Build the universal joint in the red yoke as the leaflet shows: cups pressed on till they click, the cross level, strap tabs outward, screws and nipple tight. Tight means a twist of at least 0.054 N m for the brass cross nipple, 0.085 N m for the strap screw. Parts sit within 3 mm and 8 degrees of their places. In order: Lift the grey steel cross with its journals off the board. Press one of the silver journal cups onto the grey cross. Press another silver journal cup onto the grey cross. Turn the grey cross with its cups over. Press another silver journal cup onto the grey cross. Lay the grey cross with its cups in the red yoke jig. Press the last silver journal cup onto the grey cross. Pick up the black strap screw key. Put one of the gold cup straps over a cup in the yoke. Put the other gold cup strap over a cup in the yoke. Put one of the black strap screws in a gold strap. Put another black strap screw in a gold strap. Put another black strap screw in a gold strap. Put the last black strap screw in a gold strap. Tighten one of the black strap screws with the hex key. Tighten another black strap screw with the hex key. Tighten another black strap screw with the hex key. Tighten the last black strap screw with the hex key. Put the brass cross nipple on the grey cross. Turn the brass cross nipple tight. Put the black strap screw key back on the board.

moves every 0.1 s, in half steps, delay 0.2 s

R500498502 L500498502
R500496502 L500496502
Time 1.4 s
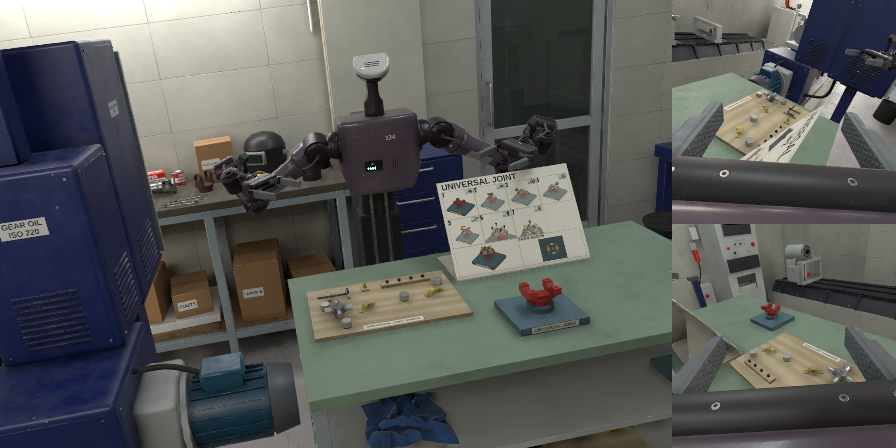C520 R449620658582507443443501418110e405653762 L605621674416507447447480582110e645650777

R500486504e500488500 L500488502e500488500
R500474504e500474500 L500474504e500474500
R500464504e500462500 L500464504e500462500
R500456502e498456498 L500456504e502456498
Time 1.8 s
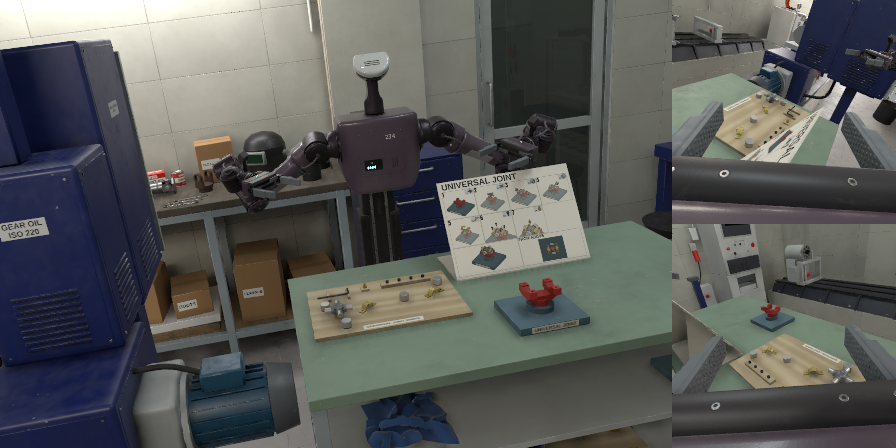C520 R449617658582507443443501418110e405652762 L605619674416507447447480582110e645649777

R500448502e496454496 L500448502e504454496
R500452502e498458496 L500452502e502456496
R500454502e498458498 L500456502e502458498
R500460502e500460500 L500460502e500460498
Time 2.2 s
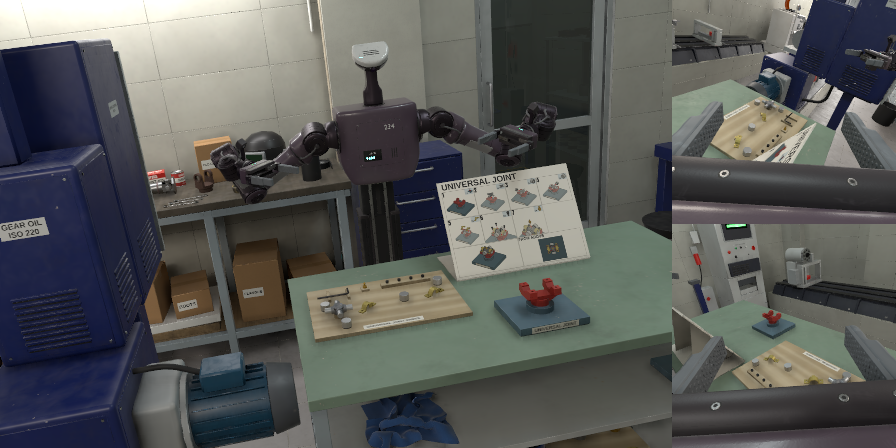C520 R449606658582507443443501418110e404641762 L605607674415507447447480582110e646638777

R500460504e500460500 L500460504e500460498
R500458504e500460498 L500458504e500458500
R500458504e498458498 L500456504e502456500
R500460502e500458500 L500460502e502458500
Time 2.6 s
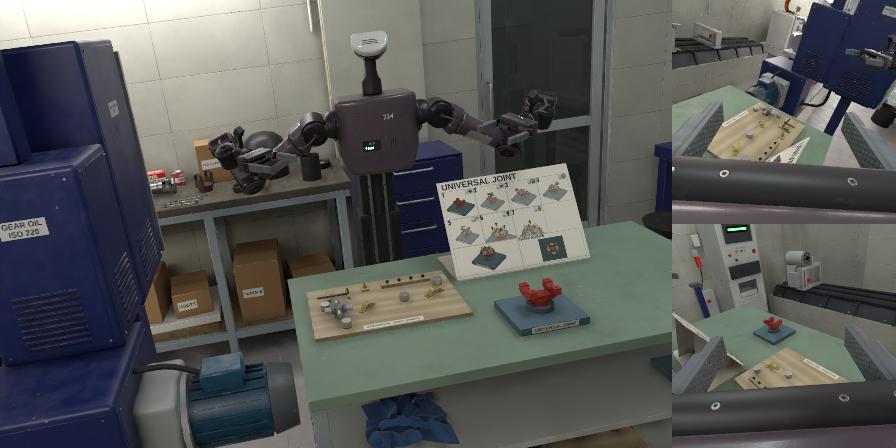C520 R448598658582507443443501418110e404634762 L605599674416507447447480582110e646632776

R500460502e500458500 L500462502e500460498
R500460502e500458500 L500460502e500458500
R500458502e500458500 L500458504e500458500
R500458504e500458500 L500458504e500458498
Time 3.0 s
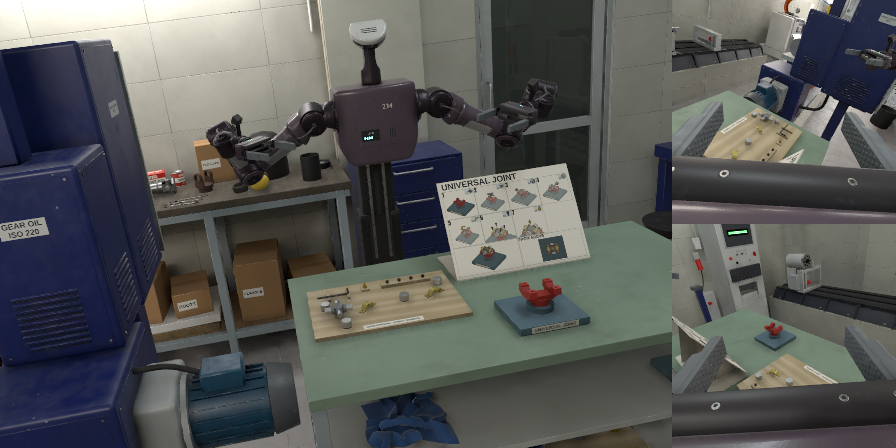C520 R448588658582507443443501418110e404623762 L605589674416507447447480582110e646620777

R500456504e500458500 L500456504e502456498
R502458504e498458498 L500458502e502456500
R502460502e498458498 L500460502e502458500
R500468502e500462500 L500468504e498462500
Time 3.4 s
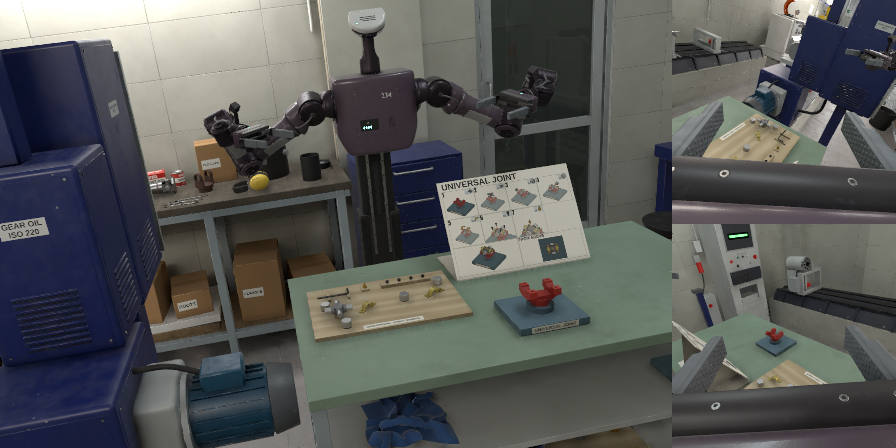C520 R449579658582507443443501418110e404614762 L605580674416507447447480582110e646611777

R500478502e502470504 L500478504e498470502
R500490504
R500496504
hold
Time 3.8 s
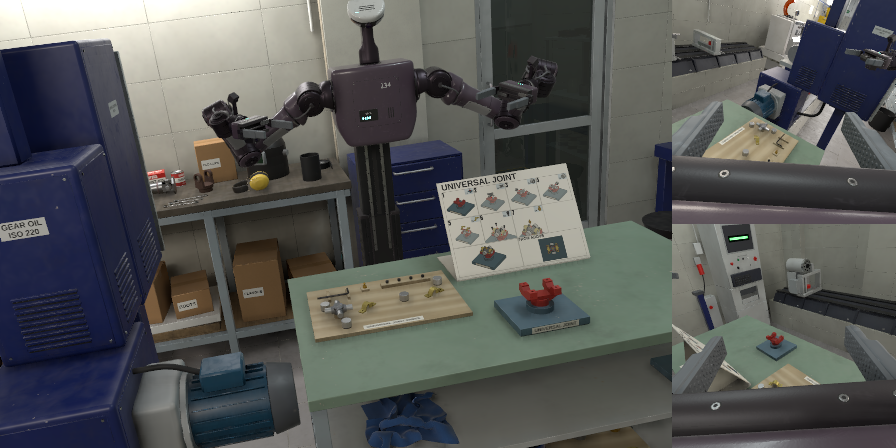C520 R449574658582507443443501418110e405608762 L605575674415507447447480582110e645605777

L500496502
hold
hold
R502498504
R506500500
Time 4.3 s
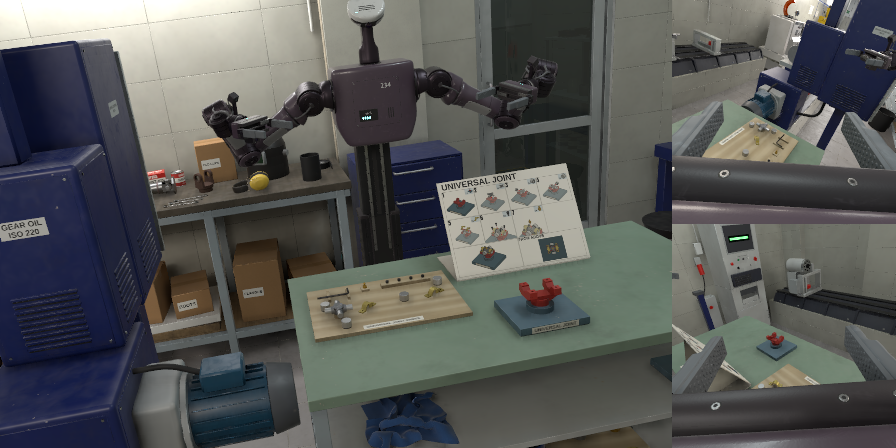C520 R449574658582507443443501418110e405608762 L605575674416507447447480582110e645605777

R514504497504498500500
R522506495506496502500
R528508494506496502500e499494482
R537512492508496502500e499496478
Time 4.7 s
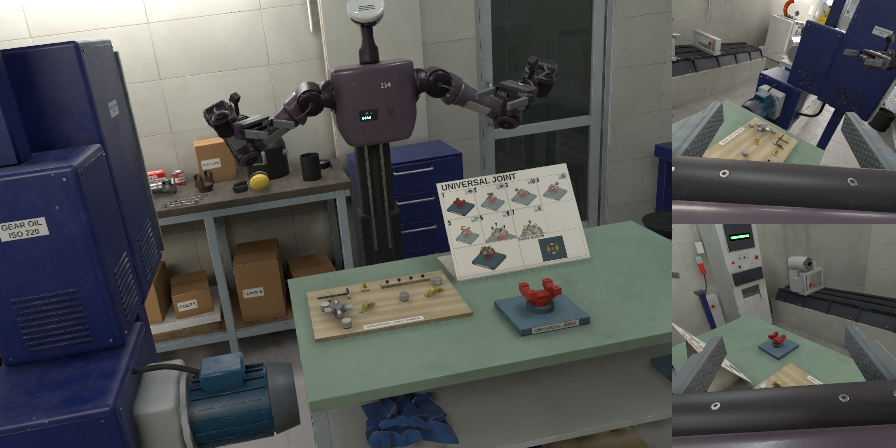C520 R452575657583509445444503417110e404607761 L605575674416507447447480582110e645605777

R543516493510496505500e497494478
R549518493512496507500e496490474
R553520493512494507500e494486472
R557524493513494509500e494484472
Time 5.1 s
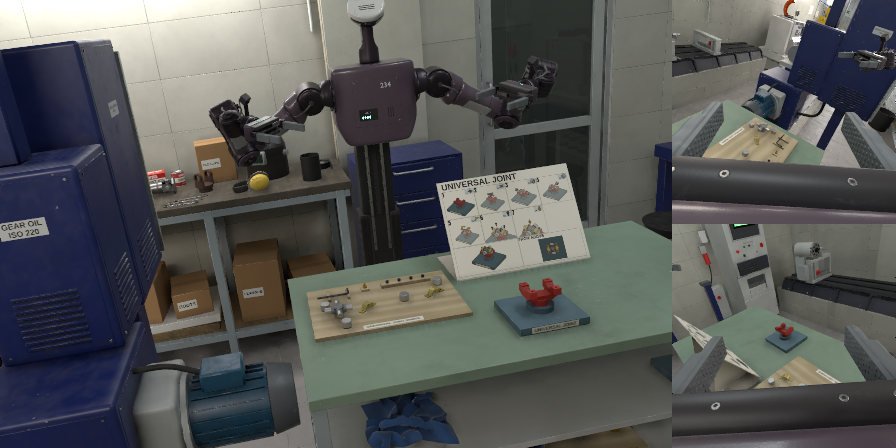C520 R461579655584516448447507416110e404606756 L605575674416507447447480582110e645605777

R558530496515496509500e494484470
R560532498515496511500e494482470
R560538502515496513500e494478470
R556542503515498515500e494474470
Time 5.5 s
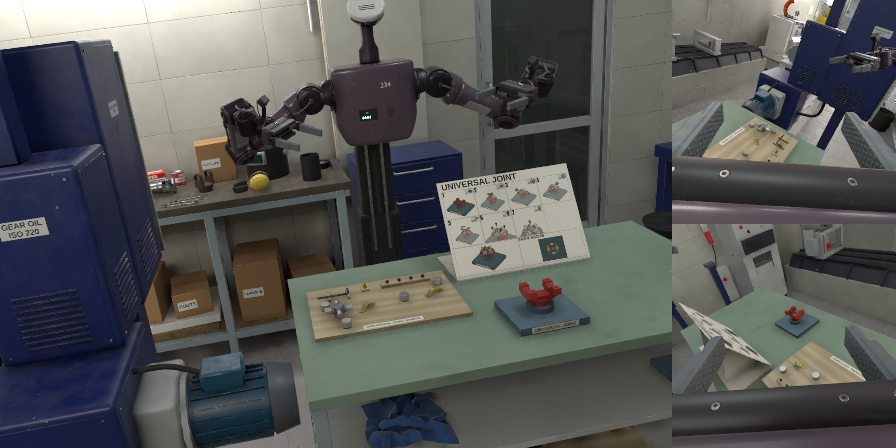C520 R474586653584528454449513415110e402602750 L605575674416507447447480582110e645605777

R552546507517500517500e492470471
R545550511517502517500 L500498504
R539554512517504519500
R531558514517506519500e493466476
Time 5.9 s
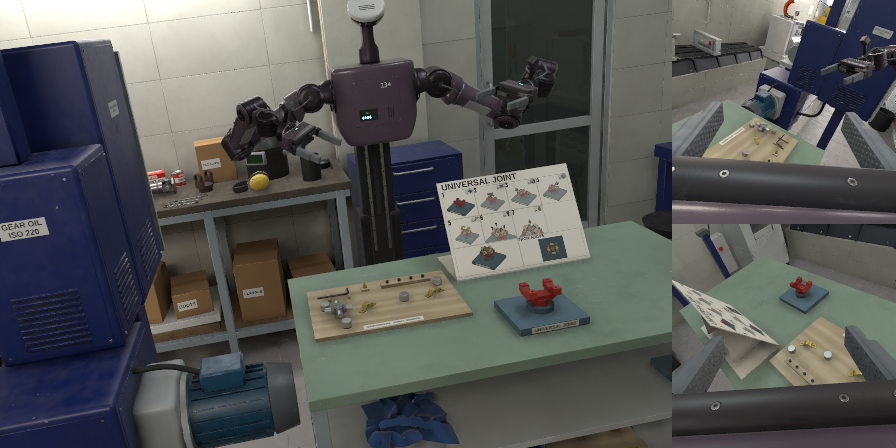C520 R486596653580544459448518417110e401596744 L605575674416507447447480582110e645605777

R521560515517508521500e491462479
R511562519515510521500e493464484
R501562520515512521500e495466486
R489564519515516521500e495466490
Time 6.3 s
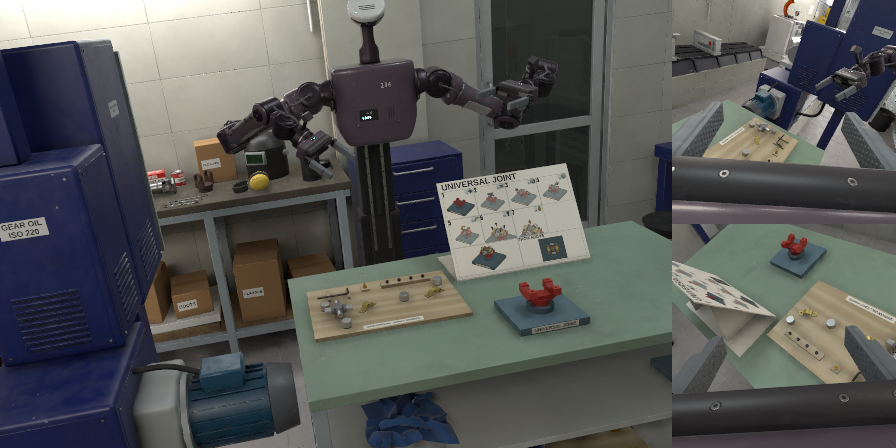C520 R491608655571559461441519422110e400591740 L605575674416507447447480582110e645605777

R481564521513518521500e494466494
R473562522513518521500e492470500
R465558522511520519500e496472500
R458556523511522519500e496478502
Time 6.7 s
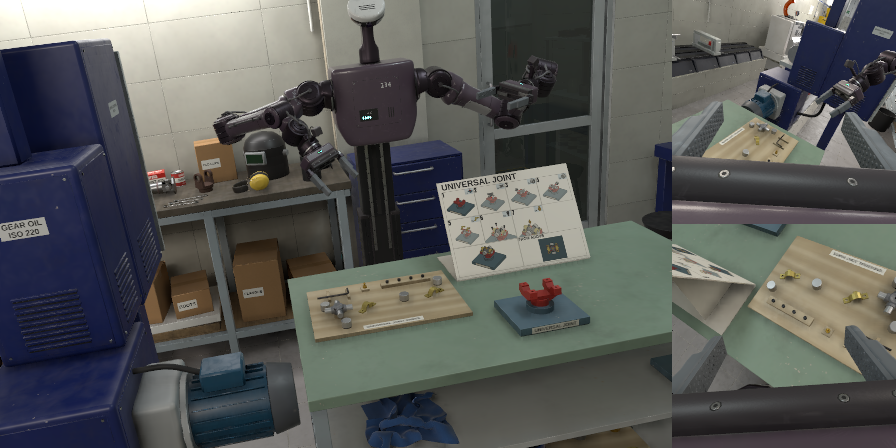C520 R489623659556573460429517432110e398582739 L605575674416507447447480582110e645605777

R454554525509522517500e496480508
R452548527507522514500e495478512
R450544527507524514500e495480510
R450540527507524512500e493484512
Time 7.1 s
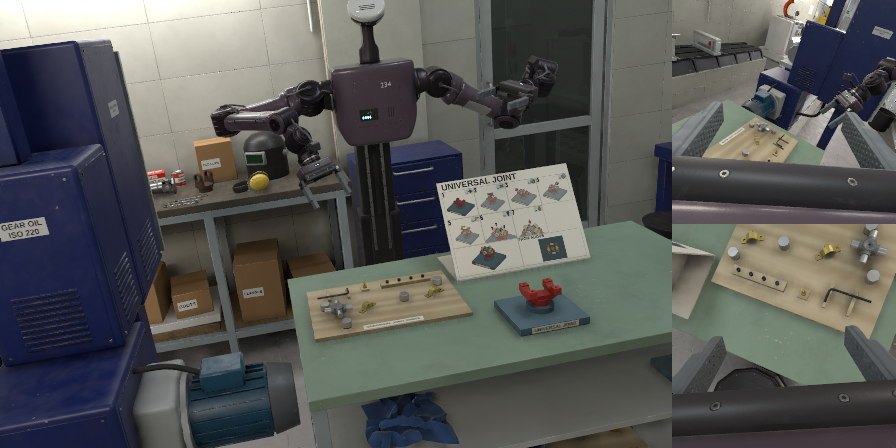C520 R480635664538583458417511446110e396576740 L605575674415507447447480582110e645605777

R452538529505522510500e495484514
R454534529505522510500e495488514
R456528527505522508500
R460526530504520506500
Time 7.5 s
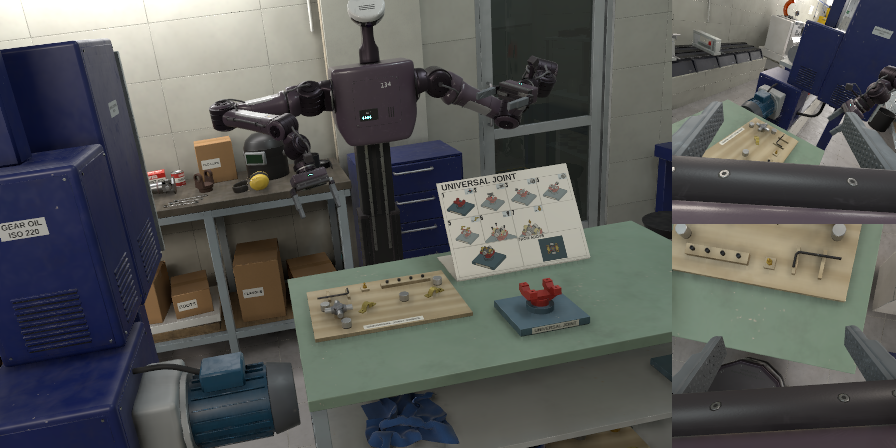C520 R469644670523587457408506462110e395571744 L605575674415507447447480582110e645605777

R464522528502520506500
R468520526504518504500
R472518524504516502500
R477514523502514502500
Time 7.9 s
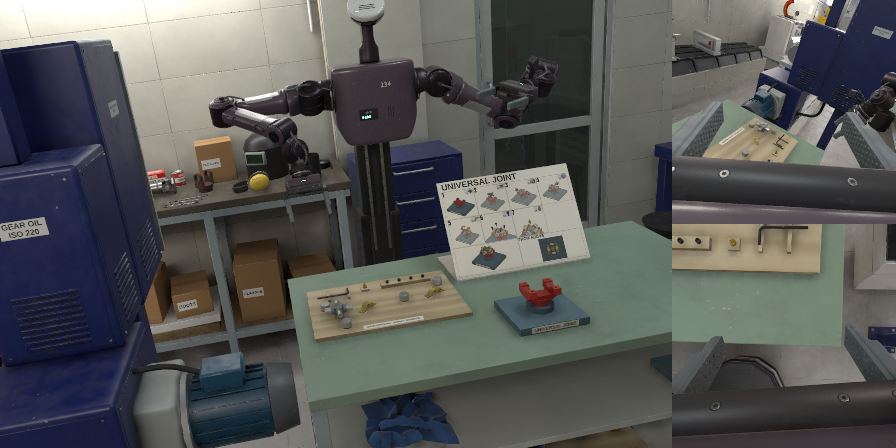C520 R460650676511590457402502479110e394568749 L605575674415507447447480582110e645605777

R481510519500510502500e499506510 Le500498498
R487508515502508502500
R487506513500508502500
R491506511500506502500
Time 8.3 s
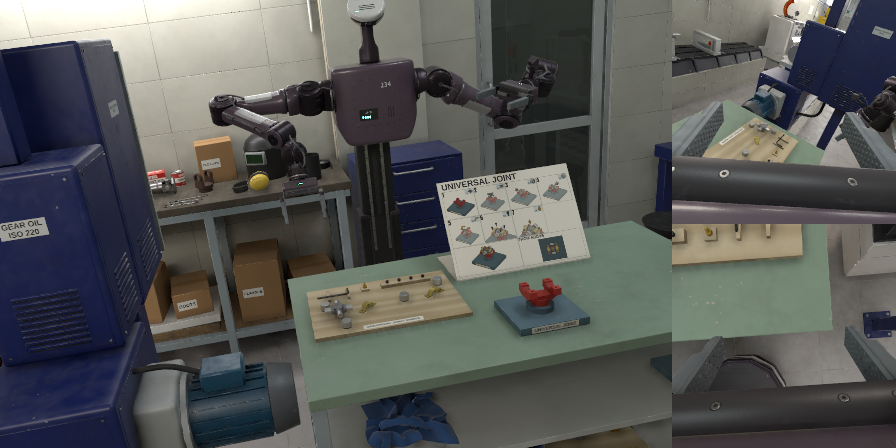C520 R456653680506590458401500487110e394568752 L605575674415507447447480582110e645605777

R495504510
hold
hold
hold
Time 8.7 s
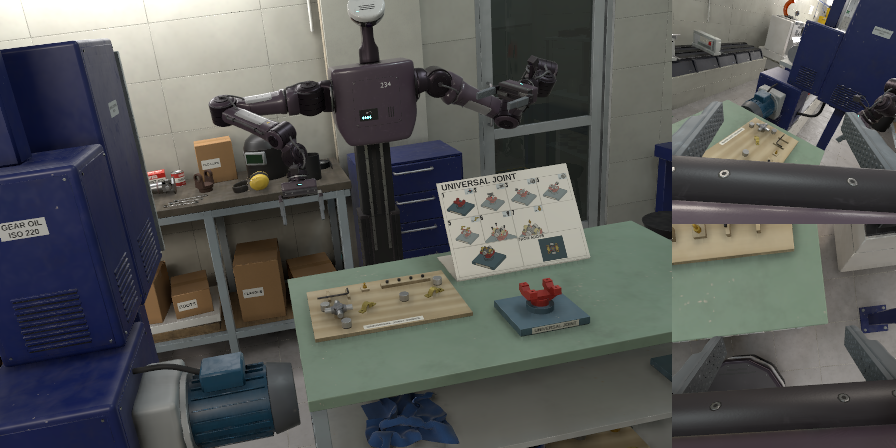C520 R455654681504590457401500490110e394568753 L605575674415507447447480582110e645605777

hold
hold
R498498504
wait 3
L498500502
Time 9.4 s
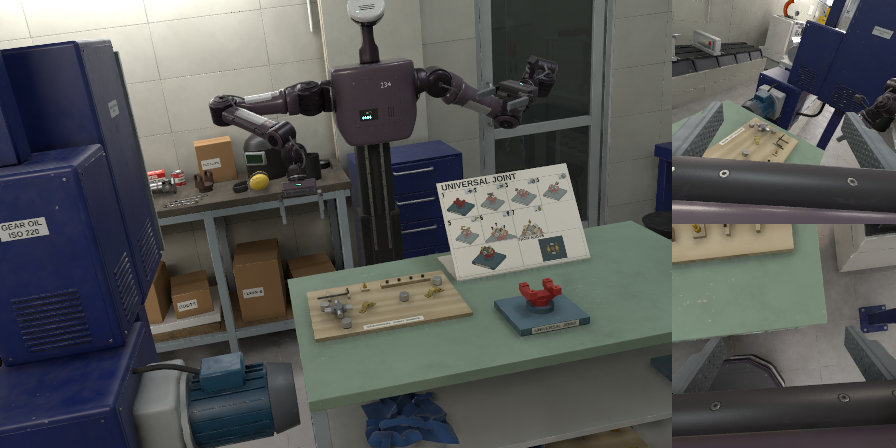C520 R455654681504590457401500490110e394568753 L605575674415507447447480582110e645605777

L492500502502502498500
L484500499504502496500
L474502496506504492500e507488482
L464506496511506491500e509484477
L458510495513506487500e513476477
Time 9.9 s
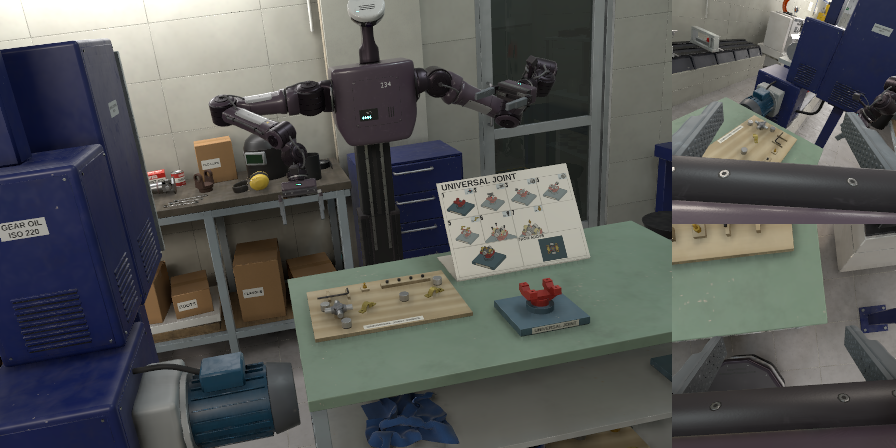C520 R455654681504590457401500490110e394568753 L603575674415509448447479582110e646604777

L456514497515504483500e515470477
L456518499517504481500e516464475
L458524501519502477500e518456475
L466530504522498475500e517450479
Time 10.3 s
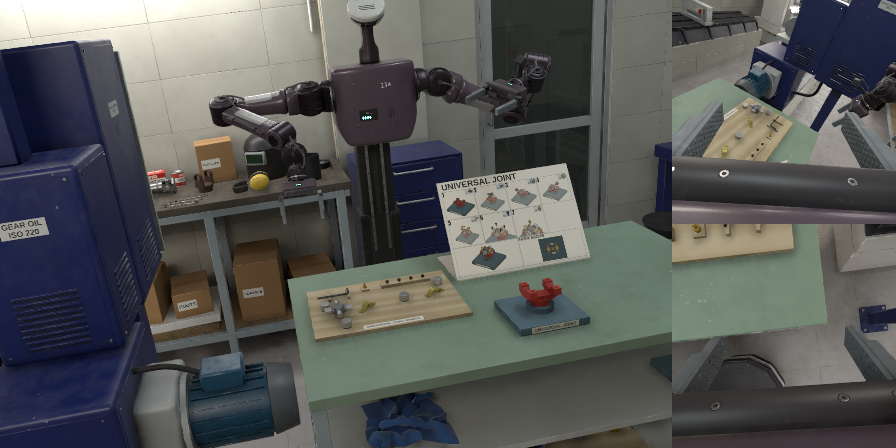C520 R455654681504590458401500490110e394568753 L595578672415522453448477582110e649599771

L476536507522494471500e517444483
L487540509522490469500e517440489
L501544512522486469500e514440495
L519546515522480467500e512438503
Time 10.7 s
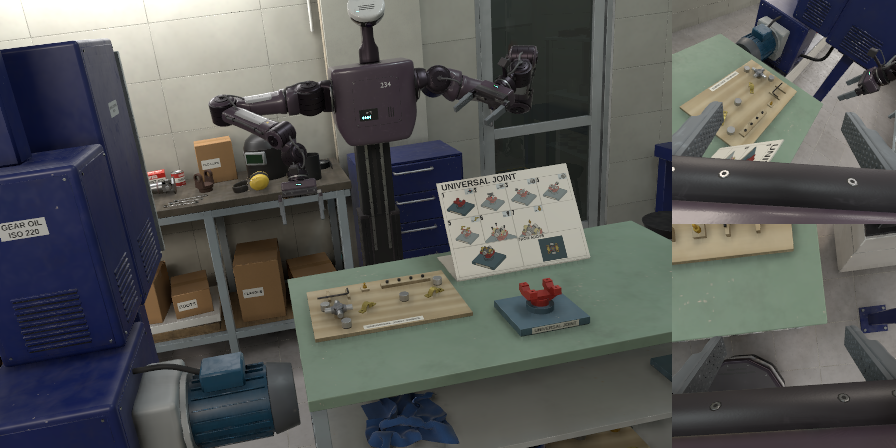C520 R455654681504590457401500490110e394568753 L587585672422546458443474578110e652589767

L535546518522476467500e509438511
L549544521520472469500e507444518
L563540524516468471500e502456526
L570538528516466473500e500466532
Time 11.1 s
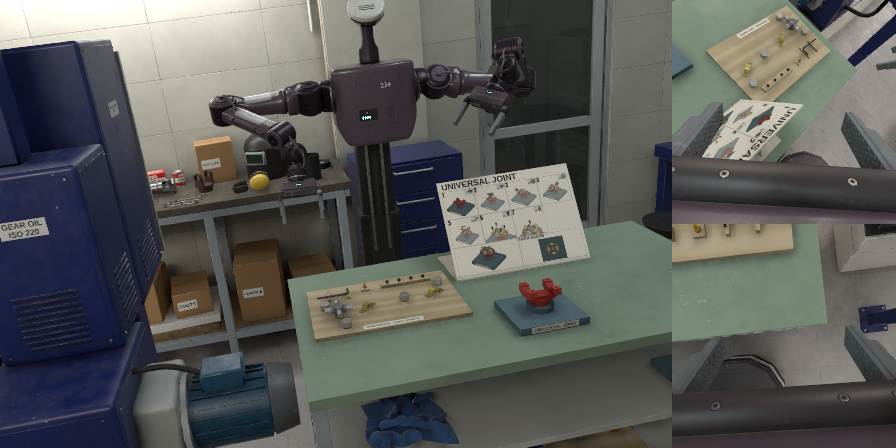C520 R455654681504590457401500490110e394568753 L590595674442570458427477564110e655575768

L574536535515464477500e500468532
L576530535511462481500e500472538
L576528539509462483500e498484538
L570522540507464486500e496492540
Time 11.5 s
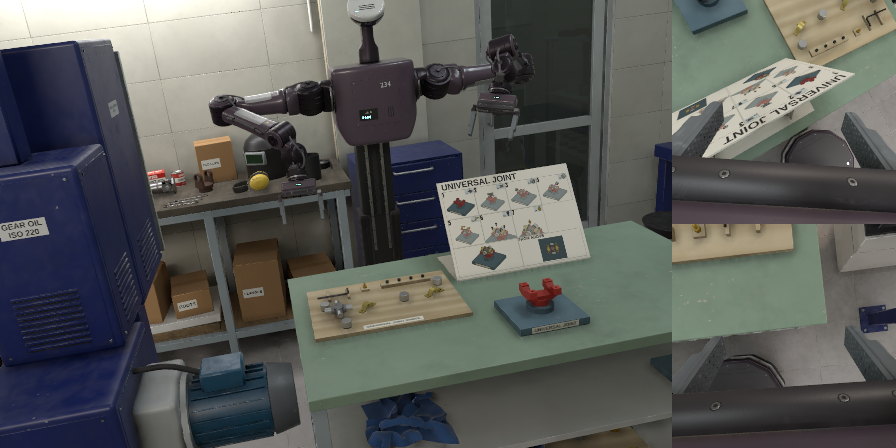C520 R455654681504590457401500490110e394568753 L606604680469584456409487540110e655565776

L562520540507468488500e496494536
L556520539507470490500e494496530
L546516535504474494500e494502528
L536514532502476496500e494506526
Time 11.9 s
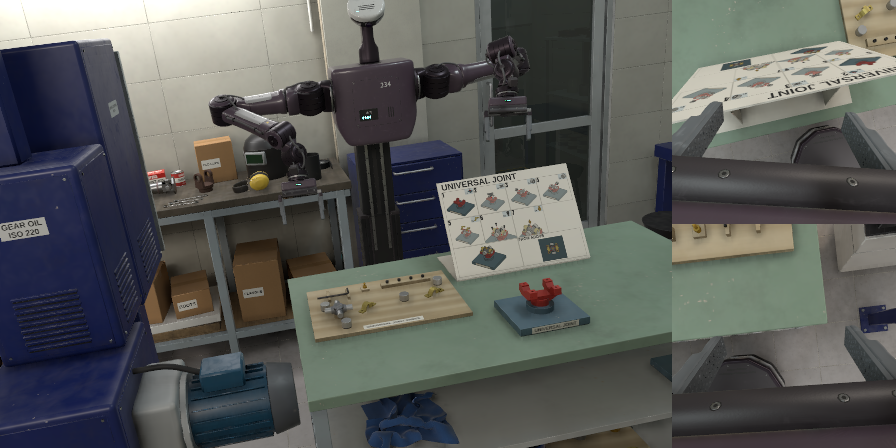C520 R455654681504590457401500490110e394568753 L623610689493590456401497510110e653561788

L528512528502480496500e497504522
L521510521500486498500e495506516
L513506515500490500500
L507502508
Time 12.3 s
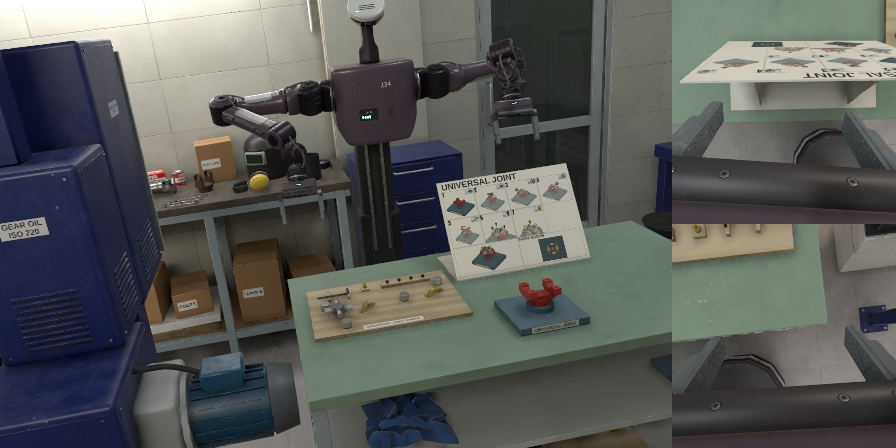C520 R455654681504590457401500490110e394568753 L631613695503590457400500493110e652562793

hold
hold
hold
hold
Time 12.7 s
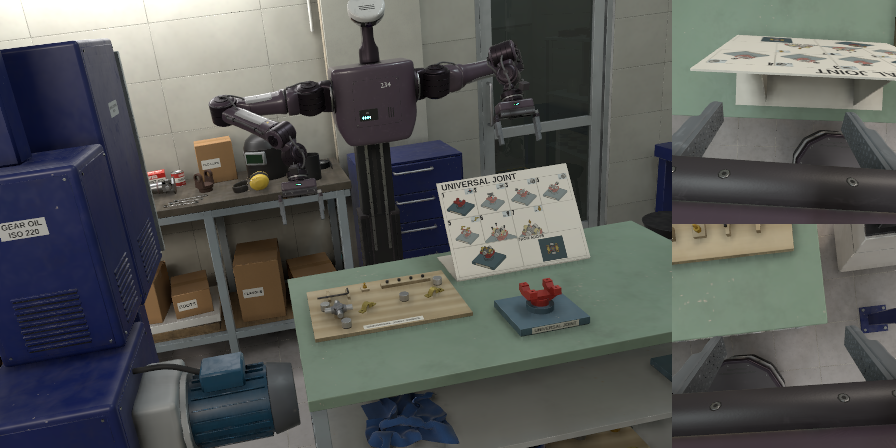C520 R455654681504590457401500490110e394568753 L632614696504590457400500490110e652562795

L498498504
L498496506
hold
hold
hold
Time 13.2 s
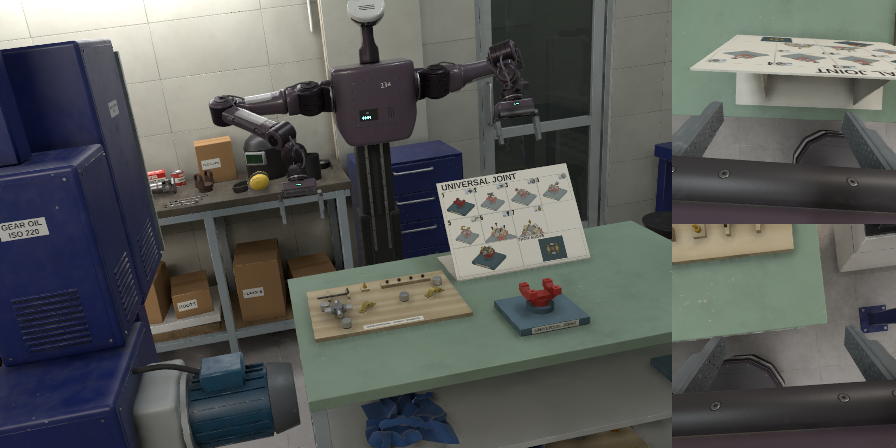C520 R455654681504590457401500490110e394568753 L632613697504590457400500490110e652562795

B501500499
B504497491
B511492477
B518487462
B524483449
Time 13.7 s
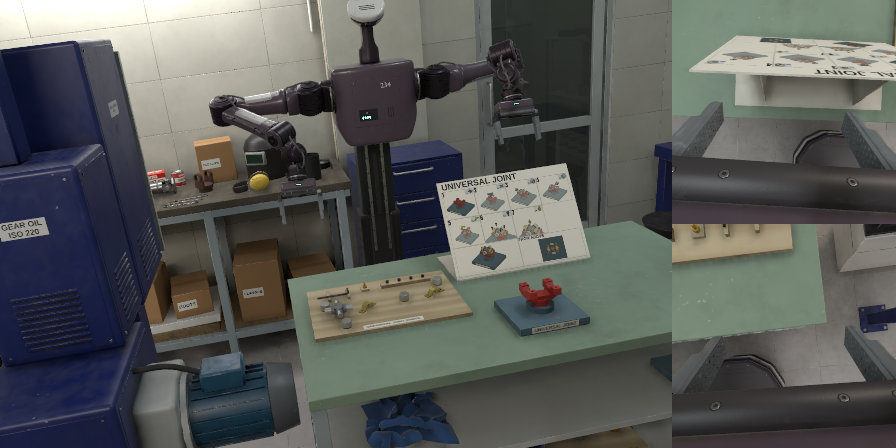C520 R454653682503590457400499491110e393568753 L631613695503590457400499491110e651562793

R492504494 B529479439
B532476433
B533475431
B532475430
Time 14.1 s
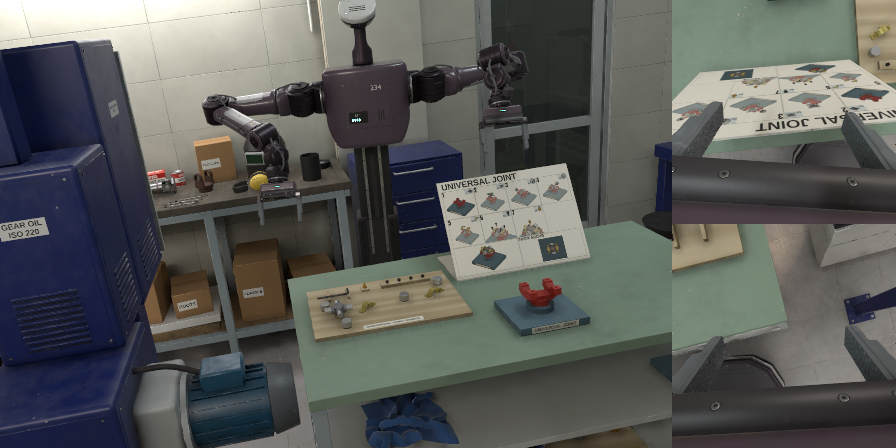C520 R433653682497590457400499506110e383568763 L610614669497590457400499506110e645562762

B530477434
B527480442
B522484452
B516489465
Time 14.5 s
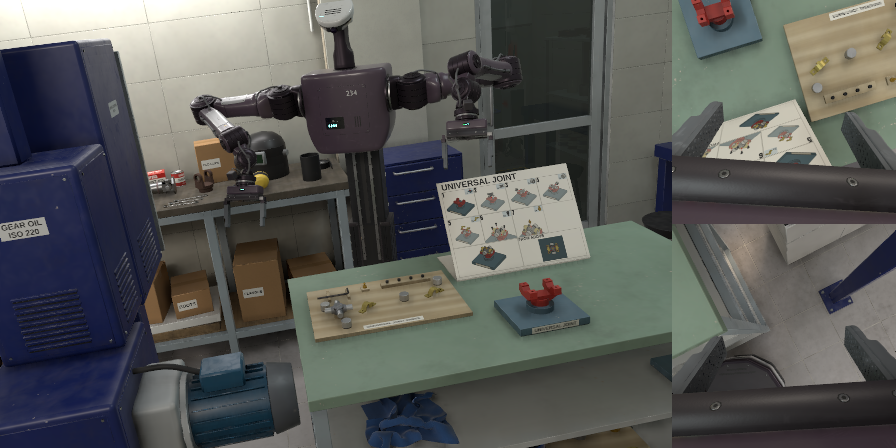C520 R403654688488591459404500527110e372568778 L573614638488591459404500527110e628562723

R505498502500500500500 L506500504500500500500 B509494480
hold
hold
hold
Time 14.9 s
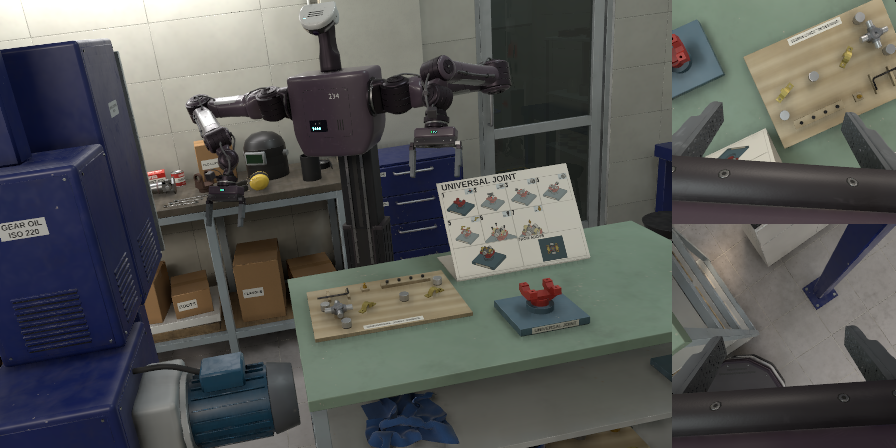C520 R388654694484591461407500537110e368568787 L551613626484591461407500538110e616562704

hold
hold
hold
hold
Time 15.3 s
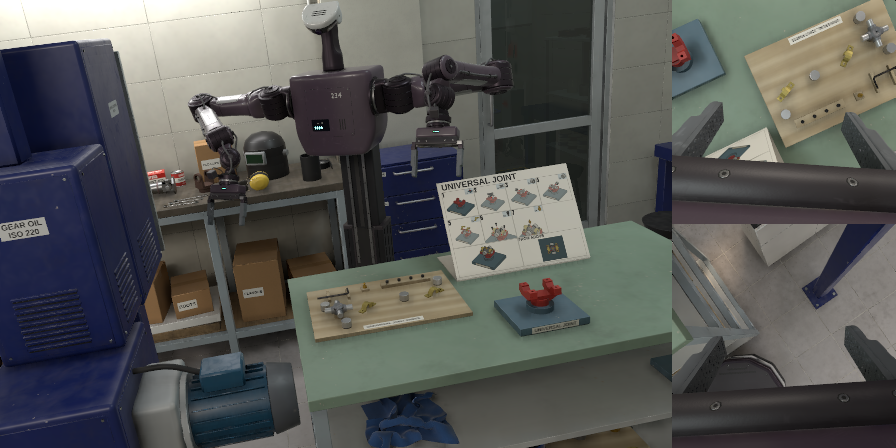C520 R389653695484590460407500537110e368568787 L553613627484590461407500538110e616562704

L502498504
hold
hold
E505501
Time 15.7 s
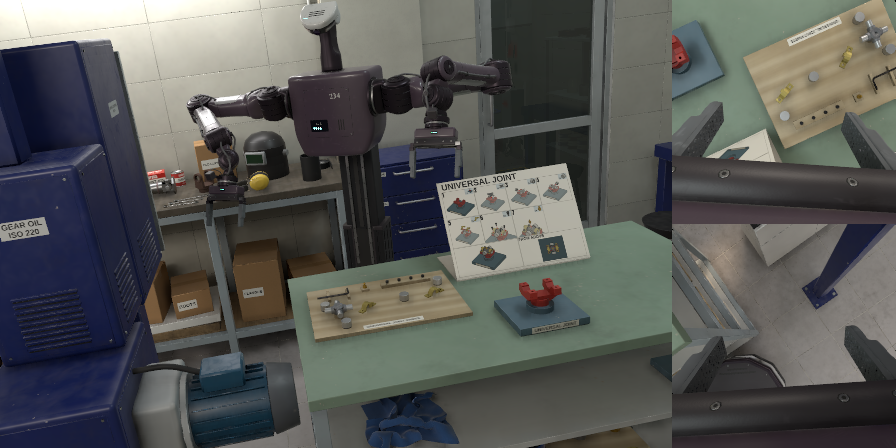C520 R388654694484591461407500537110e368568787 L552614626484591461407500538110e615562703

E526503
E558507
E591511
E613514
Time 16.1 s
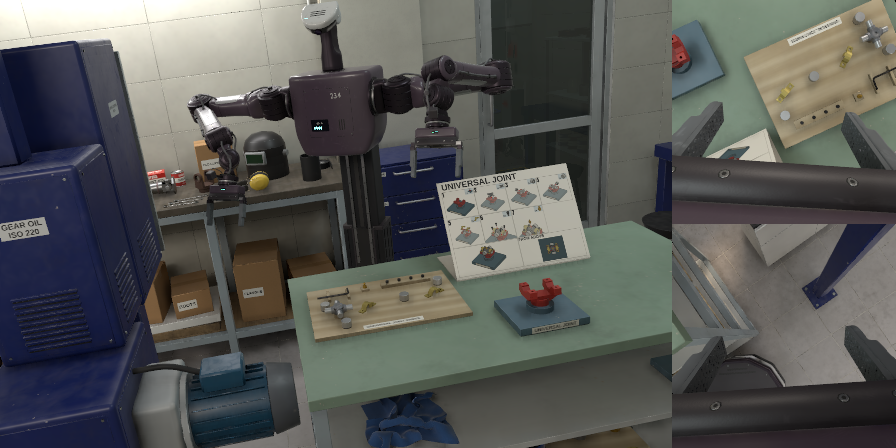C520 R389654695484591461407500537110e368568786 L552614626484591461407500538110e616562703

E619515
E607514
E578510
hold
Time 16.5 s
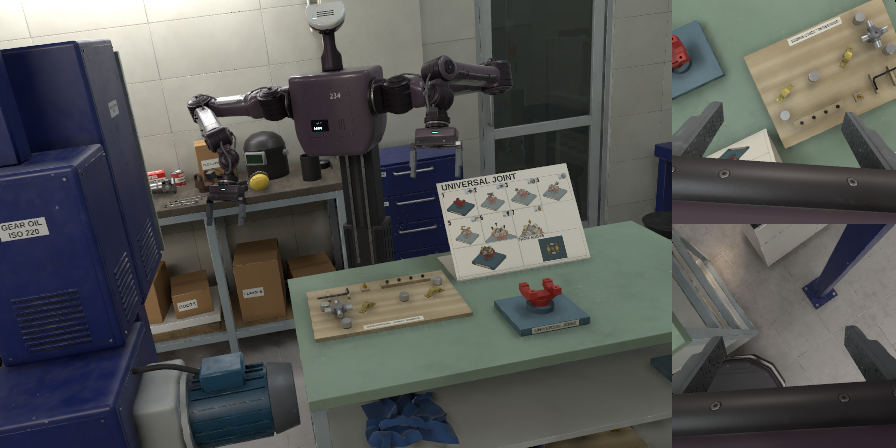C520 R389654695484590461407500537110e368568787 L552614626484591461407500538110e616562703

hold
hold
hold
hold
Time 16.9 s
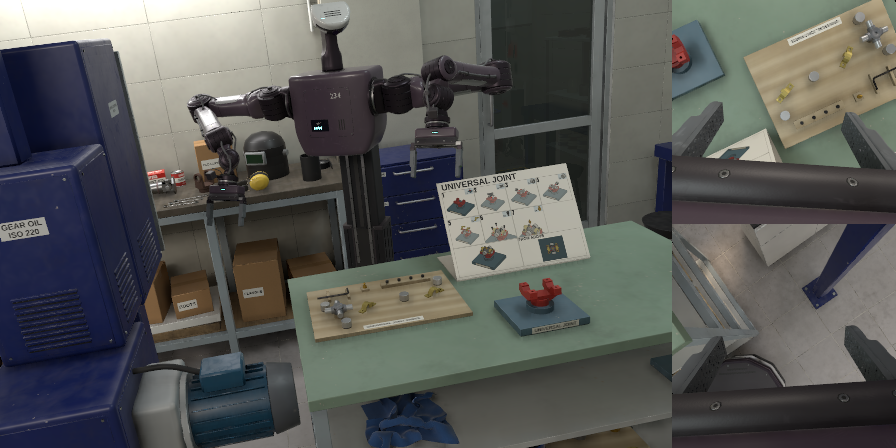C520 R389654695484591461407500537110e368568786 L552614626484591461407500538110e616562703

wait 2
L499500502
L496502501501500503500
L491504497503500503500
L484510492506498506500
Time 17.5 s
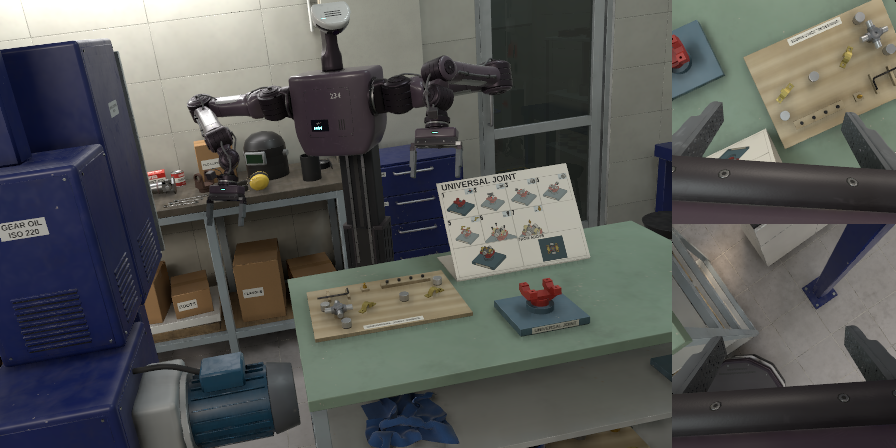C520 R389654695484590461407500537110e368568786 L552614626483591461407499538110e615562703

L474514489510496509500
L467520485511496512500
L459524482515496513500
L451530482518496515500
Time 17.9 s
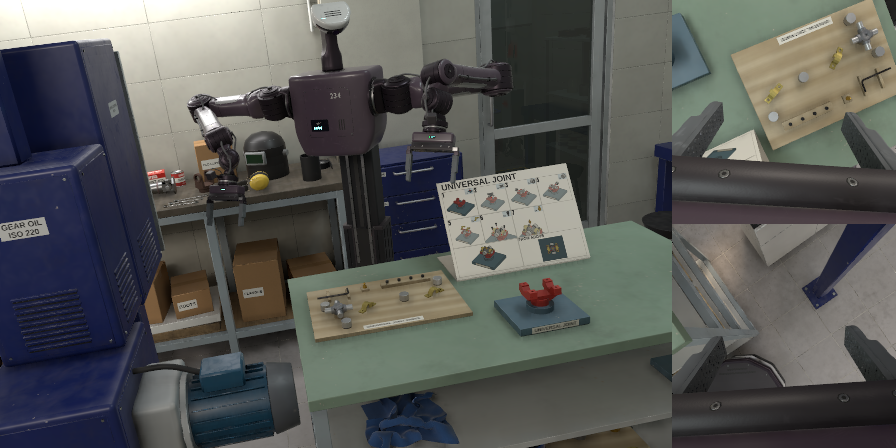C520 R389654695484590461407500537110e368568786 L548616623479592466407492536110e615563698

L443536481520496515500
L439540482521494513500
Re499502497 L434544482523494512500e461518426
L430550483525492508500e456512424
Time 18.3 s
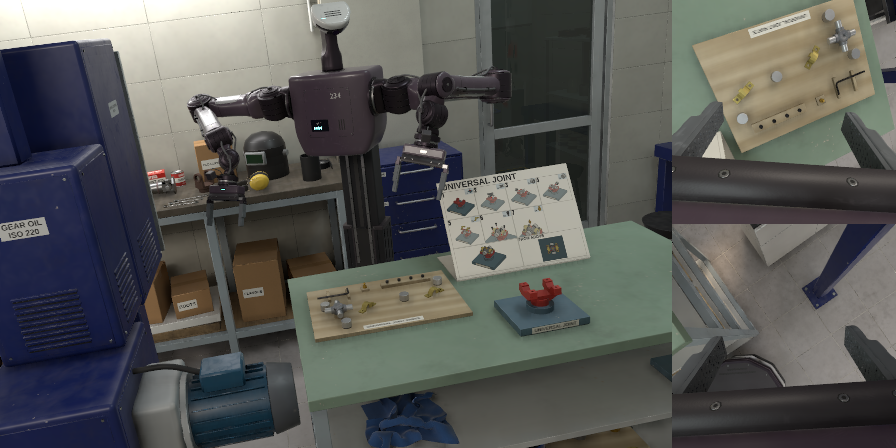C520 R389654694484590461407500537110e368568786 L536624619470593479407477530110e610566686

L428550482523492506500e447510425
L426556488525492502500e437510422
L425558490526490498500e426510423
L427560491523490495500e421510432
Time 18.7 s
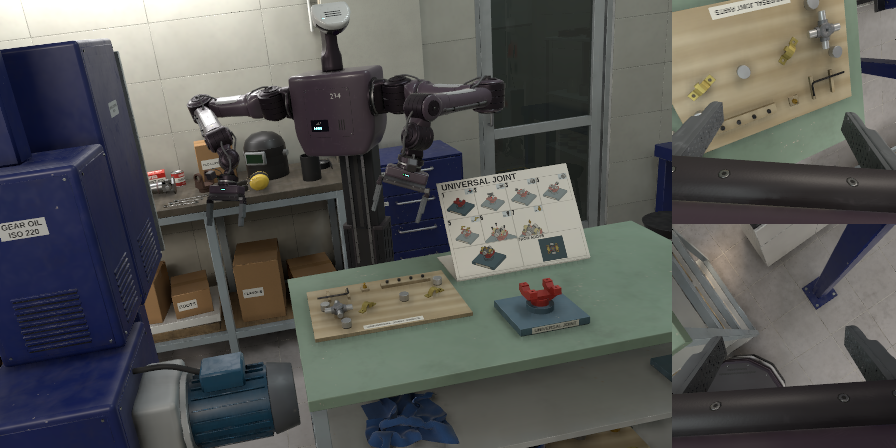C520 R389654694484590461407500537110e368568787 L518637614466594497407467517110e597570666

L433560493520490492500e418504437
L437558494516490489500e411500439
L442552491513490487500e411498451
L447548489509490486500e408496455
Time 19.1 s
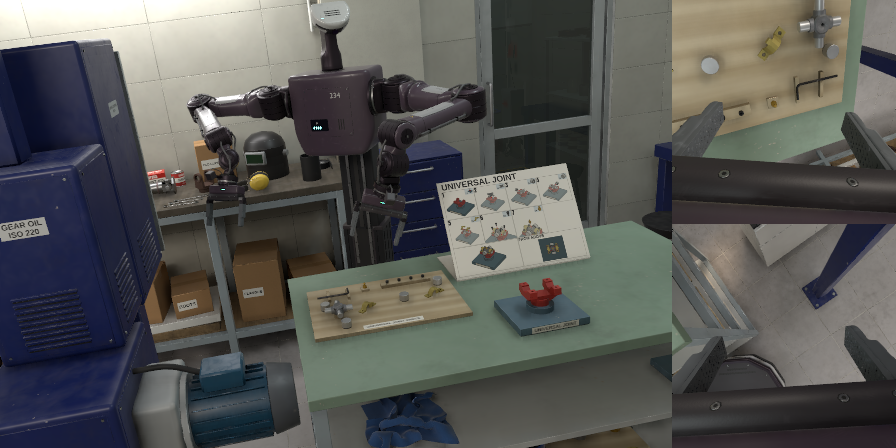C520 R389654695484591461407500537110e368568787 L505650612470595509405469506110e584571654

L454544487506492483500e404492466
L459538482500492481500e404496470
L463530479497492482500e408496480
L465524478494492485500e416492487
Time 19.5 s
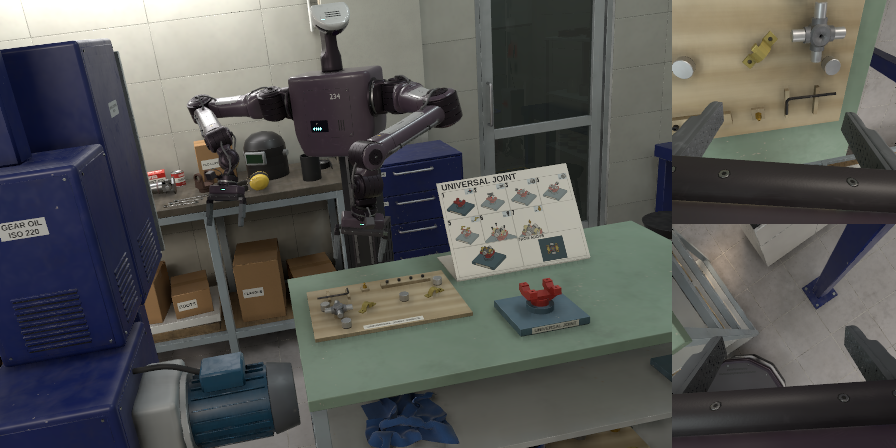C520 R389654695484590461407500537110e368569787 L492661608483598514401483497110e559570643

L468514475492492487500e421490491
L472508476492494487500e423492498
L476504477491494489500e432496501
L478500478490494491500e441496501
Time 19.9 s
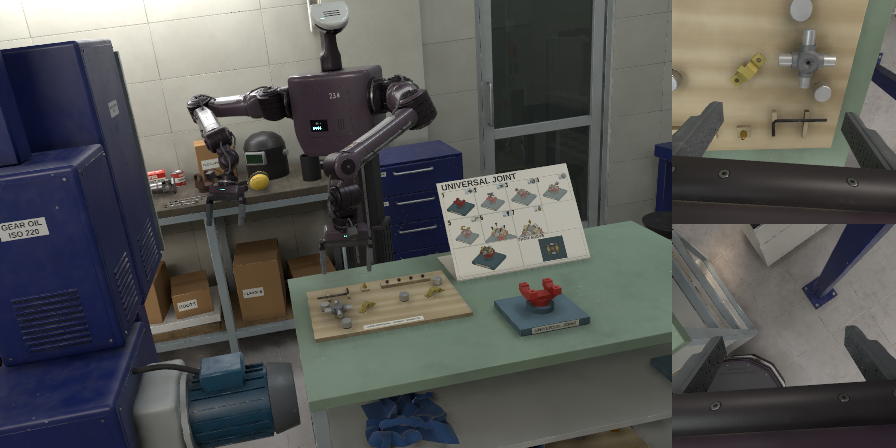C520 R388654695484591461407500537110e368568787 L485665603492599509401493492110e546568641

Re497496491 L481498481490496492500e450494505
L486496485491498495500e461496504
L491494489494498498500
L496496492496500499500
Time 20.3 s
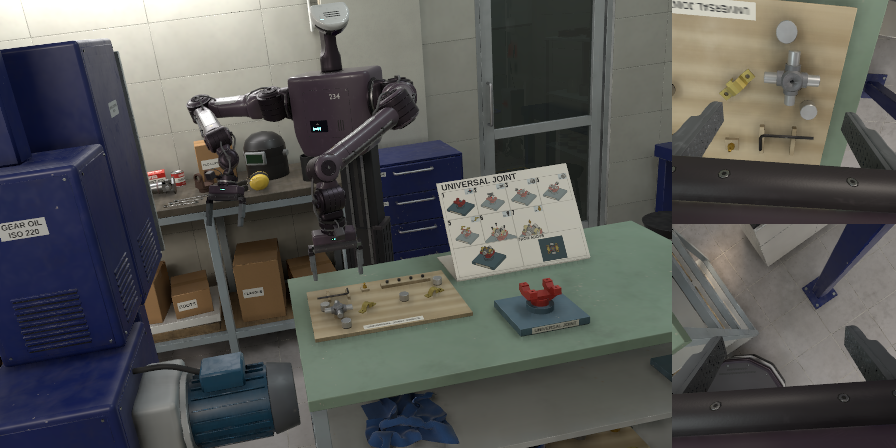C520 R388654695484591461407500537110e368568787 L479665597499600502401499489110e532566642

hold
hold
hold
hold
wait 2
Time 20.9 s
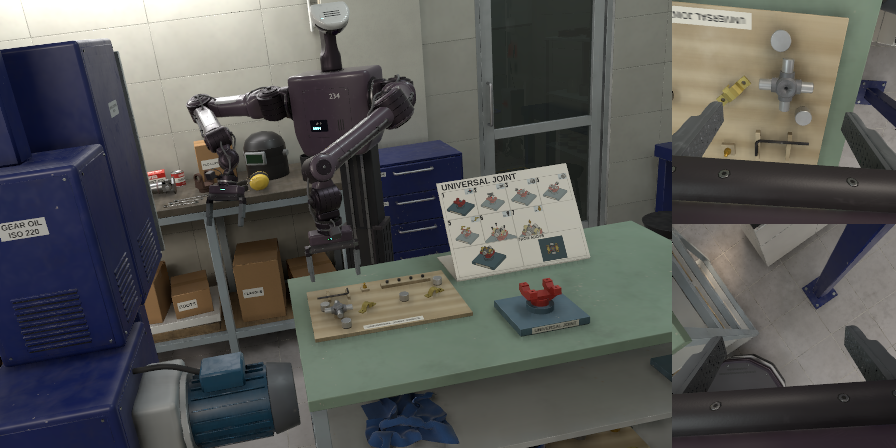C520 R388654695484591461407500537110e368568787 L478665596500600500401500489110e530566642

hold
L505512504500498500493
L503526503500498500476
L501548504
L501564504500500500480
L501566503
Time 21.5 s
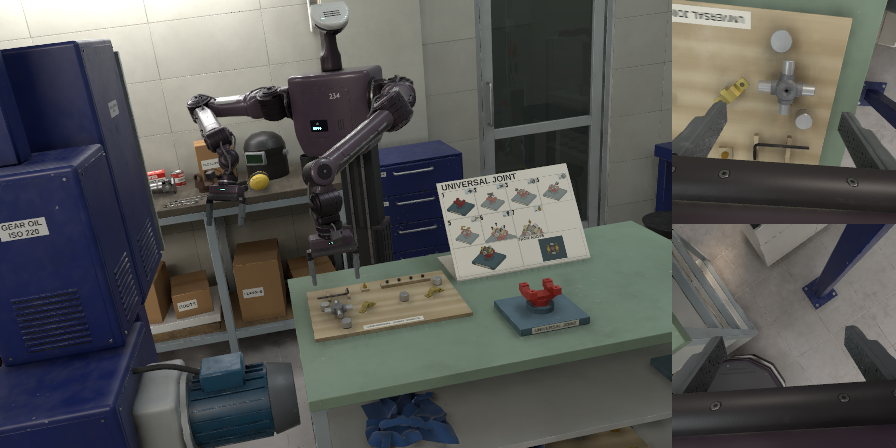C520 R388654695484590461407500537110e368568787 L478669596500600500401500488096e530568642

L499560502
L501550503
L503538503
L505528504
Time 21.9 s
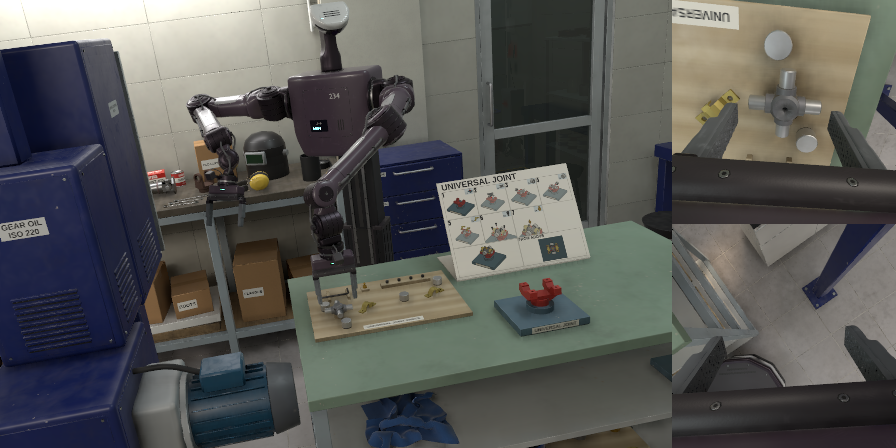C520 R388654695484591461407500537110e368568787 L477685597500600501401500488084e523579645

L503524503
L503516503
L503508503
L504502501
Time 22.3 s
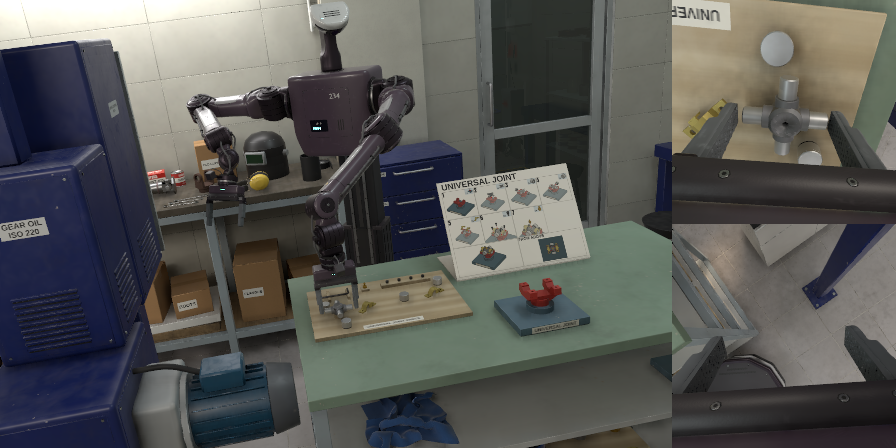C520 R388654695484590461407500537110e368568787 L478690597500600500401500488084e521583646

hold
hold
L503498503500500500460
L503498503500500500460
L505498504500500500460
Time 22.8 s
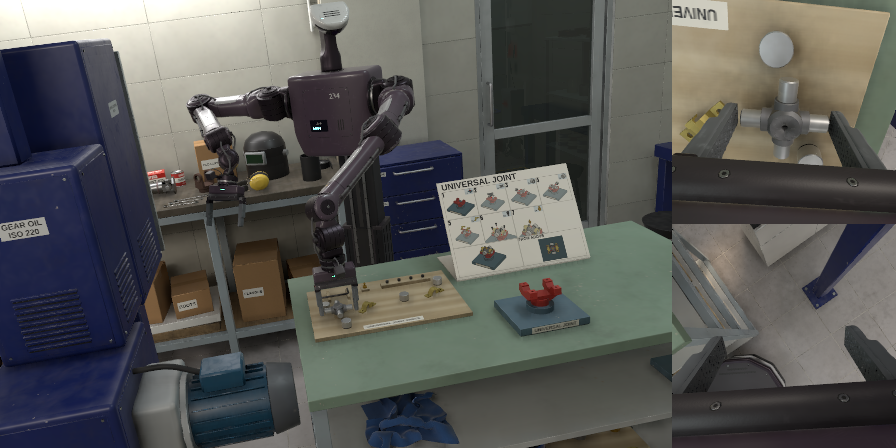C520 R388654695484590461407500537110e368568787 L477691597500600500401500488084e521584646

hold
L504498501498500499460
L504498501498500499490
L503498503500500500490
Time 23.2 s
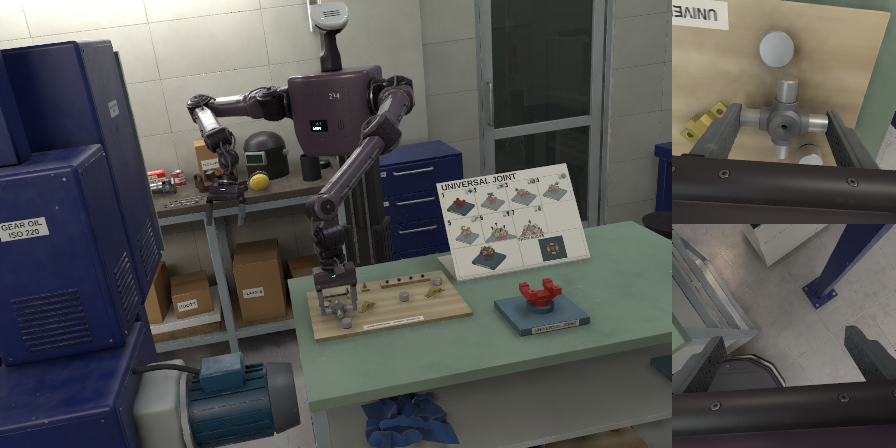C520 R388654695484591461407500537110e368568787 L478691597500600500401500488076e521584646

L503498503500500500490
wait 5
L503492503
L503482503
L504462501
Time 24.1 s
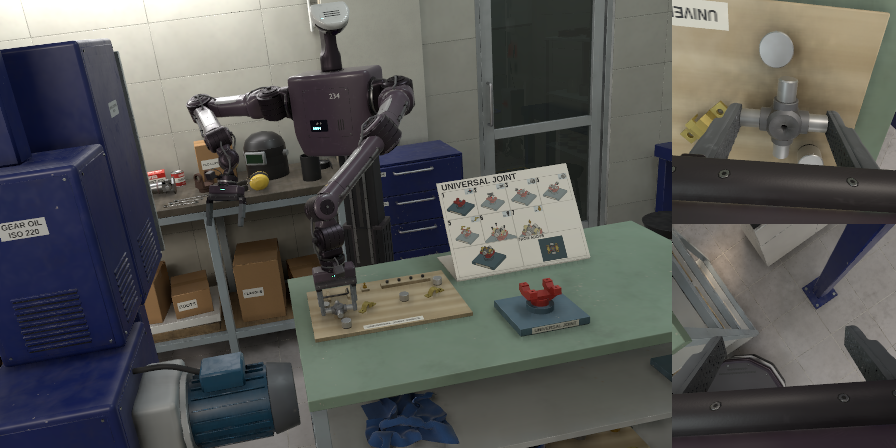C520 R388654695484590461407500537110e368568787 L478691597501600500401501488076e521584646

L503444503
L506430508499504502500
L506428519499510504500
L505444544495526509500
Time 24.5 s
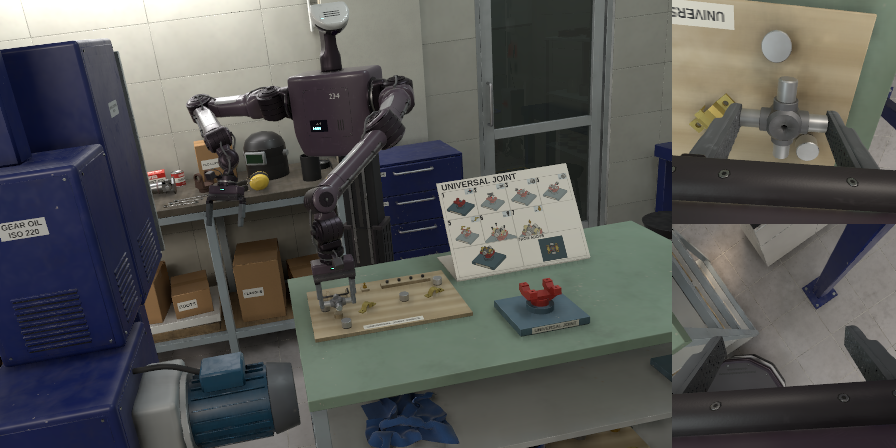C520 R388654695484591461407500537110e368568787 L477682597500600499401500488076e527576643

L502462570489544513500
L502470589486556516500
L502472602485564518500
L502474608481566519500
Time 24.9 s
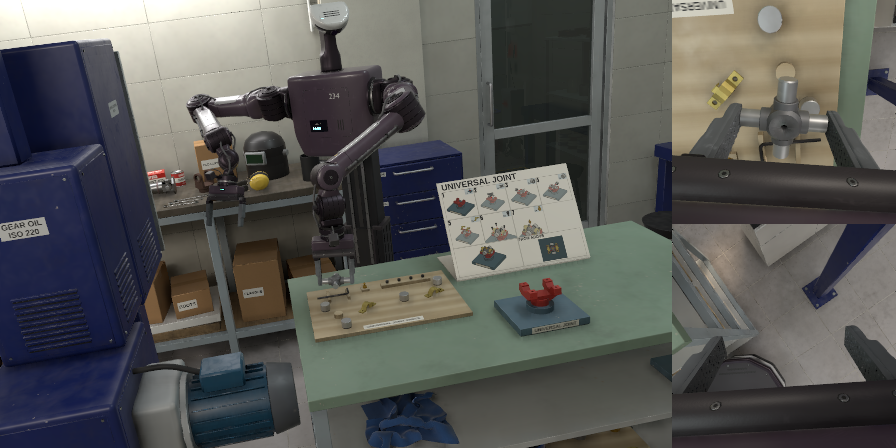C520 R388654695484591461407500537110e368568787 L478672605494600495400494508076e540568641

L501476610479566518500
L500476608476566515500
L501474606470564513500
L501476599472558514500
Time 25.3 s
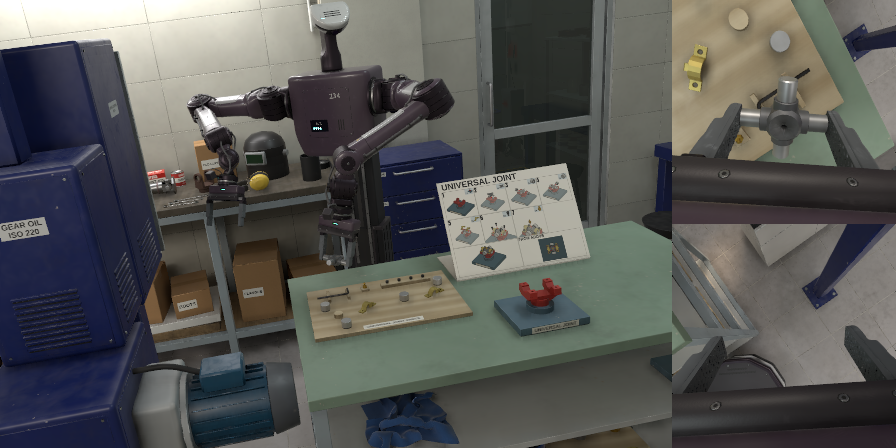C520 R389654695484590461407500537110e368568787 L478667628476596488418487556076e559563644

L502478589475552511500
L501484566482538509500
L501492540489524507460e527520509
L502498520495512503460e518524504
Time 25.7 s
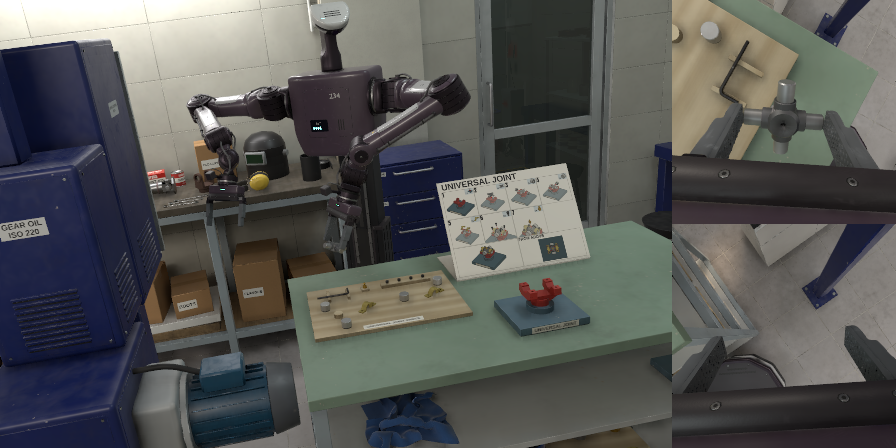C520 R389654695484590461407500537110e368568787 L478661651459589482455498589066e571562648

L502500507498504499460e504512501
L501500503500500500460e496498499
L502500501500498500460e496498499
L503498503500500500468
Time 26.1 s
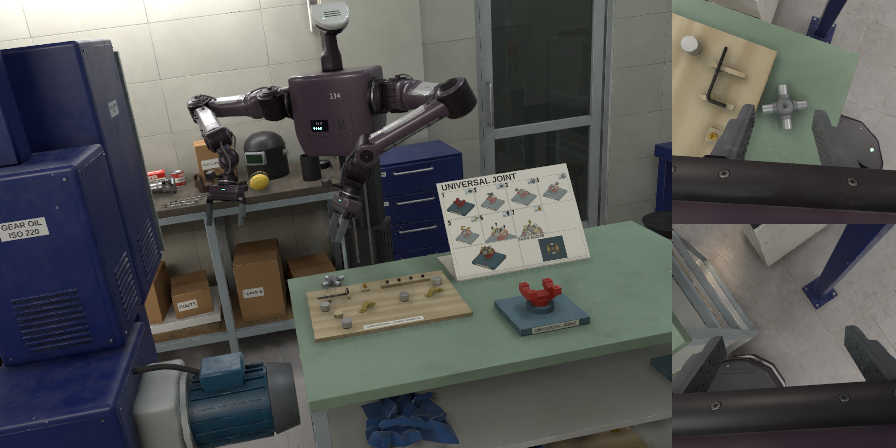C520 R389654695484590461407500537110e368568787 L478661655456588482463501593046e574565649

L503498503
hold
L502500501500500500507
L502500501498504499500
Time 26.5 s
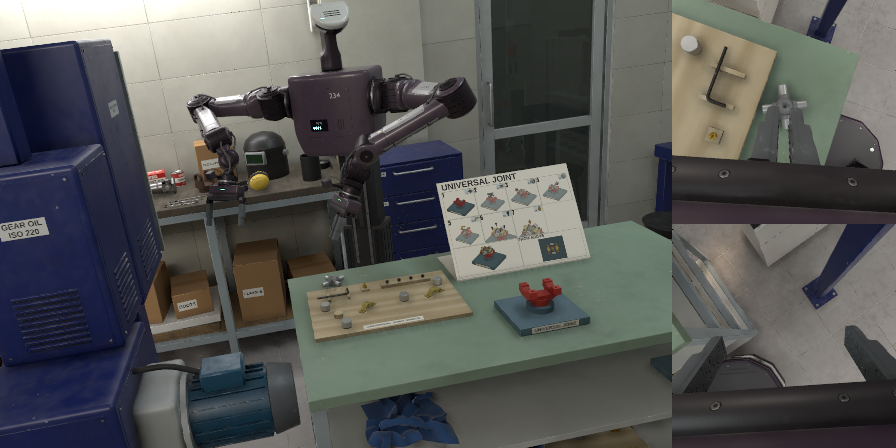C520 R388654695484590461407500537110e368568787 L477661655456588482462500593002e574565649

L501504503499508497526
L499510502497516491500
L499516502494528485540
L496518501493534483530
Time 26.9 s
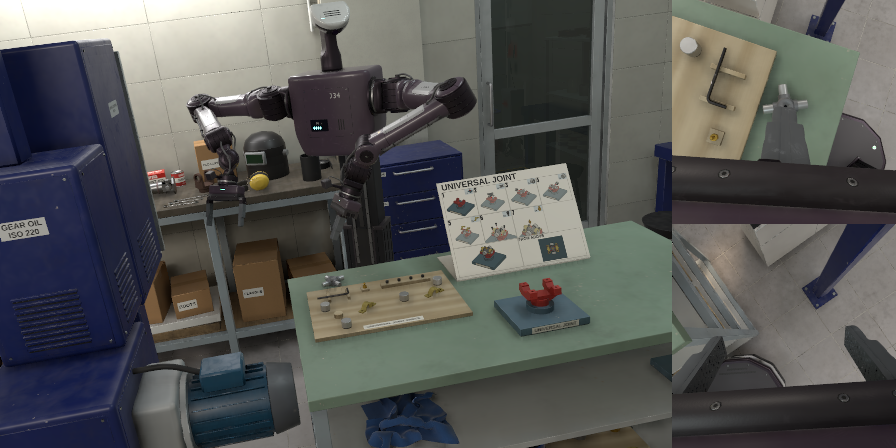C520 R389654695484591461407500537110e368568787 L477661655457589483467502594010e572565648

L497520501492538480537
L497522501490542480500
L497524501490542480522
L497524501492546480500
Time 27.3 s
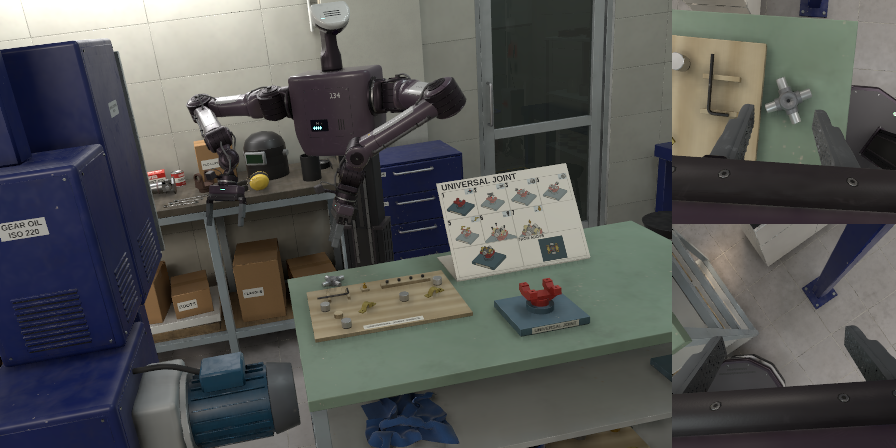C520 R388654695484591461407500537110e368568787 L476665655464593488490509599061e564564645

L497526501492550479506e436490489
L496530501495558477500e425490492
L494534500498566474500e430512494
L496534501498568474500e429522498
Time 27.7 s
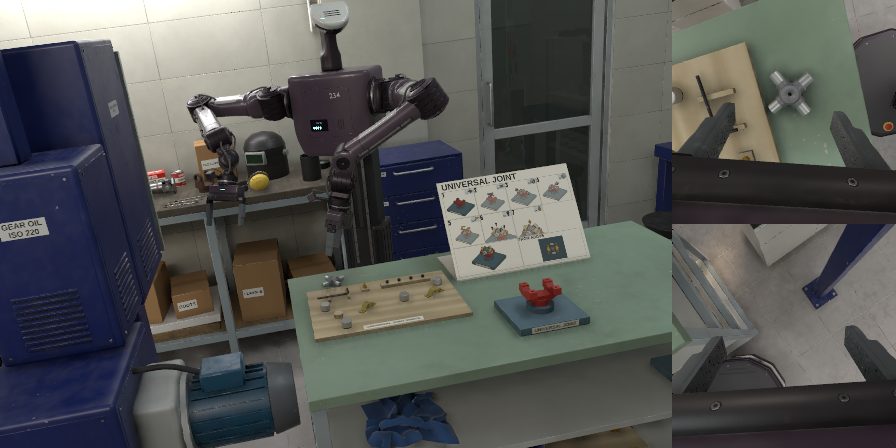C520 R388654695484590461407500537110e368568787 L475671655476597492528515595088e552562642

L496534501500568475500e423516502
L498528499501556479500e440518503
L500516500500536487500e465520503
L504508501500518494500
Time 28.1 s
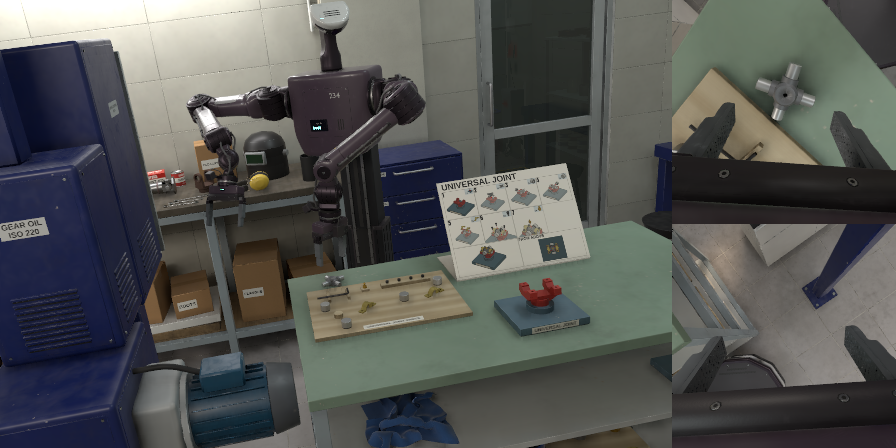C520 R388654695484591461407500537110e368568787 L473680654496600500577504564088e533565642

L504502501
hold
hold
hold
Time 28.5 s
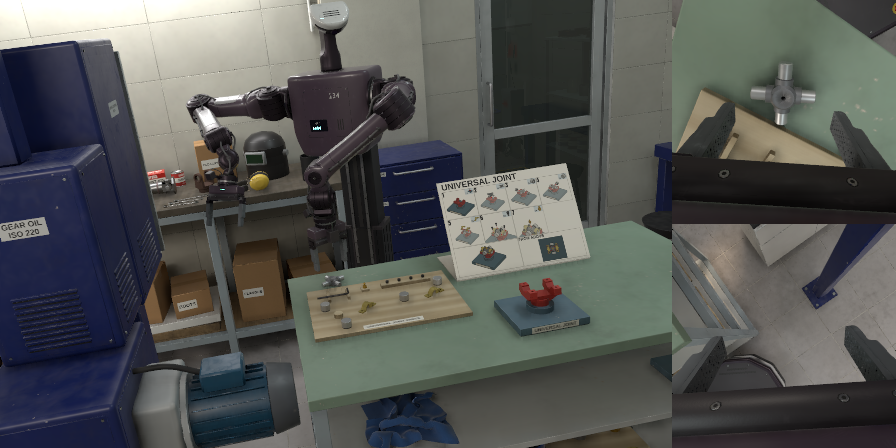C520 R388654695484590461407500537110e368568787 L473682654500600500584500554088e531567642

hold
L501514503
L501532503
L504548501
L502556501e492546504
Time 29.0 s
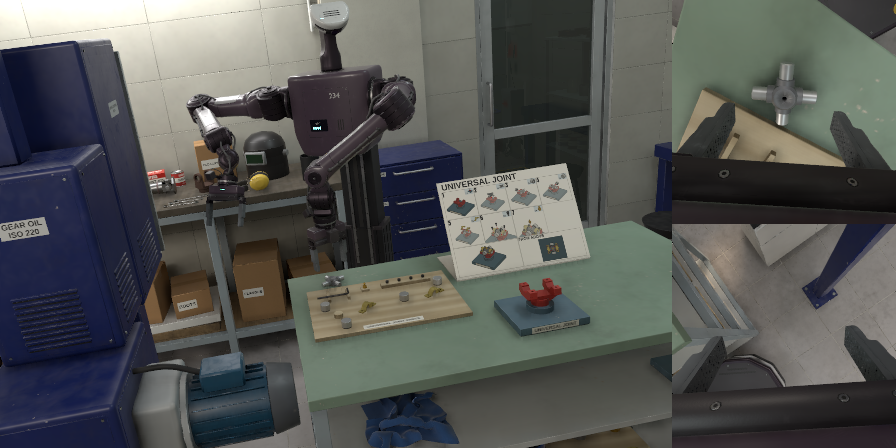C520 R388654695484590461407500537110e368568787 L473683654500600500584500554088e531568642

L501546503e494544504
L501530503e501536504
L502518501
L504512501
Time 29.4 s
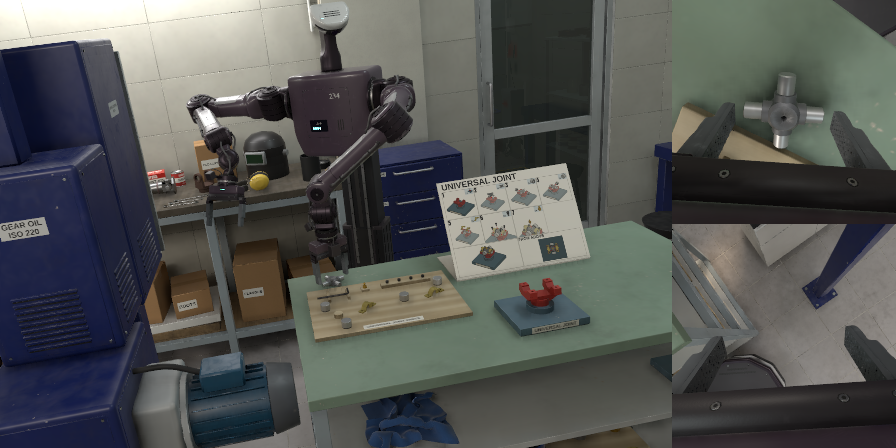C520 R388654695484590461407500537110e368568787 L473695655500600500584500554088e529578643

hold
L504500501
L504500501500500500460
L502500501500500500460
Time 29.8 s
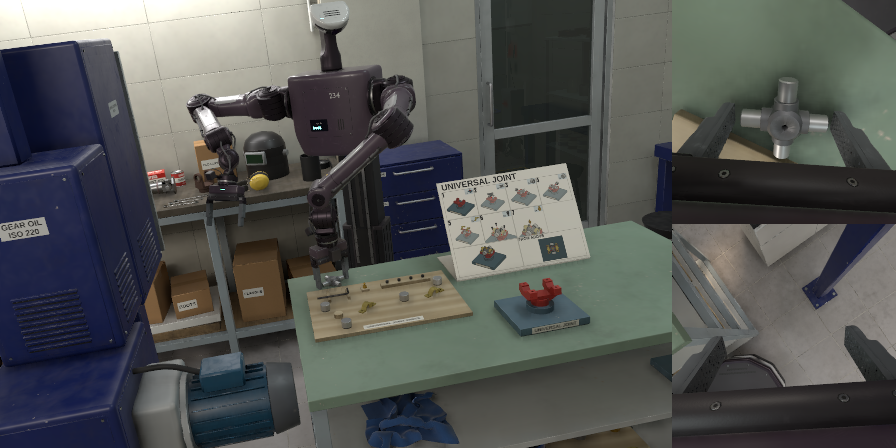C520 R388654695484591461407500537110e368568787 L473697655500600500584500554088e529579643

L502498501500500500460
hold
L504498501499500502460
L504498501499500502490
L504500501500500500490
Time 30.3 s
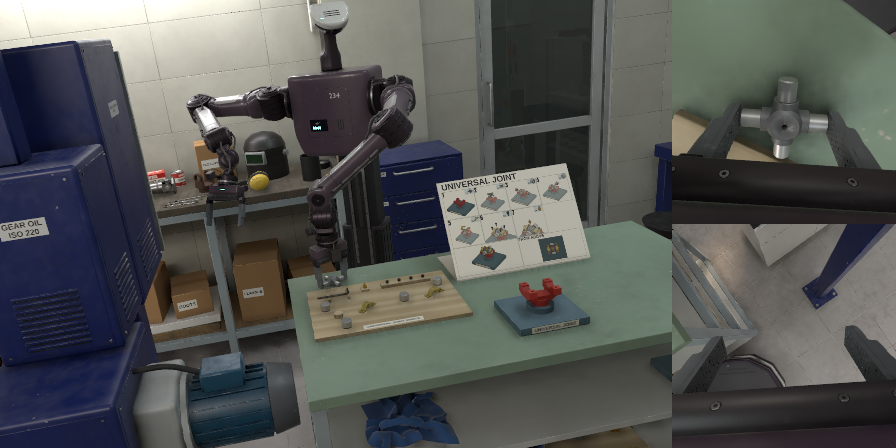C520 R388654695484591461407500537110e368568787 L473697654500600500584500554076e529579643

L501500503500500500490
hold
hold
hold
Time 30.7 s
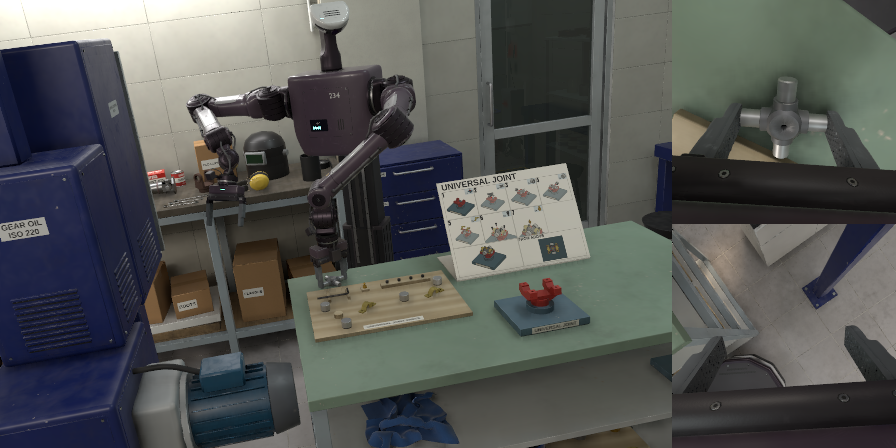C520 R388654695484590461407500537110e368568787 L473697655500600500584500554076e529579643

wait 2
L502492501
L504480501
L504456501
L504436501500498500500
L502424501501488504500
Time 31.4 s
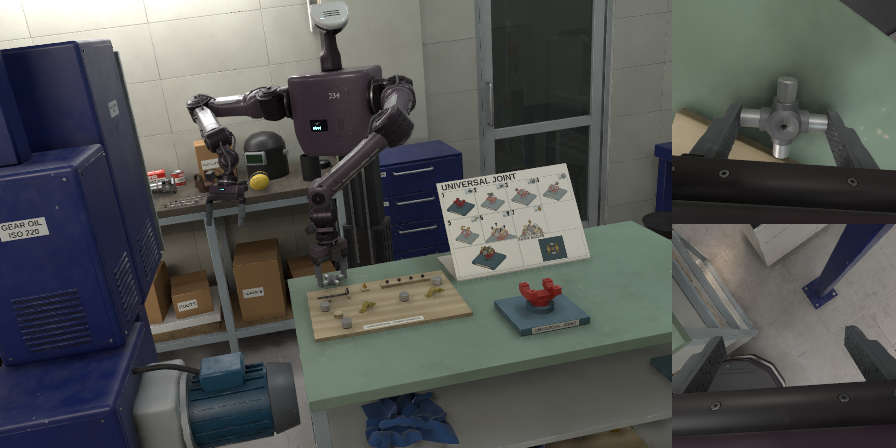C520 R388654695484591461407500537110e368568787 L473694655500600500584500554076e531576643

L506426502499476508500
L508438503499454516500
L510450501500434525500
L512458502503424530500
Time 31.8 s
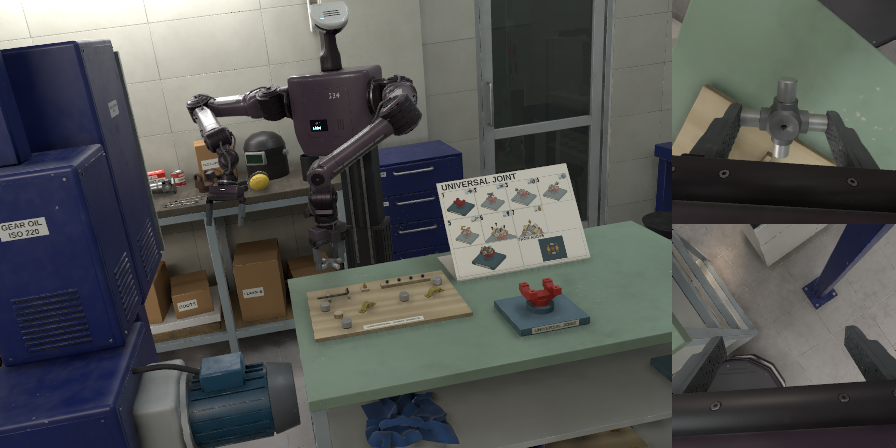C520 R388654695484590461407500537110e368568787 L473680655497600500578503562076e537570642

L512460502504422531500
L510460501508422532500
L510460501512422533500e587510523
L510462501514428534500e581508529
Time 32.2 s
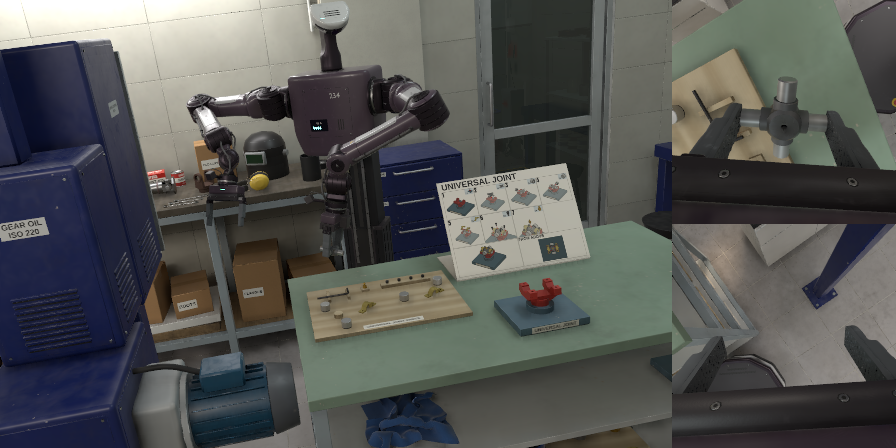C520 R389654695484590461407500537110e368568787 L475671655477597493532514594076e556571643

L510466501515438532500e572508532
L508474501511454523500
L506484502506472515500
L502492501502488507500
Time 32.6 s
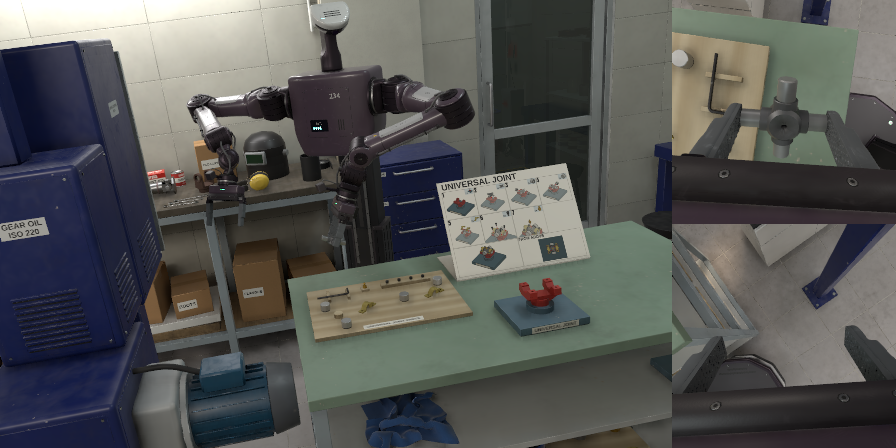C520 R388654695484590461407500537110e368568787 L477662655459590485475505597076e574573649

L502496501
hold
hold
hold
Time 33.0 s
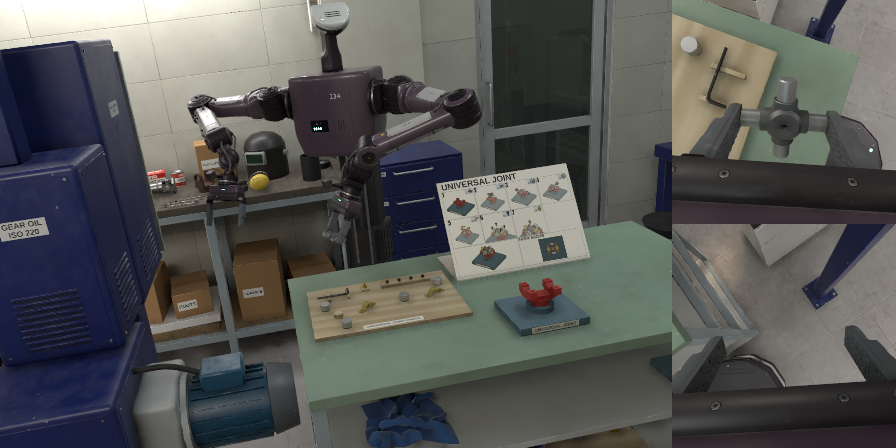C520 R389654695484590461407500537110e368569787 L477661654455588482463500593076e578573651

B499499505
B498497513
B497495523
B496493532
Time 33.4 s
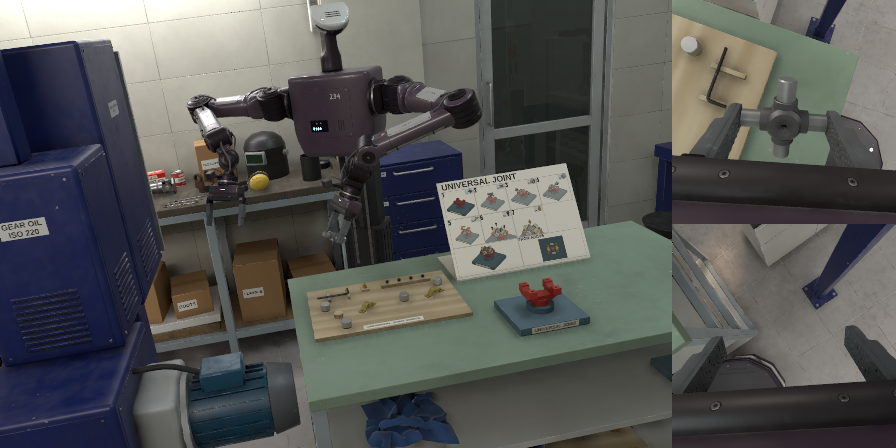C520 R389654694484591460407500536110e367568785 L478661655456588482462500592076e580573653

B494491540
B493490548
B492488555
B492486562
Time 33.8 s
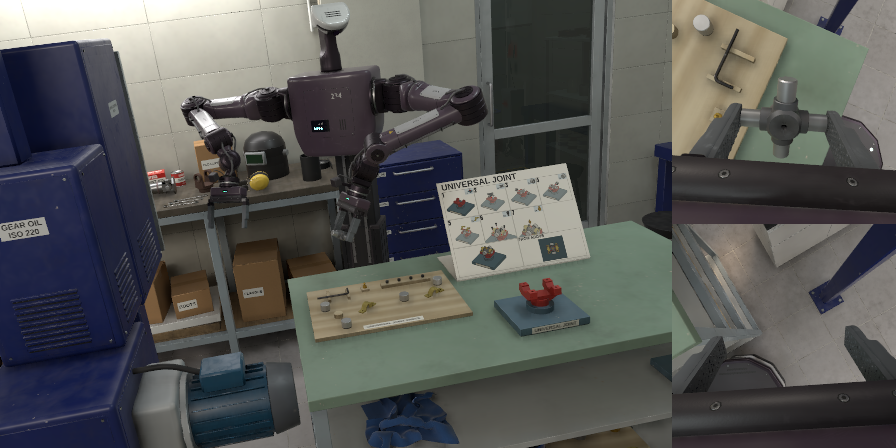C520 R393654687488591459404500528110e363568777 L485661656457588478454500589076e586573663

L501498503 B491485567
B490484572
B490483575
B490483578
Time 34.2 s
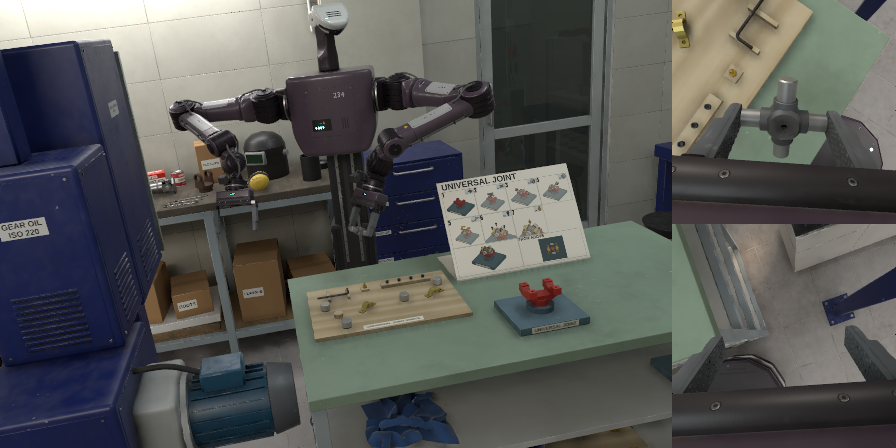C520 R404654673497591458400500507110e356569751 L501661662463588469436500577076e599573694

B490483579
B490482580
B490482579
B490483577
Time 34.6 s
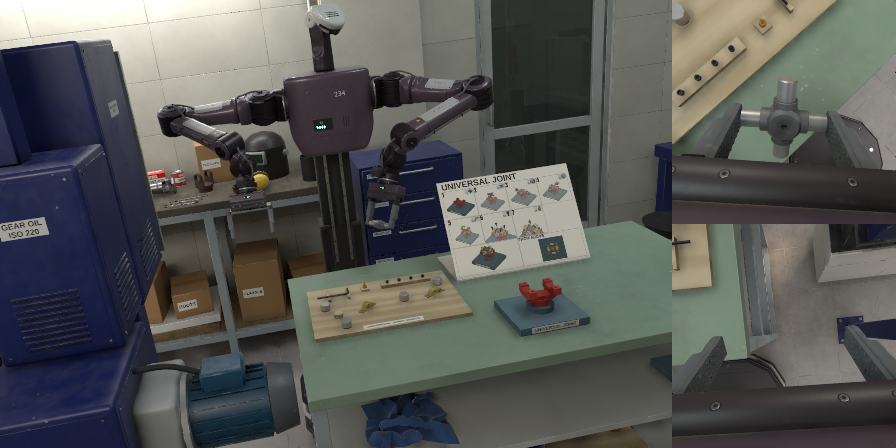C520 R419654661506591458401500486110e354569731 L515661672470588462421500562076e605573719

B490484573
B490485569
B491486564
B492487559
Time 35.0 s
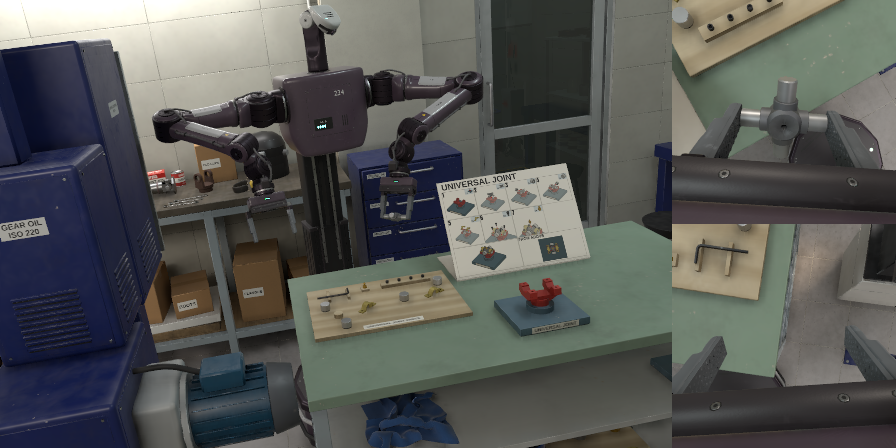C520 R437654652516591461407500463110e358569704 L529661685480588456409500541076e604573752

B493489552
B494491544
B495492535
B496494527
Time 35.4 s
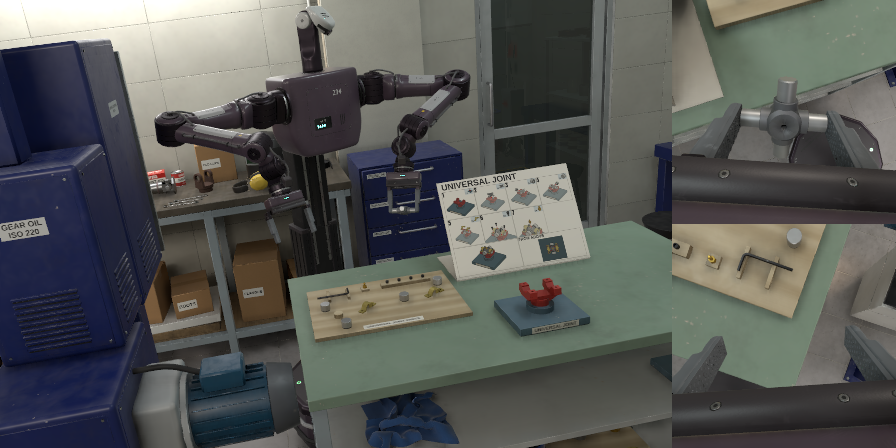C520 R454654649523591464417500445110e367569682 L537661699489588453403500522076e597573782

B498496518
B499498508
hold
hold
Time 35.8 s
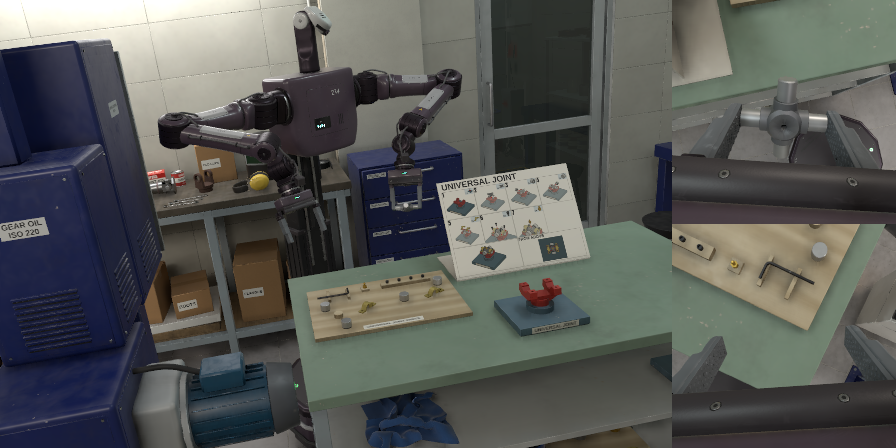C520 R460654648526590466421500439110e370569676 L539660704493588453401500515076e594573789

hold
hold
E489500
E463500
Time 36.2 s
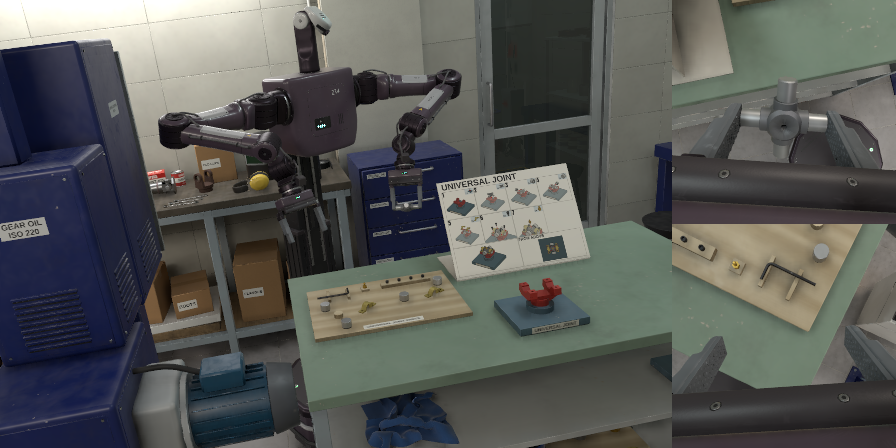C520 R460654648526591466421500439110e370569677 L539661704493588453401500515076e594573789

E430500
E398500
E377500
E370500
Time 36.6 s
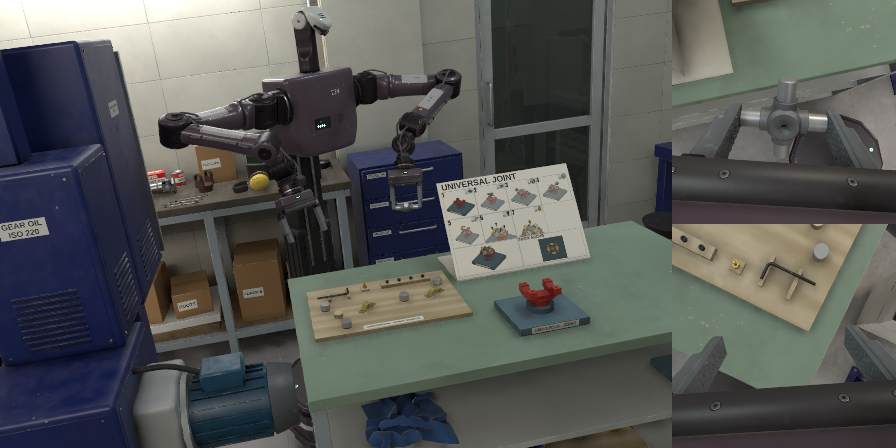C520 R460654648526590466421500439110e370569677 L539661704493588453401500515076e594573789

E379500
E403500
E438500
hold
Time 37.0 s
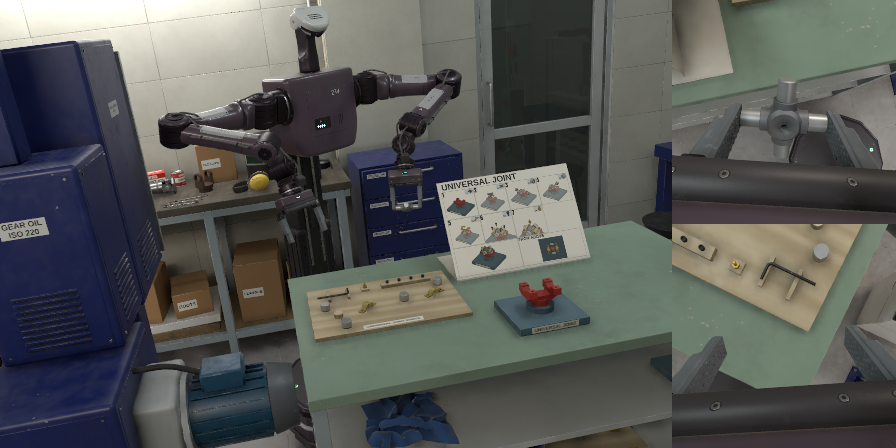C520 R460654648526591466421500439110e370569677 L539661704493588453401500515076e594573789

hold
hold
hold
hold
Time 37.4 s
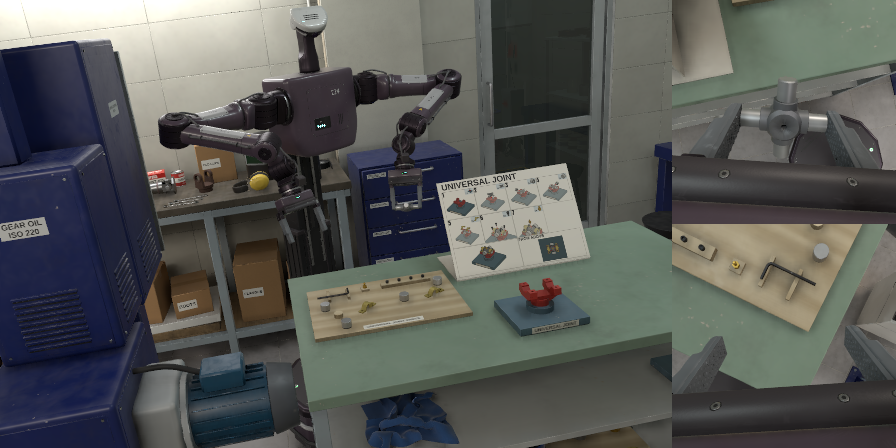C520 R460654648526591466421500439110e370569677 L539661704493588453401500515076e594573789

hold
R503504490500502500496 L502498501494504504500
R509514473500504500485 L506498496485510508500
R520526447498508499500 L515496492470518516500
R527536424498512499471 L522494488457526523500
R531544408498512499500 L530490486445532528500
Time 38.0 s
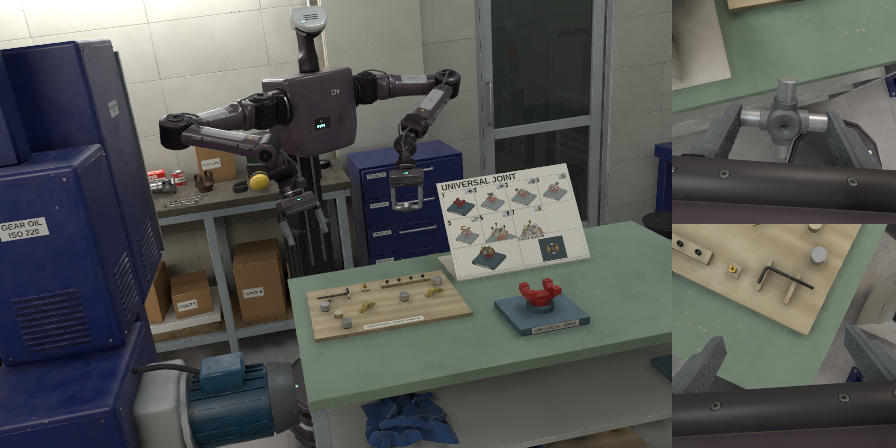C520 R461655645525591466420500440110e372569675 L540661703489585449402498519076e594574794

R533548400498514499486 L535486484437534531500
R532550397498516499500 L536486487435536532500
R533550396498514499486 L534484490435536532500
R533550396496514498500e577528458 L530486493441534528500
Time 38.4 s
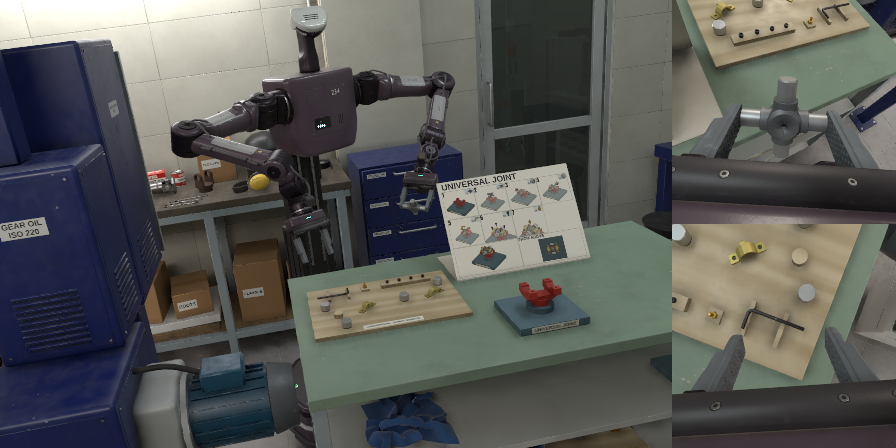C520 R467665625522590463415500448067e382575664 L546659700459555427410490543076e590578811

R533548400496516498488 L524488497452530525500
R530542405496514498500 L515490501466520519500
R525538416498512499497 L507494504478512512500
R517526439498510499500 L500494504488506505500
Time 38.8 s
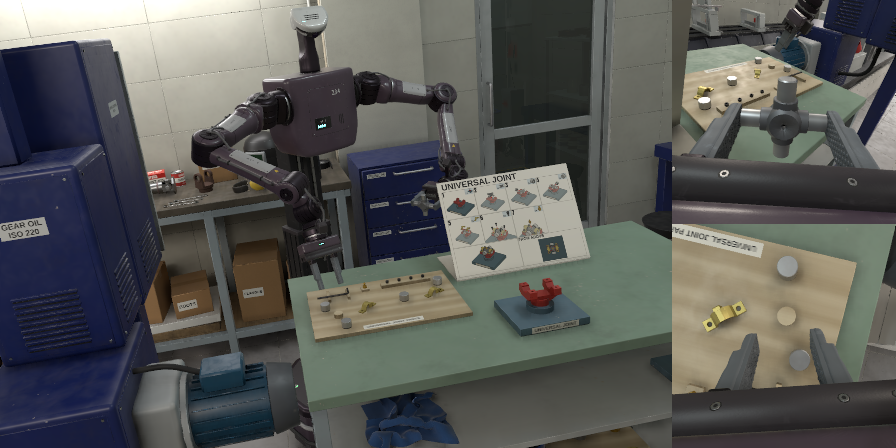C520 R475677601518589459409500458042e398582655 L553657697433511427426497567076e590589804

R510514467498506499500
R503504486
hold
hold
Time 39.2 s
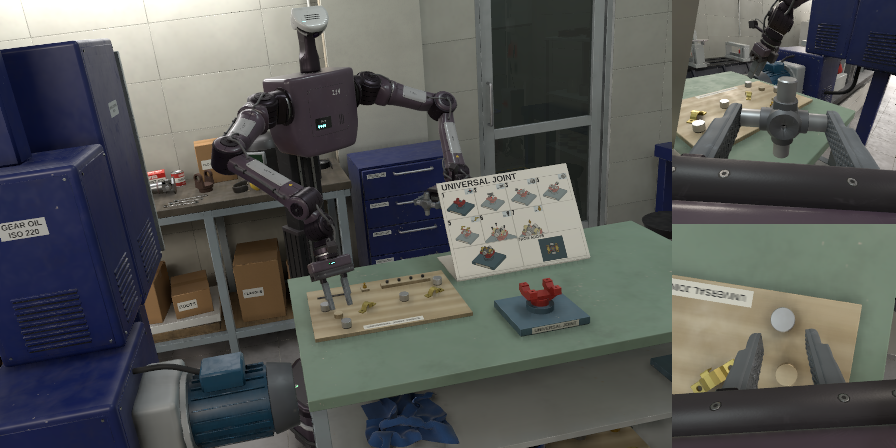C520 R480684587516589458406500465039e411587652 L554656698428500430430500572076e588595801

hold
hold
L499498502
hold
R500498504
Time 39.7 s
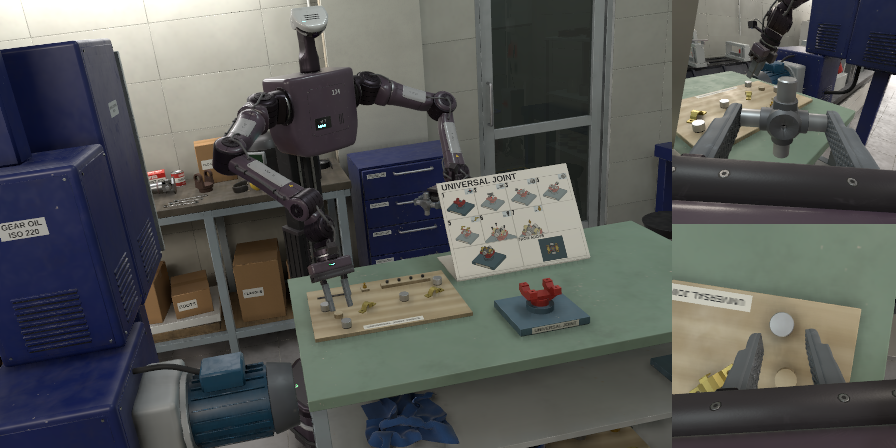C520 R480684586516589457406500465039e411587652 L554656698428500430430500572076e588595801

hold
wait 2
R503514495
R507530486
R506536483
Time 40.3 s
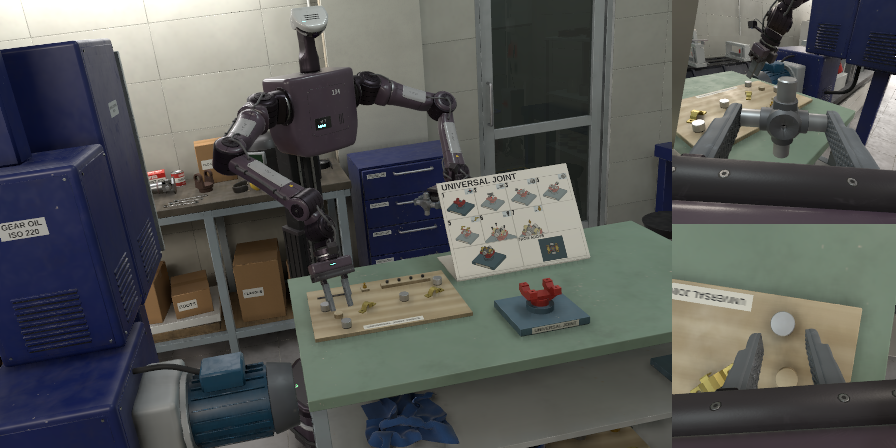C520 R480684587516589457406500465039e411587652 L554656698428500430430500572076e588595801

R505532485
R503522490
R502510496
hold
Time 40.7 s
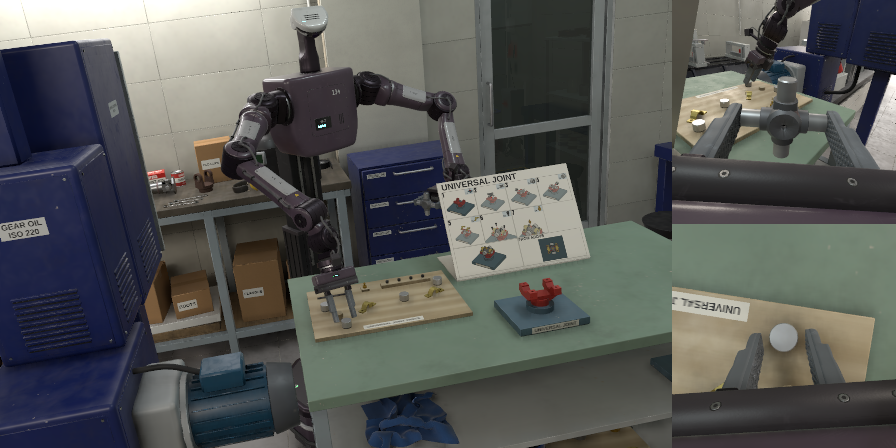C520 R482692582516589458406500465039e419592652 L554656698428500430430500572076e588595801

hold
R497498501500502500462
hold
hold
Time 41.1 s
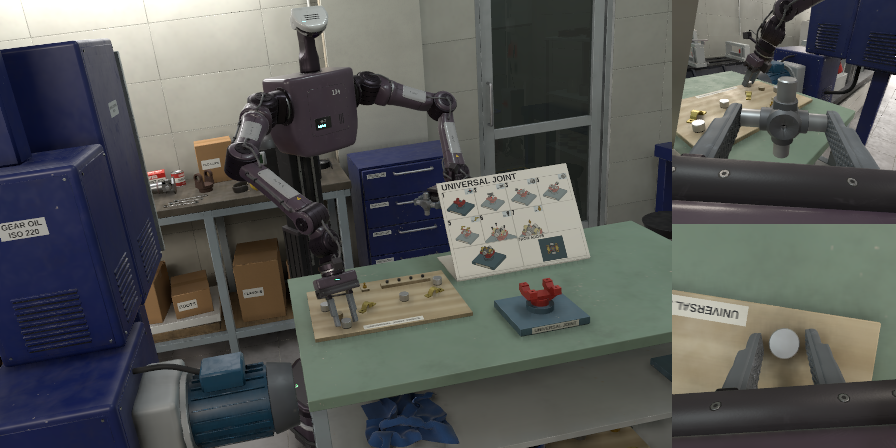C520 R482693582516589457406500465039e419592652 L554656698428500430430500572076e588595801

hold
hold
R498498504
hold
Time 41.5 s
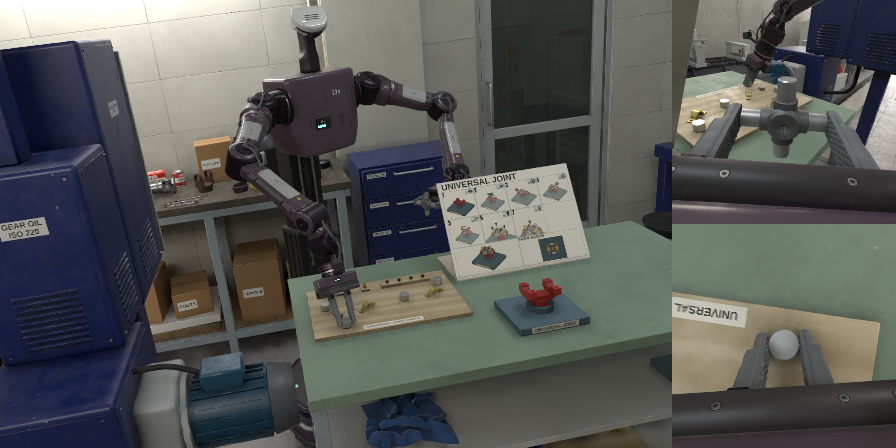C520 R482693582515589457406500466027e419592652 L554656698428500430430500572076e588595801

hold
R498484504
R500466504
R503442508500496500500
R510430521500492500500
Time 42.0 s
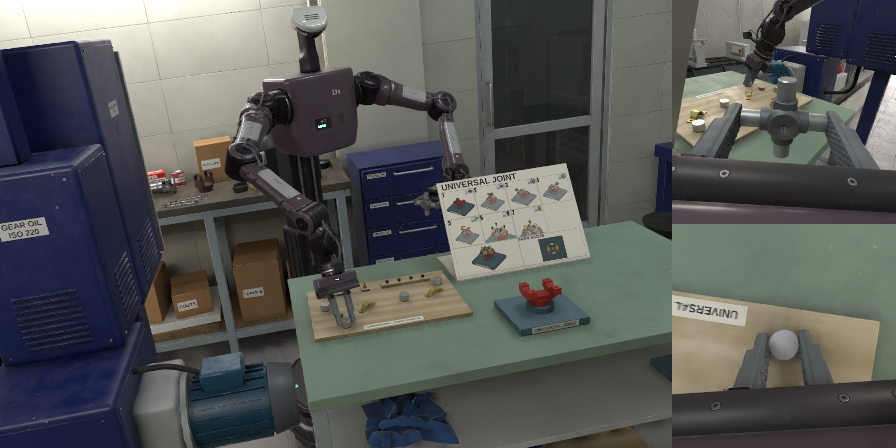C520 R482691582515589457406500466026e418590652 L554656698428500430430500572076e588595801

R527438552502482501500
R546452582503470504500
R559460597504464504500
R561464600504462504500e510482494
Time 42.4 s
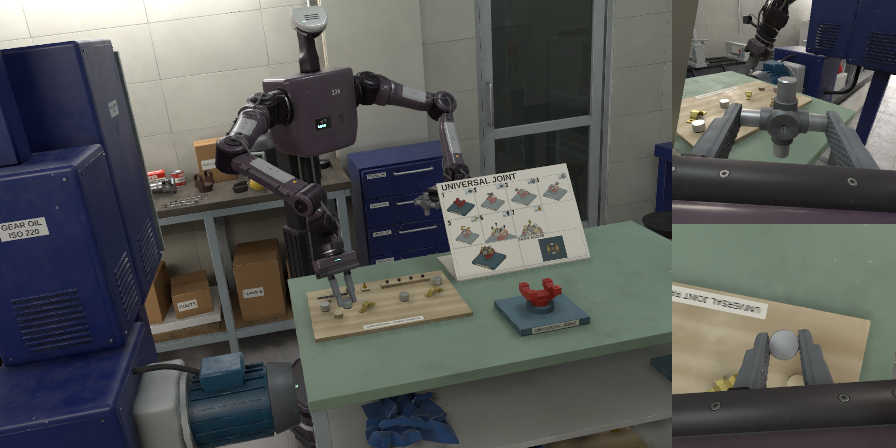C520 R485679588518589459409500459026e413586651 L554656698428500430430500572076e588595801

R562464603504462504500
R559464604504462504500
R559464604505462503500
R559464604507462504500
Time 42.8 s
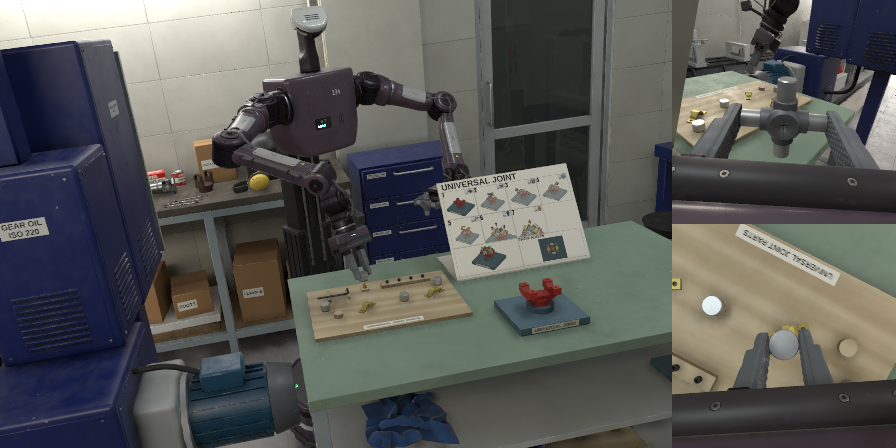C520 R500670612526591469426498432026e413581650 L554656698428500430430500572076e588595801

R557466605504462504500
R558464603504462502500
R559464604503462499500
R558464603501462498500e550488494
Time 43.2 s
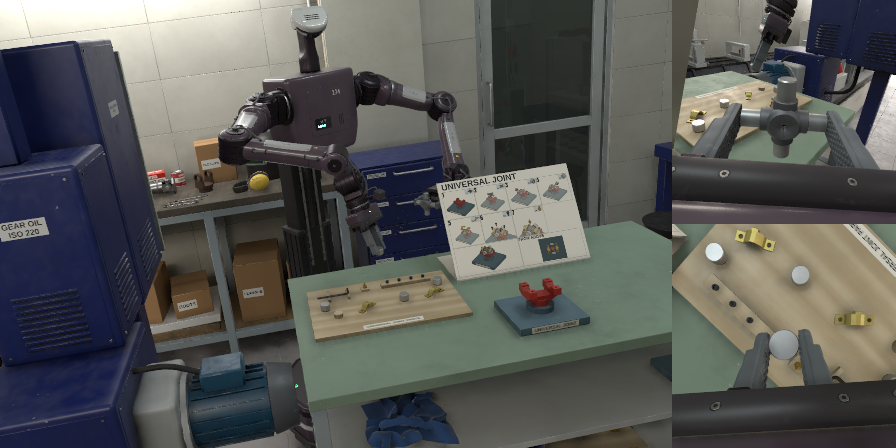C520 R512664632531593479446499416026e418580649 L554656698428500430430500572076e588595801

R558464603500462496500
R558462603501462494500
R558462603501462494500
R556464602501462494500
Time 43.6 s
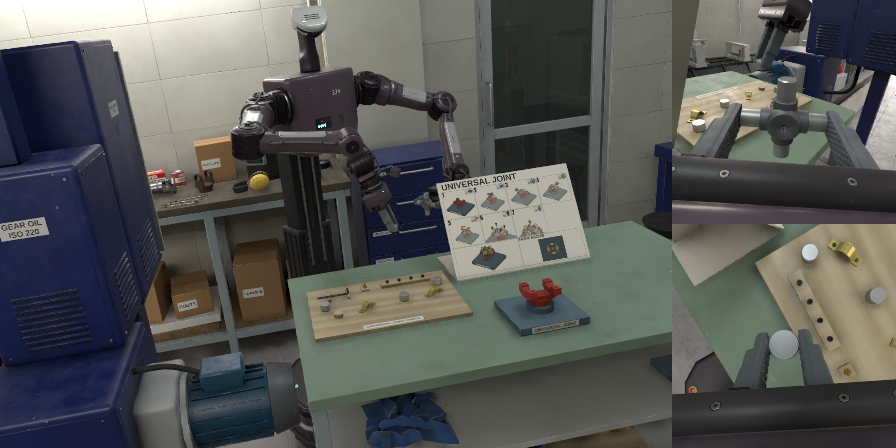C520 R525656655537593490473500404026e428578648 L554656698428500430430500572076e588594801

R557464600499462493500
R557462600499462493500
R551464595500466496500
R544468585500470496500
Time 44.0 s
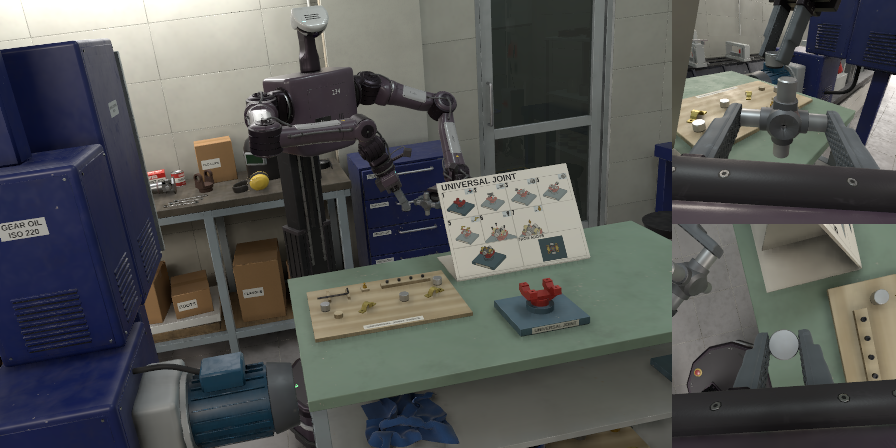C520 R540647680543590503506500400026e445577649 L554656698428500430430500572076e588595801

R530478560500478496500
R518486536500486496500
R505492516501494498500
hold
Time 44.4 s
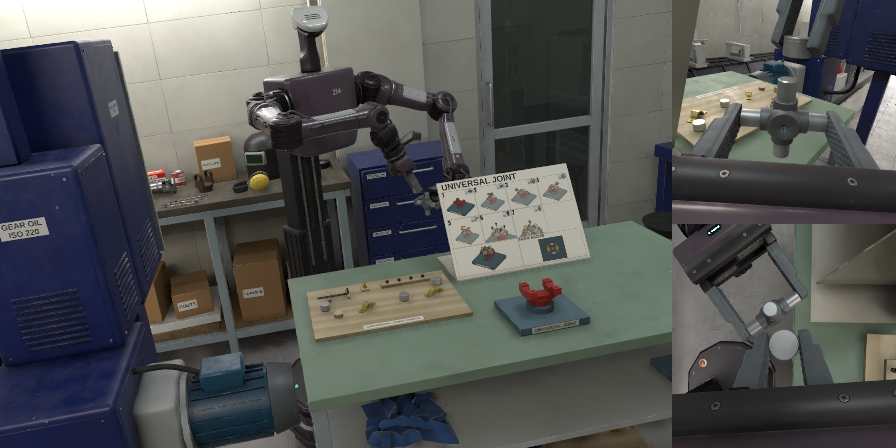C520 R549642696544589511526499403026e455575652 L555656698428500430430500572076e588595801

hold
R496498500
hold
hold
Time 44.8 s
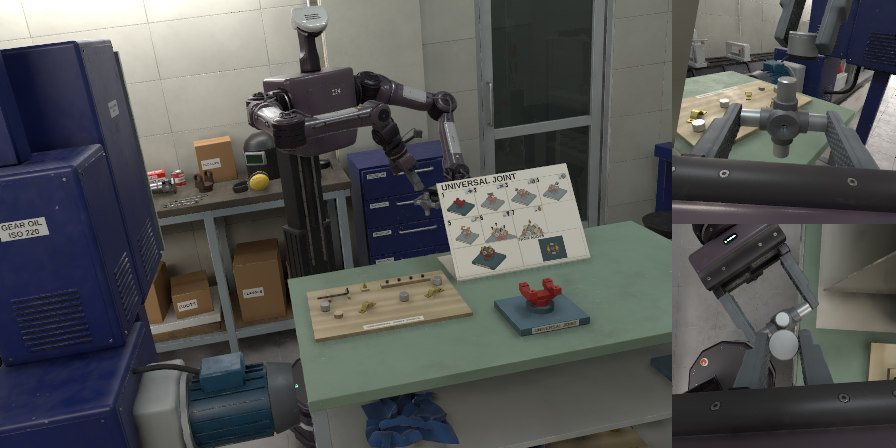C520 R550641697544589512527500404026e455575652 L554656698428500430430500572076e588595801

R496498500
R494498499e502494501
Re502494501
hold
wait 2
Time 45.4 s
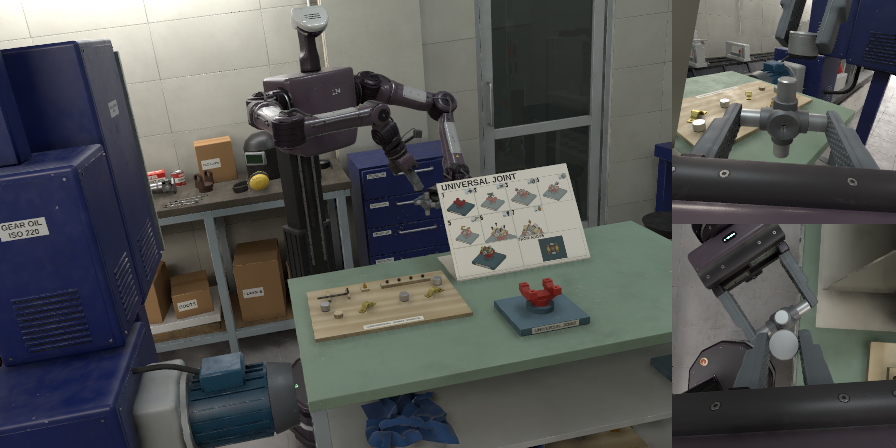C520 R550641697544589512527500404026e455574652 L554656698428500430430500572076e588594801

R504500504
R516504508499500502500
R526510511496500503500
R529514513496500503500
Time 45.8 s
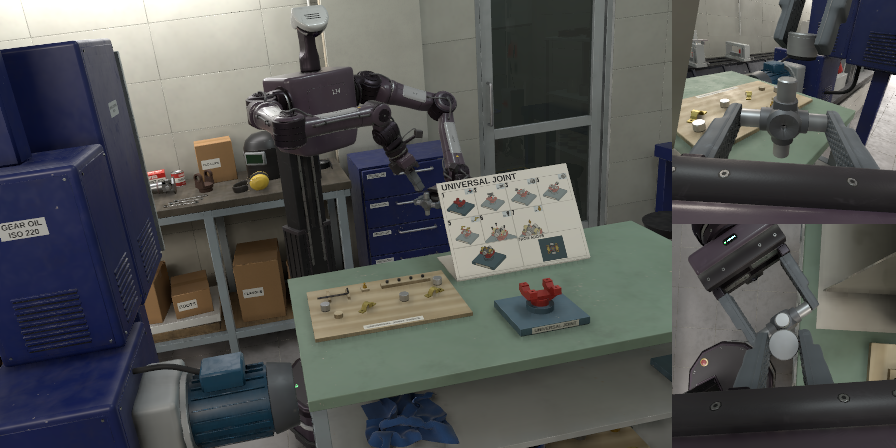C520 R552642698543589512527500404026e458574653 L554656698428500430430500572076e588594801

R518516509
R503518504
R494514499
R494508499
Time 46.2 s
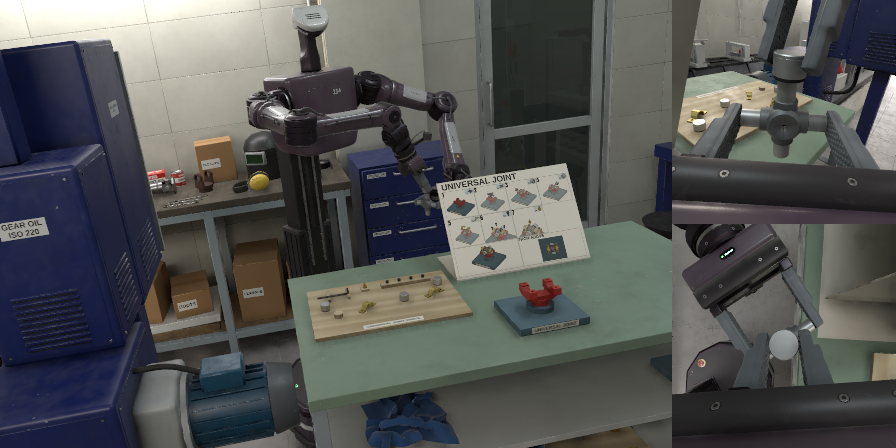C520 R557645700542590510527499404026e463575656 L555656698428500430430500572076e588594801

hold
hold
hold
hold
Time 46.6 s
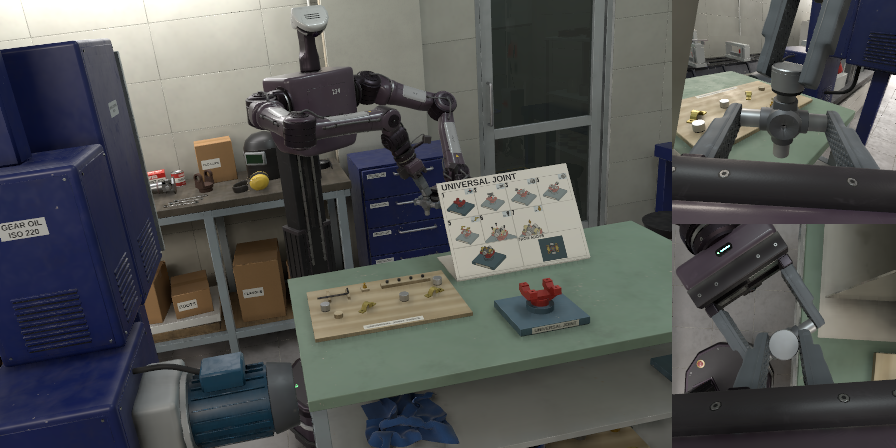C520 R556647699542590511527499404026e463576656 L554656698428500430430500572076e588594800

R496500500
R496502500
R496508500
R496512500
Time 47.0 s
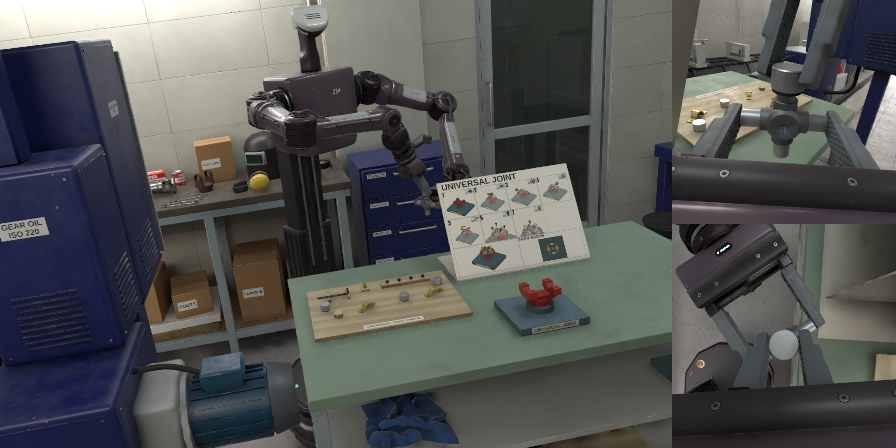C520 R556647699542590511527499404026e463577656 L554656698428500430430500572076e588594801

R496514503
R495516502
R496520500
R494522499
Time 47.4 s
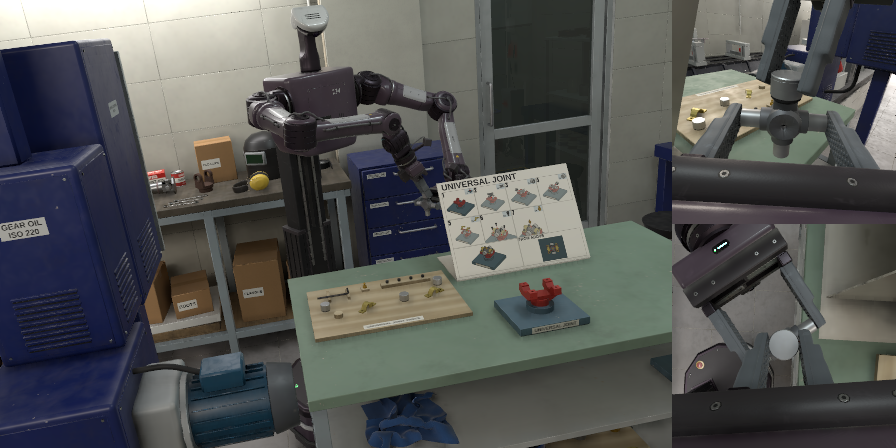C520 R557649699542590511527499404026e463578656 L554657698428500430430499572076e588594801

R494520499
R492520498
R492518498498500504500
hold
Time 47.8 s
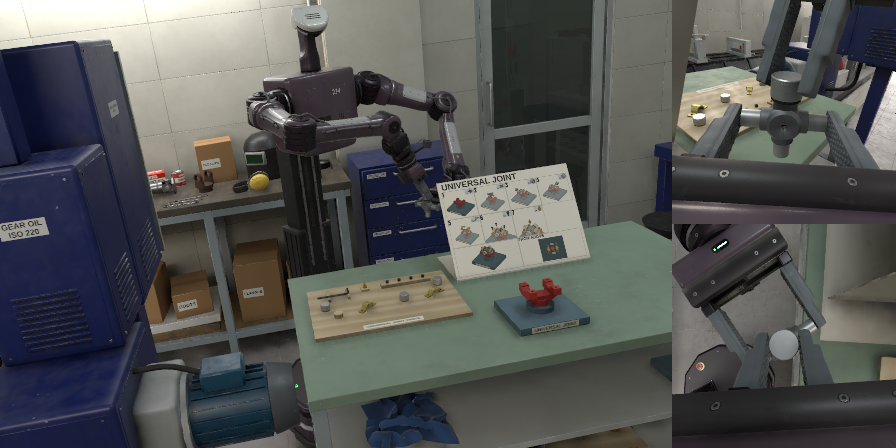C520 R557651700543590512527499404026e462579656 L555658698429502430430499571076e588594800

hold
R494508499
R494500499
R494494499
R494492499499500502512
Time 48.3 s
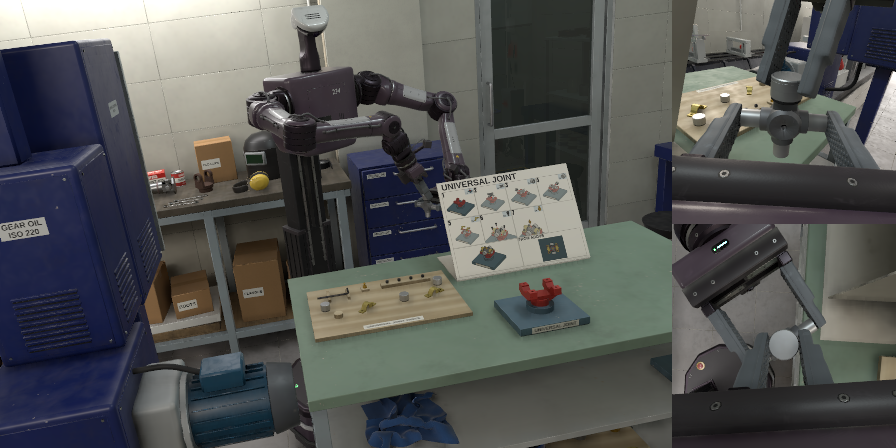C520 R557650699542590511527499404026e462578656 L554657698429501430430499571076e588594800

R495496502
hold
hold
R496496500
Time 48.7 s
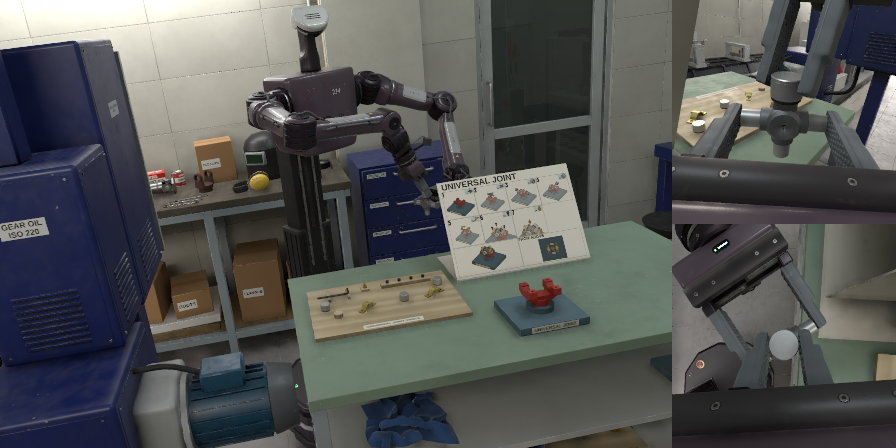C520 R556648699542590511527499404027e463577656 L554656698428500430430500572076e588594800

R484492496
R471486492
R450478484
R432476475500504500500 L496498500502500501500
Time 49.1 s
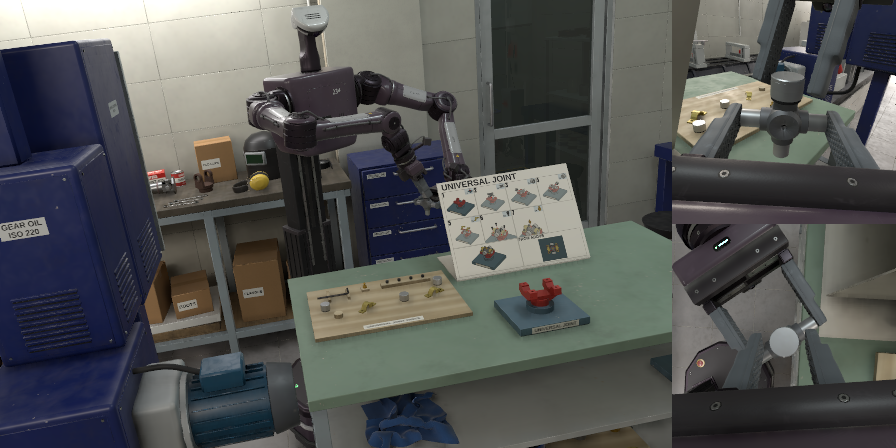C520 R555648699541590511527499404038e462577655 L554656698428499430430500572076e588594800

R422496454501518503500 L496496500508500506500
R420520433502532505500 L497496501517500515500
R421534422502540505500 L497498501531500531500
R423538418501542507500 L497498501546500546500
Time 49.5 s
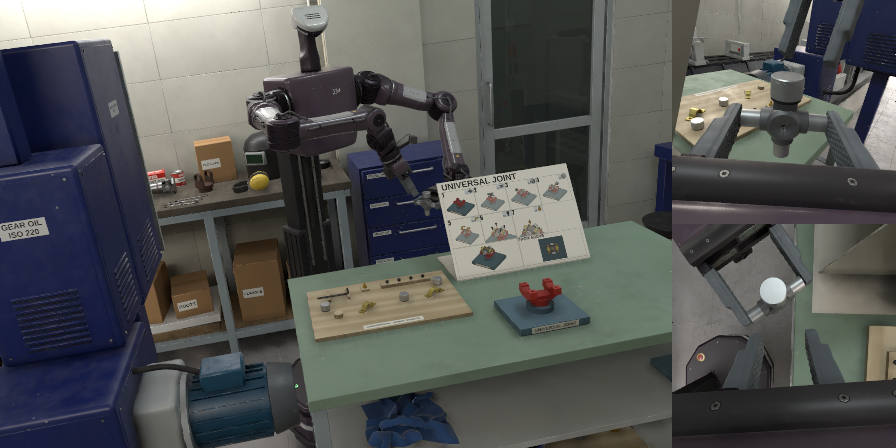C520 R542645692542591508521499402038e449576650 L554656698428500430430496572076e588594801

R421540417501544507500 L499498502555500555500
R420540419501544507500e429504498 L498498504560500559500
R418540418501544507500e432502501 L496496503563500561500
R418538418499542506500e435504505 L496496500563500561500
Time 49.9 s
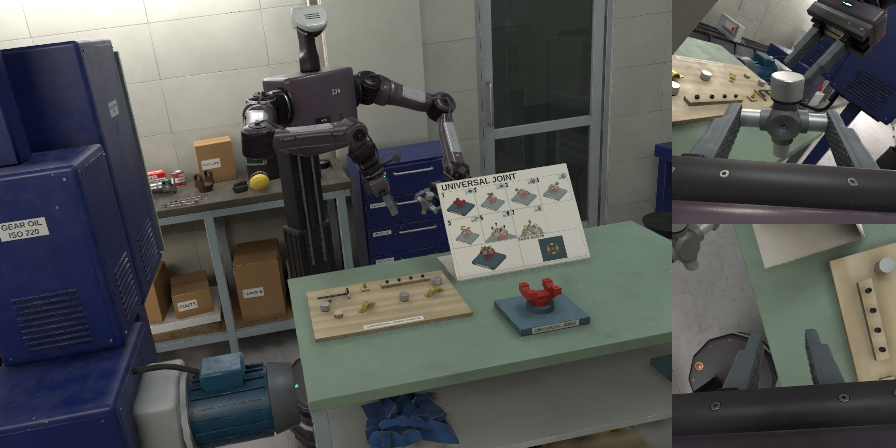C520 R525653674538593497489501401038e431579648 L554656698428500430439452563076e587596803

R418540418500542504500 L496496500561500560500
R421540417499544502500 L497498501563500561500
R421540417496544498500 L499496502563500561500
R421538417495544497500 L499498502561500560500e496508500
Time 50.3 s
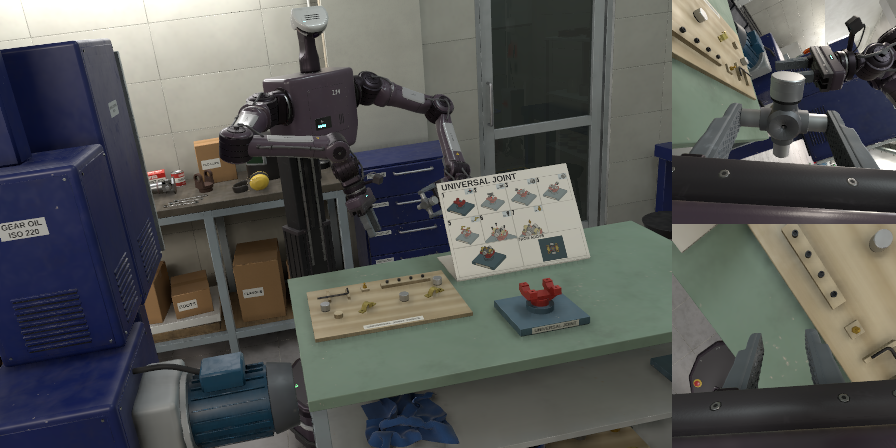C520 R508663656531594486457500410038e416579650 L554656698428500430473408528076e586598806

R419538416495544497500 L497498501561500560500
R421538417496542496500 L497498501563500561500
R420538419494542495500 L497496501563500561500
R422536420494542495500 L497496501561500560500
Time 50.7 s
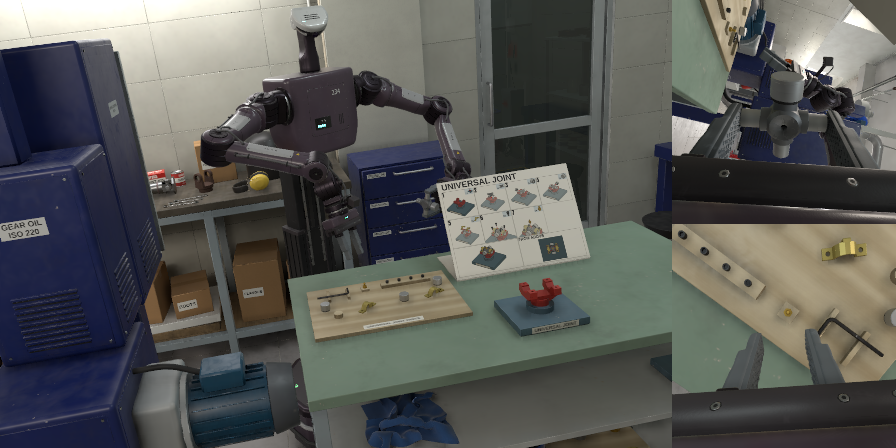C520 R488673635524593472427499432038e399581655 L554656698428500430525407474076e585600808

R426534425496540496500 L499498502562500563500
R436530436496536496500 L499498502561500562500
R454520454496526498500e500500500 L499498502557500556500
R472512472498516499500 L498498504551500550500
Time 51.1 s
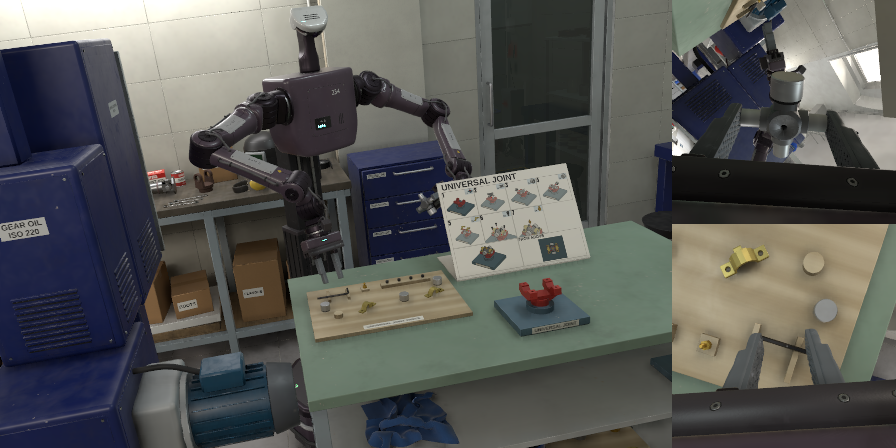C520 R472681617517591463409500458038e393582658 L554656698428500430561450438076e583603809

R488504487 L500496504537500537500
L500496504522500522500
L499496502510500512500
hold
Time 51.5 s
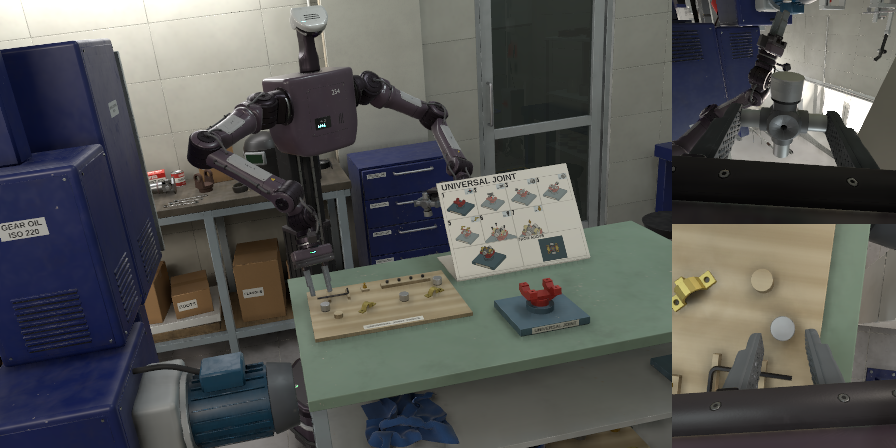C520 R466684611514591460405500468038e393581658 L554656698429500430570493429076e582604810

hold
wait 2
R500498504
R502498505
R501498503
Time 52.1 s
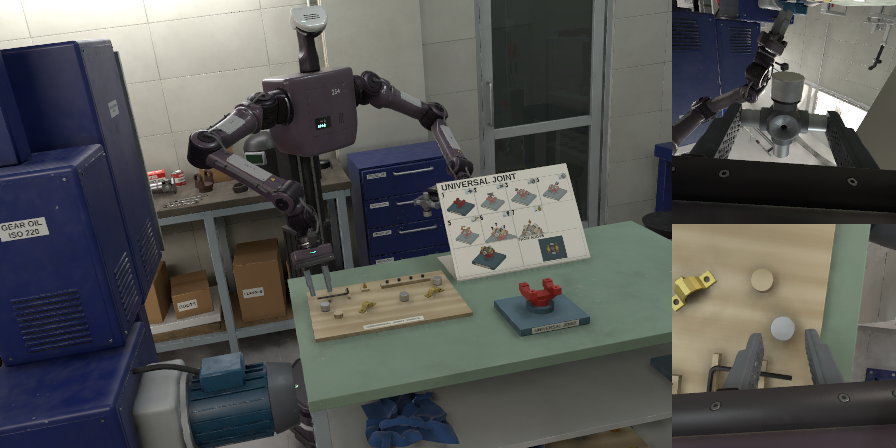C520 R466684612514591460405500468038e393581658 L554656698429500430570500429076e581605810

hold
hold
hold
R502516496
R503532490
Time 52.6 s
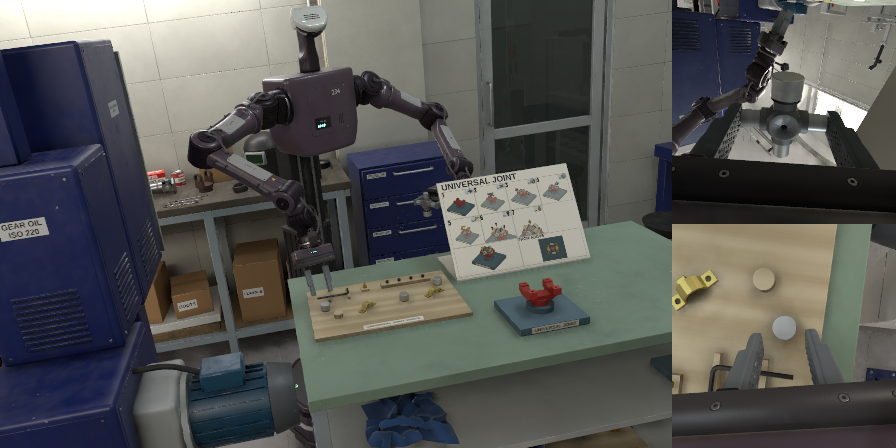C520 R467684612514591460405500468038e393582658 L554656698429500430570500429076e581605810

R503536490
R503532490498500499500
R501522494
R499510497
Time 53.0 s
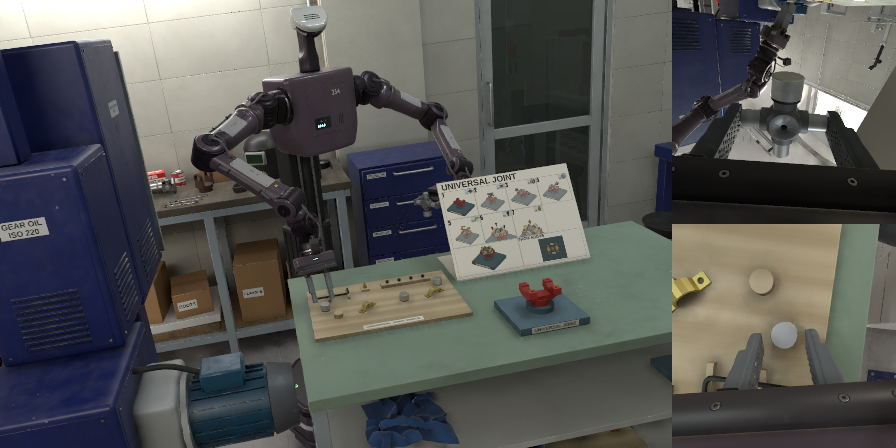C520 R468691609514591460405500468038e397585657 L554656698429500430570500429076e581605810

R498504499
hold
hold
R499498502500500500462
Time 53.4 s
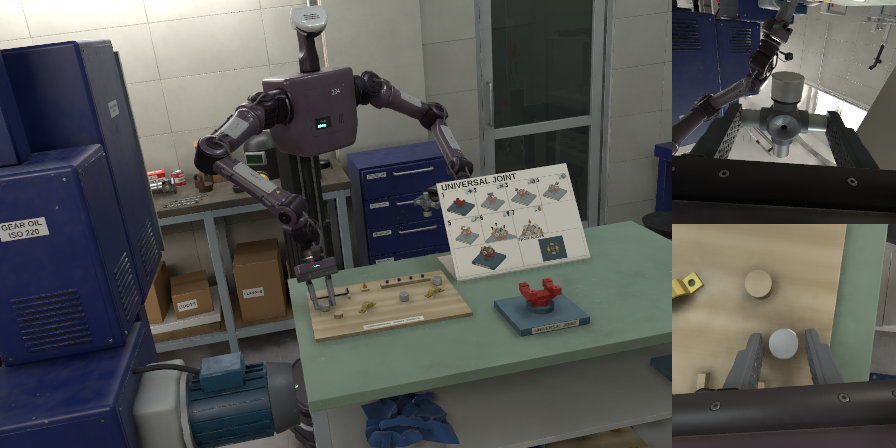C520 R468693608514590459405500468038e398586657 L554656698429500430570500429076e581605810

hold
hold
hold
hold
hold
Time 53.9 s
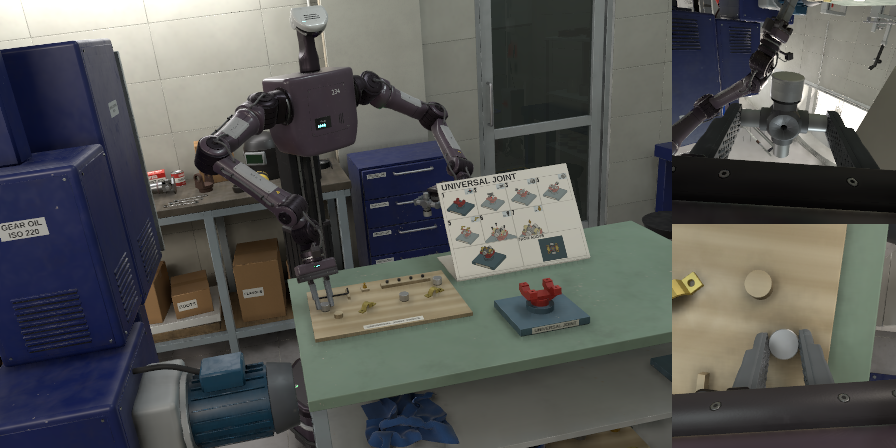C520 R468693608514590460405500468027e398586657 L554656698429500430570500429076e581605810

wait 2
R499482502
R500464504
R504444509499496502500
R515430519501490503500
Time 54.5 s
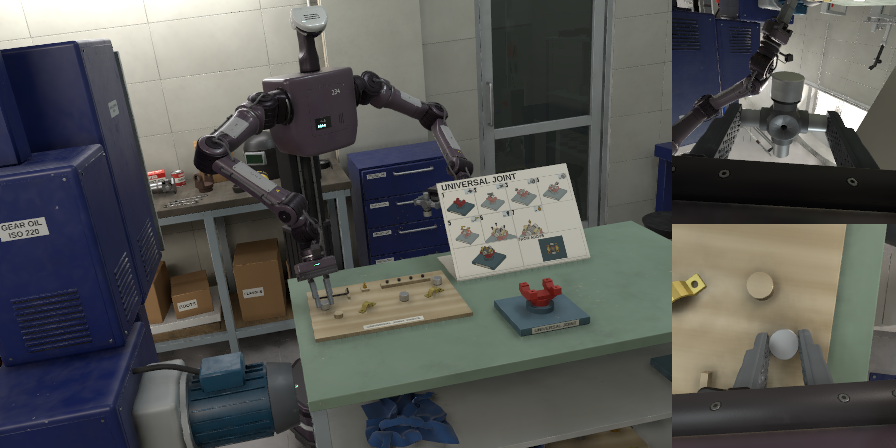C520 R468691608514590459405500468026e398585657 L554656698429500430570500429076e581605810

R539436542504474504500
R567450567508456506500
R580458581507446508500e537488480
R583462584507444508500
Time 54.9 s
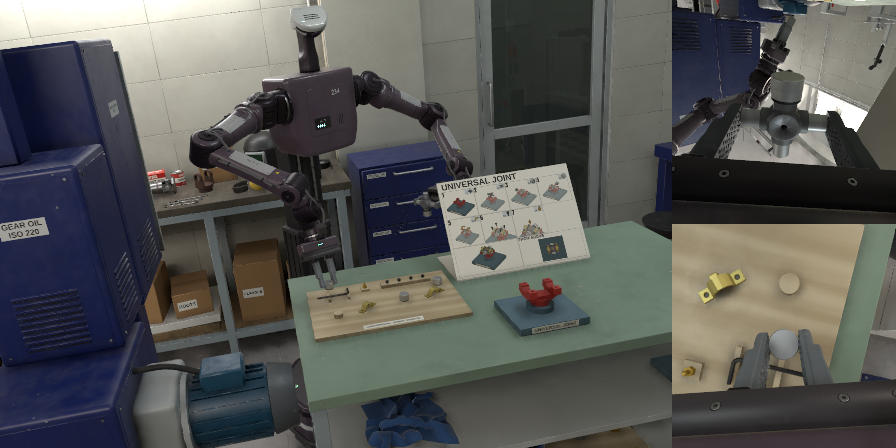C520 R474678615518591464411499454026e395581657 L554656698429500430570500429076e581605810

R580462585507444508500
R579460587509444509500
R579460587509444509500
R579460587507444508500
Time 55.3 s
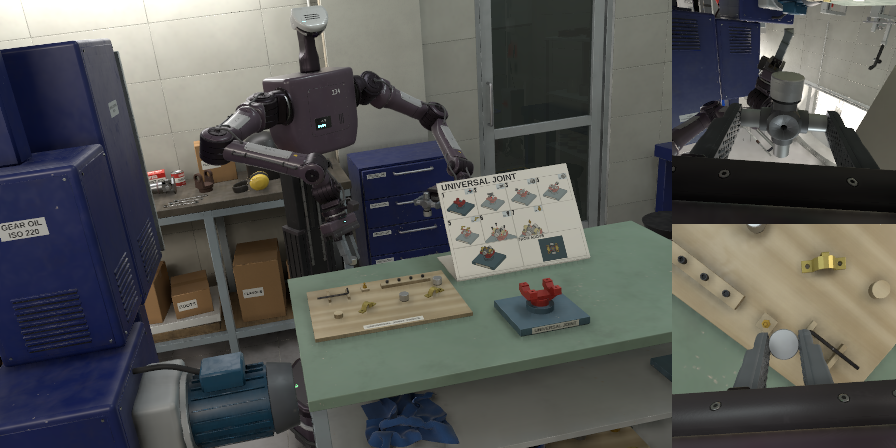C520 R492670633524595478439497421026e403579653 L554656698429500430570500429076e581605810

R580460585506444505500
R580460585506444501500e576486487
R580460585505444494500
R580458585503442490500
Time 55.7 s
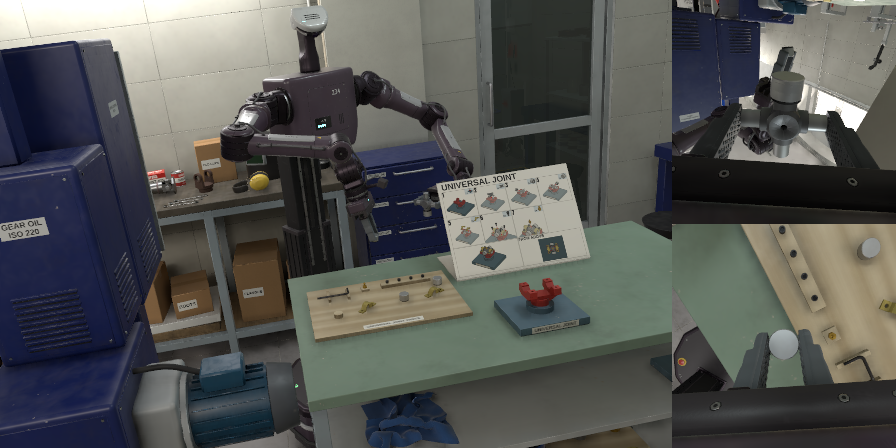C520 R513660655526597496483500401026e423577648 L554656698429500430570500429076e581605810

R577458586504444488500
R577458586504444488500
R578458584504444488500
R578458584504444488500
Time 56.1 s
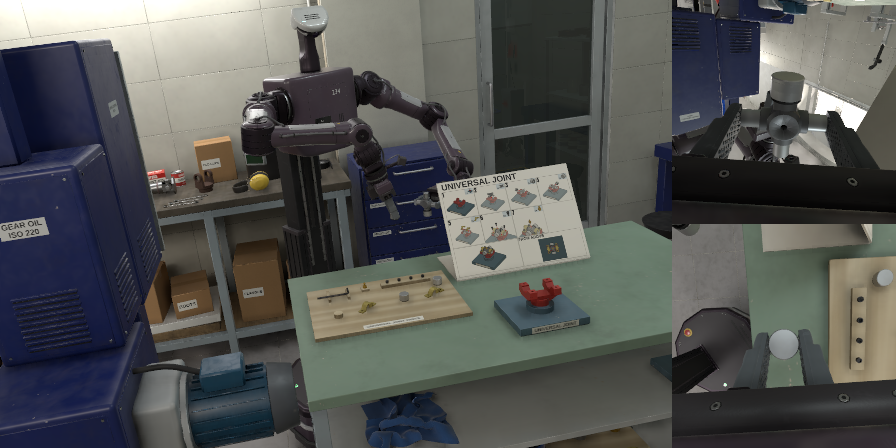C520 R529652671531595509522502402026e434575648 L554656698429500430570500429076e581605810

R570462578504448488500
R561466569503454490500
R542474550502468492500
R522484531503480495500
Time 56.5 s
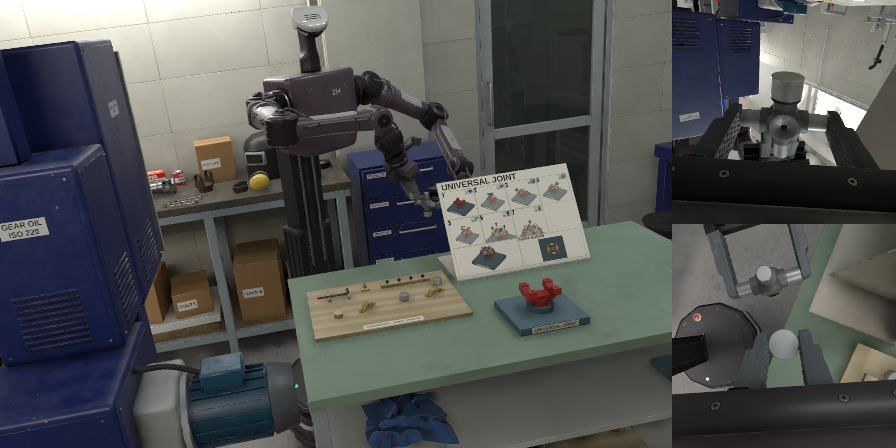C520 R546644689532592525560501420026e451573651 L554656698429500430570500429076e581605810

R507490513
hold
R496498500
hold
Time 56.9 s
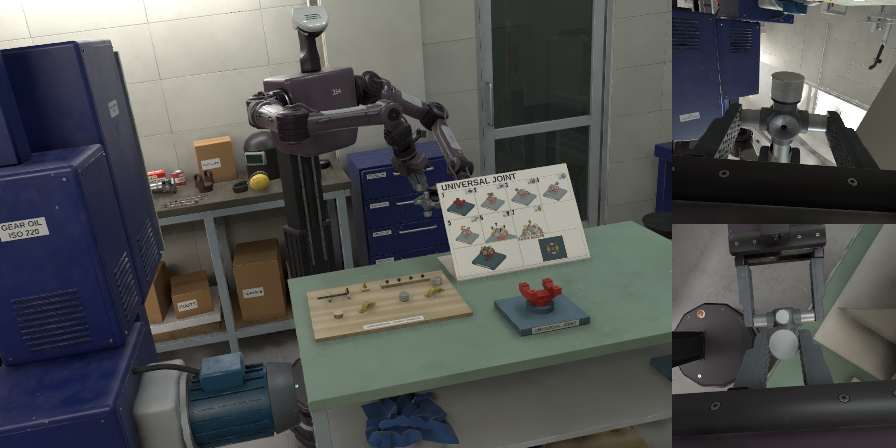C520 R551641695531590530570500428026e458571653 L554656698429500430570500429076e581605810

hold
hold
hold
R494498499
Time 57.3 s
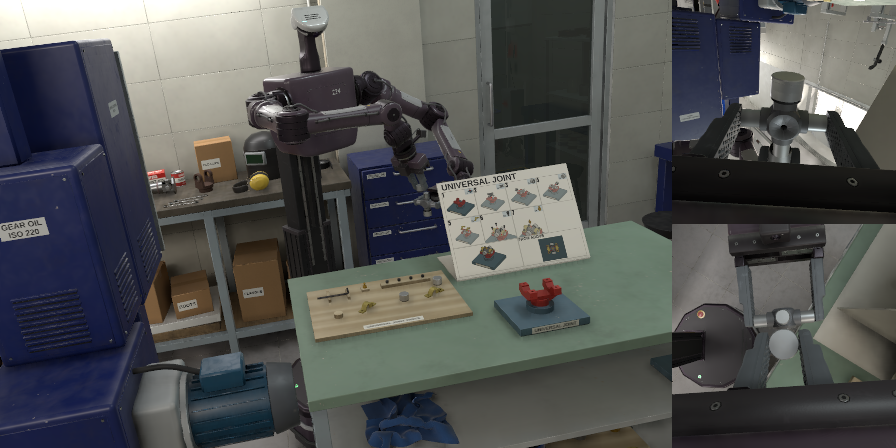C520 R551641695531590530569500428026e458571653 L554656698429500430570500429076e581605810

hold
hold
hold
R504500509
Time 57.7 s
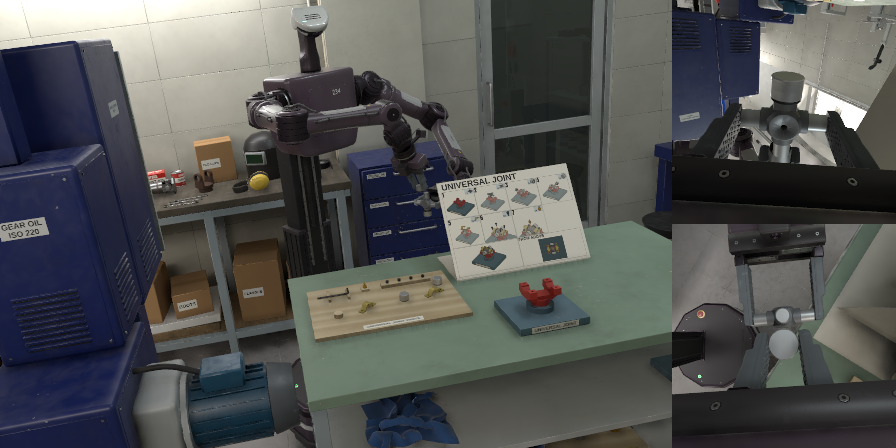C520 R551641694531590530569500428026e458571653 L554656698429500430570500429076e581605810

R512502517501498498500
R520504523
R520506526502500496500
R512512517
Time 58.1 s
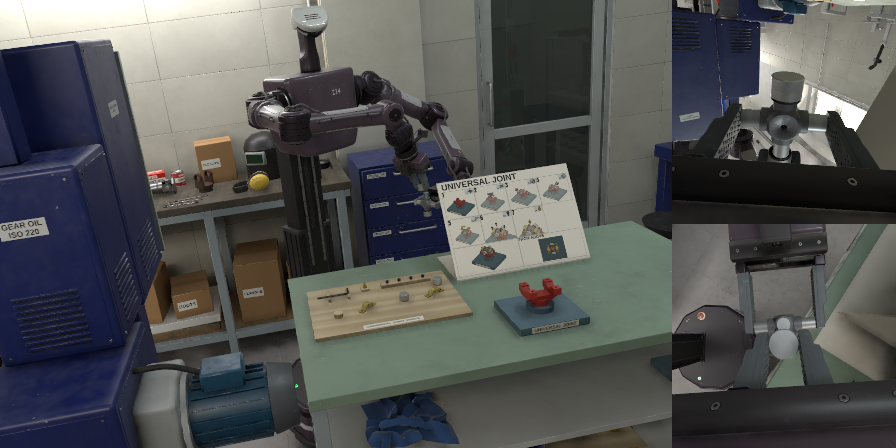C520 R553642697531590531570500429026e460572654 L554656698429500430570500429076e581605810

R502518505
R496514500
R496508500
hold
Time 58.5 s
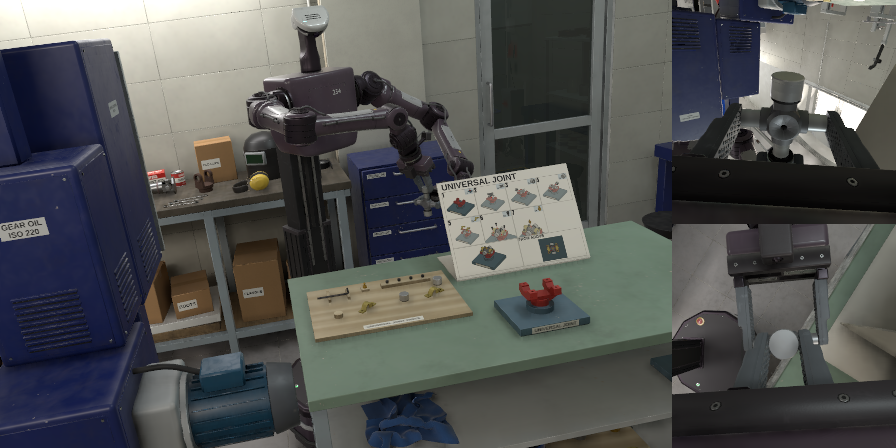C520 R556645700532589531570500428026e463574656 L554656698429500430570500429076e581605810

hold
hold
R496500503
R496502500
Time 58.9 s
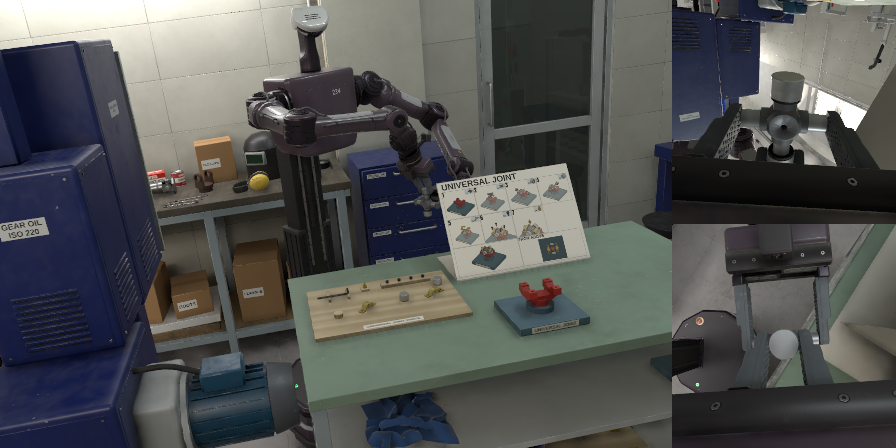C520 R556646700532590531570500428026e463574656 L554656698429500430570500429076e581605810

R496508500
R496512500
R497514501
R497514501
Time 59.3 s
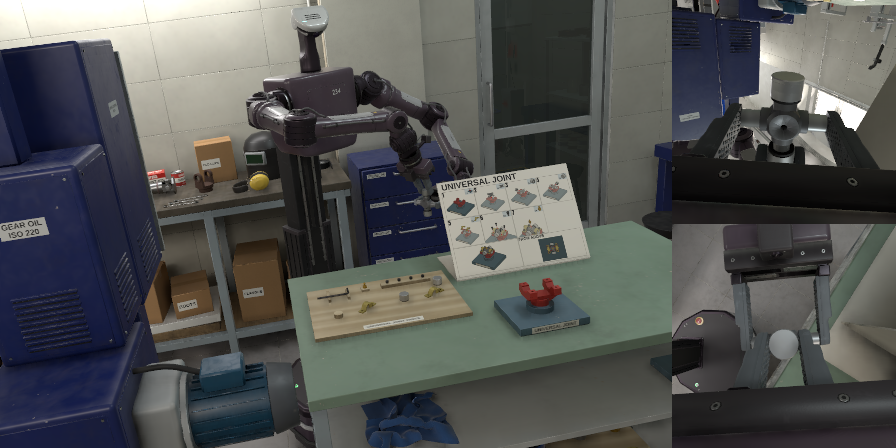C520 R556648700532589531570500428026e463575656 L554656698429500430570500429076e581605810

R497514501
R496516500
R496516500
R496516500 L494488499497502501500
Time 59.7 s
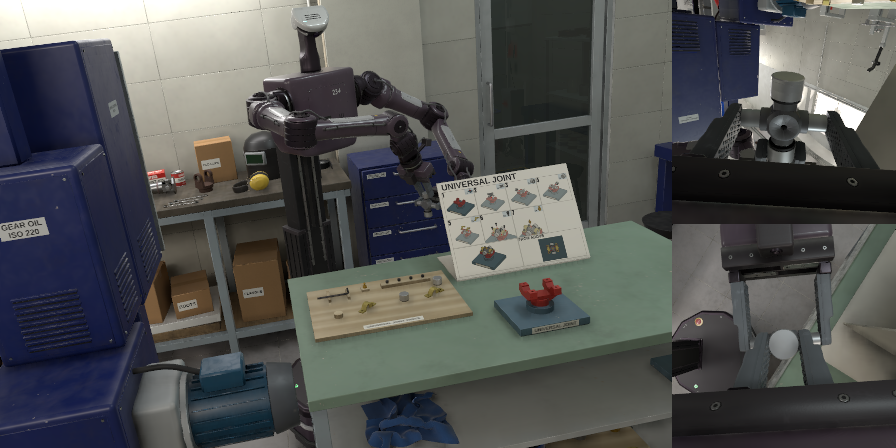C520 R556649700532589532570500429026e463576656 L555657698429501430570500429076e581605810

hold
L493484496
hold
hold
R494516499
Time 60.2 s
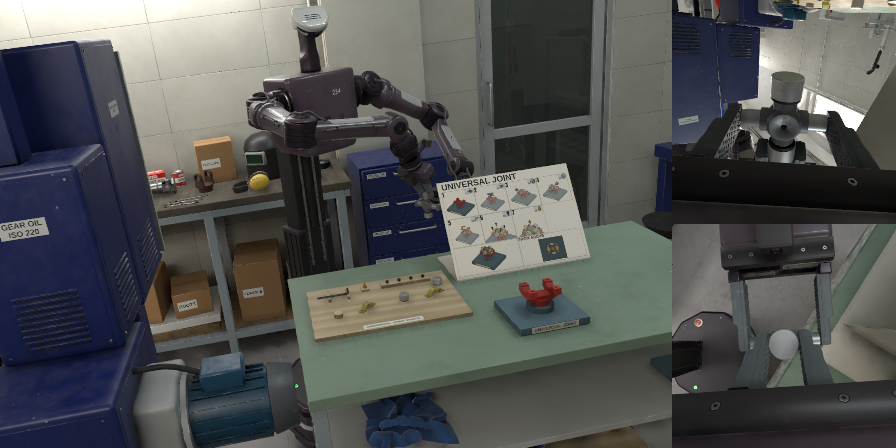C520 R556650700533589532570500429026e463577656 L555658698429502430570501429076e582605810

hold
R496516500
hold
hold
L492482498
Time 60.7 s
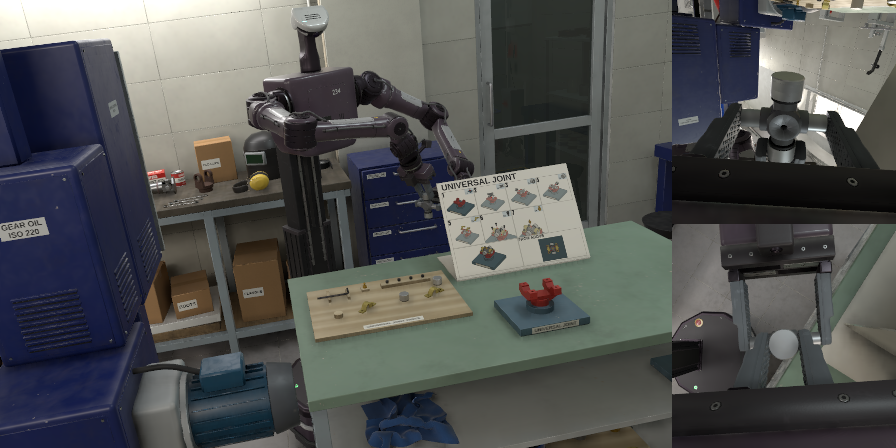C520 R556650700533589532570500429026e463577656 L555658698429502430570500429076e582605810

hold
hold
R490508497
R489502495 L493482496495502502521
R491502495
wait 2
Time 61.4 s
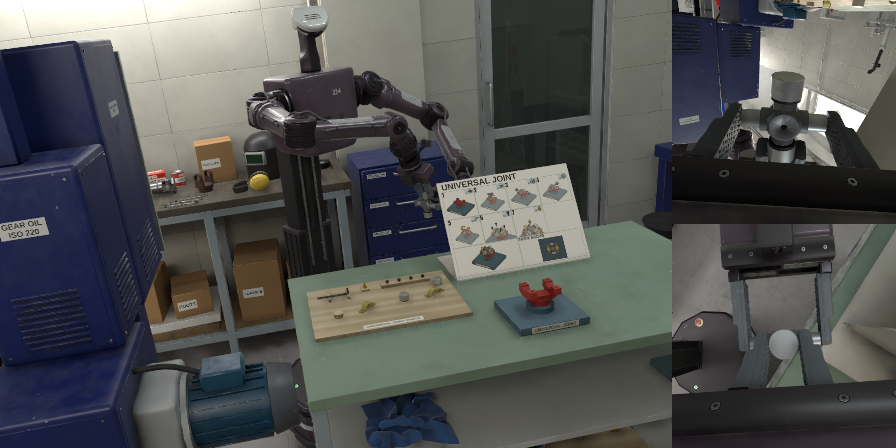C520 R556650699533589532570500428026e462577656 L554657698428502430570500428076e582605810

hold
hold
L497504505
R496494500 L505502512
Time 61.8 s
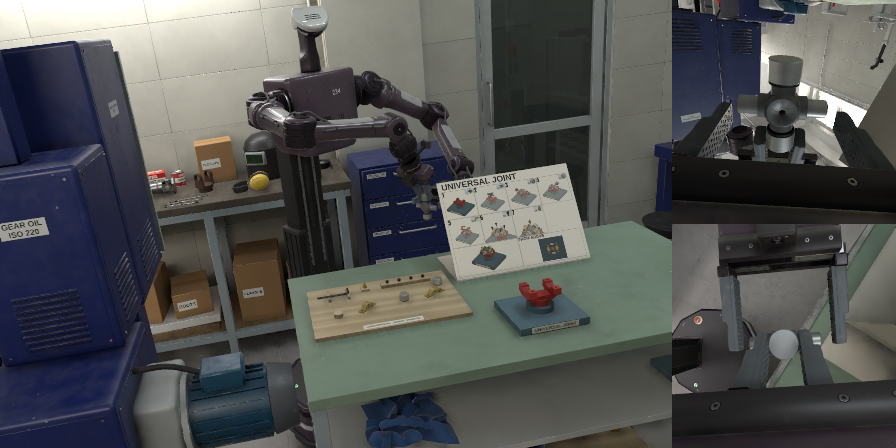C520 R555651699532589531570500428026e463577656 L554655698428500431569499428097e582605810

L513500518
L518500522
L516500522
L509498513491500491500
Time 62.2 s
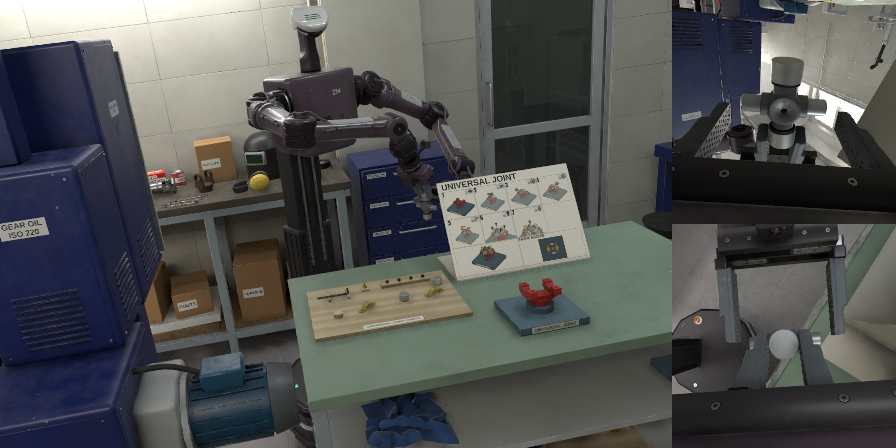C520 R555651699532589531570500428026e463577656 L556656700428500430570499428097e582604811

L500498504478500478500
L496498500462500460500
L496498498448500447500
L496498500440500441500
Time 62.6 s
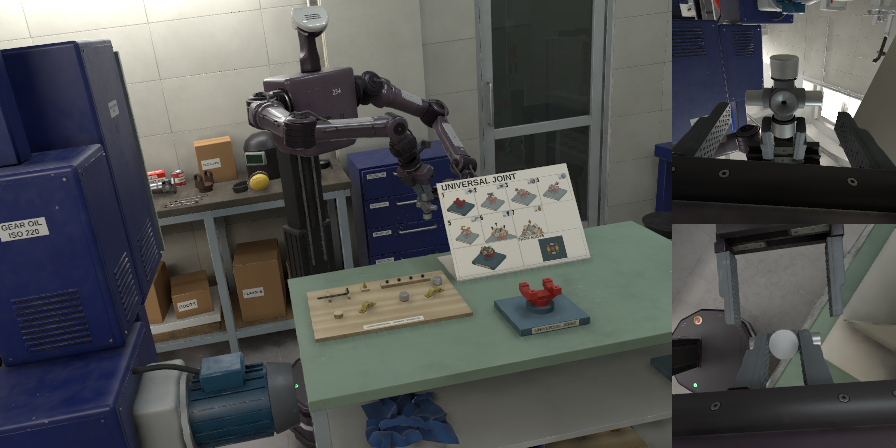C520 R555651699532589531570500428026e462577656 L559656703428500431568483429097e583602812

L496498500439500440500
L497498501439500440500e511488488
Re506490501 L497498501439500440500
L496496500440500441500
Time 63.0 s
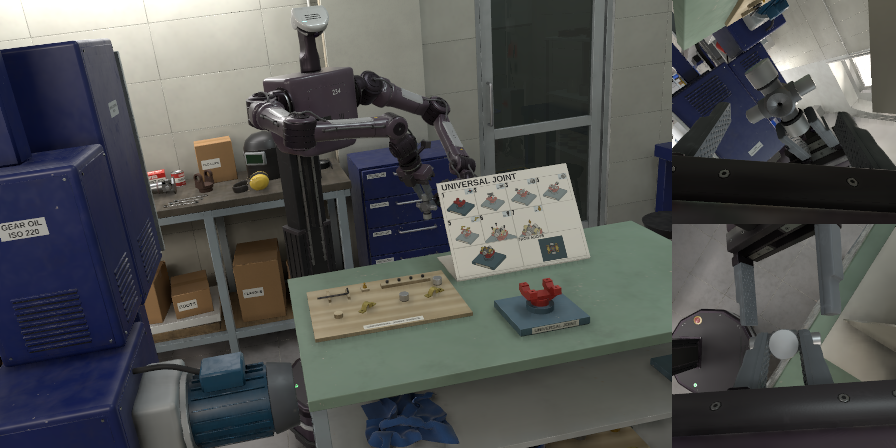C520 R555651699532589531570500428026e462577656 L559656702428501430551433446097e584600811

L496498500443500444500
L497498501455500457500
L496498500470500471500
L491498495487500487500
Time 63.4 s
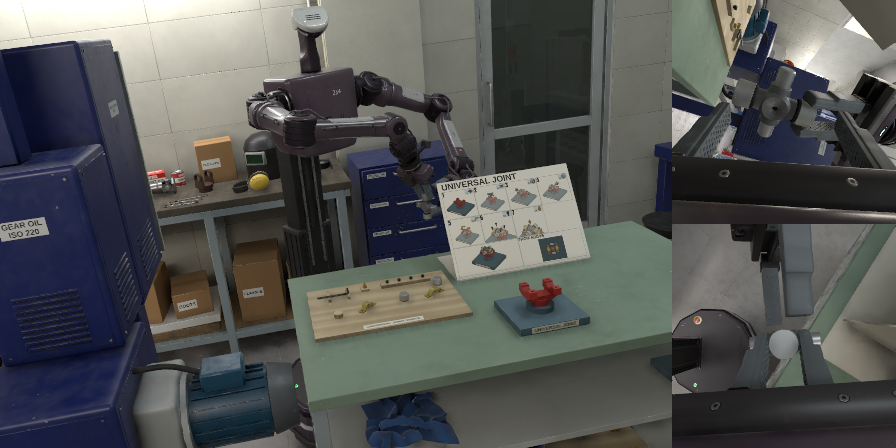C520 R555651699532589531570500428026e463576656 L559656702429501430513402485097e586597810

L487498491
L482498486500500500500
L478498482
L477496484
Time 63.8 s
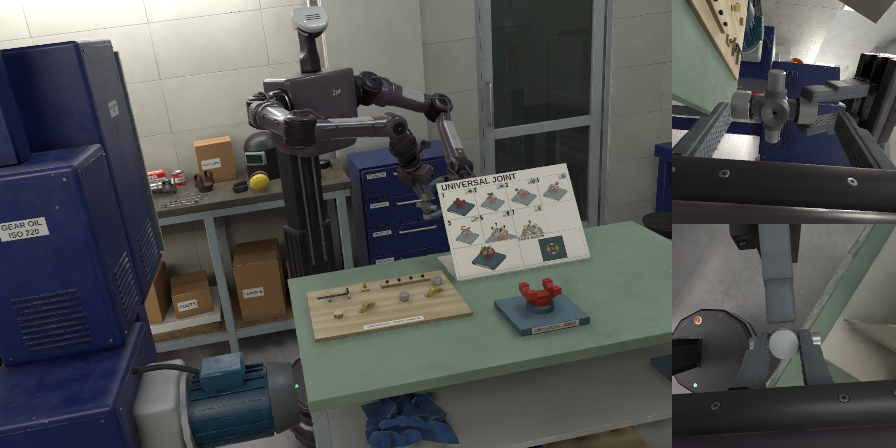C520 R555651699532589531570500428026e463576656 L558656701429501430500400499097e586597809

L481496488500500500460
L489496495500500500460
L493496496499500502460
L494496499
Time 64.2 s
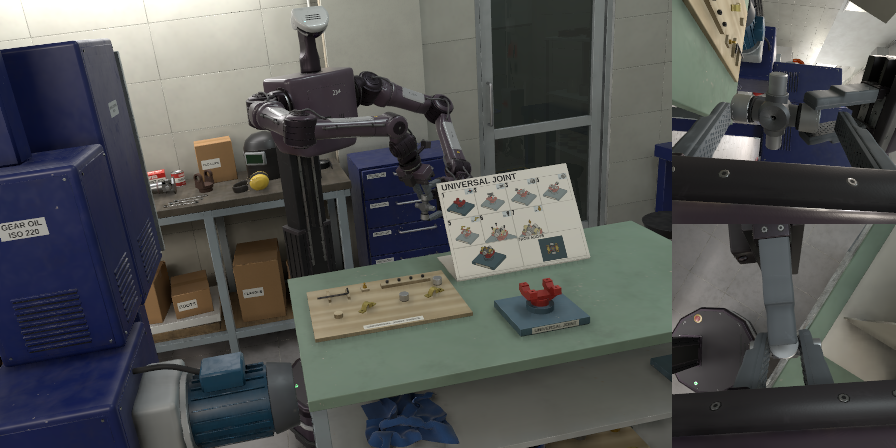C520 R555651699531590531570500428027e463575656 L555656698429502430499400499097e586598807

L494496499498500499460
L496494500498500499460
L497502501502500501460
L497502501502500501460
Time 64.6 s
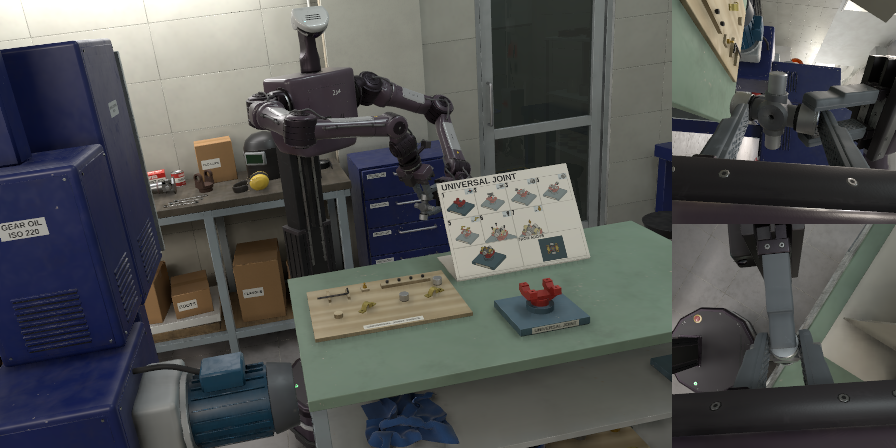C520 R555651699532590531570500428026e463576656 L554655698429501430499400500056e586598807

L497502501500500500460
L497502501500500500460
hold
hold
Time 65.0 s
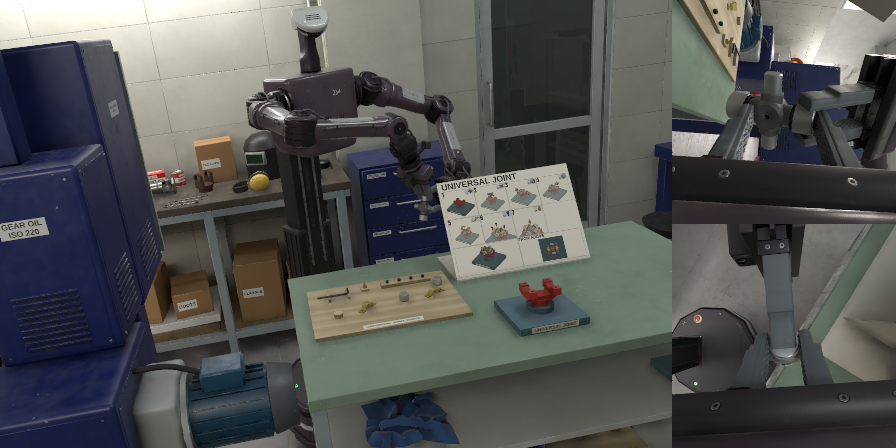C520 R555651699531590530570500428026e463576656 L554655698428500430500400500055e586598807

hold
hold
hold
hold
hold
hold
hold
hold
hold
hold
hold
hold
hold
hold
hold
hold
hold
hold
L497504501503498499500
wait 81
L497498501500500500500
hold
hold
hold
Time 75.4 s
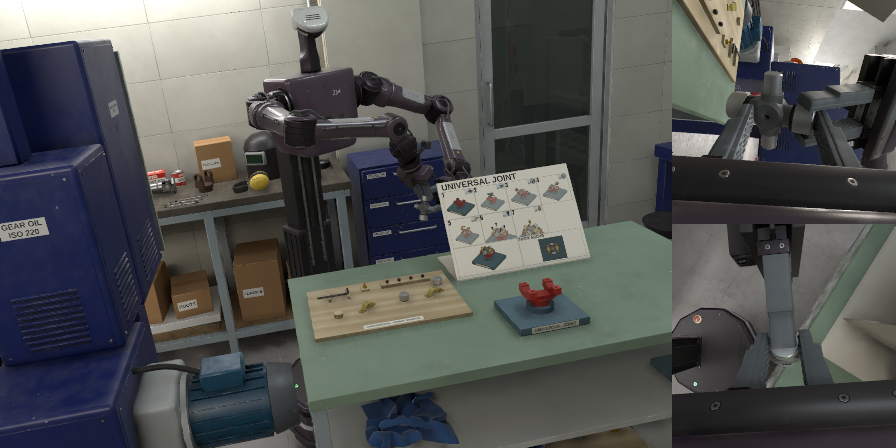C520 R555651699532590531570500428026e463576656 L554655698429500430500400500055e586598807

L497498501
hold
hold
hold
hold
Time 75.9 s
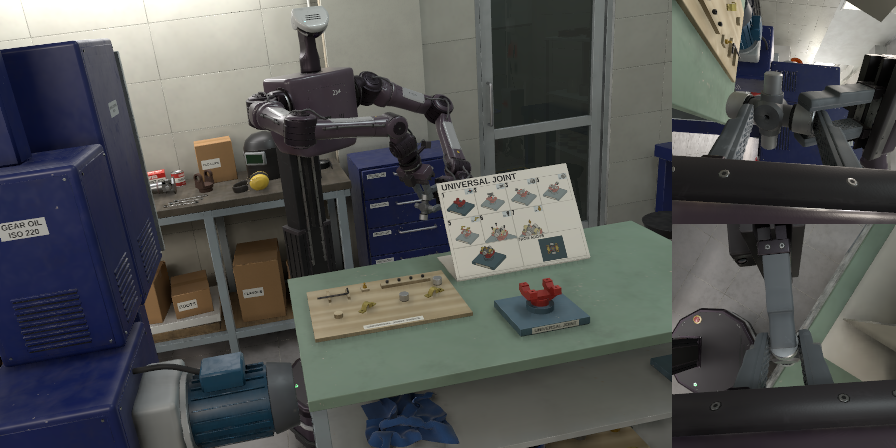C520 R555651699532590531570500428026e463576656 L554655698429500430499400500055e586598807

L496500500500500500511
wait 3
L496498500
hold
L497500501500500500504
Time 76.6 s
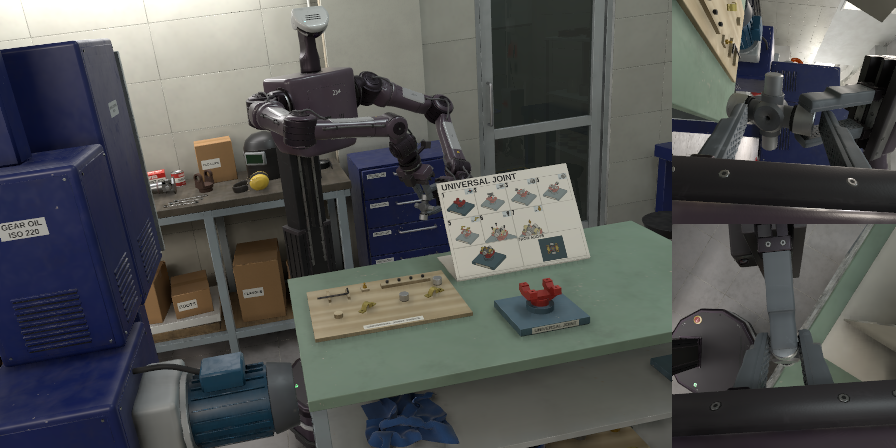C520 R555651699532590531570500428026e463576656 L554655698429500430500400500066e586598807

L498502504
L503504508500500500513
L509502513
L512498515501500498513
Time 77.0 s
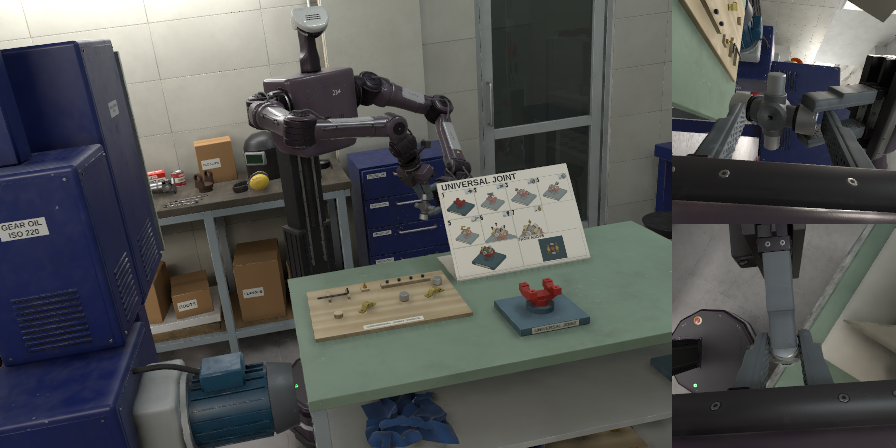C520 R555651699532589531570500428026e463576656 L555656698428500430500400500077e586598807

L512496515
L509498513500500500504
L506498510
L502498505
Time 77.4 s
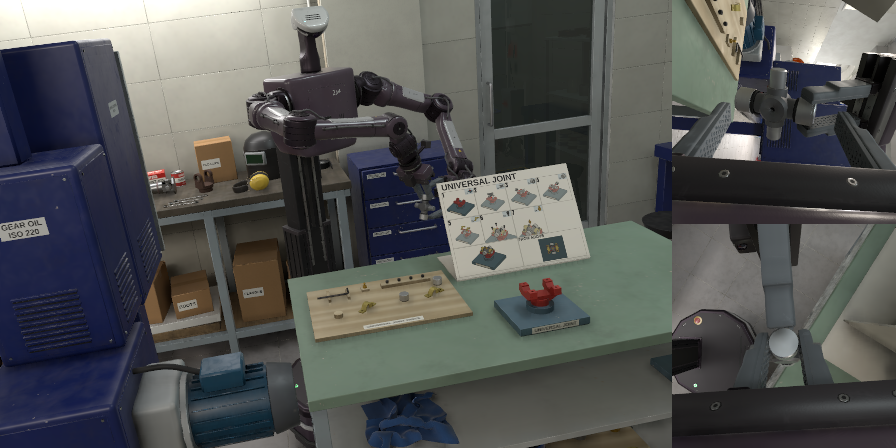C520 R555651699532589531570500428026e463576656 L558656702429501430499400499100e586597809

hold
hold
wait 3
L494498499
hold
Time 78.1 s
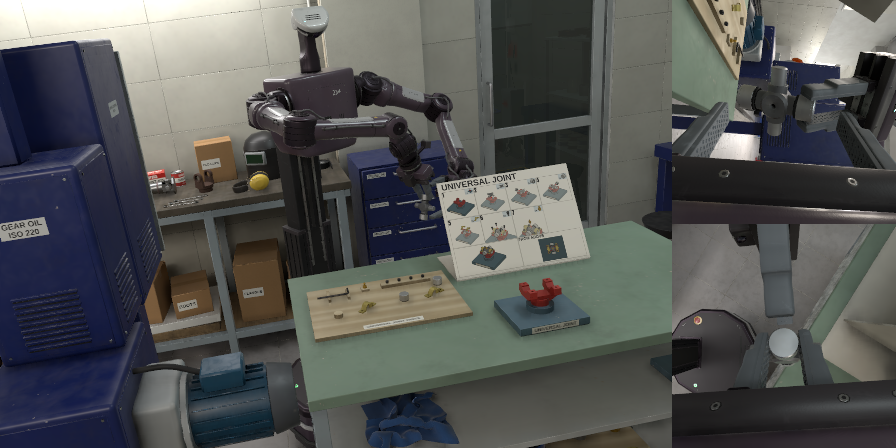C520 R555651699532589531570500428026e463576655 L559656702429501430500400499100e586597809

hold
hold
R497496501501500498500
R497494501503500495500
R496492500509498491500
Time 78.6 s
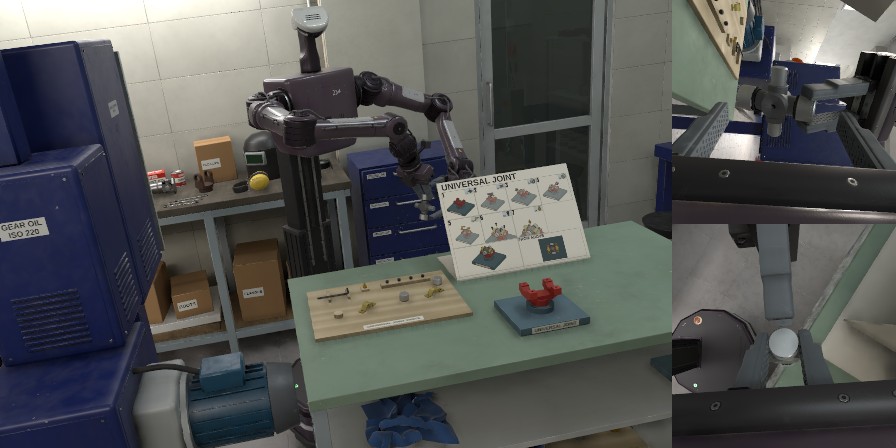C520 R555651699532589531570500428026e463576655 L558656702429501430500400499100e586597809

R496492500513496487500
R496490503515496483500
R496490503516498481500
R496488503516498481500
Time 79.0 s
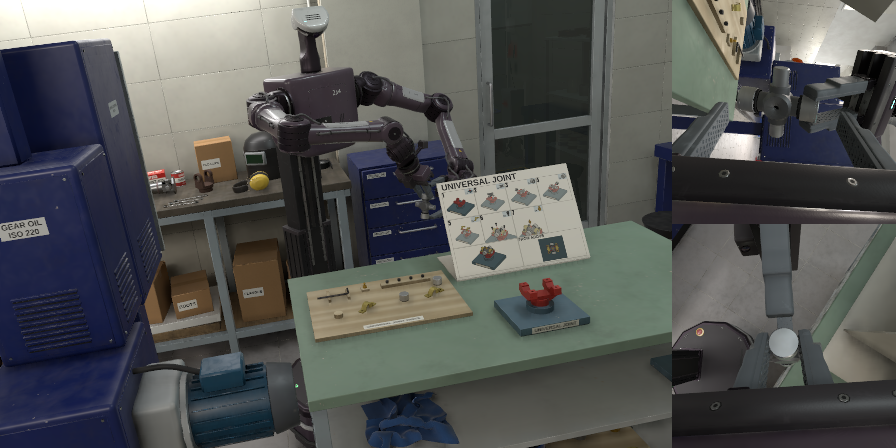C520 R556650699538584538571500430026e458578654 L558656702429501430500400499100e586597809

R497490501514496485500 L497498501
R497492501510496489500
R497494501505500494500
R496496503504500497500 L495498497
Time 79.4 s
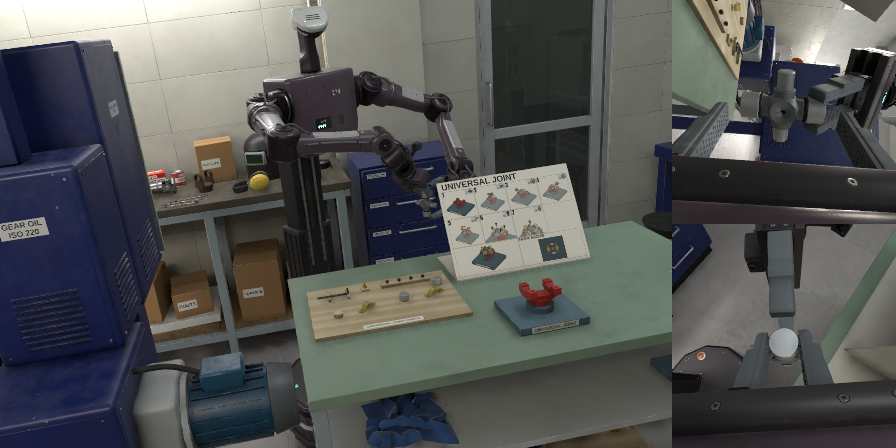C520 R556648699547574548573499431026e450583652 L558656702429501430499400499100e586597809

L491498495
L487498491
L482498486
L480498486
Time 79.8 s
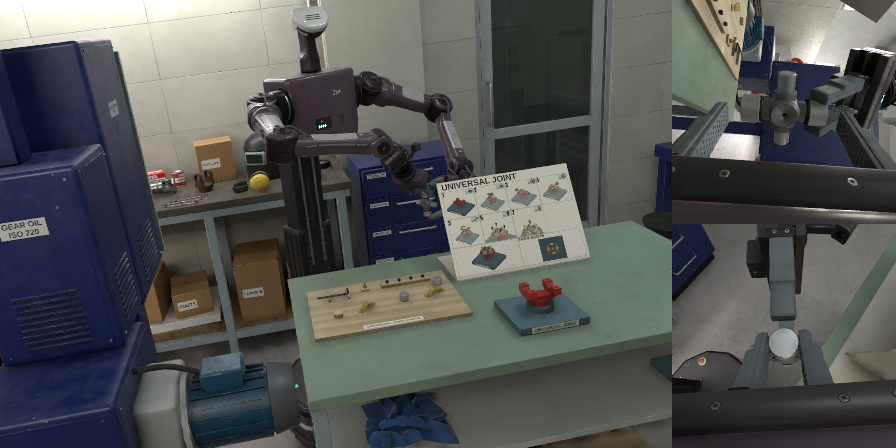C520 R556648700548572550573499431026e449584652 L557656701429501430500400499100e586597808

L482498486
L485498490
L489498495
hold
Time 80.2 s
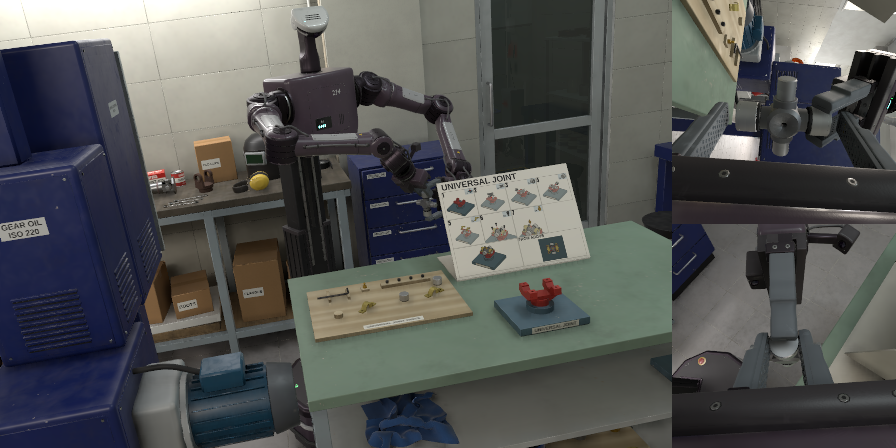C520 R556648699548572550573499431026e449584652 L554656698429501430500400499100e586598807

hold
L497498501500500500460
L496498500500500500460
L496498500500500500460
hold
L497498501500500500460
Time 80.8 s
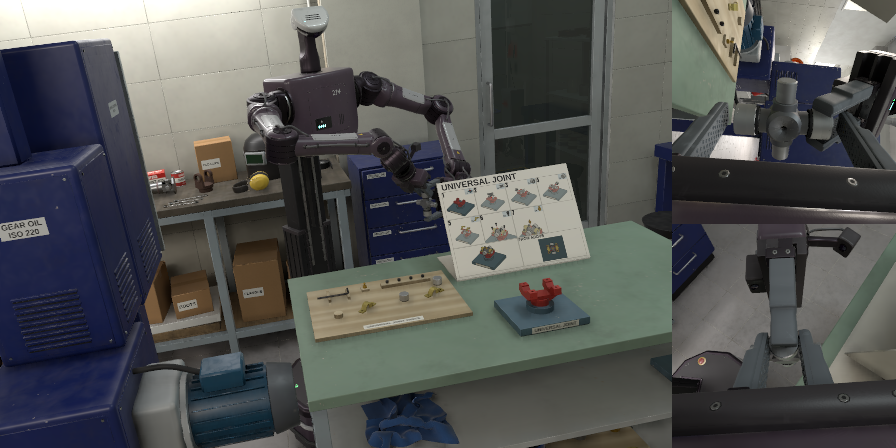C520 R556648700548572550573499431026e449584652 L554656697429501430500400499098e586599807

L497498501500500500460
L496498503500500500460
L496498503500500500460
hold
L497498501
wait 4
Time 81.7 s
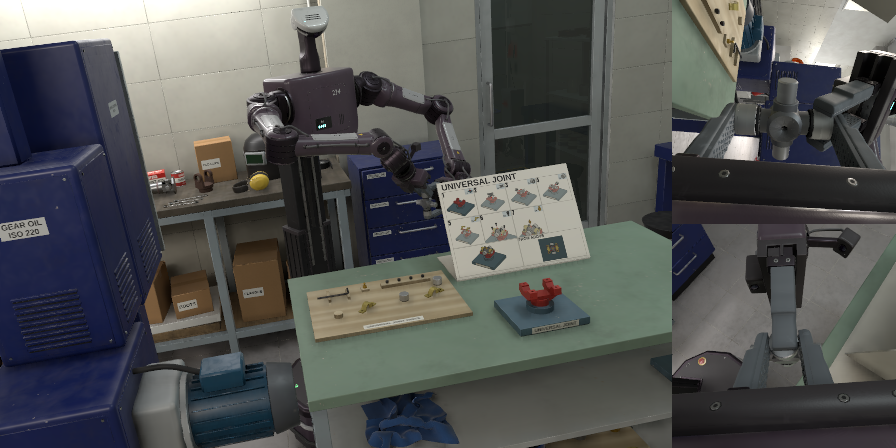C520 R556648700548572550573499431026e449584652 L554656697429501430500400499081e586599807

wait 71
R497496501500500500516
hold
hold
hold
hold
hold
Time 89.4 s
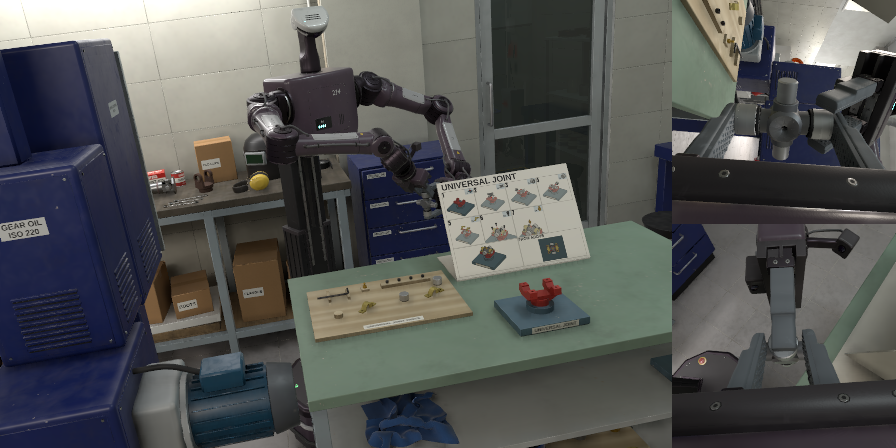C520 R556648700548572550573499431040e449584652 L554656698429501430500400499081e586599807

R494500499
R487498491
R478492482
R463486466 L496496500
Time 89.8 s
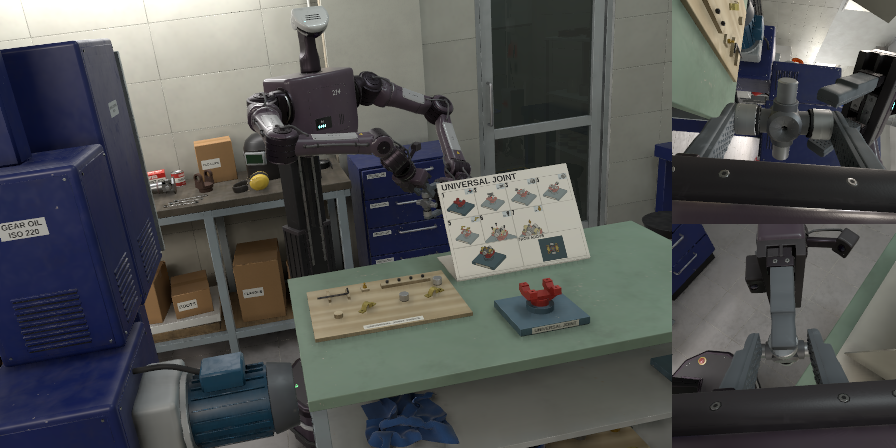C520 R555648699548572550573499431042e448584651 L554656697429501430500400499081e586599807

R451488451500504500500
R451506433499520506500
R457524418499536515497
R462540407500550522500
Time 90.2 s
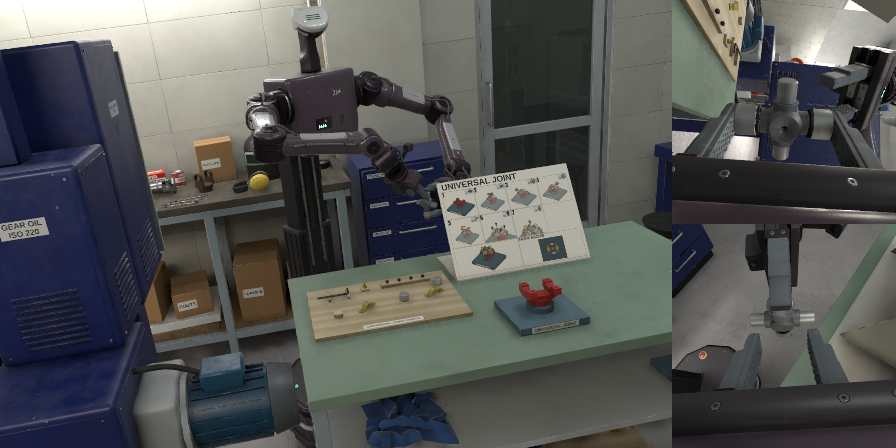C520 R548646690549573548570499429042e441582650 L554656697428501430500400499081e586599807

R466548402498558526500 L499498502502500501500
R466552400497562528500 L499498502506500505500
R464552399495562527500 L497496501515500514500
R463552401495562522500 L497496501528498530500
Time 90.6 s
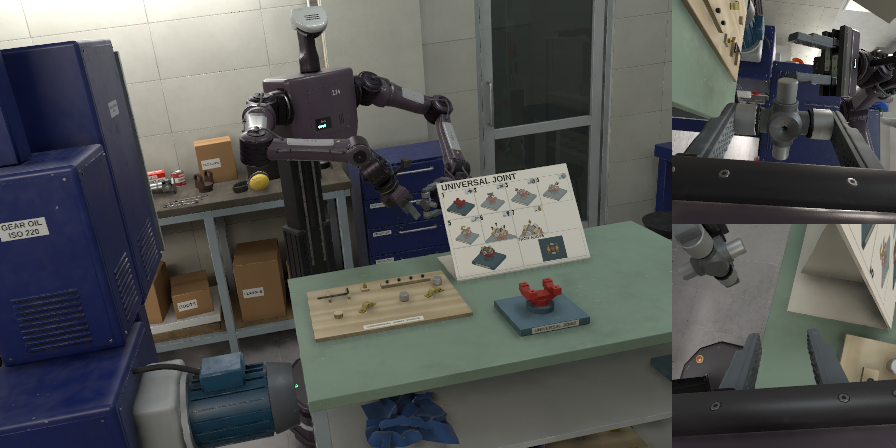C520 R540656669551582528537509407039e431583649 L554656697428501430500400498081e586599807

R461550400495564518500 L497496501540498540500
R462548398495566511500 L496498503549500549500
R464548399492566503500 L497496501553500554500
R464548399490566502500 L496498503555500555500
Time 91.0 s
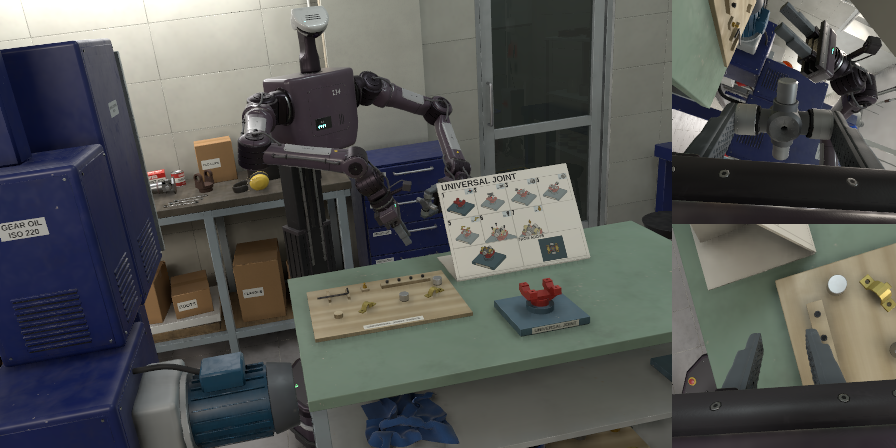C520 R531669643544590499481508402039e429586650 L554656697429501430530410469081e585600808

R464546403492564503500 L497498501557500556500
R466542411493560501500 L497498501556500558500
R471536425493550501500 L499496502555500555500
R480524447494536499500 L499496502551500550500
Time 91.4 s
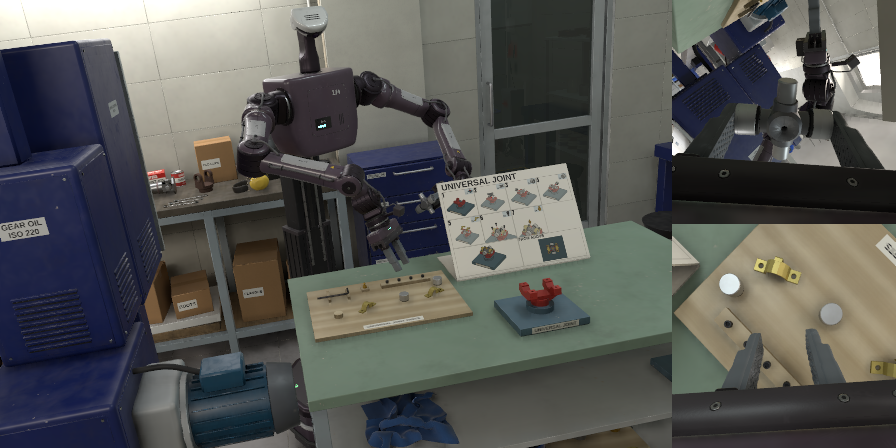C520 R525678624537590477441503419039e428590651 L554656697429501430558445440081e583602809

R488512471496522500500 L497496501541500543500
R492504489 L496498503529500531500
R496498498 L498498504518500518500
L497496501507500508500
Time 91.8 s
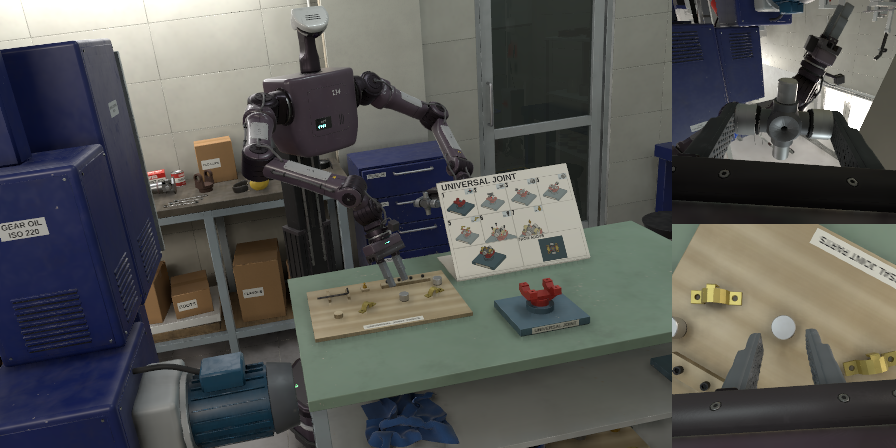C520 R521683613529589465424500436039e430594652 L554656697429500430570495429081e582605810

L497496501
hold
hold
hold
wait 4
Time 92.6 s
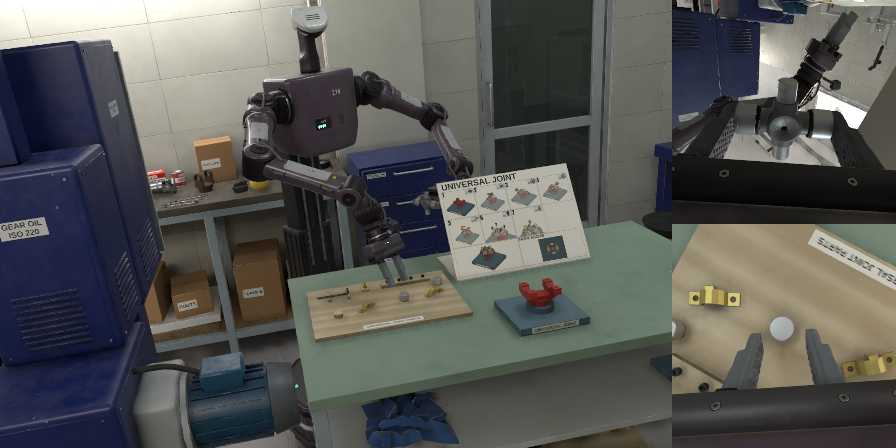C520 R521683613529589465424500435039e430594652 L554656697429500430570500429081e581605810

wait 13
R503516499
R507532495
R508538493
R509534491
R505524494
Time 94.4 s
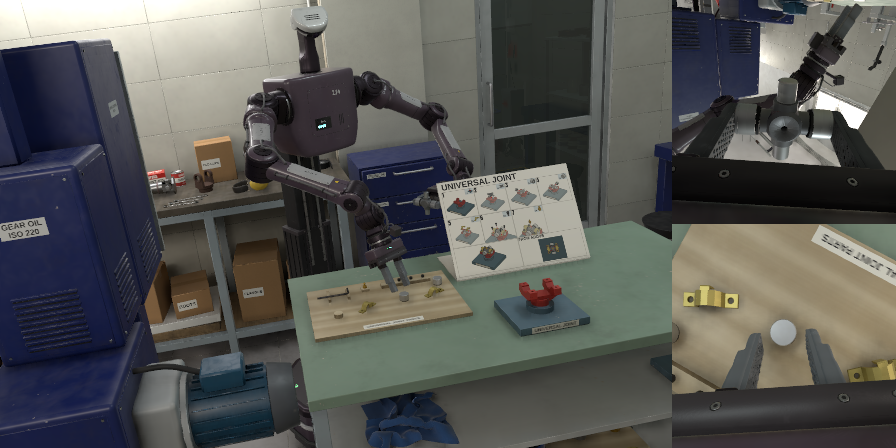C520 R522689612529589465424500435039e434596653 L554656697429500430570500429081e581605810

R502512496
hold
hold
R497498501501500498461
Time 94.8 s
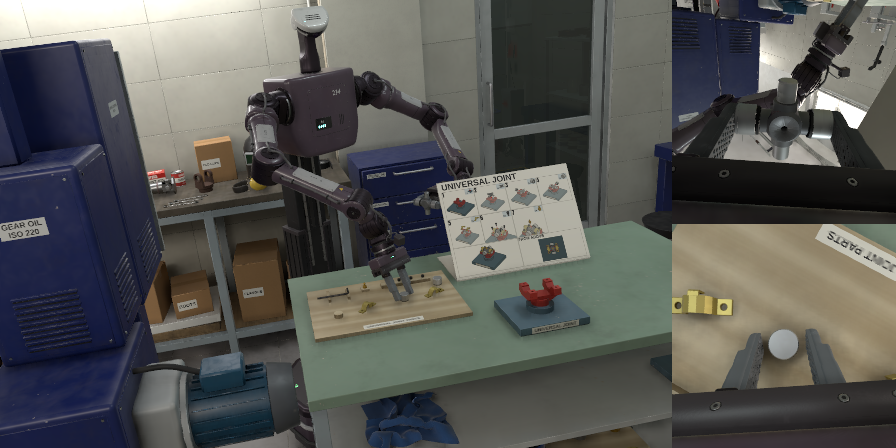C520 R524693611529589465424500435039e437598654 L554656697429500430570500429081e581605810

hold
L497498501
R498498504
hold
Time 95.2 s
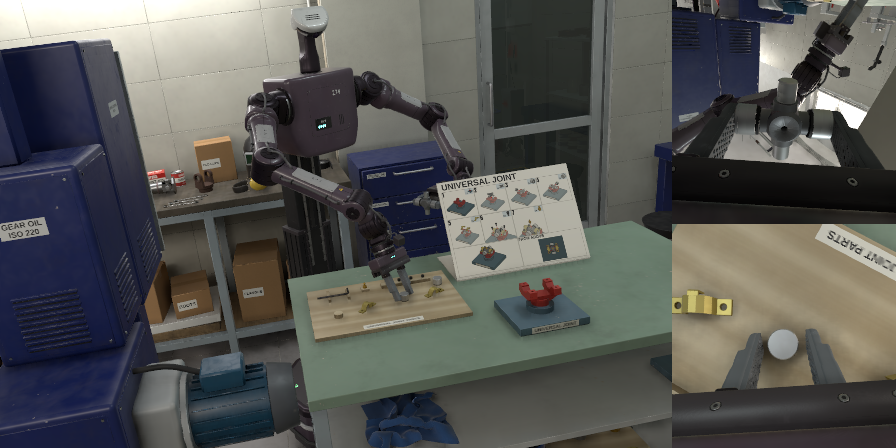C520 R524693611530589466424500435039e436598654 L554656698429500430570500429081e581605810

hold
hold
hold
hold
hold
hold
hold
R497498501
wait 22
R497484501
R498466504
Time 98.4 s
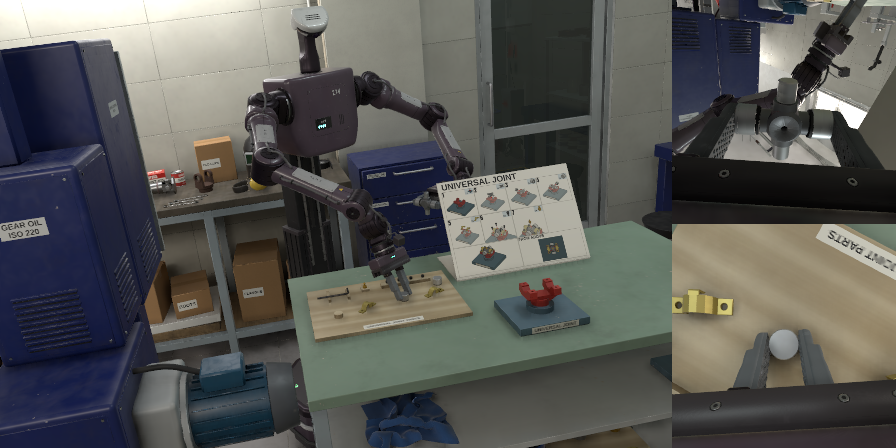C520 R524693611530589466424500435026e436598654 L554656697429500430570500429081e581605810

R500442509500498500500
R503428521500494500500e487466487
R513430554500480500500
R526440587500468500500
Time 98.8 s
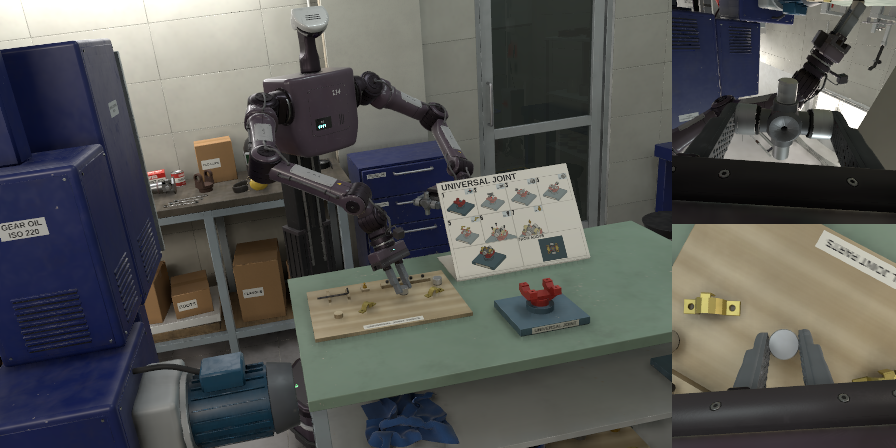C520 R524686612530589466424500435026e434595653 L554656697429500430570500429081e581605810

R531446603500462500500
R533448608500458500500
R531448607500458500500
R533448608500458500500
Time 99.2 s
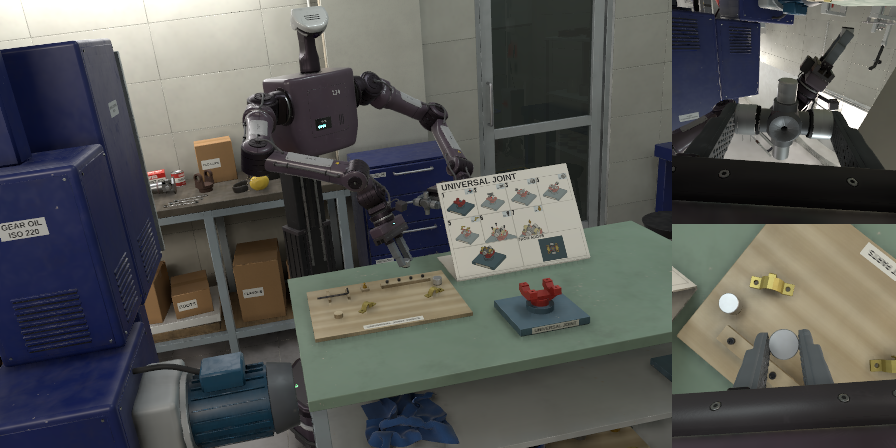C520 R529673628537589473440500420026e431589650 L554656698429500430570500429081e581605810

R533448608500458500500
R530450609502458501500
R530448609502458501500
R529448611500458500500
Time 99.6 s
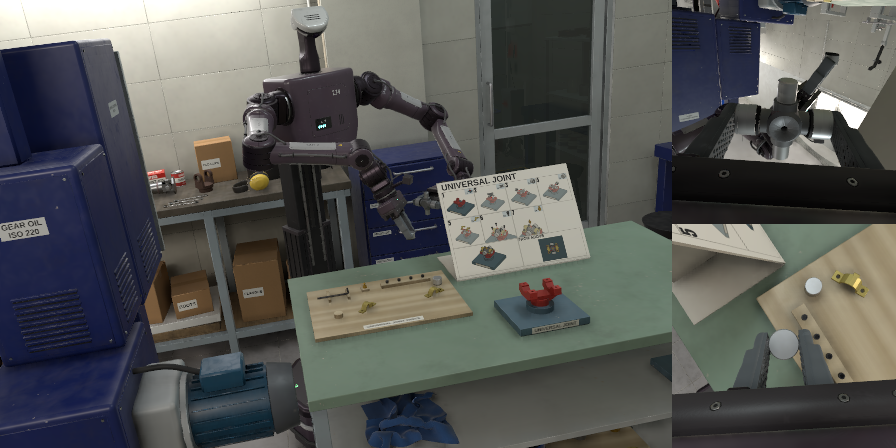C520 R537660655544589487472500404026e435585649 L554656697429500430570500429081e581605810

R529448611500460500500
R528450608500460500500e555476506
R525452600503462499500
R522458590503466499500
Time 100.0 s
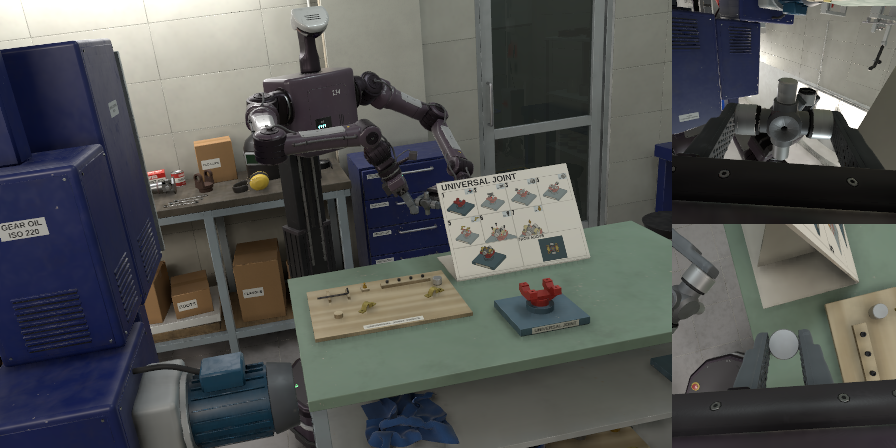C520 R545649679545589501503500400026e446581650 L554656698429500430570500429081e581605810

R514470565500474500500
R507480539500484500500
R501490516
hold
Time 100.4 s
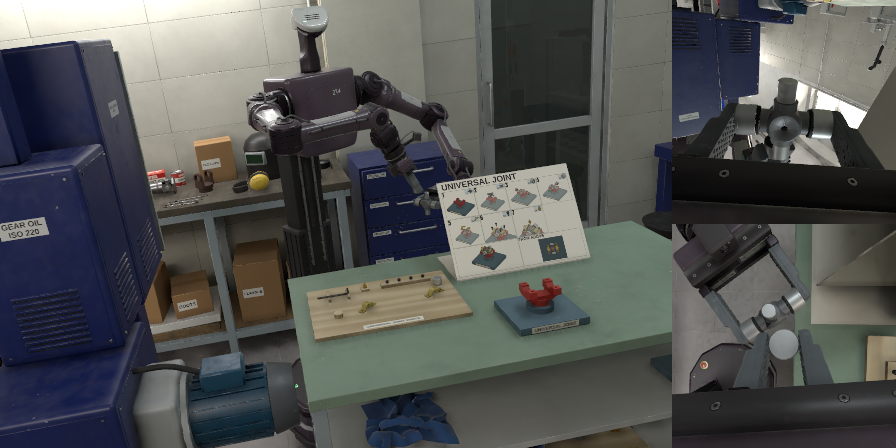C520 R549641696544589512526500403026e454578652 L554656698429500430570500429081e581605810

R496498500
hold
hold
hold
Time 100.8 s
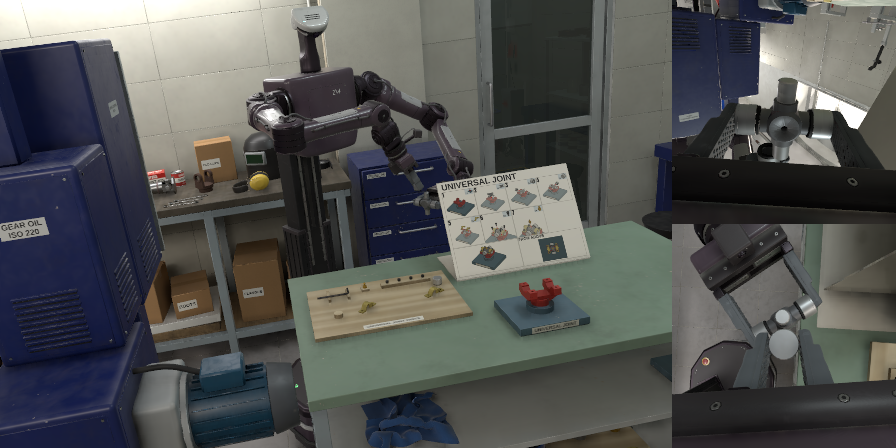C520 R550641697544589513527501404026e455578652 L554656697429500430570500429081e581605810

hold
hold
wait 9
R506500505
R516502508497500501500
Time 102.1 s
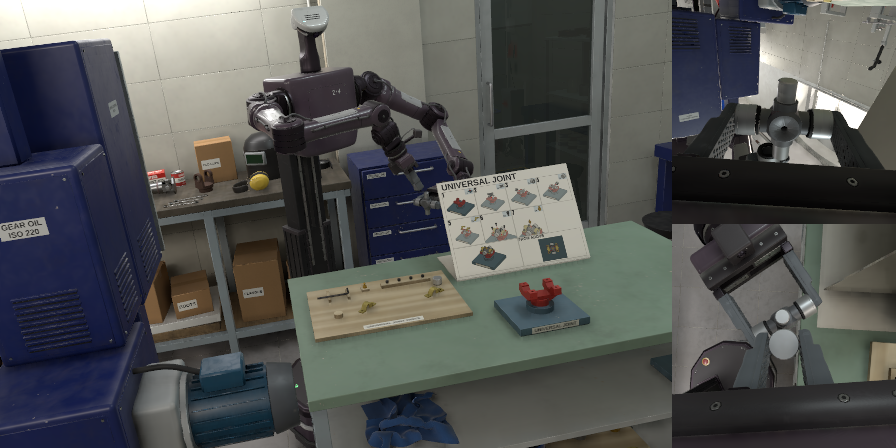C520 R550641697544589513527501404026e455578652 L554656698429500430570500429081e581605810

R526508511
R529514513499500502500
R516518508499500502500
R502518501
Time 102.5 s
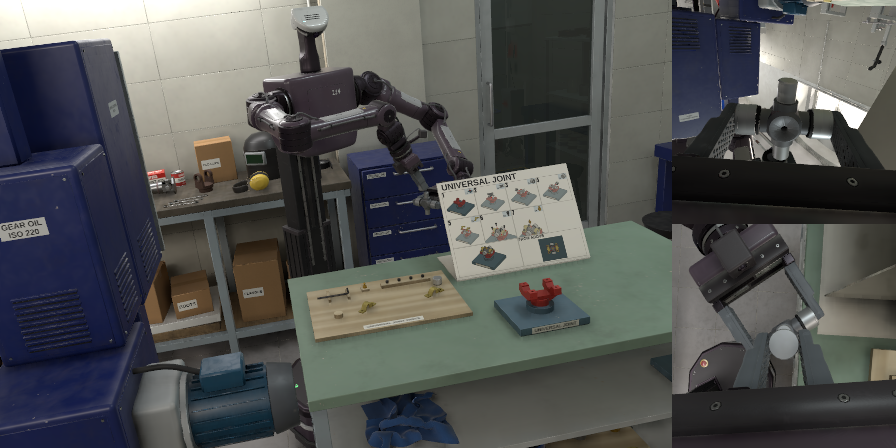C520 R555642699543590512528500404026e459578654 L554656698429500430570500429081e581605810

R495512497
R494508499
hold
R496500503
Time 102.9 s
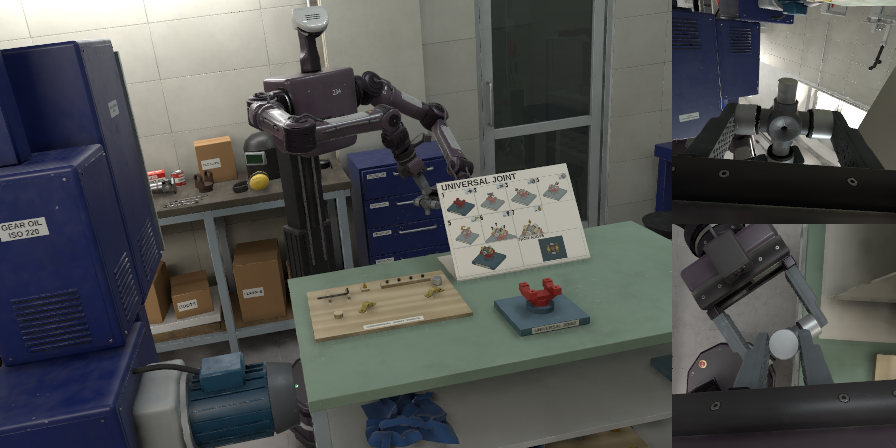C520 R556646699542590512528500404026e462579656 L554656698429500430570500429081e581605810

hold
hold
hold
hold
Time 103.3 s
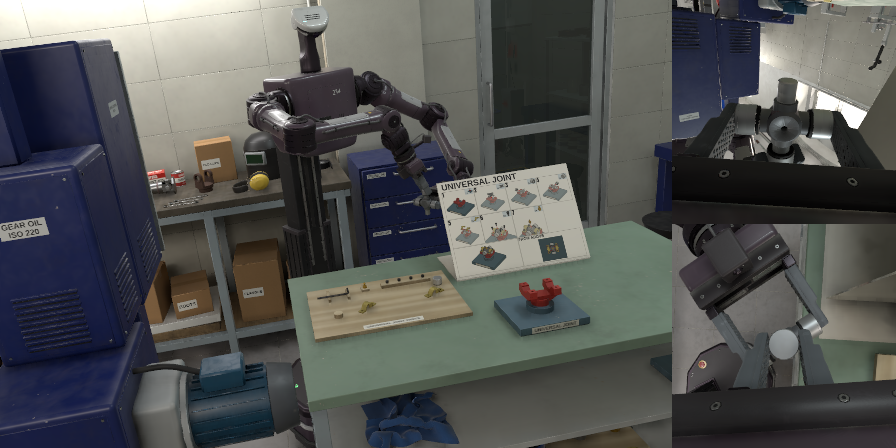C520 R556646699542590512527500404026e462580656 L554656698429500430570500429081e581605810

hold
R497500501
R497502501
R497508501
R496512500
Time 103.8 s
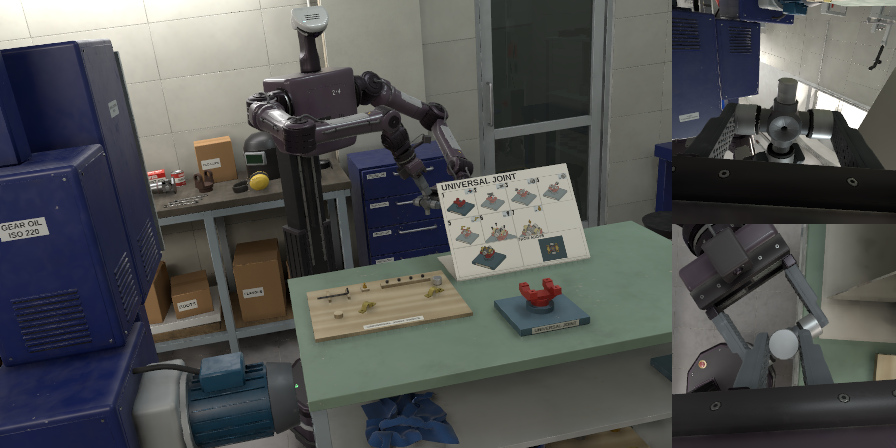C520 R556647699542590512528500404026e462580656 L554656698429500430570500429081e581605810

R496514500
R496516500
R494518499
R494520499
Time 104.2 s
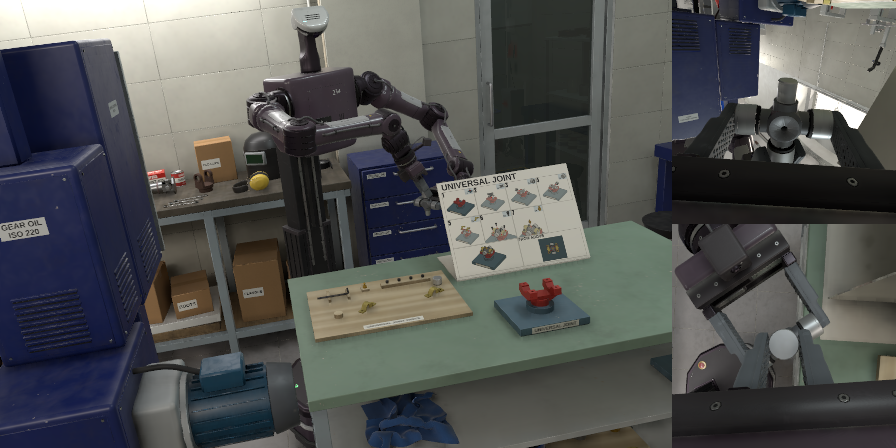C520 R556649700543590512528500404026e462581656 L554657698429501430570501429081e581605810

R494522499
R494520499
hold
R494518499
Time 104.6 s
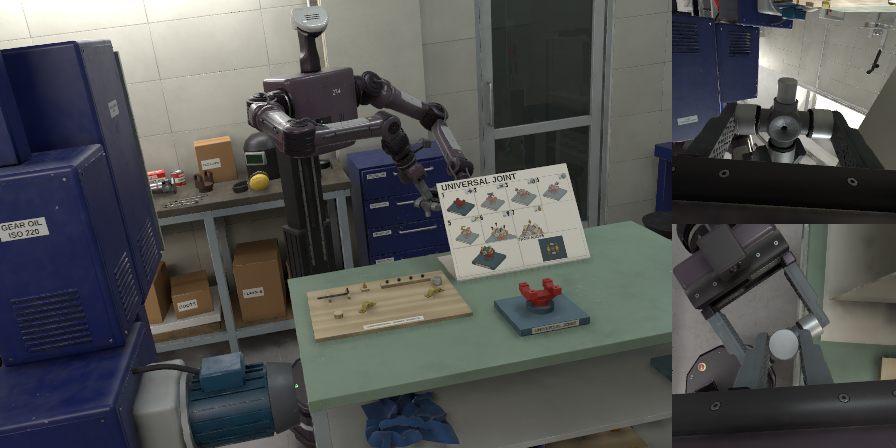C520 R557650700543589512528500404026e461582656 L554658698429502430570501429081e581605810

hold
hold
hold
hold
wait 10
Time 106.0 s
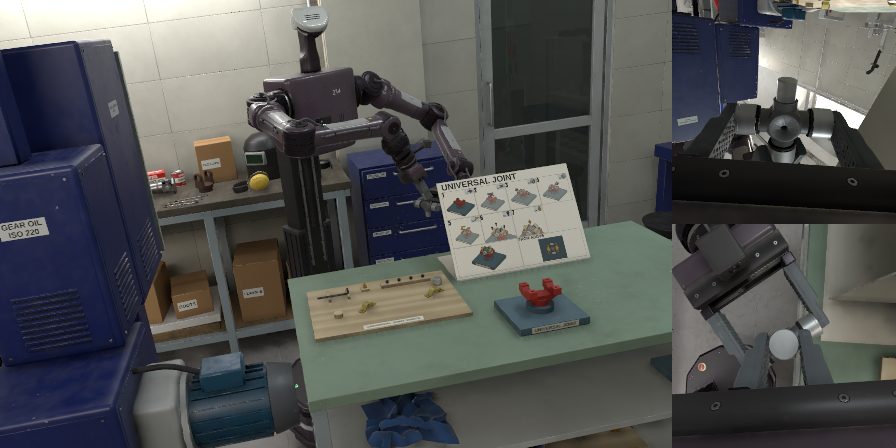C520 R557650699543589512528500404026e461582656 L554658698429502430570500429081e581605810

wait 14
R493508501
R493500501
R493494501
R495492502499500502512
R496496503
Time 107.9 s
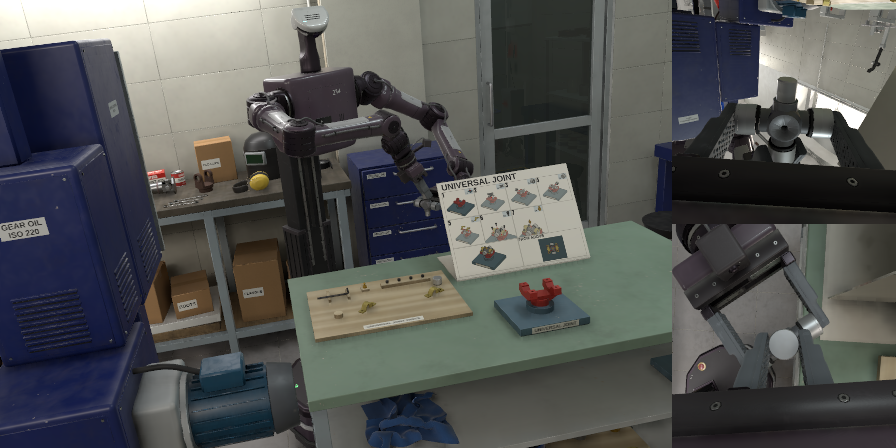C520 R556649699543590512527500404026e461581656 L554656698429501430570500429081e581605810

R496498503
hold
hold
hold
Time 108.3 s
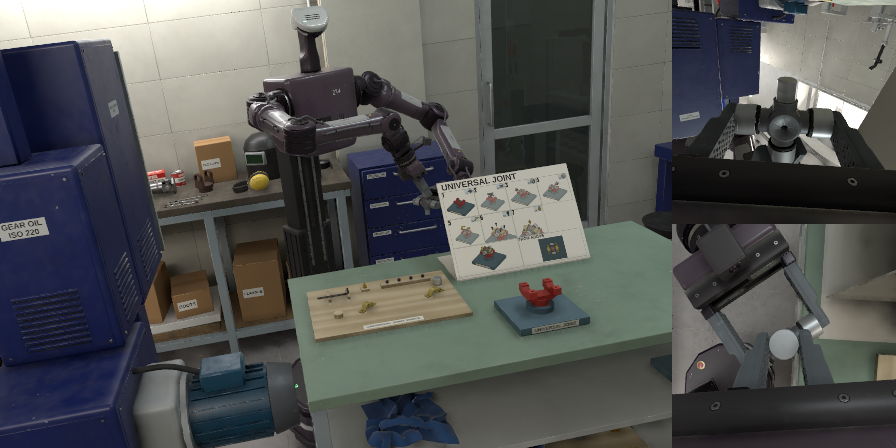C520 R556648699542590511527499404033e462581656 L554656697428500430570500428081e581605810

R494496499
R486492497
R474488494
R455480486
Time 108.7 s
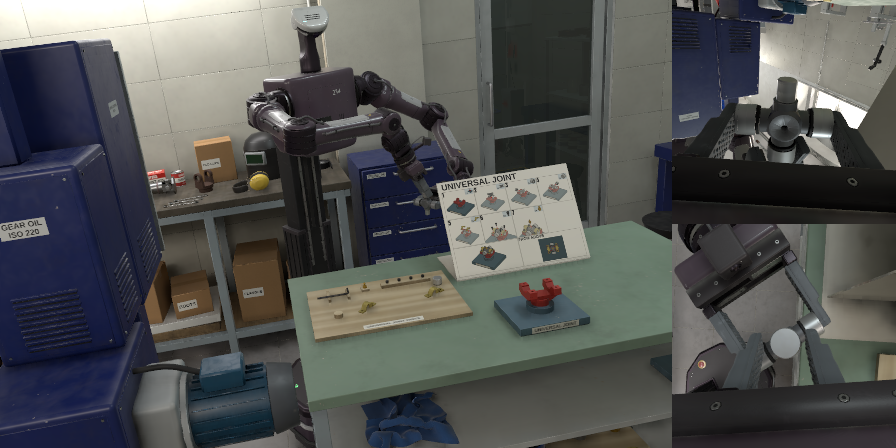C520 R556648699542590512527500404038e462581656 L554656697429500430570500429081e581605810

R444478478500504500500 L496496500498500499500
R456500453501518498500 L496496500493500492500
R477530430501534498500 L496496500484500483500
R494550414500544500500 L497498501467500468500
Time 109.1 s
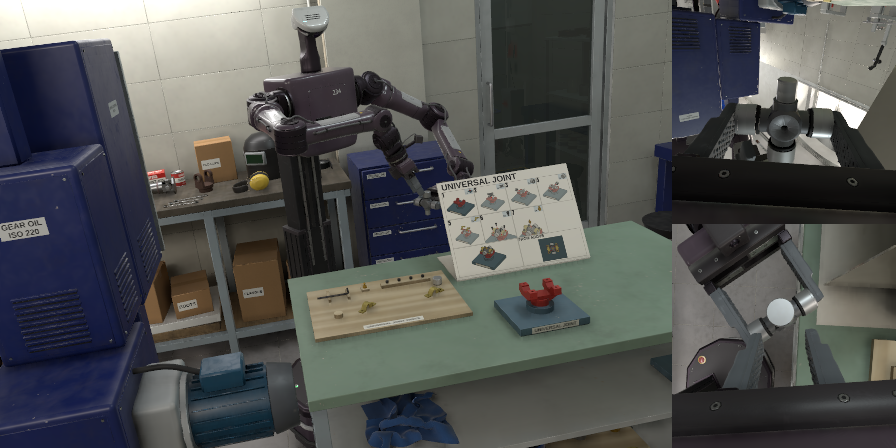C520 R548645696542590511526499403038e454579652 L554656698429500430570500429081e581605810

R502558407500550500500 L500498500451500455500
R504562403499552497500 L502498501444500447500
R501562404499552497500 L496496503440500441500e513484488
R499560405498552499500 L495494502437500439500
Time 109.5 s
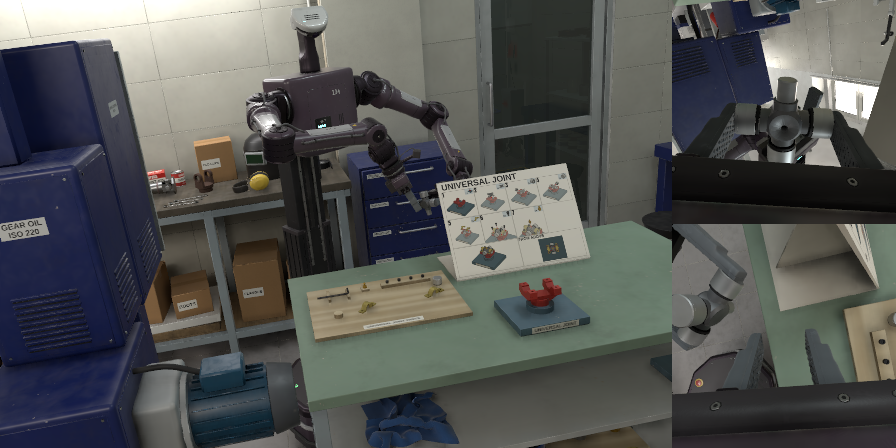C520 R546654678544590498495500400038e447584651 L554656697428500430566466433081e582604809

R499560405498552499500 L495496502437500439500
R501560404499554497500 L496498503437500439500
R500560406499552497500 L497498501437500439500
R500554415499548497500 L498498499437500439500
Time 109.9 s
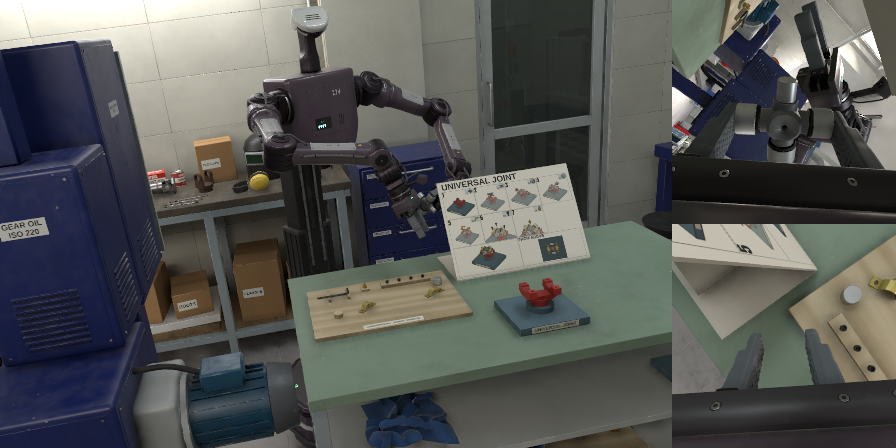C520 R547668657540589480456500410038e447590653 L554656698428500430537416461081e584601808

R499546428498542499500 L497496501437500439500
R497532449498530499500 L495496502437500439500
R497518470499518497500 L495496502437500439500
R499506488 L496496500437500439500
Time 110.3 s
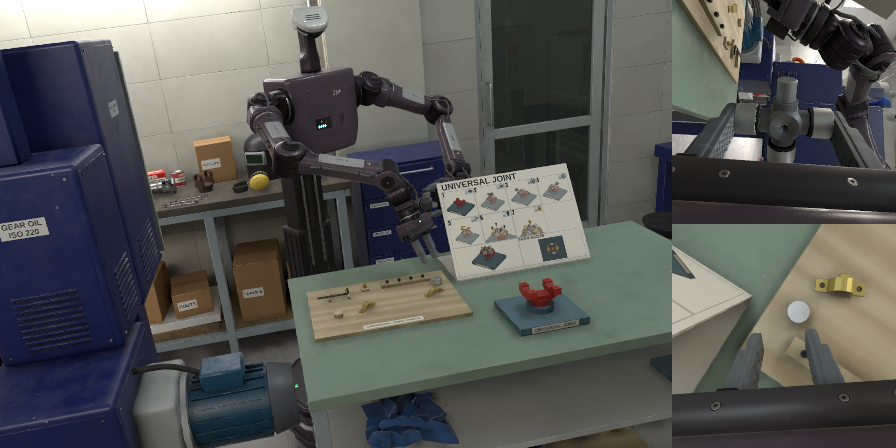C520 R547681637531589467427500432038e453596657 L554656698429501430492401508081e586598806

L496496500437500439500
R497498501500500500500 L497498501437500439500
L497498501437502439500e507494477
L497496501441502443500
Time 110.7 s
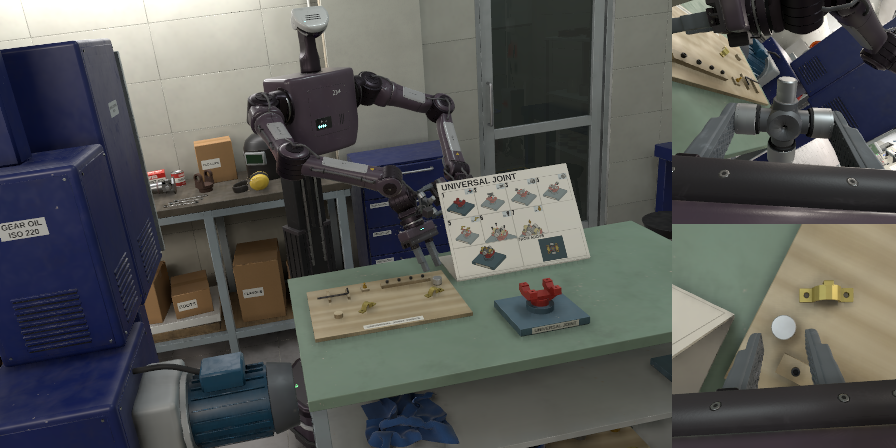C520 R548684633529589464421500438038e454598658 L554656698429501430450430550081e587597805

L496496500447500451500
L495496502460500464500
R495496502 L495496502478500478500
L497496501490500488500
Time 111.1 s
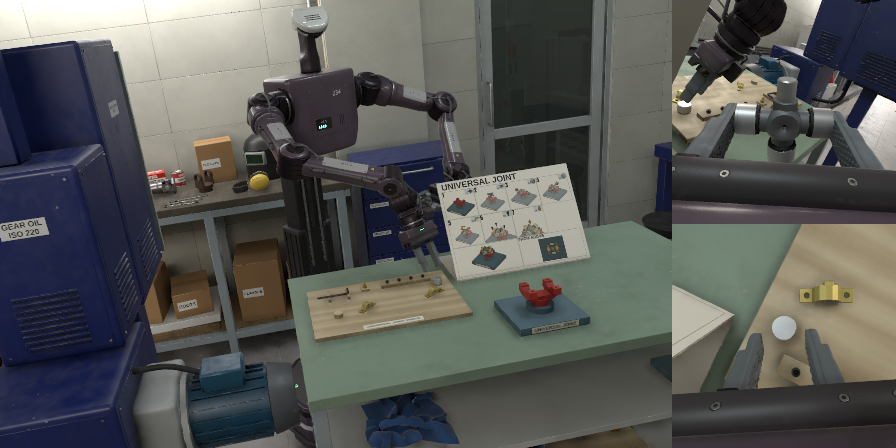C520 R548684633529589464421500438038e455598658 L554656698429500430431485571081e588595801

hold
hold
hold
hold
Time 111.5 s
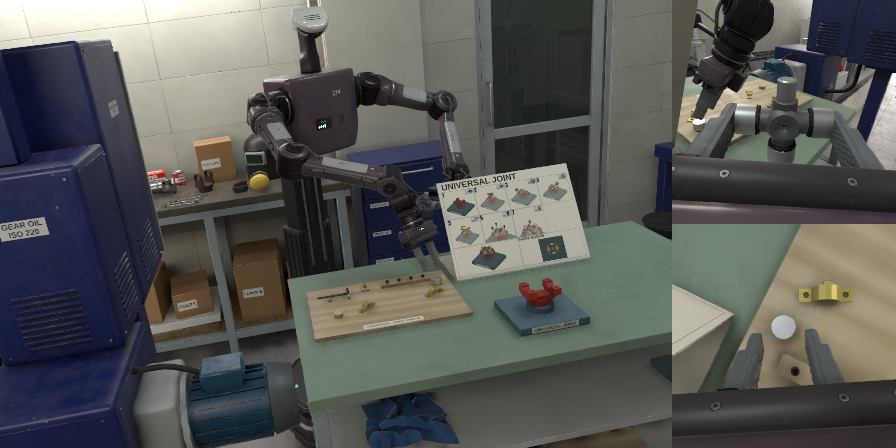C520 R547684633529589464421500438038e454598658 L554656698428501430430500572081e589594801

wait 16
R497502501
R502516496
R505530491
R507534490
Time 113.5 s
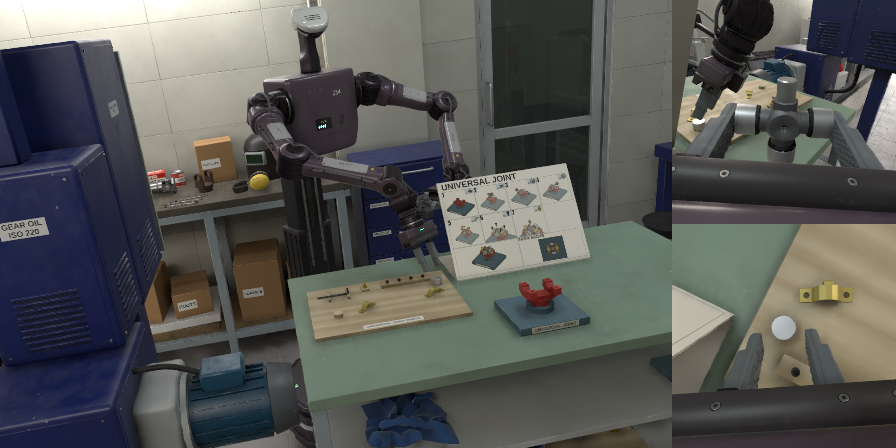C520 R548686633529589464421500438038e455598658 L554656698428501430430500572081e589594801

R507532490
R504522493
R500510496
R498502499
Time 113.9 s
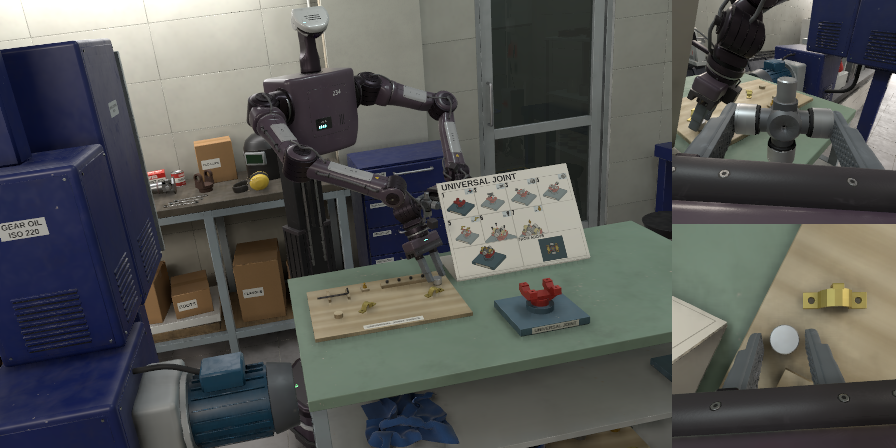C520 R550692631529589464421500438038e459600661 L554656698429501430430500571081e589594801

hold
hold
R497498501500500500462
hold
hold
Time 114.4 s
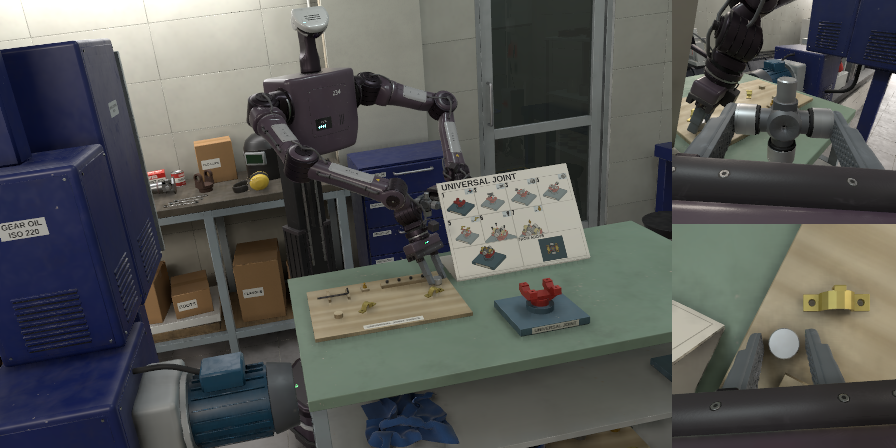C520 R550693630529589464421500438038e460601662 L554656698428501430430500572081e589594801

hold
hold
hold
hold
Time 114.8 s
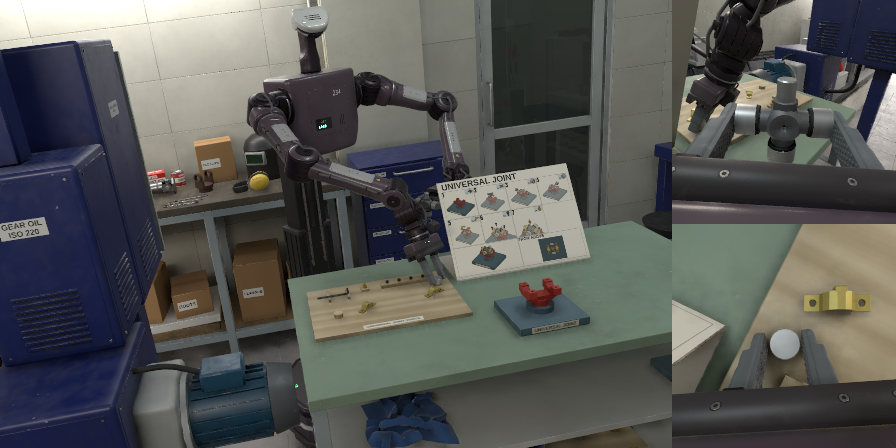C520 R550693630529589464421500438026e460601662 L554656698428501430430500572081e589594801

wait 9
R495484502
R495468502
R496446504500498500500
R496430516500492500500
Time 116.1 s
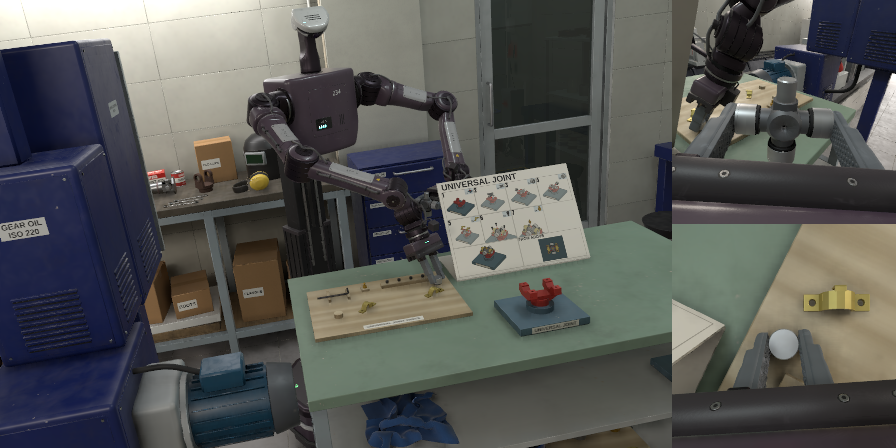C520 R550691630529589464421500438026e459600661 L554656698428501430430500572081e589594801

R498428544500478500500
R499434573500464500500e477468479
R499436591500454500500
R497438599500450500500
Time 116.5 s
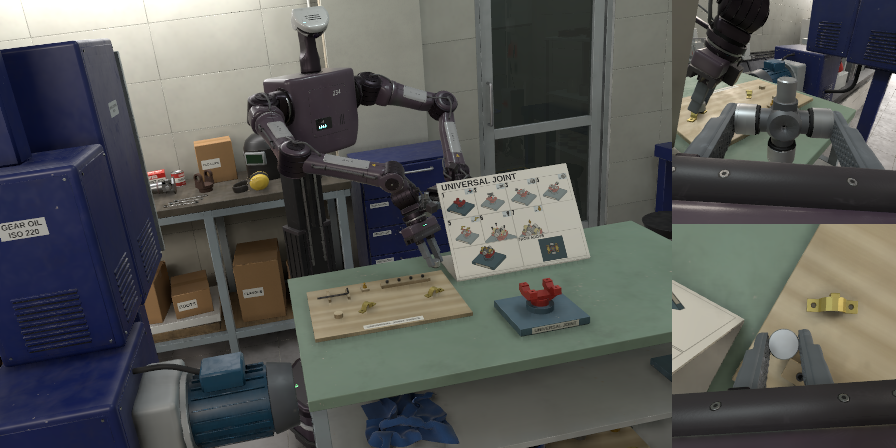C520 R550677637533589468429500429026e453593656 L554656698428501430430500572081e589594801

R495442603500448500500
R498442602502448501500
R498442602502448501500
R497440604500448500500
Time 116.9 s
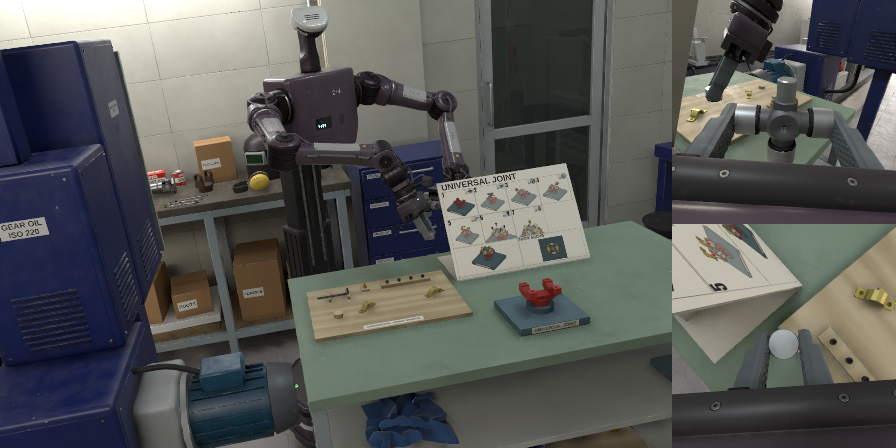C520 R550664658543588482461500408026e448588652 L554656698428501430430500572081e589594801

R495438603500448500500
R495440603502450501500
R494444596502454501500
R494452582500458500500
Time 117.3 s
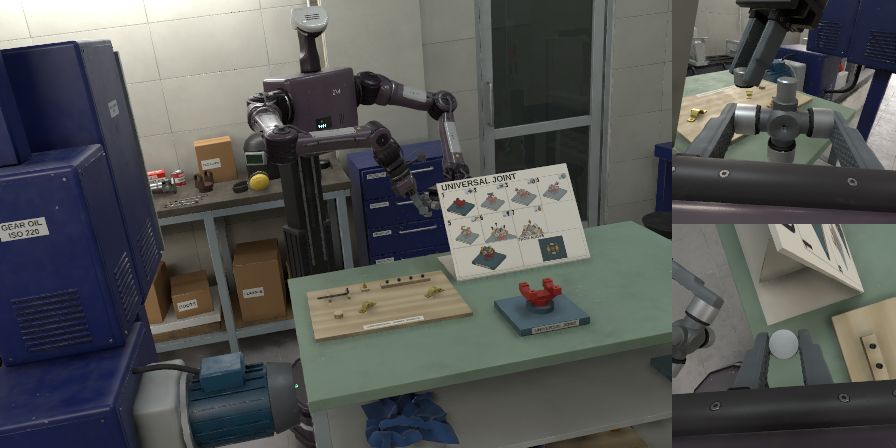C520 R550652678546589497494500400026e449583652 L554656698428501430430500572081e589594801

R495466558500470500500
R497478537502482501500
R496488516
R496496504500498500500
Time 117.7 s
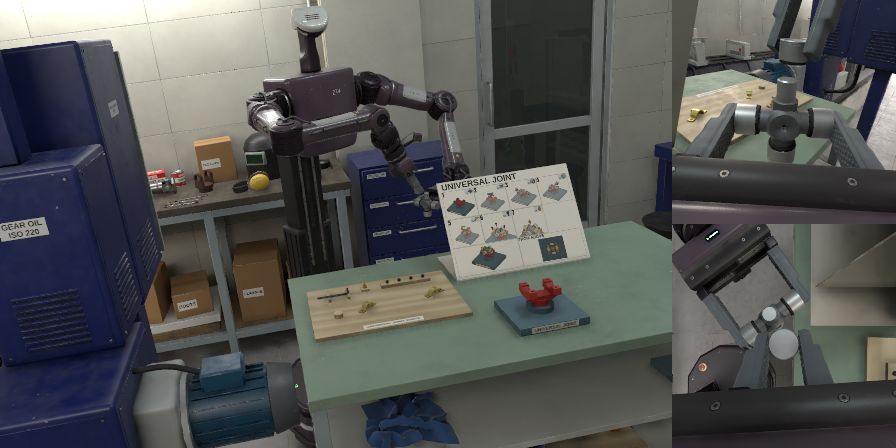C520 R550642695545589511524500403026e454579652 L554656698428501430430500572081e589594801

hold
hold
hold
hold
R497498501
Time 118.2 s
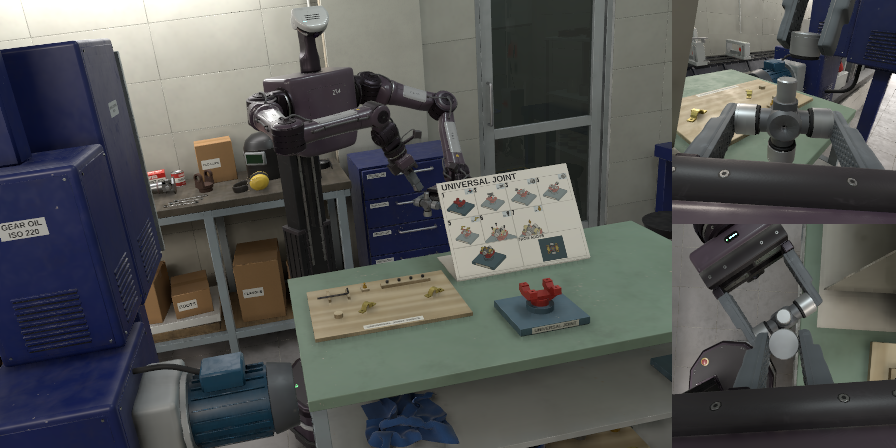C520 R549641697544589513528500404026e454579652 L554656698428501430430500572081e589594801

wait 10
R505500503
R517504506503500499500
R526510511
R529516510503500499500
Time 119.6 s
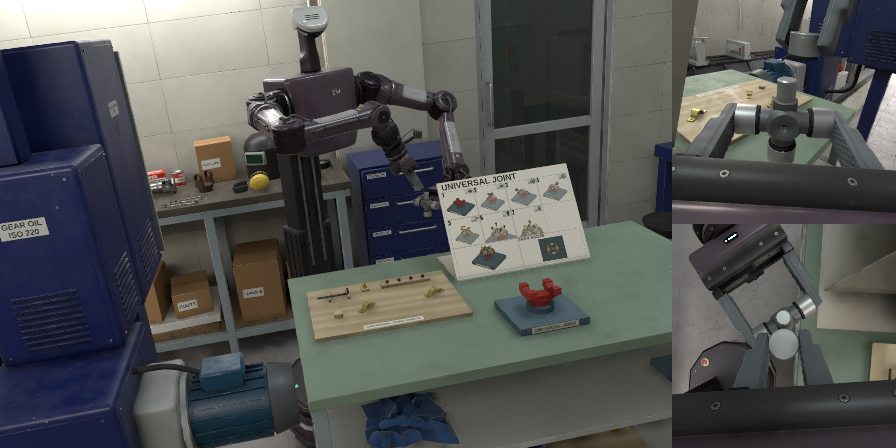C520 R551642698544589513528500404026e456579653 L554656698428501430430500572081e589594801

R517518506
R503518504
R496512500500500500500
R494506499
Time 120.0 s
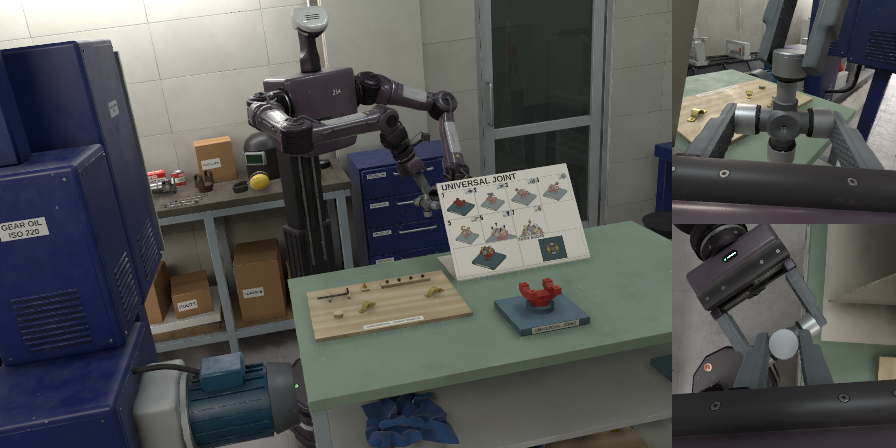C520 R556645699544589515528502404026e460581655 L554656698428501430430500572081e589594801

R496502500
hold
hold
hold
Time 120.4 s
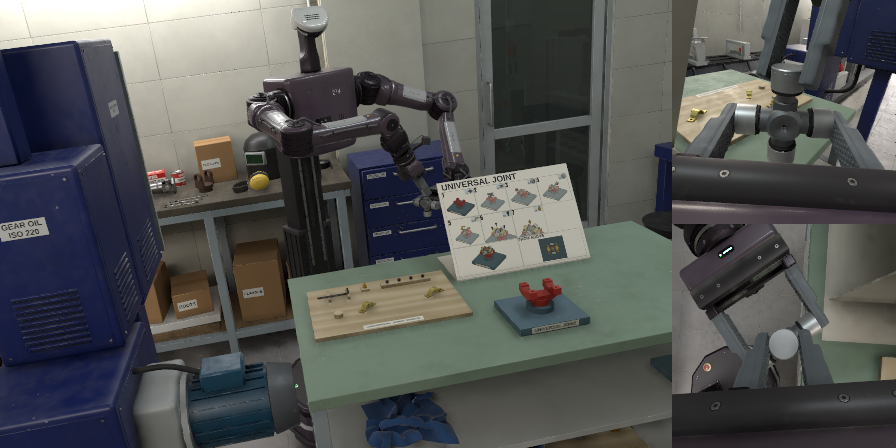C520 R556647699544589515528502404026e460582655 L554656698428501430430500572081e589594801

hold
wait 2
R496500503
R496502503
R497508501
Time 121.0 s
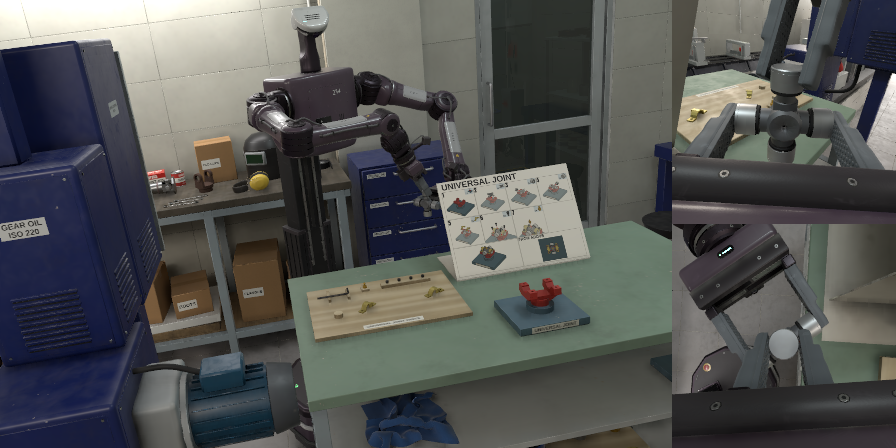C520 R556647699544589515528502404026e460582655 L554656698428501430430500572081e589594801

R497512501
R495514502
R495516502
R496520500
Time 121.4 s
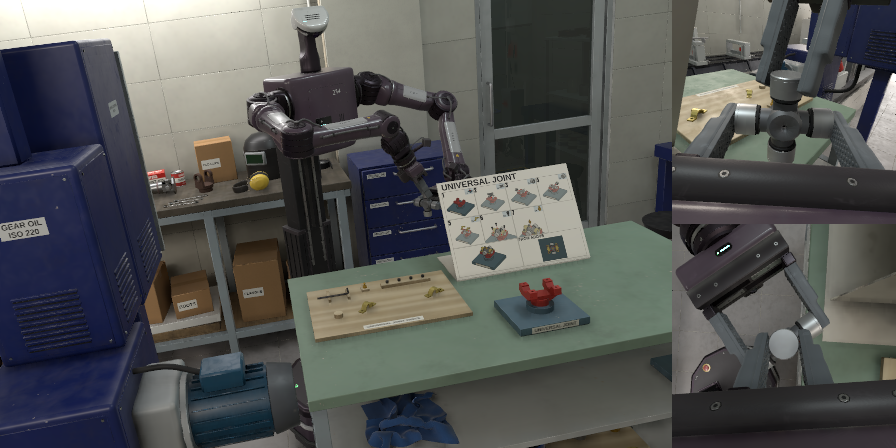C520 R557649699544589515528502404026e460583655 L554657698429501430430500571081e589594801

R494524499
R493524501
hold
R494520499
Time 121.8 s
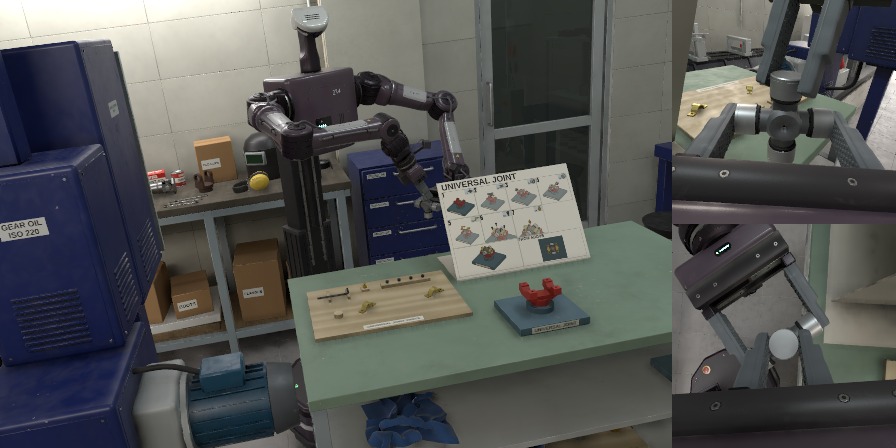C520 R557651700545588515528503404026e459584655 L555658698429502430430499571081e589594801

hold
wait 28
R492510498
R492500498
R494494499
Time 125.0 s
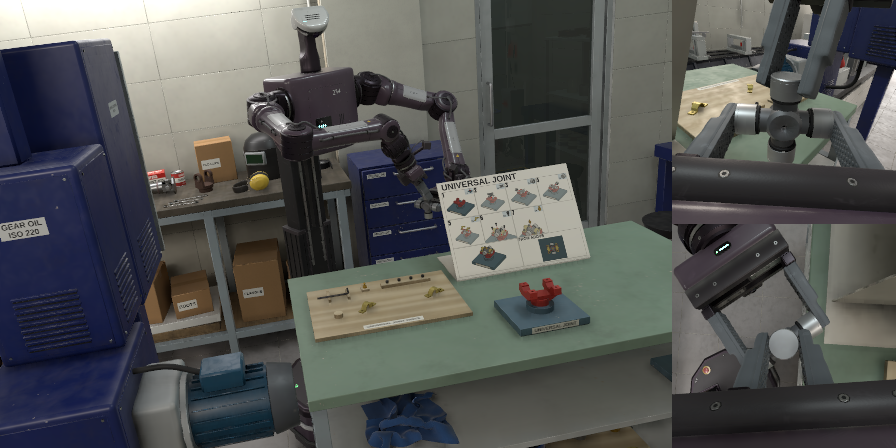C520 R557651700545588515528503404026e459584655 L555658698429503430430499571081e589594801

R495492502499500502512
hold
R496498503
hold
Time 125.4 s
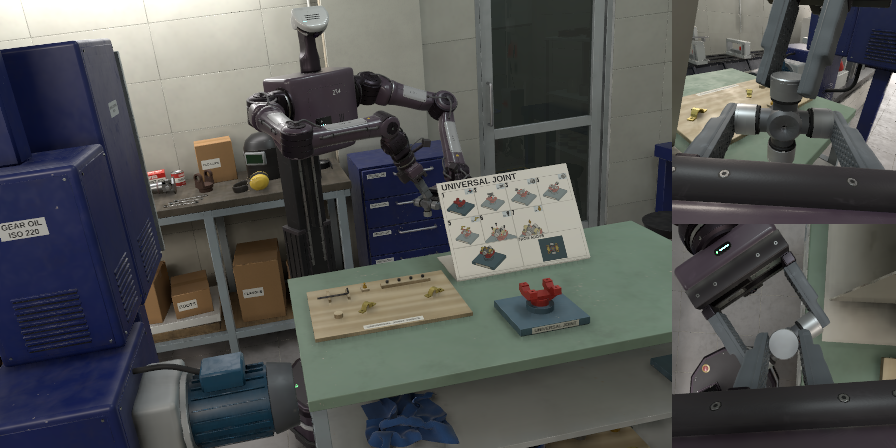C520 R556649699544589514527502404026e460582655 L554656698428501430430500572081e589594801

R494496499
R486494497
R476488495
R458480490
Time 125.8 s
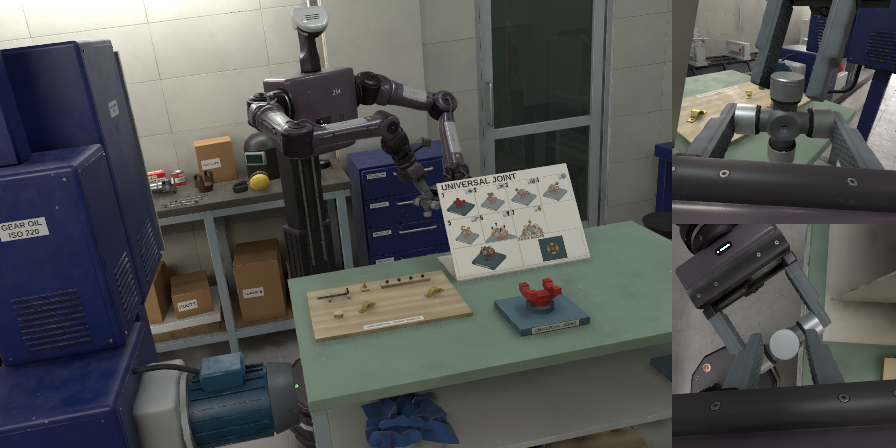C520 R556649699544589515528502404038e460582655 L554656698428500430430500572081e589594801

R446474486
R454478488 L491498500506496496500
R466486492 L486500502515490492500
R474496489 L480502503528482485500
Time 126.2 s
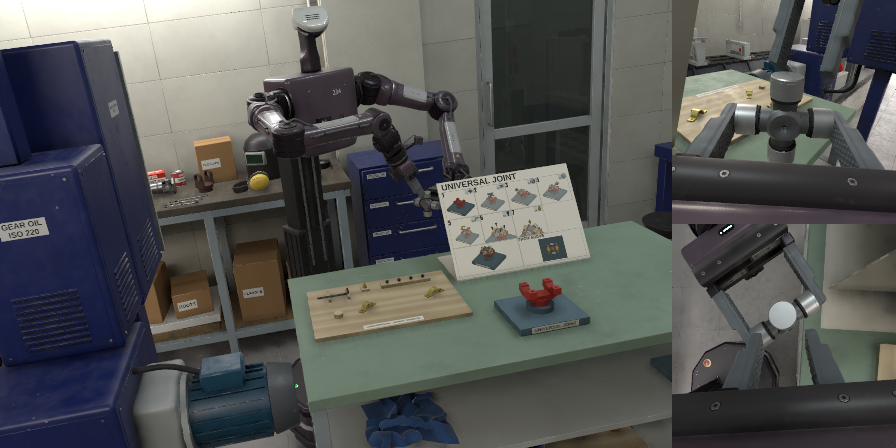C520 R549645697544589515527502404038e452581652 L554656698428501430430500572081e589594801

R473506482500500500497 L475506505541474481500
R456518467500502500497 L466508510553468475500
R436528450500504500500 L461508514560466470500
R423534434500504500500 L461506516561466468500
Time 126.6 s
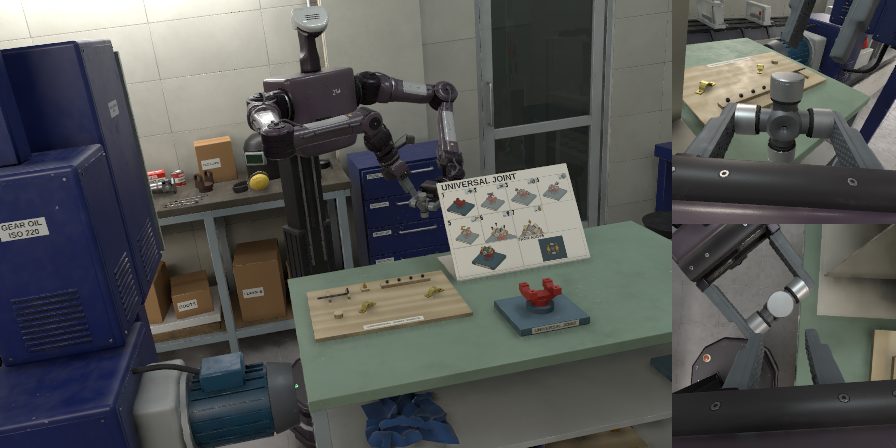C520 R543644694544589515527502404038e446581650 L551658698440523423421494560081e590585807

R417538429499504502500e410500497 L462506517560466470500
R416538426499504502500 L467504517555468472500e518480424
R419538425499504502496 L475502514548470475500
R417538429499504502500 L484500510534478481500
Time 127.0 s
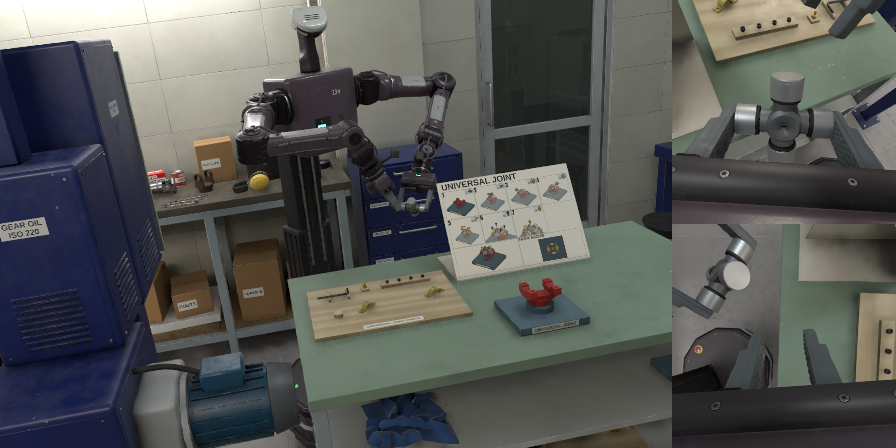C520 R527652681543589513525502403035e427582649 L542660701471569433406492533081e591577809

R417538429498506499500 L490498506520486488500
R418538432498506499500
R417536433499504502496 L496496504
R418536432499504502500
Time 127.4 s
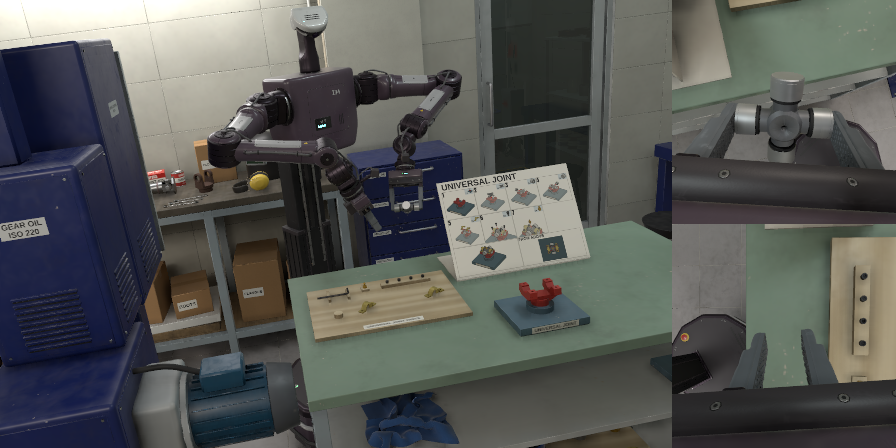C520 R507662662544589510520501402031e402581654 L539661703493588452401500515081e594574788

R419538430497506501500
R420538428
R420538428499504502497
R419538430499506502500
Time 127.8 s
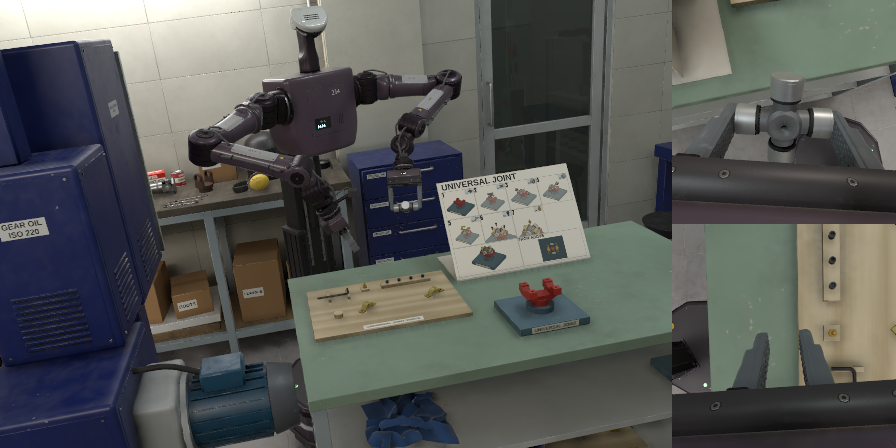C520 R491669648543590508517501402027e393580658 L539661704493588452401500515081e594574788

R420538433 L498496504500500500500
R424532437500504500500
R434528444499504502500
R455520461497504501500
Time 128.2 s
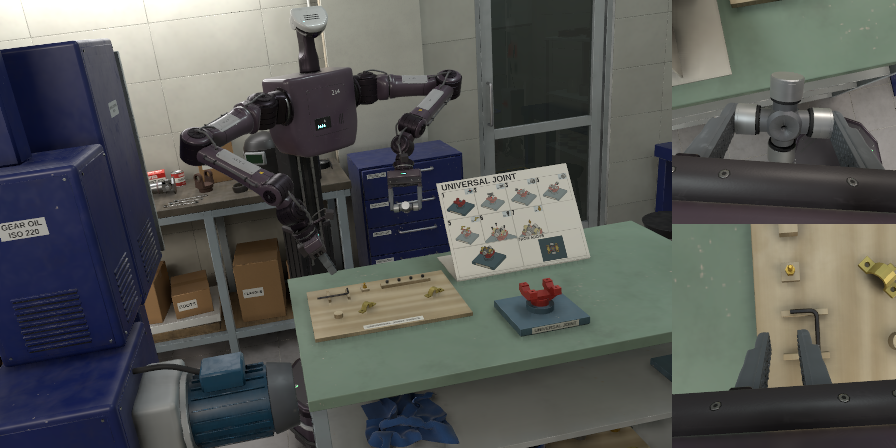C520 R473678632543590507514501401024e387579662 L539661704493588452401500515081e594574788

R473512478
R487504491
hold
hold
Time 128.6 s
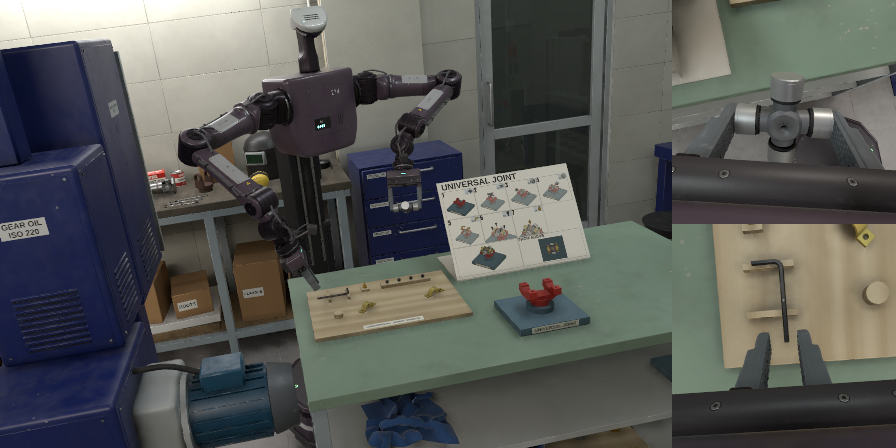C520 R462683622543590505512500401024e386580662 L538661704493588453401500515081e594574788

hold
hold
R503496504
hold
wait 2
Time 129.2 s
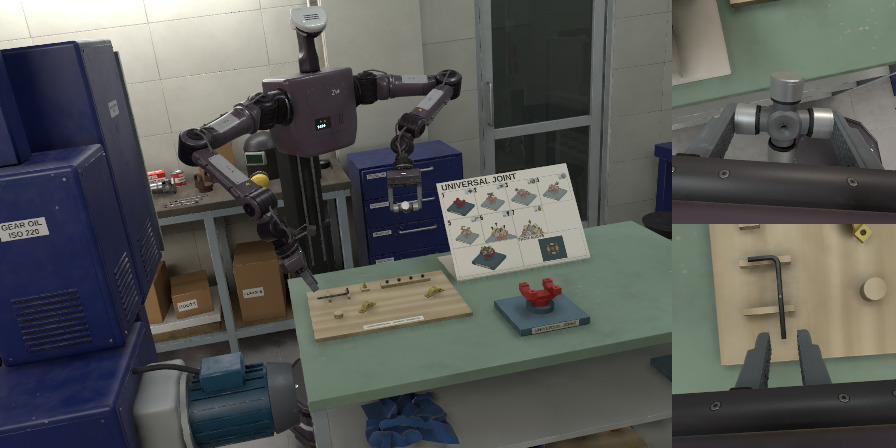C520 R462683622543590505512500401024e386580662 L538661704493588452401500515081e594574788

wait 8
R509518505
R517536506e530514481
R519540507
R518532505
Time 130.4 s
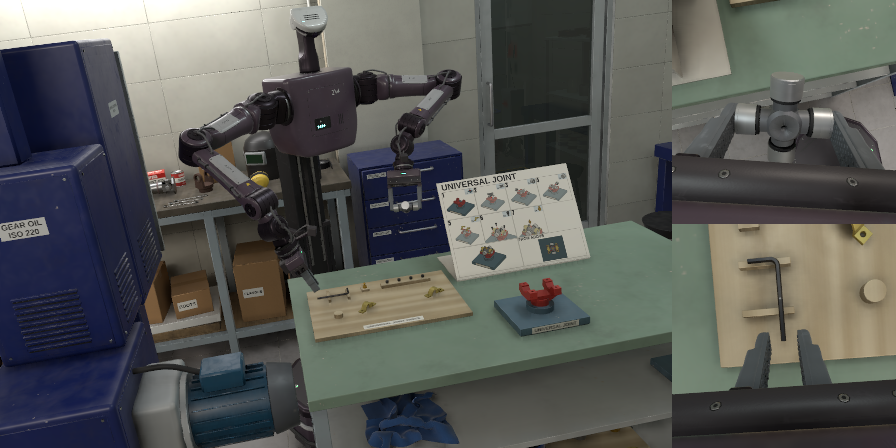C520 R463685622543590505512500401024e387580662 L538661704493588452401500515081e594574788

R510522507 L501496503
R504510504
R502504505
hold
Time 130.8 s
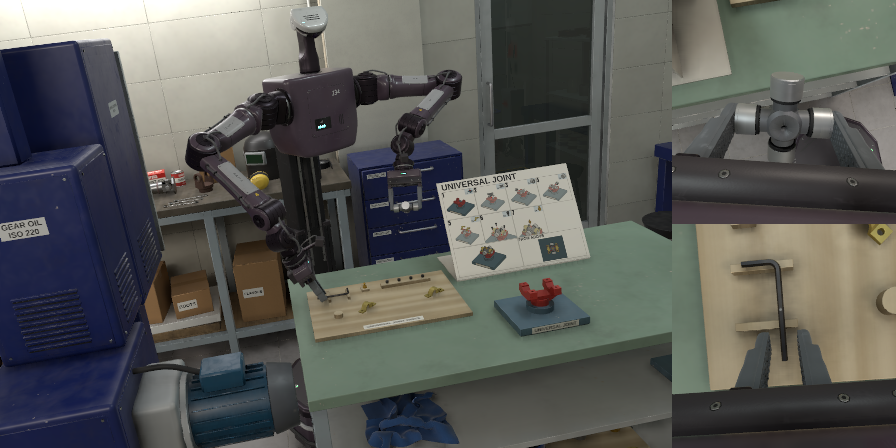C520 R467693622543590505512500401024e392584659 L539661703493588453401500515081e594574788

R499498502
R499498502500500500476
hold
hold
hold
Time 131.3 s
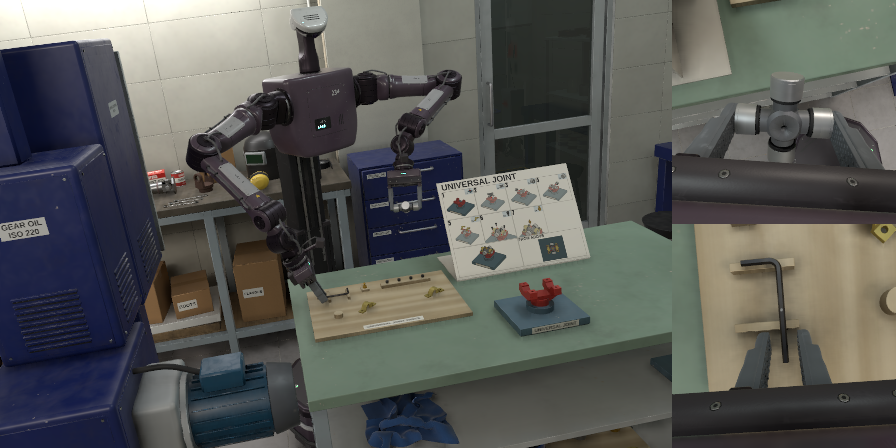C520 R467693623543590505512500401024e392584659 L539661704493588452401500515081e594574788

hold
hold
hold
hold
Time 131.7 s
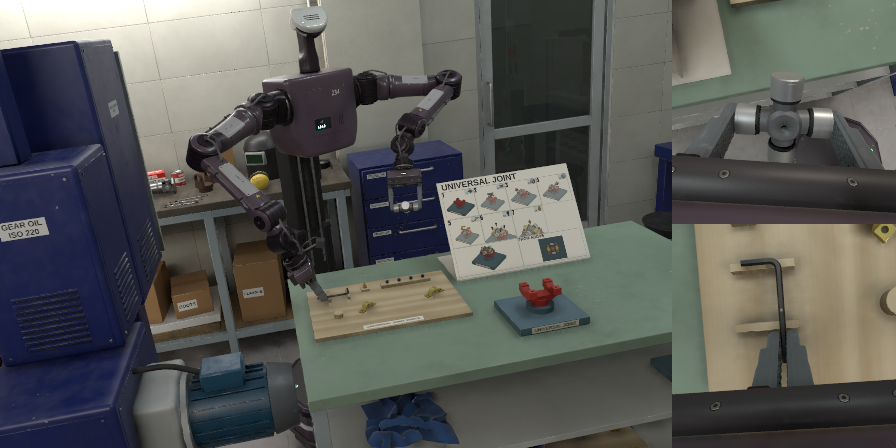C520 R467693623543590505512500401005e392584659 L539661704493588452401500515081e594574788

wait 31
R501488503
R501474503
R498454504
R499438506500502500500
R496428516500516500500
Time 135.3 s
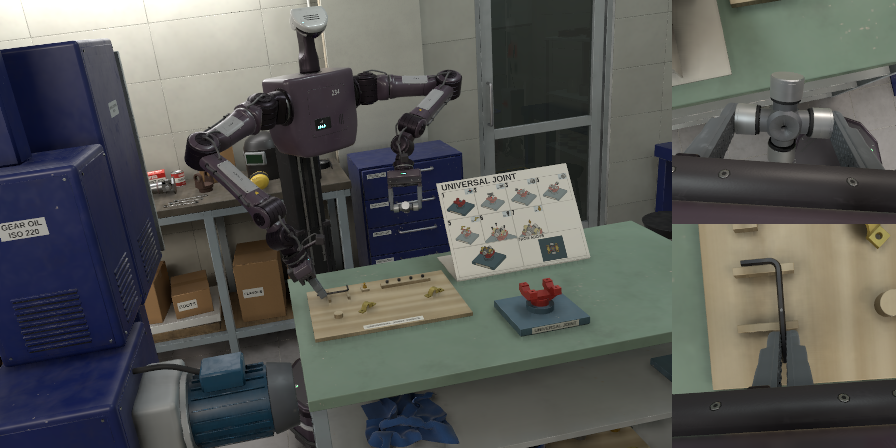C520 R467688623543590505512500401005e390581660 L539661703493588453401500515081e594574788

R494428530500532500500
R490430546500552500500
R485434560500568500500
R483438565500576500500
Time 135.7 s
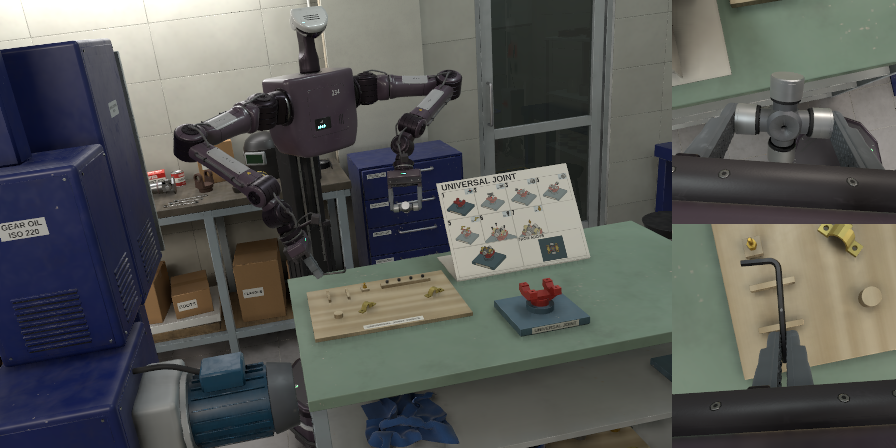C520 R466675627543590497494500400005e382576665 L539661703493588453401500515081e594574788

R484438566501576498500
R484444562501570498500
R485452551500560500500
R491468536502542501500
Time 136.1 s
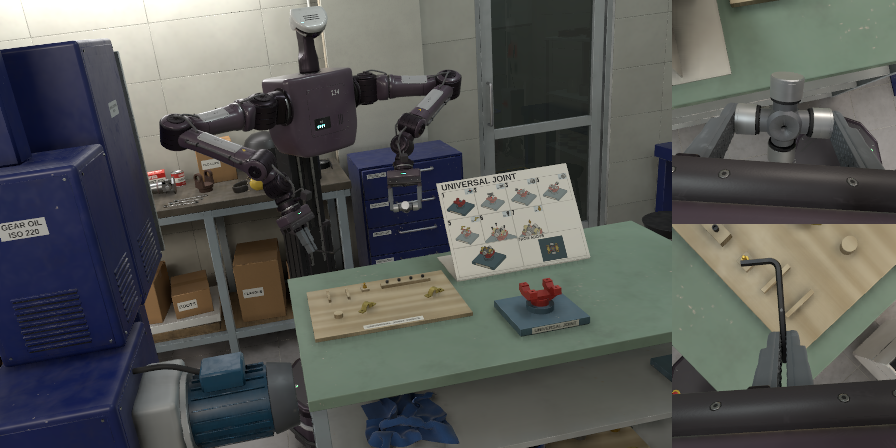C520 R462661641535590475441500419005e371569675 L538661704493588452401500515081e594574788

R494480521502526501500
R496492512
R499496506500502500500
hold
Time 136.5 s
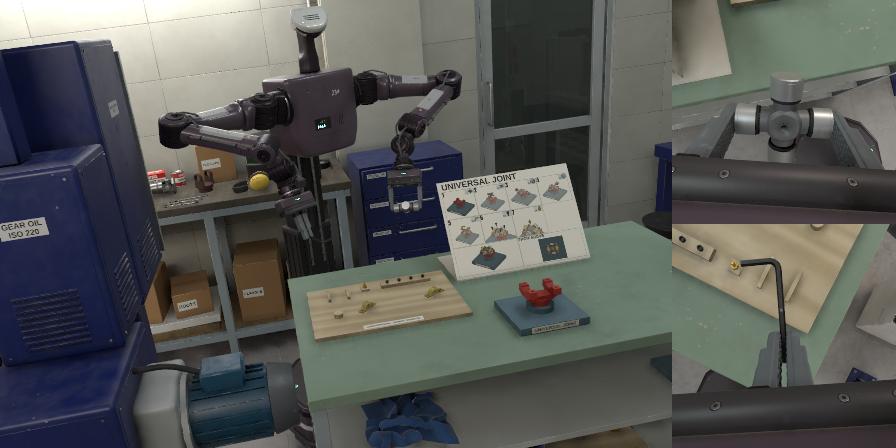C520 R460654647526590466421500439005e370568677 L539661704493588452401500515081e594574788

hold
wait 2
R499500502
hold
R498500504
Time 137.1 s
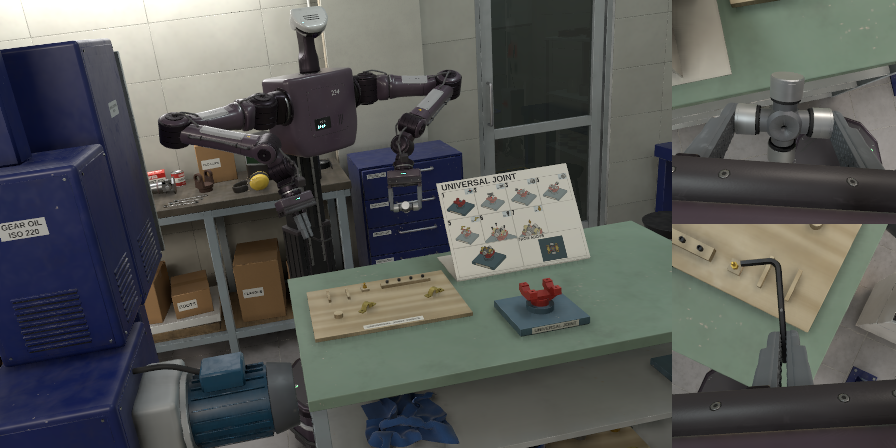C520 R460654647526590466421500439005e370568677 L539661704493588452401500515081e594574788

hold
hold
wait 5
B500502496
B500505489
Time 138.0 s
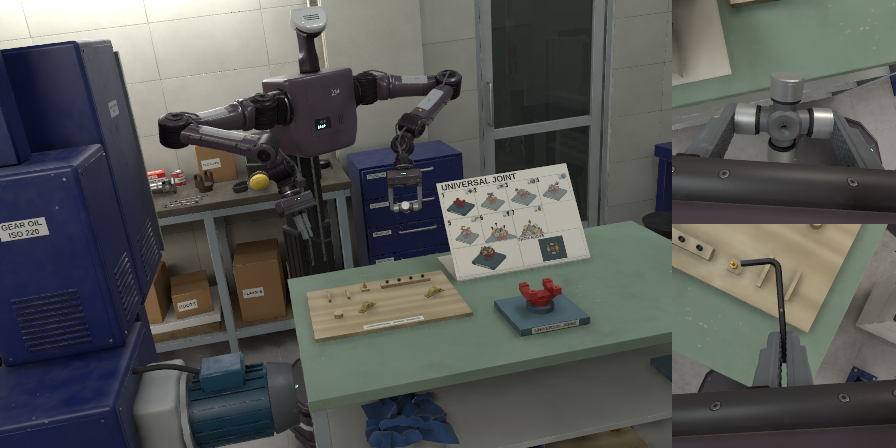C520 R460655647526590466421500439005e370568677 L539661704493588452401500515081e594574788

B500509481
B499512475
B499515469
B500518463
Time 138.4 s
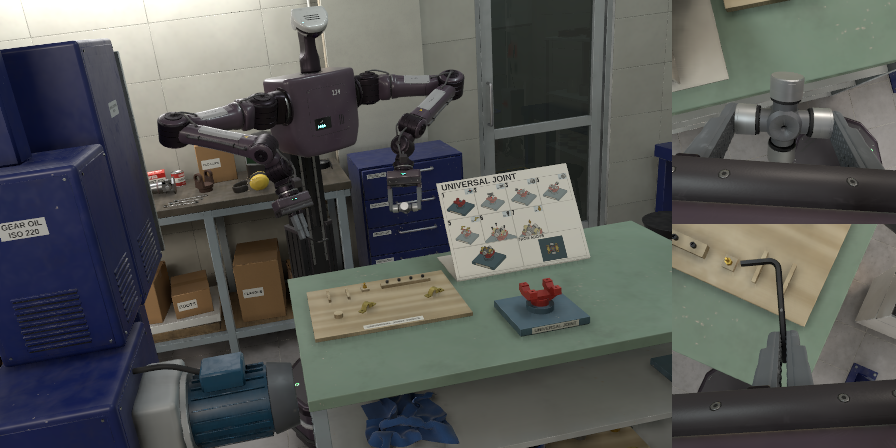C520 R456655649525591465418500442005e368568681 L538661702491588453402500519081e596574785

B500521457
B500524451
B500526446
B500529441
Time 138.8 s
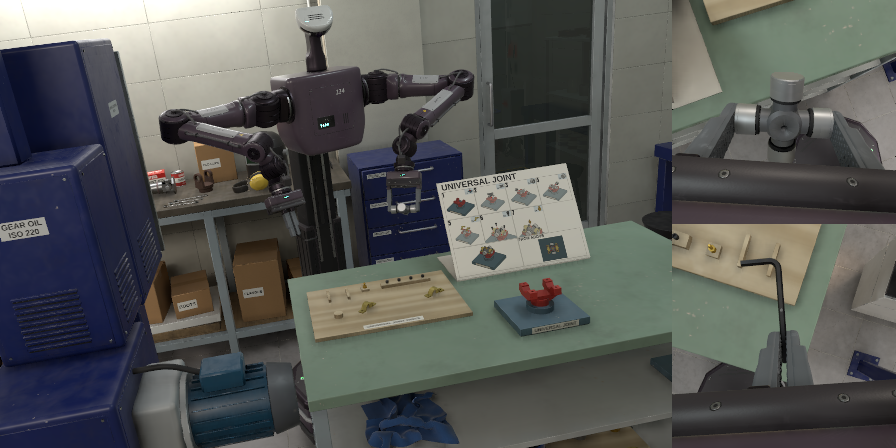C520 R449655656520590463412500453005e365568697 L536661699485588454405500531081e603574775

B500531436
B500533431
B500534428
B500536426
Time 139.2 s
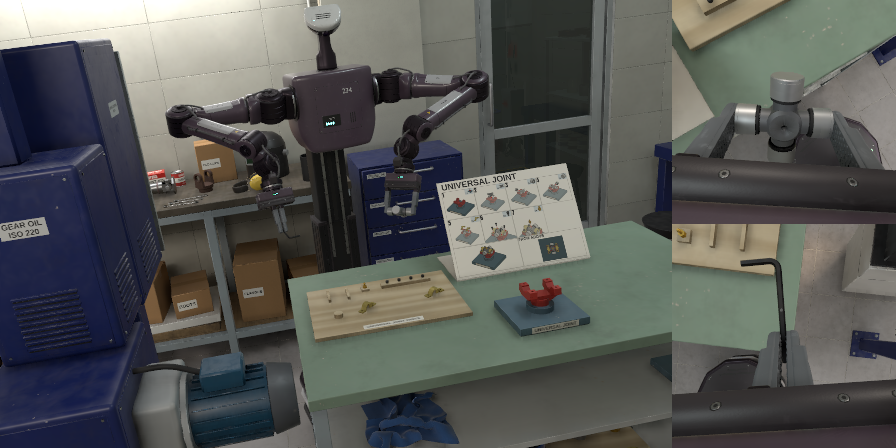C520 R437655670512590459404500473005e364568731 L531661693476588458414500550081e613574751

B501537423
B501538420
B501539418
B501540418
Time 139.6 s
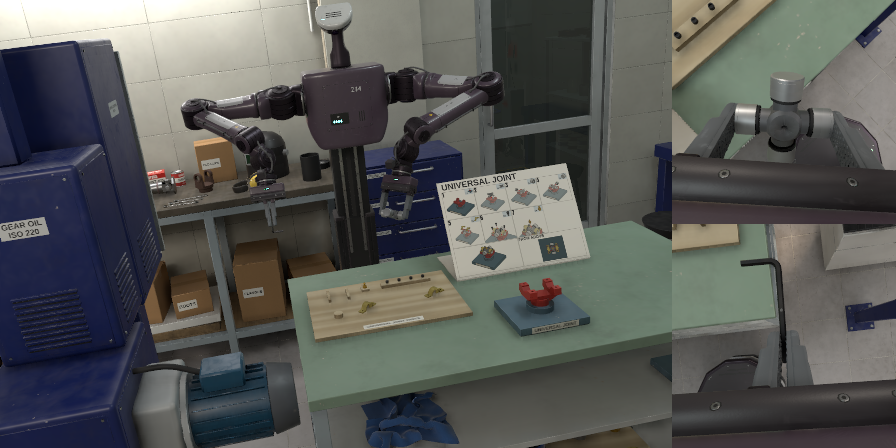C520 R428655686503590457400500493005e369568756 L525661689468588464426500567081e618574733

B501540417
B501540417
B501539418
B501539419
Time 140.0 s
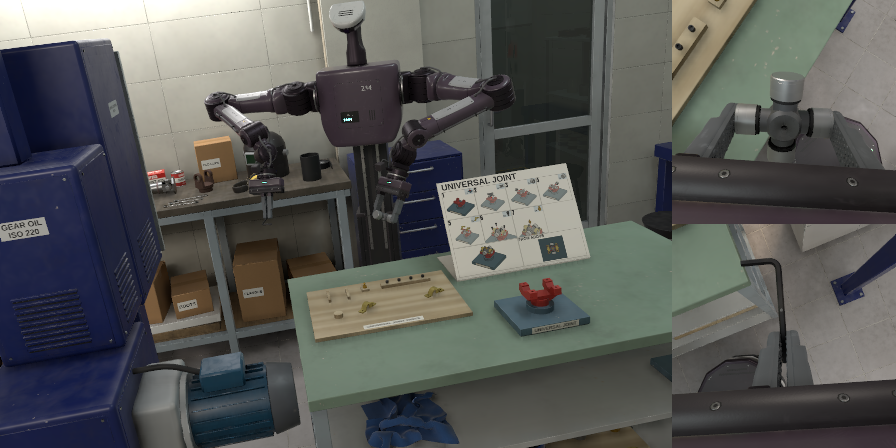C520 R423655707492590458402500519005e383568790 L517661686460588474445500584081e618574704

B500538421
B500537424
B501535427
B501534430
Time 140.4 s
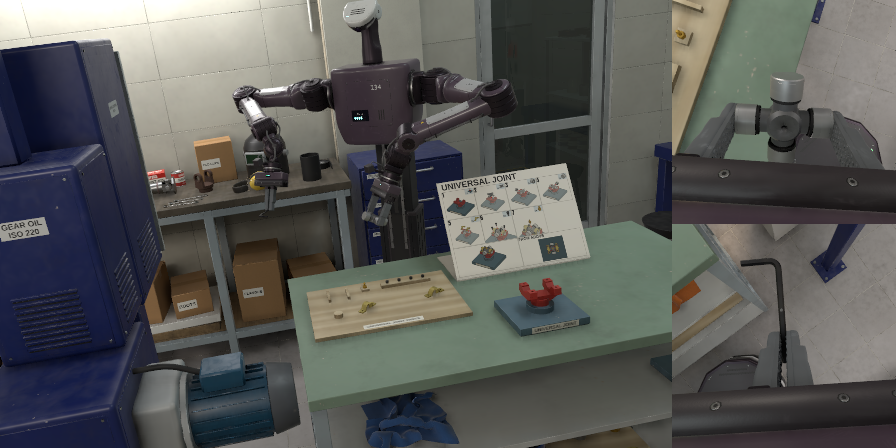C520 R423655731481590462411500545005e411568825 L508661685454588486470500596081e608574672

B500532433
B500530437
B500527442
B500525448
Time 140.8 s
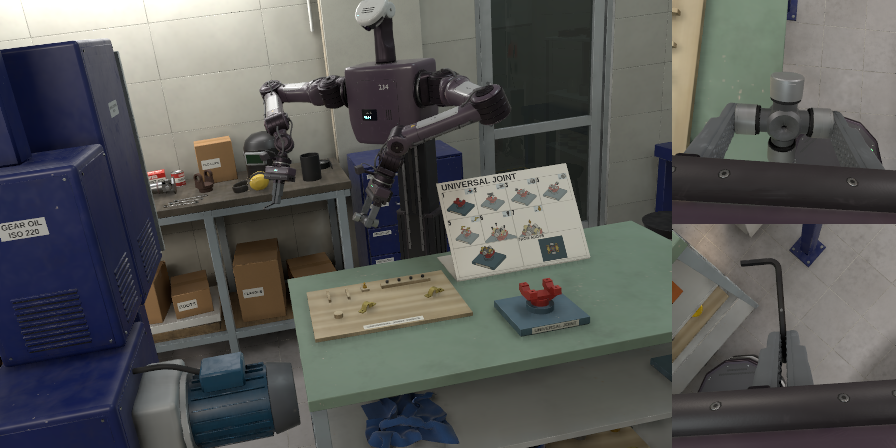C520 R428655749474590467422500563005e435568843 L501661685452588496491500600081e596574652

B499523453
B499520459
B500517465
B500514471
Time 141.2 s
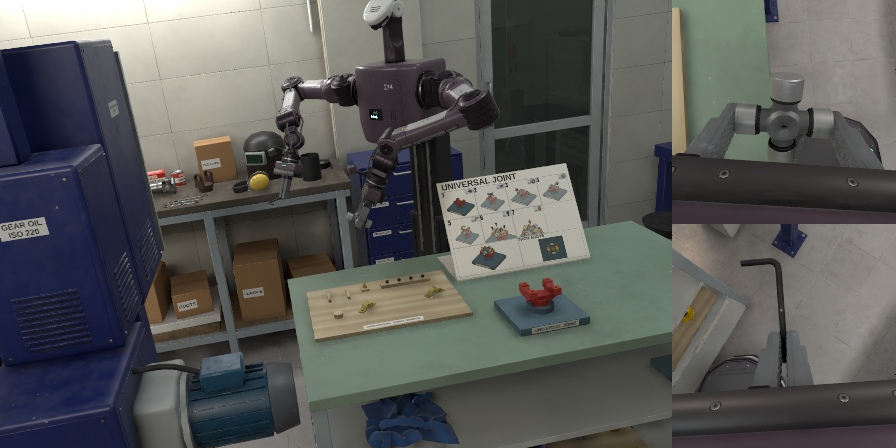C520 R433655760469590471432500573005e454568853 L497661687452588503506500600081e586574640

B500510478
B500507485
B500504491
hold
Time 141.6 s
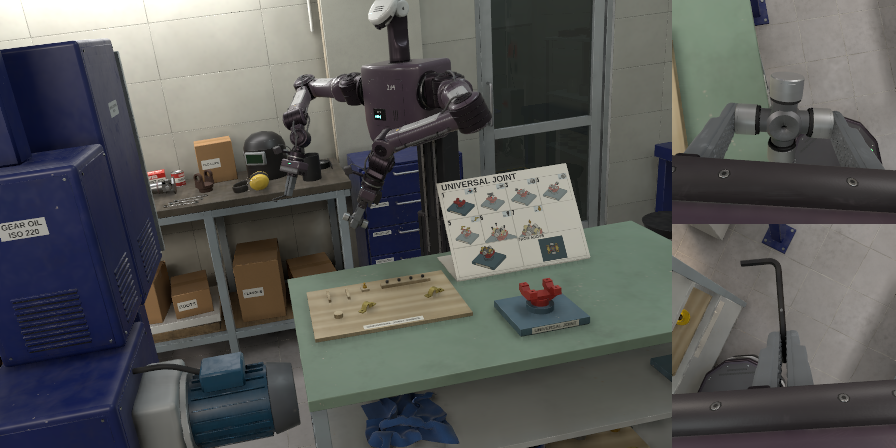C520 R436655765467590473437500578005e463568856 L494661687452588506513500599081e580574635

hold
hold
hold
hold
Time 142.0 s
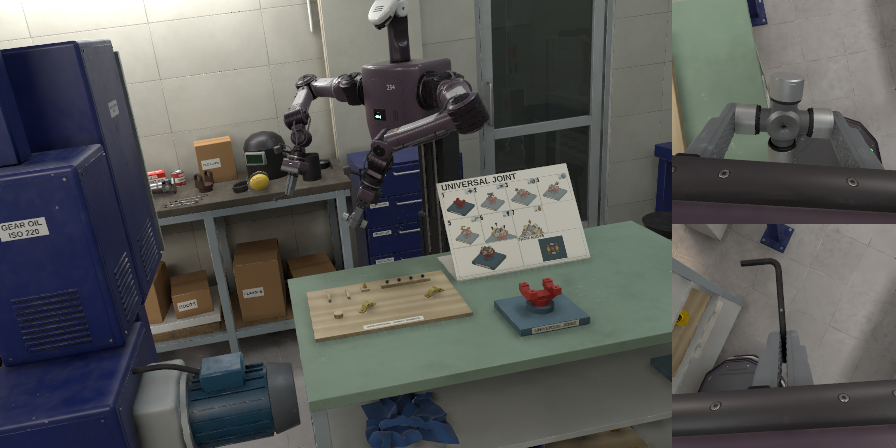C520 R436655766467590473438500578005e465568856 L494661688452588506514500599081e579574634

L503498499
hold
L504498502
E504500
E523500
E553500
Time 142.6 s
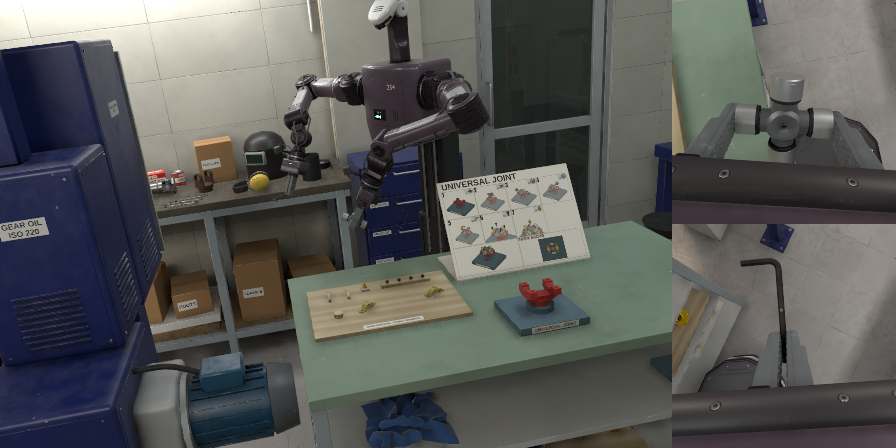C520 R436655766467590473438500578005e465568856 L494661688452588506514500599081e579574634

E587500
E615500
E632500
E637500
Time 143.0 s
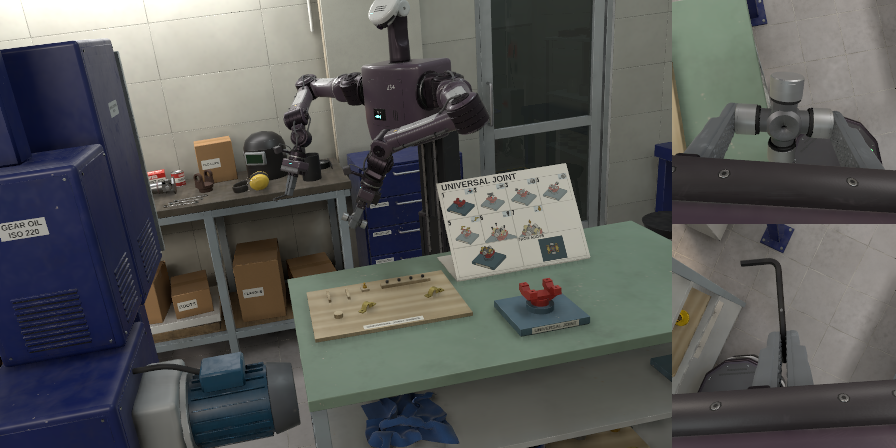C520 R436655766467590473438500578005e465568856 L494661688452588506514500599081e579574634

E628500
E607500
E574500
hold
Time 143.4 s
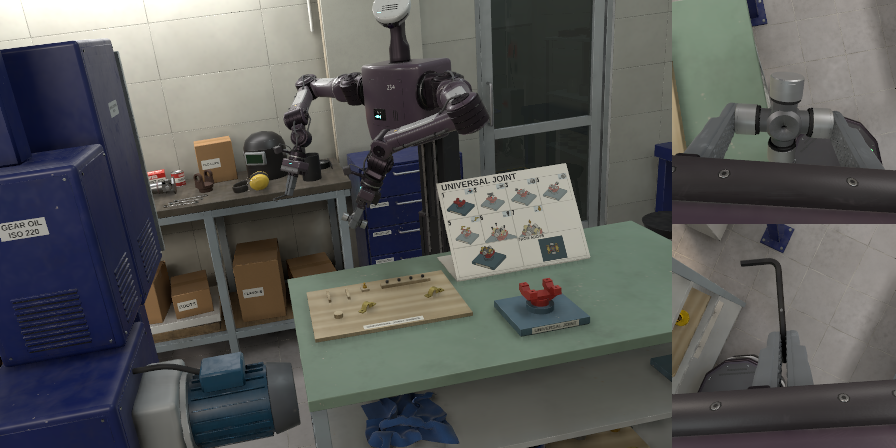C520 R436655766467590473438500578005e465568856 L494661688452588507514500599081e579574634

hold
hold
hold
hold
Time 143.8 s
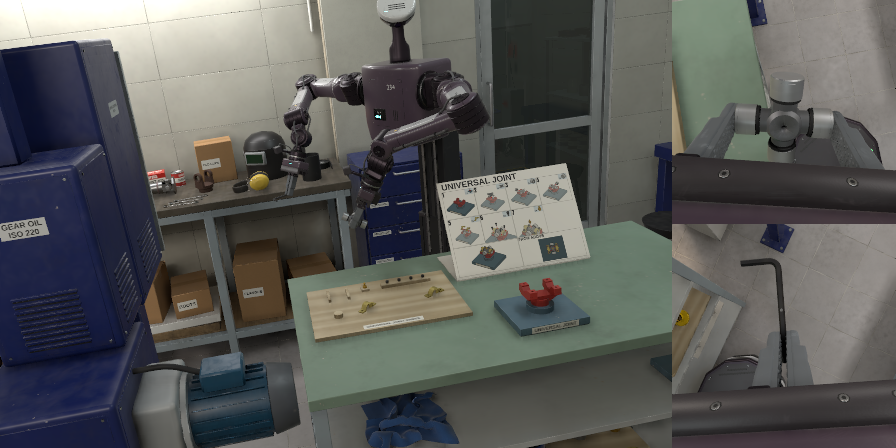C520 R436655766467590473438500578005e465568856 L494661688452588506514500599081e579574634

hold
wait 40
L513496489500500500500
L527496476500498498500
L545498455500496494500
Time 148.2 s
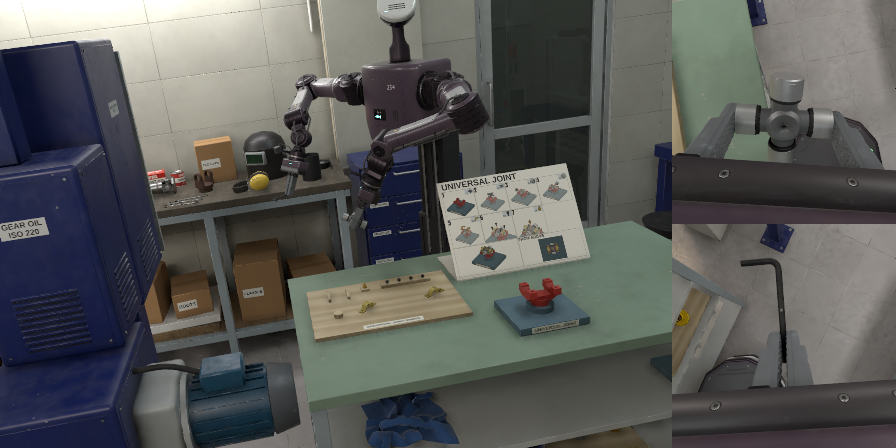C520 R436655766467590473438500578005e465568856 L495661687453588506513500599081e580574634

L564500434500496492500
L577500421501496492500
L583500415501494490500
L585500413499494490500
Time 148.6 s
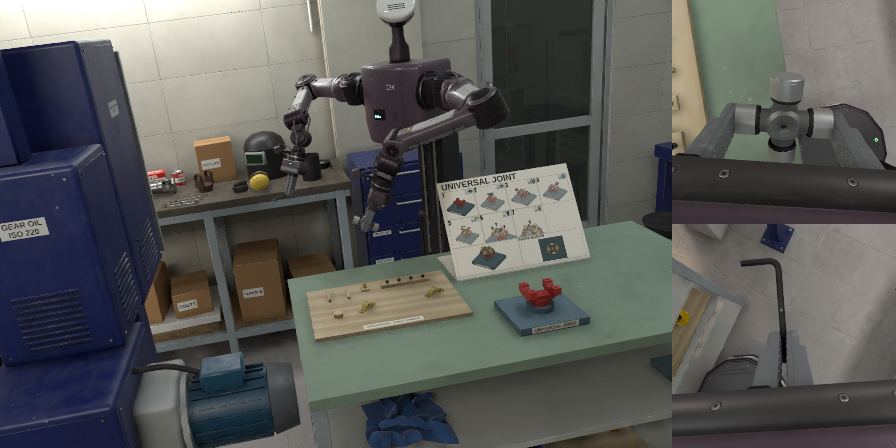C520 R436655766467590473438500578005e465568856 L505661676457590505511499599081e592573635

L583500413499494490500
L581500413499494490500
L581500413499494488500
L583500413499494488500
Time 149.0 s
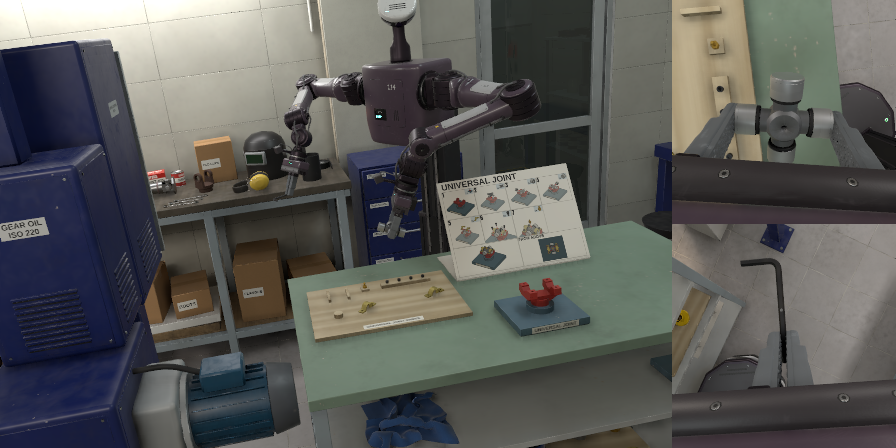C520 R437655766467590473438500578005e465568856 L523662656464593504506498600081e616571642

L583500413499494490500
L585502413499492490500
L583500413499494488500e521502519
L583498415499494488500e511504513
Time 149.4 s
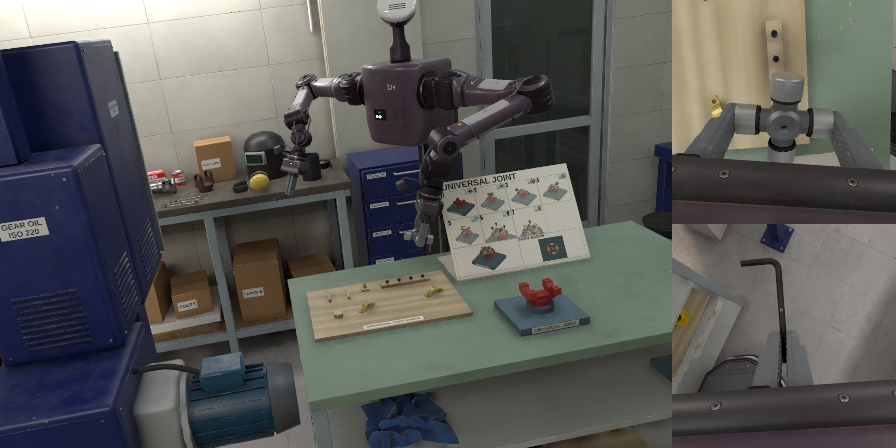C520 R436655766467590473438500578005e465568856 L541663637471596503502498600081e628570650

L581498415499494490500e506504508
L581498415499494490500e500502500
L583500415499494488500e494500494
L583498415499494488500e487498487
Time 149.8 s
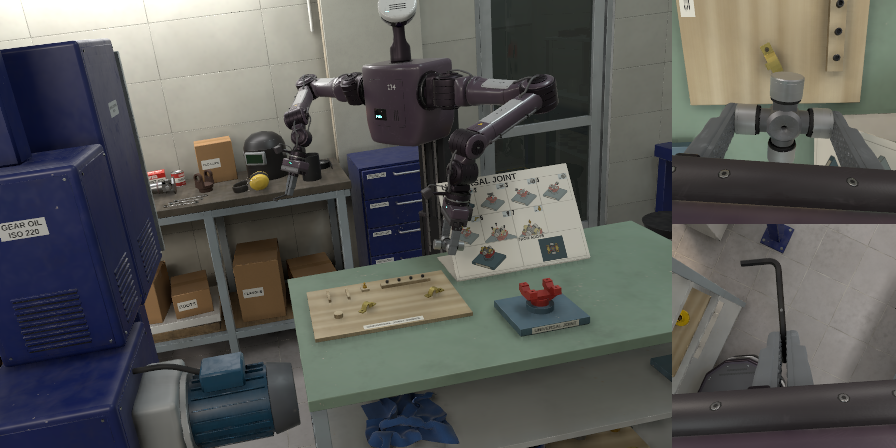C520 R437655766467590473438500578005e465568856 L562664615480598502496497600081e632571654

L583498417499494488500e481498483
L585500419499494488500
L587504422499494490500
L592508428497494490500
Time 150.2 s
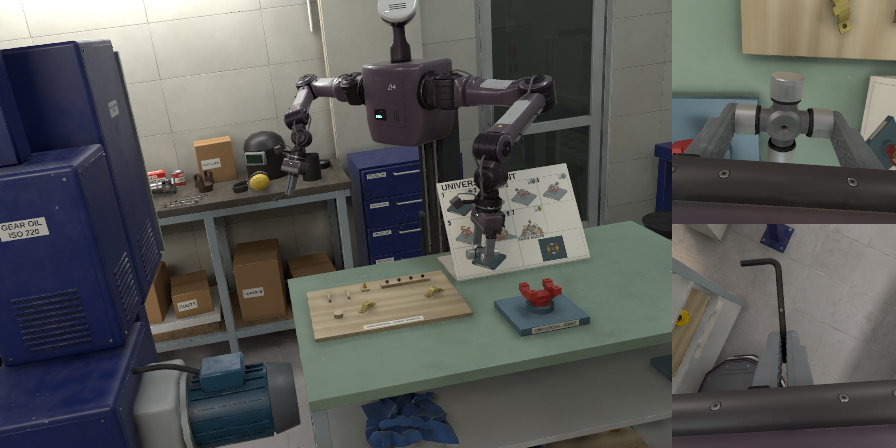C520 R437655766467590474438500578005e465568856 L578664598487599502492497600081e630570652

L592508432497494488500
L588508438497494488500
L579508447497494490500
L558506464498496492500
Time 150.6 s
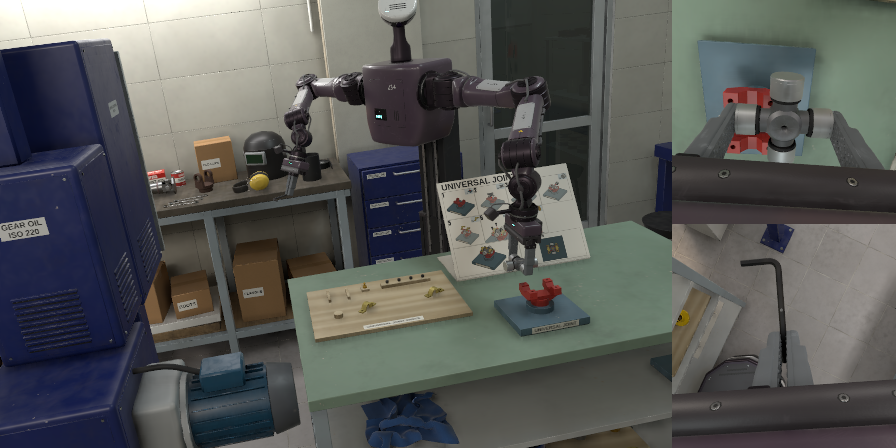C520 R437654766467590474438500578005e465568856 L601667580496600501487499599081e622571646

L535502480
L516498493
hold
hold
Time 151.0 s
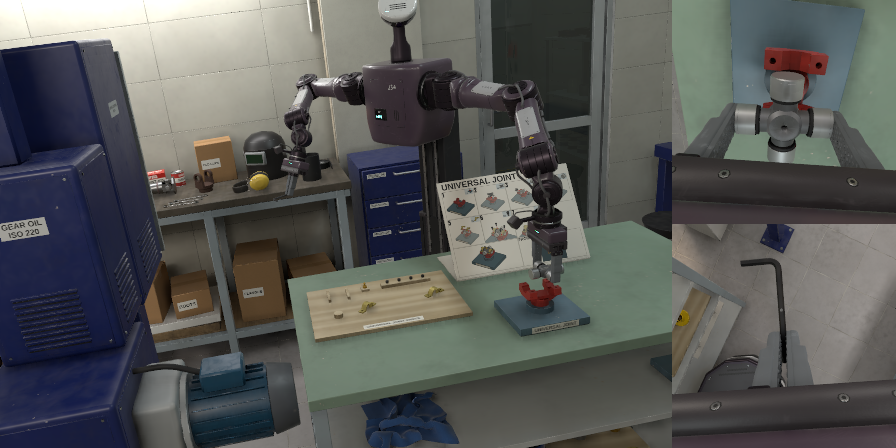C520 R437655766467590474438500578005e465568856 L610669573499600500485500599081e617572643

L500494504
hold
hold
hold
hold
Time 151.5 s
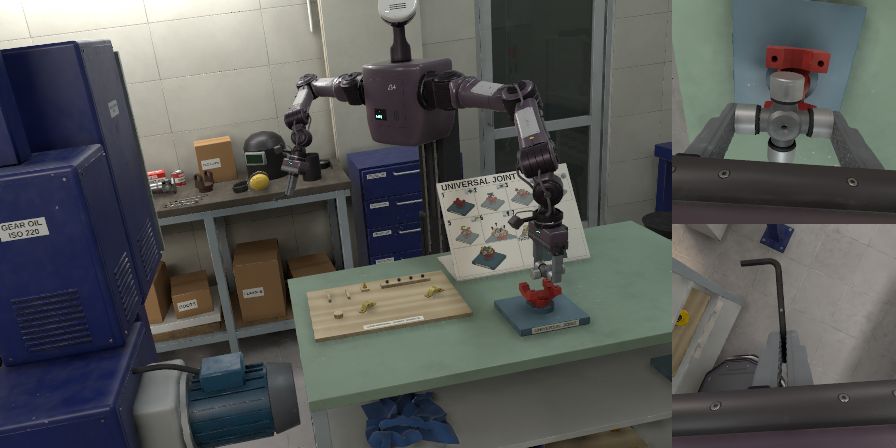C520 R437655766467590474438500578005e465568856 L610669573499600500485500599081e617572643

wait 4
L496500506502500500500
L491508509
L483518511504502500500
L481522513504504500500
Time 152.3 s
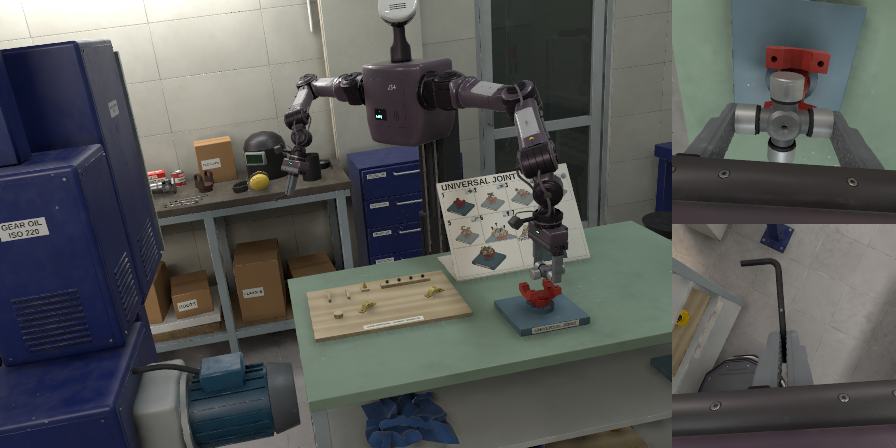C520 R437655766467590474438500578005e465568856 L610670574499600501485499599081e616572643

L489520511
L494514506
L500510504500500500500
L502510504
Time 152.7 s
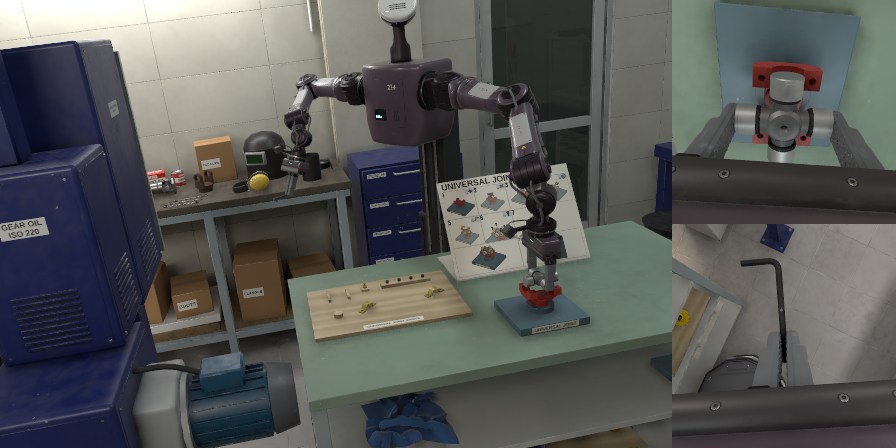C520 R437655766467591474438500578005e465568856 L606676575500600503487497599081e613574641

L500506504
L500500504
hold
L500496504
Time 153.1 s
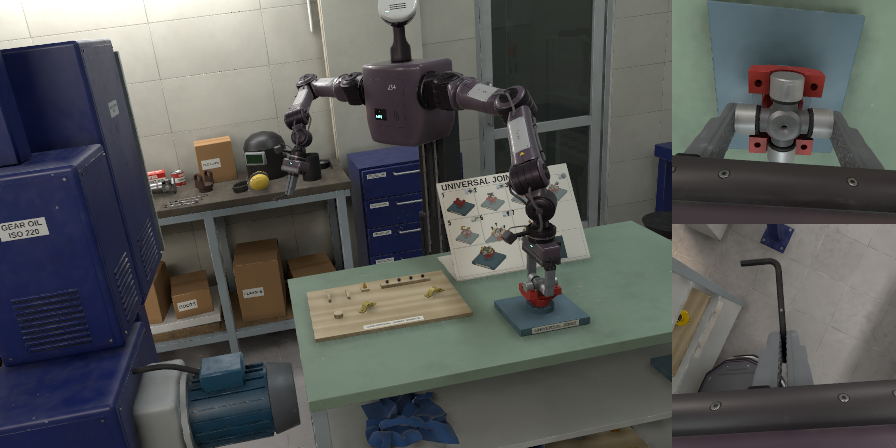C520 R437655766467590474438500578005e465568856 L606678575500600503487497599081e612575641

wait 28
L500496504500500500511
hold
hold
hold
hold
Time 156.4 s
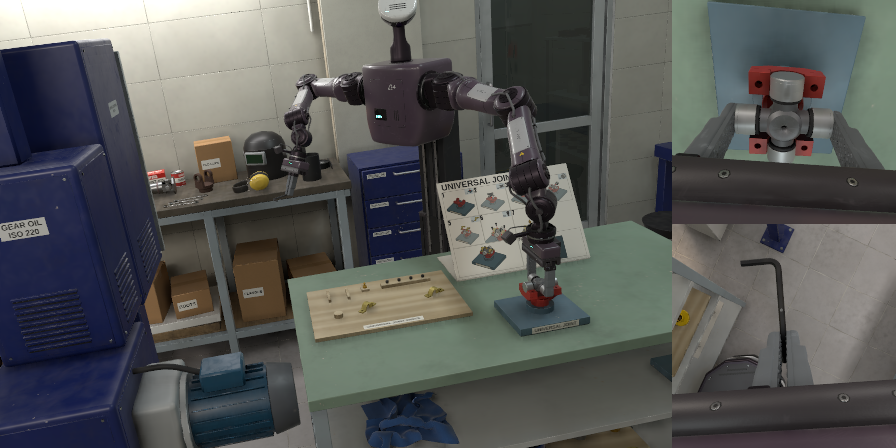C520 R437655766467590474438500578005e465568856 L606678575500600503487497599081e612575641

hold
L502496502
L502486502
L500470502
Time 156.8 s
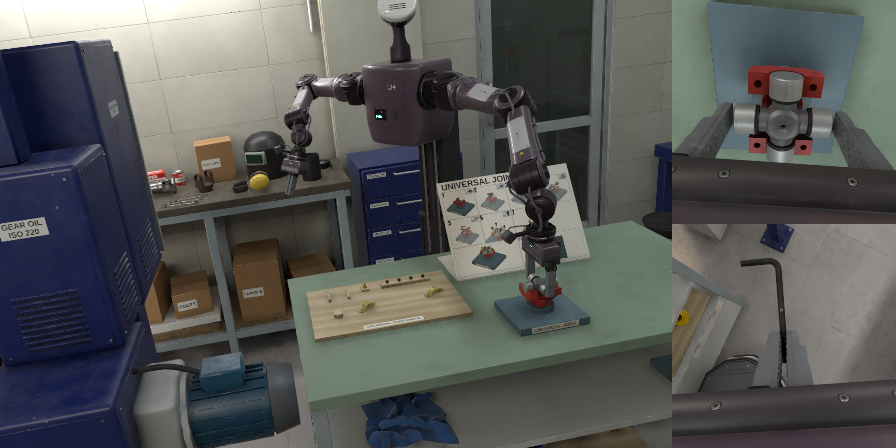C520 R437655766467590474438500578005e465568856 L606678575500600503487497599092e611575641

L498448504
L487440511500504500494
L458450533500510500500
L429466552500518500487
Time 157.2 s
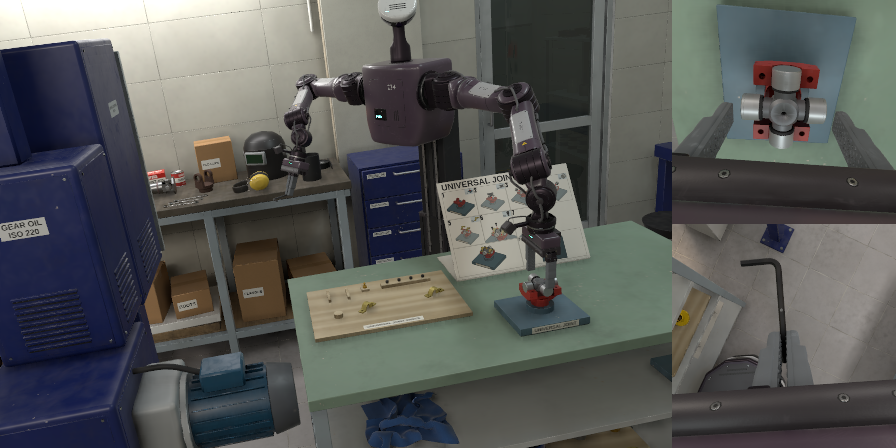C520 R437655766467590474438500578005e465568856 L606670575500600503487497599092e614573642

L412476562498522500500
L402484562498524500484
L397496556500524500500
L395506545500524502500
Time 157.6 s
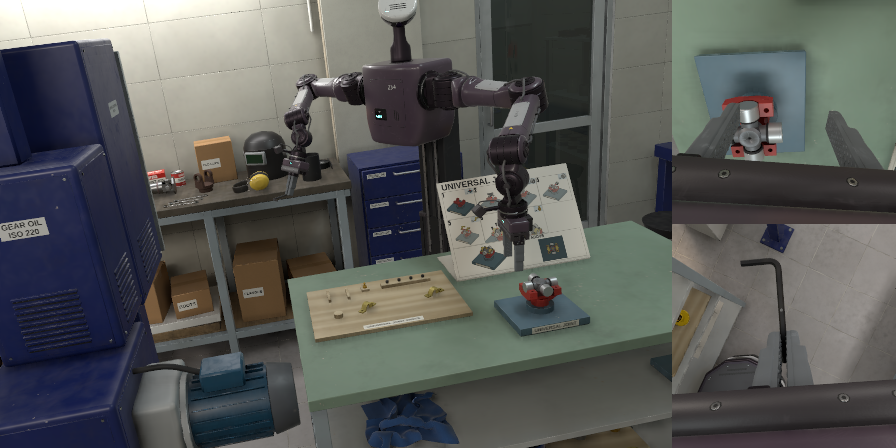C520 R437655766467590474438500578005e465568856 L587663588500600502504498600076e622570646

Re498504498 L390516533500524502500e448496469
L387522525500524500500
L387524519500524500500
L389530521500524500500
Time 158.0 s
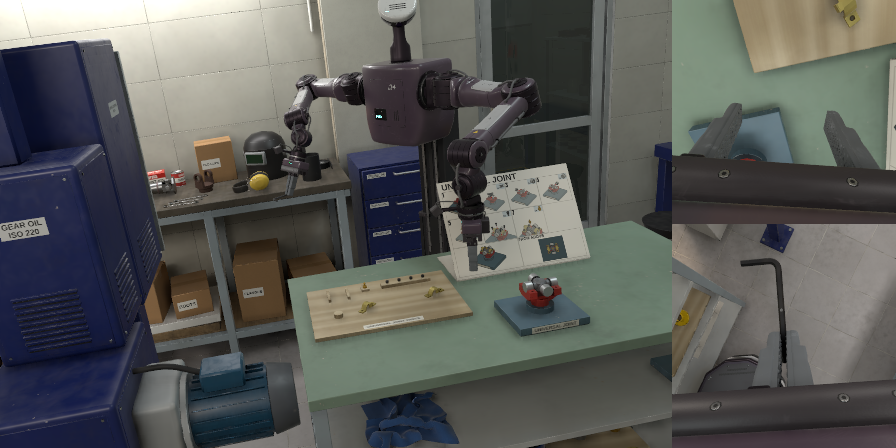C520 R437655766467590474438500578005e465569856 L562666595500600501522499597076e612570641

L387528519498524502500
L387526519498524502500
L387526519500524500500
L387528519500524500500
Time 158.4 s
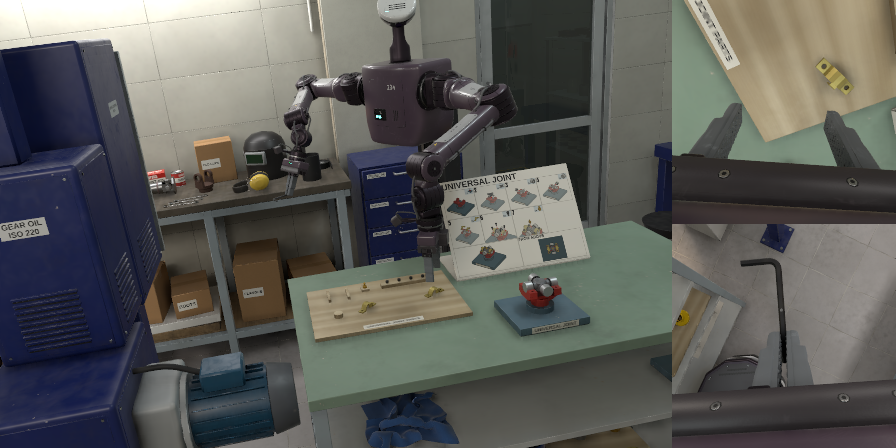C520 R437655766467590474438500578005e465569856 L540673598500600501538499593076e598571636

L387528519498524502500
L391526517498524502500
L399524516498522500500
L413522515498518500500
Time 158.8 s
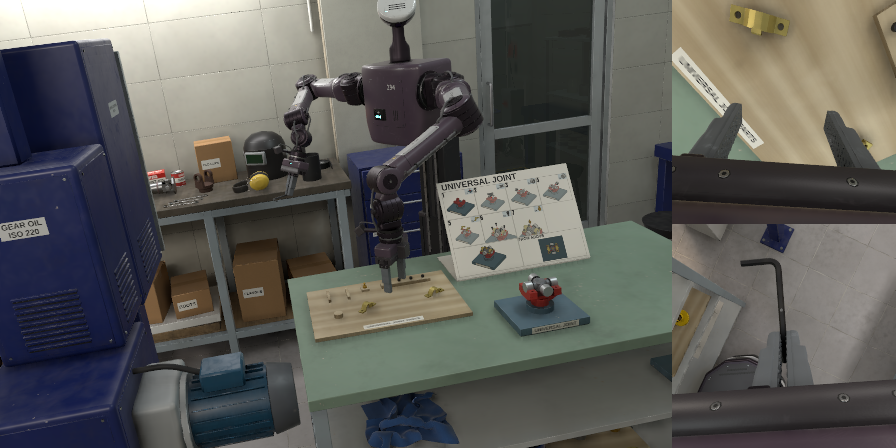C520 R436655766467590474438500578005e465569856 L514679602500600501554499584076e575575634

L439514512498514502500
L466506506498508502500
L490502503
hold
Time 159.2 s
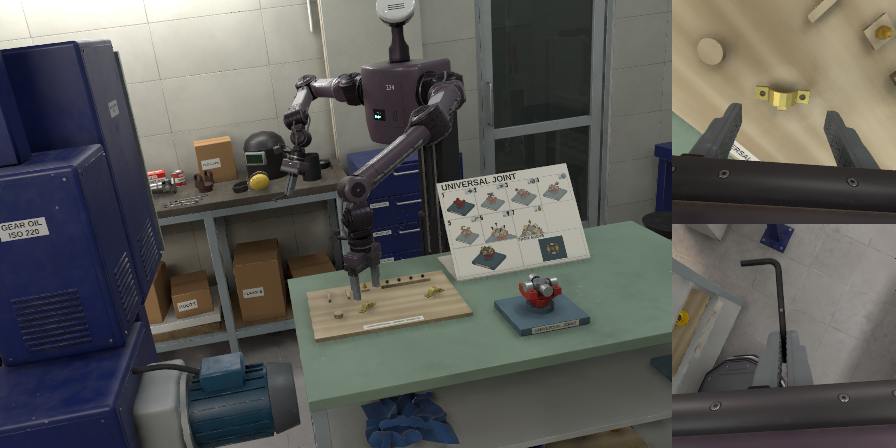C520 R436655766467590473438500578005e465569857 L496684605500600500565500576076e553580640

hold
hold
hold
hold
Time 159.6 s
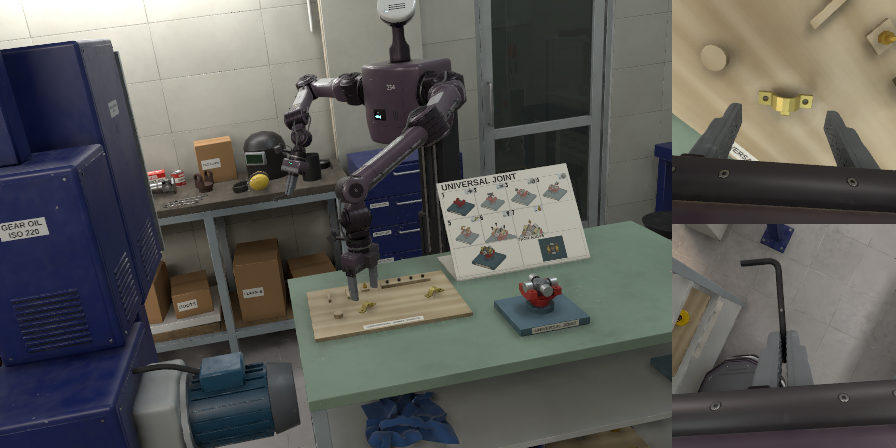C520 R437655766467590473438500578005e465569857 L496684605500600500565500576076e553580640

L504498500
hold
hold
L506520502
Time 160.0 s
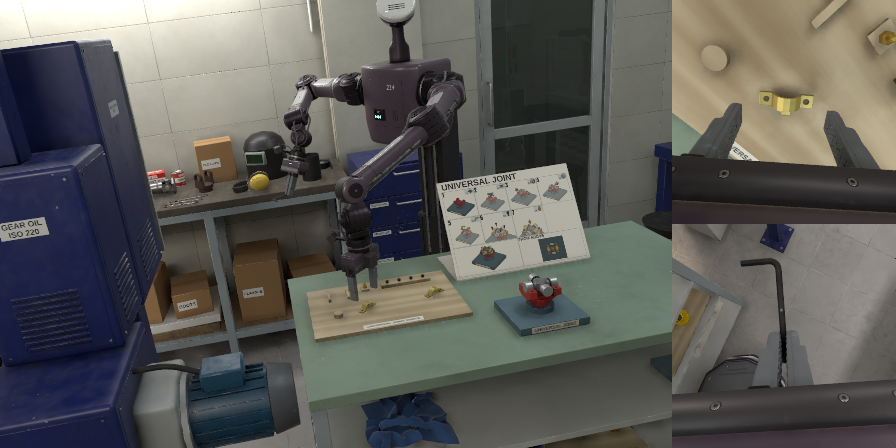C520 R436655766467590473438500578005e465569857 L496684604500600500565500576076e553580640

L508540503
L506540504
L504530502500500500500
L502522502
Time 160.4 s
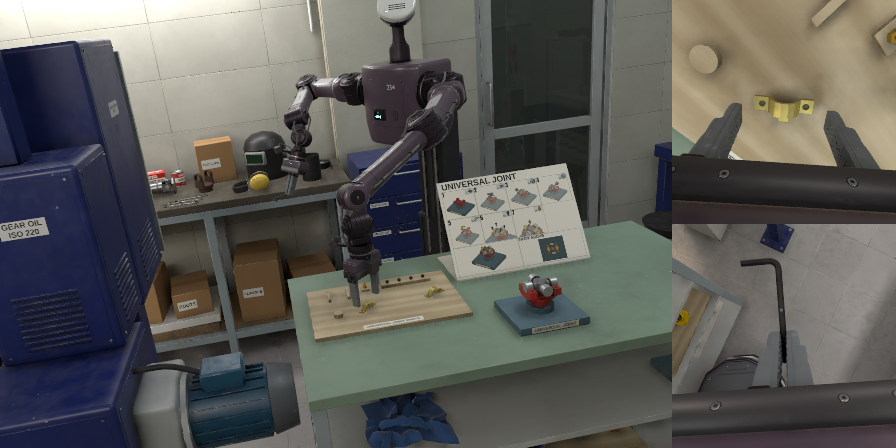C520 R436655766467590473438500578005e465569857 L497691605500600500565500576076e551584642

L504516502
L502510502
L502506502
L504502502
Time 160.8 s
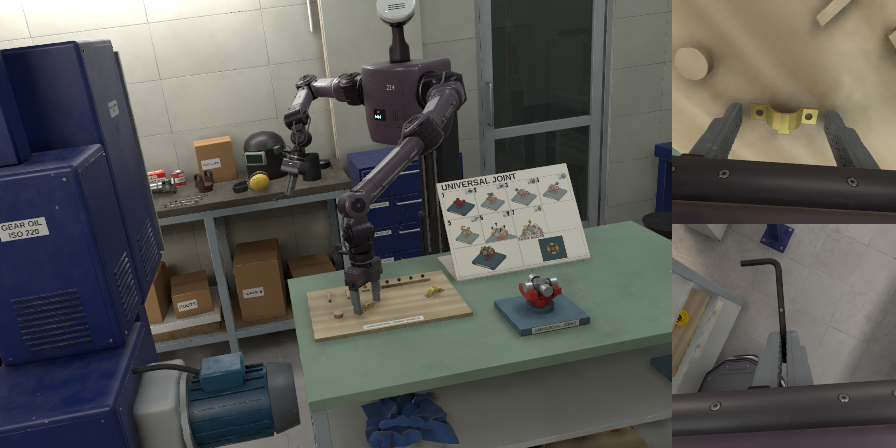C520 R436655766467590473438500578005e465569857 L497695605501600500565500576076e549587643

hold
L504498502500500500460
L504498502500500500460
L504498502500500500460
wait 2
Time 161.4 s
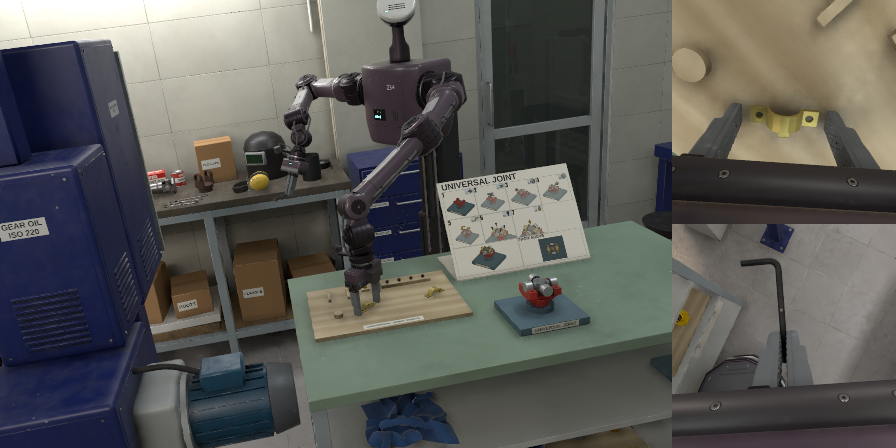C520 R436655766467590473438500578005e465569857 L497695605500600500565500576076e549587644

L502498502500500500460
L502498502500500500490
L504498502500500500490
L504498502500500500490
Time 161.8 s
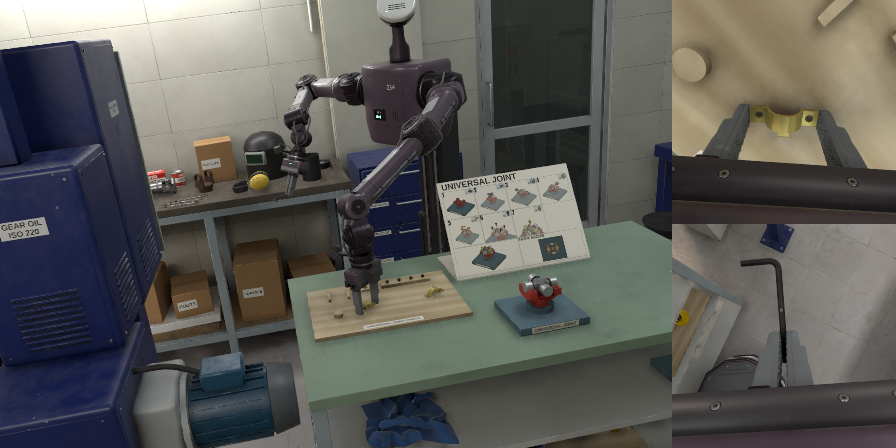C520 R436655766467590473438500578005e465569857 L497695604501600500565500576062e549588644

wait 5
L504486504
L504470504
L506448502500498500500
L510432501500490500500
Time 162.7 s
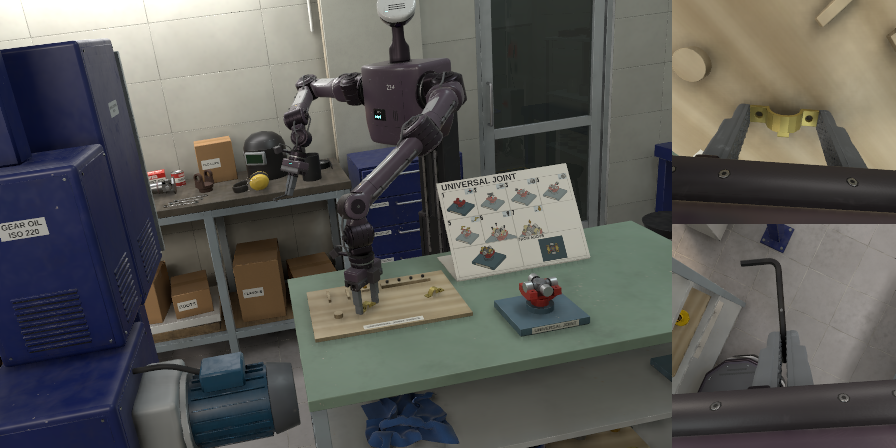C520 R436655766467590473438500578005e465569857 L497694605501600500565500576062e549587643

L528436498500472500500
L550452493500452500500
L567468490500432502500
L579478487500418502500
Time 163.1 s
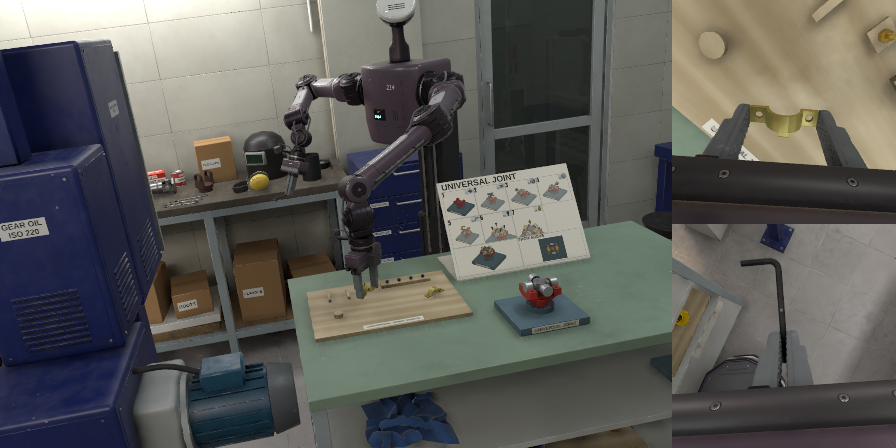C520 R436655766467590473438500578005e465569857 L500682604501600499557500582062e557579638

L585484487502412500500
L583484489502412500500
L581484489500414500500
L579482489500414500500
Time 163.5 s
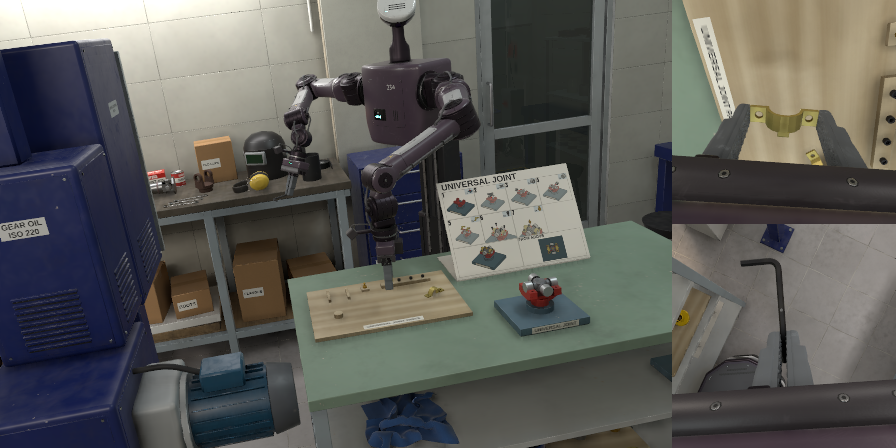C520 R437655766467590473438500578005e465569857 L518676601500600500492500600062e580577634

L581482489500412500500e564490506
L581484489500412500500
L581484487500414500500
L581484487500414500500
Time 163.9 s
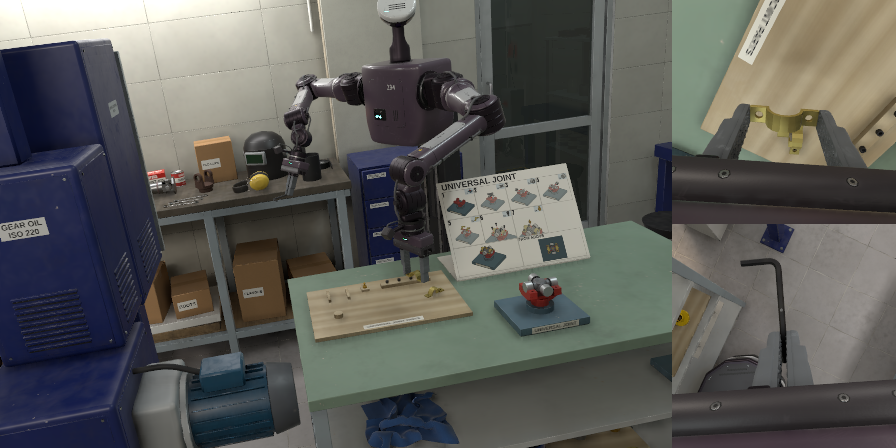C520 R436655766467590473438500578005e465569856 L534673598500600500438500579062e592576635

L579482489500414500500
L581482489500412500500
L581484487500412500500
L579486485500414500500
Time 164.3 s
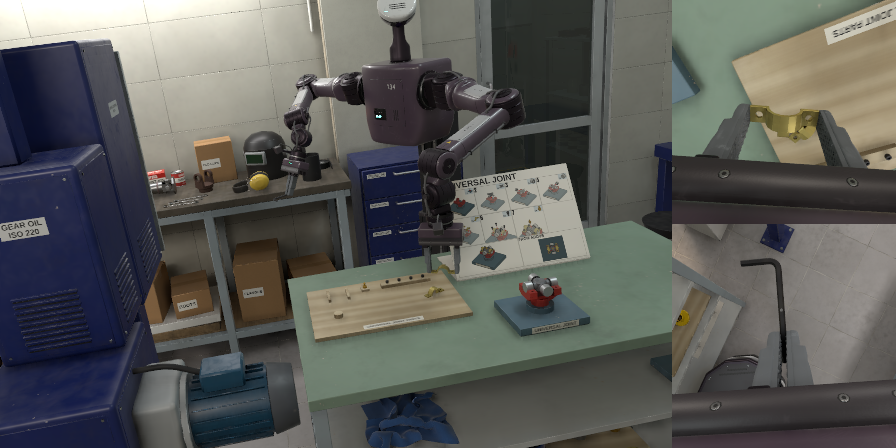C520 R437655766467590473438500578005e465568856 L551669595500600500403500523062e606575638

L577488481500414500500
L577492477500412500500
L574498469500412500500
L572504463500414500500
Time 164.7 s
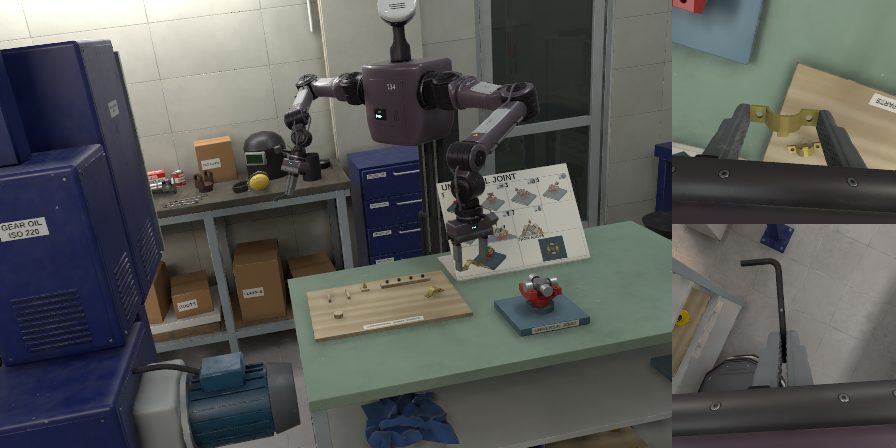C520 R437655766467590473438500578005e465569856 L571666591500600500413500450062e618572643

L570506460500414500500
L566508458500414500500
L562508460498420500500
L556508464498428498500
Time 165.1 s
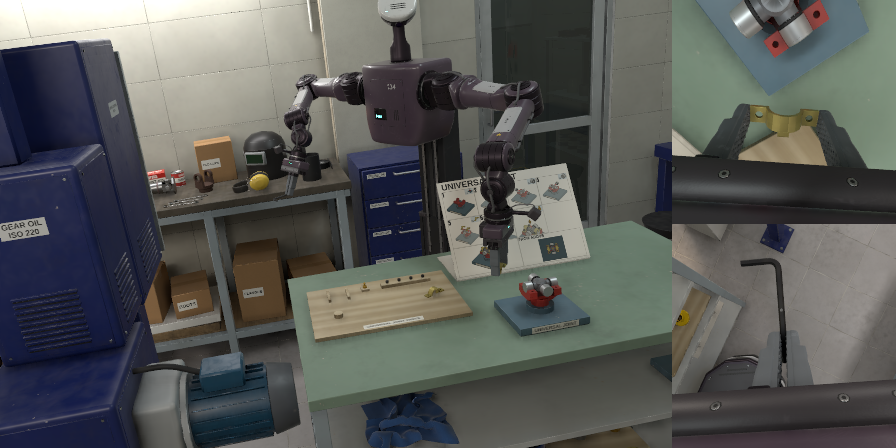C520 R437655766467590473438500578005e465569856 L585667583500600500456500410062e618572644

L541504475498448500500
L523500487500470500500
L512498495500486500500
hold
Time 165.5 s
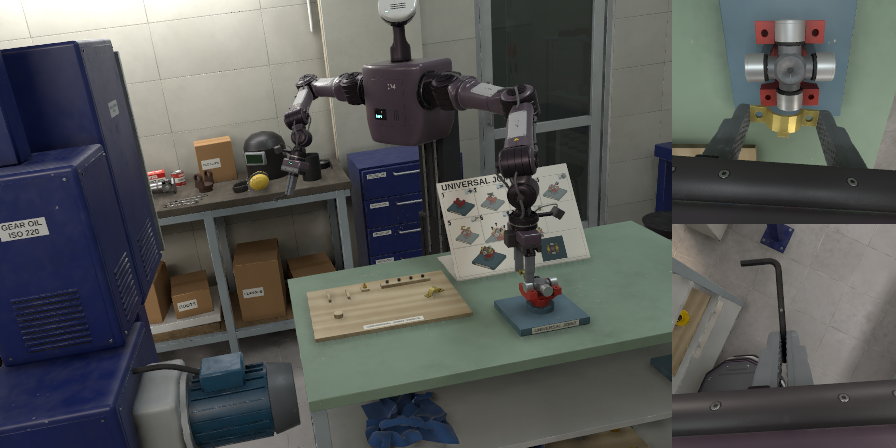C520 R437655766467590474438500578005e465569856 L597670575500600500507500400062e615574642

hold
hold
hold
L500498504500498500500
L498496504
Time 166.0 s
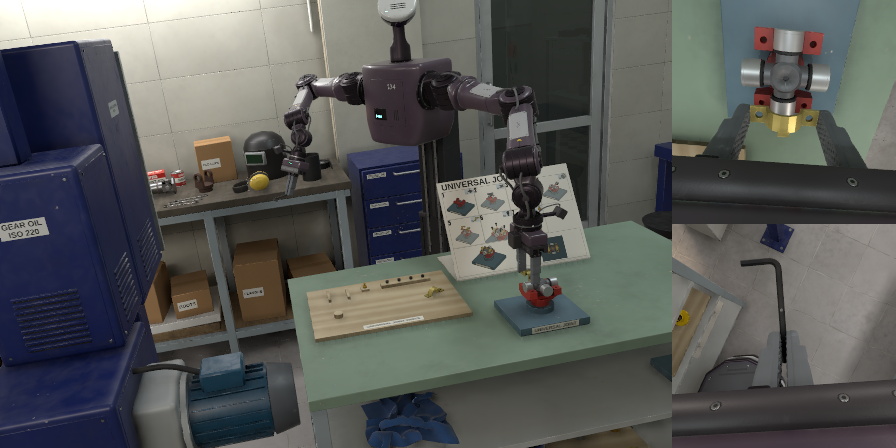C520 R437655766467590474438500578005e465568856 L598670574500600500514500401062e614575642

L498496504
hold
hold
L498508504
L498520504
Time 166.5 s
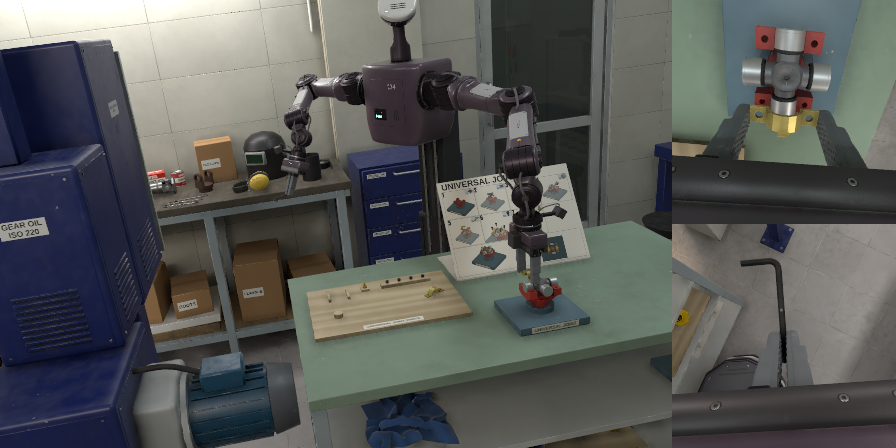C520 R437655766467590474438500578005e465569856 L598670574500600500515500401062e614575642

L498524504
L500520504
L500516504
L502512504
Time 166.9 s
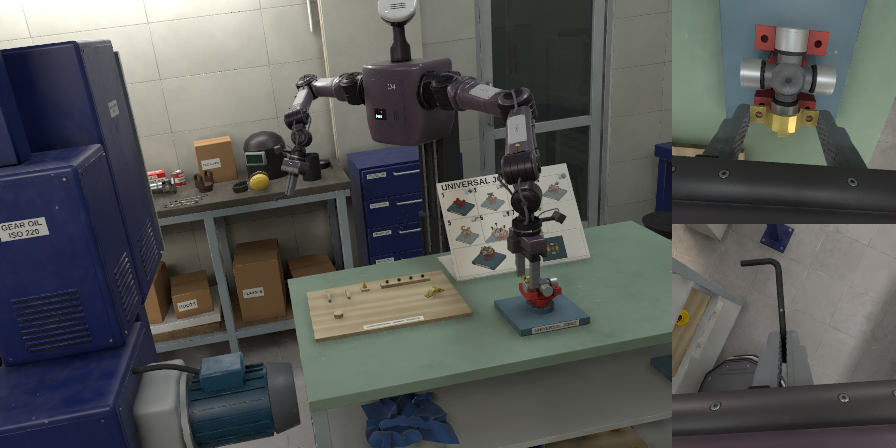C520 R437655766467590474438500578005e465569856 L598673574500600500514500401062e613576641

L502506502
hold
hold
hold
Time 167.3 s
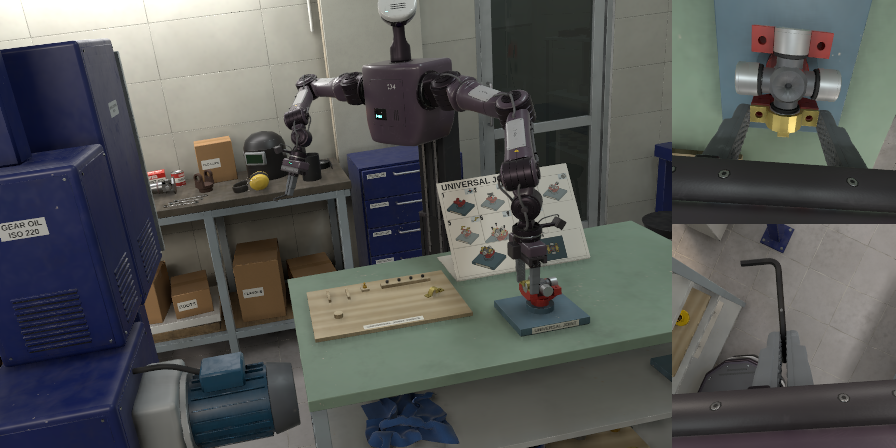C520 R437655766467590474438500578005e465568856 L598677574500600500514500401062e612578641

hold
L500498504500500500510
L500498504500500500509
hold
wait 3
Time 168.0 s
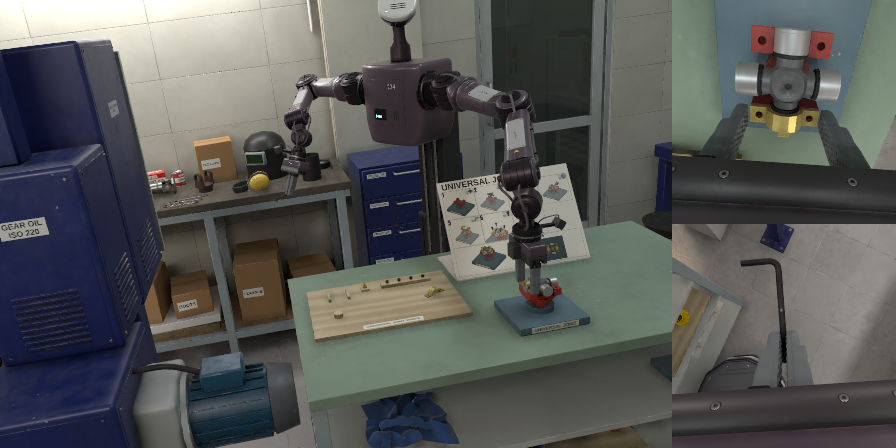C520 R437655766467590474438500578005e465569856 L598677574500600500514500401071e612578641

L500490504
L500476504
L493460508498506500500
L475450522498514500500
L452454539500526500503
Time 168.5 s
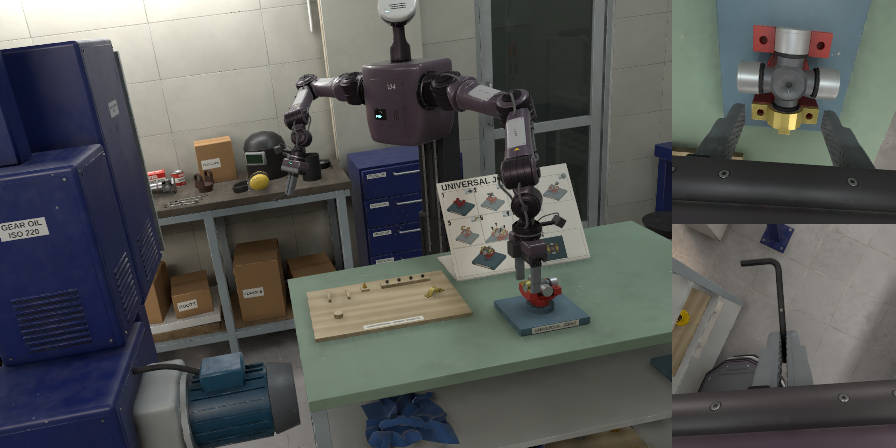C520 R437655766467590474438500578005e465569856 L598675574500600500515500401071e613577641

L423468557500542500500
L408484568500550500504
L404494572502552498500
L410510570502554500500
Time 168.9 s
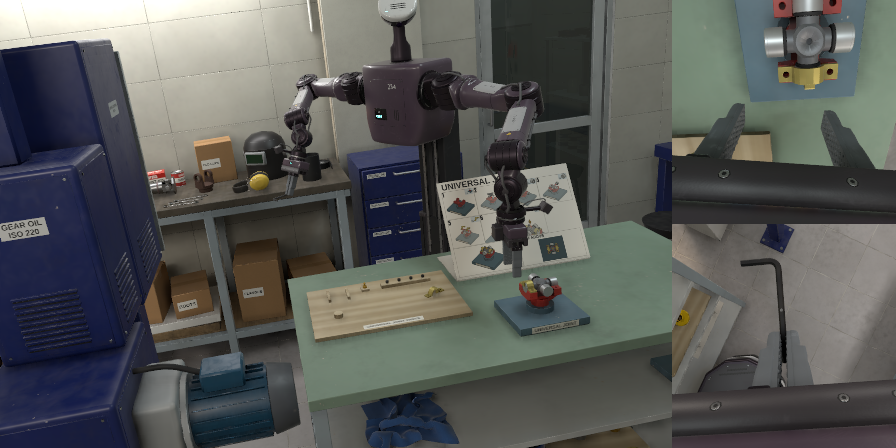C520 R437655766467590474438500578005e465569856 L585666584500600499489499401071e620572645

L414526569500554502500
L418542571500552500500
L420552571500552500500
L424552567500550500500
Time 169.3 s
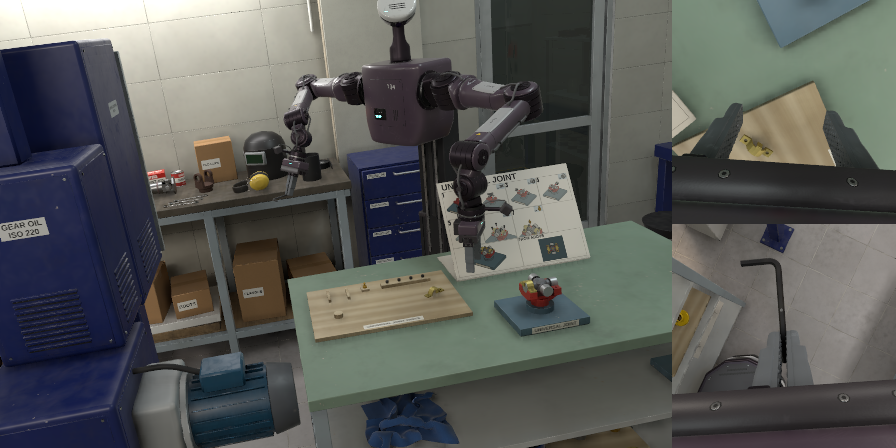C520 R436655766467591474438500578005e465569856 L567668597500600499454499411075e618573644

L430550562502546500500e455522483
L443540552502538500500
L462524532500526502500
L483514521500514502500
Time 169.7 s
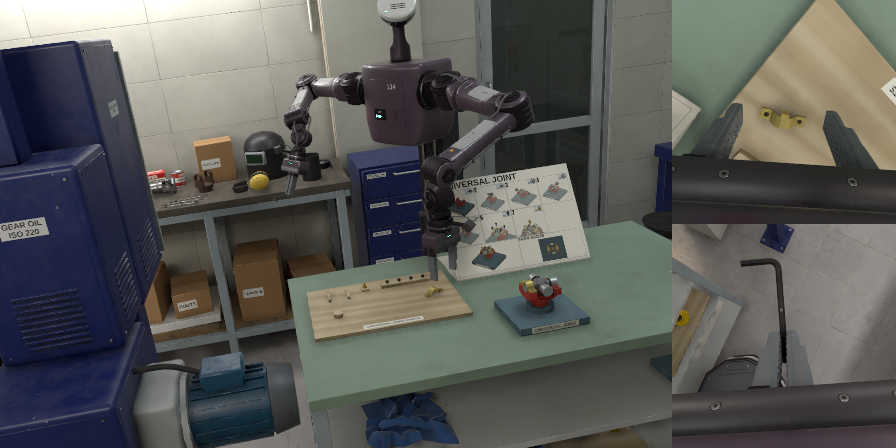C520 R437655766467590473438500578005e465568856 L550680611501600500424501435075e609578640

hold
L502500502
L502498500
hold
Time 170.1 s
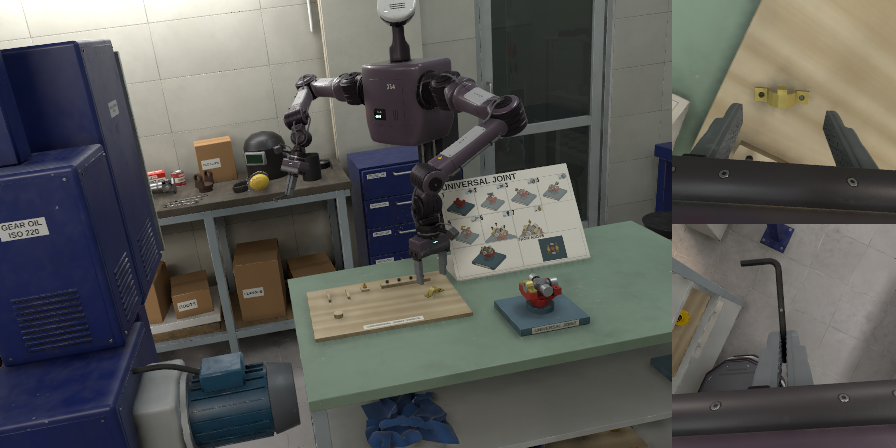C520 R437655766467590473438500578005e465568856 L544684616500600500416500445075e606580639

hold
hold
L502498500
hold
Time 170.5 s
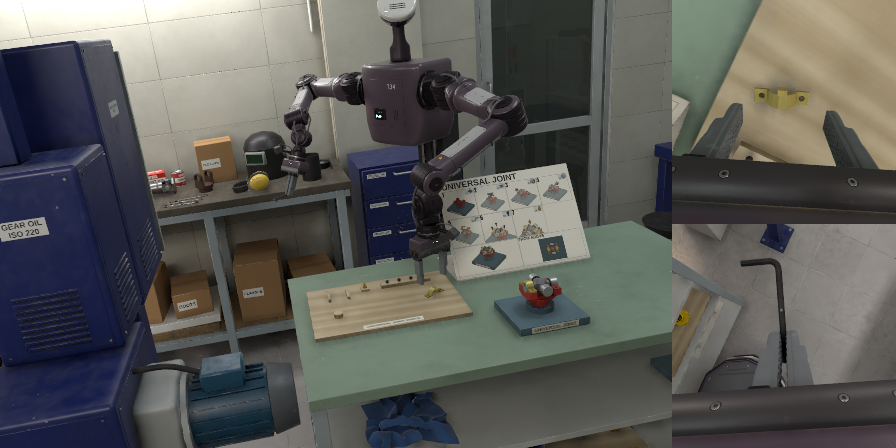C520 R437655766467590473438500578005e465568856 L544684616500600500417500445075e606580639

hold
hold
L504520502
L506540504
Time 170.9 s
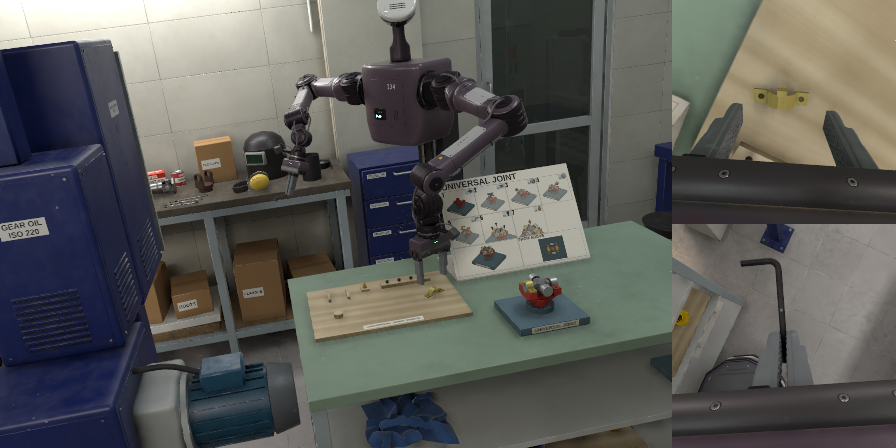C520 R437655766467590473438500578005e465568856 L544684616500600500417500445075e606580639

L504540504
L502530502
L502522502
L502518502
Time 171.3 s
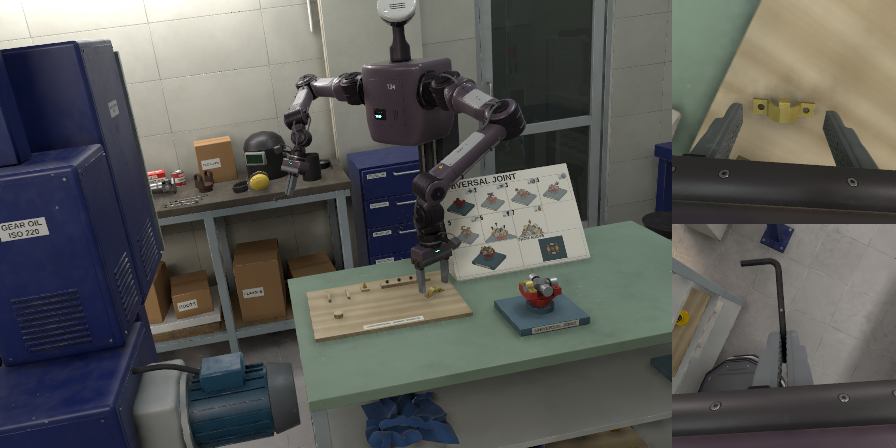C520 R437655766467590473438500578005e465568856 L545692616500600500417500445075e604583639

L500512502
L500506502
L502502502
hold
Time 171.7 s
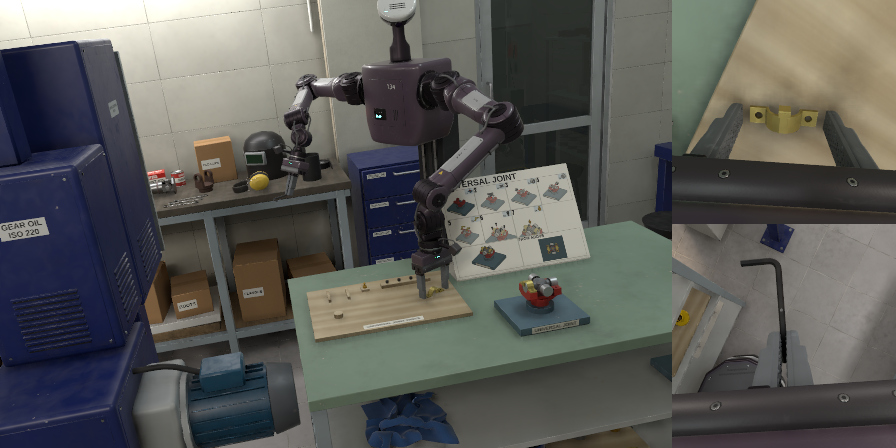C520 R437655766467590473438500578005e465568856 L545695616500600500417500445075e603584639

hold
L502498502500500500460
L502498502500500500460
L500498502500500500460
hold
L500498502498500500460
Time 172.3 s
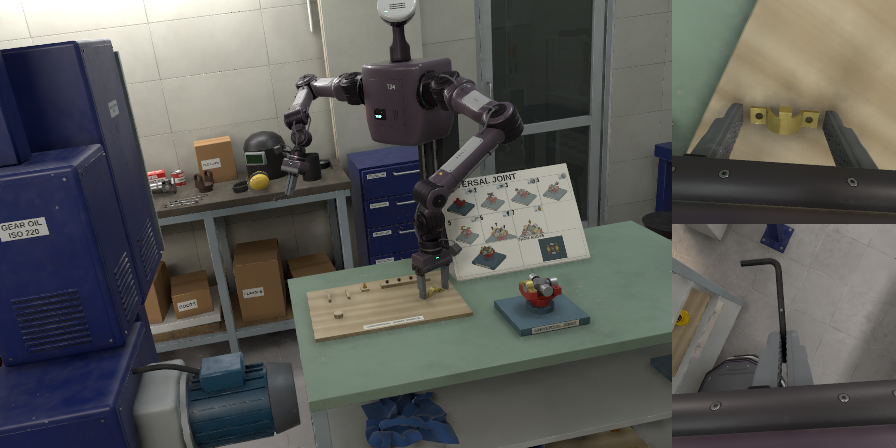C520 R437655766467590473438500578005e465568856 L545695616500600500417500445062e603585639

L502498502498500500490
L502500502500500500490
L502500502500500500490
hold
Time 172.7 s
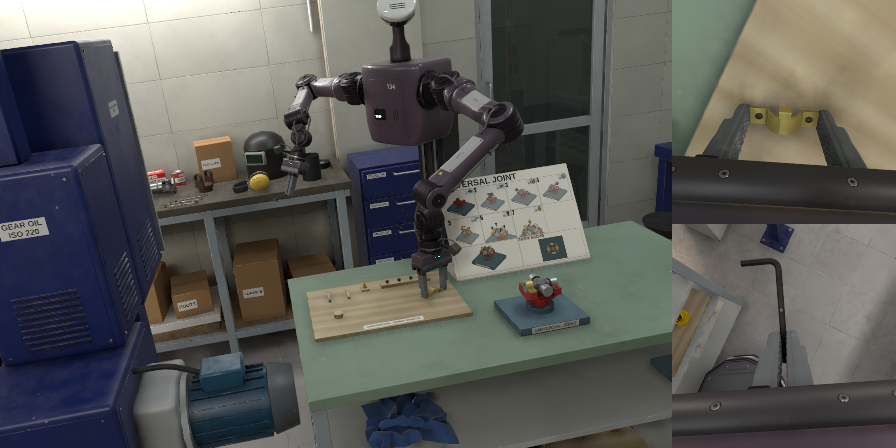C520 R437655766467590473438500578005e465568856 L545695616500600500417500445062e603584639

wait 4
L500488502
L502474502
L502452500
L504436500500498500500
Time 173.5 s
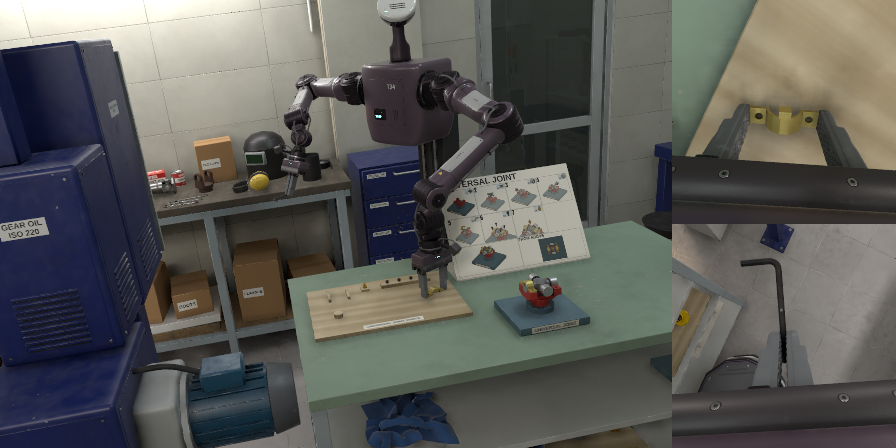C520 R437655766467590473438500578005e465568856 L545694616500600500417500445062e603584639

L523434491502490500500
L547440479502480500500
L572452465500468500500
L587462456500460500500
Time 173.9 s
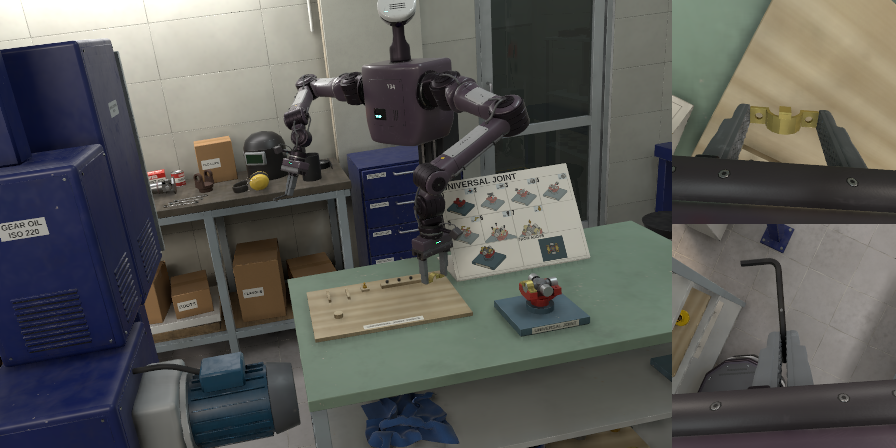C520 R436655766467590473438500578005e465568856 L547682615500600500418500442062e608579640

L595468454500456500500
L597468452500456500500
L595468452500456500500
L595470452500456498500
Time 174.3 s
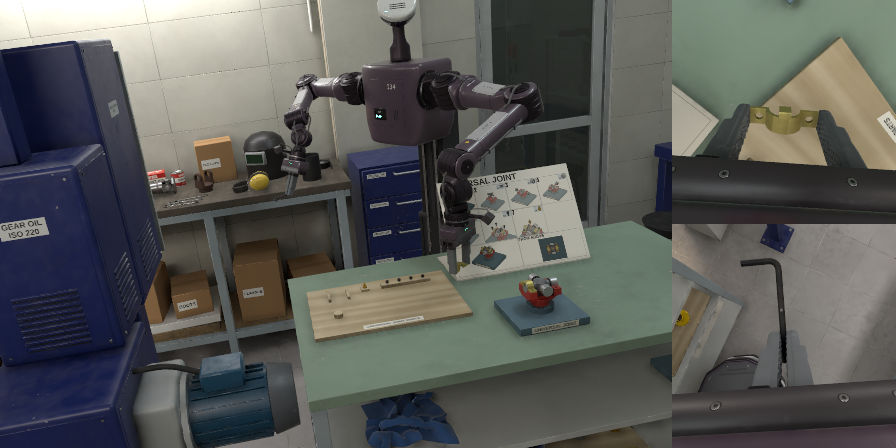C520 R437655766467590473438500578005e465568856 L565673606500600500438500421062e620573645

L593478450500456498500
L593486448500456500500
L593498444500456500500
L591506442498458498500
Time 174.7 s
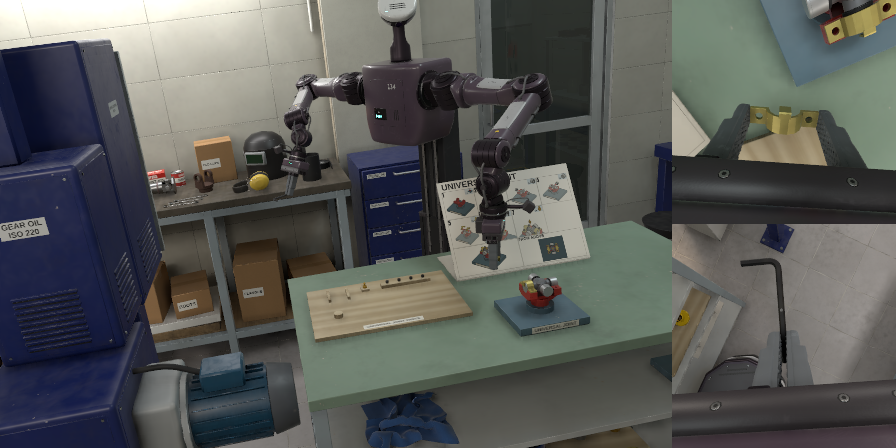C520 R437655766467590473438500578005e465568856 L586667594500600500468500405062e626569649

L583510447498462498500
L571510453498466500500
L550506469498474500500
L531502482500484498500
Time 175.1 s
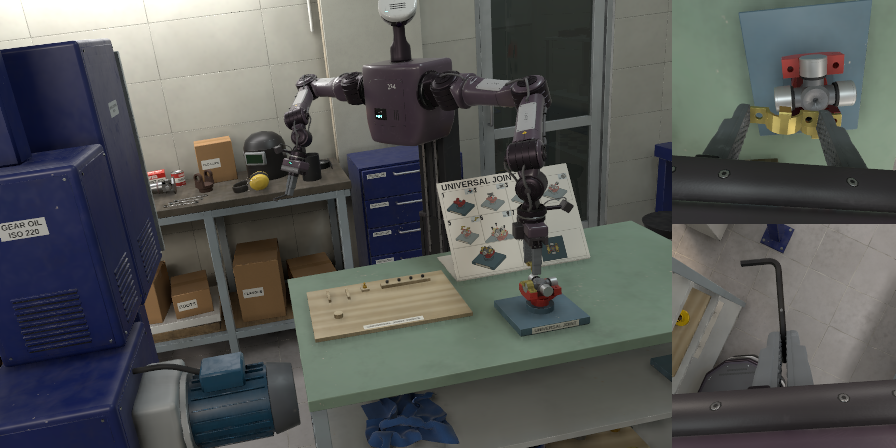C520 R437655766467590473438500578005e465568856 L606669581500600500500500400062e624570647

L514498493
hold
L500498504498500500500
hold
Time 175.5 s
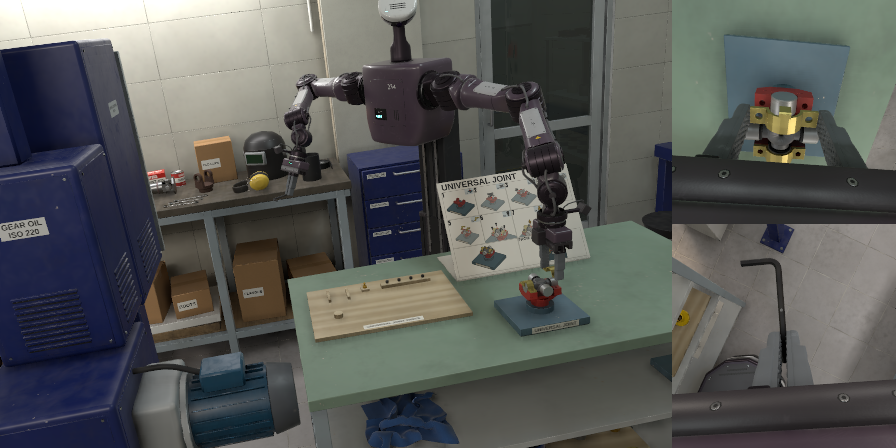C520 R437655766467590474438500578005e465568856 L614670576501600501514500401062e620573645

hold
hold
hold
hold
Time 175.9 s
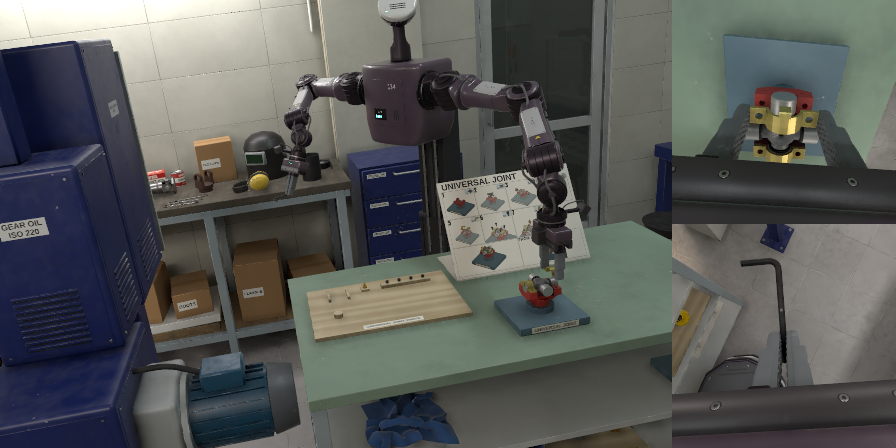C520 R437655766467590474438500578005e465568856 L614670576501600500514500401062e620573645

L498496504
hold
hold
hold
L502510504500500502500
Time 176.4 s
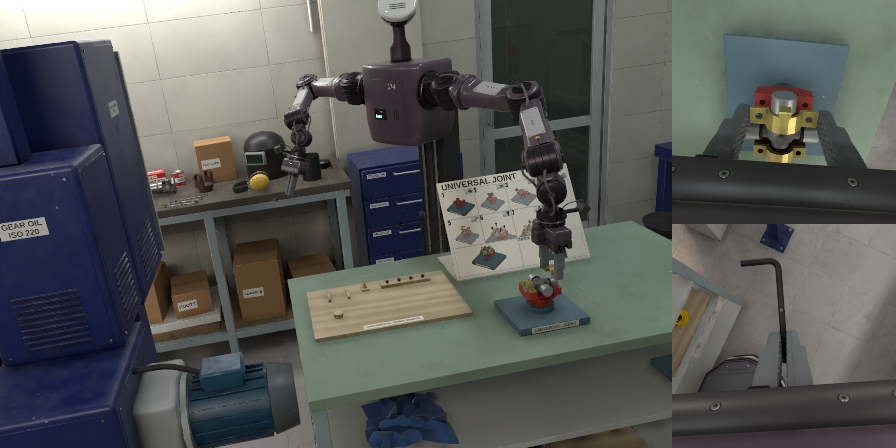C520 R437655766467590474438500578005e465568856 L613670576501600500514500401062e620573645

L504520504
L504524504
L502522504
L498516504
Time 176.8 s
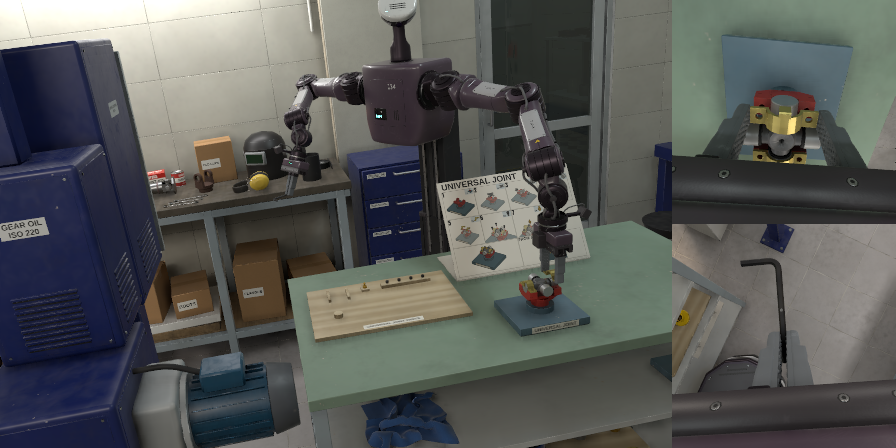C520 R437655766467590474438500578005e465568856 L614674576500600500514500401062e619574644

L498510504
L498504502
hold
hold
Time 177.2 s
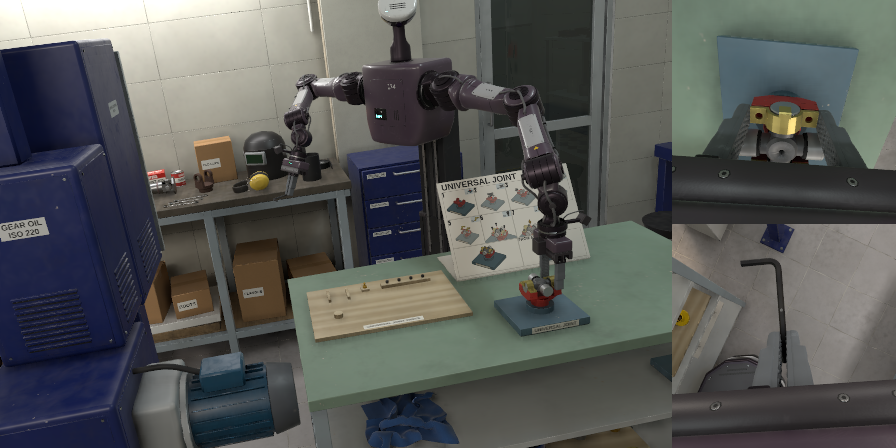C520 R437655766467590474438500578005e465568856 L614677576500600500514500401062e618576644

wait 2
L500500502500500502510
L500500502500500502509
L500500504
hold
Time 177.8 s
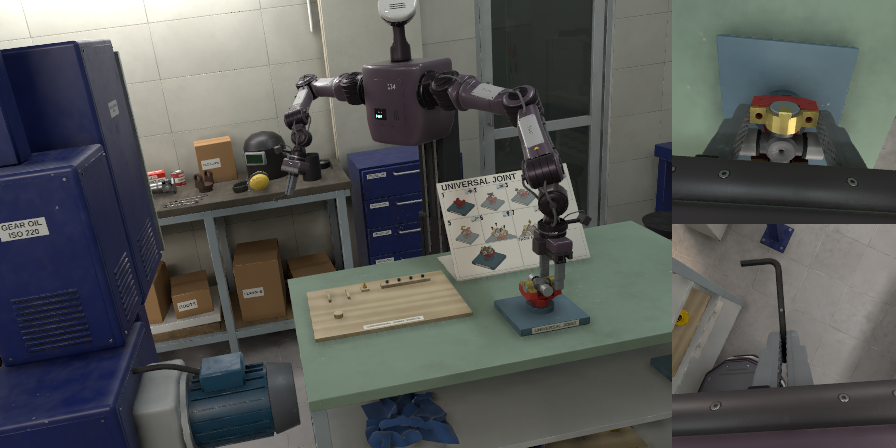C520 R437655766467590473438500578005e465569856 L614677576499600500514500401062e618576644

hold
hold
L500490504
L500476504
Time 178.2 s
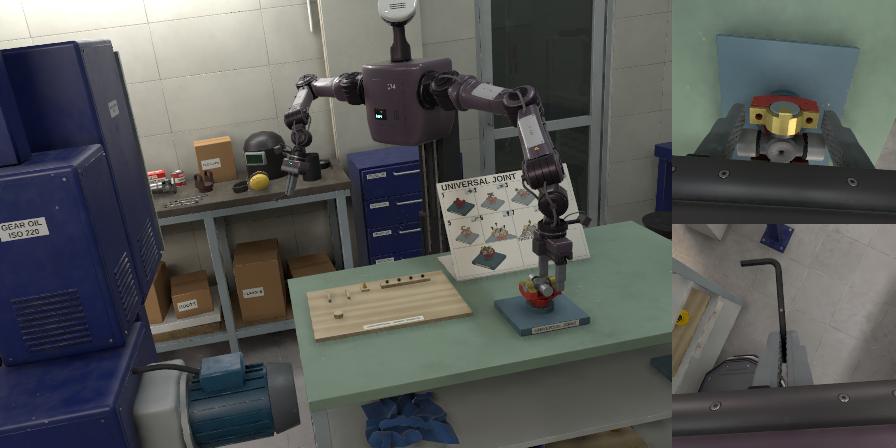C520 R437655766467590474438500578005e465569856 L614677576499600500514500401071e618576644

L495462508498502500494
L483452517498508500500
L460454533500520500480
L431468552500532498500
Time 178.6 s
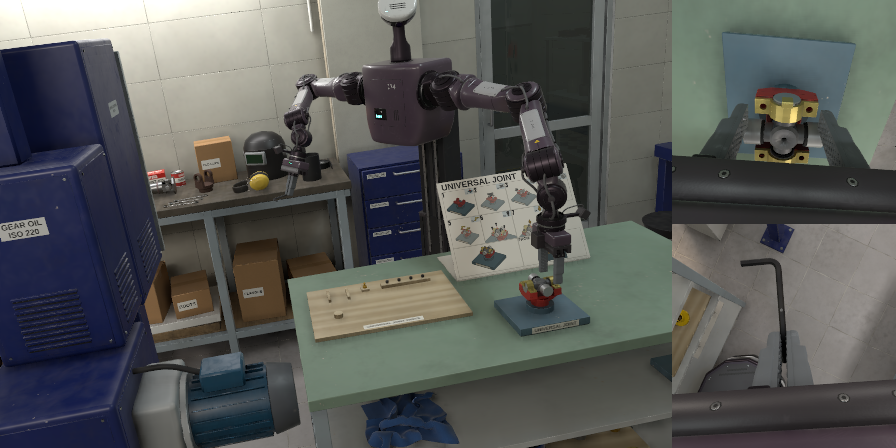C520 R437655766467590474438500578005e465568856 L612672577499600500512500401065e620573645

L412480564500540498478
L408486566500544500500
L406494564500544500492
L406506562502542500500
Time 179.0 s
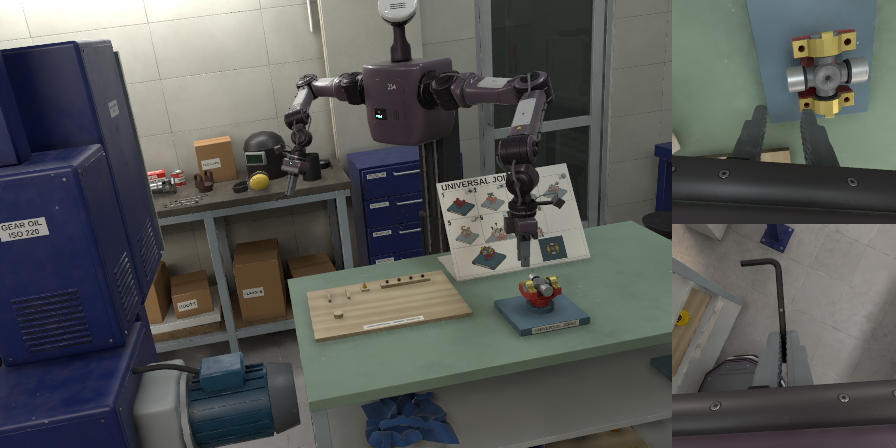C520 R437655766467590474438500578005e465569856 L594665590500600499482499402029e627567650

L405514558502542500500
L403520554500544502500
L405526554500544502500
L403526556500544500500
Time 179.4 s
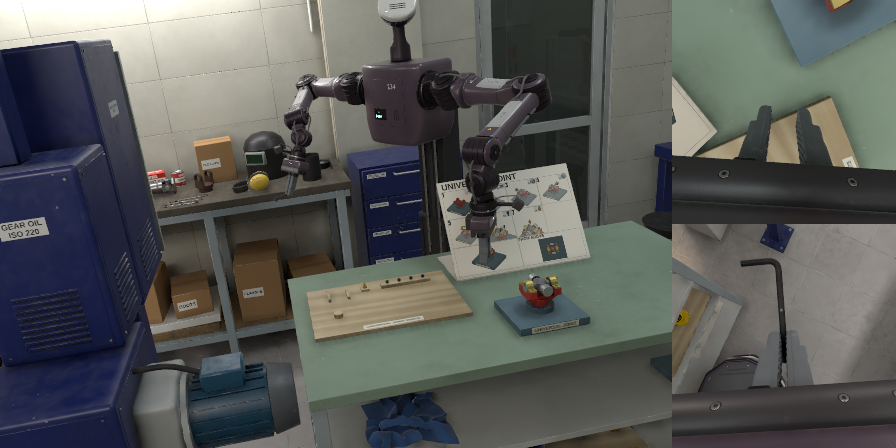C520 R437655766467590474438500578005e465569856 L573668602500600500451500413023e624570647

L403526554500542500500
L403526554500542500500e440532472
L403526554500544500500
L403524552500544500500
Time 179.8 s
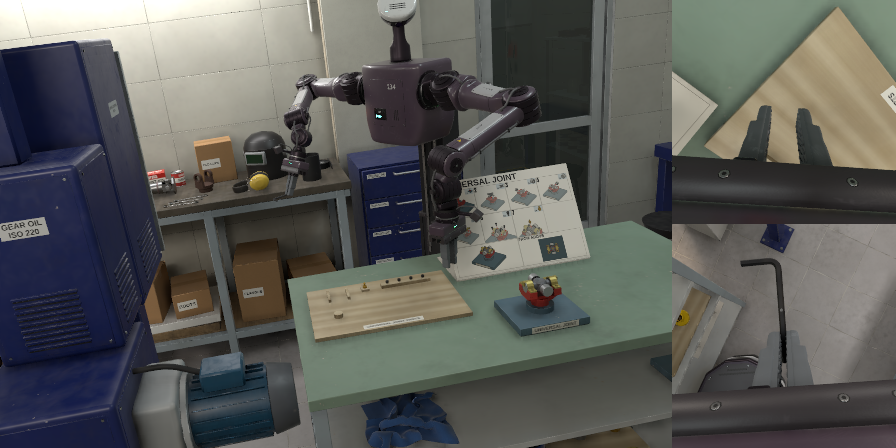C520 R437655766467590473438500578005e465568856 L554674612500600500428500431023e617575643

L405526554500542500500
L405526554500542500500
L409524552500542500500
L417522547500538500500
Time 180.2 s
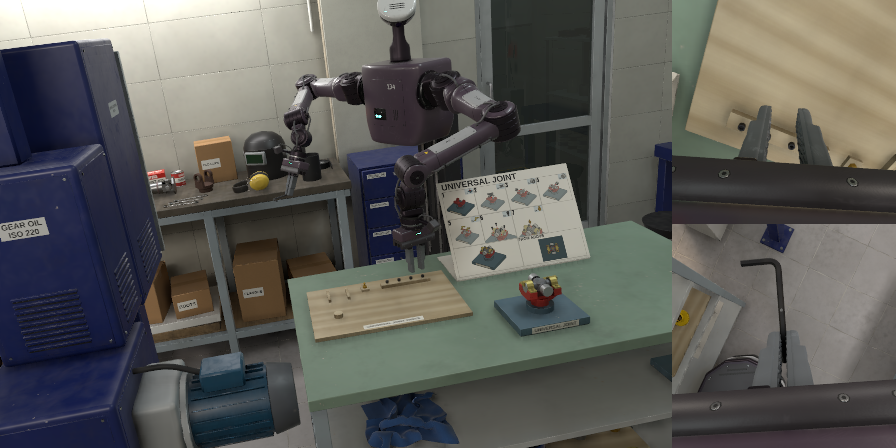C520 R436655766467590473438500578005e465568856 L532680624500600500409500458023e601583638

L436516538498528502500
L459510525498518502500
L481506513500510500500
L494502506
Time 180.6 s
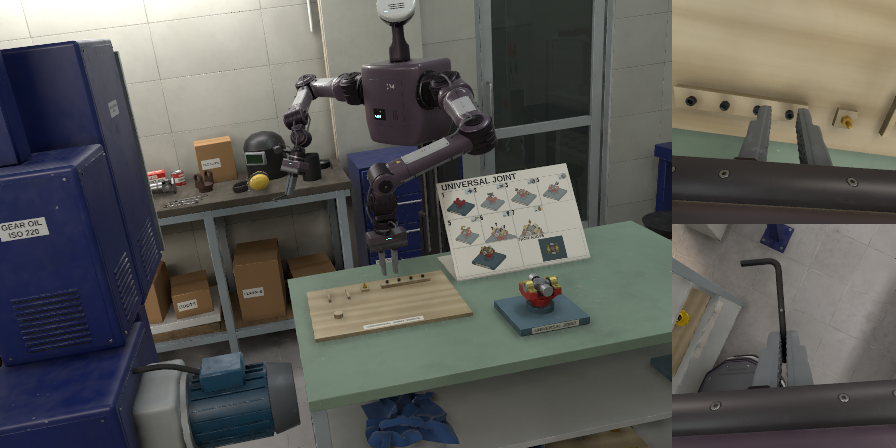C520 R436655766467591473438500578005e465568856 L515684633500600500401500483023e585590637

hold
hold
hold
hold
L504498500
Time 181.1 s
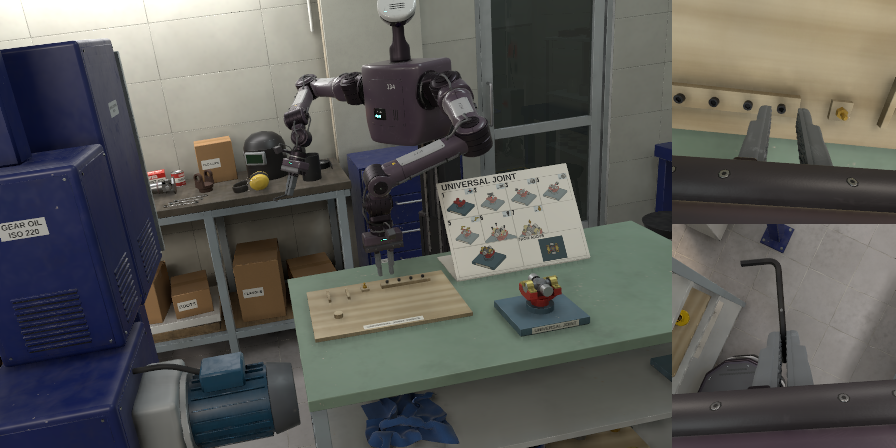C520 R436655766467590473438500578005e465568856 L513685634501600500401501486023e582591637

hold
L504500500
hold
hold
hold
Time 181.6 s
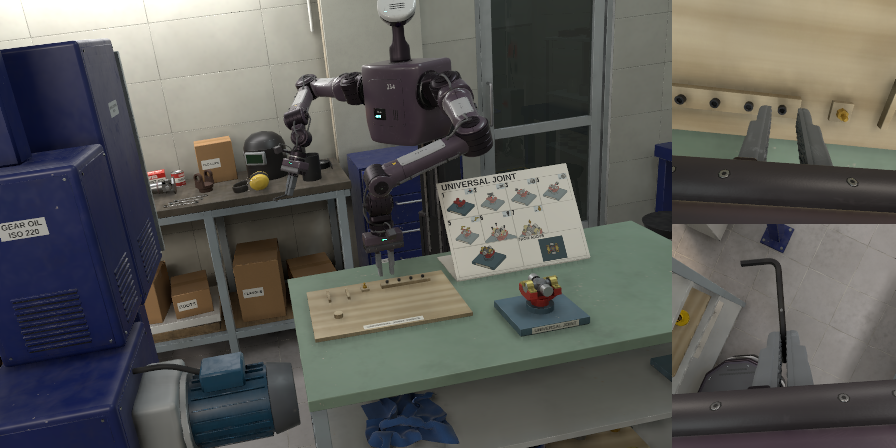C520 R436655766467590473438500578005e465568856 L514685634500600500401500486023e583591637

L502516504
L504534506
L504534504
L502522502
L502514502
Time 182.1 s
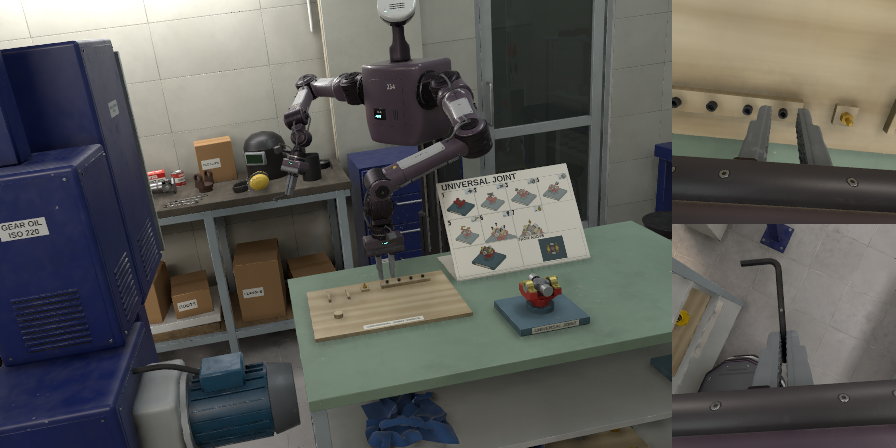C520 R436655766467590473438500578005e465568856 L514690634501600500401501486023e582593638

L502508502
hold
hold
L502498500500500502493
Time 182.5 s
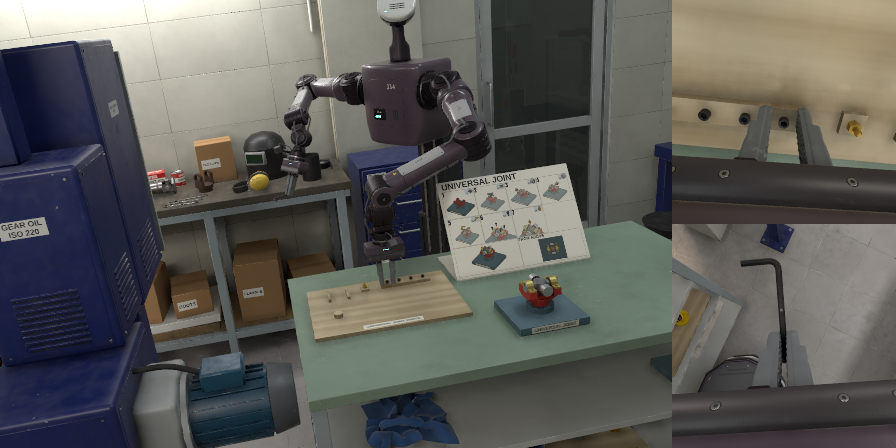C520 R436655766467590473438500578005e465568856 L514693634501600500401501486023e581594638

hold
hold
hold
L502498502500500500494
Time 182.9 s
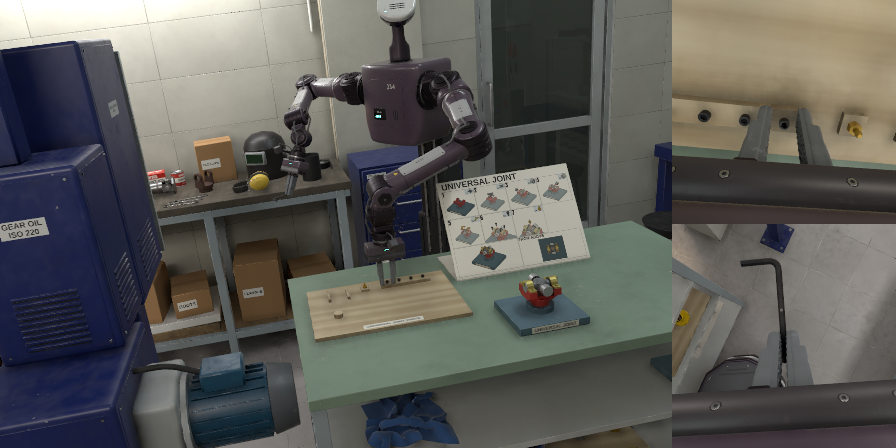C520 R436655766467590473438500578005e465568856 L514693634500600500401500486022e582594638

hold
L502498500500500500497
hold
L500500502500502500497
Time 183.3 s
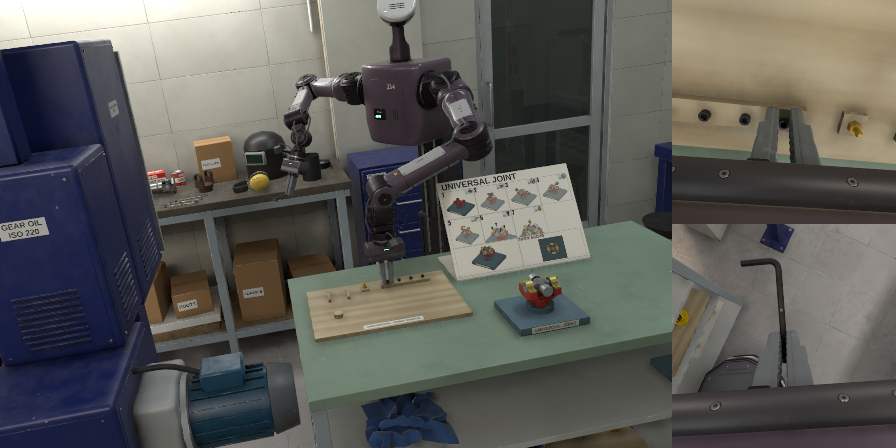C520 R436655766467590473438500578005e465568856 L514693634500600500401500486010e582594638

hold
hold
hold
L502492500
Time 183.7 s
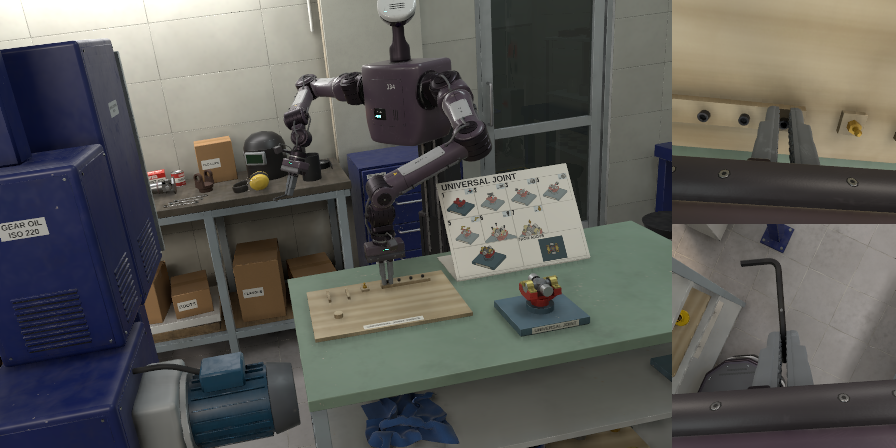C520 R436655766467590473438500578005e465568856 L514693634500600500401500487009e582594638

L502480500
L502458500
L504440502
L512432495e513464489
L523432485e521454489
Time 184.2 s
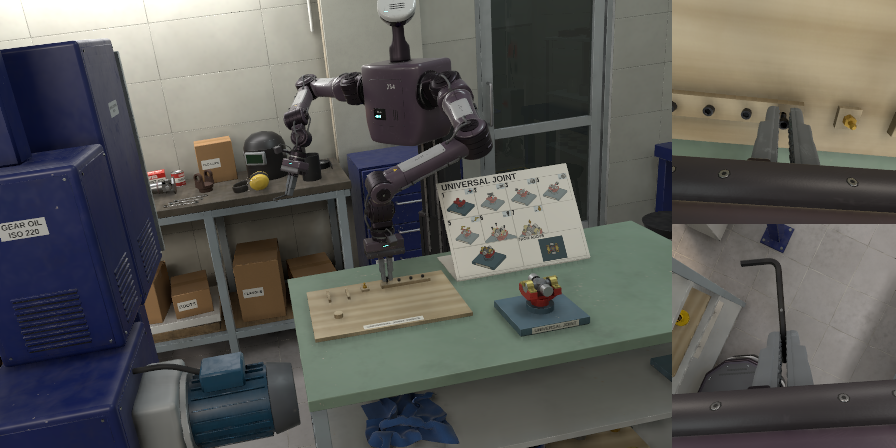C520 R436655766467590473438500578005e465568856 L514686634500600500401500487009e584591637

L552448463e542456493
L577468443
L590480432
L594482430
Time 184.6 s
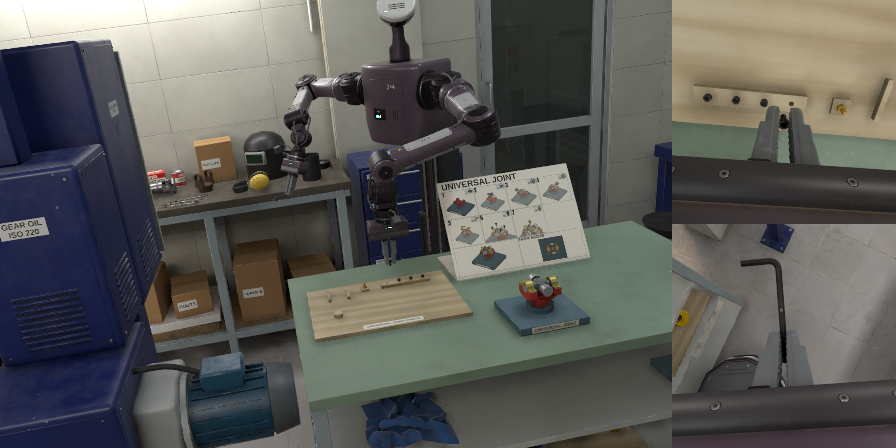C520 R436655766467590473438500578005e465568856 L519674630500600500401500486009e590583636

L594482430
L592480430
L590480432
L592480432
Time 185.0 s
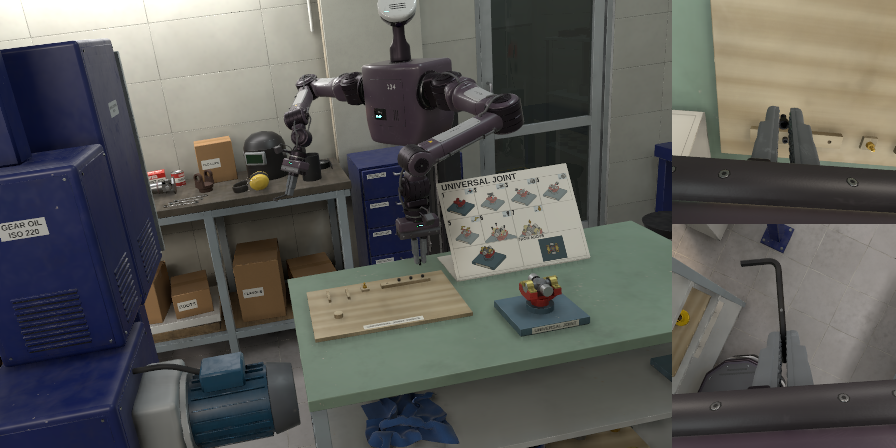C520 R437655766467590473438500578005e465568856 L542670613500600500401500486009e608576639

L592482430
L592484430
L592488432
L594492434498498498500
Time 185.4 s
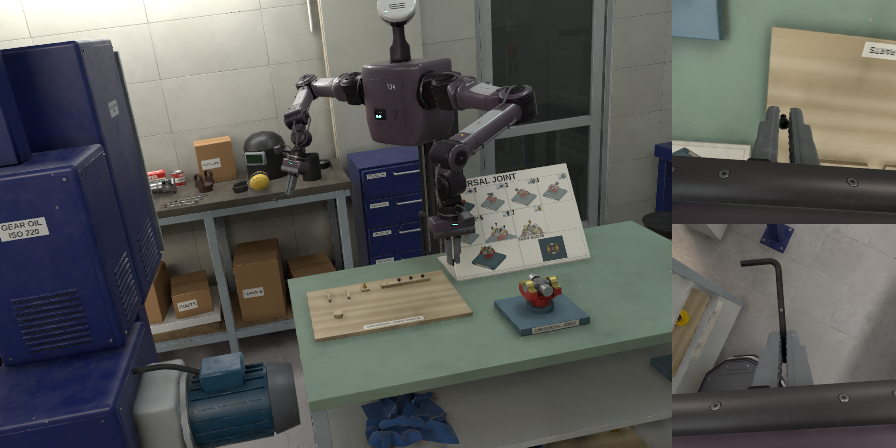C520 R437655766467590473438500578005e465568856 L560666599500600500401500486009e615574642

L594500434
L592508436
L587512443
L577512449
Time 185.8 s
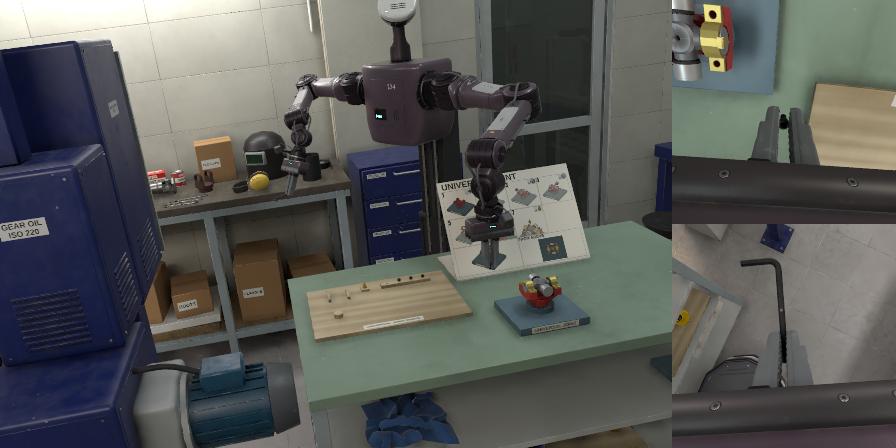C520 R437655766467590473438500578005e465569856 L581665583500600500401500486009e617573643

L556508464
L533502480
L516498493
hold
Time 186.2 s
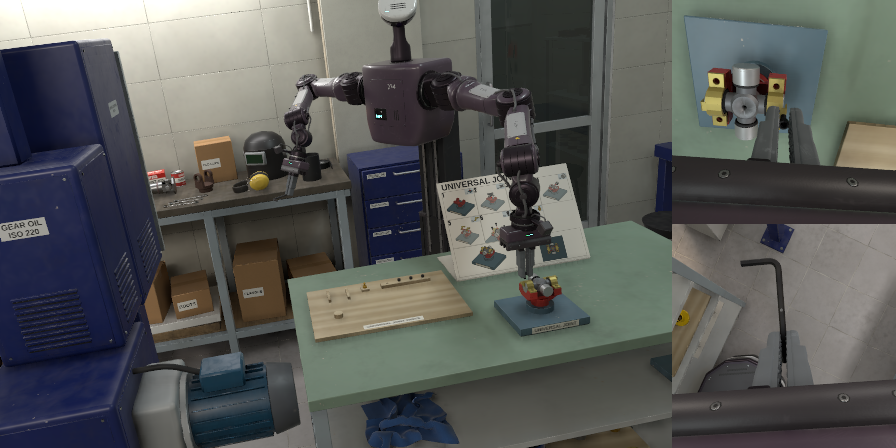C520 R437655766467590474438500578005e465569856 L597668572500600500401500486009e611576640

hold
hold
L500498502
hold
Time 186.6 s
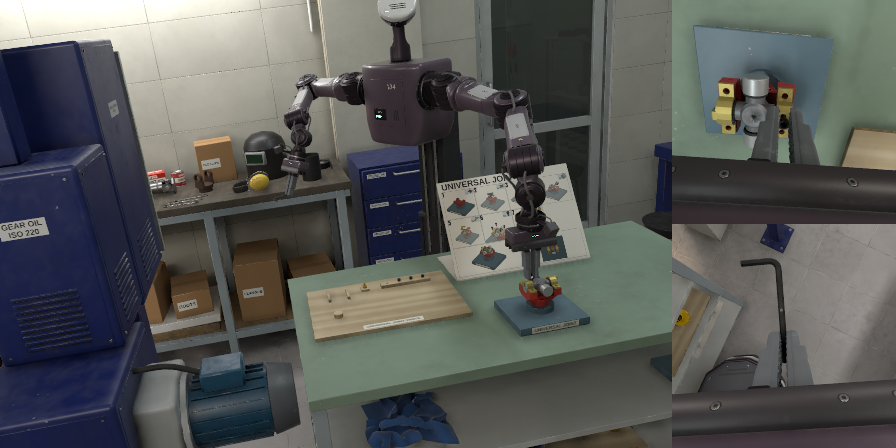C520 R437655766467590473438500578005e465568856 L599668570500600500401500486009e610576640

L500502498498500500500
L501508490496500500500
L503516488494500500500
L503520490494500500500
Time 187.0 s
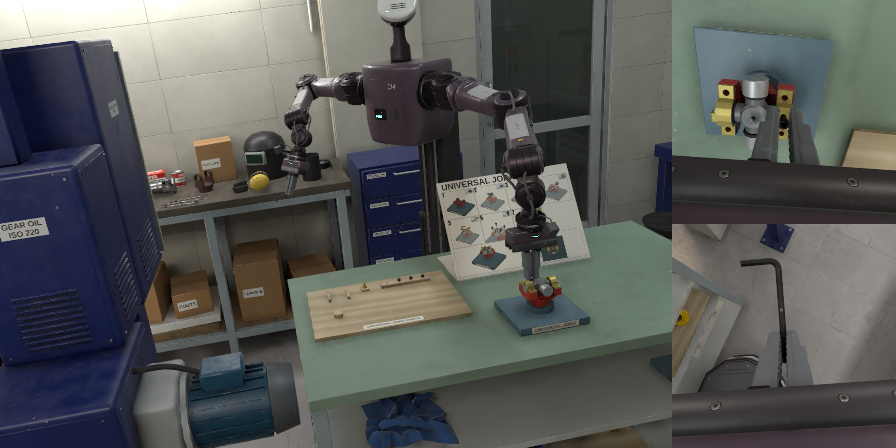C520 R437655766467590474438500578005e465569856 L599669569500600499401500486009e609577640

L502518496
L500514500
L500508502
L500506504
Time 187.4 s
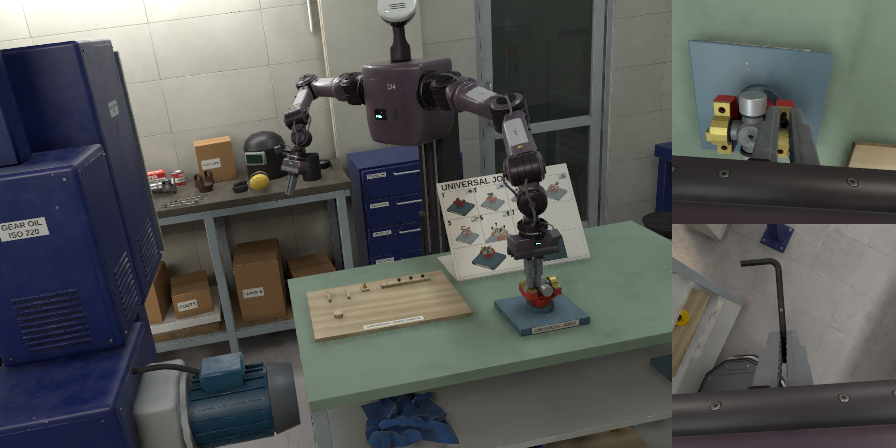C520 R437655766467590474438500578005e465569856 L599673567500600496401500486009e607579639

L500506504
hold
hold
L500508502
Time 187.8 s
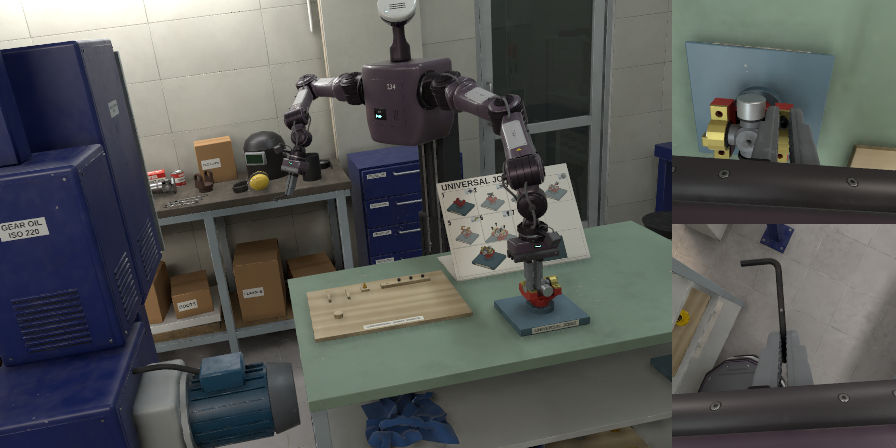C520 R437655766467590473438500578005e465568856 L599674567500600496401500486009e606580639

hold
hold
L502502502
L502494502
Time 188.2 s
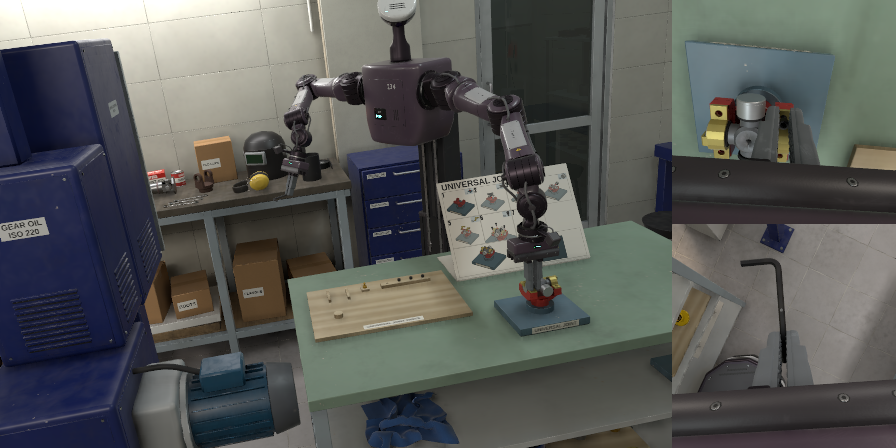C520 R436655766467590473438500578005e465569856 L599674567500600496401500486009e606580639

L502482504
L500470508500500500500
L499468518504500500500
L498474526506500502500
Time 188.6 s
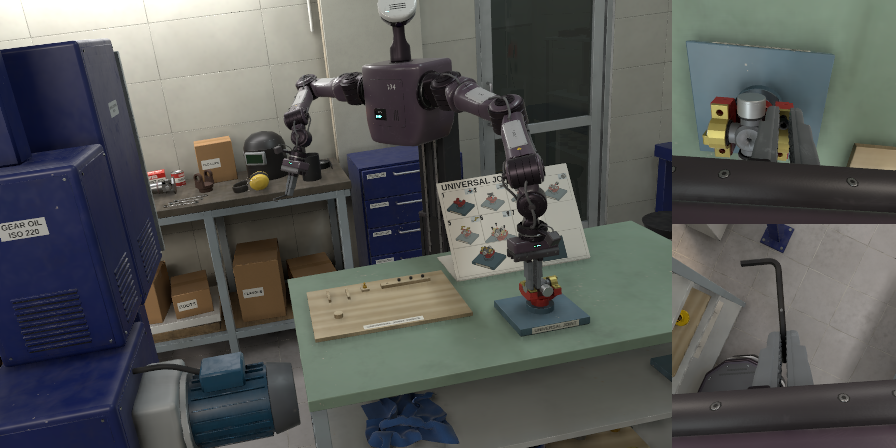C520 R437655765467591474438500578005e465569856 L599672567500600497401500486009e608578640

L495484520
L499494510502500500500
L500498504
hold
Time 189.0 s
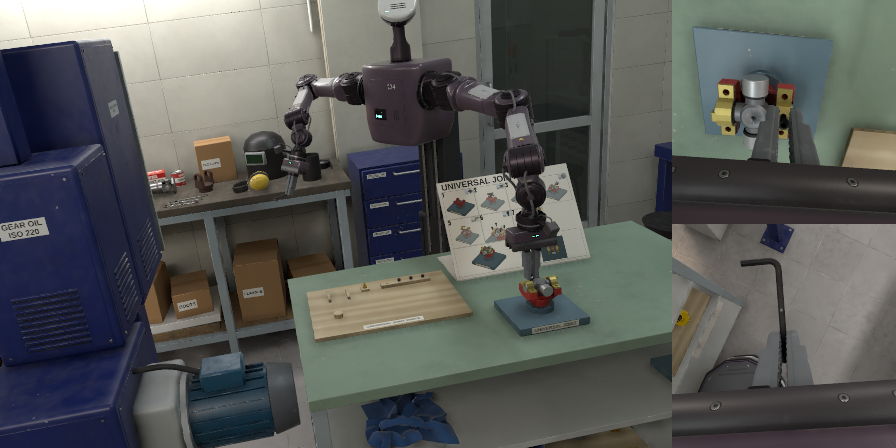C520 R437655766467590473438500578005e465568856 L599668570500600499401500486009e611576640

L500500502e492496495
L502506496
L503510488
L503518486
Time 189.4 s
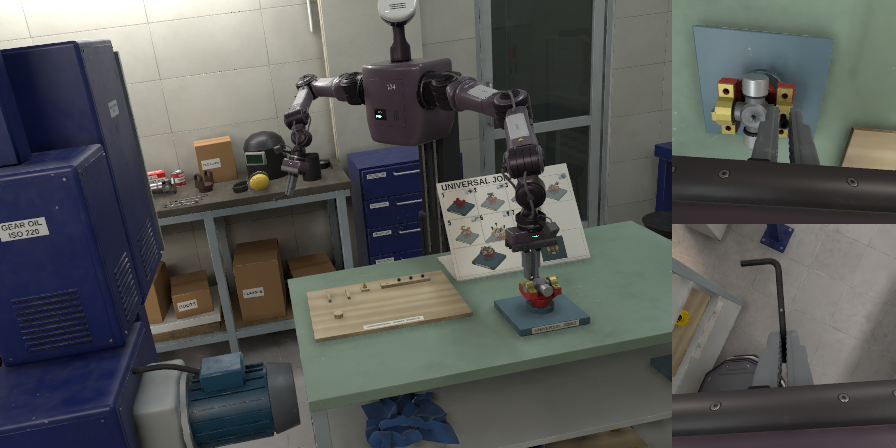C520 R437655766467590474438500578005e465568856 L599668570500600500401500486009e608576639

L501522490
L500518496
L500512502
L502508504500500500500
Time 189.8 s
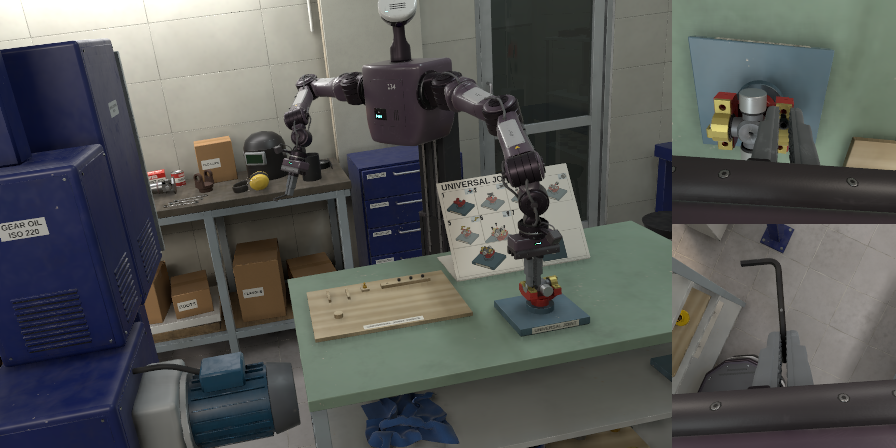C520 R437655766467590474438500578005e465568856 L599672567500600500401500486009e601579637

L502512504
L502512502
L502512500
hold
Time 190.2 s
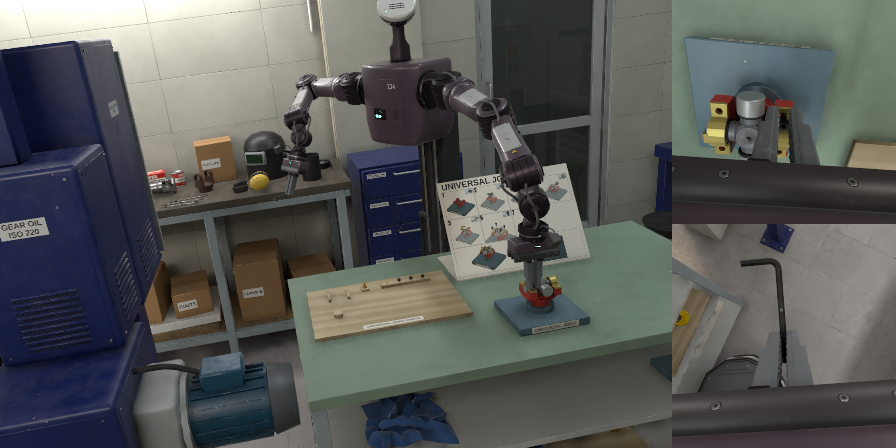C520 R437655766467590473438500578005e465568856 L599674567500600500401500486009e598581637

hold
hold
L504506498
L504500496
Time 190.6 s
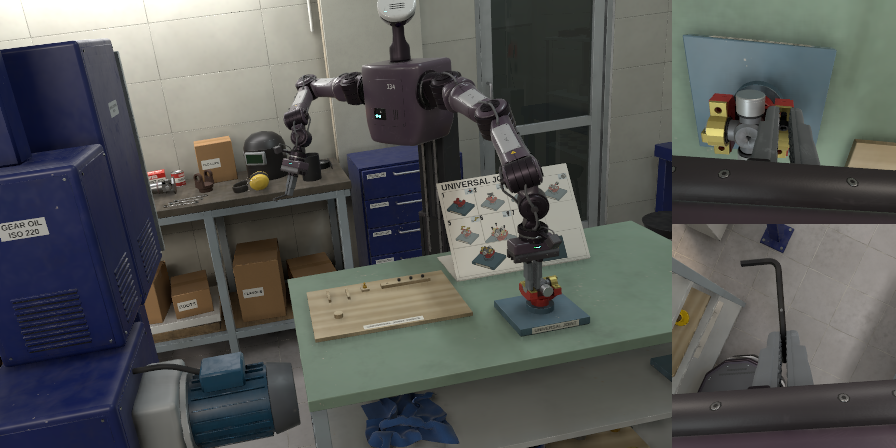C520 R436655766467590473438500578005e465569856 L599674568500600501401500486009e597582637

L504492496
L502484500
L501476510
L499472520
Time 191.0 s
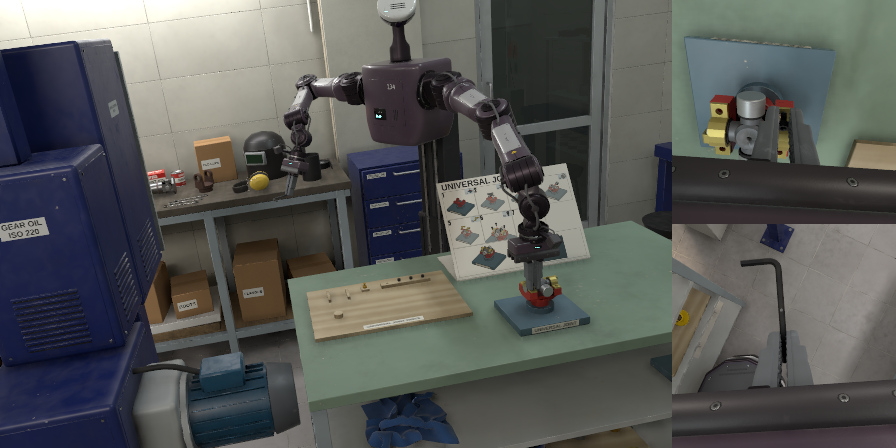C520 R436655766467590473438500578005e465569856 L599674567500600501401500486009e598581637

L497476522
L497482520
L499490512
L498496506
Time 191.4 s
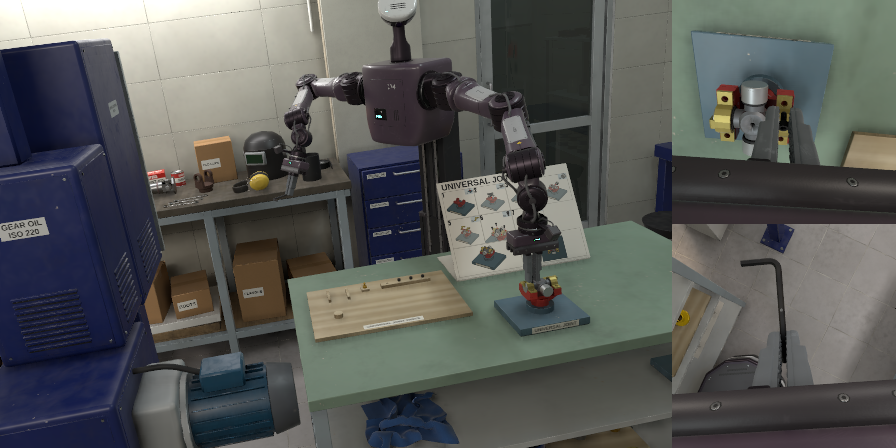C520 R437654766467590473438500578005e465568856 L599669569500600500401500486009e607577639

hold
hold
hold
hold
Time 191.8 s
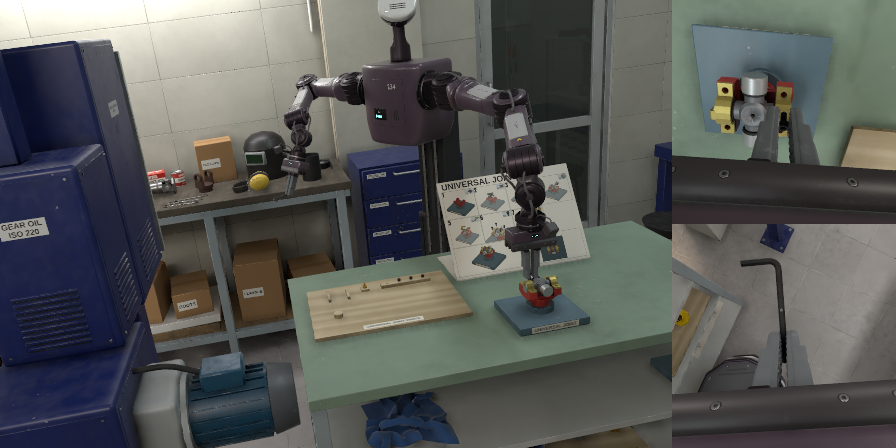C520 R437655766467591474438500578005e465568856 L598668570500600500401500486009e609576640

L500496506
L500496508
hold
hold
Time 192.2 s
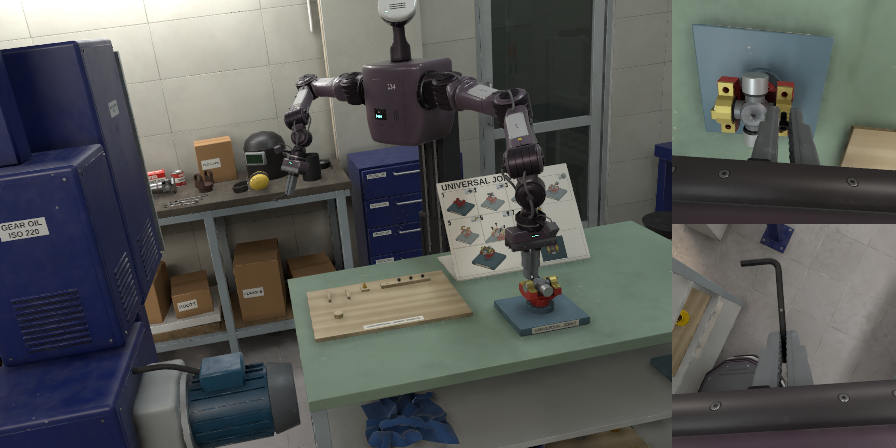C520 R437654766467590473438500578005e465568856 L599668571500600500401500486009e610576640

L500500502502500500500
L500504502506500502500
L502514506512500501500
L504514506512500501500
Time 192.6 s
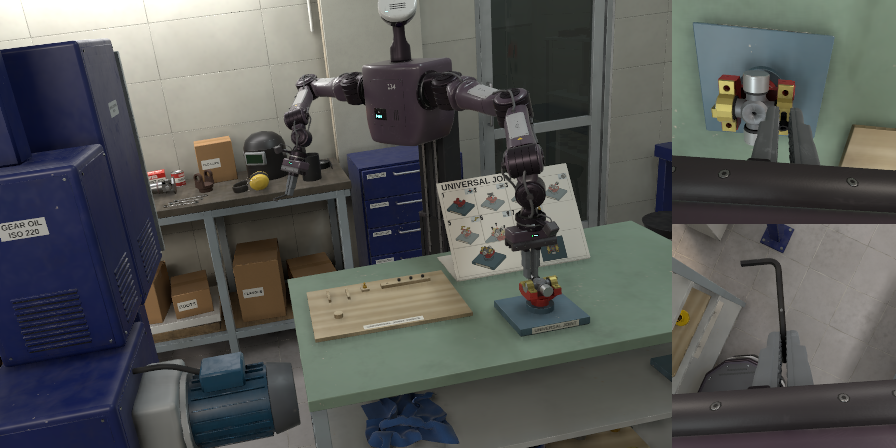C520 R437655766467590474438500578005e465568856 L599668571500600501401500486009e609576640

L498498498
L495490488
L495496486
L500498496504500502500e478500497
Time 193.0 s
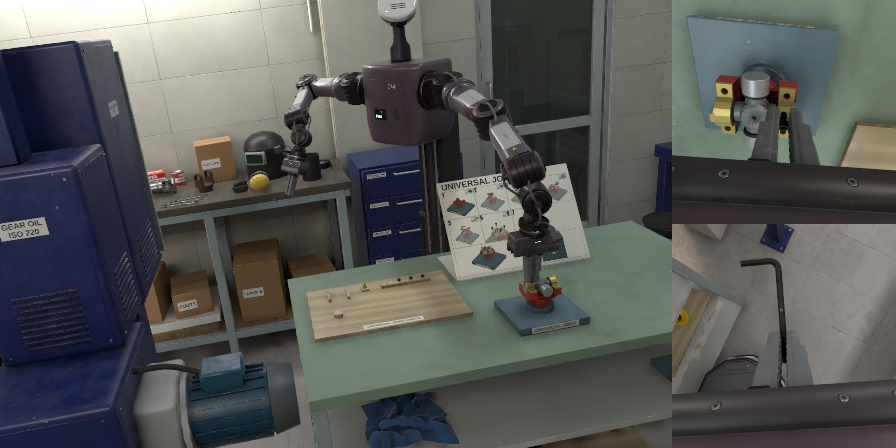C520 R437655766467591474438500578005e465568856 L599670571499600508401500486009e593581636

L511500509512500501500e482512501
L513502509514500501500e471550510
L500500506e471550510
L494498504504502500500e488520505
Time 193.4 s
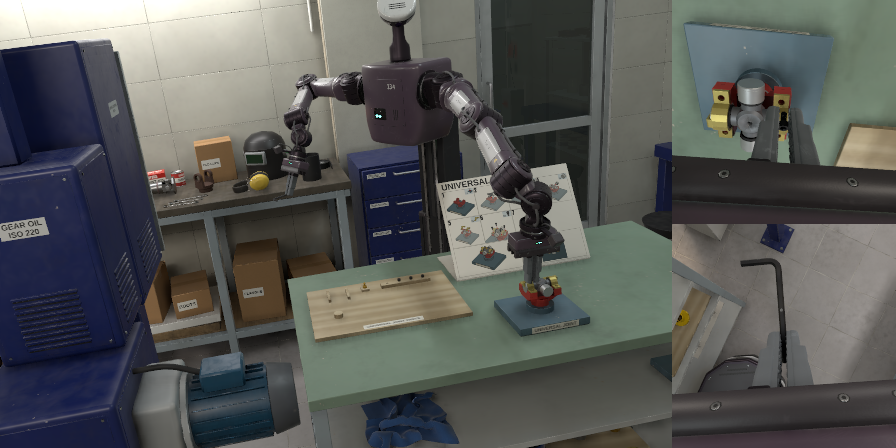C520 R437655766467590473438500578005e465568856 L599670569498599513401500486009e584586636

Le498506502
hold
L502498506
hold
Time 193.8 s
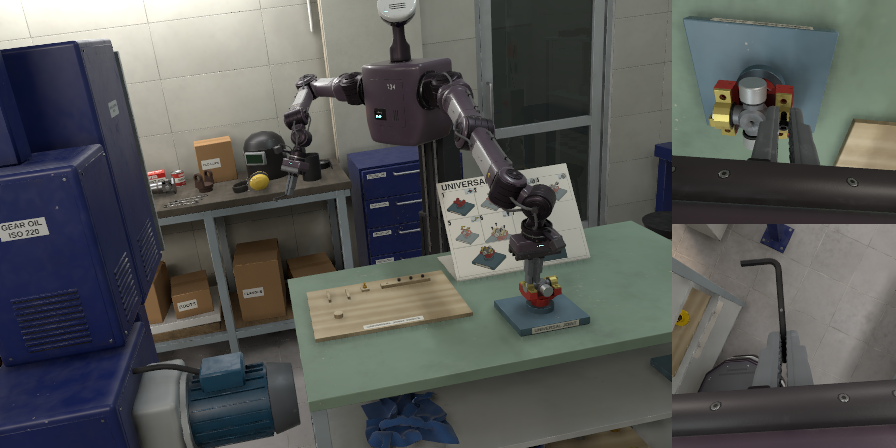C520 R437655766467590474438500578005e465568856 L599670569498599517401500487009e583589637

hold
Le502492498
Le506482496
Le508476494
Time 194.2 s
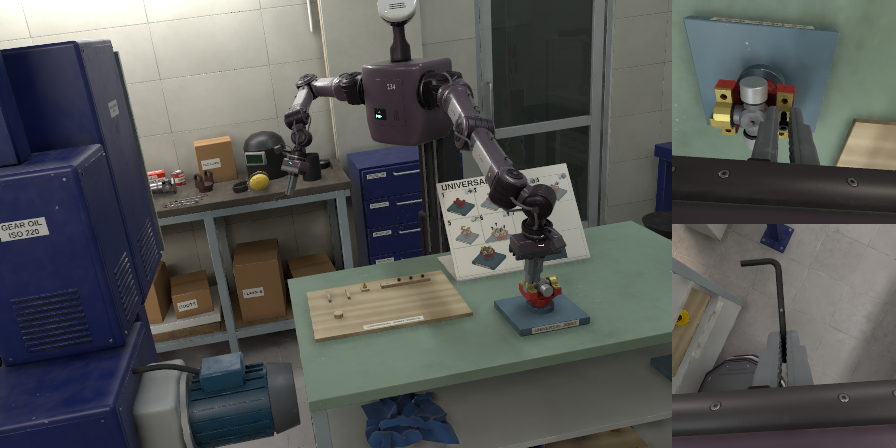C520 R437655766467590474438500578005e465568856 L599670569498599517401500487009e583589637

L500494506
L500484508e504480496
L499476512498494500500e508472496
L499474518496478498500e526458494
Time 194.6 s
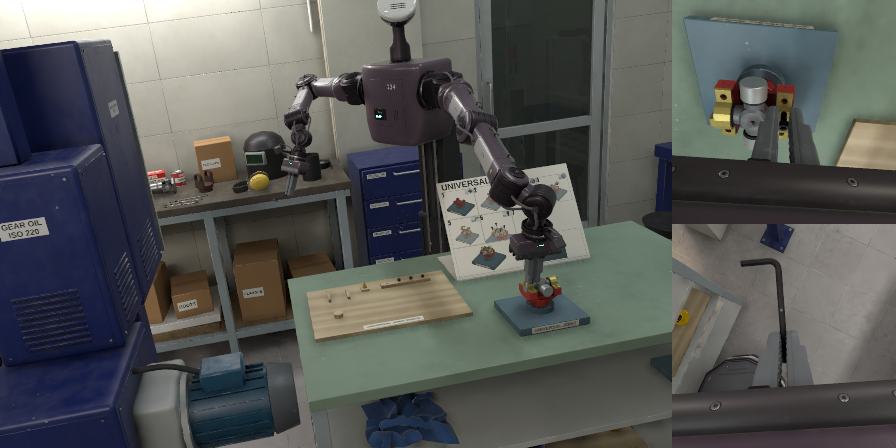C520 R437655766467590474438500578005e465568856 L599670569498599517401500486009e584585636

L499478520494462496500e562446498
L499488518492444495500e593450510
L499494516488430495500
L499496512486424495500
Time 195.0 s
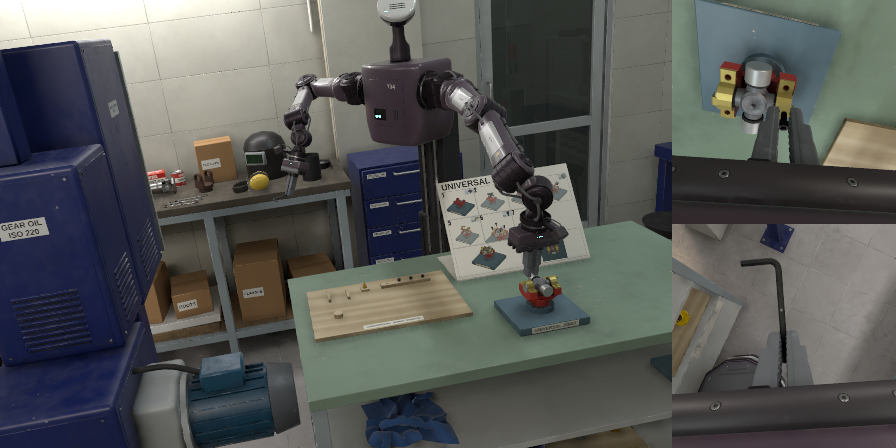C520 R436655766467591474438500578005e465569856 L598665571496599512406501465009e599573636

L497496510488420495500
L495500512488418497500
L497500512486418499500
L499500512486418503500
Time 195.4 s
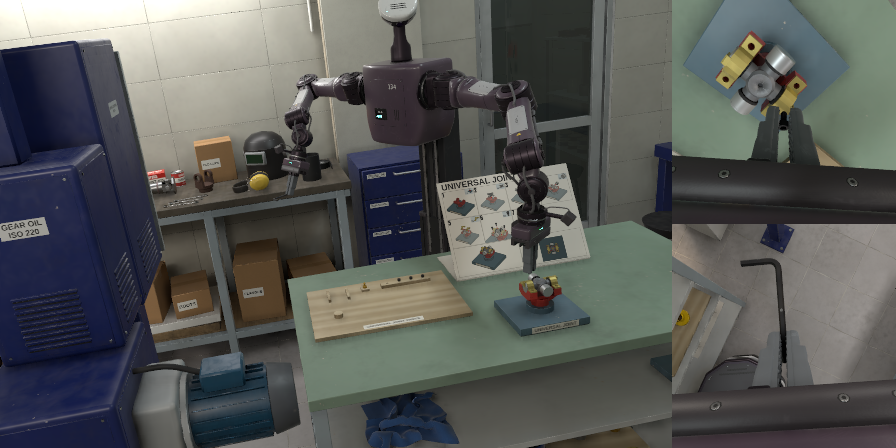C520 R437654766466590473438500578005e465568856 L599665573497600502436499424009e613571641

L499500514486420505500
L501500514486420507500
L501500512485418511500
L499500512485418513500
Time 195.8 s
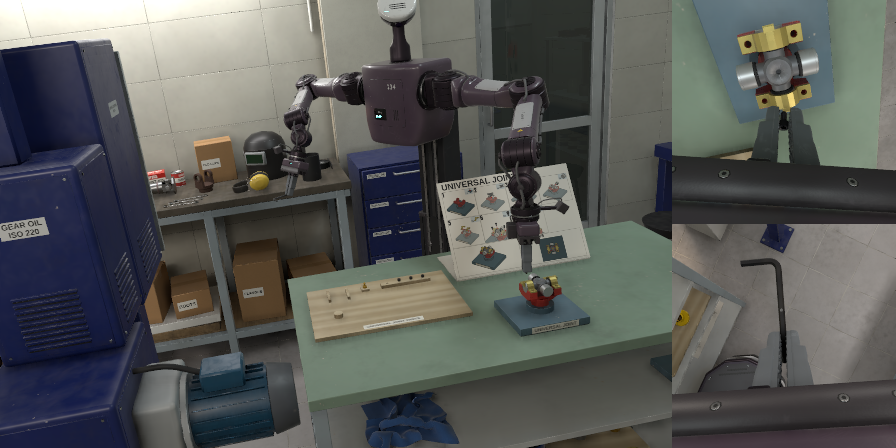C520 R437655766467590474438500578005e465569856 L598666575499599489492489401009e624570647

L499498514485420515500
L499498512485422517500
L499500512485422519500
L499500512483422523500e524504525
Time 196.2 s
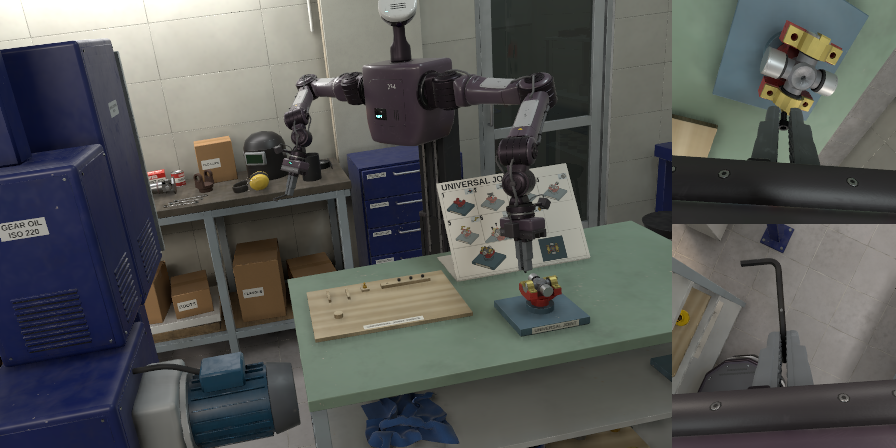C520 R437655766467590474438500578005e465569856 L598666578500597476559480422009e633569654

L501498512482422525500e524506527
L501496512482424525500e519504523
L499500512484426525500e511506515
L499506512485438521500
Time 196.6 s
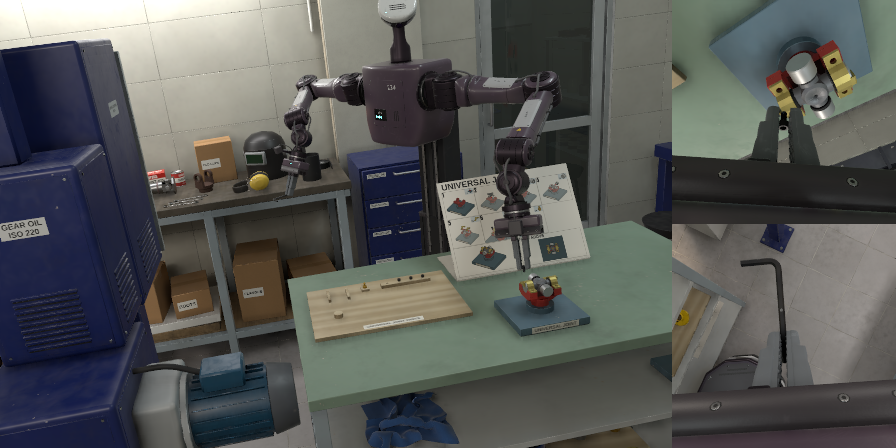C520 R437655766467591474438500578005e465569856 L597666580502594465592485464009e637569658

L500512508489456517500
L502516506495476508500
L502516504498492502500
L500508502
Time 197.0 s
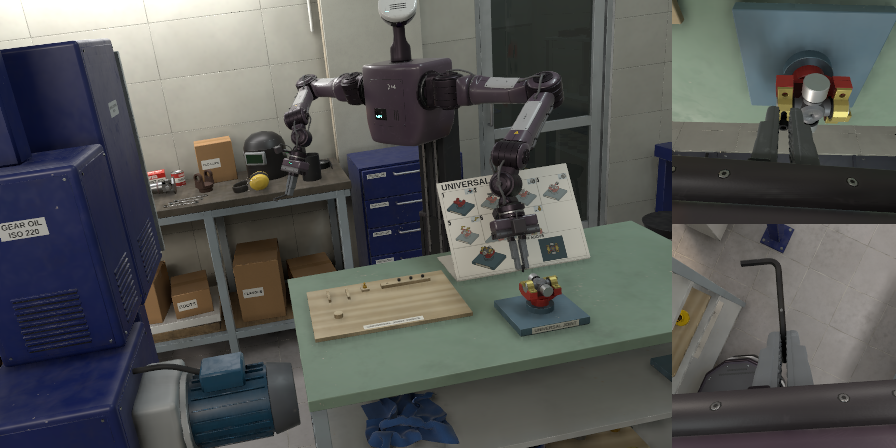C520 R437655766467590473438500578005e465569856 L597668581505590457599499511009e639570661

hold
hold
hold
hold
L500498500
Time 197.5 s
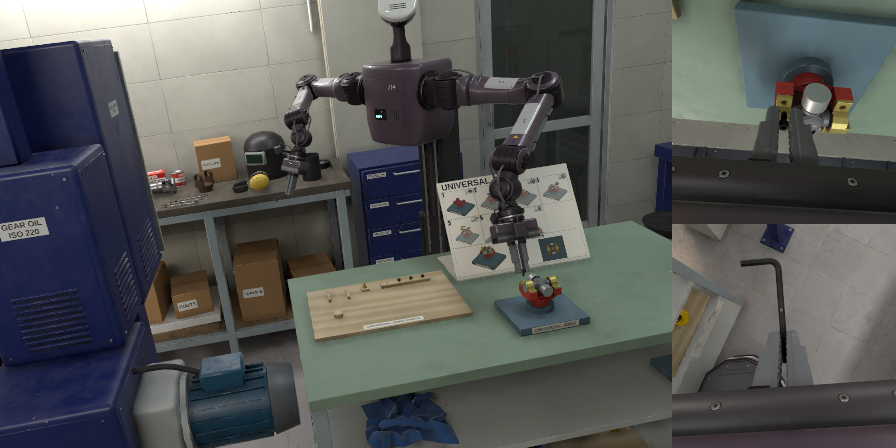C520 R437655766467590473438500578005e465569856 L597670582506590456599500514009e638570660

L500500500
hold
L500498502
hold
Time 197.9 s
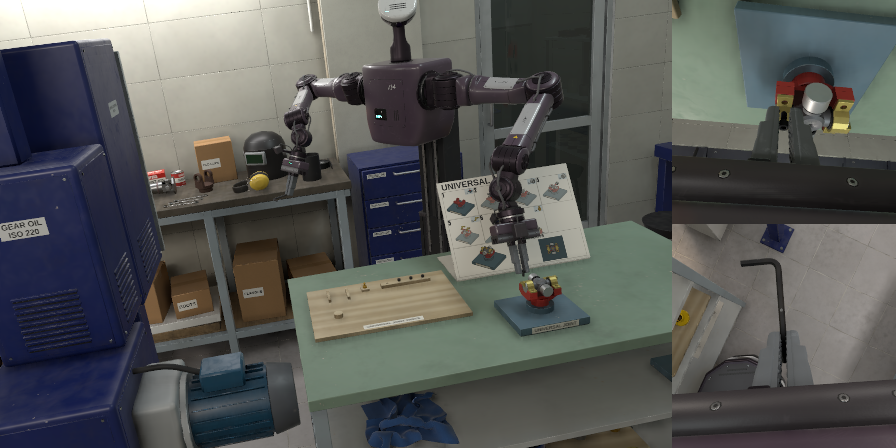C520 R437655766467590474438500578005e465569856 L597670581506590456599500514009e638570660

hold
L500500502
L500506502
L502512502
L502512500
L502508500
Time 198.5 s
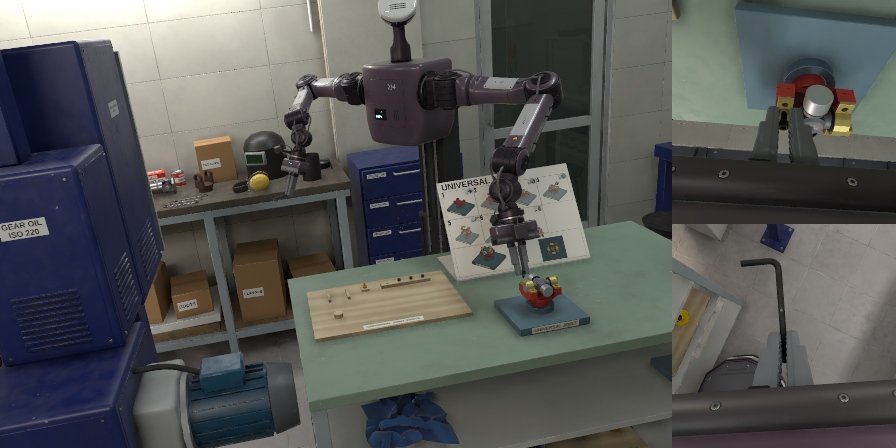C520 R437655766467590473438500578005e465569856 L597672581506590456599500514009e637570659

L500506502
L500504504
hold
hold
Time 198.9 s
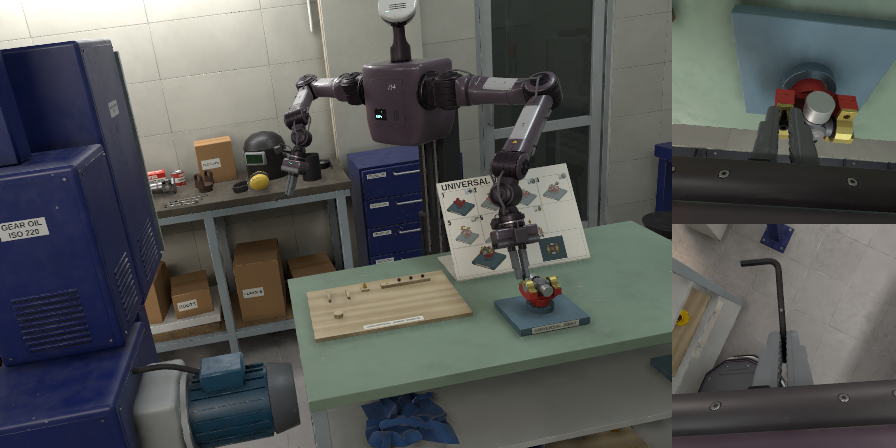C520 R437655766467590474438500578005e465569856 L597674581506590456599500514009e636570658

hold
hold
hold
L502500502
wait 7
L500498504
L500496504
L502496502
hold
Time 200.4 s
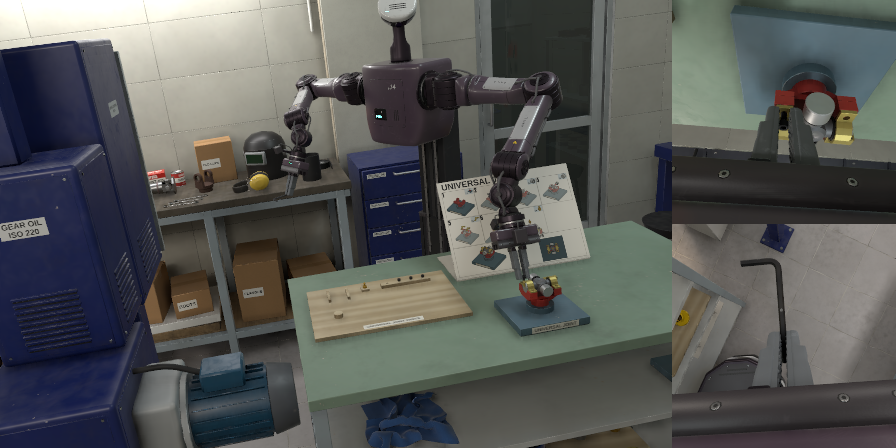C520 R437655766467590474438500578005e465569856 L597674581506590456599500514009e636570658

L500498500
hold
hold
hold
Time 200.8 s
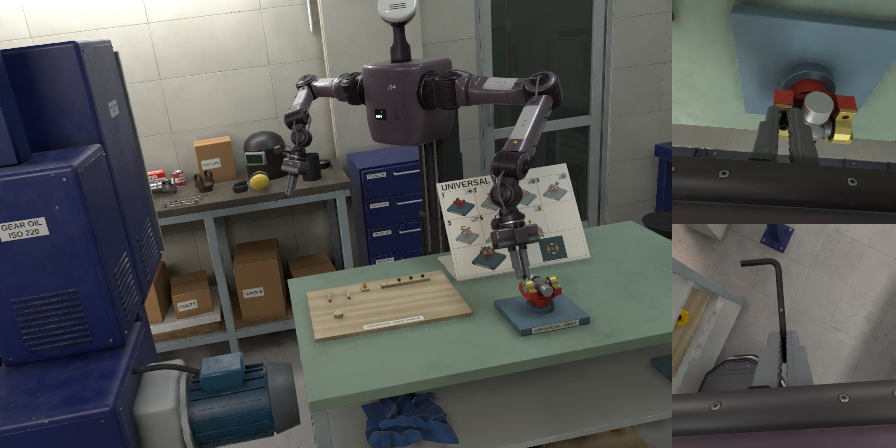C520 R437655766467590473438500578005e465569856 L597674581506590456599500514009e636570658

L502500504
L502502504
L500502502
L500502502
L500502502
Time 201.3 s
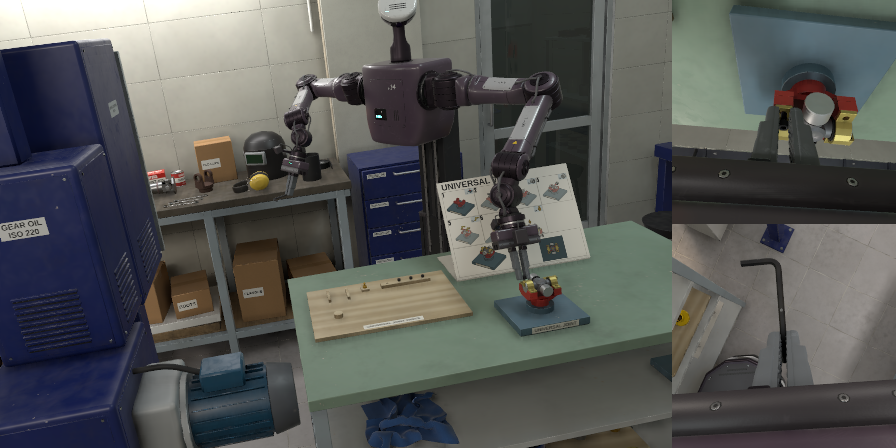C520 R437655766467590473438500578005e465569856 L598674581506590456599500514009e636570658

hold
hold
hold
hold
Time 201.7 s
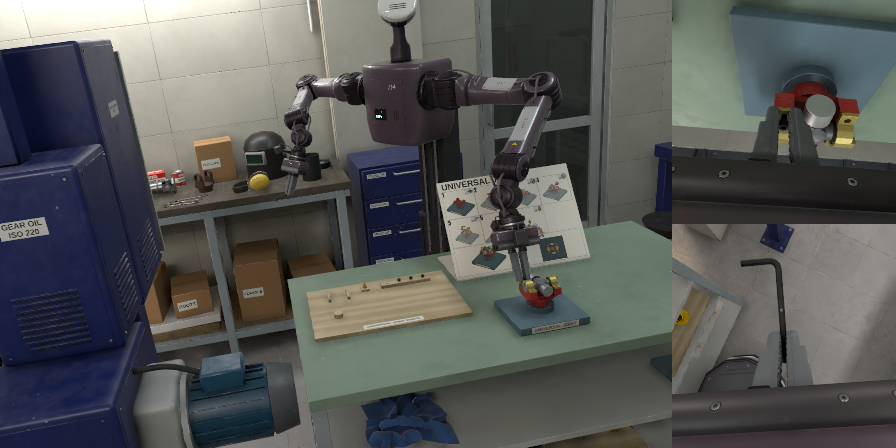C520 R437655766467590473438500578005e465569856 L597675581506590456599500514009e636570657

hold
L500500502
hold
L500500504
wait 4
L502498502498502500504
hold
L502496502
L500492502
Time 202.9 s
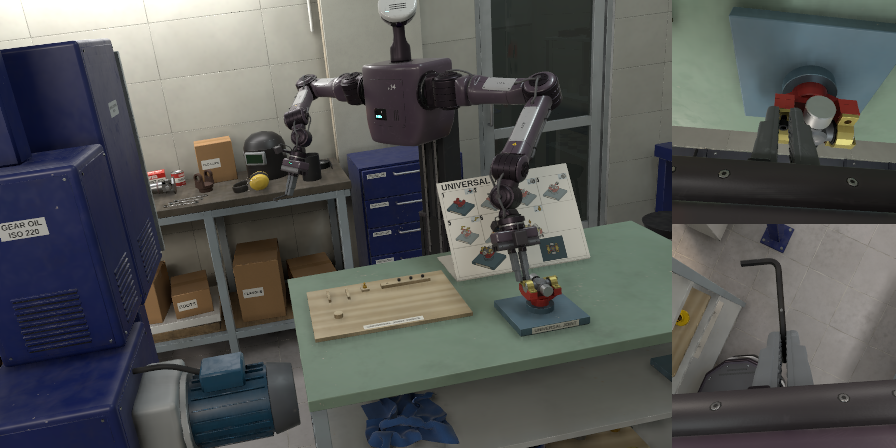C520 R437655766467590474438500578005e465569856 L597675581506589456599500514009e636570658

L500486502
L500478502
L500472502
L500474502
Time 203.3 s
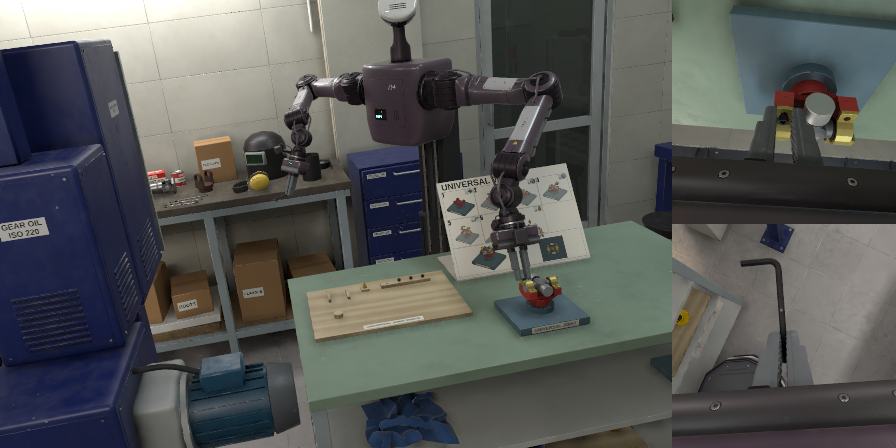C520 R437655766467590474438500578005e465569856 L597674581506589455599500513013e637570658

L500482502
L500490502
L500496502
hold
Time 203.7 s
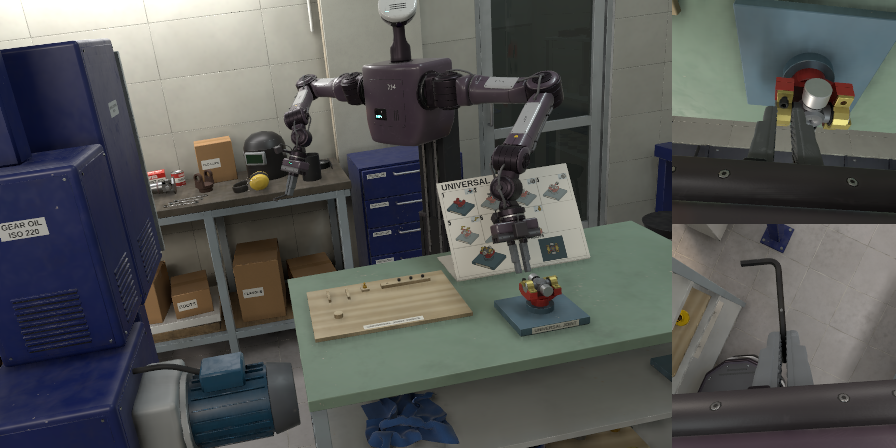C520 R437655766467590473438500578005e465569856 L597669581506589455599500513013e638570660

hold
L493478508502508498500
L481458517505520492504
L458464535509544481500e500502500
L435480550512568473507e487502487
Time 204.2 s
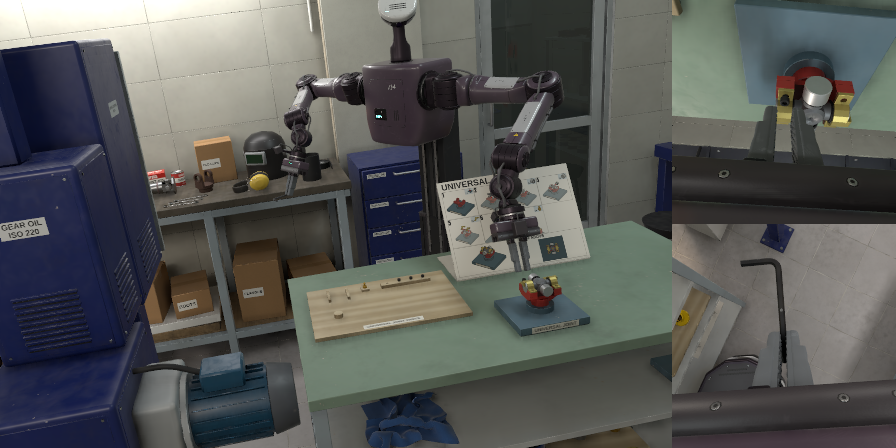C520 R437655766467590474438500578005e465569856 L597667581505590456599500511013e639570661

L425488557514580471500e479496477
L425490557516582469500e472498472
L425496557516580471500
L427502555514580473500
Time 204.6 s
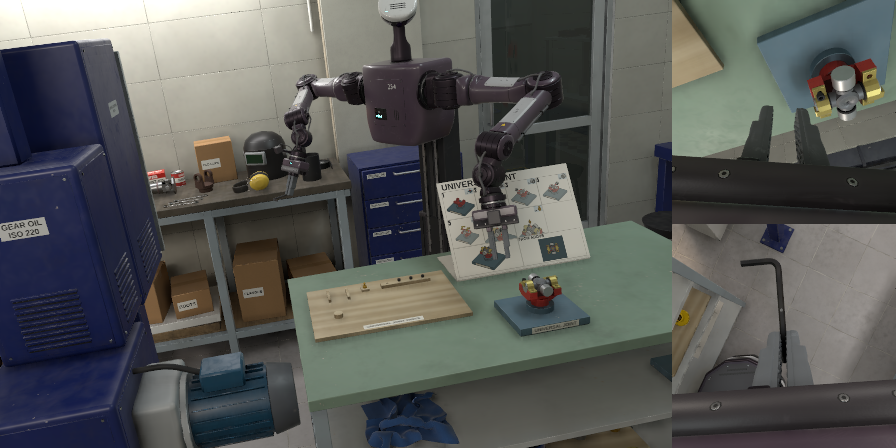C520 R437655766467590473438500578005e465569856 L584662590502592462592483465020e637569659

L431514556514582475500
L429518554513584479503
L429526554513584479500
L431532554513584481500
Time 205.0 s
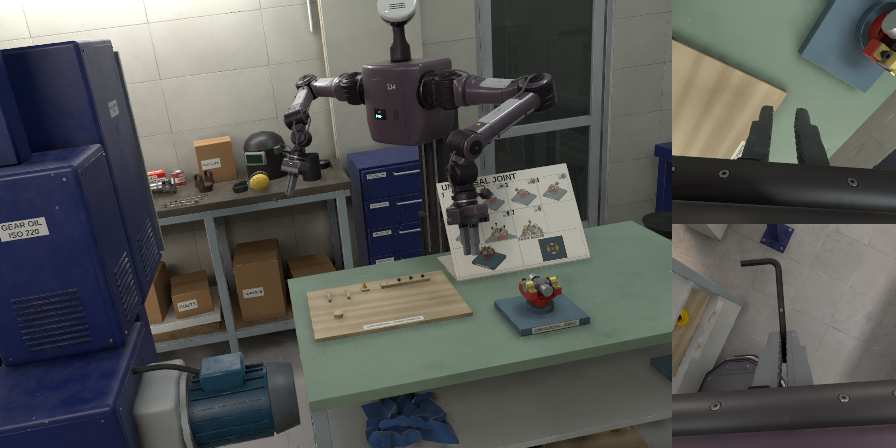C520 R437655766467590473438500578005e465569856 L566663604501596473541475412020e627570649

L431534552513584483500
L431534552513584485500
L431532554513584487500e430508466
L431532554511586491500e428506472
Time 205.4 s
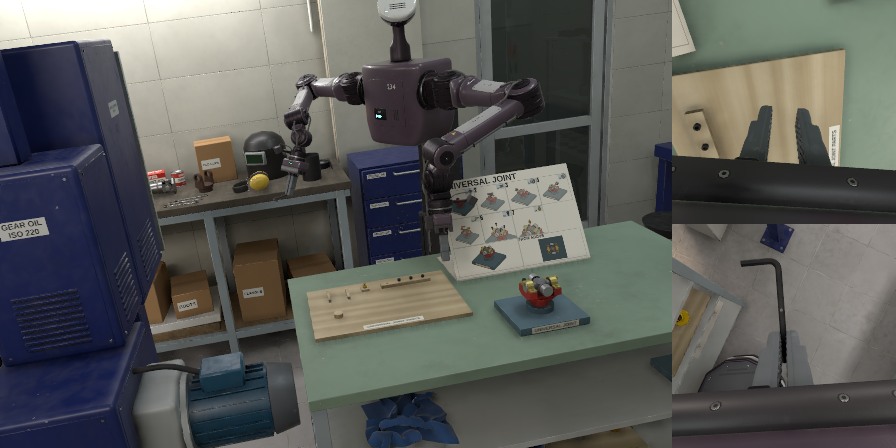C520 R437655766467590473438500578005e465569856 L552670614501598481484481403023e617571643

L431532552512586495500e428506476
L433534554512584495500
L437530548510580495500
L445526544510572495500
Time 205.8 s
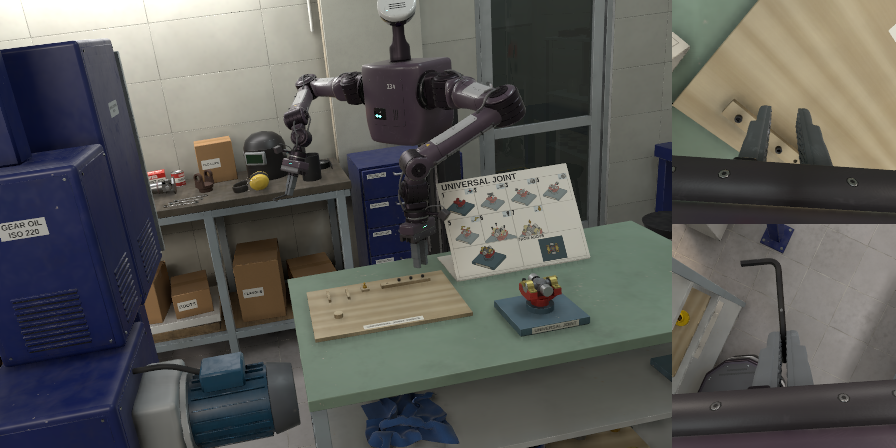C520 R437655766467590473438500578005e465568856 L534679627499600492421495439023e598574636

L462518532508552498500
L477510519504532500500
L493504510502514500500
L500500504
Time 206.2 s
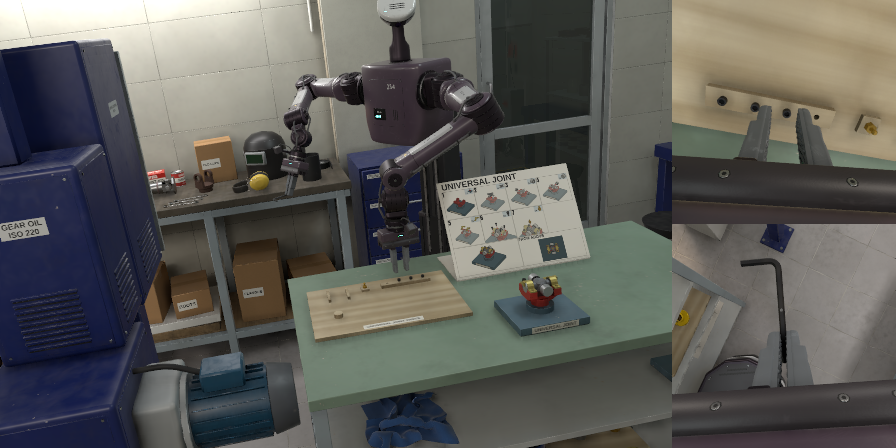C520 R436655766467591473438500578005e465568856 L524684634500600499402500479023e588576634

hold
hold
hold
hold
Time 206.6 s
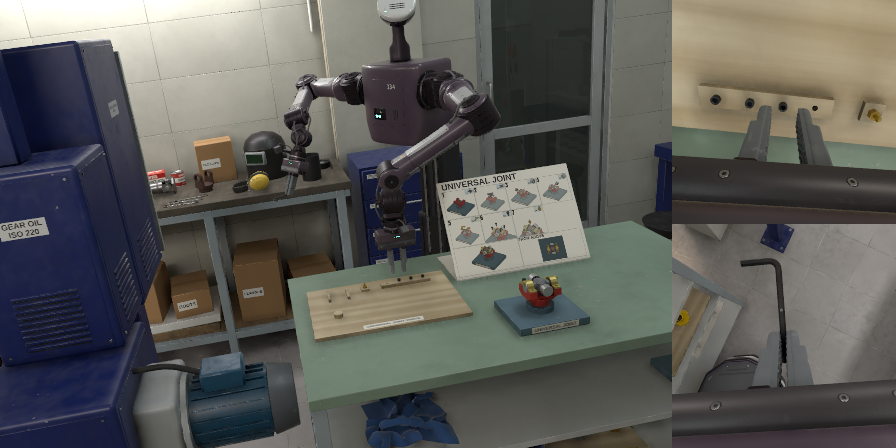C520 R437655766467590473438500578005e465568856 L523684636500600500401500485023e586576634

L502500500
hold
hold
hold
L504518500500502500500
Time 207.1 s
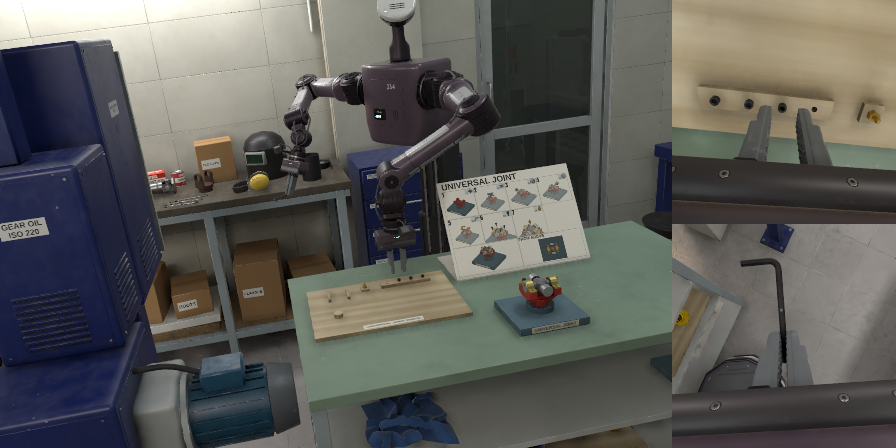C520 R436655766467590473438500578005e465568856 L523685635500600500401500485023e586576634

L504536502
L504534502
L500522500
L502514500
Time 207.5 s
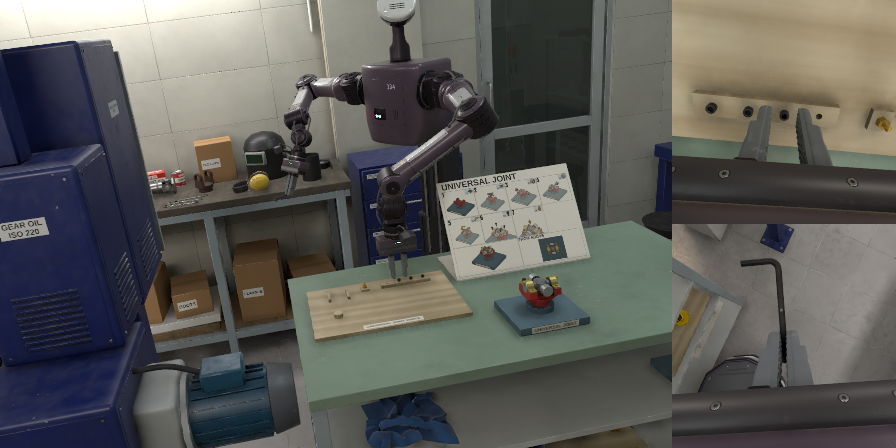C520 R436655766467590473438500578005e465568856 L523690635500600500401500486023e585578634

L502508502
hold
L502500502
L502500502500500500493
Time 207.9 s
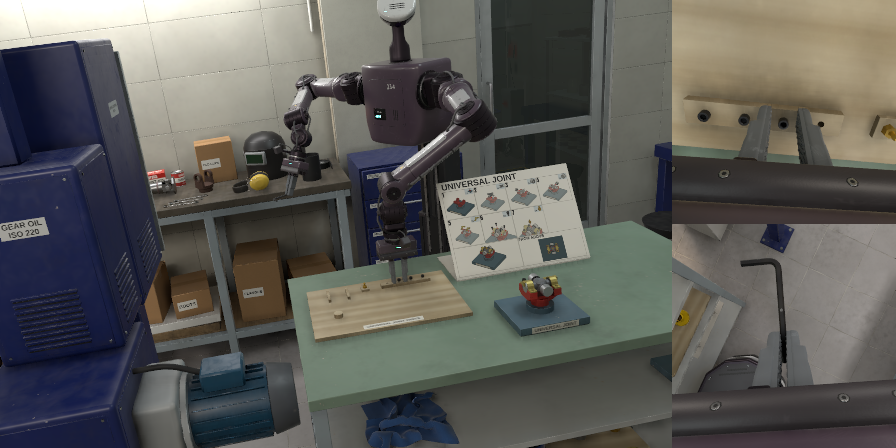C520 R436655766467590473438500578005e465568856 L523693635500600500401500486023e584580635

hold
hold
L502498500500500500493
hold
L502498502500500500496
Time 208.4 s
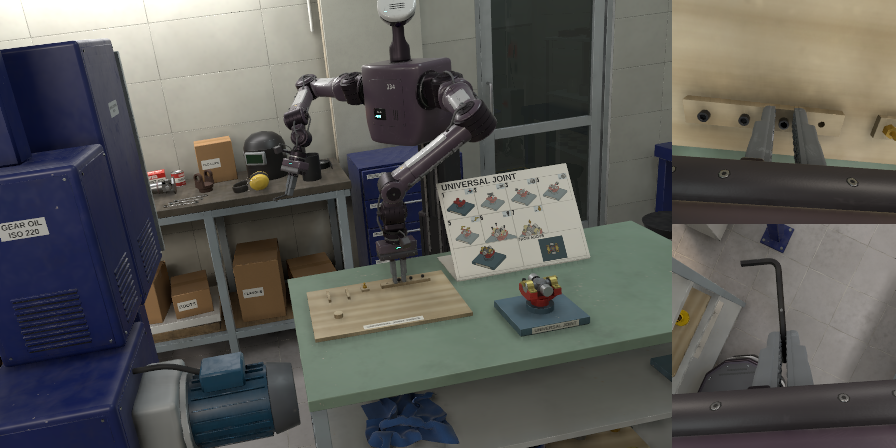C520 R436655766467590473438500578005e465568856 L523693635500600500401500486011e583580635

hold
hold
hold
L502498500500500502497
hold
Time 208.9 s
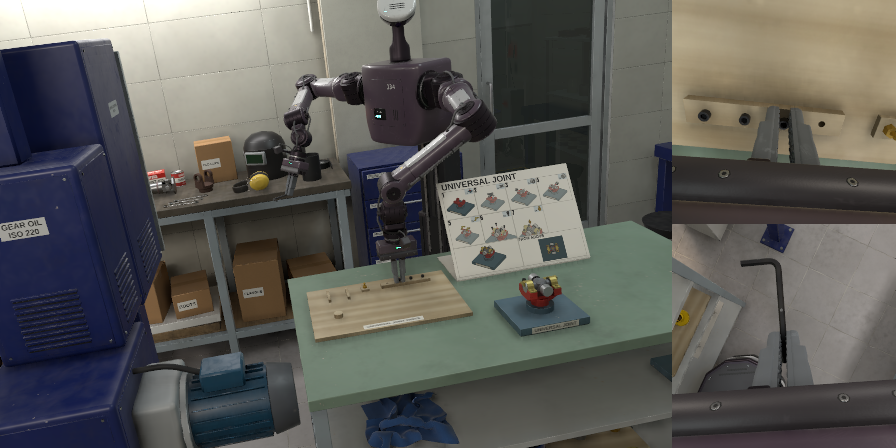C520 R436655766467590473438500578005e465568856 L523693635500600500401500486009e583580635

L502500502500500500500
L502500502
L502498500
L502490500
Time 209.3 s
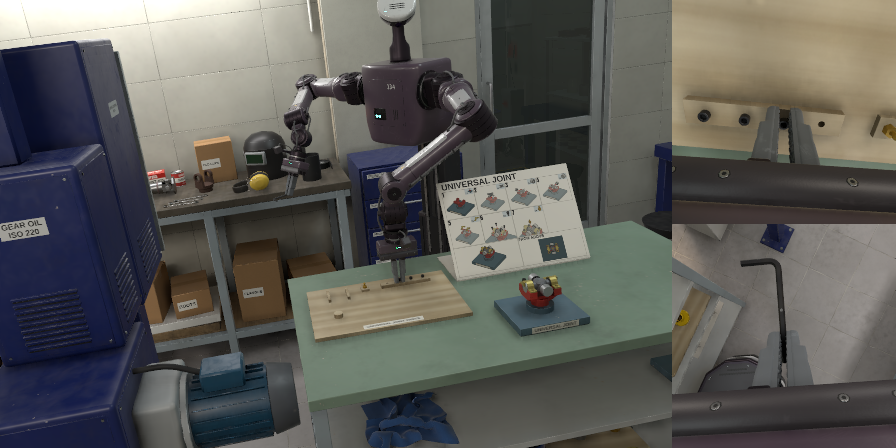C520 R437655766467590473438500578005e465568856 L523693635500600500401500486009e584580635

L502480502
L502458502
L504436500e514470497
L512428493
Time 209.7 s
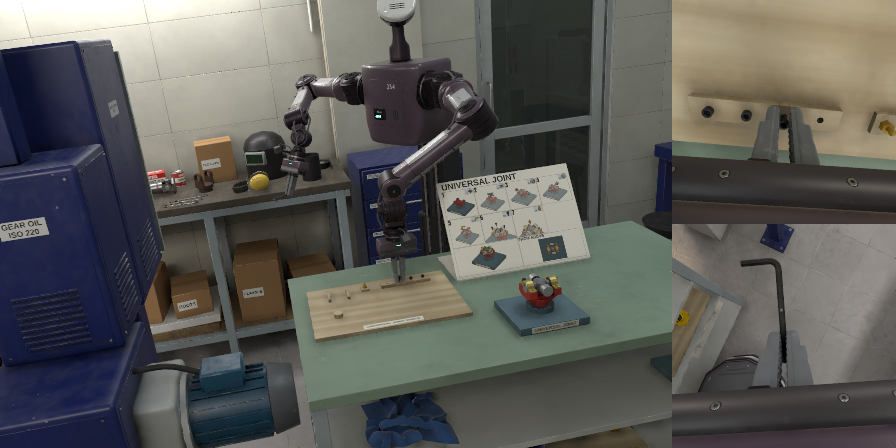C520 R436655766467590473438500578005e465568856 L523690636500600500401500486009e584579635

L529434482
L558452462
L585470445
L598480436
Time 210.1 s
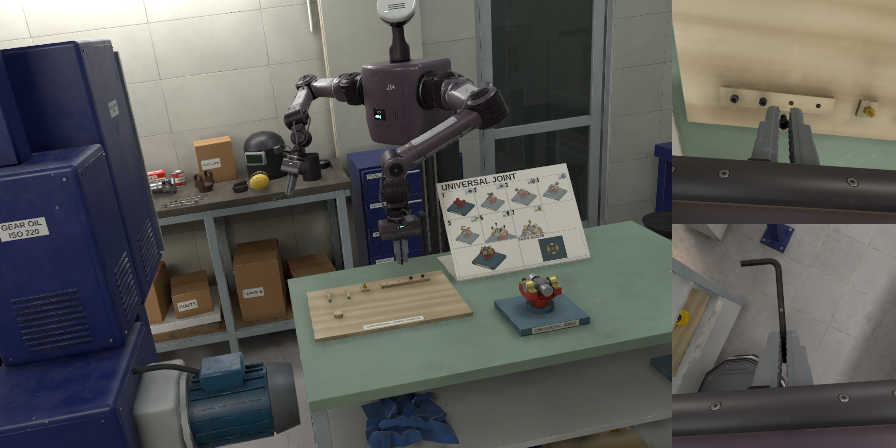C520 R436655766467590473438500578005e465569856 L527675632500600500401500486009e592573635

L600482434
L600482434
L600482434
L598482436
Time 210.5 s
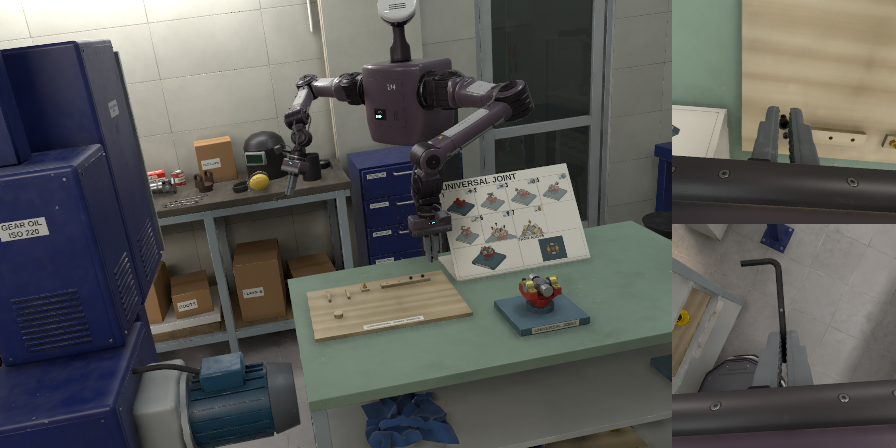C520 R437655766467590473438500578005e465569856 L551670616500600500401500486009e614570641

L598482436
L598482434
L600482434
L598488436
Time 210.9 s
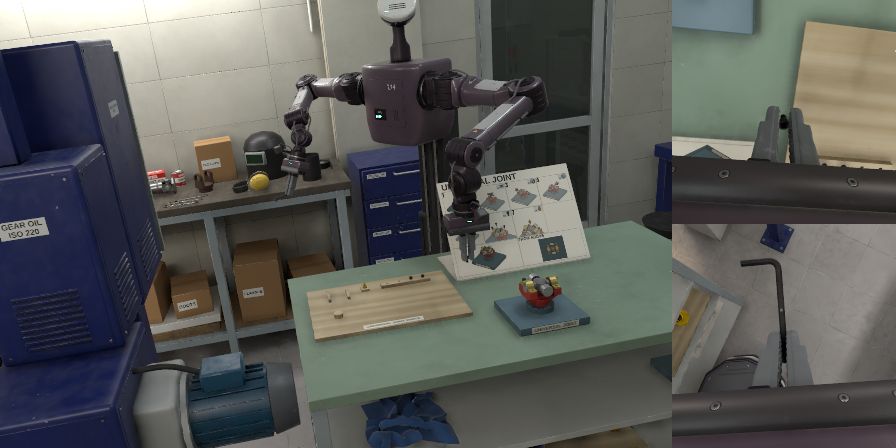C520 R437655766467590473438500578005e465569856 L570667603500600500401500486009e622570646

L598494436
L598500436
L596506436
L590510438
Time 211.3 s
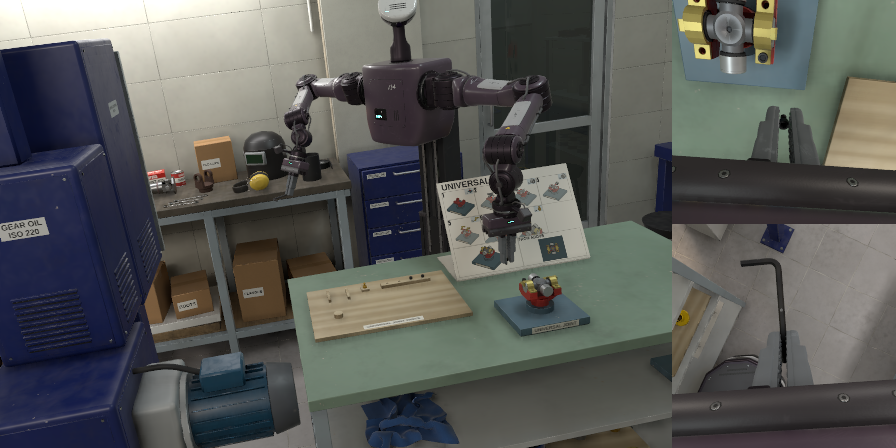C520 R437655766467590473438500578005e465569856 L593665588500600501401500486009e626570649

L581512445
L558508462e460502476
L535504480
L515498491
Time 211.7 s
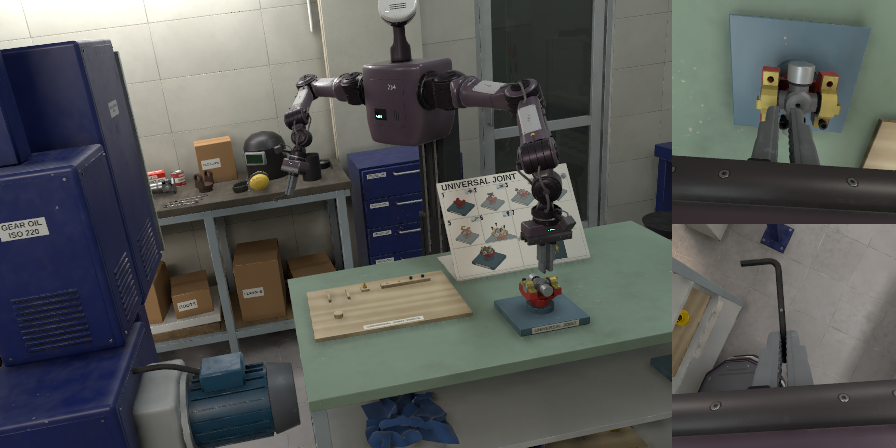C520 R437654766467590473438500578005e465569856 L611668575500600501401500486009e619571644

hold
hold
hold
hold
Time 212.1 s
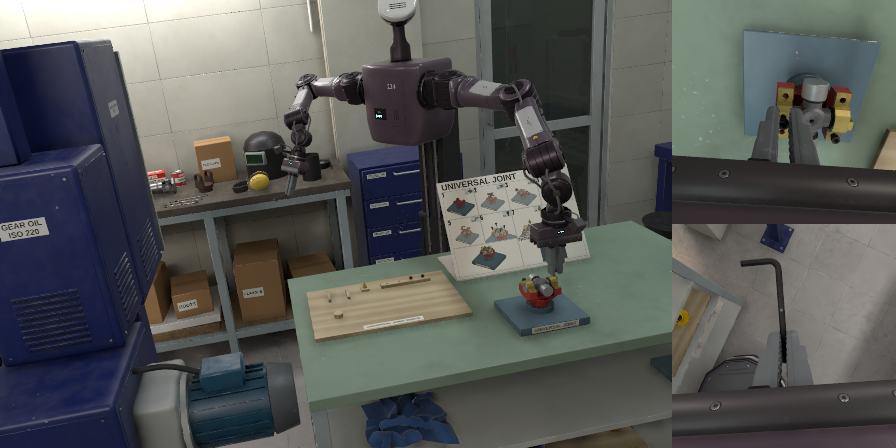C520 R437655766467590473438500578005e465568856 L614668573500600500401500486009e615571642

hold
hold
L498498506
hold
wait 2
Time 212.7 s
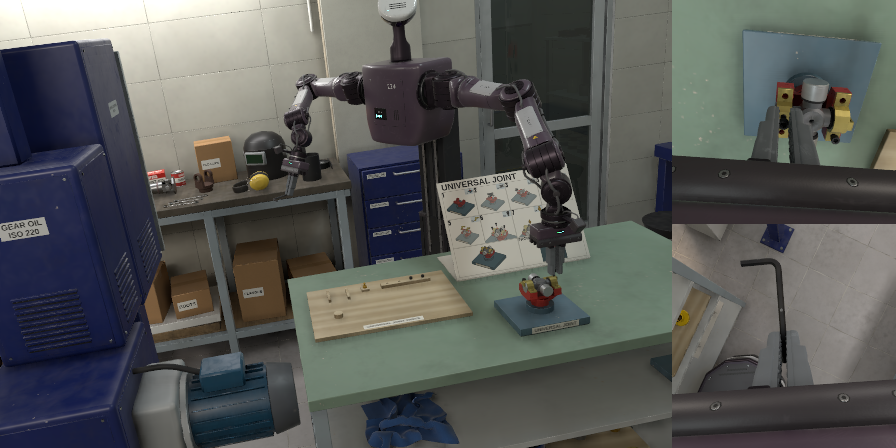C520 R437655766467590474438500578005e465568856 L614668573500600500401500486009e616571642

L500502496496500500500
L501508488492500499500
L503512486492500498500
L501514490494500500500
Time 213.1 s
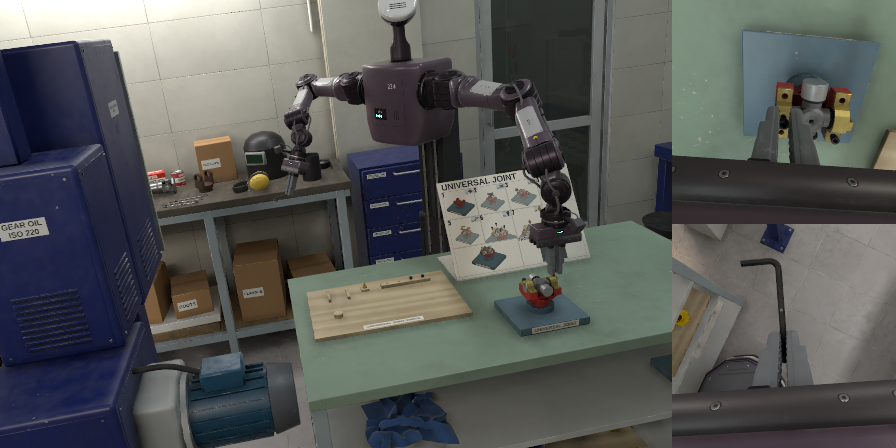C520 R437655766467590474438500578005e465568856 L614669572500600498401500486009e616571643

L502512496496500500500
L502508500
hold
hold
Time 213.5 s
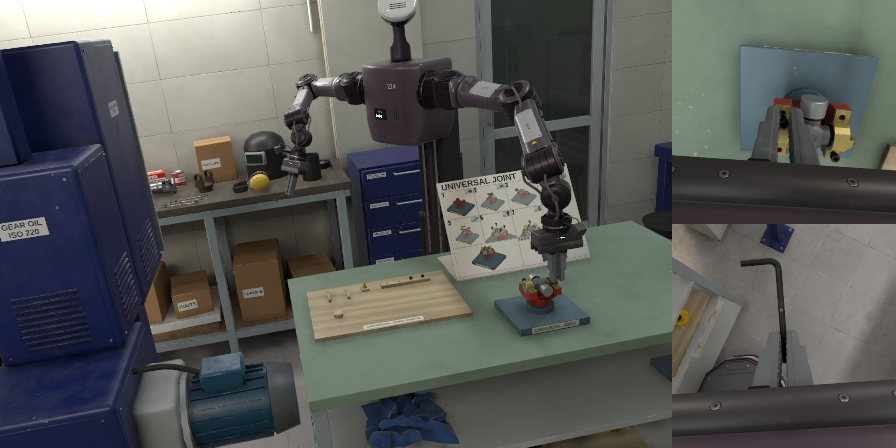C520 R437655766467590474438500578005e465568856 L615672569500600495401500486009e615572642

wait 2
L500498504
L500500504
L500504504
L500506504
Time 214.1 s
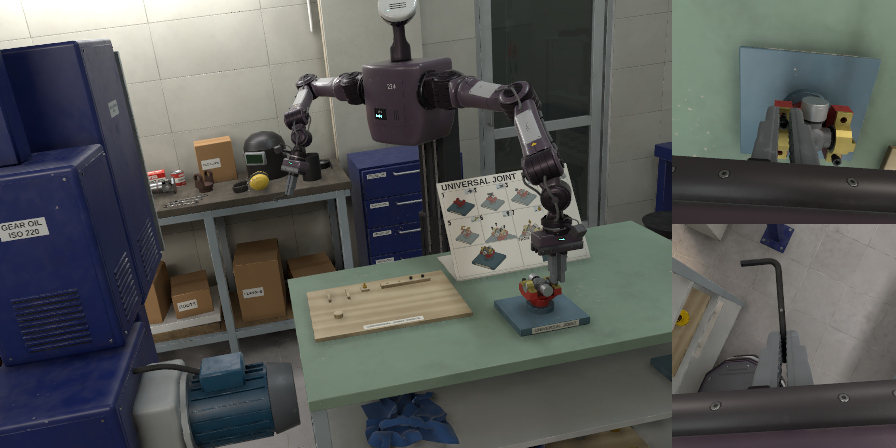C520 R437655766467590474438500578005e465568856 L615673569500600494401500486009e615572642

L500504504
L500502502
L498502502
hold
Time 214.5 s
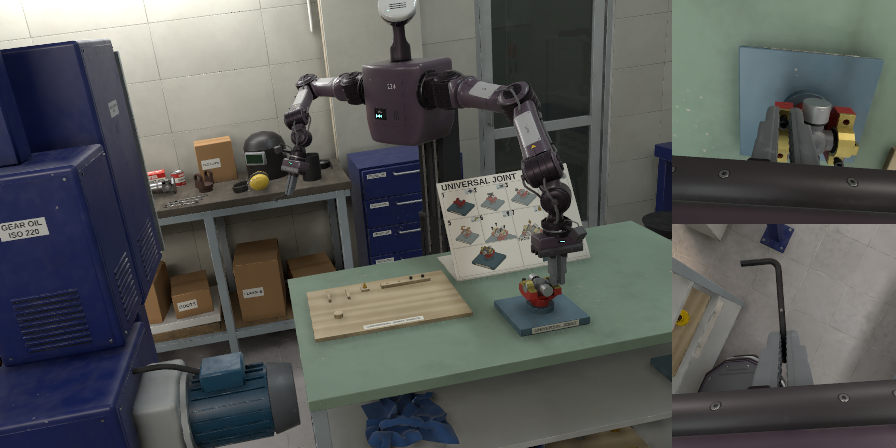C520 R437655766467590474438500578005e465568856 L615674569500600495401500486009e615573642

L500498504
hold
hold
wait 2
L500496504
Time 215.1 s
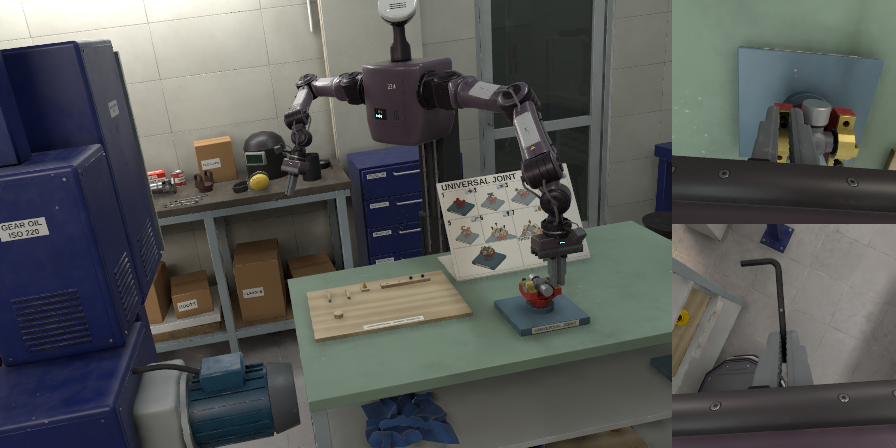C520 R437655766467590474438500578005e465568856 L615675569500600494401500486009e614573642

hold
hold
L500498504
L500500504500500500506
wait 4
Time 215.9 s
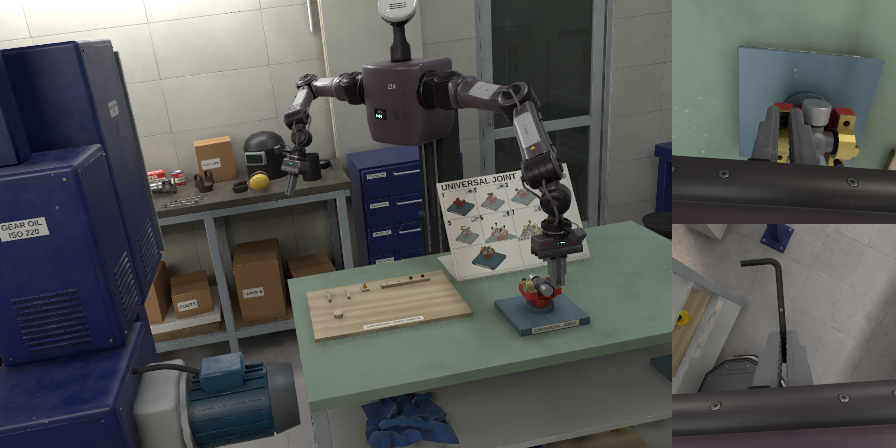C520 R437655766467590474438500578005e465568856 L615675569500600495401500486009e614573642

hold
hold
L500484504
L498468506
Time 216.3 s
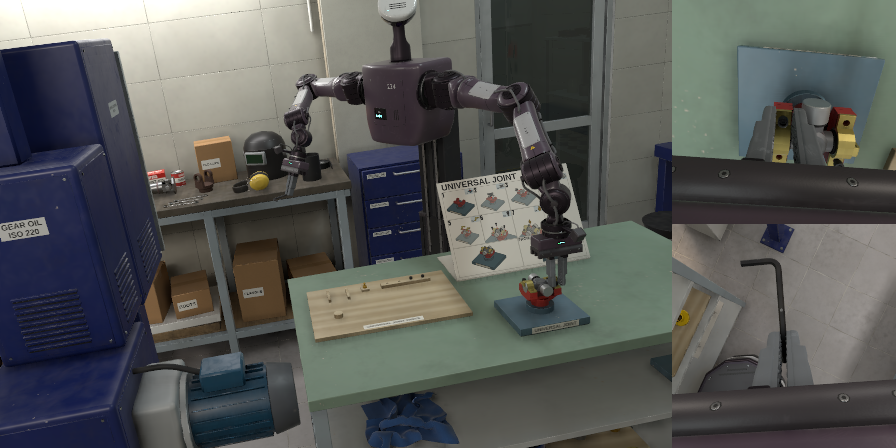C520 R437655766467590473438500578005e465568856 L614675569500600495401500486015e614573642

L483456517
L464452532500500500504
L437462550
L416476563502500500507
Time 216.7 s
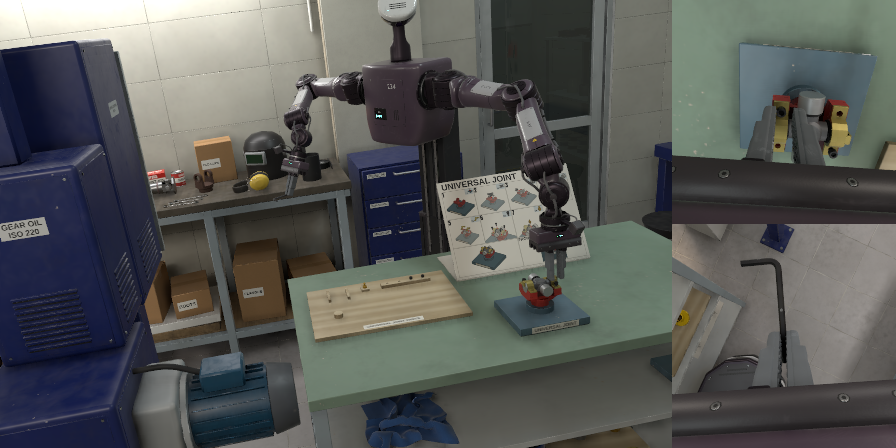C520 R437655766467590474438500578005e465568856 L613669571500600495401500486015e618571644

L408488568
L406494570
L410506572504500502500
L414516573
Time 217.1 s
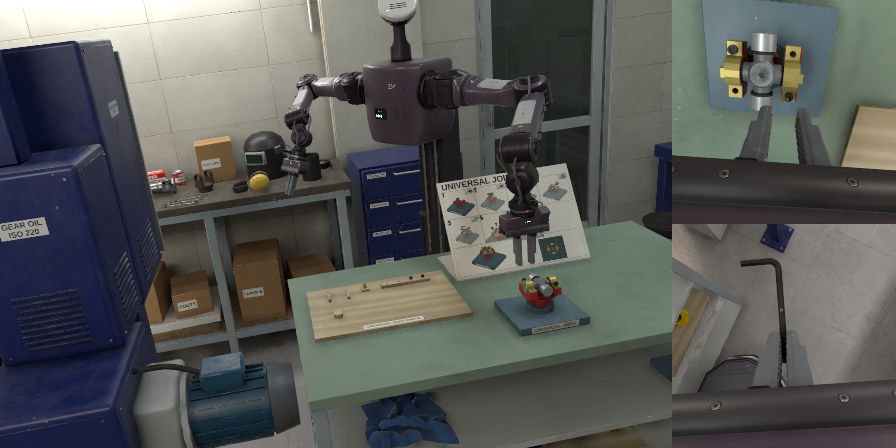C520 R437655766467590474438500578005e465568856 L593664585501600495401500486022e627570649

L417524575
L417528575502500500500
L415532575
L417532575502500502500
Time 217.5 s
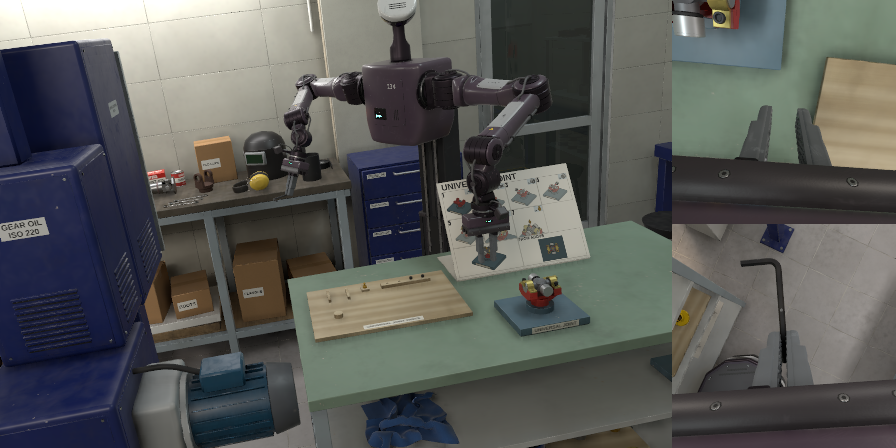C520 R437655766467590474438500578005e465568856 L574668601501600496401500486022e624570647

Re498504498 L417532575e450502471
L416532573502500500500
L416528571502500500500
L421532575
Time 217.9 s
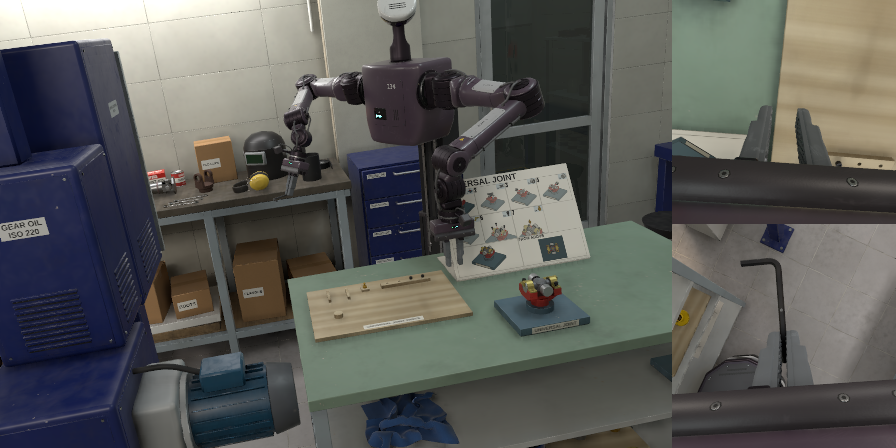C520 R437655766467591474438500578005e465569856 L558675615500600498401500486022e617571643

L424528569502500502500
L434524562
L453518545
L472510526
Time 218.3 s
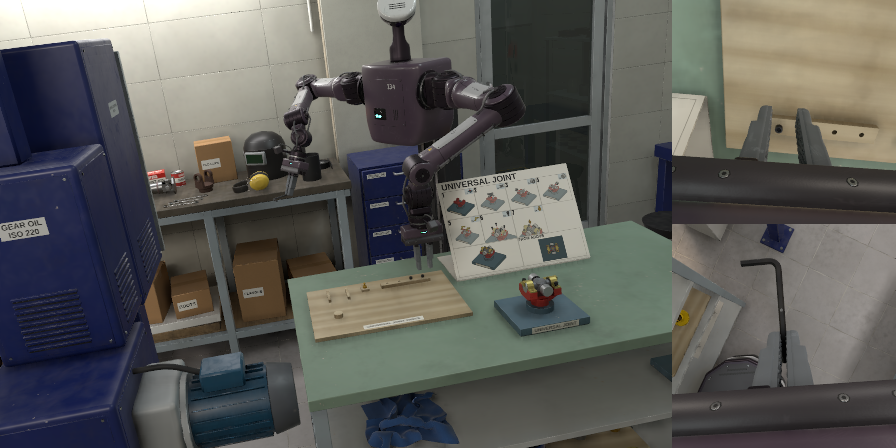C520 R436655766467590473438500578005e465569856 L539681630501600499401501486022e602573637

L489504511
hold
hold
hold
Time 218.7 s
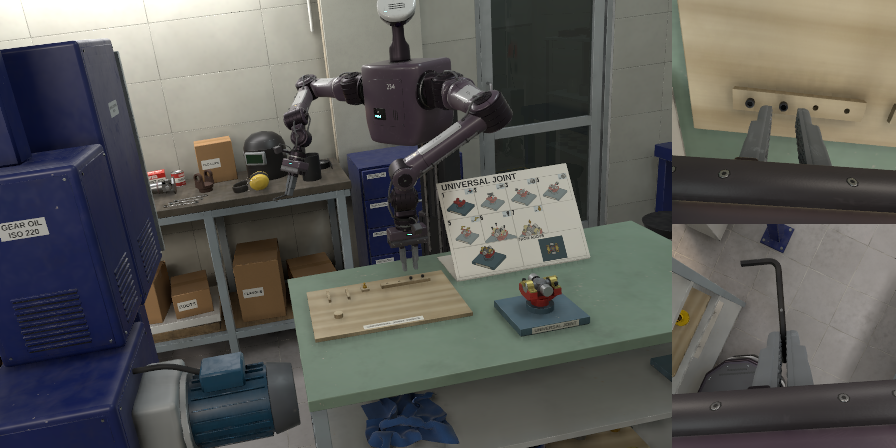C520 R436655766467590473438500578005e465569856 L532684637500600499401500486022e594575635

L502498502
hold
L502508500
L502528500e482504497
L502536500
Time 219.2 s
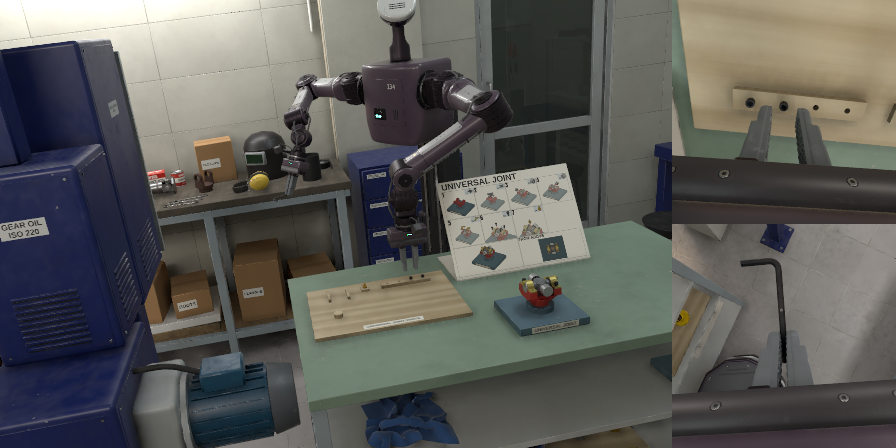C520 R436655766467590473438500578005e465569856 L532684637500600499401500486022e594575635

L500528498
L502518502
L504510502
L502504502
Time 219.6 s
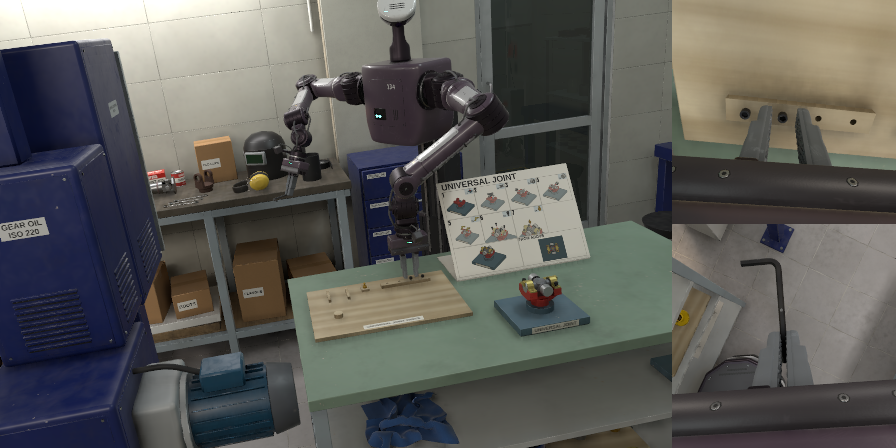C520 R436655766467590473438500578005e465569856 L532691637500600500401500486022e591577635

L502502502
hold
hold
L502498500500500500493
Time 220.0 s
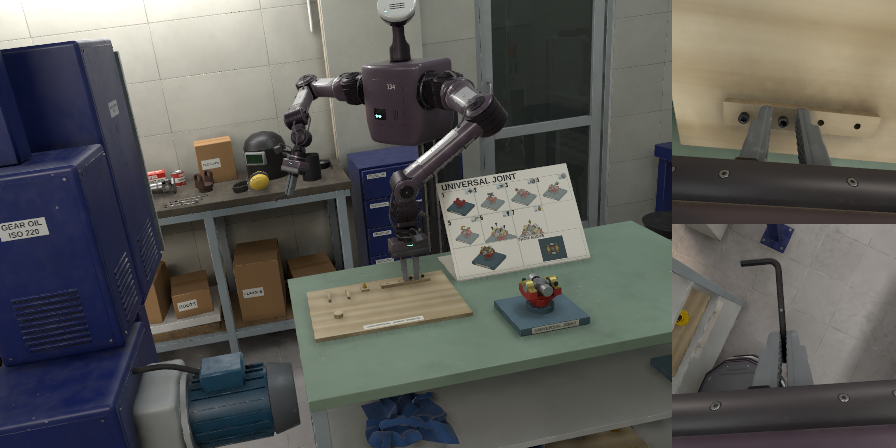C520 R437655766467590473438500578005e465569856 L532693637500600499401500486022e591577635

hold
hold
hold
L502500502500500500494
hold
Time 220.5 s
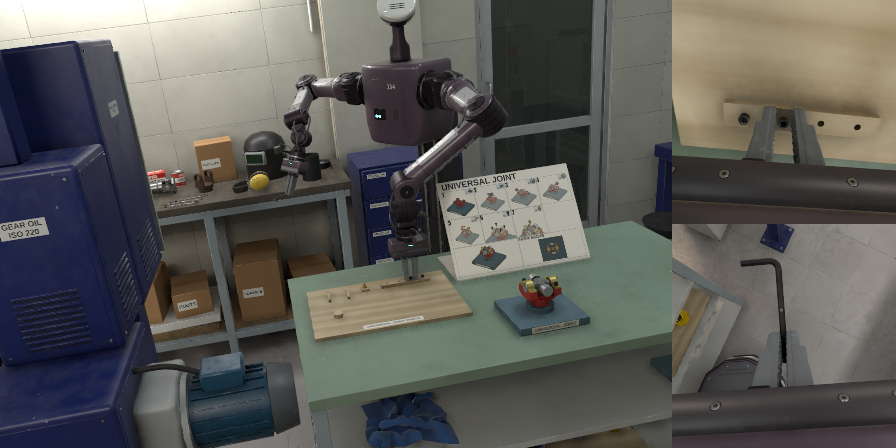C520 R436655766467590473438500578005e465569856 L532693637500600499401500486015e591577635

L502500502500500500497
hold
L502500502500500500497
hold
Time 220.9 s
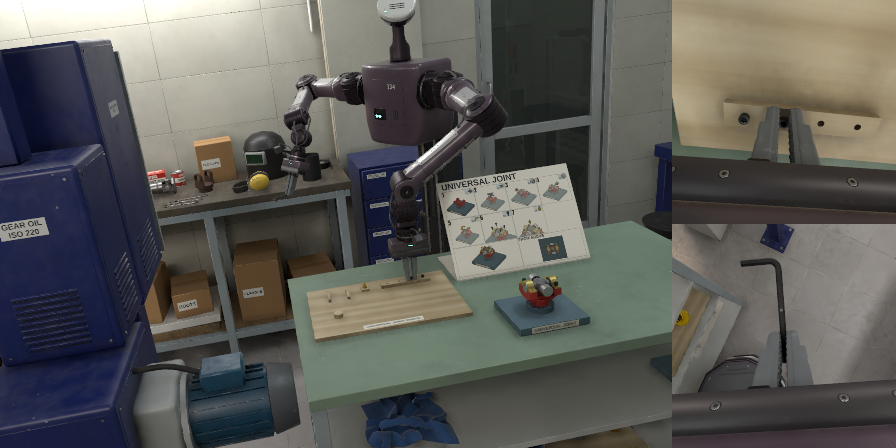C520 R436655766467590473438500578005e465569856 L532693637500600499401500486009e591577635

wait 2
L502492502
L502480502
L500458500
L502438500
L510430493
L523432483
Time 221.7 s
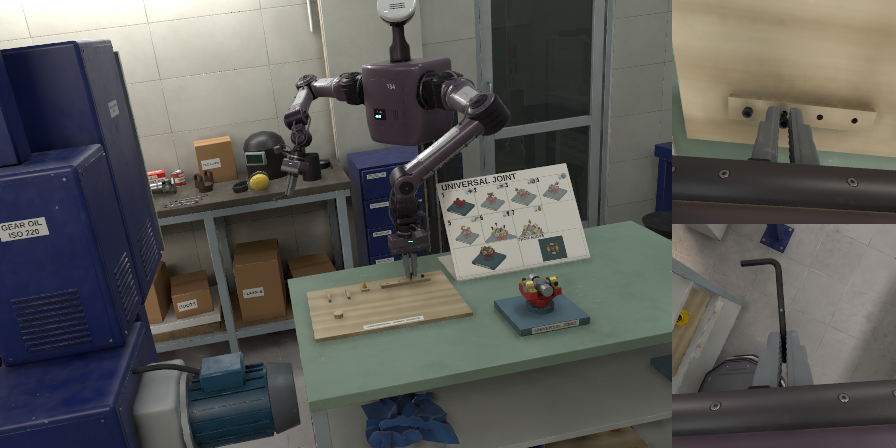C520 R436655766467590473438500578005e465569856 L532688637500600499401500486009e593576635

L548446461
L572464439
L586474427
L589476424
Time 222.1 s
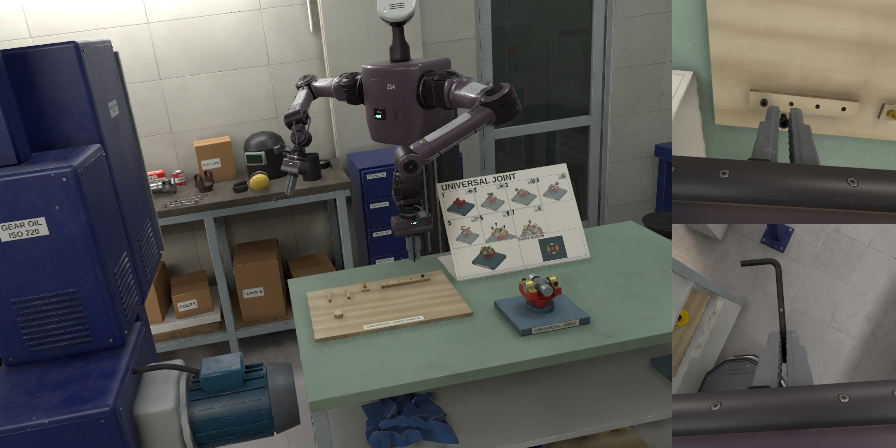C520 R436655766467590473438500578005e465569856 L539673630500600499401500486009e607571639

L587476424
L586476427
L585478425500500500500
L585484423
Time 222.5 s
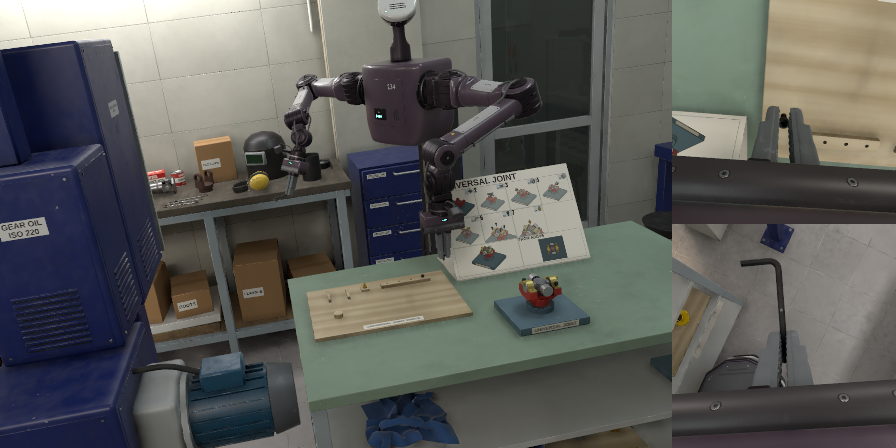C520 R437655766467590473438500578005e465569856 L556668615500600500401500486009e618570644

L583492421
L581500417
L579504415
L577508415
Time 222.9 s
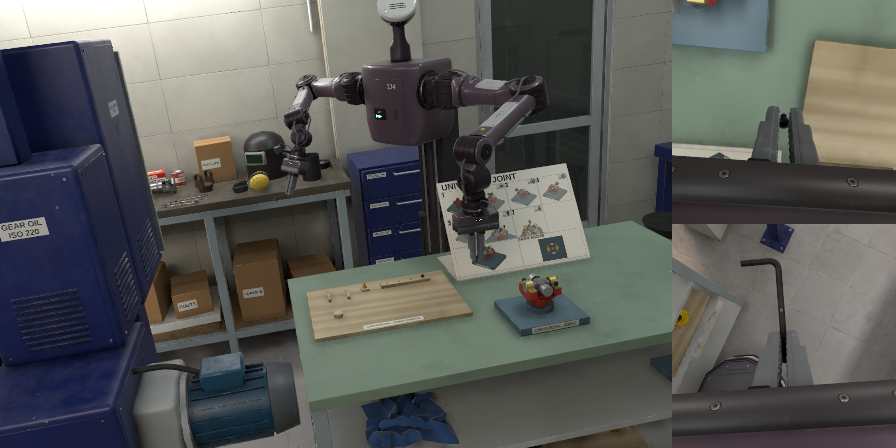C520 R437655766467590473438500578005e465569856 L577665595500600500401500486009e623570646

L569508422e456502475
L562506432e448500471
L545502449
L528498470
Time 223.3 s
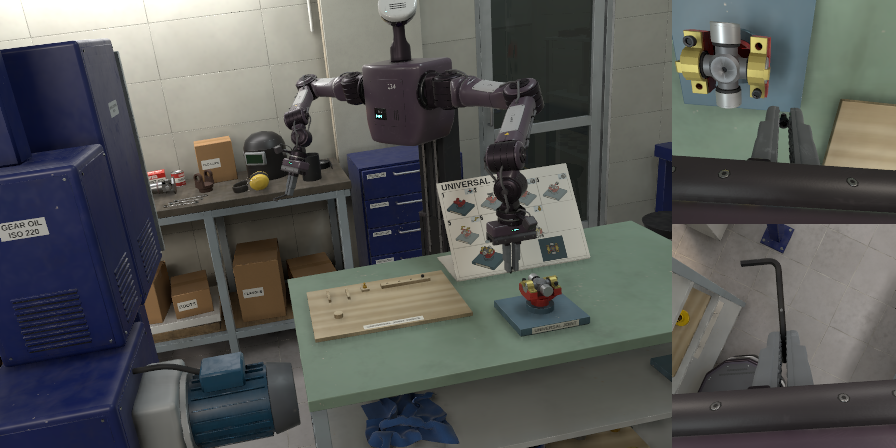C520 R437654766467590474438500578005e465569856 L592667579500600501401500486009e617570643

L513498489
hold
hold
hold
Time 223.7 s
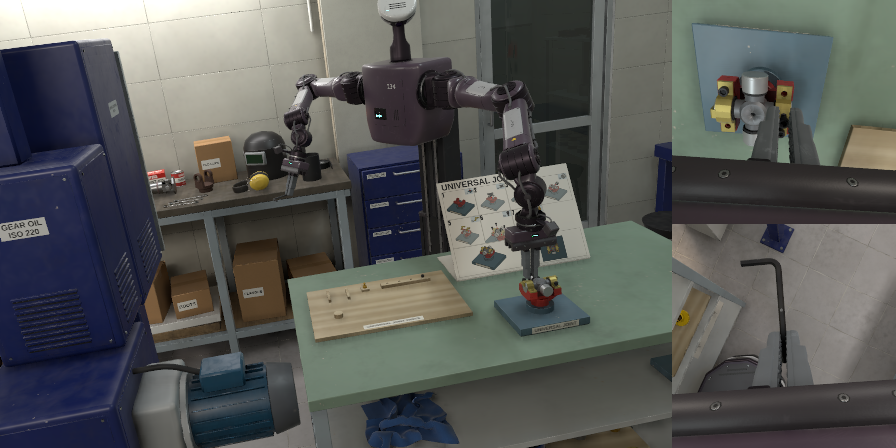C520 R437655766467590474438500578005e465568856 L599668571500600500401500486009e610571639

L502504496496500498500
L503510488494500498500
L503514488494500498500
L503516490494500498500
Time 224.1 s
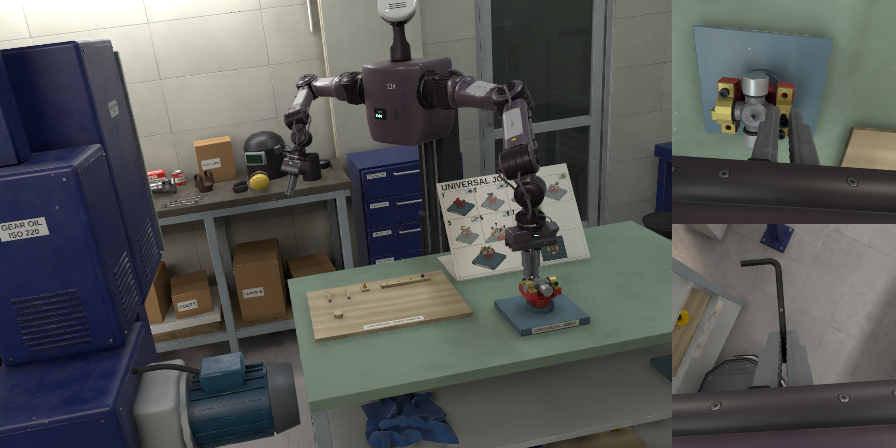C520 R437655766467590473438500578005e465568856 L599668570500600499401500486009e610571639

L502514496
L500508502498500500500
hold
hold
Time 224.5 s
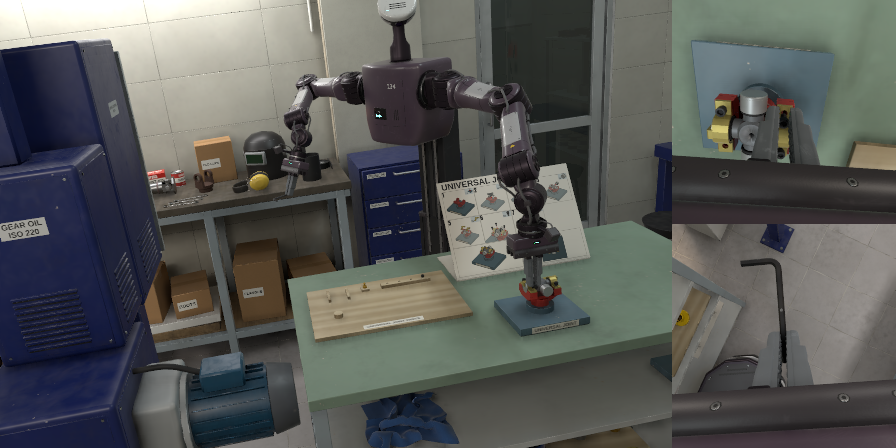C520 R437655766467590474438500578005e465568856 L599672567501600495401501486009e608573639

hold
L500500504
L500504504
L500506504
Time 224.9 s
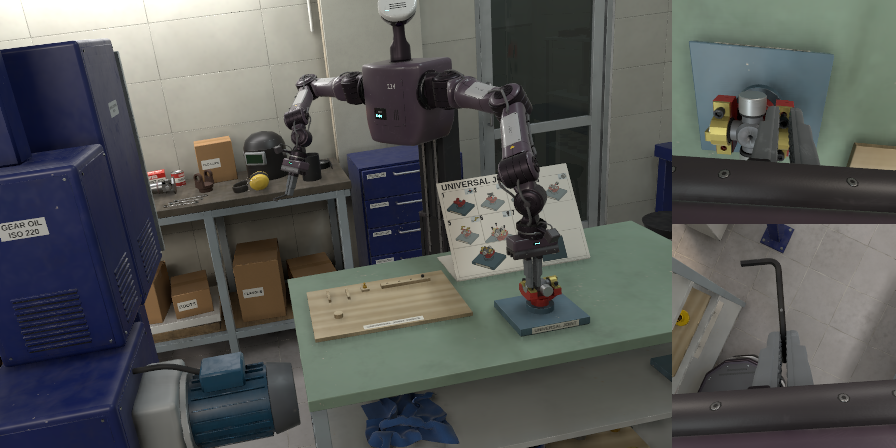C520 R437655766467590474438500578005e465568856 L599673567501600495401500486009e608573639

L500504504
L500502504
L500502504
hold
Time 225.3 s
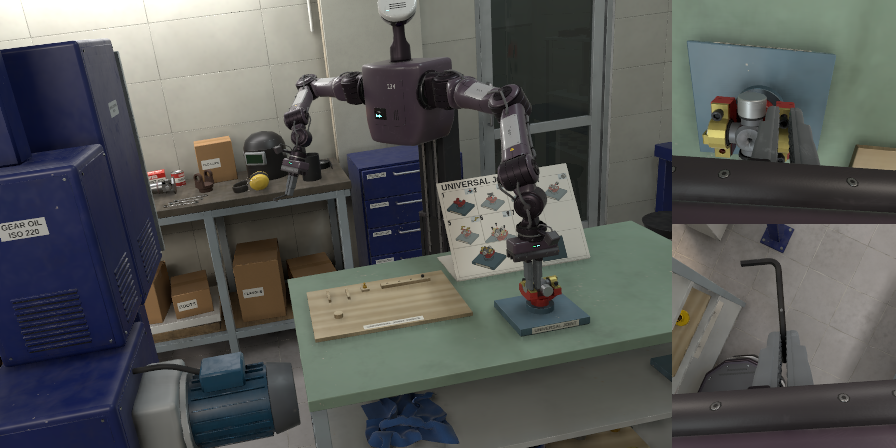C520 R437655766467590474438500578005e465568856 L599674567501600495401501486009e608573639

hold
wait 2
L500500504500500500506
hold
hold
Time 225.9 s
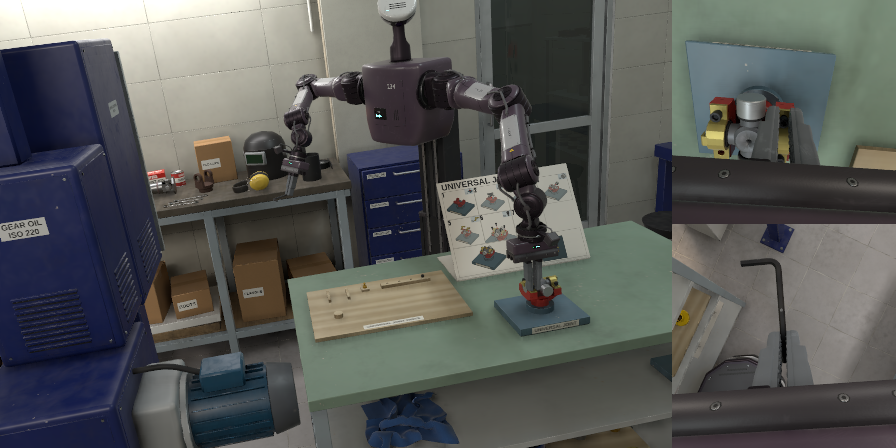C520 R437655766467590474438500578005e465568856 L599675567501600495401500486009e608574639

hold
hold
hold
L500494502
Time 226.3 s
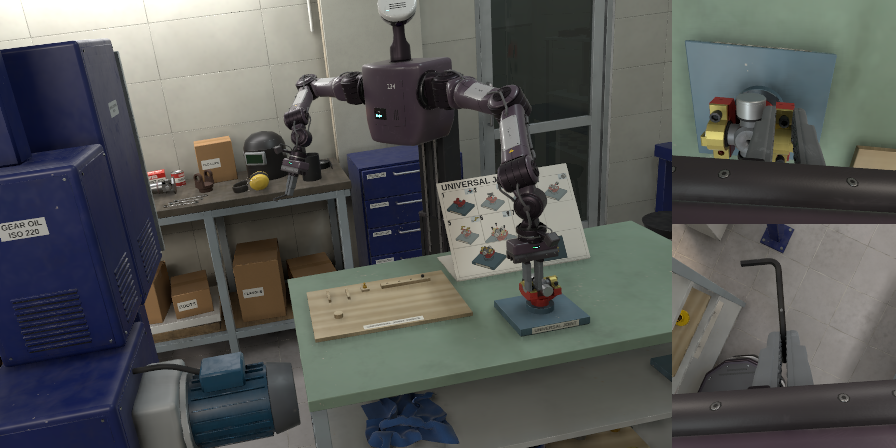C520 R437655766467590474438500578005e465568856 L599675567501600495401500486015e607574639

L500482504
L498468508
L487456523
L475452542500500500505
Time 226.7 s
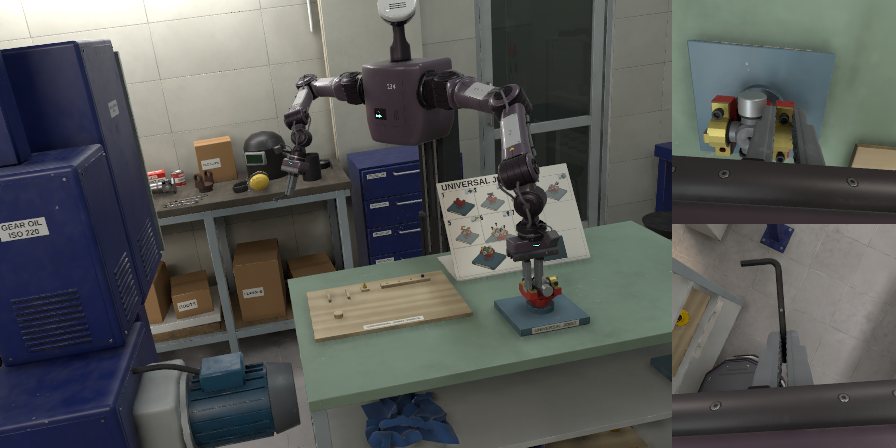C520 R437655766467590474438500578005e465568856 L599672568501600495401500486015e609572639

L456460565
L439476586502500500507
L432492592
L429504591
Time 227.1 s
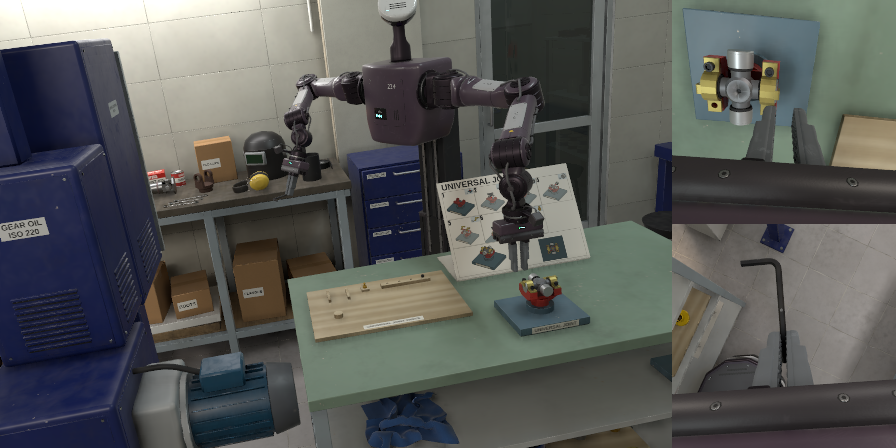C520 R437655766467590474438500578005e465568856 L592664578501600495401501486020e619570644

L429518591504500502500
L429528589
L429534589
L429536589502500502500
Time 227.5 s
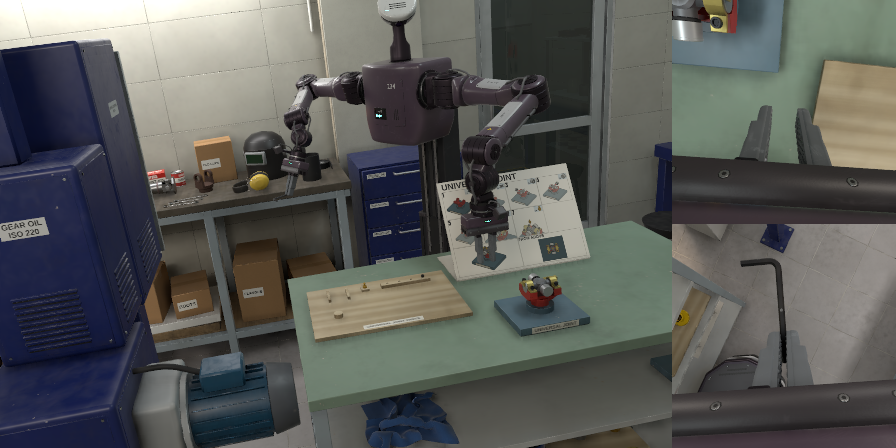C520 R437655766467590474438500578005e465569856 L576667598501600496401501486022e625570648

L431534586504500502500
L431534586
Re498502498 L429536587e448502471
L431534586502500502500
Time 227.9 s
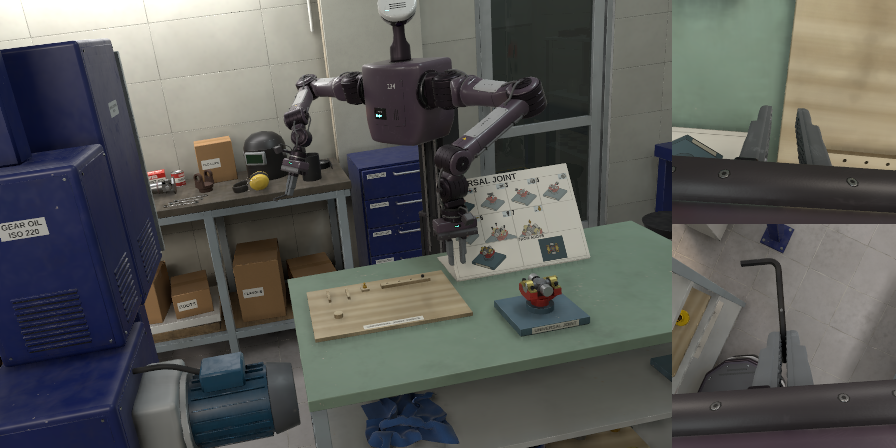C520 R437655766467590473438500578005e465568856 L558676619501600498401500486022e618571644

L435528578502500502500
L444528572
L461520551
L478512531
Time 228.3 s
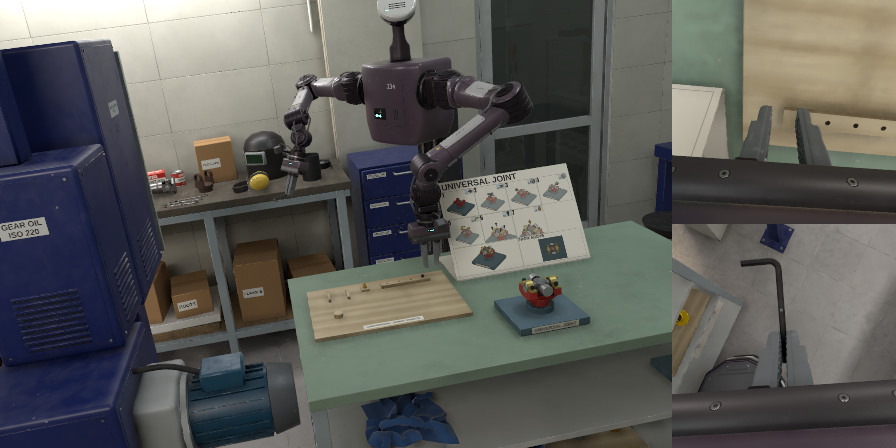C520 R436655766467590473438500578005e465569856 L545682635500600499401500486022e609572639

L491504515
L498500504
hold
hold
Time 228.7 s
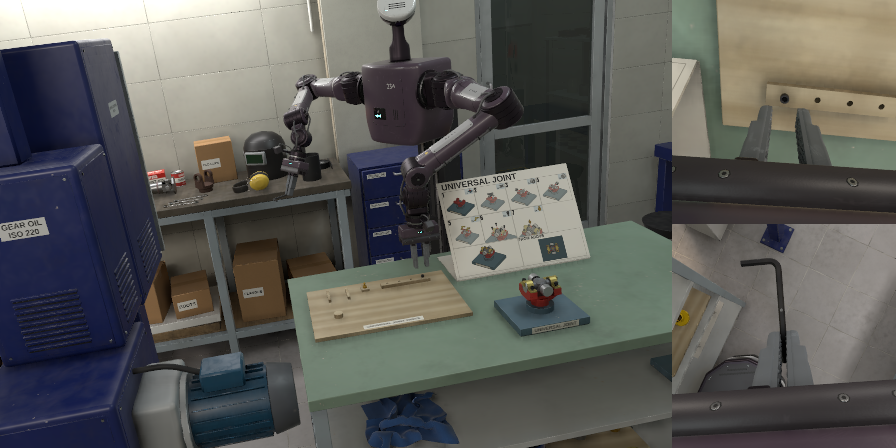C520 R436655766467590473438500578005e465569856 L540685640500600499401500486022e602574637

hold
hold
L502498500
L504500498
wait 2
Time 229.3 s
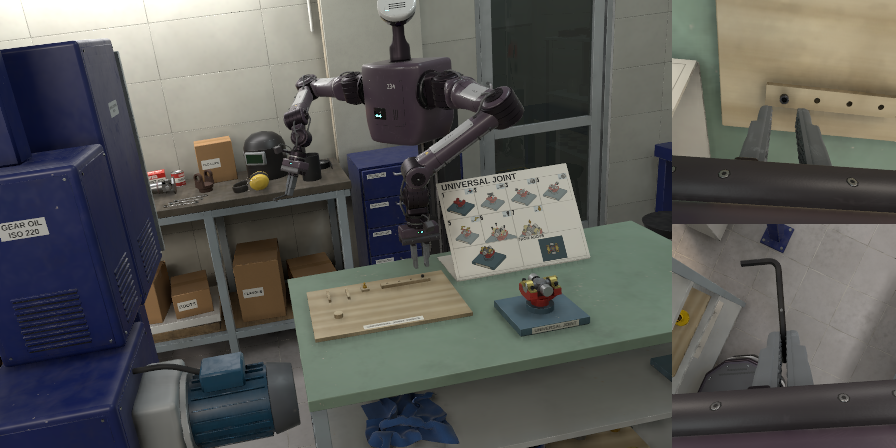C520 R436655766467590473438500578005e465569856 L540685640500600500401500486022e602574637

hold
L500516502
L500534502
L502534502
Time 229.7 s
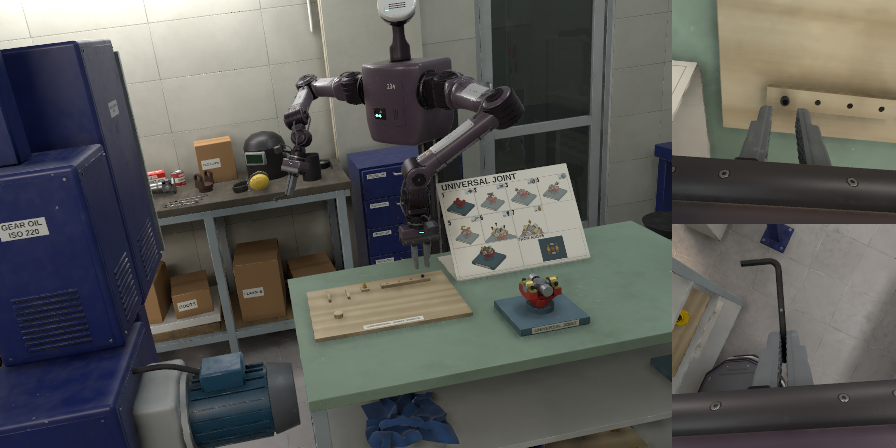C520 R437655766467590473438500578005e465569856 L540685640500600500401500486022e602574637

L502522502
L502514502
L502508502
hold
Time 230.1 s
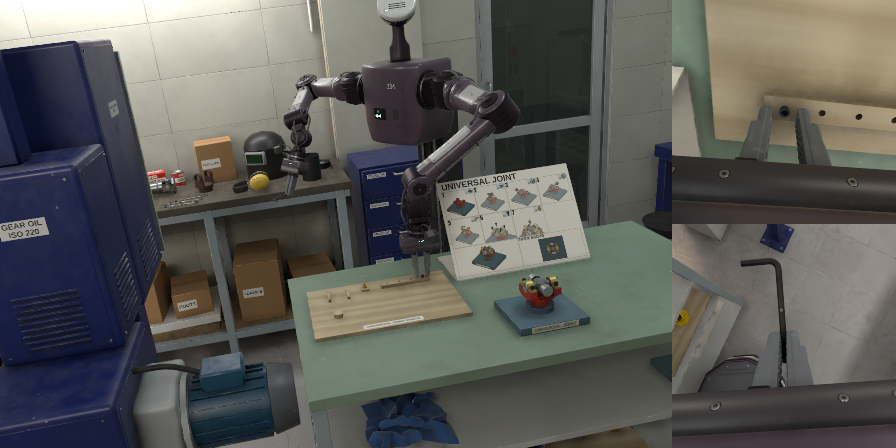C520 R436655766467590473438500578005e465569856 L540692640500600500401500486022e599577636

hold
L502498502500500500493
hold
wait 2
L500500502500500500494
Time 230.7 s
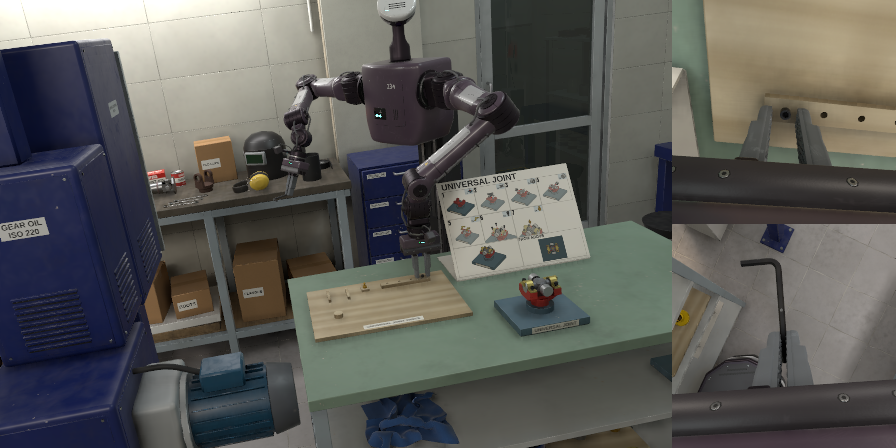C520 R436655766467590473438500578005e465569856 L541693640500600500401500486021e599577636

hold
L502500500500500500497
L502500500
L502500500500500500497
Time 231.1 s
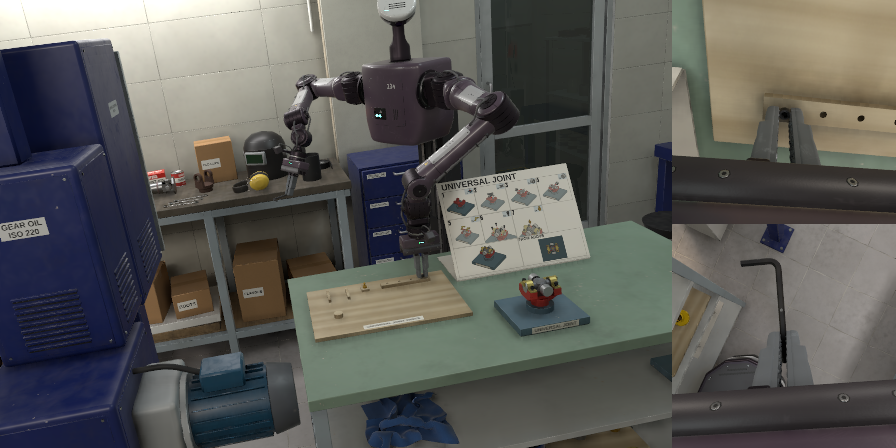C520 R437655766467590473438500578005e465569856 L540693640500600500401500486009e599577636

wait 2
L502492502
L502482502
L500460500
L502440500
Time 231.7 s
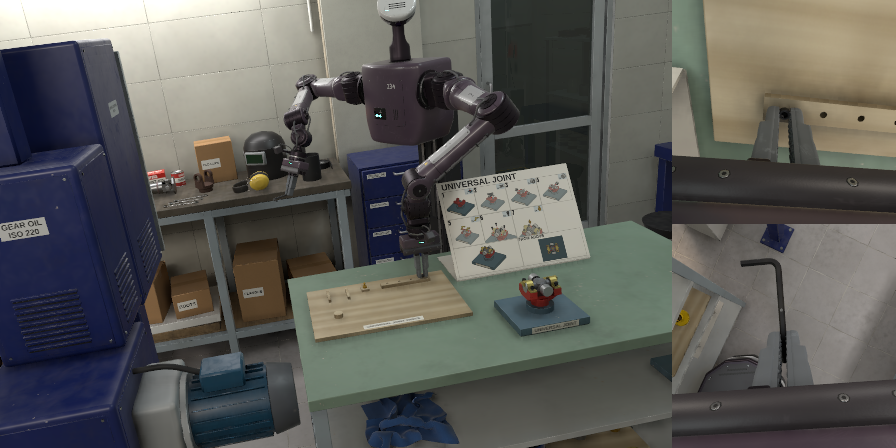C520 R436655766467590473438500578005e465569856 L541692640500600500401500486009e599577636

L510430495
L523432487
L546448465
L571464444
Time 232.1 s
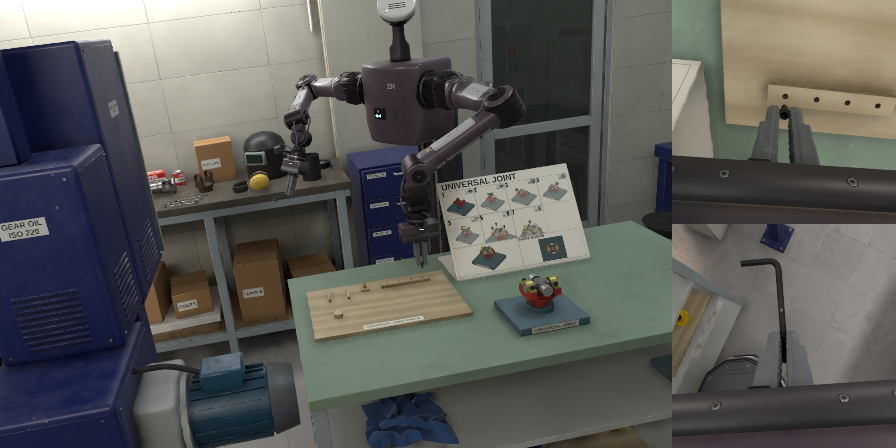C520 R436655766467590473438500578005e465569856 L541681639500600500401500486009e605573638

L586474433
L590478428
L590478428
L588478430500500500500
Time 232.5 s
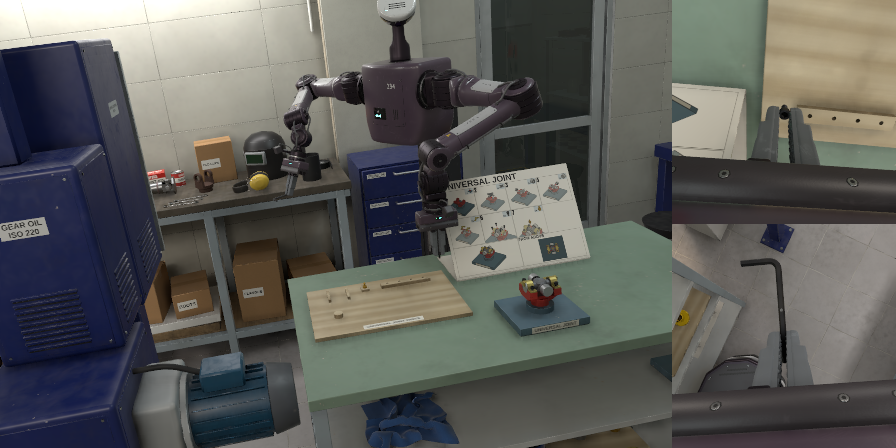C520 R437655766467590473438500578005e465569856 L557671626500600500401500486009e623570647

L588478430
L588480430e523502523
L590486432e515504515
L592492432e506502508
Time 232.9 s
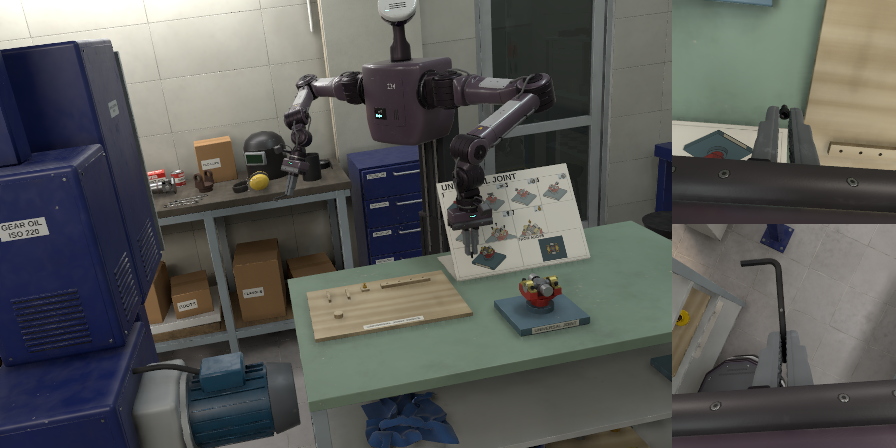C520 R437655766467590473438500578005e465569856 L574667612500600500401500486009e630569652

L592500434
L590508436
L587512443
L575510449
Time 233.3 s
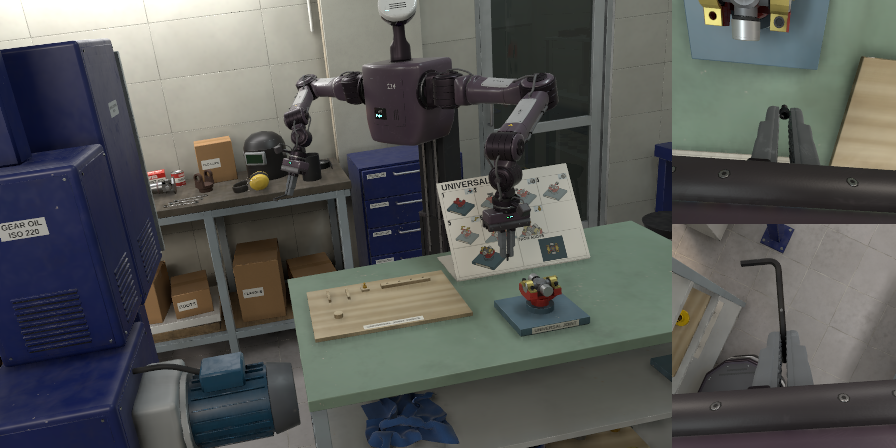C520 R437655766467590473438500578005e465569856 L597666595500600501401500486009e632569653

L554506465
L533502480
L514500493
L504498502
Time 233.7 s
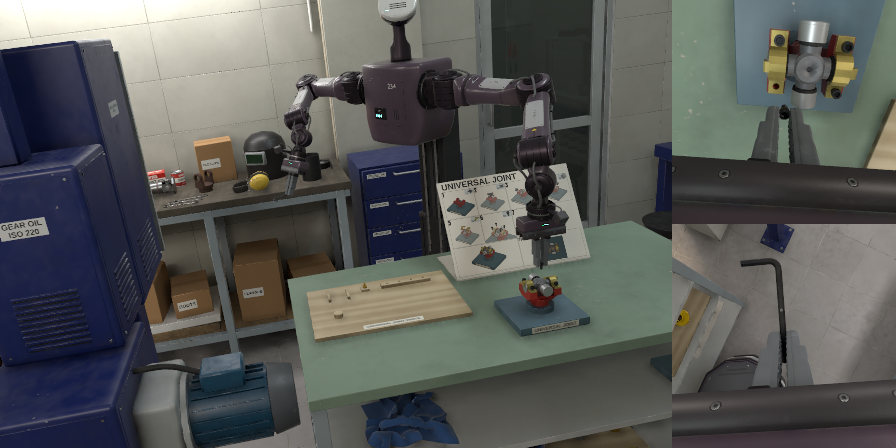C520 R437655766467590474438500578005e465569856 L611668585500600501401500486009e629569651

hold
hold
hold
hold
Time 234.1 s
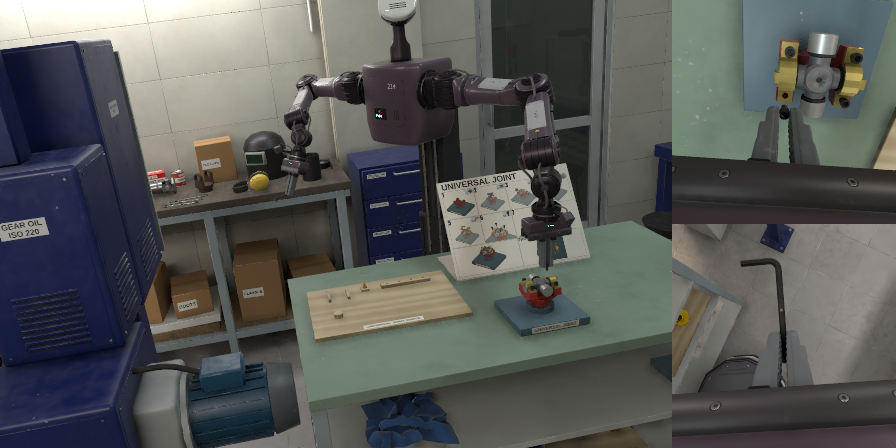C520 R437655766467590474438500578005e465569856 L613668584500600500401500486009e628569650

L500498504
L498498506
hold
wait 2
L502510498496500498500
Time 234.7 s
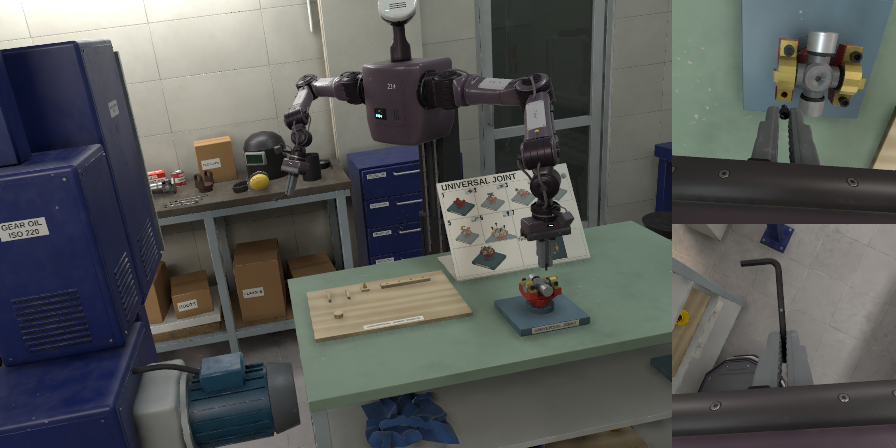C520 R437655766467590473438500578005e465569856 L612668584500600500401500486009e628569651

L502522494492500499500
L502520498492500499500
L502512502
hold
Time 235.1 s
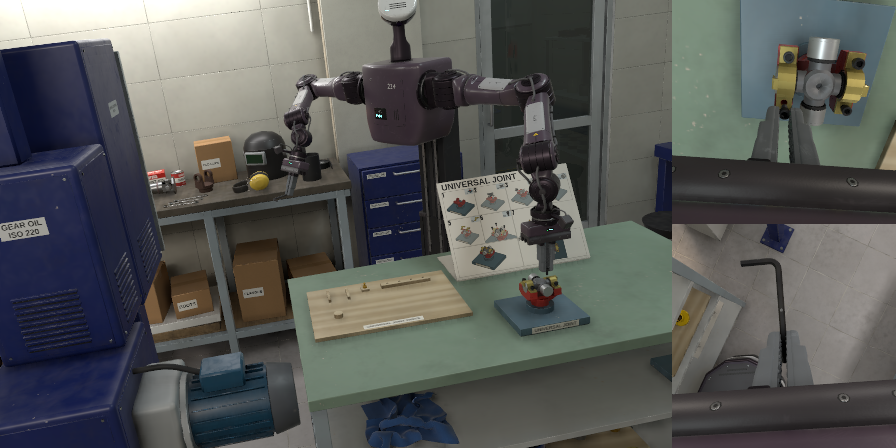C520 R437655766467590474438500578005e465569856 L612671583501600496401500486009e628570651

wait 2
L498500502
L498504502
L500506504
L500506504
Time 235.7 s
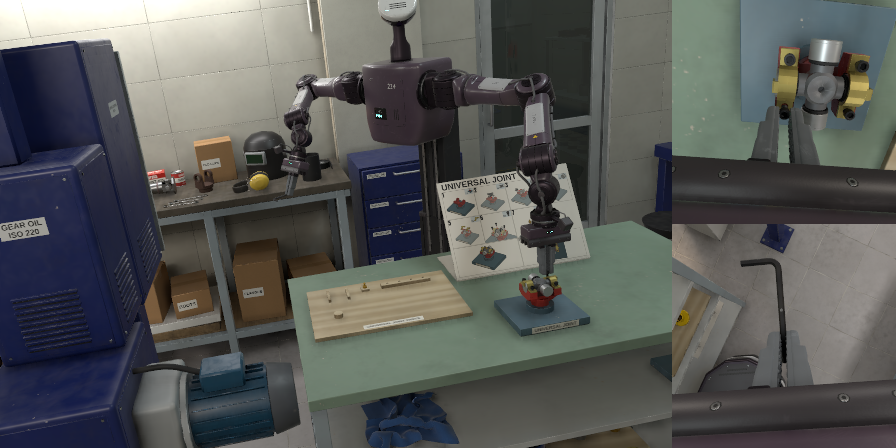C520 R437655766467590474438500578005e465569856 L613673583501600495401501486009e628570651

L500504502
L500502502
hold
hold
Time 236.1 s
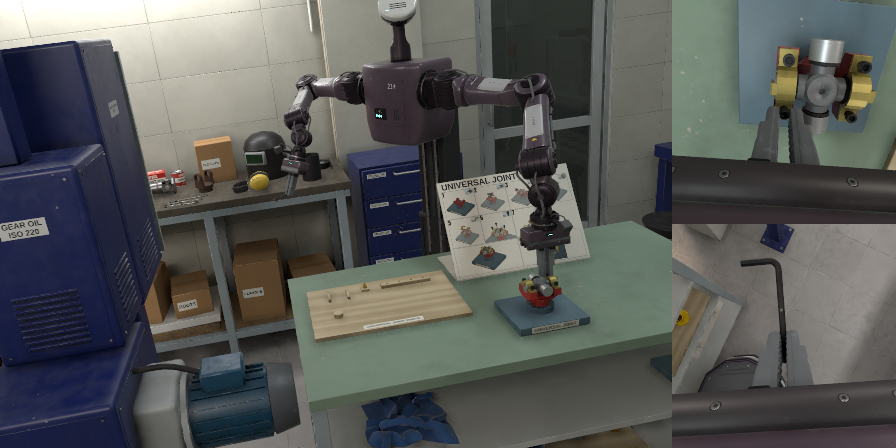C520 R437655766467590474438500578005e465569856 L613675583501600495401501486009e628570650

hold
R505498490500492500500 L500500504
R510498473502484498500 L500500504500500500506
R519496449506470498500
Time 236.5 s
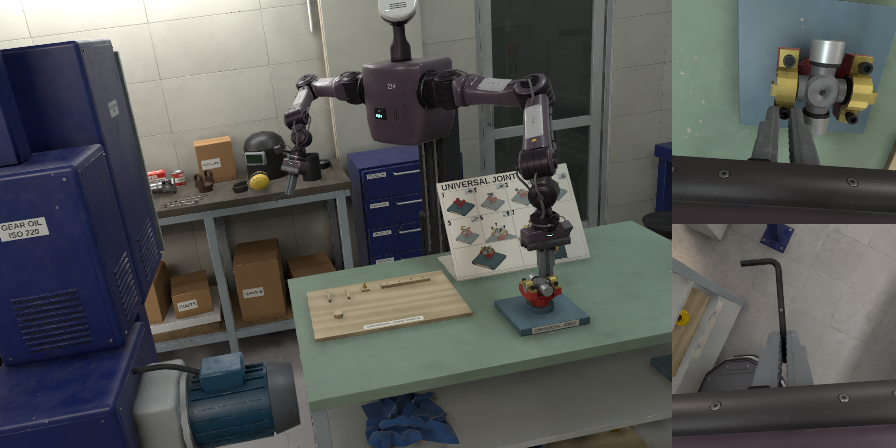C520 R437654765467590473436500577005e464569856 L613675583501600495401501486009e628570650

R529494424508456498500
R534494406510446495500 L500484504
R540492397510440495500 L496468506
R542492395510440495500e433504384 L481456517502504506500
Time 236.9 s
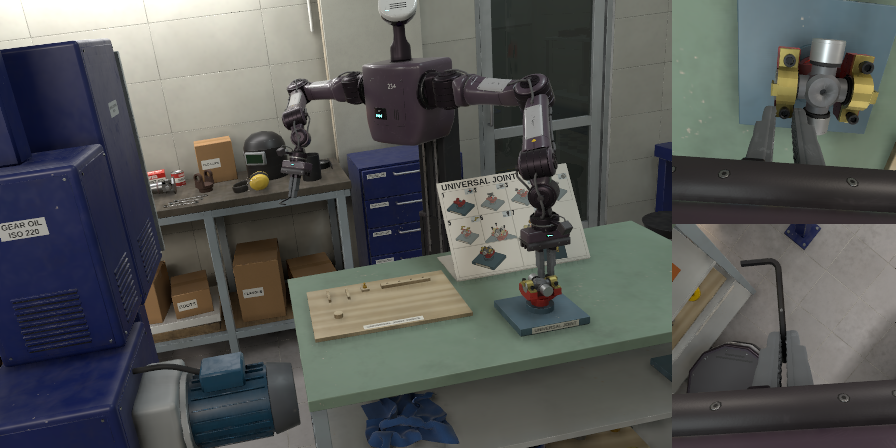C520 R442654752476592470419498558005e455571847 L613675583501600496401501486015e628570650

R542492397510440495500 L460454533507508516506
R542490397510438495500 L433464552511512523500e517506515
R542490397508438496500 L408474568516514531500e515508513
R540490395500438496500 L396478573518516535500e507506512
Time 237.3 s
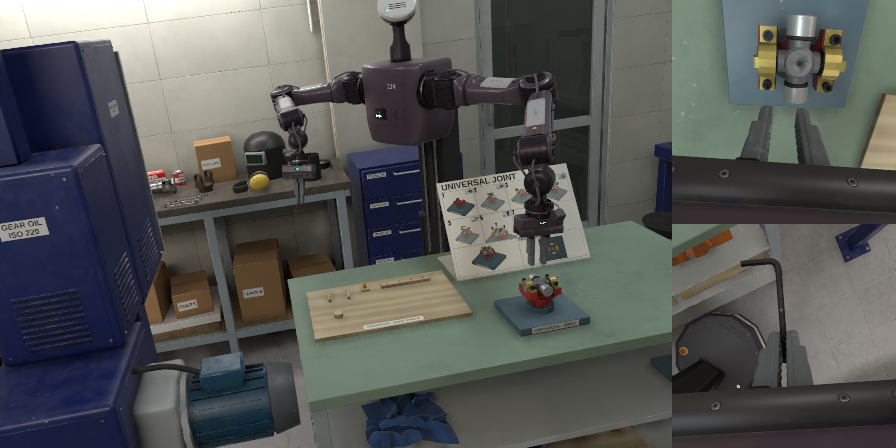C520 R452652725497596472400499509005e439573815 L603666590491600501401491491021e633569655

R540490395494438494500 L394480573516516537503
R540488395490440493500 L392482571514516537500
R542488397490440493500 L394482571514516539500
R542490397488438495500 L394482571514514539500
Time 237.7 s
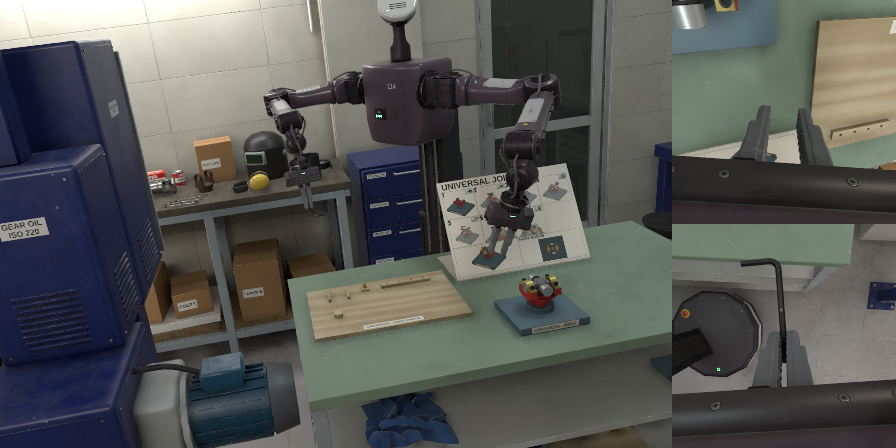C520 R460650703512595472406502467005e436573797 L583662603469594513405469499024e635570657

R540490397488440495500 L392482569512514539500
R536490406490444495500 L392484567513514541500e491508491
R533490420490450495500 L394482567513514541500e487510489
R523492444492466497500 L394480567511514541500
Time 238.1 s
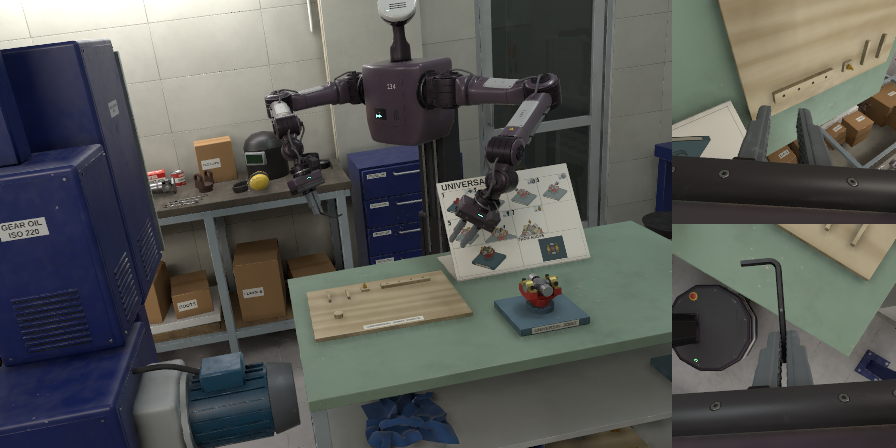C520 R470648677531592476434502425005e442571768 L557658619443577528421439505024e636571658

R514494469496480498500 L394480569510512539500
R505496490498490500500 L394478571508510540500
L394478569507508542500
L396478567507506544500
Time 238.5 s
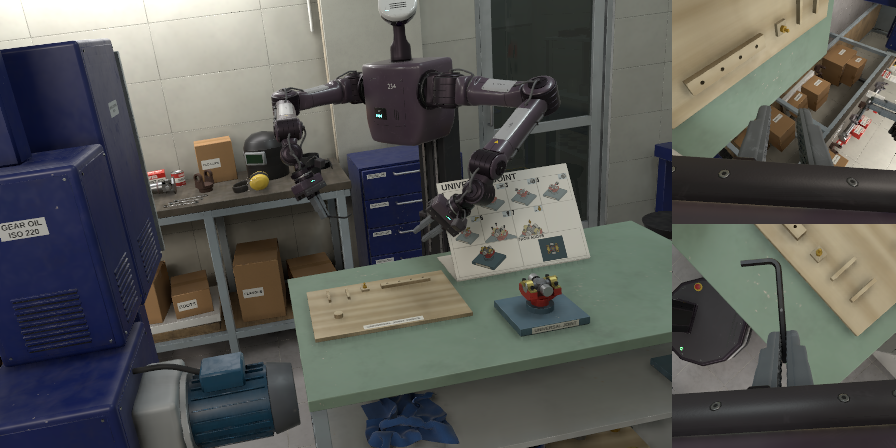C520 R473647668537591479450500413005e448569757 L533654633427555540442418507024e632572654

L398480564509506544500
Re503500492 L400480564509506544500e419522449
L402480564507504544500e415544457
L408480562507504542500e412556465
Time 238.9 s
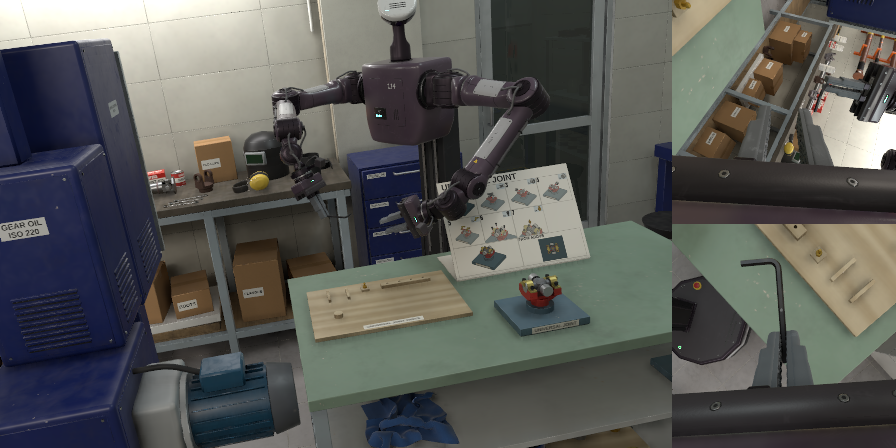C520 R473647668537590479450500414005e448569757 L510650646416527547471404504024e618573644

L419480557506504536500
L443486544504502526500
L466490528503500516500
L485496513500500508500
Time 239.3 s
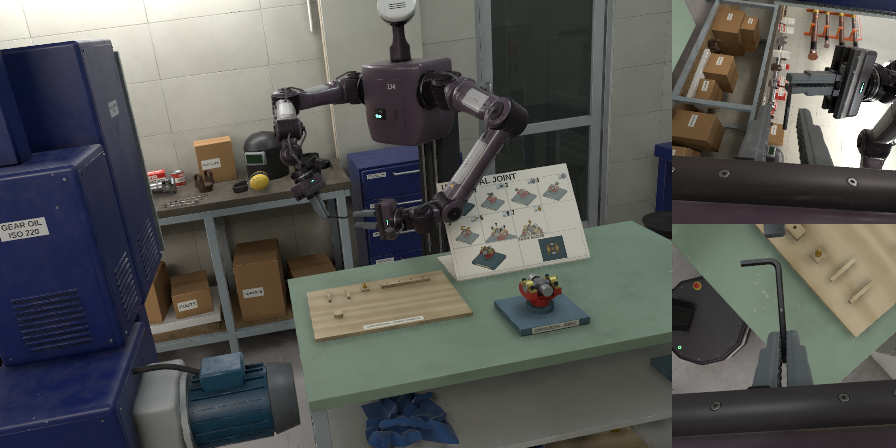C520 R473647668537590479450500414005e448569757 L494647657414505550495400501024e605581639

hold
L502498502500500500500
hold
hold
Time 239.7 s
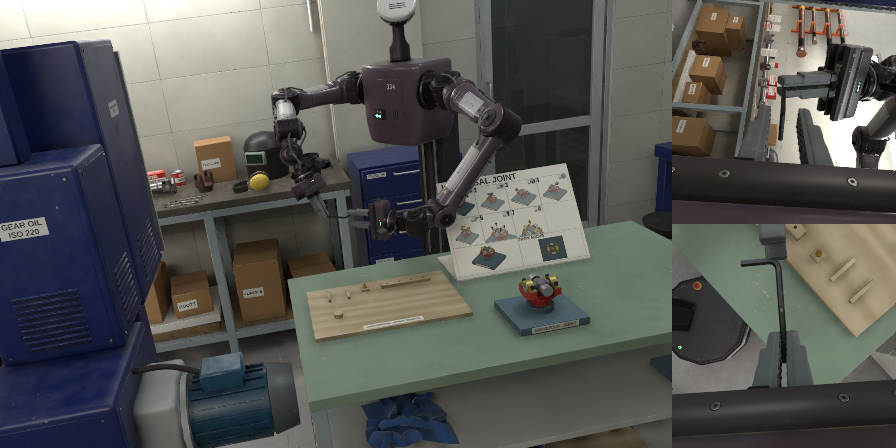C520 R473647668537591479450500414005e448569757 L491646658413500550500400500024e600585638

hold
R498498506
R498498508
hold
hold
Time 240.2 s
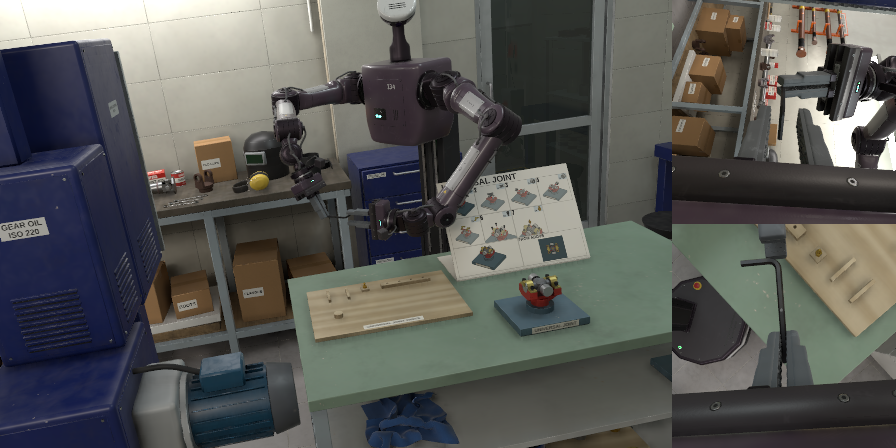C520 R473647668537591479450500414005e448569757 L490646658413500550500400500024e601585638

R500498504
hold
L498500506
L485500513500498500500
L469498524
L458498531502496500500
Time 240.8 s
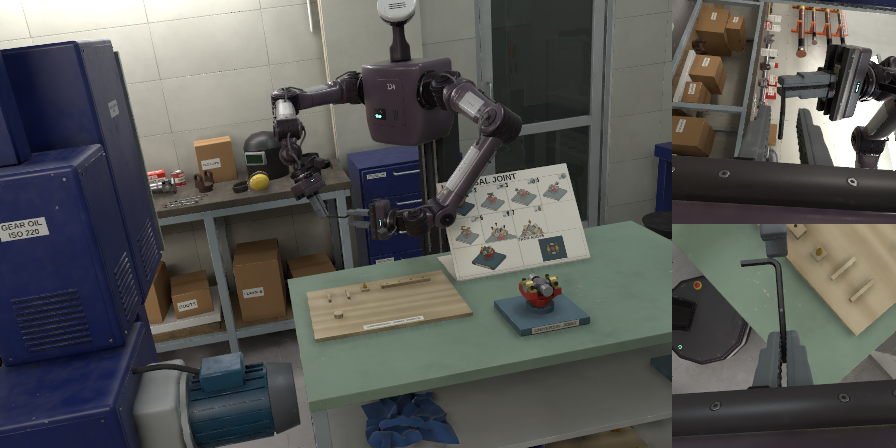C520 R473647669537591479450500414005e447569758 L490646659413500550500400500024e600585638

L454500531
L462500526
L471498520
L481496513
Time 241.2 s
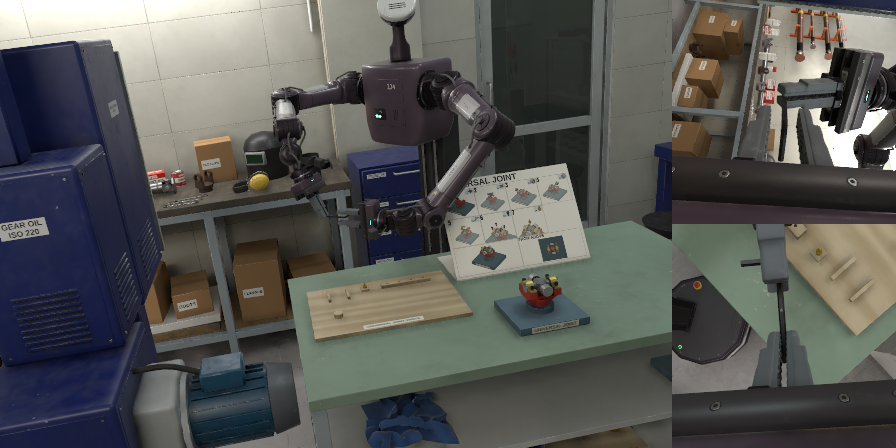C520 R472647669537591479450500414005e447569758 L482646664412499548500400499024e595588638

L489496511
hold
hold
L500498504500500500476
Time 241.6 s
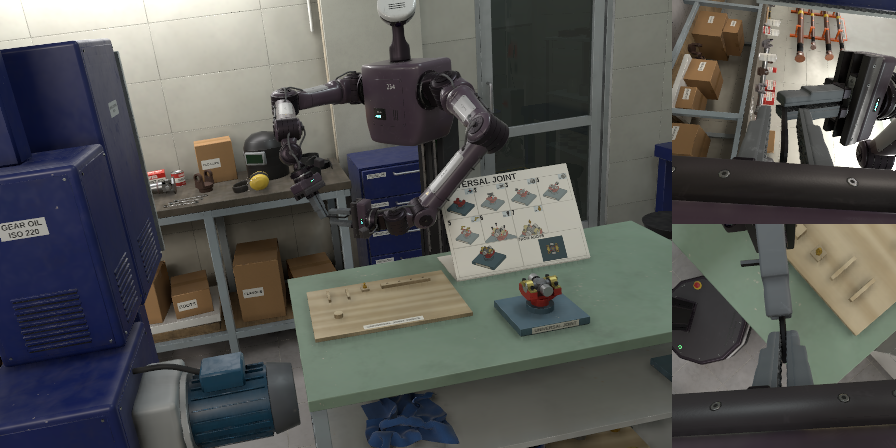C520 R472647669537591479450500414005e447569758 L477646667412499548500400499024e592589638

hold
hold
hold
hold
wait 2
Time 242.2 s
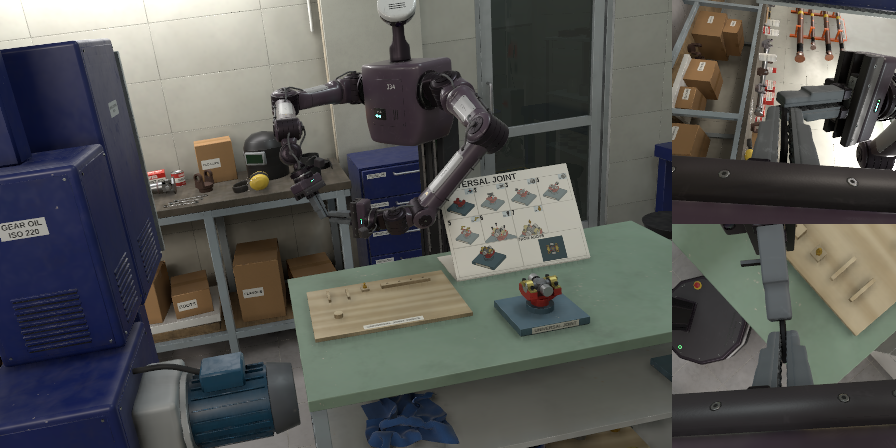C520 R473647669537591479450500414005e447569758 L477646667412499548500400499005e592589638

hold
hold
hold
R500500504500500500518
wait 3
L500498502
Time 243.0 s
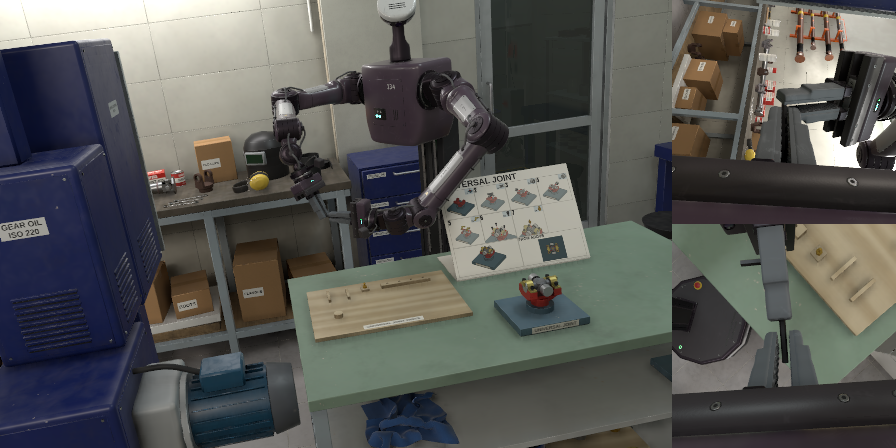C520 R472647669537590479450500414017e447569758 L477646667412499548500400499005e592589638

hold
R500492506
R496486506
R491474509
R485460513
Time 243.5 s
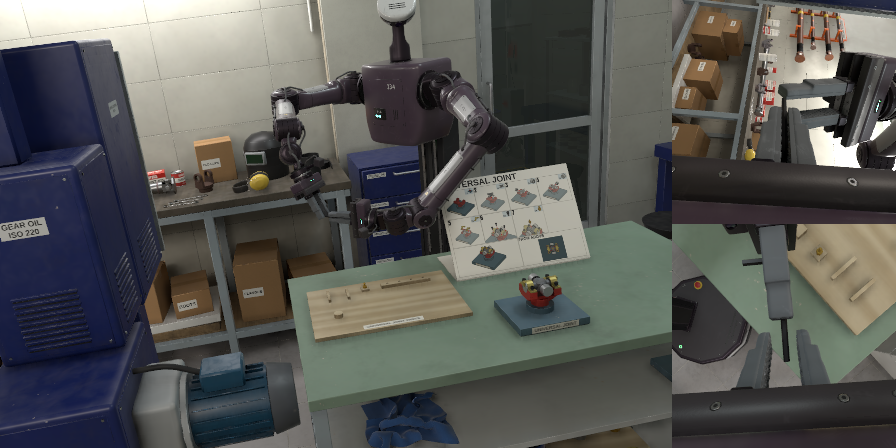C520 R472647669537591479450500414023e447568758 L477646667412499548500400499005e592589638

R485458513 L508500500502498496500
R491470513 L518500493509496489500
R493482514500504500500 L537502480521494477500
R493496522502510500500 L562504462534490460500e556456503
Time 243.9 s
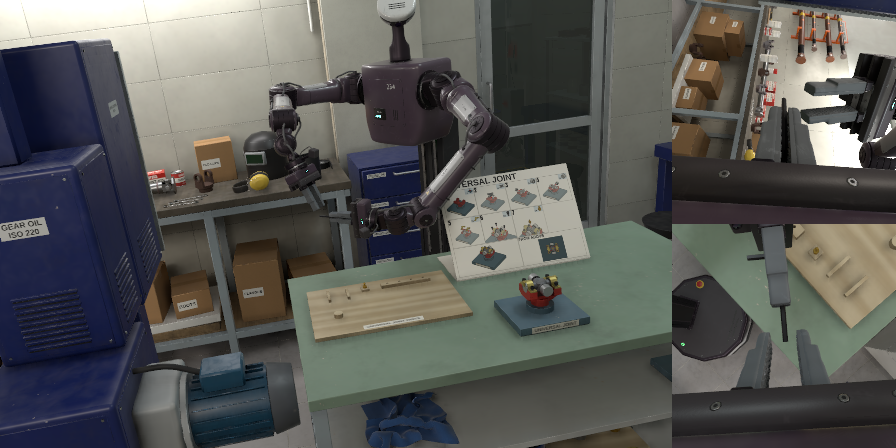C520 R469639671537590479450500414023e446565760 L478647666412501547497400497005e592589638

R489506541504522502500 L581506451543488447500
R482512565506536504500 L591508446550486441500
R471514588506548506500 L597510446554484437500
R466516602508558505500 L599508446554484435500
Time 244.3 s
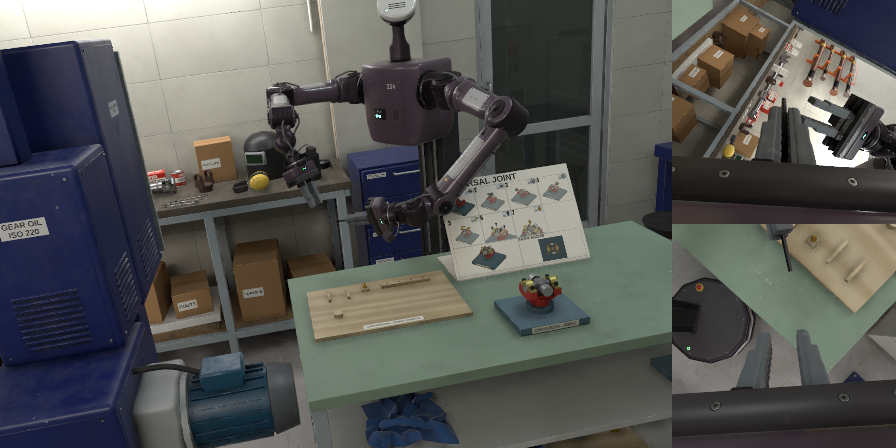C520 R467639677533591476439501421023e443565766 L492648656411517542468411468005e605580639

R465518608510562505500 L599506444552478437500
R465520608510562505500 L598508440548470439500
R465518606510562505500 L600510436546462441500
R465518606510562505500 L602510436544456441500
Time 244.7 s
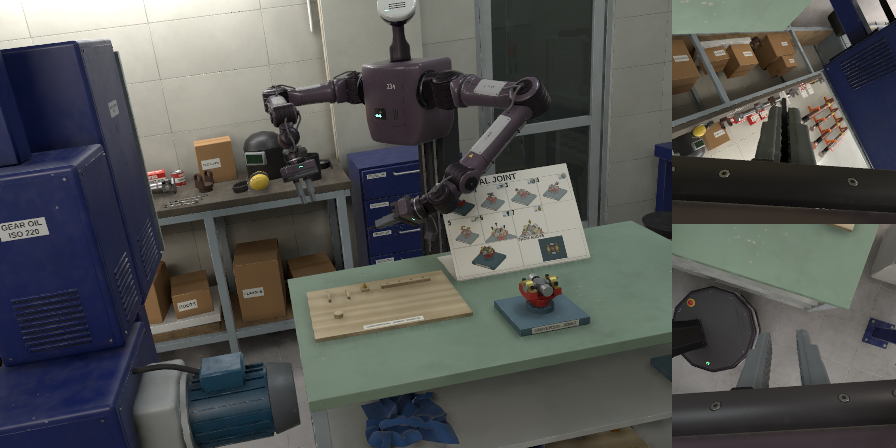C520 R459643699517594471411502455023e437569789 L514650643419542540443455432005e623571647

R465520608504562506500 L600508438542454441500
R465518608498562504500 L600508440542454441500
R465518608494562504500 L600506440541450443500e506504506
R465518606490560505500 L600506438535446446500
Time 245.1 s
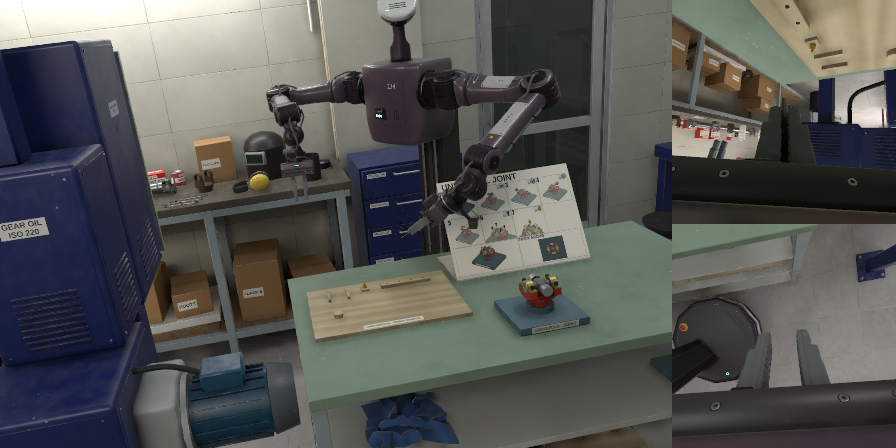C520 R450648725497596471400499508023e439572817 L539653627432566532467511406005e634567656

R467518606490560505500 L600506436529440450500
R465518608490562505500 L604508435525434450500
R466516602490558505500 L604506435521432453500
R470514594490552505500 L604506435519430453500
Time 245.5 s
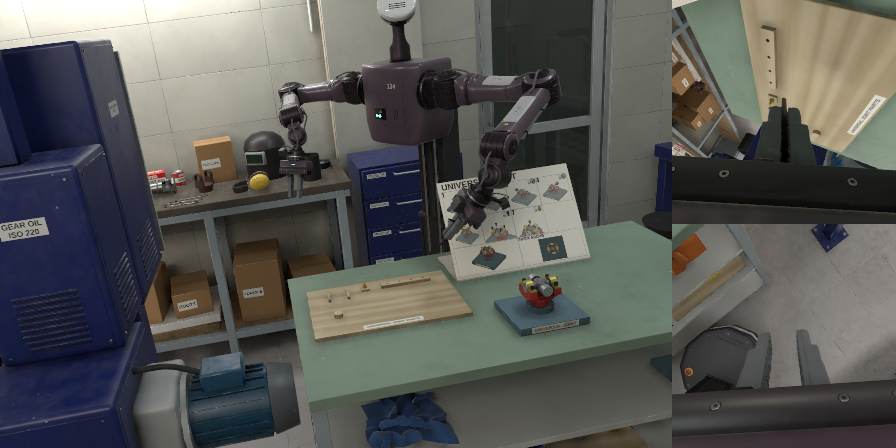C520 R442652749480593470415498553023e451572842 L562654613449583522521537409005e636567658

R475512576492542504500 L602508434517430455500
R483508549496528502500 L600510434515428457500
R492504527498516502500 L600512432509424459500
R497502510 L600514430502424462500
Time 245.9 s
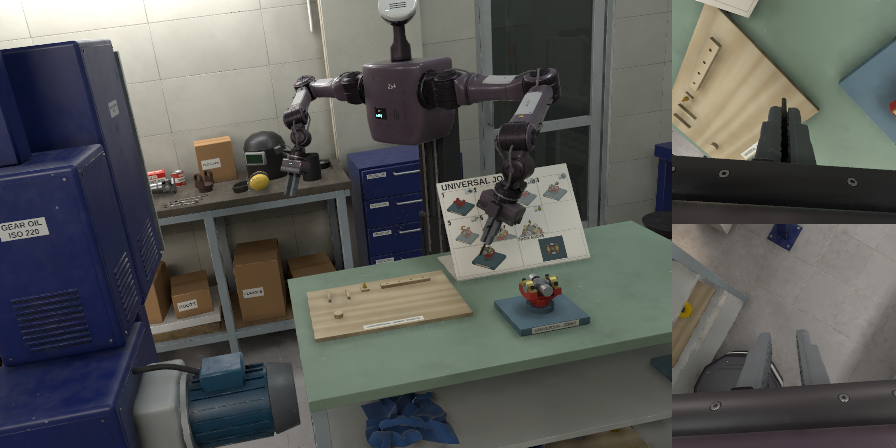C520 R437655765468591473436500577023e464569855 L585656599470594512575532442005e634567656

L596514434498426466500
L588514440496430468500
L571510453496444474500
L548506469497462482500
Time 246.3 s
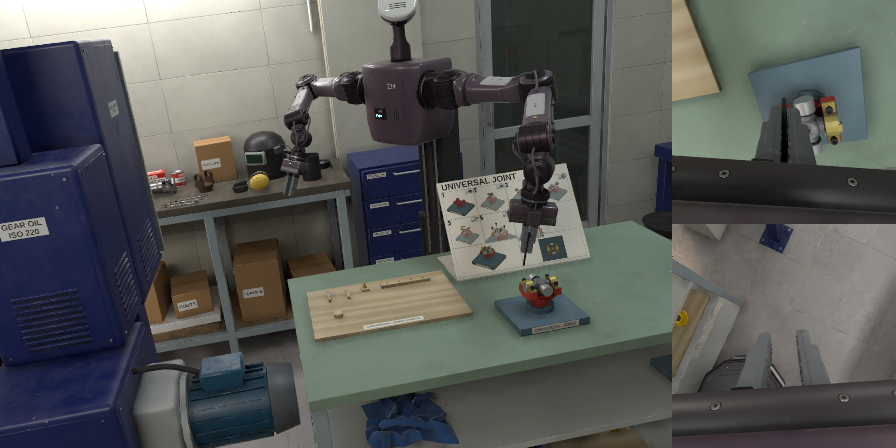C520 R436655766466590474438500579023e465568856 L606660585491600503599509493005e629568652

L525502482497480490500
L508500496
L502498502498498498500
hold
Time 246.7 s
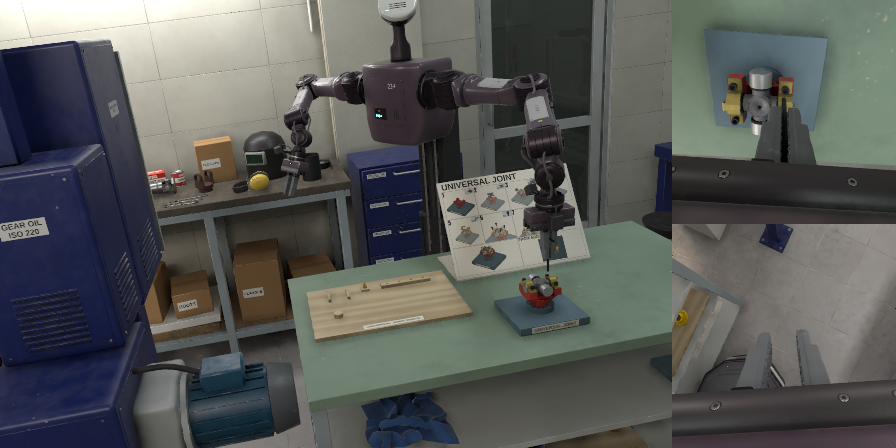C520 R436655766466591474438500579023e465568856 L613661580499600500599501512005e626569649

hold
hold
hold
R500500500
hold
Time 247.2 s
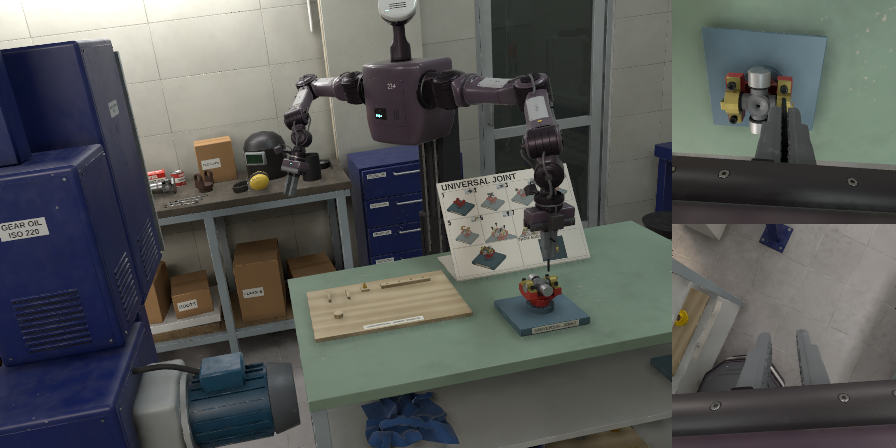C520 R436655766466591474438500579023e465568856 L613661580500600500599500512005e627569649

hold
hold
L501506510
L499514514
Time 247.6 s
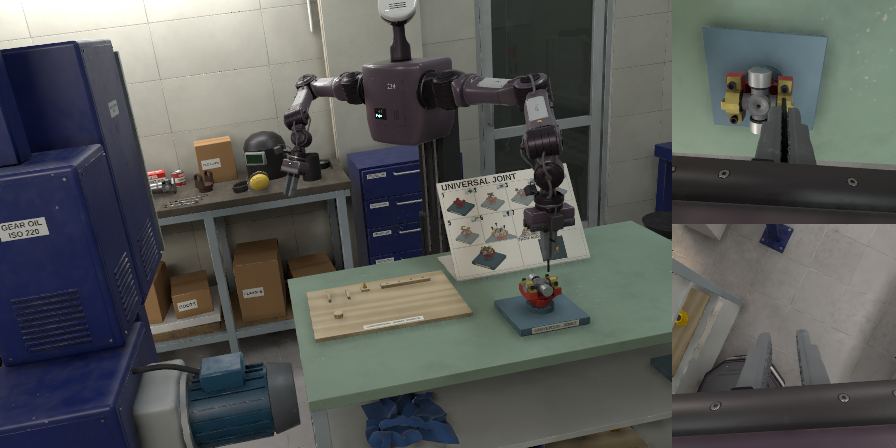C520 R436655766466591474438500579023e464569856 L613661580500600500599500512005e627569649

L499516512
L500514508
L500508504
L500504502
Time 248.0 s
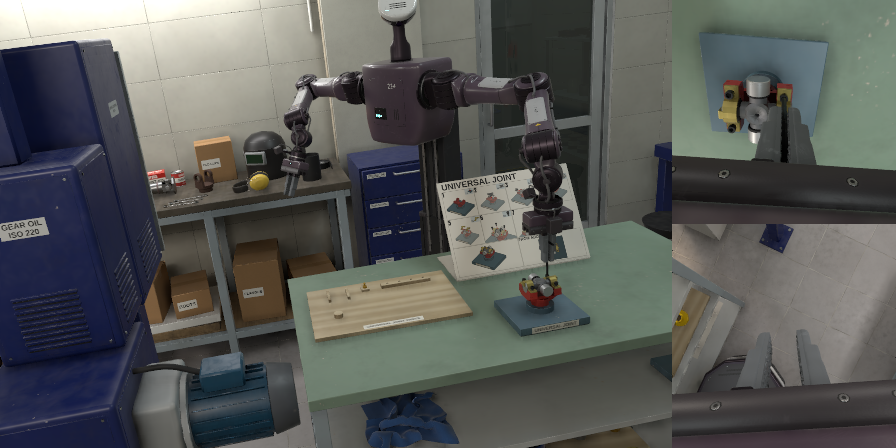C520 R436655766466591474438500579023e464569856 L613664582500600500599500512005e627568650

hold
hold
hold
L500502502500546500500
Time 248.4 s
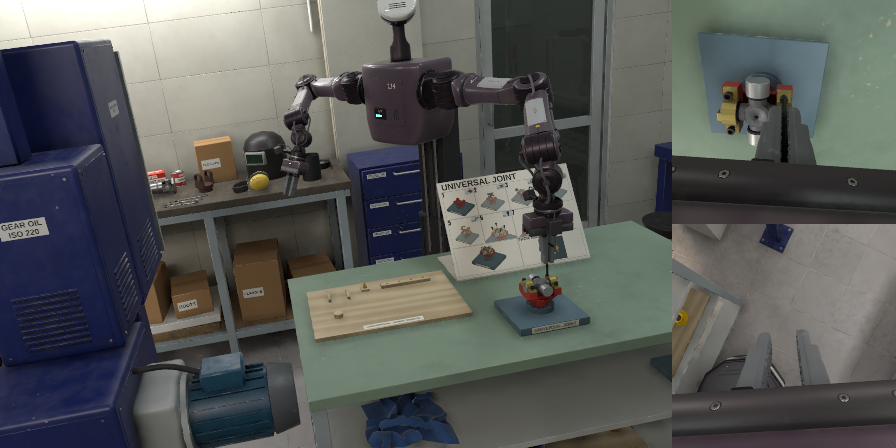C520 R436655766466590474438500579023e464569856 L613665582500600500599500512005e627569649

R502498502 L500500502500592500500
L500500502500608500500
L500500504500608500500
L500500504500608500500
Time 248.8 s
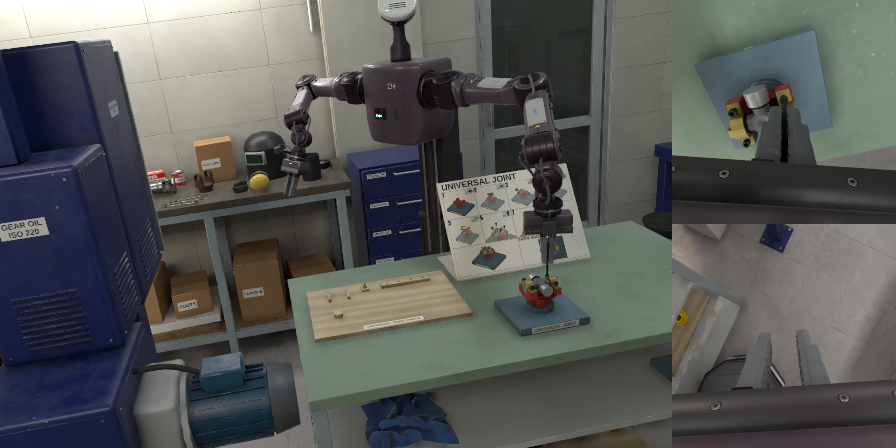C520 R437655766466591474438500578023e464569856 L613665582500600500591500459005e627568649

L500500504500610500500
L500500504500610500500
L500500504500608500500
L500500504500608500500
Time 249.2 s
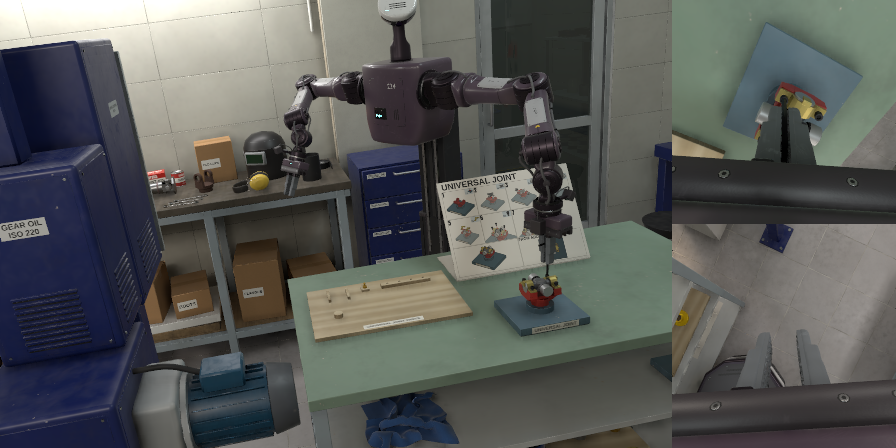C520 R437655766466591474438500579023e464569856 L613665582500600500541500409005e627568649

L500500504498608500500
L500500504498608500500
L500500504500608500500
L500500502500608498500
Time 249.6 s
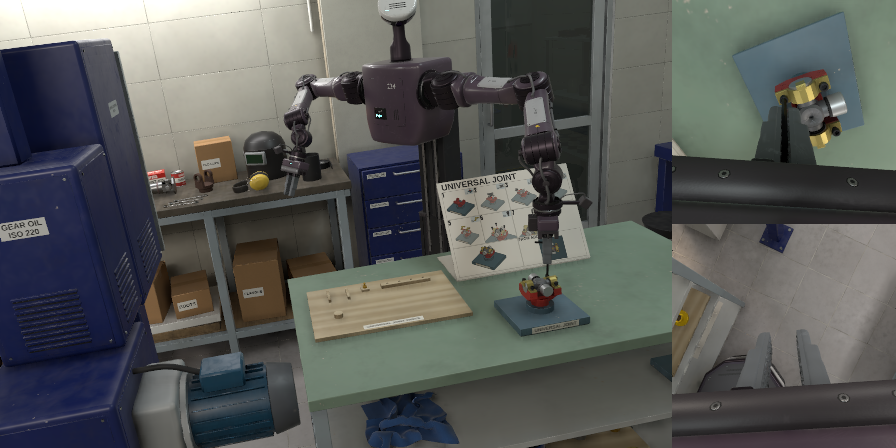C520 R437655766466591474438500579023e464569856 L613665582500600500452499412005e627568650

L500500504500608500500
L500500504500608500500
L500500504500608500500
L500500502500608500500
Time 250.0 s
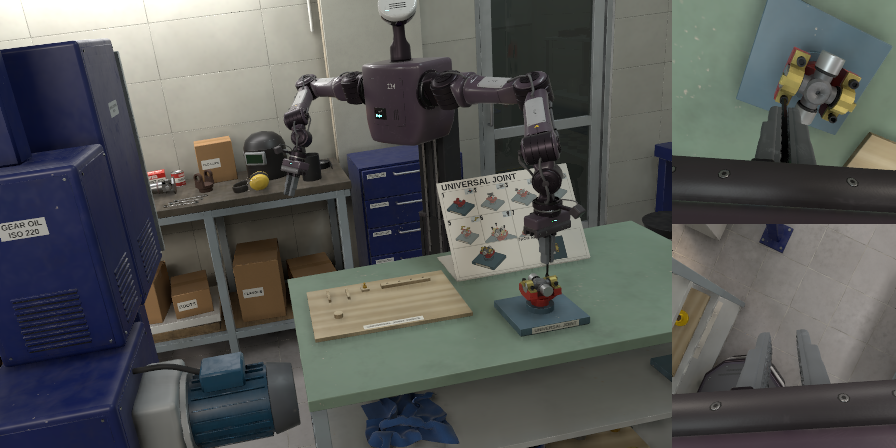C520 R437655766466591474438500579023e464569856 L613665582500600500406500466005e627568649

L500500502500608500500e498506498
L500500502500608500500
L500500502500608500500
L500500502500608500500
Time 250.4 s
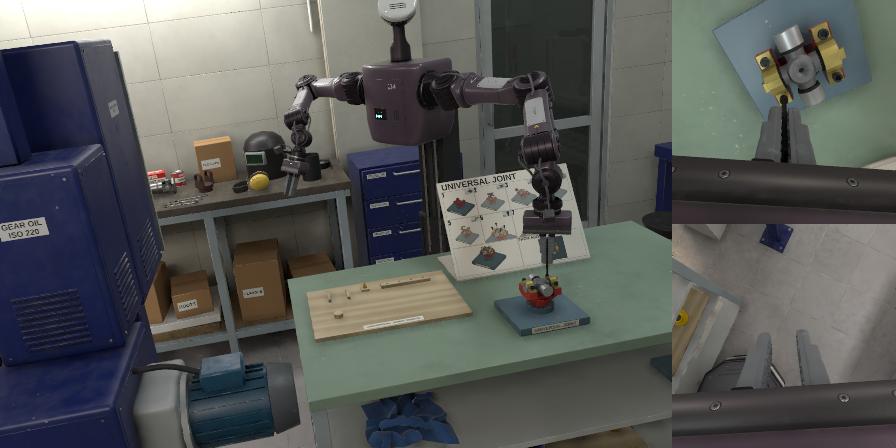C520 R437655766467591474438500578023e464569856 L613665582500600500417500555005e627568649

L500500502500606500500
L500500502500606500500
L500500502500600500500
L500500502500562500500
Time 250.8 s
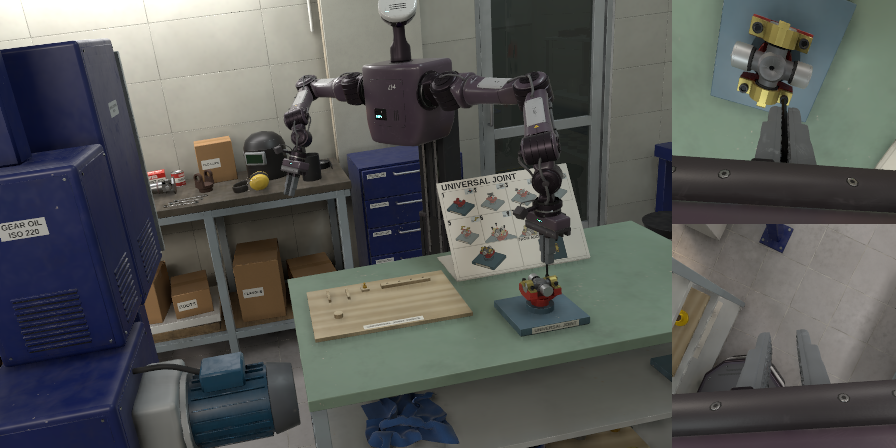C520 R437655766466591474438500579023e464569856 L613665582500600500474500596005e627568649

L500498504500522502500
L500494504
L500488504
L500486504
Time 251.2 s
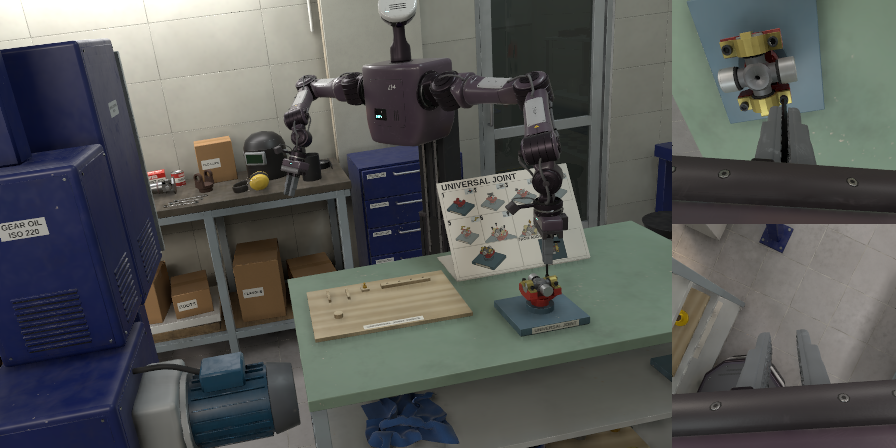C520 R437655766466591474438500579023e464569856 L613665582500600500512500599005e627568649

L500488504500492500500
L500494502500454500500
L500498502500414500500
L500500502500398500500
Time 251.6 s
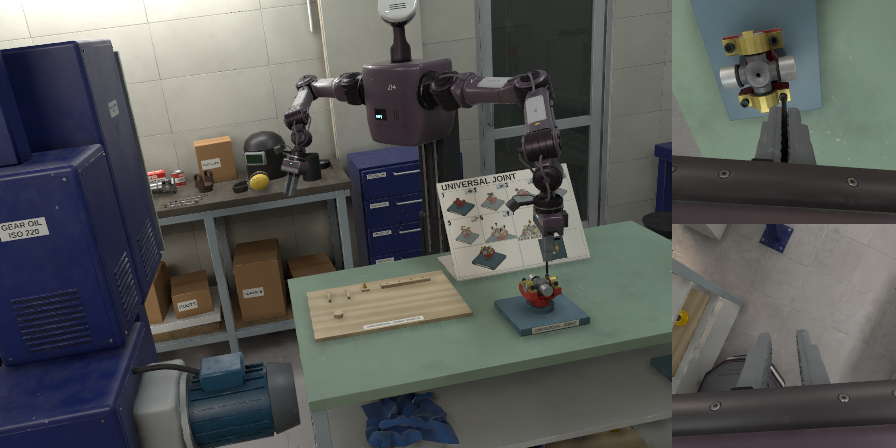C520 R437655766466590474438500579023e465569856 L613663582500600500505500600005e627567650

L500498504500394500500e498502498
L500498504500394500500
L500496504500394500500
Re498498498 L500498504500394498500e500510500
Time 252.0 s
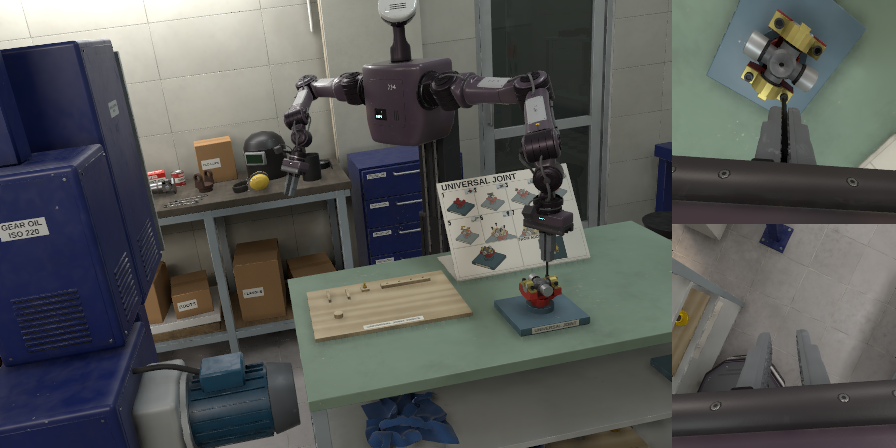C520 R437655766466591474438500578023e464569856 L613663582500600500433499575005e627567650

L500498504500394498500
L498496500498392500500
L500498502500394500500
L500498504500394500500
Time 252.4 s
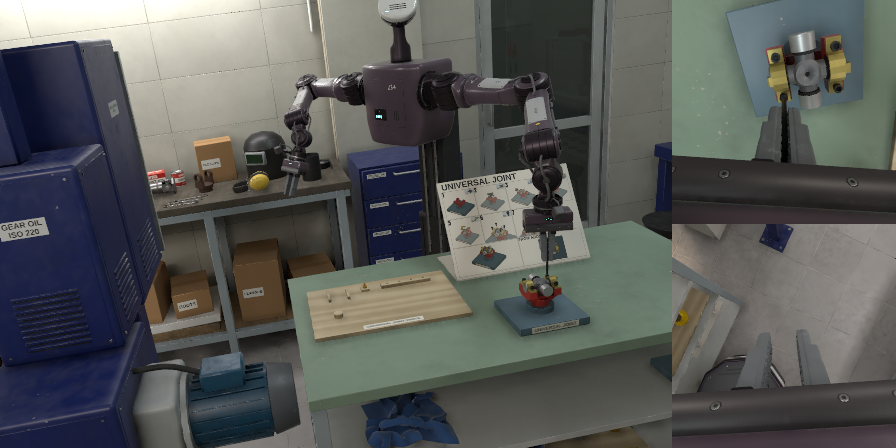C520 R437655766466590474438500579023e464569856 L613663582500600500400500493005e628568650

L500498504500394500500
L500498502500394500500
L500498502500394500500
L500498504500394500500
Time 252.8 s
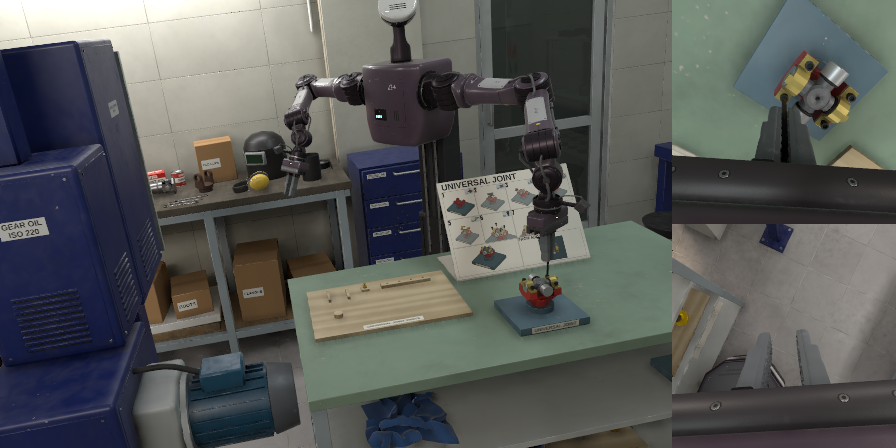C520 R437655766466591474438500579023e464569856 L613663582500600500429500430005e628568650

L500496504500394500500
L500496502500394500500
L502498502500394500500
L500498504500394500500
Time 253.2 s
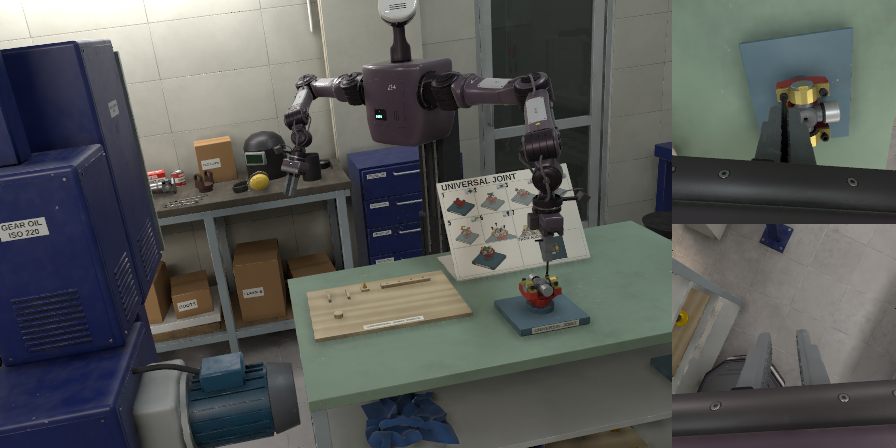C520 R437655766466591474438500579023e464569856 L613663582500600500502500400005e627568650

L500498504500394500500
L500498504500394500500
L500498502500394500500
L500498502500394500500
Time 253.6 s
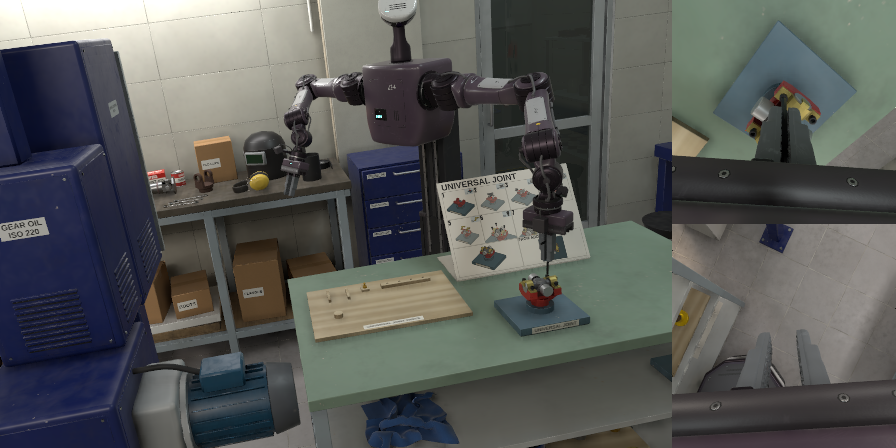C520 R437655766466591474438500579023e464569856 L613663582500600500574500433005e627568650

L500498504500394500500
L500496504498394500500
L500496504498402500500
L500498504500440500500
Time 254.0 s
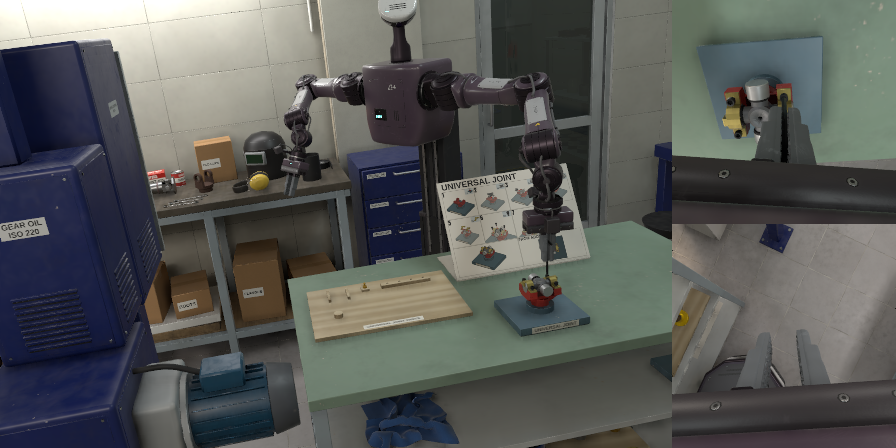C520 R437655766466591474438500579023e464569856 L613663582500600500600500508005e627568650

L500498504500480500500
L500498502500496500500
hold
L500498504
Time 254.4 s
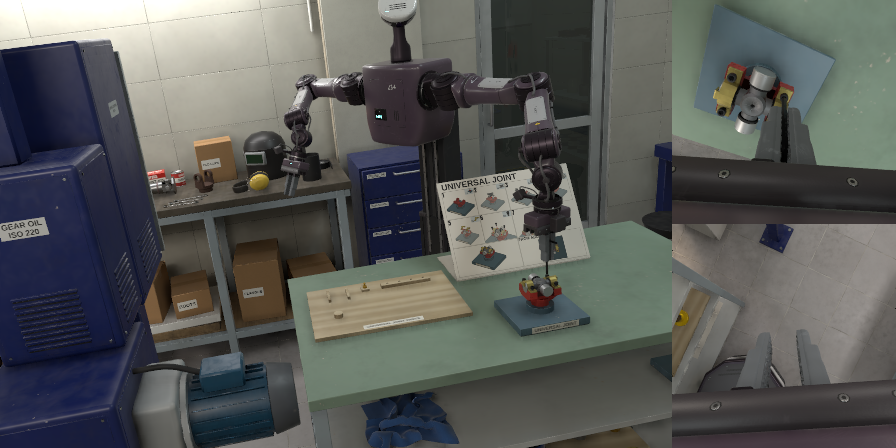C520 R437655766466591474438500579023e464569856 L613663582500600500590500544005e627568650

hold
L502502504
L502506504
L500508504
L500506504
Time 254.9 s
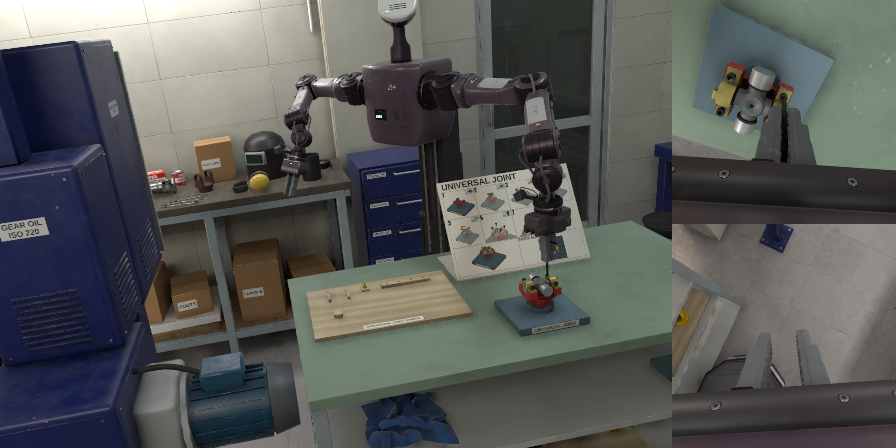C520 R437655766466591474438500579023e464569856 L613664582500600500590500544005e627568650

L500502504
L500500504500508500500
L500500504500546500500
L500500504500586500500
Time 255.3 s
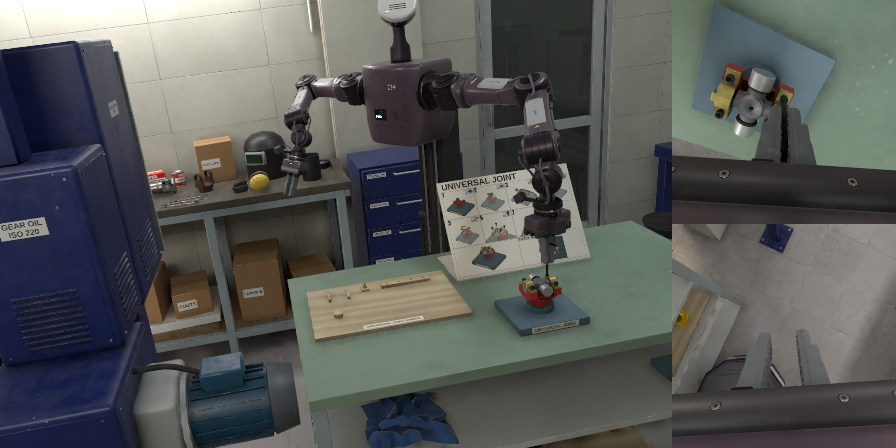C520 R437655766466591474438500579023e464569856 L613665582500600500591500542005e627568650

L500500504500602500500
L500500504500606500500
L500500504500608498500
L500500504500606498500
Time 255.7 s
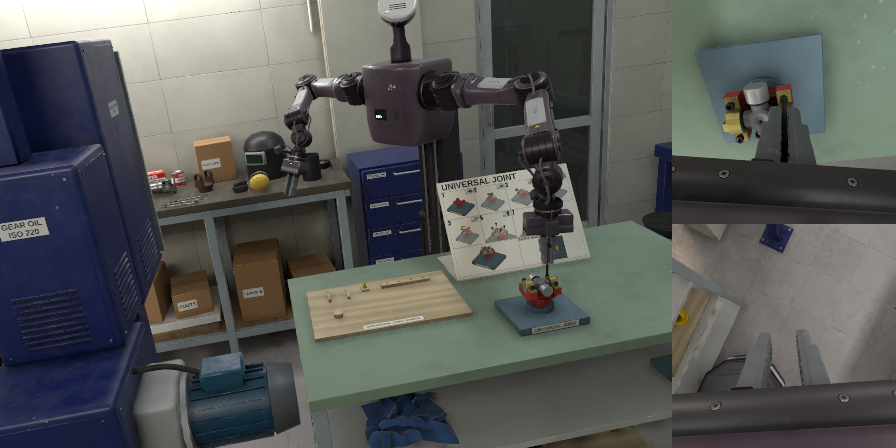C520 R437655766466591474438500579023e464569856 L613665582499600499596500472005e627568650

L500500504502606500500
L500500504502606500500
L500500504500606500500
L500500504498606500500
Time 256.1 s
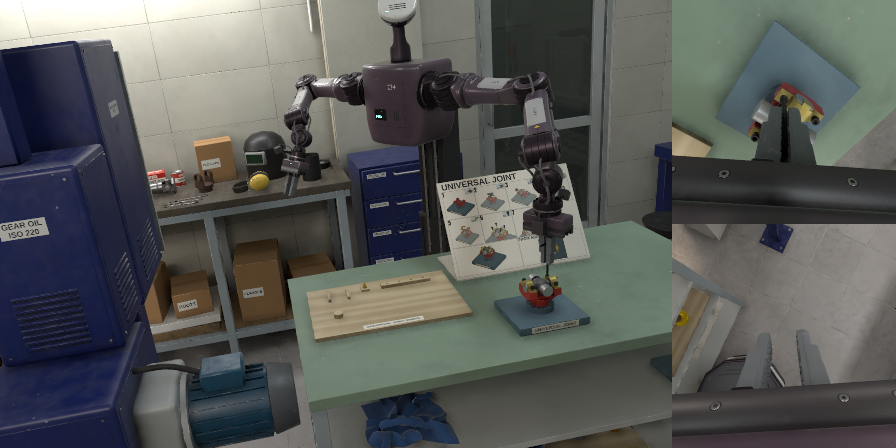C520 R437655766466591474438500579023e464569856 L613665582500600500545500411005e627568649

L500500504500606500500
L500500504500606500500
L500500504500606500500
L500500504500606500500
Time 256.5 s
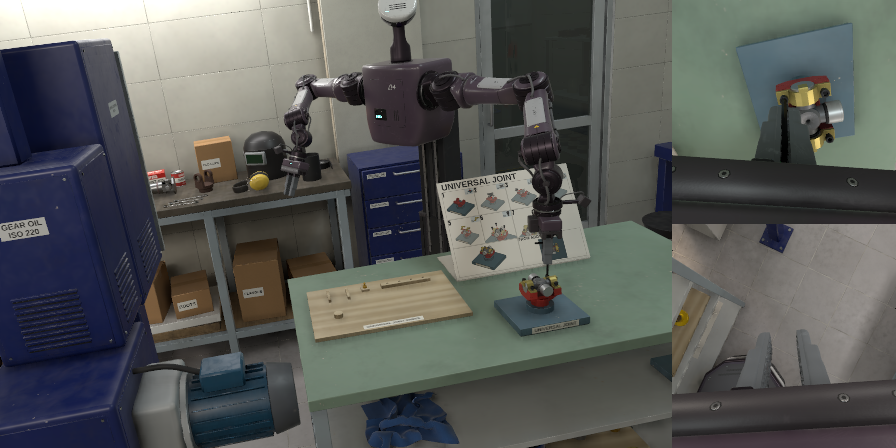C520 R437655766466591474438500579023e464569856 L613665582500600500466500406005e627568649

L500500504500606500500
L500500504500606500500
L500500504500606500500
L500500504500606500500
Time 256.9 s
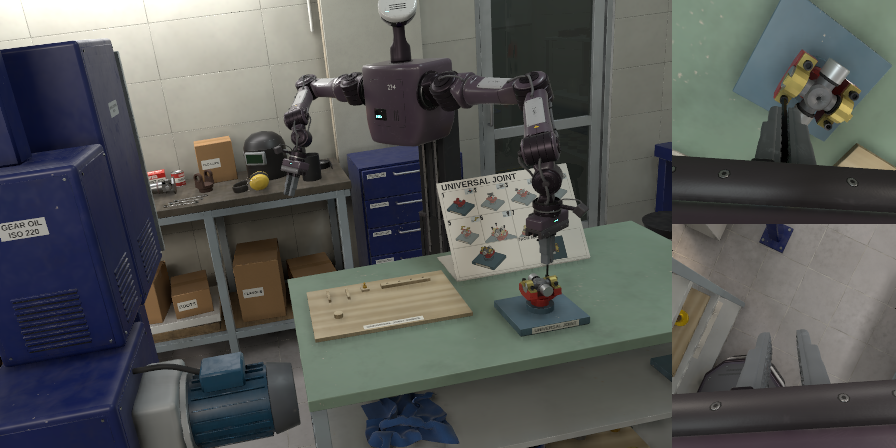C520 R437655766466591474438500579023e464569856 L613665582500600500413500451005e627568649

L502500504500606500500
L502500504500606500500
L500500504500606500500
L500500504500606500500
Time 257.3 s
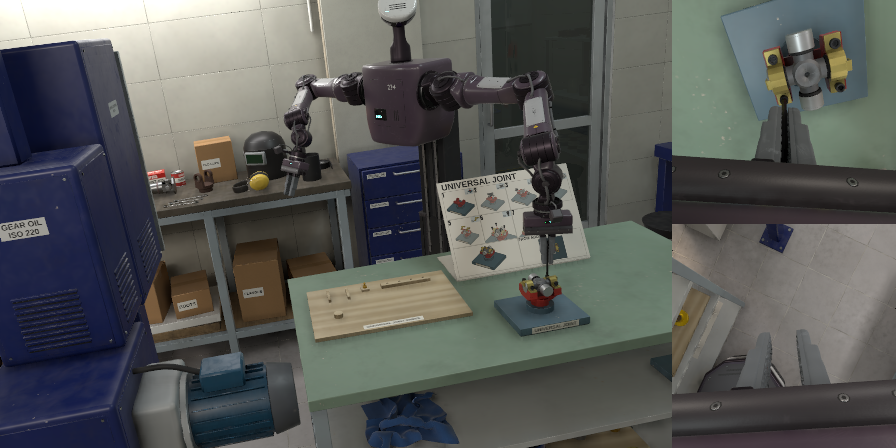C520 R437655766466591474438500579023e464569856 L613665582500600500404500529005e627567649

L500500504500606500500
L500500504500606500500
L500500504500606500500
L500500504502598500500
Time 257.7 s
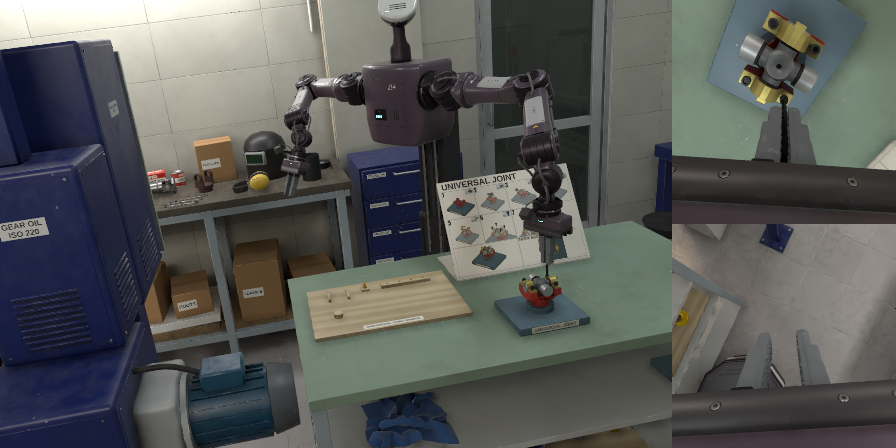C520 R437655766466591474438500578023e464569856 L613665582500600499456501590005e627567650

L500500504502560500500
L500500504500522500500
Re498500498 L500494504500504500500e502508502
L500488504
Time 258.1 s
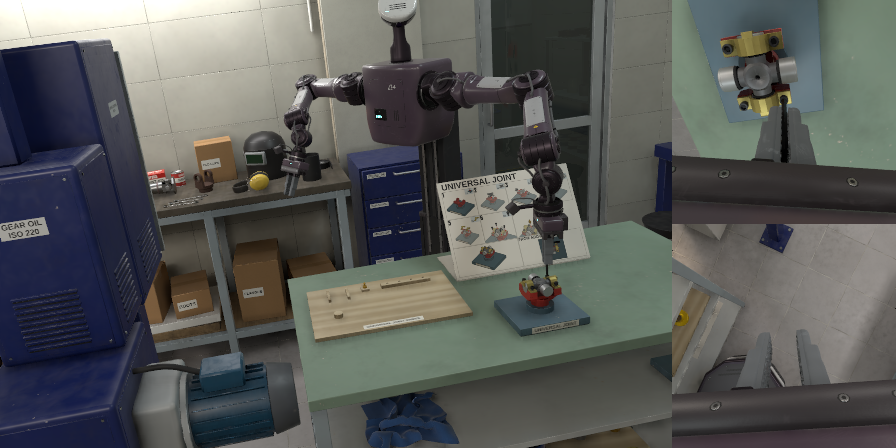C520 R437655766466591474438500579023e464569856 L613665582500600500512500599005e627567649

L500486504
L500490504500492500500
L500494504500454500500
L500498502498414500500
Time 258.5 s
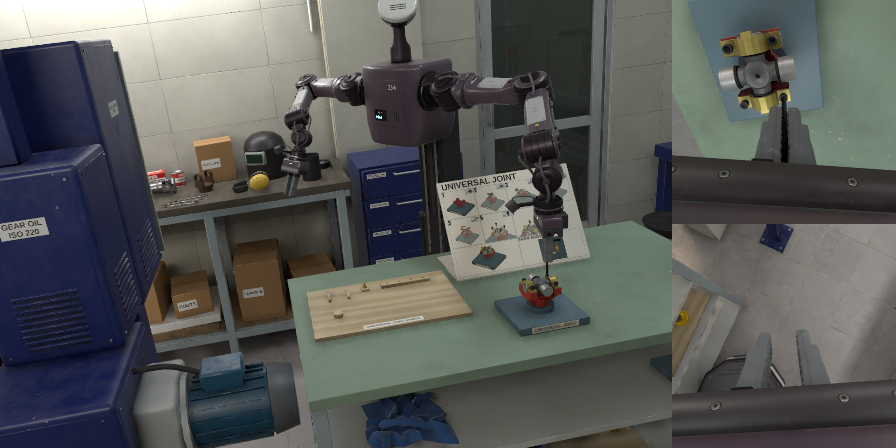C520 R437655766466591474438500579023e464568856 L613663582500600500510500600005e627567650

L500498502498398500500
L500498504500394500500
L500498504500394500500
L500498502500394500500
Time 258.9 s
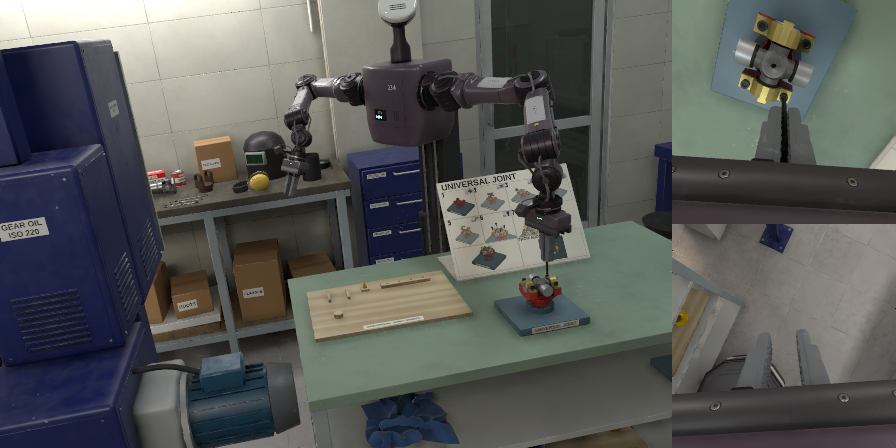C520 R437655766466591474438500579023e464568856 L613663582500600500450500587005e627567650

L500496502500394500500
L500496504498394500500
L500498504498394500500
L500498504500394500500
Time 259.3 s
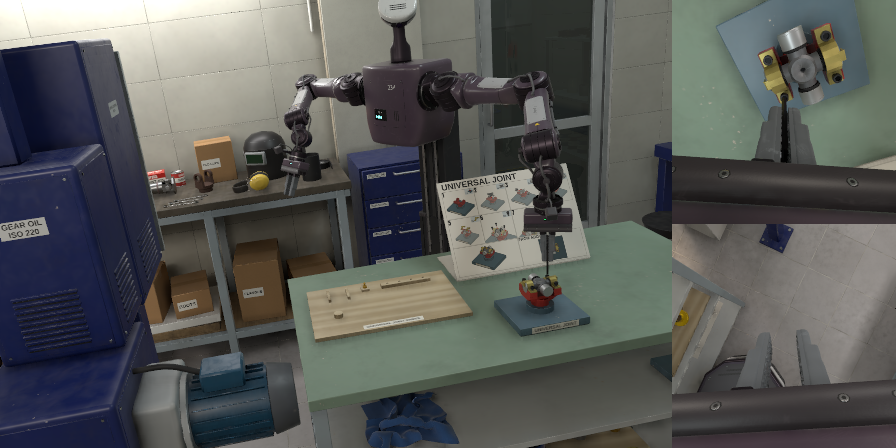C520 R437655766466591474438500578023e464568856 L613663582500600500403500523005e627568650

L500498502500394500500
L500498502500394500500
L500498504500394500500
L500498504500394500500
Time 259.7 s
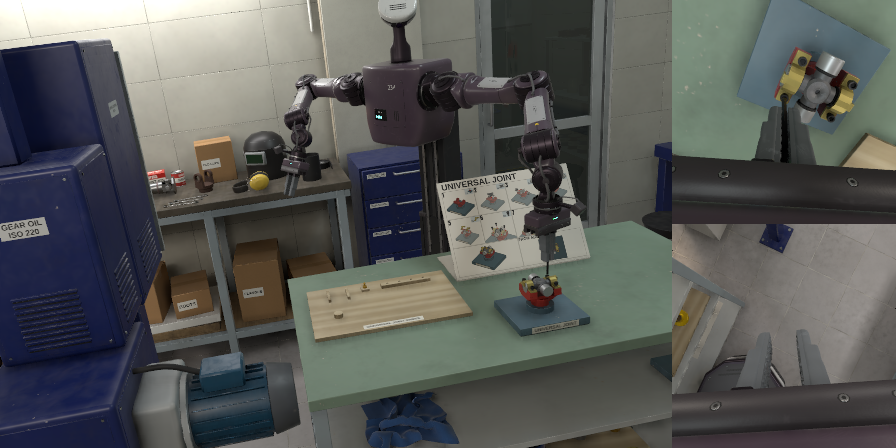C520 R437655766466591474438500579023e464568856 L613663582500600500416500445005e627567650

L500498504500394500500
L500498504500394500500
L500498502500394500500
L500498502500394500500
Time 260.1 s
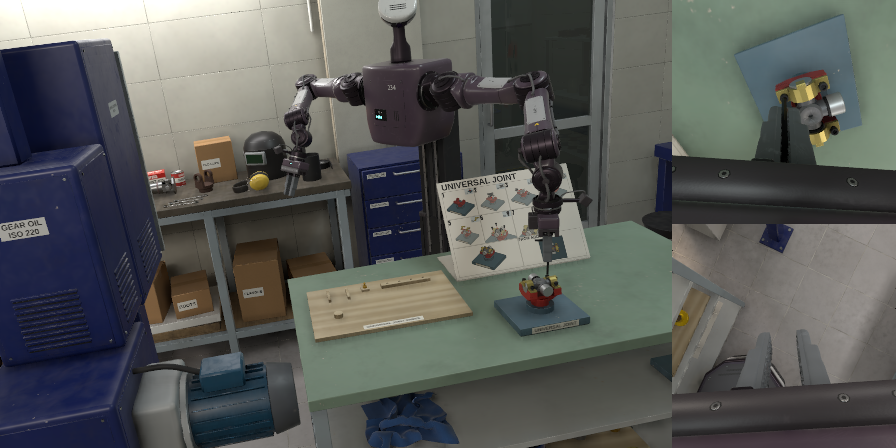C520 R437655766466591474438500579023e464568856 L613663582500600500482500402005e627567650

L500498504500394500500
L500498504500396500500
L502496504500394500500
L500496504500394500500
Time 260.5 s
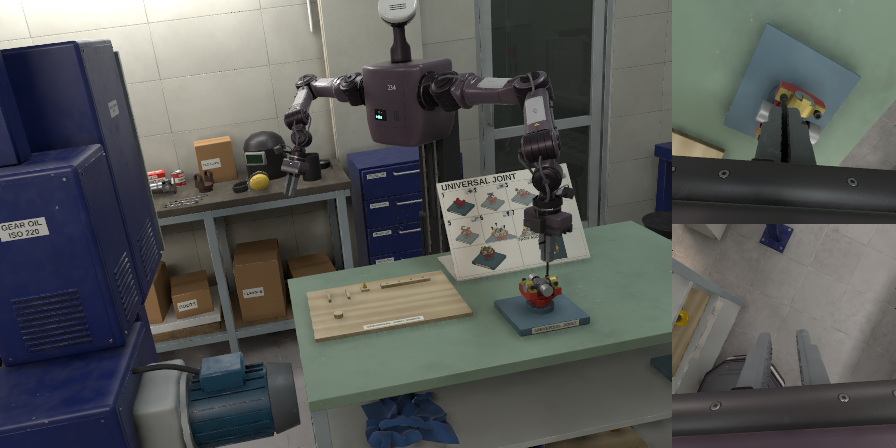C520 R437655766466591474438500579023e464568856 L613663582500600500559500420005e627568650

L500498504500394500500
L500498504498394500500
L500498502498394500500
L502498502500402500500
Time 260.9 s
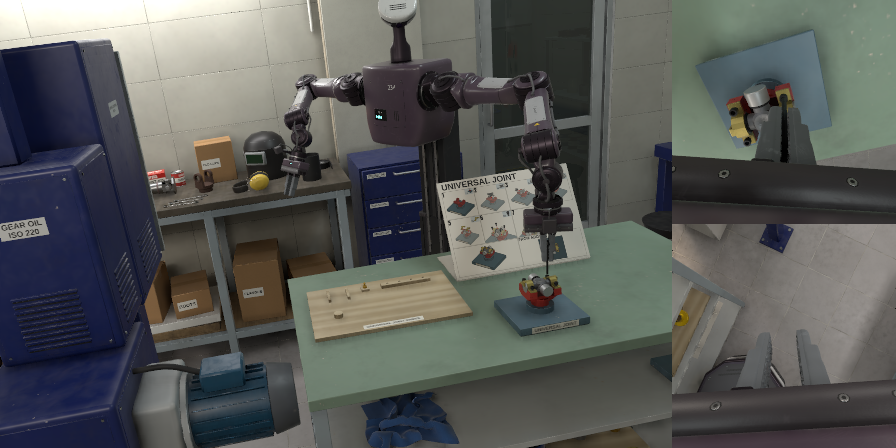C520 R437655766466591474438500579023e464568856 L613663582500600500599500488005e627568650

L502498504500440500500
L500498504500480500500
hold
hold
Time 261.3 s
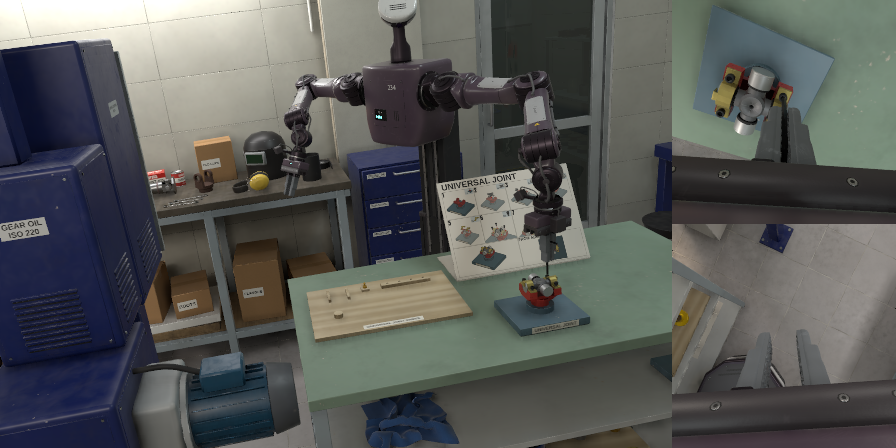C520 R437655766466591474438500579023e464568856 L613663582500600500590500543005e627567650

L498500502
L498504502
L498506504
L500506504
hold
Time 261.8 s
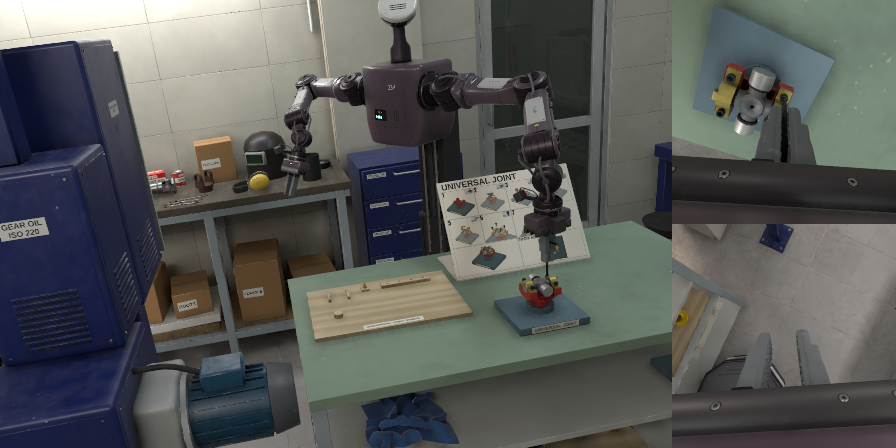C520 R437655766466591474438500579023e464568856 L613664582500600500590499543005e627568649

L500500504500506502500
L500498504500544502500
L500498504500586500500
L498498504500602500500
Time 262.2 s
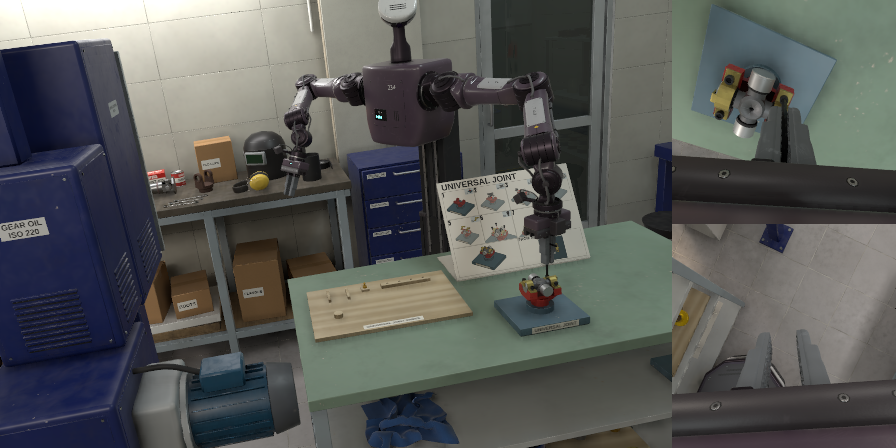C520 R437655766466591474438500579023e464568856 L613665582500600500591500542005e627568649

L498498504500604500500
L498498504500606500500
L500498504500606500500
L500498504500606500500
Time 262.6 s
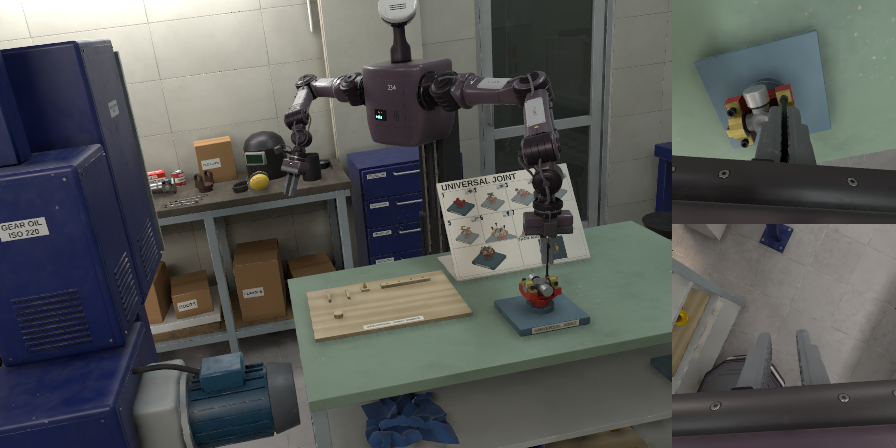C520 R437655766466591474438500579023e464568856 L613665582500600500596500472005e627568649

L500498504500606500500
L500500504498606500500
L500500504498606500500
L500500504500606500500
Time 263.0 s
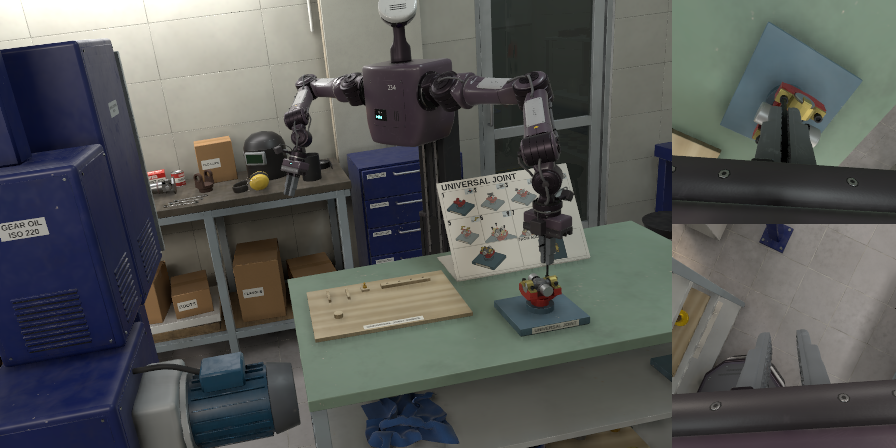C520 R437655766466591474438500579023e464568856 L613665582500600500545500411005e627568649

L500500504500606500500
L500500504500606500500
L500500504500606500500
L500500504500606500500
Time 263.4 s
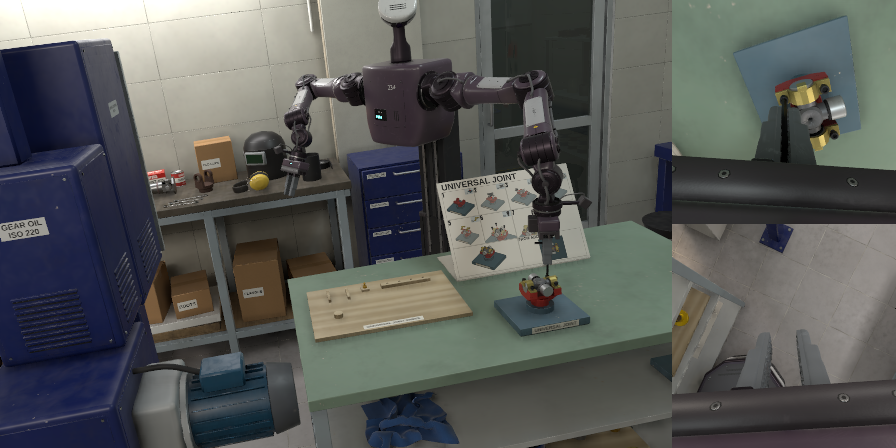C520 R437655766466591474438500579023e464569856 L613665582500600500466500406005e627567649

L500500504500606500500
L500500504500606500500
L500500504500606500500
L500500504500606500500
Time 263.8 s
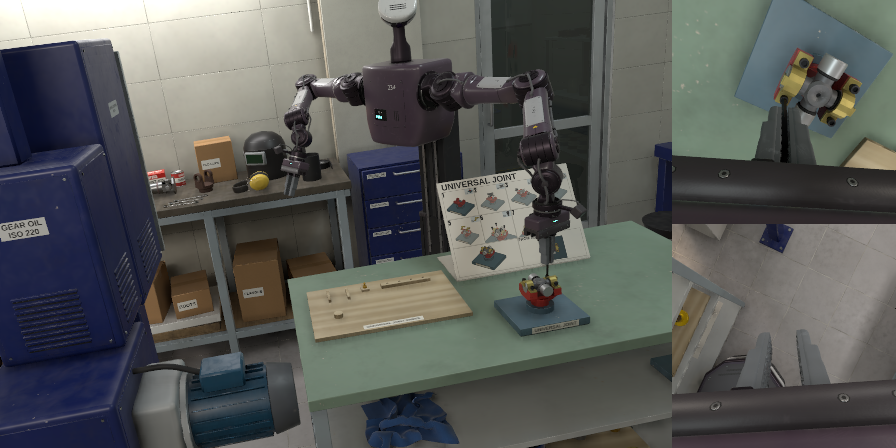C520 R437655766466591474438500579023e464569856 L613665582500600500408500460005e627567649

L500500504500606500500
L500500504500606500500
L500500504500606500500
L500500504502606500500
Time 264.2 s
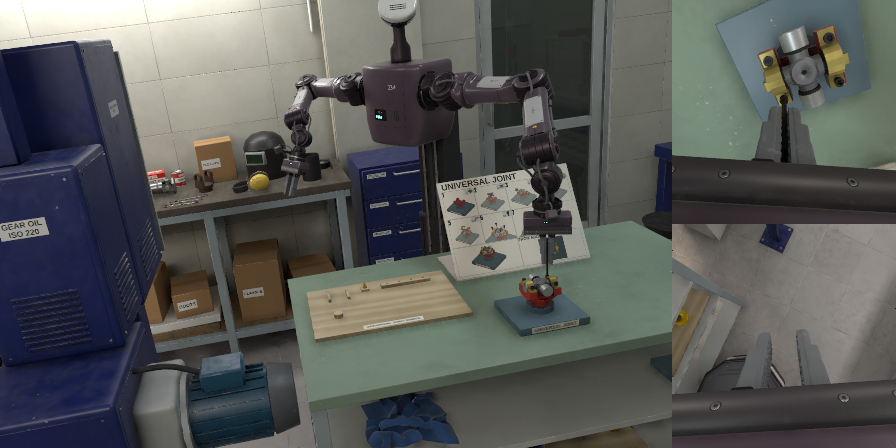C520 R437655766466591474438500579023e464569856 L613665582500600499412501548005e627566649

L500500502502606500500
L500500504500604500500e498510498
L500500504500598502500
L500500504500562502500
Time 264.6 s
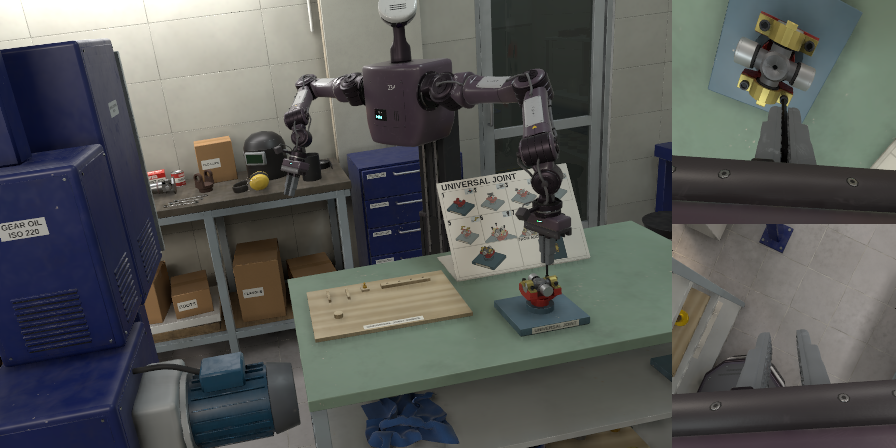C520 R437655766466591474438500579023e464569856 L613665582500600500475500597005e627567649

L500498504
L500492504500502500500
L500488504
L500486504500500500500
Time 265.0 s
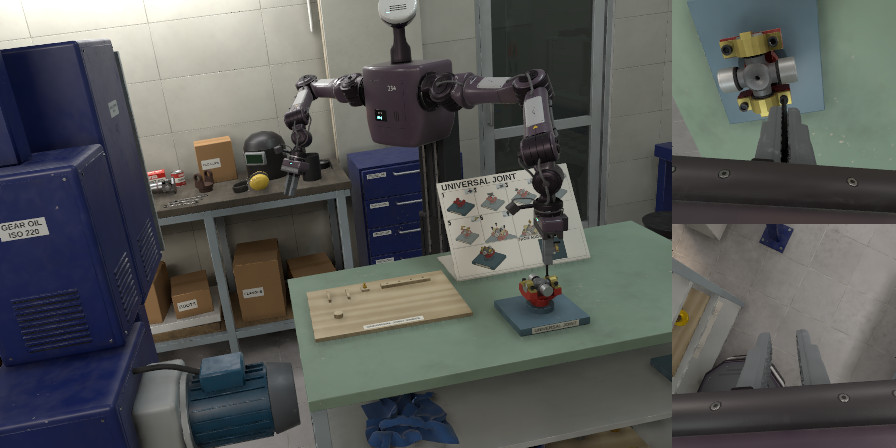C520 R437655766466590474438500579023e464569856 L613665582500600500512500599005e627567649

L500490504500492500500
L500494504500454500500
L500498502500414500500
L500500502500398500500
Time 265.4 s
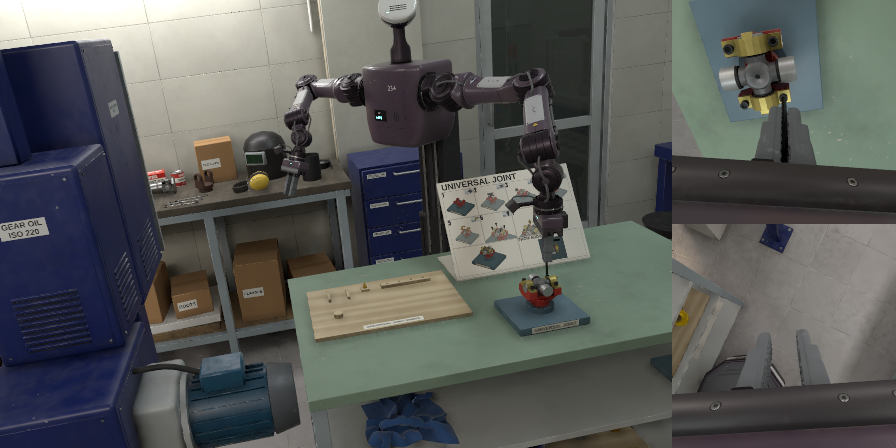C520 R437655766466591474438500579023e464569856 L613663582500600500505500600005e627566650

L500498504500396500500
L500496504500394500500
L500496504500394500500
R500500504 L500498504500394500500
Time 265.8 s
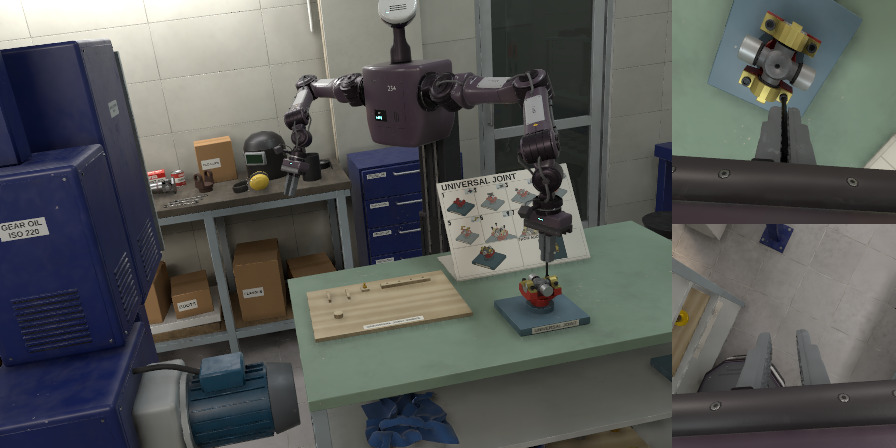C520 R437655766466591474438500579023e464569856 L613664582500600500441500581005e627566650

L500498504500394500500
L500498502500394500500
L500498502500396500500
L500498504500394500500
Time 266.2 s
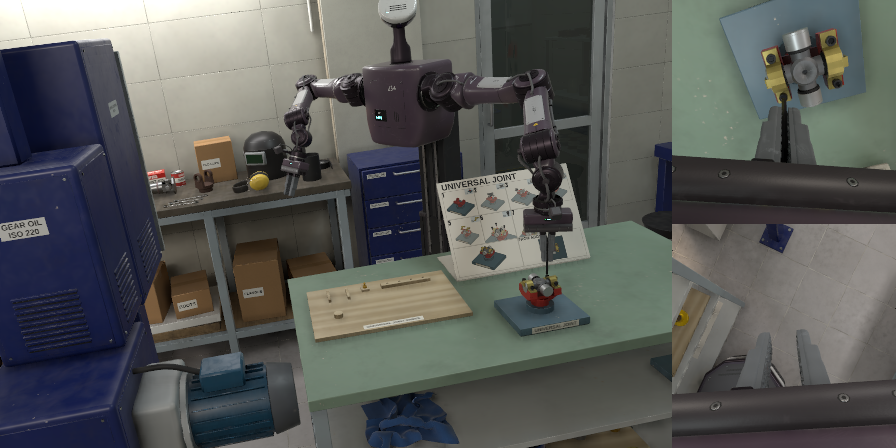C520 R437655766466591474438500579023e464569856 L613663582499600500400499503005e627566650

L500496504500394500500
L500496504500394500500
L500498504500394498500
L500498504500394500500
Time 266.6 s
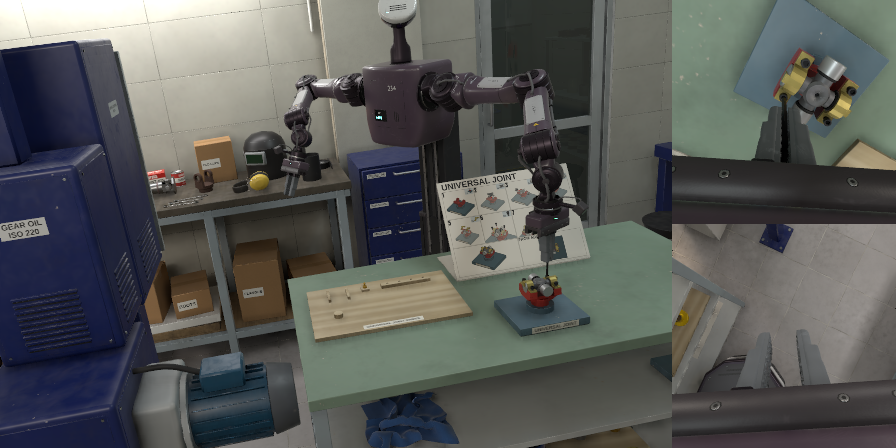C520 R437655766466591474438500579023e464569856 L613663582499600500429500430005e627566650

L500498502500394500500
L502498502500394500500
L500498504500394500500
L500498504500394500500
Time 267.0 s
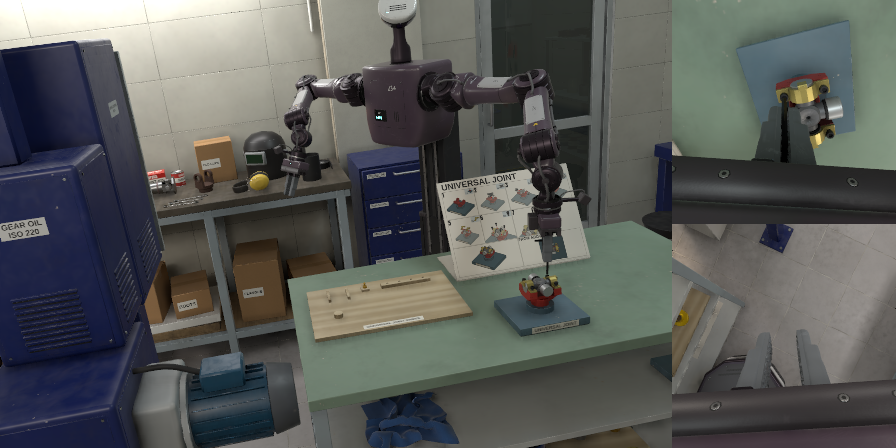C520 R437655766466591474438500579023e464569856 L613663582500600500503500400005e627567650

L500498504500394500500
L502498504500394500500
L502496502500394500500
L500496502500394500500
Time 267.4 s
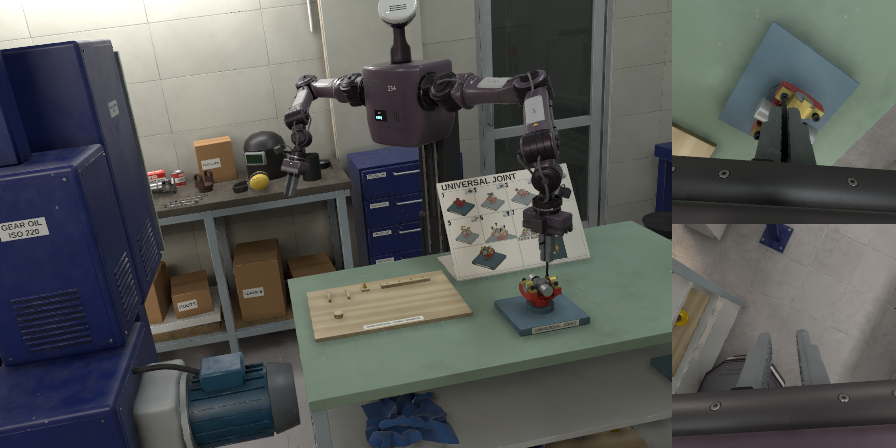C520 R437655766466591474438500579023e464569856 L613663582500600500567500426005e627567650

L500498504500394500500
L500498504500396500500
L500498504498402500500
L500498504498440500500
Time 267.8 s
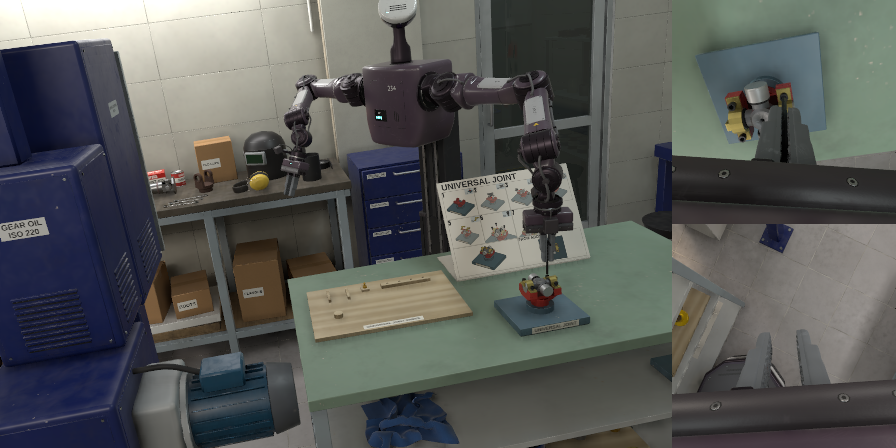C520 R437655766466591474438500579023e464569856 L613663582500600500600500498005e627567649

L500498504500480502500
hold
hold
L500502502
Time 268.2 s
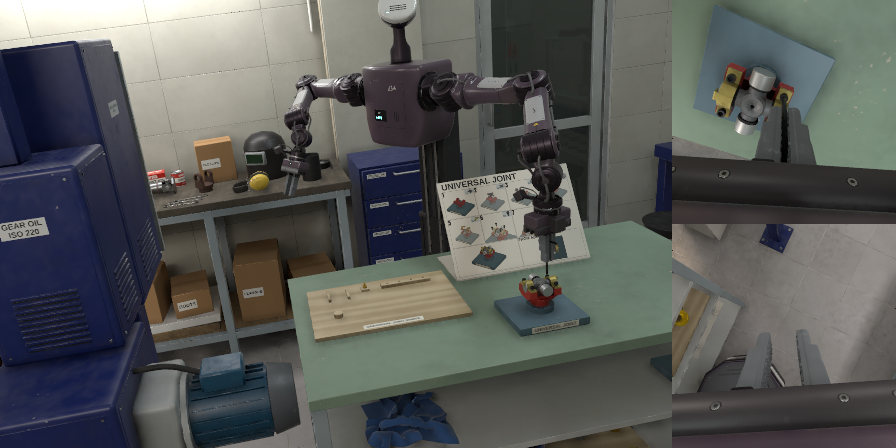C520 R437655766466591474438500579023e464569856 L613663582500600500590500544005e627567650

L500506502
L500506504
L500504504
L500502504
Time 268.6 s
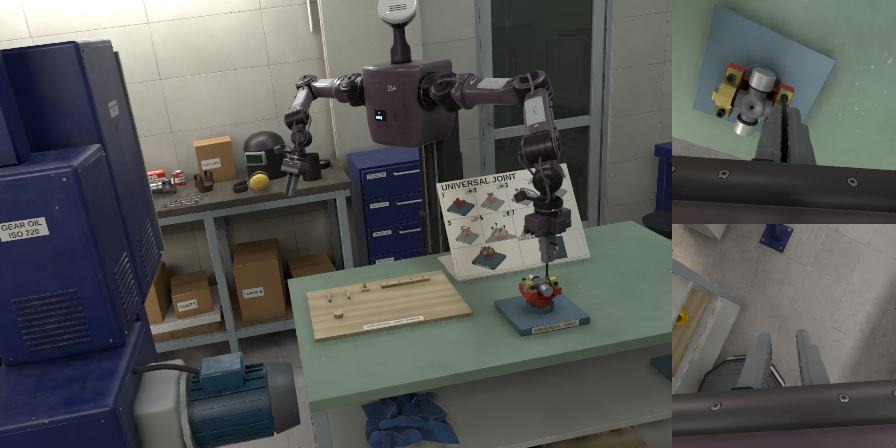C520 R437655766466591474438500579023e464569856 L613665582500600500590500543005e627568649

L500500504500506500500
L500500504500544500500
L500500504500586500500
L500500504498604500500
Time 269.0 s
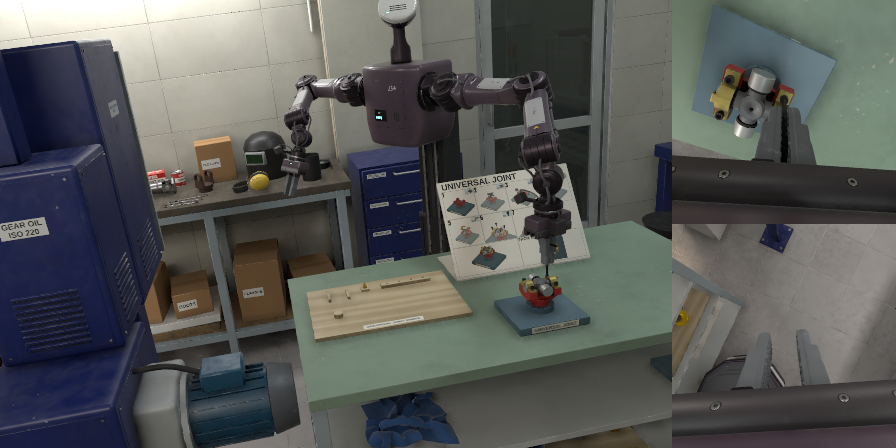C520 R437655766466591474438500579023e464569856 L613665582500600500591500542005e627568649

L500500504500606500500
L500500504500606498500
L498500504500606498500
L500500504500606500500
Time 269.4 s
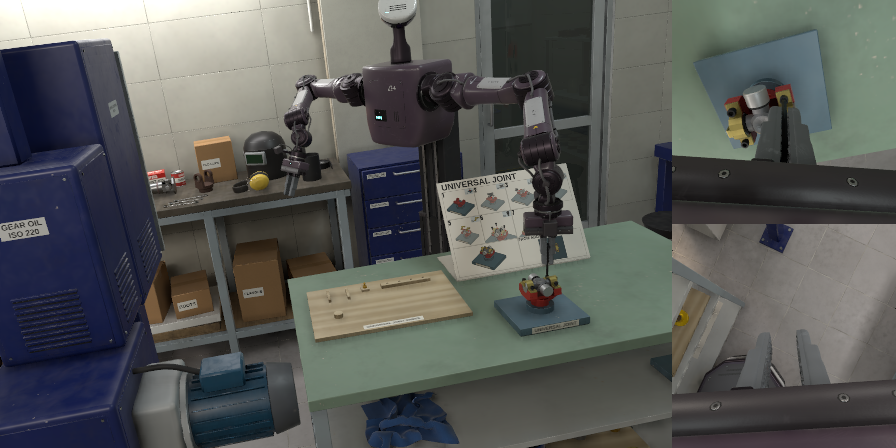C520 R437655766466591474438500579023e464569856 L613665582500600500592500462005e627567649

L500500504500606500500
L500500504500606500500
L500500504500606500500
L500500504500606500500
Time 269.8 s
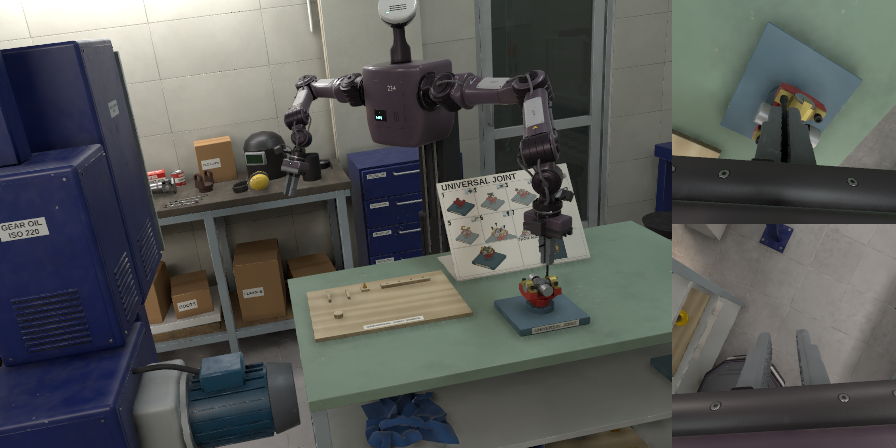C520 R437655766466591474438500579023e464569856 L613665582500600500545500411005e627567649

L500500504500606500500
L500500504500606500500
L500500504500606500500
L500500504500606500500
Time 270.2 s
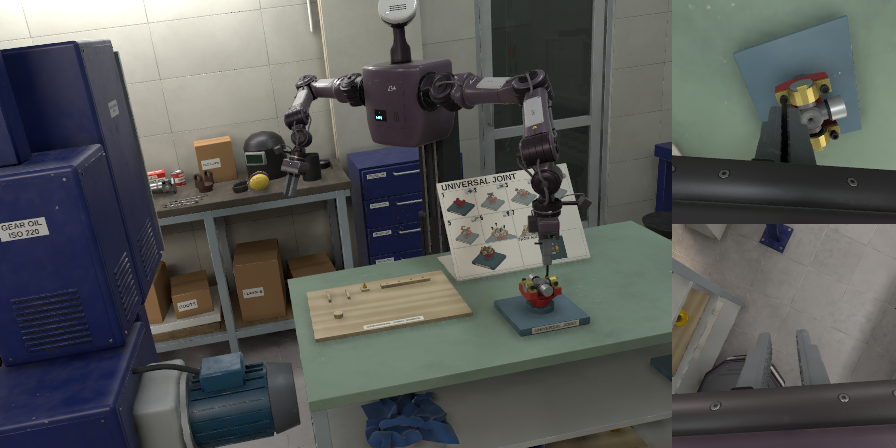C520 R437655766466591474438500579023e464569856 L613665582500600500466500406005e626567649

L500500504500606500500
L500500504500606500500
L500500504500604500500
L500500504500604500500
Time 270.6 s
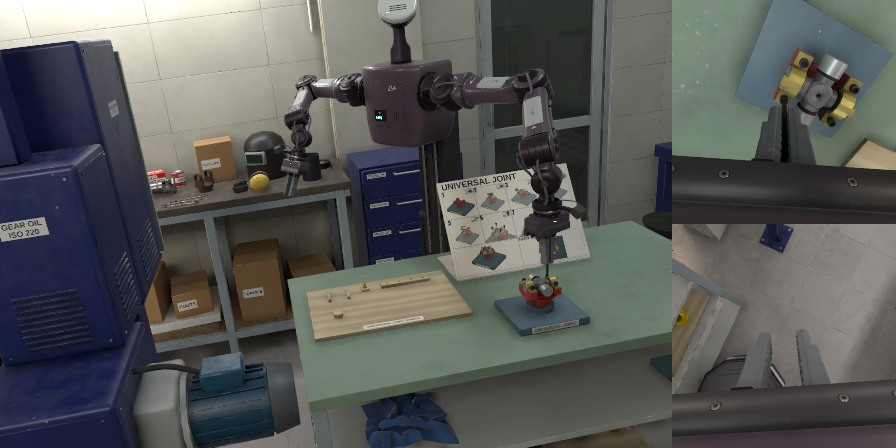C520 R437655766466591474438500579023e464569856 L613665582501600500408500460005e626566649

L500500504500606500500
L500500502500606500500
L500500502500606500500
L500500502500606500500e500510498
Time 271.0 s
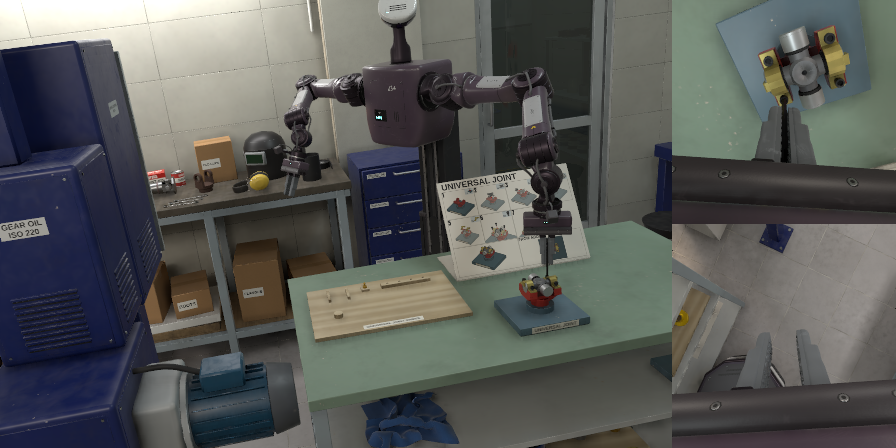C520 R437655766466591474438500579023e464569856 L613665582500600499408501539005e626565649

L500500502500608500500
L500500502500606500500
L500500502500598500500
L500500504500562500500
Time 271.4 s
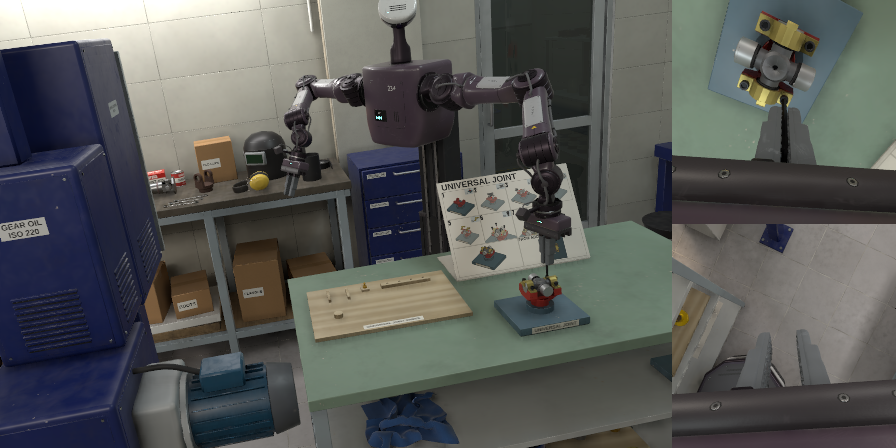C520 R437655766466591474438500578023e464569856 L613665582500600500475500597005e626566649

L500498504
L500494504
L500488504
L500486504
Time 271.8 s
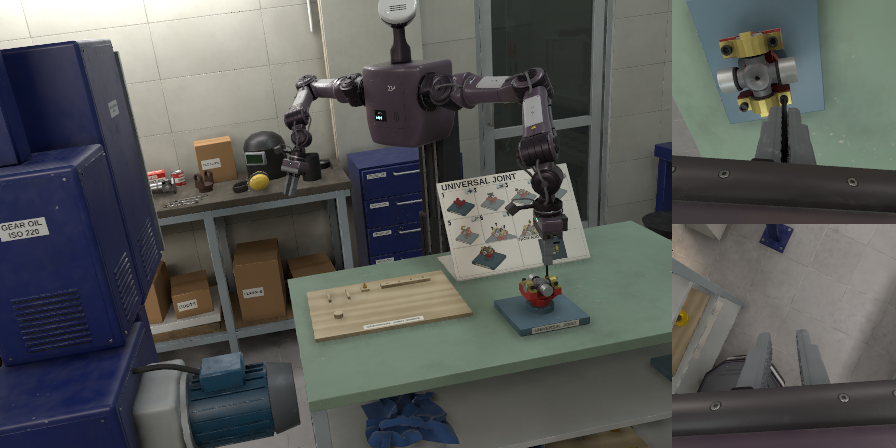C520 R437655766466591474438500579023e464569856 L613665582500600500512500599005e626566649

L500488504500492500500
L500494504500456500500
L500498502500416500500
L500498502500398500500
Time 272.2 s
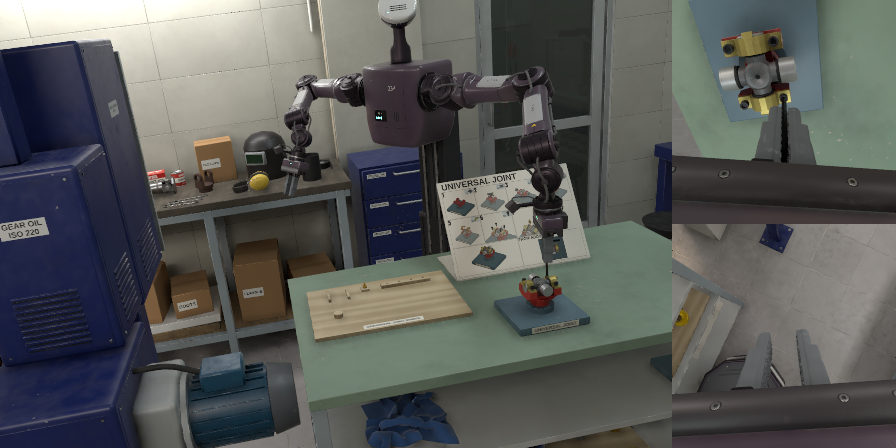C520 R437655766466590474438500579023e464569856 L613664582500600500509500600005e626565649

L500498504500394500500
L500498504498394500500
L500496504498394500500
L500496504500394500500
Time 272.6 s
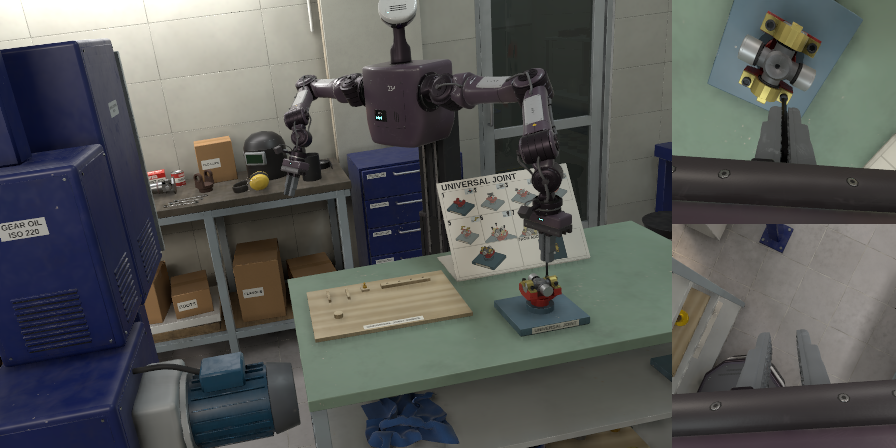C520 R437655766466591474438500579023e464569856 L613664582500600501441500581005e626566649

L500498504500394500500
L500500502500394500500
L500498502500394500500
L500498504500394500500
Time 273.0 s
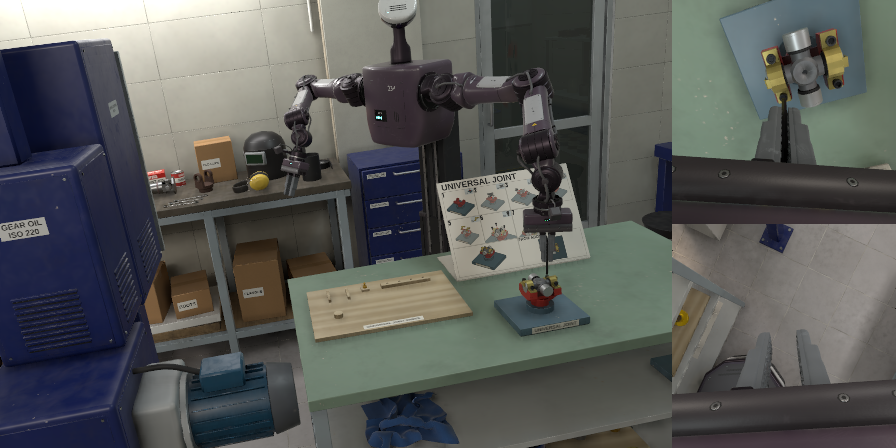C520 R437655766466591474438500579023e464569856 L613663582500600500401500513005e627566649

L500496504500394500500
L502496504500394500500
L502498504500394500500
L500498504500394500500
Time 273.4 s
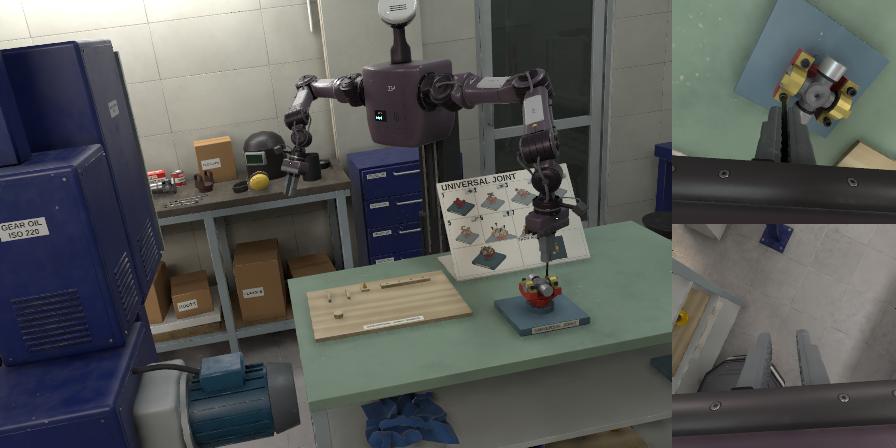C520 R437655766466591474438500579023e464569856 L613664582500600500422500437005e627566649

L500498502500394500500
L500498504500396500500
L500498504500396500500
L500498504500394500500
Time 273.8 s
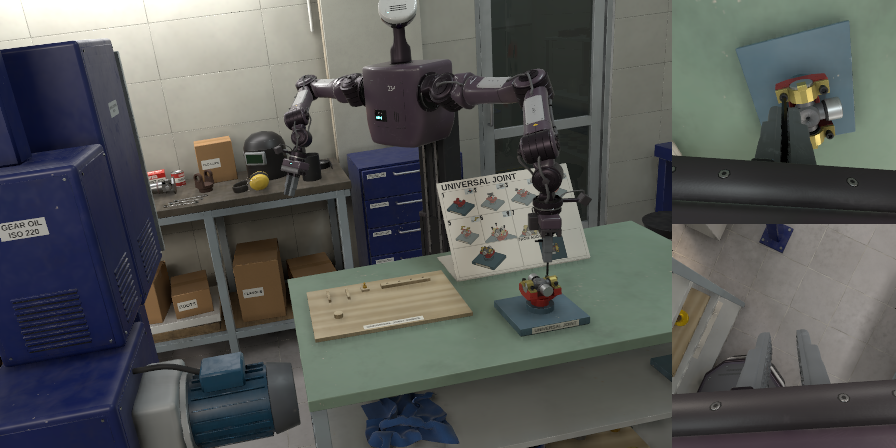C520 R437655766466591474438500579023e464569856 L613664582500600500493500400005e627566649

L500498504500394500500
L500496504500394500500
L500498504500394500500
L502498504500394500500
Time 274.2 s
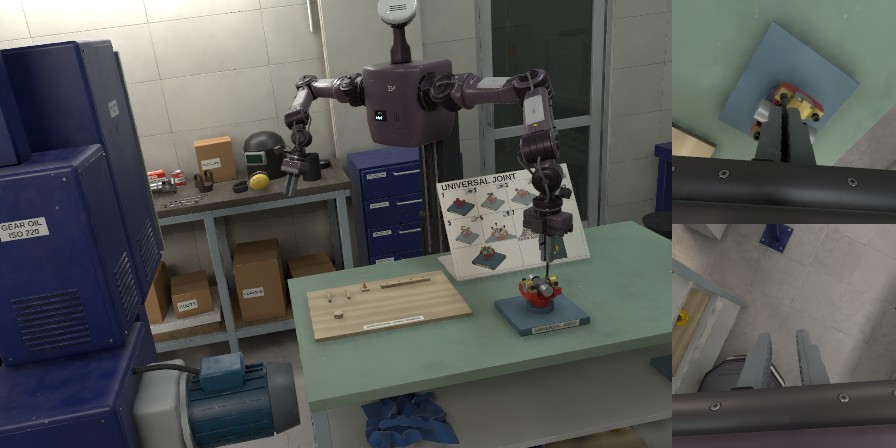C520 R437655766466591474438500579023e464569856 L613664582500600500574500433005e627566649

L502498504500394500500
L500496502500394500500
L500498504500402500500
L500498504498438500500
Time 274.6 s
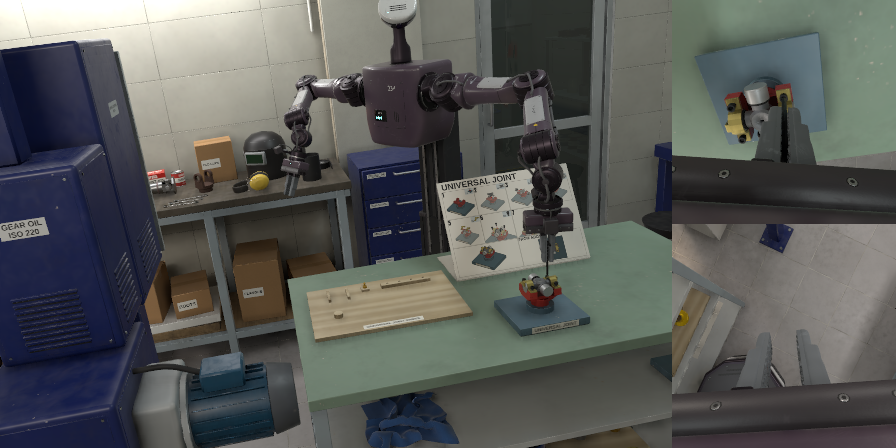C520 R437655766466591474438500579023e464569856 L613664582500600500600500497005e627567649

hold
hold
hold
L500502504
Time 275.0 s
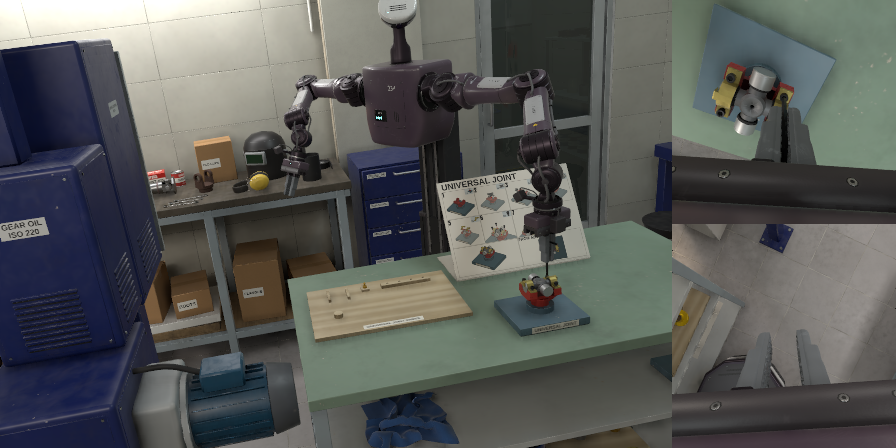C520 R437655766466591474438500579023e464569856 L613664582500600500590500544005e627566650

L500506502
L500508502
L500506504
hold
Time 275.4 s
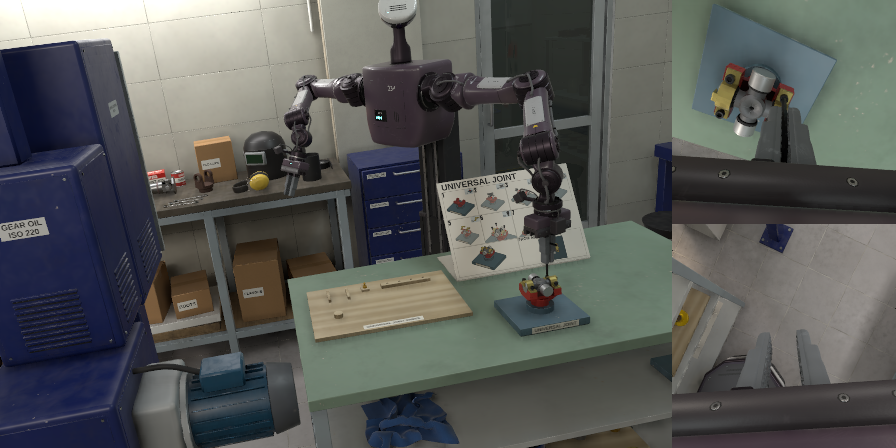C520 R437655766466591474438500579023e464569856 L613665582500600500590500543005e627567649

L500500504500506500500
L500500504502544500500
L500500502500584500500
L500500504500602500500
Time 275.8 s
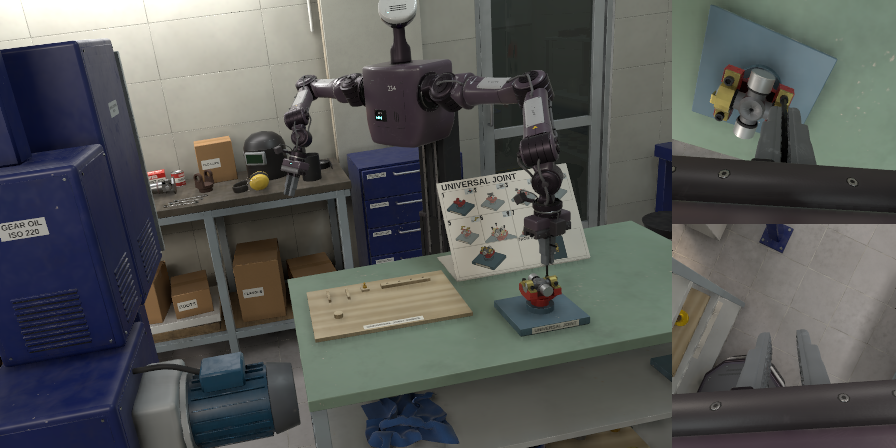C520 R437655766466591474438500579023e464569856 L613665582500600500595500530005e626567649

L500500504500606500500
L500500504500604500500
L500500504500604500500
L500500504500606500500
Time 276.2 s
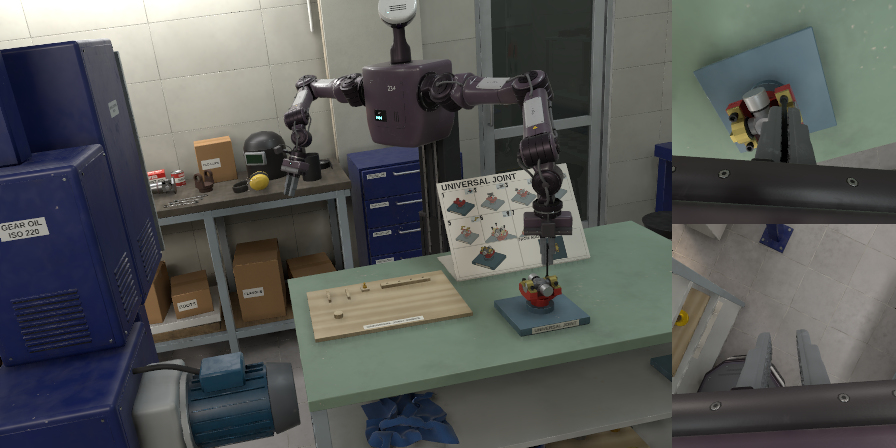C520 R437655766466591474438500579023e464569856 L613665582500600500593500462005e626567649

L500500504500606500500
L500500504500604500500
L500500504500604500500
L500500504498604500500
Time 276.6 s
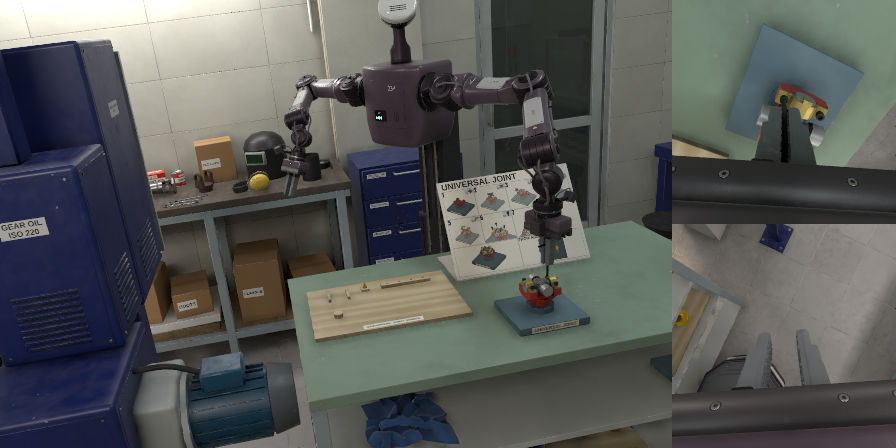C520 R437655766466591474438500579023e464569856 L613665582500600500537500407005e626567649

L500500504498604500500e502506500
L500500504500606500500
L500500504500606500500
L500500504500604500500
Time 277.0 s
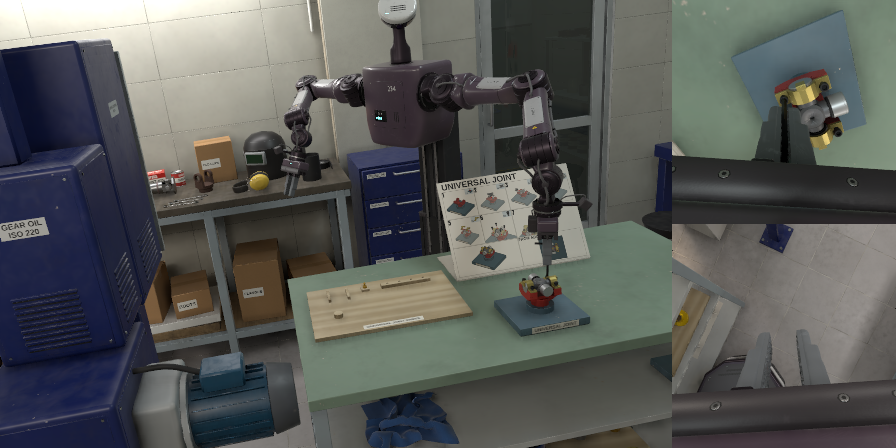C520 R437655766466590474438500578023e464569856 L613665582500600500459500409005e627567649

L500500504500604500500
L500500504500604500500
L500500504500606500500
L500500504500606500500
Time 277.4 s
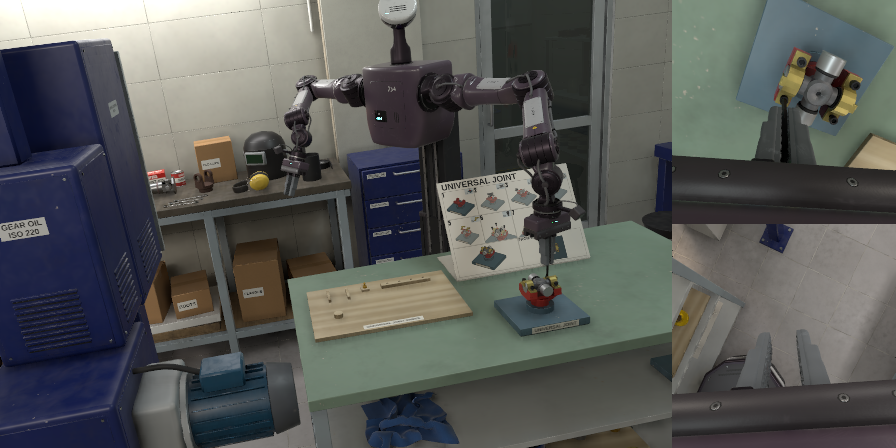C520 R437655766466590474438500579023e464570856 L613665582500600500406500466005e626567649

L500500504500604500500
L500500504500604500500
L500500504500598502500
L500500504500560502500
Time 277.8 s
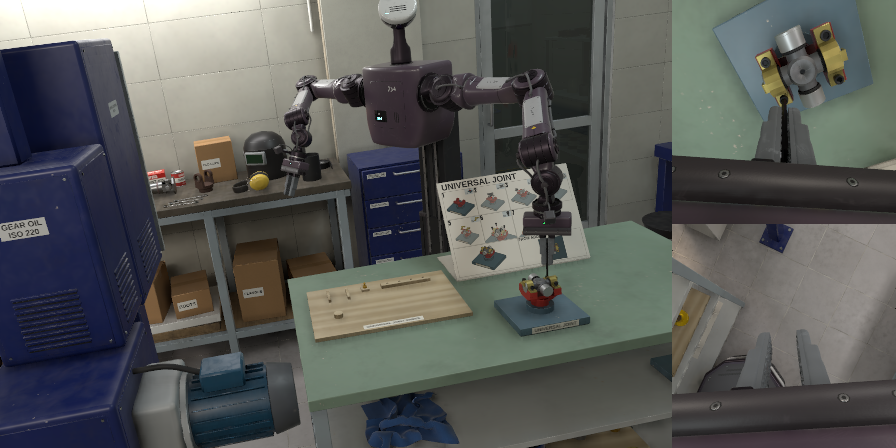C520 R437655766466591474438500579023e464570856 L613666582501600500410501544005e626566649

L500500504500520500500
hold
hold
L500500504500520500500
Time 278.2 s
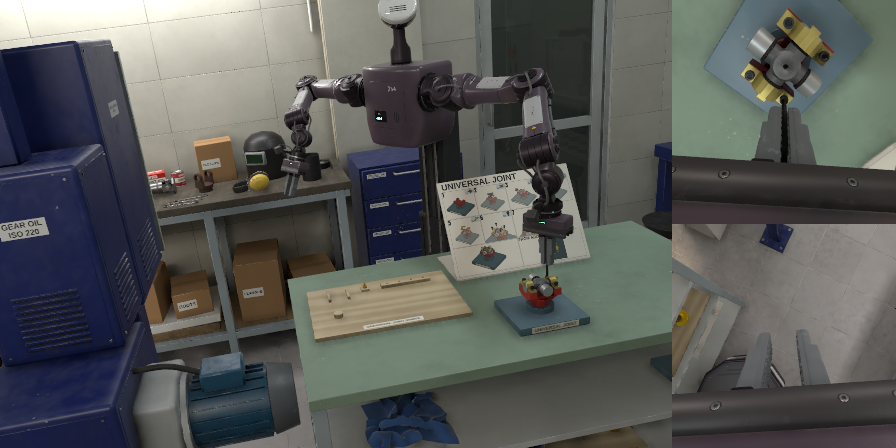C520 R437655766466591474438500579023e464570856 L613666582500600500433500574005e626566649

L500500504500542500500
L500500504500550500500
L500500502500550500500
L500500502500550500500
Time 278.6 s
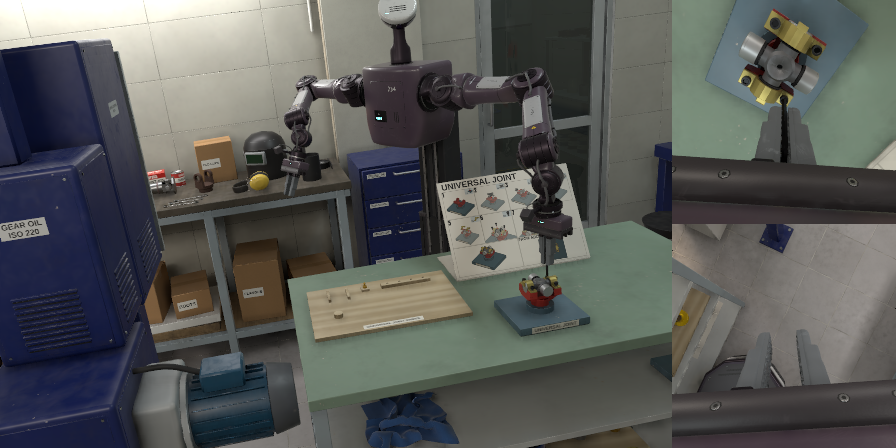C520 R437655766466591474438500579023e464570856 L613666582500600500449500586005e626566649

L500500504500550500500
L500500504500550500500
L500500504500548500500
L500500504500530498500
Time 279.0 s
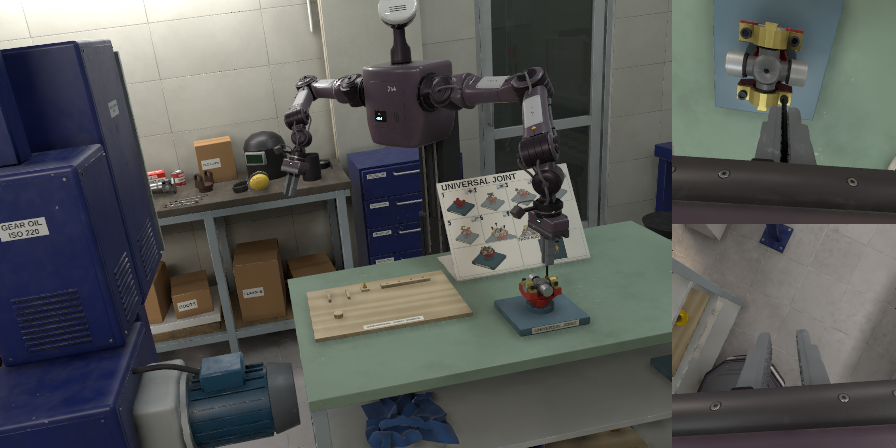C520 R437655766466591474438500579023e464570856 L613666582500600500488500599005e626565649

L498500504500512498500
hold
hold
L498500504500490500500
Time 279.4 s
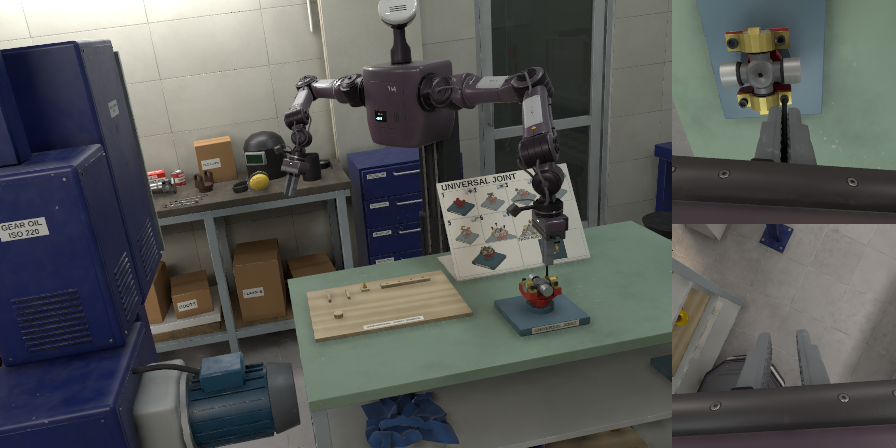C520 R437655766466590474438500578023e464570856 L613666582500600500501500600005e626565649

L498500504500480500500
L498500504500476500500
L500498504500476500500
L500496504
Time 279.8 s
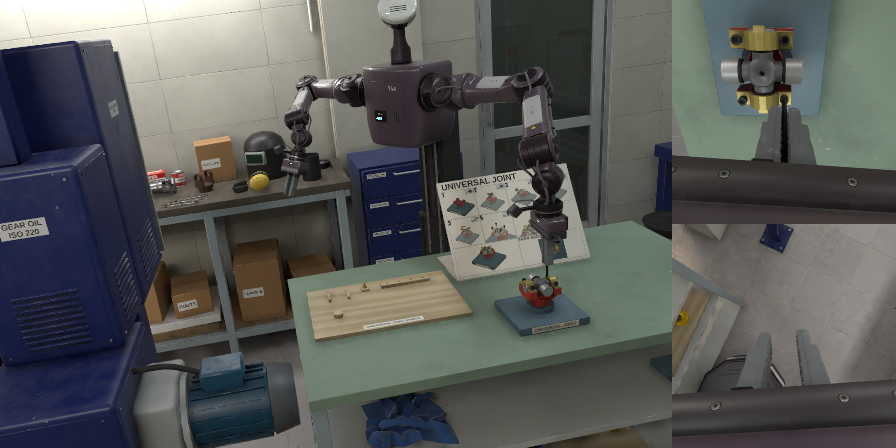C520 R437655766466591474438500579023e464570856 L613666582500600500490500599005e626565649

L500490502500494502500
L500476502
L498466502500492500500
L496474502500466500500
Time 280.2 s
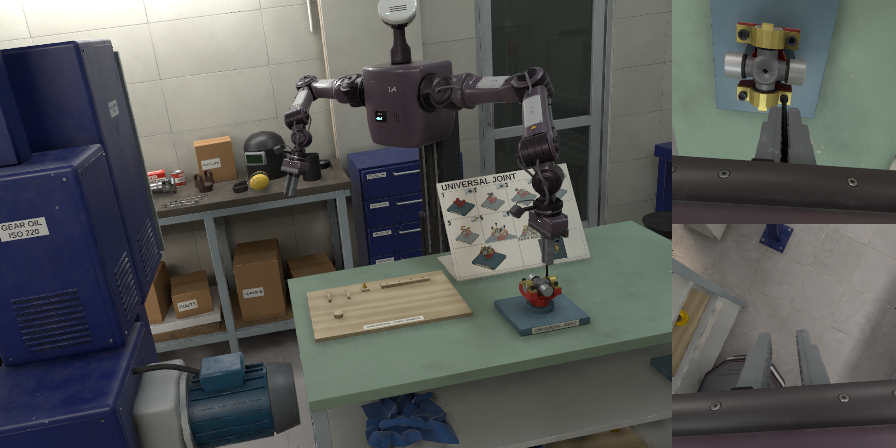C520 R437655766466591474438500579023e464570856 L613665582500600500483500599005e626565649

L494486498500436500500
L494494494500422500500
L494498492500418500500
L494500492500416500500
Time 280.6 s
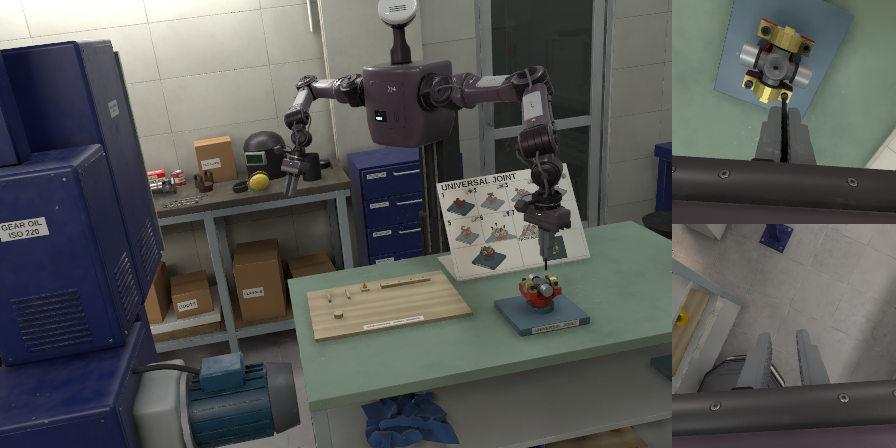C520 R437655766466591474438500579023e464569856 L612660581500600500451500587005e626564649

L492498495500416500500
L492498497500418500500
L494498496500418498500
L492498495500416500500
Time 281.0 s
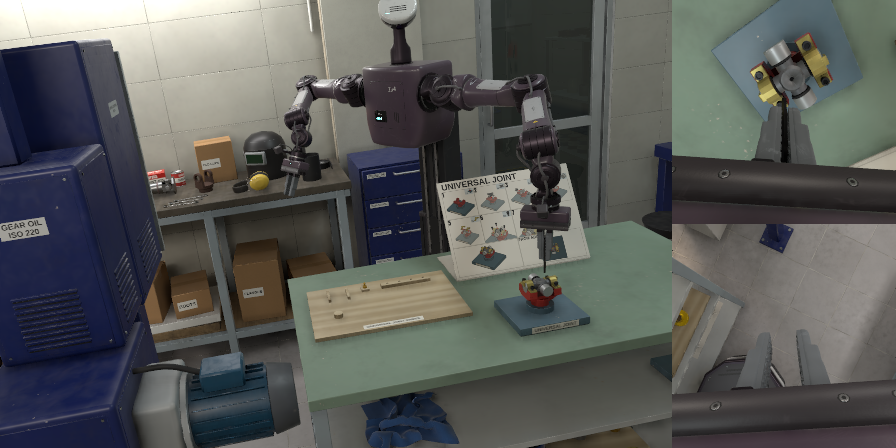C520 R437655766466591474438500579023e464569856 L610660578500600500406500533005e624570648

L492498495500416500500
L492498495500416500500
L494498494500416500500
L494498496500416500500
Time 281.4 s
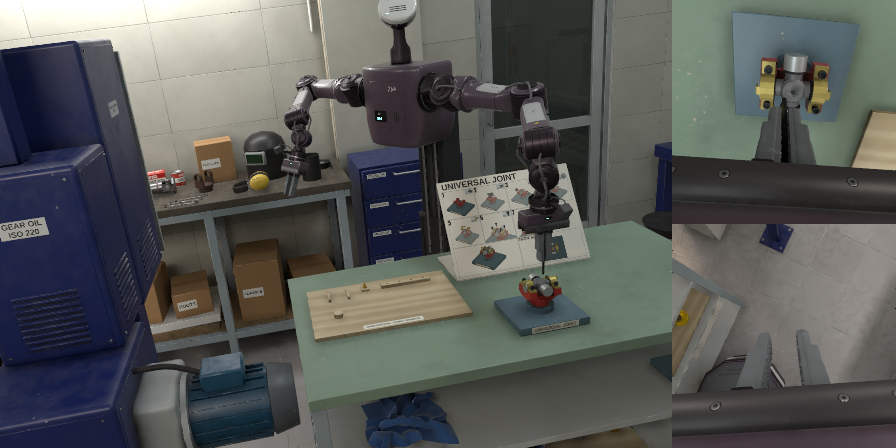C520 R437655766466591474438500579023e464569856 L608660576500600500405500470005e622574646

L492498497500418500500
L492496495500418498500
L492498495500416498500e484510495
L492498497500416500500e486502493
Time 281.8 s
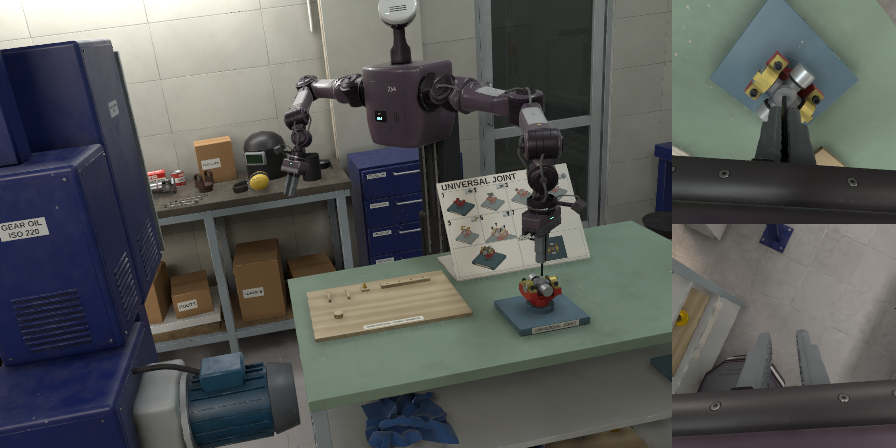C520 R437655766466591474438500579023e464569856 L607660575500600500435500424005e620577645

L494496494498416500500e488502493
L494498496500416500500e483500491
L494498496500416500500
L492498495500416500500e482500493
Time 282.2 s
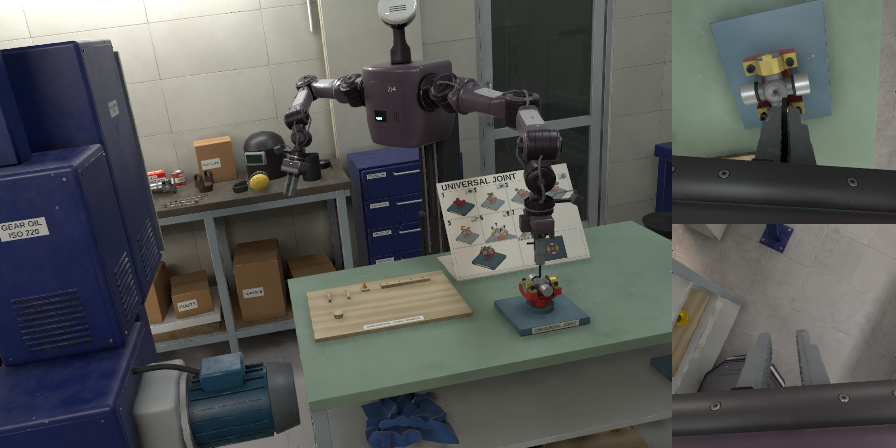C520 R437655766466591474438500579023e464569856 L605660572500600500502500400005e616578643

L492500495500418500500e479500489
L492496493500416500500e478502493
L492498497500416500500e482502493
L492498497500416500500e479502491
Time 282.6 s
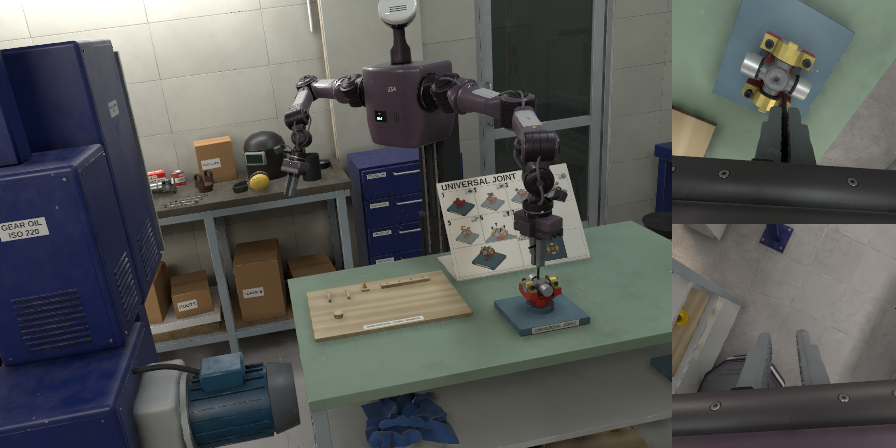C520 R437655766466591474438500578023e464569856 L603660570500600500562500422005e612578641

L494498494500416500500e475502492
L492498495500418500500
L492498495500418500500
L492498497500424500500
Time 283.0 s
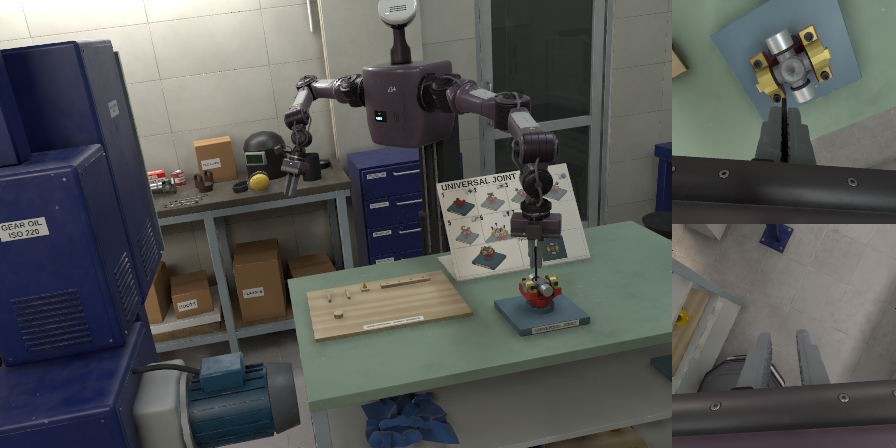C520 R437655766466591474438500579023e464569856 L601661568500600500594500467005e609578640

L494498496498432500500e488494495
L496498498498450500500
L500496502500470500500
L500496504500486500500
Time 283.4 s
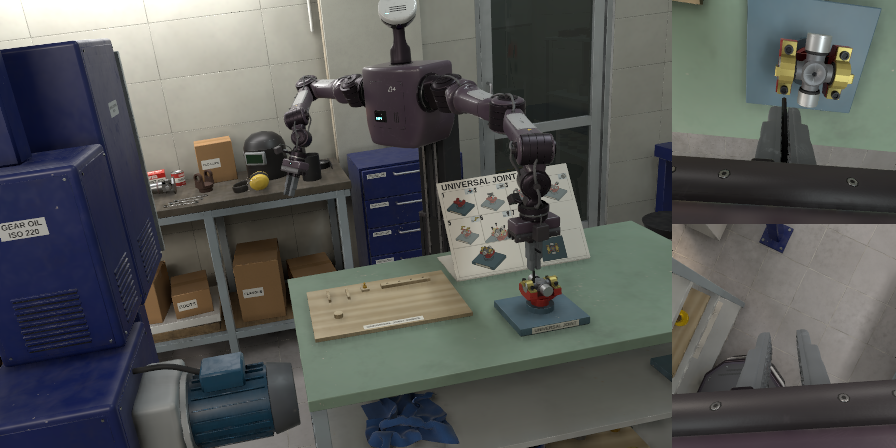C520 R436655766466591474438500579023e464569856 L599661567500600500598500521005e605579638

hold
hold
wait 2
L500498506
hold
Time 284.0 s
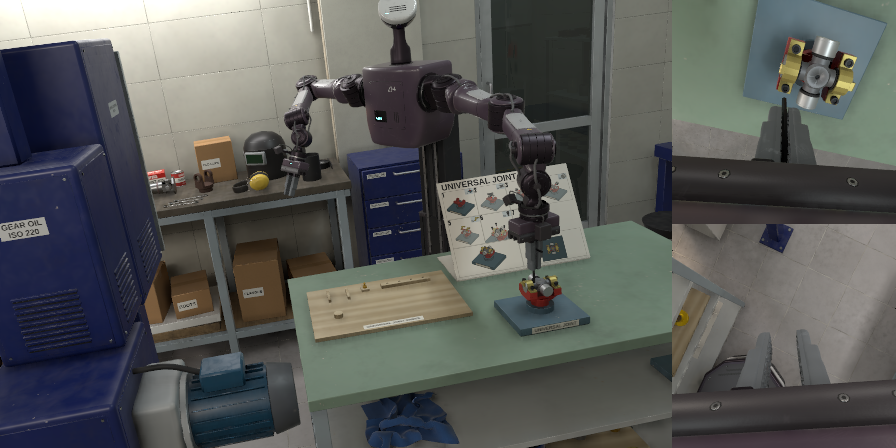C520 R437655766466591474438500579023e464569856 L599660566500600500595500530005e605578638

L500496506
hold
hold
hold
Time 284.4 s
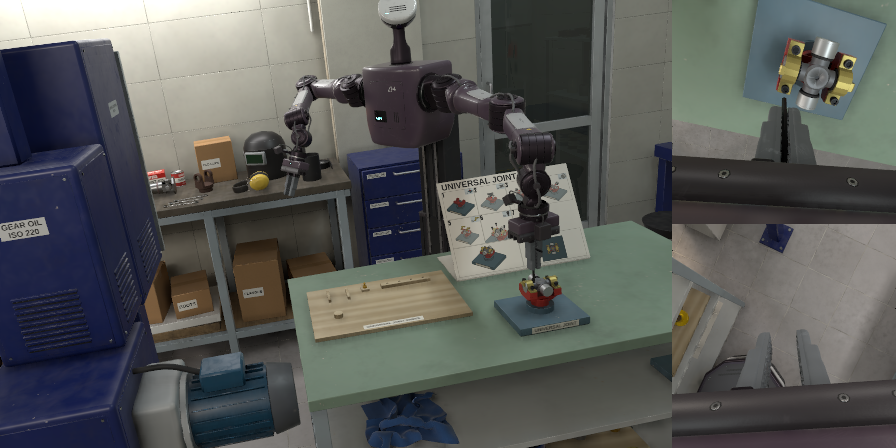C520 R437655766466591474438500579023e464569856 L599660567500600500595500530005e605578638

L499506510500522500500
L497516516500540500500
L499516514500528500500
L500512506
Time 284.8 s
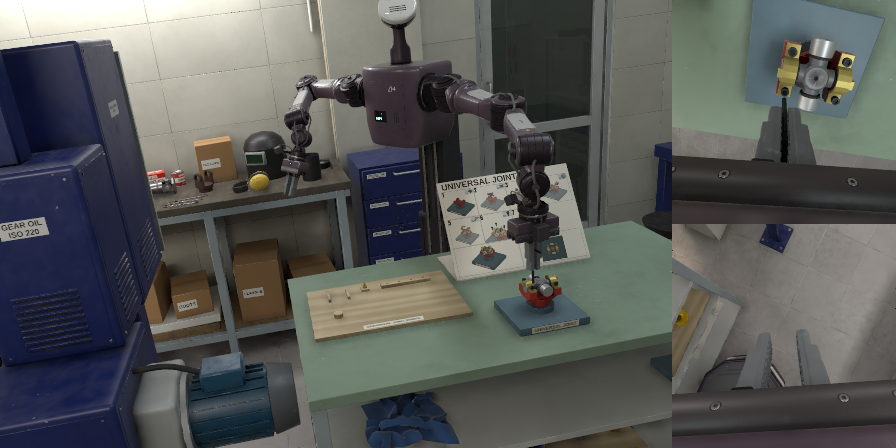C520 R436655766466591474438500579023e464569856 L599662568500600500598500519005e606578639

L502508504
L500506504
hold
hold
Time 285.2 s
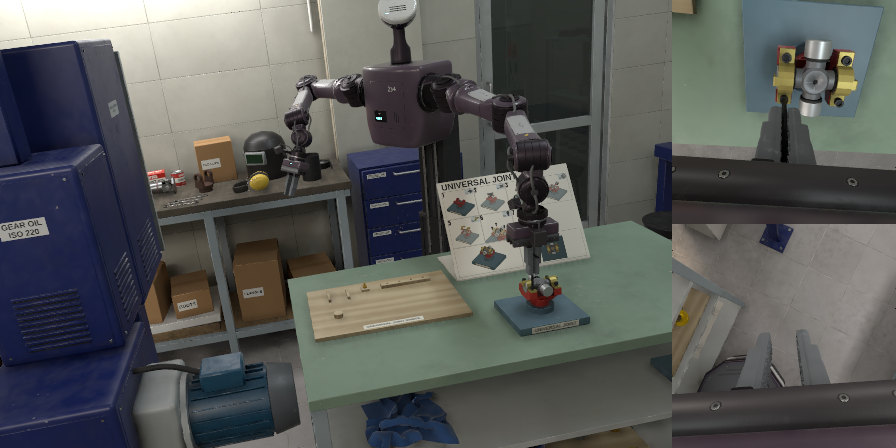C520 R437655766466591474438500579023e464569856 L599665568500600500599500511005e607579639

L500500504500544500500
L500500504500588500500
L500500504500602500500
L500500504500602500500
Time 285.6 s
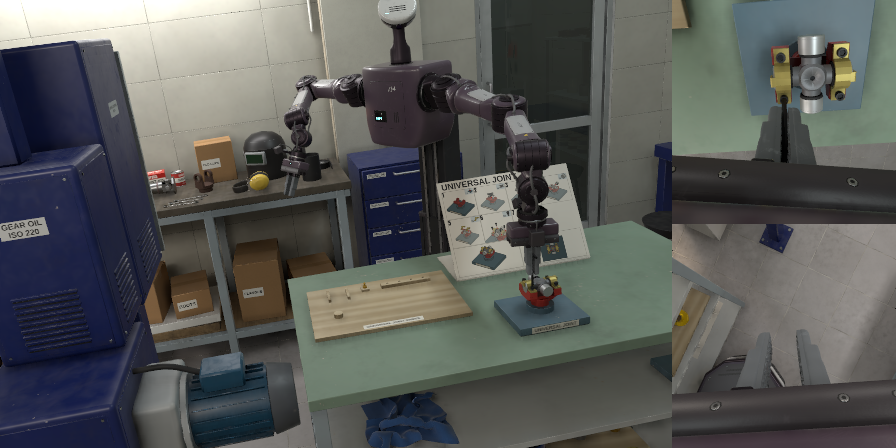C520 R437655766466591474438500579023e464569856 L599665568500600500598500479005e607579639

L500500504500604500500
L500500504500604500500
L500500506500604500500
L500500506500604498500
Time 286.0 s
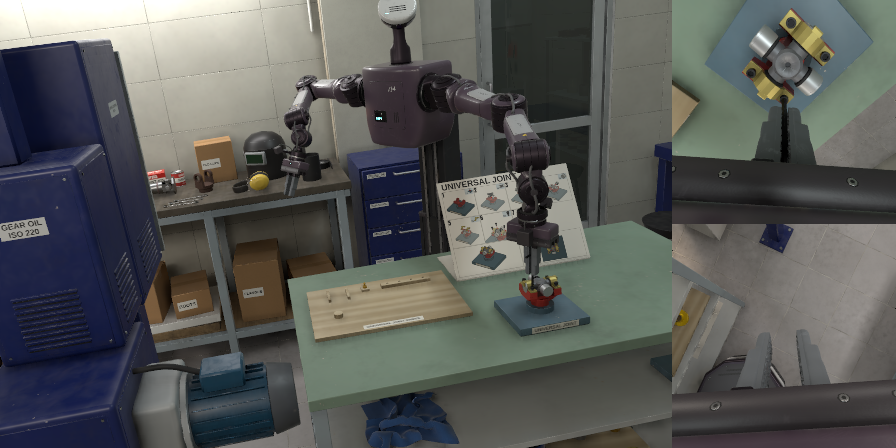C520 R437655766466591474438500579023e464569856 L599665568500600500562500422005e607579639

L500500506500604500500
L500500504500604500500
L500500504500604500500
L500500504500604500500
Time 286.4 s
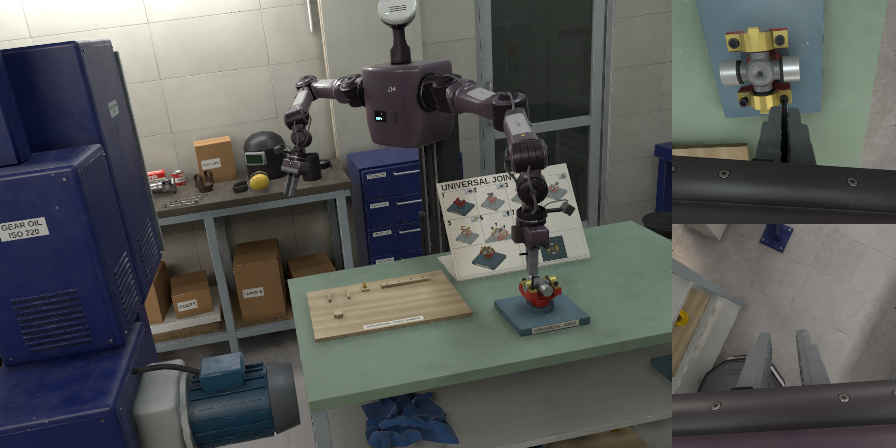C520 R437655766466591474438500579023e464569856 L599665569500600500488500401005e608578639

L500500504500604500500
L500500504500602500500
L500500504500602500500
L500500504498604500500e504488498
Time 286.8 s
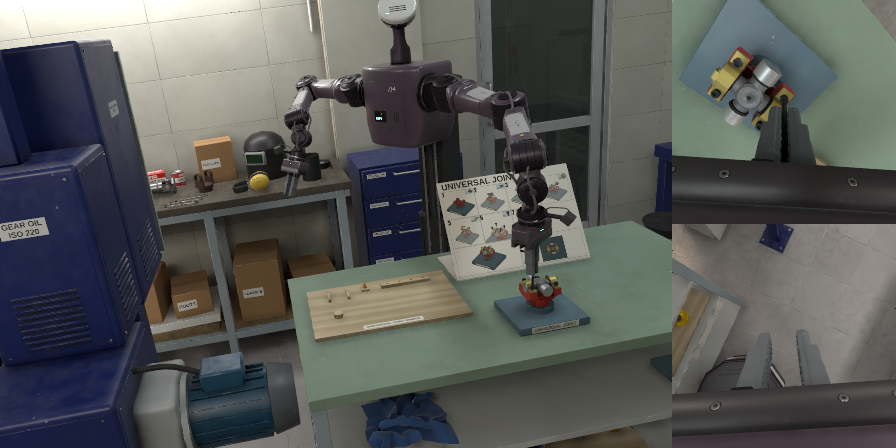C520 R437655766466591474438500579023e464569856 L599665569500600500416500446005e608577639

L500500504498604500500
L500500504500602500500
L500500504502602500500
L500500504500604500500
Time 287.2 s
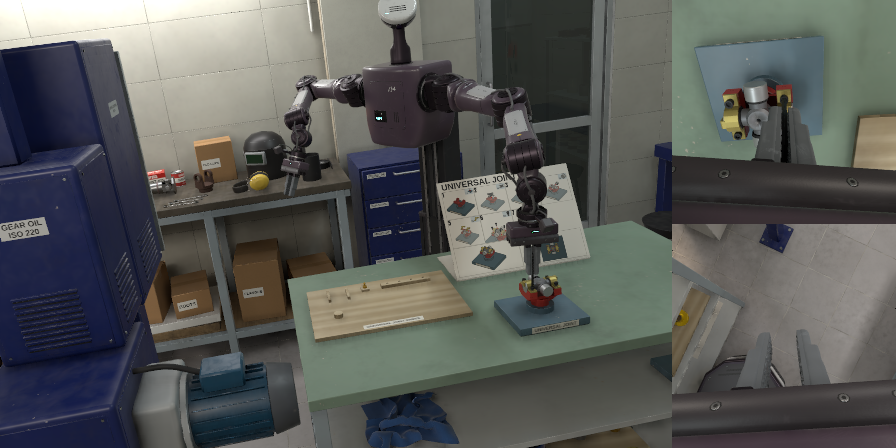C520 R437655766466590474438500579023e464569856 L599665569500600500402500522005e609575639

L500500504500602500500
L500500504500602500500
L500500504500602500500
L500500504500596500500
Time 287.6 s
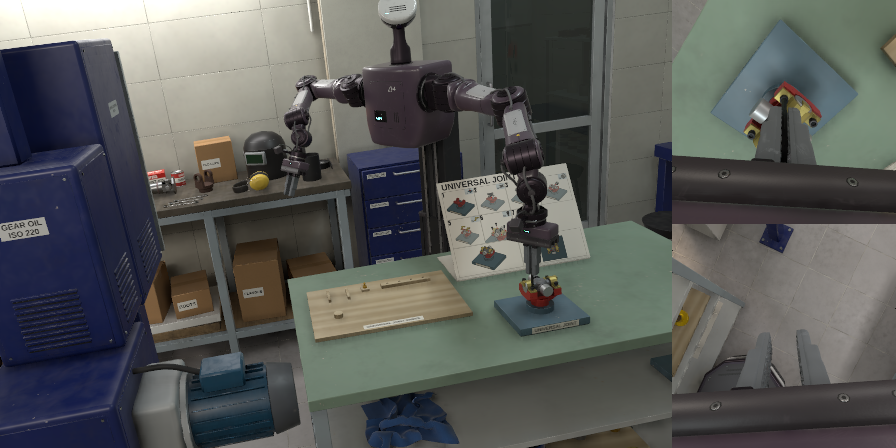C520 R437655766466591474438500579023e464570856 L599665569500600500438500579005e609574639

L500500504502560500500
hold
L500494504
L500488506500500500500
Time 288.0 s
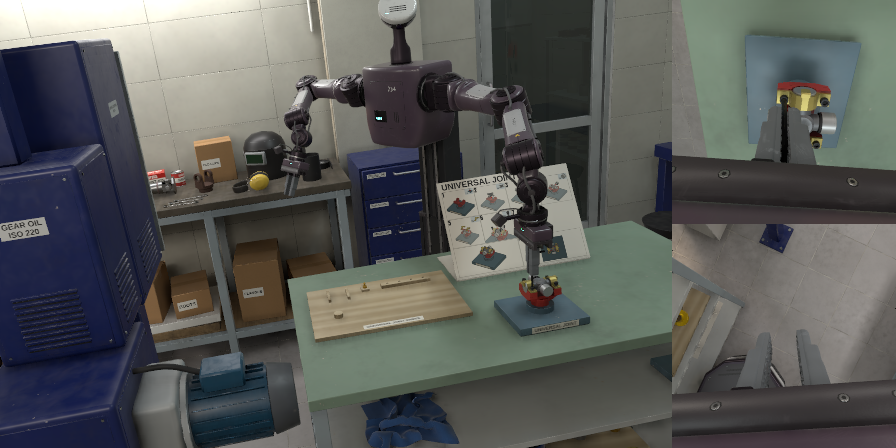C520 R437655766466591474438500579023e464569856 L599665568500600500490500599005e608574639

L500486506
L500490506500492500500
L500494504500454500500
L498496502500416500500
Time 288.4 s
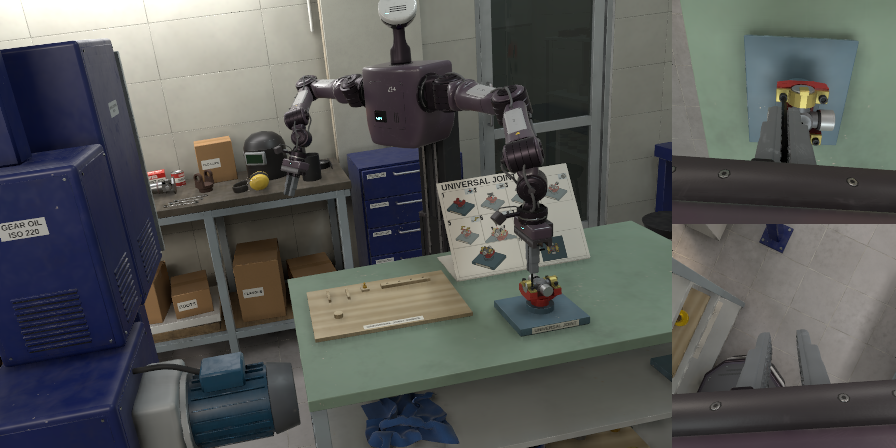C520 R437655766466590474438500579023e465569856 L599663569500600500488500599005e609573639

L500498502500398500500
L500498504498394500500
L500498504498394500500
L500498504500394500500
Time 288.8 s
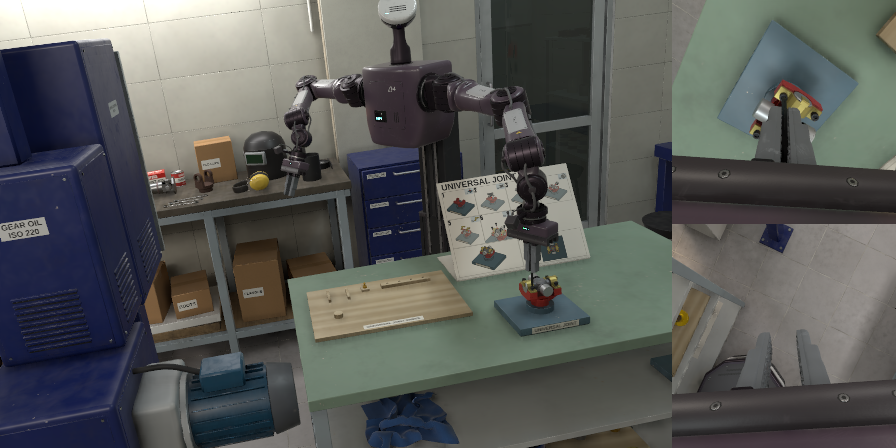C520 R436655766466591474438500579023e464569856 L599663569500600500432500574005e608574639

L498498504500394500500
L498498504500394500500
L500496504500394500500e496498496
L500496504500394500500
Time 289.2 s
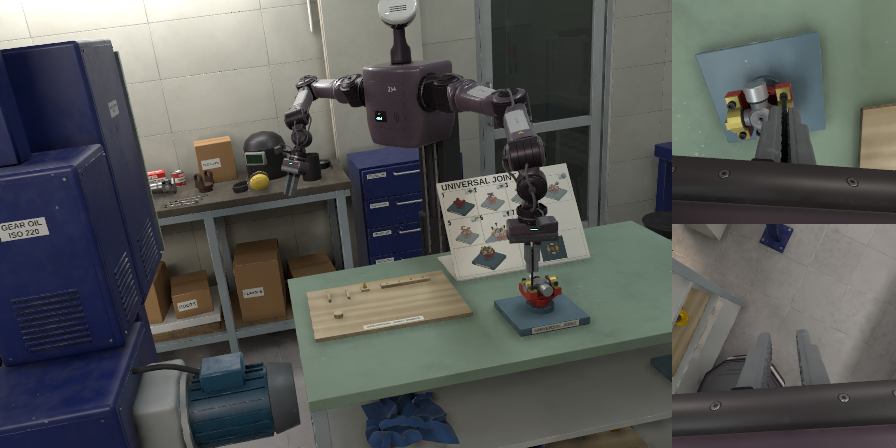C520 R437655766466590474438500579023e465569856 L599663569500600500400500502005e609575639

L500496504500394500500
L502498504500394500500
L500498504500396500500
L500498504500396500500
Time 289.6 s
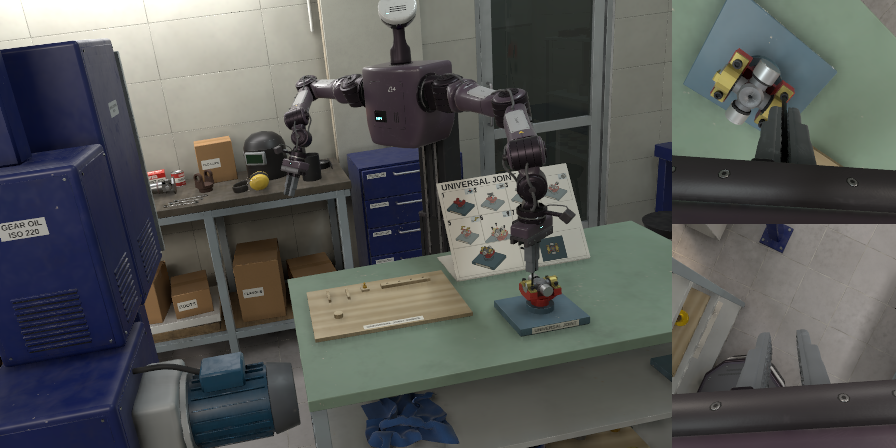C520 R437655766466591474438500579023e464569856 L599663569500600500430500428005e609575639

L500498502500394500500
L500498502500394500500
L500498504500394500500
L500498504500394500500
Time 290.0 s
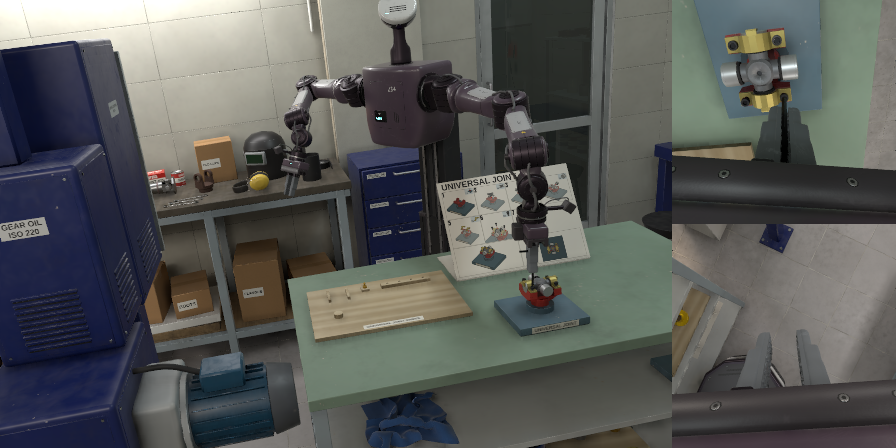C520 R437655766466591474438500579023e464569856 L599663568500600500504500400005e608577639

L500496504500394500500
L500496504500394500500
L500498504500394500500
L500498504500394500500
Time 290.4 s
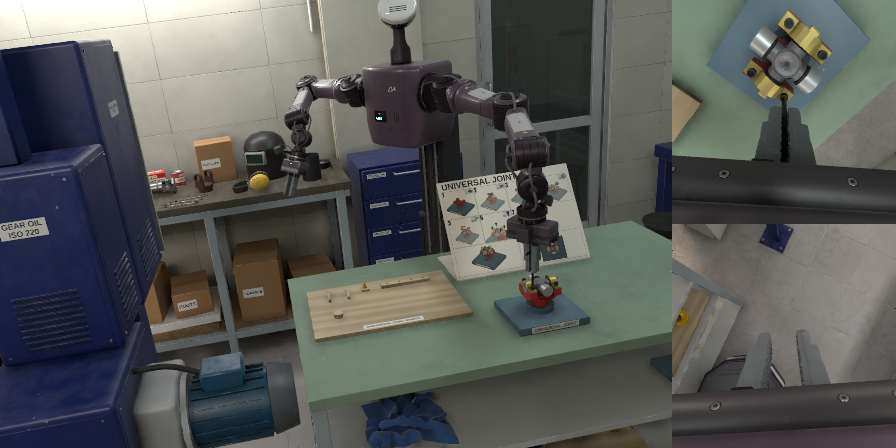C520 R437655766466591474438500579023e464569856 L599663568500600500575500434005e608578639

L500498504500394500500
L502498504500394500500e496498500
L500496504500394500500
L500496504498402500500
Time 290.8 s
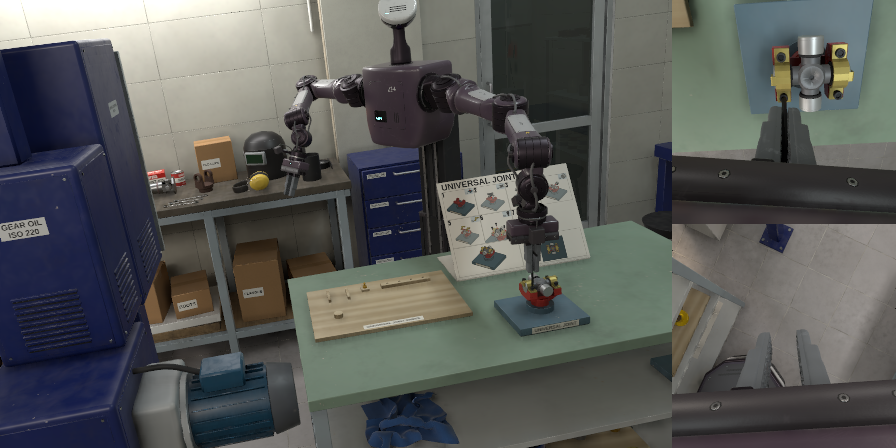C520 R437655766466591474438500579023e464569856 L599663568500600500600500510005e608579639

L500498506498440500500
L502498504500480500500
hold
hold
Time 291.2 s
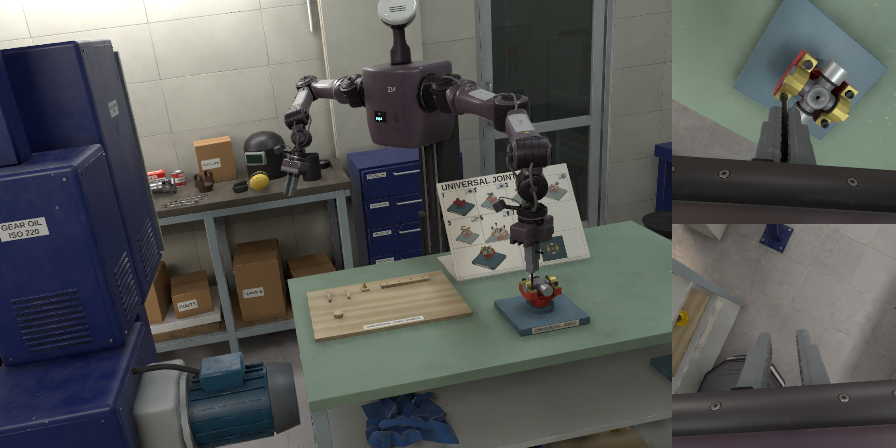C520 R437655766466591474438500578023e465570856 L599663568500600500579500562005e609579640

L500502504
L500504504
L500506504
L502504504
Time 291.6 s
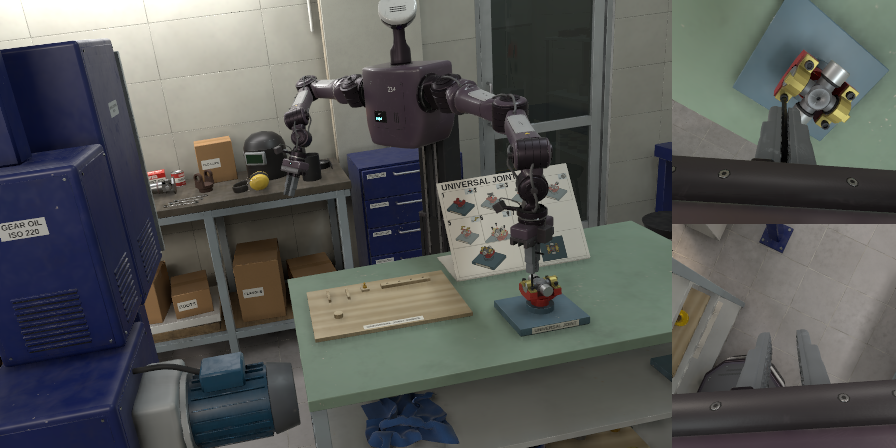C520 R436655766466591474438500579023e465570856 L599664568500600500579500562005e608579639

L500502504
L500500504500506500500
L500498504500544500500
L500498504500586500500
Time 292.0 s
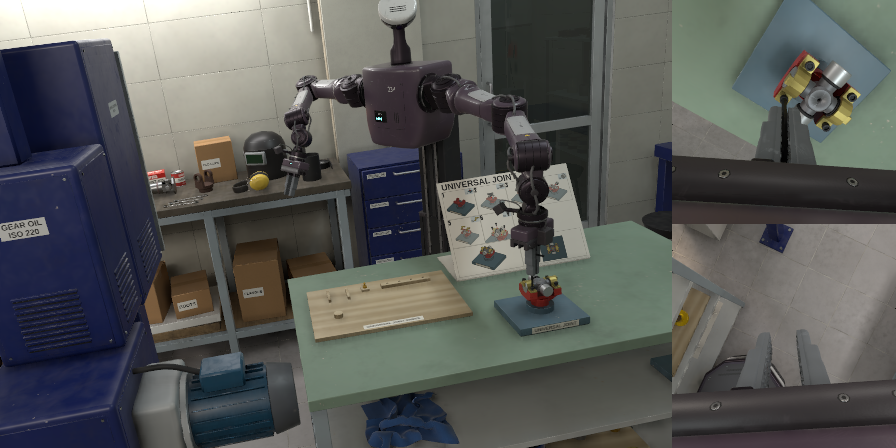C520 R437655766466591474438500579023e465570856 L599665568500600500580500560005e607580639

L500498504500602500500
L500498504500604500500
L500498504500606500500
L500500504500606500500
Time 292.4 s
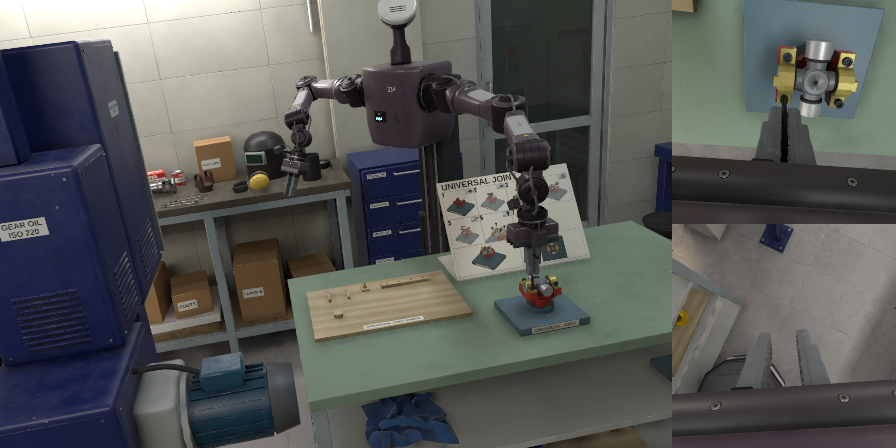C520 R437655766466591474438500579023e464570856 L599665568500600500600500503005e607579639

L500500504498606500500
L500500504498606500500
L500500504500606500500
L500500504500606498500
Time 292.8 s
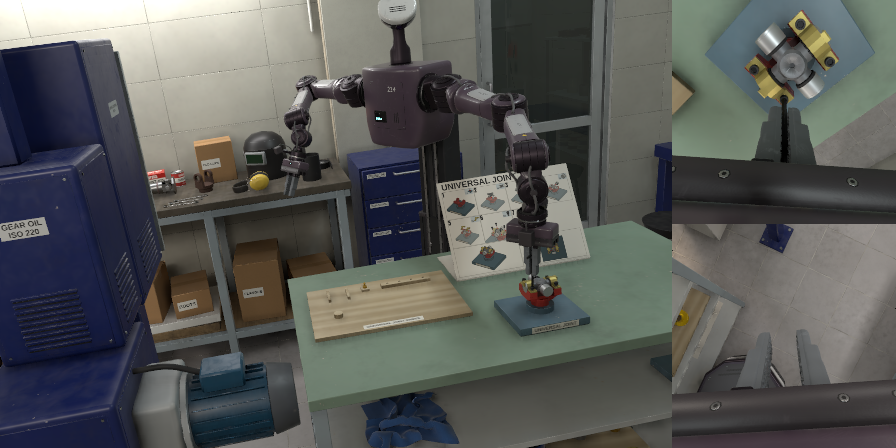C520 R436655766466591474438500579023e464570856 L599665568499600500563500422005e608578639

L500500504500606498500
L500500504500606500500
L500500504500606500500e496490500
L500500504500606500500
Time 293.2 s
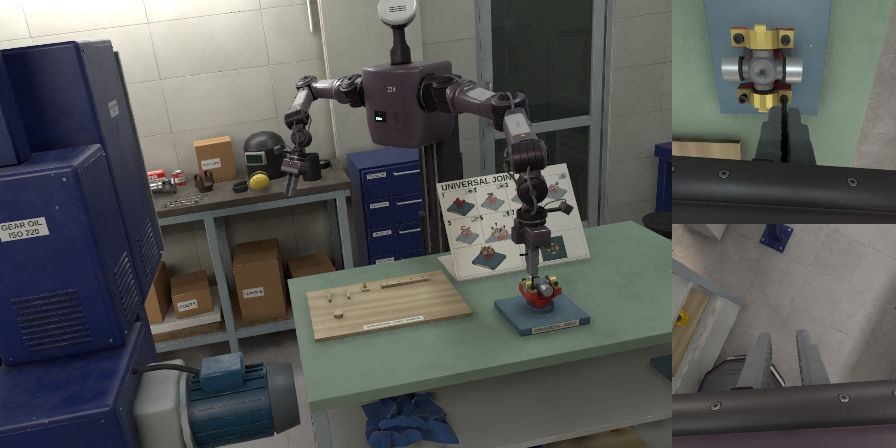C520 R436655766466591474438500579023e464570856 L599665568500600500497500400005e608578639

L500500504500606500500
L500500504500606500500
L500500504498606500500
L500500504498606500500
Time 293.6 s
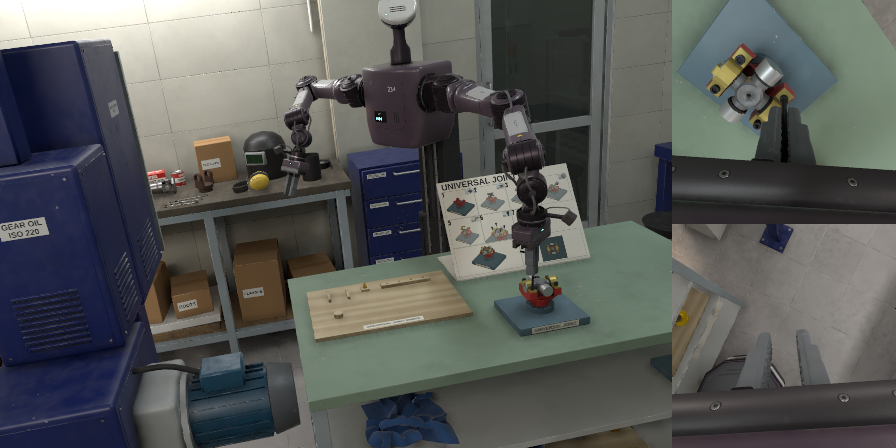C520 R437655766466591474438500579023e464570856 L599665569500600500426500433005e608576639

L500500504500606500500
L500500504500606500500
L500500504500606500500
L500500504500606500500
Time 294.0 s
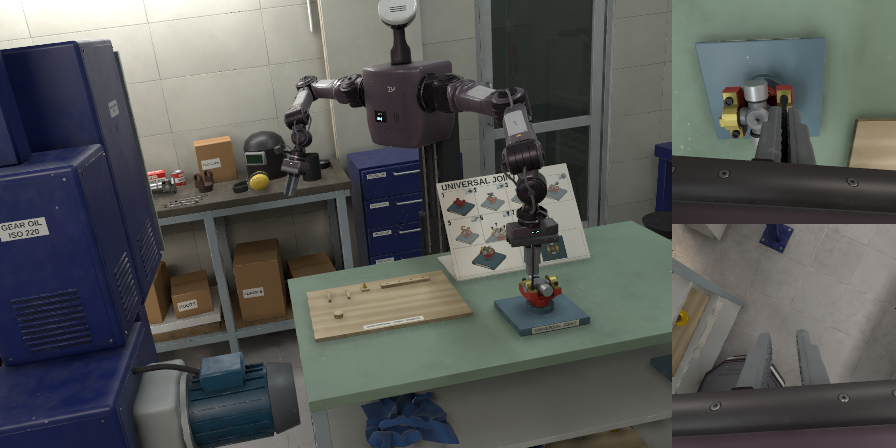C520 R437655766466590474438500579023e464570856 L599665569500600500400500508005e609575639

L500500504500606500500
L500500504500606500500
L500500504500606500500
L500500504502598500500e486492495
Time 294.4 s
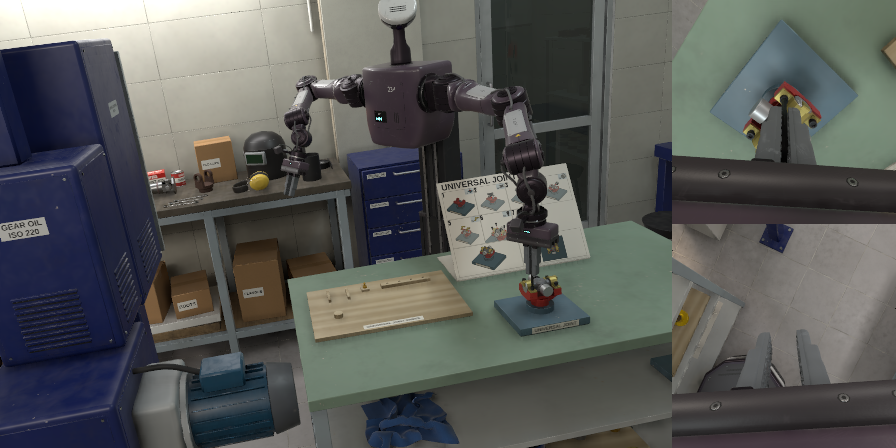C520 R437655766466591474438500579023e464570856 L599665569500600499438501578005e609574639

L500500504502560500500
L500498504500520500500
L500494504
L500488504
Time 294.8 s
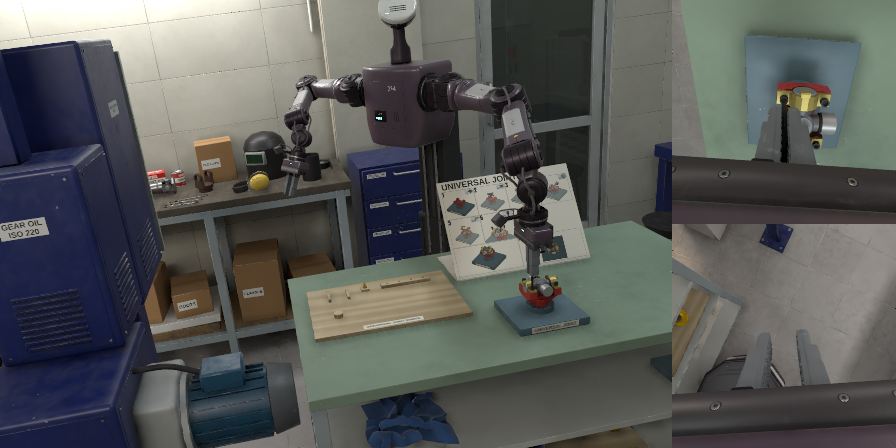C520 R437655766466591474438500579023e464569856 L599665568500600500490500599005e608573639

L500486504
L500490504500492500500
L498494506500456500500
L498496504500416500500
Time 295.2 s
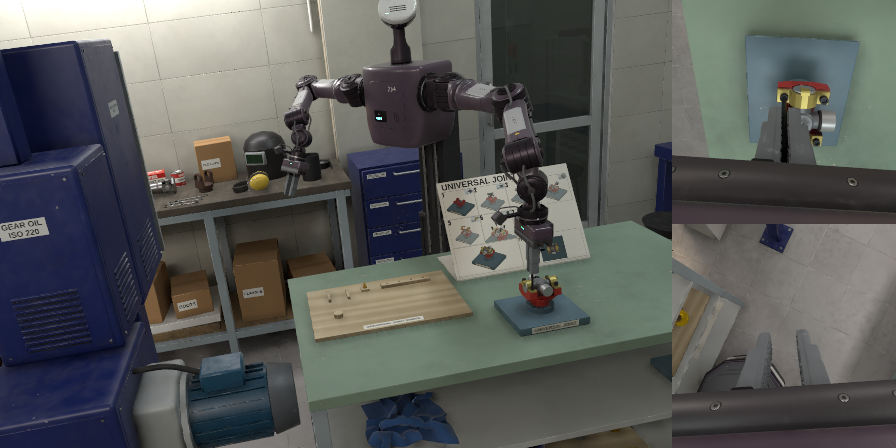C520 R437655766466591474438500579023e464569856 L599663569500600500489500599005e609572639

L500498504500398500500
L500498504500394500500
L500498504500394500500
L500498504500394500500
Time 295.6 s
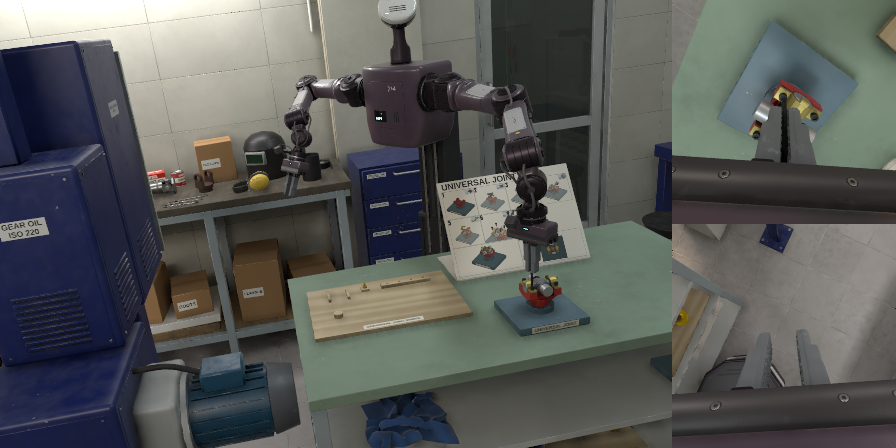C520 R437655766466591474438500579023e464569856 L599663569500600500433500574005e609573639

L500498504500394500500
L500496504500394500500
L500496504500394500500
L500498502500394500500
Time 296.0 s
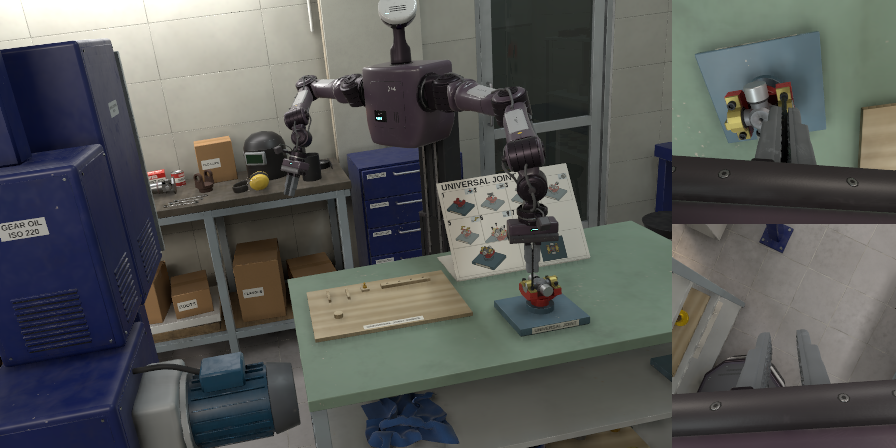C520 R437655766466591474438500578023e464569856 L599663569500600500400500502005e609574639

L498498502500394500500
L498498504500394500500
L500498504500394500500
L500496504500394500500e496498498
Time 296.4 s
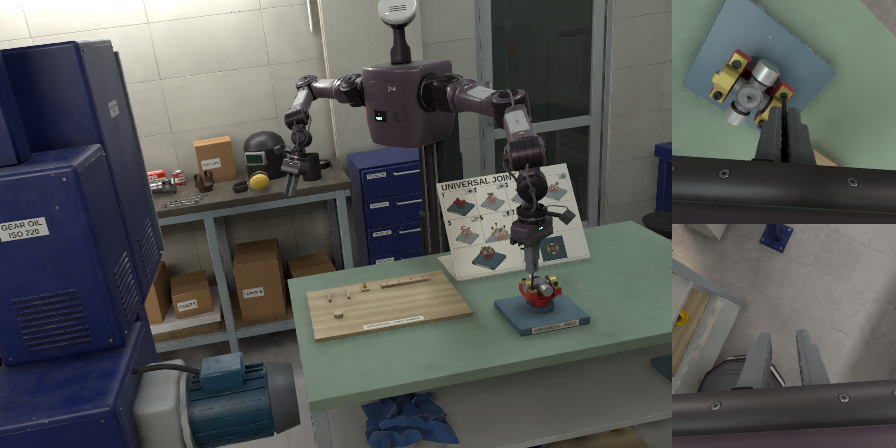C520 R437655766466591474438500579023e464569856 L599663569500600500430500428005e608576639

L500496504500394500500
L500496502500394500500
L500498504500396500500
L502498504500394500500
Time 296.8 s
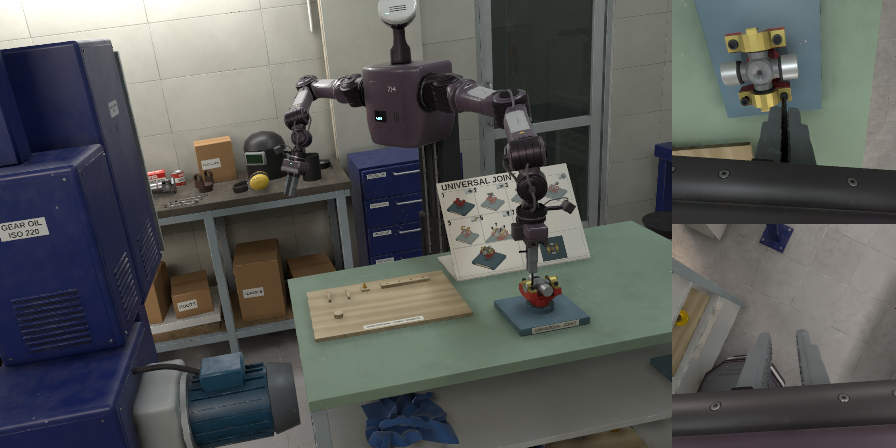C520 R437655766466591474438500578023e464569856 L599663568500600500514500401005e608576639

L502498502500394500500
L500498502500394500500
L498498504500394500500
L500496504500396500500
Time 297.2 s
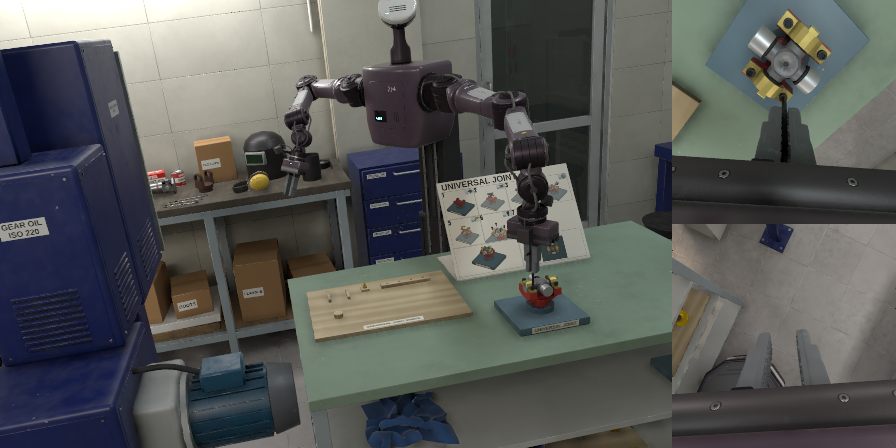C520 R437655766466591474438500579023e464569856 L599663568500600500575500434005e608577639

L500498506500396500500
L500498506500394500500
L502498504500394502500
L502498504500402500500
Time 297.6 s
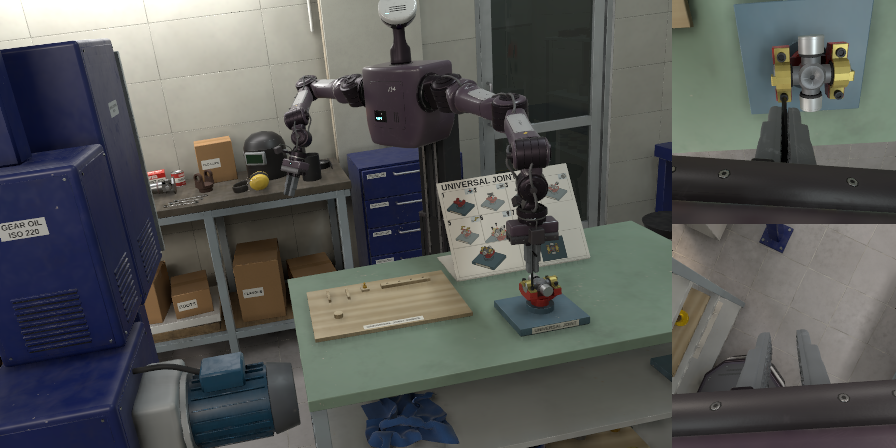C520 R437655766466591474438500579023e464569856 L599663568500600500600500509005e608578639

L500496504498438500500
hold
hold
L500498504500500500500
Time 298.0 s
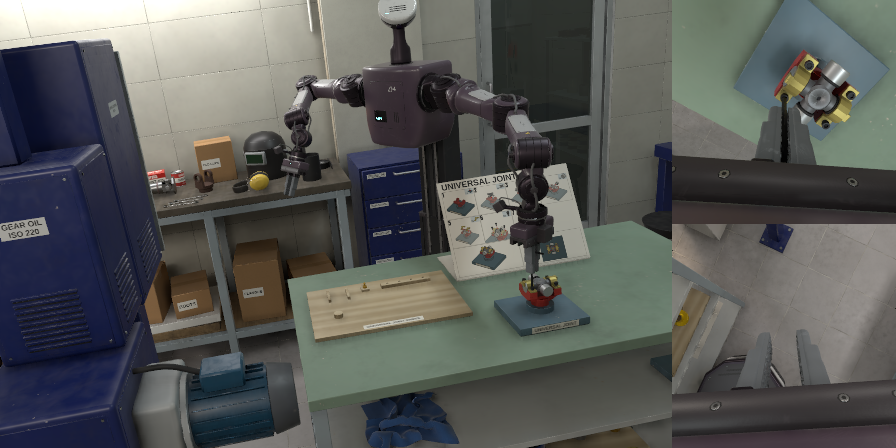C520 R437655766466591474438500579023e464569856 L599663568500600500578500562005e608579639

hold
hold
L500502504
L500506506
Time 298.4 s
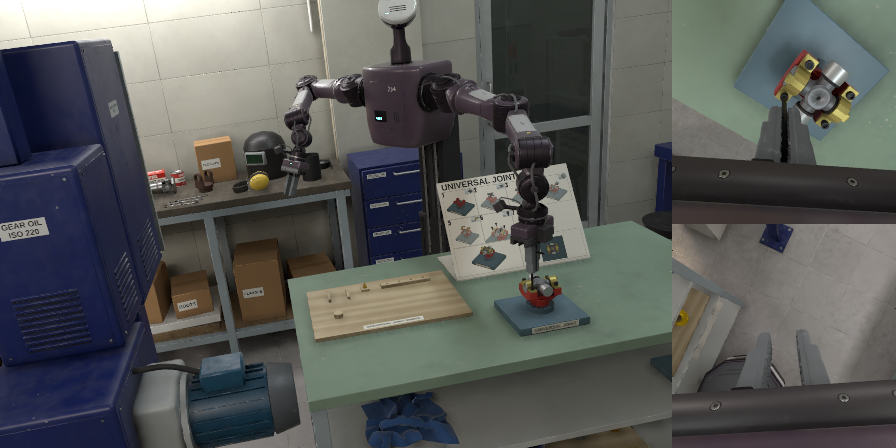C520 R437655766466591474438500579023e464569856 L599663568500600500578500562005e608579639

L502506506
L502504504
L500504504
L500500504500508500500
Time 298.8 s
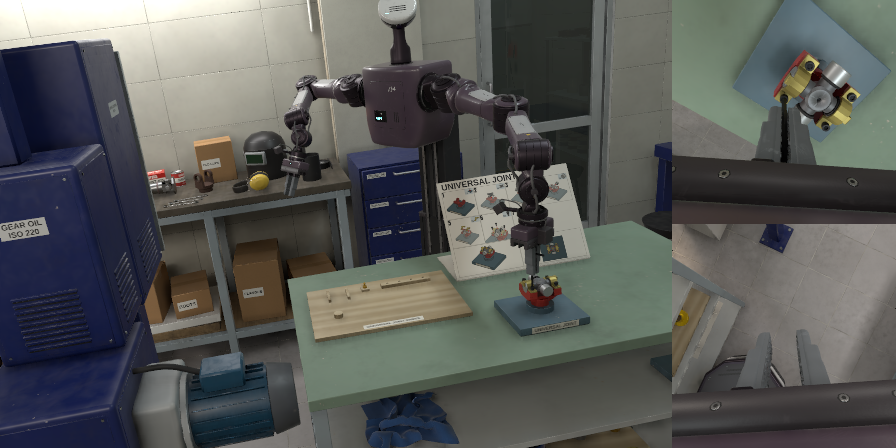C520 R437655766466591474438500579023e464569856 L599665568500600500578500562005e608580640

L500500504500546500500e494494496
L500500504500584500500
L500500504500602498500
L500500504500606498500
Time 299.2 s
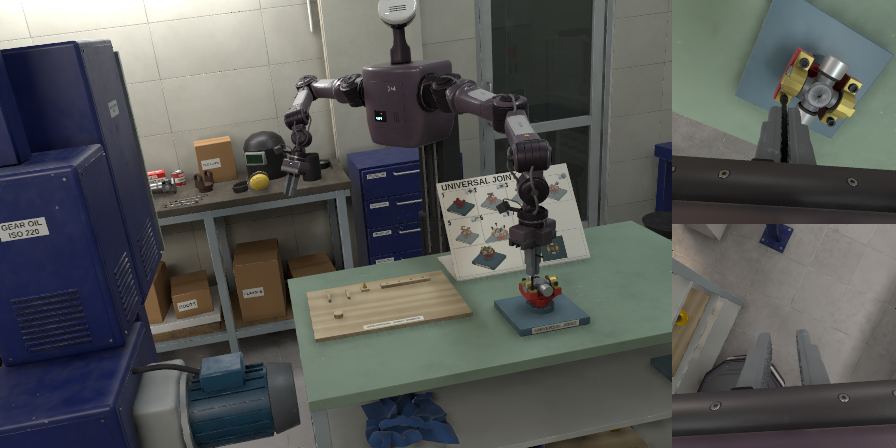C520 R437655766466590474438500579023e464569856 L599665568499600500594501533005e608579639

L500500504500608500500
L500500504500608500500
L500500504500606498500
L500500504500606498500
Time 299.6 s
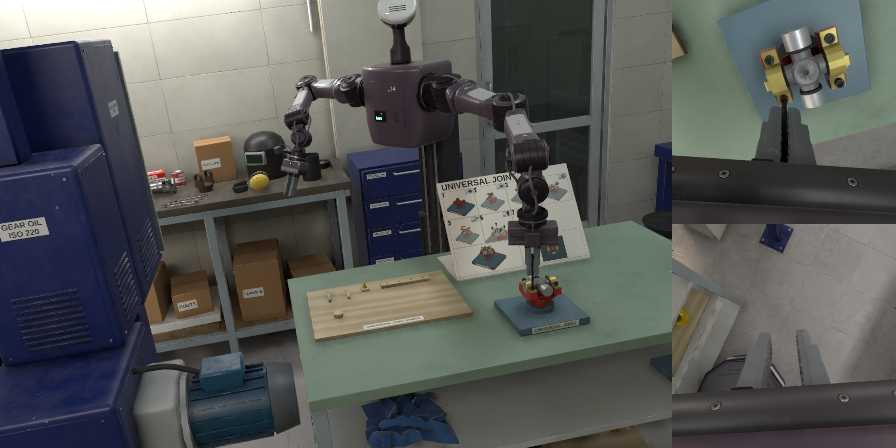C520 R437655766466591474438500579023e464569856 L599665568499600500589500454005e608578639

L500500504500606500500
L500500504500606500500
L500500504500606498500
L500500504500606498500
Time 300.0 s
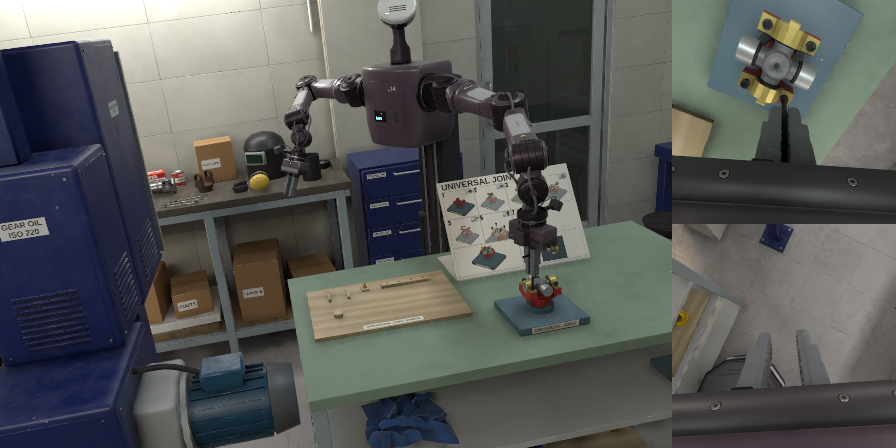C520 R437655766466591474438500579023e464569856 L599665568499600500537500407005e608578639

L500500504500606500500
L500500504500606500500e500488502
L500500504500608500500
L500500504500606500500
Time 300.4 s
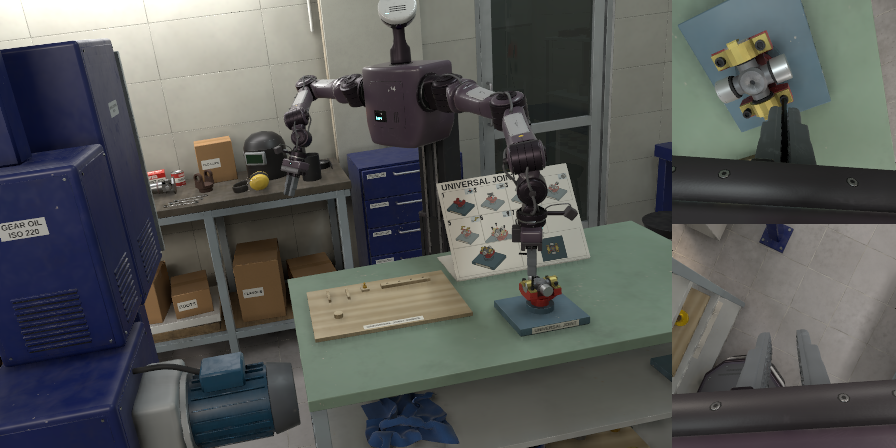C520 R437655766466591474438500579023e464569856 L599665569500600500458500409005e607577639

L500500504500606500500
L500500504500606500500
L502500504500606502500
L502500504500606502500
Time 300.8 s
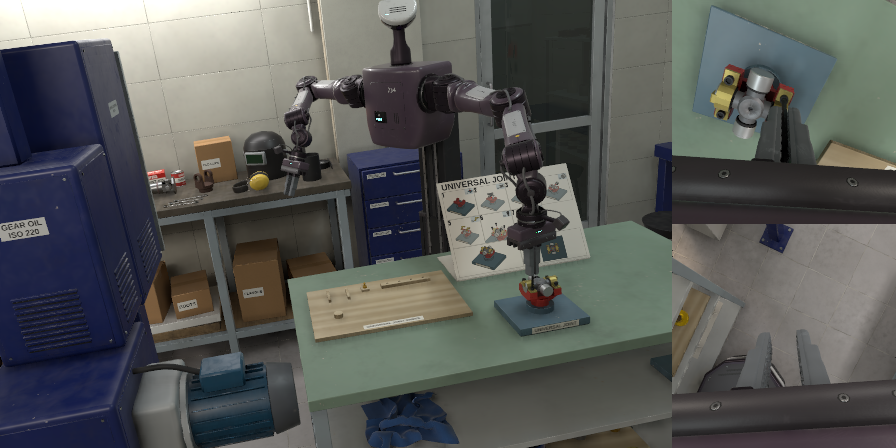C520 R437655766466590474438500578023e465570856 L599665569501600500403501478005e608575639

L500500504500606500500
L500500504500606500500
L500500504500606500500
L500500504500606500500
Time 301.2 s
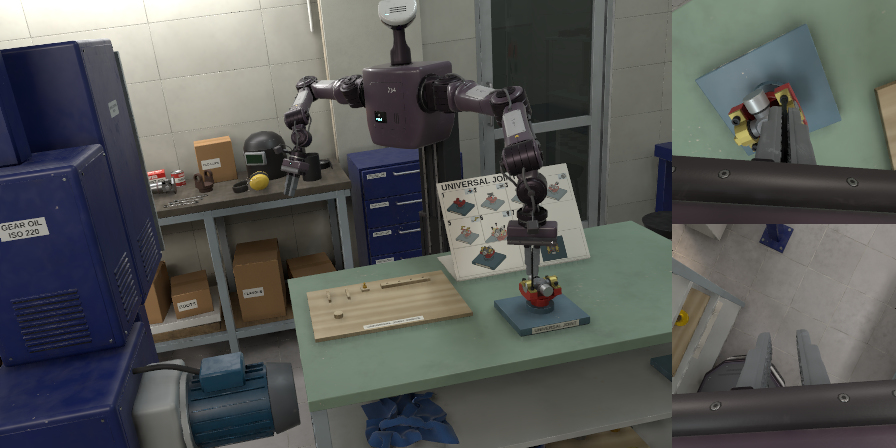C520 R437655766466591474438500579023e465570856 L599665569500600500412500547005e608574639

L500500504500606500500
L500500504500598500500
L500500504500562500500
hold
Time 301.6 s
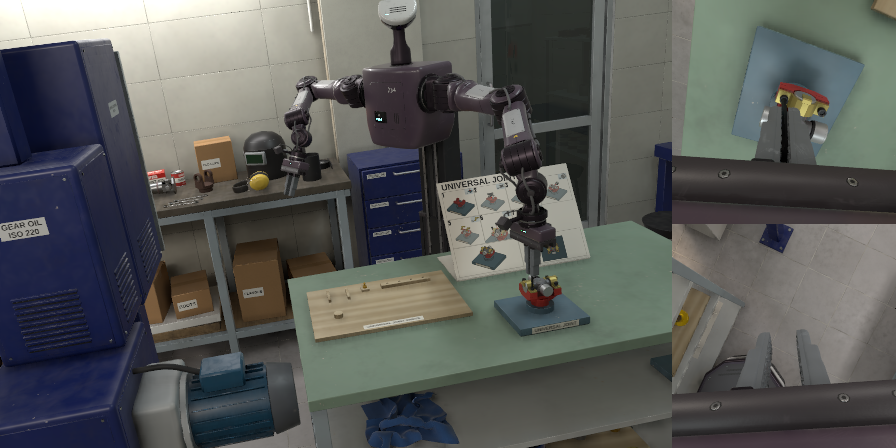C520 R437655766466591474438500579023e465570856 L599665569500600500472500596005e608573639

L500494504
L500488504
L500486504
L500490504500492500500
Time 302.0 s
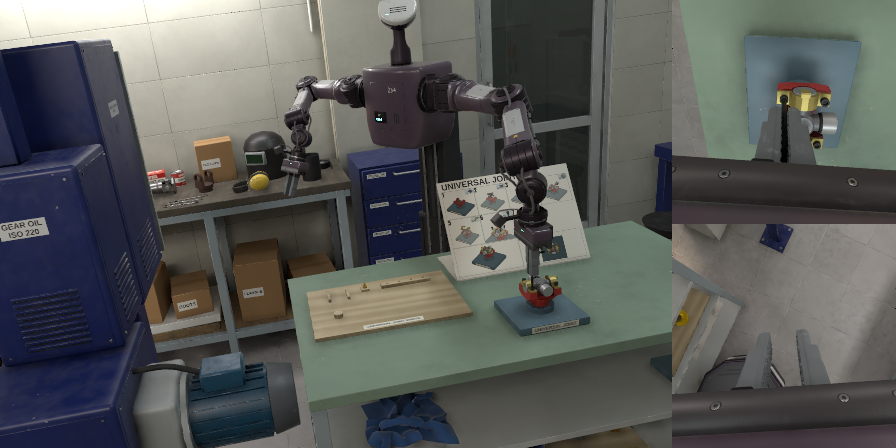C520 R437655766466591474438500579023e465570856 L599665568500600500490500599005e609573639

L500494506500456500500e494494496
L500496504500416500500
L500498502500398502500
L500500504500394500500
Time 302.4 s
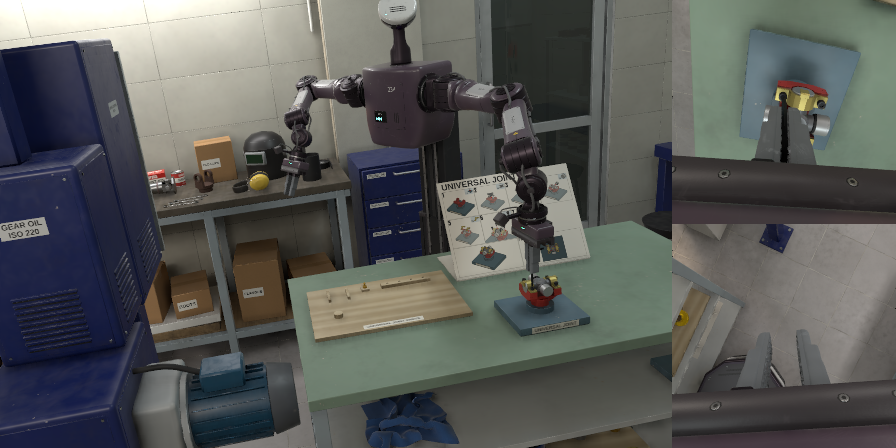C520 R437655766466590474438500579023e465570856 L599663569500600500467500594005e609572639

L500498504500394500500
L498496504500394500500
L500496504500394500500
L500498504500394500500
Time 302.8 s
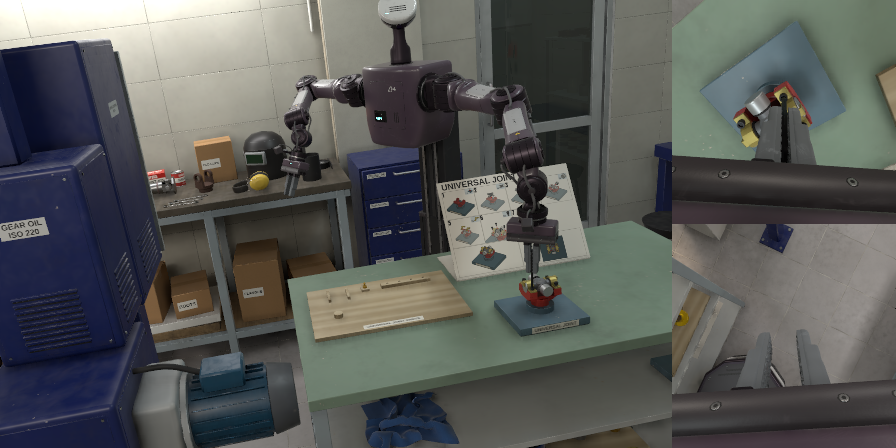C520 R437655766466591474438500579023e464569856 L599664569500600500409499541005e608573639

L500498504500394500500
L498498504500394500500
L500498504500394498500
L500496504500394498500
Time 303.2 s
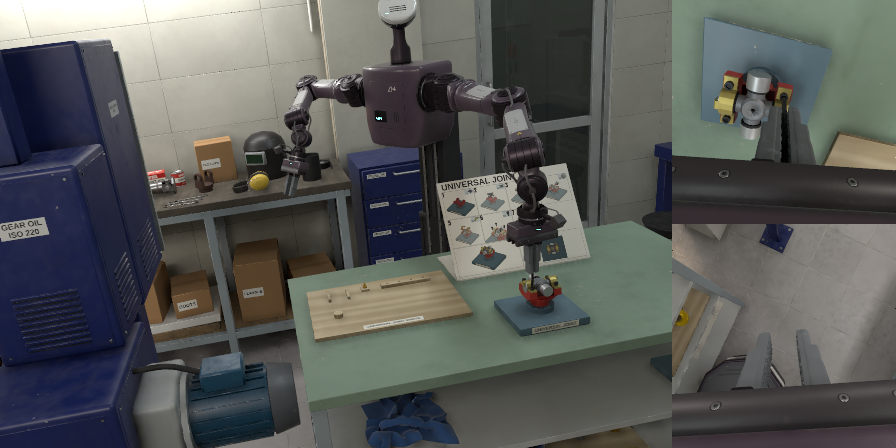C520 R437655766466591474438500579023e464569856 L599664569499600500412500453005e609575639

L498496502500394500500
L500498502500396500500
L500498504500396500500
L500498504500394500500e496498502
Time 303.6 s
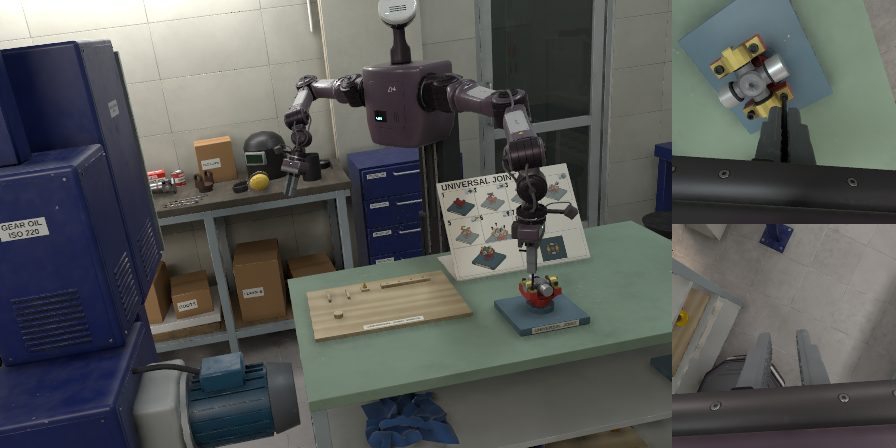C520 R437655766466591474438500579023e464569856 L599663568500600500464500407005e608576639

L500498504500394500500
L500496502500394500500
L500498504500394500500
L500498504498394500500
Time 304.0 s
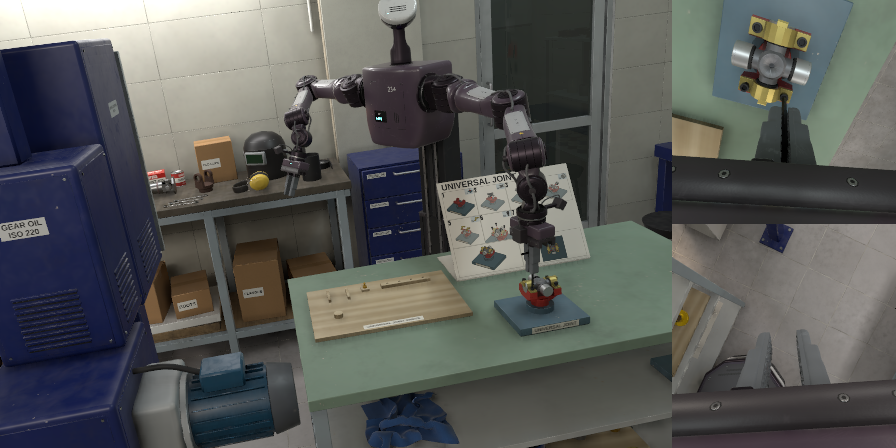C520 R437655766466591474438500578023e464570856 L599663568500600500543500410005e608576639

L502496504500394500500
L502496504500394500500
L500498504500394500500
L500498504500394500500
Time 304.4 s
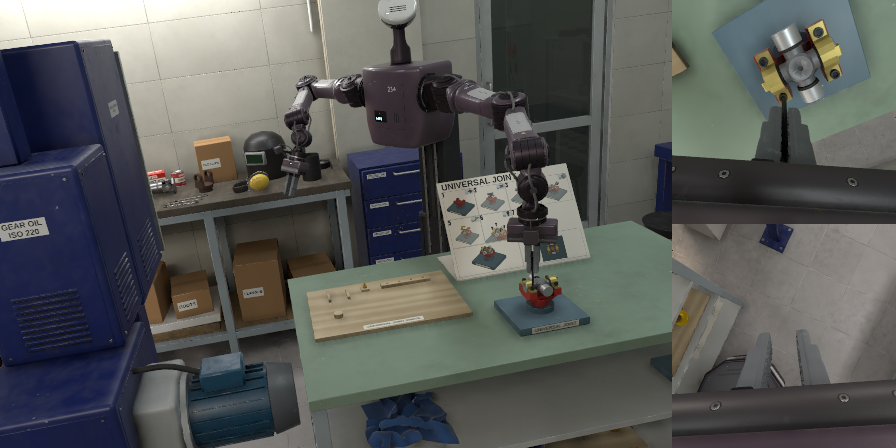C520 R437655766466590474438500579023e465570856 L599663568500600500595500469005e608577639

L500498504500394502500
L500498504498402500500
L502498506500440500500
L500496504500480500500
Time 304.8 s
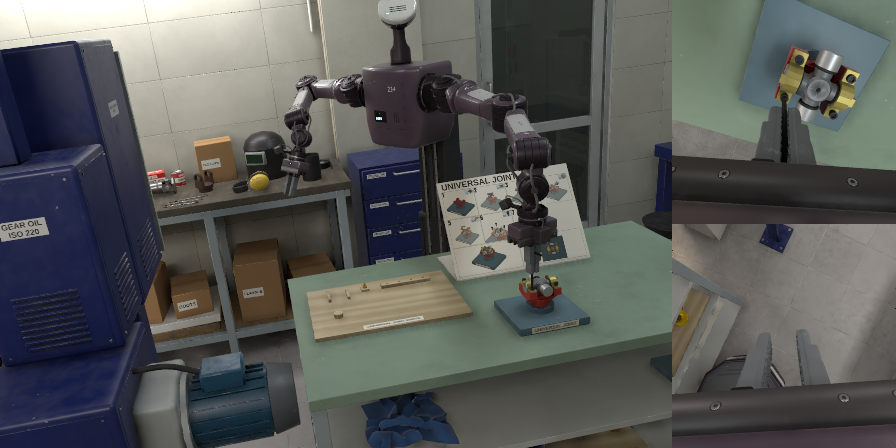C520 R436655766466591474438500579023e465570856 L599664568500600500588500547005e607579639

hold
hold
L502502506
L502506506
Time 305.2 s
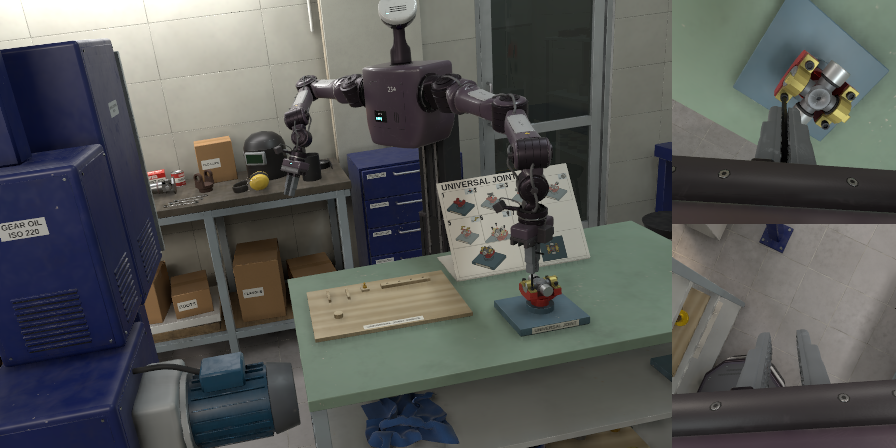C520 R437655766466591474438500579023e465570856 L599663568500600500578500562005e608579639

L502506504
L500506504
hold
L500500504500508500500
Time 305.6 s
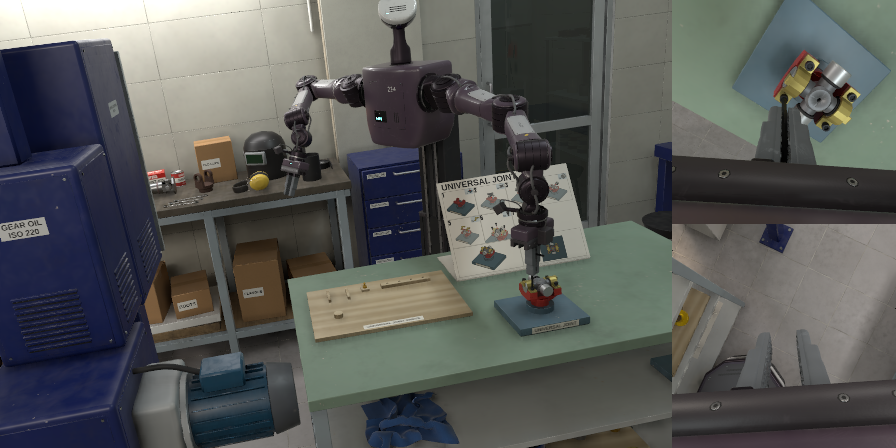C520 R437655766466591474438500579023e465570856 L599665568500600500579500562005e608579639

L500500504500544500500
L500500504500584500500
L500500504500604500500e496490498
L500500504500608500500
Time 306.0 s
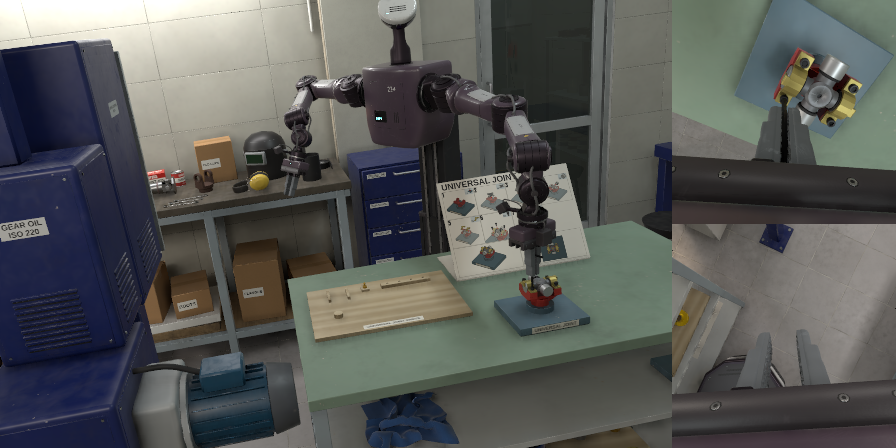C520 R437655766466591474438500579023e464570856 L599665568500600500591500542005e607579639

L500500504500606498500
L500500504500606498500
L500500504500606500500
L500500504500606500500
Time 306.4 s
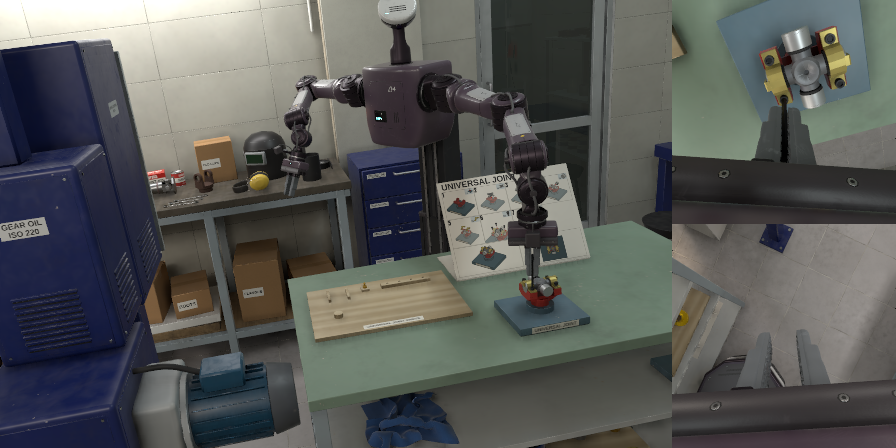C520 R436655766466591474438500579023e464569856 L599665568500600500593500463005e608578639

L500500506500606500500
L500500506500606500500
L500500506500608498500
L500500504500608498500
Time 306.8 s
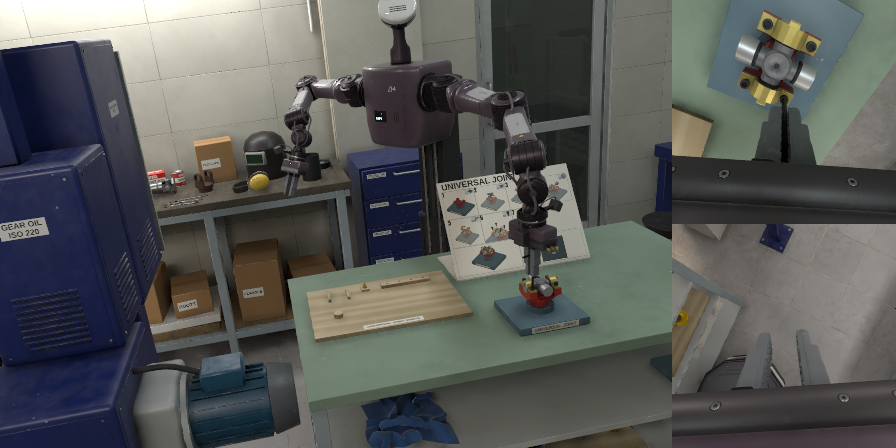C520 R437655766466591474438500579023e464569856 L599665568499600500538500407005e608577639

L502500504500606500500
L502500504500606500500
L500500504500606500500
L500500504500606500500
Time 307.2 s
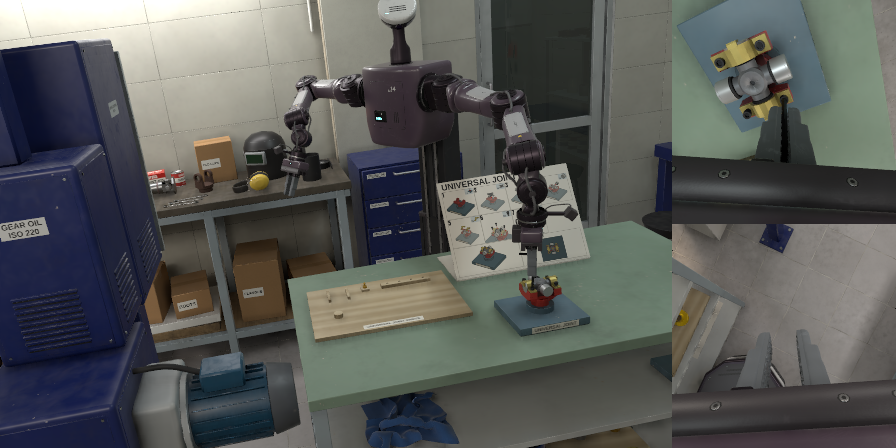C520 R436655766466591474438500579023e464569856 L599665569500600500458500409005e608576639

L502500504500606500500e498488502
Re498502498 L502500504500606500500
L502500504498608500500
L500500504500606500500
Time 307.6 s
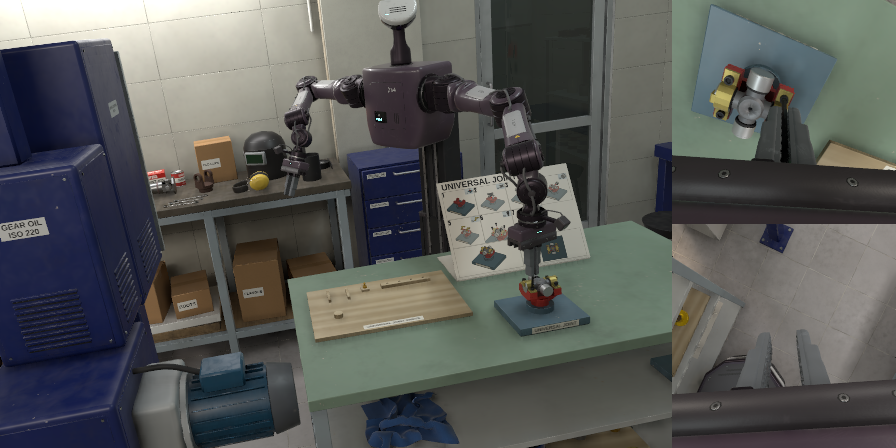C520 R437655766467591474438500578023e465570856 L599665569500600500403500478005e608574639

L500500504500606500500
L502500504500606500500
L502500504500606500500
L500500504500606500500
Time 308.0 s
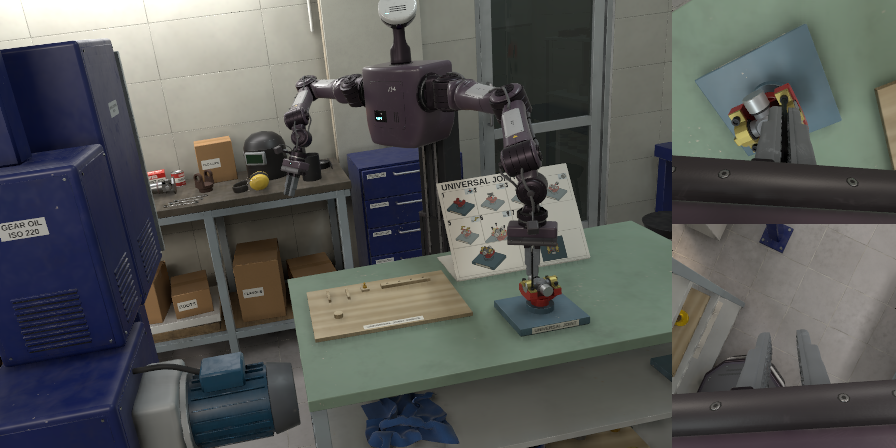C520 R437655766466591474438500579023e464570856 L599665569500600500417500556005e608572639

L500500504500606500500
L500500504500598500500
L500500504500560500500
L500500504500520500500
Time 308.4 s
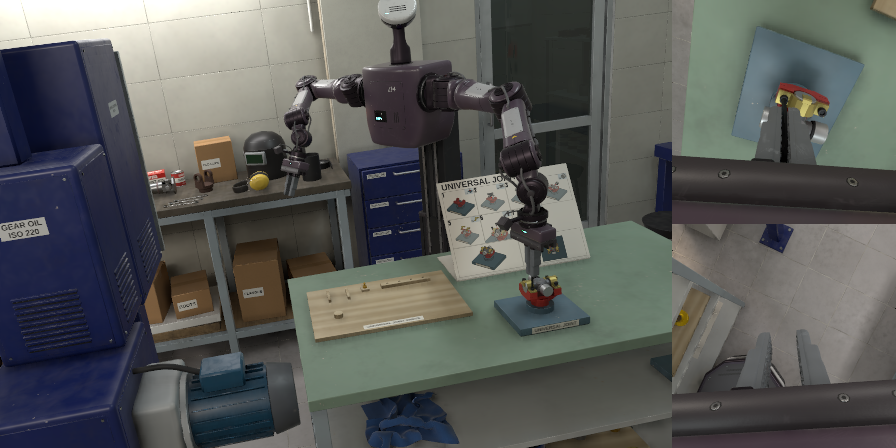C520 R437655766466591474438500579023e464570856 L599665568500600500473500596005e608572639

L500494504
L500488504
L500486506500500500500
L500490506500492500500
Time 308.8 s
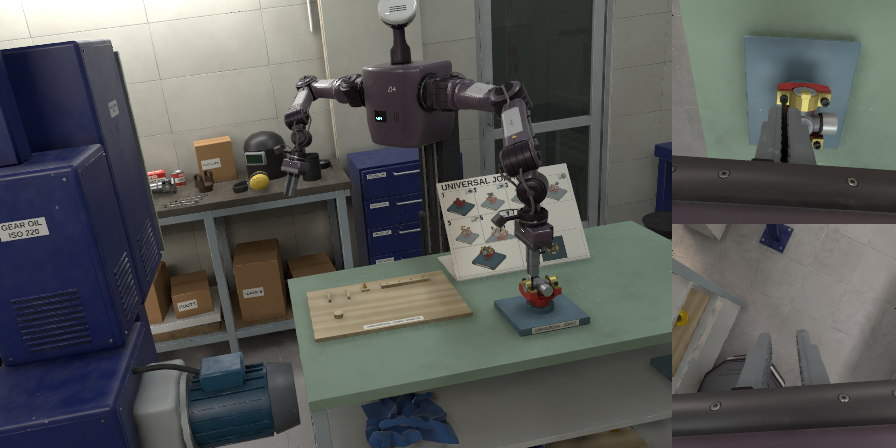C520 R437655766466591474438500579023e464570856 L599665568500600500490500600005e608571639

L500494504500454500500
L500496504500416500500
L500498504500398500500
L500498502500394500500
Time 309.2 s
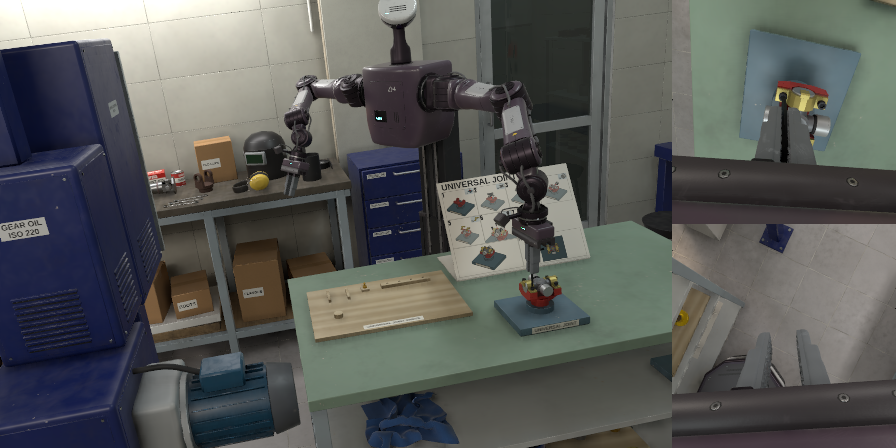C520 R437655766466590474438500579023e465569856 L599664569500600500467500594005e608571639

L500498504500394500500
L500498504500394500500
L500496504500394500500
L498496504500394500500
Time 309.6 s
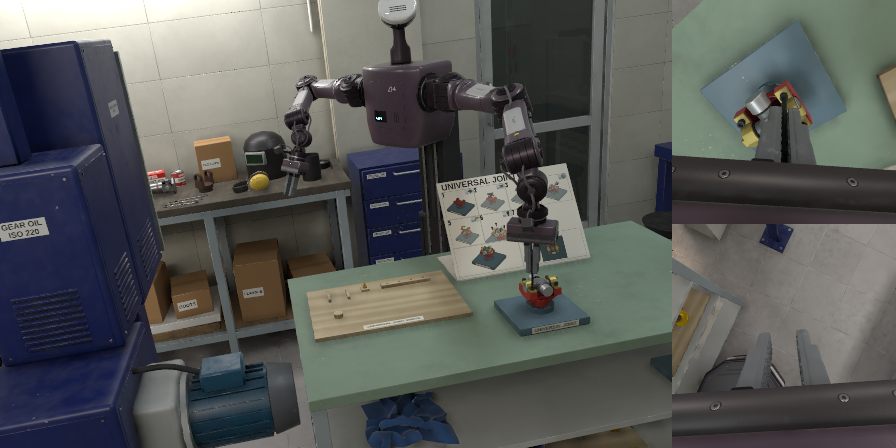C520 R437655766466591474438500579023e464569856 L599664569500600500405500531005e609573639

L500498504500394500500
L500498504500394500500
L498498502500394500500
L498498502500394500500
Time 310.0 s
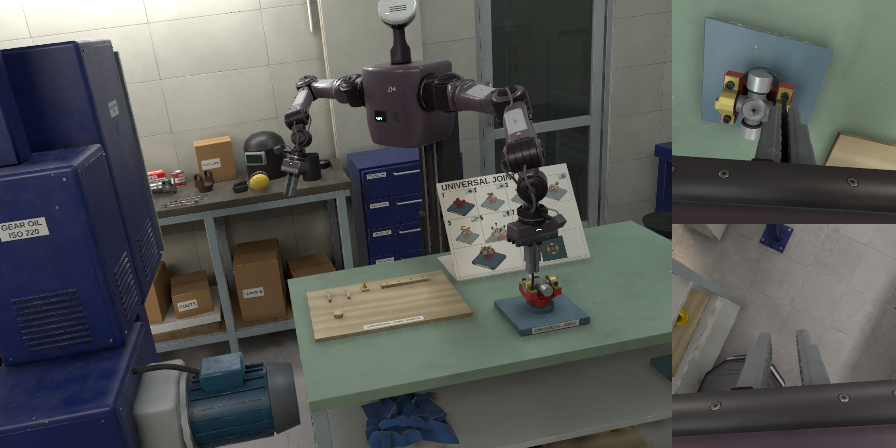C520 R437655766466591474438500579023e464569856 L599664569500600500412500453005e609574639

L500496504500396500500
L502496504500394500500
L500498504500394500500
L500498504500396500500
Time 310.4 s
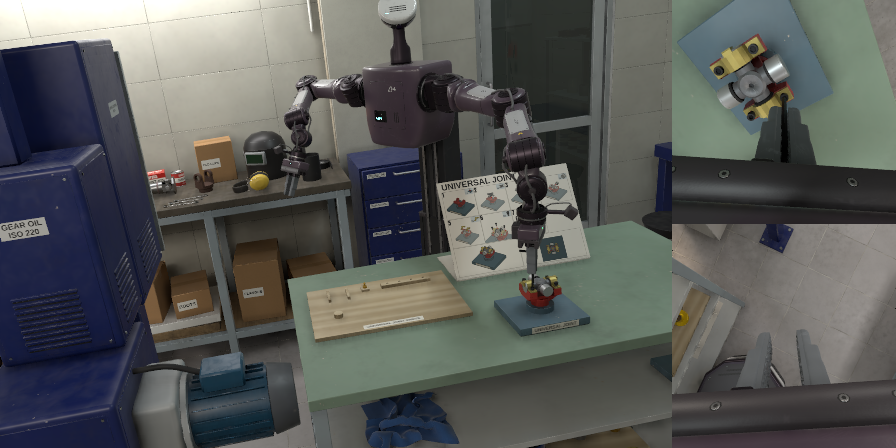C520 R437655766466591474438500579023e464569856 L599664569500600500474500403005e609575639

L500498502500394500500
L500498502500394500500
L500498504500394500500e494498496
L500496504500394500500
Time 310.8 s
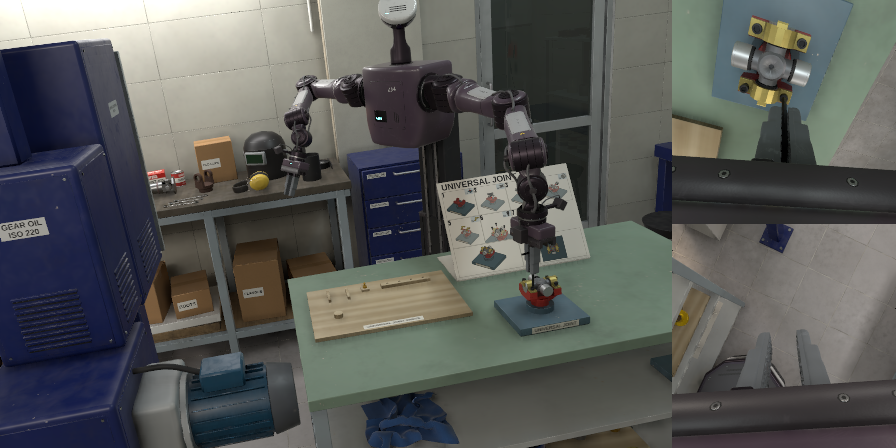C520 R437655766466591474438500579023e464569856 L599664568500600500543500410005e608576639

L500496504500394500500
L502498506500394500500
L500498504500394502500
L500498502500394502500
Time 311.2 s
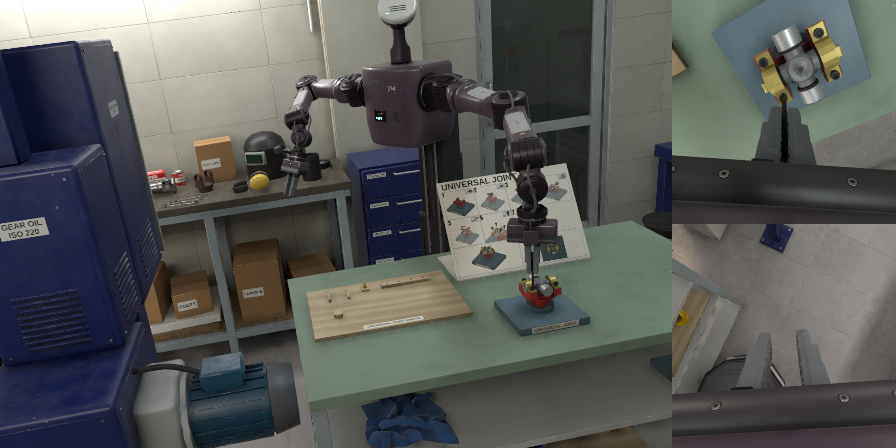C520 R437655766466591474438500579023e464569856 L599664568500600500595500469005e608577639

L500498504500396500500
L500496506500402500500
L502496504500440500500
L500498504500480500500
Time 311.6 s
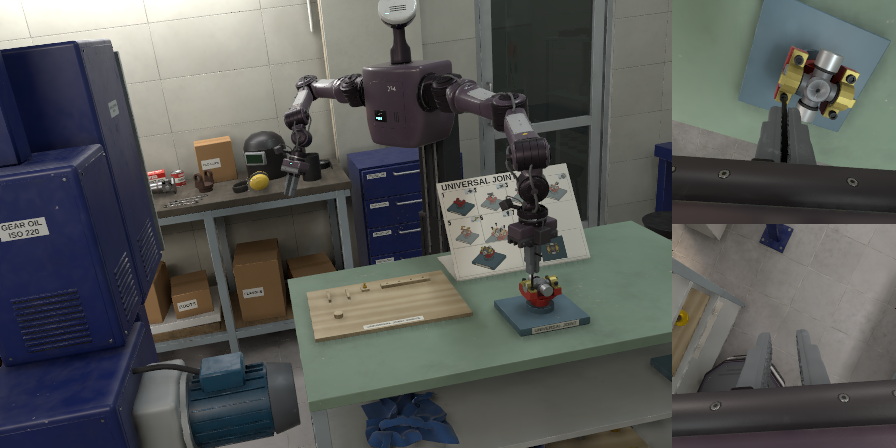C520 R437655766466591474438500579023e464569856 L599664568500600500588500547005e608578639

hold
hold
L502500504
L502504504498500500500
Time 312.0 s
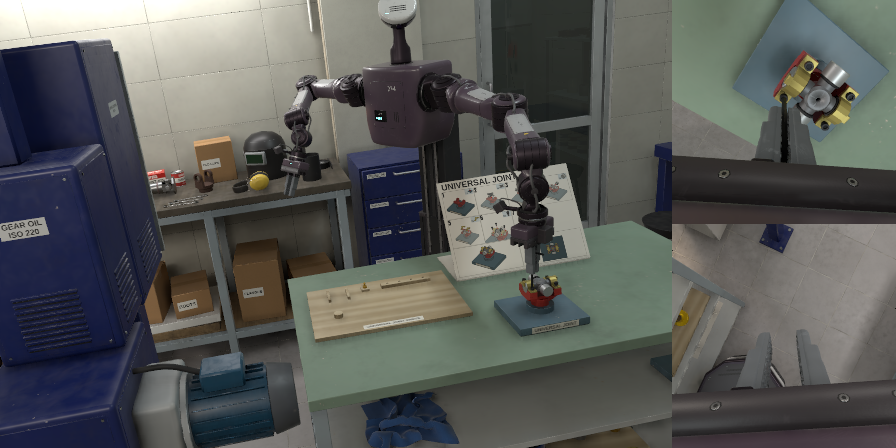C520 R437655766466591474438500579023e464569856 L599664568500600500579500562005e608578639

L500506504
L500504504
hold
L500500504500508500500
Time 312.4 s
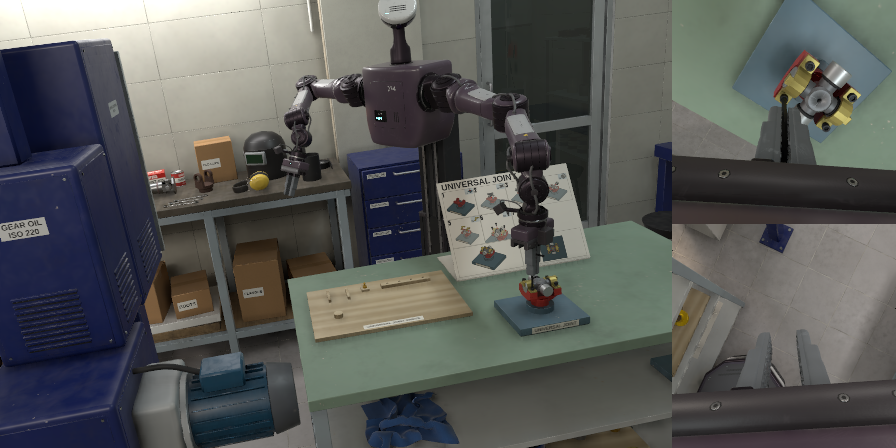C520 R437655766466591474438500579023e464569856 L599665568500600500578501562005e608579639

L500500504500542500500
L500498504500580498500
L500498504500598498500
L500498504500600500500
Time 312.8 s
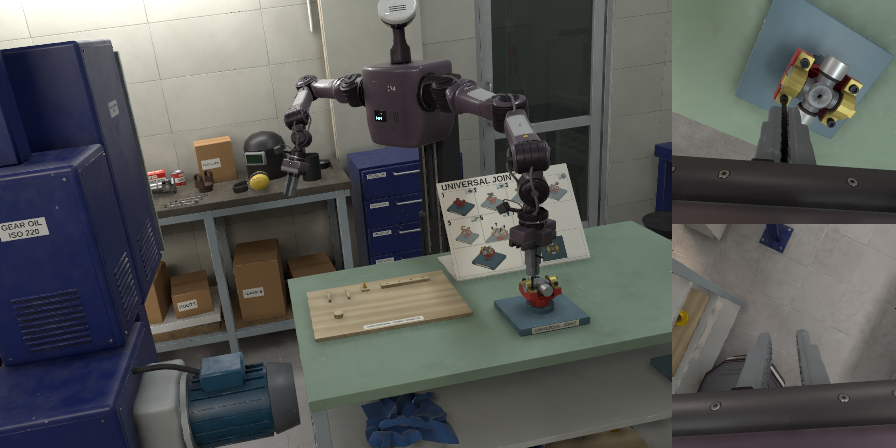C520 R437655766466591474438500579023e464569856 L599665568500600500594500534005e608579639

L500498504500600500500
L500498504500600498500
L500498504500600498500e494488498
L500500504500602500500
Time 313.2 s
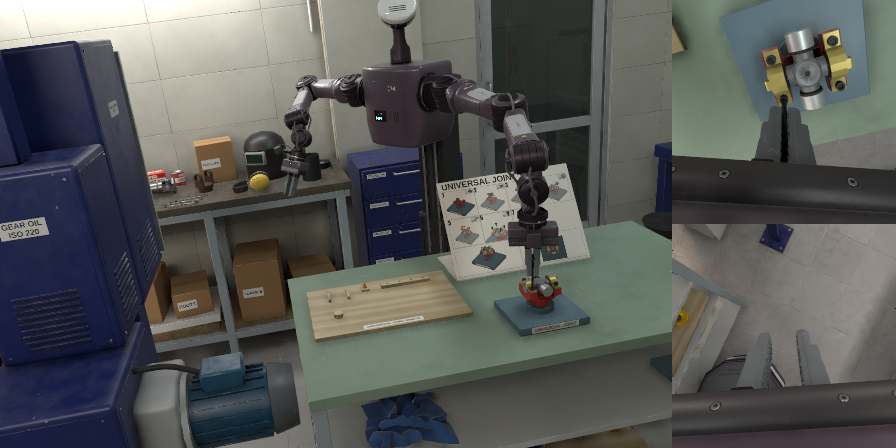C520 R437655766466591474438500579023e464569856 L599665568500600500591500459005e607578639

L502500504500600500500
L500500504498600500500
L502500504498600500500
L502500504500600498500
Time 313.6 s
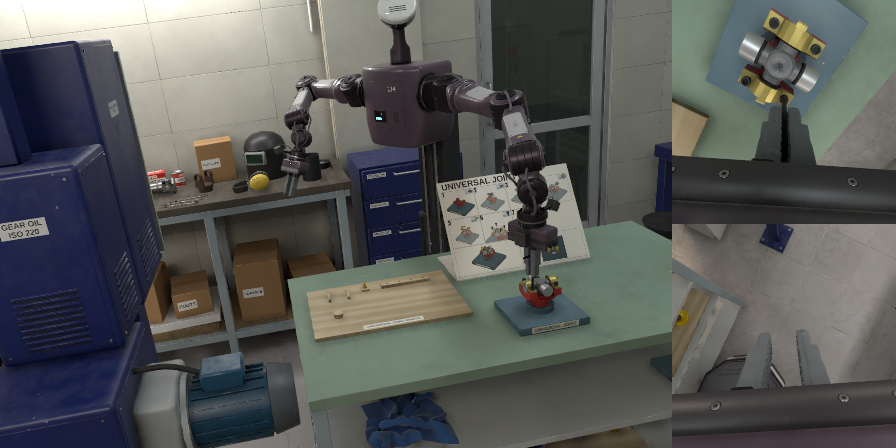C520 R436655766466591474438500579023e464570856 L599665568500600500545500411005e607576639

L502500504500600498500
L502500504500600498500
L502500504500600500500
L502500504500600500500
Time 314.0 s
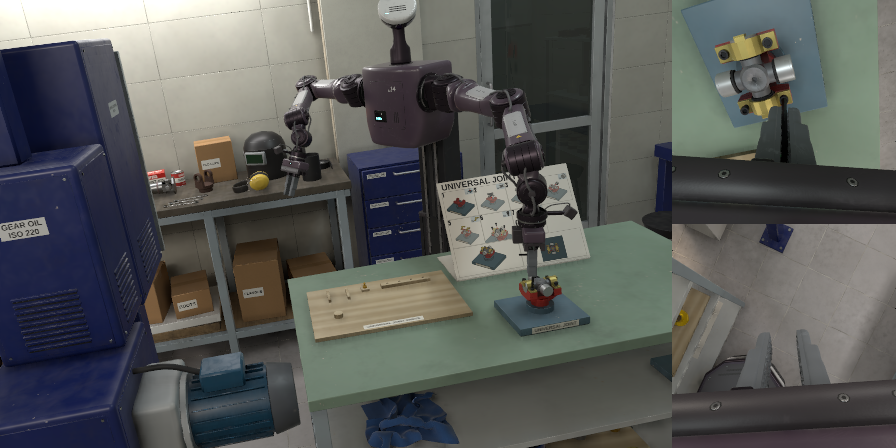C520 R436655766466591474438500579023e464570856 L599665569500600500461500408005e608575639

L502500504498600500500
L502500504498600498500
L502500504500600498500
L502500504500600500500
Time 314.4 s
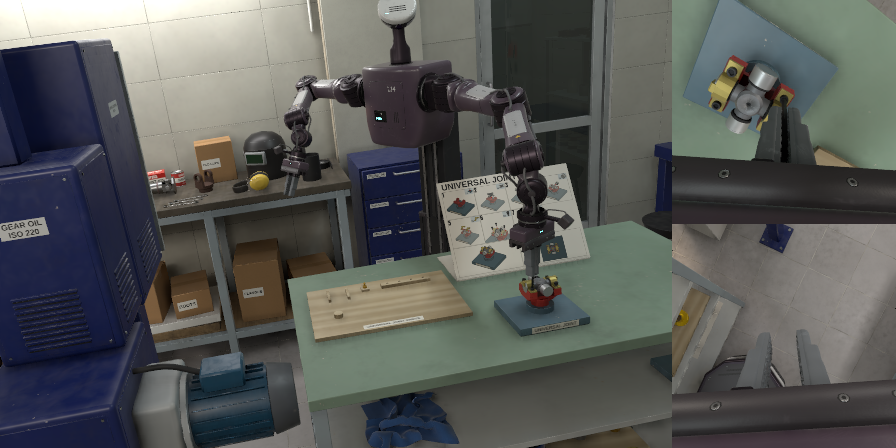C520 R436655766466591474438500578023e464570856 L599665569499600500412499452005e608575639

L502500504500600500500
L502500504500594500500
L502500504500558500500e494492496
L500498504500520498500
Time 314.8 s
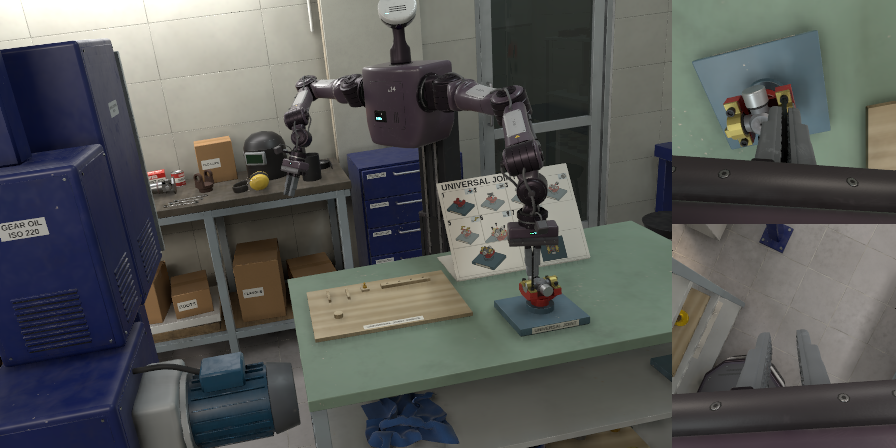C520 R436655766466591474438500579023e464570856 L599666569500600500403500526005e609574639

L500494504
L500488504
L502486504
L502488504500494500500
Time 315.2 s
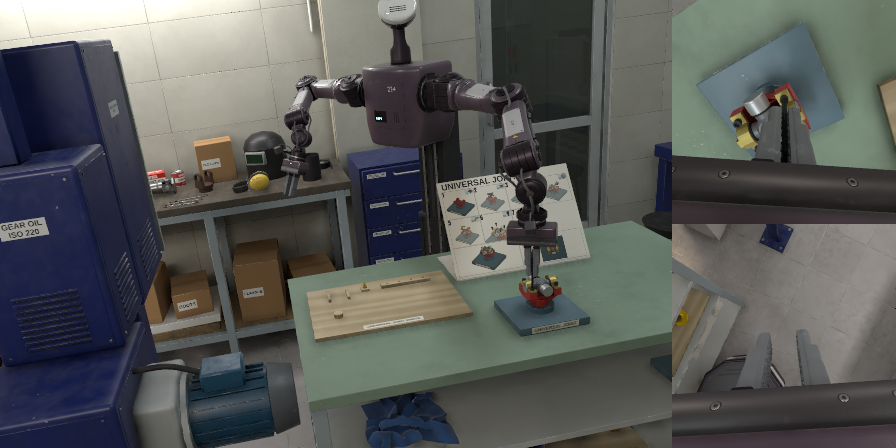C520 R437655765466591474438500579023e464570856 L599665569500600500409500542005e608573639

L500494504500460502500
L498498504500424502500
L500498502500408500500
L500498502500406500500
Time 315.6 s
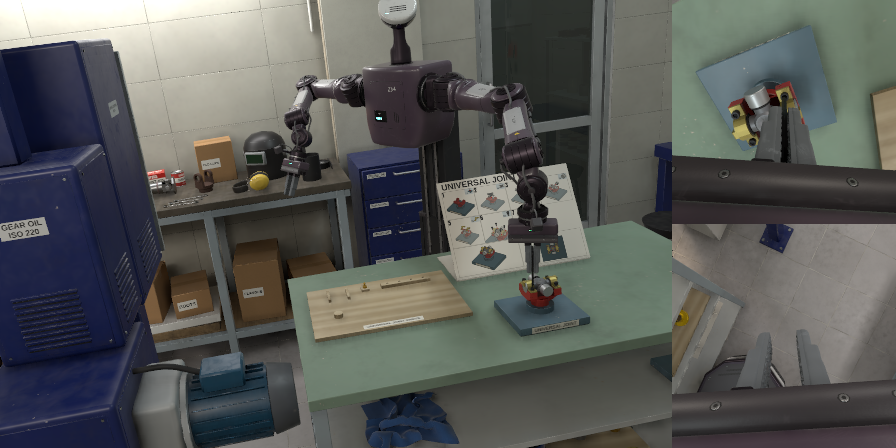C520 R437655766466591474438500579023e465570856 L599664569499600500401499513005e609573639

L498498504500404500500
L500496504500410500500
L500496504500446500500
hold
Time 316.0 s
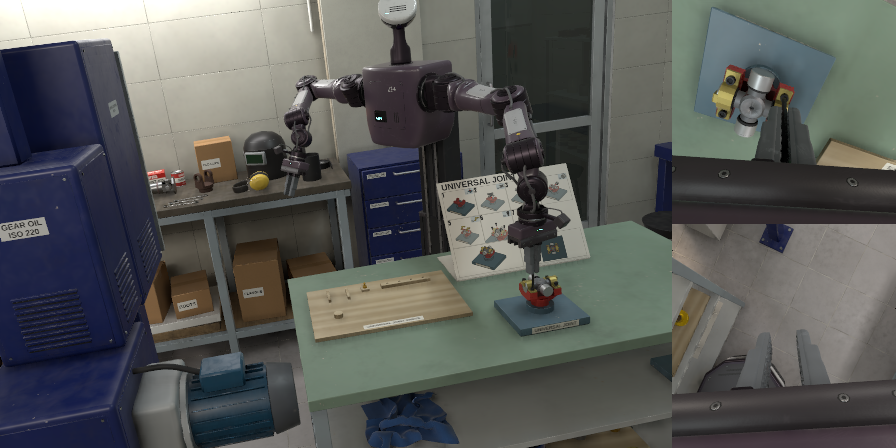C520 R437655766466591474438500579023e464570856 L599664569500600500412500452005e609574639

L498498504500498500500
hold
hold
L500502502
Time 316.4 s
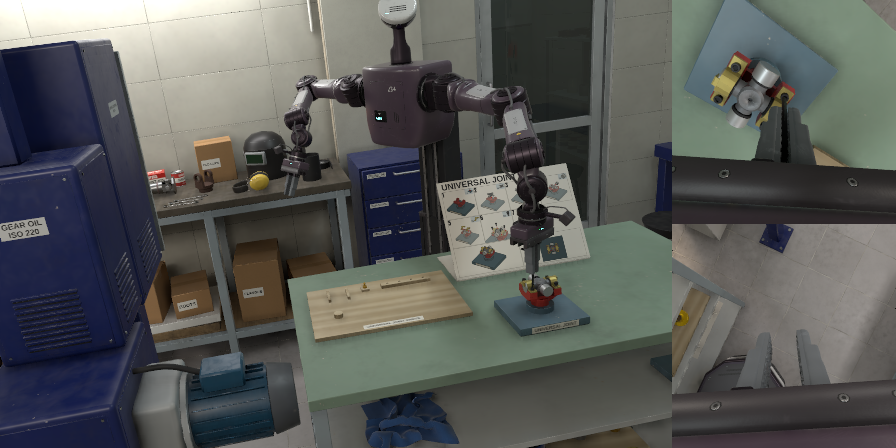C520 R437655766466591474438500579023e464570856 L599664569500600500421500439005e609574639

L500506502
L500506502
L500504504
hold
L500500504498504500500
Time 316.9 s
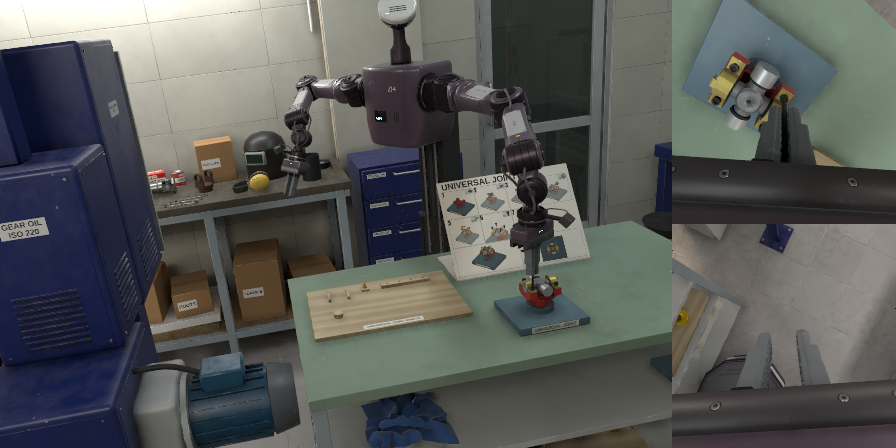C520 R437655766466591474438500579023e464570856 L599665569500600500421500439005e608575639

L502498504500524500500
L502498502500546500500
L502498502500556498500
L500498504498554498500
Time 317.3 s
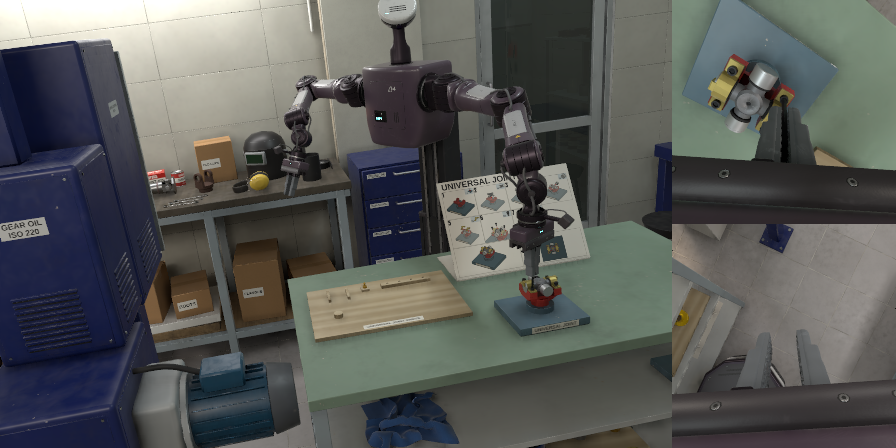C520 R437655766466590474438500579023e464570856 L599666569500600500416500445005e608575639

L500498504498534500500
hold
L502498502
hold
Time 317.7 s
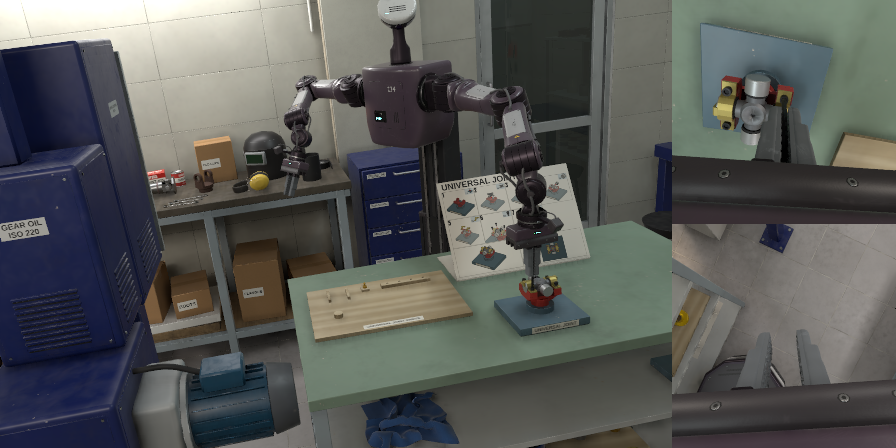C520 R437655766466591474438500578023e464570856 L599666569500600500402500479005e609574639

hold
L500498502500520498500
L500498502500542500500
L502498502500550500500
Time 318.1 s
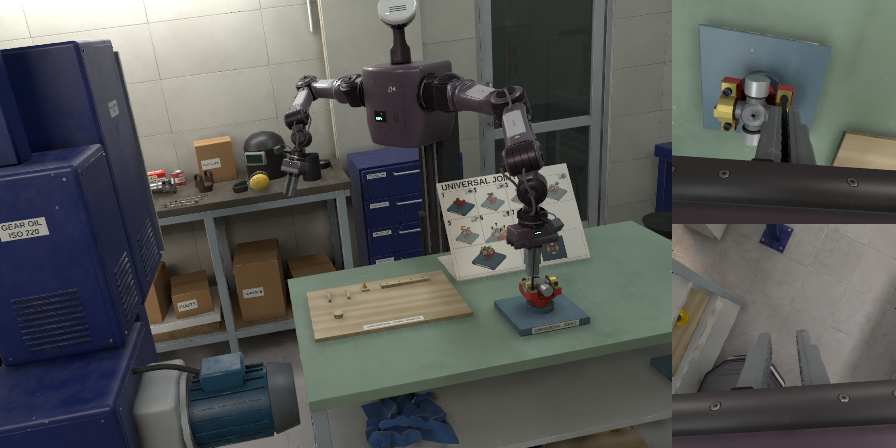C520 R436655766466591474438500579023e464570856 L599666569500600500402500479005e608574639

L502498504498550500500
L500498504498550500500
L500498502500550500500
L500498502500550500500
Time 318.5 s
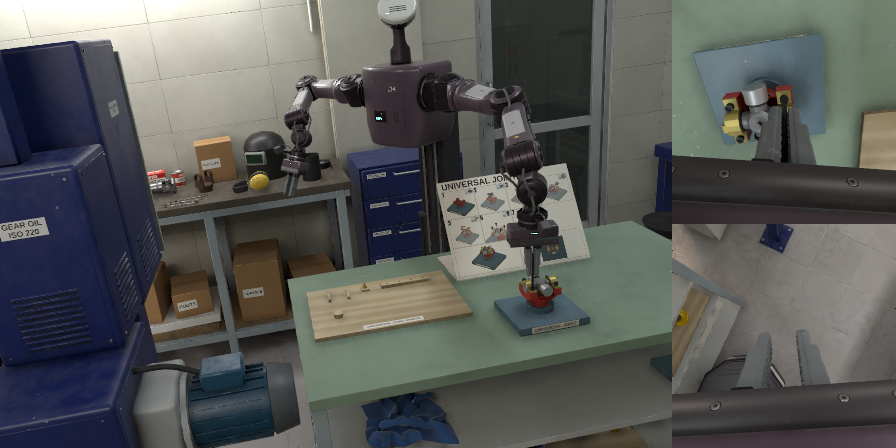C520 R436655766466591474438500579023e464570856 L599666569500600500401500513005e608574639

L500498502500548500500e492490498
L500498504500530500500
hold
hold
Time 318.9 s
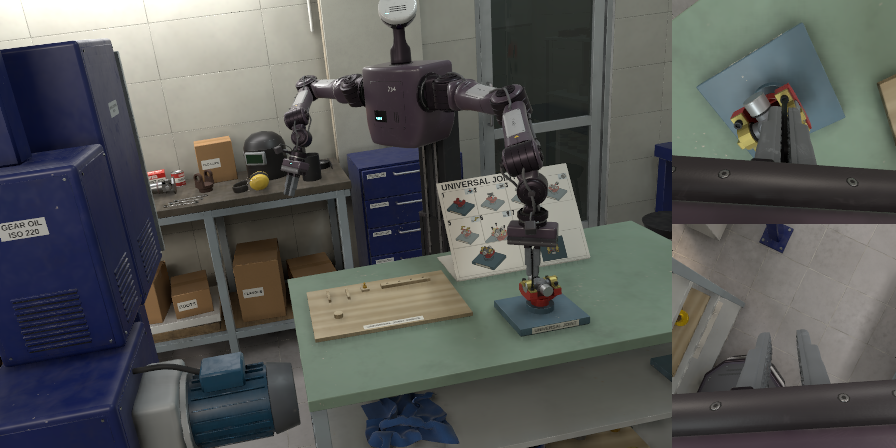C520 R437655766466590474438500579023e464569856 L599666569500600500412500548005e608573639

L500498504500492500500
L500498504500482500500
L500498504500476500500
L500496502500476500500
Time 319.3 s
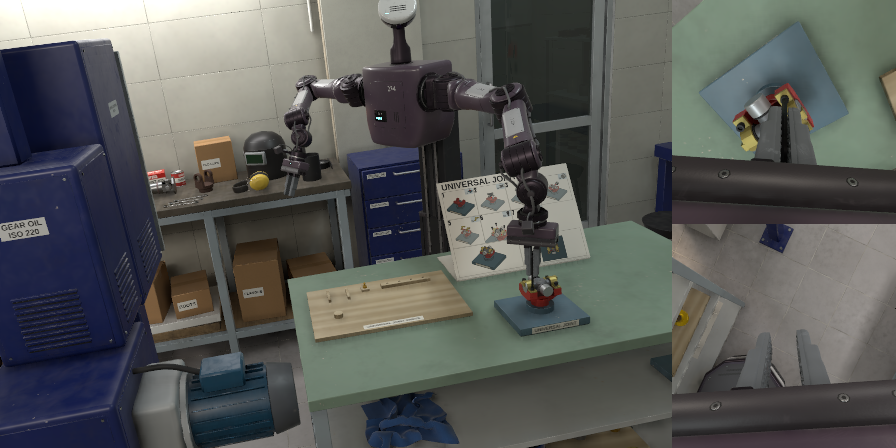C520 R437655766466591474438500579023e464569856 L599666569500600499412500547005e608572639

L500494502500486500500
L500488504
L500474504500496500500
L500466504500488500500
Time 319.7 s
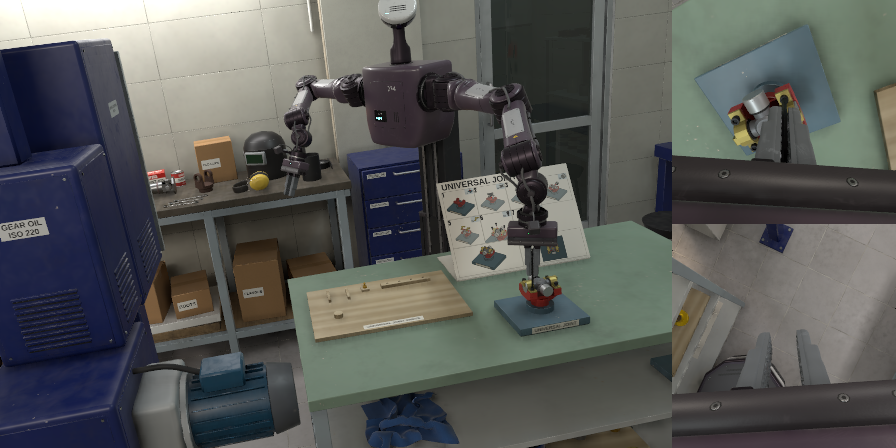C520 R437655766466591474438500579023e464569856 L599665569500600500406500535005e608573639

L500474508500458500500
L499488510500428500500
L499498512500416500500
L501500512500412500500
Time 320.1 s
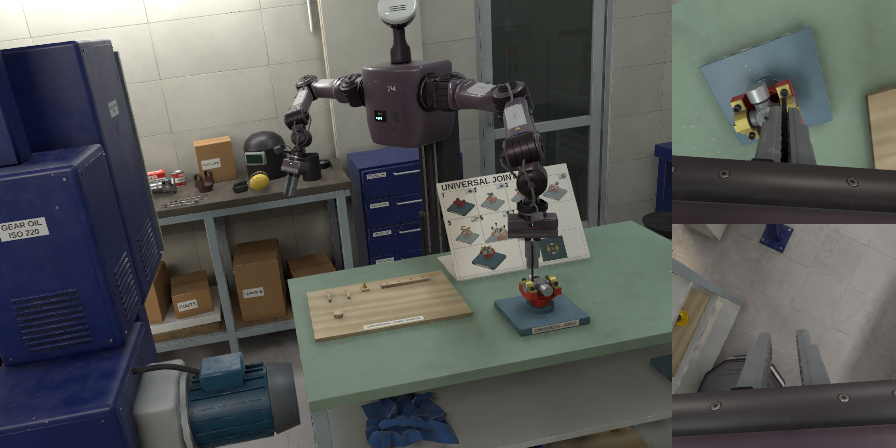C520 R437655766466591474438500579023e464569856 L599660569500600500401500513005e611571640

L501498510500412500500
L499496510500412500500
L499498512500412500500
L499498512500412500500
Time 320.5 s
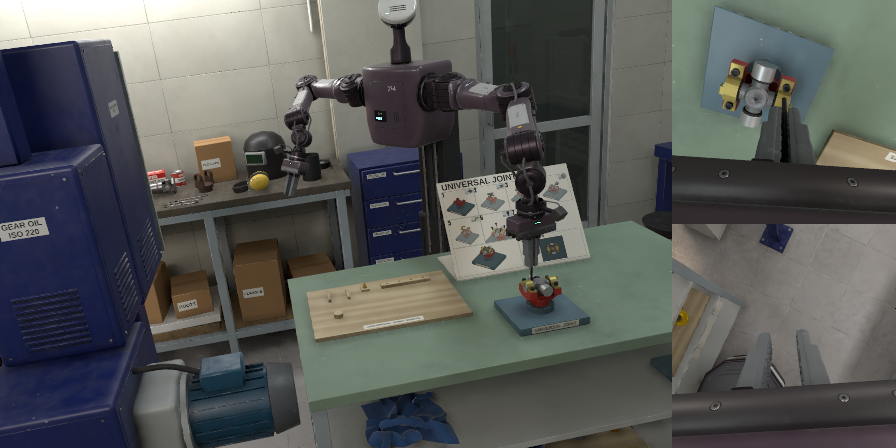C520 R437655766466591474438500579023e464569856 L599660570500600500410500456005e612572641

L499498510500410500500
L499498510500410500500
L501498512500412500500
L501498512500412500500
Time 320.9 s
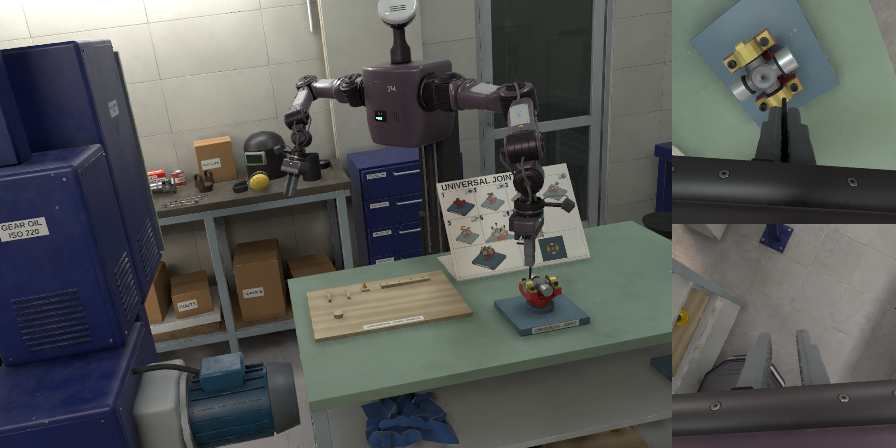C520 R437655766466591474438500579023e464569856 L599660572500600500459500409005e614572642

L499498510500412502500
L499498512500412502500
L499498510500410500500
L501498510500410500500
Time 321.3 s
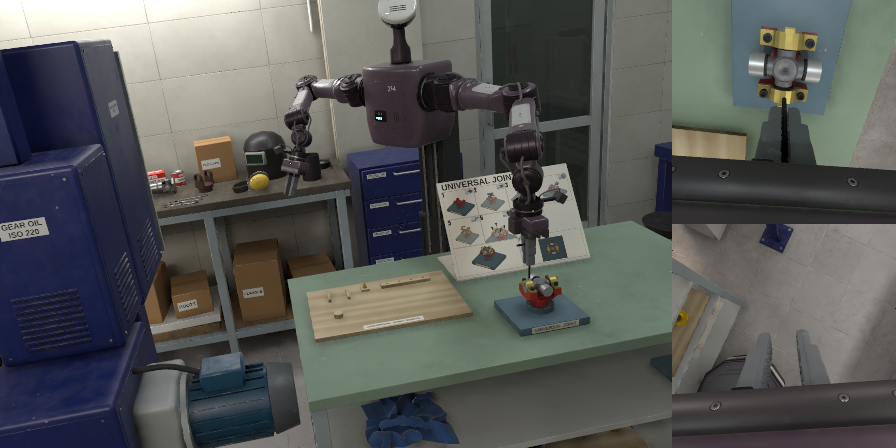C520 R437655766466591474438500579023e464569856 L598660574500600500525500403005e617573643

L499498512500412500500
L499498512500412500500
L499498510500412500500
L501498510500412500500
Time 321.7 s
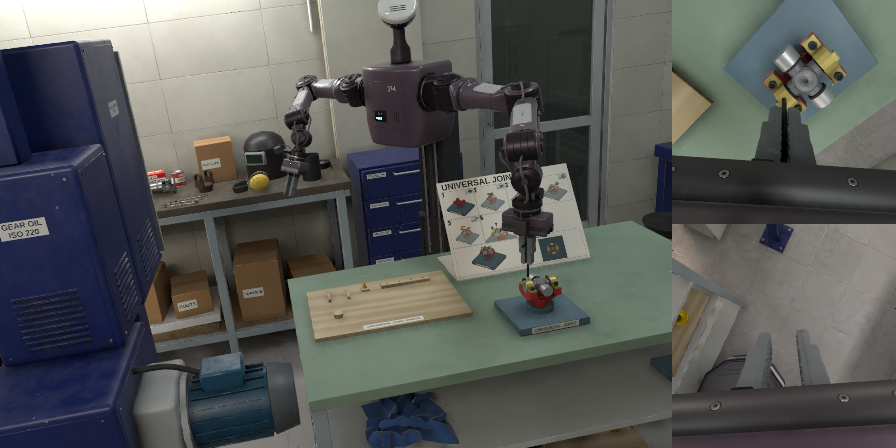C520 R437655766466591474438500579023e464569856 L598660576500600500580500441005e619573644

L501498510500416500500
L499498510500426500500
L499498508500446500500
L500498506498466502500
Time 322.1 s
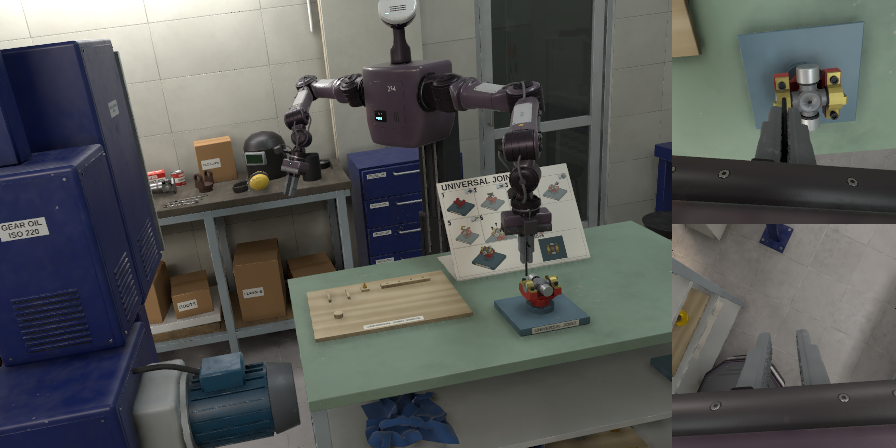C520 R437655766466591474438500579023e464569856 L598661577500600500600500503005e620572645

L500496504498484502500
L500496504500496500500
hold
hold
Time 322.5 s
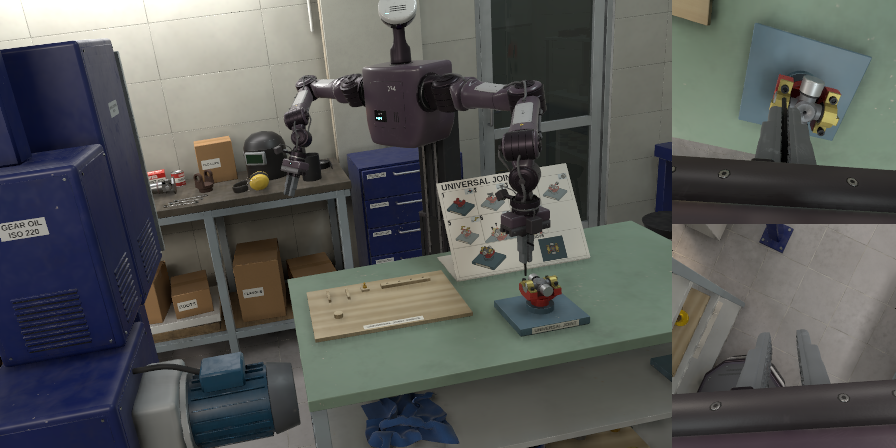C520 R437655766466591474438500579023e464569856 L598660578500600500595500532005e621572645

hold
L499506510500522500500
L499514514500540500500
L501516512500528500500
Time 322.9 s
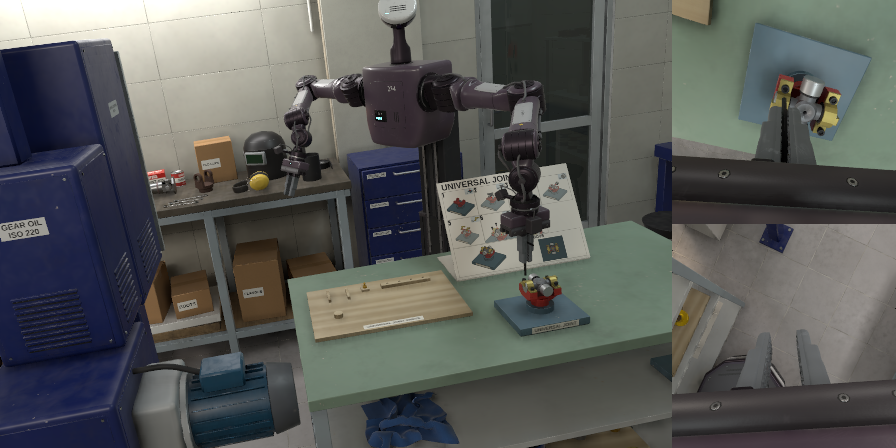C520 R437655766466591474438500579023e464569856 L598661578500600500596500529005e621572645

L500512506
L500508504
L500506504
hold
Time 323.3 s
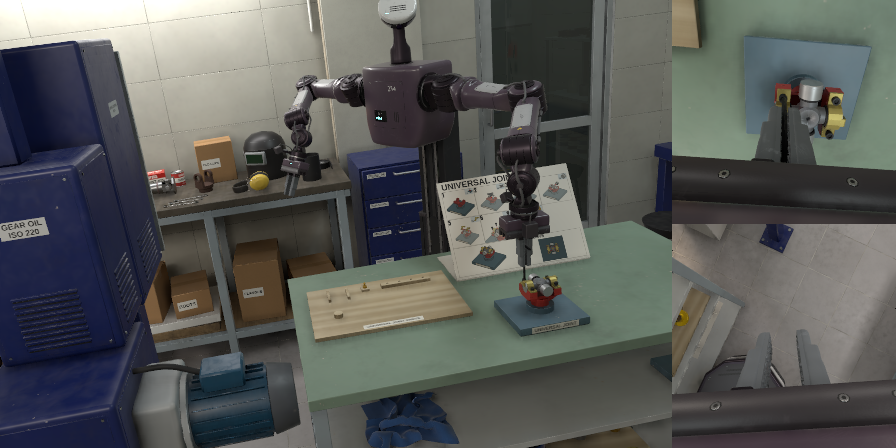C520 R437655766466590474438500579023e464569856 L597664579500600500599500513005e621572645

hold
L500500502500544500500
L500500502500586500500
L500500502500600500500
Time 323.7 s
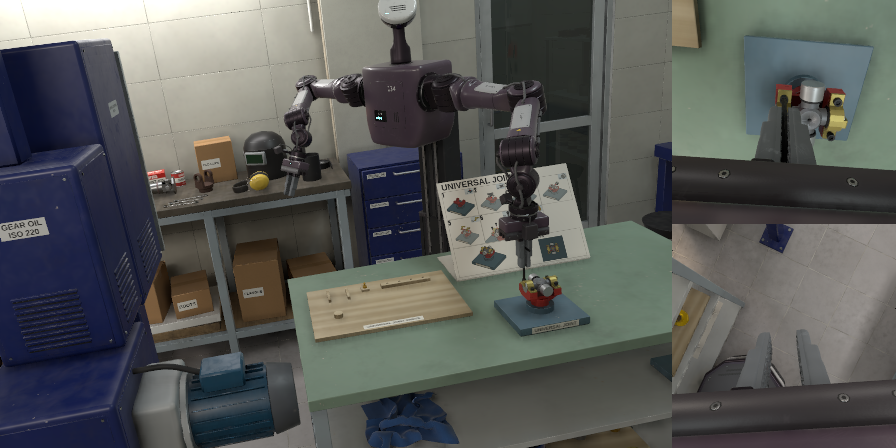C520 R437655766466590474438500579023e464569856 L597665580500600500600500508005e621573645

L500500502498602500500
L500500504498602500500
L500500502500602500500
L500500502500602498500
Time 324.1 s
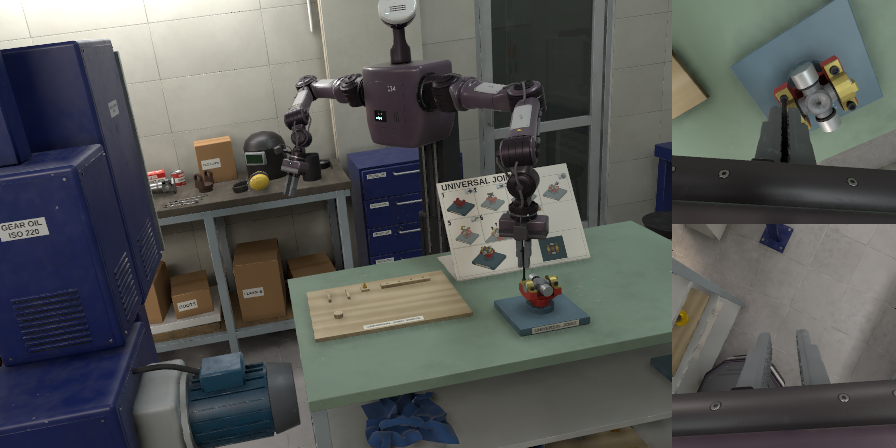C520 R436655766466591474438500579023e464569856 L597665580500600500578500437005e622572646

L500500502500600498500
L500500504500602500500
L502500504500602500500
L502500504498600500500
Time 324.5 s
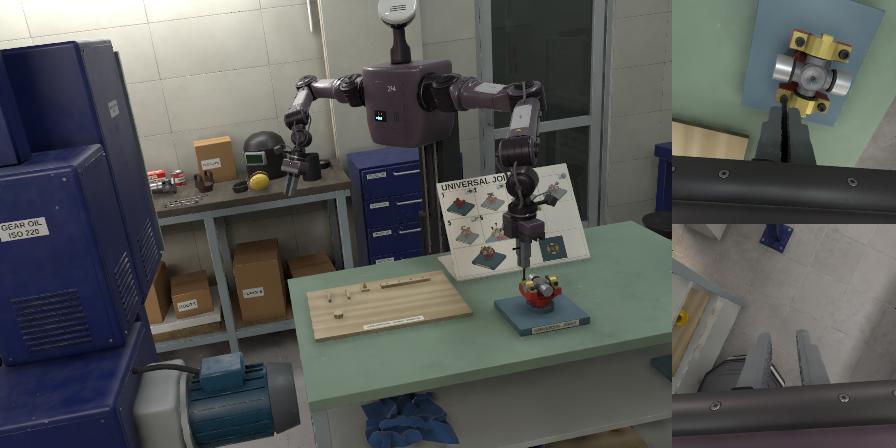C520 R436655766466591474438500579023e464569856 L597665580500600500512500401005e621573645

L502500502500600500500
L502500502500602500500
L500500502500602500500
L502500502498600500500
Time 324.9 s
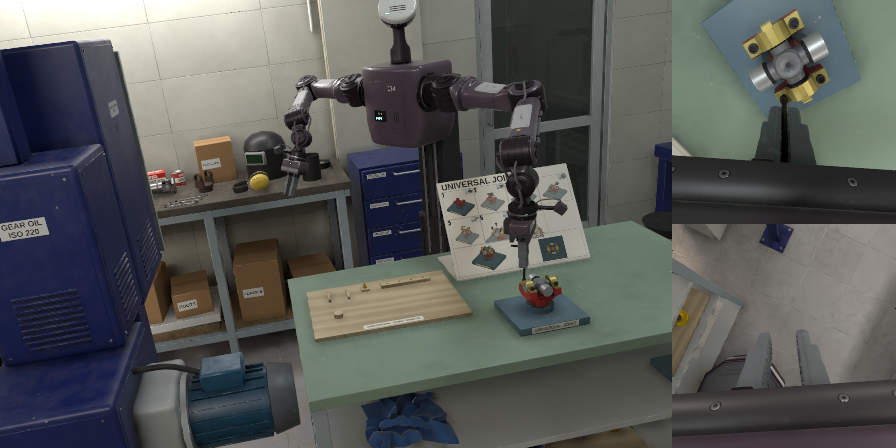C520 R437655766466590474438500579023e464569856 L597665580500600500447500415005e621573646

L502500502498600500500
L502500502500602500500
L502500502500602500500
L502500502500600500500
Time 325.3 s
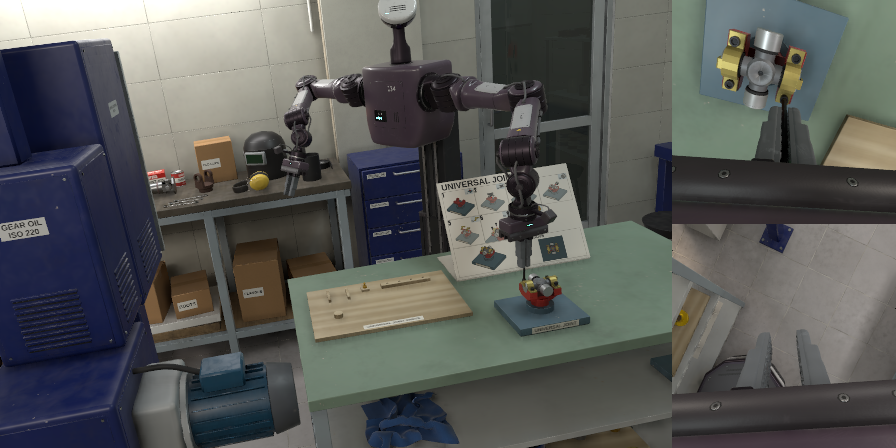C520 R436655766466591474438500579023e464569856 L597665580500600500403500477005e622572646

L500500502498600500500
L500500502498602500500
L502500502500602500500
L502500502500600500500
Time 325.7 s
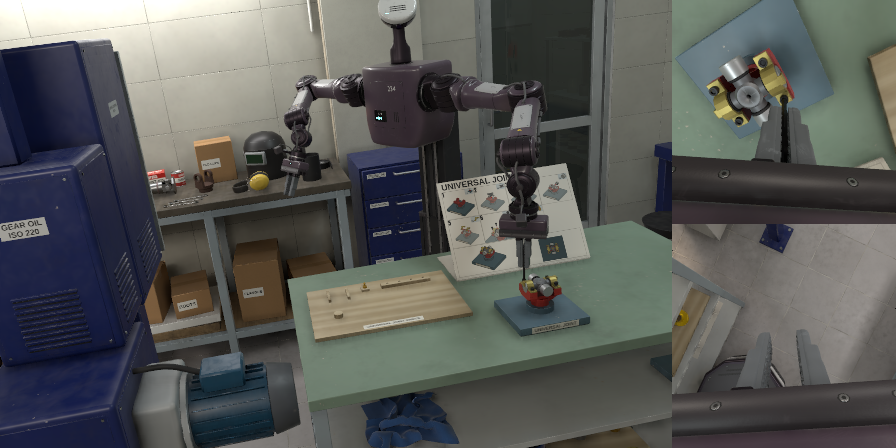C520 R436655766466591474438500579023e464569856 L598665580500600500414500552005e622573646

L500500502500600500500
L500500502500602500500
L500500502500596500500
L500500502498558500500
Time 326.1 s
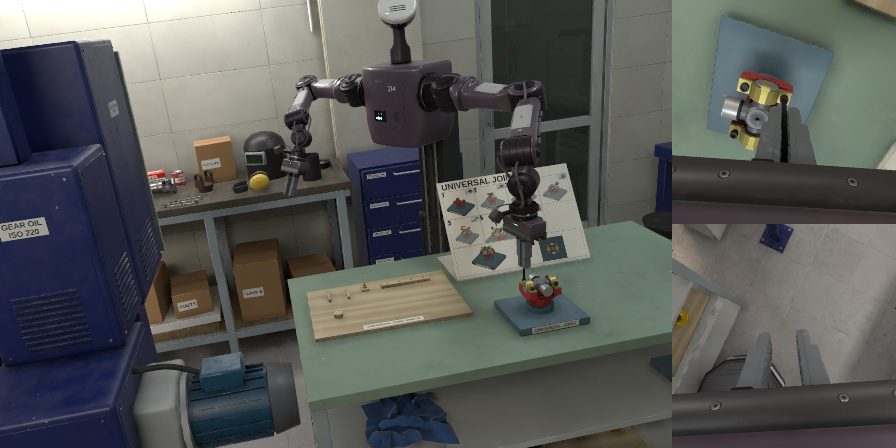C520 R436655766466591474438500579023e464569856 L598665580500600500475500597005e621573646

hold
L500494502500502500500
L500488502
L500486502
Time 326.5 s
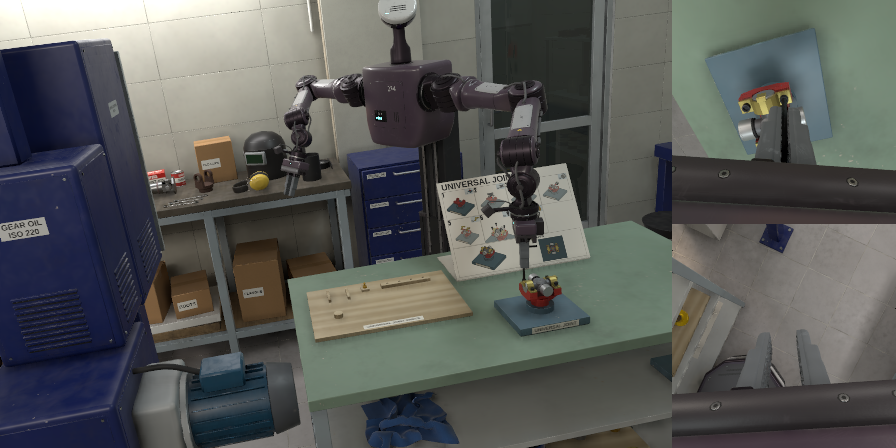C520 R437655766466590474438500579023e464569856 L598665580500600500520500598005e622573646

L502490504498492500500
L502494506500456500500
L500498504500416500500
L498500504500398500500
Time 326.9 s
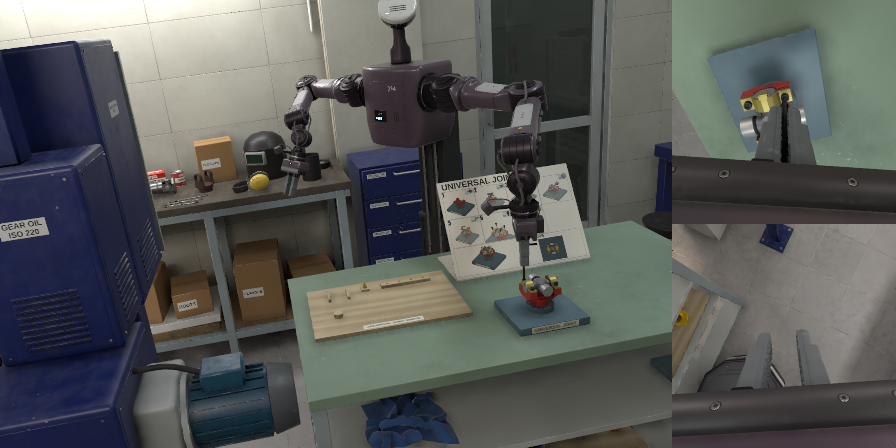C520 R436655766466591474438500579023e464569856 L598663580500600500513500599005e622572646

L498498502500394500500
L500496502500394500500
L500498504500394500500
L500498506498394500500
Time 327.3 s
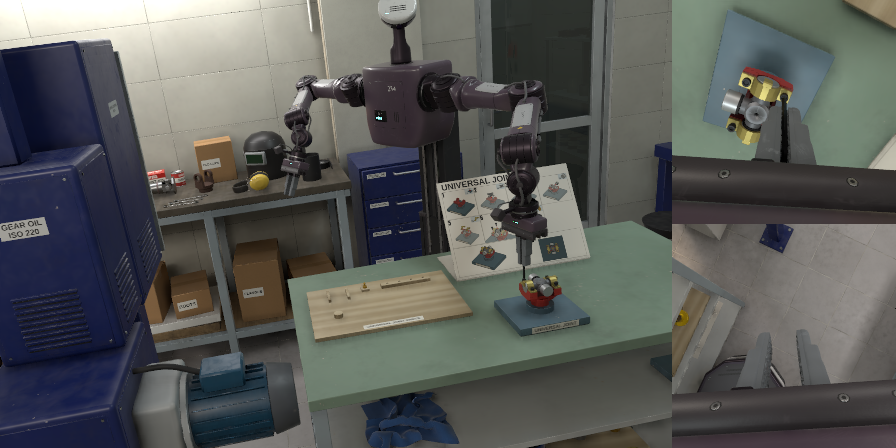C520 R437655766466591474438500579023e464569856 L597663580500600500440500580005e622572646

L500496504498394500500
L500496504500394500500
L500498502500394500500
L498500502500394500500
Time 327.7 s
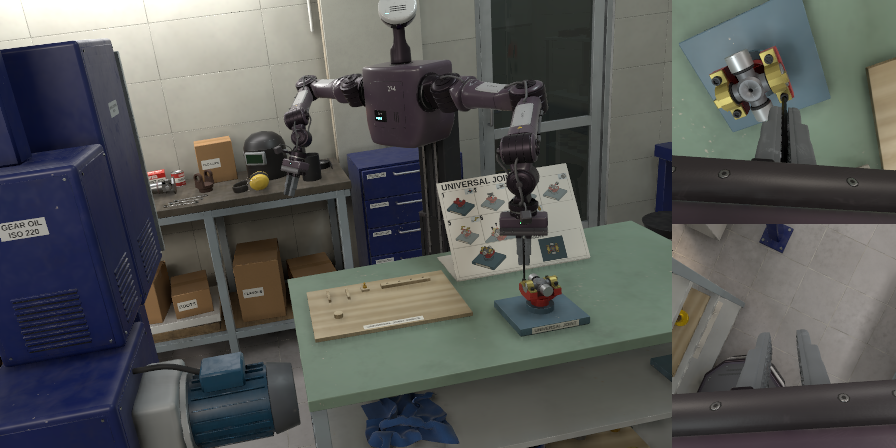C520 R437655766466591474438500579023e464569856 L598663580500600500402500522005e622572646

L498498504500394500500
L500498504500396500500
L500498504500394500500
L500496502500394502500
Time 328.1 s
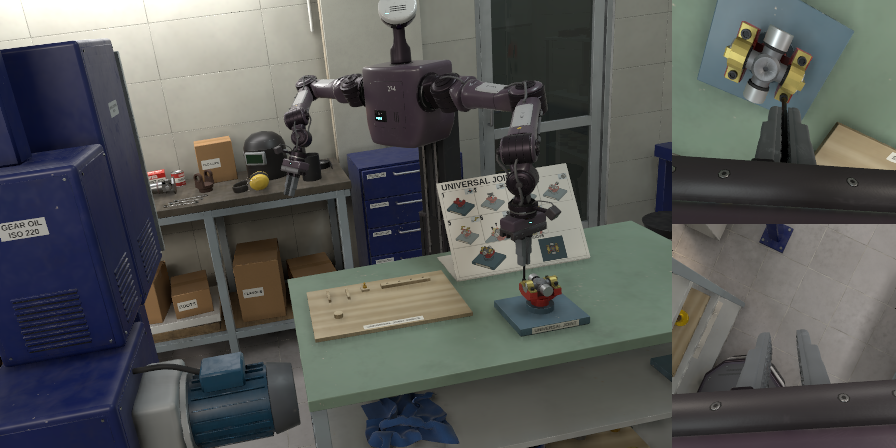C520 R437655766466591474438500579023e464569856 L597663580500600500423500436005e622573646

L500496502500394500500
L502498504500394500500
L500498504500394500500
L500498502500394500500
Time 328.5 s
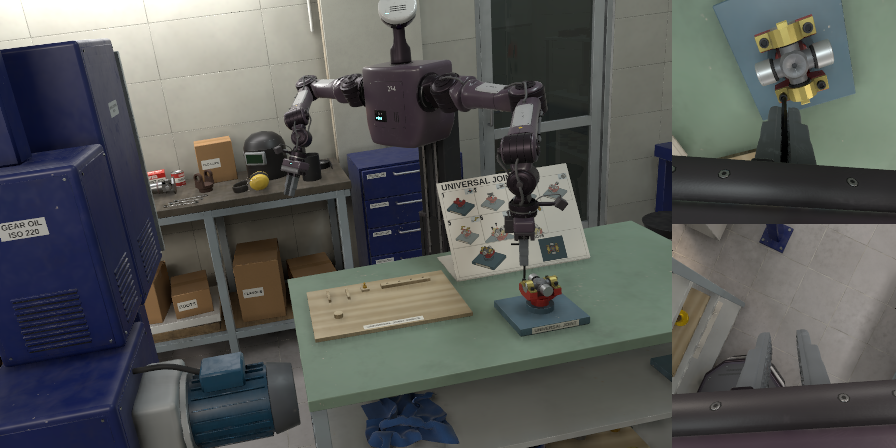C520 R437655766466591474438500579023e464569856 L597663580500600500484500401005e622573646

L500498502500394500500e498500498
L502496502500394500500
L502496504500394500500
L500500504500394500500
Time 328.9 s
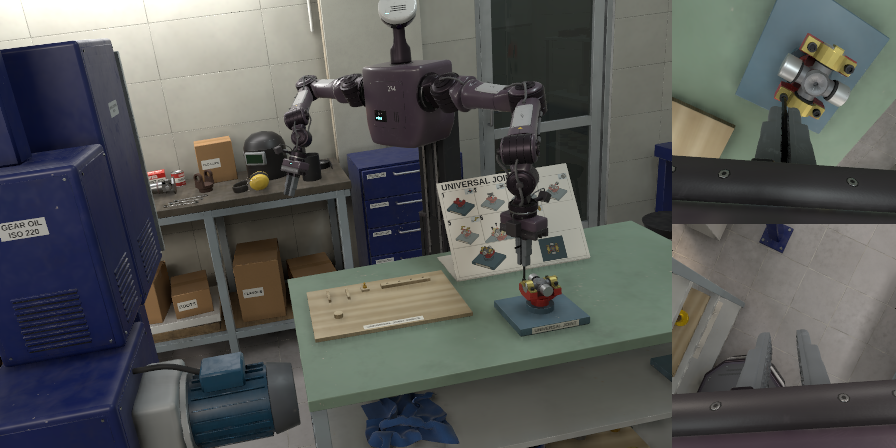C520 R437655766466591474438500579023e464569856 L597663579500600500560500420005e622573646

L500498502498394500500
L502498504500394500500
L502496504500402502500
L500496504500440502500
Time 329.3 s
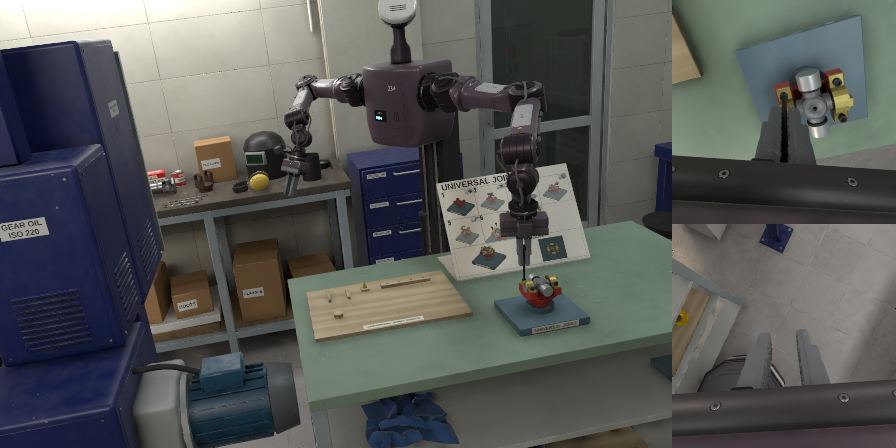C520 R437655766466591474438500579023e464569856 L597663579500600500600500499005e621573646

L500498504500480500500
hold
hold
L500502504
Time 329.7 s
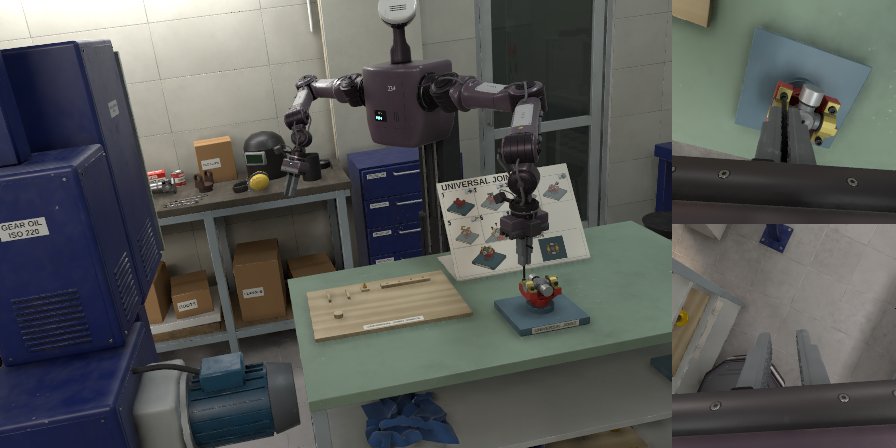C520 R437655766466591474438500579023e464569856 L598663579500600500593500536005e622573646

L500506504
L500506504
L500504502
hold
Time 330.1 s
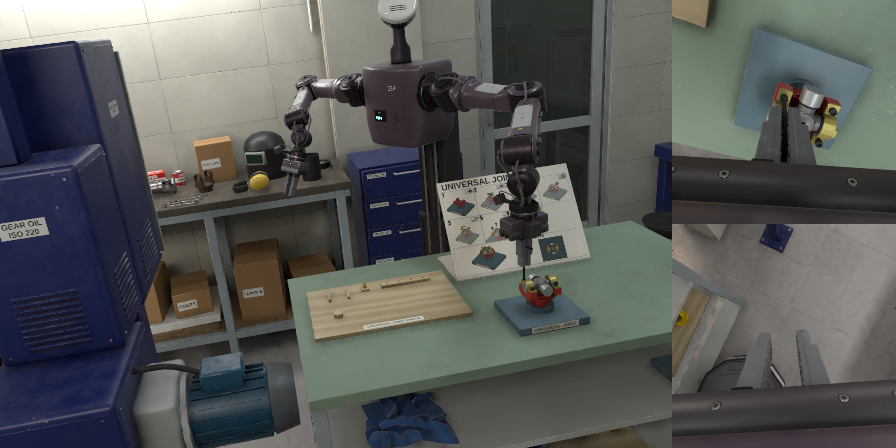C520 R437655766466591474438500579023e464569856 L597664580500600500594500535005e621573646

L500498504498508500500
L500500504498544500500
L500500502500584500500
L500500502500602498500
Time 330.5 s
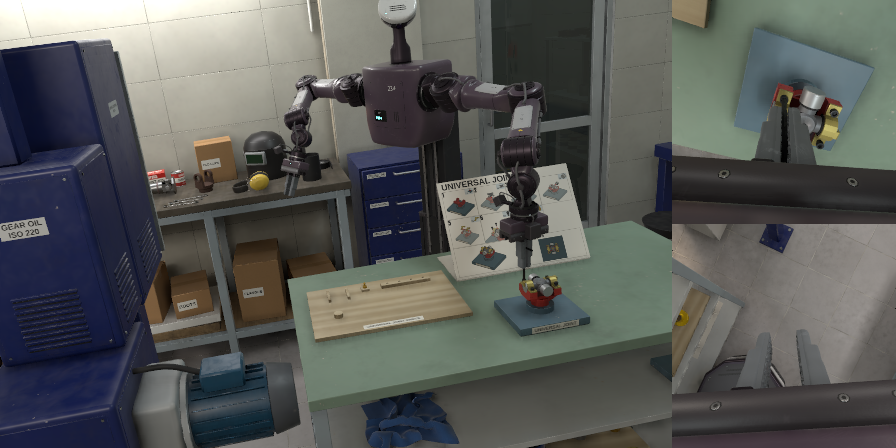C520 R437655766466591474438500579023e464569856 L597665580500600500596500529005e622573646

L500500502500606498500
L500500504500606500500
L500500504500606500500
L500500504500606500500
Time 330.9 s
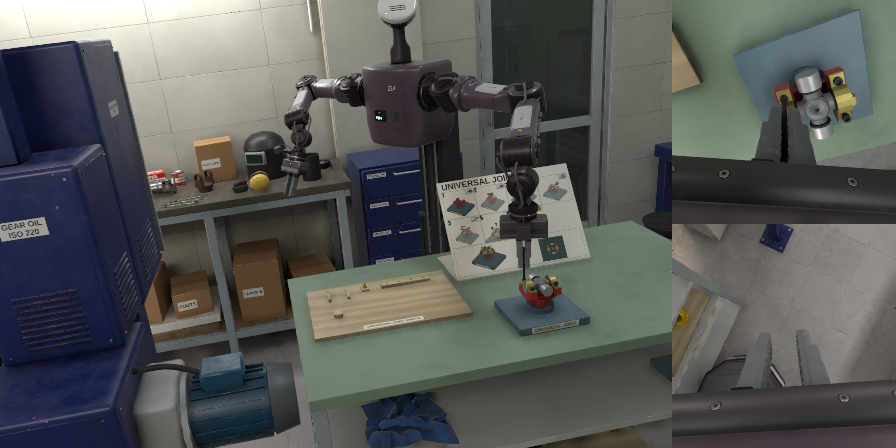C520 R436655766466591474438500579023e464569856 L597665580500600500593500463005e621573645

L500500504500606500500
L500500504500606500500
L500500504500606500500
L502500504500606500500
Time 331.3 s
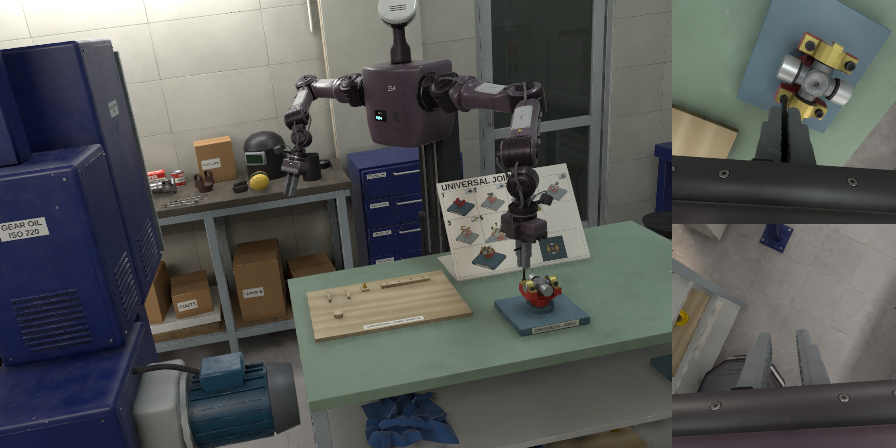C520 R437655766466591474438500579023e464569856 L597665580500600500527500404005e621573646

L502500504498606500500
L502500504498606500500
L502500502500606500500
L500500502500606498500
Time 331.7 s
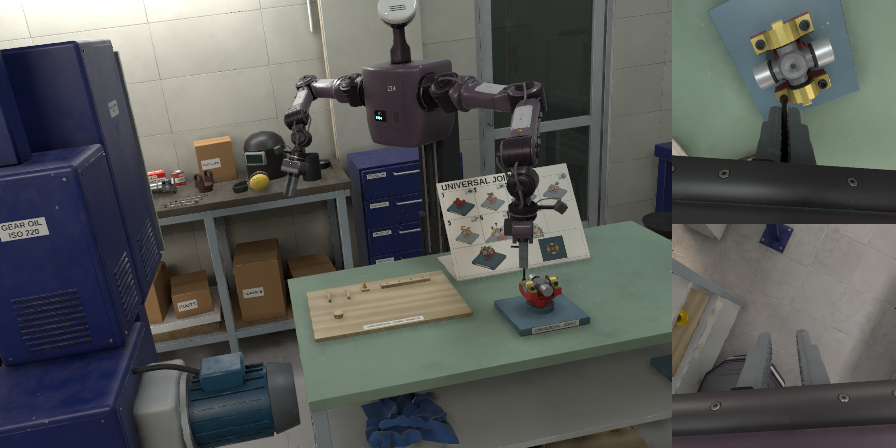C520 R436655766466591474438500579023e464569856 L597665580500600500458500409005e622573646

L500500502500606498500
L502500502500606500500
L502500502500606502500
L502500502500606500500
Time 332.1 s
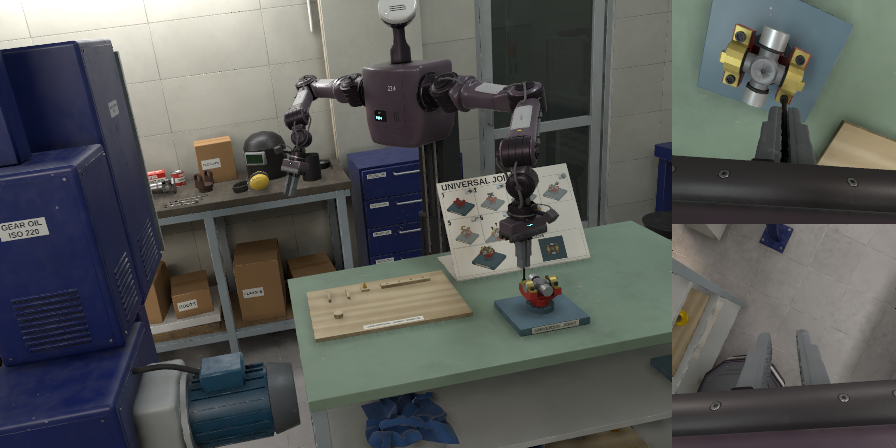C520 R436655766466591474438500579023e464569856 L597665580501600500402501478005e621573646

L502500502498606500500
L502500502500604500500
L502500502500604500500
L500500502500606500500
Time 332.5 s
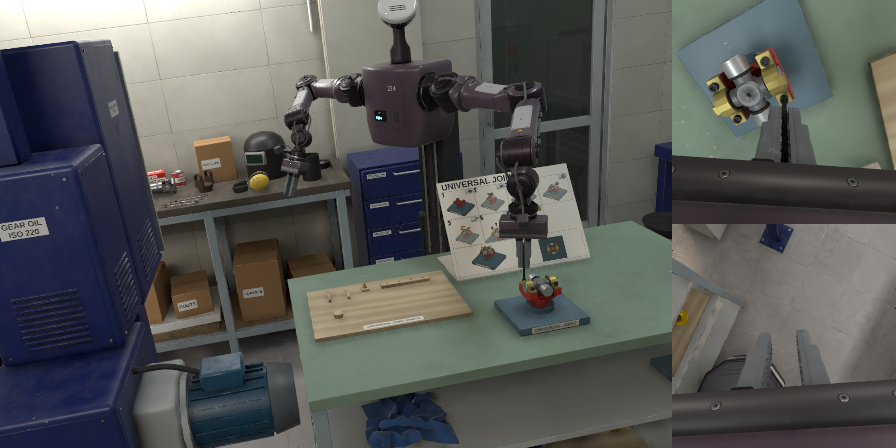C520 R436655766466591474438500579023e464569856 L598665580500600500412500547005e622573646

L500500502500606500500
L500500502500606500500
L500500502500600500500
L500500502500562500500
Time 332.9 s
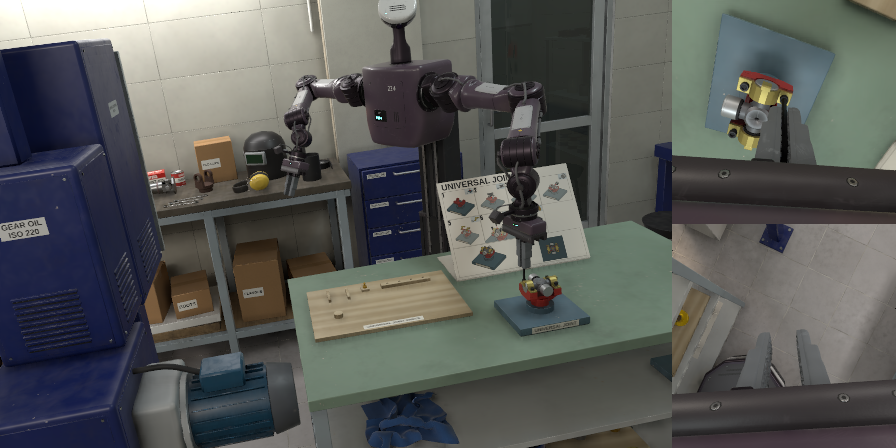C520 R437655766466591474438500579023e464569856 L598665580500600500473500596005e621573646

hold
L500494504
L500488504498500500500
L500486504
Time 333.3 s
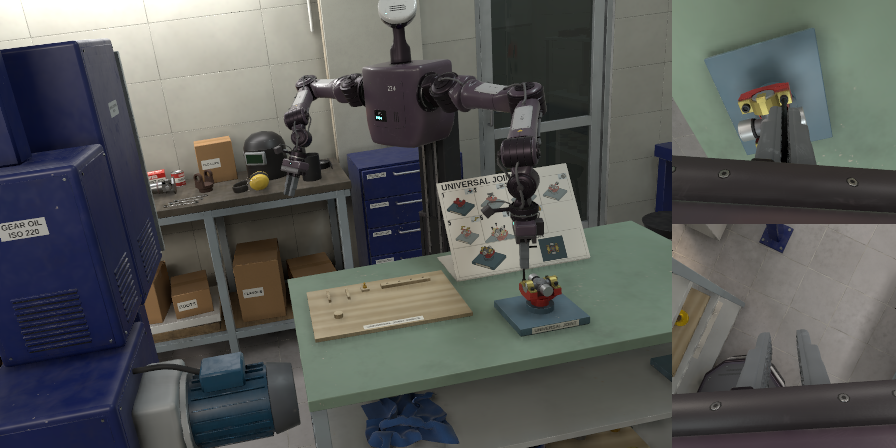C520 R436655766466591474438500579023e464569856 L598665580500600500521500598005e621573646

L500488504500492500500
L500494504500454500500
L500498502500414500500
L500498502500398500500
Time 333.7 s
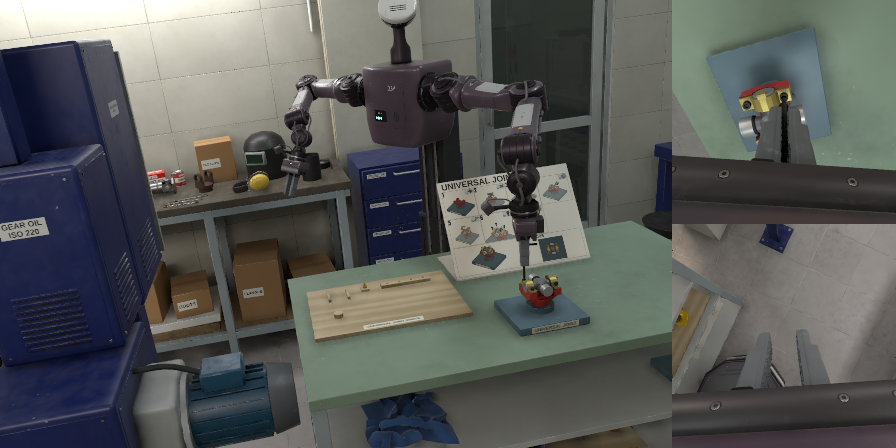C520 R437655766466590474438500579023e464569856 L598663580500600500518500598005e622573646

L500498504500396500500
L500498506500394500500
L500498506498394500500
L500496504498394500500
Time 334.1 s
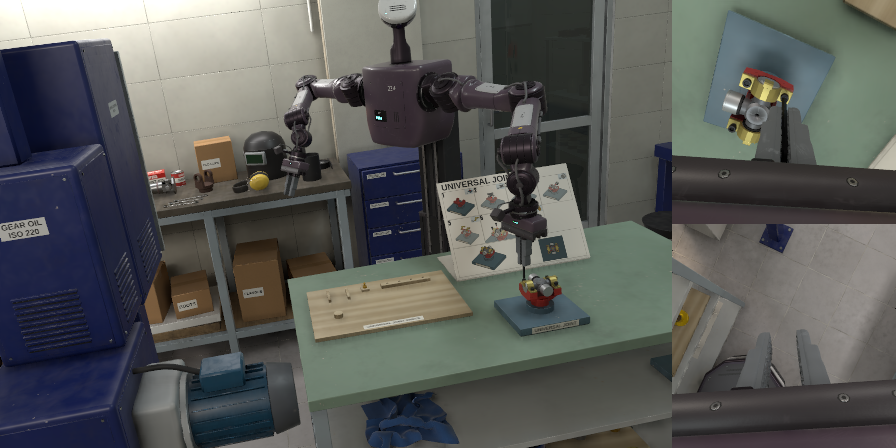C520 R437655766466591474438500579023e464569856 L598663580500600500441500580005e622573646

L500498504500394500500
L498498502500394502500
L498498502500394500500
L500498504500394500500
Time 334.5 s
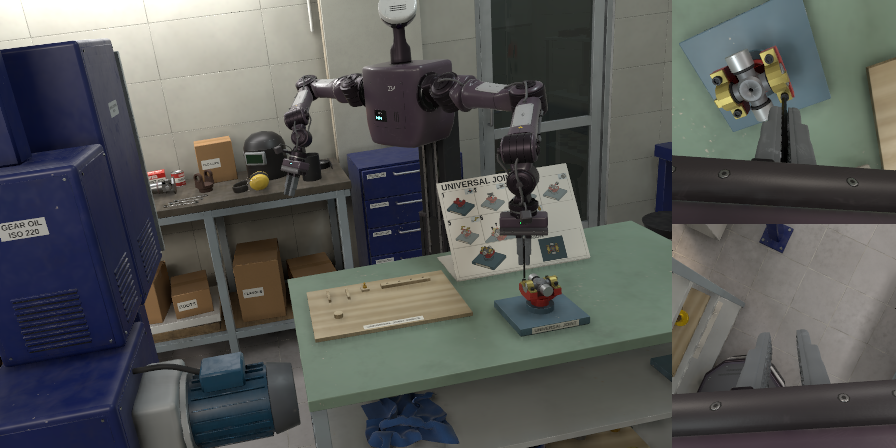C520 R437655766466590474438500579023e464569856 L598663580500600500401500512005e622573646

L500498504500394500500
L502496504500394500500
L500498504500394500500
L500498502500394500500
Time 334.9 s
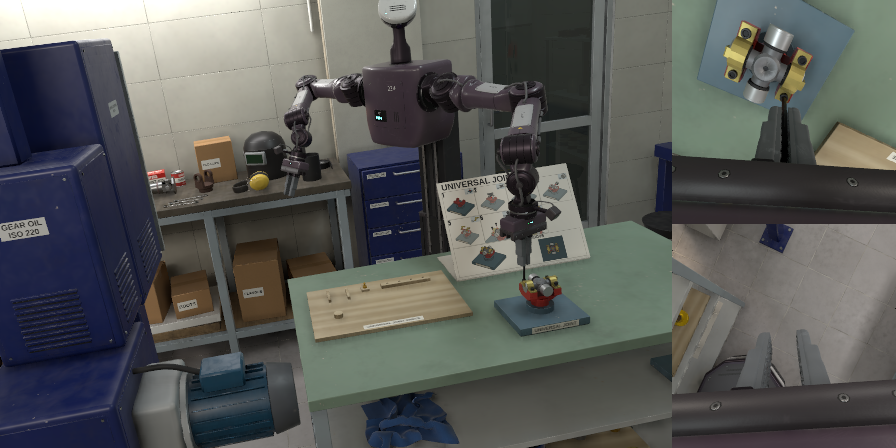C520 R437655766466591474438500579023e464569856 L597663580500600500417500444005e622573646

L500498502500394500500
L500498502500394500500
L500498502498394500500
L502498504500394500500
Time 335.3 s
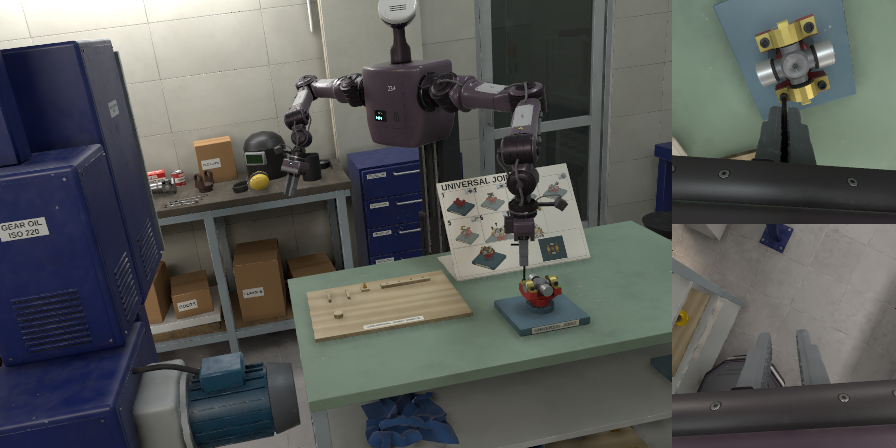C520 R437655766466591474438500579023e464569856 L597663580500600500484500401005e622573646

L502496504500394500500
L500496504500394500500
L500498504500394500500
L502498504500394500500
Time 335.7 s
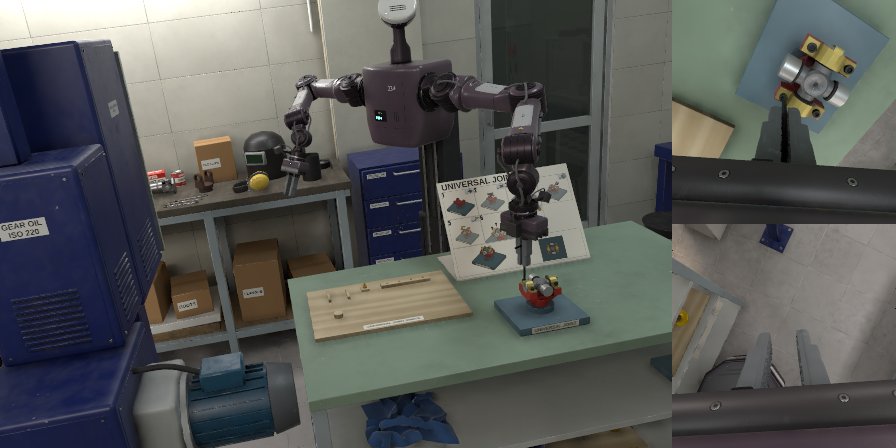C520 R437655766466591474438500579023e464569856 L597663580500600500568500427005e622573646

L502498502500396500500
L500498502498394502500e500496500
L500498504498402502500
L502496504500440500500
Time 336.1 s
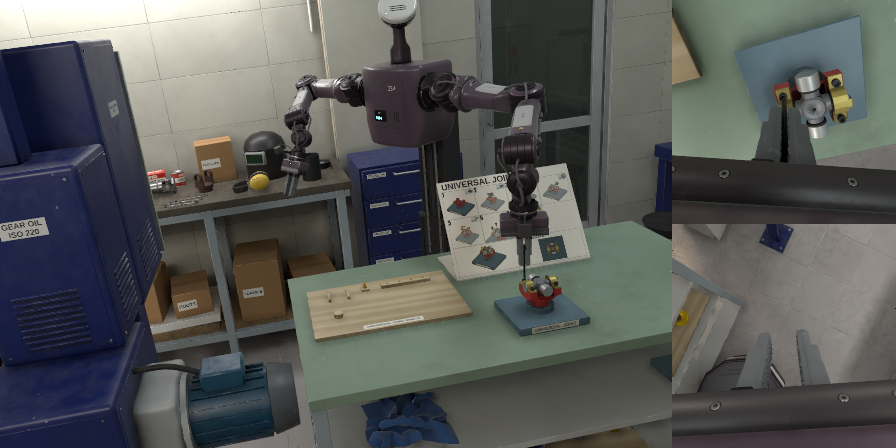C520 R437655766466591474438500579023e464569856 L598663579500600500600500499005e622573646

L500496504500478500500
hold
L500498504
hold
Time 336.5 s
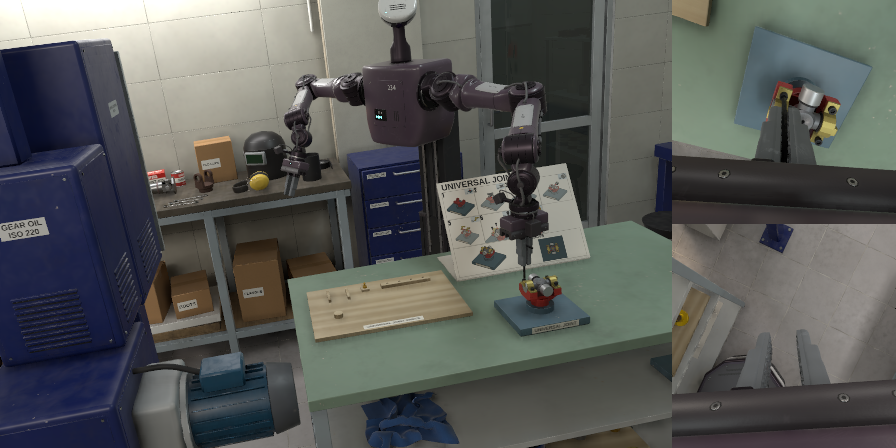C520 R437655766466591474438500579023e464569856 L598663579500600500593500536005e622573646

L502502504
L502506504
L500508504
L500506504
hold
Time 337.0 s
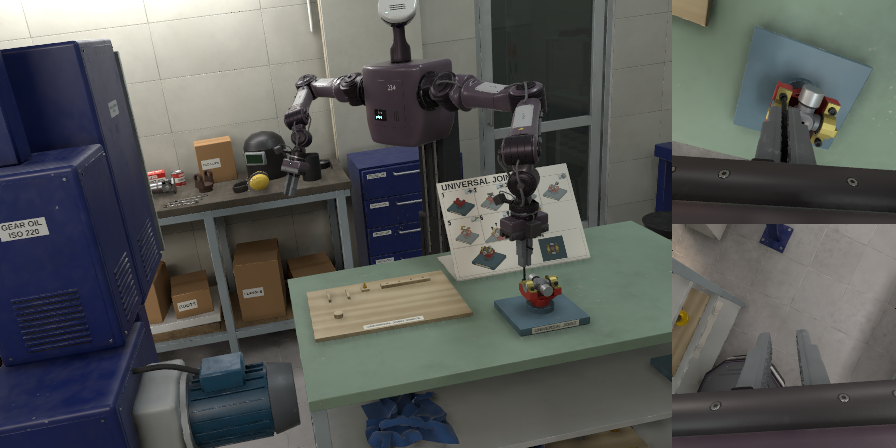C520 R437655766466591474438500579023e464569856 L598664580500600500593500536005e622573646

L500500504500508500500
L500500502500546500500
L500500502500586498500
L500500504500602498500
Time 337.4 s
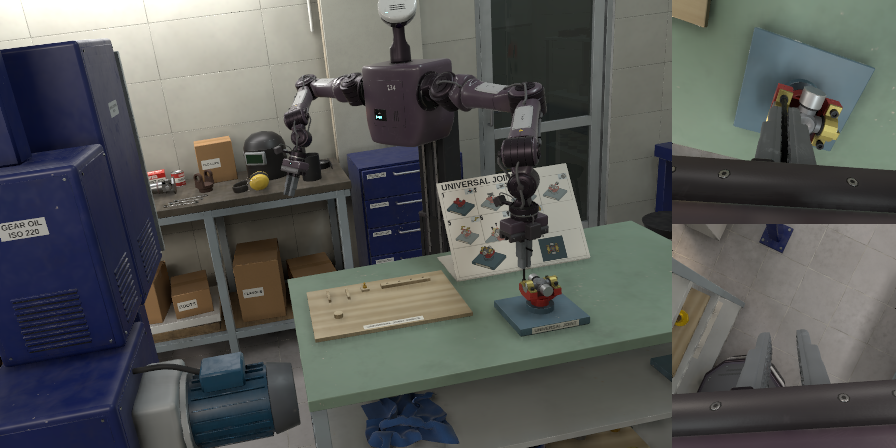C520 R436655766466591474438500579023e464569856 L598665580500600500596500529005e621574646

L500500504500606500500
L500500504500606500500
L500500504500606500500
L500500504500606500500
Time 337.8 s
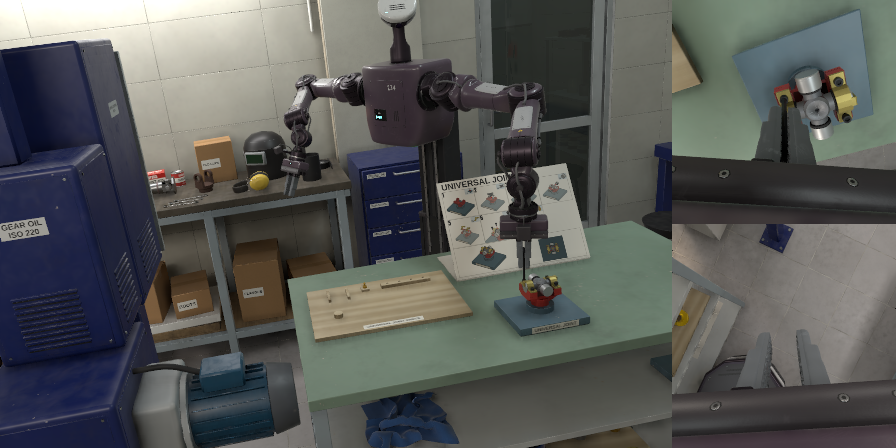C520 R436655766466591474438500579023e464569856 L597665580500600500593500463005e621574646

L500500504500606500500
L500500504498606500500
L500500504498606500500
L502500504500606498500
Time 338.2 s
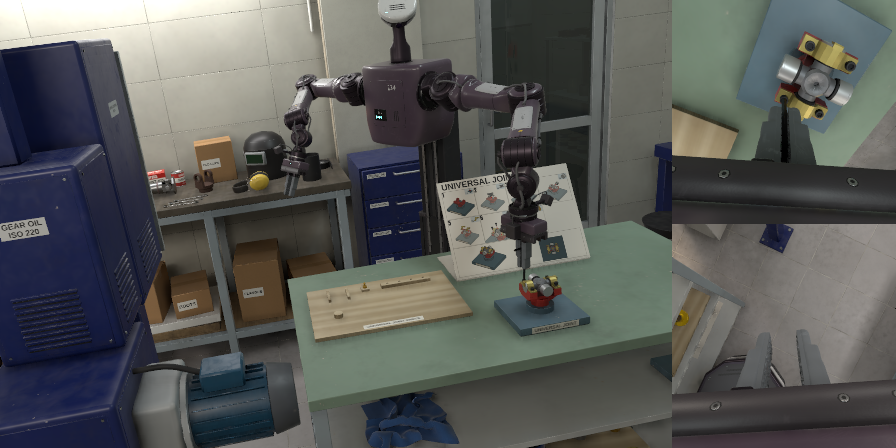C520 R437655766466591474438500579023e464569856 L597665580500600500527500404005e621574646

L502500504500606498500
L502500504500606500500
L502500504500606500500
L502500504500604500500
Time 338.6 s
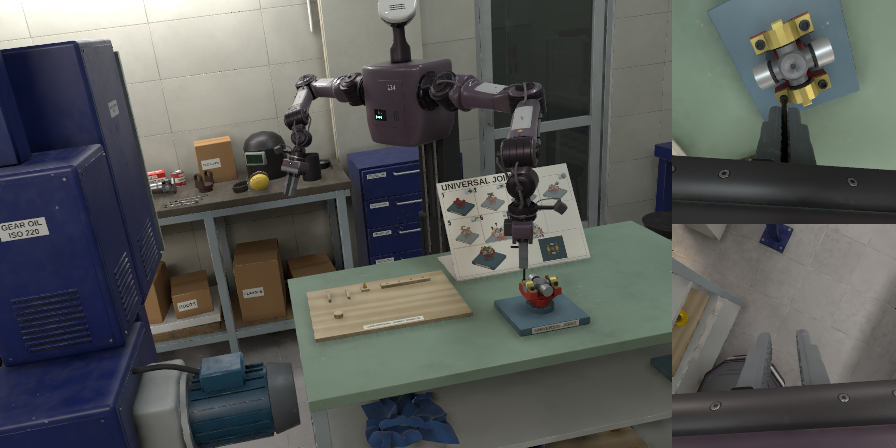C520 R436655766466591474438500579023e464569856 L597665580500600500458500409005e621574646

L502500504500604500500
L502500504500606500500
L502500504500606500500
L502500502500606500500
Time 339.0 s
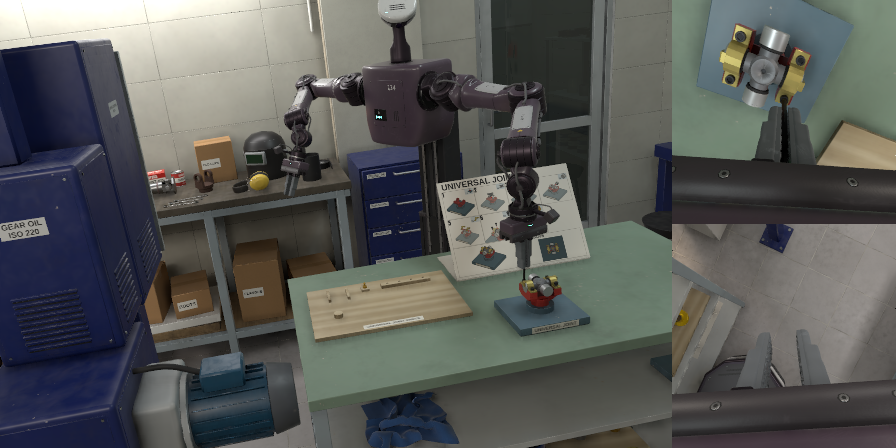C520 R437655766466591474438500579023e464569856 L597665580500600500402500478005e622573646

L502500502500606500500
L502500502500606500500
L502500502498606500500
L502500502498606500500
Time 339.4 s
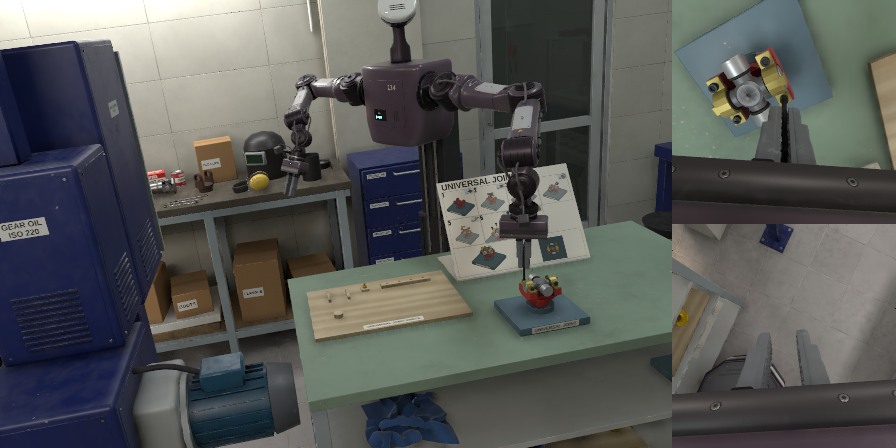C520 R436655766466591474438500579023e464569856 L598665580500600500417500556005e621574646

L502500502500606500500
L500500502500606498500
L500500502500598498500
L502500504500560500500
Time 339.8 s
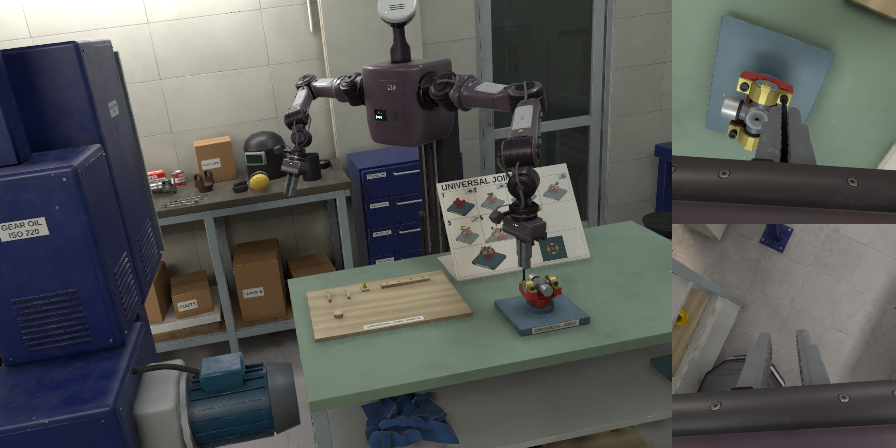C520 R437655766466590474438500579023e464569856 L598665580500600500474500597005e622573646

L502500504
L502494504
L502488504500500500500
L500486504
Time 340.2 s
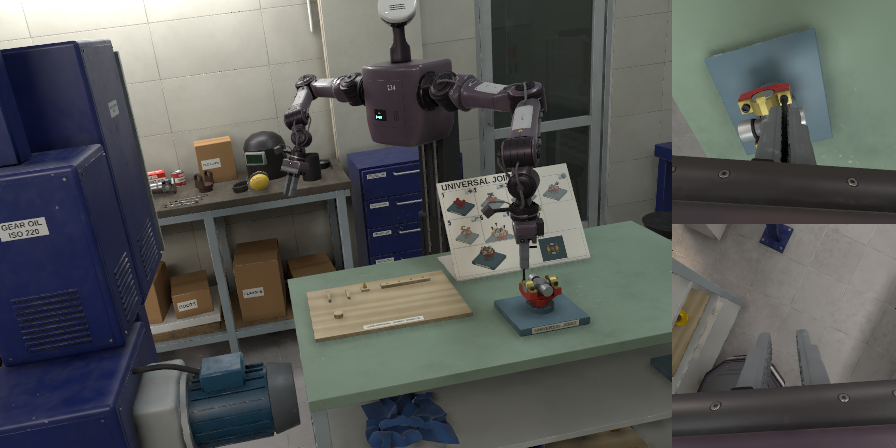C520 R436655766466591474438500579023e464569856 L598665580500600500520500598005e622573646

L500490504500492500500
L500494504500456500500
L500496502500416500500
L500498502500398500500
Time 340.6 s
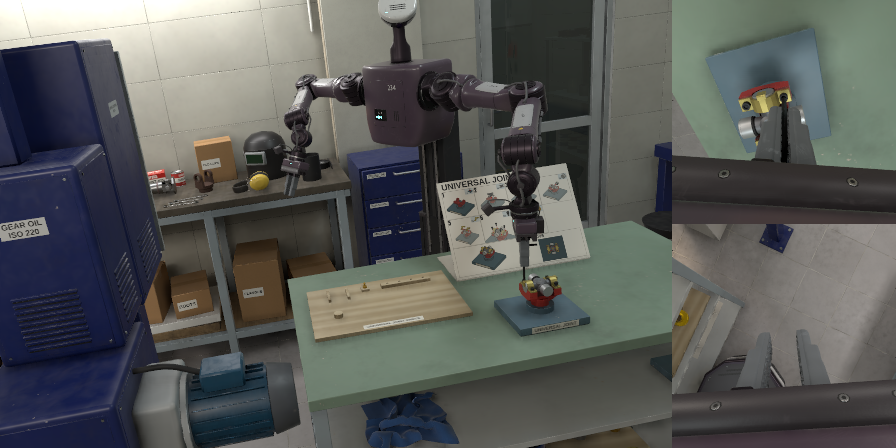C520 R437655766466590474438500579023e464569856 L598664580500600500518500598005e622573646

L500500504500394500500
L500498506500394500500
L500496504498394500500
L500496504498394500500
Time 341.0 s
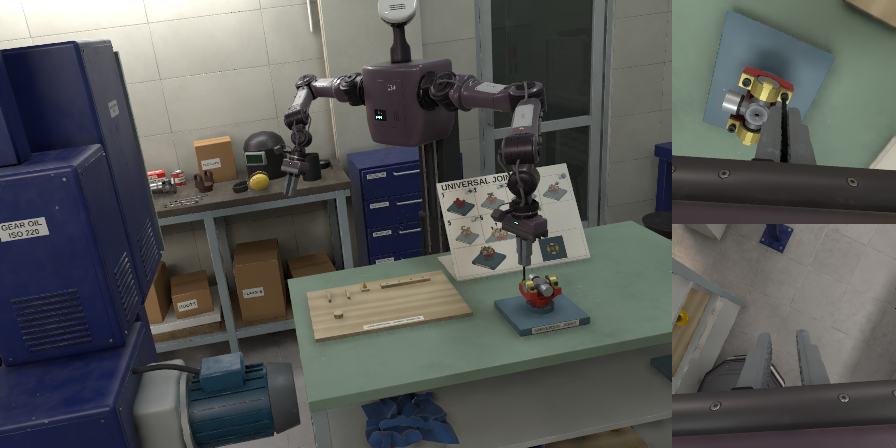C520 R437655766466591474438500579023e464569856 L598664580500600500449500586005e622573646

L500498504500394500500
L498498504500394500500
L498498504500394500500
L500498502500394500500
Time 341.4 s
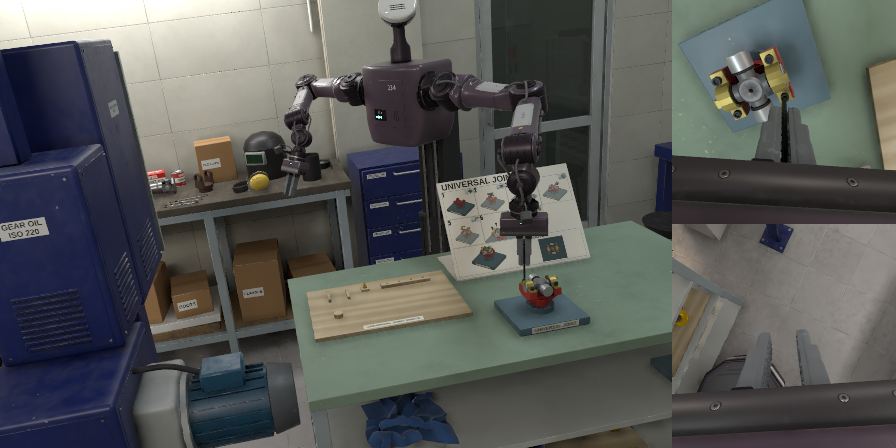C520 R437655766466590474438500579023e464569856 L598663580500600500402500522005e622573646

L500498502500394500500
L500498504500394500500
L500496504500394500500
L502498504500394500500
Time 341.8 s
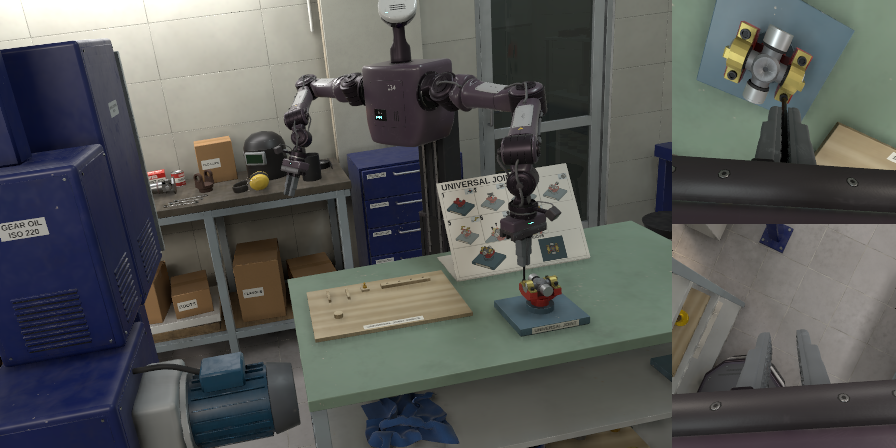C520 R437655766466591474438500579023e464569856 L597664580500600500423500436005e622573646

L502498504500394500500
L500498502500394500500
L500498502500394500500
L500498504500396500500
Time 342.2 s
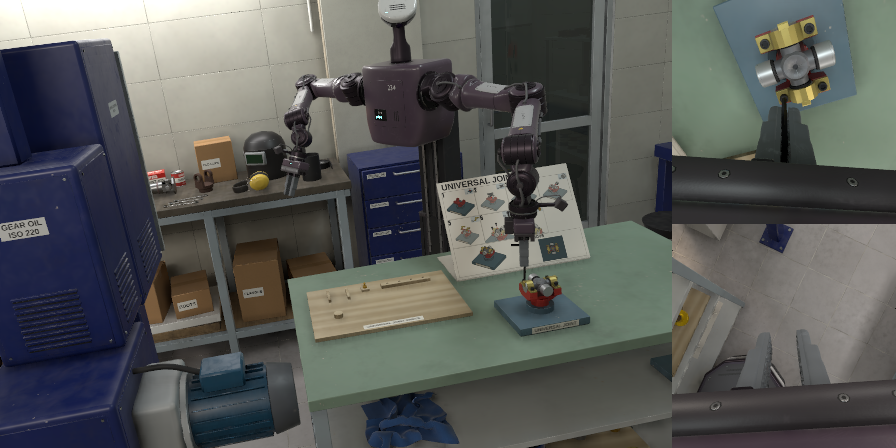C520 R437655766466591474438500579023e464569856 L597663580500600500494500400005e622574646

L500498504500396500500
L500498504498394500500
L500496504498394500500
L500496504500394502500
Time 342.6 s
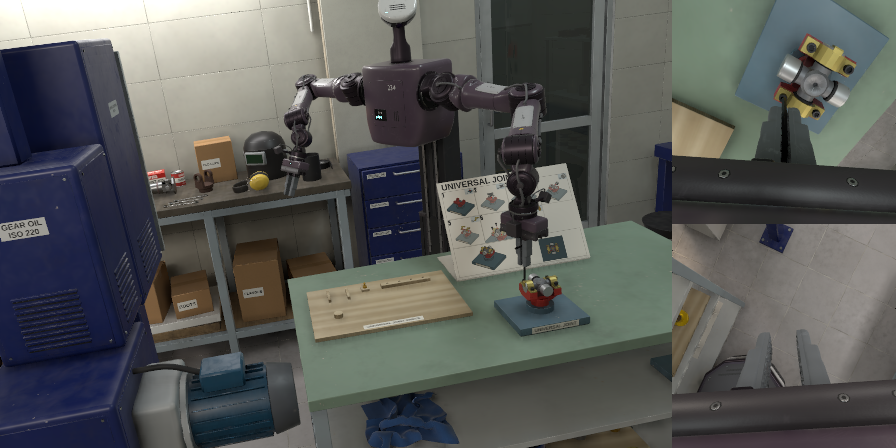C520 R437655766466591474438500579023e464569856 L598664579500600500560500420005e621574646

L502498504500394502500e498500498
L500498504500394500500
L500498504500402500500
L500498504500440500500
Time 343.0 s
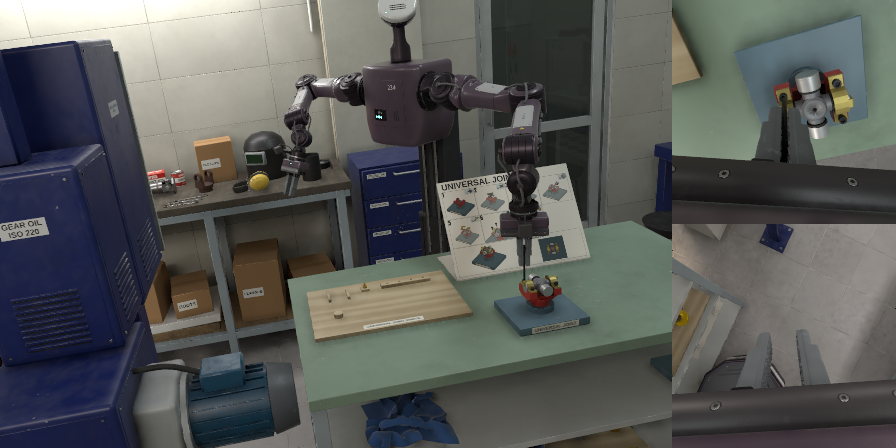C520 R437655766466591474438500579023e464568856 L598664580500600500599500489005e622574646

L500496504500478500500
L500498504
hold
hold
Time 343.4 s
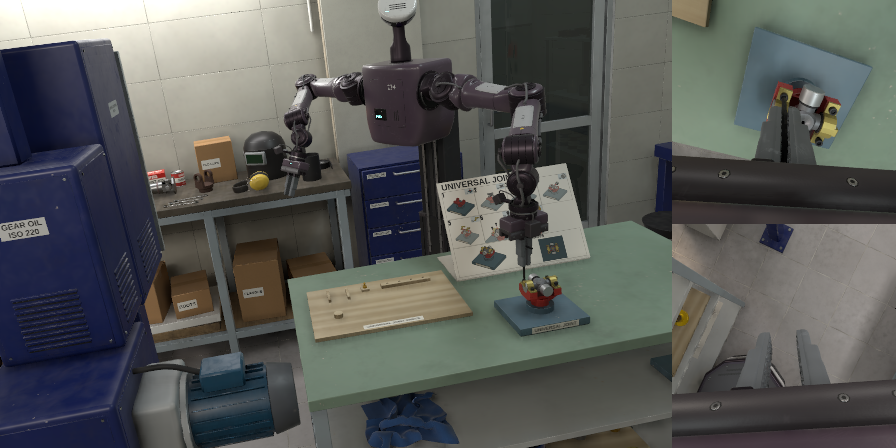C520 R437655766466591474438500579023e464568856 L597663580500600500593500536005e621574646

L502500504
L502504504
L502506502
L500506502
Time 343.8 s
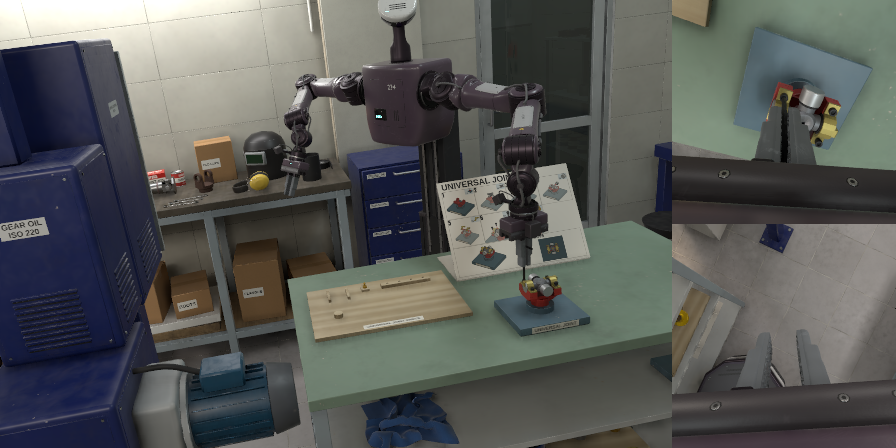C520 R437655766466591474438500579023e464568856 L598664580500600500593500536005e621574646

L502504504498500500500
L502500504498508500500
L502500502500546500500
L500500502500586498500
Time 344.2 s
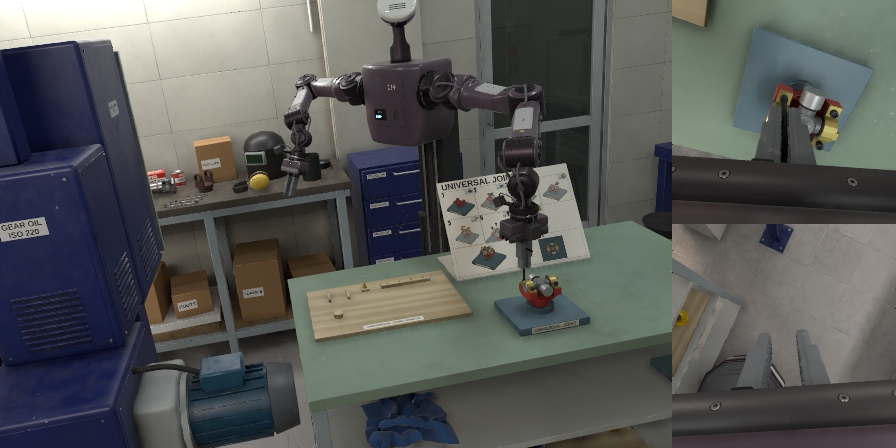C520 R436655766466591474438500579023e464568856 L598665580500600500594500535005e621574646

L500500502498602498500
L500500502498606500500
L502500502500608500500
L502500502500606500500
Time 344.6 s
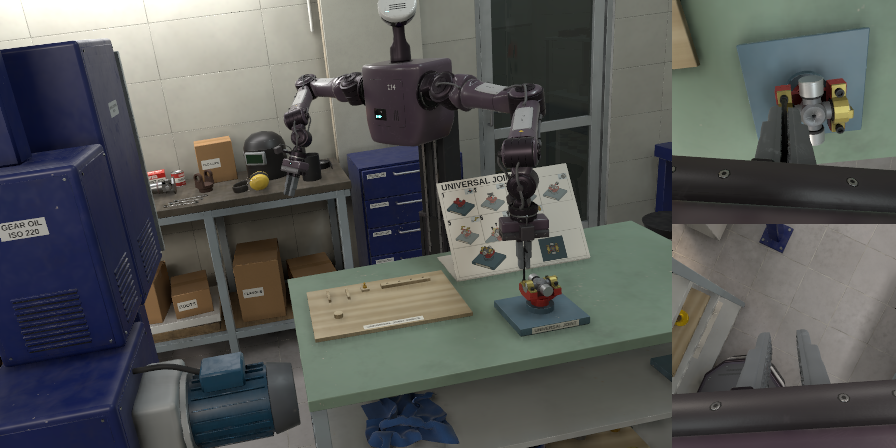C520 R436655766466591474438500579023e464568856 L597665580500600500596500473005e621574646

L500500504500606498500
L500500504498606498500
L502500504498606500500
L502500504500606500500
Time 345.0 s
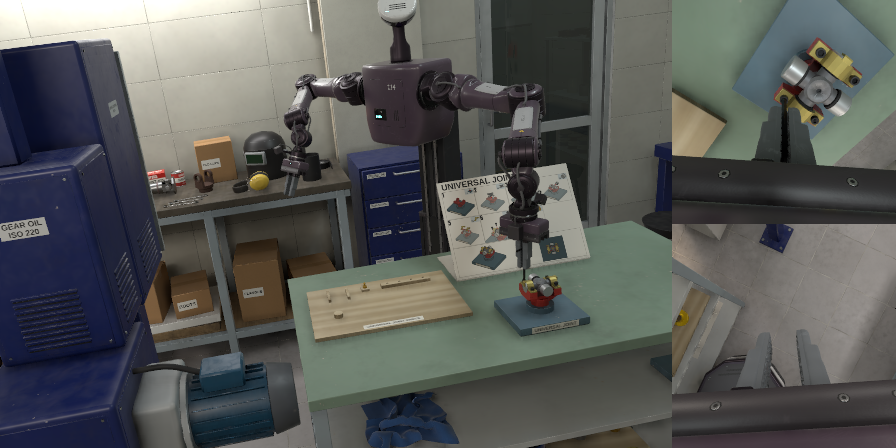C520 R436655766466591474438500579023e464568856 L597665580500600500555500416005e621574646

L502500502500606498500
L502500502500606498500
L502500504500606500500
L502500504498606500500
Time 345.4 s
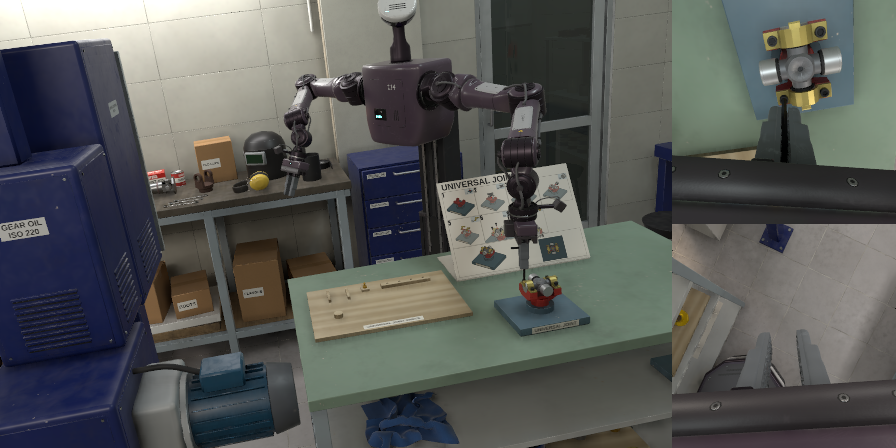C520 R436655766466591474438500579023e464568856 L597665580500600500477500403005e621574646

L502500504498606500500
L502500502500606500500
L502500502500606498500
L502500502500606498500
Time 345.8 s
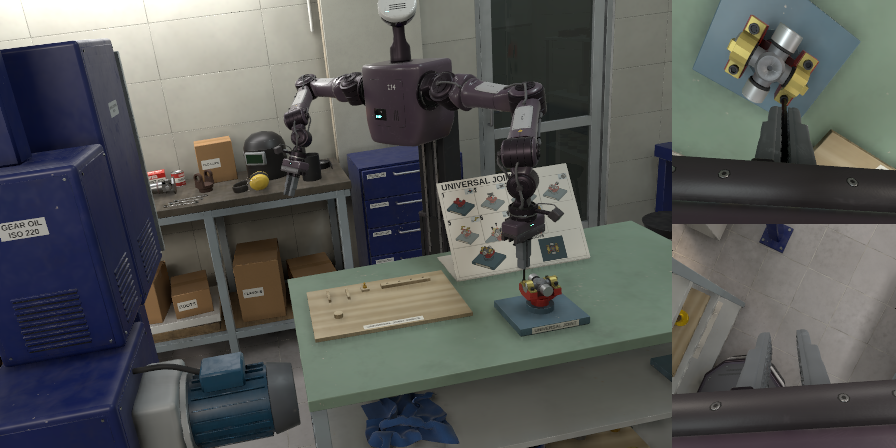C520 R437655766466591474438500579023e464568856 L597665580500600500413500450005e622573646

L502500502500606500500
L502500502498606500500
L502500502498606500500
L502500502500606500500
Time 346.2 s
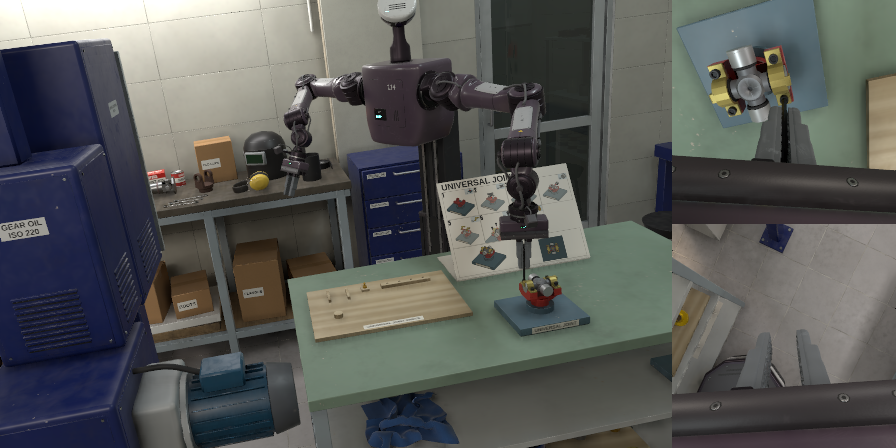C520 R436655766466591474438500579023e464568856 L598665580500600500408500538005e622573646

L502500502500604500500
L502500502500606500500
L502500502500606498500
L502500502498598498500
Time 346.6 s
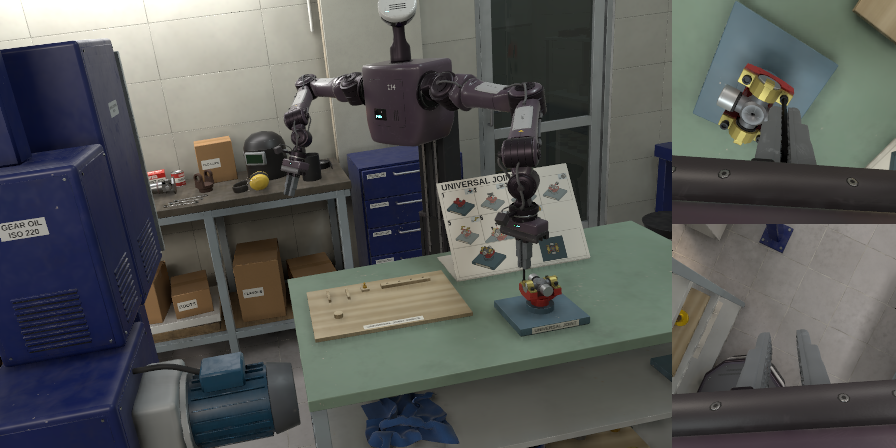C520 R436655766466591474438500579023e464568856 L598665580500600500454500589005e621573646

L502500502498562500500
hold
L502494502
L502488502
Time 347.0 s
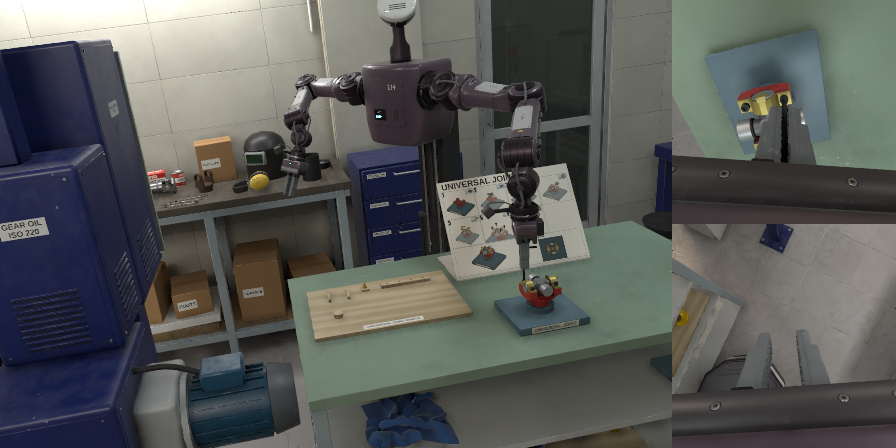C520 R436655766466591474438500579023e464568856 L598665580500600500521501598005e622573646

L502486502
L500488504500492500500
L498494506500456500500
L500498504500416500500
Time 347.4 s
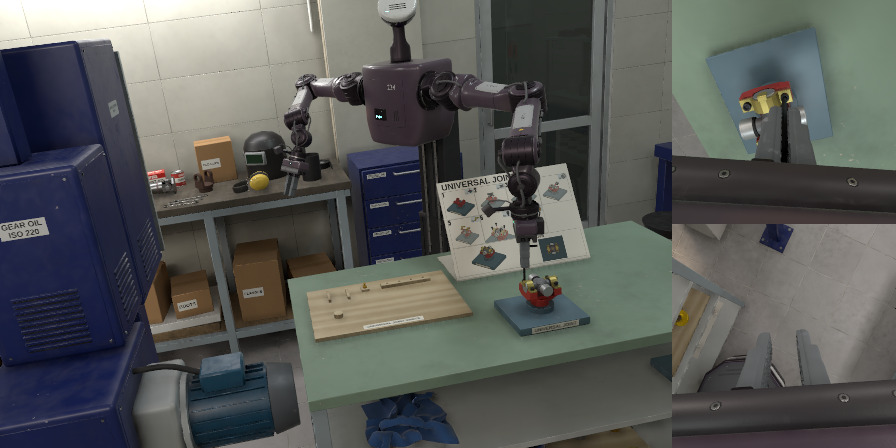C520 R437655766466591474438500579023e464568856 L598664580500600500520500598005e622573646

L500498504500398500500
L500498504500394500500
L500498504500394500500
L500498504500394500500
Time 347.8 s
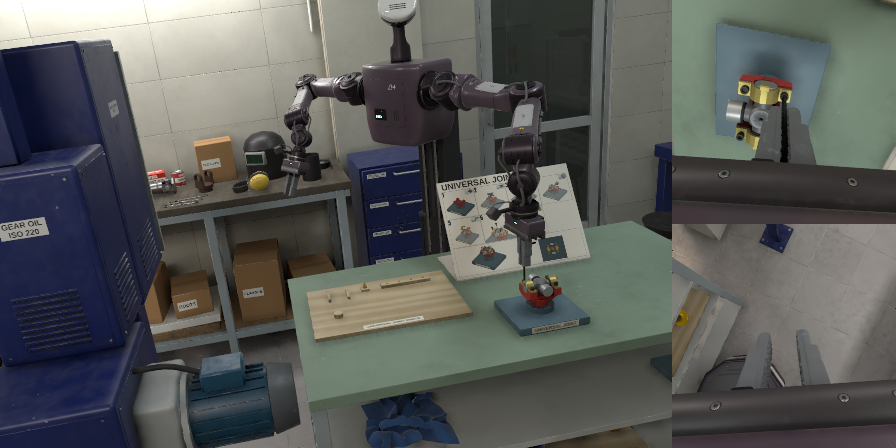C520 R437655766466591474438500579023e464568856 L598664580500600500458500591005e622573646

L500498504500394500500
L500498504500394500500
L500496504500394500500
L500498504500394500500
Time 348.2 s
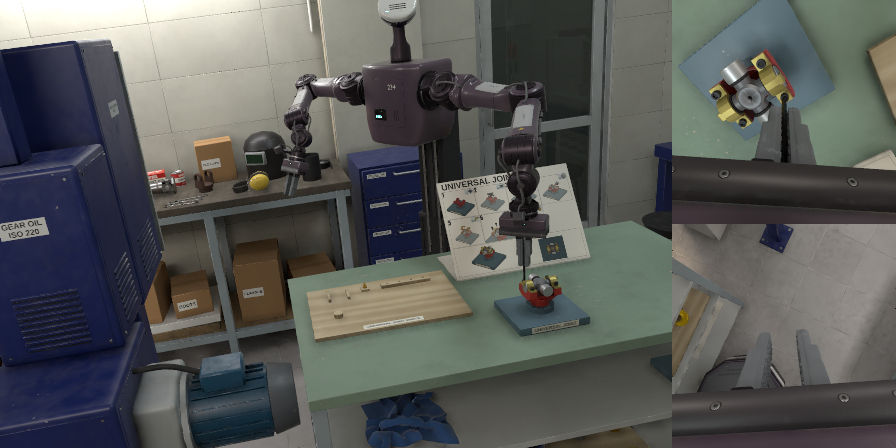C520 R437655766466591474438500579023e464568856 L598664580500600500405500532005e622573646

L500498504500394500500
L498498504498394500500
L498498504500394500500
L500496502500394500500
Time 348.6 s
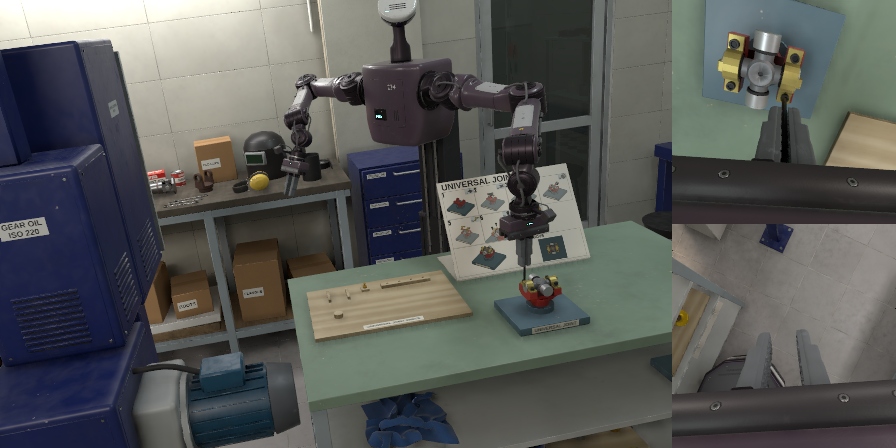C520 R437655766466591474438500579023e464568856 L598664580500600500407500462005e622573646

L500496502500394500500
L500498504500394500500
L500498504500394500500
L500498504500394500500
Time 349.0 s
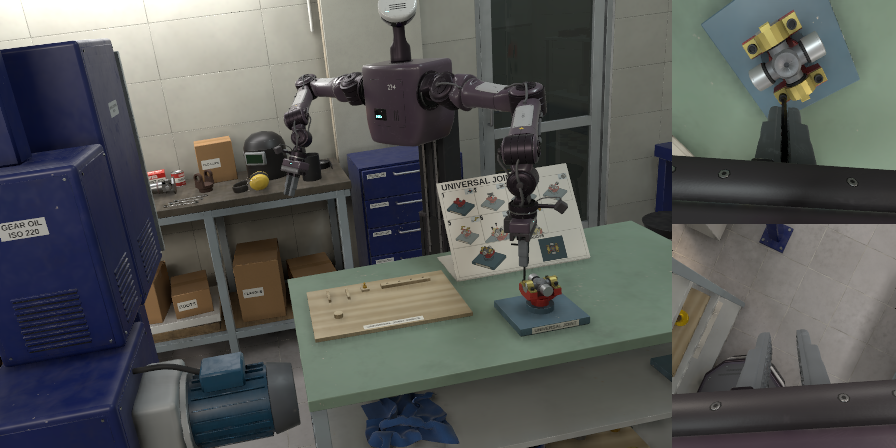C520 R437655766466591474438500579023e464568856 L597664580500600500464500407005e622573646

L502498504500394500500
L502498504500394500500
L500498504500394502500
L500498504500394500500
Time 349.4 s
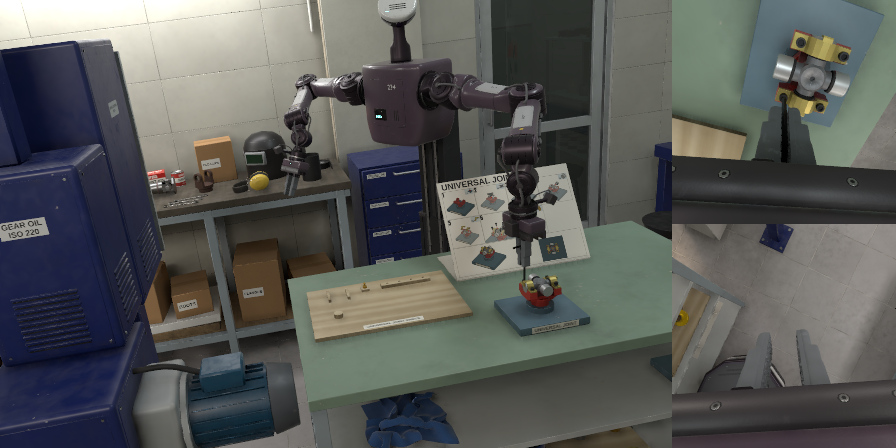C520 R437655766466591474438500579023e464568856 L597664579500600500552500415005e621574646

L502496502500394500500e498496498
L502496502498394500500
L500496502498394500500
L500500506500402500500
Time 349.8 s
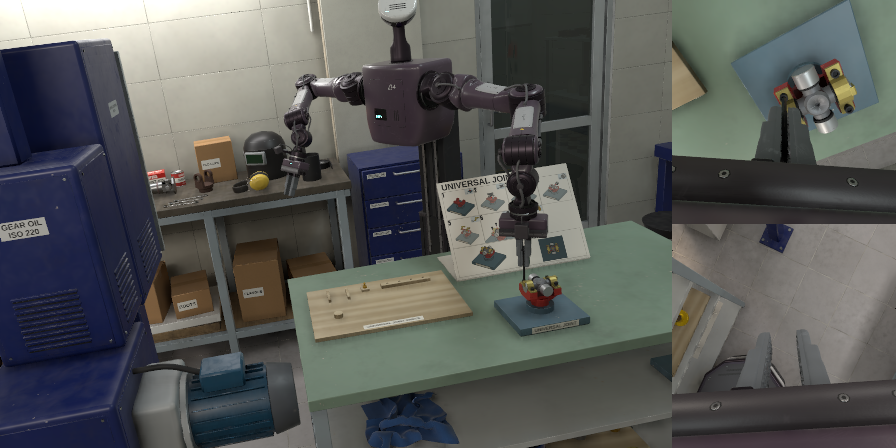C520 R437655766466591474438500579023e464568856 L598664580500600500595500469005e621574646

L502498506500440502500
L500498504500480502500
hold
hold
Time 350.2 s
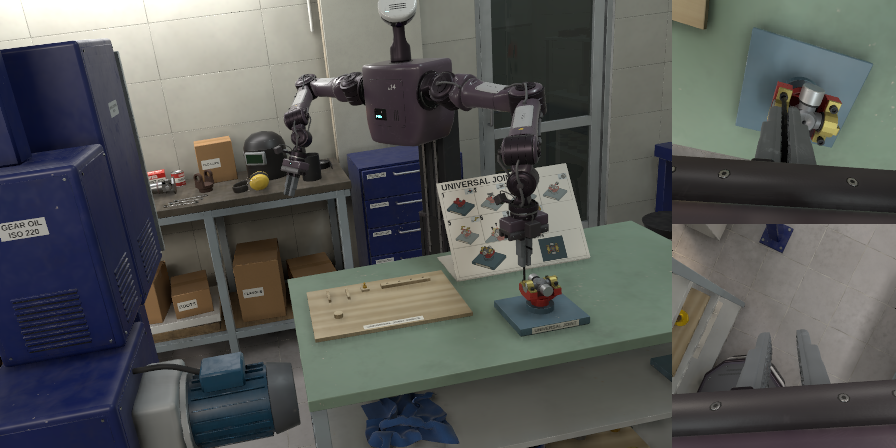C520 R437655766466591474438500579023e464568856 L598664579500600500594500534005e622573646

L500500504
L500504504
L500506504
L502506504
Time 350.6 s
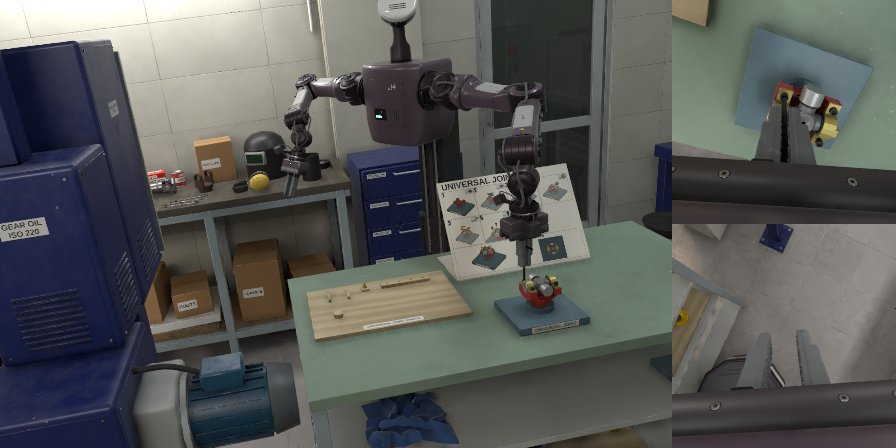C520 R437655766466591474438500579023e464568856 L598664579500600500594500535005e621574646

hold
L500498504500506498500
L500498504500542498500
L500498504500582500500
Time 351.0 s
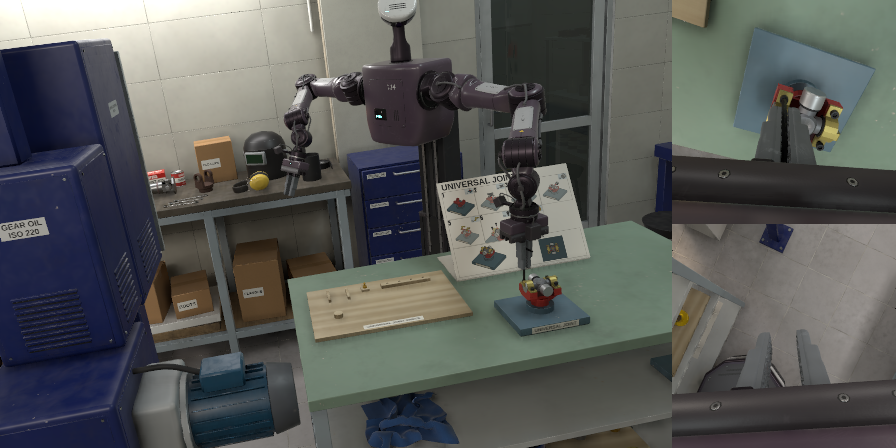C520 R437655766466591474438500579023e464568856 L597665580500600500594500533005e621574646

L500498504500600500500
L500498504500602500500
L500498504500602500500
L500498504500602500500
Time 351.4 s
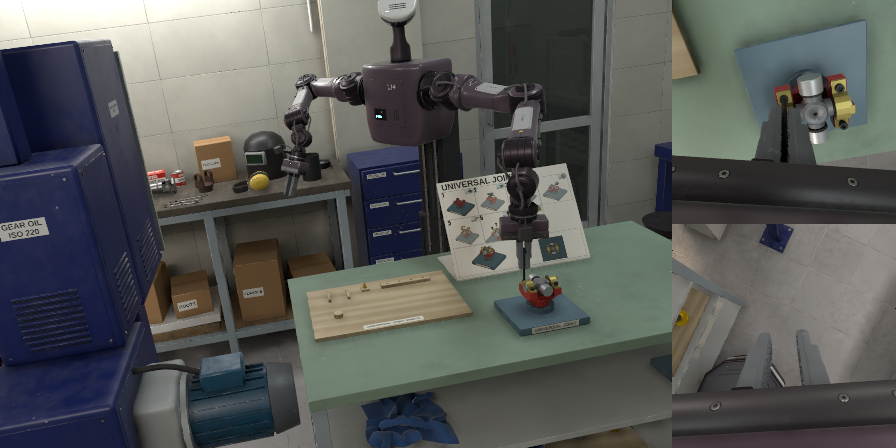C520 R437655766466591474438500579023e464568856 L597665580500600500597500474005e621574646

L500498504498602500500
L500498504498602500500
L500498504500604500500
L500500504500602498500
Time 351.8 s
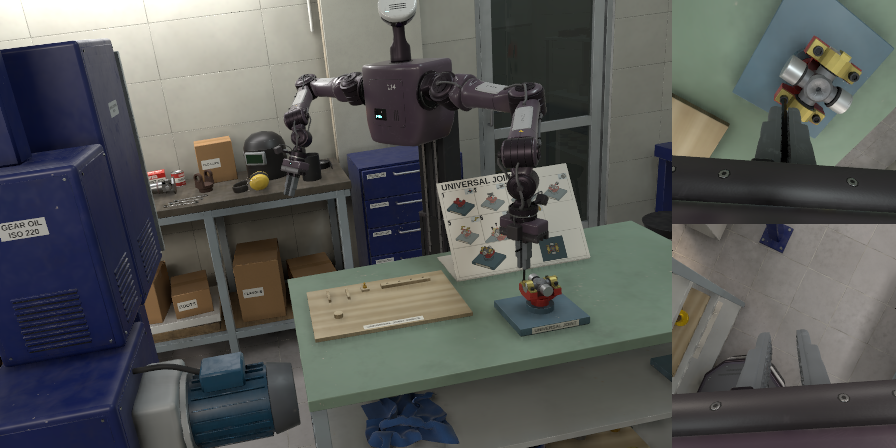C520 R437655766466591474438500579023e464568856 L597665580500600500542500409005e622574646

L500500504500602498500
L502500504500604500500
L502500504500602500500
L502500504498602500500
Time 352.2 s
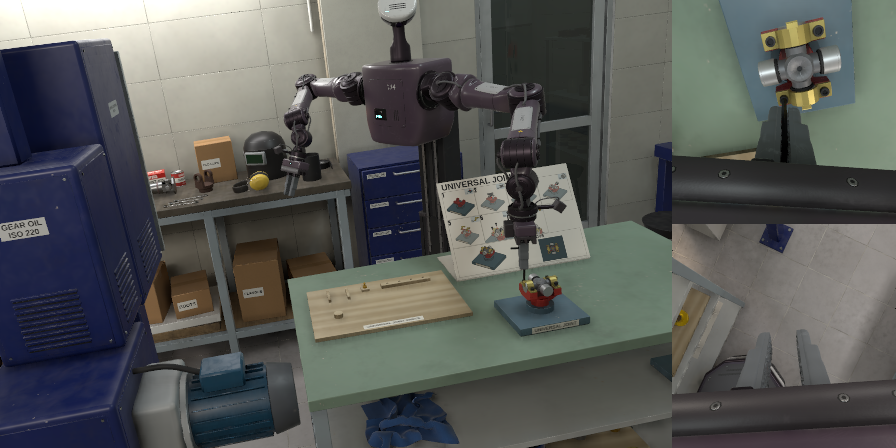C520 R436655766466591474438500579023e464568856 L597665580500600500474500403005e621574646

L502500504500602500500
L502500504500602500500
L502500504500602500500
L500500504500604500500
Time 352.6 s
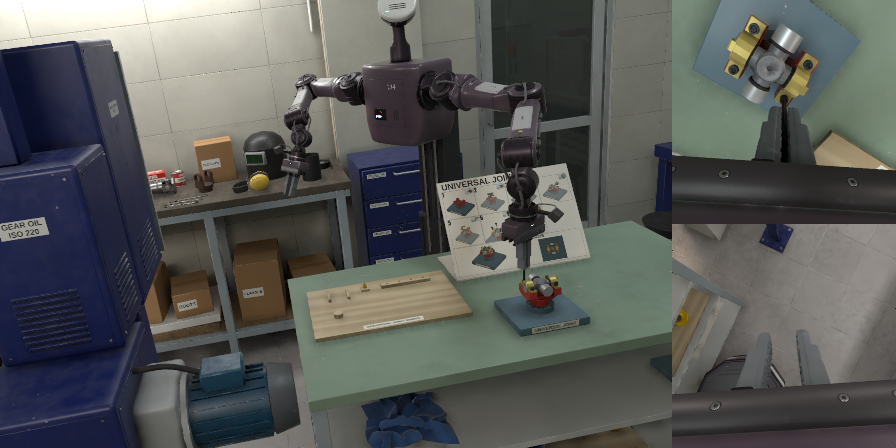C520 R437655766466591474438500579023e464568856 L597665580500600500414500450005e621574646

L502500504500604498500
L502500504500602500500
L502500504500602500500
L502500502500594500500
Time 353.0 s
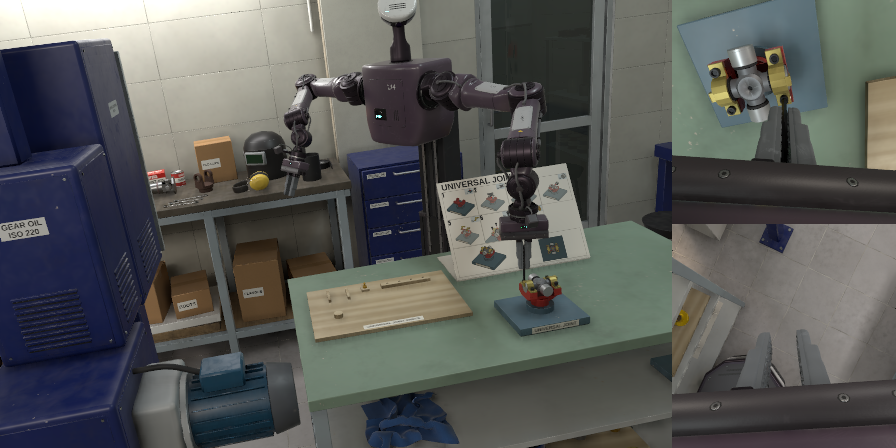C520 R436655766466591474438500579023e464568856 L598666580500600500407500535005e621573646

L500500504500558500500
L500500504500520500500
hold
L500500504500500500500
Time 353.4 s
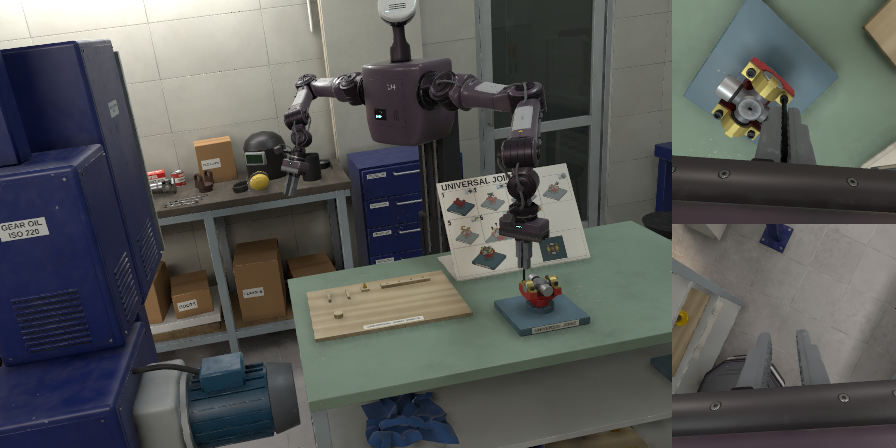C520 R437655766466591474438500578023e464568856 L598666580500600500431500573005e621573646

hold
L500500504500502500500
L502500504500520500500
L502500504500540500500
L500500504500548500500
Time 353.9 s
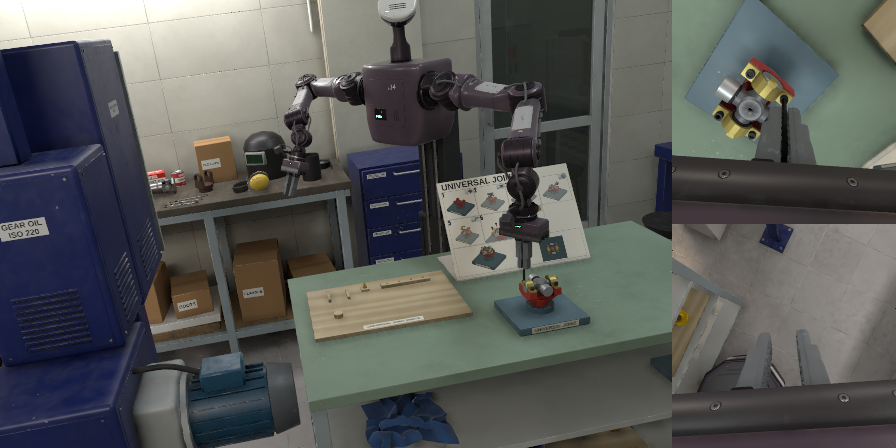C520 R437655766466591474438500579023e464568856 L598666580500600500433500574005e622573646

L500500502500548500500
L500500502500550500500
L500500504500550500500
L500500504500550498500
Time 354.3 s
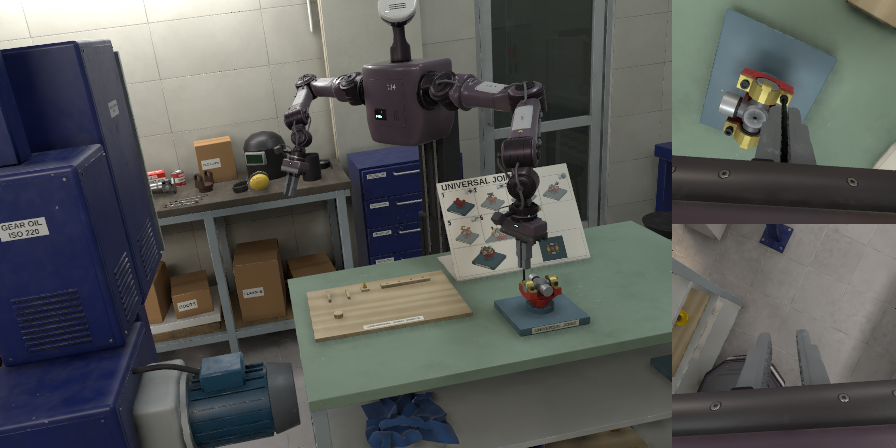C520 R437655766466591474438500579023e464568856 L598666580500600500461500592005e622573646

L500500504500548498500
L500500504500530500500
hold
hold
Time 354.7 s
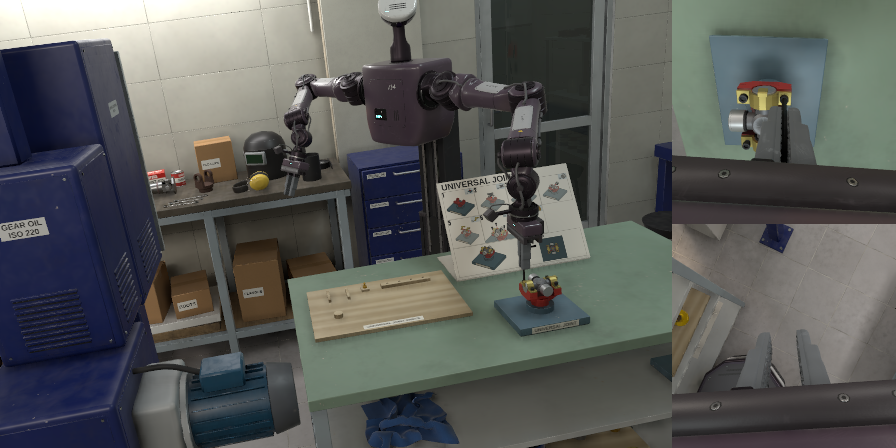C520 R437655766466591474438500579023e464568856 L598666580500600499499501600005e622573646

L500498504500492500500
L500498504500482500500
L500498504500476500500
L500498504500476500500
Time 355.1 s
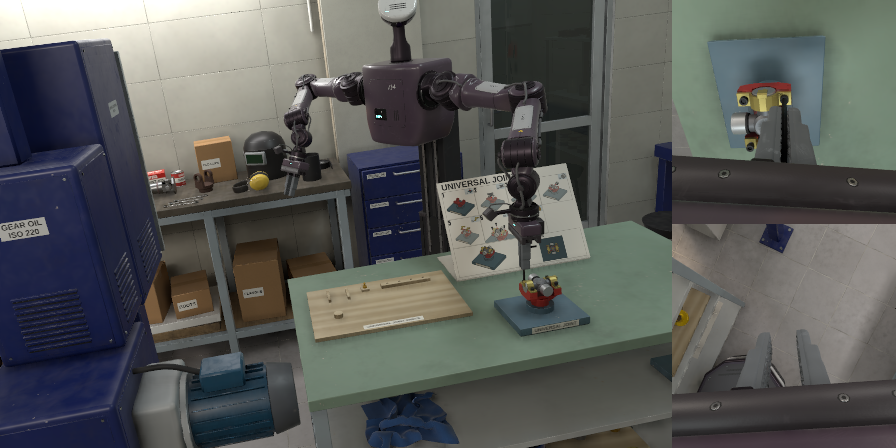C520 R437655766466591474438500579023e464568856 L598666580500600499498501600005e622573646

L500494504500486500500
L500488504500494500500
L500474504500494500500
L502466502500488500500
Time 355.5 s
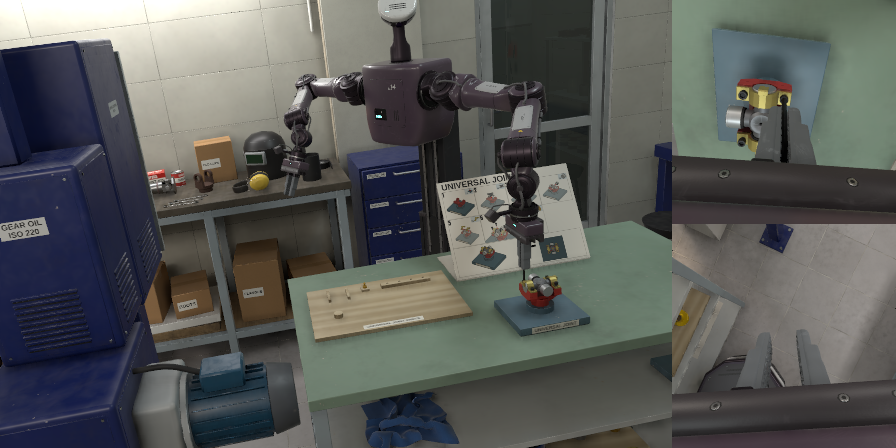C520 R437655766466591474438500579023e464568856 L598665580500600500483500599005e622573646

L506474500500460500500
L510488497500428500500
L512498495500414500500
L512500495500414500500
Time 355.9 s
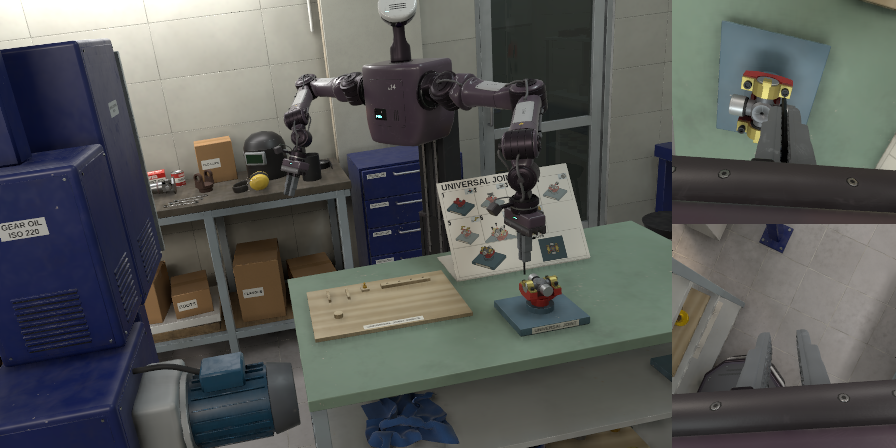C520 R437655766466590474438500579023e464568856 L598660580500600500468500595005e622572646

L512498495498412500500
L510498497498412500500
L512496497500412500500
L512498497500412500500
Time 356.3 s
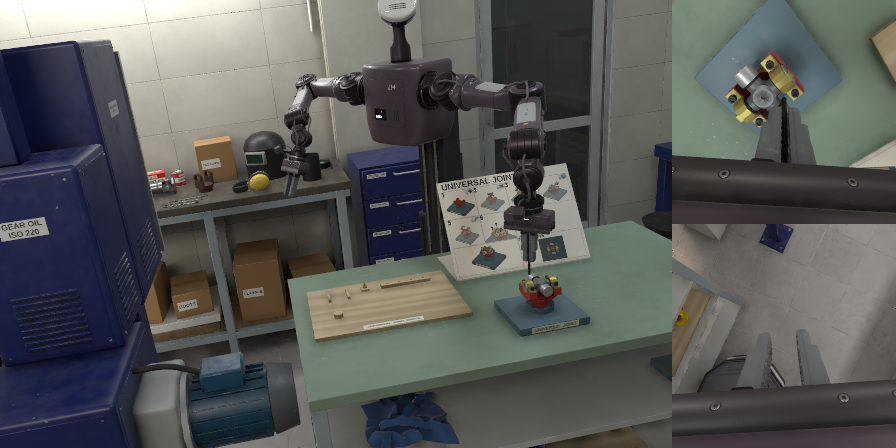C520 R437655766466591474438500579023e464568856 L601660578500600500416500554005e622573646

L510498497500412500500
L510498497500410500500
L512498497500410500500
L512498497500412500500
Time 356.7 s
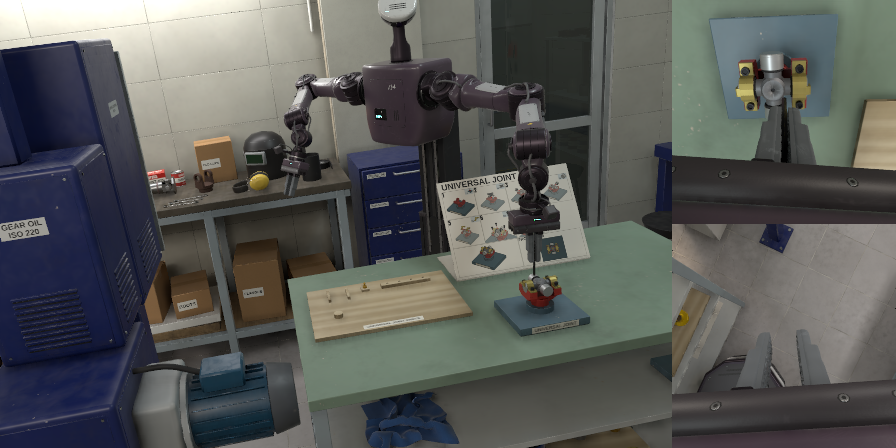C520 R437655766466591474438500579023e464568856 L603660576500600500401500490005e621574645

L512498497498412500500
L512498497498412500500
L512498497500412500500
L510498497500412500500e490506495
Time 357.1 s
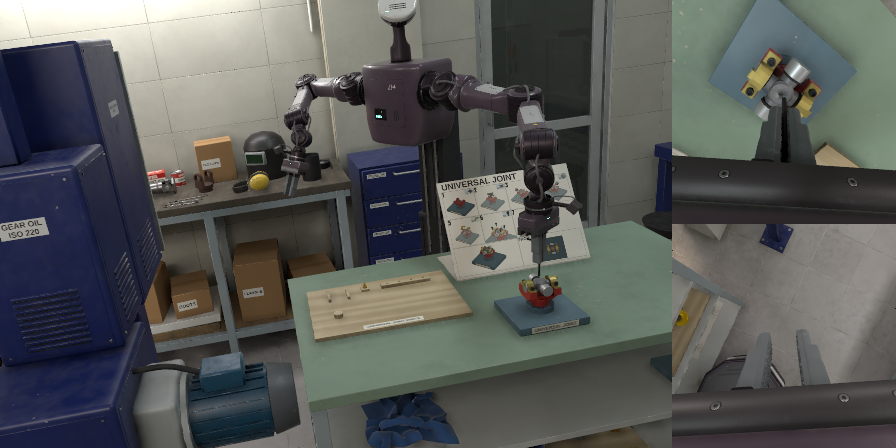C520 R437655766466591474438500579023e464568856 L605660575500600500430500429005e620575645

L510496497500412500500e490504495
L510496497500412500500e490504497
L512498497500412500500e488508497
L512498497500412500500
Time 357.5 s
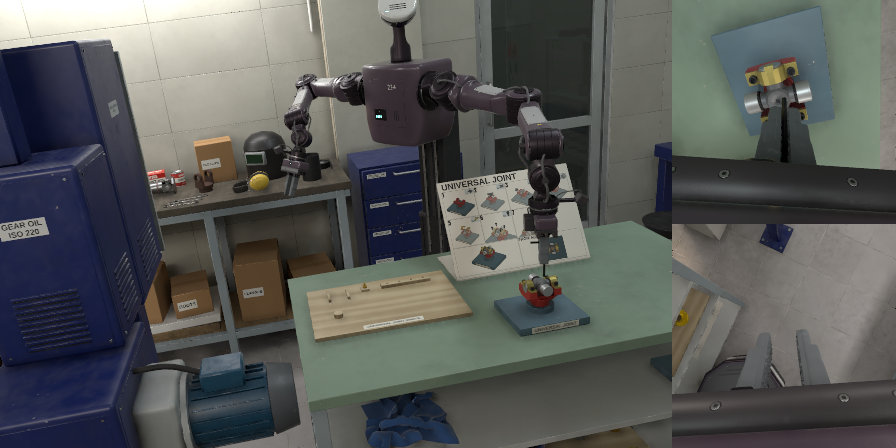C520 R437655766466591474438500579023e464568856 L608660573500600500490500401005e618576644

L512498497500410500500
L510498497498412500500
L512498497500412500500
L512498497500412500500e481504491
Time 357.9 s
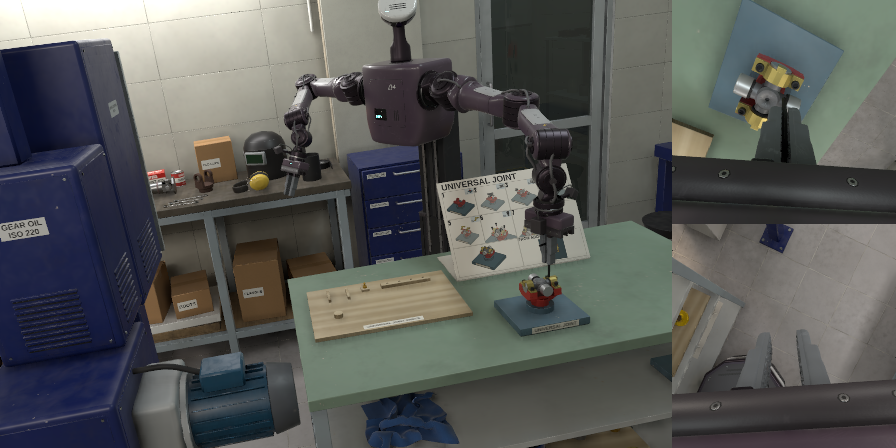C520 R437655766466590474438500579023e464568856 L610660572500600500555500417005e616578643

L508498498500412502500e486496495
L512496497498412500500e489496491
L512496497500418500500e482500495
L510498499500426500500e479502491
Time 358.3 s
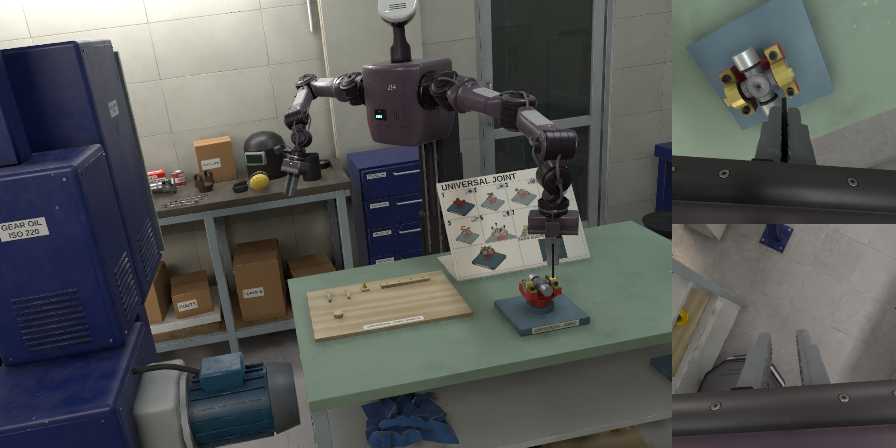C520 R437655766466591474438500579023e464568856 L612661570500600500595500470005e613578642

L506498500500446500500e484502497
L504498502500468500500
L502498504500486500500
hold
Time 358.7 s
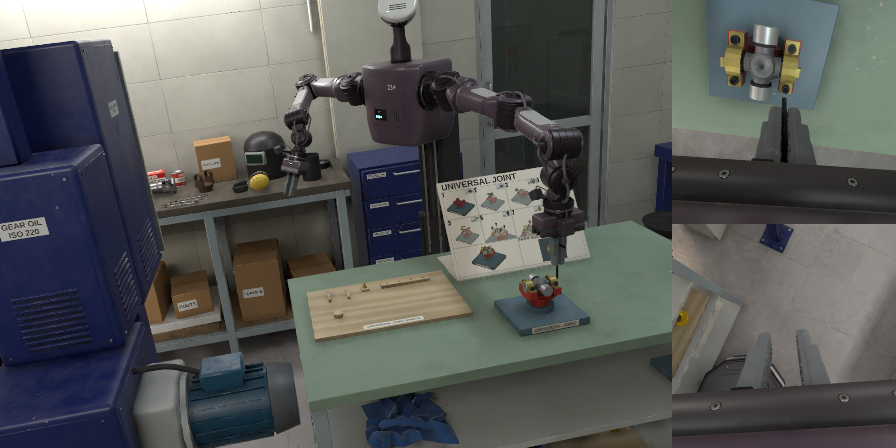C520 R437655766466590474438500579023e464568856 L615660569500600500597500524005e610578640

L500498504498500500500
hold
L500496506500500500500
hold
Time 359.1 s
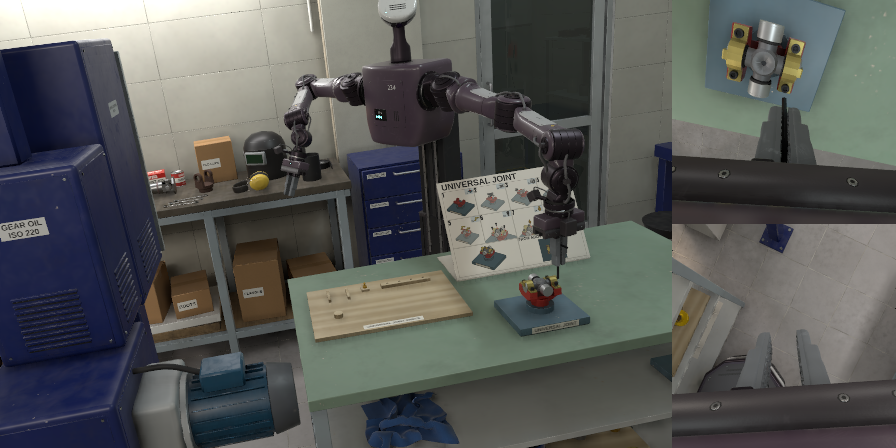C520 R437655766466591474438500579023e464568856 L615661569500600500595500530005e610578640

hold
L500500504500492500500
L500500506500480500500
L499500508500462500500
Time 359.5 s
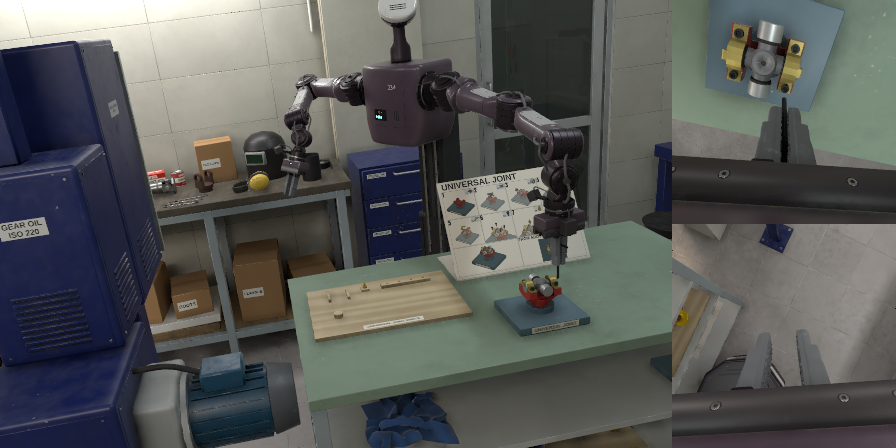C520 R437655766466591474438500579023e464568856 L615660569500600500595500530005e610578640

L500502508500444500500
L501504510498432500500
L499504510498426500500
L501504510500428500500
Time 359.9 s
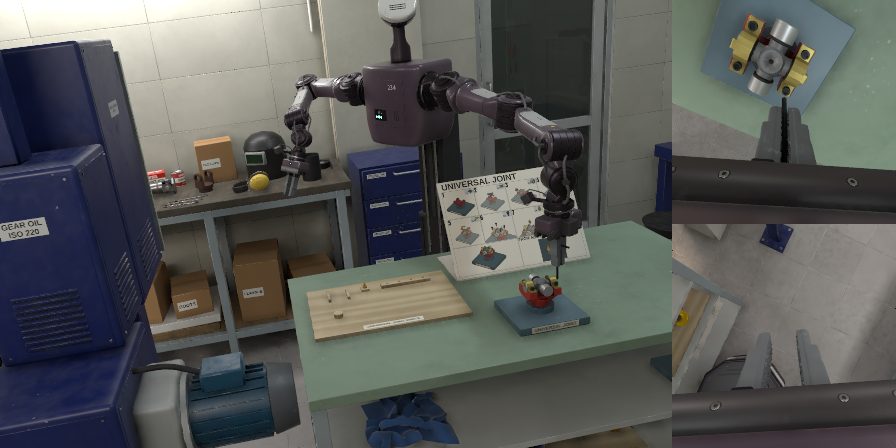C520 R437655766466591474438500579023e464568856 L615661569500600500583500556005e610579641

L498506508500440502500
L498508508500466500500
L500508506500488500500
L500506504
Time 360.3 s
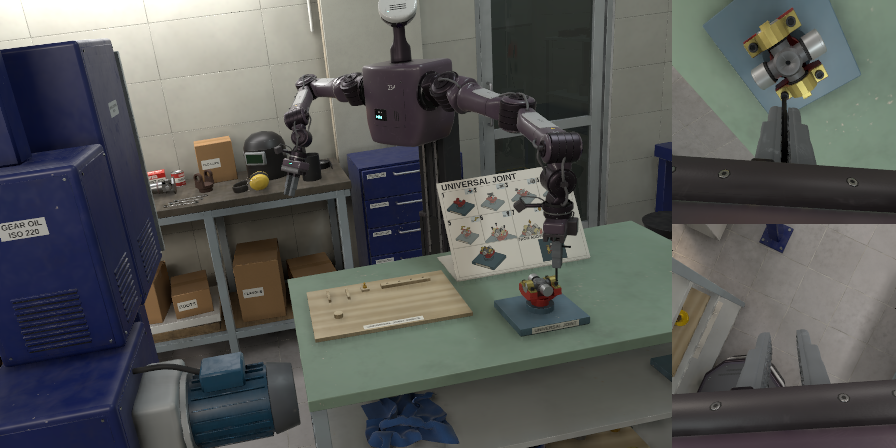C520 R437655766466591474438500579023e464568856 L614663570500600500544500590005e613580642

L500504504
hold
L500500504
hold
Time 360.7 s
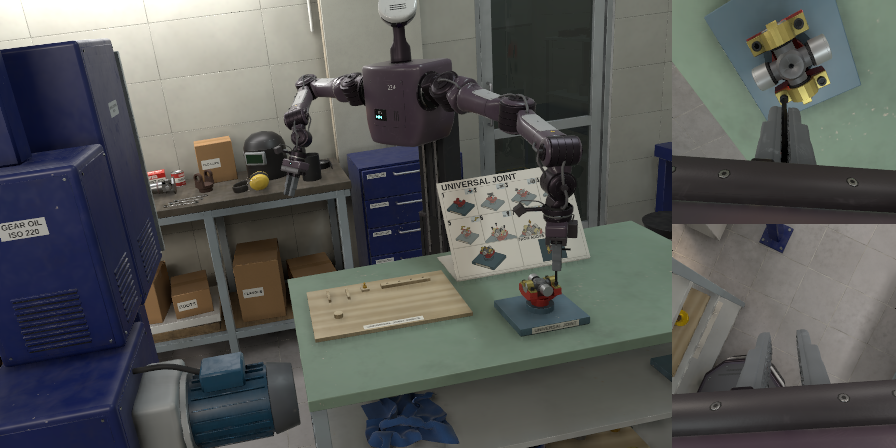C520 R437655766466591474438500579023e464568856 L615665571500600500539500592005e613580642

hold
L500500504500546500500
L500500504500590500500
L500498504500604500500
L500498504500606498500
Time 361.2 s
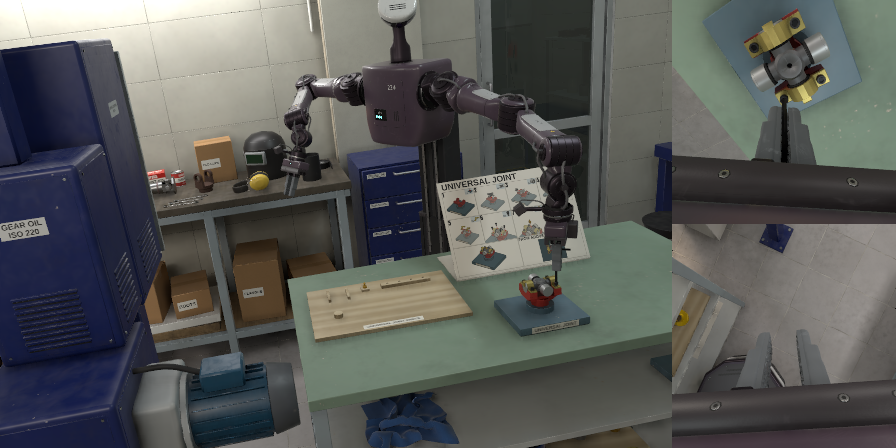C520 R437655766466591474438500579023e464569856 L615665570500600500560500580005e612580642

L500500504500606498500
L500500504500604500500
L500500504500604500500
L500500504500604500500
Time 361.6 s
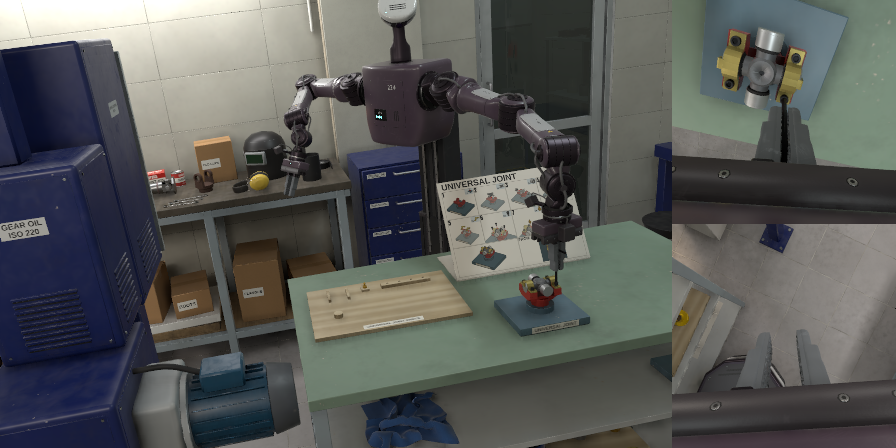C520 R436655766466591474438500579023e464569856 L614665570500600500599500512005e612579641

L500500504500604500500
L500500504498604500500
L500500504498604498500
L500500504500604498500
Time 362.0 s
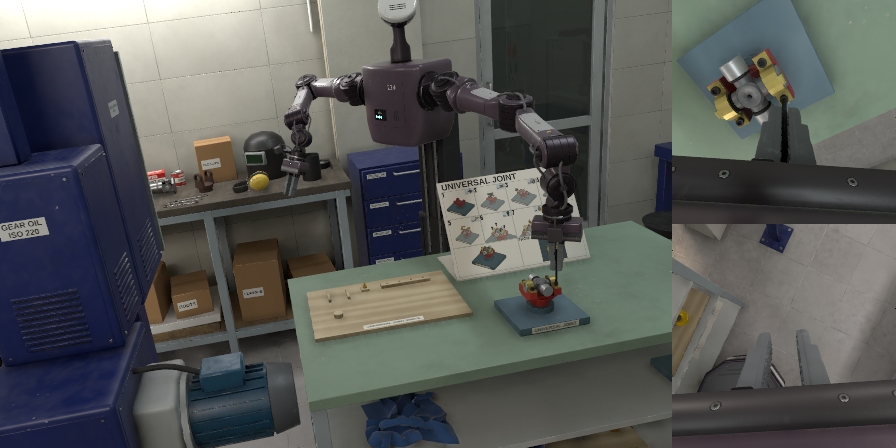C520 R437655766466591474438500579023e464569856 L614665570500600500578500438005e613579642

L500500504500604500500
L500500504500604500500
L500500504500604500500
L500500504500604500500
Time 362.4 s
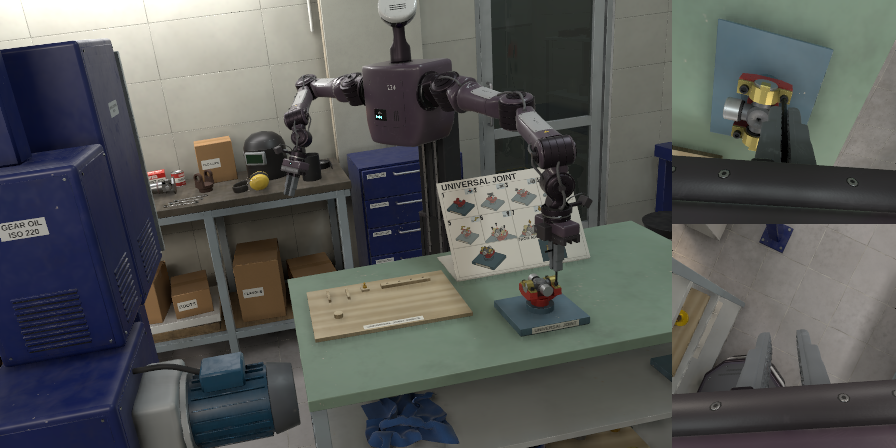C520 R436655766466591474438500579023e464569856 L614665571500600500510500400005e613578642

L500500504498604500500
L500500504498604500500
L500500504500604500500e496490500
L500500504500604498500
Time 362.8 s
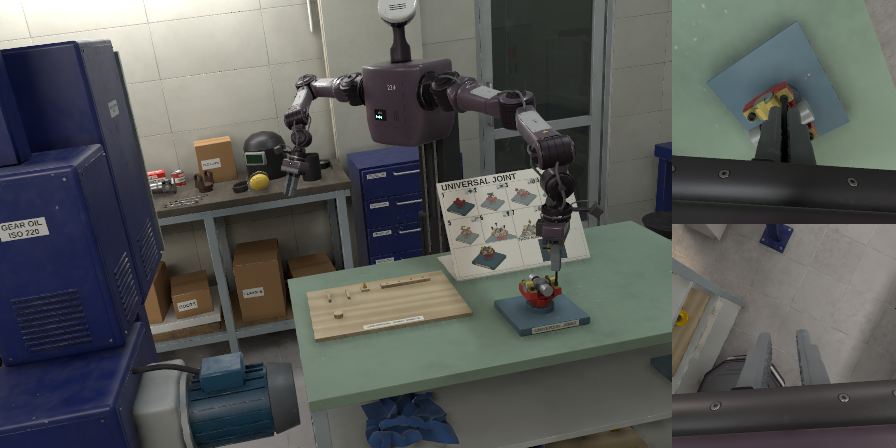C520 R437655766466591474438500578023e464569856 L614665571500600500443500418005e614577642

L500500504500604498500
L500500504500604500500
L502500504500604502500
L500500504500606500500
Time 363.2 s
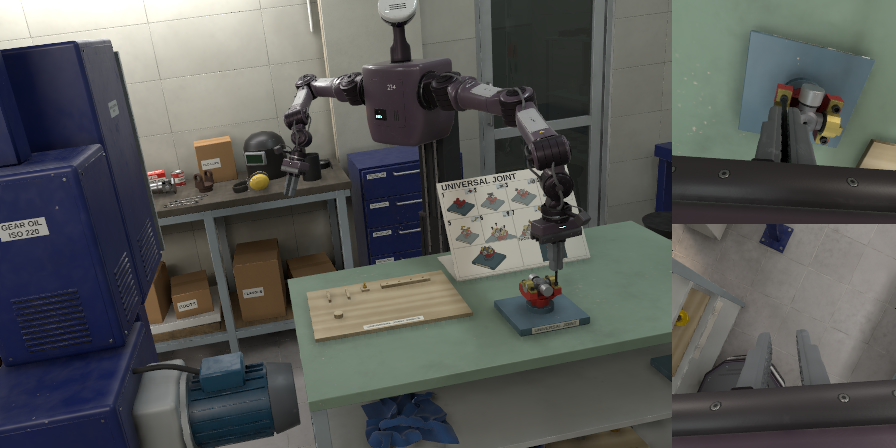C520 R437655766466591474438500579023e464568856 L614665571501600500401501483005e614575642

L500500504500604500500
L500500504500604500500
L500500502500604500500
L500500502500598500500
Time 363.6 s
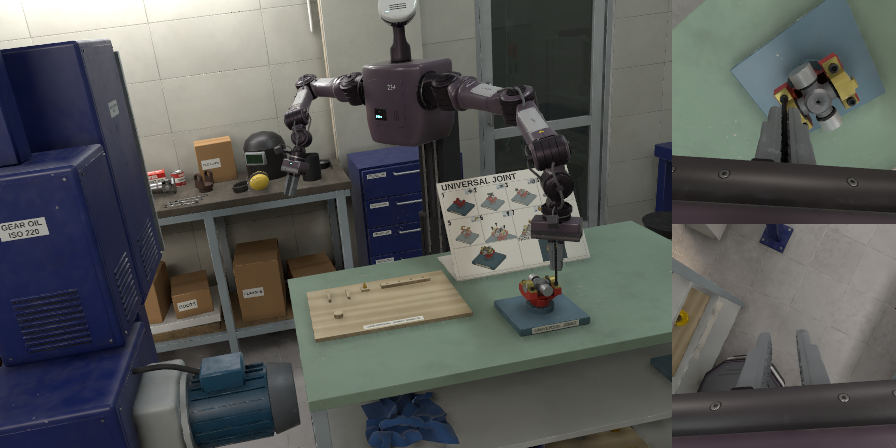C520 R437655766466591474438500579023e464568856 L614665571500600499419500559005e615575642

L500500504500560500500
L500498504500520500500
L500494504
L500488504
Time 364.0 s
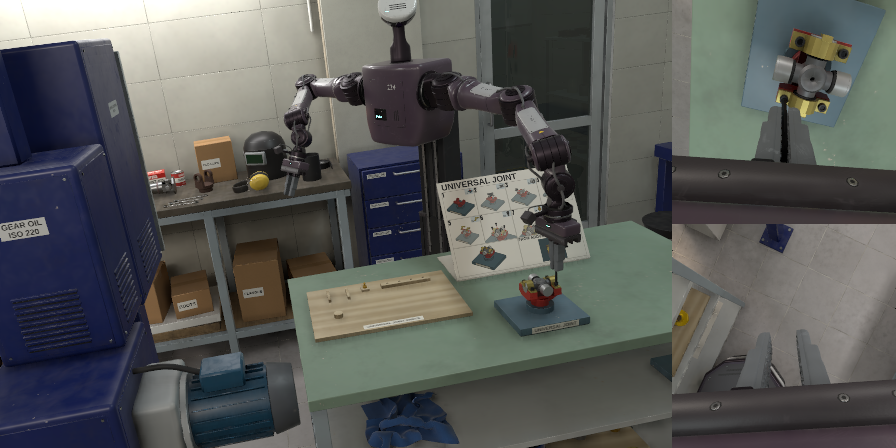C520 R437655766466591474438500579023e464568856 L615665571500600499472500596005e615574642

L500486504
L500488504500492500500
L500494504500454500500
L498498504500416500500
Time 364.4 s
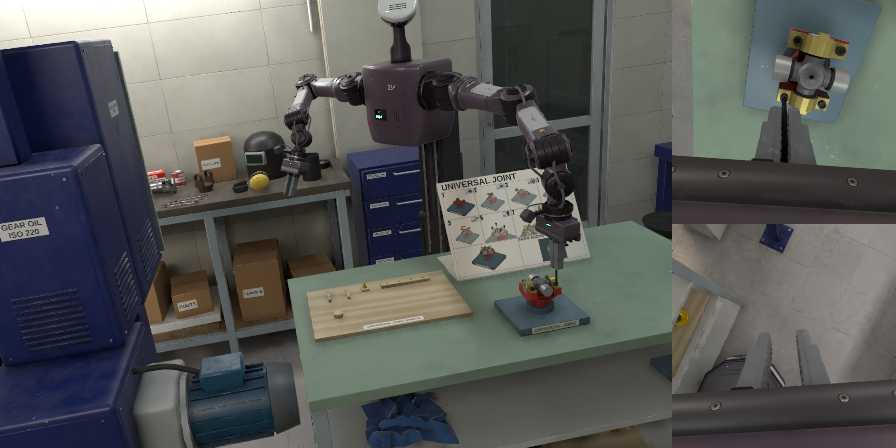C520 R437655766466590474438500579023e464568856 L615663571500600500473500596005e615574642

L498498504500398500500
L500498504500394500500
L500498504500394500500
L500498504500394500500
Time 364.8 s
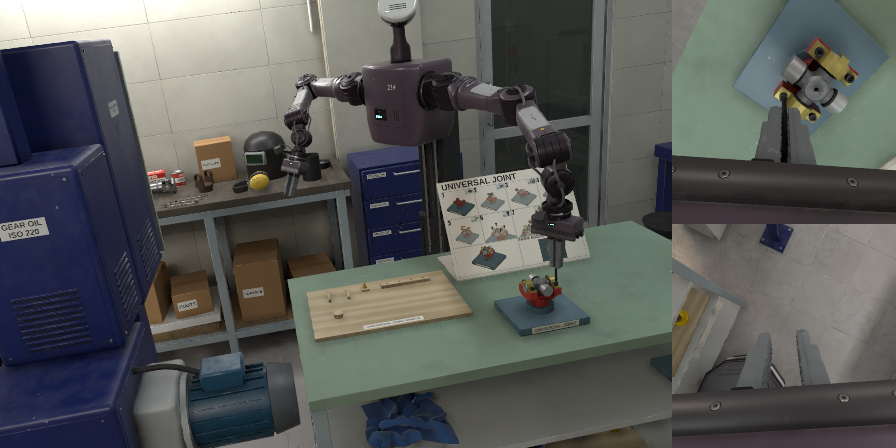C520 R437655766466591474438500579023e464568856 L614663571500600500428500569005e615574642

L500498504500394500500
L498498504500394500500
L498498504500396500500
L500496504500394500500
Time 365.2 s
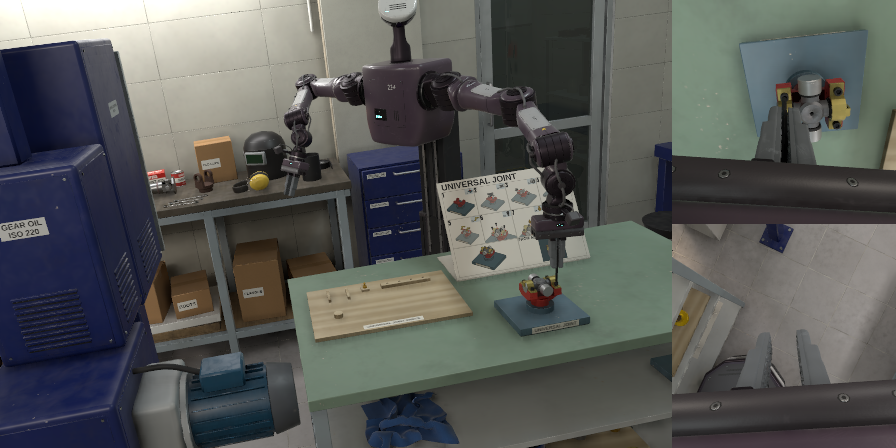C520 R437655766466591474438500579023e464568856 L614663571500600500401500484005e614576642

L500496504500394500500
L500498504500394500500
L500498502500394500500
L500498502500394500500
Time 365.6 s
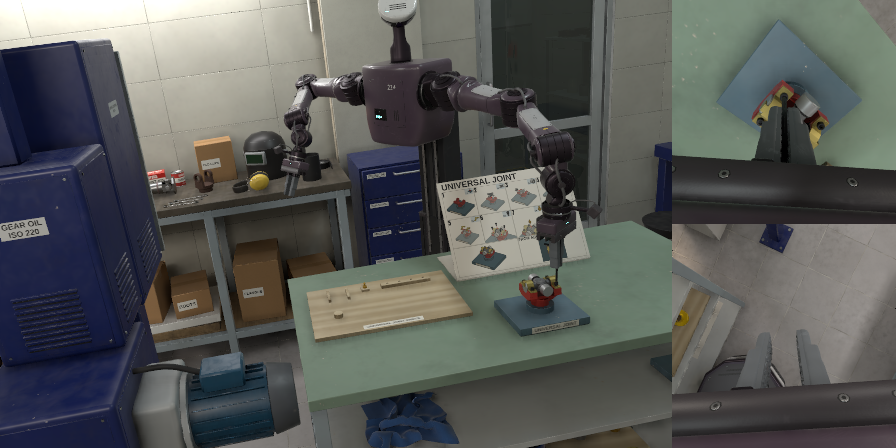C520 R437655766466591474438500579023e464568856 L614663571500600500435500424005e614576642

L500498504500394500500e498494500
L500498504500394500500
L500496504500394500500
L500498506500394500500
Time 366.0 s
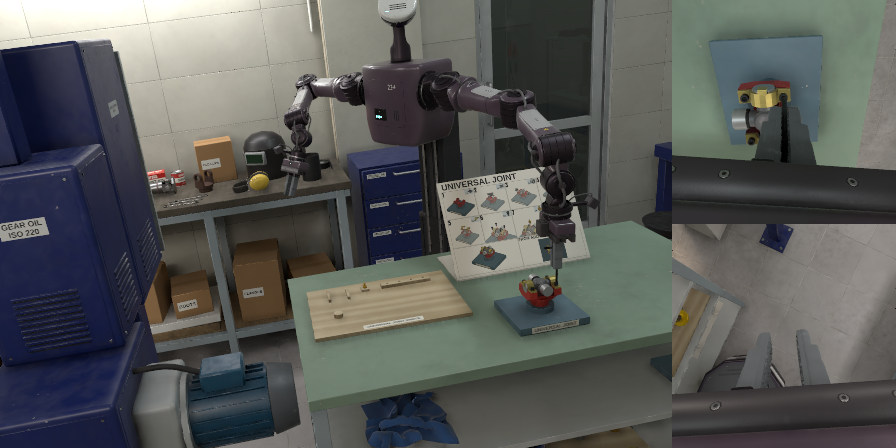C520 R437655766466591474438500579023e464568856 L614663571500600500511500401005e614576642

L502498504500394500500
L502496504500394500500
L500496504500394500500
L500498504500394500500
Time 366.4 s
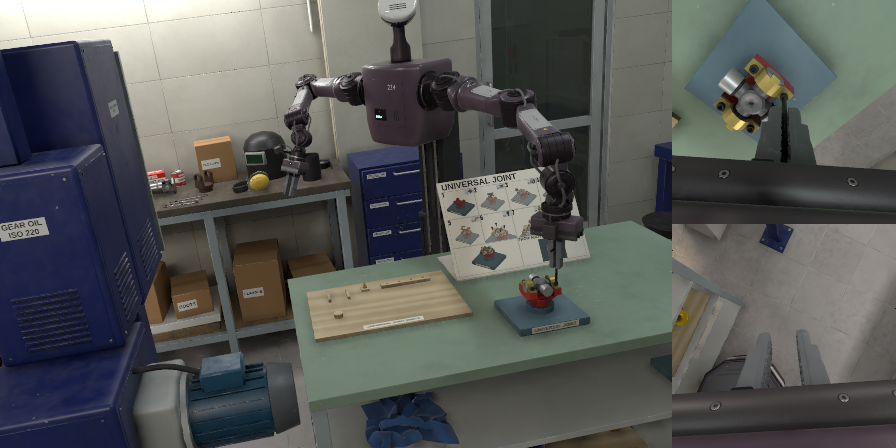C520 R437655766466591474438500579023e464568856 L614663570500600500580500440005e614577642

L500498504498394500500
L500498504500396500500
L500498504500396502500
L498498504498402502500
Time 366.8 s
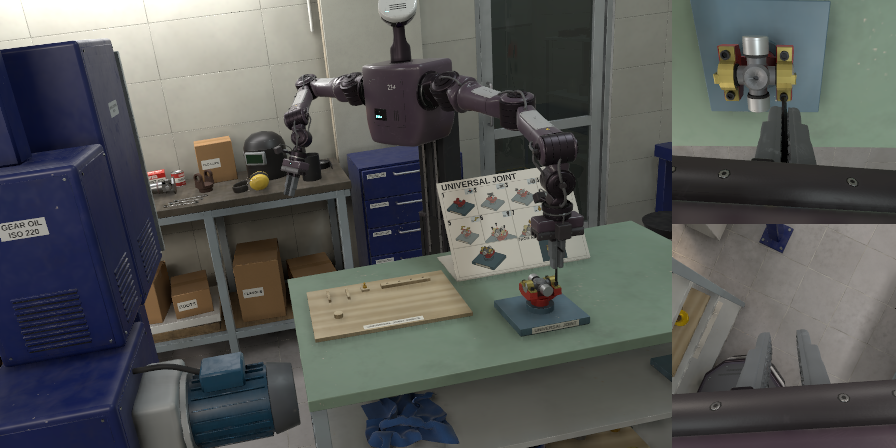C520 R437655766466591474438500579023e464568856 L614663570501600500599500516005e614578642

L502496506500438500500
L502496506500478500500
L498498504
hold
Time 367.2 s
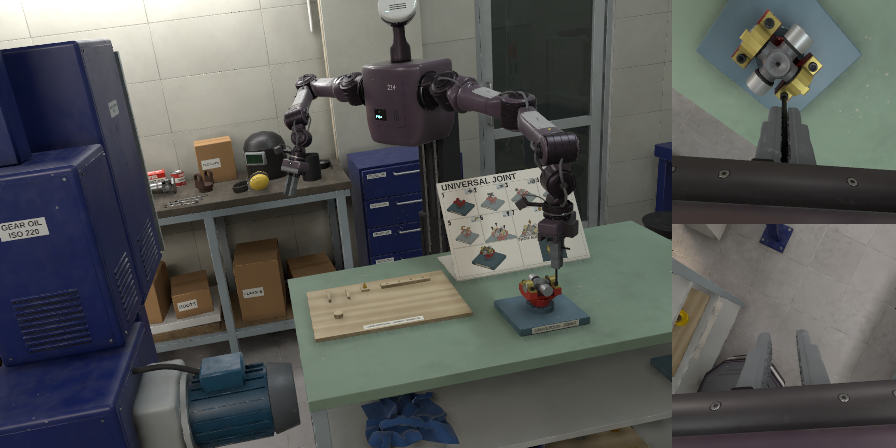C520 R437655766466591474438500579023e464568856 L615663570500600500568500574005e613579642

hold
L500502504
L500506504
L500506504
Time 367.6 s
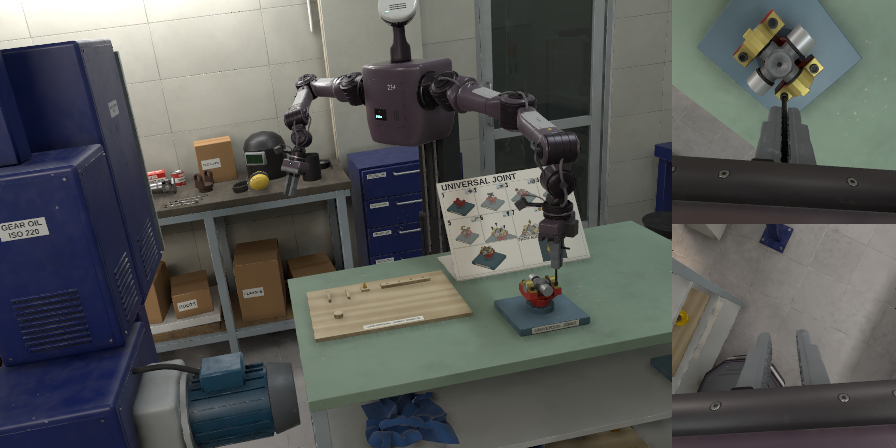C520 R437655766466591474438500579023e464568856 L614663570500600500567500575005e613579642

L500504504
L500502504
L500500504500508500500
L500498504500546500500
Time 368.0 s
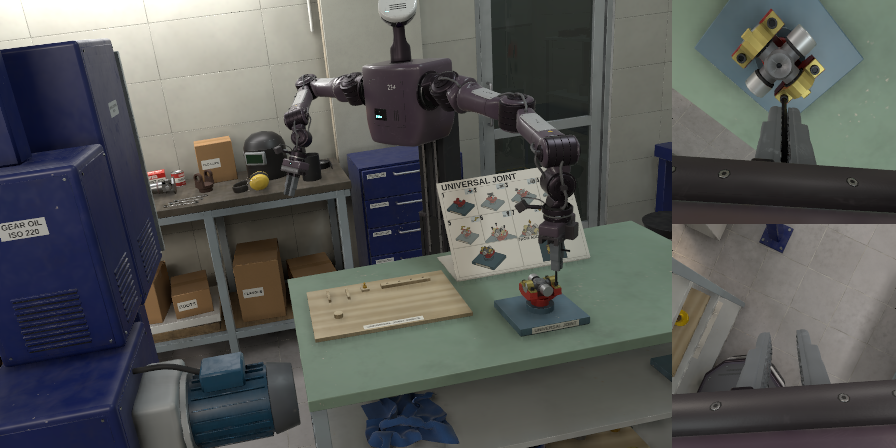C520 R437655766466591474438500579023e464568856 L615665570500600500567500575005e613579642

L498498504500586500500
L498500504500602500500
L498500504498604500500
L500500504498606500500
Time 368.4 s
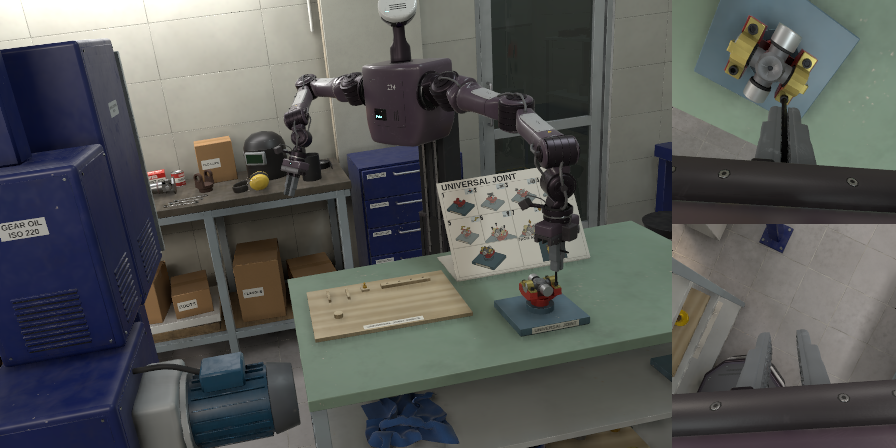C520 R437655766466591474438500579023e464568856 L614665570500600500588500548005e612579641

L500500504500606500500
L500500504500606498500
L498500504500606498500
L498500504500606500500
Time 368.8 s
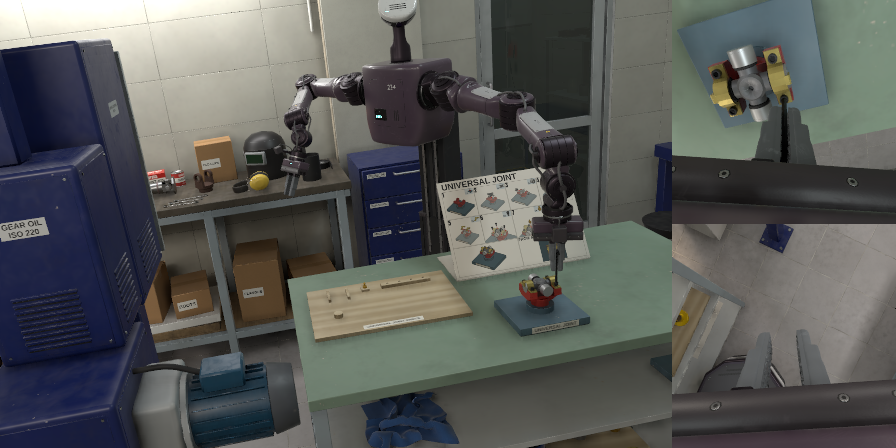C520 R437655766466591474438500579023e464568856 L614665570499600500595500469005e613578642

L500500504500606500500
L500500504500606500500
L500500504500606500500
L500500504500606500500
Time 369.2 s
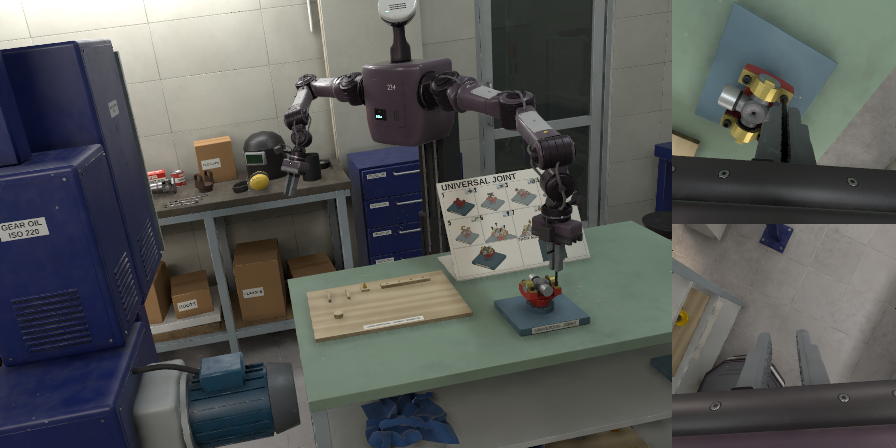C520 R437655766466591474438500579023e464568856 L614665571500600500543500410005e613578642

L500500504500606500500
L500500504498606500500
L500500504498606500500
L500500504500606500500
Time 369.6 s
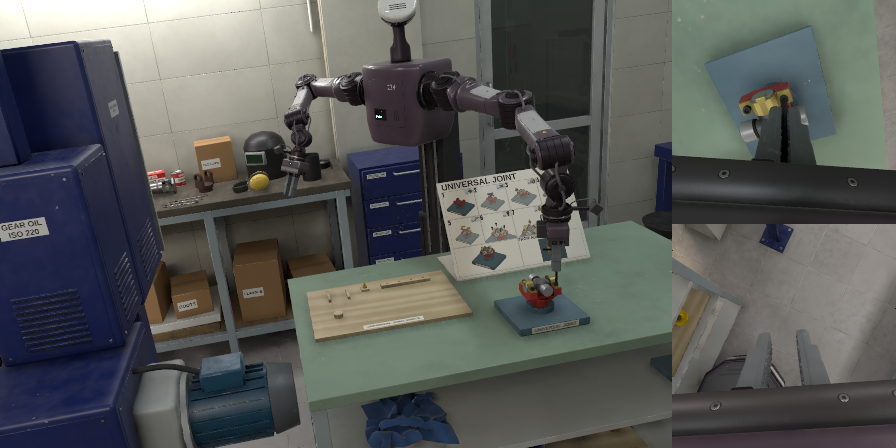C520 R437655766466591474438500579023e464568856 L614665571500600500464500407005e613577641

L500500504500606500500
L500500504500606500500
L500500504500604500500
L500500504500606500500
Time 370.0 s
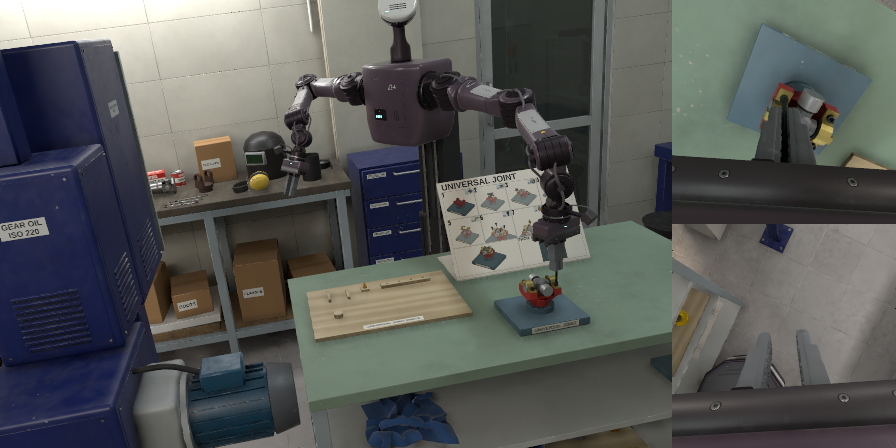C520 R437655766466591474438500579023e464568856 L614665571500600500407500462005e614576642

L500500504500606500500
L500500504500606500500
L500500504500606500500
L500500504500606500500e498494498
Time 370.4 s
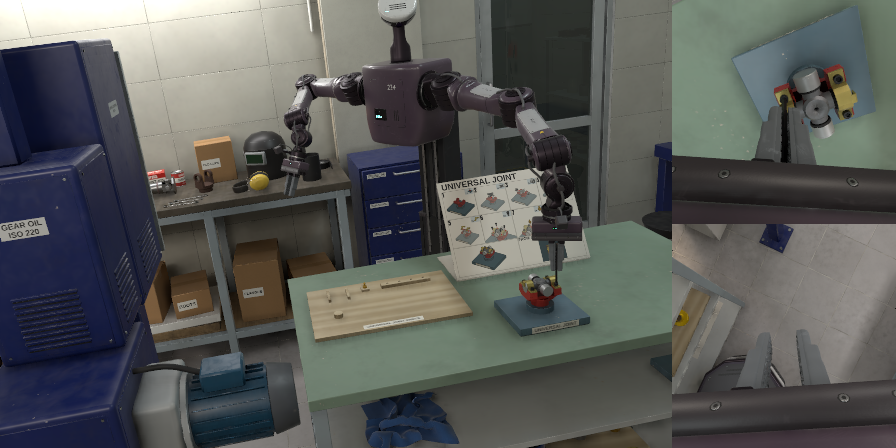C520 R437655766466591474438500579023e464568856 L614665571500600500409500541005e614576642

L500500504500598500500
L500500504500560500500
L500498504500522500500
L500494504
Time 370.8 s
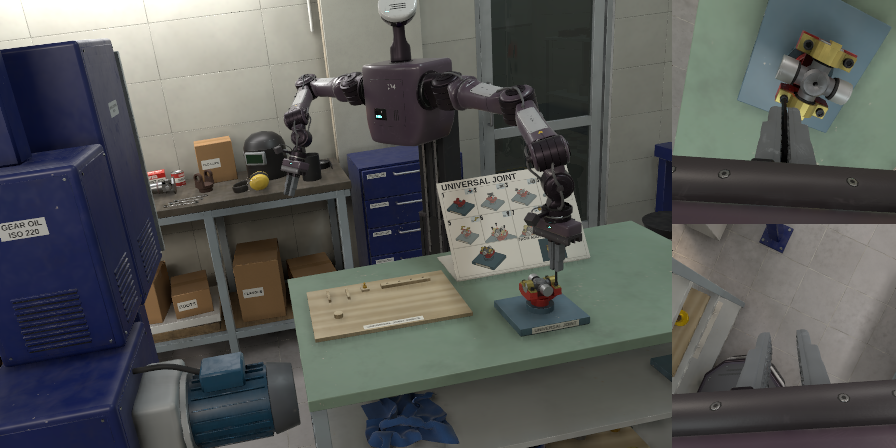C520 R437655766466591474438500579023e464568856 L615665571500600499465501594005e615574642

L500488504
L500486504
L500488504500492500500
L500494504500454500500
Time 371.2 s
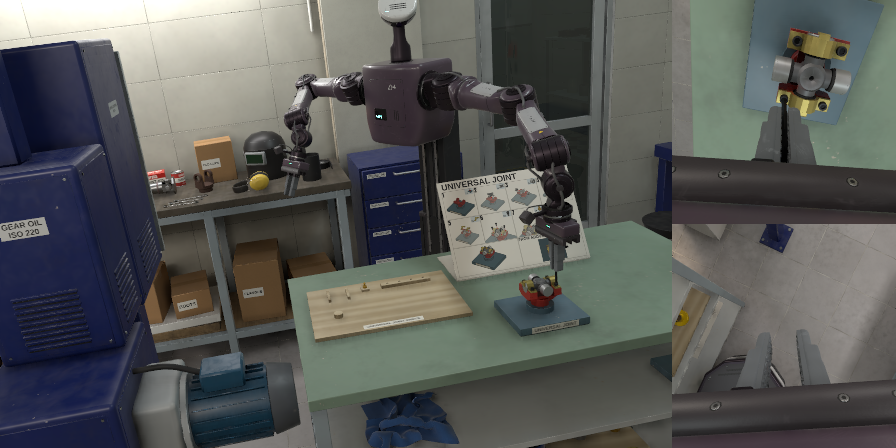C520 R437655765466591474438500579023e464568856 L615664571500600500474500597005e615574642

L498498504500414500500
L498500504500398500500
L500498504500394500500
L500496504500394500500
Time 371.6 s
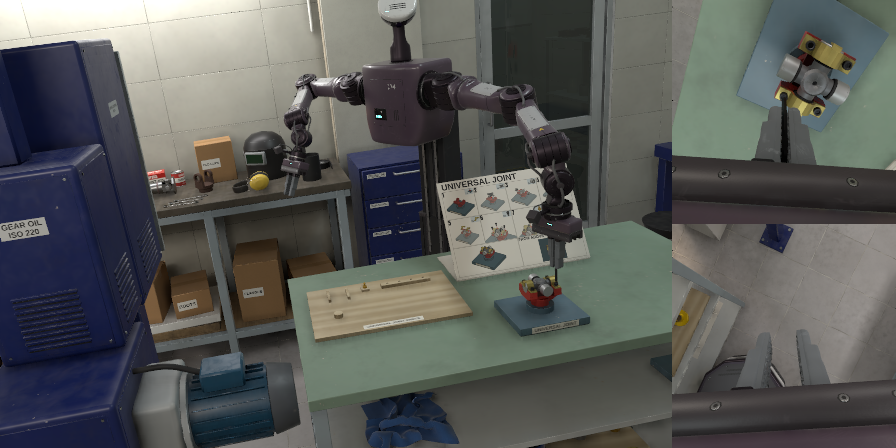C520 R437655766466591474438500579023e464568856 L614663571500600500435500576005e614574642

L500496504498394500500
L498498504498394500500
L500498504500394500500
L500498504500394500500
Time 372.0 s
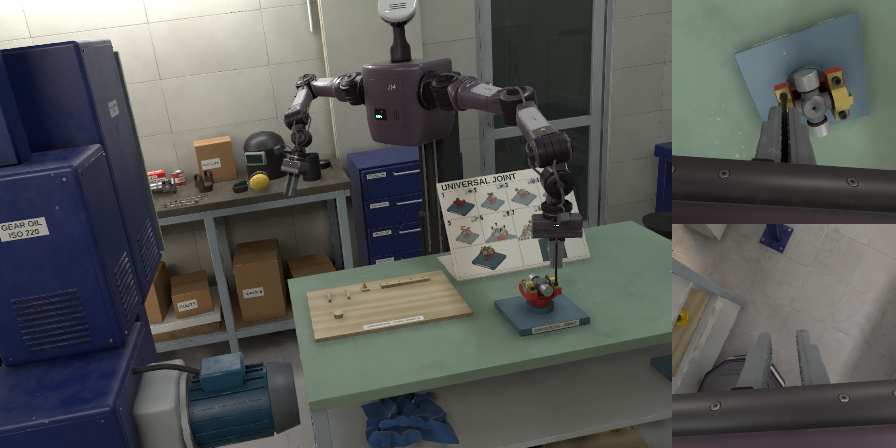C520 R437655766466591474438500579023e464568856 L614663571500600500401500515005e615575642

L498498502500394500500
L500498504500394500500
L500498504500394500500e498496502
L500496504498394500500
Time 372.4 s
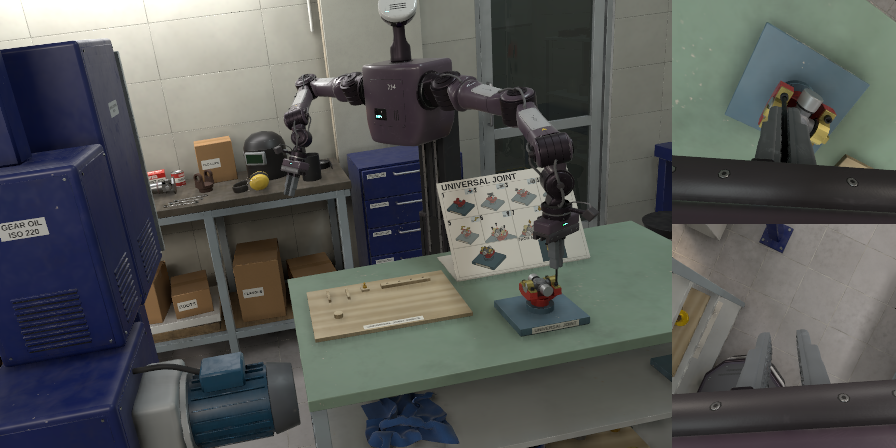C520 R437655766466591474438500579023e464568856 L614663571500600500421500438005e614576642

L500496504498394500500
L502498504500394500500
L500498502500394502500
L498498502500396502500
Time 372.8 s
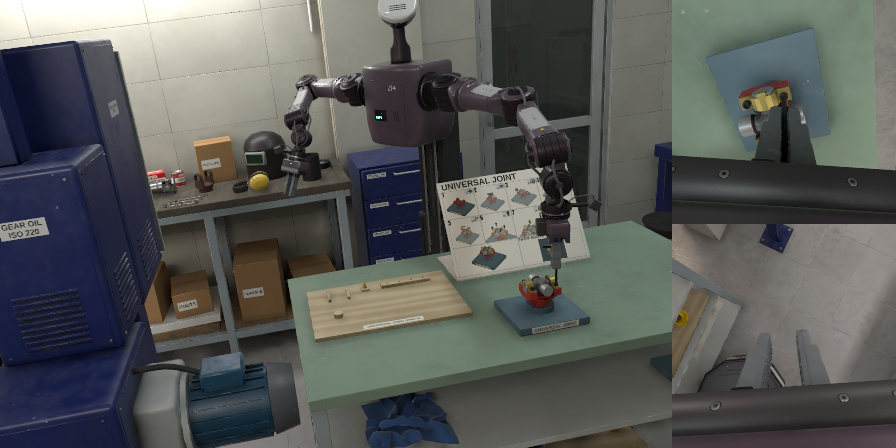C520 R437655766466590474438500579023e464569856 L614663571500600499490500400005e615575642

L500498504500394500500
L500498506500394500500
L502496504500394500500
L502496504500394500500
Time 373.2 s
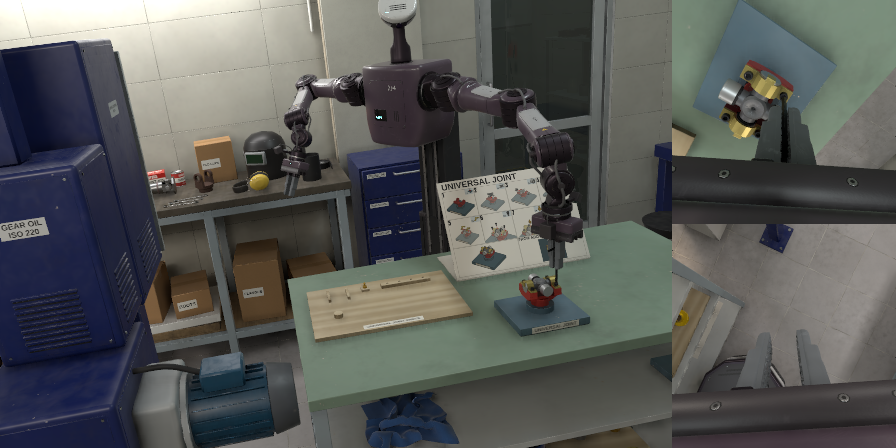C520 R437655766466591474438500579023e464569856 L614663570500600500566500425005e614576642

L500498504500394500500
L500498504500394500500
L500498504500394502500
L500498506498394502500
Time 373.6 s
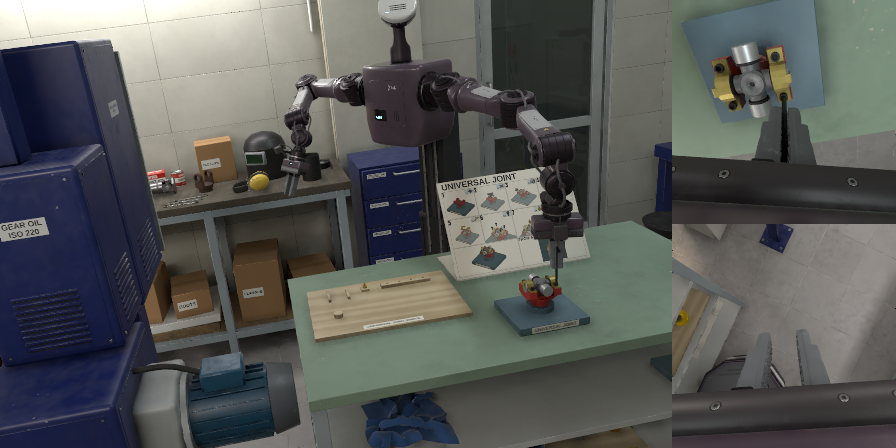C520 R437655766466591474438500579023e464569856 L614663570500600500600500496005e614577642

L500498506498402500500
L502496504500440500500
L500496504500480500500
L498498504
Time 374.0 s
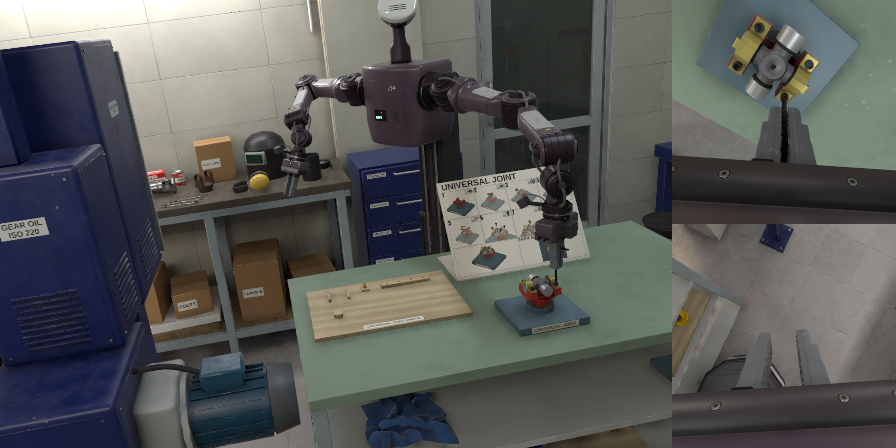C520 R437655766466591474438500579023e464569856 L614663571500600500573500568005e615578642

L500498504500500500500
hold
hold
L500502504
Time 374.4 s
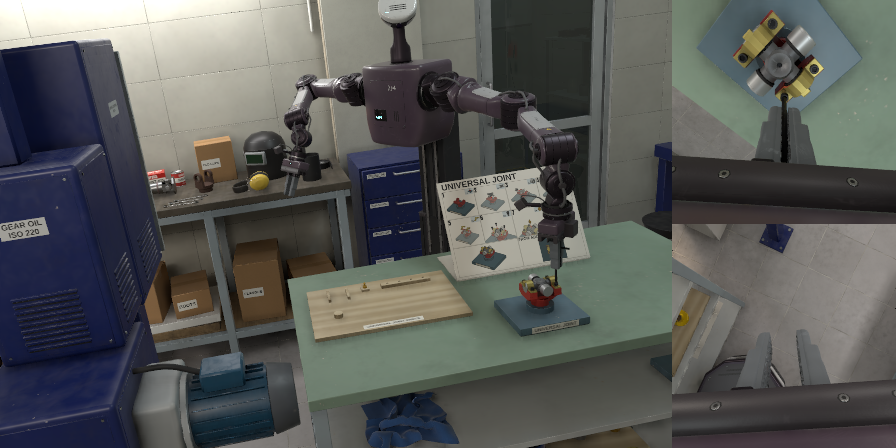C520 R437655766466591474438500579023e464569856 L614663570500600500567500574005e614578642

L500508506
L500508506
L500504504
L500502504
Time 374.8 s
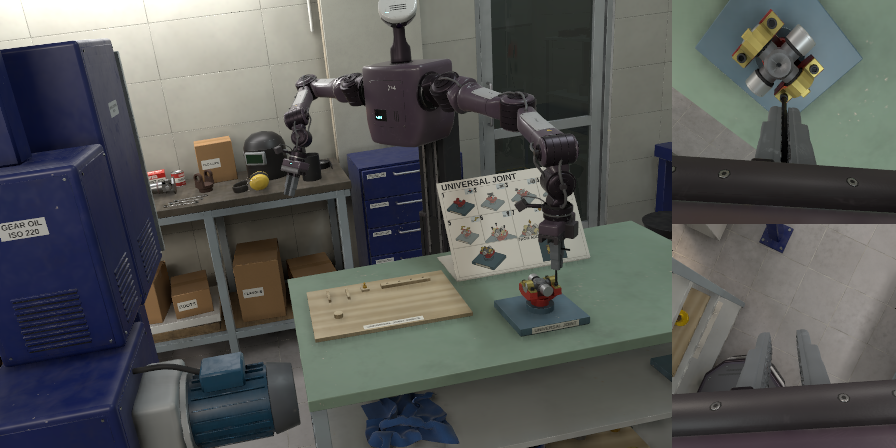C520 R437655766466591474438500579023e464569856 L615664571500600500567500574005e614579642

L500500504500508500500
L500500504500544500500
L500500504500584500500
L500500504500604500500
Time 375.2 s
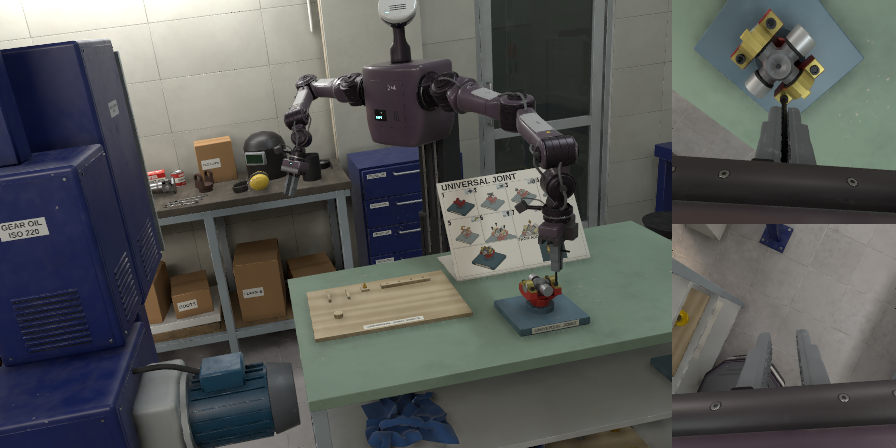C520 R437655766466591474438500579023e464569856 L615665570500600500569500573005e613579642

L500500504500608500500
L500500504500606498500
L498500504500606498500
L500500504500608500500
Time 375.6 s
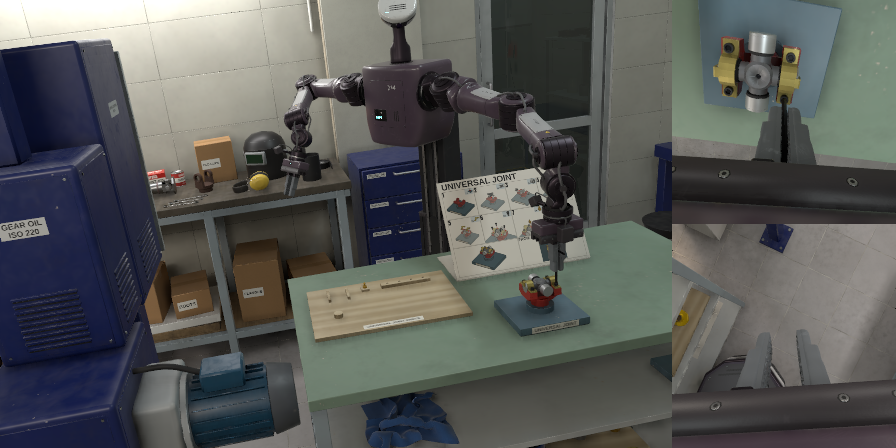C520 R437655766466591474438500579023e464569856 L614665570500600500600500500005e613578642

L500500504500608500500
L500500504500608500500
L500500504500608500500
L500500506500606500500e498490498
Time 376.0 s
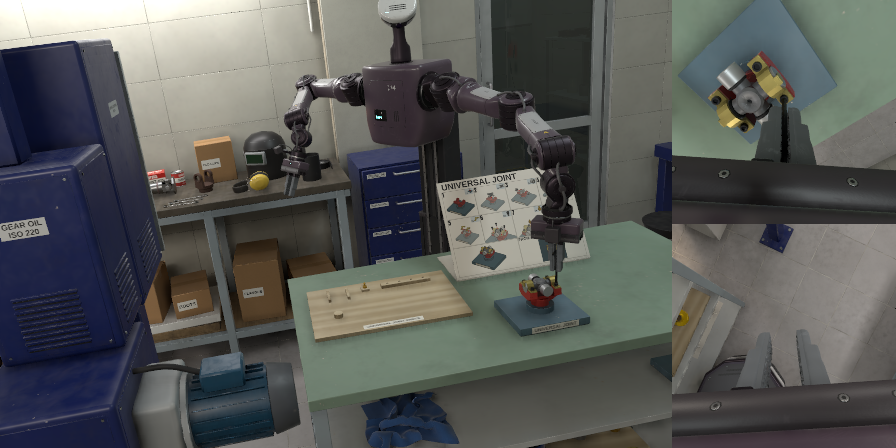C520 R437655766466591474438500579023e464569856 L614665570500600500576500435005e613578642

L500500506498606498500
L500500506500606498500
L500500504500606500500
L500500504500606500500
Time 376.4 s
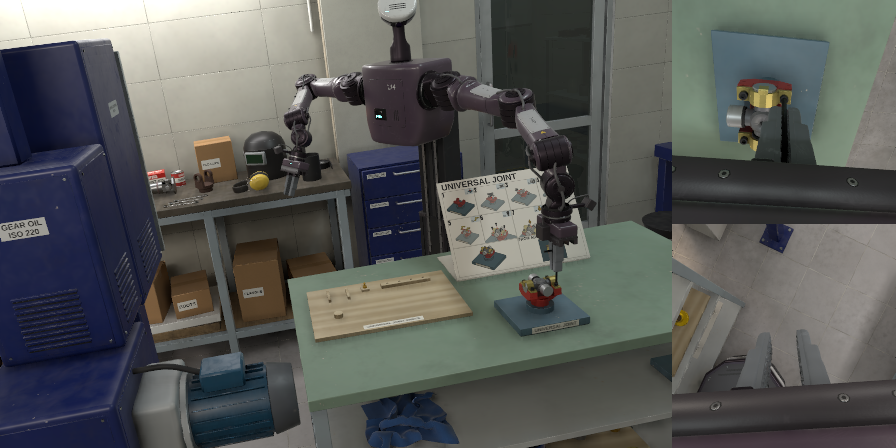C520 R437655766467591474438500578023e464568856 L614665571500600499494499400005e614576642

L500500504500606500500
L500500504500606500500
L500500504500606500500
L500500504500606500500
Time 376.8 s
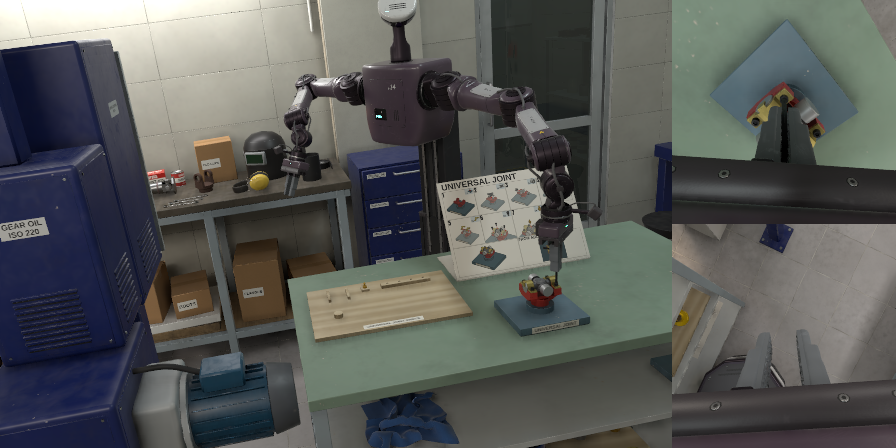C520 R437655766466591474438500578023e464568856 L614665571500600500430500428005e614575642

L500500504500606500500
L500500504500606500500
L500500504500606500500
L500500504500606500500
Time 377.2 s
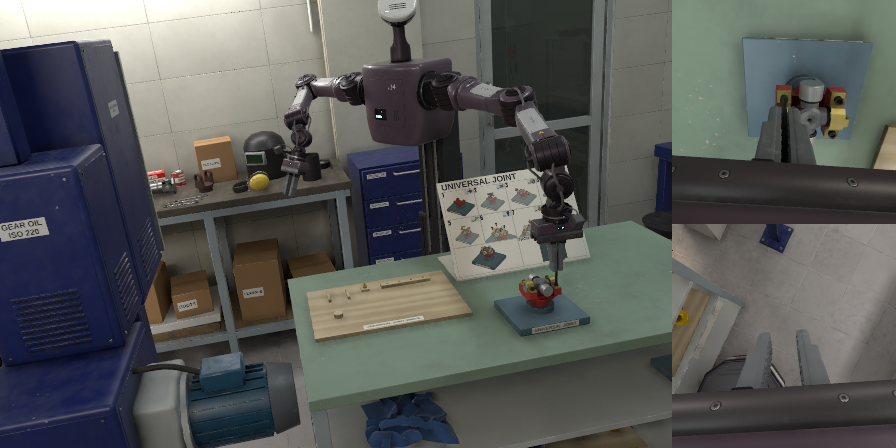C520 R437655766466591474438500579023e464568856 L614665571500600500400500501005e614575642

L500500504500606500500
L500500504500606500500
L500500504500600500500
L500500504500562500500
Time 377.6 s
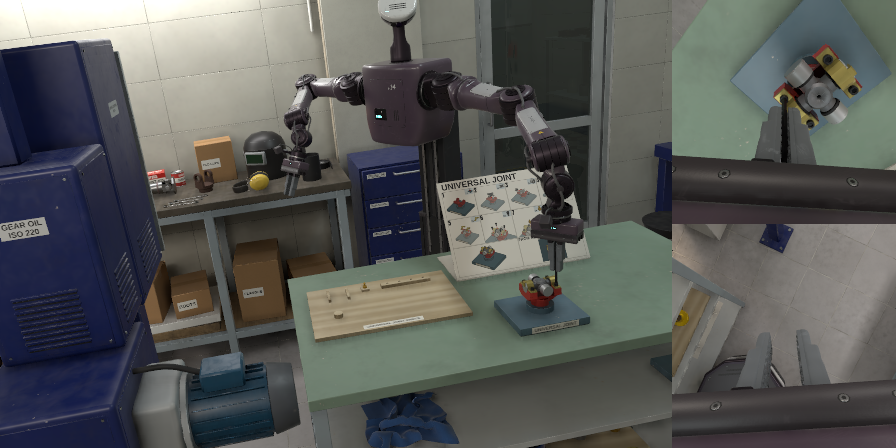C520 R437655766466591474438500579023e464568856 L615665571500600499440500580005e615574642

hold
L500494504502502500500
L500488504
L500488504500500500500
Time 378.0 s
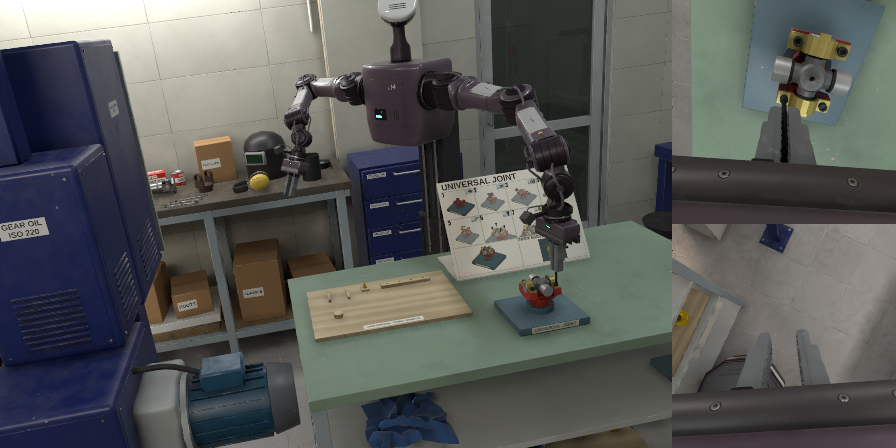C520 R437655766466591474438500579023e464568856 L615665571500600499473501596005e614574642

L500490506498492500500
L500494506498454500500
L500496504500414500500
L498498502500398500500
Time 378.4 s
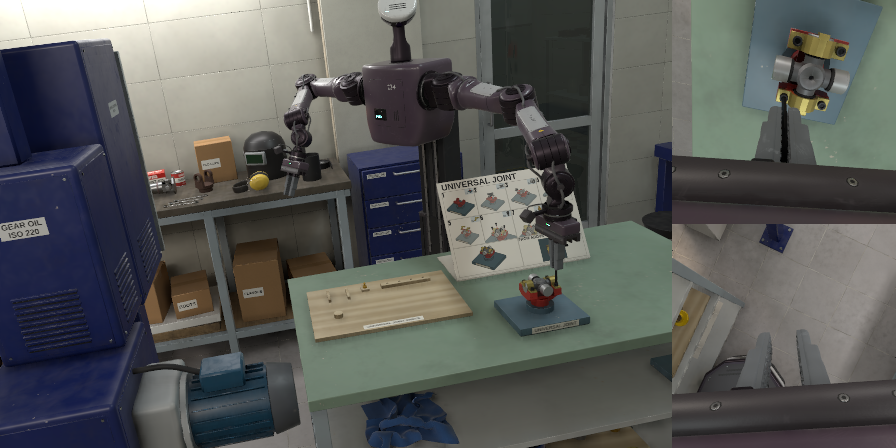C520 R436655766466591474438500579023e464568856 L614664571500600500471500596005e615573642

L498498502500396500500
L500498504500394500500
L500498504500394500500
L500498506500394500500
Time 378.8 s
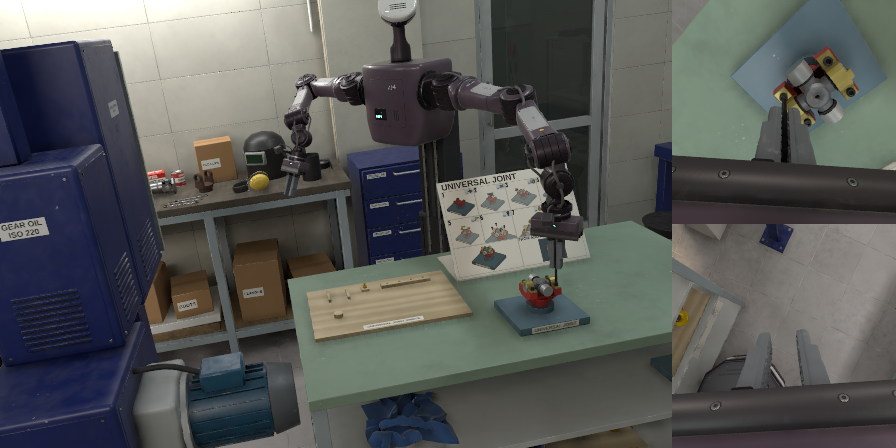C520 R437655766466591474438500579023e464568856 L614664571500600500415500553005e615574642

L498496504498394500500e502498500
L500496504498394500500
L498498504500394500500
L500498504500394500500
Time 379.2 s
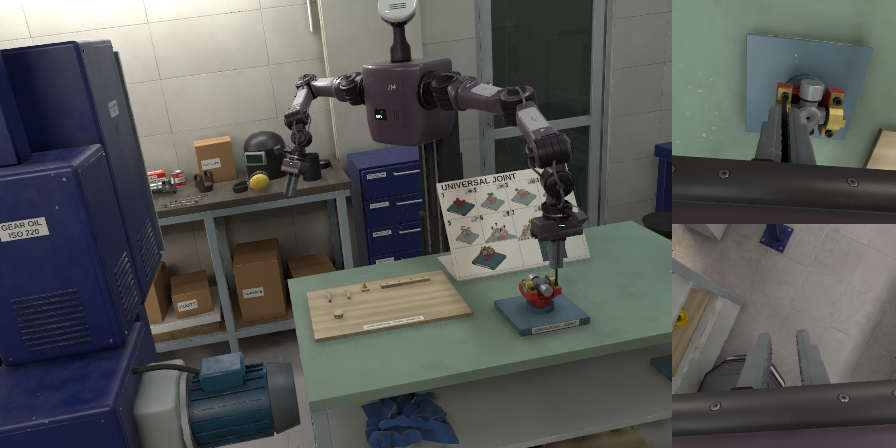C520 R437655766466591474438500579023e464568856 L614663571500600500406500465005e615574642

L500498502500394500500
L500498502500394502500
L500498504500394500500
L500496504500394500500
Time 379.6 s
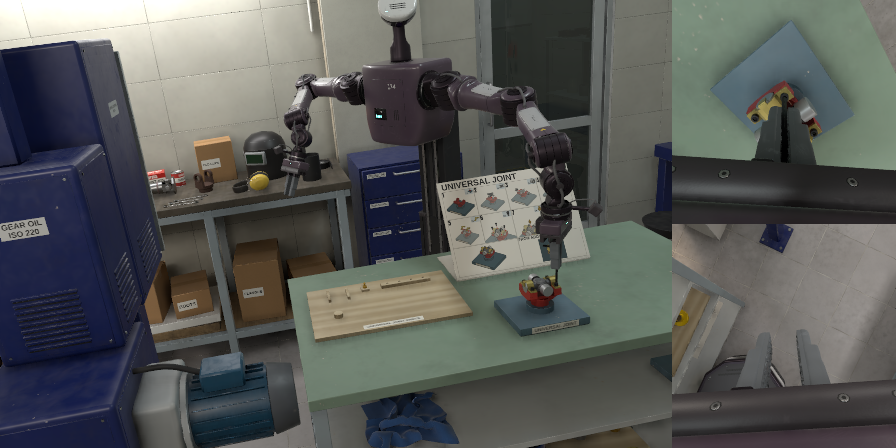C520 R437655766466591474438500579023e464568856 L614664571500600500461500408005e614576642

L500496504500394500500
L500498504500394500500e496498500
L500498504500394500500
L500496504498394500500
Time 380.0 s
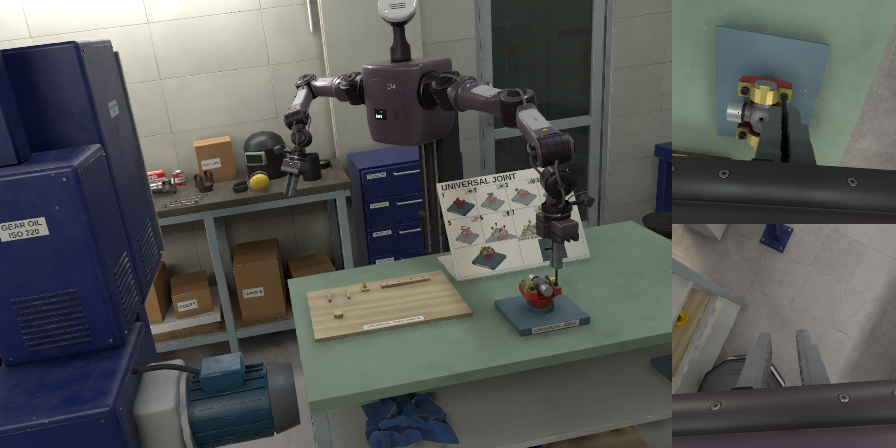C520 R437655766466591474438500579023e464568856 L614663571500600500531500405005e614576642

L502498504500394500500
L502498504500396502500
L500498504500396502500
L502498504500394500500
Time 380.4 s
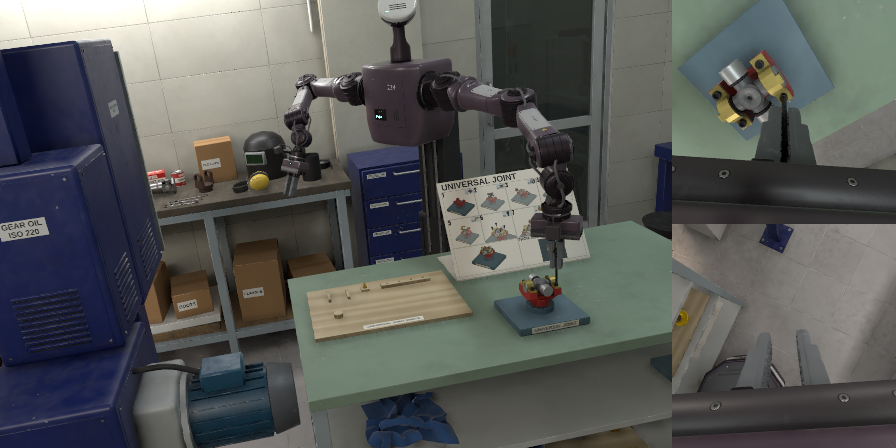C520 R437655766466590474438500579023e464568856 L614663570500600500590500457005e614576642

L500498504500394500500
L500498506500394500500
L500498506500402500500
L500496504500440500500
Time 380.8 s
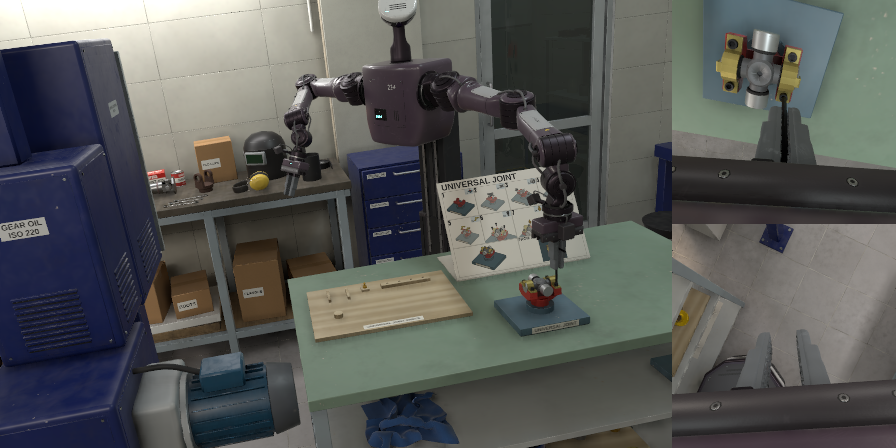C520 R437655766466591474438500579023e464568856 L615664570500600500594500535005e614577642

L500496504500478500500
hold
L500498504
hold
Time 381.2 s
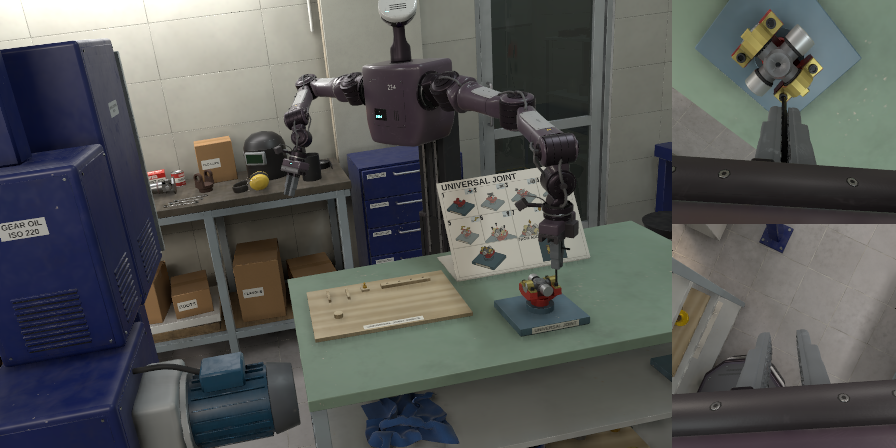C520 R437655766466591474438500579023e464568856 L615663571500600500567500575005e613578642

L500502504
L500506504
L500508504
L500504504
L500502504
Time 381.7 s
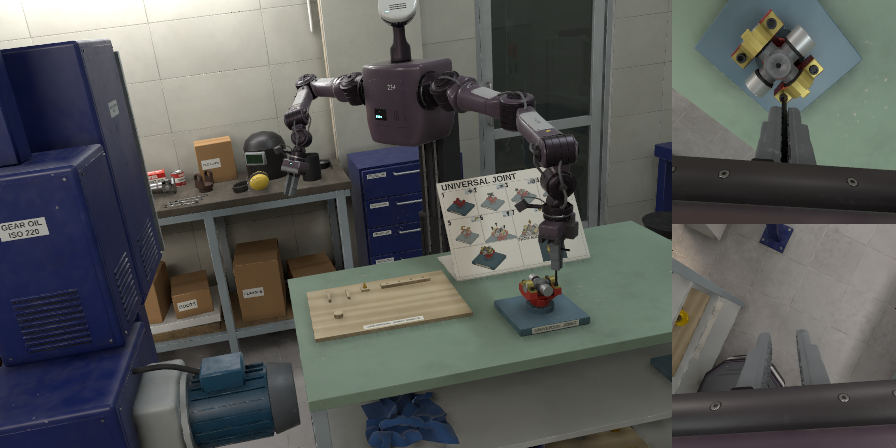C520 R437655766466591474438500579023e464568856 L615665570500600500567500575005e613579642

L500500504498508500500
L500500504498546500500
L500500504500586500500
L500500504500602498500
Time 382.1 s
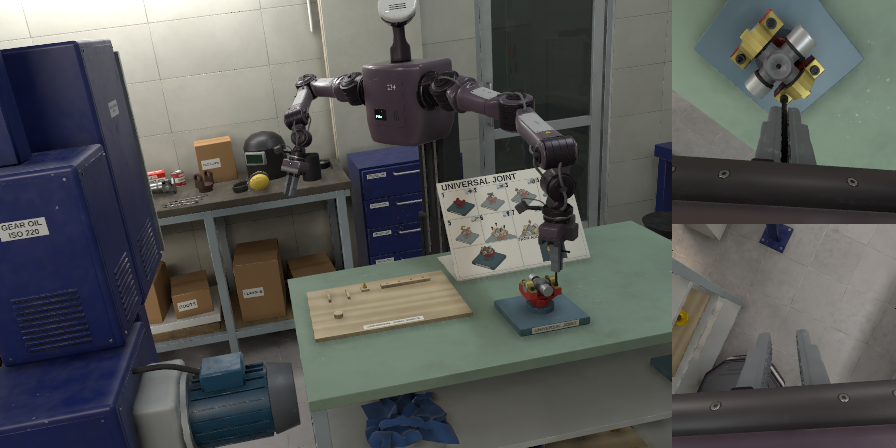C520 R436655766466591474438500579023e464568856 L615665570500600500568500573005e613579642

L498500504500606498500
L498500504500606500500
L500500504500606500500
L500500504500606498500
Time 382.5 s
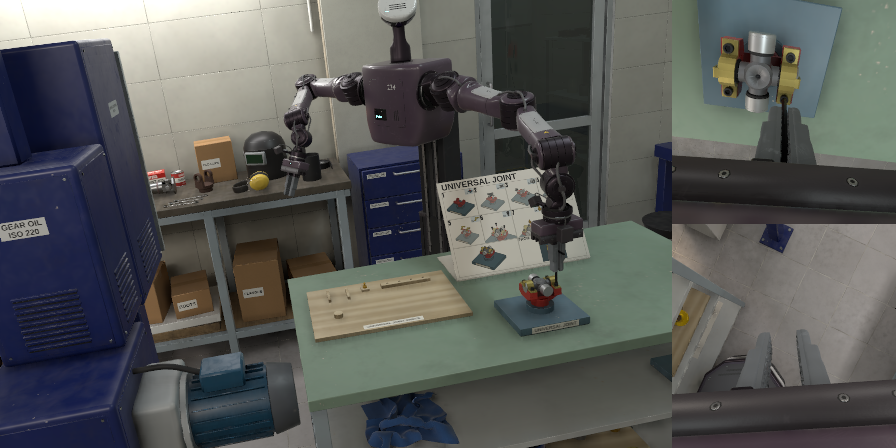C520 R437655766466591474438500579023e464568856 L614665570500600499600500499005e614578642

L498500504500606498500
L500500504500606498500
L500500504500606500500e496494494
L500500504500606500500
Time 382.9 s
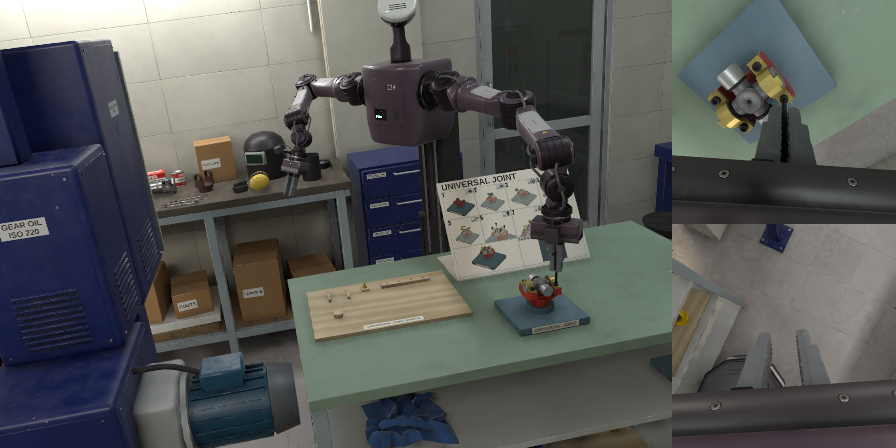C520 R437655766466591474438500579023e464568856 L614665570500600500569500427005e614577642

L500500504500606498500
L500500504500606498500
L500500504500606500500
L500500504500606500500
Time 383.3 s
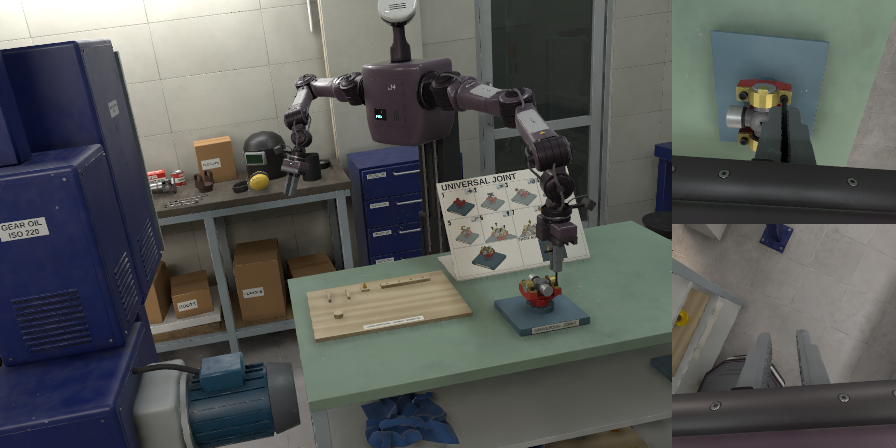C520 R437655766466590474438500579023e464568856 L614665571500600500504500400005e614576642

L500500504500606500500
L500500504500606500500
L500500504500606500500
L500500504500606500500
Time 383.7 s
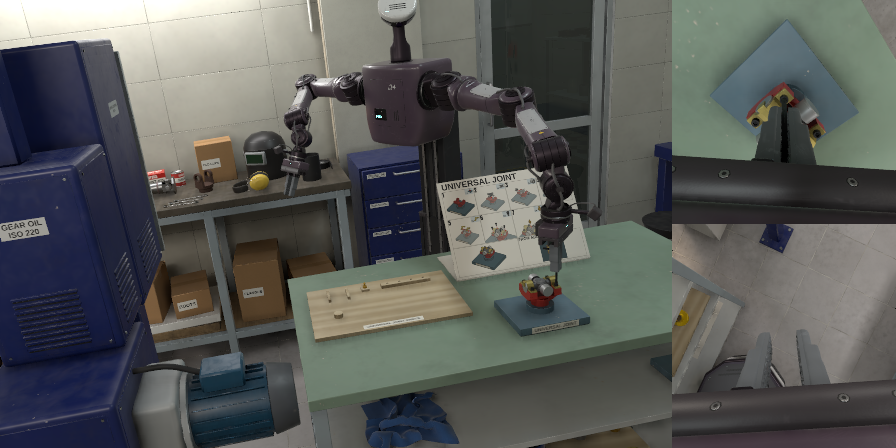C520 R437655766466591474438500579023e464568856 L614665571500600500423500436005e614575642

L500500504500606500500
L500500504500606500500
L500500504500606500500
L500500504500606500500
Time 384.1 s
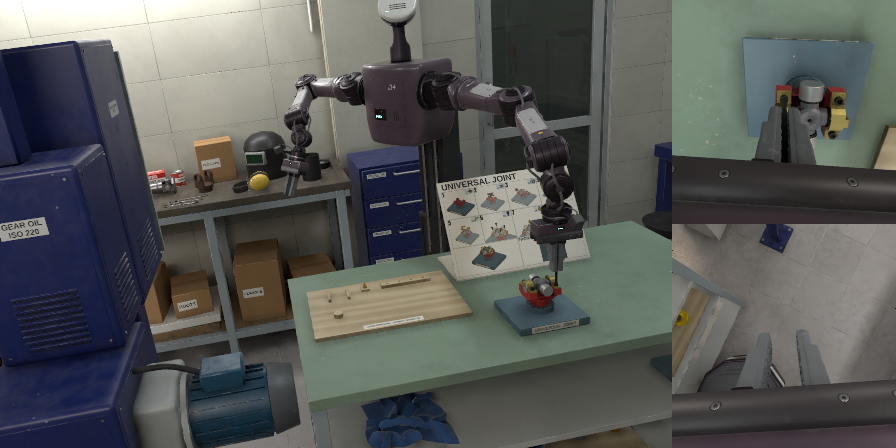C520 R437655766466591474438500579023e464568856 L614665571500600500400500501005e614575642

L500500504500606500500
L500500504500606500500
L500500504502598500500
L500500504502562500500
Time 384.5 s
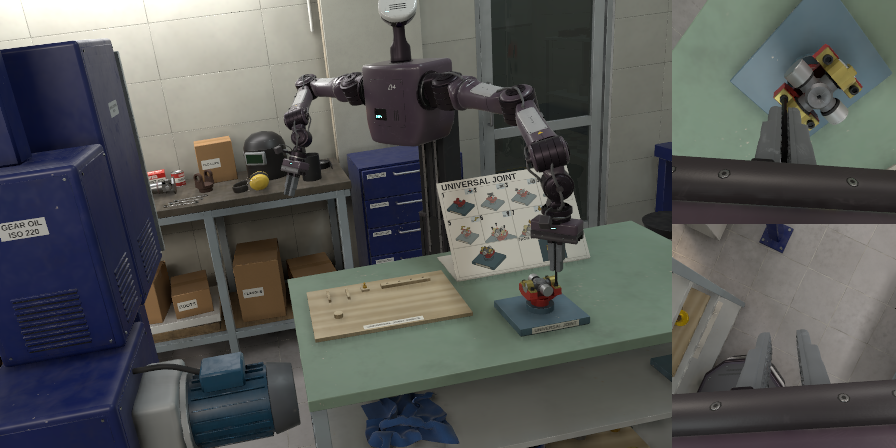C520 R437655766466591474438500579023e464568856 L615665571500600499432501574005e615574642

hold
L500494504
L500488504500500500500
L500488504
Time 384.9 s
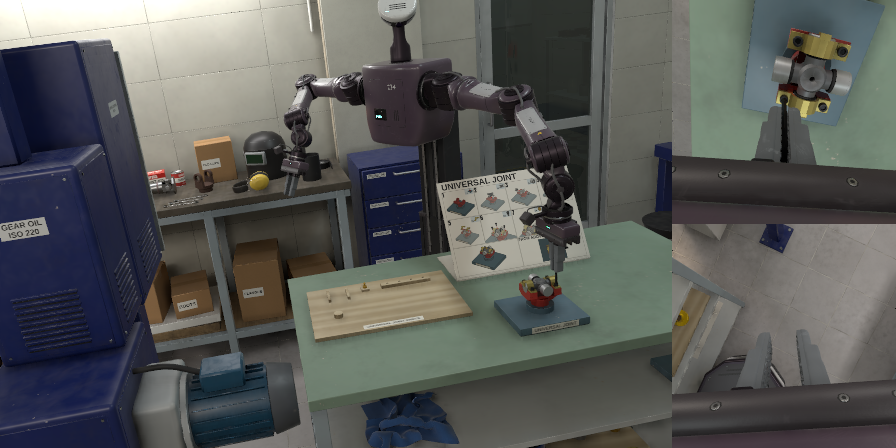C520 R436655766466591474438500579023e464568856 L615665571500600500474500596005e614574642

L500490506498492500500
L498494506500454500500
L500496504500414500500e496494496
L500498502500398500500
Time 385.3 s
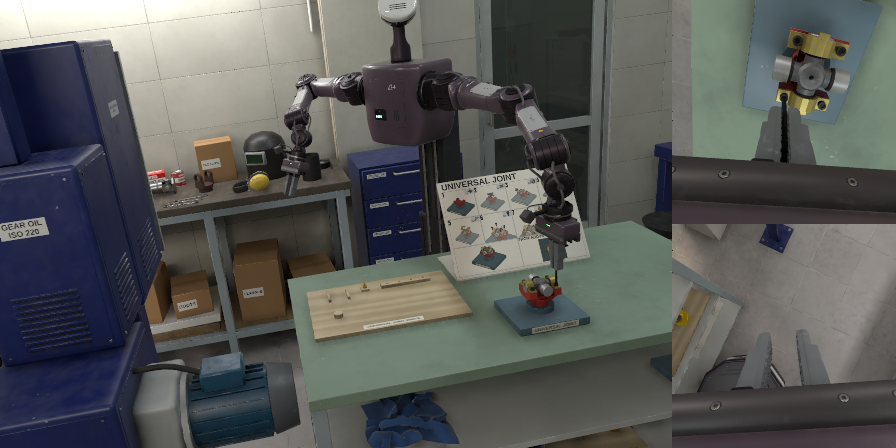C520 R437655766466591474438500579023e464568856 L615664571500600500472500596005e615573642

L498498502500396500500
L500500504500394500500
L500498504498394500500
L500496506498394500500
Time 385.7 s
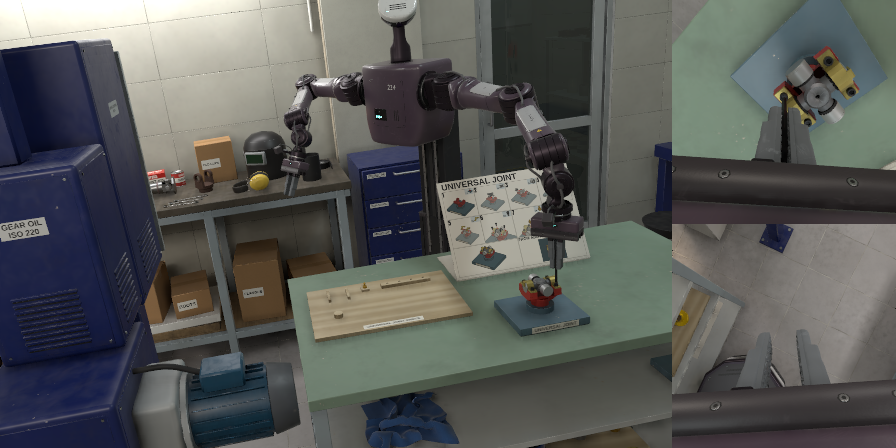C520 R436655766466591474438500579023e464568856 L614664571500600500410500544005e614573642

L500496504500394500500
L500498504500394500500
L498498504500394500500
L500498502500394500500
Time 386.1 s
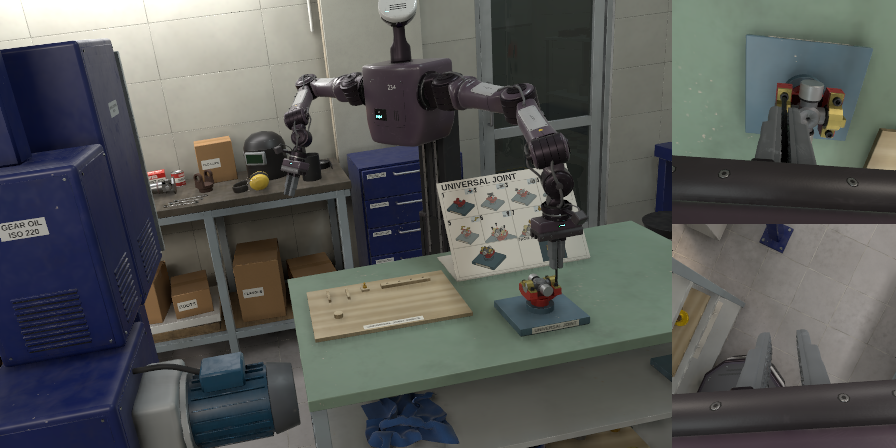C520 R437655766466590474438500578023e464568856 L614664571500600500403500475005e615574642

L500498502500394502500
L500498504500394500500
L500496504500394500500
L498496504500394500500
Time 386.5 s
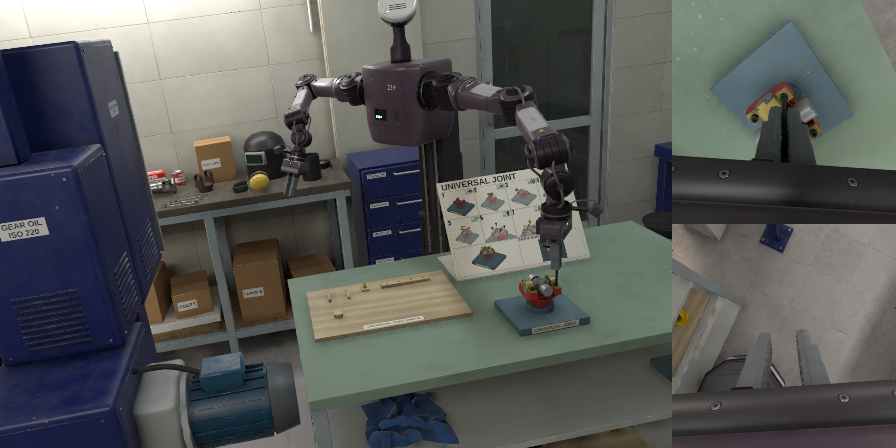C520 R436655766466591474438500579023e464568856 L614664571500600500452500412005e614575642

L500498504500394500500
L500498502498394500500
L500498502498394500500
L500498504500394502500
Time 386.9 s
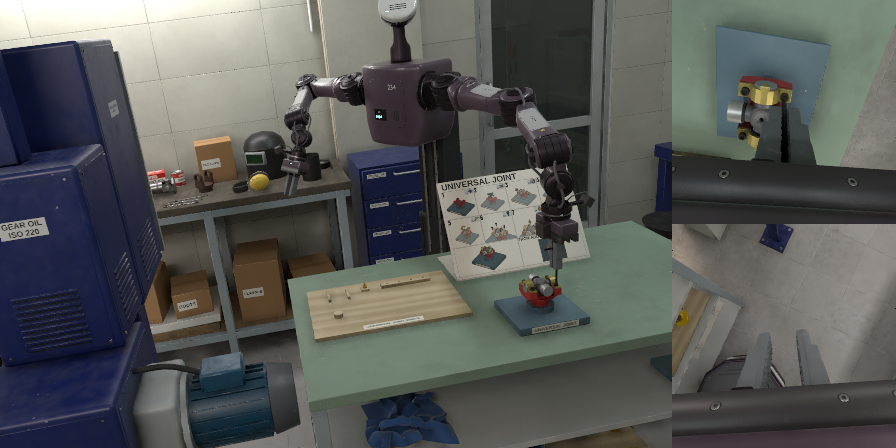C520 R437655766466591474438500579023e464568856 L614664571500600500540500408005e614576642

L500498504500394502500
L500496504500394500500
L502496504500394500500
L502498504500396500500
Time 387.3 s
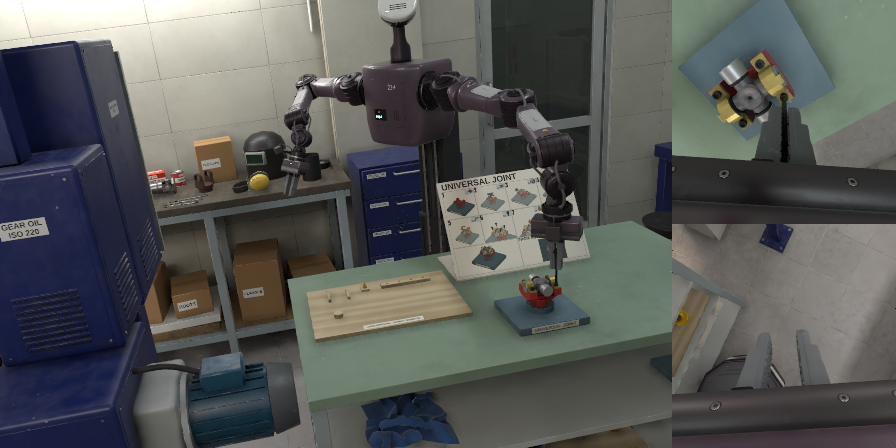C520 R437655766466591474438500579023e464568856 L614664570500600500590500457005e614576642

L500498506500396500500e498496500
L500498504500394500500
L500496504498400502500
L500498506498440500500
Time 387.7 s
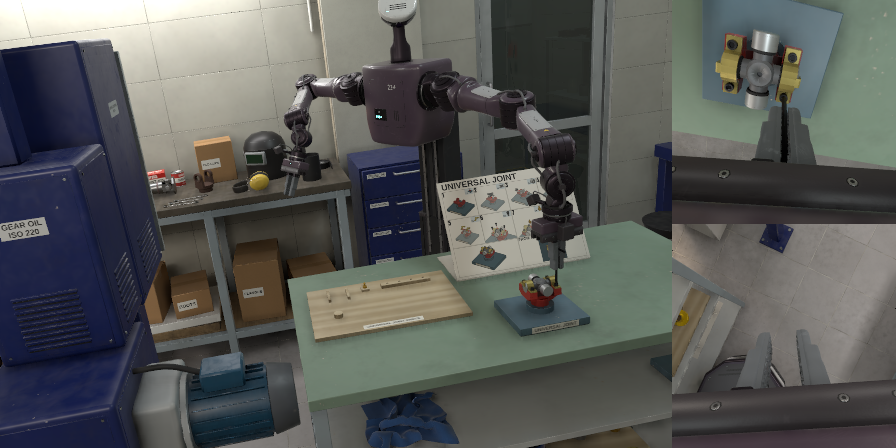C520 R437655766466591474438500579023e464568856 L614664571501600500594499535005e614577642

L502498504500480500500
hold
hold
L498500504
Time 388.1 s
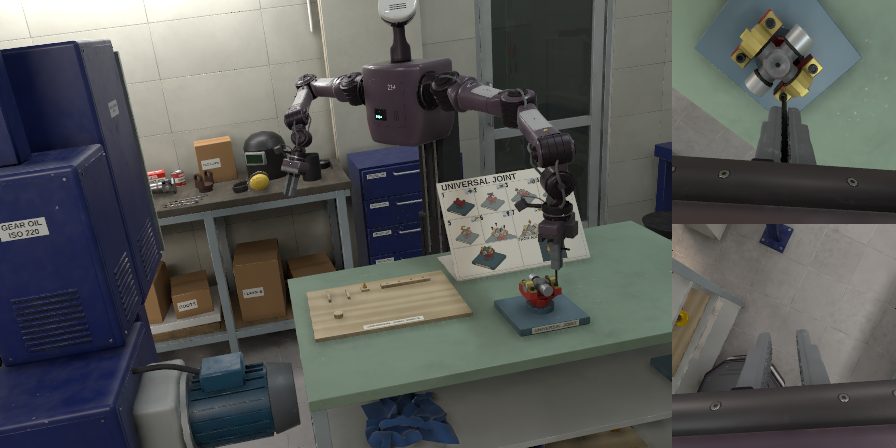C520 R437655766466590474438500579023e464568856 L615664571500600500567500574005e614577642

L498504504
L498506504
L500506504
hold
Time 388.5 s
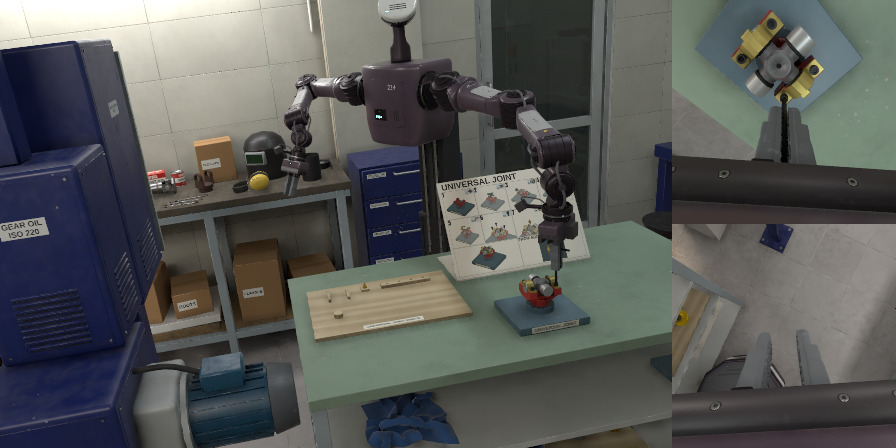C520 R437655766466591474438500579023e464568856 L614665570500600500567500574005e613577642

L500498504500508500500
L498498504500546500500
L498500504500586500500
L498500504500606500500
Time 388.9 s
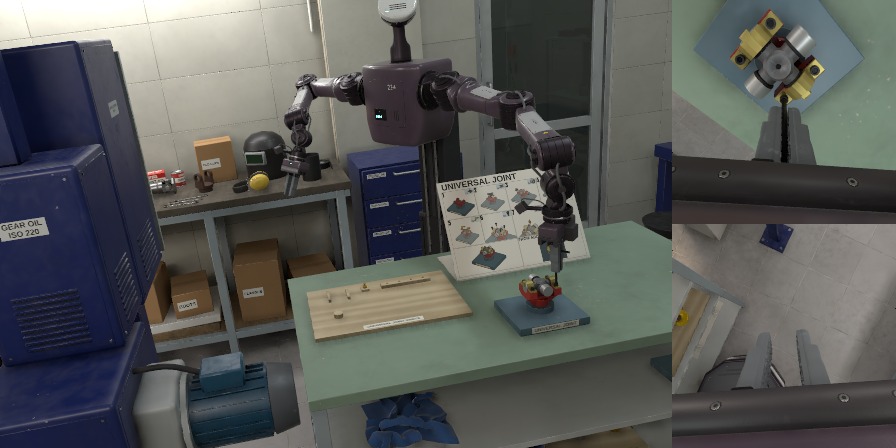C520 R437655766466591474438500579023e464568856 L614665570500600500569500573005e613578642

L498500504500610500500
L498500504500608500500
L498500504500608500500
L498500504500610500500
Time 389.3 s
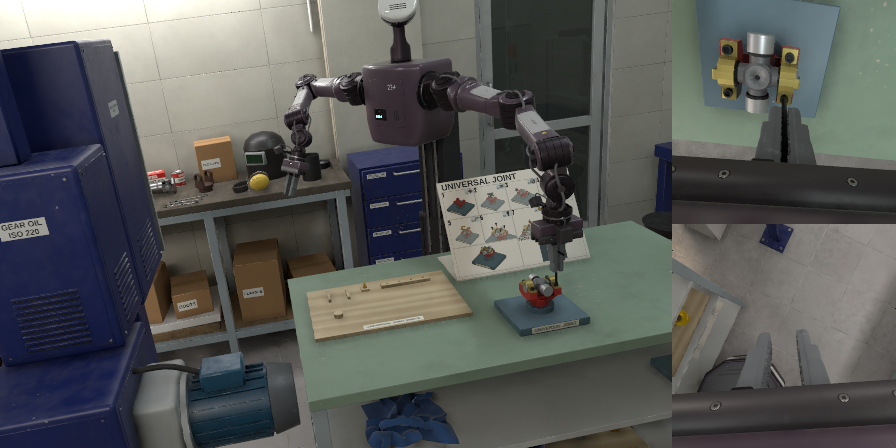C520 R437655766466591474438500579023e464568856 L614665570500600500600500507005e613577642

L498500504500610500500
L498500504500608500500
L498500504500608500500
L500500504500610500500
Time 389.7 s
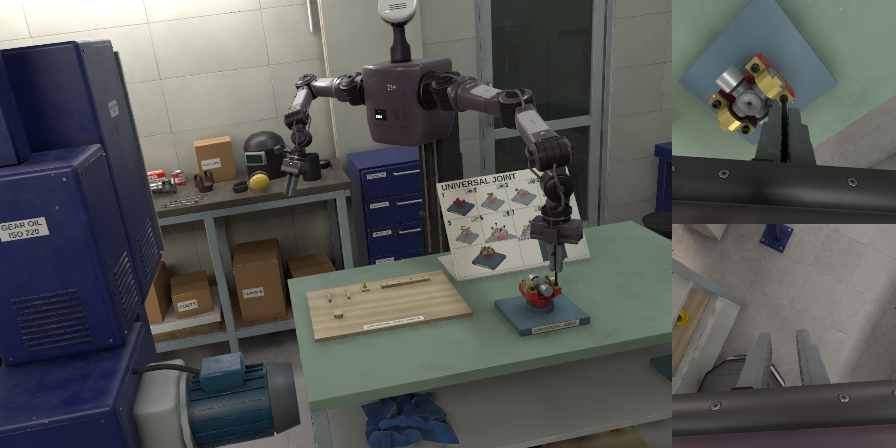C520 R437655766466591474438500579023e464568856 L614665570500600500572500431005e613576642

L500500504500610500500
L500500504500610500500
L500500504500608500500
L500500504500608500500
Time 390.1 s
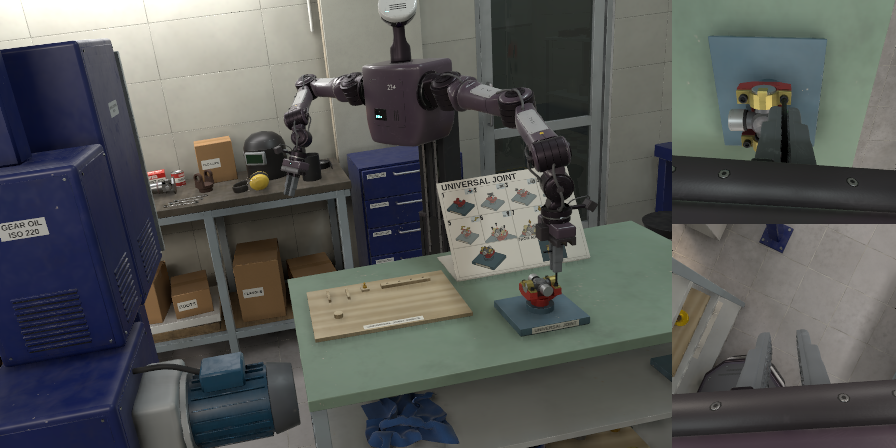C520 R437655766466591474438500579023e464568856 L614665571500600500497500400005e614576642

L500500504500610500500
L500500504500610500500
L500500504500602500500
L500500504500562500500
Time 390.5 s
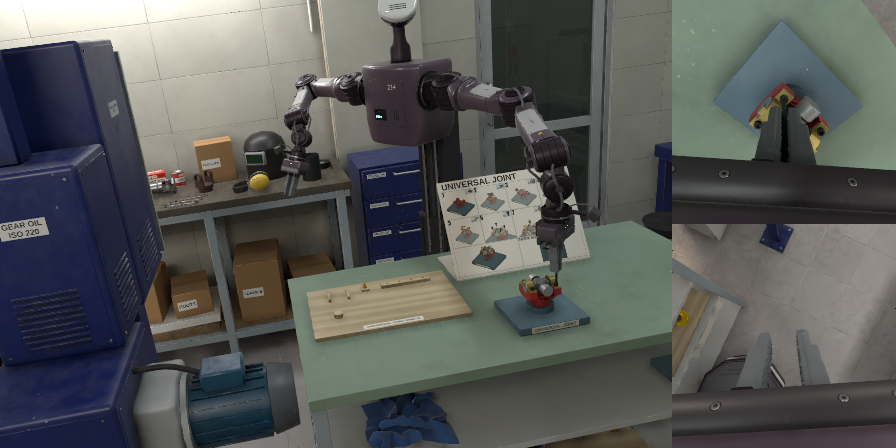C520 R437655766466591474438500579023e464568856 L614666571500600500424500435005e614575642

L498500504500522502500
hold
hold
L498500504500520500500
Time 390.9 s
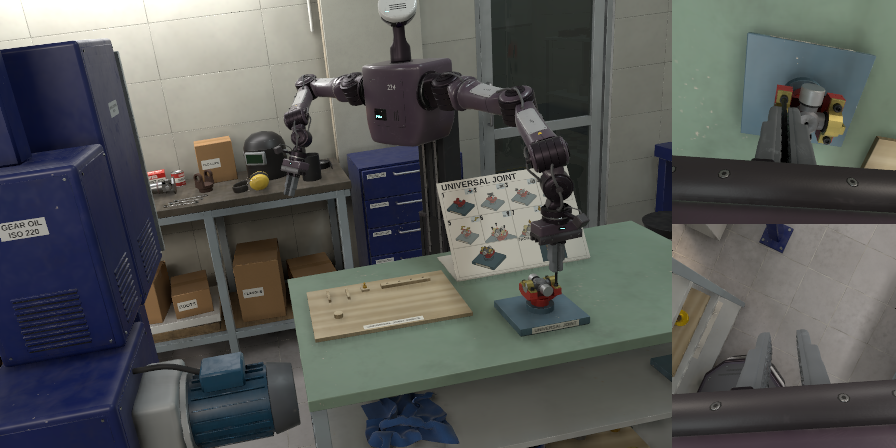C520 R437655766466591474438500579023e464568856 L614666571500600500402500479005e614575642

L500500504500540500500
L500500504500548500500
L500500504500550500500
L500500504500550500500
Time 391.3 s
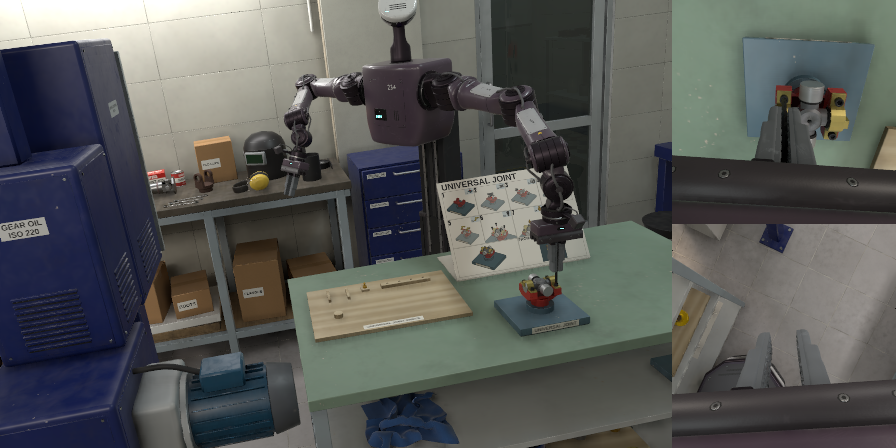C520 R437655766466591474438500579023e464568856 L614666571500600500400500494005e614575642

L500500504500550500500
L498500504500550500500
L498500504500548500500
L498500502500532500500
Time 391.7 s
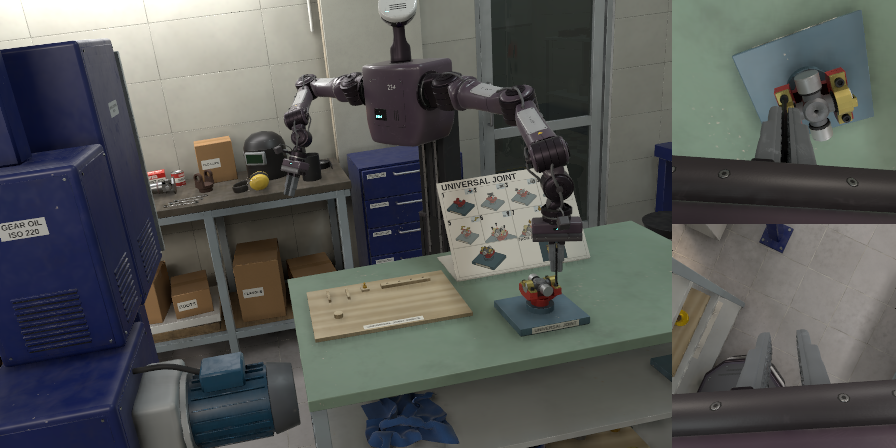C520 R437655766466591474438500579023e464568856 L614666571500600499405500531005e615574642

hold
hold
R503498490500492498500 L498500504500492502500
R510494473502484498500 L498498504500480502500
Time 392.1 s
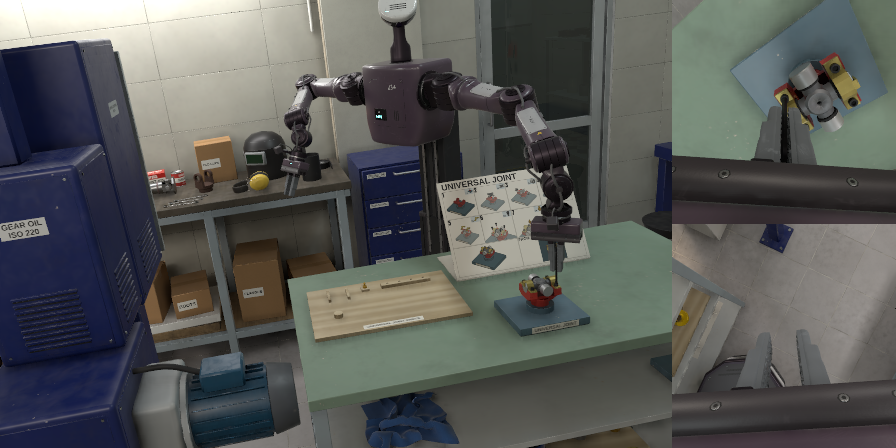C520 R437655766466590474438500578023e464568856 L615666571501600499414501551005e615574642

R519490449506470498500 L498498502500476502500
R525488426508456498500 L498498502500478502500
R528484410510446495500 L498494502500486500500
R534482400510440495500 L498488504500494500500
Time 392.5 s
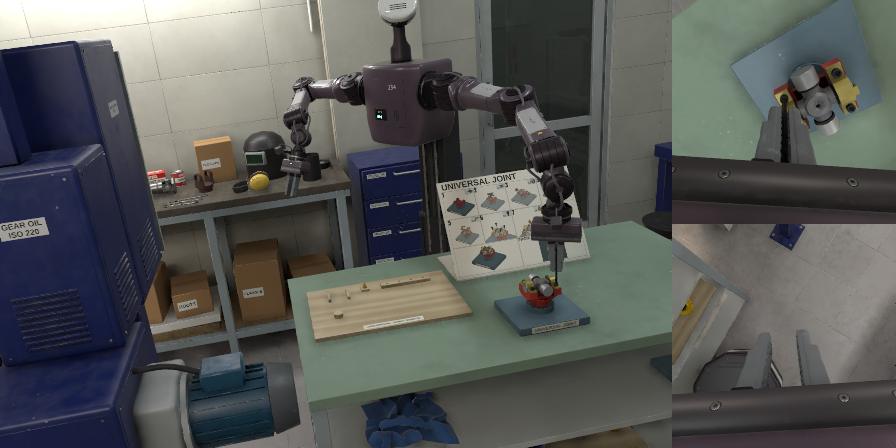C520 R439654759471592472428499570023e459571852 L614666571500600500409500541005e614574642

R538482397510438495500 L496474504
R540482399510438495500e442510379 L491464511502500504500
R538480399510440495500e450484371 L456468537507500514500
R536478400508438496500e462464370 L420476563511498523500
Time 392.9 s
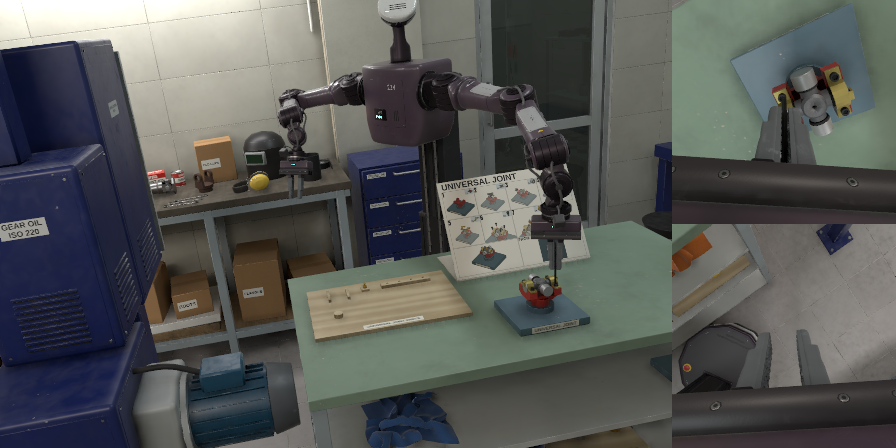C520 R447650734490595470403498526023e442580825 L613662571500600500406500535005e616573643

R538480399502438494500e475460387 L403480576516498529500
R536480400494440494500 L397480579518500531500
R536478398490440495500 L395482579518500531500
R536478398488438493500 L395484579518500531500
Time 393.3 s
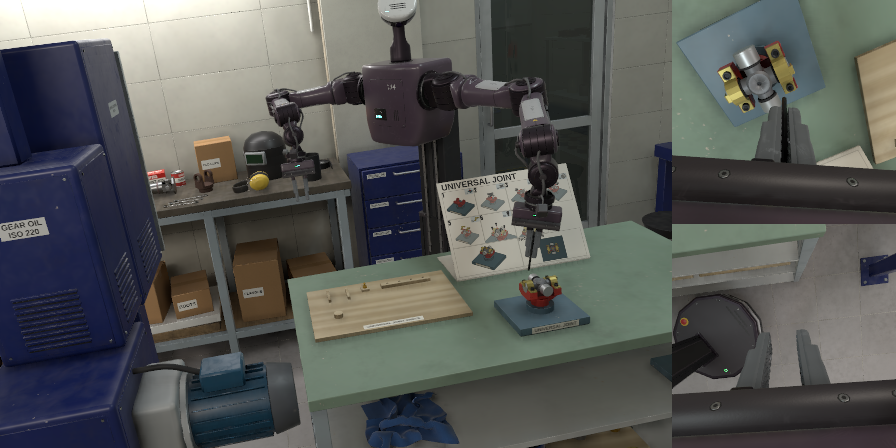C520 R454646714505596473401501484023e437574805 L599658581485599507407484533005e623570647

R536480398488438493500 L395490579518500531500
R536478400490438495500 L395492579518498531500
R534480410490444495500 L397492577518498531500
R531482422490452495500 L399492576518500531500
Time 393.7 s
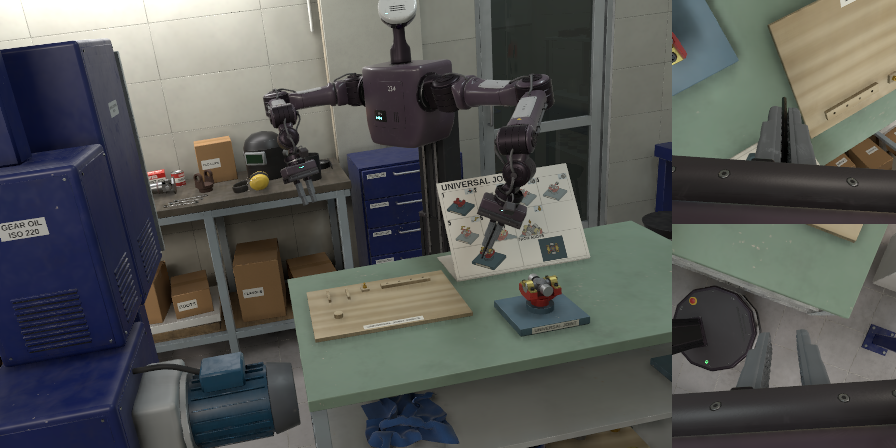C520 R462642690524593473420503441023e438572783 L575655598464591520414459530005e628569651

R521488447492466497500 L399492578518500531500
R512492471494480498500 L397490579518498531500
R503494492498490500500 L397490579516498529500
L397490579516500529500
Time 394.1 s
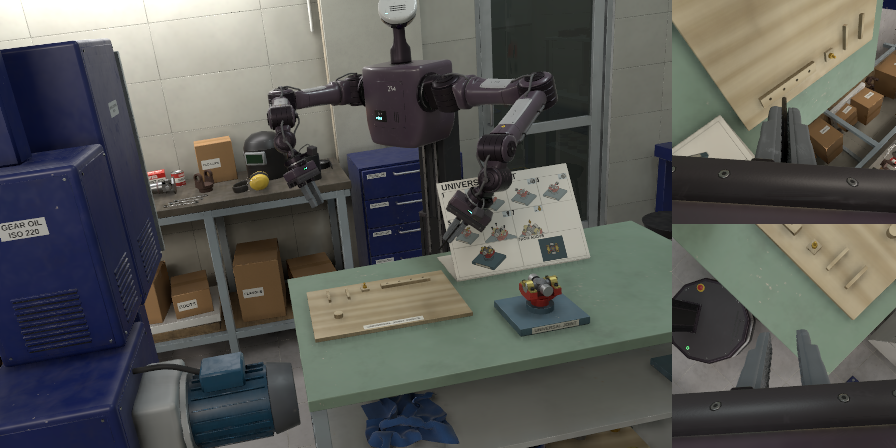C520 R469638672536591478446501416023e445568763 L553654613445577531425437522005e631568652

L397490579518500531500
L398490574518498531500
R502500502 L398490574516498531500
L400490574516498531500e456522467
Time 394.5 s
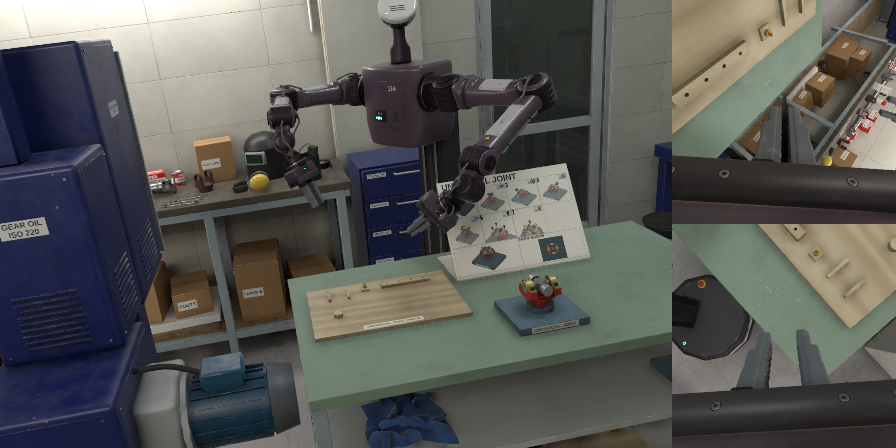C520 R469638671537590479450500413023e446567760 L527651632428556541443419512005e628570650

L400490574518498531500e443524461
L400488574518498531500
L400488572516498529500
L402490572516498529500
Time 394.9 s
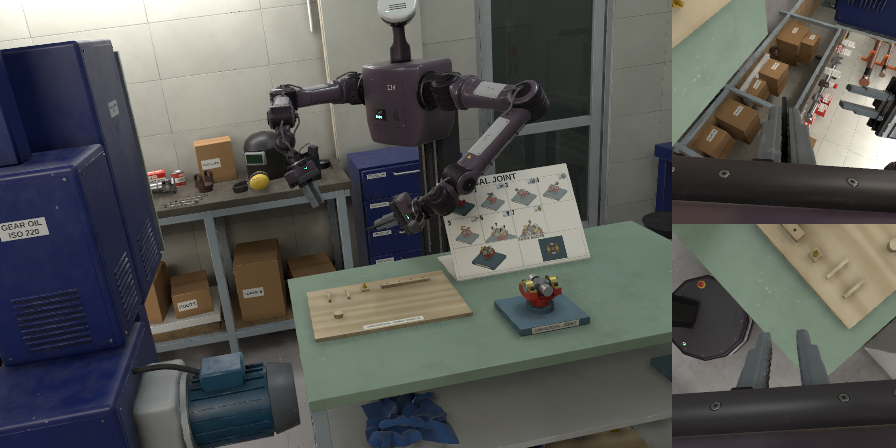C520 R469638670537590479450500413023e446566760 L508650646418536545460408501005e620574645

L410490568516498529500
L422492561514498525500
L443494546509498517500
L466496528507500512500
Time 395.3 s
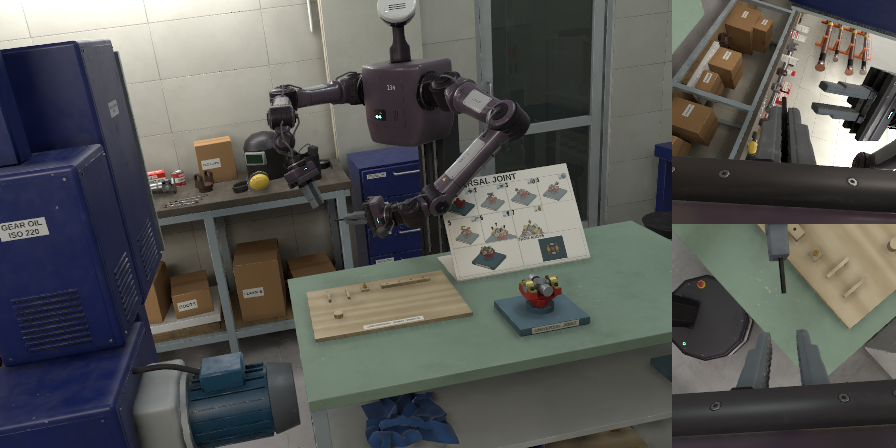C520 R469638670537590479450500413023e446567760 L486647661413511548481402489005e605585639

L485498515
hold
hold
hold
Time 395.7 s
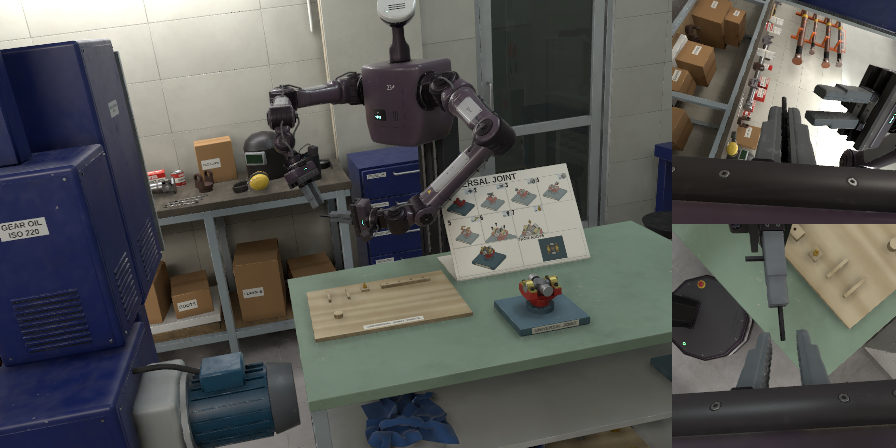C520 R469638671537590479450500413023e446567760 L477646667412500548491402484005e597592639

L500498504
hold
hold
R500498506
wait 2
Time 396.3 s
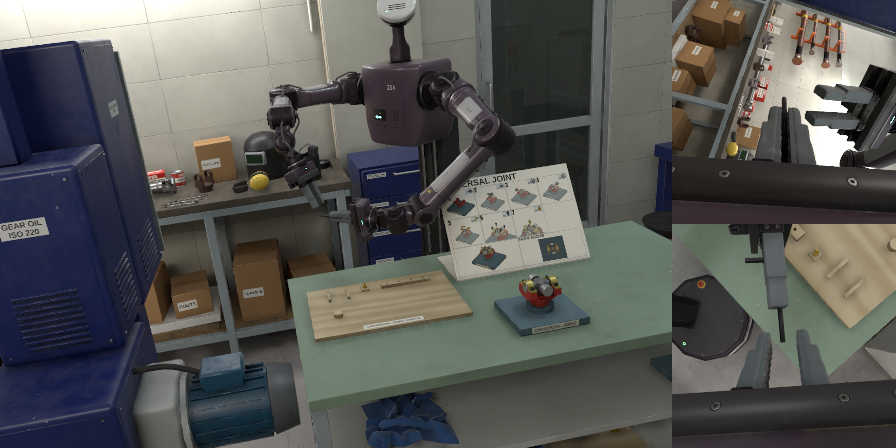C520 R469638670537590479450500413023e446567760 L477646667412501548490402484005e597592639

hold
R502502504504500498500
R502506502508500494500e518488473
R504512500515498489500
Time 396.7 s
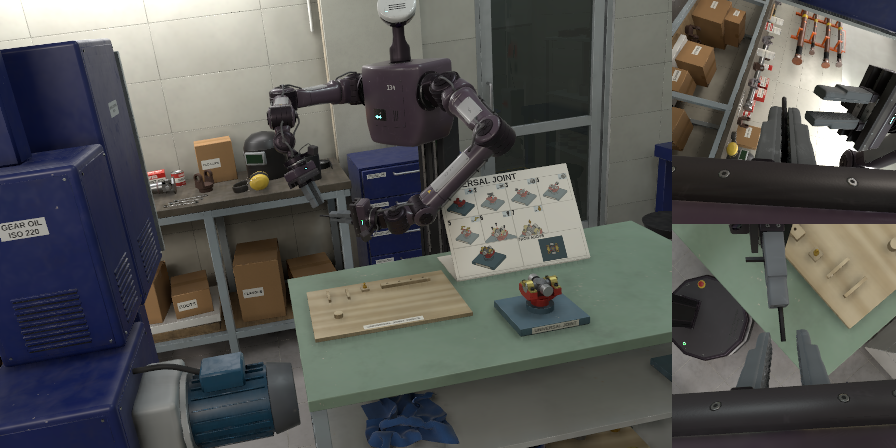C520 R469638671537590479450501413023e446567760 L477646667412501548490402484005e597592639

R506514500521498489500e552486431
R510520497517500491500e546486441
R512524499510500495500e532494462
R514524505e517502483
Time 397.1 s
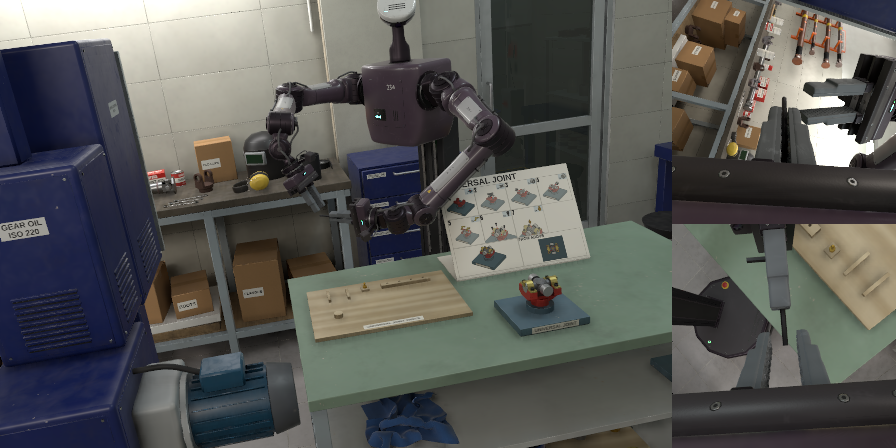C520 R470642669545589492451517414023e454563748 L477647667412500548490402484005e597592639

R512522507500500498500
R510518507
R506512504
R504504502
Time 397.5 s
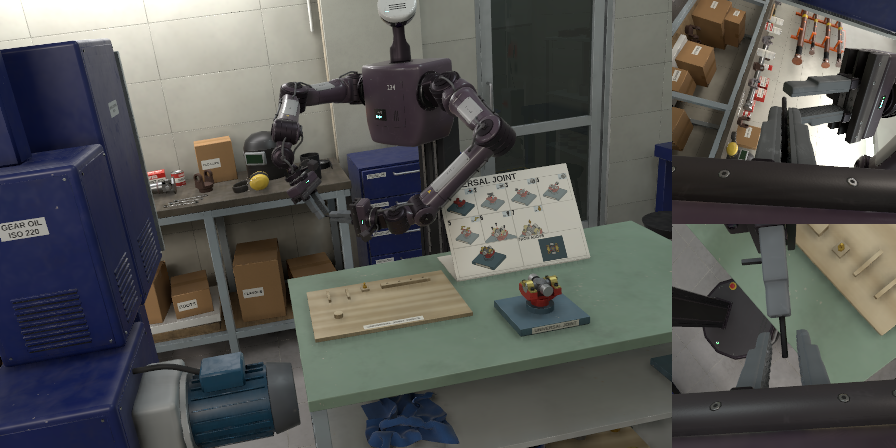C520 R473647670547588494452519414023e456564747 L477646667412501548490402484005e597592639

hold
hold
R502498506500500500478
R500498506
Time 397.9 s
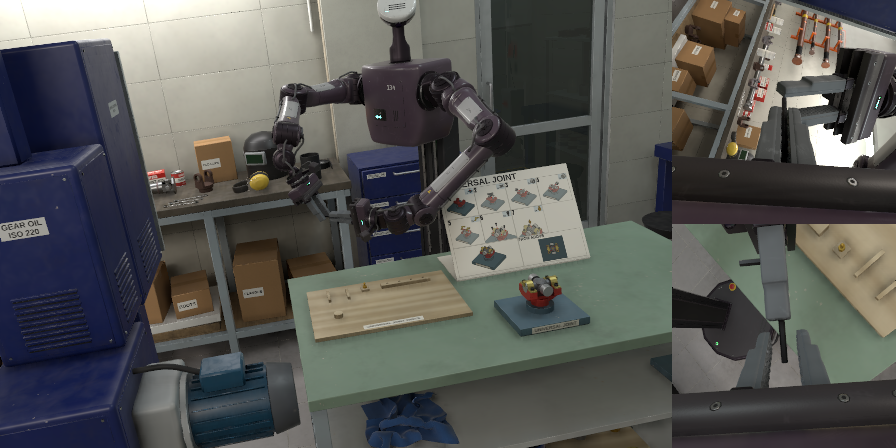C520 R473648669546588494452519414023e456565747 L477646667412500548490402484005e597592639

hold
hold
hold
hold
hold
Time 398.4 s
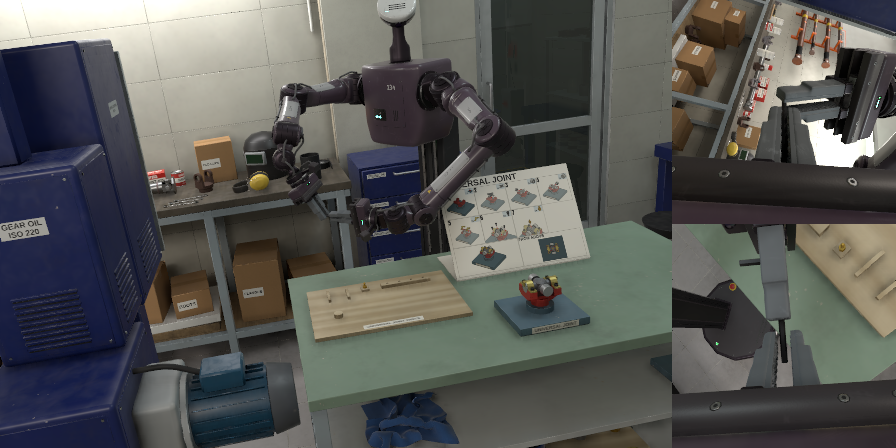C520 R473648669547588494452519414006e456565747 L477646667412501548490402484005e597592639

hold
L500498504500500500519
hold
hold
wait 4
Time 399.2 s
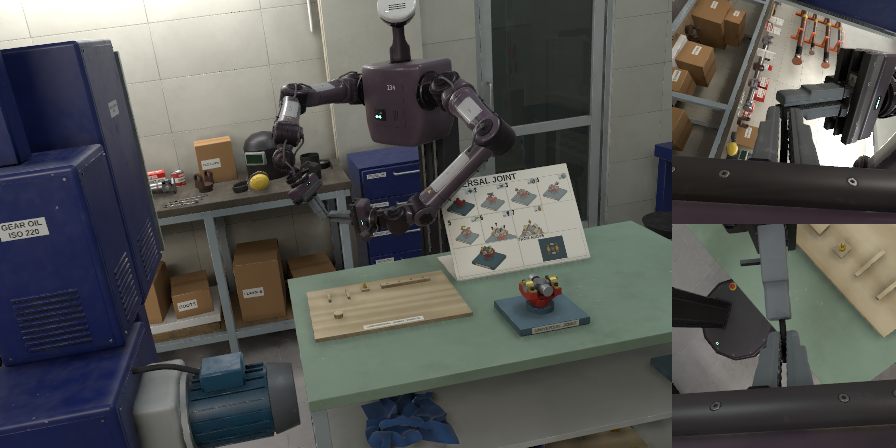C520 R473648669546588494452519414005e456565747 L477646667412500548490402484016e597592639

hold
L504498502
L512498497
L524498493
L535498486
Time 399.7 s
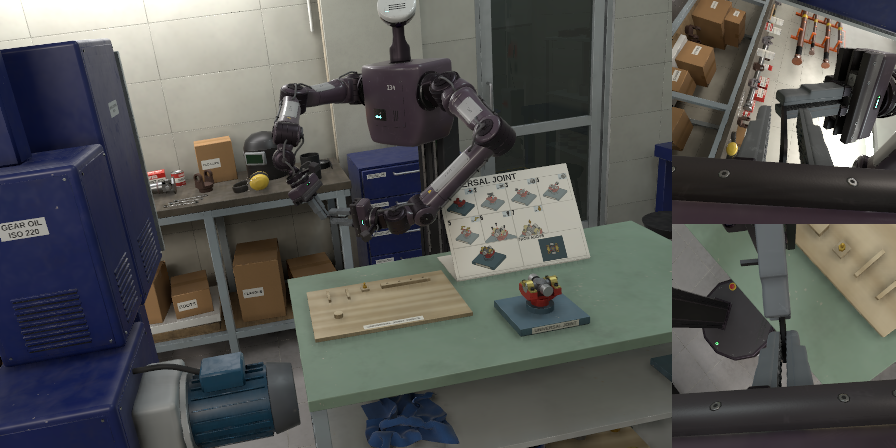C520 R473648669546588494452519414005e456565747 L478646667412501548490402484024e597592639

L545498479
L547498477e520484501
R499500512500504502500 L539498482
R493500522502510504500 L525498488
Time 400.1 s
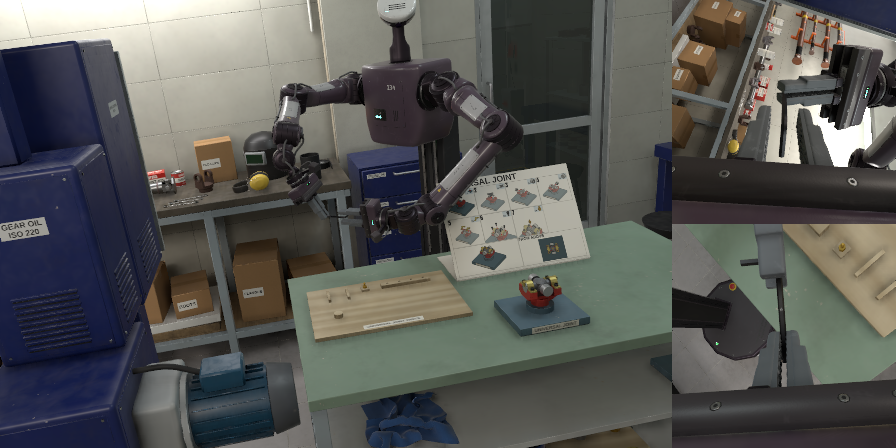C520 R473648669546588494452519414005e456565747 L486646663412501548490402484024e602590640

R487502545504522506500 L514504495498500496500
R476504570505538510500 L504512496495498486500
R468506590507548512500 L497524490492496470500
R462506605509556513500 L499540480487494453500
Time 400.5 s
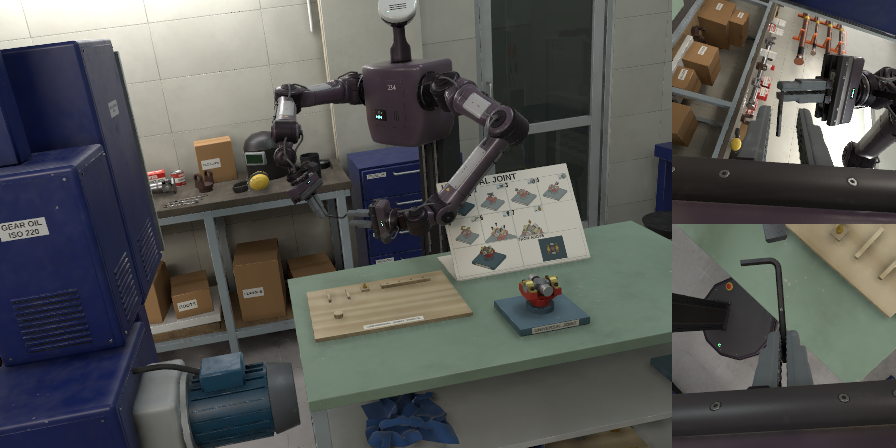C520 R471648675541590490440519422005e450565753 L491647659412503548488402485024e606587640

R463508609511560515500 L502554468484494437497
R465508606511560517500 L508564461481492427500
R463508607509560515500 L511570457479490421500
R461508609507560516500 L513570455477488419500
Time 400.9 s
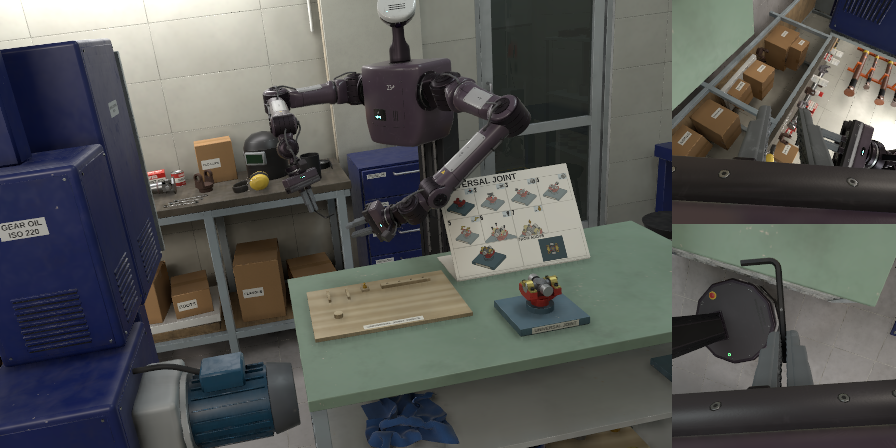C520 R462650698524595482411514456005e438569780 L491657654419541542452413492024e608580640

R459508611505560514500 L513566455473484422500e404484476
R459508611497562510500 L513562455469482424500e378484479
R461506611491562511500 L515556457469482428500e359490489
R461506611489560511500 L516548463472482434500
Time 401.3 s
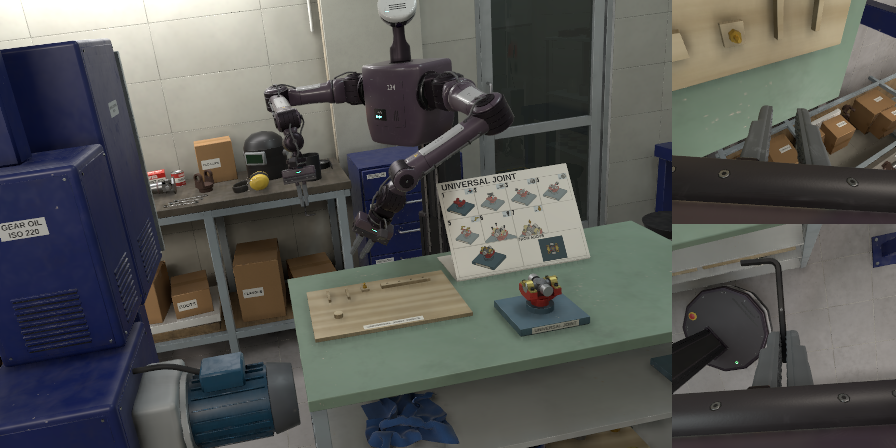C520 R453652721504598479400505502005e436570804 L494673643454586523412453497021e595576635

R463506609487560509500 L512536471477484447500
R463506609487562509500 L509522481484490465500
R464504604487558511500 L507512492491494481500
R468504594489552511500 L506506498498498492500
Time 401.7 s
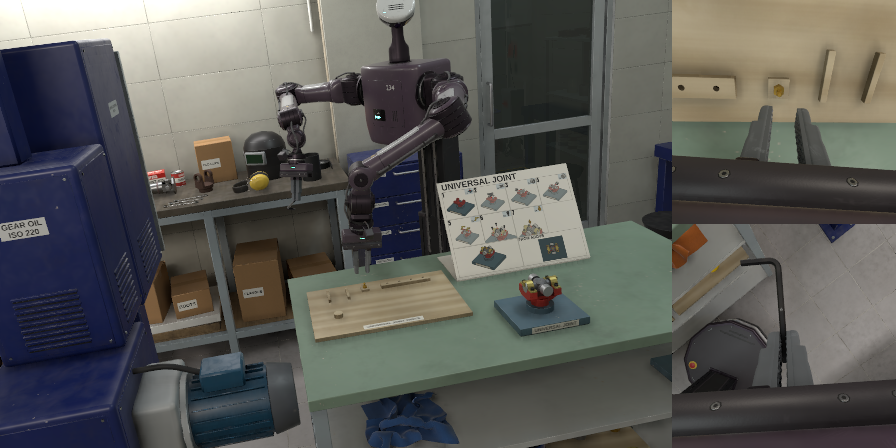C520 R444654745485595472412500547005e446571834 L496682635494600502401494490021e568575635

R477502574491542509500
R485502549494528504500
R492502527498516502500
L500500500
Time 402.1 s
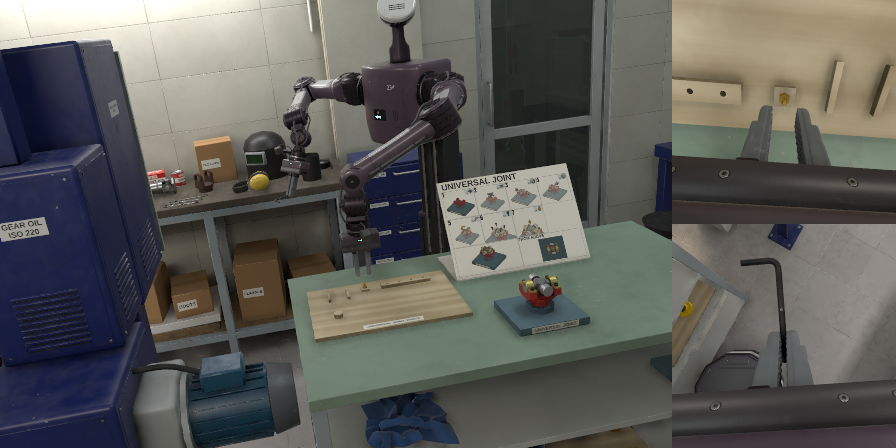C520 R437655764469591472435500576005e462570854 L497683634500600500401500489021e561576637

R500498500
hold
hold
hold
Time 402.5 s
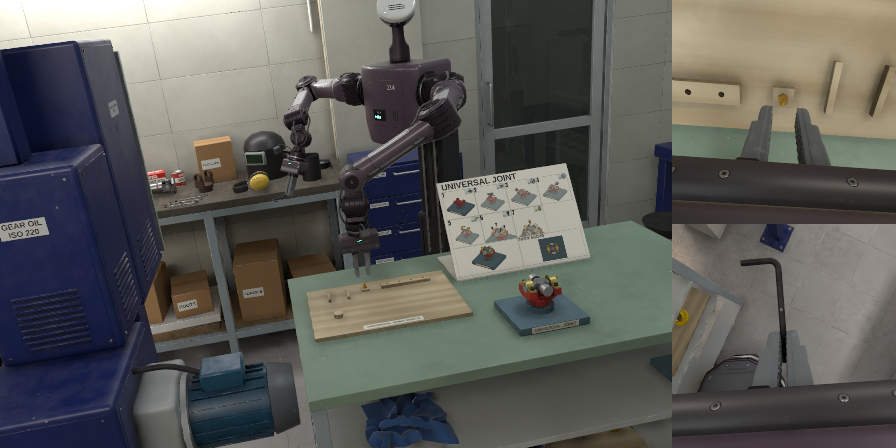C520 R436655766467591474438500579005e465570857 L496683634500600500401500489021e561576637

hold
R504498498 L504500498
L506502498
R504498498
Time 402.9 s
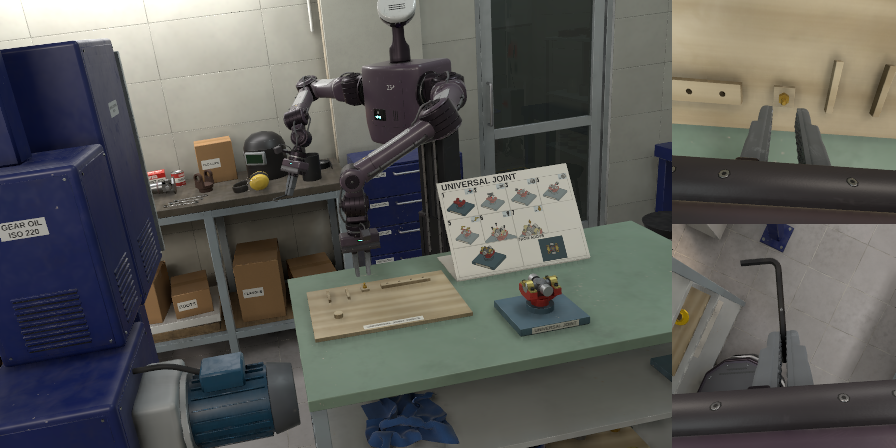C520 R437655766467591474438500578005e465570857 L497683634500600500401500489021e561576637

hold
L502498500
hold
L502512502
L500530502500498500500
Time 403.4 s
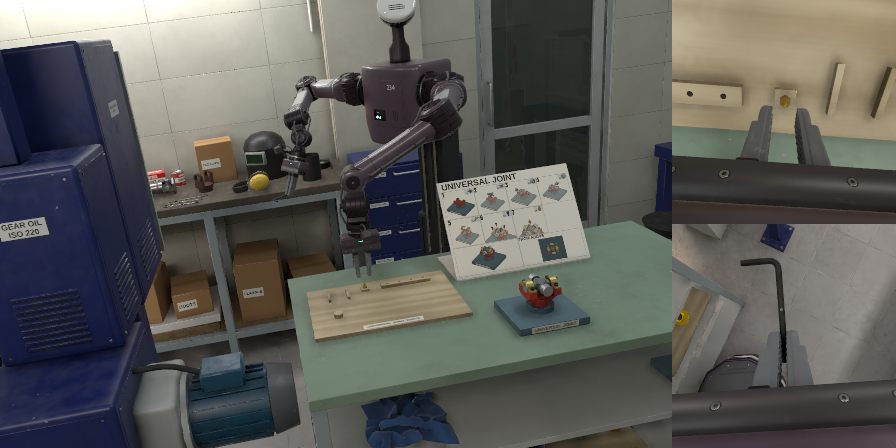C520 R437655766467591474438500578005e465570856 L497684634500600500401500489021e561576637

L502536500
L502528498
L502520500
L502514502
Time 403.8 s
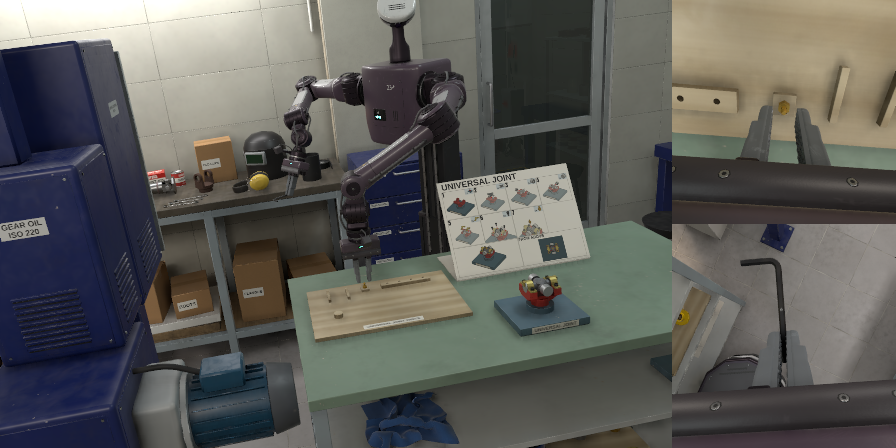C520 R437655766467591474438500578005e465570856 L497689634500600500401500488021e560579638

L504510502
L504506500
L502504500
hold
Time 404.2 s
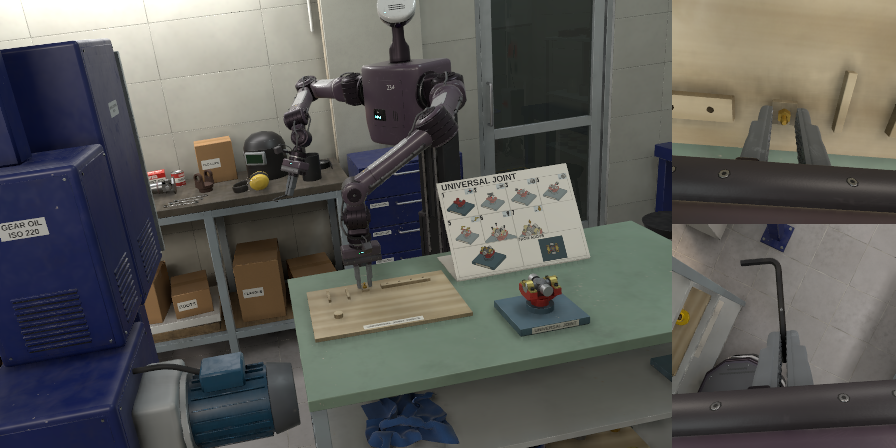C520 R437655766467591474438500578005e465570856 L497693634500600500401500488021e559581638

hold
L502498500500500500479
hold
hold
hold
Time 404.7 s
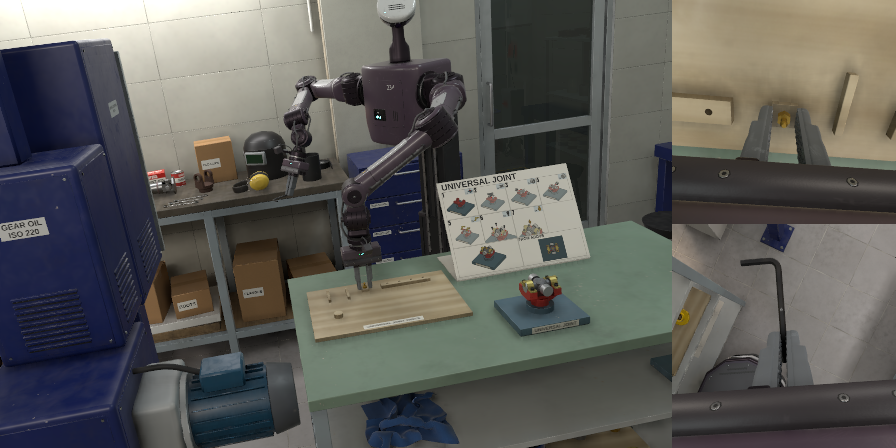C520 R437655766467591474438500578005e465570856 L497694633500600500401500488021e558582638

hold
hold
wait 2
L504490502
L504476502
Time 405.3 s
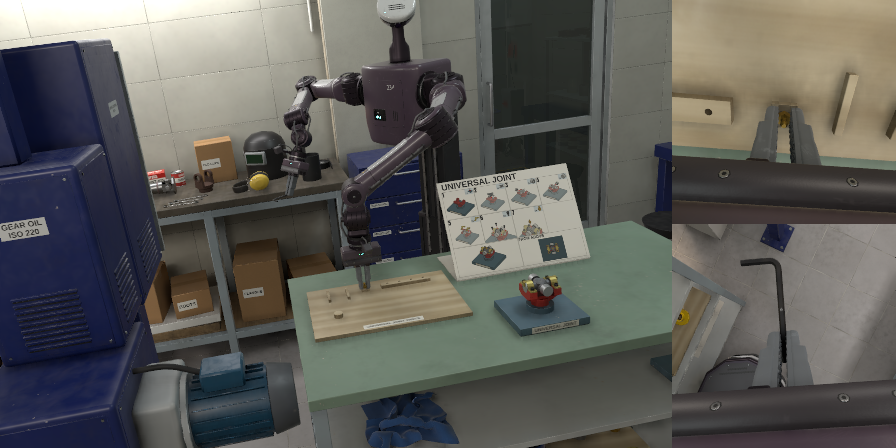C520 R437655766467591474438500578005e465570856 L497693633500600500401500488010e558582638

L502450500
L504430500500496500500
L518428495500486500500e527460490
Re498502496 L535440486500472500500
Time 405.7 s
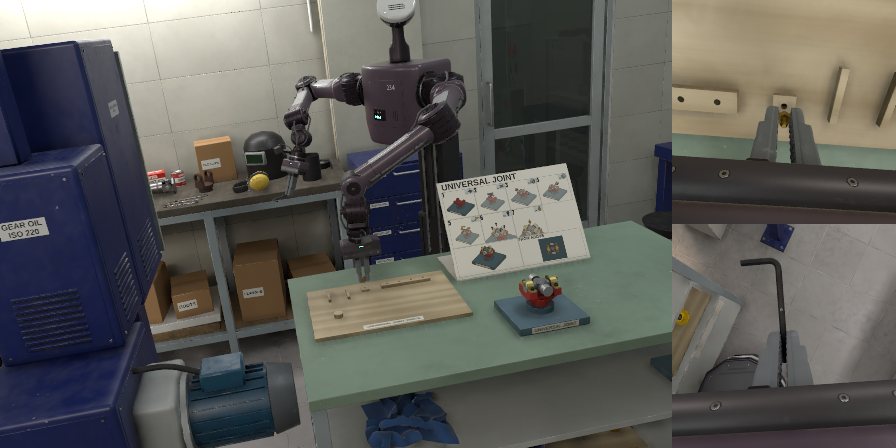C520 R437655766467591474438500578005e465570856 L497686633500600500401500487010e560579637

L558458472502448500500
L580476461502428500500
L589482454500420500500
L593486456500420500500e578494499
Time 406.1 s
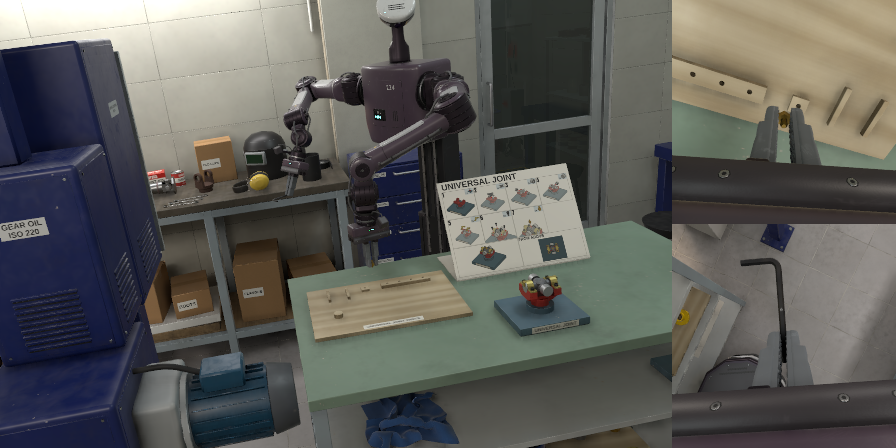C520 R437655766467591474438500578005e465570856 L509674628500600500413500451010e576573634

L591484456500418500500
L589484456500418500500
L590484458500418500500
L590484458500418500500
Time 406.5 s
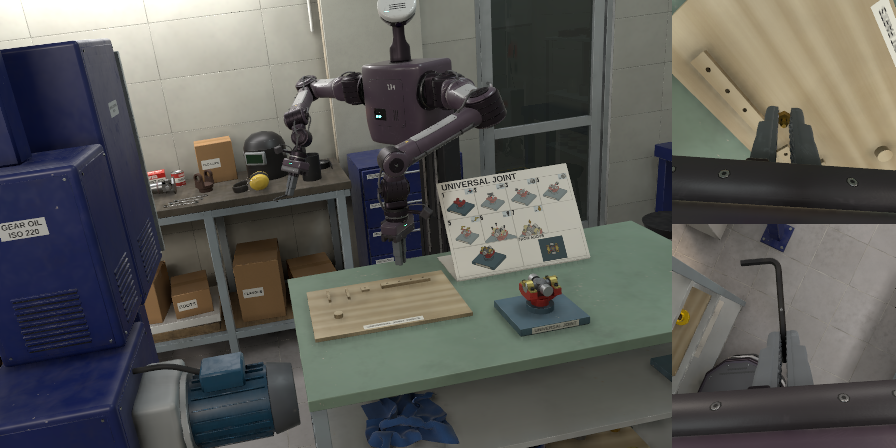C520 R437655766467591474438500578005e465570856 L526671619500600500452499413010e590572634

L589484456500418500500
L589484456500418500500
L589484456502416500500
L589484456502418500500
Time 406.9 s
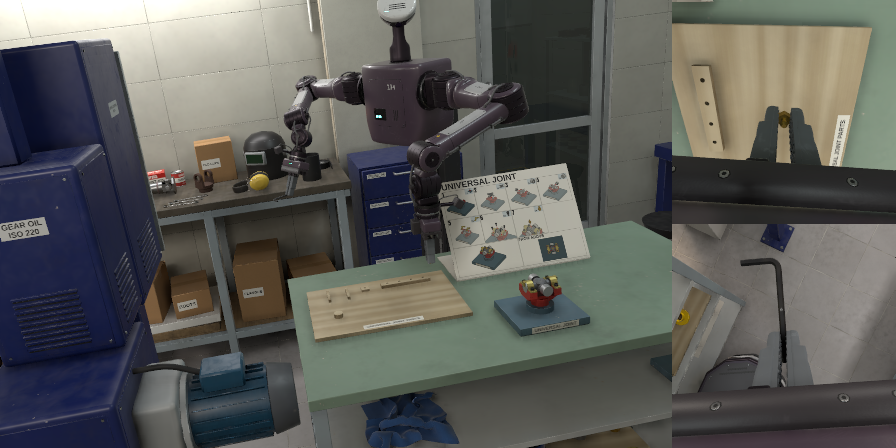C520 R437655766467591474438500578005e465570856 L548667608500600499521499402010e610571640

L590484458500418500500
L590482458498418500500
L587484456500418500500
L587488454500418500500
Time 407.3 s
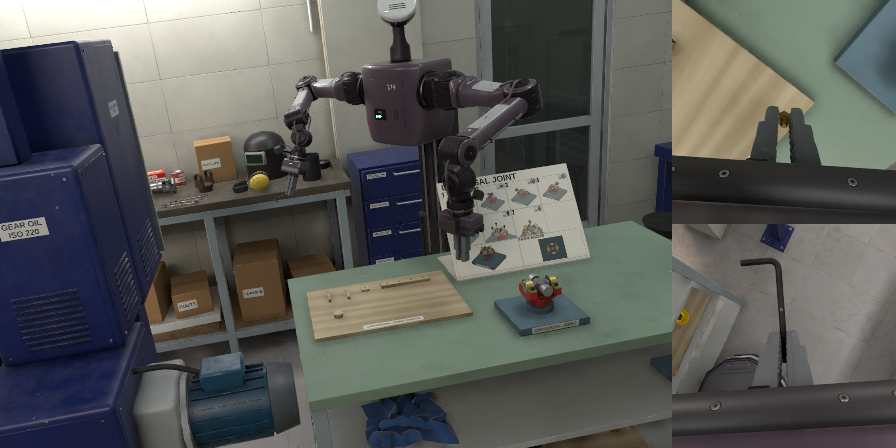C520 R437655765467591474438500578005e465570856 L566664599500600500570500428010e618571643

L587494452500418498500
L585500451500418500500
L583506449500418500500
L581510449500420498500
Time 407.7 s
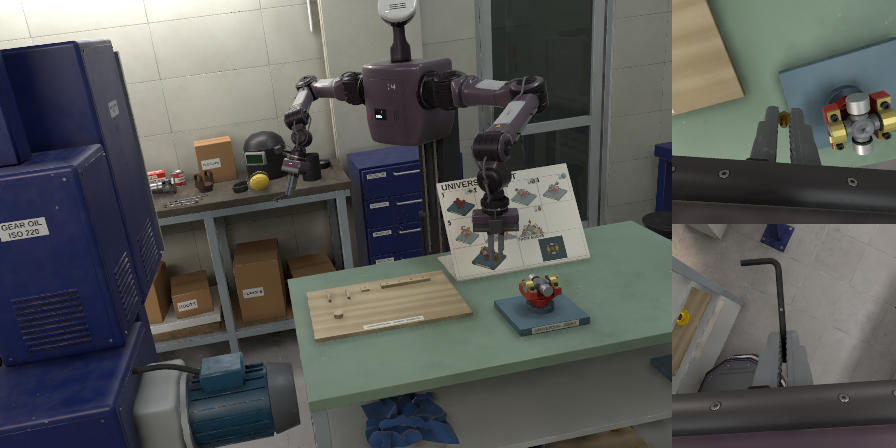C520 R437655765467591474438500578005e464570856 L585662588500600500599500484010e623570647

L573510451498426498500
L564508458498434500500
L546504471498454500500
L529502484498472500500
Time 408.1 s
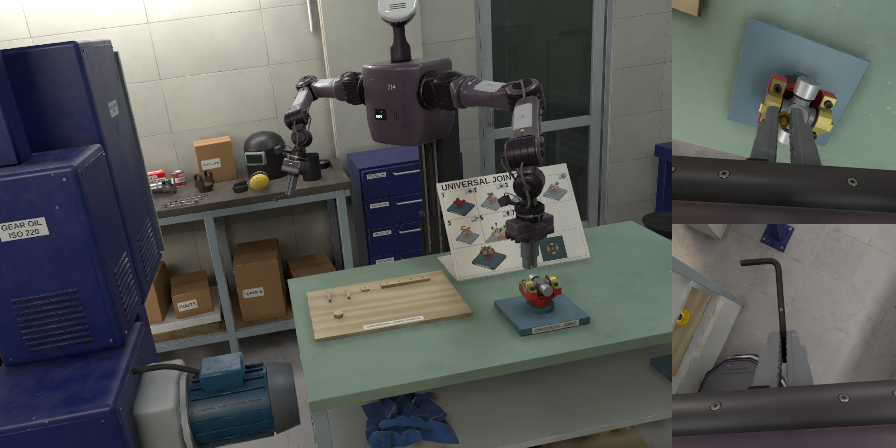C520 R437655765467591474438500578005e464570856 L604665575500600500588500548010e618572644

L514500493500486500500
hold
hold
hold
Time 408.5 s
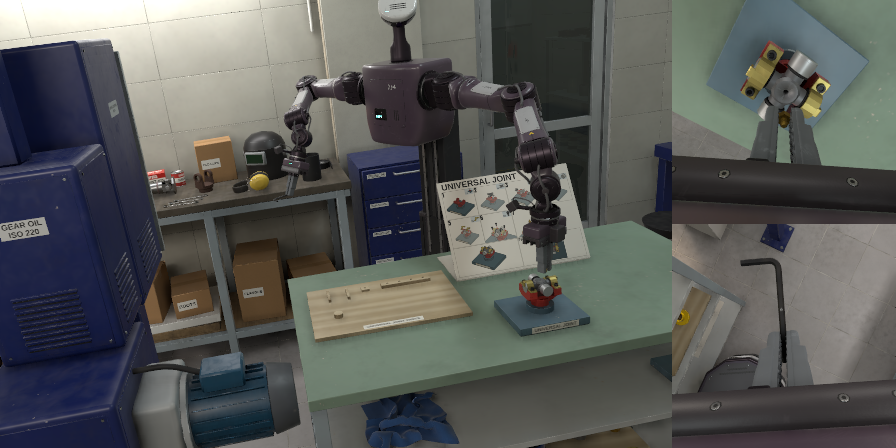C520 R437655765467591474438500578005e465570856 L608666572500600500581500559010e615573642

hold
hold
L498496506
hold
hold
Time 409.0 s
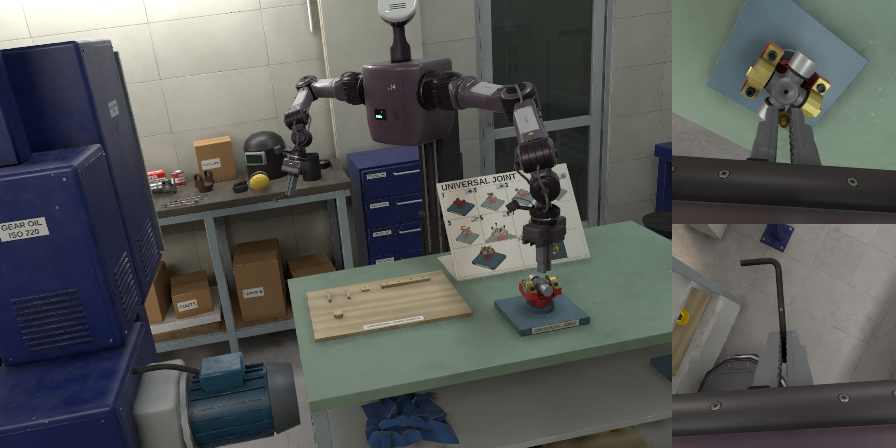C520 R437655765467591474438500578005e465570856 L608666573500600500581500559010e616573642

L498498504
hold
hold
L499504508498500498500
L495512512496500498500
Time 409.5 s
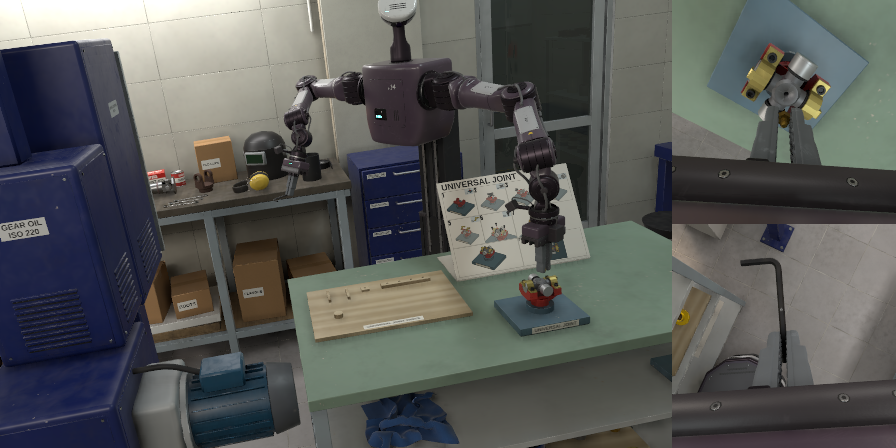C520 R437655765467591474438500578005e464570856 L607666573500600500581500559010e616573643

L495516514496500498500
L495518514
L497514508
L498508504
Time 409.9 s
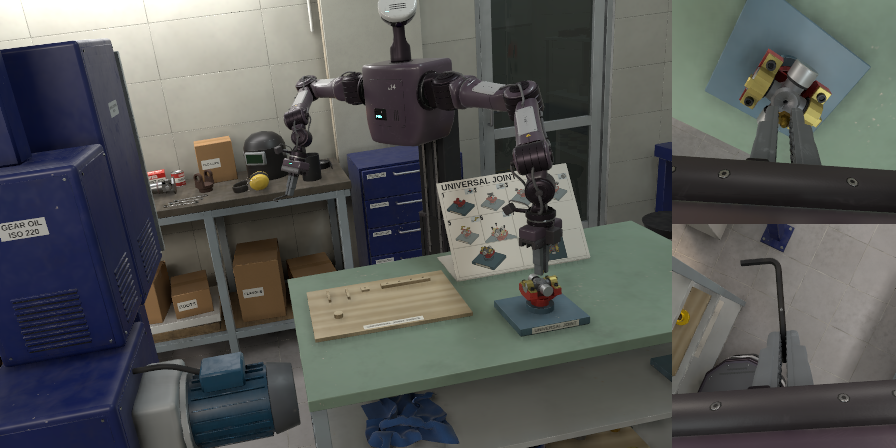C520 R437655765467591474438500578005e464570856 L606668574501600498581500559010e619572644

hold
L500500504
hold
hold
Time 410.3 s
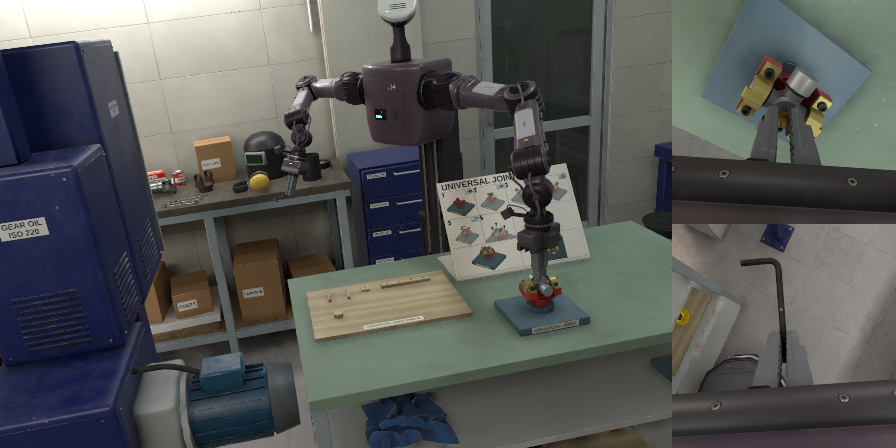C520 R437655765467591474438500578005e464570856 L606671575501600498581500559010e618573644

L502498502
hold
L502502504
L500504504
L500504502
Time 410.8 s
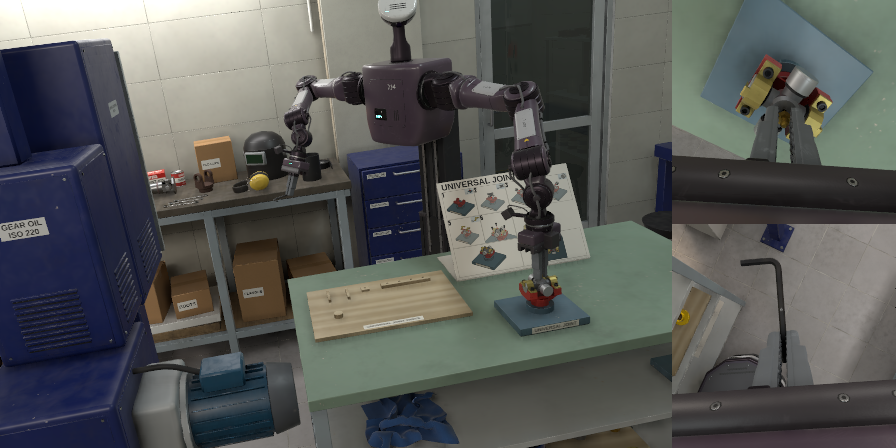C520 R437655765467591474438500578005e464570856 L606671575501600498581500559010e618573644

hold
hold
hold
hold
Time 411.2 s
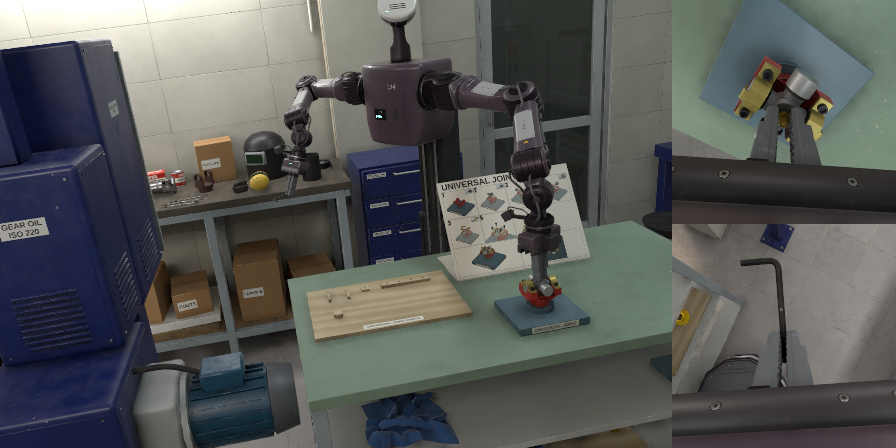C520 R437655765467591474438500578005e464570856 L606672575501600498581500559010e618573644

L502498502500544500500
L502498502502590502500
L502498504502604500500
L502498504502604500500
L502498504500604500500
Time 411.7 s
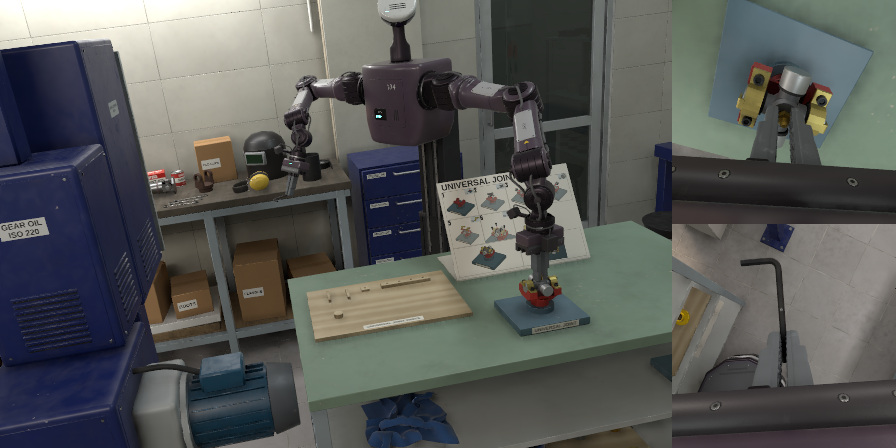C520 R437655765467591474438500578005e464570856 L606672575500600499596500529010e617573643

L502498504500604500500
L502498504500606498500
L502498502500606498500
L502498502500604500500
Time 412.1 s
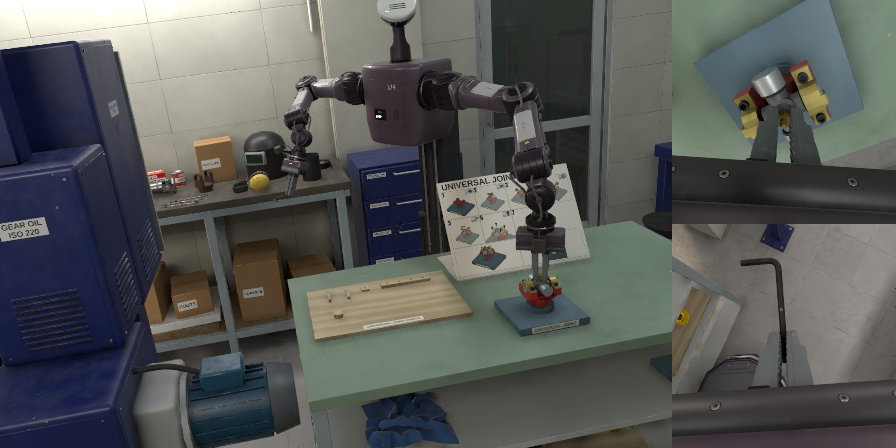C520 R437655765467591474438500578005e464570856 L606672575500600500587500451010e617573643

L502498502498604500500
L502498502498606500500
L502498502498606500500
L502498502498604500500e496492496
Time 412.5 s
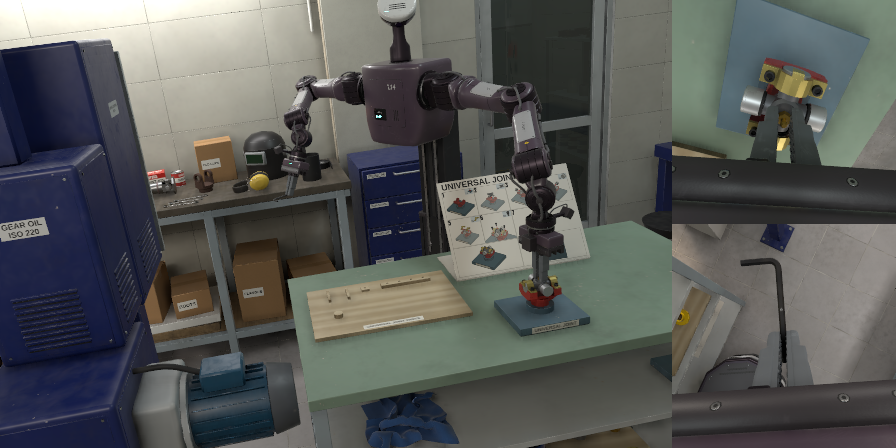C520 R437655765467591474438500578005e465570856 L606672575500600500525500403010e617573643

L502498502500604498500
L500498502500606498500
L500498502498606500500
L502498502498604500500
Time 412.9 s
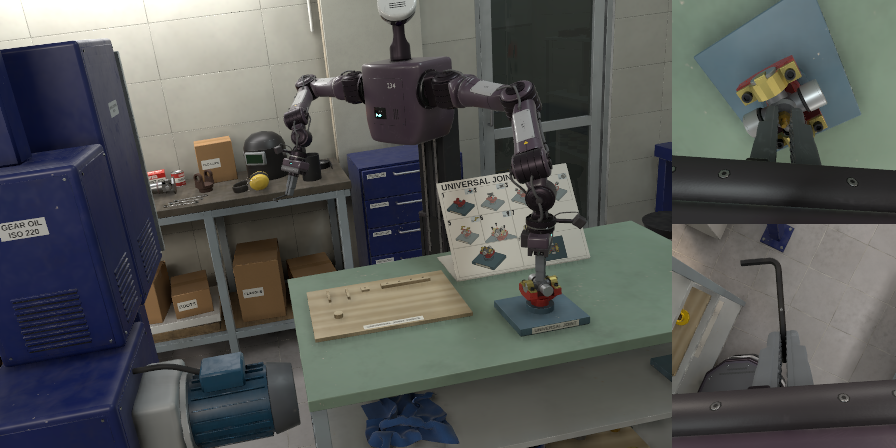C520 R437655765467591474438500578005e464569856 L606672575500600500448500415010e616572643

L502498502500604500500
L502498502500606500500
L500498504498606500500
L500498504498604500500
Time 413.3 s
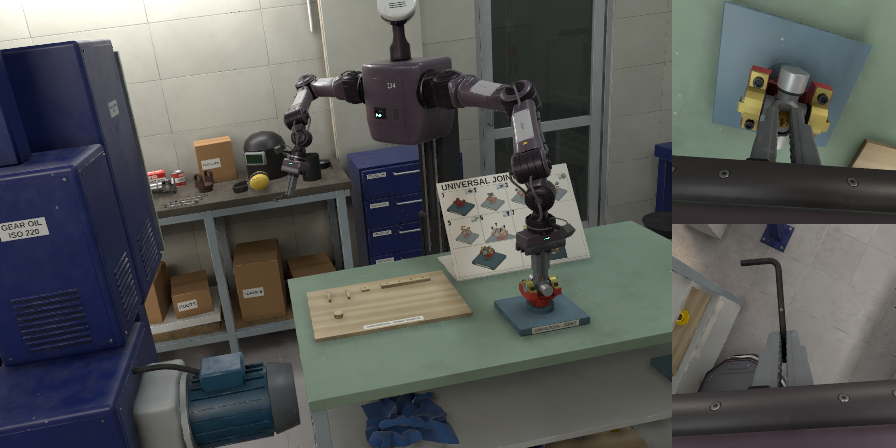C520 R437655765467591474438500578005e464569856 L606673575500600500402500479010e616572642

L502498502500604500500
L502498502500604500500
L500498504500604500500
L500498504498606500500
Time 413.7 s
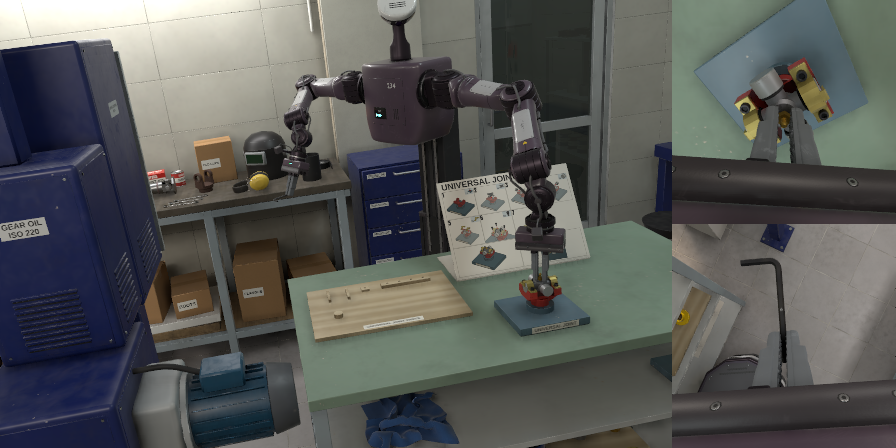C520 R437655765467591474438500578005e464569856 L606673575500600500417500556010e616572642

L500498504500598500500
L502498502500560500500
L502498502500520500510
L502498502500504500507
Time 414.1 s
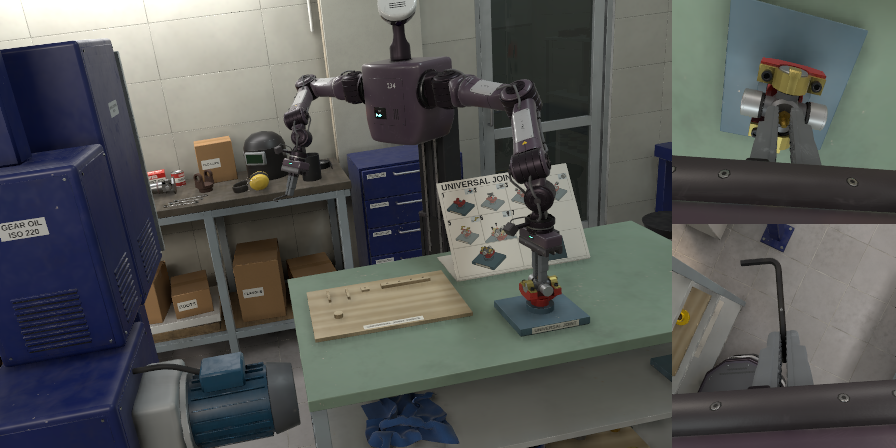C520 R437655765467591474438500578005e464569856 L606673575500600500481500598010e616572643

hold
hold
L498498504500492500500
L498498504500454500500
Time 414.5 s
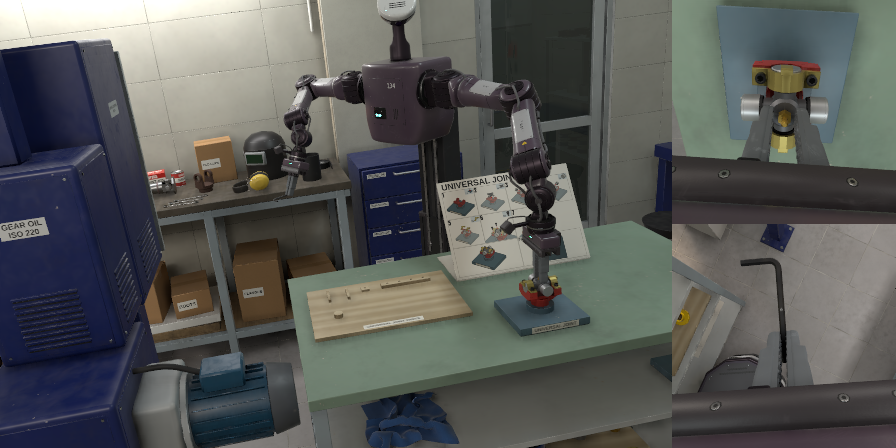C520 R437655765467591474438500578005e464569856 L606673575500600500490500600020e616572642

L498496504500414500500e498492498
L500496504500398500500
L500494502498392500500
L504498504500394500500
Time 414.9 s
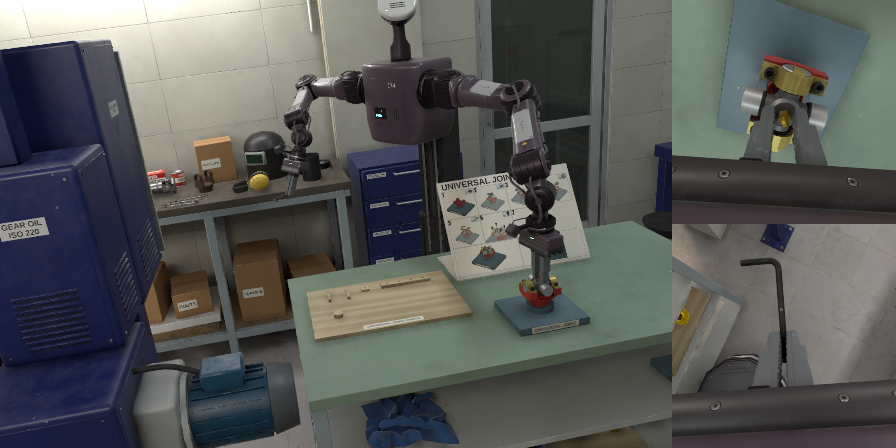C520 R437655765467591474438500578005e464569856 L606673575500600500459500591017e616571642

L502500502500394500500
L498498502500394500500
L500496502500396500500
L502498504500396500500
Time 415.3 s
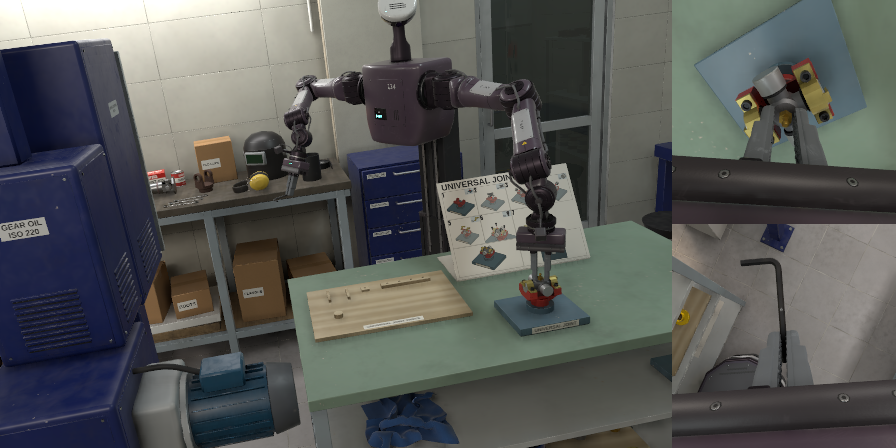C520 R437655765467591474438500578005e464569856 L606673575500600500405500532017e616572642

L500498504500394500500
L500498504500396500500
L500498504500396500500
L500498504500394500500
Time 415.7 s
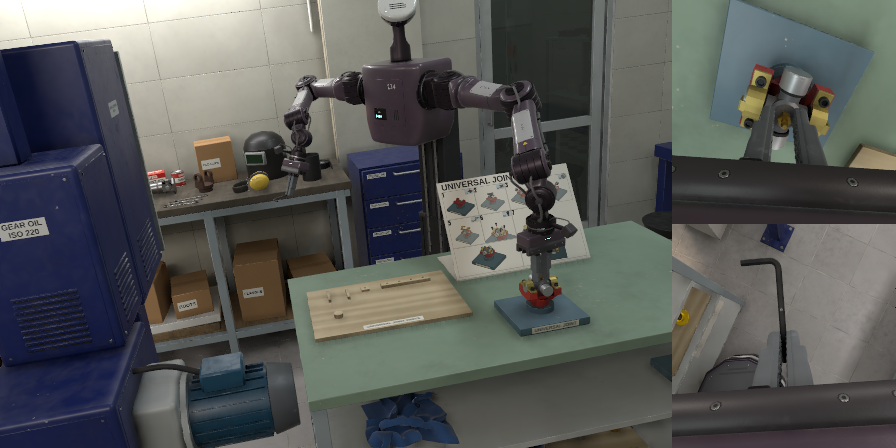C520 R437655765467591474438500578005e464569856 L606673575500600500411500454017e616572642

L500496504500394500500
L500496504500396500500
L500498504500396500500
L500498504500396500500
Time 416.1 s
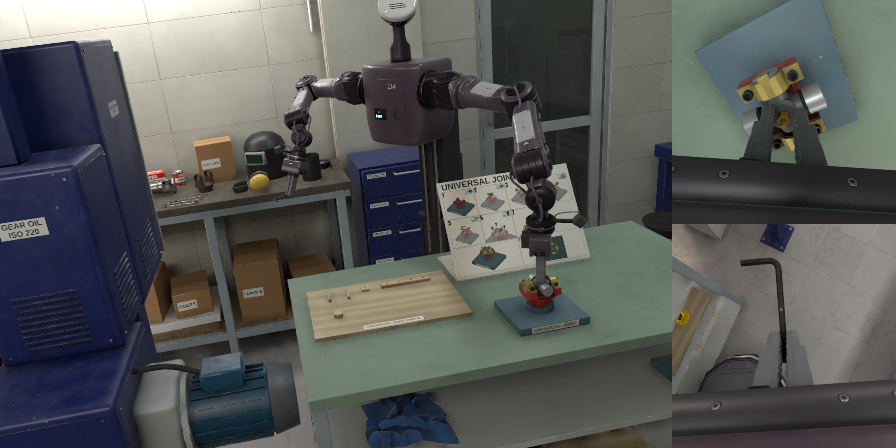C520 R437655765467591474438500578005e464569856 L606673575500600500472500404017e616573643

L500498502500394500500
L500498502500394500500
L500498504500394500500e498496498
L500498504500396500500
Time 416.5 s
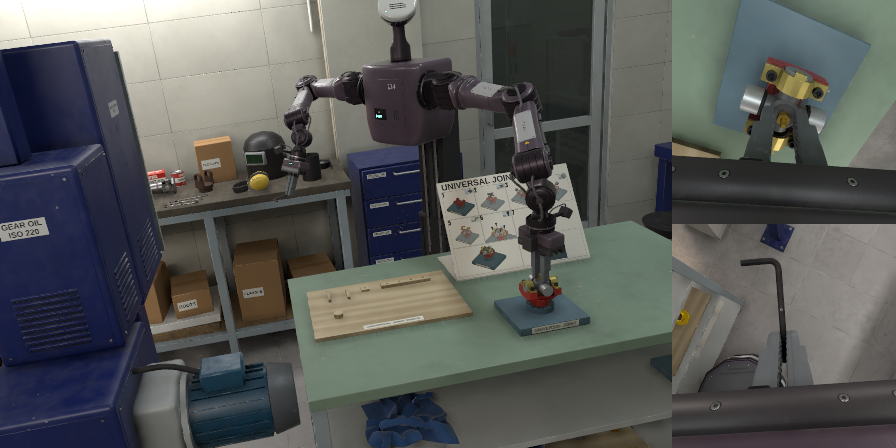C520 R437655765467591474438500578005e464569856 L606673575500600500558500419017e616574643

L498496502500396500500
L500498506500396500500
L500498504500396500500
L502498504500394500500
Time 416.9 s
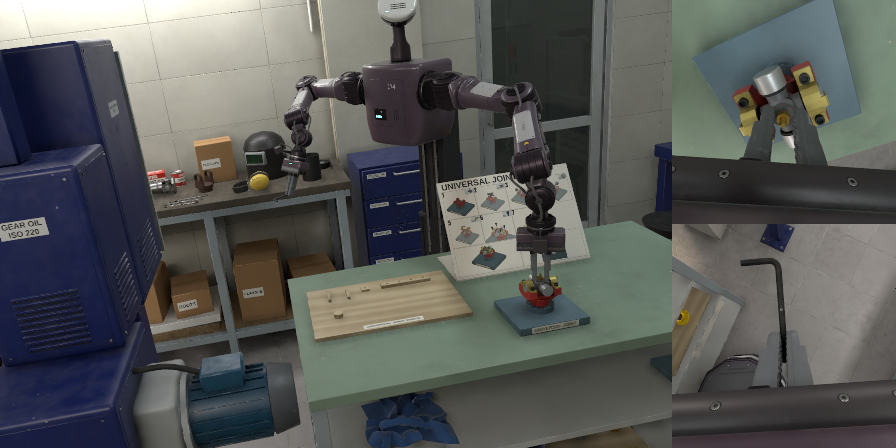C520 R437655765467591474438500578005e464570856 L606673575500600500599500486017e617574643

L500498504500402500500
L500496504500440500500
hold
L500498502498498500500
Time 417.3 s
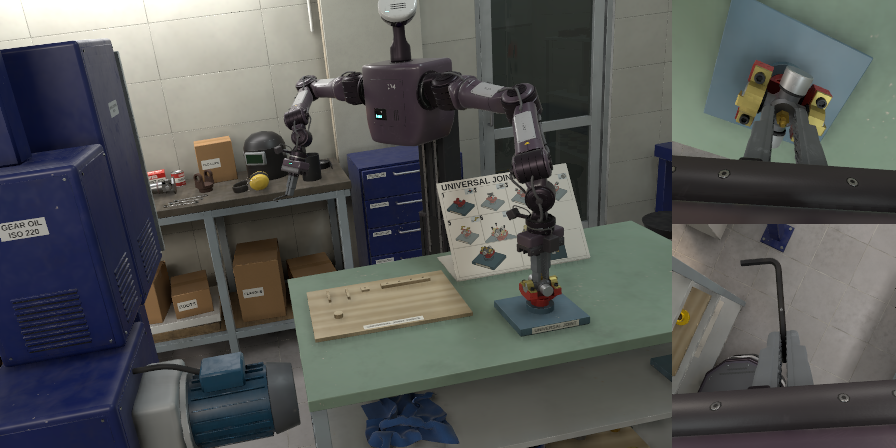C520 R437655765467591474438500578005e464570856 L606673575500600500583500556017e617574643

hold
hold
L500498504
L500498504500500500483
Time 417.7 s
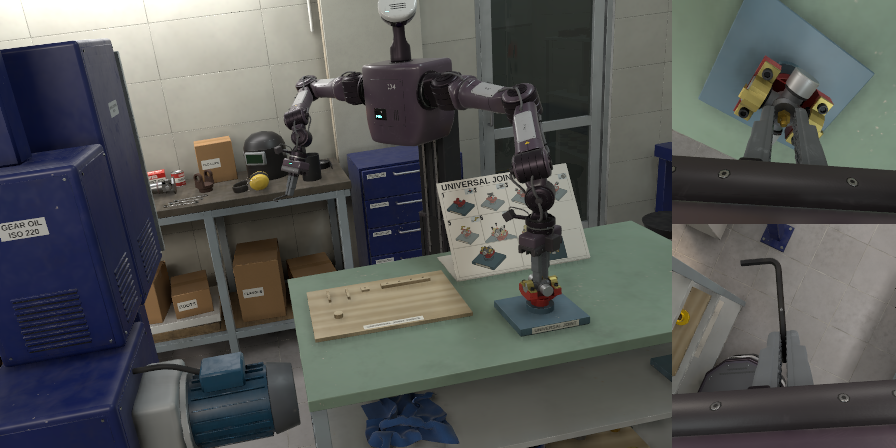C520 R437655765467591474438500578005e464570856 L606673575500600500581500559017e617574643

hold
hold
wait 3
L500498504500506500500
L500498504500544500500
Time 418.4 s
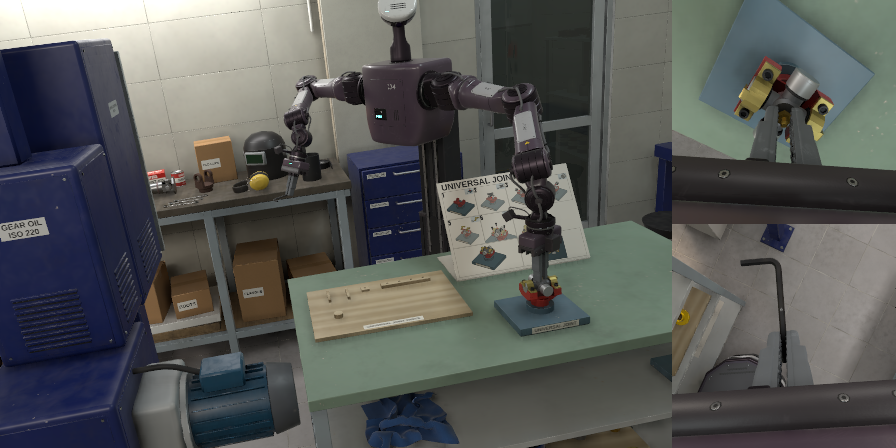C520 R437655765467591474438500578005e464570856 L606673575500600500581500559010e617574643

L500498504500584500500
L500498504500602500500
L500498504500606500500
L502498504500604500500
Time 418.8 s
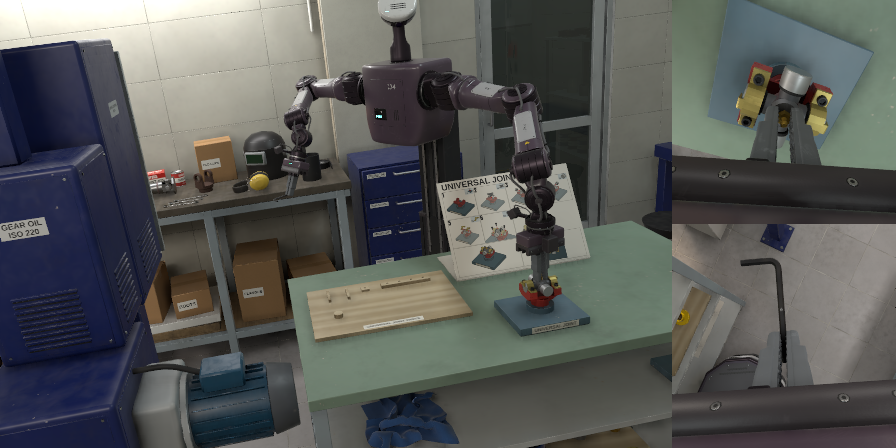C520 R437655765467591474438500578005e464570856 L606673575500600500598500519010e617574643

L502498504500604500500
L502498504500604500500
L502498504500604500500e496494496
L502498504500606500500
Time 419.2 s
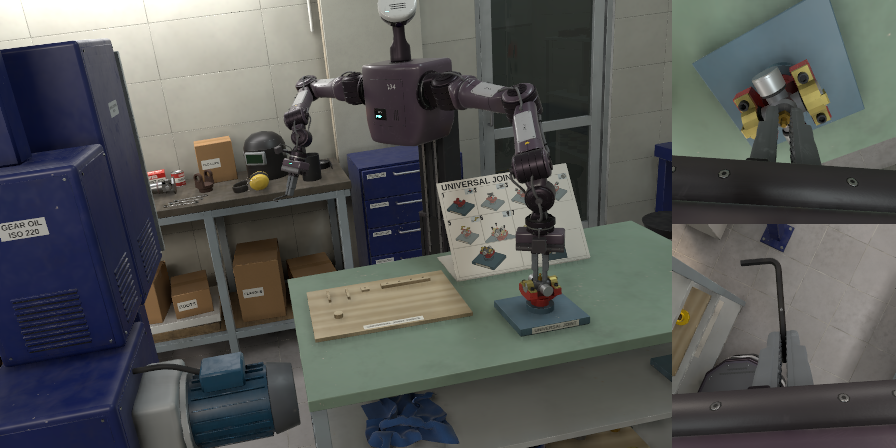C520 R437655765467591474438500578005e464570856 L606673575500600500587500451010e617574643

L502498504500606500500
L502498504500606500500
L502498504498604500500
L502498504498604500500
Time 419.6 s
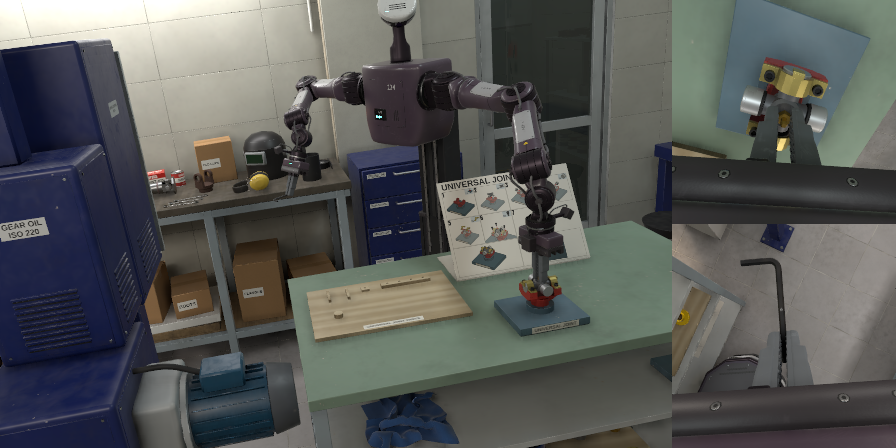C520 R437655765467591474438500578005e465570856 L606673575500600500525500403010e616573643

L502498502500606500500
L502498502500606500500
L502498502498604500500
L502498502498604500500
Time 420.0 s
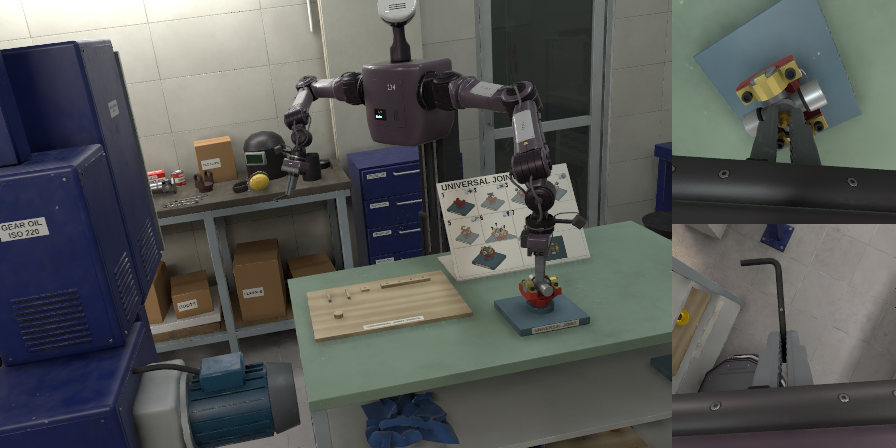C520 R437655765467591474438500578005e465570856 L606673575500600500447500415010e616573643

L502498502498606500500
L502498502498606500500e496492496
L500498502498604500500
L500498502500604498500
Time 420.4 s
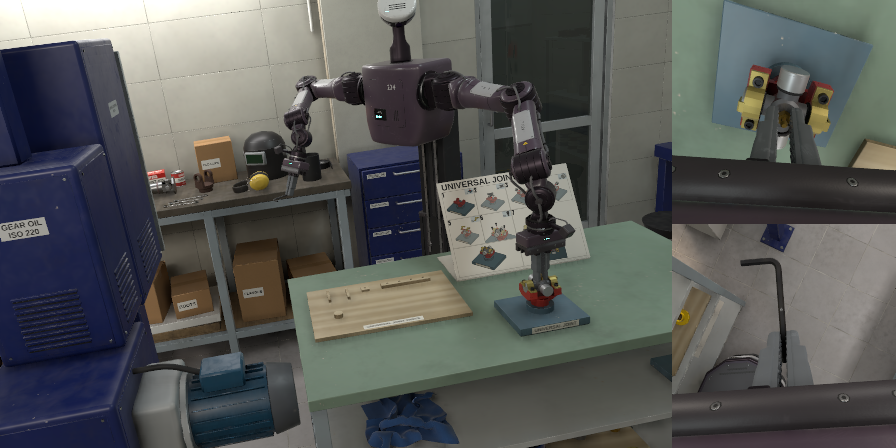C520 R437655765467591474438500578005e464569856 L606673575500600500401500489010e616572643

L500498502500606500500
L500498502500606500500
L500498502498604500500
L500498504498604500500
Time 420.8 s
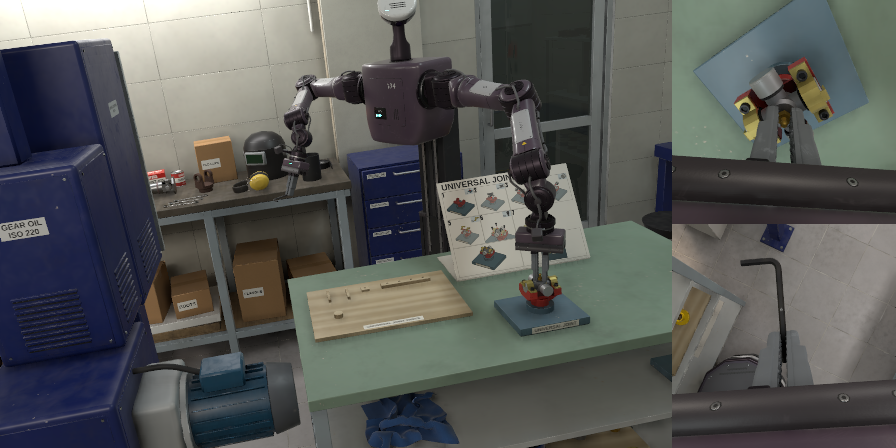C520 R437655765467591474438500578005e464569856 L606673575500600500417500556010e616572642

L500498504500598500500
L500498502500560500500
L500498504500520500510
L500498504500504502507
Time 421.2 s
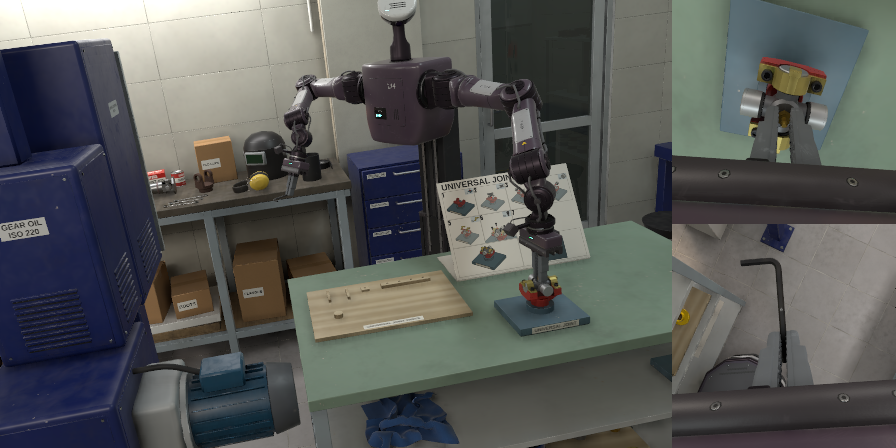C520 R437655765467591474438500578005e464569856 L606673575500600500486500599010e616571642

hold
hold
hold
hold
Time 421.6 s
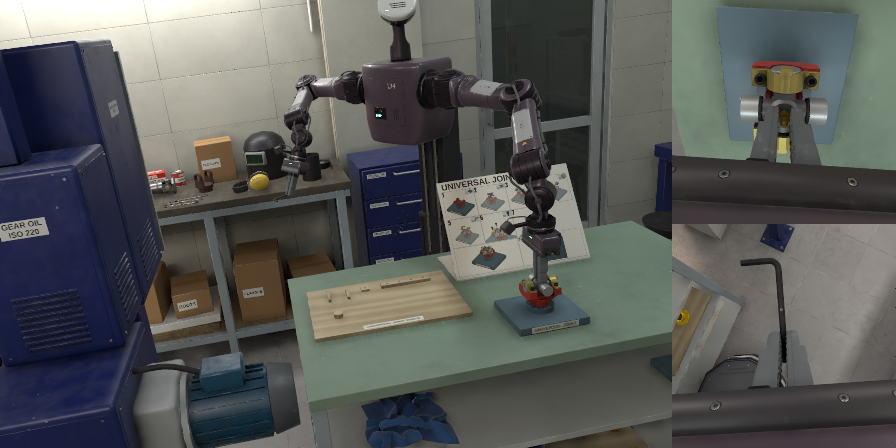C520 R437655765467591474438500578005e464569856 L606673575500600500490500599012e616571642

L500498502500492500500
L500498502500454500500
L500496502500416500500
L500496502500398500500
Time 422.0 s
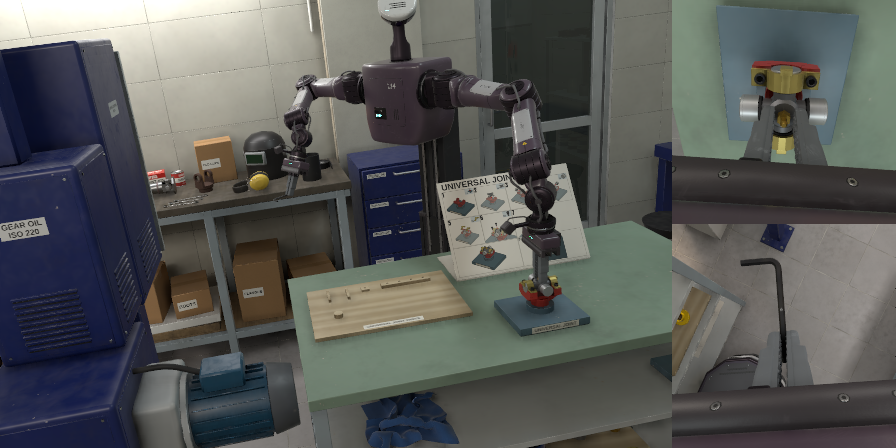C520 R437655765467591474438500578005e464569856 L606673575500600500483500598017e616572642

L500498504500396500500
L500498504500394500500
L502498502500394500500
L502498502500396500500
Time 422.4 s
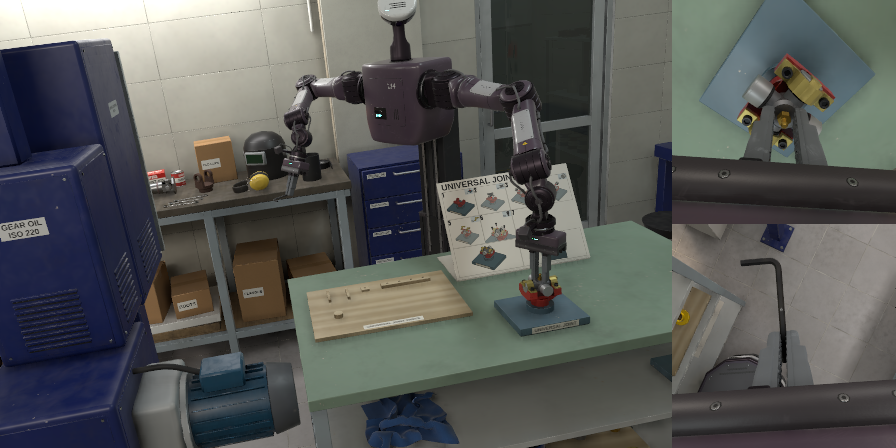C520 R437655765467591474438500578005e464569856 L606673575500600500419500559017e616572643

L500498504500396500500e500496498
L500496504500394500500
L498496502500394500500
L502498504500396500500
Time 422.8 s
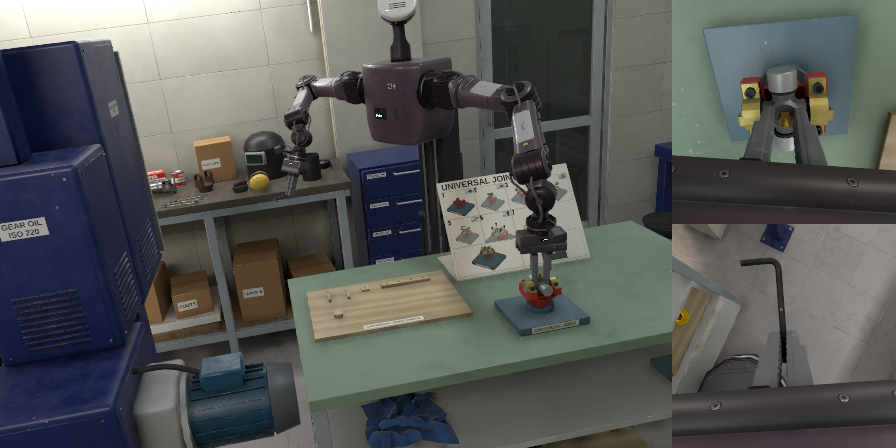C520 R437655765467591474438500578005e464570856 L606673575500600500402500482017e616572643

L500498502500396500500
L502498504500394500500
L500498504500394500500
L500496504500396500500
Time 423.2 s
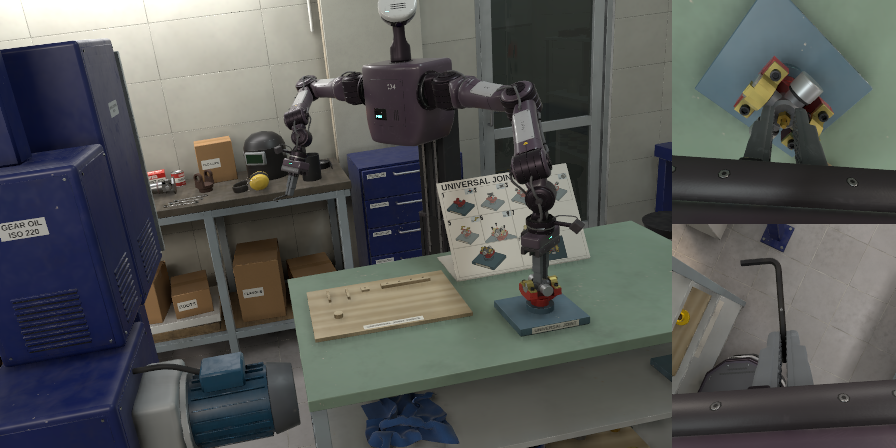C520 R437655765467591474438500578005e464570856 L606673575500600500437500423017e616573643

L500496504500396500500
L500498504500396500500
L500498504500394500500
L500498504500394500500
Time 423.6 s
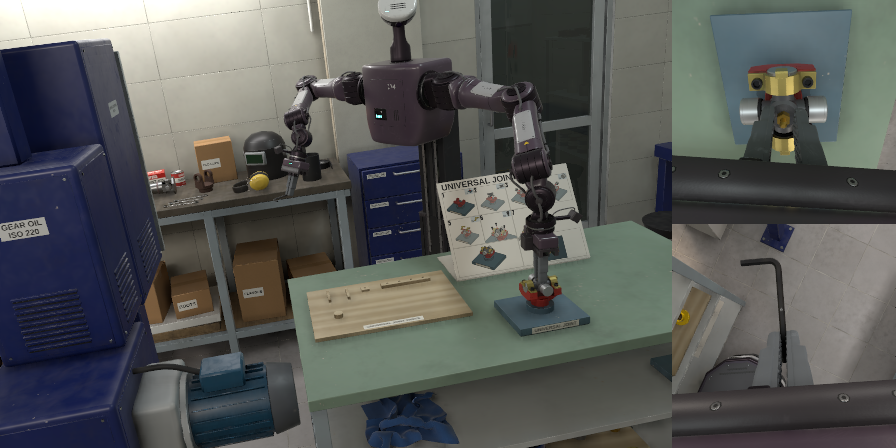C520 R437655765467591474438500578005e464570856 L606673575500600500512500401017e617573643

L500498504500396502500
L500498504500396502500
L500498504500396500500e496496494
L498498504500394500500
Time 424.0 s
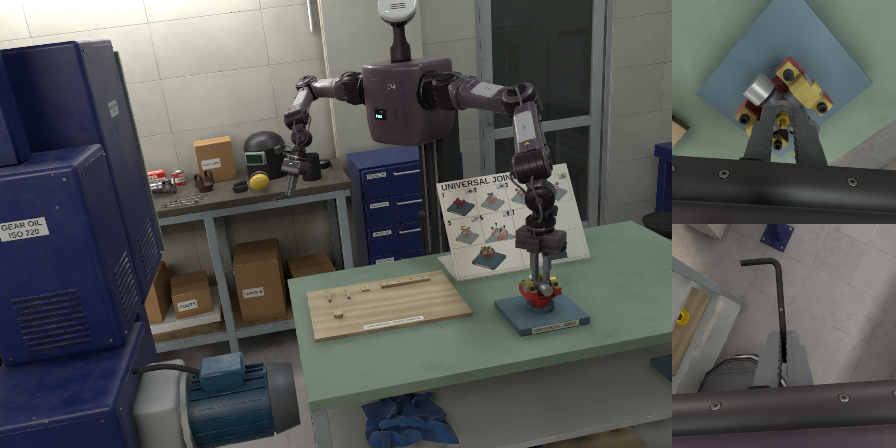C520 R437655765467591474438500578005e464570856 L606673575500600500580500440017e617574643

L498496502500394500500
L502498504500394500500
L500498502500404500500
L500498504500440500500
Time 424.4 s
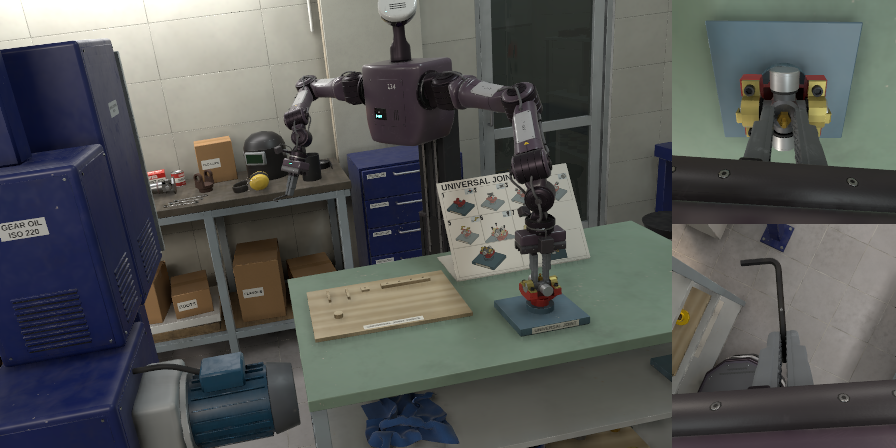C520 R437655765467591474438500578005e464569856 L606673575500600500599500516017e617573643

L500498504
hold
hold
L498496504
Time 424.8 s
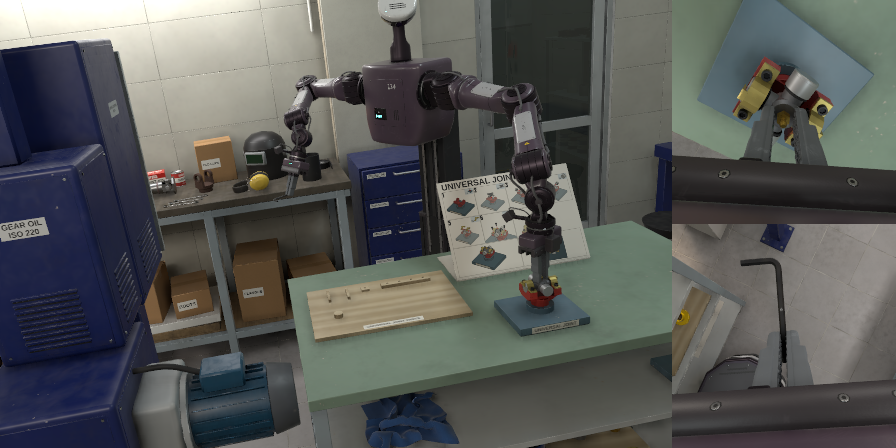C520 R437655765467591474438500578005e464569856 L606673575500600500581500559017e617574643

L498496504500500500483
hold
hold
hold
hold
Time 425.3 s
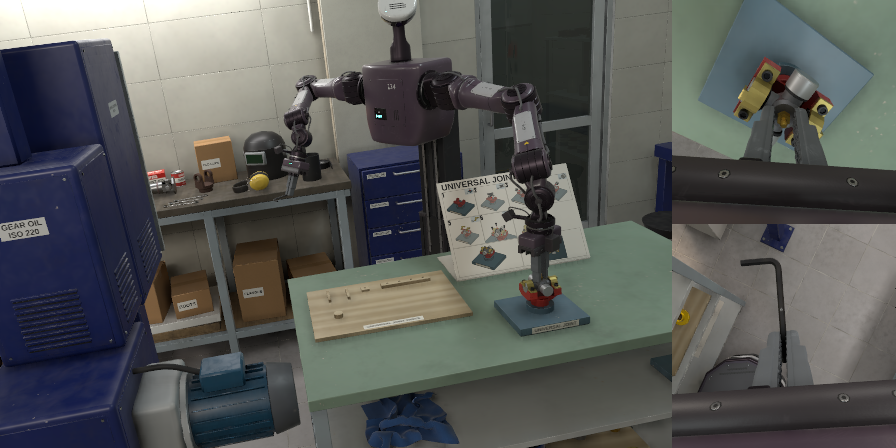C520 R437655765467591474438500578005e464569856 L606673575500600500581500559011e616574643

hold
L500498502498506502500
L500498502500544500500
L500498502500584500500
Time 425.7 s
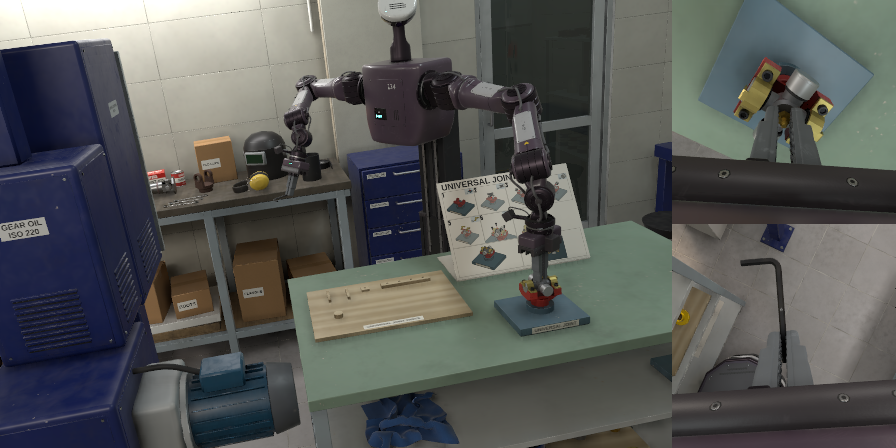C520 R437655765467591474438500578005e464569856 L606673575500600500581500558010e617574643

L500498504500602500500
L500498504498604500500
L500498504498606500500
L500498502500606500500
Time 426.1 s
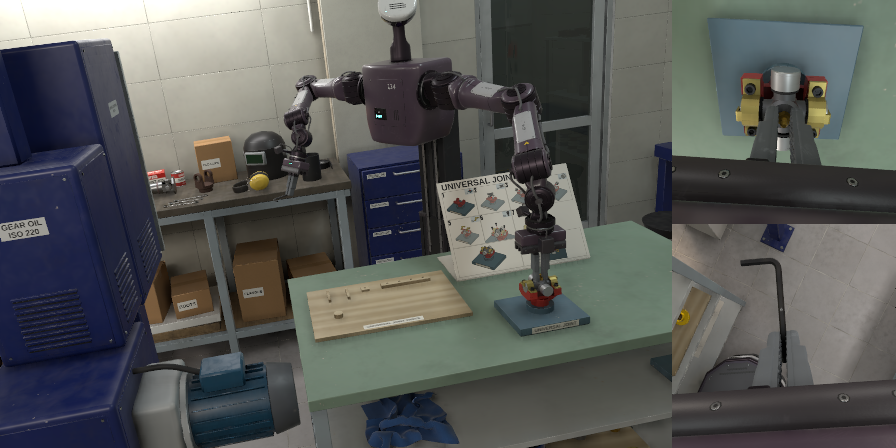C520 R437655765467591474438500578005e464569856 L606673575500600500600500499010e616574643

L500498502500604500500
L500498502500604500500
L500498502500606500500
L500498502500606500500
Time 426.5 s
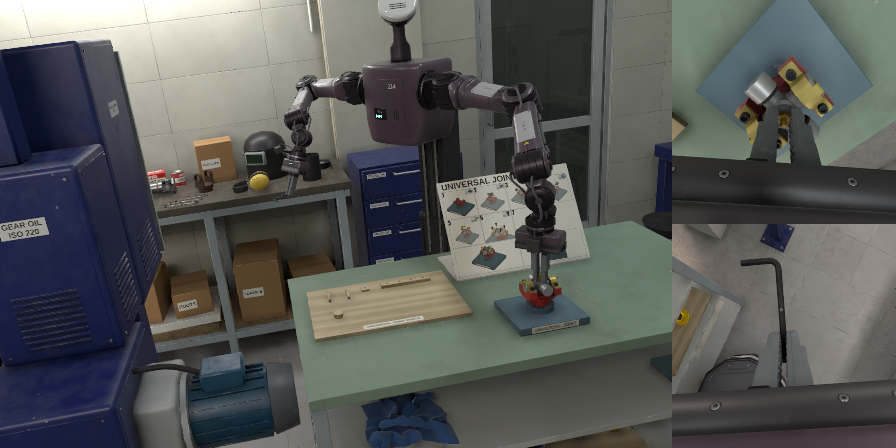C520 R437655765467591474438500578005e464569856 L606673575500600500569500428010e617574643

L500498504498604500500
L500498504498604502500e500492496
Re500504500 L500498502500606502500
L500498502500606500500e496498496
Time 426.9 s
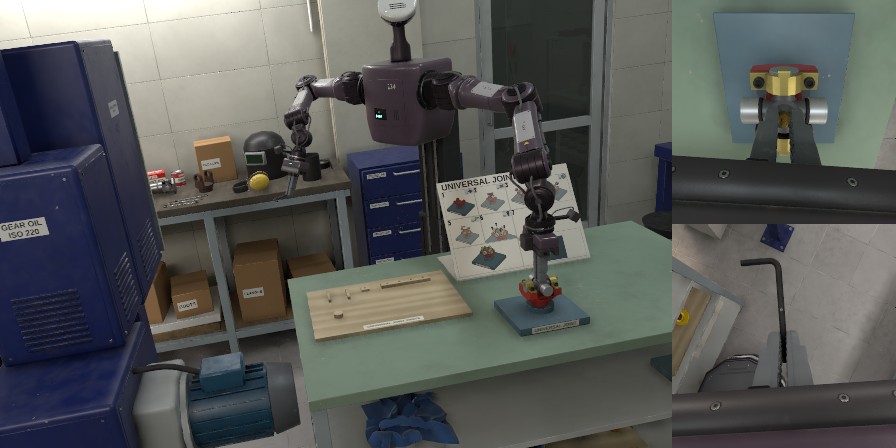C520 R437655765467591474438500578005e464569856 L606673575500600499496499400010e617573643

L500498504498604500500
L500498502500604500500
L500498504500606498500
L500498504498606500500
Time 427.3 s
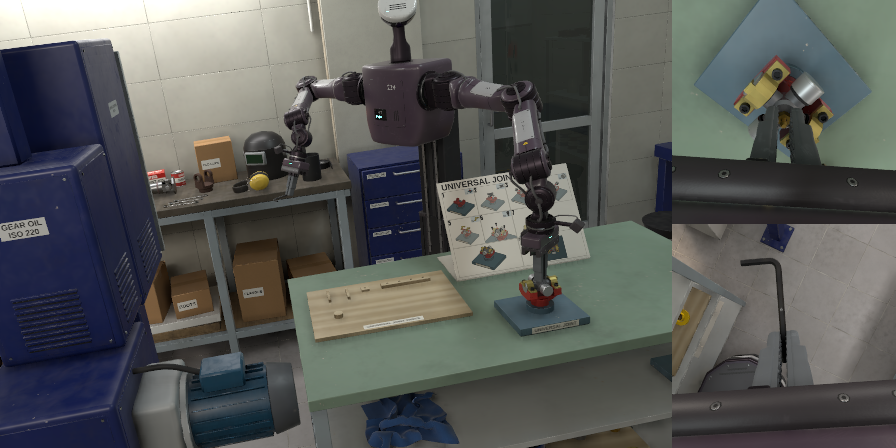C520 R437655765467591474438500578005e465570856 L606673575500600500425499434010e617572643

L500498504500604500500
L500498504500604500500
L500498504500604500500
L500498504500606500500
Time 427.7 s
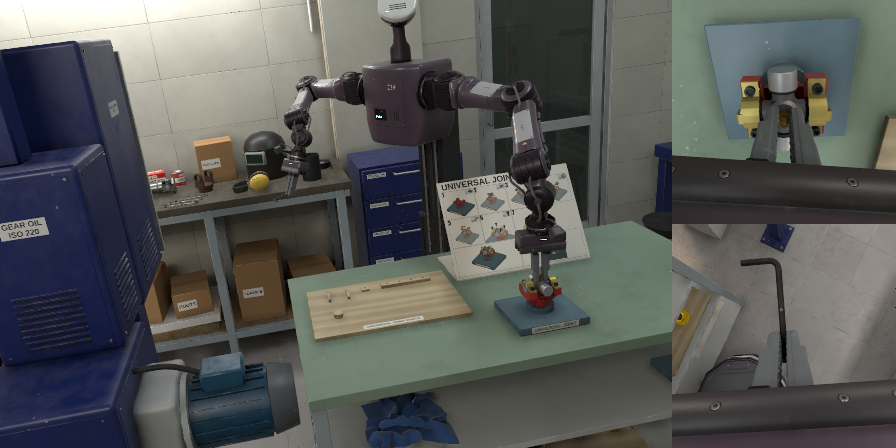C520 R437655765467591474438500578005e465570856 L606673575500600500400500509010e616572643

L500498504500606500500
L500498504500604500500e496492496
L500500504500604502500
L500498504500598502500
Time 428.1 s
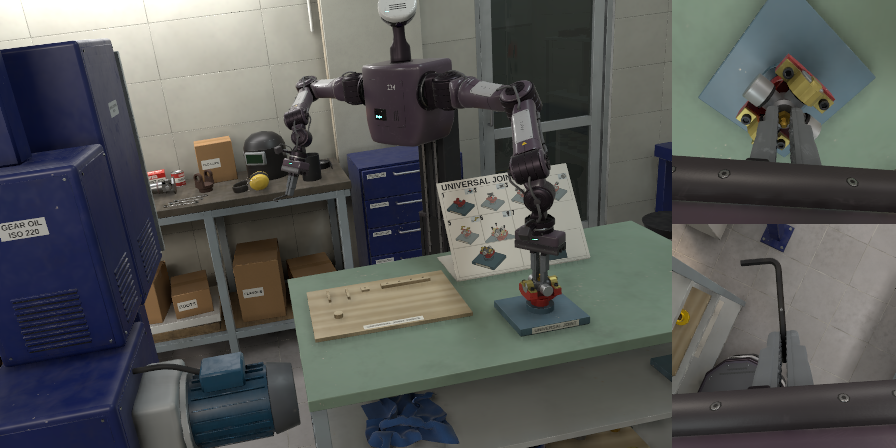C520 R437655765467591474438500578005e465570856 L606673575500600500437500578010e616572643

L500498504500560500500
L500498502500520500510
L500498502500504500507
hold
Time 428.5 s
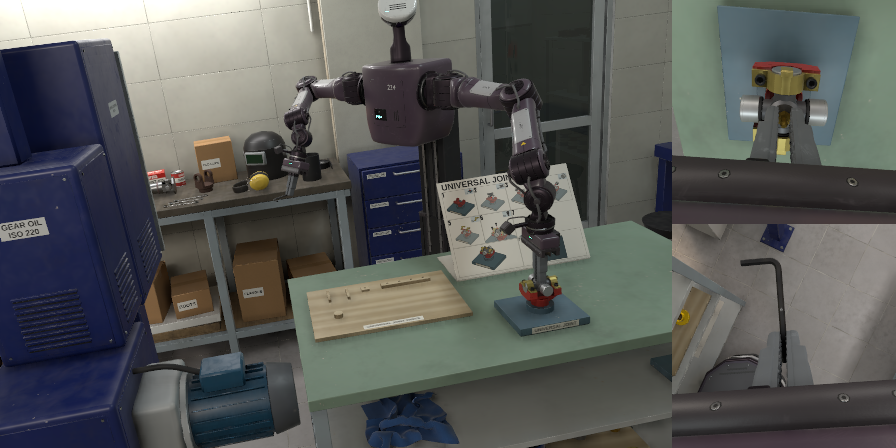C520 R437655765467591474438500578005e465570856 L606673575500600500489500599010e616571642

hold
hold
L500498504
L500498504500492500500
L500496504500454500500
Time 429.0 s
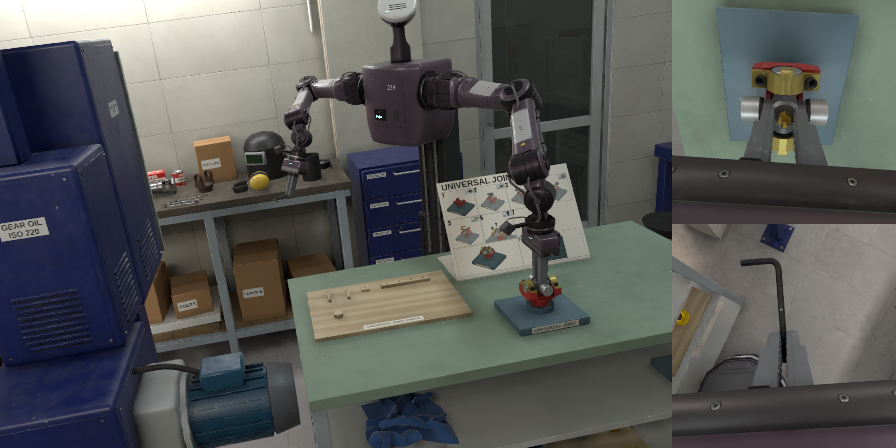C520 R437655765467591474438500578005e465570856 L606673575500600500490500599017e616571642

L500496504500416500500
L502498502500398500500
L502498502500394500500
L500498504500396500500
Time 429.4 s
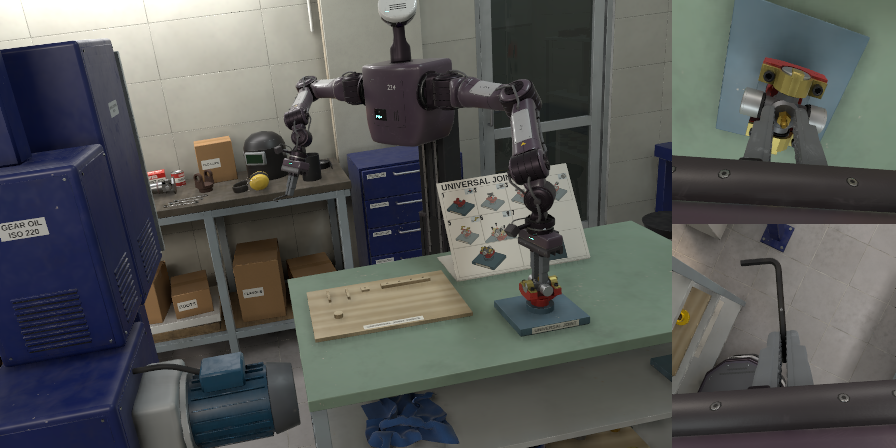C520 R437655765467591474438500578005e465570856 L606673575500600500457500590017e616571642

L500496504500396500500
L500496502498394500500
L502498502498394500500
L502498504500396500500
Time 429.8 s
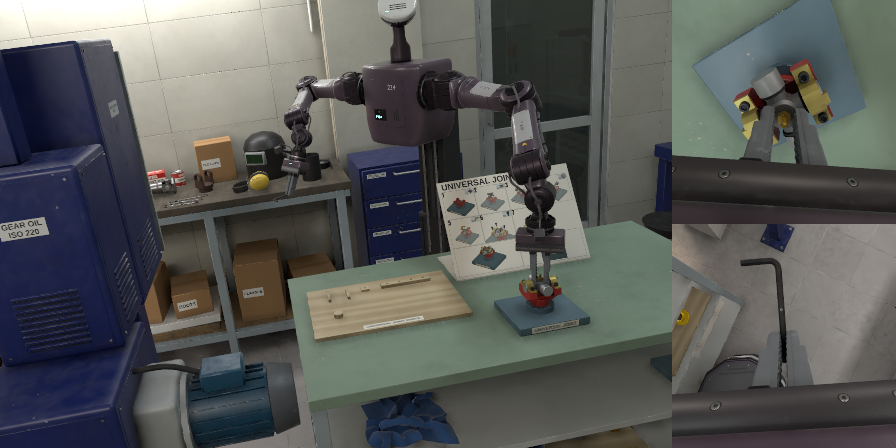C520 R437655765467591474438500578005e465570856 L606673575500600500405500532017e616572642

L500498504500396500500
L498498502500396500500
L500498504500394500500e496496496
L500498504500394500500
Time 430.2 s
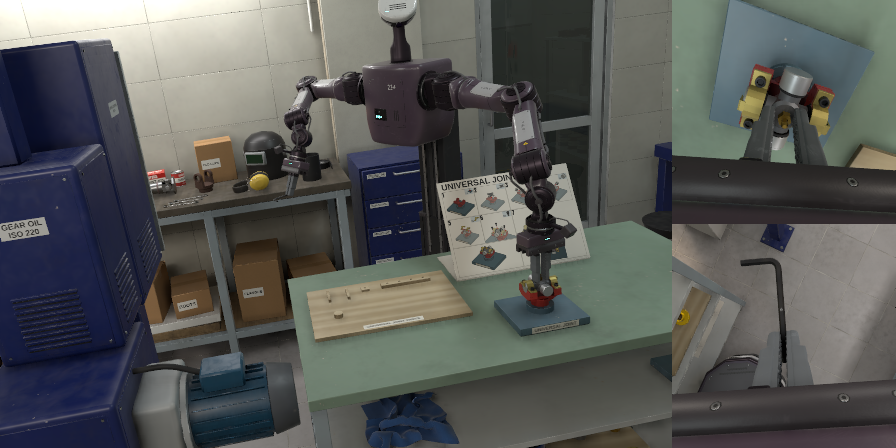C520 R437655765467591474438500578005e465570856 L606673575500600500416500445017e616573643

L500496504500394502500
L502498504500396500500
L502498504500396500500
L500498504500394500500
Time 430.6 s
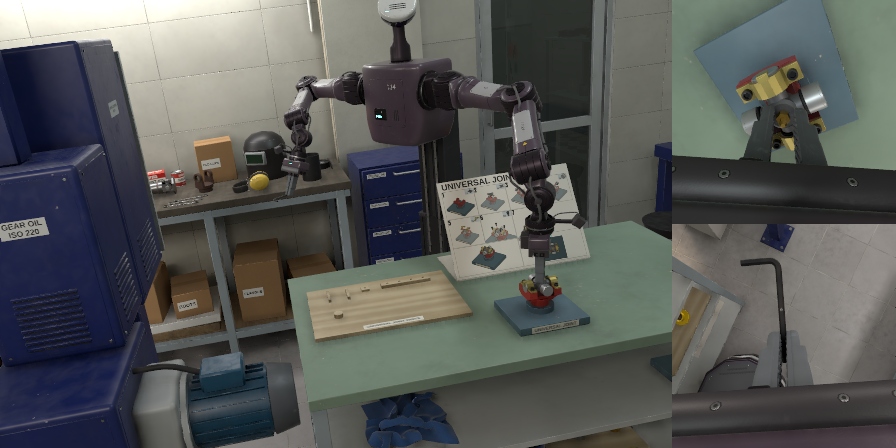C520 R437655765467591474438500578005e465570856 L606673575500600500472500404017e616573643

L500496504500394500500
L500496504500396500500
L500498504500396500500
L500498502500394502500
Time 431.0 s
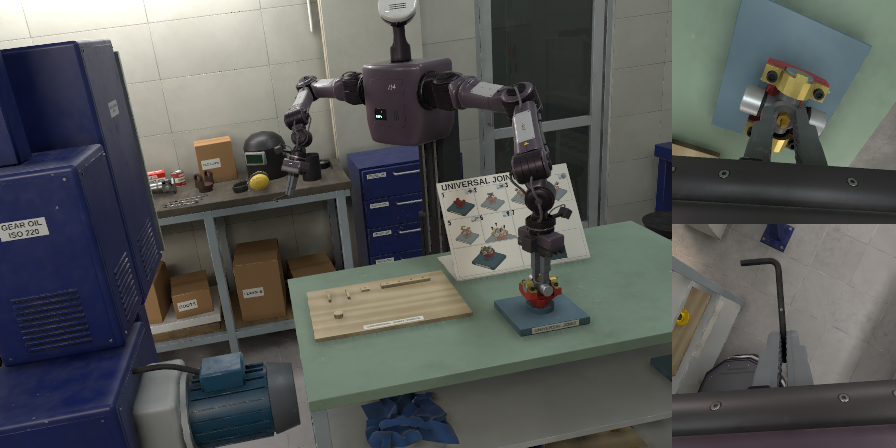C520 R437655765467591474438500578005e465570856 L606673575500600500550500413017e617573643

L498498504500394502500
L500498504500396500500
L500498504500396500500
L498498504500396500500
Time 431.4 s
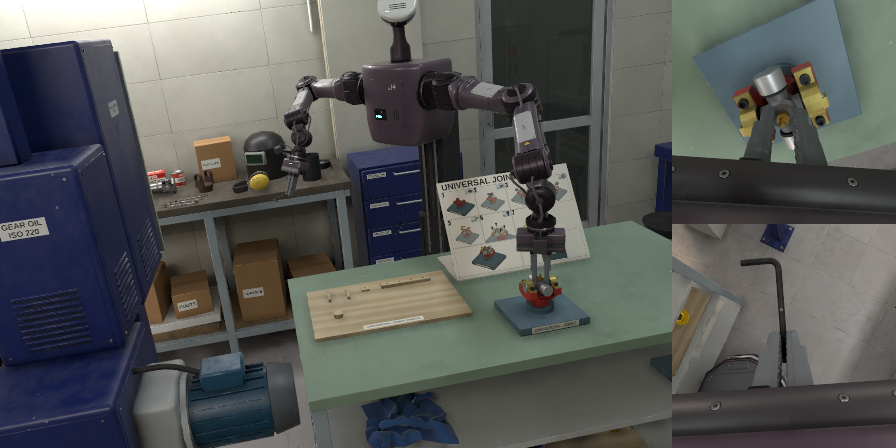C520 R437655765467591474438500578005e465570856 L606673575500600500597500476017e617574643

L500498504500402500500
L500498502500440500500
L500496502500480500500
hold
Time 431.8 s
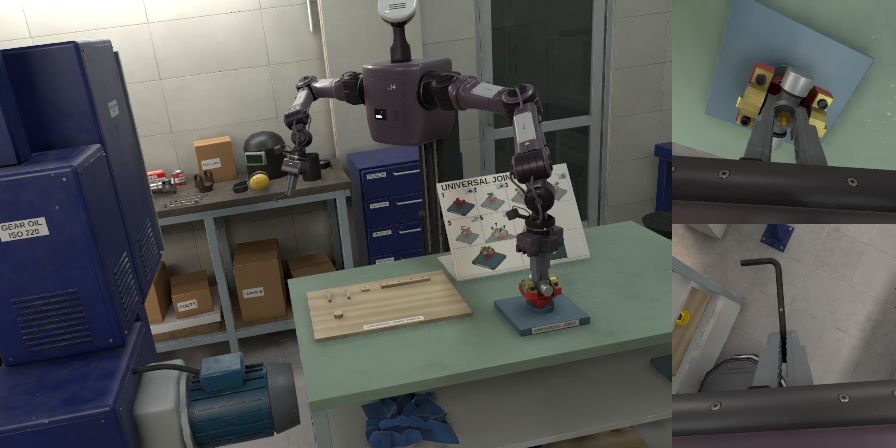C520 R437655765467591474438500578005e465570856 L606673575500600500586500551017e617575643

hold
hold
L500498504498500500483
hold
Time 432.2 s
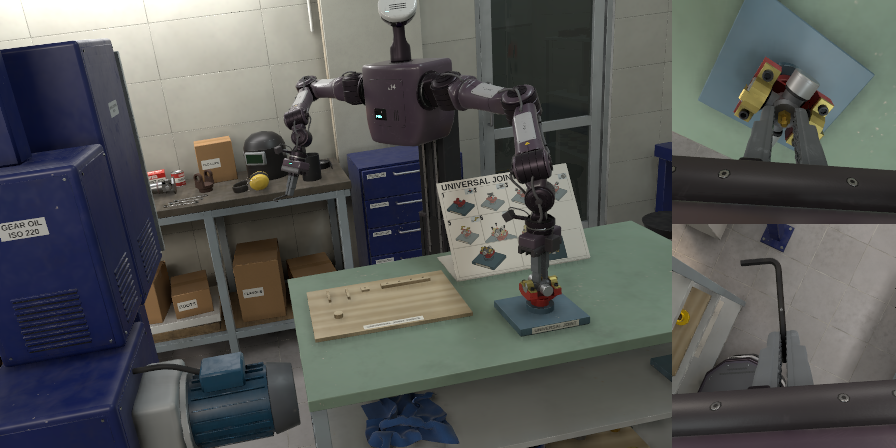C520 R437655765467591474438500578005e465570856 L606673575500600500581500559017e617575643

hold
hold
hold
hold
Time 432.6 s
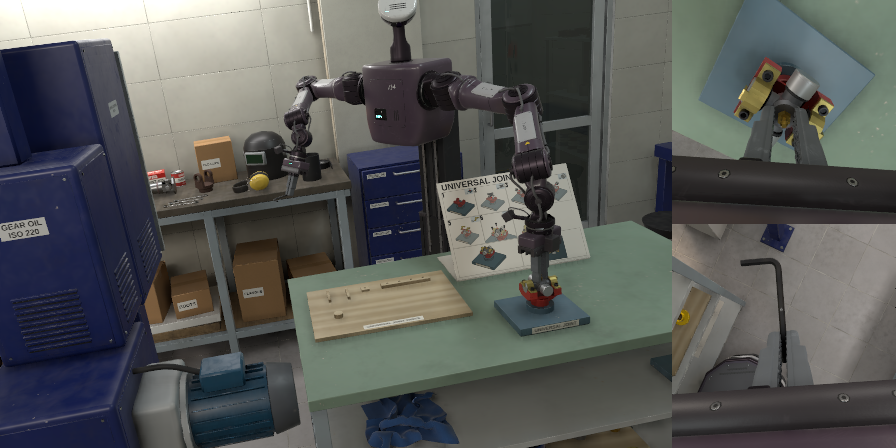C520 R437655765467591474438500578005e465570856 L606673575500600499581500559016e617574643

L502498504500506500500
L502498504500540500500
L502498504500578500500
L502498504500594500500
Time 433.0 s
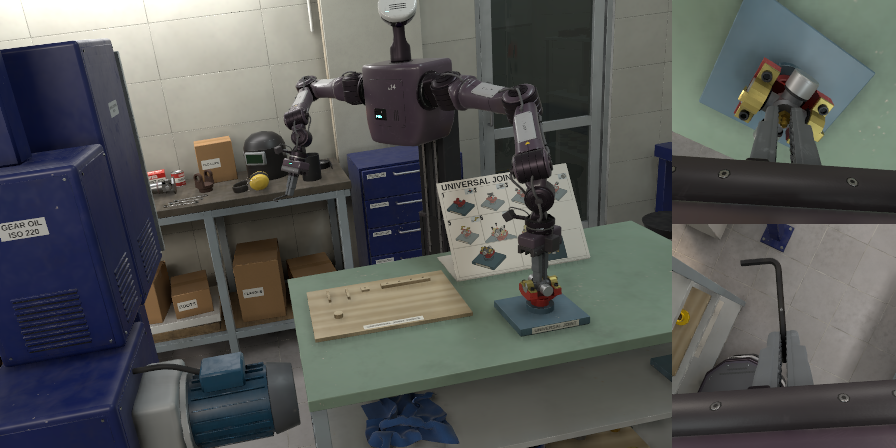C520 R437655765467591474438500578005e465570856 L606673575500600500584500554010e617574643

L502498504500594500500
L502500504500594500500
L502500504500596500500
L502500502500596500500
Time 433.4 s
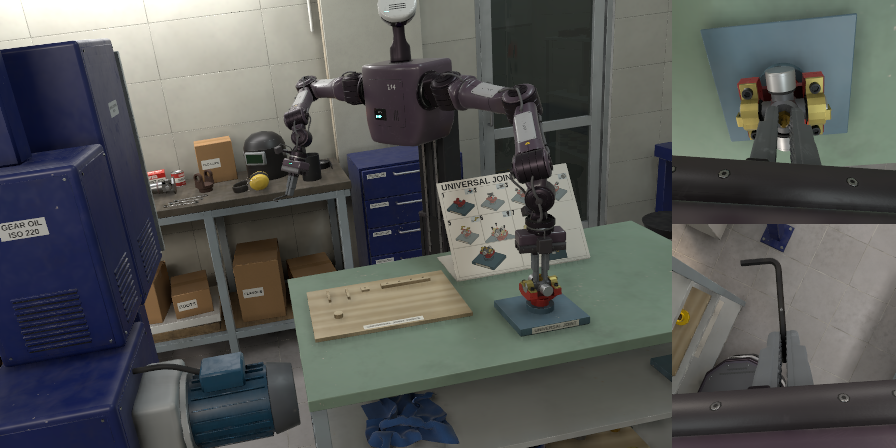C520 R437655765467591474438500578005e465570856 L606673575500600500599500487010e617574643

L502500502500596500500
L502500502498596500500
L502500504498596500500
L502500502500596500500
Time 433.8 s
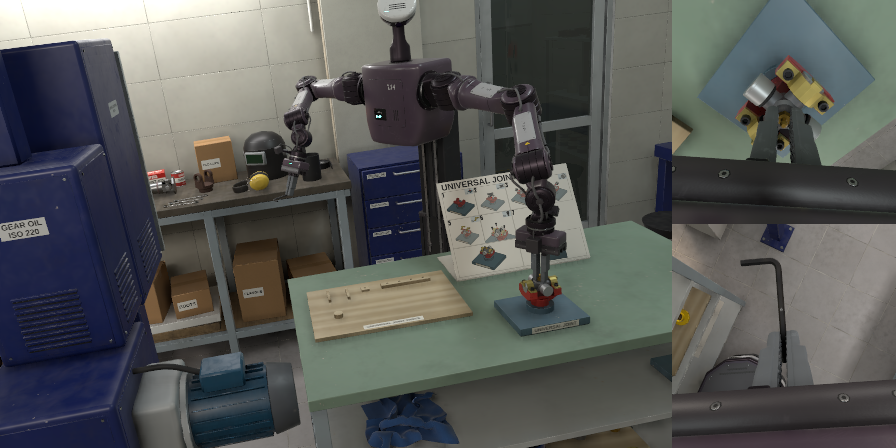C520 R437655766467591474438500578005e465570856 L606673575500600500564500424010e616575643

L502500502500596498500
L502500502498596500500
L502500502498594500500
L502500502500594498500
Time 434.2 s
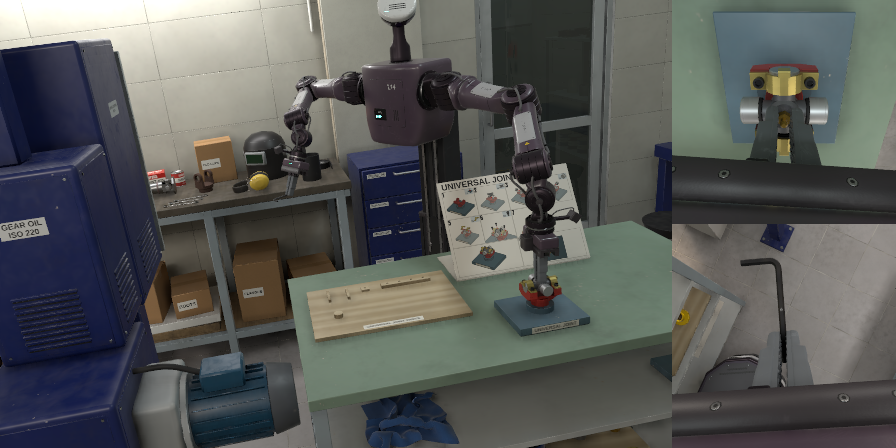C520 R437655765467591474438500578005e465570856 L606673575500600500496500400010e616574643

L502500502500590500500
L502500502500556500500
hold
hold
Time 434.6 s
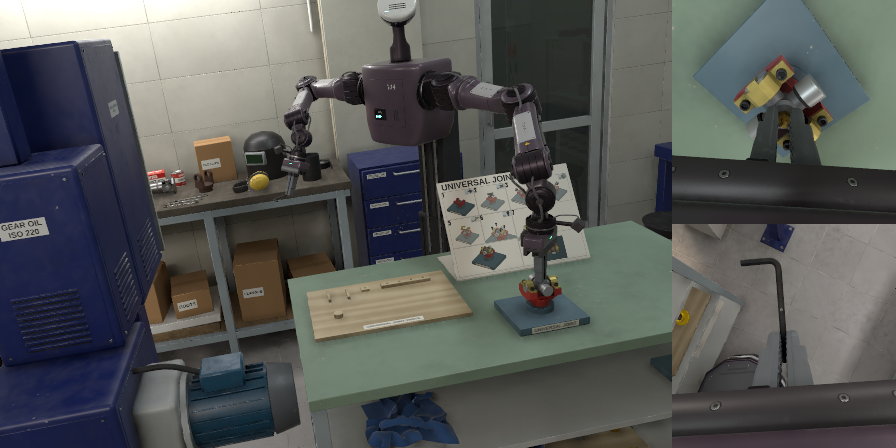C520 R437655765467591474438500578005e465570856 L606673575499600500435500424010e616574643

hold
L502500504500518500500
L502500502500538500500
L502500502500544500500
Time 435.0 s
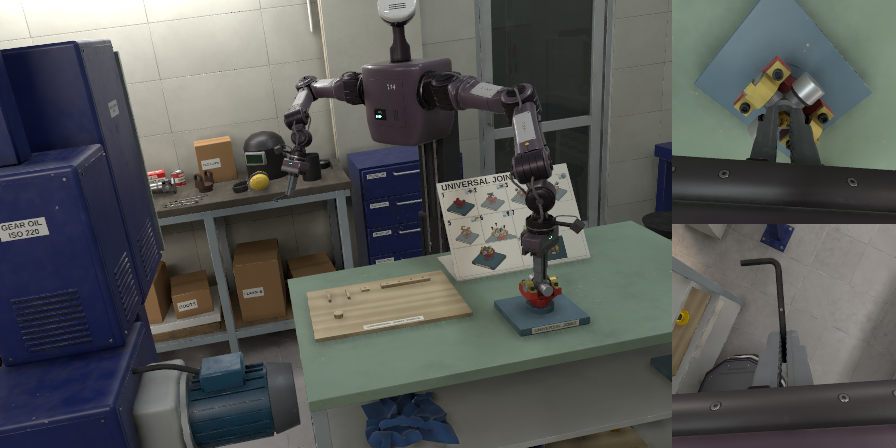C520 R437655765467591474438500578005e465570856 L606673575500600500429500430010e616574643

L500500502498542500500
L500500504498544500500
L500500504500542500500
L502500504500526500500
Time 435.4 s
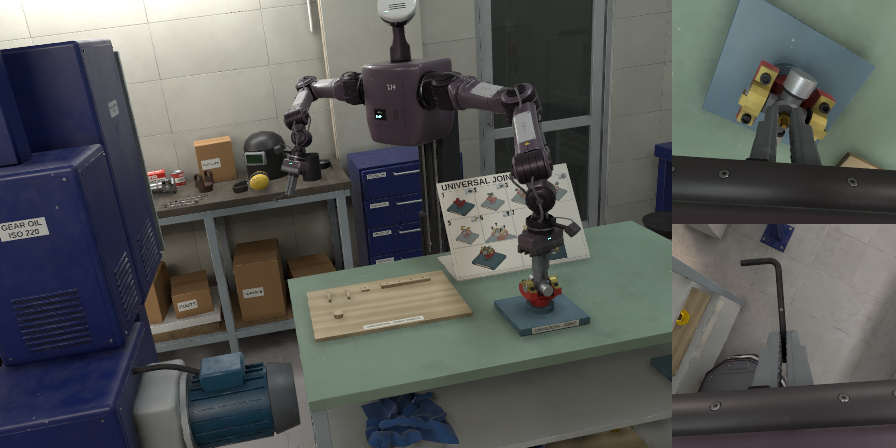C520 R437655765467591474438500578005e465570856 L606673575499600500410499457011e617574643

hold
hold
L500498504500500498510
L500498504500500498509
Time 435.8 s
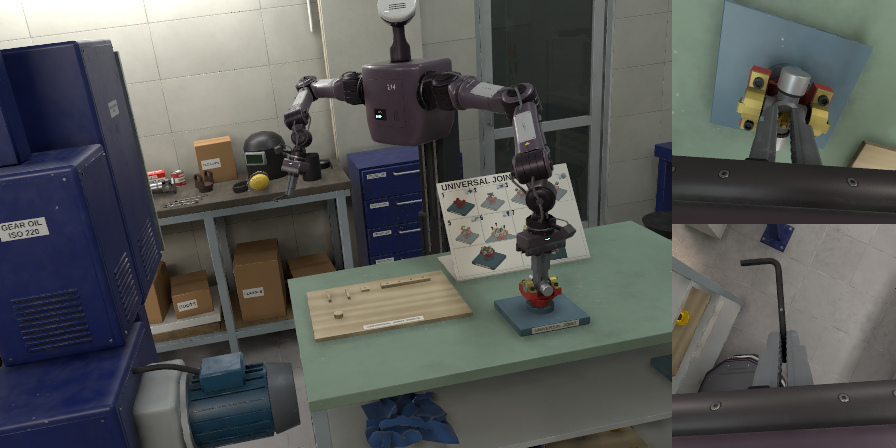C520 R437655765467591474438500578005e465570856 L606673575499600500406499467011e617574643

hold
hold
hold
L500492502
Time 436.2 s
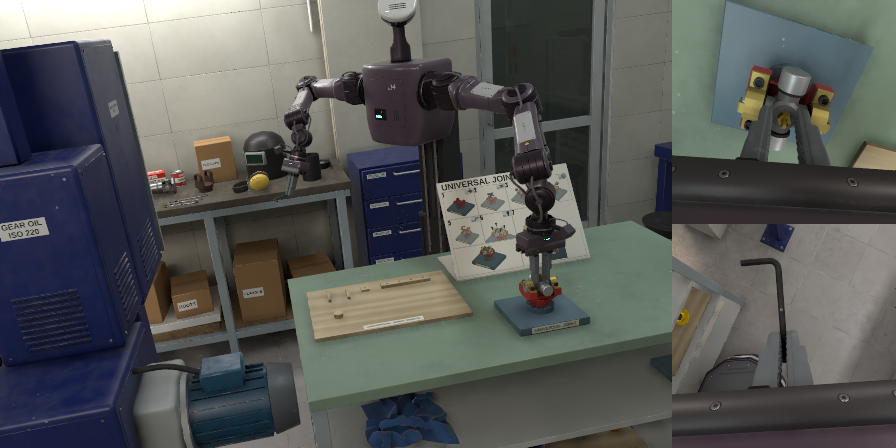C520 R437655765467591474438500578005e465570856 L606673575500600500405500467020e617574643

L500482504
L500468506
L498456508
L497454512
L497458512
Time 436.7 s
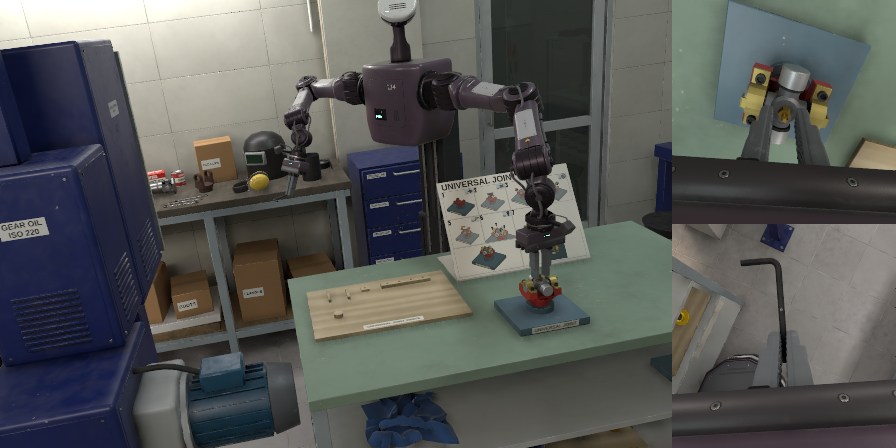C520 R437655765467591474438500578005e465570856 L606670575500600500405500467020e618573644

L498474508
hold
hold
hold
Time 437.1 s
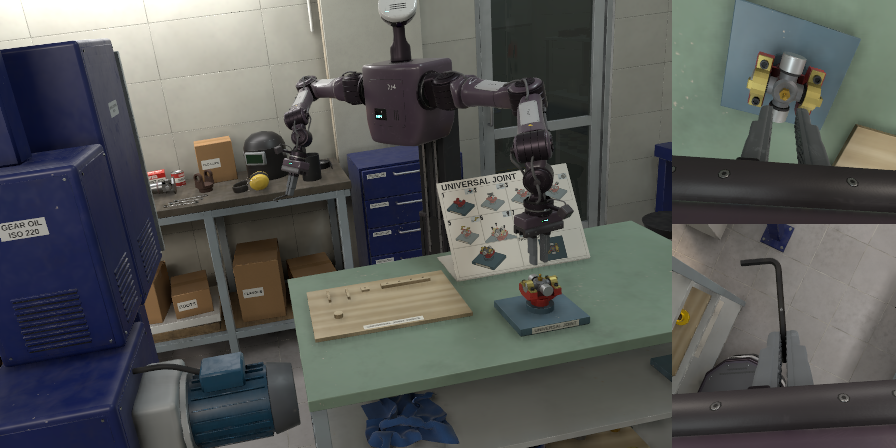C520 R437655766467591474438500578005e465570856 L606662577500600500405500467020e622571646

L500498504
R500500496500494500500 L495496510500504502500
R499502482500484500500 L485496521498508502500
R497508458504468498500 L468494540498514504500
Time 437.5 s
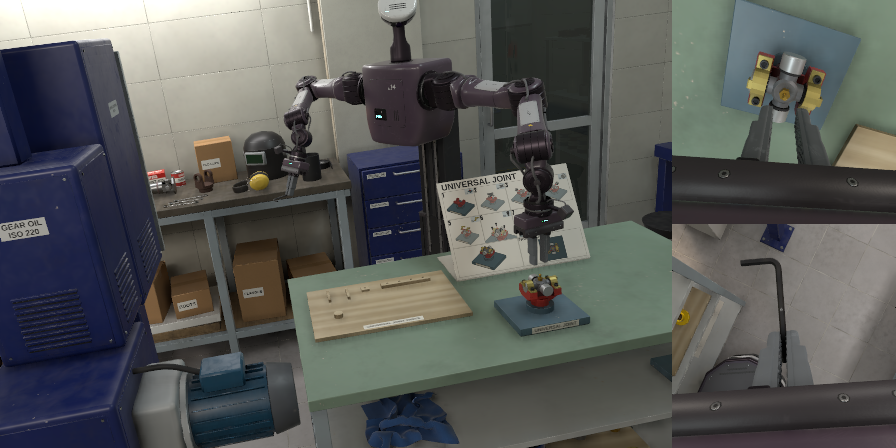C520 R437655765467591474438500578005e464570856 L606662577500600500405500467020e622571646

R496512428508448496500 L448490561496524506500
R494514404510430493500 L431488576494532506500
R491516392512420493500 L421488587497534508500
R493516388508416496500e430498380 L419490591497536510500e534494530
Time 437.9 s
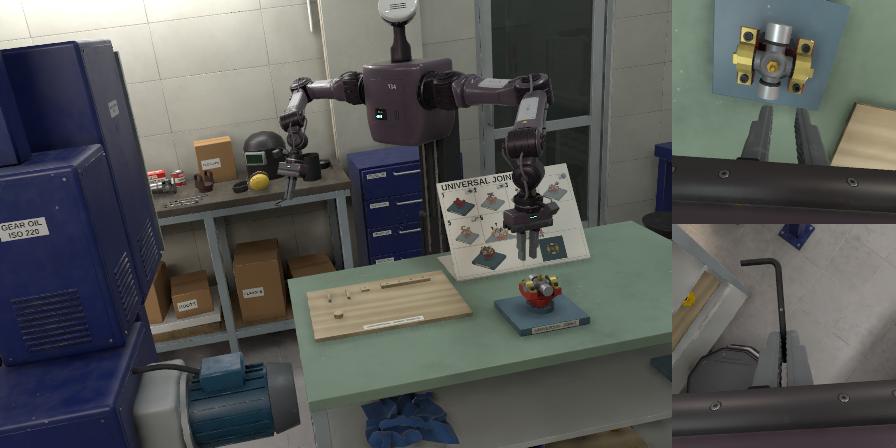C520 R436656755476592470420499561005e456570848 L599661585497600498402497479020e628568650

R495514386502416496500 L420490593495538510500e526502526
R495512388496416496500 L418492591493538508500
R495514388490416495500 L418494591490536507500
R493514392486418495500 L415498589490536507500
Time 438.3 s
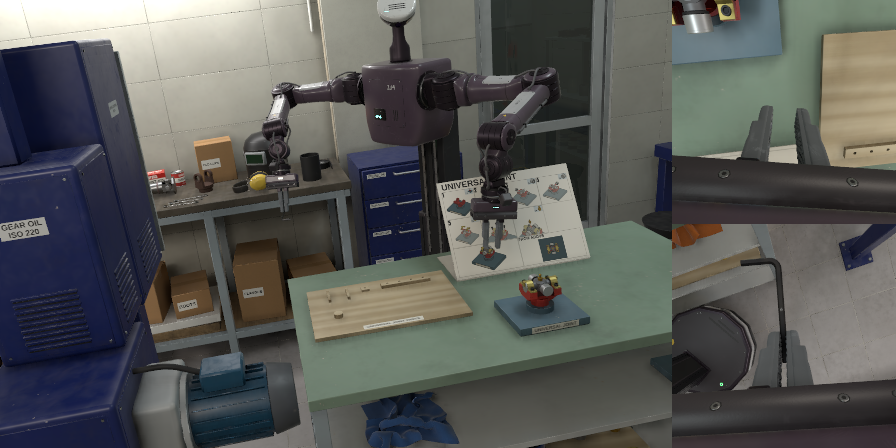C520 R434660730500595468400501502005e441570823 L581659604490599496401490507020e636566658

R492512402486424497500 L413500588490538507500
R493508422488440499500 L413500588488538507500
R497504448492460498500 L413500588488536507500
R499502476496480500500 L413500590488536507500
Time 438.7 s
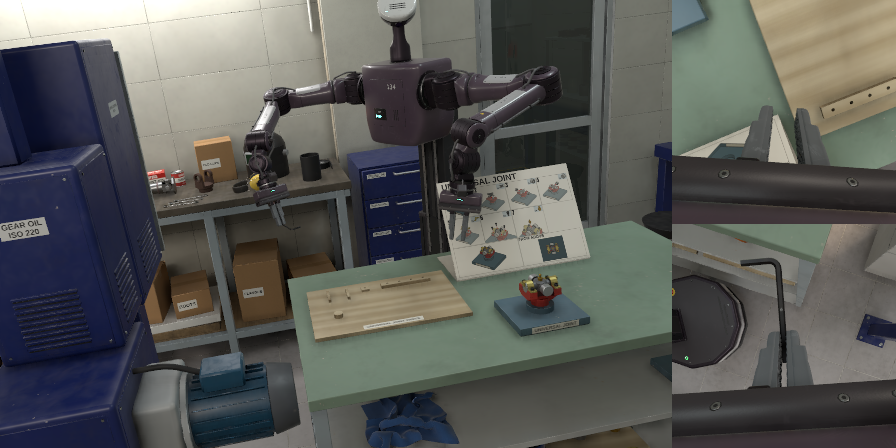C520 R433664706525591468418502443005e436572795 L562659623484598492407488535020e637566658

R500498496498492500500 L413498590488536507500
L413498590488536507500
L411500590486536507500
L411500588486536507500
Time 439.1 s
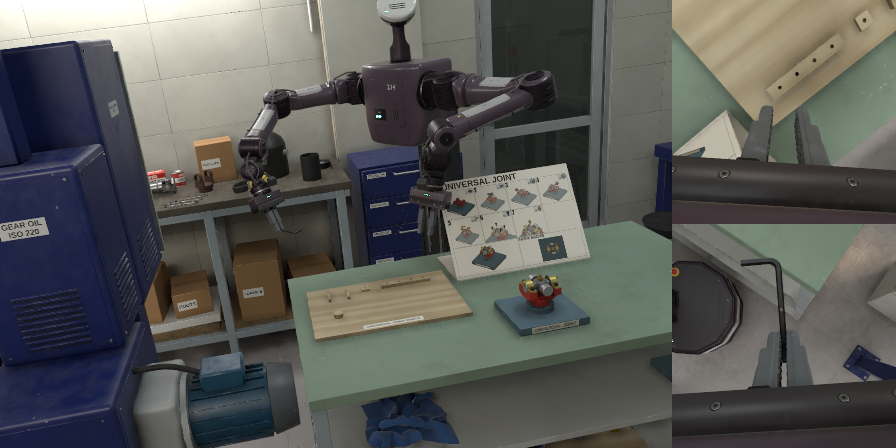C520 R433664698532590470431500427005e437572784 L540659644476596488424488563020e626569648

L413500586488536507500e395530450
L413500586488536507500e381528455
L413500588488536507500e370530466
L417500587488534505500e364530476
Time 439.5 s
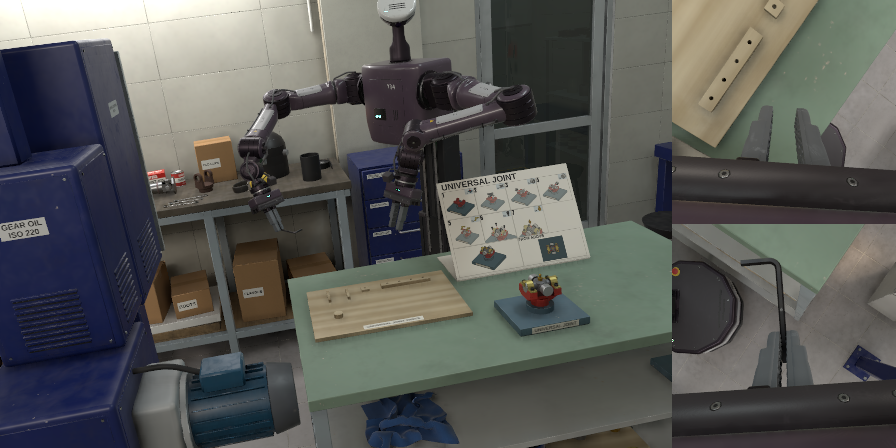C520 R432665698532590470431500427005e437572784 L520659663467594487445492583020e603576638

L423498581488532505500e371526492
L438498568490526505500e398518500
L461500547494518504500e434512506
L481500523498510502500
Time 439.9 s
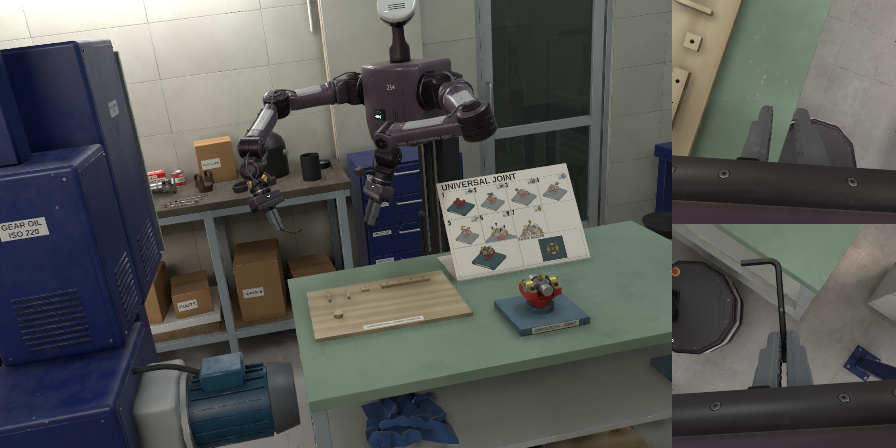C520 R432664698532590470431500427005e437572784 L504659679461591488465498594020e581581635

L497498508
hold
hold
hold
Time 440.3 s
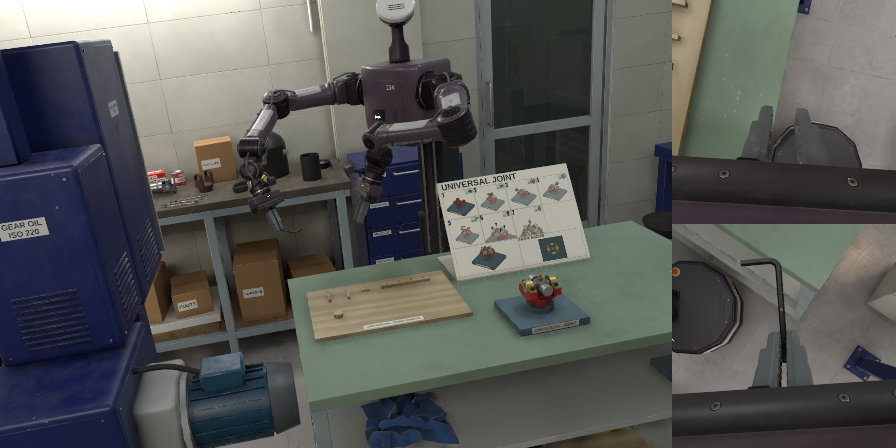C520 R432664698532590470431500427005e437572785 L498660686459591489474500596020e572582636

hold
hold
R500500504 L502500500
hold
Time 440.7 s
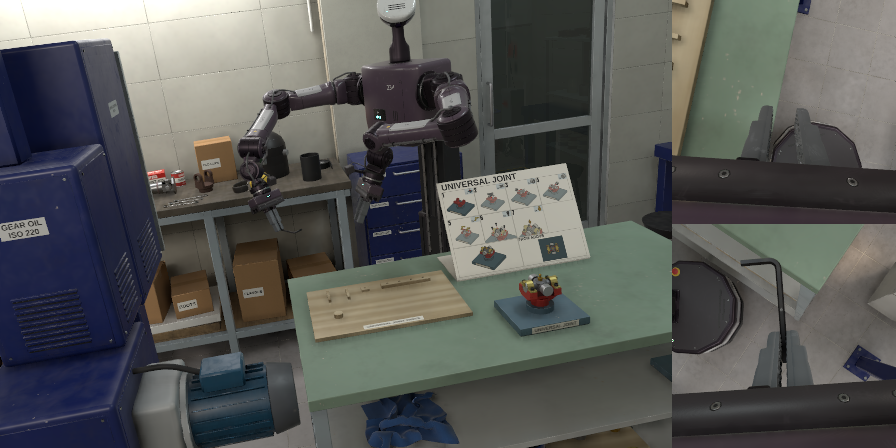C520 R432665698532590470431500427005e437572784 L498660685459591489474500596020e572582636

hold
hold
B501499502
B502496509
B505491520
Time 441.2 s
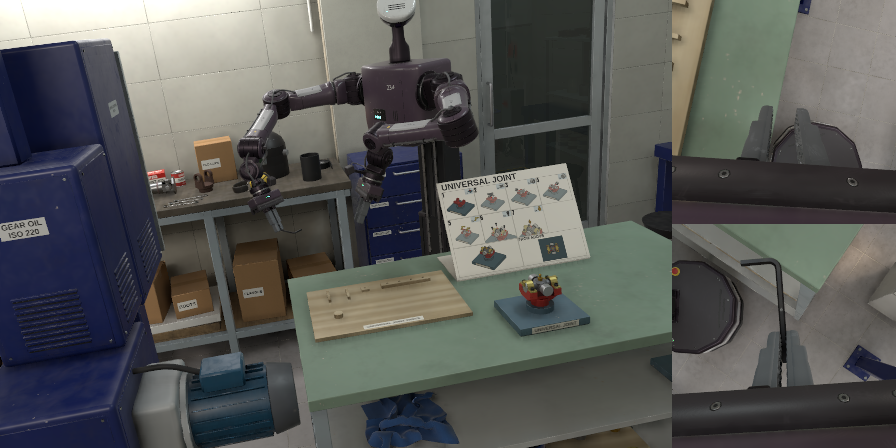C520 R432665698532590470431500427005e437572785 L498660685459591489474500596020e572582636

R500500502 B508486531
B510482540
B512478549
B515475557
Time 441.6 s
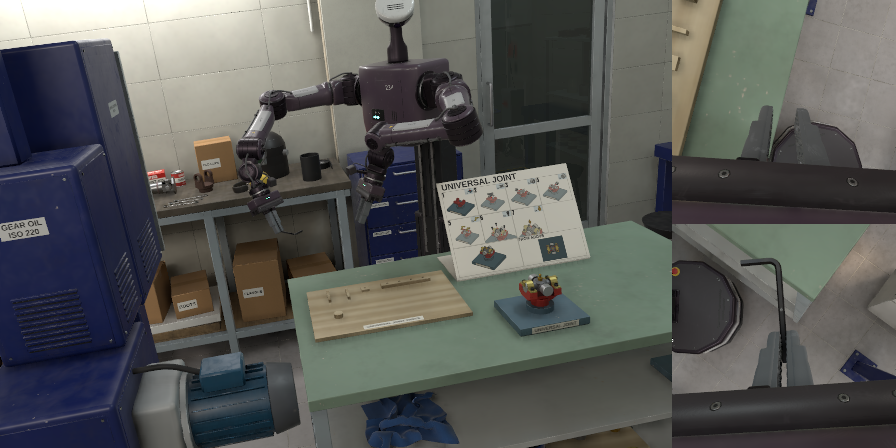C520 R433665693533590472435500424005e433572779 L499660683459590487468500595020e576582638

B517472564
B518470569
B520469573
B521467576
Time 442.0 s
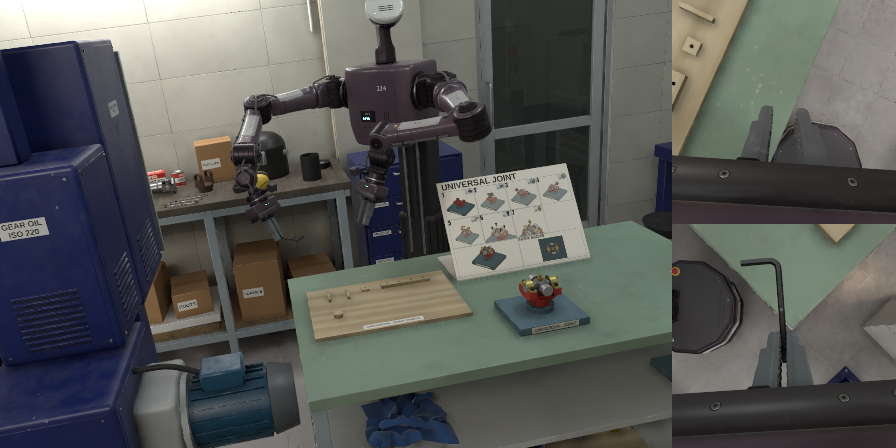C520 R434665676538590478449500414005e420572761 L501660678462591480453500588020e585582647

B521466578
B521467578
B520467577
B519468573
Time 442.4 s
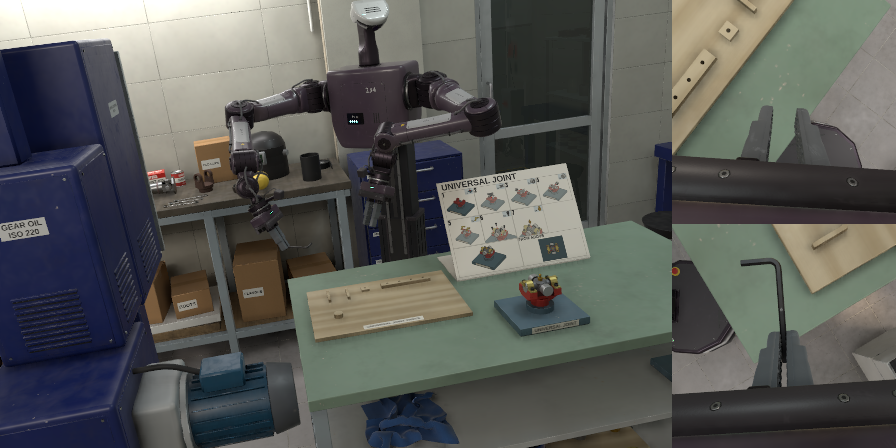C520 R442665654542590488471500404005e408572734 L506660672468591472433500575020e595582661

B518470569
B517473563
B515476556
R503498503 B513479549
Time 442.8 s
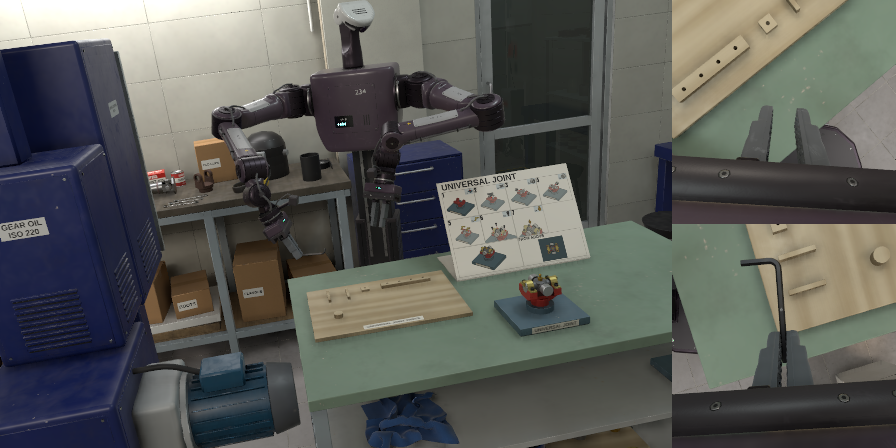C520 R455665634544590498496500400005e403572699 L513660667476591465417500556020e603582680

B510482540
B507487530
B505491520
B502496509
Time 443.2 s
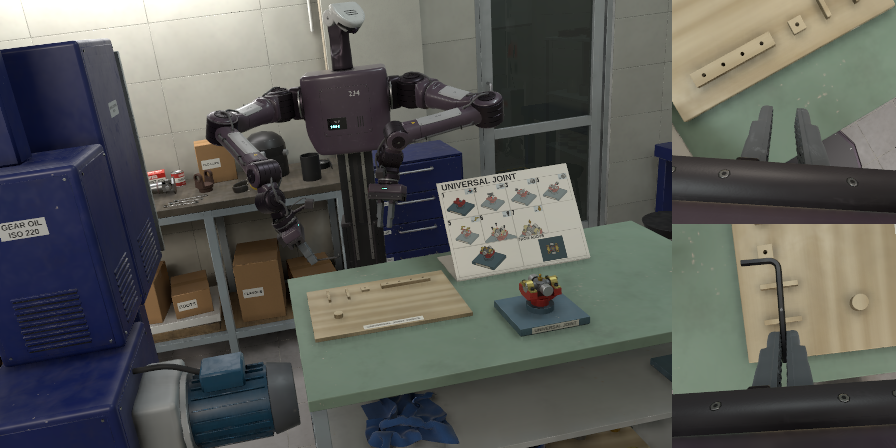C520 R464665624543590504509501400005e404572686 L518660665481591462410500544020e604582688

hold
hold
hold
hold
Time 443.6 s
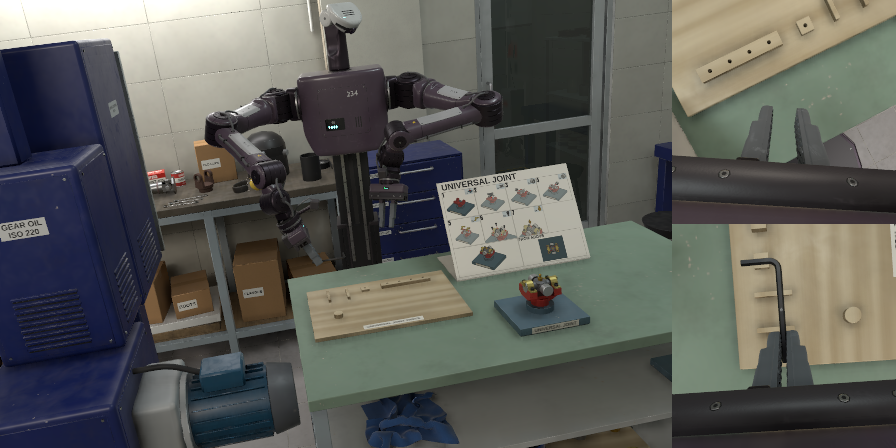C520 R467665622543590506512500401005e404572681 L519660665482591461409500541020e605582691

hold
hold
hold
hold
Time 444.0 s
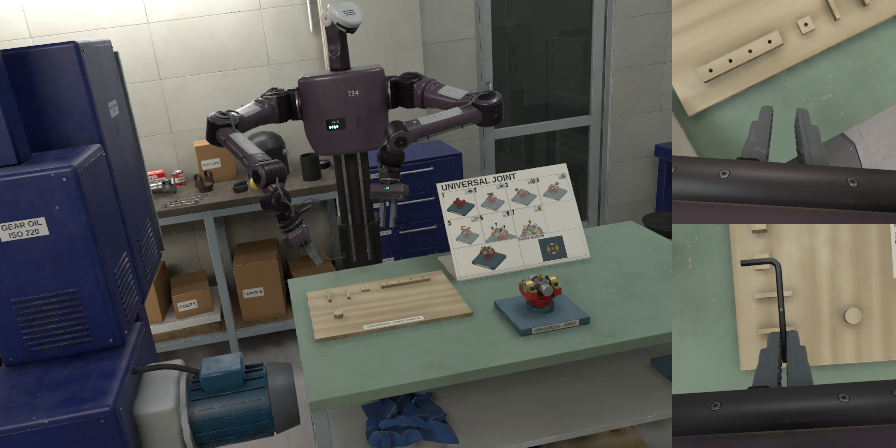C520 R467665622543590506512500401005e404572681 L519660665482591461409500541020e605582690

hold
E488500
E462500
E430500
E407500
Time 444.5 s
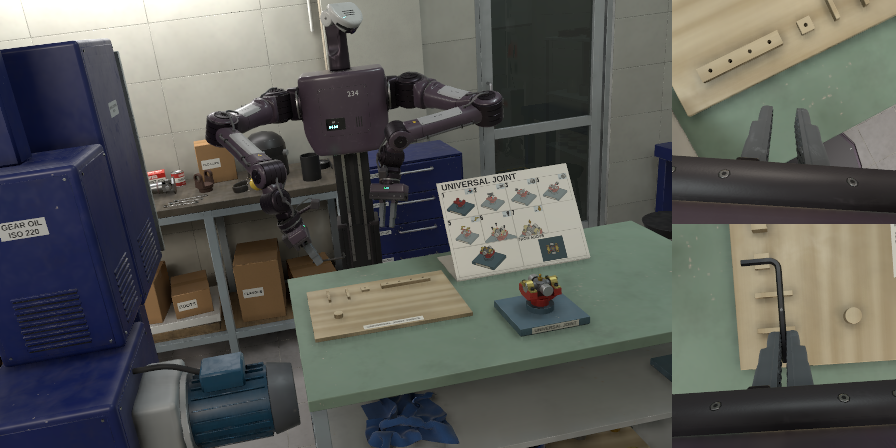C520 R467665622543590506512500401005e404572681 L519660665482591461409500541020e605582690

E402500
E418500
E449500
hold
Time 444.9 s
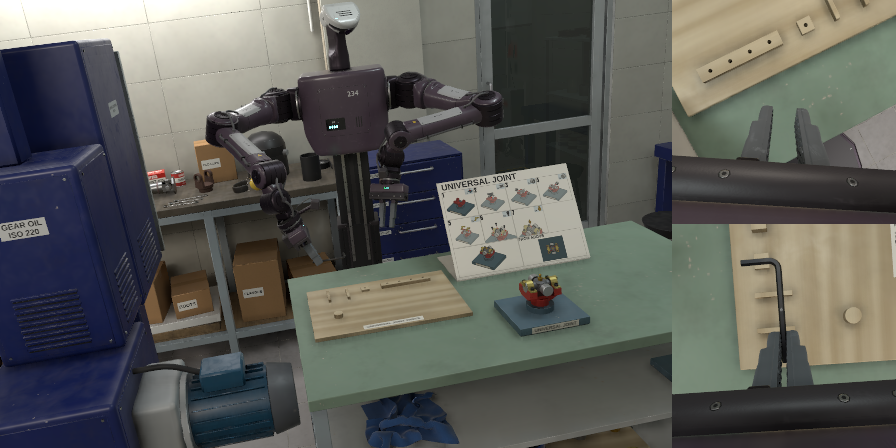C520 R467665622543590506512500401005e404572681 L519660665482591461409500541020e605582690

hold
hold
hold
hold
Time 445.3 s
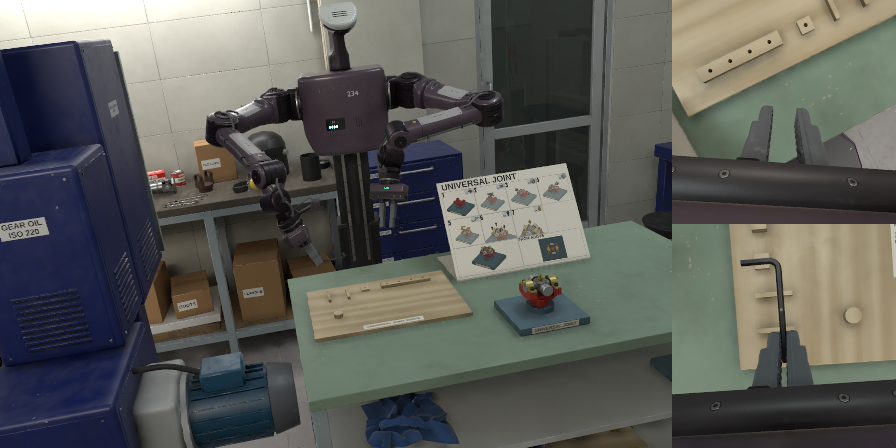C520 R467665622543590506512500401005e404572681 L519660665482591461409500541020e605582690

hold
R501508504
R501522504
R499544504
R499560504
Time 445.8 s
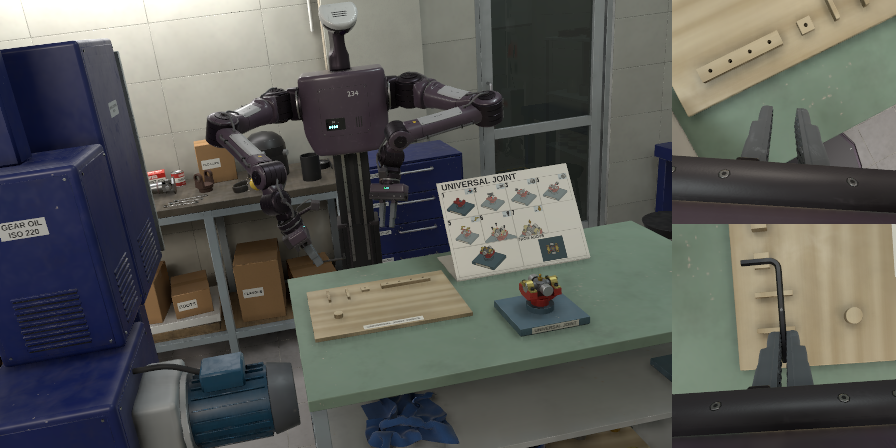C520 R467667623543590506512500401005e405573681 L519660665482591461409500541020e605582690

R501568504
R501566504498502499500
R501548504
R501528504
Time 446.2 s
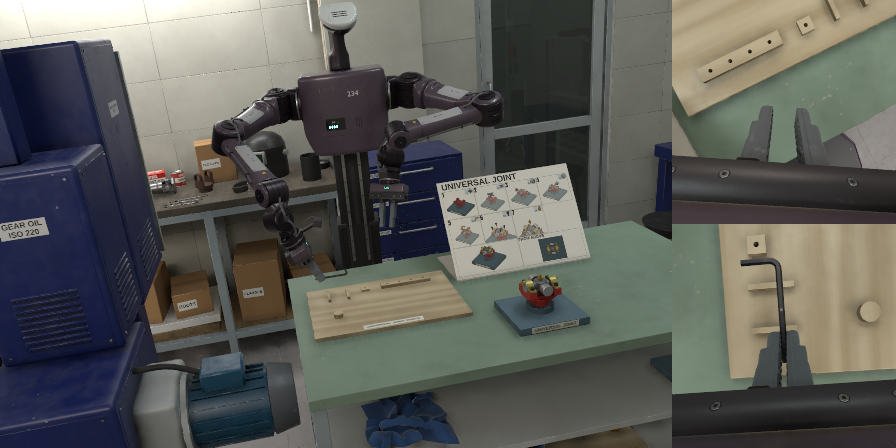C520 R467682623543590506512501401005e408581680 L519660664482591461409500541020e605582690

R499512504
R499502504
hold
hold
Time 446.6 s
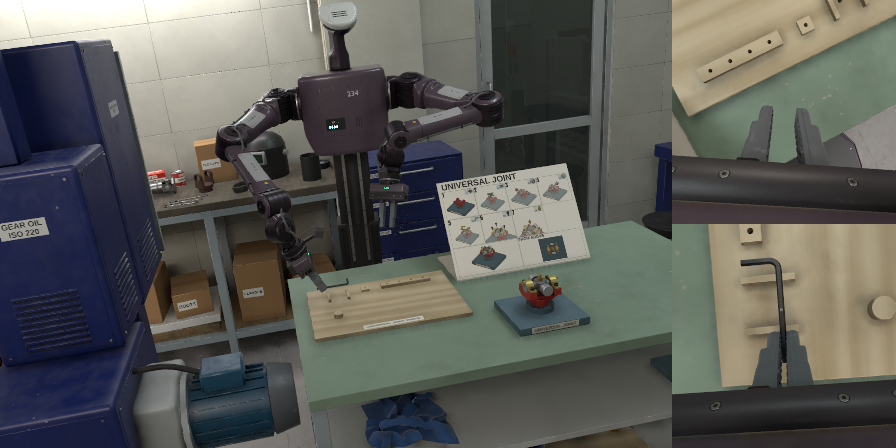C520 R467686623543590505512500401005e409583680 L519660665482591461409500541020e605582690

hold
hold
R501498502
R503496503
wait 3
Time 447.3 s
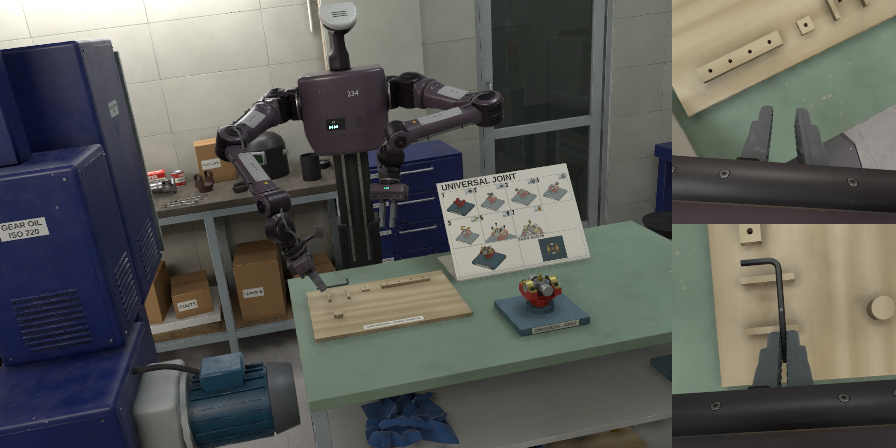C520 R468686623543590505512500401005e410583680 L519660665482591461409500541020e605582690

R497508503
R495520503499500502500
R495528503499498502500
R494530500
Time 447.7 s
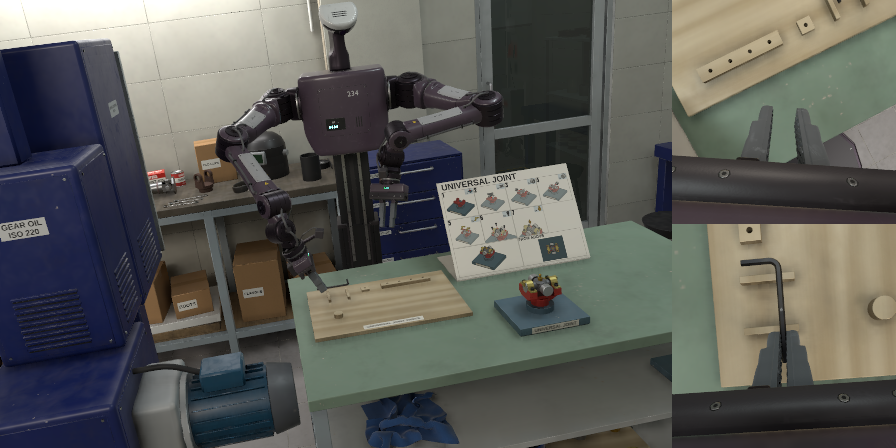C520 R467688623543590505512500401005e410584680 L519660665482591461409500541020e605582690

R496524501
R499512504
R499504504
hold
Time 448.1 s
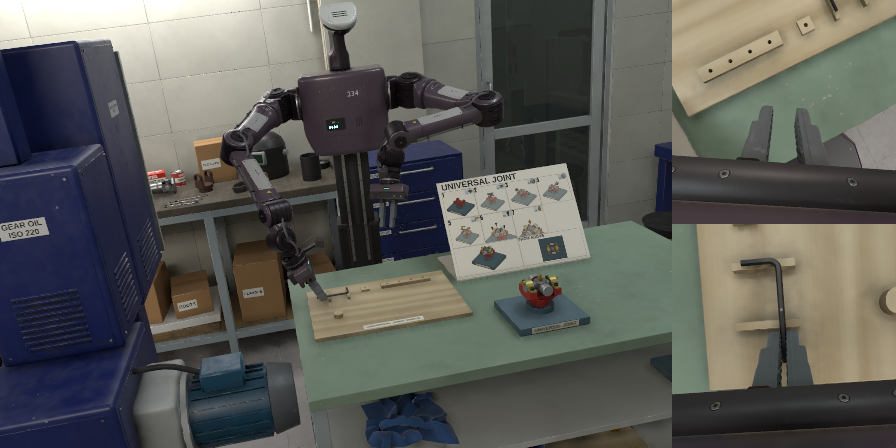C520 R466693623543590505513500401005e413587679 L519660664482591461409500541020e605582690

hold
hold
R499500502499500502518
hold
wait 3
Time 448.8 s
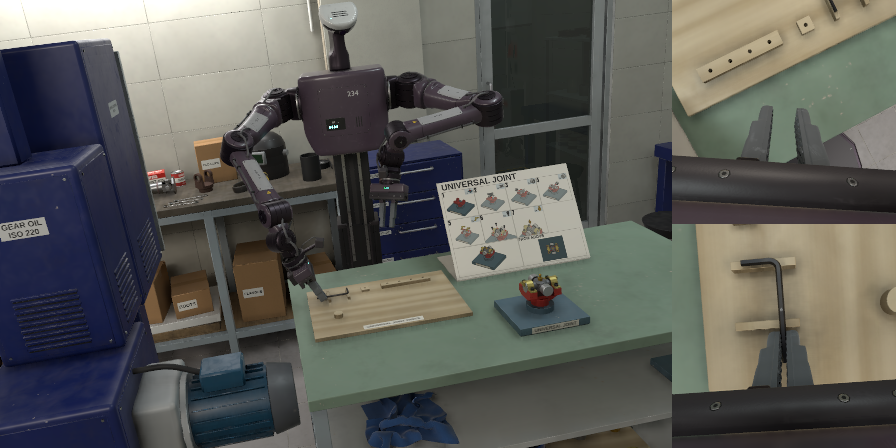C520 R466693623543590505512500401005e413587679 L519660665482591461409500541020e605582690

hold
R499496504
R497488503
R491478502
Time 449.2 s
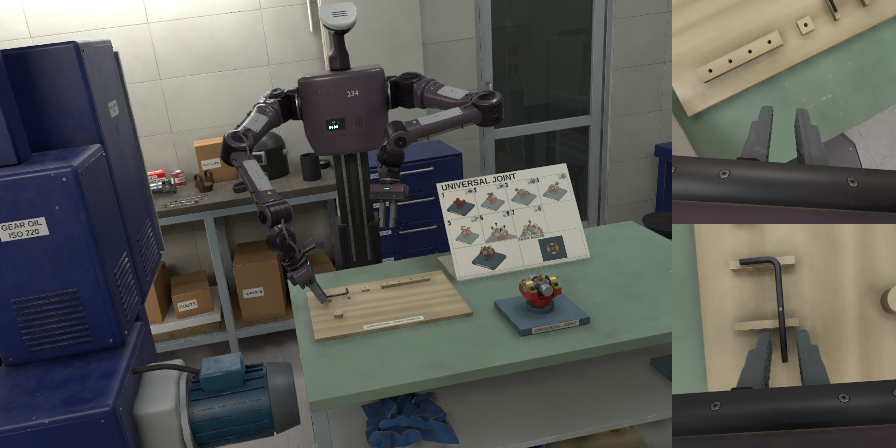C520 R466694623542590505512500401023e413587679 L519660665482591461409500541020e605582690

R483464501
R476450503500502500500
R465444513501514502500
R456444529503530505500
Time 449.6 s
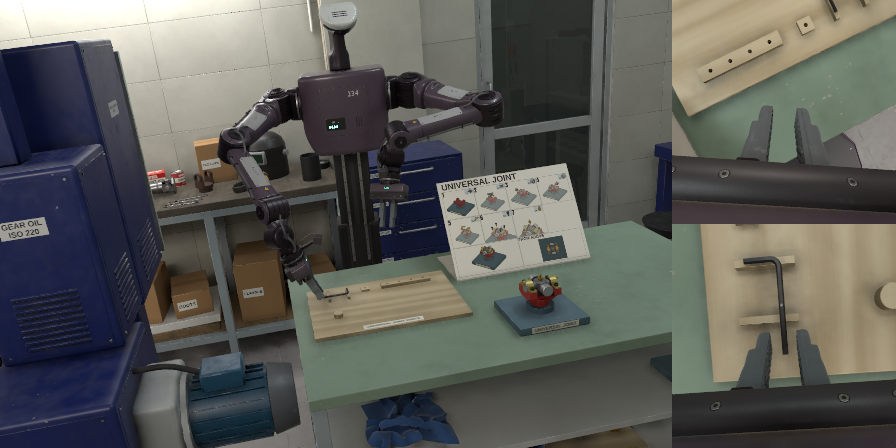C520 R464688622542590505512500401023e408583680 L519660665482591461409500541020e605582690

R445450553504552507500
R436454571503572511500
R431454578502580513500
R433456580505580512500
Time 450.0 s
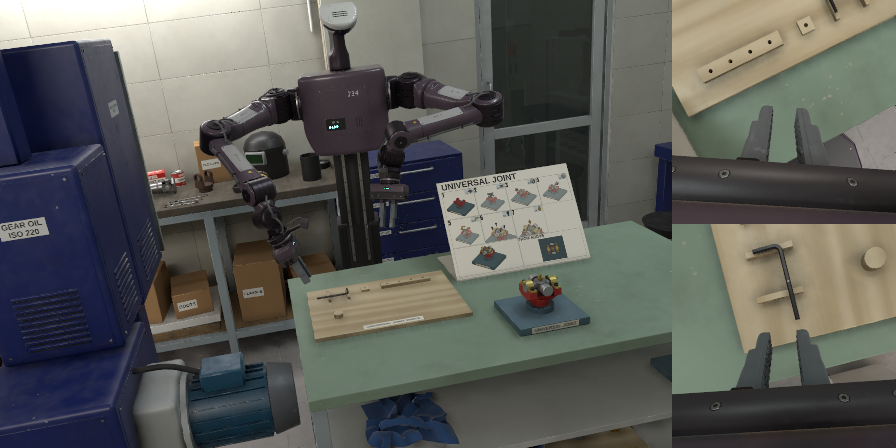C520 R455678628539592497489501401023e393578689 L519660664482591461409500541020e605582691

R435456579502580507500
R436456577498582501500
R433456578492582498500
R433456578489580495500
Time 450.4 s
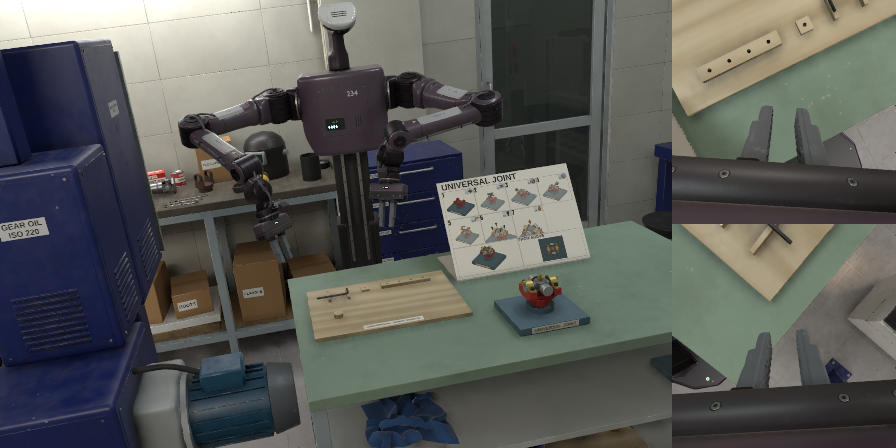C520 R439668645523595478433499426023e375575711 L519660665482591461409500541020e605582691

R439458572489574495500
R447464566491564495500
R464476546492546498500
R478486527496528499500
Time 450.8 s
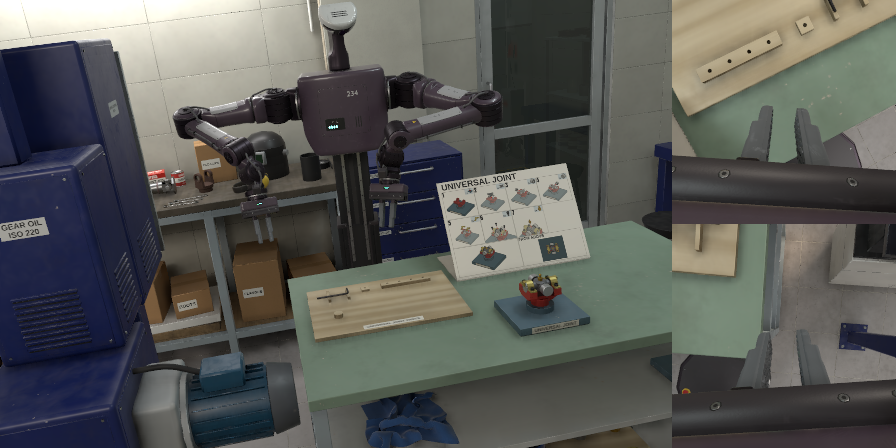C520 R424658662507592461403499478023e367571737 L519660665482591461409500541020e605582690

R490494512500512500500
R499498504500504500500
hold
hold
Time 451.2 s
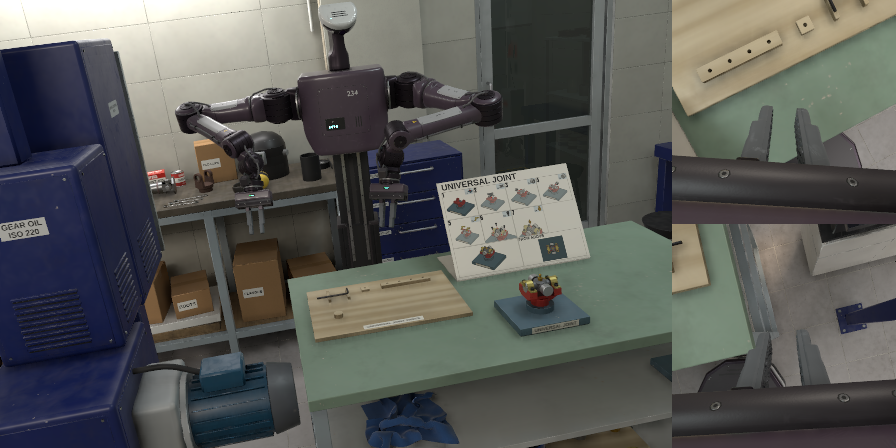C520 R418654669499590457400500502023e366570747 L519660665482591461409500541020e605582690

hold
hold
hold
hold
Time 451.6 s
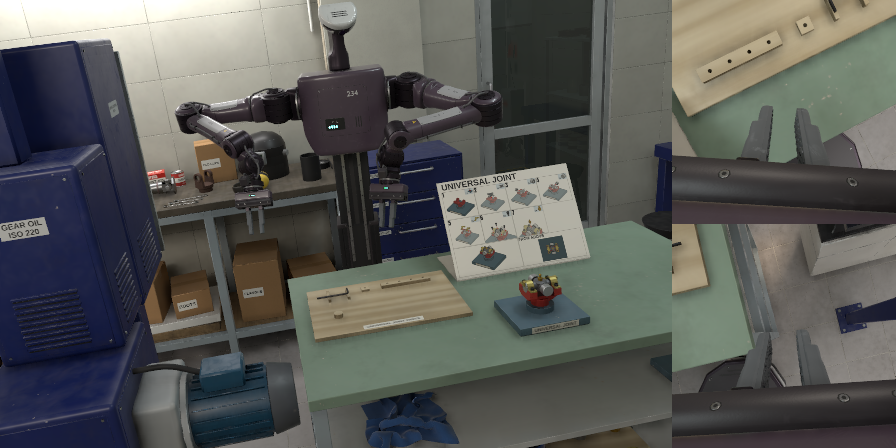C520 R418654669499590457400500503023e366570747 L519660665482591461409500541020e605582690

hold
hold
hold
hold
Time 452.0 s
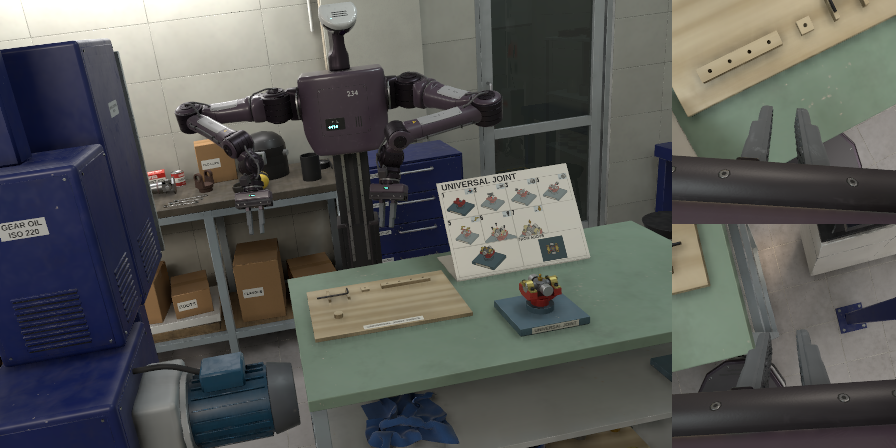C520 R418654669499590457400500502023e366570747 L519660665482591461409500541020e605582690

hold
hold
hold
hold
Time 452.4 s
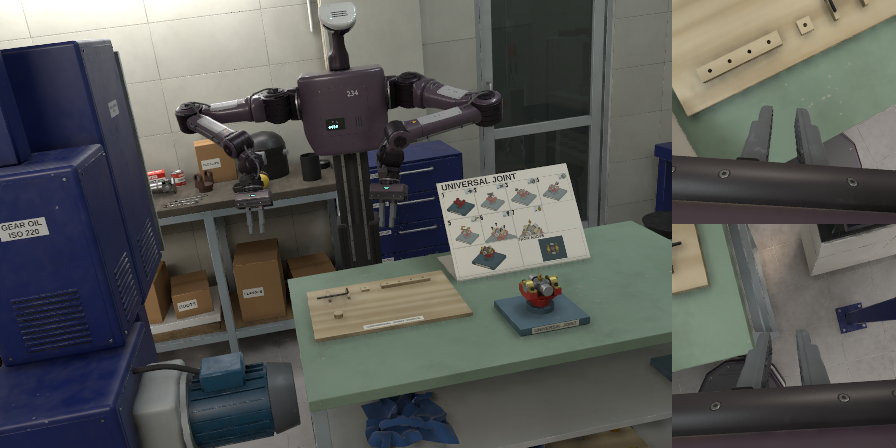C520 R418654669499590457400500502023e366570747 L519660665482591461409500541020e605582690

hold
hold
hold
hold
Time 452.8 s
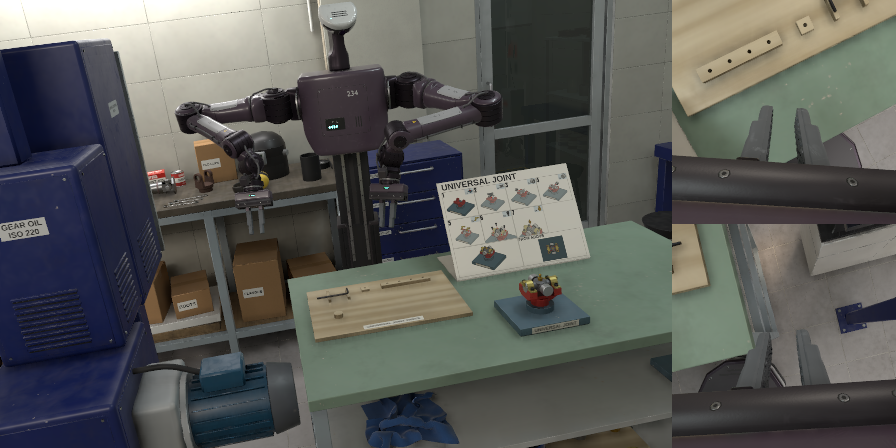C520 R418654669499590457400500502023e366570747 L519660665482591461409500541020e605582690

done
